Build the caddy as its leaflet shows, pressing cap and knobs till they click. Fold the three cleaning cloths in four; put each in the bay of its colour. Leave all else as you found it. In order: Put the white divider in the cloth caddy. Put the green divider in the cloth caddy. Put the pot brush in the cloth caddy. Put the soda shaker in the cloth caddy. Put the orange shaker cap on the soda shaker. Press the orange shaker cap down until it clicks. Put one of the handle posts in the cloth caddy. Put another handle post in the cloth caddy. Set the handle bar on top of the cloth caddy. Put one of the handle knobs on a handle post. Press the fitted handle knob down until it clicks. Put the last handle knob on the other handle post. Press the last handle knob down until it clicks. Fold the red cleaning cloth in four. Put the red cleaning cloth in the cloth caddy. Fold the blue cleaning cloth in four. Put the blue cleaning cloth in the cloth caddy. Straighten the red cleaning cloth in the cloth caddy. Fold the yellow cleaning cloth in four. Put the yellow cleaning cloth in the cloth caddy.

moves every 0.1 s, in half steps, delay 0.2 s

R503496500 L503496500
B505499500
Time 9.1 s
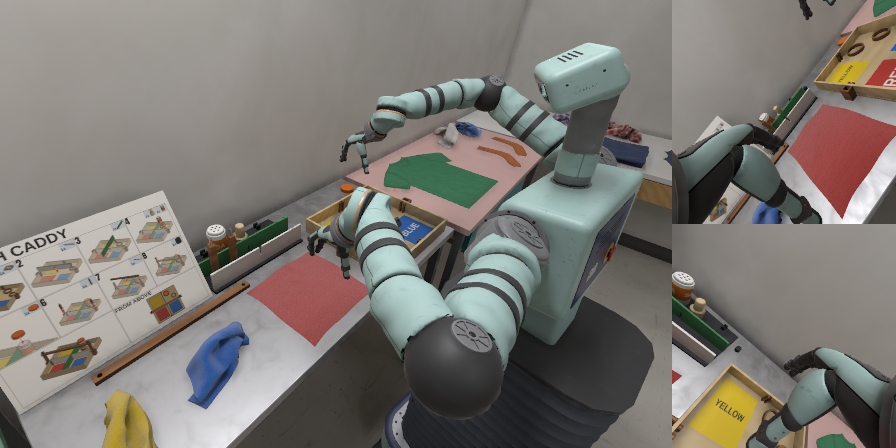C535 R518611487500600500434500575080t513490603i518589604m503590605e604558495 L502623392501600500566500425080t513510603i518411604m503410605e531576302

B518496500
B532492500
R496506515 B540490500
B538491500
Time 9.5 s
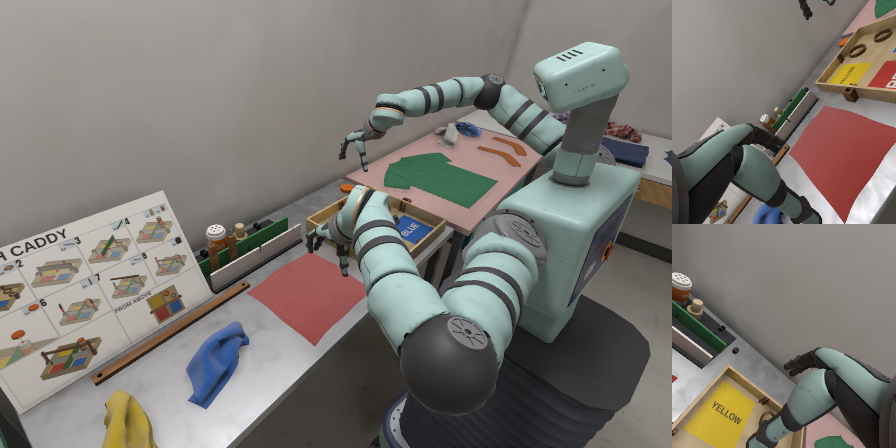C535 R515610492500600501434499575080t513490603i518589604m503590605e601558502 L500622397500600501566501425080t513510603i518411604m503410605e527576309

B527494500
hold
hold
hold
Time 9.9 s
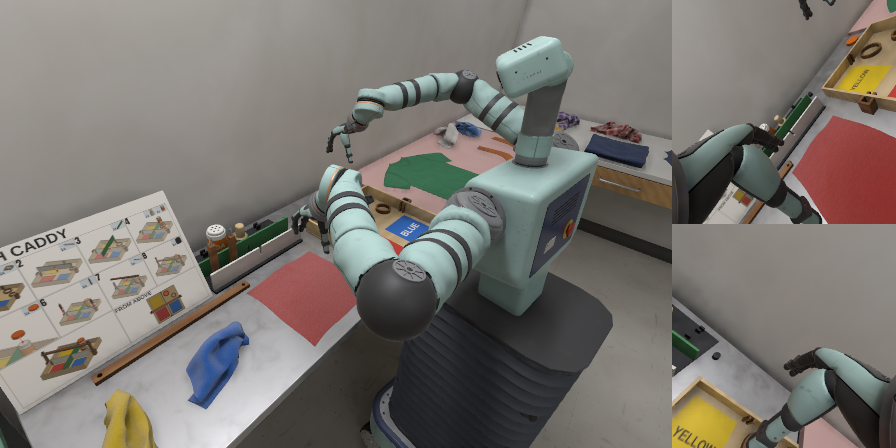C535 R507613508501600499434502575080t513490603i518589604m503590605e595557512 L491624413501600499566498425080t513510603i518411604m503410605e523576319

hold
hold
hold
hold
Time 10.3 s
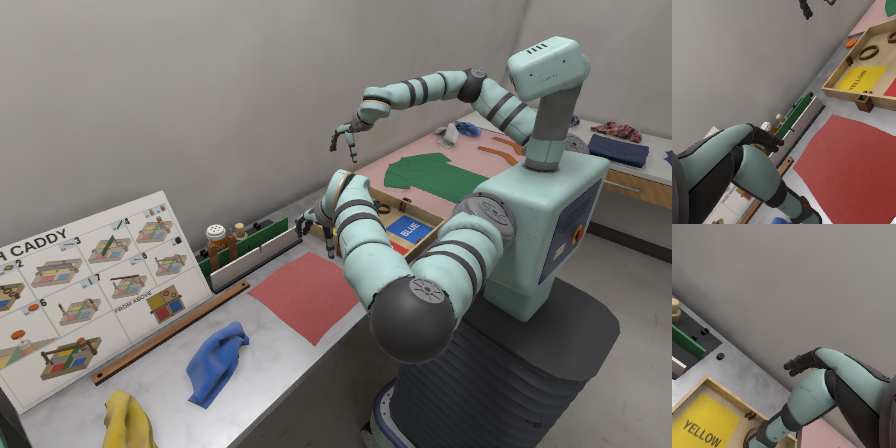C535 R509611503500600500434500575080t513490603i518589604m503590605e595558512 L494623408501600500566500425080t513510603i518411604m503410605e522576319

hold
hold
hold
hold
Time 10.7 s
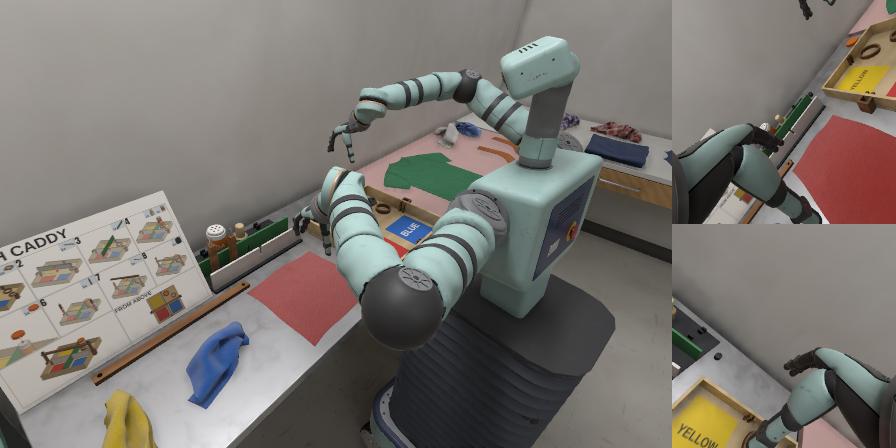C535 R509611504500600500434500575080t513490603i518589604m503590605e595558512 L493623409501600500566500425080t513510603i518411604m503410605e522576319

R500502503497500500500
R501504496492500501500
R502506484483500502500e500504503
R504508472475502503500e502504504
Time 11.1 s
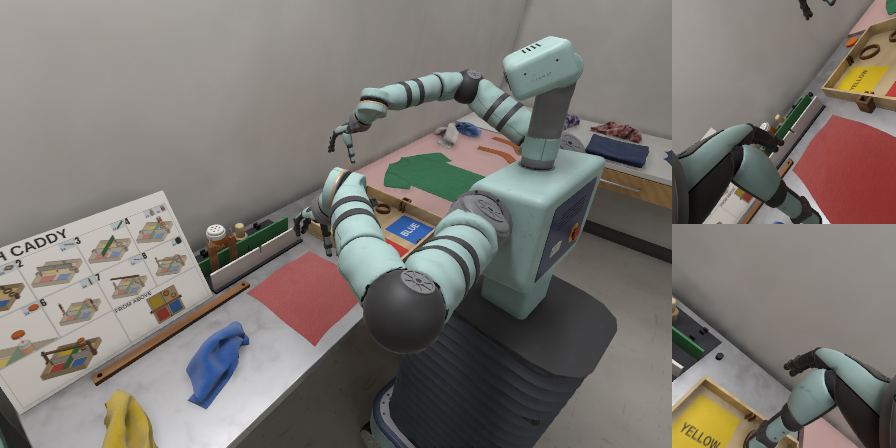C535 R508612504500600497434502575080t513490603i518589604m503590605e595559512 L493623410501600500566499425080t513510603i518411604m503410605e522576319

R503508464468504506500e503512510
R500508457460504507500e503516512
R499506452450506506500e506518515
R499500446441510508500e509520517
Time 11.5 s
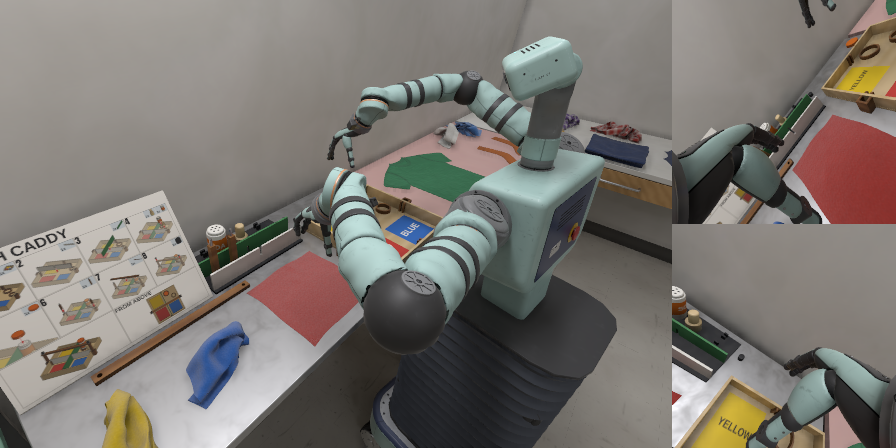C535 R508614495496596473435518574080t513490603i518589604m503590605e596560514 L493623409501600500566500425080t513510603i518411604m503410605e522576319

R495488441434512510500e510520520
R494474440426518511500e511522521
R491460443419524510500e514526524
R485442453411528510500e514528524
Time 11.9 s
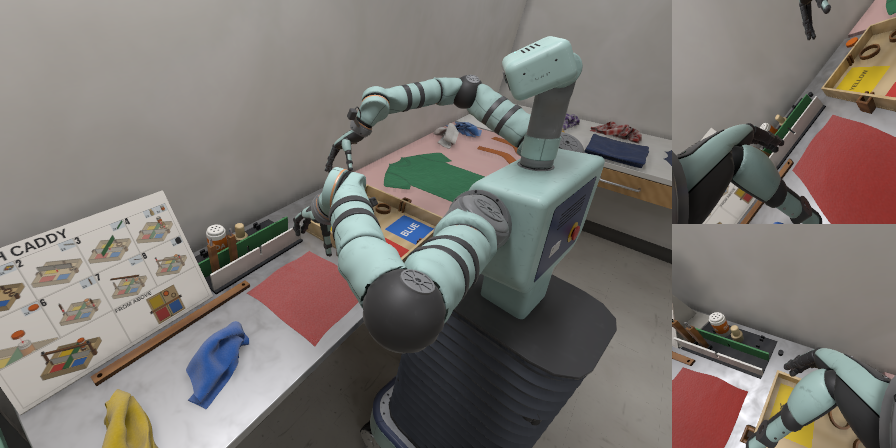C535 R506612481485571432440548564080t513490603i518589604m503590605e598564518 L493623409501600500566499425080t513510603i518411604m503410605e522576319

R480426467404534509500e516532525
R476416492398540507500e518536526
R474406518395546505500e520534526
R472404549392552500500e523534526
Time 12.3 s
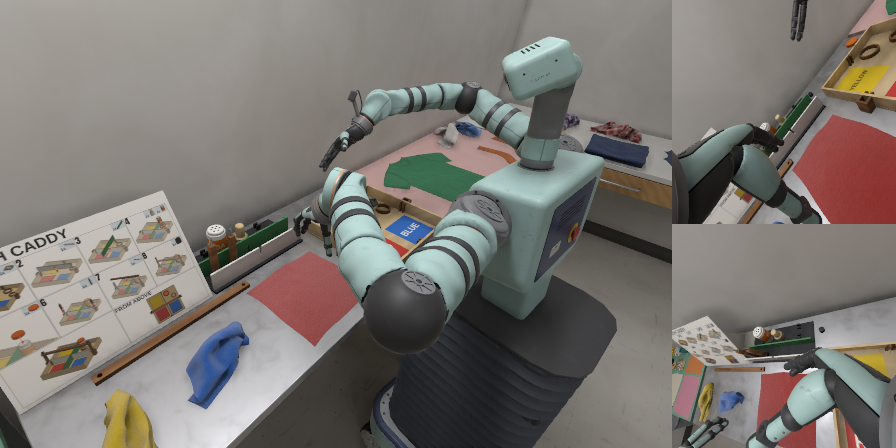C535 R500595473460510409448580531080t513490603i518589604m503590605e602570524 L493623409501600500566500425080t513510603i518411604m503410605e522576319

R473412578388554497500e524536524
R478422607390558496500e527534524
R484440629392562492500e524532521
R494464642395564489500
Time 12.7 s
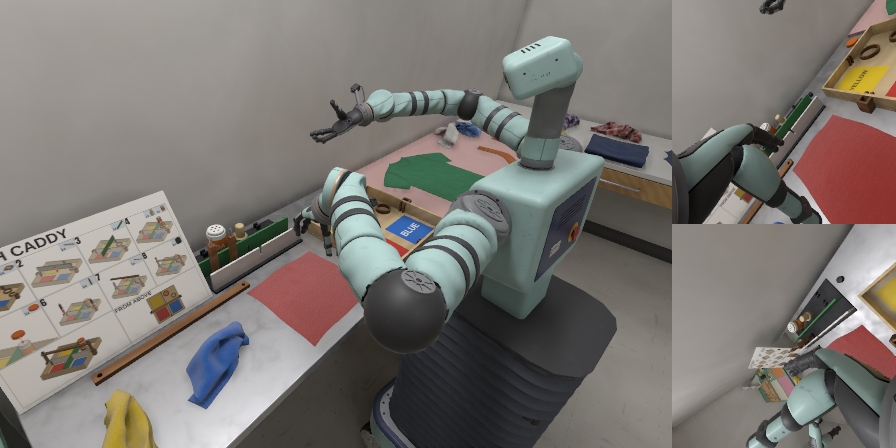C535 R493574491429449452452586480080t513490603i518589604m503590605e608576529 L493623409501600500566500425080t513510603i518411604m503410605e522576319

R508486647398564485500e525522517
R523510644403564481500e526518515
R539538636408562475500e526518515
R555560628410560469500e529518515
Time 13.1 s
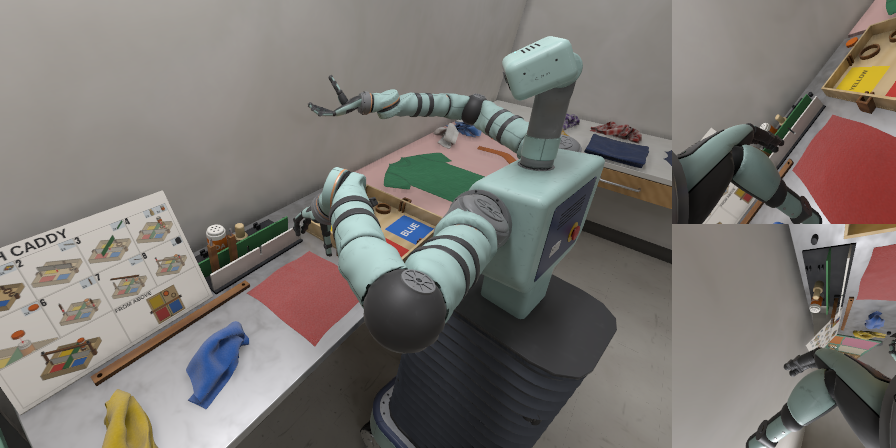C535 R493571525419452532442562447080t513490603i518589604m503590605e614580533 L493623409501600500566500425080t513510603i518411604m503410605e522576319

R572580619413558463500e533520516
R592594609412556460500e538524517
R609604594412552460500e545530517
R621602579414546461500e549530515
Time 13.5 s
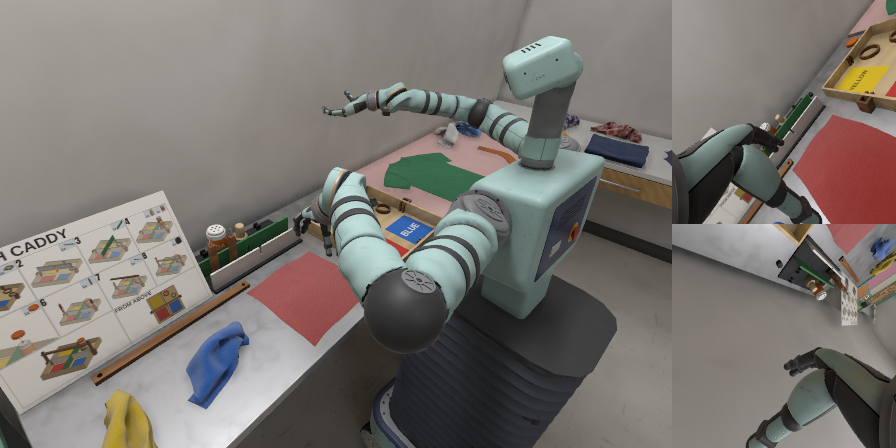C535 R509591553440511579430540441080t513490603i518589604m503590605e622585537 L493623409501600500566500425080t513510603i518411604m503410605e522576319

R629594562417540464500e553532513
R631582543422536467500e554532512
R626568527426530471500e552530508
R619552513433522476500e549526505
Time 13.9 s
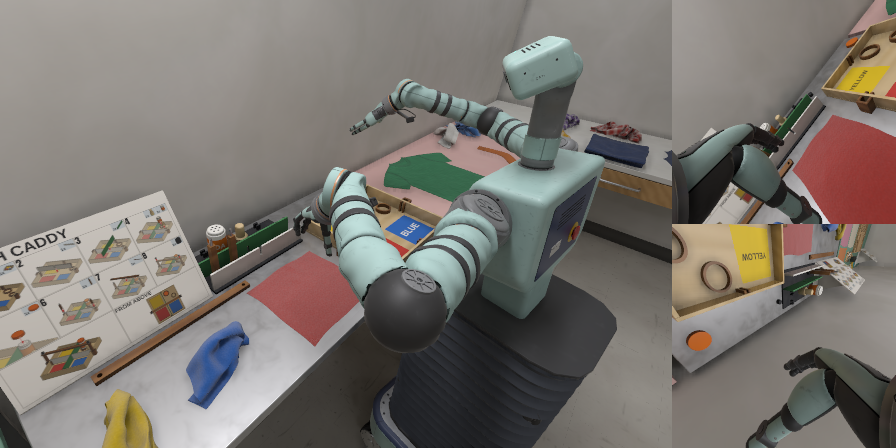C535 R537614566474571566420523444080t513490603i518589604m503590605e635592540 L493623409501600500566500425080t513510603i518411604m503410605e522576319

R609536503440516479500e546520503
R597522499448512482500e540518501
R584510496454508487500e536514500
R573504493462506491500e531510499
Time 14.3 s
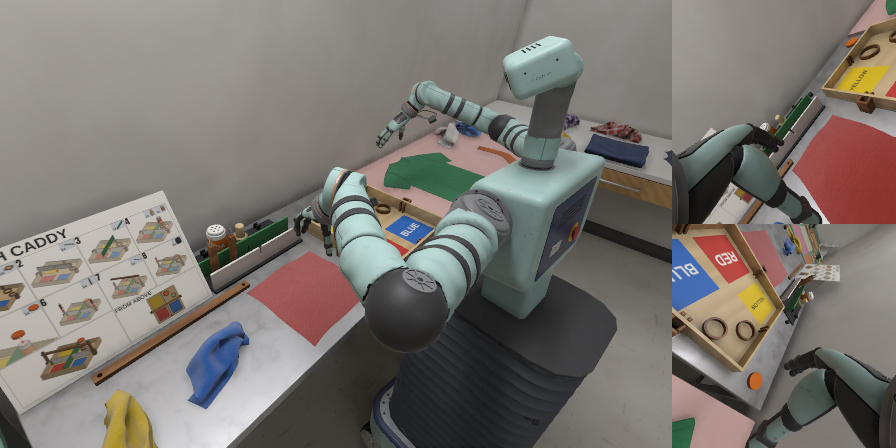C535 R561624566494596529416510447080t513490603i518589604m503590605e646597540 L493623410501600500566500425080t513510603i518411604m503410605e522576319

R560500494471504492500e527506498
R548496494476502494500e520506497
R536496495482500497500e511506499
R524496498488500499500
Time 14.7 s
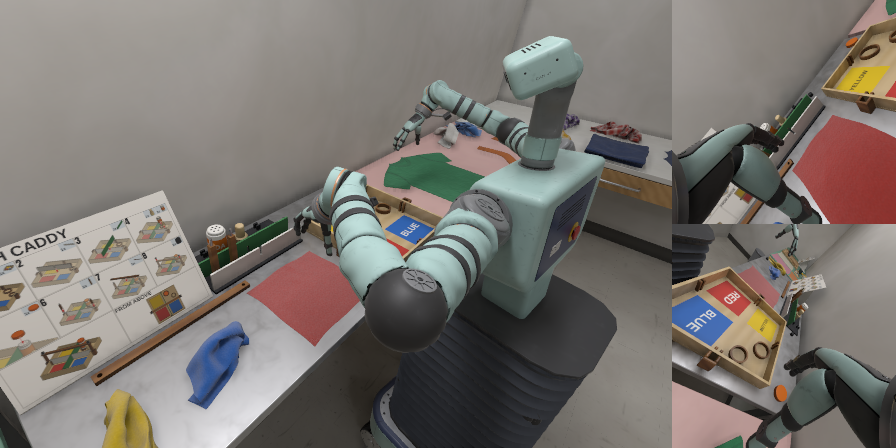C535 R575625564499600505415502448080t513490603i518589604m503590605e653599540 L493623410501600500566500425080t513510603i518411604m503410605e522576319

R511496499
hold
hold
hold
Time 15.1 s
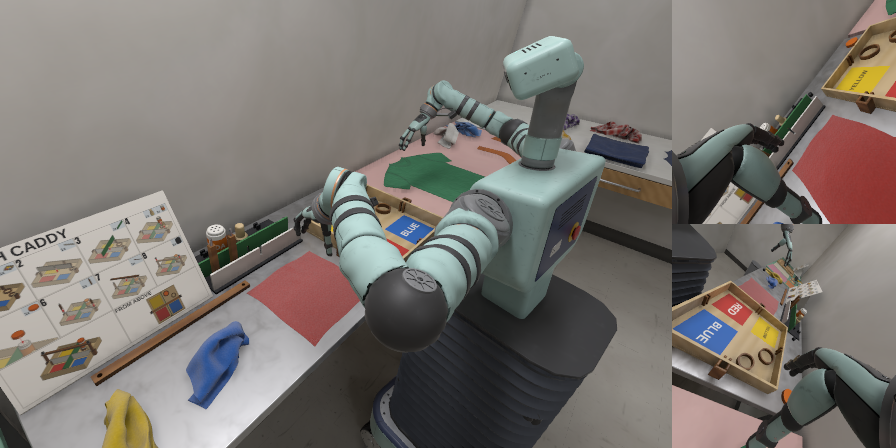C535 R577625564500600500415500448080t513490603i518589604m503590605e655599540 L493623410501600500566500425080t513510603i518411604m503410605e522576319

hold
R503496500
R504494498
hold
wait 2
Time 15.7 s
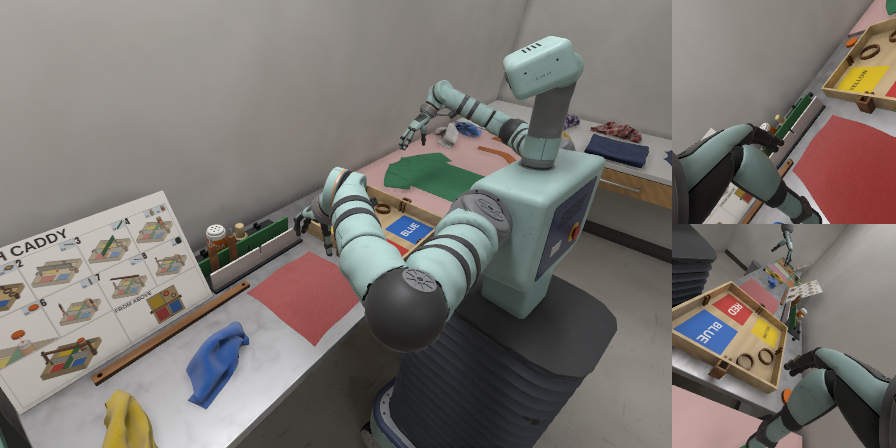C535 R578624564500600500415500448080t513490603i518589604m503590605e655599540 L493623410501600500566500425080t513510603i518411604m503410605e522576319

L498498503
L493500509t500498501i500502501m500503500e483502512
L482506527500496500500t500492501i500508501m500508500e461508528
L469512544t500489501i500511501m500512500e444504543
L460514555500494500500t500488500i500512500m500512500e439492556
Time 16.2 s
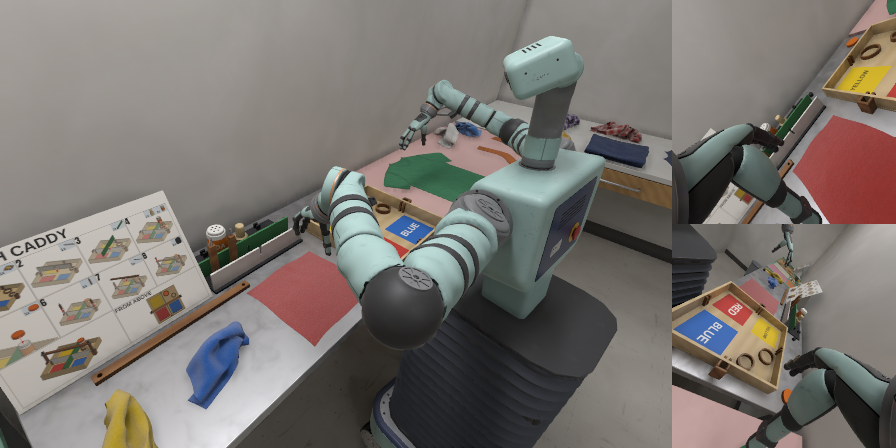C535 R578624564500600500415500448080t513490603i518589604m503590605e655599540 L492623411501600500566499425080t513509604i518412605m503412605e518577322

L456516560500494503500t500488500i500511500m500512500e441480566
L455514561500494503500t500488500i500511500m500512500e448470571
L456514560502492501500t500486500i500512500m500512500
L456514560502492501500t500487500i500511500m500512500
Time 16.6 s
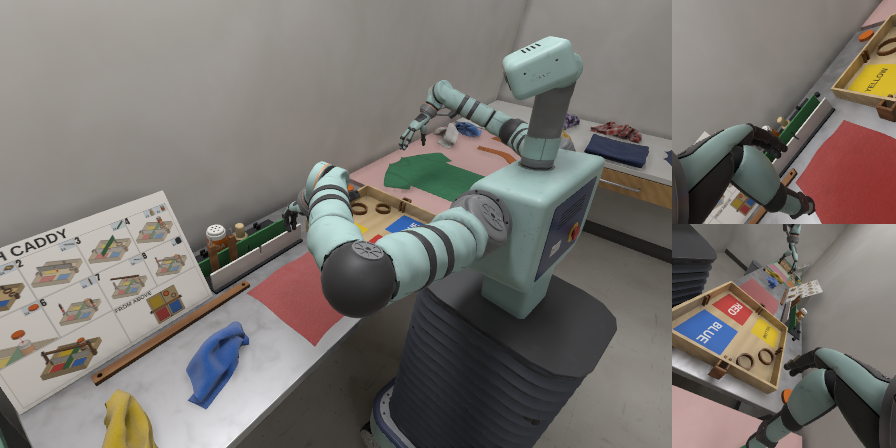C535 R577624564500600500415500448080t513490603i518589604m503590605e655599540 L482627424501600499569499428055t513495604i518427605m504427605e505573336

L458514561502494501500t500494500i500503500m500502500
L457516563502494501500t502477494i500515497m500508498
L456518560502494501500t500499500i500504500m500503500e481458597
L459524557500496503500t501489497i500510498m500506499e485468595
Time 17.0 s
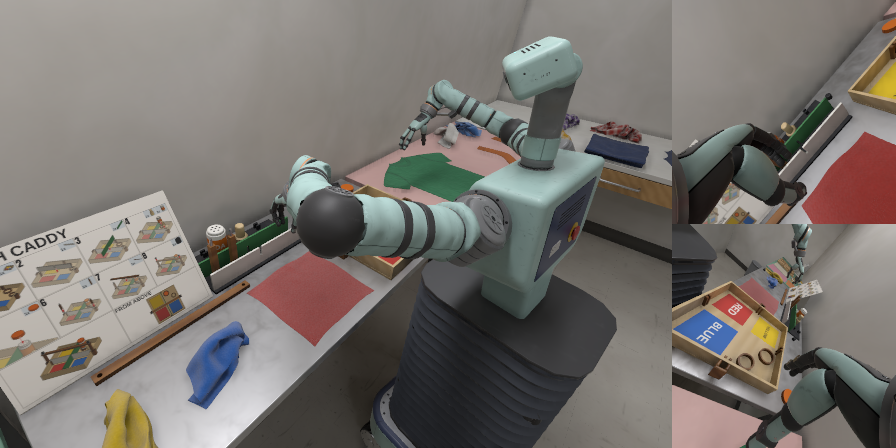C535 R578624564500600500415500448080t513490603i518589604m503590605e655599540 L472631438501600499573499432032t513482605i518438606m504437605e499563354

L462534549500496503500t499508502i500496501m500500501
L467548543
L471556538
L474558533
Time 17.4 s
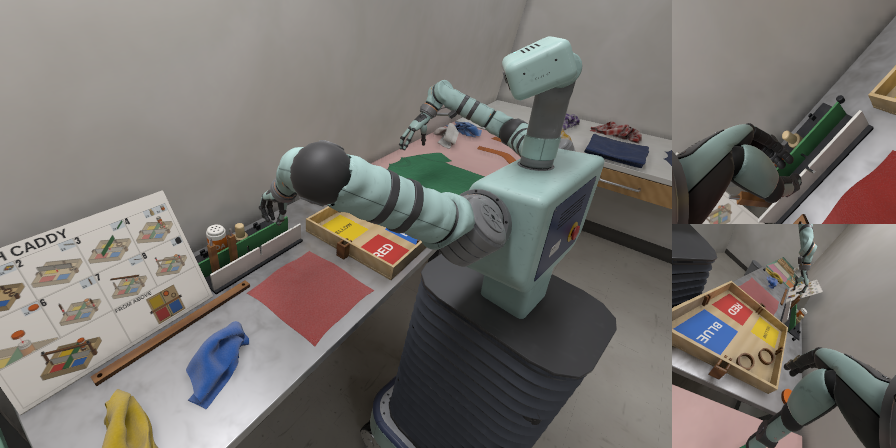C535 R578624564500600500415500448080t513490603i518589604m503590605e655599540 L463639450500600499576499435019t513475603i518445605m504442605e496559373

L479552527
L487532517
L495514506
L500504500
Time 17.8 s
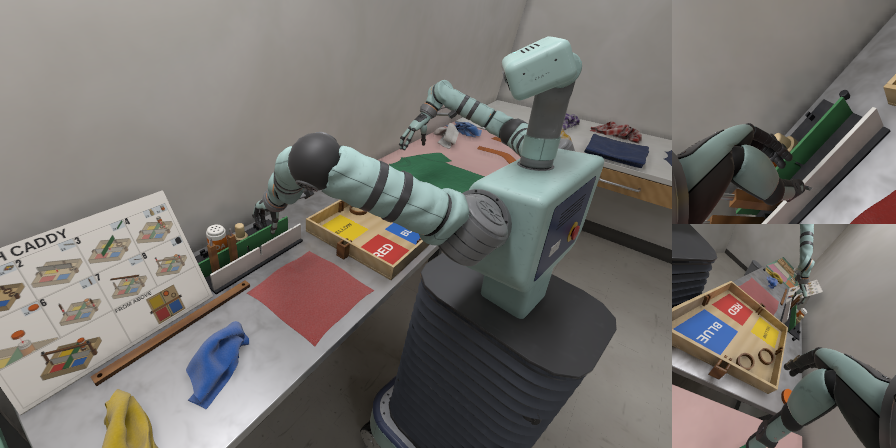C535 R578624564500600500415500448080t513490603i518589604m503590605e655599540 L457651457500600499576499435026t513480604i518441605m504441605e494563385

hold
hold
hold
hold
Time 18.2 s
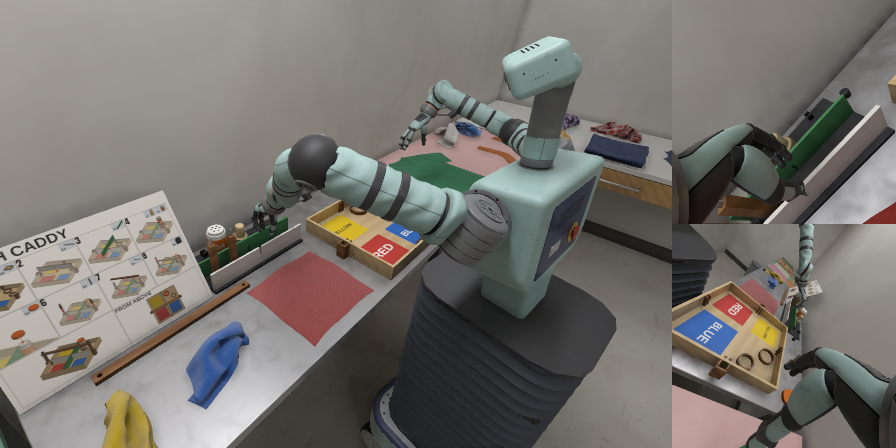C535 R578624564500600500415500448080t513490603i518589604m503590605e655599540 L457652458500600499576500435026t513480604i518441605m504441605e494564386

hold
L503496500
L504494498
hold
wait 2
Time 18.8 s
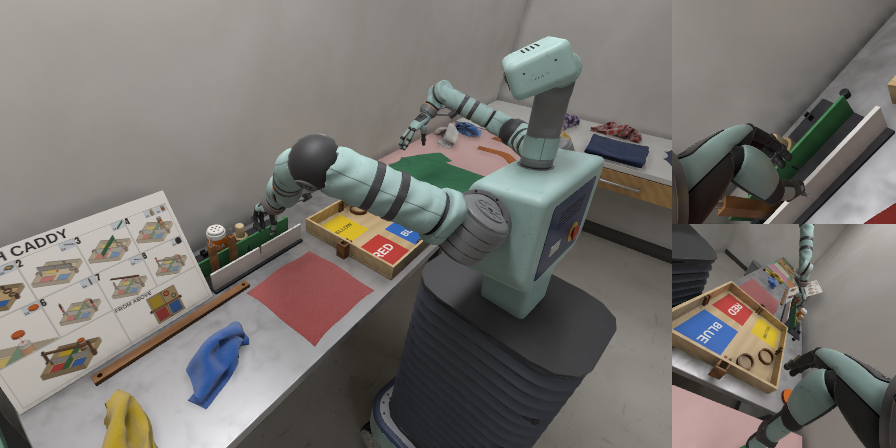C535 R578624564500600500415500448080t513490603i518589604m503590605e655599540 L457652458500600499576500435026t513480604i518441605m504441605e494564385

L502494497
L505486496
L509470495
L516452492
L523440490e507482465
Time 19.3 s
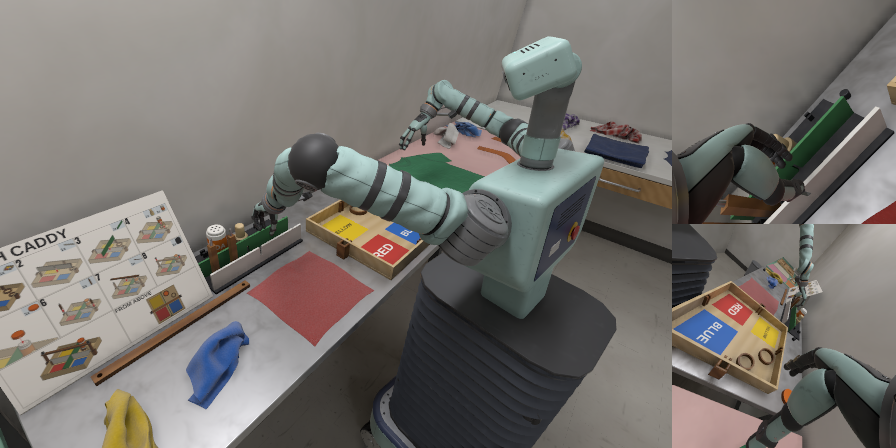C535 R578624564500600500415500448080t513490603i518589604m503590605e655599540 L458650457500600499576500435026t513480604i518441605m504441605e494562384

L529438485e509480462
L539446479e511482460
L547456475
L554462473
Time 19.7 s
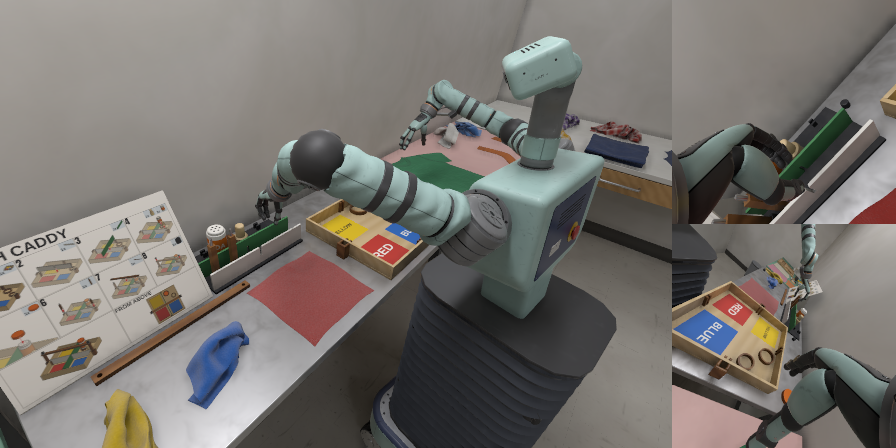C535 R578624564500600500415500448080t513490603i518589604m503590605e655599540 L463637455499600500576500435026t513480604i518441605m504441605e496558374

L558466471
L555470472
L547474475
L529482485
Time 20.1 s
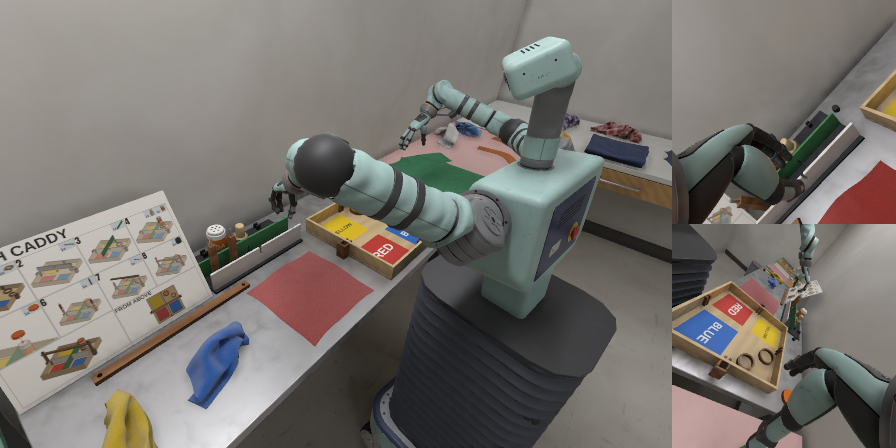C535 R578624564500600500415500448080t513490603i518589604m503590605e655599540 L474630449499600500576500435026t513480604i518441605m504441605e499557364

L513492493
L505496496
hold
hold
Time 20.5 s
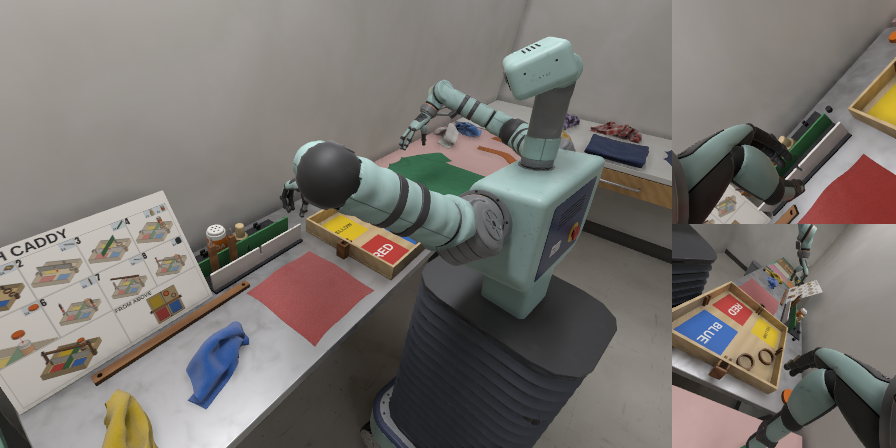C535 R578624564500600500415500448080t513490603i518589604m503590605e655599540 L480627447500600500576500435026t513480604i518441605m504441605e499557361

hold
L501496496
L490490487500496503500
L472480471502490507500
L455470453503484510500
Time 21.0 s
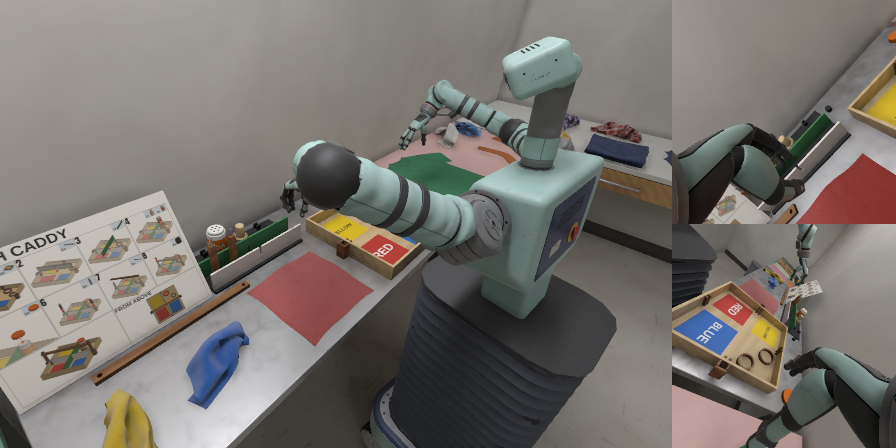C535 R578624564500600500415500448080t513490603i518589604m503590605e655599540 L479627446500600500576500435026t513480604i518441605m504441605e499557359

L445468434501478511500
L443470423503476510500
L447480421502474507500
L458498427503476502500e502580448
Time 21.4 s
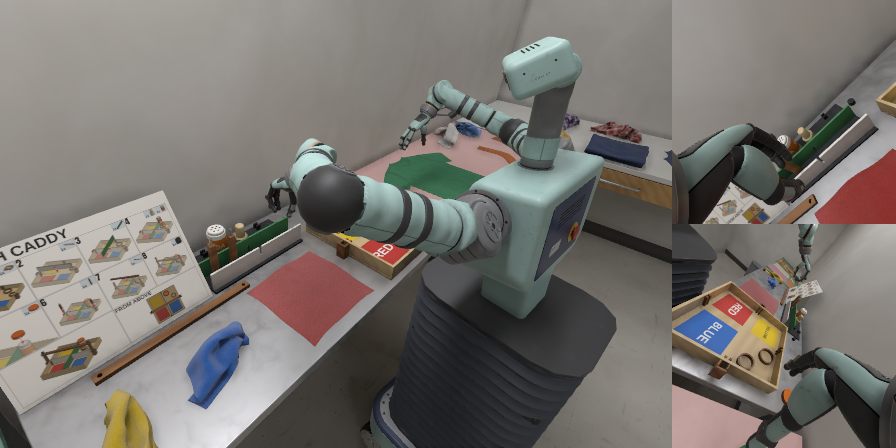C535 R578624564500600500415500448080t513490603i518589604m503590605e655599540 L468621435493600501584507446026t513480604i518441605m504441605e501566346

L473516446502482497500e492608461
L492534478502490491500e482616491
L507542511500500490500e477618520
L523542543500510490500e471616544
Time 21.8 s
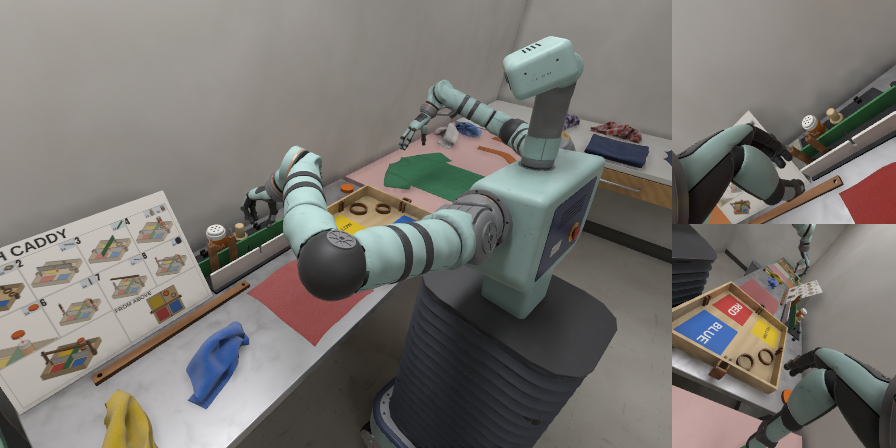C535 R578624563500600500415500448080t513490603i518589604m503590605e655599540 L460622421493600503591507460026t513480604i518441605m504441605e500588338

L536534568499518492500e469608570
L546522581498524493500e470594585
L551510585497526498500e473572590
L547500579499524502500e480552585
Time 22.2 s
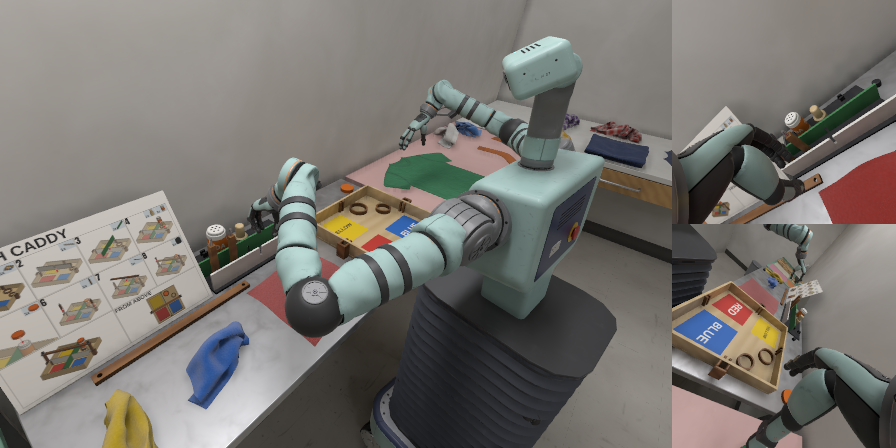C535 R578624564500600500415500448080t513490603i518589604m503590605e655599540 L466631433501600502587500451026t513480604i518441605m504441605e494611351

L540492563500520503500e488536571
L529492540499516502500e492522549
L515494517e498512526
L505496504502502501500e500506510
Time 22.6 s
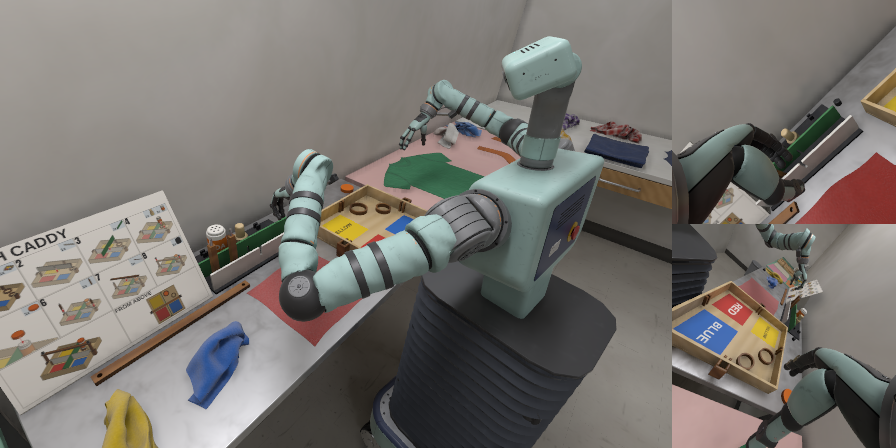C535 R578624564500600500415500448080t513490603i518589604m503590605e655599540 L475632448500600500578500437026t513480604i518441605m504441605e491619366

hold
hold
hold
L498502499
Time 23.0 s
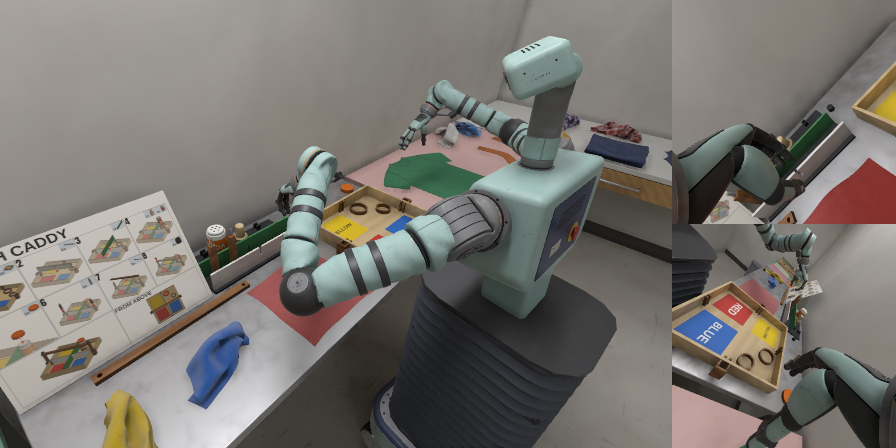C535 R578624564500600500415500448080t513490603i518589604m503590605e655599540 L476632450500600500576500436026t513480604i518441605m504441605e491620367

L493508502
L480522507
L465536513
L454546517500500500500
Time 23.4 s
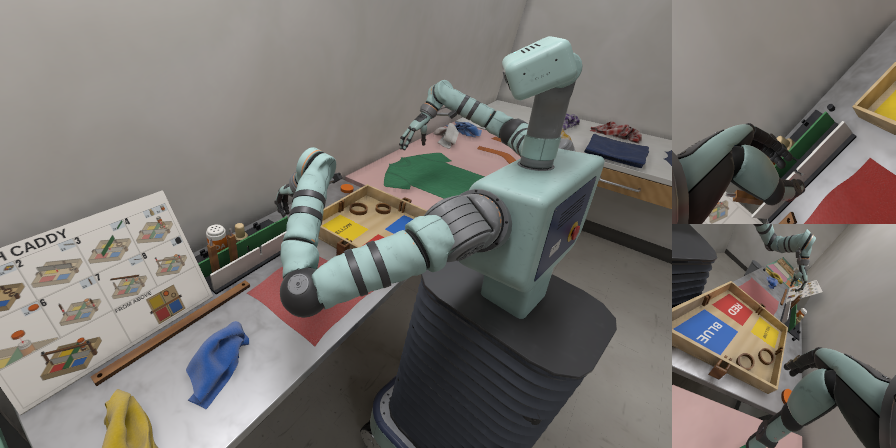C535 R578624564500600500415500448080t513490603i518589604m503590605e655599540 L475634451500600500576500436026t513480604i518441605m504441605e491622368

L451552518
L451554518
L454554517
L463552515
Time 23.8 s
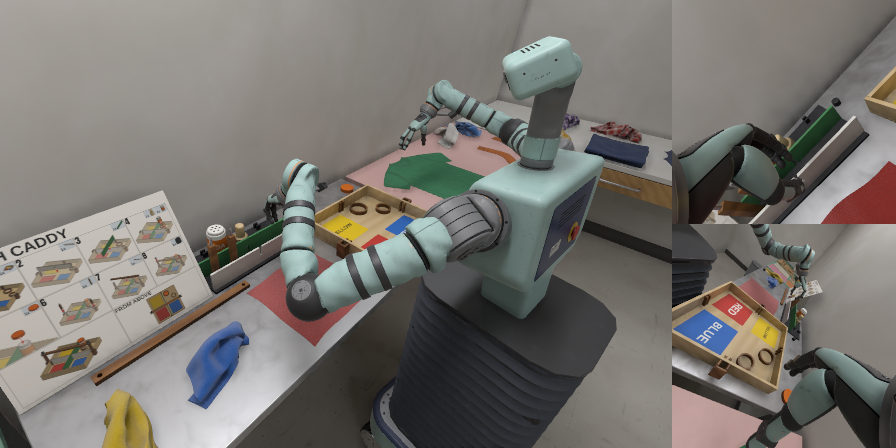C535 R578624564500600500415500448080t513490603i518589604m503590605e655599540 L464645455501600500576499436026t513480604i518441605m504441605e494630372

L475548509
L488546503
L497546500
L501542498
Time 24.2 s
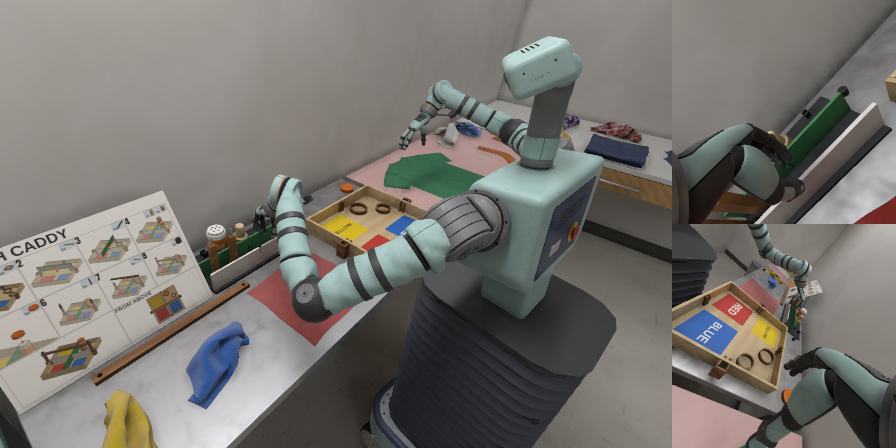C535 R578624564500600500415500448080t513490603i518589604m503590605e655599540 L457657458500600500576499436026t513480604i518441605m504441605e497634375

L501536498
L501522498e511516506
L501508498
L501500498
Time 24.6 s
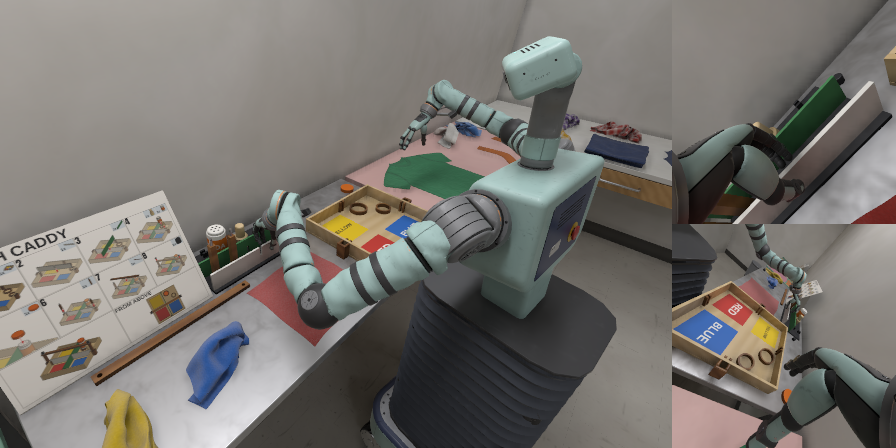C535 R578624564500600500415500448080t513490603i518589604m503590605e655599540 L457666458500600500576500436026t513480604i518441605m504441605e499638374

L501498498
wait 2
Lt500497500i500503500m500503500
Lt500494500i500505500m500505500
Li500505500m500505500
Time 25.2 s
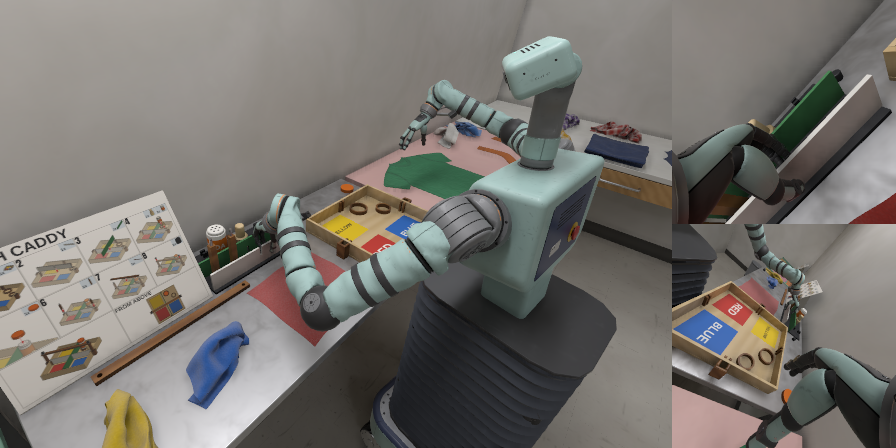C535 R578624564500600500415500448080t513490603i518589604m503590605e655599540 L457667458500600500577500436025t513480604i518442605m504442605e500639374

Lt500495500i500505500m500505500
Lt500496500i500505500m500505500
Lt500496500i500505500m500505500
Lt500496500i500505500m500506500
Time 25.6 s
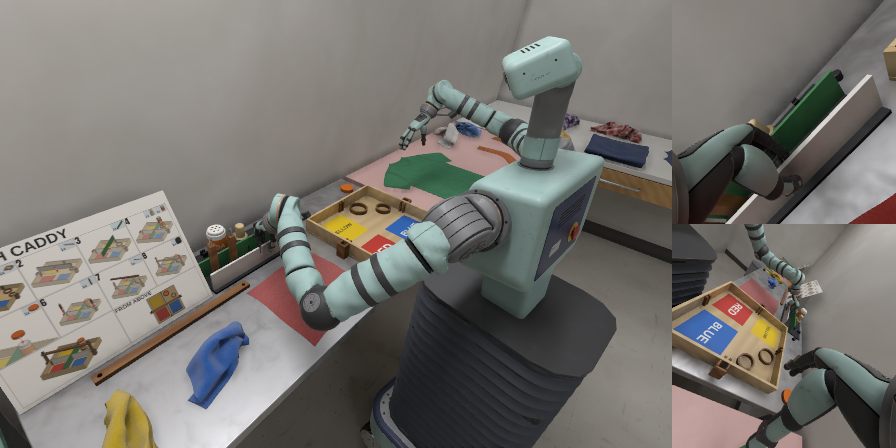C535 R578624564500600500415500448080t513490603i518589604m503590605e655599540 L457667458500600500577500436012t513473604i518448605m504448606e500639374

Lt500496500i500505500m500506500
Lt500496500i500506500m500506500
Lt500499500i500506500m500501500
Lt501488496i499507497m500504498
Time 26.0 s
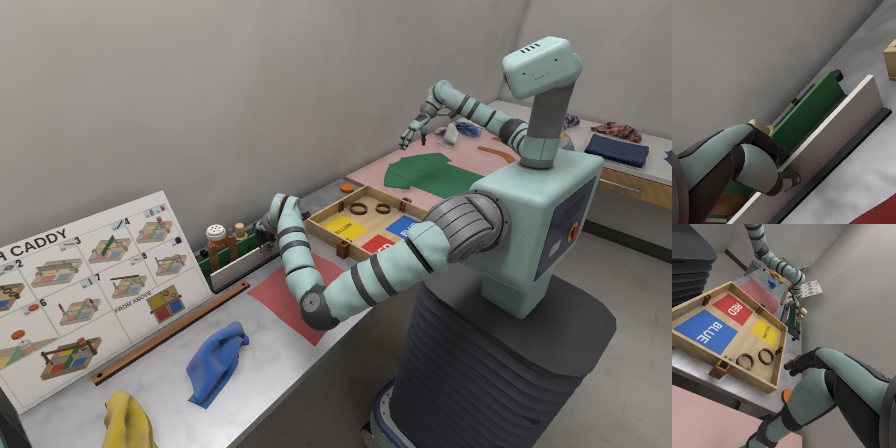C535 R578624564500600500415500448080t513490603i518589604m503590605e655599540 L457667458500600500577500436004t513470605i518454606m504454606e500639374

Lt503476489i499514492m500507495
Lt504467481i498519488m501511493
Lt504469483
Lt504469483m500512494
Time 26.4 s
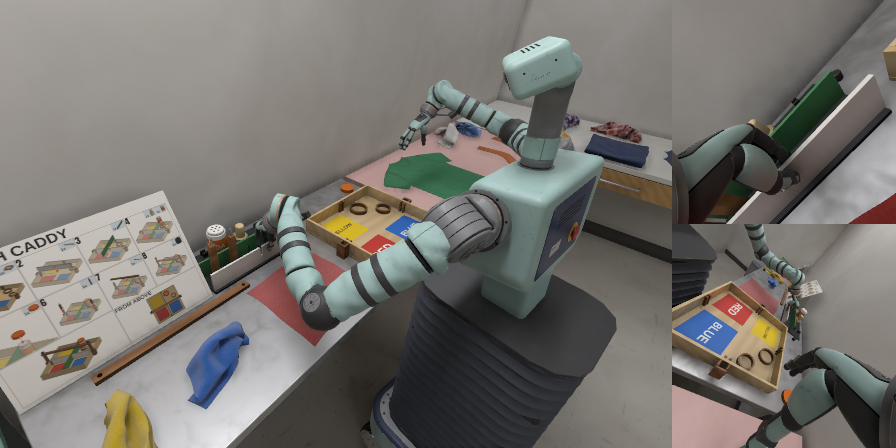C535 R578624564500600500415500448080t513490603i518589604m503590605e655599540 L457667458500600500577500436000t513468604i521456605m504455605e500639374

Li496520490
hold
hold
L501494498
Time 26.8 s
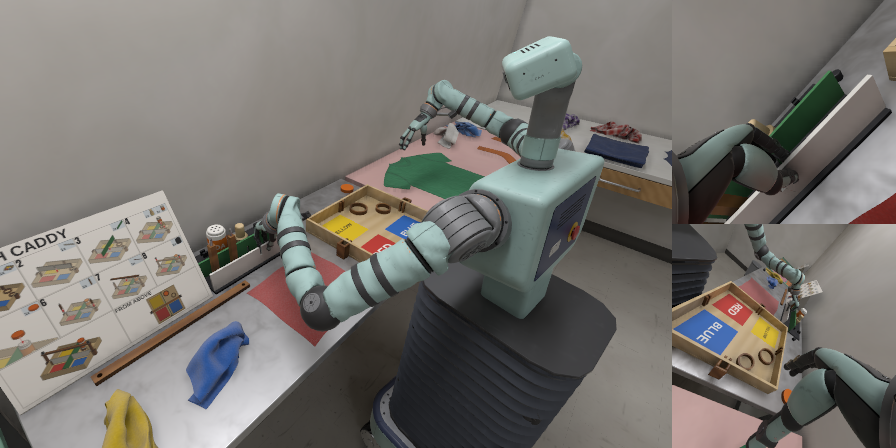C535 R578624564500600500415500448080t513490603i518589604m503590605e655599540 L457667458500600500577500436000t513467604i518455605m501455605e500639374

L502492497500498500500i498521488
L502484497500494500500
L505476496500492500500
L509466495500492500500
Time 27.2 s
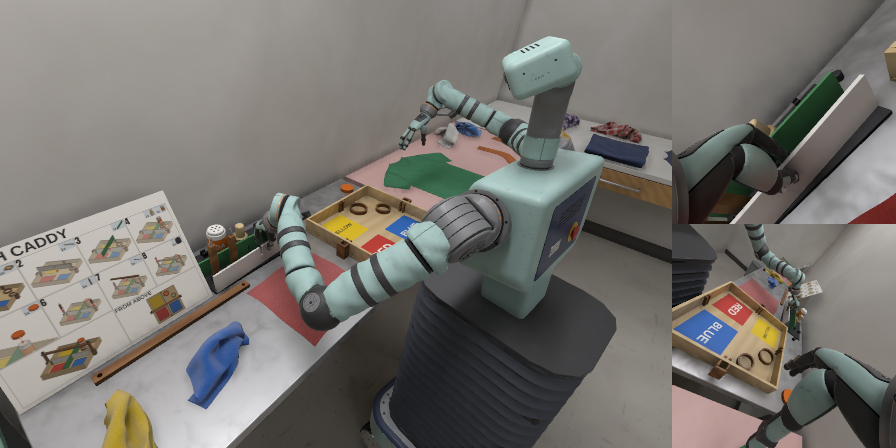C535 R578624564500600500415500448080t513490603i518589604m503590605e655599540 L457666458500600500578500437000t513468604i517455605m501456605e499638374

L512456494
L513450493500498500500
L518448493
L527454498
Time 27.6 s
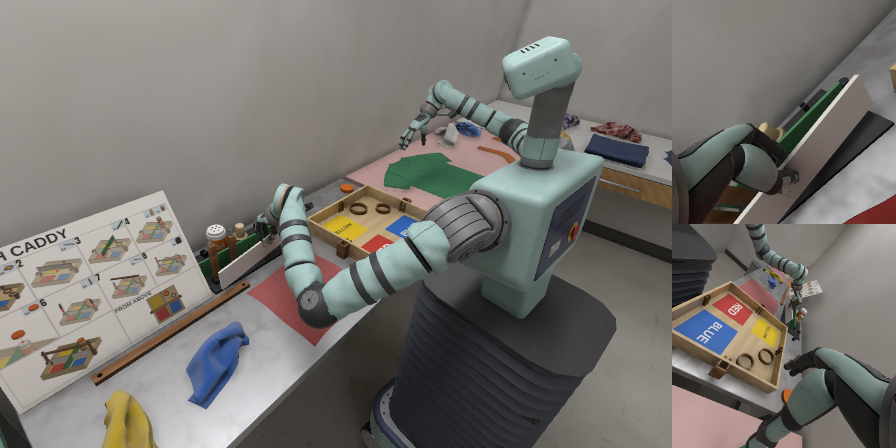C535 R578624564500600500415500448080t513490603i518589604m503590605e655599540 L459657457500600500580500440000t513467604i517455605m501456605e498636374

L538466504
L551476509
L562484515
L565488517
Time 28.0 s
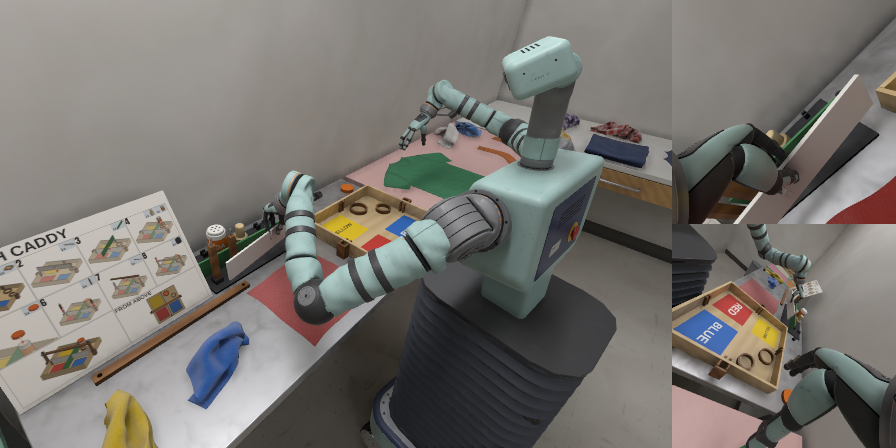C535 R578624564500600500415500448080t513490603i518589604m503590605e655599540 L467650457500600500580500440000t513467604i517455605m501456605e496634375

L565490517
L566492516t503470483
L568490517
L568490517e505510536
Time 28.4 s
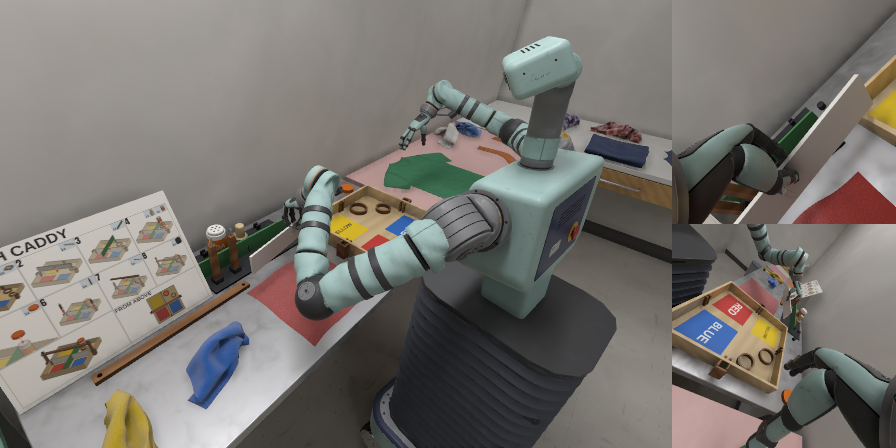C535 R578624564500600500415500448080t513490603i518589604m503590605e655599540 L481648461500600500580500441000t513467604i517455605m501456605e497635379

L565490517
L563492523m503512493
L560494531
L557496537
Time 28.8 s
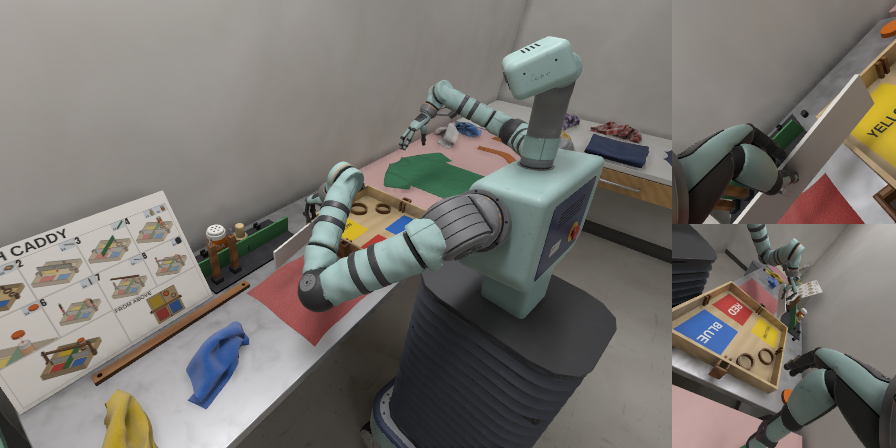C535 R578624564500600500415500448080t513490603i518589604m503590605e655599540 L496647466500600500580500440000t512467604i517455605m502455605e497637387

L556498538m498510495
L555498540
L555496540e499478557
L555496540t506470484m500513493e488458554
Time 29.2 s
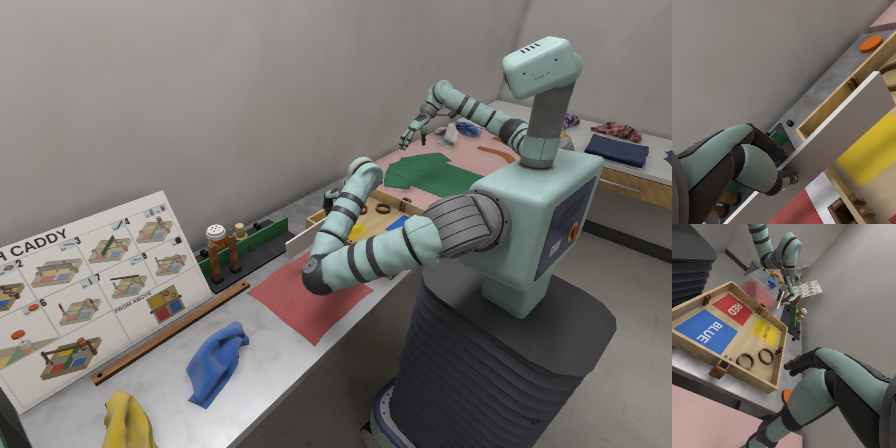C535 R578624564500600500415500448080t513490603i518589604m503590605e655599540 L508647475500600500580500441000t510467604i517456605m504454606e499637400

L553498539e493462555
L555498540e498462559
L555496540e504464561
L555496540e509462560
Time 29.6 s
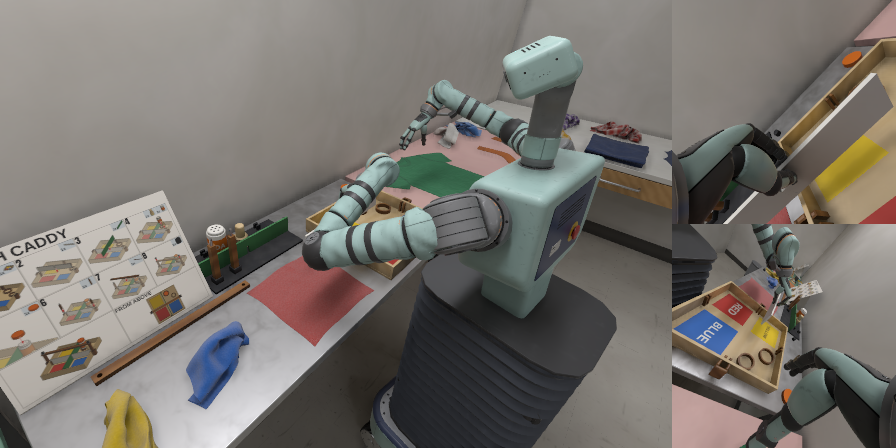C535 R578624564500600500415500448080t513490603i518589604m503590605e655599540 L520648484500600500580500440000t510467604i517456605m502454606e498628413

L555496540e516470558
L553496539t507470483i499520489m502513492e526484555
L555498537501502498500e527480556
L553496539e527470556
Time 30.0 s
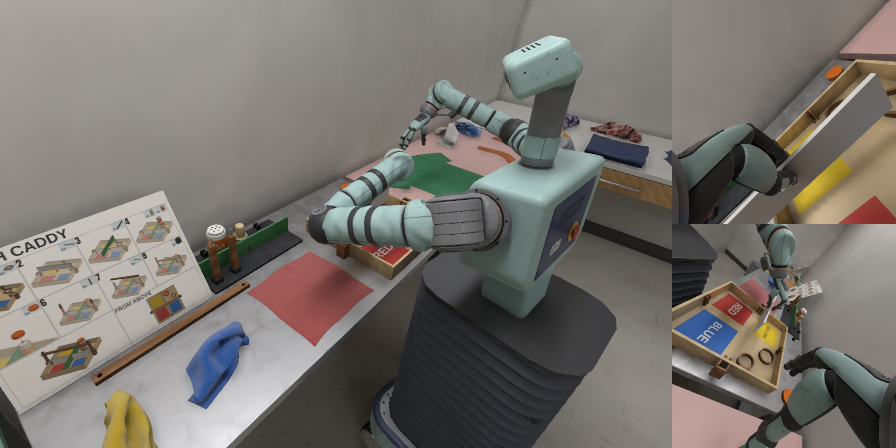C535 R578624564500600500415500448080t513490603i518589604m503590605e655599540 L532648494500600500580500441000t510467604i517456605m503454606e501621427

L553496539
L552496535
L544496529
L527496518
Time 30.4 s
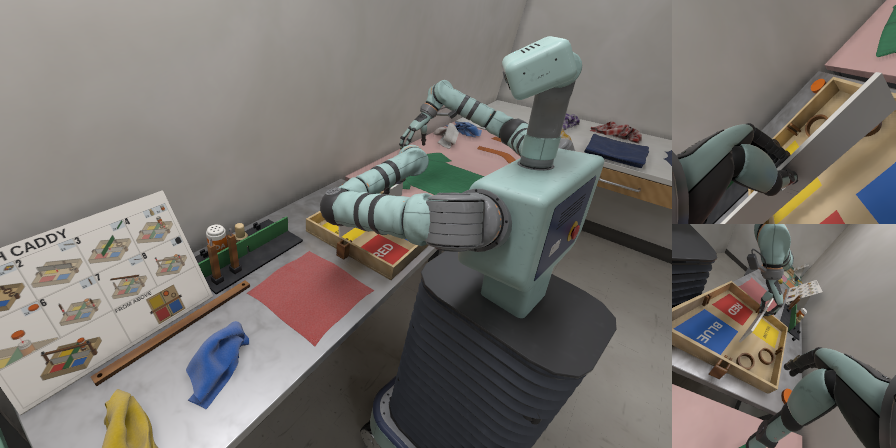C535 R578624564500600500415500448080t513490603i518589604m503590605e655599540 L544648503500600500580500440000t511467604i518456605m505454606e509616438

L512496507t507470483m500513493
L504496501
hold
hold
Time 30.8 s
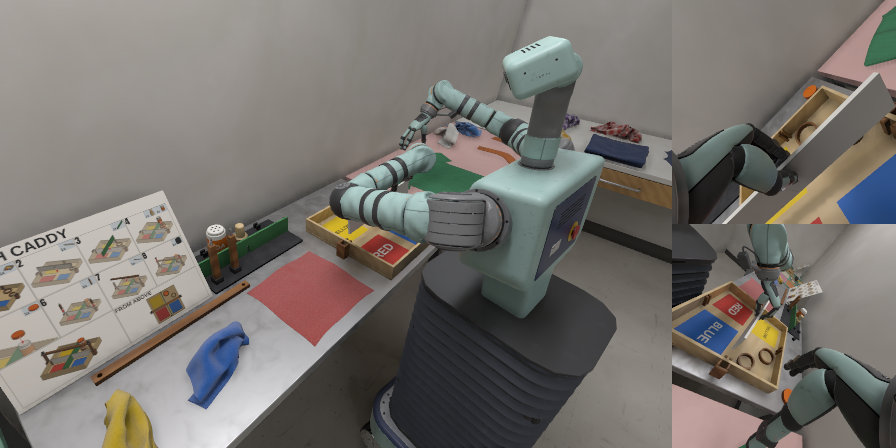C535 R578624564500600500415500448080t513490603i518589604m503590605e655599540 L548648506500600500580500440000t512468604i518456605m501455605e512615442

L501496496
hold
hold
hold
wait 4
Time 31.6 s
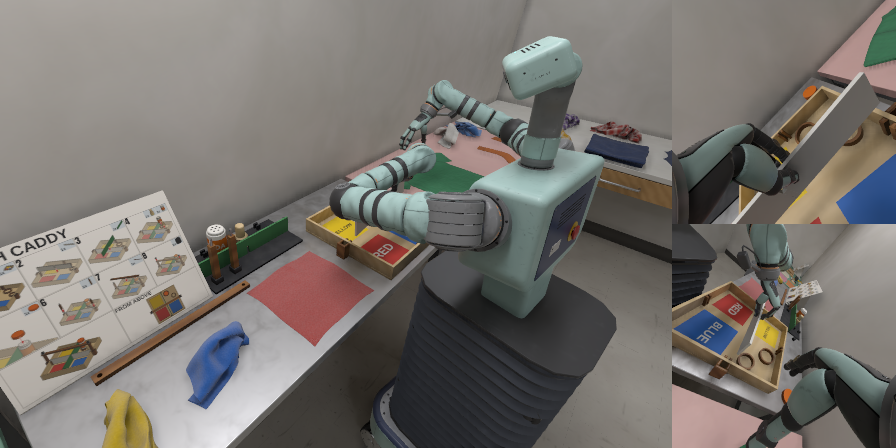C535 R578624564500600500415500448080t513490603i518589604m503590605e655599540 L548648506500600500580500440000t513468604i518455605m501456605e512615442

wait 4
L500498497m503513492
L500502497500502503500
L501504496500504503500
L501506496502506504500m500511494
L501508496502506504500
L501508496500506503500
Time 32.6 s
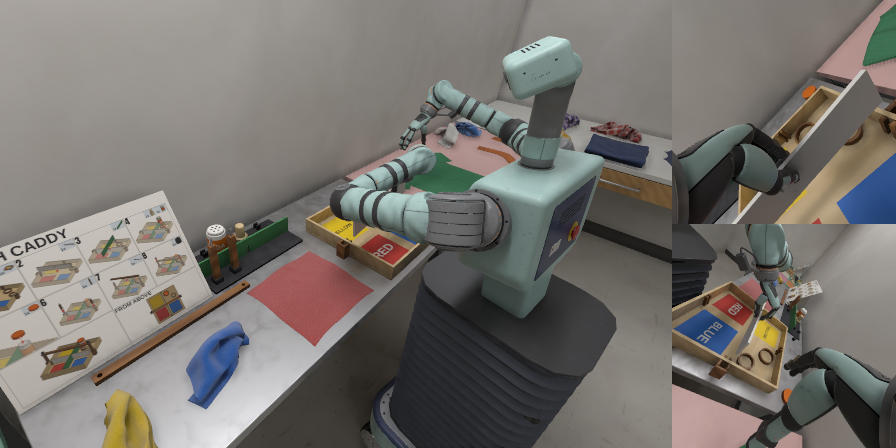C535 R578624564500600500415500448080t513490603i518589604m503590605e655599540 L548649506499600500579501438000t513468604i518456605m506455605e512617441

L500508497502504504500m496510495
L500506497502504504500
L501506496502506504500
L501506496500506503500m501513493
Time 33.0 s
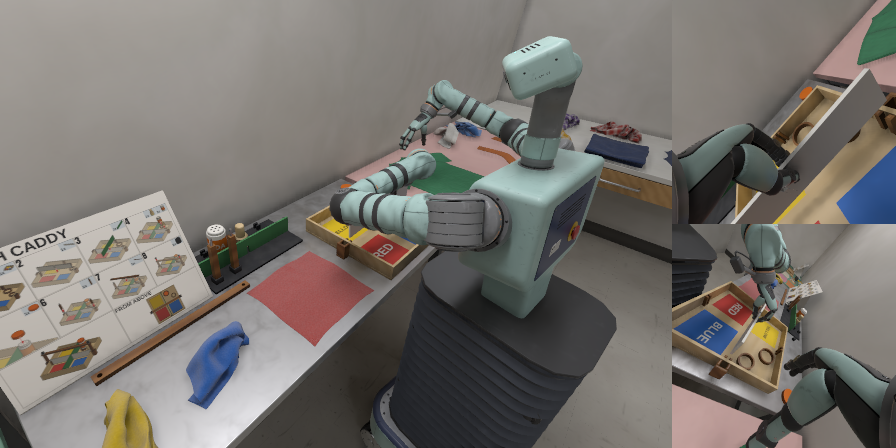C535 R578624564500600500415500448080t513490603i518589604m503590605e655599540 L548652506496600502576504435000t513468604i518455605m505455606e512619440

L501506496500504503500
L500504497500502503500
hold
hold
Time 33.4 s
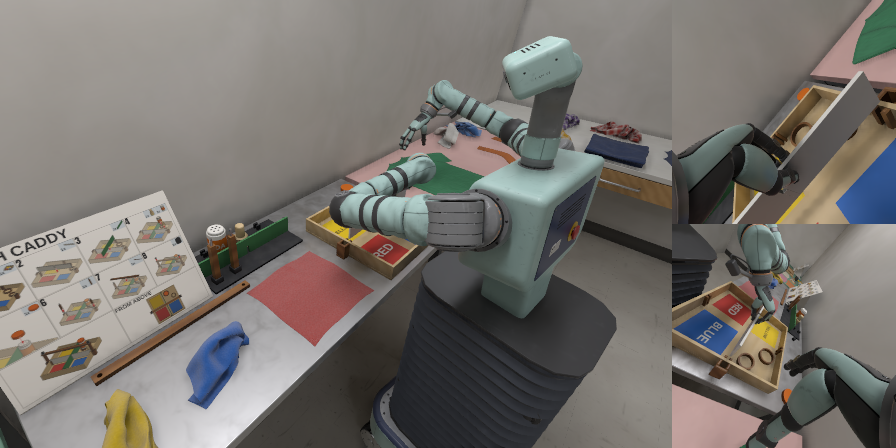C535 R578624564500600500415500448080t513490603i518589604m503590605e655599540 L548654506493600502573506432000t513468604i518455605m501456605e512620439

hold
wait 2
L499496494
hold
Lt504470483i498521488m503512492
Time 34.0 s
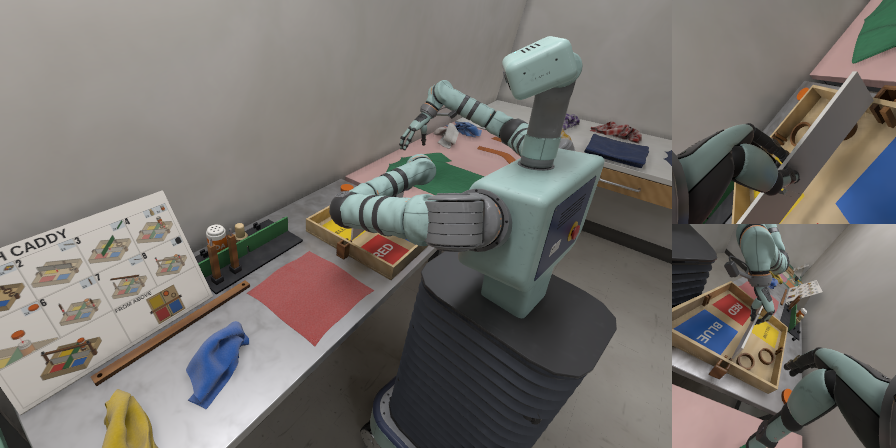C535 R578624564500600500415500448080t513490603i518589604m503590605e655599540 L548654506493600502573507432000t513468604i518455605m501456605e512620439

hold
hold
Lm500510494
hold
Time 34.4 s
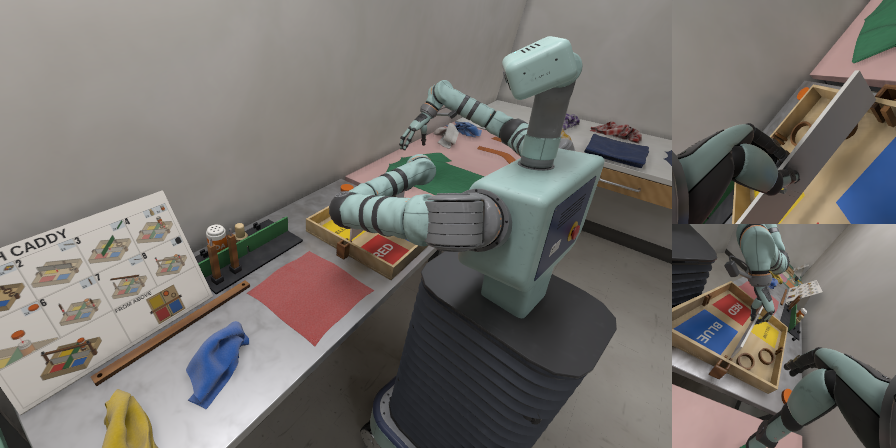C535 R578624564500600500415500448080t513490603i518589604m503590605e655599540 L548654506493600502573506432000t514468604i518455605m505456605e512620439

hold
hold
hold
hold
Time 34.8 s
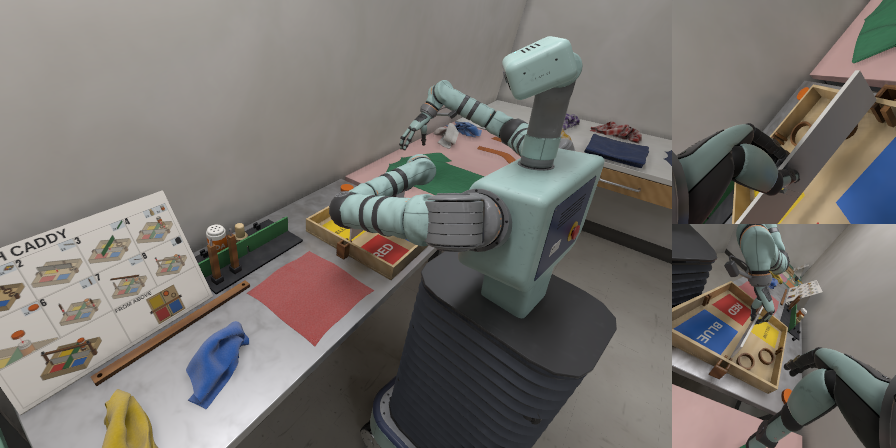C535 R578624564500600500415500448080t513490603i518589604m503590605e655599540 L548654506493600502573506432000t513468604i518455605m503456605e512620439

L500496497500502500500
hold
L500498497500504500500
hold
L500498497500504500500
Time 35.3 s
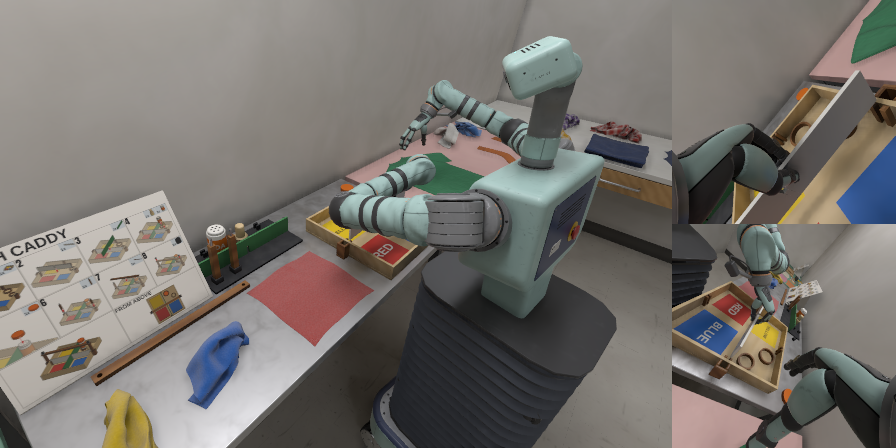C535 R578624564500600500415500448080t513490603i518589604m503590605e655599540 L548654506493600502572506431000t513468604i518455605m503456605e512620439

hold
hold
hold
L500498497
hold
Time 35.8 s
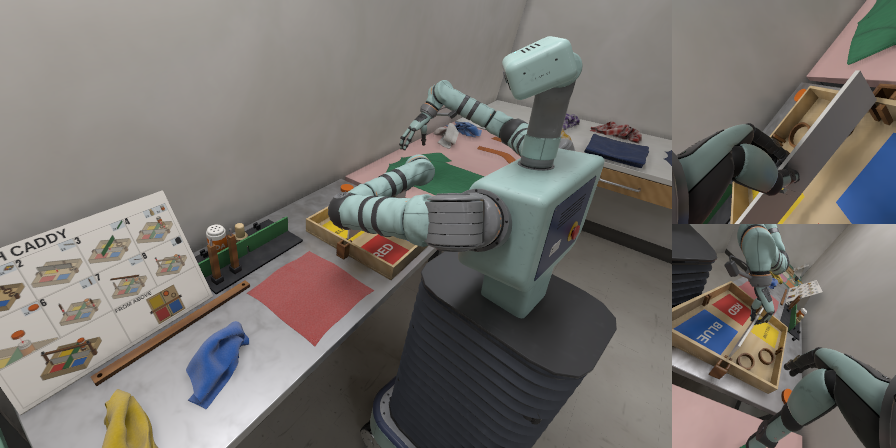C535 R578624564500600500415500448080t513490603i518589604m503590605e655599540 L548655506493600502571506430000t513468604i518455605m503456605e512620439

L501500496
L501504496
L500506497
L500506497
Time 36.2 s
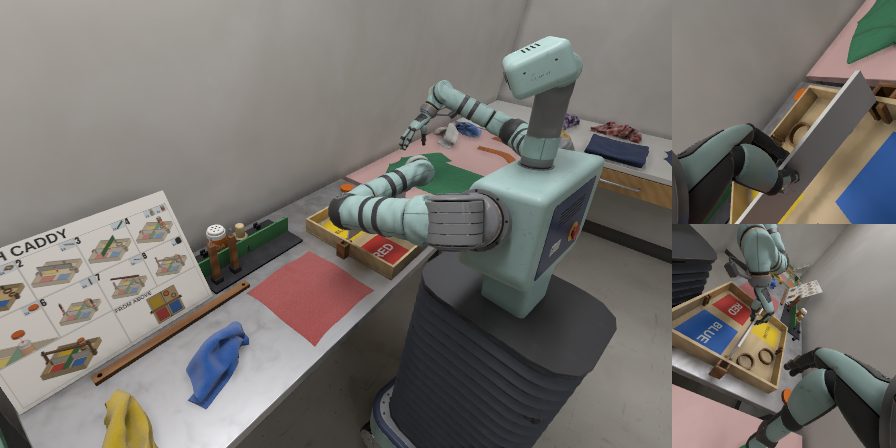C535 R578624564500600500415500448080t513490603i518589604m503590605e655599540 L548656506493600502571506430000t513468604i518455605m503456605e512621438

L501506496
L501506496
L500508497499500502500
L500508497
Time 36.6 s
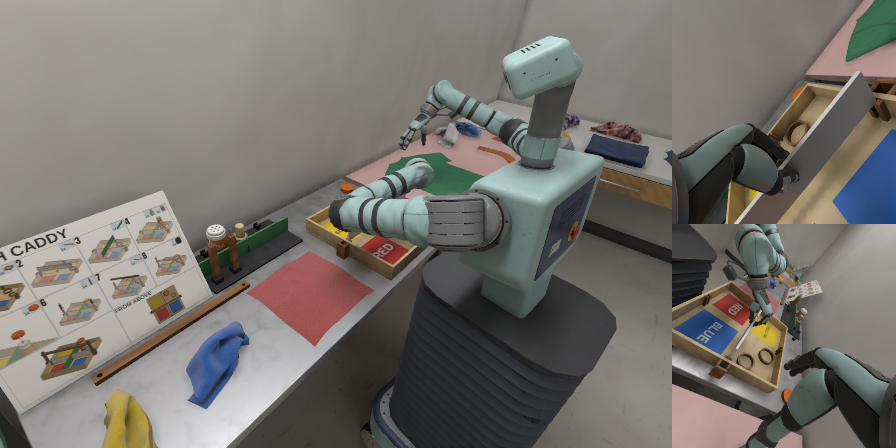C535 R578624564500600500415500448080t513490603i518589604m503590605e655599540 L548658506493600502571506430000t513468604i518455605m503456605e512622438

L501506496
L499504494
L498502496
L498500496
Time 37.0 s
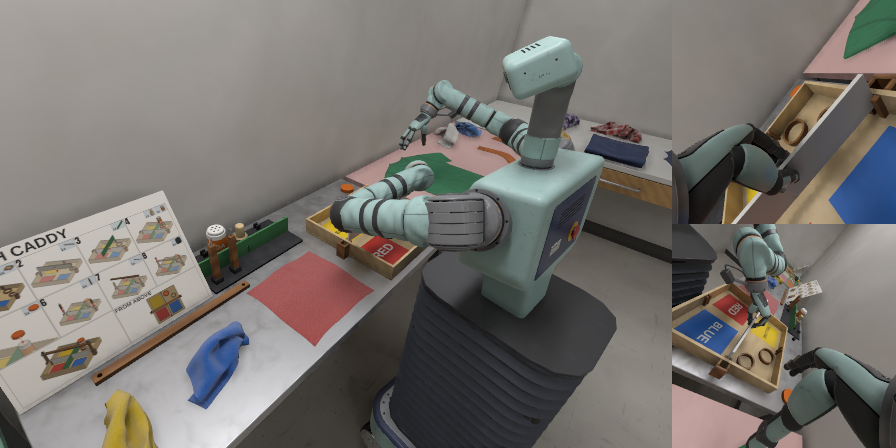C535 R578624564500600500415500448080t513490603i518589604m503590605e655599540 L548660506493600501571506430000t513467604i518455605m503456605e513623438

hold
hold
hold
Lt503470484m501511494
hold
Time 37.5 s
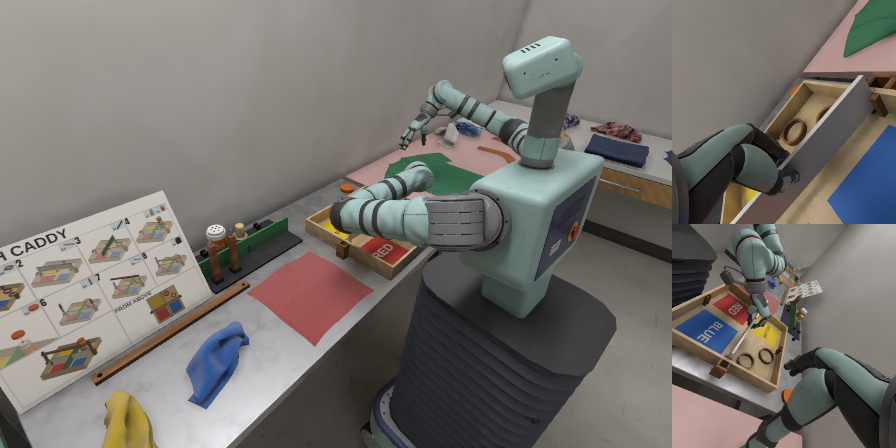C535 R578624564500600500415500448080t513490603i518589604m503590605e655599540 L548660506493600501571506430000t513468604i518455605m503456605e512623438

L500496497501500498500
L499496494505500496500m498509495
L499494494505500496500
L499496494505500496500
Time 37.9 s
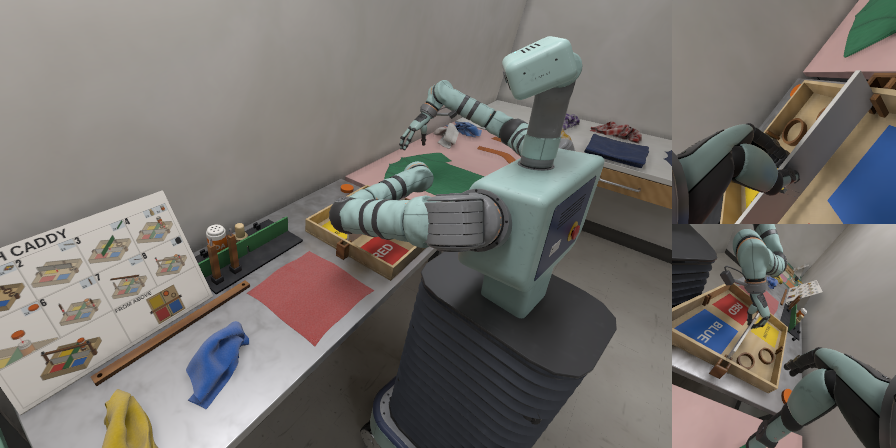C535 R578624564500600500415500448080t513490603i518589604m503590605e655599540 L548660506494600502571506430000t513468604i518455605m506456605e512624437

L498498496505500496500m501511494
L498500496502500497500
L500502497
L501504496501500498500m497508496
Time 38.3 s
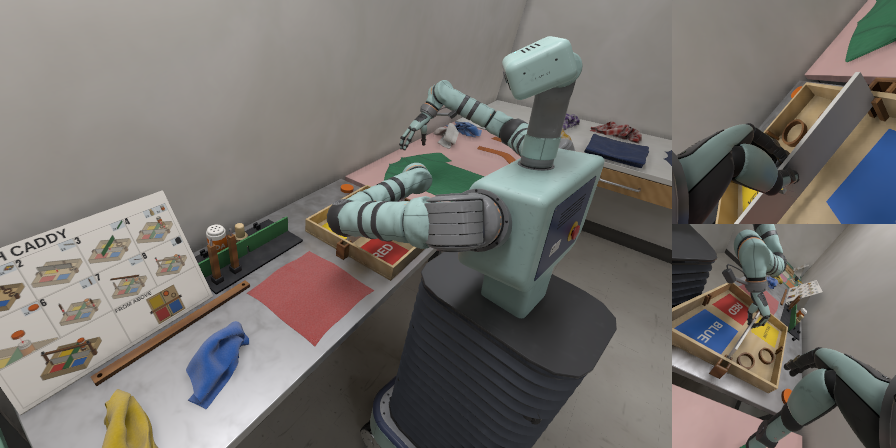C535 R578624564500600500415500448080t513490603i518589604m503590605e655599540 L547660506496600506571507430000t513468604i518455605m505456605e511624435

L502506497
L501506498
L500502497m501511494
hold
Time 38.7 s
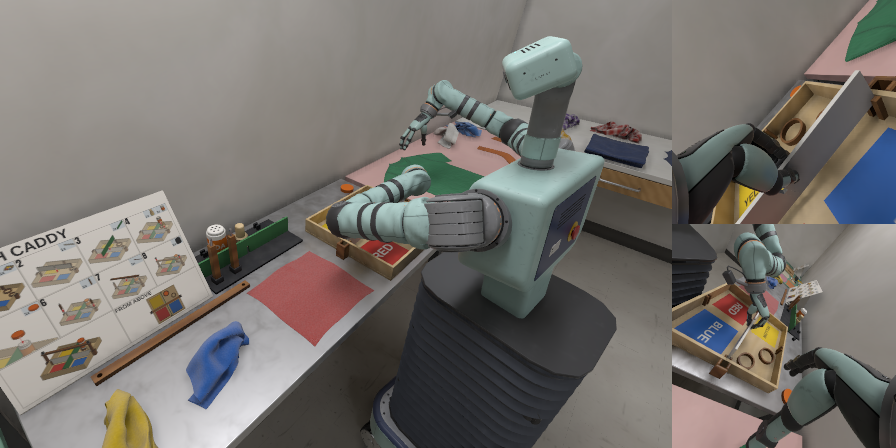C535 R578624564500600500415500448080t513490603i518589604m503590605e655599540 L547662506497600506571506430000t512468604i518455605m503455605e511625435

L500498497
Lt504469483m496508496
hold
hold
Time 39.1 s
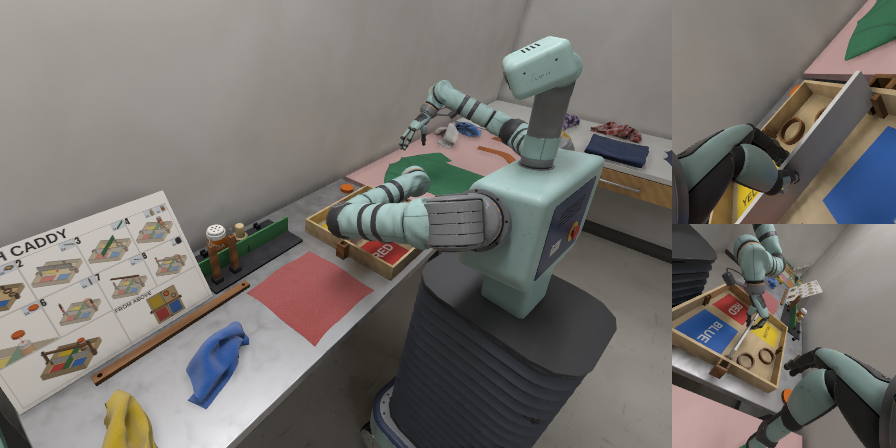C535 R578624564500600500415500448080t513490603i518589604m503590605e655599540 L547663506497600506571506430000t513468604i518455605m508456605e511625435

Lm500511494
L501498496
L501502496499502502500
L501504498498500503500m503512493
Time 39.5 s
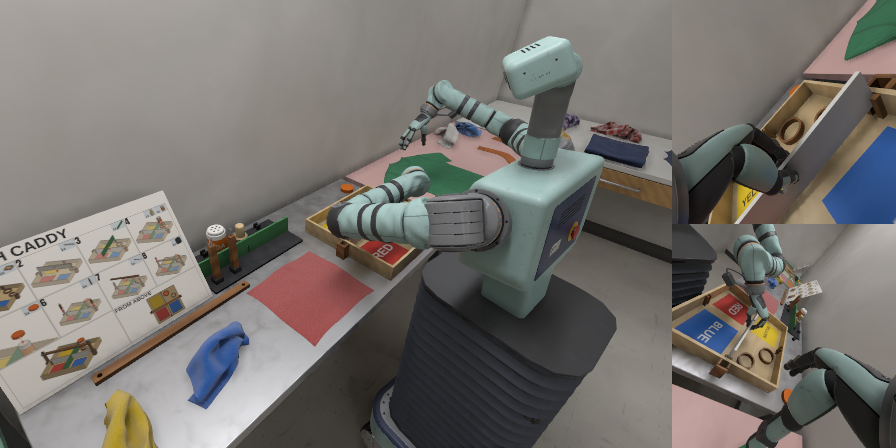C535 R578624564500600500415500448080t513490603i518589604m503590605e655599540 L547663506497600506571506430000t513468604i518455605m501456605e511625435

L501506498495500504500
L500506497495500504500
L501508498495500504500m498509495
L501508498
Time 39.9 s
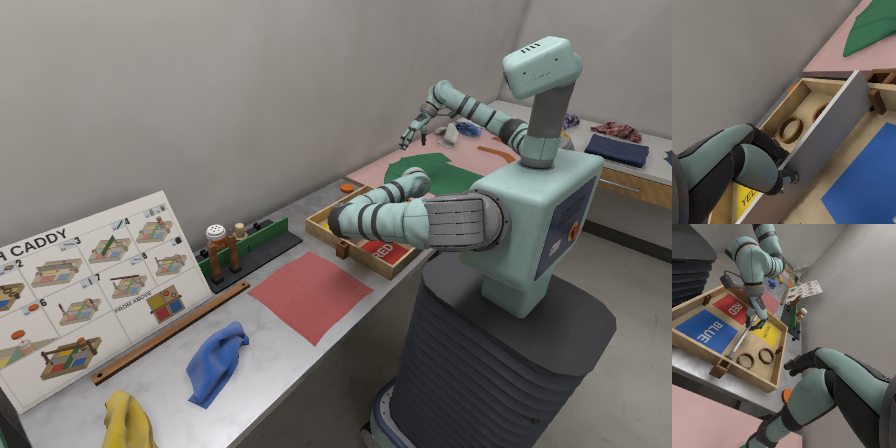C535 R578624564500600500415500448080t513490603i518589604m503590605e655599540 L547665506495600504571506430000t513468604i518455605m507456605e512626436

L501506498498500503500
L501504498496500502500m501511494
hold
L501498496499500502500
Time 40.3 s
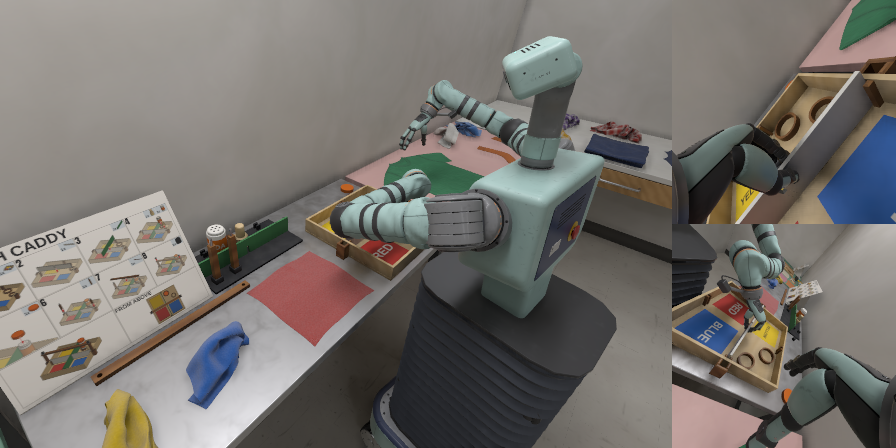C535 R578624564500600500415500448080t513490603i518589604m503590605e655599540 L548667506493600501571505430000t513468604i518455605m503456605e514626437

Lt504469483m497508496
hold
hold
Lm499510495
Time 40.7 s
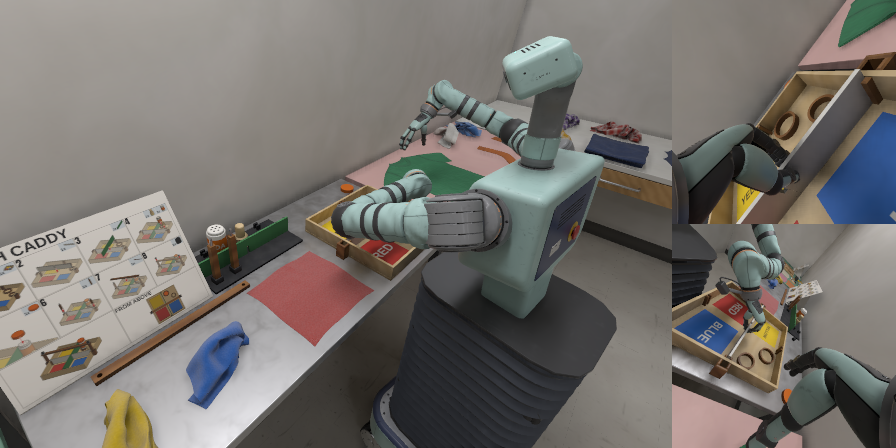C535 R578624564500600500415500448080t513490603i518589604m503590605e655599540 L548667506492600499571505430000t513468604i518455605m506456605e514626437

hold
hold
L500500497t502483493i499511495m499506497
Lt499500500i500500501m499500500
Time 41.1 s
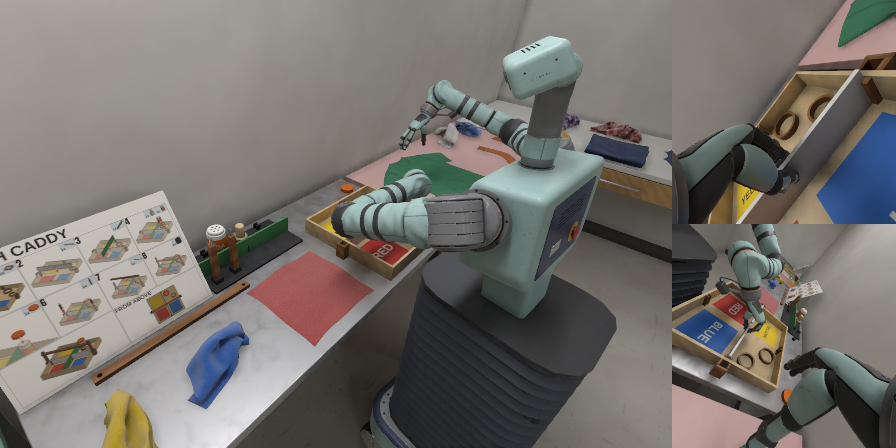C535 R578624564500600500415500448080t513490603i518589604m503590605e655599540 L548667506492600500571505430000t513468604i518455605m506455605e514626437

Lt500501500i500499500m500499500
Lt500501500i500499500m500498500
Lt500502500i500498499m500498500
Lt500502500m500497500
Lt500508500i500491500m499491500
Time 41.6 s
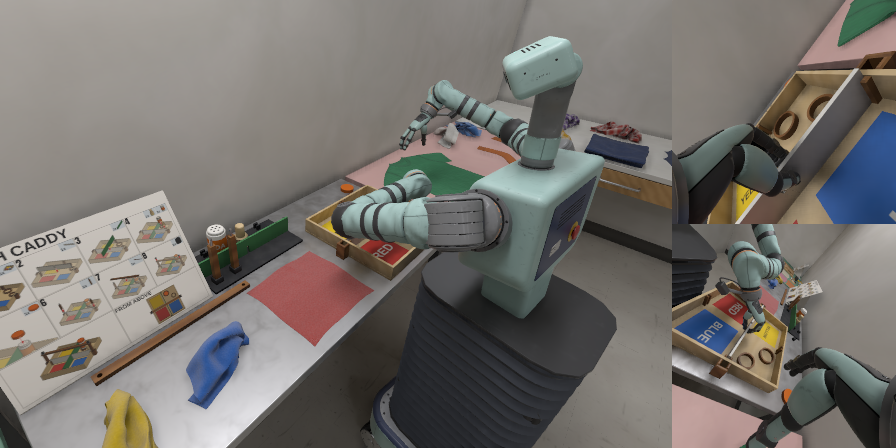C535 R578625564500600500415500448080t513490603i518589604m503590605e655599540 L548668506492600499571505429005t513470604i518453605m506453606e514626437

hold
Lm498493500
hold
hold
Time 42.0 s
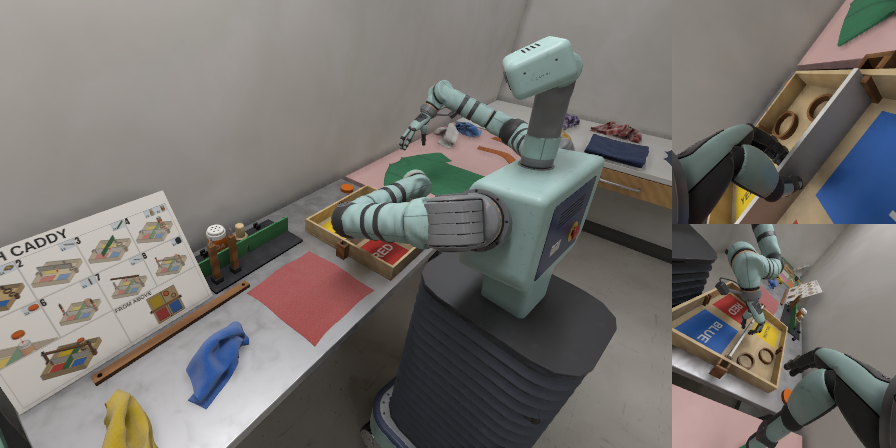C535 R578624564500600500415500448080t513490603i518589604m503590605e655599540 L548668506492600499571505429020t513477604i518445605m505445606e514626437

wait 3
L500492497
L500484497
L500464497
L498444496
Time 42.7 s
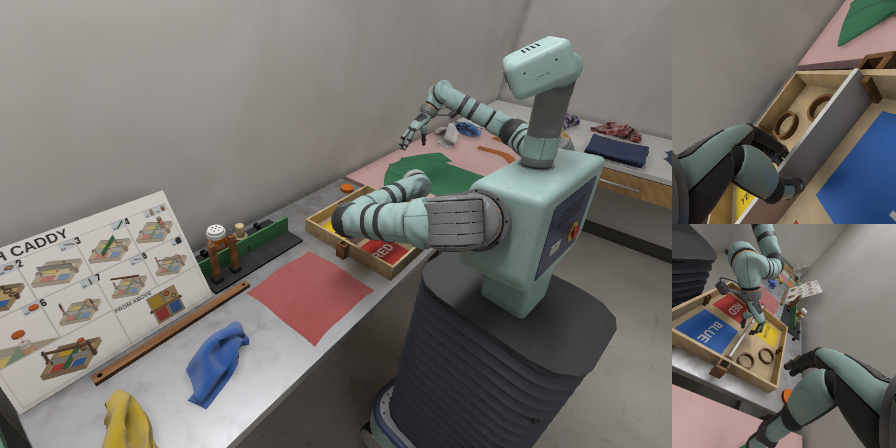C535 R578624564500600500415500448080t513490603i518589604m503590605e655599540 L547667506492600499571505429022t513478604i518444606m504443606e514626437

L485440491
L469446484501498498500
L453458476503496500500
L439470471503496500500
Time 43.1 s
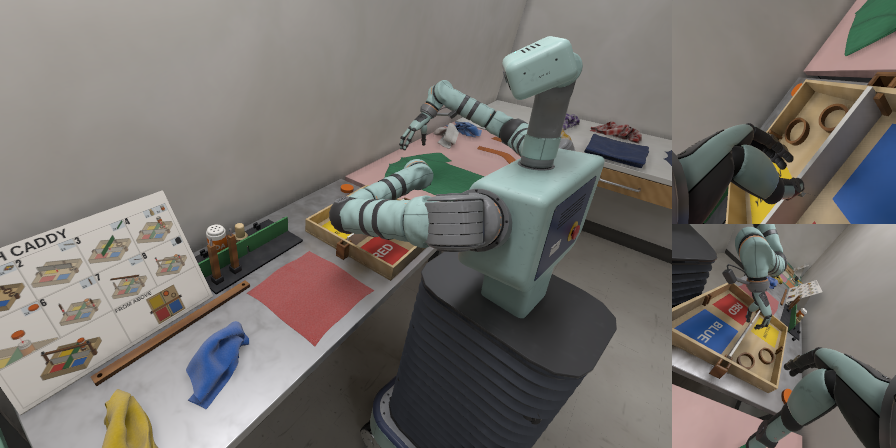C535 R578624564500600500415500448080t513490603i518589604m503590605e655599540 L545656505492600500571505430022t513478604i518444606m504443606e510621436

L432476467501496498500
L430476469501496498500
L430474469503496500500
L432474467503496500500
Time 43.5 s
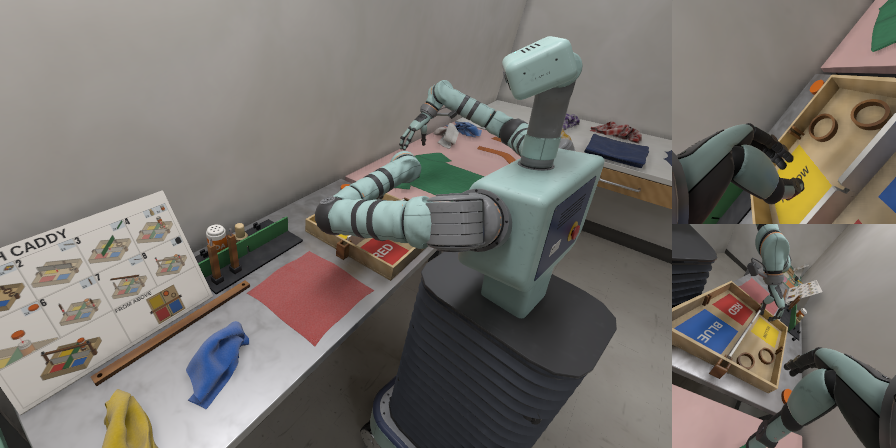C535 R578624564500600500415500448080t513490603i518589604m503590605e655599540 L531650499494600501573506432022t513478604i518444606m504443606e500619426

L433476469503496500500
L432476470503496500500
L430478469503496500500
L430482469
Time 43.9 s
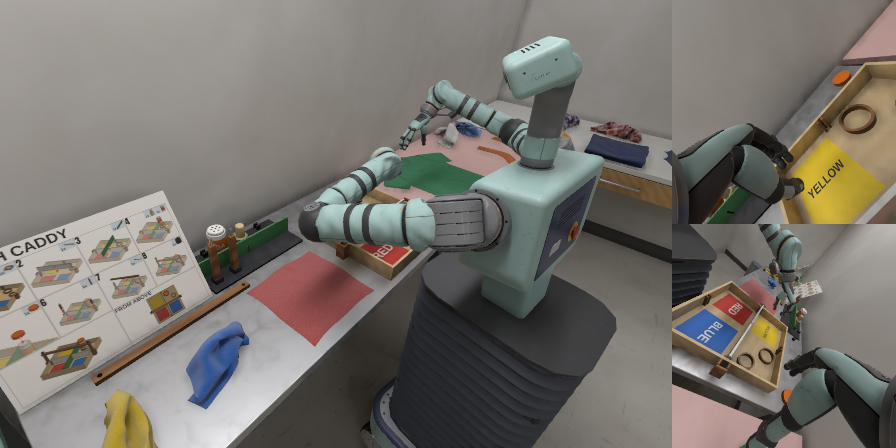C535 R578624564500600500415500448080t513490603i518589604m503590605e655599540 L516645493494600504575507434022t513478604i518444606m504443606e492616414

L429490471501498498500
L428498472
L427500474
L427502474
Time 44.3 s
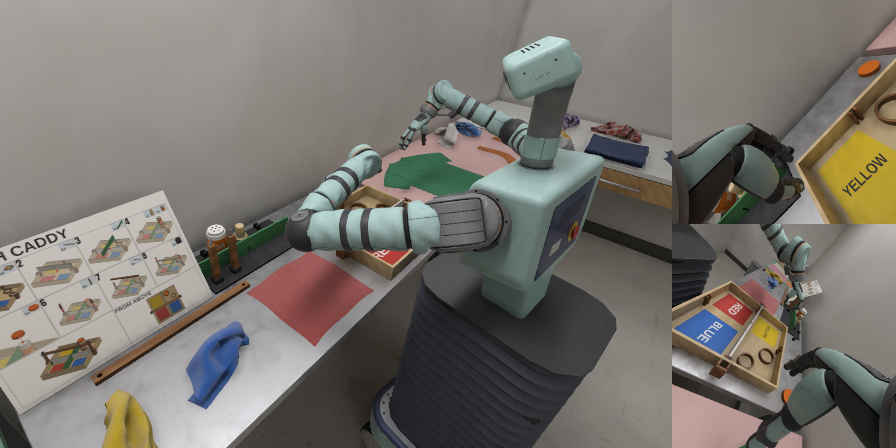C535 R578624564500600500415500448080t513490603i518589604m503590605e655599540 L500642487495600505576507435022t513478604i518444606m504443606e488614401

L427502474
L428502472
L430502473
L430502473
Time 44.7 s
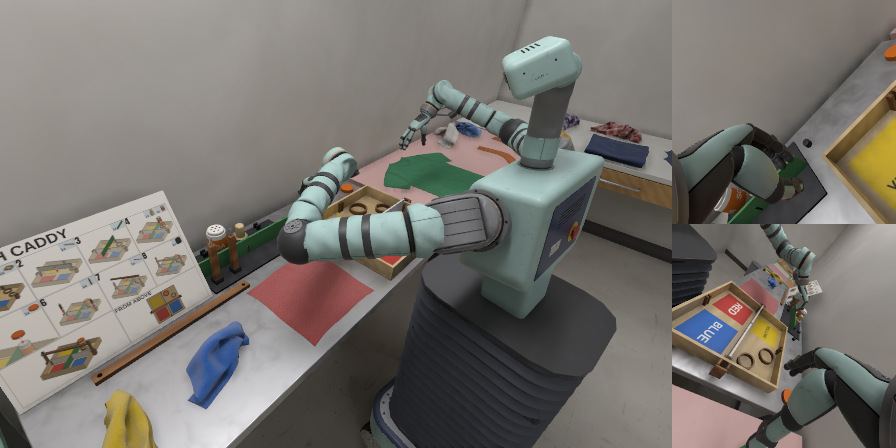C535 R578624564500600500415500448080t513490603i518589604m503590605e655599540 L484643482496600505576506435022t513478604i518444606m504443606e486612391

L427502474
L427502474
L430500473
L431502475
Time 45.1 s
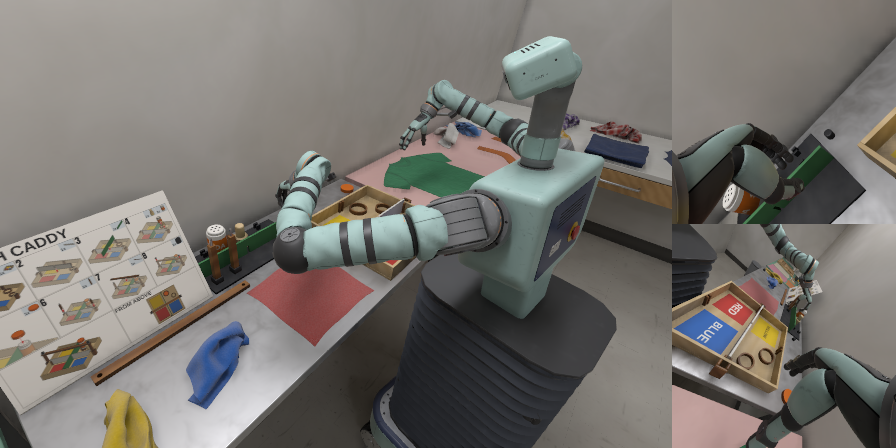C535 R578624564500600500415500448080t513490603i518589604m503590605e655599540 L467644476496600505576506435022t513478604i518444606m504443606e485610383

L437508477
L447512480
L467524487
L484536495
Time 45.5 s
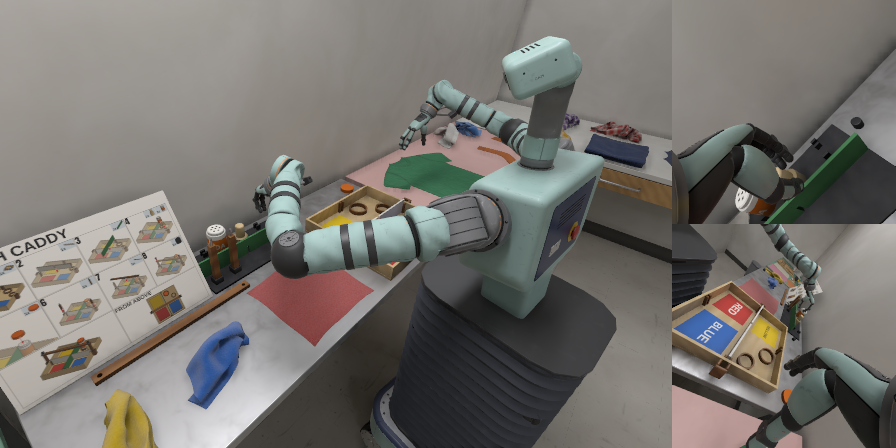C535 R578624564500600500415500448080t513490603i518589604m503590605e655599540 L452646471496600505576507435022t513478604i518444606m504443606e485610380

L494538498
L498534499
L501522498
L501508498
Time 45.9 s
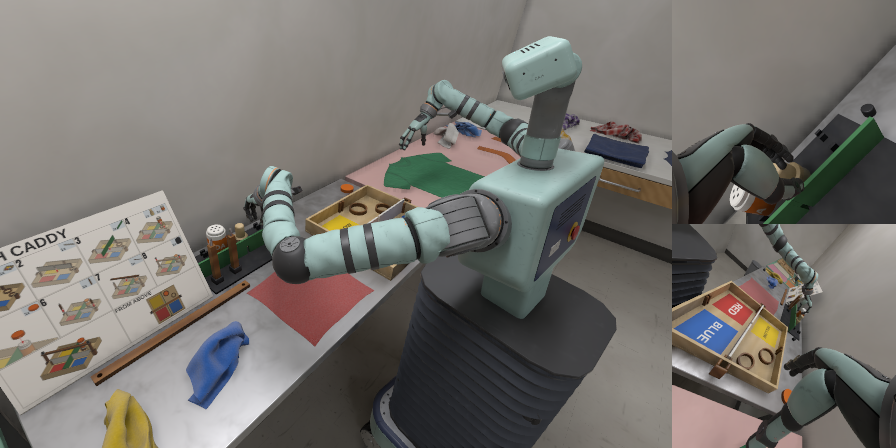C535 R578624564500600500415500448080t513490603i518589604m503590605e655599540 L448654470495600505576507436022t513478604i518444606m504443606e486614380

hold
hold
hold
hold
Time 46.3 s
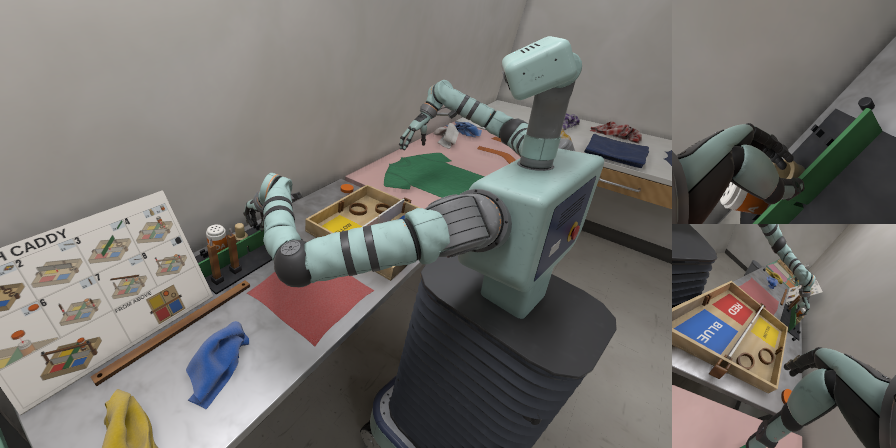C535 R578624564500600500415500448080t513490603i518589604m503590605e655599540 L448657470495600505576507436022t513478604i518444606m504443606e487615380

hold
L503496500
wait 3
L501498498
L501502498
L501510498
L501520498
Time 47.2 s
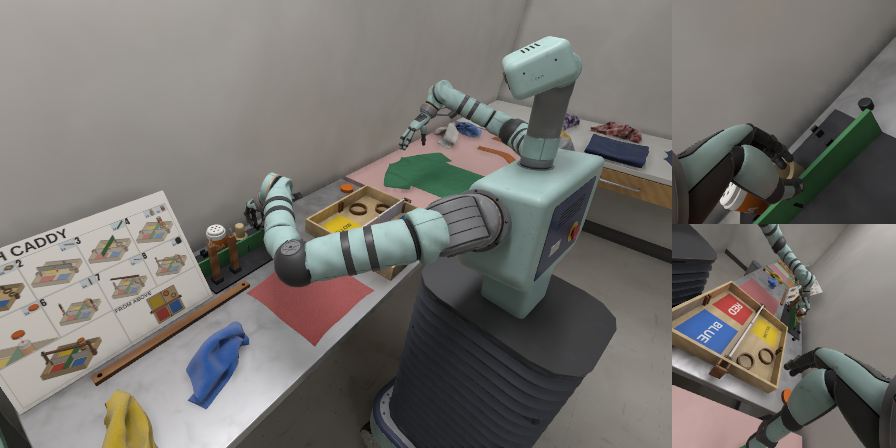C535 R578624564500600500415500448080t513490603i518589604m503590605e655599540 L448657471495600505576507436022t513478604i518444606m504443606e487615381

L501528498
L501530498
L502526501
L503522500
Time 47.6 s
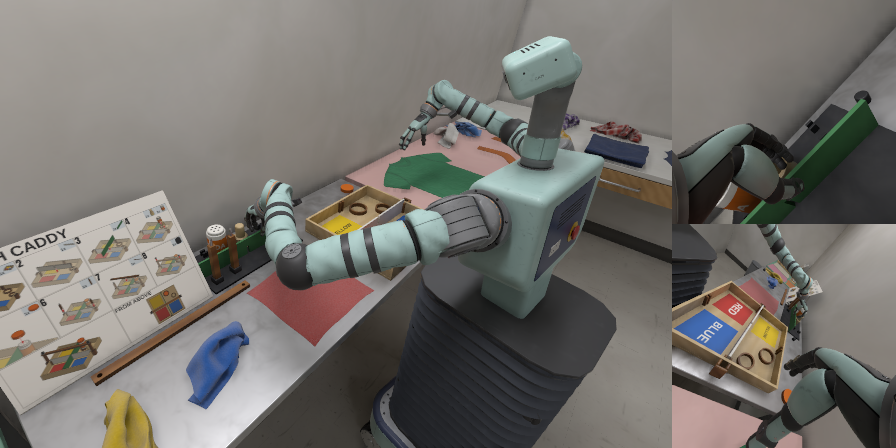C535 R578624564500600500415500448080t513490603i518589604m503590605e655599540 L448663471495600505576507436022t513478604i518444606m504443606e488618381

L501514498
L501504498
hold
hold
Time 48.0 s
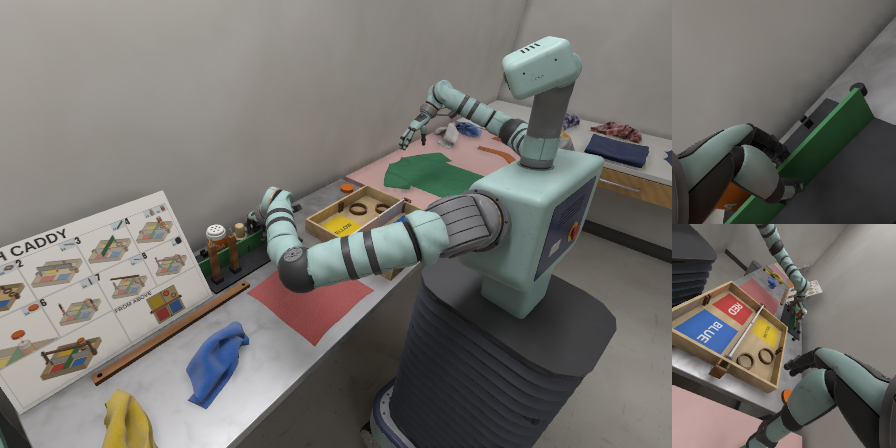C535 R578624564500600500415500448080t513490603i518589604m503590605e655599540 L448667471495600505576507436022t513478604i518444606m504443606e488620381

L501498498t500495500i500506500m499506500
hold
Lt500495500i500506500m500506500
Lt500496500i500506500m500506500
Lt500496500i500506500m500506500
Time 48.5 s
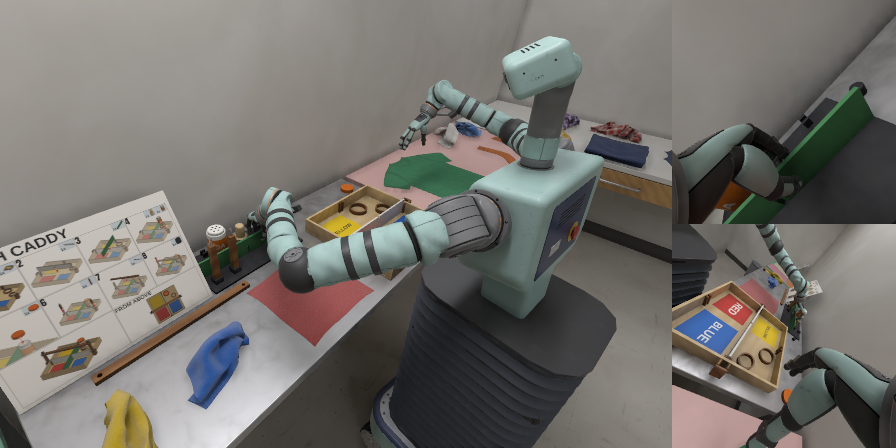C535 R578624564500600500415500448080t513490603i518589604m503590605e655599540 L448667471495600505576507436012t513474604i518449606m503449606e488620382

Lt500496500i500506499m500506499
Lt500496500i500506499m500506499
Lt500499499i499503499m500501499
Lt502478490i498514493m501507496
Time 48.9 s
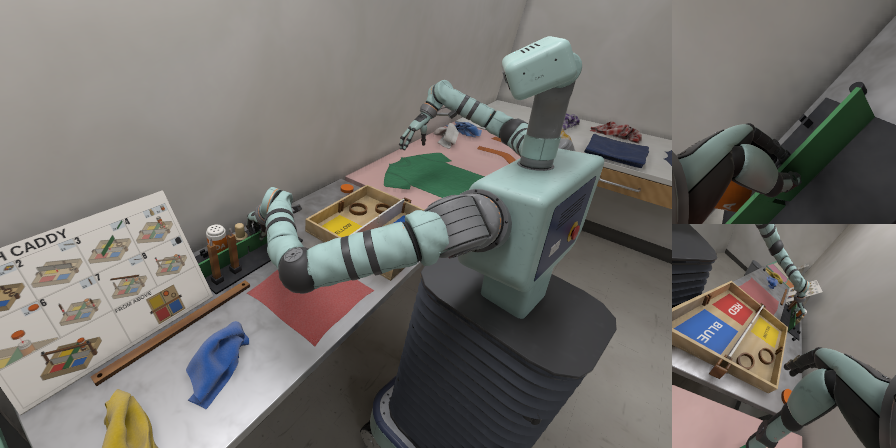C535 R578624564500600500415500448080t513490603i518589604m503590605e655599540 L448667471495600505576507436003t513471605i518455606m503455606e488620382

Lt506460475i497526484m501513492
Lt509453460i498533474m501518488
Lt509454461
Li497534474m500519488
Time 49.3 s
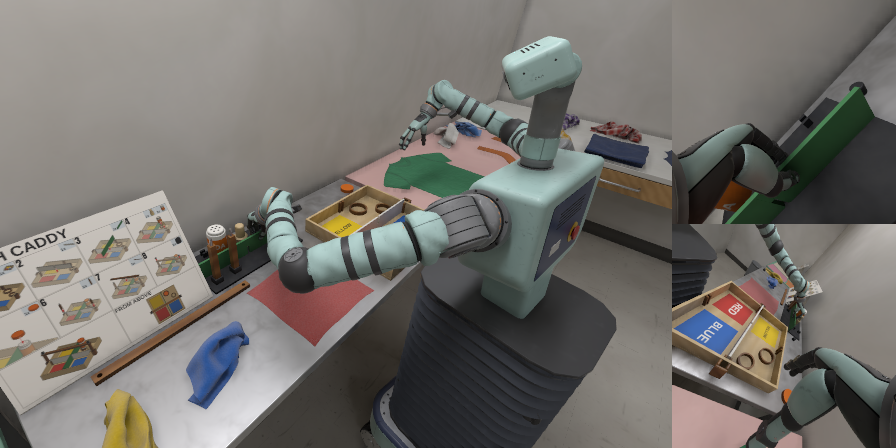C535 R578624564500600500415500448080t513490603i518589604m503590605e655599540 L448667471495600505576507436000t513468603i517457605m504456605e488620382

hold
hold
hold
L501494498
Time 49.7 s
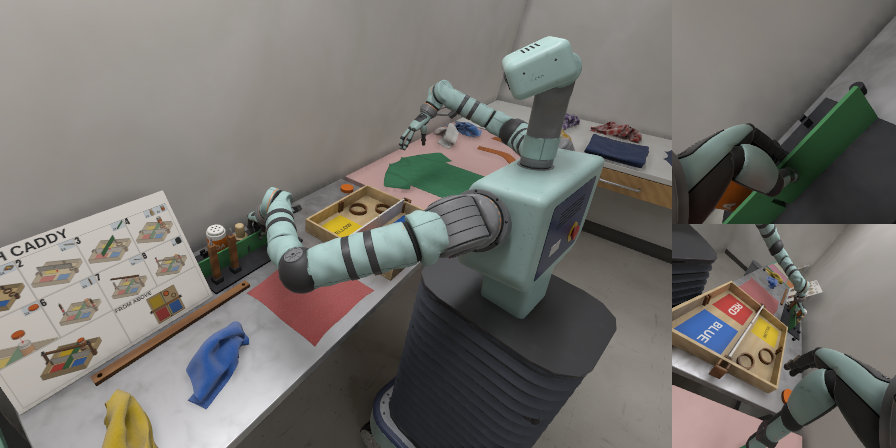C535 R578624564500600500415500448080t513490603i518589604m503590605e655599540 L448667471495600505576507436000t513467603i518456605m504455605e488620382

hold
L503488500
L504484501
L504482501t509456463m501520487
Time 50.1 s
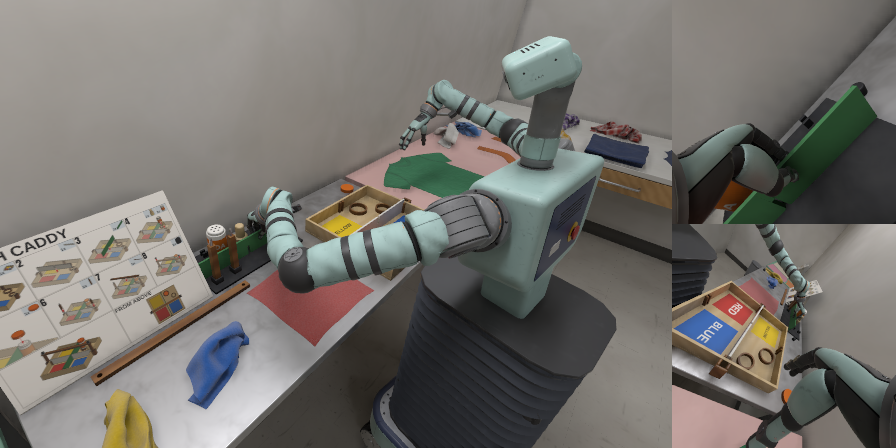C535 R578624564500600500415500448080t513490603i518589604m503590605e655599540 L448666471495600505576507436000t513467603i518456605m504455605e488620381

L504482501
L503486500
hold
hold
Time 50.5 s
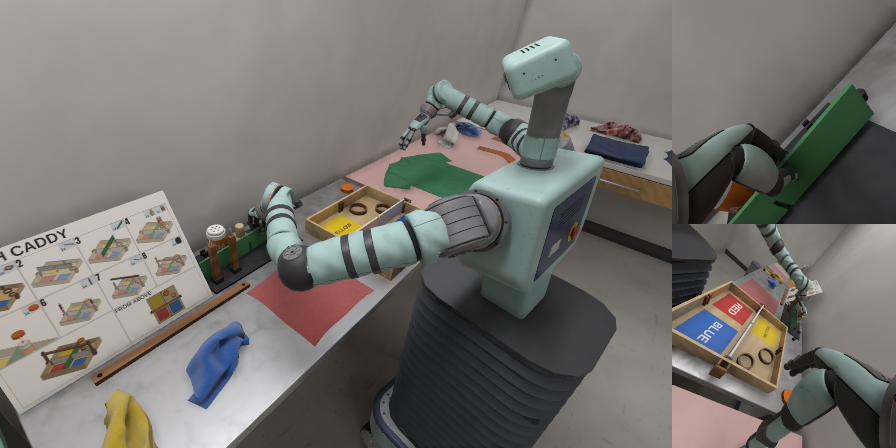C535 R578624564500600500415500448080t513490603i518589604m503590605e655599540 L448664471495600505576507436000t514467603i518456605m503456605e488618382

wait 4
L503492500
L504484501500502503500
L506468502502504507500
L511452506503504510500
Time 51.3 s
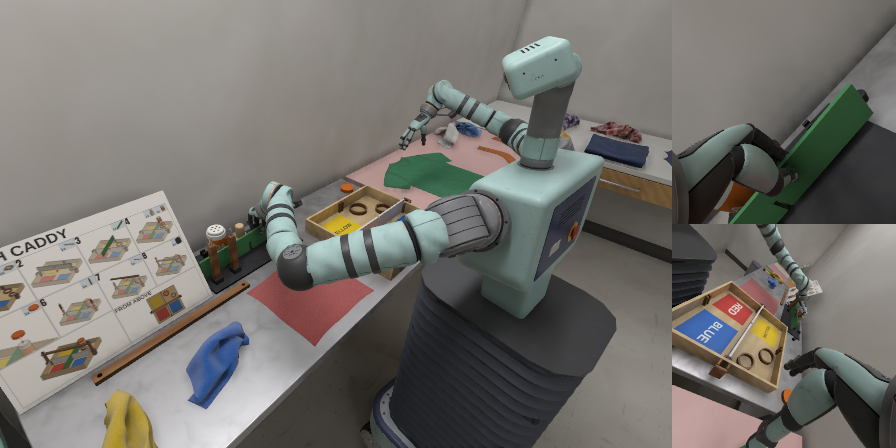C535 R578624564500600500415500448080t513490603i518589604m503590605e655599540 L449663471495600505576507435000t514467603i518456605m503456605e488618381

L517448513501504511500
L524450521503504510500
L532458530
L539466538500502503500
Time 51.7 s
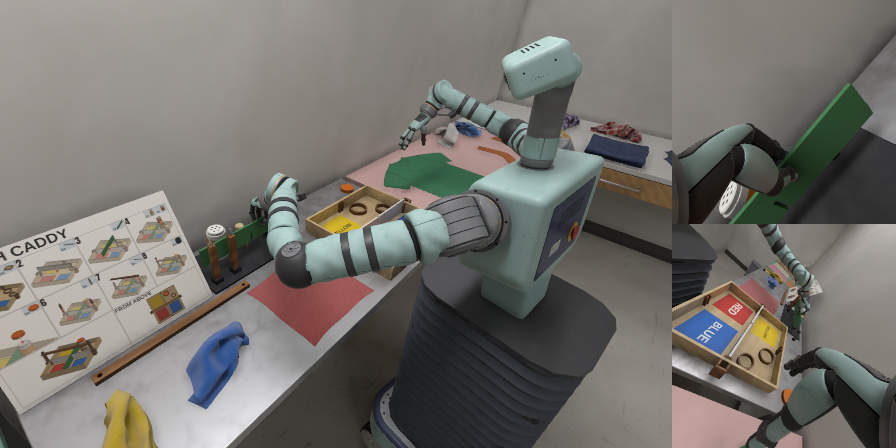C535 R578624564500600500415500448080t513490603i518589604m503590605e655599540 L451654474488599507573514433000t514467603i518456605m503456605e487615382

L541472542e498494542
L543472543
L541470542
L544470541t507456464i496535473
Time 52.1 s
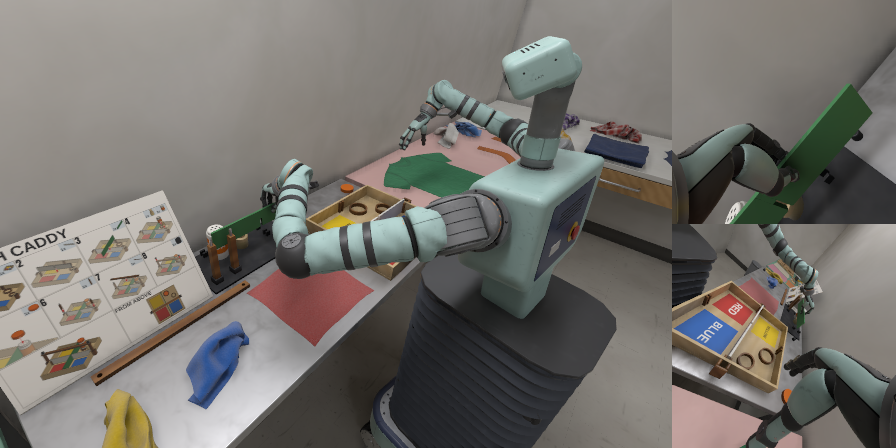C535 R578624564500600500415500448080t513490603i518589604m503590605e655599540 L459647483486599508572515432000t514467603i518456605m503456605e486614390

L544472541500502500500
L545476537500504500500
L548482527501510498500
L553488516501516498500
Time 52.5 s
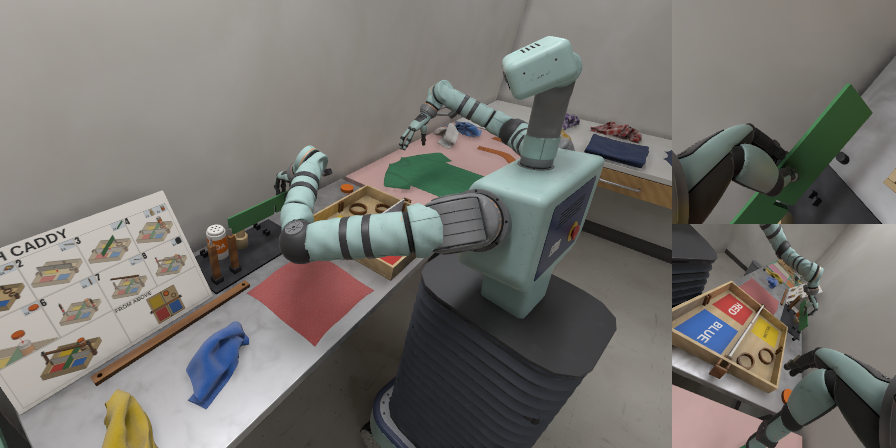C535 R578624564500600500415500448080t513490603i518589604m503590605e655599540 L469641492486599508572515432000t514467603i518456605m503456605e487614400

L557492508500520500500
L559496505500524500500
L559498505500526500500
L558498504500524500500
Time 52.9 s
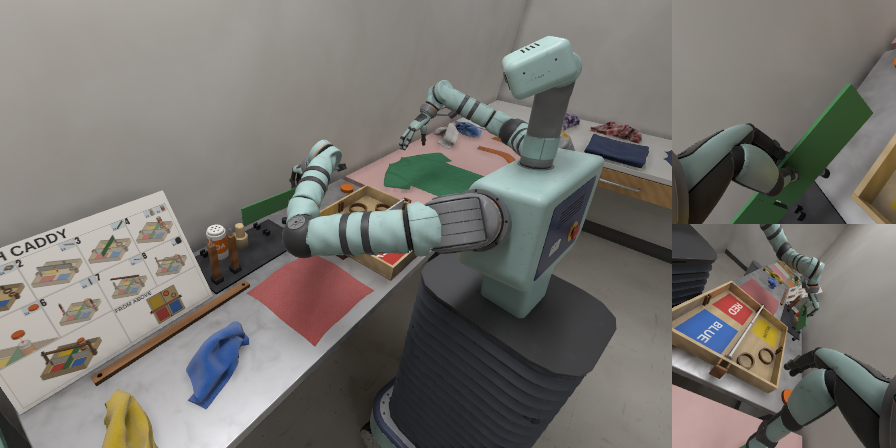C535 R578624564500600500415500448080t513490603i518589604m503590605e655599540 L481640496487599510562515423000t514467603i518456605m503456605e488615401

L558496504500524500500
L559496505500524500500
L558496507500524500500
L559496505501524498500
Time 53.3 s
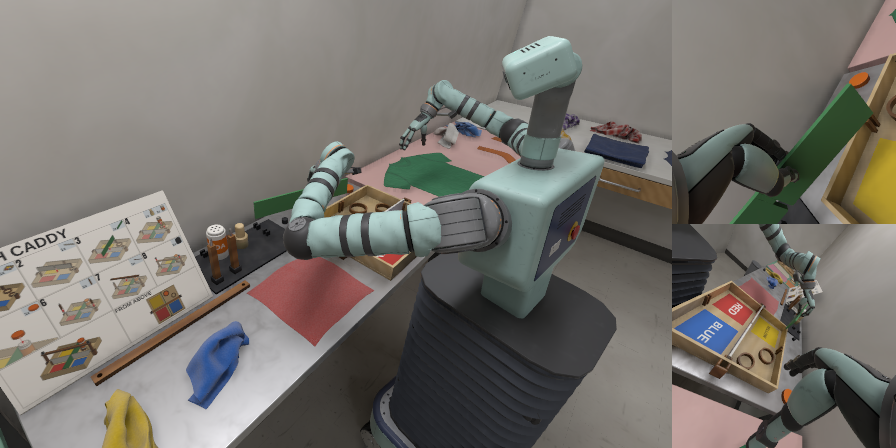C535 R578624564500600500415500448080t513490603i518589604m503590605e655599540 L494640498489599512546515413000t514467603i518456605m503456605e489616402

L556498503500524497500
L550500501498524499500
L544500499500524500500
L539502495500524500500
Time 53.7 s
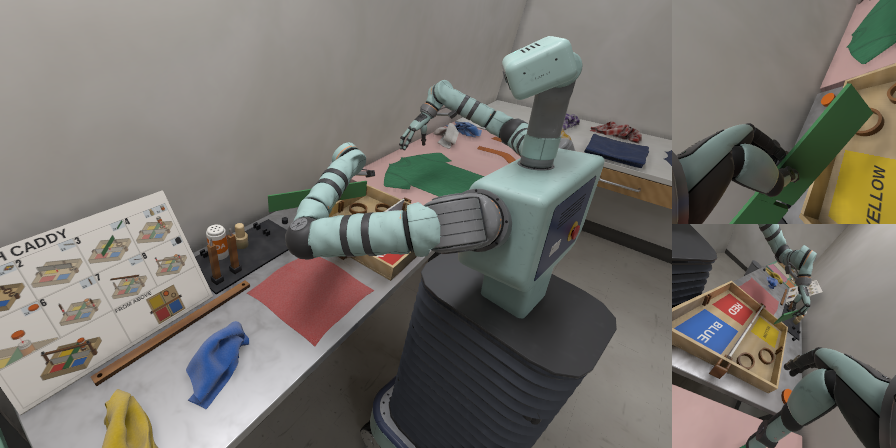C535 R578624564500600500415500448080t513490603i518589604m503590605e655599540 L506640499492599513530515406000t514467603i518456605m503456605e489617404

L538504494500524500500
L536504493500524500500
L536504493500524500500
L535504494501524498500
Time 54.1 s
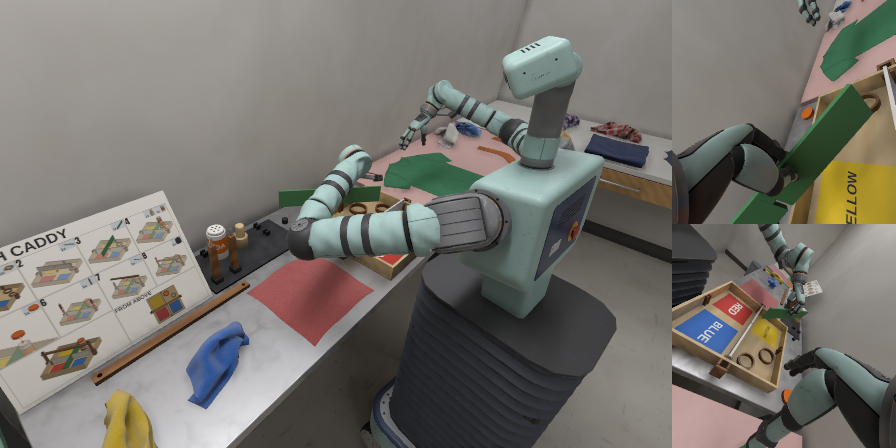C535 R578624564500600500415500448080t513490603i518589604m503590605e655599540 L515641499494599514512515402000t514467603i518456605m503456605e490618404

L535504494501524498500
L536504493500524500500
L536504493500524500500
L535504494500524500500
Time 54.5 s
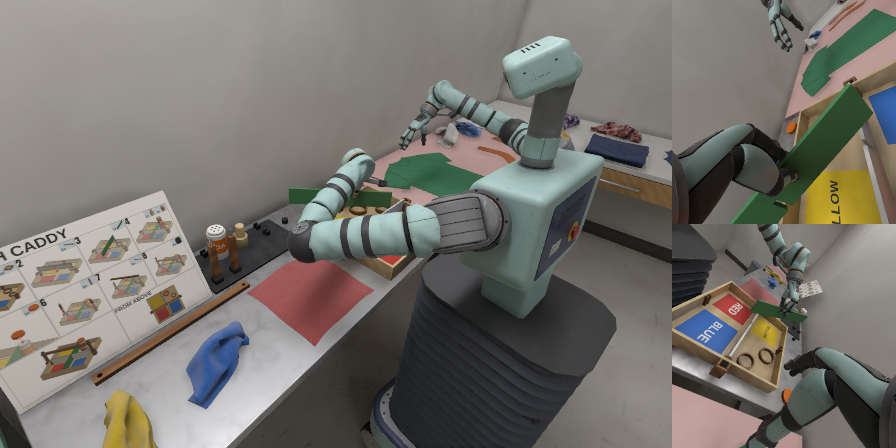C535 R578624564500600500415500448080t513490603i518589604m503590605e655599540 L523643498497599516493515401000t514467603i518456605m503456605e490620403

L535504494500524500500
L533504493500524500500
L536504493500524500500
L536504493500524500500
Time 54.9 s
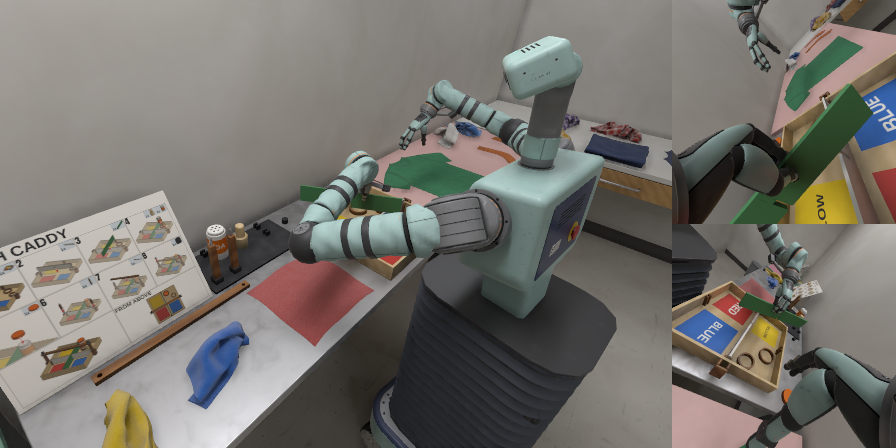C535 R578624564500600500415500448080t513490603i518589604m503590605e655599540 L531645497500599516475515404000t514467603i518456605m503456605e491621404

L535504494500524500500
L535504494500524500500t507457465m502520486
L536504493500524500500
L536504493500524500500
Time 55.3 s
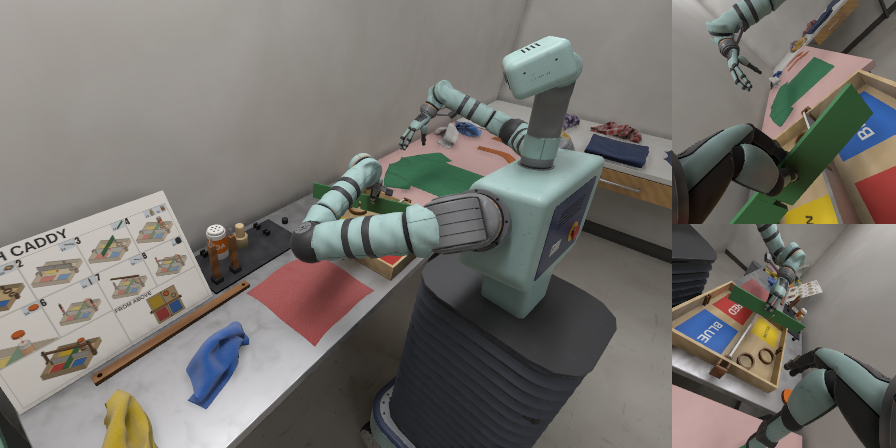C535 R578624564500600500415500448080t513490603i518589604m503590605e655599540 L539646496503599515458515411000t514467603i518456605m503456605e492622407

L535504494498524499500
L533504493500524500500
L533502493501522498500
L529502495501520498500
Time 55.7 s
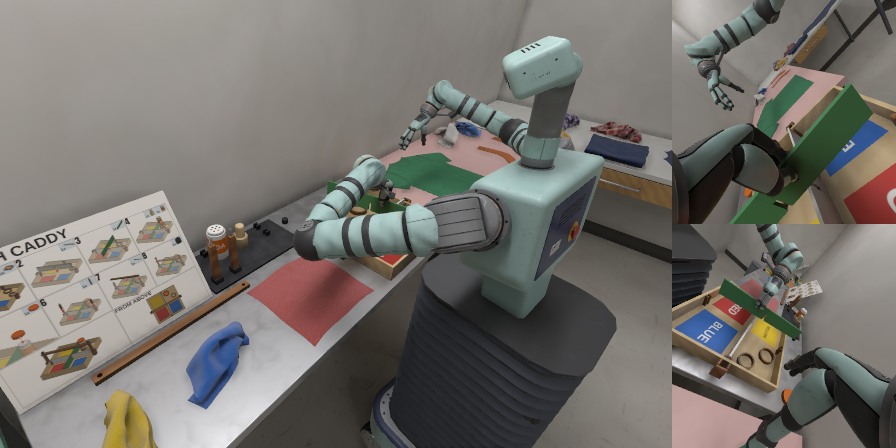C535 R578624564500600500415500448080t513490603i518589604m503590605e655599540 L547648495506599514442515420000t513467603i518456605m503456605e493622410

L518500496500512500500
L508498496500506500500
L504498495
hold
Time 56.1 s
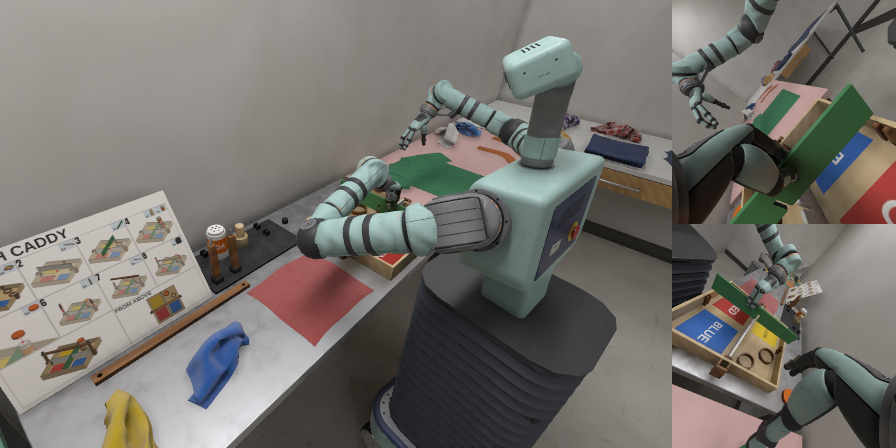C535 R578624564500600500415500448080t513490603i518589604m503590605e655599540 L552649494508599514433515427000t513467603i518456605m503456605e494623412

hold
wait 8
L500498497
L500500497
L500506497
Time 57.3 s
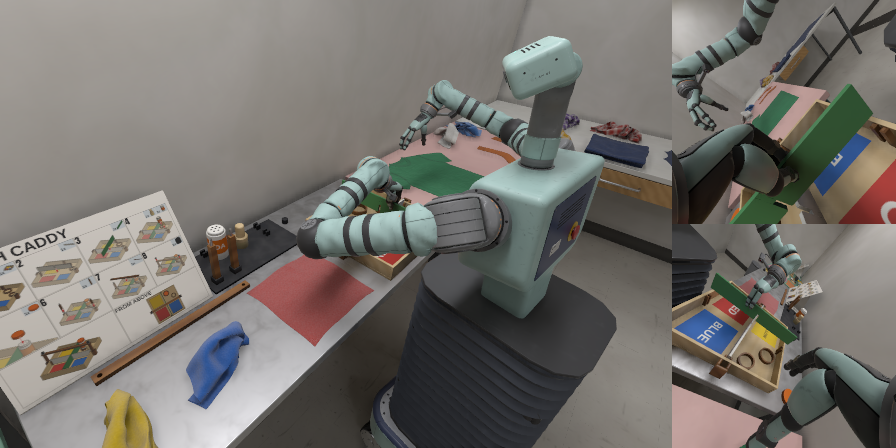C535 R578624564500600500415500448080t513490603i518589604m503590605e655599540 L552649494508599514432515428000t513467603i518456605m503456605e494623411

L500510497
L500512497
L500514497t506457466
L500512497
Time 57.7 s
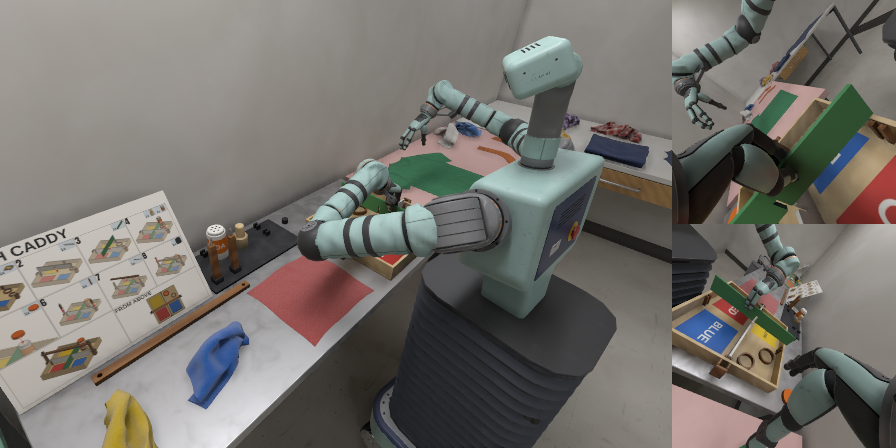C535 R578624564500600500415500448080t513490603i518589604m503590605e655599540 L552652494508599514432515428000t513467603i518456605m503456605e495625411

L500510497
L501508498
L501508498
L500510497
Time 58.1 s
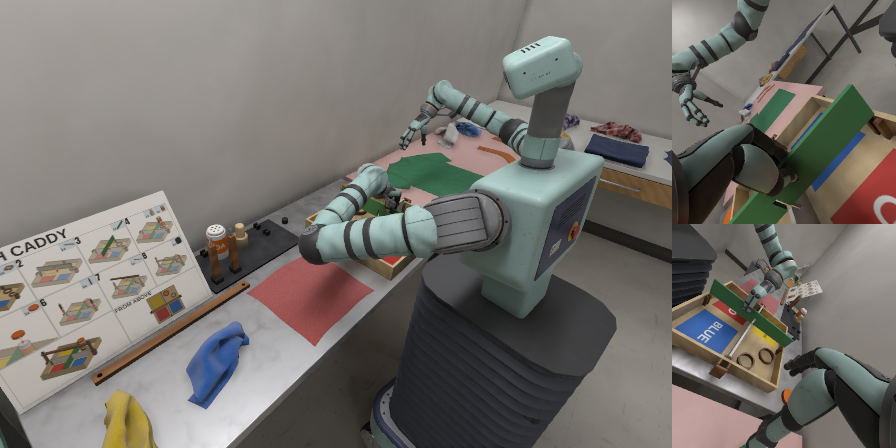C535 R578624564500600500415500448080t513490603i518589604m503590605e655599540 L552655494508599514432515428000t513467603i518456605m503456605e496627410

L500510497
L501508496
L501508496
L500508497
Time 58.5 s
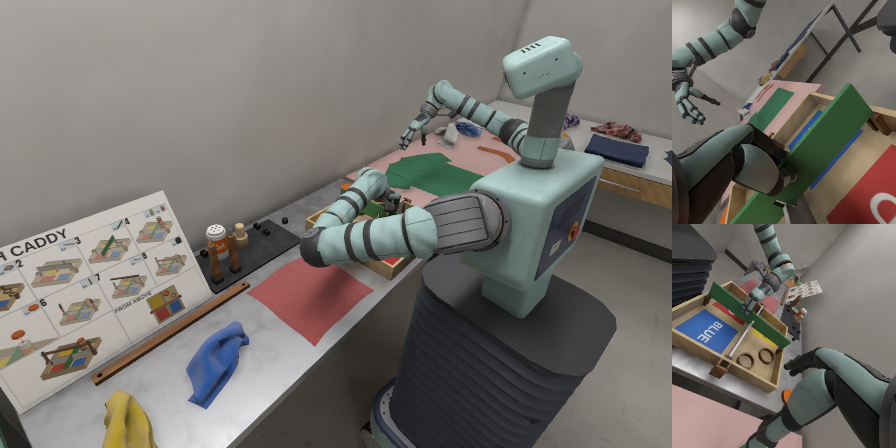C535 R578624564500600500415500448080t513490603i518589604m503590605e655599540 L552658494508599513432515428000t513467603i518456605m503456605e496628409

L501506498
L502502497
L501500496
hold
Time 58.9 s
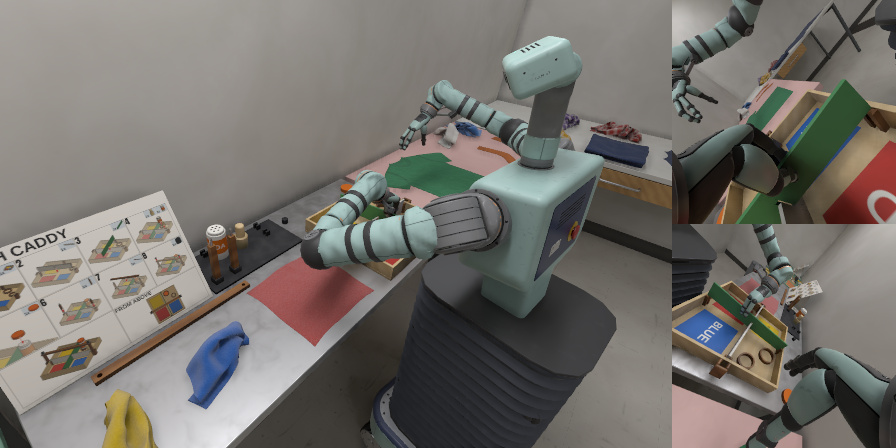C535 R578624564500600500415500448080t513490603i518589604m503590605e655599540 L552659494508599514432515428000t513467603i518456605m503456605e497629409

hold
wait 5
L504498495502500501500
L504498495502500504500
L504500495504500505500
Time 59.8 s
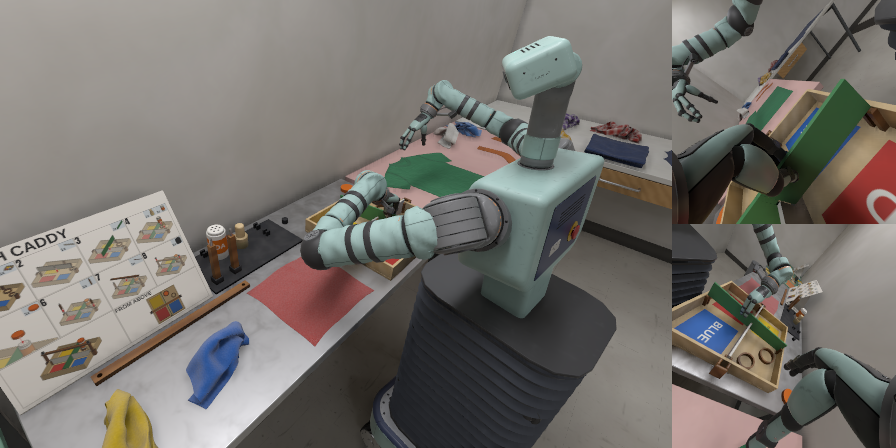C535 R578624564500600500415500448080t513490603i518589604m503590605e655599540 L552660494508599514433515428000t513467603i518456605m503456605e497629409

L505500496504500505500
L504502495505500504500
L502504497505500504500
L501504498504500505500
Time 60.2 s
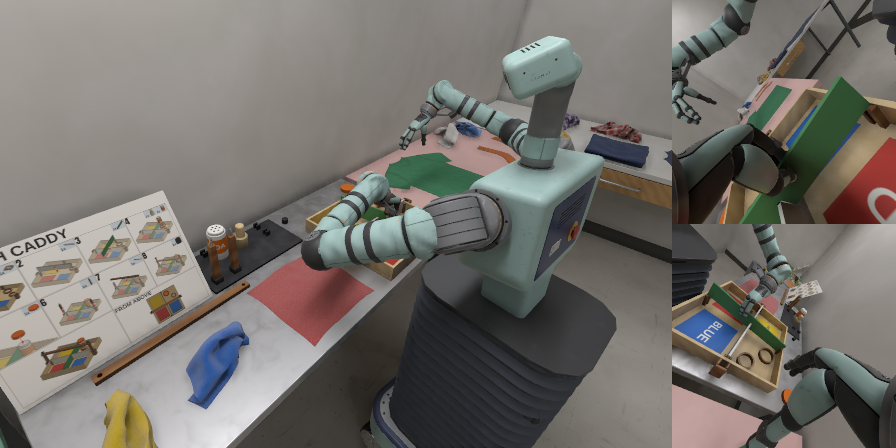C535 R578624564500600500415500448080t513490603i518589604m503590605e655599540 L552661494505599516432515428000t513467603i518456605m503456605e497630409

L500504497504500505500
L500504497505500504500
L500504497505500504500
Lt506457467i496535472m502521485
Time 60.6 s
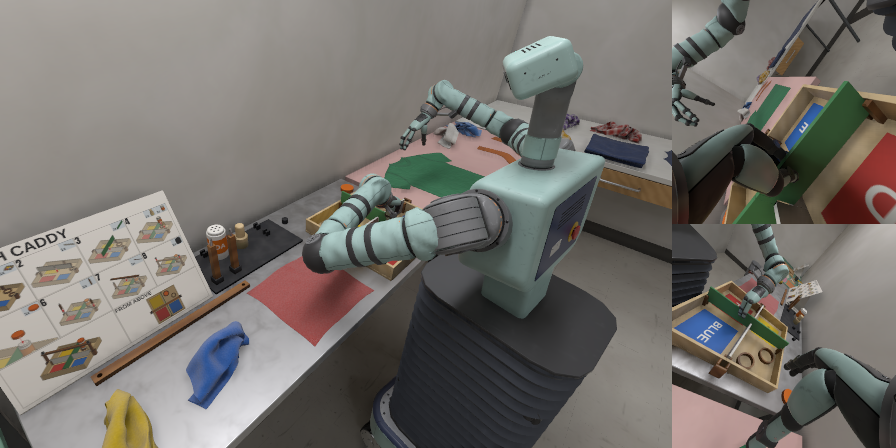C535 R578624564500600500415500448080t513490603i518589604m503590605e655599540 L552662494502598519432515428000t513467603i518456605m503456605e498631408

L498502499
hold
hold
hold
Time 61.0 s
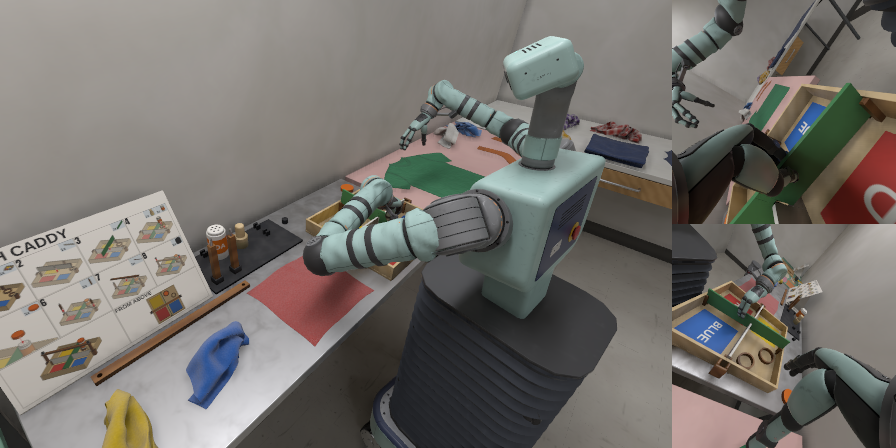C535 R578624564500600500415500448080t513490603i518589604m503590605e655599540 L553662494501598520432515429000t513467603i518456605m503456605e498632408

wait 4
L497500500498500499500
L497500500497500498500
L494500501495498496500
L494502501496498495500
L496504499498500496500
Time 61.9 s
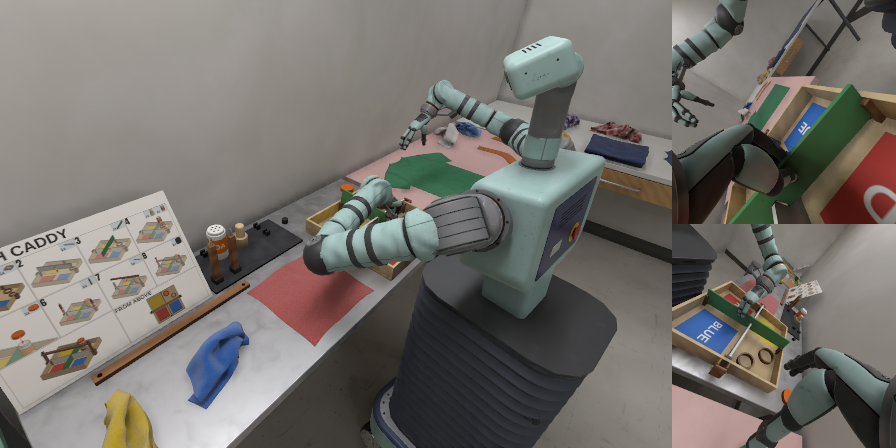C535 R578624564500600500415500448080t513490603i518589604m503590605e655599540 L553662494502598518432515428000t513467603i518456605m503456605e498631408

L498504499498500496500
L498504499495500496500
L498504499495500496500
L498506499
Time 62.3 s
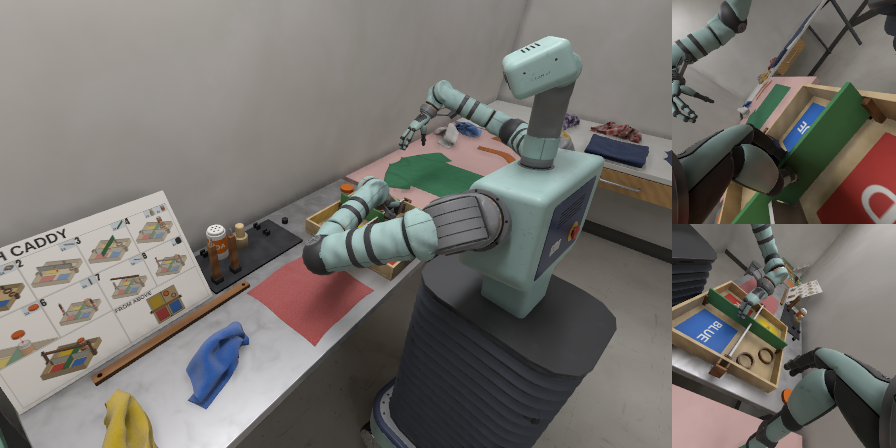C535 R578624564500600500415500448080t513490603i518589604m503590605e655599540 L552664494505599516433515427000t513468603i518456605m503456605e498632408

L498508499
L498510499498500499500
L498510499
L498508499
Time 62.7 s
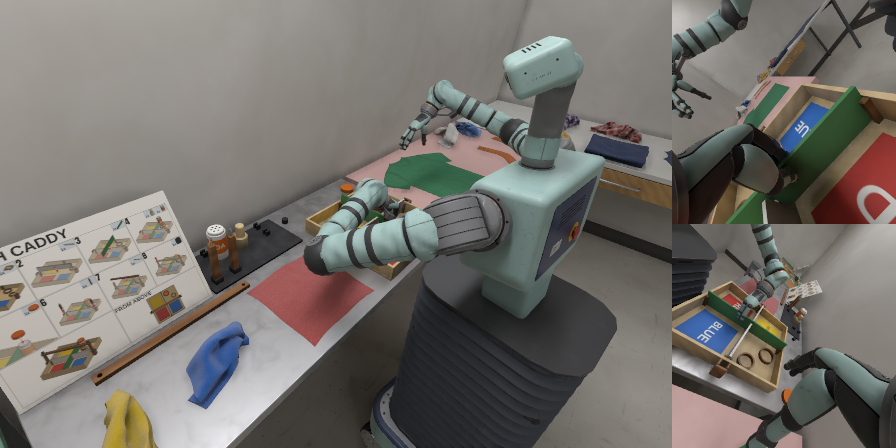C535 R578624564500600500415500448080t513490603i518589604m503590605e655599540 L552666494507599514433515427000t513468603i518456605m503456605e499633408

L500508497
hold
hold
L501504498
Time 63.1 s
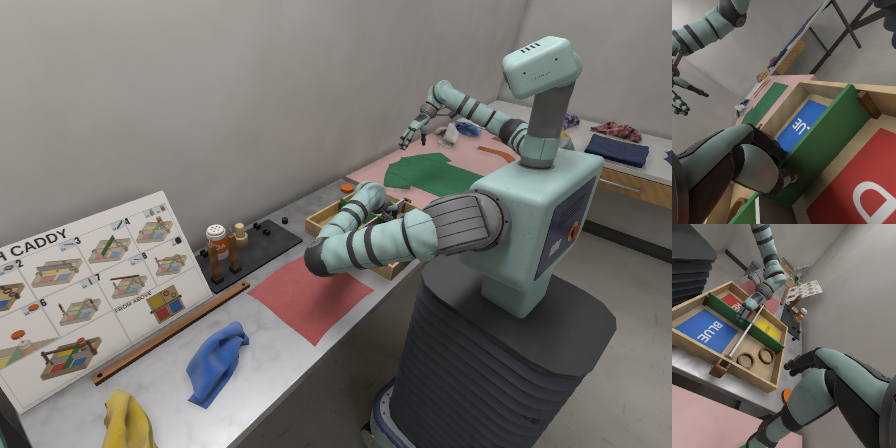C535 R578624564500600500415500448080t513490603i518589604m503590605e655599540 L552668494507599514433515427000t512468603i518456605m503456605e499633408

hold
hold
hold
hold
Lt502474487i498520489m501511493
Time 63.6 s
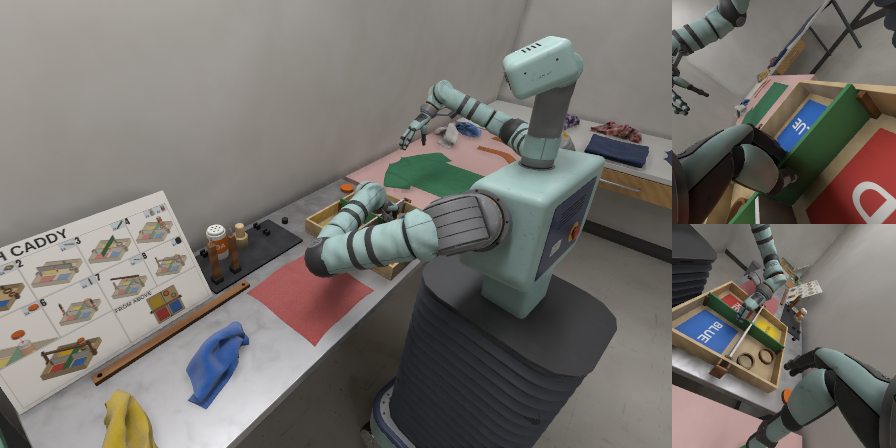C535 R578624564500600500415500448080t513490603i518589604m503590605e655599540 L552668494507599514433515427000t512468603i518456605m503456605e499633408

Lt500499500i500501500m500501500
Lt500501500i500499500m500499500
Lt500501500i500498500m501498500
Lt500501499i500498499m500498499
L501498496501500498500t500501499i500498499m500497499
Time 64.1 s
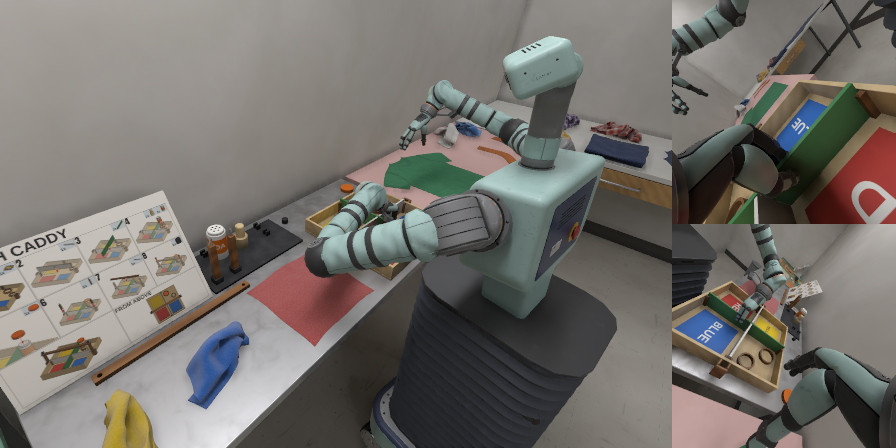C535 R578624564500600500415500448080t513490603i518589604m503590605e655599540 L552668494507599513433515427003t512471604i518454606m503454605e499634408

Lt500507500i500491500m501491500
Lt500510501i500489501m501489501
Lt500507501
hold
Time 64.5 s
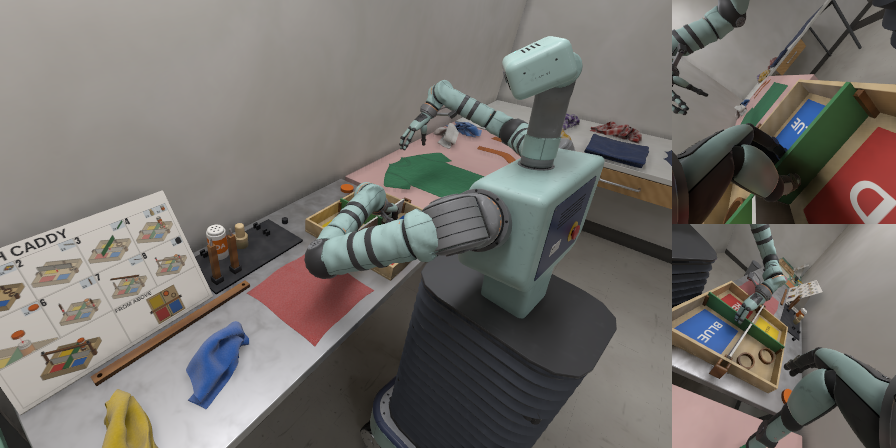C535 R578624564500600500415500448080t513490603i518589604m503590605e655599540 L552668494508599514433515427016t512476604i518447605m503447605e499634407

Li500499500
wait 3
L501492498
L501484498
L500464497
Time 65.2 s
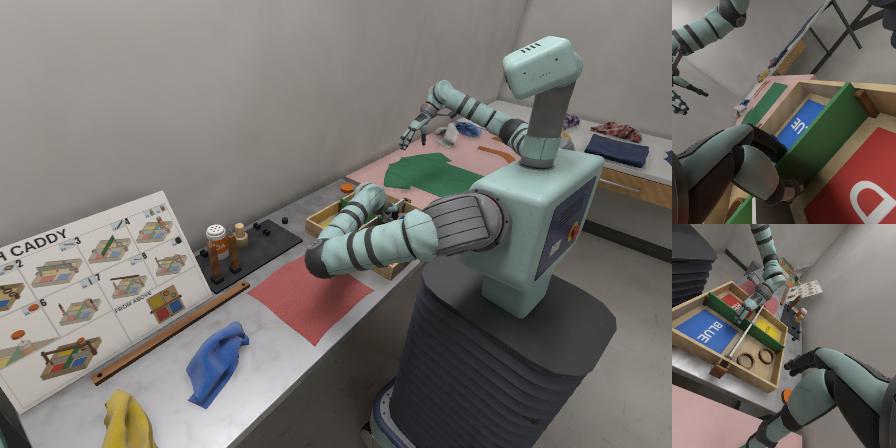C535 R578624564500600500415500448080t513490603i518589604m503590605e655599540 L552668494508599514433515427024t512479604i518443606m504442606e499634407

L497444498t500502501i500497500m500497500
L491440495500496500500t500508501i500491500m500492500
L481446493498490499500t500511500i500488500m500489500
L463460489497482500500e484480485
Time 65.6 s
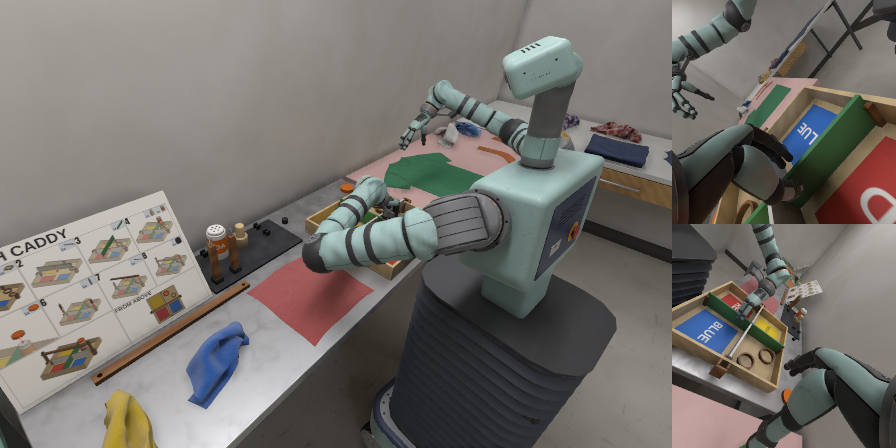C535 R578624564500600500415500448080t513490603i518589604m503590605e655599540 L551660494508599514434515427027t512481605i518441606m504441606e496628409

L450472486497476500500
L445480486497472500500
L443482486497472500500
L441482485497472500500
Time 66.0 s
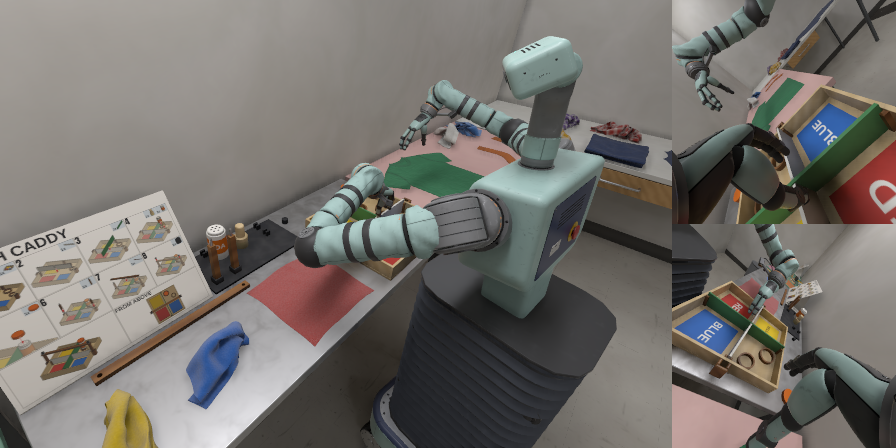C535 R578624564500600500415500448080t513490603i518589604m503590605e655599540 L542652492506599513446514417046t512490604i518431606m504431606e492624403

L442482483497472500500
L444482484497472500500
L443484486496472499500
L443484486496472499500
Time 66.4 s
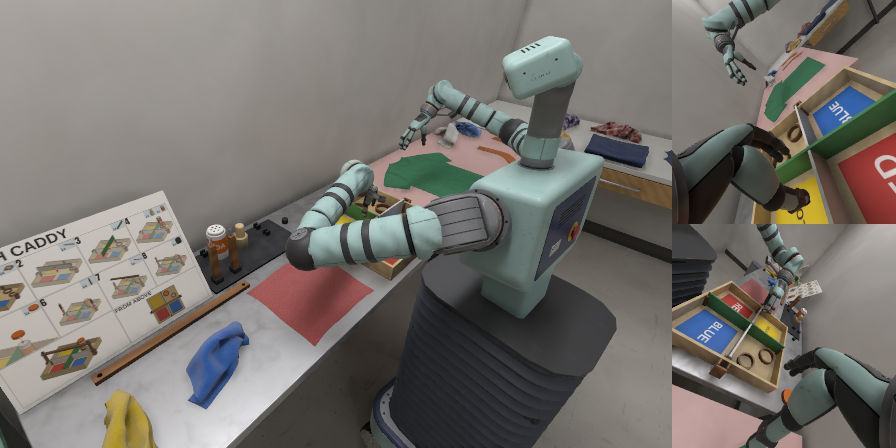C535 R578624564500600500415500448080t513490603i518589604m503590605e655599540 L529649489503599512465512407047t512491604i518430606m504431606e489619396

L444482484497472500500
L444482484497472500500
L443482486497472500500
L443482486497472500500
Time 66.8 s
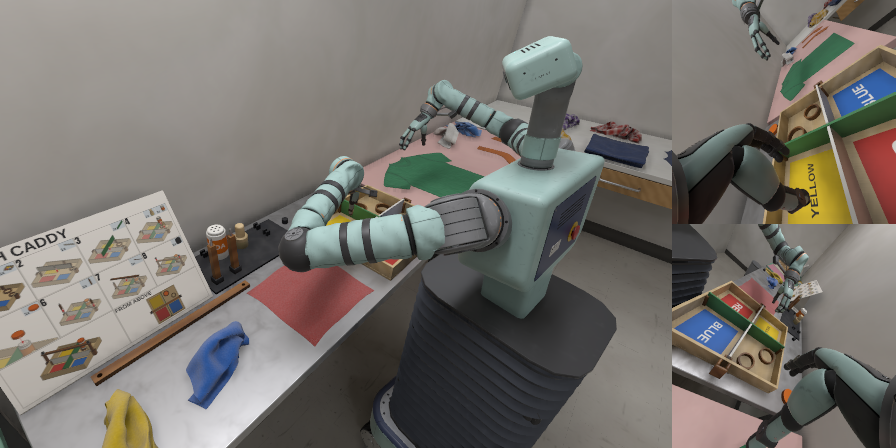C535 R578624564500600500415500448080t513490603i518589604m503590605e655599540 L516645486501600509486509401047t512491604i518430606m504431606e486614390

L443482486497472500500
L444482487497472500500
L443482486496472502500
L441484485496472502500
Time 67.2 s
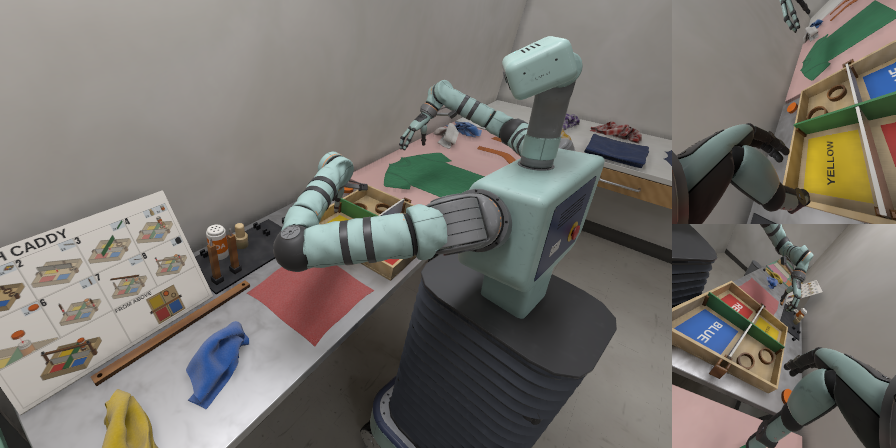C535 R578624564500600500415500448080t513490603i518589604m503590605e655599540 L503642484500600507507507401047t512491604i518430606m504431606e485609386

L438488485497474500500
L431494485498474499500
L428498485498474499500
L427500484497476500500
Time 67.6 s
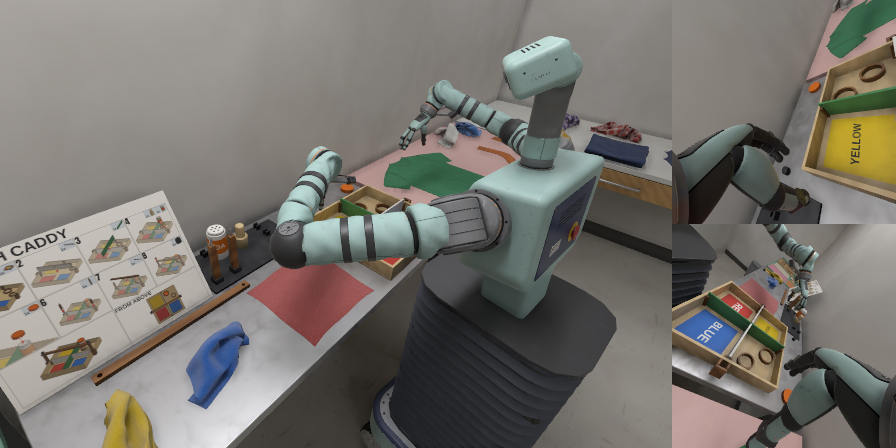C535 R578624564500600500415500448080t513490603i518589604m503590605e655599540 L489640481499600504528505404047t512491604i518430606m504431606e484606383

L425500485499476502500
L425500485500476500500
L424500484498476499500
L425500485497476500500
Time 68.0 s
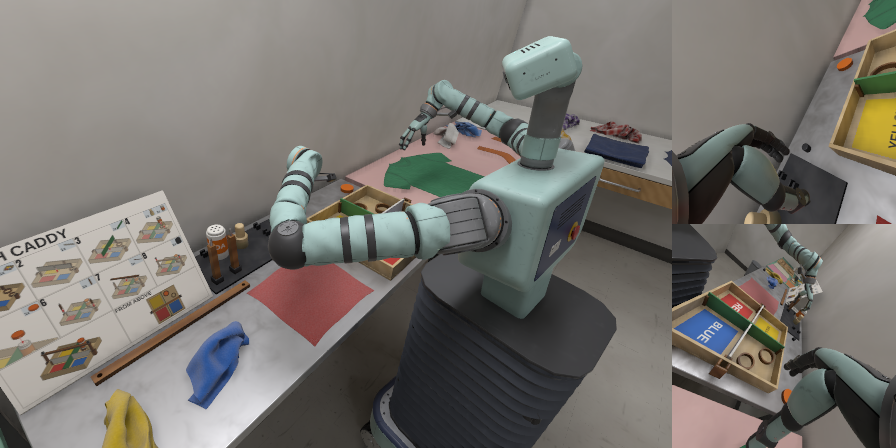C535 R578624564500600500415500448080t513490603i518589604m503590605e655599540 L472640478499600503546503411047t512491604i518430606m504431606e484604381

L425500485499476502500
L425500485499476502500
L425500485497476500500
L428502485498476499500
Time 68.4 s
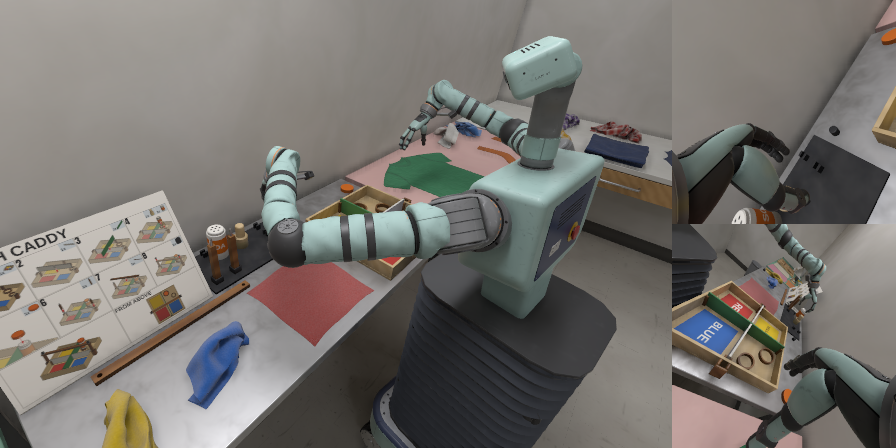C535 R578624564500600500415500448080t513490603i518589604m503590605e655599540 L455641475500600501561501421047t512491604i518430606m504431606e484604383

L433504486500478500500
L447514490499484502500
L465526493499490502500
L478530496
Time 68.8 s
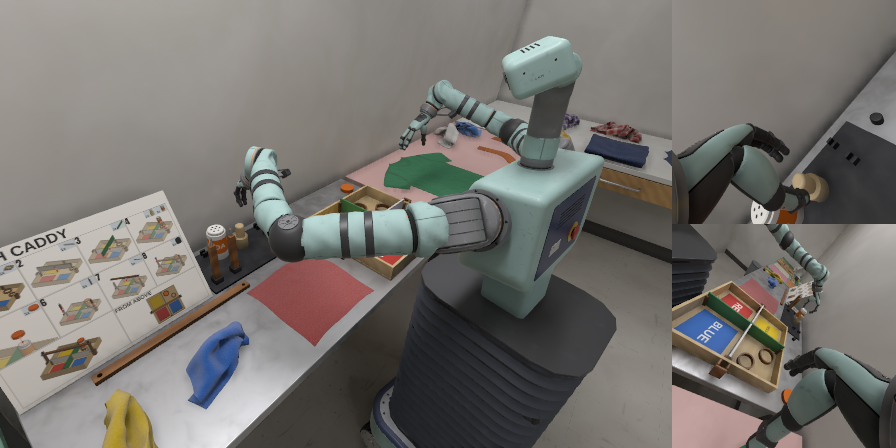C535 R578624564500600500415500448080t513490603i518589604m503590605e655599540 L439643472501600500574499433047t512491604i518430606m504431606e484604387

L488530499
L494520498
L498508499
hold
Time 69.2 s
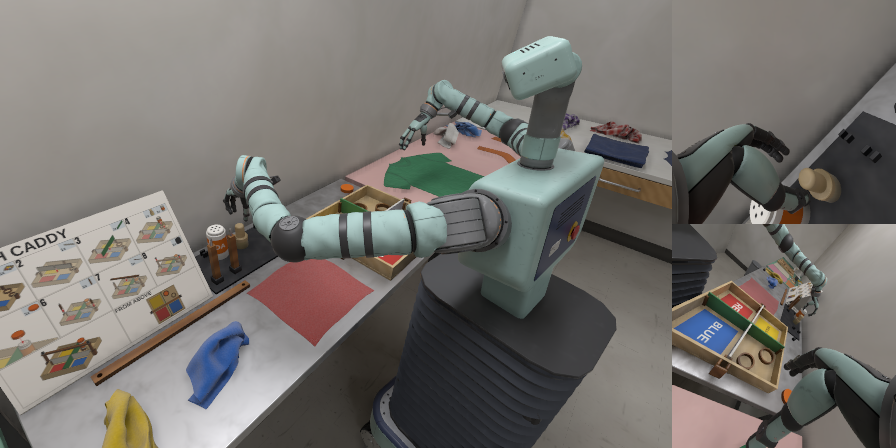C535 R578624564500600500415500448080t513490603i518589604m503590605e655599540 L434650471500600500576499435047t512491604i518430606m504431606e484607389

hold
hold
L501498498
hold
hold
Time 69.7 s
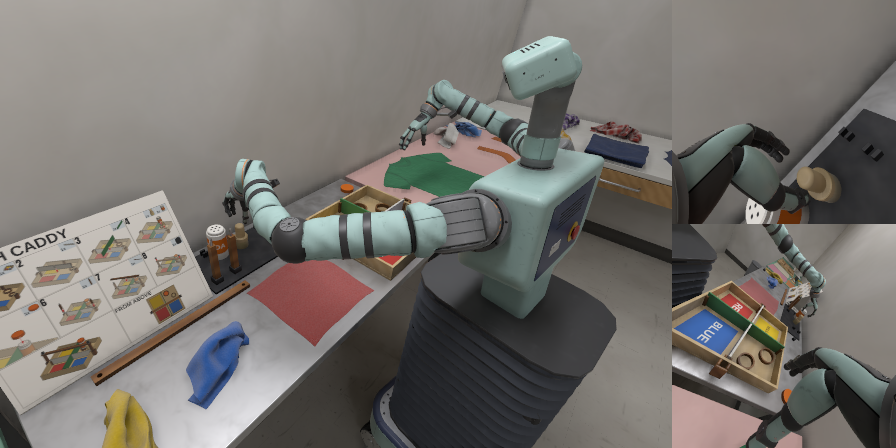C535 R578624564500600500415500448080t513490603i518589604m503590605e655599540 L434651471500600500576500435047t512491604i518430606m504431606e485608389

L504502498
L504512498
L501522498
L501530498
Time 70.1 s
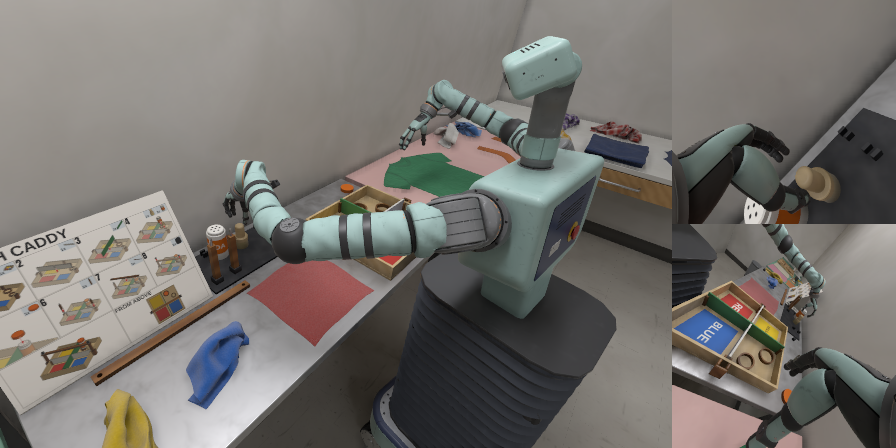C535 R578624564500600500415500448080t513490603i518589604m503590605e655599540 L434652471500600500576500435047t512491604i518430606m504431606e485608389

L501534498
L501530498
L502524497
L502514497
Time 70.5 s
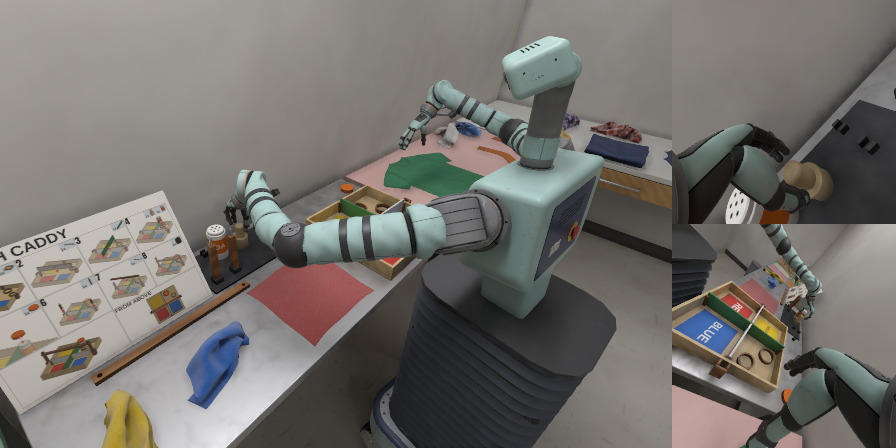C535 R578624564500600500415500448080t513490603i518589604m503590605e655599540 L434660472500600500576499435047t512491604i518430606m504431606e486612390

L501504498
hold
hold
hold
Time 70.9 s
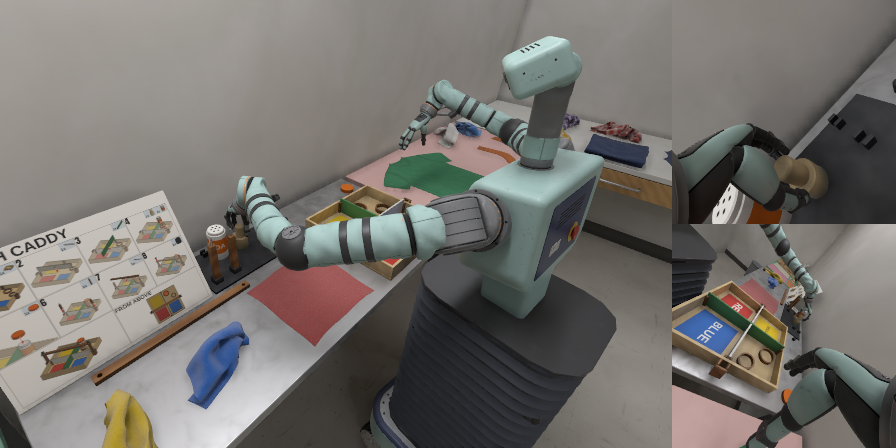C535 R578624564500600500415500448080t513490603i518589604m503590605e655599540 L434662471500600500576500435047t512491604i518430606m504431606e486613390

hold
L503496500
L504496501
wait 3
Lt500494500i500504500m500505500
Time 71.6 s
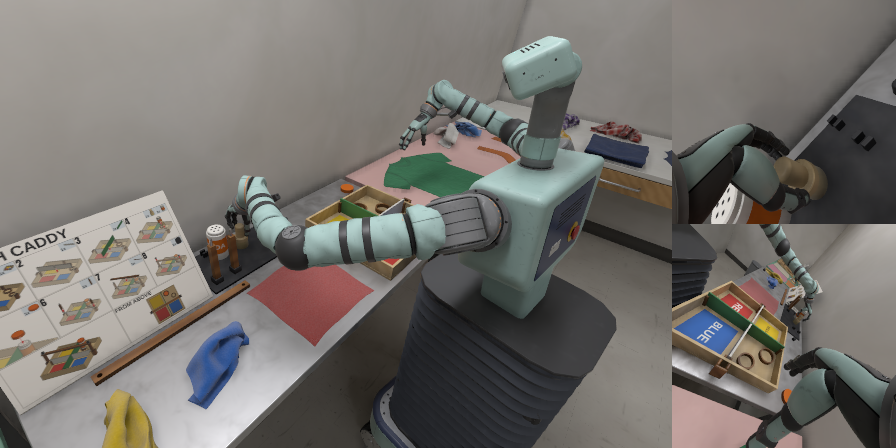C535 R578624564500600500415500448080t513490603i518589604m503590605e655599540 L434662472500600500576500435047t512491604i518430606m504431606e486613390

hold
Li500505500m500505500
Lt500496500i500505500m500506500
Lt500496500i500506500m500506500
Li500506500m500506500
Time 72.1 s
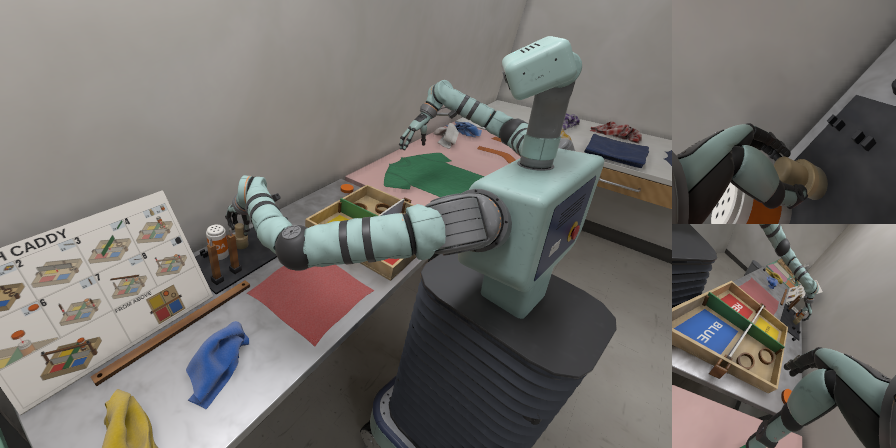C535 R578624564500600500415500448080t513490603i518589604m503590605e655599540 L434662472500600500576500435036t512485604i518436606m504437606e486613390

Lt500496500i500506500m500506500
Lt500496500i500507500m500506500
Lt500496500i500507499m500506499
Lt500501500i500507499m500501499
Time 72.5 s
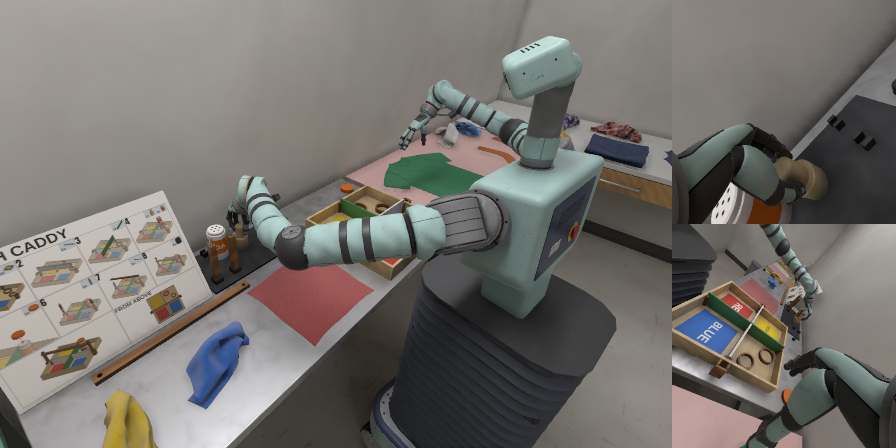C535 R578624564500600500415500448080t513490603i518589604m503590605e655599540 L434662472500600500576500435025t513481604i518443606m504444606e486613390

Lt501495499i500504499m500502499
Lt502483496i499509497m500505498
Lt502478494i499511497m500507498
Li499511496
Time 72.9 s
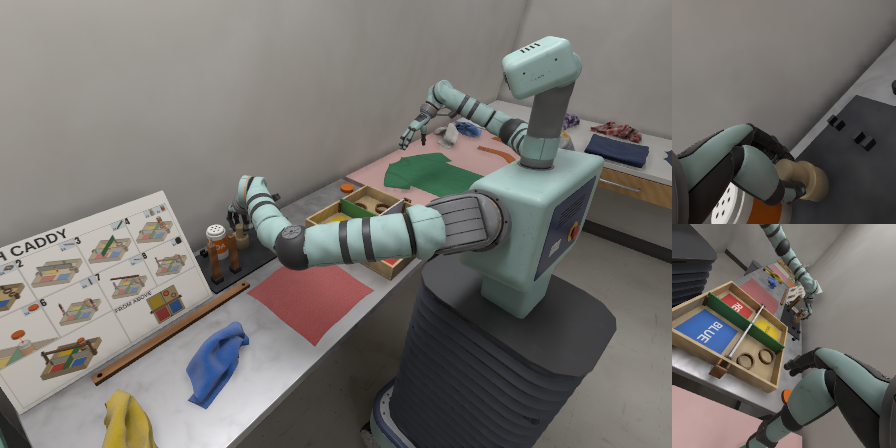C535 R578624564500600500415500448080t513490603i518589604m503590605e655599540 L434662472500600500576500435022t513481604i518447605m504446605e486613390

Li499512496m500508497
hold
hold
L502492497
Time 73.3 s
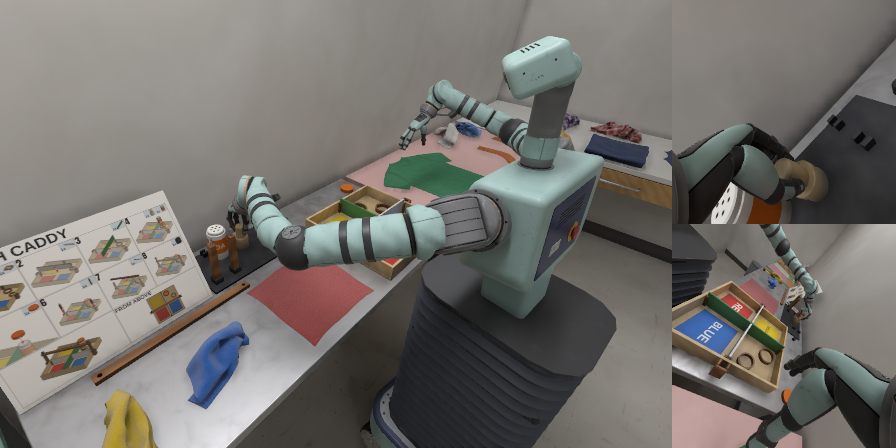C535 R578624564500600500415500448080t513490603i518589604m503590605e655599540 L434662472500600500576500435020t513479604i517447605m503446605e486613390

L504484498
L504466501
L506448502
L515442504500502500500
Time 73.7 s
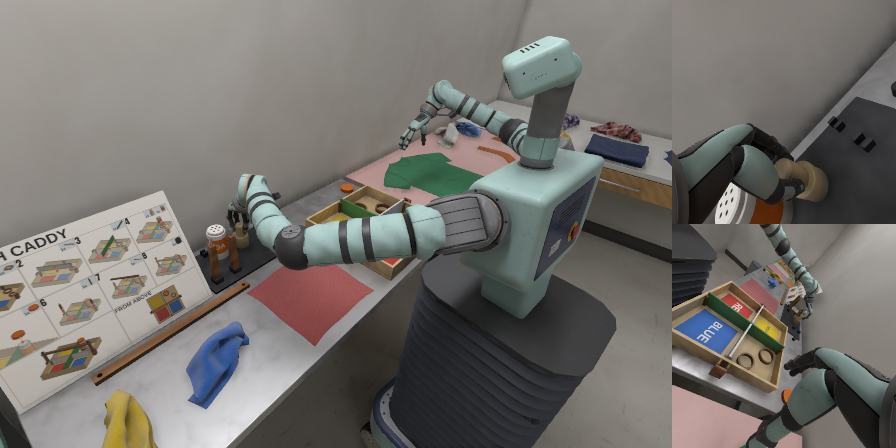C535 R578624564500600500415500448080t513490603i518589604m503590605e655599540 L435659472500600500576500435020t513479604i517447605m503446605e486612390

L524444508500504500500
L537456518500506500500
L550470526500510500500
L558476530500512500500
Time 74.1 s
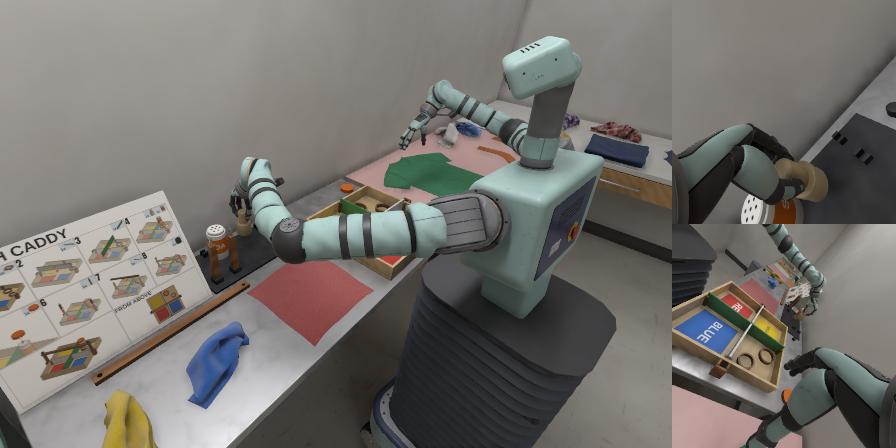C535 R578624564500600500415500448080t513490603i518589604m503590605e655599540 L440648474500600500574500433020t513479604i517447605m503446605e484607389

L561480529500512500500
L561480529500512500500t501478493i500514495m501509497
L560480531501512498500t501476491i500515494m501510496
L560478531501512498500t500478493i500514495m501509497
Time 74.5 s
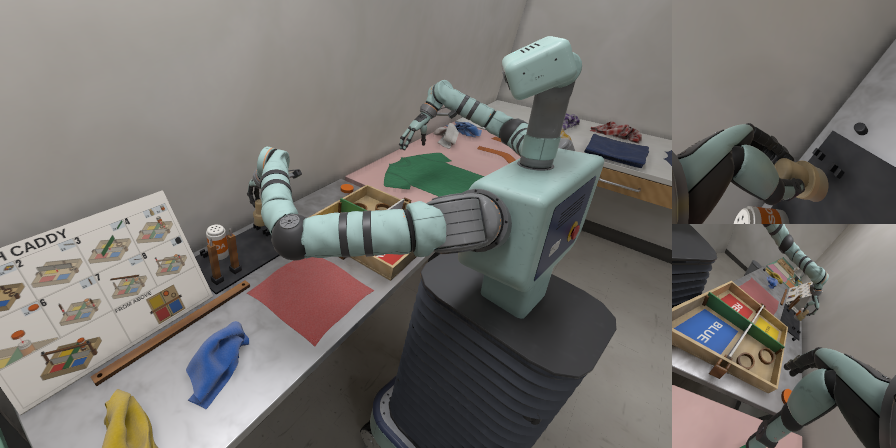C535 R578624564500600500415500448080t513490603i518589604m503590605e655599540 L452644481499600500567500426020t513479604i518447605m503446605e484606391

L561478529500512500500t500481494i499511496m500508497
L561480529500512500500t501480494i498512496
L558480530500510500500t502478493m500510496
L559484528498512499500t503478493
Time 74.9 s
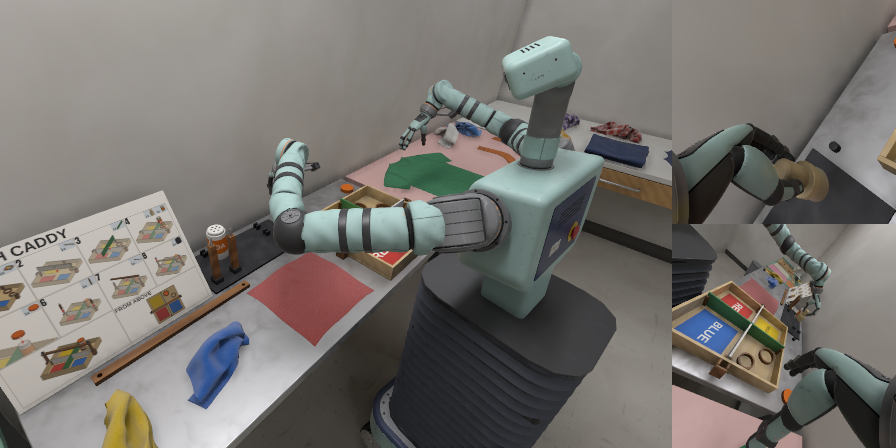C535 R578624564500600500415500448080t513490603i518589604m503590605e655599540 L466640488499600500560500420020t511479604i518447605m503446606e485606396

L561488529500512497500i499513495
L561492529501512498500
L564496529500512500500
L564498529500512500500t502481494i500511496m501508496
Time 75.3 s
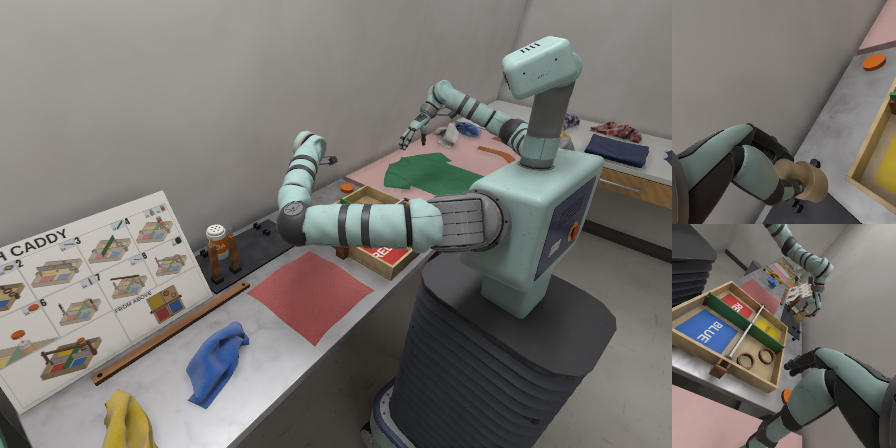C535 R578624564500600500415500448080t513490603i518589604m503590605e655599540 L479638495500600500553500415020t512479604i517447605m502446606e486606402

L561498529501512498500
L561498529501512498500
L562500528500512500500
L562500528500512500500
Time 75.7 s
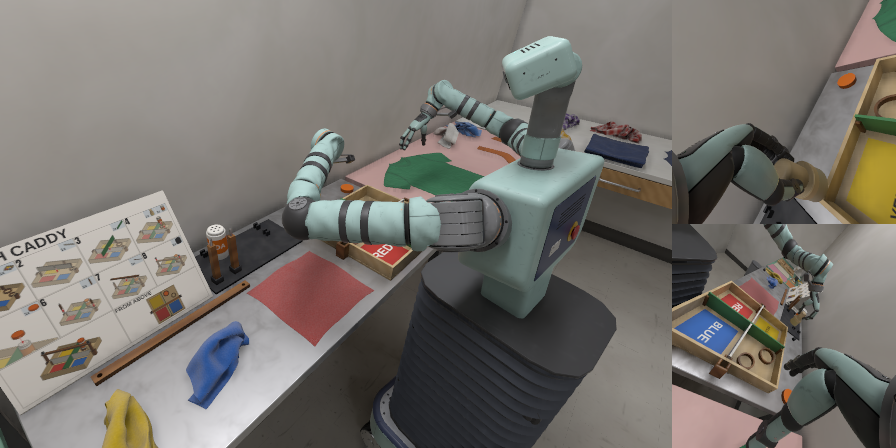C535 R578624564500600500415500448080t513490603i518589604m503590605e655599540 L493638502500600500545500411020t512479604i518447605m503446605e488607409

L562498528500512500500
L562498528500512500500
L561498529503512500500
L561498529503514500500
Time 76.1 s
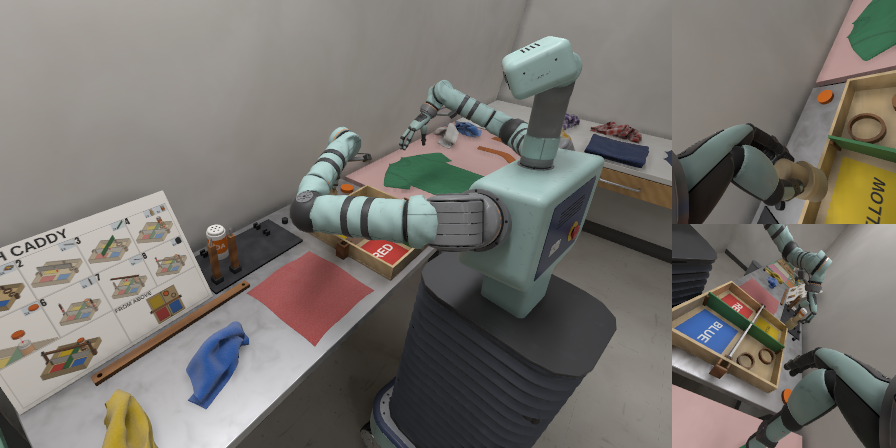C535 R578624564500600500415500448080t513490603i518589604m503590605e655599540 L507639509500600499537499407020t512479604i518447605m503446605e491608418

L562498528500514500500
L562498528500512500500
L562498528501512498500
L560500526501512498500
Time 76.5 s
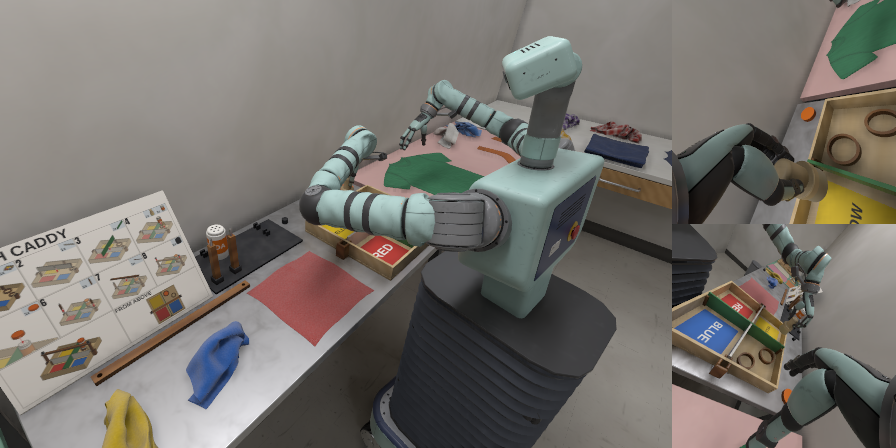C535 R578624564500600500415500448080t513490603i518589604m503590605e655599540 L520639516500600500527500404020t512479604i518447605m503446605e496609427

L559498528500512500500
L561498529500512500500
L562500528500512500500
L560498526503512500500
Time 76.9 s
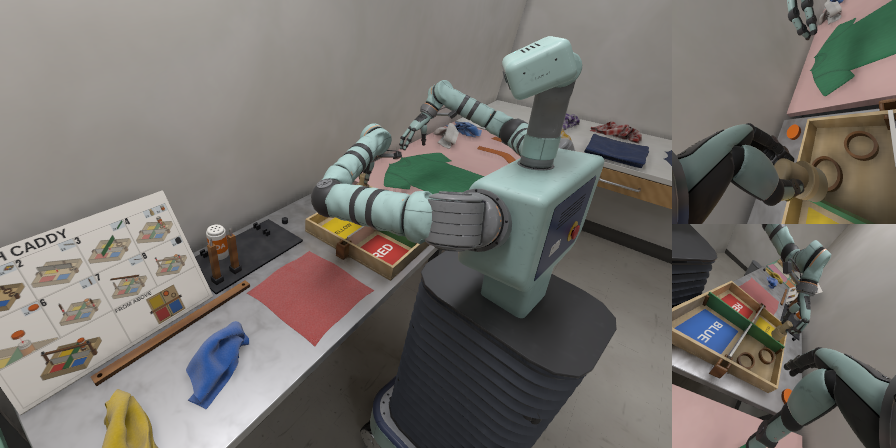C535 R578624564500600500415500448080t513490603i518589604m503590605e655599540 L534640523500600499518499402020t512479604i518447605m503446605e503609436

L560500526503512500500
L556506526500510500500
L550514524500508500500
L538526517m501509497
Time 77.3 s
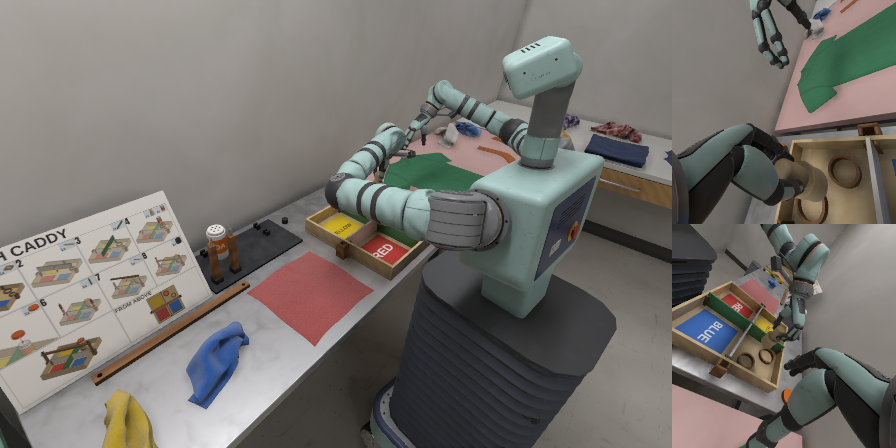C535 R578624564500600500415500448080t513490603i518589604m503590605e655599540 L547641530500600499509499400020t512479604i518447605m503446605e511609444

L524536508t502478493i499512496m501510496
L510538503t502481495i499510497m501509497
L504536498t502481494
L500532497
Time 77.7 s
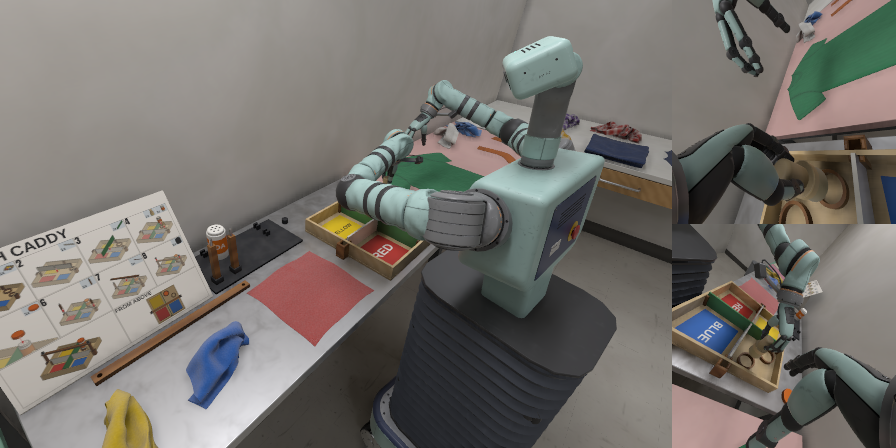C535 R578624564500600500415500448080t513490603i518589604m503590605e655599540 L553649533500600499508499400020t512479604i518447605m503446605e516613446

L500526497
L501516496
L501506496
L500500497
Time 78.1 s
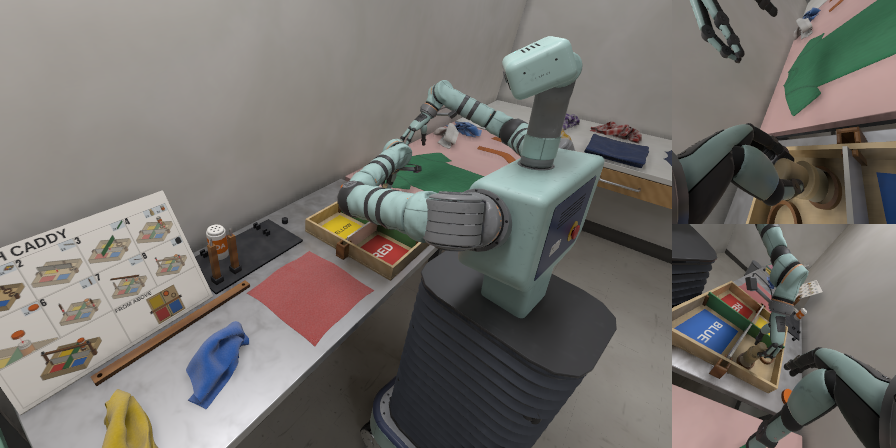C535 R578624564500600500415500448080t513490603i518589604m503590605e655599540 L553655533500600500508500400020t512479604i518447605m503446606e517616445

hold
hold
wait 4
L499496494
hold
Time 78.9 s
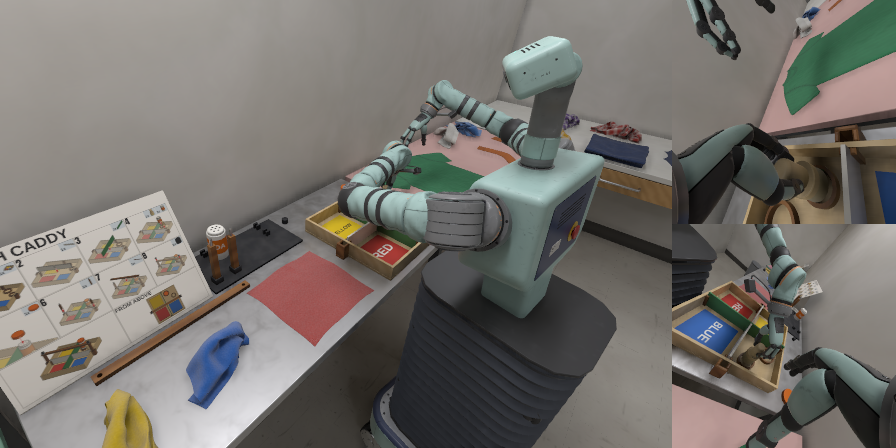C535 R578624564500600500415500448080t513490603i518589604m503590605e655599540 L553656533500600500508500400020t512479604i518447605m503446606e517617445

L498496496
hold
hold
hold
L501498498
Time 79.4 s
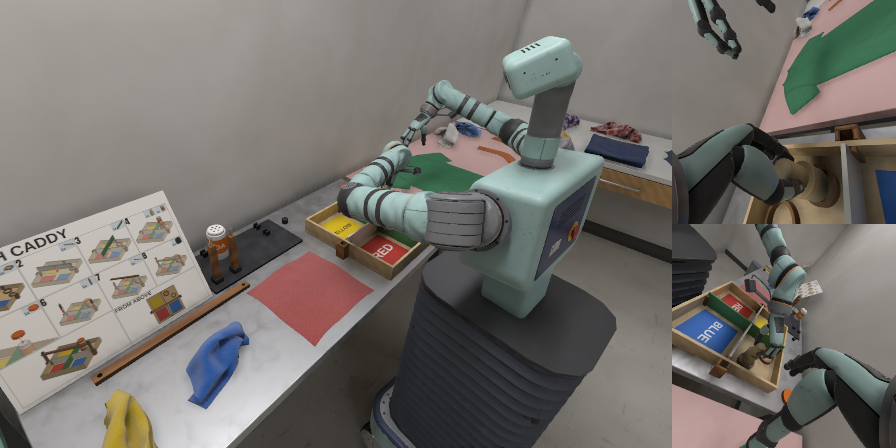C535 R578624564500600500415500448080t513490603i518589604m503590605e655599540 L553656533500600500508500400020t512479604i518447605m503446606e517617445

L500502500
L500506500
L501510498i499511496m501510495
L501510498
L500510497
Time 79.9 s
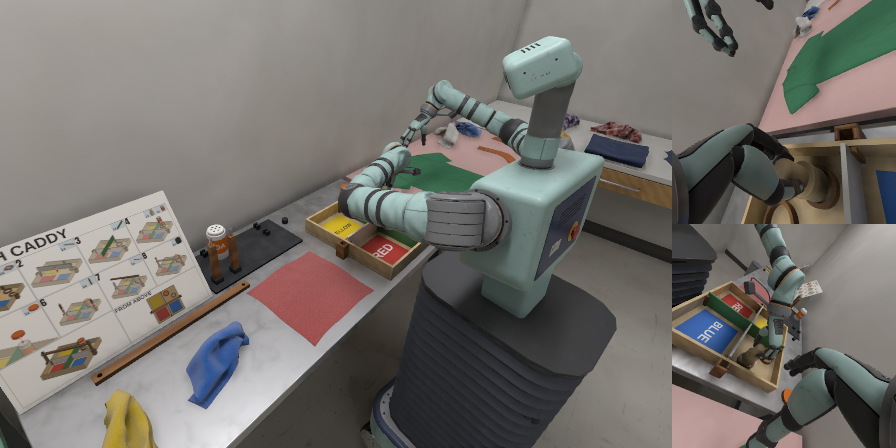C535 R578624564500600500415500448080t513490603i518589604m503590605e655599540 L553658533500600500508500400020t512479604i518447605m503446605e518617445

L500512497
L500512497
L500508497
L501504496
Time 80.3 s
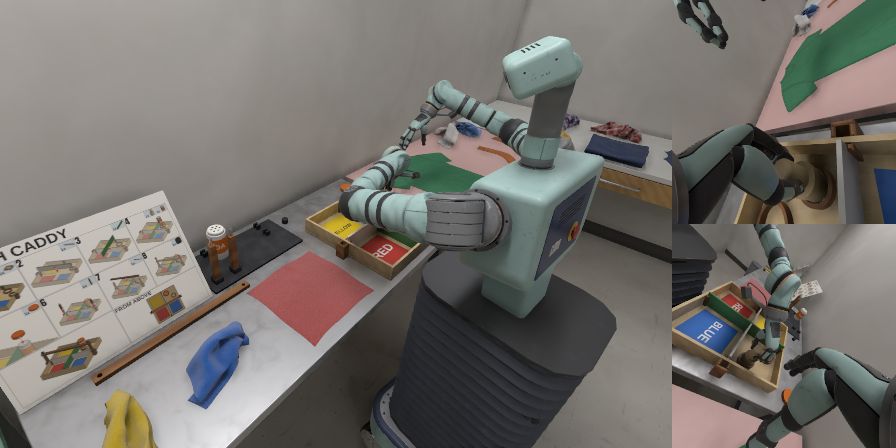C535 R578624564500600500415500448080t513490603i518589604m503590605e655599540 L553661533500600500508500400020t512480604i517447605m503447605e519619445

hold
L500498497
hold
L500496497
hold
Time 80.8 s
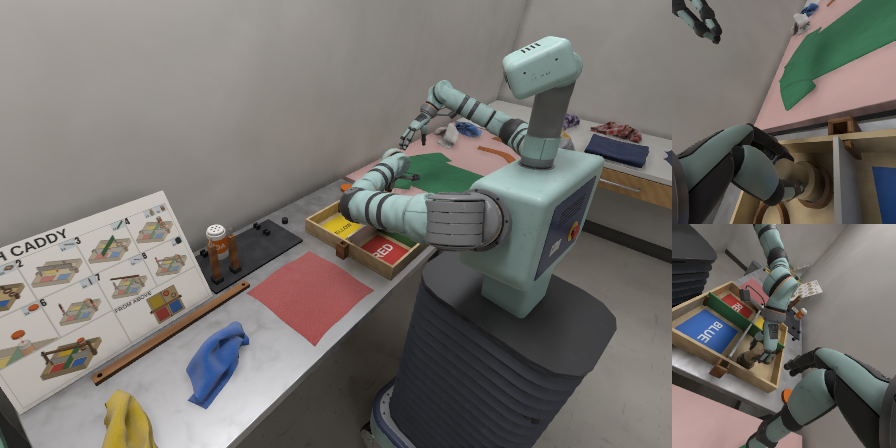C535 R578624564500600500415500448080t513490603i518589604m503590605e655599540 L553662533500600500508500400020t512480604i517447605m503447605e519620445

hold
Lt501490498i500505499m500505498
Lt500501500i500501500m500501500
Li500499500m500499500
Lt500501500i500498500m500498500
Lt500501500i500497500m500497500
Lt500502500i500497500m500497500
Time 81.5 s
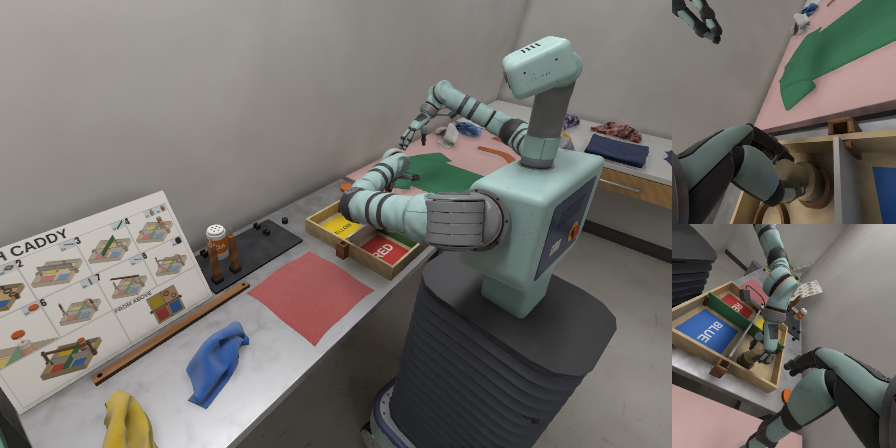C535 R578624564500600500415500448080t513490603i518589604m503590605e655599540 L553662533500600500508500400024t512482604i518446605m503445605e519620445

Lt500507500i500491500m500491500
Lt500508500i500489500m500489500
Lt500505500
Li500495500
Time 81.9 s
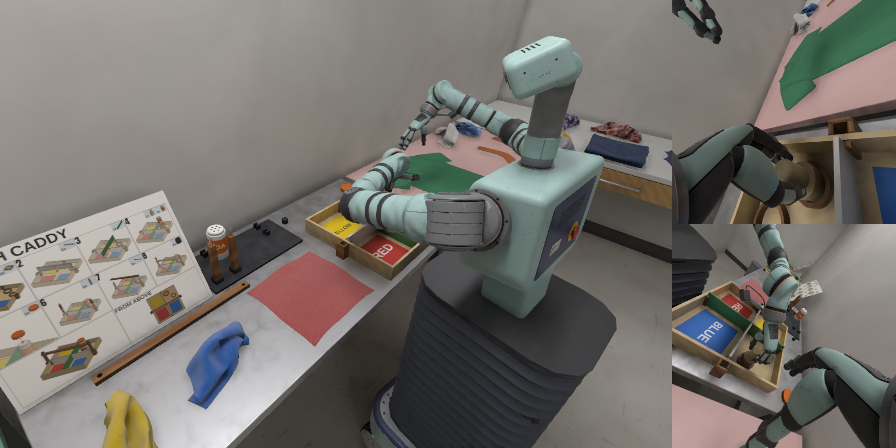C535 R578624564500600500415500448080t513490603i518589604m503590605e655599540 L553662533500600500508500400034t512486605i518440605m503439605e519620445

hold
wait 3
L500492497
L500484497
L500462497
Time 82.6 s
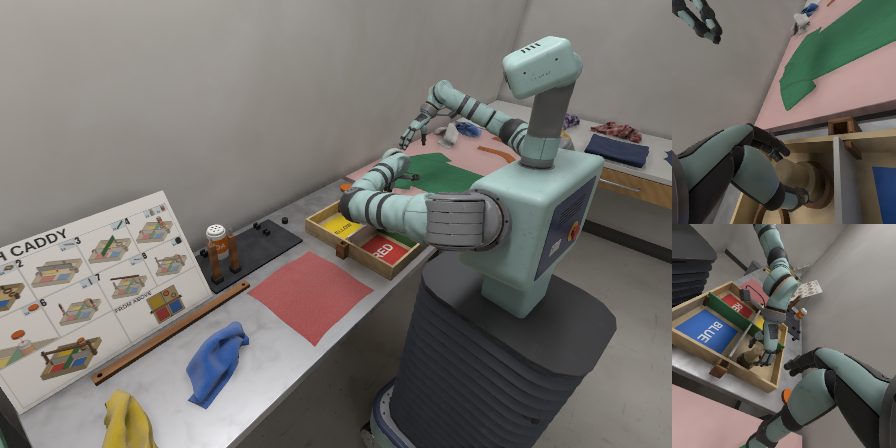C535 R578624564500600500415500448080t513490603i518589604m503590605e655599540 L553662533500600500508500400044t512489604i518433605m503432605e519619445

L499442494t501502500i500497500m500498500
L496434492t501507500i500492500m500492500
L486438489500498500500t500513500i500487500m500487500
L467454477500492500500i500489500m500488500
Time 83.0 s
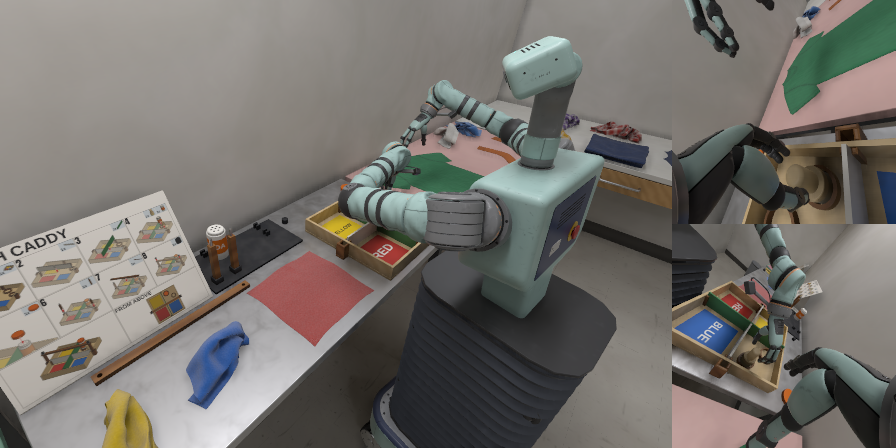C535 R578624564500600500415500448080t513490603i518589604m503590605e655599540 L553653533500600500508500400046t513490604i518431606m503431605e517615445

L451472465500488500500
L441484459500488500500t500503500
L436488458500486500500
L435490457500486500500
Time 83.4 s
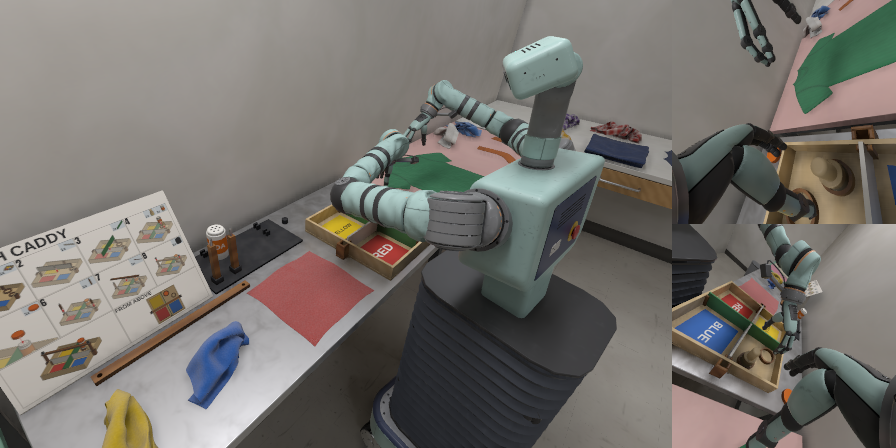C535 R578624564500600500415500448080t513490603i518589604m503590605e655599540 L545645528500600500514500401070t512502605i518419606m503419605e509612440

L435490457500486500500
L436488455500484500500
L436488455497486500500
L435488457497486500500
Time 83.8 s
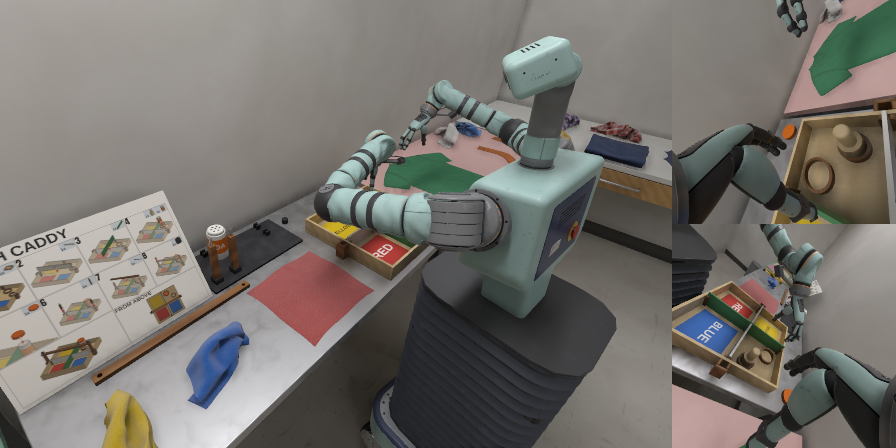C535 R578624564500600500415500448080t513490603i518589604m503590605e655599540 L530643519500600501525501403071t512503605i518419606m503418605e500612430

L435490457500486500500
L435490457500486500500
L436490455500484500500
L436490455500484500500
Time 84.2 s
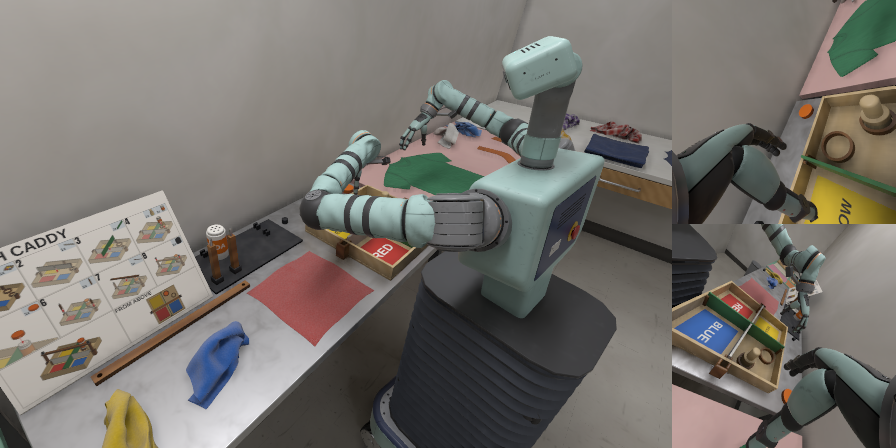C535 R578624564500600500415500448080t513490603i518589604m503590605e655599540 L515641510500600500535500406071t512503605i518419606m503418605e493611419

L436488458500486500500
L436490458500486500500
L435490457499486502500
L436488455499486502500
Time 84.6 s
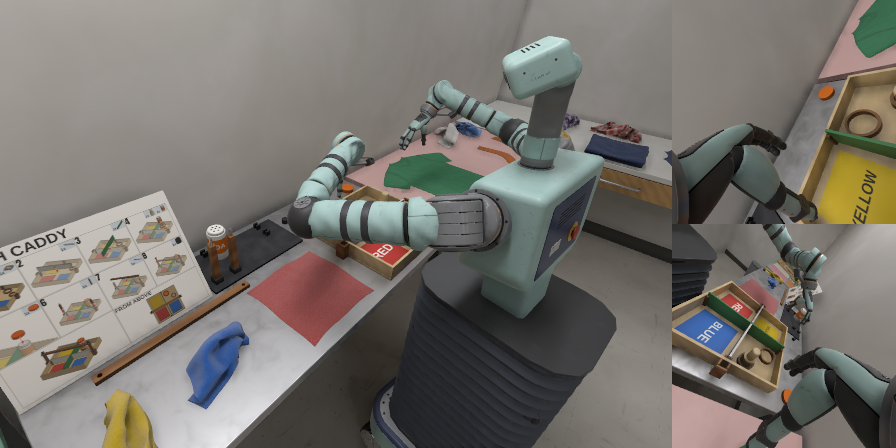C535 R578624564500600500415500448080t513490603i518589604m503590605e655599540 L501639501500600500546500411071t512503605i518419606m503418605e488609408

L436488455500486500500
L436490458500486500500
L435492460500486500500
L434492461500486500500
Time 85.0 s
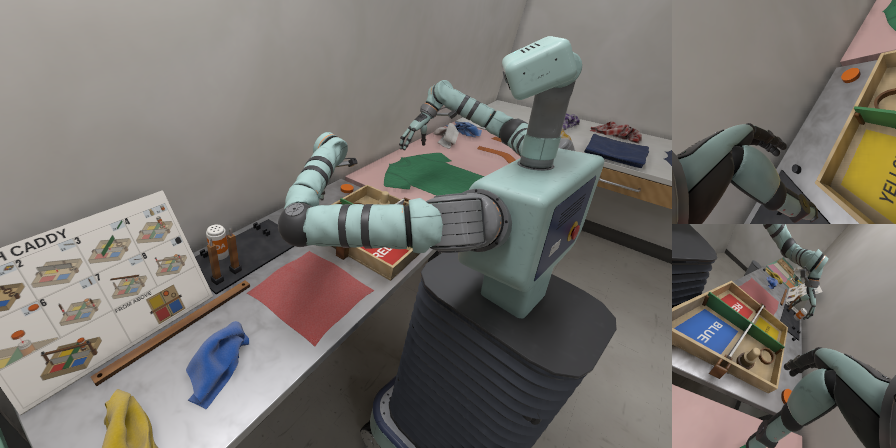C535 R578624564500600500415500448080t513490603i518589604m503590605e655599540 L486638492500600500555500417071t512503605i518419606m503418605e485606398

L431494465499486502500
L432496467499488502500
L432496467500490500500
L432498467502490501500
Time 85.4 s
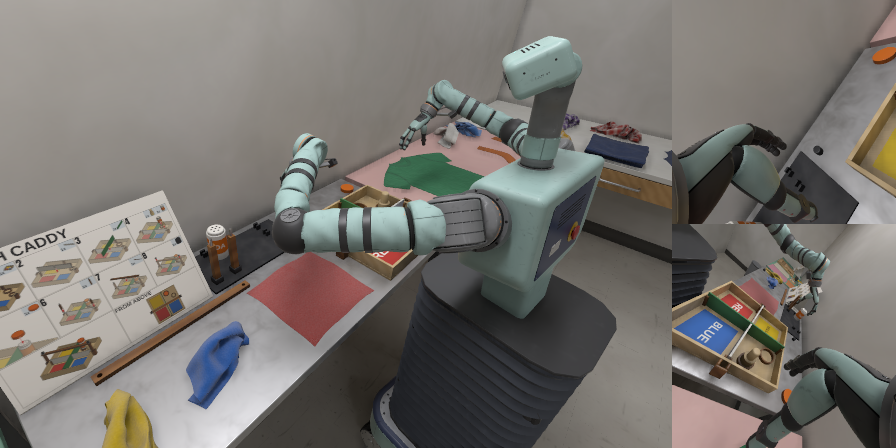C535 R578624564500600500415500448080t513490603i518589604m503590605e655599540 L471637484500600500564500423071t512503605i518419606m503418605e484604391

L430498466500488503500
L430496469500488500500
L430496469500488500500
L432498467499488502500
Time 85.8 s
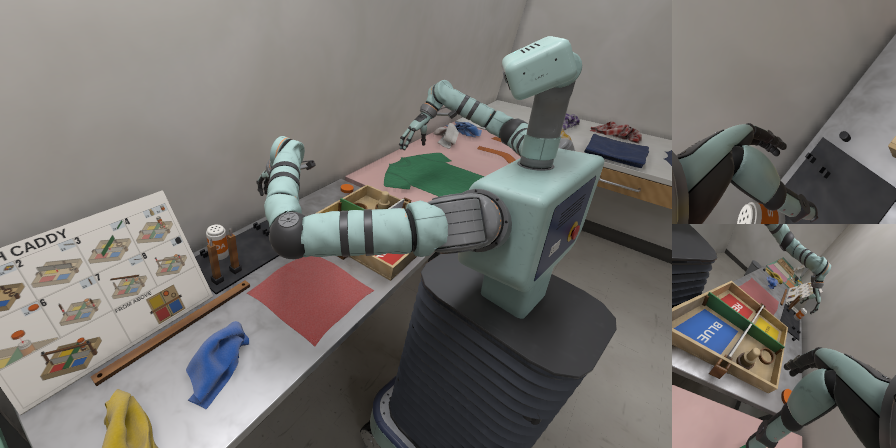C535 R578624564500600500415500448080t513490603i518589604m503590605e655599540 L455637477500600500570500428071t512503605i518419606m503418605e484603387

L432498467500490503500
L432496467502490501500
L433498466500490500500
L435504463499492502500
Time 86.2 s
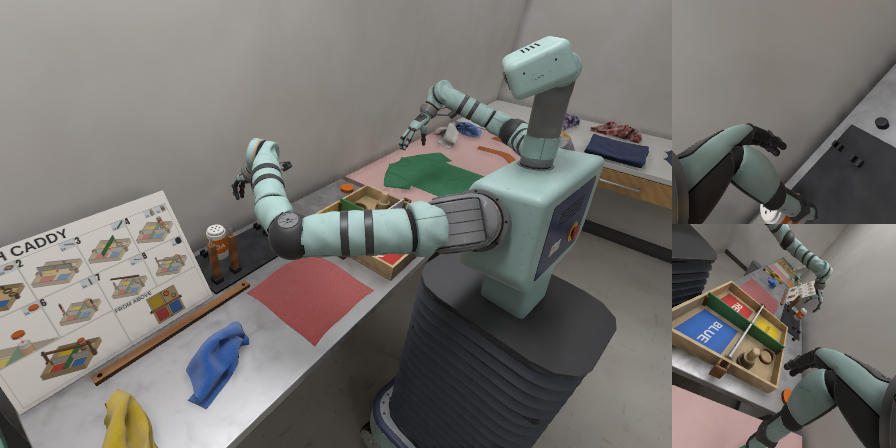C535 R578624564500600500415500448080t513490603i518589604m503590605e655599540 L439637470500600500575500434071t512503605i518419606m503418605e484602386

L442510460500494503500
L452518461
L463526463
L478530476
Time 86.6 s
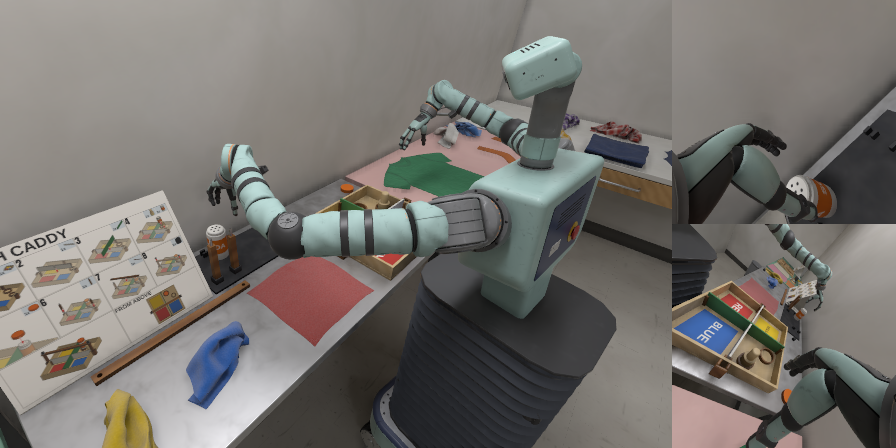C535 R578624564500600500415500448080t513490603i518589604m503590605e655599540 L425639462500600500579500439071t512503605i518419606m503418605e484603386

L493530489500500500500
L500520497
L503506500
L503500500
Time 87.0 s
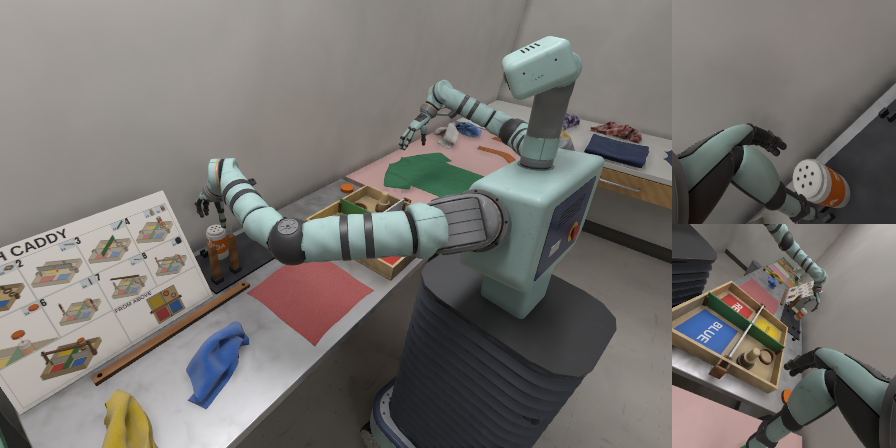C535 R578624564500600500415500448080t513490603i518589604m503590605e655599540 L420646458500600500579500438071t512503605i518419606m503418605e484606385

hold
hold
hold
hold
L504496501
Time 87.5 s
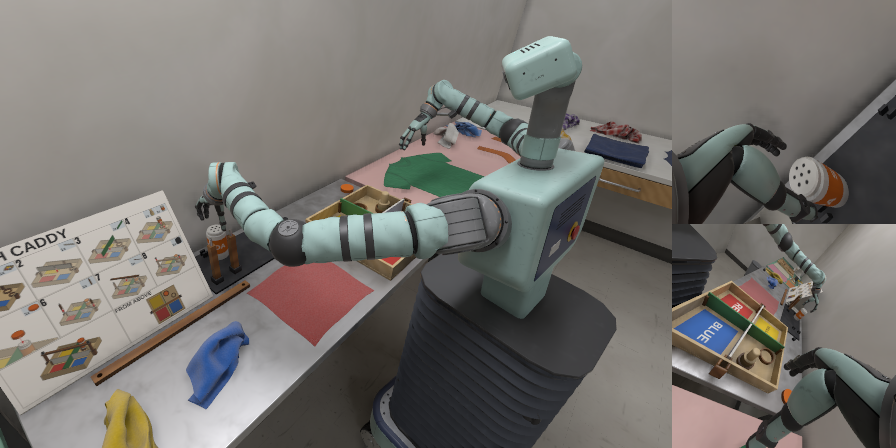C535 R578624564500600500415500448080t513490603i518589604m503590605e655599540 L420647458500600500579500439071t512503605i518419606m503418605e484606385

hold
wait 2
L504498498
L503502500
L501510498
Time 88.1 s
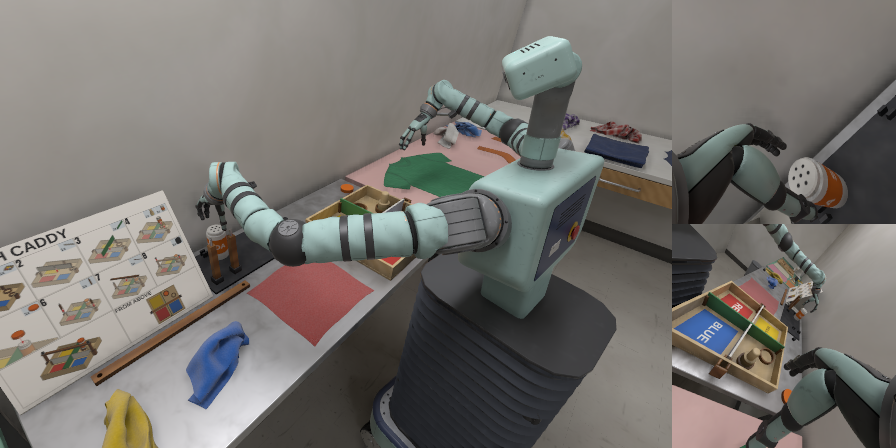C535 R578624564500600500415500448080t513490603i518589604m503590605e655599540 L420647459500600500579500439071t512503605i518419606m503418605e484606385

L501520498
L501530498
L501534498
L501532498
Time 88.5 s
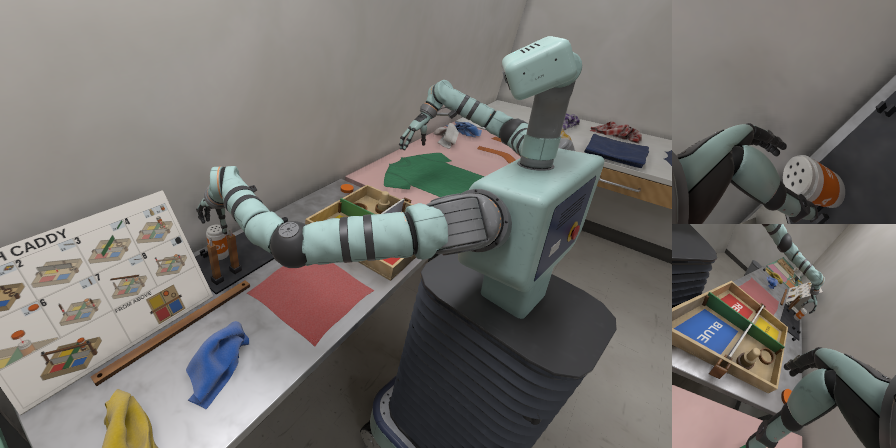C535 R578624564500600500415500448080t513490603i518589604m503590605e655599540 L420652459500600500579500438071t512503605i518419606m503418605e485608386

L503526500
L503514500
L501504498
hold
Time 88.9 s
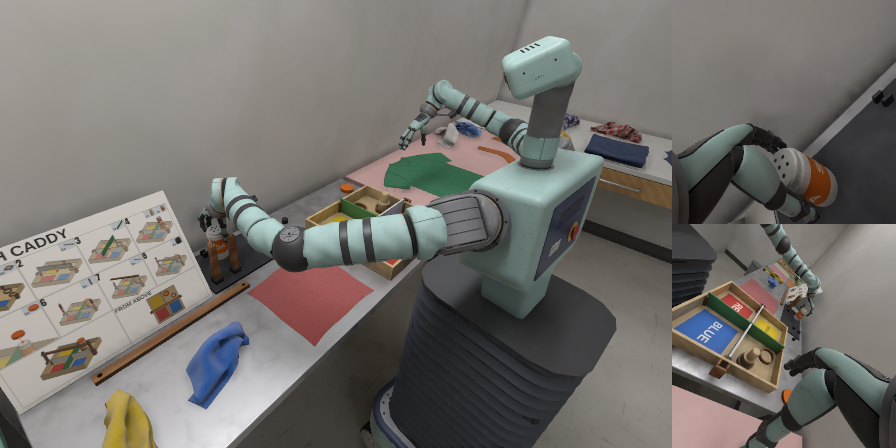C535 R578624564500600500415500448080t513490603i518589604m503590605e655599540 L420658459500600500579500438071t512503605i518419606m503418605e485611387

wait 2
Lt500496500i500504500m500505500
hold
Lt500496500m500505500
Lt500496500i500504500m500505500
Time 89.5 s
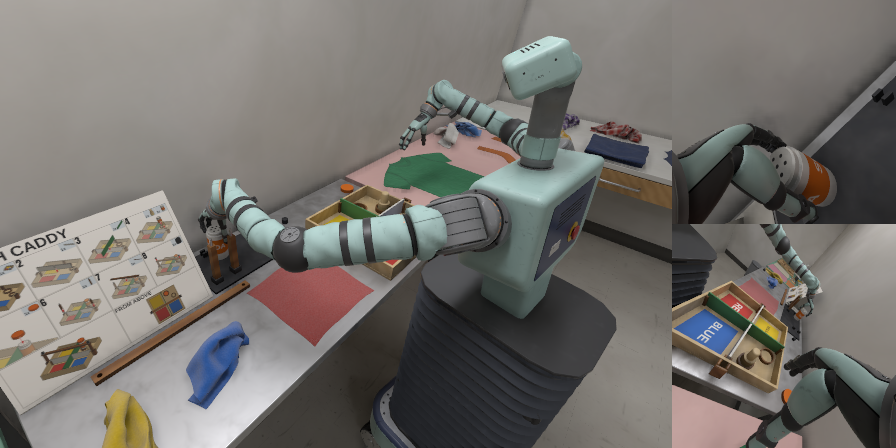C535 R578624564500600500415500448080t513490603i518589604m503590605e655599540 L420659459500600500579500439067t513501605i518421606m503420605e485611387

Lt500496500m500505500
Li500504500m500505500
Lt500496500i500504500m500505500
Li500504500m500505500
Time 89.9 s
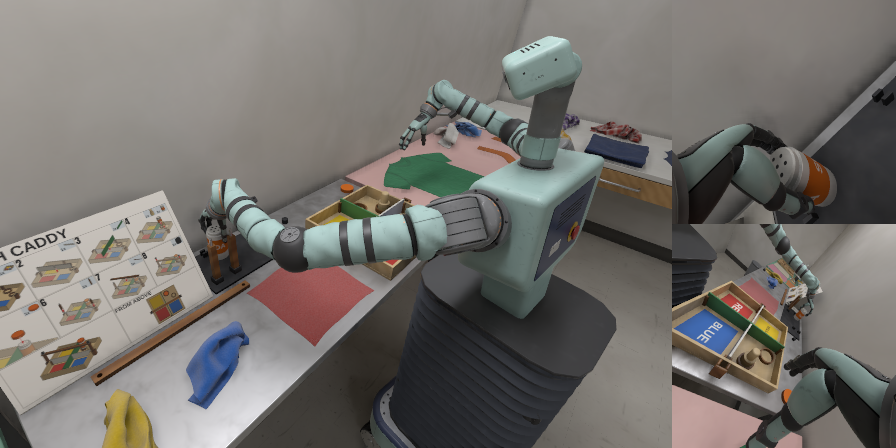C535 R578624564500600500415500448080t513490603i518589604m503590605e655599540 L420659459500600500579500439057t513496605i518425606m503426605e485611387

Lt500496500i500504500m500505500
Lt500501500i500504500m500505500
Li500504500m501500500
Li500499500m500501500
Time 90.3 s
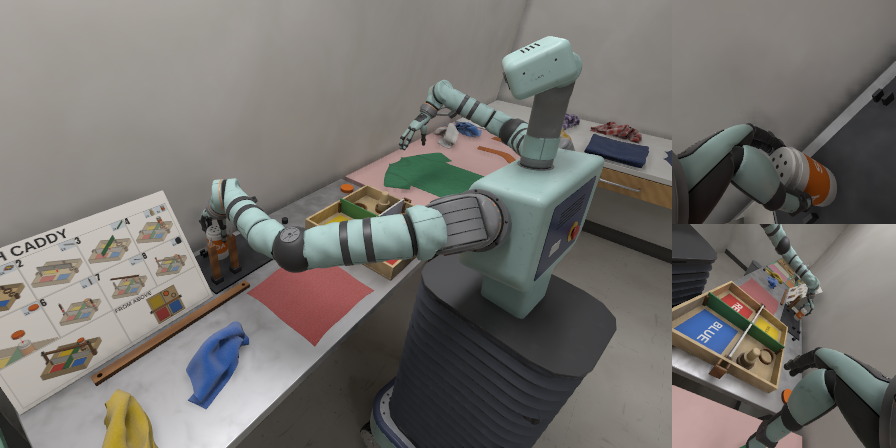C535 R578624564500600500415500448080t513490603i518589604m503590605e655599540 L420659459500600500579500439051t513494605i518430606m503431605e485611387

Lt500490500i500503500m500502500
Lt501481499i500508499m500506499
Lt501476497i499514498m500508498
hold
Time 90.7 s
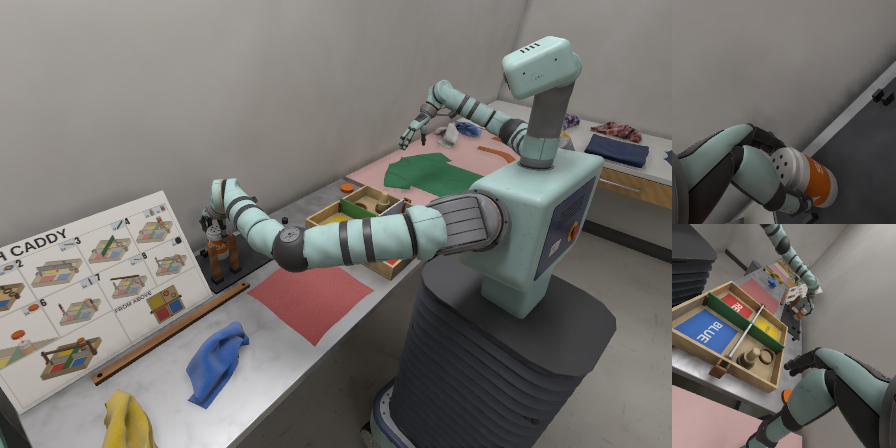C535 R578624564500600500415500448080t513490603i518589604m503590605e655599540 L420659459500600500579500439049t513494605i518431606m503432606e485611387

Li499515498m500510498
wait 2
L504494498t501478497
L504488498
L503476500
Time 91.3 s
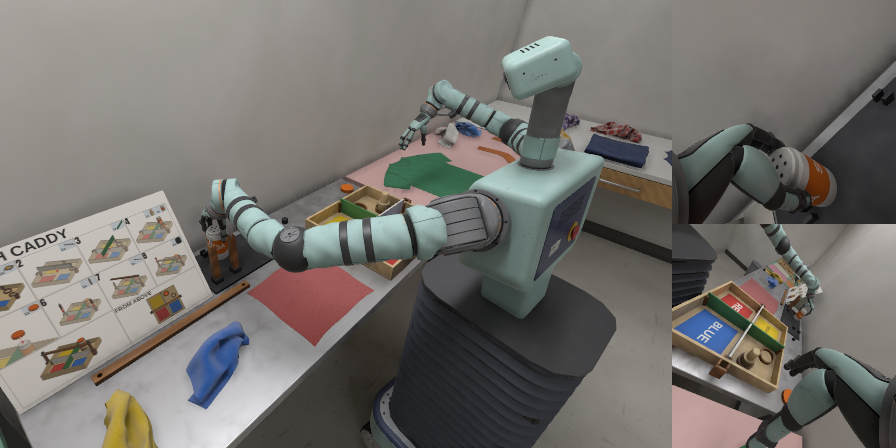C535 R578624564500600500415500448080t513490603i518589604m503590605e655599540 L420659459500600500579500439047t513492605i517432606m503433605e485611387

L506464502
L509456505
L514454508500502500500e495478504
L525458520500504500500
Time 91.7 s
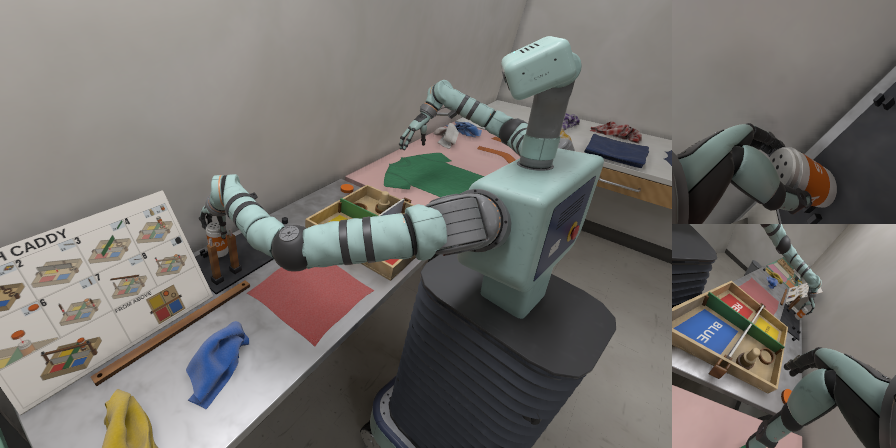C535 R578624564500600500415500448080t513490603i518589604m503590605e655599540 L421654459500600500579500439047t513493605i517433606m503433605e485609386

L538464529500506500500
L543466536500508500500
L546468538500508500500
L548470539500508500500
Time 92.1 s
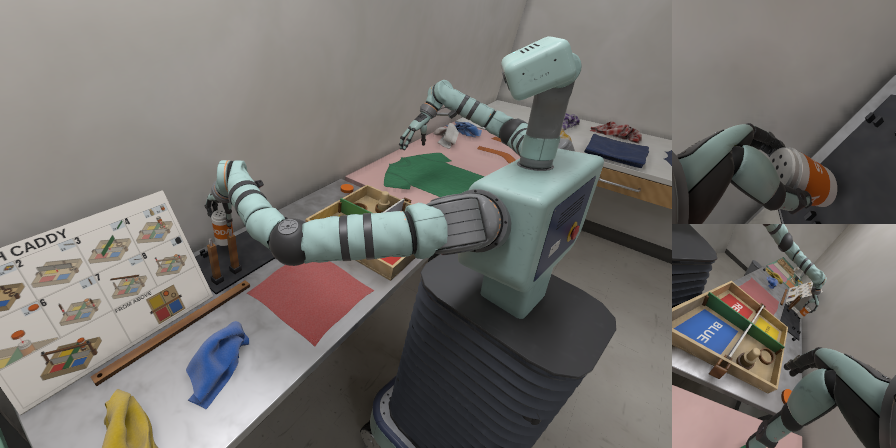C535 R578624564500600500415500448080t513490603i518589604m503590605e655599540 L427646465500600500577500436047t513493605i517433606m503433605e484605387

L548470539500508500500
L549470538500510500500
L549470538500510500500
L550476536501510498500t500477496m501509498
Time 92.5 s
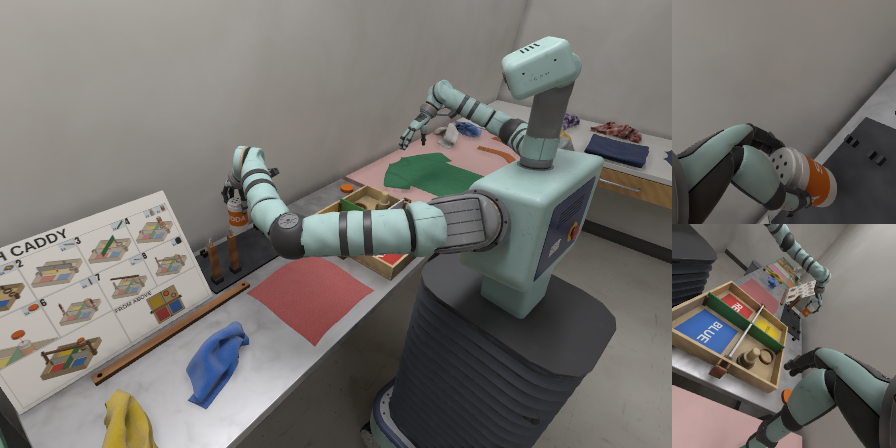C535 R578624564500600500415500448080t513490603i518589604m503590605e655599540 L437640474500600500573500431047t513493605i517433606m503433605e484604390

L553484536501510498500
L554490534500510500500
L557494531500512500500
L558496532500512500500
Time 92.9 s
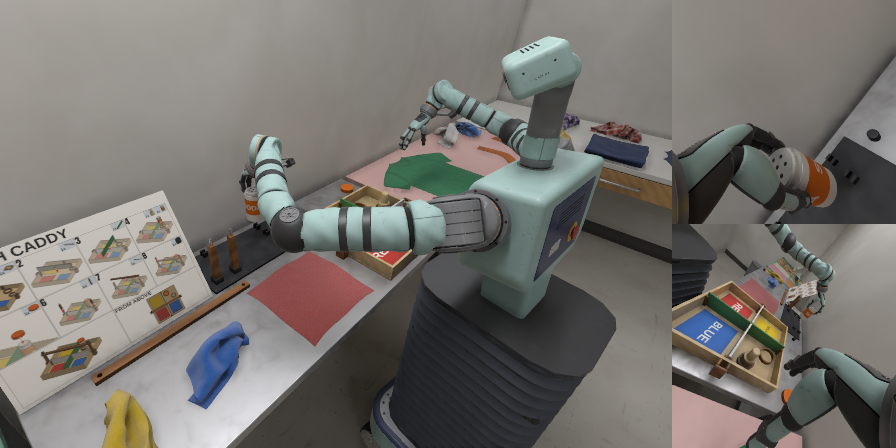C535 R578624564500600500415500448080t513490603i518589604m503590605e655599540 L448636482500600500567500426047t512493605i517433606m503433605e484604394

L558494532500512500500
L557494531501512498500
L557496531501512498500
L557496531500512500500
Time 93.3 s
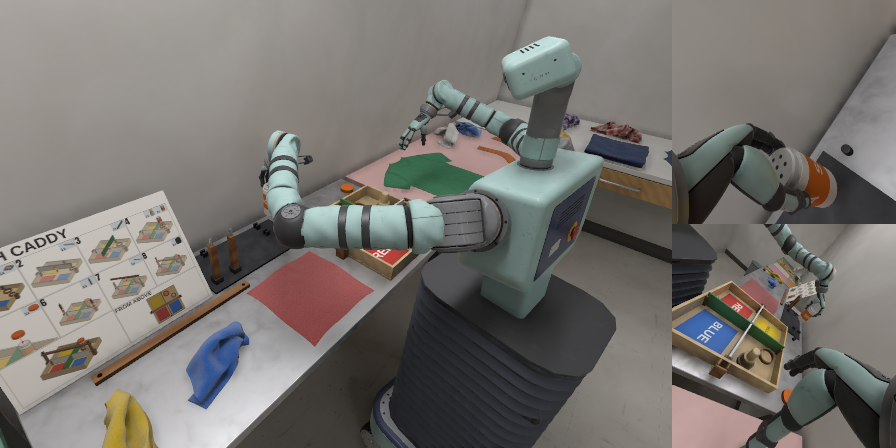C535 R578624564500600500415500448080t513490603i518589604m503590605e655599540 L460636490500600500560500420047t512493605i517433606m503433605e485605398

L558494532500512500500
L556494533500510500500
L557496531500512500500
L557496531501512498500
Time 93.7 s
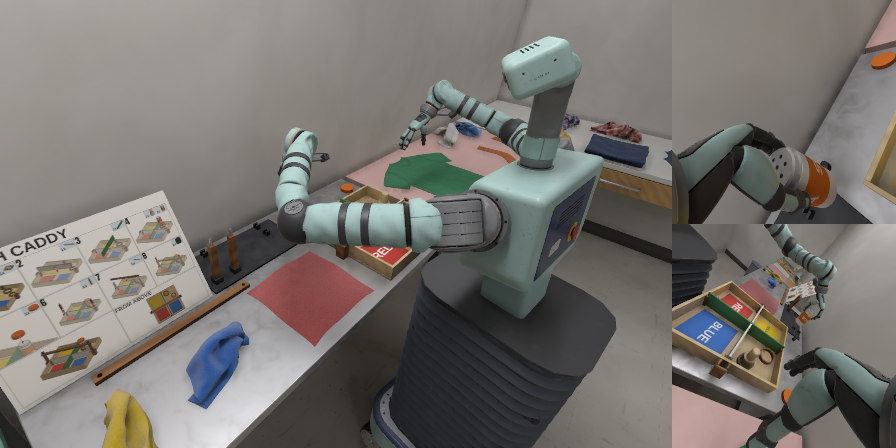C535 R578624564500600500415500448080t513490603i518589604m503590605e655599540 L473636497500600500553500415047t512493605i517433606m503433605e486606404

L557494531501512498500
L557494531500512500500
L557496531500512500500
L557494531502512501500
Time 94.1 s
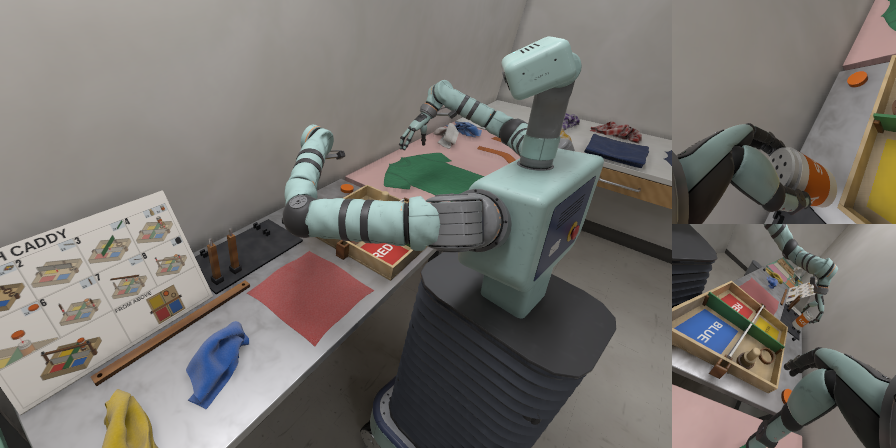C535 R578624564500600500415500448080t513490603i518589604m503590605e655599540 L485636505500600500544500410047t512493605i517433606m503433605e488606412

L557494531500512500500
L557496531501512498500
L555496530501512498500
L555494530500510500500
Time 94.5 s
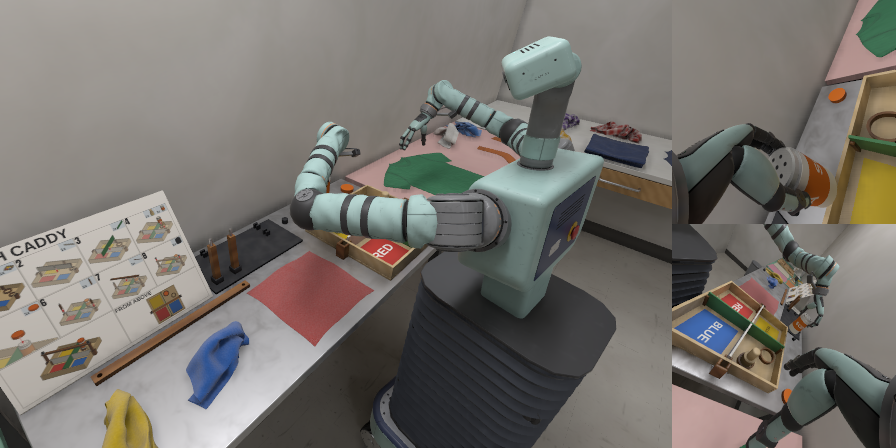C535 R578624564500600500415500448080t513490603i518589604m503590605e655599540 L498636512500600500536500407047t512493605i517433606m503433605e492607420

L557494531500510500500
L557496531500512500500
L557496531503512500500
L555498530503512500500
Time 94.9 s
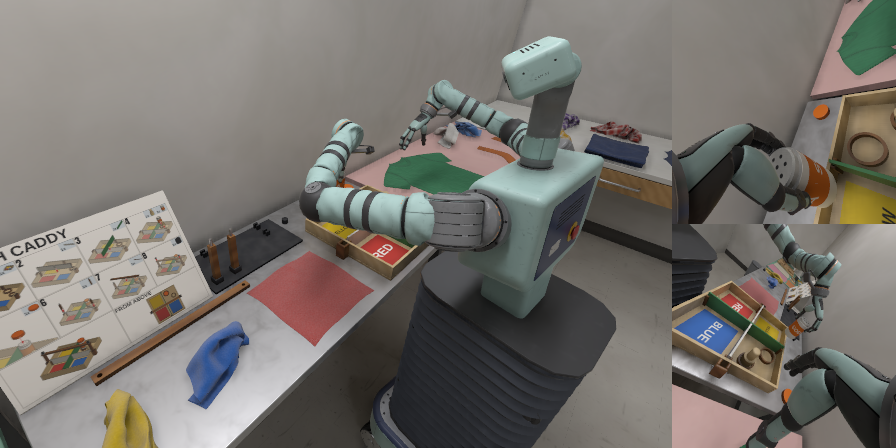C535 R578624564500600500415500448080t513490603i518589604m503590605e655599540 L510636520500600499528499404047t512493605i517433606m503433605e497607428

L554504529500514500500
L553512526500514500500t502477497
L548518522500512500500
L535524517501508498500
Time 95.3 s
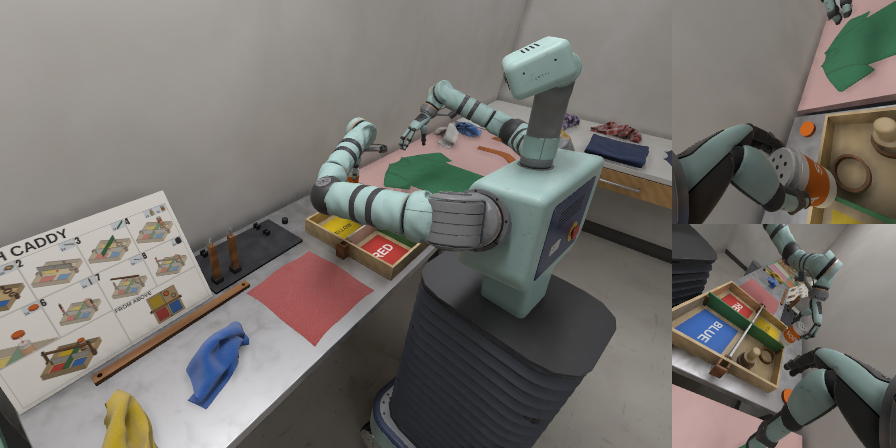C535 R578624564500600500415500448080t513490603i518589604m503590605e655599540 L523637527500600500518500402047t512493605i517433606m503433605e503608436

L521528509503506500500
L510532500
L502534497
L498532496500500500500
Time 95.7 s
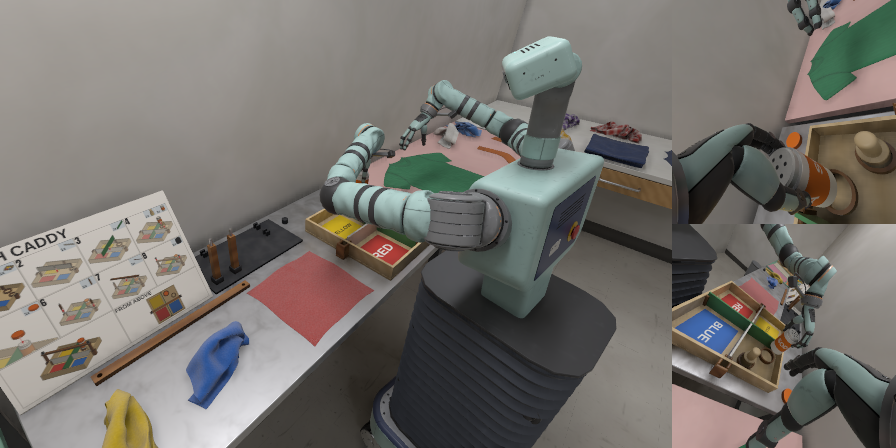C535 R578624564500600500415500448080t513490603i518589604m503590605e655599540 L529644531500600500512500401047t512493605i517433606m503433605e507612438

L500526497
L501516496
L501506496
hold
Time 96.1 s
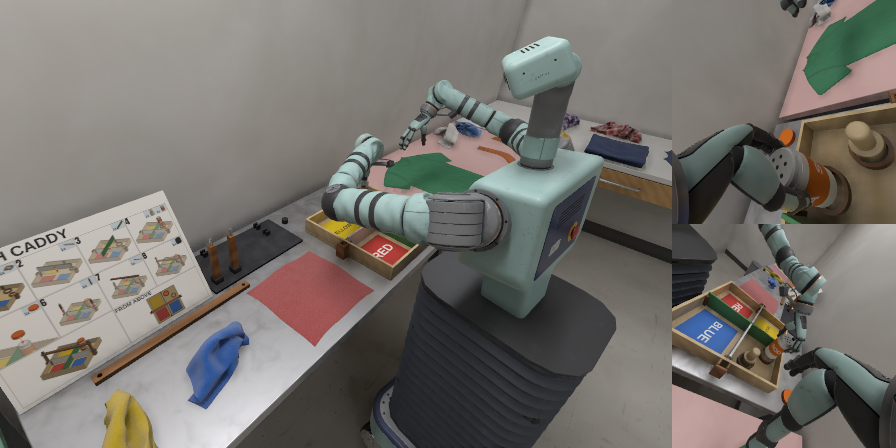C535 R578624564500600500415500448080t513490603i518589604m503590605e655599540 L529652531500600500512500401047t512493605i517433606m503433605e507615438

hold
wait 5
L499496494
hold
hold
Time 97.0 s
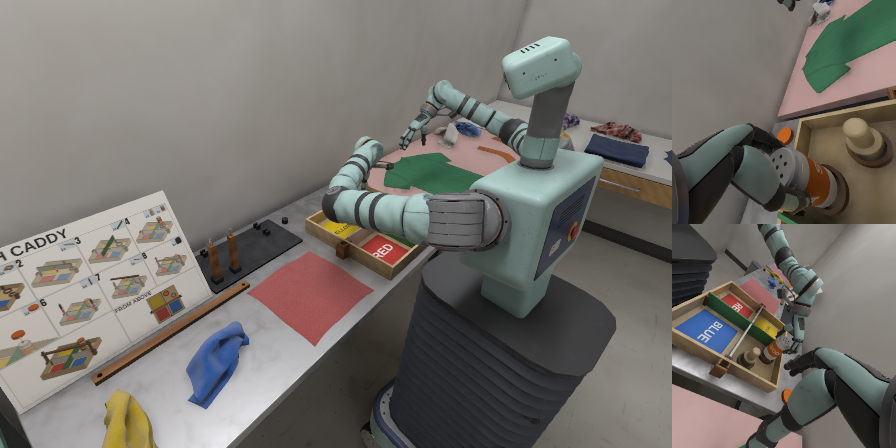C535 R578624564500600500415500448080t513490603i518589604m503590605e655599540 L529652531500600500512500401047t512493605i517433606m503433605e507616437

hold
hold
L500498497
L500502497
L501504496
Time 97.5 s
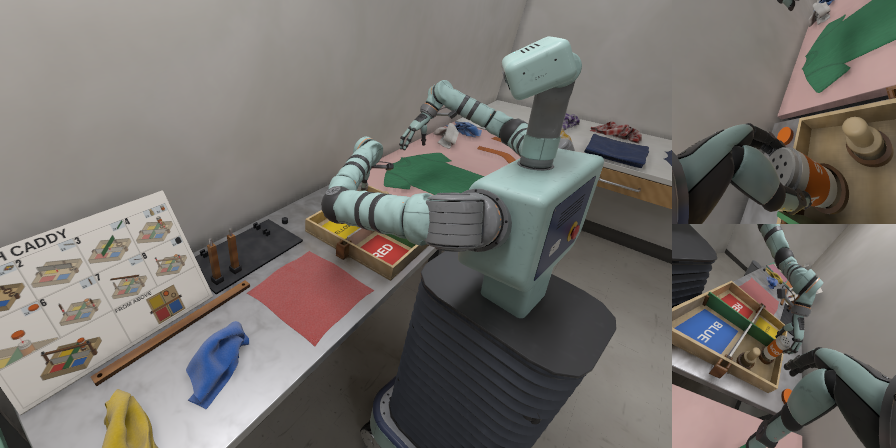C535 R578624564500600500415500448080t513490603i518589604m503590605e655599540 L529653531500600500512500401047t512493605i517433606m503433605e507616437

L501506496
L500510497
L500510497
L501508496
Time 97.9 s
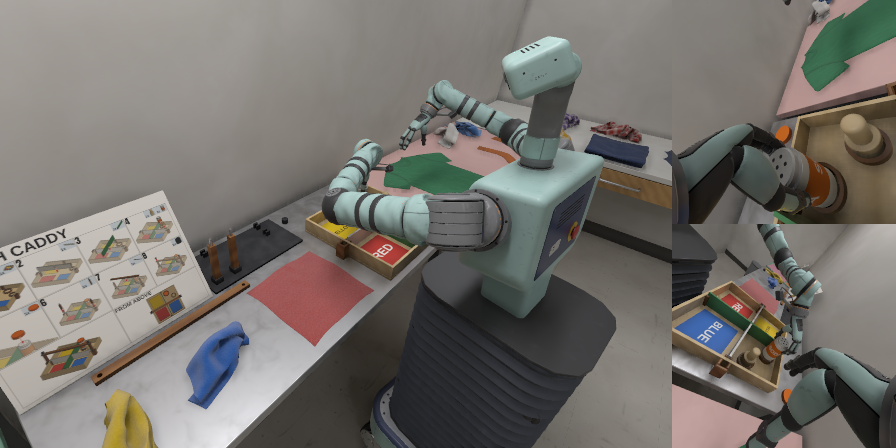C535 R578624564500600500415500448080t513490603i518589604m503590605e655599540 L529655531500600500512500401047t512493605i517433606m503433605e508617437

L501508496
L500506497
L500502497
hold
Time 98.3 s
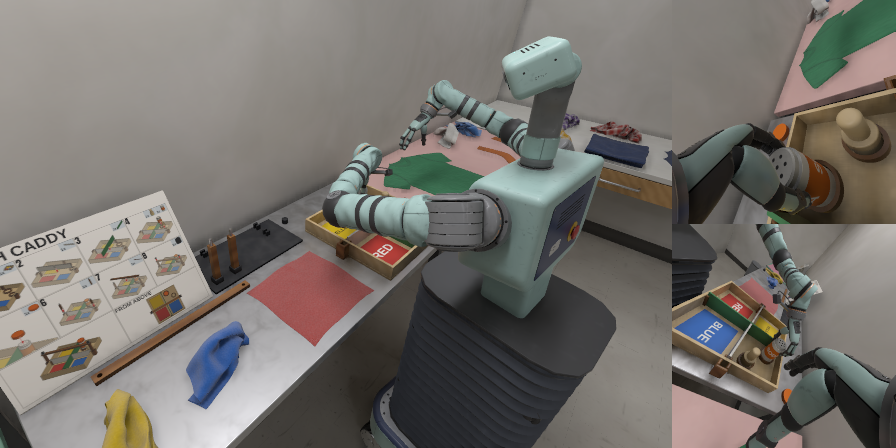C535 R578624564500600500415500448080t513490603i518589604m503590605e655599540 L529658531500600500512500401047t512493605i517433606m503433605e508618437

hold
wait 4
L501498496t501488499i500507499m500504499
Lt499500500i500501500m500501500
Lt500501500i500499500m500499500
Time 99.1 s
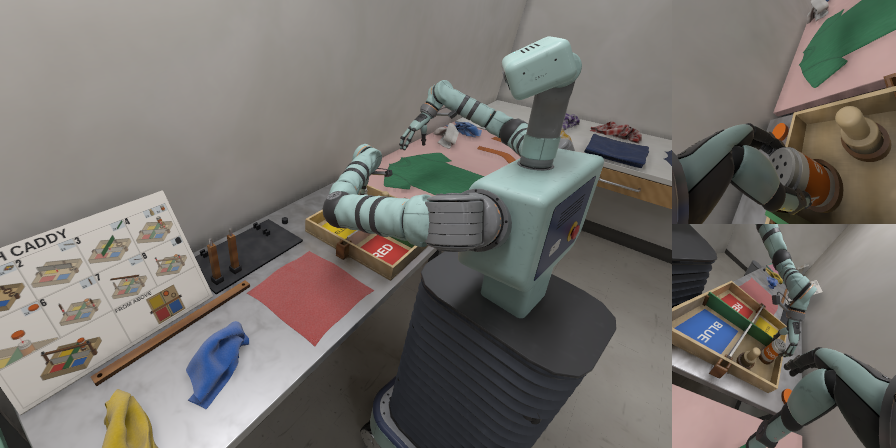C535 R578624564500600500415500448080t513490603i518589604m503590605e655599540 L529659531500600500512500401047t512493605i518433606m503433605e508619436

Lt500501500i500498500m500498500
L500496497t500501500i500498500m500498500
Lt500502500i500497500m500497500
Lt500508500i500491500m500491500
Lt500509500i500490500m500489500
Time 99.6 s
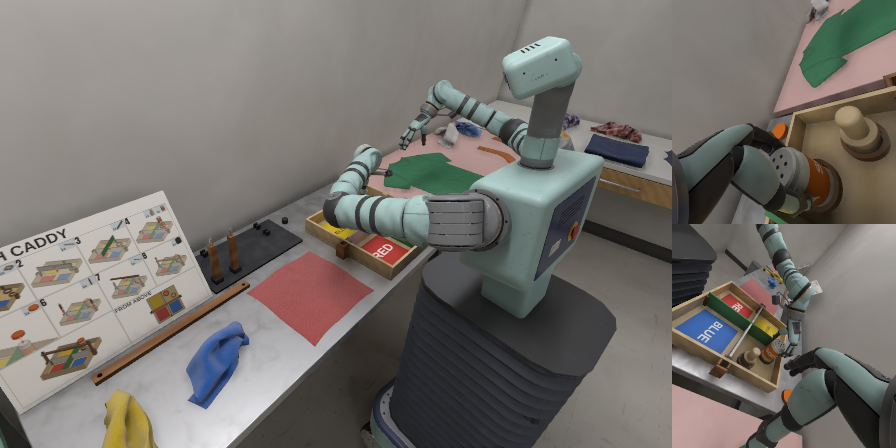C535 R578624564500600500415500448080t513490603i518589604m503590605e655599540 L529658531500600500512500401053t512496605i518430606m503430605e508619437

Lt500505500m500492500
hold
hold
hold
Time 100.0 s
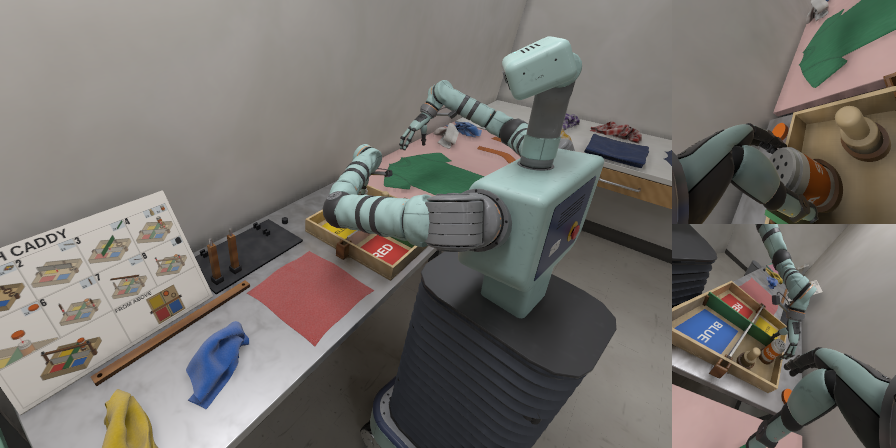C535 R578624564500600500415500448080t513490603i518589604m503590605e655599540 L529658531500600500512500401070t512503605i518420606m503420606e508619437

L500492497
L500484497
L501464496
L501444496
L499434494
L495432491t500498500i500502500m500502500
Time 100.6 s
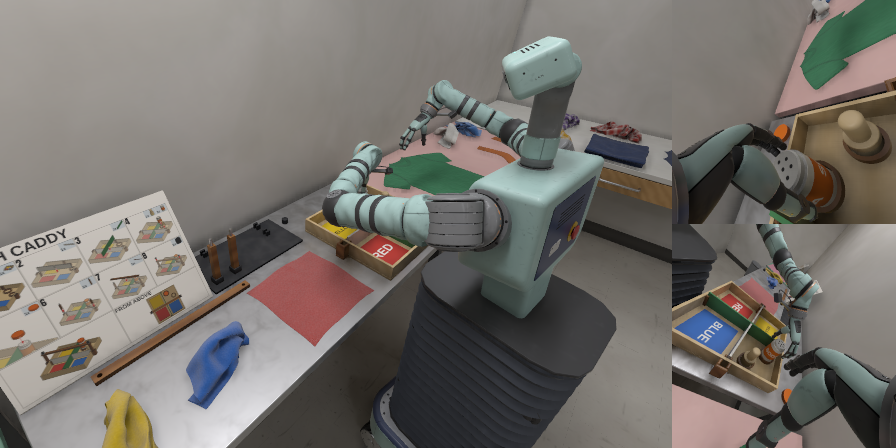C535 R578624564500600500415500448080t513490603i518589604m503590605e655599540 L529653531500600500512500401070t512503605i518420606m503420606e507615437

L483440477500502500500t500493500i500507500m500508500
L472454461500504500500t500489500i500511500m500511500e468474473
L464464449500506500500t500490500i500511500m500512500
L458468443500506500500t500490500i500505500m500505500
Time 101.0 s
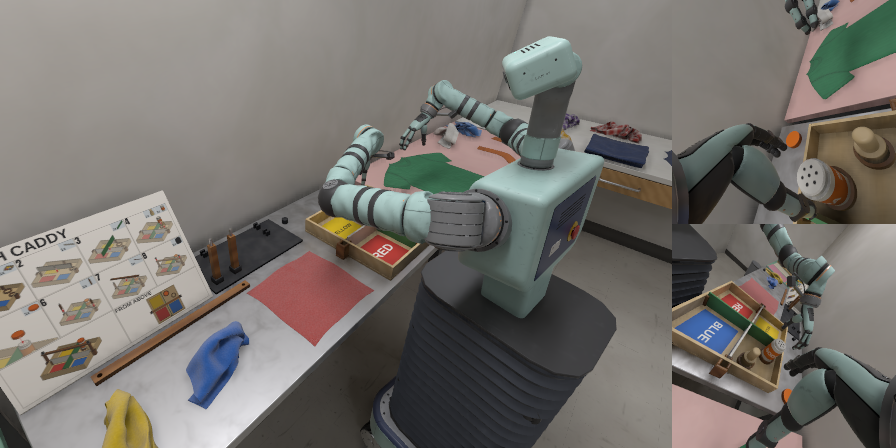C535 R578625564500600500415500448080t513490603i518589604m503590605e655599540 L527640527500600500511500401061t512498605i518424606m503424606e502609434

L455472440498506499500t500497500i500504500m500504500
L456474443498506499500t500498500
L456474443500508500500
L457472441499508502500t501491499i500506499m500504499
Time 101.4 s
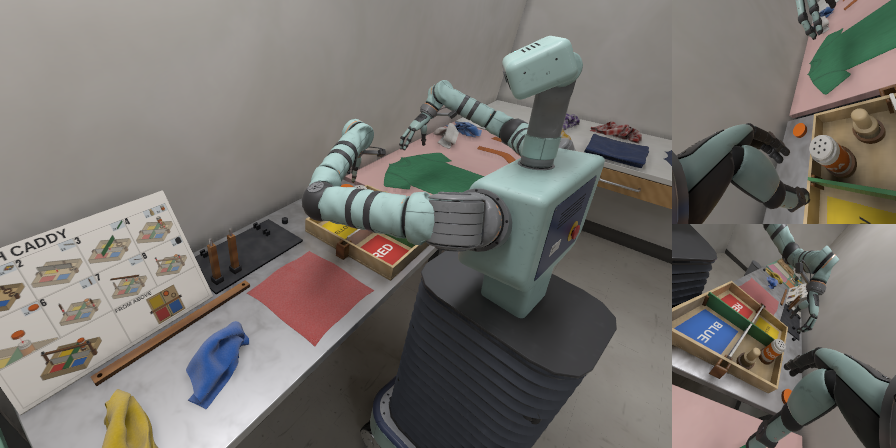C535 R578624564500600500415500448080t513490603i518589604m503590605e655599540 L517634515500600501507501400044t512489605i518433606m503433606e493606422

L455472440497506500500t500499500i500501500m500501500
L457472441498506499500t501491499i500506499m500503499
L457472441500506500500t500502500i500498500m500499500
L458474443500506500500
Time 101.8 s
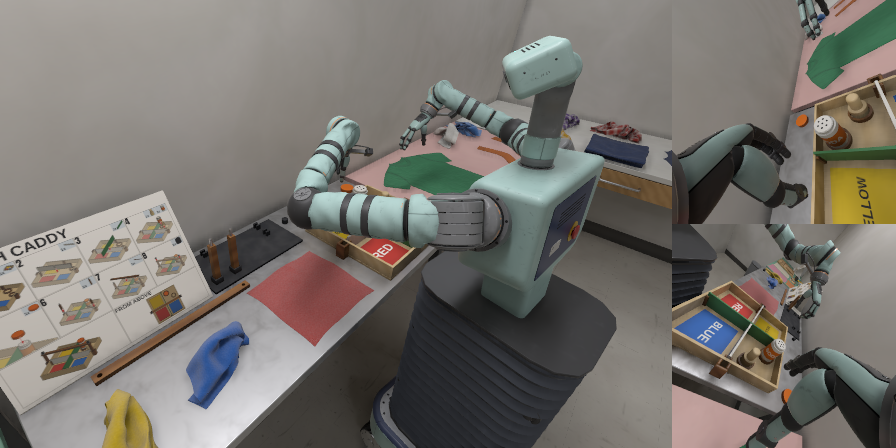C535 R578624564500600500415500448080t513490603i518589604m503590605e655599540 L507628503499600500501500400037t513485605i518436605m503435605e487603409

L460476447498506499500
L467478454498506499500
L478484470
L489490484
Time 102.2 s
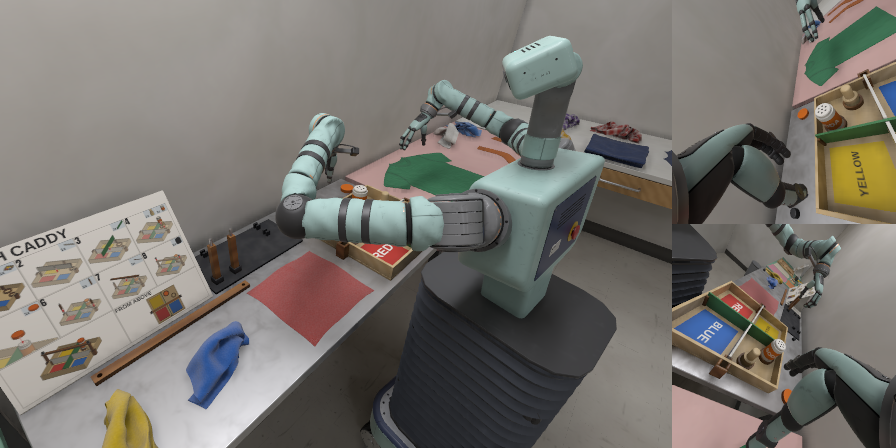C535 R578624564500600500415500448080t513490603i518589604m503590605e655599540 L498623491500600500497500400038t513486604i518435605m503435605e484600398

hold
hold
hold
hold
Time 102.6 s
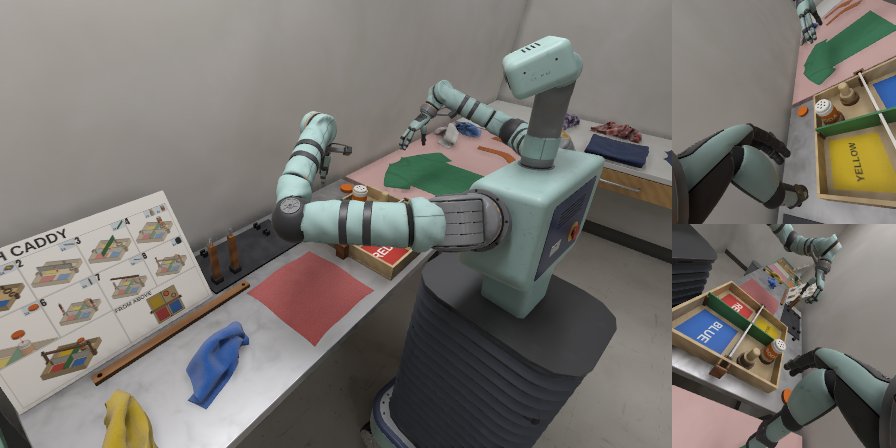C535 R578624564500600500415500448080t513490603i518589604m503590605e655599540 L496622488500600500496500400039t513486604i518435605m503435605e484600396

hold
L501498498
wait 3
R501504498e493510502 L501504498e498506506
R500520500e492526504 L500520500e495510504
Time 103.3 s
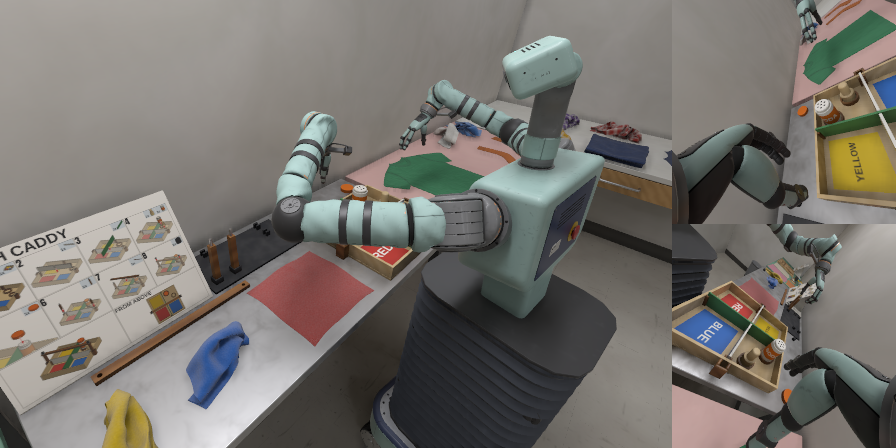C535 R578624564500600500415500448080t513490603i518589604m503590605e655599540 L496622489500600500496500400039t513486604i518435605m503435605e484600396

R498538499498500499500e494542508 L499536502498500499500e489516501
R498546499e497550510 L500544500e486524502
R500544500e500552513 L501544498e486530499
R502528497e503544512 L500530497e486526499
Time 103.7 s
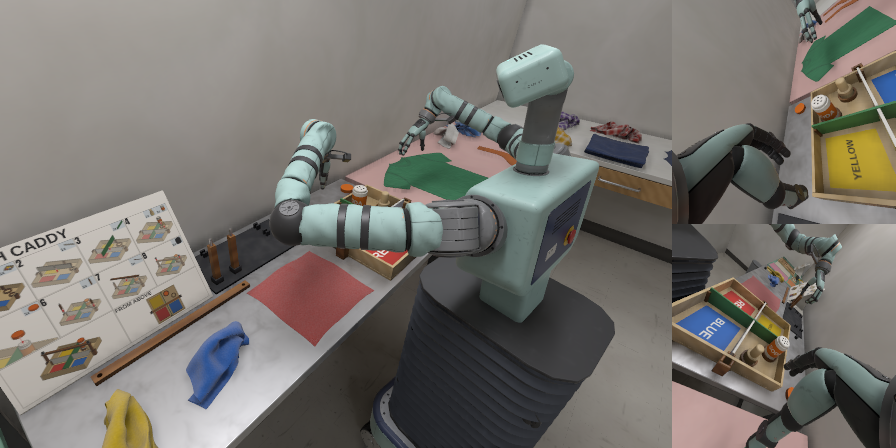C535 R577633564500600499415500448080t513490603i518589604m503590605e655607541 L496630489501600499496499400039t513486604i518435605m503435605e482604396

R505512494502500501500e503528510 L502512494502500501500e490514500
R504496495 L505496494e496498499
R504490495
L502496497
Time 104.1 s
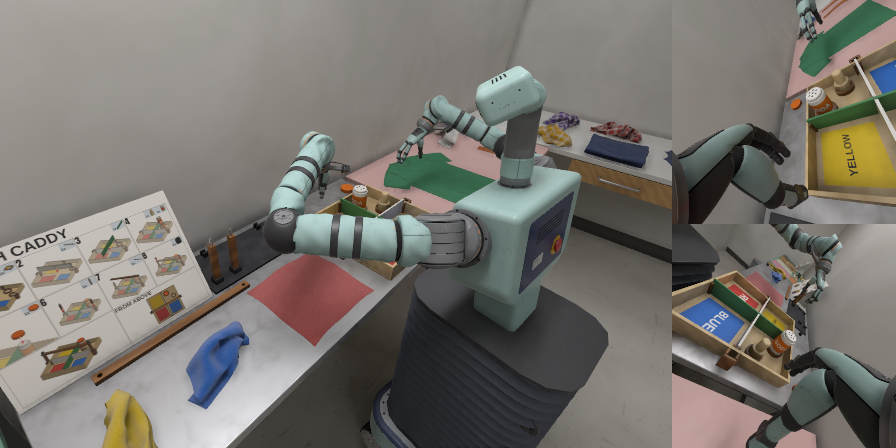C535 R577637564500600500415500448080t513490603i518589604m503590605e657613543 L496635489500600500496500400039t513486604i518435605m503435605e479606395

hold
hold
R496498499500502500500t500504501i500496501m500496500
R493498499500506500500m500495500
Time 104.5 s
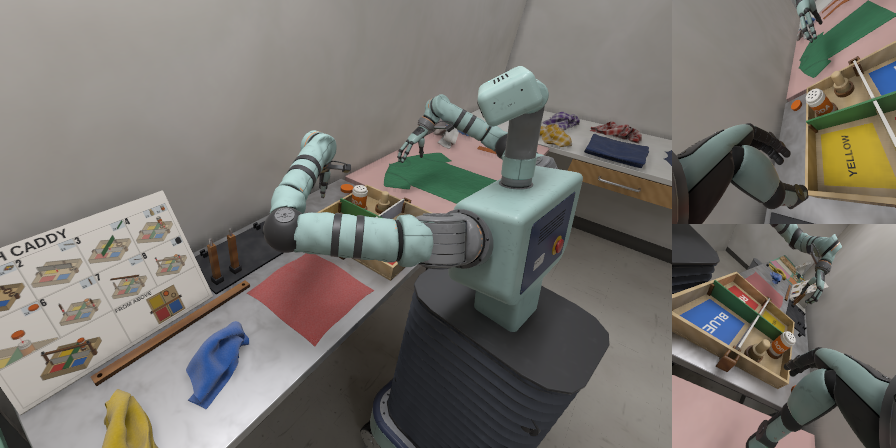C535 R578637564500600500415500448080t513490603i518589604m503590605e657613543 L496634489500600500496500400039t513486604i518435605m503435605e480606395

R484500501500512500500t500504501i500495501m500495500
R474500505500520500500t500506501i500497501m500499500
R465502506500526500500t500518502i500489502m500495501
R463504509502528501500t500505501i500498500m500498500
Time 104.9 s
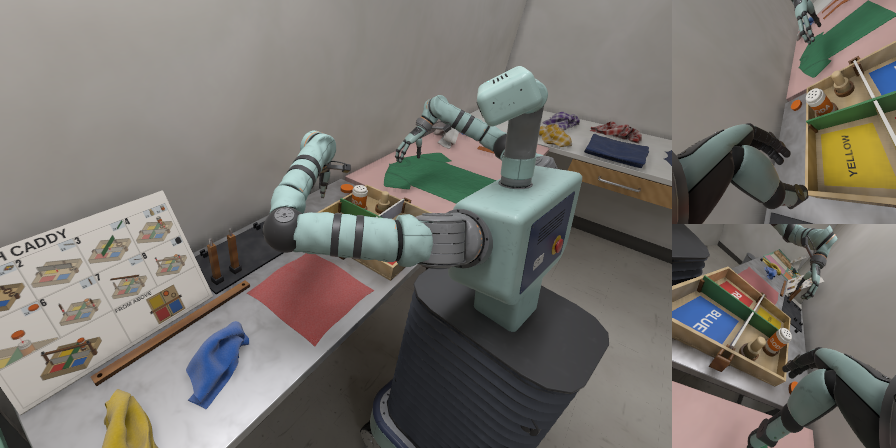C535 R574637565500600499410500456077t513495605i518584606m503585605e655613543 L496634489500600500496500400039t513486604i518435605m503435605e480606395

R461502508502528501500t500513501i500492501m500494500
R461500508500528500500t500492499i500505499m500500499
R462502506500528500500i500504499m500501500
R462502506502528501500t500490498
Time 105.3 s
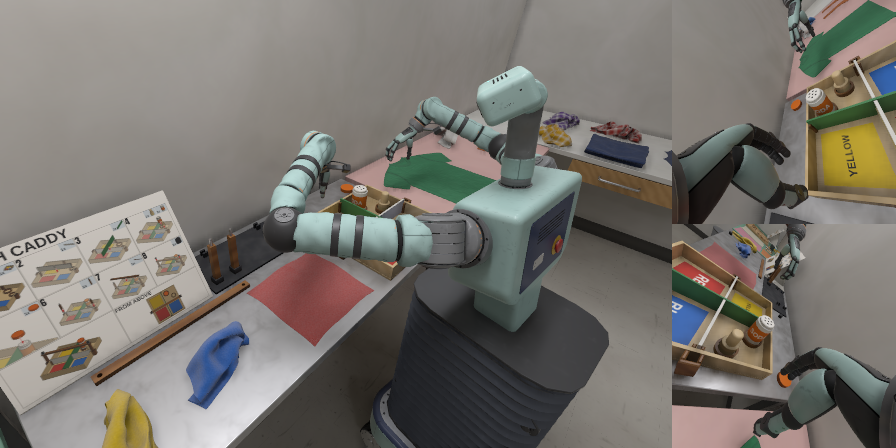C535 R565638567500600499403500477060t513506606i518577607m504580605e650614544 L496635489500600500496500400039t513486604i518435605m503435605e479606395

R461502508502528501500
R460504507502528501500
R458508505502528501500
R458512503500528500500
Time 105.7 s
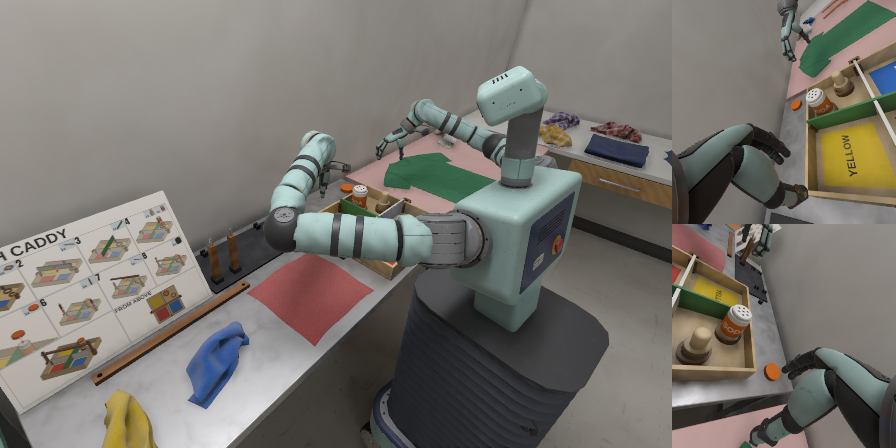C535 R556640569500600500400500498073t513496604i518582606m503582605e644614544 L496635489500600500496500400039t513486604i518435605m503435605e480606395

R456514501500530500500
R454516500502528501500
R454514500502528501500
R454516500502528501500
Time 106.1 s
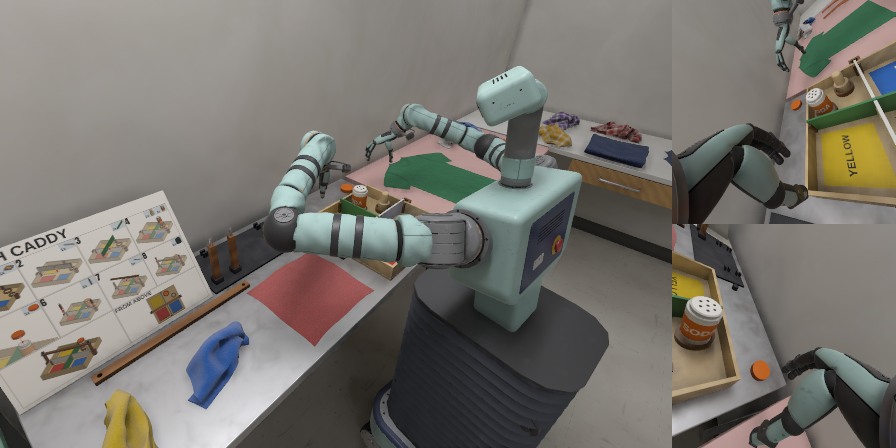C535 R546643570500600499402501520074t513496604i518582606m503582605e636614543 L496635489500600500496500400039t513486604i518435605m503435605e479606395

R454516500502528501500
R456516501502528501500
R456516501500528500500
R454516500500528500500
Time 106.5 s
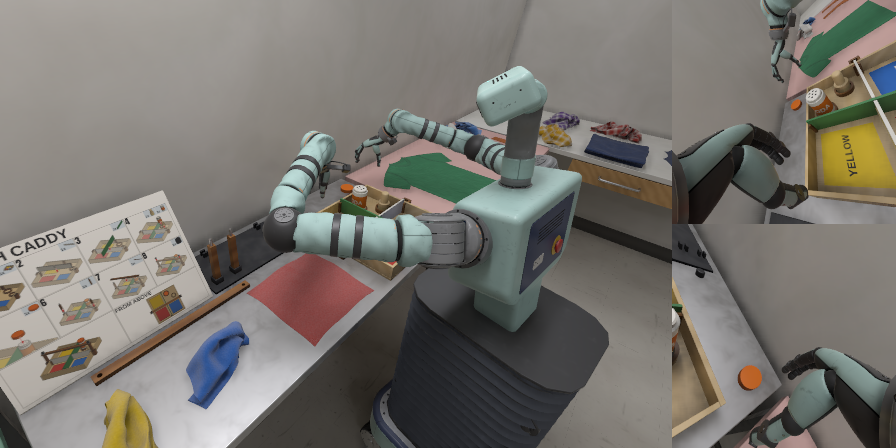C535 R535648571500600500409500541074t513496604i518582606m503582605e627615542 L496635489500600500496500400039t513486604i518435605m503435605e479606395

R457516500503526500500
R462520501503524500500
R470528500502516501500
R480536500
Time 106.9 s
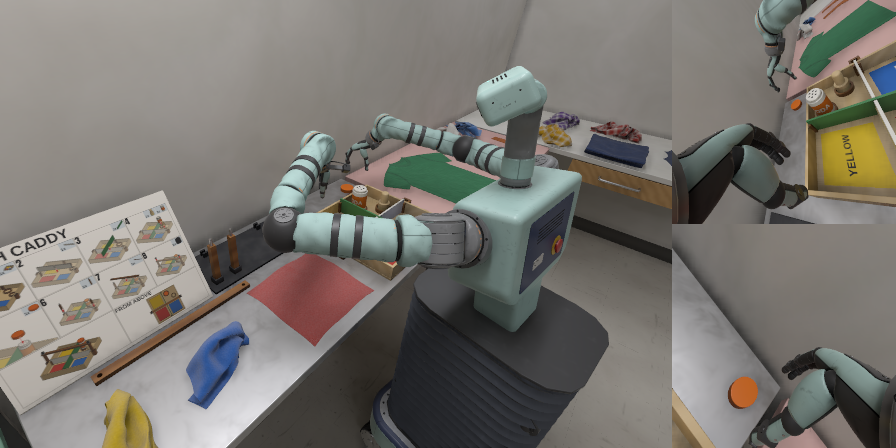C535 R525652572501600500419501559074t513496604i518582606m503582605e616615538 L496635489500600500496500400039t513486604i518435605m503435605e480606395

R486540499500502500500
R487540500
R489538501
R491534498
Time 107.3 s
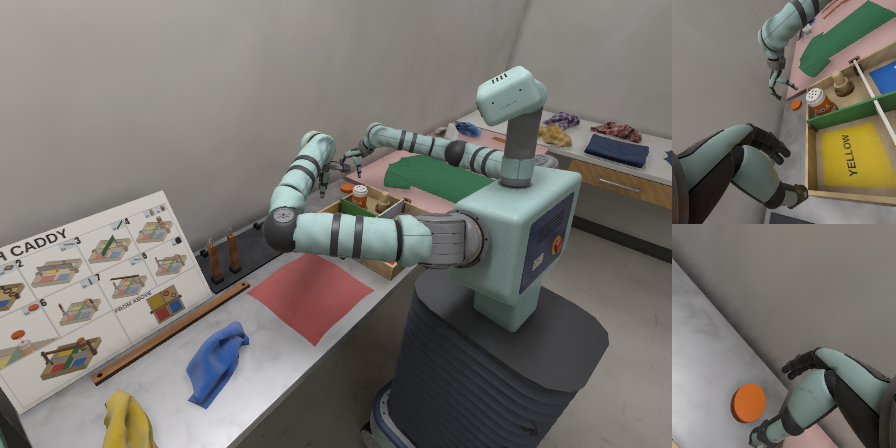C535 R521662572501600500421501561074t513496604i518582606m503582605e610619535 L496635489500600500496500400039t513486604i518435605m503435605e480606395

R496520499
R500508500
hold
hold
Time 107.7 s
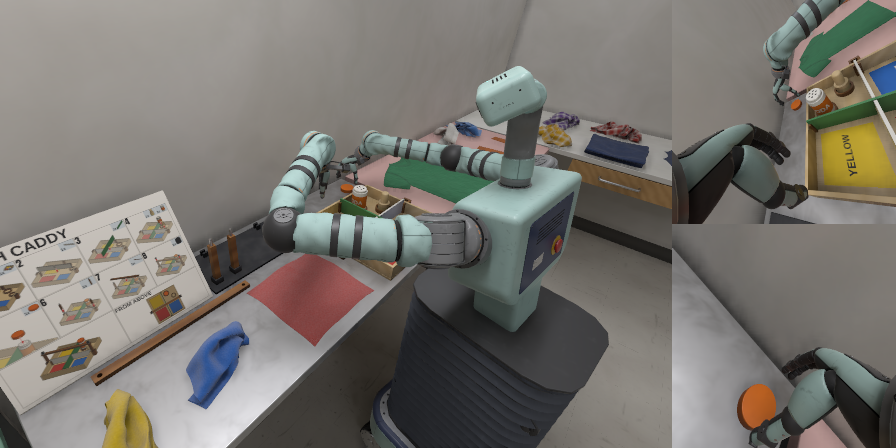C535 R519667572501600500421501561074t513496604i518582606m503582605e607621533 L496635489500600500496500400039t513486604i518435605m503435605e480606395

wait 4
R505496496
hold
hold
hold
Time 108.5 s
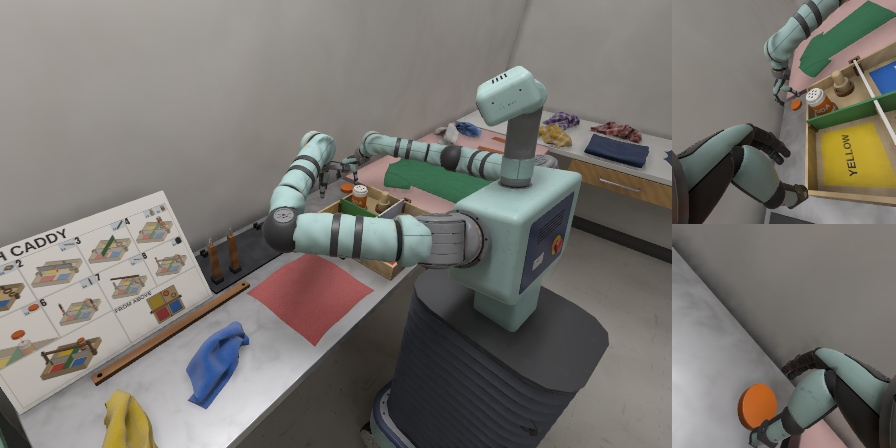C535 R519667572501600500421501561074t513496604i518582606m503582605e608622533 L496635489500600500496500400039t513486604i518435605m503435605e480606395

hold
R501500498
R501508498
R504516498
R505524496
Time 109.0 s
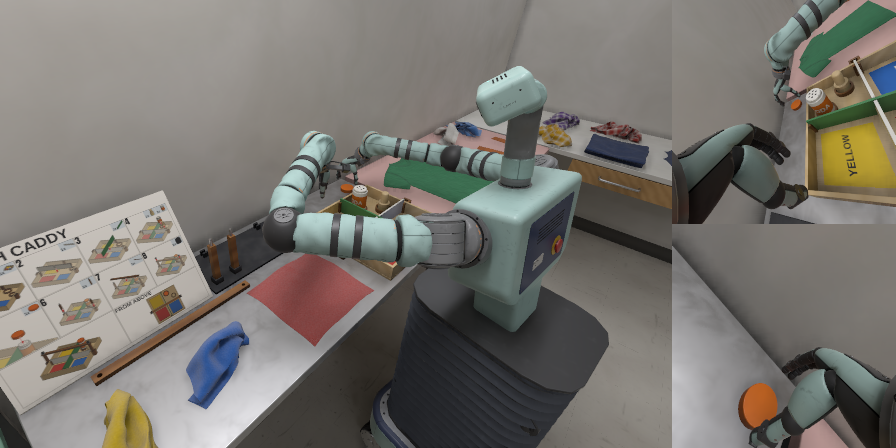C535 R519668572501600500421501561074t513496604i518582606m503582605e608622533 L496635489500600500496500400039t513486604i518435605m503435605e480606395

R504528498
R504524498
R504520498
R504512498
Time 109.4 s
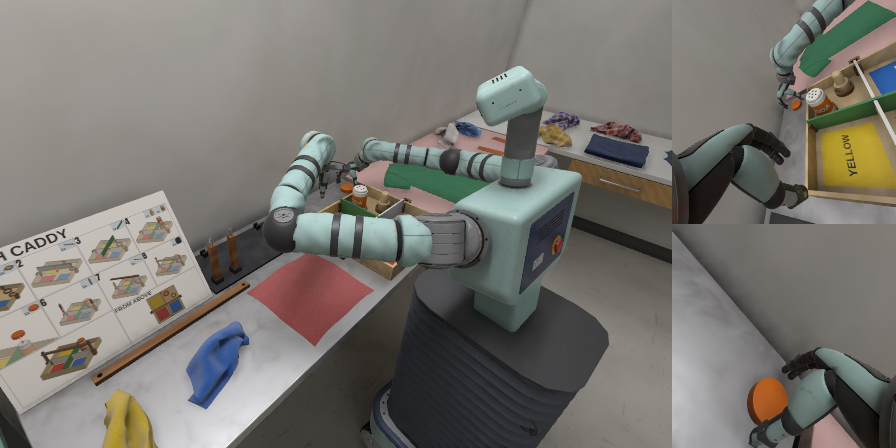C535 R519675572501600500421501561074t513496604i518582606m503582605e607625532 L496635489500600500496500400039t513486604i518435605m503435605e480606395

hold
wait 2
Rt500506500i500496500m500495500
hold
Rt500506500i500496500
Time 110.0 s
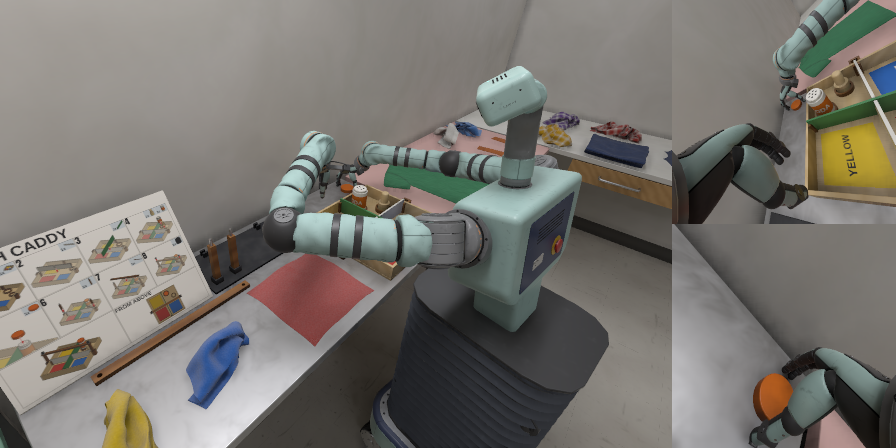C535 R519677572501600500421501561074t513496604i518582606m503582605e607626532 L496635489500600500496500400039t513486604i518435605m503435605e480606395

Rt500506500i500496500m500495500
Rt500506500i500496500m500495500
Rt500506500i500496500m500495500
Rt500505500i500496500m500495500
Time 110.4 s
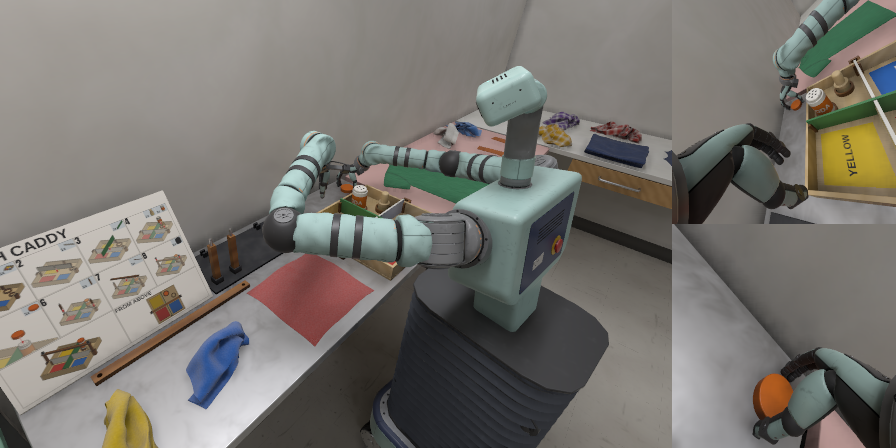C535 R519677572501600500421501561060t513504604i518576606m504576605e607626532 L496635489500600500496500400039t513486604i518435605m503435605e480606395

Rt500505500i500496500m500495500
Rt500505500i500496500m500495500
Rt500499500i500496500m500501500
Rt500506500i500498500m500498500
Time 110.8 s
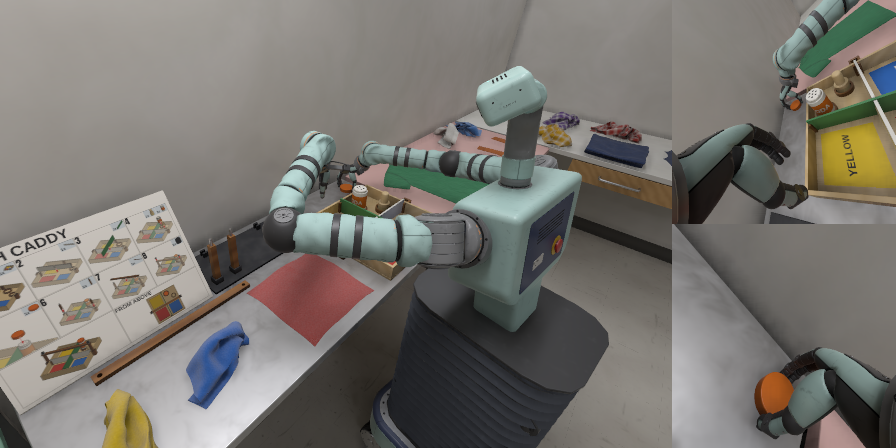C535 R519677572501600500421501561050t513508604i518572606m504571606e607626532 L496635489500600500496500400039t513486604i518435605m503435605e480606395

Rt500516499i500492500m500495499
Rt501525496i500487499m500491498
Rt502525495i500485498m500491498
Rt502525495i499484498m500490498
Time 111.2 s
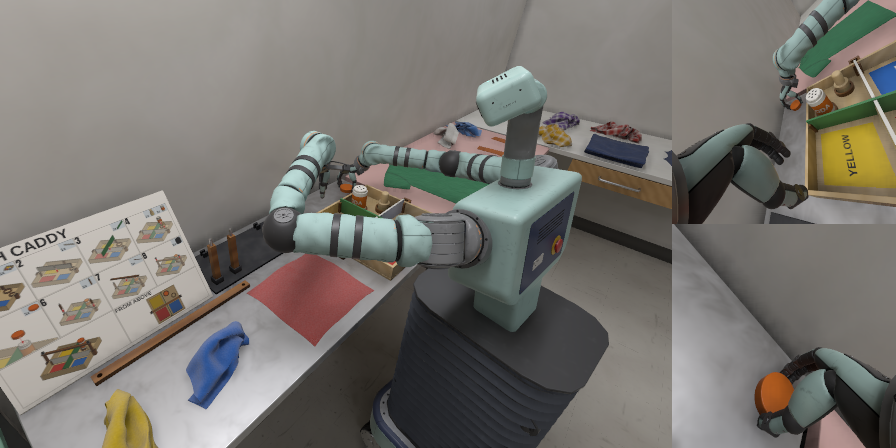C535 R519677572501600500421501561048t513510605i518571606m503571605e607626532 L496635489500600500496500400039t513486604i518435605m503435605e480606395

Rm500489498
Ri499484498
hold
hold
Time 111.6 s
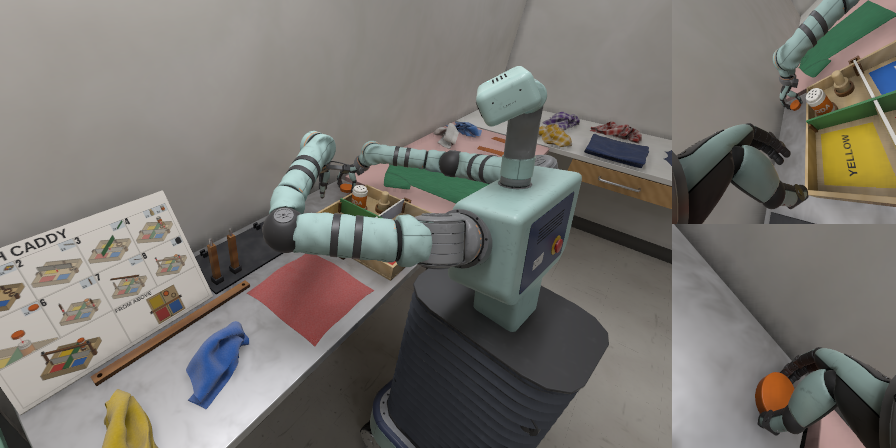C535 R519677572501600500421501561047t513511605i518570606m503570605e607626532 L496635489500600500496500400039t513486604i518435605m503435605e480606395

R502494497
R502490497
R504478498
R502468497
R504460495
R504454495
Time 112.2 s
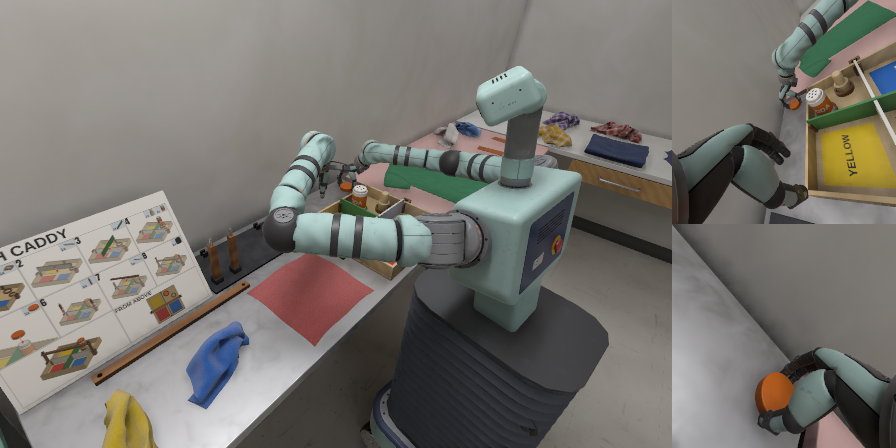C535 R519674572500600500421501561047t513511605i518570606m503570605e608625532 L496635489500600500496500400039t513486604i518435605m503435605e480606395

R505452491
R505450486
R506446482e508474509
R507442475
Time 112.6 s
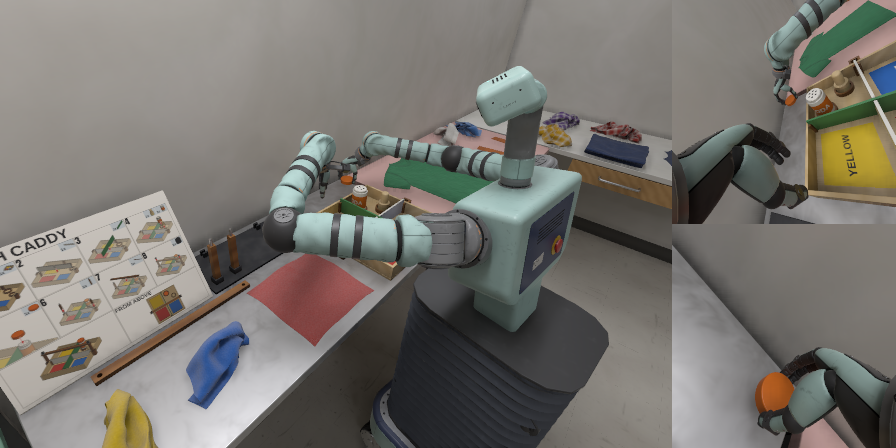C535 R520665571501600500421500561047t513511605i518570606m503570605e609621534 L496635489500600500496500400039t513486604i518435605m503435605e480606395

R508440471
R508442471
R509444469
R508448466
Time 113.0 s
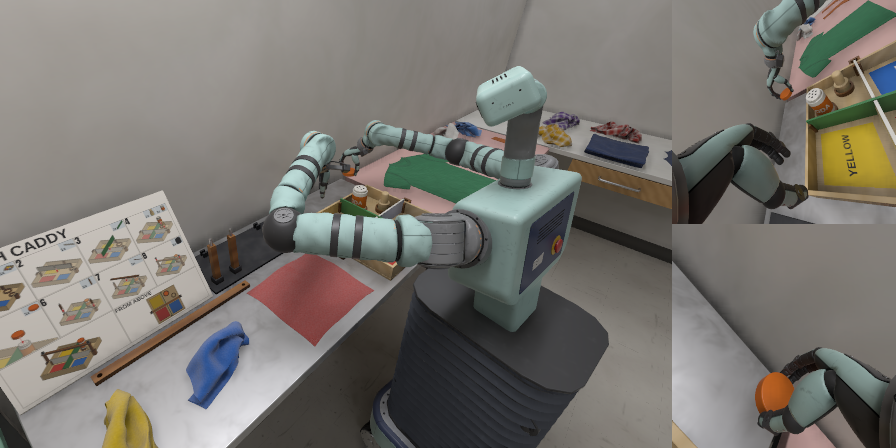C535 R520652565500600500421500561047t513511605i518570606m503570605e612615537 L496635489500600500496500400039t513486604i518435605m503435605e479606395

R510462457
R515476448
R517486442
R519492439
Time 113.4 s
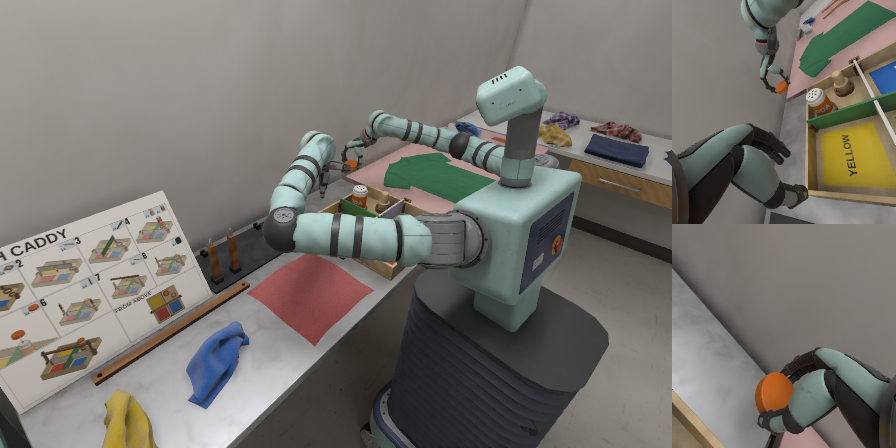C535 R522643557500600500421500561047t513511605i518570606m503570605e615612539 L496635489500600500496500400039t513486604i518435605m503435605e479606395

R519494439
R518496438t501525494m501490498
R516496439
R517498445
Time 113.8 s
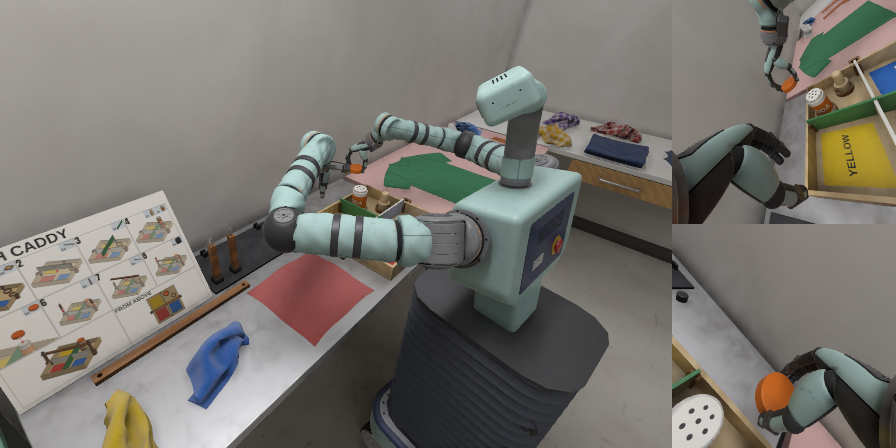C535 R526642544500600500421500561047t513511605i518570606m503570605e618611540 L496635489500600500496500400039t513486604i518435605m503435605e479606395

R513508457
R508516471
R503518480
R504516485
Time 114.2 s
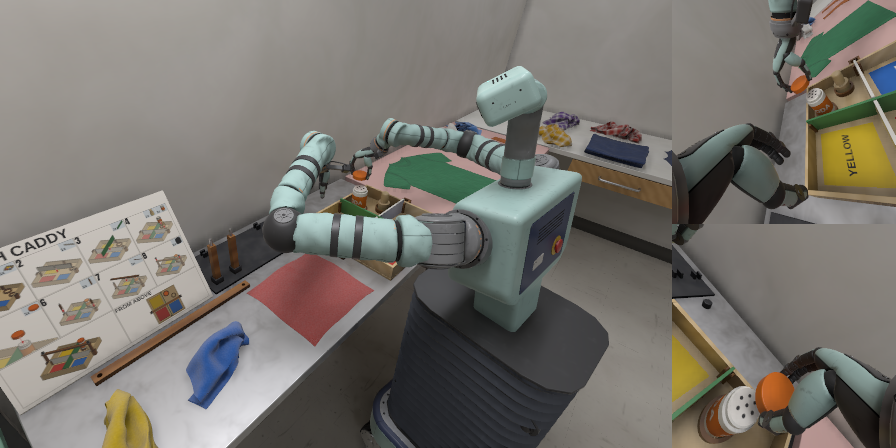C535 R528644533500600500421500561047t513511604i518570606m503570605e618612540 L496635488500600500496500400039t513486604i518435605m503435605e479606395

R505512491
hold
R502498497
hold
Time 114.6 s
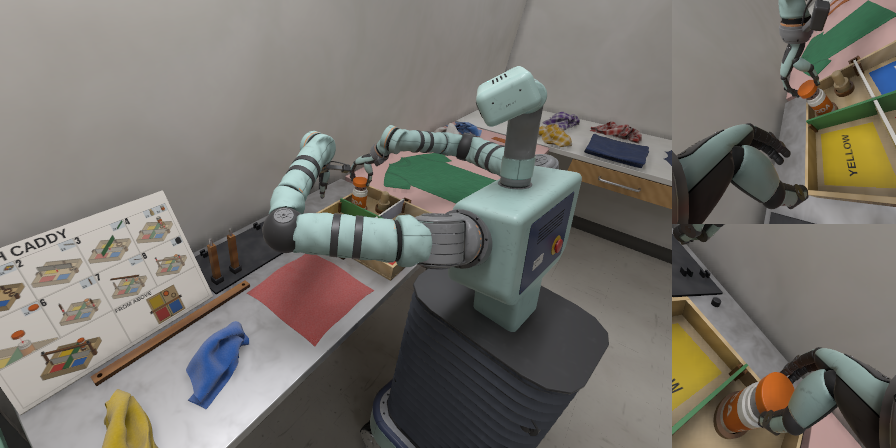C535 R529647530501600500421501561047t513511604i518570606m503570605e618614539 L496635489500600500496500400039t513486604i518435605m503435605e479606395

R501498498
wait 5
R504500498499500502500
R504504498
R504506498499500502500
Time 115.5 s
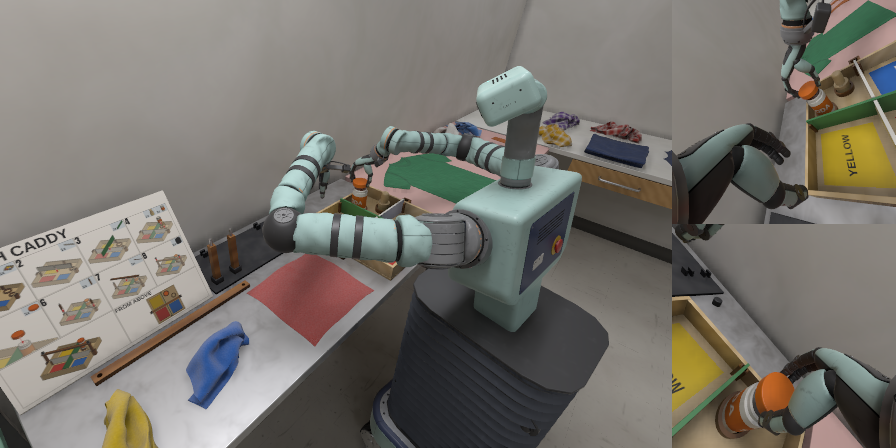C535 R529648530500600499421501561047t513511604i518570606m503570605e618614539 L496635489500600500496500400039t513486604i518435605m503435605e479606395

R502508497499500502500
R502508497
R504508498
R503506500
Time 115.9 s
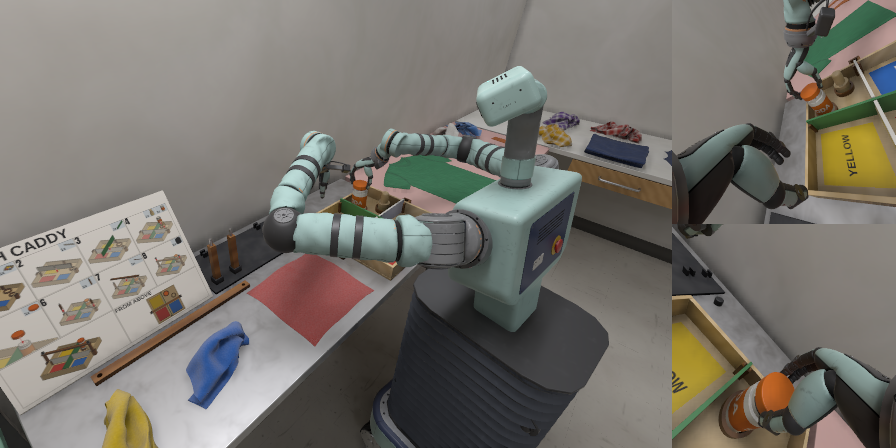C535 R529650530499600499421500561047t513511604i518570606m503570605e618616539 L496635489500600500496500400039t513486604i518435605m503435605e479606395

R503506500
R501506498
R501506498
hold
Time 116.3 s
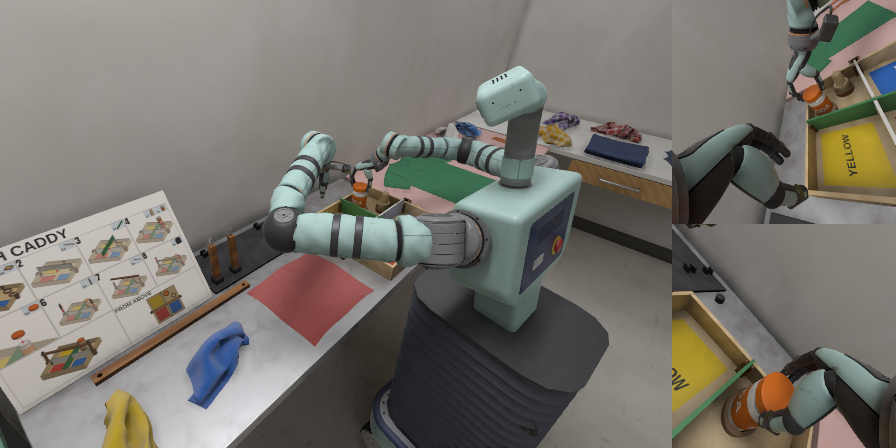C535 R529652530500600499421500561047t513511604i518570606m503570605e619617539 L496635489500600500496500400039t513486604i518435605m503435605e479606395

hold
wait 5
R503502500t502533491i499479496m501487498
R503506500t502535490i499477496
R503508500
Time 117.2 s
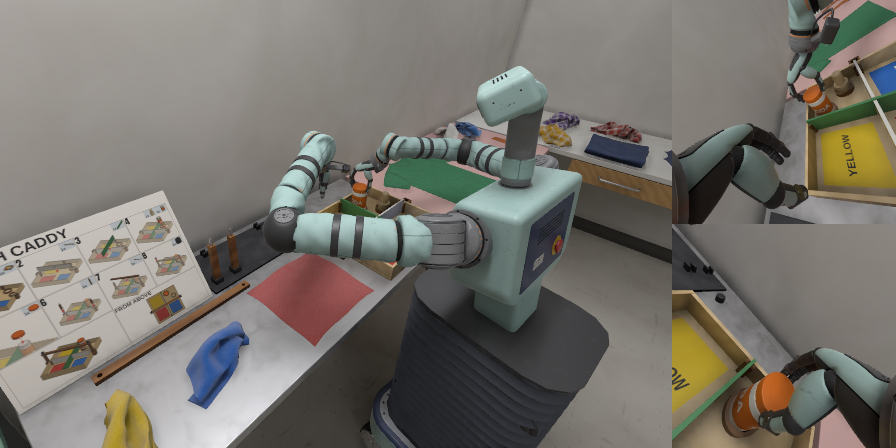C535 R529653530499600499421500561047t513511604i518570605m504570605e619617539 L496635488500600500496500400039t513486604i518435605m503435605e480606395

R503508500
R503510500500500500500
R503514500
R503516500
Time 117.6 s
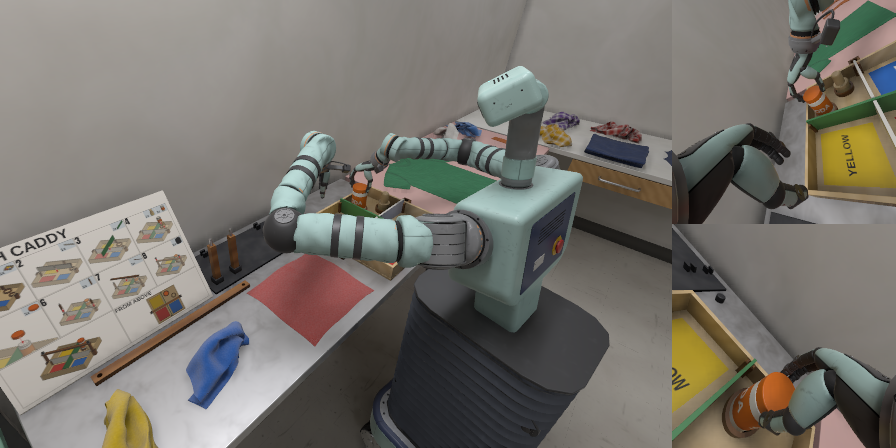C535 R529653530499600499421499561046t512511604i518570605m504570605e619618539 L496634488500600500496500400039t513486604i518435605m503435605e480606395

R503516500
hold
hold
hold
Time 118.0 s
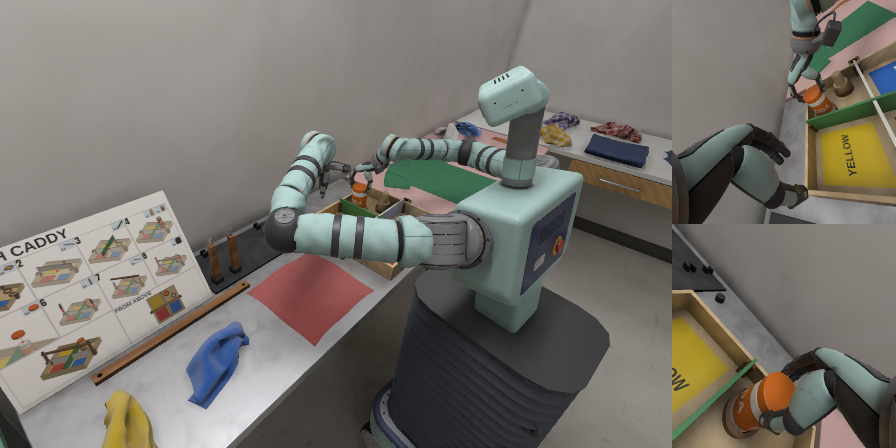C535 R529653529498600500421499561046t512511604i518570605m504570605e619618539 L496635488500600500496500400039t513486604i518435605m503435605e480606395

R503516500t504540486i499474494m500484496
R503518500t504542485i499473494
R504520501
R503520502
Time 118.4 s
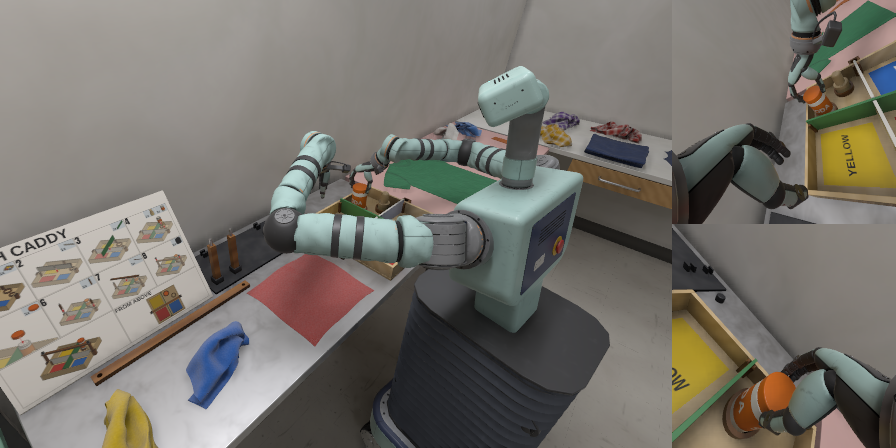C535 R529654529498600500421499561046t512511604i518569605m503570605e619618539 L496634488500600500496500400039t513486604i518435605m503435605e480606395

R503520502
R503522502
hold
hold
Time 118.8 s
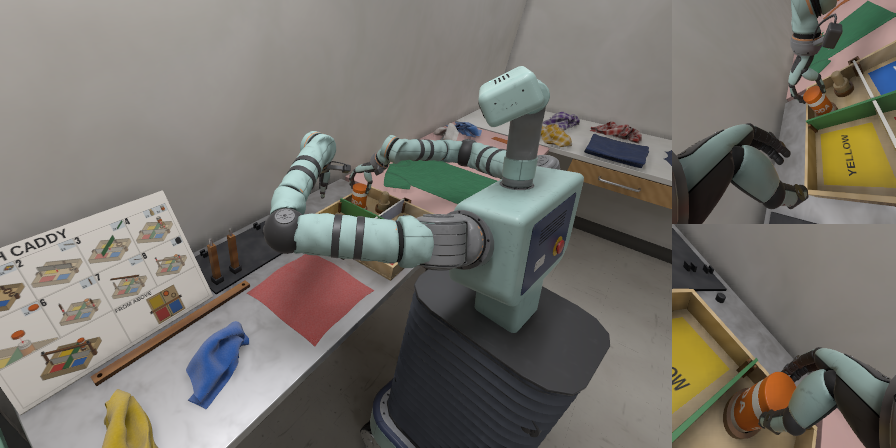C535 R529654529498600500421499561046t512511604i518569605m503570604e619619539 L496634488500600500496500400039t513486604i518435605m503435605e480606395

hold
R503512502
R504508501
R504502501
R504498501
hold
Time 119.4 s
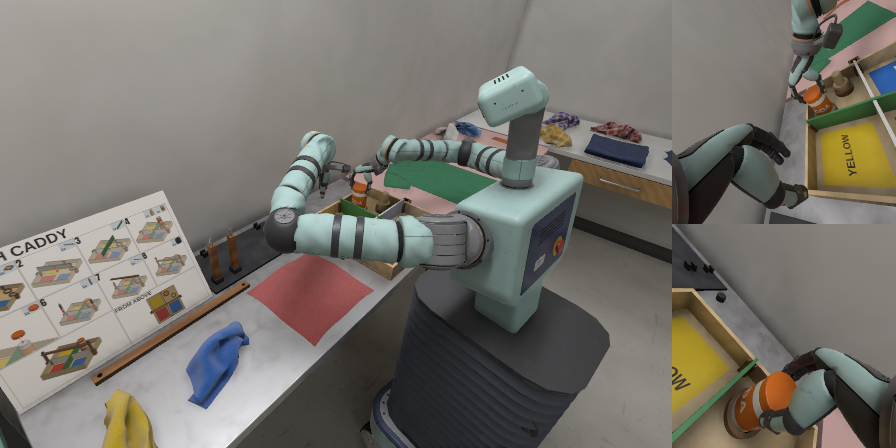C535 R529654529498600499421499561046t512511604i518569605m503570604e619618539 L496635488500600500496500400039t513486604i518435605m503435605e479606395

hold
Rt503533491i499480496m501488498
Rt501512499i500493500m500496500
Rt500499500i500501500m500501500
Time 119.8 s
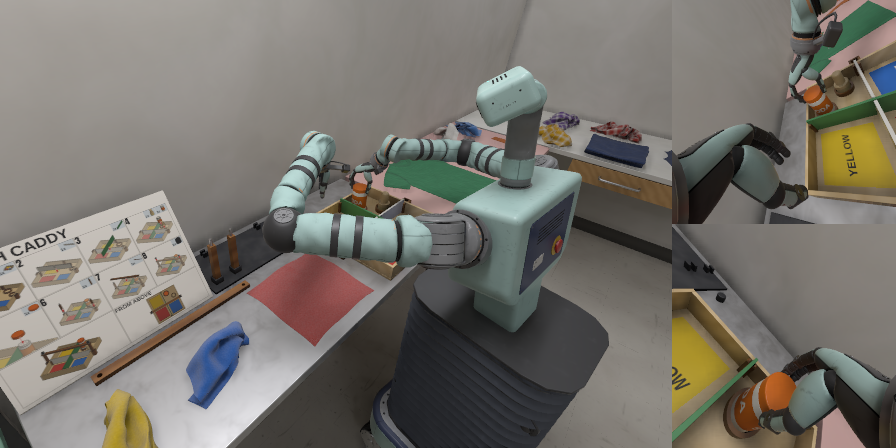C535 R529654529499600499421499561046t512511604i518569605m503570605e619618539 L496634488500600500496500400039t513486604i518435605m503435605e479606395

Rt500499500i500501500m500501500
Rt500499500i500502500m500502500
Rt500499500i500502500m500502500
R503498500t500494499i500505500m500505500
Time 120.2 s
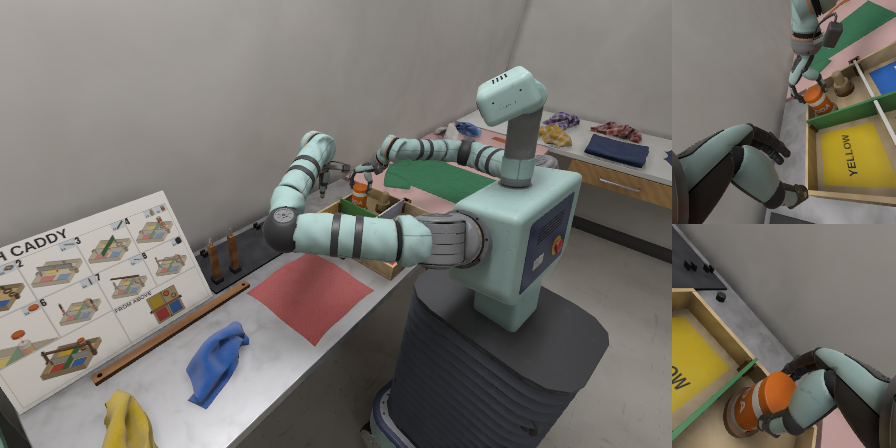C535 R529654530499600499421500561051t512508604i518571605m503572605e619618539 L496635489500600500496500400039t513486604i518435605m503435605e479606395

Rt500490499i500509500m500508500
Rt500493500i500506500m500506500
Rt500498500i500501500m501502500
Rm501498501
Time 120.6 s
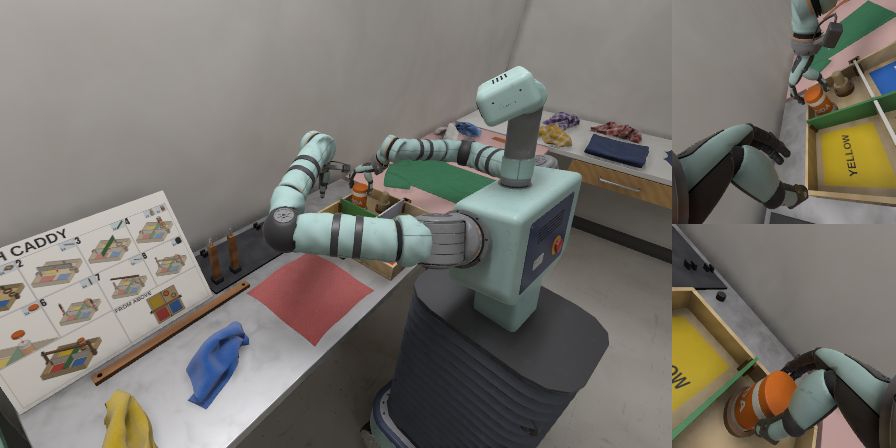C535 R529654530499600499421500561066t512500604i518579606m503579605e619618539 L496634489500600500496500400039t513486604i518435605m503435605e479606395

Ri500498500m500498500
Rm500498500
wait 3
R501496498
R501492498
R502482501
R502472501
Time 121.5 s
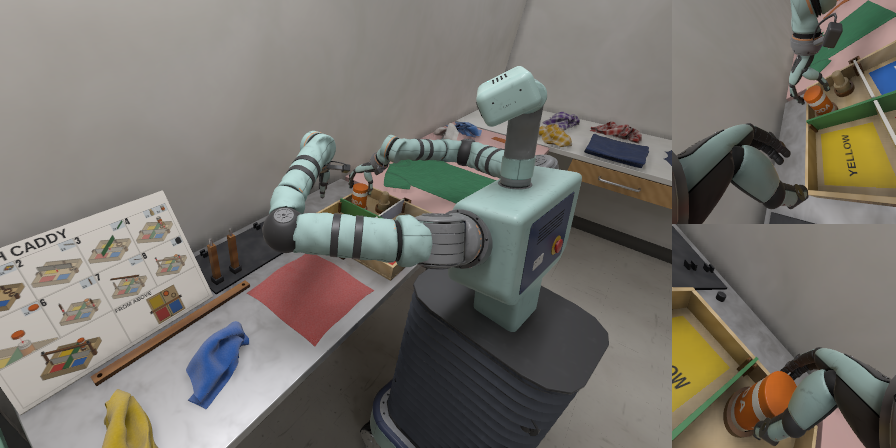C535 R529654530499600499421500561063t512502604i518577605m503577605e619618539 L496635489500600500496500400039t513486604i518435605m503435605e479606395

R503470500501500498500
R503470500
R501480498
R500488500
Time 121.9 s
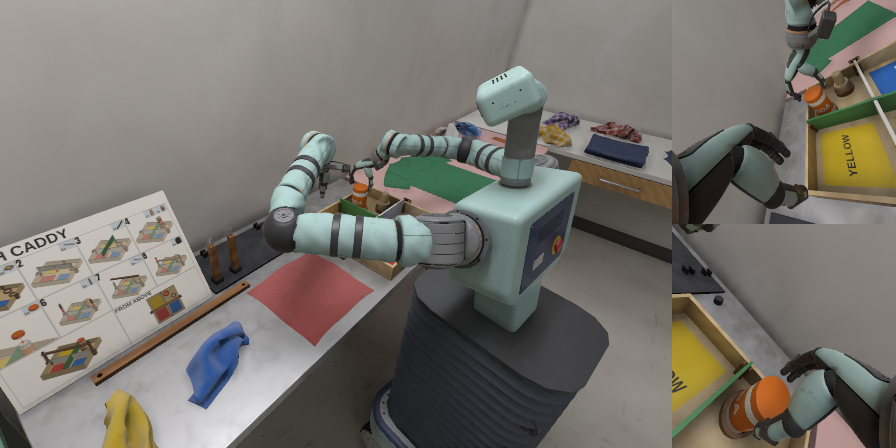C535 R529649530500600500421500561063t512502604i518577605m503577605e618614539 L496635489500600500496500400039t513486604i518435605m503435605e479606395

hold
hold
hold
Rt500507500i500495500m500495500
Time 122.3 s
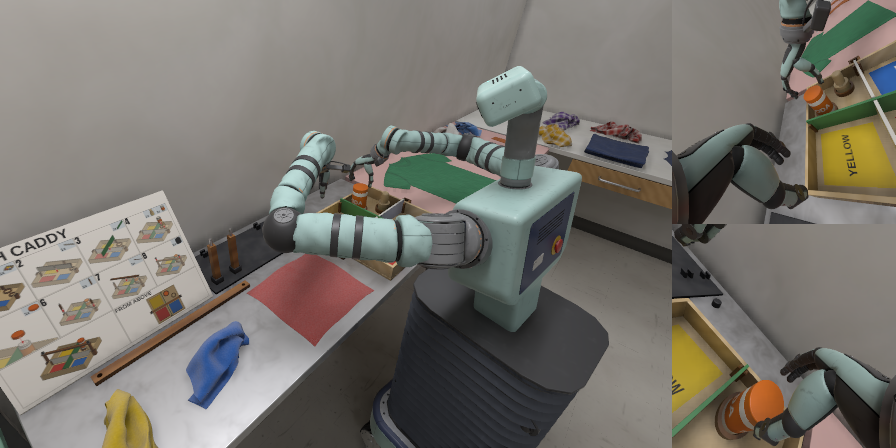C535 R528647530500600500421500561063t512502604i518577605m503577605e618614539 L496635489500600500496500400039t513486604i518435605m503435605e479606395

hold
Rt500507500m500495500
Rt500506500i500496500m500495500
Rt500505500i500495500m500495500
Rt500505500m500495500
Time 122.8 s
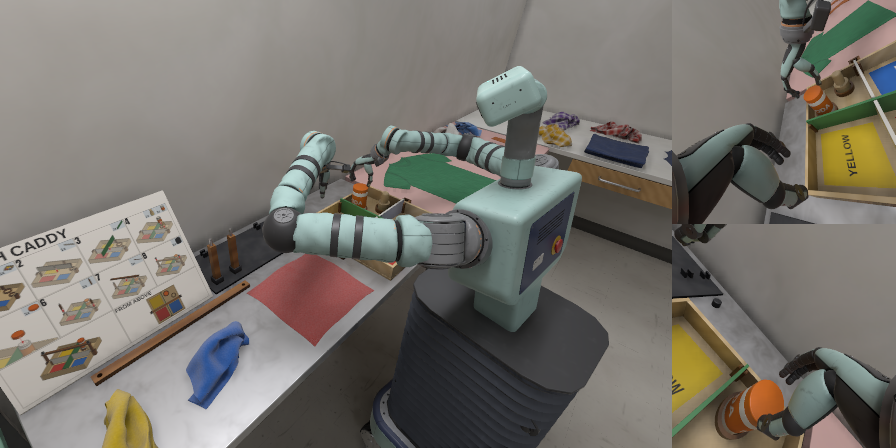C535 R528647530500600500421500561050t512509604i518572605m504571605e618614539 L496635489500600500496500400039t513486604i518435605m503435605e479606395

Rt500504500i500495500m500495500
Rt500504500i500495500m500495500
Rt500503500i500495500m500495500
Rt500504500i500495500m500495500
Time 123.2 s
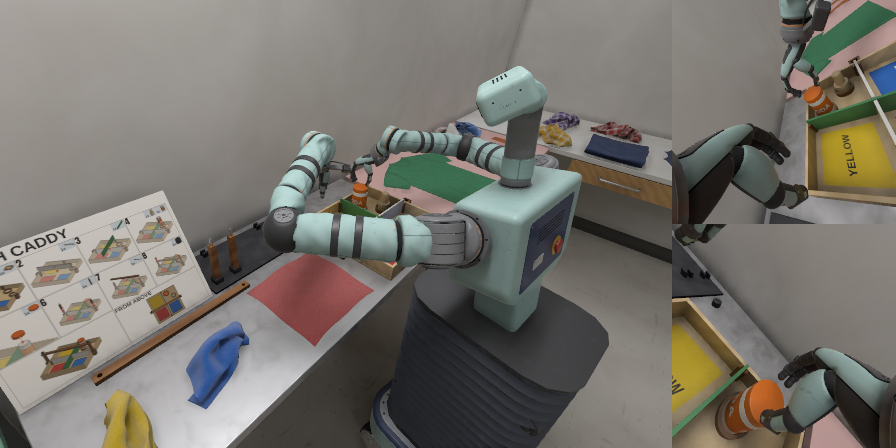C535 R528647530500600500421500561038t512514604i518566605m504565605e618614539 L496635489500600500496500400039t513486604i518435605m503435605e479606395

Ri500495500m500495500
Rt500503500i500494500m500495500
Rt500503500i500494500m500495500
Rt500503500i500494500m500495500
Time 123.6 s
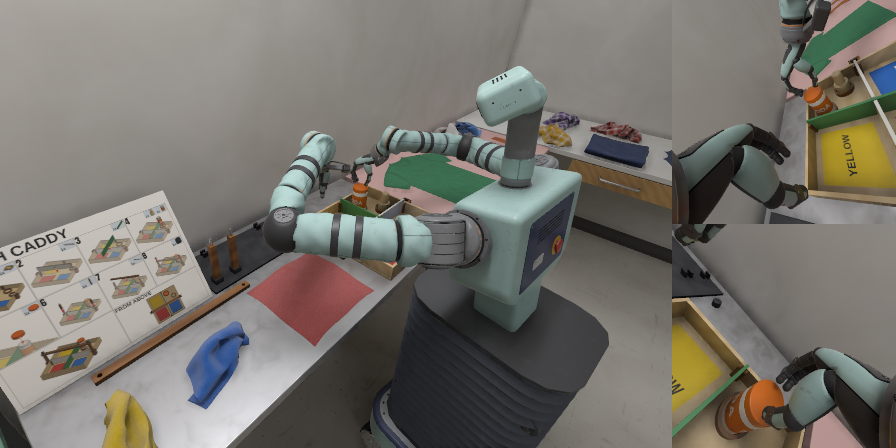C535 R528647530500600500421500561029t513518604i518559606m504559605e618614539 L496635489500600500496500400039t513486604i518435605m503435605e479606395

Rt500503500i500494500m500495500
Rt500503500i500494500m500495500
Rt500504500i500494500m500495500
Ri500494500m500495500
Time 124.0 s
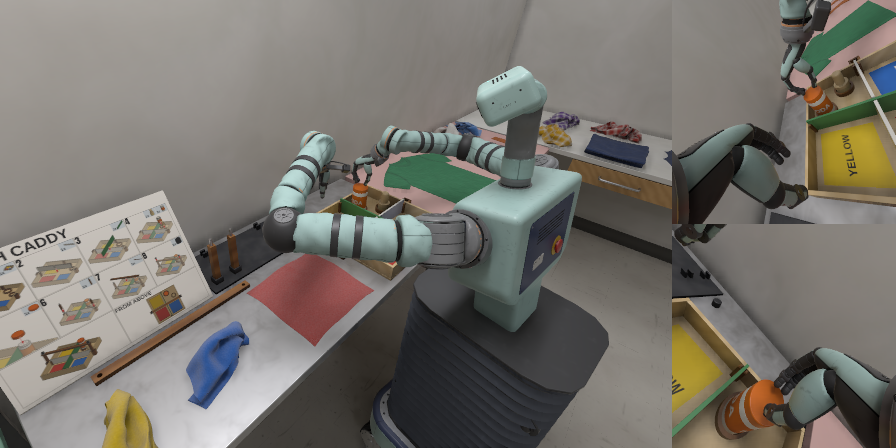C535 R528647530500600500421500561019t513521604i518552606m504553605e618614539 L496635489500600500496500400039t513486604i518435605m503435605e479606395

Rt500504500i500494500m500495500
Rt500504500i500494500m500495500
Rt500504500i500494499m500495500
Rt500504500i500496499m500495500
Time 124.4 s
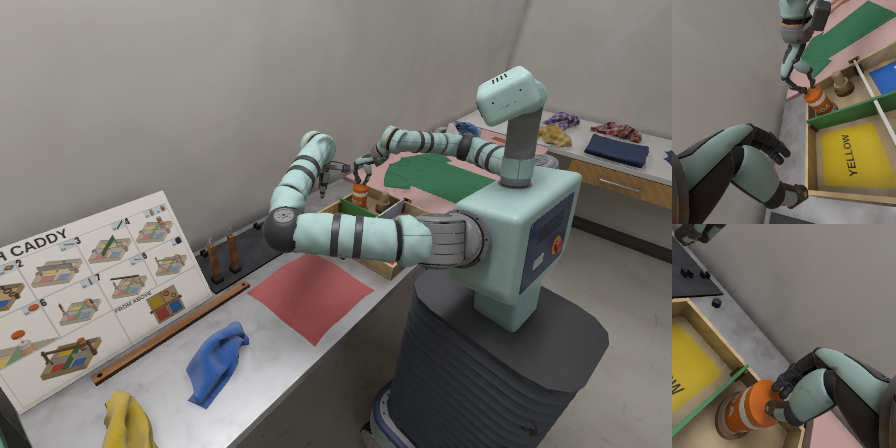C535 R528647530500600500421500561008t513525604i518546606m504547605e618614539 L496635489500600500496500400039t513486604i518435605m503435605e479606395

Rt500504500
Rt500504500
Rt500504500
Rt500504500
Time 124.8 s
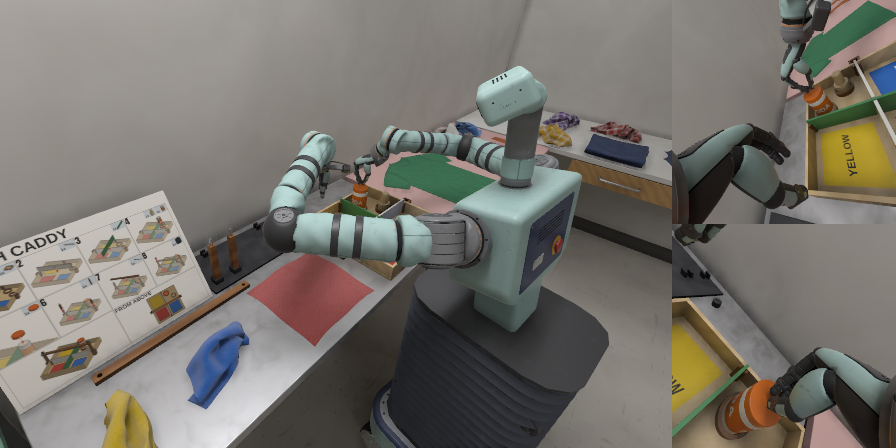C535 R528647530500600500421500561000t513530604i518542605m504542605e618614539 L496635489500600500496500400039t513486604i518435605m503435605e479606395

Rt500504500
Rt500505500
Rt500502500
Rt502519491i498487494m500494496
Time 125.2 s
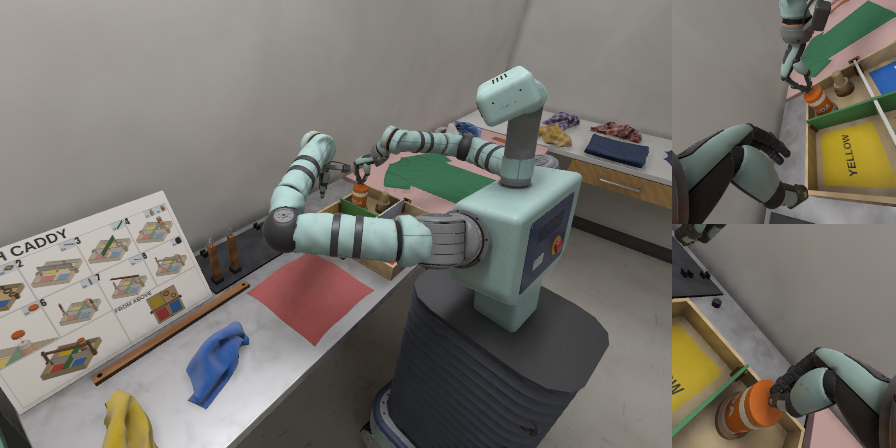C535 R528647530500600500421500561000t513533605i518542605m504542605e618614539 L496635489500600500496500400039t513486604i518435605m503435605e479606395

Rt504527485i497481490m501491494
Rt505531482i497478488m501489494
Rt504520489i497484492m500493496
Rt502511494i498491496m499496498
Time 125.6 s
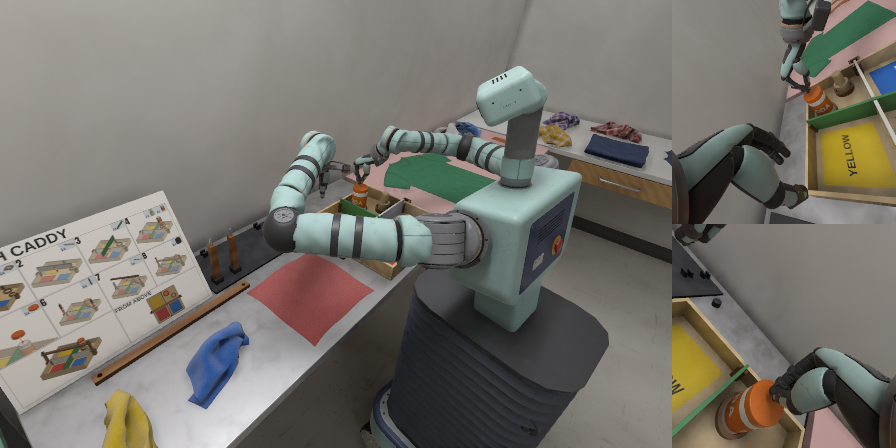C535 R528647530500600500421500561000t512540602i518540604m505540604e618614539 L496635489500600500496500400039t513486604i518435605m503435605e479606395

Rt502502498i500497499m500499500
Rt501496500i501502500m501502501
R504500498i501501500
R504506498t500498500
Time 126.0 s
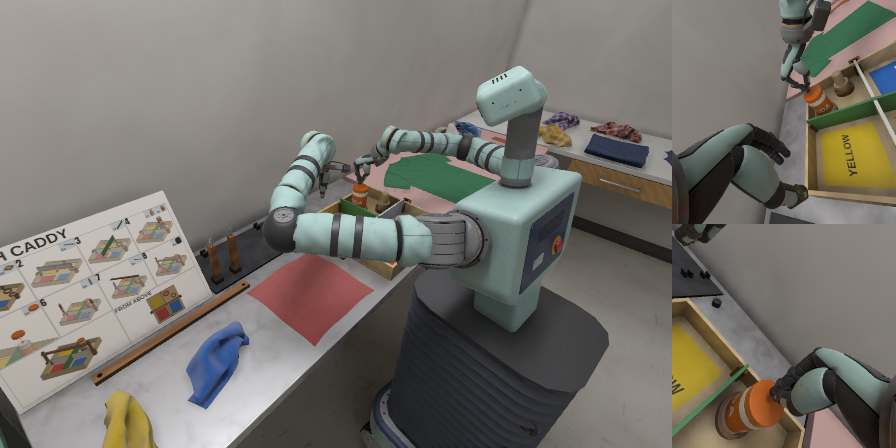C535 R528647530500600500421500561000t511538602i519541605m503540604e618614539 L496635489500600500496500400039t513486604i518435605m503435605e479606395

R503510500
R501510498
R501506498i500499500
hold
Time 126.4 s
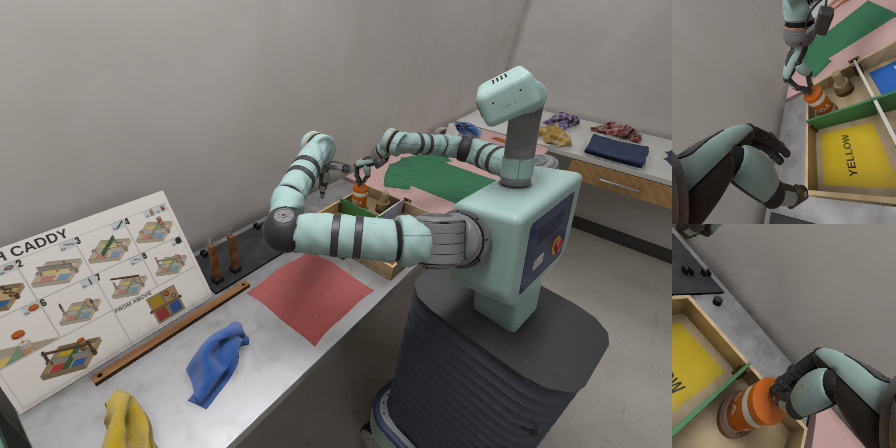C535 R529649530500600500421500561000t511536602i519542605m503541605e618615539 L496635489500600500496500400039t513486604i518435605m503435605e479606395

hold
R503502500
R503506500
R503508500
R503512500
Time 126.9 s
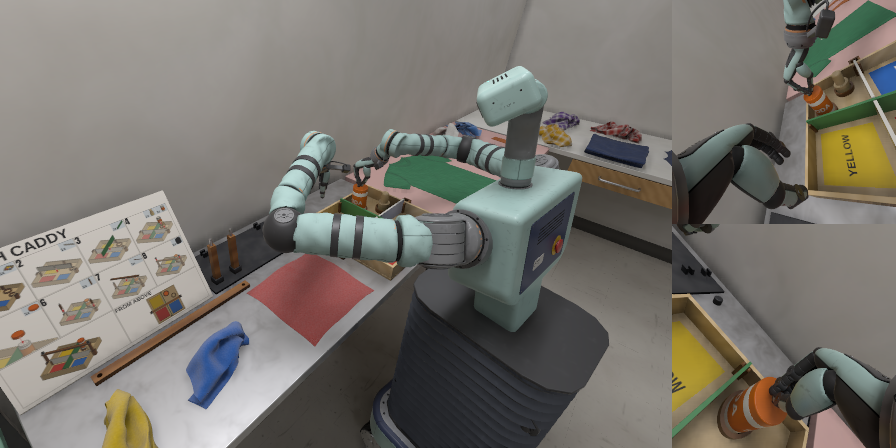C535 R529650530499600500421500561000t511536602i519541605m503541604e618615539 L496635488500600500496500400039t513486604i518435605m503435605e480606395

R503514500
R504516498
Rm500500501
hold
hold
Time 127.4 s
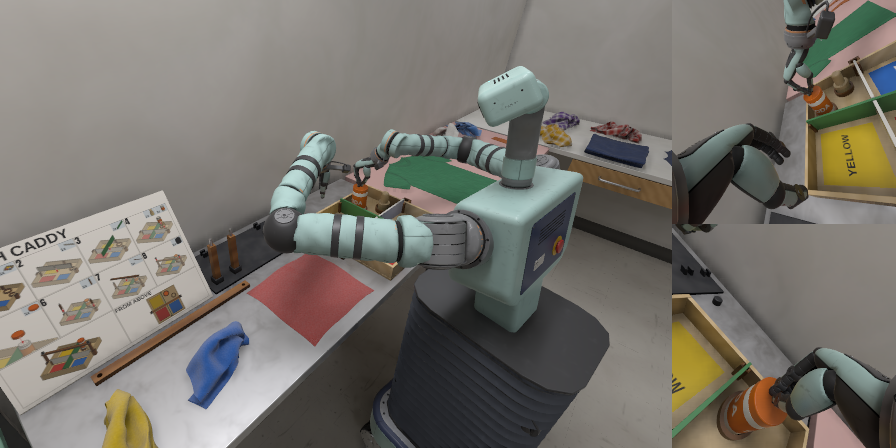C535 R528650530499600500421499561000t511535602i519540605m503540604e618616539 L496635488500600500496500400039t513486604i518435605m503435605e480606395

R504518498
R504520498
R504522498
R504524498
R504526498
R504528498
hold
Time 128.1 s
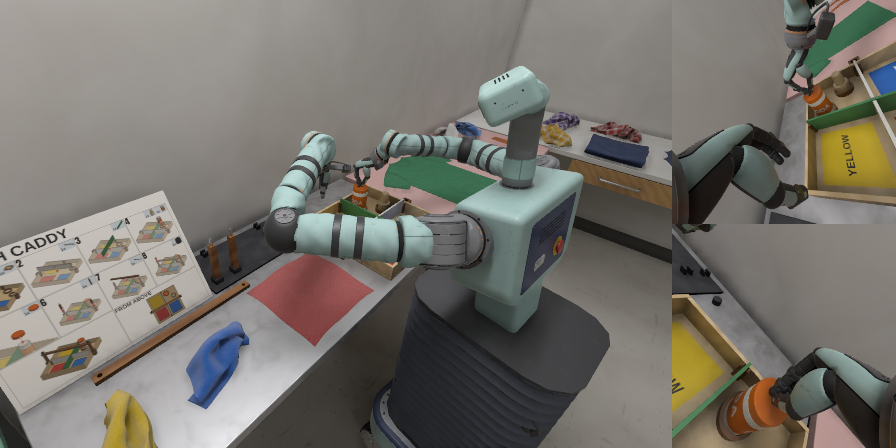C535 R528650530498600501421498561000t511535602i519539605m503540604e618616539 L496634488500600500496500400039t513486604i518435605m503435605e480606395

Ri501502501
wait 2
R504520498t501510496i500496498m500499499
R505514496t505529483i498483490m501492495
R505506496t509542466i496472479m501485490
R505498496t510540464i495471477m502484489
R504490498t510538465i497472477
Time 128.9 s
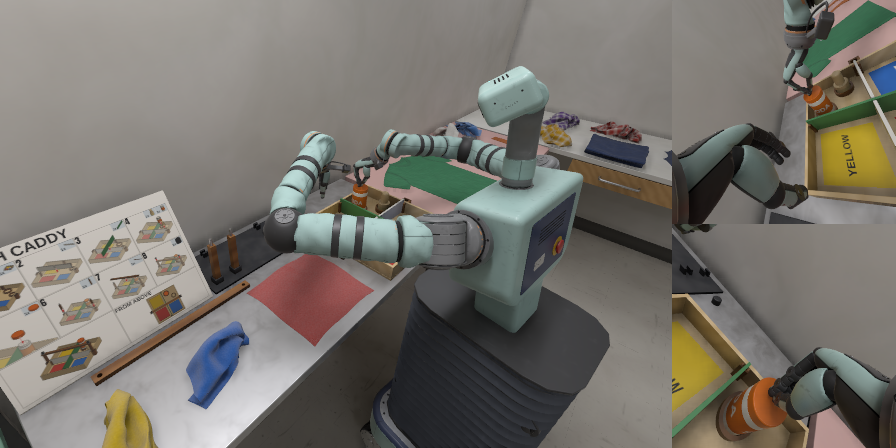C535 R528650530499600500421499561000t511540601i518537603m503540604e618616539 L496635489500600500496500400039t513486604i518435605m503435605e479606395

R504484498t509535467
R504486498t509533469i497476480
Rt510532471i497476480
Rt509529475i498478482m502485490
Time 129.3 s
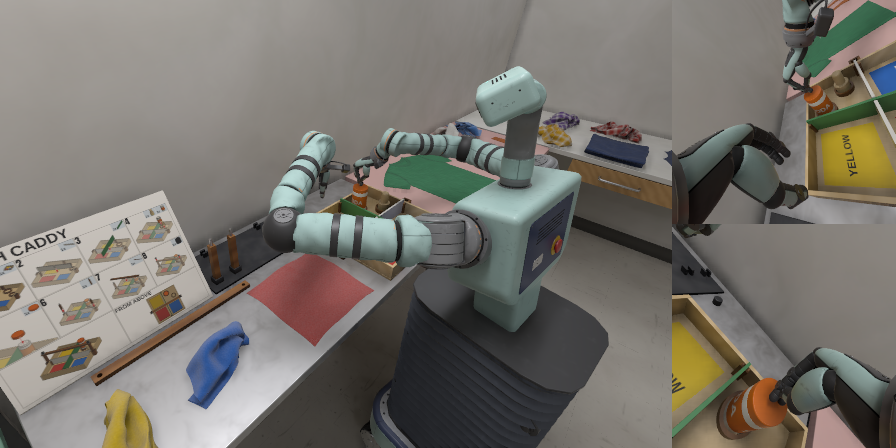C535 R529648530500600500421500561000t511548597i517533601m503539604e618614539 L496634489500600500496500400039t513486604i518435605m503435605e479606395

Rt507524482i499481485m501487492
Rt505518488i500485489m501489494
Rt503513493i501490491m501492495
Rt502507498i501494494m500494496
Rt500501502i502499497m500496498
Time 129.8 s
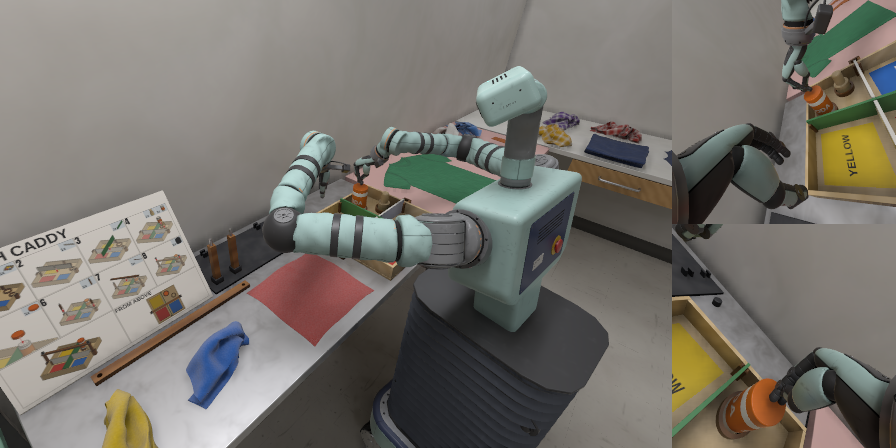C535 R529648530500600500421500561000t511548598i517533601m504540604e618614539 L496634489500600500496500400039t513486604i518435605m503435605e479606395

Rt500494505i504504500m500499500
Rt499488506i504506502m501501501
Ri502506502
hold
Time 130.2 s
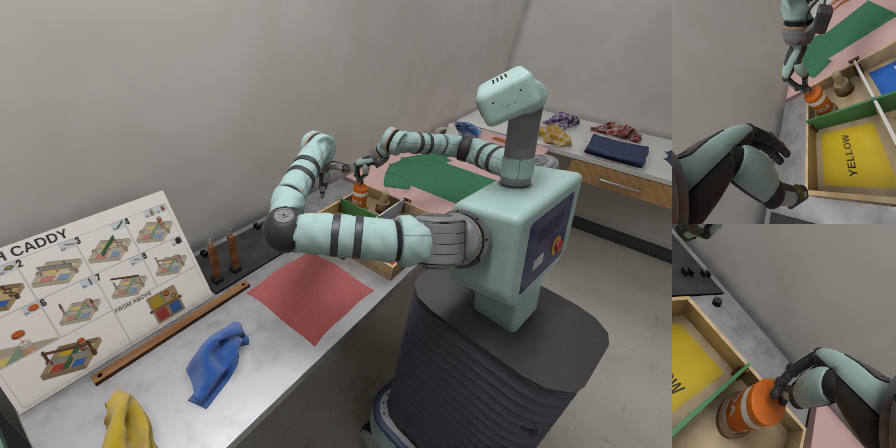C535 R529648530500600500421500561000t512547601i520536600m502540605e618614539 L496634489500600500496500400039t513486604i518435605m503435605e479606395

Rt497487503i501504501m500503501
Rt497474504i502514503m499516502
Rt497463504i504531503m498531502
Rt497458502i502537501m499531501
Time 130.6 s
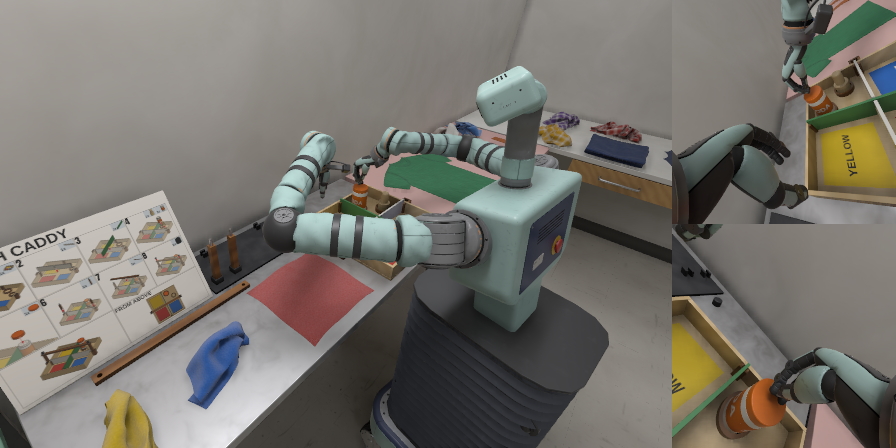C535 R529648530500600500421500561000t512545603i521540601m503542606e618614539 L496635489500600500496500400039t513486604i518435605m503435605e479606395

Rt500473499i499527499m501522498
Rt501486498i497513499m502512498
Rt502495499i497504500
Ri497500501m501502499
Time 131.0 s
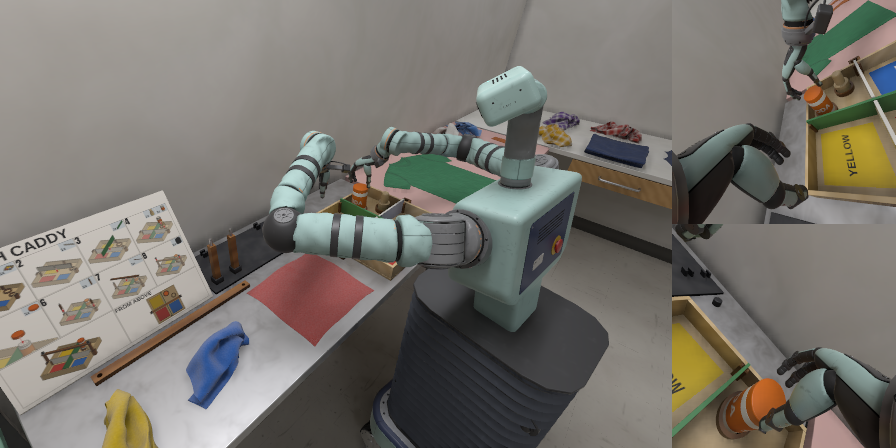C535 R529648530500600500421500561060t509503606i523577603m502574606e618614539 L496635489500600500496500400039t513486604i518435605m503435605e479606395

hold
Rt501500500
hold
Ri499500501
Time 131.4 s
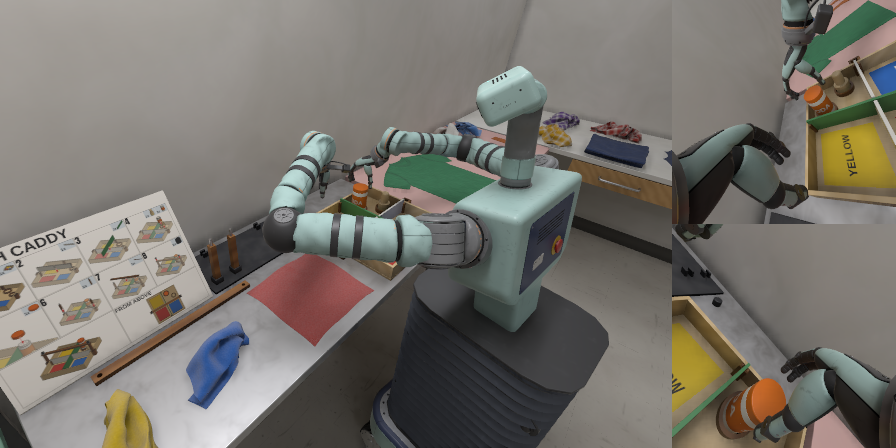C535 R529648530500600500421500561065t511501605i519579604m503577605e618614539 L496635489500600500496500400039t513486604i518435605m503435605e479606395

hold
Rt501500499i499499501
R503498500
R503502500t501500499
R501510498
R502514497
R504514498
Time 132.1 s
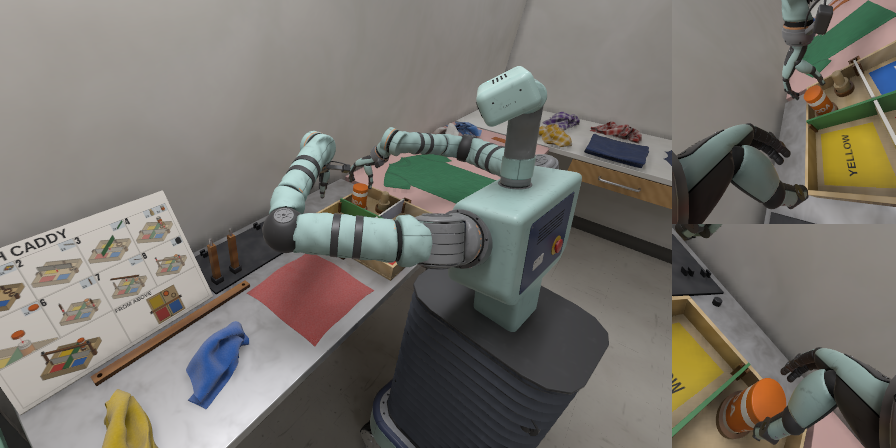C535 R529649530500600500421500561064t512501605i518577605m503577605e618615539 L496635489500600500496500400039t513486604i518435605m503435605e479606395

R504510498
hold
hold
R503498500
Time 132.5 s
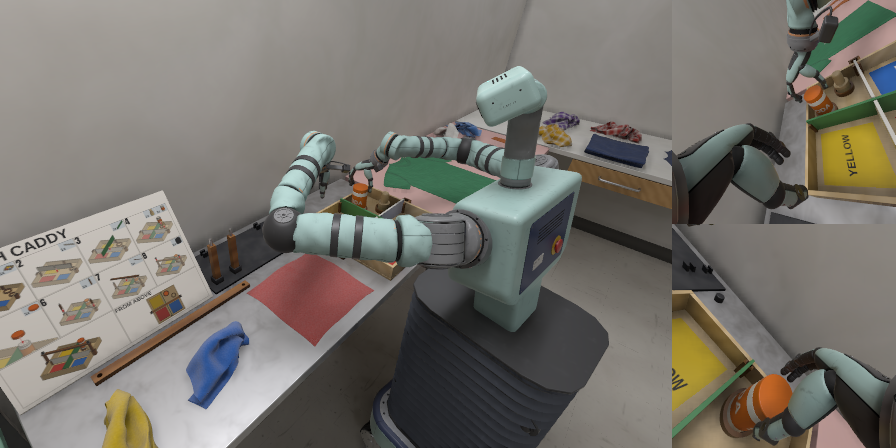C535 R529652530500600500421500561064t512501604i518577605m503577605e618617539 L496635489500600500496500400039t513486604i518435605m503435605e479606395

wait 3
Rt500506500i500494500m500495500
hold
Ri500494500m500495500
Rt500505500i500495500m500495500
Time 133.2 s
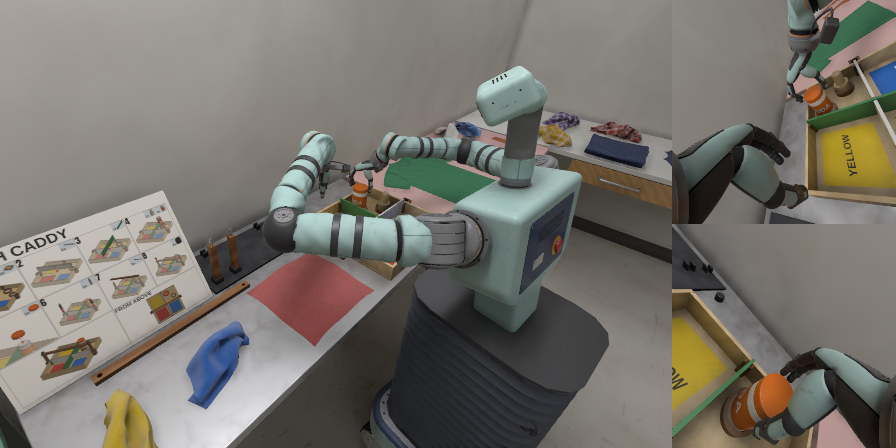C535 R529652530500600500421500561056t513505604i518573605m503574605e619617539 L496635489500600500496500400039t513486604i518435605m503435605e479606395

Rt500505500i500495500m500495500
Rt501500500i500499500m500495500
Rt500503500i500498500m500499500
Rt500511500i499493500m500498500
Rt501520498i499488499m500496499
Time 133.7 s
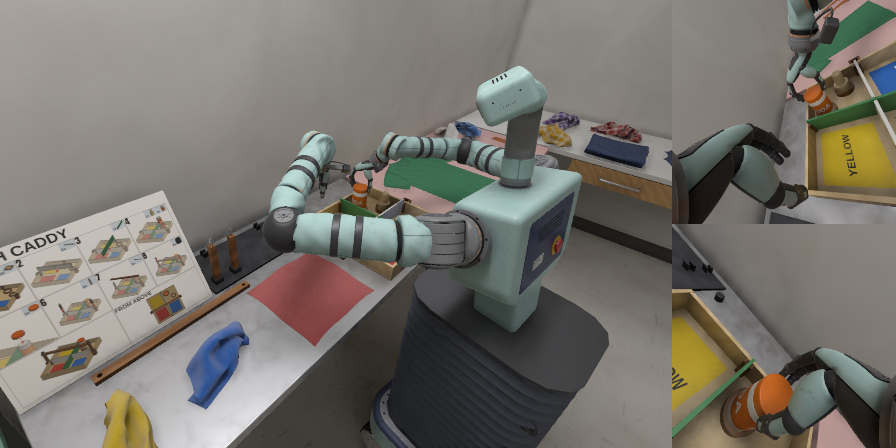C535 R529652530500600500421500561050t513507604i518570605m503570605e619617539 L496635489500600500496500400039t513486604i518435605m503435605e479606395

Rt501521498i499487499m500494499
Rt501521497i500486498m500493498
hold
Rm501493499
R501496498
hold
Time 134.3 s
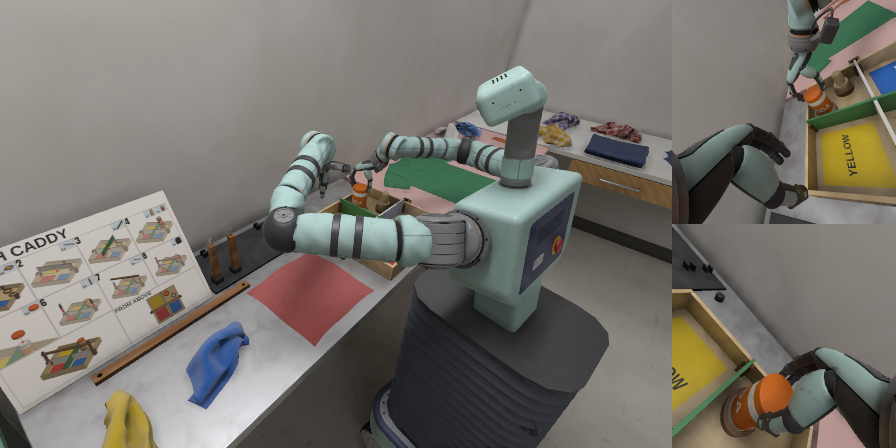C535 R529652530500600500421500561047t513509605i519569605m503569605e619617539 L496635489500600500496500400039t513486604i518435605m503435605e479606395

hold
hold
hold
hold
R503492500
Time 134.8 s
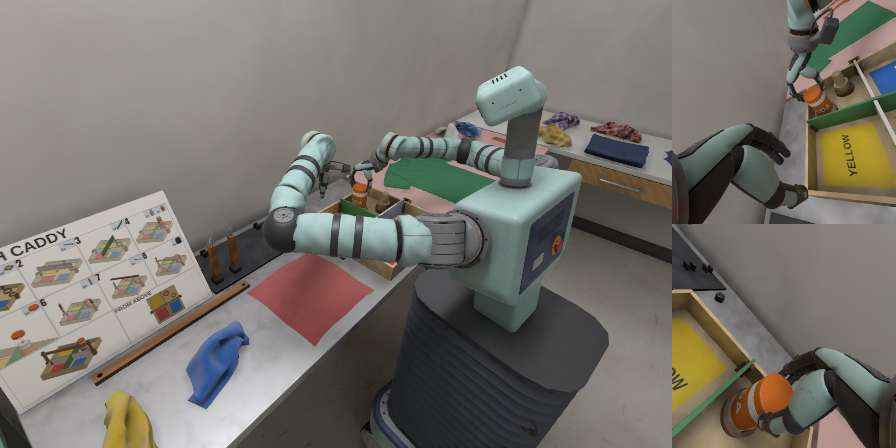C535 R529652530500600500421500561047t512509605i519569605m503569605e618617539 L496635489500600500496500400039t513486604i518435605m503435605e479606395

R503488500
R501486498
R502486497
hold
R503492500
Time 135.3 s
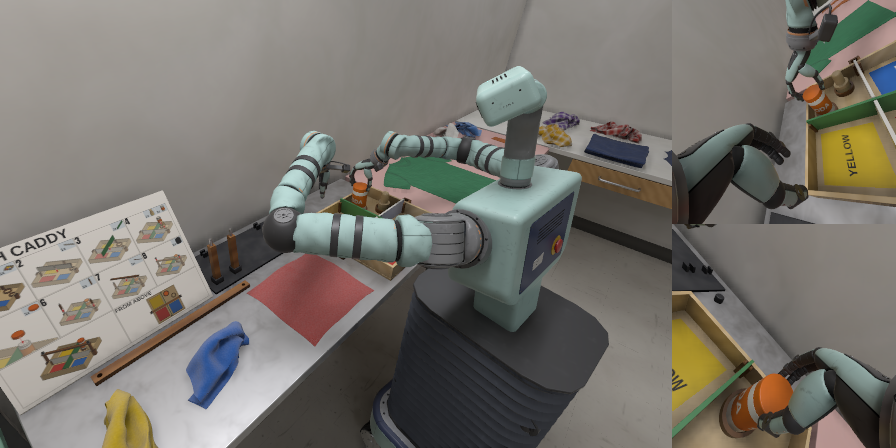C535 R529651530500600500421500561047t512509605i519569605m503569605e618616539 L496635489500600500496500400039t513486604i518435605m503435605e479606395

hold
hold
hold
R504500498
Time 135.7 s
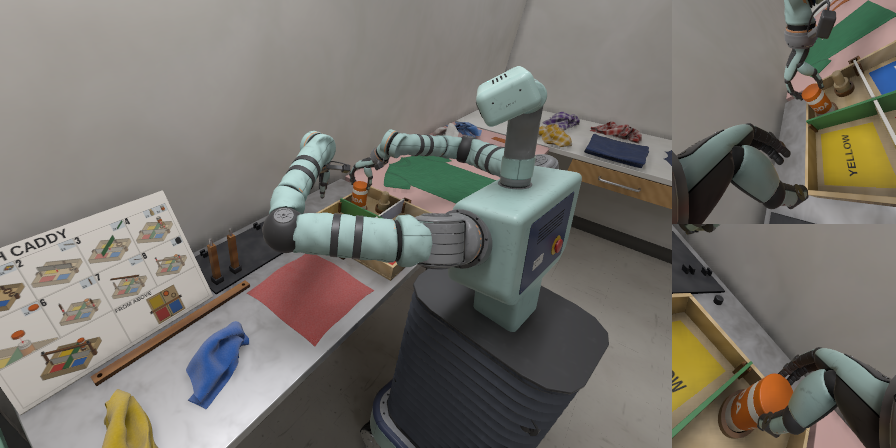C535 R529650530500600500421500561047t512509605i519569605m503569605e618615539 L496635489500600500496500400039t513486604i518435605m503435605e479606395

R504504498
R501506498
R501504498
hold
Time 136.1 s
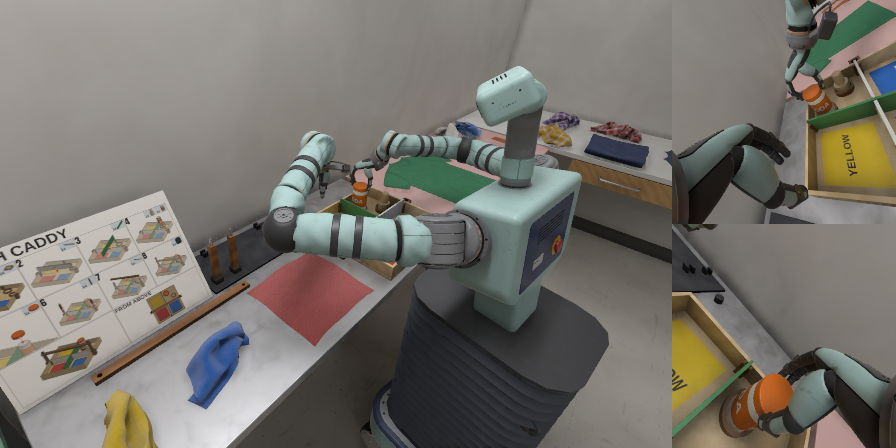C535 R529651530500600500421500561047t512509605i519569605m503569605e618616539 L496635489500600500496500400039t513486604i518435605m503435605e479606395

R503496500
hold
hold
R501498498t502515498i499490499m500495499
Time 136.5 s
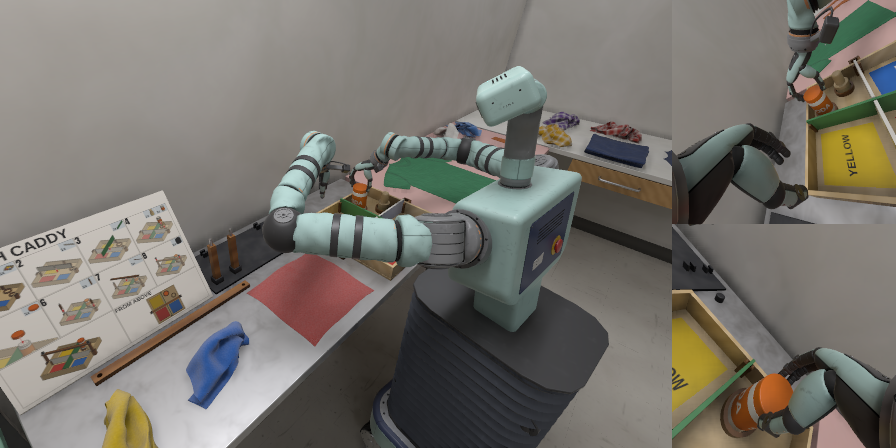C535 R529652530500600500421500561047t512509605i519569605m503569605e618617539 L496635489500600500496500400039t513486604i518435605m503435605e479606395

Rt501505500i499497500m500498500
Rt500499500i500501500m500501500
Rt500499500i500501500m500502500
Rt500499500i500502500m500502500
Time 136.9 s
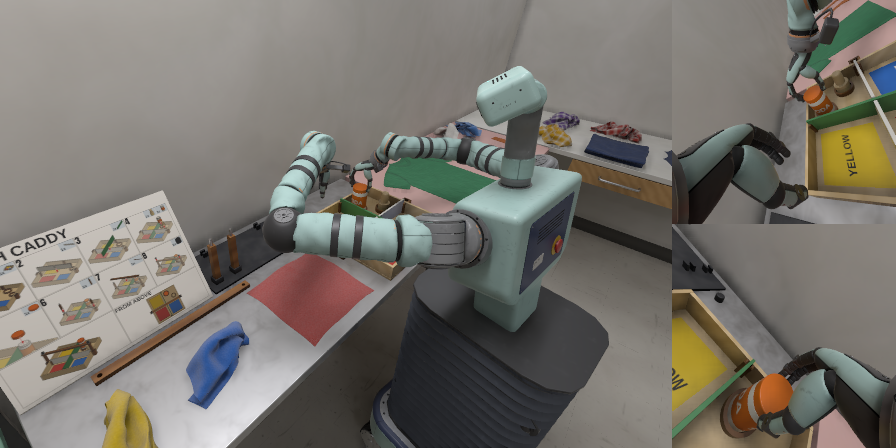C535 R529652530500600500421500561050t512507605i519570605m503570605e618617539 L496635489500600500496500400039t513486604i518435605m503435605e479606395

Rt500498500i500502500m500502500
Rt500495500i500506500m500505500
Rt500493500i500507500m500507500
Rt500495500i499506500
R503496500
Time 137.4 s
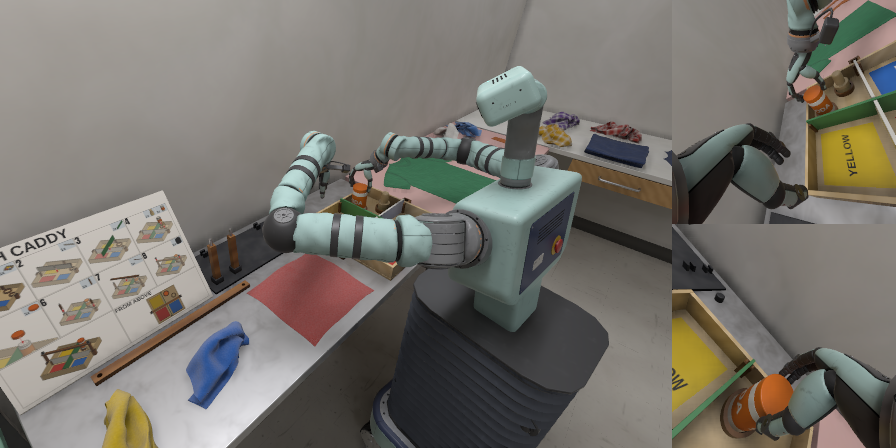C535 R529652530500600500421500561058t512504605i519574606m503574605e618617539 L496635489500600500496500400039t513486604i518435605m503435605e479606395

hold
hold
R504492498 L500496497t500499500i500502500m500502500
R504484498 L495496494502496501500t500494500i500503500
R503466500 L485494483502490501500t500499500i500501500
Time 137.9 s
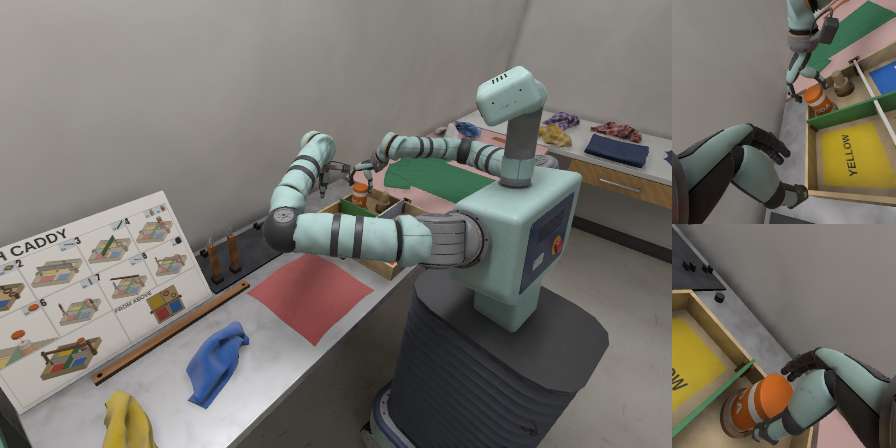C535 R529652530500600500421500561066t512500605i518579605m503579605e618617539 L496635489500600500496500400039t513486604i518435605m503435605e479606395

R504450501502498501500 L474492475500484500500
R514450508502492501500 L465490470500480500500
R525458517500486500500 L462492468500478500500
R536472525500480500500 L463492466499478502500
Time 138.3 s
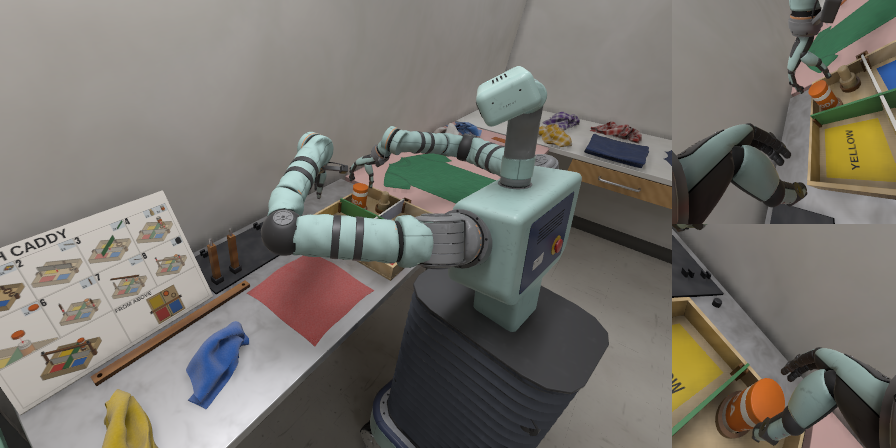C535 R529644530499600500420499560066t512500605i518579605m503579605e620612540 L491634485500600500505500400035t513485604i518436605m503437605e479604389

R546486533500476500500 L462490468499478502500
R549490535500474500500 L462490468500476500500
R549490535500474500500 L462492468500476500500
R550490536500474500500 L460492467500478500500
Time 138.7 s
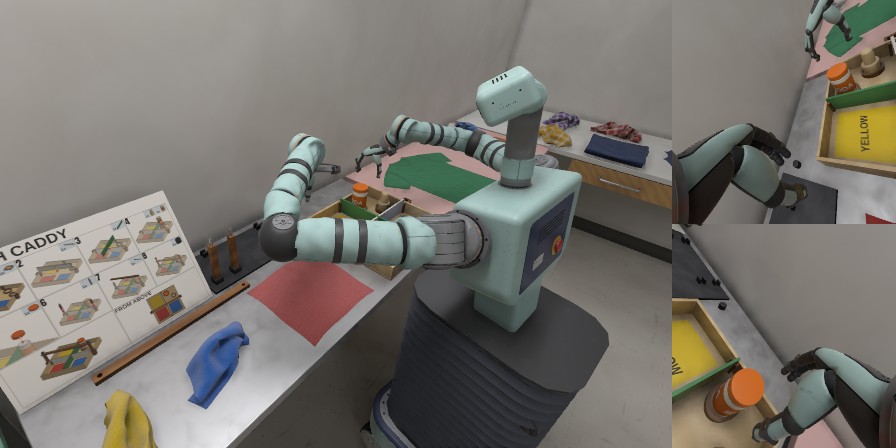C535 R537640536499600500411499546066t512500605i518579605m503579605e631611543 L482633478500600500522500402036t513485604i518436605m503437605e480601381

R550490536500472500500 L460490467499478502500
R549490535501472498500 L462490468499478502500
R549492535501474498500 L462492468500478500500
R549492535500474500500 L460492467500476500500
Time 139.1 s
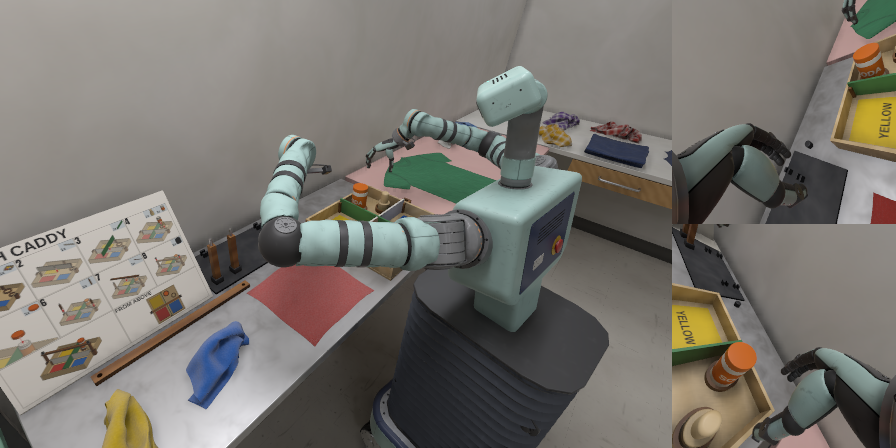C535 R548638544499600500404499527066t512500605i518579605m503579605e644612544 L472631470500600500539500408036t513485604i518436605m503437605e482598375

R547490534498472499500 L462492468499476502500
R547490534498472499500 L463490466499478502500
R549492535500474500500 L458492465500478500500
R547494534502474501500 L454494462500480500500
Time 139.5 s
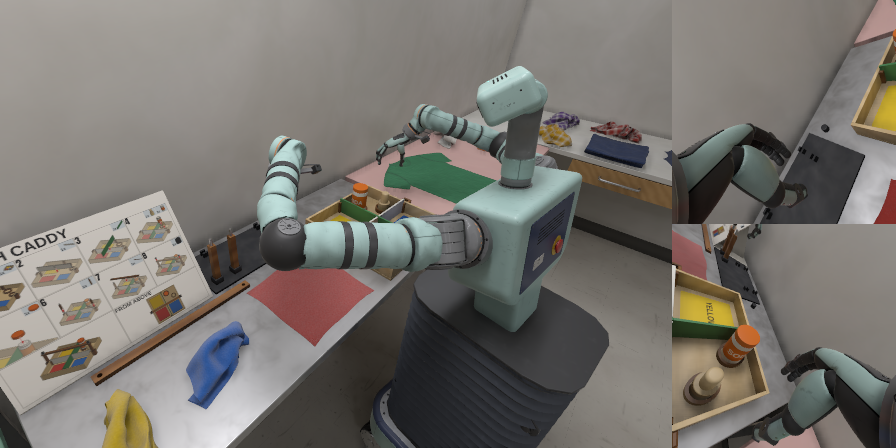C535 R558636552499600500400499506066t512500605i518579605m503579605e653612543 L463630463500600500555500416036t513485604i518436605m503437605e483595369

R544498531501472498500 L450496456500484500500
R542502530501472498500 L444498454502486501500
R542504530500474500500 L441500452500486503500
R541504532500474500500 L442502450499486502500
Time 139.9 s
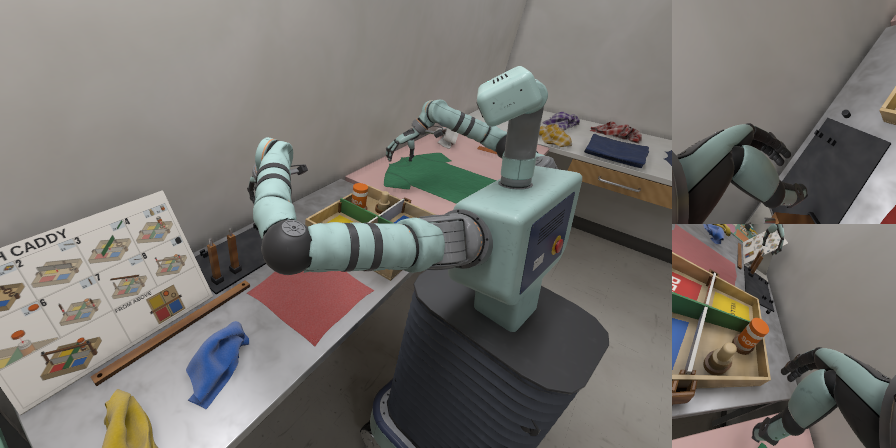C535 R568636560499600500401499485066t512500605i518579605m503579605e658612543 L452630455500600500566500425036t513485604i518436605m503437605e485593364

R540504531501472498500 L445504453500488500500
R541506529501472498500 L457510464500490500500
R541506529500474500500 L471520475499492502500
R538504527500476500500 L485526486
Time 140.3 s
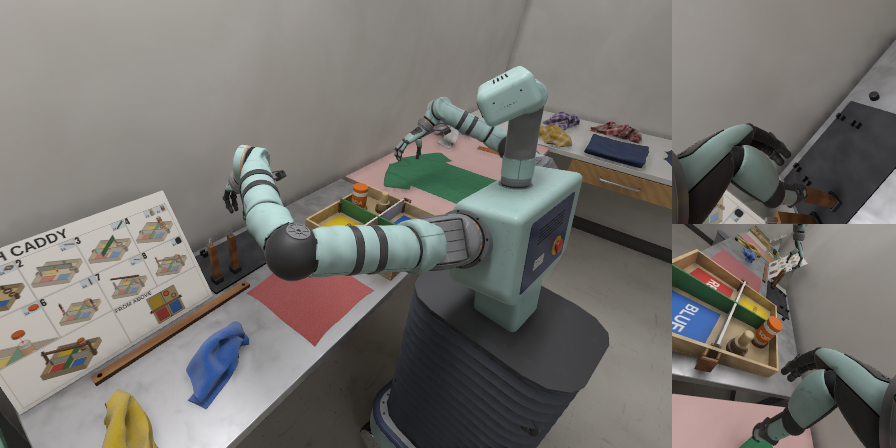C535 R577638567499600500407499465066t512500605i518579605m503579605e659613542 L439631445500600501573500432036t513485604i518436605m503437605e487592361

R533502523501480498500 L496528495
R522500514501488498500 L501518498
R511498506501494498500 L503508500
R504498501
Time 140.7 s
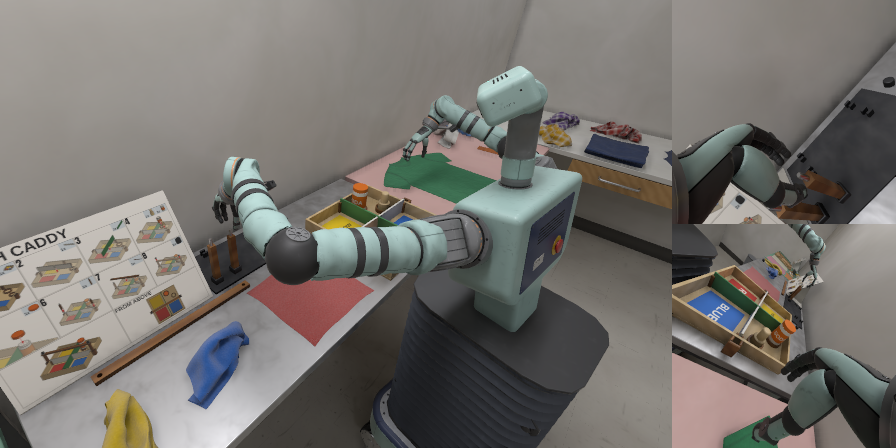C535 R585639573499600500414499449066t512500605i518579605m503579605e658613542 L436637443499600500575500434036t513485604i518436605m503437605e487594360

hold
hold
hold
hold
L502500497
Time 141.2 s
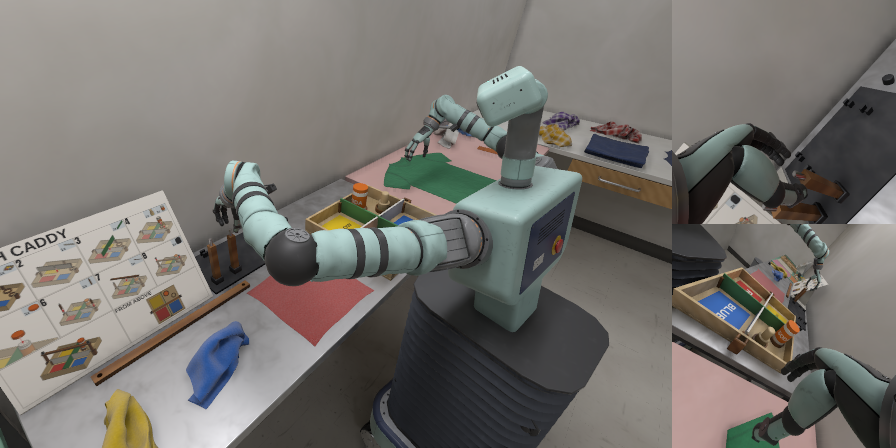C535 R585639573499600500415500448066t512500605i518579605m503579605e658613543 L436638443499600500575500434036t513485604i518436605m503437605e487594360

L502502497
L501510498
L501522498
L501530498
L501532498
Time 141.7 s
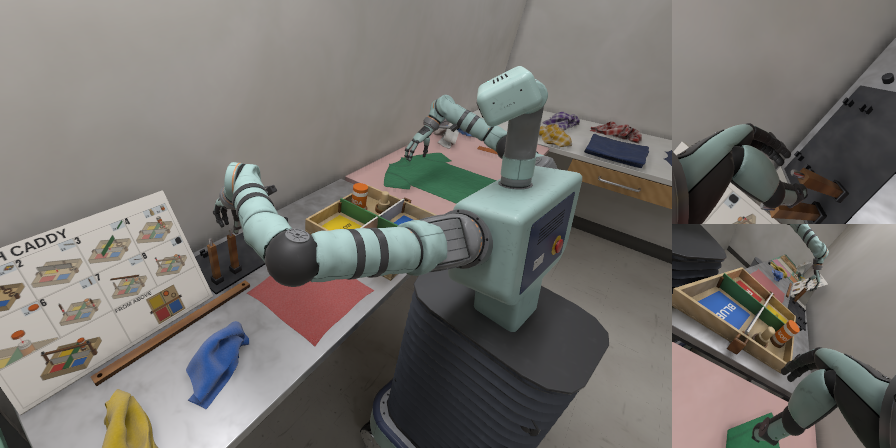C535 R585639573499600500415500448066t512500605i518579605m503579605e658613543 L436640442499600500575500434036t513485604i518436605m503437605e487595360

L501530498
L502526497
L501514498
L501504498
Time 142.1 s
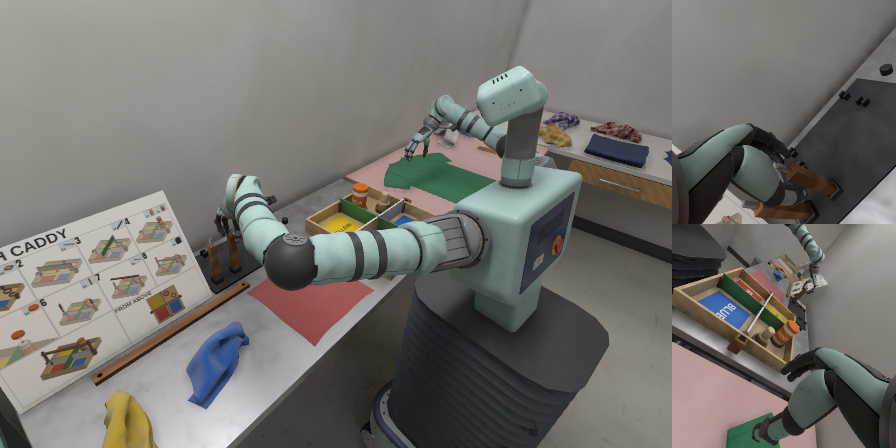C535 R585639573499600500415500448066t512500605i518579605m503579605e658613543 L436648442500600500575500434036t513485604i518436605m503437605e486597360

hold
hold
hold
Lt500495500i500505500m500505500
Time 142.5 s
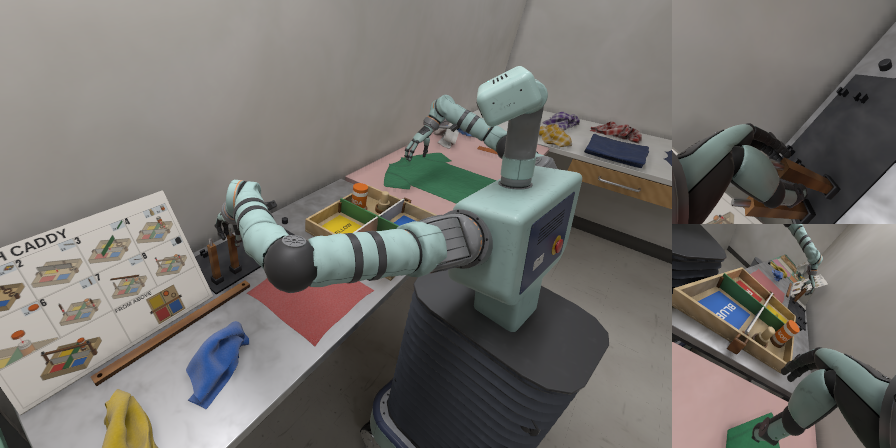C535 R585639573499600500415500448066t512500605i518579605m503579605e658613543 L436650442499600500575500434036t513485604i518436605m503437605e486597360

hold
Lm500505500
Lt500496500i500505500m500505500
Lt500496500i500505500m500505500
Lt500496500m500505500
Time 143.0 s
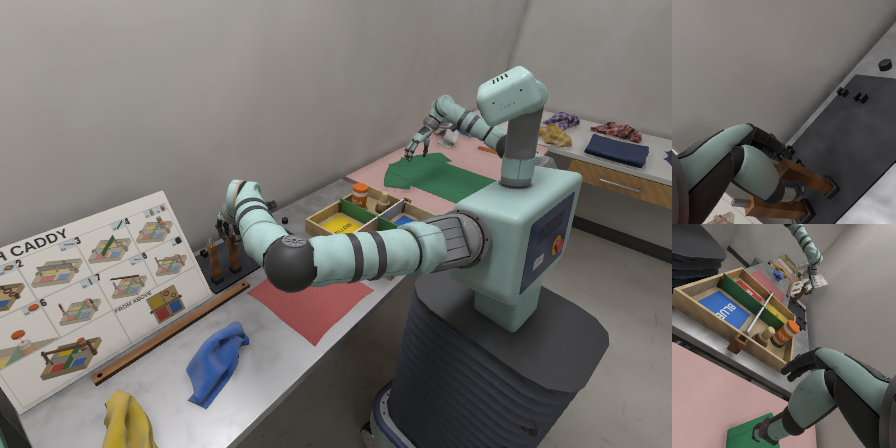C535 R585639573499600500415500448066t512500605i518579605m503579605e658613543 L436650442499600500575500434025t513480605i518442605m503442605e486597360

Lt500496500i500505500m500505500
Lt500496500i500505500m500505500
Lt500496500i500505500m500505500
Lt500495500i500505500m500505500
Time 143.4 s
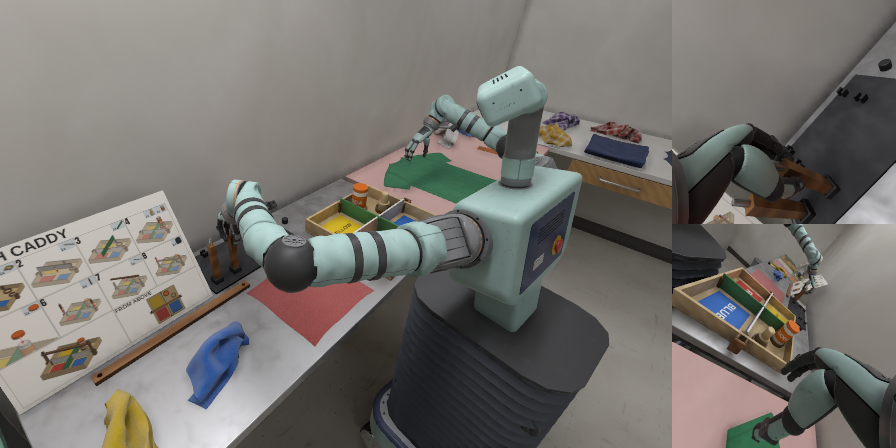C535 R585639573499600500415500448066t512500605i518579605m503579605e658613543 L436649442499600500575500434015t513476605i518448605m503449605e486597360

Lt500495499i500503499m500501499
Lt501485495i499508497m500504498
Lt502475490i499514494m501507496
Lt503474489i499516493m501509496
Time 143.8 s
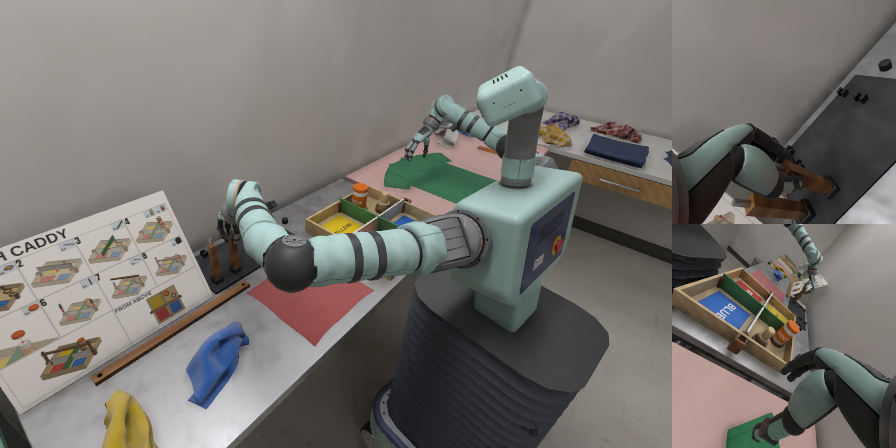C535 R585639573499600500415500448066t512500605i518579605m503579605e658613543 L436649442499600500575500434012t513474605i518450605m503450605e486597360

Lt503474488i499518492m501511495
Lt502474489
hold
Lm500509496
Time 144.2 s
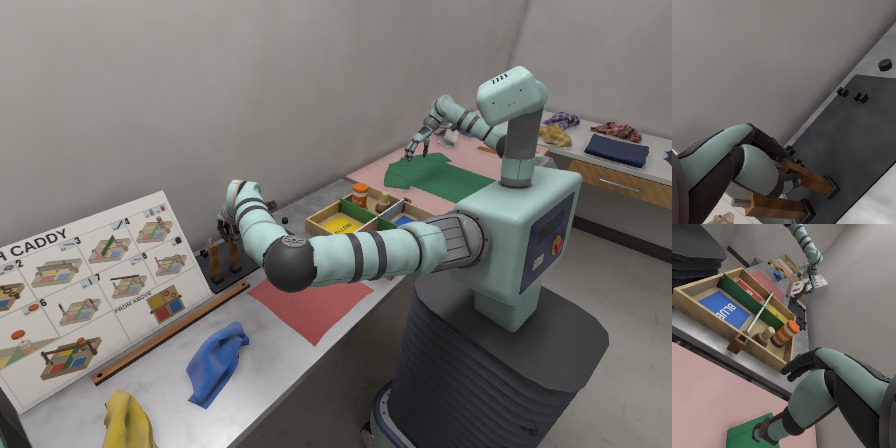C535 R585639573499600500415500448066t512500605i518579605m503579605e658613543 L436650442499600500575500434010t513473604i514450605m504451605e486597360

hold
hold
L503492500
L503486500
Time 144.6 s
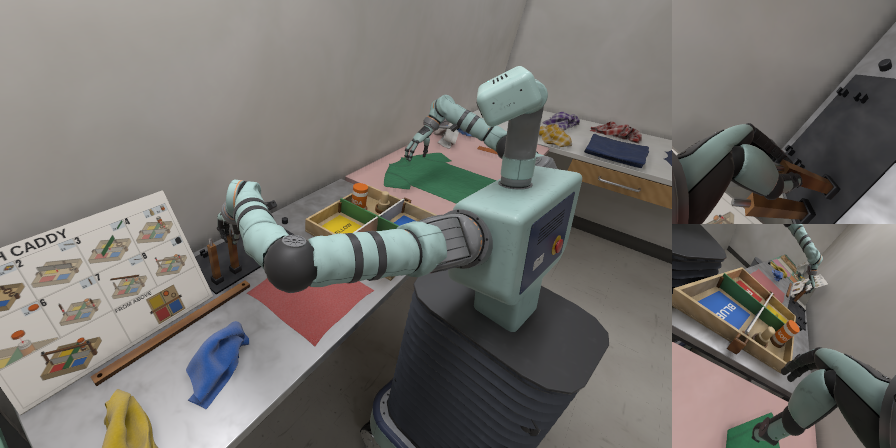C535 R585639573499600500415500448066t512500605i518579605m503579605e658613543 L436650442499600500575500434009t513473604i513450605m503452605e486597360

L501476498
L504468498
L510462500500502500500
L522458504500506500500t500474488i503519492
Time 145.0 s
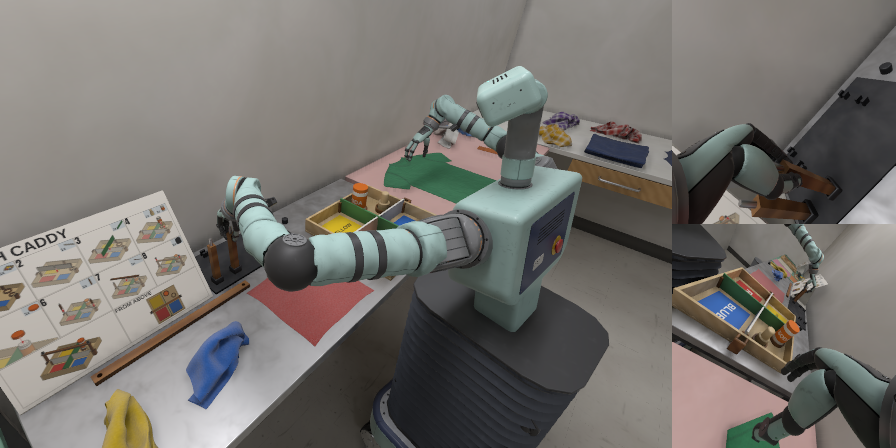C535 R585639573499600500415500448066t512500605i518579605m503579605e658613543 L436645442499600500575500434009t513473604i514450605m503452605e487596360

L537454508500510500500
L548450509500512500500
L554450512500514500500i500517493
L556454513500514500500
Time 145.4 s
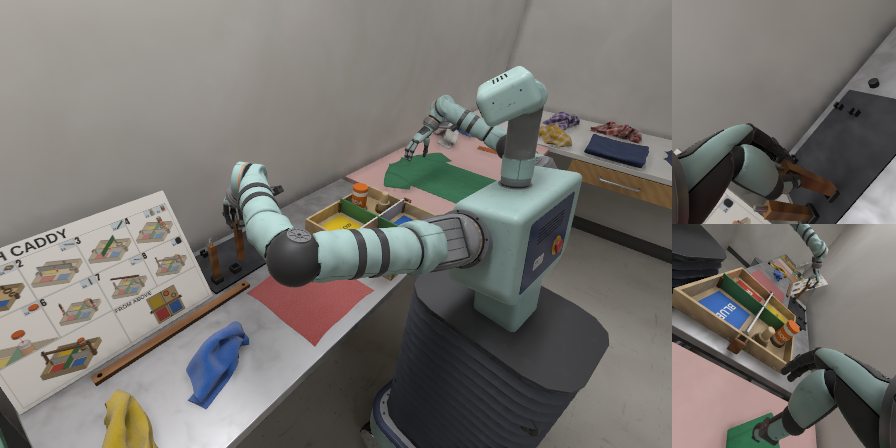C535 R585639573499600500415500448066t512500605i518579605m503579605e658613543 L443636444499600500570501429010t511473604i518451605m503450605e488592358

L559460515501516498500t506476490i498515494
L561470519500518497500
L563482523498520499500t510480492m501509496
L568492527500522500500t511481492i494515493
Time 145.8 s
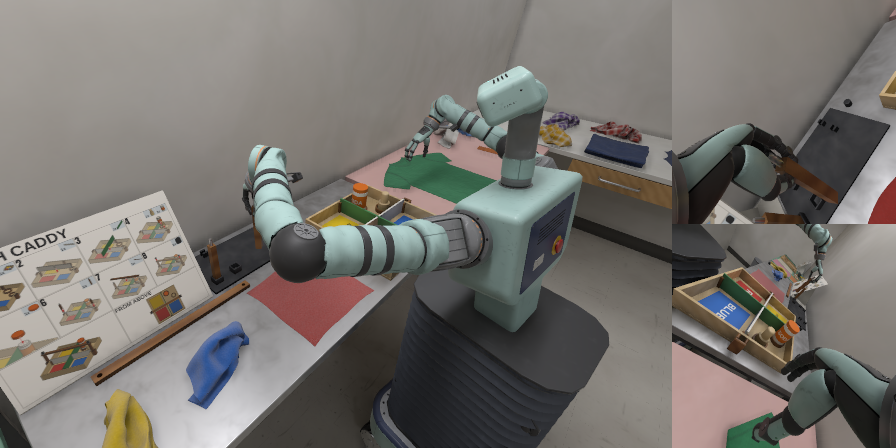C535 R585639573499600500415500448066t512500605i518579605m503579605e658613543 L456628448499600500561500421003t506468602i522452605m503452605e489589357

L568496527501524498500
L568496527501524498500t511480491i495518491
L569496528500524500500
L569496528500522500500t505479491i498523489m500503498
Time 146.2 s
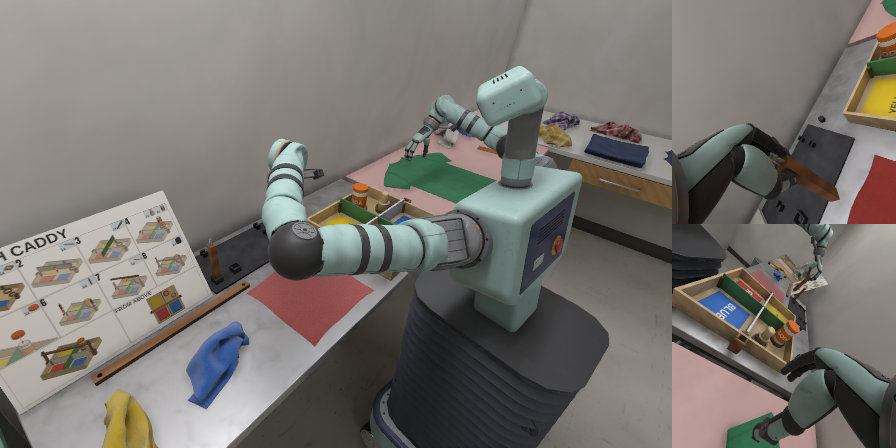C535 R585639573499600500415500448066t512500605i518579605m503579605e658613543 L471627454499600500546500411005t513469603i518448606m504456604e488590359

L569496528501522498500
L569496528501524498500e486512532
L566496529500524500500t507479491m500499500e485510536
L566496529500522500500
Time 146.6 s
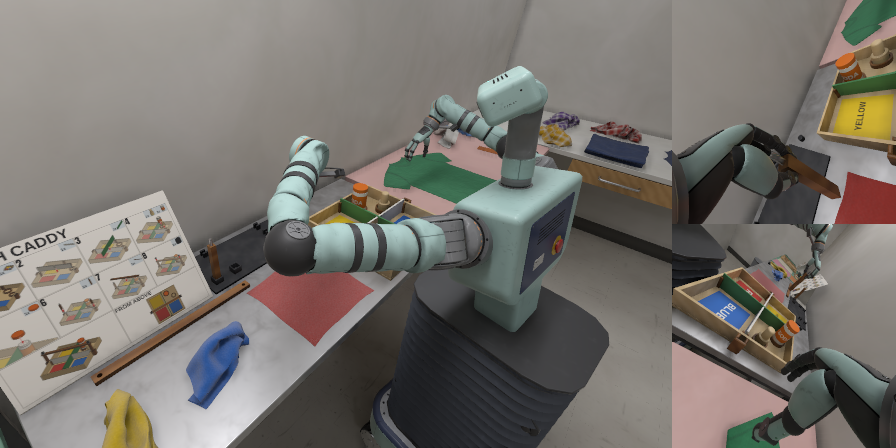C535 R585639573499600500415500448066t512500605i518579605m503579605e658613543 L486627461499600500530500404003t512469603i520448606m503458602e485592365

L568494527501522498500t507482492i497521491m500498501
L568496527501524498500t507480491i497522490m500499501
L568496527501524498500t507479490i497523489m500501500
L568496527500522500500
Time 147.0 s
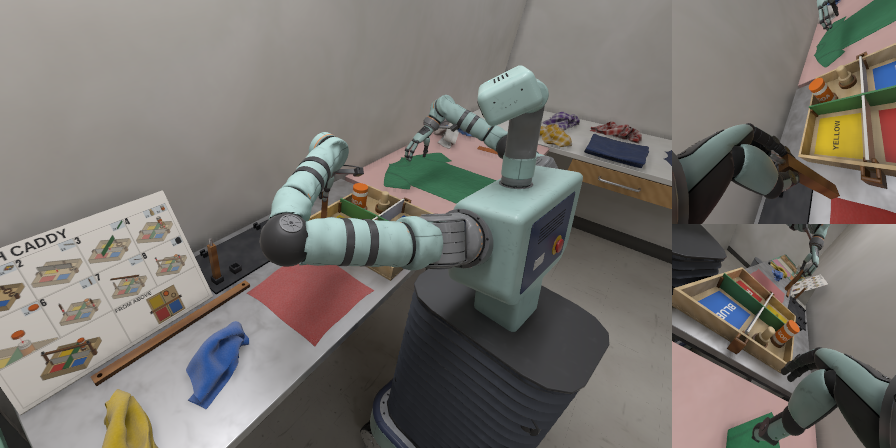C535 R585639573499600500415500448066t512500605i518579605m503579605e658613542 L501627467499600500512500401004t513469603i520448606m503456603e482595374

L568496527498522499500
L568496527500522500500
L568496527501522498500
L567496531501522498500m500499500
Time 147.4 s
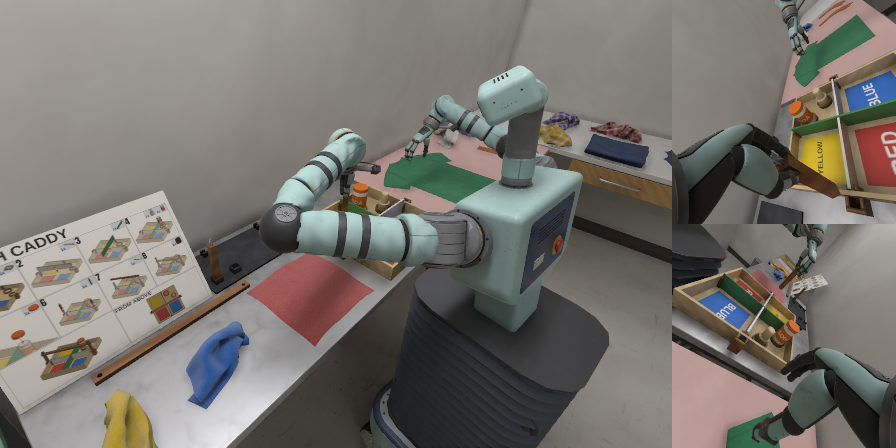C535 R585639574499600500415500448066t512500605i518579605m503579605e658613542 L516626474499600500495500400004t514470603i519448606m503457603e480597387

L563496536501522498500
L557496541500520500500
L550498546500518500500
L549498551501516498500
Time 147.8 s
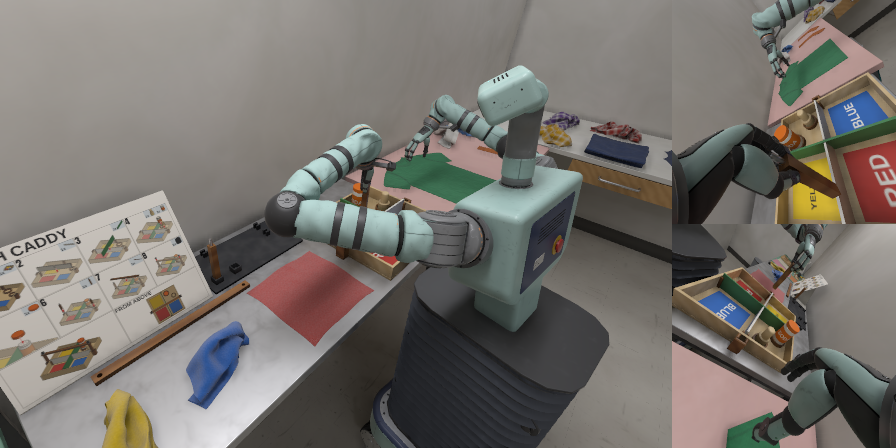C535 R586639574499600500415500448066t512500605i518579605m503579605e658613542 L530626482499600500479500402005t514470603i519448606m503456603e480599403

L548498552501516498500
L547498554503516500500i498524488
L547498554503516500500
L547498554500516500500
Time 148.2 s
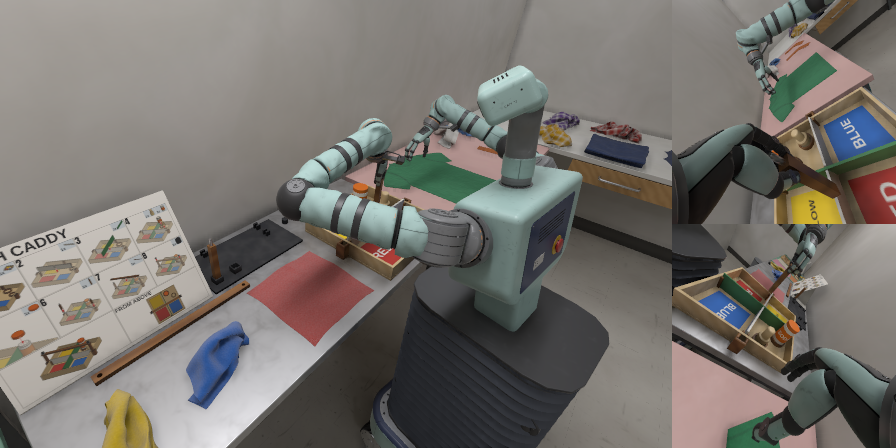C535 R586639574499600500415500448066t512500605i518579605m503579605e658613542 L540627494500600500467500406005t514470603i518448606m503456603e485600419

L545498553500516500500
L546498551503516500500t503478490i500524489m500499501e538520565
L546498551503516500500e539520561
L545498553503516500500
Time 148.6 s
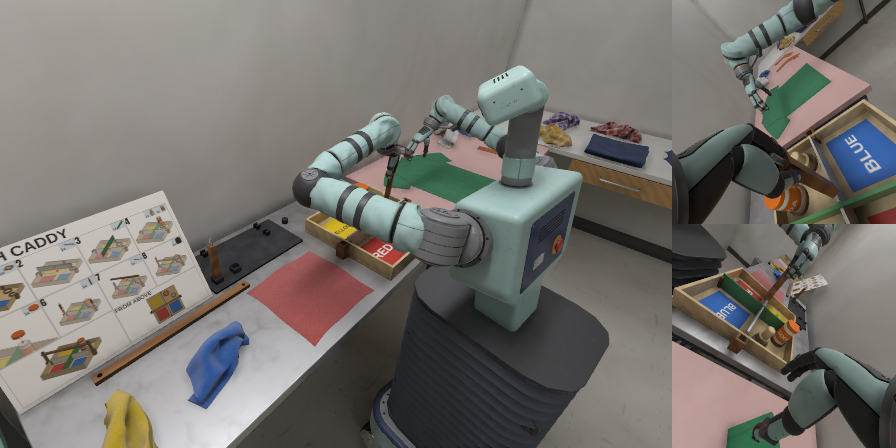C535 R586639574499600500415500448066t512500605i518579605m503579605e658613543 L551627507499600499455499411005t516470604i517448606m503457603e493602434

L545496553503516500500
L545498553501516498500
L545498553501516498500
L544498551503514500500
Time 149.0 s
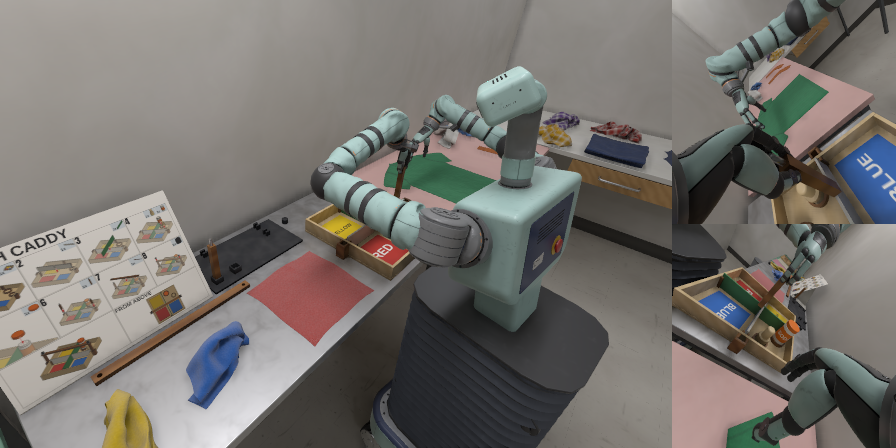C535 R586639574499600500415500448066t512500605i518579605m503579605e658613543 L562627519500600499444499417005t515470603i519448606m503456604e503603447

L541500549503514500500
L534508541503512500500t503479491i498524488
L522516530
L513522523
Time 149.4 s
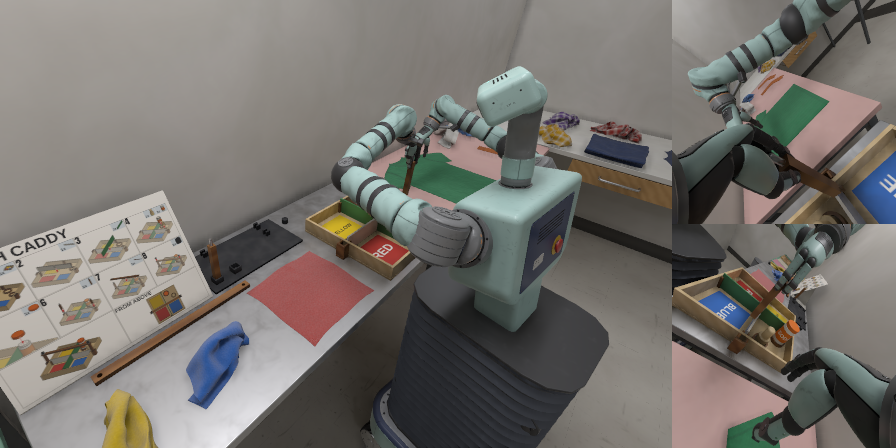C535 R586639574499600500415500448066t512500605i518579605m503579605e658613543 L571629531500600500435500424005t514470603i518448606m503455604e515604456

L509524517
L505518509
L502508504
L502502501
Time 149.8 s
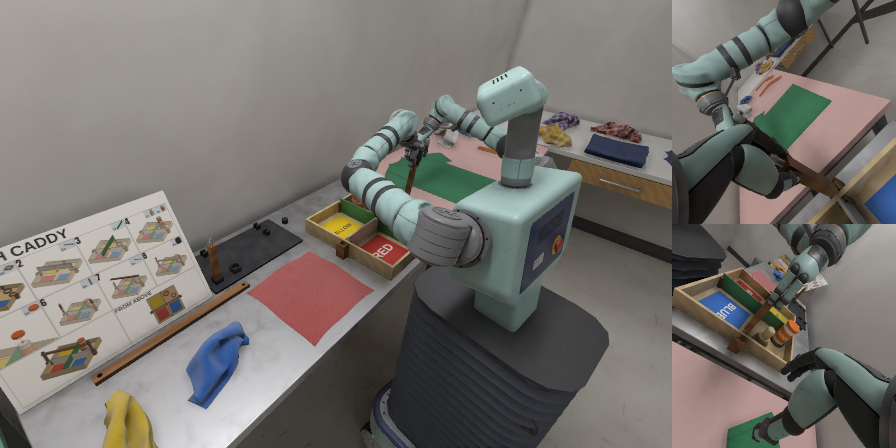C535 R586639574499600500415500448066t512500605i518579605m503579605e658613543 L573634535500600500435500424006t514470604i517448606m503456604e519607458

hold
hold
Lm500499501
hold
hold
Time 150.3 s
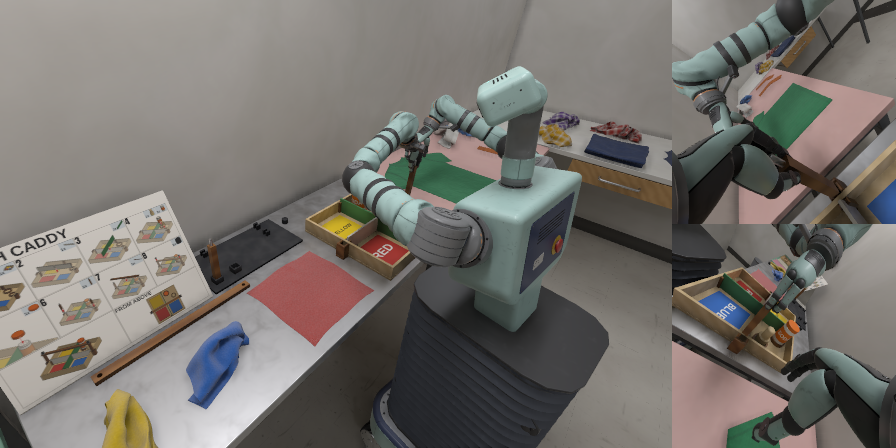C535 R586639574499600500415500448066t512500605i518579605m503579605e658613543 L574635536500600500435500424006t514470604i517448606m503456604e520608458

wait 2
L499496494
hold
L498496496
hold
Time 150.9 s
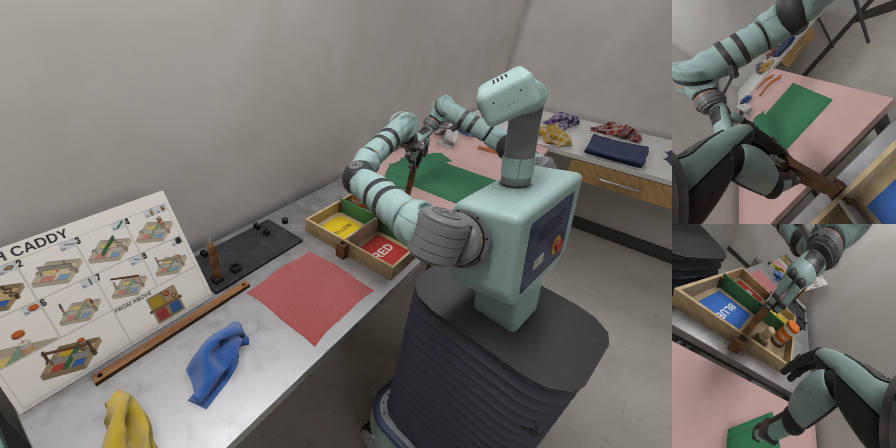C535 R586639574499600500415500448066t512500605i518579605m503579605e658613543 L574635536500600500435500424006t514470604i517448606m503455604e520608458

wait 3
L498500496501498498500t502478491i500525488
L498502496
L498502496501496498500
L497502498504494498500
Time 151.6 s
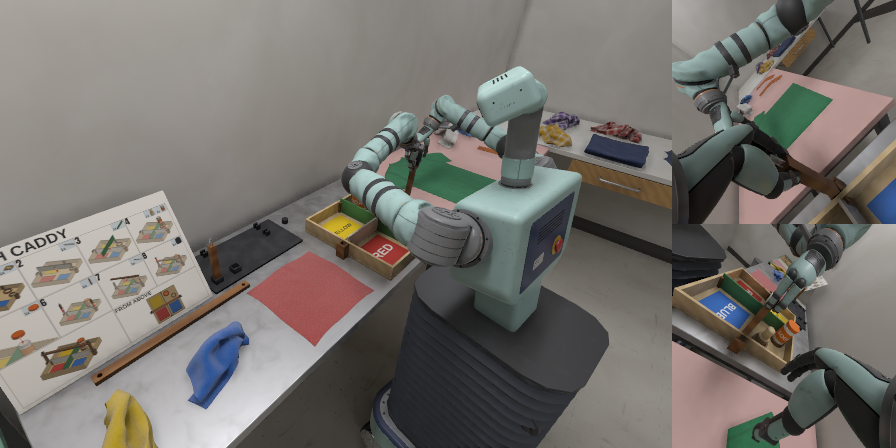C535 R586639574499600500415500448066t512500605i518579605m503579605e658613543 L573635536501600501436501423006t513471604i517449606m503455604e519608458

L497502498504496498500
L497504498502496497500
L497502498502496497500t506477490i499523488
L498500496502496497500
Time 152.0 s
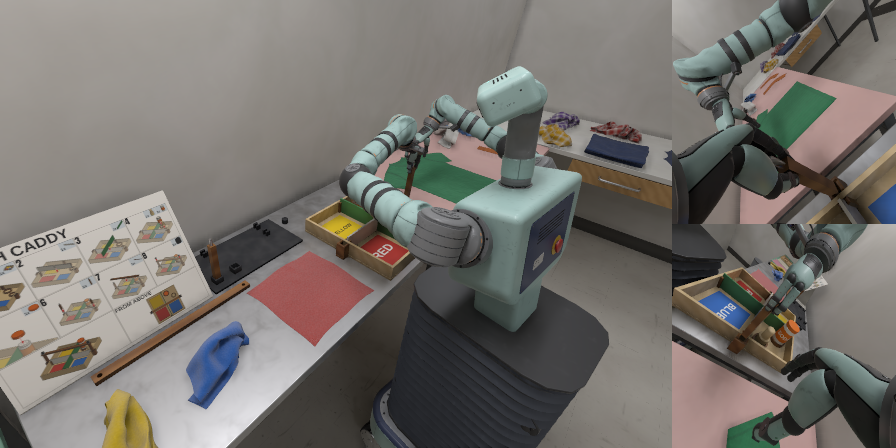C535 R586639574499600500415500448066t512500605i518579605m503579605e658613543 L573636536502600503438503421006t511471604i517450605m503455605e518610457

L500500497
hold
Lt508477490
hold
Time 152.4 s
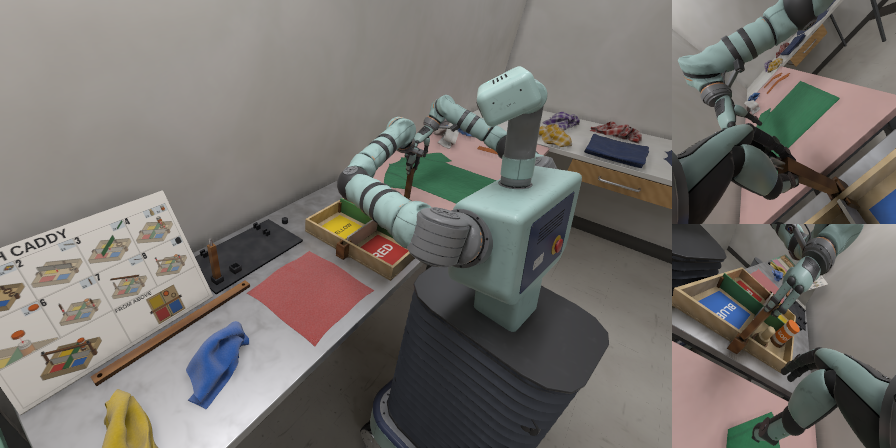C535 R586639574499600500415500448066t512500605i518579605m503579605e658613543 L572637536504600504440505420006t510471604i519451605m503454605e517611457

hold
Lt510477490m500501499
hold
hold
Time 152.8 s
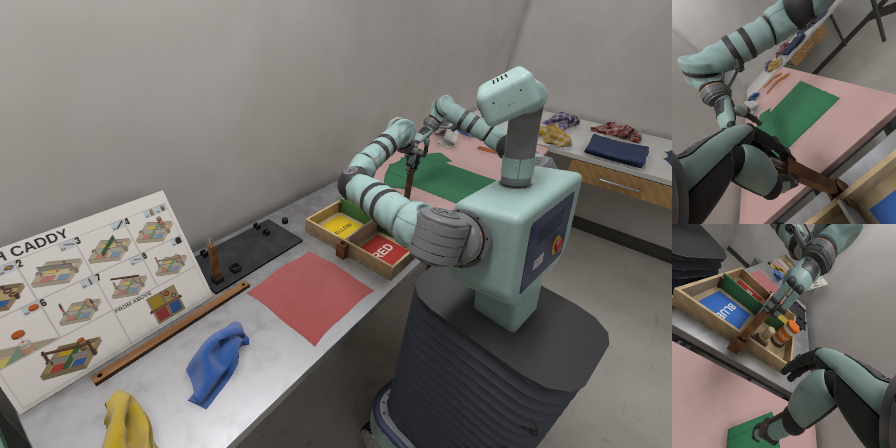C535 R586639574499600500415500448066t512500605i518579605m503579605e658613543 L572637536504600504440505420006t510471604i519451605m503454605e517611457

L501496496502498501500
L501496496502496501500
L500496497500492500500
L500496497500486500500t510477489
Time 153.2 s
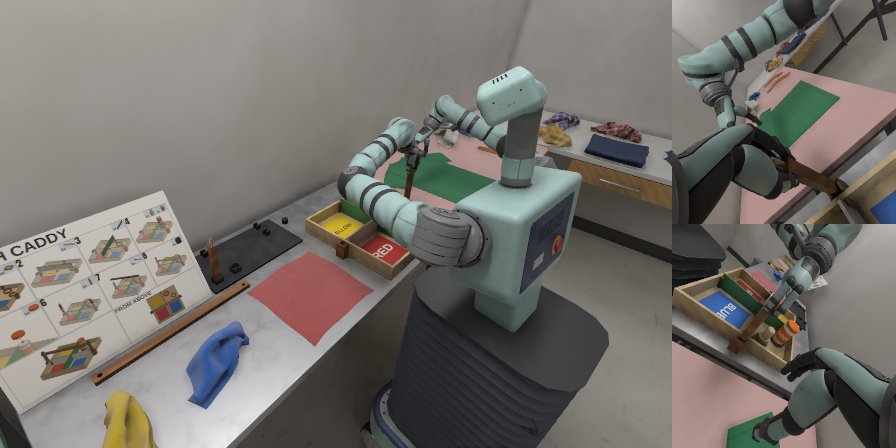C535 R586639574499600500415500448066t512500605i518579605m503579605e658613543 L573637536503600504441506419006t511471604i520451605m503454604e517611456

L500496497500482500500
L501496496499480502500
L501496496499478502500
L501496496499478502500t509477491m501506497
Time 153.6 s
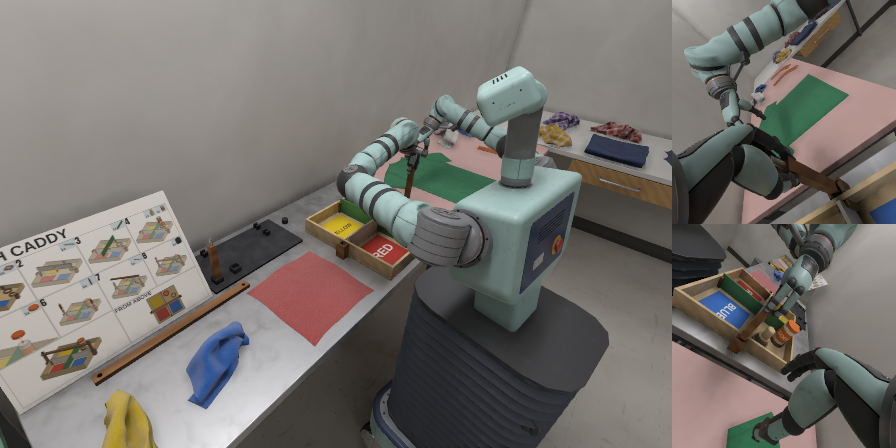C535 R586639574499600500415500448066t512500605i518579605m503579605e658613543 L572637536502600504452505412006t512471604i520450605m503454604e516609456

L500496497499480502500
L500496497499480502500
L501496496499482502500t508476489i497523488m500500499
L501496496500484500500
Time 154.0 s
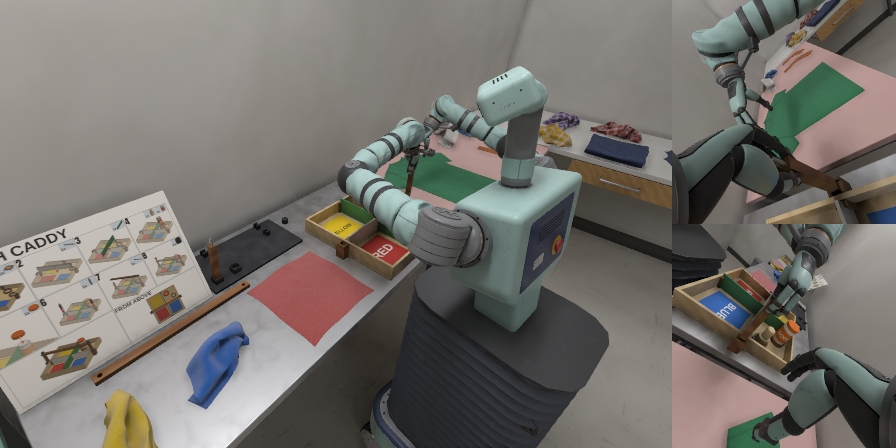C535 R586639574499600500415500448066t512500605i518579605m503579605e658613543 L572637536501600503467503406005t515472604i519450605m504459602e517606457

L501496496500490500500t505475489m500498501
hold
L500496497500498500500
Lt501476489
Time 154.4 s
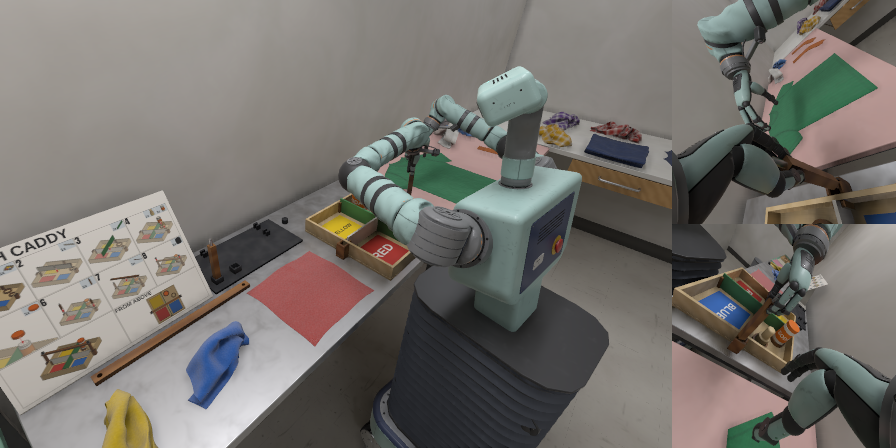C535 R586639574499600500415500448066t512500605i518579605m503579605e658613543 L573637536500600503475503403005t518472604i517450605m504458602e517605457

hold
hold
Lt500476489
hold
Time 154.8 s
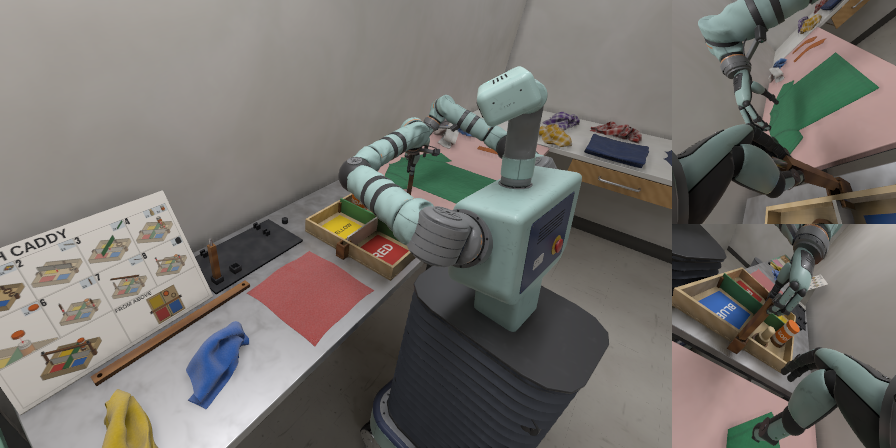C535 R586639574499600500415500448066t512500605i518579605m503579605e658613543 L573637536500600503475503403006t518472604i517450605m504458602e517605457

hold
L500496497502502501500
L500496497502504501500
L501498496499508502500
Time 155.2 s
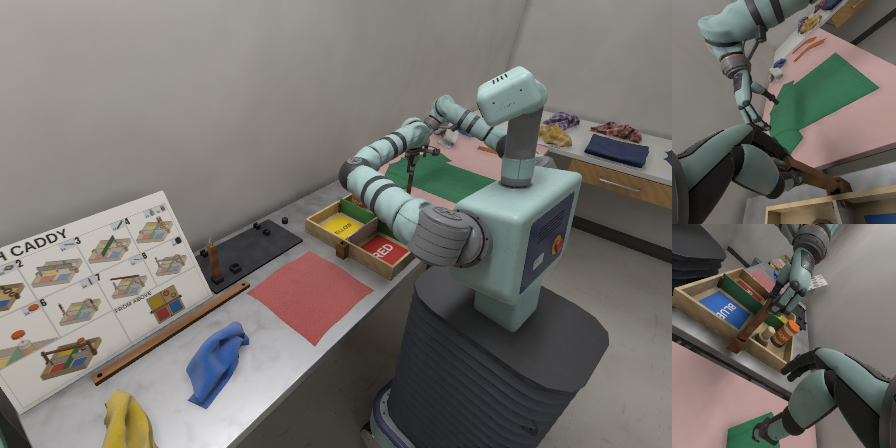C535 R586639574499600500415500448066t512500605i518579605m503579605e658613543 L572637536500600503475503403006t515472604i517450605m504457603e517605457

L501498498499514502500
L501496498499518502500
L500496497499520502500
L500496497502520501500
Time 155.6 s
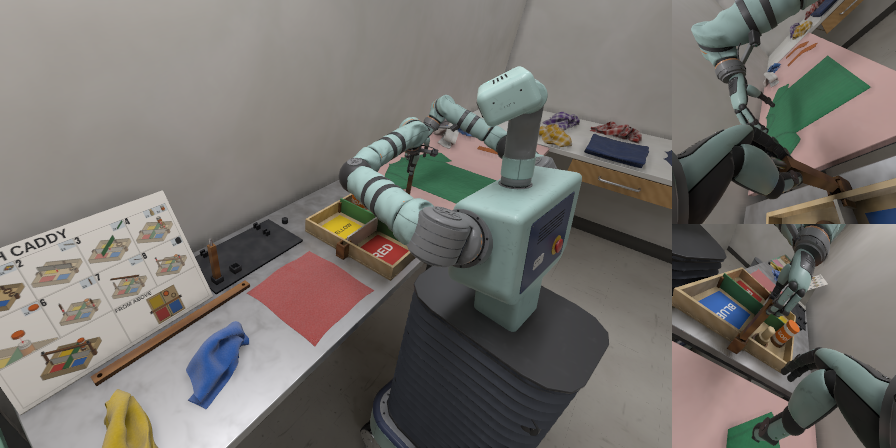C535 R586639574499600500415500448066t512500605i518579605m503579605e658613543 L573637536499600502465502406006t515472604i517450605m504457603e518606457

L500496497502520501500t501476490
L500496497499520502500
L500496497499520502500
L500496497500520503500
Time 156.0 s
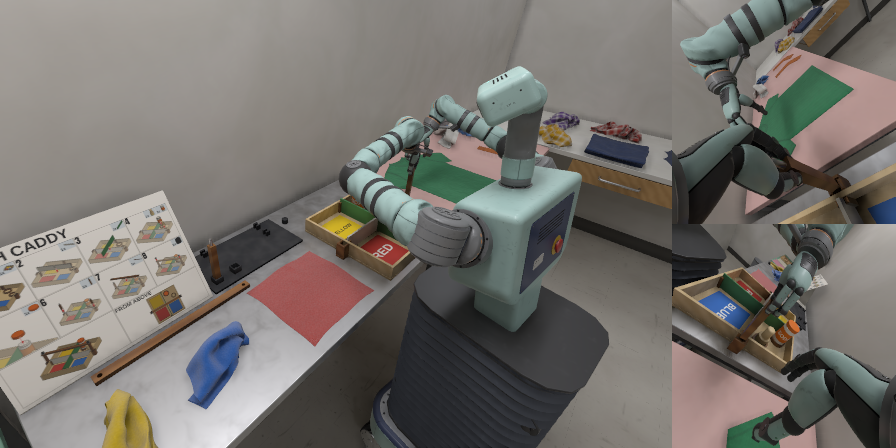C535 R586639574499600500415500448066t512500605i518579605m503579605e658613543 L572637536498600502451501413006t514472604i518450605m504457603e518607457

L500496497500520503500
L501496498499520502500t504479491i499520490m500500501
L500498497499520502500t503483494i499516493m500498501
L500496497500520503500
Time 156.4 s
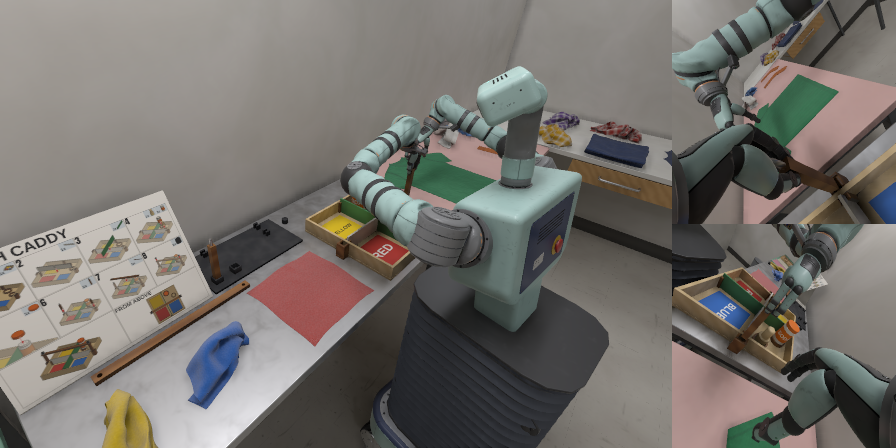C535 R586639574499600500415500448066t512500605i518579605m503579605e658613543 L573637537497600502438500421006t513472604i518450605m504456603e519608458

L500496497500516503500i499517493m500499500
L500496497500510500500
L501496496500504500500
hold
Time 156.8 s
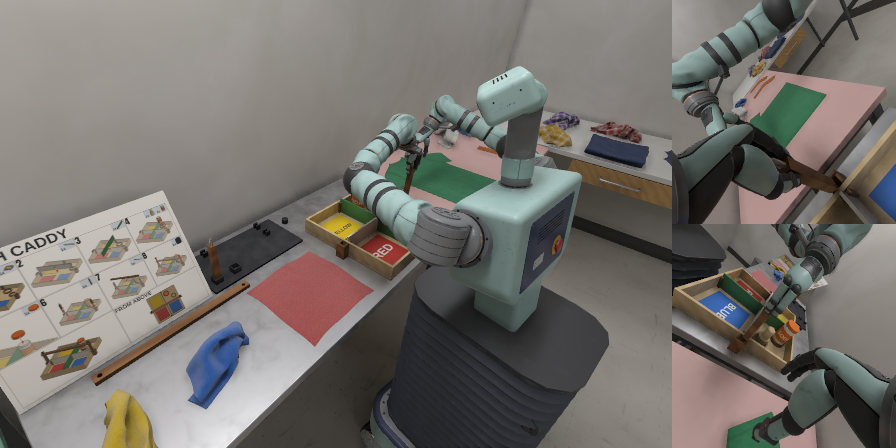C535 R586639574499600500415500448066t512500605i518579605m503579605e658613543 L572637537496600502429499430007t513472604i517450605m504455604e521609459

L500496497500500500500
hold
hold
hold
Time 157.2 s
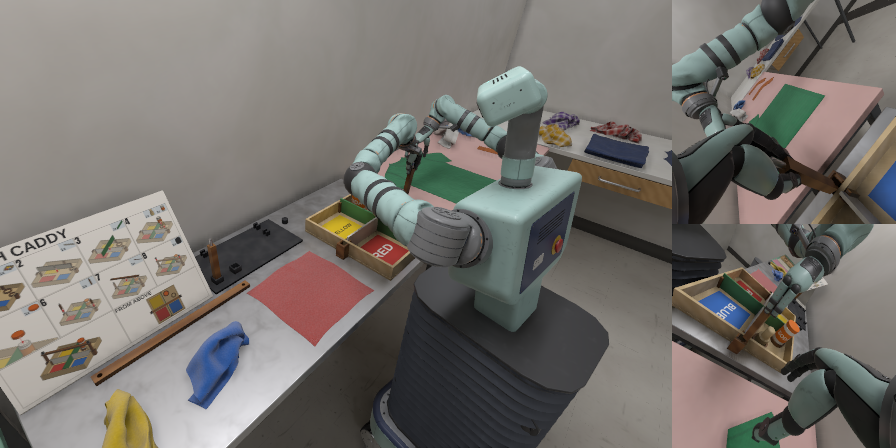C535 R586639574499600500415500448066t512500605i518579605m503579605e658613543 L572637537496600502429498430007t513472604i517450605m504455604e521609459

Lt503487496i500513495m500498501
L501498496500496500500t503490497i500511496
L499496494501492498500t503491498i500510497m500497502
L499496494500488497500t502492498i500509497
L501496496500484497500t502493498i500508497
L501496496500482497500t502494498i499507498
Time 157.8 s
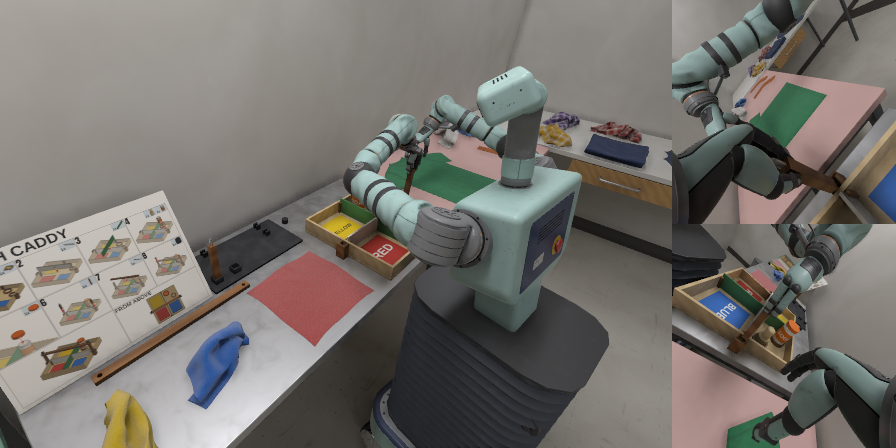C535 R586639574499600500415500448066t512500605i518579605m503579605e658613543 L572637536496600502432499427009t513473605i518450605m504453605e520609458

L499496494500482497500
L499496494500482497500m500500499
L501496496500484497500t501494499
L501496496500486497500
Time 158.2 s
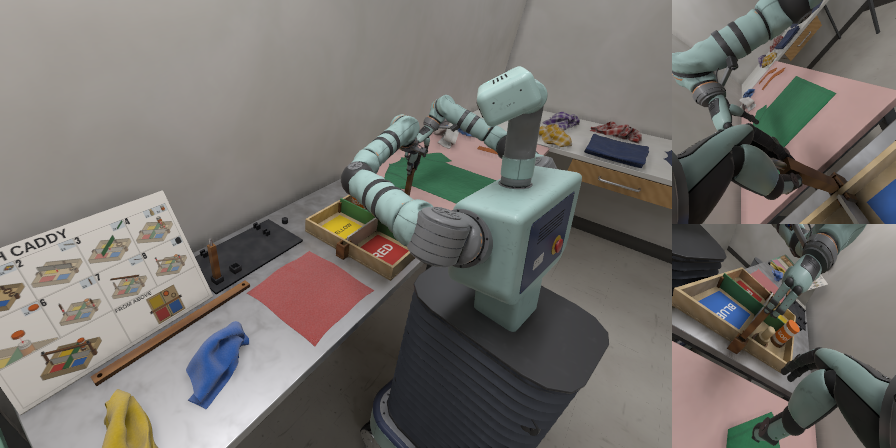C535 R586639574499600500415500448066t512500605i518579605m503579605e658613543 L572637536498600501442500418010t514474604i517449606m504453605e519608458

L499496494501492498500i500506498
L498496496501496498500
L500496497t501494498
hold
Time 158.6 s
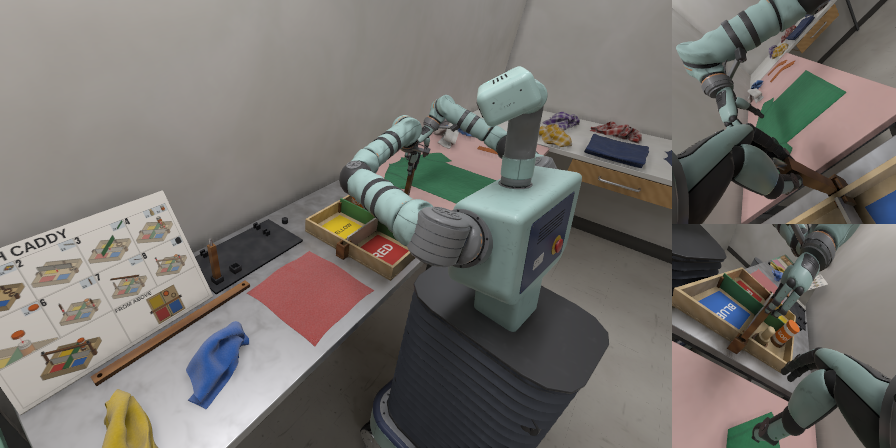C535 R586639574499600500415500448066t512500605i518579605m503579605e658613543 L573637536500600501450501414010t513474605i518450606m504453604e518608457

hold
hold
hold
hold
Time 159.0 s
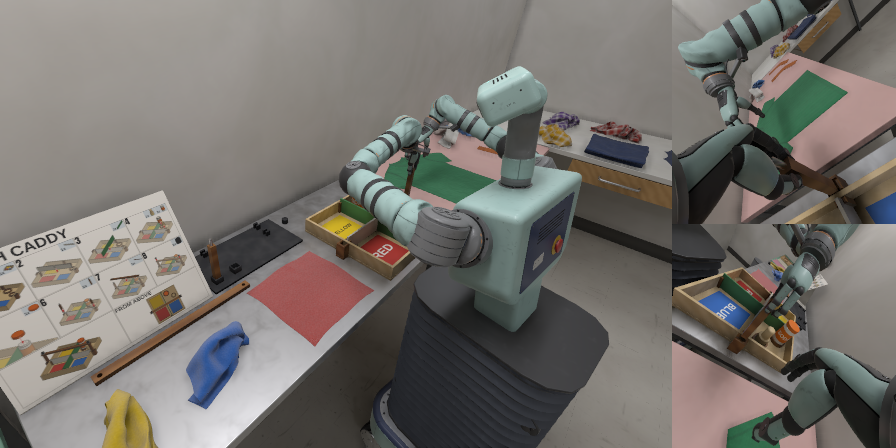C535 R586639574499600500415500448066t512500605i518579605m503579605e658613543 L573637536500600501450501413010t513474604i518450606m504452605e518607457

hold
L501498498500498500500
L501502498500496500500
L502504497
L502504497
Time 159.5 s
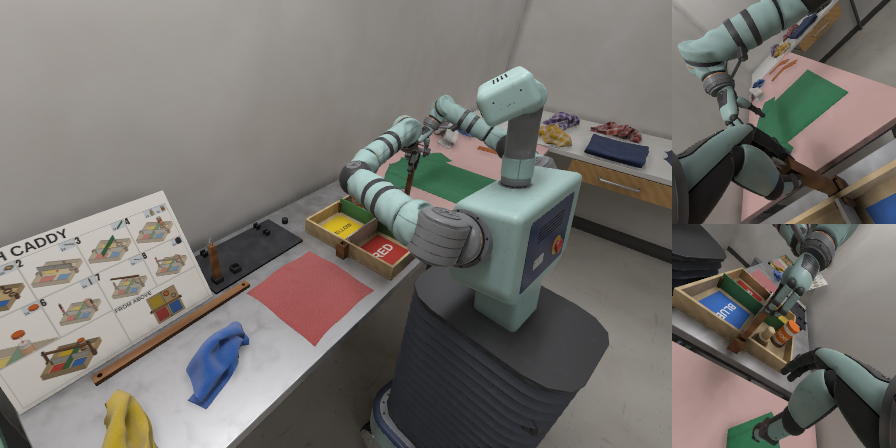C535 R586639574499600500415500448066t512500605i518579605m503579605e658613543 L573638536500600501451501413010t513474604i518450606m504452604e518608457

L502504497
L501504496
L500504497
L500504497
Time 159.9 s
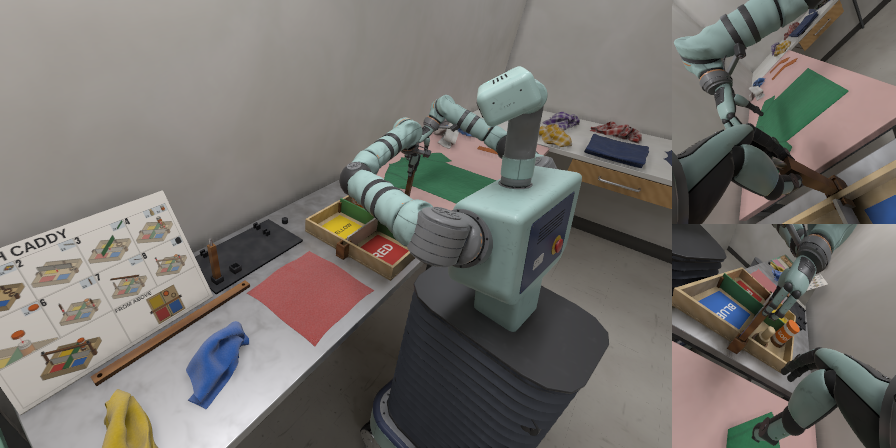C535 R586639574499600500415500448066t512500605i518579605m503579605e658613543 L573639536500600501451501413010t513474604i518450606m504453604e518609457

L500504497
L500504497
L501504496
L499502494
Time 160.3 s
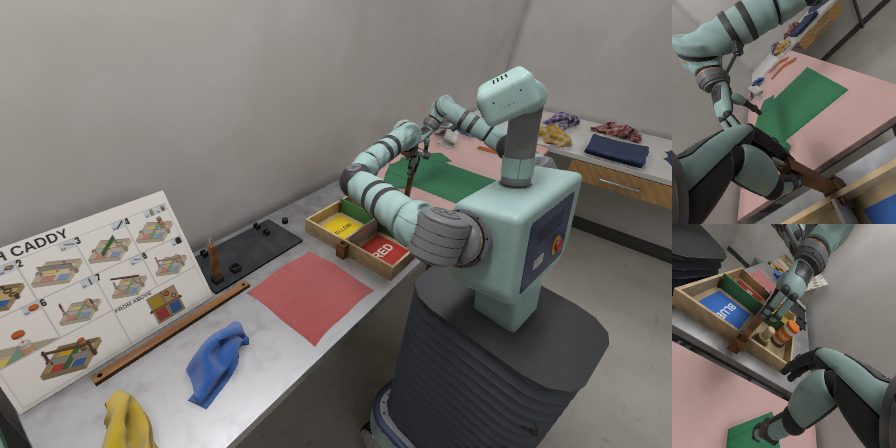C535 R586639574499600500415500448066t512500605i518579605m503579605e658613543 L573641536500600501451501413010t513474604i518450606m504453604e518610457

hold
hold
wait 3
L500502497
L500508497
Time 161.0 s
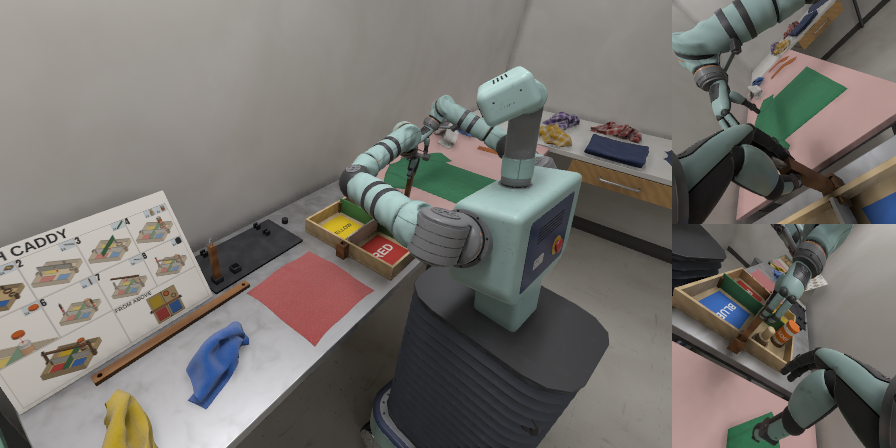C535 R586639574499600500415500448066t512500605i518579605m503579605e658613543 L573642536500600501451501413010t513474604i518450606m504453604e518610457

L500510497
L501510496
L501510496
L500510497
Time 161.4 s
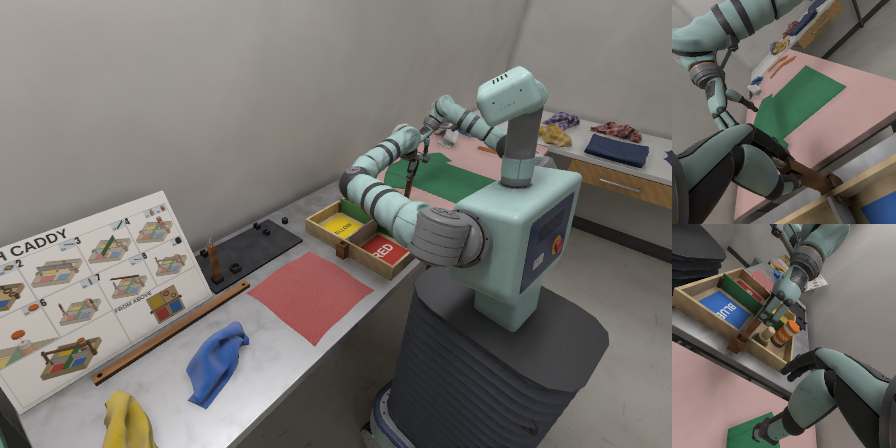C535 R586639574499600500415500448066t512500605i518579605m503579605e658613543 L573644536500600501451501413010t513474604i518450606m504453604e518612457

L500510497
L500508497
L500508497
L500510497
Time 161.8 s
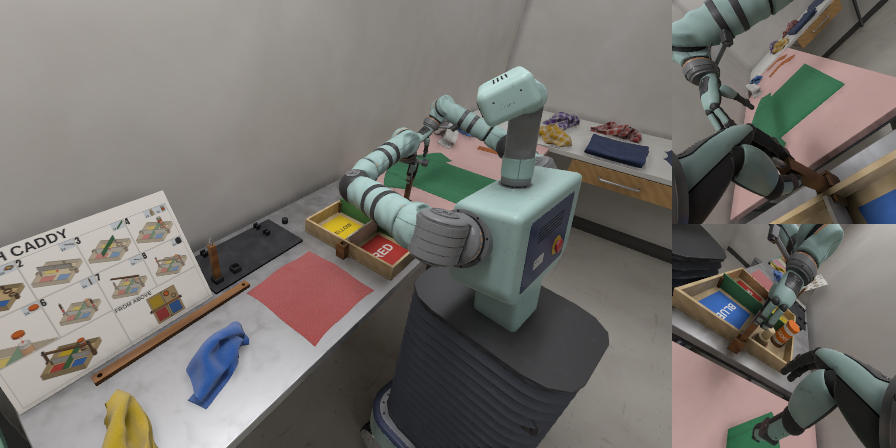C535 R586639574499600500415500448066t512500605i518579605m503579605e658613543 L573647536500600501451501413010t513474604i518450606m504453604e518614457

L501510496
L501508496
L500504497
hold
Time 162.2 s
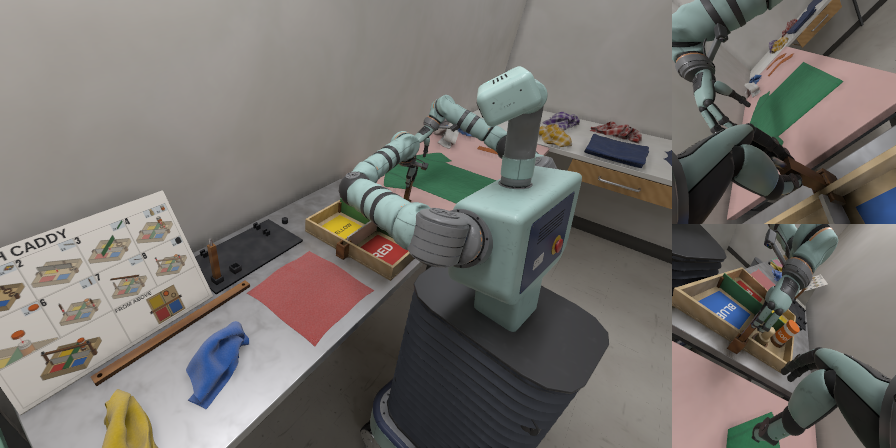C535 R586639574499600500415500448066t512500605i518579605m503579605e658613543 L573650536500600501451501413010t513474604i518450605m504453604e518615457

Lt501493498m500501500
Lt501492498i500506498
hold
hold
Lt501494499i499504499m500501499
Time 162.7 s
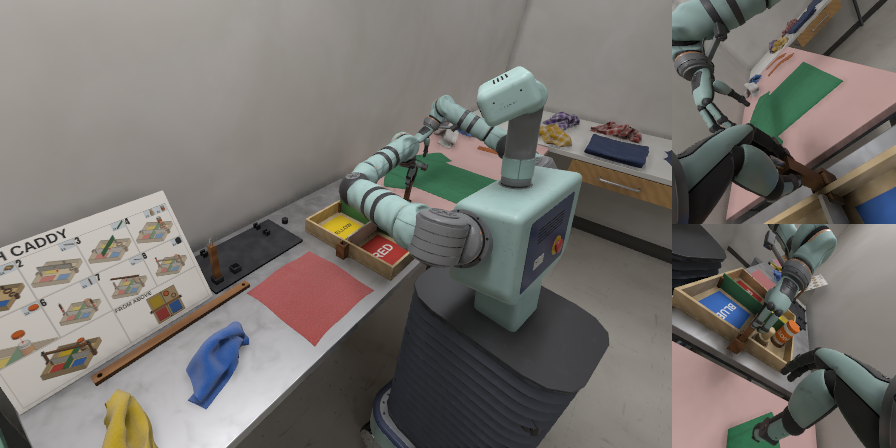C535 R586639574499600500415500448066t512500605i518579605m503579605e658613543 L573650536500600501452501413009t513474604i518450605m504453605e518615457

Lt501503501i500493502m500506493
Lt500516502i498478502m501513479
Lt499530501i497468500m501510468
Lt500533498i496473498m501503469
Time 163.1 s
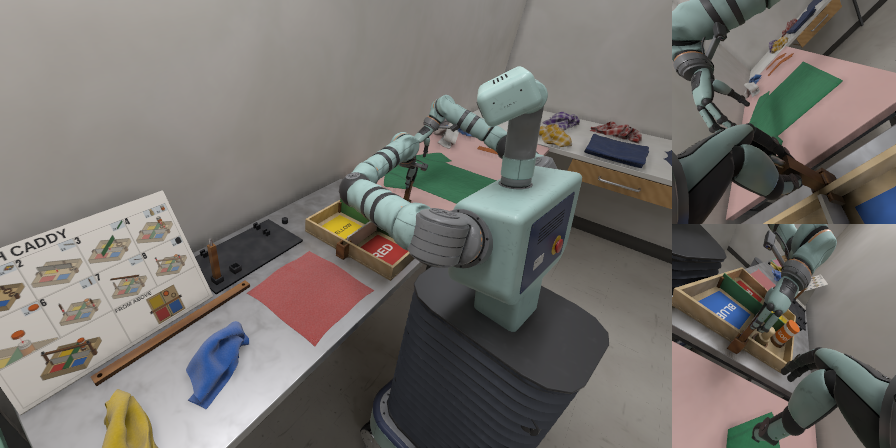C535 R586639574499600500415500448066t512500605i518579605m503579605e658613543 L573651536500600501452501413013t513477605i518442607m504460596e518616457

Lt500523497i496481496m501500481
Lm500500492
Li499494498m500500496
Lt500502499m500499497
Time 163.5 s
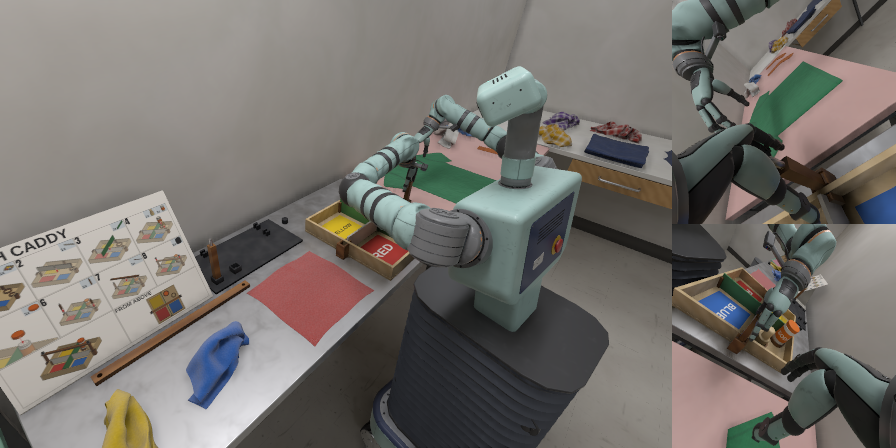C535 R586639574499600500415500448066t512500605i518579605m503579605e658613543 L573650536500600501451501413056t513509604i513414605m505464566e518616457

L500494497
L501492496
L501482496m500500499
L500466497
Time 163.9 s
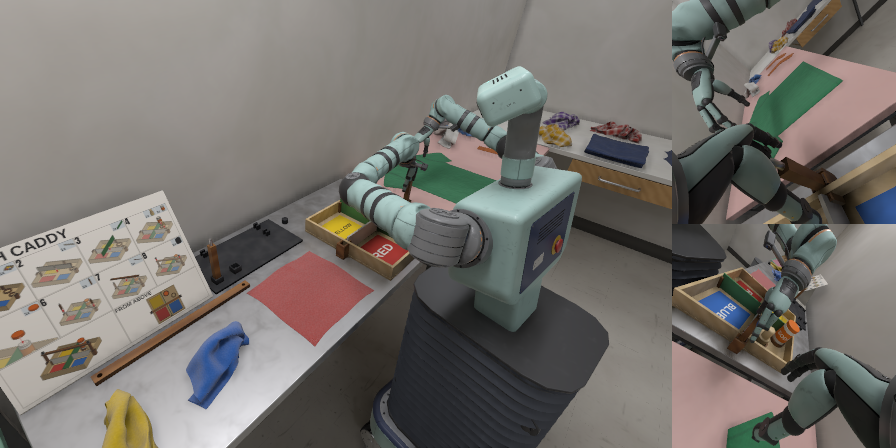C535 R586639574499600500415500448066t512500605i518579605m503579605e658613543 L573650536500600501451501413060t513510603i513411604m505464563e518615457

L500452497
L500446497
L499444494
L499444494
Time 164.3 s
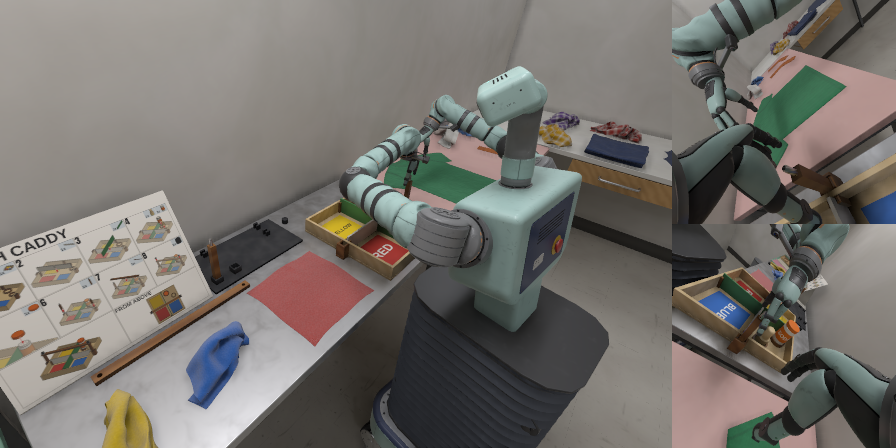C535 R586639574499600500415500448066t512500605i518579605m503579605e658613543 L573641536500600501452501413060t513510603i513411604m505464562e518610457

L490450487500496500500
L472462474500490500500
L453472459500486500500
L440482446500482500500
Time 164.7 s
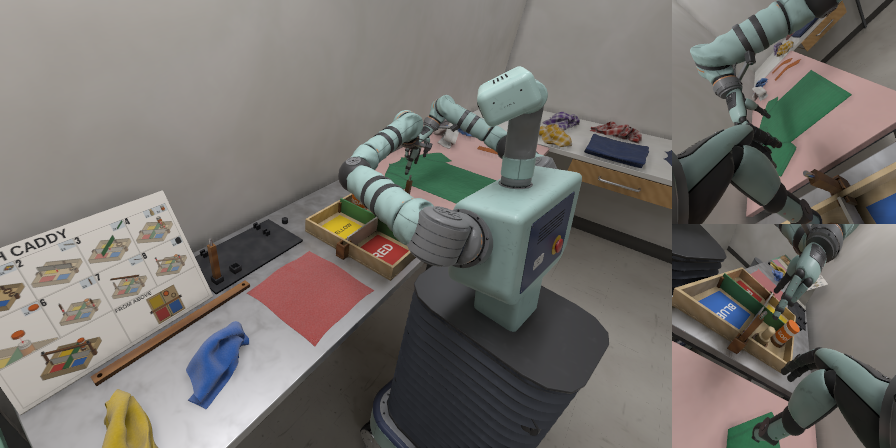C535 R586639574499600500415499448066t512500605i518579605m503579605e658613543 L570631534500600501455501411060t513510603i513411604m505464562e515604456

L434486439500480500500
L431488439497480500500
L431490439497480500500
L431490439498480499500
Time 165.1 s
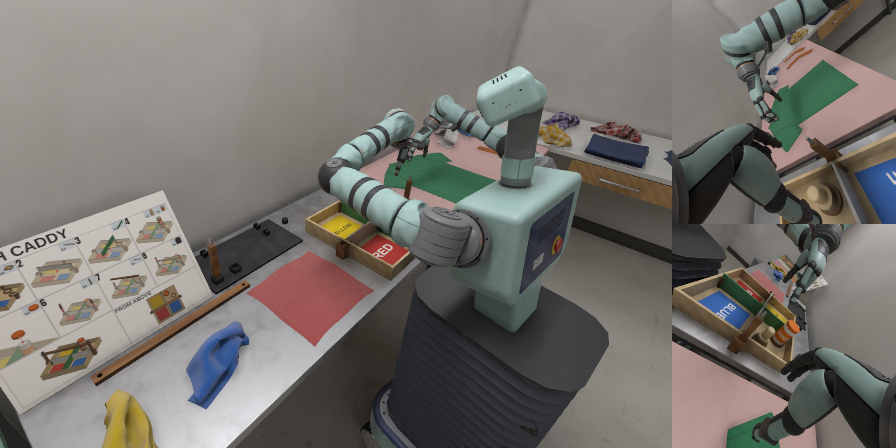C535 R585639574499600500415500448066t512500605i518579605m503579605e658613543 L556628522500600501468501405060t513510603i513411604m505464562e501601445

L431488439498480499500
L432488437497480500500
L432490437499478502500
L431490439499478502500
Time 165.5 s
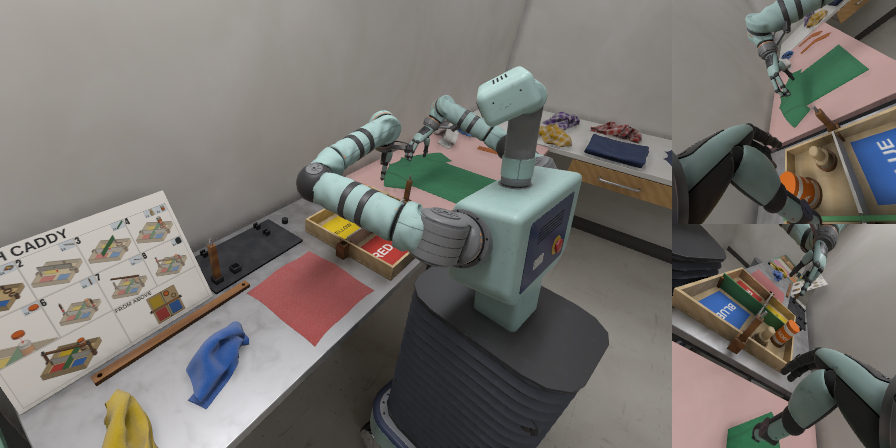C535 R586639574499600500415500448066t512500605i518579605m503579605e658613543 L541626509500600501483501401060t513510603i513411604m505464562e490598430

L428490439497480500500t500489502i500505502
L428492439498480499500t500483502i500511502
L428494442500480500500t500484501i500511501
L427498444497480500500t500488500i500511500
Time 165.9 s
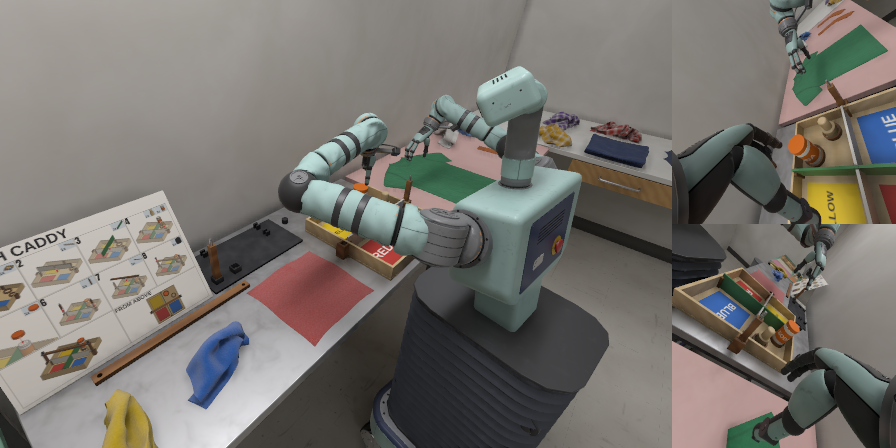C535 R586639574499600500415499448066t512500605i518579605m503579605e658613543 L525625496500600501499501400050t513502605i513416605m505464562e483596412

L426500445497480500500t500497500i500510500
L426500445500480500500t500496500i500501500
L426500445500480500500t500492499i500504500m500500499
L426500445499480502500t500499500i500501500m500499500
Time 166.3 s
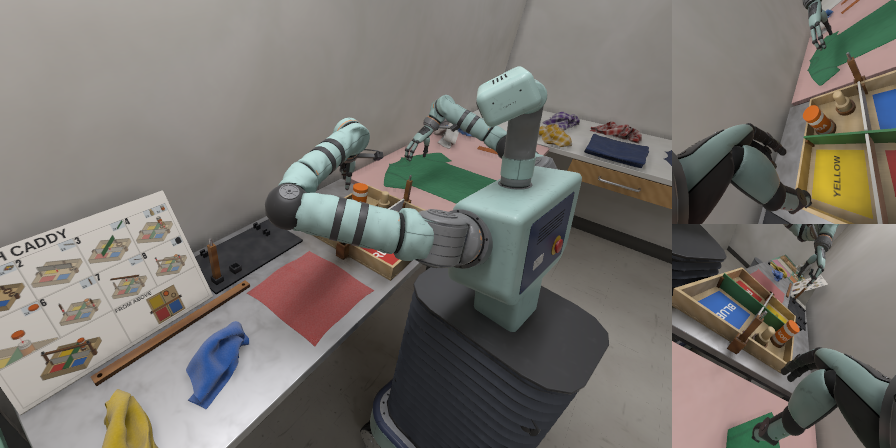C535 R586639574499600500415500448066t512500605i518579605m503579605e658613543 L509625484500600501515501401034t513492605i513428606m505464562e480594394

L426498448499480502500t500499500i500504500m500500501
L426500448499482502500t500499500i500501500m500500501
L428500447500482500500t500494500i500505500m500500499
L428500447500480500500t500501500i499500500m500500499
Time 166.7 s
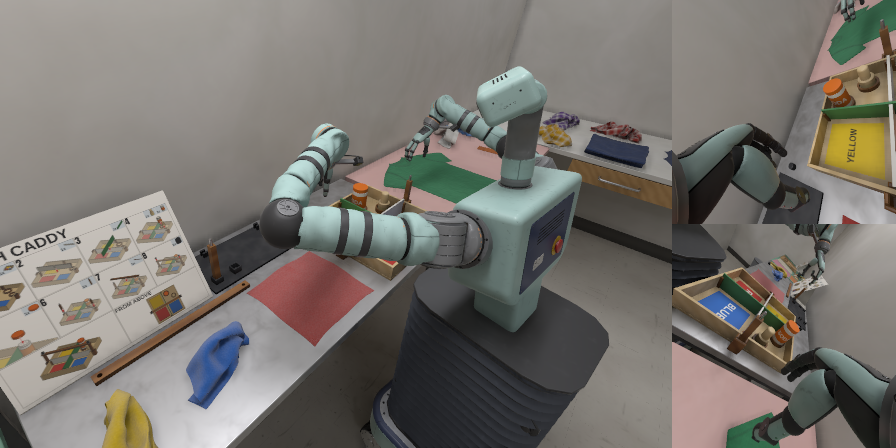C535 R586639573499600500415500448066t512500605i518579605m503579605e658613543 L492625473500600500529500404029t513489605i513430606m505463563e481593378

L426500445499480502500i500501500
L426498445499480502500m500500501
L428498447500480500500
L429500448500480500500
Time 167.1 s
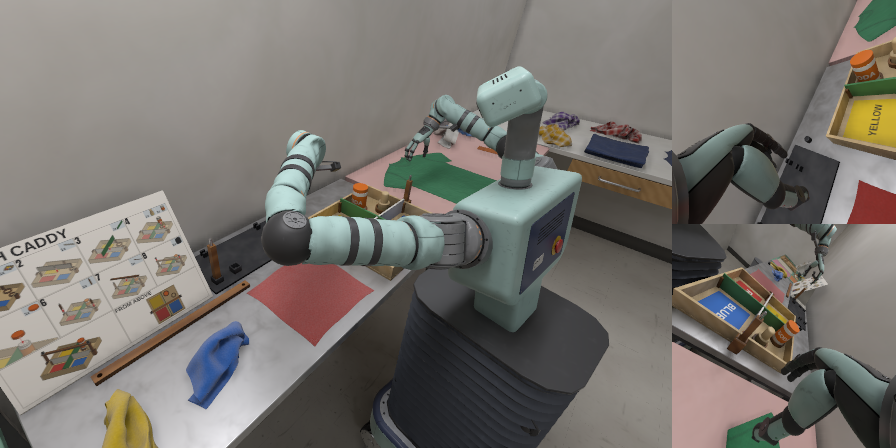C535 R585639573499600500415500448066t512500605i518579605m503579605e658613543 L475626461500600500543500410029t513489605i513432606m505463562e485590366

L429500448499480502500
L428500447499480502500
L428500447500482500500
L429500448500482500500
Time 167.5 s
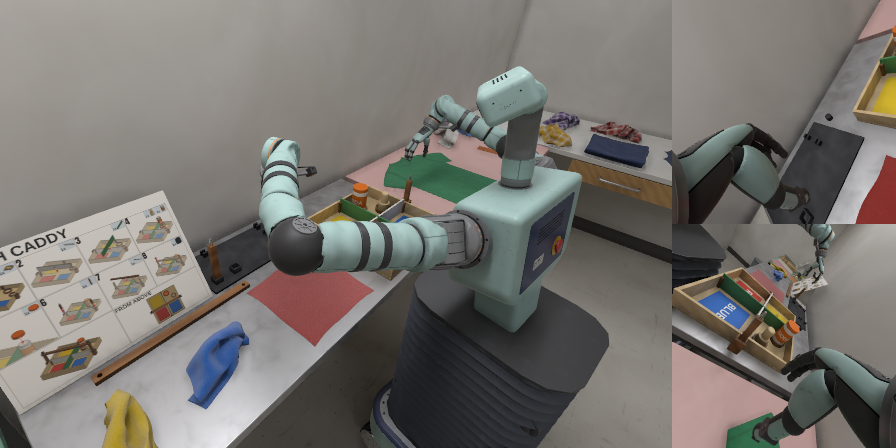C535 R585639573499600500415500448066t512500605i518579605m503579605e658613543 L458627450500600500556500417029t513490605i513432606m505463563e489587358

L434502451499482502500
L441506459499484502500
L447510467499488502500
L454512472499490502500
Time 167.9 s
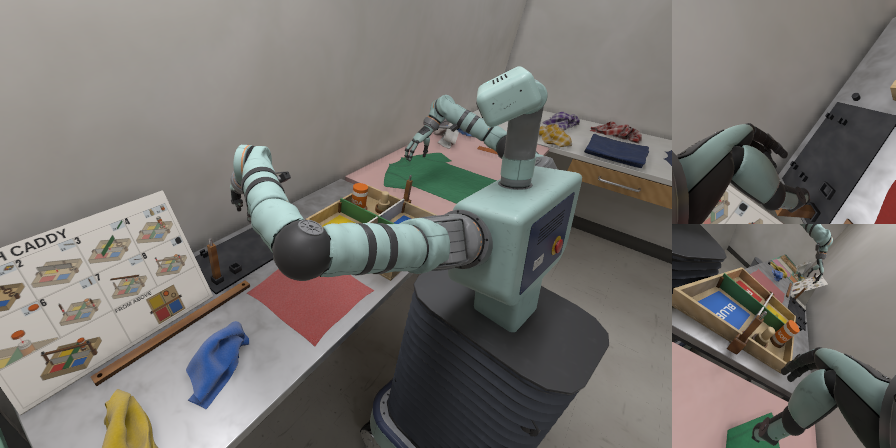C535 R585639573499600500415500448066t512500605i518579605m503579605e658613543 L443628439501600500567500426029t513490605i513432606m505463563e491586355

L458514475500492500500
L458514475502492501500
L460512477500492503500
L463512479499492502500
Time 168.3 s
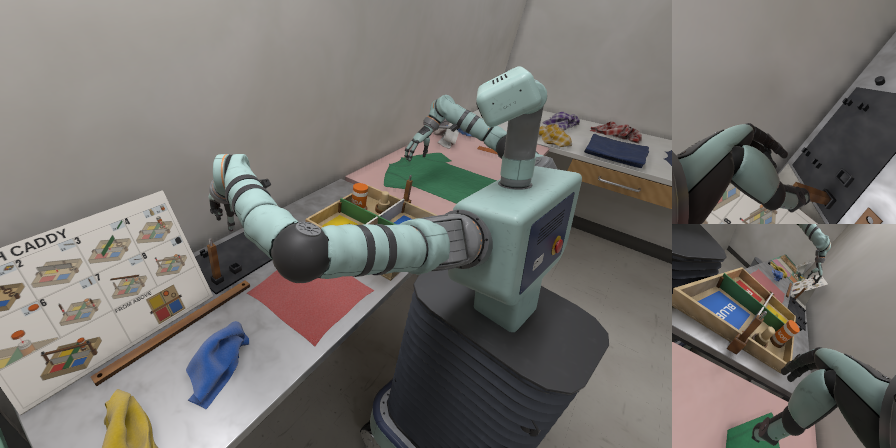C535 R585639573499600500415500448066t512500605i518579605m503579605e658613543 L433631434500600500572500430029t513490605i513432606m505463563e490588356

L472508484500494500500
R503498500 L486502489
L496498495
hold
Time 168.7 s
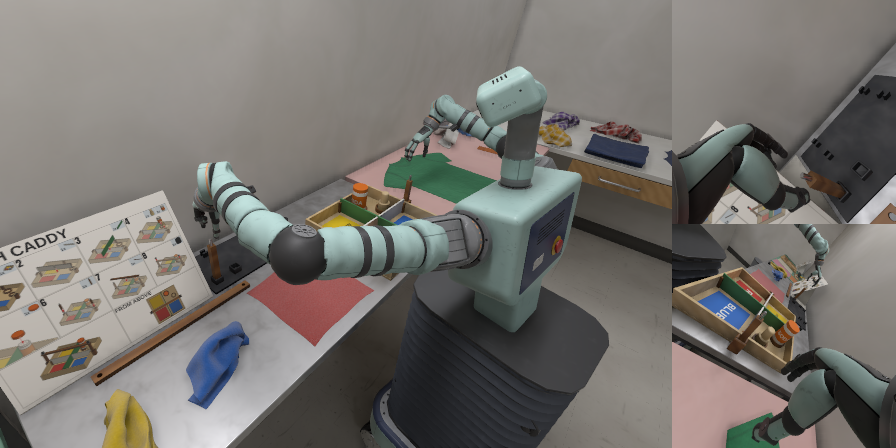C535 R585639573499600500415500448066t512500605i518579605m503579605e658613543 L426634430500600500574500433029t513490605i513432606m505463563e489590357

hold
hold
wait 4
L504498501
hold
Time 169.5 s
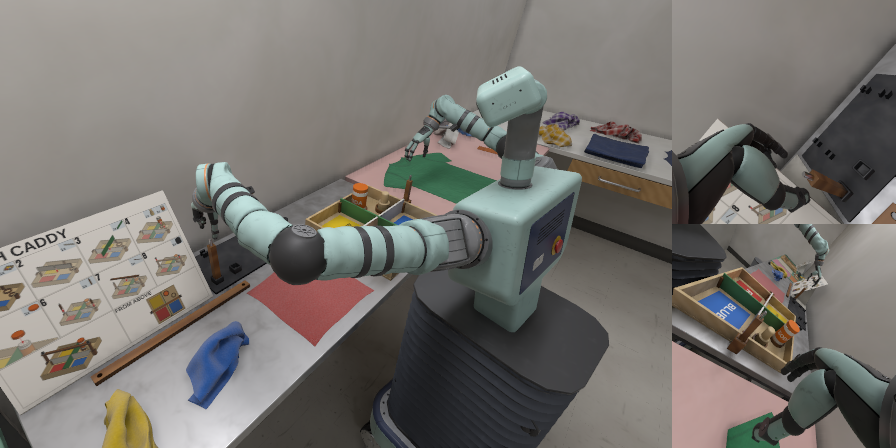C535 R585639574499600500415500448066t512500605i518579605m503579605e658613543 L426634430500600500574500433029t513490605i513432606m505463563e489590357

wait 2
L503496500
Le496516502
Le493530502
Le490542503
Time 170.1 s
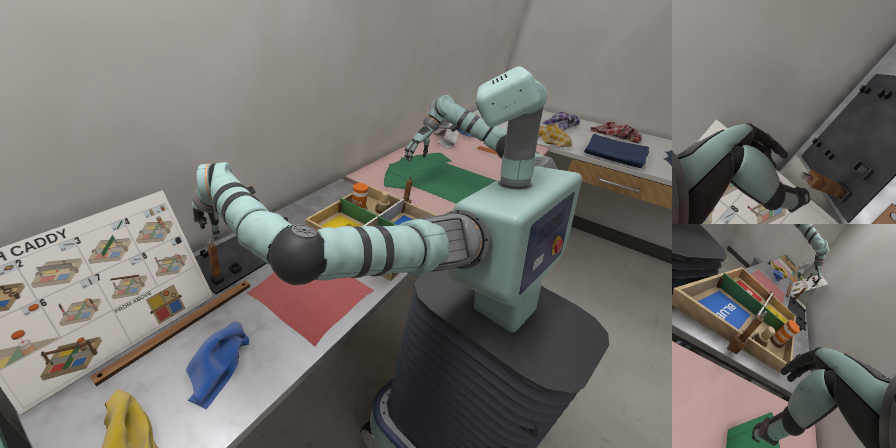C535 R585639574499600500415500448066t512500605i518579605m503579605e658613543 L426634431500600500574500433029t513490605i513432606m505463563e489591357

Le489546504
Re493500499 Le491548505
Le490558510
Le491568515
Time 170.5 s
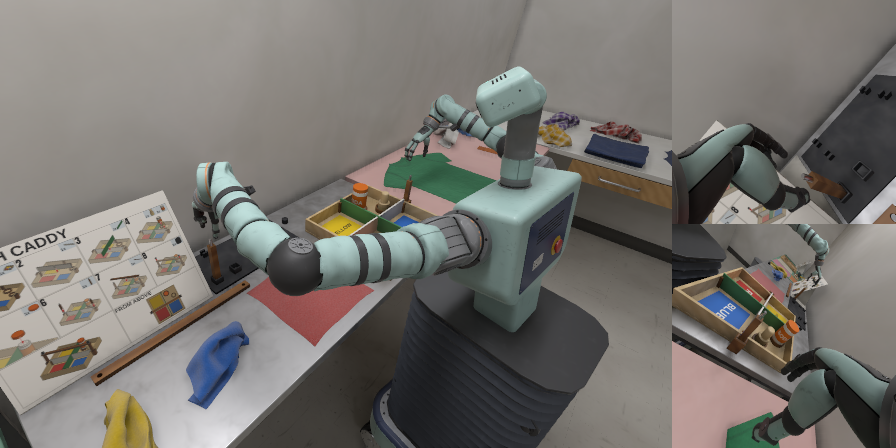C535 R585639574499600500415500448066t512500605i518579605m503579605e658613543 L426634431500600500574500433029t513490605i513432606m505463563e488599357

Le489572524
L501496498
Le495522514
hold
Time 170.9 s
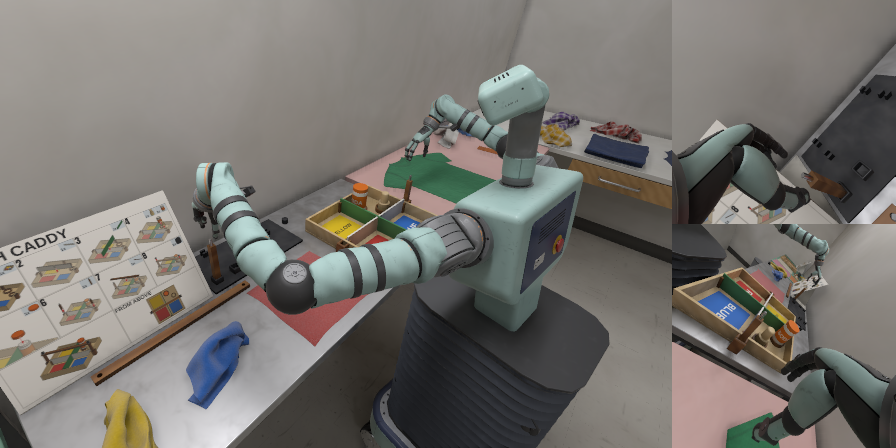C535 R585640573500600500415500448066t512500605i518579605m503579605e658613542 L426634431501600500574500433029t513490605i513432606m505463563e487611359

hold
hold
L503500500
L503504500t500497500i499502500
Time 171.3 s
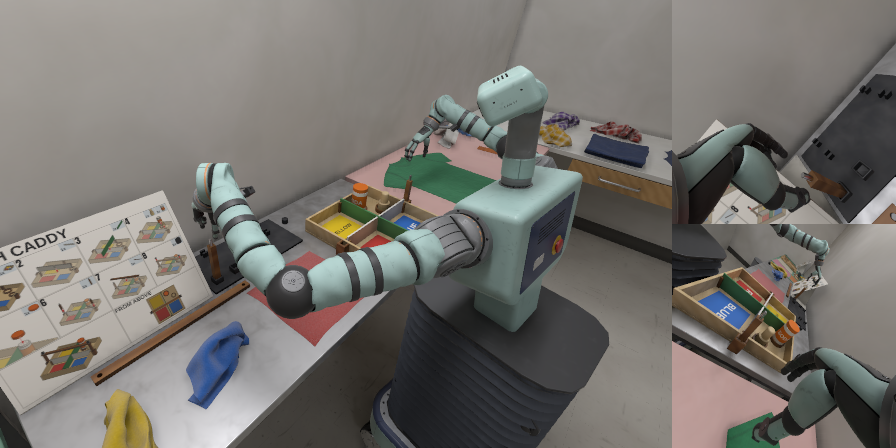C535 R585639573499600500415500448066t512500605i518579605m503579605e658613542 L426634431500600500574500433029t513490605i513432606m505463563e486613359

L501516498t500495500i499505500
L501528498t500495500
L503536500t500495500i500505500
L504540501t500496499i501505499m500500499
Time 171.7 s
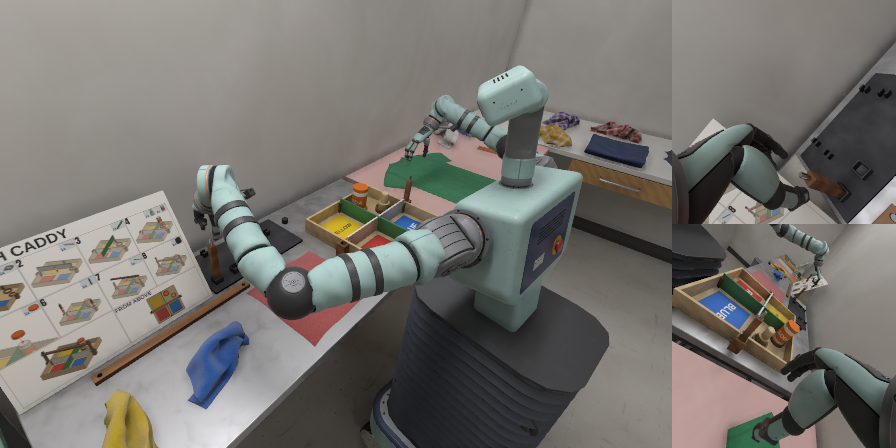C535 R586639574499600500415500448066t512500605i518579605m503579605e658613542 L426637431500600500574500433025t513487605i512435606m505463563e487615359

L503538500t500499500i500502500m500500499
L503532500t500499500m500501500
L503520500m500500501
L502508497
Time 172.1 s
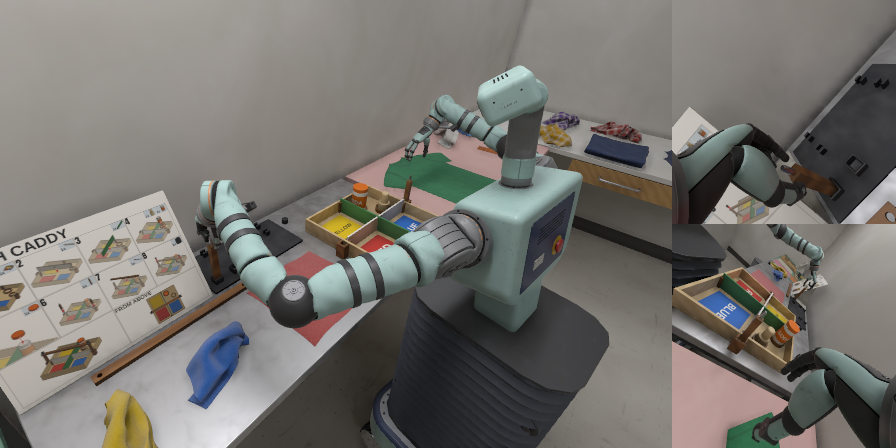C535 R585639573499600500415500448066t512500605i518579605m503579605e658613542 L426646431500600500574500433019t513483604i513439605m505463562e488619358

hold
L503498500
hold
hold
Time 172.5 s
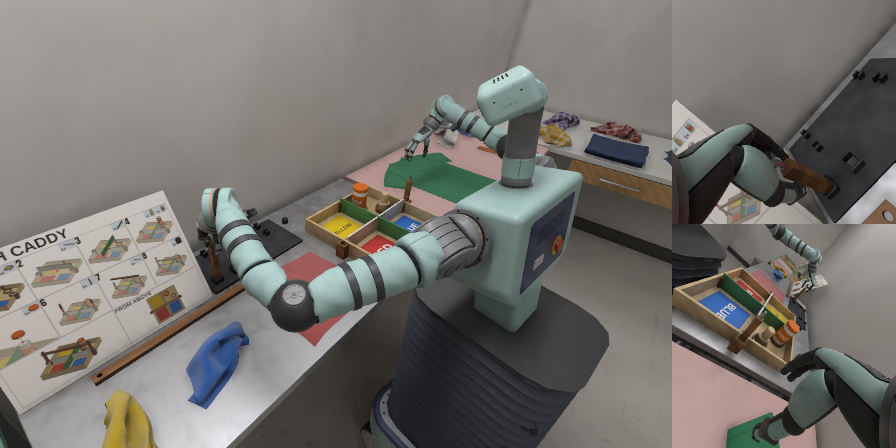C535 R586639574499600500415500448066t512500605i518579605m503579605e658613542 L426649431500600500574500433019t513483604i513438606m505463563e488620358

hold
Lt500495500i500507500
hold
Li500507499
Lt500496500i501507499
Lt500496500i501506500
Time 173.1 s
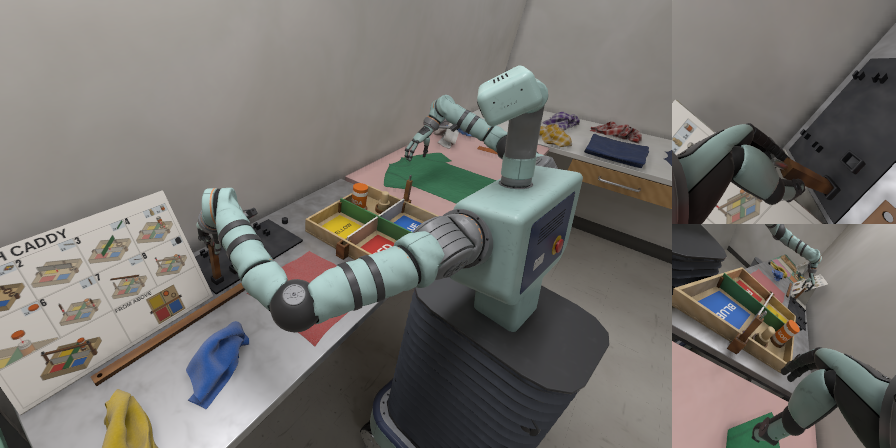C535 R585639573499600500415500448066t512500605i518579605m503579605e658613542 L426649431500600500574500433012t513479604i513444606m505463563e488620358

Li500504500
Lt500496500i500504500
Lt500499500i500502500
Lt500495498i501506498m500500499
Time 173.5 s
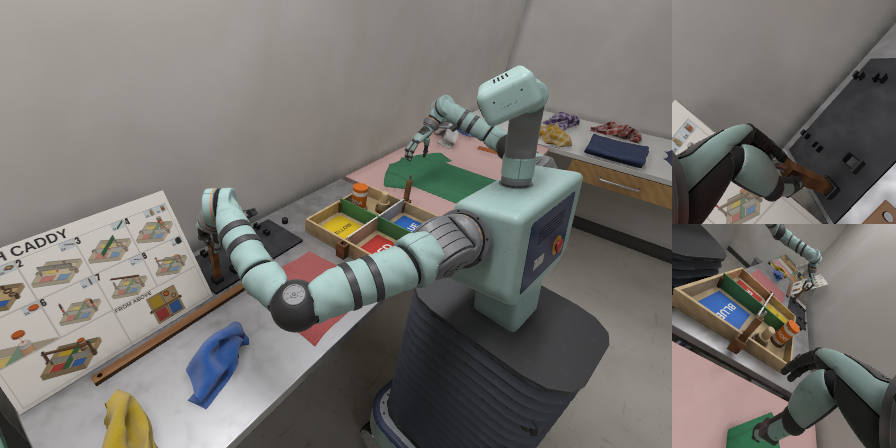C535 R585639574499600500415500448066t512500605i518579605m503579605e658613542 L426649431500600500574500433007t513476605i513449606m505463563e488620358

Lt500491497i501509496m500500497
Li501509496
Lt501490497m500500497
Li501508498m500500497
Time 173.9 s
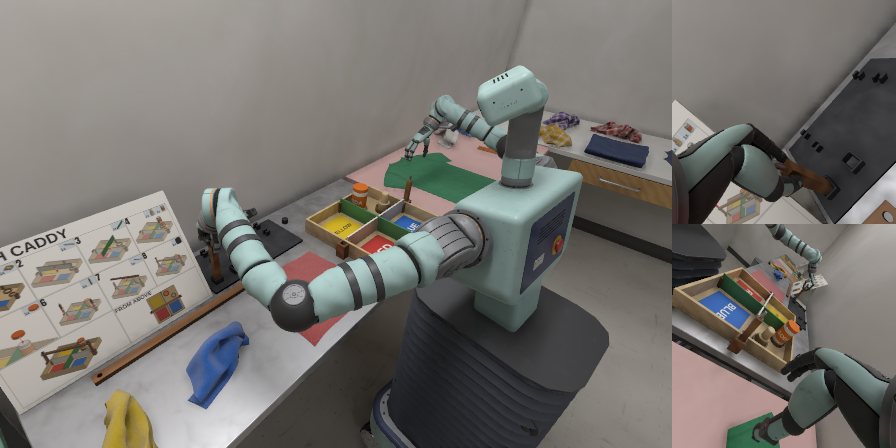C535 R585639574499600500415500448066t512500605i518579605m503579605e658613542 L426649431500600500574500433005t513475604i513451605m505463561e488620358

Lt501491498
Lm500500497
hold
hold
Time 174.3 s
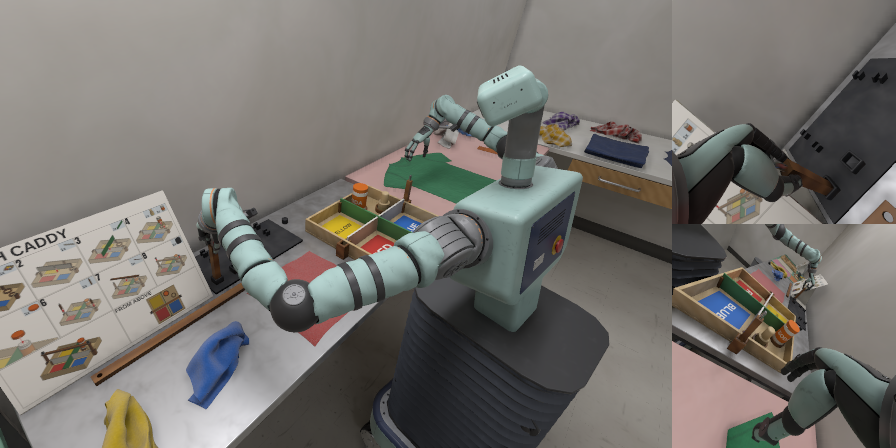C535 R585639574499600500415500448066t512500605i518579605m503579605e658613542 L426649431500600500574500433005t513475604i513451605m505463557e488620358

Lm500500498
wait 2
L501494498m500500498
L501492498
L504484498
L504478498
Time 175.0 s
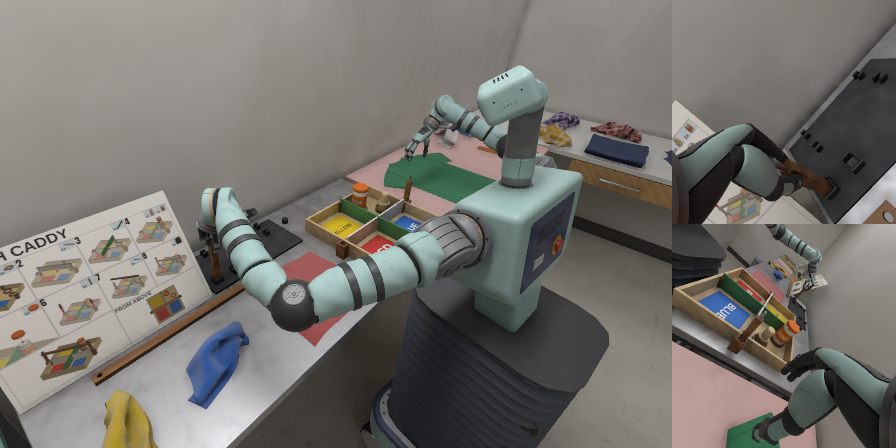C535 R585639574499600500415500448066t512500605i518579605m503579605e658613542 L426648431500600500574500433005t513475604i513451605m505463554e488620358

L501474498500500503500
L503472500
L509470502
L515468504
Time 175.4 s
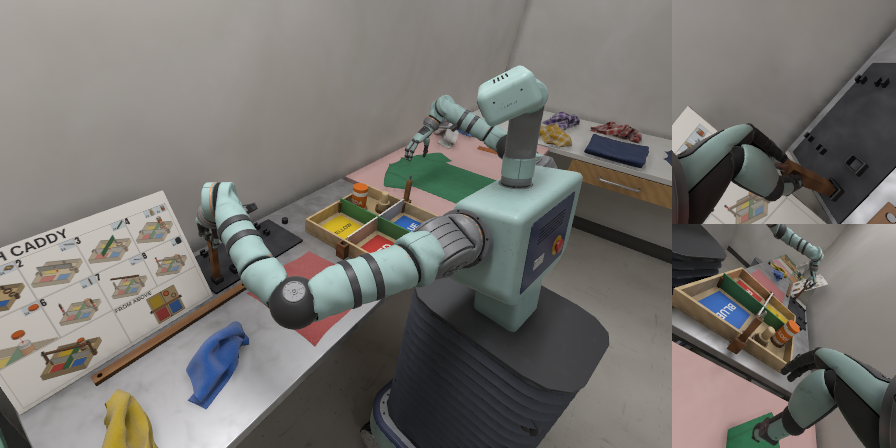C535 R585639573499600500415500448066t512500605i518579605m503579605e658613543 L426643431499600500574501433005t513475604i513451605m505463554e487617358

L527464508
L537464514
L542466515
L546470515
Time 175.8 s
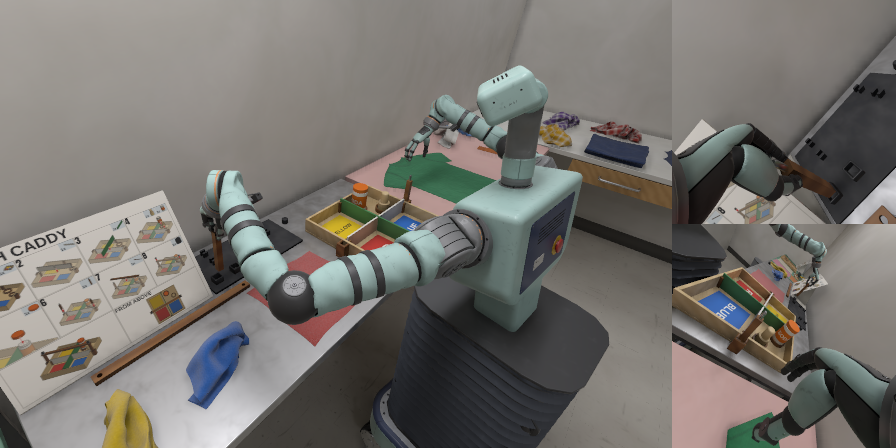C535 R585639573500600500415500448066t512500605i518579605m503579605e658613542 L431637433499600500574501433005t513475604i513451605m505463554e487612357

L551478519
L557486521
L563492523
L564496525e497496508
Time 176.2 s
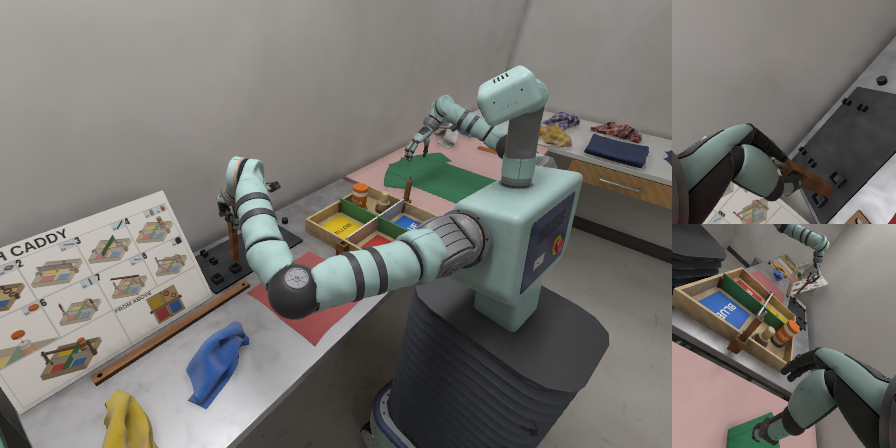C535 R585639574499600500415500448066t512500605i518579605m503579605e658613542 L442632438499600500574501433005t513475604i513451605m505463554e488608356

L564496525501498498500e495498509
L566496523e495494509
L566496523e493494515
L564496525e490500523
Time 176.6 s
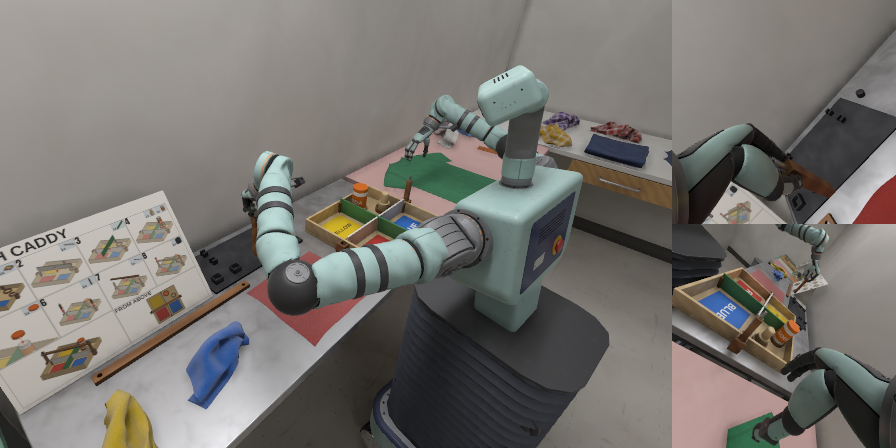C535 R586639574500600500415500448066t512500605i518579605m503579605e658613542 L457632443499600500575501434005t513475604i513451605m505463554e488606356

L564498525
L564496525500498500500
L564494525
L563496523
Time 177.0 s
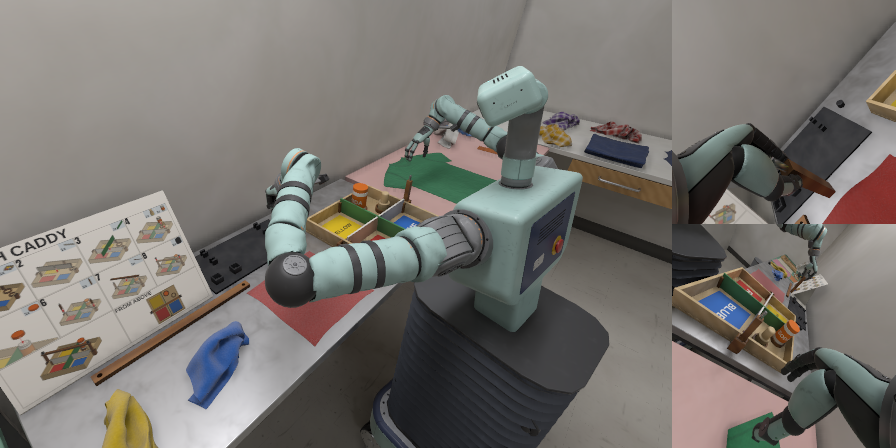C535 R586639574499600500415500448066t512500605i518579605m503579605e658613543 L471632449499600500576501435005t513475604i513451605m505463554e486605361

L564496525501500498500
L564496525
L564496525
L564496525500498500500
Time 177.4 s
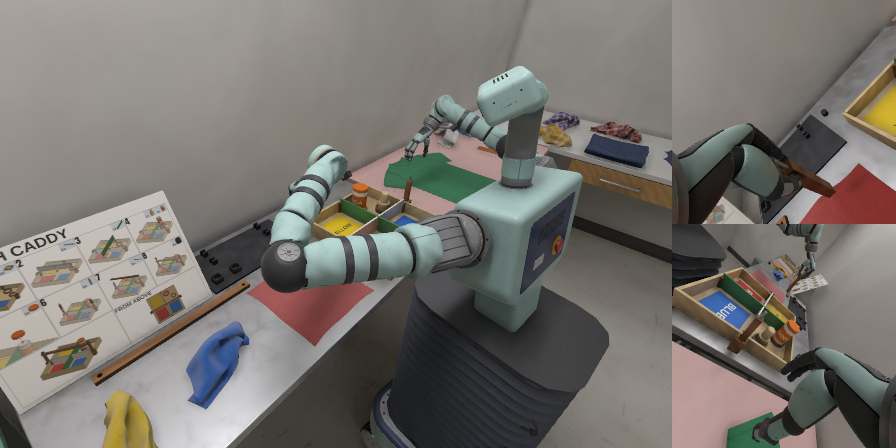C535 R586639574499600500415500448066t512500605i518579605m503579605e658613543 L485632455499600500576501435005t513475604i513451605m505463554e483605369

L564496525
L566496523e490500568
L561498522501498498500
L557498521
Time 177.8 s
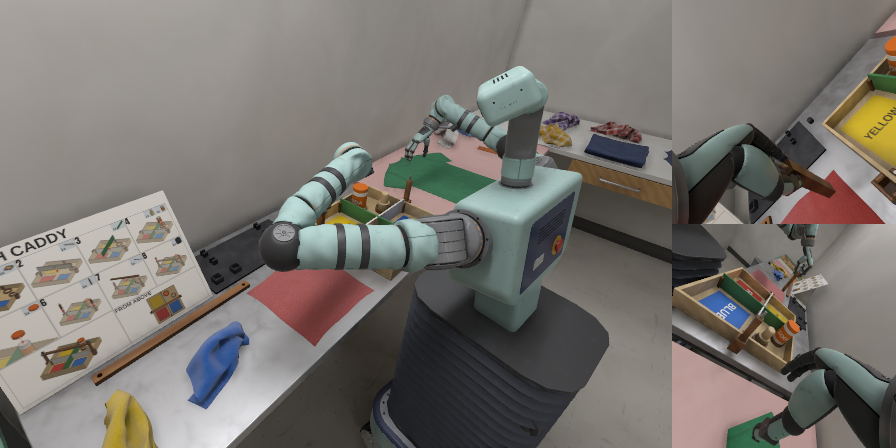C535 R586639574499600500415500448066t512500605i518579605m503579605e658613543 L499632461498600500577501436005t513475604i513451605m505463554e480604383

L546500515
L534504511
L524508508
L519508505
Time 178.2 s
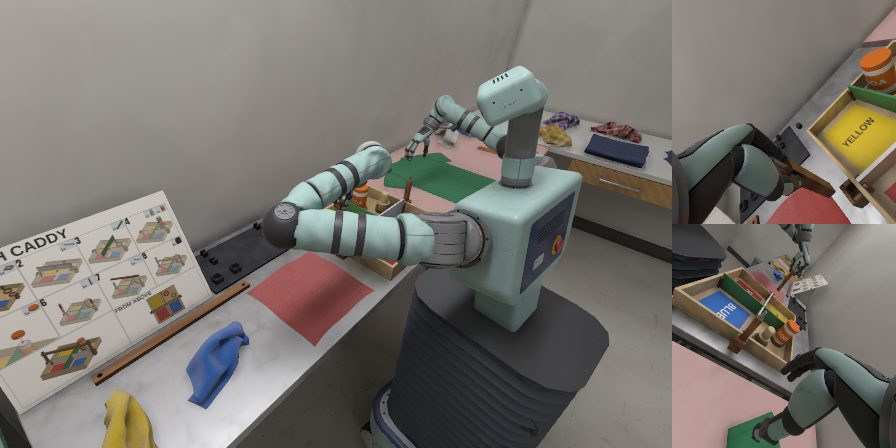C535 R586639574499600500415500448066t512500605i518579605m503579605e658613543 L509633465499600500577501437005t513475604i513451605m505463554e480601394

L515508504
L513506503
L510502500
L506500499
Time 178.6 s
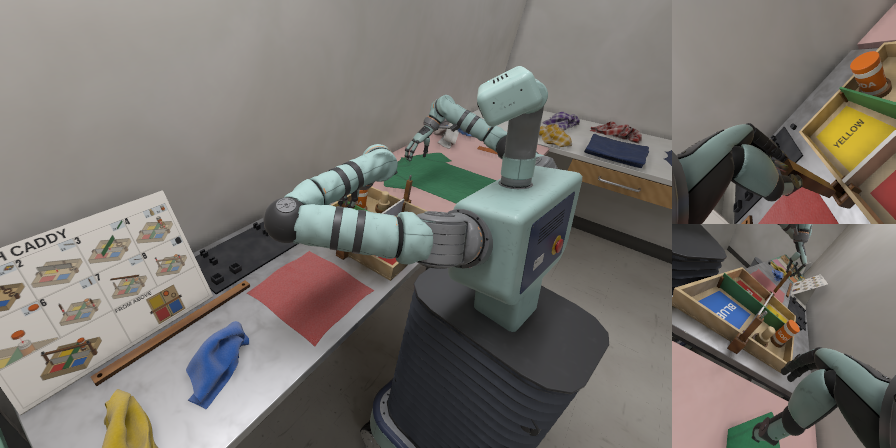C535 R586639574499600500415500448066t512500605i518579605m503579605e658613543 L513635466499600500577501437005t513475604i513451605m505463554e480601398

hold
hold
hold
hold
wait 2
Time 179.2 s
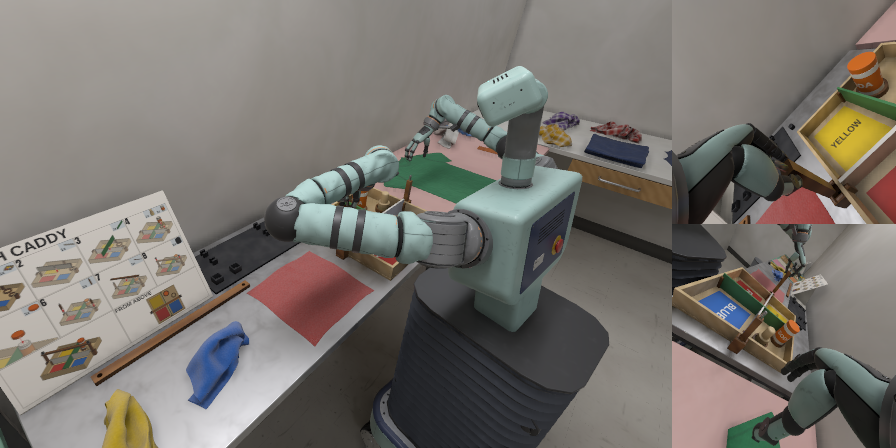C535 R586639574499600500415500448066t512500605i518579605m503579605e658613543 L513636466499600500577501437005t513475604i513451605m505463554e480601398

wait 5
L500498497
L501500496501502498500
L501500496502504497500
L500500497502504497500
L498502496502504497500
L501502496504504498500
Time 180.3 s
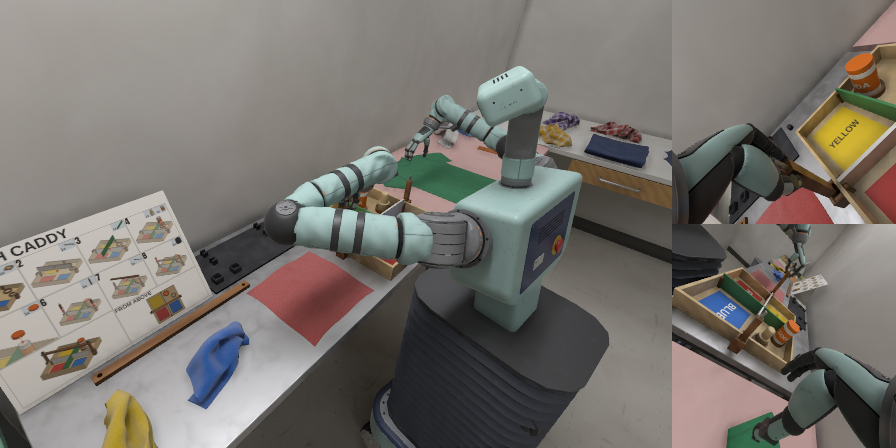C535 R586639574499600500415500448066t512500605i518579605m503579605e658613543 L513636466501600501576500435005t513475604i513451605m505463554e480604396

L501502496501504498500
L500500497501502498500e499520494
hold
L501498498
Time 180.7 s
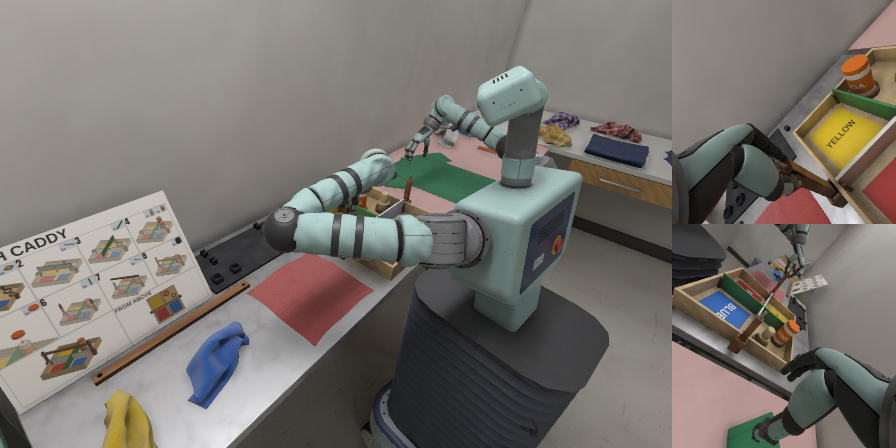C535 R586639574499600500415500448066t512500605i518579605m503579605e658613543 L513637466503600503574500433005t513475604i513451605m505463554e480607394

hold
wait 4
L501500498
L501502498
L502504497
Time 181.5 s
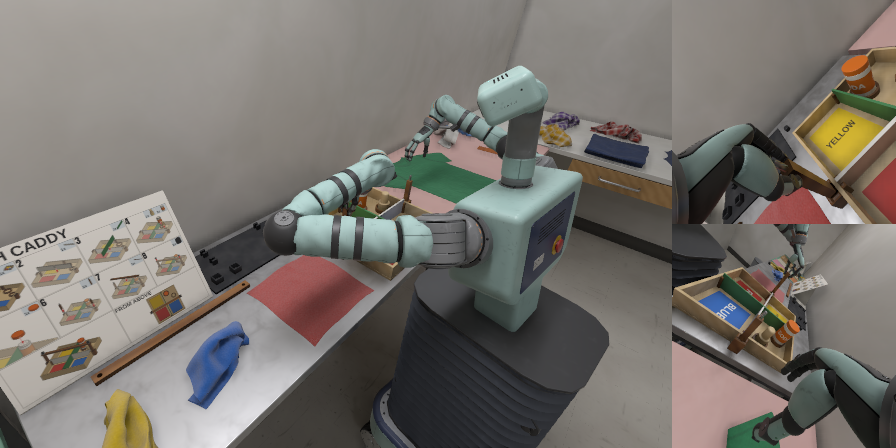C535 R586639574499600500415500448066t512500605i518579605m503579605e658613543 L513637466503600503574500433005t513475604i513451605m505463554e480607394

L502504497
L501504498
L501504498
L501506498
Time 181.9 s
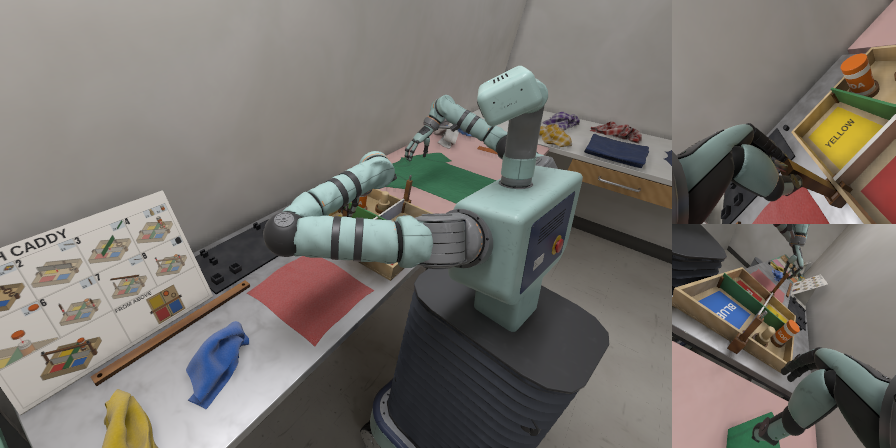C535 R586639574499600500415500448066t512500605i518579605m503579605e658613543 L513639466503600503574500433005t513475604i513451605m505463554e480608394

L501506498
L500504497
L501502496
L502500497
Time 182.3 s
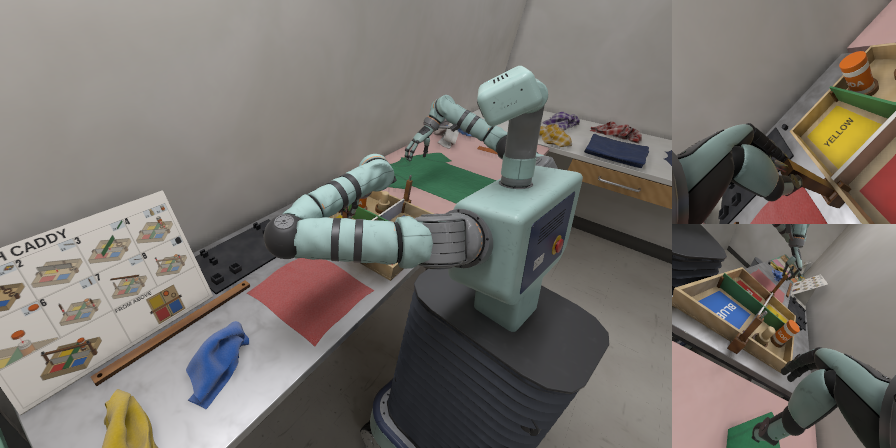C535 R586639574499600500415500448066t512500605i518579605m503579605e658613543 L513641466503600503574500433005t513475604i513451605m505463554e480610394

L501498498
hold
hold
L501502498t499491498i501509497m500499499
L501508498
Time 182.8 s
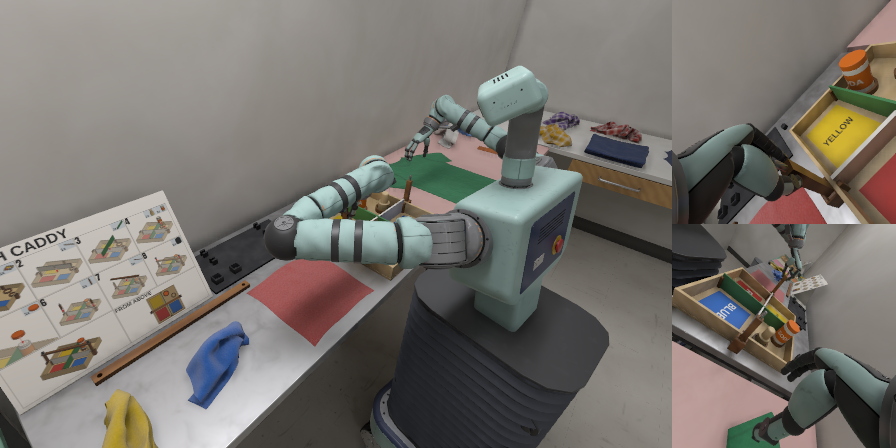C535 R586639574499600500415500448066t512500605i518579605m503579605e658613543 L513641466503600503574500433005t513475604i513451605m505463554e480610394

L501510496
L501510496
L501510498
L501510498
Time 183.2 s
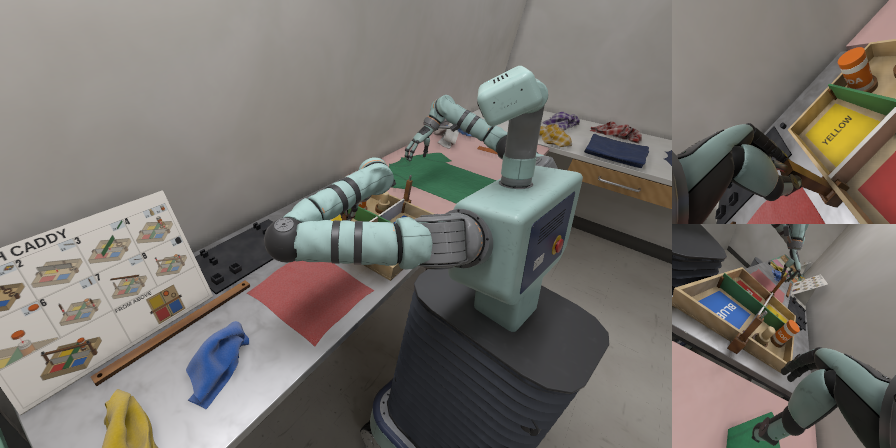C535 R586639574499600500415500448066t512500605i518579605m503579605e658613543 L513644466503600503574500433006t512474605i513451605m505462553e480612394

L500508497
L500508497
L501510498
L501510498
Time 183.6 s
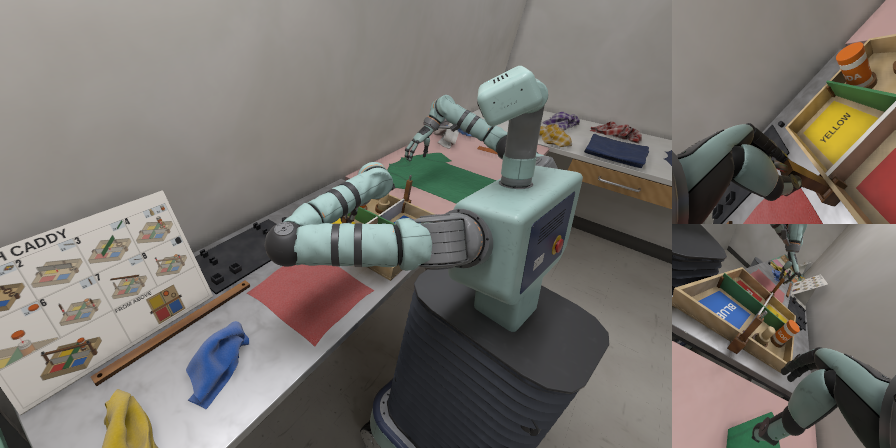C535 R586639574499600500415500448066t512500605i518579605m503579605e658613543 L513646466503600503574500433006t512474605i513451605m505462553e480614393

L501510498
L502508497t501491497
L502504497
hold
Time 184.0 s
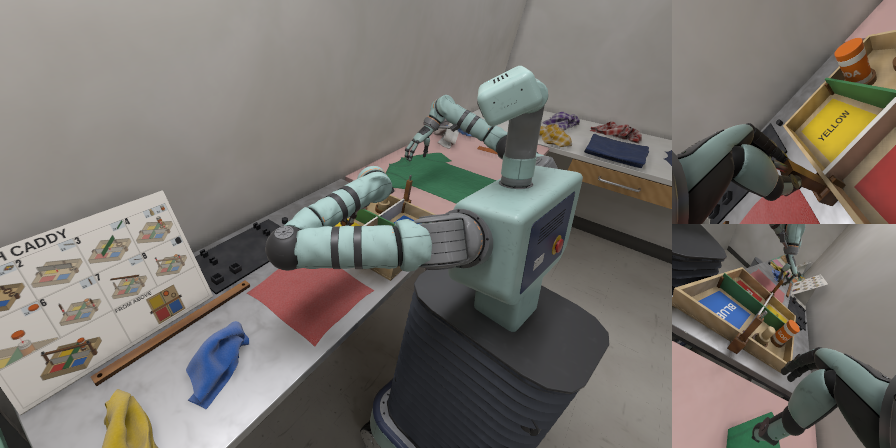C535 R586639574499600500415500448066t512500605i518579605m503579605e658613543 L513649466503600503574500433006t512474605i513451605m505462553e480616393

L500502497
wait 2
Lt501493499i501507498
Lt500498499i500502499
Lt500501500i500499500
Lt500501500i500499500
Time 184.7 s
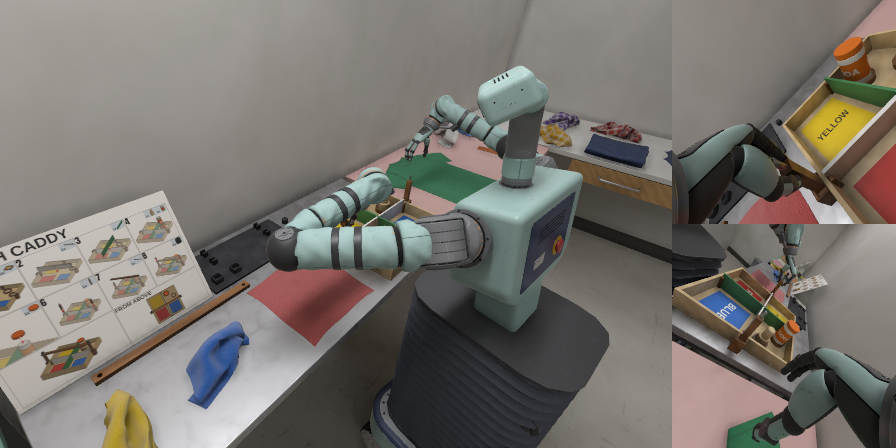C535 R586639574499600500415500448066t512500605i518579605m503579605e658613543 L513649466503600503574500433006t512475604i513450605m505462553e480617393

Lt500502500i500498500
Lt500502500i500498500
Lt500506500i499492500m500500501
Lt500511500i499487500m500499503
Li500488500m500501504
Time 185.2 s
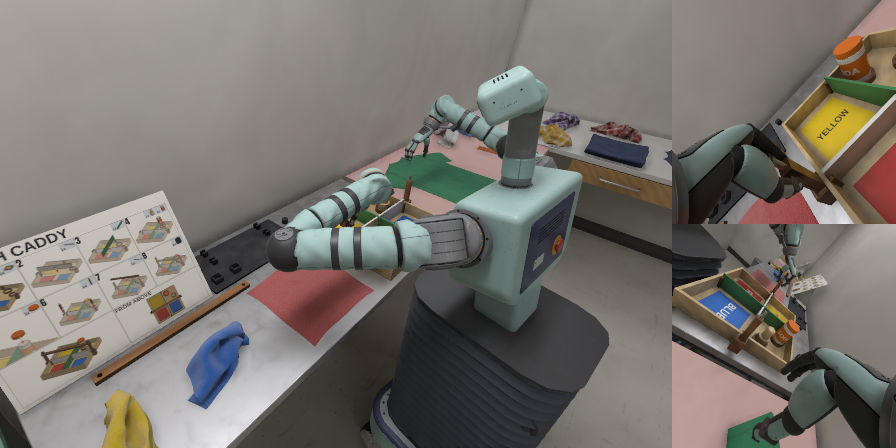C535 R586639574499600500415500448066t512500605i518579605m503579605e658613543 L513650466503600503574500433010t512477604i513448605m505462553e480617393

Lt500506500m500502506
Lm500501505
Lm500500505
Lm500500503
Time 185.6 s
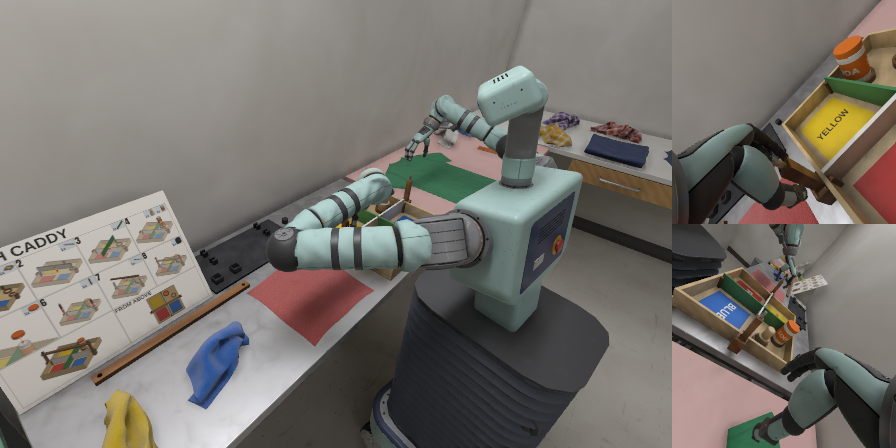C535 R586639574499600500415500448066t512500605i518579605m503579605e658613543 L513650466503600503574500433025t512487604i513435605m505463558e480617393

hold
hold
L501494498m500500501
L501490498
L501476498
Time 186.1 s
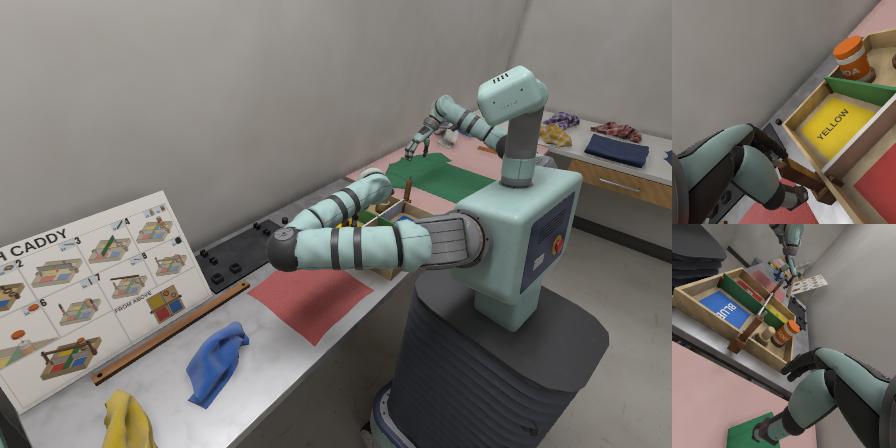C535 R586639574499600500415500448066t512500605i518579605m503579605e658613543 L513650466503600503574500433026t512487604i513434605m505463562e480617393

L501460498499500502500e497474513
L501450498496498502500e497464518
L501448498
L501448498499498502500
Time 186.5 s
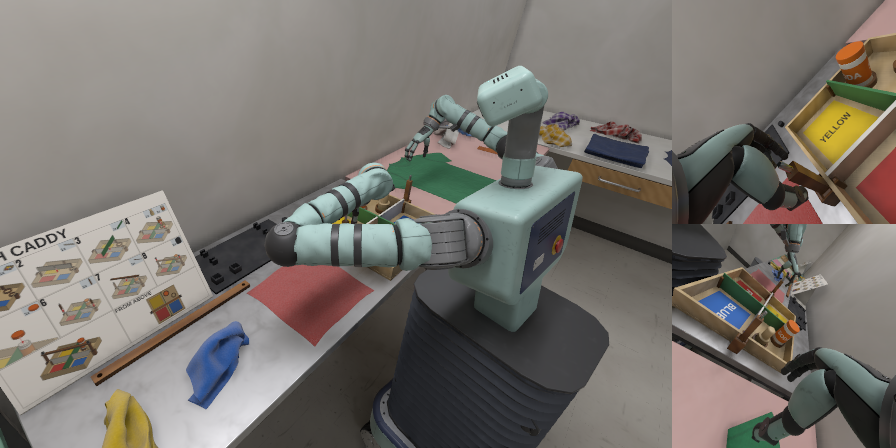C535 R586639574499600500415500448066t512500605i518579605m503579605e658613543 L513644466502600502574500433026t512487604i513434605m505463562e480611395

L502456497498498503500
L501470498
L501484498
hold
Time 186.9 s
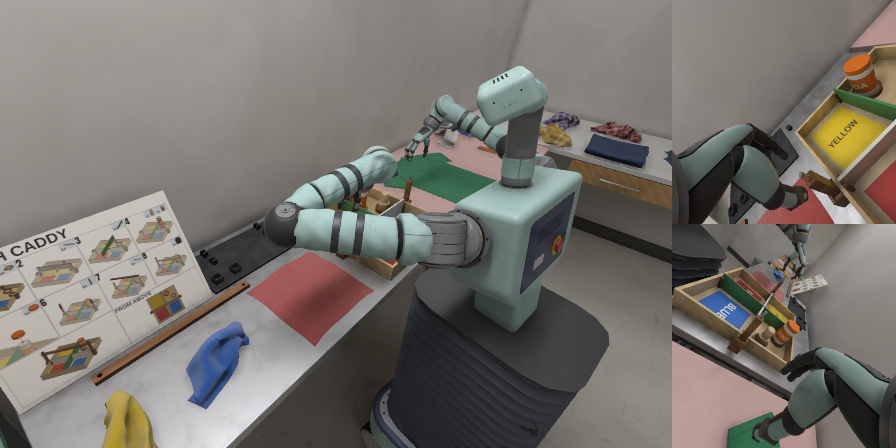C535 R586639574499600500415500448066t512500605i518579605m503579605e658613543 L513634466500600500575500434026t512487604i513434605m505463562e480602397

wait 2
Li500499500
Lt500505501i501493501m499500510
Lt500513501i502484501m498489529
Lt501520499i504480499m498463540
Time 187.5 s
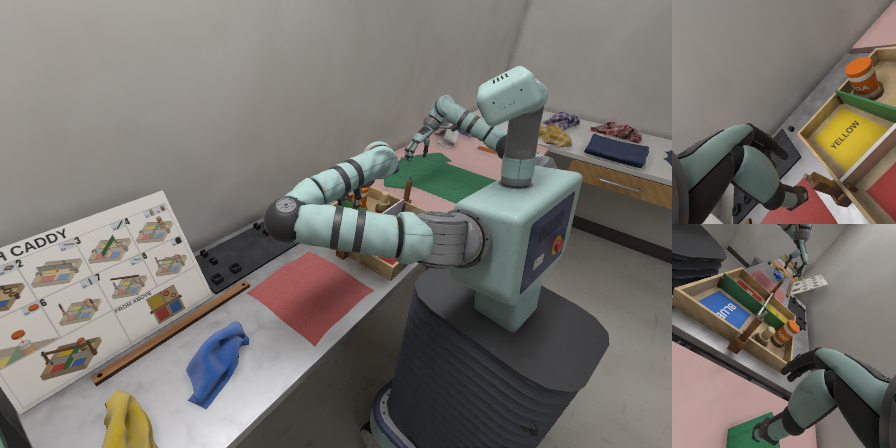C535 R586639574499600500415500448066t512500605i518579605m503579605e658613543 L513633466500600500575500434026t512488604i513434605m505463563e480601397

Lt501518498i504484498m499451532
Lm500459515
Lm500476502
hold
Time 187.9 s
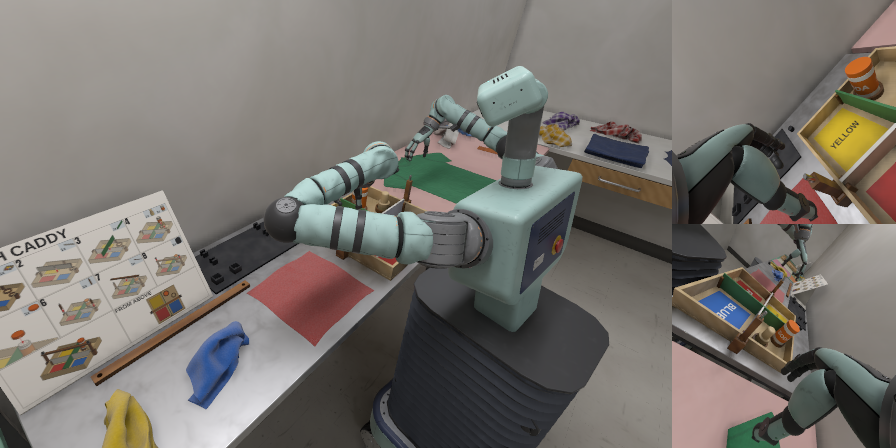C535 R586639574499600500415500448066t512500605i518579605m503579605e658613543 L513633466500600500575500434075t513507604i517413605m503426606e480601397

Lm500496499
hold
hold
hold
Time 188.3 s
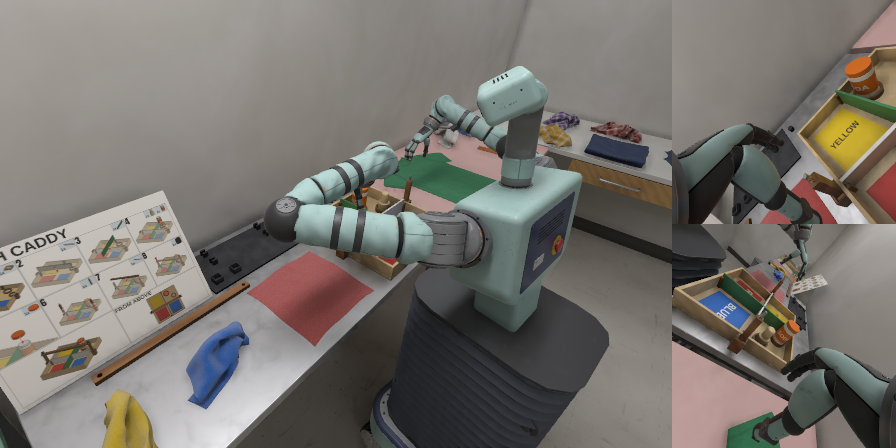C535 R586639574499600500415500448066t512500605i518579605m503579605e658613543 L513633466500600500575500434080t513510603i518411604m503410605e480601397

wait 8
L496496495t500493501i500505501m500502500
L489496489t500488501i500511501m500508500
L471496472500498500500t500484501i500515501m500512500
L455496457t500487500i500512500m500512500e499518426
L443496446t500488500i500512500m500512500e507518409
L437498441t500493500i500510500m500512500e516508401
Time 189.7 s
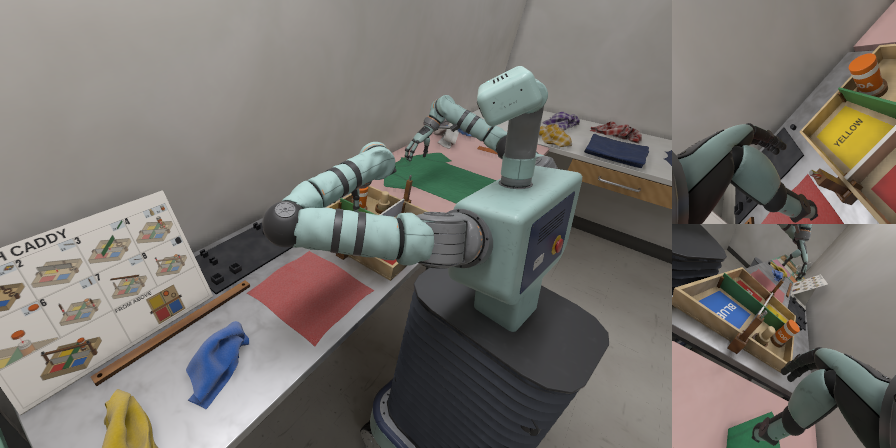C535 R586640574499600500415500448066t512500605i518579605m503579605e658613543 L509633462500600500576500435063t513497605i518424605m503419605e480603387

L436496443t500494500i500505500m500511500e523496399
L436496443i500503500m500505500e531484400
L434496441500498500500t500496500i500503500m500501500e541468405
L435498440t501484497i500511498m500504499
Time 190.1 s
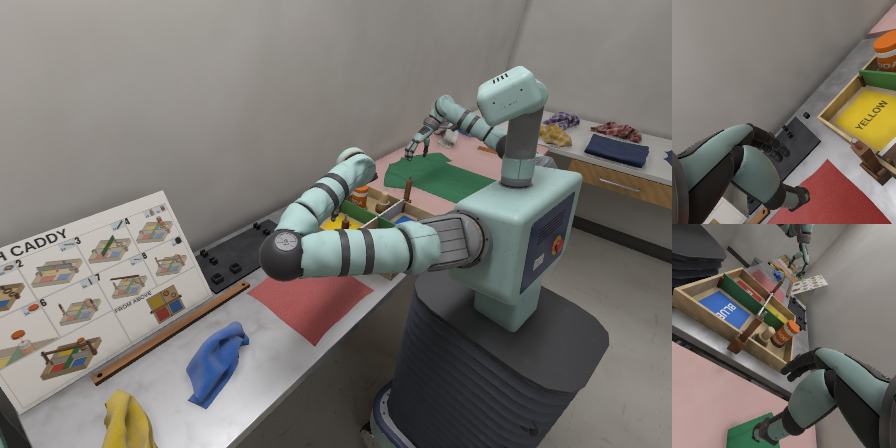C535 R586639573499600500415500448066t512500605i518579605m503579605e658613543 L495632450501600500576500435041t513488604i517434605m503433605e485601363

L444498449t500497500i500503500m500502500e548444431
L455496457499500502500t499503500i500498500e526502457
L453496456i500494501e510562467
L442498448e509584469
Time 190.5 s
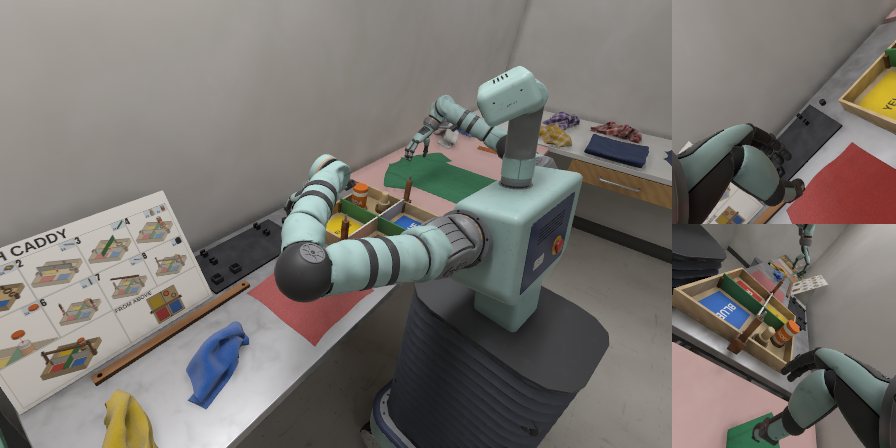C535 R586639573499600500415500448066t512500605i518579605m503579605e658613542 L481632439500600500576500435029t513479604i517440605m503436605e494594348

L437500441
R502496497500500500500 L438502440
L438506442499498502500
L438514447
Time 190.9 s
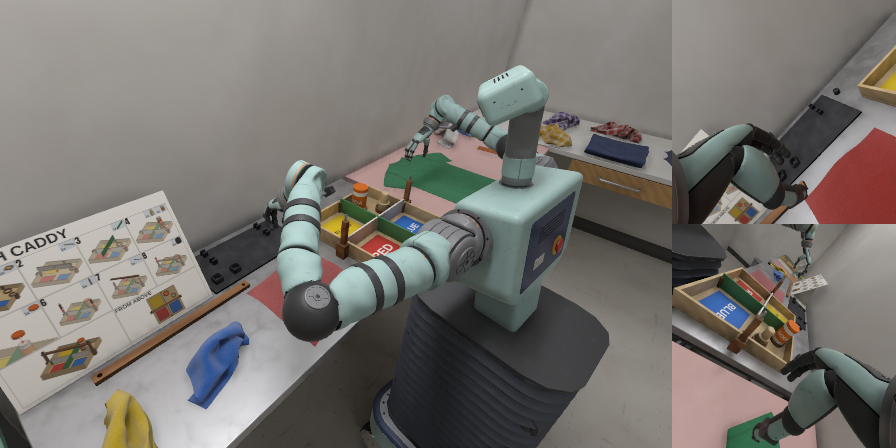C535 R585639574499600500415500448066t512500605i518579605m503579605e658613542 L468632428501600501576500435038t512486604i517435605m503435605e497611341

L438522450e511552496
L438526450e509550502
L437528451e508542503
L437526451e505534506
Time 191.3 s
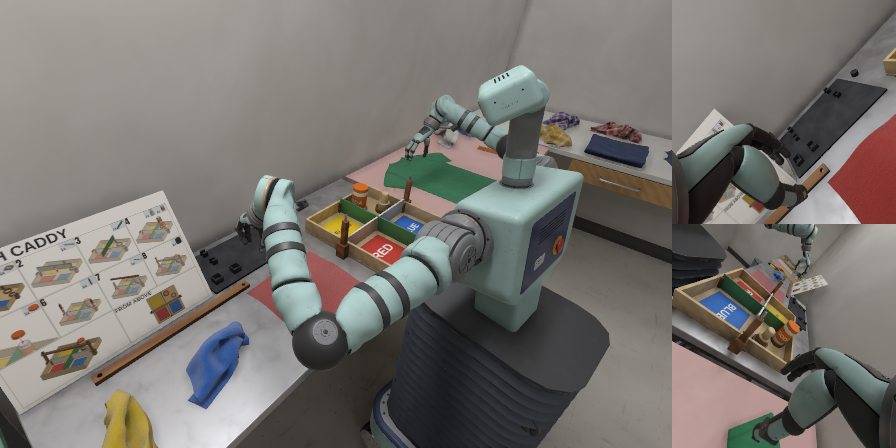C535 R586640573499600500415500448066t512500605i518579605m503579605e658613543 L453636416500600500577500436038t512486604i517435605m503435605e500622339

L438526450e501530511
L438526452e497524513
L438526452e494522518
L437526454
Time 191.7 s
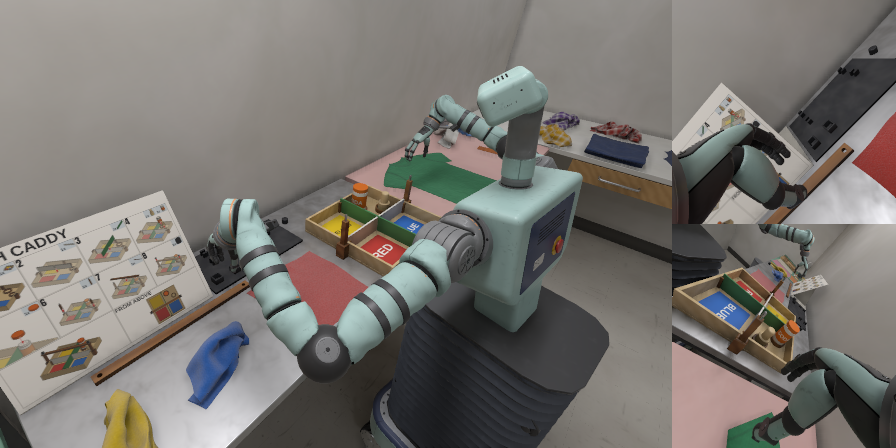C535 R586639573499600500415500448066t512500605i518579605m503579605e658613543 L439642405500600500577500436038t512486604i517435605m503435605e501629340

L442528458
R501498498 L451534465
L460536477
L471542488
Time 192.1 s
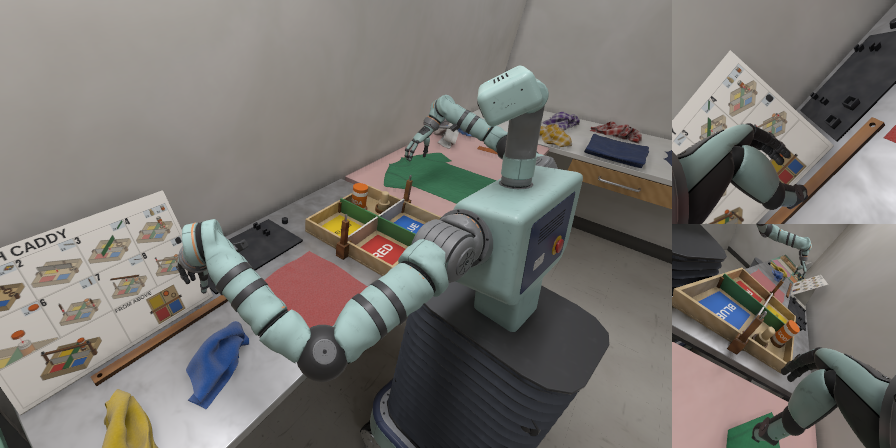C535 R586639573499600500415500448066t512500605i518579605m503579605e658613543 L425649395500600500577500436038t512486604i517435605m503435605e500632344

L479544494
L481540495
L484532495
L492518497
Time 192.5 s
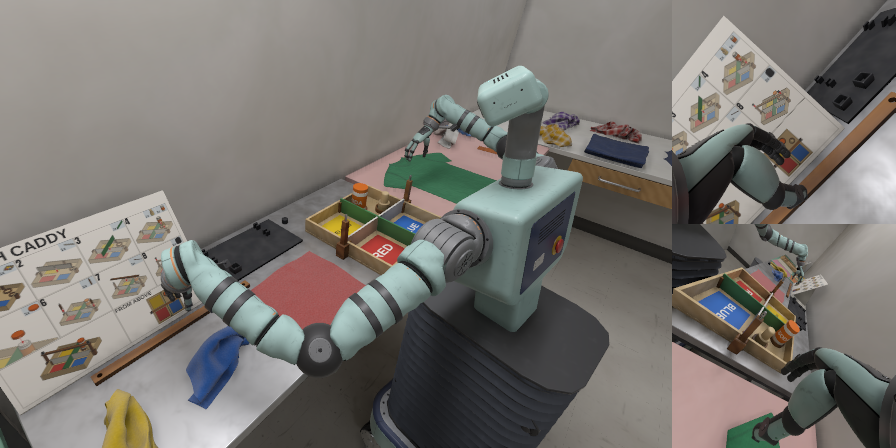C535 R585639573499600500415500448066t512500605i518579605m503579605e658613543 L418659392500600500577500436038t512486604i517435605m503435605e499636348

L498506499
hold
hold
hold
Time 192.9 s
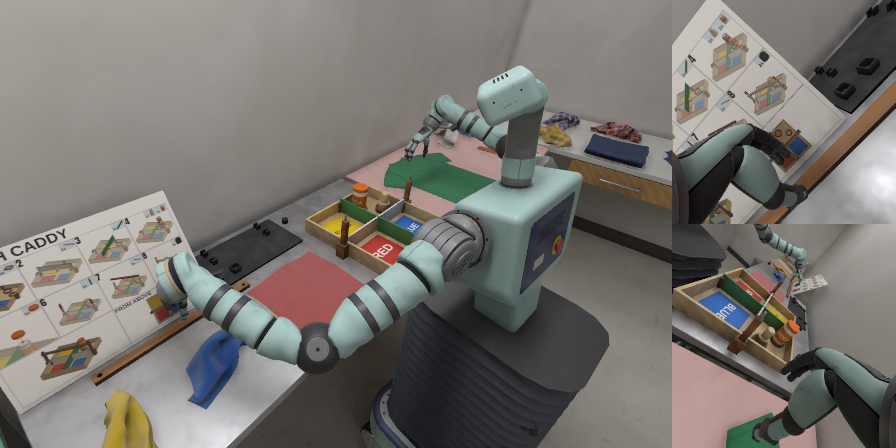C535 R585639573499600500415500448066t512500605i518579605m503579605e658613543 L416663391500600500577500436038t512486604i517435605m503435605e498637350

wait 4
L502496501
L503496502
hold
hold
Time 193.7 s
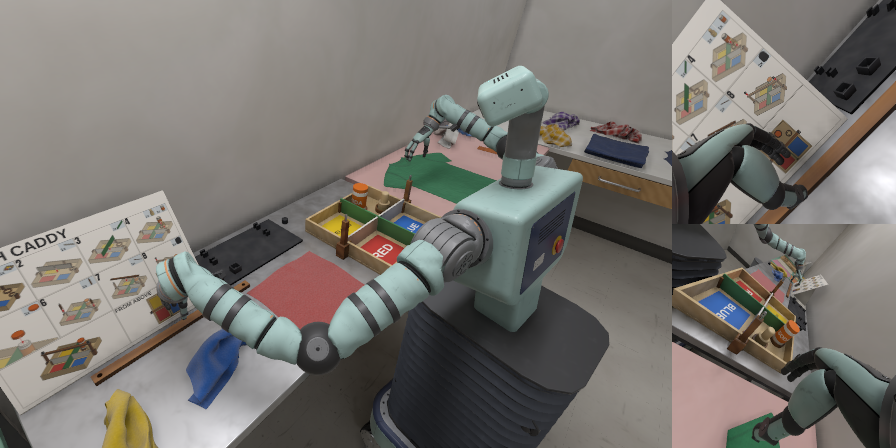C535 R585639573500600500415500448066t512500605i518579605m503579605e658613543 L416663391500600500577500436038t512486604i517435605m503435605e498637350

Lt500499500i500501500m500501500
L501502498t501495500i500503500
L500510500t502481496i500512497m500506498
L500518503t500497500i500503500m500501500
L500524503500502500500t501484496i500511497m500507498
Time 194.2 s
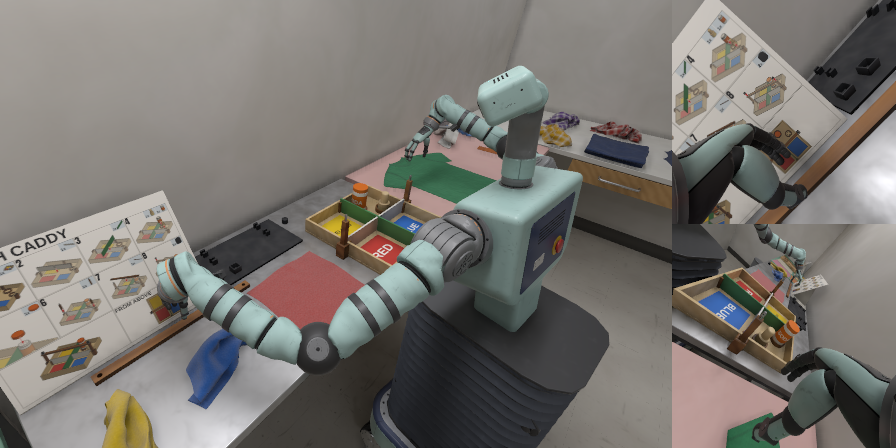C535 R585639573499600500415500448066t512500605i518579605m503579605e658613543 L416664391500600500577500436034t513483604i517437605m503436605e498638350

L500526503t499508502i500496501m500500501
L500524503
L502522501
L503518500e500516513
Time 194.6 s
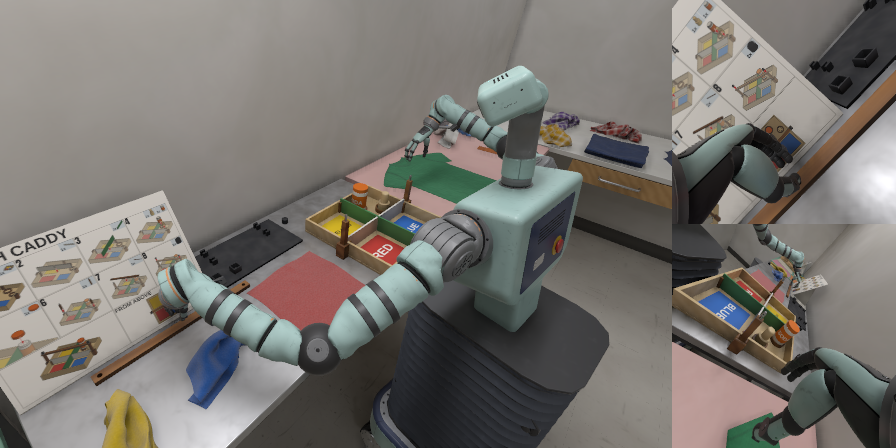C535 R585639573500600500415500448066t512500605i518579605m503579605e658613543 L415670392500600500576500435020t513475603i517444604m504441604e499641352

L503516500
L500514500
L503512500
L503508500
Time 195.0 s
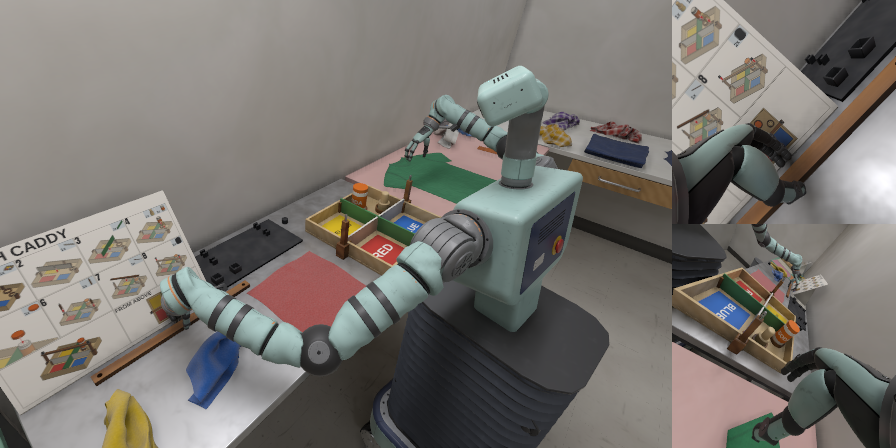C535 R585639573499600500415500448066t512500605i518579605m503579605e658613543 L415675392500600500576500435030t512482605i517439605m503440605e500643353

Lm500498500
L500498500
hold
hold
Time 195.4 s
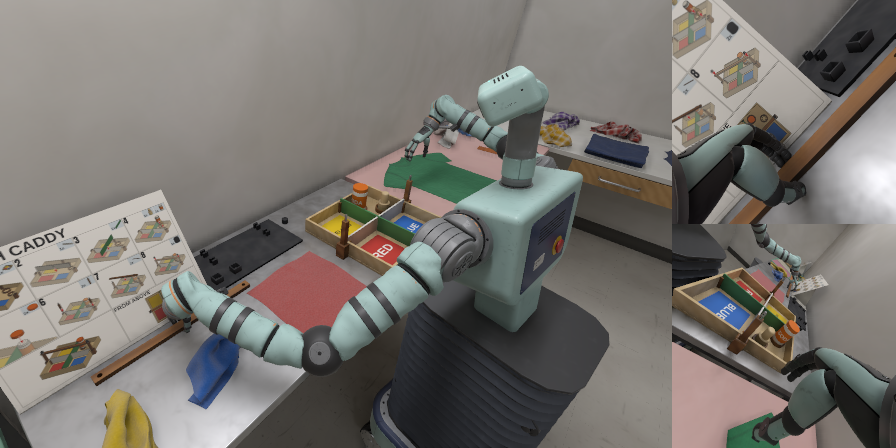C535 R585639573499600500415500448066t512500605i518579605m503579605e658613543 L415677393500600500576500435030t512483605i517439605m504439605e500644353

hold
Lt500496500i500502500m500502500
Lt500494500i500504500m500504500
Lm500505500
Lt500495500i500504500m500505500
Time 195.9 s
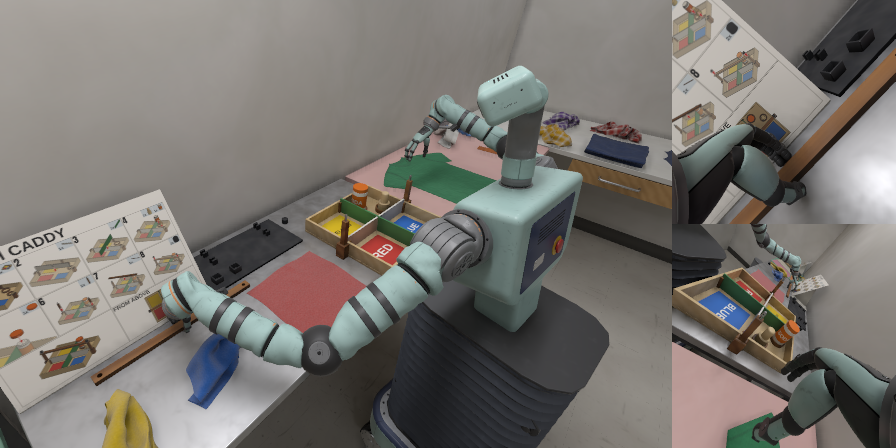C535 R585639573499600500415500448066t512500605i518579605m503579605e658613543 L415677393500600500576500435029t513481605i517440605m504439605e500644354

Lt500495500i500504500m500505500
Li500504500m500505500
Lt500497499i500501500m500501500
Lt501491497i500504499m500502499
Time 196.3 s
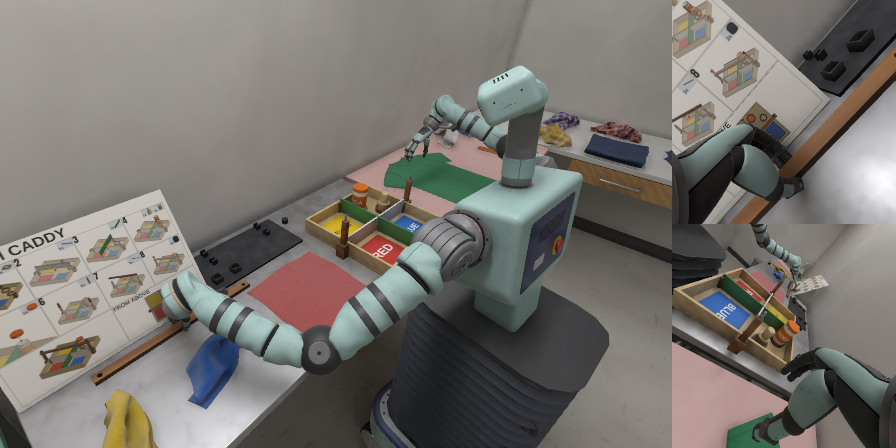C535 R585639573499600500415500448066t512500605i518579605m503579605e658613543 L415677393500600500576500435019t513477605i517445605m503445606e500644354

Lt502484495i500508497m500503498
Lt502483495i500509497m500505498
Li500510497m500506498
Lt501484495
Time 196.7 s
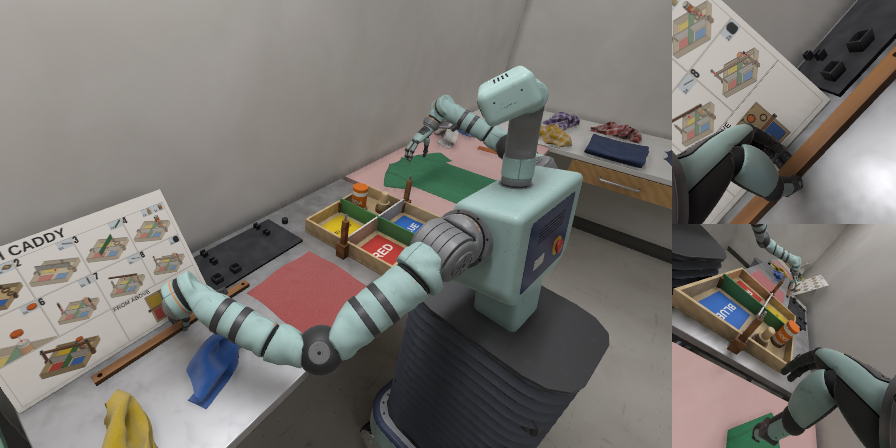C535 R585639573500600500415500448066t512500605i518579605m503579605e658613543 L415677393500600500576500435017t513475604i518445605m503445605e500644354

hold
Li499510497
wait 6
L504492498
L504484498
L504476498
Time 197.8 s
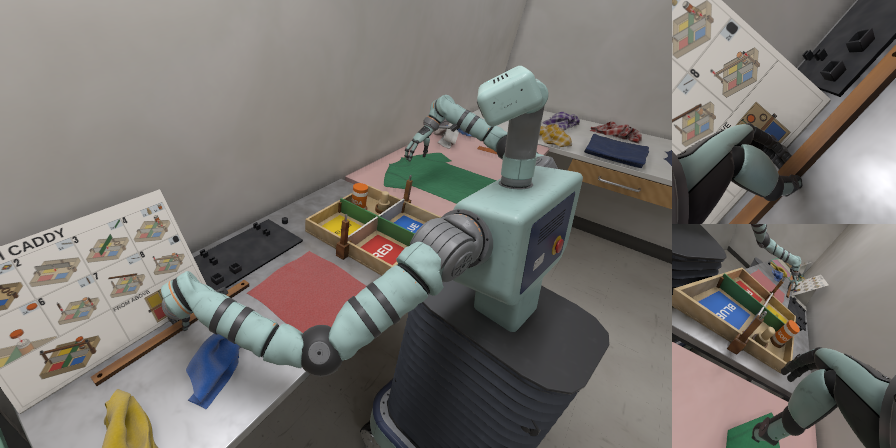C535 R585639573500600500415500448066t512500605i518579605m503579605e658613543 L415677393500600500576500435017t513474604i517445605m503445605e500644353

L504472498
L504470498
L508464499
R503496500 L513460500
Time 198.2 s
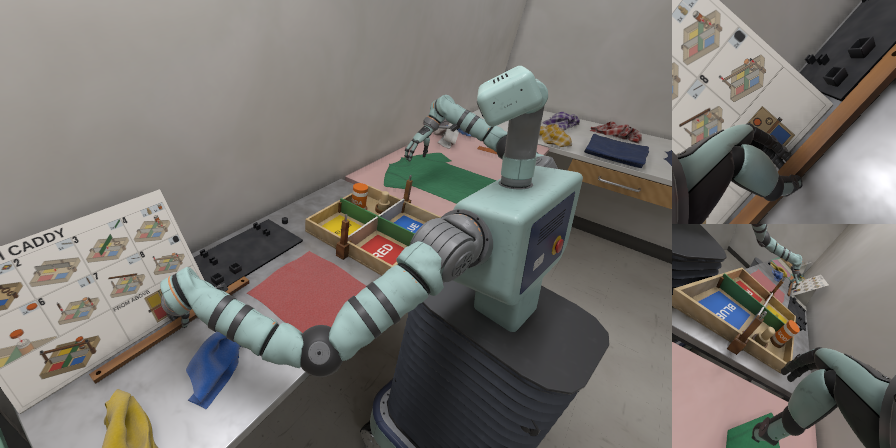C535 R585639573500600500415500448066t512500605i518579605m503579605e658613543 L415672392500600500576500435017t513474604i517445605m503445605e499642352

L517454498
L520448500
L522446502
R503496500 L522446502
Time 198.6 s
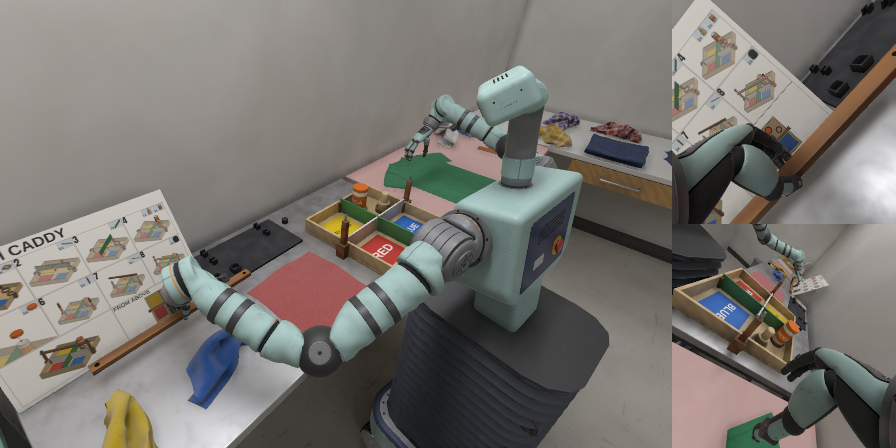C535 R585639573500600500415500448066t512500605i518579605m503579605e658613543 L418663392500600500576500435017t513474604i517445605m503445605e500638348

L524446501
R502496497 L528448506
R502494497 L536456515e501486488
R503494500 L546460523e504490488
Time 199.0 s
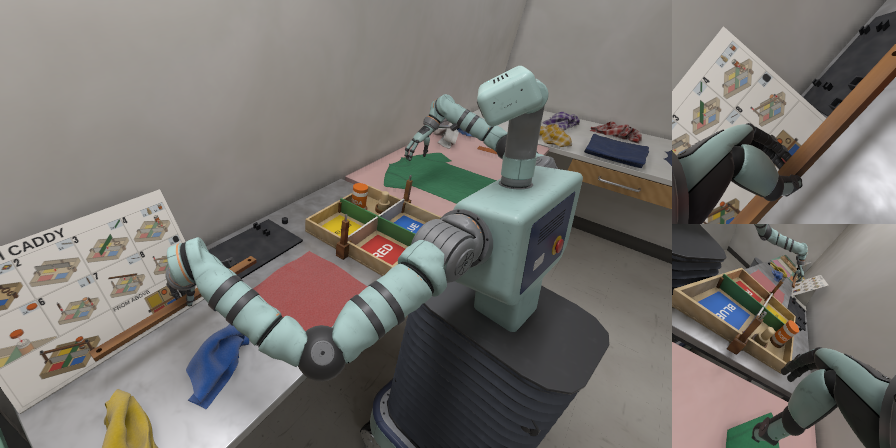C535 R585639573500600500415500448066t512500605i518579605m503579605e658613543 L423652393500600500576500435017t513474604i517445605m503445605e500632344

R503494500 L551464529
R503494500 L553466533
R503494500 L554468534
R501494498 L556468533
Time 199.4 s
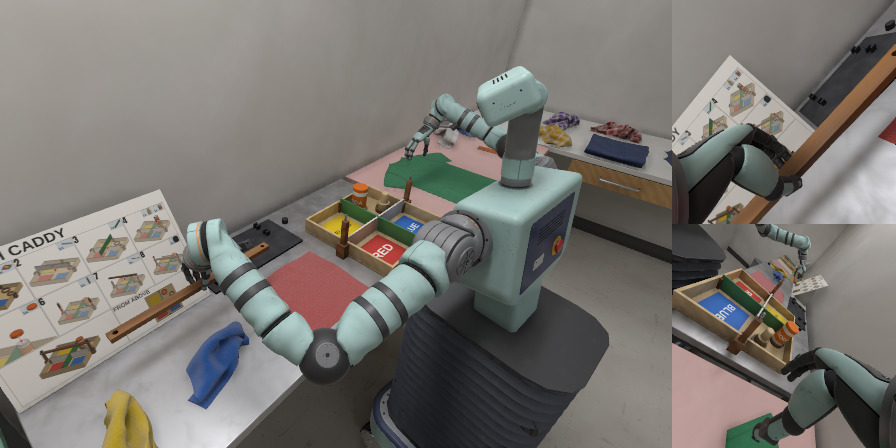C535 R585638573500600500415500448066t512500605i518579605m503579605e658613543 L433645398500600500576500435017t513474604i517445605m503445605e502630340

R501492498 L556468533
R503492500 L554468534e496476495
R503492500 L554468534e495476496
R501492498 L556468536e493472499
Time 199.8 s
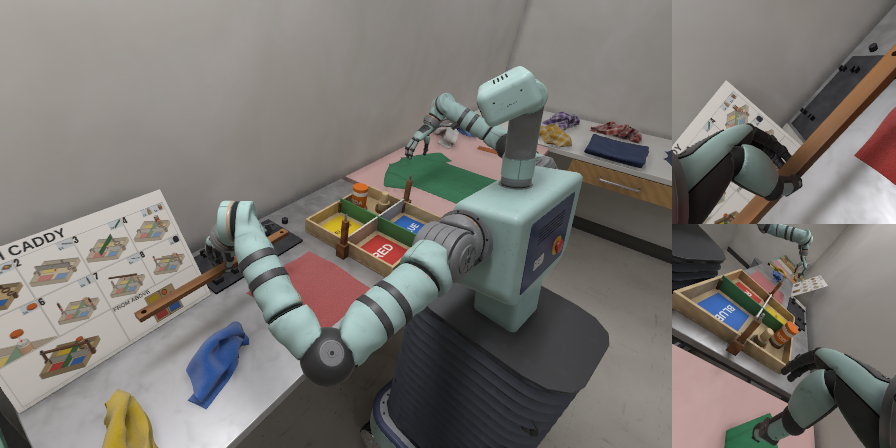C535 R585637573499600500415500448066t512500605i518579605m503579605e657612543 L444638406500600500576500435017t513474604i517445605m503445605e502625337

R502490497 L556468536
R504490498 L554470534
R503492500 L553476536
R501492498 L552482540
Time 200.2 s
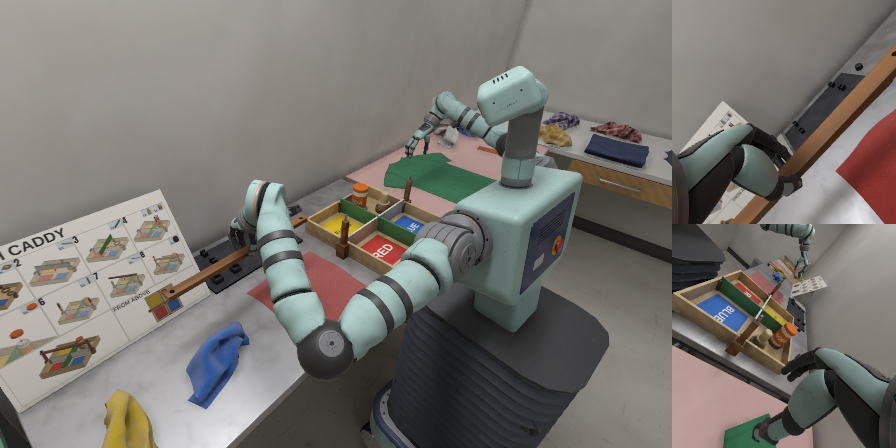C535 R586636573499600500415500448066t512500605i518579605m503579605e658611543 L456632414500600500576500435017t513474604i517445605m503445605e501617337

R501490498 L553490543
R501490498 L553494546
R501490498 L552494548
R503490500 L551494549e482442527
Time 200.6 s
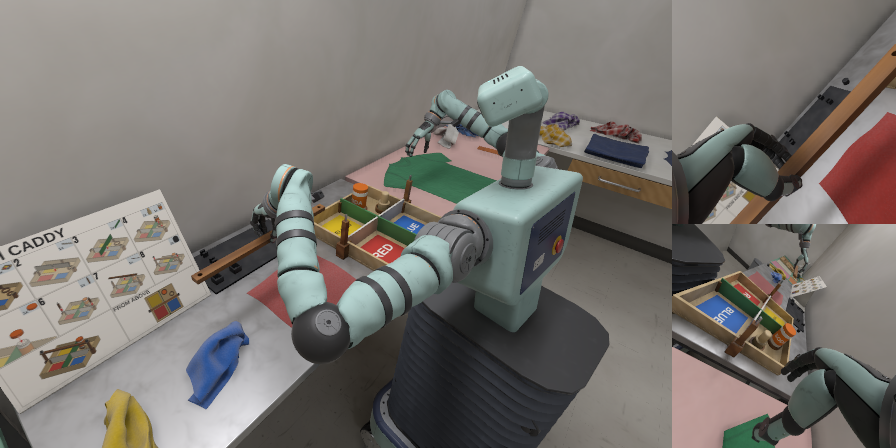C535 R585634573500600500415500448066t512500605i518579605m503579605e657610543 L468629424500600500576500435017t513474604i517445605m503445605e498608339

R503490500 L552494548e487428530
R501490498 L547494544t501485495m501507497
R502492497 L529494525
L511496506
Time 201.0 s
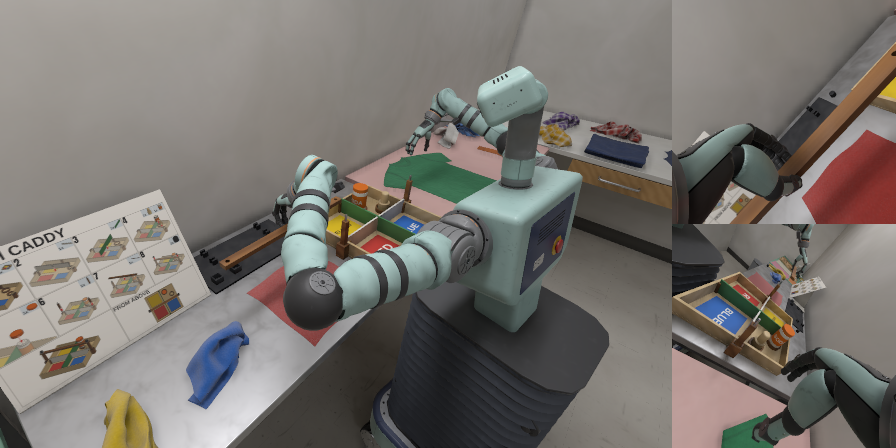C535 R585633574500600500415500448066t512500605i518579605m503579605e657610543 L479629435500600499576500435017t513474604i517445605m503445605e496591346

hold
hold
hold
hold
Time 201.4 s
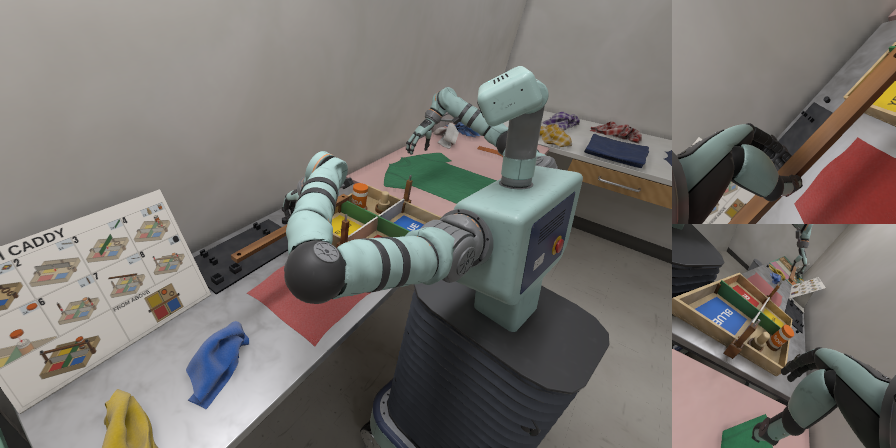C535 R586632573499600500415500448066t512500605i518579605m503579605e657610543 L481629437500600500576500435017t513475604i518445605m504445605e496589346

hold
hold
L501496496
hold
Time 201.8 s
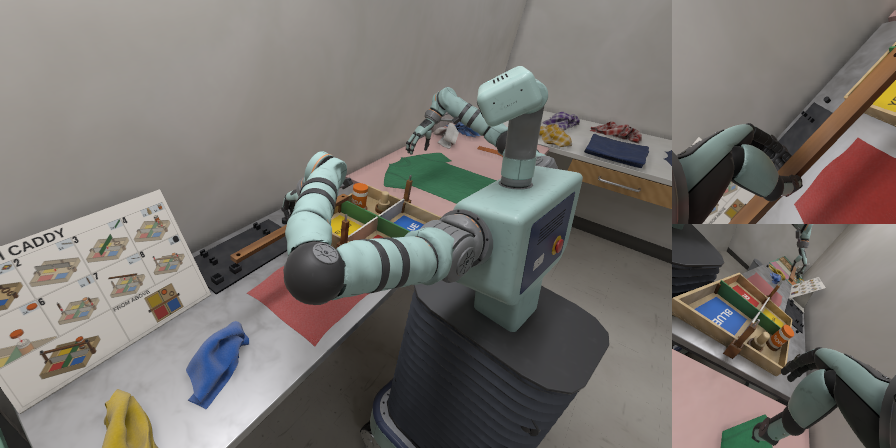C535 R586632574499600500415500448066t512500605i518579605m503579605e657610543 L481629437500600500576500435017t513475604i518445605m504445605e496589346

hold
hold
hold
Le492518504
Le486536505
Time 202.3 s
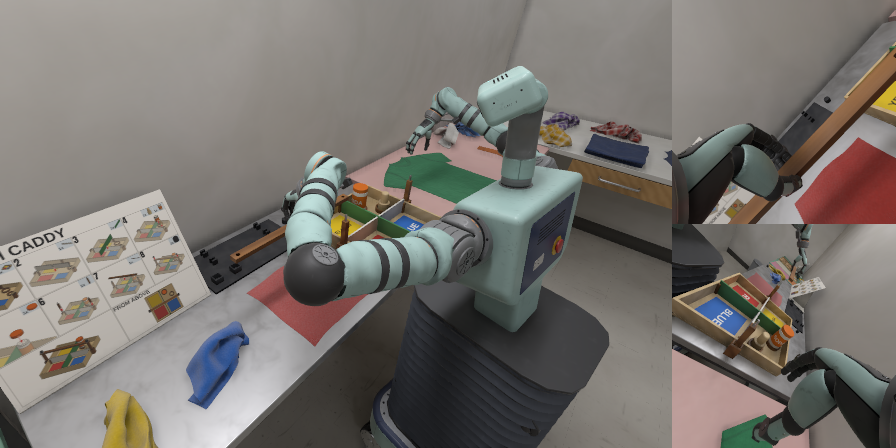C535 R586632573499600500415500448066t512500605i518579605m503579605e657610543 L481629437500600500576500435017t513475604i518445605m504445605e496590346

Le485542506
R501496498 L509498505e485524516
R501492498 L530496526e482484534
R503490500 L547494541e471482551
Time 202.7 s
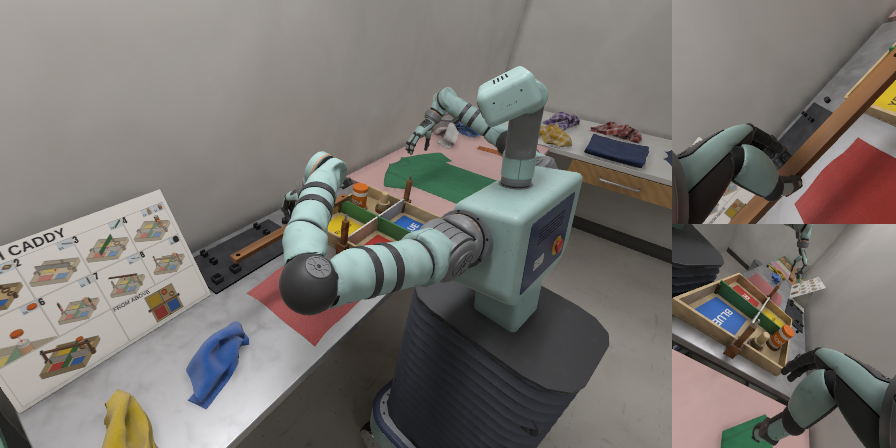C535 R585632573499600500415500448066t512500605i518579605m503579605e657610543 L481629437500600500576500435017t513475604i518445605m504445605e493598348

R503492500 L551494545
R501492498 L552494548501500498500
R501492498 L551496549
R502490497 L553494549
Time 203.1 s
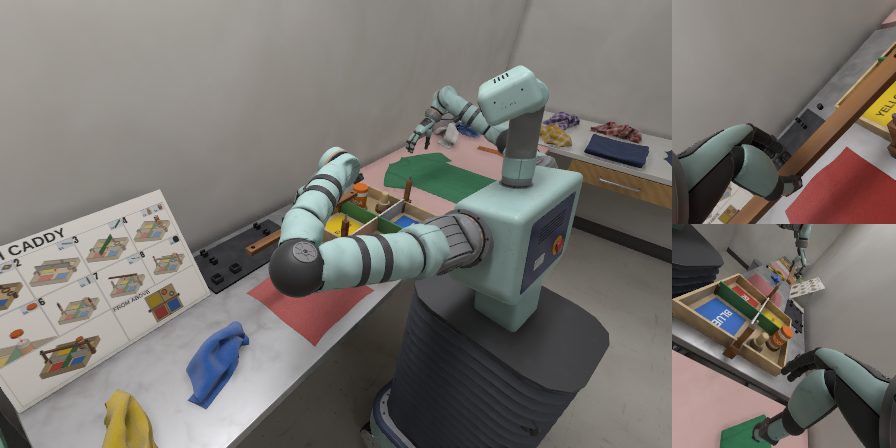C535 R586631574499600500415500448066t512500605i518579605m503579605e657609543 L491629446500600500576500435017t513475604i518445605m504445605e485598362

R502490497 L553494549
R502490497 L552494548502502501500
L552494548
R501492498 L553494546
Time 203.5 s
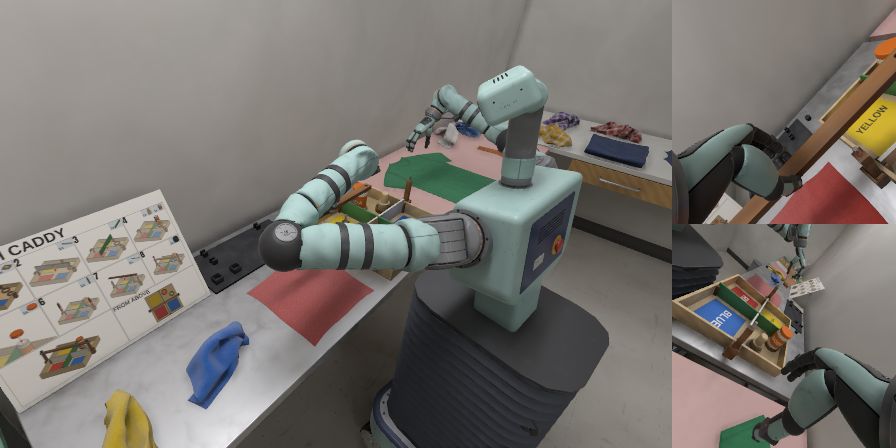C535 R586630574500600500415500448066t512500605i518579605m503579605e657608543 L502629457500600500576500435017t513475604i518445605m504445605e480600382

L550494546
R501494498 L549496545
R502494497 L545498543
R501494496 L542500540
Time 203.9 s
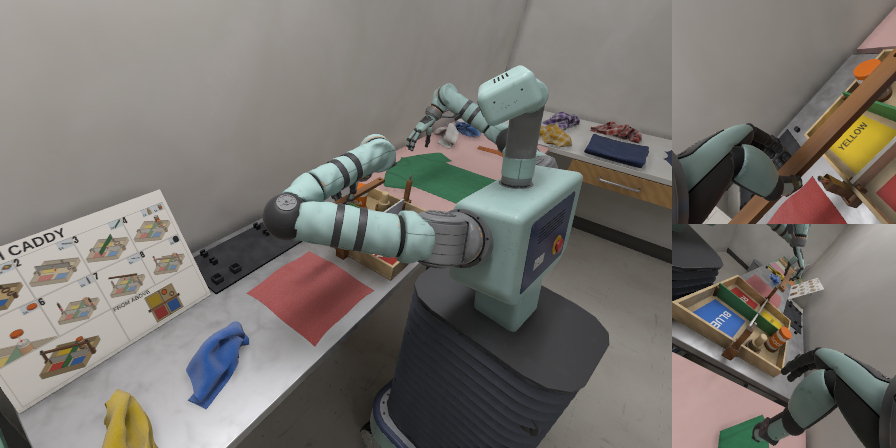C535 R586629574500600500415500448066t512500605i518579605m503579605e656607543 L513628468500600500576500435017t513475604i518445605m504445605e481596401

R501494496 L539502538
L539502538e518506565
R500494497 L536502538
L536504538
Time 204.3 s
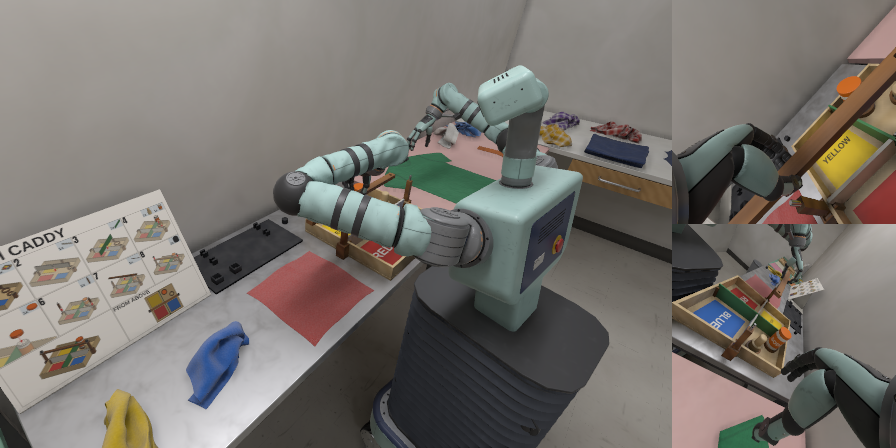C535 R586628574499600500415500448066t512500605i518579605m503579605e657607543 L523629477500600500576500435017t513475604i518445605m504445605e484594416

L537502537
L537502537
L537502537
L536504535e529510548
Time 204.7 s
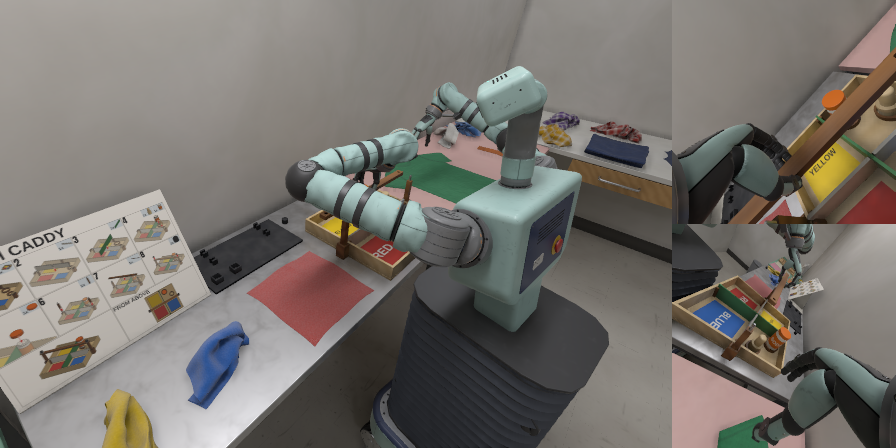C535 R586628574499600500415500448066t512500605i518579605m503579605e656607543 L531631487500600500576500435017t513475604i518445605m504445605e490592428

L535504537e529518548
R501496496 L535502537
L533502533
L526500525
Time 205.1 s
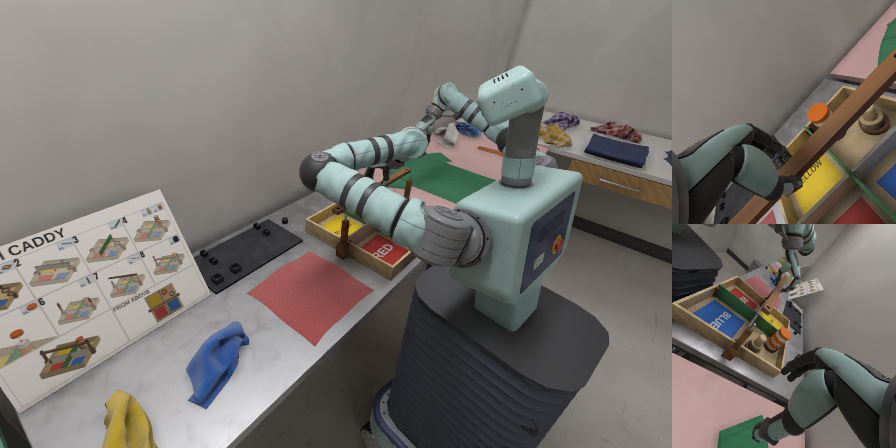C535 R586628574499600500415500448066t512500605i518579605m503579605e657608543 L539632496500600500576500435017t513475604i518445605m504445605e497593439

L517498513
L508498503
L501498498
R500496497
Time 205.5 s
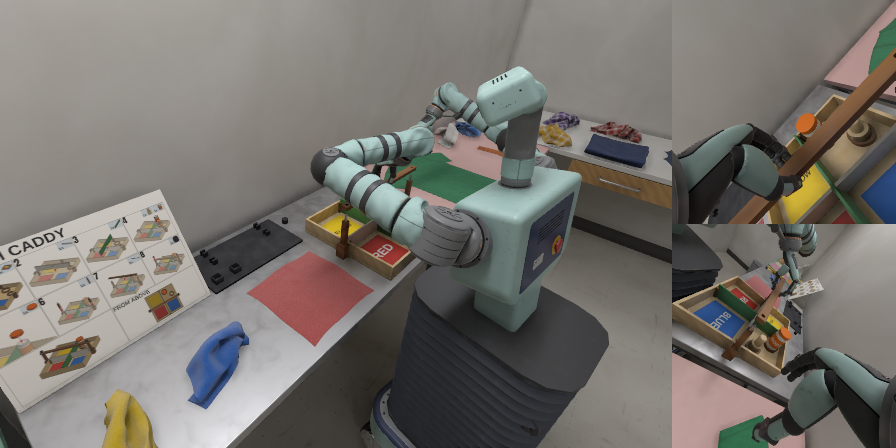C535 R586628574499600500415499448066t512500605i518579605m503579605e657607543 L544633501500600500576500435017t513475604i518445605m504445605e500593443

hold
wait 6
R499496494 L498496496
R498496493
hold
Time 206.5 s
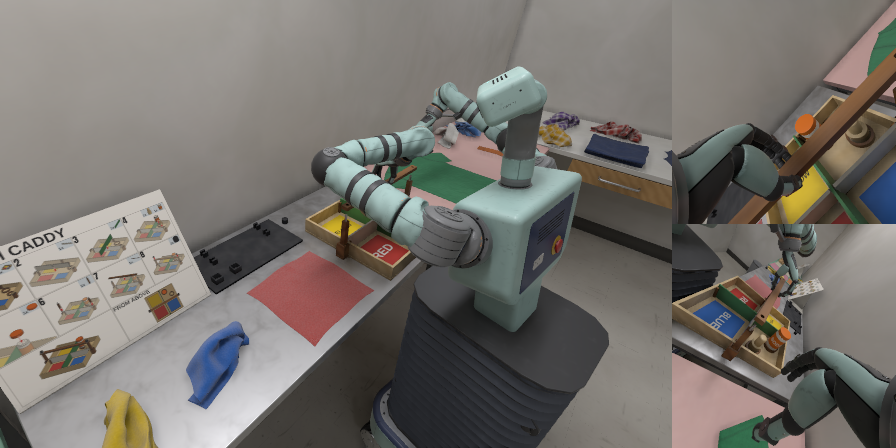C535 R586628574499600500415499448066t512500605i518579605m503579605e657607543 L544633501500600500576500435017t513475604i518445605m504445605e500593443

hold
hold
L501502496
L501506496
L501510496
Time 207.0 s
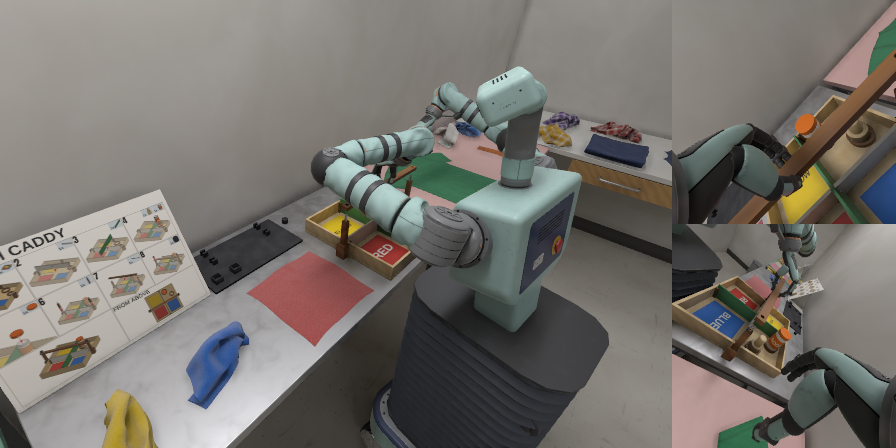C535 R585628573499600500415499448066t512500605i518579605m503579605e657607543 L544633501500600500576500435017t513475604i518445605m504445605e500593443

L501512496e499524502
L500512497
L500512497
L501508496
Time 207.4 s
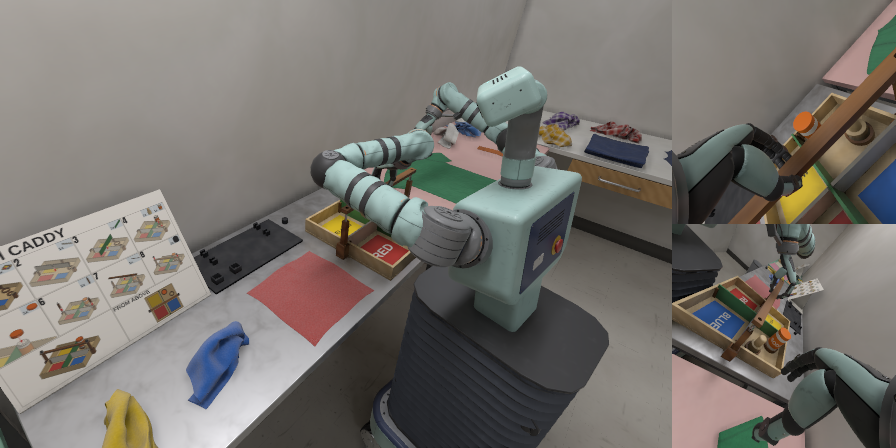C535 R585628573499600500415499448066t512500605i518579605m503579605e657607543 L544636501500600500576500435017t513475604i518445605m504445605e500597443

L501504496
L501502498
L501502498
L501504496
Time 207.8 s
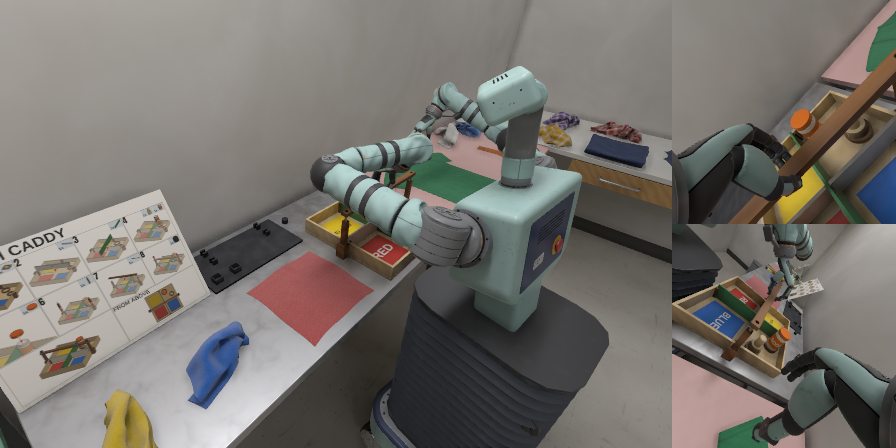C535 R585628573499600500415499448066t512500605i518579605m503579605e657607543 L544638501500600500576500435017t513475604i518445605m504445605e500598443

L501504496
hold
L500500497
hold
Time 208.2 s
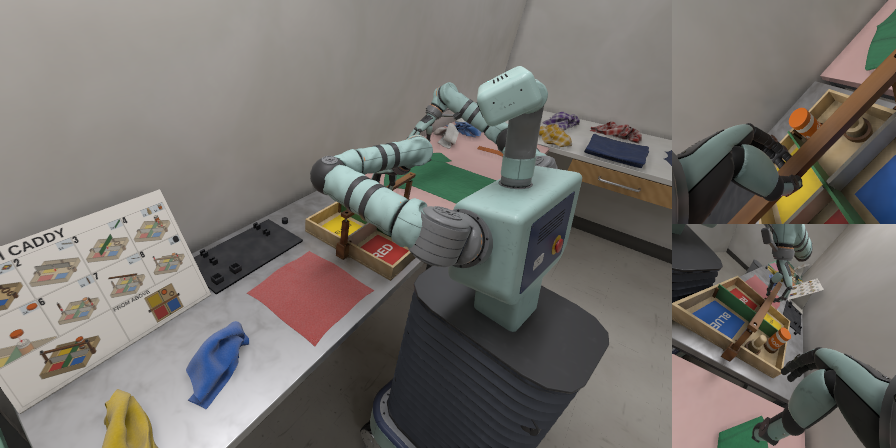C535 R585628573499600500415500448066t512500605i518579605m503579605e657607543 L544640501500600500576500435017t513475604i518445605m504445605e500599443

hold
hold
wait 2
L500500497
L500504497
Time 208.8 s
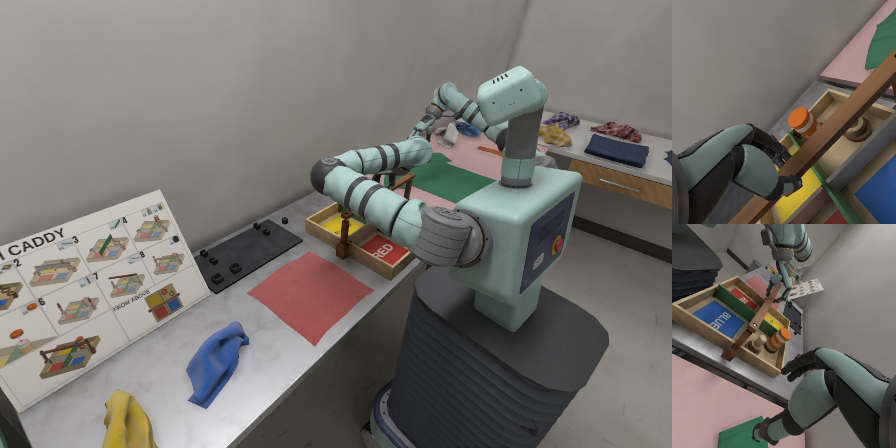C535 R585628573499600500415499448066t512500605i518579605m503579605e657607543 L544640501500600500576500435017t513475604i518445605m504445605e500599443

L501504496t502485495i500510497m499506498
L501504496
L500506497
L500506497
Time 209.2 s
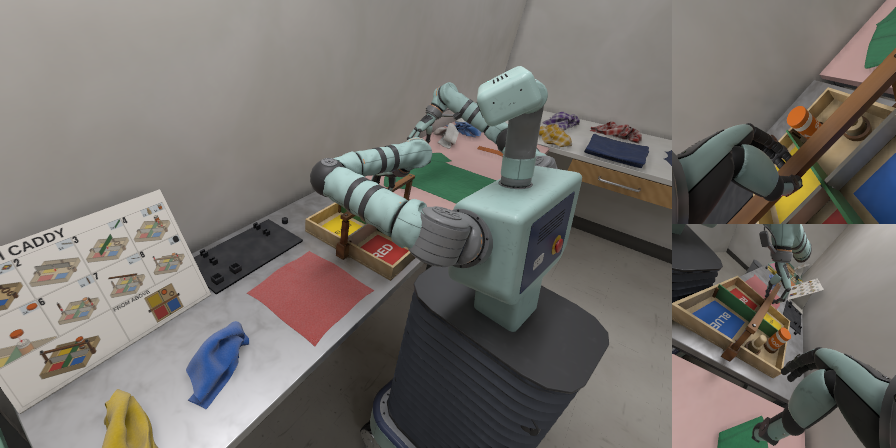C535 R585628573499600500415499448066t512500605i518579605m503579605e657607543 L544642501500600500576500435017t513475604i518445605m503445605e500600443

L500504497
L501504496
hold
hold
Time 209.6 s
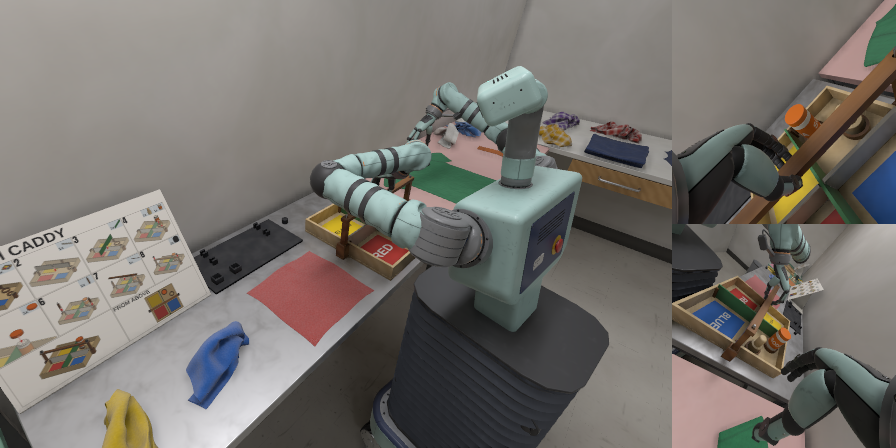C535 R585628573499600500415499448066t512500605i518579605m503579605e657607543 L544644501500600500576500435017t513475604i518445605m503445605e500602443

hold
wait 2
R500496497 L500500497t501492498i500505499m500503499
Lt500501500i500501500m500501500
Li500499500m500499500
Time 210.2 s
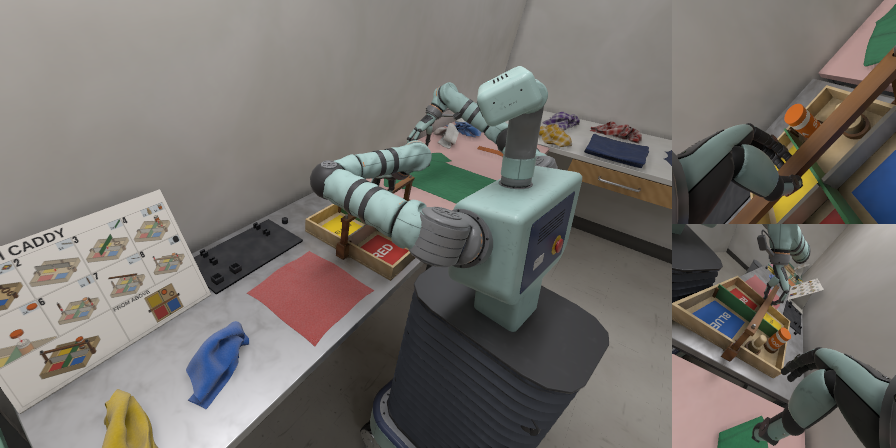C535 R585628573499600500415499448066t512500605i518579605m503579605e656607543 L544644501500600500576500435017t513475604i518445605m503445605e500602443

Lt500501500i500498500m500498500
Lt500501500i500497500m500497500
Lt500502500i500497500m500497500
Lt500509500i500492500m500492500
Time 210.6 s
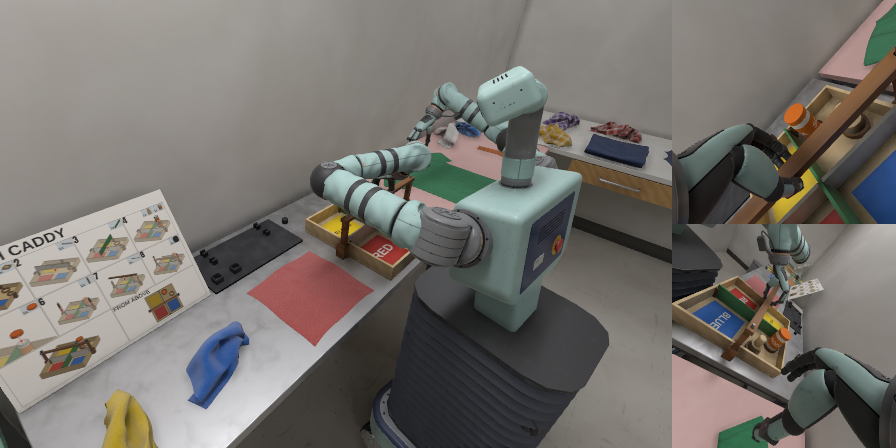C535 R585628573499600500415499448066t512500605i518579605m503579605e656607543 L544644501500600500576500435021t513477605i518443605m503443605e500602443

Lt500510500
Lt500508500
hold
Lm501499500
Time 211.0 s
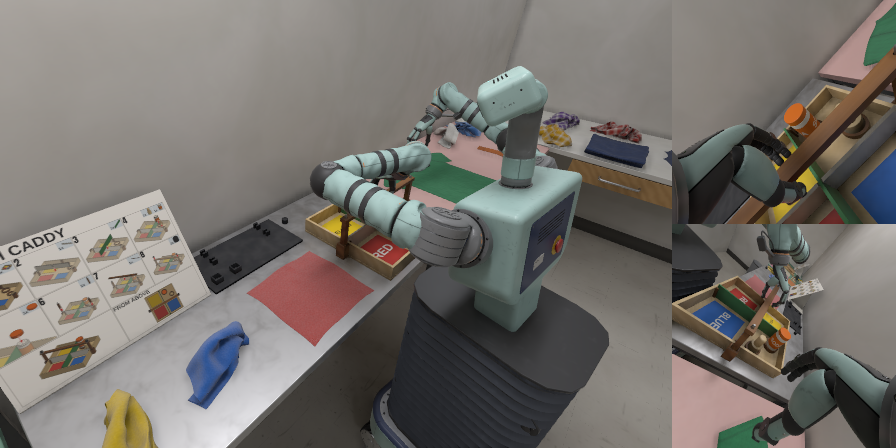C535 R585628573499600500415499448066t512500605i518579605m503579605e656607543 L544644501500600500576500435037t513486605i518436605m503435605e500602443

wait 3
L500492497
L500486497
L500472497e500492500
L500458497e501482498
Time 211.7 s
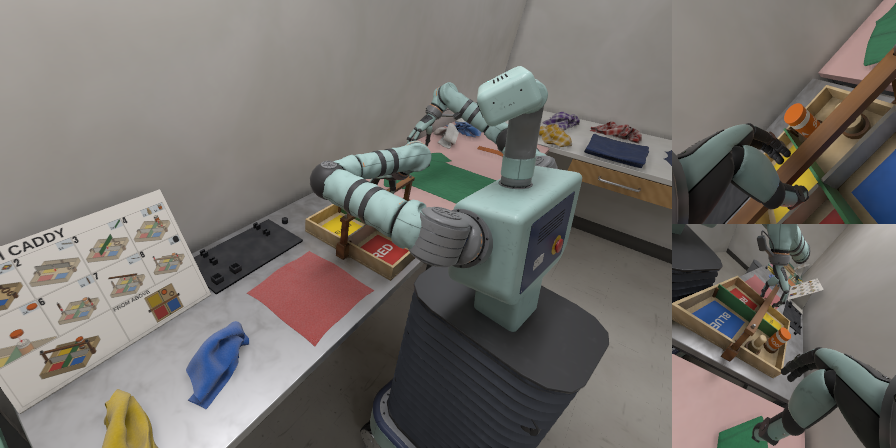C535 R585628573499600500415499448066t512500605i518579605m503579605e656607543 L544643501500600500576500435040t513487605i518435605m504435605e500601443

L495452496501502498500
L484454495500506500500
L462470496500516500500
L441486498500524500500
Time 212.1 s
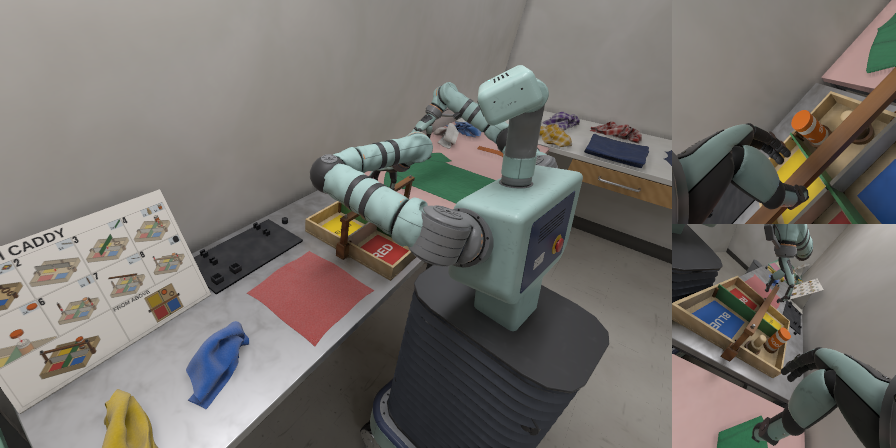C535 R586628573499600500415499448066t512500605i518579605m503579605e656607543 L543635501501600501575500434040t513487605i518435605m504435605e499596441

L427494497500526500500e464576452
L421496497500526500500e469580451
L423496499500528500500
L424496497502530501500
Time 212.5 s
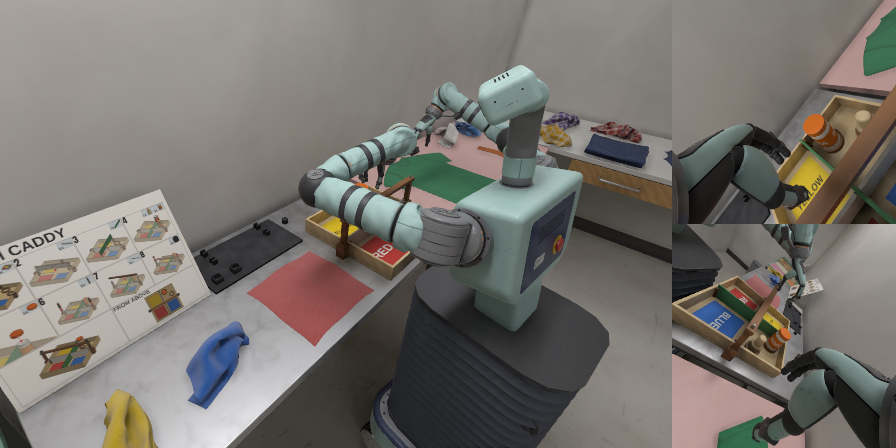C535 R585628573499600500415500448066t512500605i518579605m503579605e656607543 L529632501501600500562499422040t513487605i518435605m504435605e491610431

L424498497502528501500
L424498497500528503500
L422498496500530503500
L424500497502530501500t500498500i500501500m500502500
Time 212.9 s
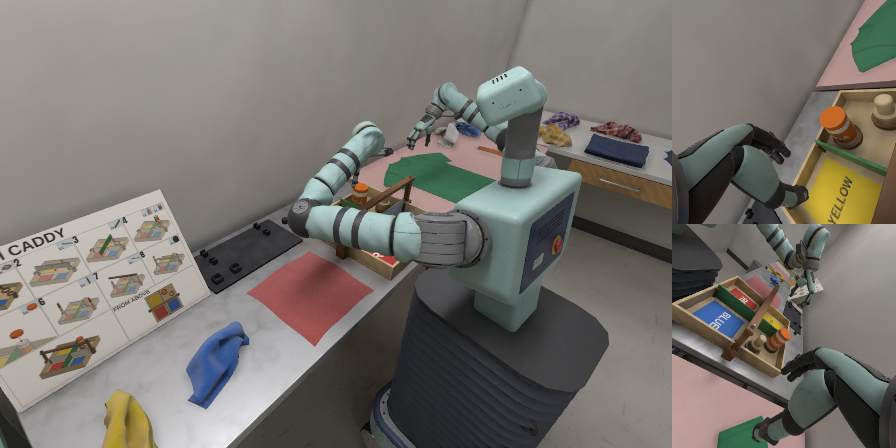C535 R585628573499600500415499448066t512500605i518579605m503579605e657607543 L512632501501600500544499410040t513487605i518435605m504435605e487621421

L427508499502528501500t500493500i499504500
L432520503499528502500t500498500i500501500e509532492
L434530507499528502500e513534500
L435538508502528501500i500499500
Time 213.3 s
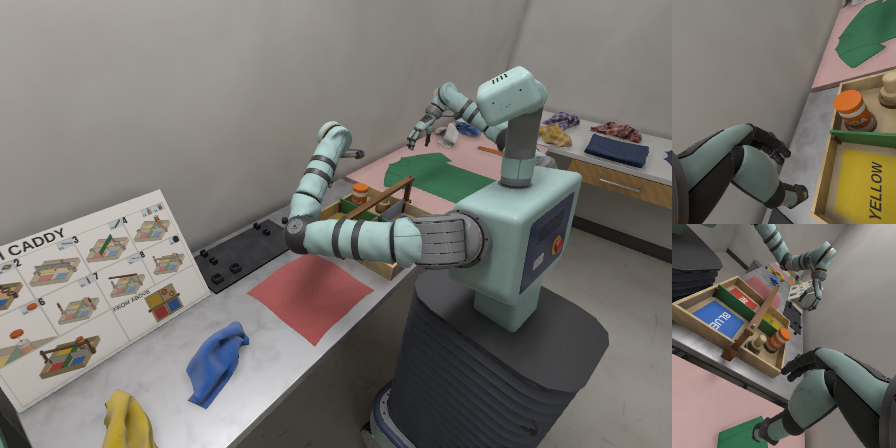C535 R585628573499600500415500448066t512500605i518579605m503579605e657607543 L495634501501600500523500403034t513484605i518437605m504436605e487627416

L437542507502526501500
L437540507500526503500
L437540507500528503500
L438540508502526501500
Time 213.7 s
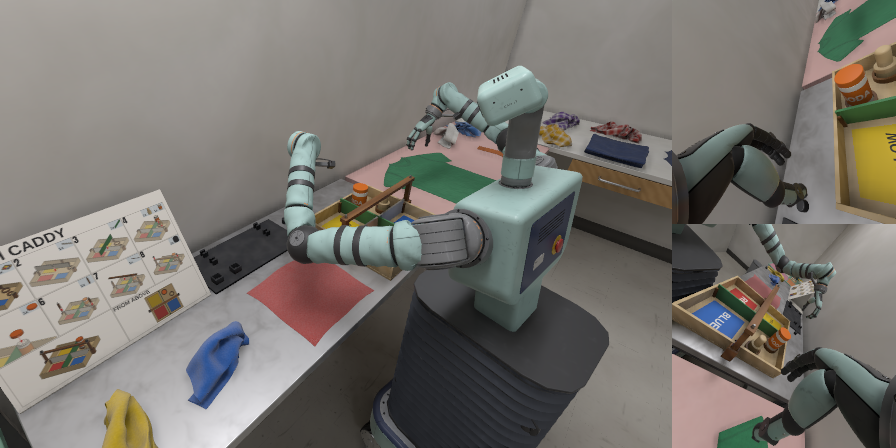C535 R585628573499600500415500448066t512500605i518579605m503579605e657607543 L480643504501600500502500400035t513485605i518436605m504437605e489632416

L448542508502520501500
L461544505500516503500
L476546504
L486548505
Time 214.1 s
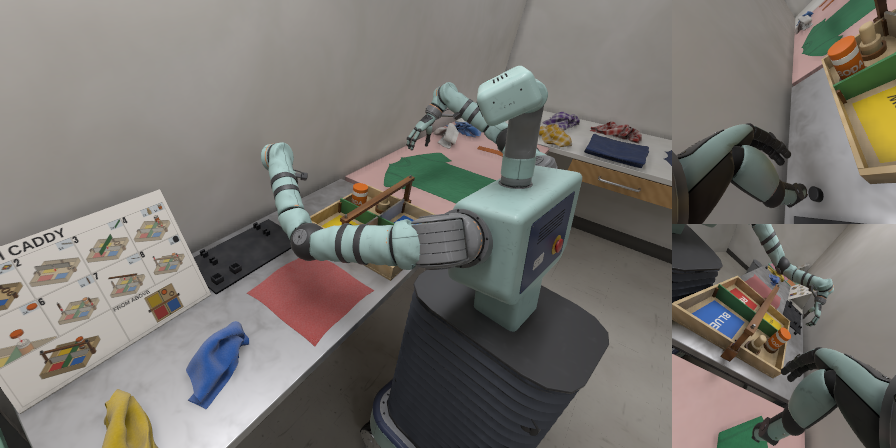C535 R585628573499600500415500448066t512500605i518579605m503579605e657607543 L468653506501600500484500401036t513485605i518436605m504437605e491632421

L490546503
L493538502
L497524500
L498510499500500500500
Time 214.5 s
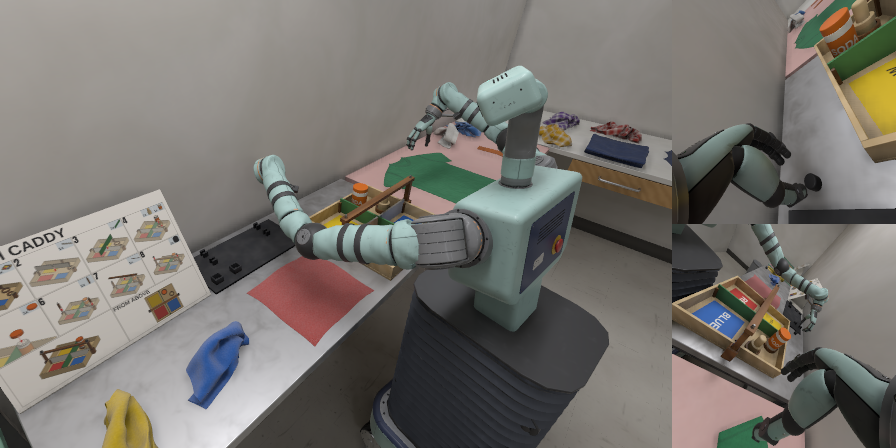C535 R585628573499600500415500448066t512500605i518579605m503579605e657607543 L464664507500600500482500402036t513485605i518436605m504437605e493634423

L501502498
hold
hold
hold
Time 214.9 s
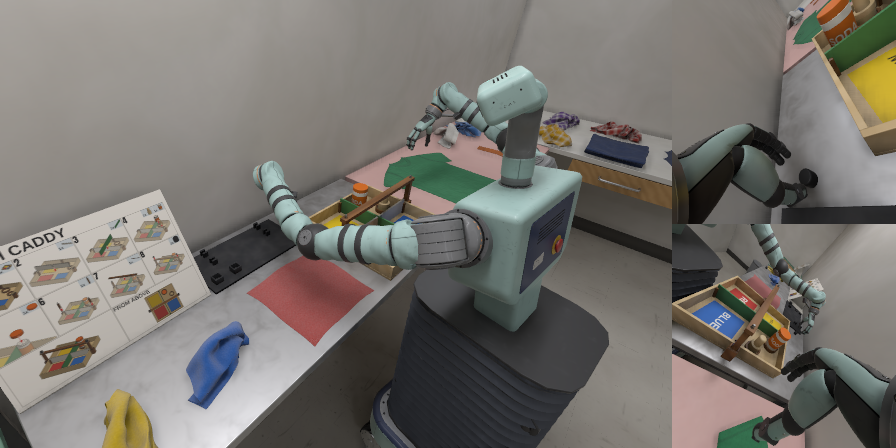C535 R585628573499600500415500448066t512500605i518579605m503579605e657607543 L464667508501600500482500402036t513485605i518436605m504437605e494635424

hold
L501498496t500497500i500502500m500501500
L501502496t501488498i500507499m500503499
L501508498t500496500i500502500m500501500
L501516498t500501500m500501500
L502522497502502501500
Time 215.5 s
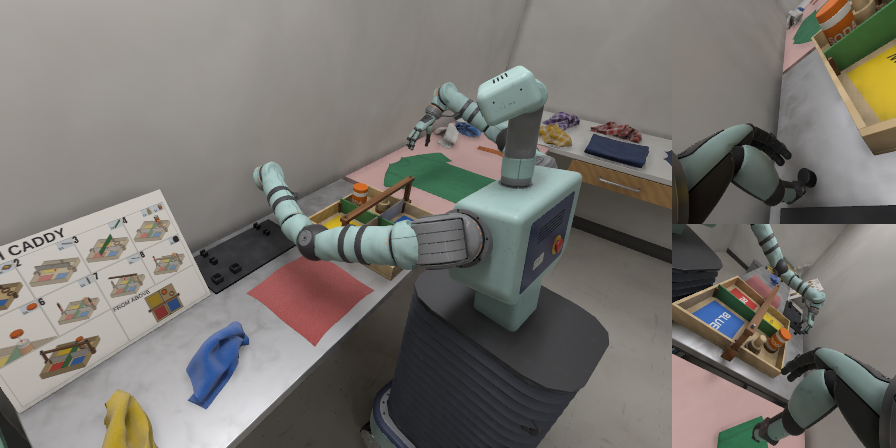C535 R585628573499600500415500448066t512500605i518579605m503579605e657607543 L464668508500600500482500402025t513478604i518441605m504438605e494635424

L504526498t500504500
L504524498
L502520497
L502512497
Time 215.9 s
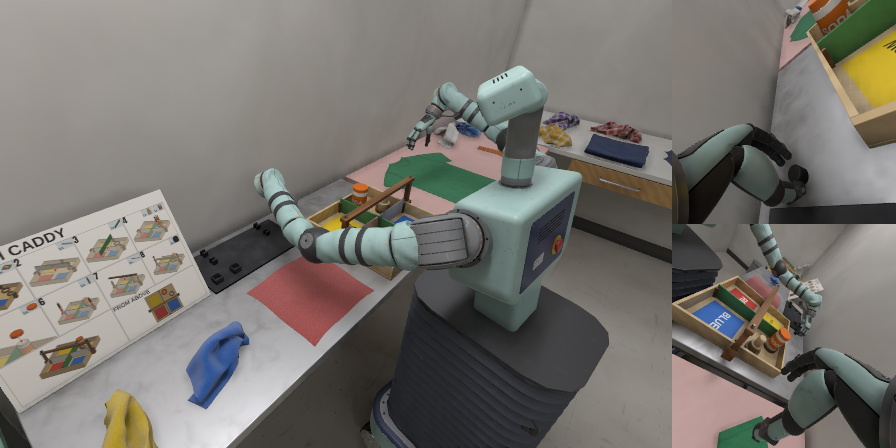C535 R585628573499600500415500448066t512500605i518579605m503579605e657607543 L464674508500600500481500402031t513483604i518439605m504438605e495638424

L501504498
hold
hold
hold
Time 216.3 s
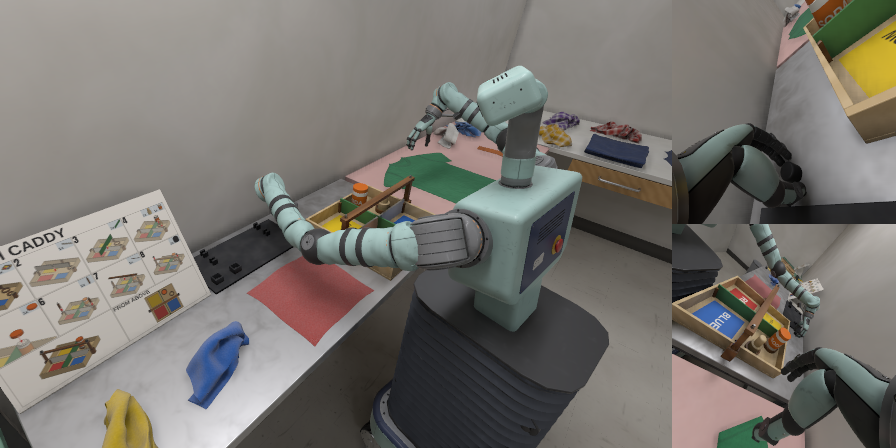C535 R585628573499600500415500448066t512500605i518579605m503579605e657607543 L464676508500600500481500402032t513483604i518439605m504438605e496638424

hold
hold
L502496497
hold
L502496497
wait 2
Lt500495500i500505500m500504500
hold
Li500505500m500504500
Lt500496500i500505500m500504500
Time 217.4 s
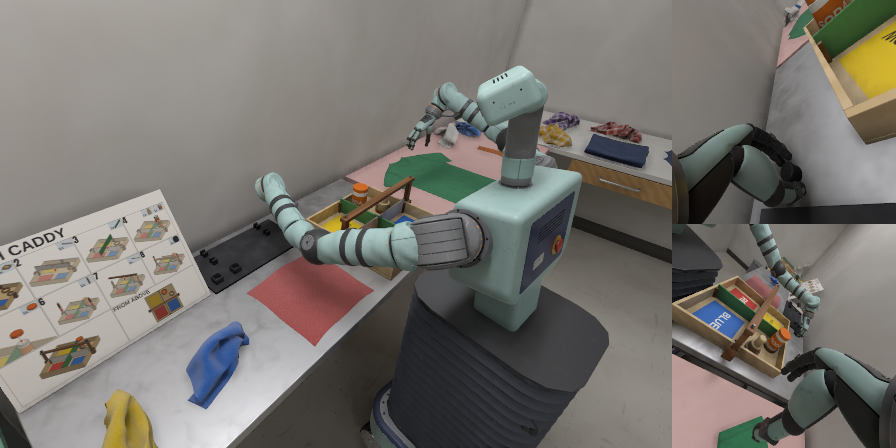C535 R585628573499600500415500448066t512500605i518579605m503579605e657607543 L464676508500600500481500402026t513480604i518442605m504441605e496638424

Li500505500m500504500
Lt500497500i500505500m500504500
Lt500497500i500505500m500504500
Lt500501500i500500499m500504500
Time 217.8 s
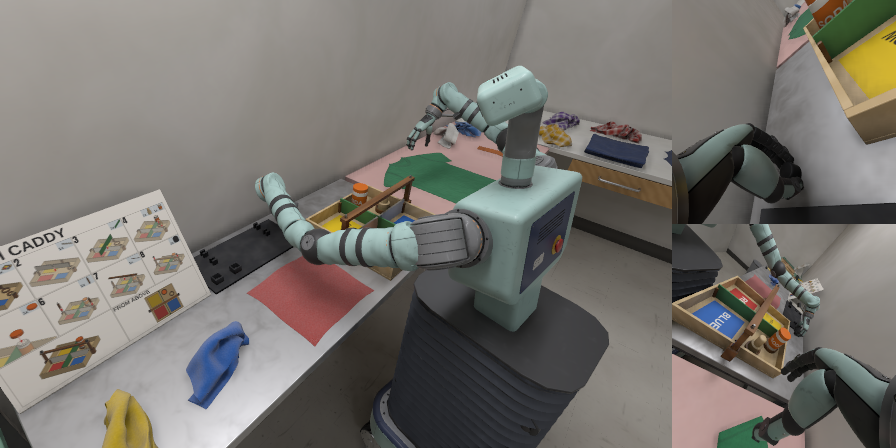C535 R585628573499600500415500448066t512500605i518579605m503579605e657607543 L464676508500600500481500402018t513477604i518447606m504446605e496638424

Li500499500m500502500
Lt500495499i500504499m500500499
Lt501489497i500507498m500501499
Lt501491498i500506498m500500499
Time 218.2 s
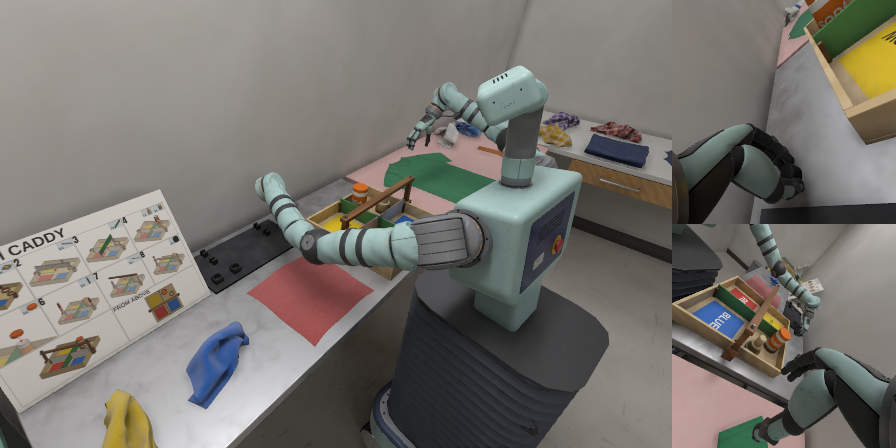C535 R585628573499600500415500448066t512500605i518579605m503579605e657607543 L464676508500600500481500402018t513478604i518448605m504447605e496638424

Lt501492498m500502499
Lt501492498i499506498
hold
hold
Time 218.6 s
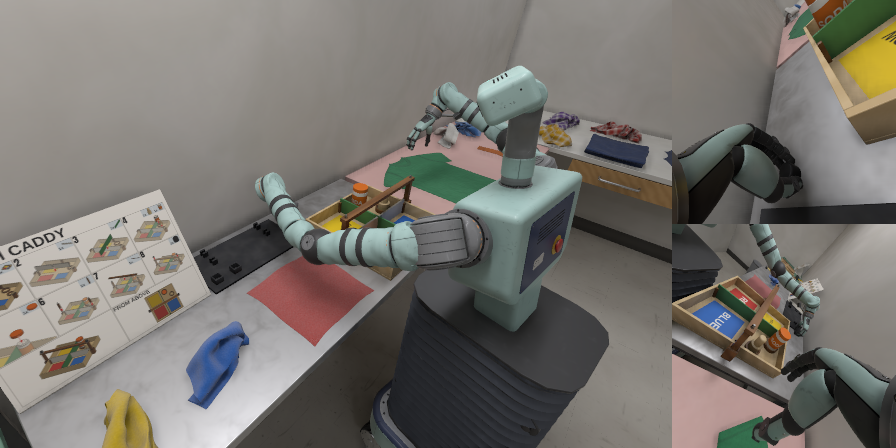C535 R585628573499600500415500448066t512500605i518579605m503579605e657607543 L464676508500600500481500402015t513476604i518449605m504447605e496638424

L502494497
L502488497
L501476496
L501464496
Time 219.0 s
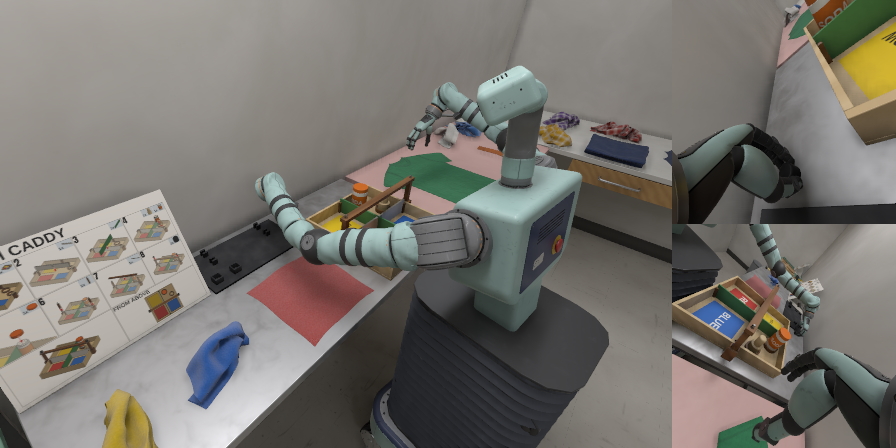C535 R585628573499600500415500448066t512500605i518579605m503579605e657607543 L464676508500600500481500402015t513476604i518449605m504447605e496638424

L502456497
L507450498
L516442495500502500500
L526434492500504500500
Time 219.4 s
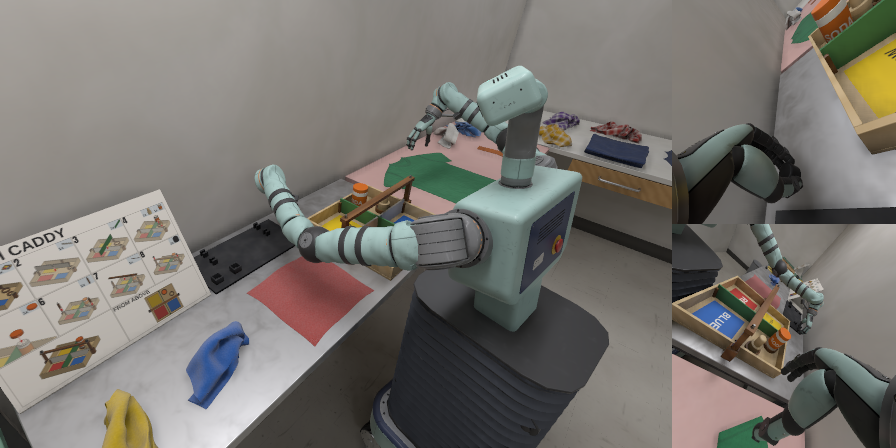C535 R585628573499600500415500448066t512500605i518579605m503579605e657607543 L465667508500600500481500402015t513476604i518449605m504447605e494636423

L533430490500506500500
L536428490498506499500t501490497i500507498m500503499
L537428491498506499500t501489497
L539428492500506500500i499508498
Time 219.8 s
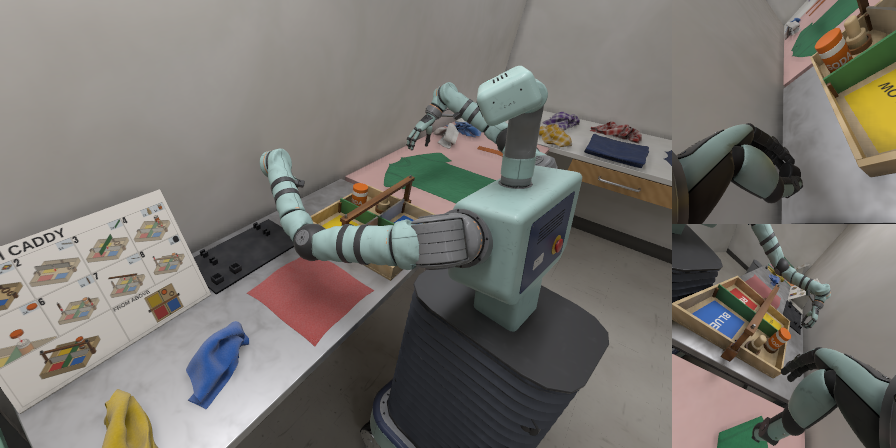C535 R585628573499600500415500448066t512500605i518579605m503579605e657607543 L471652507499600500478500403015t513476604i518449605m504447605e491632421

L537430491501506498500
L539434495500506497500m500504499
L550450504498506499500
L563468510500506500500
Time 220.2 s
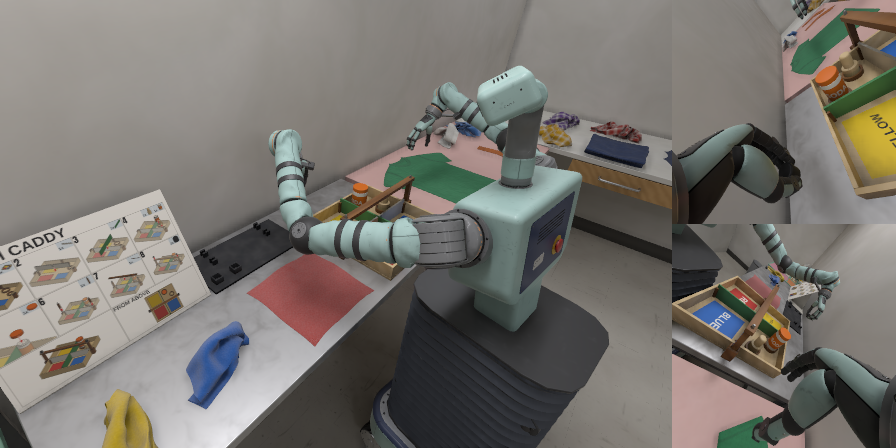C535 R585628573499600500415500448066t512500605i518579605m503579605e657607543 L480637506500600500473500404014t512475604i517450605m504447605e489626421

L571480517500508500500
L574486522501508498500e517504531
L576490523501508498500e520506533
L574490522500508500500e520502533
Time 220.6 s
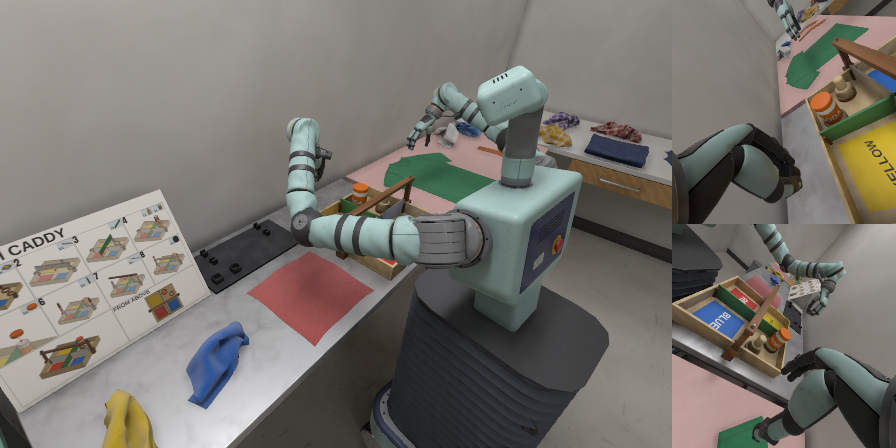C535 R585628573499600500415500448066t512500605i518579605m503579605e657607543 L495633510500600500468500405014t512475604i517450605m504448605e491625425

L574488522500508500500
L575490520501508498500
L575490520501508498500
L574490522500508500500
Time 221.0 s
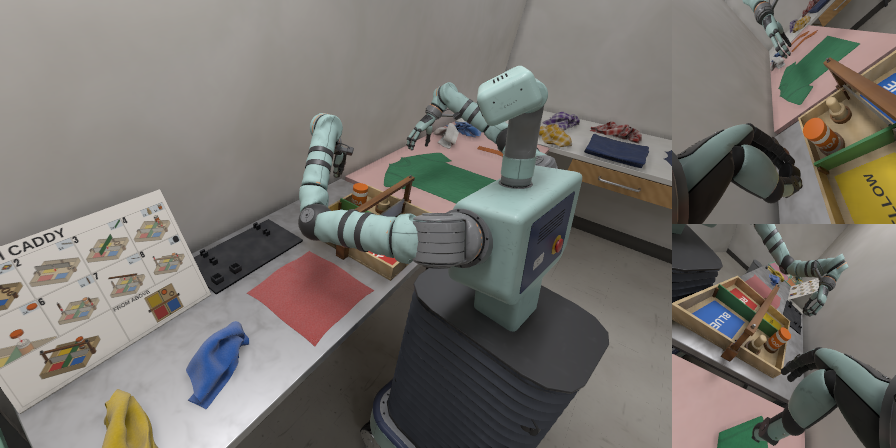C535 R585628573499600500415500448066t512500605i518579605m503579605e657607543 L512631515500600500462500407014t512475604i517450605m504448605e495625432

L574488522500508500500
L575488520501508498500
L575490520501508498500
L574488522500508500500e537496541
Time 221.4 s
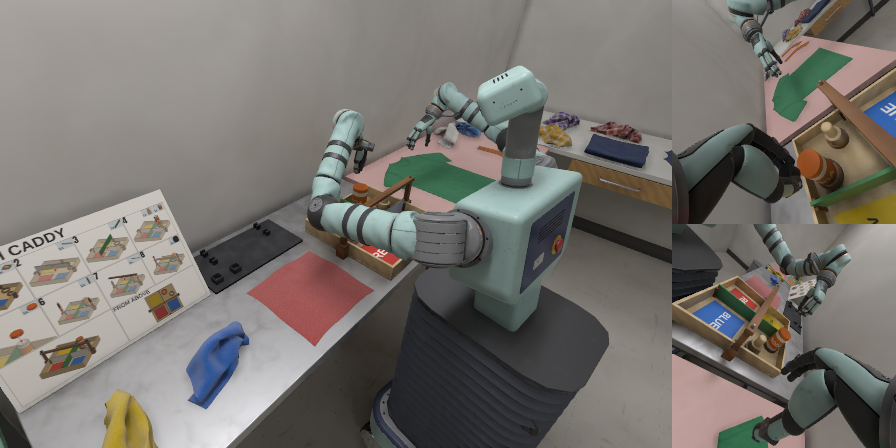C535 R585628573499600500415500448066t512500605i518579605m503579605e657607543 L529629520500600500457500410014t512475604i517450605m504448605e500622440

L574488522500508500500
L573490521501508498500
L571490519501506498500
L569494518500506500500
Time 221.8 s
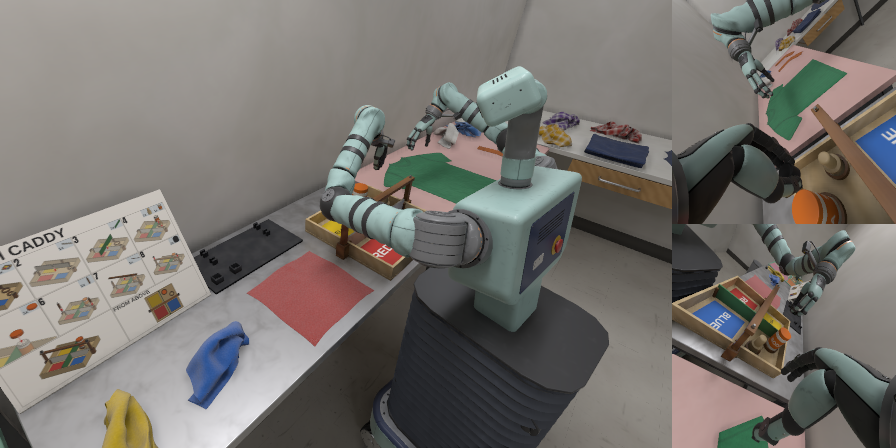C535 R585628573499600500415500448066t512500605i518579605m503579605e657607543 L545628526500600499451499413014t512475604i517450605m504448605e508620449

L561500516
L555504514e524486518
L550508514503500500500e515478514
L550508514e517478513
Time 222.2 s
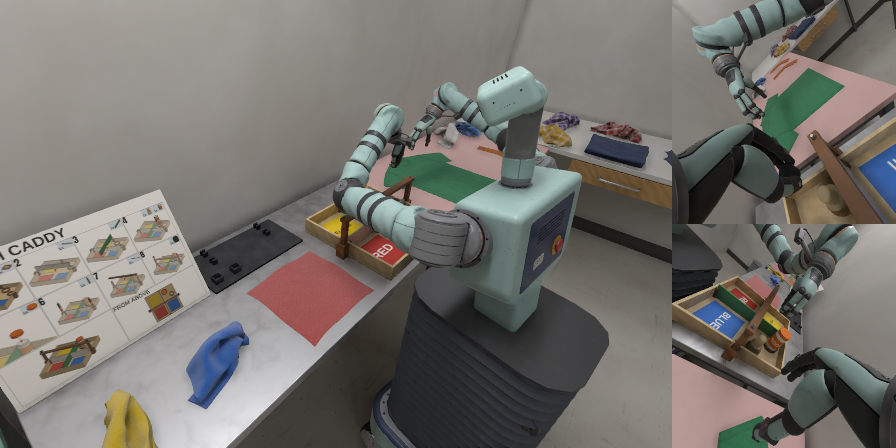C535 R586628573499600500415500448066t512500605i518579605m503579605e656607543 L559628530500600499449499414014t512475604i517450605m504448605e515617454

L549510512e527488518
L546510513
L538512509
L526512505
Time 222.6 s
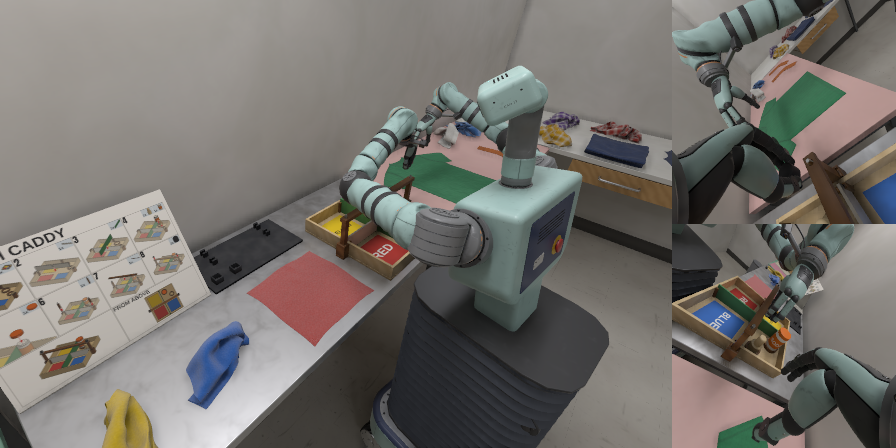C535 R585628573499600500415500448066t512500605i518579605m503579605e656607543 L570631534499600500449499414014t512475604i517450605m504448605e520614458

L512514501
L504514498
L501508496
L499502494
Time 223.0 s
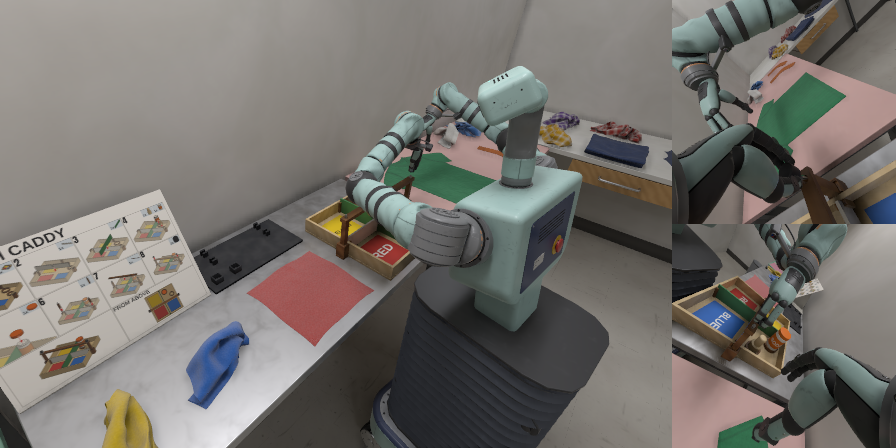C535 R585628573499600500415500448066t512500605i518579605m503579605e656607543 L574635535500600500449500414014t512475604i517450605m504448605e523616459

hold
hold
hold
hold
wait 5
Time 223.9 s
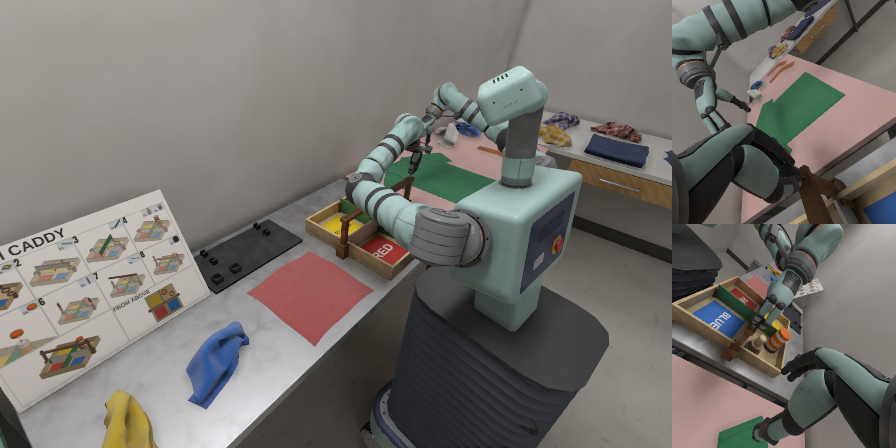C535 R585628573499600500415499448066t512500605i518579605m503579605e656607543 L574636535500600500449500414014t512475604i517450605m504448605e523616459

L500498497497500498500
L500500497496500495500
L500502497496500495500
L500502497495500494500
L500502497
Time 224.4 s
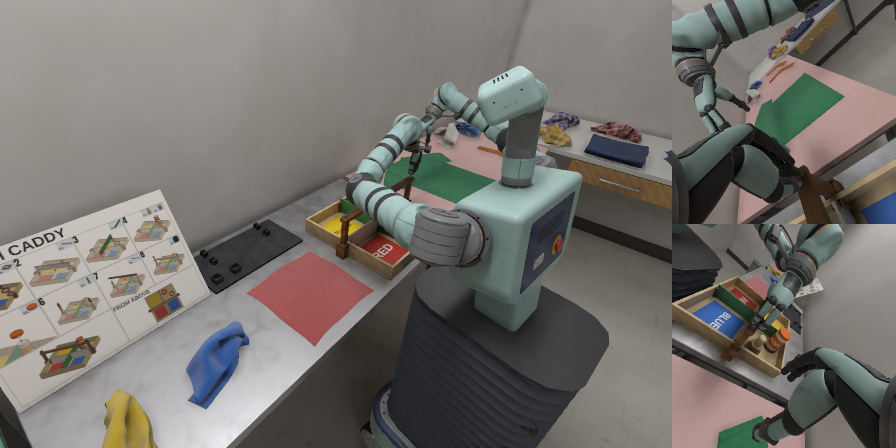C535 R585628573499600500415499448066t512500605i518579605m503579605e656607543 L574636535503600498449499414014t512475604i517450605m504448605e523617459

L500502497
L500502497
L501502496
L501502496
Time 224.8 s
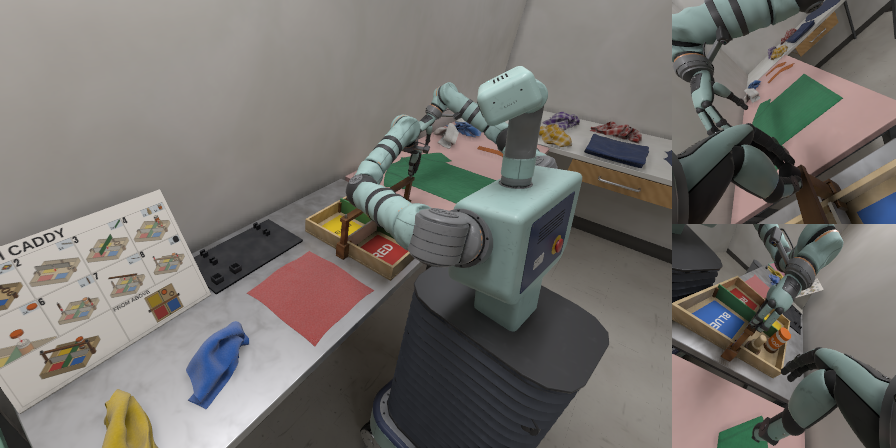C535 R585628573499600500415499448066t512500605i518579605m503579605e656607543 L574637535504600496449499414014t512475604i517450605m504448605e523617459

L498502496
L500502497
L500500497
Lt501490498i500509497m500503499
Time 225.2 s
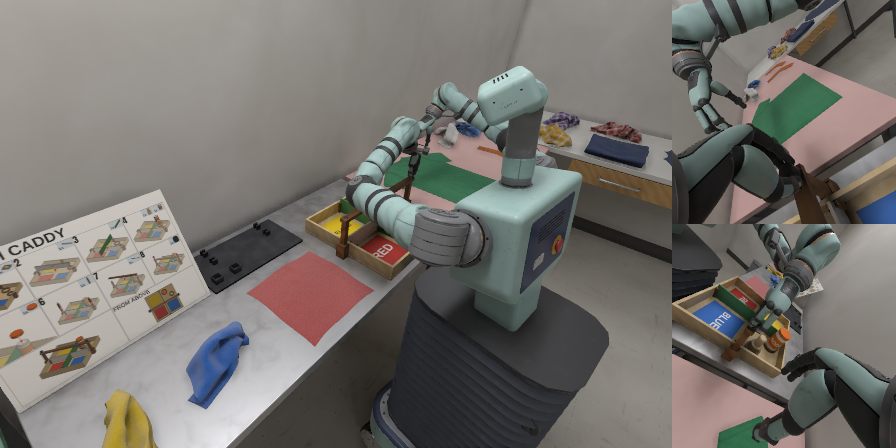C535 R585628573499600500415500448066t512500605i518579605m503579605e656607543 L574639535504600496449499414014t512475604i517450605m504448605e523618458

hold
L501498496
hold
hold
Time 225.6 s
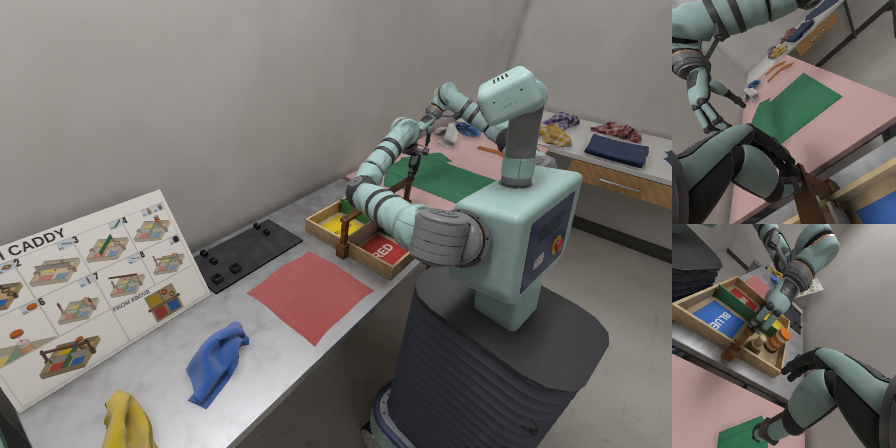C535 R585628573499600500415499448066t512500605i518579605m503579605e656607543 L574639535504600496449499414014t512476604i518450605m503448605e523618458

hold
Lt503478492i499514493m500506497
Lt505465483i498523488m500511495
Lt507460476i498527484m501514493
Lt507460476i498527484m501515493
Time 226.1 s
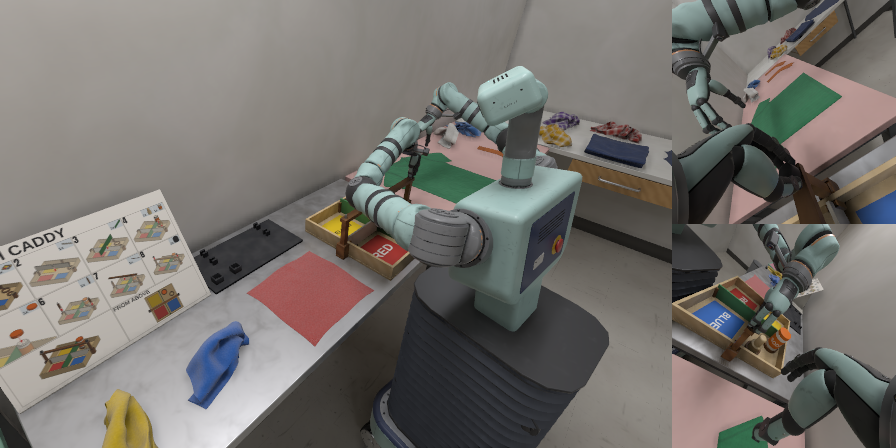C535 R585628573499600500415499448066t512500605i518579605m503579605e656607543 L574639535504600496449499414012t512474604i518452605m503448604e523619458

Li499516490m502519491
Lt505466478i499515491m501519492
Li499515491
L500498497t506467478m497522490
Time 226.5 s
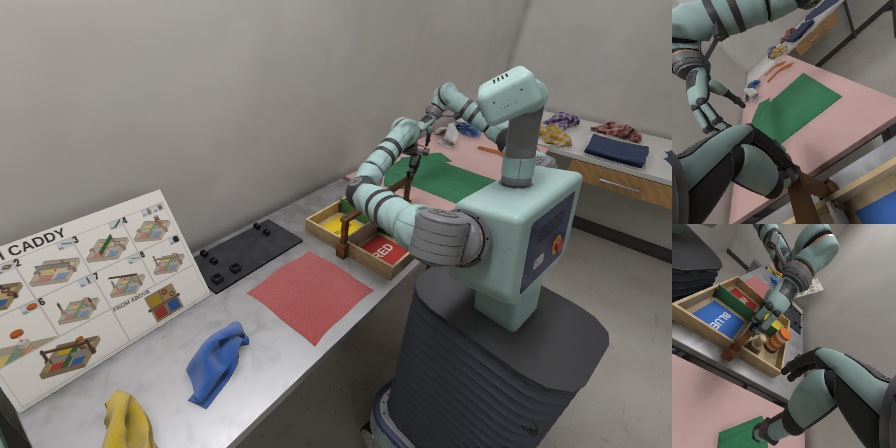C535 R585628573499600500415500448066t512500605i518579605m503579605e656607543 L574639535504600496449499414000t513466602i517464600m507444606e523619458

L500502497t507466478i499515490m498524489
L500504497t507466477i499515490
L497506498t509466477m497524489
Lm497525488
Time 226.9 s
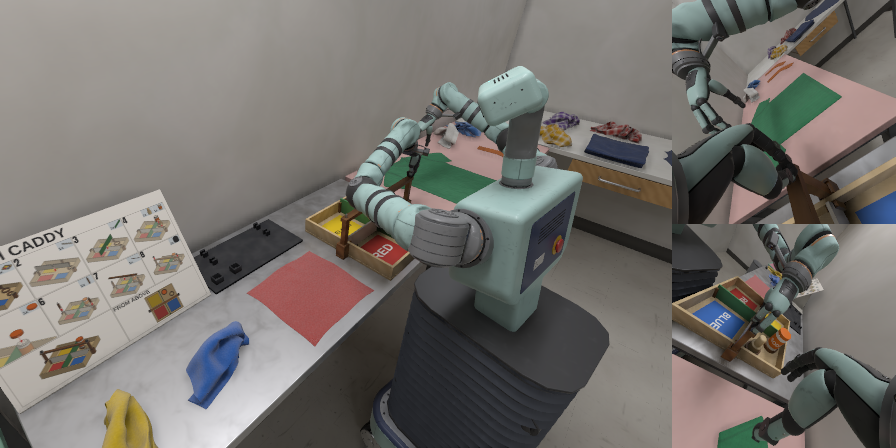C535 R586628573499600500415499448066t512500605i518579605m503579605e656607543 L574639535504600496449499414000t509465601i517467599m508443607e523619458

hold
hold
hold
L497502498
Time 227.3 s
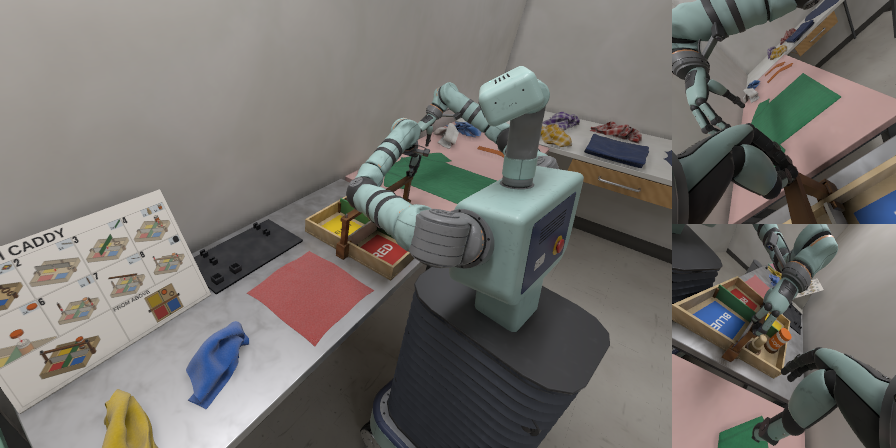C535 R586628573499600500415499448066t512500605i518579605m503579605e656607543 L574640535504600496449499414000t509465601i517468599m500443607e523619458

L498502496
L500504497
L498506499
L497508498
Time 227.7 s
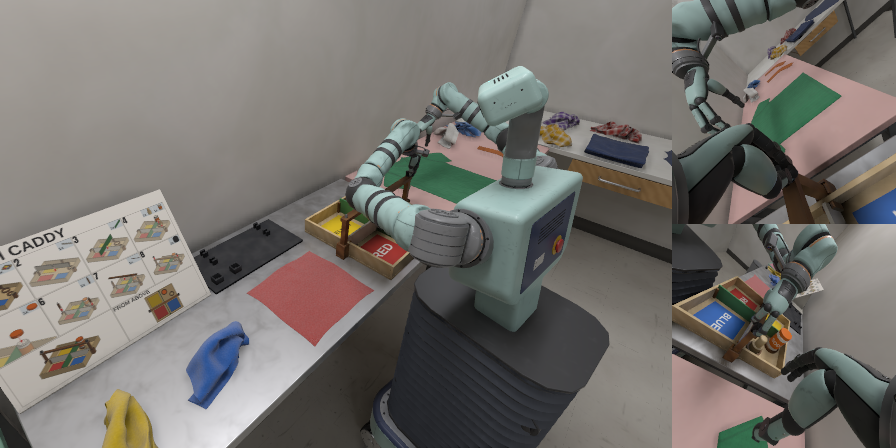C535 R585628573499600500415500448066t512500605i518579605m503579605e656607543 L574640535504600496449499414000t509465601i517468599m500443607e523619458

L498508496
hold
hold
L498510499
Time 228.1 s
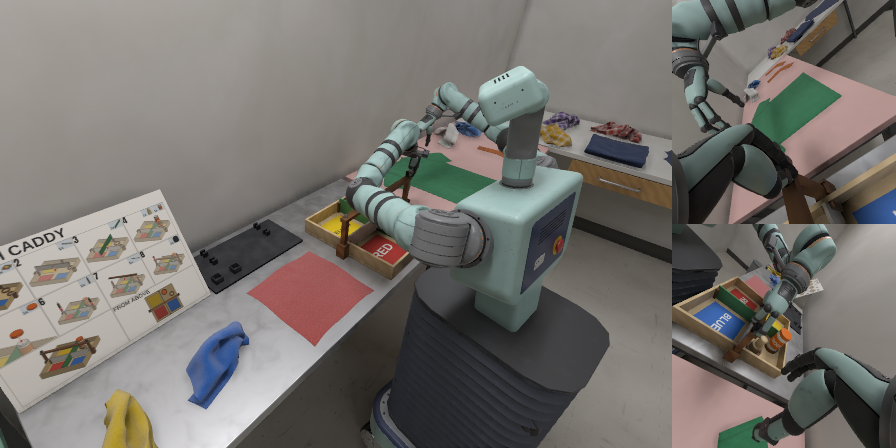C535 R585628573499600500415500448066t512500605i518579605m503579605e656607543 L574640535504600497449500414000t509465602i517468599m500444606e523620458

L498512499
L500514497
Lt509466478i499513491
Lt508476484m502512496
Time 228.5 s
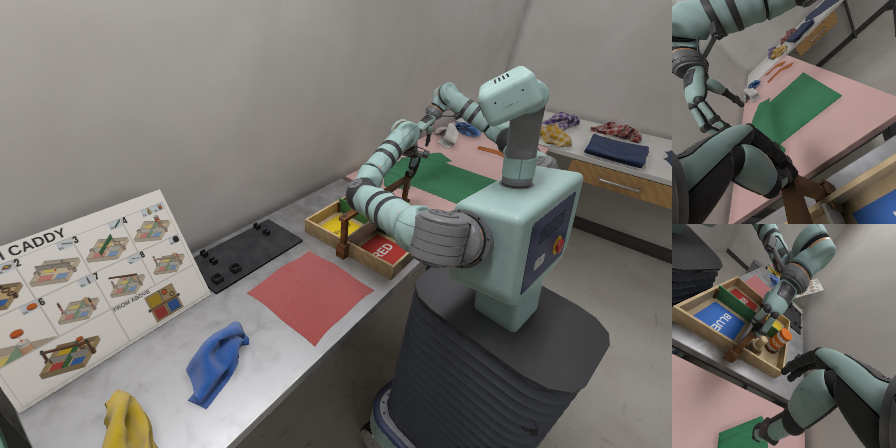C535 R586628573499600500415499448066t512500605i518579605m503579605e656607543 L575641535504600497449500414000t510456598i517469599m502454602e523620458

hold
L496506495t507477483i499513491
Lt507476482i499514490m502511495
Lm502512495
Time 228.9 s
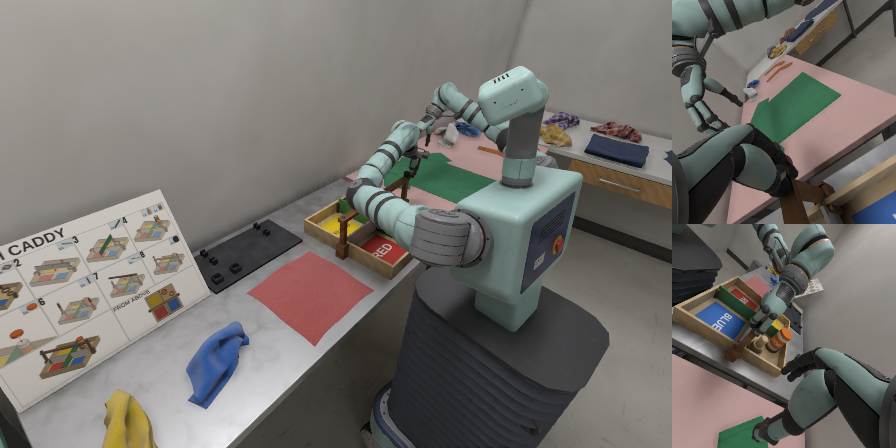C535 R585628573499600500415500448066t512500605i518579605m503579605e656607543 L574641535504600497449499414000t511455598i517468599m503456602e523620458

hold
L495508496i499514491
L495510496t505483489i500510493m502507498
L496512495t504489495i500506496m502505500
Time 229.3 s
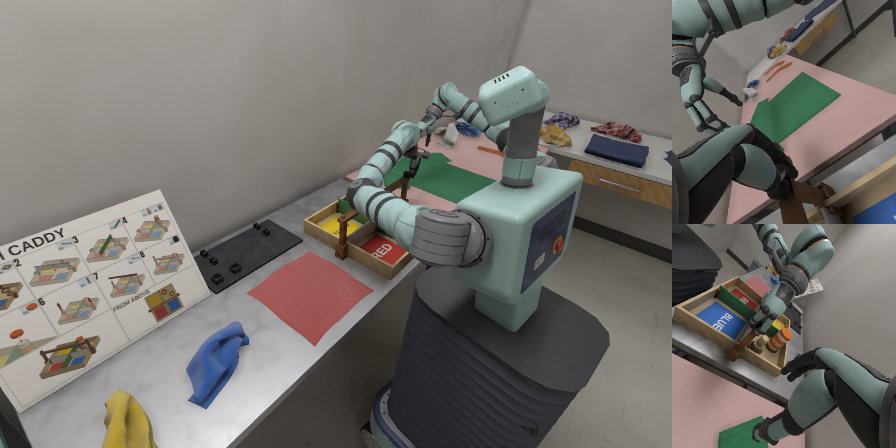C535 R586628573499600500415499448066t512500605i518579605m503579605e656607543 L574642535504600497449499414000t511454598i517468599m502458601e523620458

L496514495t502495500i501502497m501502501
Lt501501502i502497500m501500502
Lt500508504i504493503m500497503
Lt501499500i503499502m500500502
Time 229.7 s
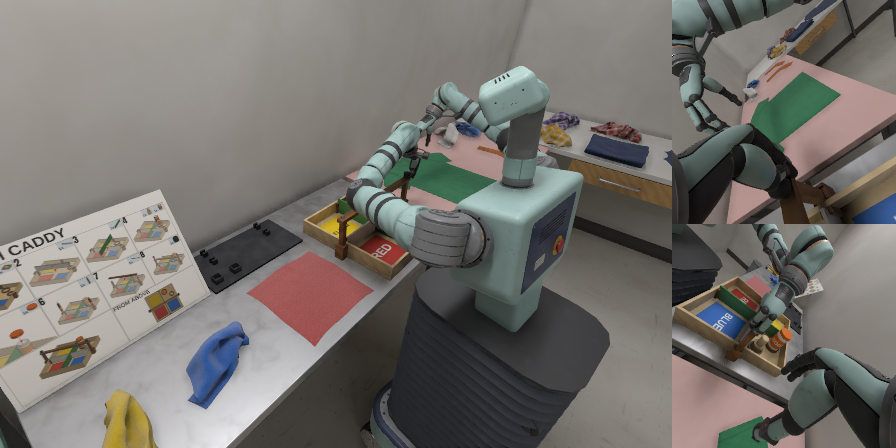C535 R586628573499600500415500448066t512500605i518579605m503579605e656607543 L574642535504600497449499414000t511456600i516467599m503458601e523620458

L498498499500500500500t503485490i500510495m501506499
Lt505475480i498517490m501509497
L500500497t505477481i498516490
Li499517488m501510495
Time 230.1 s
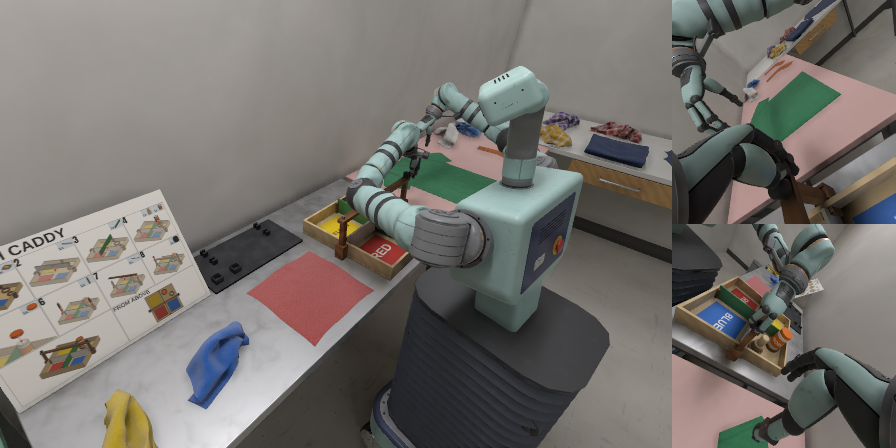C535 R585628574499600500415499448066t512500605i518579605m503579605e656607543 L574641535504600497449499414000t512453599i517466600m503459602e523620458

Lt506479483i499516489
Lt506480484m501510495
Lt504485490i500511491m501508496
Lt503491496i501507494m501506498
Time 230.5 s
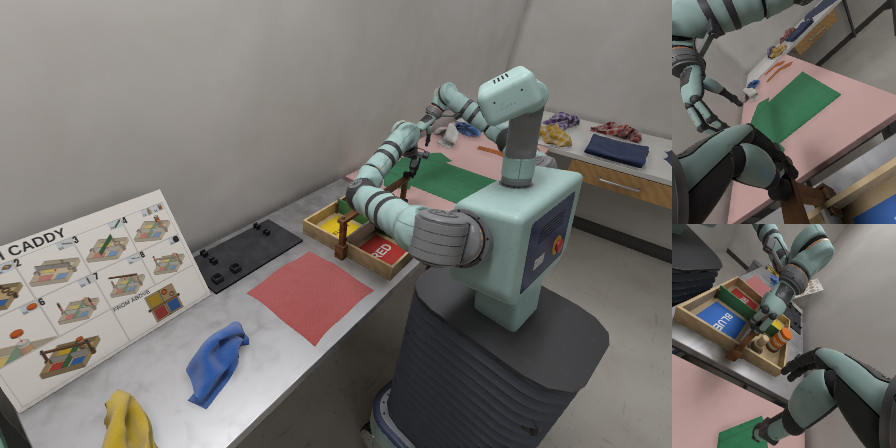C535 R586628573499600500415499448066t512500605i518579605m503579605e656607543 L574641535504600497449499414000t511451597i517469600m503459602e523620458

L500494497t501497501i502503497m500503500
L500488497t499503505i503498500m498500502
L500482497t499510506i504493501m499498502
L500478497t499513505i504492501m500498502
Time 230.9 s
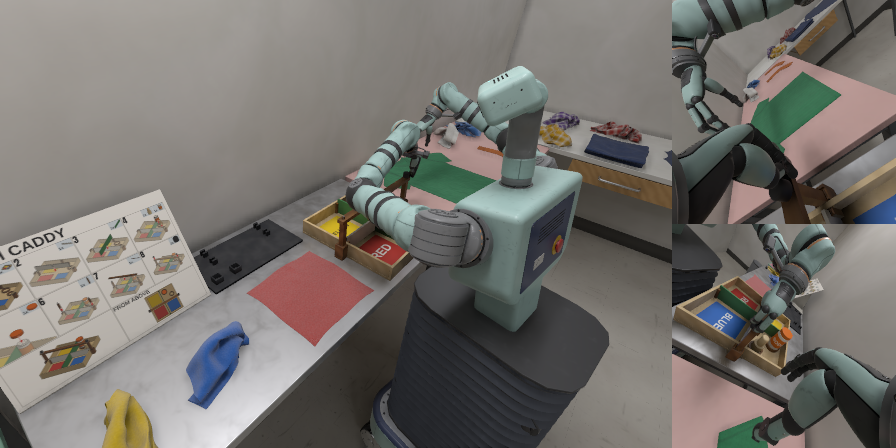C535 R585628573499600500415499448066t512500605i518579605m503579605e656607543 L574640535504600497449499414000t511453600i516467599m503459604e523619458

L500478497t498513504i502494501m500499501
L500478497i502496501
L498480496502500501500t497515504i502498500m499496501
L495484496503500502500t497521505i503488502m499490501
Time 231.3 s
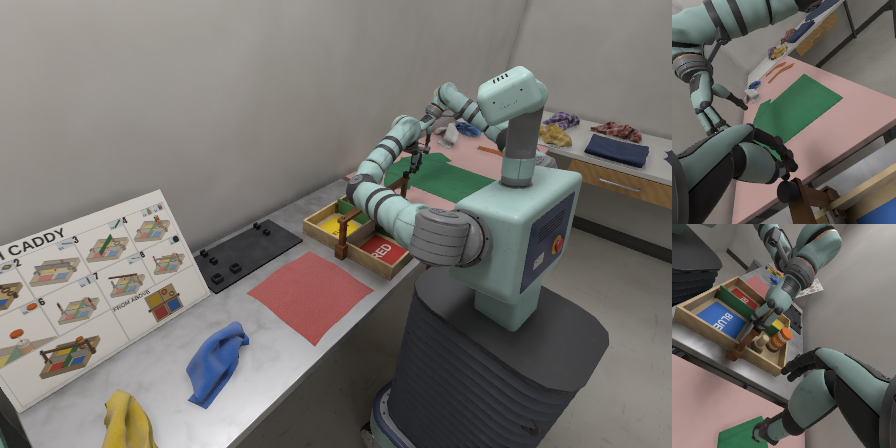C535 R585628573499600500415499448066t512500605i518579605m503579605e656607543 L574636535504600497449499414000t512454601i520462599m503459605e523617459

L495486496503500502500t497524505i503482503m499486502
L495486496502500504500t497521504i502483502m499488501
L495486496502500504500t500510502i500490501m501493500
L498488496503498502500t501503501i499496502
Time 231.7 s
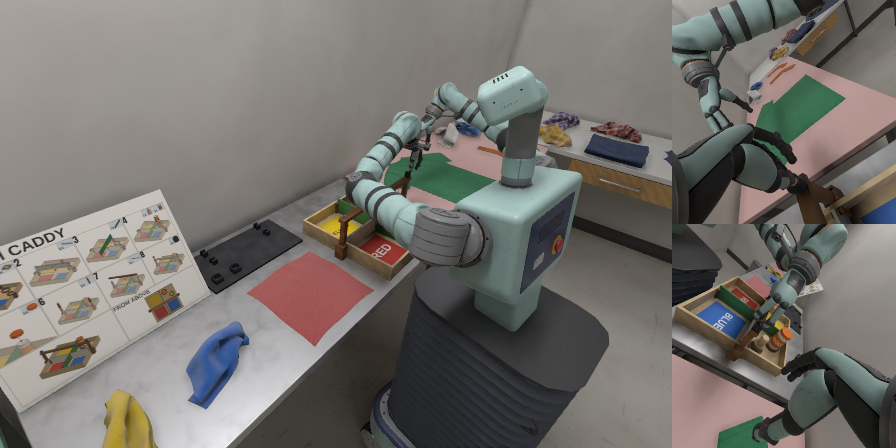C535 R585628573499600500415500448066t512500605i518579605m503579605e656607543 L573633535502600499449500414016t509475606i523447601m501447606e523615459

Lt502500500i498499502
L500496497i498501502m501500500
Lt501499499i498501501
Lt501500499i498501501
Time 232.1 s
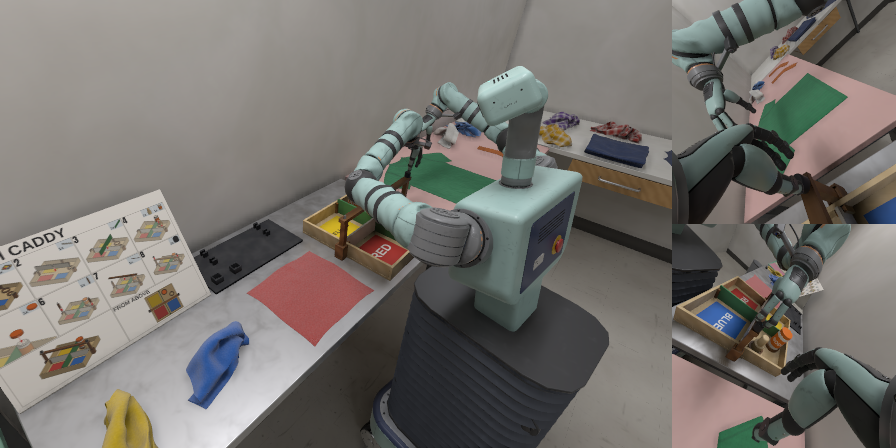C535 R585628573499600500415499448066t512500605i518579605m503579605e656607543 L573632536501600500449500414022t510478607i521443603m503444606e522614459

Lt501500499i498501501
Lt501500499
hold
Lt501500499i499501501
Lm500500499
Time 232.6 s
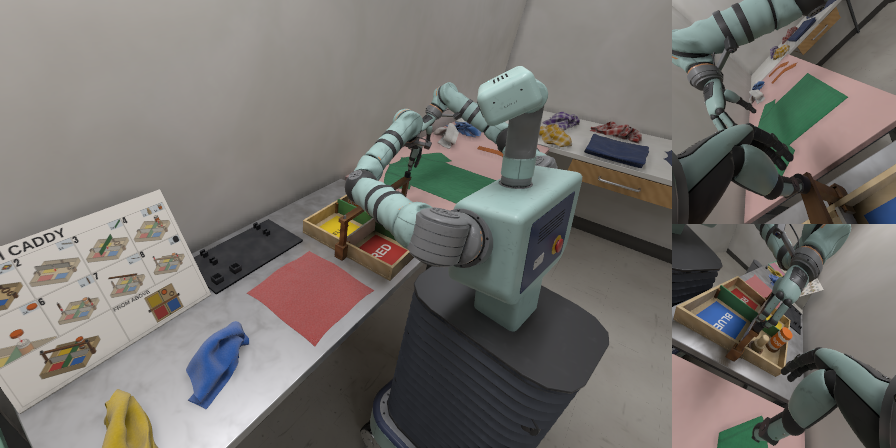C535 R585628573499600500415499448066t512500605i518579605m503579605e656607543 L573632536501600500449500414020t512477605i519444605m503444606e522614459

Li499500500
L498498496t501496500i499503500m500504500
Lt501495500i500506500m500505500
L497500498t500495500
L494500498502502501500t500495500i500506500m500505500
L494500498t500495500i500507500m500505500
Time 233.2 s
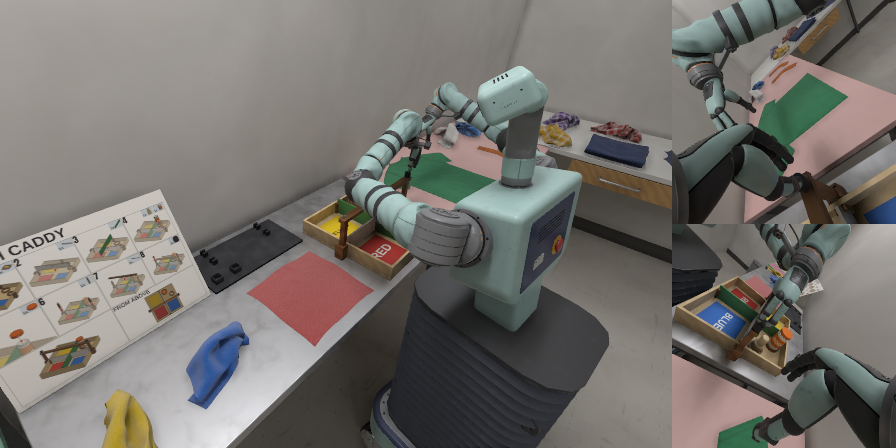C535 R585628573499600500415499448066t512500605i518579605m503579605e656607543 L573633536501600500449500414013t513474605i518448606m503448605e522614459

L495500496t500495500i500506500m500505500
L495500496t500495500i500506499m500505500
L495500496t500495500m500505500
L496500499t500494498i499505498m500502499
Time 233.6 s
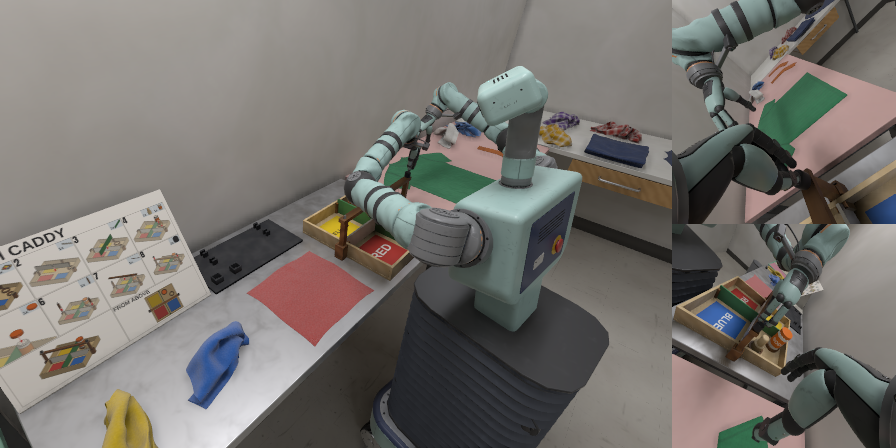C535 R585628573499600500415499448066t512500605i518579605m503579605e656607543 L571633536500600500449500414001t513468605i518455606m503453605e521615458

L497498498t503477489i498517493m501508496
Lt504469483i498522489m501510494
Lt503479490i498516493m500506497
L500498497t503489495i499509496m500503499
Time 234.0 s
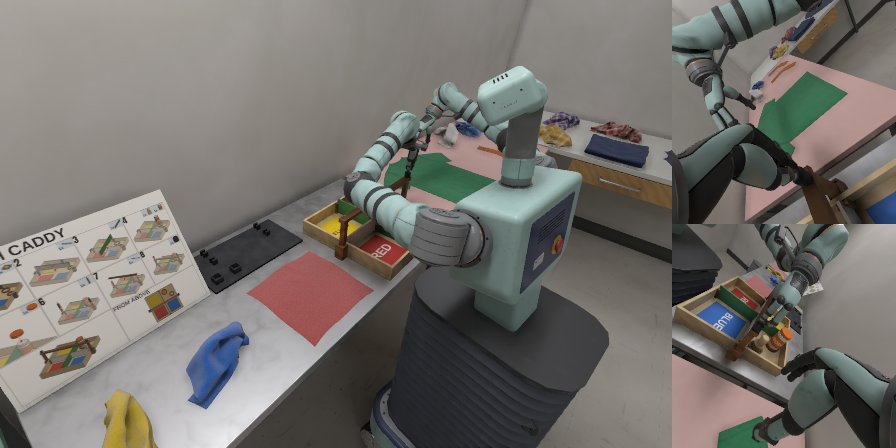C535 R585628573499600500415499448066t512500605i518579605m503579605e656607543 L571634536500600500449500414000t512462603i518458605m504458604e521615458

Lt502498499i500502499m499500500
Lt501502500i500499500m500499501
Lt501500500
Lt501499499
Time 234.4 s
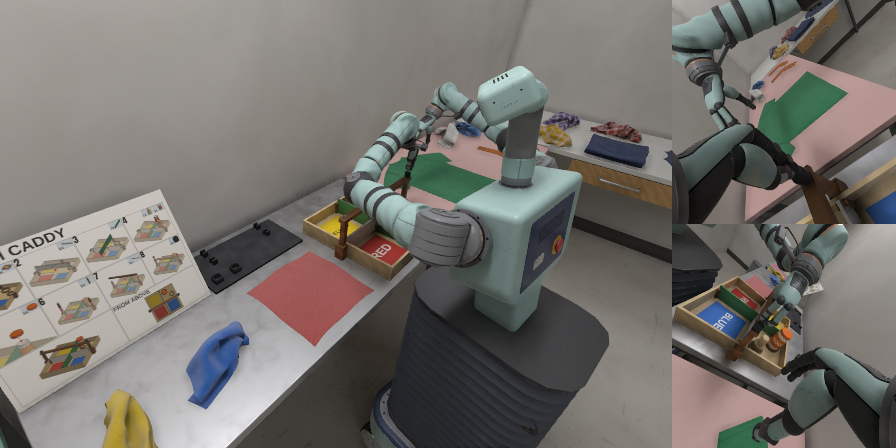C535 R585628573499600500415499448066t512500605i518579605m503579605e656607543 L571634536500600500449500414000t511462603i518459605m503458605e521615458

Li500502500
L501502496m500501500
L501508496
L500510497
L500510497
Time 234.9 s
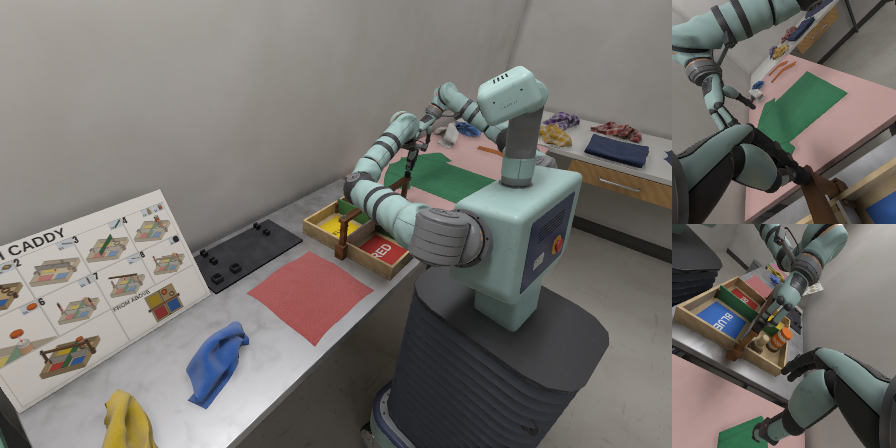C535 R585628573499600500415499448066t512500605i518579605m503579605e656607543 L571635536500600500449500414000t512464603i519458606m503458605e521616458

hold
hold
hold
L498508499
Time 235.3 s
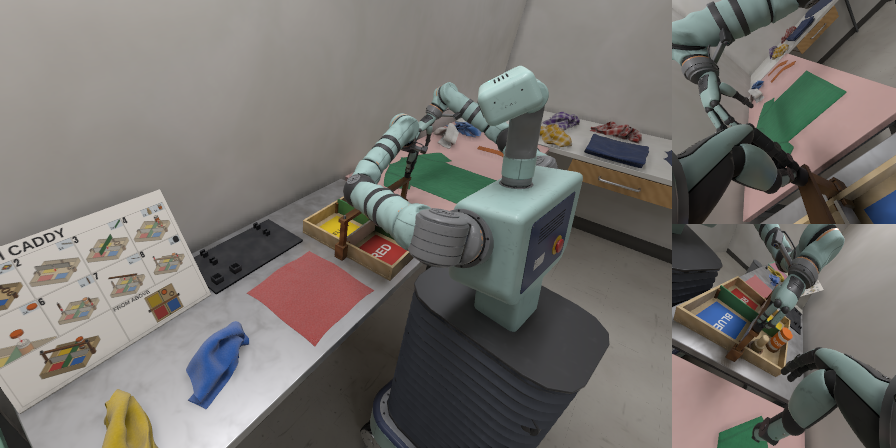C535 R586628573499600500415500448066t512500605i518579605m503579605e656607543 L571636536500600501449501414000t511464603i519459605m503459605e521617458

L498510496
L498512496499500502500t502488496i499507497m500503499
L498514499t505469482i497520488m501509494
L498514499t509456463i495530477m502515489
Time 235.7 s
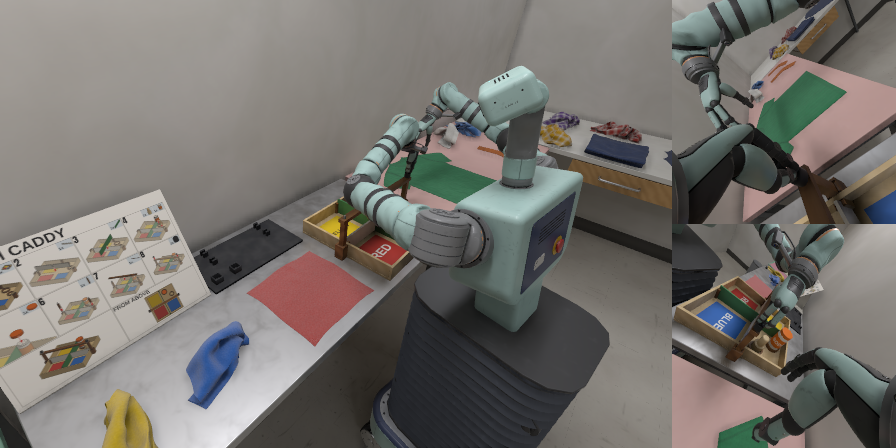C535 R586628573499600500415500448066t512500605i518579605m503579605e656607543 L571636536500600501449501414000t511464603i519460605m503460604e521617458

Lt511457460i495530475m502515489
Lt511460462i497528477
Lt510466468i497524481m501512493
Lt509475477i498520484m500506497
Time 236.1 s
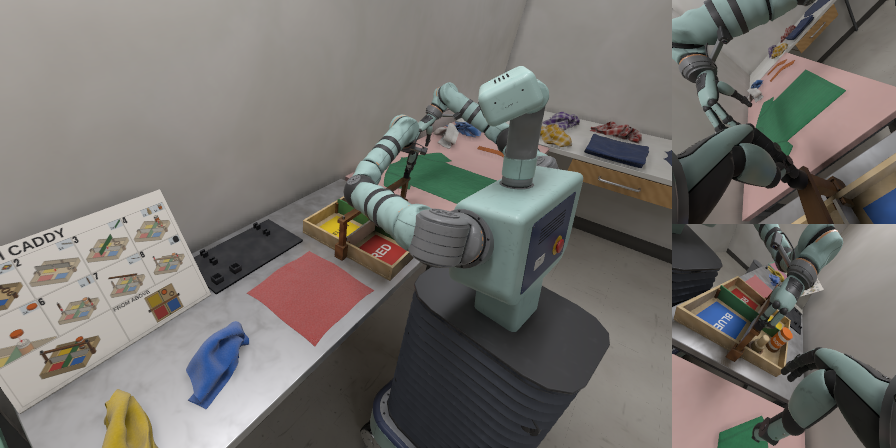C535 R585628573499600500415499448066t512500605i518579605m503579605e656607543 L571638536500600500449500414000t511445594i516470599m504468598e521618458

hold
L500500497t508478480i498518486m500504498
L500498497t505492494i499506495m500496501
L500494497t502516507i501488503m499485505
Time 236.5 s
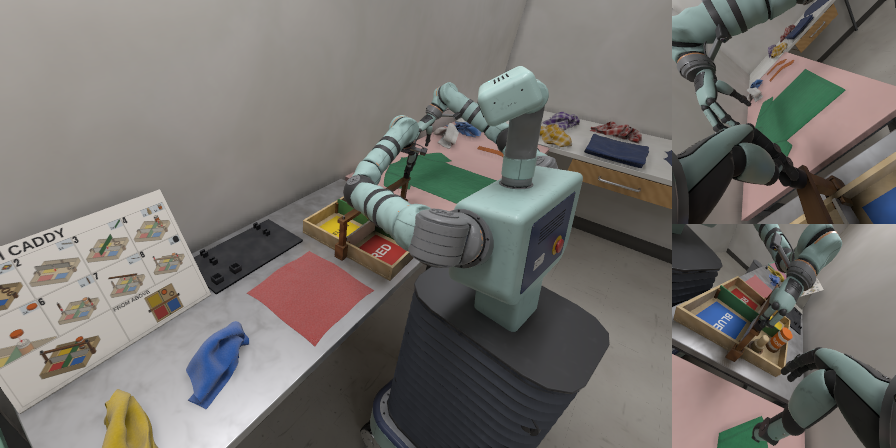C535 R585628573499600500415500448066t512500605i518579605m503579605e656607543 L571637536499600500449500414000t511445594i516470599m504468599e521617458

L500488497t501530510i502478506m499479507
L500482497501500498500t500530510i502479505m499479507
L499480494505500496500t499530511i503481505m498481508
L498480493509500495500i503483504m498480508
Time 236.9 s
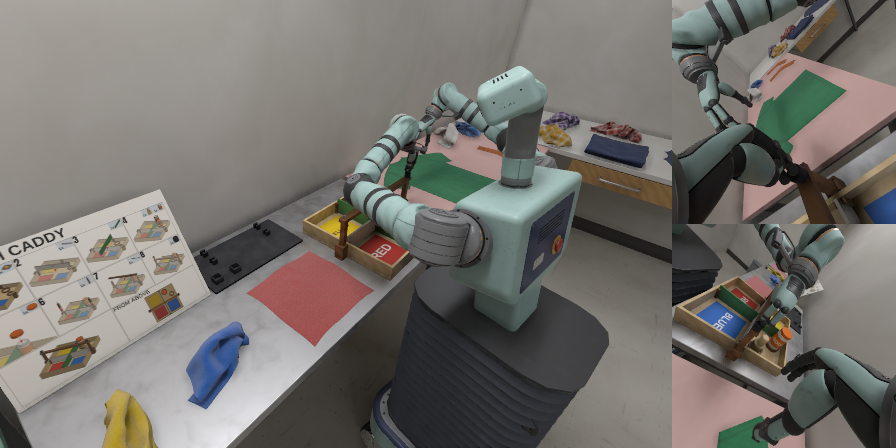C535 R585628573499600500415499448066t512500605i518579605m503579605e656607543 L570635536500600500449500414000t513446594i517463601m504466596e521616458

L498480493515498491500t498529511i503482504
L496480495516498489500t497529511i503482504e478510486
L496482495515500491500i503487503m499491503e478502486
L498486493511502493500t500511503i500495501m500497501e486502489
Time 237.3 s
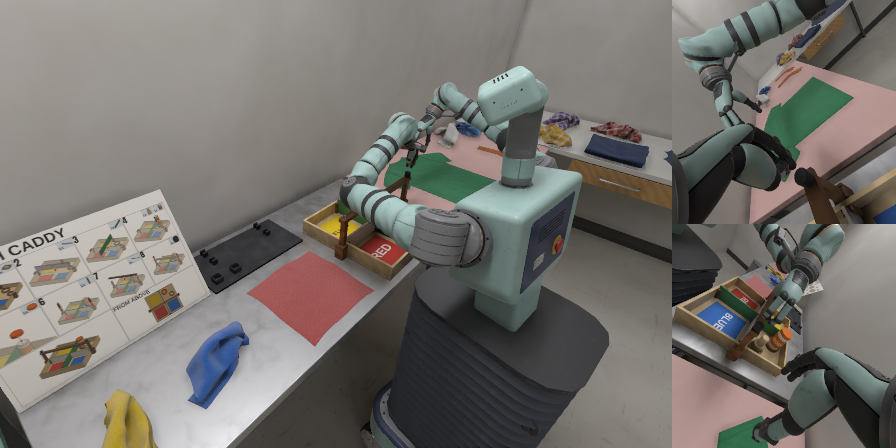C535 R585628573499600500415499448066t512500605i518579605m503579605e656607543 L570632536506599510450511414003t511465603i520450603m502449604e517618455

L499492494505500496500i499499501e494502495
Lt501500500i498501501
Lt501499500
Lt501499499m501500500
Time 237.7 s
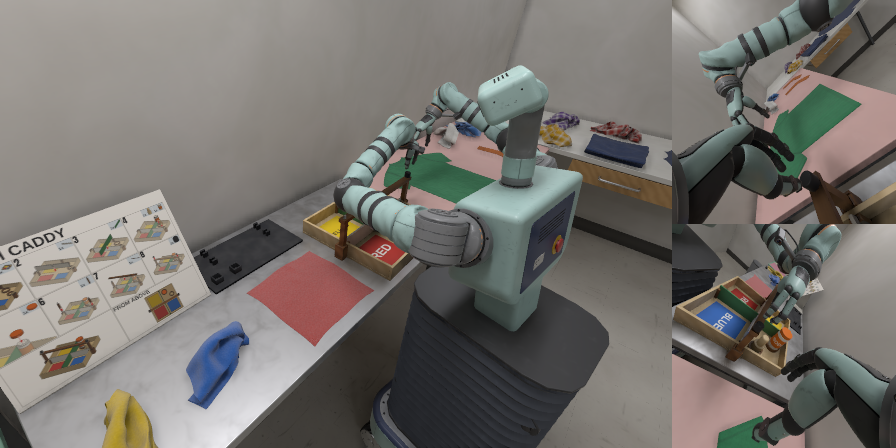C535 R585628573499600500415499448066t512500605i518579605m503579605e656607543 L570630535509599515450517415017t511476605i520445605m502446605e515618454

Lt503499500i499499501
Lt519491498i500489501m500492503
L500496497t537476489i501461496m500474505
Lt541462476i503447486m500448497
Lt525453465i503450479m501440484
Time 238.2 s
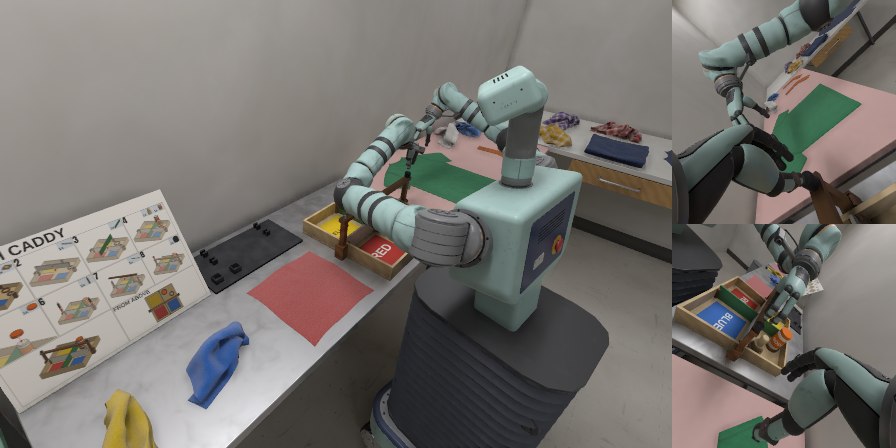C535 R585628573499600500415500448066t512500605i518579605m503579605e656607543 L570630536509599515450517415020t529468604i519432606m503437608e515618454

Lt502457465i502469480
Lt490471476i501486487m501479486
Lt491488491i500497497
Lt496501503i496510509m500511507
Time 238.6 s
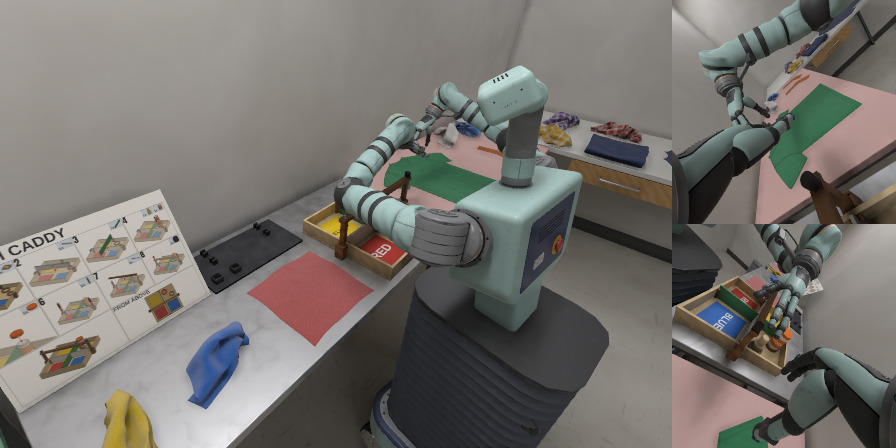C535 R585628573499600500415499448066t512500605i518579605m503579605e656607543 L570630536509599515450517415023t554417564i522383586m504379593e515618454

Lt496515510i492538521m499547514
Lt489527511i493564520m500578492
Lt479536505i497563510m502570465
Lt475534496i499540500m503540460
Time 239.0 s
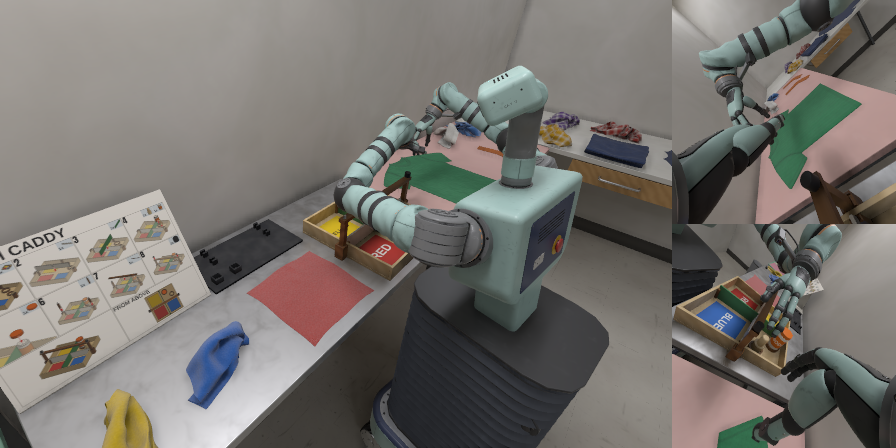C535 R585628573499600500415499448066t512500605i518579605m503579605e656607543 L570630536509599515450517415000t544426573i515416606m502424605e515618454

Lt480525494m502511476
Lt490513496
Lt496505498i500503499m500500495
Lt497503499i501504499
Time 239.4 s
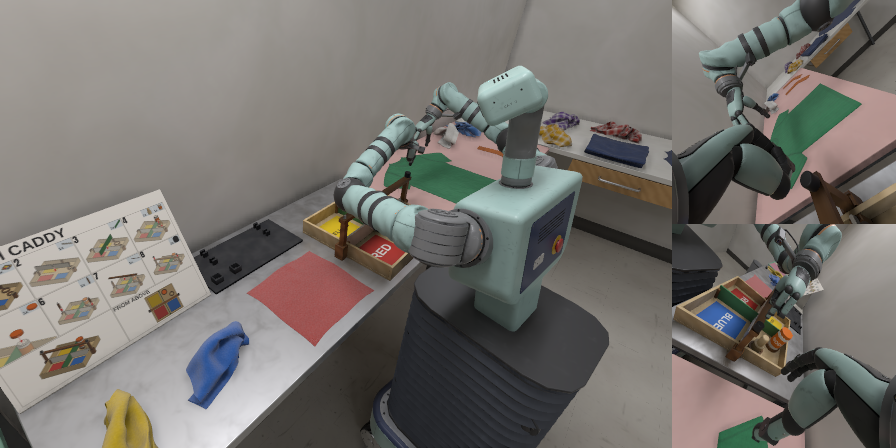C535 R585628573499600500415499448066t512500605i518579605m503579605e656607543 L570630536509599515450517415000t520460569i514455606m505464566e515618454

hold
Lt498502499i501503499
Li500501500
hold
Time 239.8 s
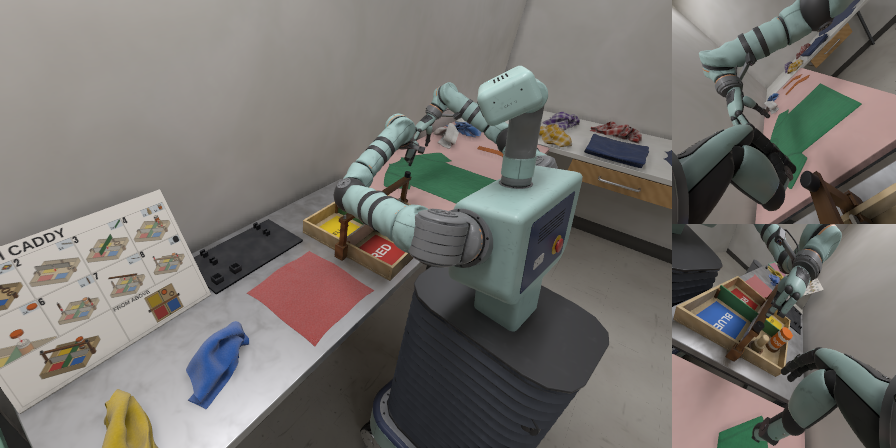C535 R585628573499600500415499448066t512500605i518579605m503579605e656607543 L570630536509599515450517415000t517463568i515459605m505463562e515618454

L500498497
L500504497
L500510497
L500512500
L500514500
L500512497
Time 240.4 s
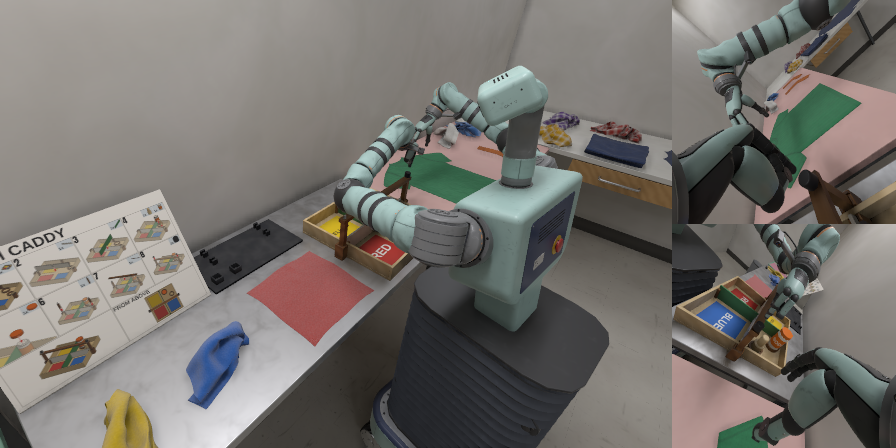C535 R585628573499600500415499448066t512500605i518579605m503579605e656607543 L570632536509599515450517415000t517463568i515459605m505463562e515619454

L500508497501500498500
hold
hold
L500502497
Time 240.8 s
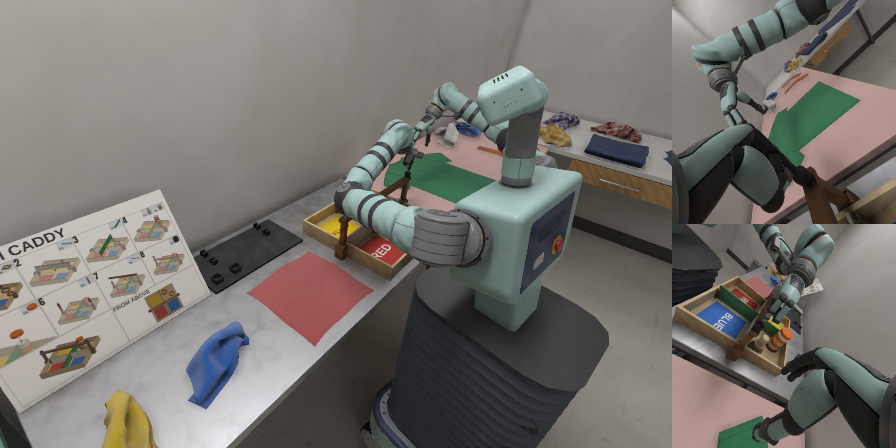C535 R585628573499600500415499448066t512500605i518579605m503579605e656607543 L570635536509598515450518415000t517463568i515459605m505463562e515621453

L500506497
L500508497
L500508497
hold
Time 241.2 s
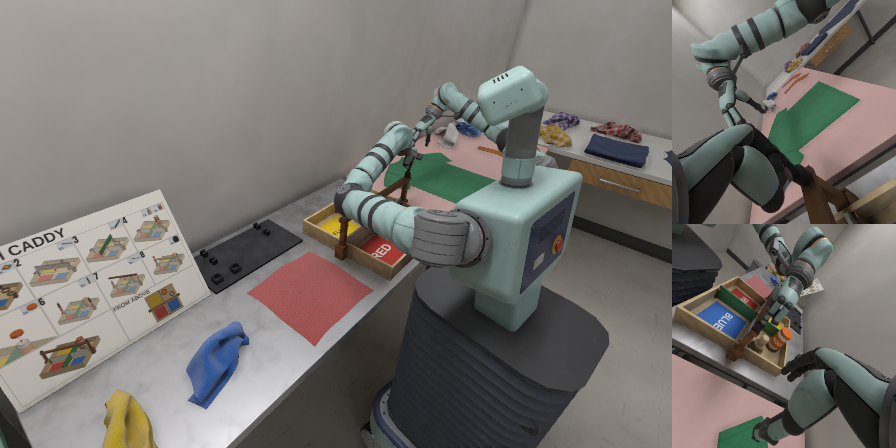C535 R585628573499600500415499448066t512500605i518579605m503579605e656607543 L570636536510598515450518415000t517463568i515459605m505463562e515622453

hold
hold
L500508497
L500510497
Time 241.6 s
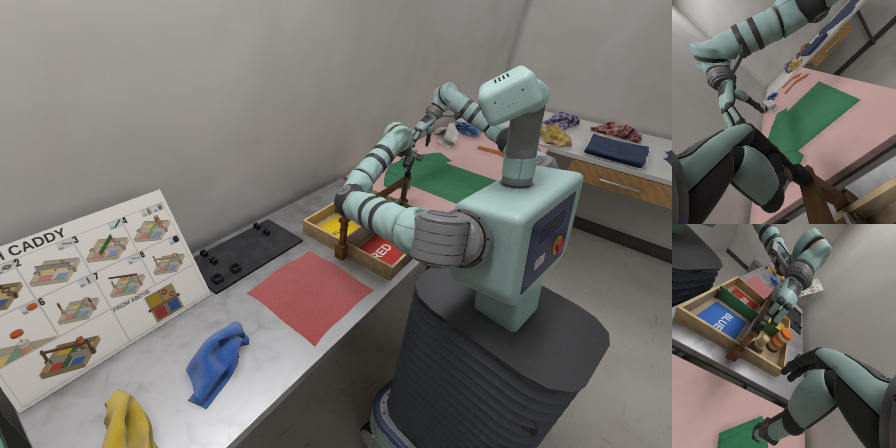C535 R586628573499600500415500448066t512500605i518579605m503579605e656607543 L570636536510598515450518415000t517463568i515460605m505463562e515622453

L498512499i500501500
L498514499
hold
hold
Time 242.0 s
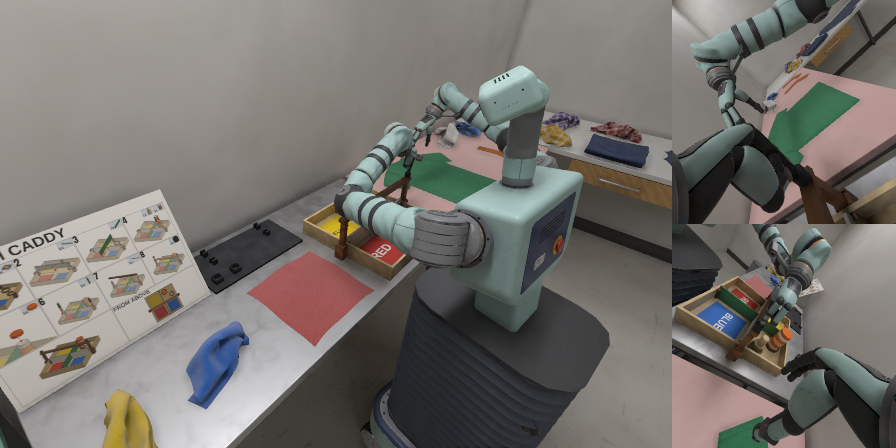C535 R586628573499600500415500448066t512500605i518579605m503579605e656607543 L570636536510598515450518415000t517463568i515460605m505463562e515623453

L498516499
L498518499
L497520498
L497522498
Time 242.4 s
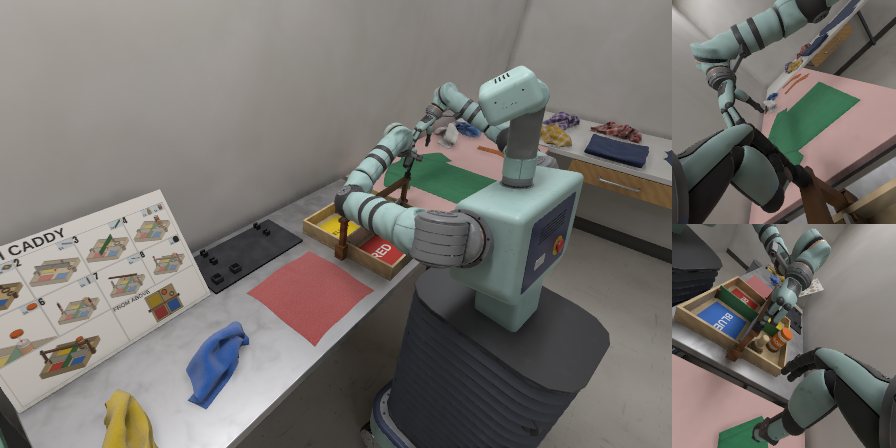C535 R586628573499600500415500448066t512500605i518579605m503579605e656607543 L570637536510598516450519415000t517463568i514460605m505463562e515623453

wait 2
L497524500
L498526499
L498528499
hold
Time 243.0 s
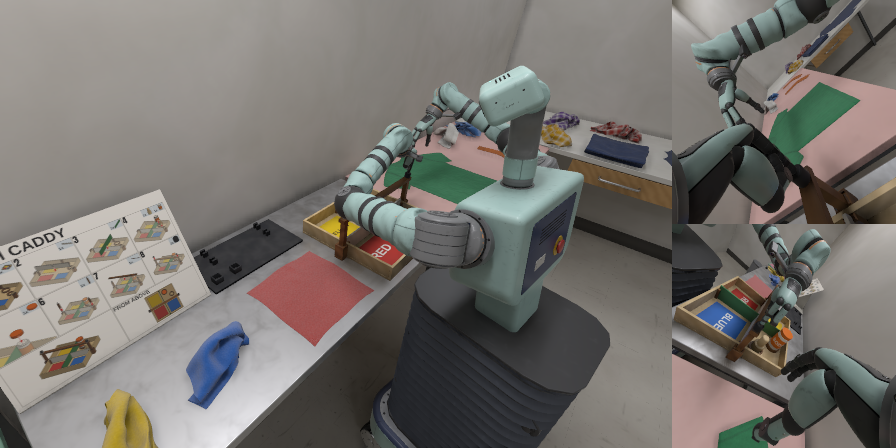C535 R586628573499600500415500448066t512500605i518579605m503579605e656607543 L570637536510598516450519415000t517463568i514459605m505463562e515623453

L497530500
hold
hold
L498520499
L498512499
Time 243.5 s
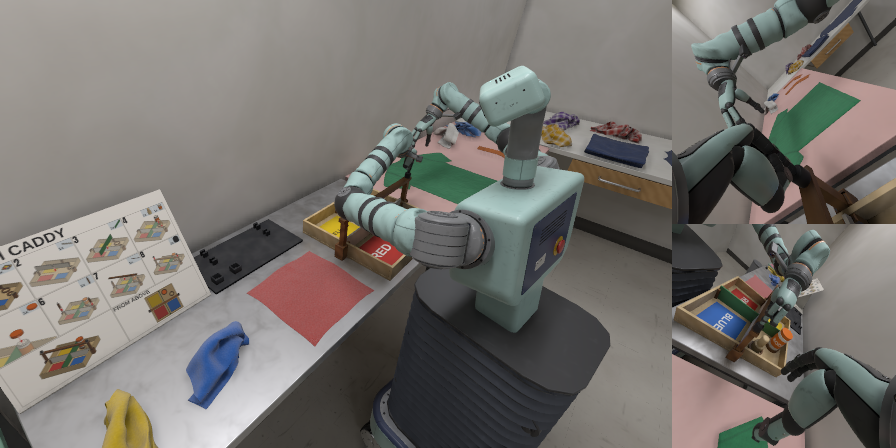C535 R586628573499600500415500448066t512500605i518579605m503579605e656607543 L570637536511598516450519415000t517463568i515460604m505463562e515623453

L498504499
L498498499
L500496497
Li500499500
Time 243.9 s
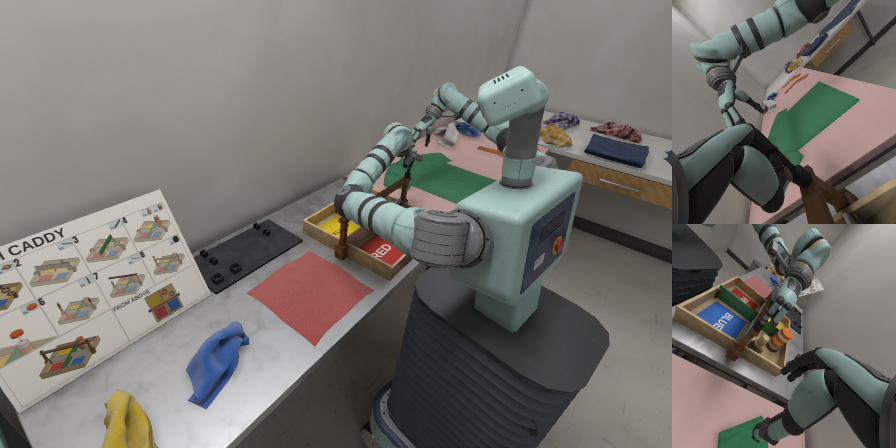C535 R585628574499600500415499448066t512500605i518579605m503579605e656607543 L570636537510598515450518415000t517463568i515461604m505463562e515622453

hold
hold
Li499498501
Li499497501
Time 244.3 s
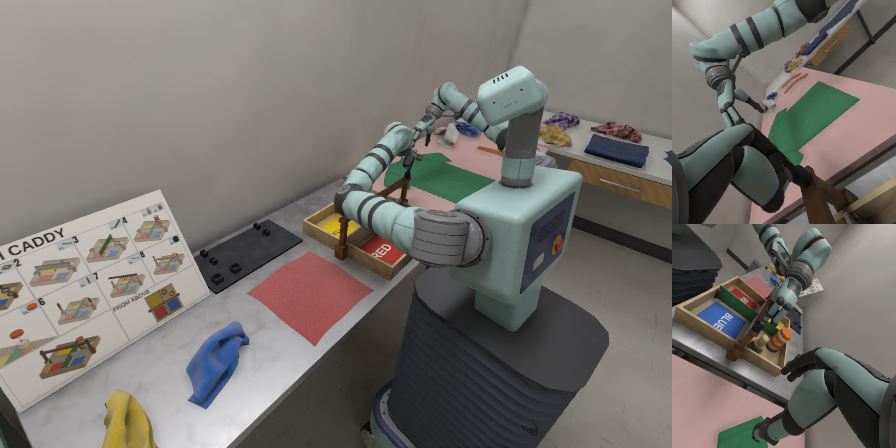C535 R585628573499600500415499448066t512500605i518579605m503579605e656607543 L570636536509598515450518415000t517463568i515460604m505463562e515622453

hold
Li500502499
Li500501500
Li500499500
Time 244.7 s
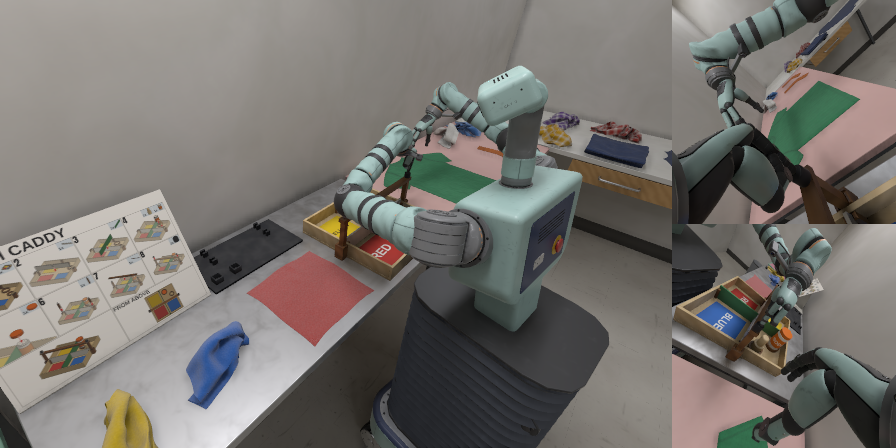C535 R585628573499600500415499448066t512500605i518579605m503579605e656607543 L570636536509598515450518415000t517463567i514460604m505463562e515622453

Li500499501
hold
L500494497499500502500
L501488496496500505500
L502482497494500505500
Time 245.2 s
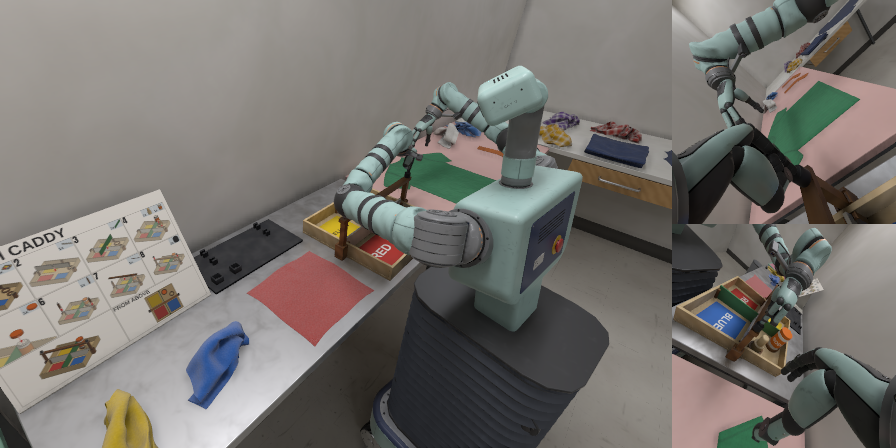C535 R585628573499600500415500448066t512500605i518579605m503579605e656607543 L570636536509599514450517415000t517463567i515460604m505463562e515622453

L504476498491502505500
L502476497489502507500
L502480497491500505500
L501484496494500505500
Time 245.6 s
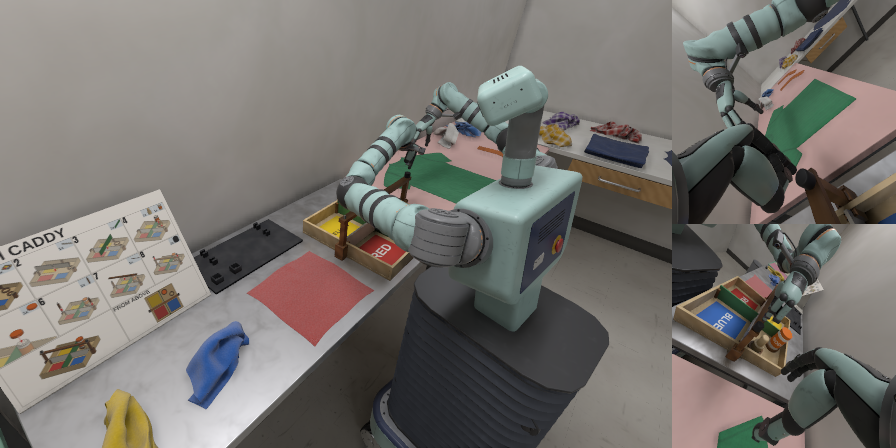C535 R585628573499600500415499448066t512500605i518579605m503579605e656607543 L570632536504600508449509415000t517463567i515460604m505463562e517615456

hold
hold
hold
hold
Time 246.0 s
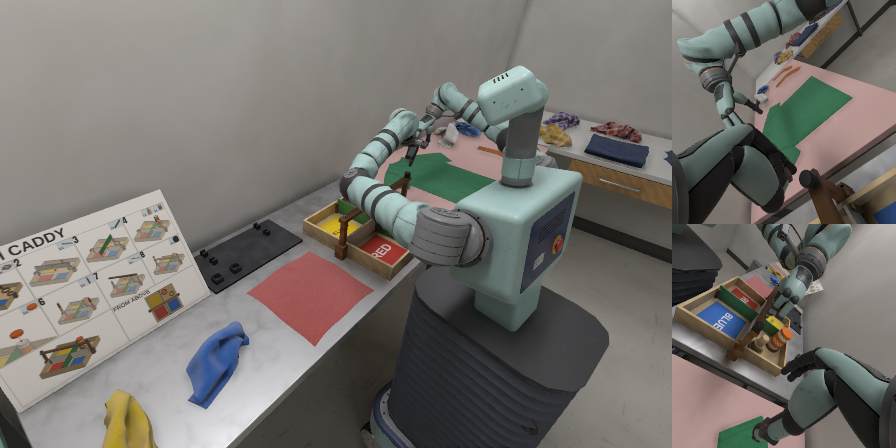C535 R585628573499600500415499448066t512500605i518579605m503579605e656607543 L570630536502600505449505414000t517463567i515460604m505463562e518612457

hold
Lt500500502i499497501m500500501
Lt499501515i499485504m500500510
Lt498516532i500468503m499489528
Lt496536534i501458500m498463540
Lt496544521i504465496m499451532
Lt498533507m500462516
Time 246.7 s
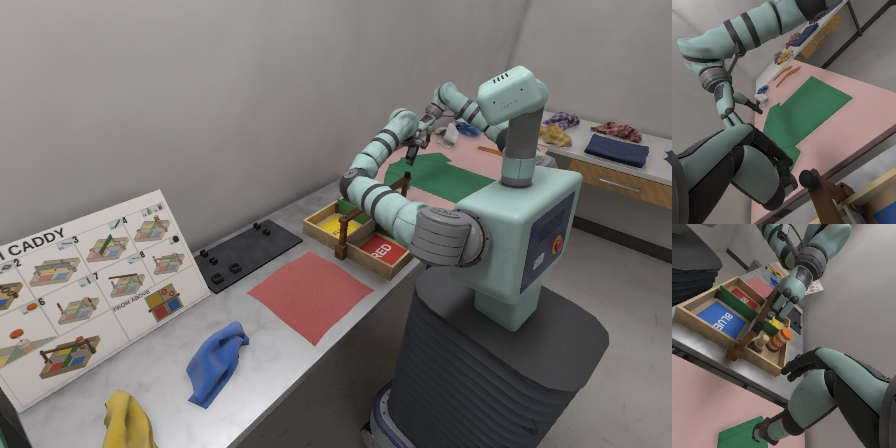C535 R585628573499600500415499448066t512500605i518579605m503579605e656607543 L570631536502600505449505414020t515475597i514431608m504454590e518612457

Lt499518499m500477502
Lt500508498m500490499
Lt500503499
Lt500495501i501500500m500501500
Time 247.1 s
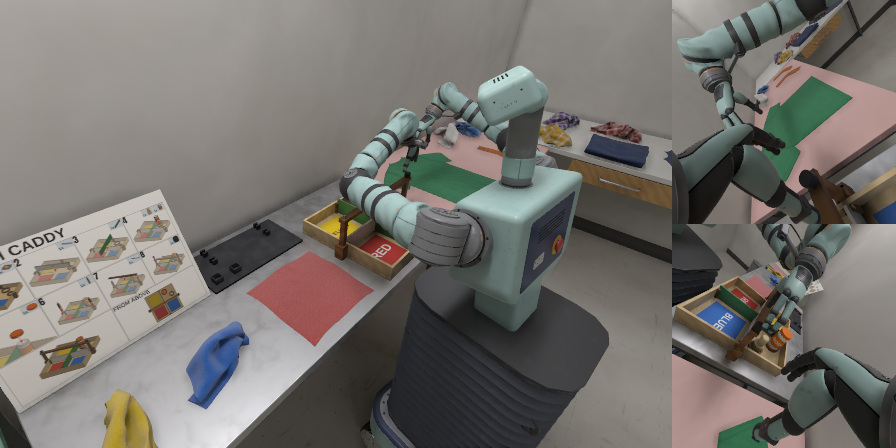C535 R585628573499600500415499448066t512500605i518579605m503579605e656607543 L570631536502600505449505414080t513509604i517415605m503413606e518612457

L502500497t500489501i500505500m500509500
L502502497t500484501i500509500m500512500
L500502497497498500500t500487500i500507499m500511500
L500502497t500489500m500512500
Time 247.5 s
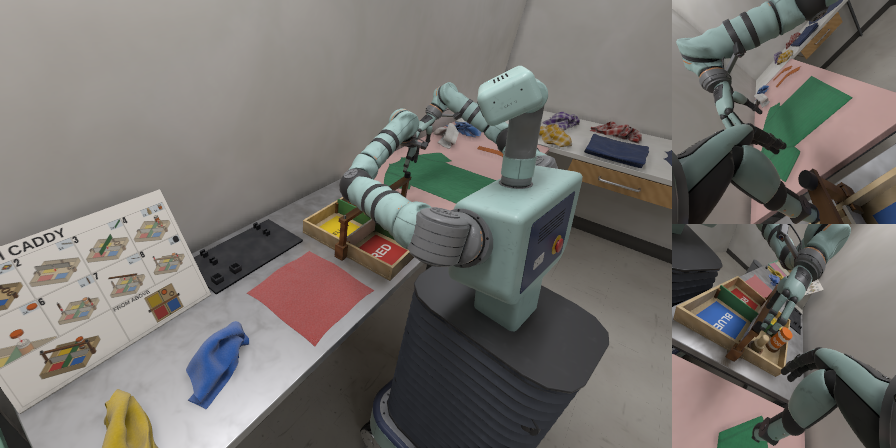C535 R585628573499600500415499448066t512500605i518579605m503579605e656607543 L571631536502600505449505414067t513500605i517421607m504419605e519613457

L501502498497500500500t500488500i500506499m500512500
L501504498t500493500i500510500m500512500
L500504497499500502500t500495500i500511500m500505500
L501502496499500502500t500501500i500502500m500502500
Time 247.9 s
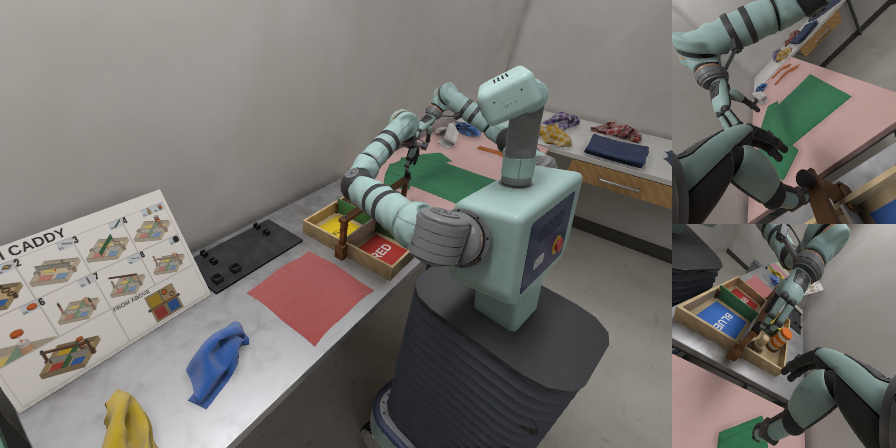C535 R585628573499600500415499448066t512500605i518579605m503579605e656607543 L571632536502600502449503414042t513486605i517429606m504433605e519613457

L502502497499500502500t501487498i500505499m500504499
L501504498497500500500t499500500i500502500m500502500
L500506497t500493499i500507499m500504499
L500506497499500502500t499504500i500502500m500501500
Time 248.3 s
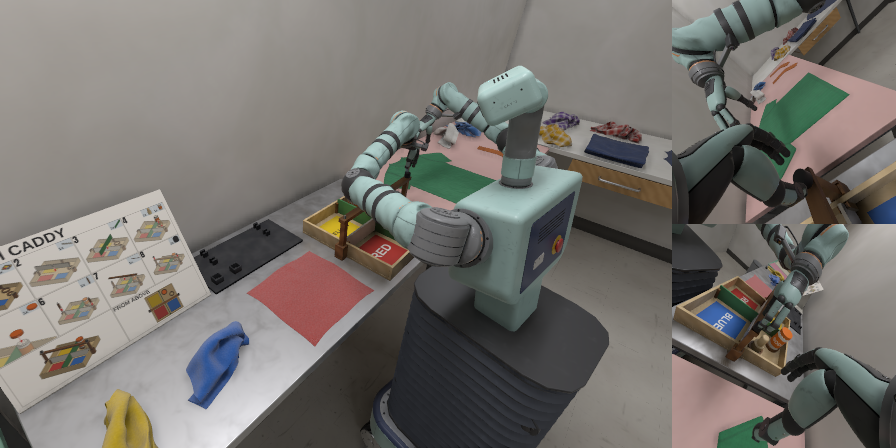C535 R585628573499600500415500448066t512500605i518579605m503579605e656607543 L571634536501600501449501414030t513480604i517436605m504437605e520613458

L500508497t500502500
L501512496
L501512496m500499500
L500512497i500499500
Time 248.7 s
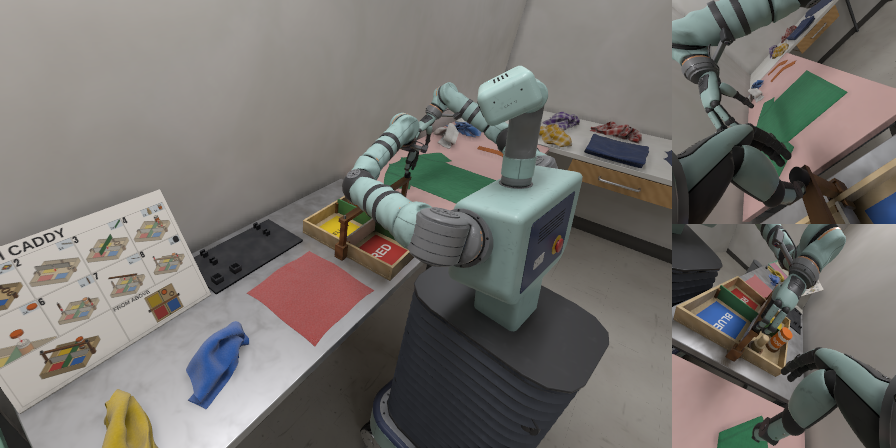C535 R585628573499600500415499448066t512500605i518579605m503579605e656607543 L571637536500600500449500414031t513483604i518439605m504438605e520614458

L500510497
L500508497
hold
hold
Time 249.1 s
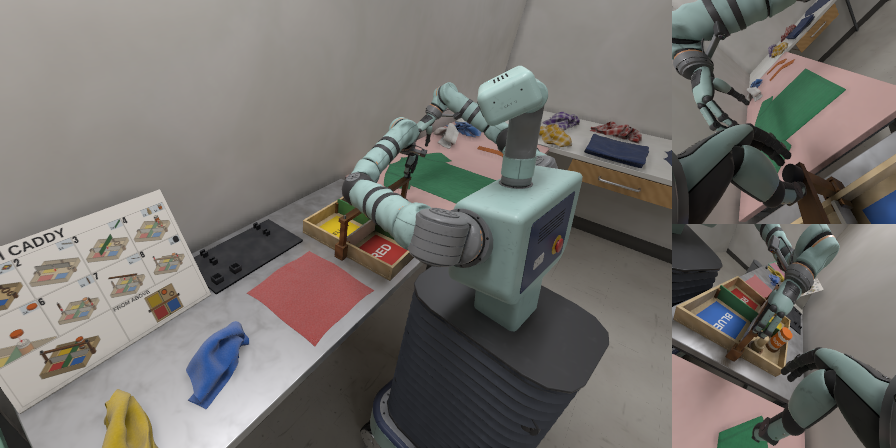C535 R585628573499600500415499448066t512500605i518579605m503579605e656607543 L571640536500600500449500414032t513483604i518438605m504438605e520616457

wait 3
L501496496
hold
hold
Lt500499500i500502500m500502500
Lt500496500i500504500m500504500
Li500504500m500504500
Lt500496500i500504500m500504500
Lt500497500i500504500m500504500
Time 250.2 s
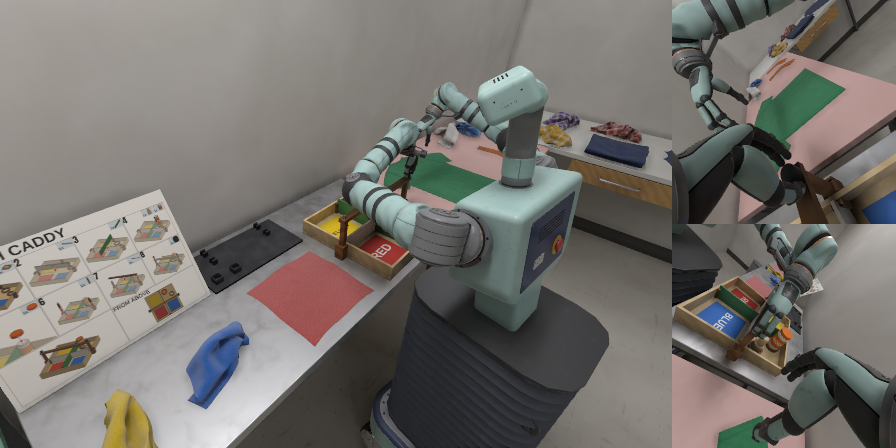C535 R585628573499600500415499448066t512500605i518579605m503579605e656607543 L571640536500600500449500414028t513481604i518440605m504440605e520616457

Lt500497500i500504500m500504500
Lt500497500i500504500m500504500
Lt500497500i500504500m500504500
Lt500499500i500504500m500504500
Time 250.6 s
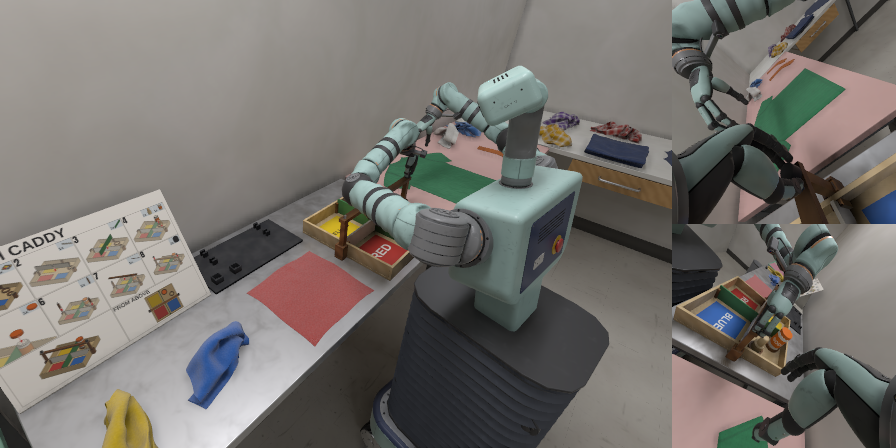C535 R585628573499600500415499448066t512500605i518579605m503579605e656607543 L571640536500600500449500414020t513477604i517445605m504445605e520616457

Lt500501500i500505500m500499500
Lt500499500i500501500m500501500
Lt500493498i500502499m500501499
Li500501499
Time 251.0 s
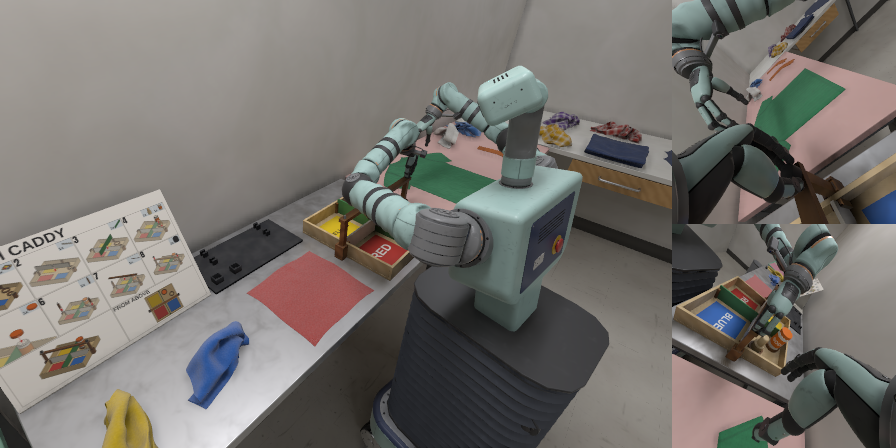C535 R585628573499600500415499448066t512500605i518579605m503579605e656607543 L571640536500600500449500414018t513478605i518449606m504447605e520616457

Lt500494499
Li500503499m500503499
hold
hold
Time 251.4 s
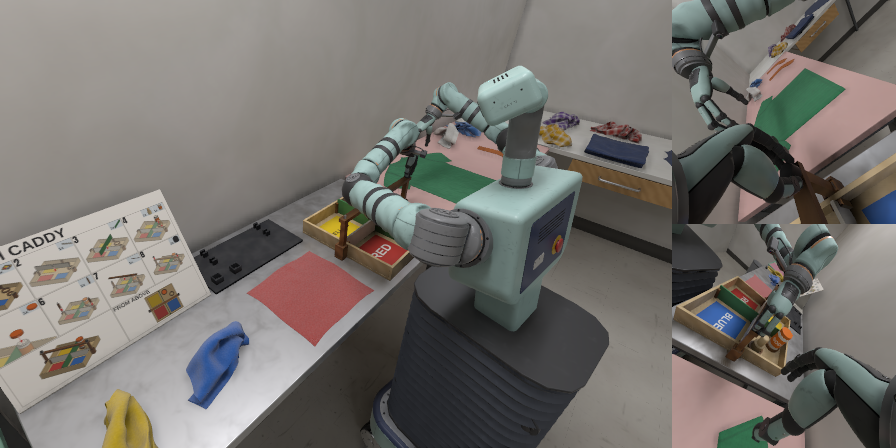C535 R585628573499600500415499448066t512500605i518579605m503579605e656607543 L571640536500600500449500414016t513476604i518448605m503447605e520616457

L498494496m500502500
L498490496
L501488496
L501488496
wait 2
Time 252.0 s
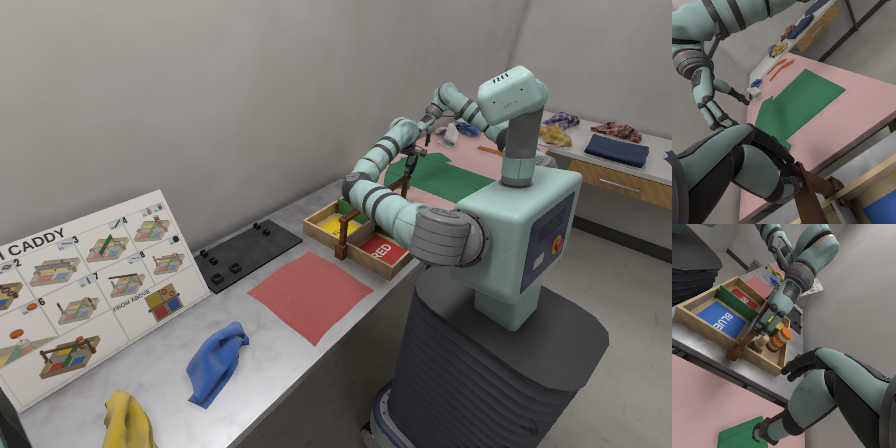C535 R585628573499600500415499448066t512500605i518579605m503579605e656607543 L571639536500600500449500414016t513476604i518448605m503447606e520615457

Lt501494499m500503499
hold
Lt501493498i500504499
Lm500504499
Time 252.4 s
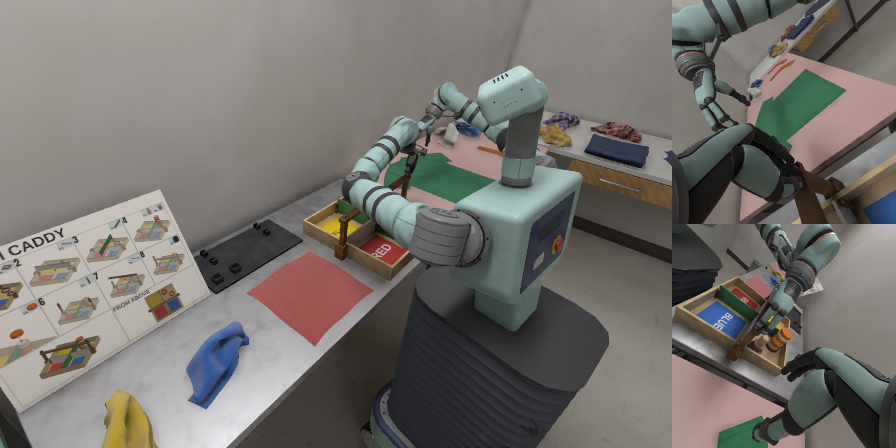C535 R585628573499600500415499448066t512500605i518579605m503579605e656607543 L571638536500600500449500414016t513476605i518448605m503447606e520615457

hold
hold
L500500497
L500502497
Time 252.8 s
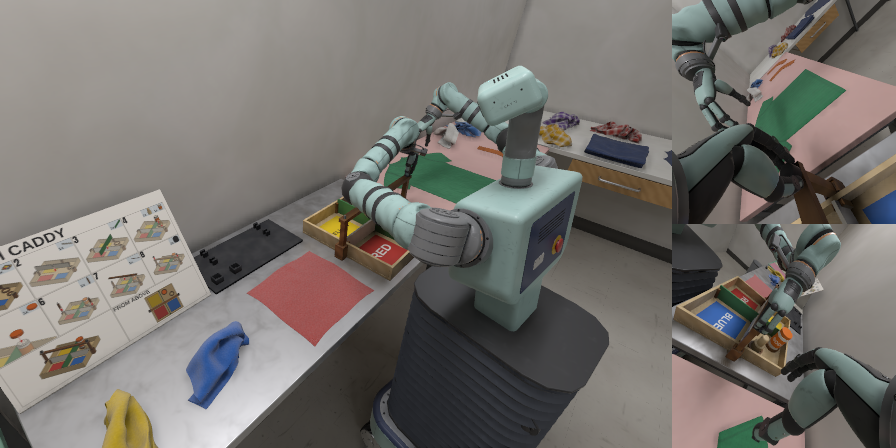C535 R585628573499600500415499448066t512500605i518579605m503579605e656607543 L571638536500600500449500414015t513476604i518449605m503447606e520615457

L500504497
L501504496
hold
L500498497
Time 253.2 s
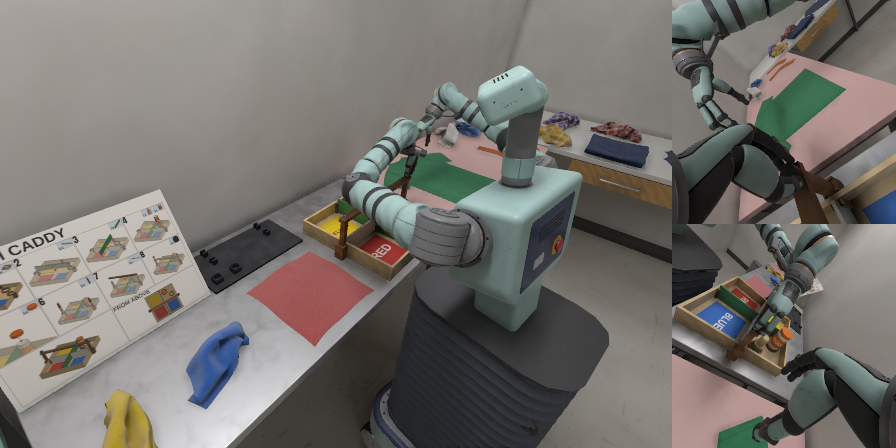C535 R585628573499600500415499448066t512500605i518579605m503579605e656607543 L571640536500600500449500414015t513476604i518449605m503447606e520616457

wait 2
Lt500495499i499503499m500502499
Lt500498500i500501500m500501500
Lt500501500i500499500m500499500
Lt500501500i500498500m500498500
Lt500502500i500498500m500498500
Lt500502500i500497500m500497500
Lt500505500i500493500m500493500
Lt500507500i500491500m500491500
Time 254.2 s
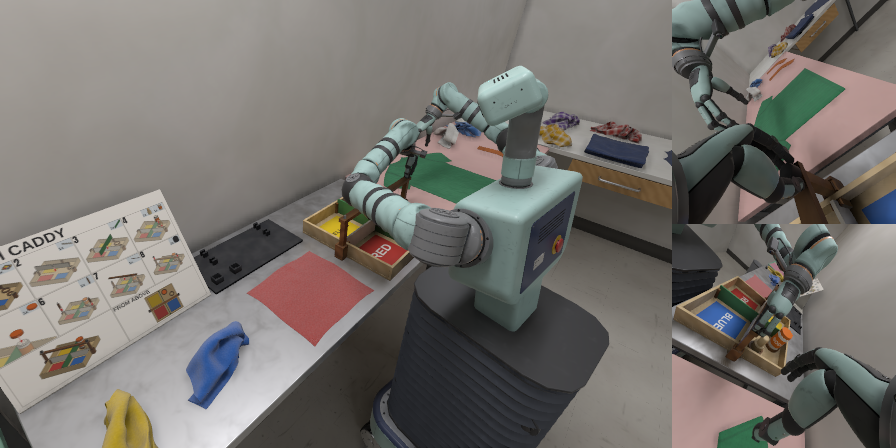C535 R585628573499600500415499448066t512500605i518579605m503579605e656607543 L571640536500600500449500414019t513478604i518447605m503445606e520616457

Lt500505500i500492500
hold
hold
hold
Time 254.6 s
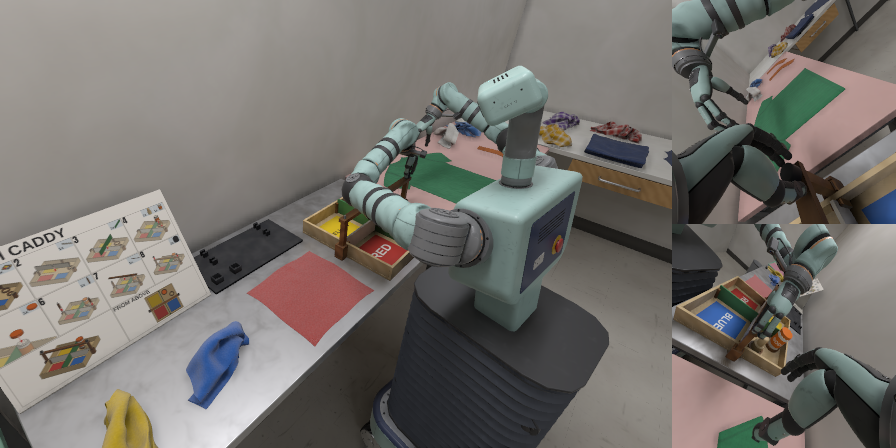C535 R585628573499600500415499448066t512500605i518579605m503579605e656607543 L571640536500600500449500414034t513484604i518438605m503437606e520616457

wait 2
L501494496
L501486496
L500472497
L498458496
L493452489500498500500
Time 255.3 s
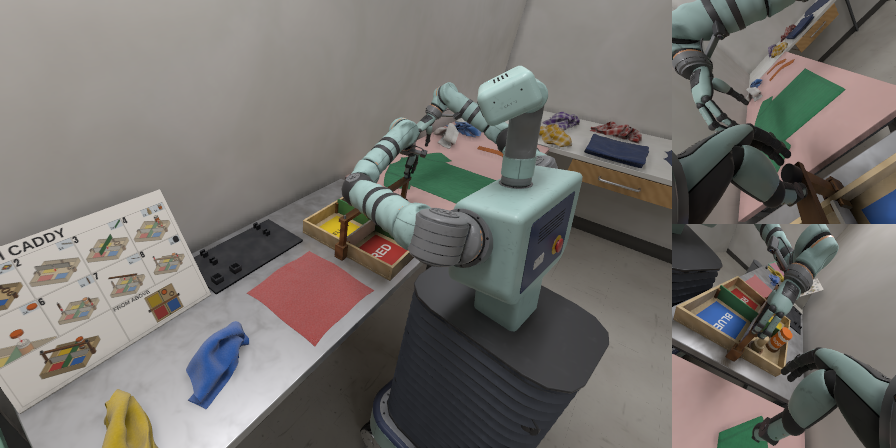C535 R585628573499600500415499448066t512500605i518579605m503579605e656607543 L571638536500600500449500414035t513484604i518436605m503436606e520614458

L485456481500494500500
L469468461500492500500
L452482445500488500500
L442488435500484500500
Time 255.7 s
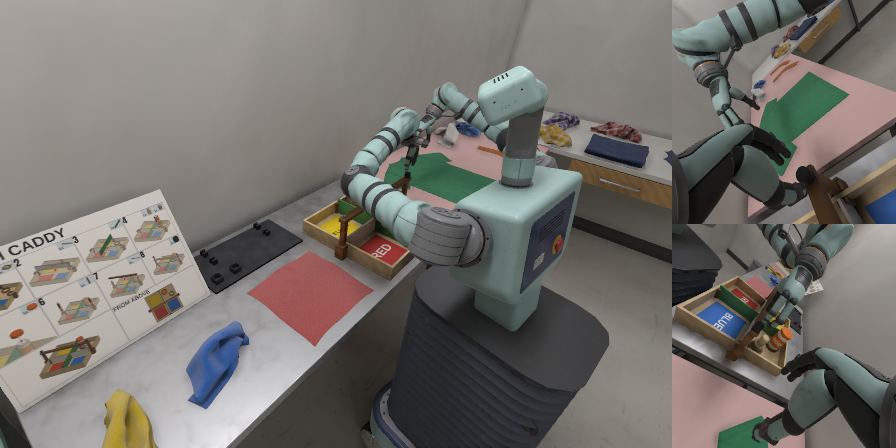C535 R586628573499600500415499448066t512500605i518579605m503579605e656607543 L569629534500600500451500413035t513484604i518436605m503436606e515610455

L438490430500484500500
L438494430498484499500
L438494430498484499500e445506440
L438494430497484500500e448506437
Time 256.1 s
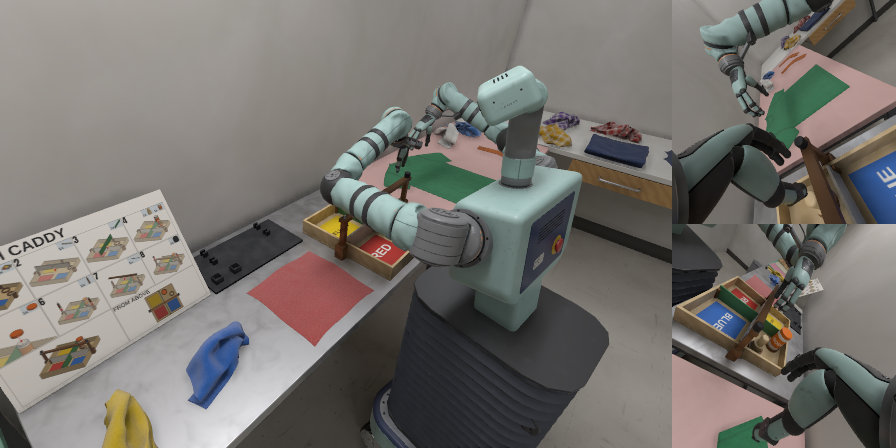C535 R585628573499600500415499448066t512500605i518579605m503579605e656607543 L556627520500600501462501408035t513484604i518436605m503436606e501610443

L437494428497484500500
L437492428500484500500
L438492430500484500500
L438494430497484500500
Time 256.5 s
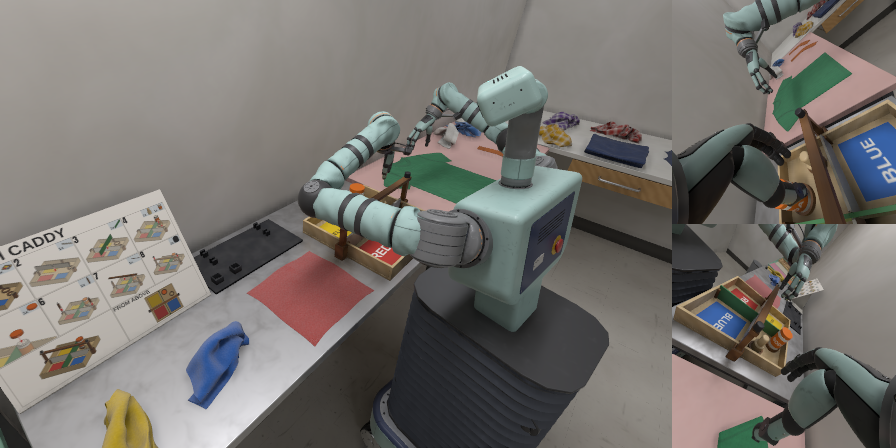C535 R585628573499600500415499448066t512500605i518579605m503579605e657607543 L542626505500600501474501404035t513484604i518436605m503436606e489610428

L438494430497484500500
L438494430498484499500e475498415
L437492428498484499500e480498411
L438494427499482502500e485492408
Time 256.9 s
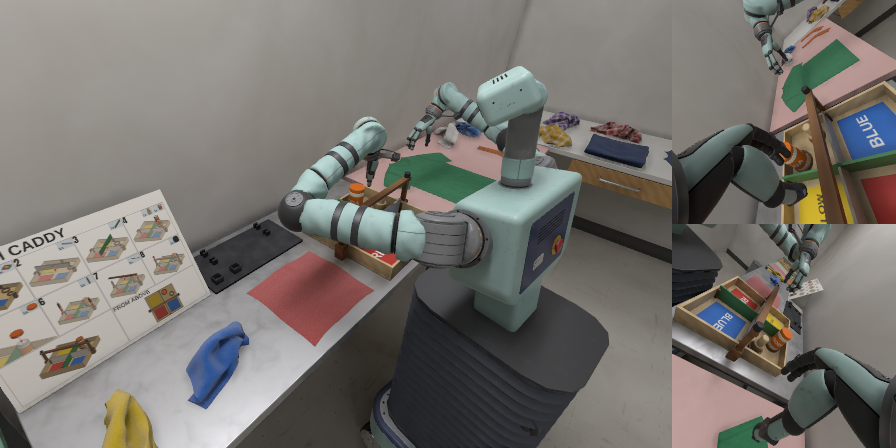C535 R585628573499600500415499448066t512500605i518579605m503579605e657607543 L528625490500600501486501401035t513484604i518436605m503436606e482608409

L439496428499482502500e492490408
L443498426497482500500
L447500424498480499500
L450504421500478500500
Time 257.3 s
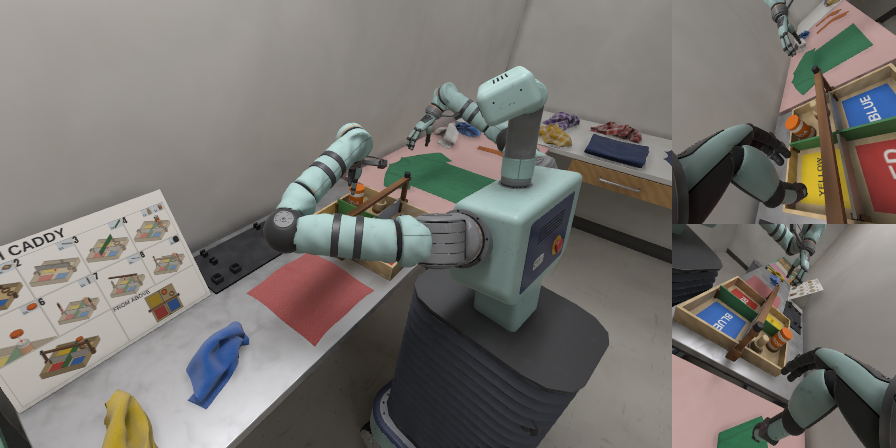C535 R585628573499600500415499448066t512500605i518579605m503579605e656607543 L514625474500600501499501400035t513484604i518436605m503436606e480605387

L452506418499478502500
L454506419498478499500
L456508420498478499500e555436396
L463506431497480500500e572394409
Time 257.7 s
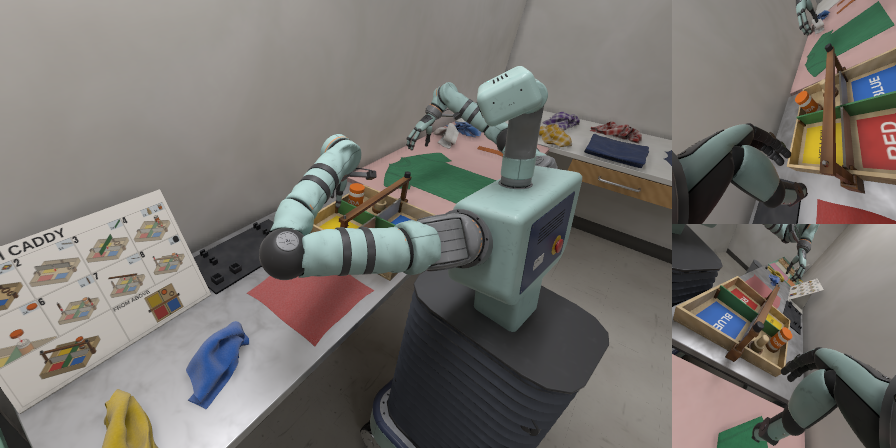C535 R585628573499600500415499448066t512500605i518579605m503579605e656607543 L503626457500600501515501401035t513484604i518436605m503436606e486597362

L473504444497484500500
L474502449499486502500
L465502440502484501500
L456504426500478500500
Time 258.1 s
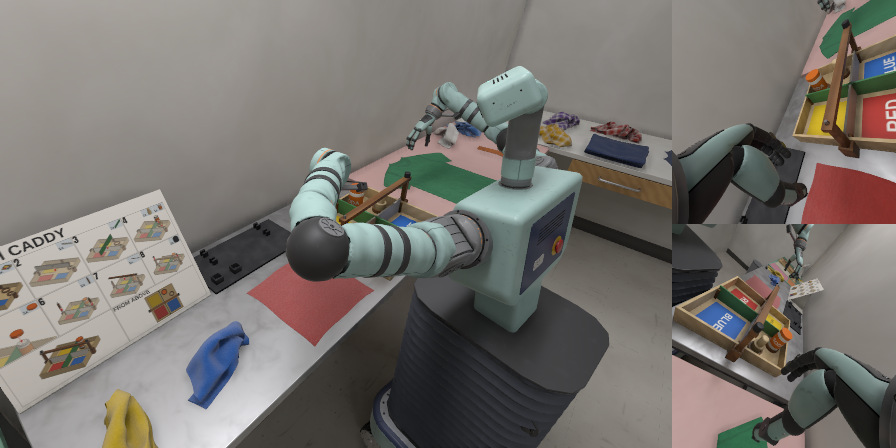C535 R585628573499600500415500448066t512500605i518579605m503579605e656607543 L495628443500600500529500404035t513484604i518436605m503436606e506568348

L455506417500476500500
L457506419500478500500
L470502444500486500500
hold
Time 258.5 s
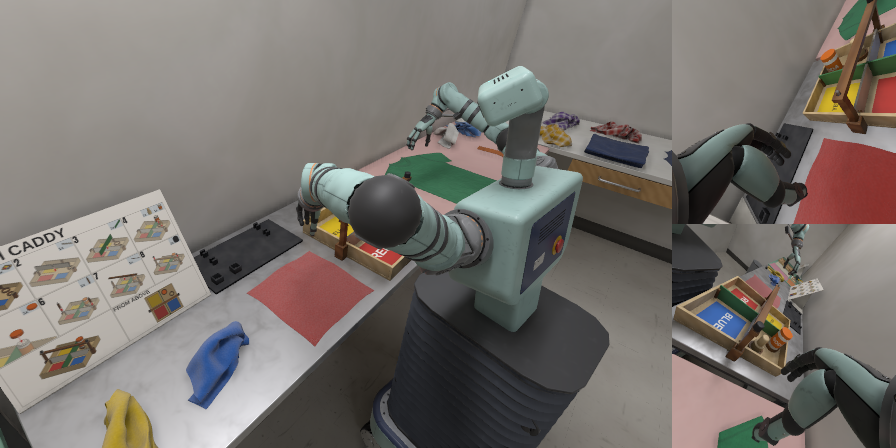C535 R585628573499600500415499448066t512500605i518579605m503579605e656607543 L486630428500600501544501410035t513484604i518436605m503436606e522559342

L500498497
hold
hold
hold
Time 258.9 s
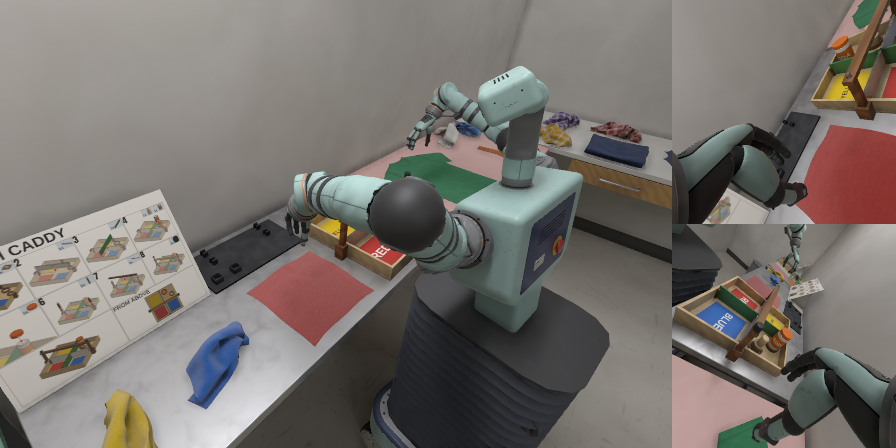C535 R585628573499600500415500448066t512500605i518579605m503579605e656607543 L483630423500600501547501412035t513484604i518436605m503436606e523559341

L502498497
L504498498
hold
hold
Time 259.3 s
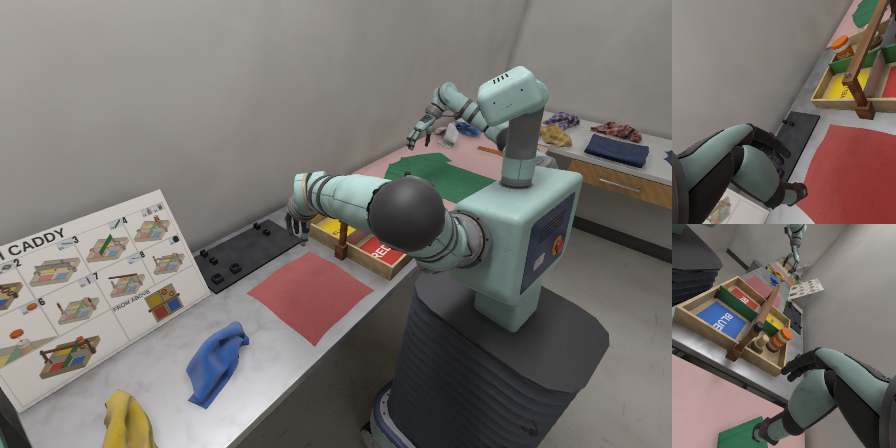C535 R585628573499600500415500448066t512500605i518579605m503579605e656607543 L483630423500600501547501412035t513484604i518436605m503436606e523558341

hold
L483502464500490500500
L461506429500480500500
L455504417500476500500
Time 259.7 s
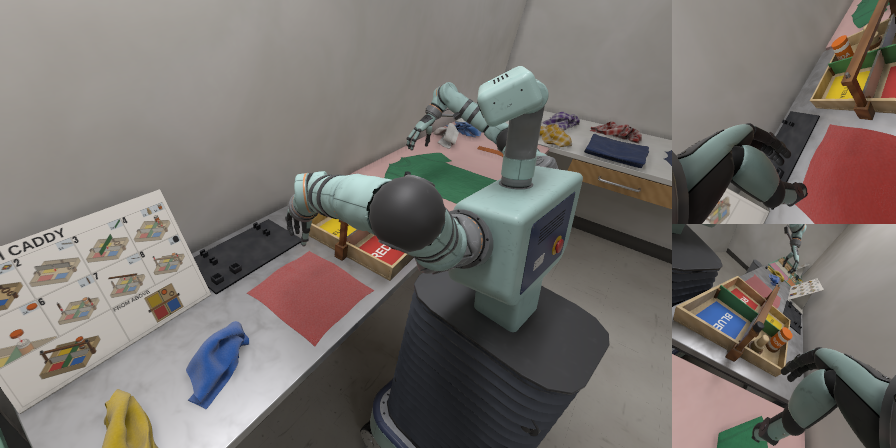C535 R585628573499600500415500448066t512500605i518579605m503579605e656607543 L482631420500600500550500413035t513484604i518436605m503436606e525558340

L455504417499476502500
L454506419499478502500
L454506419498478499500
L455506417498478499500
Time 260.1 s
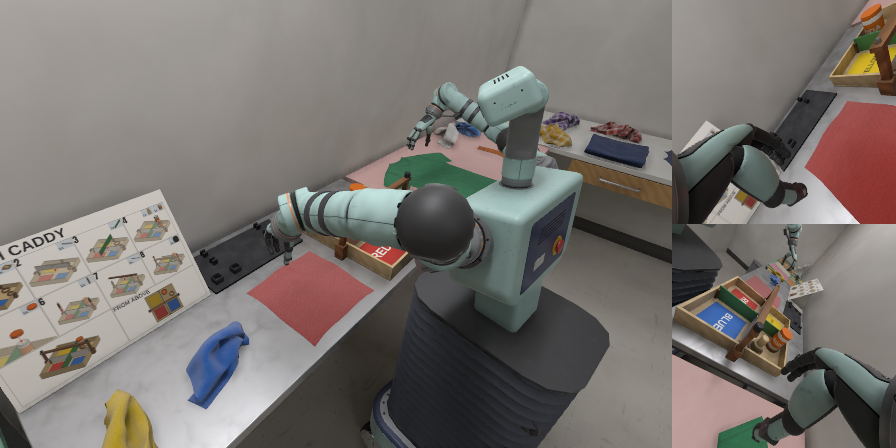C535 R585628573499600500415500448066t512500605i518579605m503579605e656607543 L471633403500600501564501423035t513484604i518436605m503436606e532559336

L457508419499478502500
L462510418499480502500e509536469
L469514423499484502500e506544466
L481510450499490502500e500516490
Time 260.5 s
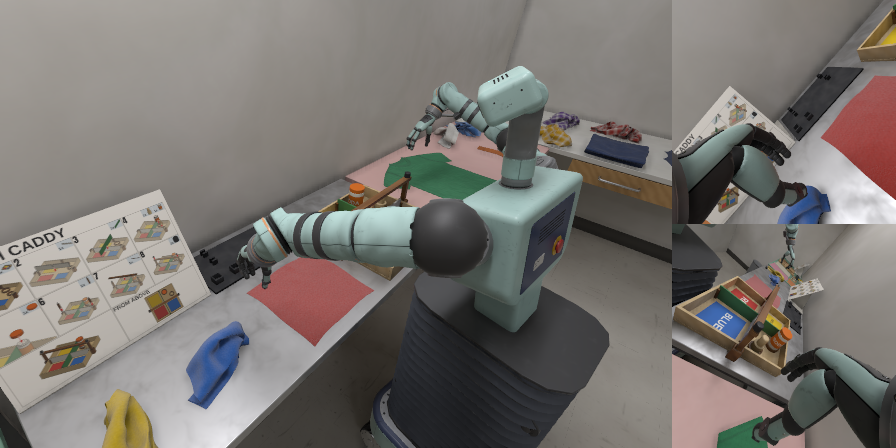C535 R585628573499600500415499448066t512500605i518579605m503579605e656607543 L462635385500600501576500435035t513484604i518436605m503436606e535564330

L492502481e496498505
Le495496504
hold
hold
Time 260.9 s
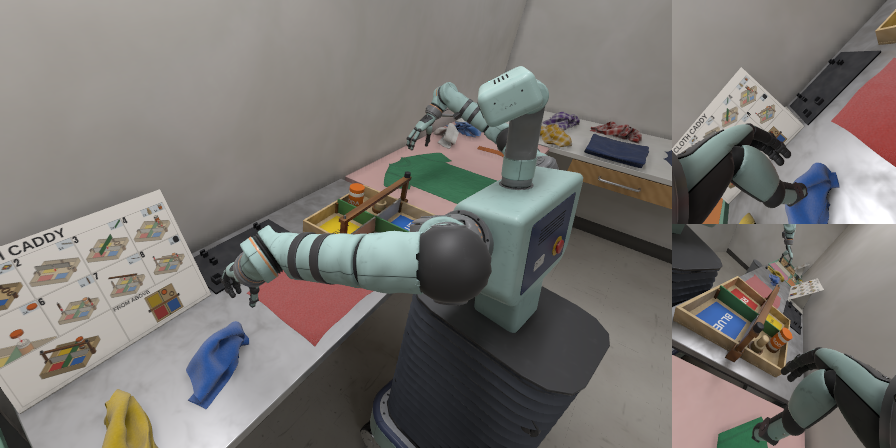C535 R585628573500600500415500448066t512500605i518579605m503579605e656607543 L459637379500600500579500438035t513484604i518436605m503436606e535566329

hold
hold
Le498512493
Le499528484
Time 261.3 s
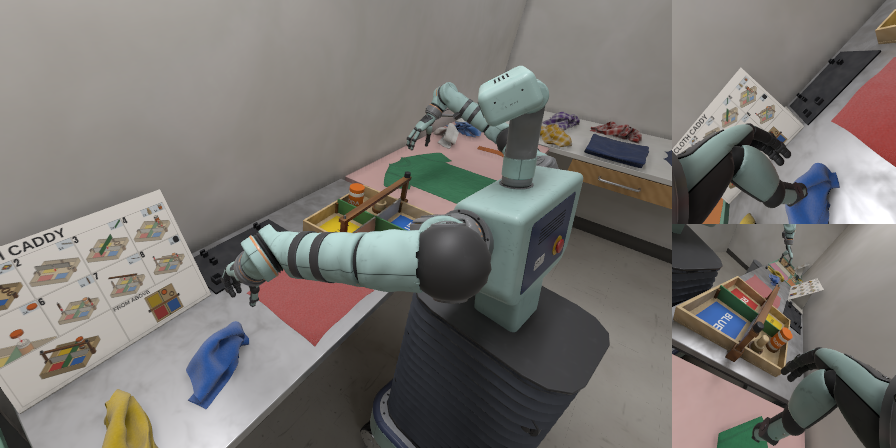C535 R585628573499600500415500448066t512500605i518579605m503579605e656607543 L459637379500600500579500438035t513484604i518436605m503436606e535566329

Le499536482
Le498534483
hold
hold
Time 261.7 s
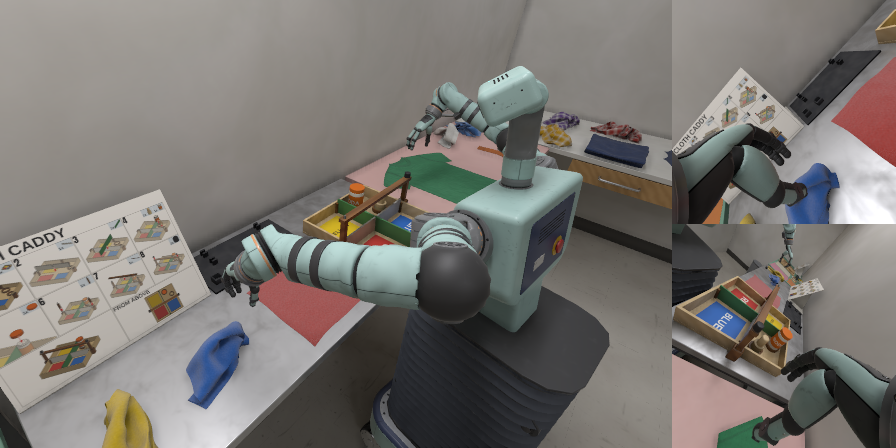C535 R585628573499600500415500448066t512500605i518579605m503579605e656607543 L459637379500600500579501438035t513484604i518436605m503436606e536573325

hold
hold
L500496500497502500500
L496494502493504502500
L488490509486508505500
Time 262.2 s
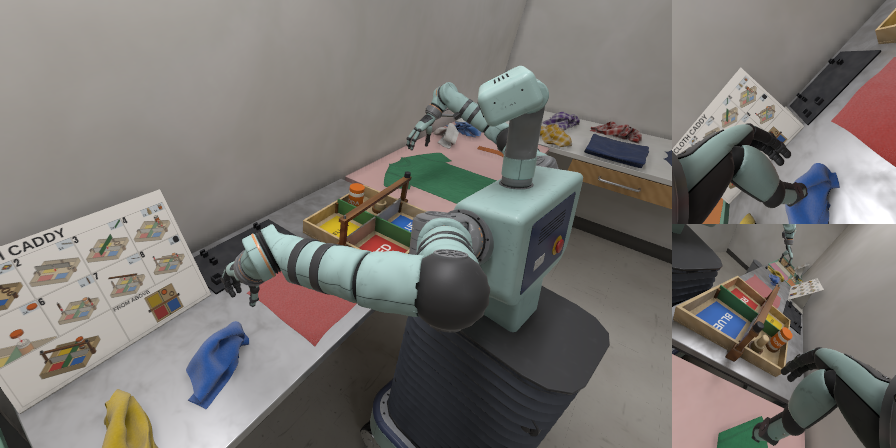C535 R585628573499600500415500448066t512500605i518579605m503579605e656607543 L459637379500600499578500438035t513484604i518436605m503436606e535573325

L481488515480512507500
L473486522477516510500e458482525
L468486531473518512500e449480534
L463486545469522514500e438484541
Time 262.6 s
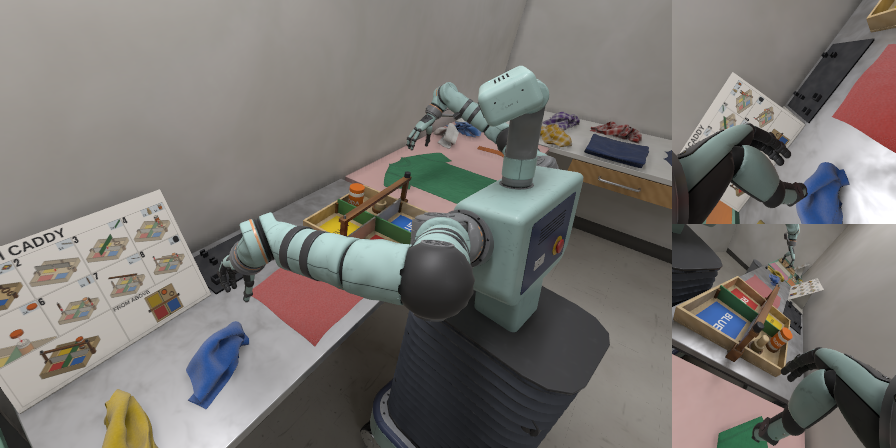C535 R585628573500600500415500448066t512500605i518579605m503579605e656607543 L454635382494599486573495431035t513484604i518436605m503436606e529571329

L459490557469526514500e432492546
L459498567471526515500e426504549
L459504577474526518500e424518550
L462510585479526517500e422532549
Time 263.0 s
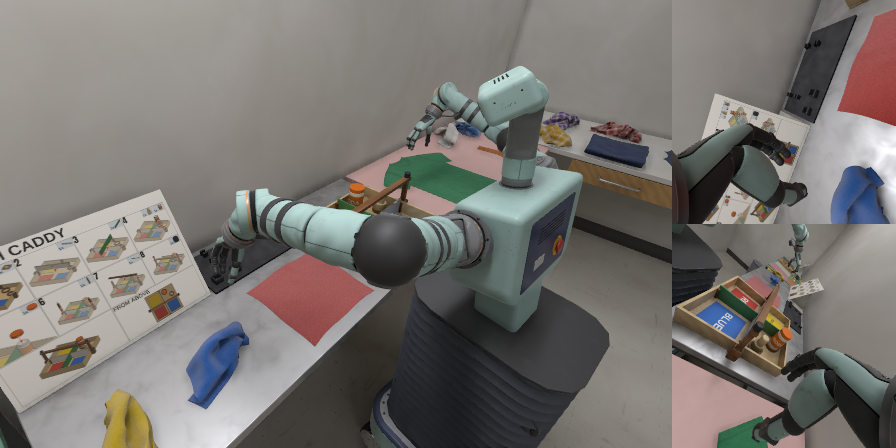C535 R585628573500600500415500448066t512500605i518579605m503579605e656607543 L444633394479592465560484422035t513484604i518436605m503436606e515569338

L470516588488524516500e426548544
L476518583496518512500e433564537
L484518573505512504500e444576527
L492518559514508495500e455584519
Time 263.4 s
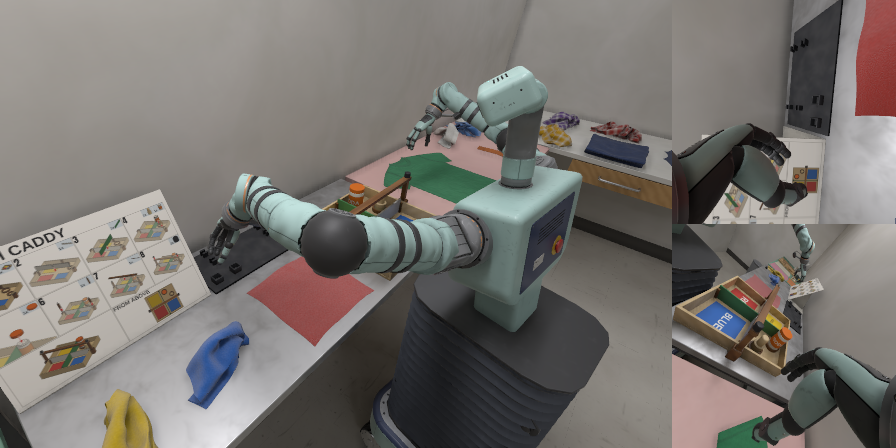C535 R585628573500600500415500448066t512500605i518579605m503579605e656607543 L436637413464584461548480414035t513484604i518436605m503436606e499578348

L493516538519504492500e470596502
L491516511523498487500e485600491
L486514479525490484500e497596480
L482514445525484484500e513594470
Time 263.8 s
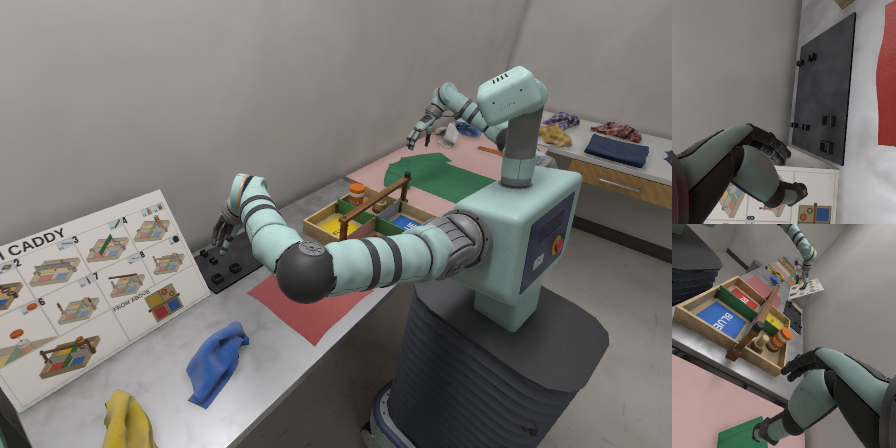C535 R585628573499600500415500448066t512500605i518579605m503579605e656607543 L434642423469591473544488411035t513484604i518436605m503436606e492598349

L478514414523478483500e525590464
L478514384522472484500e536580460
L485518359519468485500e548568454
L492518340517464488500e558558451
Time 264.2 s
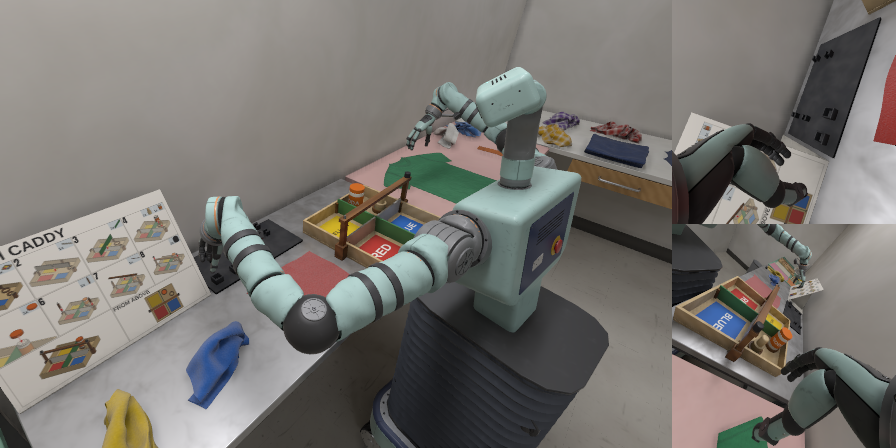C535 R585628573499600500415500448066t512500605i518579605m503579605e656607543 L430646405486598487558497418035t513484604i518436605m503436606e498617340

L502514330513462490500e564544450
L514510324509464492500e567532453
L526506328506466495500e567522456
L536500338505468496500e563514460
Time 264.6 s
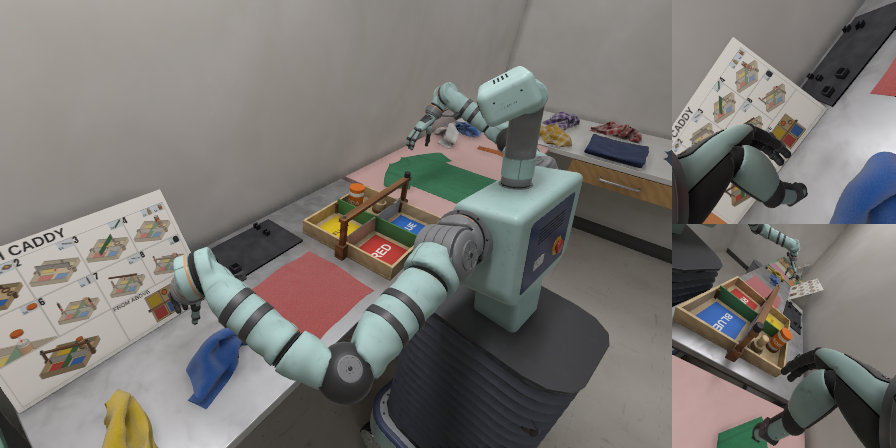C535 R585628573499600500415500448066t512500605i518579605m503579605e656607543 L430651368497600497578500437035t513484604i518436605m503436606e513629329

L541494355502470497500e558508467
L543490376501474498500e549500472
L540490399500480500500e543496477
L535490426500484500500e532498484
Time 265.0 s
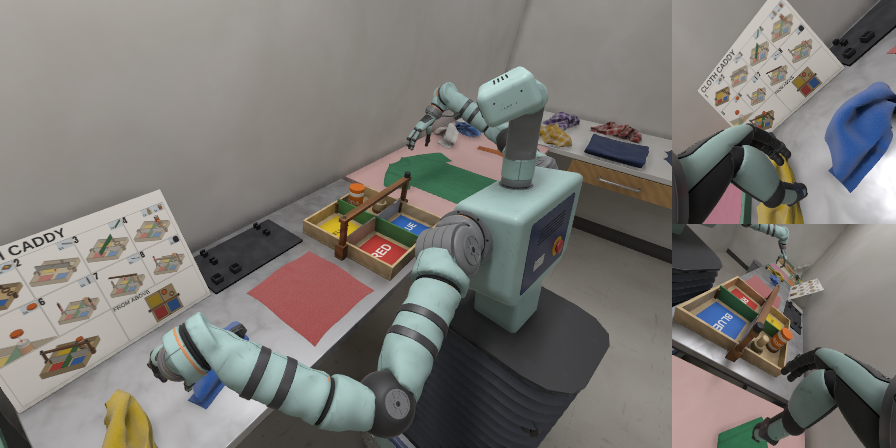C535 R585628573499600500415500448066t512500605i518579605m503579605e656607543 L439651334500600500590500457035t513484604i518436605m503436606e527631321

L524490453498490499500e520502493
L513492477498496499500e508498496
hold
hold
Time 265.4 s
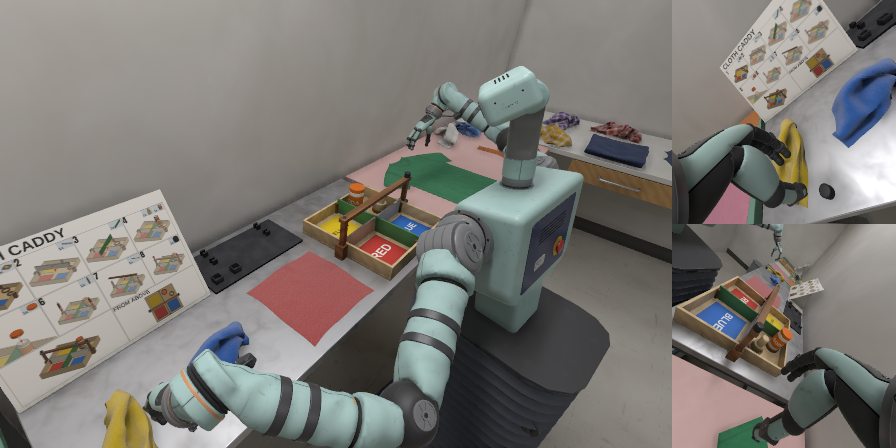C535 R585628573499600500415500448066t512500605i518579605m503579605e656607543 L444650322500600500594500465035t513484604i518436605m503436606e533631318

hold
hold
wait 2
L500496503
hold
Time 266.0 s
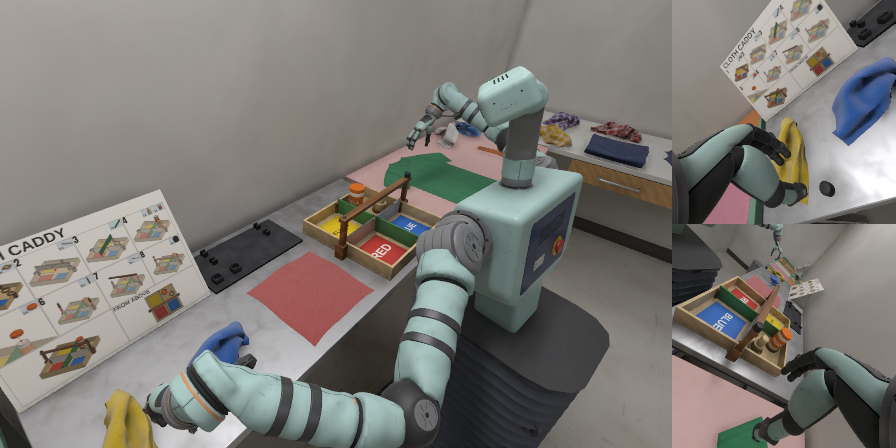C535 R585628573499600500415500448066t512500605i518579605m503579605e656607543 L444649322500600500593500464035t513484604i518436605m503436606e532631318

hold
hold
L503500500
L503506500
L502518497502502501500
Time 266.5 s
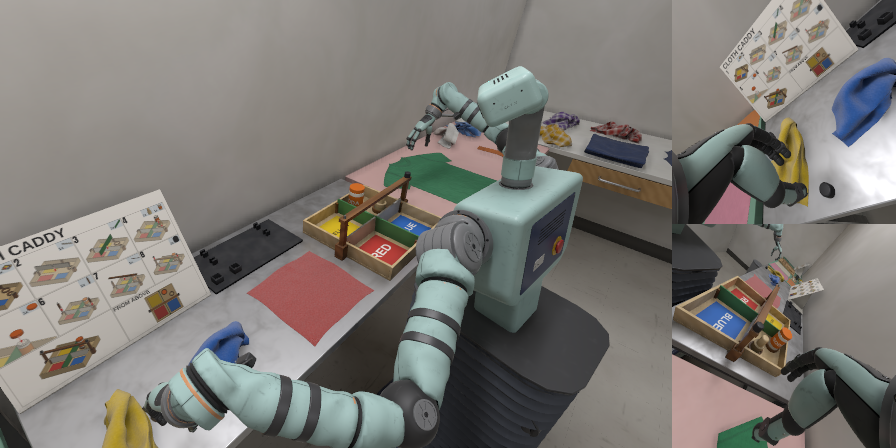C535 R585628573499600500415500448066t512500605i518579605m503579605e656607543 L444649323500600500593500464035t513484604i518436605m503436606e532631318

L502530497502506501500
L502540497499508502500
L502546494499506502500
L502544494500506500500
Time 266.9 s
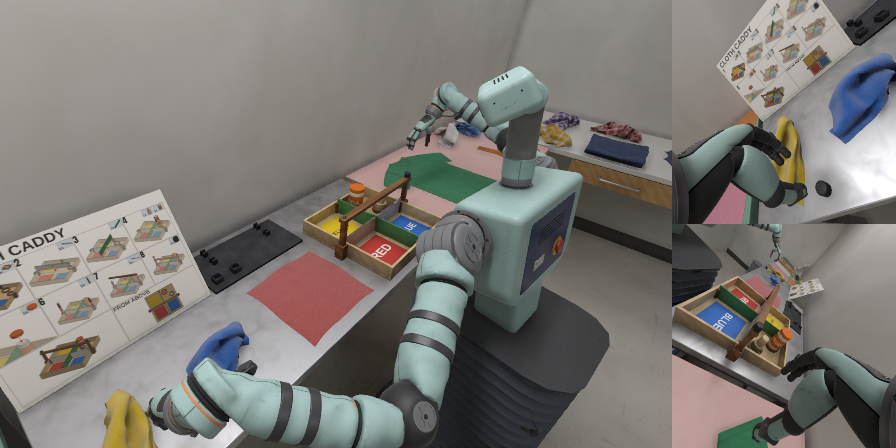C535 R585628573499600500415500448066t512500605i518579605m503579605e656607543 L444655322500600500592500462035t513484604i518436605m503436606e533635319

L502538497500506500500
L502522497500504500500
L501508498
L503500500
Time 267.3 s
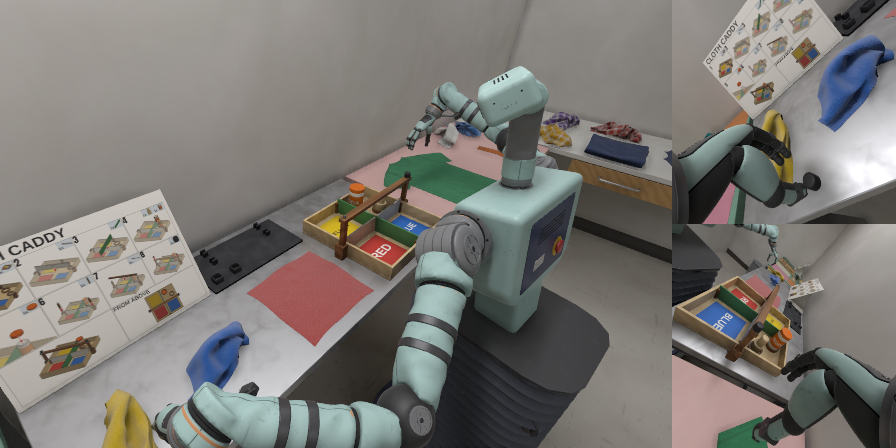C535 R585628573500600500415500448066t512500605i518579605m503579605e656607543 L444665321500600500591500458035t513484604i518436605m503436606e533639321

hold
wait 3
L501498498t500497500i500501500m500502499
L501500498t500489498i500506499m500504499
L502506501t500497500i500501500m500502500
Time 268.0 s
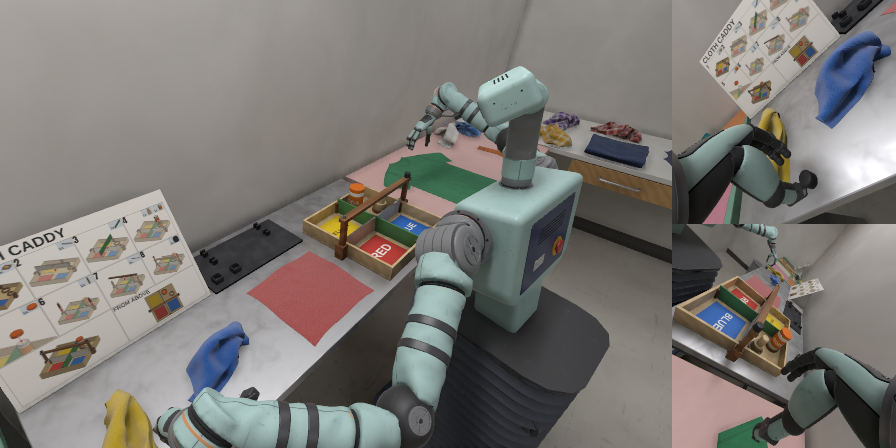C535 R585628573500600500415500448066t512500605i518579605m503579605e656607543 L444666321500600500590500457035t513484604i518436605m503436606e533639322

L502514501t500490498i500506499m500504499
L501520498t500505501i500499501m500500501
L501522498
L500522500500502500500m500499501
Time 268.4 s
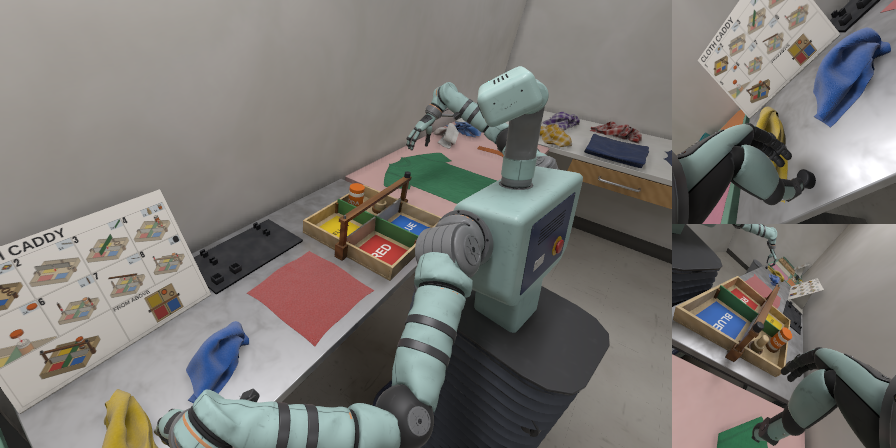C535 R585628573499600500415500448066t512500605i518579605m503579605e656607543 L444668321500600500590500457023t513476603i518441605m503440605e533641322

L500522500i500499500
L500520500
L500516500
L501508498
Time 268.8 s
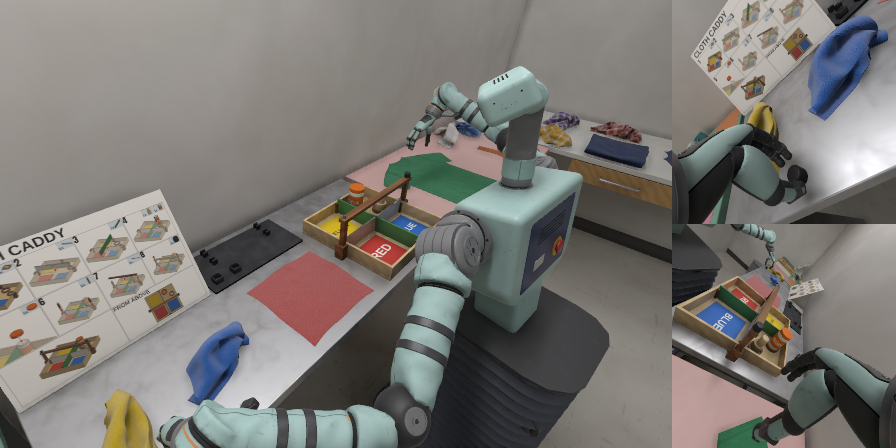C535 R585628573500600500415500448066t512500605i518579605m503579605e656607543 L443674321500600500590500456031t513482605i518439606m503439606e533644324

L501502498
hold
hold
L503496500
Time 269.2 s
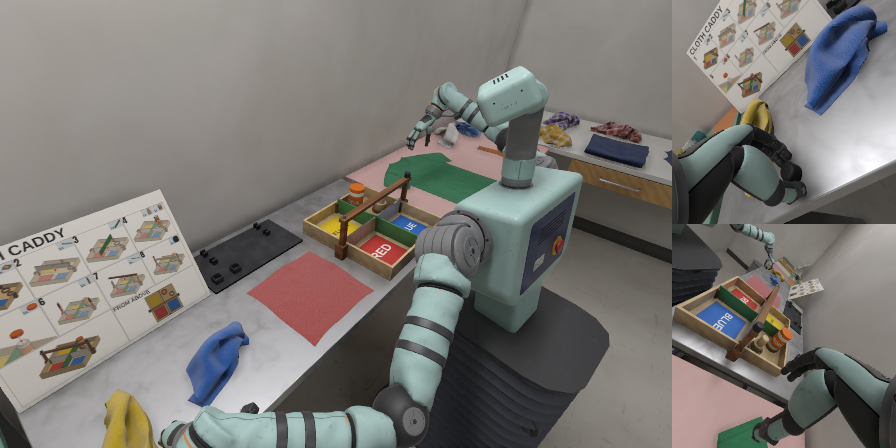C535 R585628573500600500415500448066t512500605i518579605m503579605e656607543 L443677321500600500590500456031t513483605i518439605m503439606e533644325

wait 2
Lt500496500i500503500m500504500
Lt500494500i500505500m500506500
Li500505500m500506500
Lt500495500i500506500m500506499
Lt500496500i500506500m500506499
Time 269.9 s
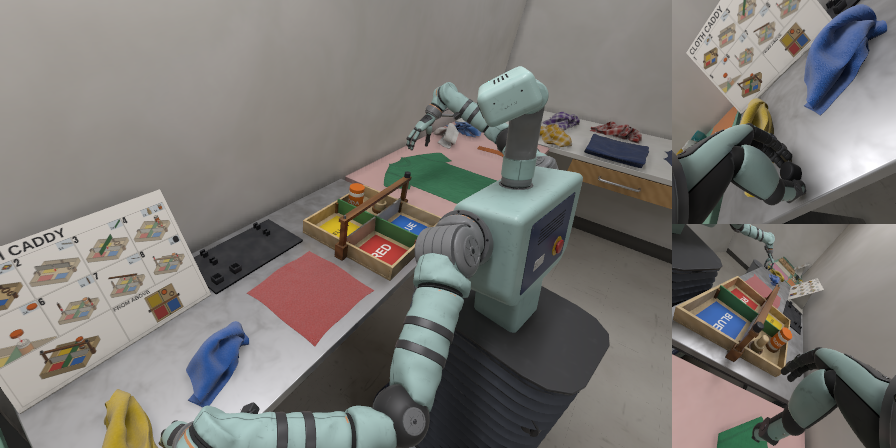C535 R585628573500600500415500448066t512500605i518579605m503579605e656607543 L443677321500600500590500456023t513479605i518442605m503443606e533644324

Lt500496500i500506500m500506500
Lt499499500i500502500m500501500
Lt500494498i500503499m501501499
Lt500490497i499505498m501502498
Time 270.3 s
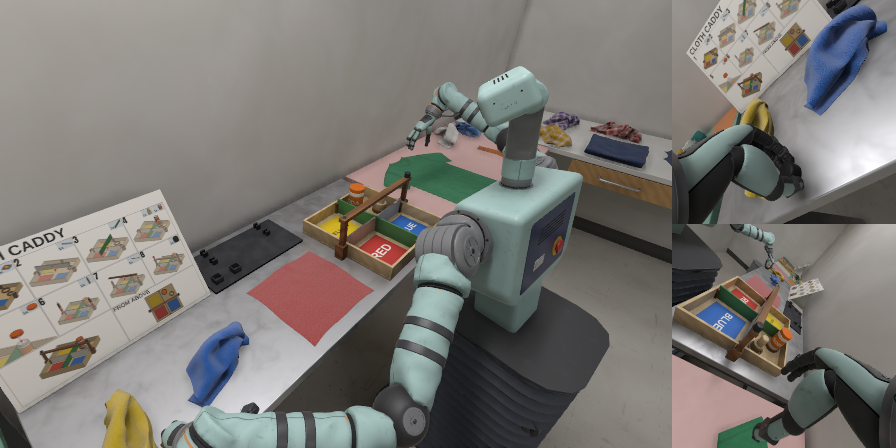C535 R585628573500600500415500448066t512500605i518579605m503579605e656607543 L443676321500600500590500456016t513477605i518447606m503448606e533644324

Lt501489497
Lt501489497i499506498m500504498
Lt501493498i500504499m500504499
hold
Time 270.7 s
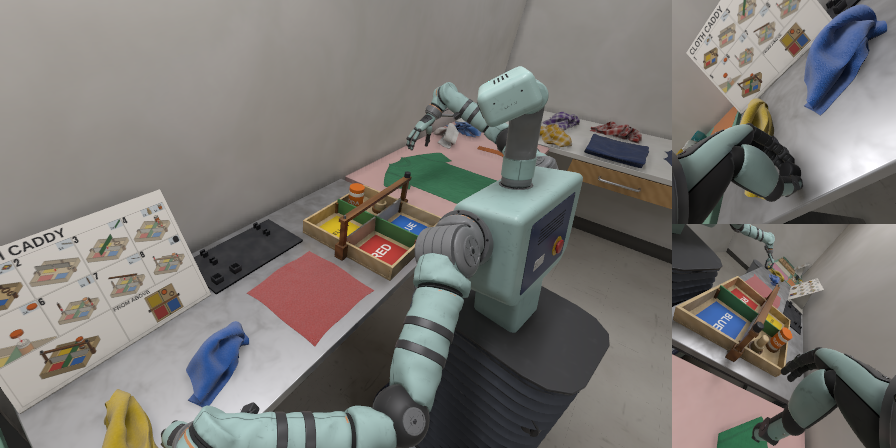C535 R585628573500600500415500448066t512500605i518579605m503579605e656607543 L443677321500600500590500456015t513475604i518448605m504447605e533644324

hold
L503494500
L503488500e498502503
L500476500
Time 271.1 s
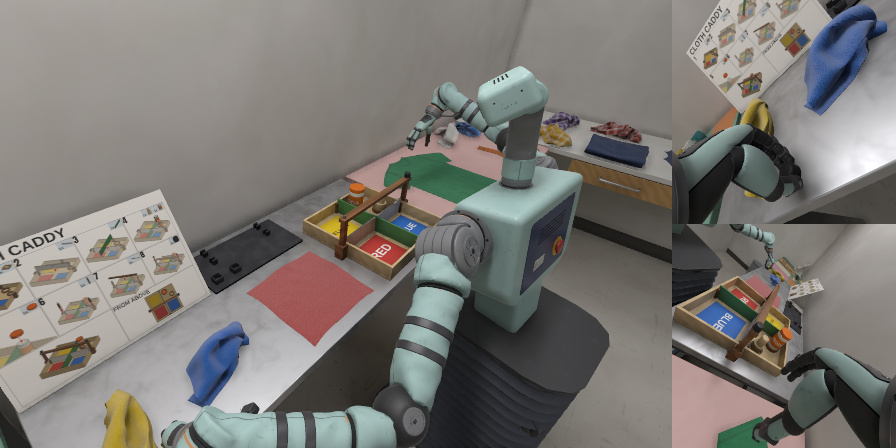C535 R585628573500600500415500448066t512500605i518579605m503579605e656607543 L443676321500600500590500456015t513475604i518448605m503448606e533644324

L502466501
L502460504
L500458510500502500500
L496460532500508500500
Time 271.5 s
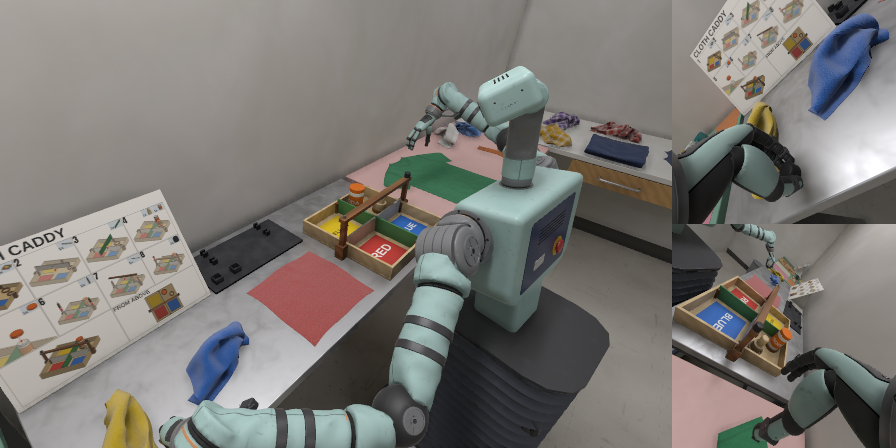C535 R585628573500600500415500448066t512500605i518579605m503579605e656607543 L443671322500600500590500456015t513475604i518448605m503448606e532642323

L493468555500512500500
L489472570500516500500
L487474576500518500500
L487474579502518501500t501491498i500505498
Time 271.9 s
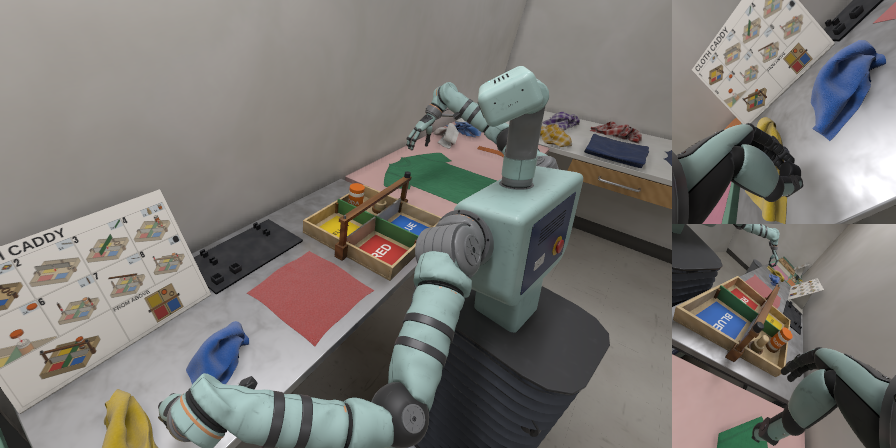C535 R585628573500600500415500448066t512500605i518579605m503579605e656607543 L442664331500600500587500450015t513475604i518448605m503448606e530639323

L489474577502518501500t501492498e469496514
L491474577500518500500t501491498m500504498
L497476579501518498500t501493498i499504499
L507478579503516500500t501492498
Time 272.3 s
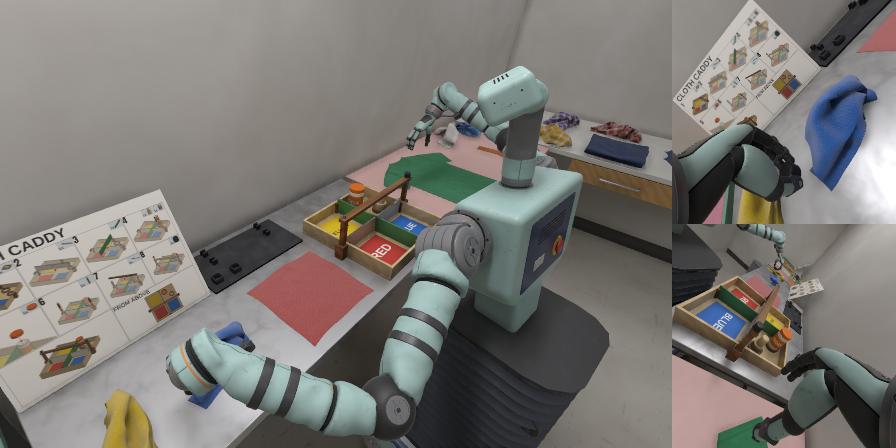C535 R585628573500600500415500448066t512500605i518579605m503579605e656607543 L438659348500600499579500439015t513475604i518448605m503448606e523637325

L516482578502516501500t501491498i499505499
L521482577502516501500t501490498
L523484578502516501500i500506498
L523484578500516500500e479498514
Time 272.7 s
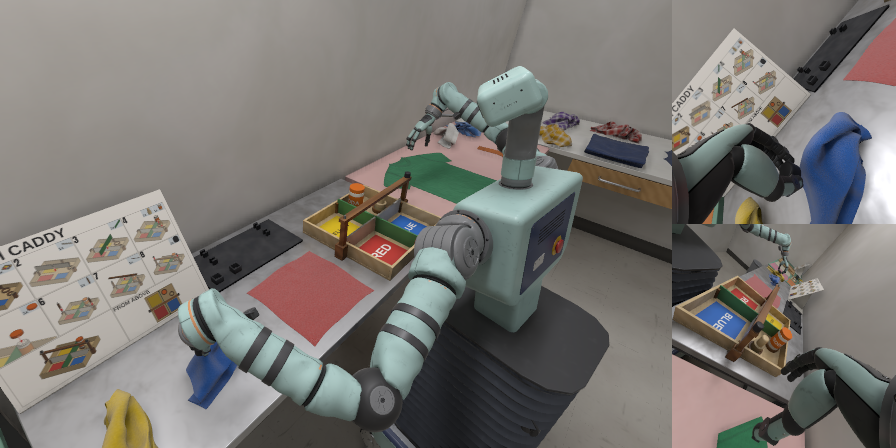C535 R585628573500600500415500448066t512500605i518579605m503579605e656607543 L440655366500600500571500429014t514475604i518448605m503448605e520635326

L523482578501516498500
L523484578503518500500
L523484578502518501500
L523484578500516500500
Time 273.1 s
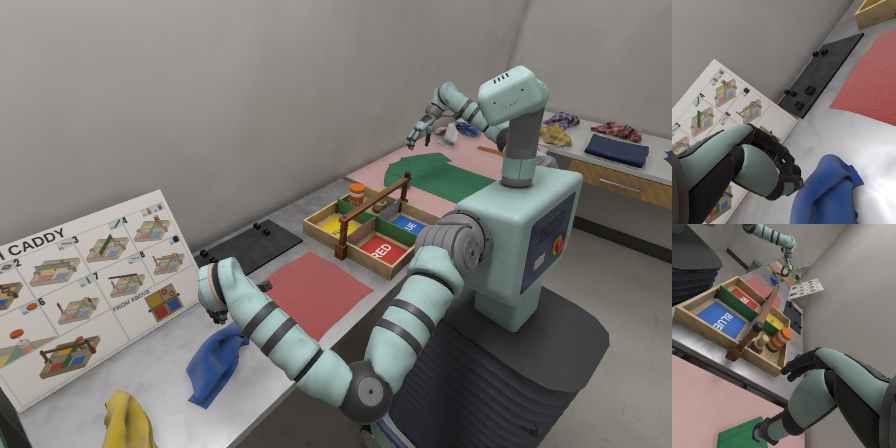C535 R585628573500600500415500448066t512500605i518579605m503579605e656607543 L445652384500600500561500421014t514475605i518448605m503448605e515633329

L523484578501516498500
L523482578503516500500
L524482577503516500500e462484529
L527482574500516500500e464486530
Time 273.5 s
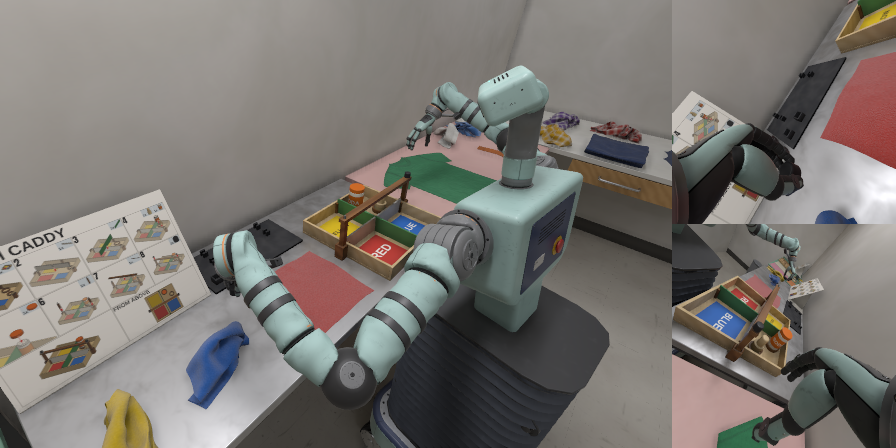C535 R585628573500600500415500448066t512500605i518579605m503579605e656607543 L450649402500600499551500414014t514475605i518448605m503448605e508629333

L533480571502518501500
L544478564503518500500
L553476559503516500500
L557474557500518500500
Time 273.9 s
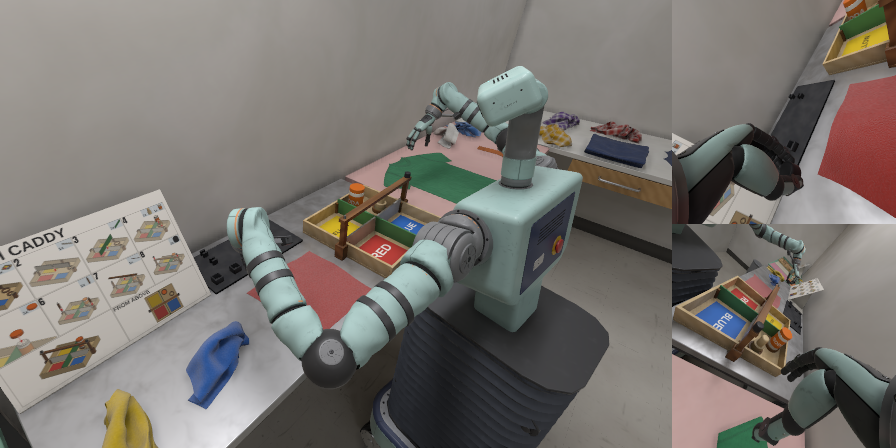C535 R585628573500600500415500448066t512500605i518579605m503579605e656607543 L456646418500600500539500408014t514475605i518448605m503448605e501625339

L558474555500518500500
L558474555503518500500e476476524
L558474555503518500500e474478530
L558472555501518498500e471472538
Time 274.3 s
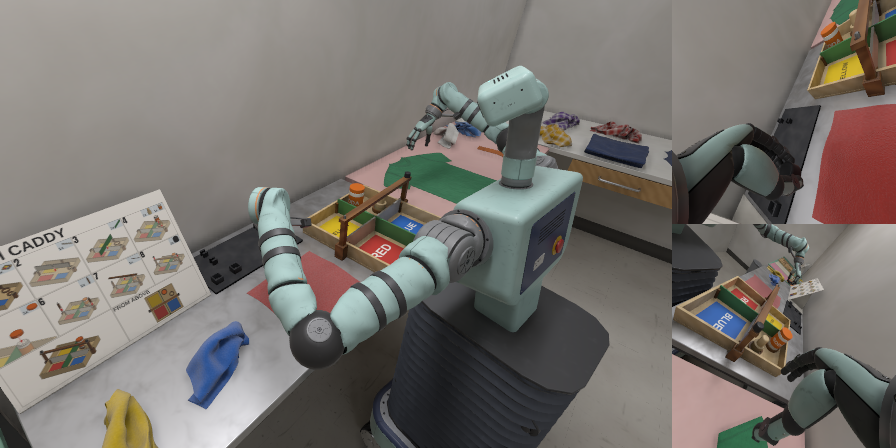C535 R585628573500600500415500448066t512500605i518579605m503579605e656607543 L469641431499600499527499404014t514475605i518448605m503448605e496618343

L558472555501518498500e470470542
L560474554501518498500e471474544
L560474554503518500500e471484554
L558472555503516500500e470492558
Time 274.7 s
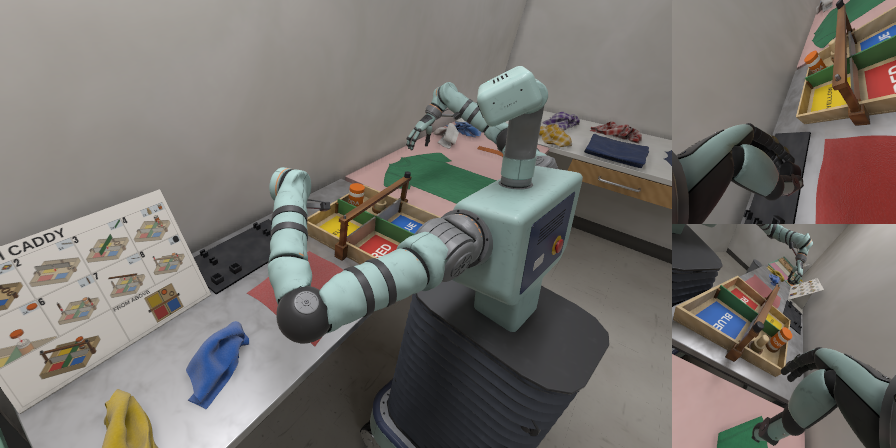C535 R585628573500600500415500448066t512500605i518579605m503579605e656607543 L481636444500600499513499401014t514475605i518448605m503448605e490611352

L558476552501516498500t500490497e470502568
L555482543501512498500
L554488534503508500500
L553494526
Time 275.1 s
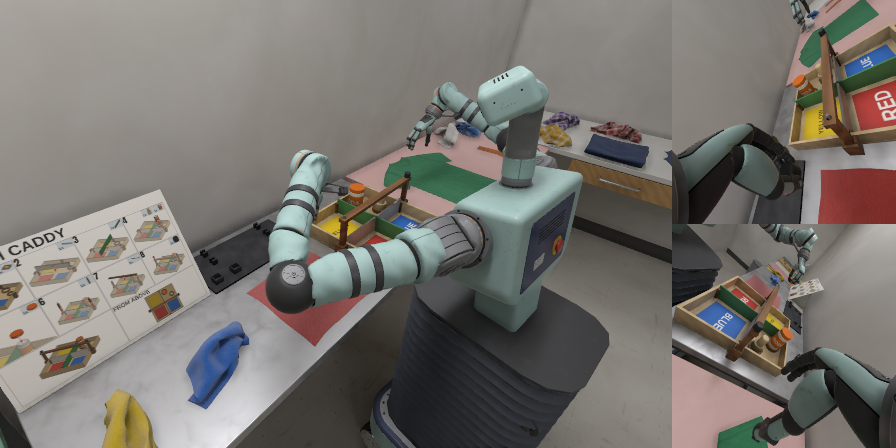C535 R585628573500600500415500448066t512500605i518579605m503579605e656607543 L494631455500600499501499400014t513475605i518448605m503448605e484610364

L551498522
L550498521
L547500518
L535506514
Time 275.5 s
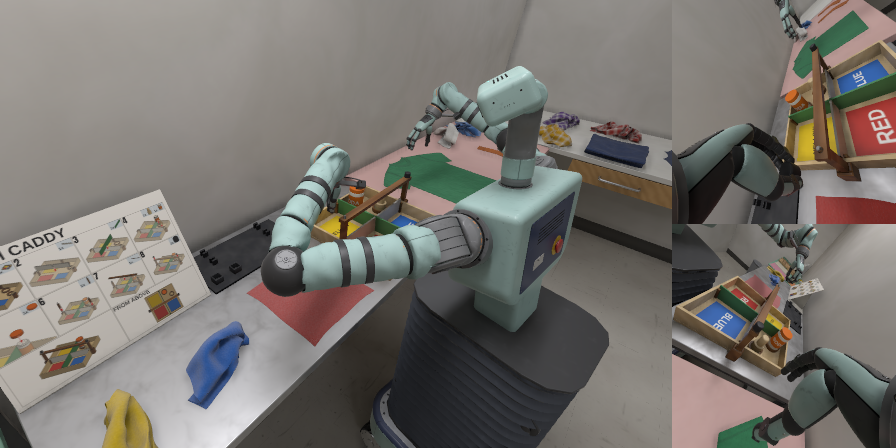C535 R585628573499600500415500448066t512500605i518579605m503579605e656607543 L506631461500600500499500400014t513475605i518448605m503448605e482610373

L523510510
L515510507t501491498i499504499
L510510503t501493498i500503499m500503499
L507506501
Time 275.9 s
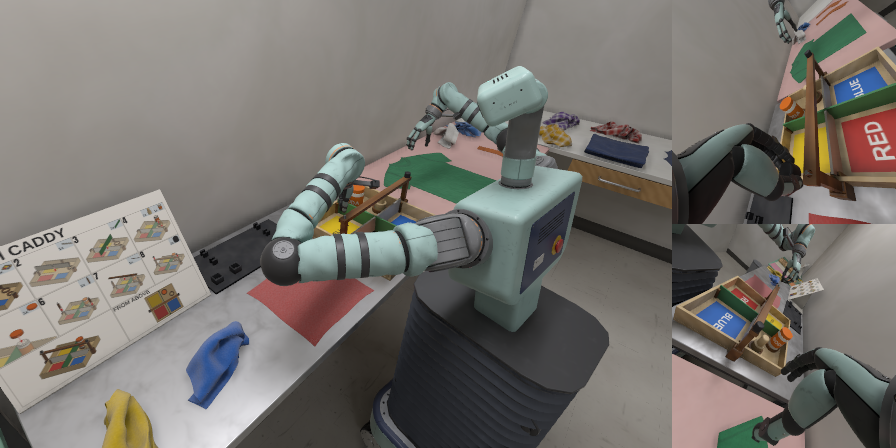C535 R585628573499600500415500448066t512500605i518579605m503579605e656607543 L512633465500600500499500400014t513475605i518448605m503448605e481612378

L503502500
L501500498
hold
hold
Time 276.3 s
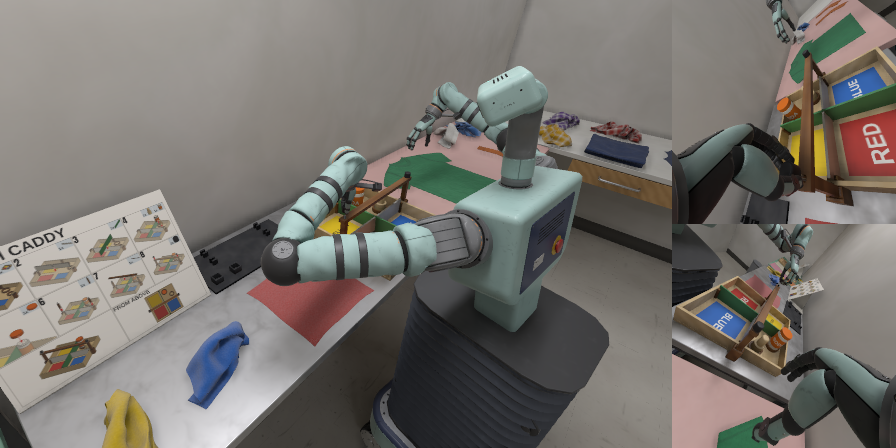C535 R585628573499600500415500448066t512500605i518579605m503579605e656607543 L513635465500600500499500400015t513475604i518448605m503448605e481613379

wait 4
L501496496
hold
hold
hold
L500502497
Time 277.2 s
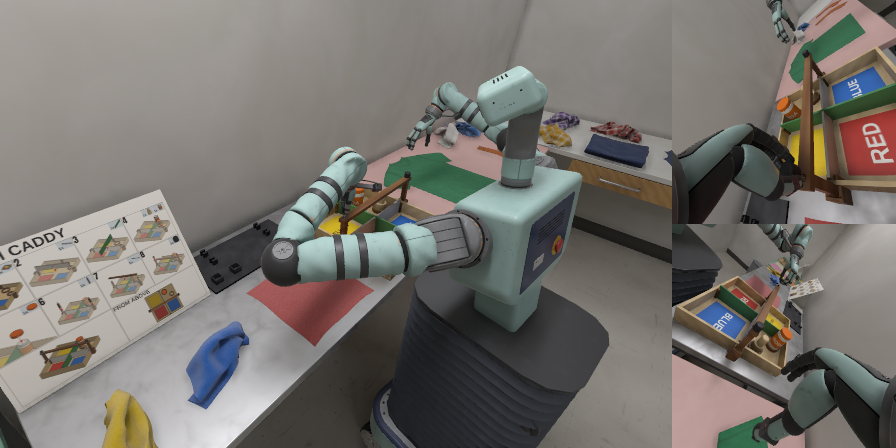C535 R585628573499600500415500448066t512500605i518579605m503579605e656607543 L513635465500600500499500400015t514475604i518448605m503448605e481613379

L500504497
L498506499e502516507
L498506499
L500506497
L501504498
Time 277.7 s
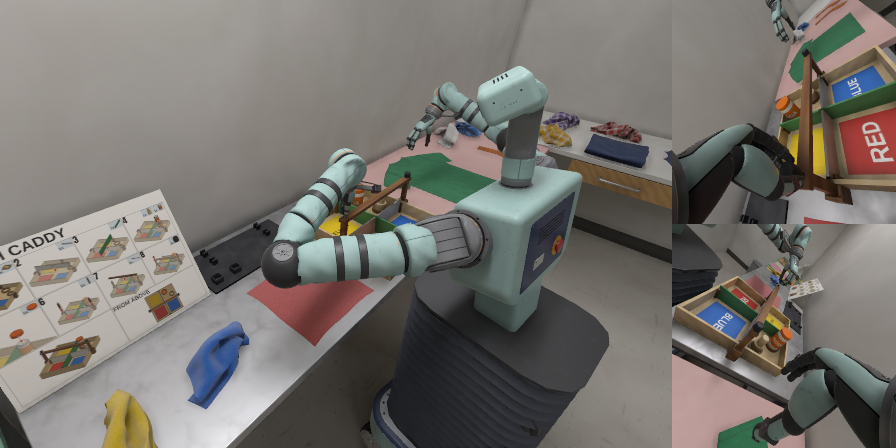C535 R585628573499600500415500448066t512500605i518579605m503579605e656607543 L513636465500600500499500400015t514475604i518448605m503448605e481615378

L501504498
hold
L501502498
L501504498
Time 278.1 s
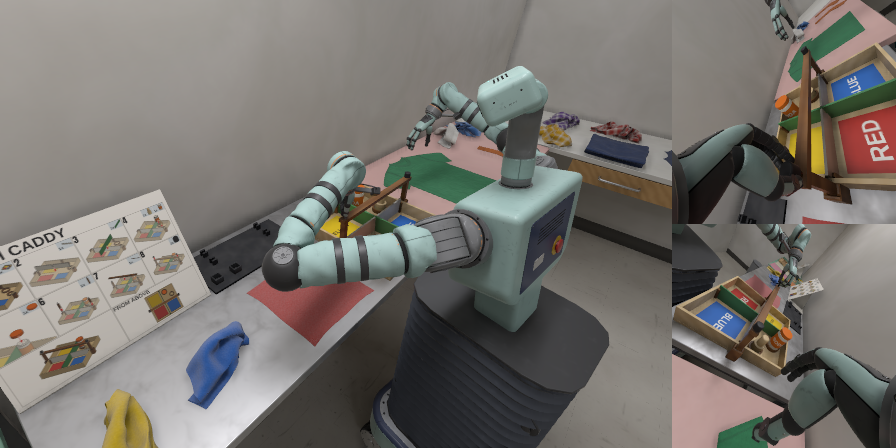C535 R585628573499600500415500448066t512500605i518579605m503579605e656607543 L513638465500600500499500400015t514475604i518448605m503448605e481616378

hold
L502502497
L501502498
L500502497
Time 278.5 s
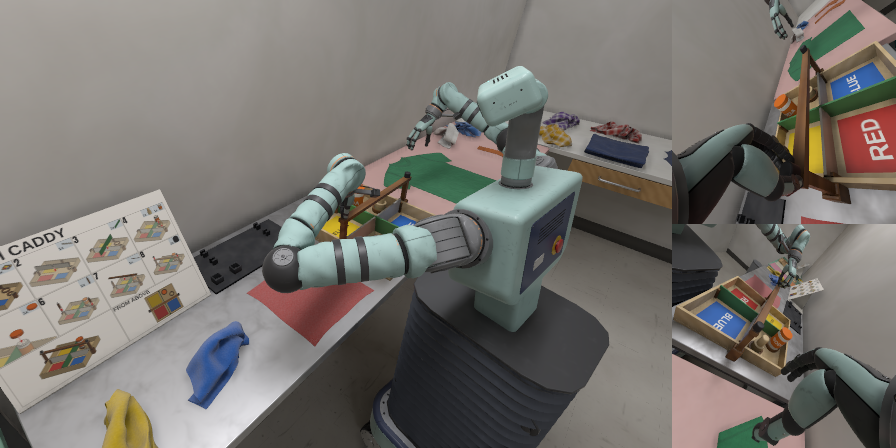C535 R585628573499600500415500448066t512500605i518579605m503579605e656607543 L513639465500600500499500400015t514475604i518448605m503448605e481617378

hold
hold
hold
hold
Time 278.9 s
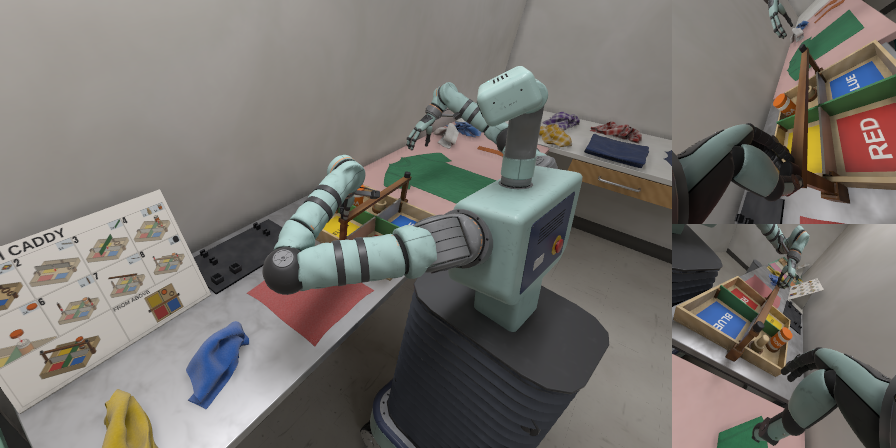C535 R585628573499600500415500448066t512500605i518579605m503579605e656607543 L513640465500600500499500400015t514475604i518448605m503448605e481617378

hold
Lt500496499i500502499m500502499
Lt500501500i500501500m500501500
Li500499500m500499500
Lt500501500i500498500m500498500
Lt500502500i500497500m500497500
Lt500503500i500497500m500497500
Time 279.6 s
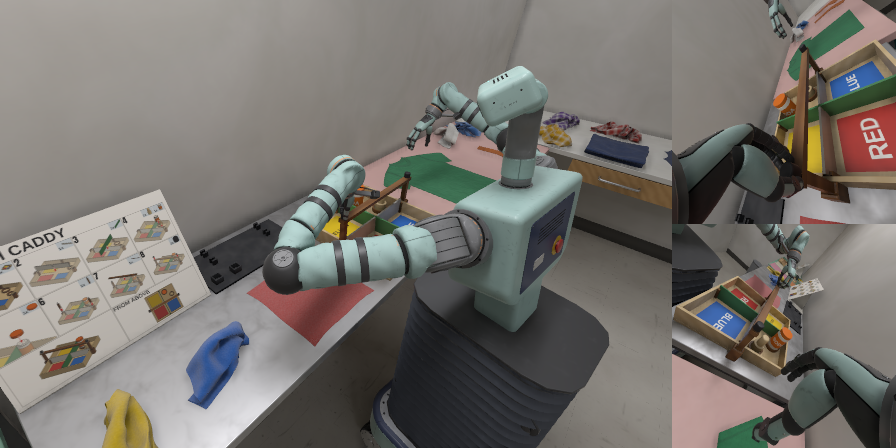C535 R585628573499600500415500448066t512500605i518579605m503579605e656607543 L513640465500600500499500400018t513477605i519447605m503447605e481617378

Lt500507500i500492500m500492500
hold
Li499495500
Li499498500
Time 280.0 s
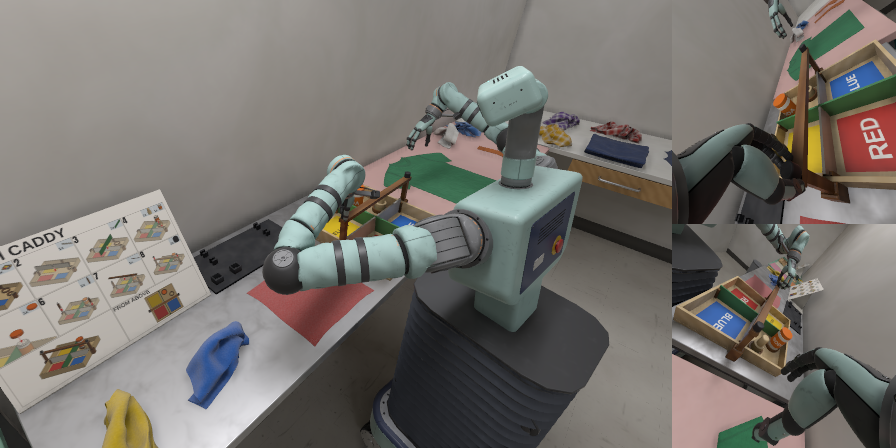C535 R585628573499600500415500448066t512500605i518579605m503579605e656607543 L513640465500600500499500400030t513482605i519440605m503440605e481617378

Lt499501500
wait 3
L501488498m501500500
L501480498
L501474498
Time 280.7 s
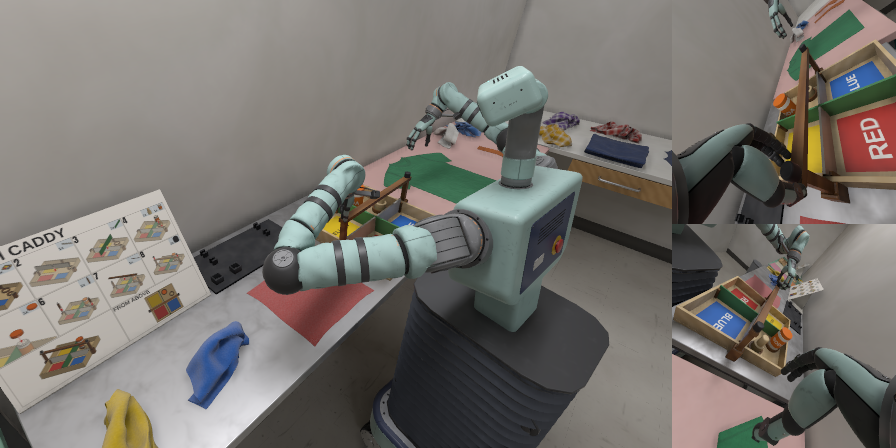C535 R585628573499600500415500448066t512500605i518579605m503579605e656607543 L513640465500600500499500400034t512484605i518438605m503438605e481617378

L501470498503500500500
L500470497512500501500
L498474496520500500500
L499480494521500499500
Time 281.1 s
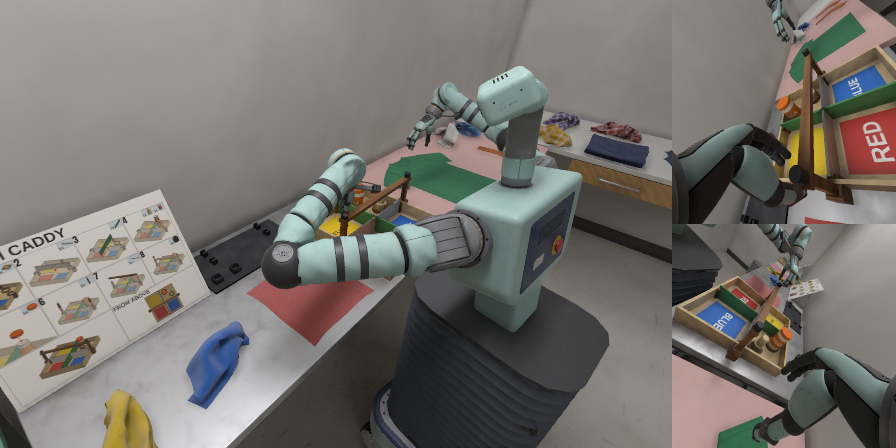C535 R585628573499600500415500448066t512500605i518579605m503579605e656607543 L513634465500600502499502400034t512484605i518438605m504438605e481614377

L499484494518500499500
hold
L498496499503500500500
hold
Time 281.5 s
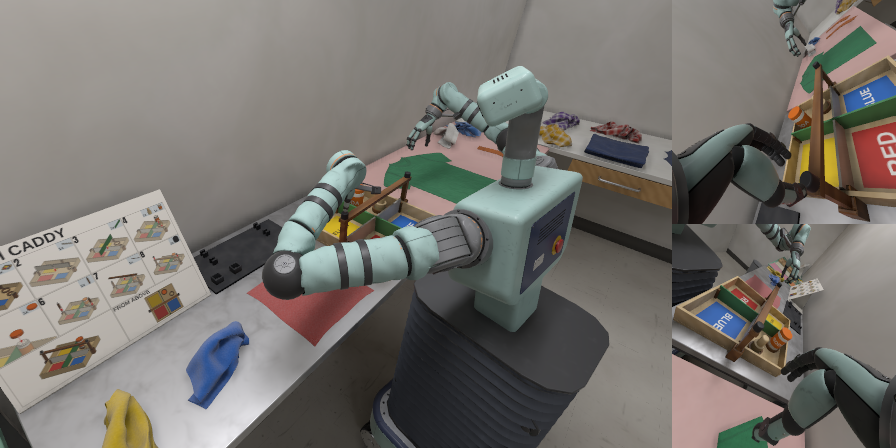C535 R585628573499600500415500448066t512500605i518579605m503579605e656607543 L512630465500599516499516401034t512484605i518438605m504438605e483616372

hold
Li500499500
Lt513495500i501491500m500496501
Lt535477494i502473497m499478502
Lt544459481i503457488m500459497
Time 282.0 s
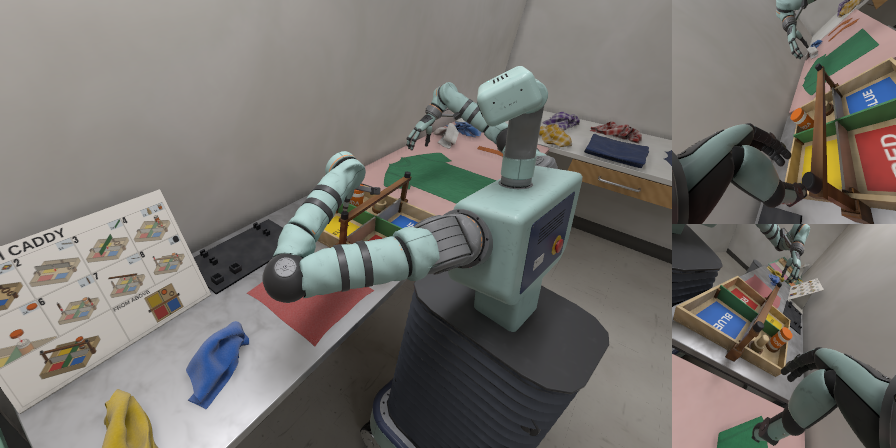C535 R585628573499600500415500448066t512500605i518579605m503579605e656607543 L512630465500599517499517401034t513484605i518437605m504438605e483616371

Lt531447467i504454479m500446485
Lt505448462i503468479m500458483
Lt491464473i502485487m500474483
Lt493483486i500497497m500494495
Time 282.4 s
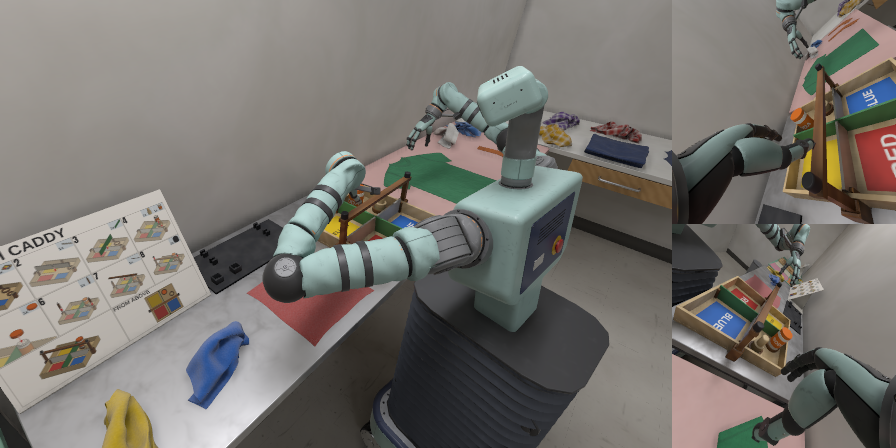C535 R585628573499600500415500448066t512500605i518579605m503579605e656607543 L512630465500599517499517401038t560441583i521390592m503389600e483616372

Lt495496498i497508508m500504503
Lt496512508i492535522m500540515
Lt488524512i493560522m500575497
Lt479535507i496566512m501577470
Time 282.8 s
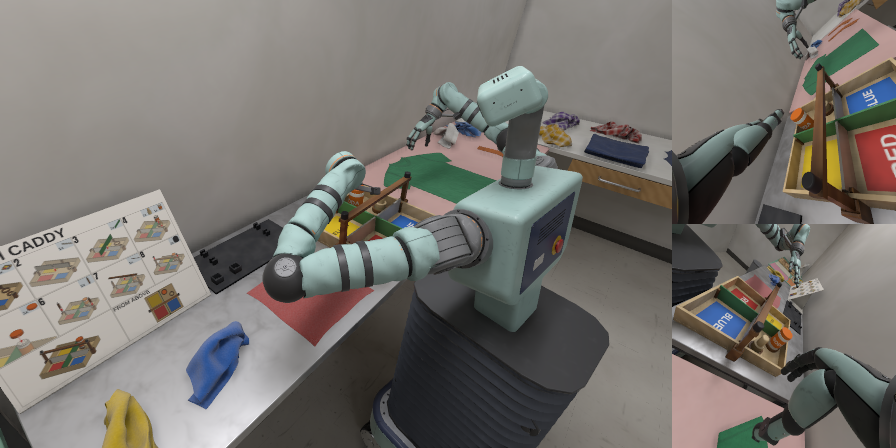C535 R585628573499600500415500448066t512500605i518579605m503579605e656607543 L512630465500599517499517401020t551416564i520387589m503380596e483616372

Lt473536497i499545501m502547456
Lt480527495i500521497
Lt487515495i500505499
Lt494506497i500501500m501501496
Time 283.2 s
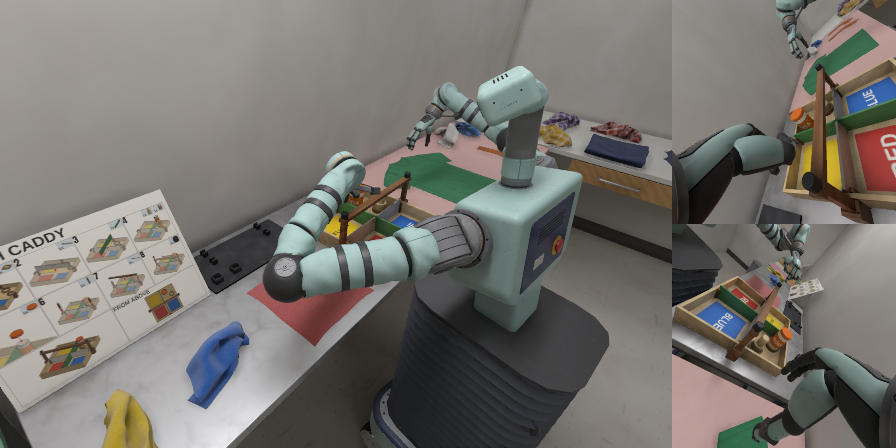C535 R585628573499600500415500448066t512500605i518579605m503579605e656607543 L512630465500599517499517401000t527452572i514454606m505462570e483616371

Lt497503498i500504499
L502502497m500500499
L502506497
L501512496502500501500
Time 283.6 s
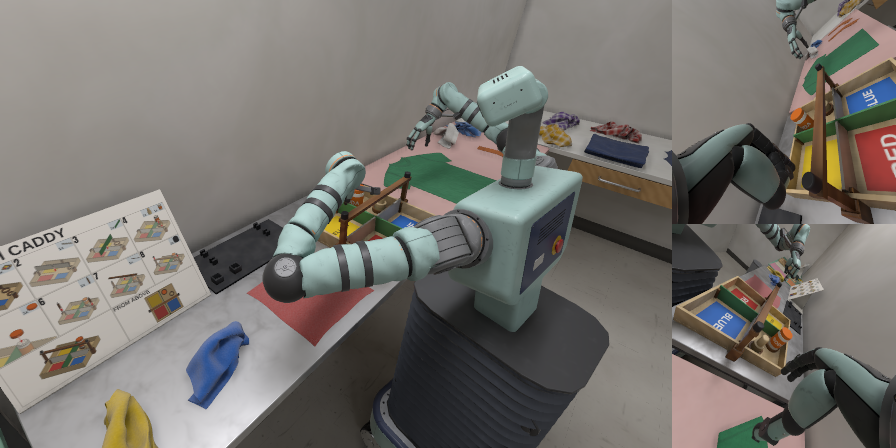C535 R585628573499600500415500448066t512500605i518579605m503579605e656607543 L512630465500599517499517401000t518462568i514458605m505464563e483616371

L501514496
L500512497e503522500
L500508497
L501504498
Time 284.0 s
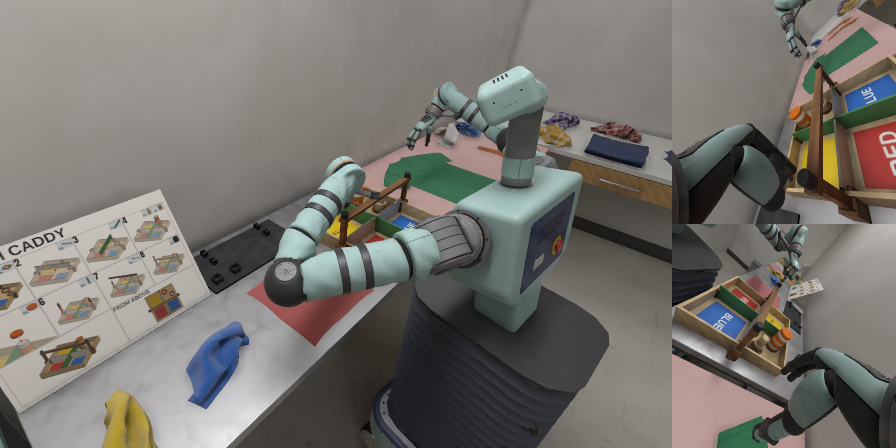C535 R585628573499600500415500448066t512500605i518579605m503579605e656607543 L512634465500598517499517402000t518463568i514460605m505464562e483619370

hold
hold
hold
L501502496
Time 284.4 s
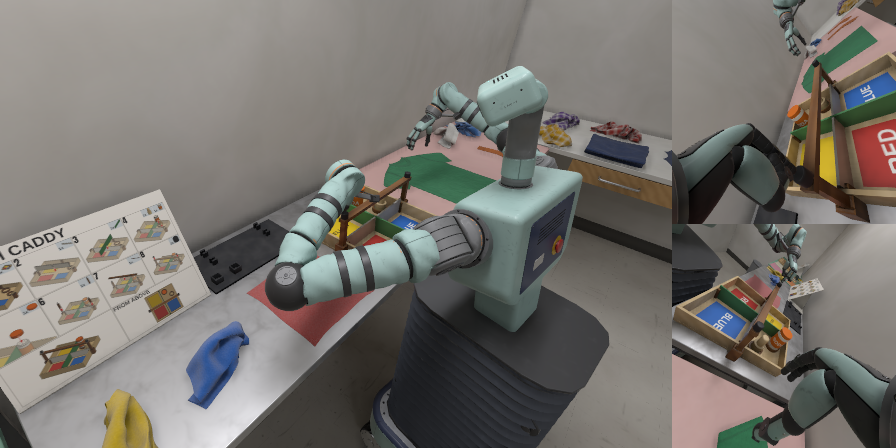C535 R585628573499600500415500448066t512500605i518579605m503579605e656607543 L512635465500598517499517402000t518463568i514460605m505464562e484620370

L500506497
L501506498
L501506498
hold
hold
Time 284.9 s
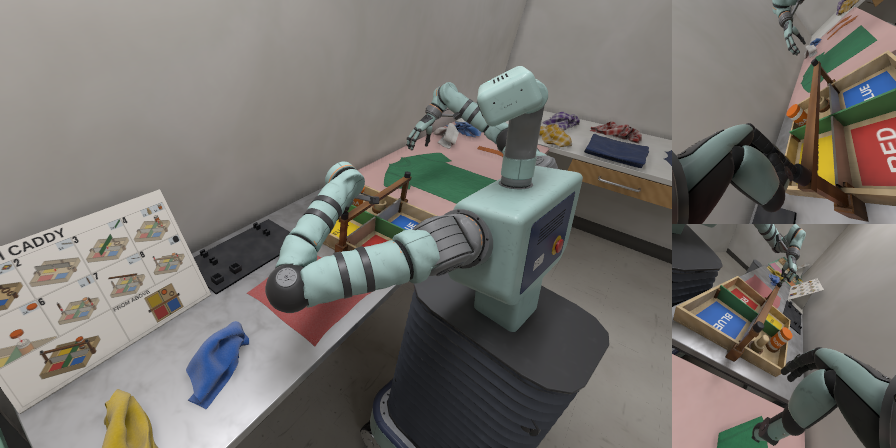C535 R585628573499600500415500448066t512500605i518579605m503579605e656607543 L512636465500598518499518402000t518463568i514460605m505464562e484621370

hold
L500508497
L500512497
L500512497
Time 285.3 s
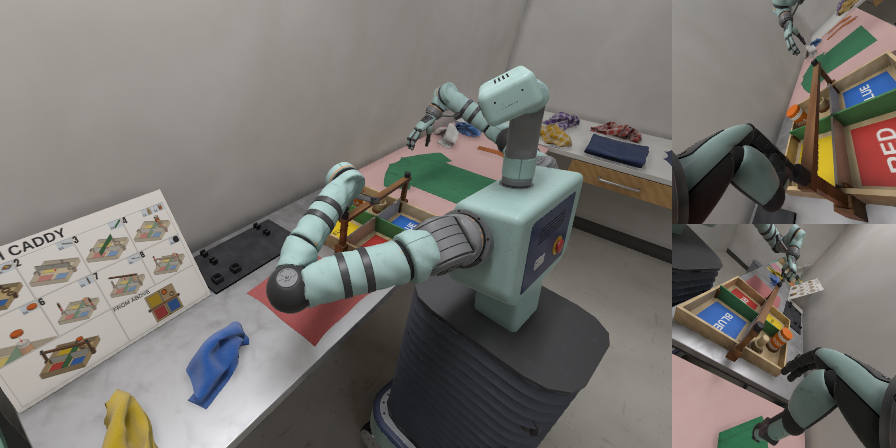C535 R585628573499600500415500448066t512500605i518579605m503579605e656607543 L512636465500598518499518402000t518463568i514460605m505464562e484622370

L500516497
L498516499
hold
hold
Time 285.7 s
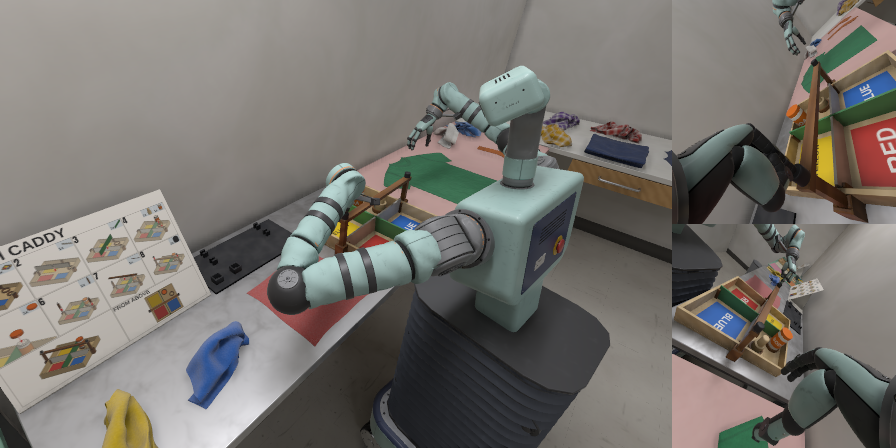C535 R586628573499600500415499448066t512500605i518579605m503579605e656607543 L513637465500598518499518402000t518463568i514459605m505464562e484622370

hold
L500518497
L500522497
L497526498
L497528498
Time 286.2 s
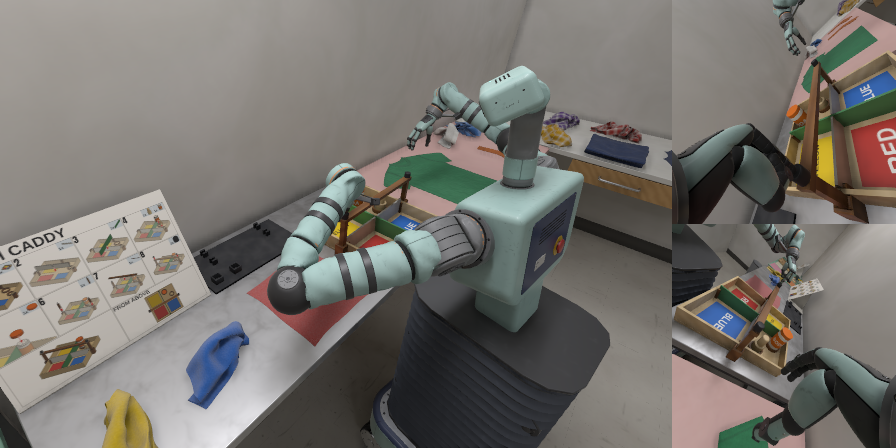C535 R586628573499600500415499448066t512500605i518579605m503579605e656607543 L513637465500598519499519402000t518463568i514460605m505464562e484622370

hold
hold
L498520499
L498512499
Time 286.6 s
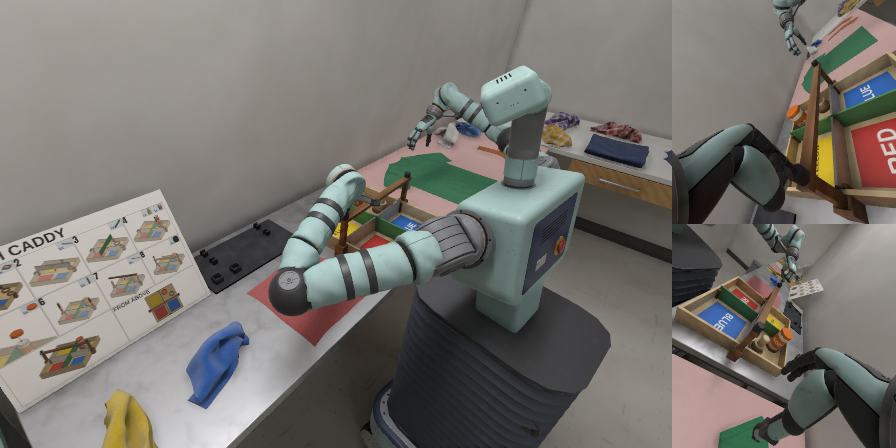C535 R586628573499600500415499448066t512500605i518579605m503579605e656607543 L513637465500598519499519402000t518463568i514459605m505464562e484622369

L497504498
L498498496
L501496496
hold
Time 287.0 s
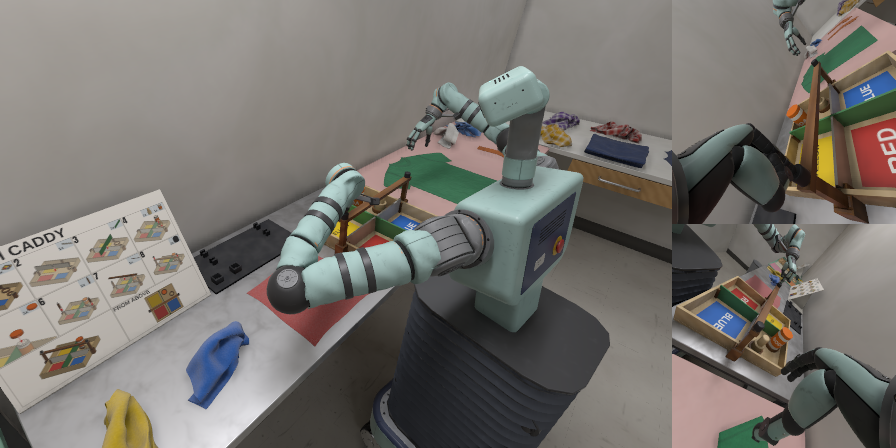C535 R585628573499600500415500448066t512500605i518579605m503579605e656607543 L512636465500598518499518402000t518463568i514460605m505464562e484621370

hold
hold
L501496498
L502492501496500499500
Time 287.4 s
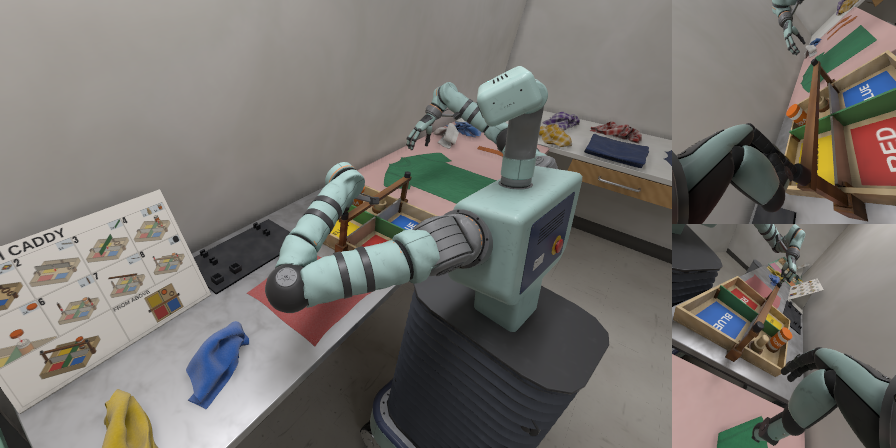C535 R585628573499600500415500448066t512500605i518579605m503579605e656607543 L512636465500598517499517402000t518463568i514460605m505464562e484621370

L503488502490500500500
L503482502484500501500
L503478502480500500500
L505480504483500499500
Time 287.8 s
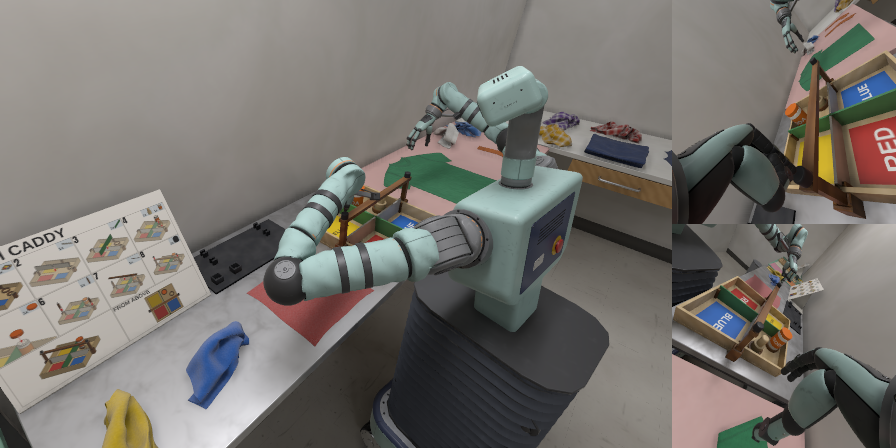C535 R585628573499600500415500448066t512500605i518579605m503579605e656607543 L512634465500599510499510401000t518463568i514460605m505464562e482616374

L504484501487500500500
L503490500493500499500
hold
hold
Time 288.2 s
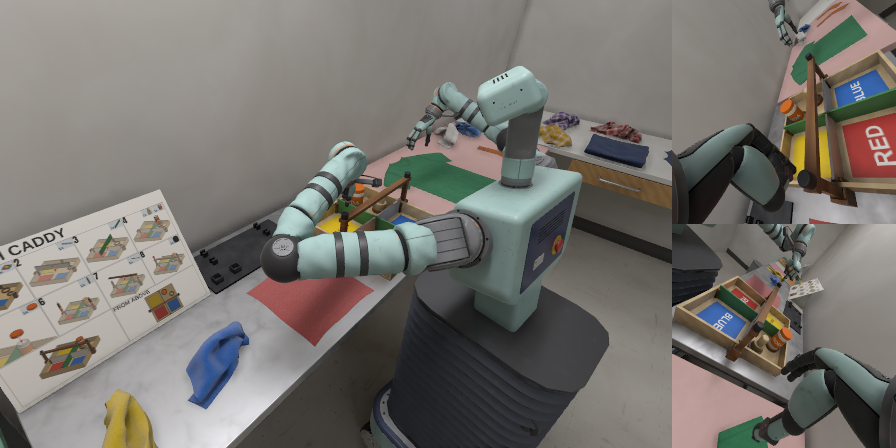C535 R585628573499600500415500448066t512500605i518579605m503579605e656607543 L513631466500600500499500400000t518463568i514460605m505464562e480611380

hold
Lt499500506i499493502m500500503
Lt498507524i499477504m499497518
Lt496528536i500461502m499479536
Lt496543529i502461498m499459537
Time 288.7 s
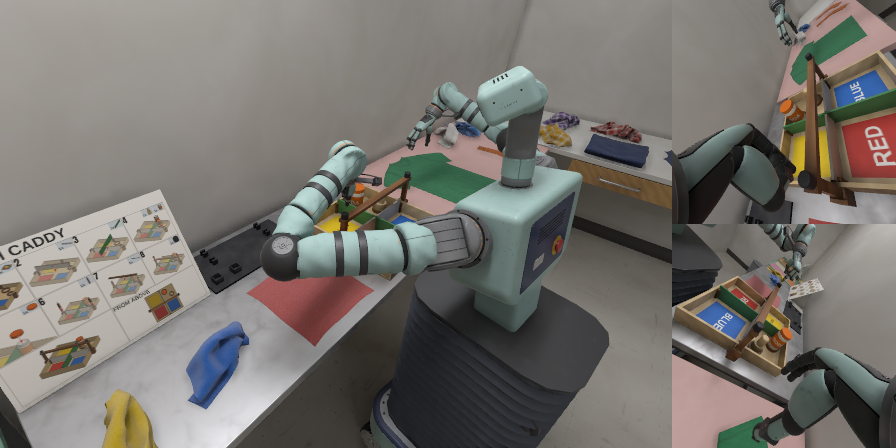C535 R585628573499600500415500448066t512500605i518579605m503579605e656607543 L513631466500600500499500400000t517463575i513452607m504464568e480611380

Lt497540514i502471496m500451525
Lt498526501i502485496m499468508
Li503493498m500481501
hold
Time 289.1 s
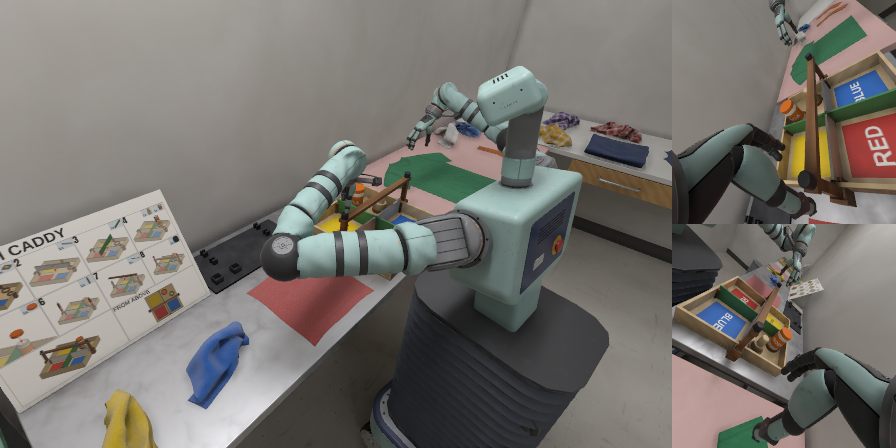C535 R585628573499600500415500448066t512500605i518579605m503579605e656607543 L513631466500600500499500400078t513506605i515413605m504418606e480611380

hold
L500500497t500491501i500510501m500508499
Lt500485501i500515501m500512499
L502502497t500486501i500514501m500511500
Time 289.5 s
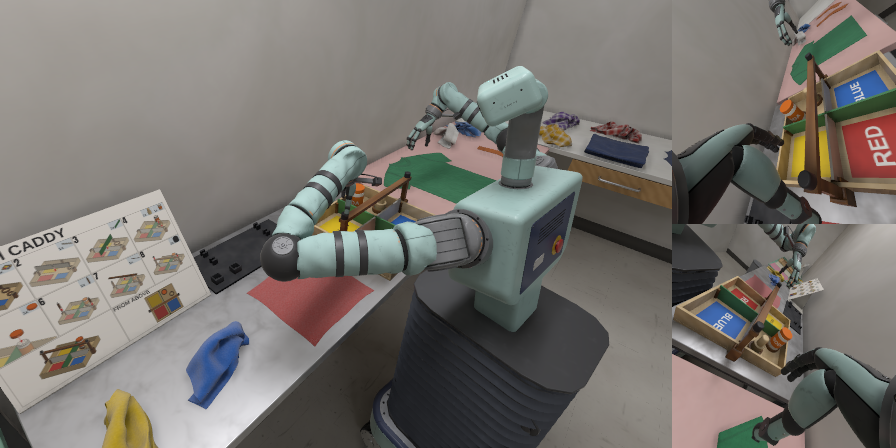C535 R585628573499600500415500448066t512500605i518579605m503579605e656607543 L513631466500600500499500400080t513508604i518413605m504412606e480611380

L502502497t500489500i500511500m500511500
L501502498t500489500i500511500m500512500
L501504498t500489500i500511500m500512500
L500504497t500499500i500500499m500502500
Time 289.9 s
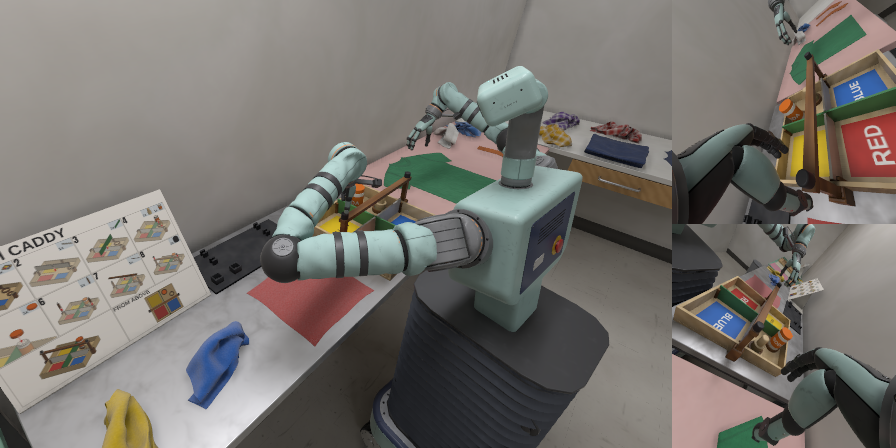C535 R585628573499600500415500448066t512500605i518579605m503579605e656607543 L513632465500600500499500400050t513492605i518431606m504428605e481611379

L500502497t501485497i500509498m500505499
L501502498t500499500i500503500m500502500
L502504497t500498500m500505500
L502506497t500493499i500504500m500503500
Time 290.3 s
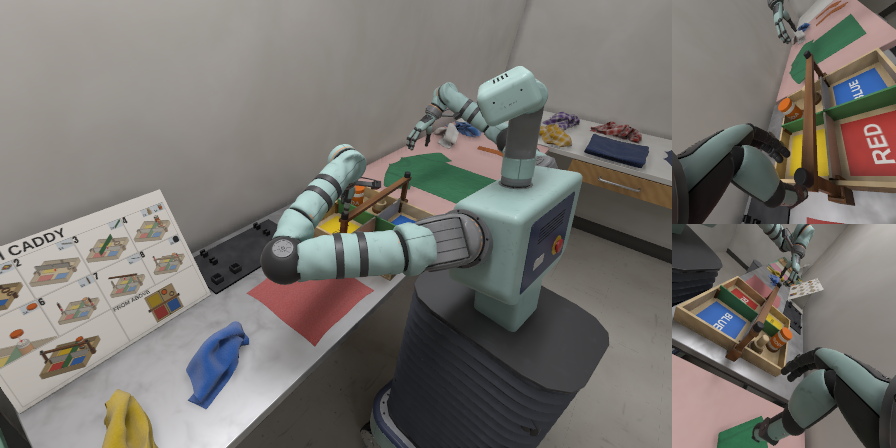C535 R585628573499600500415500448066t512500605i518579605m503579605e656607543 L513634465500600500499500400031t513481604i518439604m504435605e481612379

L501506498t502473491i500517495m500509498
L501508498t500497500i500502500m500501500
L500512497t500509502i500494501
L500514497
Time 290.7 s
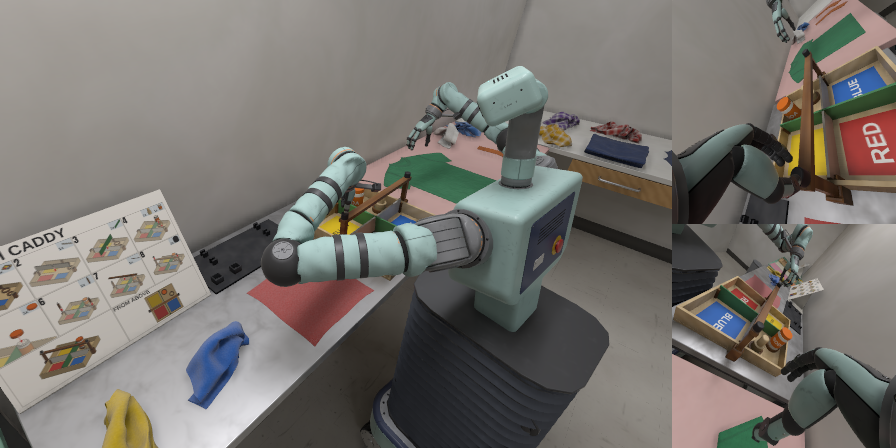C535 R585628573499600500415500448066t512500605i518579605m503579605e656607543 L513636465500600500499500400009t514467601i518449603m504441604e481613379

L501512498
L501510498e502518504
L501508498t500502500
hold
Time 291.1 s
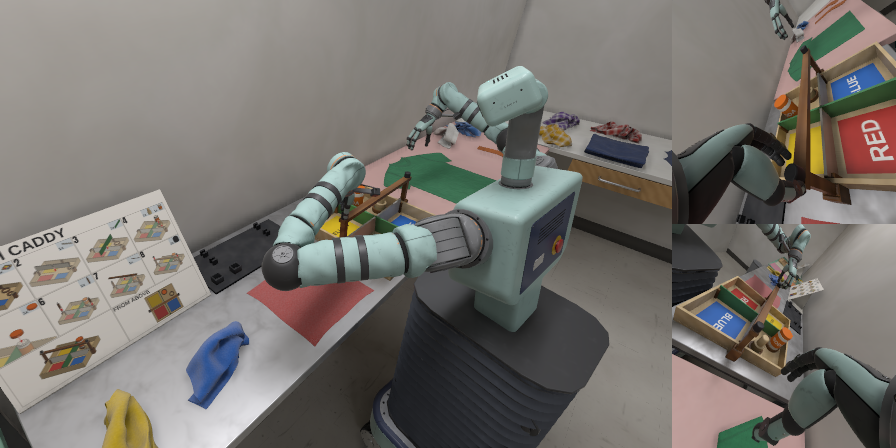C535 R585628573499600500415500448066t512500605i518579605m503579605e656607543 L513639465500600500499500400031t513482605i518439605m504438605e481616378

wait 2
Lt500496500i500502500m500502500
Lt500494500i500504500m500504500
Li500504500m500504500
Lt500495500i500504500m500504500
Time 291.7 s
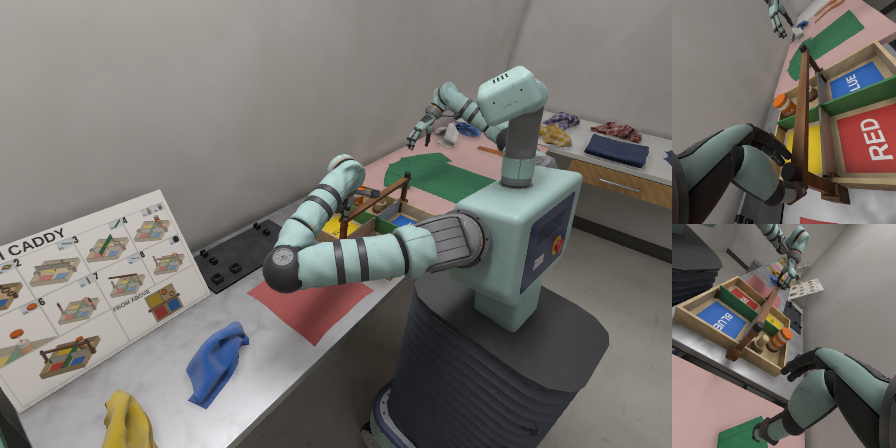C535 R585628573499600500415500448066t512500605i518579605m503579605e656607543 L513640465500600500499500400028t513481605i518440605m504439605e481617378

Lt500495500i500504500m500504500
Li500504500m500504500
Lt500495500i500504500m500504500
Lt499500500i500504500m499500500
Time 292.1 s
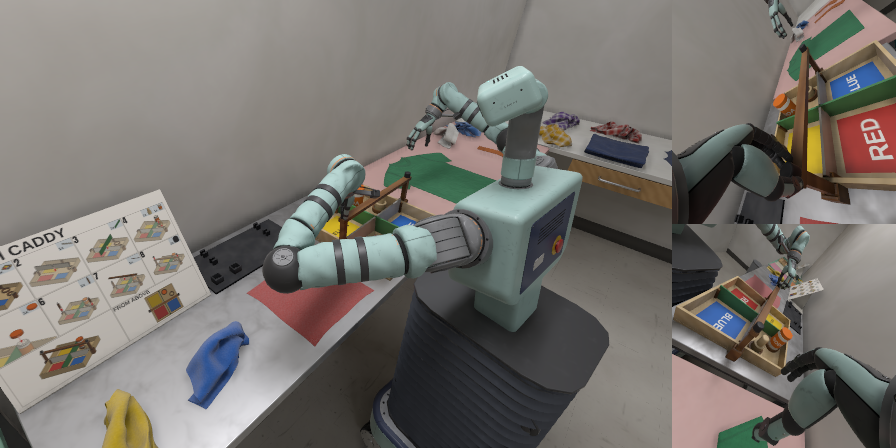C535 R585628573499600500415500448066t512500605i518579605m503579605e656607543 L513640465500600500499500400018t513475605i518445605m504444605e481617378

Lt500498499i500501500
Lt500493498i500502499m500501499
Lt501492498i500502499m500502499
Lt500495499i500502499
L502498497m500502500
Li500503499
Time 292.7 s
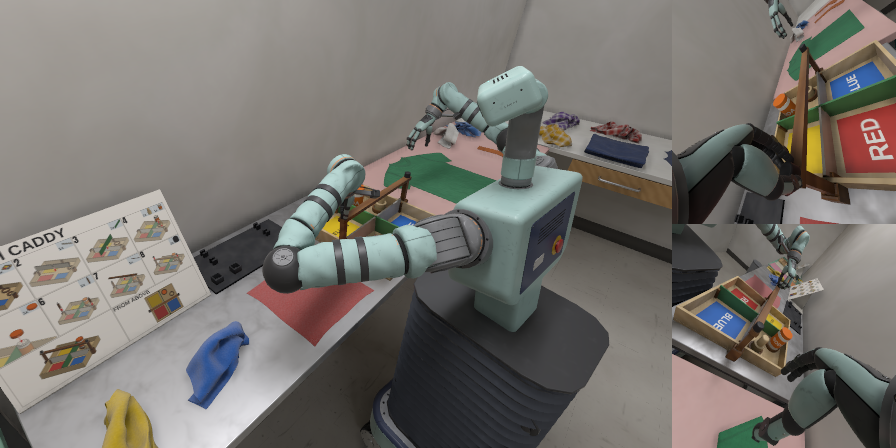C535 R585628573499600500415500448066t512500605i518579605m503579605e656607543 L513640465500600500499500400016t513474604i518446605m503444605e481617378

hold
hold
L500494497
L501490498
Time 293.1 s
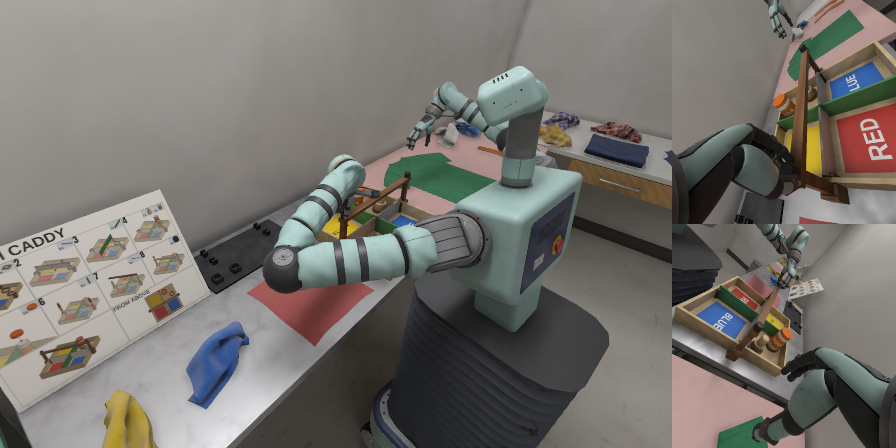C535 R585628573499600500415500448066t512500605i518579605m503579605e656607543 L513640465500600500499500400016t513474605i518446605m503445605e481617378

L501490498
L501490498
hold
hold
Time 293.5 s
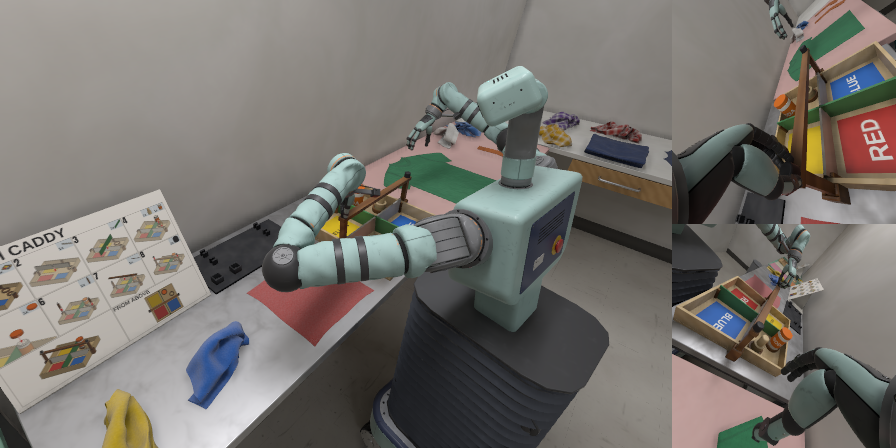C535 R585628573499600500415500448066t512500605i518579605m503579605e656607543 L513638465500600500499500400016t513474605i518446605m503445605e481616378

hold
Lt501494499m500503499
Lt501493498i499504499
hold
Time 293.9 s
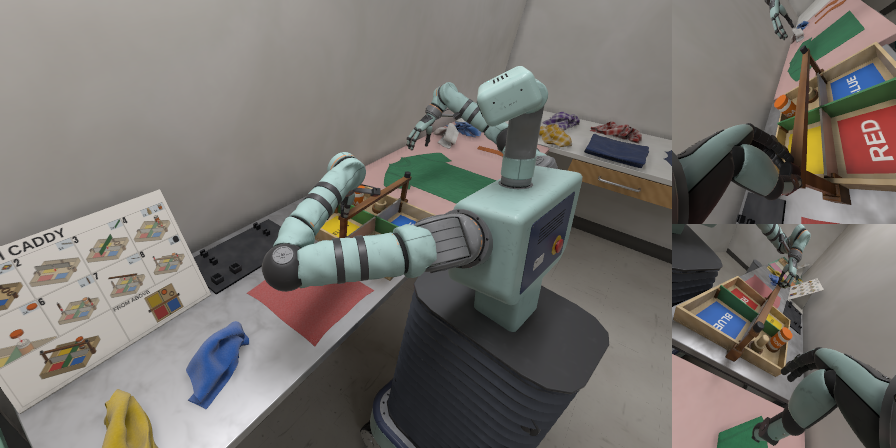C535 R585628573499600500415500448066t512500605i518579605m503579605e656607543 L513638465500600500499500400016t513474605i518446605m503445605e481616378

hold
hold
hold
L501500498
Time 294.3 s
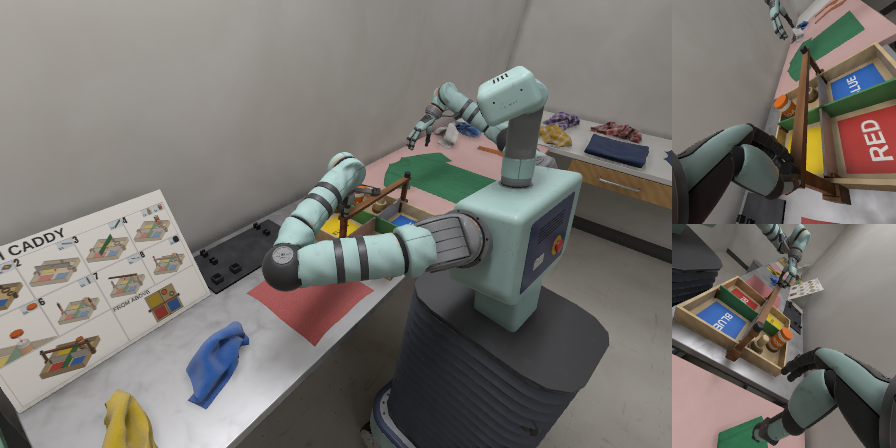C535 R585628573499600500415500448066t512500605i518579605m503579605e656607543 L513638465500600500499500400015t513473604i517446605m503445605e481616378

L501504498
L500504497
L500504497
hold
hold
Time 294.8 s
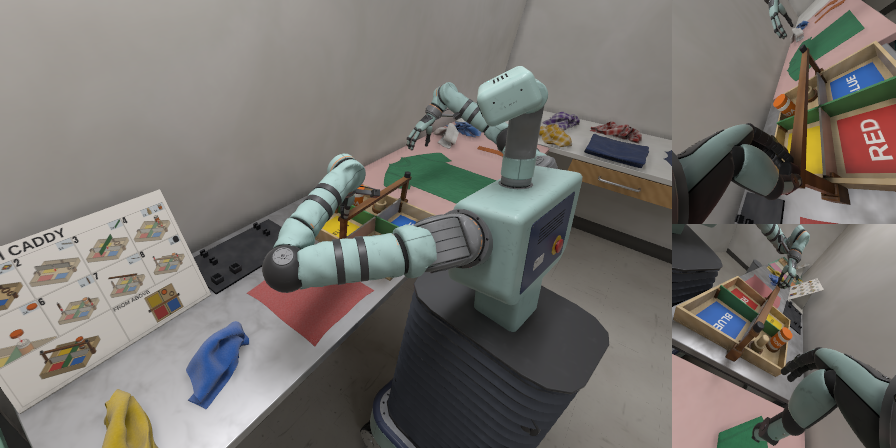C535 R585628573499600500415500448066t512500605i518579605m503579605e656607543 L513640465500600500499500400015t513473604i517446605m503445605e481617378

hold
L501498498t500497499i500502499m500502499
Lt500499500i500501500m500501500
Lt500501500i500499500m500499500
Lt500501500i500498500m500498500
Lt500502500i500497500m500497500
Lt500503500i500497500m500496500
Lt500509500i500492500m500492500
Lm500494500
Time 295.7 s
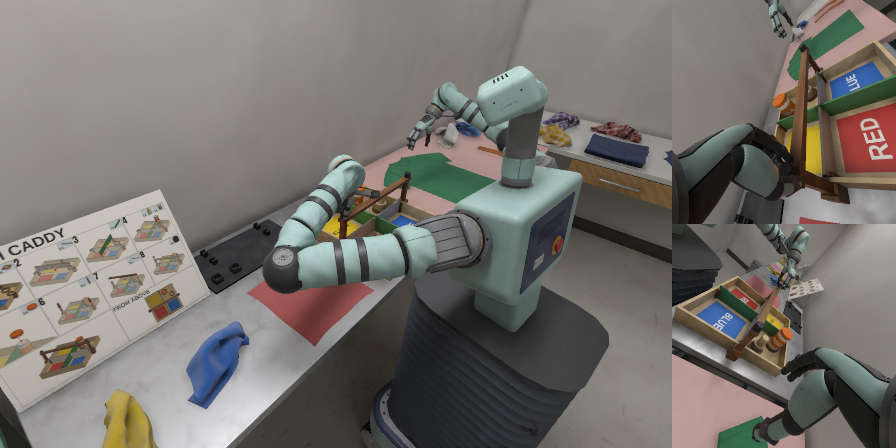C535 R585628573499600500415500448066t512500605i518579605m503579605e656607543 L513640465500600500499500400021t513476605i517443605m503442605e481617378

hold
Lt500503500m501499500
hold
hold
hold
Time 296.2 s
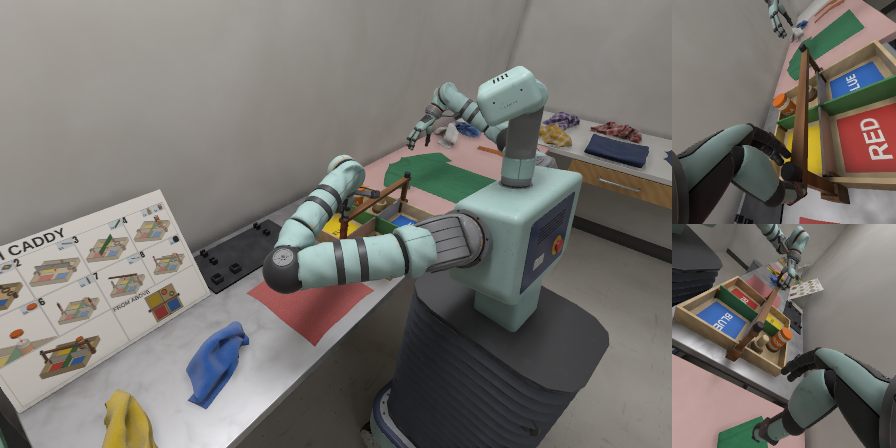C535 R585628573499600500415500448066t512500605i518579605m503579605e656607543 L513640465500600500499500400035t513485605i517437605m504436605e481617378

hold
L501494498
L501490498
L501478498
L500466497
L497460500500498500500
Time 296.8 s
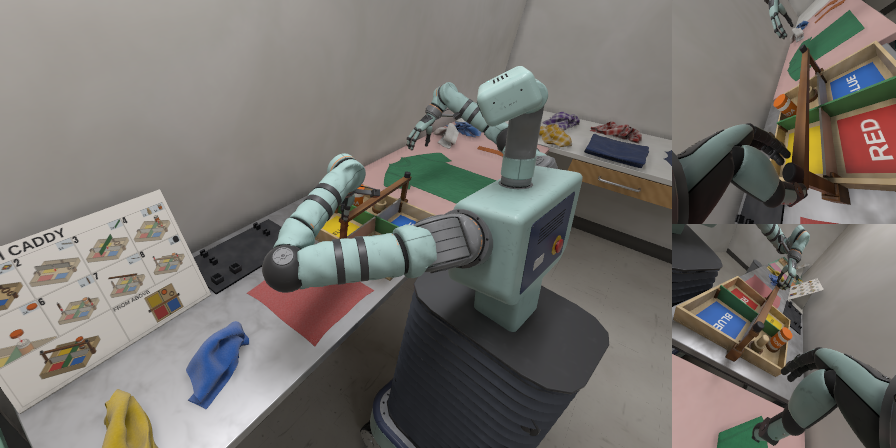C535 R585628573499600500415500448066t512500605i518579605m503579605e656607543 L513638465500600500499500400035t513485605i517437605m504436605e481615379

L491458505500494500500
L487458510500490500500
L485464513500488500500
L488476509500492500500
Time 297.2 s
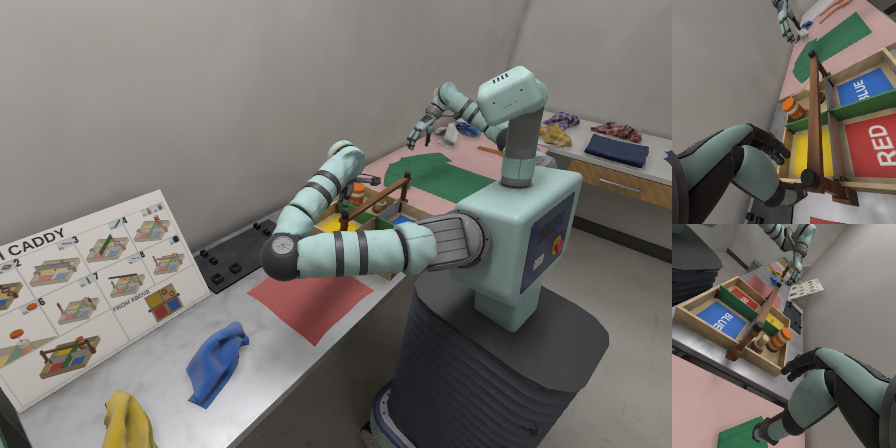C535 R585628573499600500415500448066t512500605i518579605m503579605e656607543 L511629467500600500503500400035t513485605i517436605m504436605e480609381

L495486504
L498494499500498500500
hold
hold
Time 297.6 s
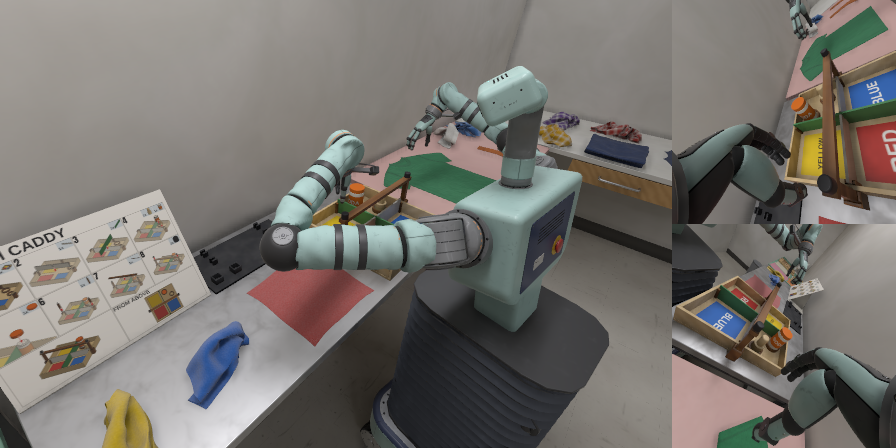C535 R585628573499600500415500448066t512500605i518579605m503579605e656607543 L509626469500600500507500400035t513485605i517436605m504436605e480607382

hold
B499502501
B496509503
B491520505
B486530507
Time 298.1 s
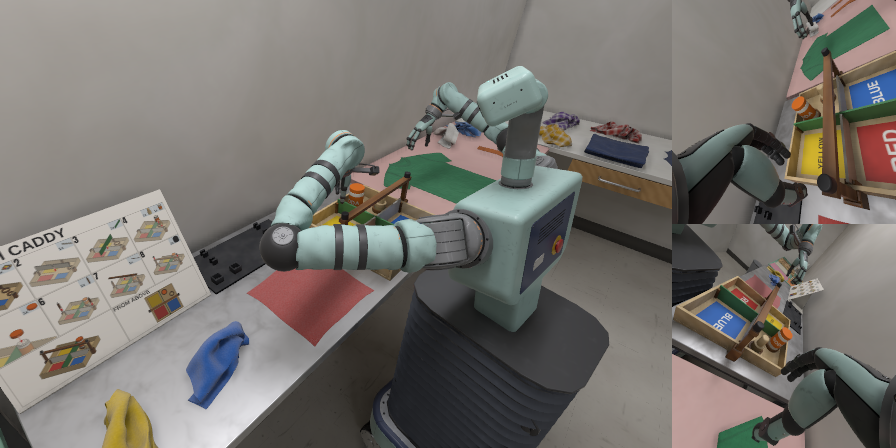C535 R585628573499600500415499448066t512500605i518579605m503579605e655607542 L509626468500600499508499400035t513485605i517436605m504436605e479607380

B482538510
B478546512
B475552514
B474556515
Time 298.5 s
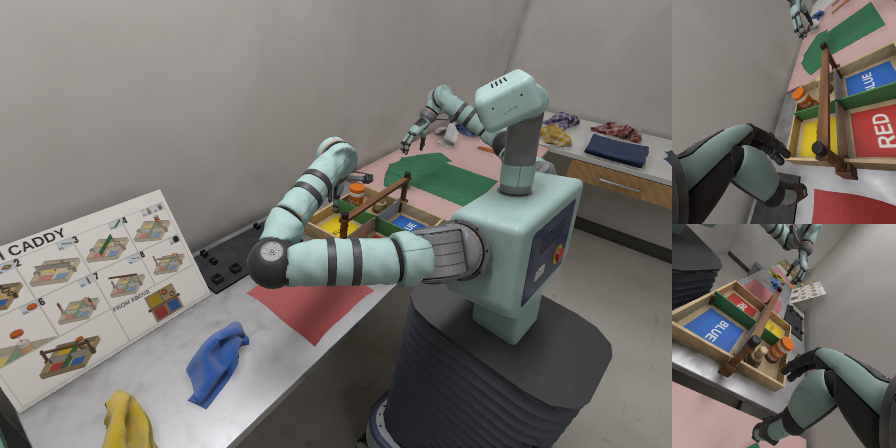C535 R574628557499600500416500446066t512500605i518579605m503579605e645607526 L501626450500600500510500401035t513485605i517436605m504436605e473607359

B473557515
B472558515
L501496498 B473557515
B475554514
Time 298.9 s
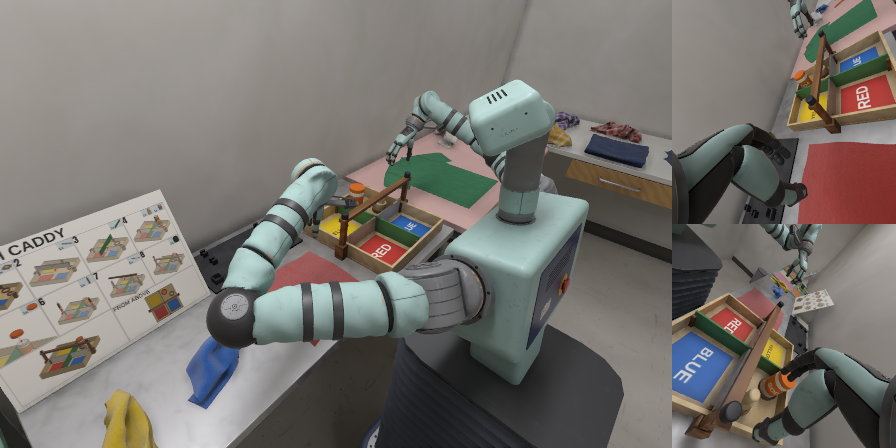C535 R557628530499600500419500442066t512500605i518579605m503579605e628607502 L489626420500600500515500401035t513485605i517436605m504436605e465607327

B477548513
B480541511
B484533509
B488525507
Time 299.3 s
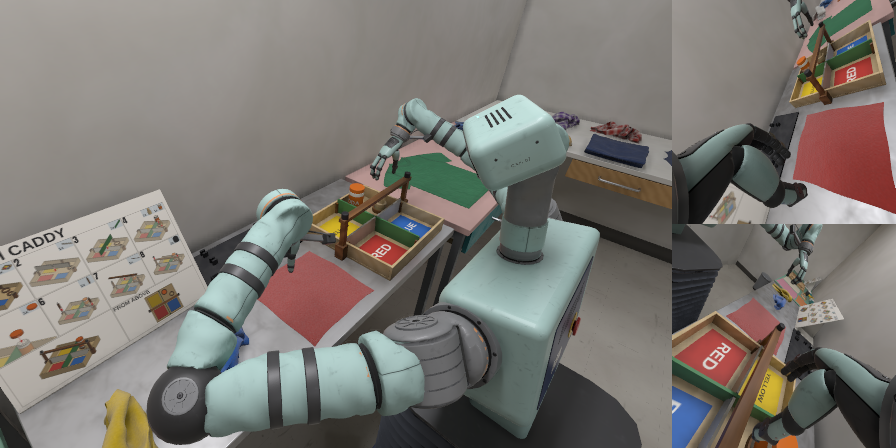C535 R542628503500600500421500438066t512500605i518579605m503579605e615607480 L478626390501600500519500402035t513485605i517436605m504436605e459607299

B493515504
hold
hold
B500500500
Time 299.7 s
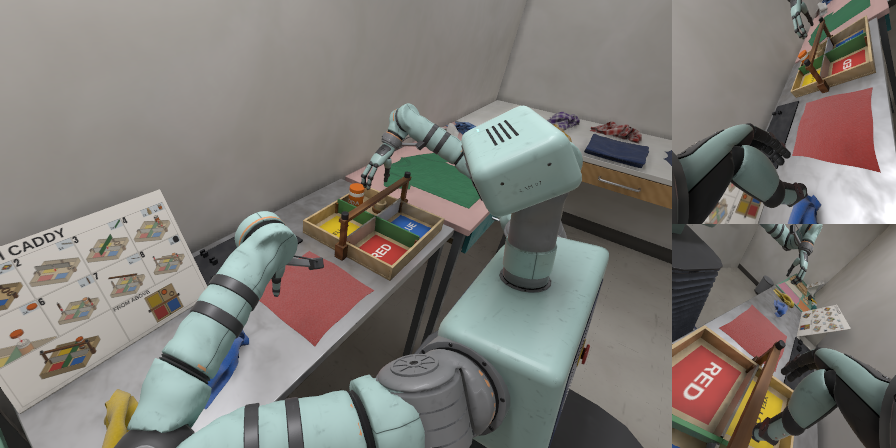C535 R536627492500600500422500437066t512500605i518579605m503579605e611607473 L475626378500600500521500402035t513485605i517436605m504436605e457607290

hold
hold
hold
hold
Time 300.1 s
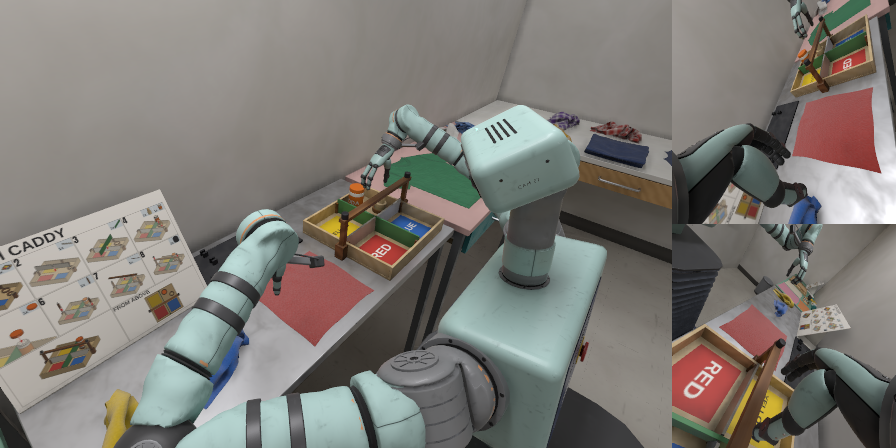C535 R537628493499600500422499437066t512500605i518579605m503579605e611607473 L475626379500600499521499402035t513485605i517436605m504436605e458607290

hold
R501498496t500505500i500495500m500494500
R501496486500504500500t500511500i500489500m500488500 L503500500
R503496464500510500500t500511500i500489500m500488500 L507508501
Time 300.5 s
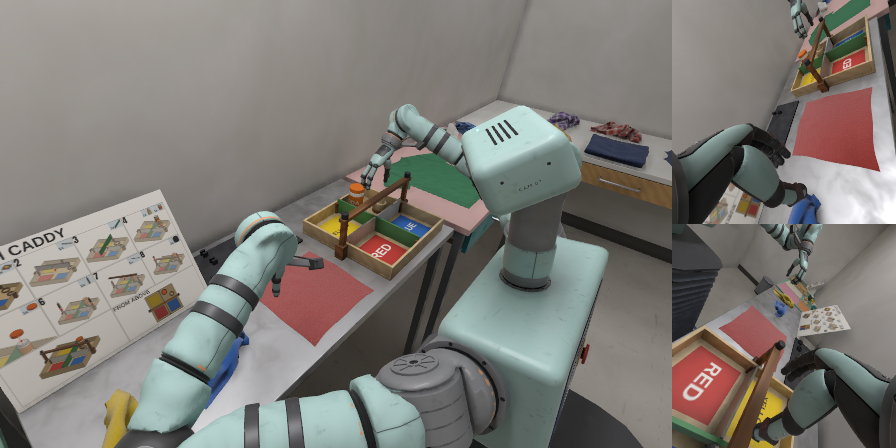C535 R537628493499600500422500437066t512500605i518579605m503579605e611607473 L475626379500600500521500402035t513485605i517436605m504436605e458607290

R501496443500514500500t500510500i500490500m500493500 L513516503500502500500
R500496432500518500500t500503500i500496500m500495500 L518526506500504500500
R497494425500520500500t500503500i500496500 L520536510500504500500
R497494422500522500500t500499500i500499500m500499500 L523540513500504500500
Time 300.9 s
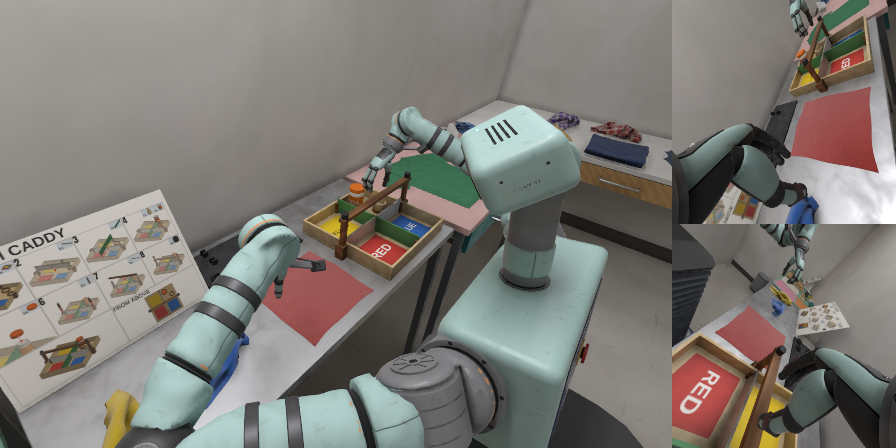C535 R536628484500600501417500444042t512512605i518566606m503567605e619607472 L477629380500600499520499402035t513485605i517436605m504436605e457609291

R500496422497522500500t501503499i500496499m500499499 L523540513502504501500
R500496422497522500500t500502500i500499500m500499500 L524542511502504501500
R497498422497522500500t500503500i500498500m500498500 L526540512500504500500
R493508424499522502500t500508499i500495499m500497499 L524540511500504500500
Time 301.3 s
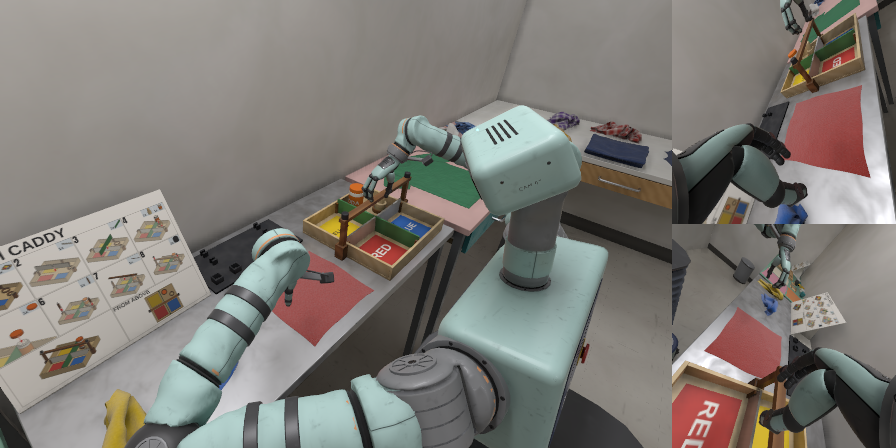C535 R536628467500600501409500459037t513513604i518563605m503564605e625605471 L482639383500600500517500401035t513485605i517436605m504436605e457616295

R489518429500524500500t500501500i500501500m501500500 L521540512500504500500
R487526432498526499500t500499500m500501500 L520536510e508542516
R487532432497526500500 L517532508500502500500
R487534432499526502500 L514526505
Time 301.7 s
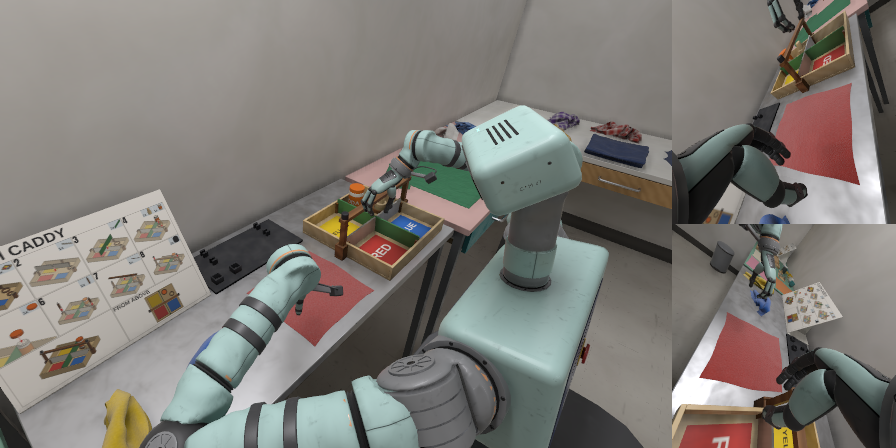C535 R534631451501600501403501476031t513518604i518561605m504562605e625604471 L487648386500600499514499401035t513485605i517436605m504436605e458624299

R484532432499526502500 L512524501
R485534438500524500500 L510524500
R489536446500520500500 L509526502
R491540463499514502500 L510524503
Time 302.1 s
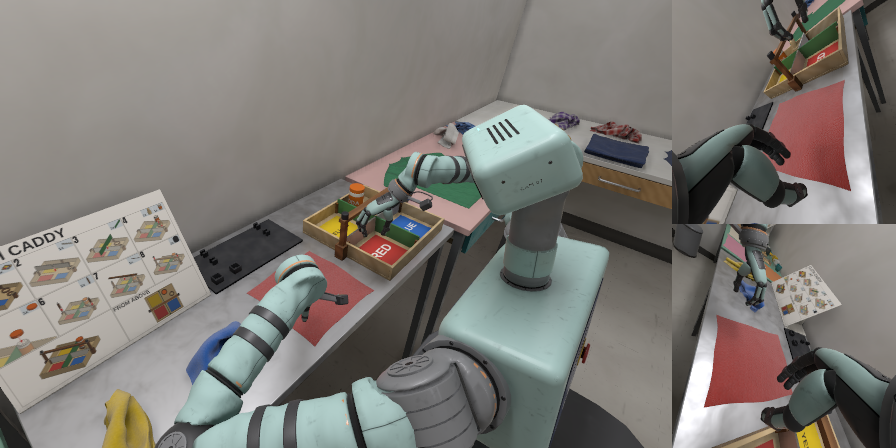C535 R530639437500600500400500496035t513515604i518564605m503563605e617607472 L489655387500600499513499401035t513485605i517436605m504436605e460630300

R495546481 L512524504
R497550490500502500500 L512524504
R498550496 L510524503
R497548498 L509524502
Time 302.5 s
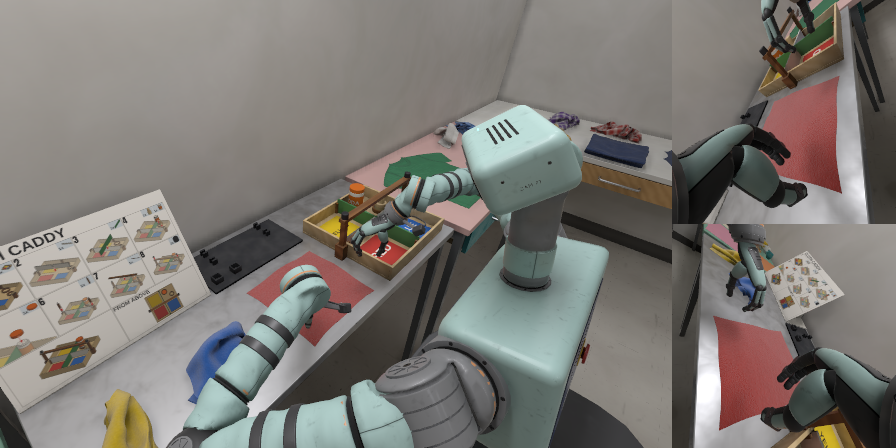C535 R528649430500600500400500504035t513515604i518564605m503563605e612615472 L491661388500600499513499401035t513485605i517436605m504436605e462634301

R496548495 L509524502
R498550496 L510524503
R498550496 L510522503
R498544496 L509516502
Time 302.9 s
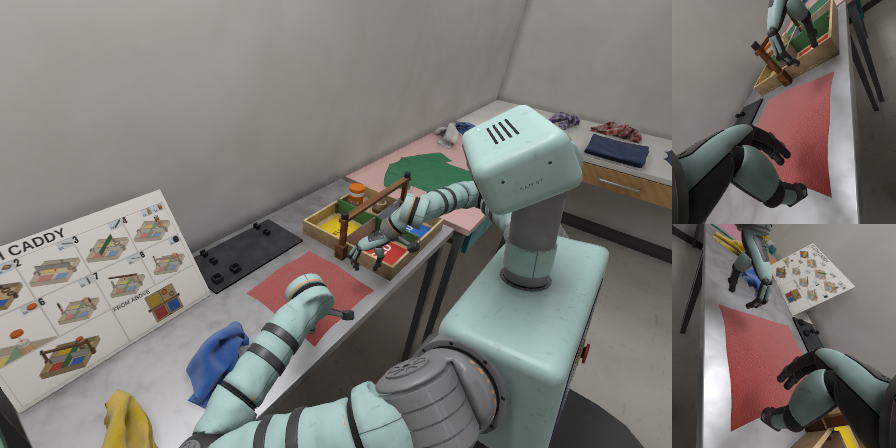C535 R527661429500600500400500505035t513515604i518564605m503563605e612623470 L493667389500600499513499401035t513485605i517436605m504436605e464639301

R498538496 L507510501
R500524497 L503506500
R501510498
hold
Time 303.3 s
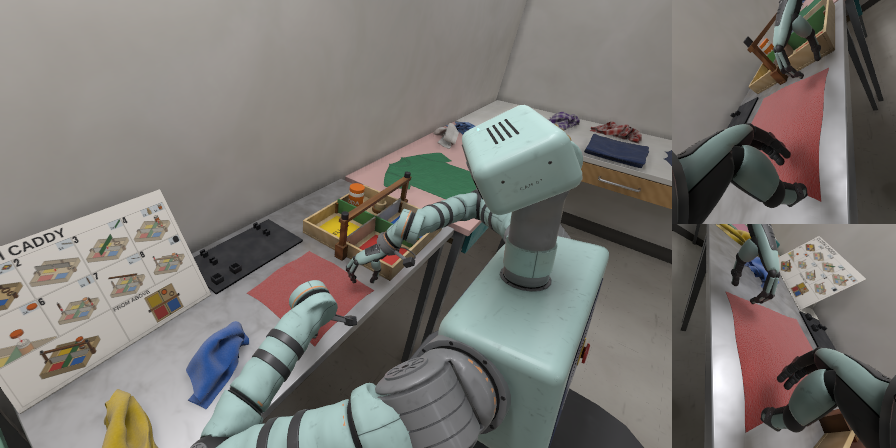C535 R526671429500600500400500504035t513515604i518564605m503563605e612629469 L495671390500600499513499401035t513485605i517436605m504436605e465642302

hold
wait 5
R500498500
hold
hold
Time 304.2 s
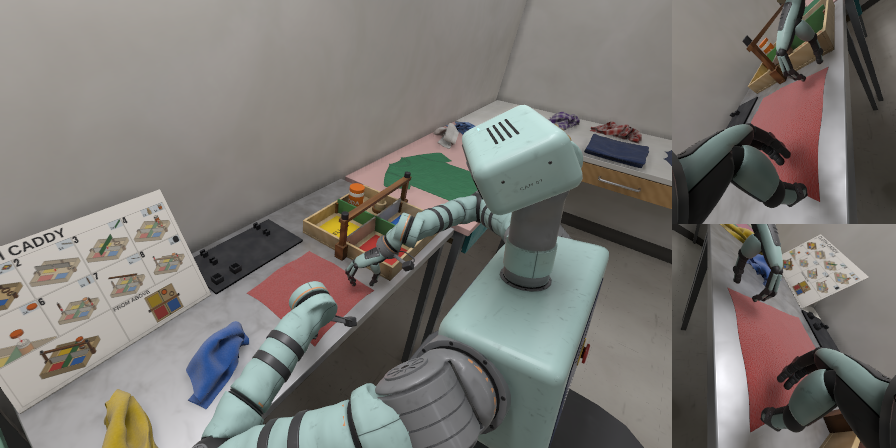C535 R526672429500600500400500505035t513515604i518564605m503563605e612630468 L495672390500600499513499401035t513485605i517436605m504436605e465642301

hold
R503500500 L503502500
R503506500 L503506500
R501510498 L503508500
R501510498 L502510497503500500500
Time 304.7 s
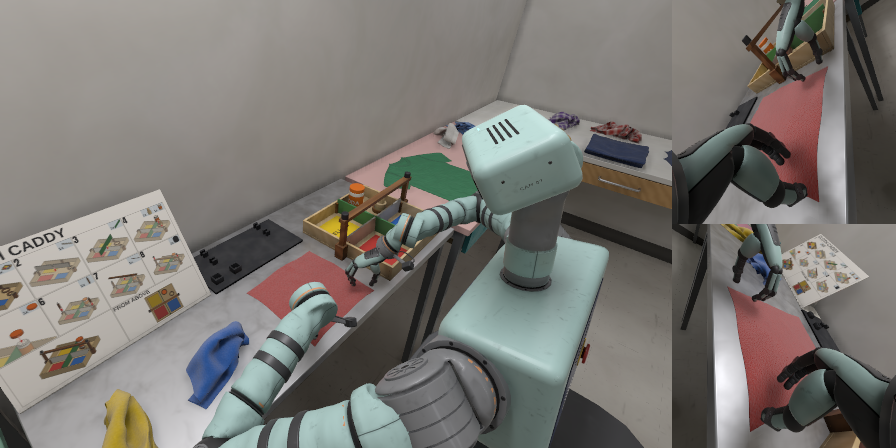C535 R526673429500600500400500505035t513515604i518564605m503563605e613630468 L495673390500600499513499401035t513485605i517436605m504436605e465642301

R503510500 L502512497
R503510500 L503512500
R501510498 L503510500500502500500
R501508498 L503508500
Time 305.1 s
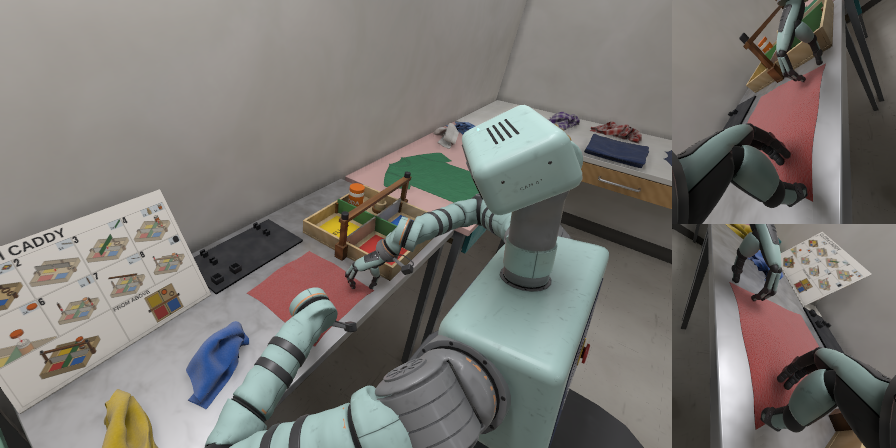C535 R527676429500600500400500505035t513515604i518564605m503563605e613632468 L495676390500600501513500401035t513485605i517436605m504436605e467645300

hold
hold
hold
R498498499t500501500i500498500m500498500 L500500500t500498500i500502500m500502500
R497498500t500505500i500497500m500499500 L500500503t500495499
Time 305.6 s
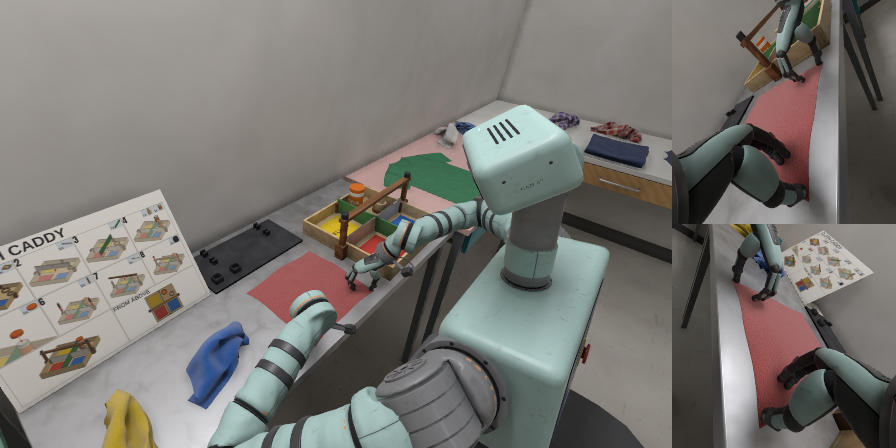C535 R527677429500600500400500505035t513515604i518564605m503564605e613633467 L495677390500600500512500401036t513485605i517436605m504436605e467645300

R497498500t501511499i500493499m500497500 L500500503t501489498i500505499m500503499
R496498499t501515497i500491498m500496499 L500500503t501485497i500508499m500504499
R496498499t501513497i500491498m500495499 L500498503m500504499
R497498498t501509498i500494499m500495499 L500498503t500492498i500506499m500504499
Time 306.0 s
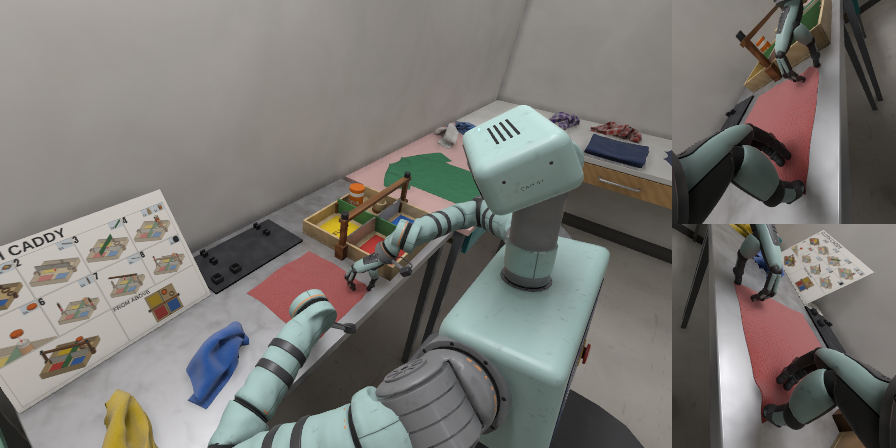C535 R526677429500600500400500505022t513524604i518557604m503560605e613633467 L495677391500600500512500401023t513476603i517441604m504440604e467645301

R497498498t500505499i500496500m500496500 L500498503t500495499i500505499m500504500
R498496499t499500500i500499500 L502496504t500499500i500502500m500502500
R497496500t500503499i500497499m500497500 L502496504t499508503i500496502m500499502
R496498499t500504499i500496499m500497499 L500498503t499505503i500499502m500502501
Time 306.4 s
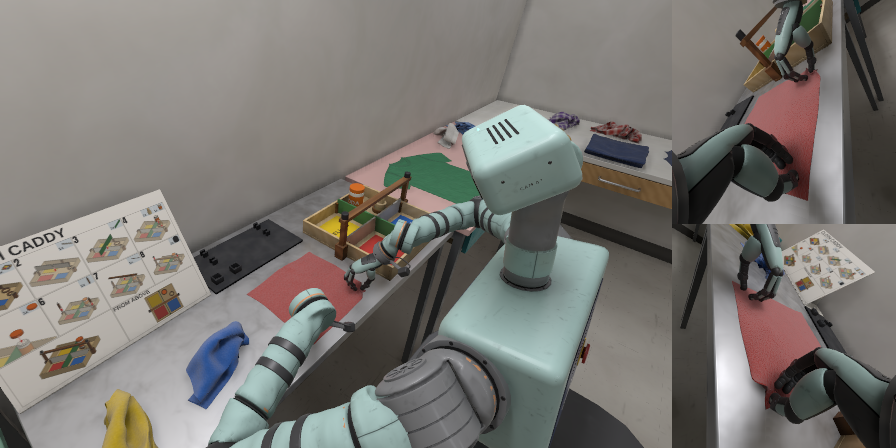C535 R525677429500600500400500504008t514533602i518551604m503555604e612633467 L495677392500600500512500401009t514468601i517448603m504444604e467645302

R497498498m500497500 L500498503i500501501m500503501
R498496499t499492503i500505502m500501501 L500498503t500499501i500503500m500504500
R496496499t499495504i500503503m500498502 L500500503t500497500i500504500m500504500
R496498499t499496503i500501502m500497501 L499500504t500496500i500504500m500505500
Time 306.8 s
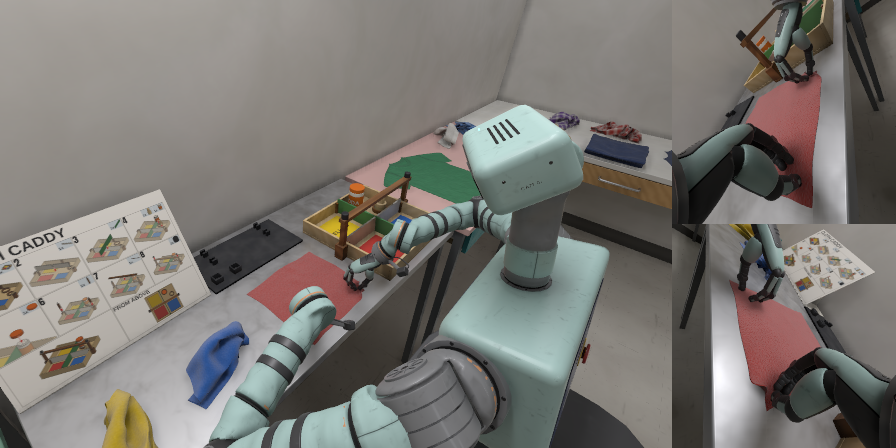C535 R524677429500600500400500505004t514534601i518549603m503553604e611634467 L495677393500600500512500401013t513473604i517447605m504447605e467645303

R496498499t500501501m500496500 L499500504t500496500i500504500
Rt500504500i500495500m500495500 L502500504i500504500m500505500
R497500500i500495500m500495500 L502500504t500497500i500504500m500505500
R497500500t500504500i500495500m500495500 L500500503t500496500i500504500m500505500
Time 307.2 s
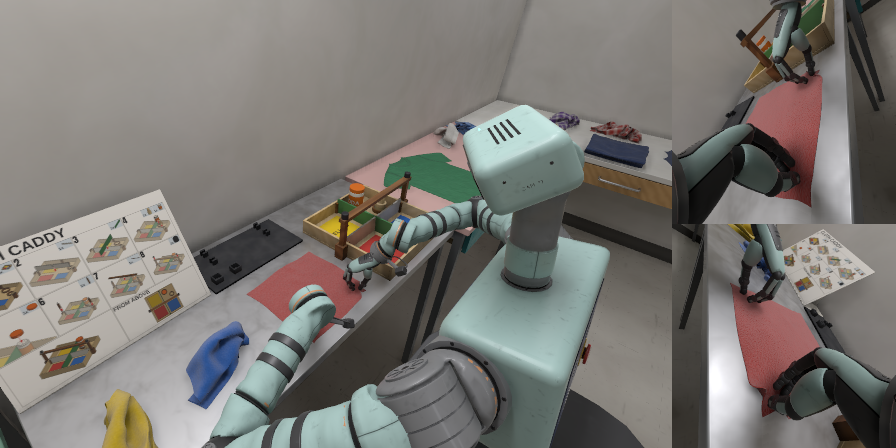C535 R523677429500600500400500505005t513531604i518549605m503549605e610634467 L495677394500600500512500401004t513469604i517452605m504452605e467646304

Rt500504500i500494500m500495500 Li500504500m500505500
Ri500494499m500495500 Lt500496500i500505500m500505500
R500500500t500504501i500494499m500495500 Lt500496500i500505499m500505500
Rt500505500i500494498m500494499 Lt500495500i500505499m500505500
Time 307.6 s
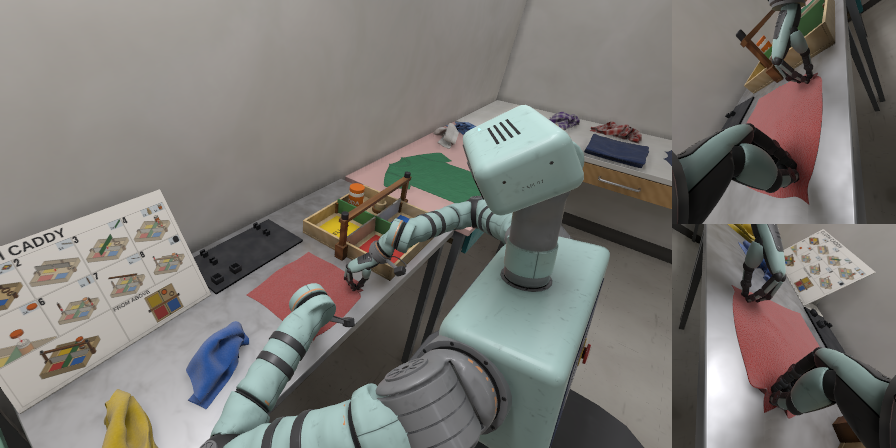C535 R522677429500600500400500504000t513535605i518544606m503544606e609634467 L494677394500600500512500401000t513466605i517456606m504457606e467646304

Rt500506499i500499500m500497499 Lt500494499i500505498
Rt501510497i499494498m501494498 Lt500493499i500502500m500502499
Rt501516494i499491496m501492496 Lt501491497i499505498m500503498
Rt502518493i498489495m501491496 Lt501486494i499509496m500505497
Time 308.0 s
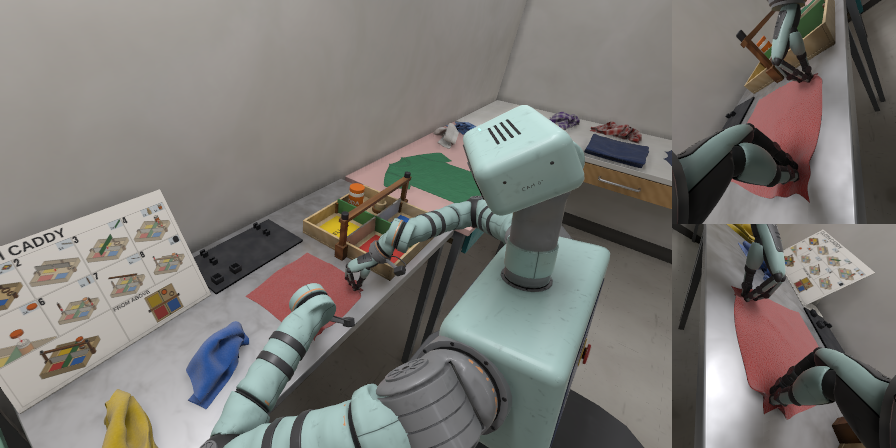C535 R522676429500600500400500504000t513536606i518542605m503543607e609634467 L494677394500600500512500401000t513465606i518458606m504460606e467645304

Lt502483493i499511495m500506497
Rt503516494i498489495
Rm501494497 Lt502484494
hold
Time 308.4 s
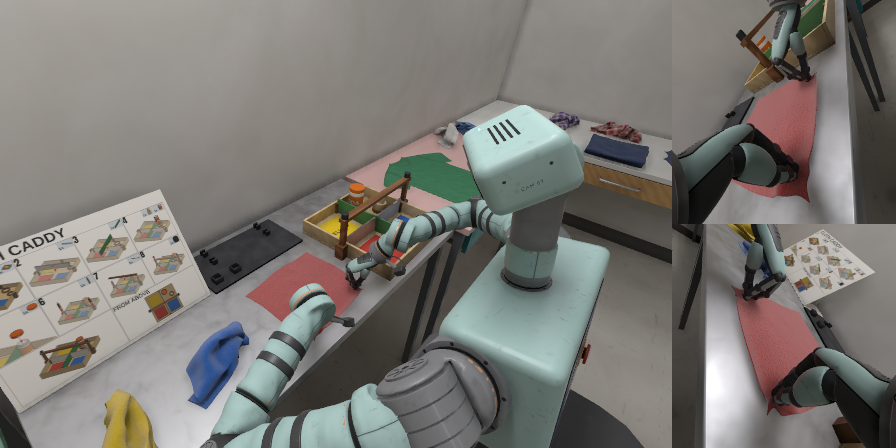C535 R522677429500600500400500504000t510539605i516541605m503539606e609634467 L494677394500600500512500401000t512463605i520461604m503463605e467646304

Ri496492496
hold
hold
Ri500490496
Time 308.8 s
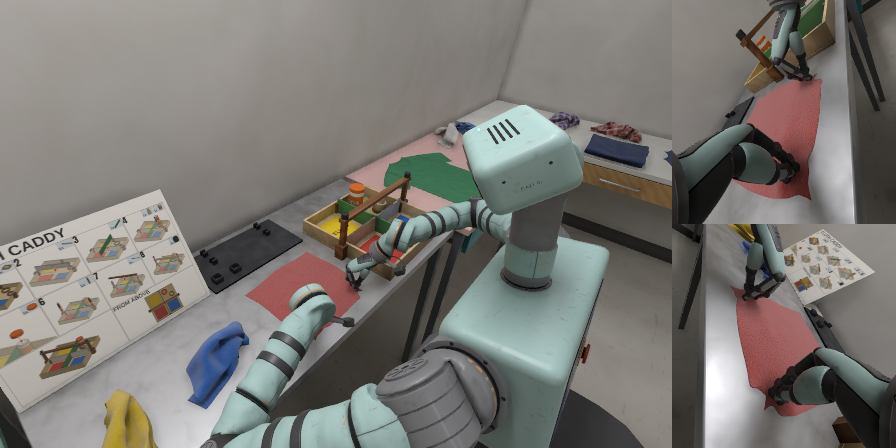C535 R522677430500600500400500504000t511541604i517539604m504538605e609634467 L494677394500600500512500401000t512460604i520461605m502463605e467646304

hold
R501498498 L501496498
R501492498 L501492498
R500486500 L500486500
R501482498 L501482498
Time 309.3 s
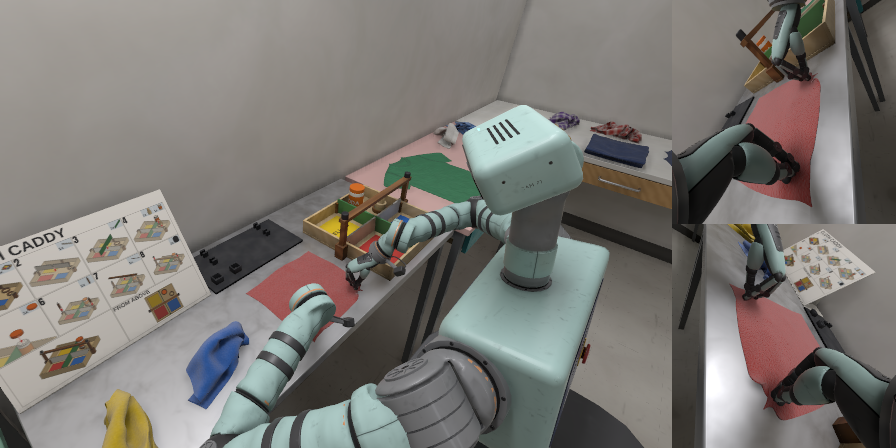C535 R522676429500600500400500504000t510540604i515539604m504539605e609634467 L494676394500600500512500401000t512460604i520461605m502463605e467645304

R504482498t504512496i501492497m500497498 L501482498t502490497i497506498m501502499
R503486500t503496501i502504501m499510502 L501486498t501506501i498495501m500491502
R501490498t502473502i502525503m499527502 L501490498t501528502i500477503m499472503e500504503
Rt503464501i501534502m499536501 L501494498t501537500i500468501m499463500
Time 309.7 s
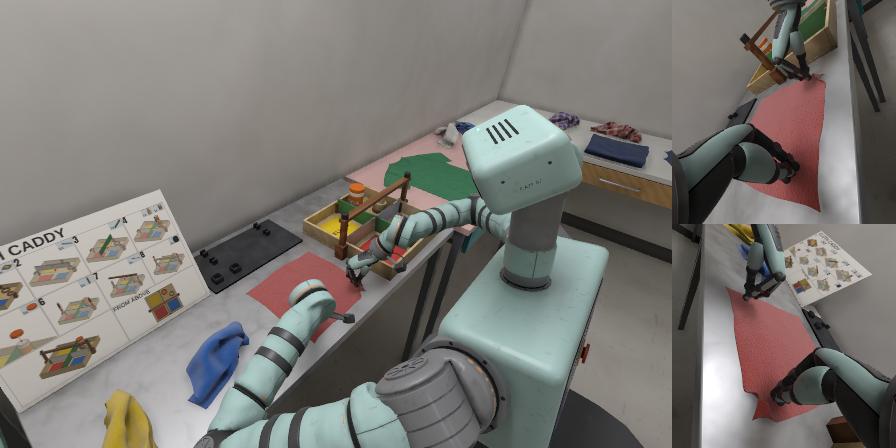C535 R522673430500600500400500505000t510541604i517540605m504540605e609632468 L494673394500600500512500401000t512460604i519459605m503461605e466644305

R501496498t503463501i501531501m500527500 L501496496t501532499i499469499m501474499
Rt501479498i500523497m501516498 Li498480497m502484498
Ri500510496 L502496497t500508499
R504496498i500506498 L502496497
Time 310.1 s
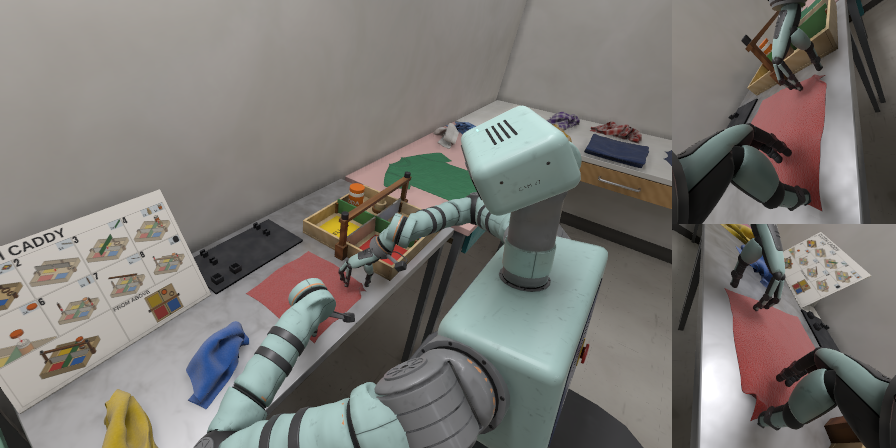C535 R522673430500600500400500505054t513506605i518571607m503573606e609631468 L494673394500600500512500401054t513495605i518427606m503428606e466644305

L501496496
hold
Lm500499500
R501496498 L501496496
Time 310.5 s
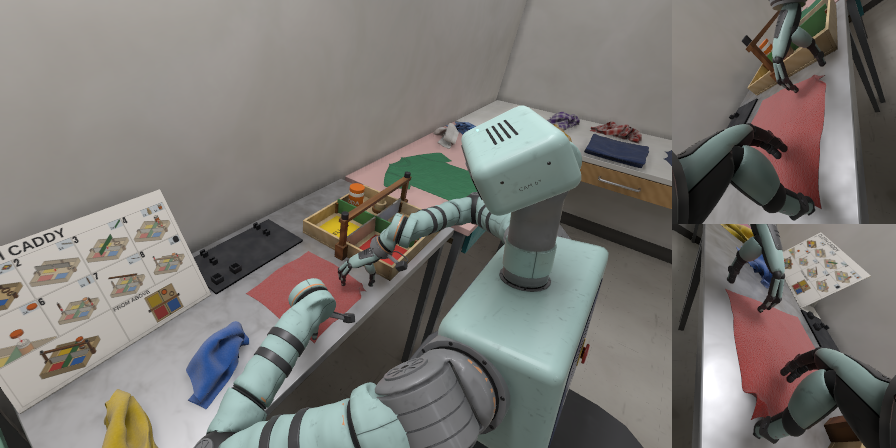C535 R523673430500600500400500505062t513502605i518577605m504576606e609631468 L494673393500600500512500401062t513498604i518424606m503424606e466644304

hold
R503496500
L501496498
hold
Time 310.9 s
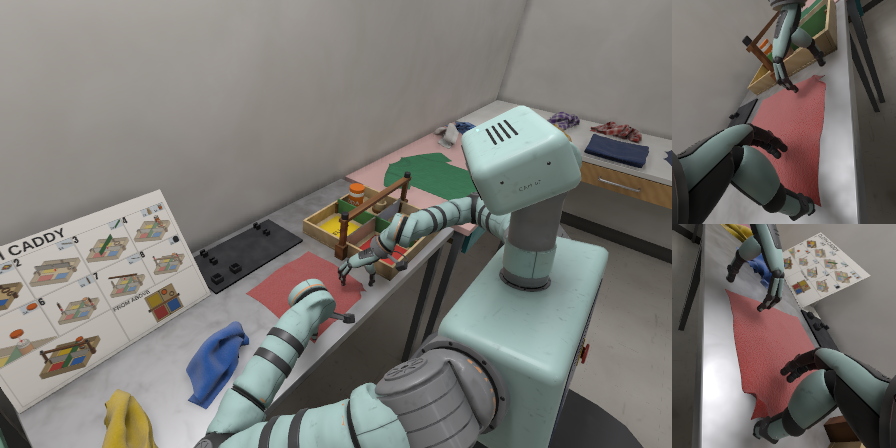C535 R523672430500600500400500505062t513502604i518577605m504577606e609631468 L494672393500600500512500401062t513498604i518424606m503423606e466644304

hold
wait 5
R500500497t500503500i500496500m500497500 L501502498
R500504497t500504500i500498500m500499500 L502506501
R498508496t500502500m500498500 L502508504502500501500
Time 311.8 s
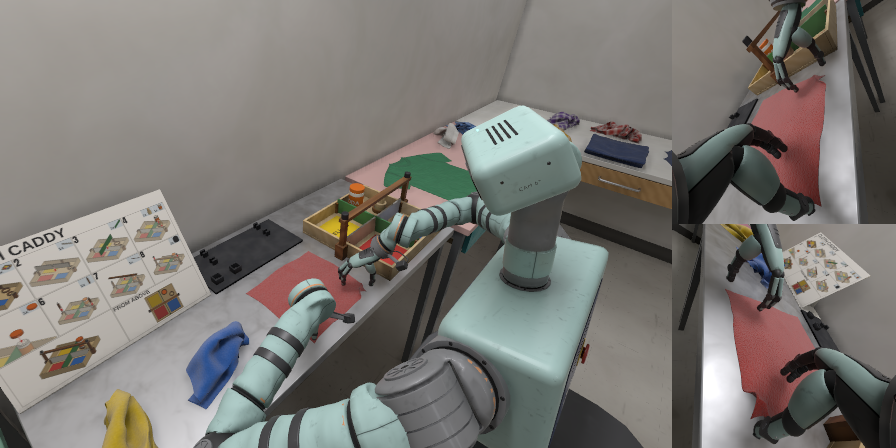C535 R523673430500600500400500505061t513502604i518576605m504576606e609631468 L494673393500600500512500401062t513498604i518424606m503423606e466644304

R498510496t500503500i500499500 L502508504
R497510498t500508500i500495500m500497499 L502510504
R497510498t500502500i500499500m500499500 L502510504502498501500
R498508496500500503500t500499500 L502510504
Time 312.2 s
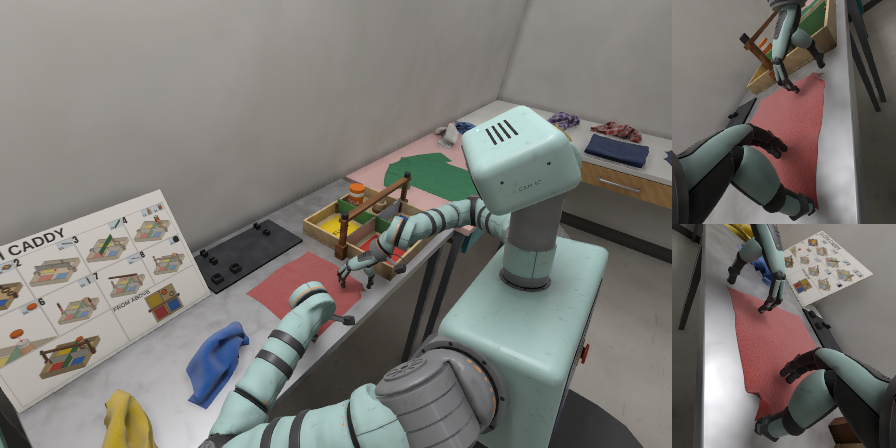C535 R522675429500600500400500505054t513507605i518573605m504574605e609633467 L494675394500600501512501401062t513498604i518424606m503423606e467646304

R498506496t500496500i500501500 L500506503503500500500
L502502501
R501500498
L501500498500500500500
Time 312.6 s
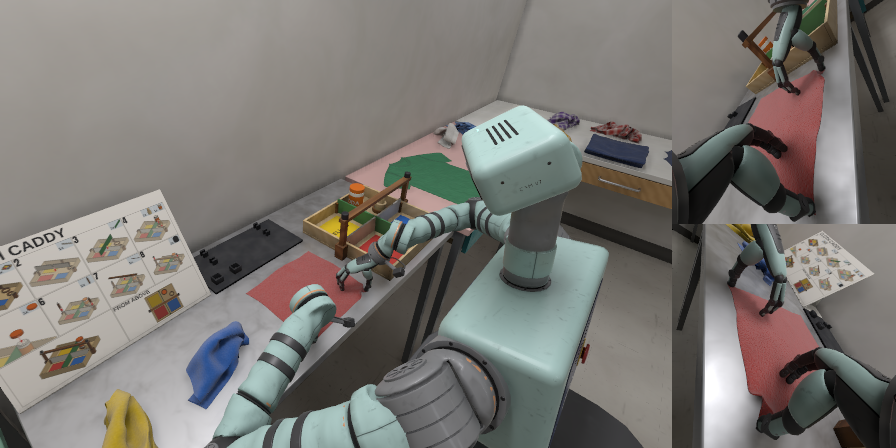C535 R521677429499600500400499505054t513506605i518573605m504574605e608635467 L494677395500600502513502401063t513499604i518424606m503423606e468647304

Rm500499500 Lt500498501
Rt500499500
hold
Rt500501500i500498500m500498500 Lt500497500i500502500m500502500
R500500500t500505500i500497500 L500502500m500501500
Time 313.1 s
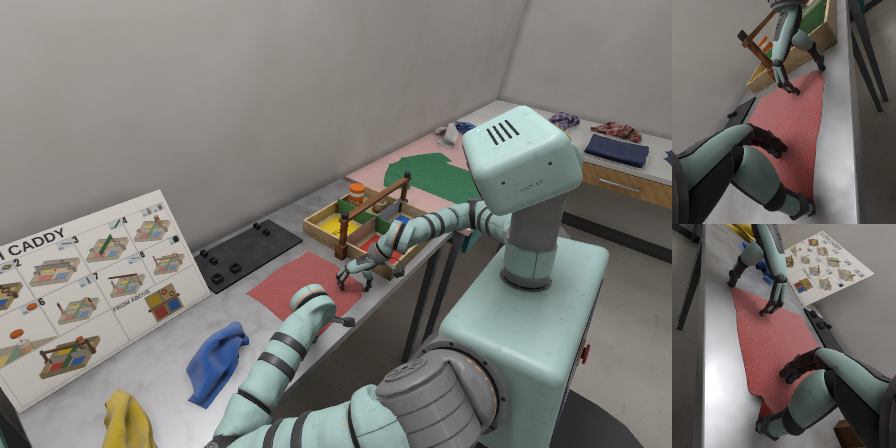C535 R521677429499600500400499505053t513506604i518572605m504573605e608635467 L494677395500600502513502401062t512499605i518424605m503424605e468647304

R497500500t501511500i500494500m500496500 L500502503t501492500i500505500m500503499
Rt501516499i499491500m500495500 Lt501485500i500508500m500505499
R497500500t501515498i499491499m500494499 L500500503t501485500i500508500m500505500
R496500499t501513498i500491499m500493499 L499502504t501485499i500508499m500506500
Rt500507499m500493499 L499502504t500501500i501500500m500502501
R498498499t500501500m500495500 L500502503t500499500i500502500m500501500
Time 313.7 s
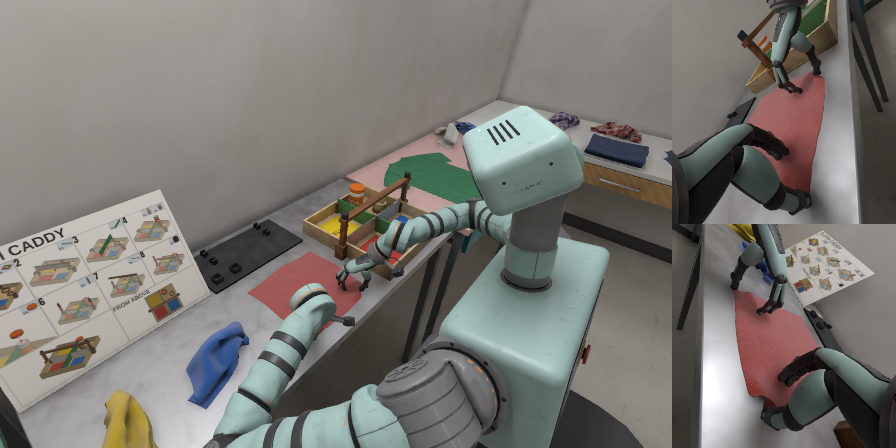C535 R520677429499600500400499505031t514521603i517563605m504567605e608635467 L494677396500600502513502401045t513488605i517433605m503429605e468647305

R498498499 L502502501t500498500i500503500m500502500
R497498498t499497501i500500501 L502502501t500498500i500503500
R497498498t499495501i500502500 L500502503t500499500i500501500
R497498500t499494502i500503501m500500501 L500502503t501498500i500501500
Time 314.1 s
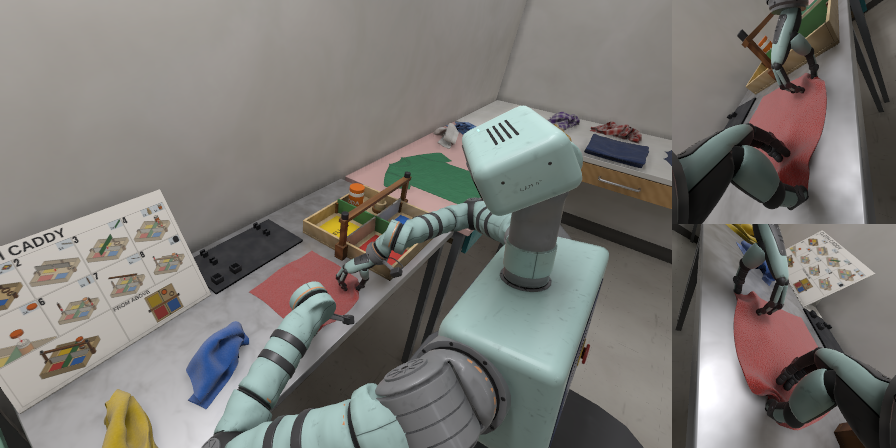C535 R520677429499600500400499505023t514524603i518558605m504561604e607635467 L494677397500600502513502401040t512487604i518436605m504431605e468647306

R497498500t500497501i500501501m500499501 L500502503t501492499i500505499m500502499
R497498500t500503500i500497500 L500502503t501487498i500508498m500504499
R497500500t501510498i500493499m500497499 L500502503t501486498i500508499
R496500499t501515496i500490497m500496498 L500500503t501489498i500507499m500504500
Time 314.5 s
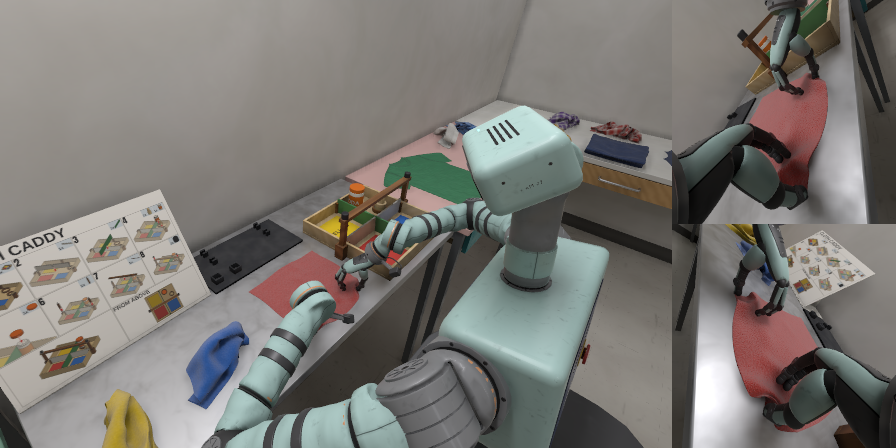C535 R519677429499600500400499505028t513520605i518560606m504560605e606635467 L494677397500600502513502401035t513484604i518439605m504433605e468647307

Rm500496499 L500500503t501493499i500505500m500504500
Ri500494499 Lt500495499i500505499m500505500
Rt500502500i500498500 L502498501t500496499i500505499m500504500
Rt500498501i500500501 L502498501t500496499i500505499m500504500
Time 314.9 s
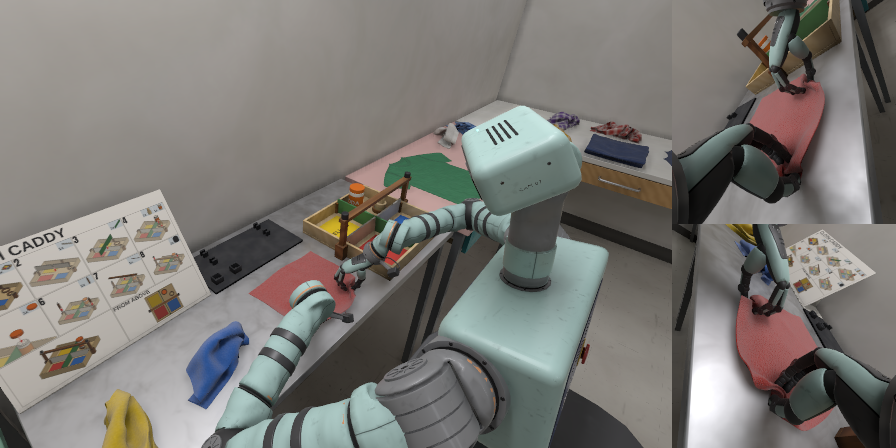C535 R518677429499600500400499505007t514533601i518550603m504556604e606636466 L494677398500600502513502401016t514471602i518447604m504439604e468648307

Rt499497502i500502501 L500498503t500496500m500503500
Rt499496502m500500501 L502498501i499503500m500503500
hold
Rt500497501i500502501 Lt500501500i500501500
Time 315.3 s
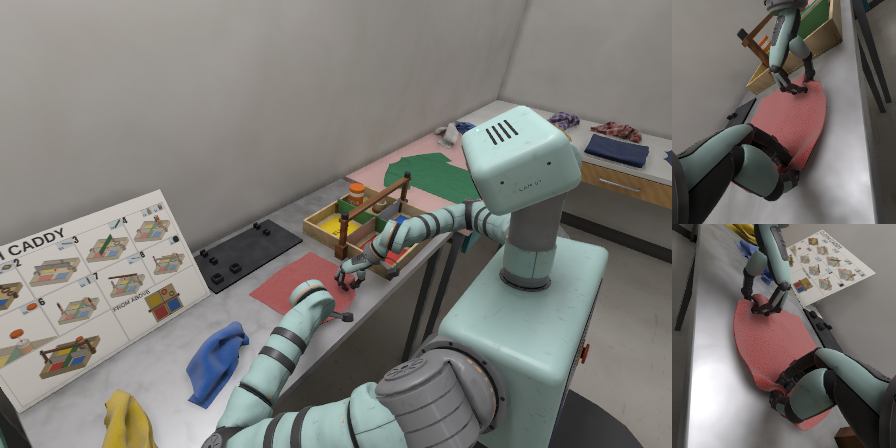C535 R518677429499600500400499505008t513532602i518550604m504555604e606636466 L494677399500600502513502401007t514467602i518451603m504443604e468648308

Lt500502501i500500501
Rt500500501i500500501m500499500
Rt500505499i500497499m500498500 Lt500497499i500503499m500502500
Rt501510497i500494498m500496499 Lt501493498i500505498m500504500
Rt501511496i500493498m500495499 Li500505498
hold
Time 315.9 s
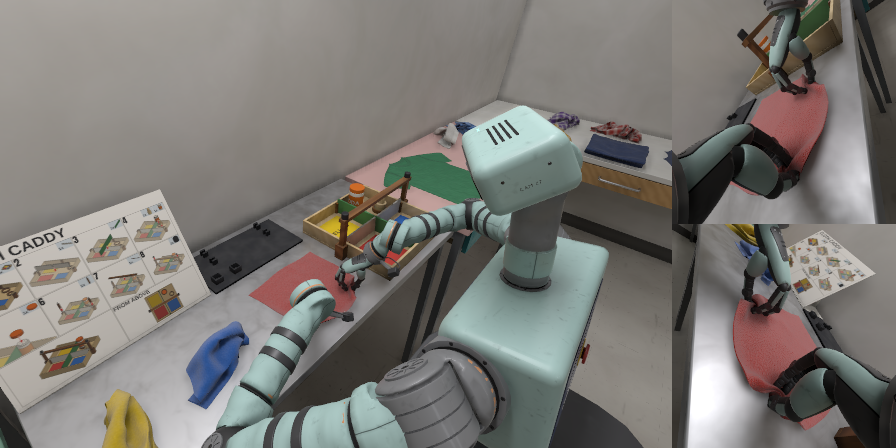C535 R518677429499600500400499505006t513533603i518549604m504554605e606635466 L494677399500600502513502401006t513467602i517452604m504445604e468648308

Li500505499
Ri499495498 Lt501494498m500502499
Rm500498499 Lm500503499
Li499506498
Rt501506498
hold
R501496498 L501498498t501493498
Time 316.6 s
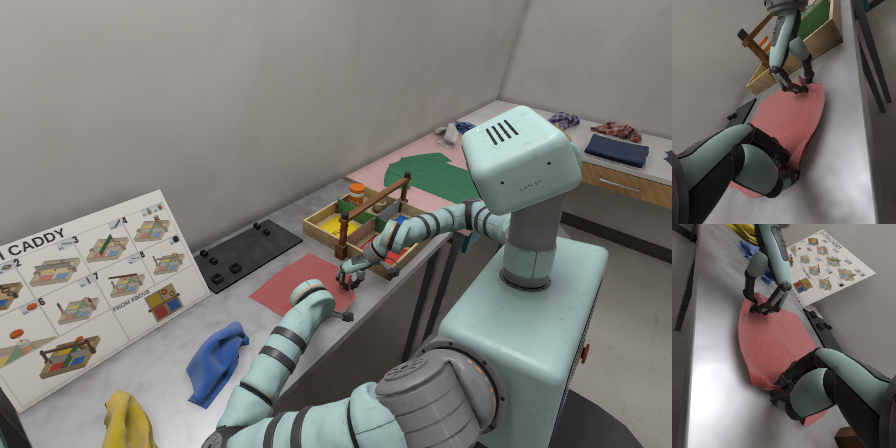C535 R518677429499600500400499505001t513535602i517548604m504550604e606636466 L494677399500600502513502401003t513466602i517453604m504447604e468648308

R500494500 L501496498
R500488500 L501488498
R501480498t501506498 L501480498
R501474498 L501474498m500503500
R501472498 L501472498i500507498
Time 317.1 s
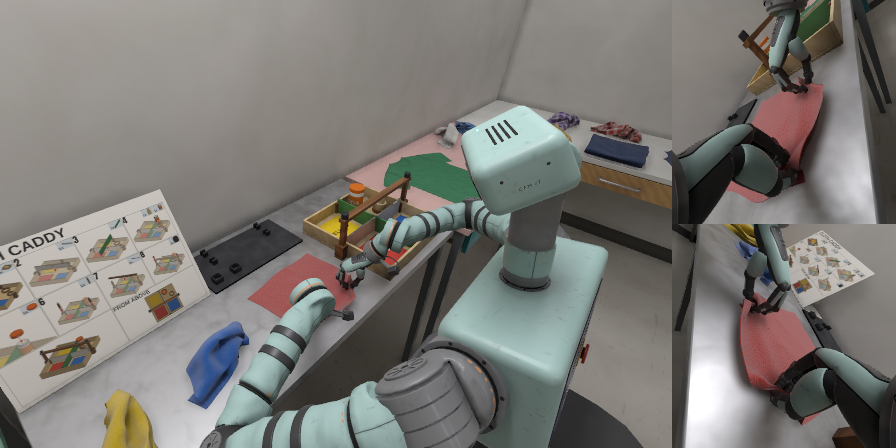C535 R518675429499600500400499505001t513535602i517548604m504550604e605634467 L494675399500600502513502401003t513466602i517453604m504448604e467646308

R500468497 L498468499
R497464498m500498500 L496464499t501493498
R494460498 L494460498t501492498m500502499
R491456498 L491454498i499508497
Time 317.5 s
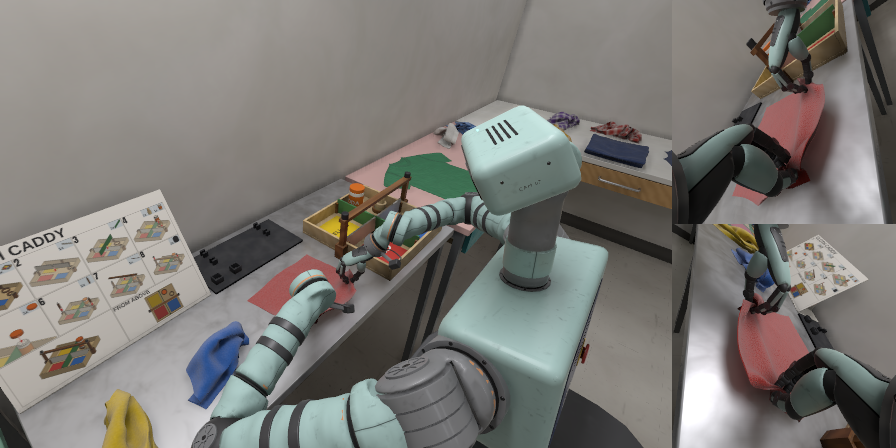C535 R518669429499600500400499505001t513536602i517548604m504550604e604630468 L493669399500600502513502401002t513466603i518453605m503449605e465642310

R488452499i500494498 L488452499t501492497m500503499
R488450499t501507497 L488452499t501492497
R488452499e480478503 L490452497
R488452499t501507498e479480501 L488450499i500509497
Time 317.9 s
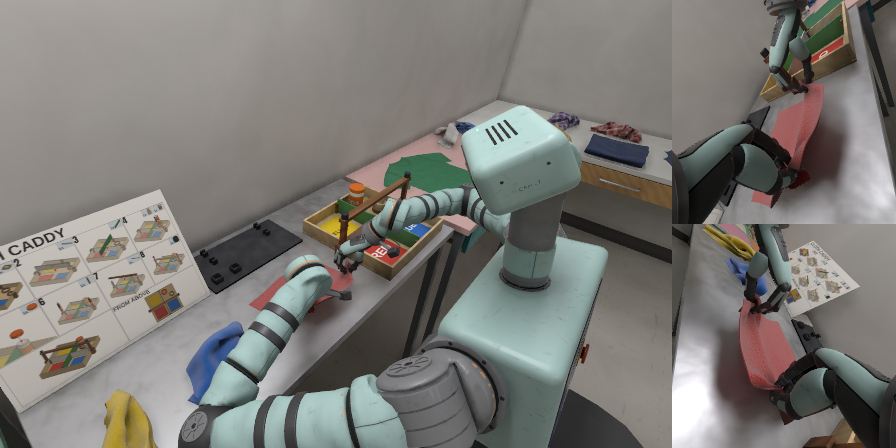C535 R515659429499600500400499505001t513535602i518548604m504550604e600624470 L491659399500600502513502401001t513465603i517452605m503450604e462635311

R490452497 L488450499
R490452497 L488452499
R488450499i499493498 L487452497t501491497
R488450499m500497499 L488452499m500502499
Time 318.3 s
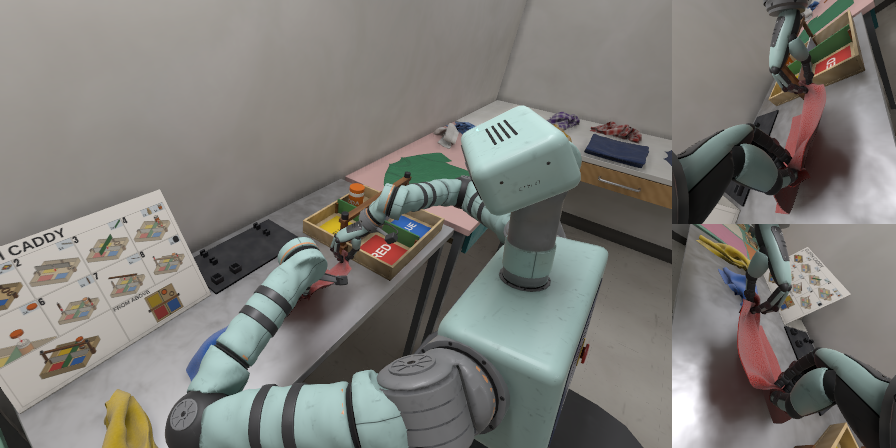C535 R512649429499600500400499505001t513536603i518548604m504550605e595618470 L488649399500600502513502401001t513465603i518453605m503451604e459627312

R488452499t501507497 L490452497e494474505
R488452499t501508497 L490452497i499509497e495476504
R490450497i500492498 L488452499e495472506
R491450498 L488450499m500503499
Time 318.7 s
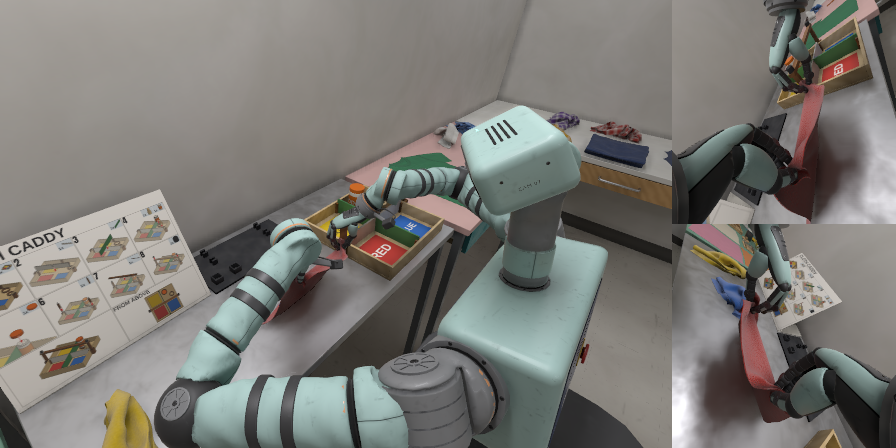C535 R509638429499600500400499505000t513536603i517548605m504549604e592611471 L485638399500600502513502401001t513465603i518453605m503451604e457621312

R490456500m500497499 L490454497
R491460498t501509497 L491460498i499510496
R494470498i500492497m500497499 L493470499
R498484499m500497499 L498482499
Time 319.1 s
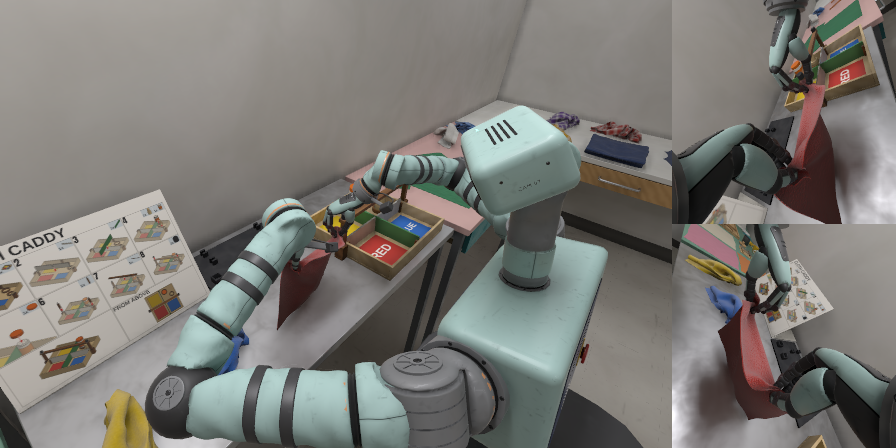C535 R507629429499600500400499505001t513535603i518547605m504549605e588605470 L482629399500600502513502401000t513465603i517453605m503451604e456614313

R500492500t501510496 L501492498
hold
hold
hold
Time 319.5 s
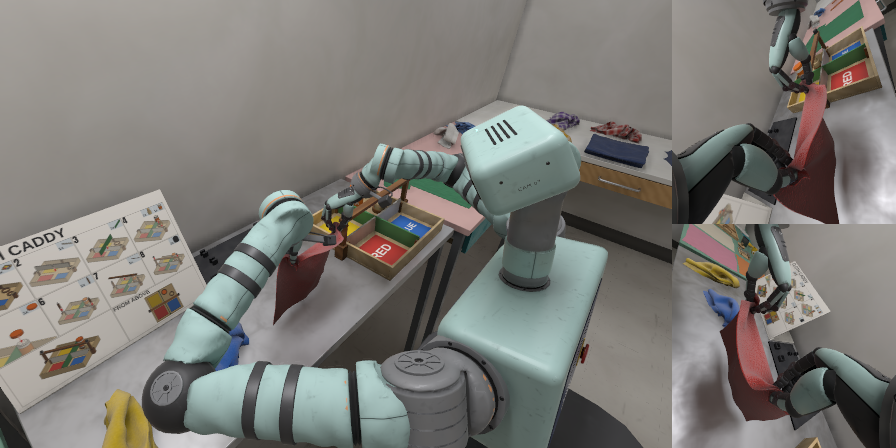C535 R506627429499600500400499505000t514535603i518547605m504549605e588603470 L482627399500600502513502401000t513465603i517453605m503452604e456612313

hold
hold
hold
hold
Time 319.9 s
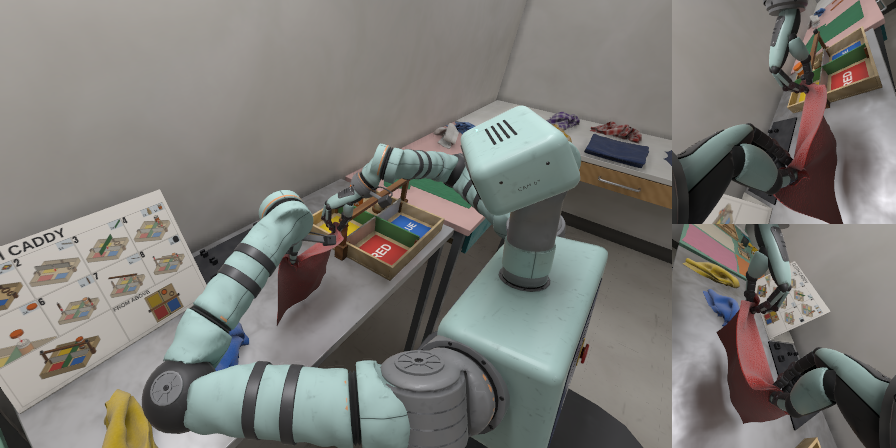C535 R506627429499600500400499505000t514535603i518547605m504549605e588603470 L482627399500600502513502401000t513465603i517453605m503452604e456612313

hold
hold
hold
hold
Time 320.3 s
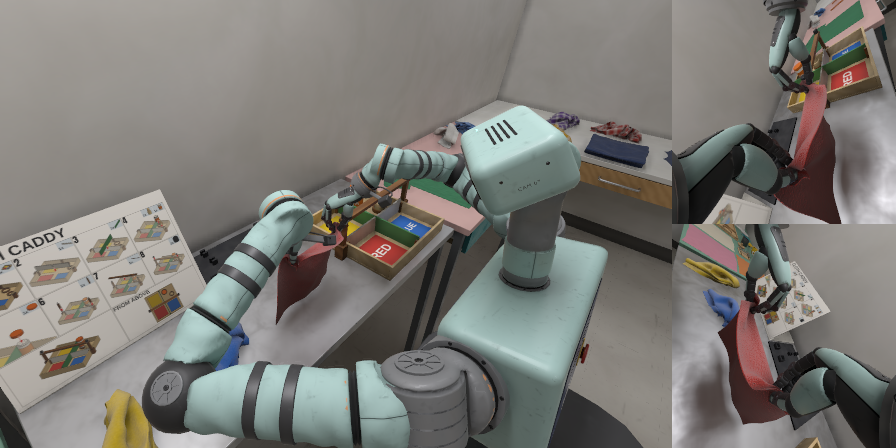C535 R506627429499600500400499505000t514535603i518547605m504549605e588603470 L482627399500600502513502401000t513465603i517453605m503452604e456612313

hold
hold
hold
hold
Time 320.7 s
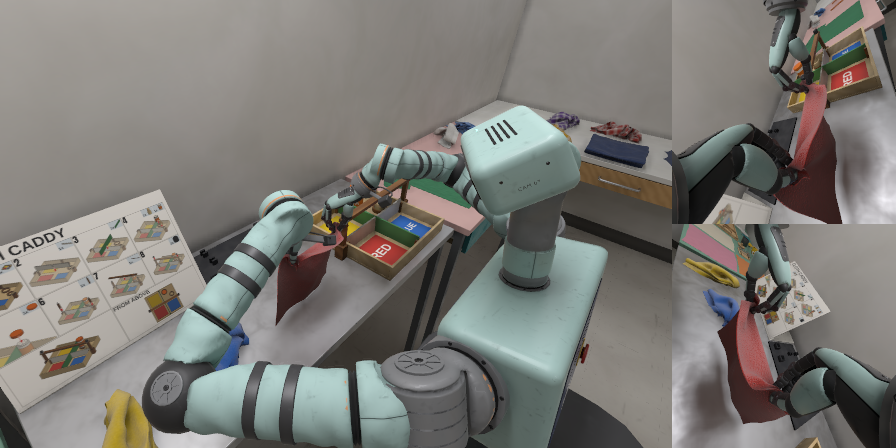C535 R506627429499600500400499505000t514535603i518547605m504549605e588603470 L482627399500600502513502401000t513465603i517453605m503452604e456612313

hold
hold
hold
hold
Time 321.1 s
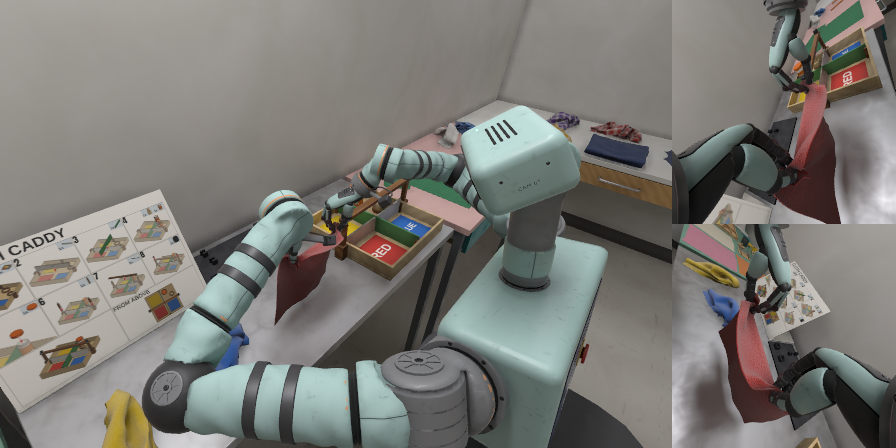C535 R506627429499600500400499505000t514535603i518547605m504549605e588603470 L482627399500600502513502401000t513465603i517453605m503452604e456612313

hold
R505498496 L502498497
R508498493 L506498495
R516500489 L514500488
R522502484 L522502482
R526502480 L526502480
R527504478 L523504480
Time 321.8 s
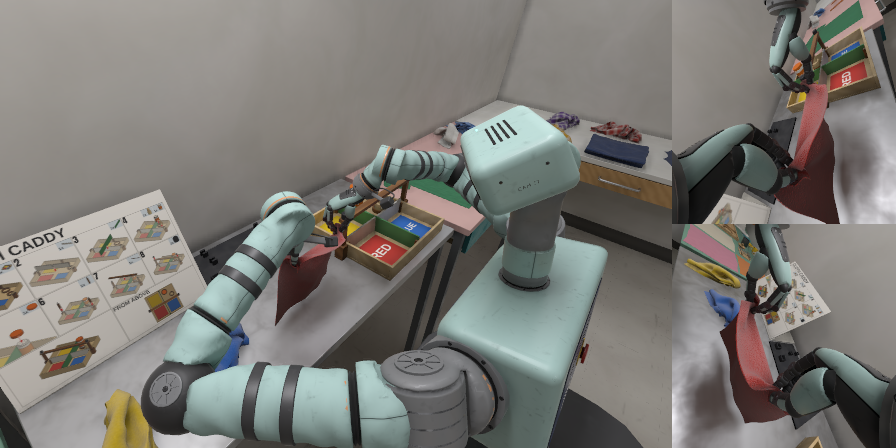C535 R508628427499600500400499505000t514535603i518547605m504549605e589603470 L484628397500600502513502401000t512465603i517453605m503452604e456612311

R518508486 L514510488
R505514496 L504516498
R494518505 L492520507
R486522512 L485524513e505532506
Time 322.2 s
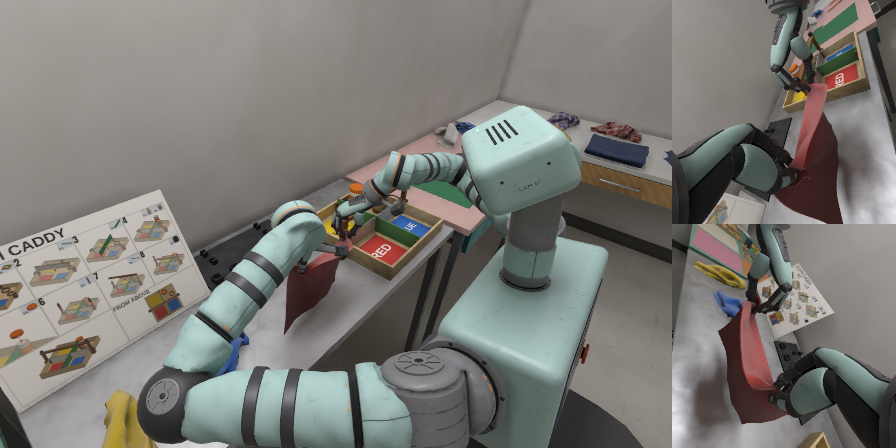C535 R512630424499600500400499505000t514535603i518547605m504549605e590604471 L488630394500600502513502401000t512465603i517453605m503452604e456613310

R483522515 L482522514e505534509
R483522515 L482520514e505528506
R482520517 L482518517
R480516520 L481516518
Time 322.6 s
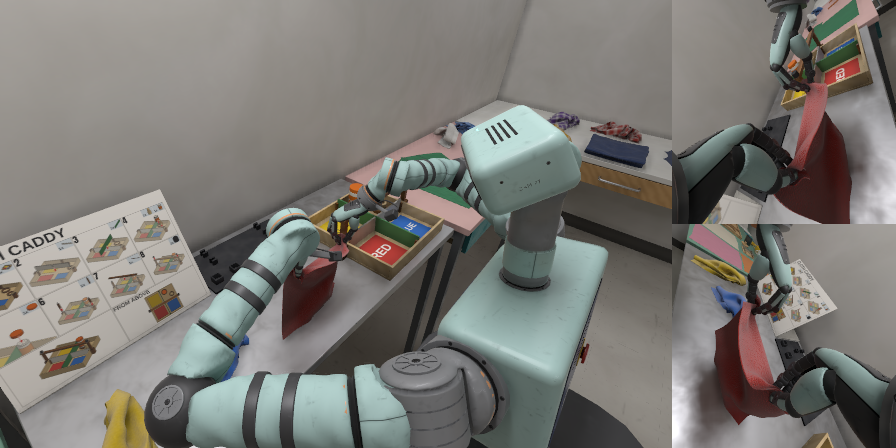C535 R509635427499600500400499505000t514535603i518547605m504549605e590609470 L484635397500600502513502401000t512465603i517453605m503452604e457619311

R478516518 L478514518
R478514518e489524494 L478514518
R480514520e489524494 L478516518
R478514518 L478514518
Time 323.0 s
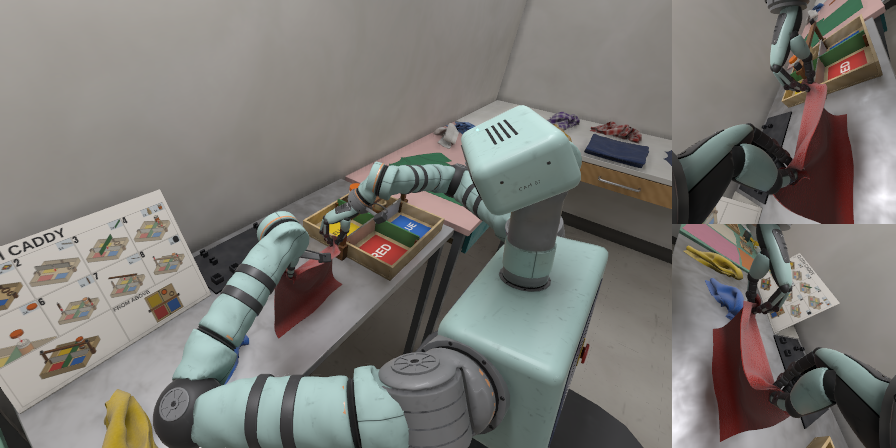C535 R504639431499600500400499504000t514535603i518547605m504549605e588613469 L479639401500600502513502401000t512465603i517453605m503452604e458623313

R478514518 L478514518
R478514518 L478514518
R478514518 L479514517
R480514520 L479514517
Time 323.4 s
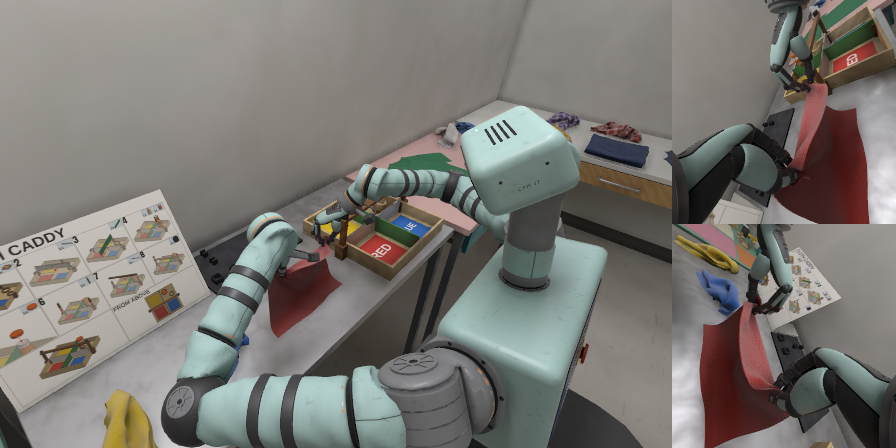C535 R499643435499600500400499504000t514535603i518547605m504549605e586616468 L474644406500600502513502401000t512465603i517453605m503452604e459626315

R480514520 L478514518
R478514518 L478512518
R478514518 L478512518
R478512518 L478514518
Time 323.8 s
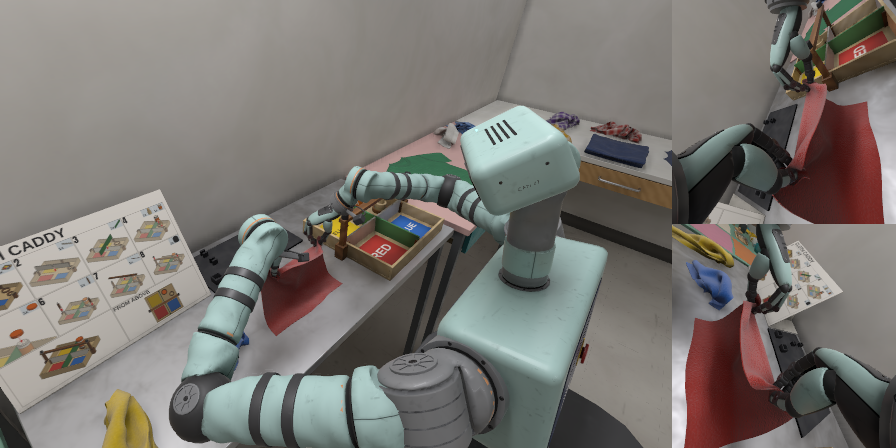C535 R493647440499600500400499504000t514535603i518547605m504549605e583619467 L468647411500600502513502401000t512465603i517453605m503452604e460628318

R478512518 L478514518
R480514520500502500500 L478512518
R480514520 L478512518
R478514518 L478514518500498500500
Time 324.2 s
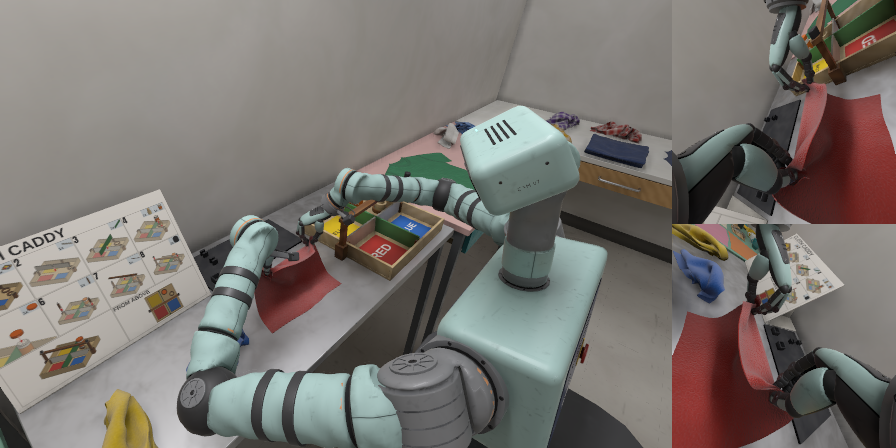C535 R488651444499600500400499505000t514535603i518547605m504549605e580621465 L463651415500600502513502401000t512465603i517453605m503452604e461630321

R478514518502506501500 L478514518500494500500
R478514518500510500500 L479514517499492502500
R478514518500510500500 L479514517499490502500
R481516518500512500500 L479516517499490502500
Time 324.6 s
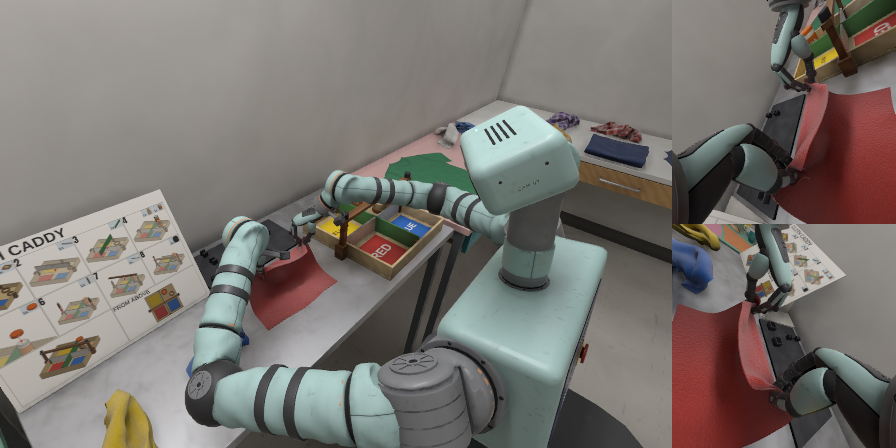C535 R483655449500600500400500508000t514535603i518547605m504549605e577623463 L458655420500600501516501401000t512465603i517453605m503452604e462631325

R482514517501512498500 L479514517499490502500
R483512515503510500500 L483512515499492502500
R488506509502508501500 L491506508500494500500
R495500504 L496500502
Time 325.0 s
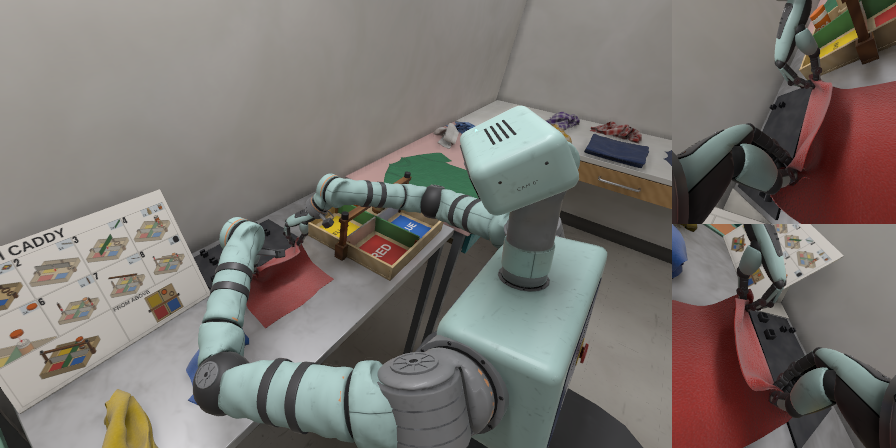C535 R478659453501600500401501516000t514535603i518547605m504549605e573624461 L453659424500600500523500403000t512465603i517453605m503452604e463631330

L500496500
hold
hold
hold
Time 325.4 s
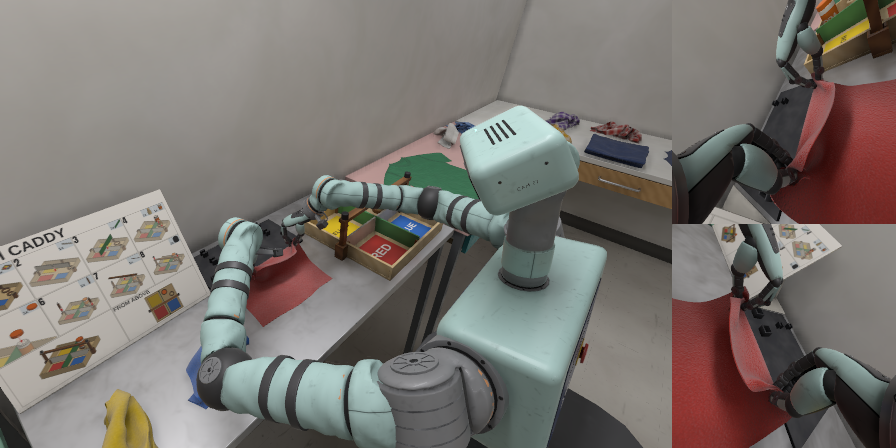C535 R476660454500600500402500519000t514535603i518547605m504549605e572624461 L452660425500600500525500403000t512465603i517453605m503452604e464632330

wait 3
R504500498 L502500497
R504504495 L502504497
R503510492 L505510496
R506516489 L508514493
R511514486500498500500 L511512489500502500500
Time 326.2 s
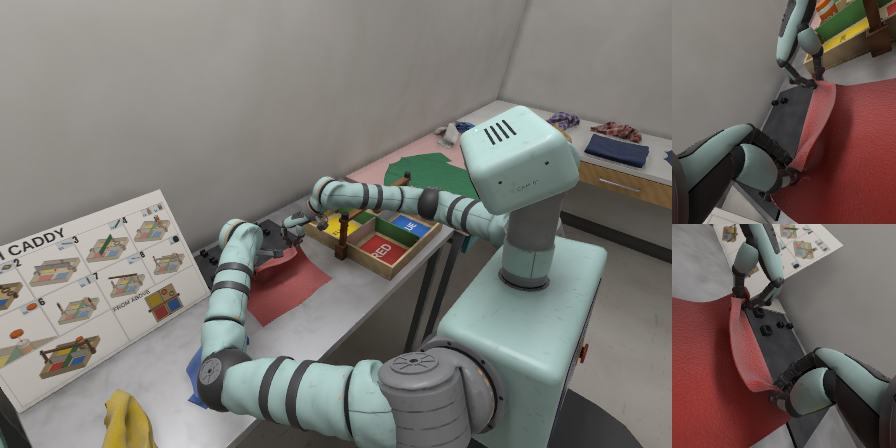C535 R477662454500600500402500519000t514535603i518547605m504549605e572625460 L452662424500600500525500403000t512465603i517453605m503452604e464633330

R515508481500496500500 L514508485500504500500
R516504479500496500500 L517504485500504500500
R516502479500496500500 L518504483500504500500
R517504481500494500500 L518504483500506500500
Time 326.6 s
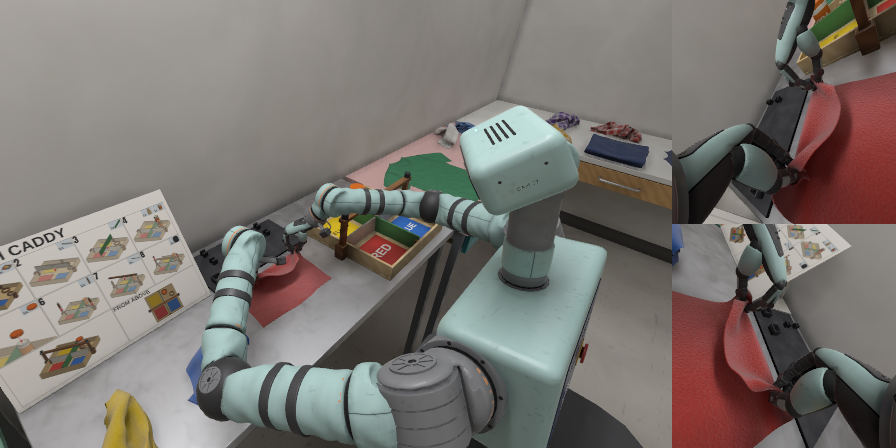C535 R479664450500600500401500517000t514535603i518547605m504549605e574627461 L455664422500600500522500403000t512465603i517453605m503452604e464635327

R516504482 L519504485498506499500
R515506481499496502500 L517508485500506500500
R513510483499496502500 L515510487502508501500
R513512483500496500500 L515510487501508498500
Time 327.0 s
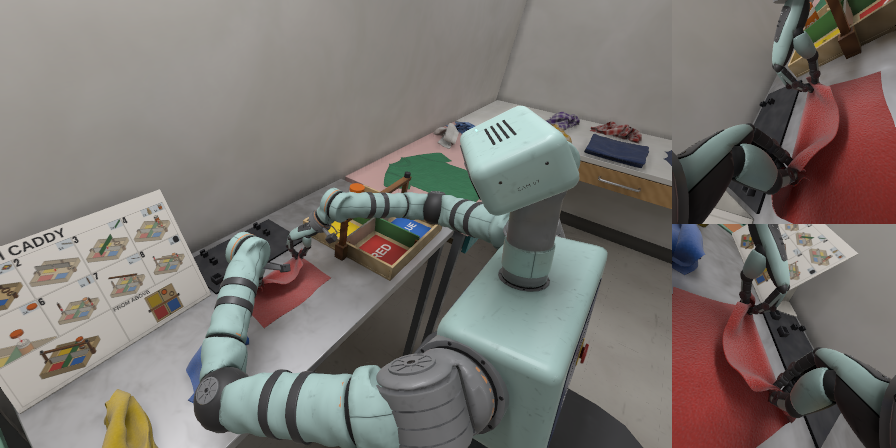C535 R482666446500600500401500513000t514535603i518547605m504549605e577629462 L458666419500600500518500402000t512465603i517453605m503452604e464636323

R513512483500496500500 L514512485501506498500
R512512484500496500500 L513514487502506501500
R511514486500496500500 L513514490502506501500e511520493
R509516489 L512516491500504500500
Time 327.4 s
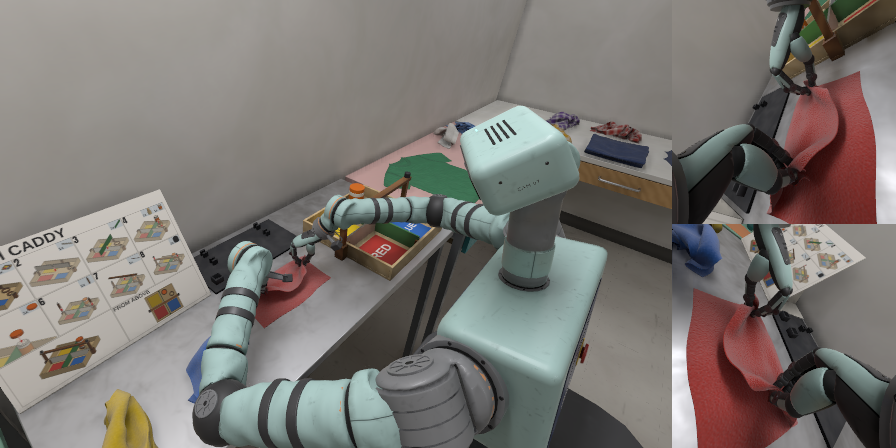C535 R485670443500600500401500510000t514535603i518547605m504549605e579631462 L461670416500600501513501401000t512465603i517453605m503452604e464639320

R507516491500498500500 L509518492
R505514494 L506512495500502500500
R504508495499498502500 L504506498
hold
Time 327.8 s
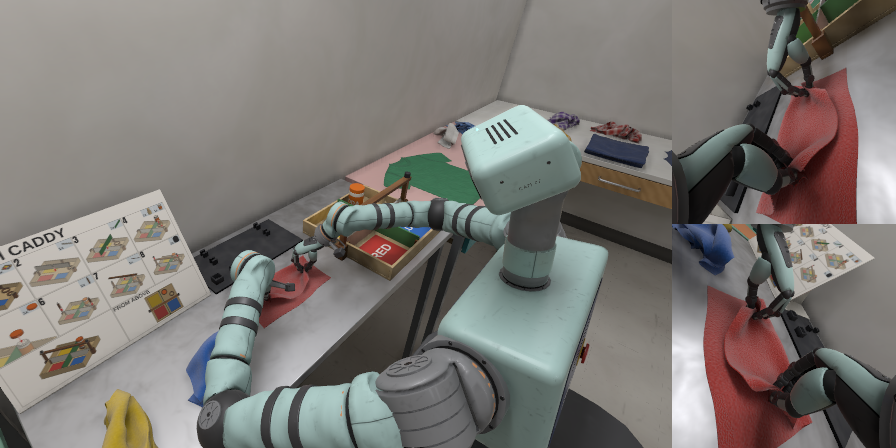C535 R486674441500600500400500509000t514535603i518547605m504549605e580634461 L463674415500600502510502401000t512465603i517453605m503452604e466642318

hold
L501498498t502490496
hold
hold
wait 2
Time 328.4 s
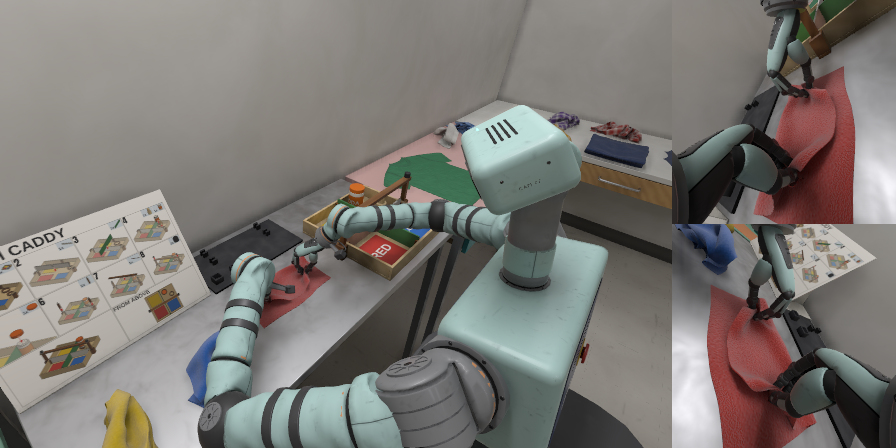C535 R486674440499600499400499508000t514535603i518547605m504549605e581634461 L463674415500600502510502401000t512465603i517453605m503452604e466643318

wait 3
R505498496 L504498495
R506500495 L506498492
R508500493 L507498491
R509500492 L507500491
R506504495 L508504493
R504506498 L505506496
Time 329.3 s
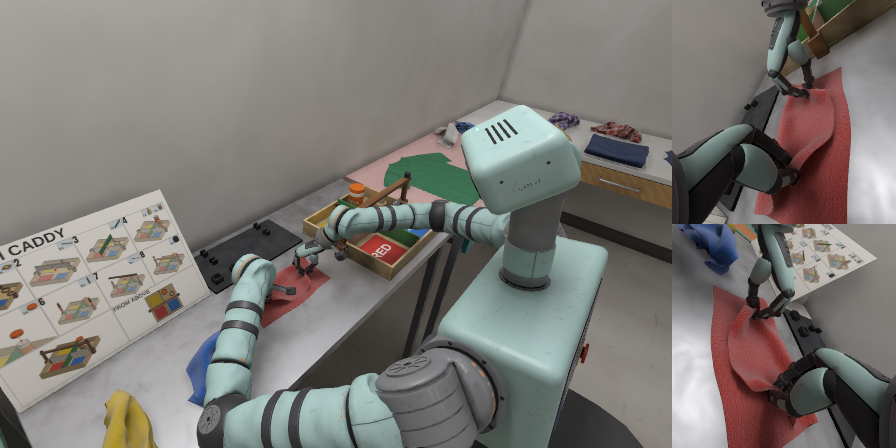C535 R487675439499600499400499508000t514535603i518547605m504549605e581635461 L463675413500600502510502401000t512465603i517453605m503452604e466643316

R503506500 L504506498
R503504500 L501506498
R502502497m500497499 L501502498
hold
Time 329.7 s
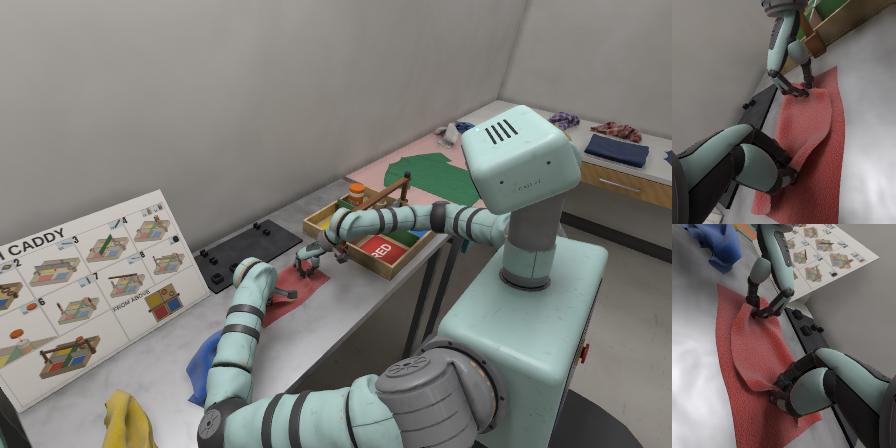C535 R488676439499600499400499508000t514535603i518547605m504549604e582636461 L464676412500600502510502401000t512465603i517453605m503452604e467644316

hold
hold
R504498501 L502500497t502491497
R507498501t500505498i499495498m500499499 L502500494t501495498i500506498m501500500
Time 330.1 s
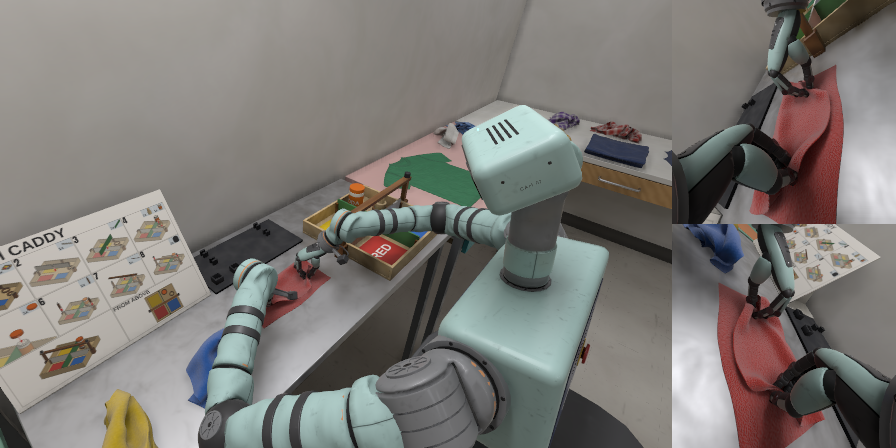C535 R488677439499600500400499508000t514535603i518547605m503548604e582636461 L464677412500600502510502401000t512465603i517453605m503452604e467644316

Rt499496500i499502499m500503500 L502498494t501504501i501499500m501497501
R506500499t499493501i499504500m500502501 L502498494t500507501i501496500m500497501
R508498499t499488501i500509500m500507501 L501500493t500512501i501491500m500493501
R508496499t499492501i500507501m500504501 L501498493t500508501i500494500m500497501
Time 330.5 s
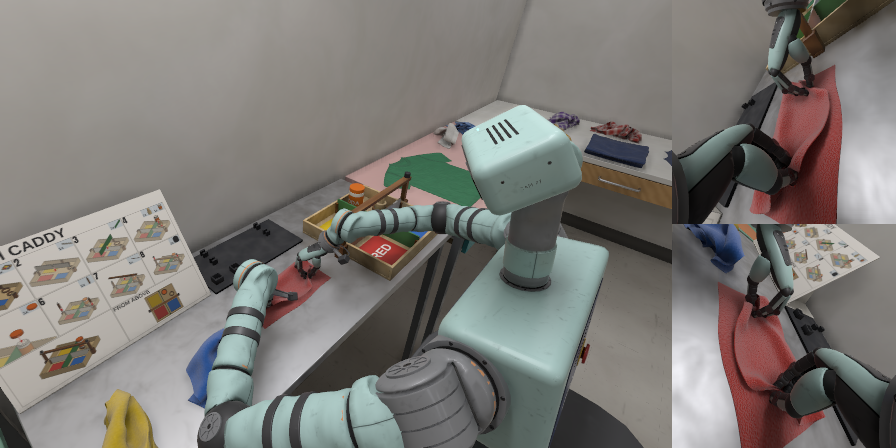C535 R488677439499600500400499508003t513533603i518548605m503550604e583636461 L464677412500600502510502401002t513466603i517453605m504450605e466644315

R508498499t500491500i500510500m500508500 L503498492t500513501i500490500m500493500
R507498498t500497500i500503500m500505500 L503500492t500509501i500494500m500496500
R507498498t500494500i500507500m500509500 L501500493t500514500i500493500m500491500
R506498499t500497500 L501500493t500510500i500499500m500497500
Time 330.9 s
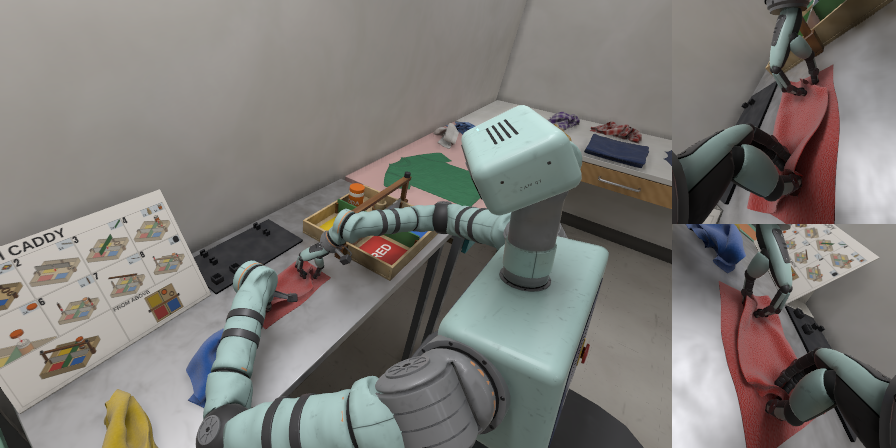C535 R490677439499600500400499508021t513523604i518557605m503556605e584636461 L465677410500600502510502401019t513476604i518444605m504445605e466644314

R507498501t500494500i500508500m500509500 L501500493t500514499i500496500m500495500
R508498499i500505500m500506500 L502498491t500511500
Rt500491500i500507500m500508500 L503498492t499512500i500494500m500494500
R506498499t500492500i500505500 L502498494t499509500i500494500m500494500
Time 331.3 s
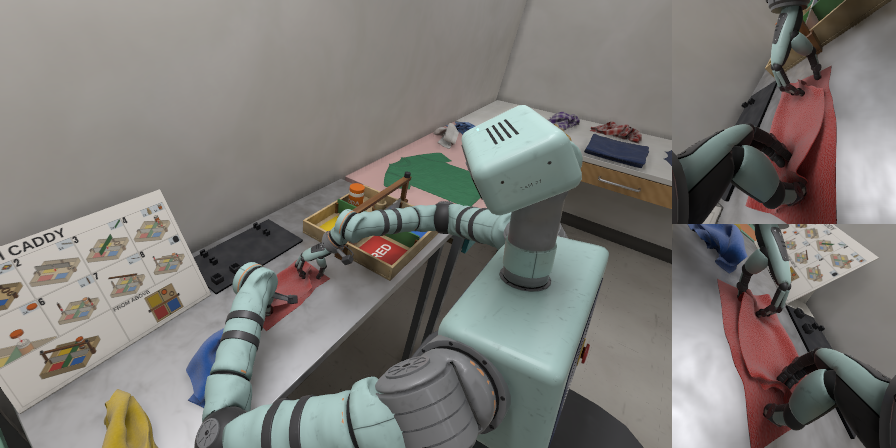C535 R491677439499600499400499508033t513519604i518564605m504565605e585636462 L464677409500600502510502401035t513487604i518439605m504439605e466644312

R508498499t500489500i500507500m500507500 L502500494t499508500m500495500
R508498499t500490500i500506500 L502500494t500508499i500495500m500495500
R506498499t500490500i500504500m500506500 L501498493m500496500
R506498499t500491500i500501500m500505500 L502498491t500507499i500495500m500495500
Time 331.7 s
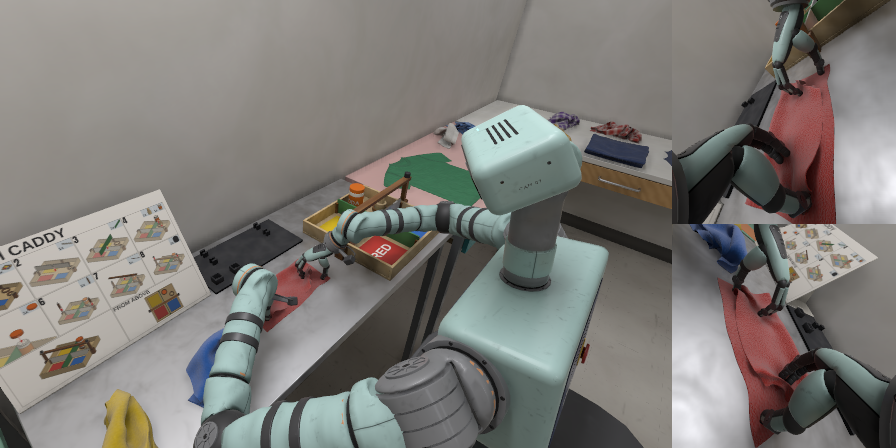C535 R492677439499600499400499508049t513510604i518571605m504572605e586636462 L465677408500600502510502401049t513494604i518433605m503433605e466644311

R507498498t501492500m500505500 L503498492t500504500
R508498499t501492499i500502500m500506500 L502498494t500504500i500495500m500495500
R508498499m500504500 L502498494t500502501m500495500
R507498498t500496500i500504500m500505500 L502498494t500503500i500495500m500494500
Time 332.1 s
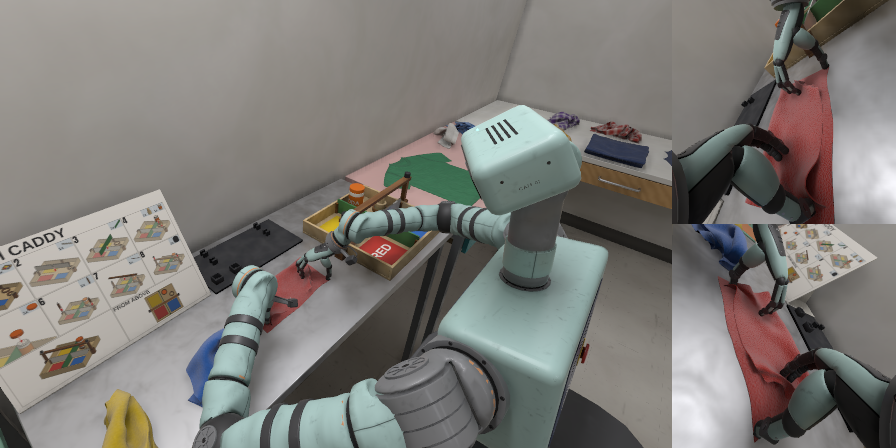C535 R493677439499600500400499508062t513500604i518573605m504577605e587636462 L465677407500600502510502401060t513501603i518428605m503428605e466644310

R506498499t499502501 L502498494t500502500m500494500
R507498501t499502501i500505500m500504500 L502498494t500502500m500497500
R508498499 L502498494t500501500m500500501
Lt500500501m500501500
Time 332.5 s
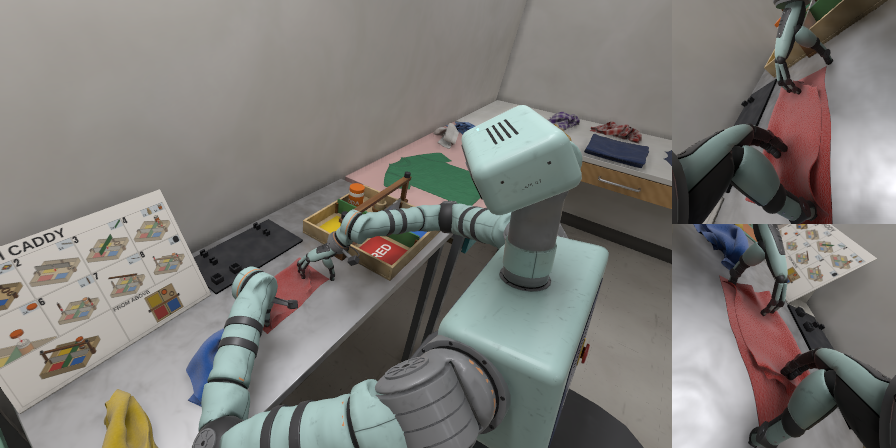C535 R495677439499600499400499508071t513497604i518578605m504583605e588636463 L465677405500600501510501401067t513502604i518423605m503421605e466644309

R504496498m499500500 Lt500499500
Rm499498501 Lt500499501m500501500
Rm500497501 Lt500499500i500502500
Rm500496500 Lt500492501i500506500m500503500
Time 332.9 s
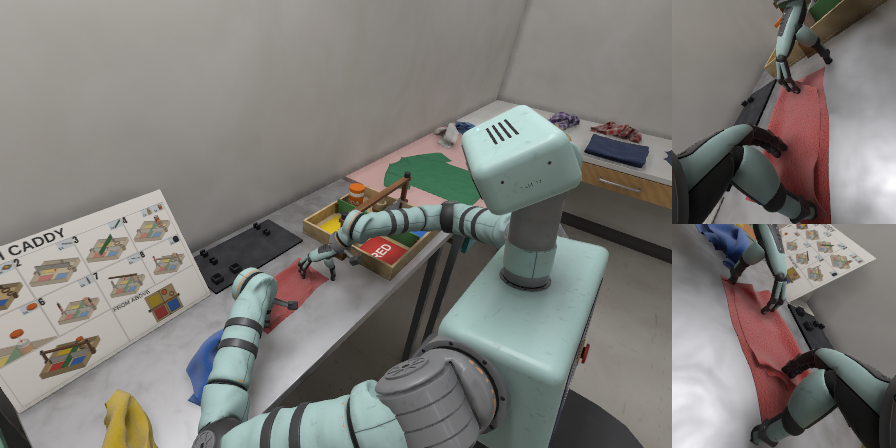C535 R496677439499600500400499508072t513498604i518581605m503585605e589636463 L465677405500600501510501401067t512502604i518423605m503422605e466644309

Rm500496500 Lt501487501i499509501m500504500
Lt501484500i499509500m500505499
Lt501490500i500505500m500504500
Lm500503500
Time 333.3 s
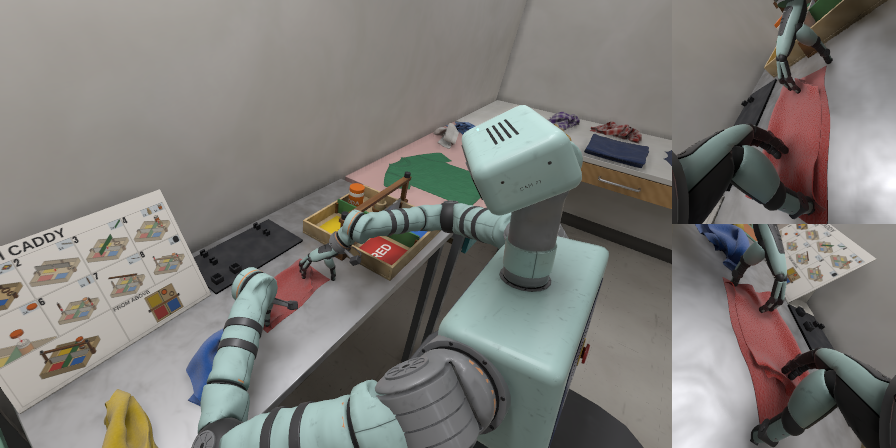C535 R496677439499600500400499508070t512498604i518581605m503581605e589636463 L465676405500600501510501401052t513493605i517431606m503426605e466644309

Lt500496499i500504499m500505500
R502496501 L502498501t500498500i500502500
R502490501 L502492501i500502500m500504500
R501482498 L501482498t500499500i500501500m500503500
R502476497 L501472498t500502500i500497500m500500501
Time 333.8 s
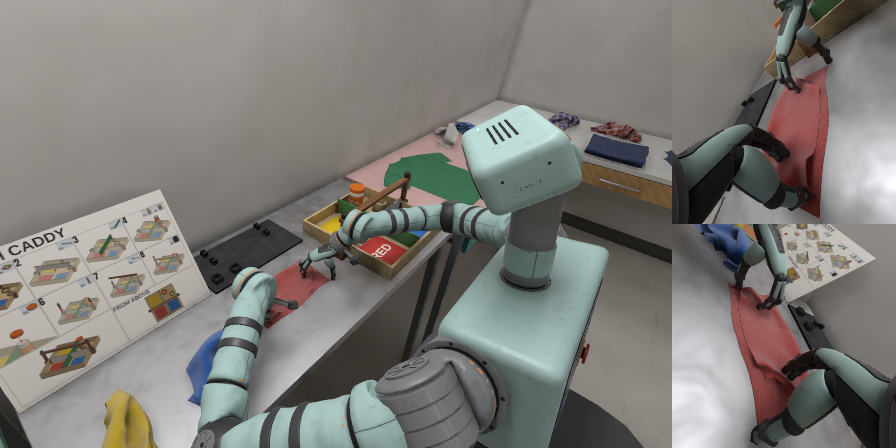C535 R496676439499600500400499508070t512498604i518581605m503580605e589636463 L465676405500600501510501401042t513488605i518435605m503432605e466644309

R502474497 L501468498t500508500i500491500m500493500
R503474500 L503472500t500511500i500487500m500489500
L503484500m500491500
Li500495500
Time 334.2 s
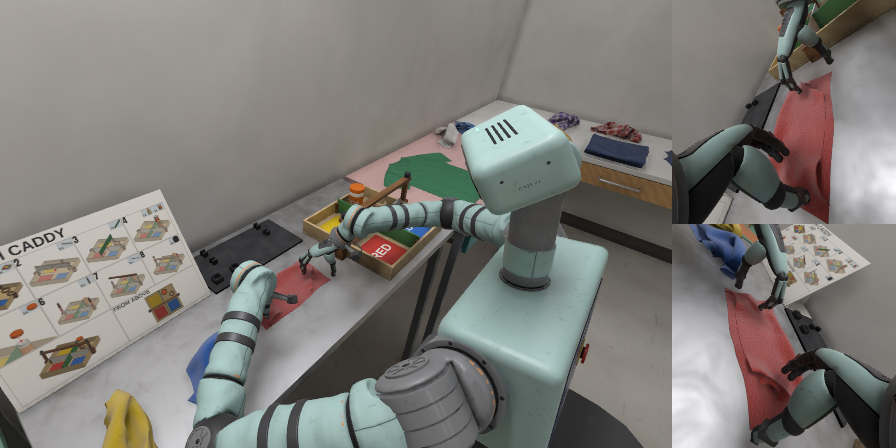C535 R496671439499600500400499508070t512498604i518581605m503580605e588633464 L465671405500600502510502401054t513494605i518427605m503427605e464641309

L501496498
R501496498
Rt500502500i500497500m500498500
R500498497500496500500t500508500i500491500m500492500
R496498495500490500500t500512500i500487500m500488500
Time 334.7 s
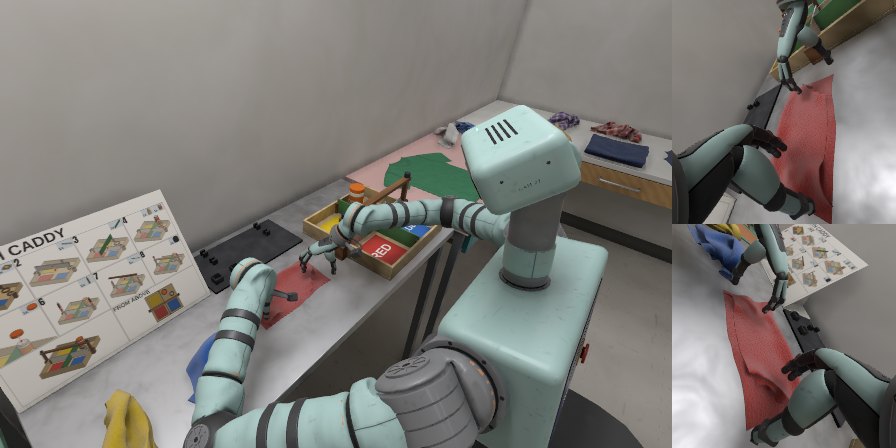C535 R496671439499600499400499508069t513498604i518580605m503580605e588633464 L465670405500600502510502401063t513499605i518422605m503422605e464640309

R495498494500488500500t500512500i500487500m500488500
R495498494502486501500t500511500i500488500m500488500
R493496492500484503500t500511500i500490500m500489500
R492496491499484502500t500510500i500495500m500495500
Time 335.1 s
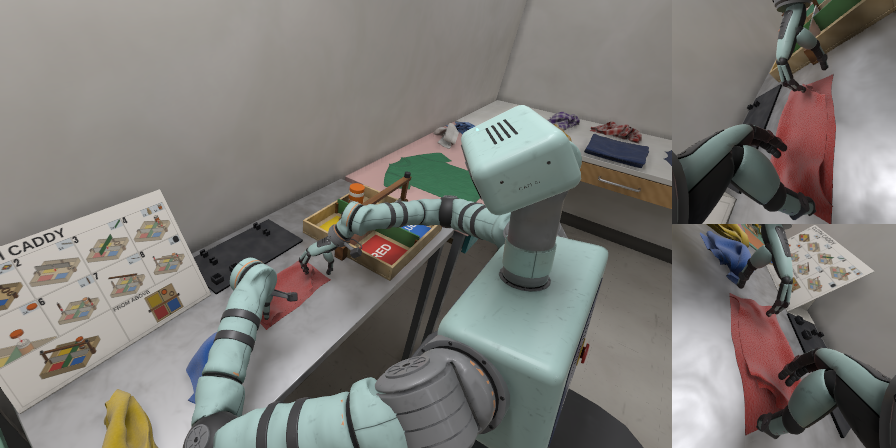C535 R494671438499600500400499499042t513511605i518565605m503566605e587633464 L465670405500600502510502401063t513499605i518422605m503422605e464640309

R493498492500484500500t500503500i500496500m500496500
R495498491500484500500t500503500m500498500
R493498492502484501500i500497500
R493496492500484503500t500501500i500499500
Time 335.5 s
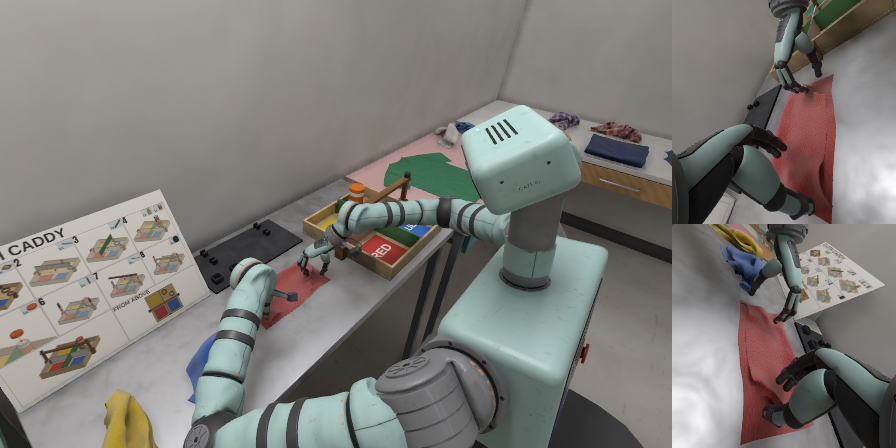C535 R492671436498600499401498487028t513518605i518559605m503559605e586633464 L465670405500600502510502401063t513499605i518422605m503422605e464640309

R493496492499486502500t500501500
R493498492500486500500i500501500
R493498489500484500500
R493498489500484500500
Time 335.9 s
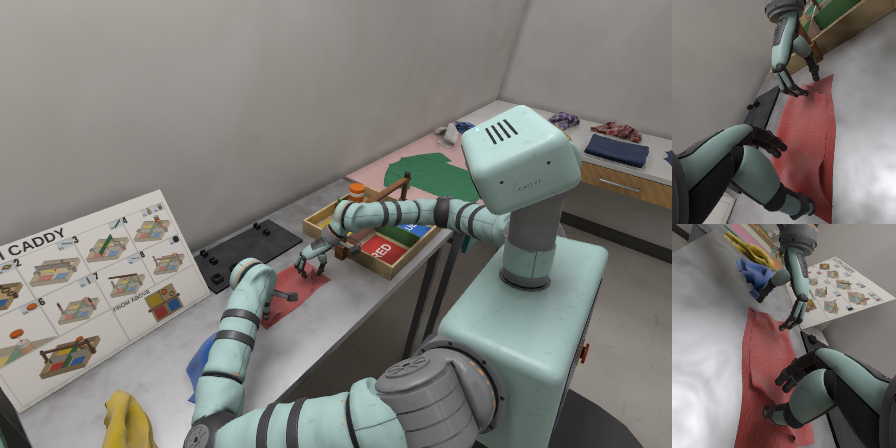C535 R490671434498600499403498475026t513520605i518558605m503559605e584633463 L465670405500600502510502401063t513499605i518422605m503422605e464640309

R493496492500484500500
R495496494502484501500
R495500494502488501500
R496504495500490500500
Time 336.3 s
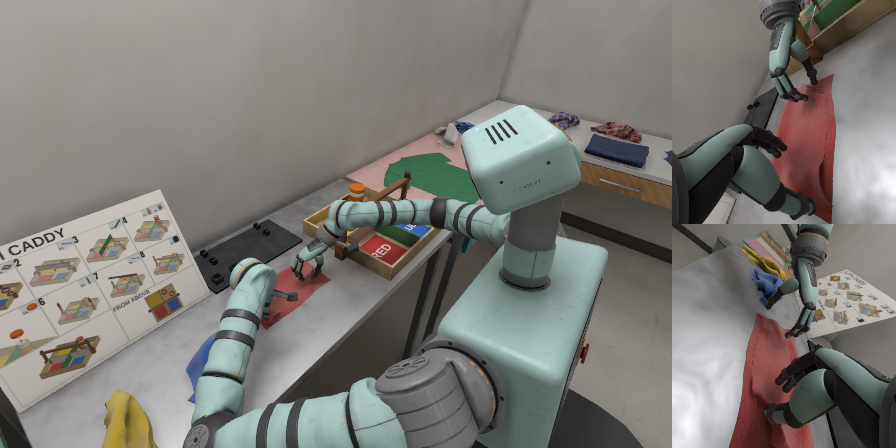C535 R488671433498600499407498463026t513520605i518558605m503559605e581633462 L465670405500600502510502401063t513499605i518422605m503422605e464640309

R498508496
R501510498
R503512500
R503512500
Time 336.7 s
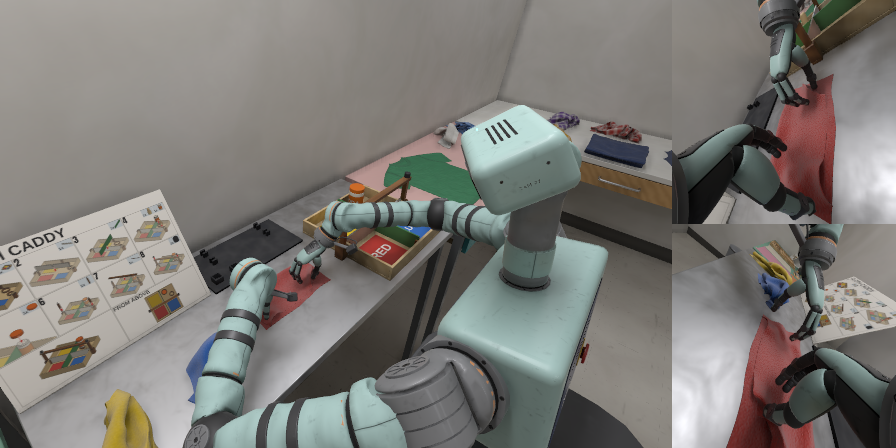C535 R488674432498600499409498459026t513520605i518558605m503559605e580634461 L465670405500600502510502401063t513499605i518422605m503422605e464640309

R501510498
R501508498
hold
hold
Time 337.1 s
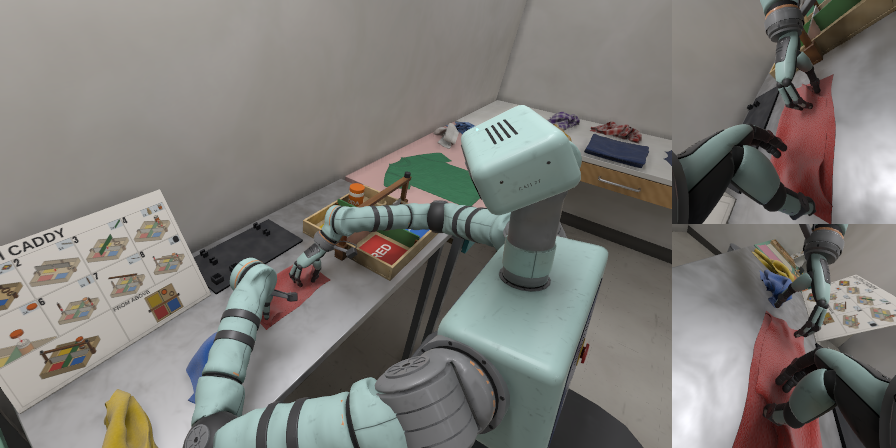C535 R488676432498600499409498459026t513520605i518558605m503559605e580635460 L465670405500600502510502401063t513499605i518422605m503422605e464640309

Rt500501500
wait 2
R504498501t500498500i500502500m500502500
R507498501t500497500
R507498501t500494500i500504500m500504500
R507498501t500496500i500502500m500502500
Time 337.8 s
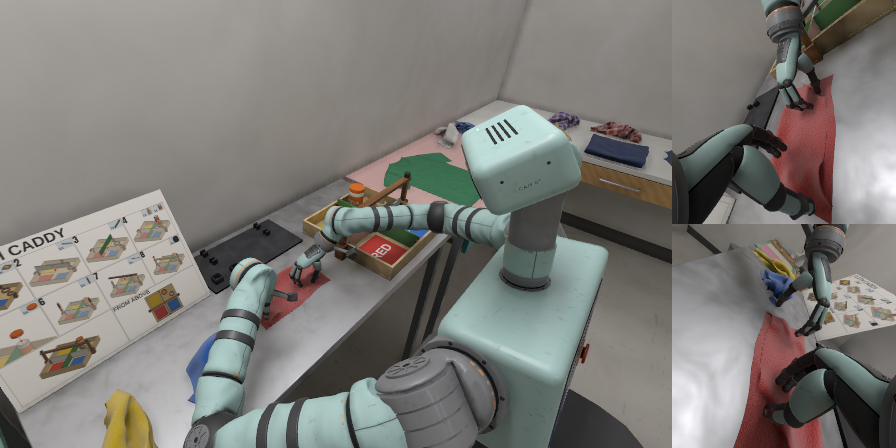C535 R488676432498600499409498459026t513520605i518559605m503559605e581635460 L465670405500600502510502401063t513499605i518422605m503422605e464640309

R507498501t501492499i500505500m500505500
R506498502t501495499i500502500m500502500
R506498502t501491499i500505500m500505500
R506496502t500497500i500503500m500503500
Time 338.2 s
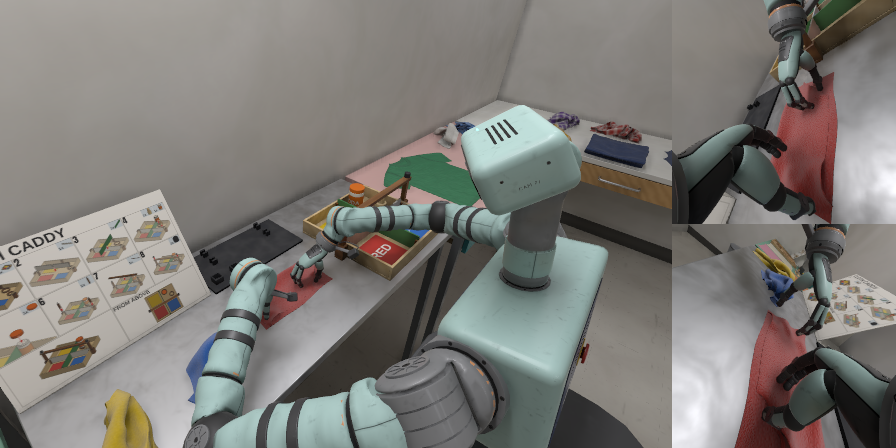C535 R489677433498600499409498459036t513515604i518563605m503563605e582635461 L465670405500600502510502401063t513499605i518422605m503422605e464640309

R507496501t500496501i500506500m500507500
R507498501t500499501i500504500m500504500
R506498502t500497501i500505500m500505500
R506496502t500498500i500502500m500502500
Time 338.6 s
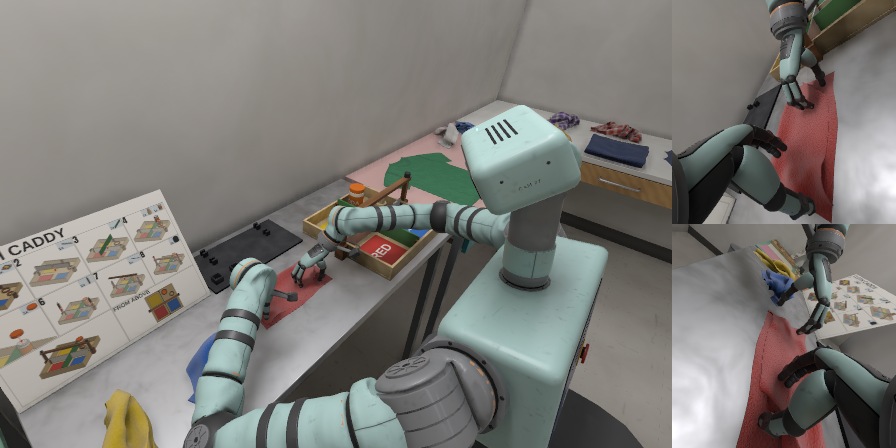C535 R490677433498600499409498459047t513509604i518568605m503569605e583635461 L465670405500600502510502401063t513499605i518422605m503422605e464640309

R507498501t500494500i500505500m500505500
R507498501t499496500i500503500m500502500
R507496501t500493500i500506500m500505500
R507498501i500502500m500502500
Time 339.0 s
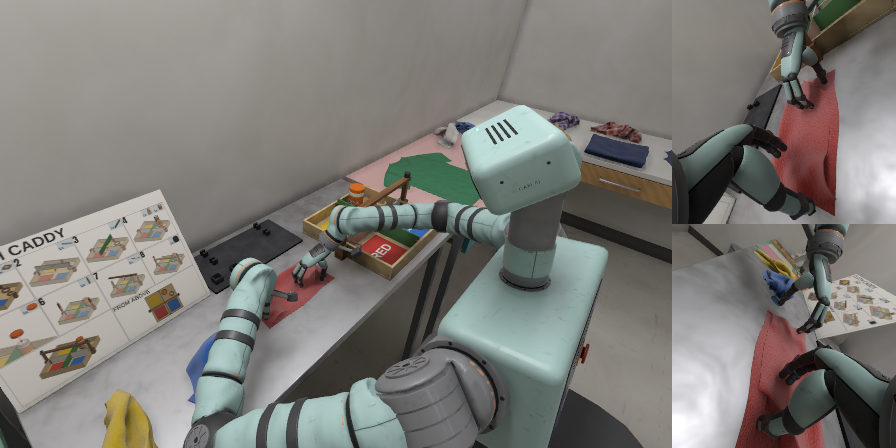C535 R491677434498600499409498459054t513506605i518573605m503573605e584635462 L465670405500600502510502401063t513499605i518422605m503422605e464640309

R508498503t500494500i500505500m500506500
hold
R504498501
hold
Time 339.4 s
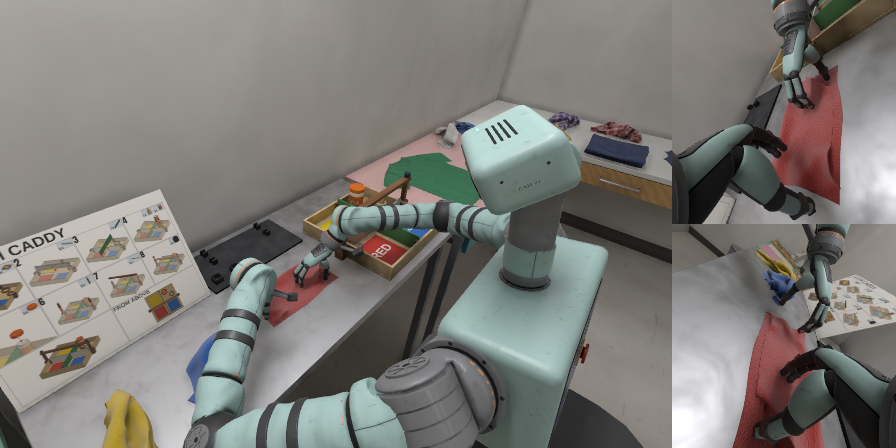C535 R492677434498600499409498459066t513499605i518578606m503578605e585635462 L465670405500600502510502401063t513499605i518422605m503422605e464640309

hold
hold
R501492498t500506501i499496501m500498500 L499492494500502500500
R501484498t501512501i499492501m500496500 L497486488500504500500
R503474500t501514501i499491501m500495500 L492478478500506500500
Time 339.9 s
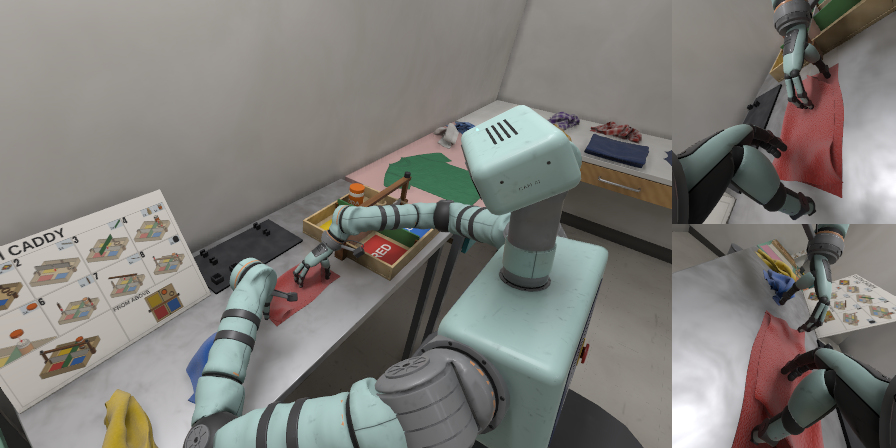C535 R493677434498600499409498459069t512498605i518579605m503580605e585635462 L465670405500600502510502401063t513499605i518422605m503422605e464640309

R502470497499498502500t500497499i500502499m500498500 L486472472500508500500
R498470493500492500500t500495499m500499500 L484470468499508502500
R492474491500486500500t500499500i500501500m500498500 L484470468497508500500
R486480489500482500500t500498500i500501500m500501500 L485470471498510499500
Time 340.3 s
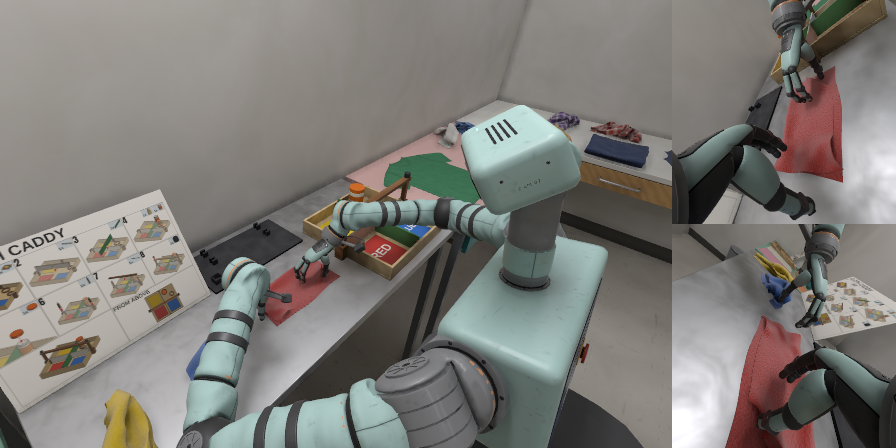C535 R492672434497600499409497458056t513506605i517574606m503576605e584632463 L462665400500600502505502400063t513499605i518422605m503422605e462636303

R481484485501476498500 L485468471500510500500
R481484485501474498500t500497499 L484468468500508500500
R481482485501474498500 L484468468498508499500
R481482485501474498500 L486470469498508499500
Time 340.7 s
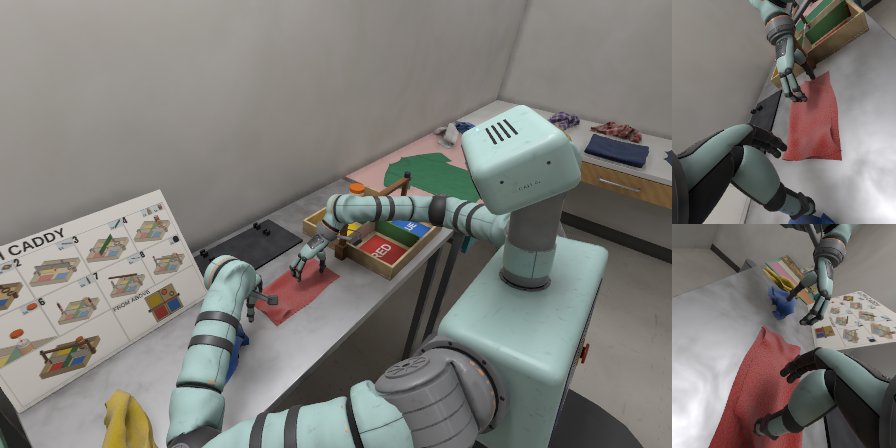C535 R489668432499600499417498444060t513503605i517576606m503576605e578630461 L458659393500600501498501400063t513499605i518422605m503422605e461631298

R483484487500476500500 L488470470500508500500
R489488489500482500500 L490476477500508500500
R493490492500486500500 L494484485
R498492496 L498490493
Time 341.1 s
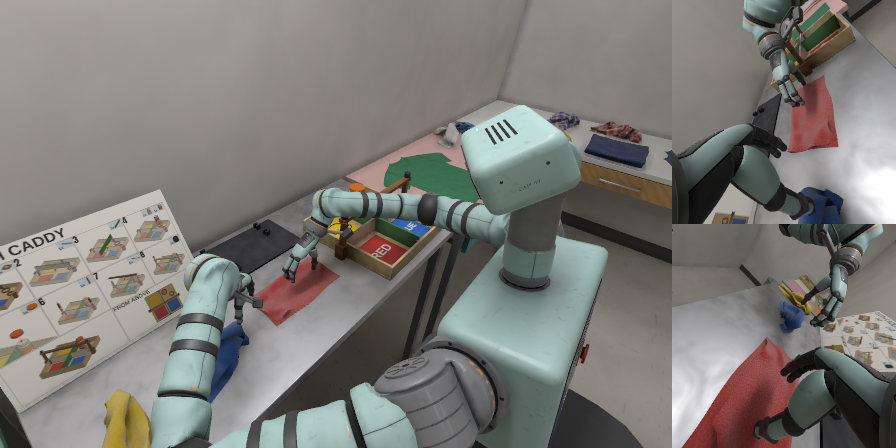C535 R484665429500600499429499429062t513502604i517576606m503577605e570628458 L455653387500600501492501400063t513499605i518422605m503422605e460626293

R501496498
hold
hold
hold
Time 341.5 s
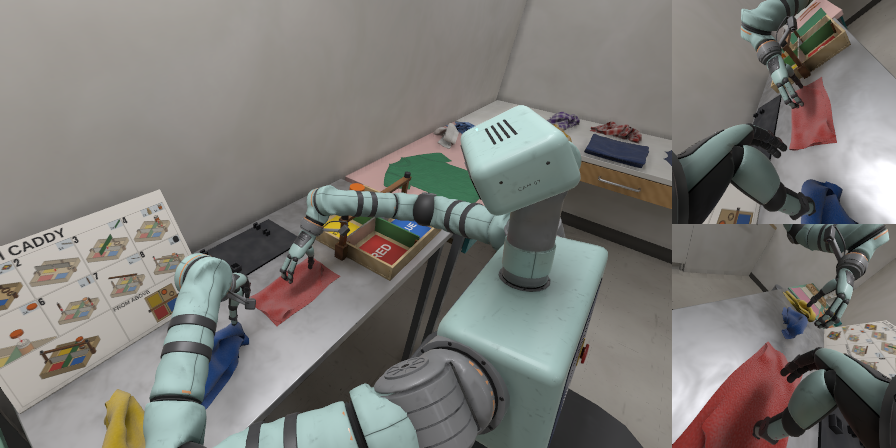C535 R483664428500600499432499426062t513502604i517576606m503577605e569628457 L454652385500600500491501400063t513499605i518422605m503422605e460626292

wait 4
R504498501 L504496501
hold
hold
hold
R500508500502498501500
R497520500
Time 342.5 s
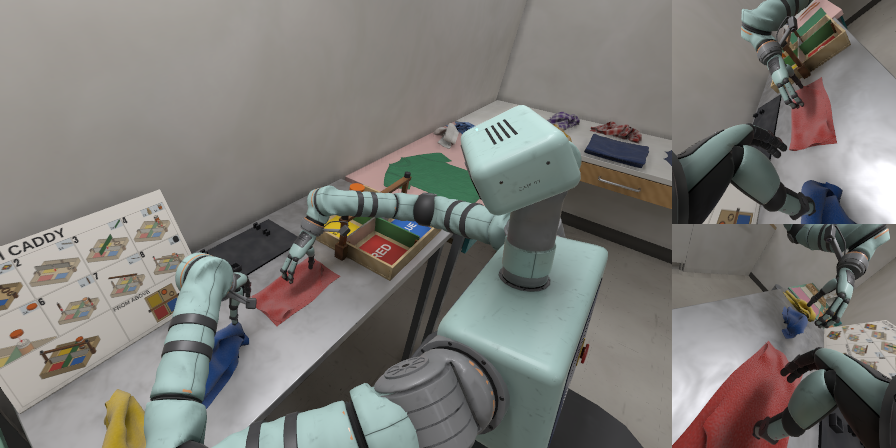C535 R484665428500600499432499426062t513502604i517576606m503577605e569628457 L454652385500600500491501400063t513499605i518422605m503422605e460626292

R496528499500498500500
R496530499500496500500
R496528499
R498524499502498501500
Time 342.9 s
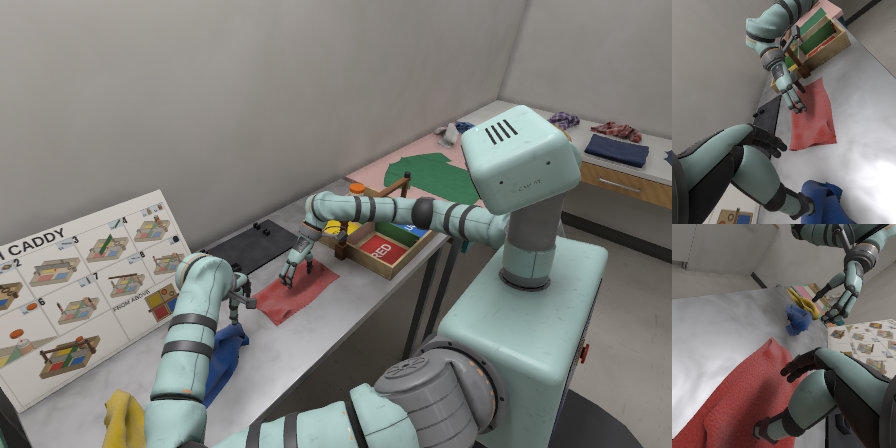C535 R482671428500600499434499425062t513502604i517576606m503577605e568631455 L454652385500600500491500400063t513499605i518422605m503422605e460626292

R501518498
R503512500
R503510500
R503508500
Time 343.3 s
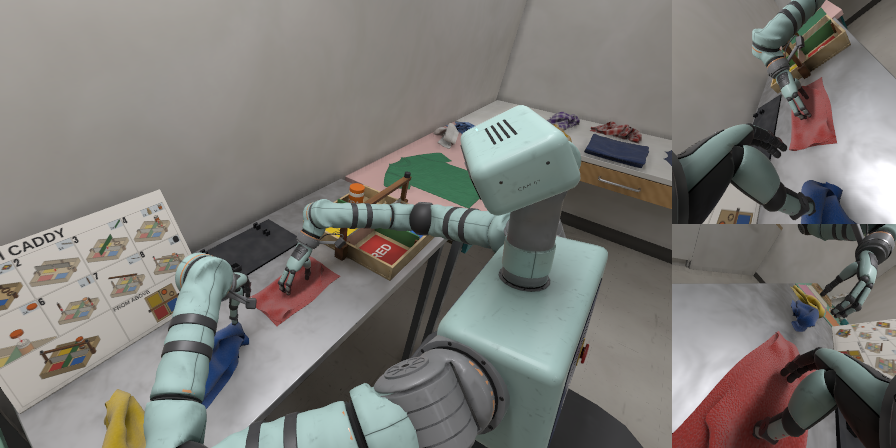C535 R481676428499600500435500424062t513502604i517576606m503577605e567633454 L454652385500600501491501400063t513499605i518422605m503422605e460626292

hold
hold
hold
Rt500502500i500502499
Rt500507500i500498500m500498500
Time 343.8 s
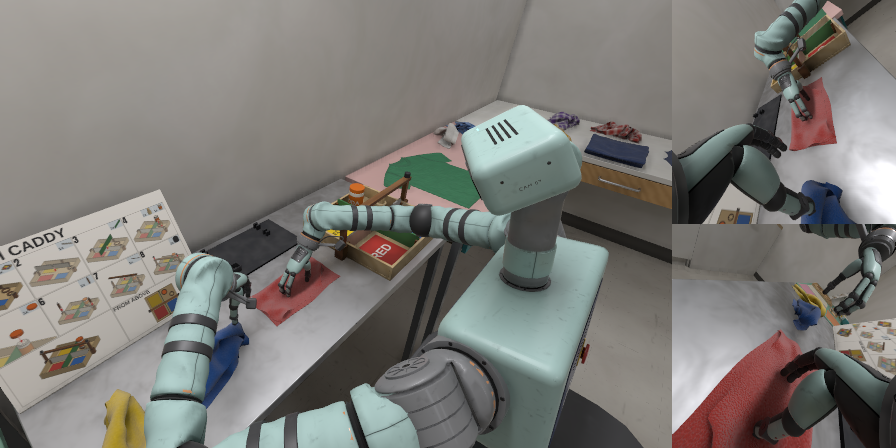C535 R481677428499600500435499424062t513502604i517577606m503577605e568634453 L454652385500600500491501400063t513499605i518422605m503422605e460626292

Rt500513500i500494500m500496500
Rt500516500i500491501m500494500
Rt501514499i500491500m500493500
Ri500493500m500494500
Rt500505499i500494499m500494500
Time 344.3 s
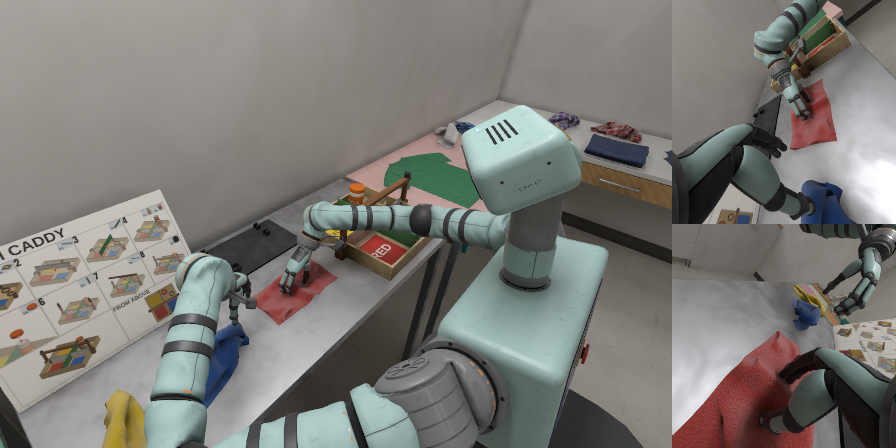C535 R481677428499600500435500424042t513516604i517570606m503571605e568634453 L454652385500600501491501400063t513499605i518422605m503422605e460626292

Ri500495499m500494500
Rt499500501m500496500
Rt500496501i500501500m501500500
Rt500491501i500504501m500503501
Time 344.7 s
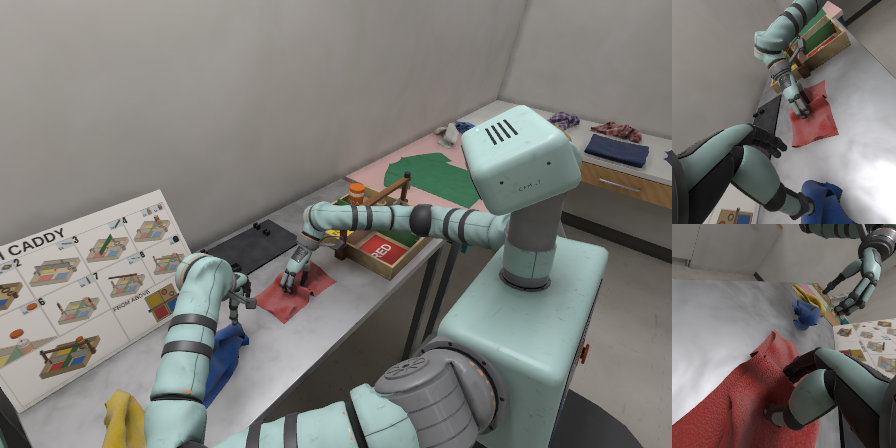C535 R481677428499600500435499424031t513520604i517564605m503565605e568634453 L454652385500600501491501400063t513499605i518422605m503422605e460626292

Rt500490500m500504500
Rt500490500i501504500m500504500
Rt500493500
Rt500495500m500502500
Ri500502500
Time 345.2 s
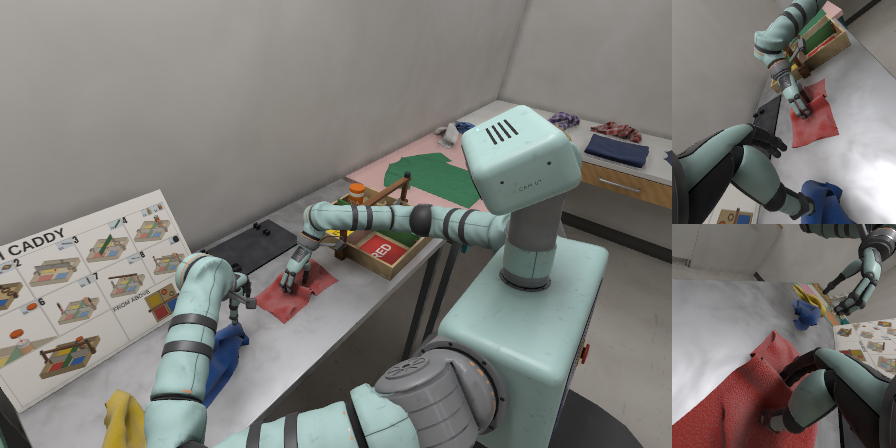C535 R481677428499600500435500424045t513510604i518568605m503568605e568634453 L454652385500600500491501400063t513499605i518422605m503422605e460626292

Rt500504500i500499500m500500501
Rt500511500i500495500m500498500
Rt501516499i500491500m500496500
Rt501515498i499491499m500495499
Rt501512498i499491499m500494499
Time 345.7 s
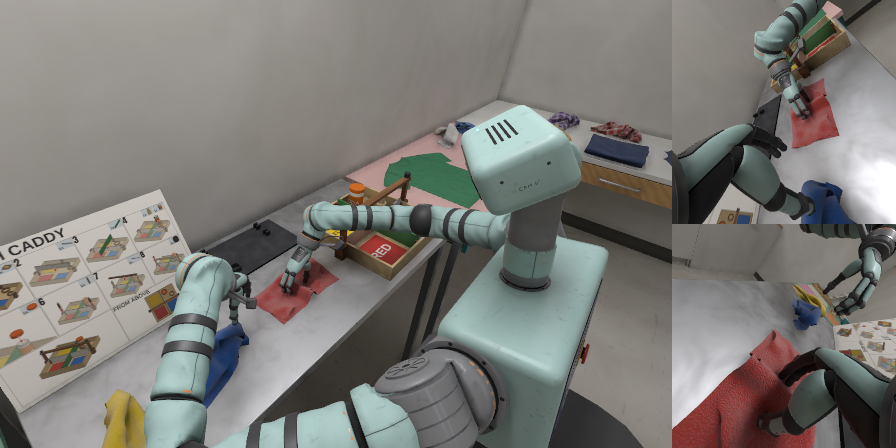C535 R481677428499600500435500424042t513513604i518567605m503568605e568634453 L454652385500600501491501400063t513499605i518422605m503422605e460626292

Rm500495500
Rt500502500i500496500m500496500
Rm500497500
Rt499498501i500499500
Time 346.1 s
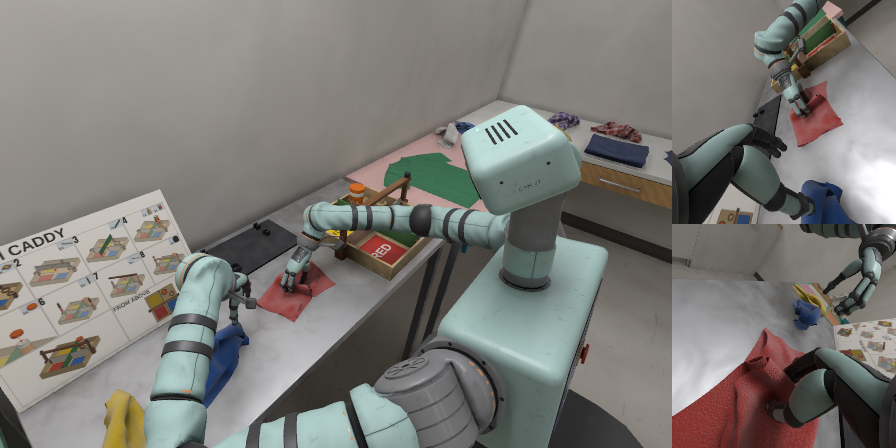C535 R481677428499600500435500424021t514526603i517558604m503562604e567634453 L454652385500600501491501400063t513499605i518422605m503422605e460626292

Rt499496501i500501500
Ri500502501m500501501
Rt500502500i500498500m500500501
Rt500507499i500495500m500498500
Ri500495499
Rt500509498i500494499m500496499
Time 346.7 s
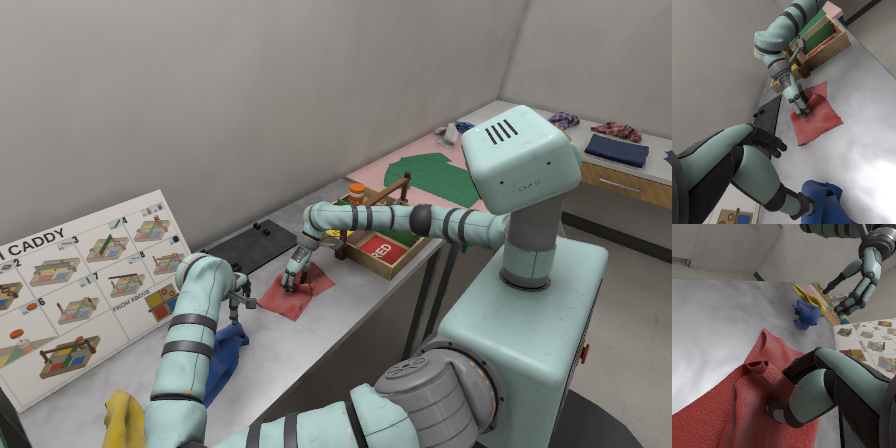C535 R481677428499600500435500424021t513525604i517557605m503560605e568634453 L454652385500600501491501400063t513499605i518422605m503422605e460626292

Rt501507498i500495498
Rt500503499i500497499
Rt500499500i500499500
Rt500496502i500502501m500500501
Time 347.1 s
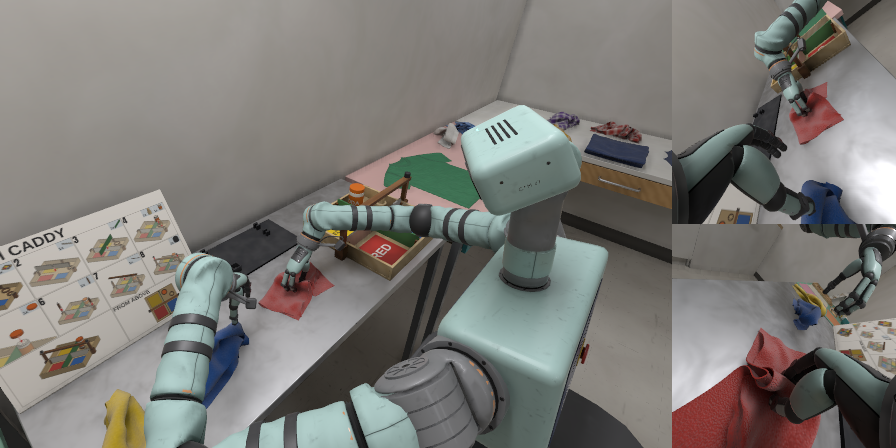C535 R481677428499600500435500424007t513533602i517551604m503556604e568634453 L454652385500600500491501400063t513499605i518422605m503422605e460626292

Rt500496502m500501501
hold
Rt500498501
hold
Rt500502499i500499500m500499500
Rt500507498i500496499m500497499
Rt501509497i500494498m500496499
hold
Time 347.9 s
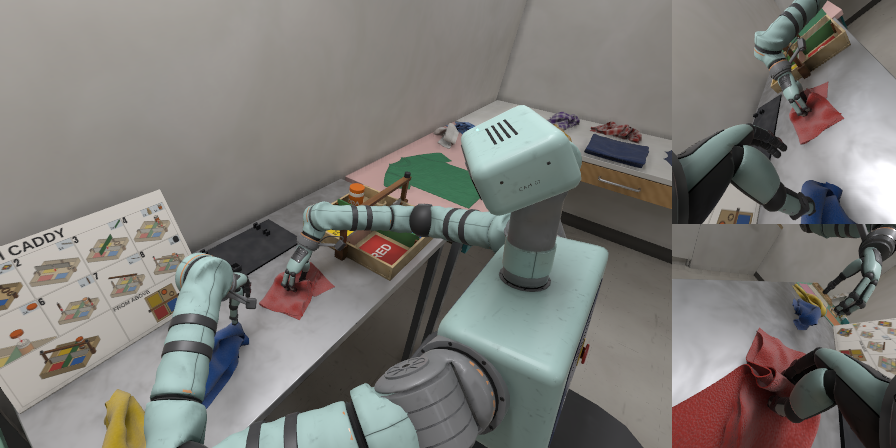C535 R481677428499600500435500424009t513531603i517551604m503555604e568634453 L454652385500600500491501400063t513499605i518422605m503422605e460626292

Rt501506498i500496499
Rm500498500
Ri500496499
hold
Rt500506498i500495499
R503494500m500498500
R503490500
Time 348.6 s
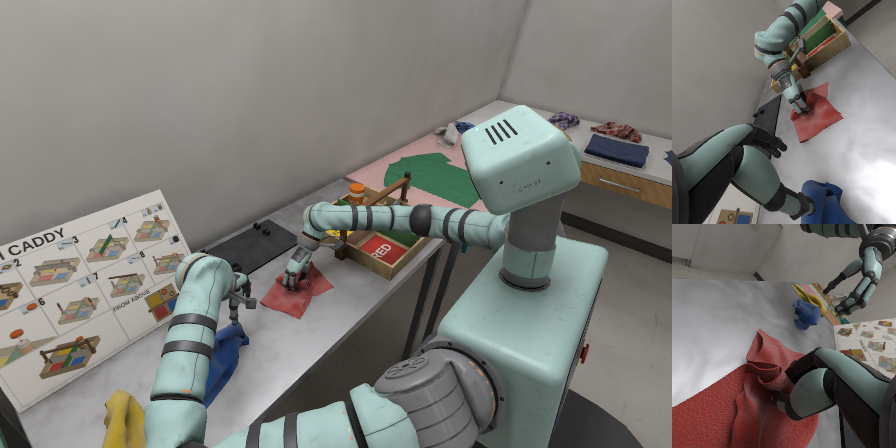C535 R481677428499600500435500424002t514535602i518548604m503552604e568634453 L454652385500600500491501400063t513499605i518422605m503422605e460626292

R503484500
R504476501i500494498m500498499
R504472501t500507497
R503470500
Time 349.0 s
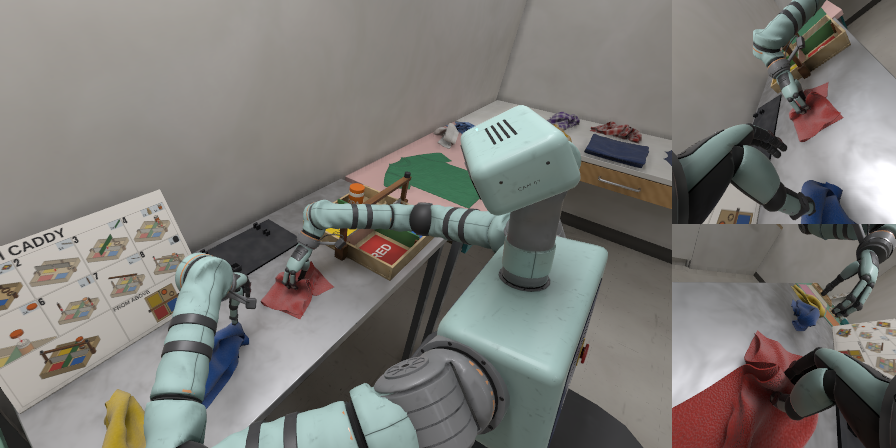C535 R482674428499600500435500424002t514535602i518548604m503551604e568633454 L454652385500600500491501400063t513499605i518422605m503422605e460626292

R502468497t500507498
R505462494
R508456493
R509454492t500508497i499494498
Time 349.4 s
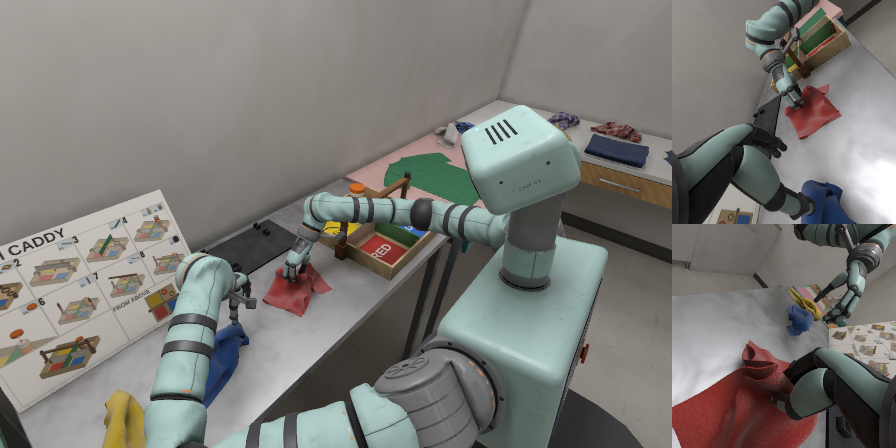C535 R482668428499600500435500424002t514535603i518548604m503551604e568629456 L454652385500600500491501400063t513499605i518422605m503422605e460626292

R511452489m500498500
R510452490
R510452490
R509452489
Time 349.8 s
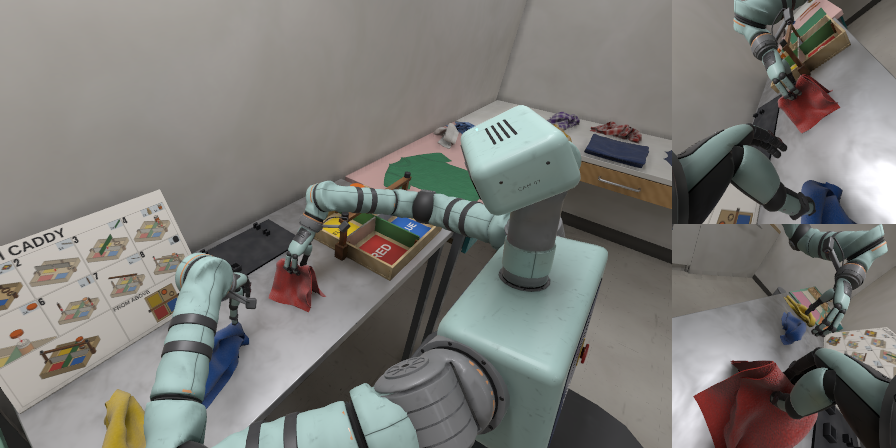C535 R483658426499600500435500424002t513535603i518548604m503551604e568624458 L454652385500600500491501400063t513499605i518422605m503422605e460626292

R510452490
R511452489
R509458492
R508468493
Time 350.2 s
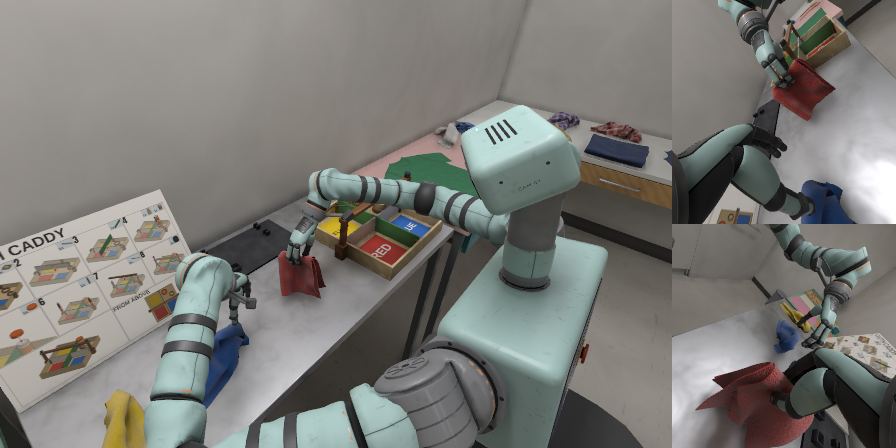C535 R485648423499600500435500424001t513535603i518548604m503550604e568619459 L454652385500600500491501400063t513499605i518422605m503422605e460626292

R505480496
hold
R503496500
hold
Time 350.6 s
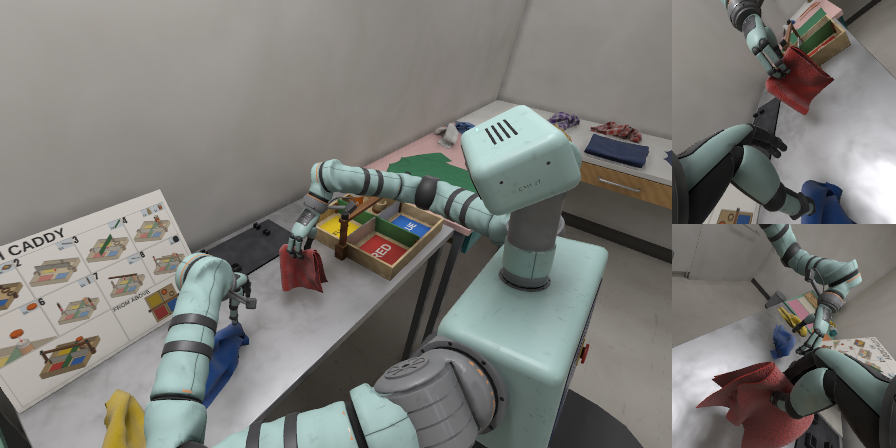C535 R486643422499600500435500424001t513535603i518548604m503550604e568616460 L454652385500600500491501400063t513499605i518422605m503422605e460626292

hold
hold
hold
hold
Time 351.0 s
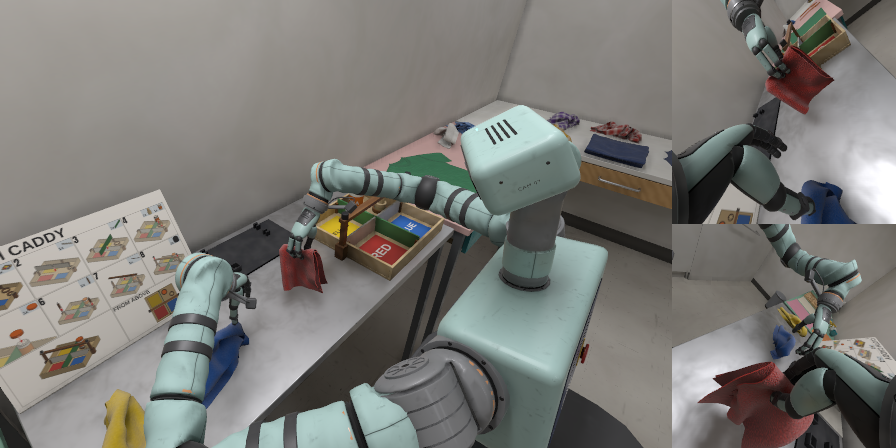C535 R486643422499600500435500424001t513535603i518548604m503550604e568616460 L454652385500600501491501400063t513499605i518422605m503422605e460626292

hold
hold
hold
R503468500
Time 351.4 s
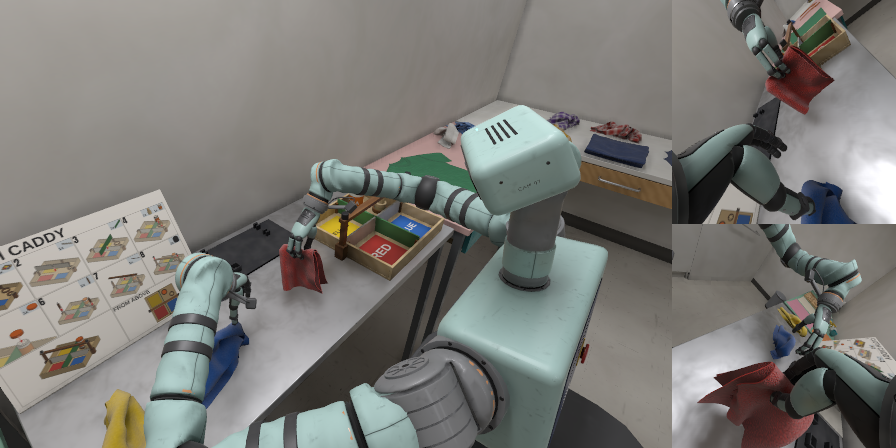C535 R486643422499600500435500424001t513535603i518548604m503550604e568616460 L454652385500600500491501400063t513499605i518422605m503422605e460626292

R499444494
R481458473
R473484464 L503498500
R518496519
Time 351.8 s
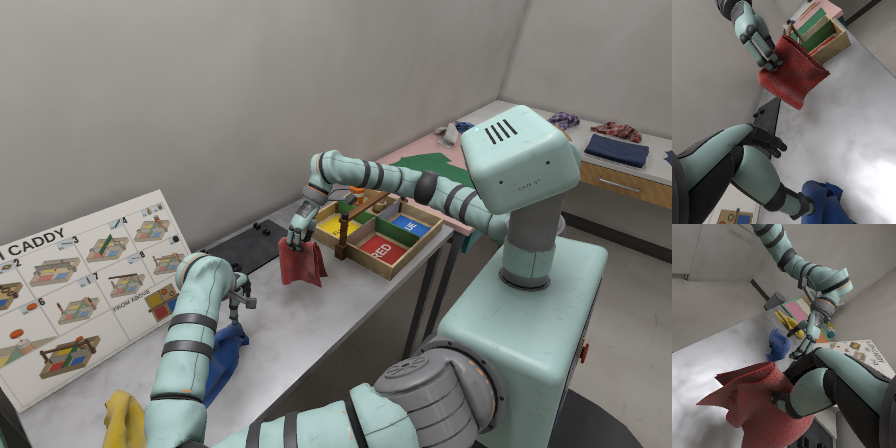C535 R484636420499600500435500424001t513535603i518548604m503550604e565611458 L454652385500600500491500400063t513499605i518422605m503422605e460626292

R560498569
R518496516 L506494502499500502500
R459496445 L506494502
R491496485m500498499
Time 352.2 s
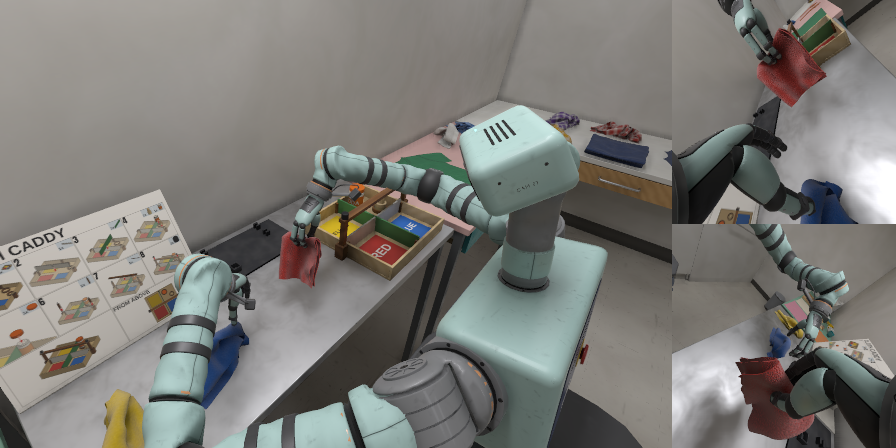C535 R487636424499600500435499424001t513535603i518548604m503550604e568611461 L454652386500600500491500400063t513499605i518422605m503422605e460626292

R550498556
R536498538
R492498484
R479498471
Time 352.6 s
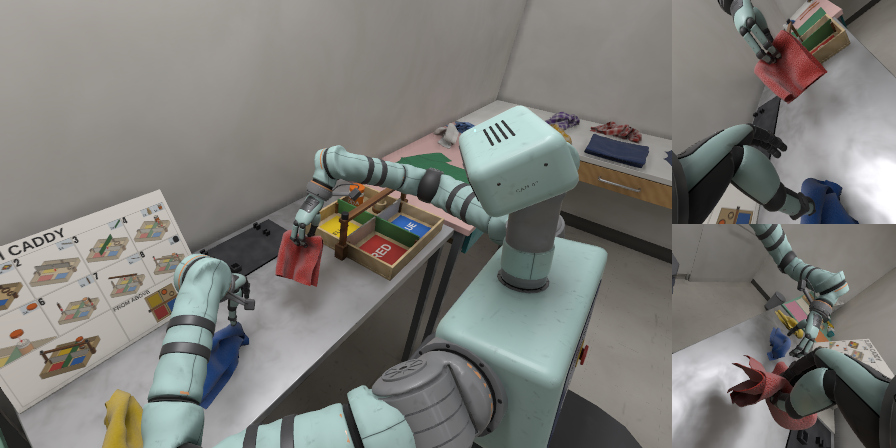C535 R489636426499600500435499424001t513535603i518548604m503550604e570612462 L454652385500600500491500400063t513499605i518422605m503422605e460626292

hold
R500496497
R504496501
hold
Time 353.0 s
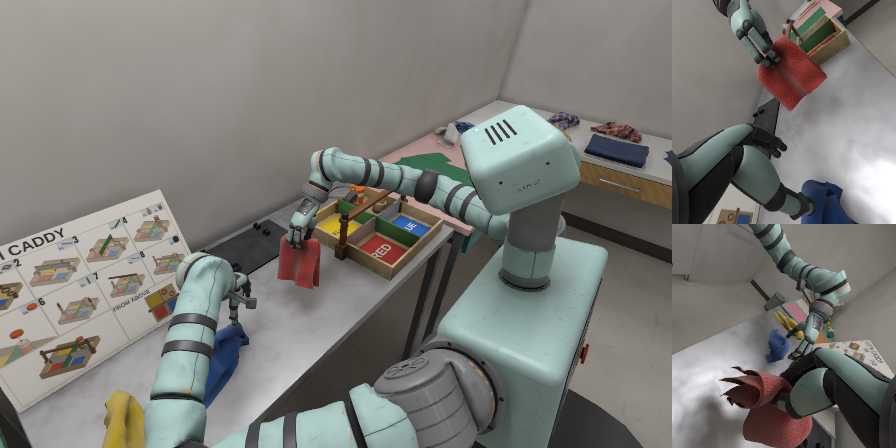C535 R485636422500600500435500424001t513535603i518548604m503550604e567611460 L454652385500600500491500400063t513499605i518422605m503422605e460626292

hold
hold
hold
hold
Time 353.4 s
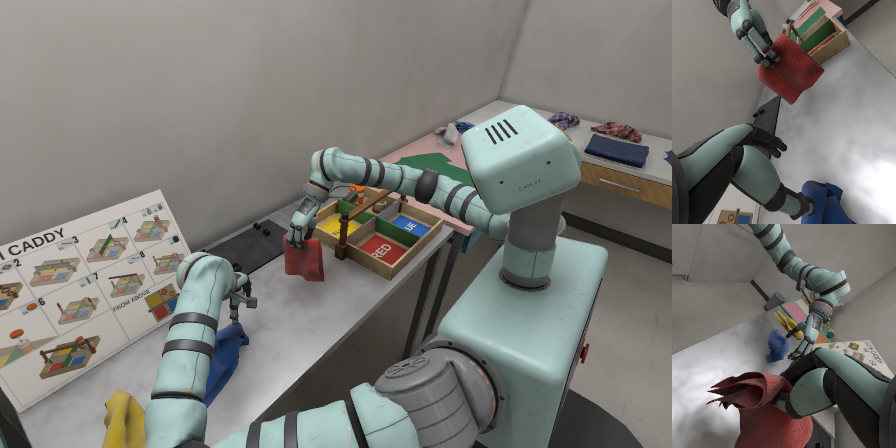C535 R486636422499600500435500424001t513535603i518548604m503550604e567611460 L454652386500600500491500400063t513499605i518422605m503422605e460626292

hold
hold
hold
hold
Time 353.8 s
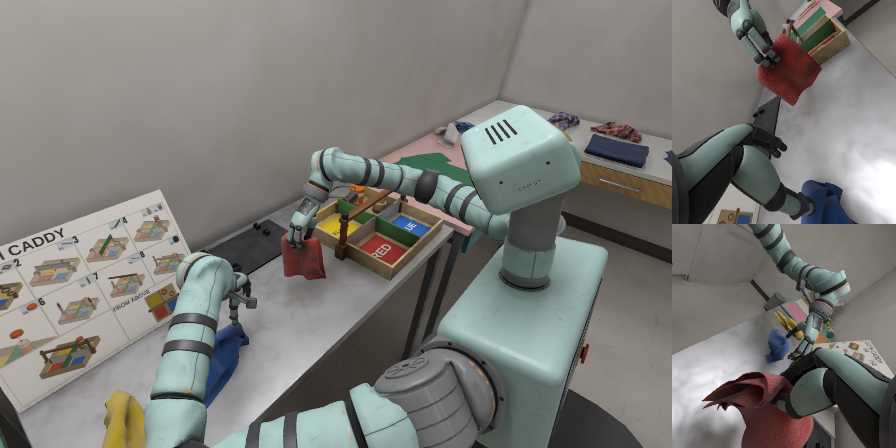C535 R486636422499600500435500424001t513535603i518548604m503550604e567611460 L454652386500600500491500400063t513499605i518422605m503422605e460626292

hold
hold
hold
hold
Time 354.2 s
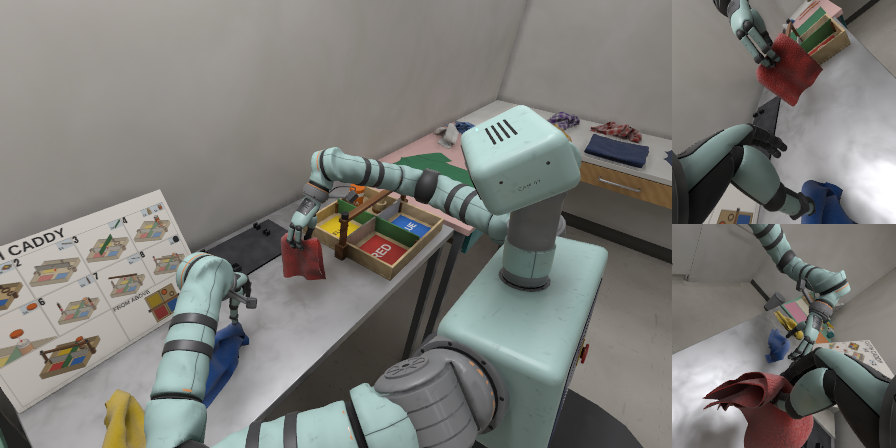C535 R486636422499600500435500424001t513535603i518548604m503550604e567611460 L454652386500600500491500400063t513499605i518422605m503422605e460626292

hold
hold
hold
hold
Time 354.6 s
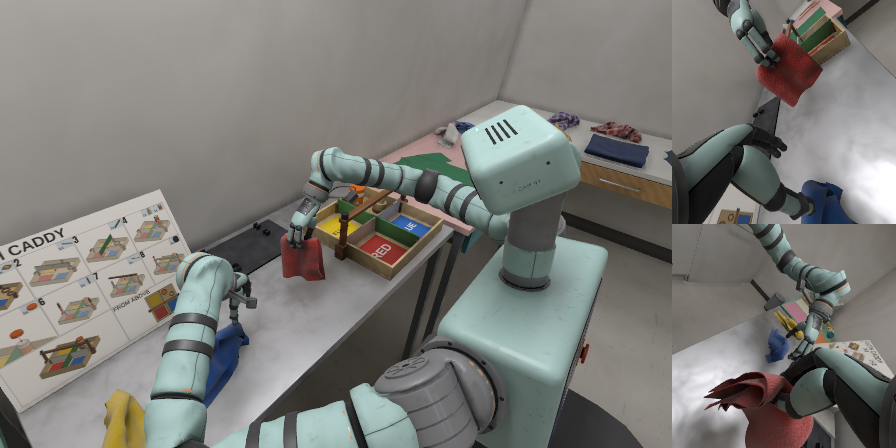C535 R486636422499600500435500424001t513535603i518548604m503550604e567611460 L454652386500600500491500400063t513499605i518422605m503422605e460626292

hold
hold
hold
hold
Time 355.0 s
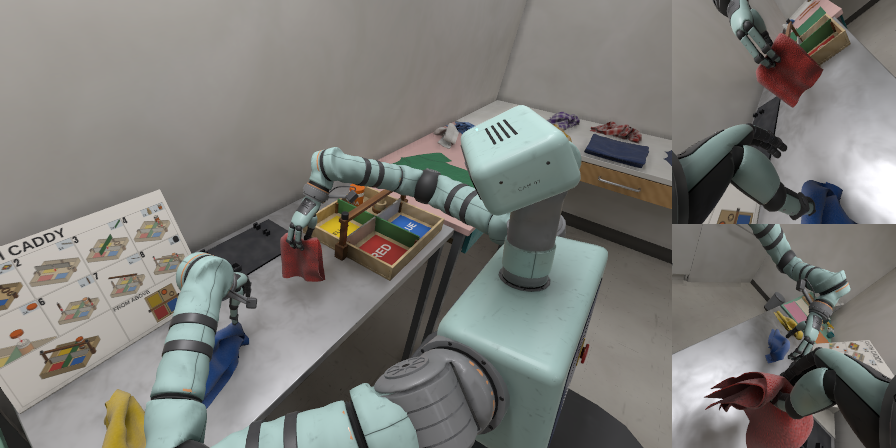C535 R486636422499600500435500424001t513535603i518548604m503550604e567611460 L454652386500600500491500400063t513499605i518422605m503422605e460626292

hold
hold
hold
hold
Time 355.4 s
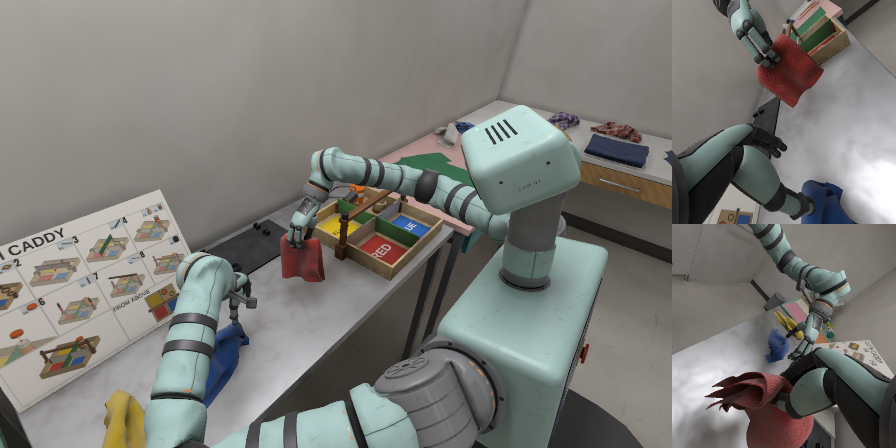C535 R486636422499600500435500424001t513535603i518548604m503550604e567611460 L454652386500600500491500400063t513499605i518422605m503422605e460626292

hold
hold
hold
hold
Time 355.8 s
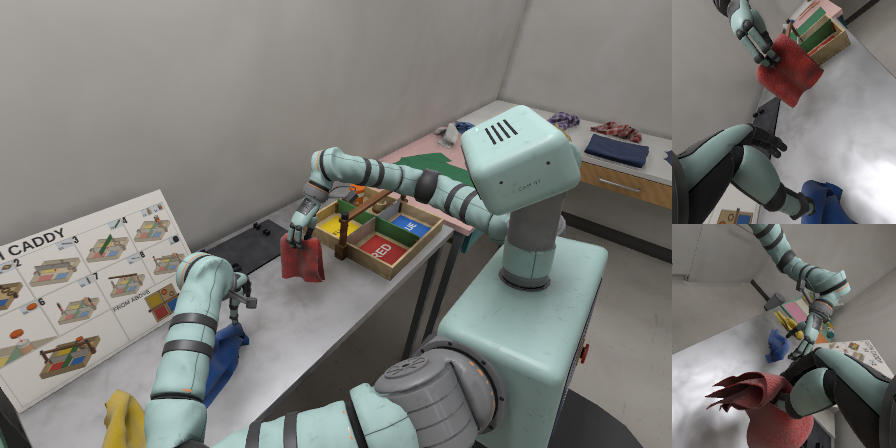C535 R486636422499600500435500424001t513535603i518548604m503550604e567611460 L454652386500600500491500400063t513499605i518422605m503422605e460626292

hold
hold
hold
hold
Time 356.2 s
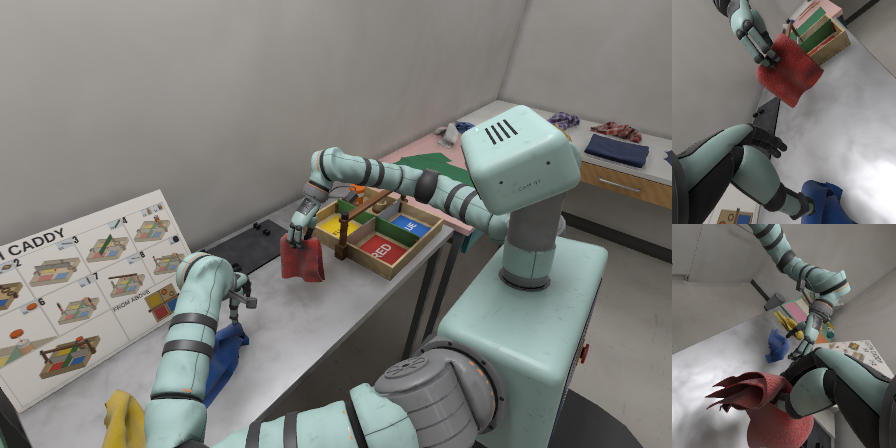C535 R486636422499600500435500424001t513535603i518548604m503550604e567611460 L454652386500600500491500400063t513499605i518422605m503422605e460626292

hold
hold
hold
hold
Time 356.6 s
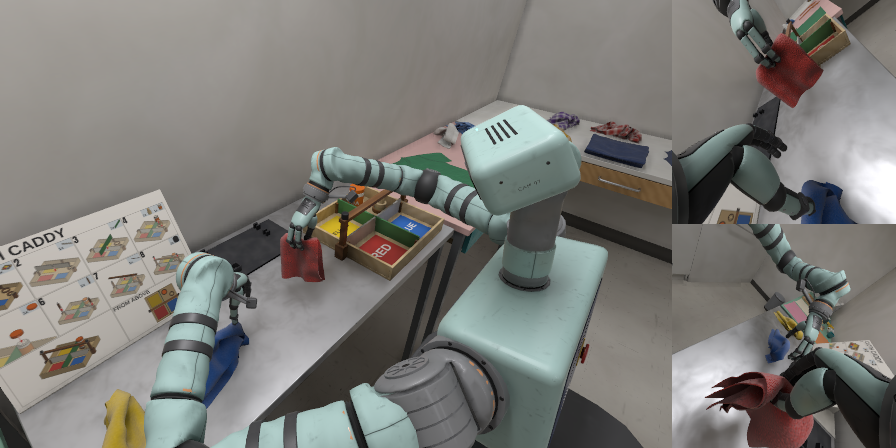C535 R486636422499600500435500424001t513535603i518548604m503550604e567611460 L454652386500600500491500400063t513499605i518422605m503422605e460626292

hold
hold
hold
hold
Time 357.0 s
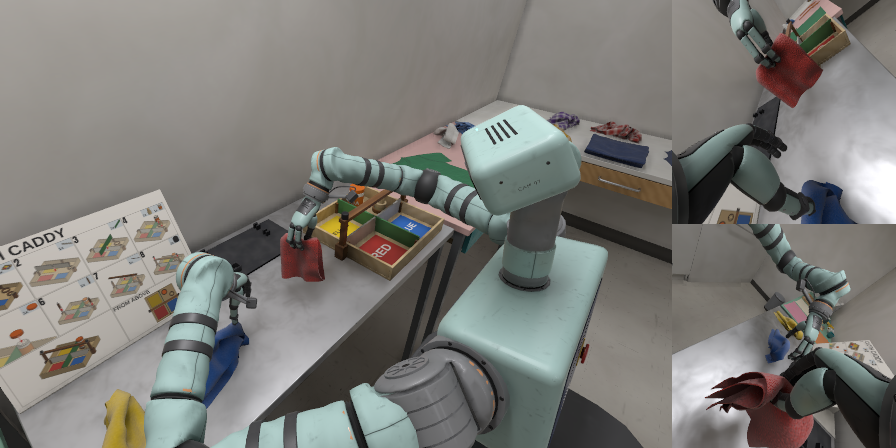C535 R486636422499600500435500424001t513535603i518548604m503550604e567611460 L454652386500600500491500400063t513499605i518422605m503422605e460626292

hold
hold
R509496502
R516496505
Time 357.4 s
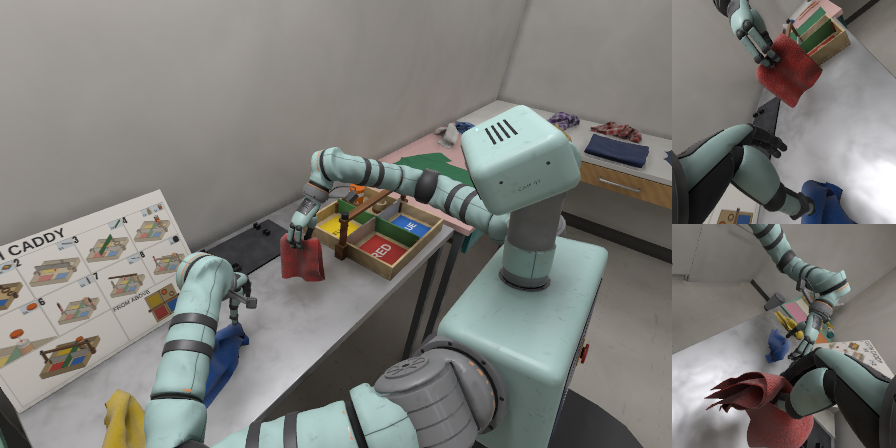C535 R486636422499600500435500424001t513535603i518548604m503550604e567611460 L454652386500600500491500400063t513499605i518422605m503422605e460626292

R536492515
R556488523
R568486530
R574486532
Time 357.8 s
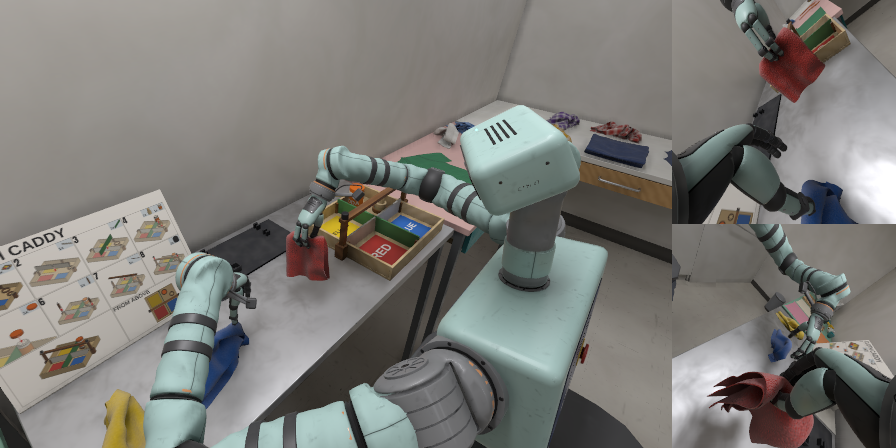C535 R493635425499600500435500424001t513535603i518548604m503550604e574611464 L454652385500600500491500400063t513499605i518422605m503422605e460626292

R577486531
R576488533
R573488536
R571490539
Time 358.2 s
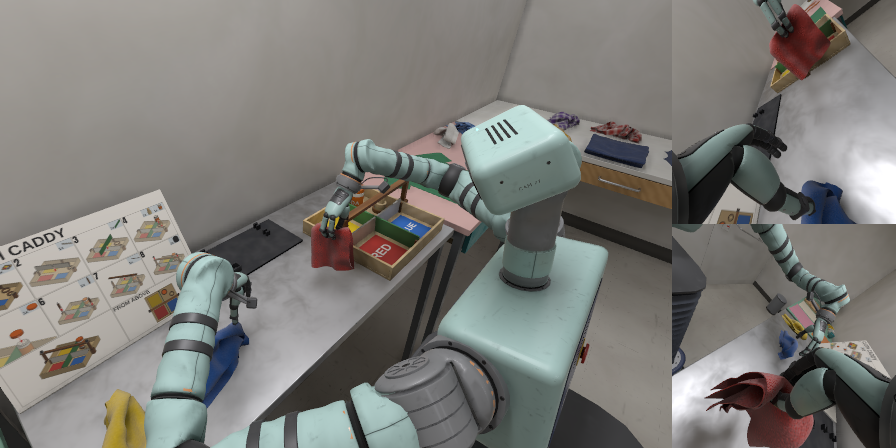C535 R509632433499600500435499424001t513535603i518548604m503550604e590610470 L454652386500600500491500400063t513499605i518422605m503422605e460626292

R565494547
R558496555
R555498560
R552500560
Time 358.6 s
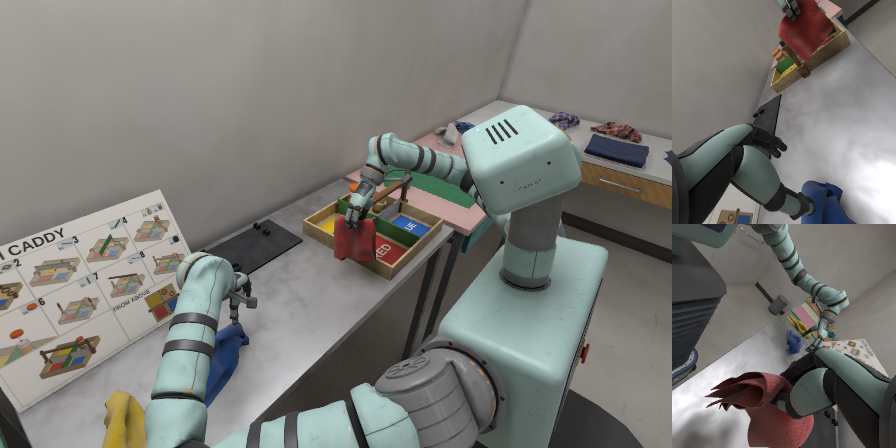C535 R523631443499600500435499424001t513535603i518548604m503550604e605609472 L454652386500600500491500400063t513499605i518422605m503422605e460626292

R551500562
R552500560
R550504556
R545510553
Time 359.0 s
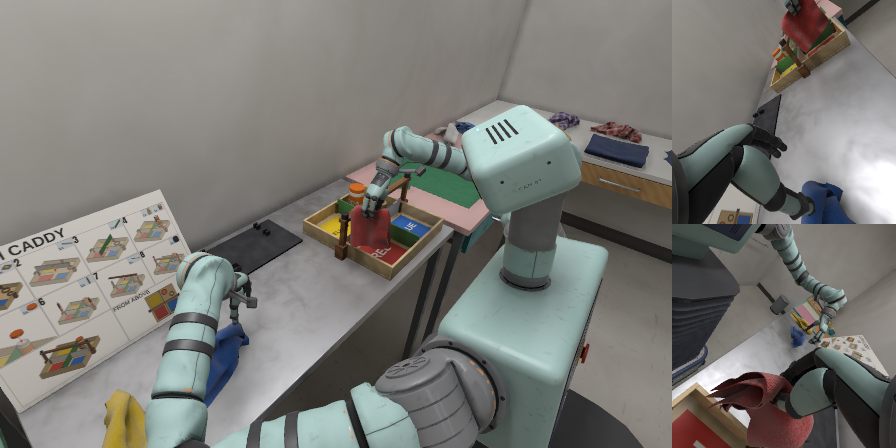C535 R534632457499600500435499424001t513535603i518548604m503550604e618607472 L454652386500600500491500400063t513499605i518422605m503422605e460626292

R542514550
R541516549
R542518547
R540518546
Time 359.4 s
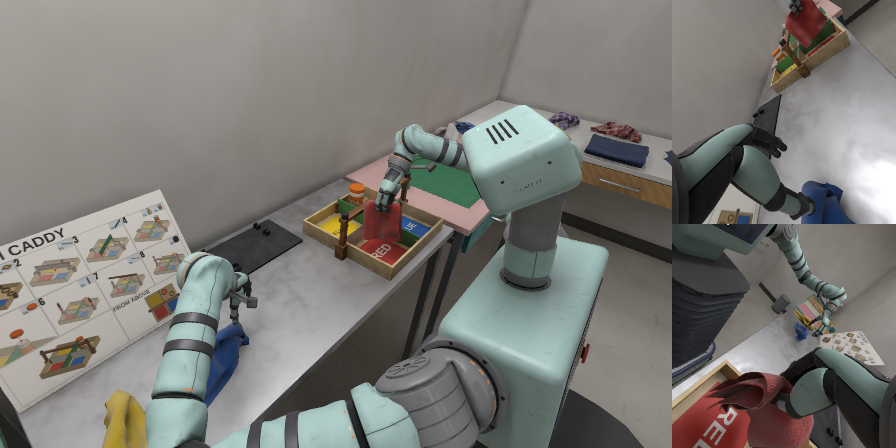C535 R544635469499600500435499424001t513535603i518548604m503550604e626606470 L454652386500600500491500400063t513499605i518422605m503422605e460626292

R535520540
R528522529
R516528515
R506530505
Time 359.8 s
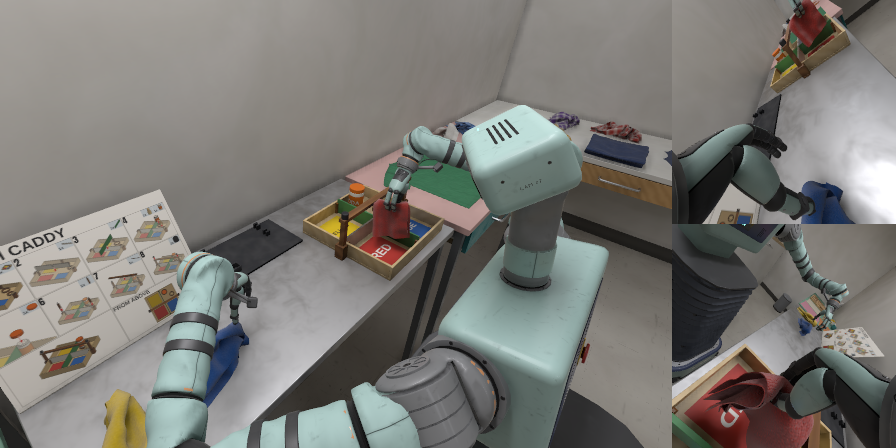C535 R551641478499600500435499424001t513535603i518548604m503550604e631607469 L454652386500600500491500400063t513499605i518422605m503422605e460626292

R500528497
R495526491501500498500
R491522485502500497500
R486518482502500497500
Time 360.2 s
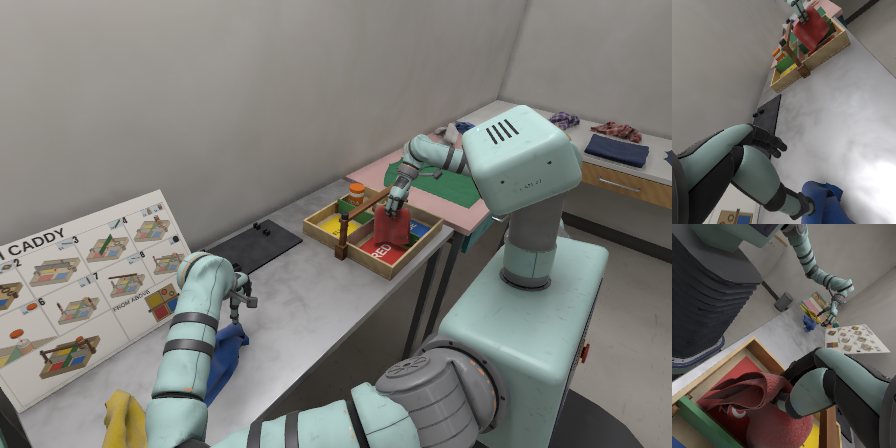C535 R551648478500600500435500424001t513535603i518548604m503550604e631610469 L454652386500600500491500400063t513499605i518422605m503422605e460626293

R483518479504500498500
R484516478504500498500
R486516479502500497500
R486518482504500495500
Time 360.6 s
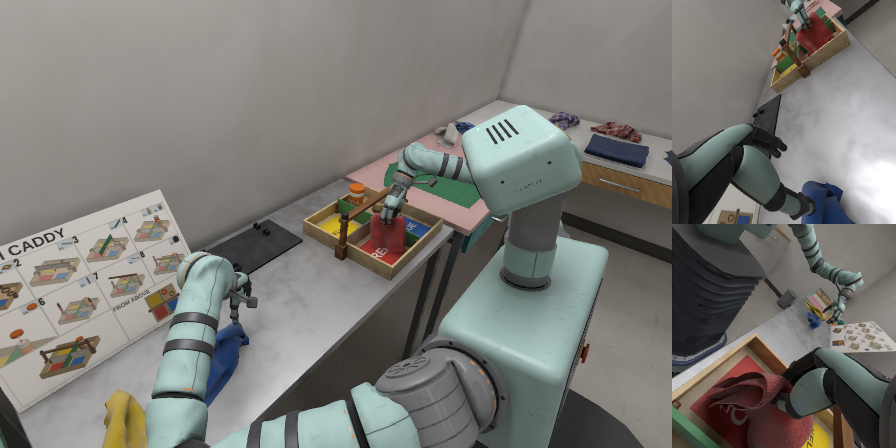C535 R548652474502600502435503424001t513535603i518548604m503550604e629613469 L454652386500600500491500400063t513499605i518422605m503422605e460626293

R486518482505500496500
R486518482505500496500
R486520482505500496500
R488522483505500496500
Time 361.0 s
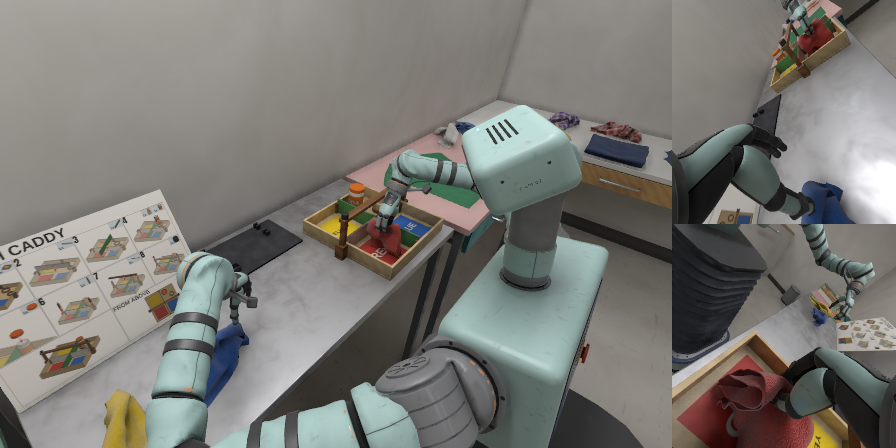C535 R545657471506600506435508424001t513535603i518548604m503550604e626616470 L454652386500600500491500400063t513499605i518422605m503422605e460626293

R488522483505500496500
R489520484505500496500
R491520485505500496500
R491520488506500495500
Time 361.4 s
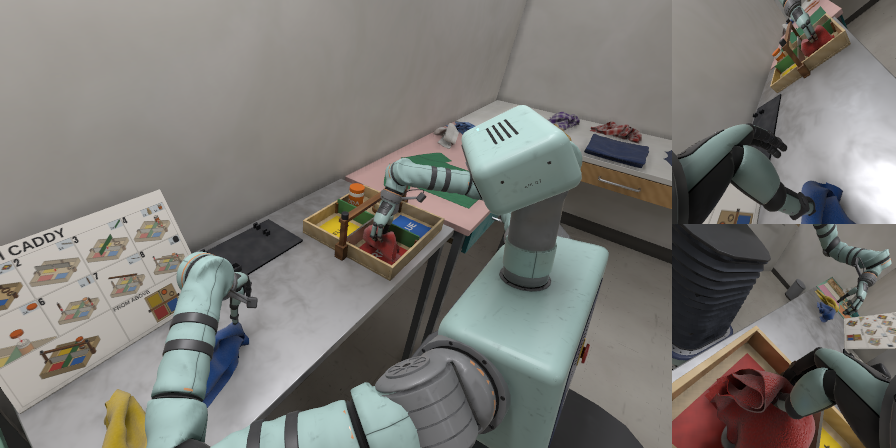C535 R542663467509599509436513425001t513535603i518548604m503550604e622619470 L454652386500600500491500400063t513499605i518422605m503422605e460626293

R493522489506500495500
R495522491506500495500
R496520492505500496500
R496516492505500496500
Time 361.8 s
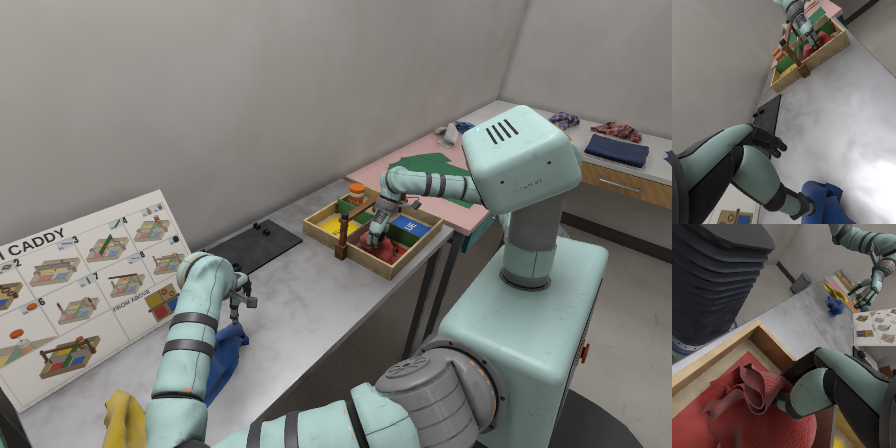C535 R540668465513598514436519425001t513535603i518548604m503550604e619621470 L454652386500600500491500400063t513499605i518422605m503422605e460626293

R499510494
R501504496
hold
hold
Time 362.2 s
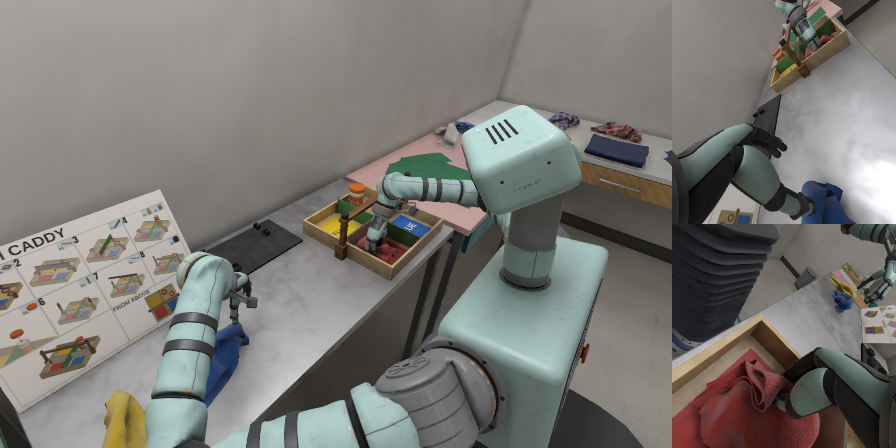C535 R539671464514598516437522426001t513535603i518548604m503550604e618623470 L454652386500600500491500400063t513499605i518422605m503422605e460626292

Ri500493498
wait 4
Rm500498499
hold
hold
R500494497
R500488497
R501476498498500503500
R501462498492500507500
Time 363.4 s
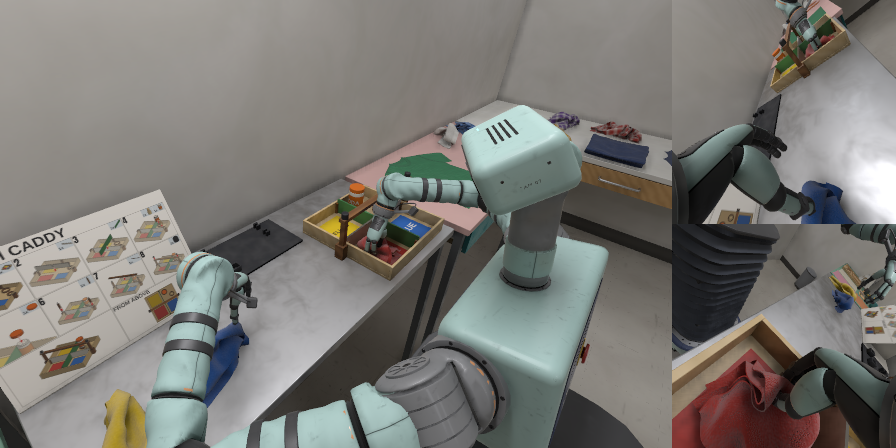C535 R539671464514598516437522426001t513535603i518548605m503550604e618622470 L454652386500600500491500400063t513499605i518422605m503422605e460626292

R501454496491500508500
R500450497491502508500
R500450497492502507500
R498450496492500507500
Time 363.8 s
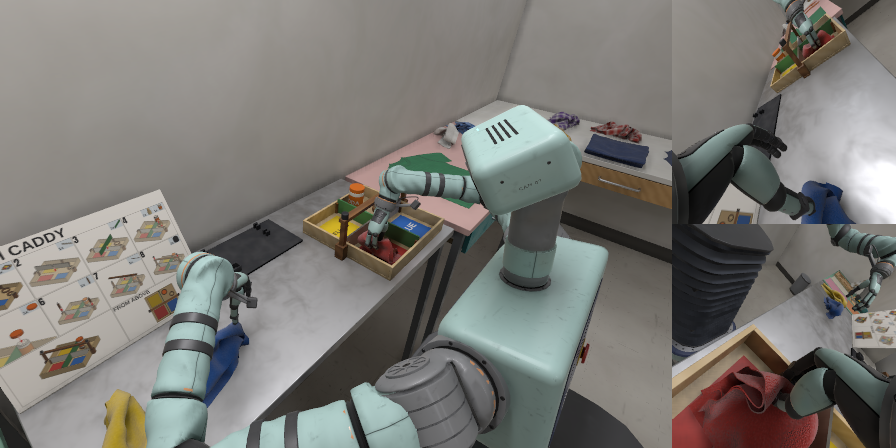C535 R539663464510599511436515425001t513535603i518548605m503550604e620619470 L454652386500600500491500400063t513499605i518422605m503422605e460626292

R498454493492500507500
R498458493492500507500
R496458492494500505500
R495460491494500505500
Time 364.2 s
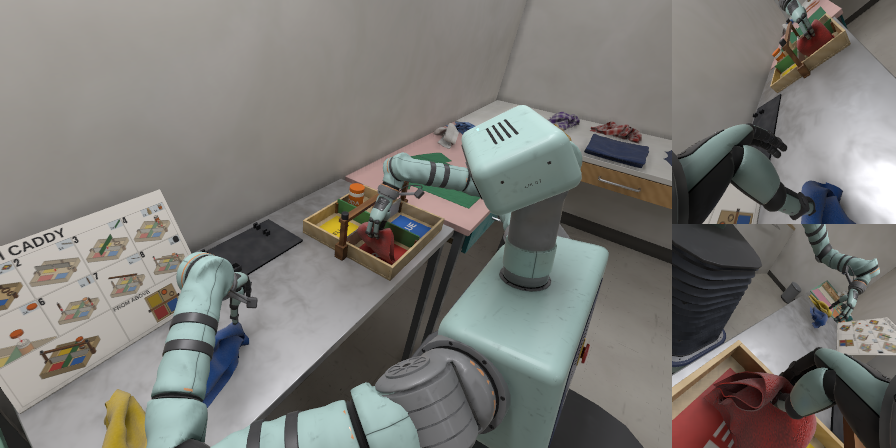C535 R538653463504600505435507425001t513535603i518548605m503550604e621615471 L454652386500600500491500400063t513499605i518422605m503422605e460626292

R495468491494500505500
R496478492
R498496496499500502500
R500510497499500502500
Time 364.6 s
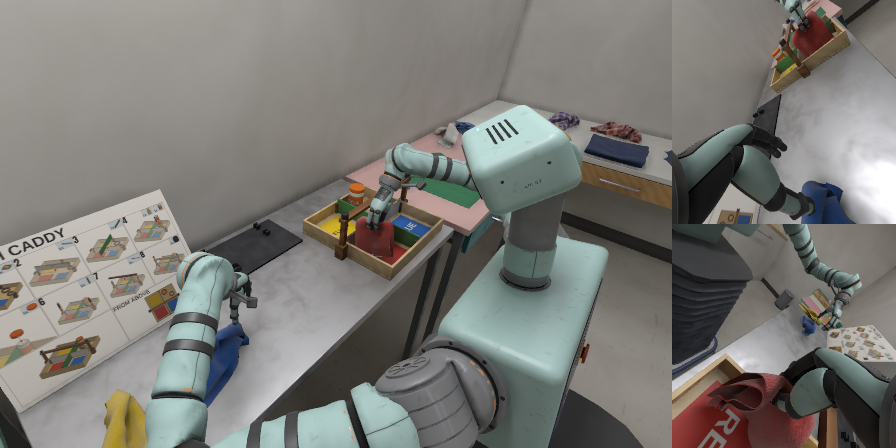C535 R536646461501600501434501424001t513535603i518548605m503550604e620613471 L454652386500600500491500400063t513499605i518422605m503422605e460626293

R504516501
R509516507
R513516513
R516516515
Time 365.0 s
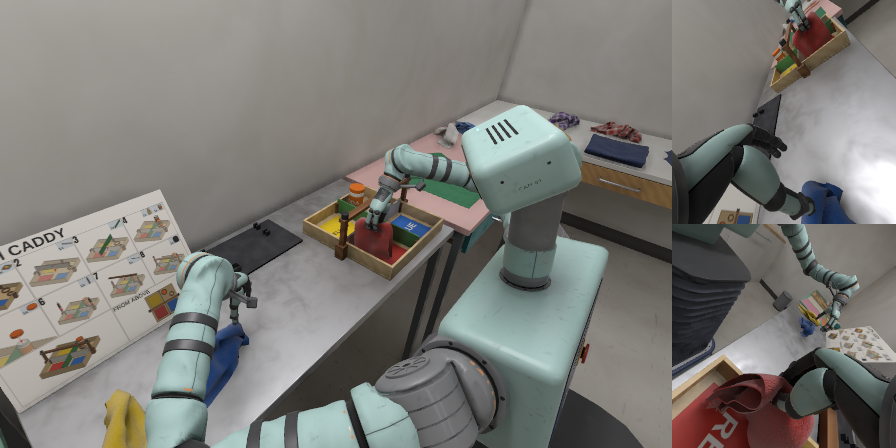C535 R537648461500600500434500424001t513535603i518548605m503550604e621615471 L454652386500600500491500400063t513499605i518422605m503422605e460626293

R518516516
R518516516
R518518516
R515516517
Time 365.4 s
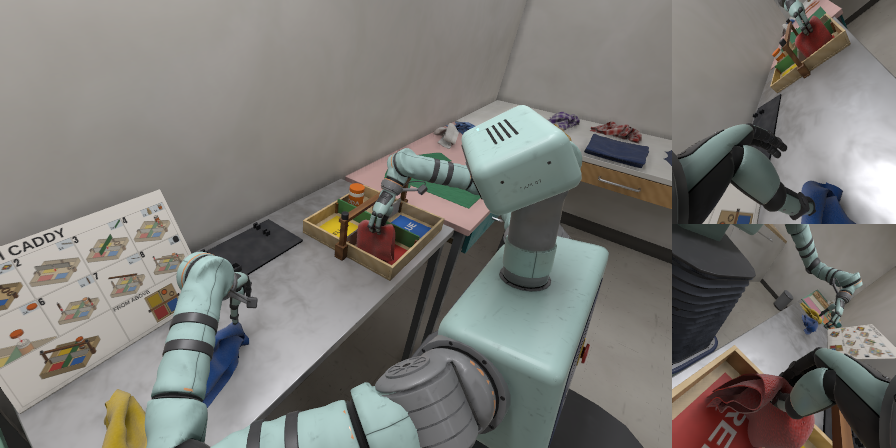C535 R540653465500600500434500424001t513535603i518548605m503550604e624616470 L454652386500600500491500400063t513499605i518422605m503422605e460626292

R515518517499500502500
R515518514498500503500
R516520512496500502500
R515520514496500502500
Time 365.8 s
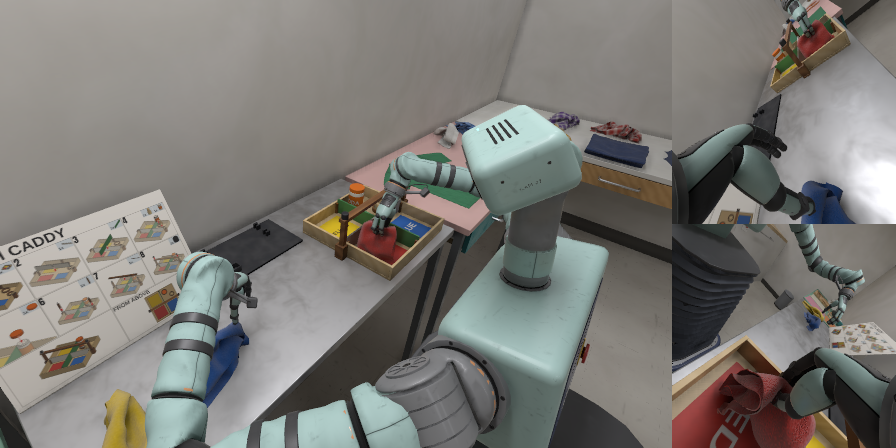C535 R543657469499600499434499425001t513535603i518548605m503550604e627618469 L454652386500600500491500400063t513499605i518422605m503422605e460626292

R515520514498500503500
R515518514
R511518511498500503500
R511520509
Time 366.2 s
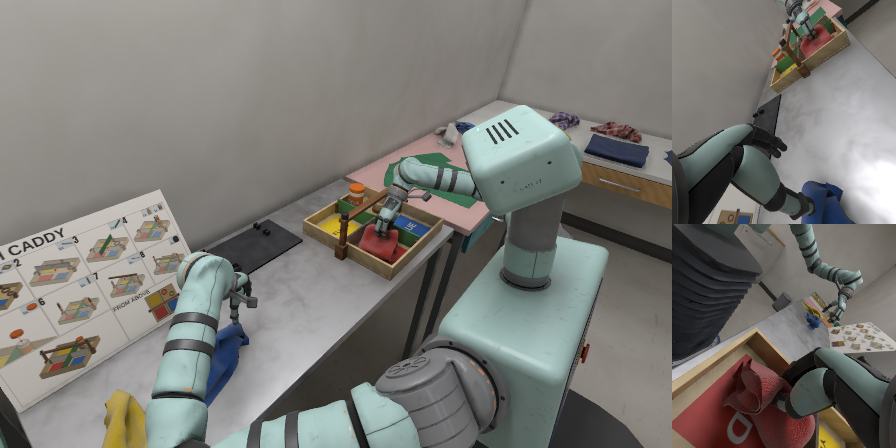C535 R546662472497600497434495425001t513535603i518548605m503550604e629620468 L454652386500600500491500400063t513499605i518422605m503422605e460626293

R509522507498500503500
R508522506498500503500
R508518506498500503500
R508516503496500502500
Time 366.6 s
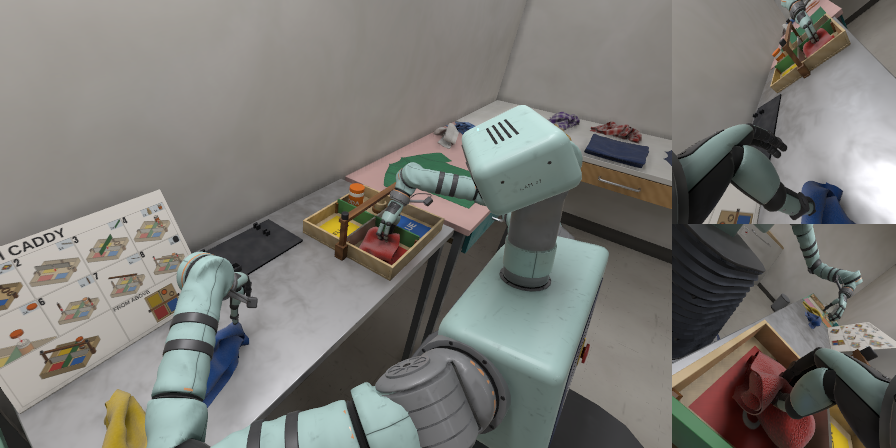C535 R548668474495600494435492425001t513535603i518548605m503550604e630624467 L454652386500600500491500400063t513499605i518422605m503422605e460626293

R506510502
R502504501
hold
hold
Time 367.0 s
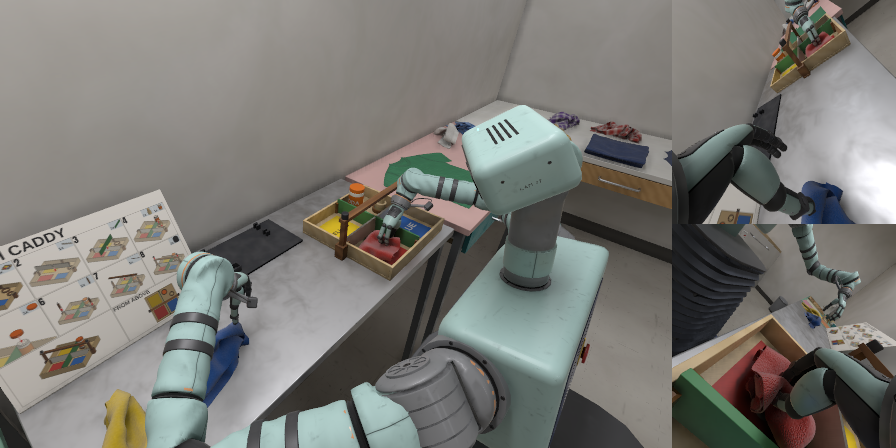C535 R549671476493599492435490425001t513535603i518548605m503550604e630626467 L454652386500600500491500400063t513499605i518422605m503422605e460626293

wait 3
Rt500507498i499495498m500499500
R502496497503500500500t500498500i499501500m500503501
R502496497504500498500t499489501i500508500m500507501
R500496497506500495500t499485502i500510501m500508501
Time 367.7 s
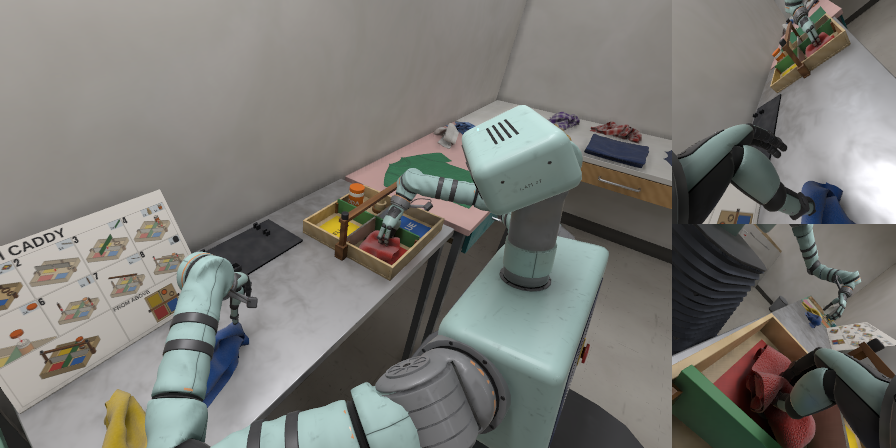C535 R549671476494600492435490425002t513535603i518548605m503550604e630625467 L454652386500600500491500400063t513499605i518422605m503422605e460626293

R500496497508498493500i500509500
R500496497508498493500i500505500
R501498496508500493500i500502500
R499496494509500495500
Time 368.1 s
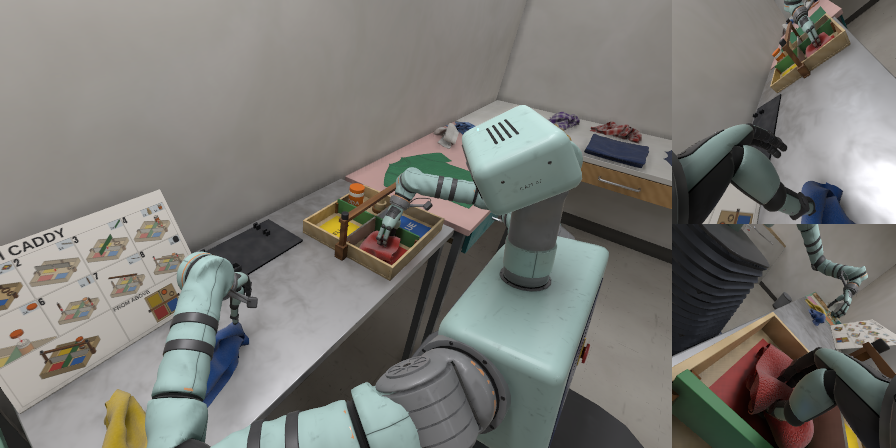C535 R549671476498600497435496424024t512521605i518558605m503558605e629624467 L454652386500600500491500400063t513499605i518422605m503422605e460626293

R500494497509500495500t500494500i500506501m500506500
R500496497508500493500t500492500i500508501m500508500
R501496496508500493500i500507500
R500496497508500493500
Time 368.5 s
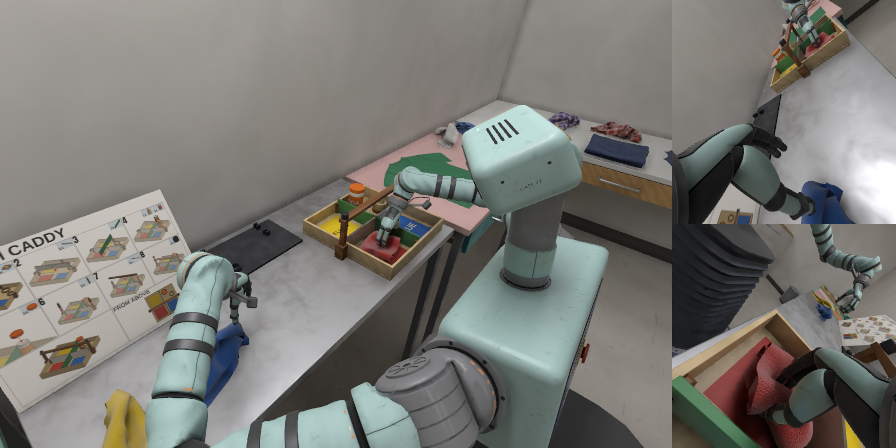C535 R549671475502600504435504424031t512518605i518561606m503561606e628623468 L454652386500600500491500400063t513499605i518422605m503422605e460626293

R500494497508500493500
R501492496508500493500
R501488498506500495500
R503484500506500495500
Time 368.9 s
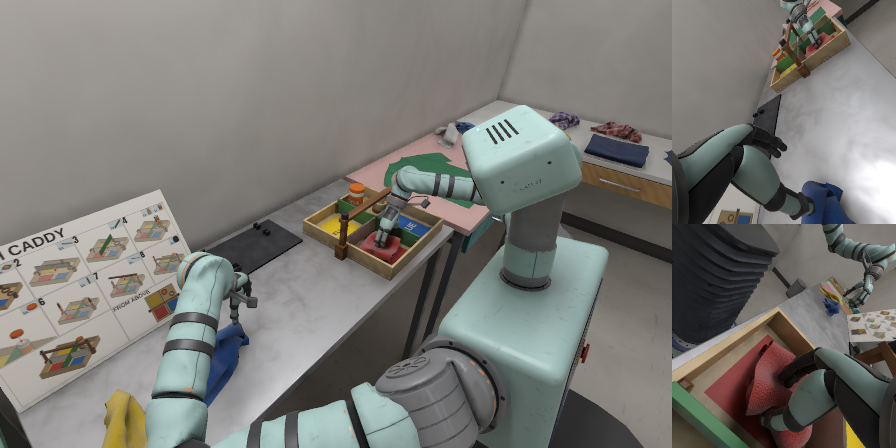C535 R549670475508599510436512425041t512512605i518566605m503566606e627621469 L454652386500600500491500400063t513499605i518422605m503422605e460626293

R503478500506500495500
R503474500505500496500
R504470501502500497500
R504466501502500497500
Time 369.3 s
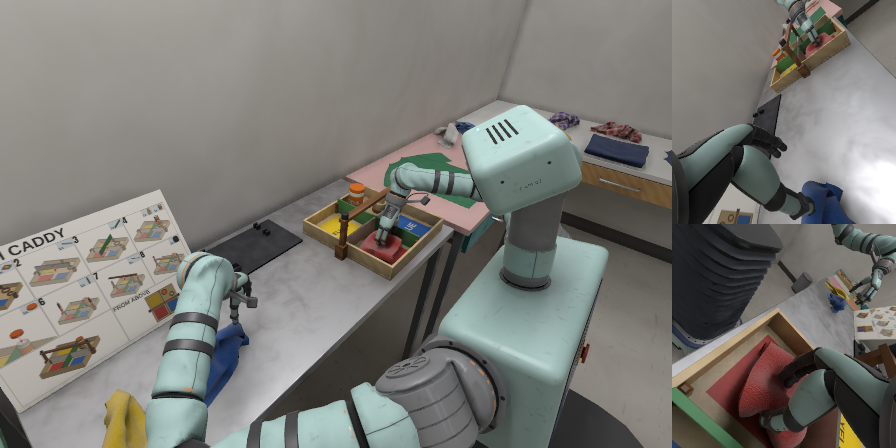C535 R549667476512598514436519425042t512512605i518567605m503566606e627618469 L454652386500600500491500400063t513499605i518422605m503422605e460626293

R504460501
R506456499t501498500i500501500m500502500
R502456494499500502500t501493500i500506500m500507500
R497454488498504503500
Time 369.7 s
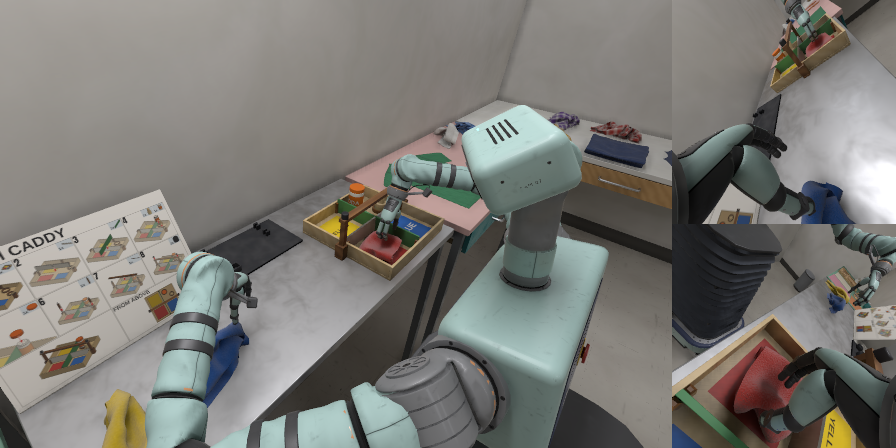C535 R550659476513598516436521426042t512512605i518567605m503566606e627613470 L454652386500600500491500400063t513499605i518422605m503422605e460626293

R492452478495506506500i500505500
R486450469491508508500
R483448464491510508500
R483450464491512508500
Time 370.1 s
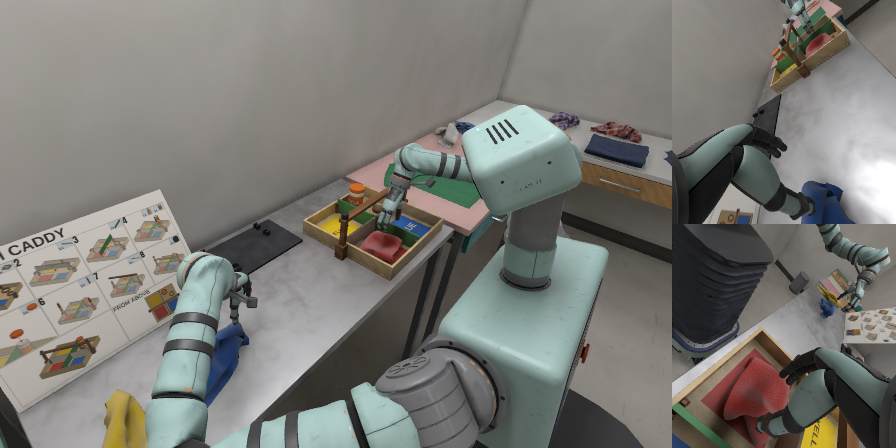C535 R548650473510599513433516427054t513506605i518573605m503573605e628609470 L454652386500600500491500400063t513499605i518422605m503422605e460626293

R483450464490512510500
R483450464490510510500
R483454467491508508500
R485460471492508507500
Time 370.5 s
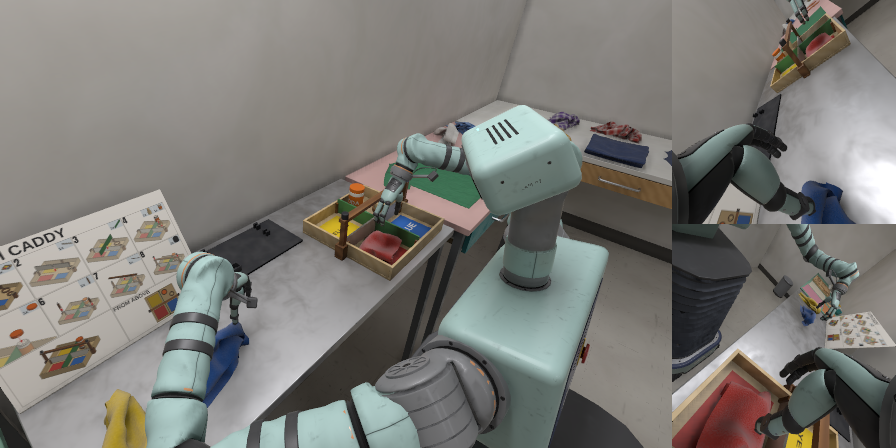C535 R544639465505600505426507433055t513505605i518573605m503573605e628605470 L454652386500600500491500400063t513499605i518422605m503422605e460626293

R490474480495506506500
R497486490
R501494496499500502500
hold
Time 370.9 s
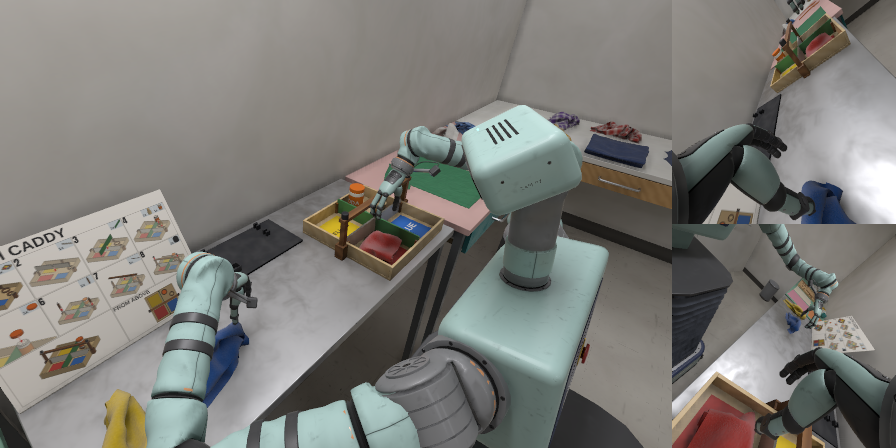C535 R541632459500600501423501436055t513505605i518573605m503573605e628604470 L454652386500600500491500400063t513499605i518422605m503422605e460626293

hold
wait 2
R499496494500502500500 Lt500496500i500505500m500504500
R493498489 Li500503500m500501500
R478502476500504500500 L499498494t500499500m500502500
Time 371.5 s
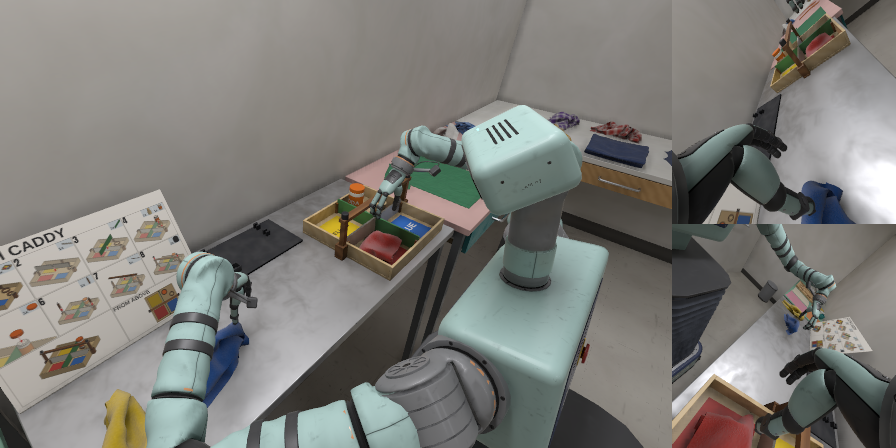C535 R540632459500600500423500436055t513505605i518573605m503573605e627604470 L454652386500600500491500400063t513499605i518422605m503422605e460626293

R463504459500506500500 L499500492500502500500t500499500i500501500
R455504447500508500500 L497500485t500494500i500505500m500503500
R450504444500508500500 L496500479t500499500i500501500m500501500
R448504442499508502500 L495502474500502500500t500494500i500504500m500503500
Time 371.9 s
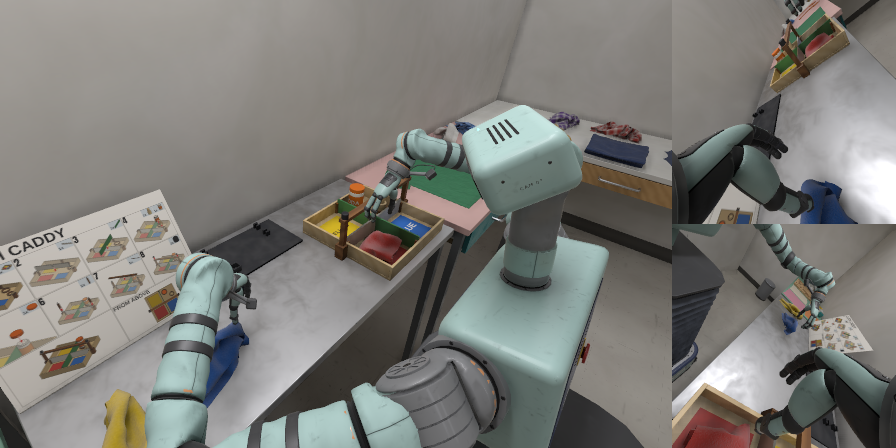C535 R534633453500600500421500439055t513505605i518573605m503573605e620606472 L454652385500600500490500401058t513496605i518426605m503425605e460626291

R450506441499510502500 L494502468t499502500i500499500m500501500
R450506444500510500500 L493502467500502500500i500499500
R450506444502508501500 L493504467500502500500
R450506444500508503500 L494504465500502500500t500501500
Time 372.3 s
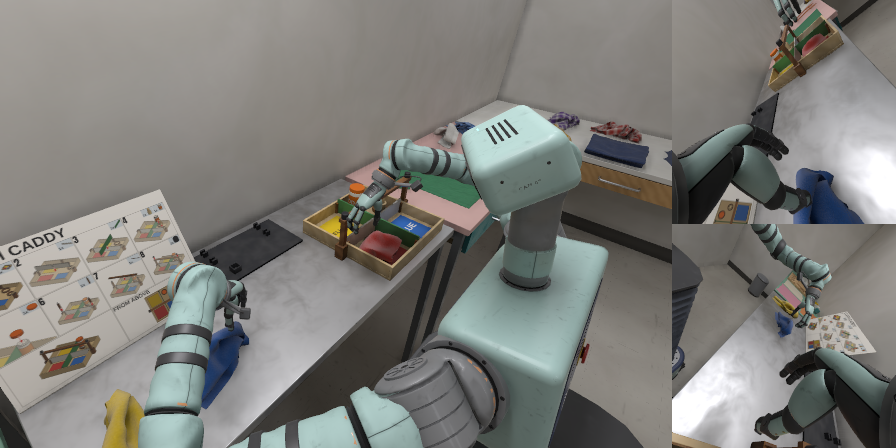C535 R522635440501600500417500445055t513505605i518573605m503573605e607609472 L452653379500600500489500401052t513492605i518429605m503427605e462625285

R450506444499510502500t500501500i500497500m500497500 L494504465500502500500e510504477
R449510445499510502500t500503500i500495500m500495500 L493502467500502500500
R450516446499508502500 L493502467500502500500
R451522449500508500500 L493504464500502500500
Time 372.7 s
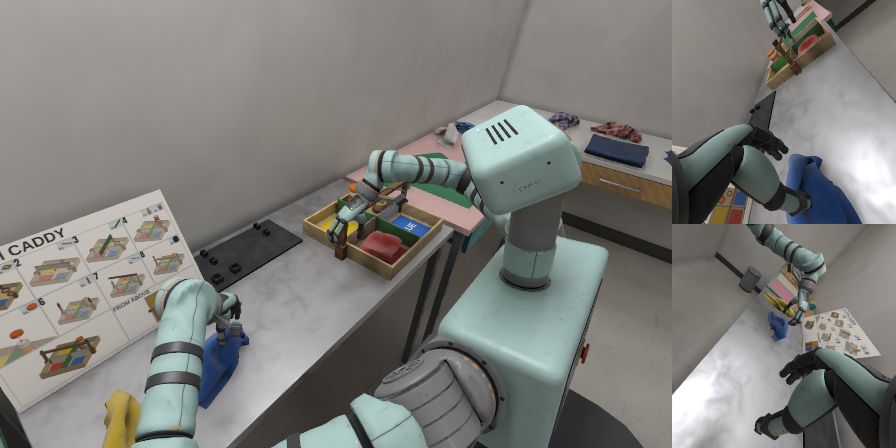C535 R510637428500600500413500451053t513506605i518572605m503572606e592610471 L450655371500600500487500401054t513494605i518427605m503427605e464625278

R449524451502510501500t500502500 L494504465500502500500
R449524451500510503500t500500499i500499500 L493502467500502500500
R451524452499508502500t500505499i500496499m501497499 L494502465498504499500
R451526452499508502500t499502500i500499500m501500500 L494504465
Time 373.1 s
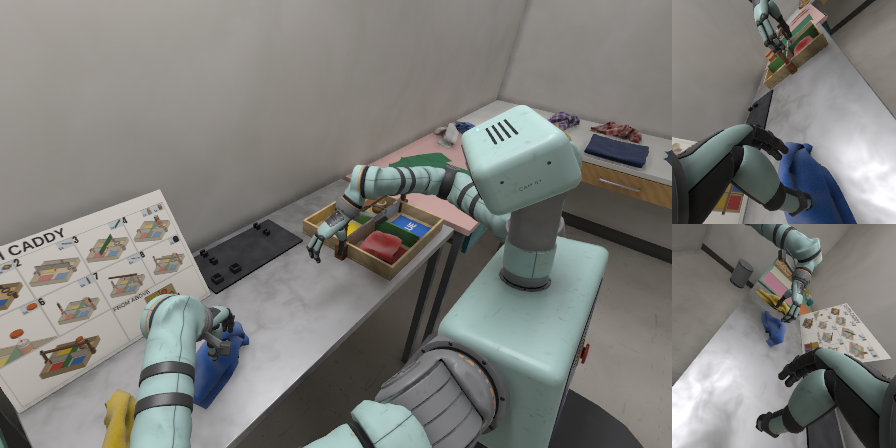C535 R498642417500600500410501457047t513508605i518568605m503568606e578613466 L448656364500600501486501401054t513494605i518427605m503427605e467623272

R451526452500510503500i500501500 L493504467499502502500
R451524452502510501500m500501500 L494504468
R450524454500508500500 L496502466500502500500
R450526454499508502500 L494502468
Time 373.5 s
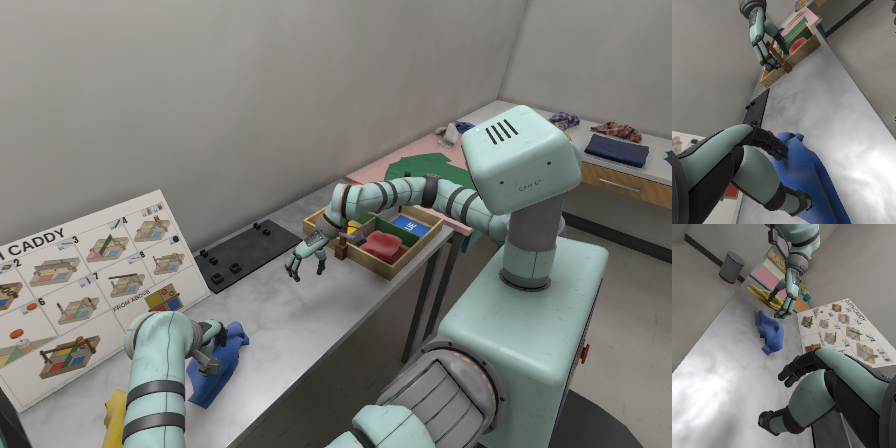C535 R487649406500600500407500463044t513511605i518567605m504568605e564616458 L446658356500600500484500401054t513494605i518427605m503427605e469622266

R451526452500510503500 L493504470500502500500
R451524452500510503500 L497502475
R450524454499508502500 L499500479
R455522457500508500500 L499500484499502502500
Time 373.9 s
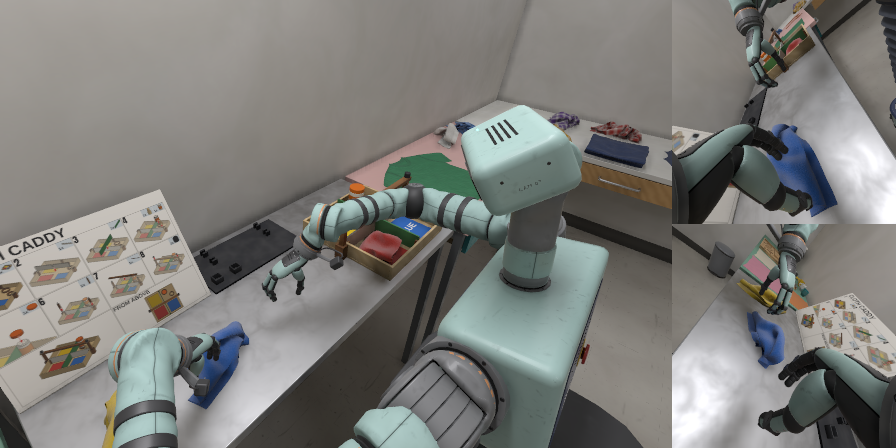C535 R475655395500600500405500470045t512511605i518568605m504568605e553619447 L444659349500600500482500402054t513494605i518427605m503427605e472621262

R461520462502508501500 L499498492
R476512476 L501496496
R489504491499502502500
R498500499
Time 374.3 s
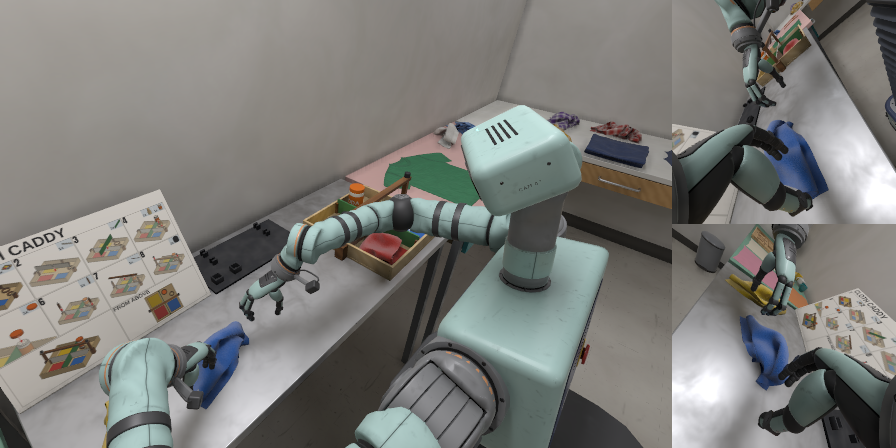C535 R465660385501600501403501475045t512511605i518568605m504568605e546620436 L443660346500600500481500402054t513494605i518427605m503427605e473620261

hold
hold
hold
hold
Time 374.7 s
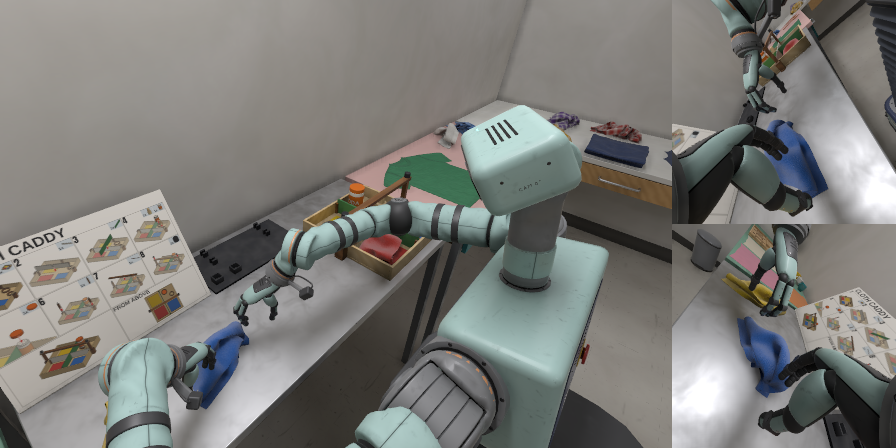C535 R464661385500600500403500475045t512511605i518568605m504568605e545621436 L443659346500600500481500402054t513494605i518427605m503427605e473620261

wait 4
R504496501
hold
hold
hold
R505494504500502500500 L503496502500498500500
R508492509497504500500 L502496507500494500500
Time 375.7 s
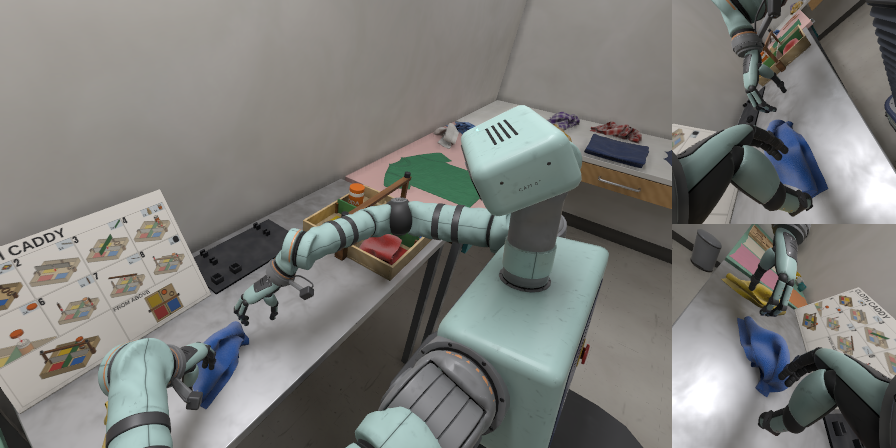C535 R464661385500600500403500475045t512511605i518568605m504568605e545621436 L443659346500600500481500402054t513494605i518427605m503427605e473620261

R517488521492508501500 L502492517500488500500
R526484532487512500500 L501490528500480500500
R533480543484514498500 L500488536500474500500
R535476550481516498500 L499486537500472500500
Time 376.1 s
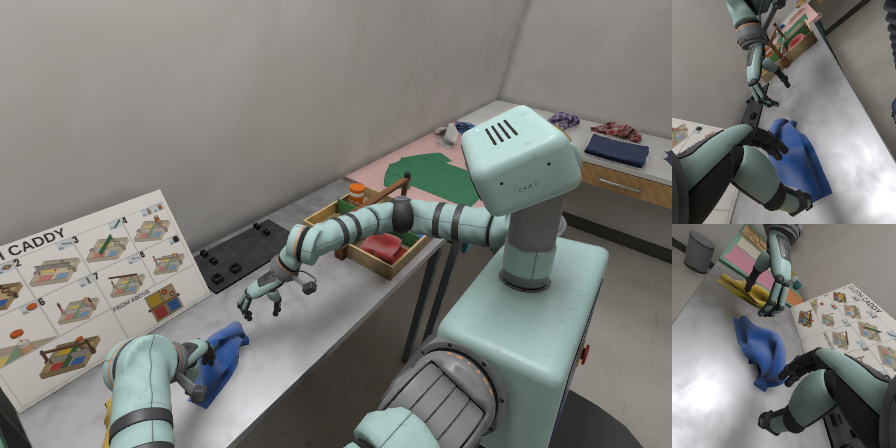C535 R467659389500600494402499481045t512511605i518568605m504568605e549621441 L443659350500600500491500400054t513494605i518427605m503427605e472620262

R536476551481518498500 L498486539502472501500
R538476549481520498500 L498488539502472501500
R538478549481518498500 L497490536500470500500
R536478551481518498500 L500490536500470500500
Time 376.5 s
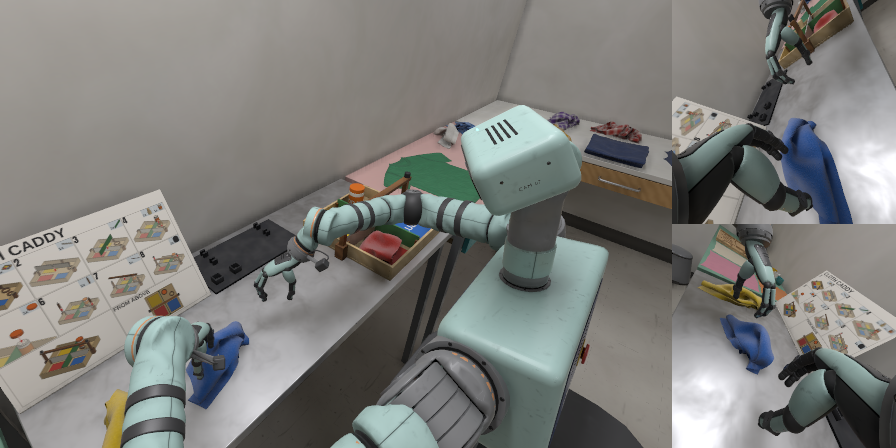C535 R474654400499598480400498496045t512511605i518568605m504568605e559622452 L442657358500600500512500401054t513494605i518427605m503427605e468619267

R536478551481518498500 L500496533502472501500
R536480548480516500500 L501500528502472501500
R533486543479516501500 L500504526502472501500
R531492542479514501500 L500506526500472500500
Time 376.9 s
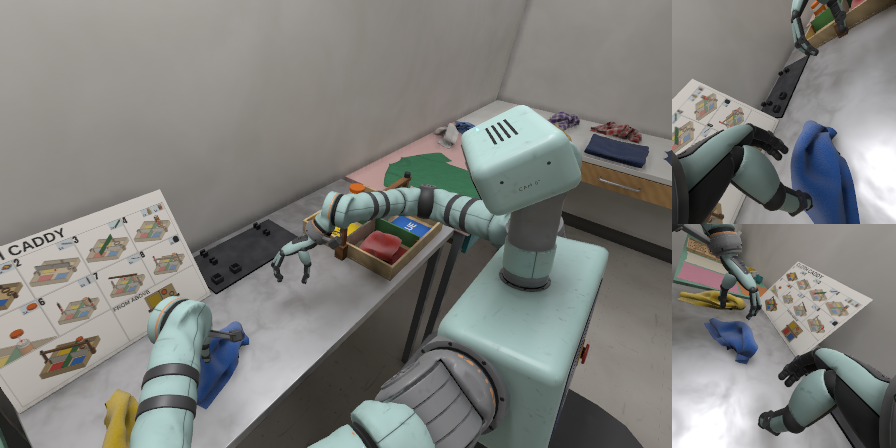C535 R482650410496594466400499509045t512511605i518568605m504568605e571622460 L441657366500600500534500406054t513494605i518427605m503427605e466620272

R529494540479512504500 L500506526500472500500e490524533
R531494539478512506500 L500506526502472501500
R531494539478514506500 L501512521500476500500
R529494538479514504500 L503516515500484500500
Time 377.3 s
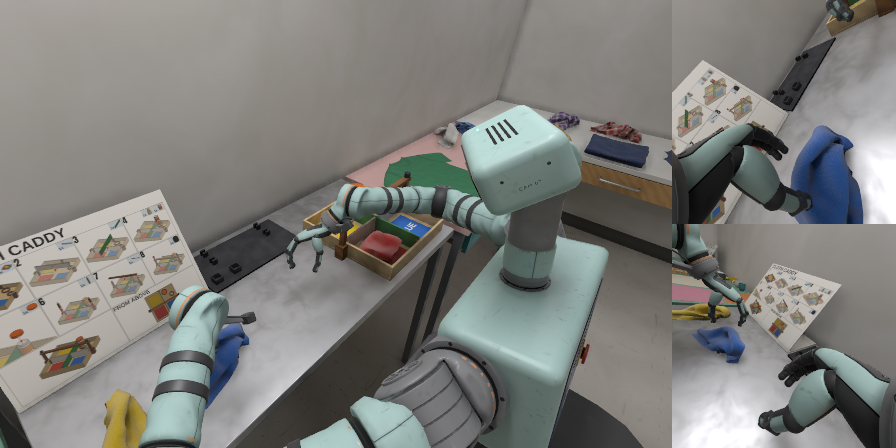C535 R488648419489587452402498520045t512511605i518568605m504568605e583626465 L441659371500600500554500416054t513494605i518427605m503427605e464624278

R529496538478512503500 L502524507500490500500
R529494538478512506500 L502532501
R527496534481512505500 L501534498
R522496527483510502500 L503528500
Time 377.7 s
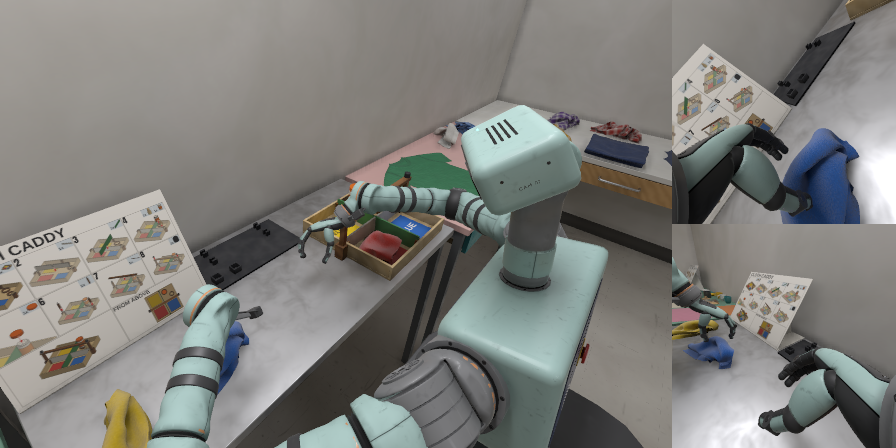C535 R494647427480577439405499530045t512511605i518568605m504568605e595629467 L441665374501600500561499421054t513494605i518427605m503427605e464628281

R514496518489506501500 L503516500
R508498509 L501508498
R503498502499502502500
hold
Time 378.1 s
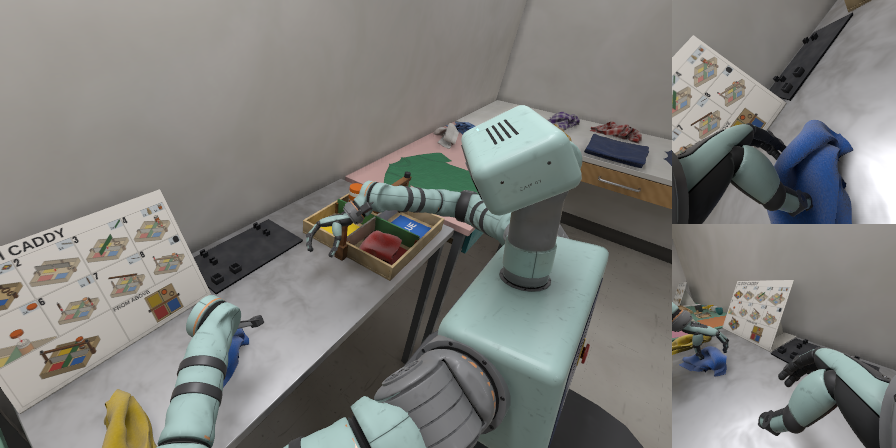C535 R497647432476571434406500535045t512511605i518568605m504568605e601630468 L441670374501600500561500421054t513494605i518427605m504427605e465631281

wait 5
R502498497
hold
hold
hold
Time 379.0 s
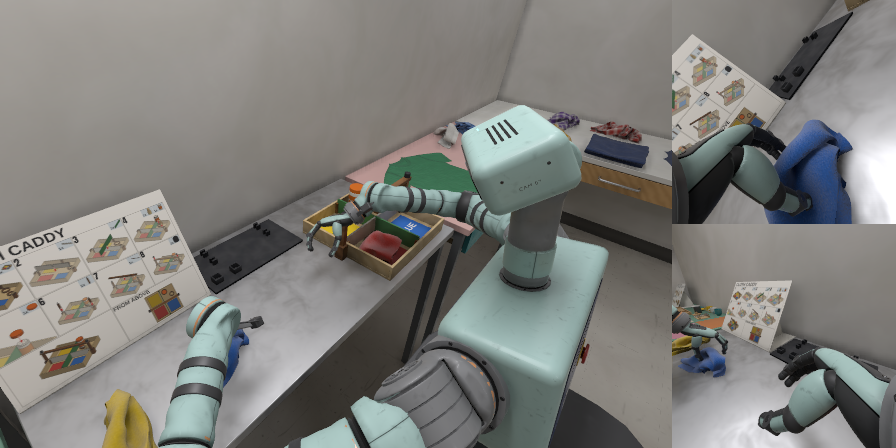C535 R497647431475571434407500536045t512511605i518568605m504568605e601631468 L441670374501600500561500421054t513494605i518427605m503427605e465631281

Lt500496500i500505500m500505500
hold
Li500505500m500505500
Lt500497500i500505500m500505500
Lt500496500i500505500m500505500
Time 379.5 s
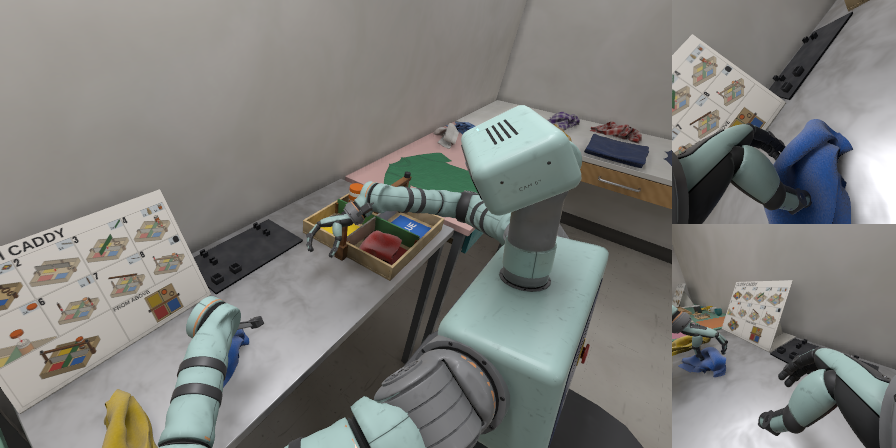C535 R497647431475571434407500536045t512511605i518568605m504568605e601631468 L441670374501600500561500421047t513491605i518432605m504432606e465631281

Li500505500m500505500
Lt500496500i500505500m500506500
Lt500496500i500505500m500506500
Lt500495500i500505500m500506500
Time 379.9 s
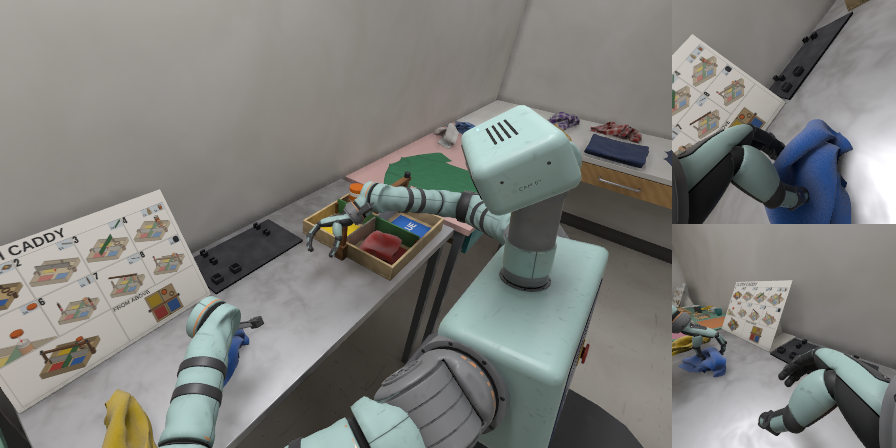C535 R497647431475571434407500536045t512511605i518568605m504568605e601631468 L441670374501600500561500421037t513487605i517438605m504438606e465631281

Lt500495500i500505500m500506500
Lt500495500i500505500m500506500
Lt500494500i500505500m500506500
Lt500494500i500505500m500506500
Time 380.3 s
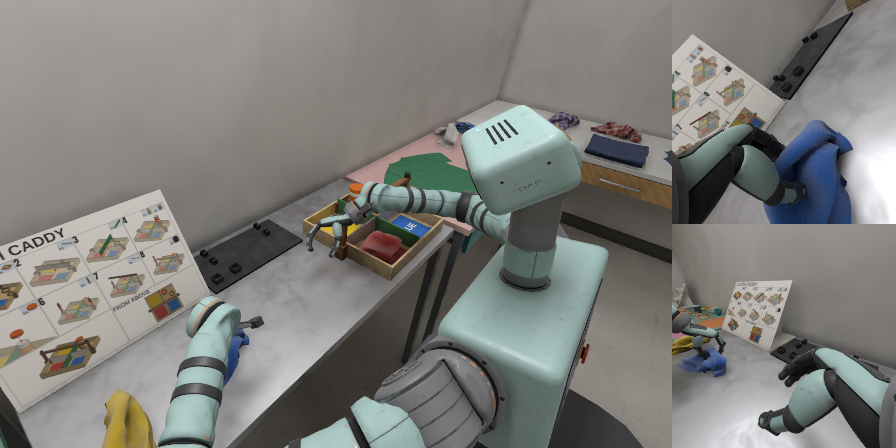C535 R497647431475571434407500536045t512511605i518568605m504568605e601631468 L441670374501600500561500421025t513482605i517444605m504445606e465631281

Lt500494500i500505500m500506500
Lt500494500i500506500m500506500
Lt500494500i500506500m500506500
Lt500494500i500506500m500506500
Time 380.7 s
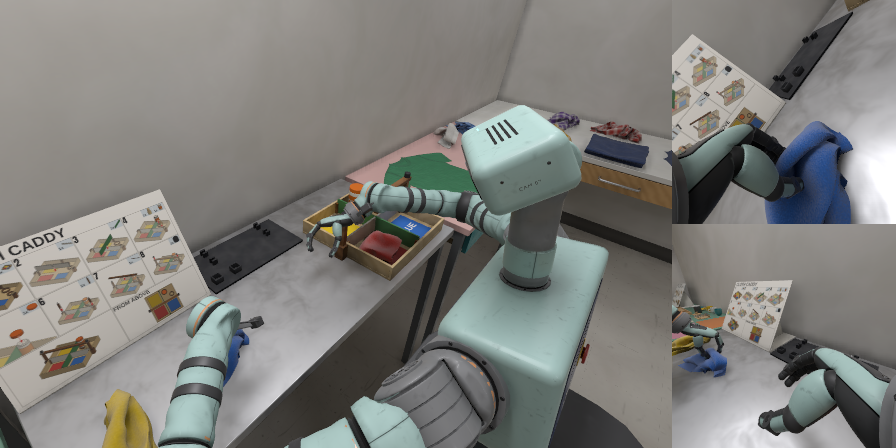C535 R497647431475571434407500536045t512511605i518568605m504568605e601631468 L441670374501600500561500421012t513476605i517450606m504452606e465631281

Lt500494500i500506500m500506500
Lt500493499i500506499m500506499
Lt500493499i500507498m500505499
Lt500492499
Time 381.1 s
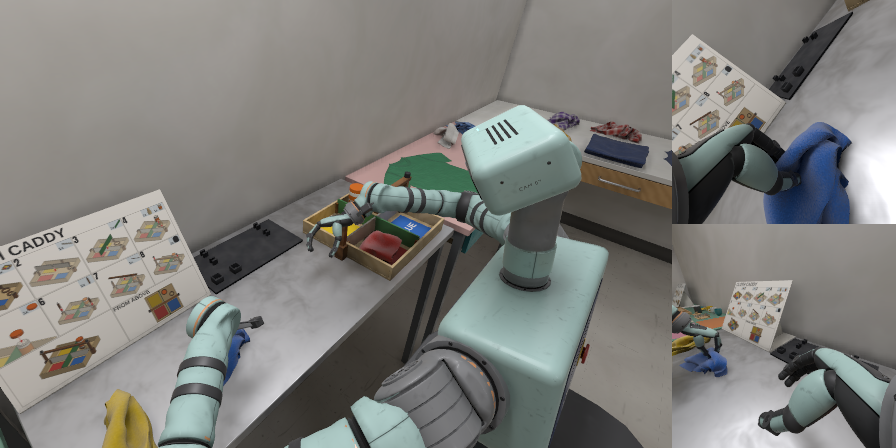C535 R497647431475571434407500536045t512511605i518568605m504568605e601631468 L441670374501600500561500421001t513470605i518456606m504458606e465631281

Lt500493498i500504499
Lt501488496i499507497m500506497
Lt501487496i499509497
Lm501506497
hold
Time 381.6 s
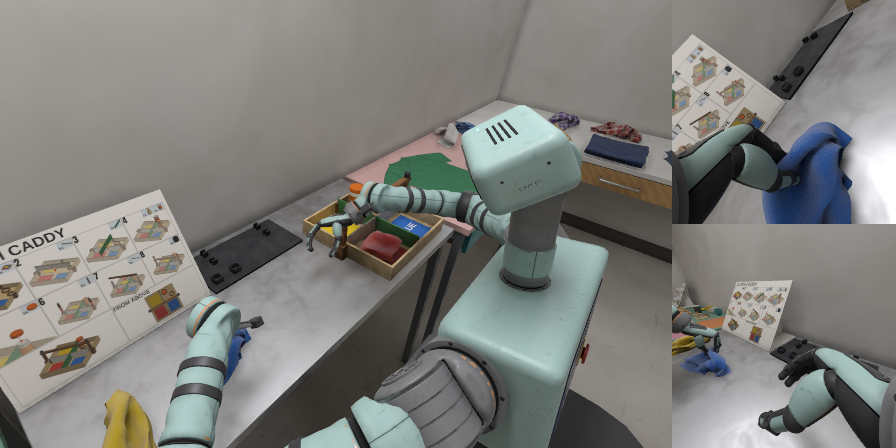C535 R497647431475571434407500536045t512511605i518568605m504568605e601631468 L441670374501600500561500421000t513470605i518457606m502459607e465631281

hold
hold
L503494500
L504490501m500507497
L505476504
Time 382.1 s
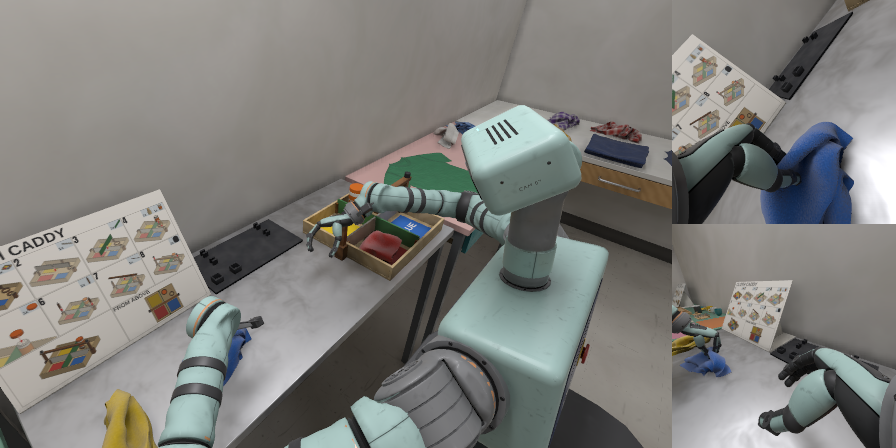C535 R497647431475571434407500536045t512511605i518568605m504568605e601631468 L441670374501600500561500421000t513470606i518458605m504459607e465631281

L506462505
L508454506
L508452506
L508450506
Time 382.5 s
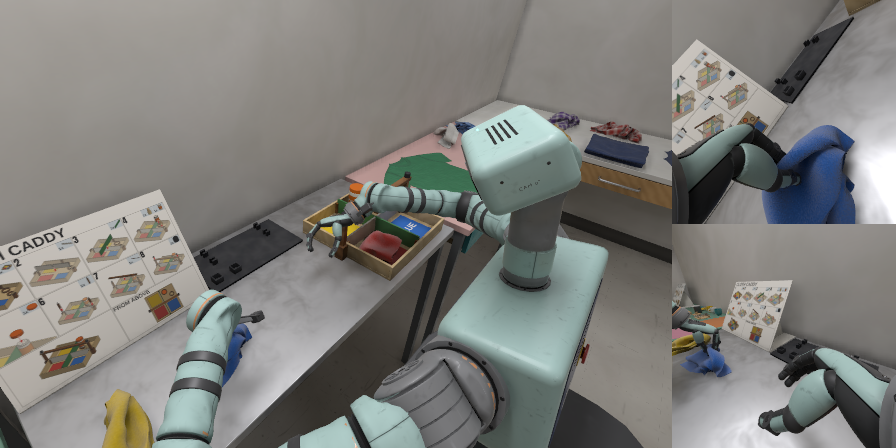C535 R497647431475571434407500536045t512511605i518568605m504568605e601631468 L442664375501600500561500421000t513470606i518458605m503459607e463627282

L508450506
L509450507
L510450510
L512448514500502500500
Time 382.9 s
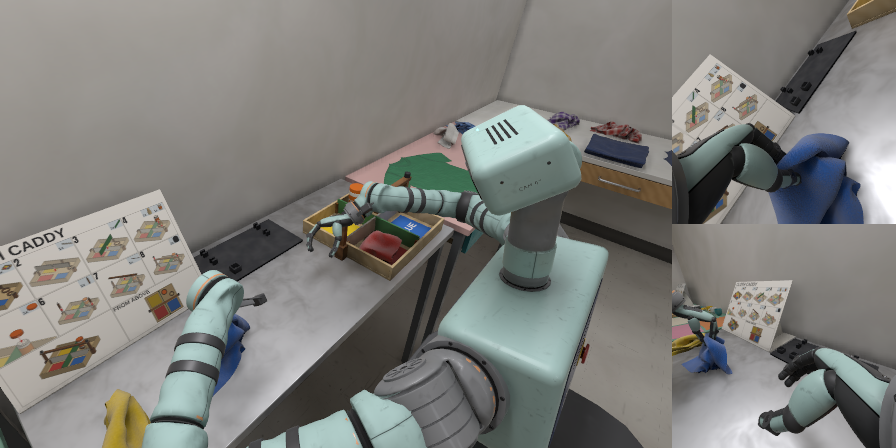C535 R497647431475571434407500536045t512511605i518568605m504568605e601631468 L443654376501600500561500421000t513470606i518458605m503459607e461622284

L515446517500504500500
L520444523500508503500
L524444528502508501500
L524444528500508500500
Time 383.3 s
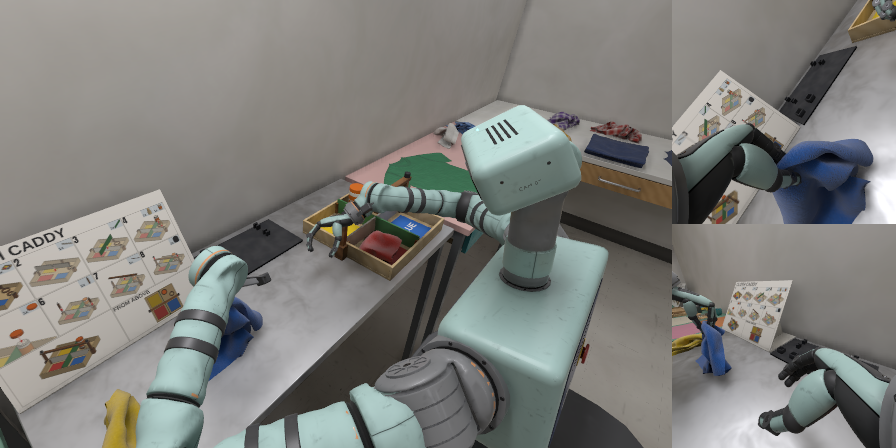C535 R497647431475571434407500536045t512511605i518568605m504568605e601631468 L446643380500600500559500419000t513470606i518458605m503459607e459616289

L524444528500508500500
L525444530500508500500
R501496498 L525444530500510500500
L524448531502510501500e495486546
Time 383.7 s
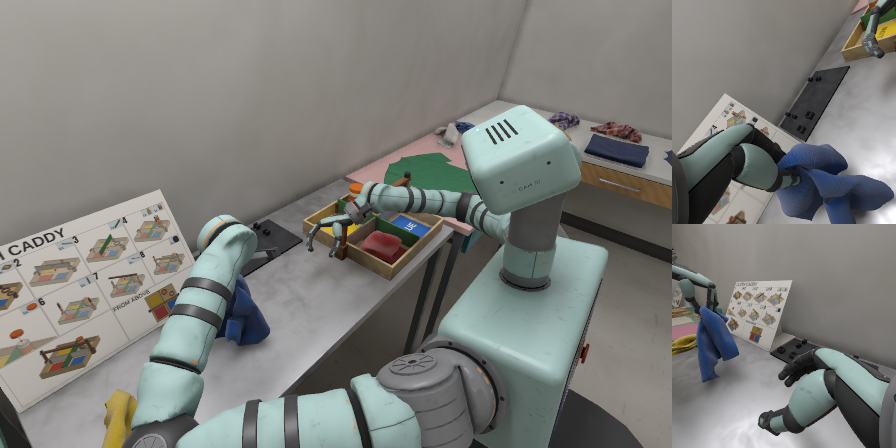C535 R497647431475571434407500536045t512511605i518568605m504568605e601630468 L451631386500600500554500416000t513470606i518458605m503459607e456610298

L526452532502510501500
L527460534500510500500
L530468536500510500500
L530470536500510500500
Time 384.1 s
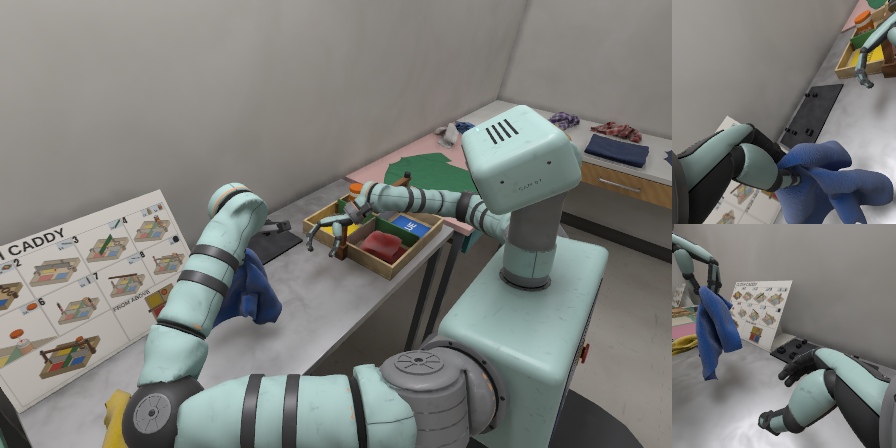C535 R497647431475571434407500536045t512511605i518568605m504568605e601630468 L456621394500600500547500412000t513470606i518458605m503459607e455606307

L529470535502510501500
L527472534502510501500
L525476530500510500500
L517484518
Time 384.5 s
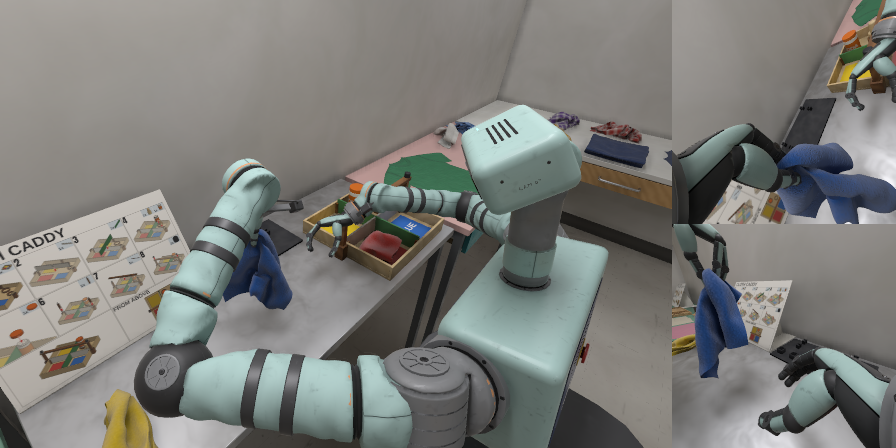C535 R497647432475571434407500536045t512511605i518568605m504568605e601630468 L462615402499600500540500408000t513470606i518458605m503459607e456602317

L508492506
L504494501503502500500
hold
L501498498500500500500
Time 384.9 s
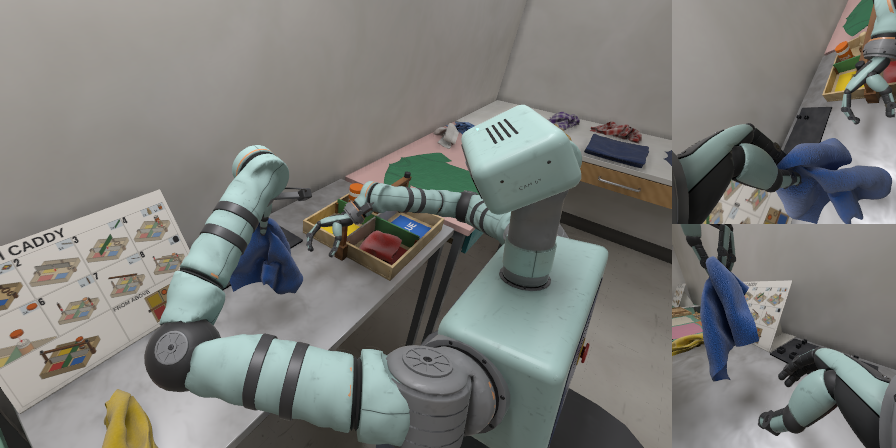C535 R497647432475571434407500536045t512511605i518568605m504568605e601630468 L465612406499600500537500407000t513470606i518458605m503459607e456601320

L501498498
hold
hold
hold
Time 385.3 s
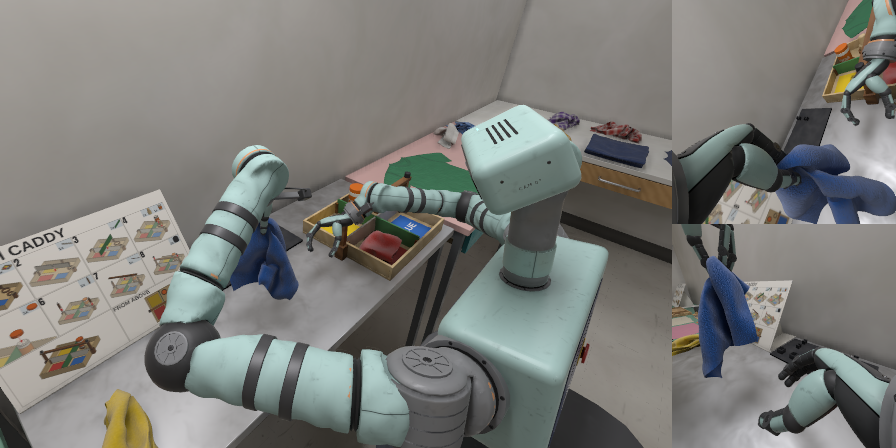C535 R497647432475571434407500536045t512511605i518568605m504568605e601630468 L465612406500600500536500407000t513470606i518458605m503459607e456601320

hold
hold
L501496496
hold
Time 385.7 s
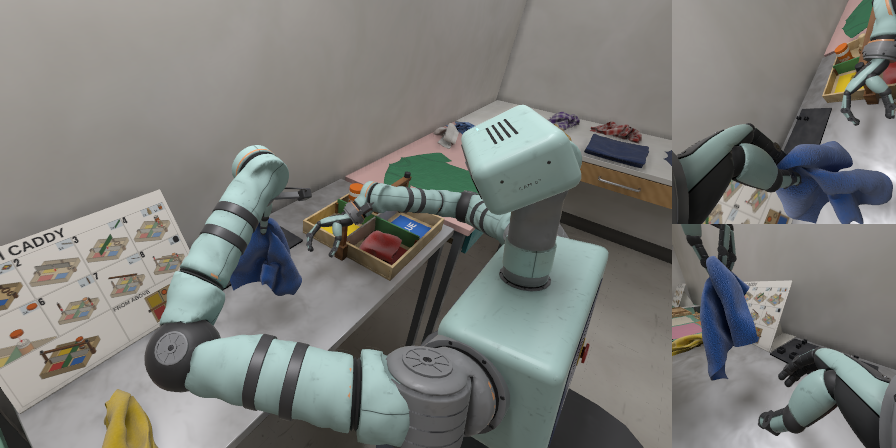C535 R497647431475571434407500536045t512511605i518568605m504568605e601630468 L465612406500600500536500407000t513470606i518458605m503459607e456601320

hold
hold
hold
hold
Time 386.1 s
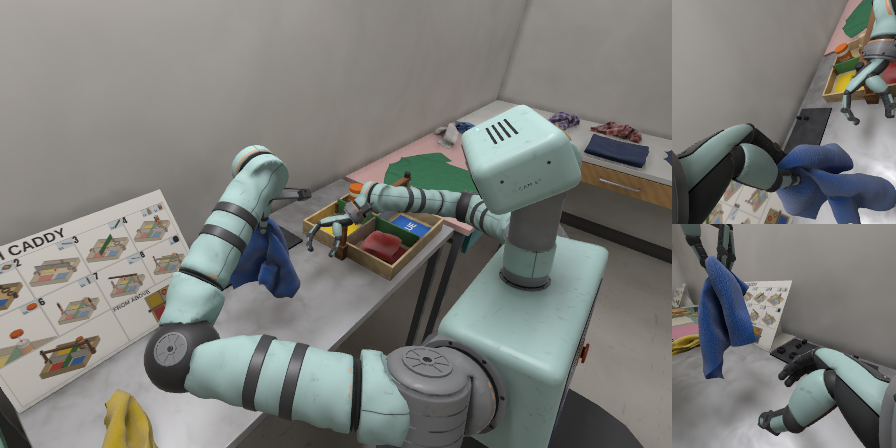C535 R497647431475571434407500536045t512511605i518568605m504568605e601630468 L465612406500600500536500407000t513470606i518458605m503459607e456601319

hold
hold
hold
hold
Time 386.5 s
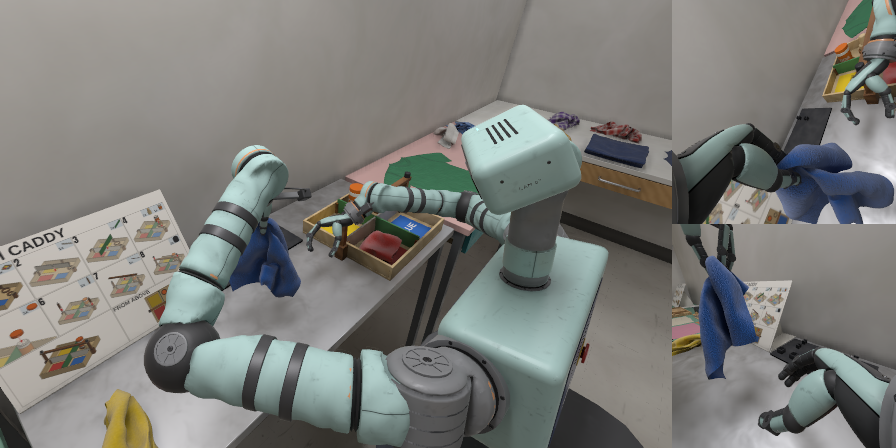C535 R497647432475571434407500536045t512511605i518568605m504568605e601630468 L465612406500600500536500407000t513470606i518458605m503459607e456601319

hold
hold
hold
hold
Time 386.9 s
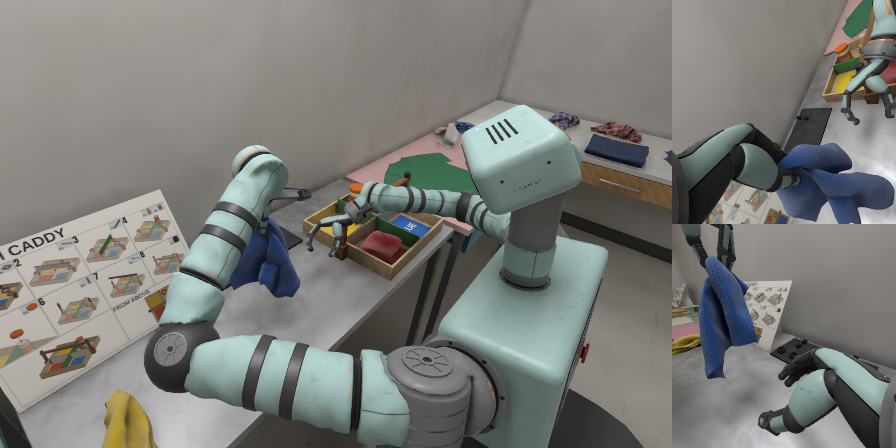C535 R497647431475571434407500536045t512511605i518568605m504568605e601630468 L465612406500600500536500407000t513470606i518458605m503459607e456601319

hold
hold
hold
hold
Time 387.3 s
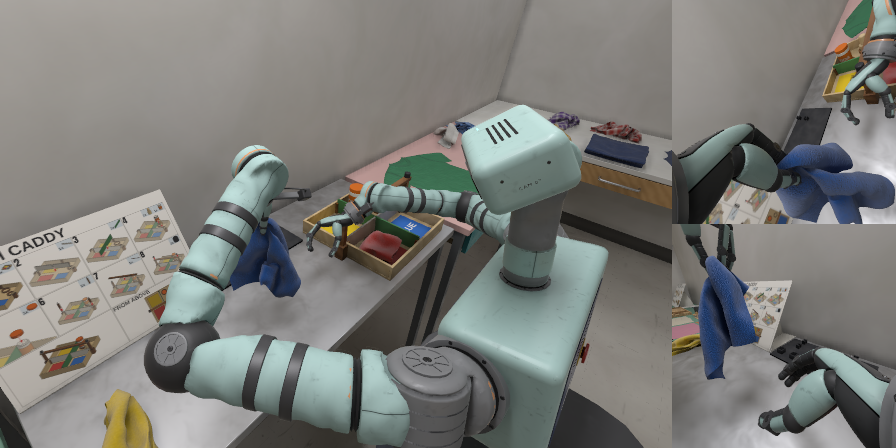C535 R497647432475571434407500536045t512511605i518568605m504568605e601630468 L465612406500600500536500407000t513470606i518458605m503459607e456601319

R501496498497500500500t500502500i500498500m500498500
R498494496t501504499i500497500m500499500 L500496497500504500500
R491488493493500502500t500502500i500498500m500498500e488514493 L497492498500508500500
R485482491488502506500t500504500i500497500e485518491 L494490495500514500500
R480478487484504508500t500499500i500499500 L492490494500518500500
R478476486481504508500t500499500i500501500 L491488495500518500500
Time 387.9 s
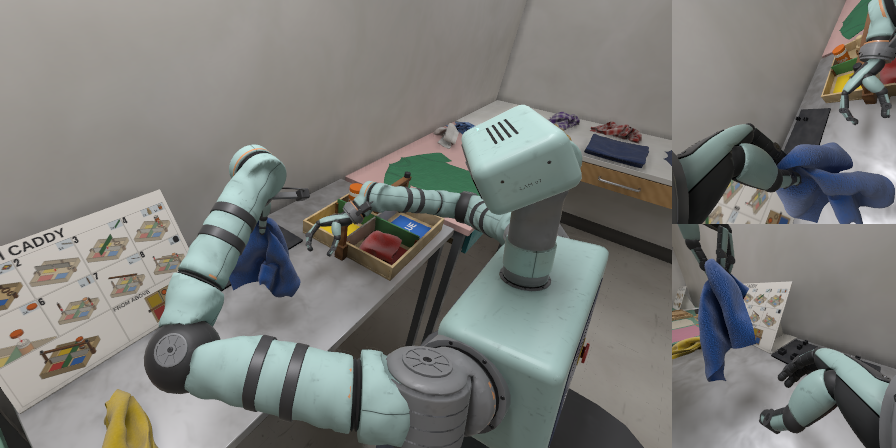C535 R495646431474567431407500536040t513513604i518566605m504566605e600632467 L464611405500600500532500405000t513470606i518458605m503459607e456602319

R478476486481502508500t500499500i500501500 L491486495500518500500
R480476487484502508500 L491488495500520500500
R478474486483504509500 L491488495500520500500e501512508
R478476486481504508500 L491488495500518500500e501510511
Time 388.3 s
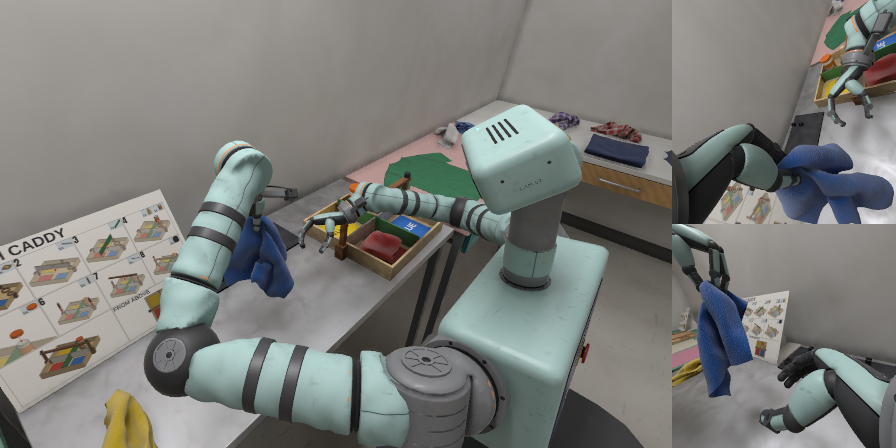C535 R490641428469556423407500538040t513513605i518566605m504566605e596635465 L462609405500600500518500402000t513470606i518458605m503459607e456603319

R479478484481504508500 L491488495500518500500e501506508
R479476484481504508500 L492486494500520500500e501504508
R480476487482504507500 L492486494500520500500
R480476487484502508500 L491488495500518500500
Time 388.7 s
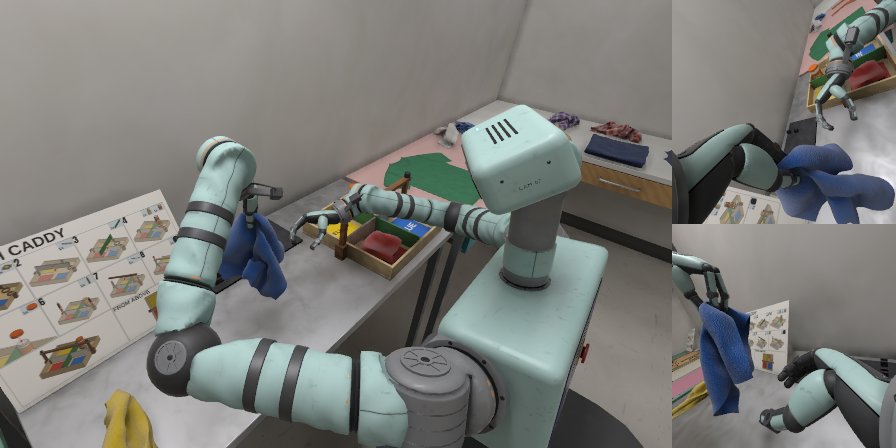C535 R484636425463542417409500540040t513513605i518566605m504566605e592639463 L459607404500600500503500400000t513470606i518458605m503459607e456604320

R480478487484502508500 L491488495500518500500
R483480487485504506500 L492488497500516500500
R490486490491502505500 L497492498499510502500
R496492495495502504500 L500494497
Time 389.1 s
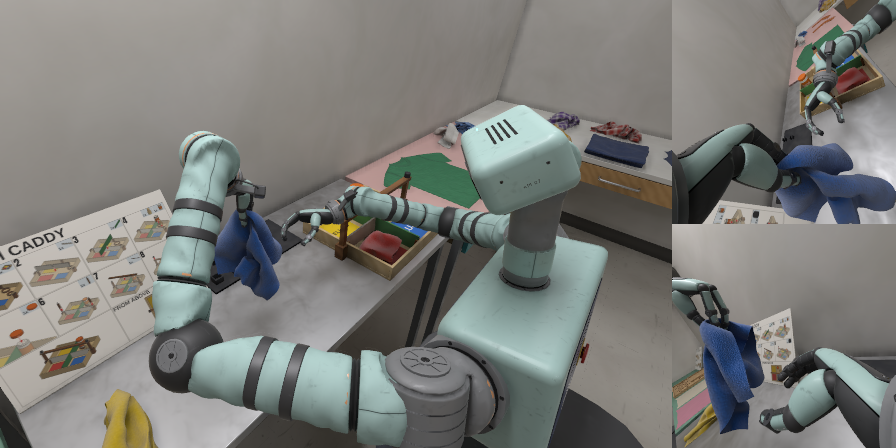C535 R479631422460530413409500542040t513513605i518566605m504566605e588641460 L457605403501600500489500401000t513470606i518458605m503459607e457604322

hold
R503496500500500500500 L503496500500500500500
hold
hold
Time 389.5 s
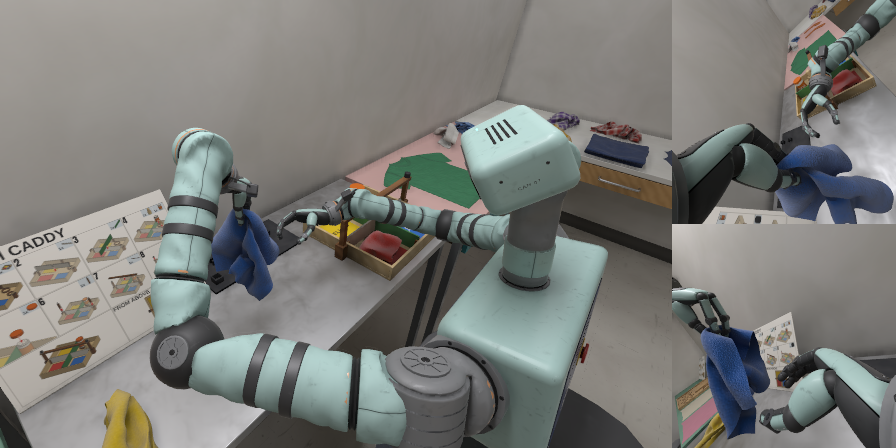C535 R478629421458526413410500543040t513513605i518566605m504566605e587642460 L456604403500600500486500401000t513470606i518458605m503459607e457603322

hold
hold
hold
hold
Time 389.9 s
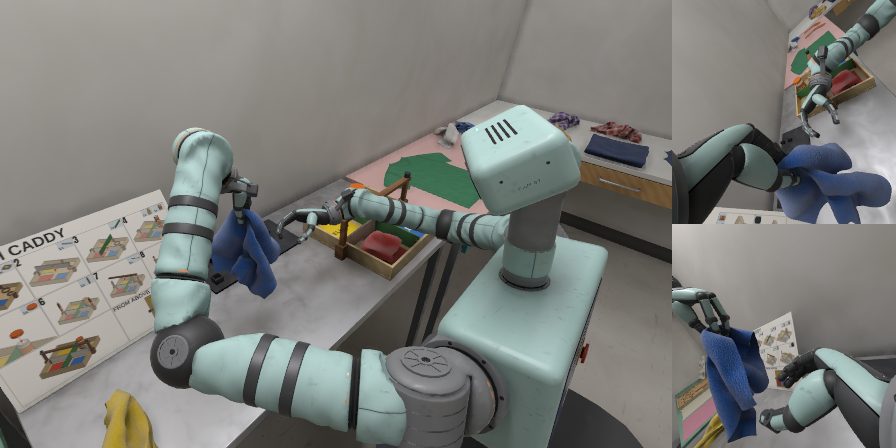C535 R478629421458526413410500543040t513513605i518566605m504566605e587642460 L456605403500600500485500401000t513470606i518458605m503459607e457603322

hold
hold
R501496496
R501494493499498502500
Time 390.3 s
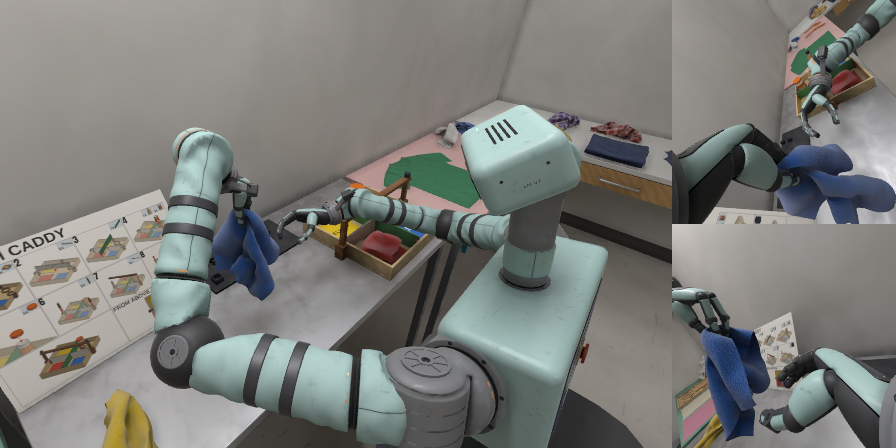C535 R478629421458526413410500543040t513513605i518566605m504566605e587642460 L456605403500600500485500401000t513470606i518458605m503459607e457603322

R497492488499496502500
R492490481496494502500
R490488477496492502500
R490488474496492502500
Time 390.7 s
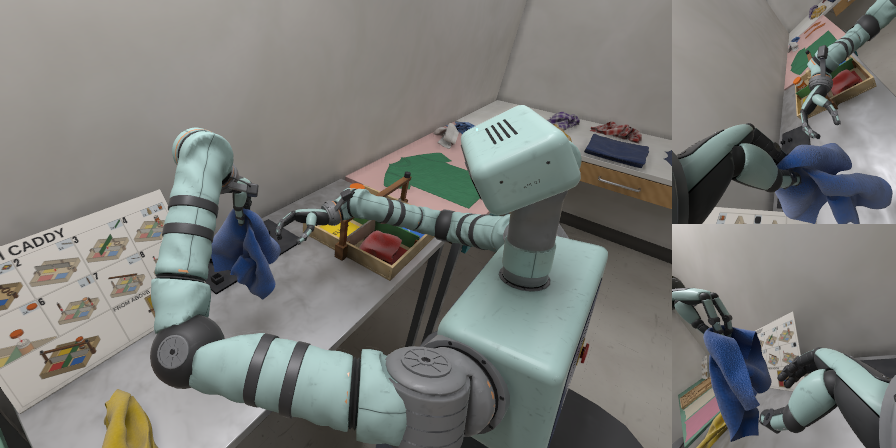C535 R477629419460525412409500541040t513513605i518566605m504566605e585642459 L456604403500600500486500401000t513470606i518458605m503459607e457603322

R491492473496492502500
R491494473
R492498474499498502500
R496500476
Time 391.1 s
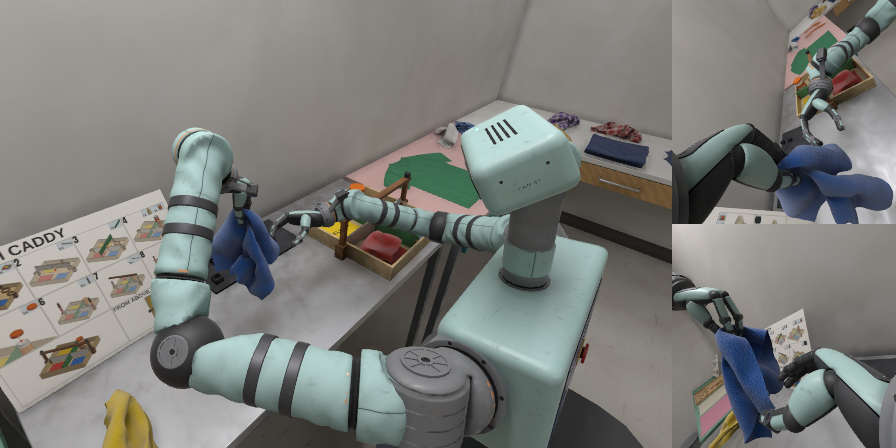C535 R475627414465521409407500535040t513513605i518566605m504566605e580642456 L456605403500600500486500401000t513470606i518458605m503459607e457603322

R496500479
R496500482
R497500488
R501498493
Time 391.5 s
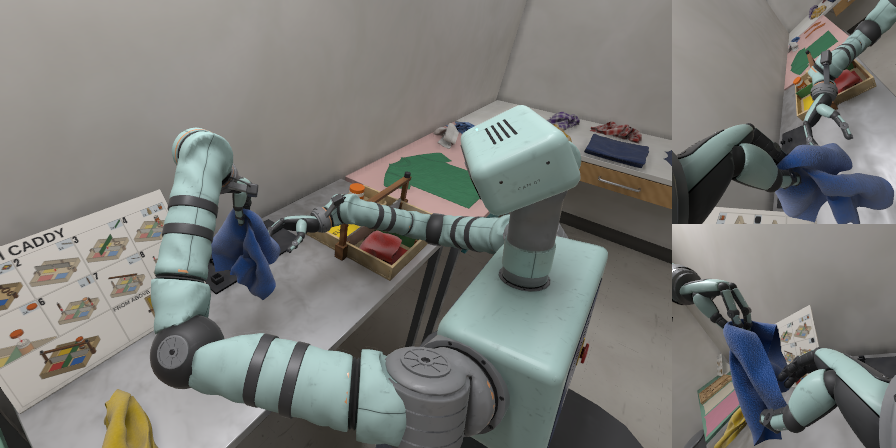C535 R473628409466521408406500535040t513513605i518566605m504566605e578643455 L456605403500600500486500401000t513470606i518458605m503459607e457603322

R502498497
hold
hold
Rt500503500i500497500m500497500
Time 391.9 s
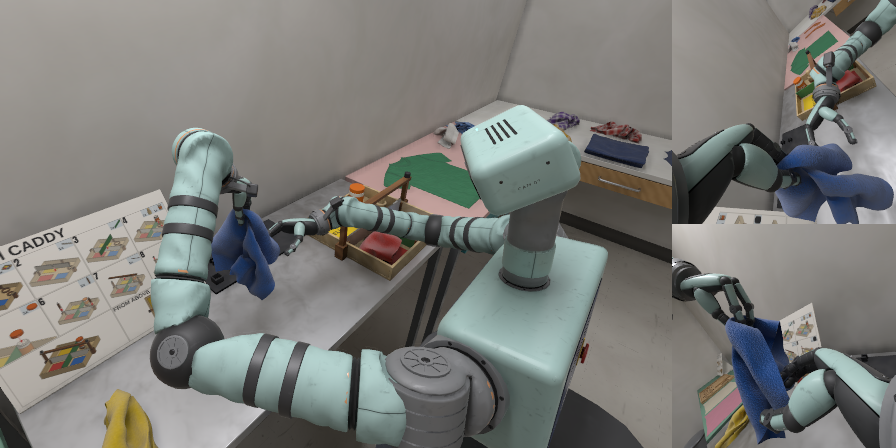C535 R472628408466521408406500535040t513513605i518566605m504566605e578643455 L456605403500600500486500401000t513470606i518458605m503459607e457603322

Rt500505500i500495500m500495500
Rt500505500
Rt500505500i500495500m500495500
Rt500504500i500495500m500495500
Rt500504500i500495500m500495500
Rt500505500i500495500m500495500
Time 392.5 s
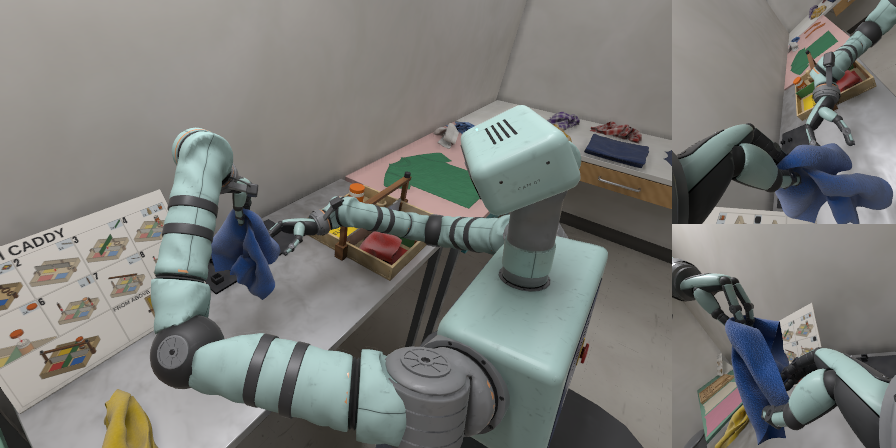C535 R472628408466521408406500535028t513519605i518560605m504560605e578643455 L456605403500600500485500401000t513470606i518458605m503459607e457603322

Rt500505500i500495500m500495500
Rt500505500i500495500m500495500
Rt500505500i500495500m500495500
Rt500505500i500495500m500495500
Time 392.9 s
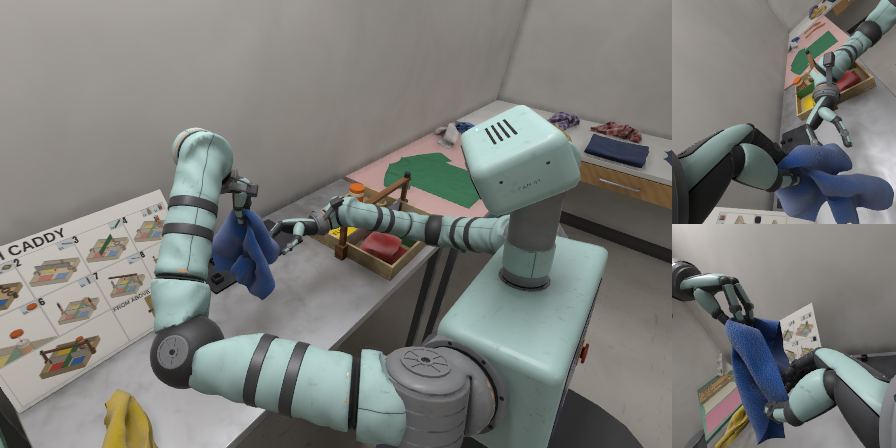C535 R472628408466521408406500535017t513524605i518554605m504554605e578643455 L456605403500600500485500401000t513470606i518458605m503459607e457603322

Rt500505500i500495500m500495500
Rt500505500i500495500m500495500
Rt500505500i500495500m500495500
Rt500505500i500495500m500495500
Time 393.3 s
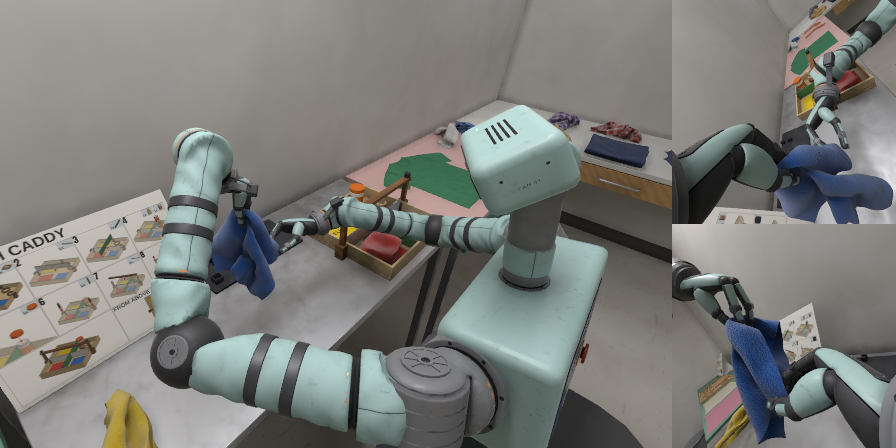C535 R472628408466521408406500535006t513529605i518548605m504548605e578643455 L456605403500600500485500401000t513470606i518458605m503459607e457603322

Rt500506500i500494499m500495500
Rt500507499i500493498m500495499
Ri500495498m500496499
Rt500509497i499494498
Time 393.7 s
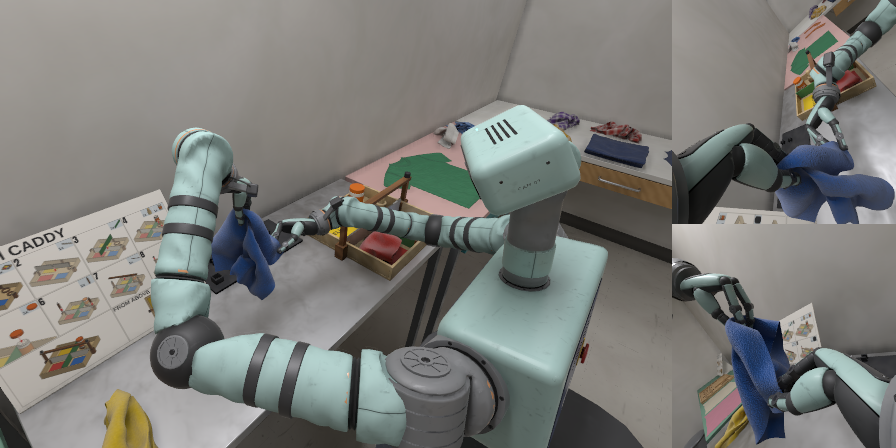C535 R472628408466521408406500535000t513532606i518544606m504544606e578643455 L456605403500600500485500401000t513470606i518458605m503459607e457603322

Rt500513495i499491497m500497498
Rt501516494i498489496m500496498
hold
hold
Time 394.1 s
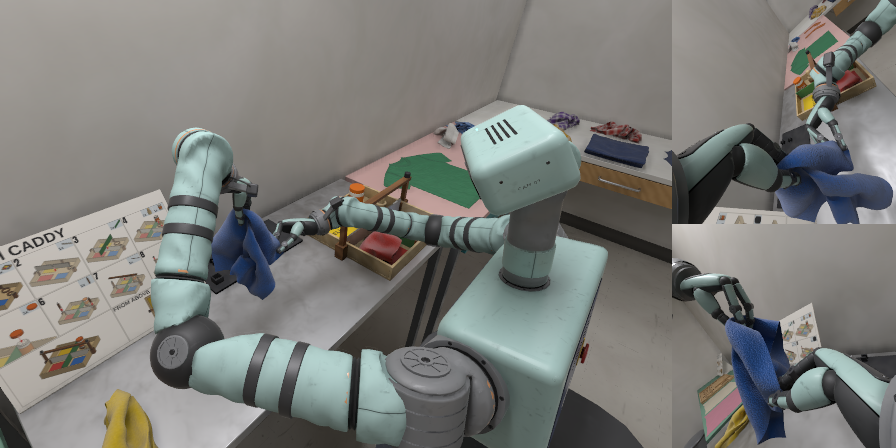C535 R472628408466521408406500535000t513533605i518543606m504541605e578643455 L456605403500600500485500401000t513470606i518458605m503459607e457603322

Rt501515495
Ri500490496
hold
hold
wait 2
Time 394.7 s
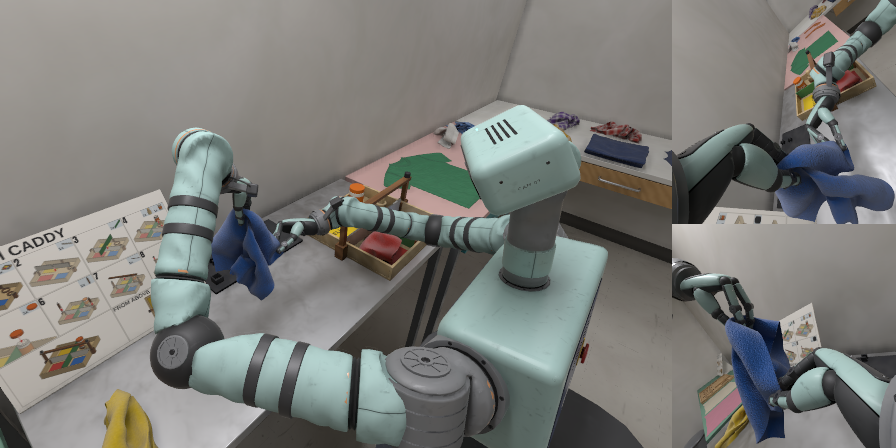C535 R472628408466521408406500535000t513534605i518544606m503540605e578643455 L456605403500600500486500401000t513470606i518458605m503459607e457603322

R503494500 Lt501487496i499506498m501505497
R503492500501500498500 L502498497t500495498i499498500m501496498
R504484501504500498500 L502500497t500506499i500487501m500484500
R506474502507500498500 L502500497t500511499i500482500m501483499
R506468505511500496500 L501502498t500513499i500482499m500484499
R508464506512500497500 L500502497t500508500i500489499m501492499
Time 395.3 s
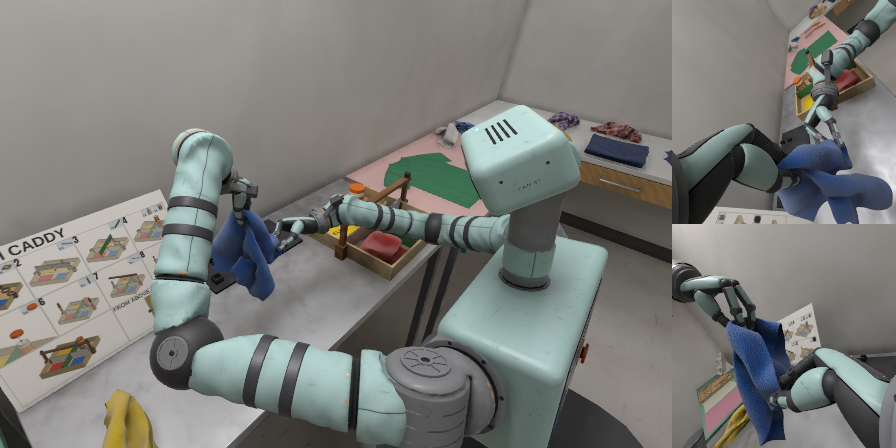C535 R472626408466523409406500535000t513534605i518544606m503540605e577640456 L456605403500600500485500401007t513471605i518453606m503451606e456604322

R508462506511500496500 L501502496i500496500
R508462506511500496500 L501502496t500501500m500499500
R509466505511500496500 L502502497
R506472505510500497500 L502502497
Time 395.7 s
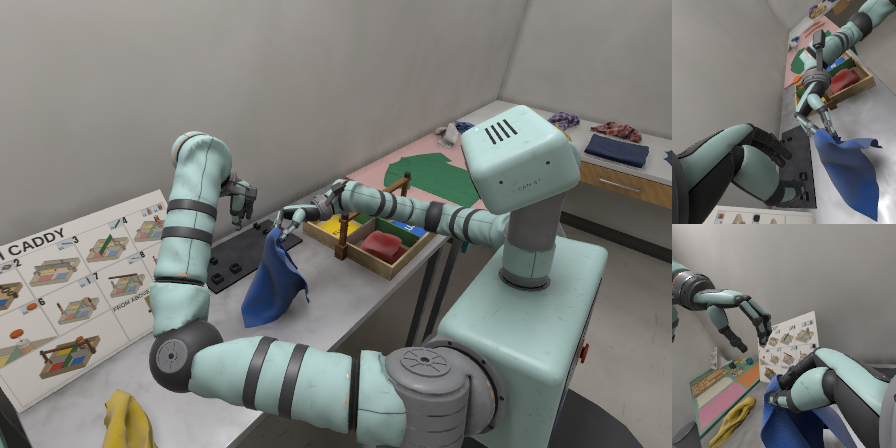C535 R473619410467532411406500535000t513534605i518544606m503540605e577632460 L456606402500600500486500401030t513482605i518439606m504440605e456604321

R505482504
R503490500503500500500
hold
hold
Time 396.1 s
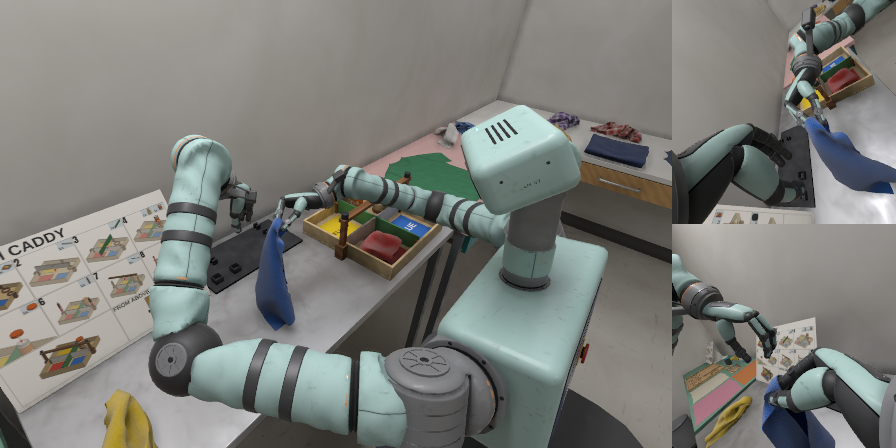C535 R474615411467537413406500535000t513534605i518544606m503540605e576627462 L455607402500600500486500401030t513482604i518439606m503439605e456605321

hold
hold
hold
R503496500 L503496500
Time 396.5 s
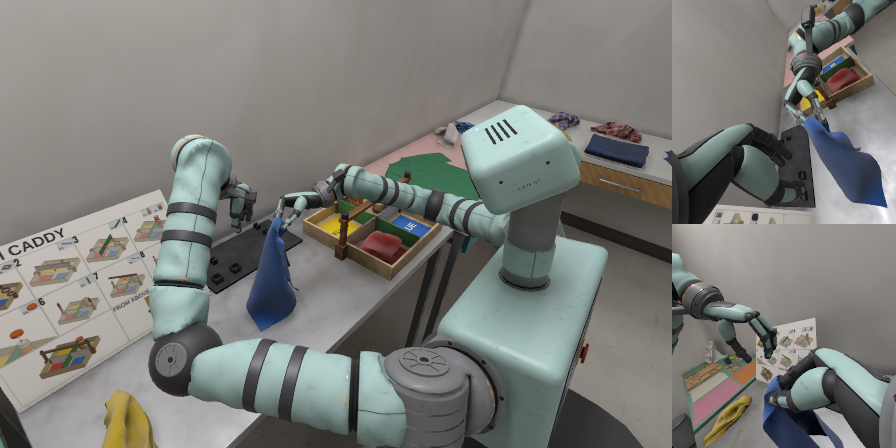C535 R474615411467538413406500535000t513534605i518544606m503540605e576627462 L455607402500600500486500401030t513482604i518439606m503439605e456605321

hold
hold
hold
L501496498501500498500t500501500i500499500m500499500
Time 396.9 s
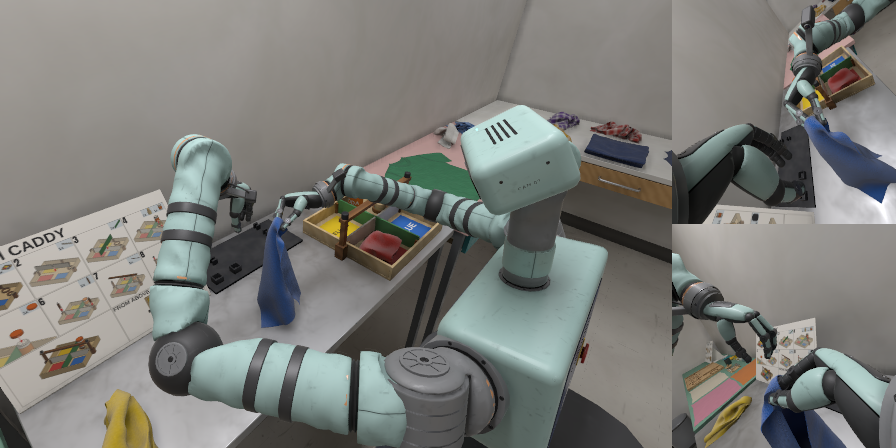C535 R474615411467538413406500535000t513534605i518544606m503540605e576627462 L455607402500600500486500401030t513482604i518439606m503439605e456605321

L498496496501498496500t500505500i500495500m500495500
R503494500501500498500 L490494487500494490500
R504490501504500498500 L483492479498492483500
R504486501507500498500 L478490473499490479500t500502500
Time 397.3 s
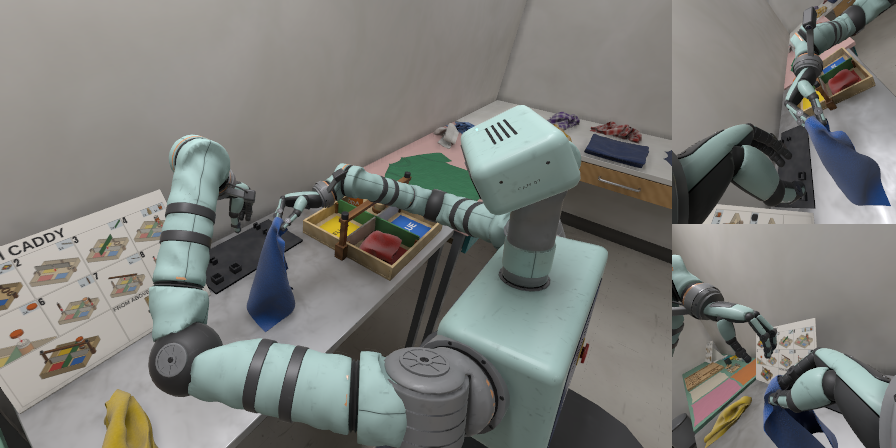C535 R474615411467538413406500535000t513534605i518544606m503540605e576627462 L455607402503600500487500401034t513484604i518437606m503437605e456605320

R506484502507500498500 L476490472500488477500
R508480503510500497500 L478494473498486476500
R506474505512500497500 L483500477500486474500
R506474505512500494500 L491510483501488476500
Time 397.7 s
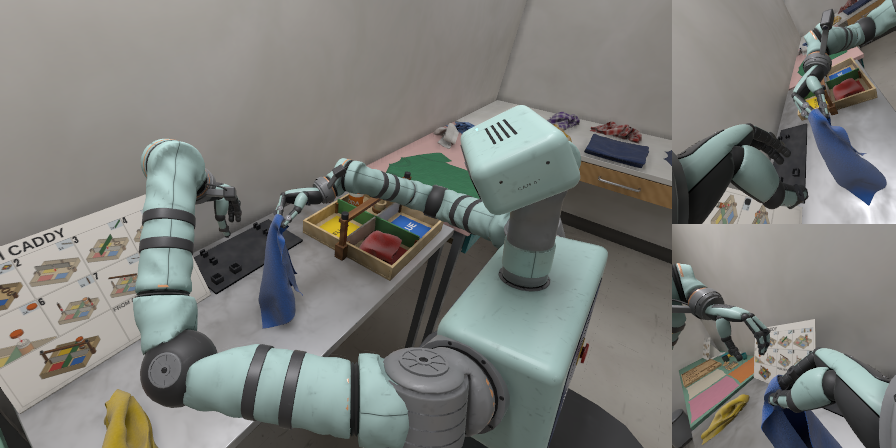C535 R475612412468543415406500535000t513534605i518544606m503540605e576622463 L450605396519598500495501400039t513487604i518434606m503434605e456604315

R506476505512500494500 L497518488503488477500
R508476506514500495500 L499524492504486478500
R509474505514500495500 L501526493506486476500
R508474503514500495500 L503526492504486475500
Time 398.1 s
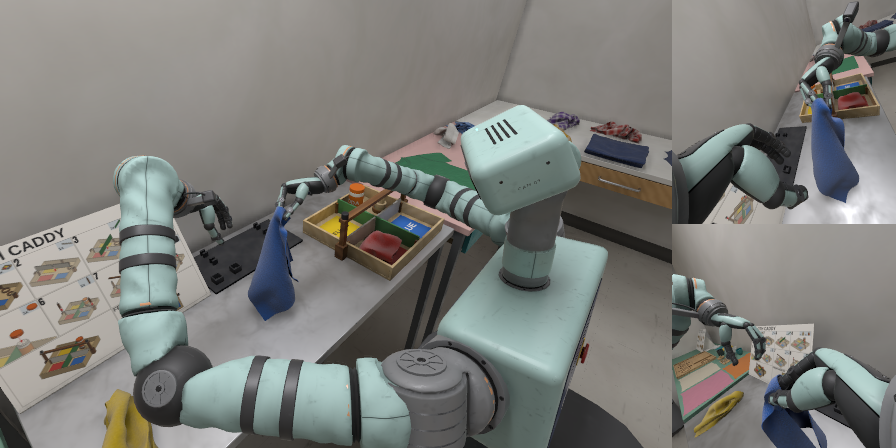C535 R476608414470552420406500535000t513534605i518544606m503540605e575614464 L448608393537593504506502400039t513487604i518434606m503434605e455608310

R506474505512500497500 L503526492504486475500
R508474506512500497500 L502526491503488477500
R508476506512500494500 L502526491503488477500
R506476505512500494500 L503526492506486476500e508540486
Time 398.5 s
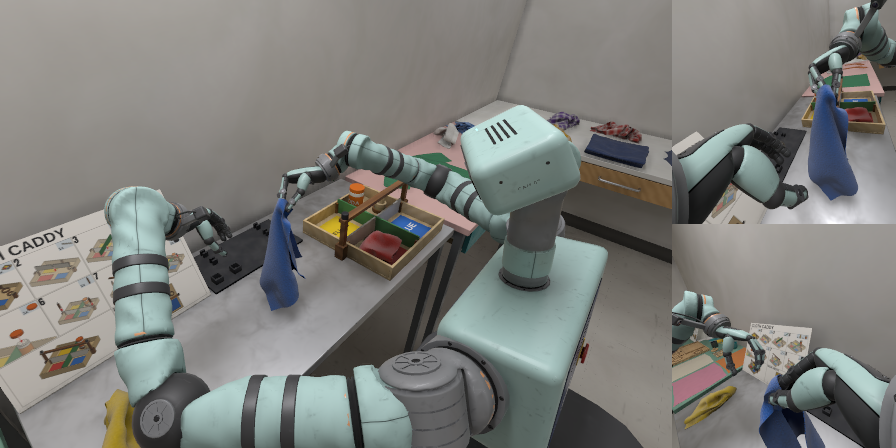C535 R477603415472561426406500535000t513534605i518544606m503540605e574607465 L448615391553584512517503401039t513487604i518434606m503434605e456615305

R506474505514500495500 L503526492506486476500
R508474503514500495500 L503528492503486477500
R508476506512500497500 L505528494503488477500
R508476506512500497500 L508528499506488476500
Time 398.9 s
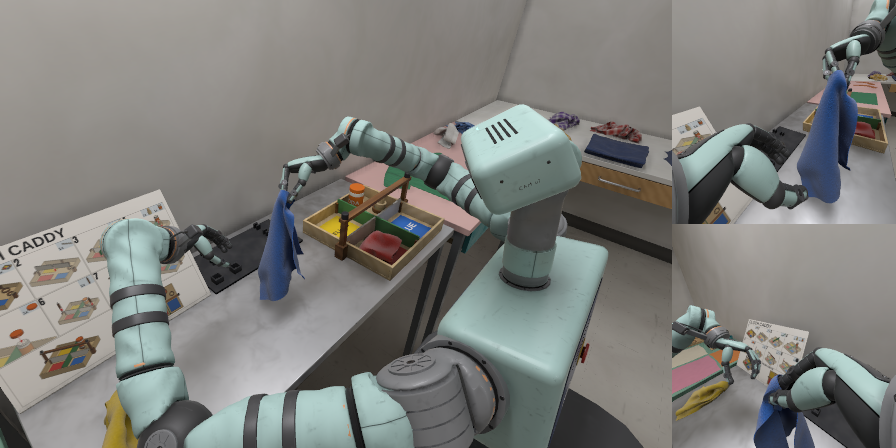C535 R478598416475569432406500535000t513534605i518544606m503540605e573600464 L449621390566573520527502404039t513487604i518434606m503434605e458623300

R508476506512500494500 L512530504508488476500
R506474505512500494500 L515532509510488477500
R506476505512500497500 L520532513512488479500
R508480503512500497500 L522534514510488477500
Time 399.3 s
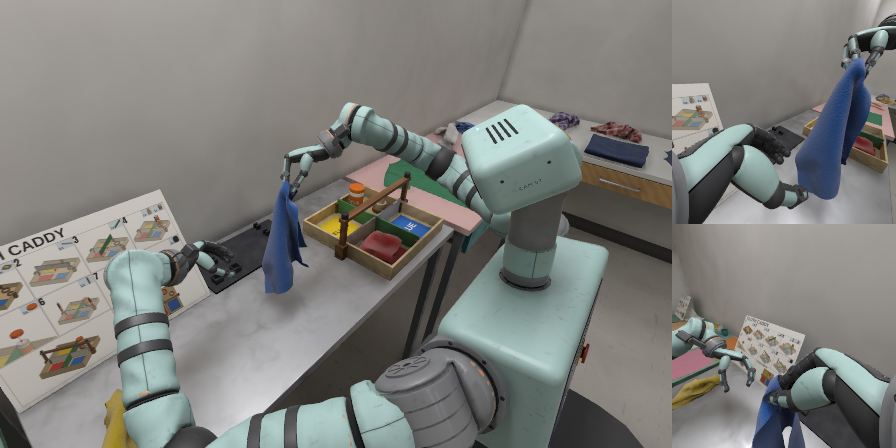C535 R479594418477576439406501535000t513535605i518544606m503540605e573593463 L450628391576558530537501407039t513487604i518434606m503434605e461632296

R508482503510500497500 L521534516510488477500
R506486502507500498500 L517530513510488480500
R503490502 L517526511508490483500
L512516507504494488500
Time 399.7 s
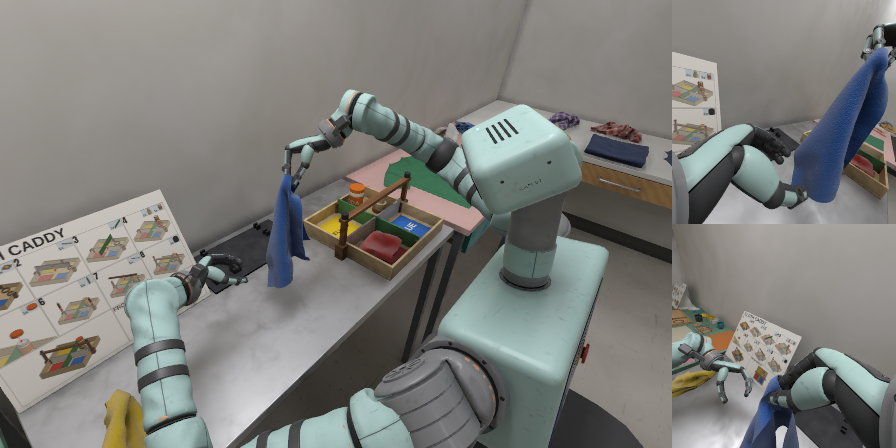C535 R480590419479581445406500535000t513535605i518545606m503540605e572589462 L454635394581542542545501411039t513487604i518434606m503434605e466642295

L508506503502496494500
L506500502
R504496498
R504496498501500498500
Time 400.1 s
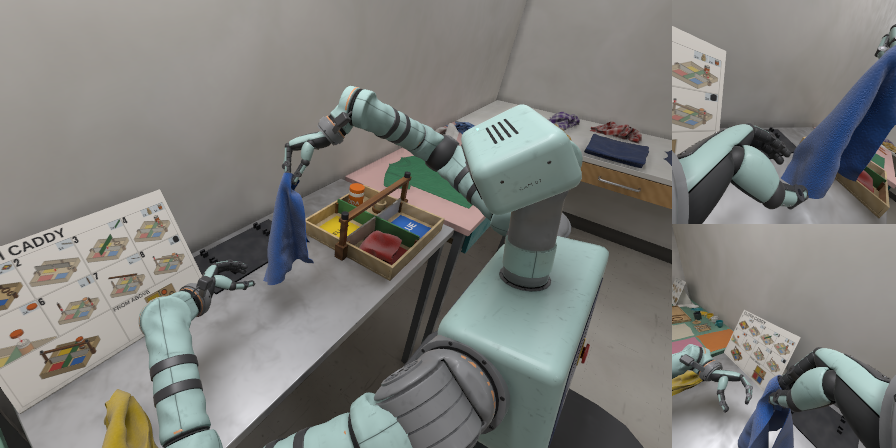C535 R480590419480582446406500535000t513535605i518545606m503540605e572588462 L456639396582534547550500413039t513487604i518434606m503434605e468646294

hold
hold
hold
hold
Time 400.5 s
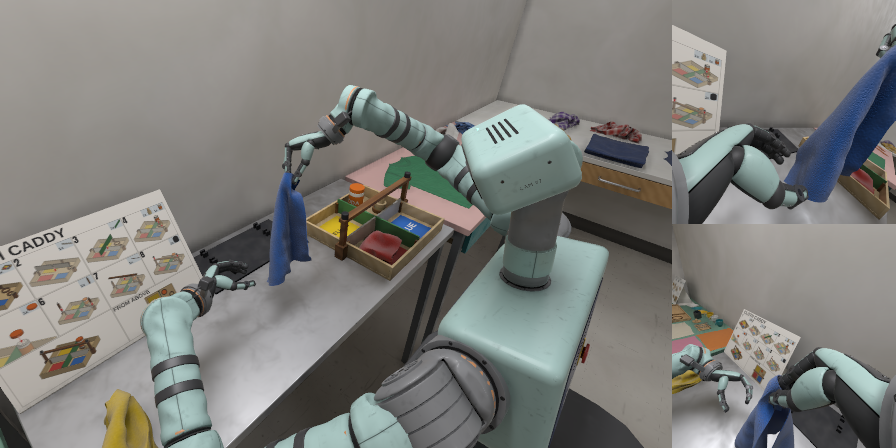C535 R480589419480582446406501535000t513535605i518545606m503540605e572588462 L456639396582534547550500413039t513487604i518434606m503434605e468645294

hold
hold
hold
hold
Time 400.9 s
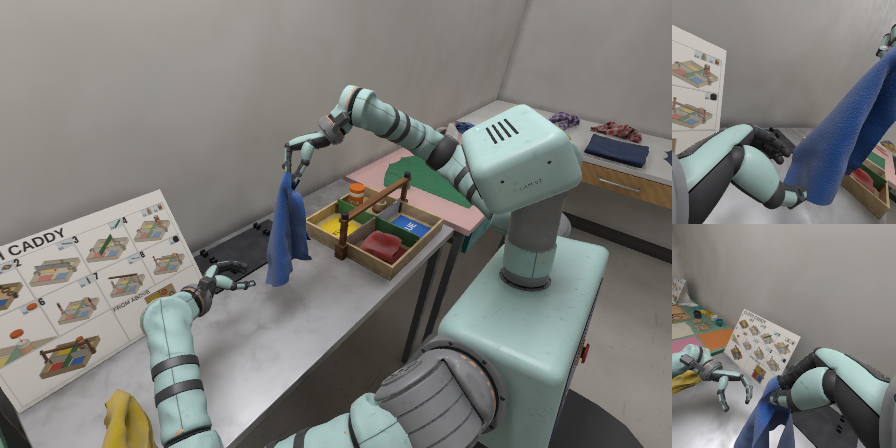C535 R480590419480582446406501535000t513535605i518545606m503540605e572588462 L456639396582534546549500413039t513487604i518434606m503434605e468645294

hold
hold
hold
hold
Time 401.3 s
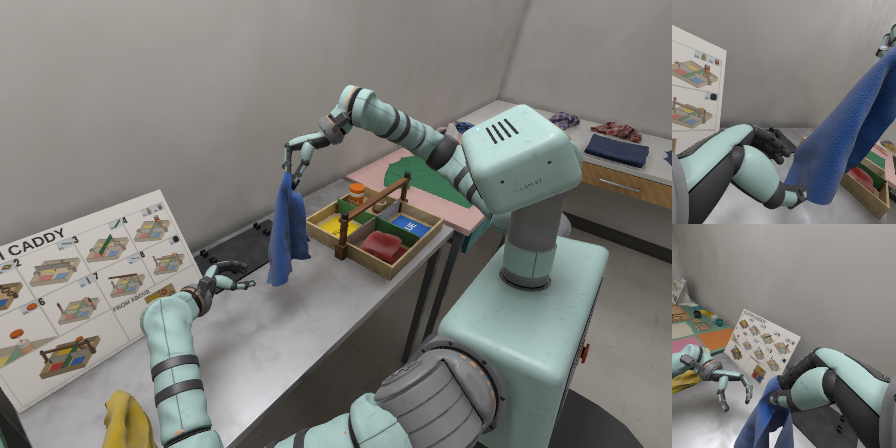C535 R480590419480582446406501535000t513535605i518545606m503540605e572588462 L456639396582534546549500413039t513487604i518434606m503434605e468645294

hold
hold
hold
hold
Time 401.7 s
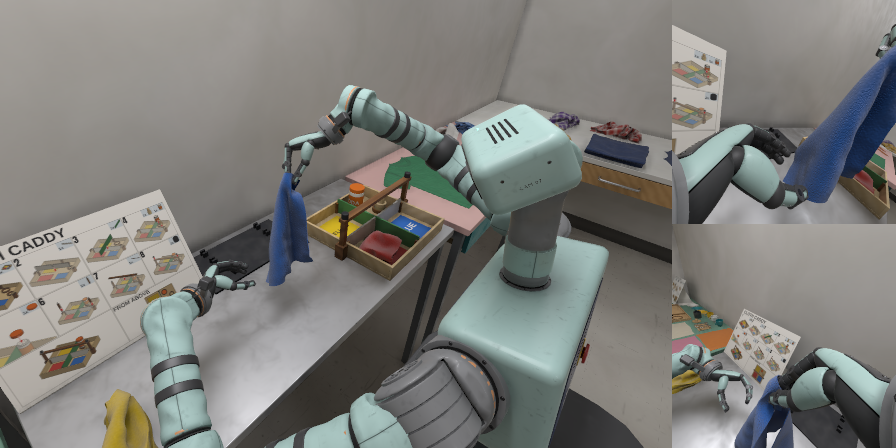C535 R480590419480582446406501535000t513535605i518545606m503540605e572588462 L456639396582534546549500413039t513487604i518434606m503434605e468645294

hold
hold
hold
hold
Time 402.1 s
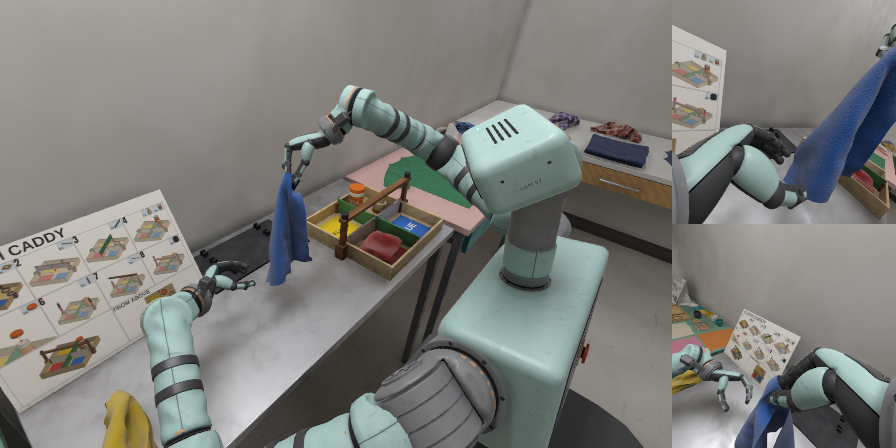C535 R480590419480582446406501535000t513535605i518545606m503540605e572588462 L456639396582534546549500413039t513487604i518434606m503434605e468645294

hold
hold
hold
hold
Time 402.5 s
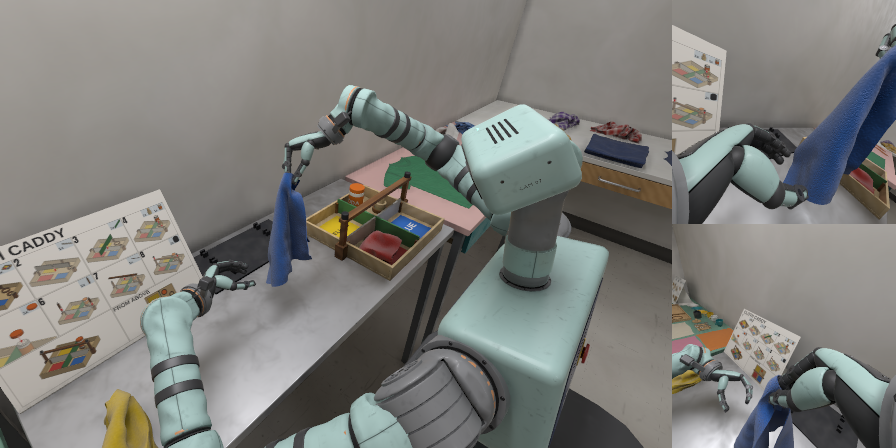C535 R480590419480582446406501535000t513535605i518545606m503540605e572588462 L456639396582534546549500413039t513487604i518434606m503434605e468645294

hold
hold
R504496501502502501500
R504496501506502499500
R504496501514504495500
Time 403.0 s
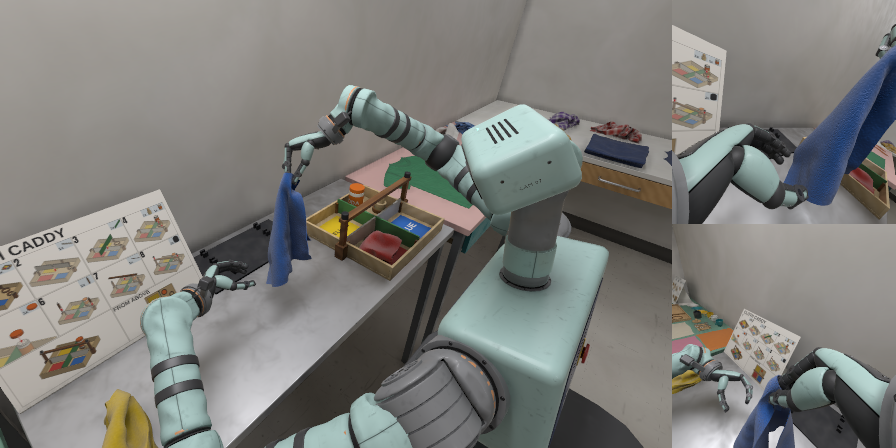C535 R480590419480582446406501535000t513535605i518545606m503540605e572588462 L456639396582534546549500413039t513487604i518434606m503434605e468645294

R506494502519506492500
R507492501526508490500
R507494501529508489500
R508494503529508489500
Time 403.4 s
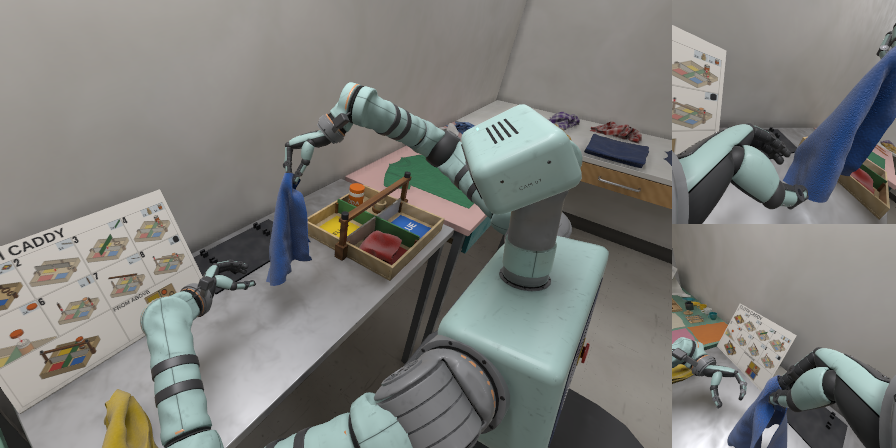C535 R481589420482588457408501539000t513535605i518545606m503540605e571581459 L456639396582534546549500413039t513487604i518434606m503434605e468645294

R508494503529508489500
R508494503529508489500
R508494503529510489500
R509494502529510489500
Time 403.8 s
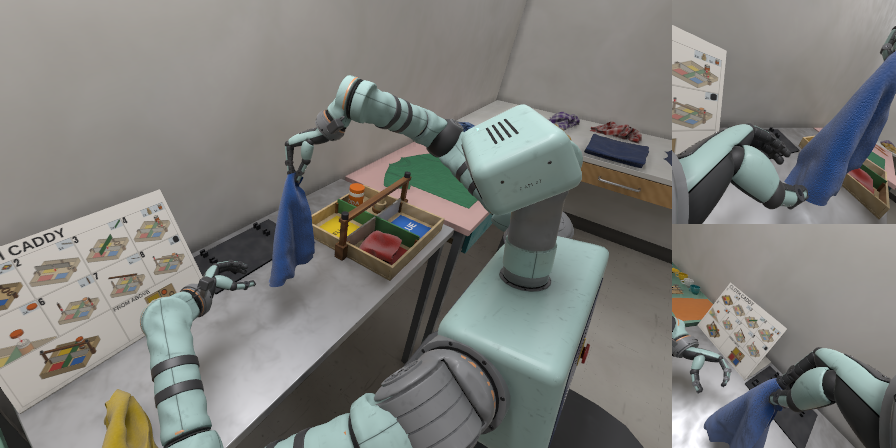C535 R482589421488597478410499544000t513535605i518545606m503539605e568573455 L456639396582534546549500413039t513487604i518434606m503434605e468645294

R509496502529508489500
R506496502527508488500
R506496502527508488500
R508496503529508489500
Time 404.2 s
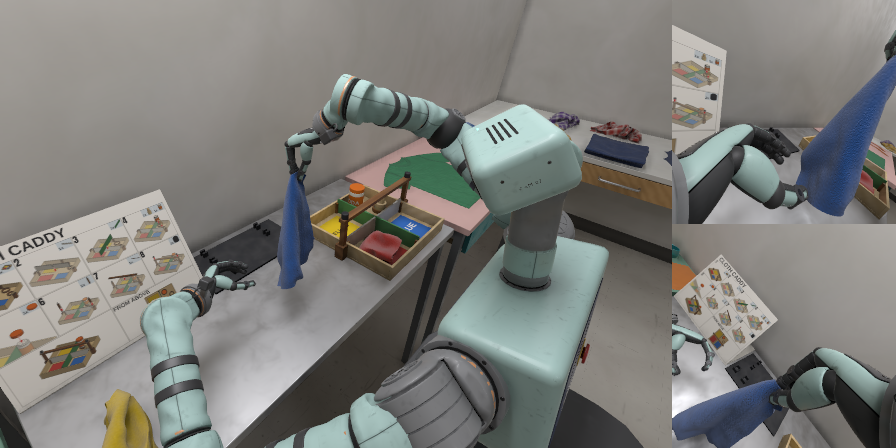C535 R483589423496600500413497550000t513535605i518545606m503539605e565566449 L456639396582534546549500413039t513487604i518434606m503434605e468645294

R509496502529508489500
R509496502529510489500
R508496503529510489500
R506496502529508489500
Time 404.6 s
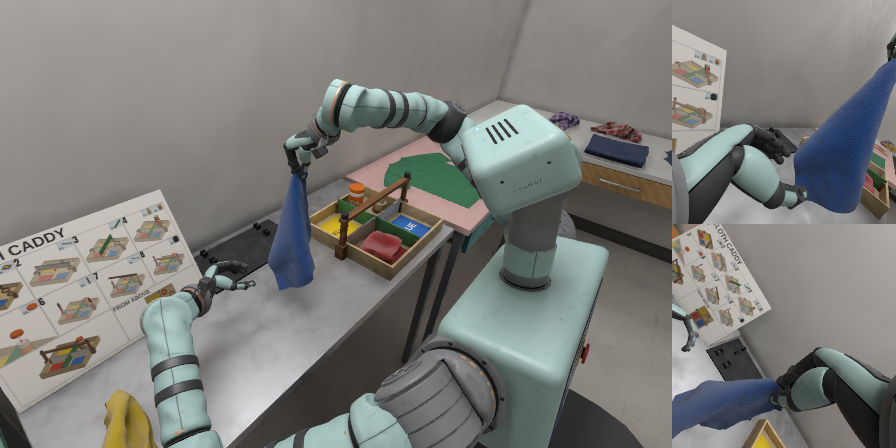C535 R484589424506598521416493554000t513535605i518545606m503539605e563560442 L456639396582534546549500413039t513487604i518434606m503434605e468645294

R506498502529508489500
R508498503529508489500
R508498503529508489500e479500471
R508498503526508490500e479500471
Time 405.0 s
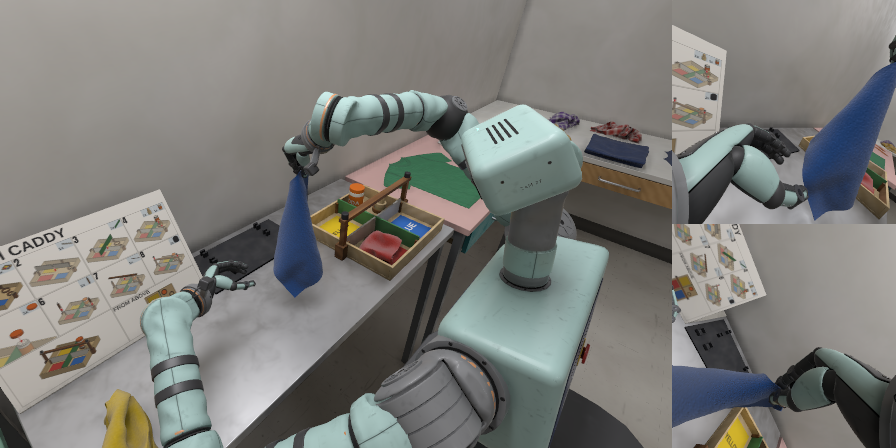C535 R485588425516590541419488558000t513535605i518545606m503539605e559556434 L456639396582534546549500413039t513487604i518434606m503434605e468645294

R506498502522506492500
R504496501515504494500
R504498501508502496500
hold
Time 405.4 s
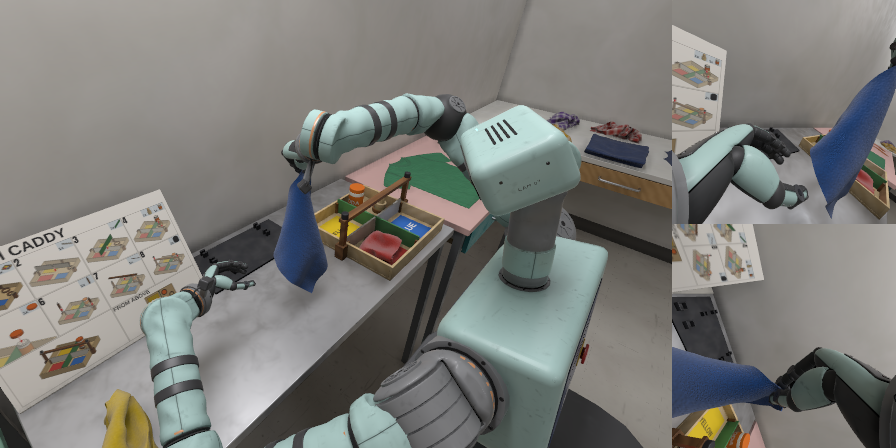C535 R486588426525579556421483559000t513535605i518545606m503539605e557555429 L456639396582534546549500413039t513487604i518434606m503434605e468646294

R504498501
hold
hold
hold
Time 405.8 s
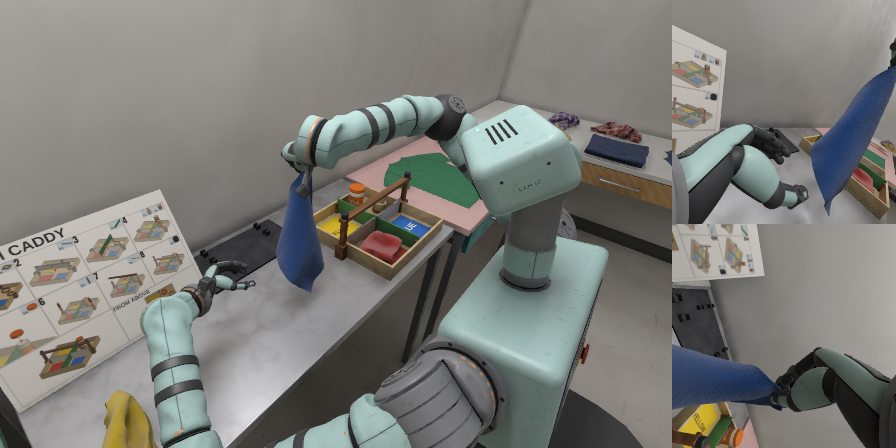C535 R486588427526578557421483559000t513535605i518545606m503539605e556555428 L456639396582534546549500413039t513487604i518434606m503434605e468646294

hold
hold
hold
hold
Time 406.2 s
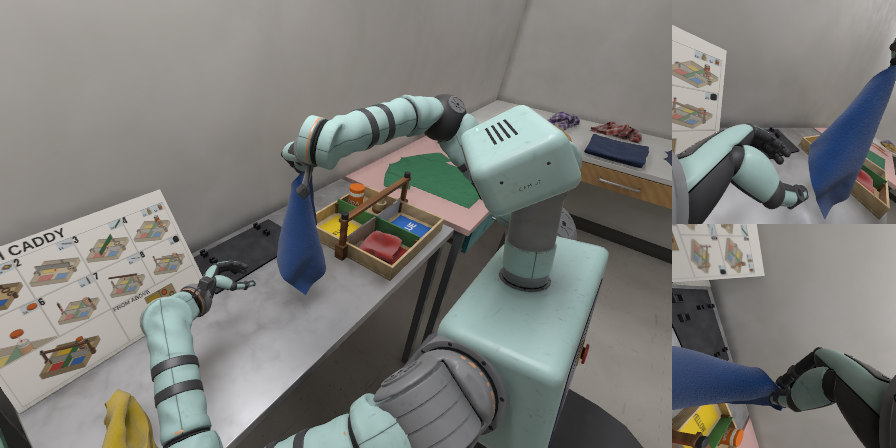C535 R486588427526578557421483559000t513535605i518545606m503539605e556555428 L456639396582534546549500413039t513487604i518434606m503434605e468646294

R506496502
hold
hold
hold
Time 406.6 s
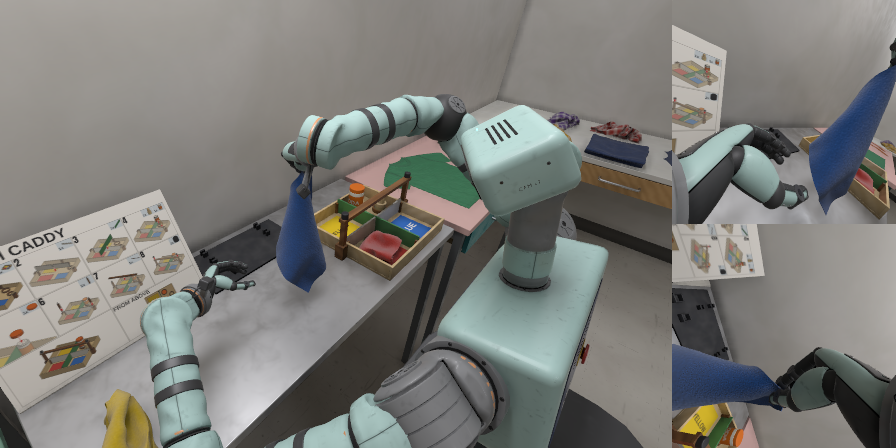C535 R486588427526578557421483559000t513535605i518545606m503539605e557555428 L456639396582534546549500413039t513487604i518434606m503434605e468646294

hold
hold
hold
hold
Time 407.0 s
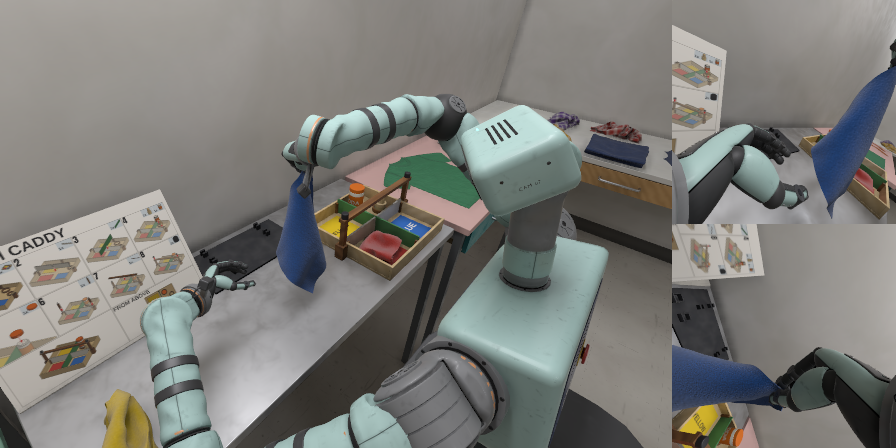C535 R486588427526578557421483559000t513535605i518545606m503539605e557555428 L456639396582534546549500413039t513487604i518434606m503434605e468646294

hold
hold
hold
hold
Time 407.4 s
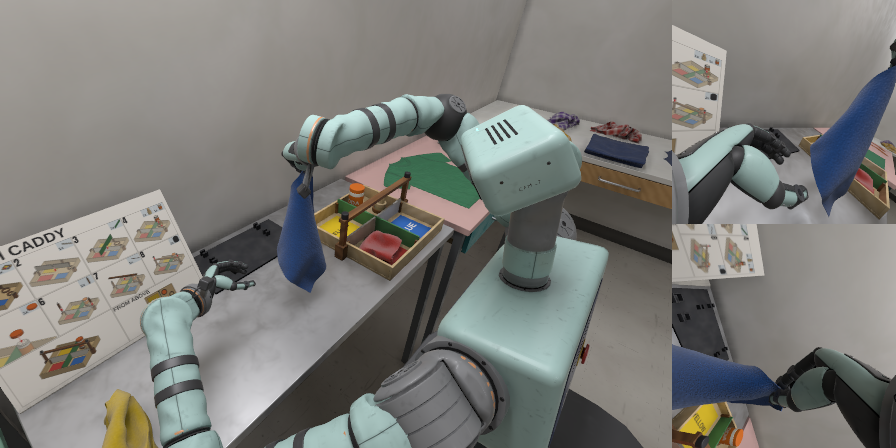C535 R486588427526578557421483559000t513535605i518545606m503539605e557555428 L456639396582534546549500413039t513487604i518434606m503434605e468646294

hold
hold
hold
hold
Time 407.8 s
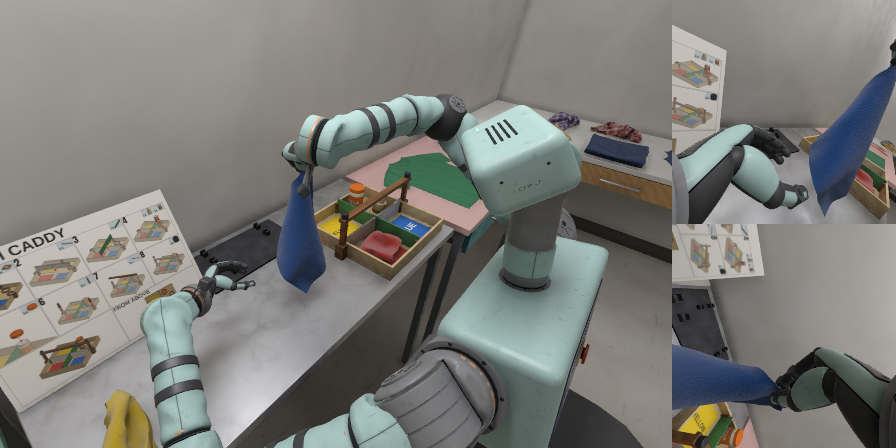C535 R486588427526578557421483559000t513535605i518545606m503539605e557555428 L456639396582534546549500413039t513487604i518434606m503434605e468646294

hold
hold
hold
hold
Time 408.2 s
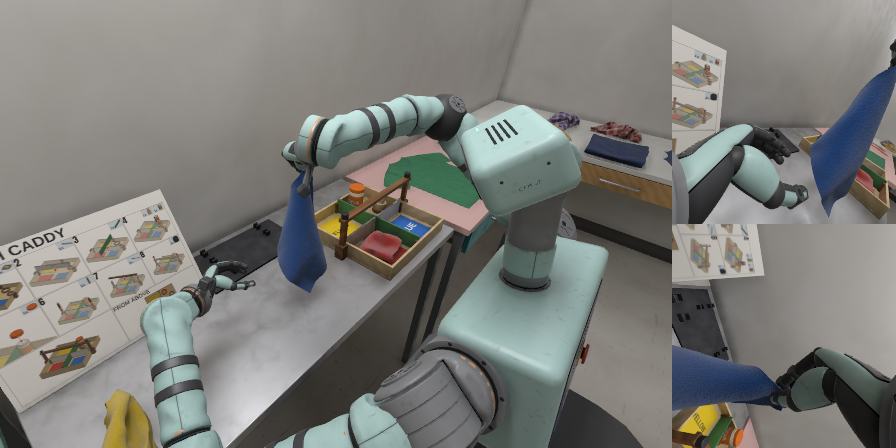C535 R486588427526578557421483559000t513535605i518545606m503539605e557555428 L456639396582534546549500413039t513487604i518434606m503434605e468646294

hold
hold
hold
hold
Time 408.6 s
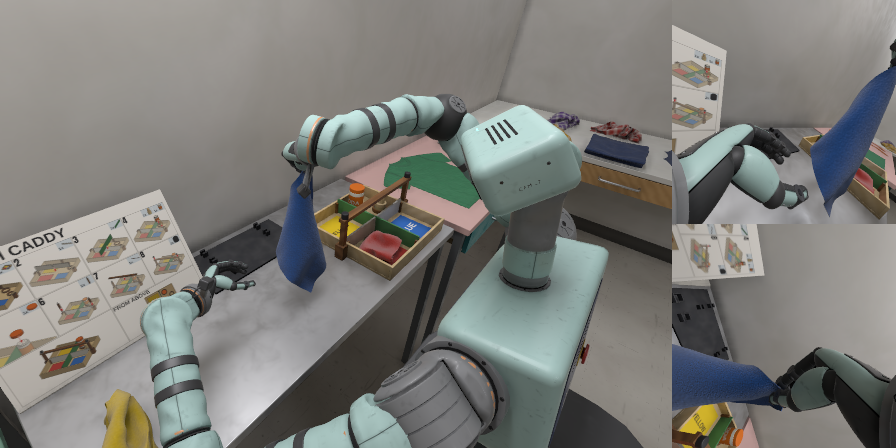C535 R486588427526578557421483559000t513535605i518545606m503539605e557555428 L456639396582534546549500413039t513487604i518434606m503434605e468646294

hold
hold
hold
hold
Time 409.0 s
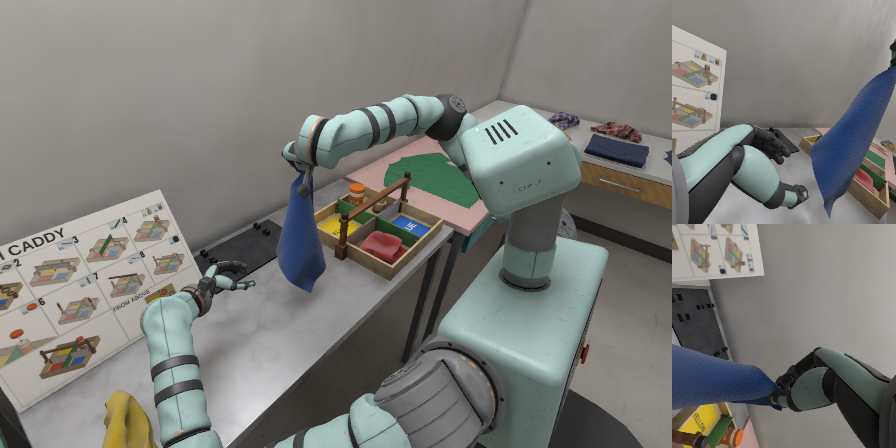C535 R486588427526578557421483559000t513535605i518545606m503539605e557555428 L456639396582534546549500413039t513487604i518434606m503434605e468646294

hold
hold
hold
hold
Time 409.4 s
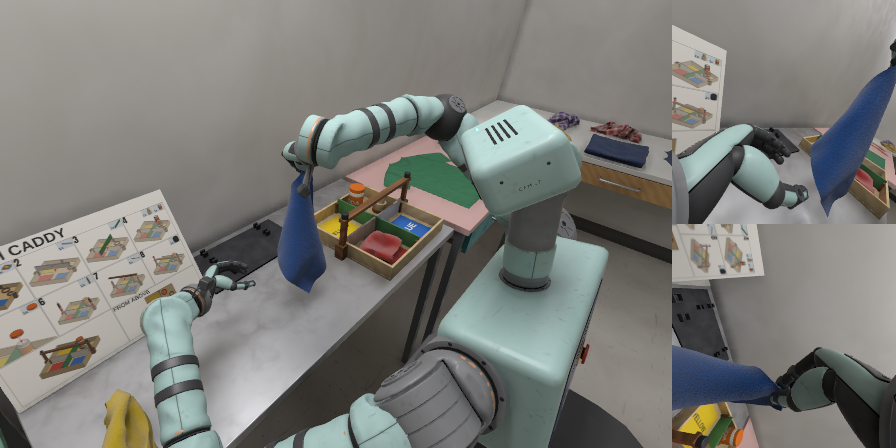C535 R486588427526578557421483559000t513535605i518545606m503539605e557555428 L456639396582534546549500413039t513487604i518434606m503434605e468646294

hold
R503498500499502502500 Lt500496500i500504500m500504500
R503498500496502505500 Li500503500m500501500
R500496500491504511500 L506496499t501492499i499505499m500503499
R499494502485506516500 L507496501500498500500t500499500i500502500m500501500
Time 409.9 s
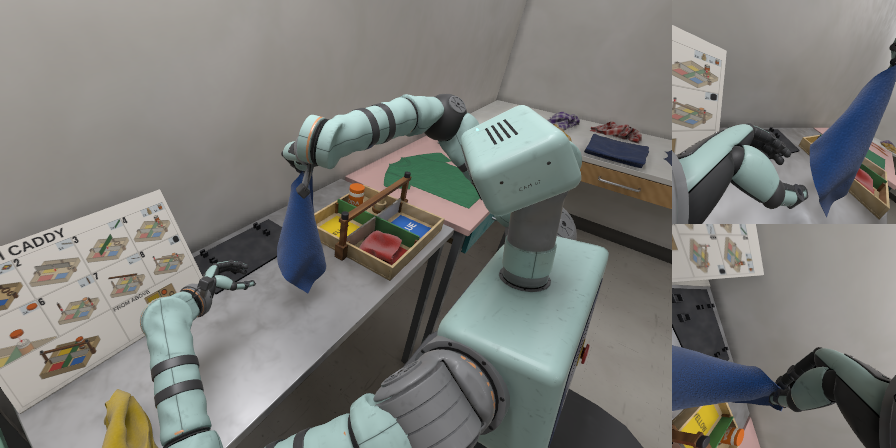C535 R486588427526579556422482560000t513535605i518545606m503539605e557555428 L456639396582534546549500413035t513484605i518437606m503436605e468646294

R496494502481506521500 L508496499502494501500t500497500i500504500m500502500
R496496502480506523500 L512496497502492501500t500501500i500501500
R496496502480506523500 L517496498500490500500t500498500i500502500
R496496502478508521500 L520496497498488499500t500501500i500499500m500501500
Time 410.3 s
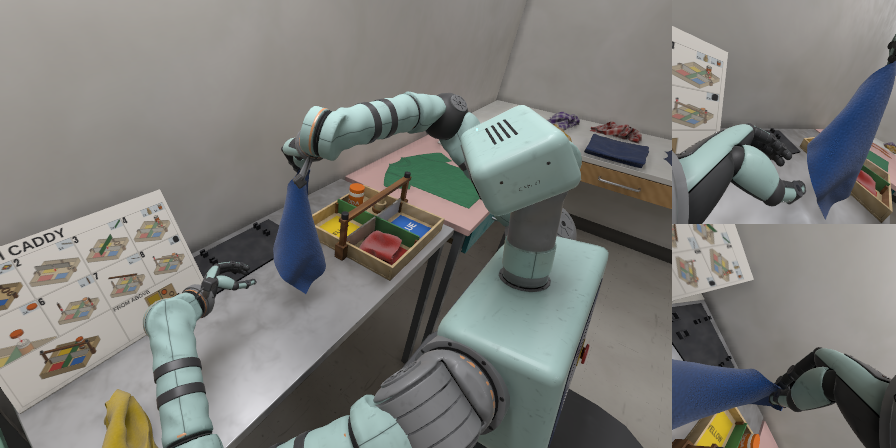C535 R484588427516588544428480566000t513535605i518545606m503539605e558555431 L458639396580534550553501415029t513481604i518440605m503438605e469646292

R496496502478508521500 L520498497500486500500
R496496502479508524500 L520498497500486500500
R496496502479506524500 L521498496500486500500
R496496502480506523500 L521496496500486500500
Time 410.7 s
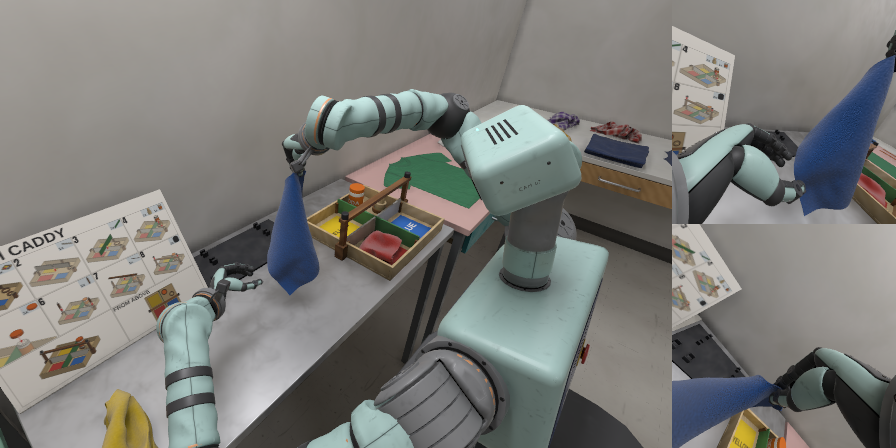C535 R482588426502596529436479574000t513535605i518545606m503539605e561556436 L461639395574534557561500421029t513482604i518440605m503439605e471647287

R496496502480508523500 L521496496500486500500
R494496501478508521500 L521496496500486500500
R496498502478506521500e506520525 L521496499500486500500
R496498502480506523500 L521498499500486500500
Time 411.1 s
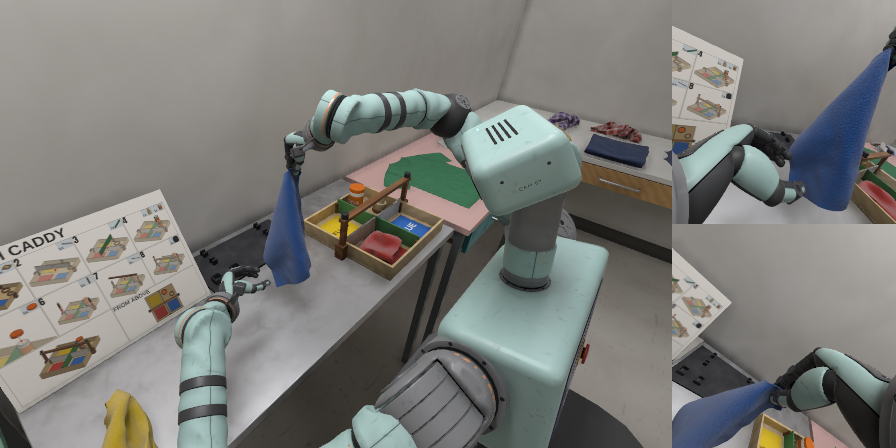C535 R480588426486598513444481580000t513535605i518545606m503539605e563558440 L465638395567534565570500428030t513482604i518440606m503439605e472646282

R496498502480508523500 L522496497500486500500
R497498500480508523500 L522496497500488500500
R496498502477506523500 L522496497500488500500
R496500502477506523500 L522496497500486500500
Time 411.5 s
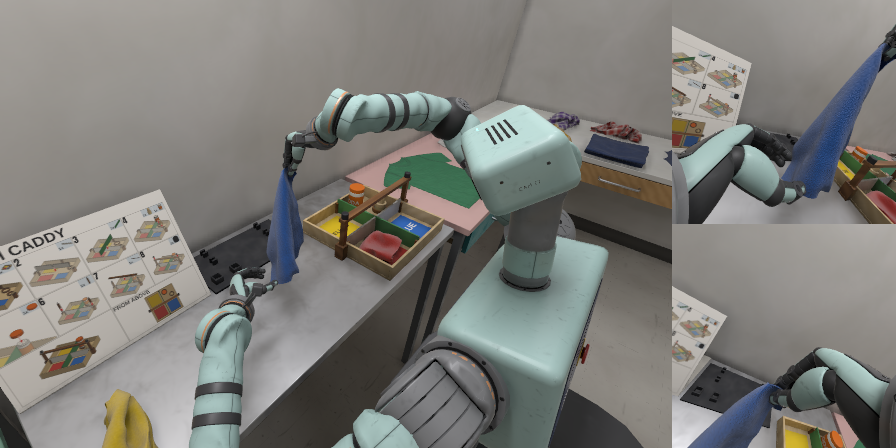C535 R477588426470595500451485586000t513535605i518545606m503539605e566561445 L469639394560534572577500436030t513482604i518439606m503439605e474647278

R496498502480508523500 L520498497500486500500
R494498501480508523500 L518496499500488500500
R494500501478506521500 L517496498500490500500
R497500500478506521500 L514496498500492503500
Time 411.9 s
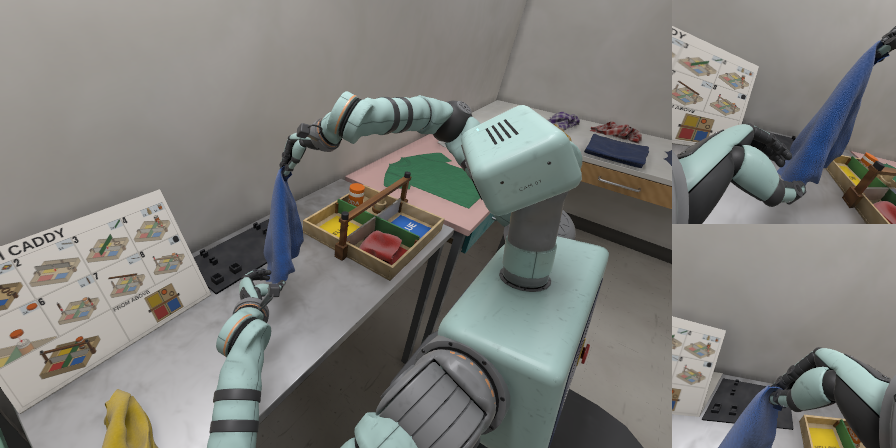C535 R475588426454588487458492590000t513535605i518545606m503539605e568564449 L472638394553534578583500444030t513482604i518439606m503439605e478652278

R497500500481508521500 L511498499499494502500
R497498500484506518500 L508498499500496500500
R499498502489504511500 L506496499
R500498500495502506500
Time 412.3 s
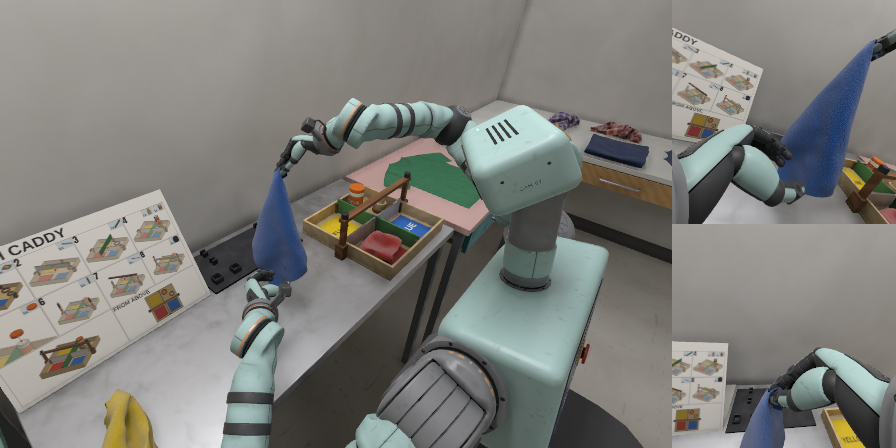C535 R473588426440577477463499593000t513535605i518545606m503539605e570568453 L474639394548534581586500449030t513482604i518439606m503439605e480655279

hold
R503496500499500502500
hold
hold
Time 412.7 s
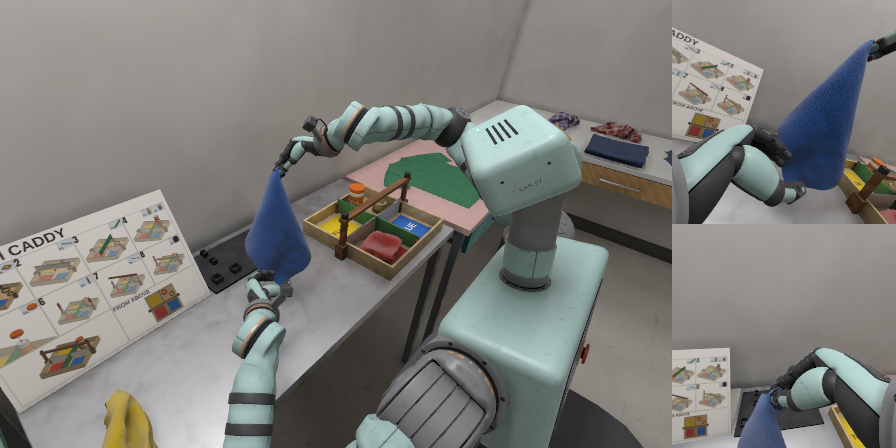C535 R472588426438574476464501593000t513535605i518545606m503539605e571569454 L474638394548534581586500449030t513482604i518439606m503439605e480655279

hold
hold
hold
hold
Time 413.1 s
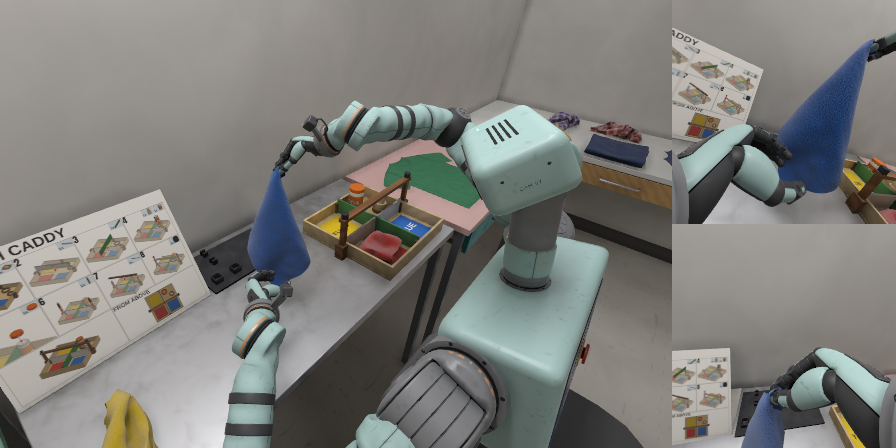C535 R473588426438574476464501593000t513535605i518545606m503539605e571569454 L474638394548534581586500449030t513482604i518439606m503439605e480655279

hold
hold
hold
hold
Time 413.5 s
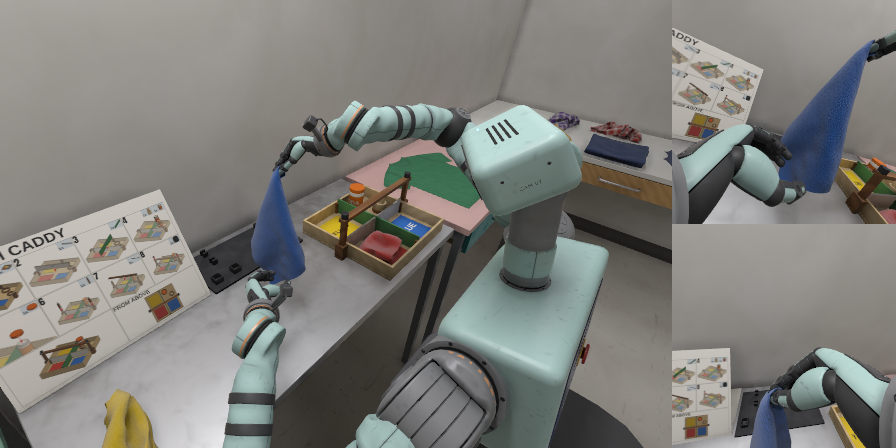C535 R473588426438574476464501593000t513535605i518545606m503539605e571569454 L474638394548534581586500449030t513482604i518439606m503439605e480655279

hold
hold
hold
hold
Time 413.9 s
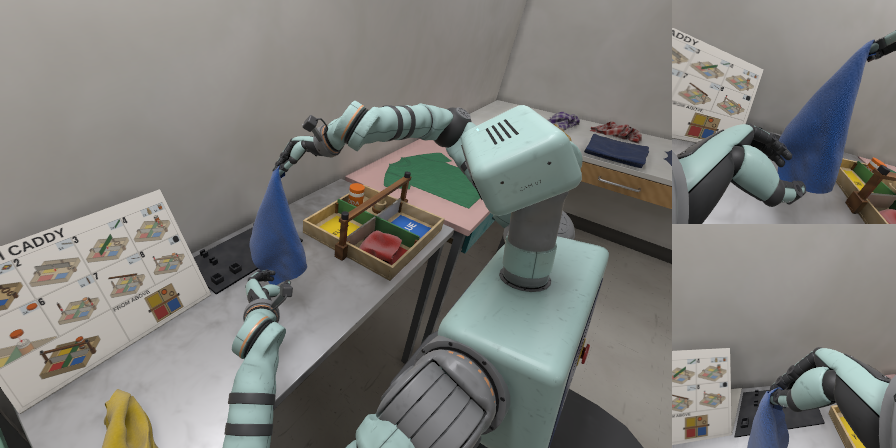C535 R473588426438574476464501593000t513535605i518545606m503539605e571569454 L474638394548534581586500449030t513482604i518439606m503439605e480655279

hold
hold
hold
hold
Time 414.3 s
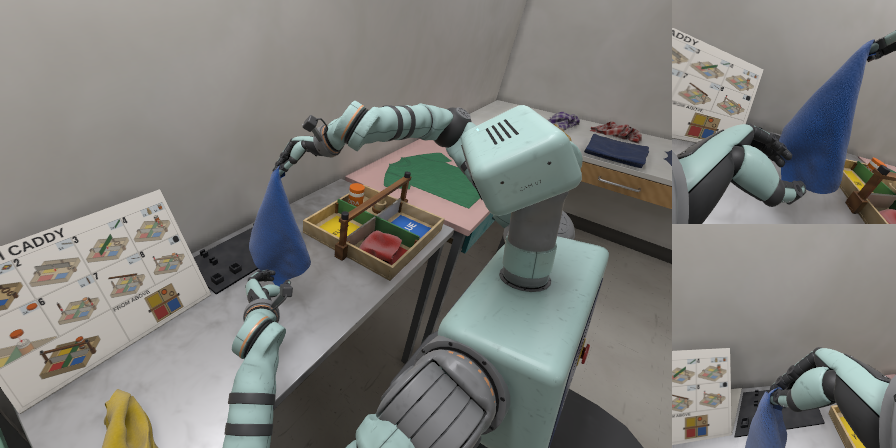C535 R473588426438574476464501593000t513535605i518545606m503539605e571569454 L474638394548534581586500449030t513482604i518439606m503439605e480655279

hold
hold
hold
hold
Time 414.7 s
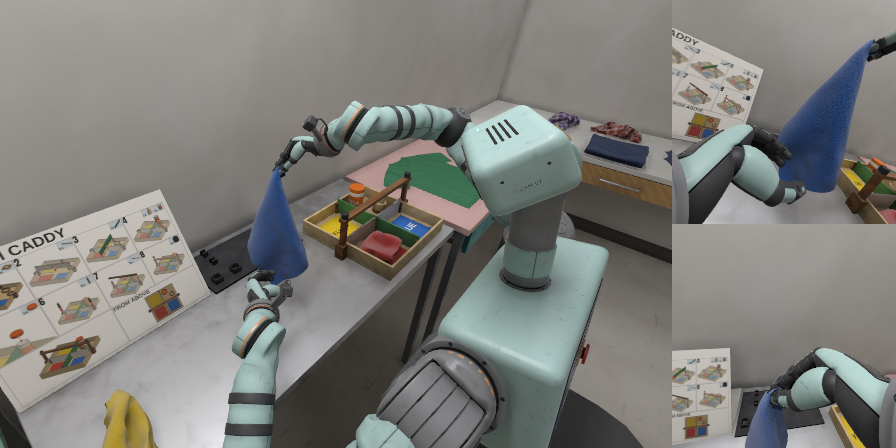C535 R473588426438574476464501593000t513535605i518545606m503539605e571569454 L474638394548534581586500449030t513482604i518439606m503439605e480655279

hold
hold
hold
hold
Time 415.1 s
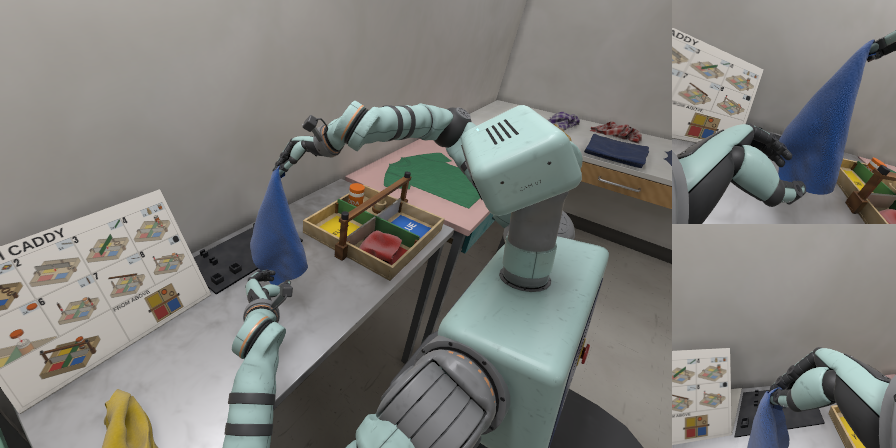C535 R473588426438574476464501593000t513535605i518545606m503539605e571569454 L474638394548534581586500449030t513482604i518439606m503439605e480655279

hold
hold
hold
hold
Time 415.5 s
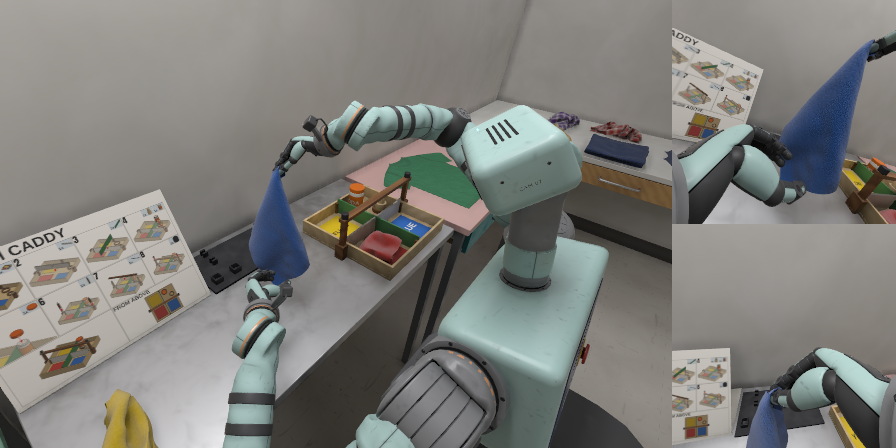C535 R473588426438574476464501593000t513535605i518545606m503539605e571569454 L474638394548534581586500449030t513482604i518439606m503439605e480655279

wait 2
R504498498500498500500
R506498499503496500500
R504496501504488498500
R504496501505482496500 L502498501
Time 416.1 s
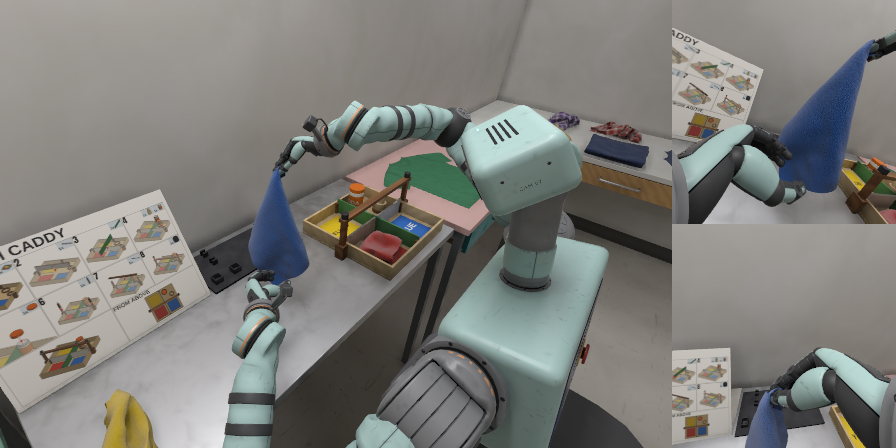C535 R473589426438574475463500593000t513535605i518545606m503539605e571569454 L474638394548534581586500449030t513482604i518439606m503439605e480655279

R507496501506476495500 L499498502500502500500
R508496499508474493500 L499496502500504500500
R508496499508474493500 L497496500500506500500
R507494501508474493500 L494498501500506500500
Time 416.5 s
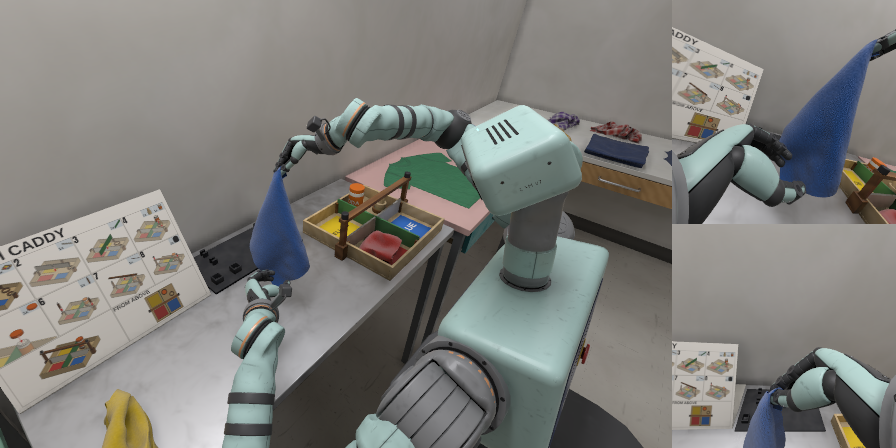C535 R473588426445578470450498586000t513535605i518545606m503539605e573571456 L474638394549534580585500448030t513482604i518439606m503439605e480654279

R506496499508474493500 L493498502500508500500e481476495
R506496499508472493500 L490496503500510500500
R506496499508472493500 L490496503500510500500
R507496498508474493500 L490498503500510500500
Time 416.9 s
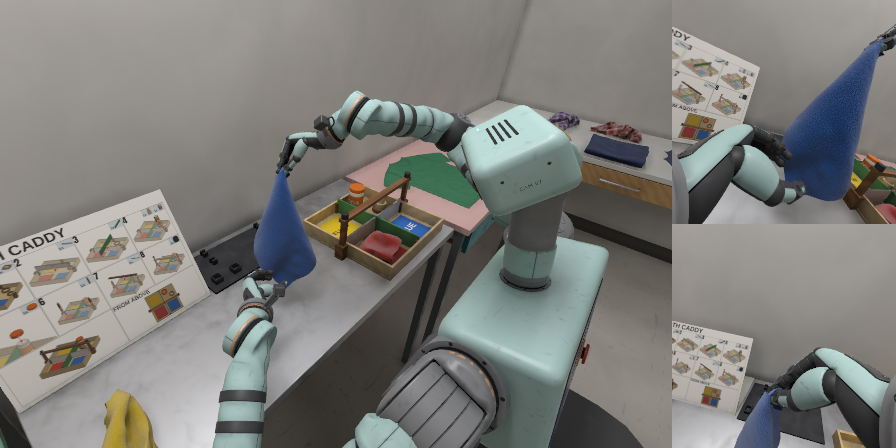C535 R475588425456583465433496574000t513535605i518545606m503539605e573574458 L472639394554534577582500443030t513482604i518439606m503439605e476649278

R508496499508474493500 L490496503500510500500
R508496499508474493500 L490496503501510498500
R507496498508474493500 L490496503501510498500
R506498499508474493500 L489496501500510500500
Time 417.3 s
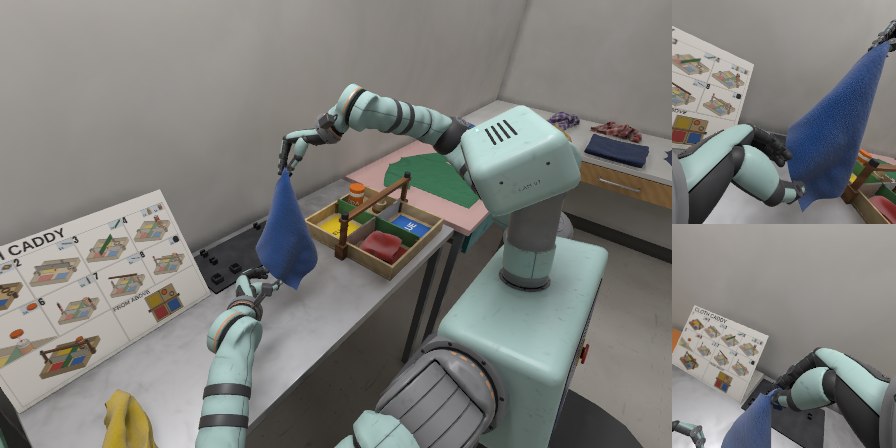C535 R476588425468587462419496559000t513535605i518545606m503539605e573576459 L470639395560534573577500437030t513482604i518439606m503439605e473645278

R506496499508474493500 L489498501500510500500
R507496498508474493500 L490496503500510500500
R507496498508474493500 L490496503500510500500
R507496498506474495500 L490496503500510500500
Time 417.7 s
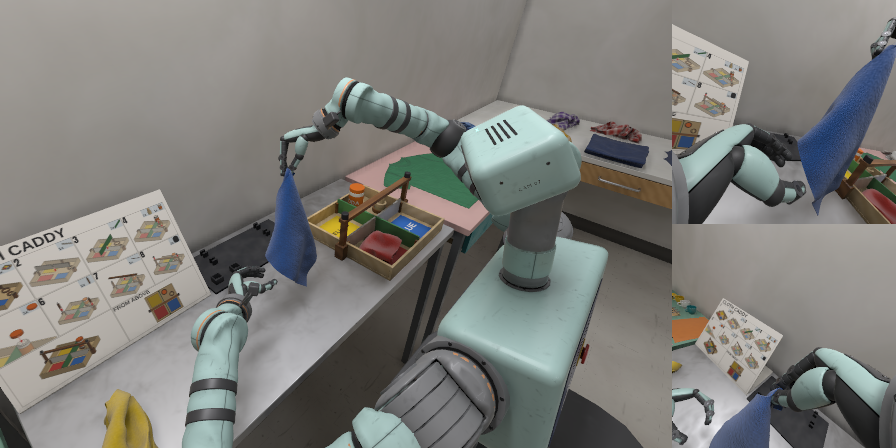C535 R477588425481591462409498541000t513535605i518545606m503539605e571578458 L467639395566533568572500431030t513482604i518439606m503439605e471643280

R508498496507474498500 L492498504500510500500
R508496496507472501500 L492498504500510500500
R510496497509472502500 L490496503500510500500
R511496496509474502500 L490496503500510500500
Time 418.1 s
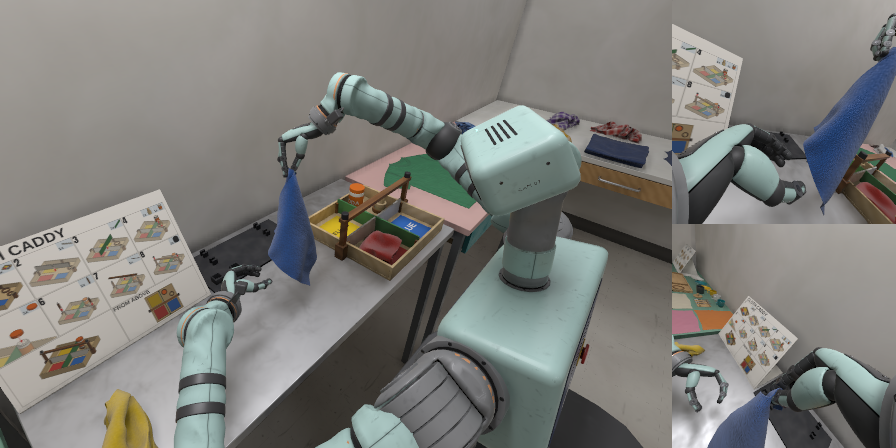C535 R478588424491593465402499521000t513536605i519545606m503539605e569579457 L464639396571533562566499425030t513482604i518439606m503439605e470644283

R508496496509474502500 L490496503500510500500
R508498496509474502500 L492496501500510500500
R508498496509474502500 L490496503500510500500
R510496497509472502500 L490498503500510500500
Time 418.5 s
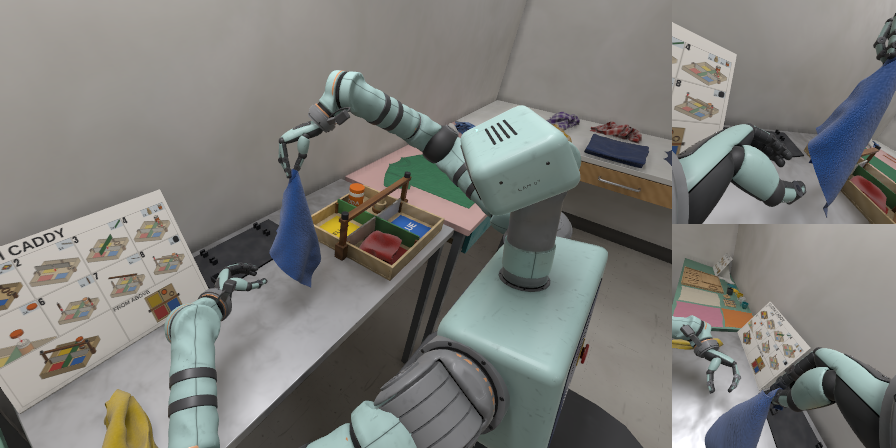C535 R480588424497595470400497500000t512536605i519545606m503540605e567581457 L462638396576532557560499420030t513482604i518439606m503439605e469644287

R511496496508472503500 L492498504500510500500
R511496496508474503500 L492496504501510498500
R509496495509474502500 L490496503501510498500
R509498495509474502500 L490496503500508500500
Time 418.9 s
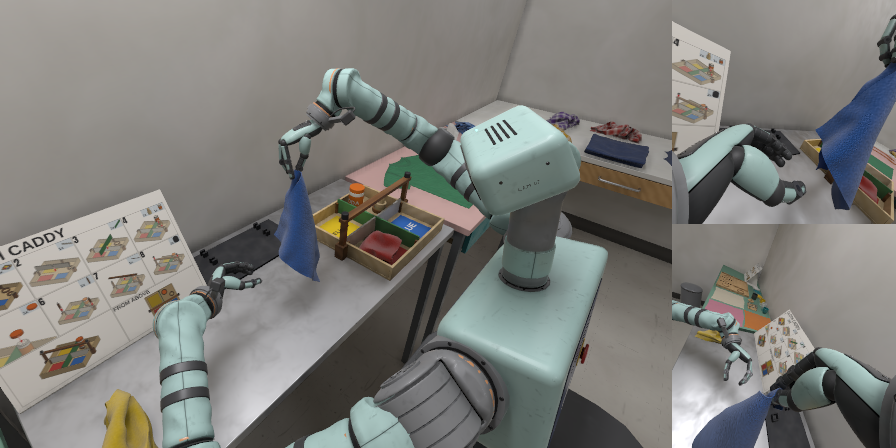C535 R481588423501597476402495479000t512536605i519545606m503540605e565583456 L459639397580532551553499415030t513482604i518439606m503439605e468644291

R508498496509472502500 L490496503500508500500
R510496497509472502500 L493496502500510500500
R511496496509474505500 L493496502500508500500
R511496496509474505500 L493496502502506501500
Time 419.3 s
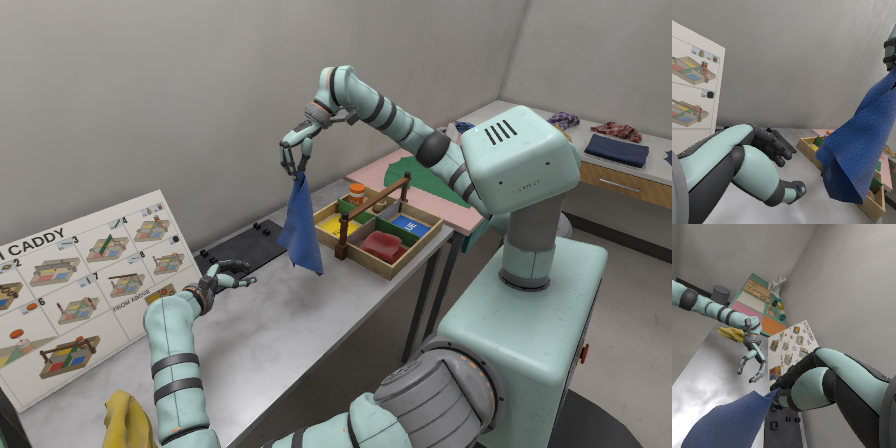C535 R482588422504599483409496459000t512536605i519545606m503540605e562583454 L457639397584531545547499412030t513482604i518439606m503439605e467644296

R511496496509474502500 L496496502502506501500
R511496496509474502500 L499496502500504500500
R508498496509474502500
R508498496507478501500 L502496501500502500500
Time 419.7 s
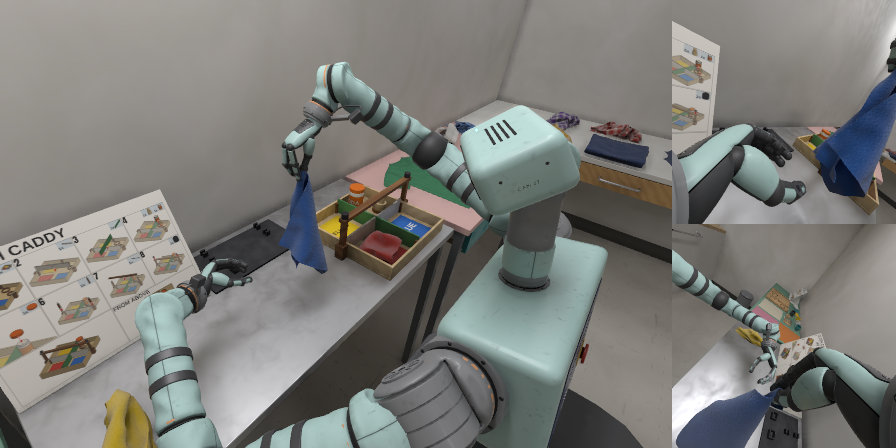C535 R484588422504600491419498441000t512536605i519545606m503540605e560583453 L455638397586531540542500409030t513482604i518439606m503439605e466643299

R507496498504486501500
R506496499
R506498499502498501500
hold
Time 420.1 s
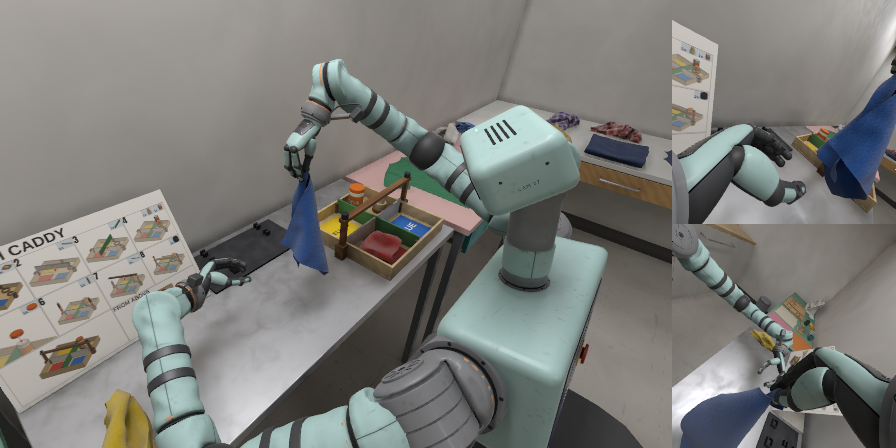C535 R485588421504600496428500430000t512536605i519545606m503540605e559583451 L454638398587531539541500409030t513482604i518439606m503439605e466643299

hold
hold
hold
hold
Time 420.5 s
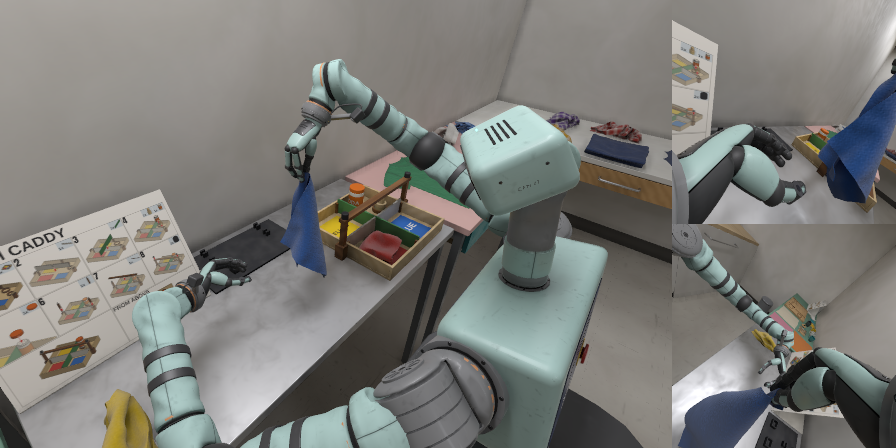C535 R485588421504600497429500430000t512536605i519545606m503540605e559583451 L455638398587531539541500409030t513482604i518439606m503439605e466643299

hold
hold
hold
hold
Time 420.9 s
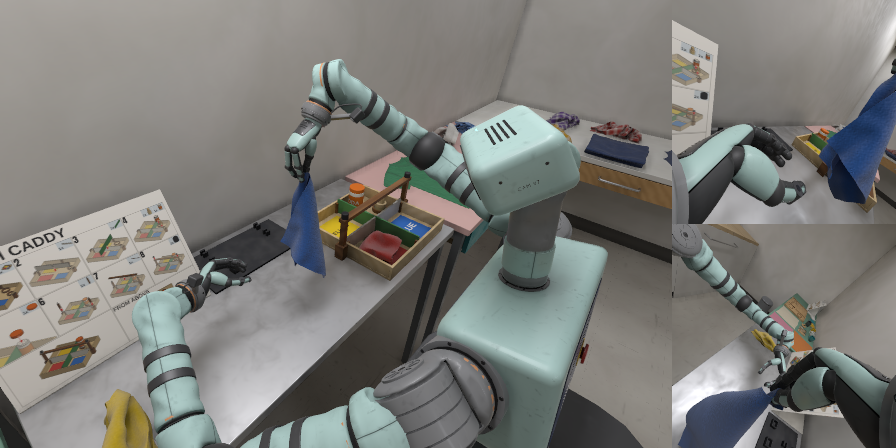C535 R485588421504600496429500430000t512536605i519545606m503540605e559583451 L454638398587531539541500409030t513482604i518439606m503439605e466643299

hold
hold
hold
hold
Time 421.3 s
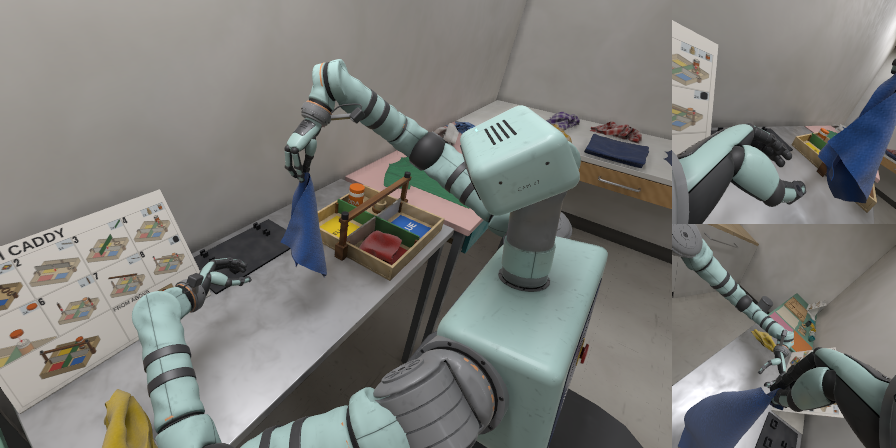C535 R485588421504600496429500430000t512536605i519545606m503540605e559583451 L454638398587531539541500409030t513482604i518439606m503439605e466643299

hold
hold
hold
hold
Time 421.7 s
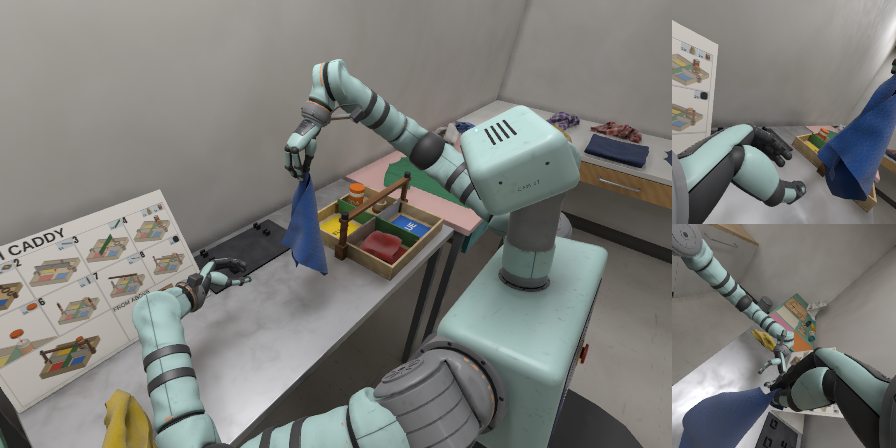C535 R485588421504600496429500430000t512536605i519545606m503540605e559583451 L454638398587531539541500409030t513482604i518439606m503439605e466643299

hold
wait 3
L504496501499502502500
L505492506497504500500
L509484517497512498500
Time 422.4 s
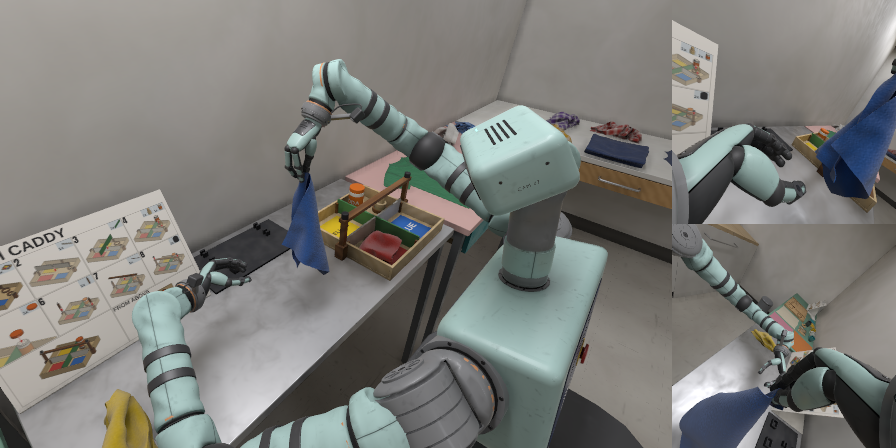C535 R485588421504600496429500430000t512536605i519545606m503540605e559583451 L455638398587531539541500409030t513482604i518439606m503439605e465643299

L513478525495518496500
L516474532492522497500
L519472537492526497500
L519470537494526498500
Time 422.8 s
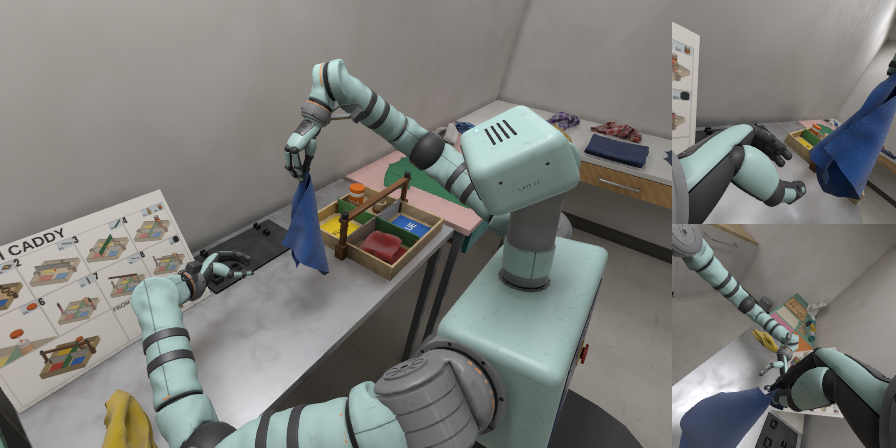C535 R485588421504600497429500430000t512536605i519545606m503540605e559583451 L457635403592530526529495404030t513482604i518439606m503439605e463638309

L517470536494526498500
L520474533494522498500e506474578
L525480530494516498500e511486567
L527484524496512499500e512494553
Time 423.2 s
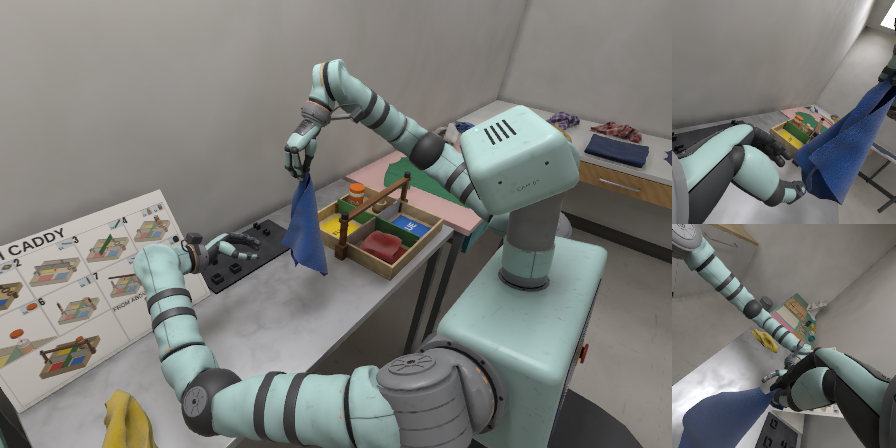C535 R485588421504600496429500430000t512536605i519545606m503540605e559583451 L460629410596529507510490401030t513482604i518439606m503439605e462631325

L527486518497510500500e514496544
L526490515496508499500e512498537
R503496500 L525490514497506500500e510496530
L515494509499504502500
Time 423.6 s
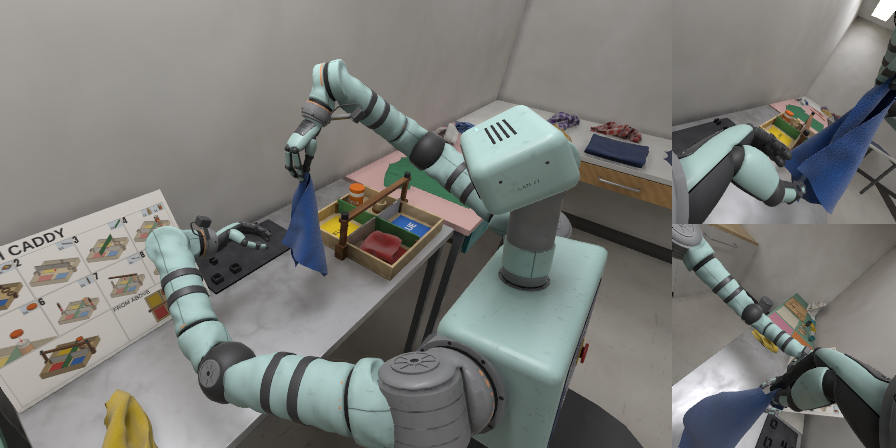C535 R485588421504600496429500430000t512536605i519545606m503540605e559583451 L466627414596528497501487401030t513482604i518439606m503439605e465630334

L508494503500502500500
L506496499
hold
hold
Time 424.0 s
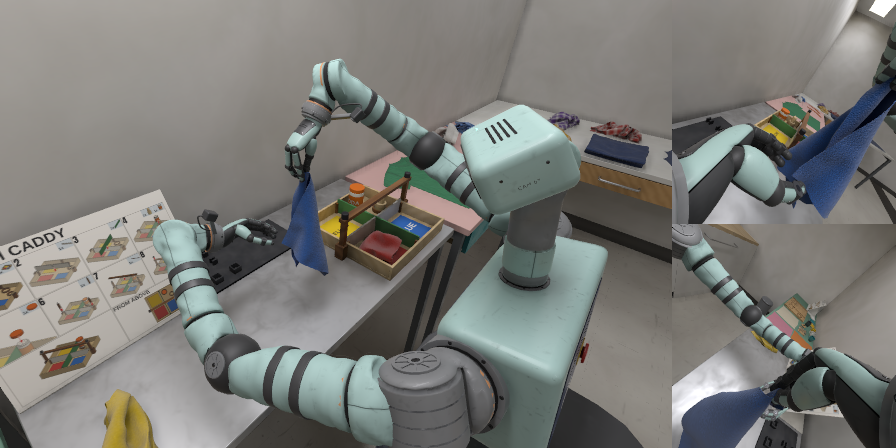C535 R485588421504600496429500430000t512536605i519545606m503540605e559583451 L468626416596528495499486401030t513482604i518439606m503439605e465630336

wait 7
L506496499
L507498501t500498500i500502500m500503500
L513500500t500497500i500503500m500501500
L520500497t500498500i500502500m500502500
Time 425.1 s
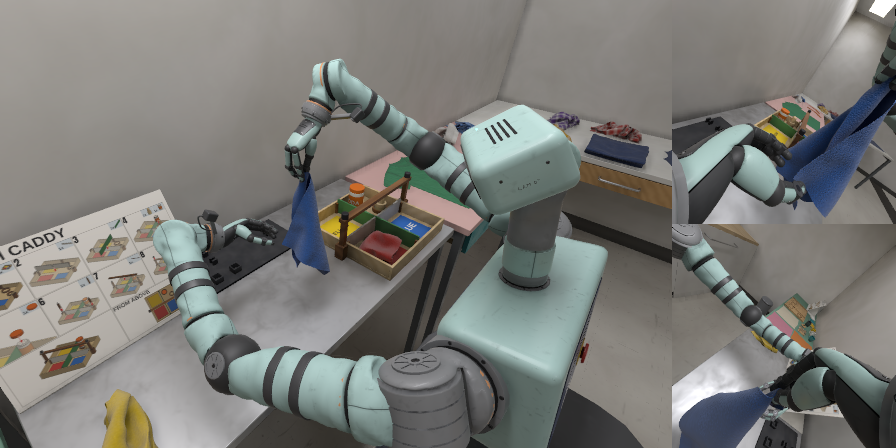C535 R485588421504600496429500430000t512536605i519545606m503540605e559583451 L468626416596528495499486401030t513482604i518440606m503439605e465630336

L524502498t500497500i500503500
L526504500t499500500i500500499
L526504500i500499500
L526504500t500501500i500499500
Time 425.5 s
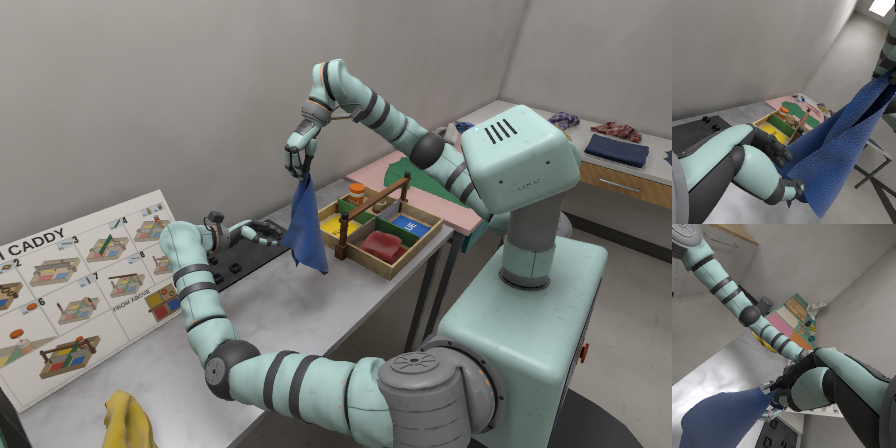C535 R485588421504600496429500430000t512536605i519545606m503540605e559583451 L472627416596528495499486401024t513479604i518443605m503441605e466633334

L526502500
L523502500
L516500499
hold
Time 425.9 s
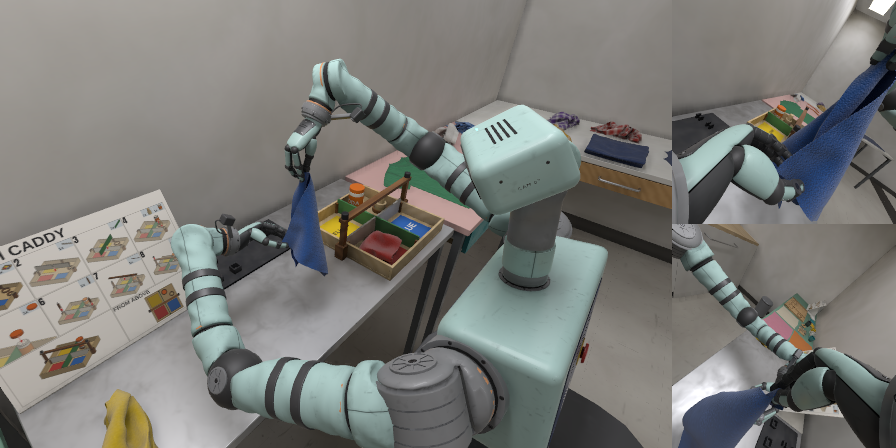C535 R485588421504600496429500430000t512536605i519545606m503540605e559583451 L477629416596528495499486401025t513480604i518442605m503441605e467637332

hold
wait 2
Lt500495500i500505500m500505500
hold
Li500505500m500505500
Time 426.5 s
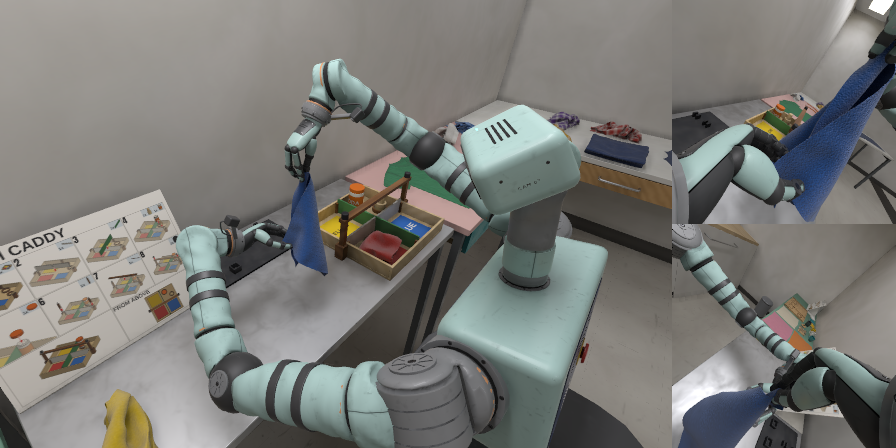C535 R485588421504600496429500430000t512536605i519545606m503540605e559583451 L478629416596528495499486401025t513480604i518442605m503442605e467637332

Lt500496500i500505500m500505500
Lt500496500i500505500m500505500
Lt500496500i500505500m500505500
Lt500496500i500506500m500505500
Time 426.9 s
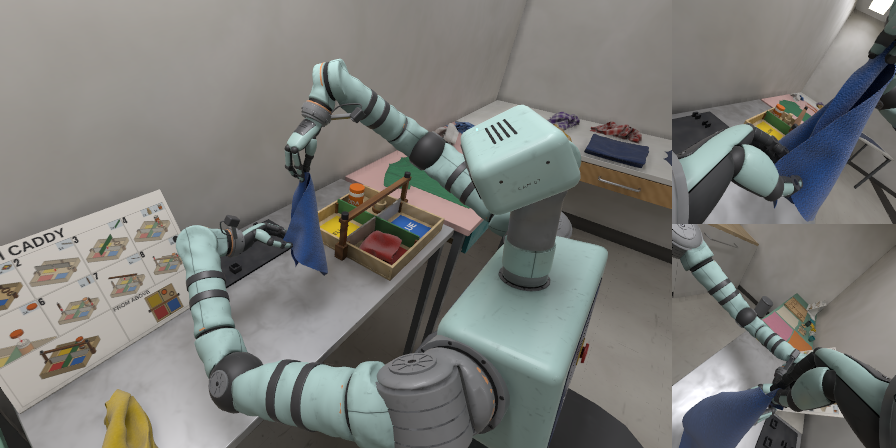C535 R485588421504600496429500430000t512536605i519545606m503540605e559583451 L478629416596528495499486401013t513474604i518448605m503448605e467637332

Lt500496500i500506500m500505500
Lt500496500i500506500m500505500
Lt500496500i500506499m500505500
Lt500495500i500506498m500505500
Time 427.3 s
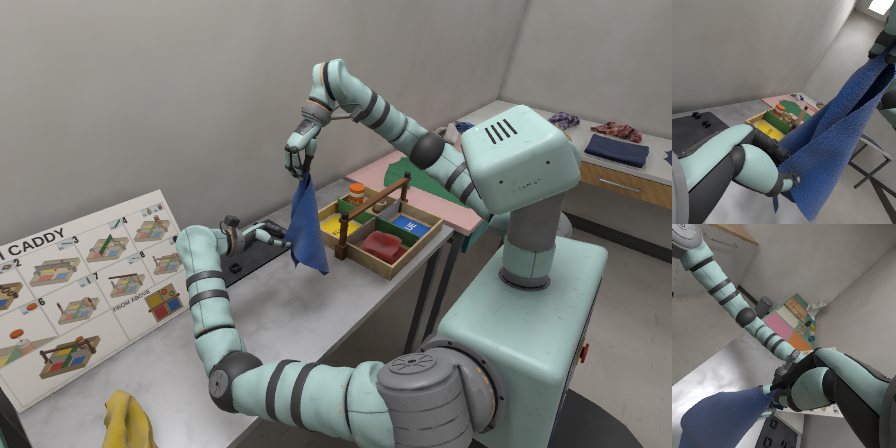C535 R485588421504600496429500430000t512536605i519545606m503540605e559583451 L478629416596528495499486401002t513469604i518455606m503454605e467637332

Lt500494500i500506498m500506500
Lt500495499i499504499m500502499
Lt500489497i499508498m500503498
Lt501485494i498511495m500504497
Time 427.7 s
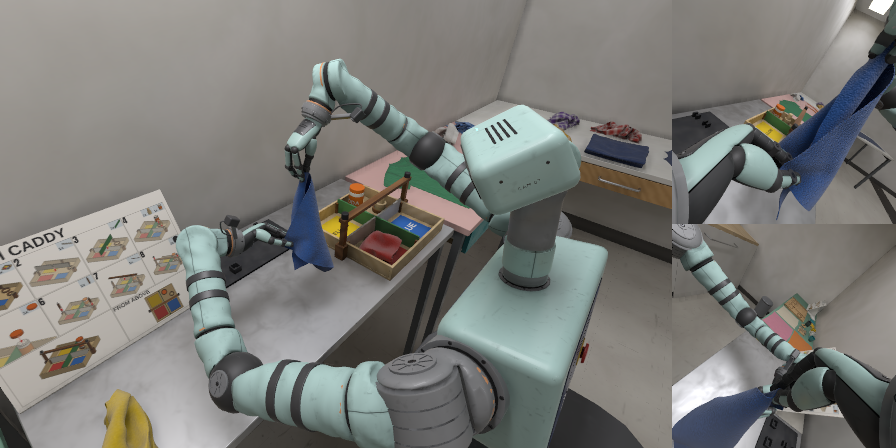C535 R485588421504600496429500430000t512536605i519545606m503540605e559583451 L478629416596528495499486401000t513469606i519457606m503459606e467637332

Lt501484495
Lm501504498
Lt502485495i498511496
hold
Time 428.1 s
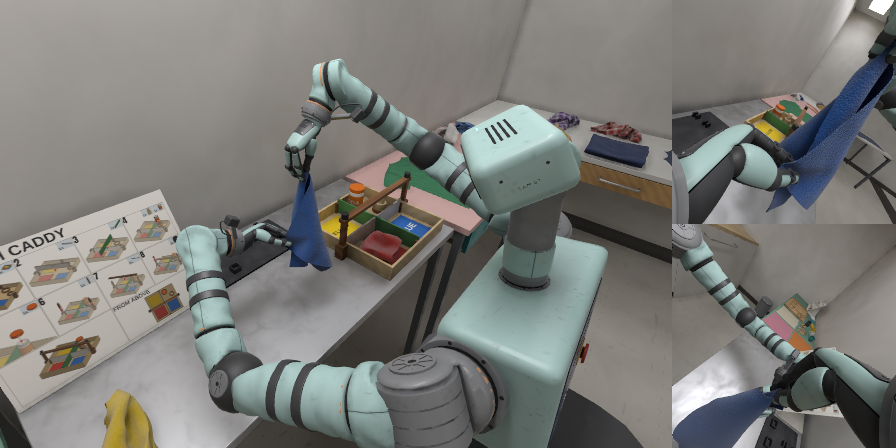C535 R485588421504600496429500430000t512536605i519545606m503540605e559583451 L478629416596528495499486401000t512468605i518457606m503460605e467637332

hold
hold
hold
hold
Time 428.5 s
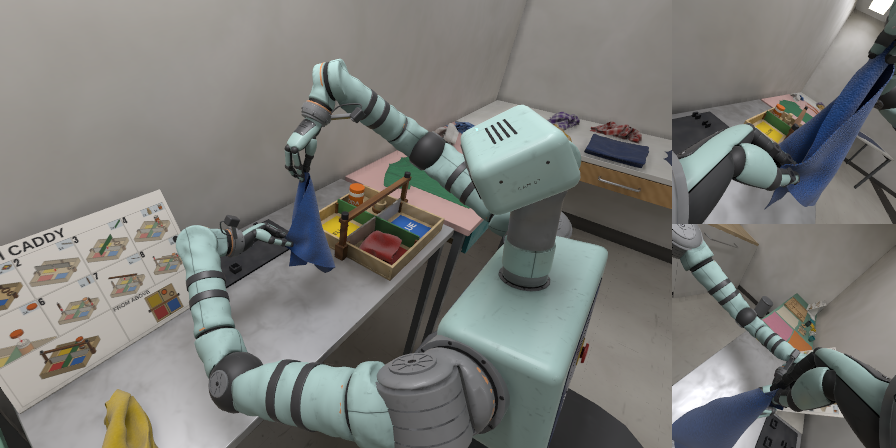C535 R485588421504600496429500430000t512536605i519545606m503540605e559583451 L478629416596528495499486401000t512468606i518458606m504460605e467637332

hold
hold
hold
hold
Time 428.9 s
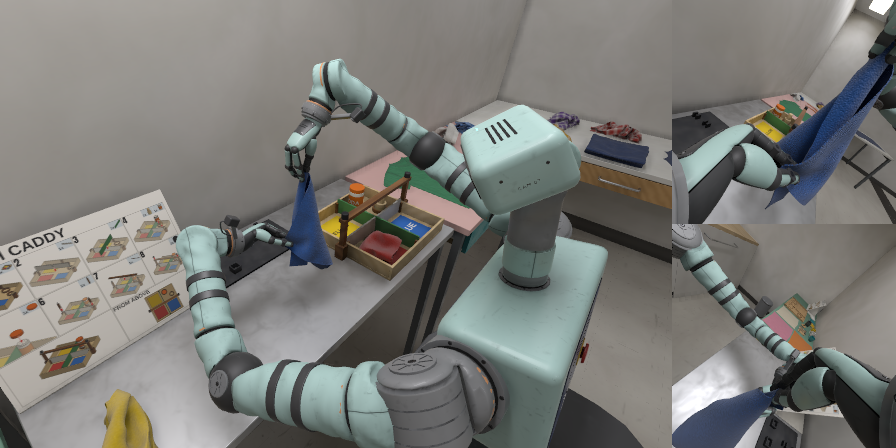C535 R485588421504600496429500430000t512536605i519545606m503540605e559583451 L478629416596528495499486401000t512468606i518458606m504460605e467637332

hold
hold
hold
hold
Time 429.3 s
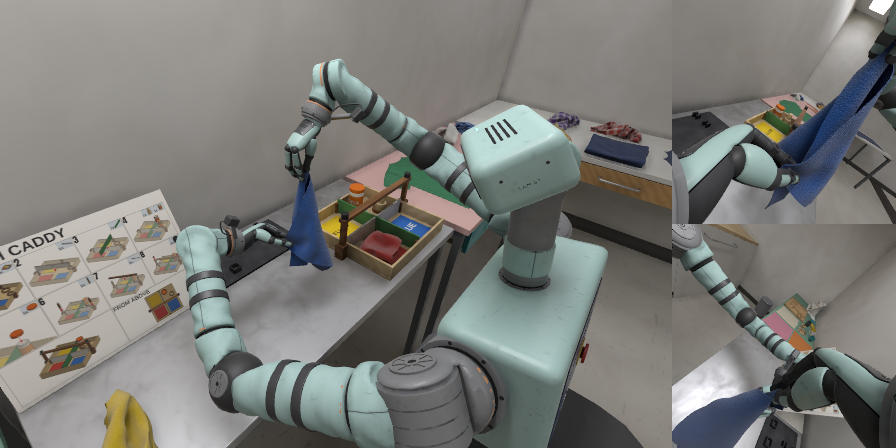C535 R485588421504600496429500430000t512536605i519545606m503540605e559583451 L478629416596528495499486401000t512468606i518458606m504460605e467637332

hold
hold
hold
hold
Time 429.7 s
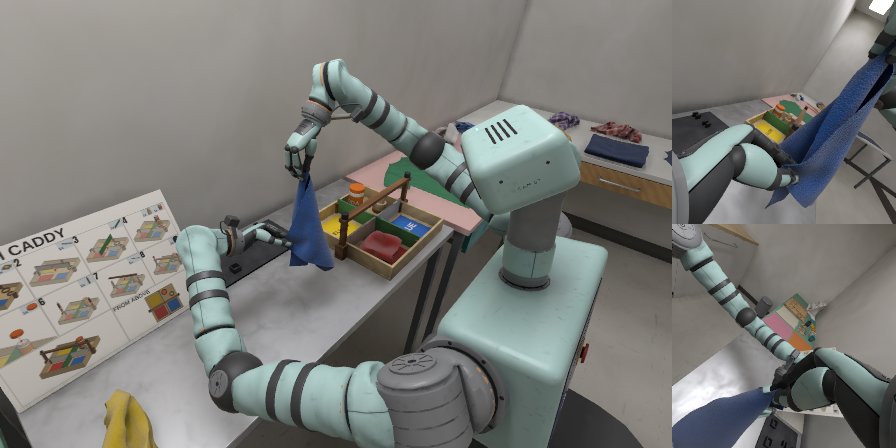C535 R485588421504600496429500430000t512536605i519545606m503540605e559583451 L478629416596528495499486401000t512468606i518458606m504460605e467637332

hold
hold
R504498498500502500500 L504496498499500502500
R504500501500504500500 L501496496500498503500
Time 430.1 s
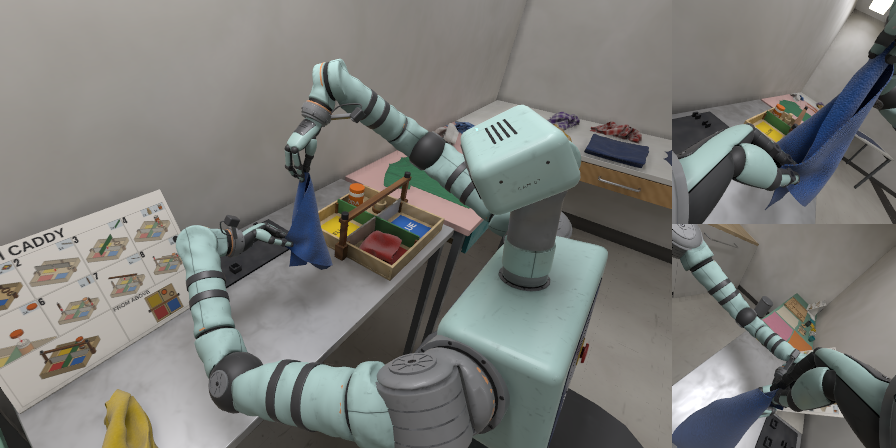C535 R485588421504600496429500430000t512536605i519545606m503540605e559583451 L478629416596528495499486401000t512468606i518458606m504460605e467637332

R508504503498512499500 L497492490499494507500
R511508506498520499500 L495490484500490510500
R512508507499524502500 L493488480500486513500
R512510507499524502500 L492486478501484516500
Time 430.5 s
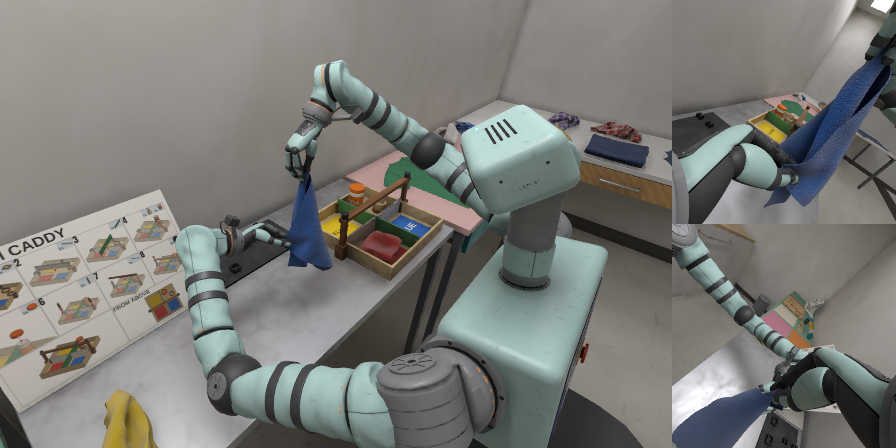C535 R486589422504600495424500435000t512536605i519545606m503540605e562584454 L477628415595531498503486401000t512468606i518458606m504460605e466637329

R512510507498526499500 L490486477499484517500
R512512507498528499500 L488486476501484516500
R512512507498526499500 L488484476501484516500
R514512508498526499500 L490486477501484516500
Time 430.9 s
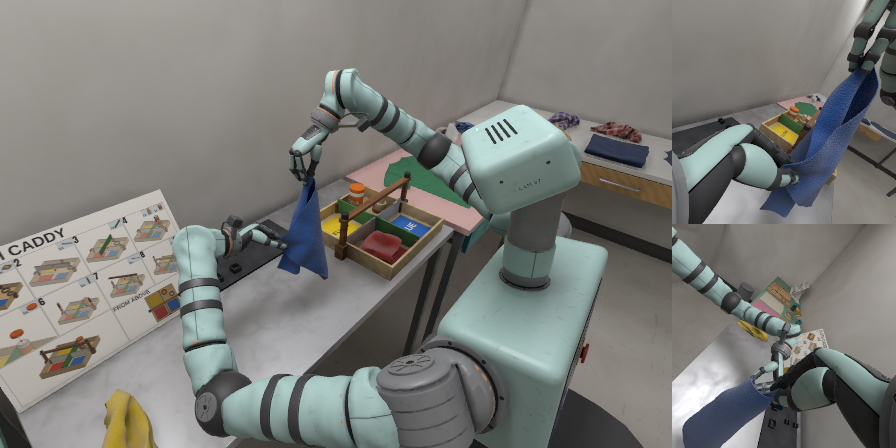C535 R488592424503600494413500451000t512536605i519545606m503540605e567585458 L474626411590542510517487402000t512468606i518458606m504460605e464637320

R513510510498526499500 L493486477501484516500
R512510507498526499500 L493486477499484517500
R512510507498526499500 L493484480498484519500
R513510510497526500500 L495482484497486518500
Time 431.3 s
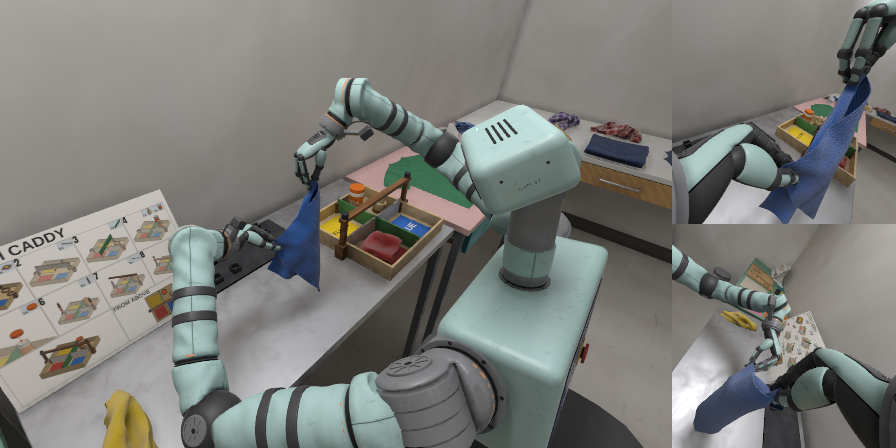C535 R490596426502600492405500470000t512536605i519545606m503540605e572585461 L471624406582553521530491405000t512468606i518458606m504460605e462635312

R513512510497528500500 L497482488494488518500
R513514510497528500500 L499482489491488518500e491478493
R515512509497526500500 L499480489491488518500
R514512511497526500500 L499478489491488518500
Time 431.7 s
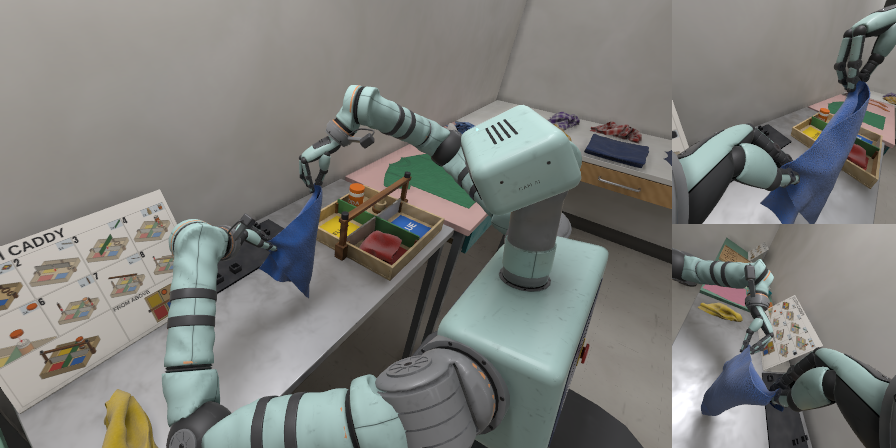C535 R492599427500599490400500491000t512536605i519545606m503540605e577585464 L469622403571565527542492409000t512468606i518457606m504461605e460631308

R514512511499526502500 L500478487491488518500
R515514509497526500500 L500480487491488518500
R514512511497526500500 L500482487491488518500
R514512511498526499500 L499480489491488518500
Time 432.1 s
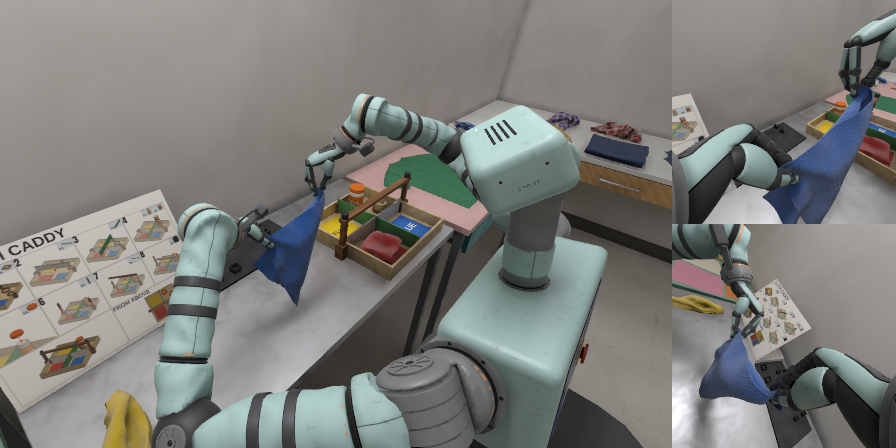C535 R494603430497599488401499511000t513536605i519545606m503541606e582584465 L469618401559576529551493414000t512468606i518457606m504461605e458623305

R514512511498526499500 L499480489491488518500
R514512511497528500500 L497480488491488518500
R515512514497528500500 L497480488491488518500
R516512515498526499500 L498480486491488518500
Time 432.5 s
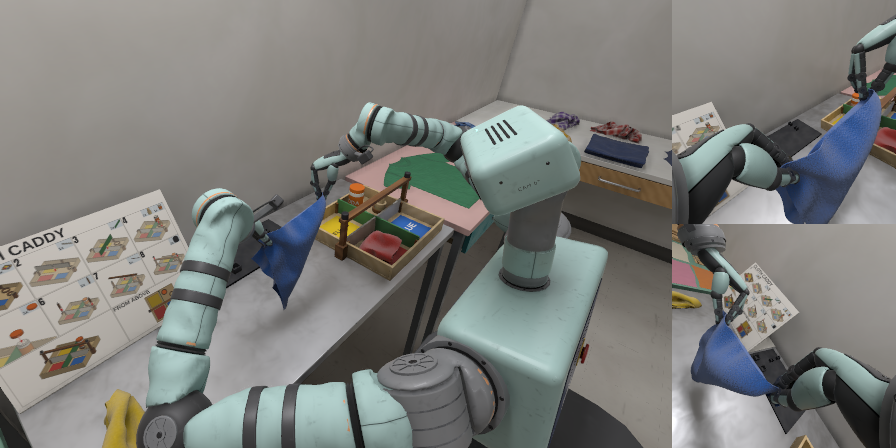C535 R497606431494599486405499531000t513536605i519545606m503542606e585583466 L468615399545585528560495420000t512468605i518457606m504461605e456615304

R515512514500524500500 L497482488492490517500
R515510514500522500500 L496484489492492514500
R511506506498516499500 L501490493495494509500
L502494497498496506500
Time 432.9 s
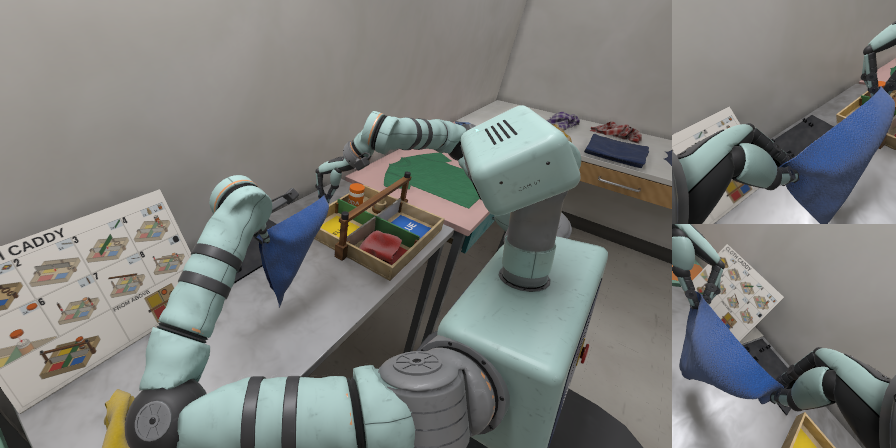C535 R499610434491598485413499549000t512537605i519546607m503542606e587581466 L467611396531591526567499426000t513466605i518457606m504461605e455608304

R501498498500502500500
L501496498
hold
R504496498
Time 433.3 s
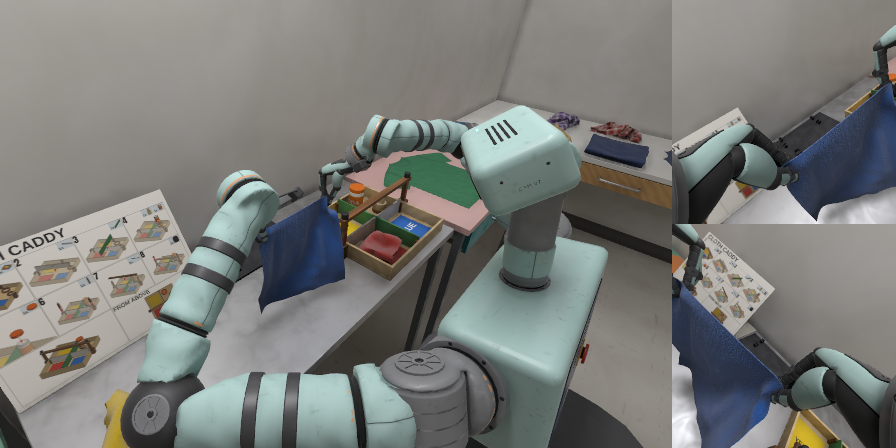C535 R500611435491598485416500554000t512537605i519546607m503541606e587581466 L466611396527593525569500428000t513466605i518456606m504461605e455606304

hold
hold
hold
hold
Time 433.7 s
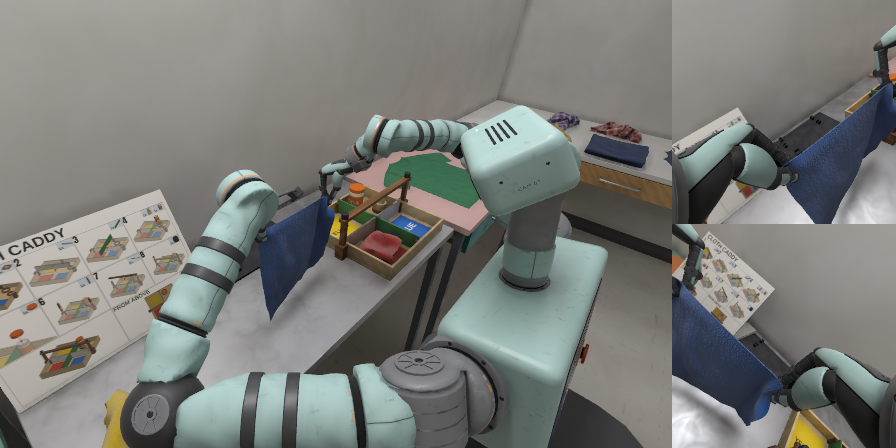C535 R500611434491598485416500554000t512537605i519546607m503541606e587581466 L466611396527593525569500428000t513466605i518456606m504461605e455606304

hold
R501498498
hold
hold
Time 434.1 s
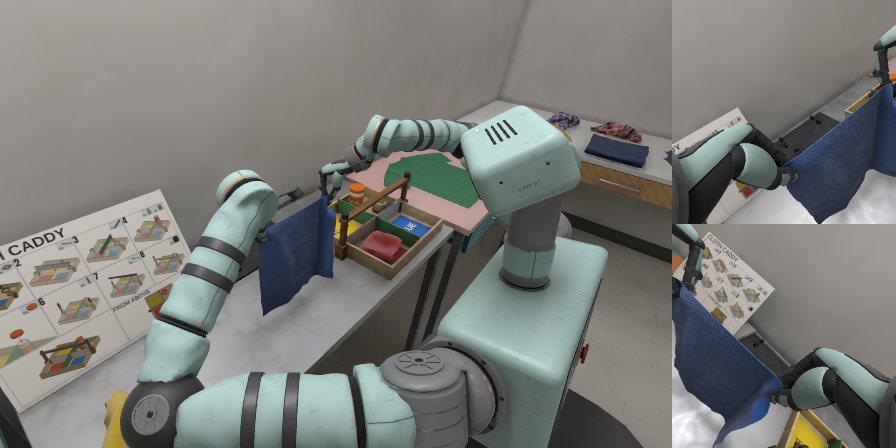C535 R500611434491598485416500554000t512537605i519546607m503541606e587581466 L466611396527593525569500427000t513466605i518456606m504461605e455606304

hold
hold
hold
hold
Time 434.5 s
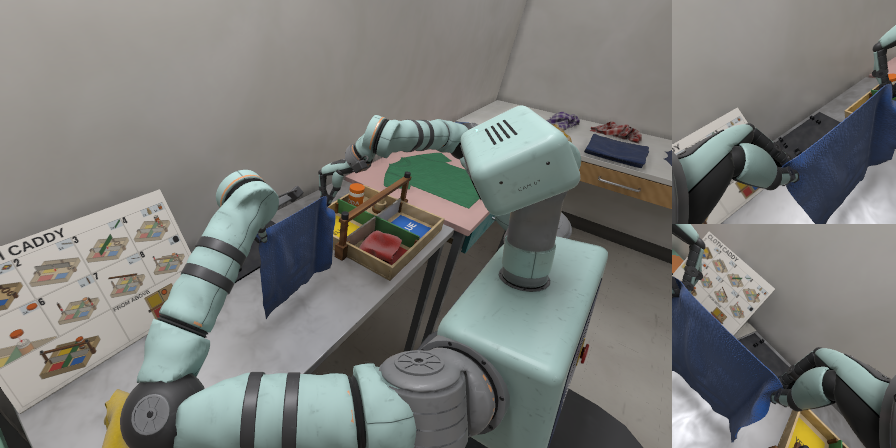C535 R500611434491598485416500554000t512537605i519546607m503541606e587581466 L466611396527593525569500427000t513466605i518456606m504461605e455606304

hold
hold
hold
hold
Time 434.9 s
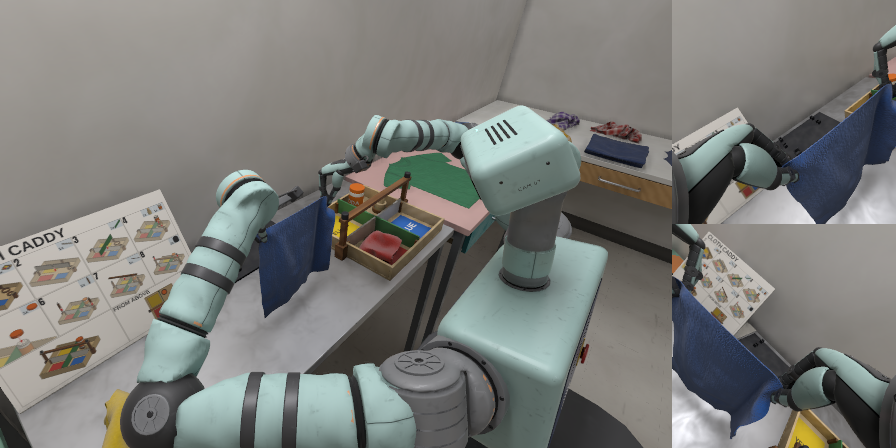C535 R500611434491598485416500554000t512537605i519546607m503541606e587581466 L466611396527593525569500427000t513466605i518456606m504461605e455606304

hold
hold
hold
hold
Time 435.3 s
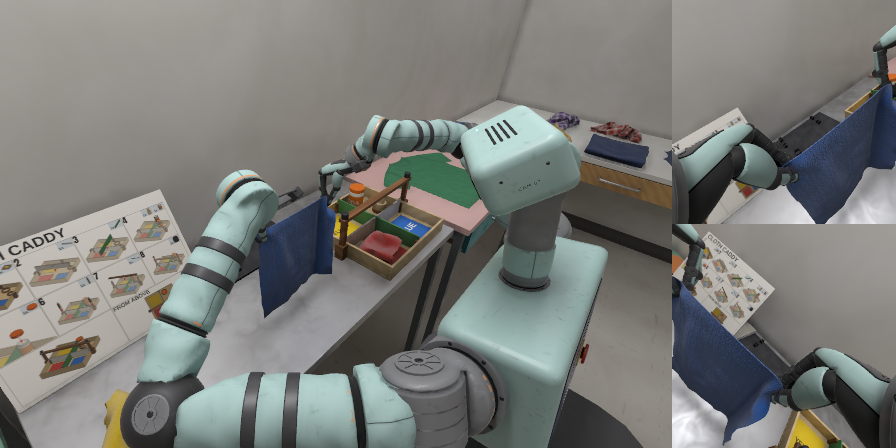C535 R500611434491598485416500554000t512537605i519546607m503541606e587581466 L466611396527593525569500427000t513466605i518456606m504461605e455606304

hold
hold
hold
hold
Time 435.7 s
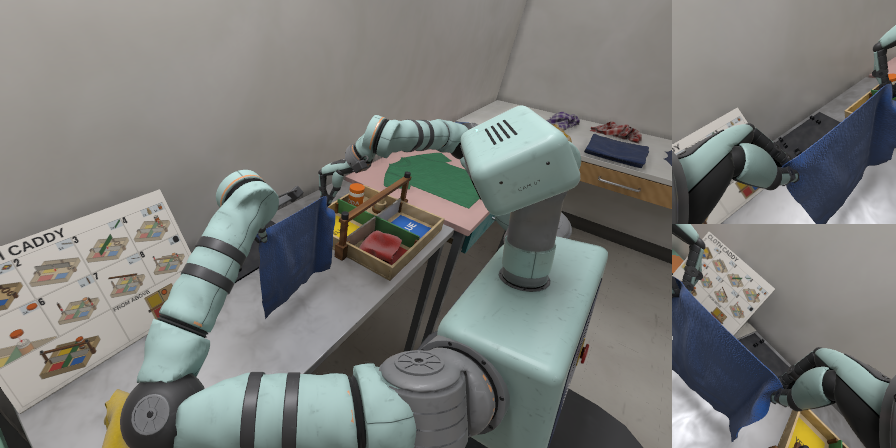C535 R500611434491598485416500554000t512537605i519546607m503541606e587581466 L466611396527593525569500427000t513466605i518456606m504461605e455606304

hold
hold
hold
hold
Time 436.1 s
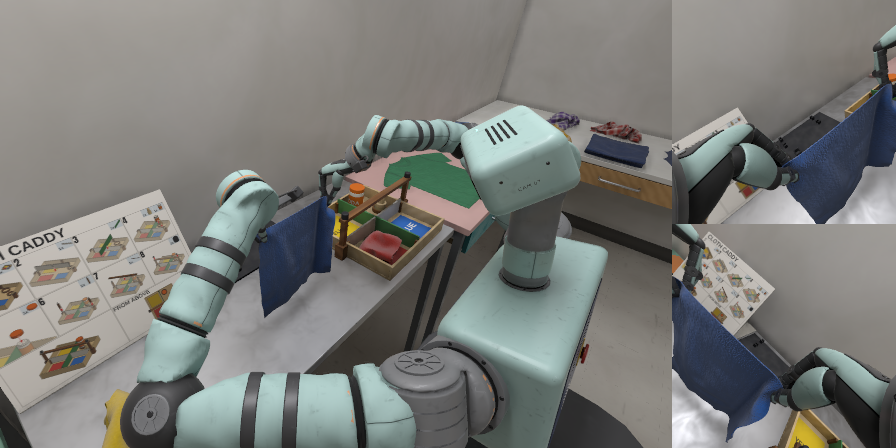C535 R500611434491598485416500554000t512537605i519546607m503541606e587581466 L466611396527593525569500427000t513466605i518456606m504461605e455606304

hold
hold
hold
hold
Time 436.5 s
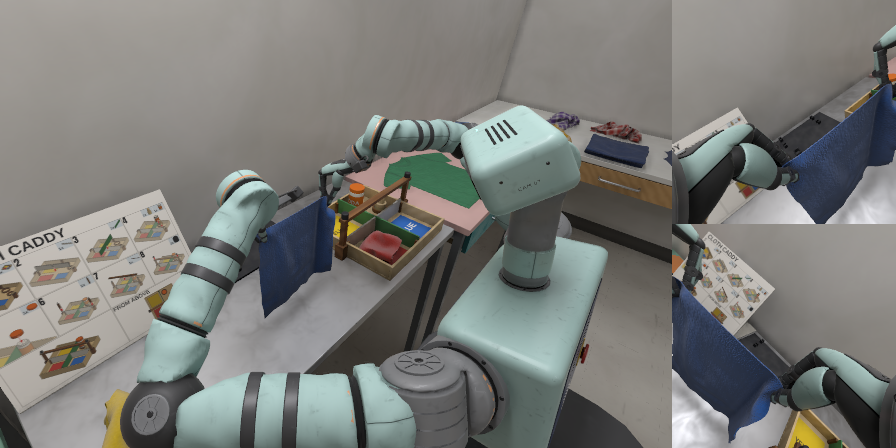C535 R500611434491598485416500554000t512537605i519546607m503541606e587581466 L466611396527593525569500427000t513466605i518456606m504461605e455606304

hold
hold
hold
hold
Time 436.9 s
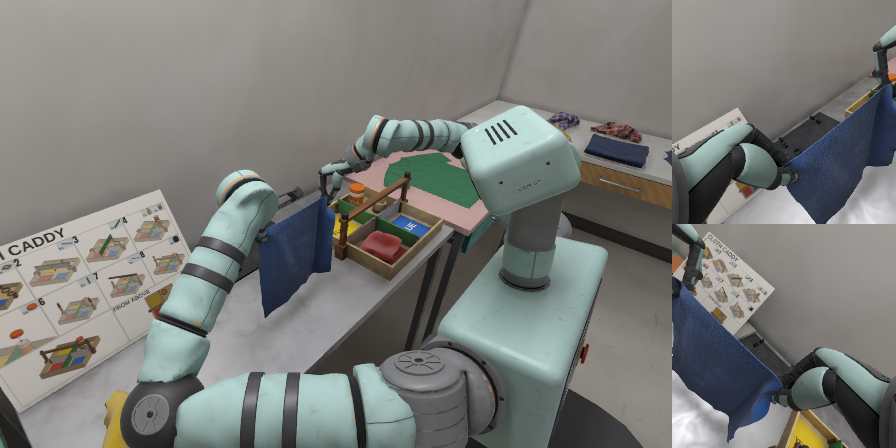C535 R500611434491598485416500554000t512537605i519546607m503541606e587581466 L466611396527593525569500427000t513466605i518456606m504461605e455606304

R502496497 L504498498
R503498492503500500500 L505498494
R505500484508502496500 L507500485
R507502478511502493500 L507502478499500502500
R509502472512502491500 L509502472
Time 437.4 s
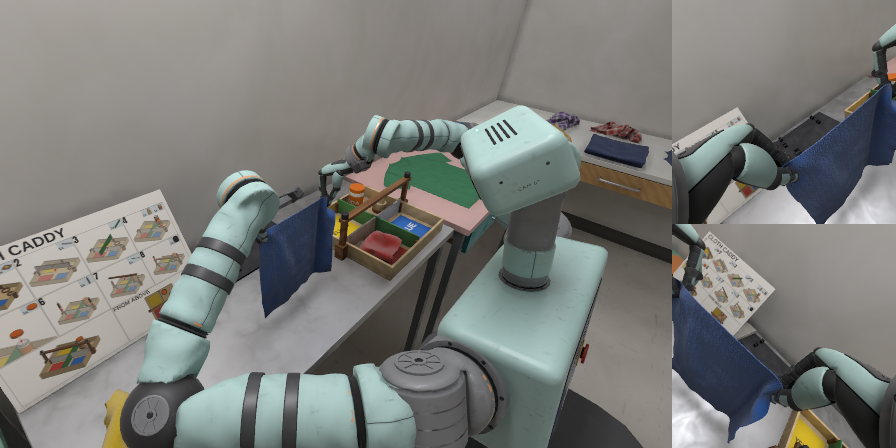C535 R500611433491599487416500554000t512537605i519546607m503541606e586580465 L467611395527593525569500428000t513466605i518456606m504461605e456606302

R509502469515502491500 L510502470e503508480
R509502469515502491500 L510502470499502502500
R509504469512502491500 L511504473
R510504470512502491500 L511504473497500500500
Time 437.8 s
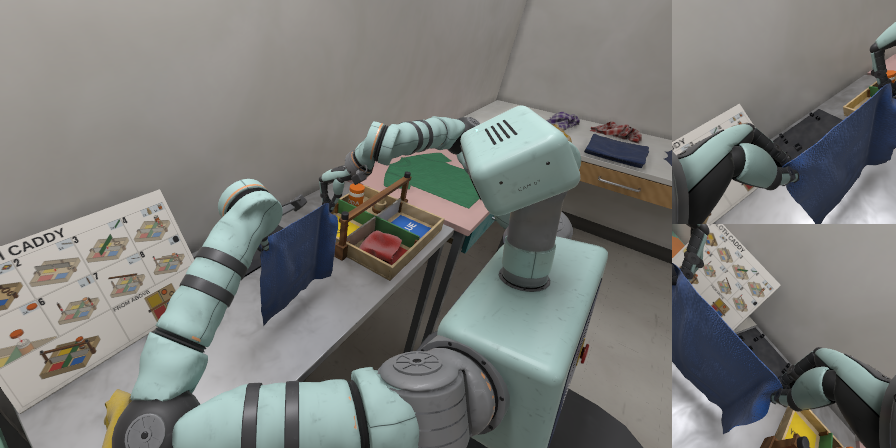C535 R501612428498600497417500555000t512537605i519546607m503541606e580575462 L468612389526593525569500427000t513466605i518456606m504461605e456607296

R510504470515502491500 L509502472
R509504472515502491500 L508504473499500502500
R506508476511500493500 L507508478
R497514490506500495500 L499514492499500502500
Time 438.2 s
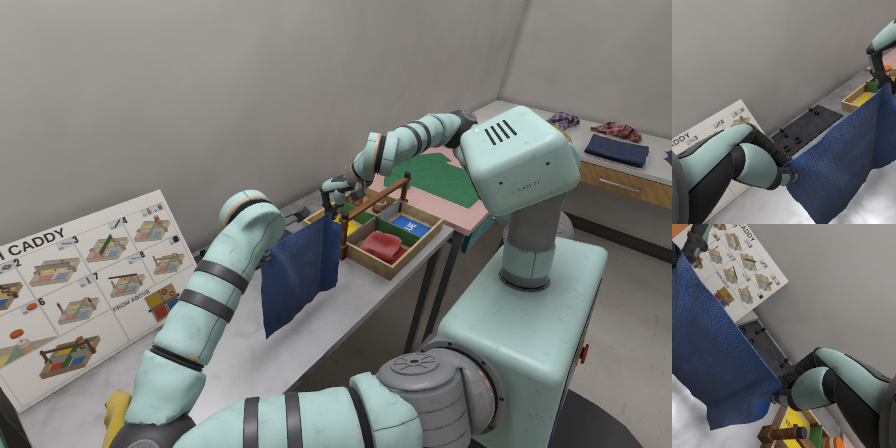C535 R503614422505600507418500557000t512537605i519546607m503541605e574569456 L470614383526594524569500427000t513466605i518456606m504461605e458606290

R491520505 L491520505
R486524515 L486522515
R485524516 L485524516
R485524516 L485524516
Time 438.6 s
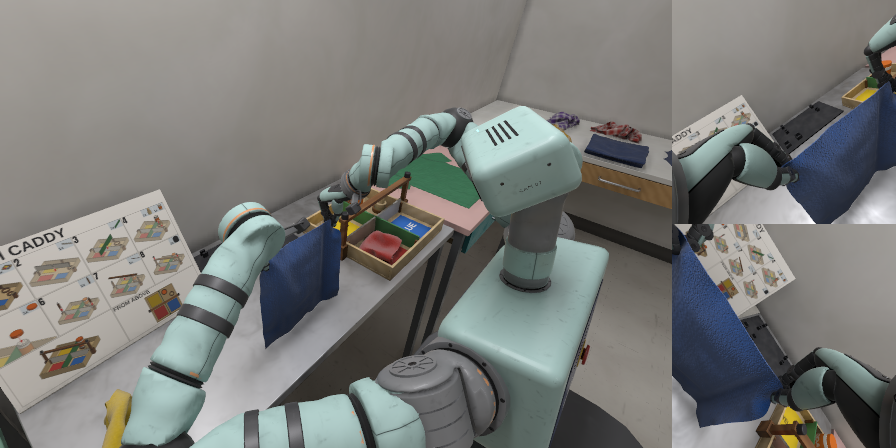C535 R502618420508599511418500557000t512537605i519546607m503541605e571571455 L468618382525594523569500427000t513466605i518456606m504461605e458609289

R485524513 L483524515
R483524515 L483524515
R482524517 L484522518
R483522519 L484522518e501532518
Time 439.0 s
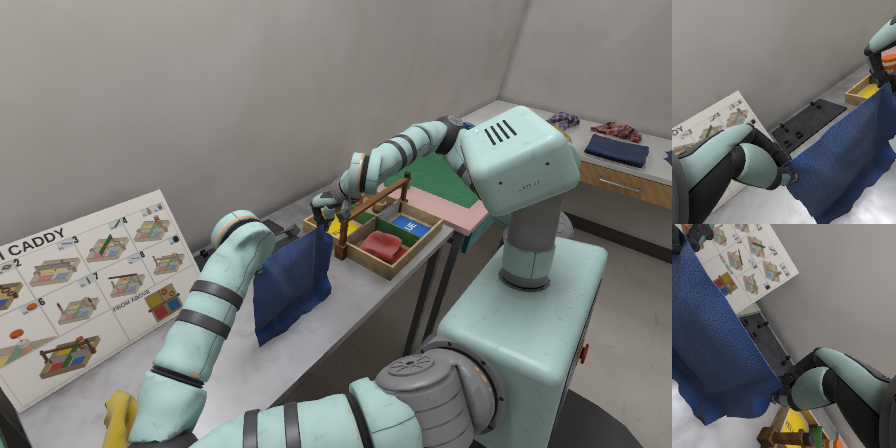C535 R497624424508599511418500557000t512537605i519546607m503541605e569576456 L464624385525594523568500427000t513466605i518456606m504461605e458614291

R483522519e488532503 L482522517
R482522517e489534504 L481520518
R482520517e490530503 L481522518
R483520519502500501500e490530503 L482522517
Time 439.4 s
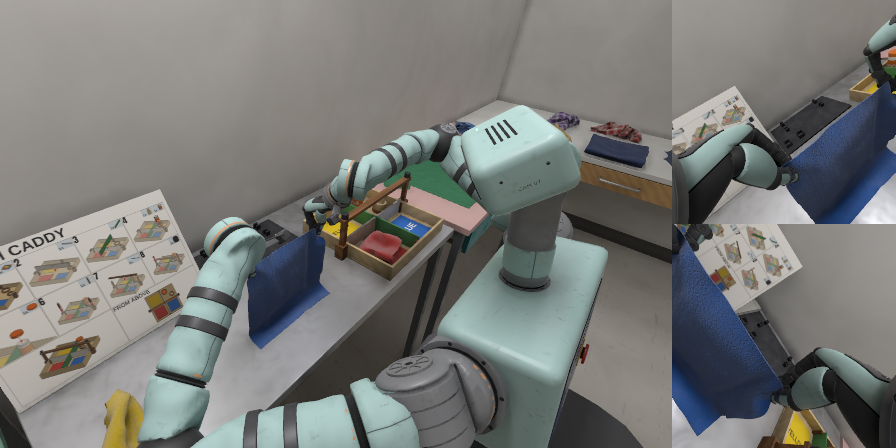C535 R493630428508599511418500557000t512537605i519546607m503541605e567582457 L460630389525594523568499427000t513466605i518456606m504461605e458620295

R484522518 L482520517
R482522517 L483520519
R481520518 L481520518
R482522517 L482522517
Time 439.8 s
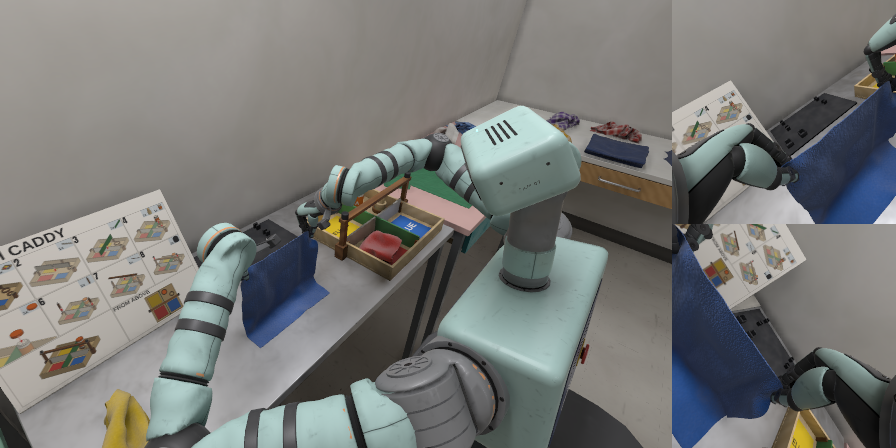C535 R488635432508599512418500557000t512537605i519546607m503541605e565588457 L455635393525594523569499427000t513466605i518456606m504461605e458624298

R482522517 L482520517
R482520517 L482520517
R483520519 L482522517
R483522519 L484522518
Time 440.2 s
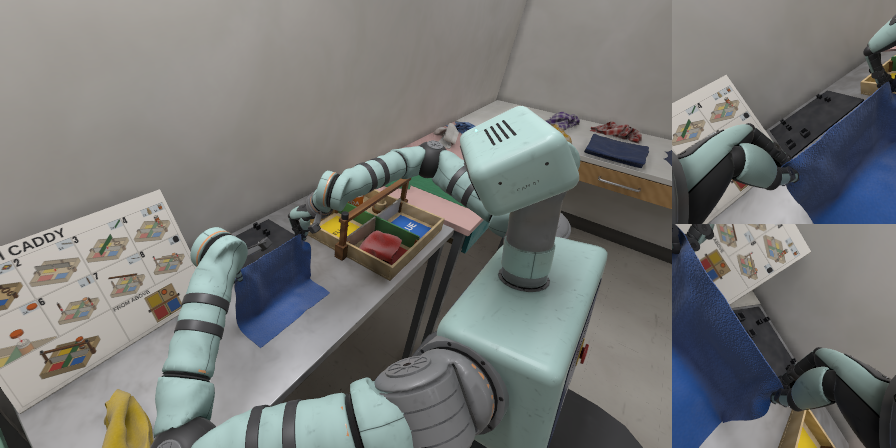C535 R483641436508599512418500557000t512537605i519546607m503541605e563593457 L450641397525594523569499427000t513466605i518456606m504461605e459628302

R482522517 L484520518
R483520515 L482518517
R486516515 L485516513
R493510509 L493510509
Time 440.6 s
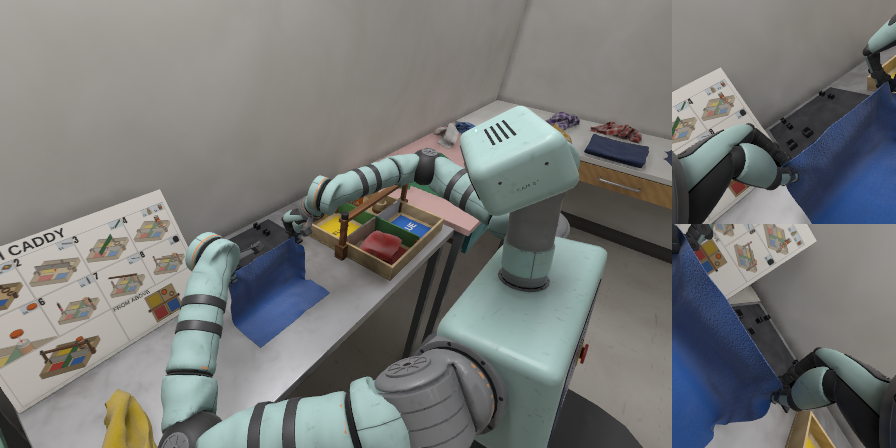C535 R479646440508599512418500557000t512537605i519546607m503541605e561597456 L445646401525594523569499427000t513466605i518456606m504461605e460631305

R498502503 L496502505
R500498500 L502498501
hold
hold
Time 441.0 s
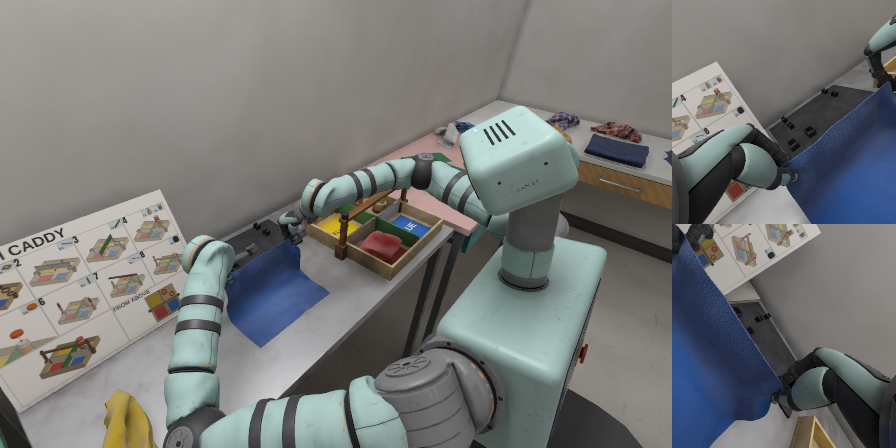C535 R476649442508599512418500557000t512537605i519546607m503541605e560599456 L443649403525594523569500427000t513466605i518456606m504461605e460632307

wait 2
R506496499 L504496498502500501500
R507498498502502504500 L505498496502500504500
R513502493505502509500 L512500491505498509500
R521504489507502513500 L518504486509496512500
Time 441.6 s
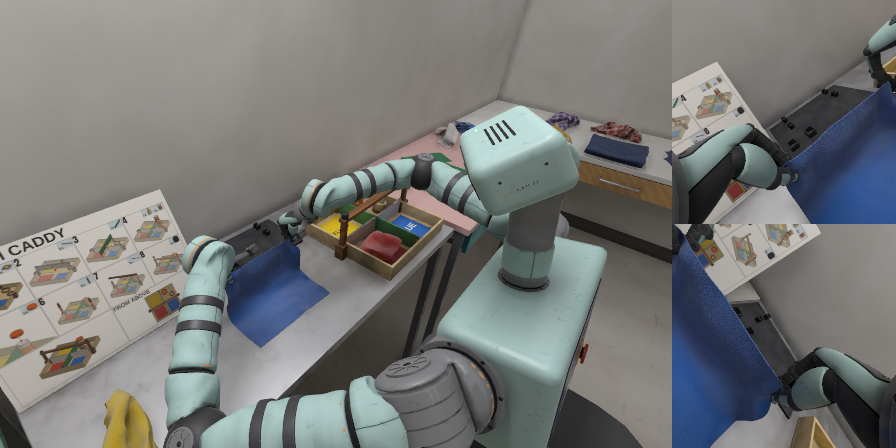C535 R477649442507599512418499557000t512537605i519546607m503541605e561599456 L443649403524594524569501427000t513466605i518457606m504461605e460633306

R527506485508504516500 L522506482512496514500
R528508484508504519500 L523506480512496517500
R528508484508504519500 L525508481512496517500
R525508484509504517500 L525510481513496515500e524538473
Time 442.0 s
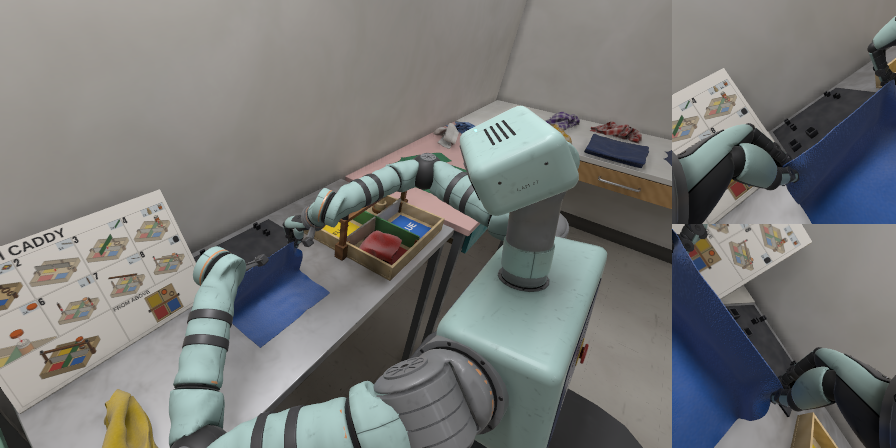C535 R480650439497598518420487559000t512537605i519546607m503541605e564600459 L447651400514594531570513430000t513466605i518457606m504461605e463638298

R524512486509504515500 L522510482512496514500e525536474
R522512484509502512500 L521510483510498513500
R522512484509500512500 L522512484510500510500
R522514484509500512500 L522514484508500509500
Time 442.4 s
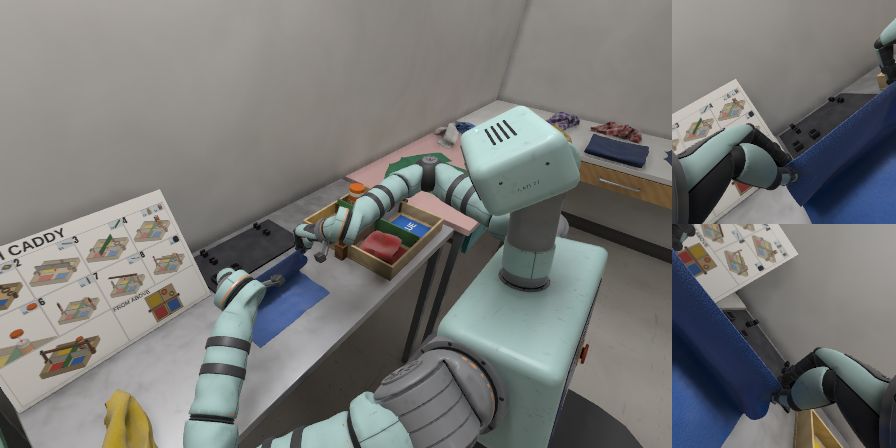C535 R485653436485596525424473559000t512537605i519546607m503541605e566603460 L451653396502591540570527434000t513467605i518457606m504461605e468645292

R522514484507500511500 L521512483508500509500
R522514484508500509500 L521512483510500510500
R522514484508500509500e495516496 L522516484508500509500
R519516485505500509500 L519516485507500508500
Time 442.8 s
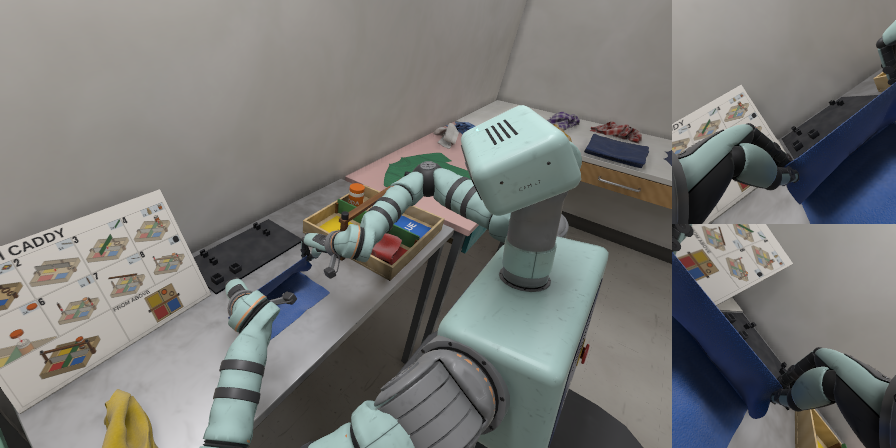C535 R489656433477592530427463557000t512537605i519546607m503541605e566608460 L455656393496588547567537436000t513467605i518457606m504461605e474651286

R518518486507500508500 L518516486507500508500
R518520486507500508500 L517518488507500508500
R517520488507500508500 L517520488507500508500
R517520488505500506500 L515520487507500508500
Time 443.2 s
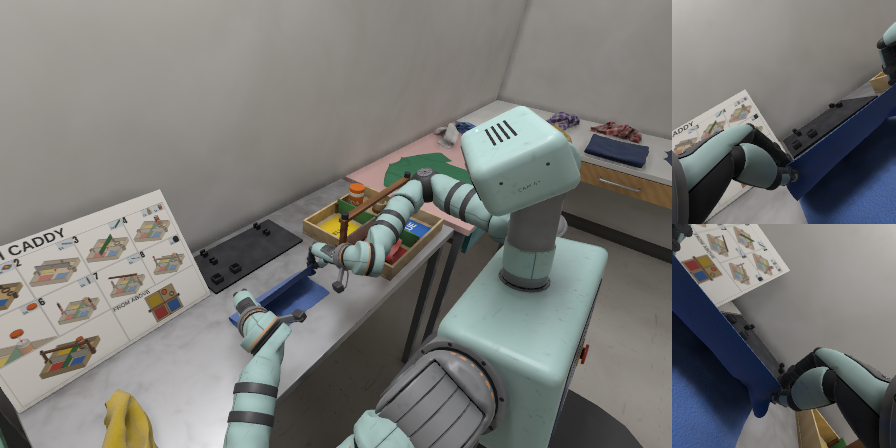C535 R493661430471589536429455555000t512537605i519546606m503541605e565613459 L459661390490585552565545438000t513467605i518457606m504461605e480656281

R517518488505500506500 L514518488505500506500
R516518489505500506500 L515518491505500506500
R512518491504500505500e498518493 L513518493
R511518493502500504500e498516493 L511518493503500502500
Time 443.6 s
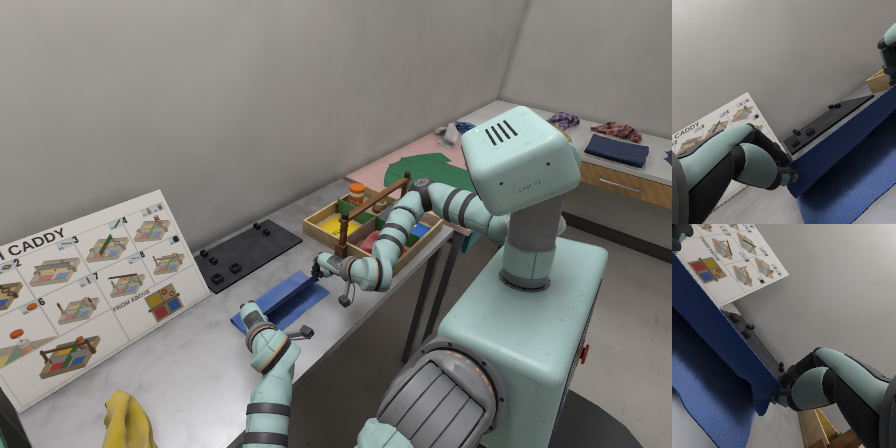C535 R496665427466586539432449552000t512537605i519545606m503541605e566619458 L461665387486582556562551441000t513467605i518457606m504461605e487660277

R511516493502500504500e504522495 L509516492503500502500
R511518493502500504500e506530495 L511516493502500504500
R509516495502500504500e509530495 L509516495502500504500
R508514496e508528496 L506514495503500502500
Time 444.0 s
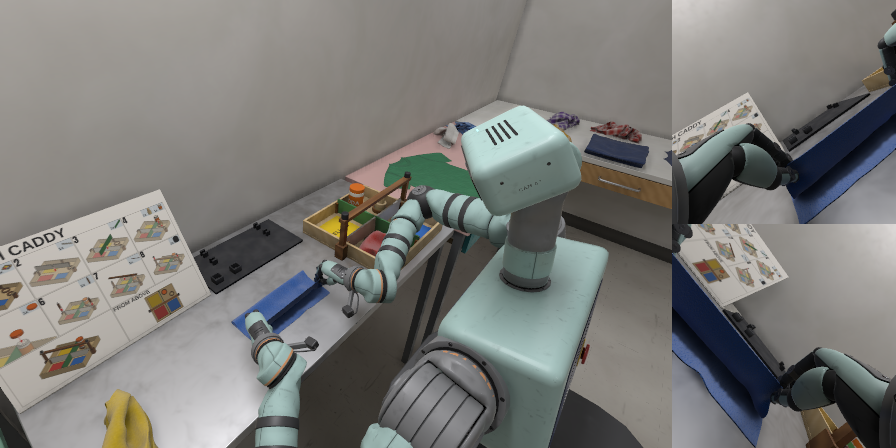C535 R497670425463584541433446551000t512537605i519545606m503541605e566625457 L463670386484580558561554442000t513467605i518457606m504461605e492663274

R507508498502500501500e505516496 L505508496
R504502498 L504502498
hold
hold
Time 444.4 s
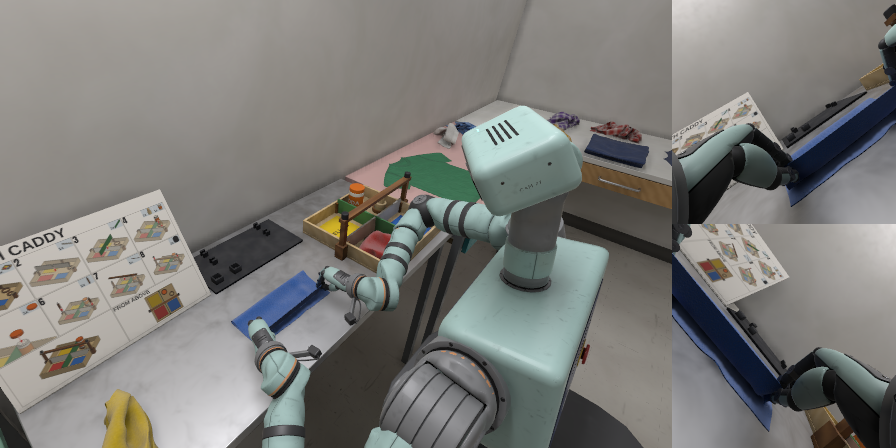C535 R498673425462583542434444551000t512537605i519545606m503541605e568629456 L464673385483579559560556443000t513467605i518457606m504461605e495664273

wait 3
Rt501509496i498490496m500499498 Lt501489496i499510496m500501499
Rt501499499i499499499m500507500 Lt501499498i500500499m499493501
Rt500488500i499510499m500515500 Lt500509499i500488500m499484501
Rt501484500i500513499m500517501 Lt500512499i500483500m500482501
Rt501484500i500514499 Lt500512500i500483499m500486500
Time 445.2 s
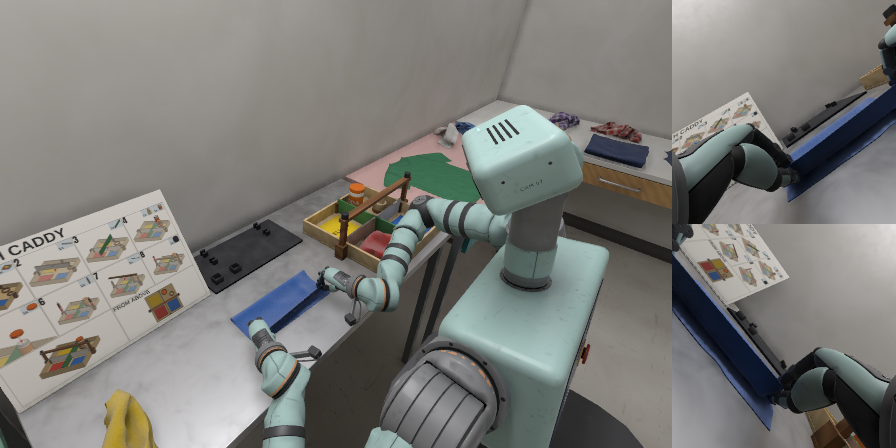C535 R498673425462583542434444551000t512534604i518547606m503547605e568629456 L464673385483579559560556443001t512469604i518456606m503455605e495664273

Rt500491500i500507500 Li500491499m500493500
Rt500497500 Lt500503500
hold
Li500501500
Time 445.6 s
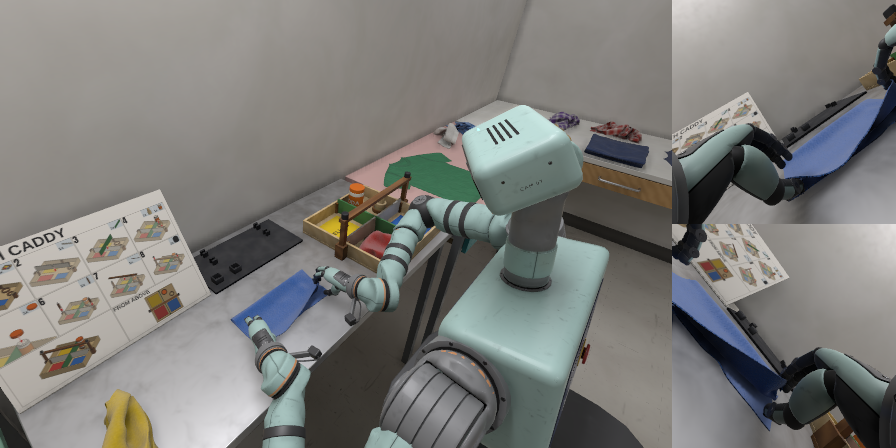C535 R498673425462583542434444551026t513520604i518559605m503559606e568629456 L464673385483579559560556443026t513480604i518441605m503441605e495664273

L502496501
L500496500
R502496501 L499496502
hold
R502496501
L500496500
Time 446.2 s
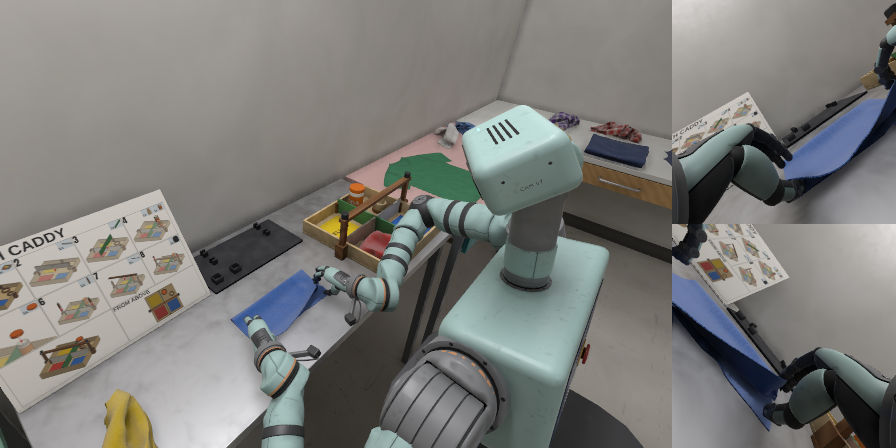C535 R498673425462583542434444551026t513520604i518559605m503559606e568629456 L464673385483579559560556443026t513480604i518442605m503441605e494664273

R502498501 L497496500
R505498504 L497496498
R511496509 L495496491
R516496512 L492496484
R520496513 L492494481
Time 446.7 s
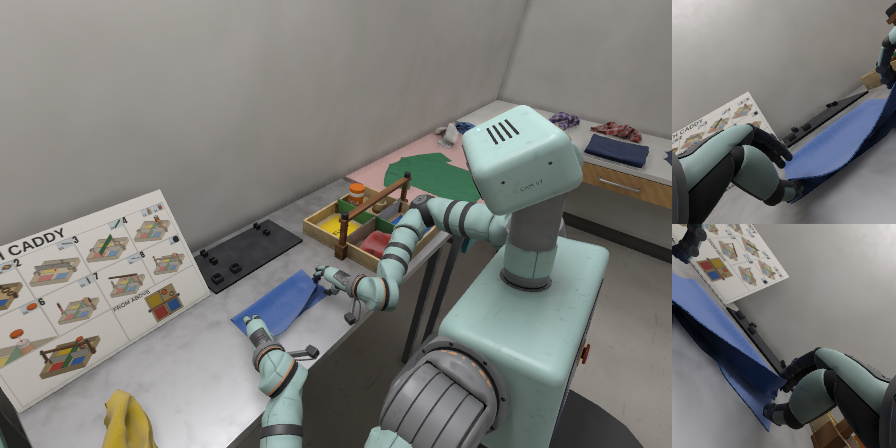C535 R499673426462583542434444551026t513520604i518559605m503559606e569628457 L463673385483579559560556443026t513480604i518442605m503441605e494663272

R522496514e523506513 L490494480
R521496516e527508514 L489496479
R519492517 L489492479
R519488515 L489486479
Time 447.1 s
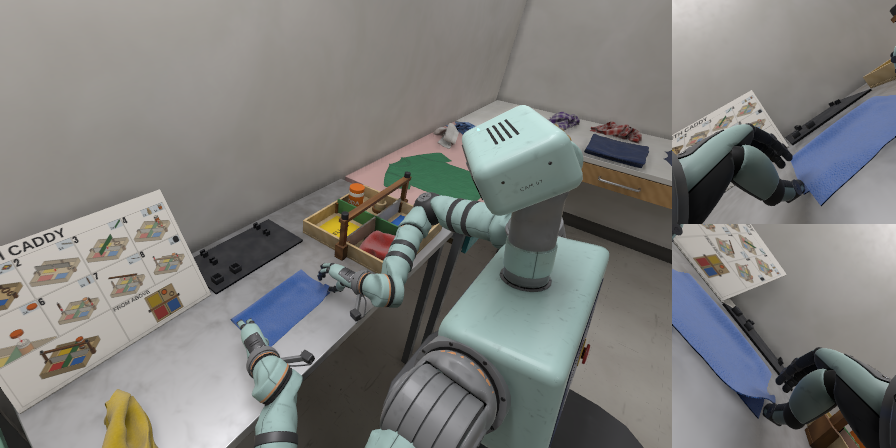C535 R503673429462583542434444551026t513520604i518559605m503559606e574629460 L460672381483579559560556443026t513480604i518442605m503441605e493660268

R515480509 L492480481
R512470507 L492470484
R509466505 L494466485
R509466505 L495468486
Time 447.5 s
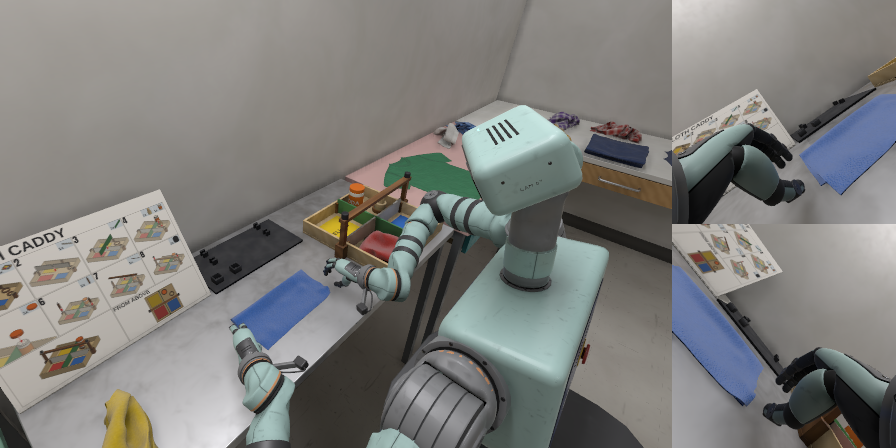C535 R506669432462583542434444551026t513520604i518559605m503559606e578627462 L457669376483579559560556443026t513480604i518442605m503441605e491655264

R509474502 L497474490
R504484501e499490502 L499484494
R503492500e496492502 L501492498
R503496500e497496500
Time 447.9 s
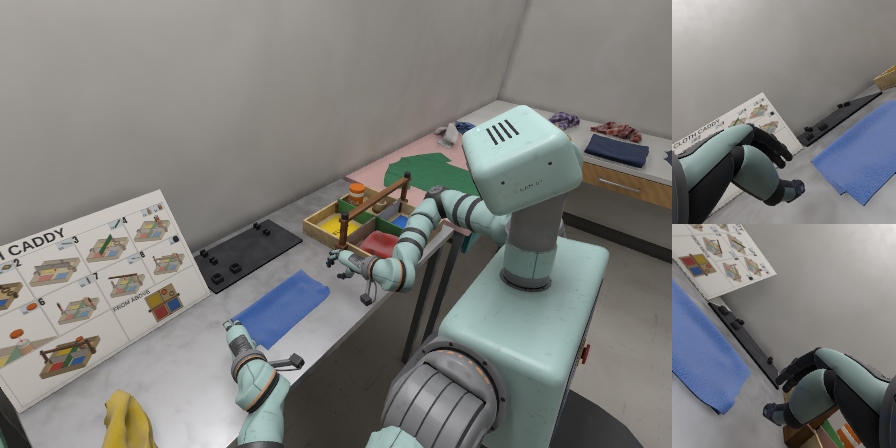C535 R507664432462583542434444551026t513520604i518559605m503559606e579624464 L456664374483579559560556443026t513480604i518442605m503441605e489651262

hold
hold
L503496500
Lt500506500i500494500m500494500
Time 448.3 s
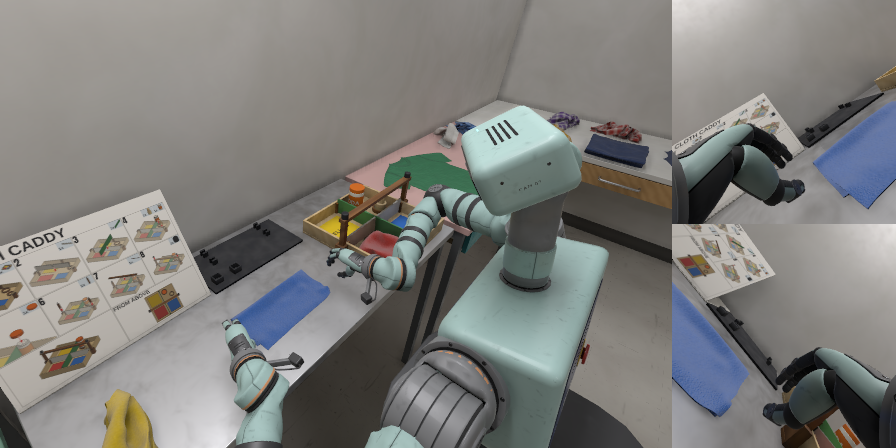C535 R507663432462583542434444551026t513520604i518559605m503559606e579624464 L456663374483579559560556443026t513480604i518442605m503441605e489651262

R501496498500498500500 L501496498t500512500i500488500m500488500
R495492496497492498500t500495500i500505500m500505500 L497494498497500500500
R491488493495486494500t500489500i500510500m500510500 L494488495494500501500
R487486490493480489500t500484500i500515500m500515500 L487484490490498500500
R483484489491476488500t500487500i500512500m500512500 L481480488486496499500
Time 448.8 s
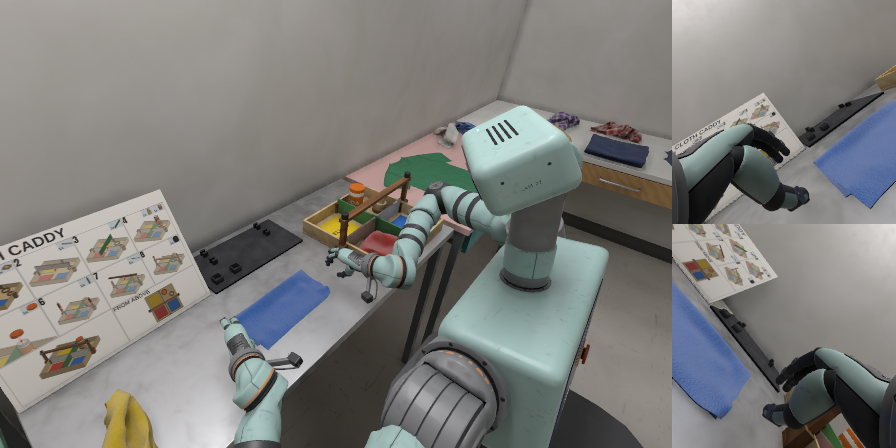C535 R506662431462584538430447548034t513516604i518563606m503563606e578620465 L455662373483580557560554442048t512491604i518431605m503430605e487649261

R481482488490474490500e503438510 L477476487483496499500
R483482489490474490500 L475474486480496500500
R483482489490476487500 L477474484480496500500
R483484489490476487500 L477474484481496498500e466436504
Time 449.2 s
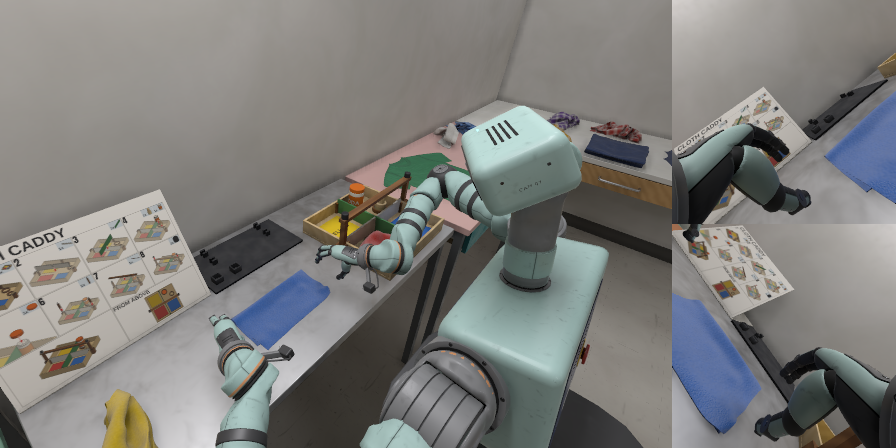C535 R502660429464590525418456536059t513504605i518575606m503575606e579608467 L450658370482587546562546437050t513492604i518430605m503429605e479638261

R483484489491474488500 L475474486481496498500
R481482488490474490500 L475474486481496498500
R481482488490474490500 L477474484481496498500
R483484489491474488500 L475474483483494499500
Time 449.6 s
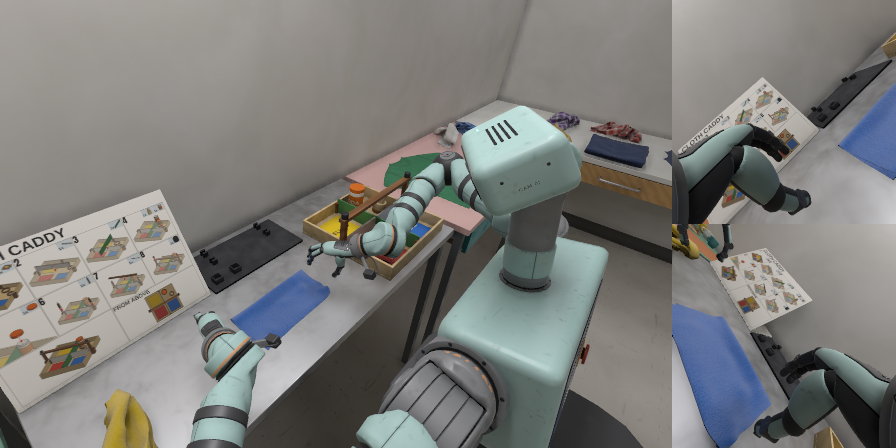C535 R497657426469594512408467522059t513503604i518575606m503575606e581599467 L444654366482593532565536433050t513492604i518430605m503429605e473625262

R483488489493474489500e495468494 L476478482483494499500
R483494489496474492500e489472491 L476482479485492496500
R483500487499472492500 L476484476489488494500
R483504487501472493500 L474488472492484494500
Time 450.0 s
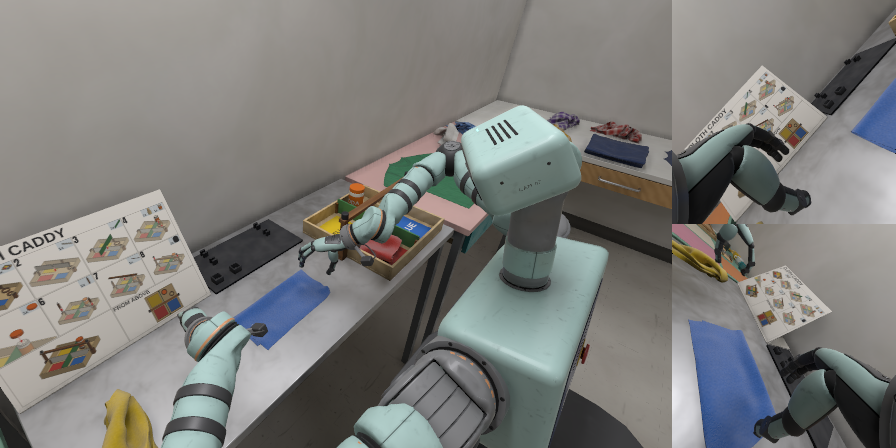C535 R493655423475597503403475505059t513503604i518575606m503575606e580592466 L438650362483597519569526432050t513492604i518430605m503429605e470615263

R484506488502472494500 L473490469494484495500
R484506488503472492500 L474492468494484495500
R484506488503472492500 L476492469495482494500
R484506488502472494500 L474492468495482494500
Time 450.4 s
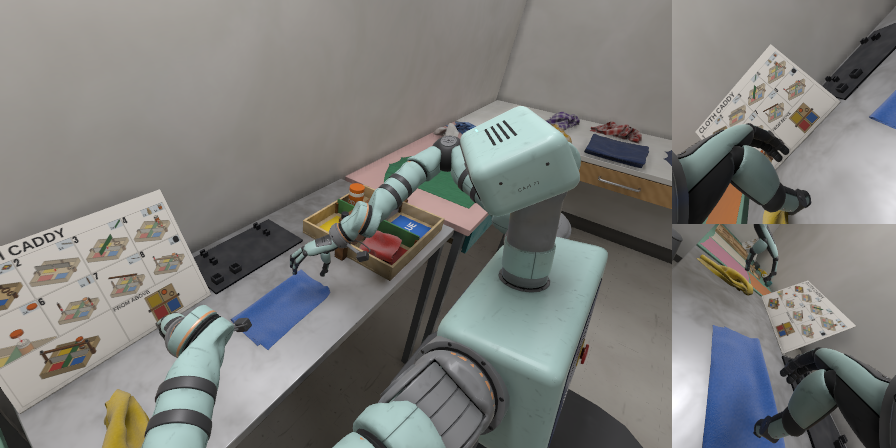C535 R489657420481598499403481483059t513503604i518575606m503575606e575588463 L431648355485598512578519440050t513492604i518430605m503429605e471609262

R484506488502472494500 L474492468495484494500
R485508483502470491500e437422428 L476492469495482494500e499496502
R483510482501472493500e407390368 L477494467495482494500e500490503
R479502491504474498500e404404340 L480496467496482495500
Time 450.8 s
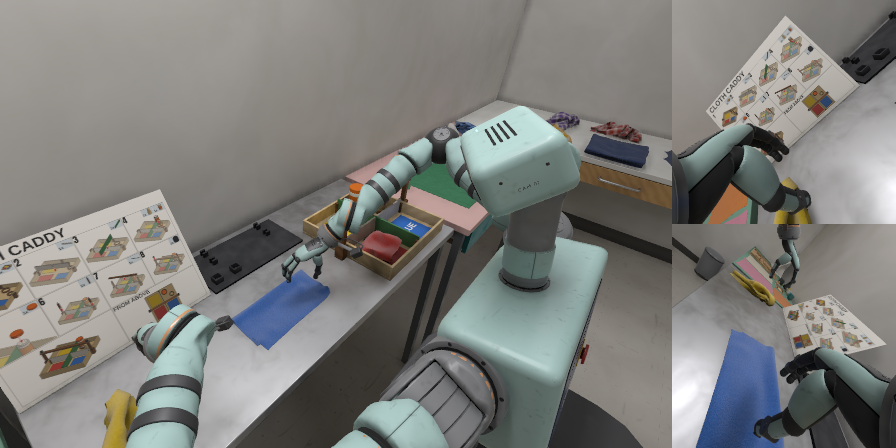C535 R485660417488599497409487461059t513503604i518575606m503575606e565576454 L425647348490599507586512450050t513492604i518430605m503429605e471606261

R481496495506474495500e429454372 L483498469496482495500
R485502491503472492500e453504431 L488502473496482495500
R487508490502472491500e467522464 L490502477498482496500
R487508490503472492500e473528479 L493504477498482496500
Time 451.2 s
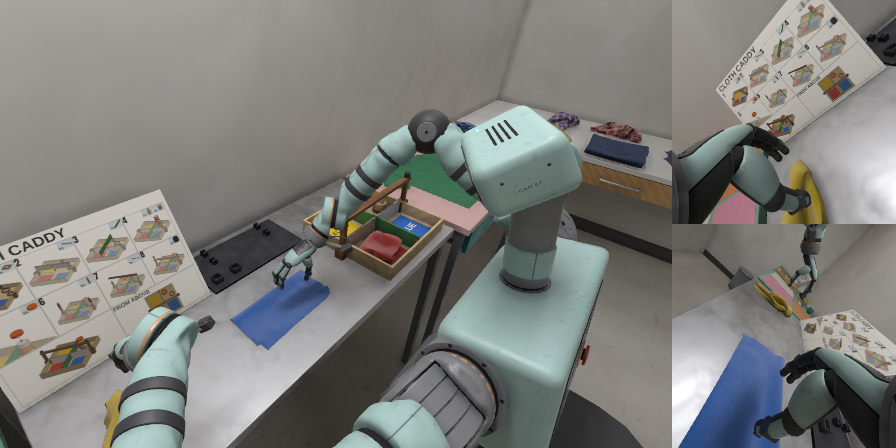C535 R480661415492600497418492443059t513503604i518575606m503575606e550564429 L421648341494600503592507463050t513492604i518430605m503429605e472602261

R486510489503474492500e475534486 L494506475498482496500
R487510487502476494500e474538488 L494506472498480496500
R490518490502482497500e481538498 L494506472498480496500
R495528494501490498500e487542510 L494504475500482497500
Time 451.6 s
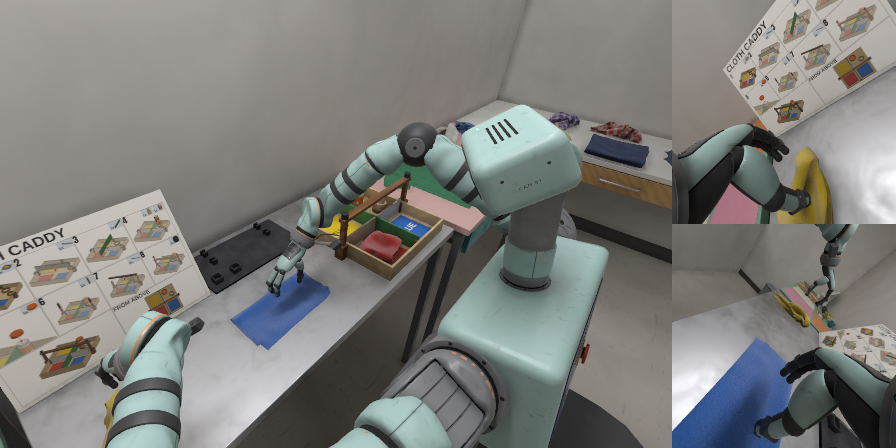C535 R476663413498600498431497427059t513503604i518575606m503575606e544571425 L418650336497600501597503476050t513492604i518430605m503429605e472601260

R500534500500496500500e493542519 L496504479500486497500
R502534501e496540522 L497502485498488499500
R504526501e498530516 L497498490498492499500
R503514500e499522512
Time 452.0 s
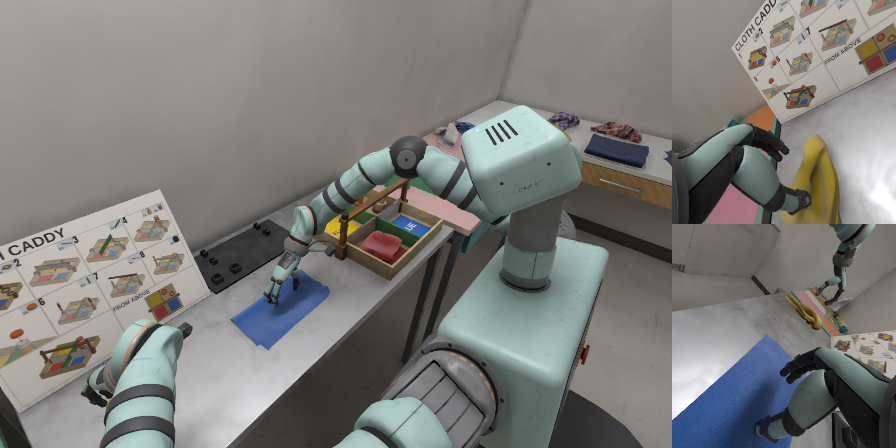C535 R475671412499600499435499424059t513503604i518575606m503575606e543579428 L417652331499600500599501488050t513492604i518430605m503429605e473600260

L504496495
R504500501
L503496500
L503496500500498500500
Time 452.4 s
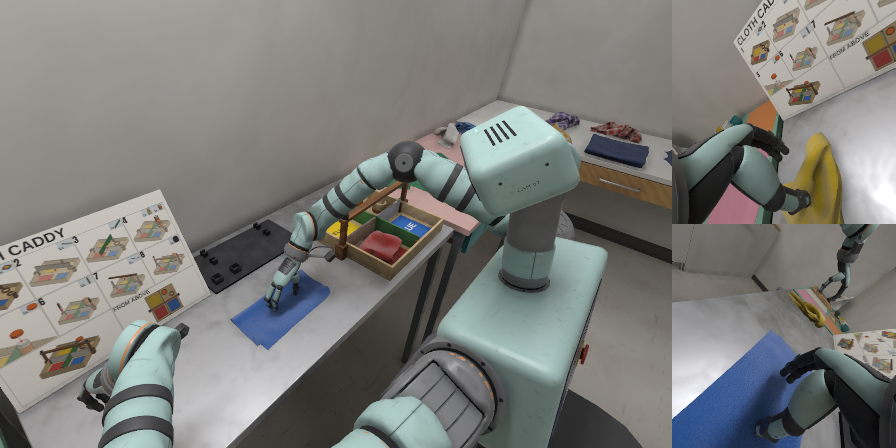C535 R475673412499600499435499424059t513503604i518575606m503575606e543581430 L416652330500600500599500489050t513492604i518430605m503429605e473600260

L503496500
hold
hold
hold
Re501510508
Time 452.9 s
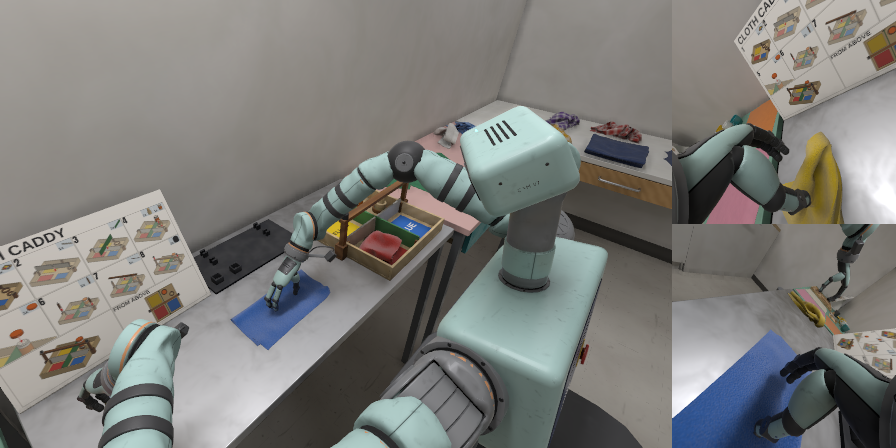C535 R475673412499600499435498424059t513503604i518575606m503575606e543581430 L416652330500600500600500490050t513492604i518430605m503429605e473600260

Re508522529
R503496500e514530541
Re515532539
Re515534537
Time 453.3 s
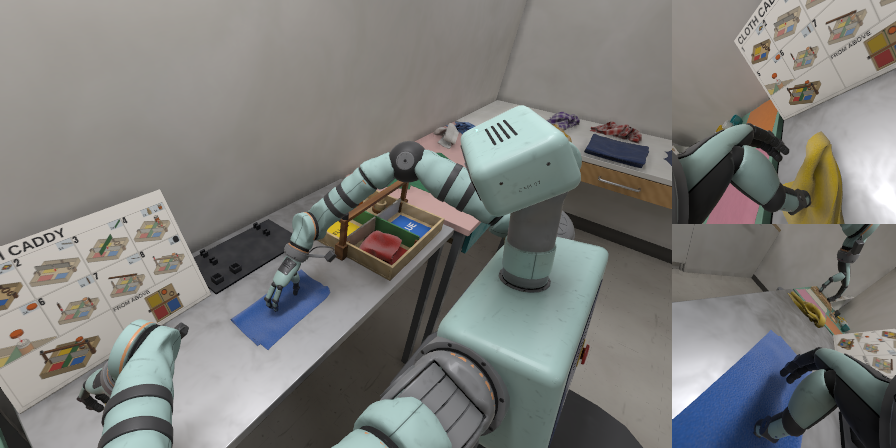C535 R475673412499600499435499424059t513503604i518575606m503575606e545584436 L416652330500600500600500490050t513492604i518430605m503429605e473600260

Re514536534
Re516540532
Re518544532
Re518548529
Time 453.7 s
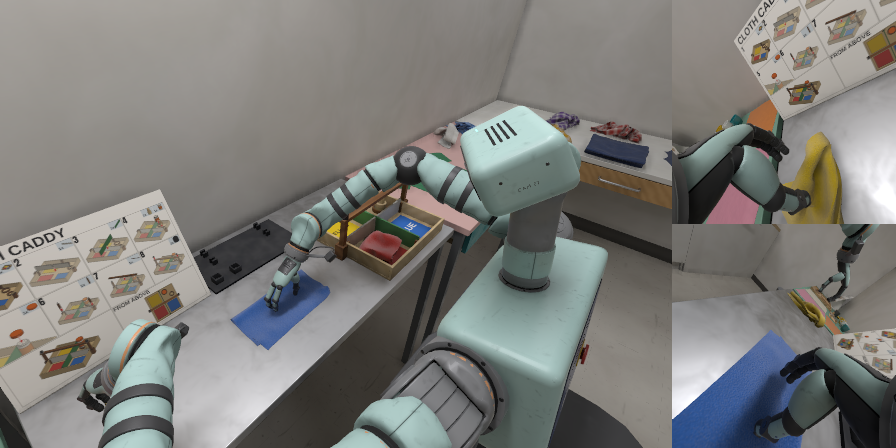C535 R475673412499600499435498424059t513503604i518575606m503575606e549590443 L416652330500600500600500490050t513492604i518430605m503429605e473600260

Re516554525
Re516560522
Re514564518
Re515568514
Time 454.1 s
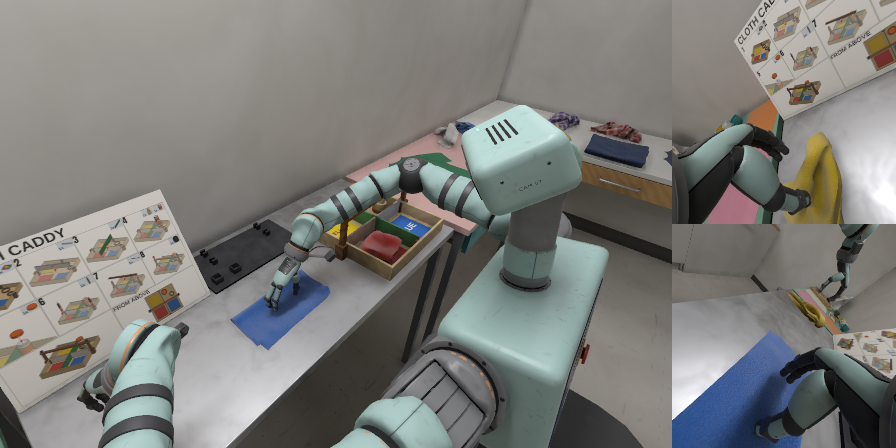C535 R475673412499600499435498424059t513503604i518575606m503575606e554601450 L416652330500600500600500490050t513492604i518430605m503429605e473600260

Re514568508
Re507548501
R503498500
hold
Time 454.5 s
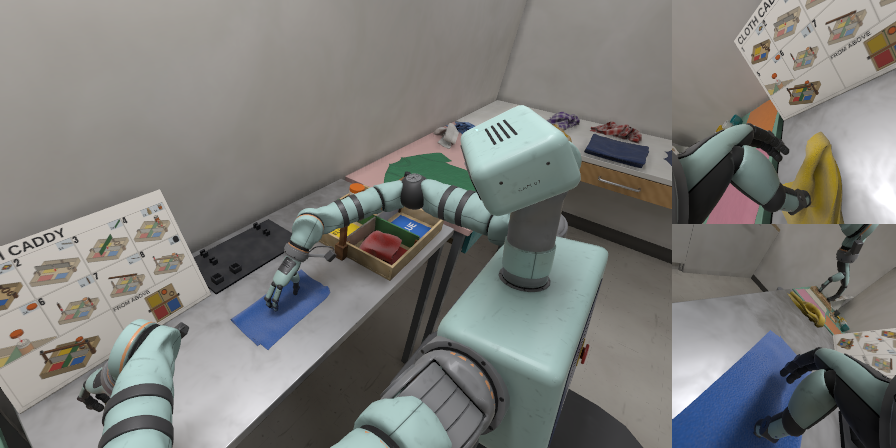C535 R475673412499600499435498424059t513503604i518575606m503575606e557613452 L416652330500600500600500490050t513492604i518430605m503429605e473600260

hold
R503498500
R503502500
R503506500
R503508500
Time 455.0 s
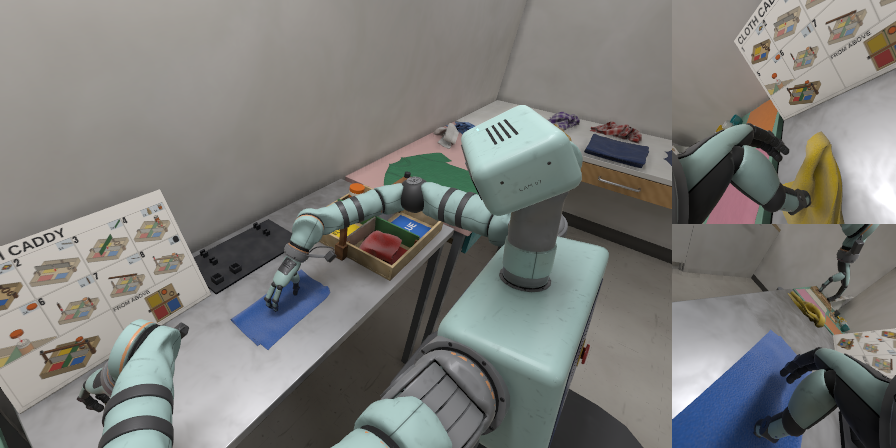C535 R475674412499600499435498424059t513503604i518575606m503575606e557614452 L416652330500600500600500490050t513492604i518430605m503429605e473600260

R503508500
R504508501500498500500
R504506501
R503502500
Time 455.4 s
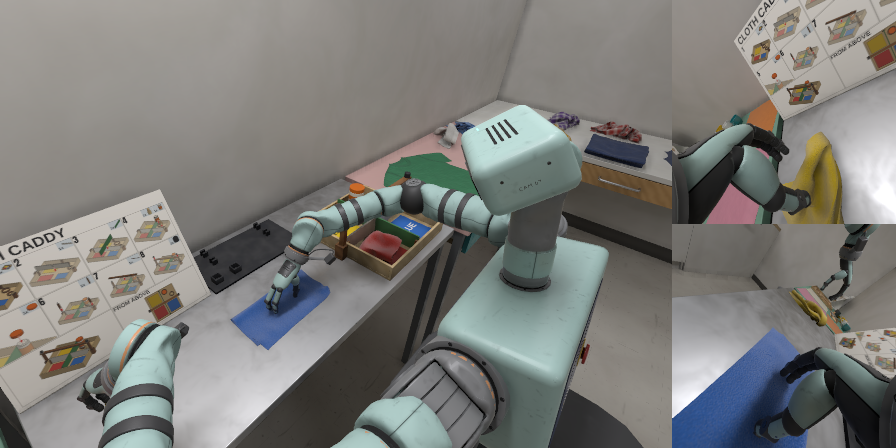C535 R475676412499600499435498424059t513503604i518575606m503575606e557615451 L416652330500600500600500490050t513492604i518430605m503429605e473600260

hold
hold
Rm501501500
Rm501501499
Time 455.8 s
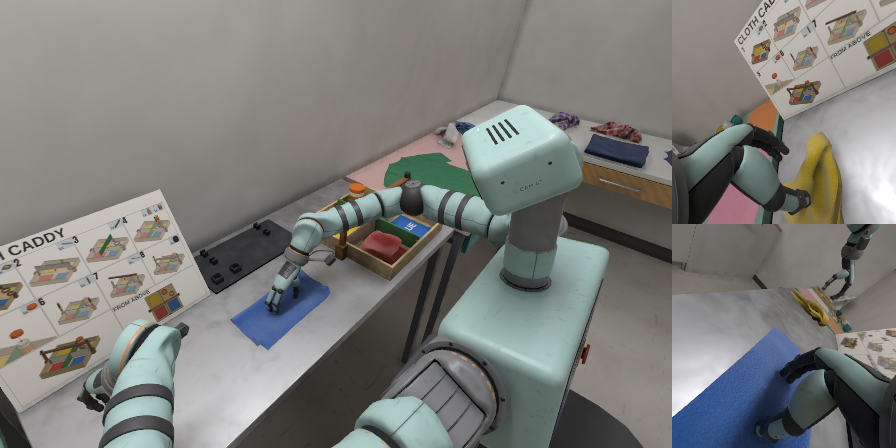C535 R475677412499600499436499424060t513503604i518575606m504575605e557616451 L416652330500600500600500490050t513492604i518430605m503429605e473600260

R503500500
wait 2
Rt500503500m500499500
Rt500508500i500496500m499497500
Rt500514500i500493500m500495500
Rt501516499i500491500m500495500
R503500500500500500500t501514499i500491499m500494500
Rm500494500
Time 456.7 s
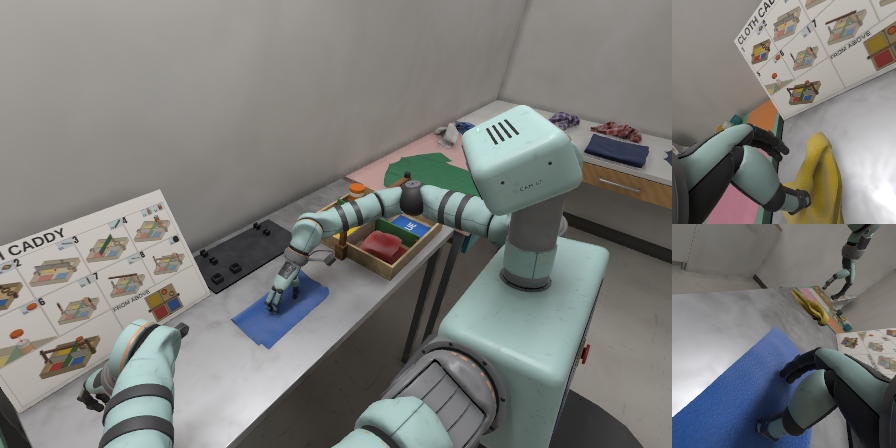C535 R475677412499600499436499423049t512510605i518571606m504572605e557616451 L417652330500600500600500490050t513492604i518430605m503429605e473600260

Rt500503500
Rt500496500i500501500m500499500
Rt499491501i500505501m500502501
Rt499490501i500506501m500503501
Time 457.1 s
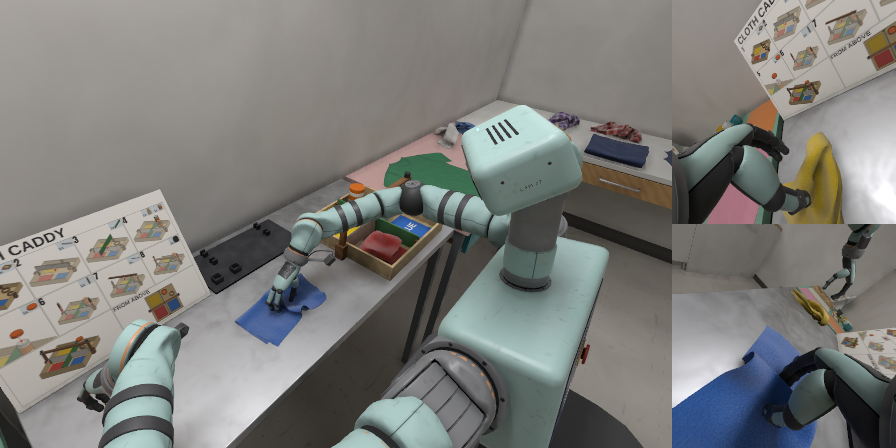C535 R475677412500600499436499423033t513520604i518564605m504566605e557616451 L416652330500600500600500490050t513492604i518430605m503429605e473600260

Rt499490501m500503501
Rt500492500i500504500m500503500
Rt500493500
hold
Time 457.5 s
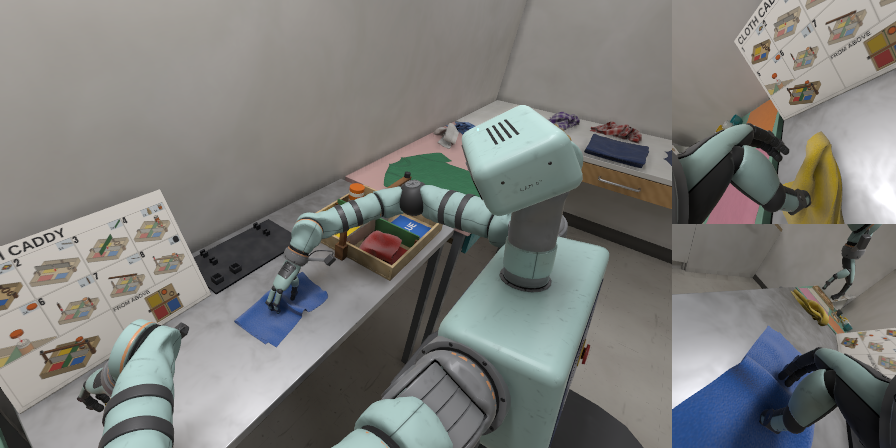C535 R475677412499600499436499423046t512511605i518569606m504569605e557616451 L417652330500600500600500490050t513492604i518430605m503429605e473600260

Rt501503500i500499500m500499500
Rt501510500i500495500m500497500
Rt501516498i500492499m500495499
Rt501516498i500492499
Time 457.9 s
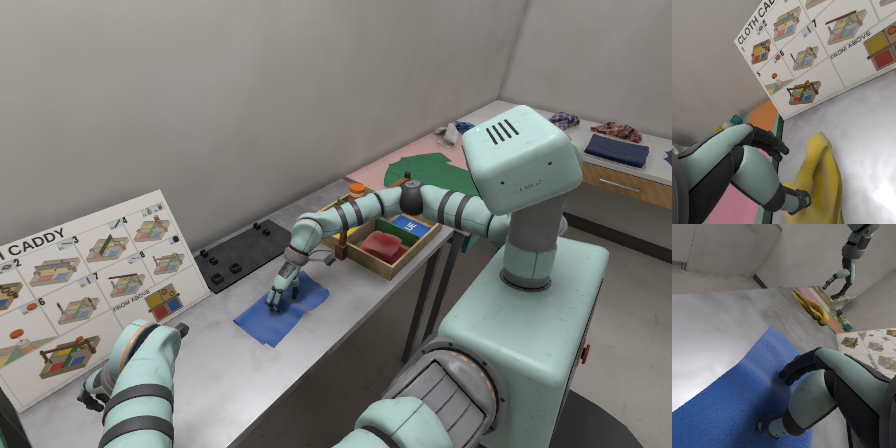C535 R475677412500600499436499423048t512509604i518569606m504570605e557616451 L416652330500600500600500490050t513492604i518430605m503429605e473600260

Rt501514498i500492499m500494499
Rt500507499m500495500
Rt500505499i500494499m500495500
Rt500501500i500497500
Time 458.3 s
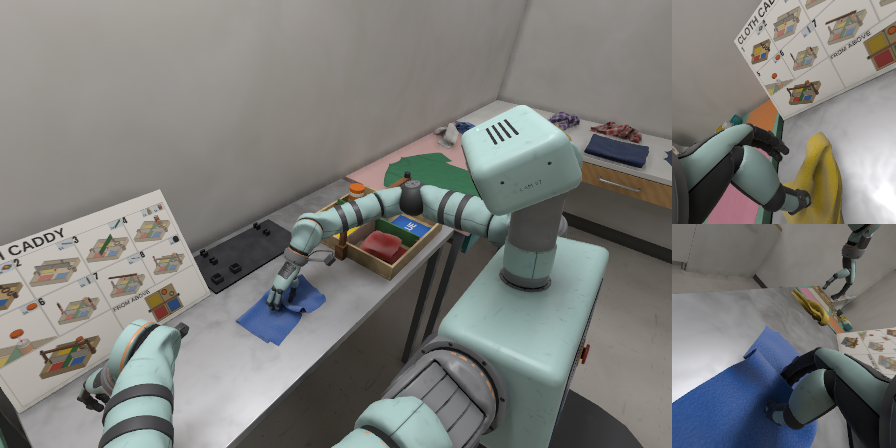C535 R475677412500600499436499423024t514525603i518561605m504563604e557616451 L416652330500600500600500490050t513492604i518430605m503429605e473600260

Rm500497500
Rt500498501
Rt500503500i500497500m500497500
Rt500505499i500496499m500497500
Rt500508499i500494499m500496500
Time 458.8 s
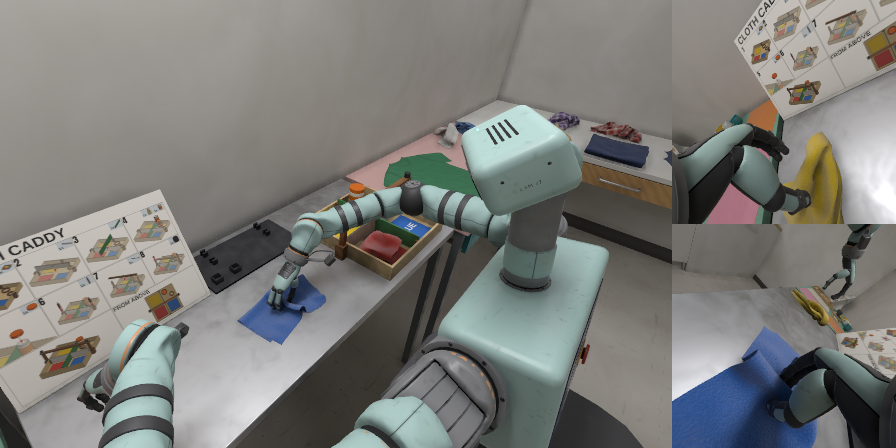C535 R475677412499600499436499423020t513526603i518558604m504559604e557616451 L416652330500600500600500490050t513492604i518430605m503429605e473600260

Rt500507498i500494499m500496500
Rt501506498
Rt501506498i500496499m500496499
hold
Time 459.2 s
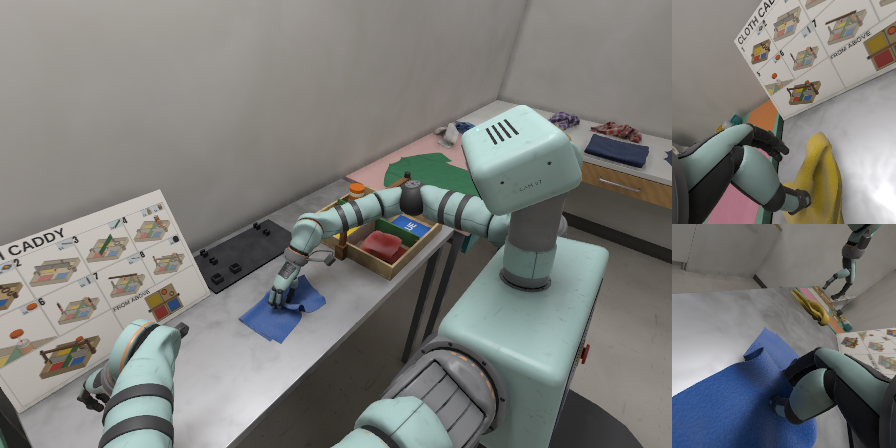C535 R475677412499600499436499423009t513532602i518552604m504555604e557616451 L416652330500600500600500490050t513492604i518430605m503429605e473600260

Rt500503500i500498500m500498500
Rt500501500
Rt500499501i500499500
Rt500498501i500500501
Rt500497502i500501501m500500501
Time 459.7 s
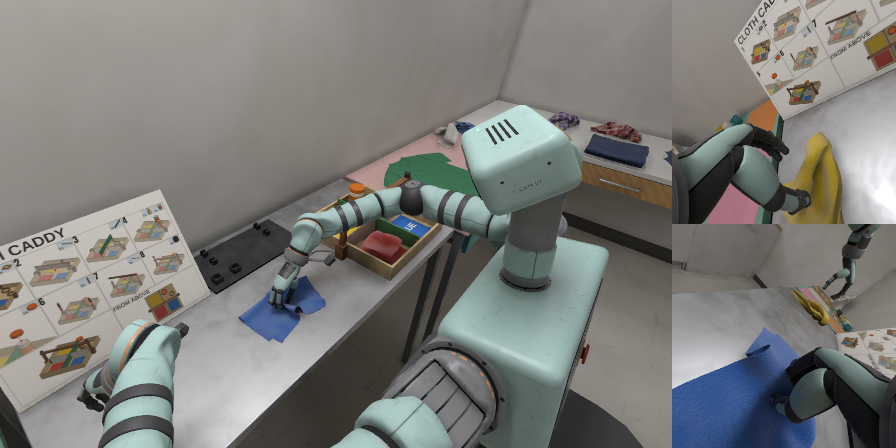C535 R475677412500600499436499423006t513533602i518551604m504553604e557616451 L416652330500600500600500490050t513492604i518430605m503429605e473600260

hold
Rt500498501
Rm500499500
hold
Rt500501500i500499500
Rt500506498i500496499m500498499
Rt501510497i499493498m500496499
hold
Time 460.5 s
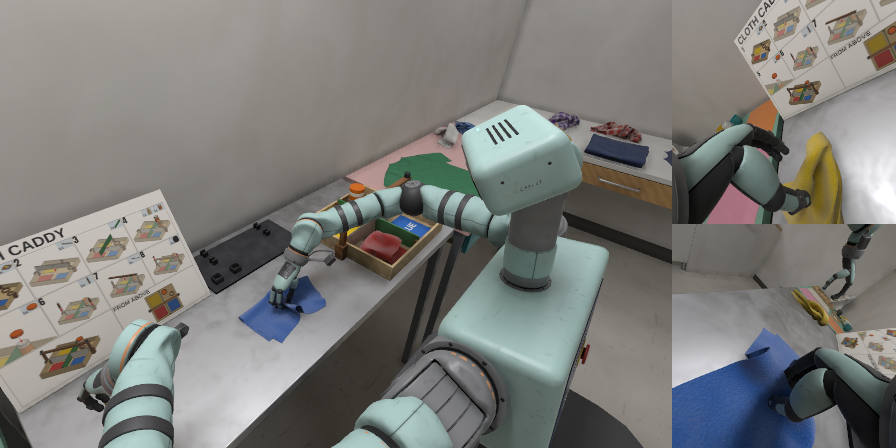C535 R475677412499600499436499423008t513531603i518551605m504552605e557616451 L416652330500600500600500490050t513492604i518430605m503429605e473600260

hold
Rt501508497i500493498m500497499
Rt501509497
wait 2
R503498500
R503494500
R503484500
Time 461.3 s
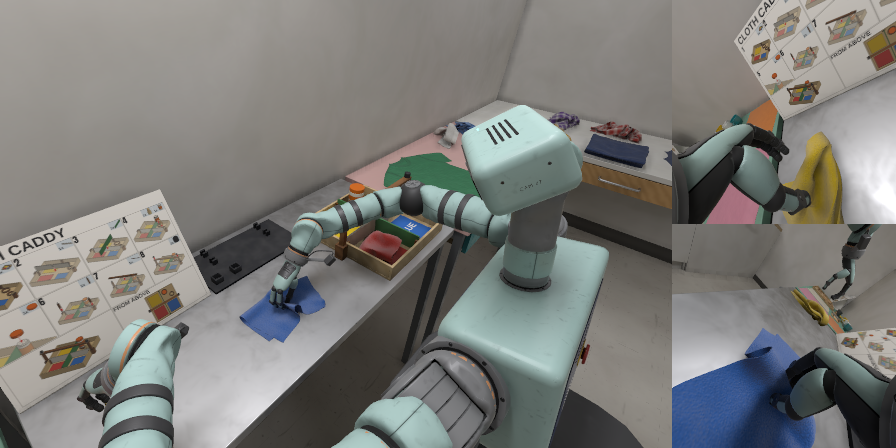C535 R475677412500600499436499423003t513533603i518550605m504549604e557616451 L416652330500600500600500490050t513492604i518430605m503429605e473600260

R503474500
R503466500t502508497i499494498m500498500
R504464501
R504464501
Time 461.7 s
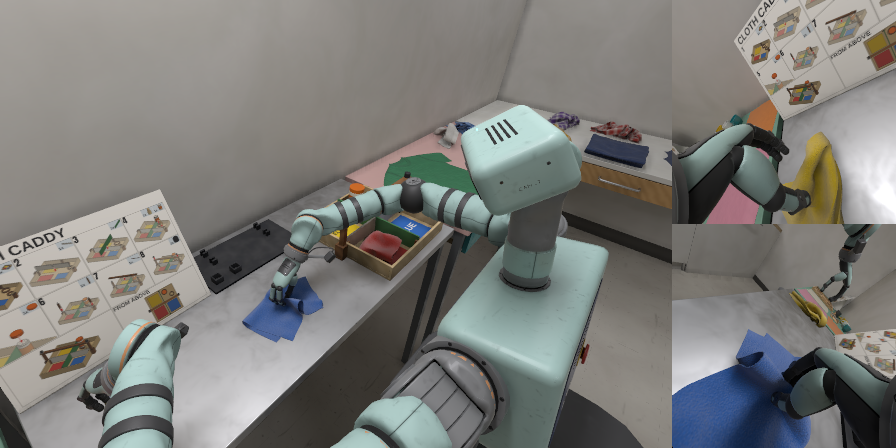C535 R475672412499600499436499423000t512536602i518548604m504548604e557613452 L416652330500600500600500490050t513492604i518430605m503429605e473600260

R503464500i500494498m500498499
R503464500
R503464500
R503464500
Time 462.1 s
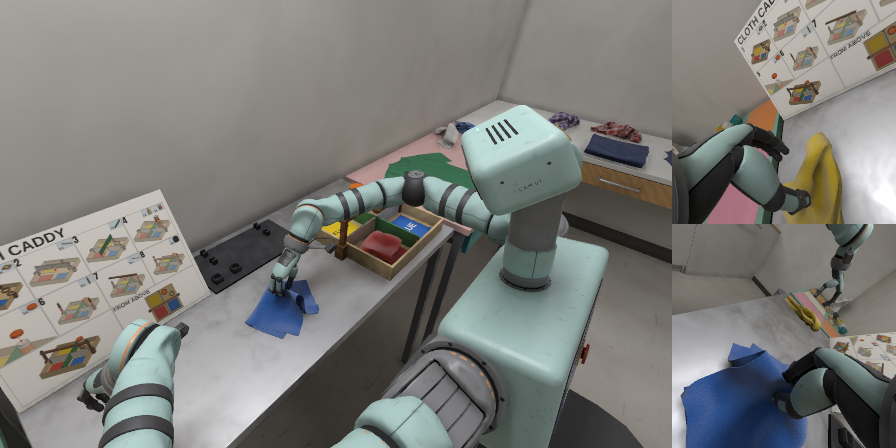C535 R475665412499600499436499423000t512535603i517548604m504547604e557608453 L416652330500600500600500490050t513492604i518430605m503429605e473600260

R504464501
R504464501
R504462501
R510460503
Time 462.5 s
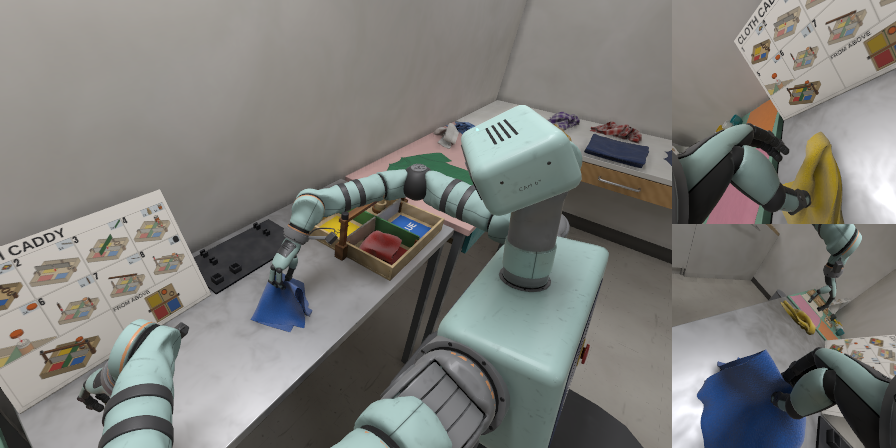C535 R475658412499600499436499423000t512535603i518548604m504547604e558604454 L416652330500600500600500490050t513492604i518430605m503429605e473600260

R518458506
R522454507
R522454507501502498500
R521454509
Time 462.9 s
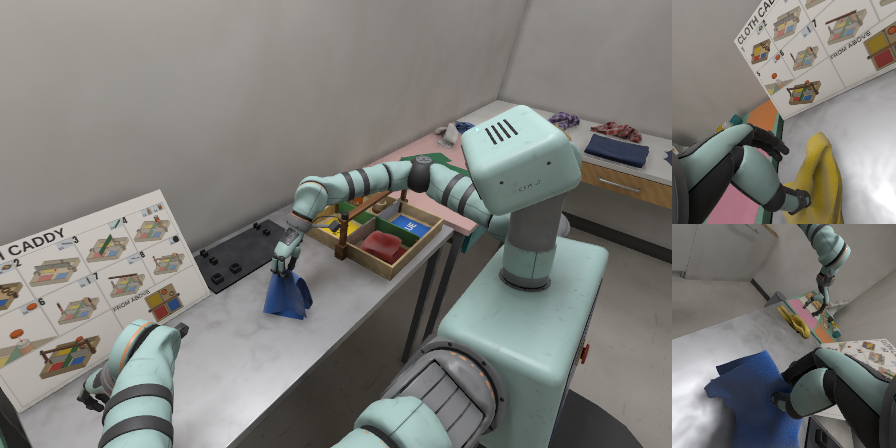C535 R478649413499600499436499424000t512535603i518548604m504547604e561599456 L416652330500600500600500490050t513492604i518430605m503429605e473600260

R521454509
R521456509
R519462507502500501500
R515474504
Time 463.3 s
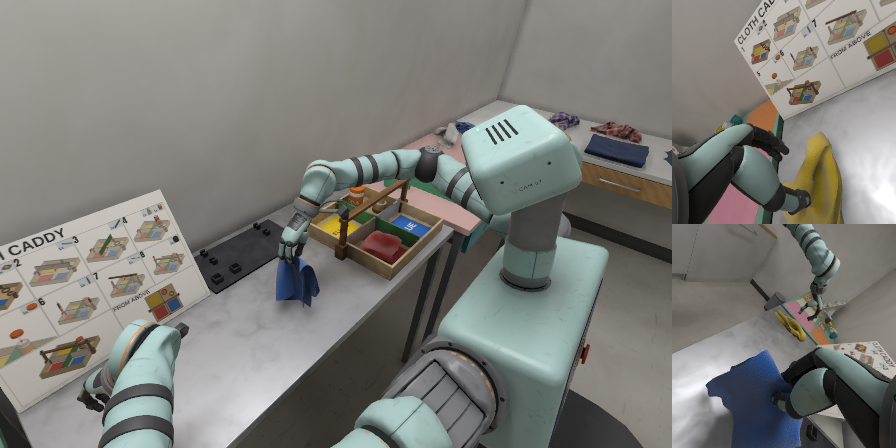C535 R482639415500600500435500424000t512535603i518548604m504547604e565593458 L416652330500600500600500490050t513492604i518430605m503429605e473600260

R509486502
R504494501
hold
hold
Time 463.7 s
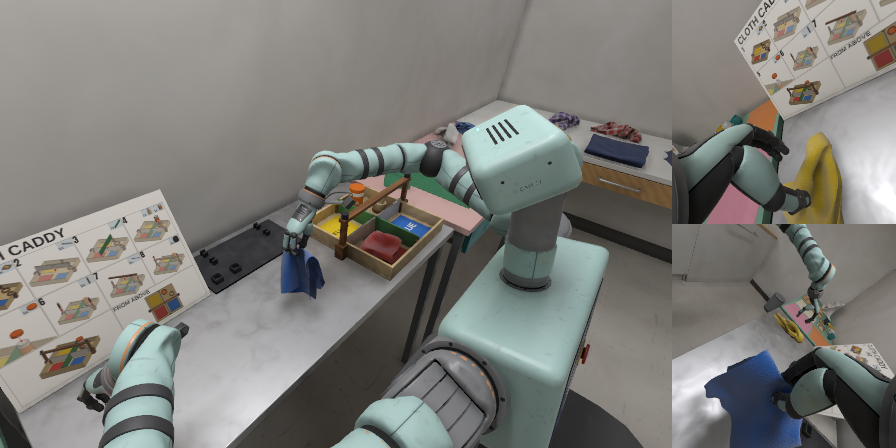C535 R484636416499600500435500424000t512535603i518548604m504547604e566591459 L416652330500600500600500490050t513492604i518430605m503429605e473600260

hold
hold
hold
hold
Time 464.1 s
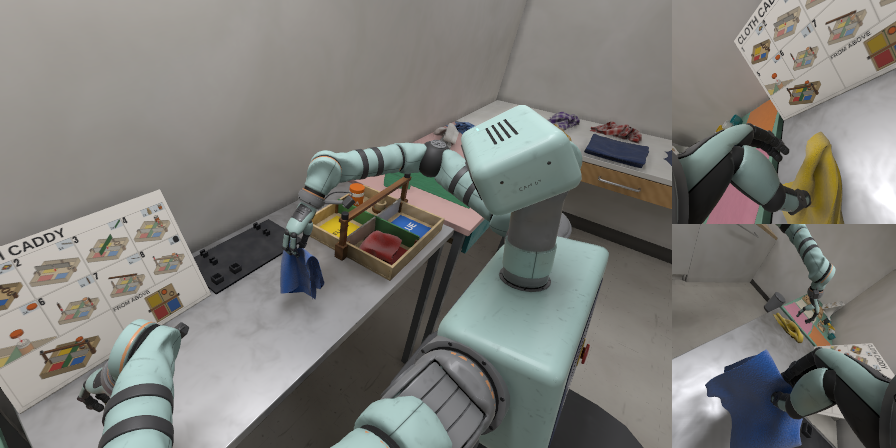C535 R484636416500600500435500424000t512535603i518548604m504547604e566591459 L416652330500600500600500490050t513492604i518430605m503429605e473600260

hold
hold
hold
hold
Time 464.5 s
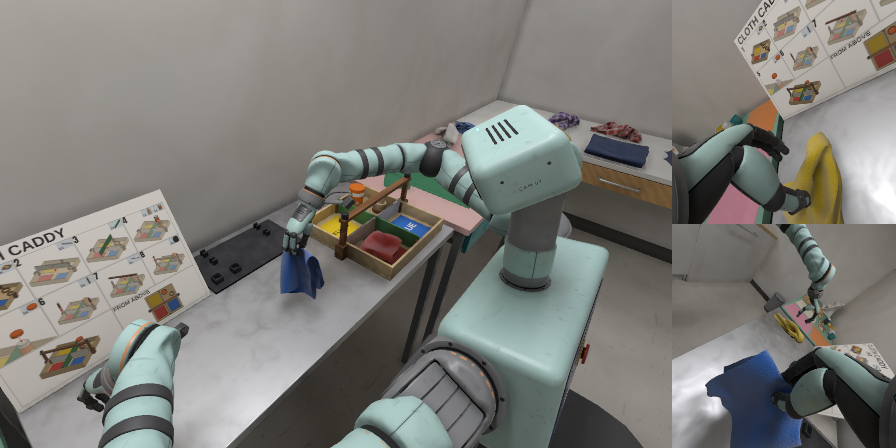C535 R483636416500600500435500424000t512535603i518548604m504547604e566591459 L416652330500600500600500490050t513492604i518430605m503429605e473600260

hold
hold
hold
hold
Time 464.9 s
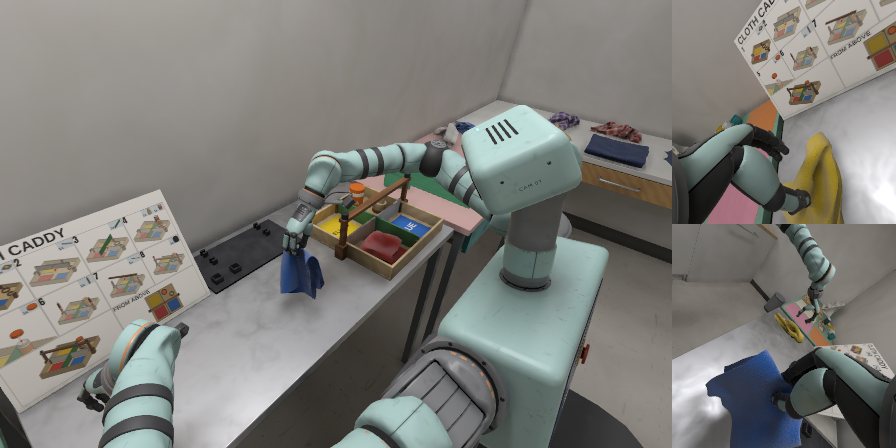C535 R484636416500600500435500424000t512535603i518548604m504547604e566591459 L416652330500600500600500490050t513492604i518430605m503429605e473600260

R508496503
R515494507
R534488518
R554484532
R565482537
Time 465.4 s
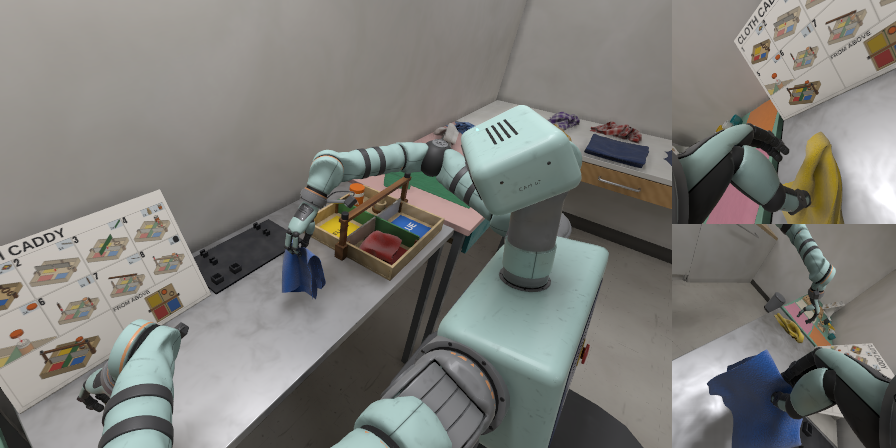C535 R487635418499600501435500424000t512535603i518548604m504547604e570590461 L416652330500600500600500490050t513492604i518430605m503429605e473600260

R569482541
R570482544
R568482543
R568482543500500497500
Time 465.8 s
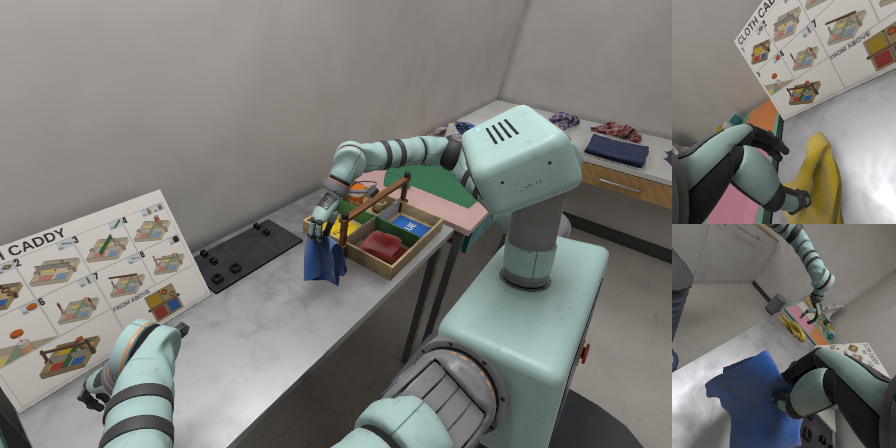C535 R501632427499600501435500424000t512535603i518548604m504547604e585588467 L417652330500600500600500490050t513492604i518430605m503429605e473600260

R570482544
R567484547
R564488552
R560492556
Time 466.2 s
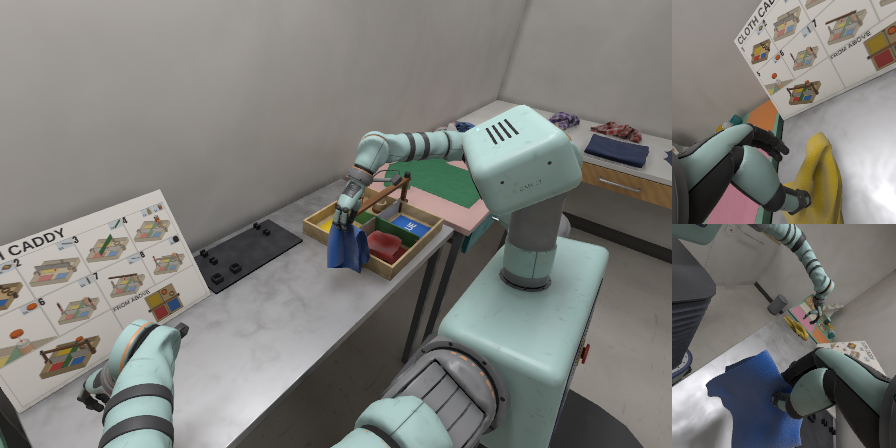C535 R516628437499600501435500424000t512535603i518548604m504547604e601587470 L416652330500600500600500490050t513492604i518430605m503429605e473600260

R556494561
R554496562
R554496562
R555496560
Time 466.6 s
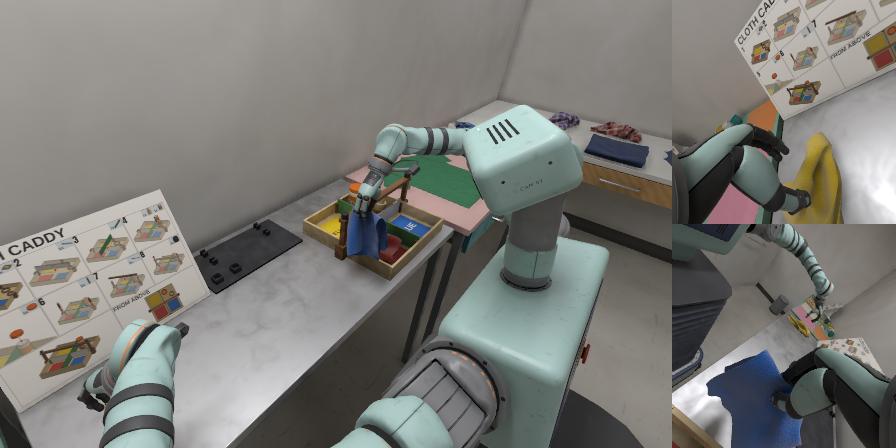C535 R528628450500600500435500424000t512535603i518548604m504547604e614587470 L417652330500600500600500490050t513492604i518430605m503429605e473600260

R553494559
R553494559
R554496562
R552496560
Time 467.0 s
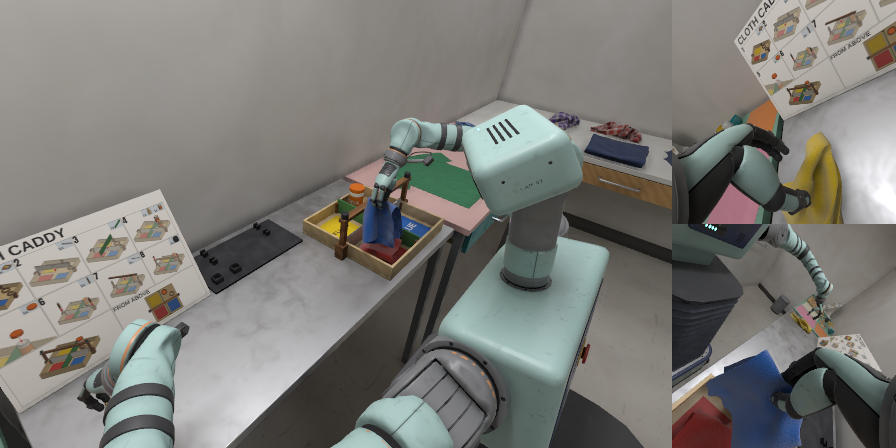C535 R540627463500600500435500424000t512535603i518548604m504547604e625586469 L417652330500600500600500490050t513492604i518430605m503429605e473600260

R550496559
R547500554
R542504550
R536506548501498498500
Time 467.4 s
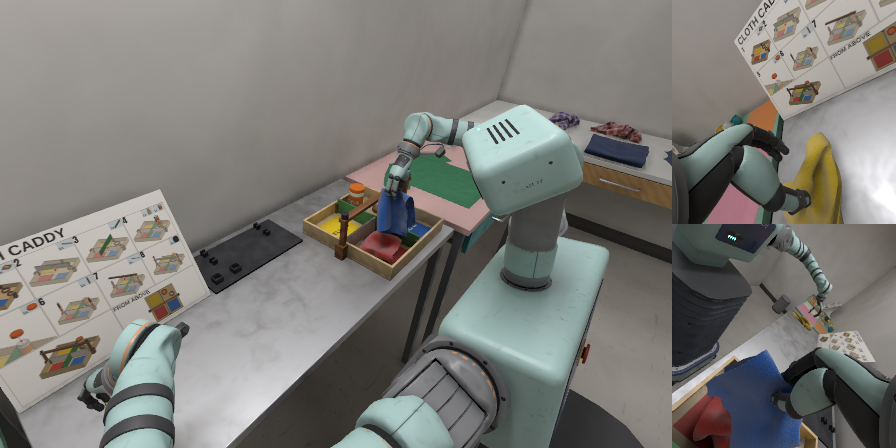C535 R551627476500600500435500424000t512535603i518548604m504547604e631586467 L417652330500600500600500490050t513492604i518430605m503429605e473600260

R531508544
R530510543500498500500
R530510543500498500500
R529508540501498498500
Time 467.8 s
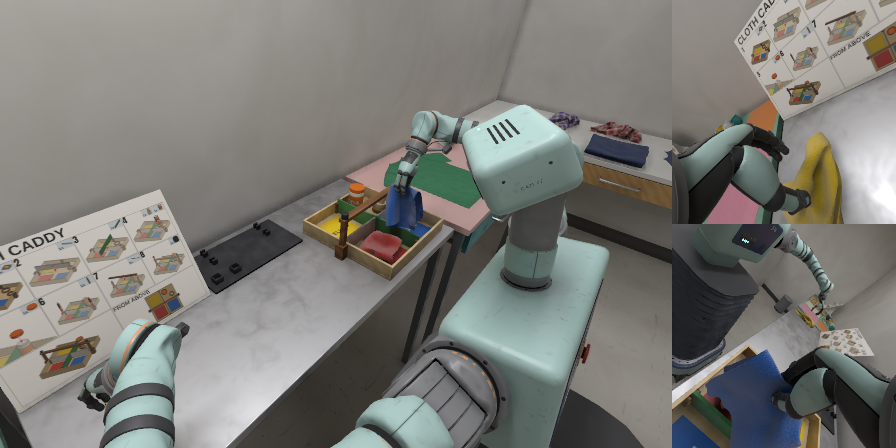C535 R558629487500600500436500423000t512535603i518548604m504547604e632587467 L417652330500600500600500490050t513492604i518430605m503429605e473600260

R526508535501498498500
R517504523
R510500510
hold
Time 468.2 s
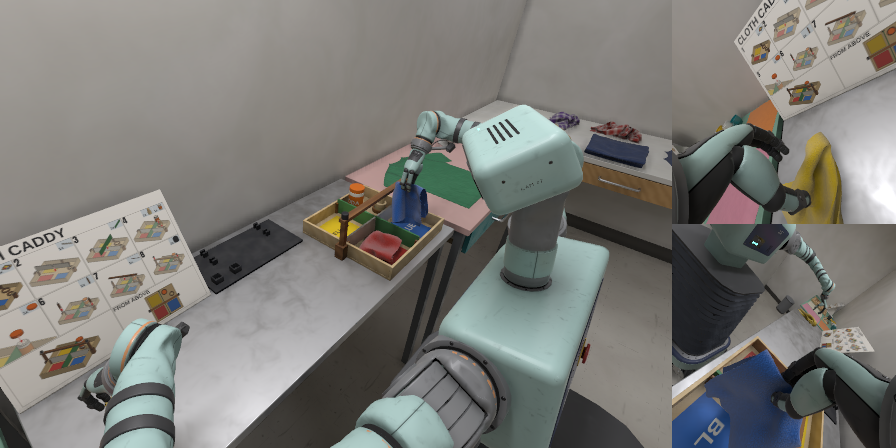C535 R563632495500600500437500422000t512535603i518548604m504547604e630588467 L417652330500600500600500490050t513492604i518430605m503429605e473600260

hold
hold
hold
hold
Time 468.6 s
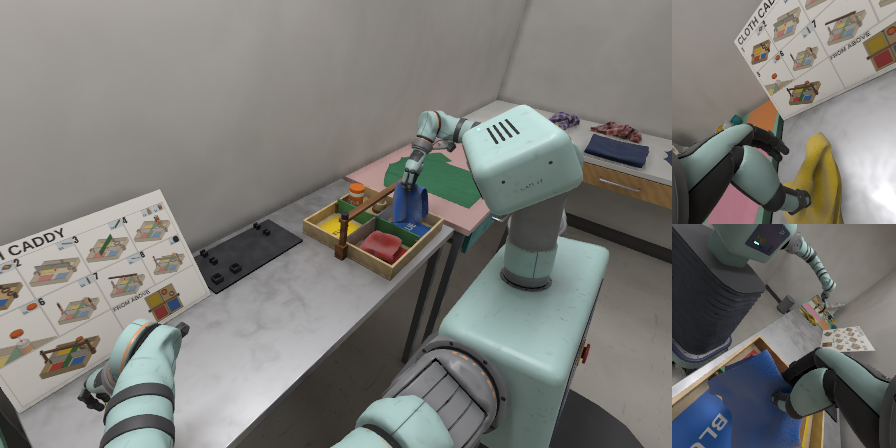C535 R564632495500600500437500422000t512535603i518548604m504547604e631588467 L417652330500600500600500490050t513492604i518430605m503429605e473600260

hold
hold
hold
hold
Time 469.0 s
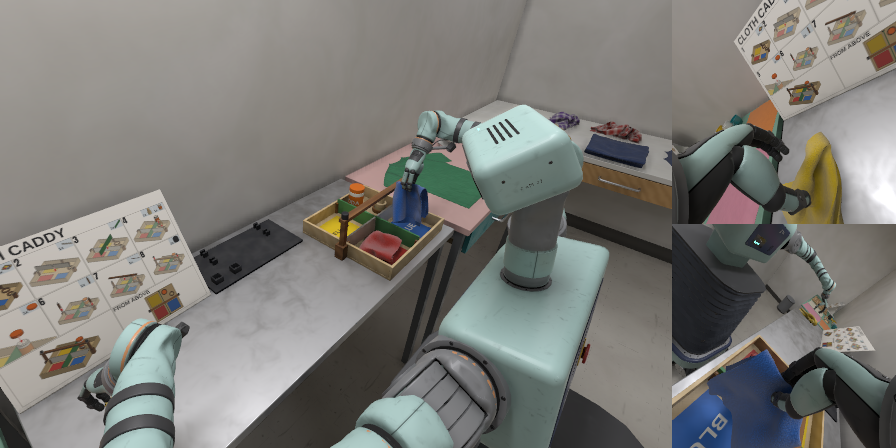C535 R564632495500600500437500422000t512535603i518548604m504547604e631588467 L417652330500600500600500490050t513492604i518430605m503429605e473600260

hold
hold
hold
hold
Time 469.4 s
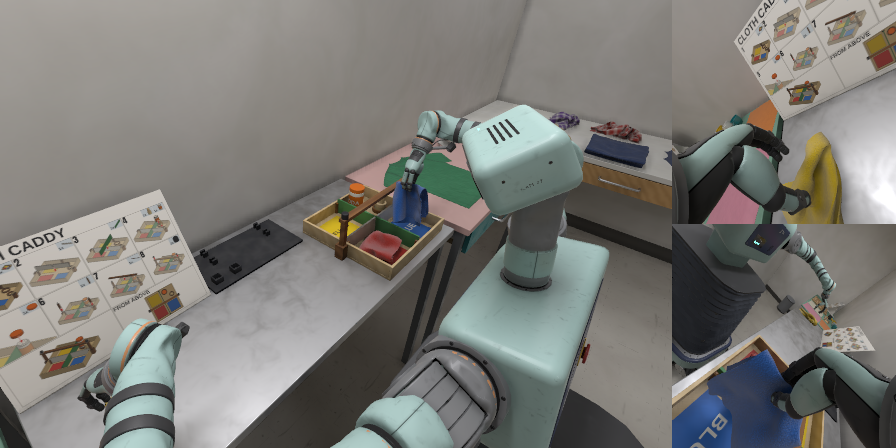C535 R564632495500600500437500422000t512535603i518548604m504547604e631588467 L417652330500600500600500490050t513492604i518430605m503429605e473600260

R502502501
R503506502
R508514506
R511524509
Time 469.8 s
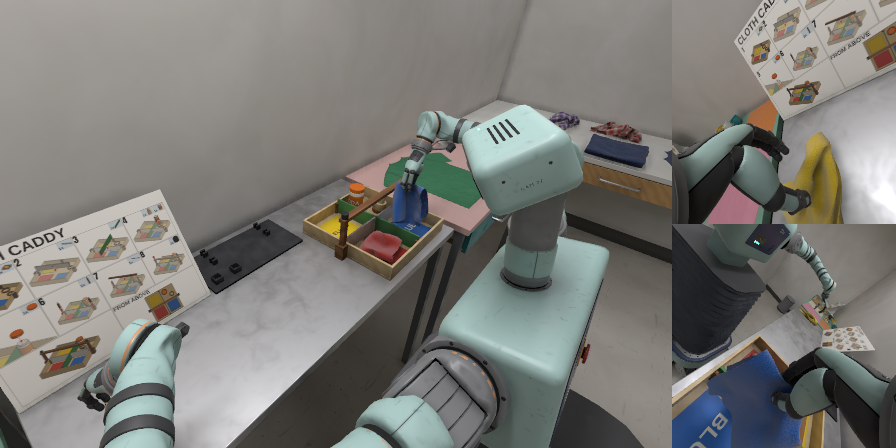C535 R564633496500600500437500422000t512535603i518548604m504547604e630588467 L417652330500600500600500490050t513492604i518430605m503429605e473600260

R511526511
R510526510e493506502
R508524506e492504504
R504522501e495508504
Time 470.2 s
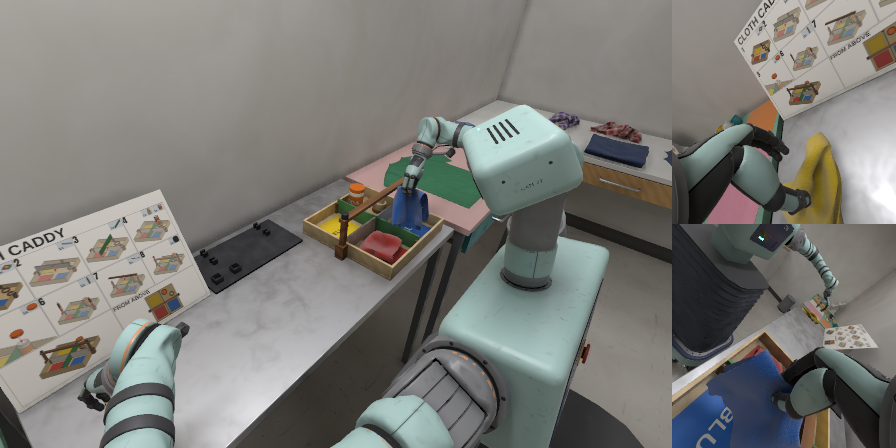C535 R566639498500600500437500422000t512535603i518548604m504547604e630590468 L417652330500600500600500490050t513492604i518430605m503429605e473600260

R498518493e496506502
R493516487
R490514487
R491514488
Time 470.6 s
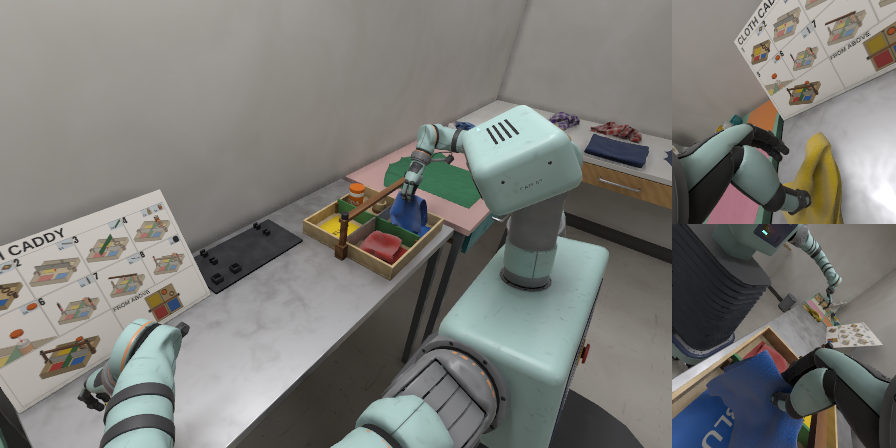C535 R565644497500600500437500422000t512535603i518548604m504547604e630591468 L417652330500600500600500490050t513492604i518430605m503429605e473600260

R499516494
R508518503
R511516511
R513516513
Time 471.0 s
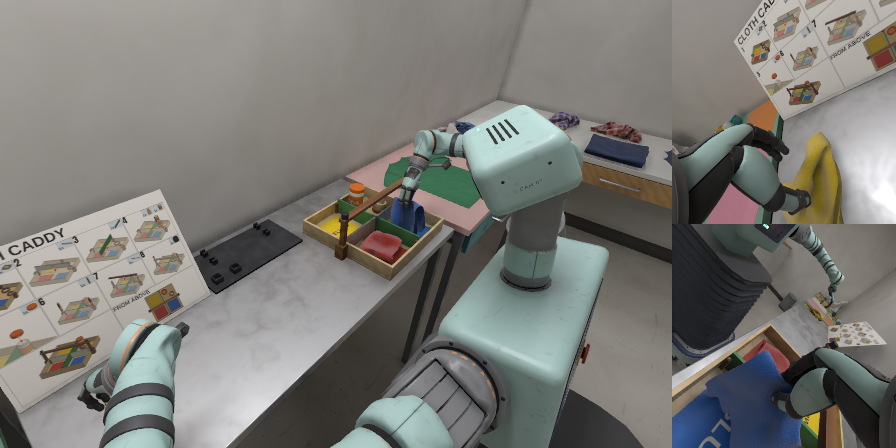C535 R565648497501600500437500422000t512535603i518548604m504547604e630592468 L417652330500600500600500490050t513492604i518430605m503429605e473600260

R515518514
R515518514
R515518514
R515518514499500502500
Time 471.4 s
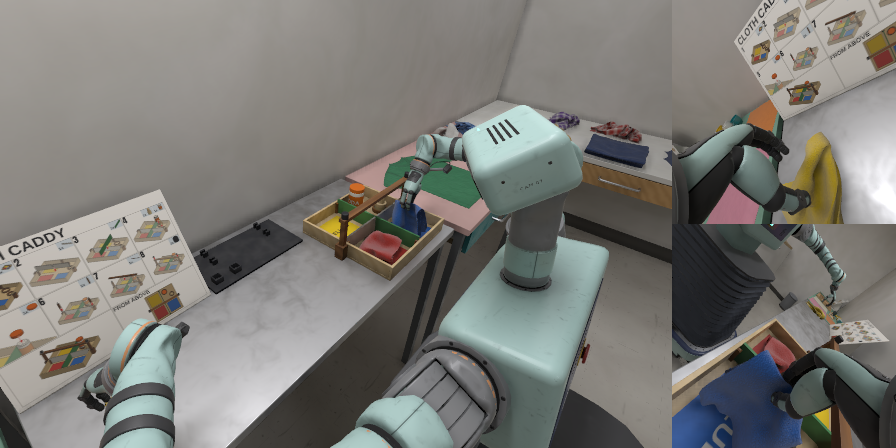C535 R567653500500600500437500422000t512535603i518548604m504547604e629594469 L417652330500600500600500490050t513492604i518430605m503429605e473600260

R515518514
R515518514498498503500
R513520513498498503500
R513520513498500503500
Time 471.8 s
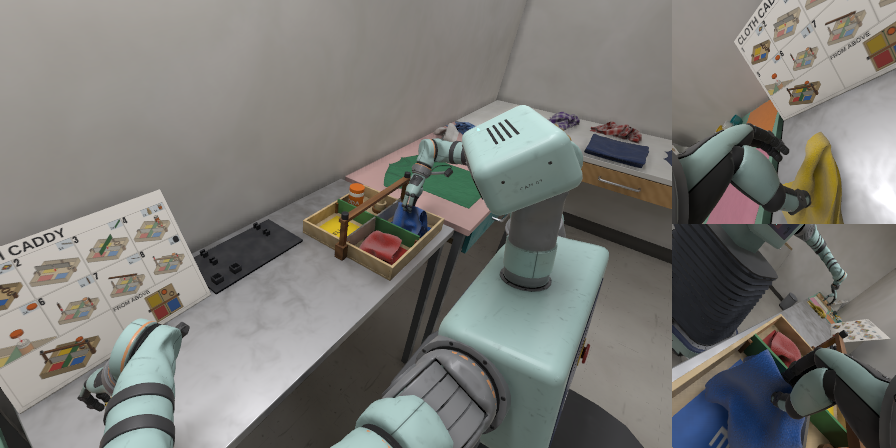C535 R570657504499600498437498422000t512535603i518548604m504547604e627597470 L417652330500600500600500490050t513492604i518430605m503429605e473600260

R514518511498500503500
R513518510498500503500
R510520510
R509520507499500502500
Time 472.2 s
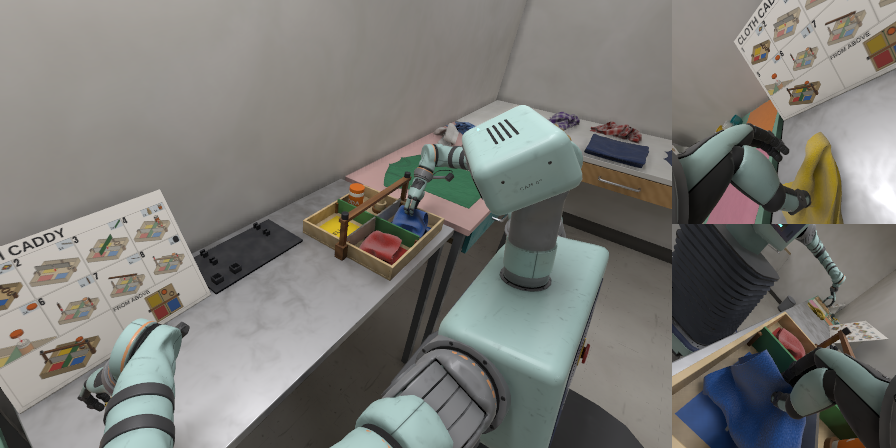C535 R573662506496600496438494422000t513535603i518548604m504547604e626600470 L417652330500600500600500490050t513492604i518430605m503429605e473600260

R508520503
R505520504499500502500
R506520505
R508518503499500502500
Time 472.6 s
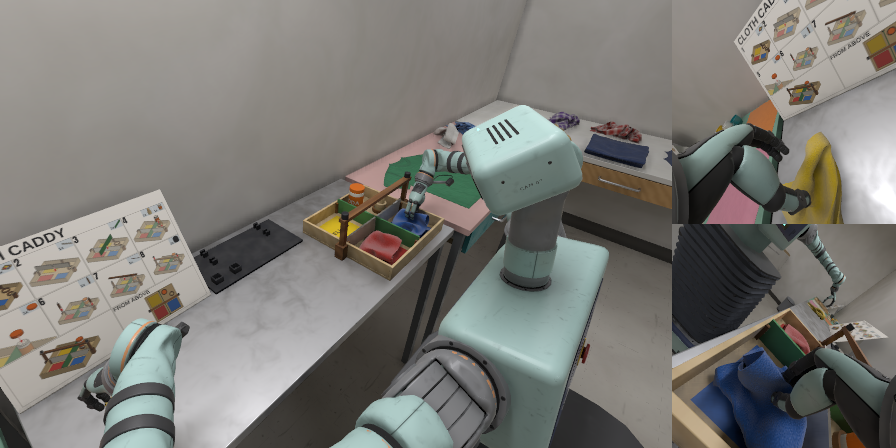C535 R574668508495600494438493422000t513535603i518548604m504547604e623604471 L417652330500600500600500490050t513492604i518430605m503429605e473600260

R504512501
R503508500499500502500
hold
hold
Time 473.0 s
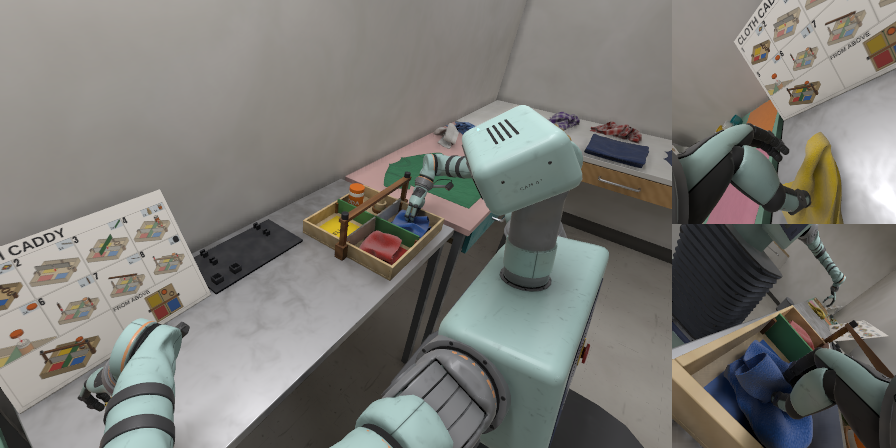C535 R575671509494600493438491422000t513536602i518548604m504547604e622606471 L417652330500600500600500490050t513492604i518430605m503429605e473600260

hold
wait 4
R501494498501500498500
R501490498
R503480500502500497500
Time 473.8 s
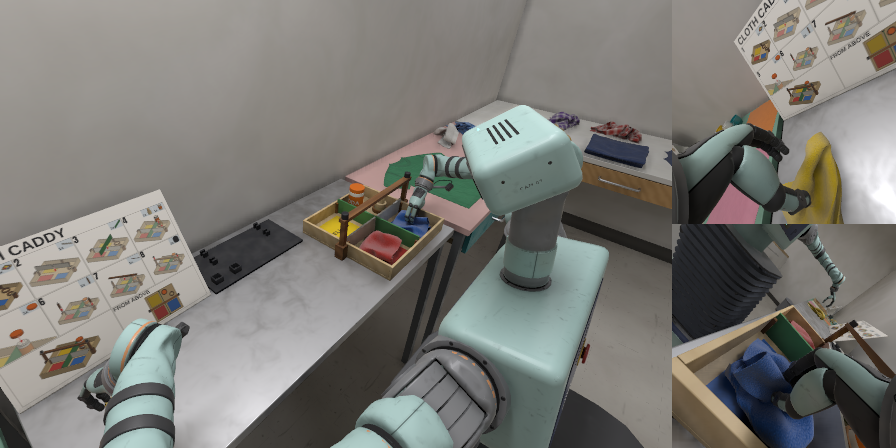C535 R575671509494600493438491422000t513536602i518548604m504547604e622606471 L417652330500600500600500490050t513492604i518430605m503429605e473600260

R503468500506500495500
R502460497508500493500
R504456498509500492500
R503456500511500493500
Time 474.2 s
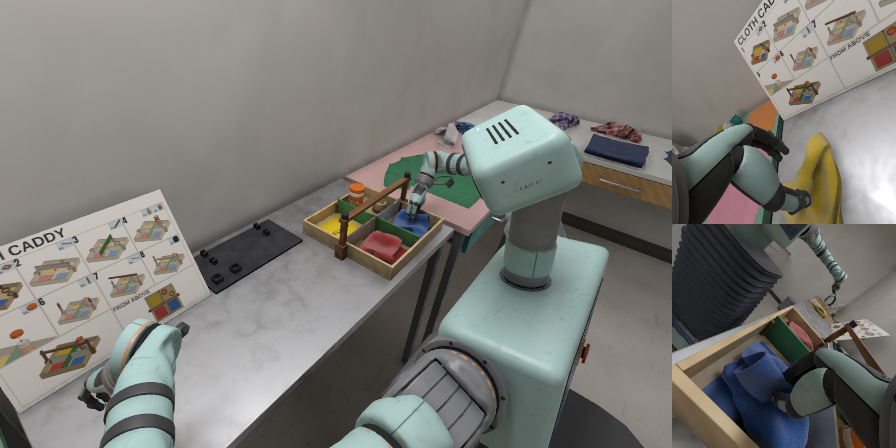C535 R576667509497600497438496422000t513536602i518548604m504547604e624602471 L417652330500600500600500490050t513492604i518430605m503429605e473600260

R503456500511500493500
R504456501509500492500
R504454501509500492500
R506454502509500492500
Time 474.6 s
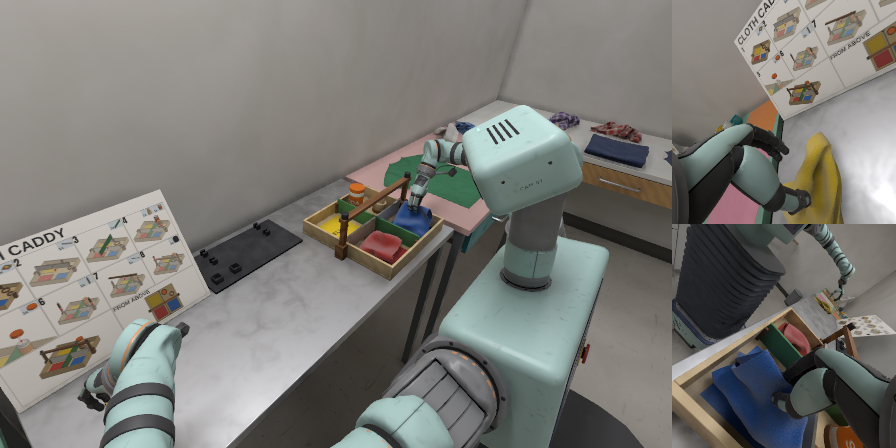C535 R576657510504600505438506422000t513536603i518548604m504547604e627596470 L417652330500600500600500490050t513492604i518430605m503429605e473600260

R508454503510500490500
R508454506512500491500
R508454506512500491500
R508452506510500490500
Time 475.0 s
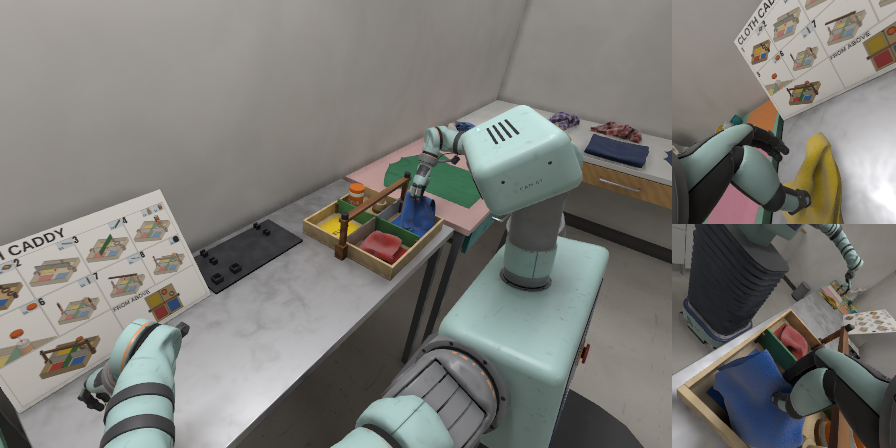C535 R578648511511599512438516423000t513536603i518548604m504547604e629591469 L417652330500600500600500490050t513492604i518430605m503429605e473600260

R508452506509500492500
R509458507511500493500
R511464509512500491500
R516476515509500492500
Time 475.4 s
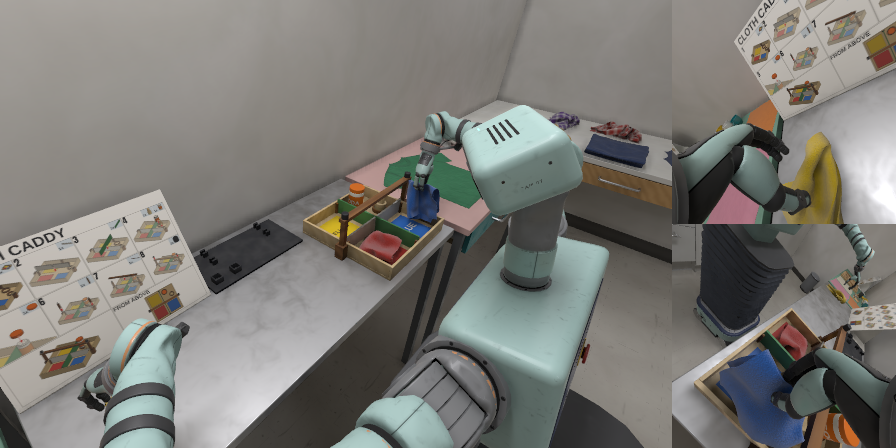C535 R579638514517597520440526425000t513535603i518548604m504547604e629587468 L417652330500600500600500490050t513492604i518430605m503429605e473600260

R520488520508500493500
R522496524509500495500
R523500526511500493500
R523500523508500493500
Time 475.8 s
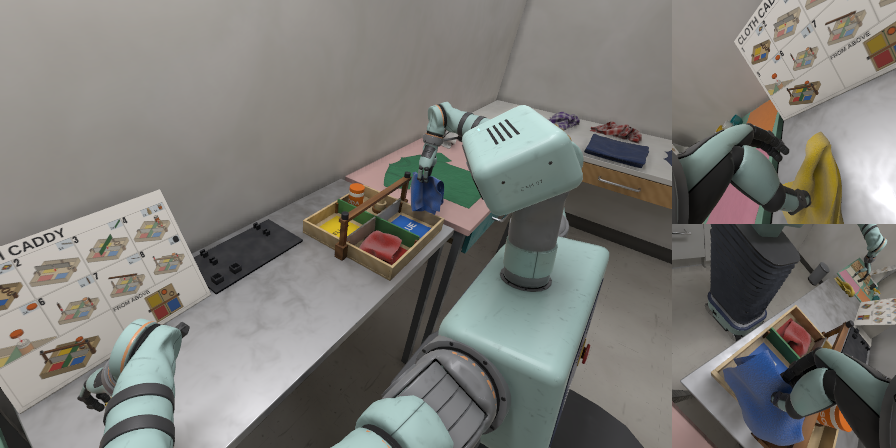C535 R583634518522594527441535427000t513535603i518548604m504547604e628586468 L417652330500600500600500490050t513492604i518430605m503429605e473600260

R521500519506500495500
R513498513505500496500
R506498505
R503498500501500498500
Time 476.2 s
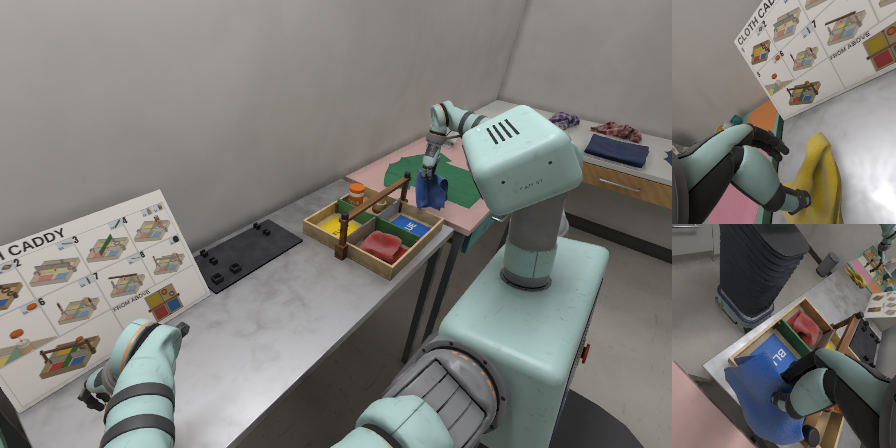C535 R588634523526591532443541429000t513535603i518548604m504547604e628586468 L417652330500600500600500490050t513492604i518430605m503429605e473600260

hold
hold
hold
hold
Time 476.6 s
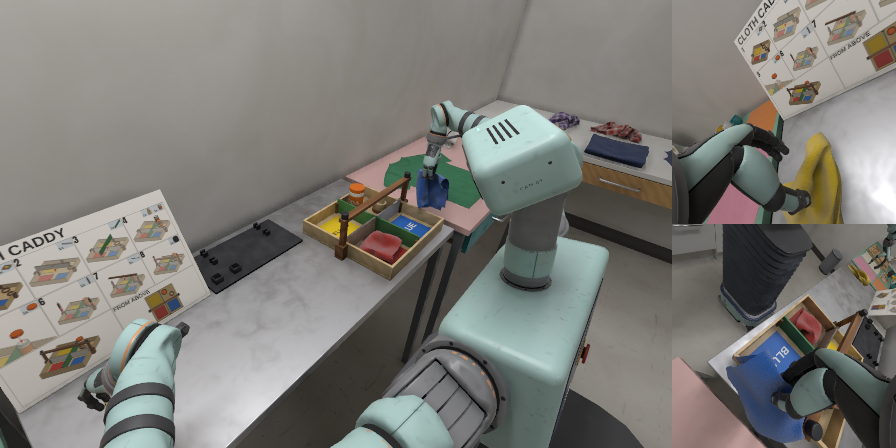C535 R588635524527591532443542429000t513535603i518548604m504547604e627586468 L417652330500600500600500490050t513492604i518430605m503429605e473600260

hold
hold
hold
hold
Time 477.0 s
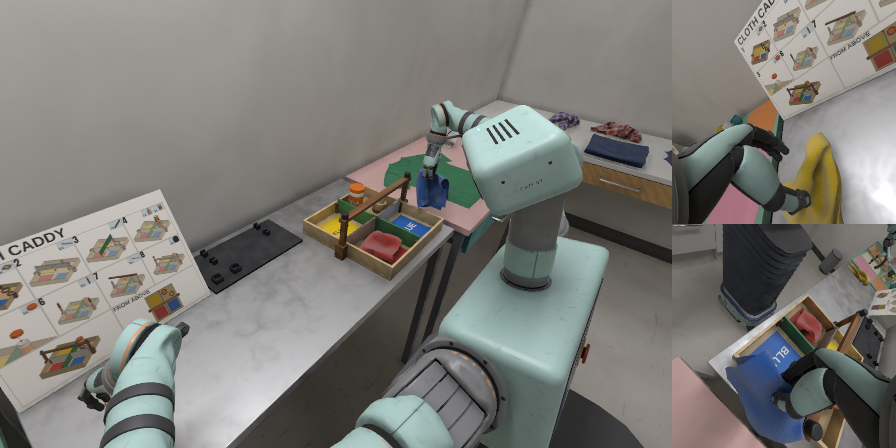C535 R588635524527591532443542429000t513535603i518548604m504547604e627586468 L417652330500600500600500490050t513492604i518430605m503429605e473600260

hold
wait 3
R504498501
R506500505
R510506510
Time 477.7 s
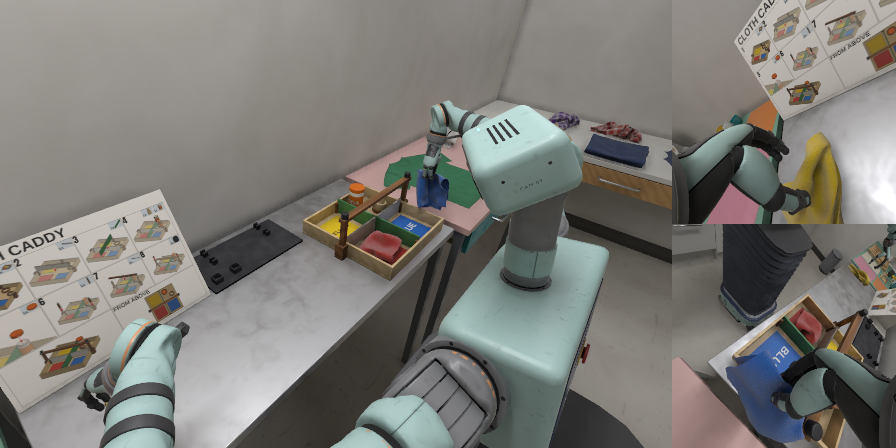C535 R588635524527591532443542429000t513535603i518548604m504547604e627586468 L417652330500600500600500490050t513492604i518430605m503429605e473600260

R515510517
R515514519
R513516515
R508518506
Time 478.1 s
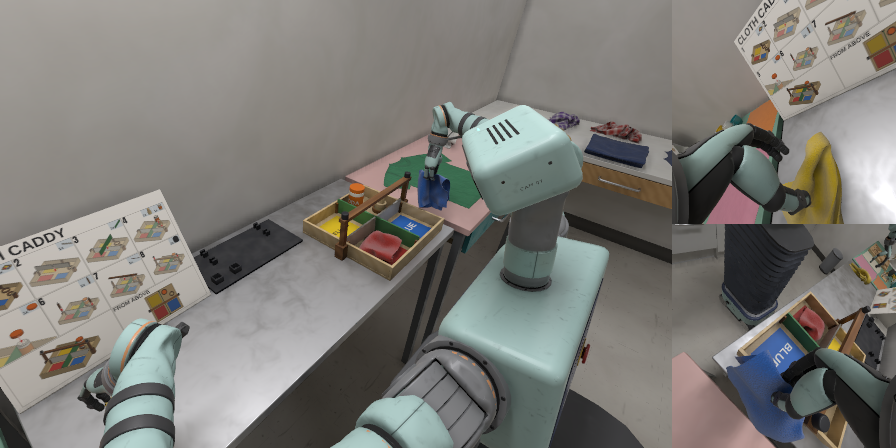C535 R591637528527591532443542429000t513535603i518548604m504547604e625588469 L417652330500600500600500490050t513492604i518430605m503429605e473600260

R503522500
R500524497
R498524496
R498522493
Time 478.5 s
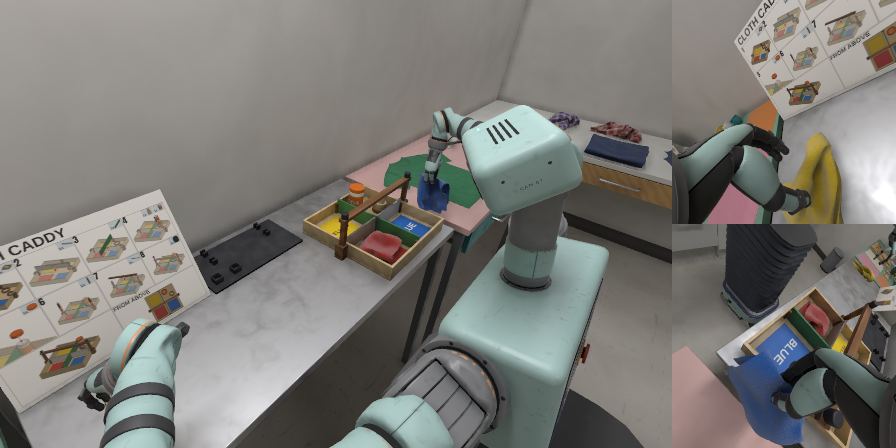C535 R592643529527591532443542429000t513535603i518548604m504547604e625590469 L417652330500600500600500490050t513492604i518430605m503429605e473600260

R496520489
R489516484
R484512478
R483508477e503496500
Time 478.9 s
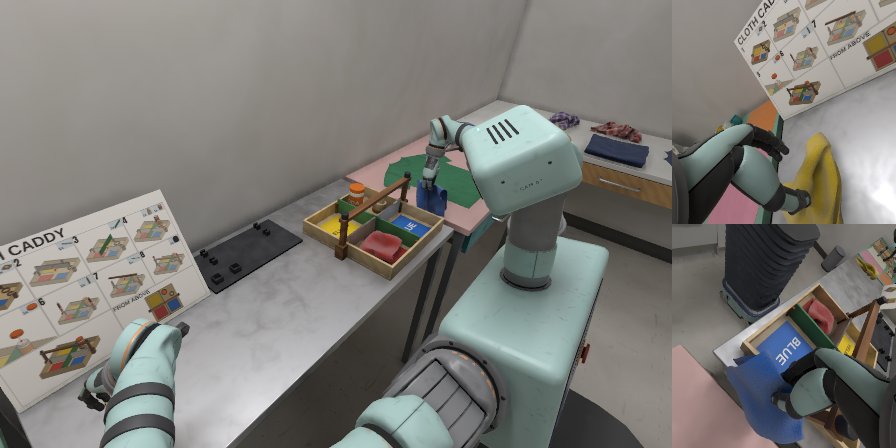C535 R590648527527591532443542429000t513535603i518548604m504547604e626592469 L417652330500600500600500490050t513492604i518430605m503429605e473600260

R484508478e503496500
R483510477e503500500
R484512475e501504498
R483510477e501504498
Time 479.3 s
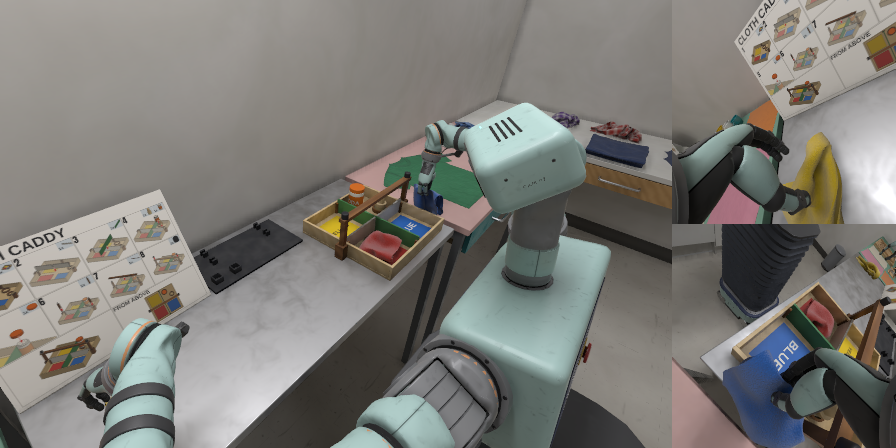C535 R586651522527591533443543429000t513535603i518548604m504547604e628591469 L417652330500600500600500490050t513492604i518430605m503429605e473600260

R483510477e501502498
R484508478
R484506478
R484508478499500502500
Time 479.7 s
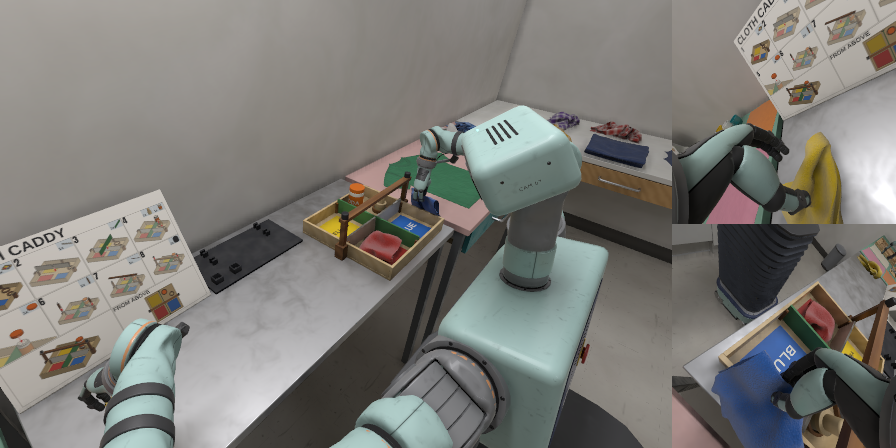C535 R582654517527591533443542429000t513535603i518548604m504547604e629591468 L417652330500600500600500490050t513492604i518430605m503429605e473600260

R484508478498500503500
R484510478498500503500
R486508479498500503500
R486508479
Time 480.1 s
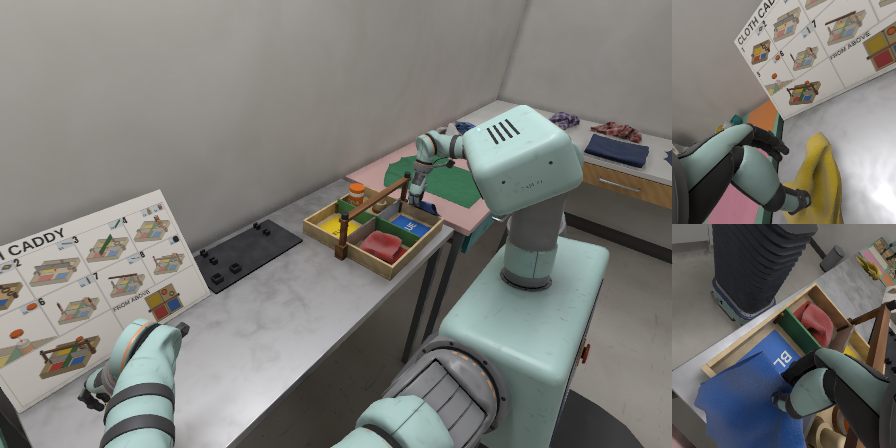C535 R578656513526591531443541429000t513535603i518548604m504547604e629592469 L417652330500600500600500490050t513492604i518430605m503429605e473600260

R484508478498500503500
R484508478
R484508478
R485508481498500503500
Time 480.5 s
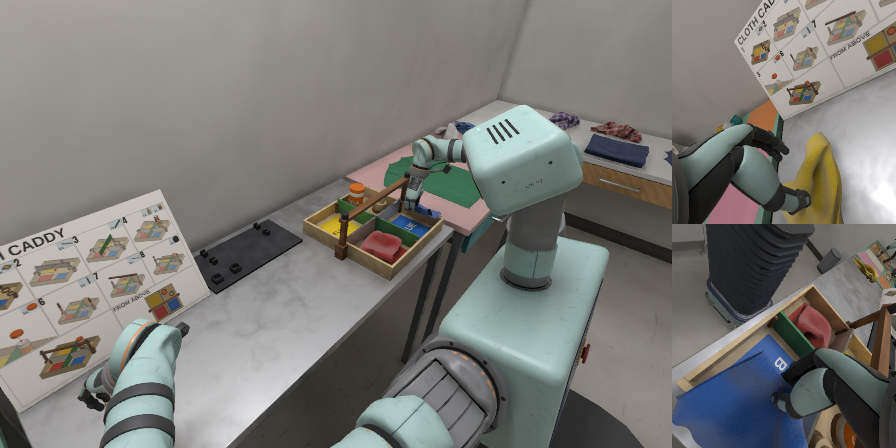C535 R574659508524592530442539428000t513535603i518548604m504547604e629592469 L417652330500600500600500490050t513492604i518430605m503429605e473600260

R486508479
R489508481496500505500
R489508484495500504500
R490510487494500505500
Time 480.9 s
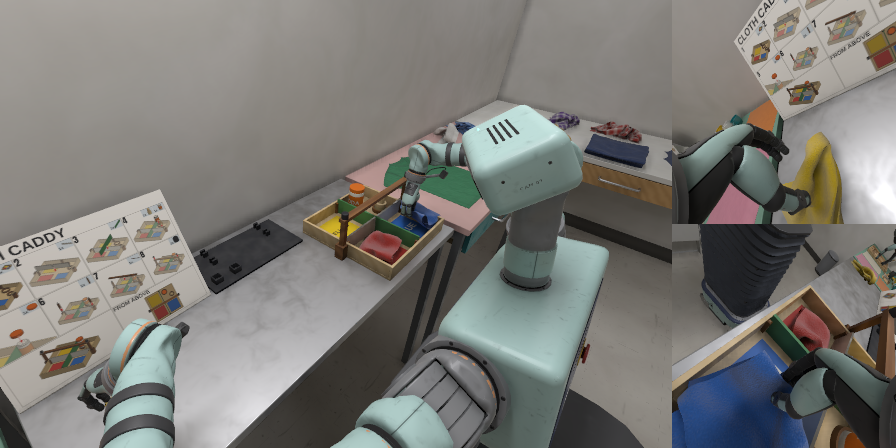C535 R571661504522593529441536428000t513535603i518548604m504547604e629593469 L417652330500600500600500490050t513492604i518430605m503429605e473600260

R490510487494500505500
R491510485494500505500
R493510487495500504500
R493510487496500505500
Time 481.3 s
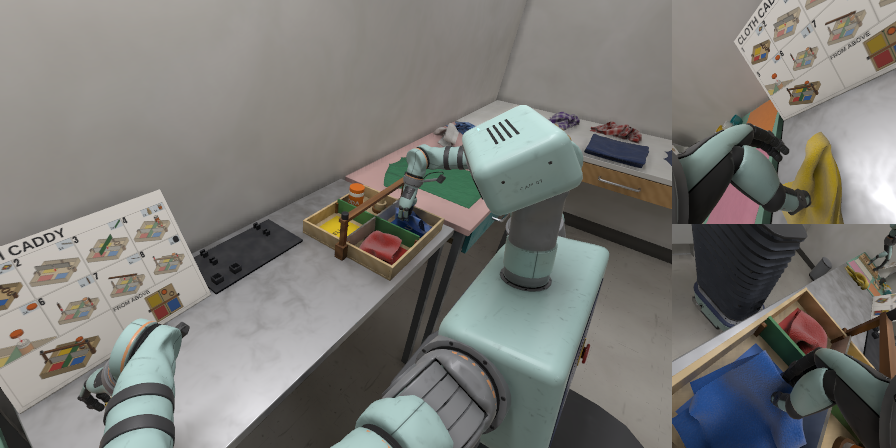C535 R568664501519595524440531426000t513535603i518548604m504547604e628595469 L417652330500600500600500490050t513492604i518430605m503429605e473600260

R493512489495500506500
R496514492492500507500
R498516496494500505500
R500516497494500505500
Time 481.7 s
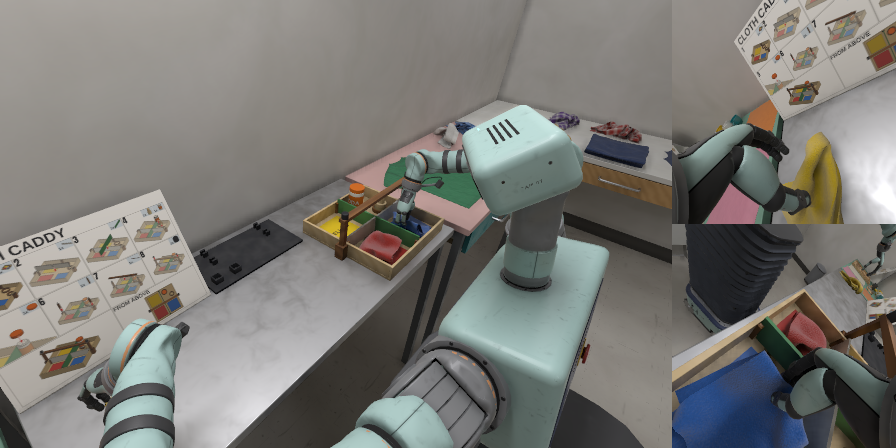C535 R566668499516597520439525425000t513536603i518548604m504547604e628597470 L417652330500600500600500490050t513492604i518430605m503429605e473600260

R500514497494500505500
R500508497496500505500
R502504497
R502500497
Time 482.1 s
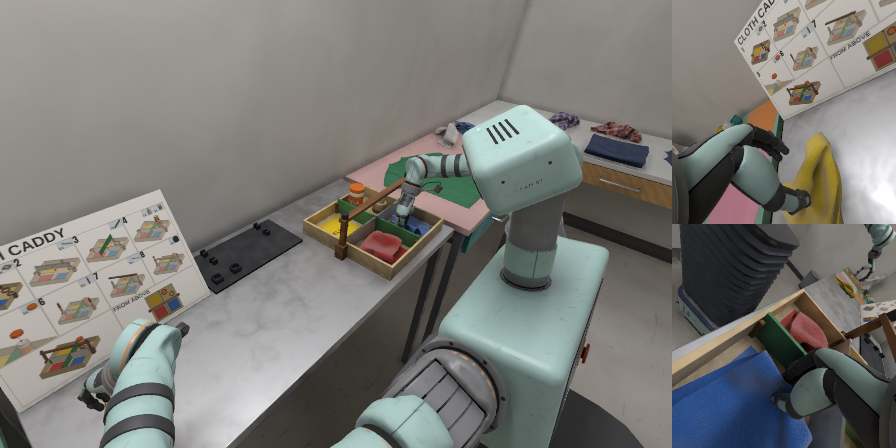C535 R565671498512598516438520424000t513536603i518548604m504547604e627599470 L417652330500600500600500490050t513492604i518430605m503429605e473600260

hold
hold
hold
hold
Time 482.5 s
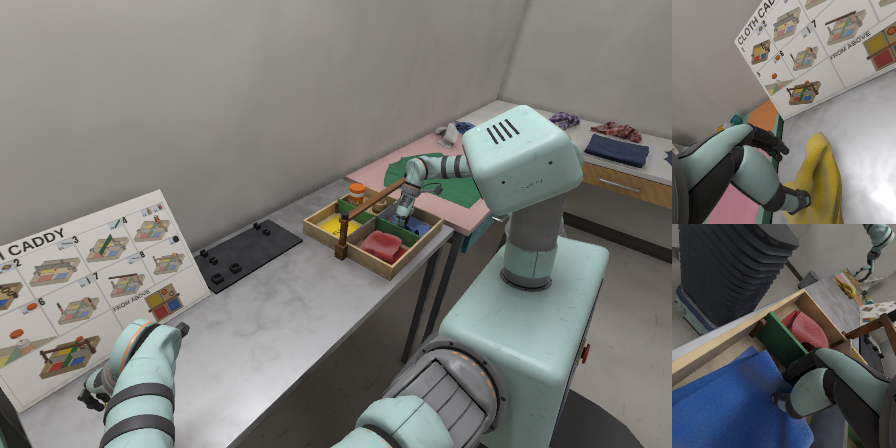C535 R566672498512598516438520424000t513536603i518548604m504547604e627599470 L417652330500600500600500490050t513492604i518430605m503429605e473600260

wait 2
R503498500497500500500t501506498i500495498m500499500
R503496500496500502500t501497500i500502500m500505501
R502496501496500505500t500487502i500509501m500510501
R503496502494500505500t500484502i500511501m500512501
R504496501494500505500t500486502
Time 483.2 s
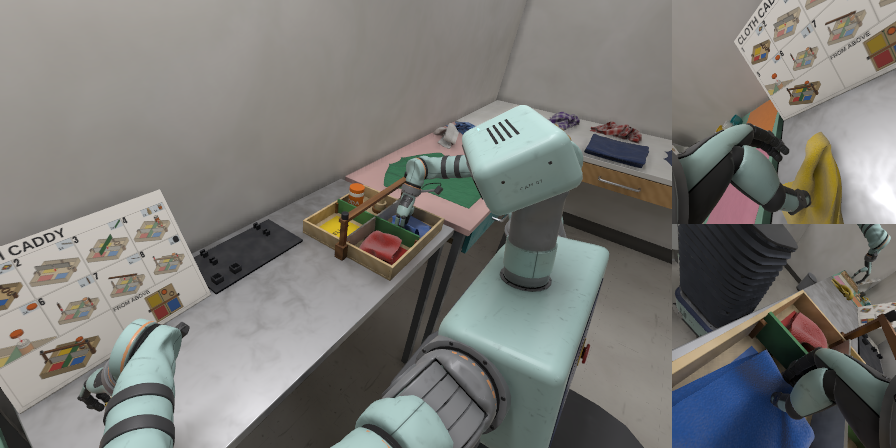C535 R566672499510599513438517423006t513532603i518550605m504551605e627600470 L417652330500600500600500490050t513492604i518430605m503429605e473600260

R504494501494500505500
R505494504492500507500t500497500m500501500
R505496504492500507500i500501500
R504494501492498507500t500494500i500506500m500506500
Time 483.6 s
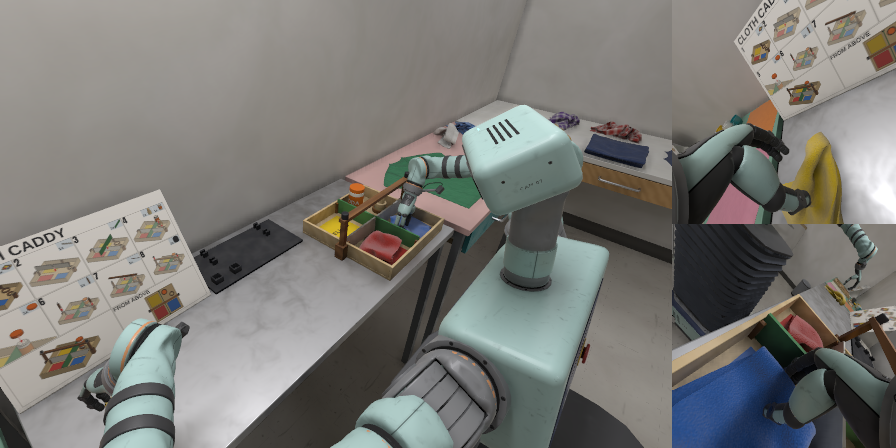C535 R566671499506600508437510423028t513519605i518559605m504560605e627601470 L417652330500600500600500490050t513492604i518430605m503429605e473600260

R503492502489500507500t500491500i500509500m500509500
R506492502486500512500
R507490501485500513500
R507488501482500514500
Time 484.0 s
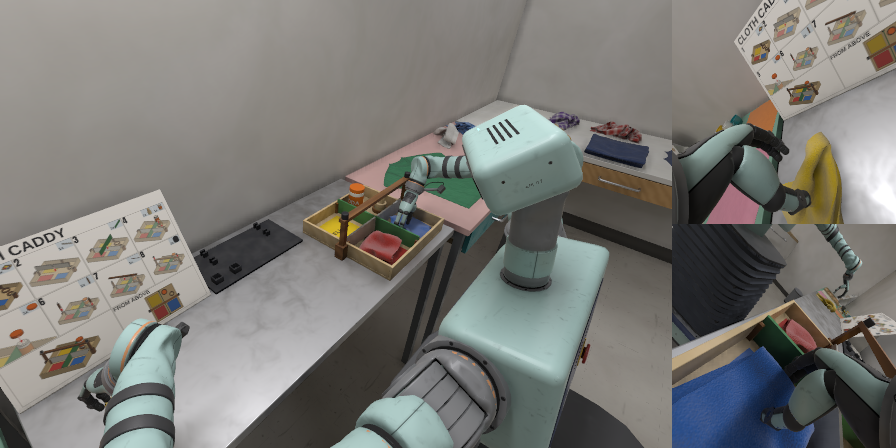C535 R567670500499600499437499422042t513512605i518567605m504567605e626603470 L417652330500600500600500490050t513492604i518430605m503429605e473600260

R506488502482500514500t500498500i500501500m500501500
R506490502483500515500t500493500i500507500m500506500
R506490499482500514500t500493500i500507500m500507500
R505492496483500512500t500494500
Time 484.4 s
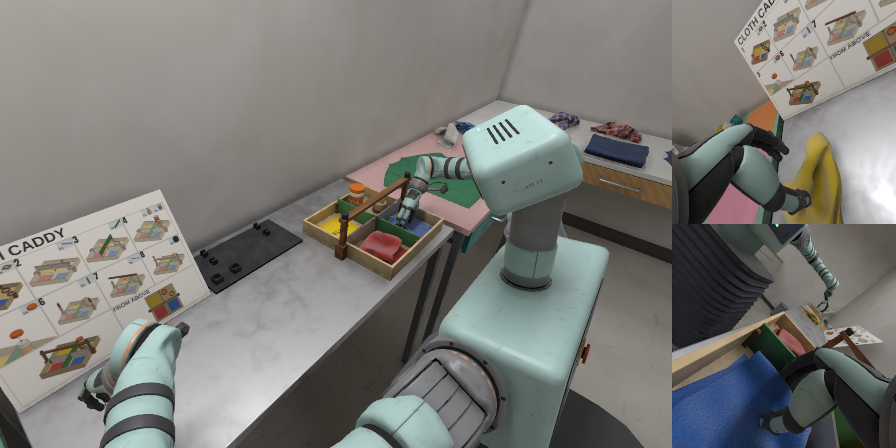C535 R568668500488598486439481423048t513509605i518570605m504570605e625606471 L417652330500600500600500490050t513492604i518430605m503429605e473600260

R504492495485500513500
R504492495483500515500
R503492492482500514500
R502494491484500511500
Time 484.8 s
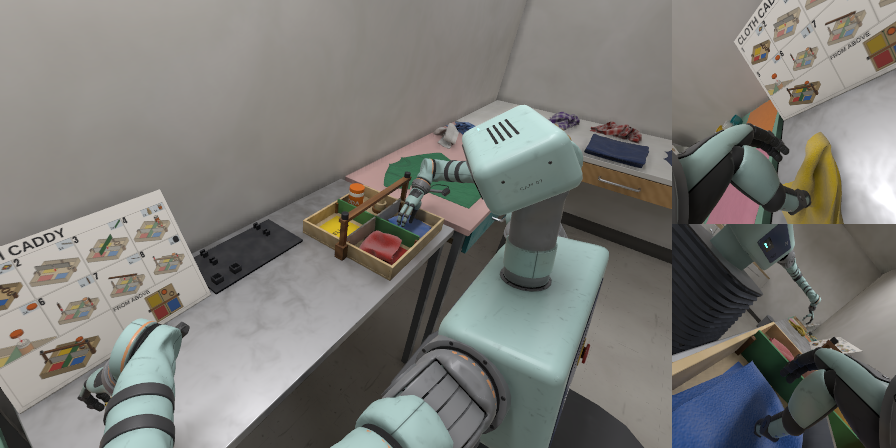C535 R568667499478594473441465427059t513503605i518575605m503575605e623609471 L417652330500600500600500490050t513492604i518430605m503429605e473600260

R497494490488500509500
R493494487492500507500
R489496481
R487498480
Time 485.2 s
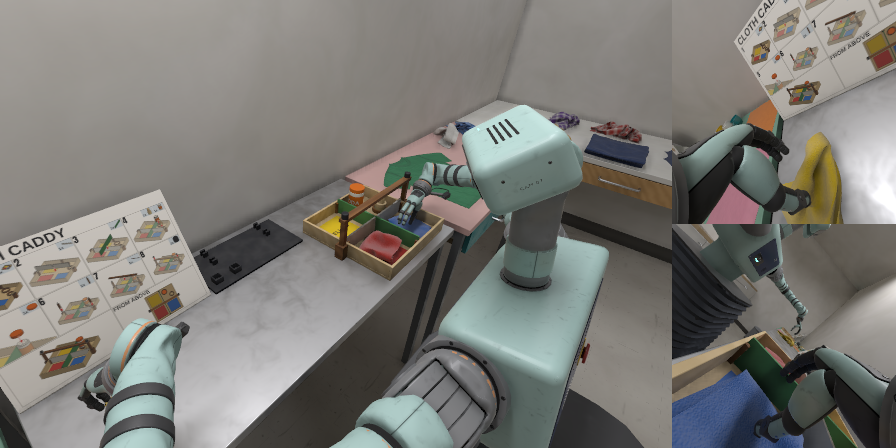C535 R567666497471589464444454431060t513503605i518575605m503576605e622612471 L417652330500600500600500490050t513492604i518430605m503429605e473600260

R487496480
R487496480
R486498479i500503500
R483498477i500506500
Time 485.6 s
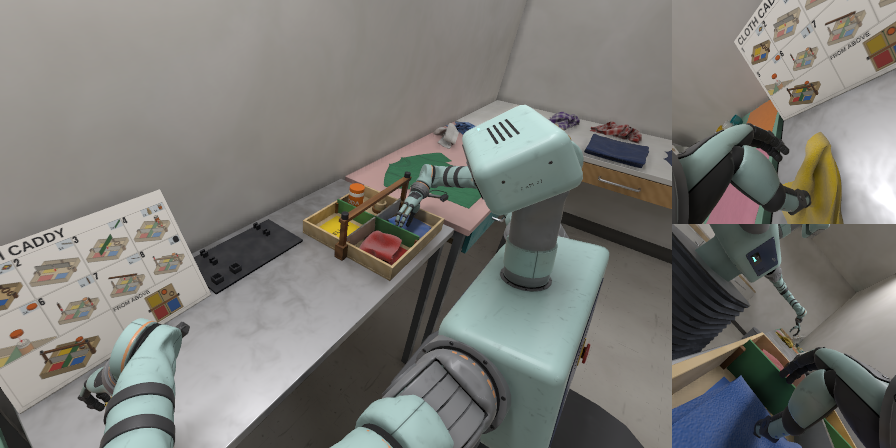C535 R564666494471589464444454431056t513503605i518571605m504573605e624611471 L417652330500600500600500490050t513492604i518430605m503429605e473600260

R481498475i500507500m500505501
R485492481504500498500i500507500
R488484483506500495500i500506499m500504500
R494470485512500491500i500506499
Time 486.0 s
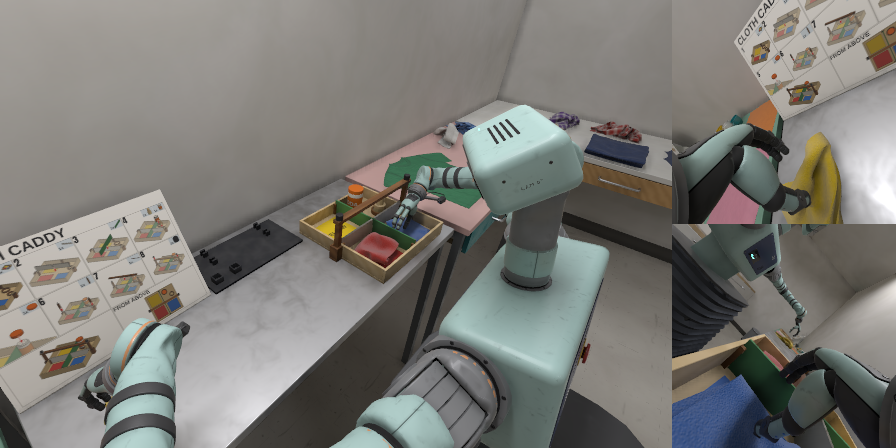C535 R561665490472589465444455431059t513503605i518574606m504575605e626610470 L417652330500600500600500490050t513492604i518430605m503429605e473600260

R499460489516500489500i500499500m500501500
R502456491517500488500m500499500e514456495
R502456494517500485500i500497500
R504456495517500485500m500499500
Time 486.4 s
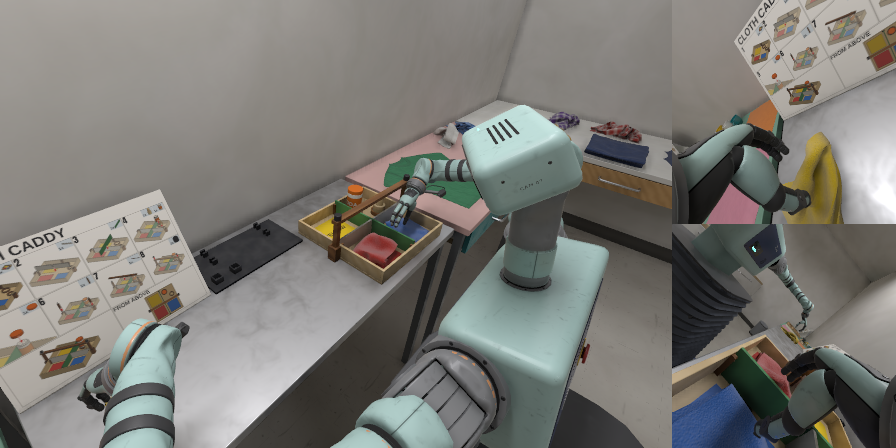C535 R560658488479594475441467426062t513503605i518577605m503577605e629602470 L417652330500600500600500490050t513492604i518430605m503429605e473600260

R505454496517498488500
R512452501515498487500
R518452506515500487500
R519454507517500488500
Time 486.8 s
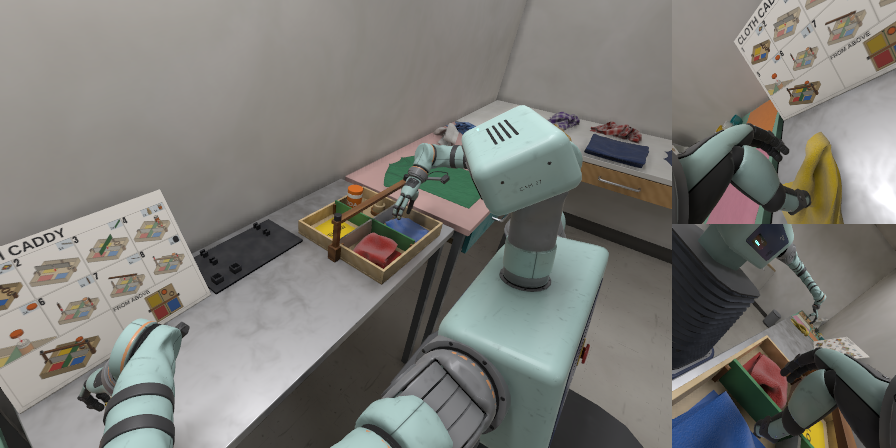C535 R561649488490599487438484423060t513503605i518576605m503576605e632594468 L417652330500600500600500490050t513492604i518430605m503429605e473600260

R517456508517500488500
R514466505510500490500
R509480502505500494500
R504490501
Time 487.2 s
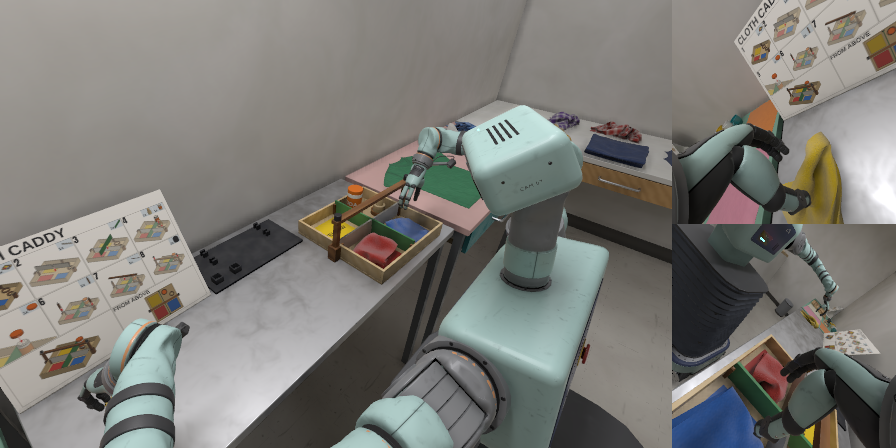C535 R565640490499600498437498422060t513503605i518576605m503576605e635589466 L417652330500600500600500490050t513492604i518430605m503429605e473600260

hold
hold
hold
hold
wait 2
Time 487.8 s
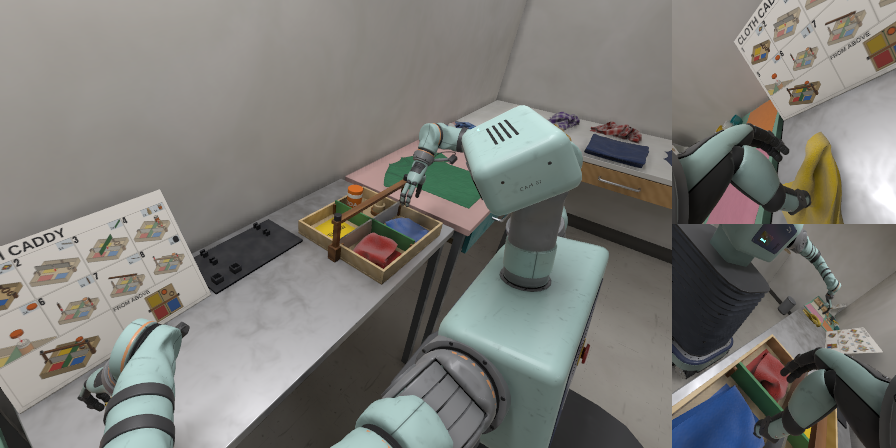C535 R566639491500600499437499422060t513503605i518576605m503576605e635589466 L417652330500600500600500490050t513492604i518430605m503429605e473600260

R498498496503500500500t500505500i500494500m500494500
R493502489504500498500t500510500i500489500m500489500
R479508478506502495500t500503500i500497500m500499500
R466514466509504492500t500508500i500495500m500498500
R456518456512504491500t500502500i500497500m500496500
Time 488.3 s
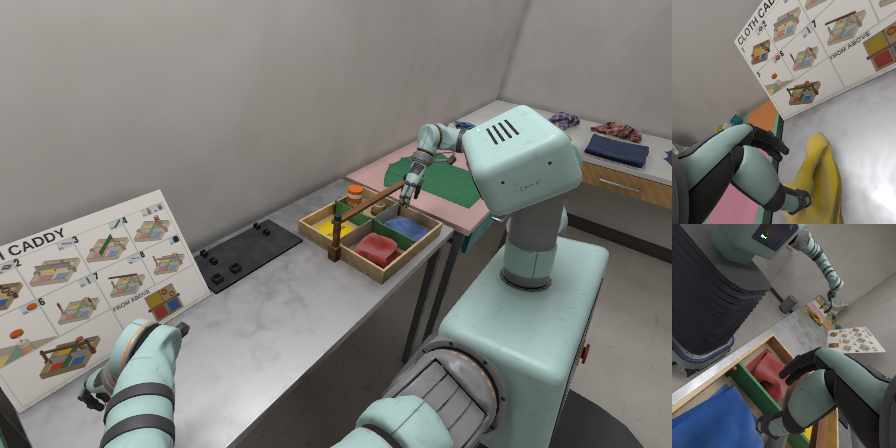C535 R563641488502600502437503422047t513509605i518568605m504569605e634589466 L417652330500600500600500490050t513492604i518430605m503429605e473600260

R451522452515506491500t500504500i500496500m500495500
R453524456513506493500t500499500i500499500m500499500
R460526464511504493500t500506499i500496499m500499499
R471530472508502493500t500502500i500499500m500498500
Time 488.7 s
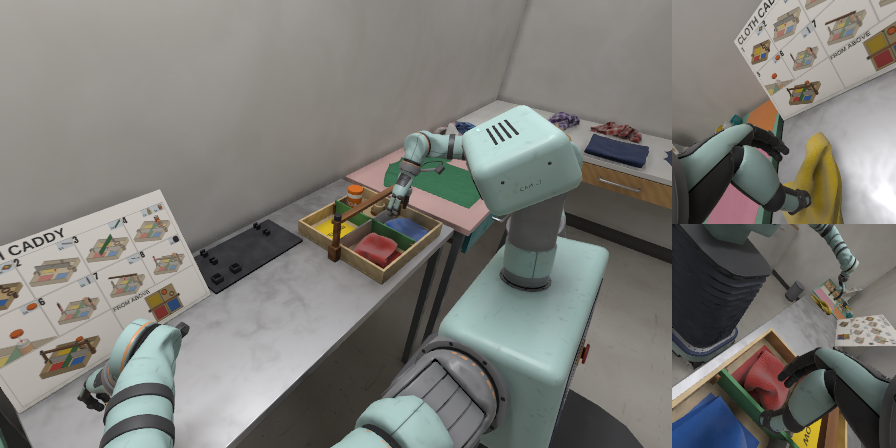C535 R553646479510599512435515426041t513512605i518565605m504567606e629591468 L417652330500600500600500490050t513492604i518430605m503429605e473600260

R479534481505500496500t500503500i500498500m500498500
R485534486504500498500t500499500i500501500
R489534489502500497500i500501500
R487530490502500497500e475508506
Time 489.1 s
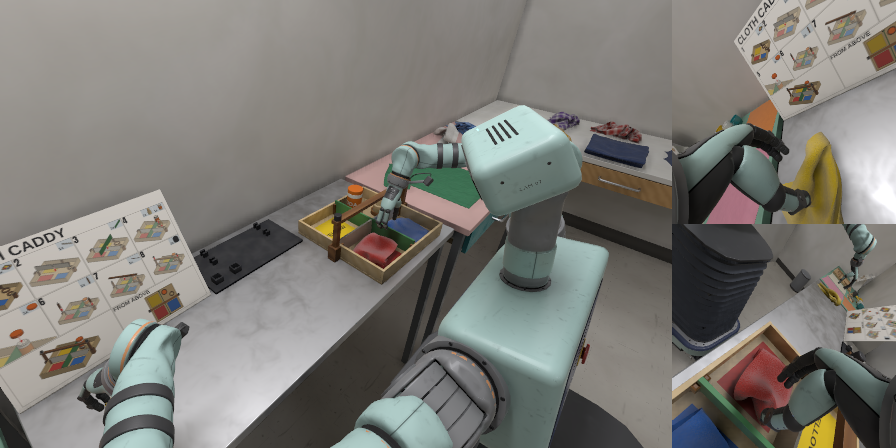C535 R547654475514598516435521427037t513515605i518563605m504565605e624594470 L417652330500600500600500490050t513492604i518430605m503429605e473600260

R489526491504500498500
R493516492
R498506496
hold
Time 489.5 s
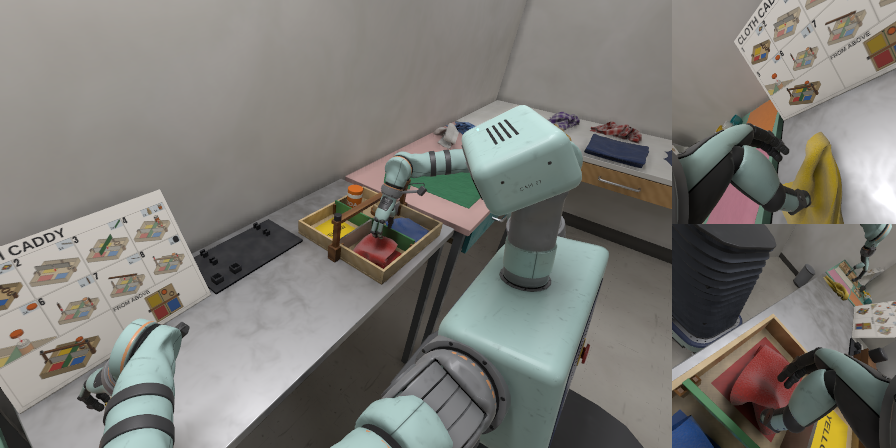C535 R545660473516597518435524428038t513514604i518564605m504565605e621595471 L416652330500600500600500490050t513492604i518430605m503429605e473600260

R503498500501500498500
hold
hold
hold
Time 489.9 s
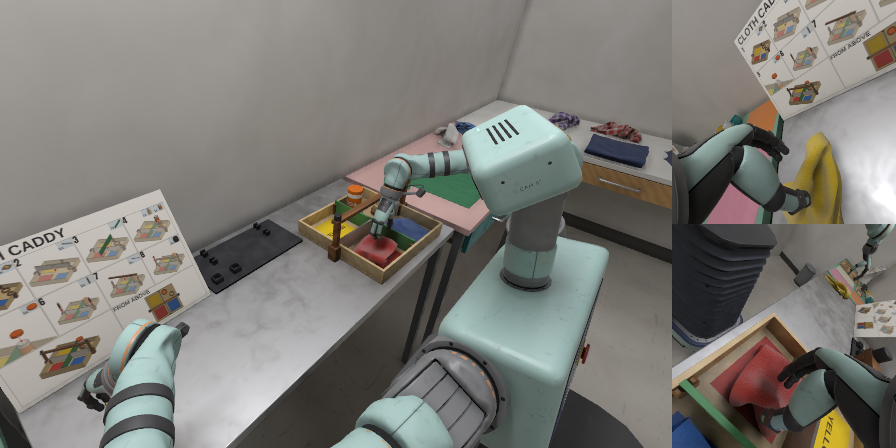C535 R545660473517597518435525428038t513514604i518565605m504565605e620595471 L417652330500600500600500490050t513492604i518430605m503429605e473600260

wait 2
R503502500t500499500i500501500m500501500
R504506501504500498500
R506512502506500495500
R506514502506498495500
R504516501
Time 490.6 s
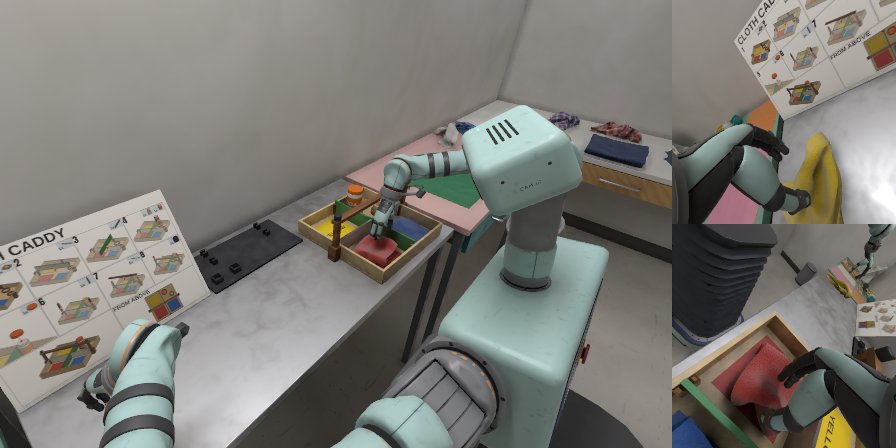C535 R545662474518596520436527428040t513513604i518565605m504566605e620596471 L417652330500600500600500490050t513492604i518430605m503429605e473600260

R503518500501500498500
R503518500
R503516500
R503514500
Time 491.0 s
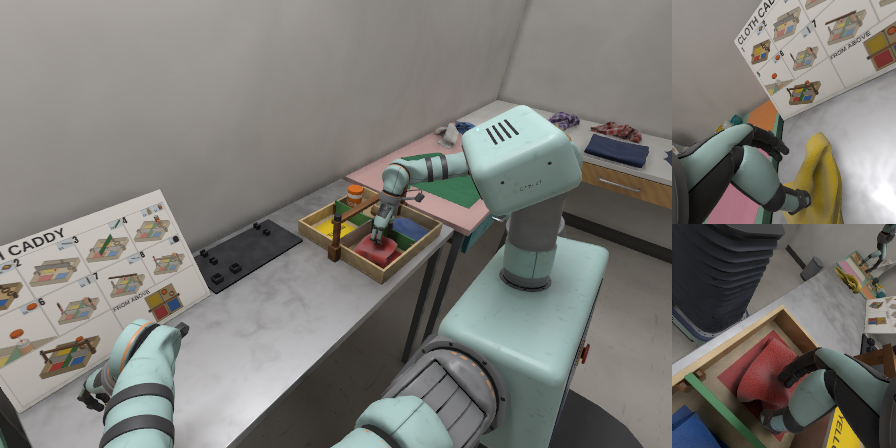C535 R546666474520595522437530429040t513513604i518565605m504566605e619597472 L417652330500600500600500490050t513492604i518430605m503429605e473600260

R501514498t500503500i500498500m500497500
R500510497498500503500t500505500i500495500m500495500
R500504497494500508500t500505500m500495500
R501502498491500508500t500505500i500496500m500496500
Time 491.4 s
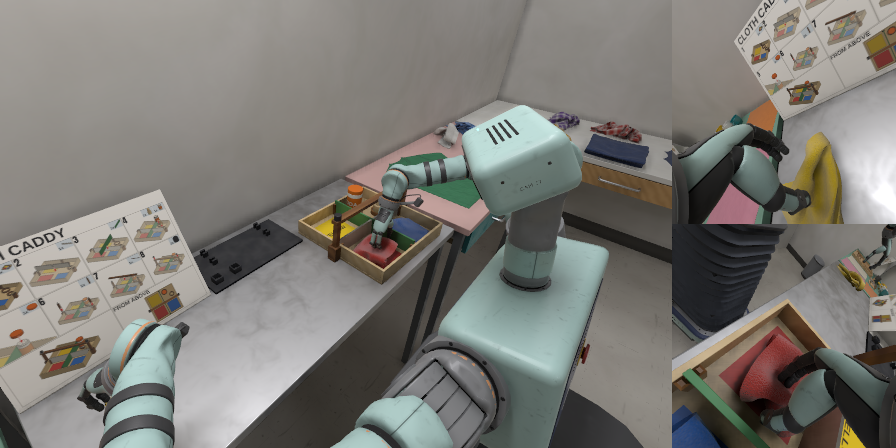C535 R546670474520595522437530429037t513514604i518564605m504564605e618599472 L417652330500600500600500490050t513492604i518430605m503429605e473600260

R501502498490500510500t500502500i500499500m500499500
R498500499490500510500t500506499i500497500m500498500
R500500497490500510500t500503500i500497500m500496500
R500500497490500510500t500504500i500496500m500495500
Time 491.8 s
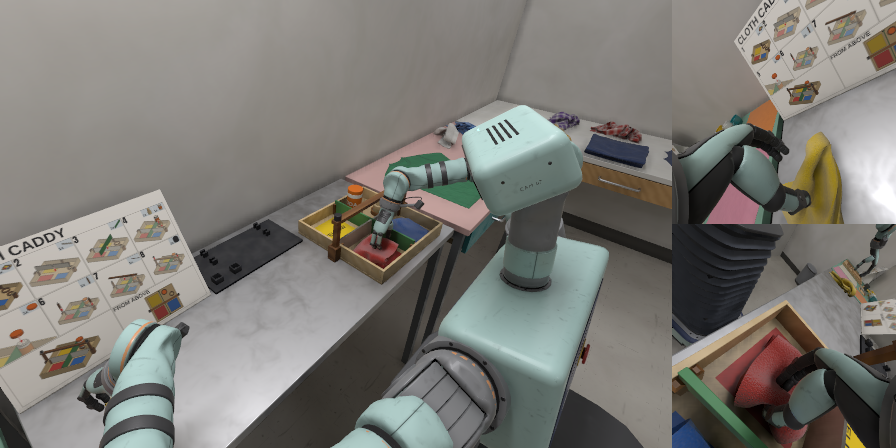C535 R545671473513598516435520427028t513519604i518560605m504560605e620601472 L417652330500600500600500490050t513492604i518430605m503429605e473600260

R500498497491500508500i500497500m500496500
R501498496492500507500t500501500i500501500m499500500
R501498496494500505500t500506499i500497500m500499500
R500496497494500505500t501511497i500494499m500497499
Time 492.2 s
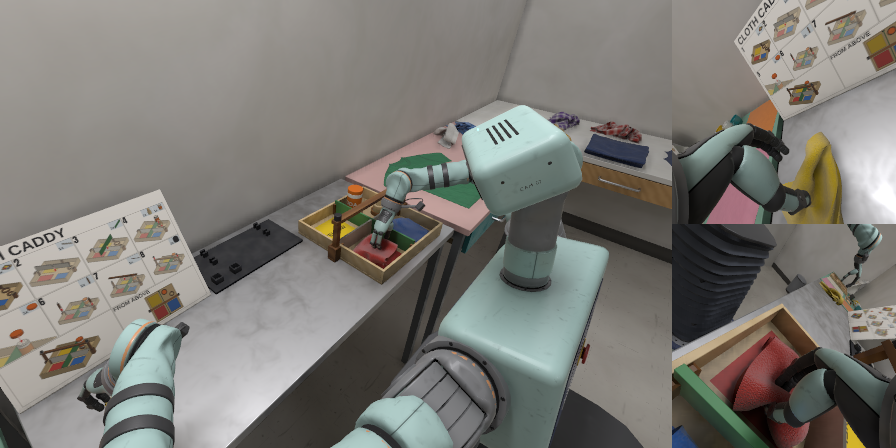C535 R544671473507599508434511426019t513523604i518555605m504555605e622602471 L417652330500600500600500490050t513492604i518430605m503429605e473600260

R500496497494500505500t501512497i500492498m500496499
R501498498496500505500t501510497i500493498m500495499
R501498498498500503500
hold
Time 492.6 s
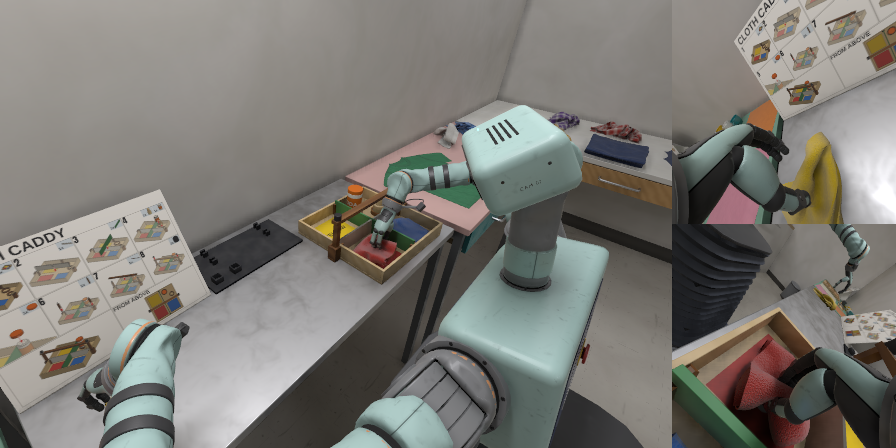C535 R544671472503600504434505425006t514533602i518550604m503552604e623603471 L417652330500600500600500490050t513492604i518430605m503429605e473600260

Rt500500501i500498500
Rt500498501i500499500
Rt499497501i500500501
Rt499497501m500500501
Rt500501500i500498500m500499500
Rt501507498i499495498m500497499
Rt501509497i499494498m500496499
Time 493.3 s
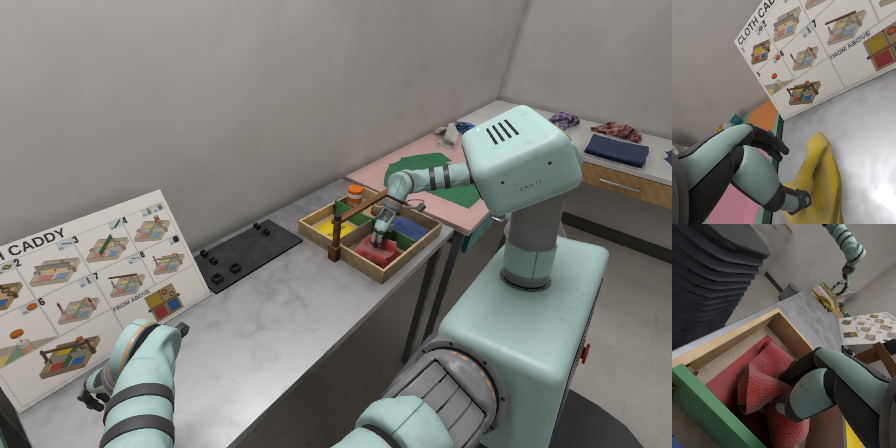C535 R544671472502600503434504425006t513531603i518549605m503550605e623604471 L417652330500600500600500490050t513492604i518430605m503429605e473600260

hold
hold
Rt501508497i500495498
Ri500494498m500497499
R501494498
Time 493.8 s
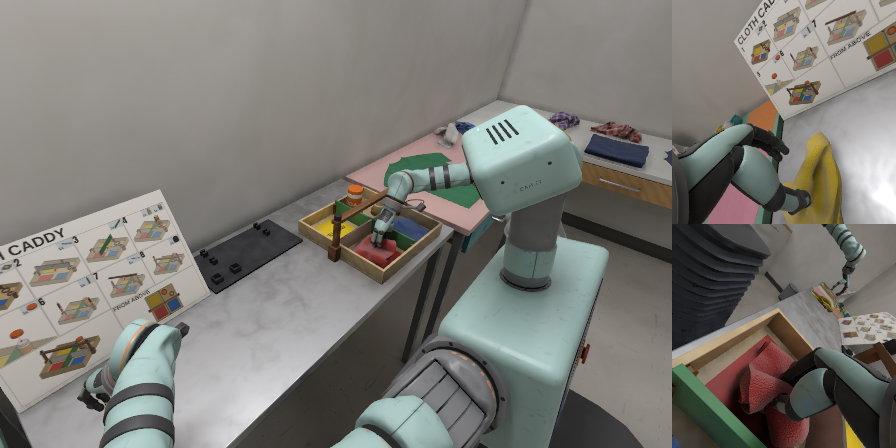C535 R544671472502600503434504425002t513533603i517548604m503548604e623604471 L417652330500600500600500490050t513492604i518430605m503429605e473600260

R500490497499500502500
R499478494
R498468493499502502500
R496460492
R497458490497500500500
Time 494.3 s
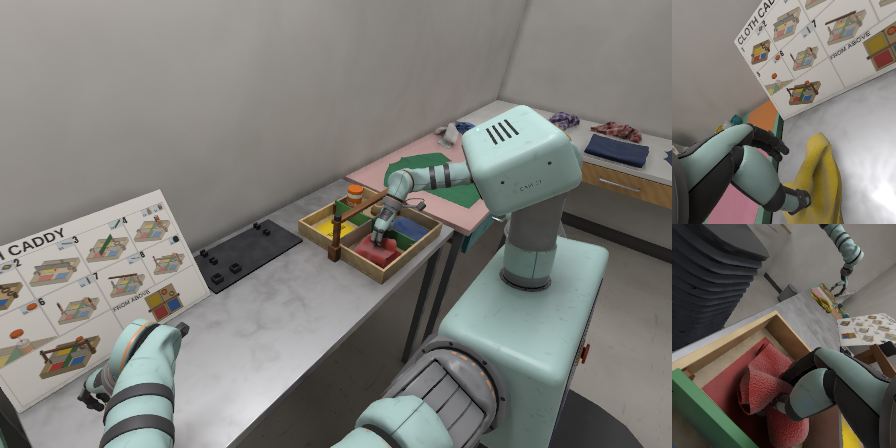C535 R543668471501600502434503425001t513533603i517548604m503548604e623602471 L417652330500600500600500490050t513492604i518430605m503429605e473600260

R497458490
R496456492498500503500
R496456489498500503500
R495456486496500502500
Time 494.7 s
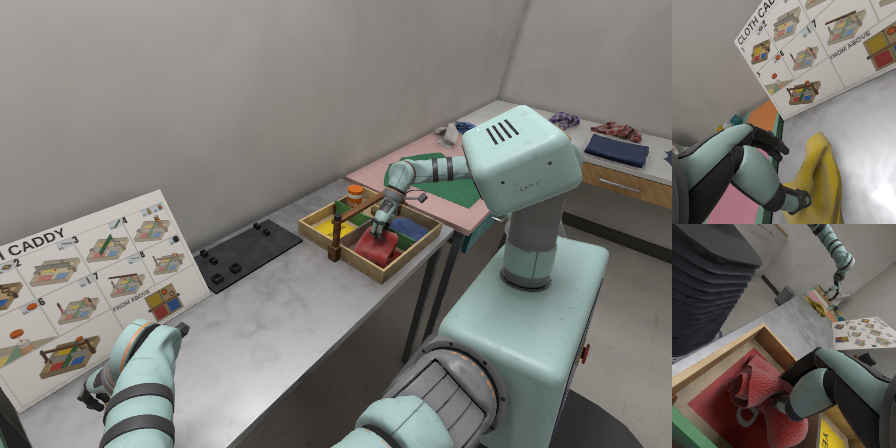C535 R542660470501600501433501426001t513533603i517548604m503548605e624599471 L417652330500600500600500490050t513492604i518430605m503429605e473600260

R494454485495500504500
R492452484494500505500
R491452483494500505500
R492452481492500507500
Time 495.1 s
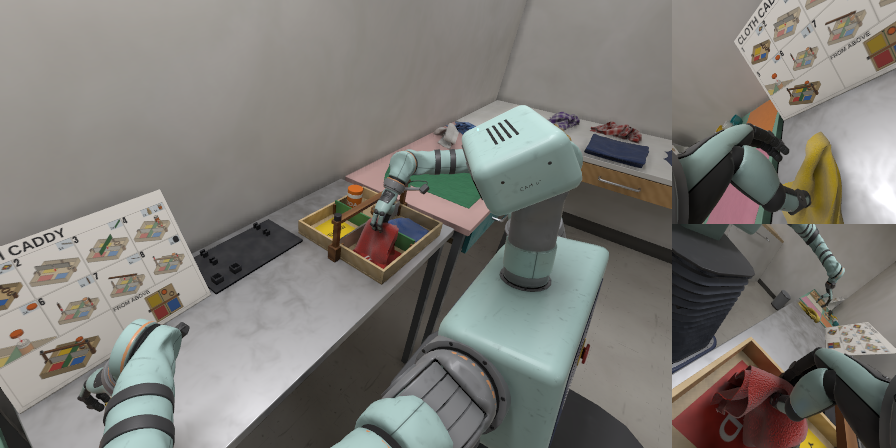C535 R540650467498600498433497426001t513533603i517548604m503548605e625596470 L417652330500600500600500490050t513492604i518430605m503429605e473600260

R492452481492500507500
R492454481494500505500
R489456481494500505500
R487462477492500507500
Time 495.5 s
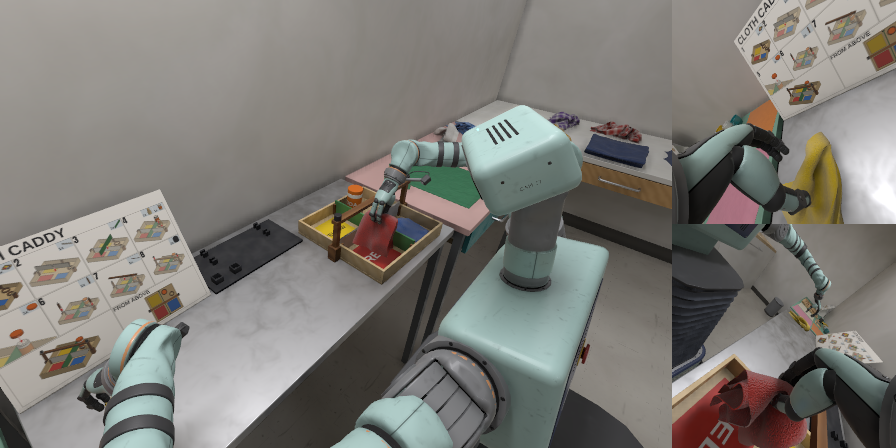C535 R538640463494600493433490426001t513534603i517548604m503548605e625594470 L417652330500600500600500490050t513492604i518430605m503429605e473600260

R479476471491500508500
R476488466491500508500
R473496464491500508500
R471498462490500510500e481512505
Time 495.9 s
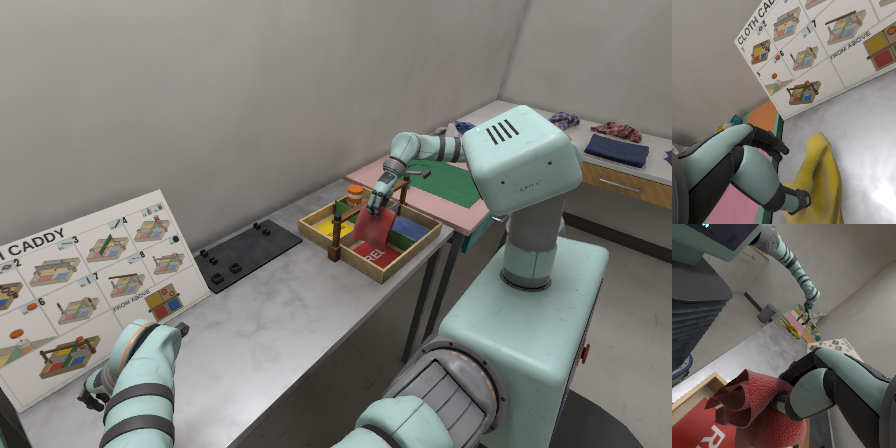C535 R533633457489598487434483427001t513534603i517548604m503548605e623594470 L417652330500600500600500490050t513492604i518430605m503429605e473600260

R471500462490500510500e479508504
R471500462490500510500e479512504
R471500462490500510500e476516504
R473500464491500508500e478524506
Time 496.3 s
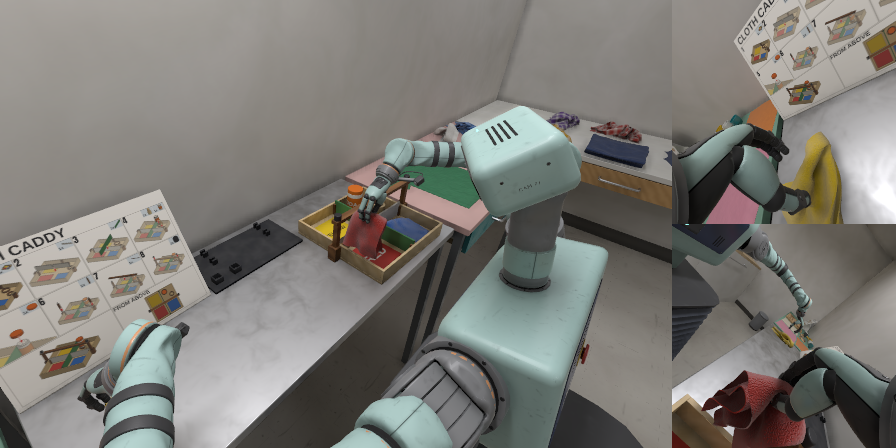C535 R526633449482596480436473428001t513534602i517548604m503548605e619596471 L416652330500600500600500490050t513492604i518430605m503429605e473600260

R476500466491500508500e479522504
R479500471492500507500
R488496483496500505500
R496498492498500503500
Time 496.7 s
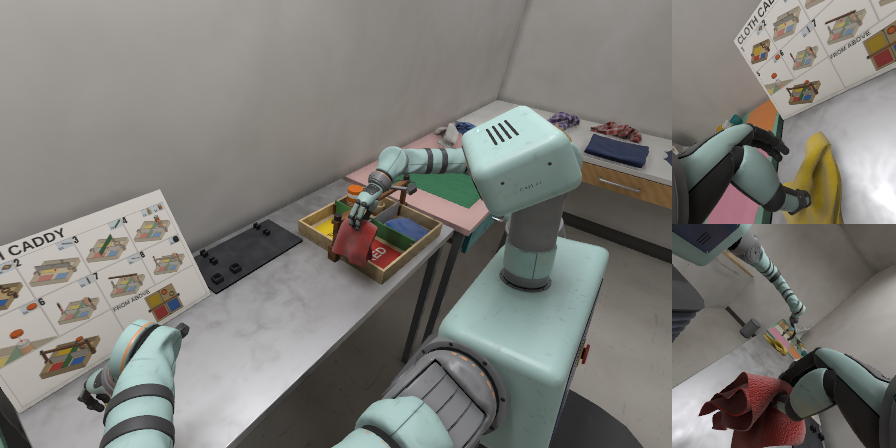C535 R519634441476593473438464430001t513534602i517548604m503548605e615600472 L416652330500600500600500490050t513492604i518430605m503429605e473600260

hold
hold
hold
hold
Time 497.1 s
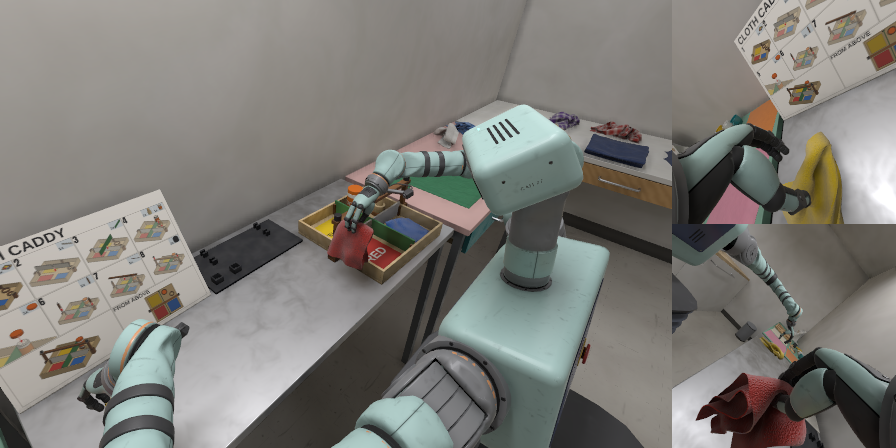C535 R518634439475593472438462431001t513534602i517548604m503548605e614601472 L417652330500600500600500490050t513492604i518430605m503429605e473600260

hold
hold
hold
hold
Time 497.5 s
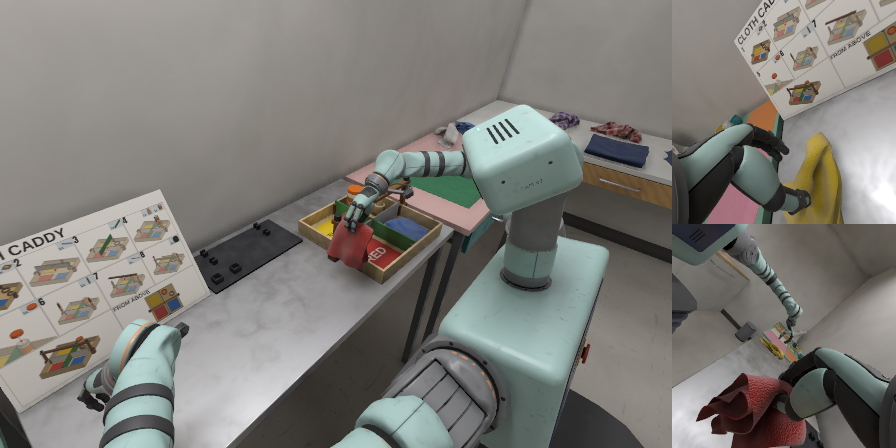C535 R518634439475593472438462431001t513534602i517548604m503548605e614601472 L417652330500600500600500490050t513492604i518430605m503429605e473600260

hold
hold
hold
hold
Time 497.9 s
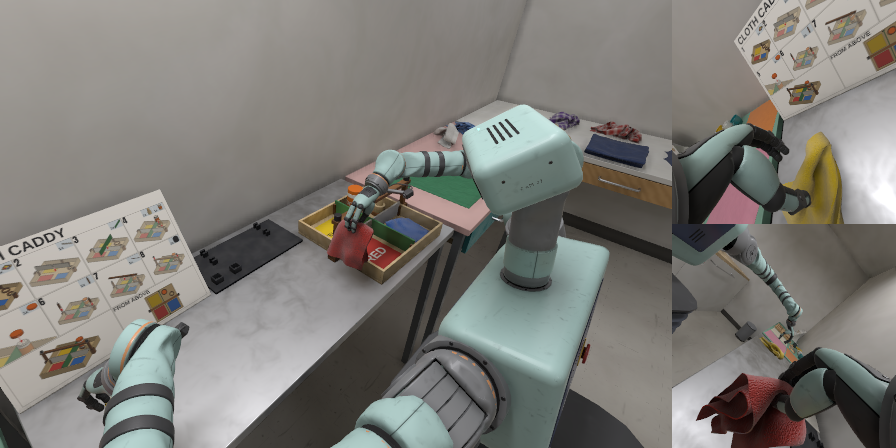C535 R518634439475593472438462431001t513534602i517548604m503548605e614601472 L417652330500600500600500490050t513492604i518430605m503429605e473600260

hold
R501500498
R501504498
R501514498
R501524498
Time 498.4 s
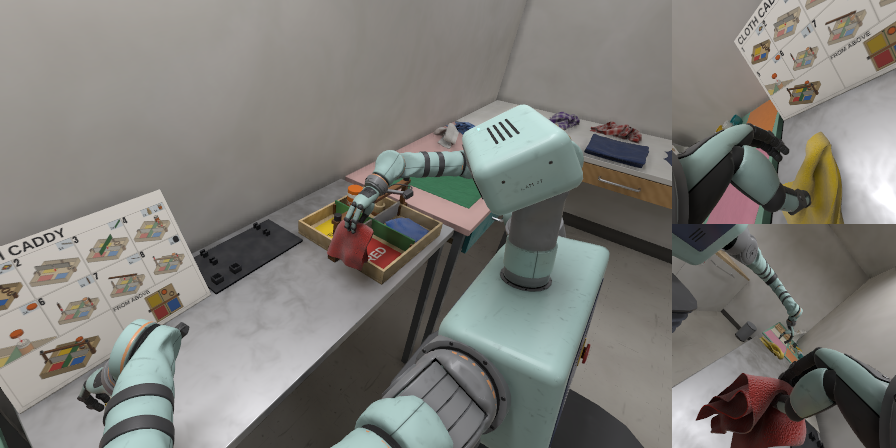C535 R518635439475593472438462431001t513534602i517548604m503548605e614601472 L417652330500600500600500490050t513492604i518430605m503429605e473600260

R501528498
R500528500
R500528500
R501528498
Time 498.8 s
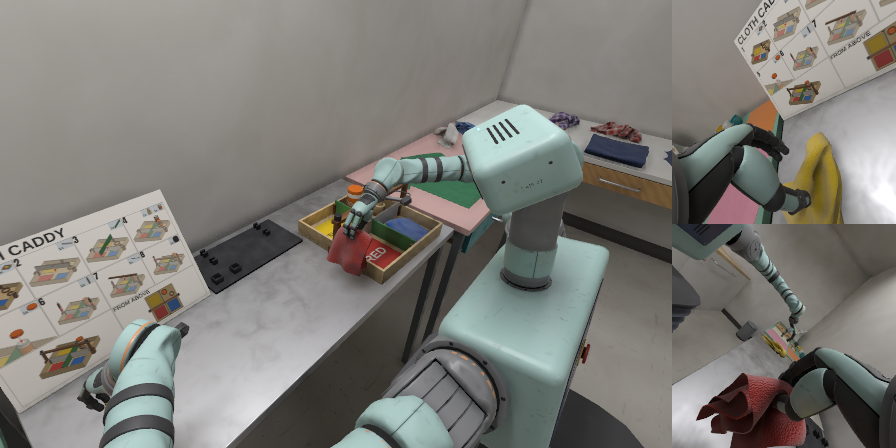C535 R517641439475593472438462431001t513534602i517548604m503548605e613604472 L417652330500600500600500490050t513492604i518430605m503429605e473600260

R505526504
R508522509
R513514513
R518510519
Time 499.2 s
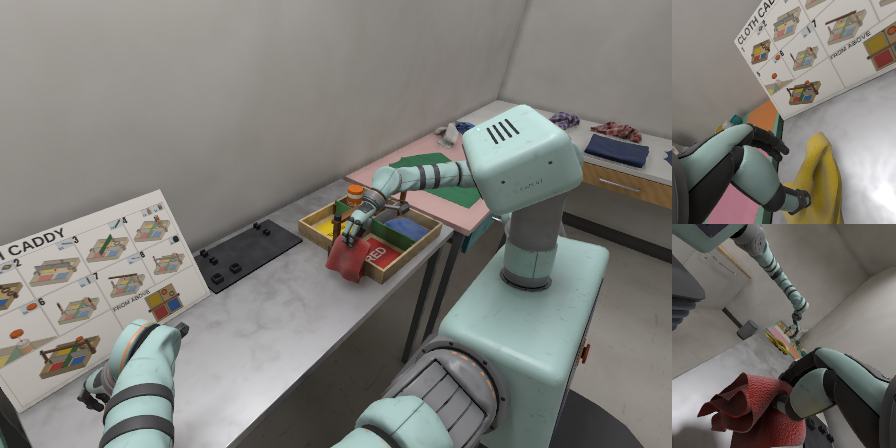C535 R518648440475593472438462431001t513534602i517548604m503548605e614607472 L416652330500600500600500490050t513492604i518430605m503429605e473600260

R518508522
R518508522
R520508520
R520508520
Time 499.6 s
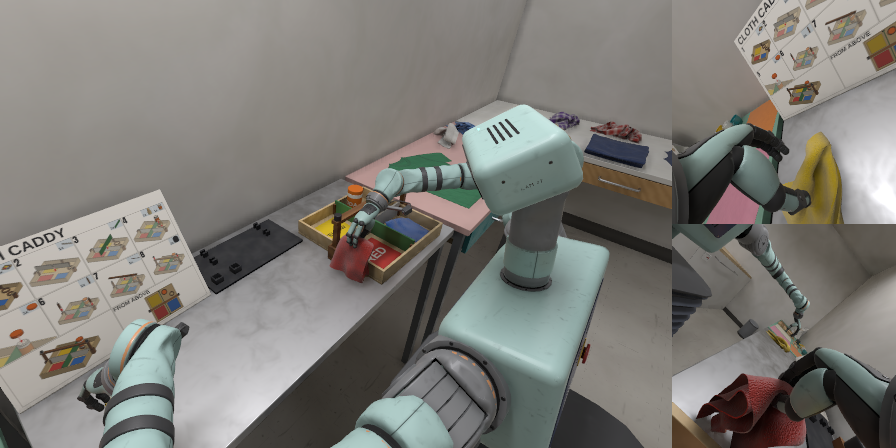C535 R521650445475592472438462431001t513534602i517548604m503548605e617608472 L417652330500600500600500490050t513492604i518430605m503429605e473600260

R518510522
R518508522
R520508520
R520510520501500498500
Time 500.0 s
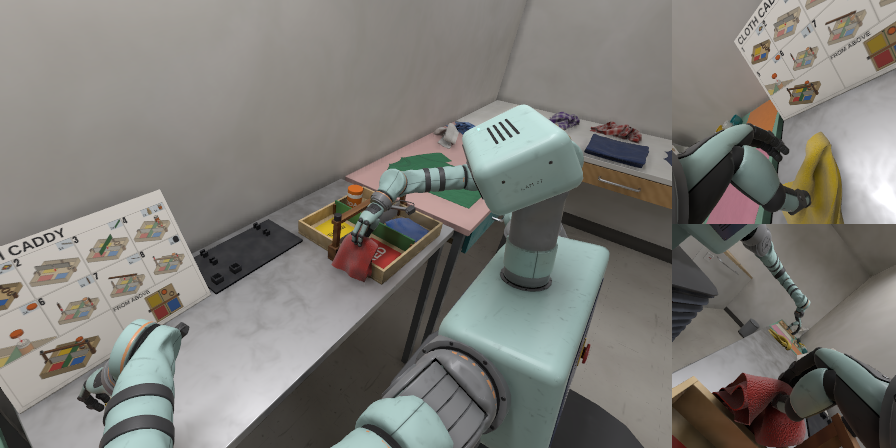C535 R525653450475592472438462431001t513534602i517548604m503548605e620608472 L417652330500600500600500490050t513492604i518430605m503429605e473600260

R518508519
R518508519503500500500
R518508519504500498500
R518506519
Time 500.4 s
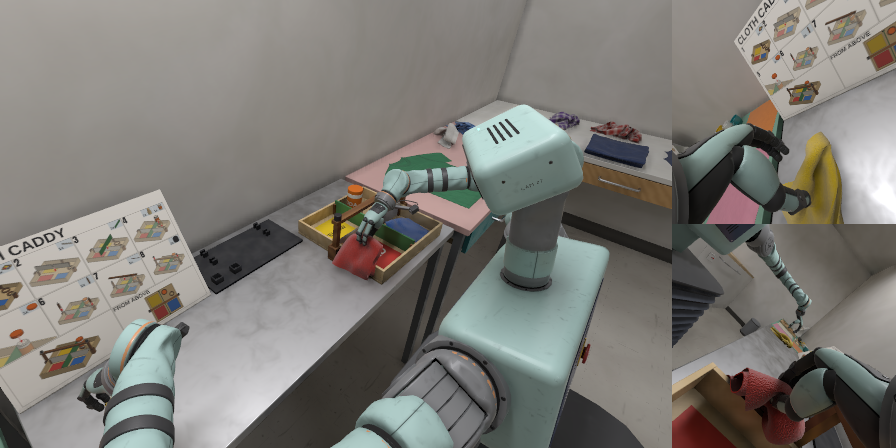C535 R529655454475593473438463431001t513534602i517548604m503548605e622608471 L417652330500600500600500490050t513492604i518430605m503429605e473600260

R518506519502500497500
R518506519502500497500
R517508521502500497500
R518508519504500498500
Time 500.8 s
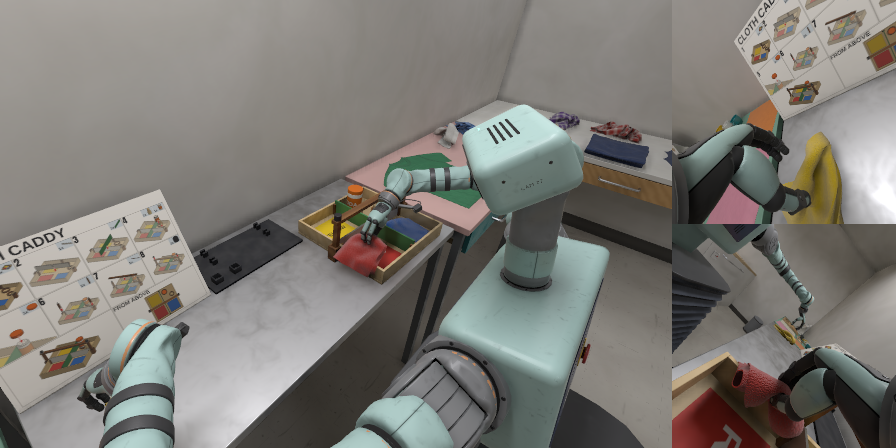C535 R533657459477594474437466430001t513534602i517548604m503548605e624608471 L417652330500600500600500490050t513492604i518430605m503429605e473600260

R517508518504500498500
R517508518502500497500
R517508518502500497500
R515508517505500496500
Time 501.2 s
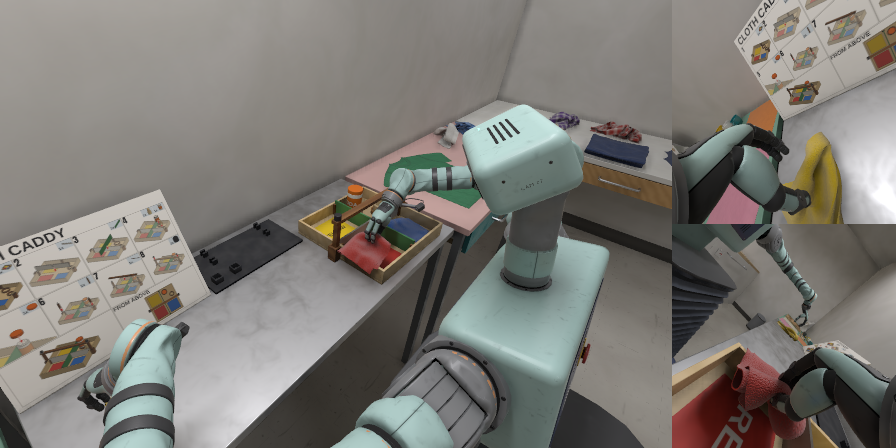C535 R536660463479595476437468429001t513534602i517548604m503548605e625608471 L417652330500600500600500490050t513492604i518430605m503429605e473600260

R515508514506500495500
R513508513506500495500
R511508511506500495500
R513510510508500493500
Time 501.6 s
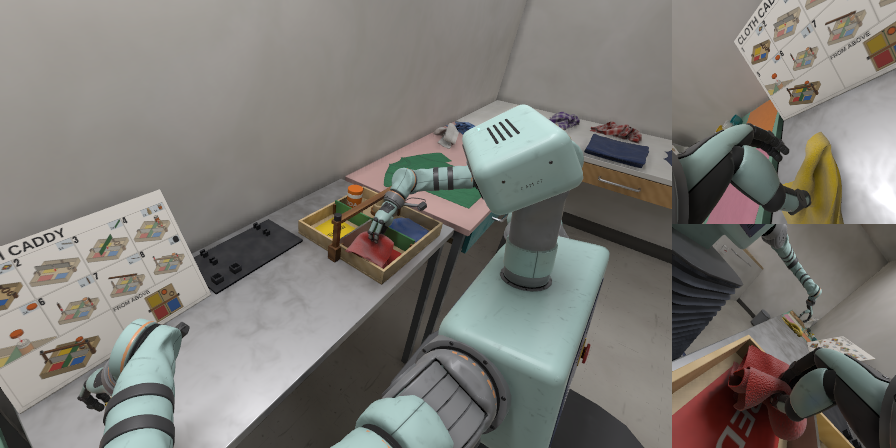C535 R539663467482596480436473428001t513534602i517548604m503548605e626607470 L417652330500600500600500490050t513492604i518430605m503429605e473600260

R513510510508500493500
R511508511508500493500
R510510510508500493500
R509512507508500493500
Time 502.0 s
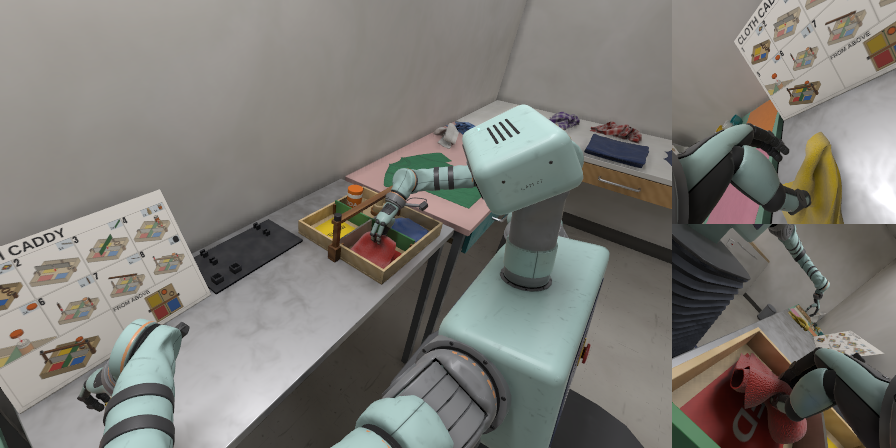C535 R542665470487598485434481427001t513534602i517548604m503548605e626606470 L417652330500600500600500490050t513492604i518430605m503429605e473600260

R506514505508500493500
R505514504509500495500
R505514504509500495500
R504514501506500495500
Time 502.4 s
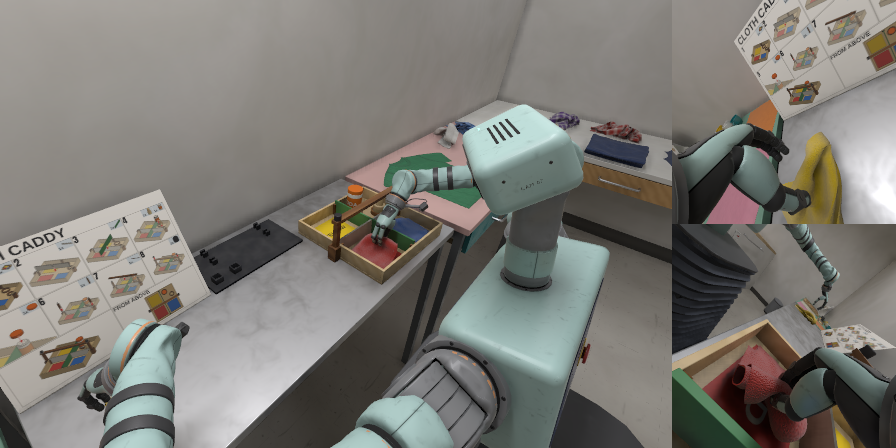C535 R543669471492599492434488426001t513534602i517548604m503548605e625606471 L417652330500600500600500490050t513492604i518430605m503429605e473600260

R503510500504500495500
hold
R503500500
hold
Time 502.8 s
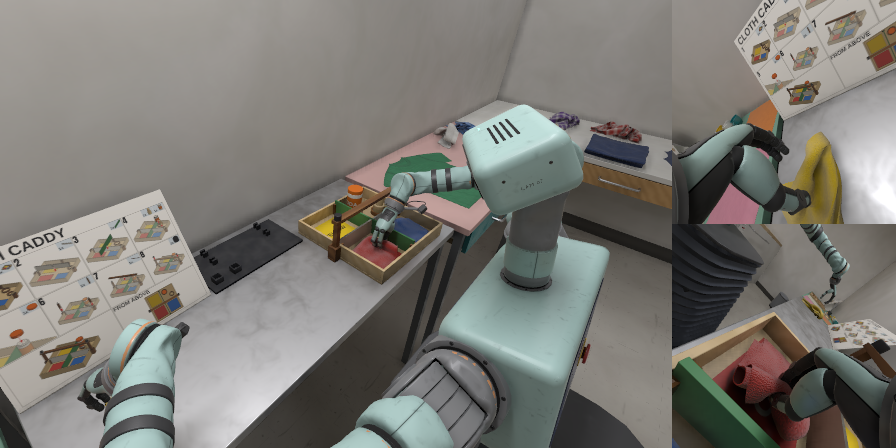C535 R544672472495600495433493426001t513534603i517548604m503548605e624607471 L417652330500600500600500490050t513492604i518430605m503429605e473600260

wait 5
R501496498503500500500t501507498i500495498m501498499
R501496498504500498500t500498500i500502500m500504500
R501496498505500496500t500489502i500509501m500510501
R500496497506500495500t500486502i500511501m500511501
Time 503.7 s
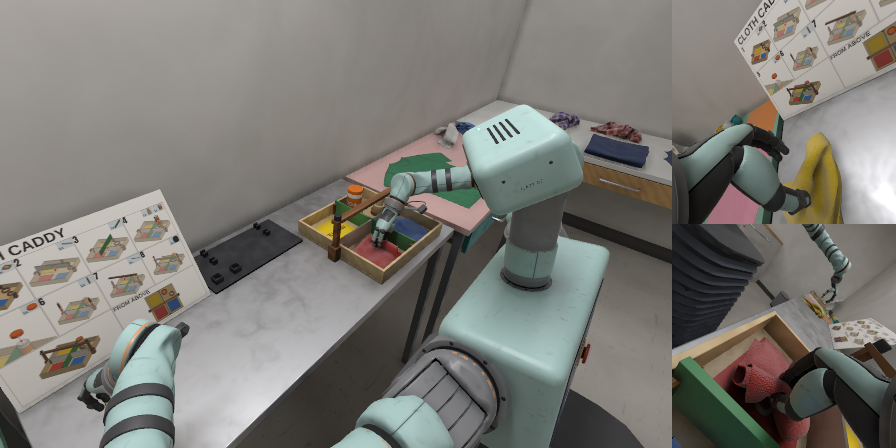C535 R544672472496600496433495426002t513533603i517548604m504548605e624606471 L417652330500600500600500490050t513492604i518430605m503429605e473600260

R500496497508500493500t500487502i500510501
R500496497508500493500t500493500i500505500m500504500
R500496497506500495500
R501496498506500495500
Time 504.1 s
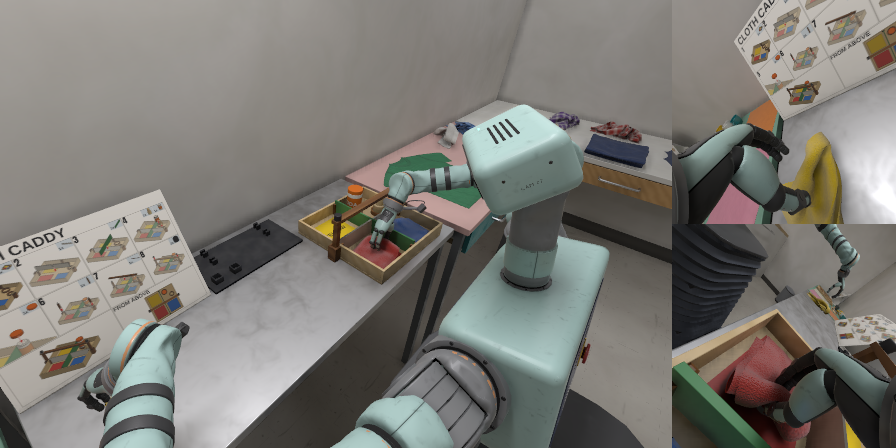C535 R543671472501600502433502426027t513520605i517559605m503559605e623605471 L417652330500600500600500490050t513492604i518430605m503429605e473600260

R501494498508500493500t500494500i500506500m500506500
R500494497509500492500t500491500i500509500m500509500
R499492494511500489500
R498490493514500488500
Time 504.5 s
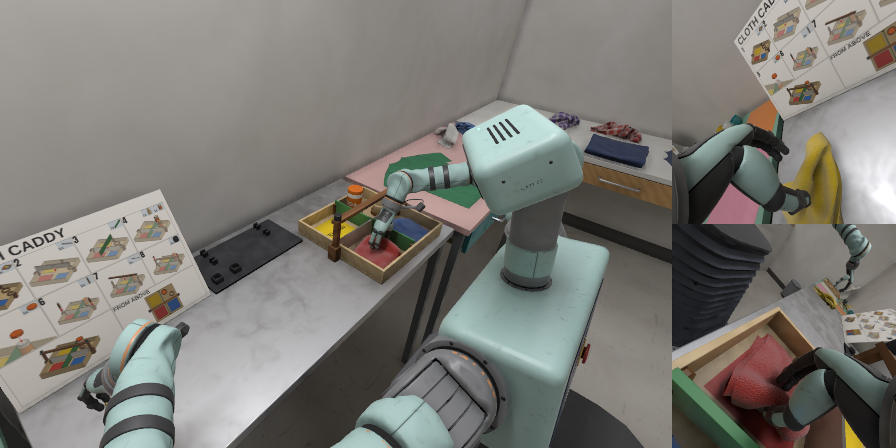C535 R543671472506600507434510426037t513515604i517564605m503564605e622603471 L417652330500600500600500490050t513492604i518430605m503429605e473600260

R498488493515500487500
R499488492515500487500
R499488494515500487500
R499490494515500487500t500498500i500502500m500502500
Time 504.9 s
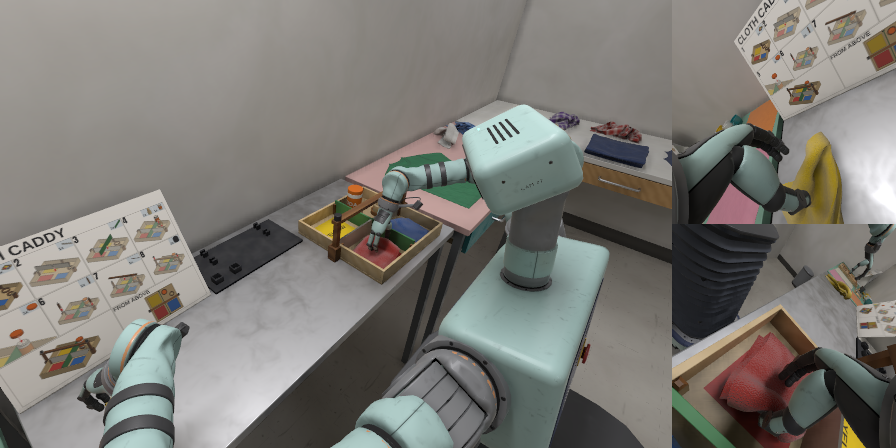C535 R543669471516597519435525428045t513510604i517568605m503568605e618601472 L417652330500600500600500490050t513492604i518430605m503429605e473600260

R499490494514500488500t500492500i500508500m500508500
R501490496514500488500t500492500i500508500m500508500
R502490497511500489500i500506500
R502490497511500489500t500497500m500503500
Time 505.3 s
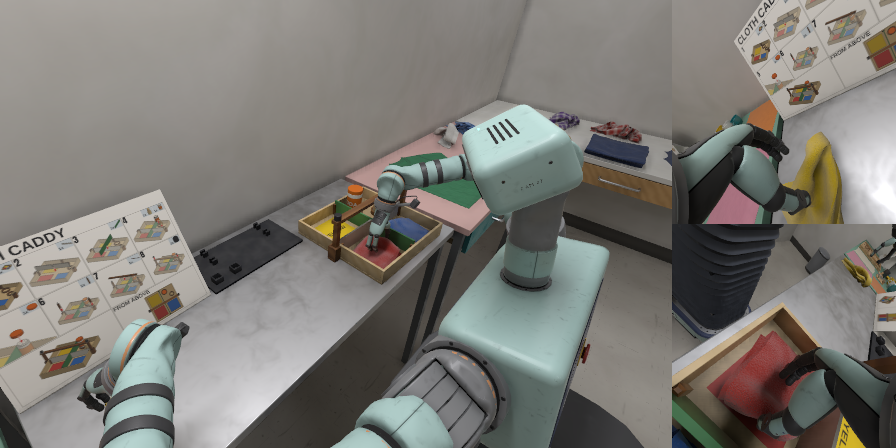C535 R543667470525592529438539431057t513505604i518574605m503574605e614598472 L417652330500600500600500490050t513492604i518430605m503429605e473600260

R501490498513500490500
R501490498513500490500
R502492497511500489500
R502492497510500490500
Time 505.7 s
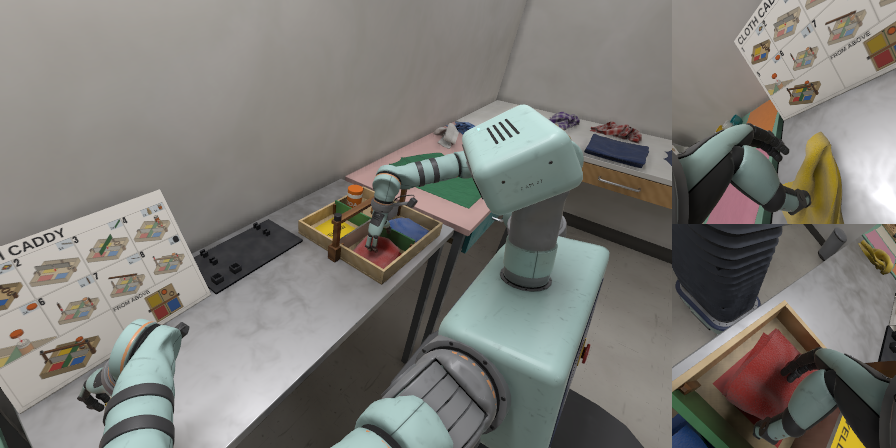C535 R543666470533587537442550436062t513502604i518577605m503577605e611596472 L417652330500600500600500490050t513492604i518430605m503429605e473600260

R501492498509500495500
R503494500505500496500
R503496500502500497500
hold
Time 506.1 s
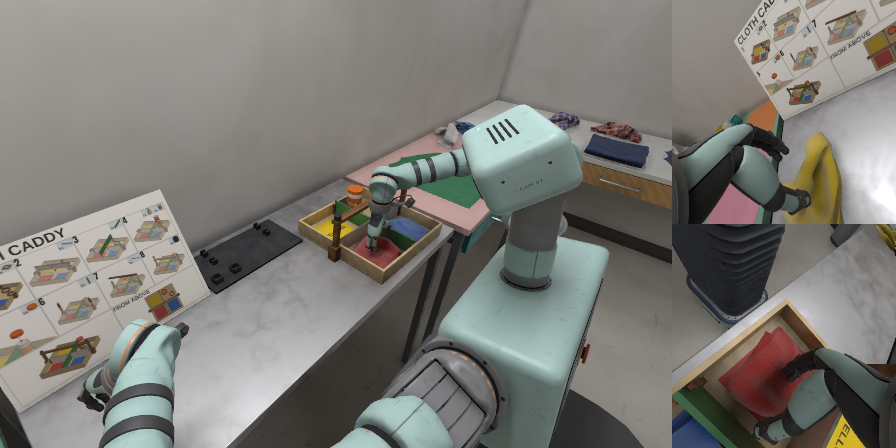C535 R543665470538582543445557439063t513502604i518577605m503577605e608595472 L416652330500600500600500490050t513492604i518430605m503429605e473600260

hold
R504498501
R506498505
R510496510
R515496514
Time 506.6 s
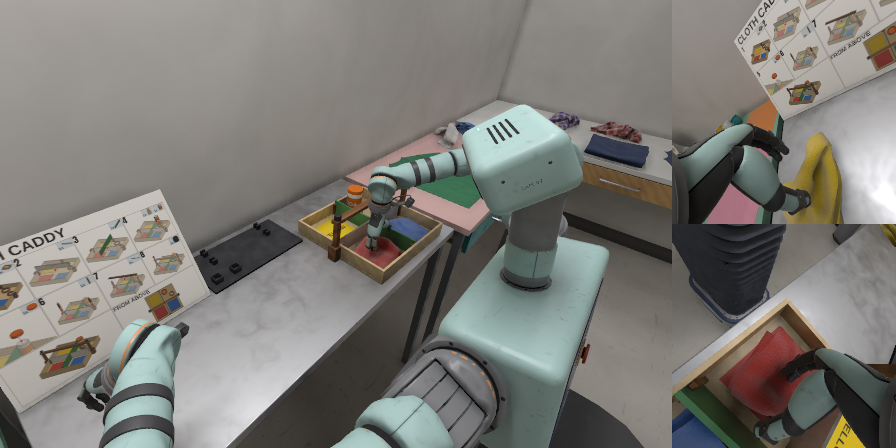C535 R544665471538582543446558439063t513502604i518577605m503577605e608595472 L416652330500600500600500490050t513492604i518430605m503429605e473600260

R516498515
R516498515
R516496515
R516496515
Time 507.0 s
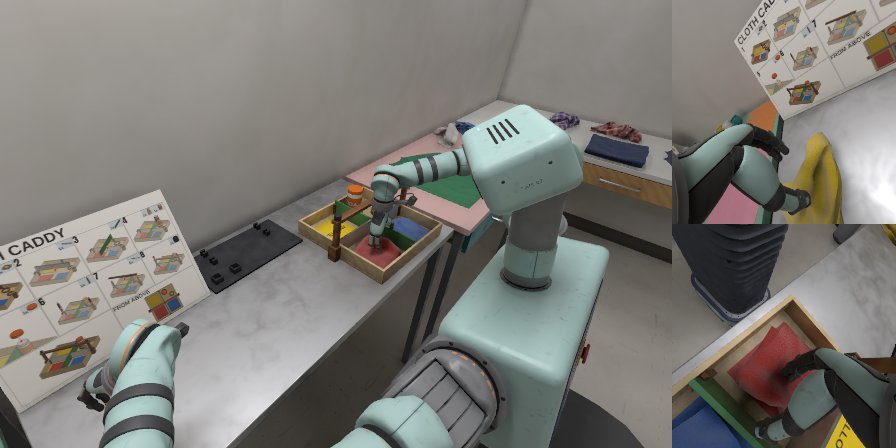C535 R546665474538582543446558439063t513502604i518577605m503577605e611595472 L417652330500600500600500490050t513492604i518430605m503429605e473600260

R515498514
R516498515
R516496515
R515492514499500502500
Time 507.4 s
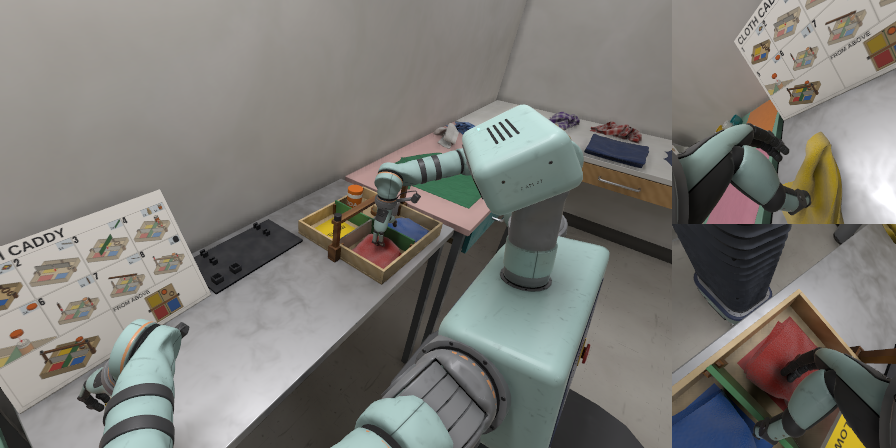C535 R549664477538582543445558439063t513502604i518577605m503577605e614594472 L417652330500600500600500490050t513492604i518430605m503429605e473600260

R511482509492500507500
R508470503487500513500
R506462499485500513500
R504458498483500515500
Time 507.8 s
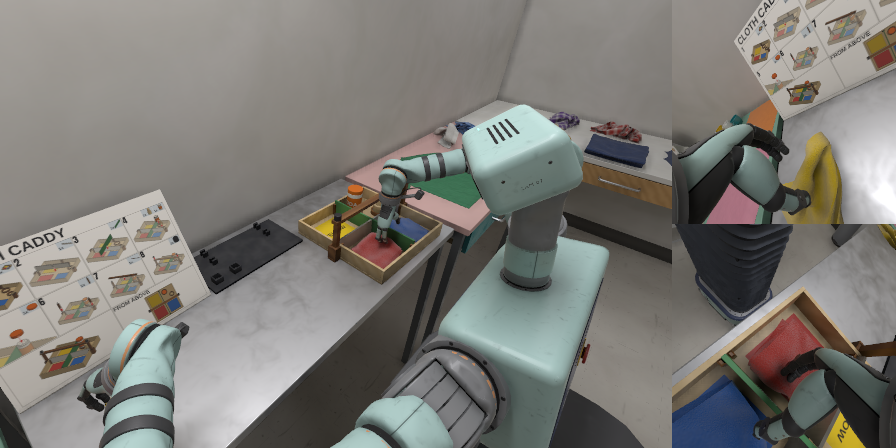C535 R552662480535585540443553437063t513502604i518577605m503577605e618593471 L416652330500600500600500490050t513492604i518430605m503429605e473600260

R502458497482500517500
R502462494481500515500
R499468489481500515500
R495472484481500518500
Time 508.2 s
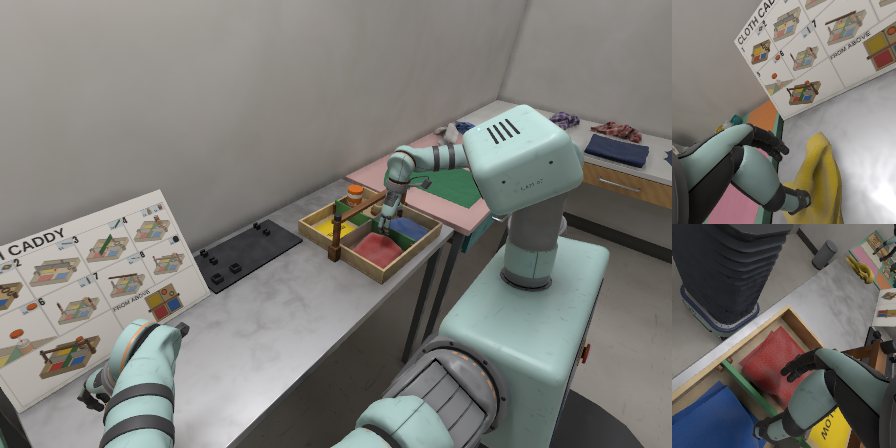C535 R552654479525593528438537431063t513502604i518577605m503577605e624591470 L417652330500600500600500490050t513492604i518430605m503429605e473600260

R492474481480500520500e510496497
R490476480478500518500
R489478479479500517500
R490482480481500515500
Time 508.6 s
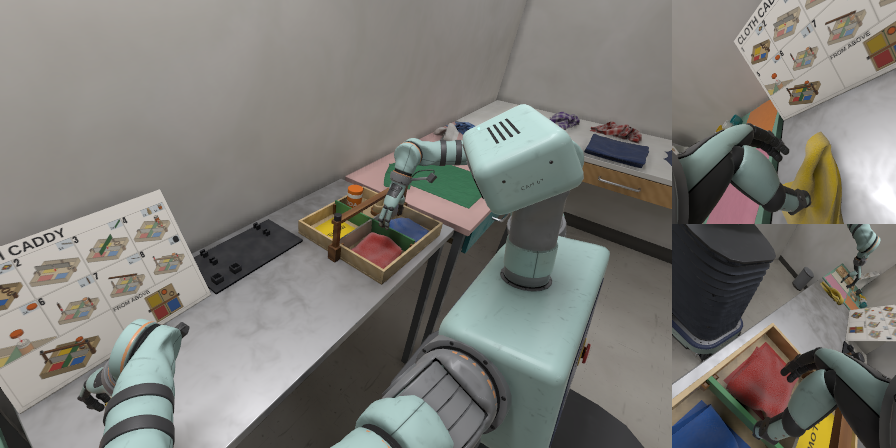C535 R549648475511598513434518427063t513502604i518577605m503577605e628590469 L416652330500600500600500490050t513492604i518430605m503429605e473600260

R494484485485500513500
R497490490491500508500
hold
hold
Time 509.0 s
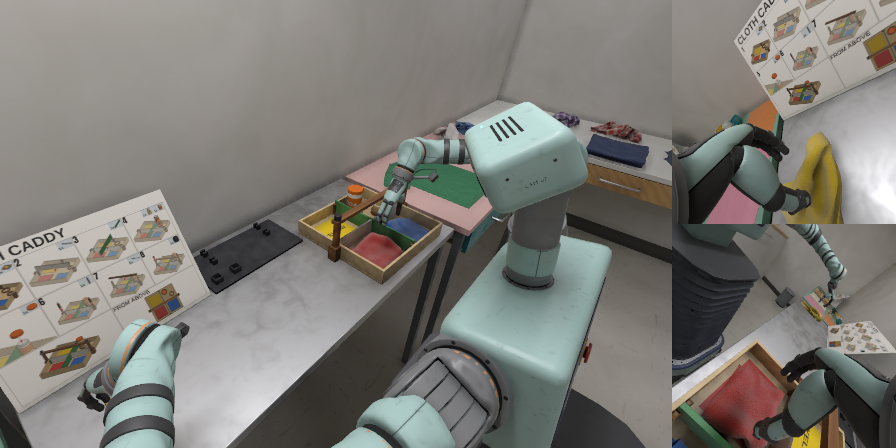C535 R547645471501600501433501426063t513502604i518577605m503577605e629591468 L416652330500600500600500490050t513492604i518430605m503429605e473600260

R501496498
hold
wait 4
R503500500t500504500i500497500m500497500
R502504501501500498500t500510500i500492500m500492500
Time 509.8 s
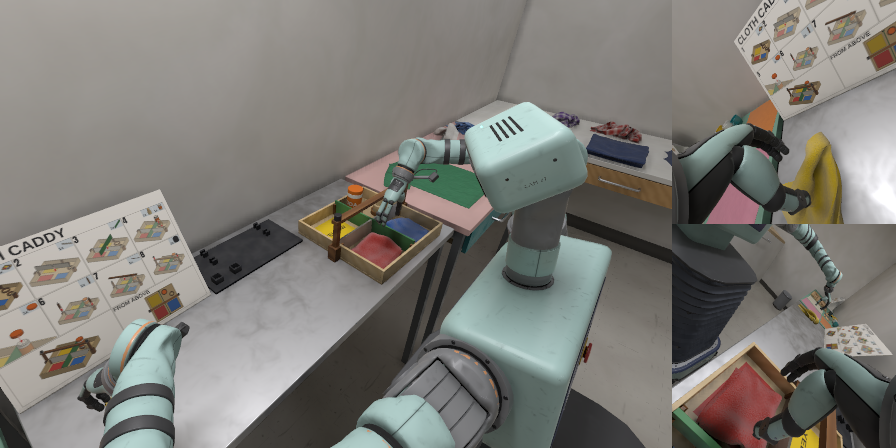C535 R547644471500600500433500425063t513502604i518577605m503577605e629591468 L417652330500600500600500490050t513492604i518430605m503429605e473600260

R502506501504500498500t500513500i500488500m500488500
R500508503505500496500t500512500i500488500m500488500
R500510503506500495500t500511500i500488500m500488500
R499510502506500495500t500510500i500488500m500487500
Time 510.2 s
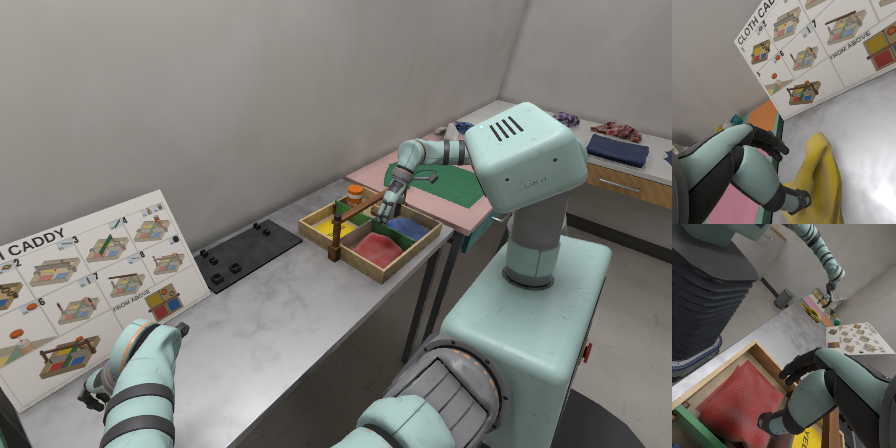C535 R547646471502600502433503425040t513513604i518566605m503566606e628591469 L417652330500600500600500490050t513492604i518430605m503429605e473600260

R500510503505500496500t500509500i500492500m500489500
R500510503505500496500t500508500i500494500m500494500
R500510503506500495500t500503500m500497500
R500508503505500494500t500503500i500498500
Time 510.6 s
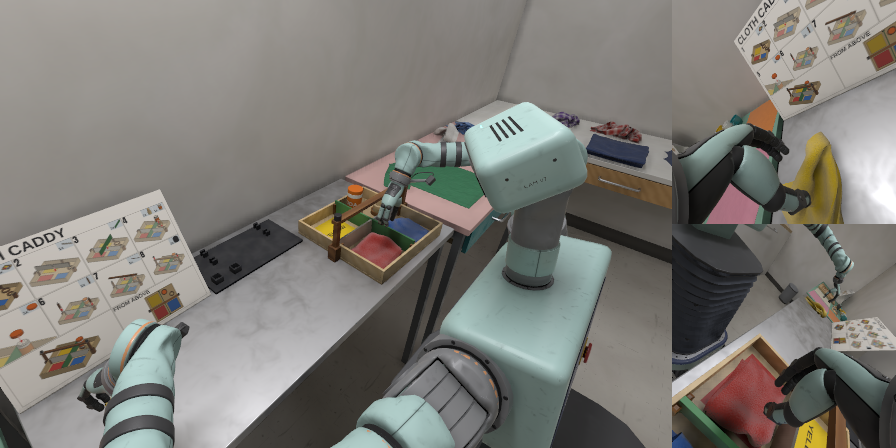C535 R546649472505600507434509426017t513524604i518554605m503553606e627592469 L417652330500600500600500490050t513492604i518430605m503429605e473600260

R500508503504500495500t500502499i500496499m500498499
R500510503505500496500t500501500i500499500m500500499
R500510503505500496500
R500510503505500496500
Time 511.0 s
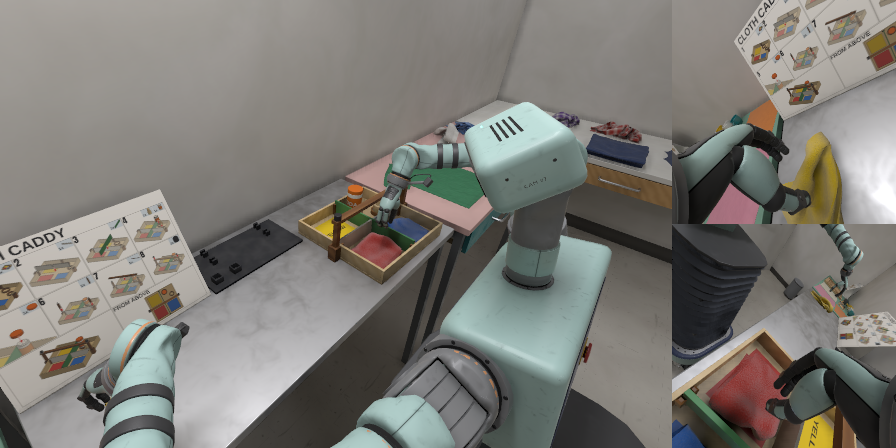C535 R546652473509599510434514426012t513527604i517551605m503552605e625593470 L417652330500600500600500490050t513492604i518430605m503429605e473600260

R500510503506500495500
R500508503506500495500
R500508503505500496500
R500508503505500496500
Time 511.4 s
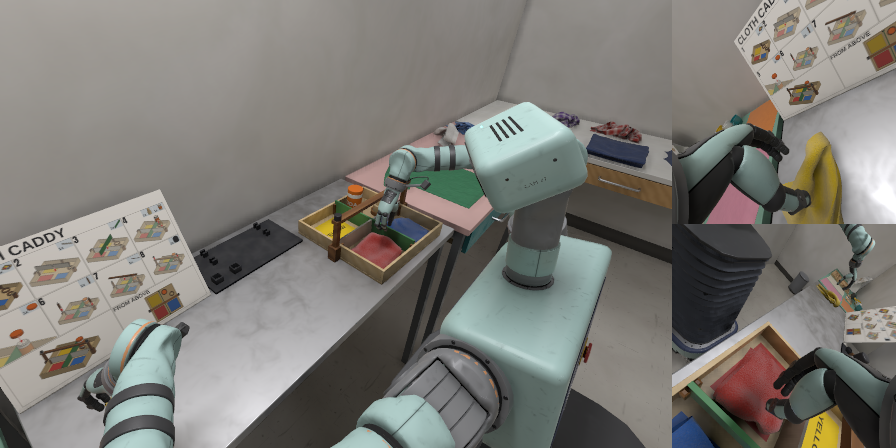C535 R546655474513598515435520427013t513526604i518552605m503552605e623593470 L417652330500600500600500490050t513492604i518430605m503429605e473600260

R500508503505500496500
R500504500
R501500498501500498500
hold
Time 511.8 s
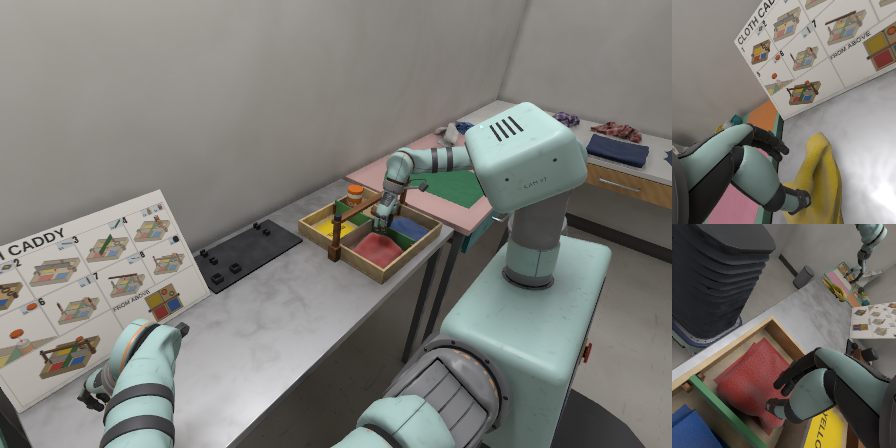C535 R546657475515597518435523427013t513526604i518552605m503553605e622594471 L417652330500600500600500490050t513492604i518430605m503429605e473600260

hold
R502504501
R500510503
R502518504
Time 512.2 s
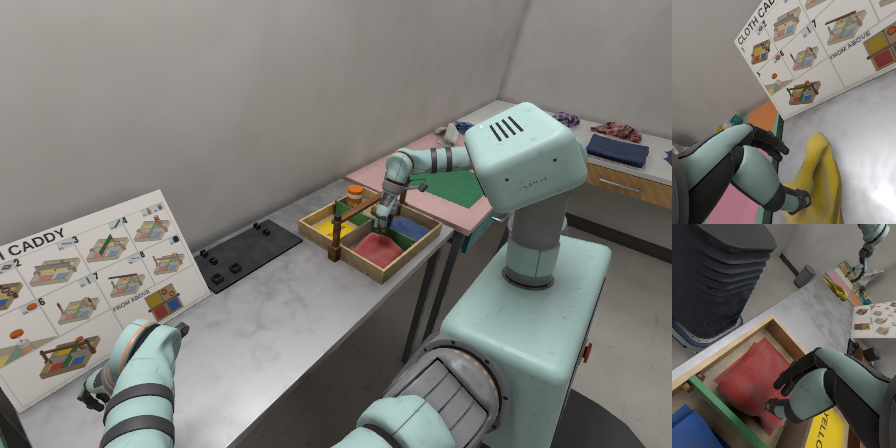C535 R546657475516597518435524428013t513526604i518552605m503553605e621594471 L417652330500600500600500490050t513492604i518430605m503429605e473600260

R502524504
R502528504
R502528504
R502526504
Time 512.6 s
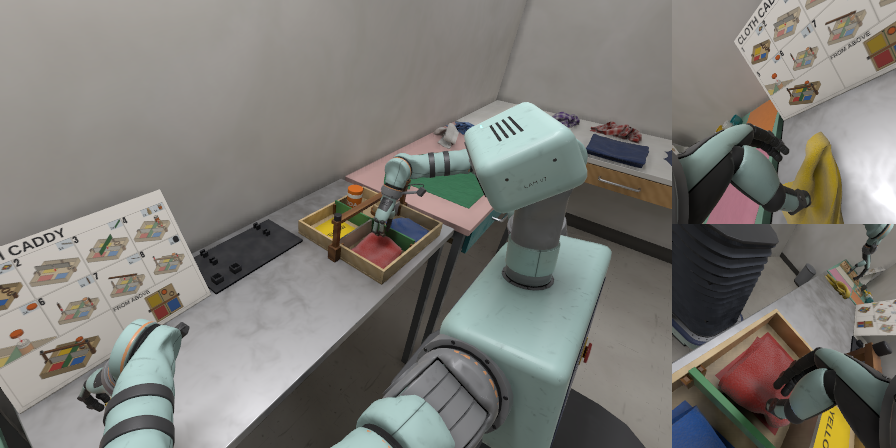C535 R546663476516597518435524427013t513526604i518552605m503553605e620597471 L417652330500600500600500490050t513492604i518430605m503429605e473600260

R503522502
R503520500
R503520500
R503518500
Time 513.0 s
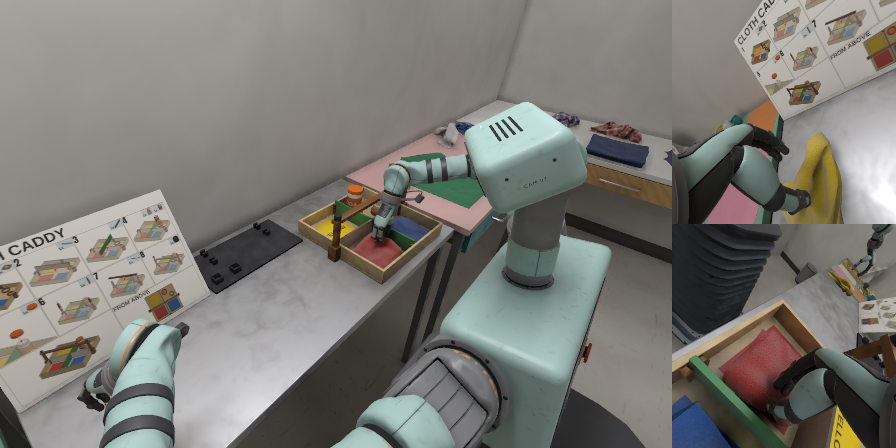C535 R546669477516597518435524427013t513526604i518552605m503553605e619599471 L417652330500600500600500490050t513492604i518430605m503429605e473600260

R503516500
R501510498e493500502
Rm500500501
hold
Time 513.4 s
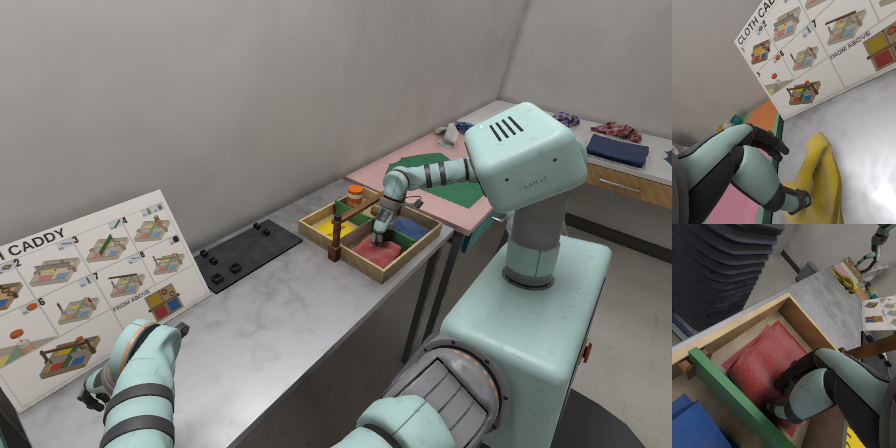C535 R546673477516597518435524428013t513526604i518552605m503552605e618600472 L417652330500600500600500490050t513492604i518430605m503429605e473600260

R503494500
R504486498
R502474497
R501468496
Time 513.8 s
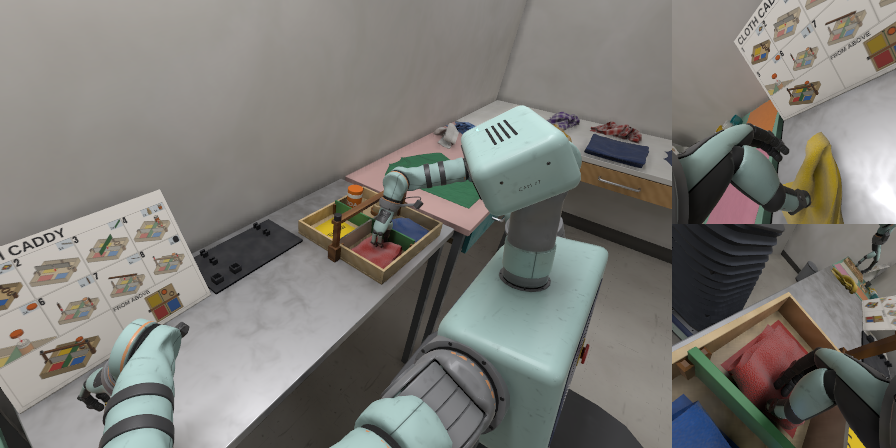C535 R546672477516597518435524428013t513526605i518552605m503552605e619600472 L417652330500600500600500490050t513492604i518430605m503429605e473600260

R500464497
R500464497
R501464493499500502500
R500458487494500505500
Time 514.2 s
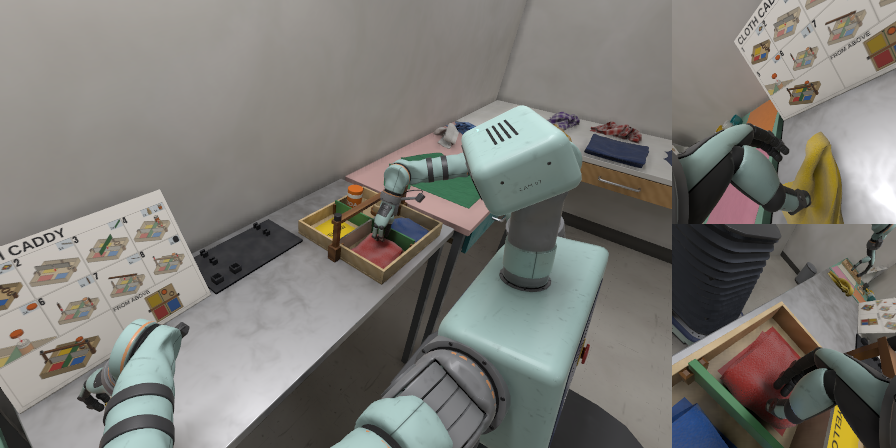C535 R546665476516597518435524428013t513526605i518552605m503552606e620597471 L417652330500600500600500490050t513492604i518430605m503429605e473600260

R499454482490500510500
R497452478487500513500
R498450476486500512500
R498450476486500512500
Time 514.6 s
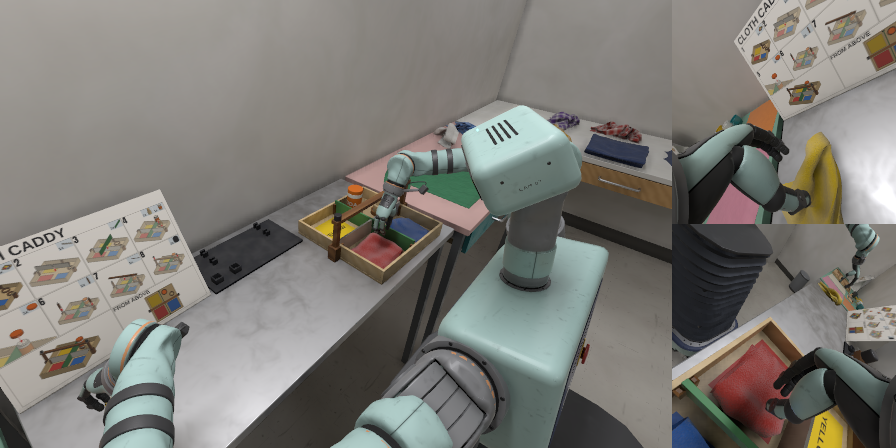C535 R545655472509599512434515426013t513526605i518552605m503552606e623594470 L417652330500600500600500490050t513492604i518430605m503429605e473600260

R498452476486500512500
R499462482488500509500
R500476487492500507500
R502488494495500504500
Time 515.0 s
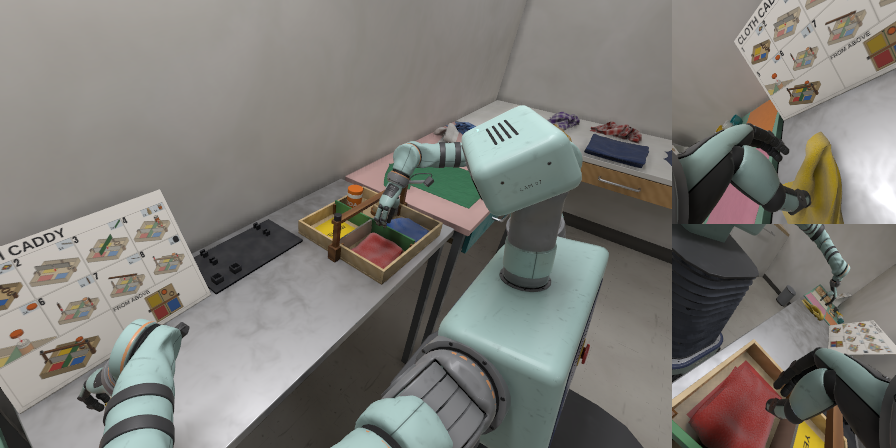C535 R544646467501600502433502425013t513526605i518552605m503552606e627592469 L417652330500600500600500490050t513492604i518430605m503429605e473600260

hold
hold
hold
hold
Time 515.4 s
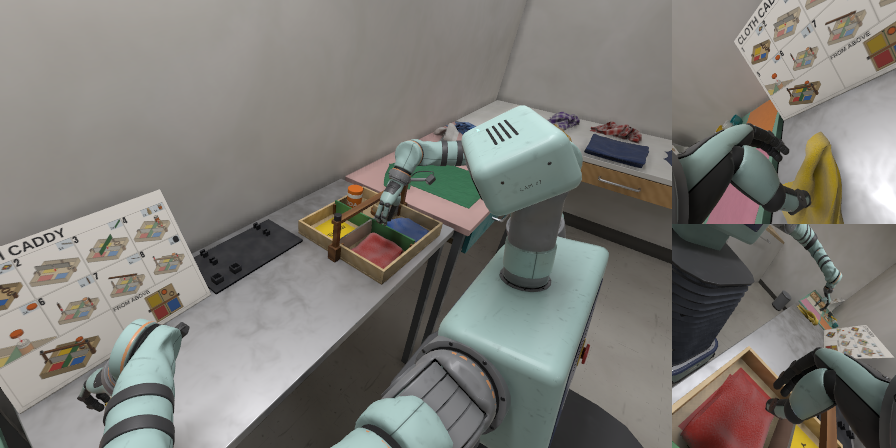C535 R544644467500600500433500425013t513526605i518552605m503552606e627592469 L417652330500600500600500490050t513492604i518430605m503429605e473600260

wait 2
R500496497
R493494492496500505500
R481488483491500511500
R468480470487500517500e486504505
R455472460480500525500e484508505
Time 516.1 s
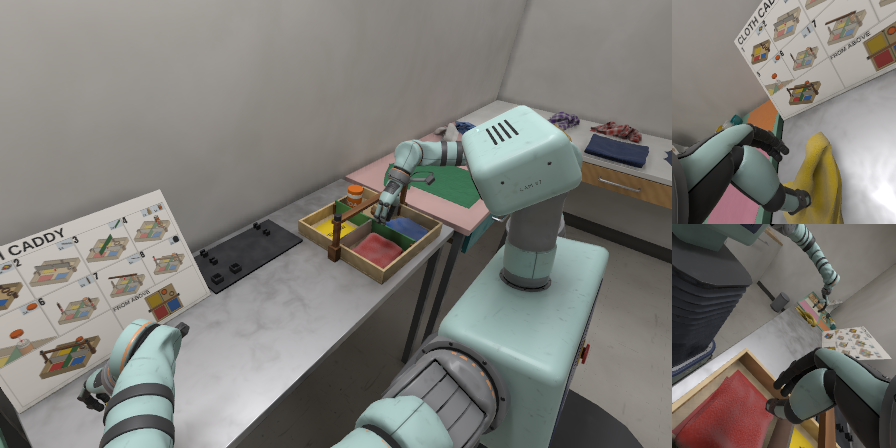C535 R541643465496600497433495425013t513526605i518552605m503552606e627592469 L417652330500600500600500490050t513492604i518430605m503429605e473600260

R444462452474502533500e482514507
R435450447469504537500e480516507
R428438447462510539500e477520507
R425426450458516541500e475520506
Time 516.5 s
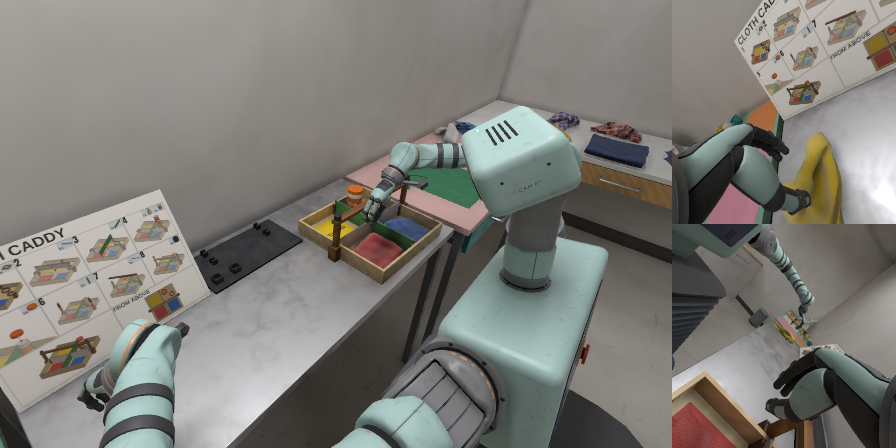C535 R528635454474594479437467430013t513526605i518552605m503552606e623594470 L417652330500600500600500490050t513492604i518430605m503429605e473600260

R426420458454522540500e475524506
R426418471447528535500e470532507
R427424487444534527500e470536507
R433434501444538517500e471536505
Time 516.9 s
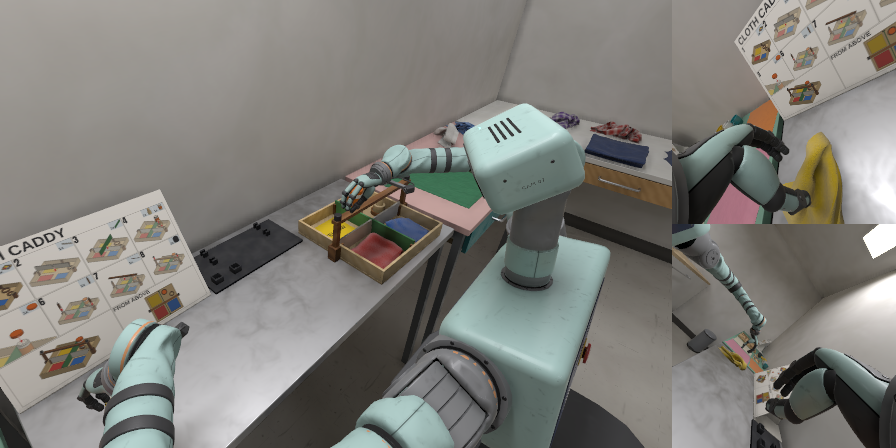C535 R510618445445571457443430458013t513526605i518552605m503552606e618599472 L417652330500600500600500490050t513492604i518430605m503429605e473600260

R441450510442540506500e472538504
R448470515441540495500e473540502
R456494514443536482500e474542500
R465514509446528471500
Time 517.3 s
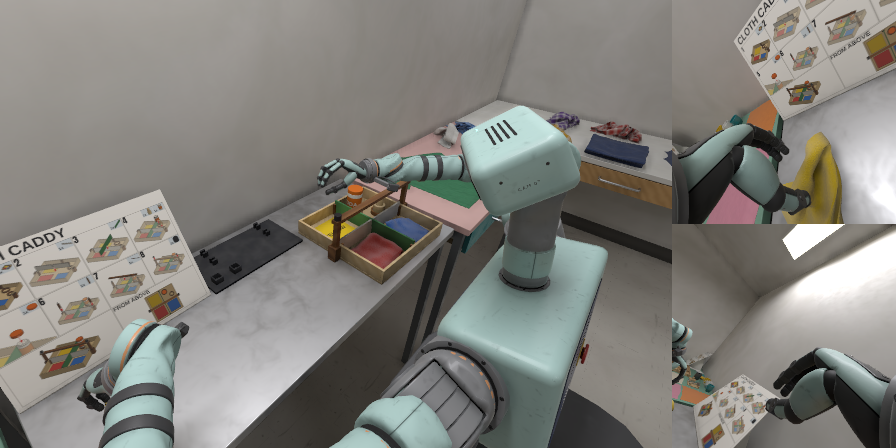C535 R495607446428547450441420509013t513526605i518552605m503552606e613605473 L416652330500600500600500490050t513492604i518430605m503429605e473600260

R475530496448520465500e474542498
R483542482454510462500e478542496
R494546468459500458500e478536496
R506544456463494459500e481530495
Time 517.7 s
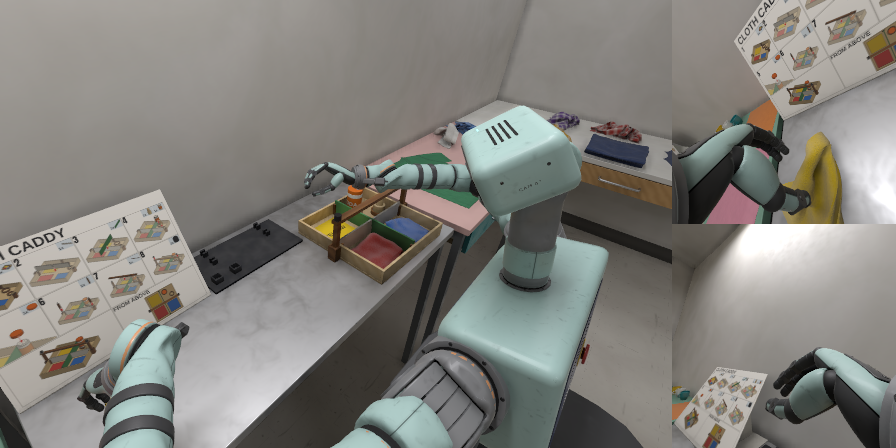C535 R489613445432545443428448545013t513526605i518552605m503552606e608614472 L416652330500600500600500490050t513492604i518430605m503429605e473600260

R514538450468488463500e484528495
R519528446472484468500e486522495
R521520450476484472500e488518496
R520514457482484478500e488516496
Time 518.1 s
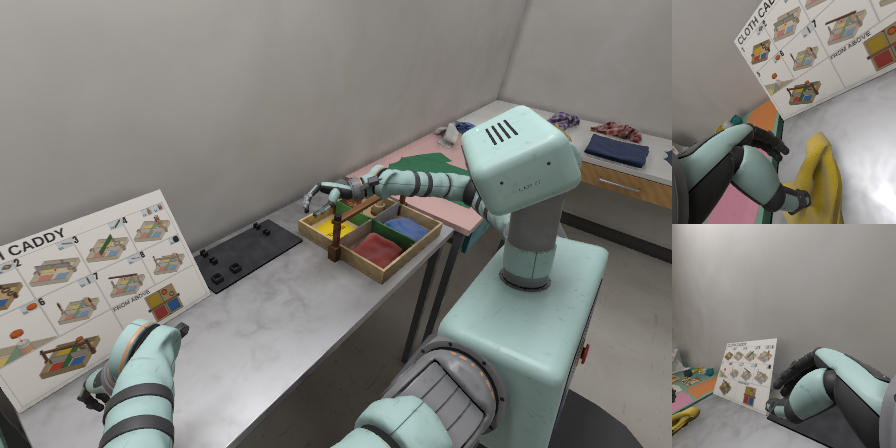C535 R491622434450545426414483548013t513526605i518552605m503552606e604620471 L416652330500600500600500490050t513492604i518430605m503429605e473600260

R518508466487486485500e491514495
R516502477492490491500e492510497
R510500487496494495500
hold
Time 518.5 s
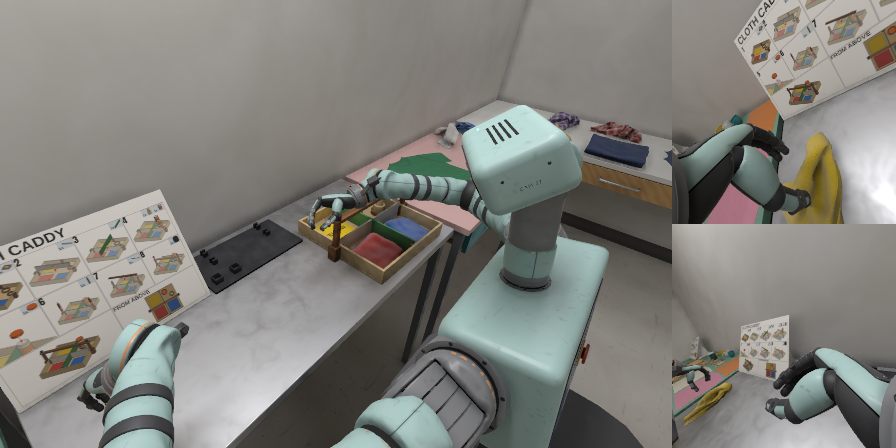C535 R495625427464542417408499540013t513526605i518552605m503552606e603622470 L416652330500600500600500490050t513492604i518430605m503429605e473600260

hold
L501498498t500498500i500502500m500502500
R503496500 L500500497500496500500t500495500i500503500m500501500
L494506495500488500500t501491500i500505500m500503500
L486514495500480500500t500499500i499500500m500501500
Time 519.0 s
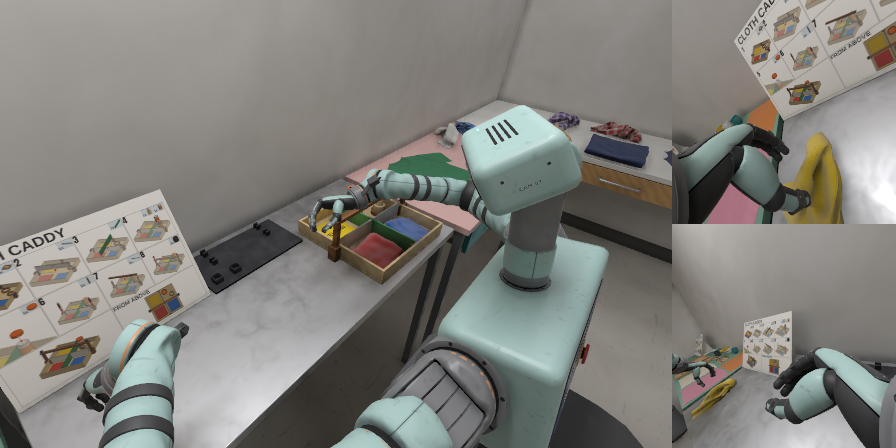C535 R495625426465543416408500539013t513526605i518552605m503552606e603622470 L416652330500600500600500491048t513491604i518431605m503430605e472601260

L483518492500476500500t500502500i500499500
L483520492499474502500
L485522491499476502500
L488524493500480500500
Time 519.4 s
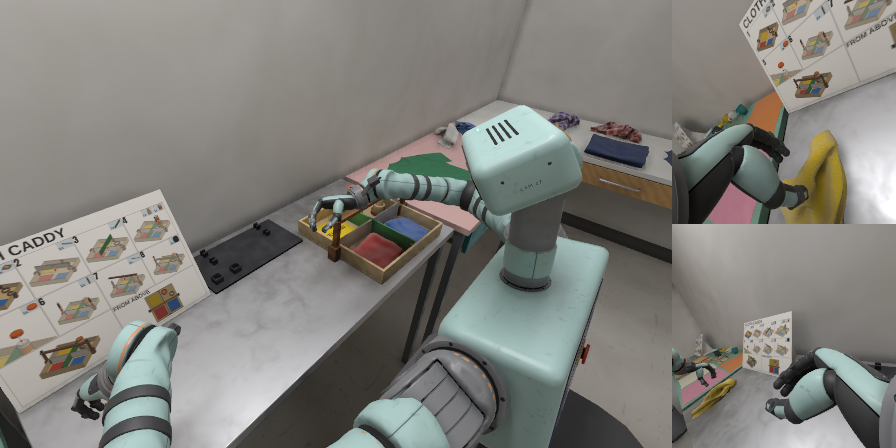C535 R495625426465543417408500539013t513526605i518552605m503552606e603622470 L413656329500600500600500506044t513488604i518432605m503431605e470607263

L492526494500486500500
L497528498
L498530499
L500528500
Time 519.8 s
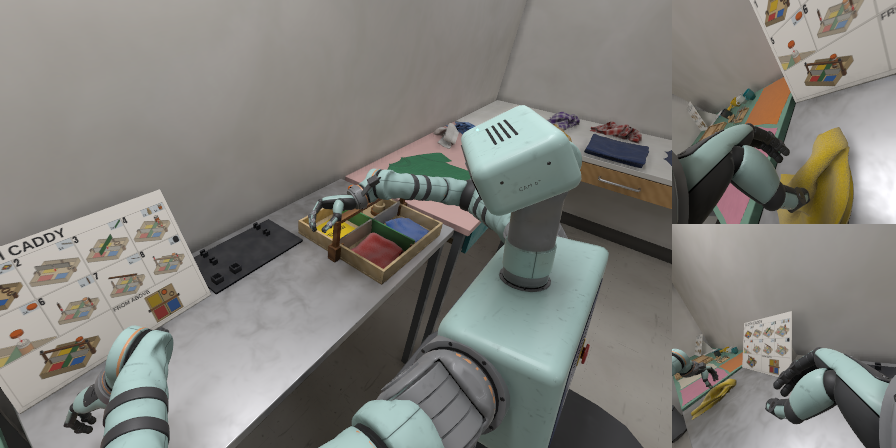C535 R495625426465543417408500539013t513526605i518552605m503552606e603622470 L410662327500600500598500519045t513490604i518432605m503431605e468612265

L501528498
L501524498
L501514498
L503504500
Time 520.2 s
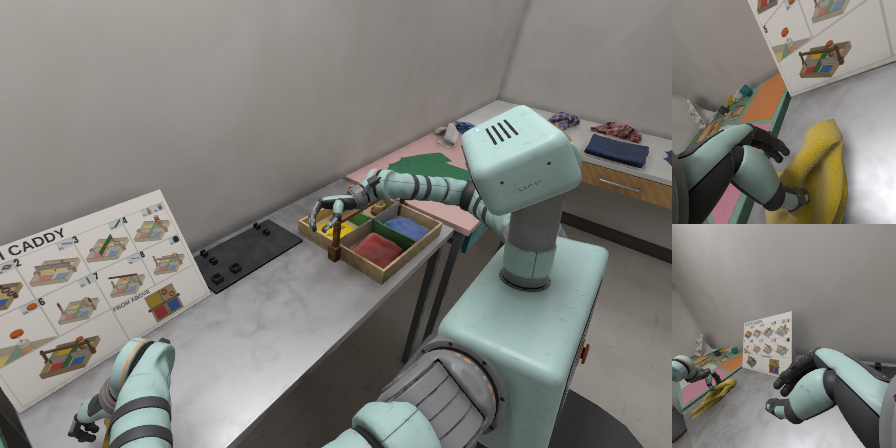C535 R495625426465543417408500539013t513526605i518552605m503552606e603622470 L409670327500600500598500519045t513490604i518432605m503431605e469616266

L503498500
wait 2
Lt500495500i500505500m500505500
hold
Lt500495500i500505500m500505500
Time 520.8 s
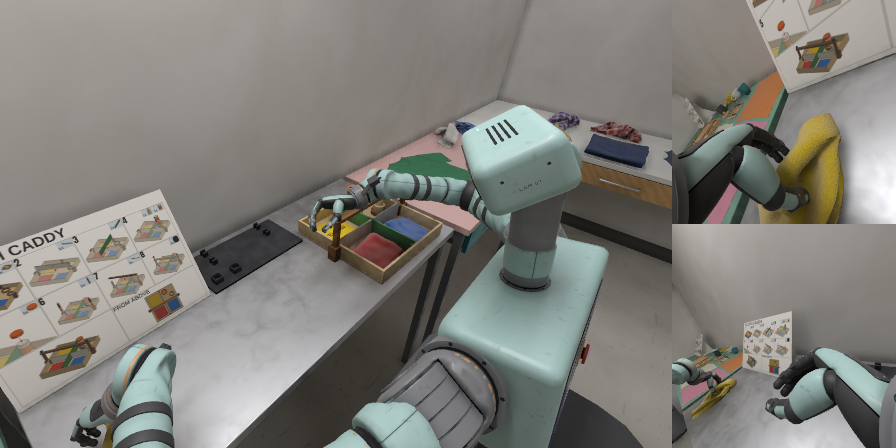C535 R495625426465543417408500539013t513526605i518552605m503552606e603622470 L409671327500600500598500519045t513490604i518432605m503431605e469617266

Lt500496500i500505500m500505500
Lt500496500i500505500m500505500
Lt500496500i500504500m500505500
Lt500496500i500504500m500505500
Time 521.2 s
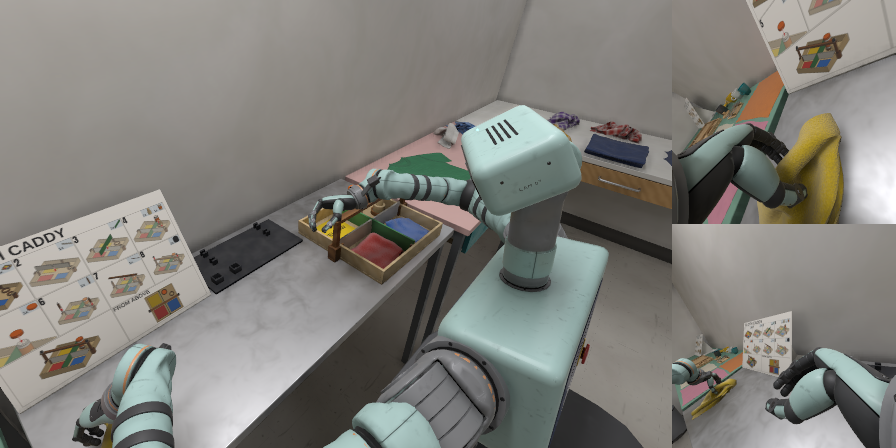C535 R495625426465543417408500539013t513526605i518552605m503552606e603622470 L409671327500600500598500519033t513484604i518439605m503438605e469617266

Lt500496500i500504500m500505500
Lt500496500i500504500m500505500
Lt500496500i500504500m500505500
Lt500496500i500504500m500505500
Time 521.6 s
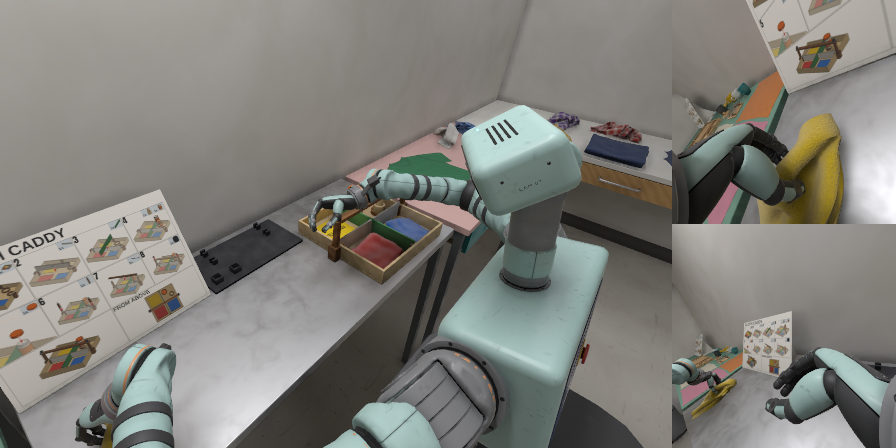C535 R495625426465543417408500539013t513526605i518552605m503552606e603622470 L409671327500600500598500519023t513480604i518444605m503444605e469617266

Lt500496500i500504500m500505500
Lt500496500i500505500m500506500
Lt500496500i500505500m500506500
Lt500496500i500505500m500506500
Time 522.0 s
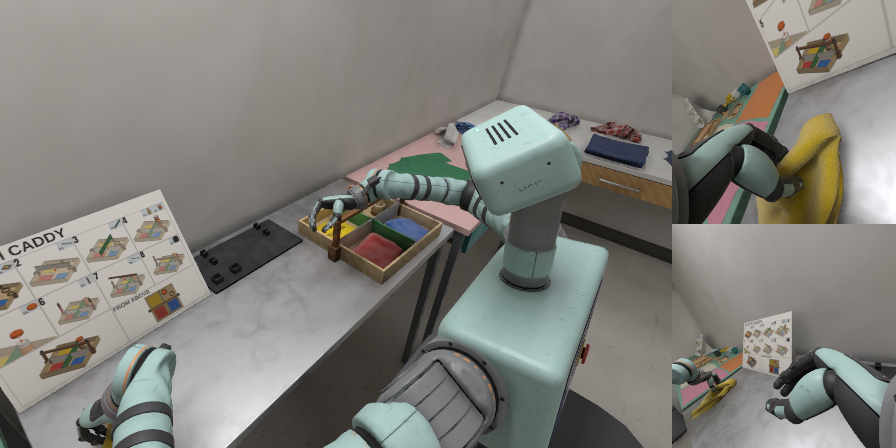C535 R495625426465543417408500539013t513526605i518552605m503552606e603622470 L409671327500600500598500519013t513475604i518448605m503450606e469617266

Lt500495500i500505500m500506500
Lt500495500i500505500m500506500
Lt500495500i500505500m500506500
Lt499495500i500506499
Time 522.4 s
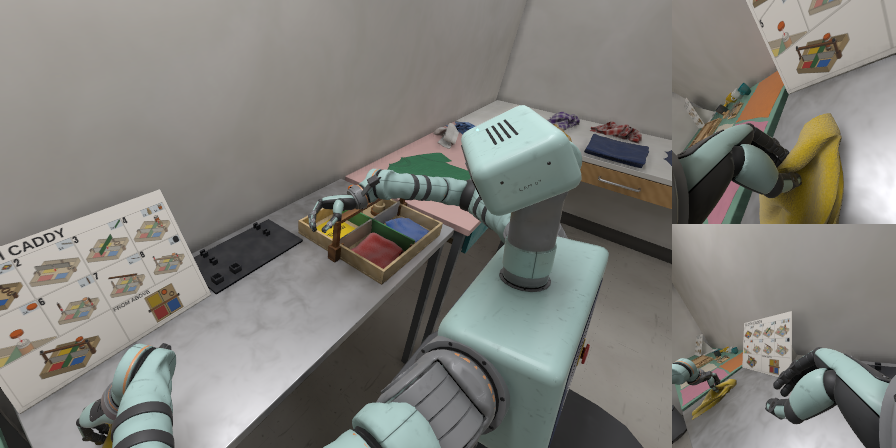C535 R495625426465543417408500539013t513526605i518552605m503552606e603622470 L409671327500600500598500519002t513470605i518454606m503457606e469617266

Lt500493499i500506498
Lt500495499i499503499m501503498
Lt500491497i499505498m501505497
Lt500487496i499508497m501506496
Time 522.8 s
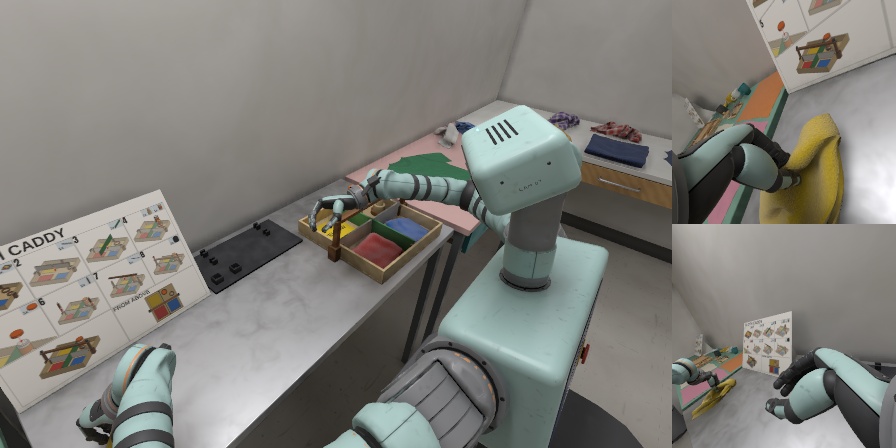C535 R495625426465543417408500539013t513526605i518552605m503552606e603622470 L409671327500600500598500519000t513470606i518457606m503459607e469617266

Li499508497
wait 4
Rt500495500i500506500m500505500 L503494500
Rt500489500i500511500m500511500 L503490502500502500500
Rt500488500i500513500m500513500 L505478506500508500500
Rt500491500 L509464512500512500500
L509456515500514500500
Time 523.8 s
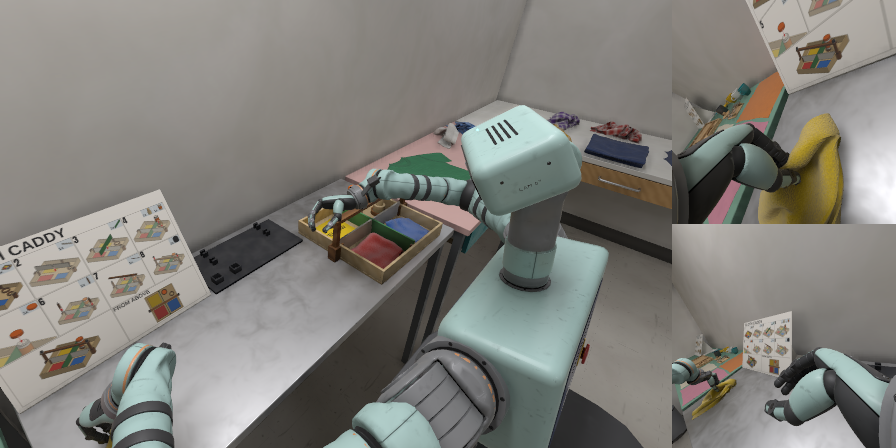C535 R495625426465543417408500539027t513520605i518559606m503559606e603622470 L409670328500600500598500517000t513469605i518457606m503459607e469616266

L509454515502516501500
L509454515502516501500
L509452515500516500500
L509452517500518500500
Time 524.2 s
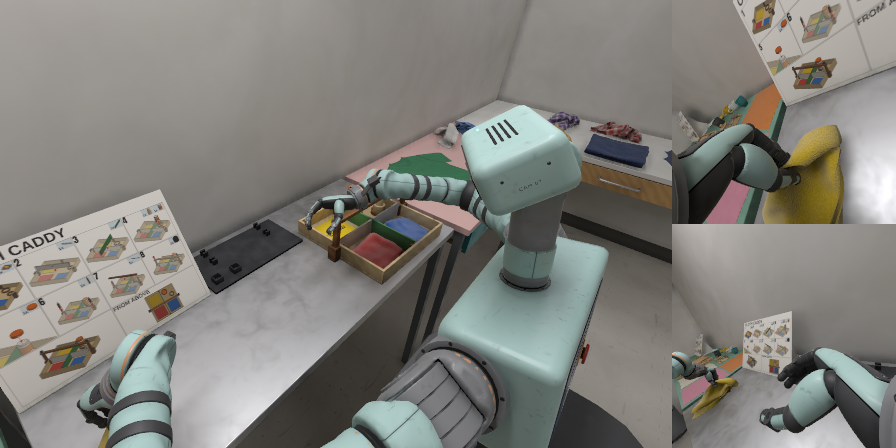C535 R495625426465543416408500539040t513513605i518566606m503566606e603622470 L411661331500600500600500506000t513469605i518457606m503459607e469611265

L509452517500518500500
L514454521500518500500
L516456528500522500500
L519458537500524500500
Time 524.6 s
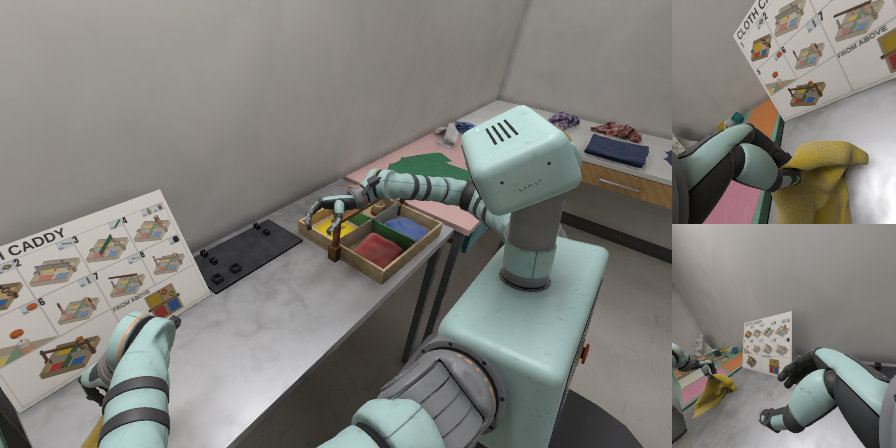C535 R495625426465543416408500539040t513513605i518566606m503566606e603622470 L412652335500600500600500493000t513469605i518457606m503459607e469606265

L523460546500526500500
L526462548500528500500
L526462548500528500500
L525460547500528500500
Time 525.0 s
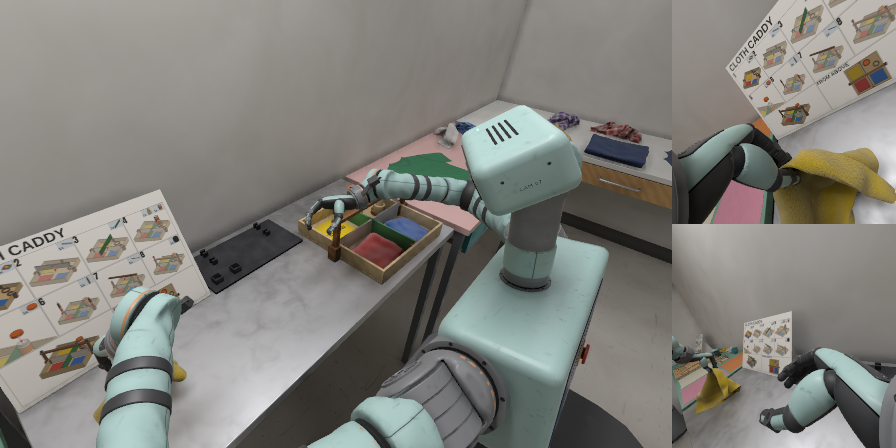C535 R495625426465543417408500539040t513513605i518566606m503566606e603622470 L417643344500600500597500474000t513469605i518457606m503459607e466606268

L525460547501528498500
L526460548503528500500
L526462548502528501500
L526462548500528500500
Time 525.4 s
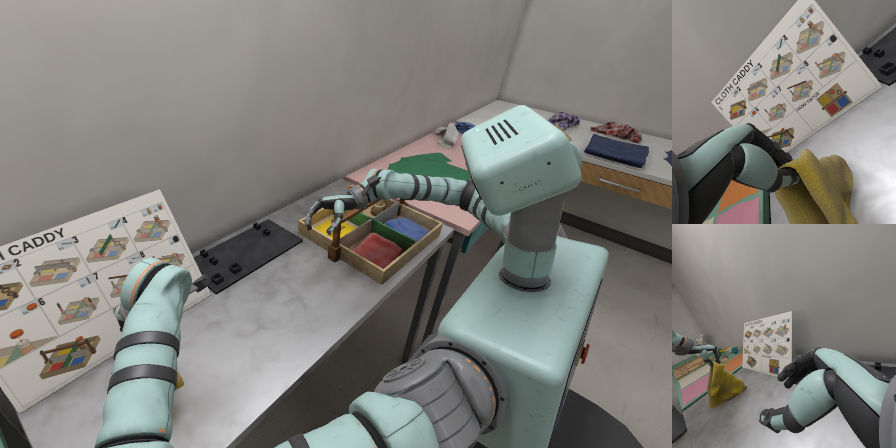C535 R495625426465543417408500539040t513513605i518566606m503566606e603622470 L422635354500600500589500454000t513469605i518457606m503459607e463607274

L526462548500528500500
L529464548501526498500
L533468546501524498500
L537468547502524501500
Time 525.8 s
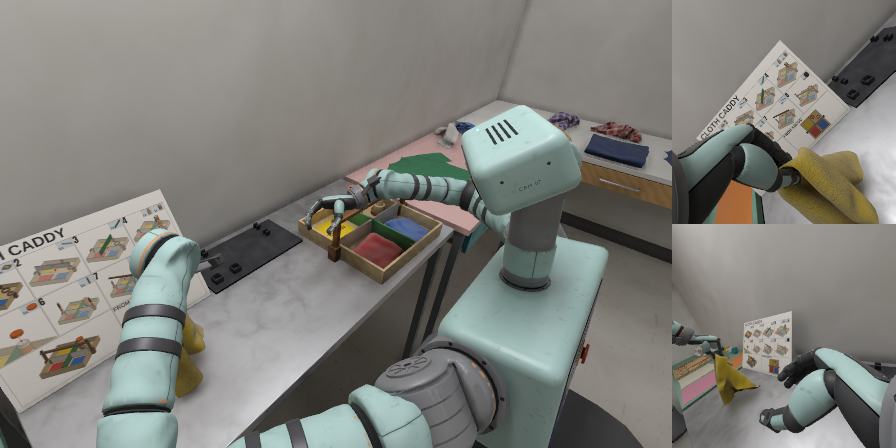C535 R495625426465543417408500539040t513513605i518566606m503566606e603622470 L427627365500600500577500436000t513469606i518457606m503459607e460608282

L537470547502524501500
L537472547500524500500
L539470545500522500500e489504550
L539470545500522500500
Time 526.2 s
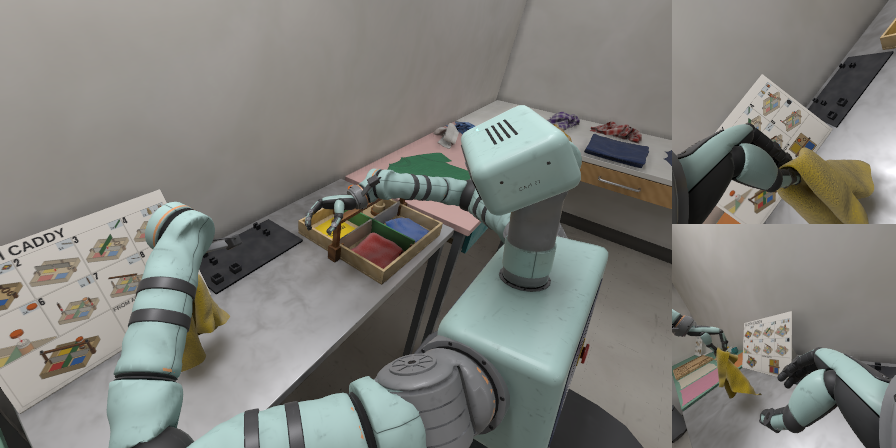C535 R495625426465543417408500539040t513513605i518566606m503566606e603622470 L435621376499600500563501423000t513469606i518457606m503459607e457607291

L537472547501524498500
L537472547501524498500
L539470545500522500500
L539470545500522500500
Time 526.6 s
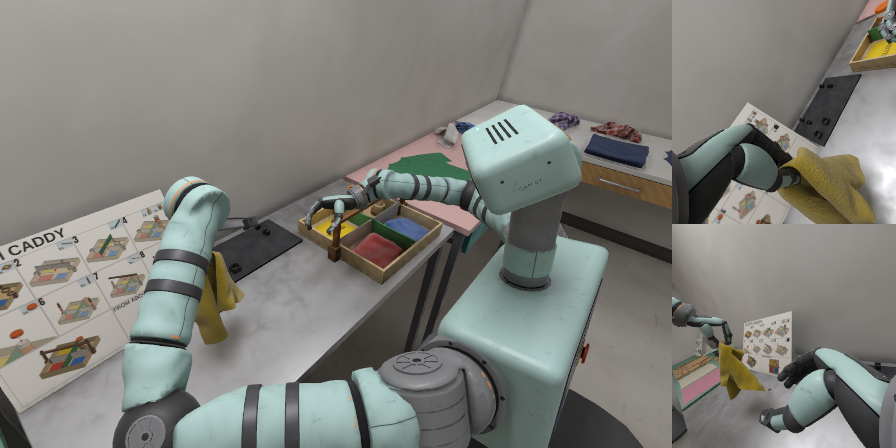C535 R495625426465543416408500539040t513513605i518566606m503566606e603622470 L443615387500600500549500413000t513469606i518457606m503459606e456606302

L537470544502524501500
L534472541502522501500
L530476536501518498500
L522484524501512498500
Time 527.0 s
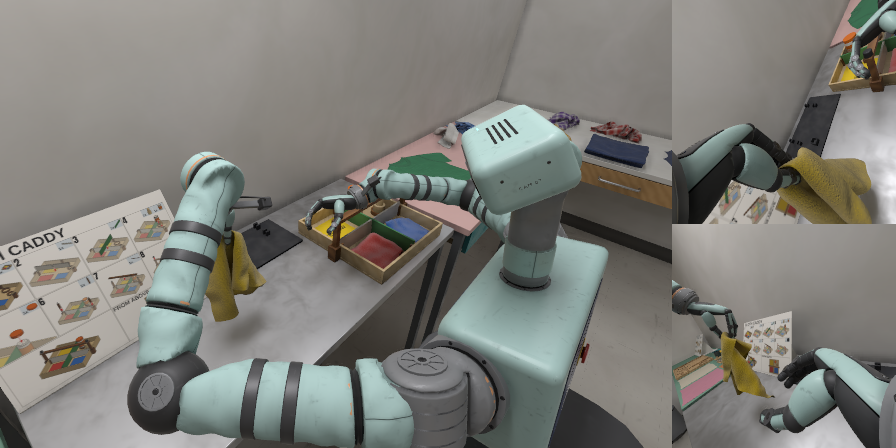C535 R495625426465543416408500539040t513513605i518566606m503566606e603622470 L451609397499600500532500405000t513469606i518457606m503459606e455603313

L511490511
L504494501502502501500
hold
hold
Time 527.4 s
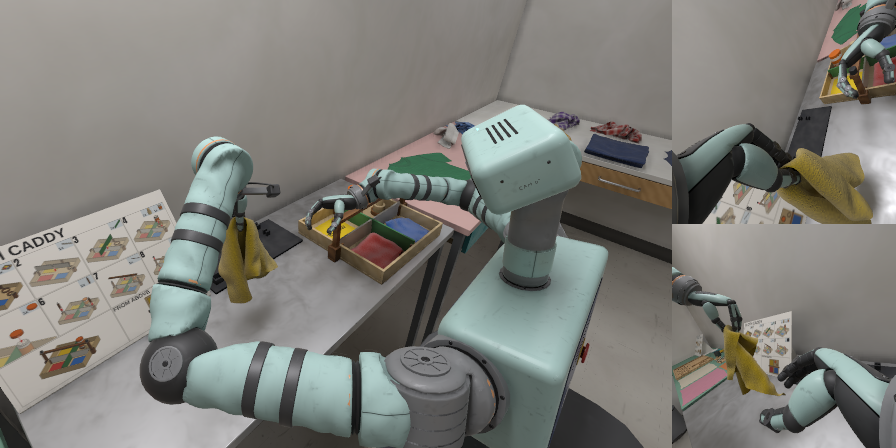C535 R495625426465543416408500539040t513513605i518566606m503566606e603622470 L455607402500600500525500403000t513469606i518457606m503459606e456602317

hold
hold
hold
Lt500488496
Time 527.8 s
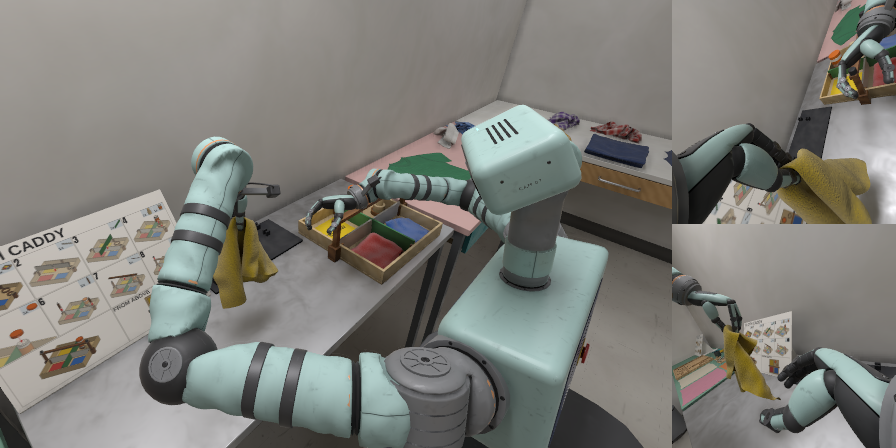C535 R495625426465543416408500539040t513513605i518566606m503566606e603622470 L454607401500600501525501403000t513469606i518457606m503459606e456603317

hold
hold
hold
hold
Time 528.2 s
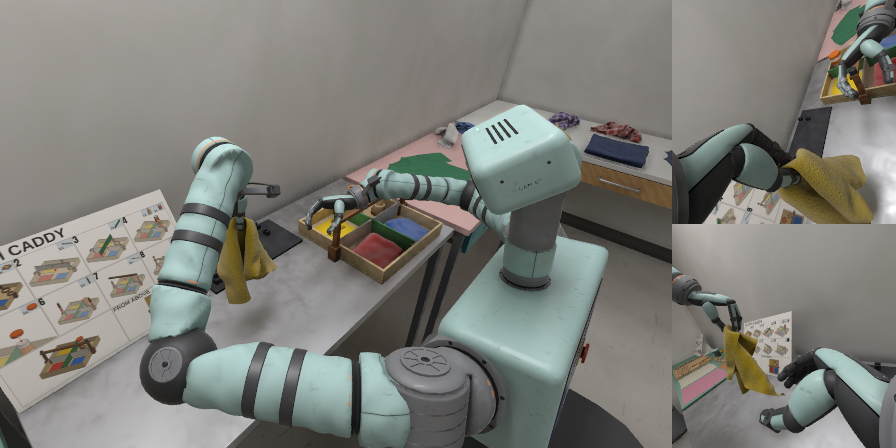C535 R495625426465543416408500539040t513513605i518566606m503566606e603622470 L454607401500600501525501403000t513469605i518457606m503459606e456603317

hold
hold
hold
hold
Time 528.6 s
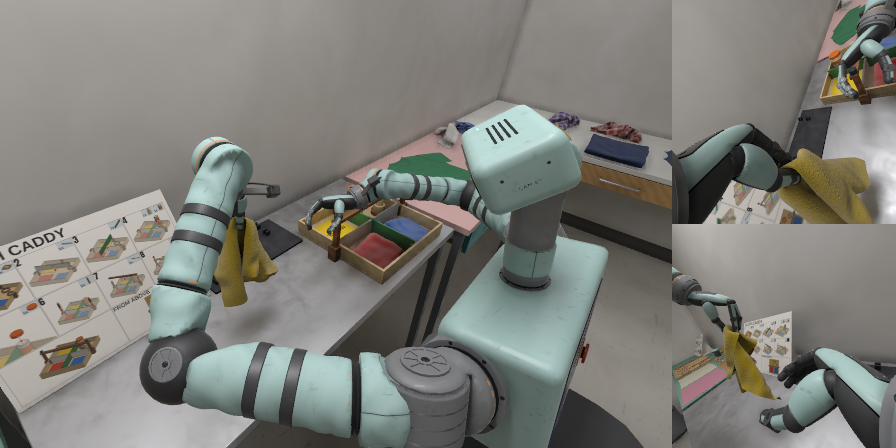C535 R495625426465543416408500539040t513513605i518566606m503566606e603622470 L454607401500600501525501403000t513469605i518457606m503459606e456603317

hold
hold
hold
hold
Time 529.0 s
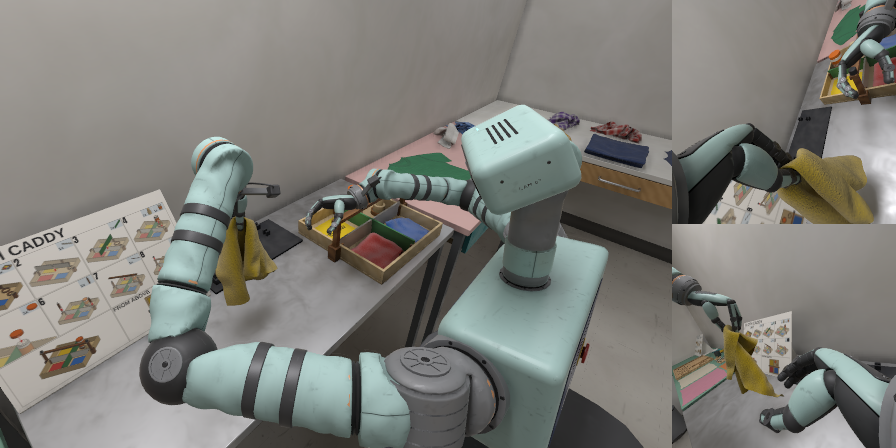C535 R495625426465543416408500539040t513513605i518566606m503566606e603622470 L454607401500600501525501403000t513469605i518457606m503459606e456603317

hold
hold
hold
hold
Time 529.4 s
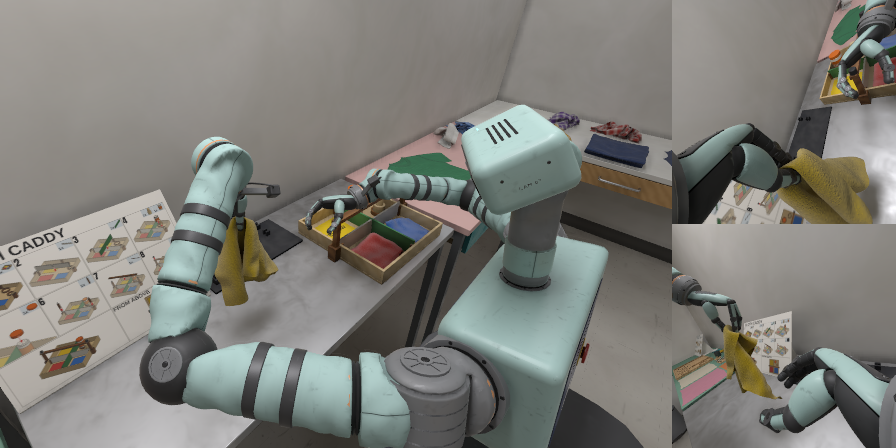C535 R495625426465543416408500539040t513513605i518566606m503566606e603622470 L454607401500600501525501403000t513469605i518457606m503459606e456603317

hold
hold
hold
R501496496499500502500t500504500i500497500m500497500
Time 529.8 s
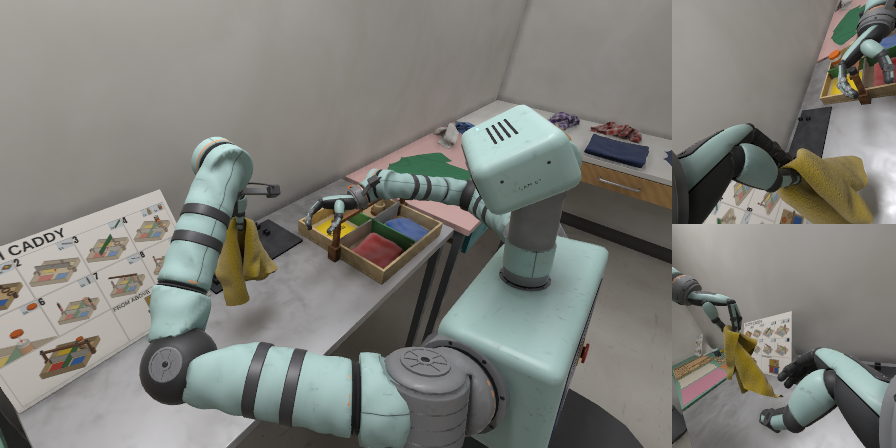C535 R495625426465543416408500539040t513513605i518566606m503566606e603622470 L454607401500600501525501403000t513469605i518457606m503459606e456603317

R497498490499502502500i500498500m500499500
R487498480496506502500t500508499i500495499m500497499
R480498470495510504500t500501500i500499500m500499500
R478500460495512504500t500505499i500496499m500497499
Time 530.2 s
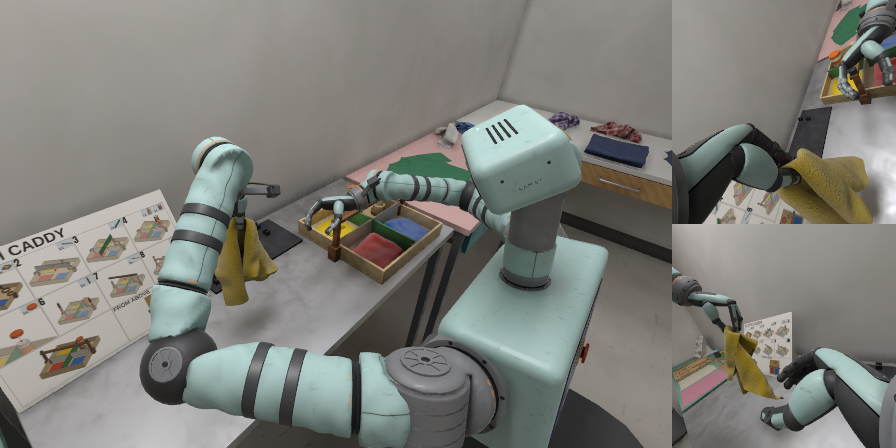C535 R494625424463541416409500540034t513517604i518563605m503564605e602623470 L455607401500600501525501403000t513469605i518457606m503459606e456603317

R474500455495512504500t500499500i500499500m500498500
R473498454494514505500t500502500i500498500m500499500
R474500455492514507500t500507499i500496500m500498500
R473500456491514505500t500498500i500500501m500499500
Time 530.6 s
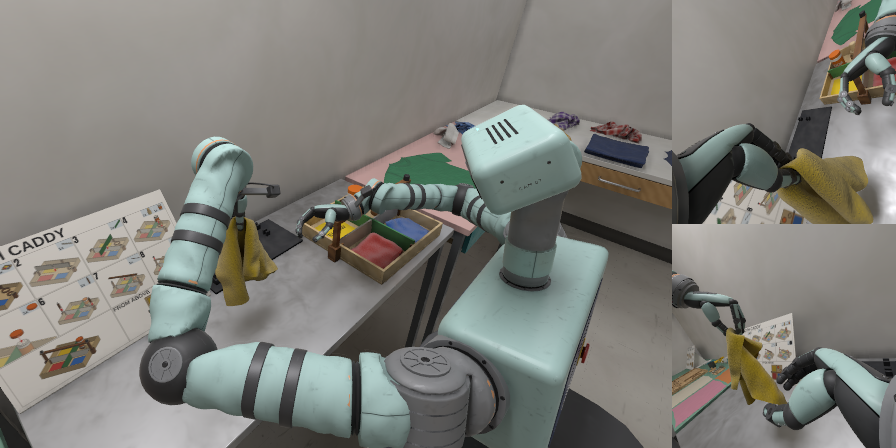C535 R488625415454536419413499549029t513520604i517561605m503562605e594628468 L454607401500600501525501403000t513469605i518457606m503459606e456603317

R473500456492514504500i500501500
R473500456494514505500
R473498456494514505500
R476498459494514505500
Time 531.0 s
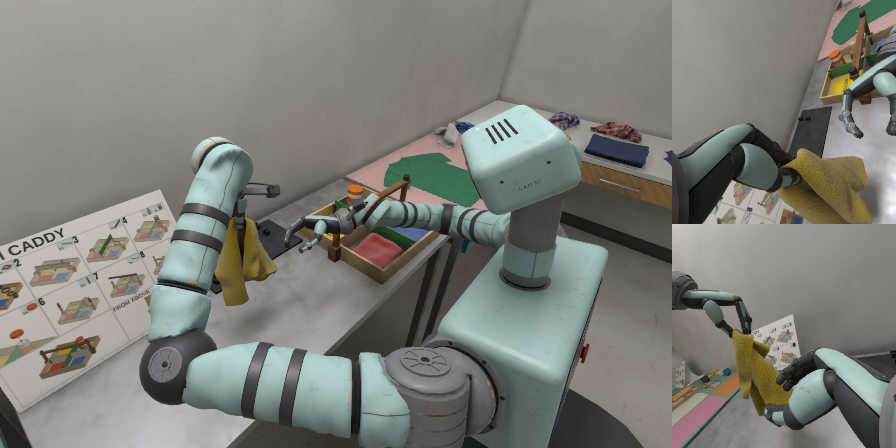C535 R481626406445529422418499558029t513519604i518560605m503561605e585641459 L454607401500600501525501403000t513469605i518457606m503459606e456603317

R480498464495512504500
R487498477496508502500
R496498489
L504496501
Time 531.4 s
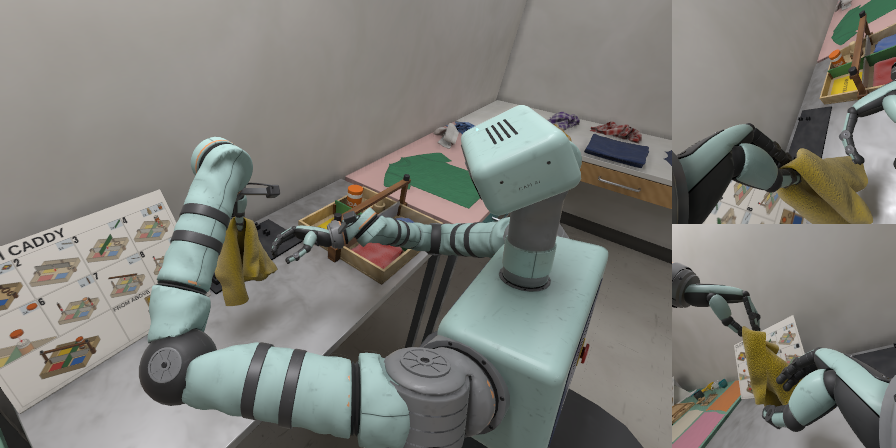C535 R475626399438524426424500564030t513518604i518560605m503561605e577649450 L454607401500600501525501403000t513469605i518457606m503459606e456603317

R503498500
hold
hold
hold
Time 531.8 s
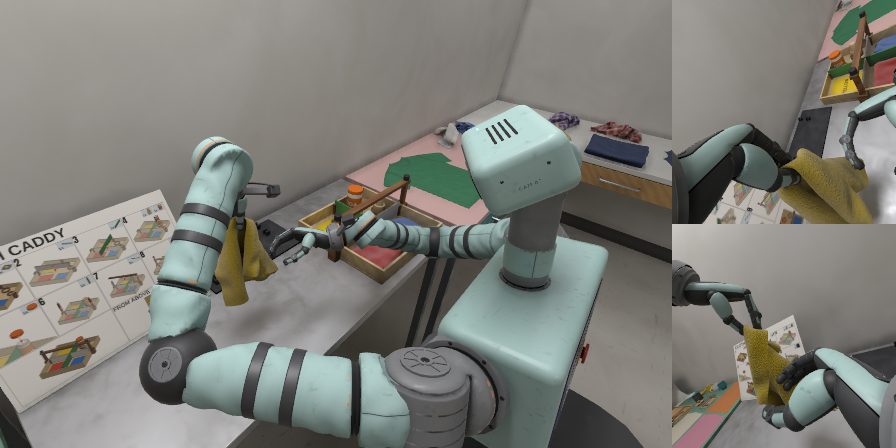C535 R475626399437524426424500565030t513518604i518560605m503561605e577650449 L455607401500600501525501403000t513469605i518457606m503459606e456603317

hold
hold
hold
hold
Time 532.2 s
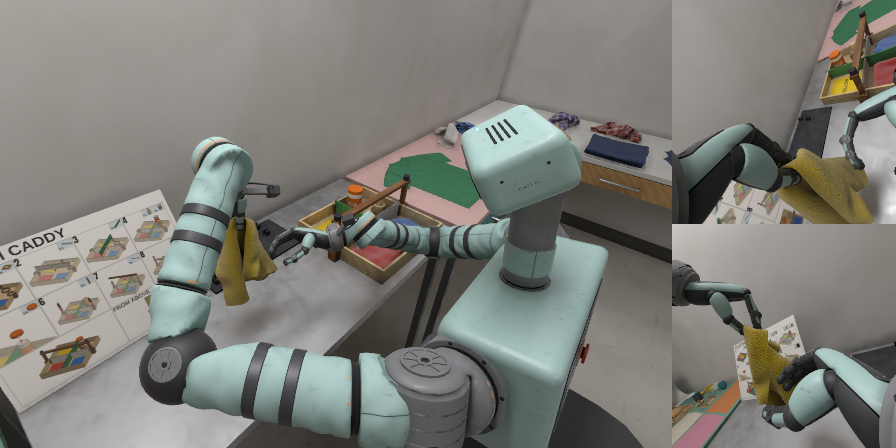C535 R475626398437524426424500565030t513518604i518560605m503561605e577650449 L454607401500600501525501403000t513469605i518457606m503459606e456603317

hold
R503496500499500502500
R502494501 L503492500
R500490503493498502500 L503484500e501500511
R499486504489496504500 L503478500
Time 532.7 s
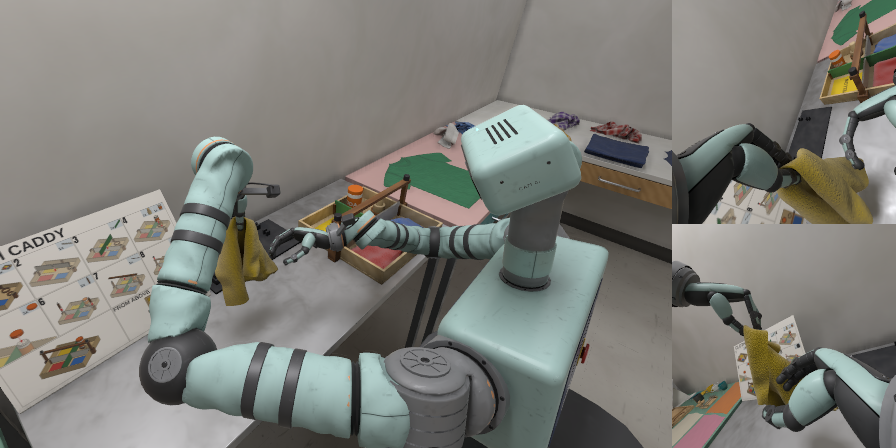C535 R475626399437524426424500565030t513518604i518560605m503561605e577650449 L454607401500600501525501403000t513469605i518457606m503459606e456602317

R498482509485494506500 L503474500
R498478509482492507500 L504472498
R497478508482492507500 L504470498
R497478508481492508500 L503470500
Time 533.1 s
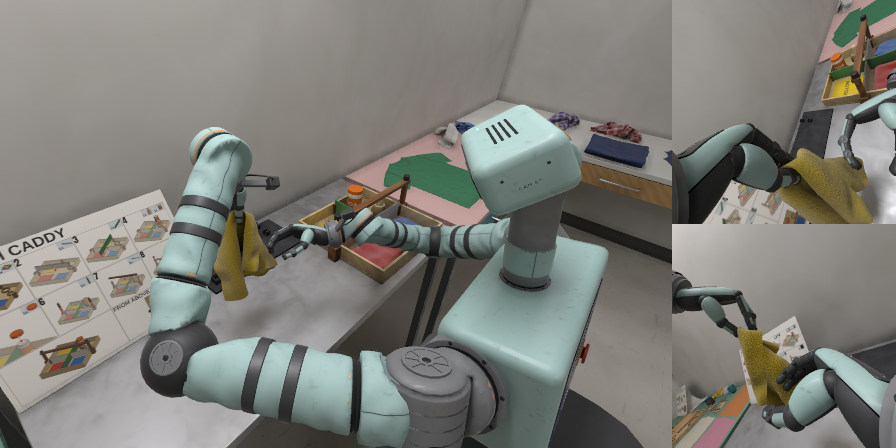C535 R474622400440513421421504561030t513518604i518560605m503561605e578649450 L454602401500600501525501403000t513469605i518457606m503459606e456600318

R496478505480492507500 L503470500
R496478499480494507500 L503470500
R494478495480494507500 L501472498
R493482492481494505500 L504470498
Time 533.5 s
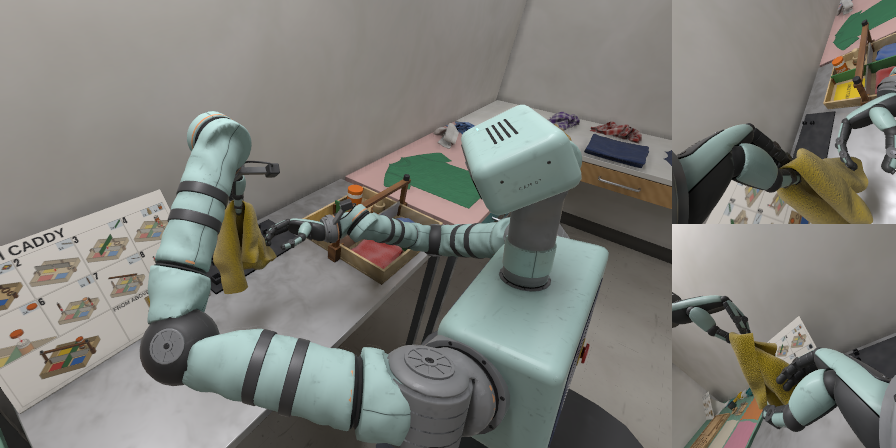C535 R473617401444497417417508555030t513518604i518561605m503561605e578649450 L454596401500600501525501403000t513469605i518457606m503459606e457595319

R495482491481496505500 L504470498
R496482492480496507500 L503470500
R498484493484496505500 L503474500
R496486495489496504500 L503476500
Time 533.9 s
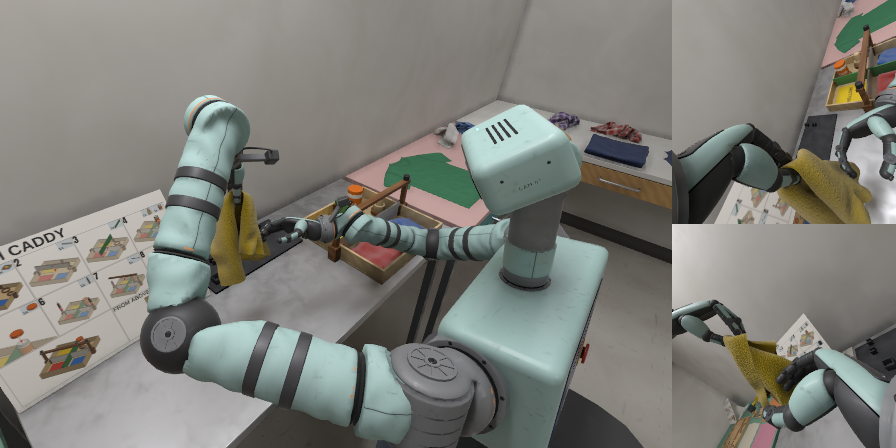C535 R471613399448482416415513550030t513518604i518560605m503561605e576651447 L454590401500600501525501403000t513469605i518457606m503459606e457591321

R500490497492498504500 L503484500
R502494497 L503492500
hold
hold
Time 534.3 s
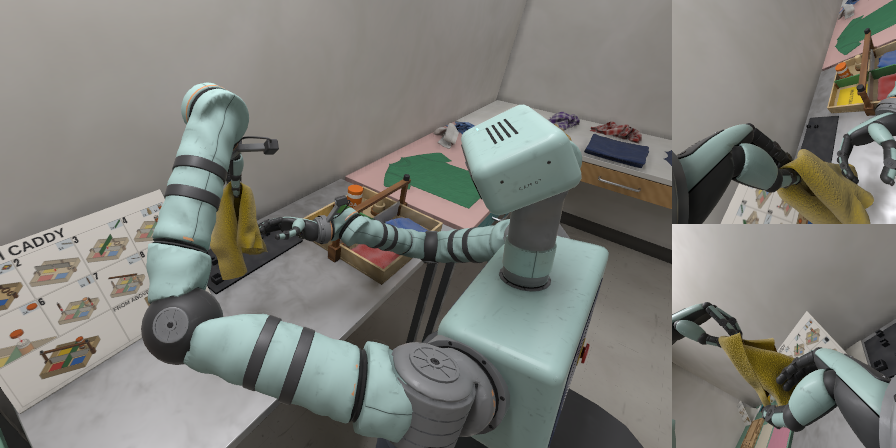C535 R470612399450476417413514548030t513518604i518561605m503561605e575652446 L454587401500600501525501403000t513469605i518457606m503459606e458589321

R503496500 L503496500
hold
hold
hold
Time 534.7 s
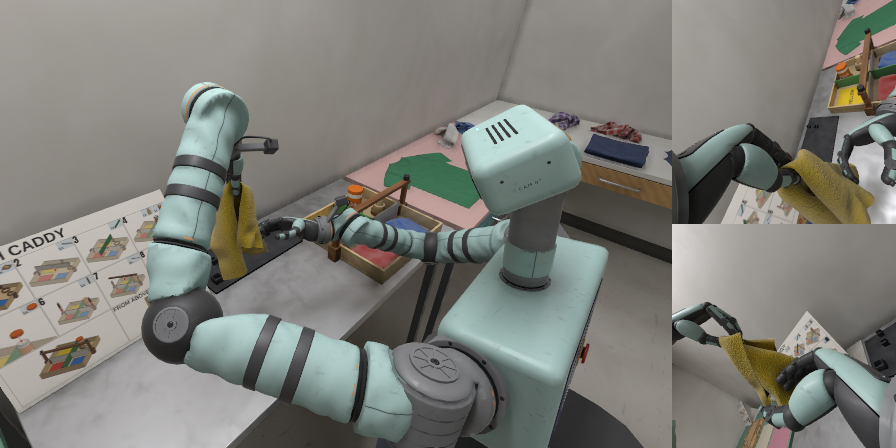C535 R470611399450476417413514548030t513518604i518561605m503561605e575652446 L454587401500600501525501403000t513469605i518457606m503459606e458589322

hold
hold
R508498496
R515500494502502501500
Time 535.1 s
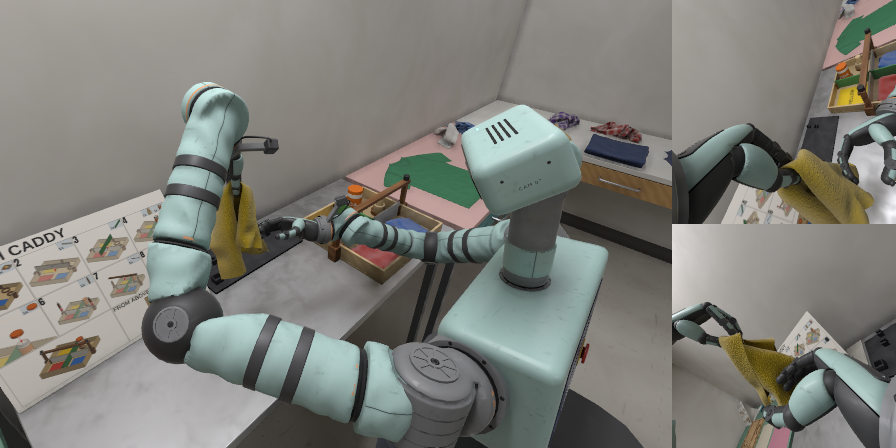C535 R470611399450476417413514548030t513518604i518561605m503561605e575652446 L454587401500600501525501403000t513469605i518457606m503459606e458589322

R522502492504506501500
R525504491506506502500e515520491
R524504488506506502500
R520504487504504501500
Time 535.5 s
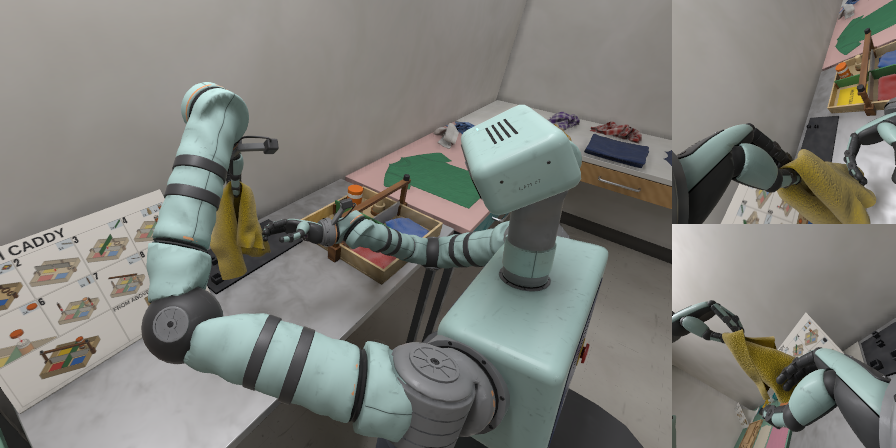C535 R474613397447478418415512551030t513518604i518561605m503561605e577656443 L454587401500600501525501403000t513469605i518457606m503459606e458589322

R507502485
R492498484
R487498485
R487498487
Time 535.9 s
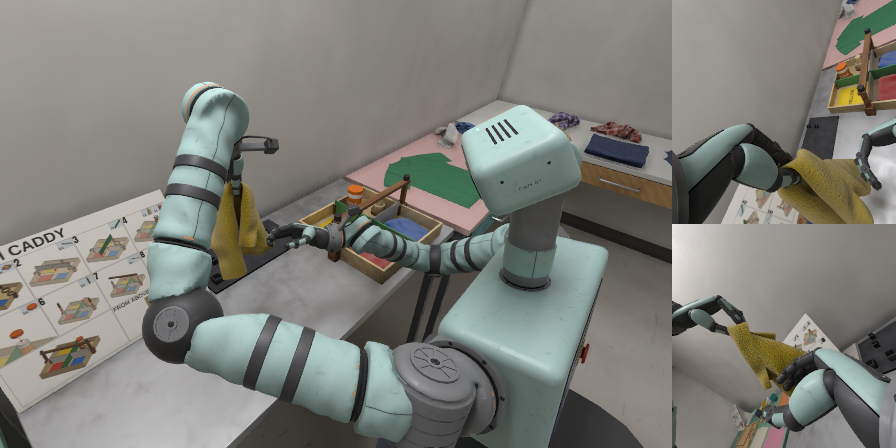C535 R475614394446479418416511553030t513518604i518561605m503561605e577659440 L454587401500600501525501403000t513469605i518457606m503459606e458589322

R489496494500502500500
R489496501
R488496506
R488496506
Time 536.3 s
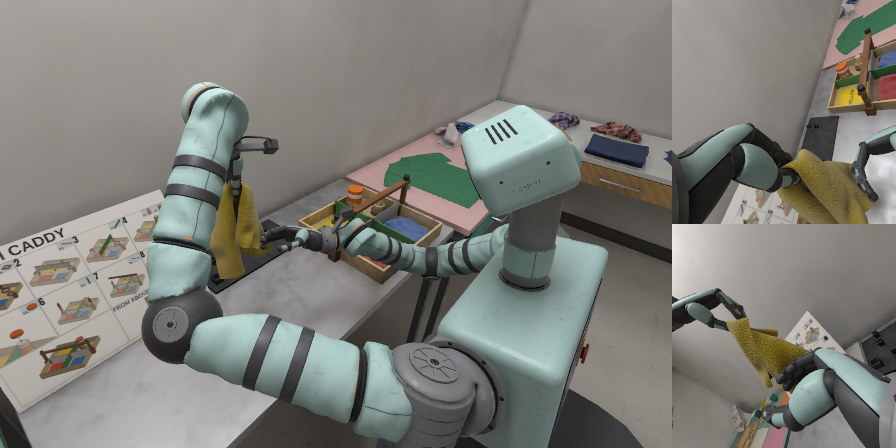C535 R472614393445479419416511554030t513518604i518561605m503561605e574659438 L454587401500600501525501403000t513469605i518457606m503459606e458589322

R489496504
R493496502
hold
hold
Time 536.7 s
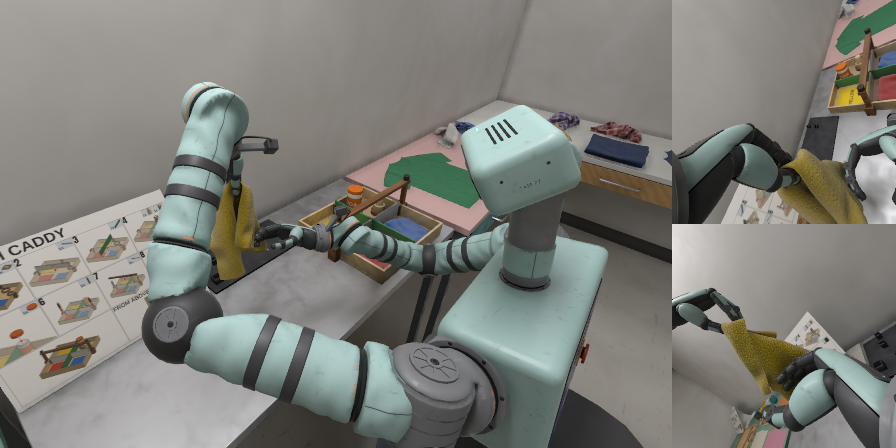C535 R469613394445479419416511554030t513518604i518561605m503561605e572657438 L454587401500600501525501403000t513469605i518457606m503459606e458589322

hold
hold
hold
hold
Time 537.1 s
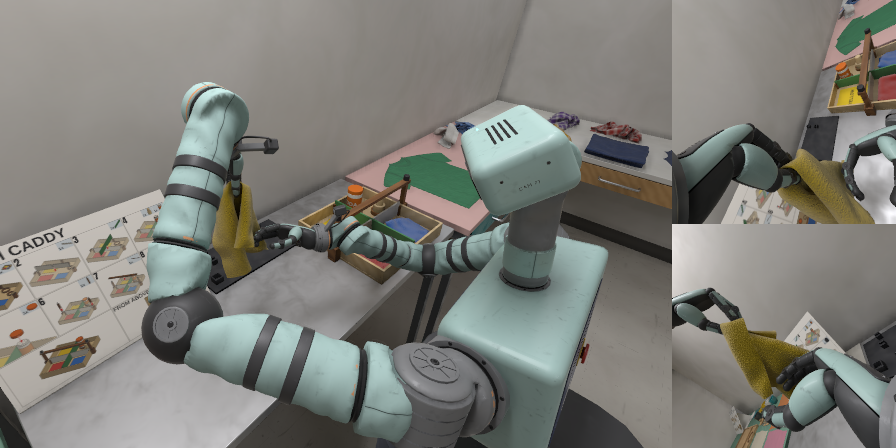C535 R469613394445479419416511554030t513518604i518561605m503561605e572657438 L454587401500600501525501403000t513469605i518457606m503459606e458589322

hold
hold
hold
hold
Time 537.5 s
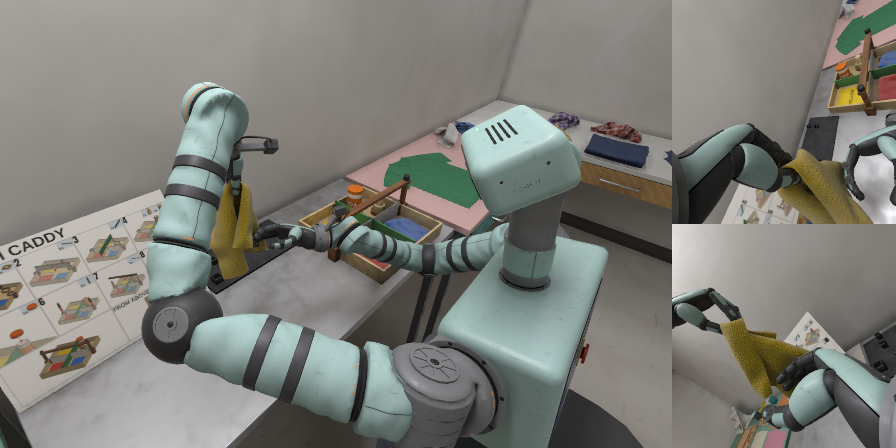C535 R469614394445479419416511554030t513518604i518561605m503561605e572657438 L454587401500600501525501403000t513469605i518457606m503459606e458589322

hold
hold
hold
hold
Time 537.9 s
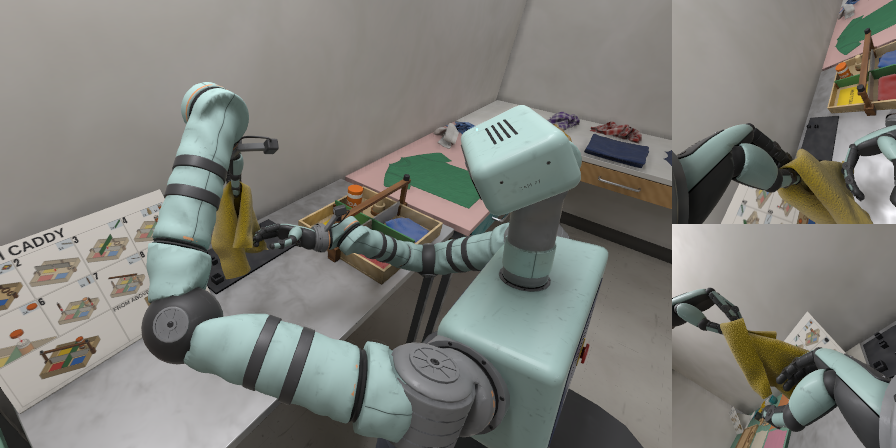C535 R469614394445479419416511554030t513518604i518561605m503561605e572657438 L454587401500600501525501403000t513469605i518457606m503459606e458589322

hold
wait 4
R500496500498498499500
R496494499495496496500
R492492497492494494500
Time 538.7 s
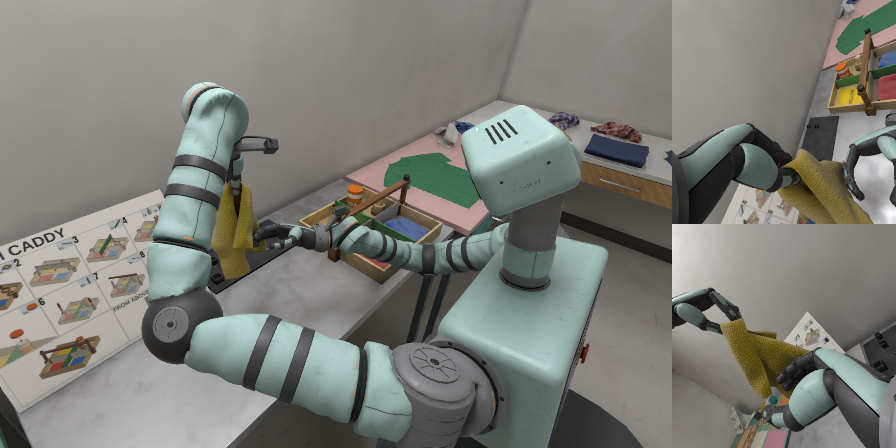C535 R468613394446479419416511553030t513518604i518561605m503561605e572657439 L454587401500600501525501403000t513469605i518457606m503459606e458589322

R489492494490492490500t500502500i500498500m500498500
R489492494489492489500i500499500m500499500
R491488493487492490500t500507499i500496499m500498499
R491488493489494491500t500500501i501500500m501500500
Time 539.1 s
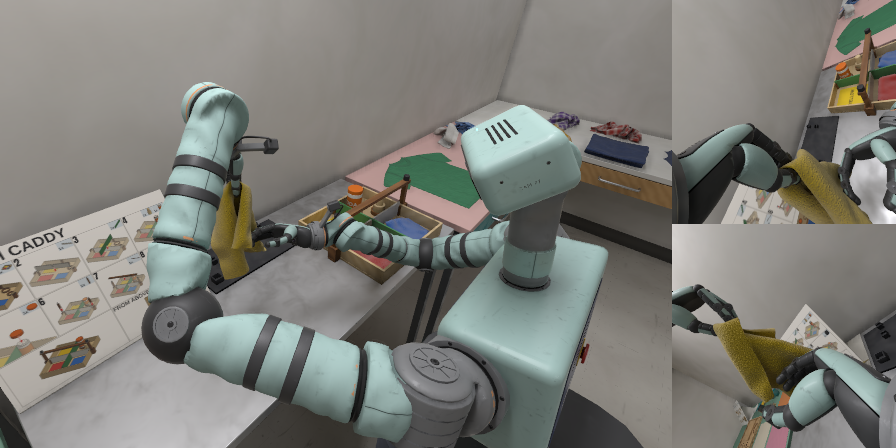C535 R466612393449476417414521547028t513519604i517559605m503560605e569653440 L454587401500600501525501403000t513469605i518457606m503459606e458589322

R492488491491496493500t500504500i500497500m500498500
R491488488491496493500t500498501i500501501m500499501
R493486489491496493500
R496490492494496495500
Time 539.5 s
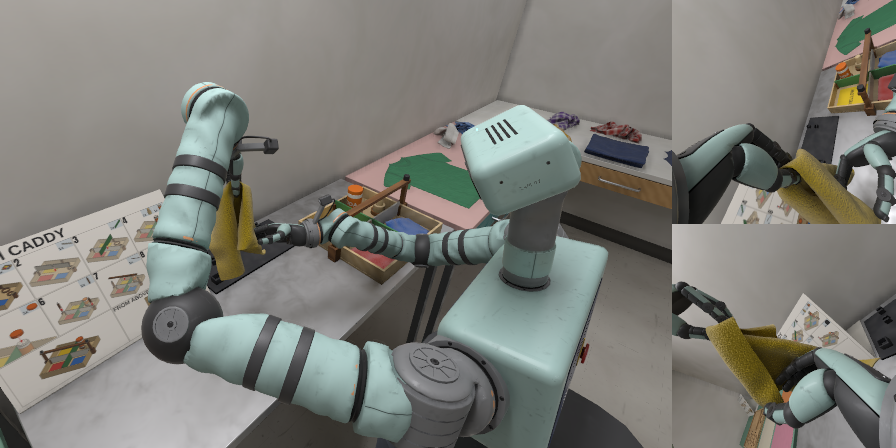C535 R463610391451473418414530541023t513522604i518557605m504558605e566650440 L454587401500600501525501403000t513469605i518457606m503459606e458589322

R498492496495498496500t500499500
hold
hold
R504496498
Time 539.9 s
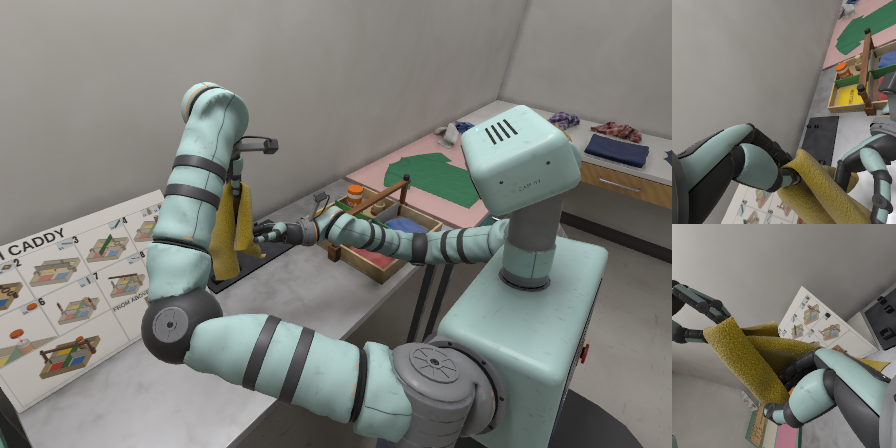C535 R462609390451471418414534539025t513520605i518559606m504558605e564649440 L454587401500600501525501403000t513469605i518457606m503459606e458589322

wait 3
Rt500503500i500497500m500497500
Rt500506500i500494500m500495500
Rm500494500
Rt500505500i500494500m500494500
Rt500505500i500494500m500494500
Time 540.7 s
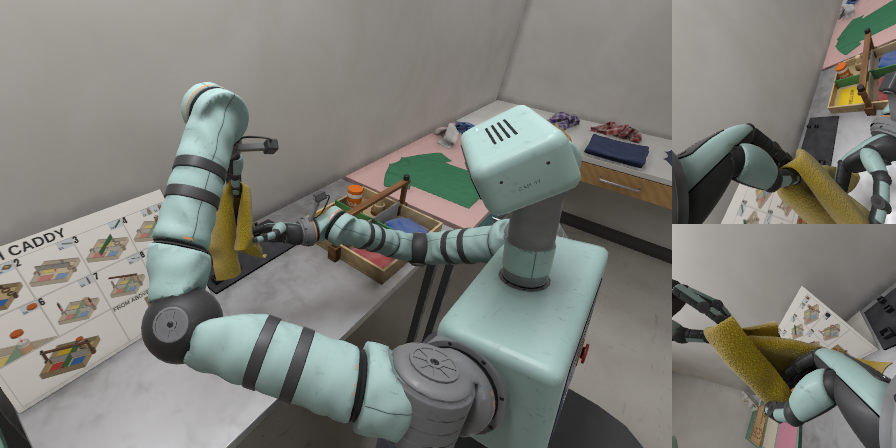C535 R462609390451471418414534539017t513525605i518554606m504554606e564649440 L454587401500600501525501403000t513469605i518457606m503459606e458589322

Rt500505500i500494500m500494500
Rt500505500i500494500m500494500
Rt500505500i500493500m500494500
Rt500505500i500493500m500494500
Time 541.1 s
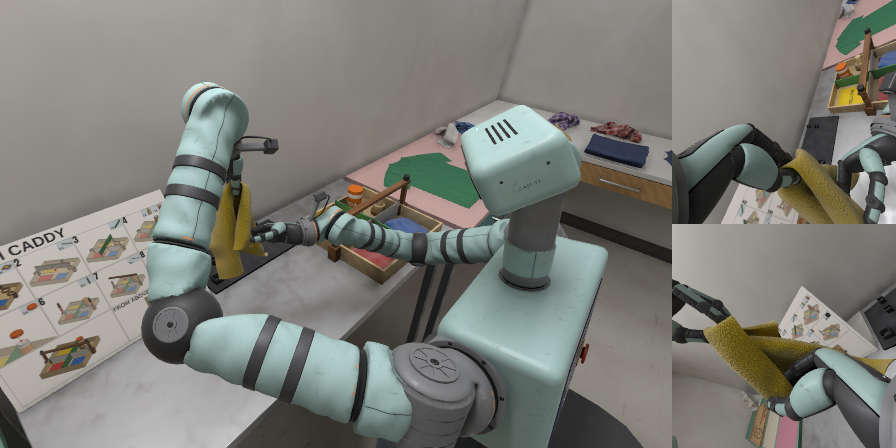C535 R462609390451471418414534539004t513530605i518547606m504547606e564649440 L454587401500600501525501403000t513469605i518457606m503459606e458589322

Rt500505500i500493499m500494500
Rt500506500i500494498m500494499
Rt500508499
Rt500508497m500497498
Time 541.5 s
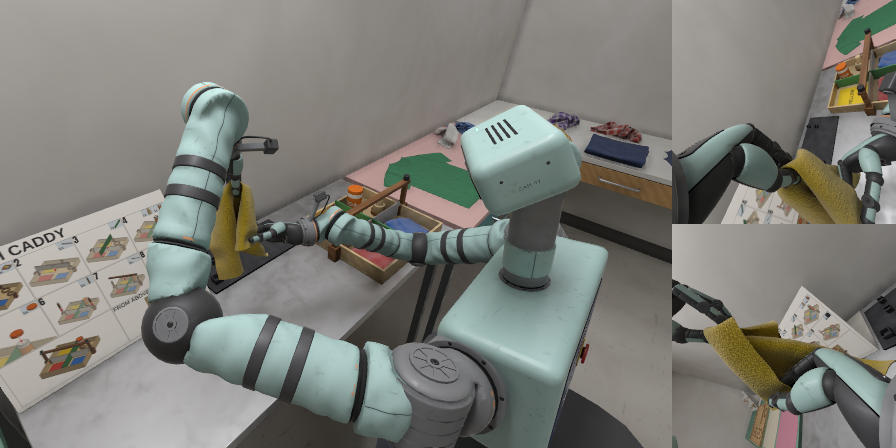C535 R462609390451471418414534539000t513532606i518543606m503541606e564649440 L454587401500600501525501403000t513469605i518457606m503459606e458589322

Rt501512496i498492497m500496498
Rt501516494i498489496m501494497
hold
hold
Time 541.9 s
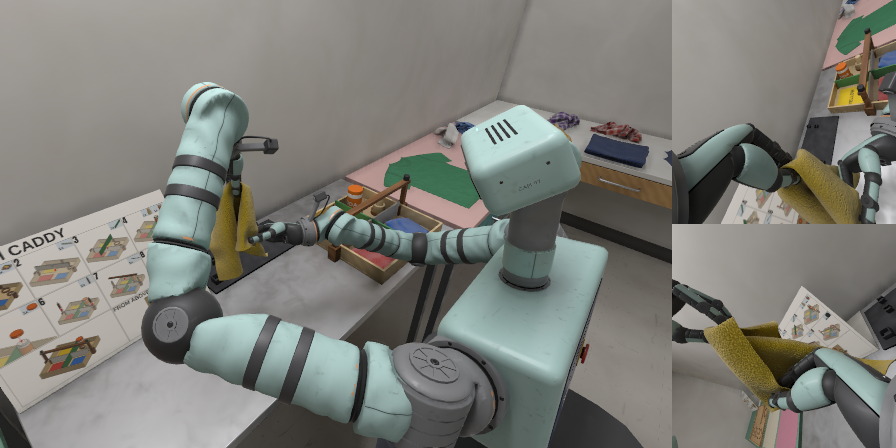C535 R462609390451471418414534539000t512532606i518542605m503540606e564649440 L454587401500600501525501403000t513469605i518457606m503459606e458589322

hold
hold
hold
hold
hold
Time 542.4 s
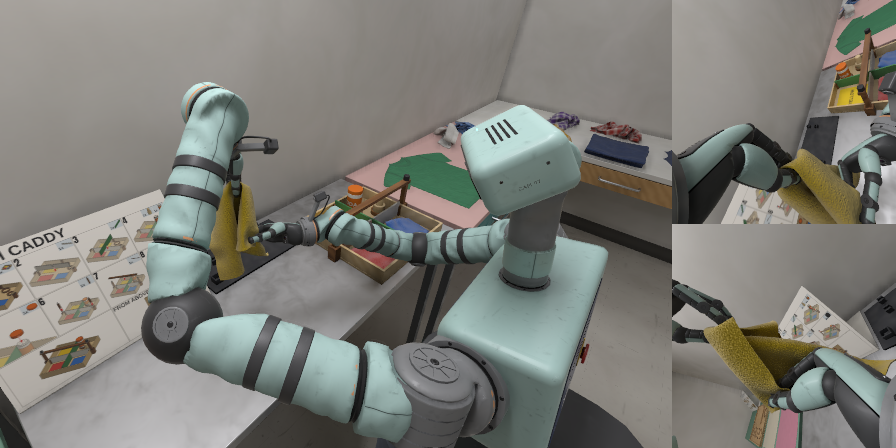C535 R462609390451471418414534539000t512532606i518541605m504540606e564649440 L454587401500600501525501403000t513469605i518457606m503459606e458589322

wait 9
Lt500491497i499505498m500503498
Lt500500499i500495500m500493500
Lt499510499i500486500m500482500
Lt499513499i500483499m501482499
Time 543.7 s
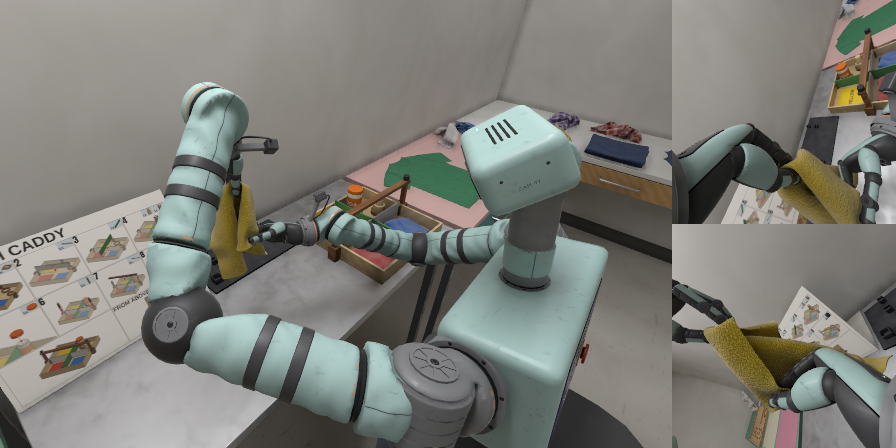C535 R462609390451471418414534539000t512532606i518541605m504540606e564649440 L454587401500600501525501403000t513469605i518456606m503458606e458589322

Lm500486499
Li500493500
hold
Lm500499500
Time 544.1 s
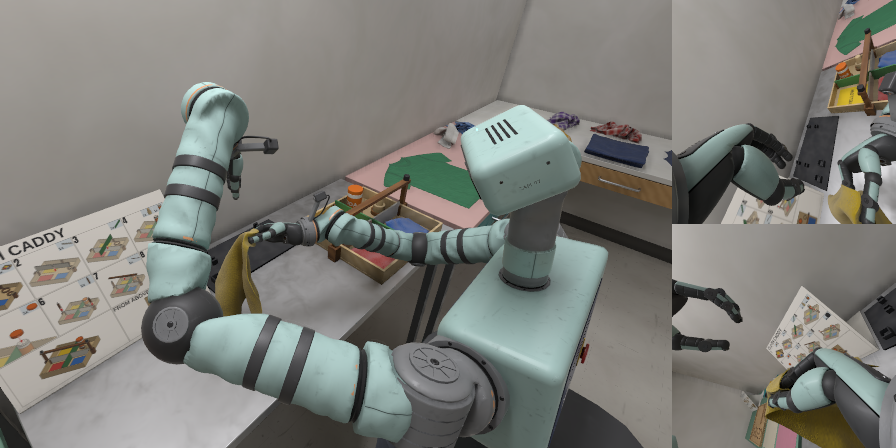C535 R462609390451471418414534539000t512532606i518541605m504540606e564649440 L454587401500600501525501403028t512481604i518440605m503440605e458589322

hold
hold
hold
hold
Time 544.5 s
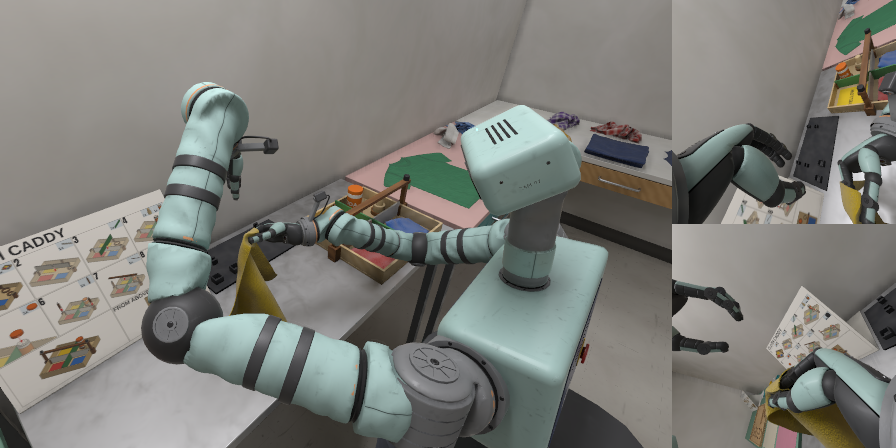C535 R462609390451471418414534539000t512532606i518541605m504540606e564649440 L454587401500600501525501403030t512482604i518439606m503439605e458589322

R504496501502500501500
R505492504504498501500 L502496497
R508486509510494503500e504458541 L501494496
R512482514518490506500e508436559 L499494494
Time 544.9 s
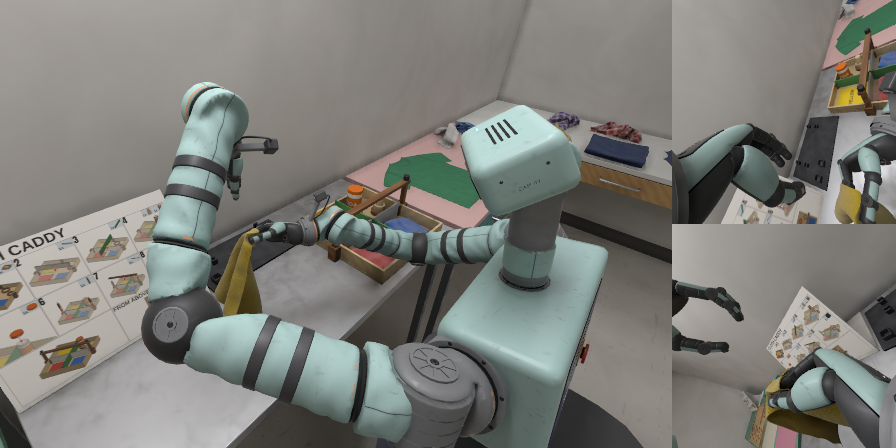C535 R462609391452472417414533539000t512532606i518541605m504540606e564648441 L454587401500600501525501403030t512482604i518439606m503439605e458589321

R515478519522486507500e510424563 L498494496
R517476521522486507500e512414560 L498494496
R517474521524486508500e512412553 L498492493
R517474521525486507500 L499492492
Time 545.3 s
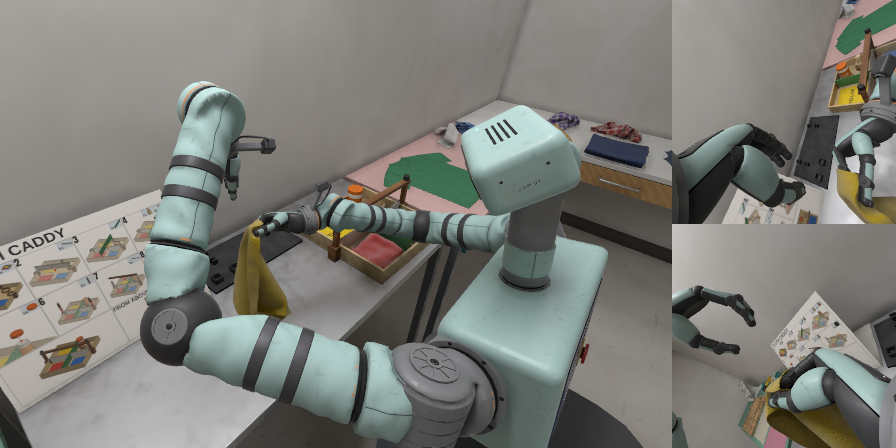C535 R465605394461483410409523535000t512532606i518541605m504540606e567633454 L453586400500600501525501403030t512482604i518439606m503439605e458589321

R515474519525486507500 L498492493
R515474517524486508500 L498492493
R515480514524486508500 L498492493
R513484513524484508500 L498494493
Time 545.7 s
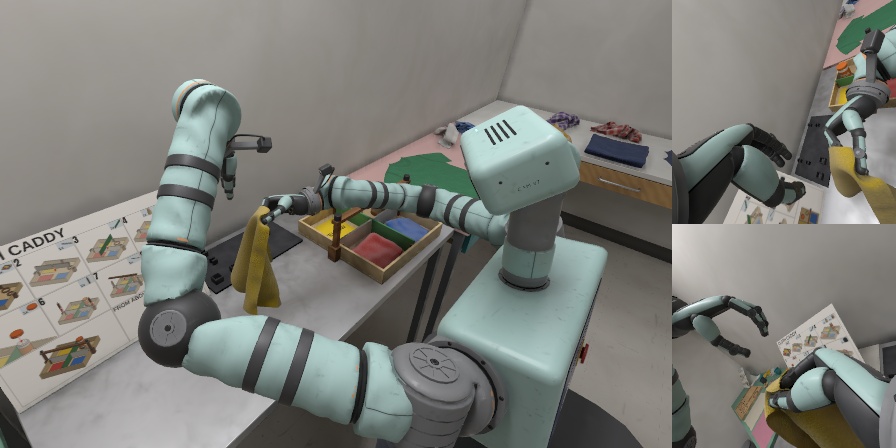C535 R468601399471499404405512529000t512532606i518541605m504540606e569622459 L452585399500600501525501403030t512482604i518439606m503439605e458588320

R511486511524484508500 L498498493501500496500
R511486511524486508500 L496504492502500491500
R510488510524486508500 L495510491505498486500
R510488510525486507500 L496514492506496482500
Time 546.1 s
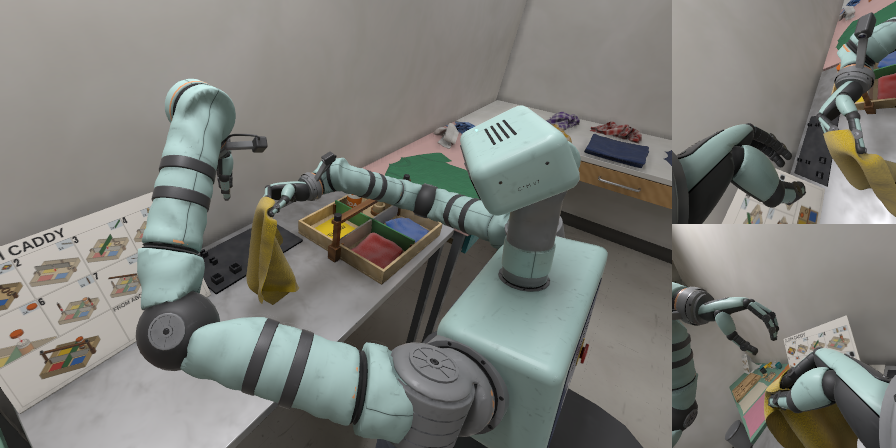C535 R470599402481515403402502519000t512532606i518541605m504540606e567621458 L451586398503600501525500403030t512482604i518439606m503439605e457589318

R510488510525486507500 L496516492506498482500
R510488510524486508500 L496518492507498481500
R511486509524486508500 L495520494507498481500
R511488509522488507500 L496518492506498482500
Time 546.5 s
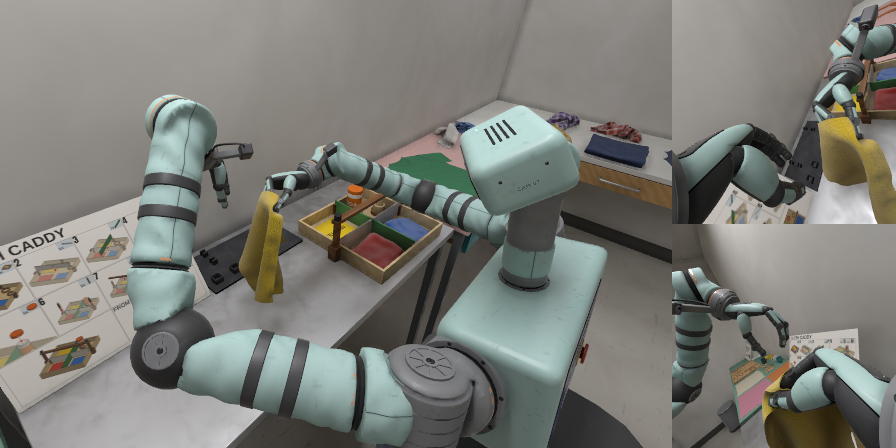C535 R472597405490533406401493508000t512533606i518541605m504540606e565617458 L450590396517598507527502404030t512482604i518439606m503439605e456594315

R510488510522488507500 L496518492506498482500e498532493
R510488510525486507500 L496518492507498481500e498534496
R511488509525486507500 L496518492506498479500
R511488509524486508500 L496518492506498479500
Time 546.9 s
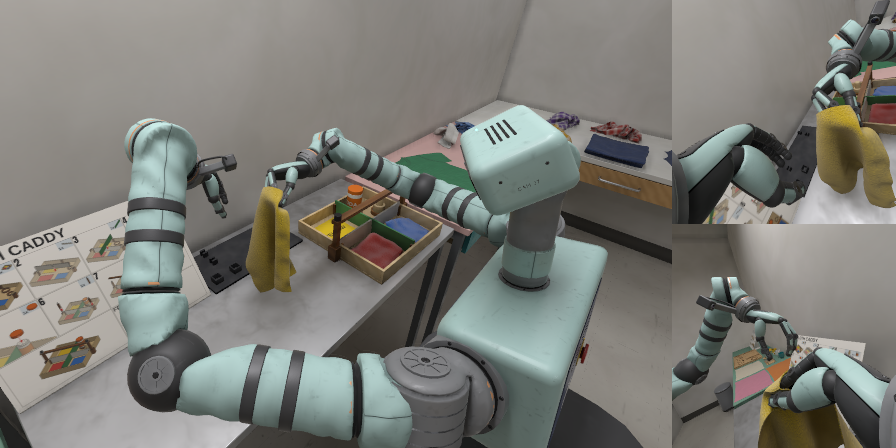C535 R474596407498549413401487496000t512533606i518541605m504540606e563612457 L449594395531594512529503404030t512482604i518439606m503439605e456600312

R510488510524486508500 L496520492506496482500
R510488510525486507500 L496520492506496482500
R511488509525486507500 L496518492507498481500
R511488509524486508500 L496518492507498481500
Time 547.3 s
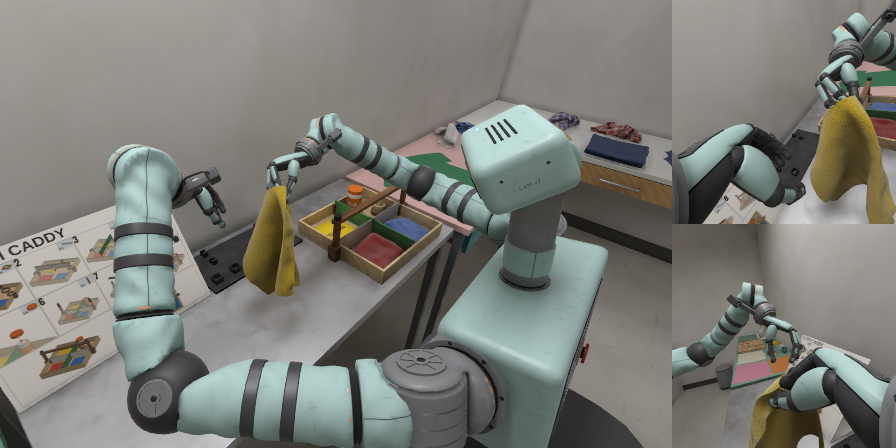C535 R476595410503564424403484482000t512533606i518541605m504540606e561606456 L447599393545588517532503405030t512482604i518439606m503439605e455606308

R511488509524486508500 L496520495506498482500
R513488510524486508500 L498520496506498482500
R513488510524486508500 L502522497506498482500
R511490509525488507500 L506528499506498482500
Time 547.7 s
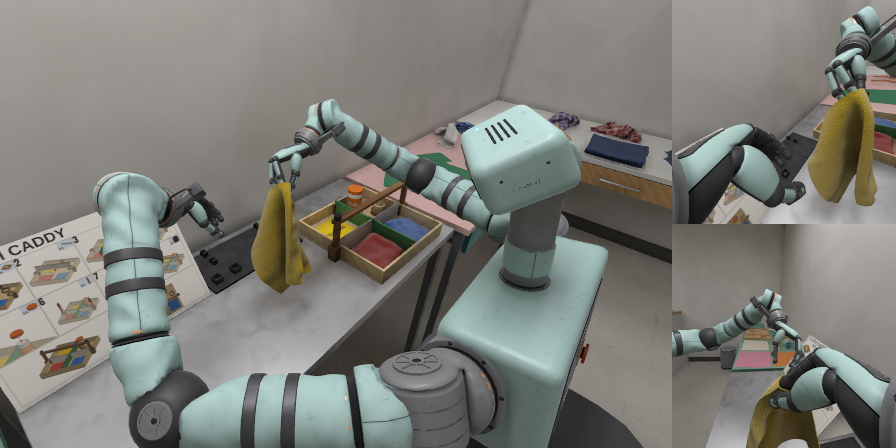C535 R478593412507578437407483469000t512533606i518541605m504540606e559600455 L446604392557579523534503406030t512482604i518439606m503439605e456612306

R512490507525488507500 L509530502505498484500
R514488508522486507500 L509532505505498484500
R513488510522486507500 L509534505507498485500
R511490509524486508500 L509534505507498485500
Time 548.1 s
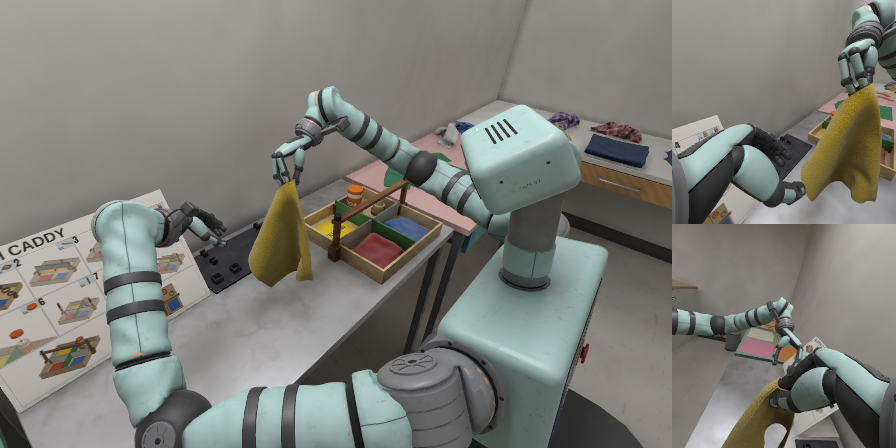C535 R480592415508588453411485456000t512533606i518541605m504540606e559595454 L447611392567570527535502407030t512482604i518439606m503439605e457619304

R512490507525486507500 L510534503505498484500
R514488508525486507500 L510532503505498484500
R514490508524486508500 L509532505505498486500
R514490508524486508500 L511534506505498486500
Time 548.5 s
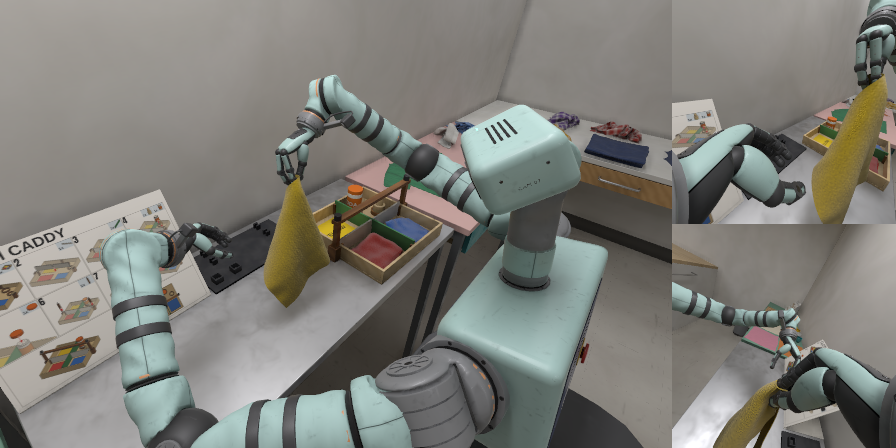C535 R482590417507596472418489444000t512533606i518541605m504540606e558590452 L449619393574559531537502407030t512482604i518439606m503439605e459627302

R513490510524486508500 L511534506505498484500
R511490509522486507500 L509532505505498484500
R512492507522488507500 L509532505505498484500
R511492506521490506500 L512534504507498485500
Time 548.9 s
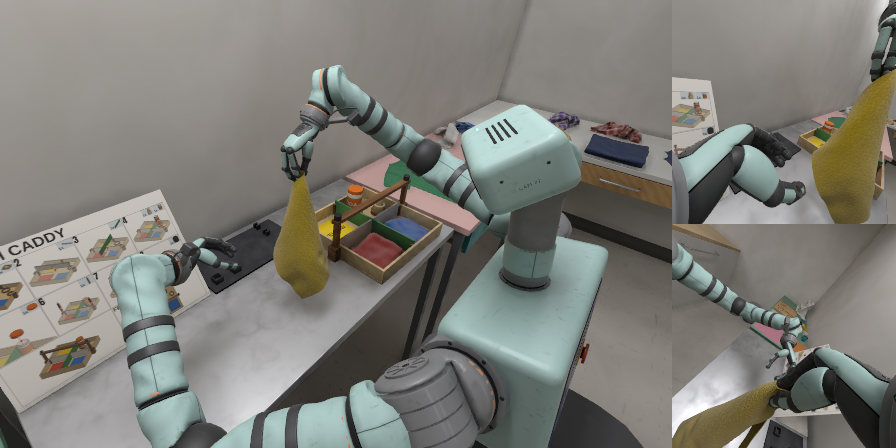C535 R483589420503599490425495434000t512533606i518541605m504540606e558586452 L451626395580549535539501408030t512482604i518439606m503439605e462635301

R509492505512492504500 L512534504507498485500
R507494501506496502500 L510532503504498485500
L509530505504498485500
L509526505504500488500
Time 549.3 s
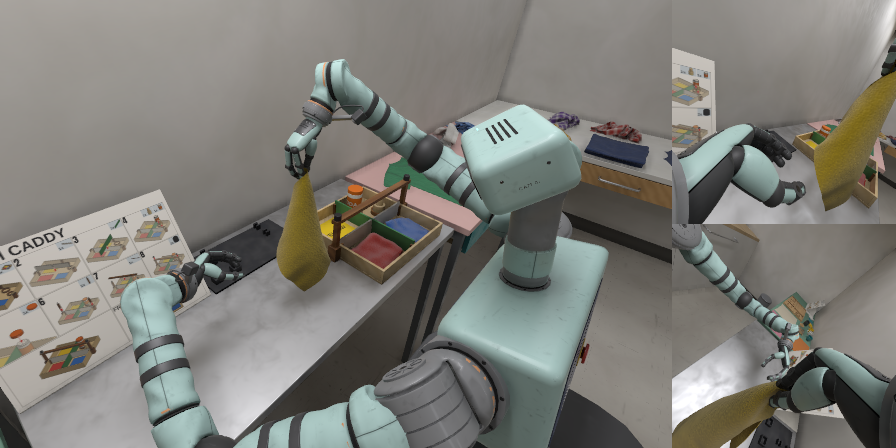C535 R485588421500600500429500430000t512533606i518541605m504540606e558585451 L453634396585537538541500409030t512482604i518439606m503439605e466643301

R504498501 L506514502503500492500
L504504501
hold
hold
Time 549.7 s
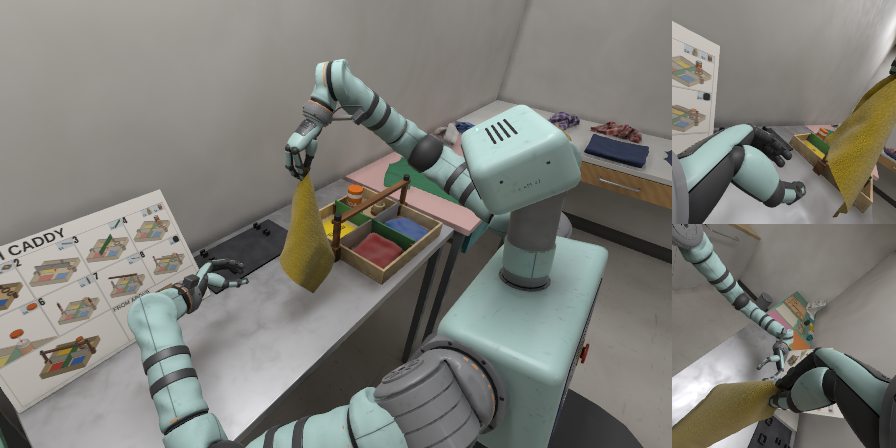C535 R485588421500600501429500430000t512533606i518541605m504540606e558585451 L453638396587531539541500409030t512482604i518439606m503439605e468646302

hold
hold
hold
hold
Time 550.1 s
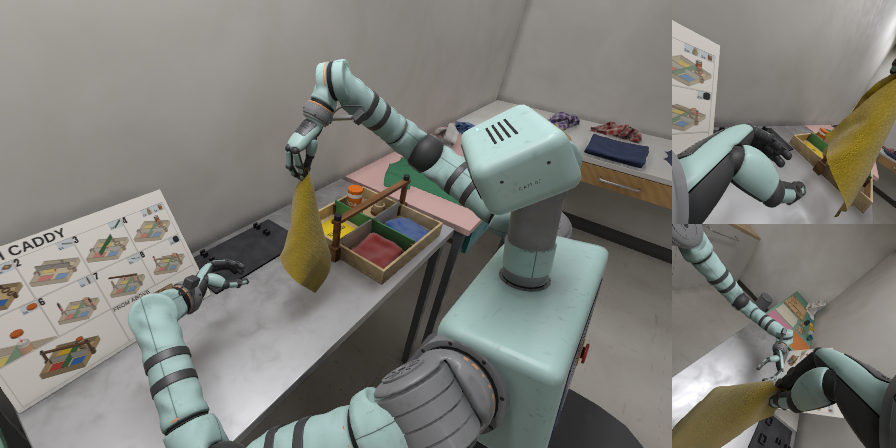C535 R485588421500600501429500430000t512533606i518541605m504540606e558585451 L453638396587531539541500409030t512482604i518439606m503439605e468646302

hold
hold
L503498500
hold
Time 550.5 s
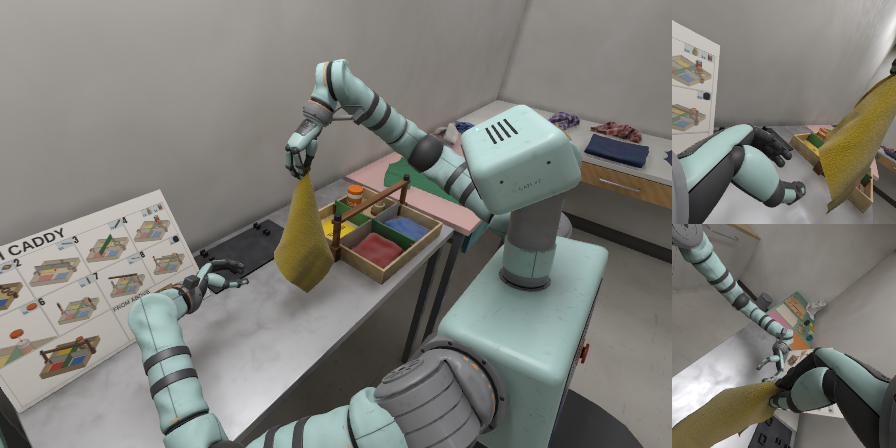C535 R485588421500600500429500430000t512533606i518541605m504540606e558585451 L453638396587531539541500409030t512482604i518439606m503439605e468646302

hold
hold
hold
hold
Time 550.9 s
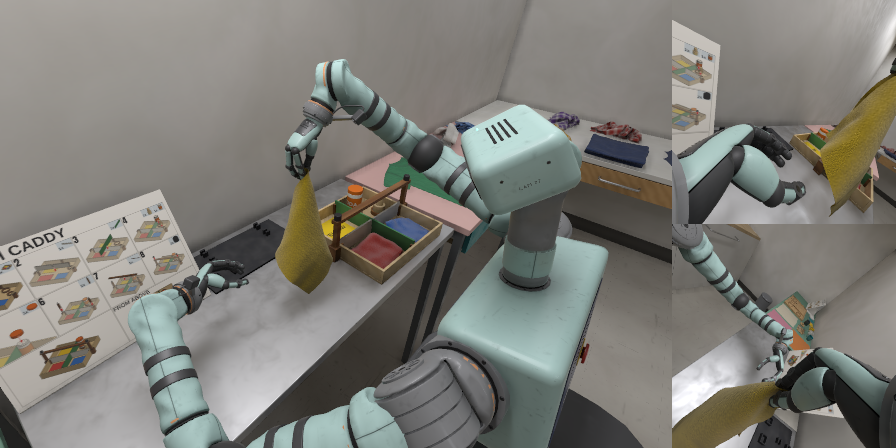C535 R485588421500600500429500430000t512533606i518541605m504540606e558585451 L453639396587531539541500409030t512482604i518439606m503439605e468646302

hold
hold
hold
hold
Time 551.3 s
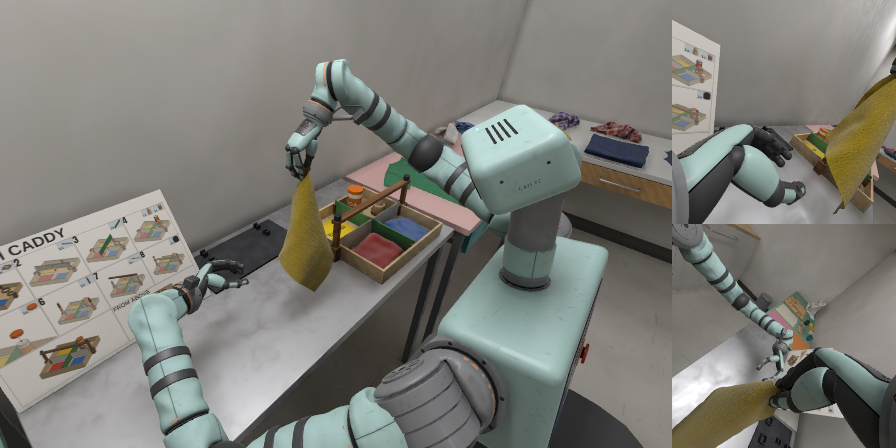C535 R485588421500600500429500430000t512533606i518541605m504540606e558585451 L453639396587531539541500409030t512482604i518439606m503439605e468646302

hold
hold
hold
hold
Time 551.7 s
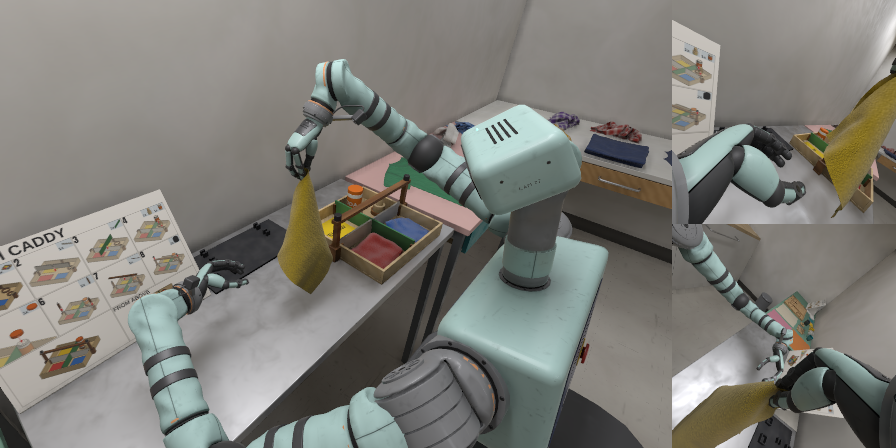C535 R485588421500600500429500430000t512533606i518541605m504540606e558585451 L453639396587531539541500409030t512482604i518439606m503439605e468646302

hold
hold
hold
hold
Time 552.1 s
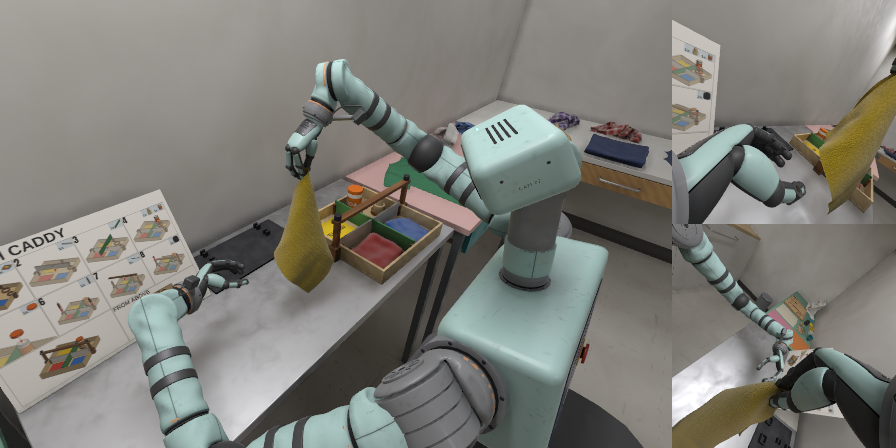C535 R485588421500600500429500430000t512533606i518541605m504540606e558585451 L453639396587531539541500409030t512482604i518439606m503439605e468646302

hold
hold
hold
hold
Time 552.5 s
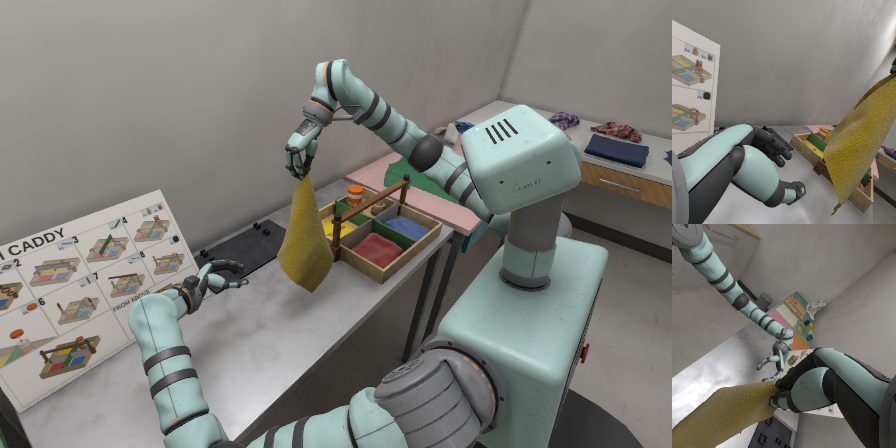C535 R485588421500600500429500430000t512533606i518541605m504540606e558585451 L453639396587531539541500409030t512482604i518439606m503439605e468646302

hold
hold
R506496499500498503500
R506496499502492504500
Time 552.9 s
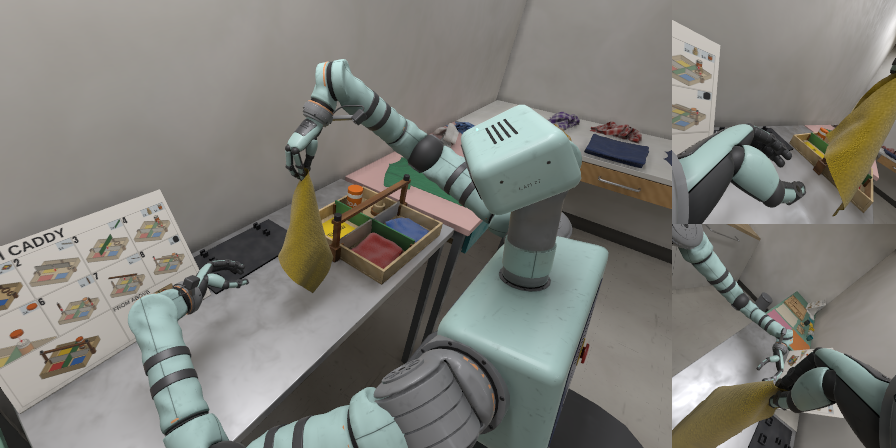C535 R485588421500600500429500430000t512533606i518541605m504540606e558585451 L453639396587531539541500409030t512482604i518439606m503439605e468646302

R506498499504488508500
R507498498505488509500
R508498499507486511500
R508498499506484512500
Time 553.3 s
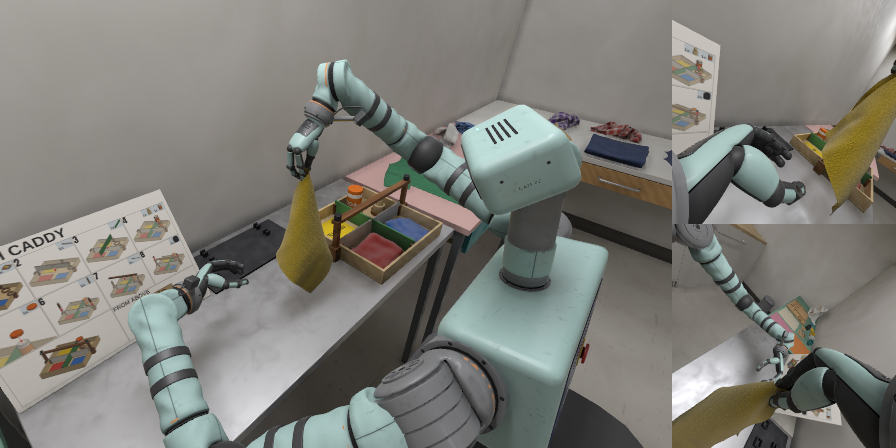C535 R485588421495600503434499425000t512533606i518541605m504540606e559586452 L453639396587531539541500409030t512482604i518439606m503439605e468646302

R507496498504484511500
R507496498505486509500
R507498498507486511500
R507498498507484511500
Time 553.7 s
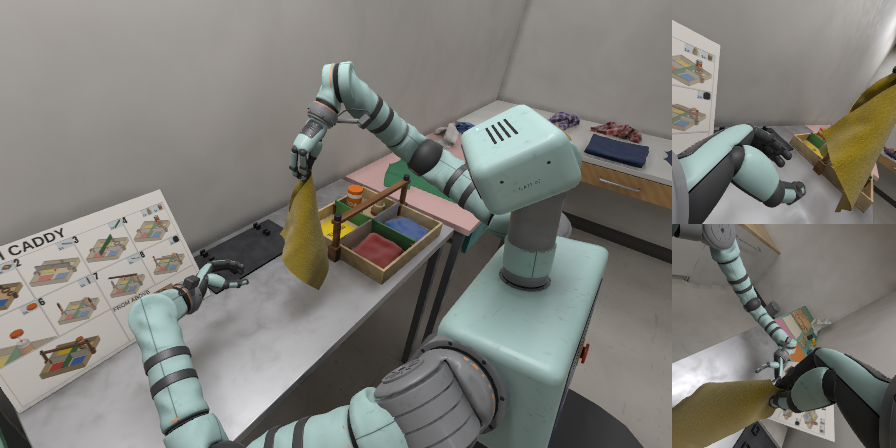C535 R486588421486599506443497418000t512533606i518541605m504540606e559588453 L453639396587531539541500409030t512482604i518439606m503439605e468646302

R508498499505484509500
R508498499504486511500
R507498498506486512500
R507496498507486511500
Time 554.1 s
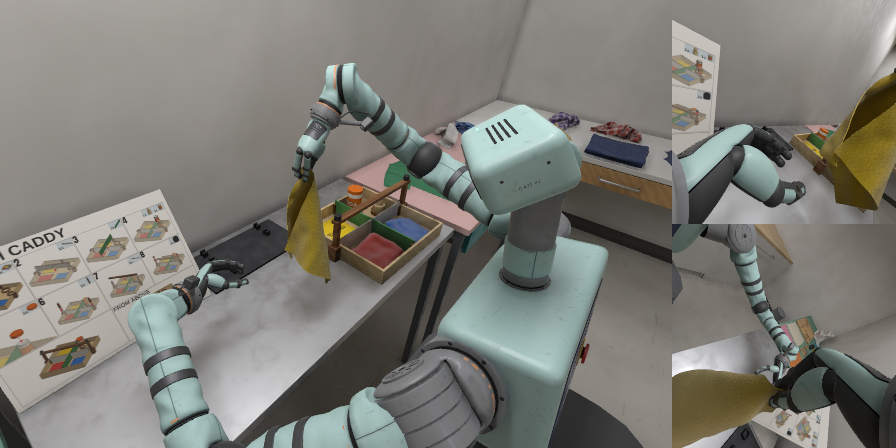C535 R486588420477597509454497411000t511533606i518541605m504540606e559591454 L453639396587531539541500409030t512482604i518439606m503439605e468646302

R507496498507484511500
R507498498505484509500
R507498498505486509500
R508498499505486509500
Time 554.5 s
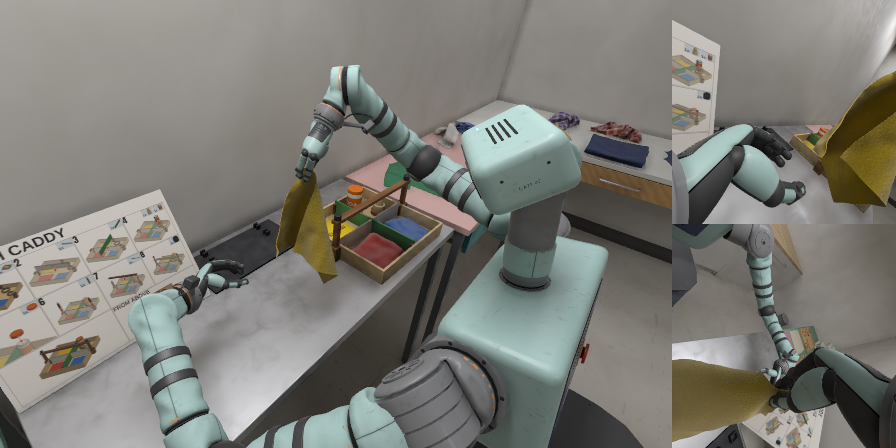C535 R487588420468594510464498407000t511533606i518541605m504540606e559593454 L453639396587531539541500409030t512482604i518439606m503439605e468646302

R508498499505488509500
R506498499502492507500
R503498500500496503500
hold
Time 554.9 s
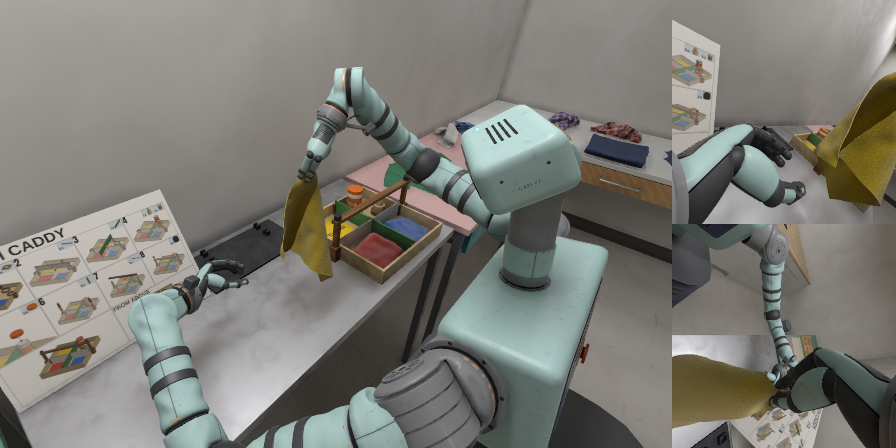C535 R487588420461592511473500404000t511533606i518541605m504540606e560595455 L453639396587531539541500409030t512482604i518439606m503439605e468646302

L503496500
hold
hold
hold
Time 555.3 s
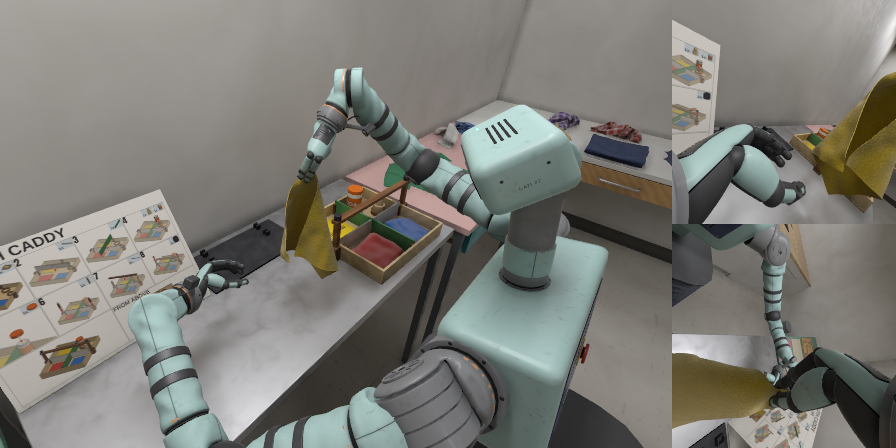C535 R487588420461592510473500404000t511533606i518541605m504540606e559595454 L453639396587531539541500409030t512482604i518439606m503439605e468646302

hold
hold
hold
hold
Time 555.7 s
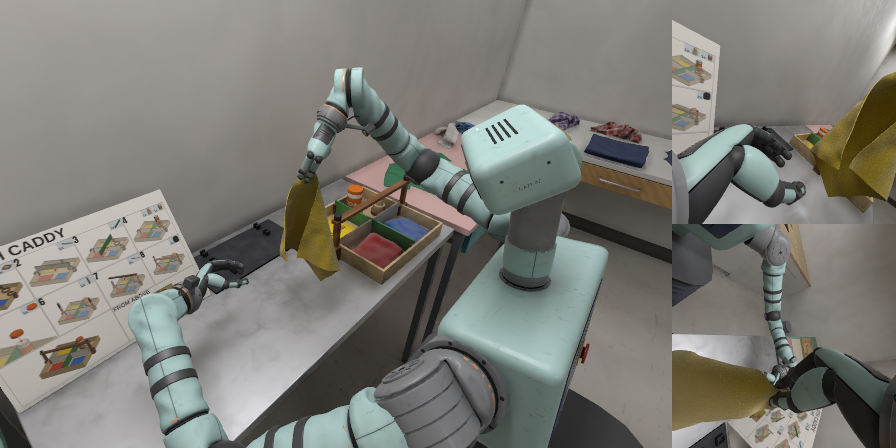C535 R487588420461592510473500404000t511533606i518541605m504540606e559595454 L453639396587531539541500409030t512482604i518439606m503439605e468646302

hold
hold
hold
hold
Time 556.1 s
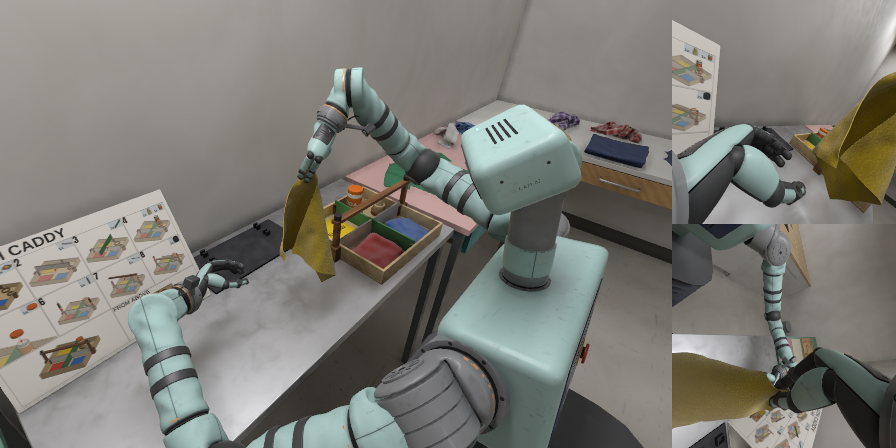C535 R487588420461592510473500404000t511533606i518541605m504540606e559595454 L453639396587531539541500409030t512482604i518439606m503439605e468646302

hold
hold
hold
hold
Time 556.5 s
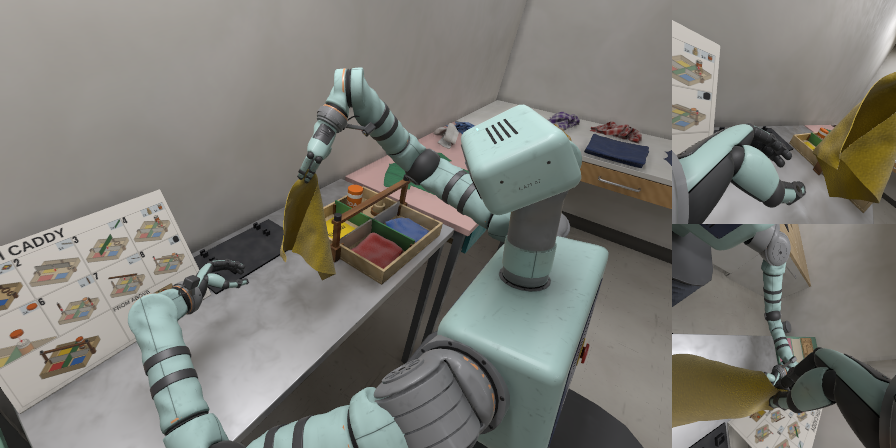C535 R487588420461592510473500404000t511533606i518541605m504540606e559595454 L453639396587531539541500409030t512482604i518439606m503439605e468646302

hold
hold
hold
hold
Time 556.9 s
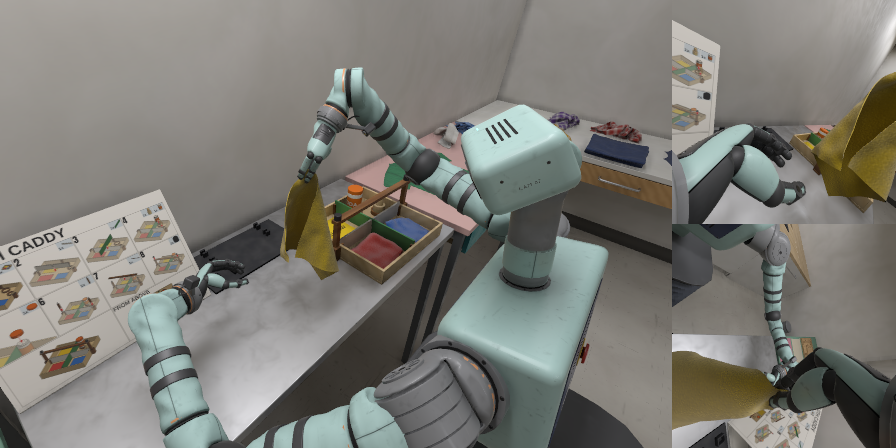C535 R487588420461592510473500404000t511533606i518541605m504540606e559595454 L453639396587531539541500409030t512482604i518439606m503439605e468646302

hold
hold
hold
hold
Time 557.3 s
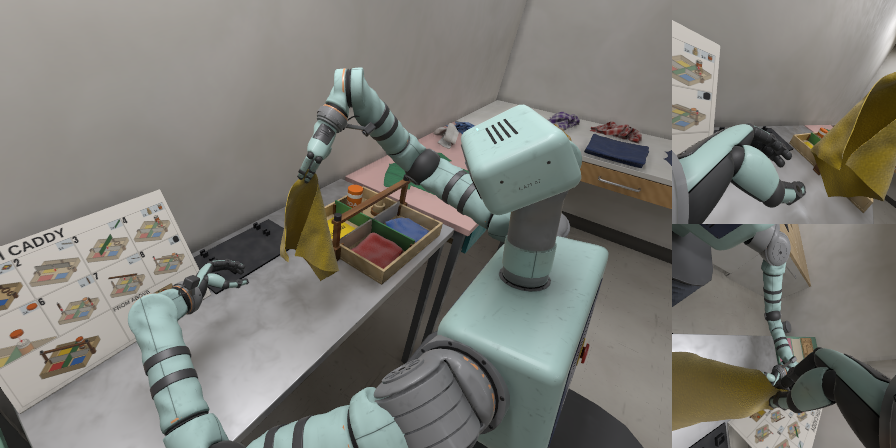C535 R487588420461592510473500404000t511533606i518541605m504540606e559595454 L453639396587531539541500409030t512482604i518439606m503439605e468646302

hold
hold
hold
hold
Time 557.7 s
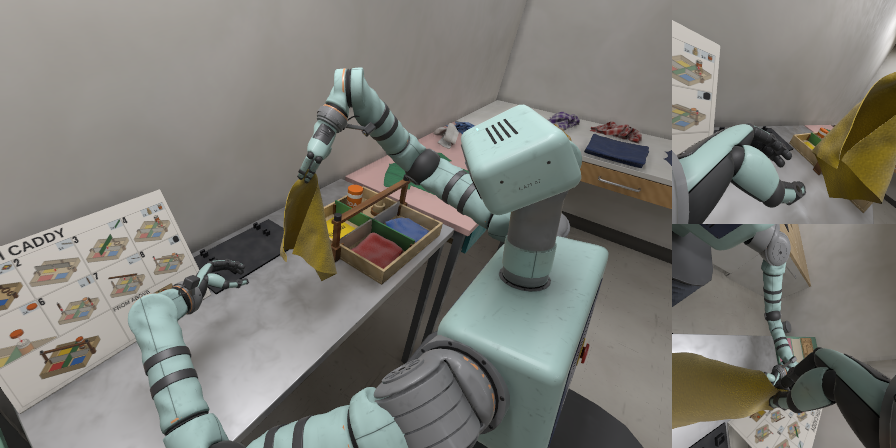C535 R487588420461592510473500404000t511533606i518541605m504540606e559595454 L453639396587531539541500409030t512482604i518439606m503439605e468646302

hold
hold
hold
hold
hold
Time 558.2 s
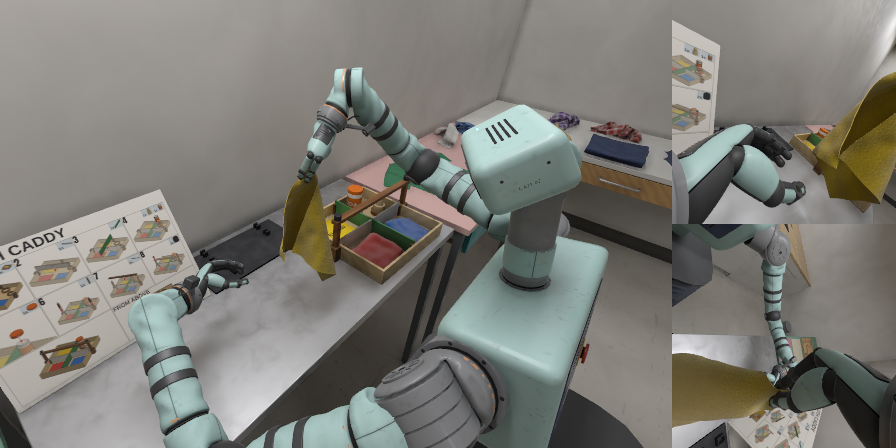C535 R487588420461592510473500404000t511533606i518541605m504540606e559595454 L453639396587531539541500409030t512482604i518439606m503439605e468646302

hold
hold
hold
hold
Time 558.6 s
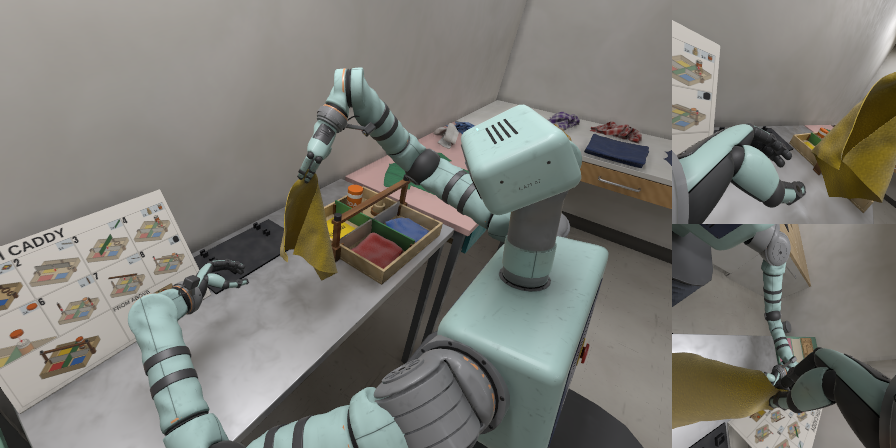C535 R487588420461592510473500404000t511533606i518541605m504540606e559595454 L453639396587531539541500409030t512482604i518439606m503439605e468646302

hold
hold
hold
R504496501500498500500
R503496500500496497500
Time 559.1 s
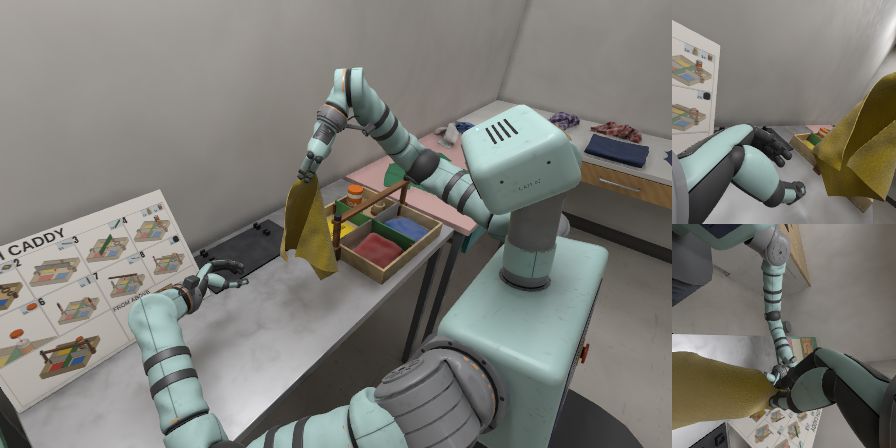C535 R487588420461592510473500404000t511533606i518541605m504540606e559595454 L453639396587531539541500409030t512482604i518439606m503439605e468646302

R503496500499494494500
R503496500499492492500
R503496500499490492500
R503496500499490492500
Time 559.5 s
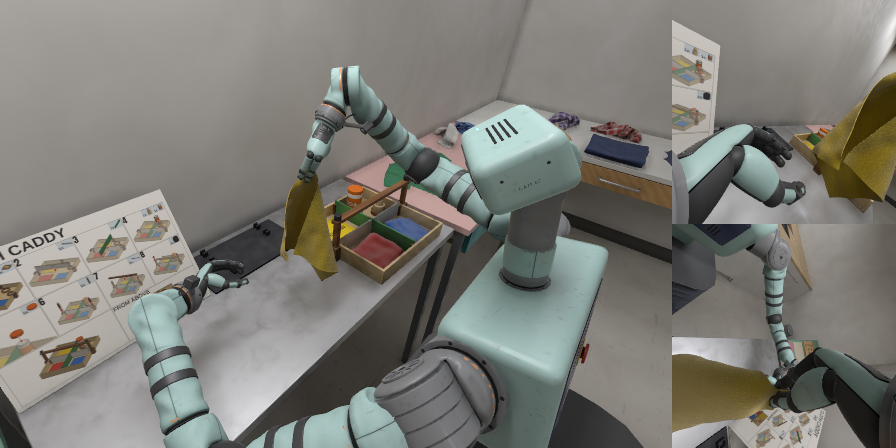C535 R487588420465593508478500403000t511533606i518541605m504540606e558593453 L453639396587531539541500409030t512482604i518439606m503439605e468646302

R503496500499492492500
R503496500499492492500
R502496501499492492500
R502496501499490492500
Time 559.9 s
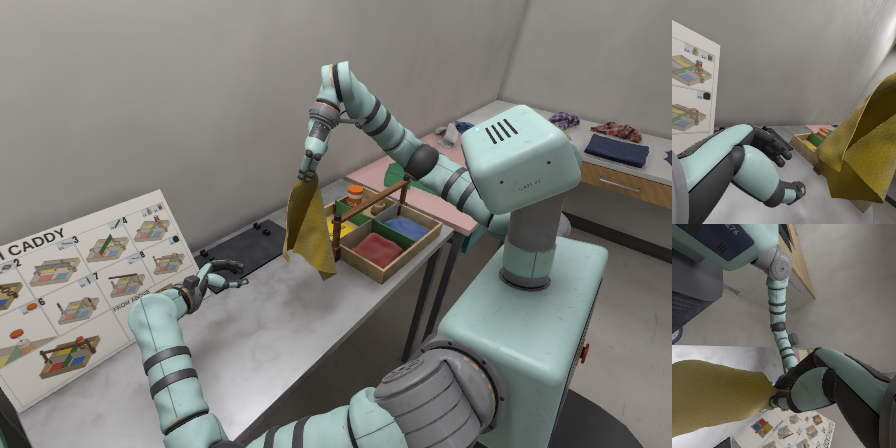C535 R487588420471596505485500401000t511533606i518541605m504540606e557590451 L453639396587531539541500409030t512482604i518439606m503439605e468646302

R503498500501490493500
R503498500501492493500
R503496500499494494500
R503496500498496496500
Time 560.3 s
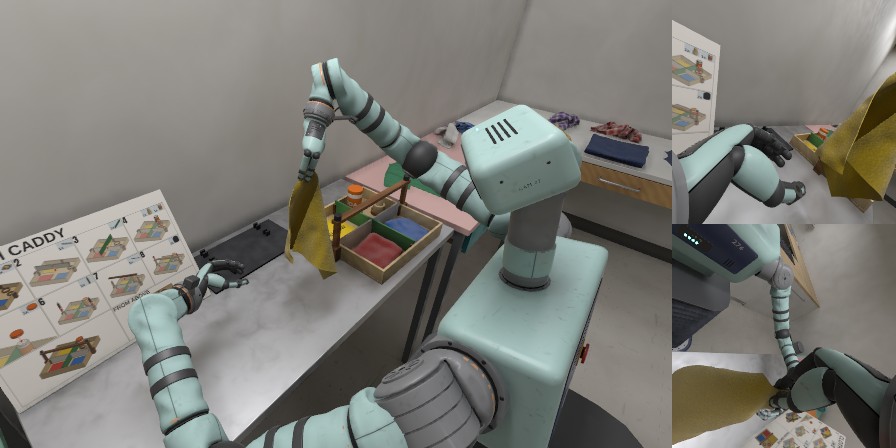C535 R487588420477597503492501400000t511533606i518541605m504540606e554587448 L453639396587531539541500409030t512482604i518439606m503439605e468646302

R504498501500498497500
hold
hold
hold
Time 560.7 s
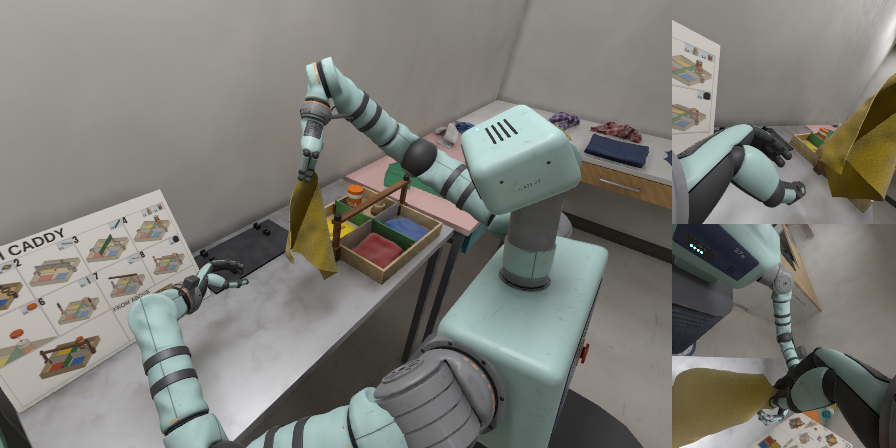C535 R487588420479598501494500400000t511533606i518541605m504540606e554586447 L453639396587531539541500409030t512482604i518439606m503439605e468646302

hold
hold
hold
hold
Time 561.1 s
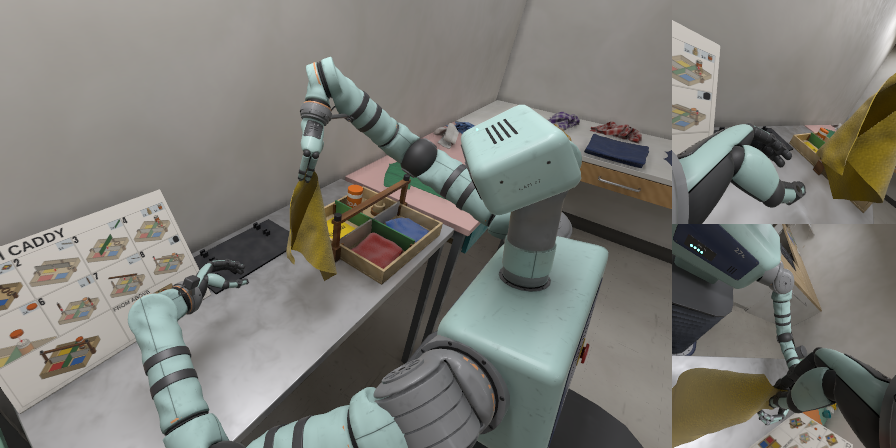C535 R487588420479598502494500400000t511533606i518541605m504540606e554586447 L453639396587531539541500409030t512482604i518439606m503439605e468646302

hold
hold
hold
hold
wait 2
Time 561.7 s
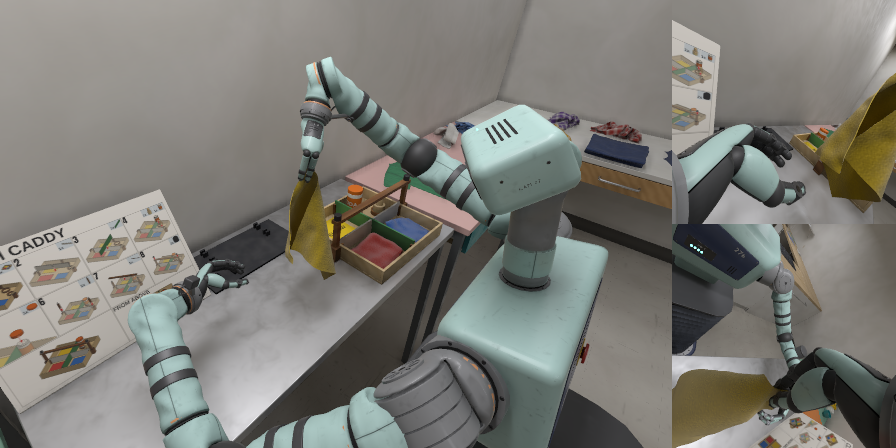C535 R487588420479598502494500400000t511533606i518541605m504540606e554586447 L453639396587531539541500409030t512482604i518439606m503439605e468646302

hold
hold
hold
hold
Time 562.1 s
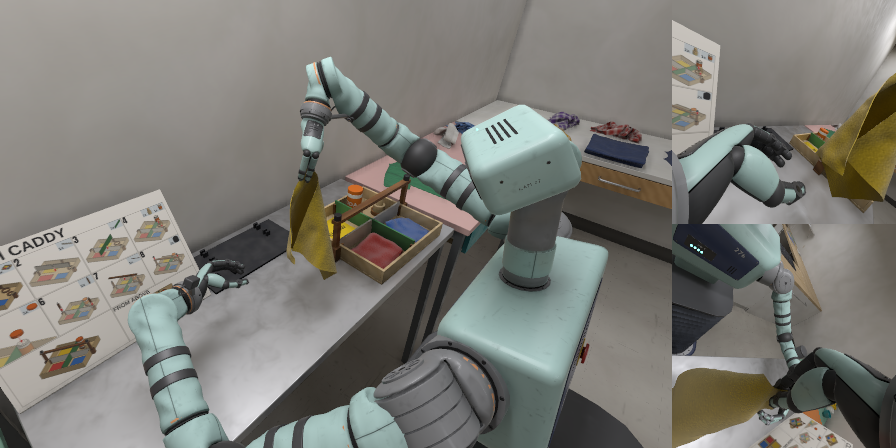C535 R487588420479598502494500400000t511533606i518541605m504540606e554586447 L453639396587531539541500409030t512482604i518439606m503439605e468646302

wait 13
R504496501500500503500
R506496499501500508500
R506498499500500513500
R506498499501500516500
R506498499501500516500
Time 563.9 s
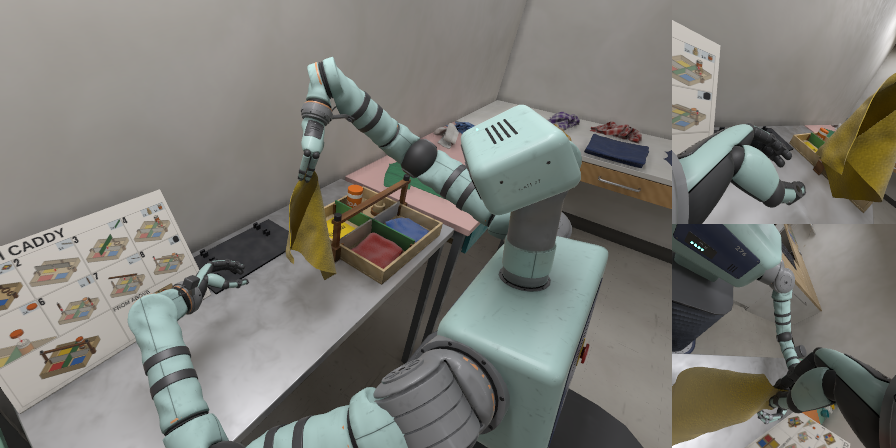C535 R487588420475597502493500400000t511533606i518541605m504540606e555588449 L453639396587531539541500409030t512482604i518439606m503439605e468646302

R506498499501500516500
R506498499501500518500
R507498501501502518500
R507498501501502518500
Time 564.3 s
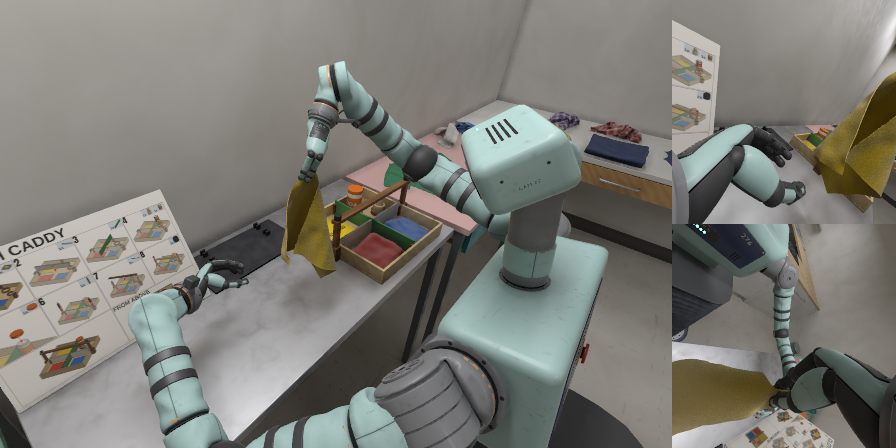C535 R487588420463593503493500400000t511533606i518541605m504540606e557593452 L453639396587531539541500409030t512482604i518439606m503439605e468646302

R506498499502500517500
R506498499501500516500
R506498499499500517500
R504500501501500518500
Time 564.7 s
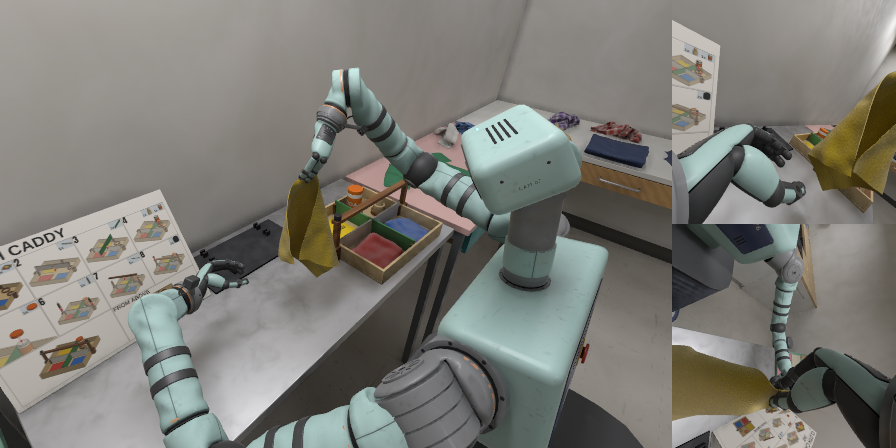C535 R487588420451587504492501400000t511533606i518541605m504540606e559599454 L453639396587531539541500409030t512482604i518439606m503439605e468646302

R504500501502500517500
R506498499502502517500
R506498499502502517500
R506498499499500517500
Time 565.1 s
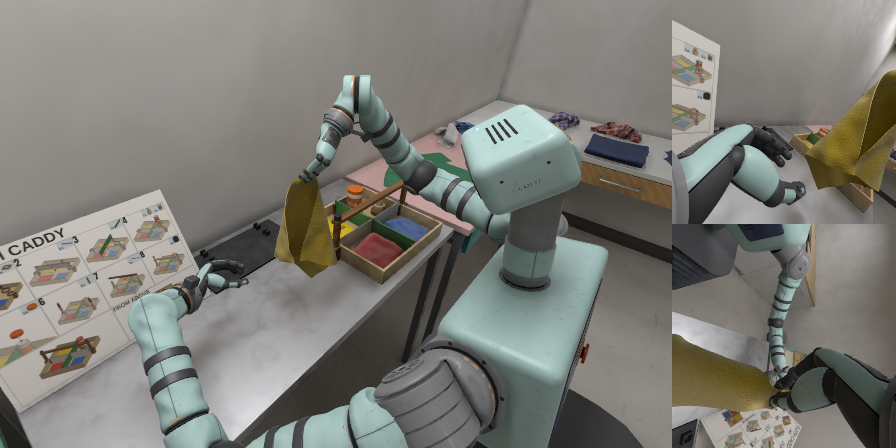C535 R487588420440580505492501400000t511533606i518541605m504540606e560605456 L453639396587531539541500409030t512482604i518439606m503439605e468646302

R506498499499500517500
R504500501502500517500
R504500501502500517500
R504498498500502513500
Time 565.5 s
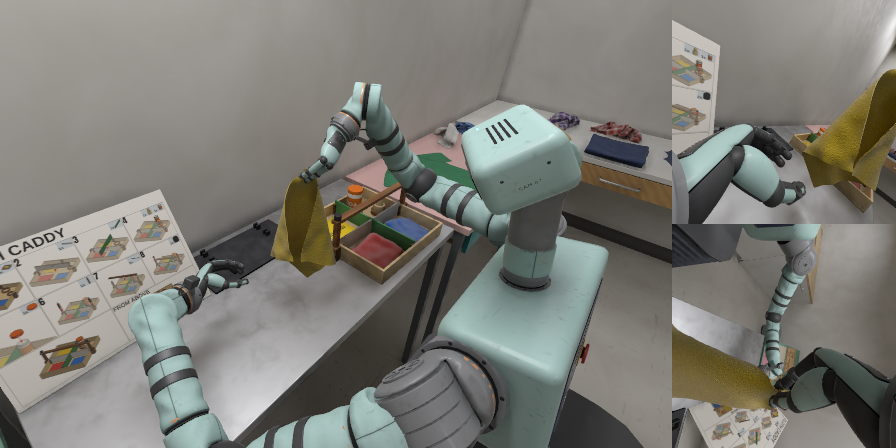C535 R487588420430571506491500400000t511533606i518541605m504540606e562611456 L453639396587531539541500409030t512482604i518439606m503439605e468646302

R504498498501500508500
R503496500501500506500
hold
hold
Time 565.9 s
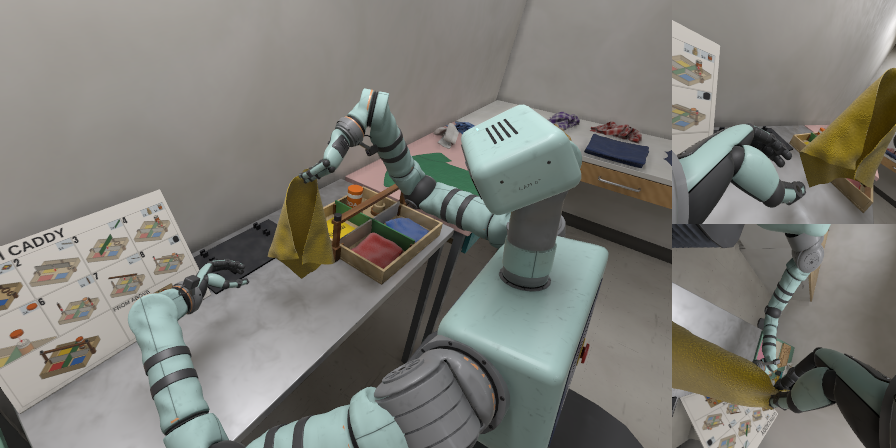C535 R487588420424564507491500400000t511533606i518541605m504540606e562614456 L453639396587531539541500409030t512482604i518439606m503439605e468646302

hold
hold
hold
hold
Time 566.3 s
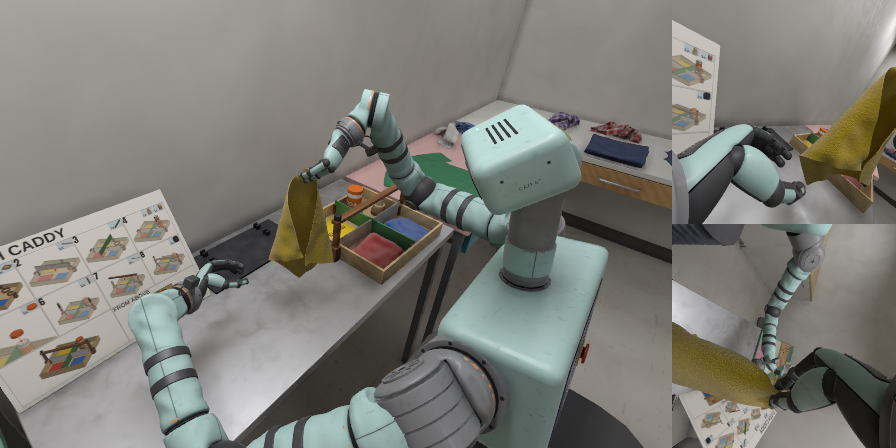C535 R487588420424564507490500400000t511533606i518541605m504540606e562614456 L453639396587531539541500409030t512482604i518439606m503439605e468646302

hold
hold
hold
hold
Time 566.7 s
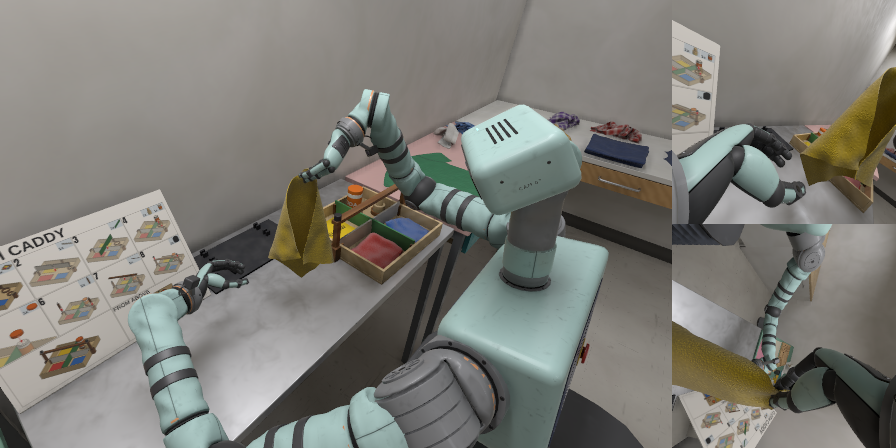C535 R487588420424564507490500400000t511533606i518541605m504540606e562614456 L453639396587531539541500409030t512482604i518439606m503439605e468646302

hold
hold
hold
hold
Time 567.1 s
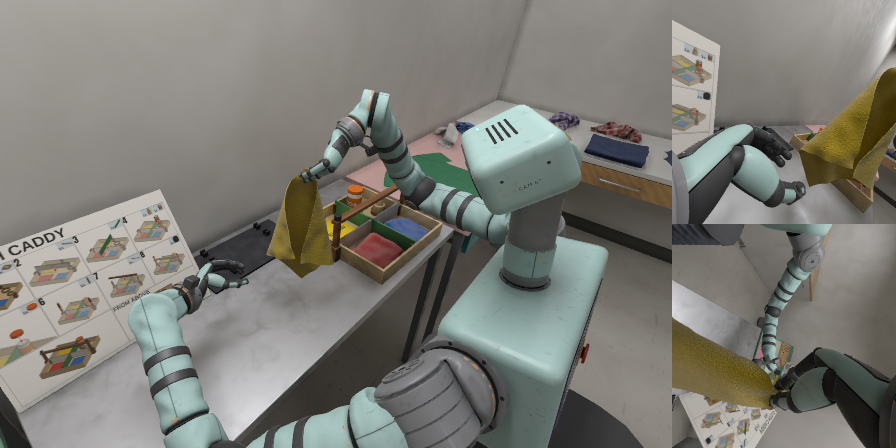C535 R487588420424564507490500400000t511533606i518541605m504540606e562614456 L453639396587531539541500409030t512482604i518439606m503439605e468646302

hold
hold
hold
hold
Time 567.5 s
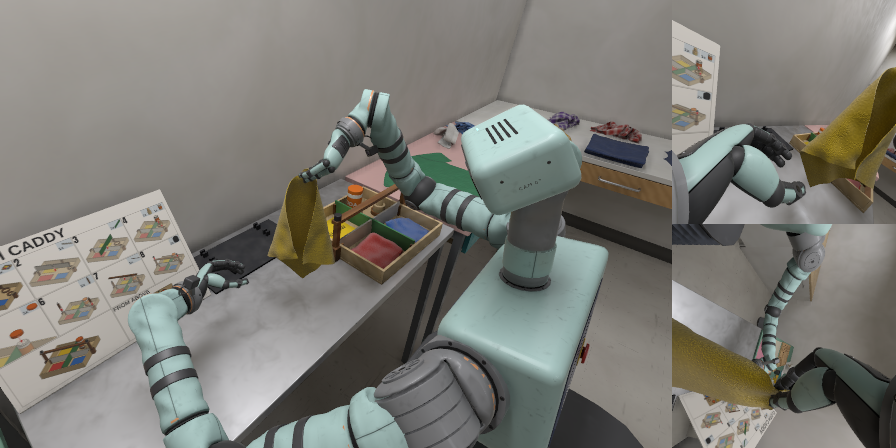C535 R487588420424564507490500400000t511533606i518541605m504540606e562614456 L453639396587531539541500409030t512482604i518439606m503439605e468646302

hold
hold
hold
hold
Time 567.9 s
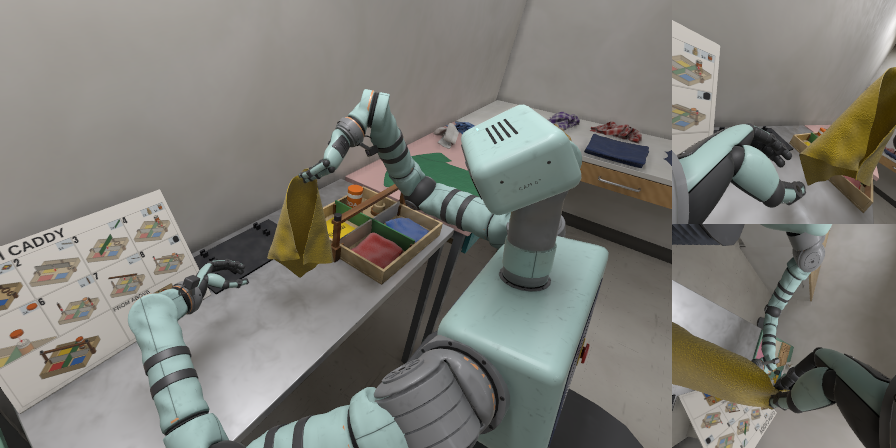C535 R487588420424564507490500400000t511533606i518541605m504540606e562614456 L453639396587531539541500409030t512482604i518439606m503439605e468646302

hold
hold
hold
hold
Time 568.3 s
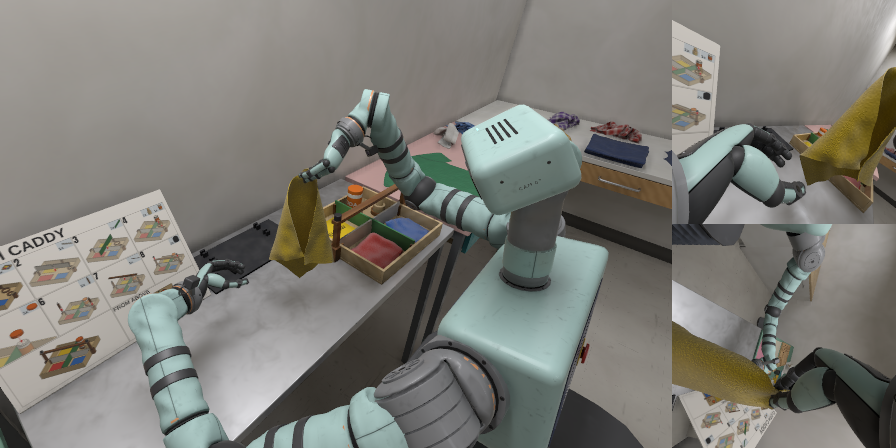C535 R487588420424564507490500400000t511533606i518541605m504540606e562614456 L453639396587531539541500409030t512482604i518439606m503439605e468646302

hold
hold
hold
hold
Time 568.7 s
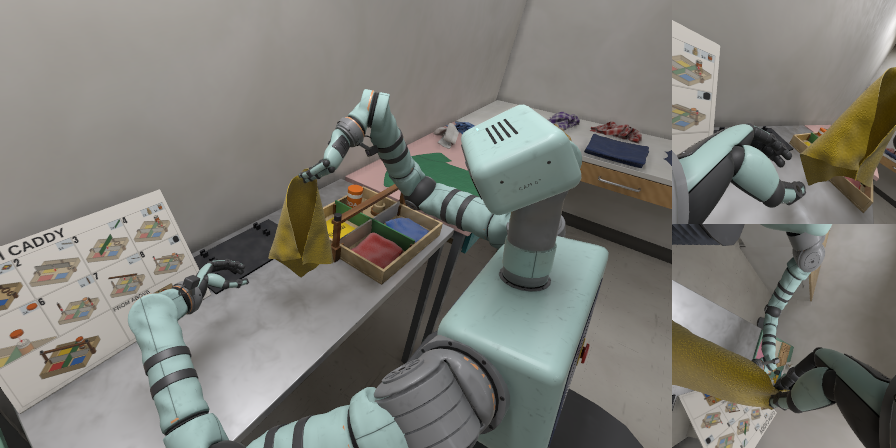C535 R487588420424564507490500400000t511533606i518541605m504540606e562614456 L453639396587531539541500409030t512482604i518439606m503439605e468646302

hold
hold
hold
hold
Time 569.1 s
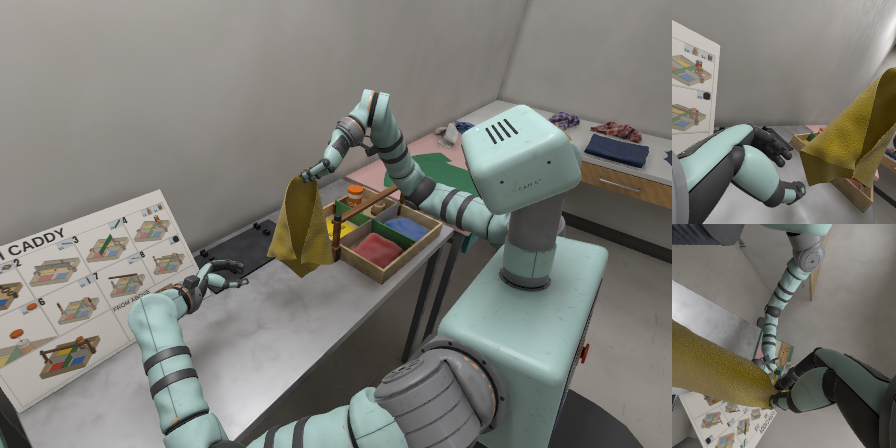C535 R487588420424564507490500400000t511533606i518541605m504540606e562614456 L453639396587531539541500409030t512482604i518439606m503439605e468646302

hold
hold
hold
hold
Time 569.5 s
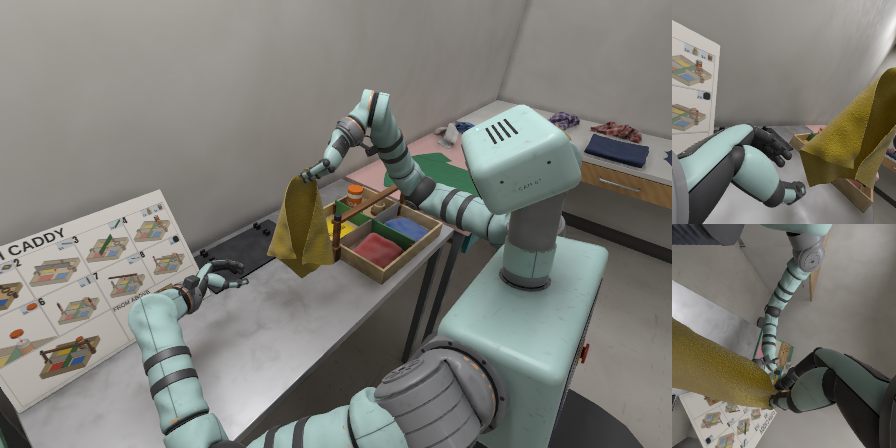C535 R487588420424564507490500400000t511533606i518541605m504540606e562614456 L453639396587531539541500409030t512482604i518439606m503439605e468646302

hold
hold
hold
hold
hold
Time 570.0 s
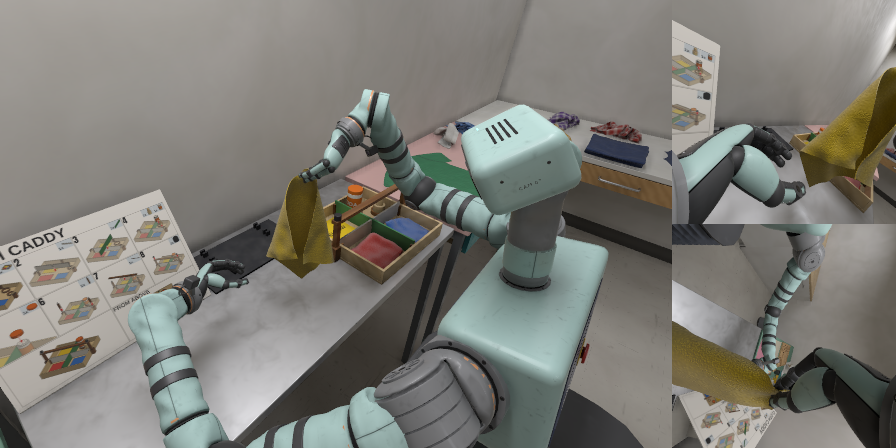C535 R487588420424564507490500400000t511533606i518541605m504540606e562614456 L453639396587531539541500409030t512482604i518439606m503439605e468646302

hold
hold
hold
hold
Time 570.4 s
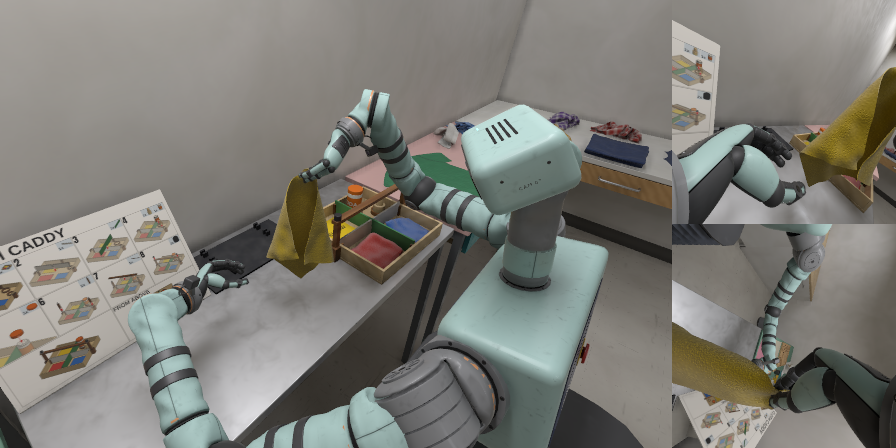C535 R487588420424564507490500400000t511533606i518541605m504540606e562614456 L453639396587531539541500409030t512482604i518439606m503439605e468646302

hold
hold
L506498499501498498500t500498500i500502500m500502500e504510508
L508498499502498497500t501496500i500504499m500501500
L516502499506498489500t500498500i500502500m500502500
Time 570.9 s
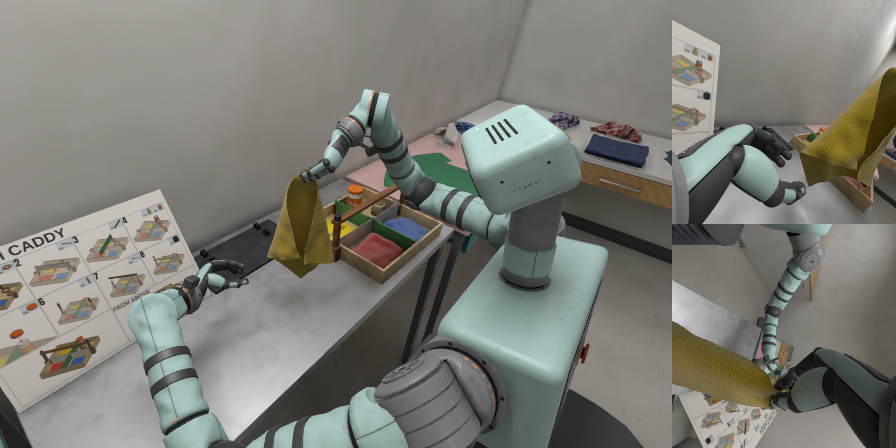C535 R487588420424564507490500400000t511533606i518541605m504540606e562614456 L453639396587531539541500409030t512482604i518439606m503439605e468647302

L523506500508494483500t500498500i500503500m500501500
L530510500510492480500t500501500i500499500
L533510500513492477500
L533510500513492477500i500499500
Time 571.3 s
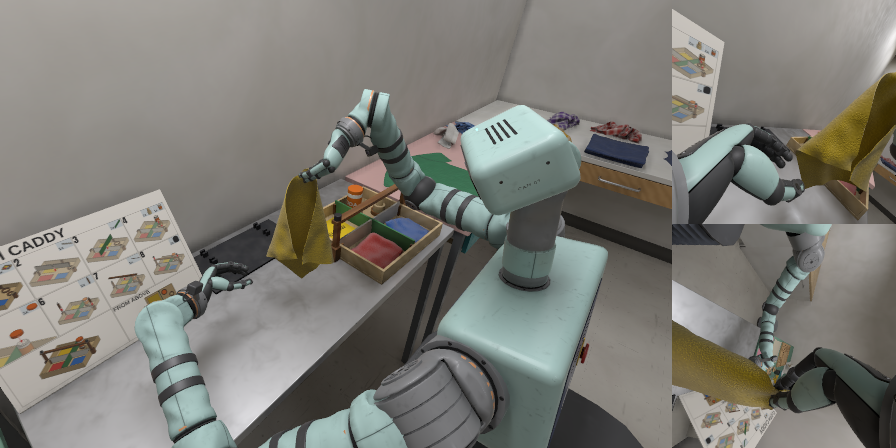C535 R487588420424564507490500400000t511533606i518541605m504540606e562614456 L457640396588521543544500410025t513479604i518442605m503441605e473653300

L534512501513492477500
L534512501513492477500
L533510500514492478500
L535506504511494483500
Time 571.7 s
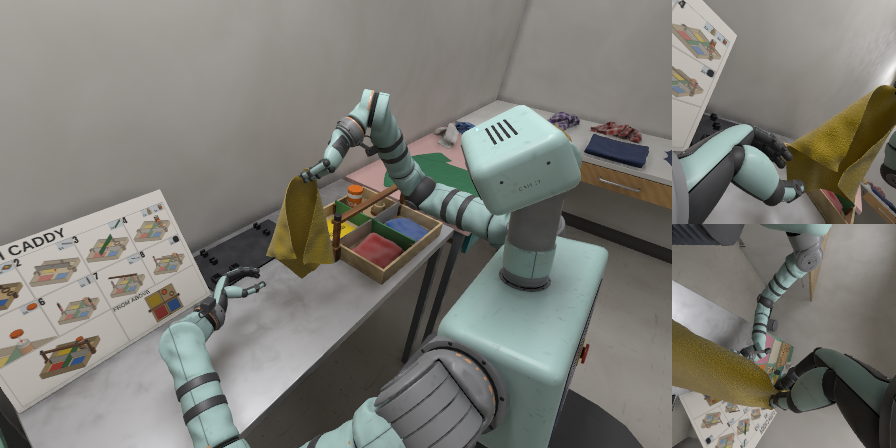C535 R487588420424564507490500400000t511533606i518541605m504540606e562614456 L464642397587500550550500413026t513480604i518441605m503441605e482663298

L537504511507496488500
L538502517
L538500519501500498500
L535496520
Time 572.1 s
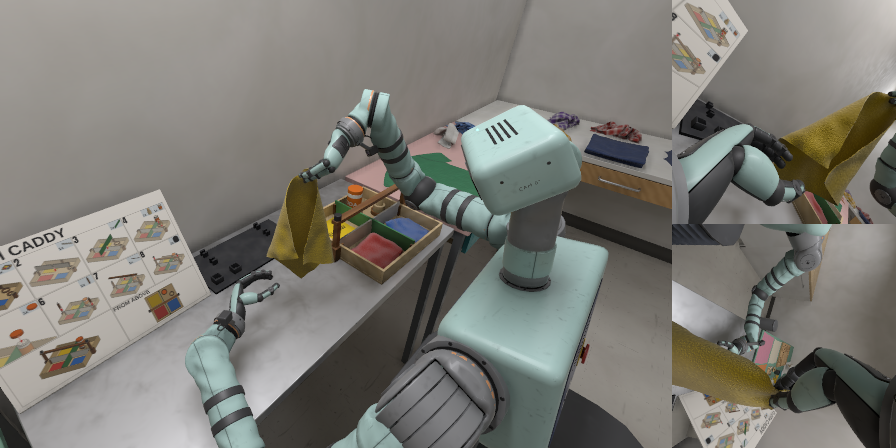C535 R487588420424564507490500400000t511533606i518541605m504540606e562614456 L471644399583487553554500416026t513480604i518441605m503441605e490669298

L532496517
L521496512
L511496506
L504498501500500500500
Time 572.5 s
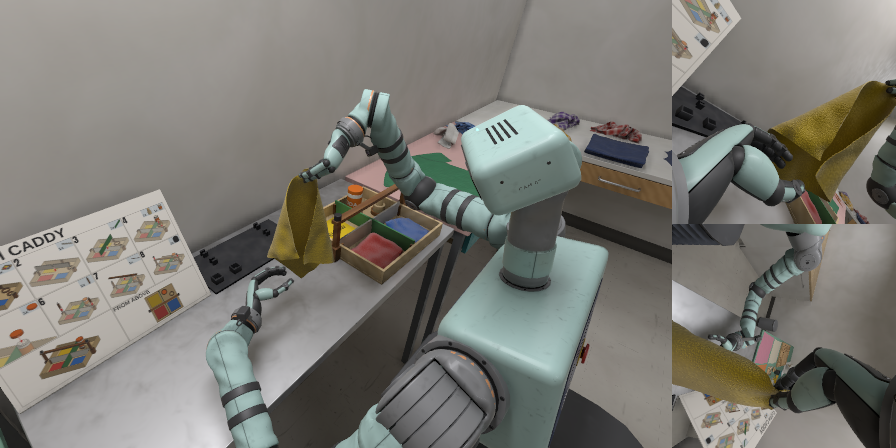C535 R487588420424564507490500400000t511533606i518541605m504540606e562614456 L478644403584486553554500416026t513480604i518441605m503441605e492670299

L503498500
hold
hold
hold
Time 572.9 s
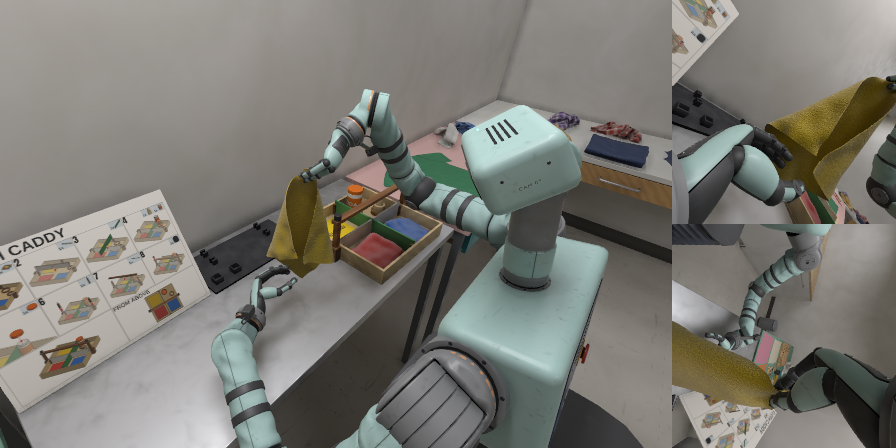C535 R487588420424564507490500400000t511533606i518541605m504540606e562614456 L479644403583486553554500416026t513480604i518441605m503441605e492671299

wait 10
L504496501
L509494505
L515492509
L522492514
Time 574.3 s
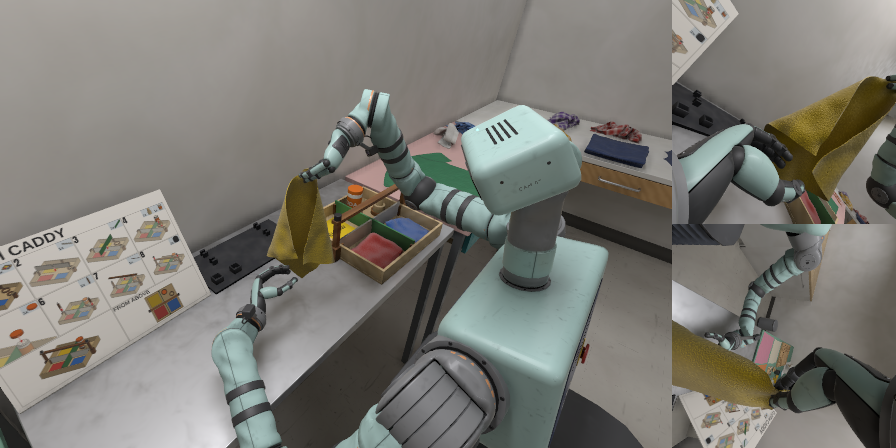C535 R487588420424564507490500400000t511533606i518541605m504540606e562614456 L479644404584486553554500416026t513480604i518441605m503441605e492671300

L525490517
L525488517
L523488516
L522486514
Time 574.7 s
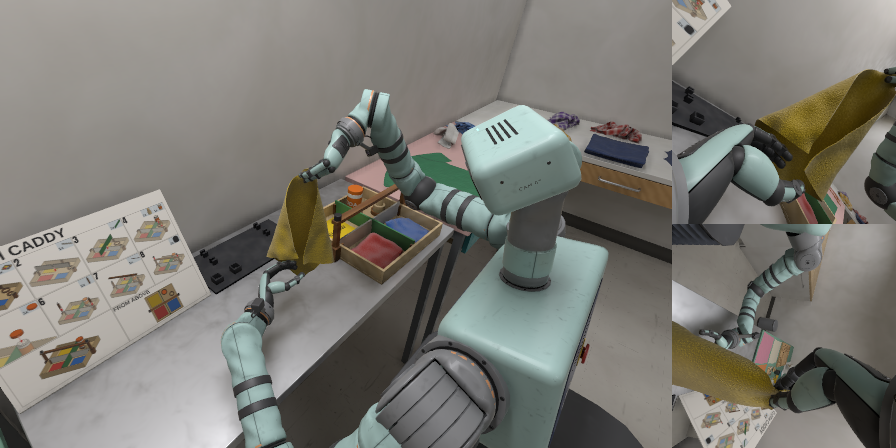C535 R487588420424564507490500400000t511533606i518541605m504540606e562614456 L484642407584486553554500416026t513480604i518441605m503441605e492671302

L519484512
L517482511
L515482509
L514482508
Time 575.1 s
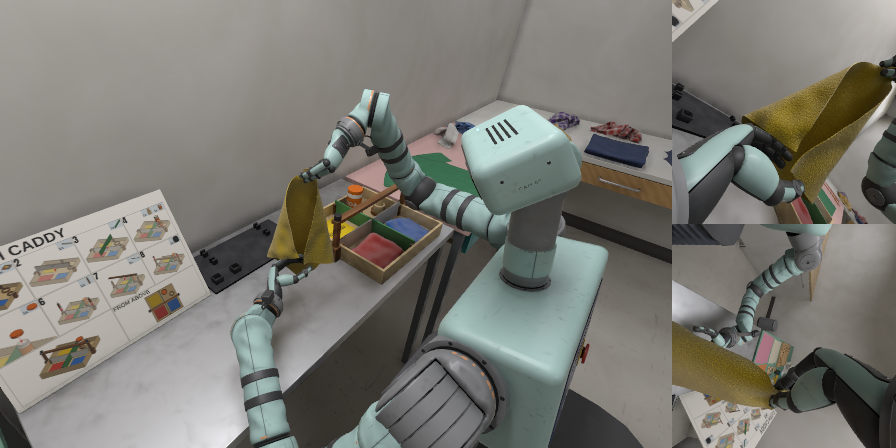C535 R487588420424564507490500400000t511533606i518541605m504540606e562614456 L488640410584486553554500416026t513480604i518441605m503441605e492671303

L511486506
L508490503
hold
hold
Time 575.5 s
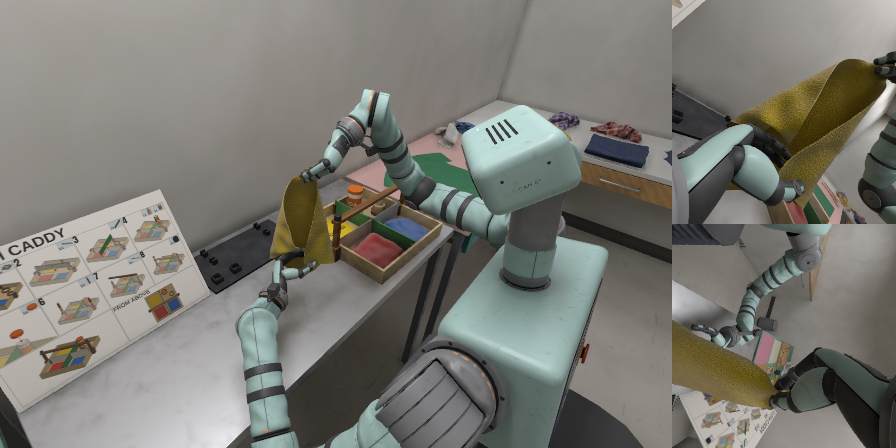C535 R487588420424564507490500400000t511533606i518541605m504540606e562614456 L490637412584486553554500416026t513480604i518441605m503441605e491670304

hold
hold
hold
hold
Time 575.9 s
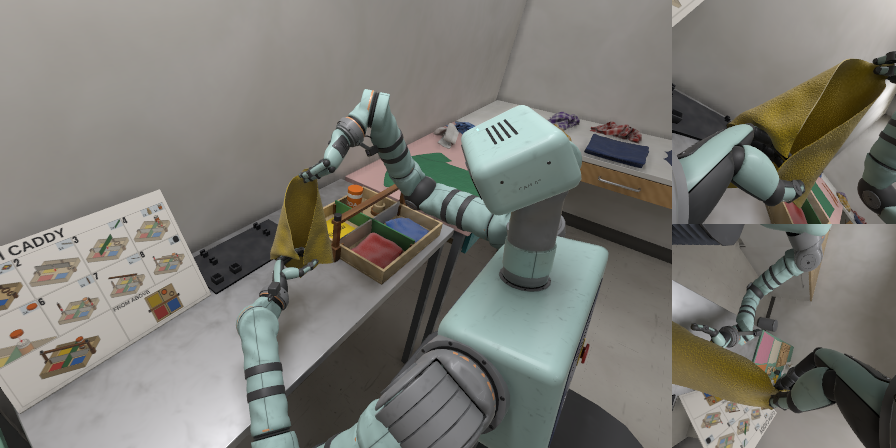C535 R487588420424564507490500400000t511533606i518541605m504540606e562614456 L490637412583486553554500416026t513480604i518441605m503441605e491670304

hold
hold
hold
hold
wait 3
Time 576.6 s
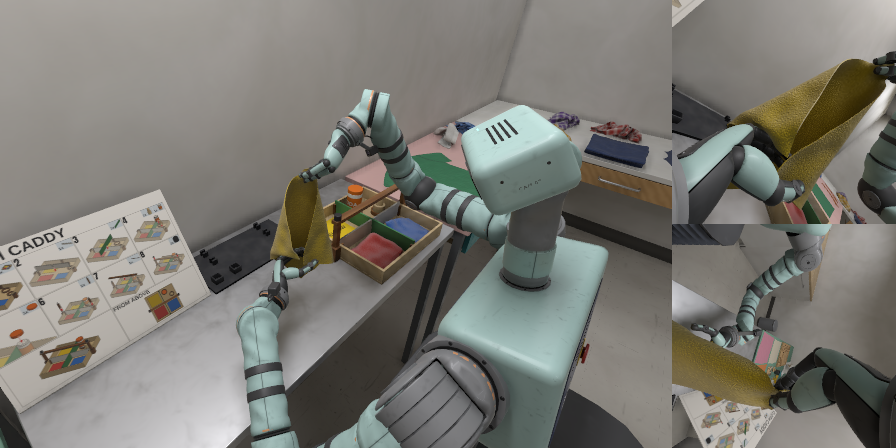C535 R487588420424564507490500400000t511533606i518541605m504540606e562614456 L490637412583486553554500416026t513480604i518441605m503441605e491670304

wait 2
Lt500496500i500505500m500505500
hold
Lt500496500i500505500m500505500
Lt500496500i500505500m500505500
Li500505500m500505500
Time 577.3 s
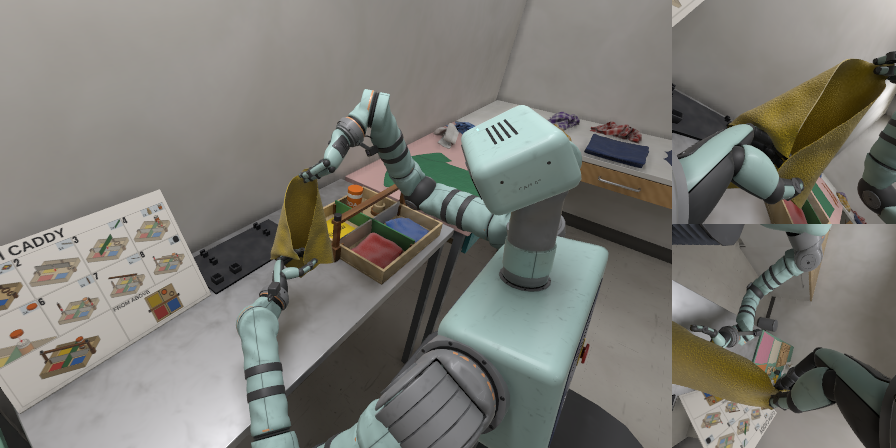C535 R487588420424564507490500400000t511533606i518541605m504540606e562614456 L490637412583486553554500416018t513477604i518446605m503446605e491670304

Lt500497500i500505500m500505500
Lt500497500i500506500m500505500
Lt500496500i500506500m500505500
Lt500496500i500506500m500505500
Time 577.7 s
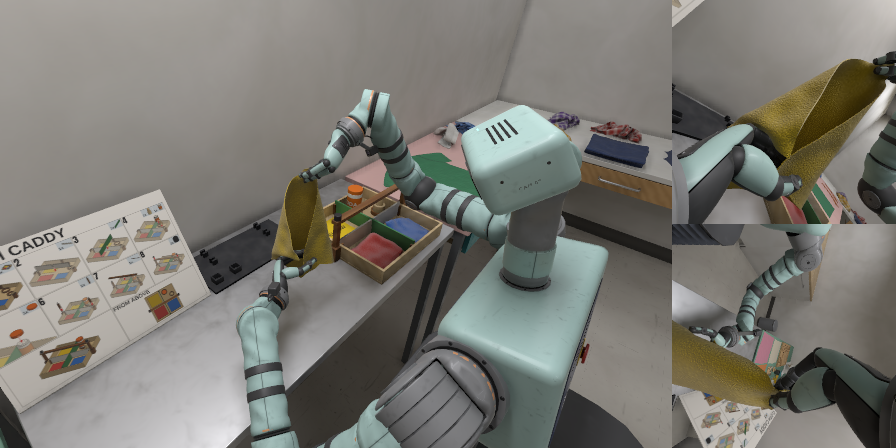C535 R487588420424564507490500400000t511533606i518541605m504540606e562614456 L490637412583486553554500416009t513474604i518452606m503452605e491670304

Lt500496500i500506499m500505500
Lt500496500i500506498m500505500
Lt500496500i500505498m500505500
Lt500495500m500505500
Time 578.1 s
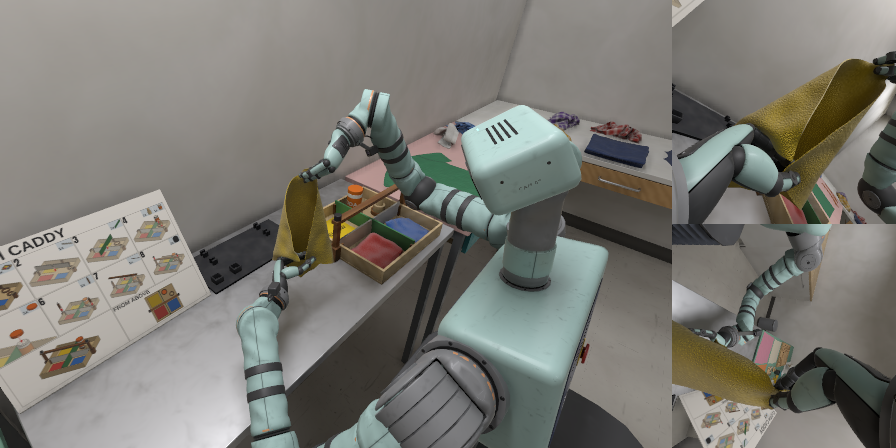C535 R487588420424564507490500400000t511533606i518541605m504540606e562614456 L490637412583486553554500416000t513470604i518458605m503458605e491670304

Lt500494500
Lt500497499i499500500m500502499
Lt501492497i499504499m501504498
Lt501487495i499507497m501505497
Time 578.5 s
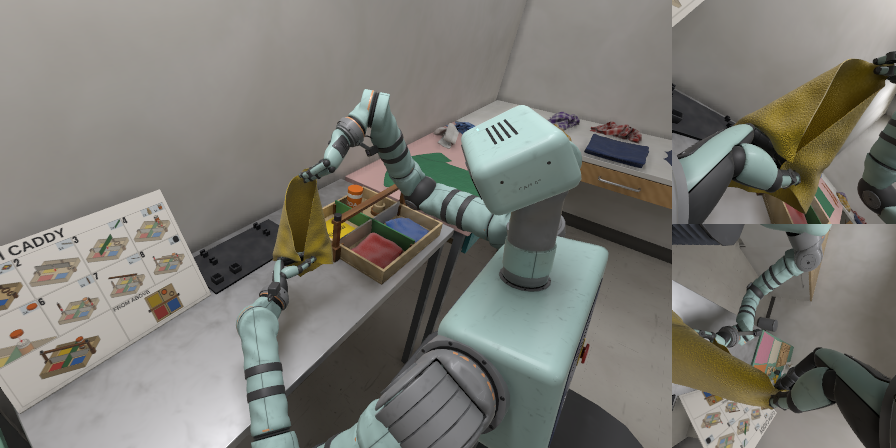C535 R487588420424564507490500400000t511533606i518541605m504540606e562614456 L490637412583486553554500416000t512469606i518458605m503460606e491670304

Lt502485495i499509496
hold
hold
hold
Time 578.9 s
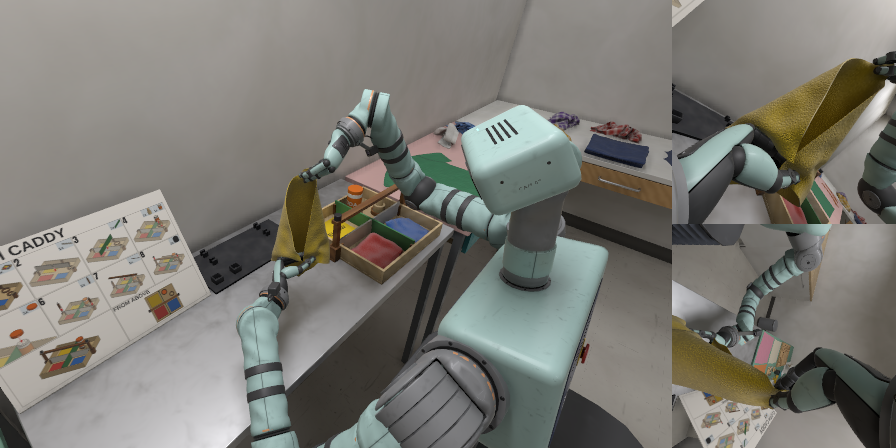C535 R487588420424564507490500400000t511533606i518541605m504540606e562614456 L490637412583486553554500416000t513468605i518459605m503461606e491670304

hold
hold
hold
hold
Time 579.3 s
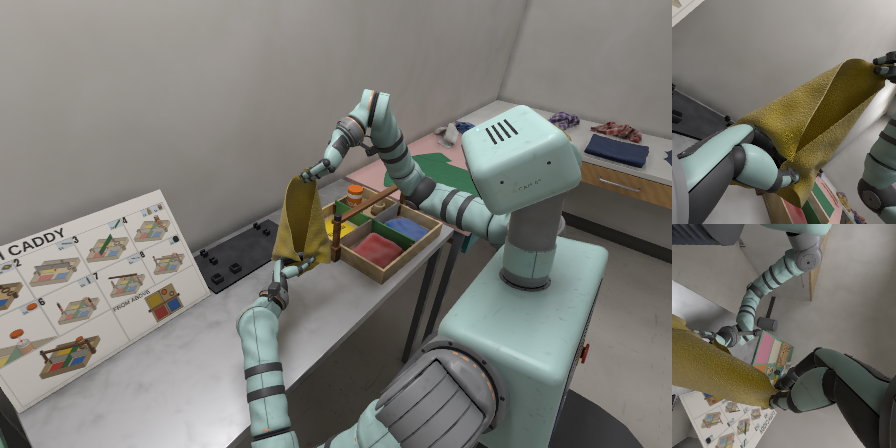C535 R487588420424564507490500400000t511533606i518541605m504540606e562614456 L490637412583486553554500416000t513468605i518458605m503461606e491670304

hold
hold
hold
R503498500500502500500
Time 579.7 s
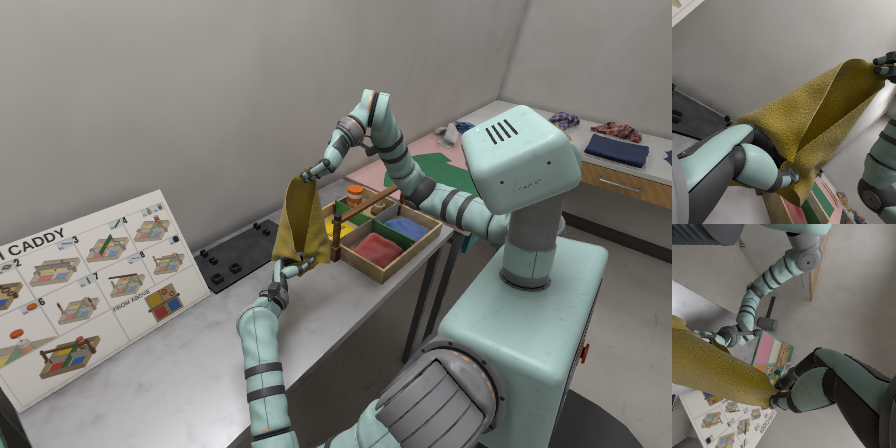C535 R487588420424564507490500400000t511533606i518541605m504540606e562614456 L490637412583486553554500416000t513468605i518458605m503461606e491670304

R503498500498504499500 L501496496499500502500
R506498499496510499500 L500494490498500503500
R506500499494518498500 L500492487496500505500
R504500501492522497500 L498492486496500505500
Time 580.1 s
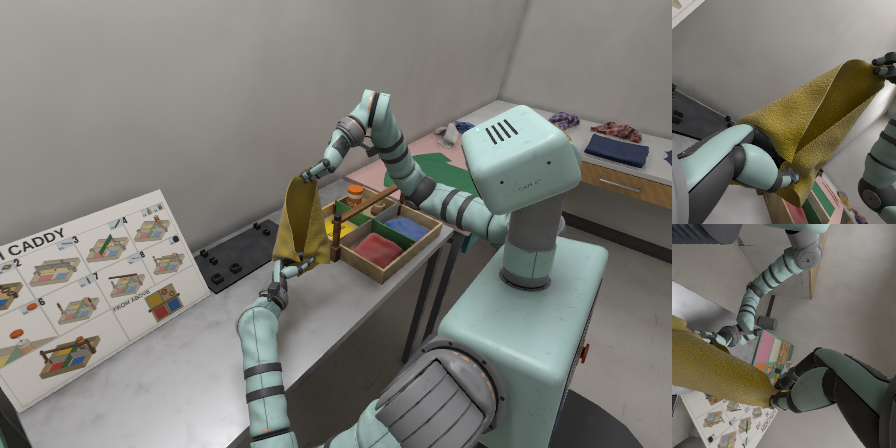C535 R488588420424565510486499401000t511533606i518541605m504540606e563615456 L490637411584487553554500416000t513468605i518458605m503461606e490670303

R506500502491524495500e503506502 L496492482496498505500
R506500502491526495500 L496492482495498506500
R506500502492526497500 L498492483495500506500
R506500502492524497500 L498490483495500506500
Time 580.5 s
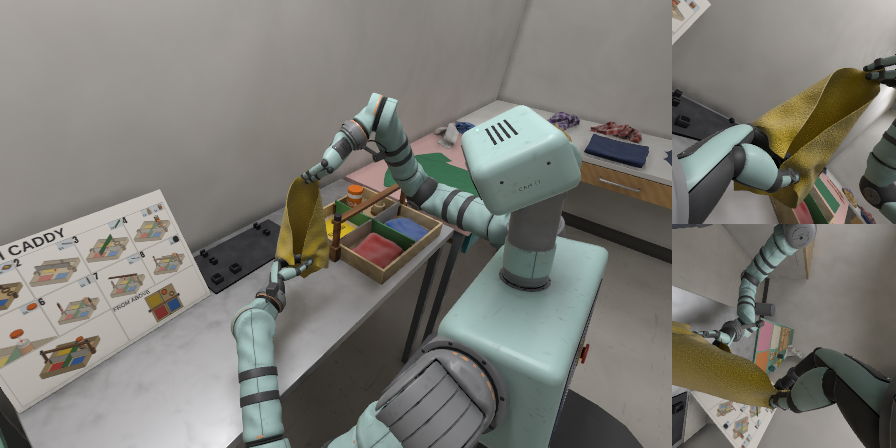C535 R488589421429568519468493405000t511533606i518541605m504540606e564615458 L489636408583493555555499416000t513468605i518458605m503461606e487667299

R506500502491524495500 L496490482495500506500
R506500502491524495500 L496492482495500506500e494492488
R506502502492524497500 L496492482495498506500
R506502502492524497500 L495490484494498508500
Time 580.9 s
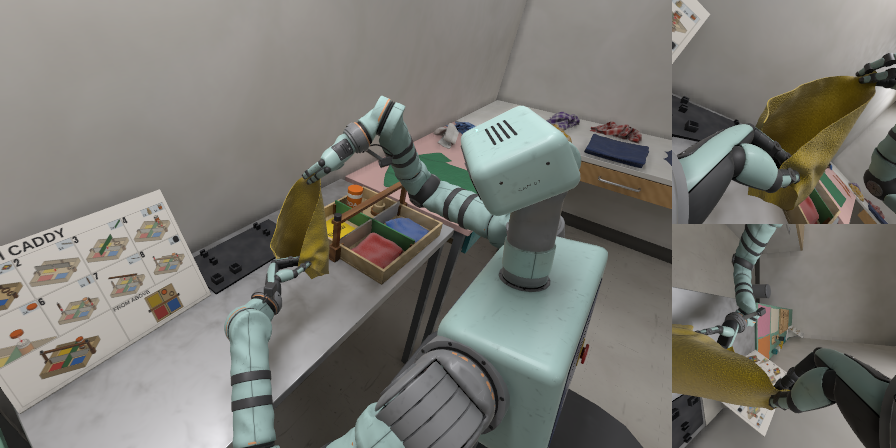C535 R489590422436572527451488414000t512533606i518541605m504540606e566613459 L487635404584499555555498416000t513468605i518458605m503461606e484665296

R505502504491526495500 L494488485493500509500
R506504505491526495500 L491486488493500512500
R509506505492524497500e503498502 L489484489489498514500
R508506506492524497500 L489484489488498516500
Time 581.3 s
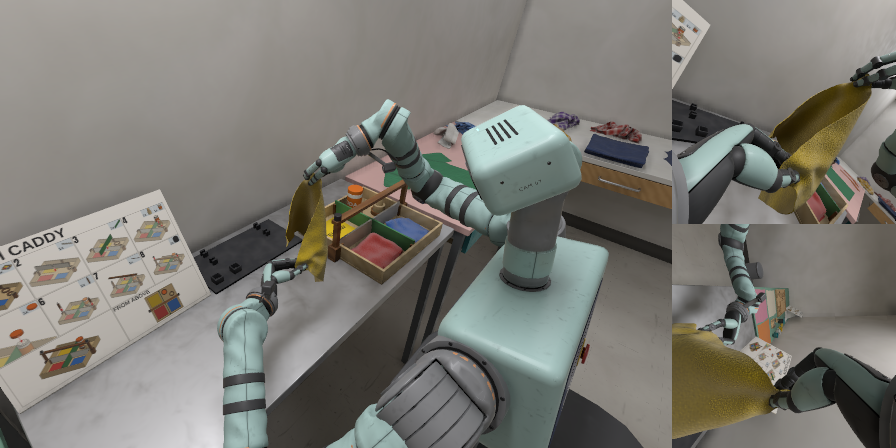C535 R490592423444576534434485426000t512533606i518541605m504540606e567611460 L485633401583508556556498417000t513468605i518458605m503461606e481661292

R508506506491524495500 L489484489489498514500
R508506506491524495500 L489484489489496514500
R508506506492526497500 L490484490488498516500
R508506506492526497500 L490484490488498516500
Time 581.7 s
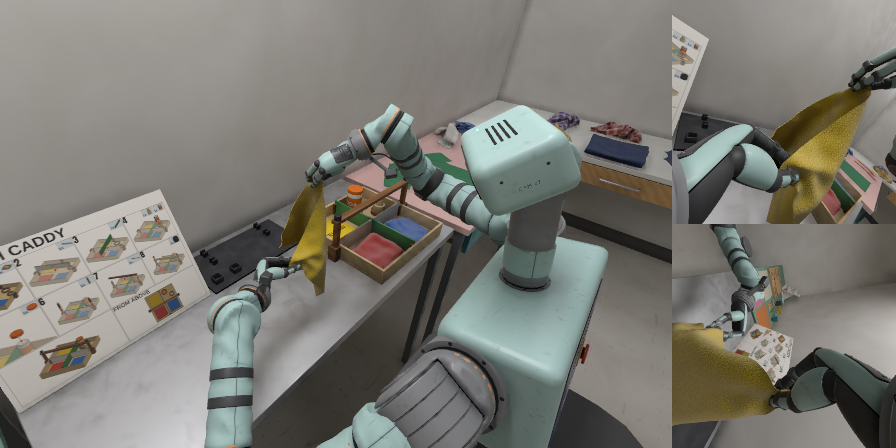C535 R492594425454580538421483441000t512533606i518541605m504540606e568609461 L482631398580522556558497419000t513468605i518458605m503461606e474653289

R508506506491524495500 L489484491489498514500
R508506506491524495500 L489484491489498514500
R508506509491524495500 L489484491488498516500
R508506506492524497500 L491482493488498516500
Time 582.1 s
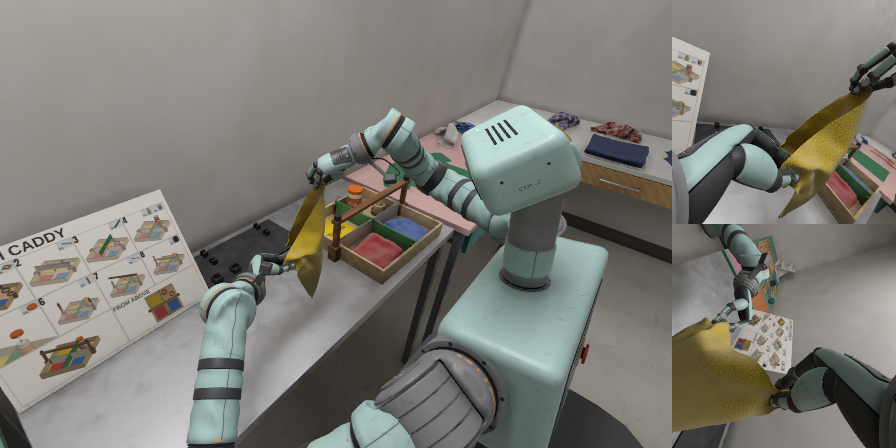C535 R493596426464584541411482458000t512533606i518541605m504540606e570605462 L479628396576536555559497420000t513468605i518458605m503461606e469644287

R508508506492522497500e497492498 L491480495489498514500
R508508506492522497500e498494499 L490480497489498514500
R508508506494522495500e498490499 L490480497489498514500
R508508506494522495500 L491480498489498514500
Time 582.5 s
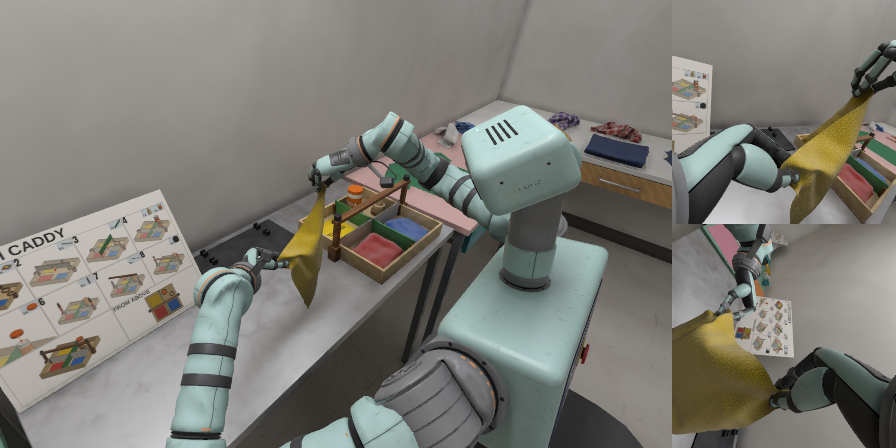C535 R494599428474587541404483476000t512533606i518541605m504540606e570602462 L476625395570549552561496421000t513468605i518458605m503461606e465635287

R507510508492522497500 L491482498488498516500
R507508508492522497500 L491480498488496516500
R508508506492522497500 L491480498489496514500
R508508506492522497500 L491480498489498514500
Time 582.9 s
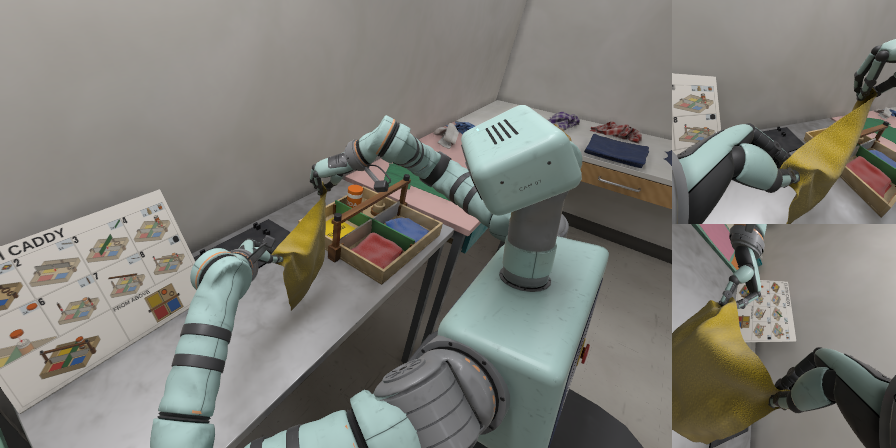C535 R496602430484590540401485494000t512533606i518541605m504539606e570598462 L473622395563561548563497423000t513468605i518458605m503461606e461627288

R508508509492522497500 L491480498488498516500
R507508508492522497500 L493482499488498516500
R506506505492520497500 L494482501489498514500
R506506505492520497500 L496482502489498514500
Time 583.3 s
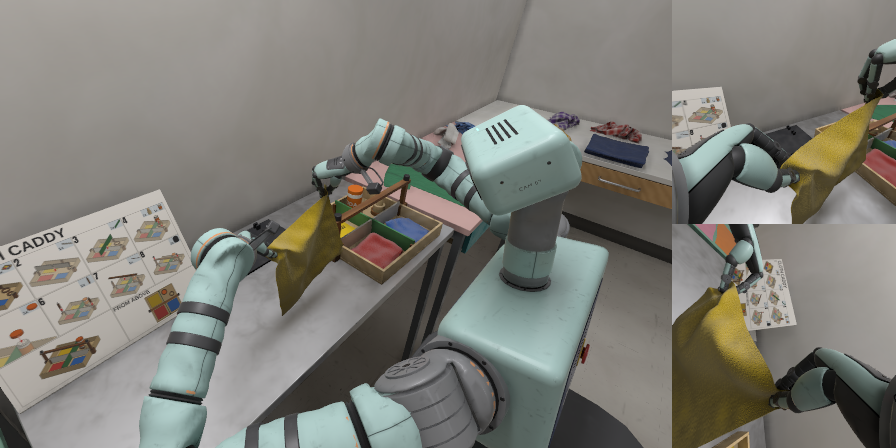C535 R497604431493593537401488512000t512533606i518541605m504539606e570594462 L470619394554572543565497424000t513468605i518458605m503461606e459619290

R506506505492520497500 L498482503489498514500
R506508505492520497500 L499482504489498514500
R506506505492520497500 L499482504489498514500
R506506505492520497500 L499482502491498515500
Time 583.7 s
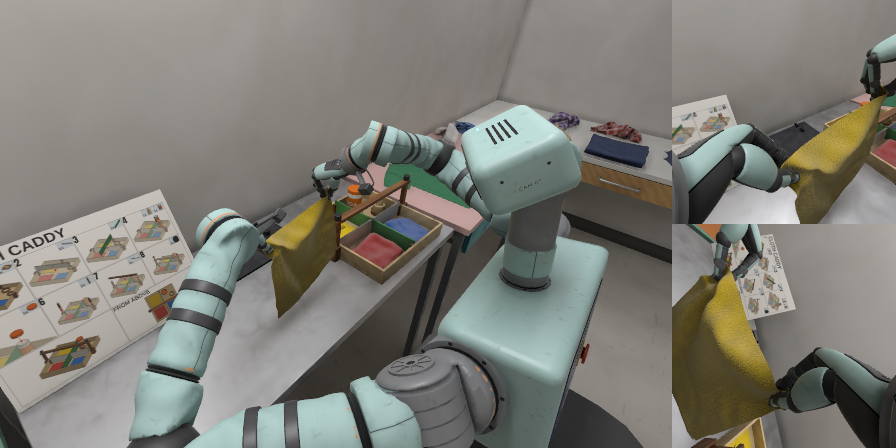C535 R498607432501595532404492527000t512533606i518541605m504539606e570590461 L469616395545581538566498425000t513468605i518458605m503461606e457612293

R506506505494520498500 L499482502489498514500
R506506505494520498500 L498482503489498514500
R506506505492520497500 L499482504490498513500
R506506505492520497500e494496495 L500484503490498513500
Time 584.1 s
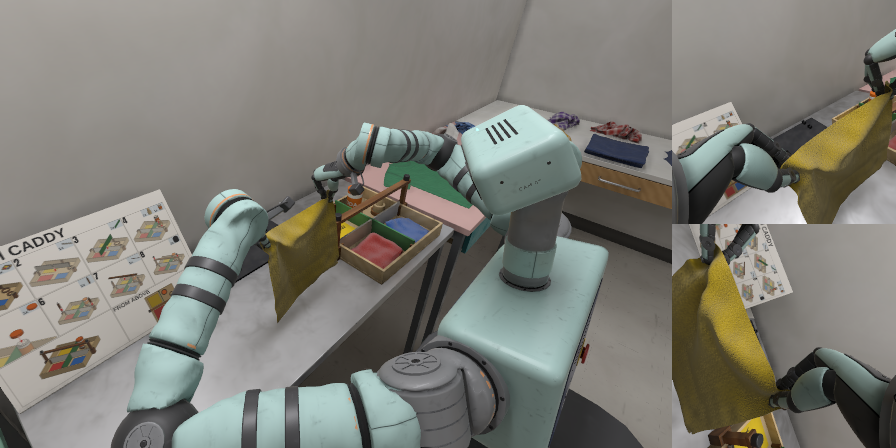C535 R499609433507596526410496542000t512533606i518541605m504539606e570586461 L467613395536588531568499426000t513468605i518458605m503461606e456606297

R505504504495516496500 L499486502490498513500
R503504502497510498500 L499488502
R504500501498506499500 L502492501498500503500
hold
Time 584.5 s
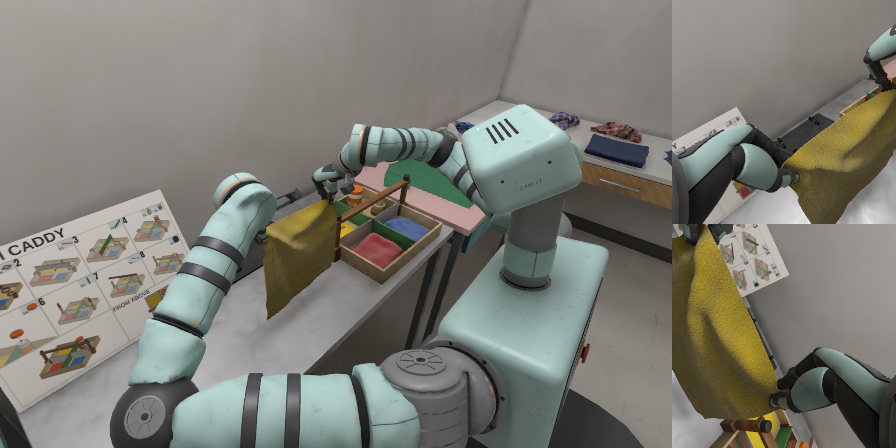C535 R499611434513597521415500553000t512533606i518541605m504539606e570584460 L466611396528592526569500427000t513468605i518458605m503461606e456601301

R503496500
hold
hold
hold
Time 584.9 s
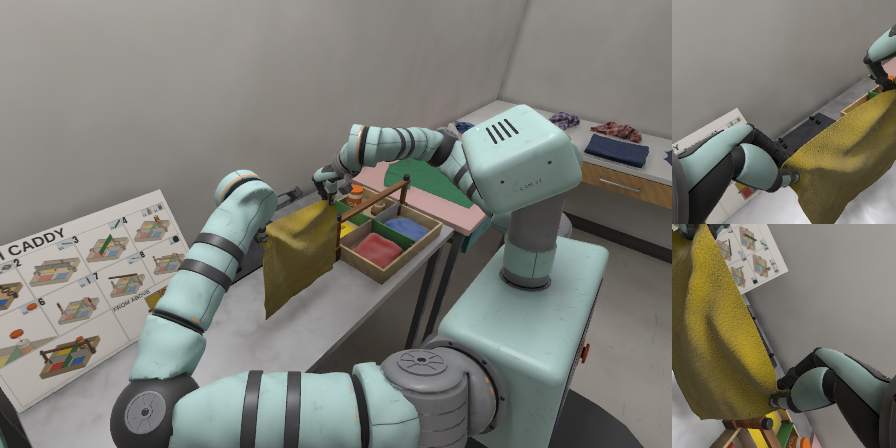C535 R500611434513597520416500554000t512533606i518541605m504539606e570584459 L466611396528593526568500427000t513468605i518458605m503461606e456601301

hold
hold
hold
hold
hold
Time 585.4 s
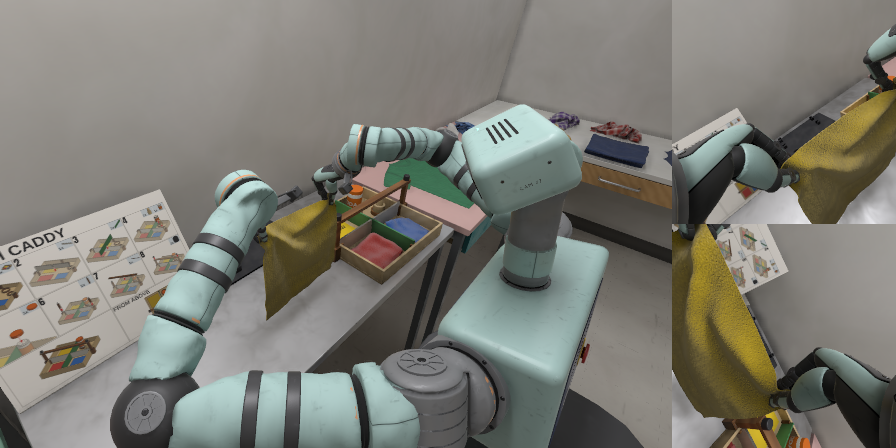C535 R500611434513597520416500554000t512533606i518541605m504539606e570584459 L466611396528593526568500427000t513468605i518458605m503461606e456601301

hold
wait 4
R504498498 L504498498
R505498494 L505498494
R505500486 L507500485e501508493
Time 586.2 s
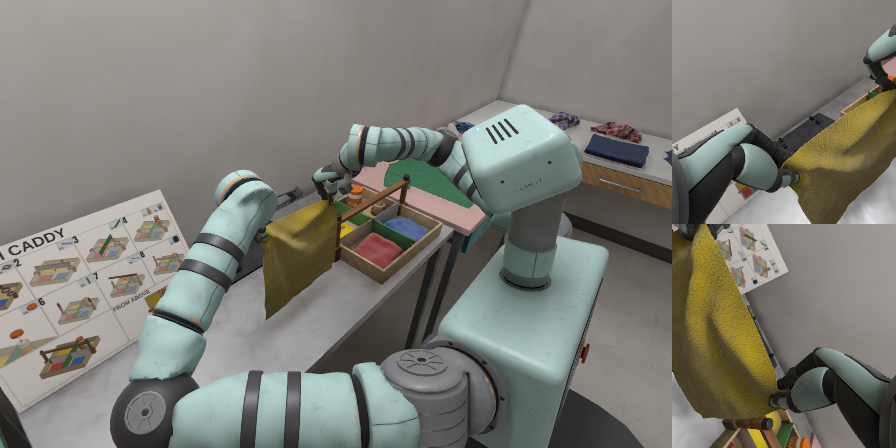C535 R500611434513597520416500554000t512533606i518541605m504539606e570584459 L466611396528593526568500427000t513468605i518458605m503461606e456601301

R509502479499502502500 L508502476
R512502474 L509502472
R512502471500502500500 L510502470
R511504473 L512504471499500502500
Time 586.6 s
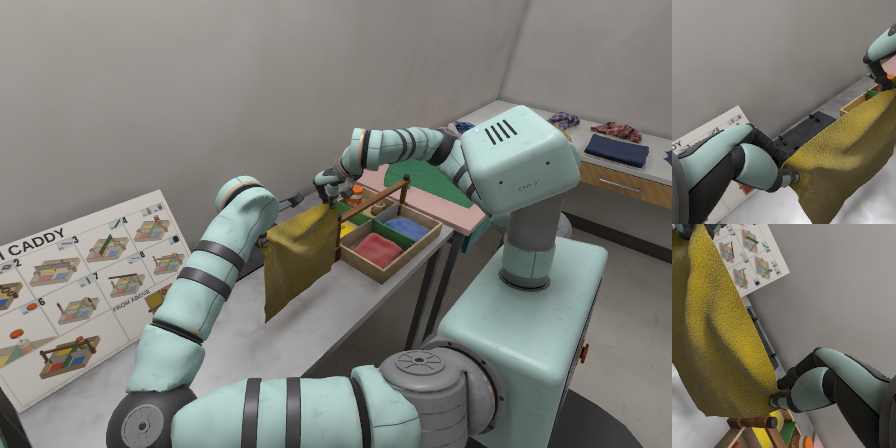C535 R501612430513597520416500555000t512533606i518541605m504539606e569582459 L467612391528593526569500427000t513468605i518458605m503461606e456602296

R511504473500502500500 L510504470
R511504473 L509502472
R511504473500502500500 L509504472
R510504475 L510506475
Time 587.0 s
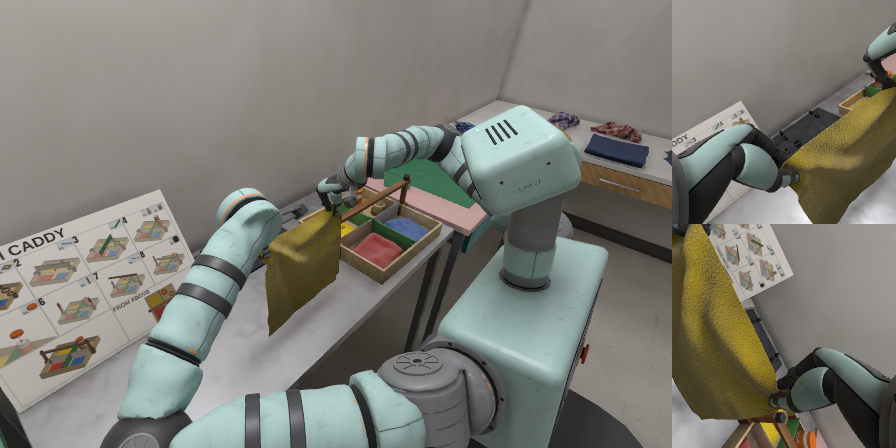C535 R503613424513597520417500556000t512533606i518541605m504539606e567579456 L469613385527593526569500427000t513468605i518458605m503461606e458601289

R507506481498502499500 L507506481500500500500
R501514493 L499512492
R492520504 L490520503
R486524512e488540506 L486524512
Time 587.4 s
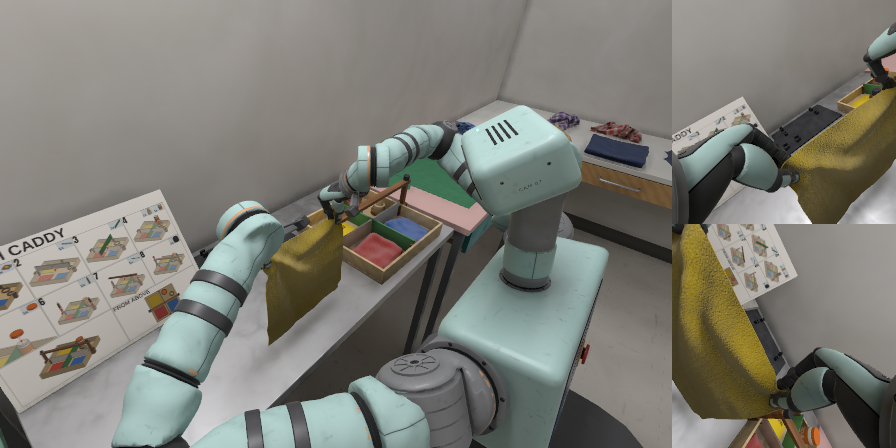C535 R503616420514597520418500557000t512533606i518541605m504539606e566578455 L470616381527593526569500427000t513467605i518458605m503461606e460601284

R485526516 L485526516
R485526516 L484526518
R485524516 L485524516
R484524518 L483522515
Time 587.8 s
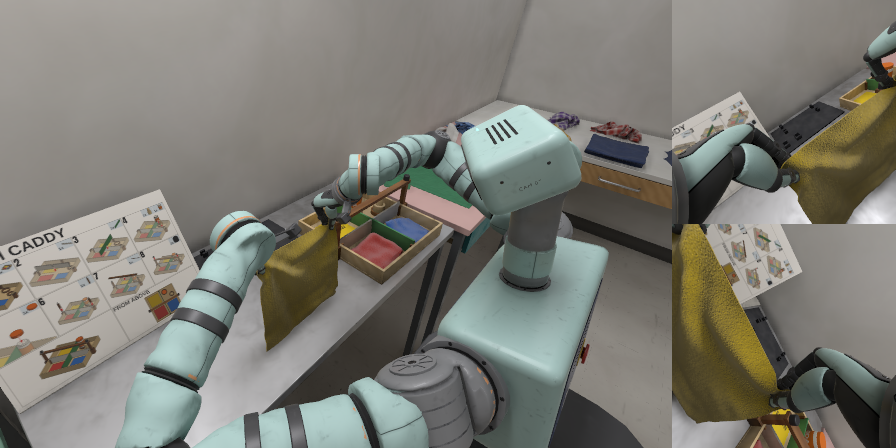C535 R499622423514597519418501557000t512533606i518541605m504539606e564585456 L466622384527593525569500427000t513467605i518458605m503461606e459606285

R482522517 L482522517
R482522517 L483522519e496532522
R484522518 L483520519
R483522519 L482520517
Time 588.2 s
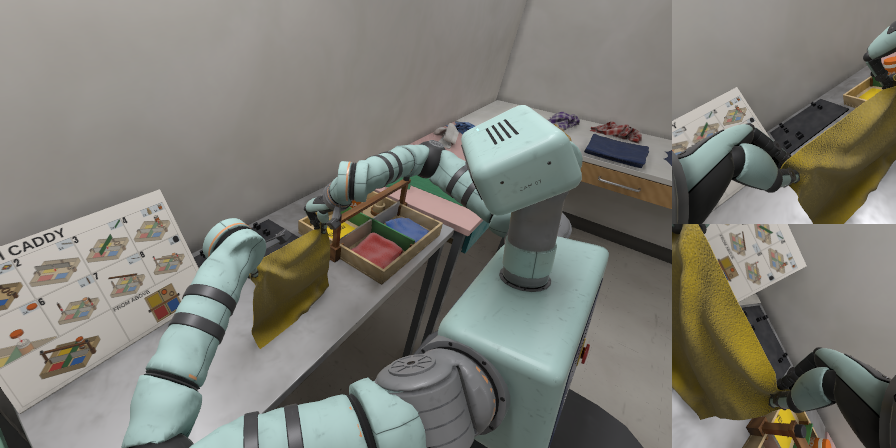C535 R495628427514597519418501557000t512533606i518541605m504539606e562592456 L461628388527593525569500427000t513467605i518458605m503461606e458611289

R481520518 L482520517
R482520517 L482522517
R482522517 L482522517
R484522518 L481522518
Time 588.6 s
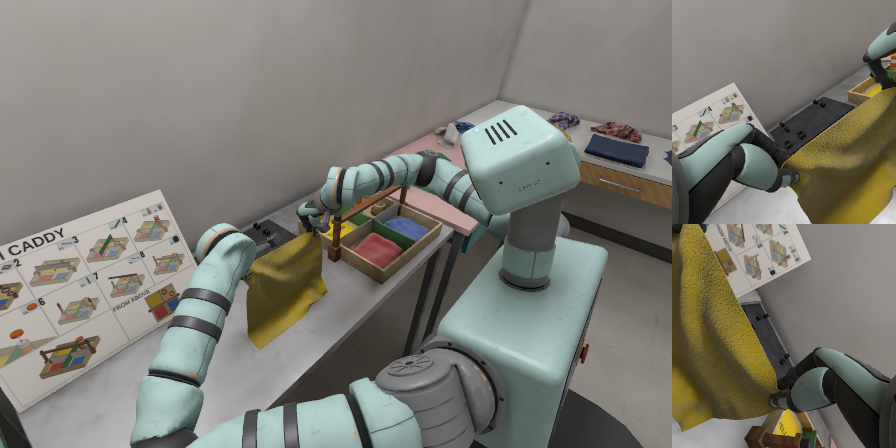C535 R490633431514597519418501557000t512533606i518541605m504539606e561598456 L456633392527593525568500427000t513467605i518458605m503461606e458616292

R484522518 L483520519
R481522518 L484520518
R482520517 L482520517
R484520518 L482520517
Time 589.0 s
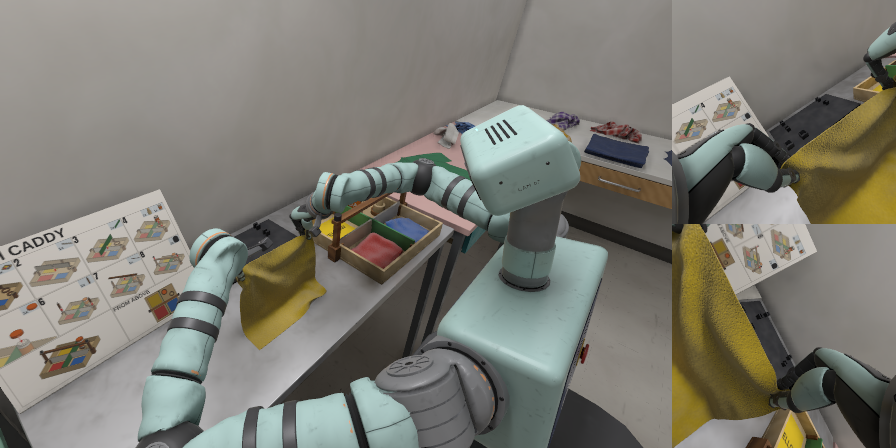C535 R485639435514597519418501557000t512533606i518541605m504539606e560604456 L452639396527593525569500427000t513467605i518458605m503461606e458620296

R482520517 L481520518
R482522517 L483522519
R483522519 L482522517
R484518518 L485518516
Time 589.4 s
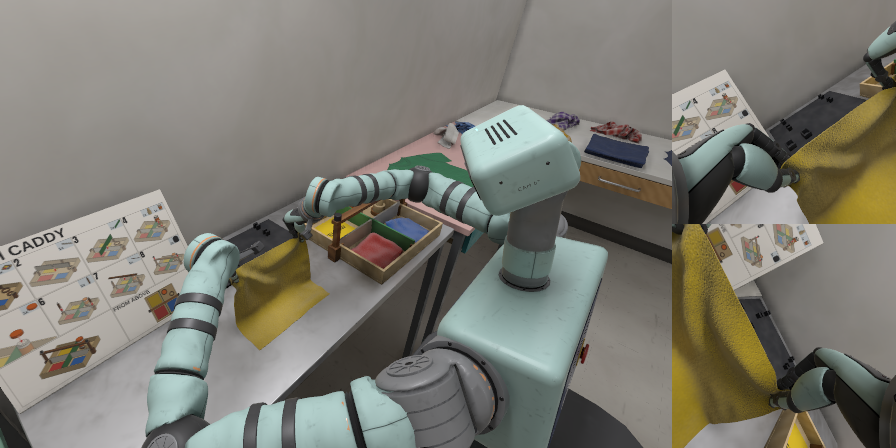C535 R481644439514597519418501557000t512533606i518541605m504539606e559608454 L447644400527593525568500427000t513467605i518458605m503461606e458624300

R486516515 L486516515
R491510508 L490510510
R498504503
R502498501500500503500 L502498501
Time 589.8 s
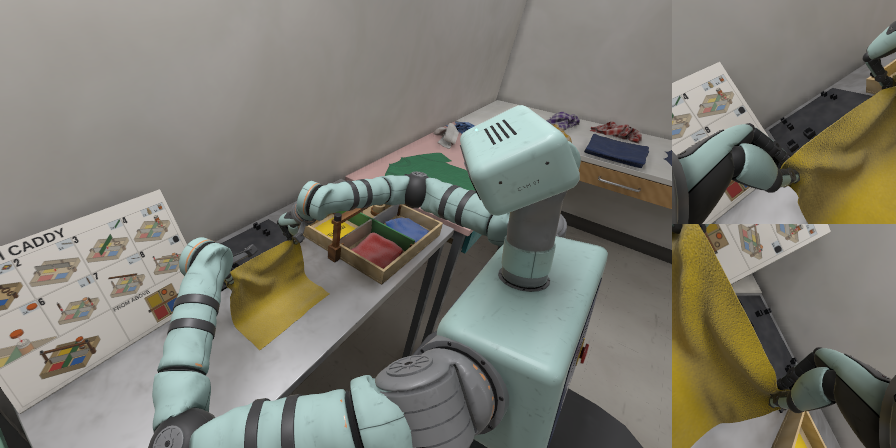C535 R477648442514597519418501557000t512533606i518541605m504539606e558611453 L443649403527593525569500427000t513468605i518458605m503461606e459626303

hold
hold
hold
hold
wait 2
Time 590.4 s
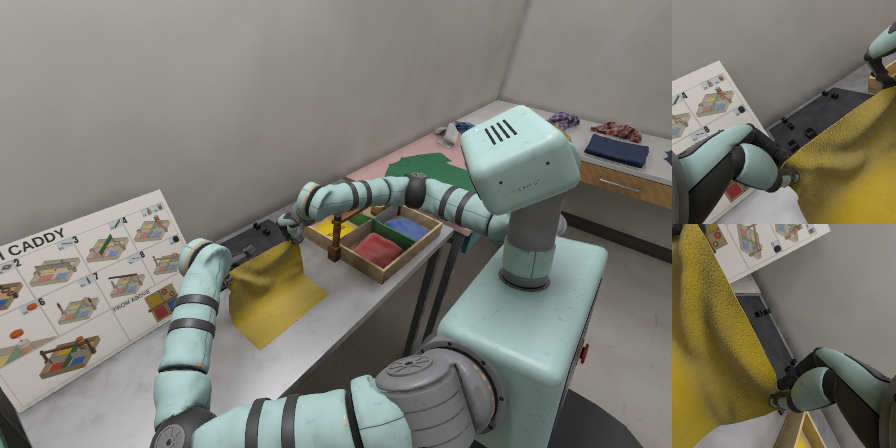C535 R477649443513597519418500557000t512533606i518541605m504539606e558611453 L443649403527593526569500427000t513468605i518458605m503461606e459626303

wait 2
R505498496502500501500 L507496498502500501500
R509500495505500504500 L509498495505500504500
R517502488507500511500 L514502485510500510500
R525506481511500516500 L520508477515498514500
R530512475515500519500 L526510472518498516500
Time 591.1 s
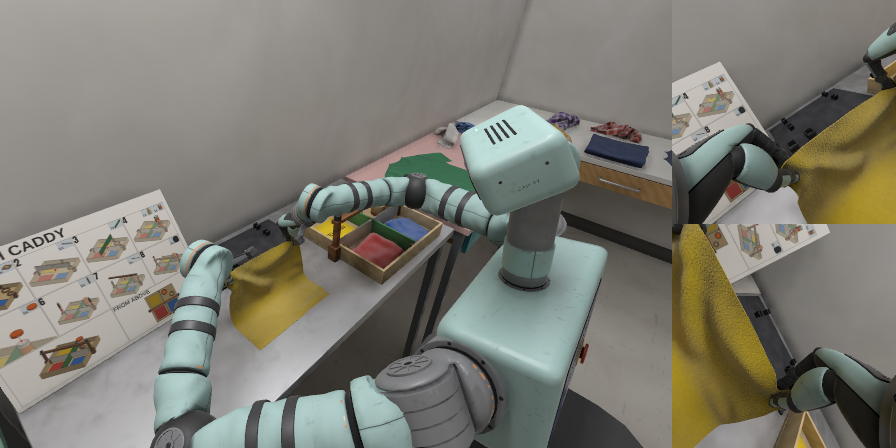C535 R477649442511597522418497557000t512533606i518541605m504539606e559612454 L444649402525593528569504427000t513468605i518458605m503461606e459628300

R532514472516500522500 L529512472521500519500
R534516473514502521500 L532516472519502517500
R534518473515502519500 L534520473518500516500
R534524473514500518500 L534522473518500516500
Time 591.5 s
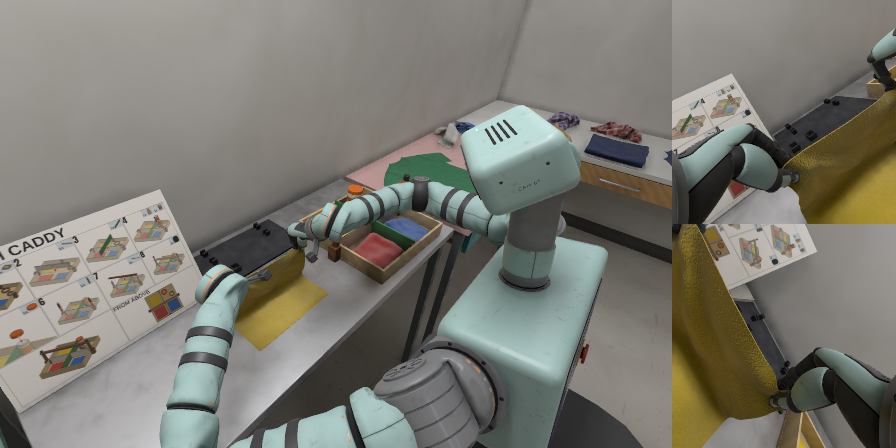C535 R483652436496595532420478555000t512533606i518541605m504539606e563617456 L449652397512590541567523430000t513468605i518458605m503461606e464635288

R532526474513500520500 L534524473516500515500
R530528478512500517500 L531528476515500514500
R527530481511500516500 L527532481515500514500
R523534483509500515500 L523532483513500513500
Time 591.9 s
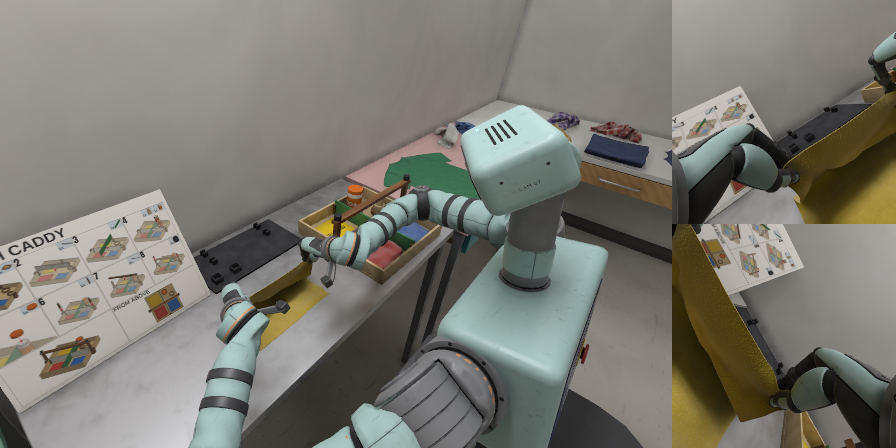C535 R489658431482589542425460552000t512533606i518541605m504539606e565626456 L455658391502585553564540434000t513468605i518458605m503461606e473645278

R522536484509500512500 L521532483510500510500
R518534486508500509500 L518534486508500509500
R515532491507500508500 L516532489507500508500
R511530493505500506500 L513530493505500506500
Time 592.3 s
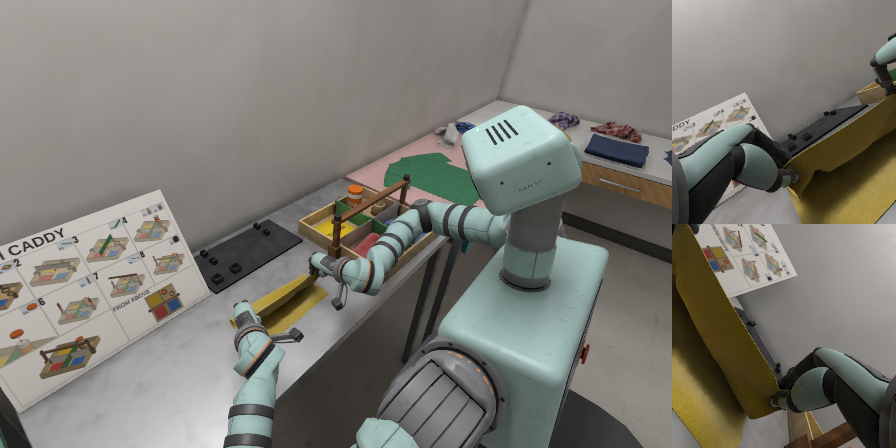C535 R494666427473583548429449549000t512533606i518541605m504539606e568634454 L460665387495580560560551438000t513468605i518458605m503461606e484655273

R509526495504500505500e501510493 L509526495
R507514498 L505516496502500501500
R504504498 L504506498502500501500
R503502500
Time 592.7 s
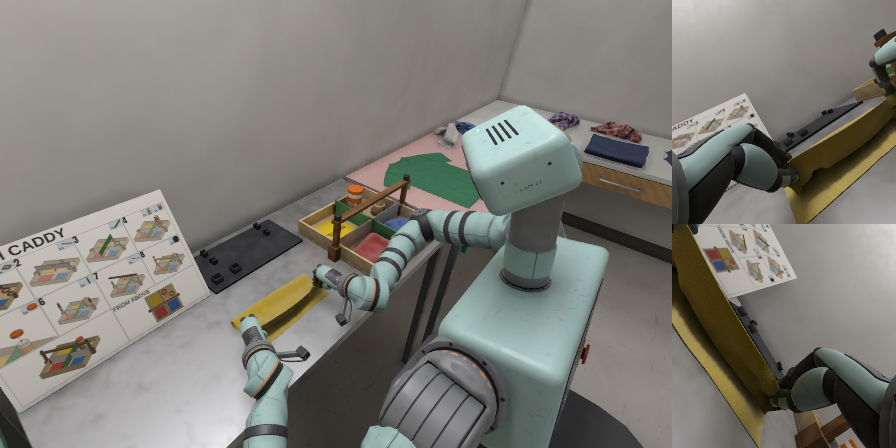C535 R495672426470580551431444547000t512533606i518540605m504539606e568637452 L461672385492577563558555440000t513468605i518458605m503461606e490659271

hold
hold
hold
hold
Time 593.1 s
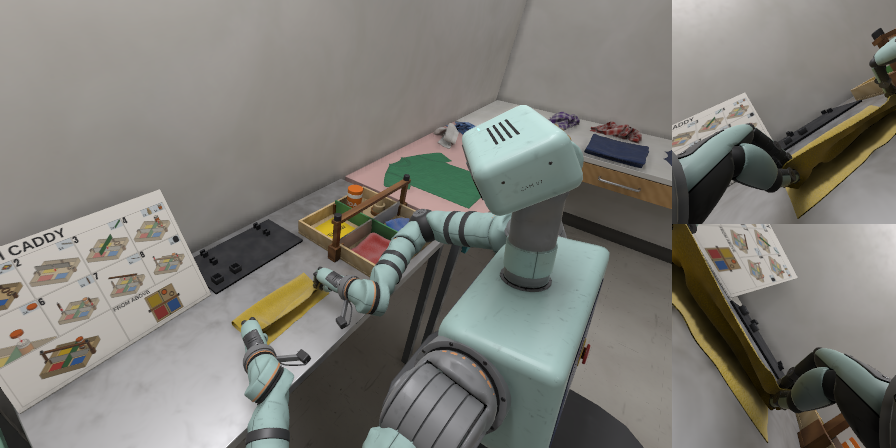C535 R495673426470581551431444547000t512533606i518540605m504539606e568638452 L462673385492577563557556440000t513468605i518458605m503461606e490660271

Rt502514495i499493497m500497498 Lt501489496i499507498m500504498
Rt501504498i499502500m499505499 L502496501t500497498i499498500m500495499
Rt501492499i500514501m499515500 Lt500508500i499488501m500485500
Rt501488499i500520501m500518500 Lt500512500i499483500m500480500
Rt502487499i500521500m500515500 Lt500513500i500485499
R503496500t500492500i500510499m500508500 Lt500508500m500492500
Ri499502499m500503500 Lt500503500i500497500m500498500
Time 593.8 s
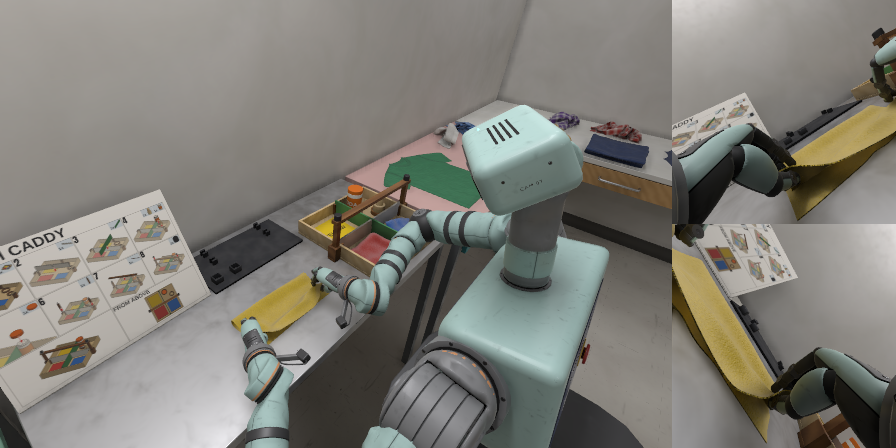C535 R495673426470581551431444547016t512525605i518554606m503554606e568638452 L462673386492577563557556440017t513475605i517446606m503445606e490660271

hold
hold
R502496501i500499500 L502496501
L502494501
R502496501
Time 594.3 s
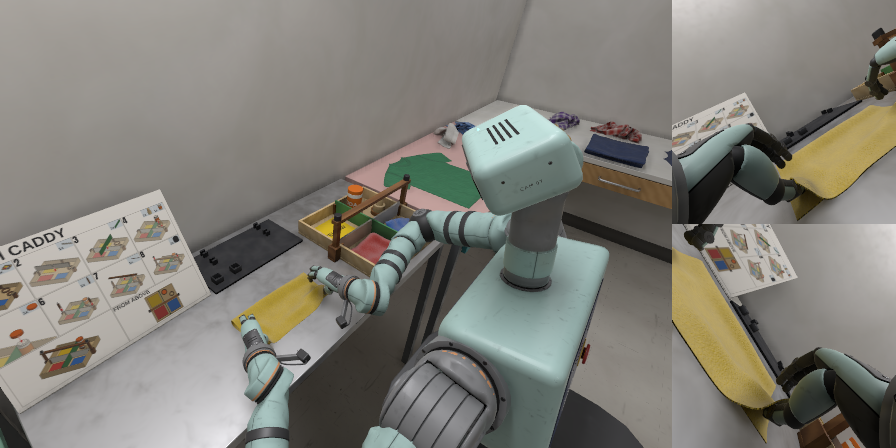C535 R495673426470581551431444547027t512520605i517559605m503559605e568637452 L461673386492577563557556440026t513480605i518441605m503441606e490660271

R502494501 L500496500
L500496500
R500496500 L502494501
hold
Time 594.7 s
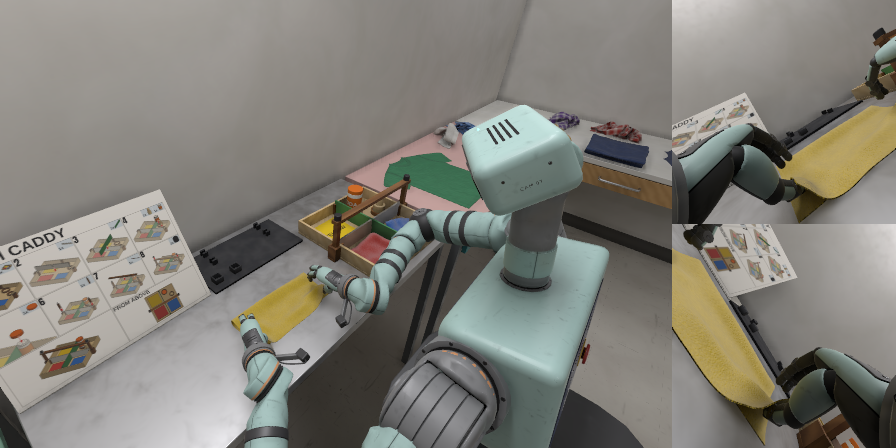C535 R495672426470581551431444547026t512520605i517559605m503559605e568637452 L461672386492577563557556440026t513480605i518441605m503441606e490659271

R502496501 L502496501
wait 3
R504496501 L501496498
R508496506 L498496496
R516496515 L493496487
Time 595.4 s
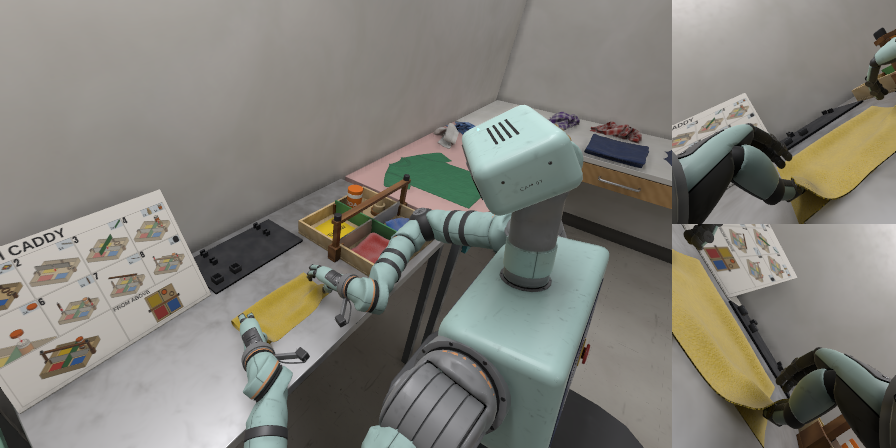C535 R495672426470581551431444547026t512520605i517559605m503559605e568637452 L461672386492577563557556440026t513480605i518441605m503441606e489659271

R523496523 L487496480
R526494528498500499500e523480526 L481494475
R524488528497498498500e521470529 L479492471
R514476521491496493500e516460528 L480480470496502499500
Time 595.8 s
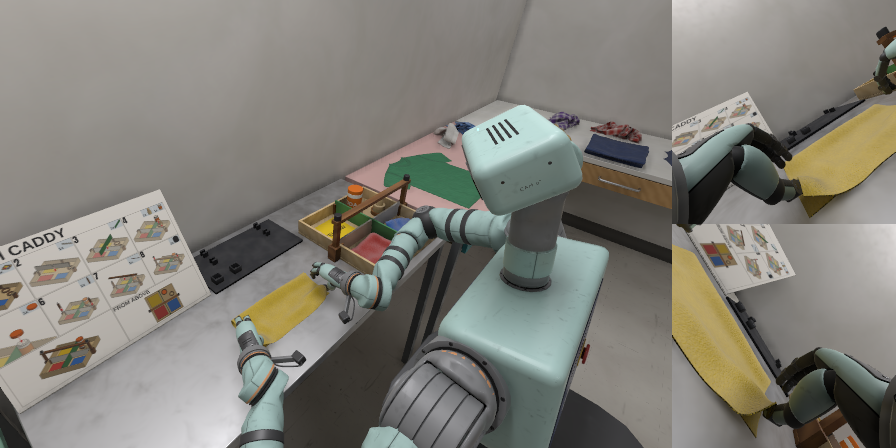C535 R498672430470581551431445547026t512520605i517559605m503559605e573635457 L458672383492577563557556440026t513480605i518441605m503441606e488656268

R503464515485494486500e510450526 L483464469492502497500
R499458512482492481500e507442523 L486450469489502494500
R495456509480492480500t500498500i500503500m500503500e507440520 L488442470488502493500
R494456508482490481500t500492500i500508500m500508500e507442518 L491444475488502493500
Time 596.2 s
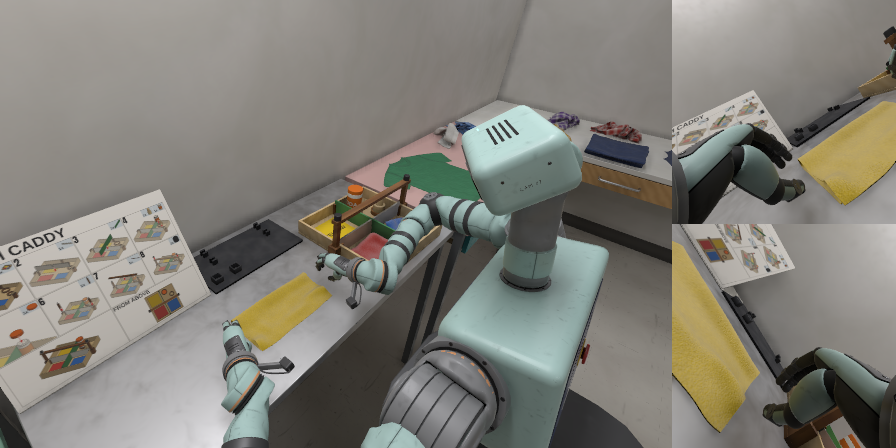C535 R500667434475587543425454549026t512520605i517559605m503559605e576624462 L454667376494579560558552437026t513480605i518441605m503441606e482642261

R495458506483488482500t500487500i500513500m500513500e509448515 L494452478489502494500
R493466502485484483500t500485500i500514500m500514500e510458513 L497464485492502494500
R490472497488480486500e510464510 L499474489494502495500
R488476496490476490500 L499478489495502496500
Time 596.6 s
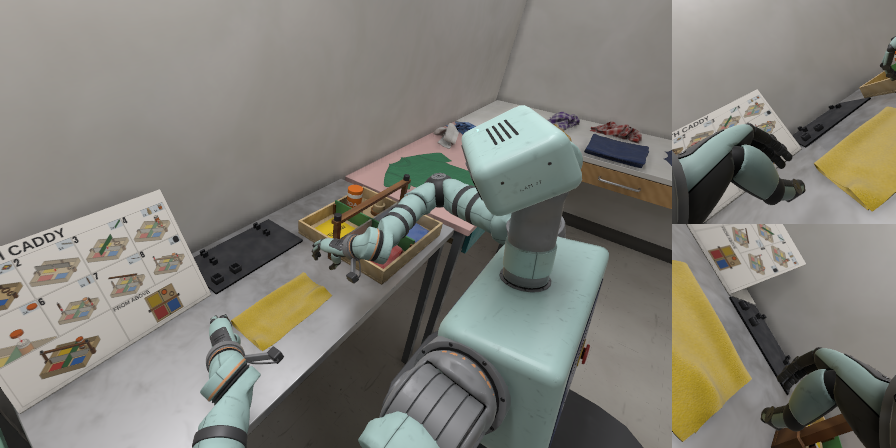C535 R499658436485595529416472547045t512511605i518568605m503568606e578613466 L451656370499585553559544432026t513480605i518441605m503441606e476624258

R488476496490474490500 L500478490495502496500
R490478497491474488500 L499478492495502496500
R490478497491474488500 L499478492495502496500
R488478496491476488500 L500480490495502496500
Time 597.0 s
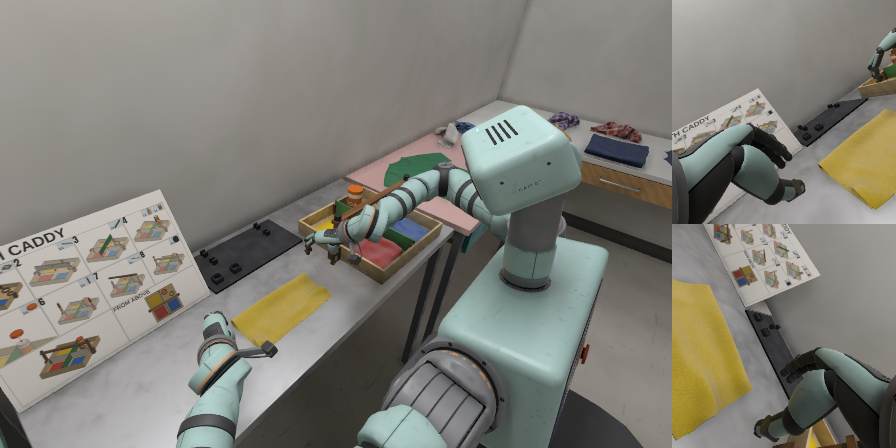C535 R496654434490598519407484532060t512503605i518575605m503576605e580607467 L451652368503587550560539430026t513480605i518441605m503441606e475613257

R488478496492476491500 L500480490495502496500
R489478494492474491500 L500480490495502496500
R489480494491474488500 L502480491495502496500
R491482493493474492500 L502478491495502496500
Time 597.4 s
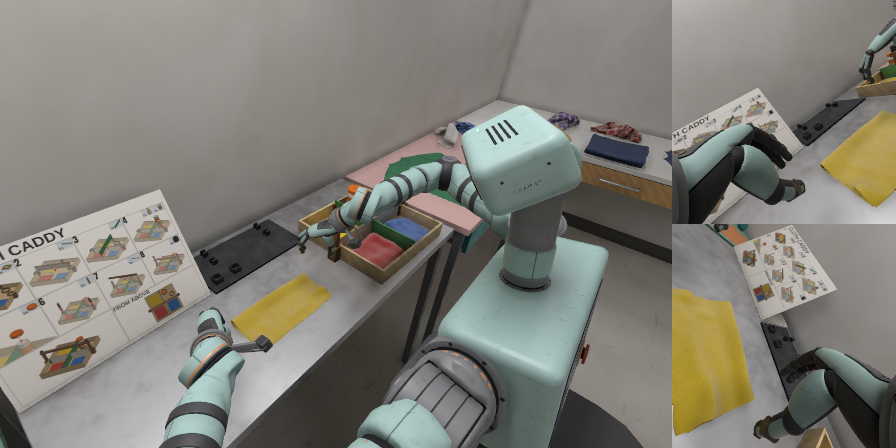C535 R493650433495599511401494514060t512503605i518575605m503576605e580604467 L450648366506588547560534427026t513480605i518441605m503441606e475602257

R490488490494472495500 L500478490495502496500
R491494488495472496500 L500480490495502496500
R491496485496472499500 L500480490495502496500
R492496484496472499500 L501478488495502496500
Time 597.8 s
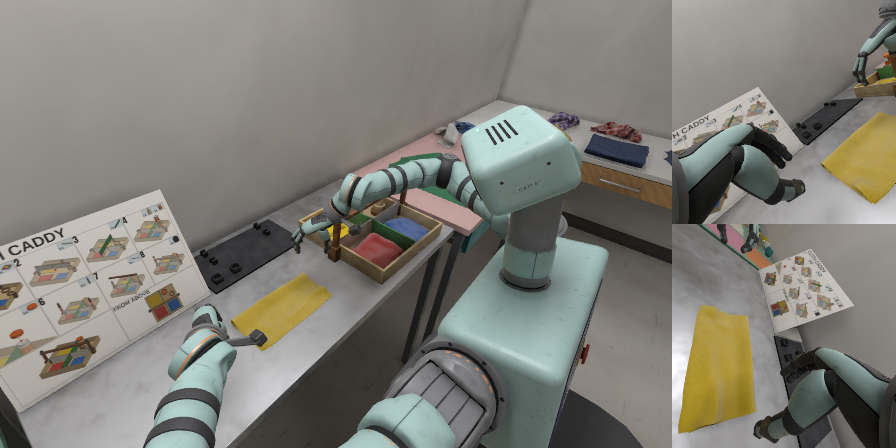C535 R490647431500600505400500493060t512503605i518575605m503576605e578603467 L450644364509590543559530425026t513480605i518441605m503441606e476592258

R493498482497470500500 L501478488495502496500
R494498485497470500500 L502480491495500496500
R493498487496472499500 L502480491495502496500
R494496485496474499500 L502480491495502496500
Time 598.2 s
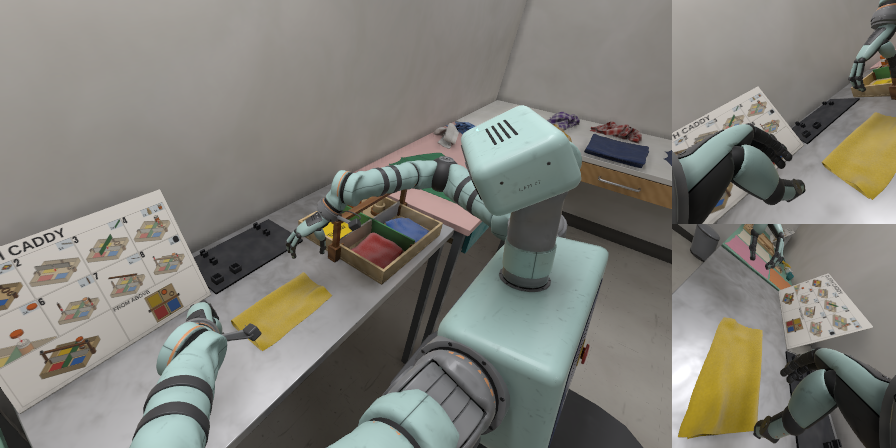C535 R488647427499600503404500471060t512503605i518575605m503576605e576606466 L449640362513591540559525424026t513480605i518441605m503441606e478585259

R495496486497476500500 L501484493
R497498490497484500500 L501488496498500499500
R500498497 L502492497
R501498498500498500500
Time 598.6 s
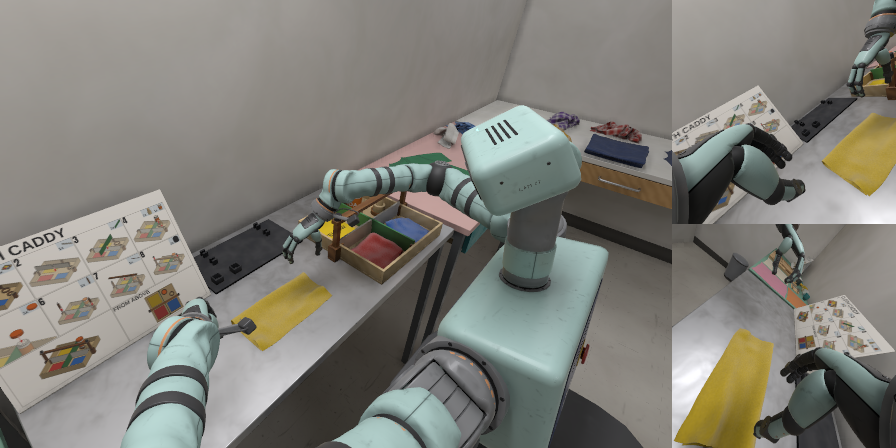C535 R486647424500600500412500453060t512503605i518575605m503576605e573608464 L449637360515592537559522423026t513480605i518441605m503441606e479581259

hold
hold
R501502496500496500500
R496508492500492500500
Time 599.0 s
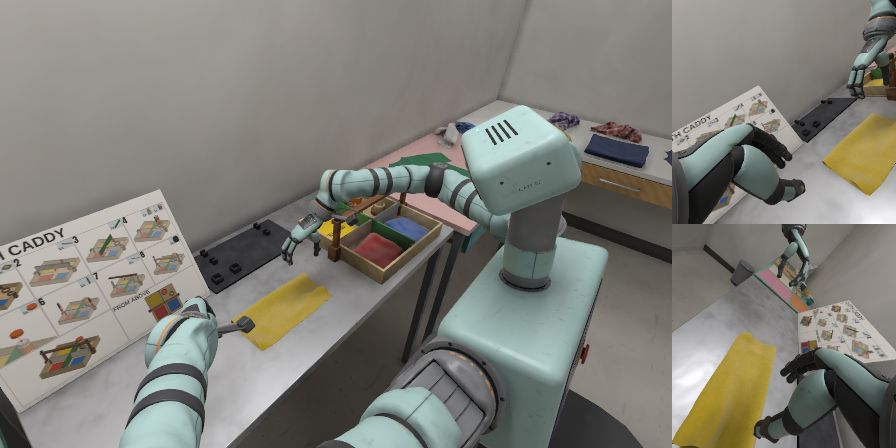C535 R486647424500600500413500451060t512503605i518575605m503576605e573608464 L449637360515592537559521422026t513480605i518441605m503441606e479581259

R486520482500486500500
R479532471499478502500
R477538467500474503500
R476538466500474503500
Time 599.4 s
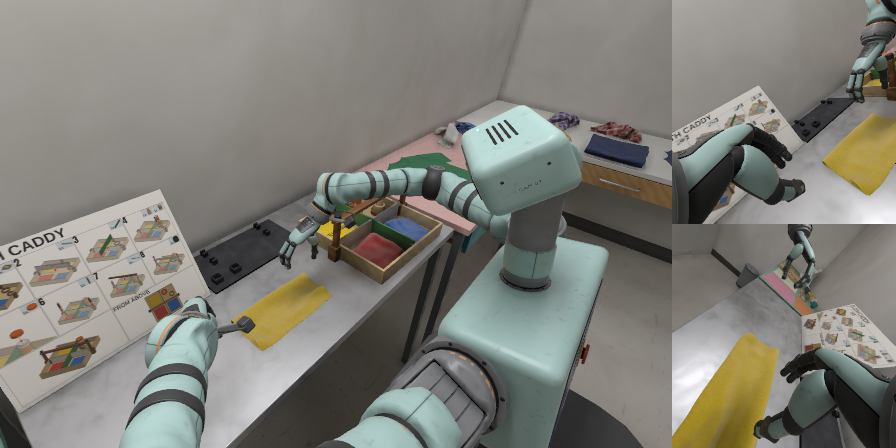C535 R483651421500600499417500444060t512503605i518575605m503576605e568613461 L449637360515592537559521422026t513480605i518441605m503441606e479581259

R477538464499476502500
R479540468500476500500
R486542476502482501500
R491544485500490503500
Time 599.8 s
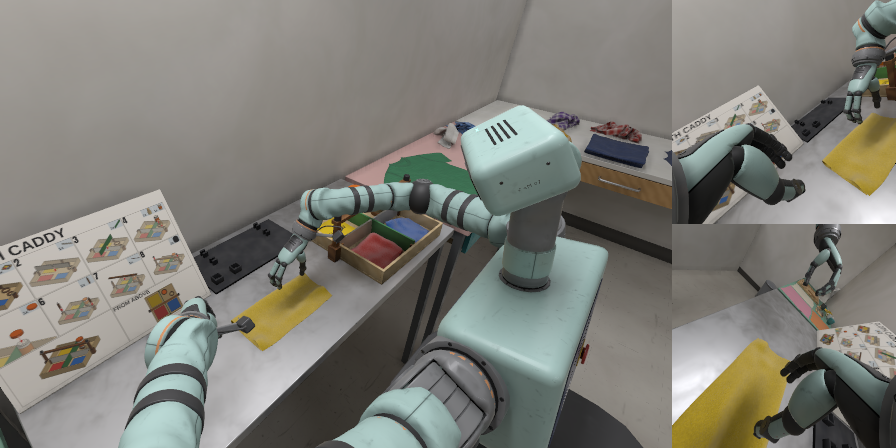C535 R477660413500600499430499429060t512503605i518575605m503576605e560620453 L449637360515592537559521422026t513480605i518441605m503441606e479581259

R498542493
R501540498
R501532498
R501522498
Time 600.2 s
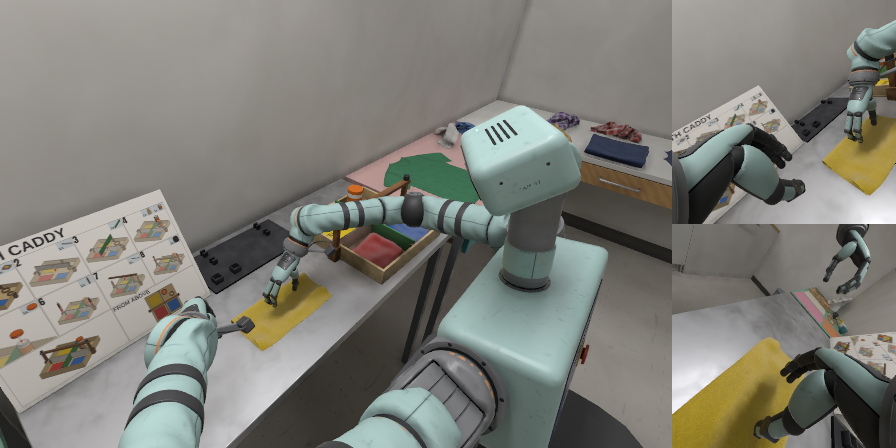C535 R475670410499600499435499424060t512503605i518575605m503576605e559626450 L449637360515592537559521422026t513480605i518441605m503441606e479581259

R503514500
R503512500
R503508500
R503502500
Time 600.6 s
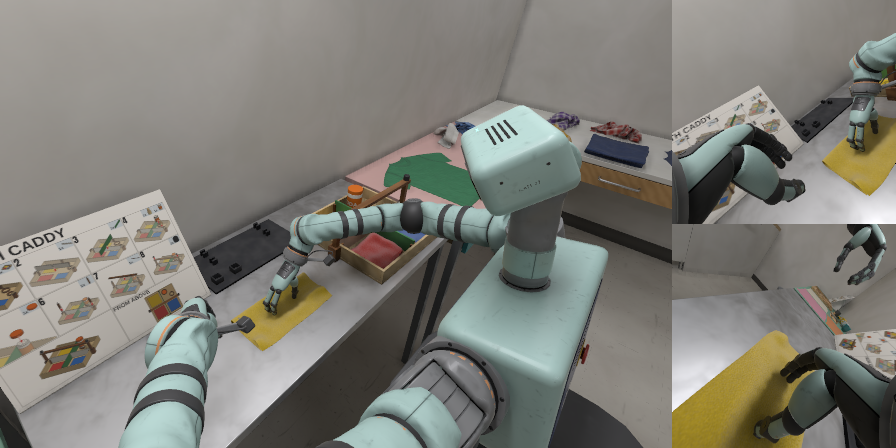C535 R474676410499600499435499424060t512503605i518575605m503576605e559629449 L449637360515592537559521422026t513480605i518441605m503441606e479581259

R504500501
Rt501501500
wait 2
Ri500498500
Rt501506500i500495500m500498499
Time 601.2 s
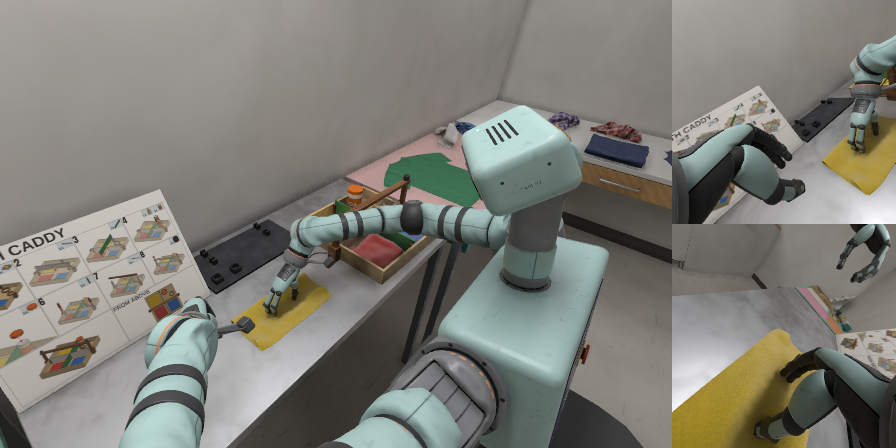C535 R474677410499600499435499424060t512503605i518575605m503576605e559629449 L449637360515592537559521422026t513480605i518441605m503441606e479581259

Rt501512500i500492500m500496499
Rt501515500i500491500m500494500
Rt501515499i500491500m500494500
Ri500493500m500493500
Rt501505499m500496500
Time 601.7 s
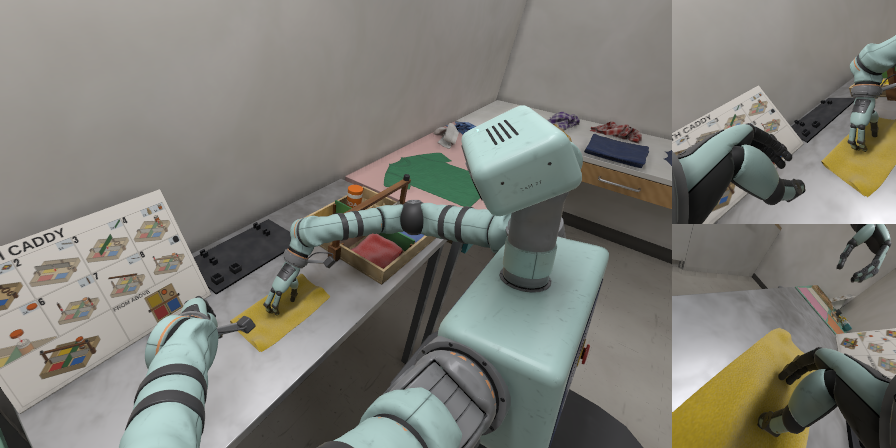C535 R475677410499600499435499424041t513514605i517565605m503570605e559629449 L449637360515592537559521422026t513480605i518441605m503441606e479581259

Rt500498500i500502500m500499500
Rt500492501i500506500m500502500
Rt499491501i500508500m500503500
Rt500490500i500507500
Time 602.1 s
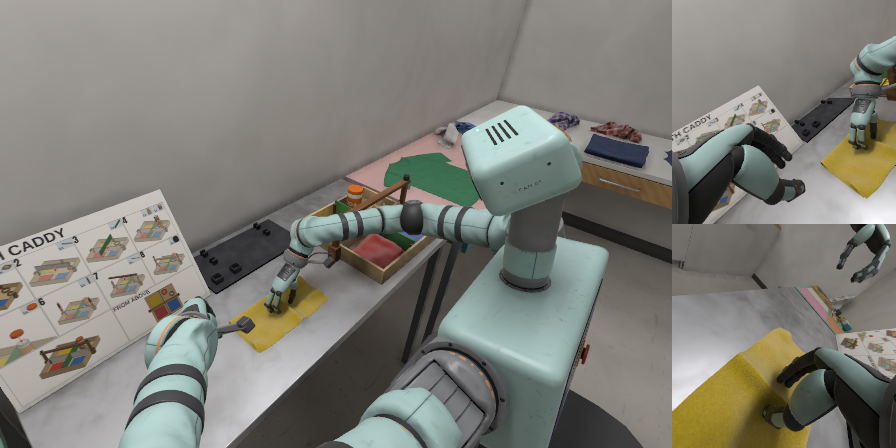C535 R474677410499600499435499424036t513517604i517564605m503567605e559629449 L449637360515592537559521422026t513480605i518441605m503441606e479581259

Rt500492500i500503500
Rt500493500
R503500500500500500500
Rt500503500i500498500
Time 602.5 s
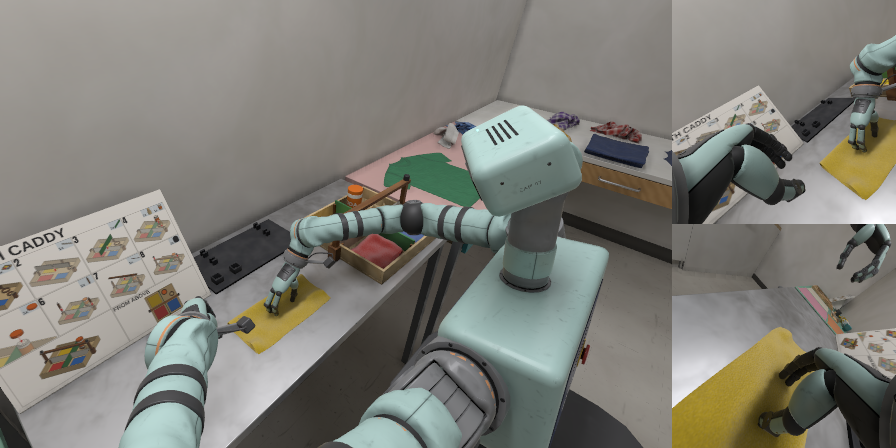C535 R474677410499600499435499424048t513509604i518570605m503569605e559629449 L449637360515592537559521422026t513480605i518441605m503441606e479581259

Rt501510500i500495500m500498500
Rt501516499i500492500m500496500
Rt501516498i500492499
Rt501513498i500492499m500495500
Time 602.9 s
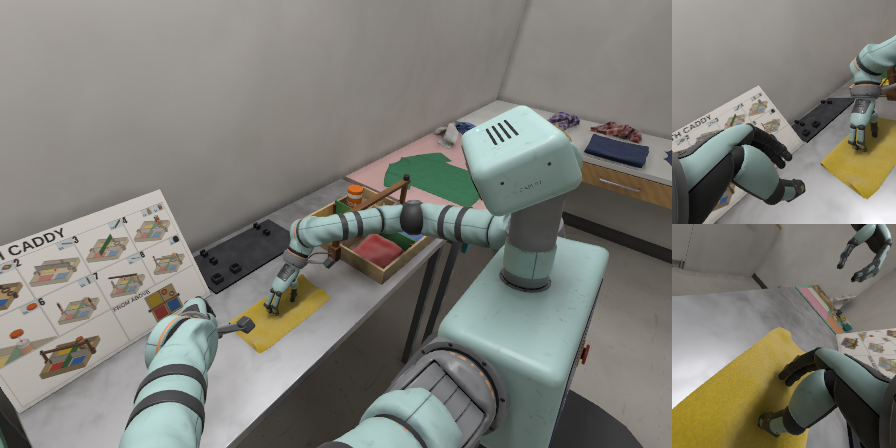C535 R475677410499600499435499424039t513515604i518566605m503568605e558629448 L449637360515592537559521422026t513480605i518441605m503441606e479581259

Rt500506499m500495500
Rt500502500i500497500
R503498502t500496501i500501500m500499500
Rt499491502i500504501m500501501
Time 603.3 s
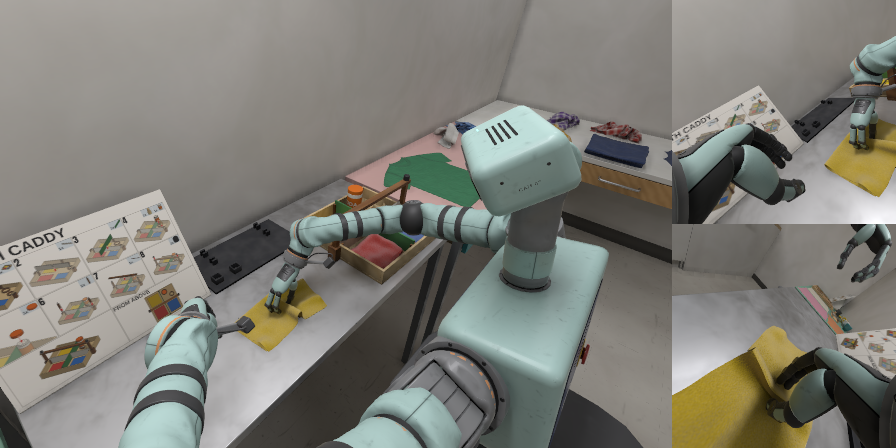C535 R474677410499600499435499424022t513526603i517559604m503562605e559629448 L449637360515592537559521422026t513480605i518441605m503441606e479581259

Rt499490502i500504501m500502501
Rt499490501i500504501
Rt500492500i500503500m500502500
Rt500493500
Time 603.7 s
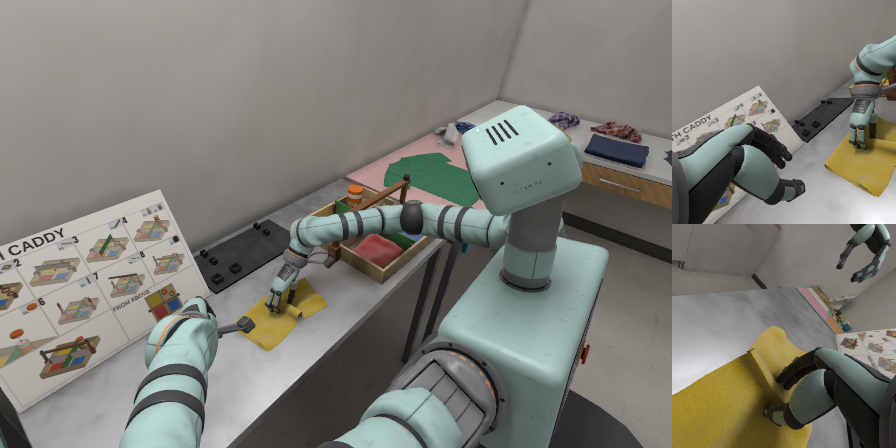C535 R474677410499600499435499424032t512518604i517563605m503563605e559629449 L449637360515592537559521422026t513480605i518441605m503441606e479581259

Rt500495500
Rt500503500i500498500m500499500
Rt501510499i500494499m500497499
Rt501515498i500491499m500495499
Rt501514498i500492499
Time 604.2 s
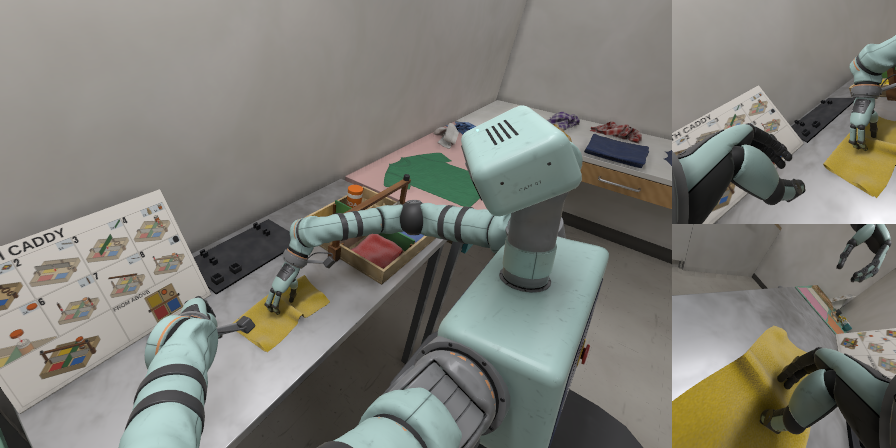C535 R474677410499600499435499424036t512514604i517563605m503564605e558629448 L449637360515592537559521422026t513480605i518441605m503441606e479581259

Rt501510498i500494499m500496500
Rt501507499i500495499m500496500
Rt500505499i500495499m500496500
Rt500505499m500496499
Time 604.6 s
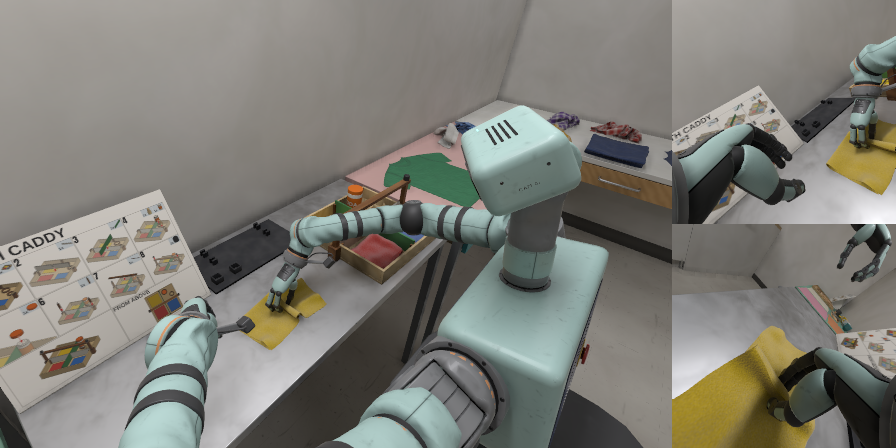C535 R474677410499600499435499424015t514529602i517555604m503558604e559629448 L449637360515592537559521422026t513480605i518441605m503441606e479581259

Ri500496500m500496500
Rt500504499i500496500
Rm500498500
Rt500501500i500498500
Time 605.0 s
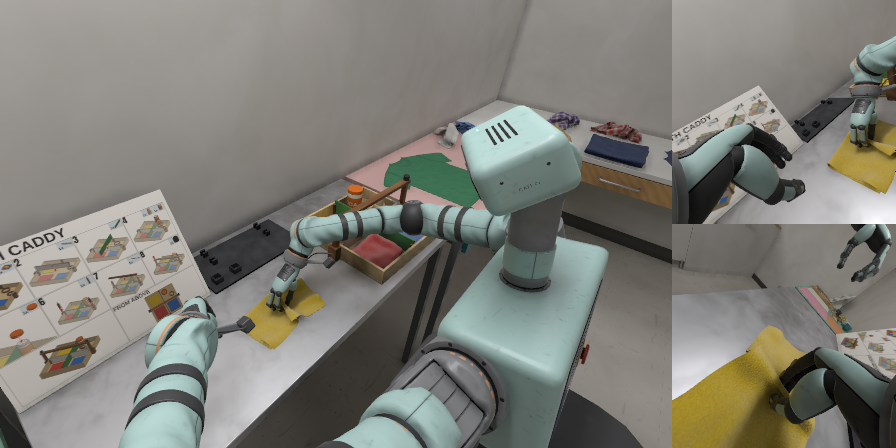C535 R474677410499600499435499424007t514533602i518551604m504554604e559629449 L449637360515592537559521422026t513480605i518441605m503441606e479581259

Rt499499501i500499500m500499500
Rt499497502i500501501m500500501
Rt499497502
Rt499500500i500499500m500499500
Rt500506498i500496498m500497499
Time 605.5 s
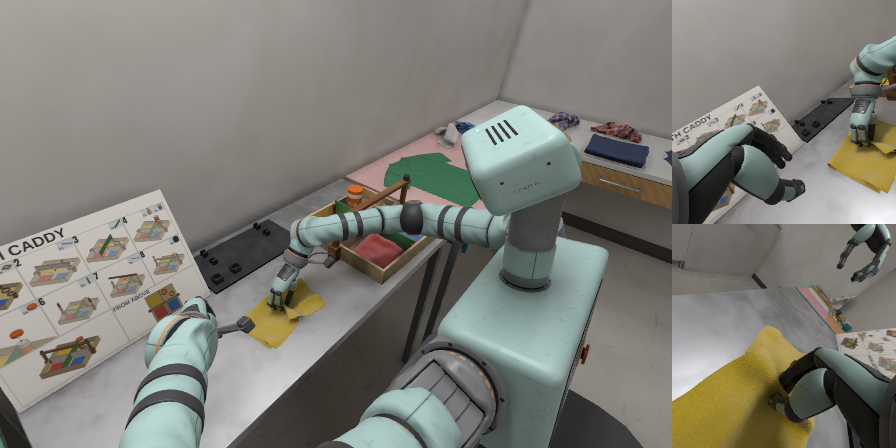C535 R474677410499600499435499424007t513531603i518550605m504552605e559629449 L449637360515592537559521422026t513480605i518441605m503441606e479581259

Rt501510497i500494498m500496499
hold
hold
Ri499495499m500497500
Rt500507497
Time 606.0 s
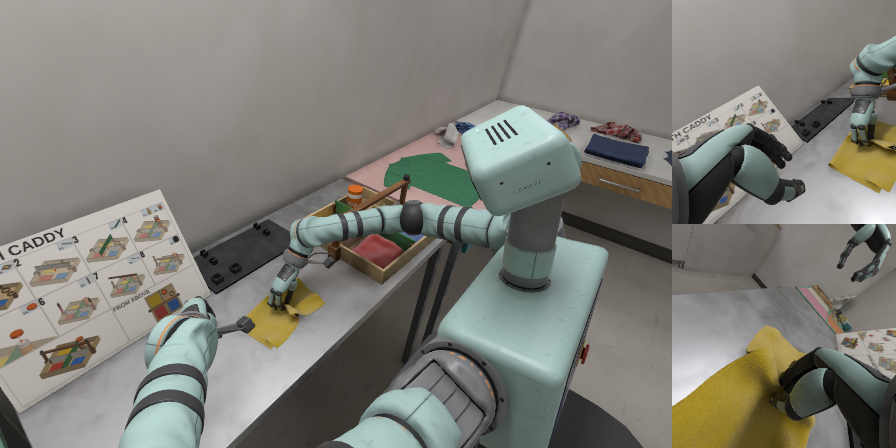C535 R474677410499600499435499424001t513534603i517547604m503549605e559629449 L449637360515592537559521422026t513480605i518441605m503441606e479581259

Ri500494498m500497499
R503496500t501508497i500494498m500497499
R503492500
R503484500
R503478500
R503476500
R503474500
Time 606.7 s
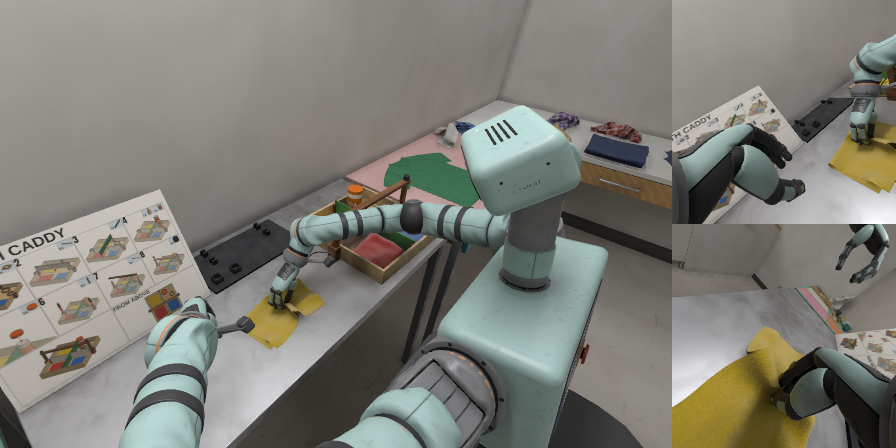C535 R474675410499600499435499424001t513534603i517547604m503548604e559628449 L449637360515592537559521422026t513480605i518441605m503441606e479581259

R503472500
R503470500
R503460500
R503450500
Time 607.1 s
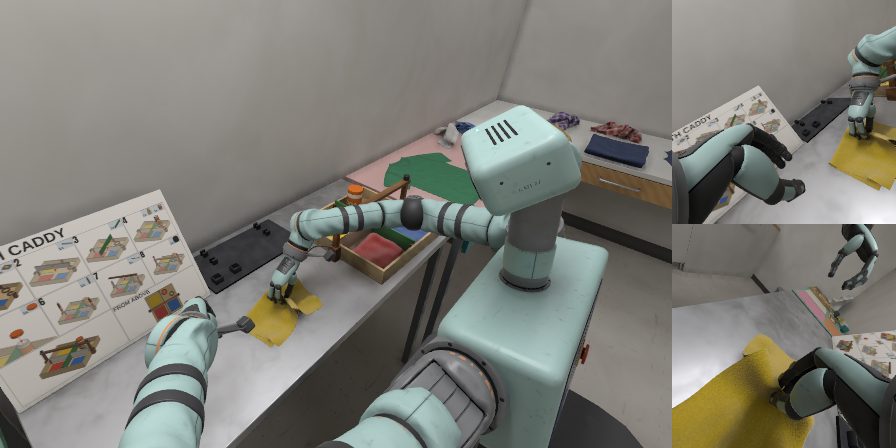C535 R474670410499600499435499424001t513534603i517547604m503548604e558625450 L449637360515592537559521422026t513480605i518441605m503441606e479581259

R503446500e495466506
R503444500
R504444501
R504444501
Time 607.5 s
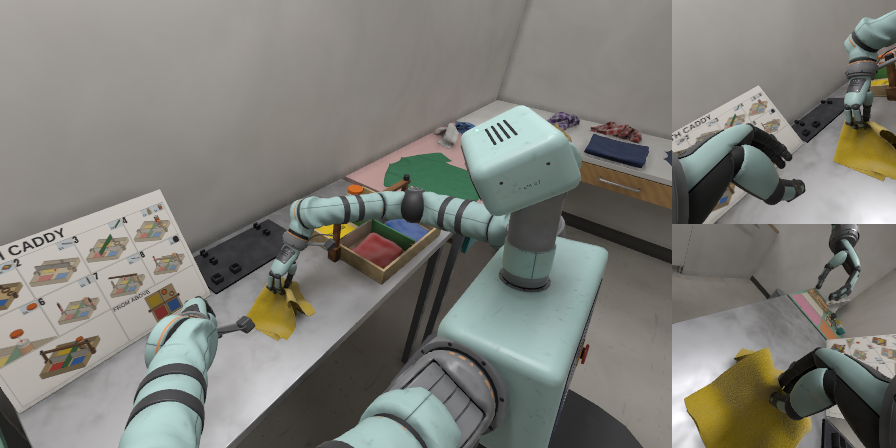C535 R474660410499600499435499424001t513534603i517547604m503548604e558618452 L449637360515592537559521422026t513480605i518441605m503441606e479581259

R503444500
R503446500
R503446500
R503448500
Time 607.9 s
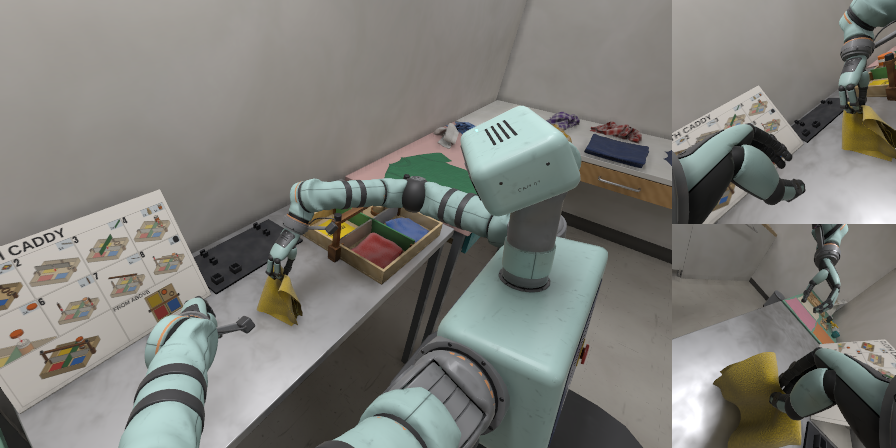C535 R474648410499600499435499424001t514534603i517547604m503548604e557611453 L449637360515592537559521422026t513480605i518441605m503441606e479581259

R503462500
R503478500
R503490500
hold
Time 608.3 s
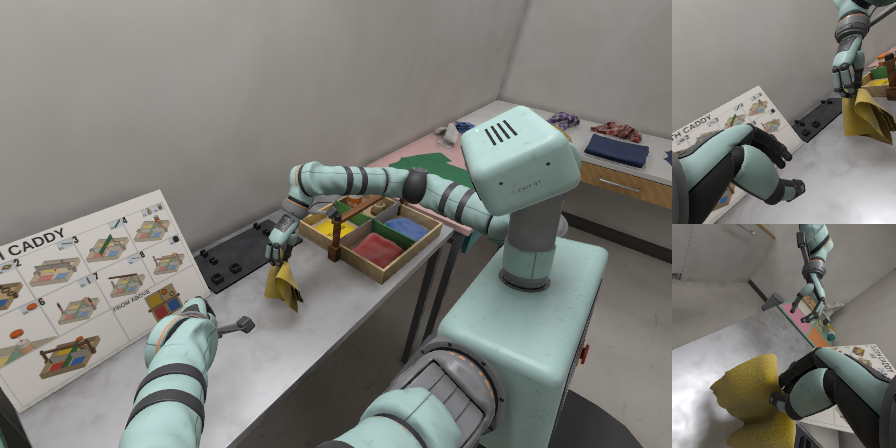C535 R474639410499600499435499424001t513534603i517547604m503548604e557606453 L449637360515592537559521422026t513480605i518441605m503441606e479581259

hold
hold
hold
hold
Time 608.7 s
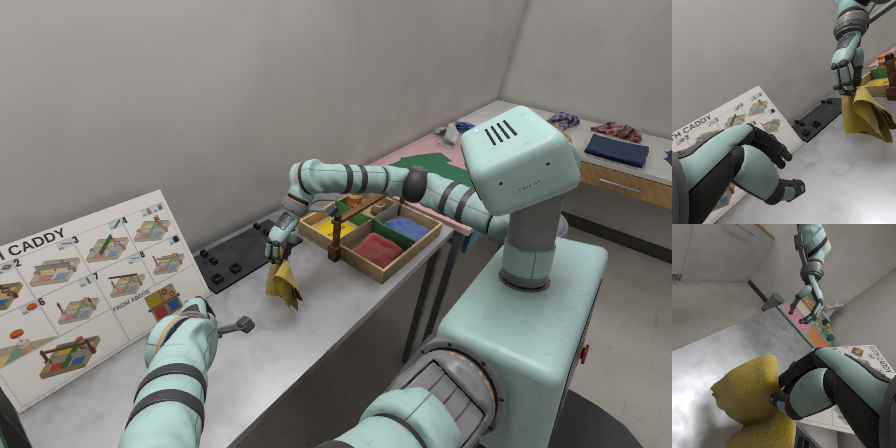C535 R474638410499600499435499424001t513534603i517547604m503548604e556606452 L449637360515592537559521422026t513480605i518441605m503441606e479581259

hold
hold
hold
hold
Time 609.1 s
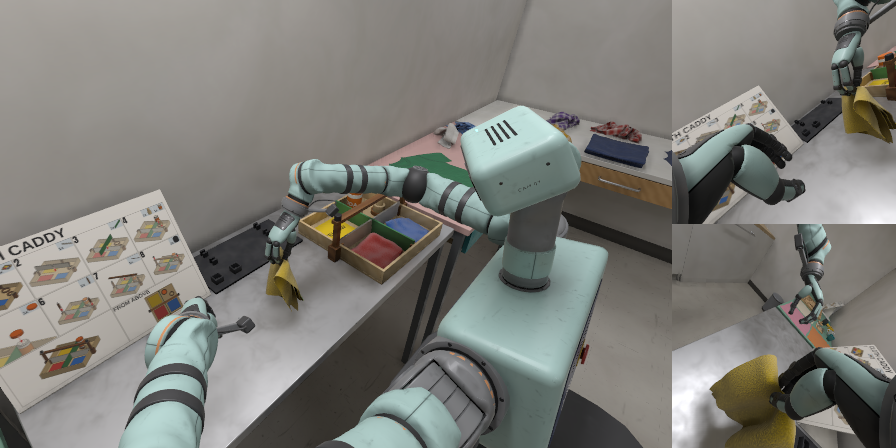C535 R474638410499600499435499424001t513534603i517547604m503548604e556606452 L449637360515592537559521422026t513480605i518441605m503441606e479581259

R504496501500502500500
R505496504500506500500
R504496508500514500500
R506496512500524500500
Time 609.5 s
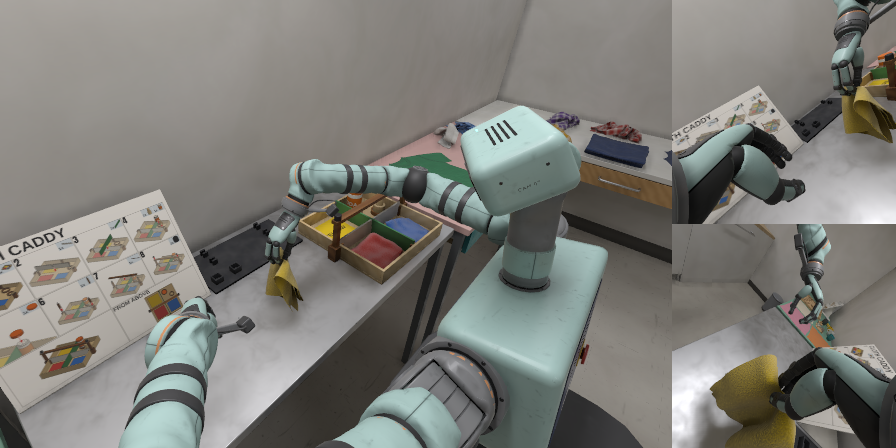C535 R474638410499600499434499425001t513534603i517547604m503548604e557606453 L449637360515592537559521422026t513480605i518441605m503441606e479581259

R506494515500530500500
R505494516500532500500
R505494516500532500500
R505496516500532500500
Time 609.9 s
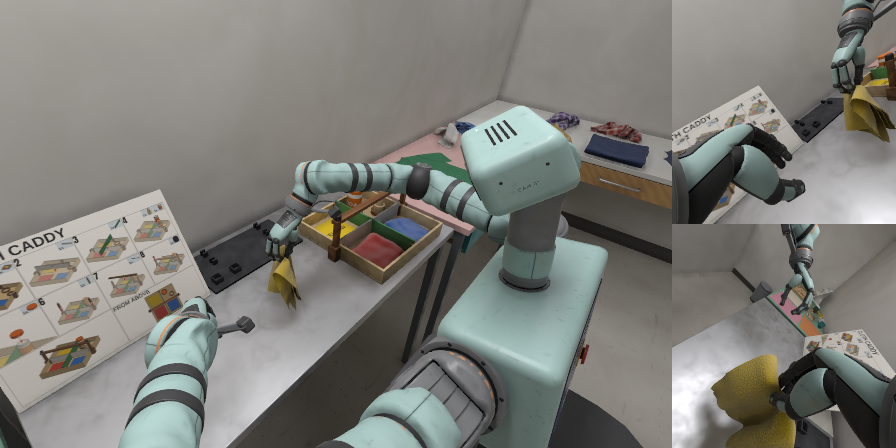C535 R475638413499600499421499439001t513534603i517547604m503548604e560604456 L449637360515592537559521422026t513480605i518441605m503441606e479581259

R505496516500534500500t501509497
R507496518500534500500
R508496516500532500500
R506496515500532500500m500497499e508478503
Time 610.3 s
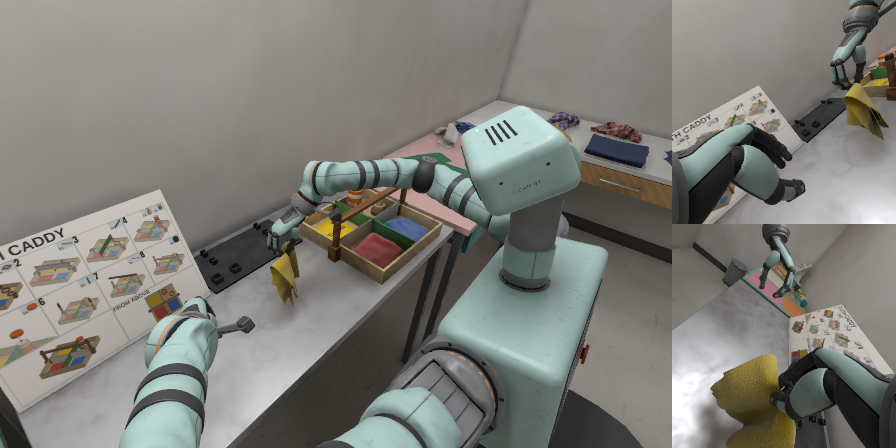C535 R475638417499600500408499461001t513534603i517547604m503548604e563600458 L449637360515592537559521422026t513480605i518441605m503441606e479581259

R505494516500532500500
R505494516500532500500
R505496516500534500500i500494498
R507496518500534500500
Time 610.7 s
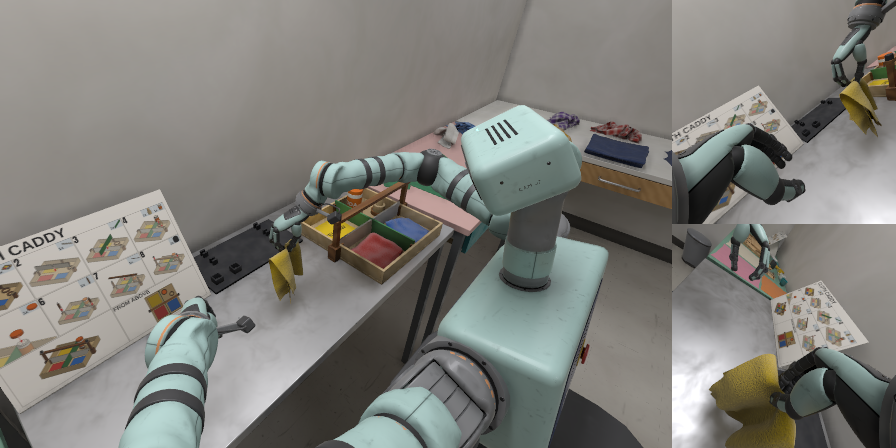C535 R476637421500600500401499485001t513534603i517547604m503548605e565595459 L449637360515592537559521422026t513480605i518441605m503441606e479581259

R508496516500532500500
R505494516501532498500
R505494516501534498500
R505496516502534501500
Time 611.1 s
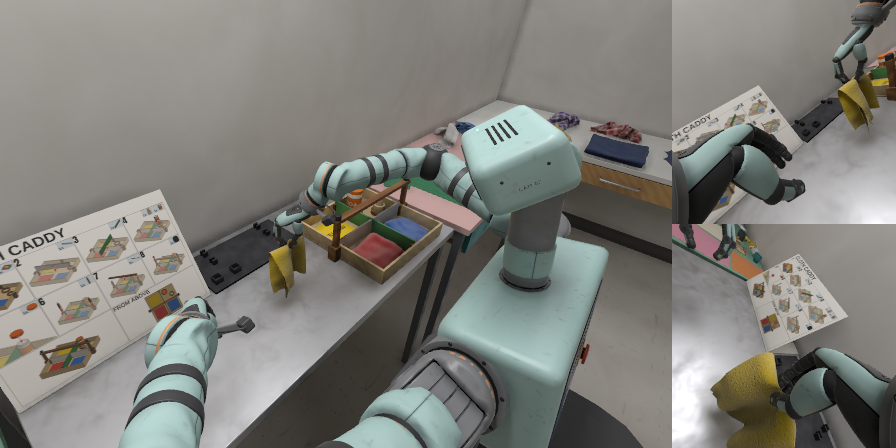C535 R477637424500600500401500510001t513534603i518547604m503548605e565592459 L449637360515592537559521422026t513480605i518441605m503441606e479581259

R505496516500532500500
R507496518498532499500
R505498519498532499500
R504500521498532499500
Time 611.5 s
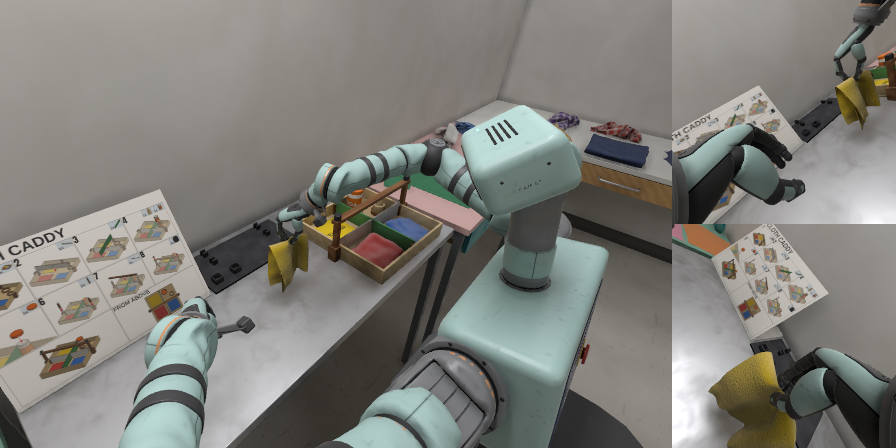C535 R477637428500600500406500535001t513534603i518547604m503548605e564588457 L449637360515592537559521422026t513480605i518441605m503441606e479581259

R504498521498532499500
R506500522498534499500
R506500522497534498500
R504498521497532498500
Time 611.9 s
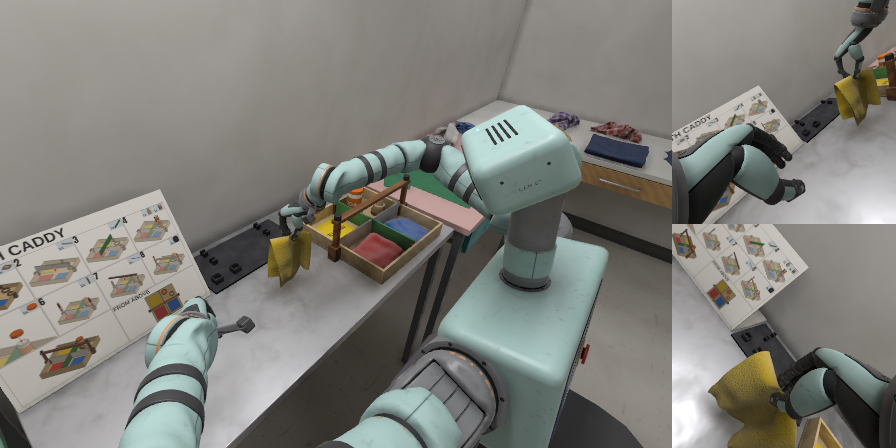C535 R478637433501600498418502557001t513534603i518547604m503548605e563586455 L449637360515592537559521422026t513480605i518441605m503441606e479581259

R504498521498532499500
R506498522500532497500
R506498522500532497500
R504500524498534499500
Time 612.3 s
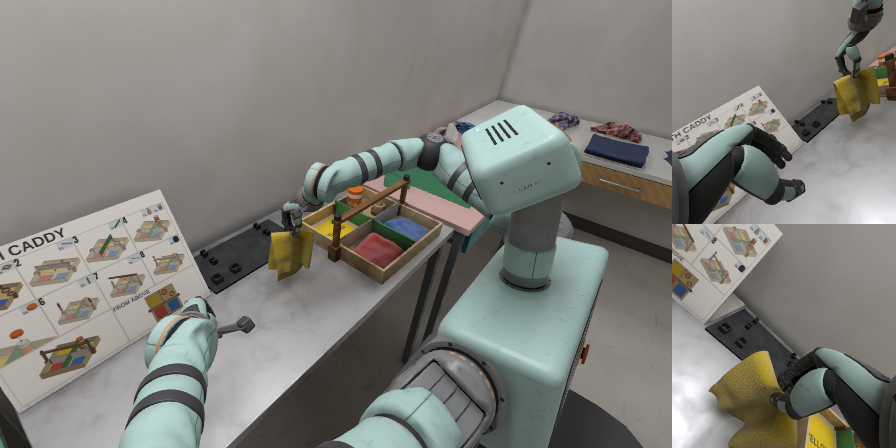C535 R478638438502600496435505576001t513534603i518547604m503549605e561583453 L449637360515592537559521422026t513480605i518441605m503441606e479581259

R504500521498534499500
R504500521497532498500
R506498522497532498500
R506498522498532499500
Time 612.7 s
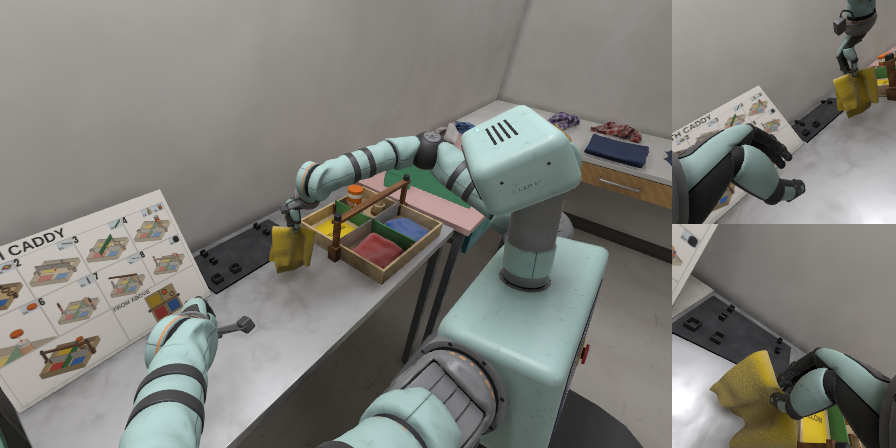C535 R479639442502600493457507590001t513534603i518547604m503549605e558582450 L449637360515592537559521422026t513480605i518441605m503441606e479581259

R504498521498532499500
R506500522498532499500
R506502522497532500500
R507504523494532501500
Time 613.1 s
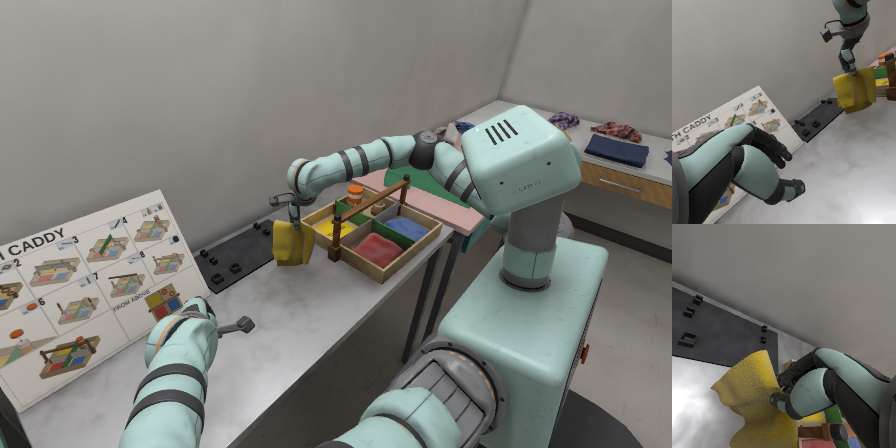C535 R479639447502600491481510598001t513534603i518547604m503549605e555581447 L449637360515592537559521422026t513480605i518441605m503441606e479581259

R507504523493532502500
R507506523493532502500
R510508523493532502500
R510508523493532502500
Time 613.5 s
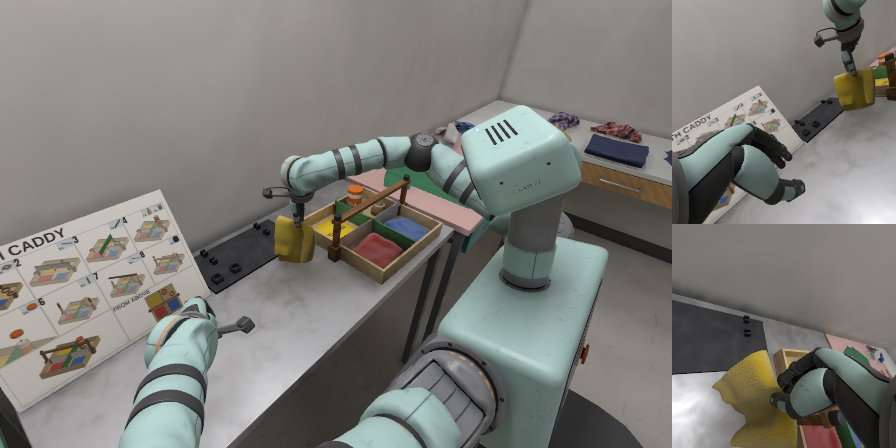C535 R480641452498599486506514599001t513534603i518547604m503549605e553582445 L449637360515592537559521422026t513480605i518441605m503441606e479581259

R508508522492532504500
R508508522492530504500
R510506523493530502500
R510506523493532502500
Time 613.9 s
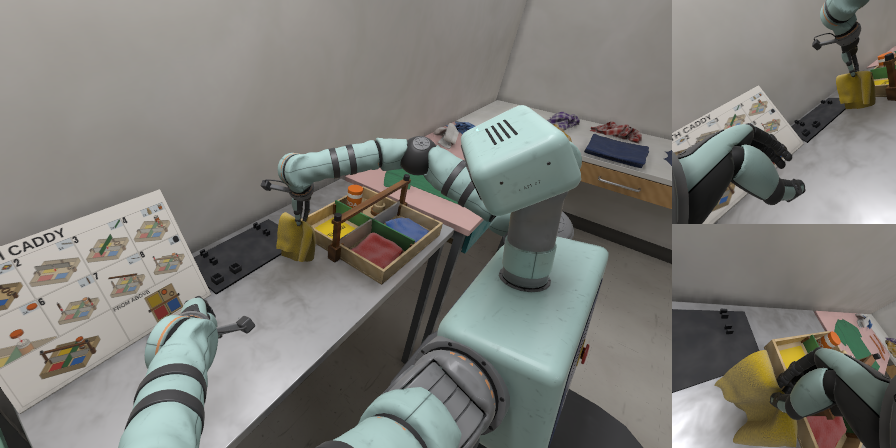C535 R481643457492598481529520593001t513534603i518547604m503549605e552584445 L449637360515592537559521422026t513480605i518441605m503441606e479581259

R508508522492532504500
R508508522492532504500
R508506522493530502500
R508504519493524502500
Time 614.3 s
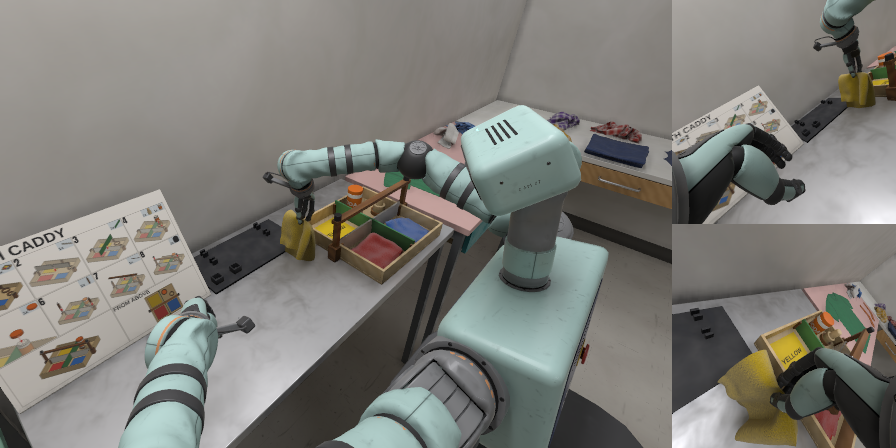C535 R482645462485596478550527582001t513534603i518547604m503549605e551587445 L449637360515592537559521422026t513480605i518441605m503441606e479581259

R509502512496516502500
R506500505499508502500
R504498501500504500500
hold
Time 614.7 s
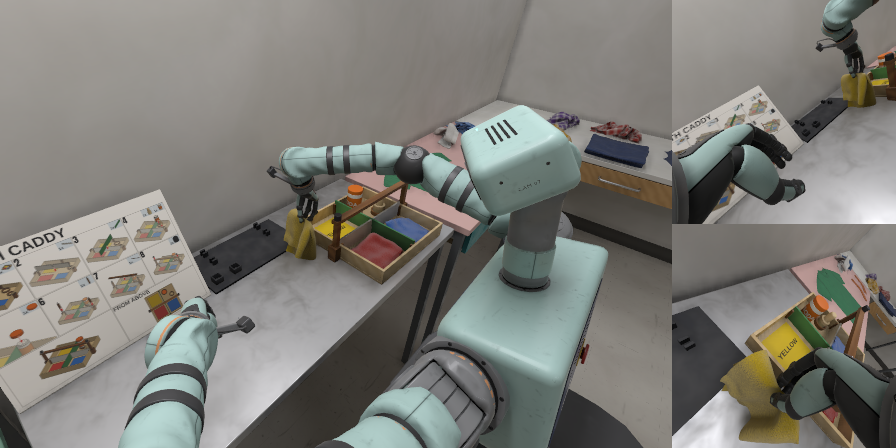C535 R483647466480595477562530572001t512534603i518547604m503549605e550589444 L449637360515592537559521422026t513480605i518441605m503441606e479581259

hold
hold
R508500503
R511502509
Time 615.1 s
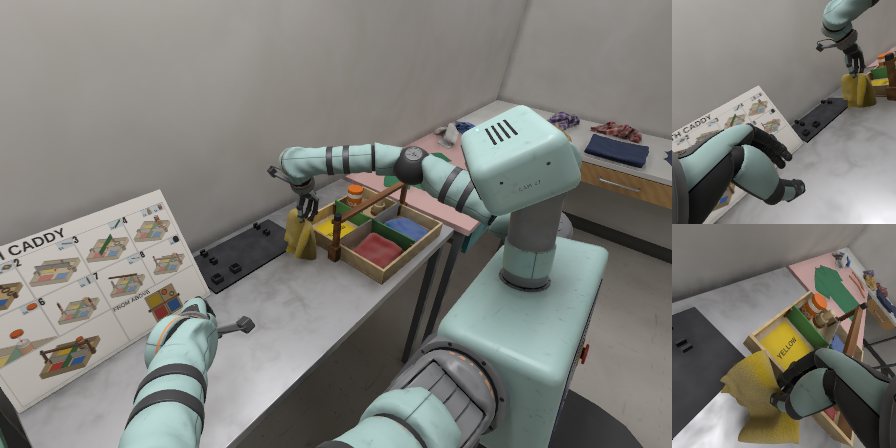C535 R482647466480595477563530571001t512534603i518547604m503549605e550589444 L449637360515592537559521422026t513480605i518441605m503441606e479581259

R516506515
R521512519
R523514523
R524514524
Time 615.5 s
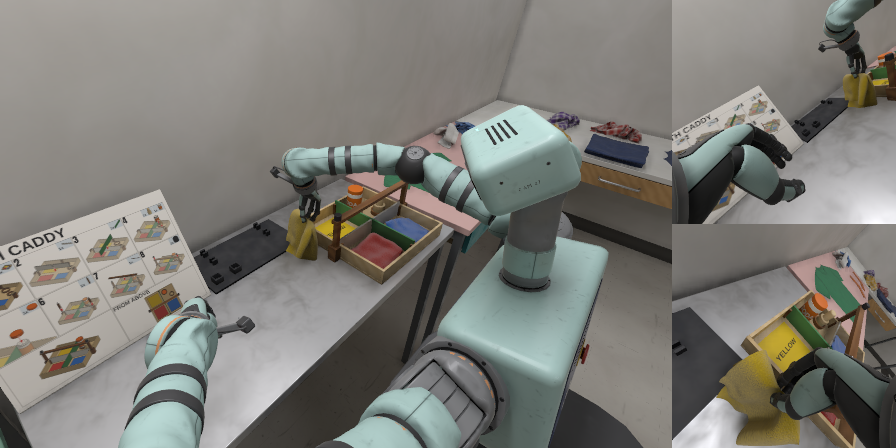C535 R485649469480595477563530571001t512534603i518547604m503549605e552590447 L449637360515592537559521422026t513480605i518441605m503441606e479581259

R526514522
R524514524
R523512523
R521512522
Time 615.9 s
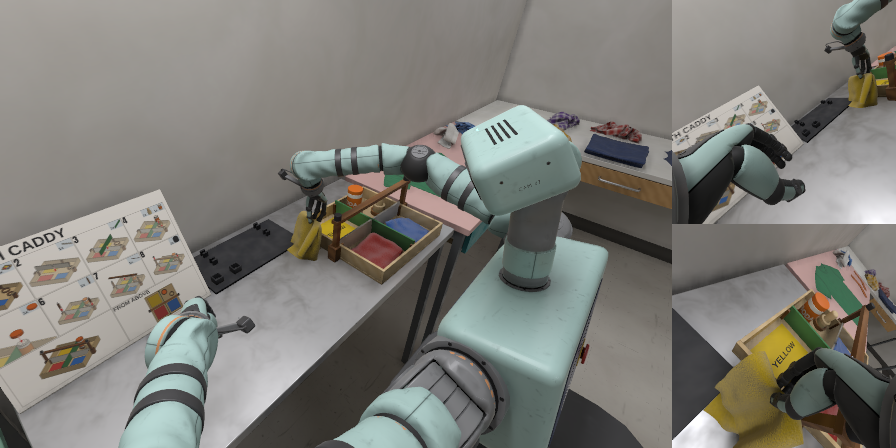C535 R490653474480595477563530571001t512534603i518547604m503549605e556591451 L449637360515592537559521422026t513480605i518441605m503441606e479581259

R521514519
R521514519
R521512519
R520512520
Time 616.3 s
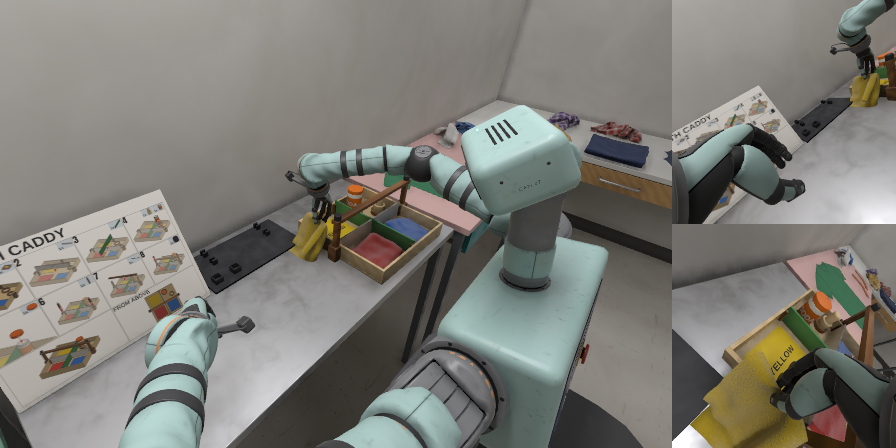C535 R494657479480595477563530571001t512534603i518547604m503549605e560593454 L449637360515592537559521422026t513480605i518441605m503441606e479581259

R520512520
R521512519
R521514519
R520514520501500498500
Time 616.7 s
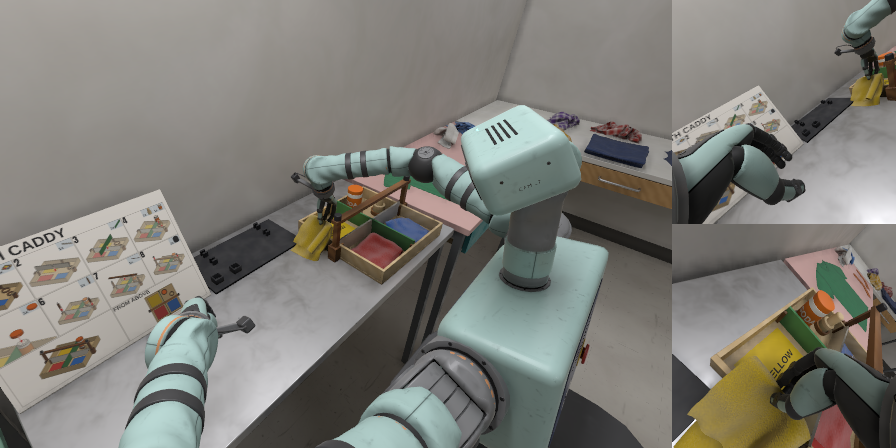C535 R497660483480595477563530571001t512534603i518547604m503549605e563594457 L449637360515592537559521422026t513480605i518441605m503441606e479581259

R520512520
R521512519503500500500
R521514519
R521514519501500498500
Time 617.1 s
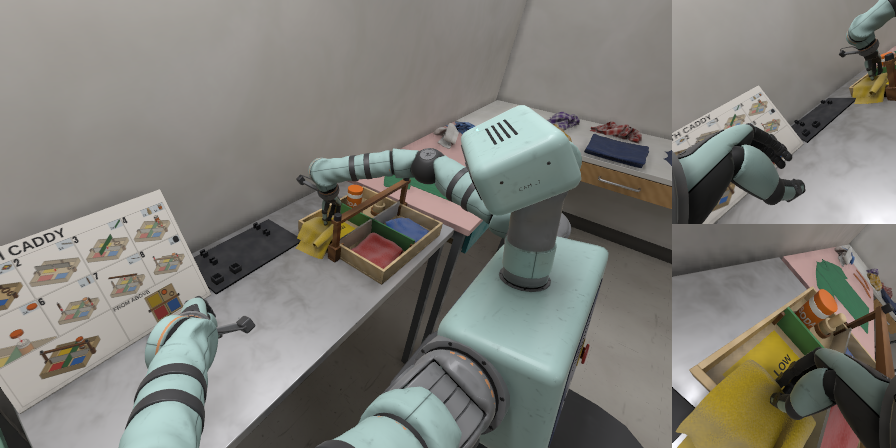C535 R501664488481596478563529572001t512534603i518547604m503549605e565596459 L449637360515592537559521422026t513480605i518441605m503441606e479581259

R518512519502500497500
R518510519504500498500
R518510516504500498500
R518508516504500495500
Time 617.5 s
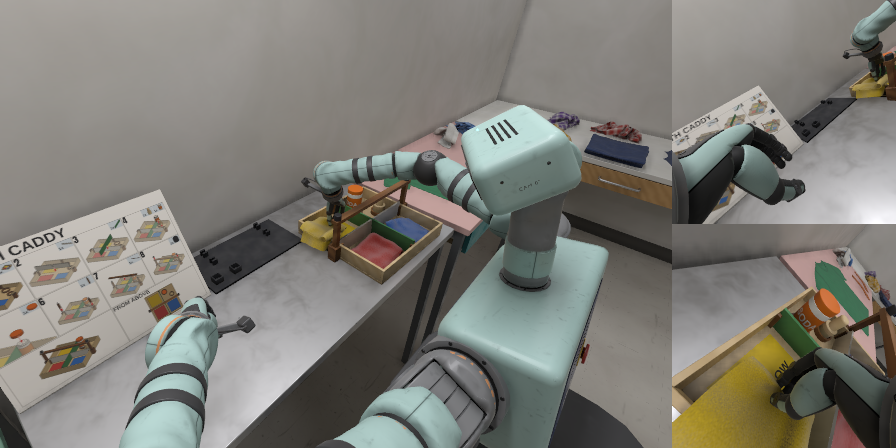C535 R505667492482596480564527572001t512534603i518547604m503549605e567598460 L449637360515592537559521422026t513480605i518441605m503441606e479581259

R519508517504500495500
R518510516505500496500e497504498
R518510516505500496500
R516506515505500496500
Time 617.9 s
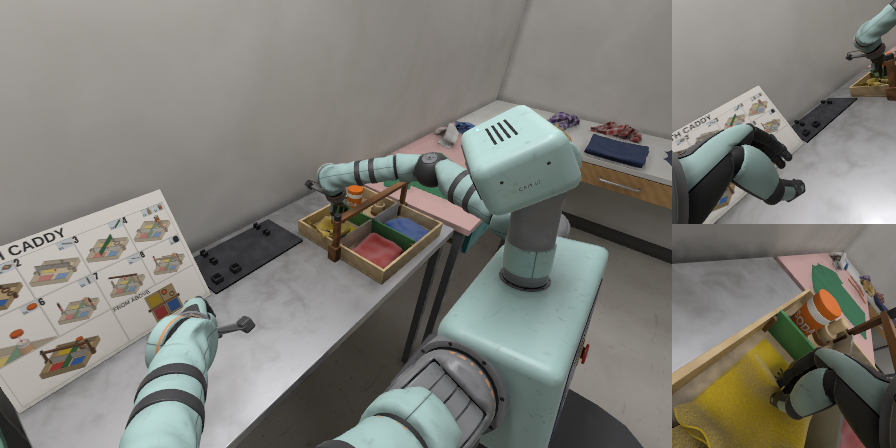C535 R509670496485597483565522573001t512534603i518547604m503549605e567599461 L449637360515592537559521422026t513480605i518441605m503441606e479581259

R514504511
R508502506
R506500502
hold
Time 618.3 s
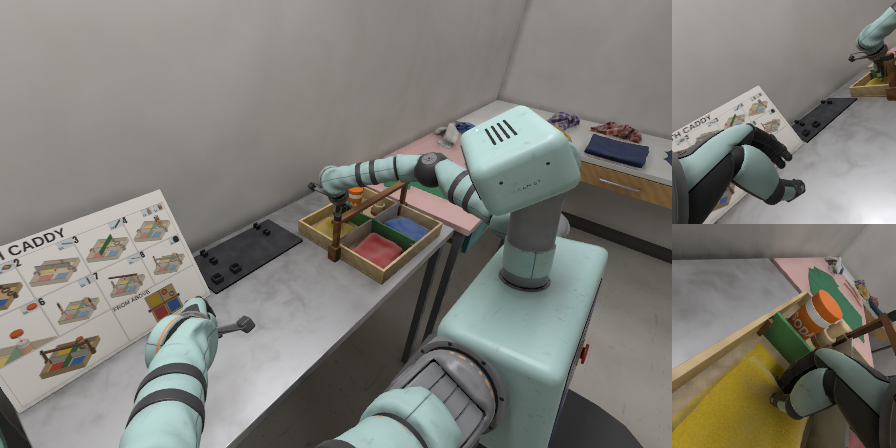C535 R511672499487598485565520573001t512534603i518547604m503549605e568600461 L449637360515592537559521422026t513480605i518441605m503441606e479581259

hold
hold
R504498501502500497500
R505498504506500495500
R506498505508500493500
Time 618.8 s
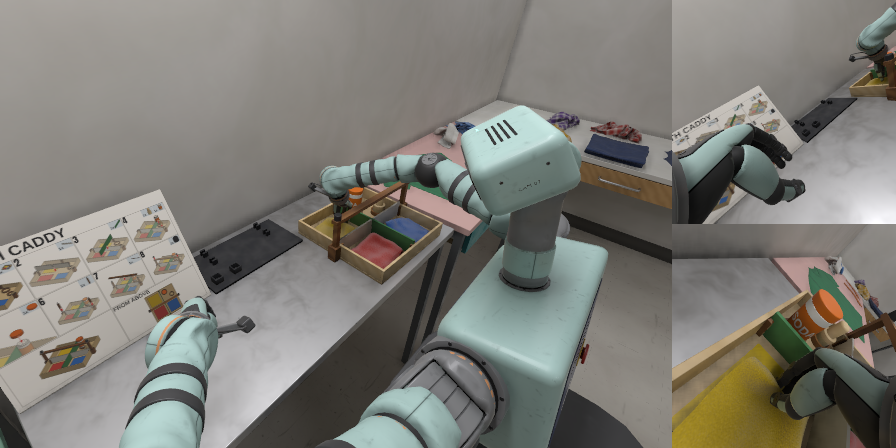C535 R511672499487598485565519573001t512534603i518547604m503549605e567600461 L449637360515592537559521422026t513480605i518441605m503441606e479581259

R509496507511500493500
R508498506509500495500
R506498505506500495500
hold
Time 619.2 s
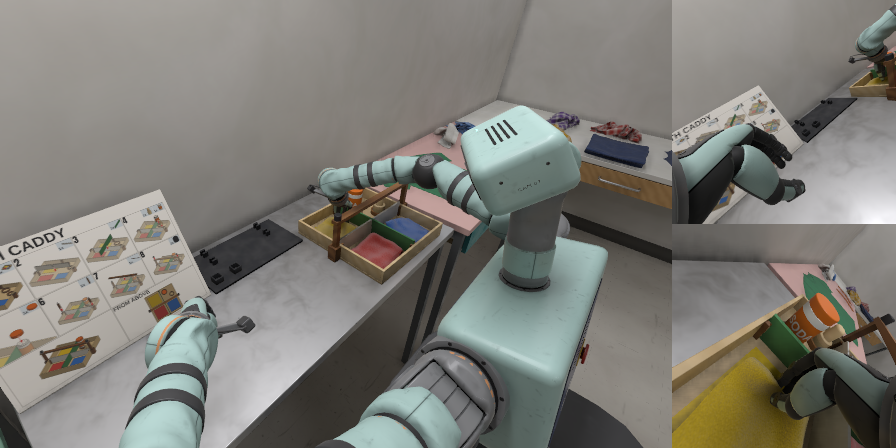C535 R512672501492599492566511574001t512534603i518547605m503549605e566600460 L449637360515592537559521422026t513480605i518441605m503441606e479581259

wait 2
Rt501507498i499495498
R502498497t501499500i499501500m500502500
Rt500490501i500508500m500507500
R501498496t500487501i500510500m500509500
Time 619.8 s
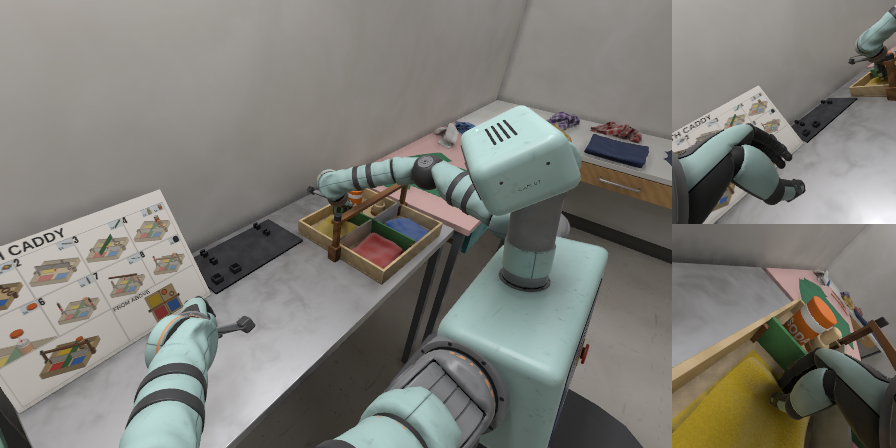C535 R512672501494600494566508575001t512534603i518547605m503549605e565601460 L449637360515592537559521422026t513480605i518441605m503441606e479581259

Rt500488501i500509500
R501496496i500505501
hold
R501496498t500499500
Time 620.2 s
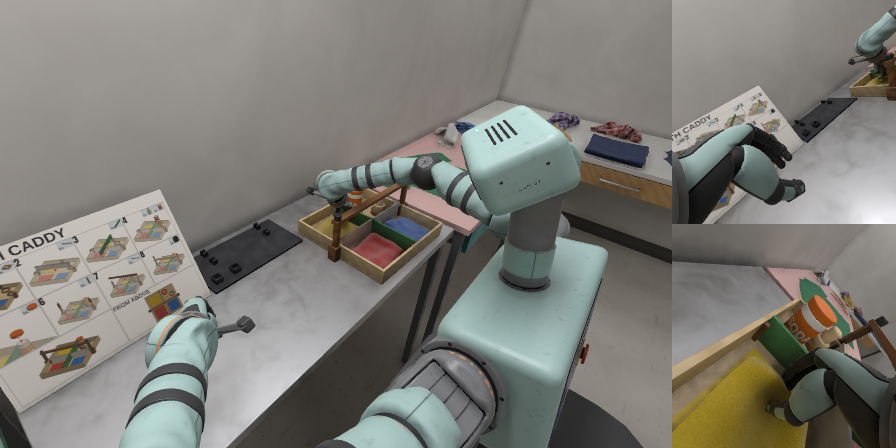C535 R512672501494600494566508575022t513522604i517557605m503557605e565601459 L449637360515592537559521422026t513480605i518441605m503441606e479581259

R500498497
R501498496
hold
R502496497
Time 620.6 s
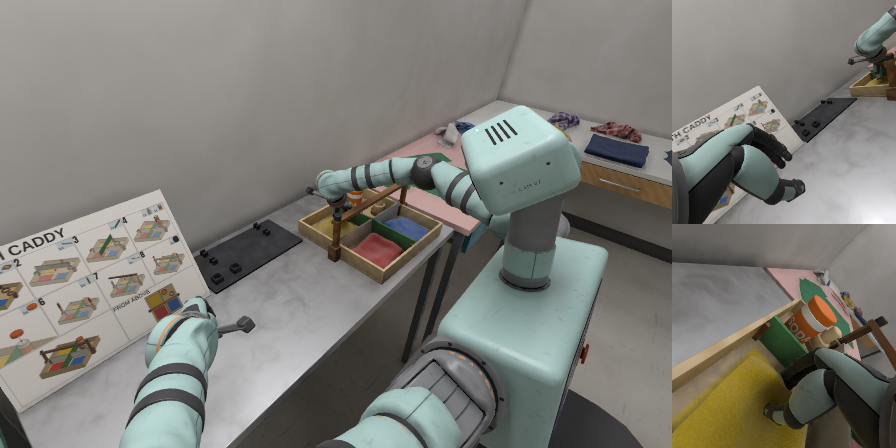C535 R512672500494600494566508575024t513521604i518558605m503558605e565601459 L449637360515592537559521422026t513480605i518441605m503441606e479581259

hold
hold
hold
R503496500502500497500
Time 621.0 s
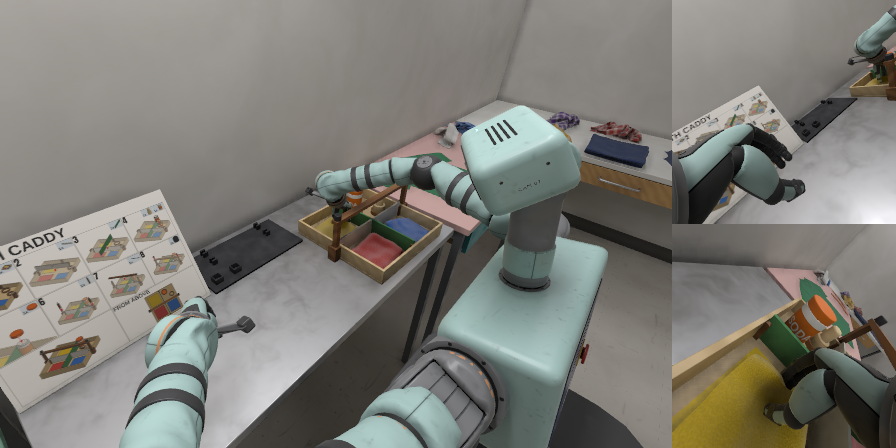C535 R511672500494600494566508575025t513521604i518558605m503558605e565601459 L449637360515592537559521422026t513480605i518441605m503441606e479581259

R504494501508500493500
R506490502514500488500
R505488504517500485500
R505484504517500485500
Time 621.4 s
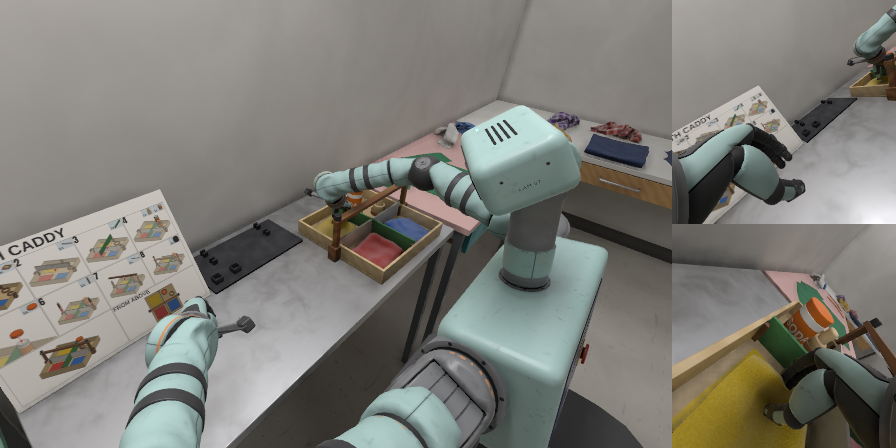C535 R512671500500600500566501575025t513521604i518558605m503558605e563601458 L449637360515592537559521422026t513480605i518441605m503441606e479581259

R506484502515500487500
R506482502513500490500
R506478502512500491500
R504476501506500495500
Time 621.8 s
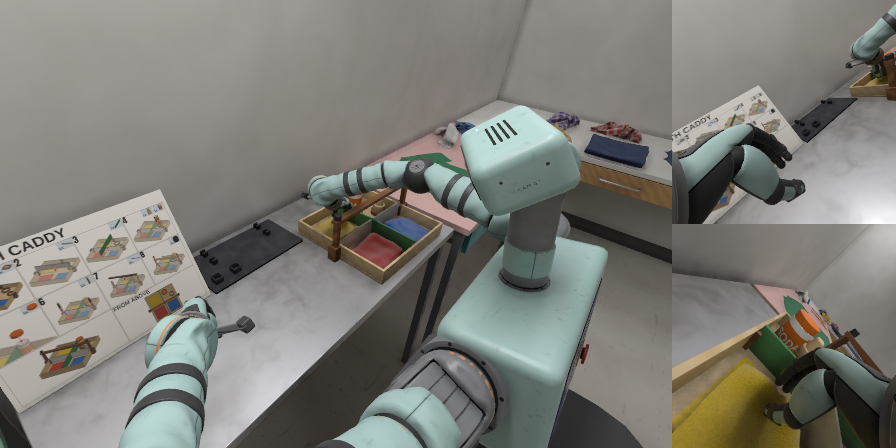C535 R513668501510599511566485574025t513521604i518558605m503558605e559601455 L449637360515592537559521422026t513480605i518441605m503441606e479581259

R504474501
R504470501496500502500
R503466500492500507500
R501464498491500508500
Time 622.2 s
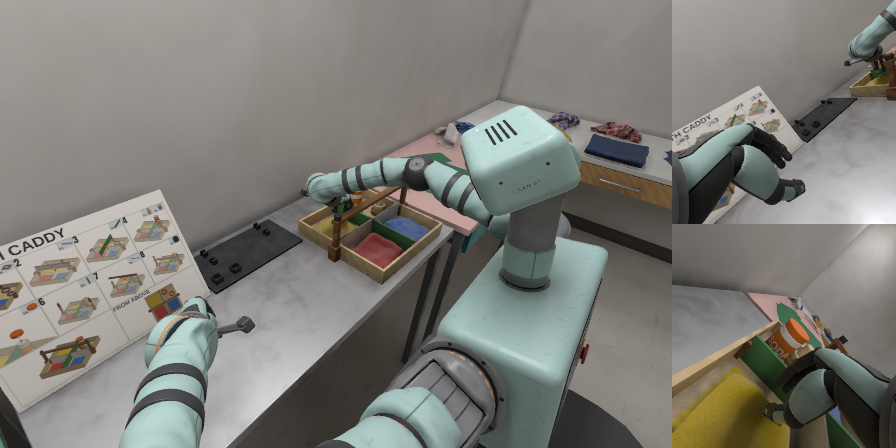C535 R513663502512599513565483574025t513521604i518558605m503558605e559598455 L449637360515592537559521422026t513480605i518441605m503441606e479581259

R501466498491500508500
R501474498492500507500
R503482500495500504500
hold
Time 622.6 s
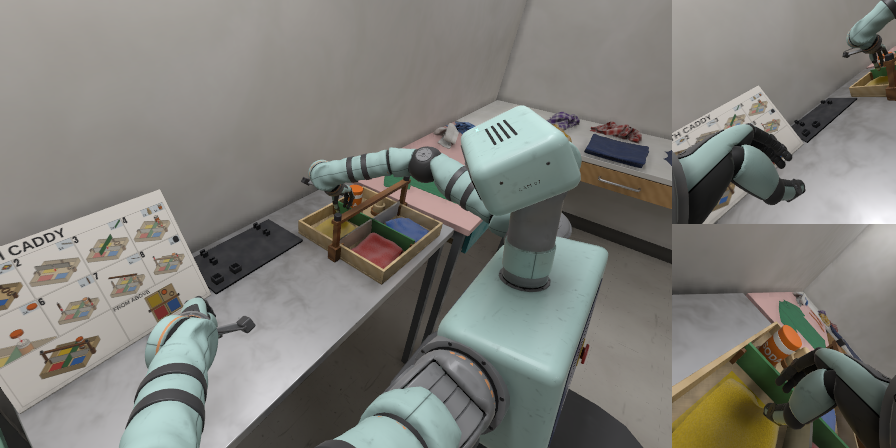C535 R512657501506600506566492575024t513521604i518558605m503558605e562593457 L449637360515592537559521422026t513480605i518441605m503441606e479581259

R503496500499500502500
hold
hold
R502498497501500498500t500502500i500497500m500498500
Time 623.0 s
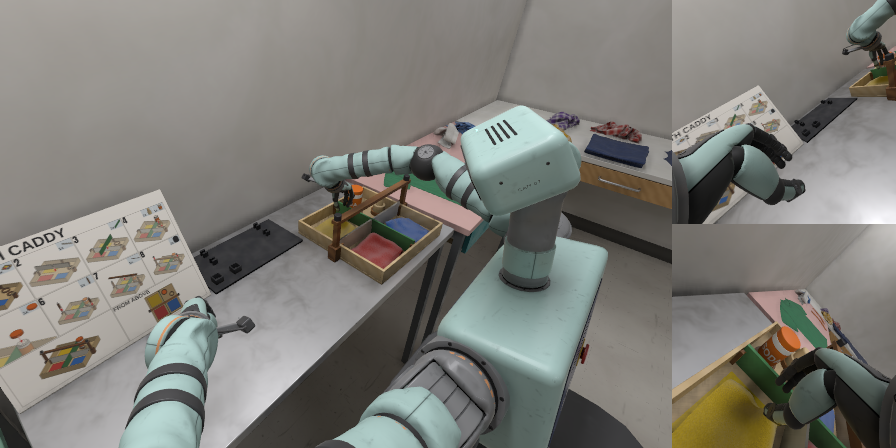C535 R512656501505600505566493575024t513521604i518558605m503558605e563593457 L449637360515592537559521422026t513480605i518441605m503441606e479581259

R501500496t500504500i500494500m500496500
R501504493504500498500m500496500
R500508490505500496500t500504500i500494499m500496500
R497508490505500496500t500503500i500494499m500495500
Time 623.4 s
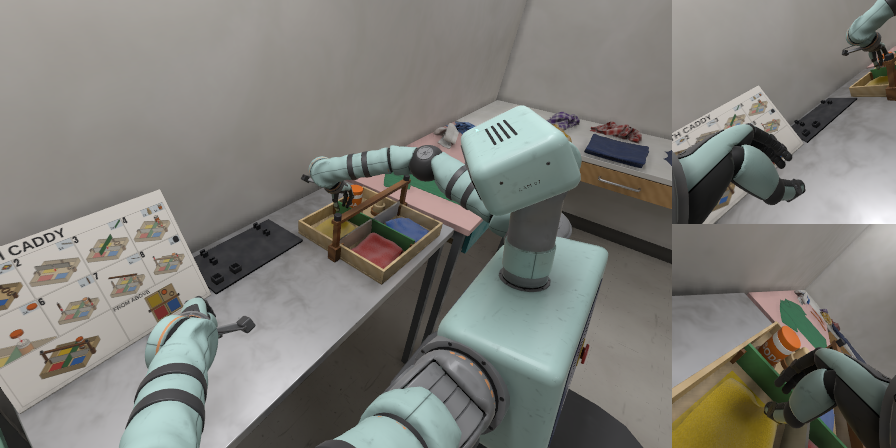C535 R512656501506600507566491575018t513524604i518553606m503555605e562593456 L449637360515592537559521422026t513480605i518441605m503441606e479581259

R497508490505500496500t500503500i500495500
R499508489505500496500t500503500m500495500
R500508490505500496500t500504500i500496500m500495500
R499510492504500495500i500495500m500495500
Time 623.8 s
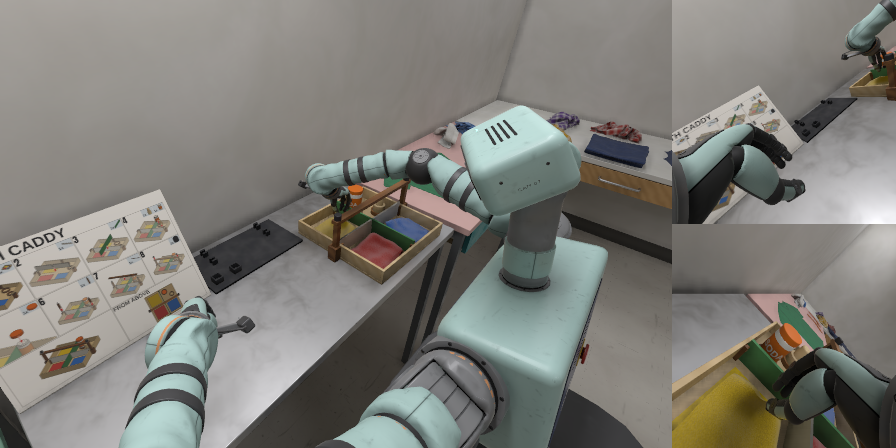C535 R510659499509599511566486574009t513527604i518548605m503550605e559595454 L449637360515592537559521422026t513480605i518441605m503441606e479581259

R501512493502500497500t500504500i500495500m500495500
R502516497t500504500m500495500
R504520501t500504500
R507522501t500504500
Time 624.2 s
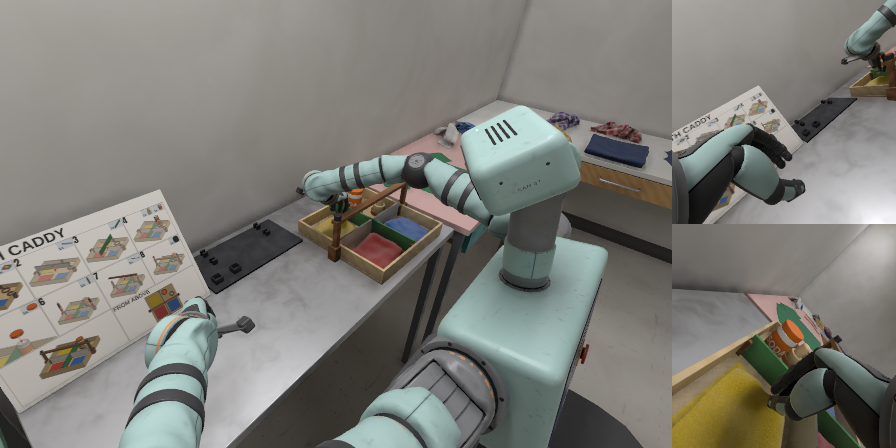C535 R510662497512599513565483574000t513531604i518543606m503544605e557597453 L449637360515592537559521422026t513480605i518441605m503441606e479581259

R507522501t500504500
R509516505t500501499i500497499
R511510509t500506498i500494498m500498499
R513508510i500495498
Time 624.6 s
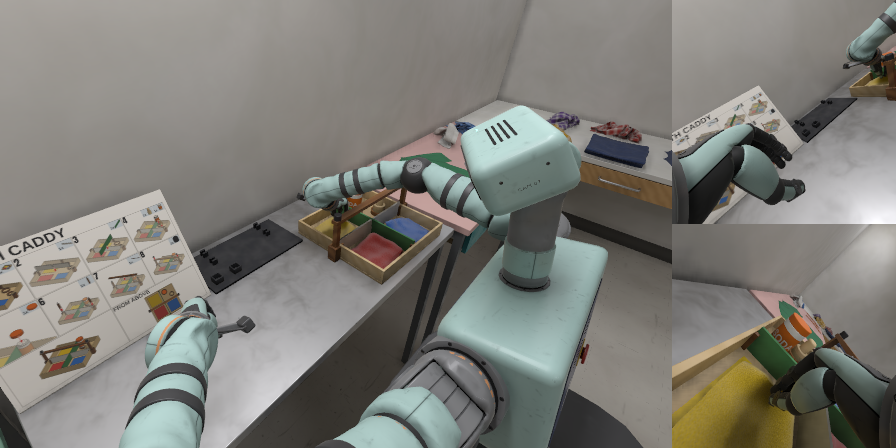C535 R511667498511599513565483574000t513534605i518543606m503542605e557601453 L449637360515592537559521422026t513480605i518441605m503441606e479581259

R513508510t500504499i500497499
R511506509503500500500i499497499
R509506507t501505498i499495498m501498499
R508508506502500497500t501510496i499491496m501496498
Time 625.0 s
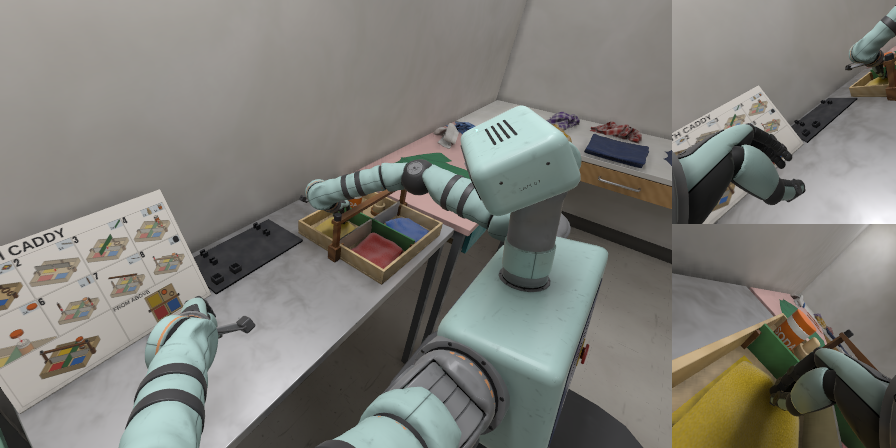C535 R513670500512598513565482574000t512534604i518542606m503541605e558602454 L449637360515592537559521422026t513480605i518441605m503441606e479581259

R509506505502500497500t502513495i499490496
R508504503
R506500502503500500500
R504498501m500496499
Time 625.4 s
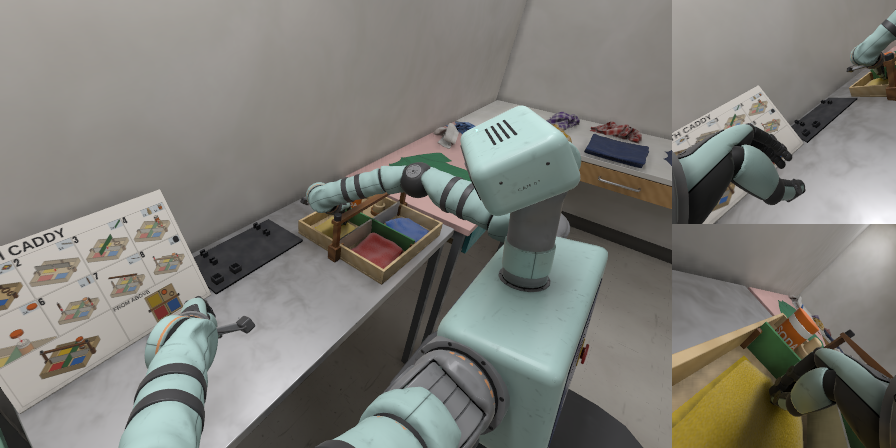C535 R514672502513598515565480573000t512536604i519540605m504540604e558604454 L449637360515592537559521422026t513480605i518441605m503441606e479581259

hold
hold
Ri497491496m500496498
Rt502512496
hold
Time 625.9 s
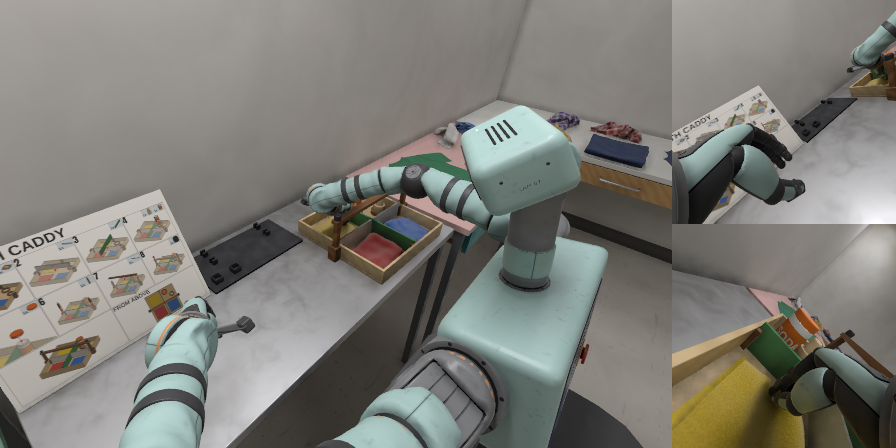C535 R514672502514598516565479573000t512536604i518540605m503539605e558604454 L449637360515592537559521422026t513480605i518441605m503441606e479581259

Rt503513495
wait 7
R504494498
R502488497
R500478497
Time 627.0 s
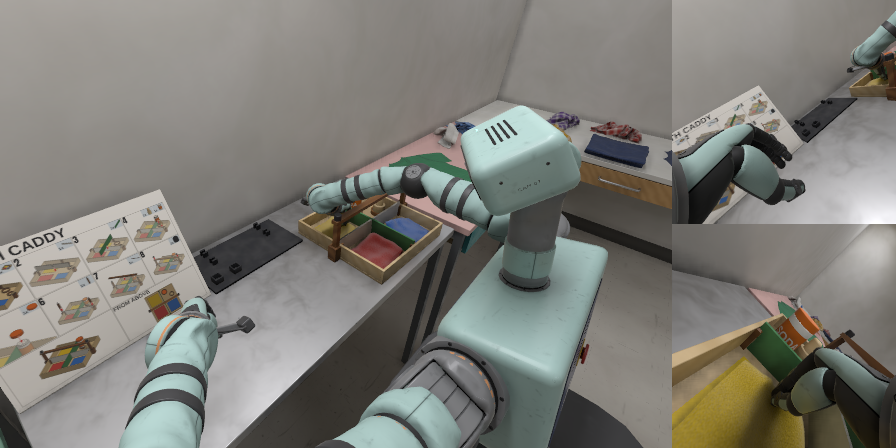C535 R514672502514598516565479573000t510534604i515540605m503539605e558604454 L449637360515592537559521422026t513480605i518441605m503441606e479581259

R498470496
R499468494
R498466493496500502500
R493466492488500509500t503509497i502496498m501500499
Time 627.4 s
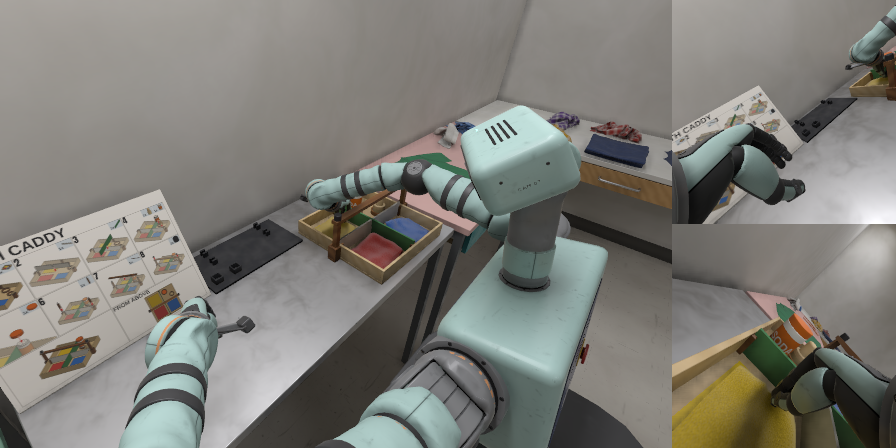C535 R513666501514598516565479573000t510534604i515540605m503539605e558601454 L449637360515592537559521422026t513480605i518441605m503441606e479581259

R490464490483500515500t502502499i503500500m500502500
R489462489482500517500t502503499
R489464489479500517500t501502499
R487464487479500517500
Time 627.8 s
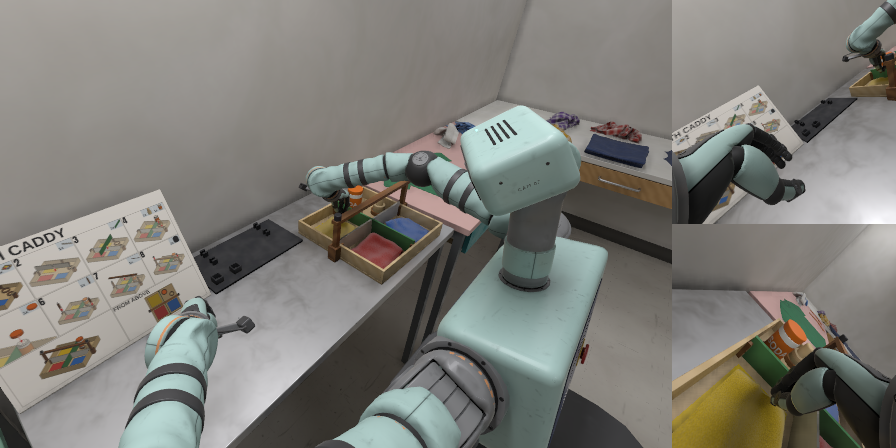C535 R510659499504600505566493575000t512535604i517542605m503541605e561595456 L449637360515592537559521422026t513480605i518441605m503441606e479581259

R489466489482500517500
R495474491485500513500
R496484495491502508500
R500490497495500504500
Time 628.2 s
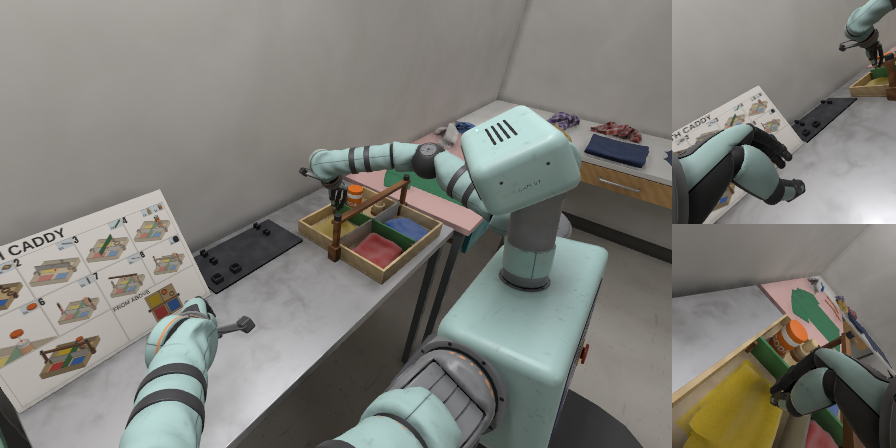C535 R507653496493599492566511574000t512535604i518542605m503541605e564591458 L449637360515592537559521422026t513480605i518441605m503441606e479581259

hold
hold
hold
R501494496 Lt500505500i500495500m500495500
R496488492 Lt500510500i500490500m500490500
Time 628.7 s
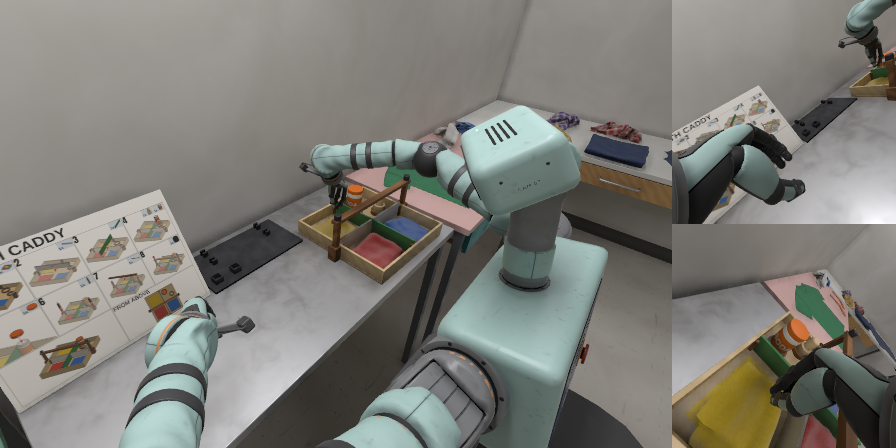C535 R506652496491599489566514574000t512535604i518542605m503541605e564591458 L449637360515592537559521422026t513480605i518441605m503441606e479581259

R489470481t501496501i500504501m500505501 L505494496t500515500i500485500m500485500
R480452470t500485501i501516502m500515501 L506490495t500518500i500483500m501483500
R473442464t501479500i501523500m501518500 L506490495t500519500i500482500m501482500
R471440460502500501500t500494501i500509500m501505500 L506490495t500517498i500485498m500484499
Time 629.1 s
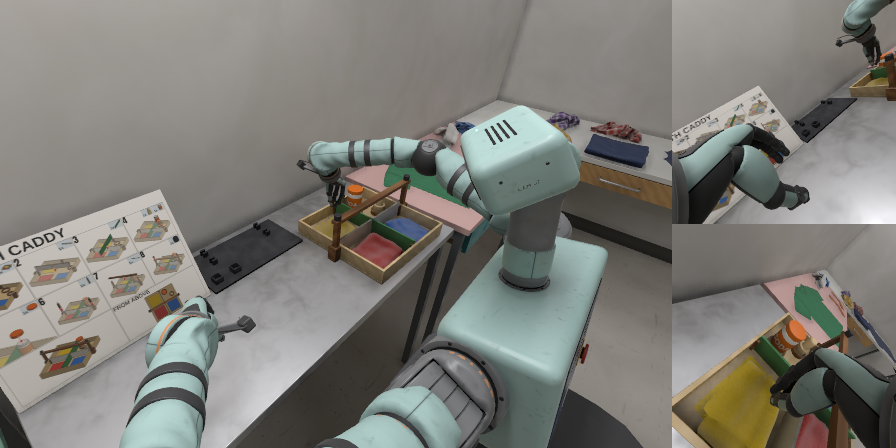C535 R503646492491599489566514574003t512531604i518547606m503546606e562588455 L449636360515592537559521423055t513494605i518426606m503427606e480579259

R473446456502496501500t500501500i499499499m501501500 L506488495t500510498
R477454454503490500500t500500499i499500499m500503500e484472472 L506488495
R484464452504480498500t500492500i500507499m500511500 L508490496m500498500
R489472449504474498500t500486500i500514500m500516500 L506490495
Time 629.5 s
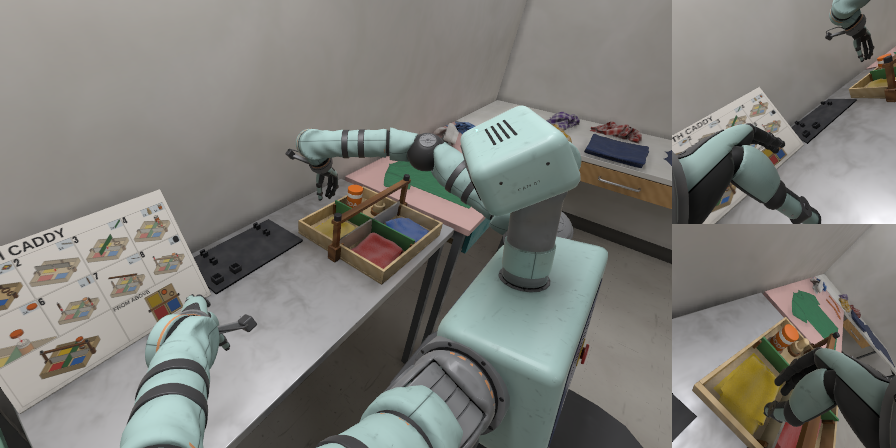C535 R496635483491599491563513577019t512523605i518556606m504554606e558581450 L450635359515592537559521423080t513510603i517414605m503411605e481576259

R490478447504472498500t500483500i500517500m500518500 L506488495
R489476449505472496500t500482500i500518500m500518500 L507488498
R491478450505472496500t501481499i500518499m500518499 L505490496
R490478447506472499500t501484498i500514498m500515499 L506490495
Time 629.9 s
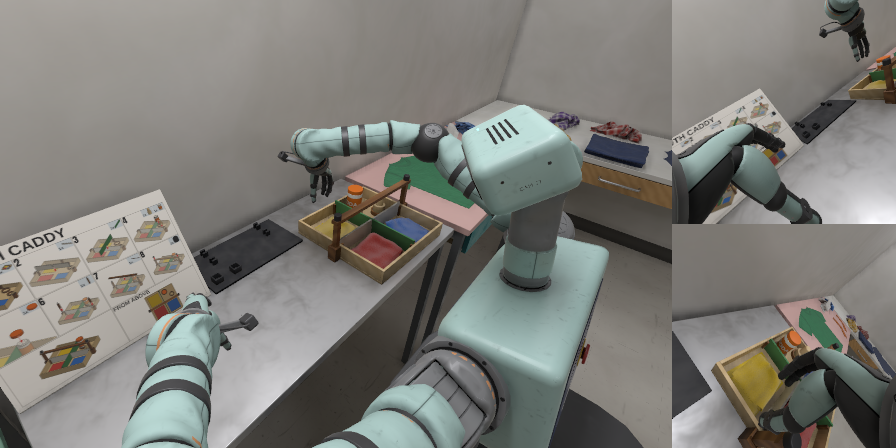C535 R493630471495600493546508589057t512505605i518575606m504575606e559575448 L451633359515592537559521423080t513510603i517415605m503410605e483574259

R490478447506472499500 L506488495
R492476448504472498500 L506488495
R492478448504472498500 L508490496
R494478450505472496500i500501500 L508488496
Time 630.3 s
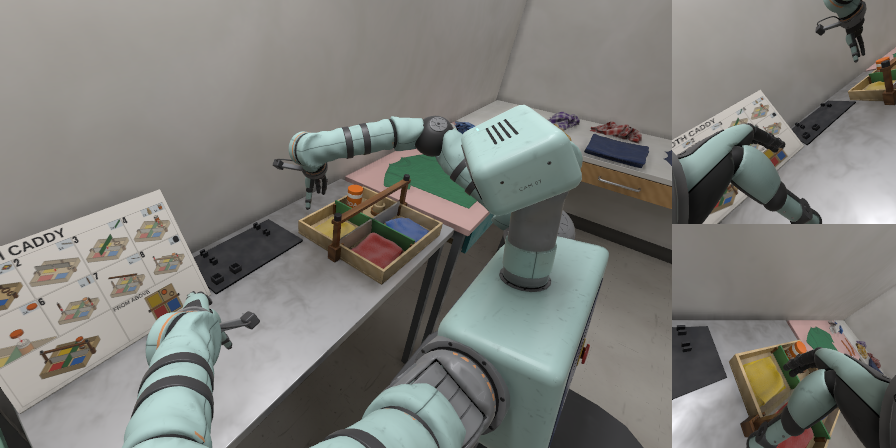C535 R490625459498600497525503597080t513490603i518588604m504589605e559571446 L451632358515592537559521422080t513510603i517415605m503410605e484572259

R501482456504470498500 L506488495
R511486460503470500500 L505490496
R520490465502472501500 L507490498
R524490466502472501500 L508488496
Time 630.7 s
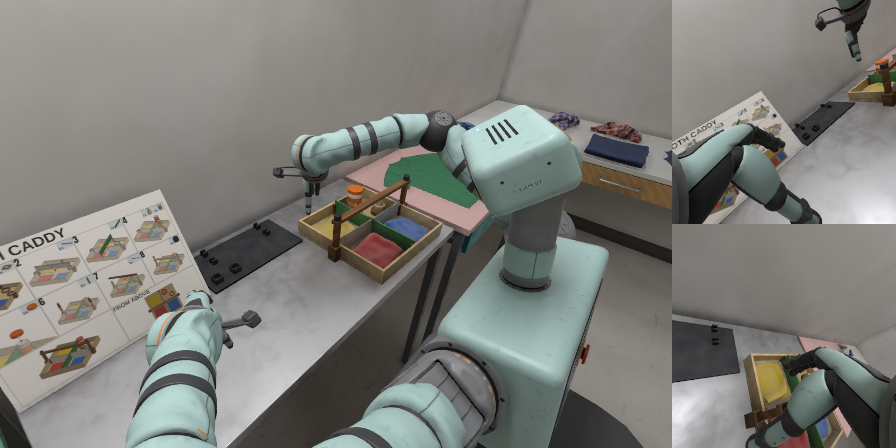C535 R489622449500600501503499600080t513490603i518590604m504589605e561567446 L452630357515592537559521423080t513510603i517414605m503410605e486570259

R526490467502472501500 L506488495
R524492468502472501500 L506490495
R524492468503472500500 L505490496
R524492466503472500500 L505490496
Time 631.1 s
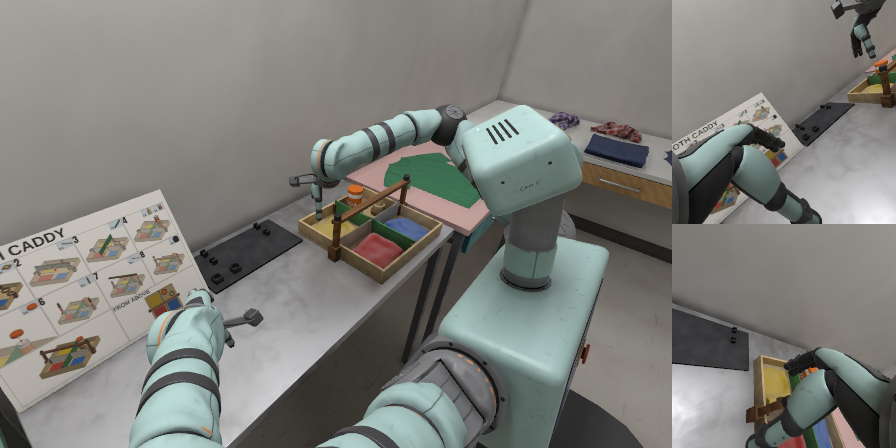C535 R494620442498600503481497598080t513490603i518589604m504589605e567565449 L453628356515592537559522422080t513510603i517414605m503410605e487569258

R523492467502472501500 L506488495
R524492468502470501500e520512520 L508488496
R524492468503472500500 L508490496
R524492468502472501500 L507490498
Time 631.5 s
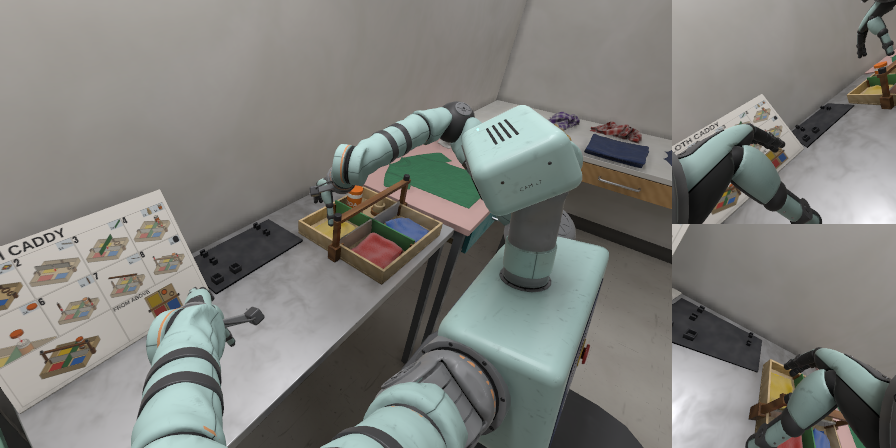C535 R499619434497600505459494591080t513490603i518589604m504589605e572565452 L453627356515592537559522423080t513510603i517414605m503410605e489568258

R524490466502472501500 L505488496
R524490468502472501500 L506490495
R523492470503472500500 L506490495
R521494473503476500500 L505490496
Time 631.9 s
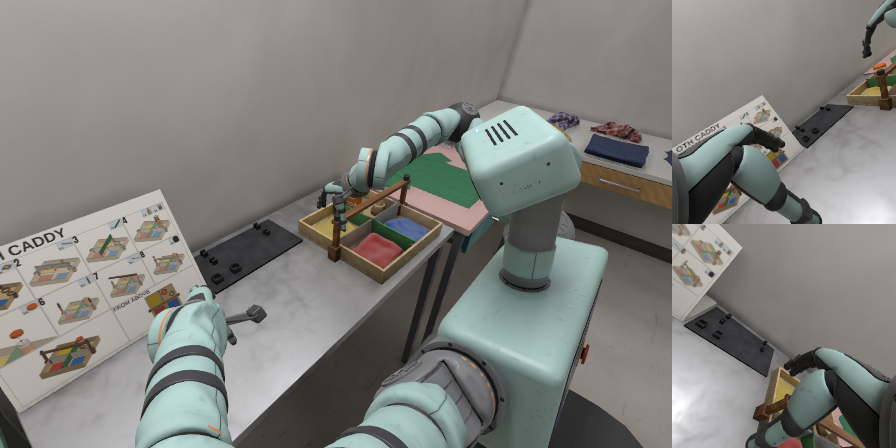C535 R503618427494600506441492580080t513490603i518589604m504589605e576566455 L454625355515592537559521422080t513510603i517414605m503410605e490567257

R515494481500484500500
R509496492 L503496500
R504498498500498500500
hold
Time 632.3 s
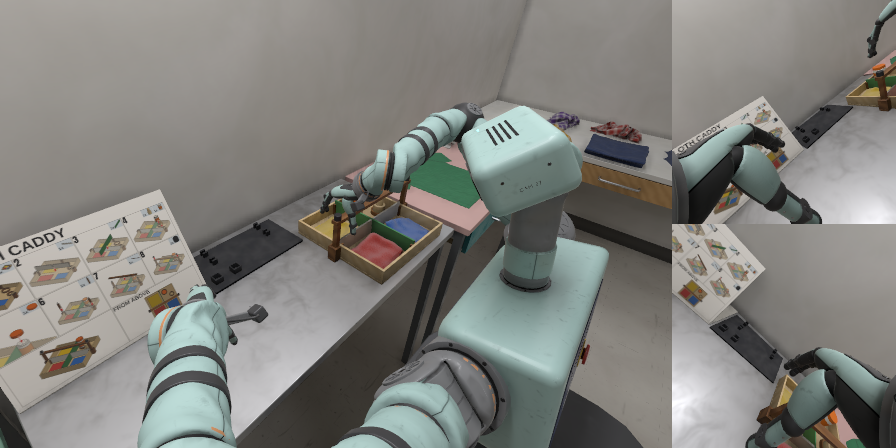C535 R506617423494600506431491572080t513490603i518589604m504589605e578566456 L455624355515592537559521423080t513510603i517414605m503410605e491567257

hold
hold
hold
hold
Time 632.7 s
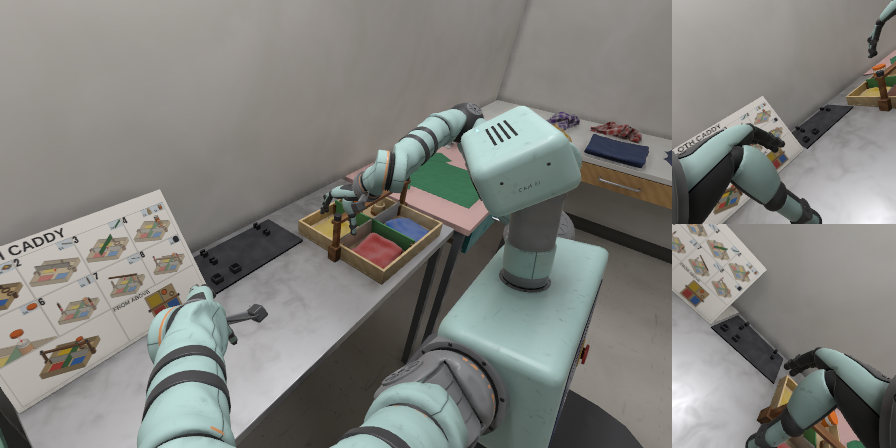C535 R506617423494600506431491571080t513490603i518589604m504589605e578566456 L455624355515592537559521422080t513510603i518413605m503410605e491567257

R503496500
hold
hold
hold
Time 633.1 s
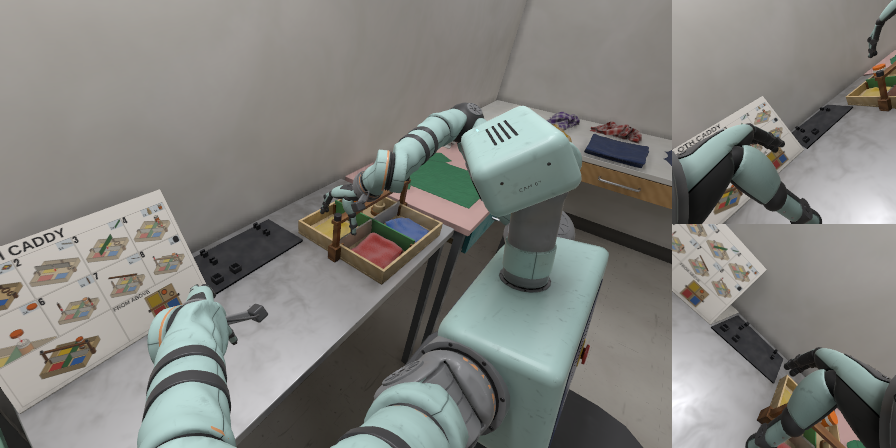C535 R506617423494600506431491571080t513490603i518589604m504589605e578566456 L455624355515592537559521422080t513510603i518413605m503410605e491567257

hold
hold
hold
hold
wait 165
done
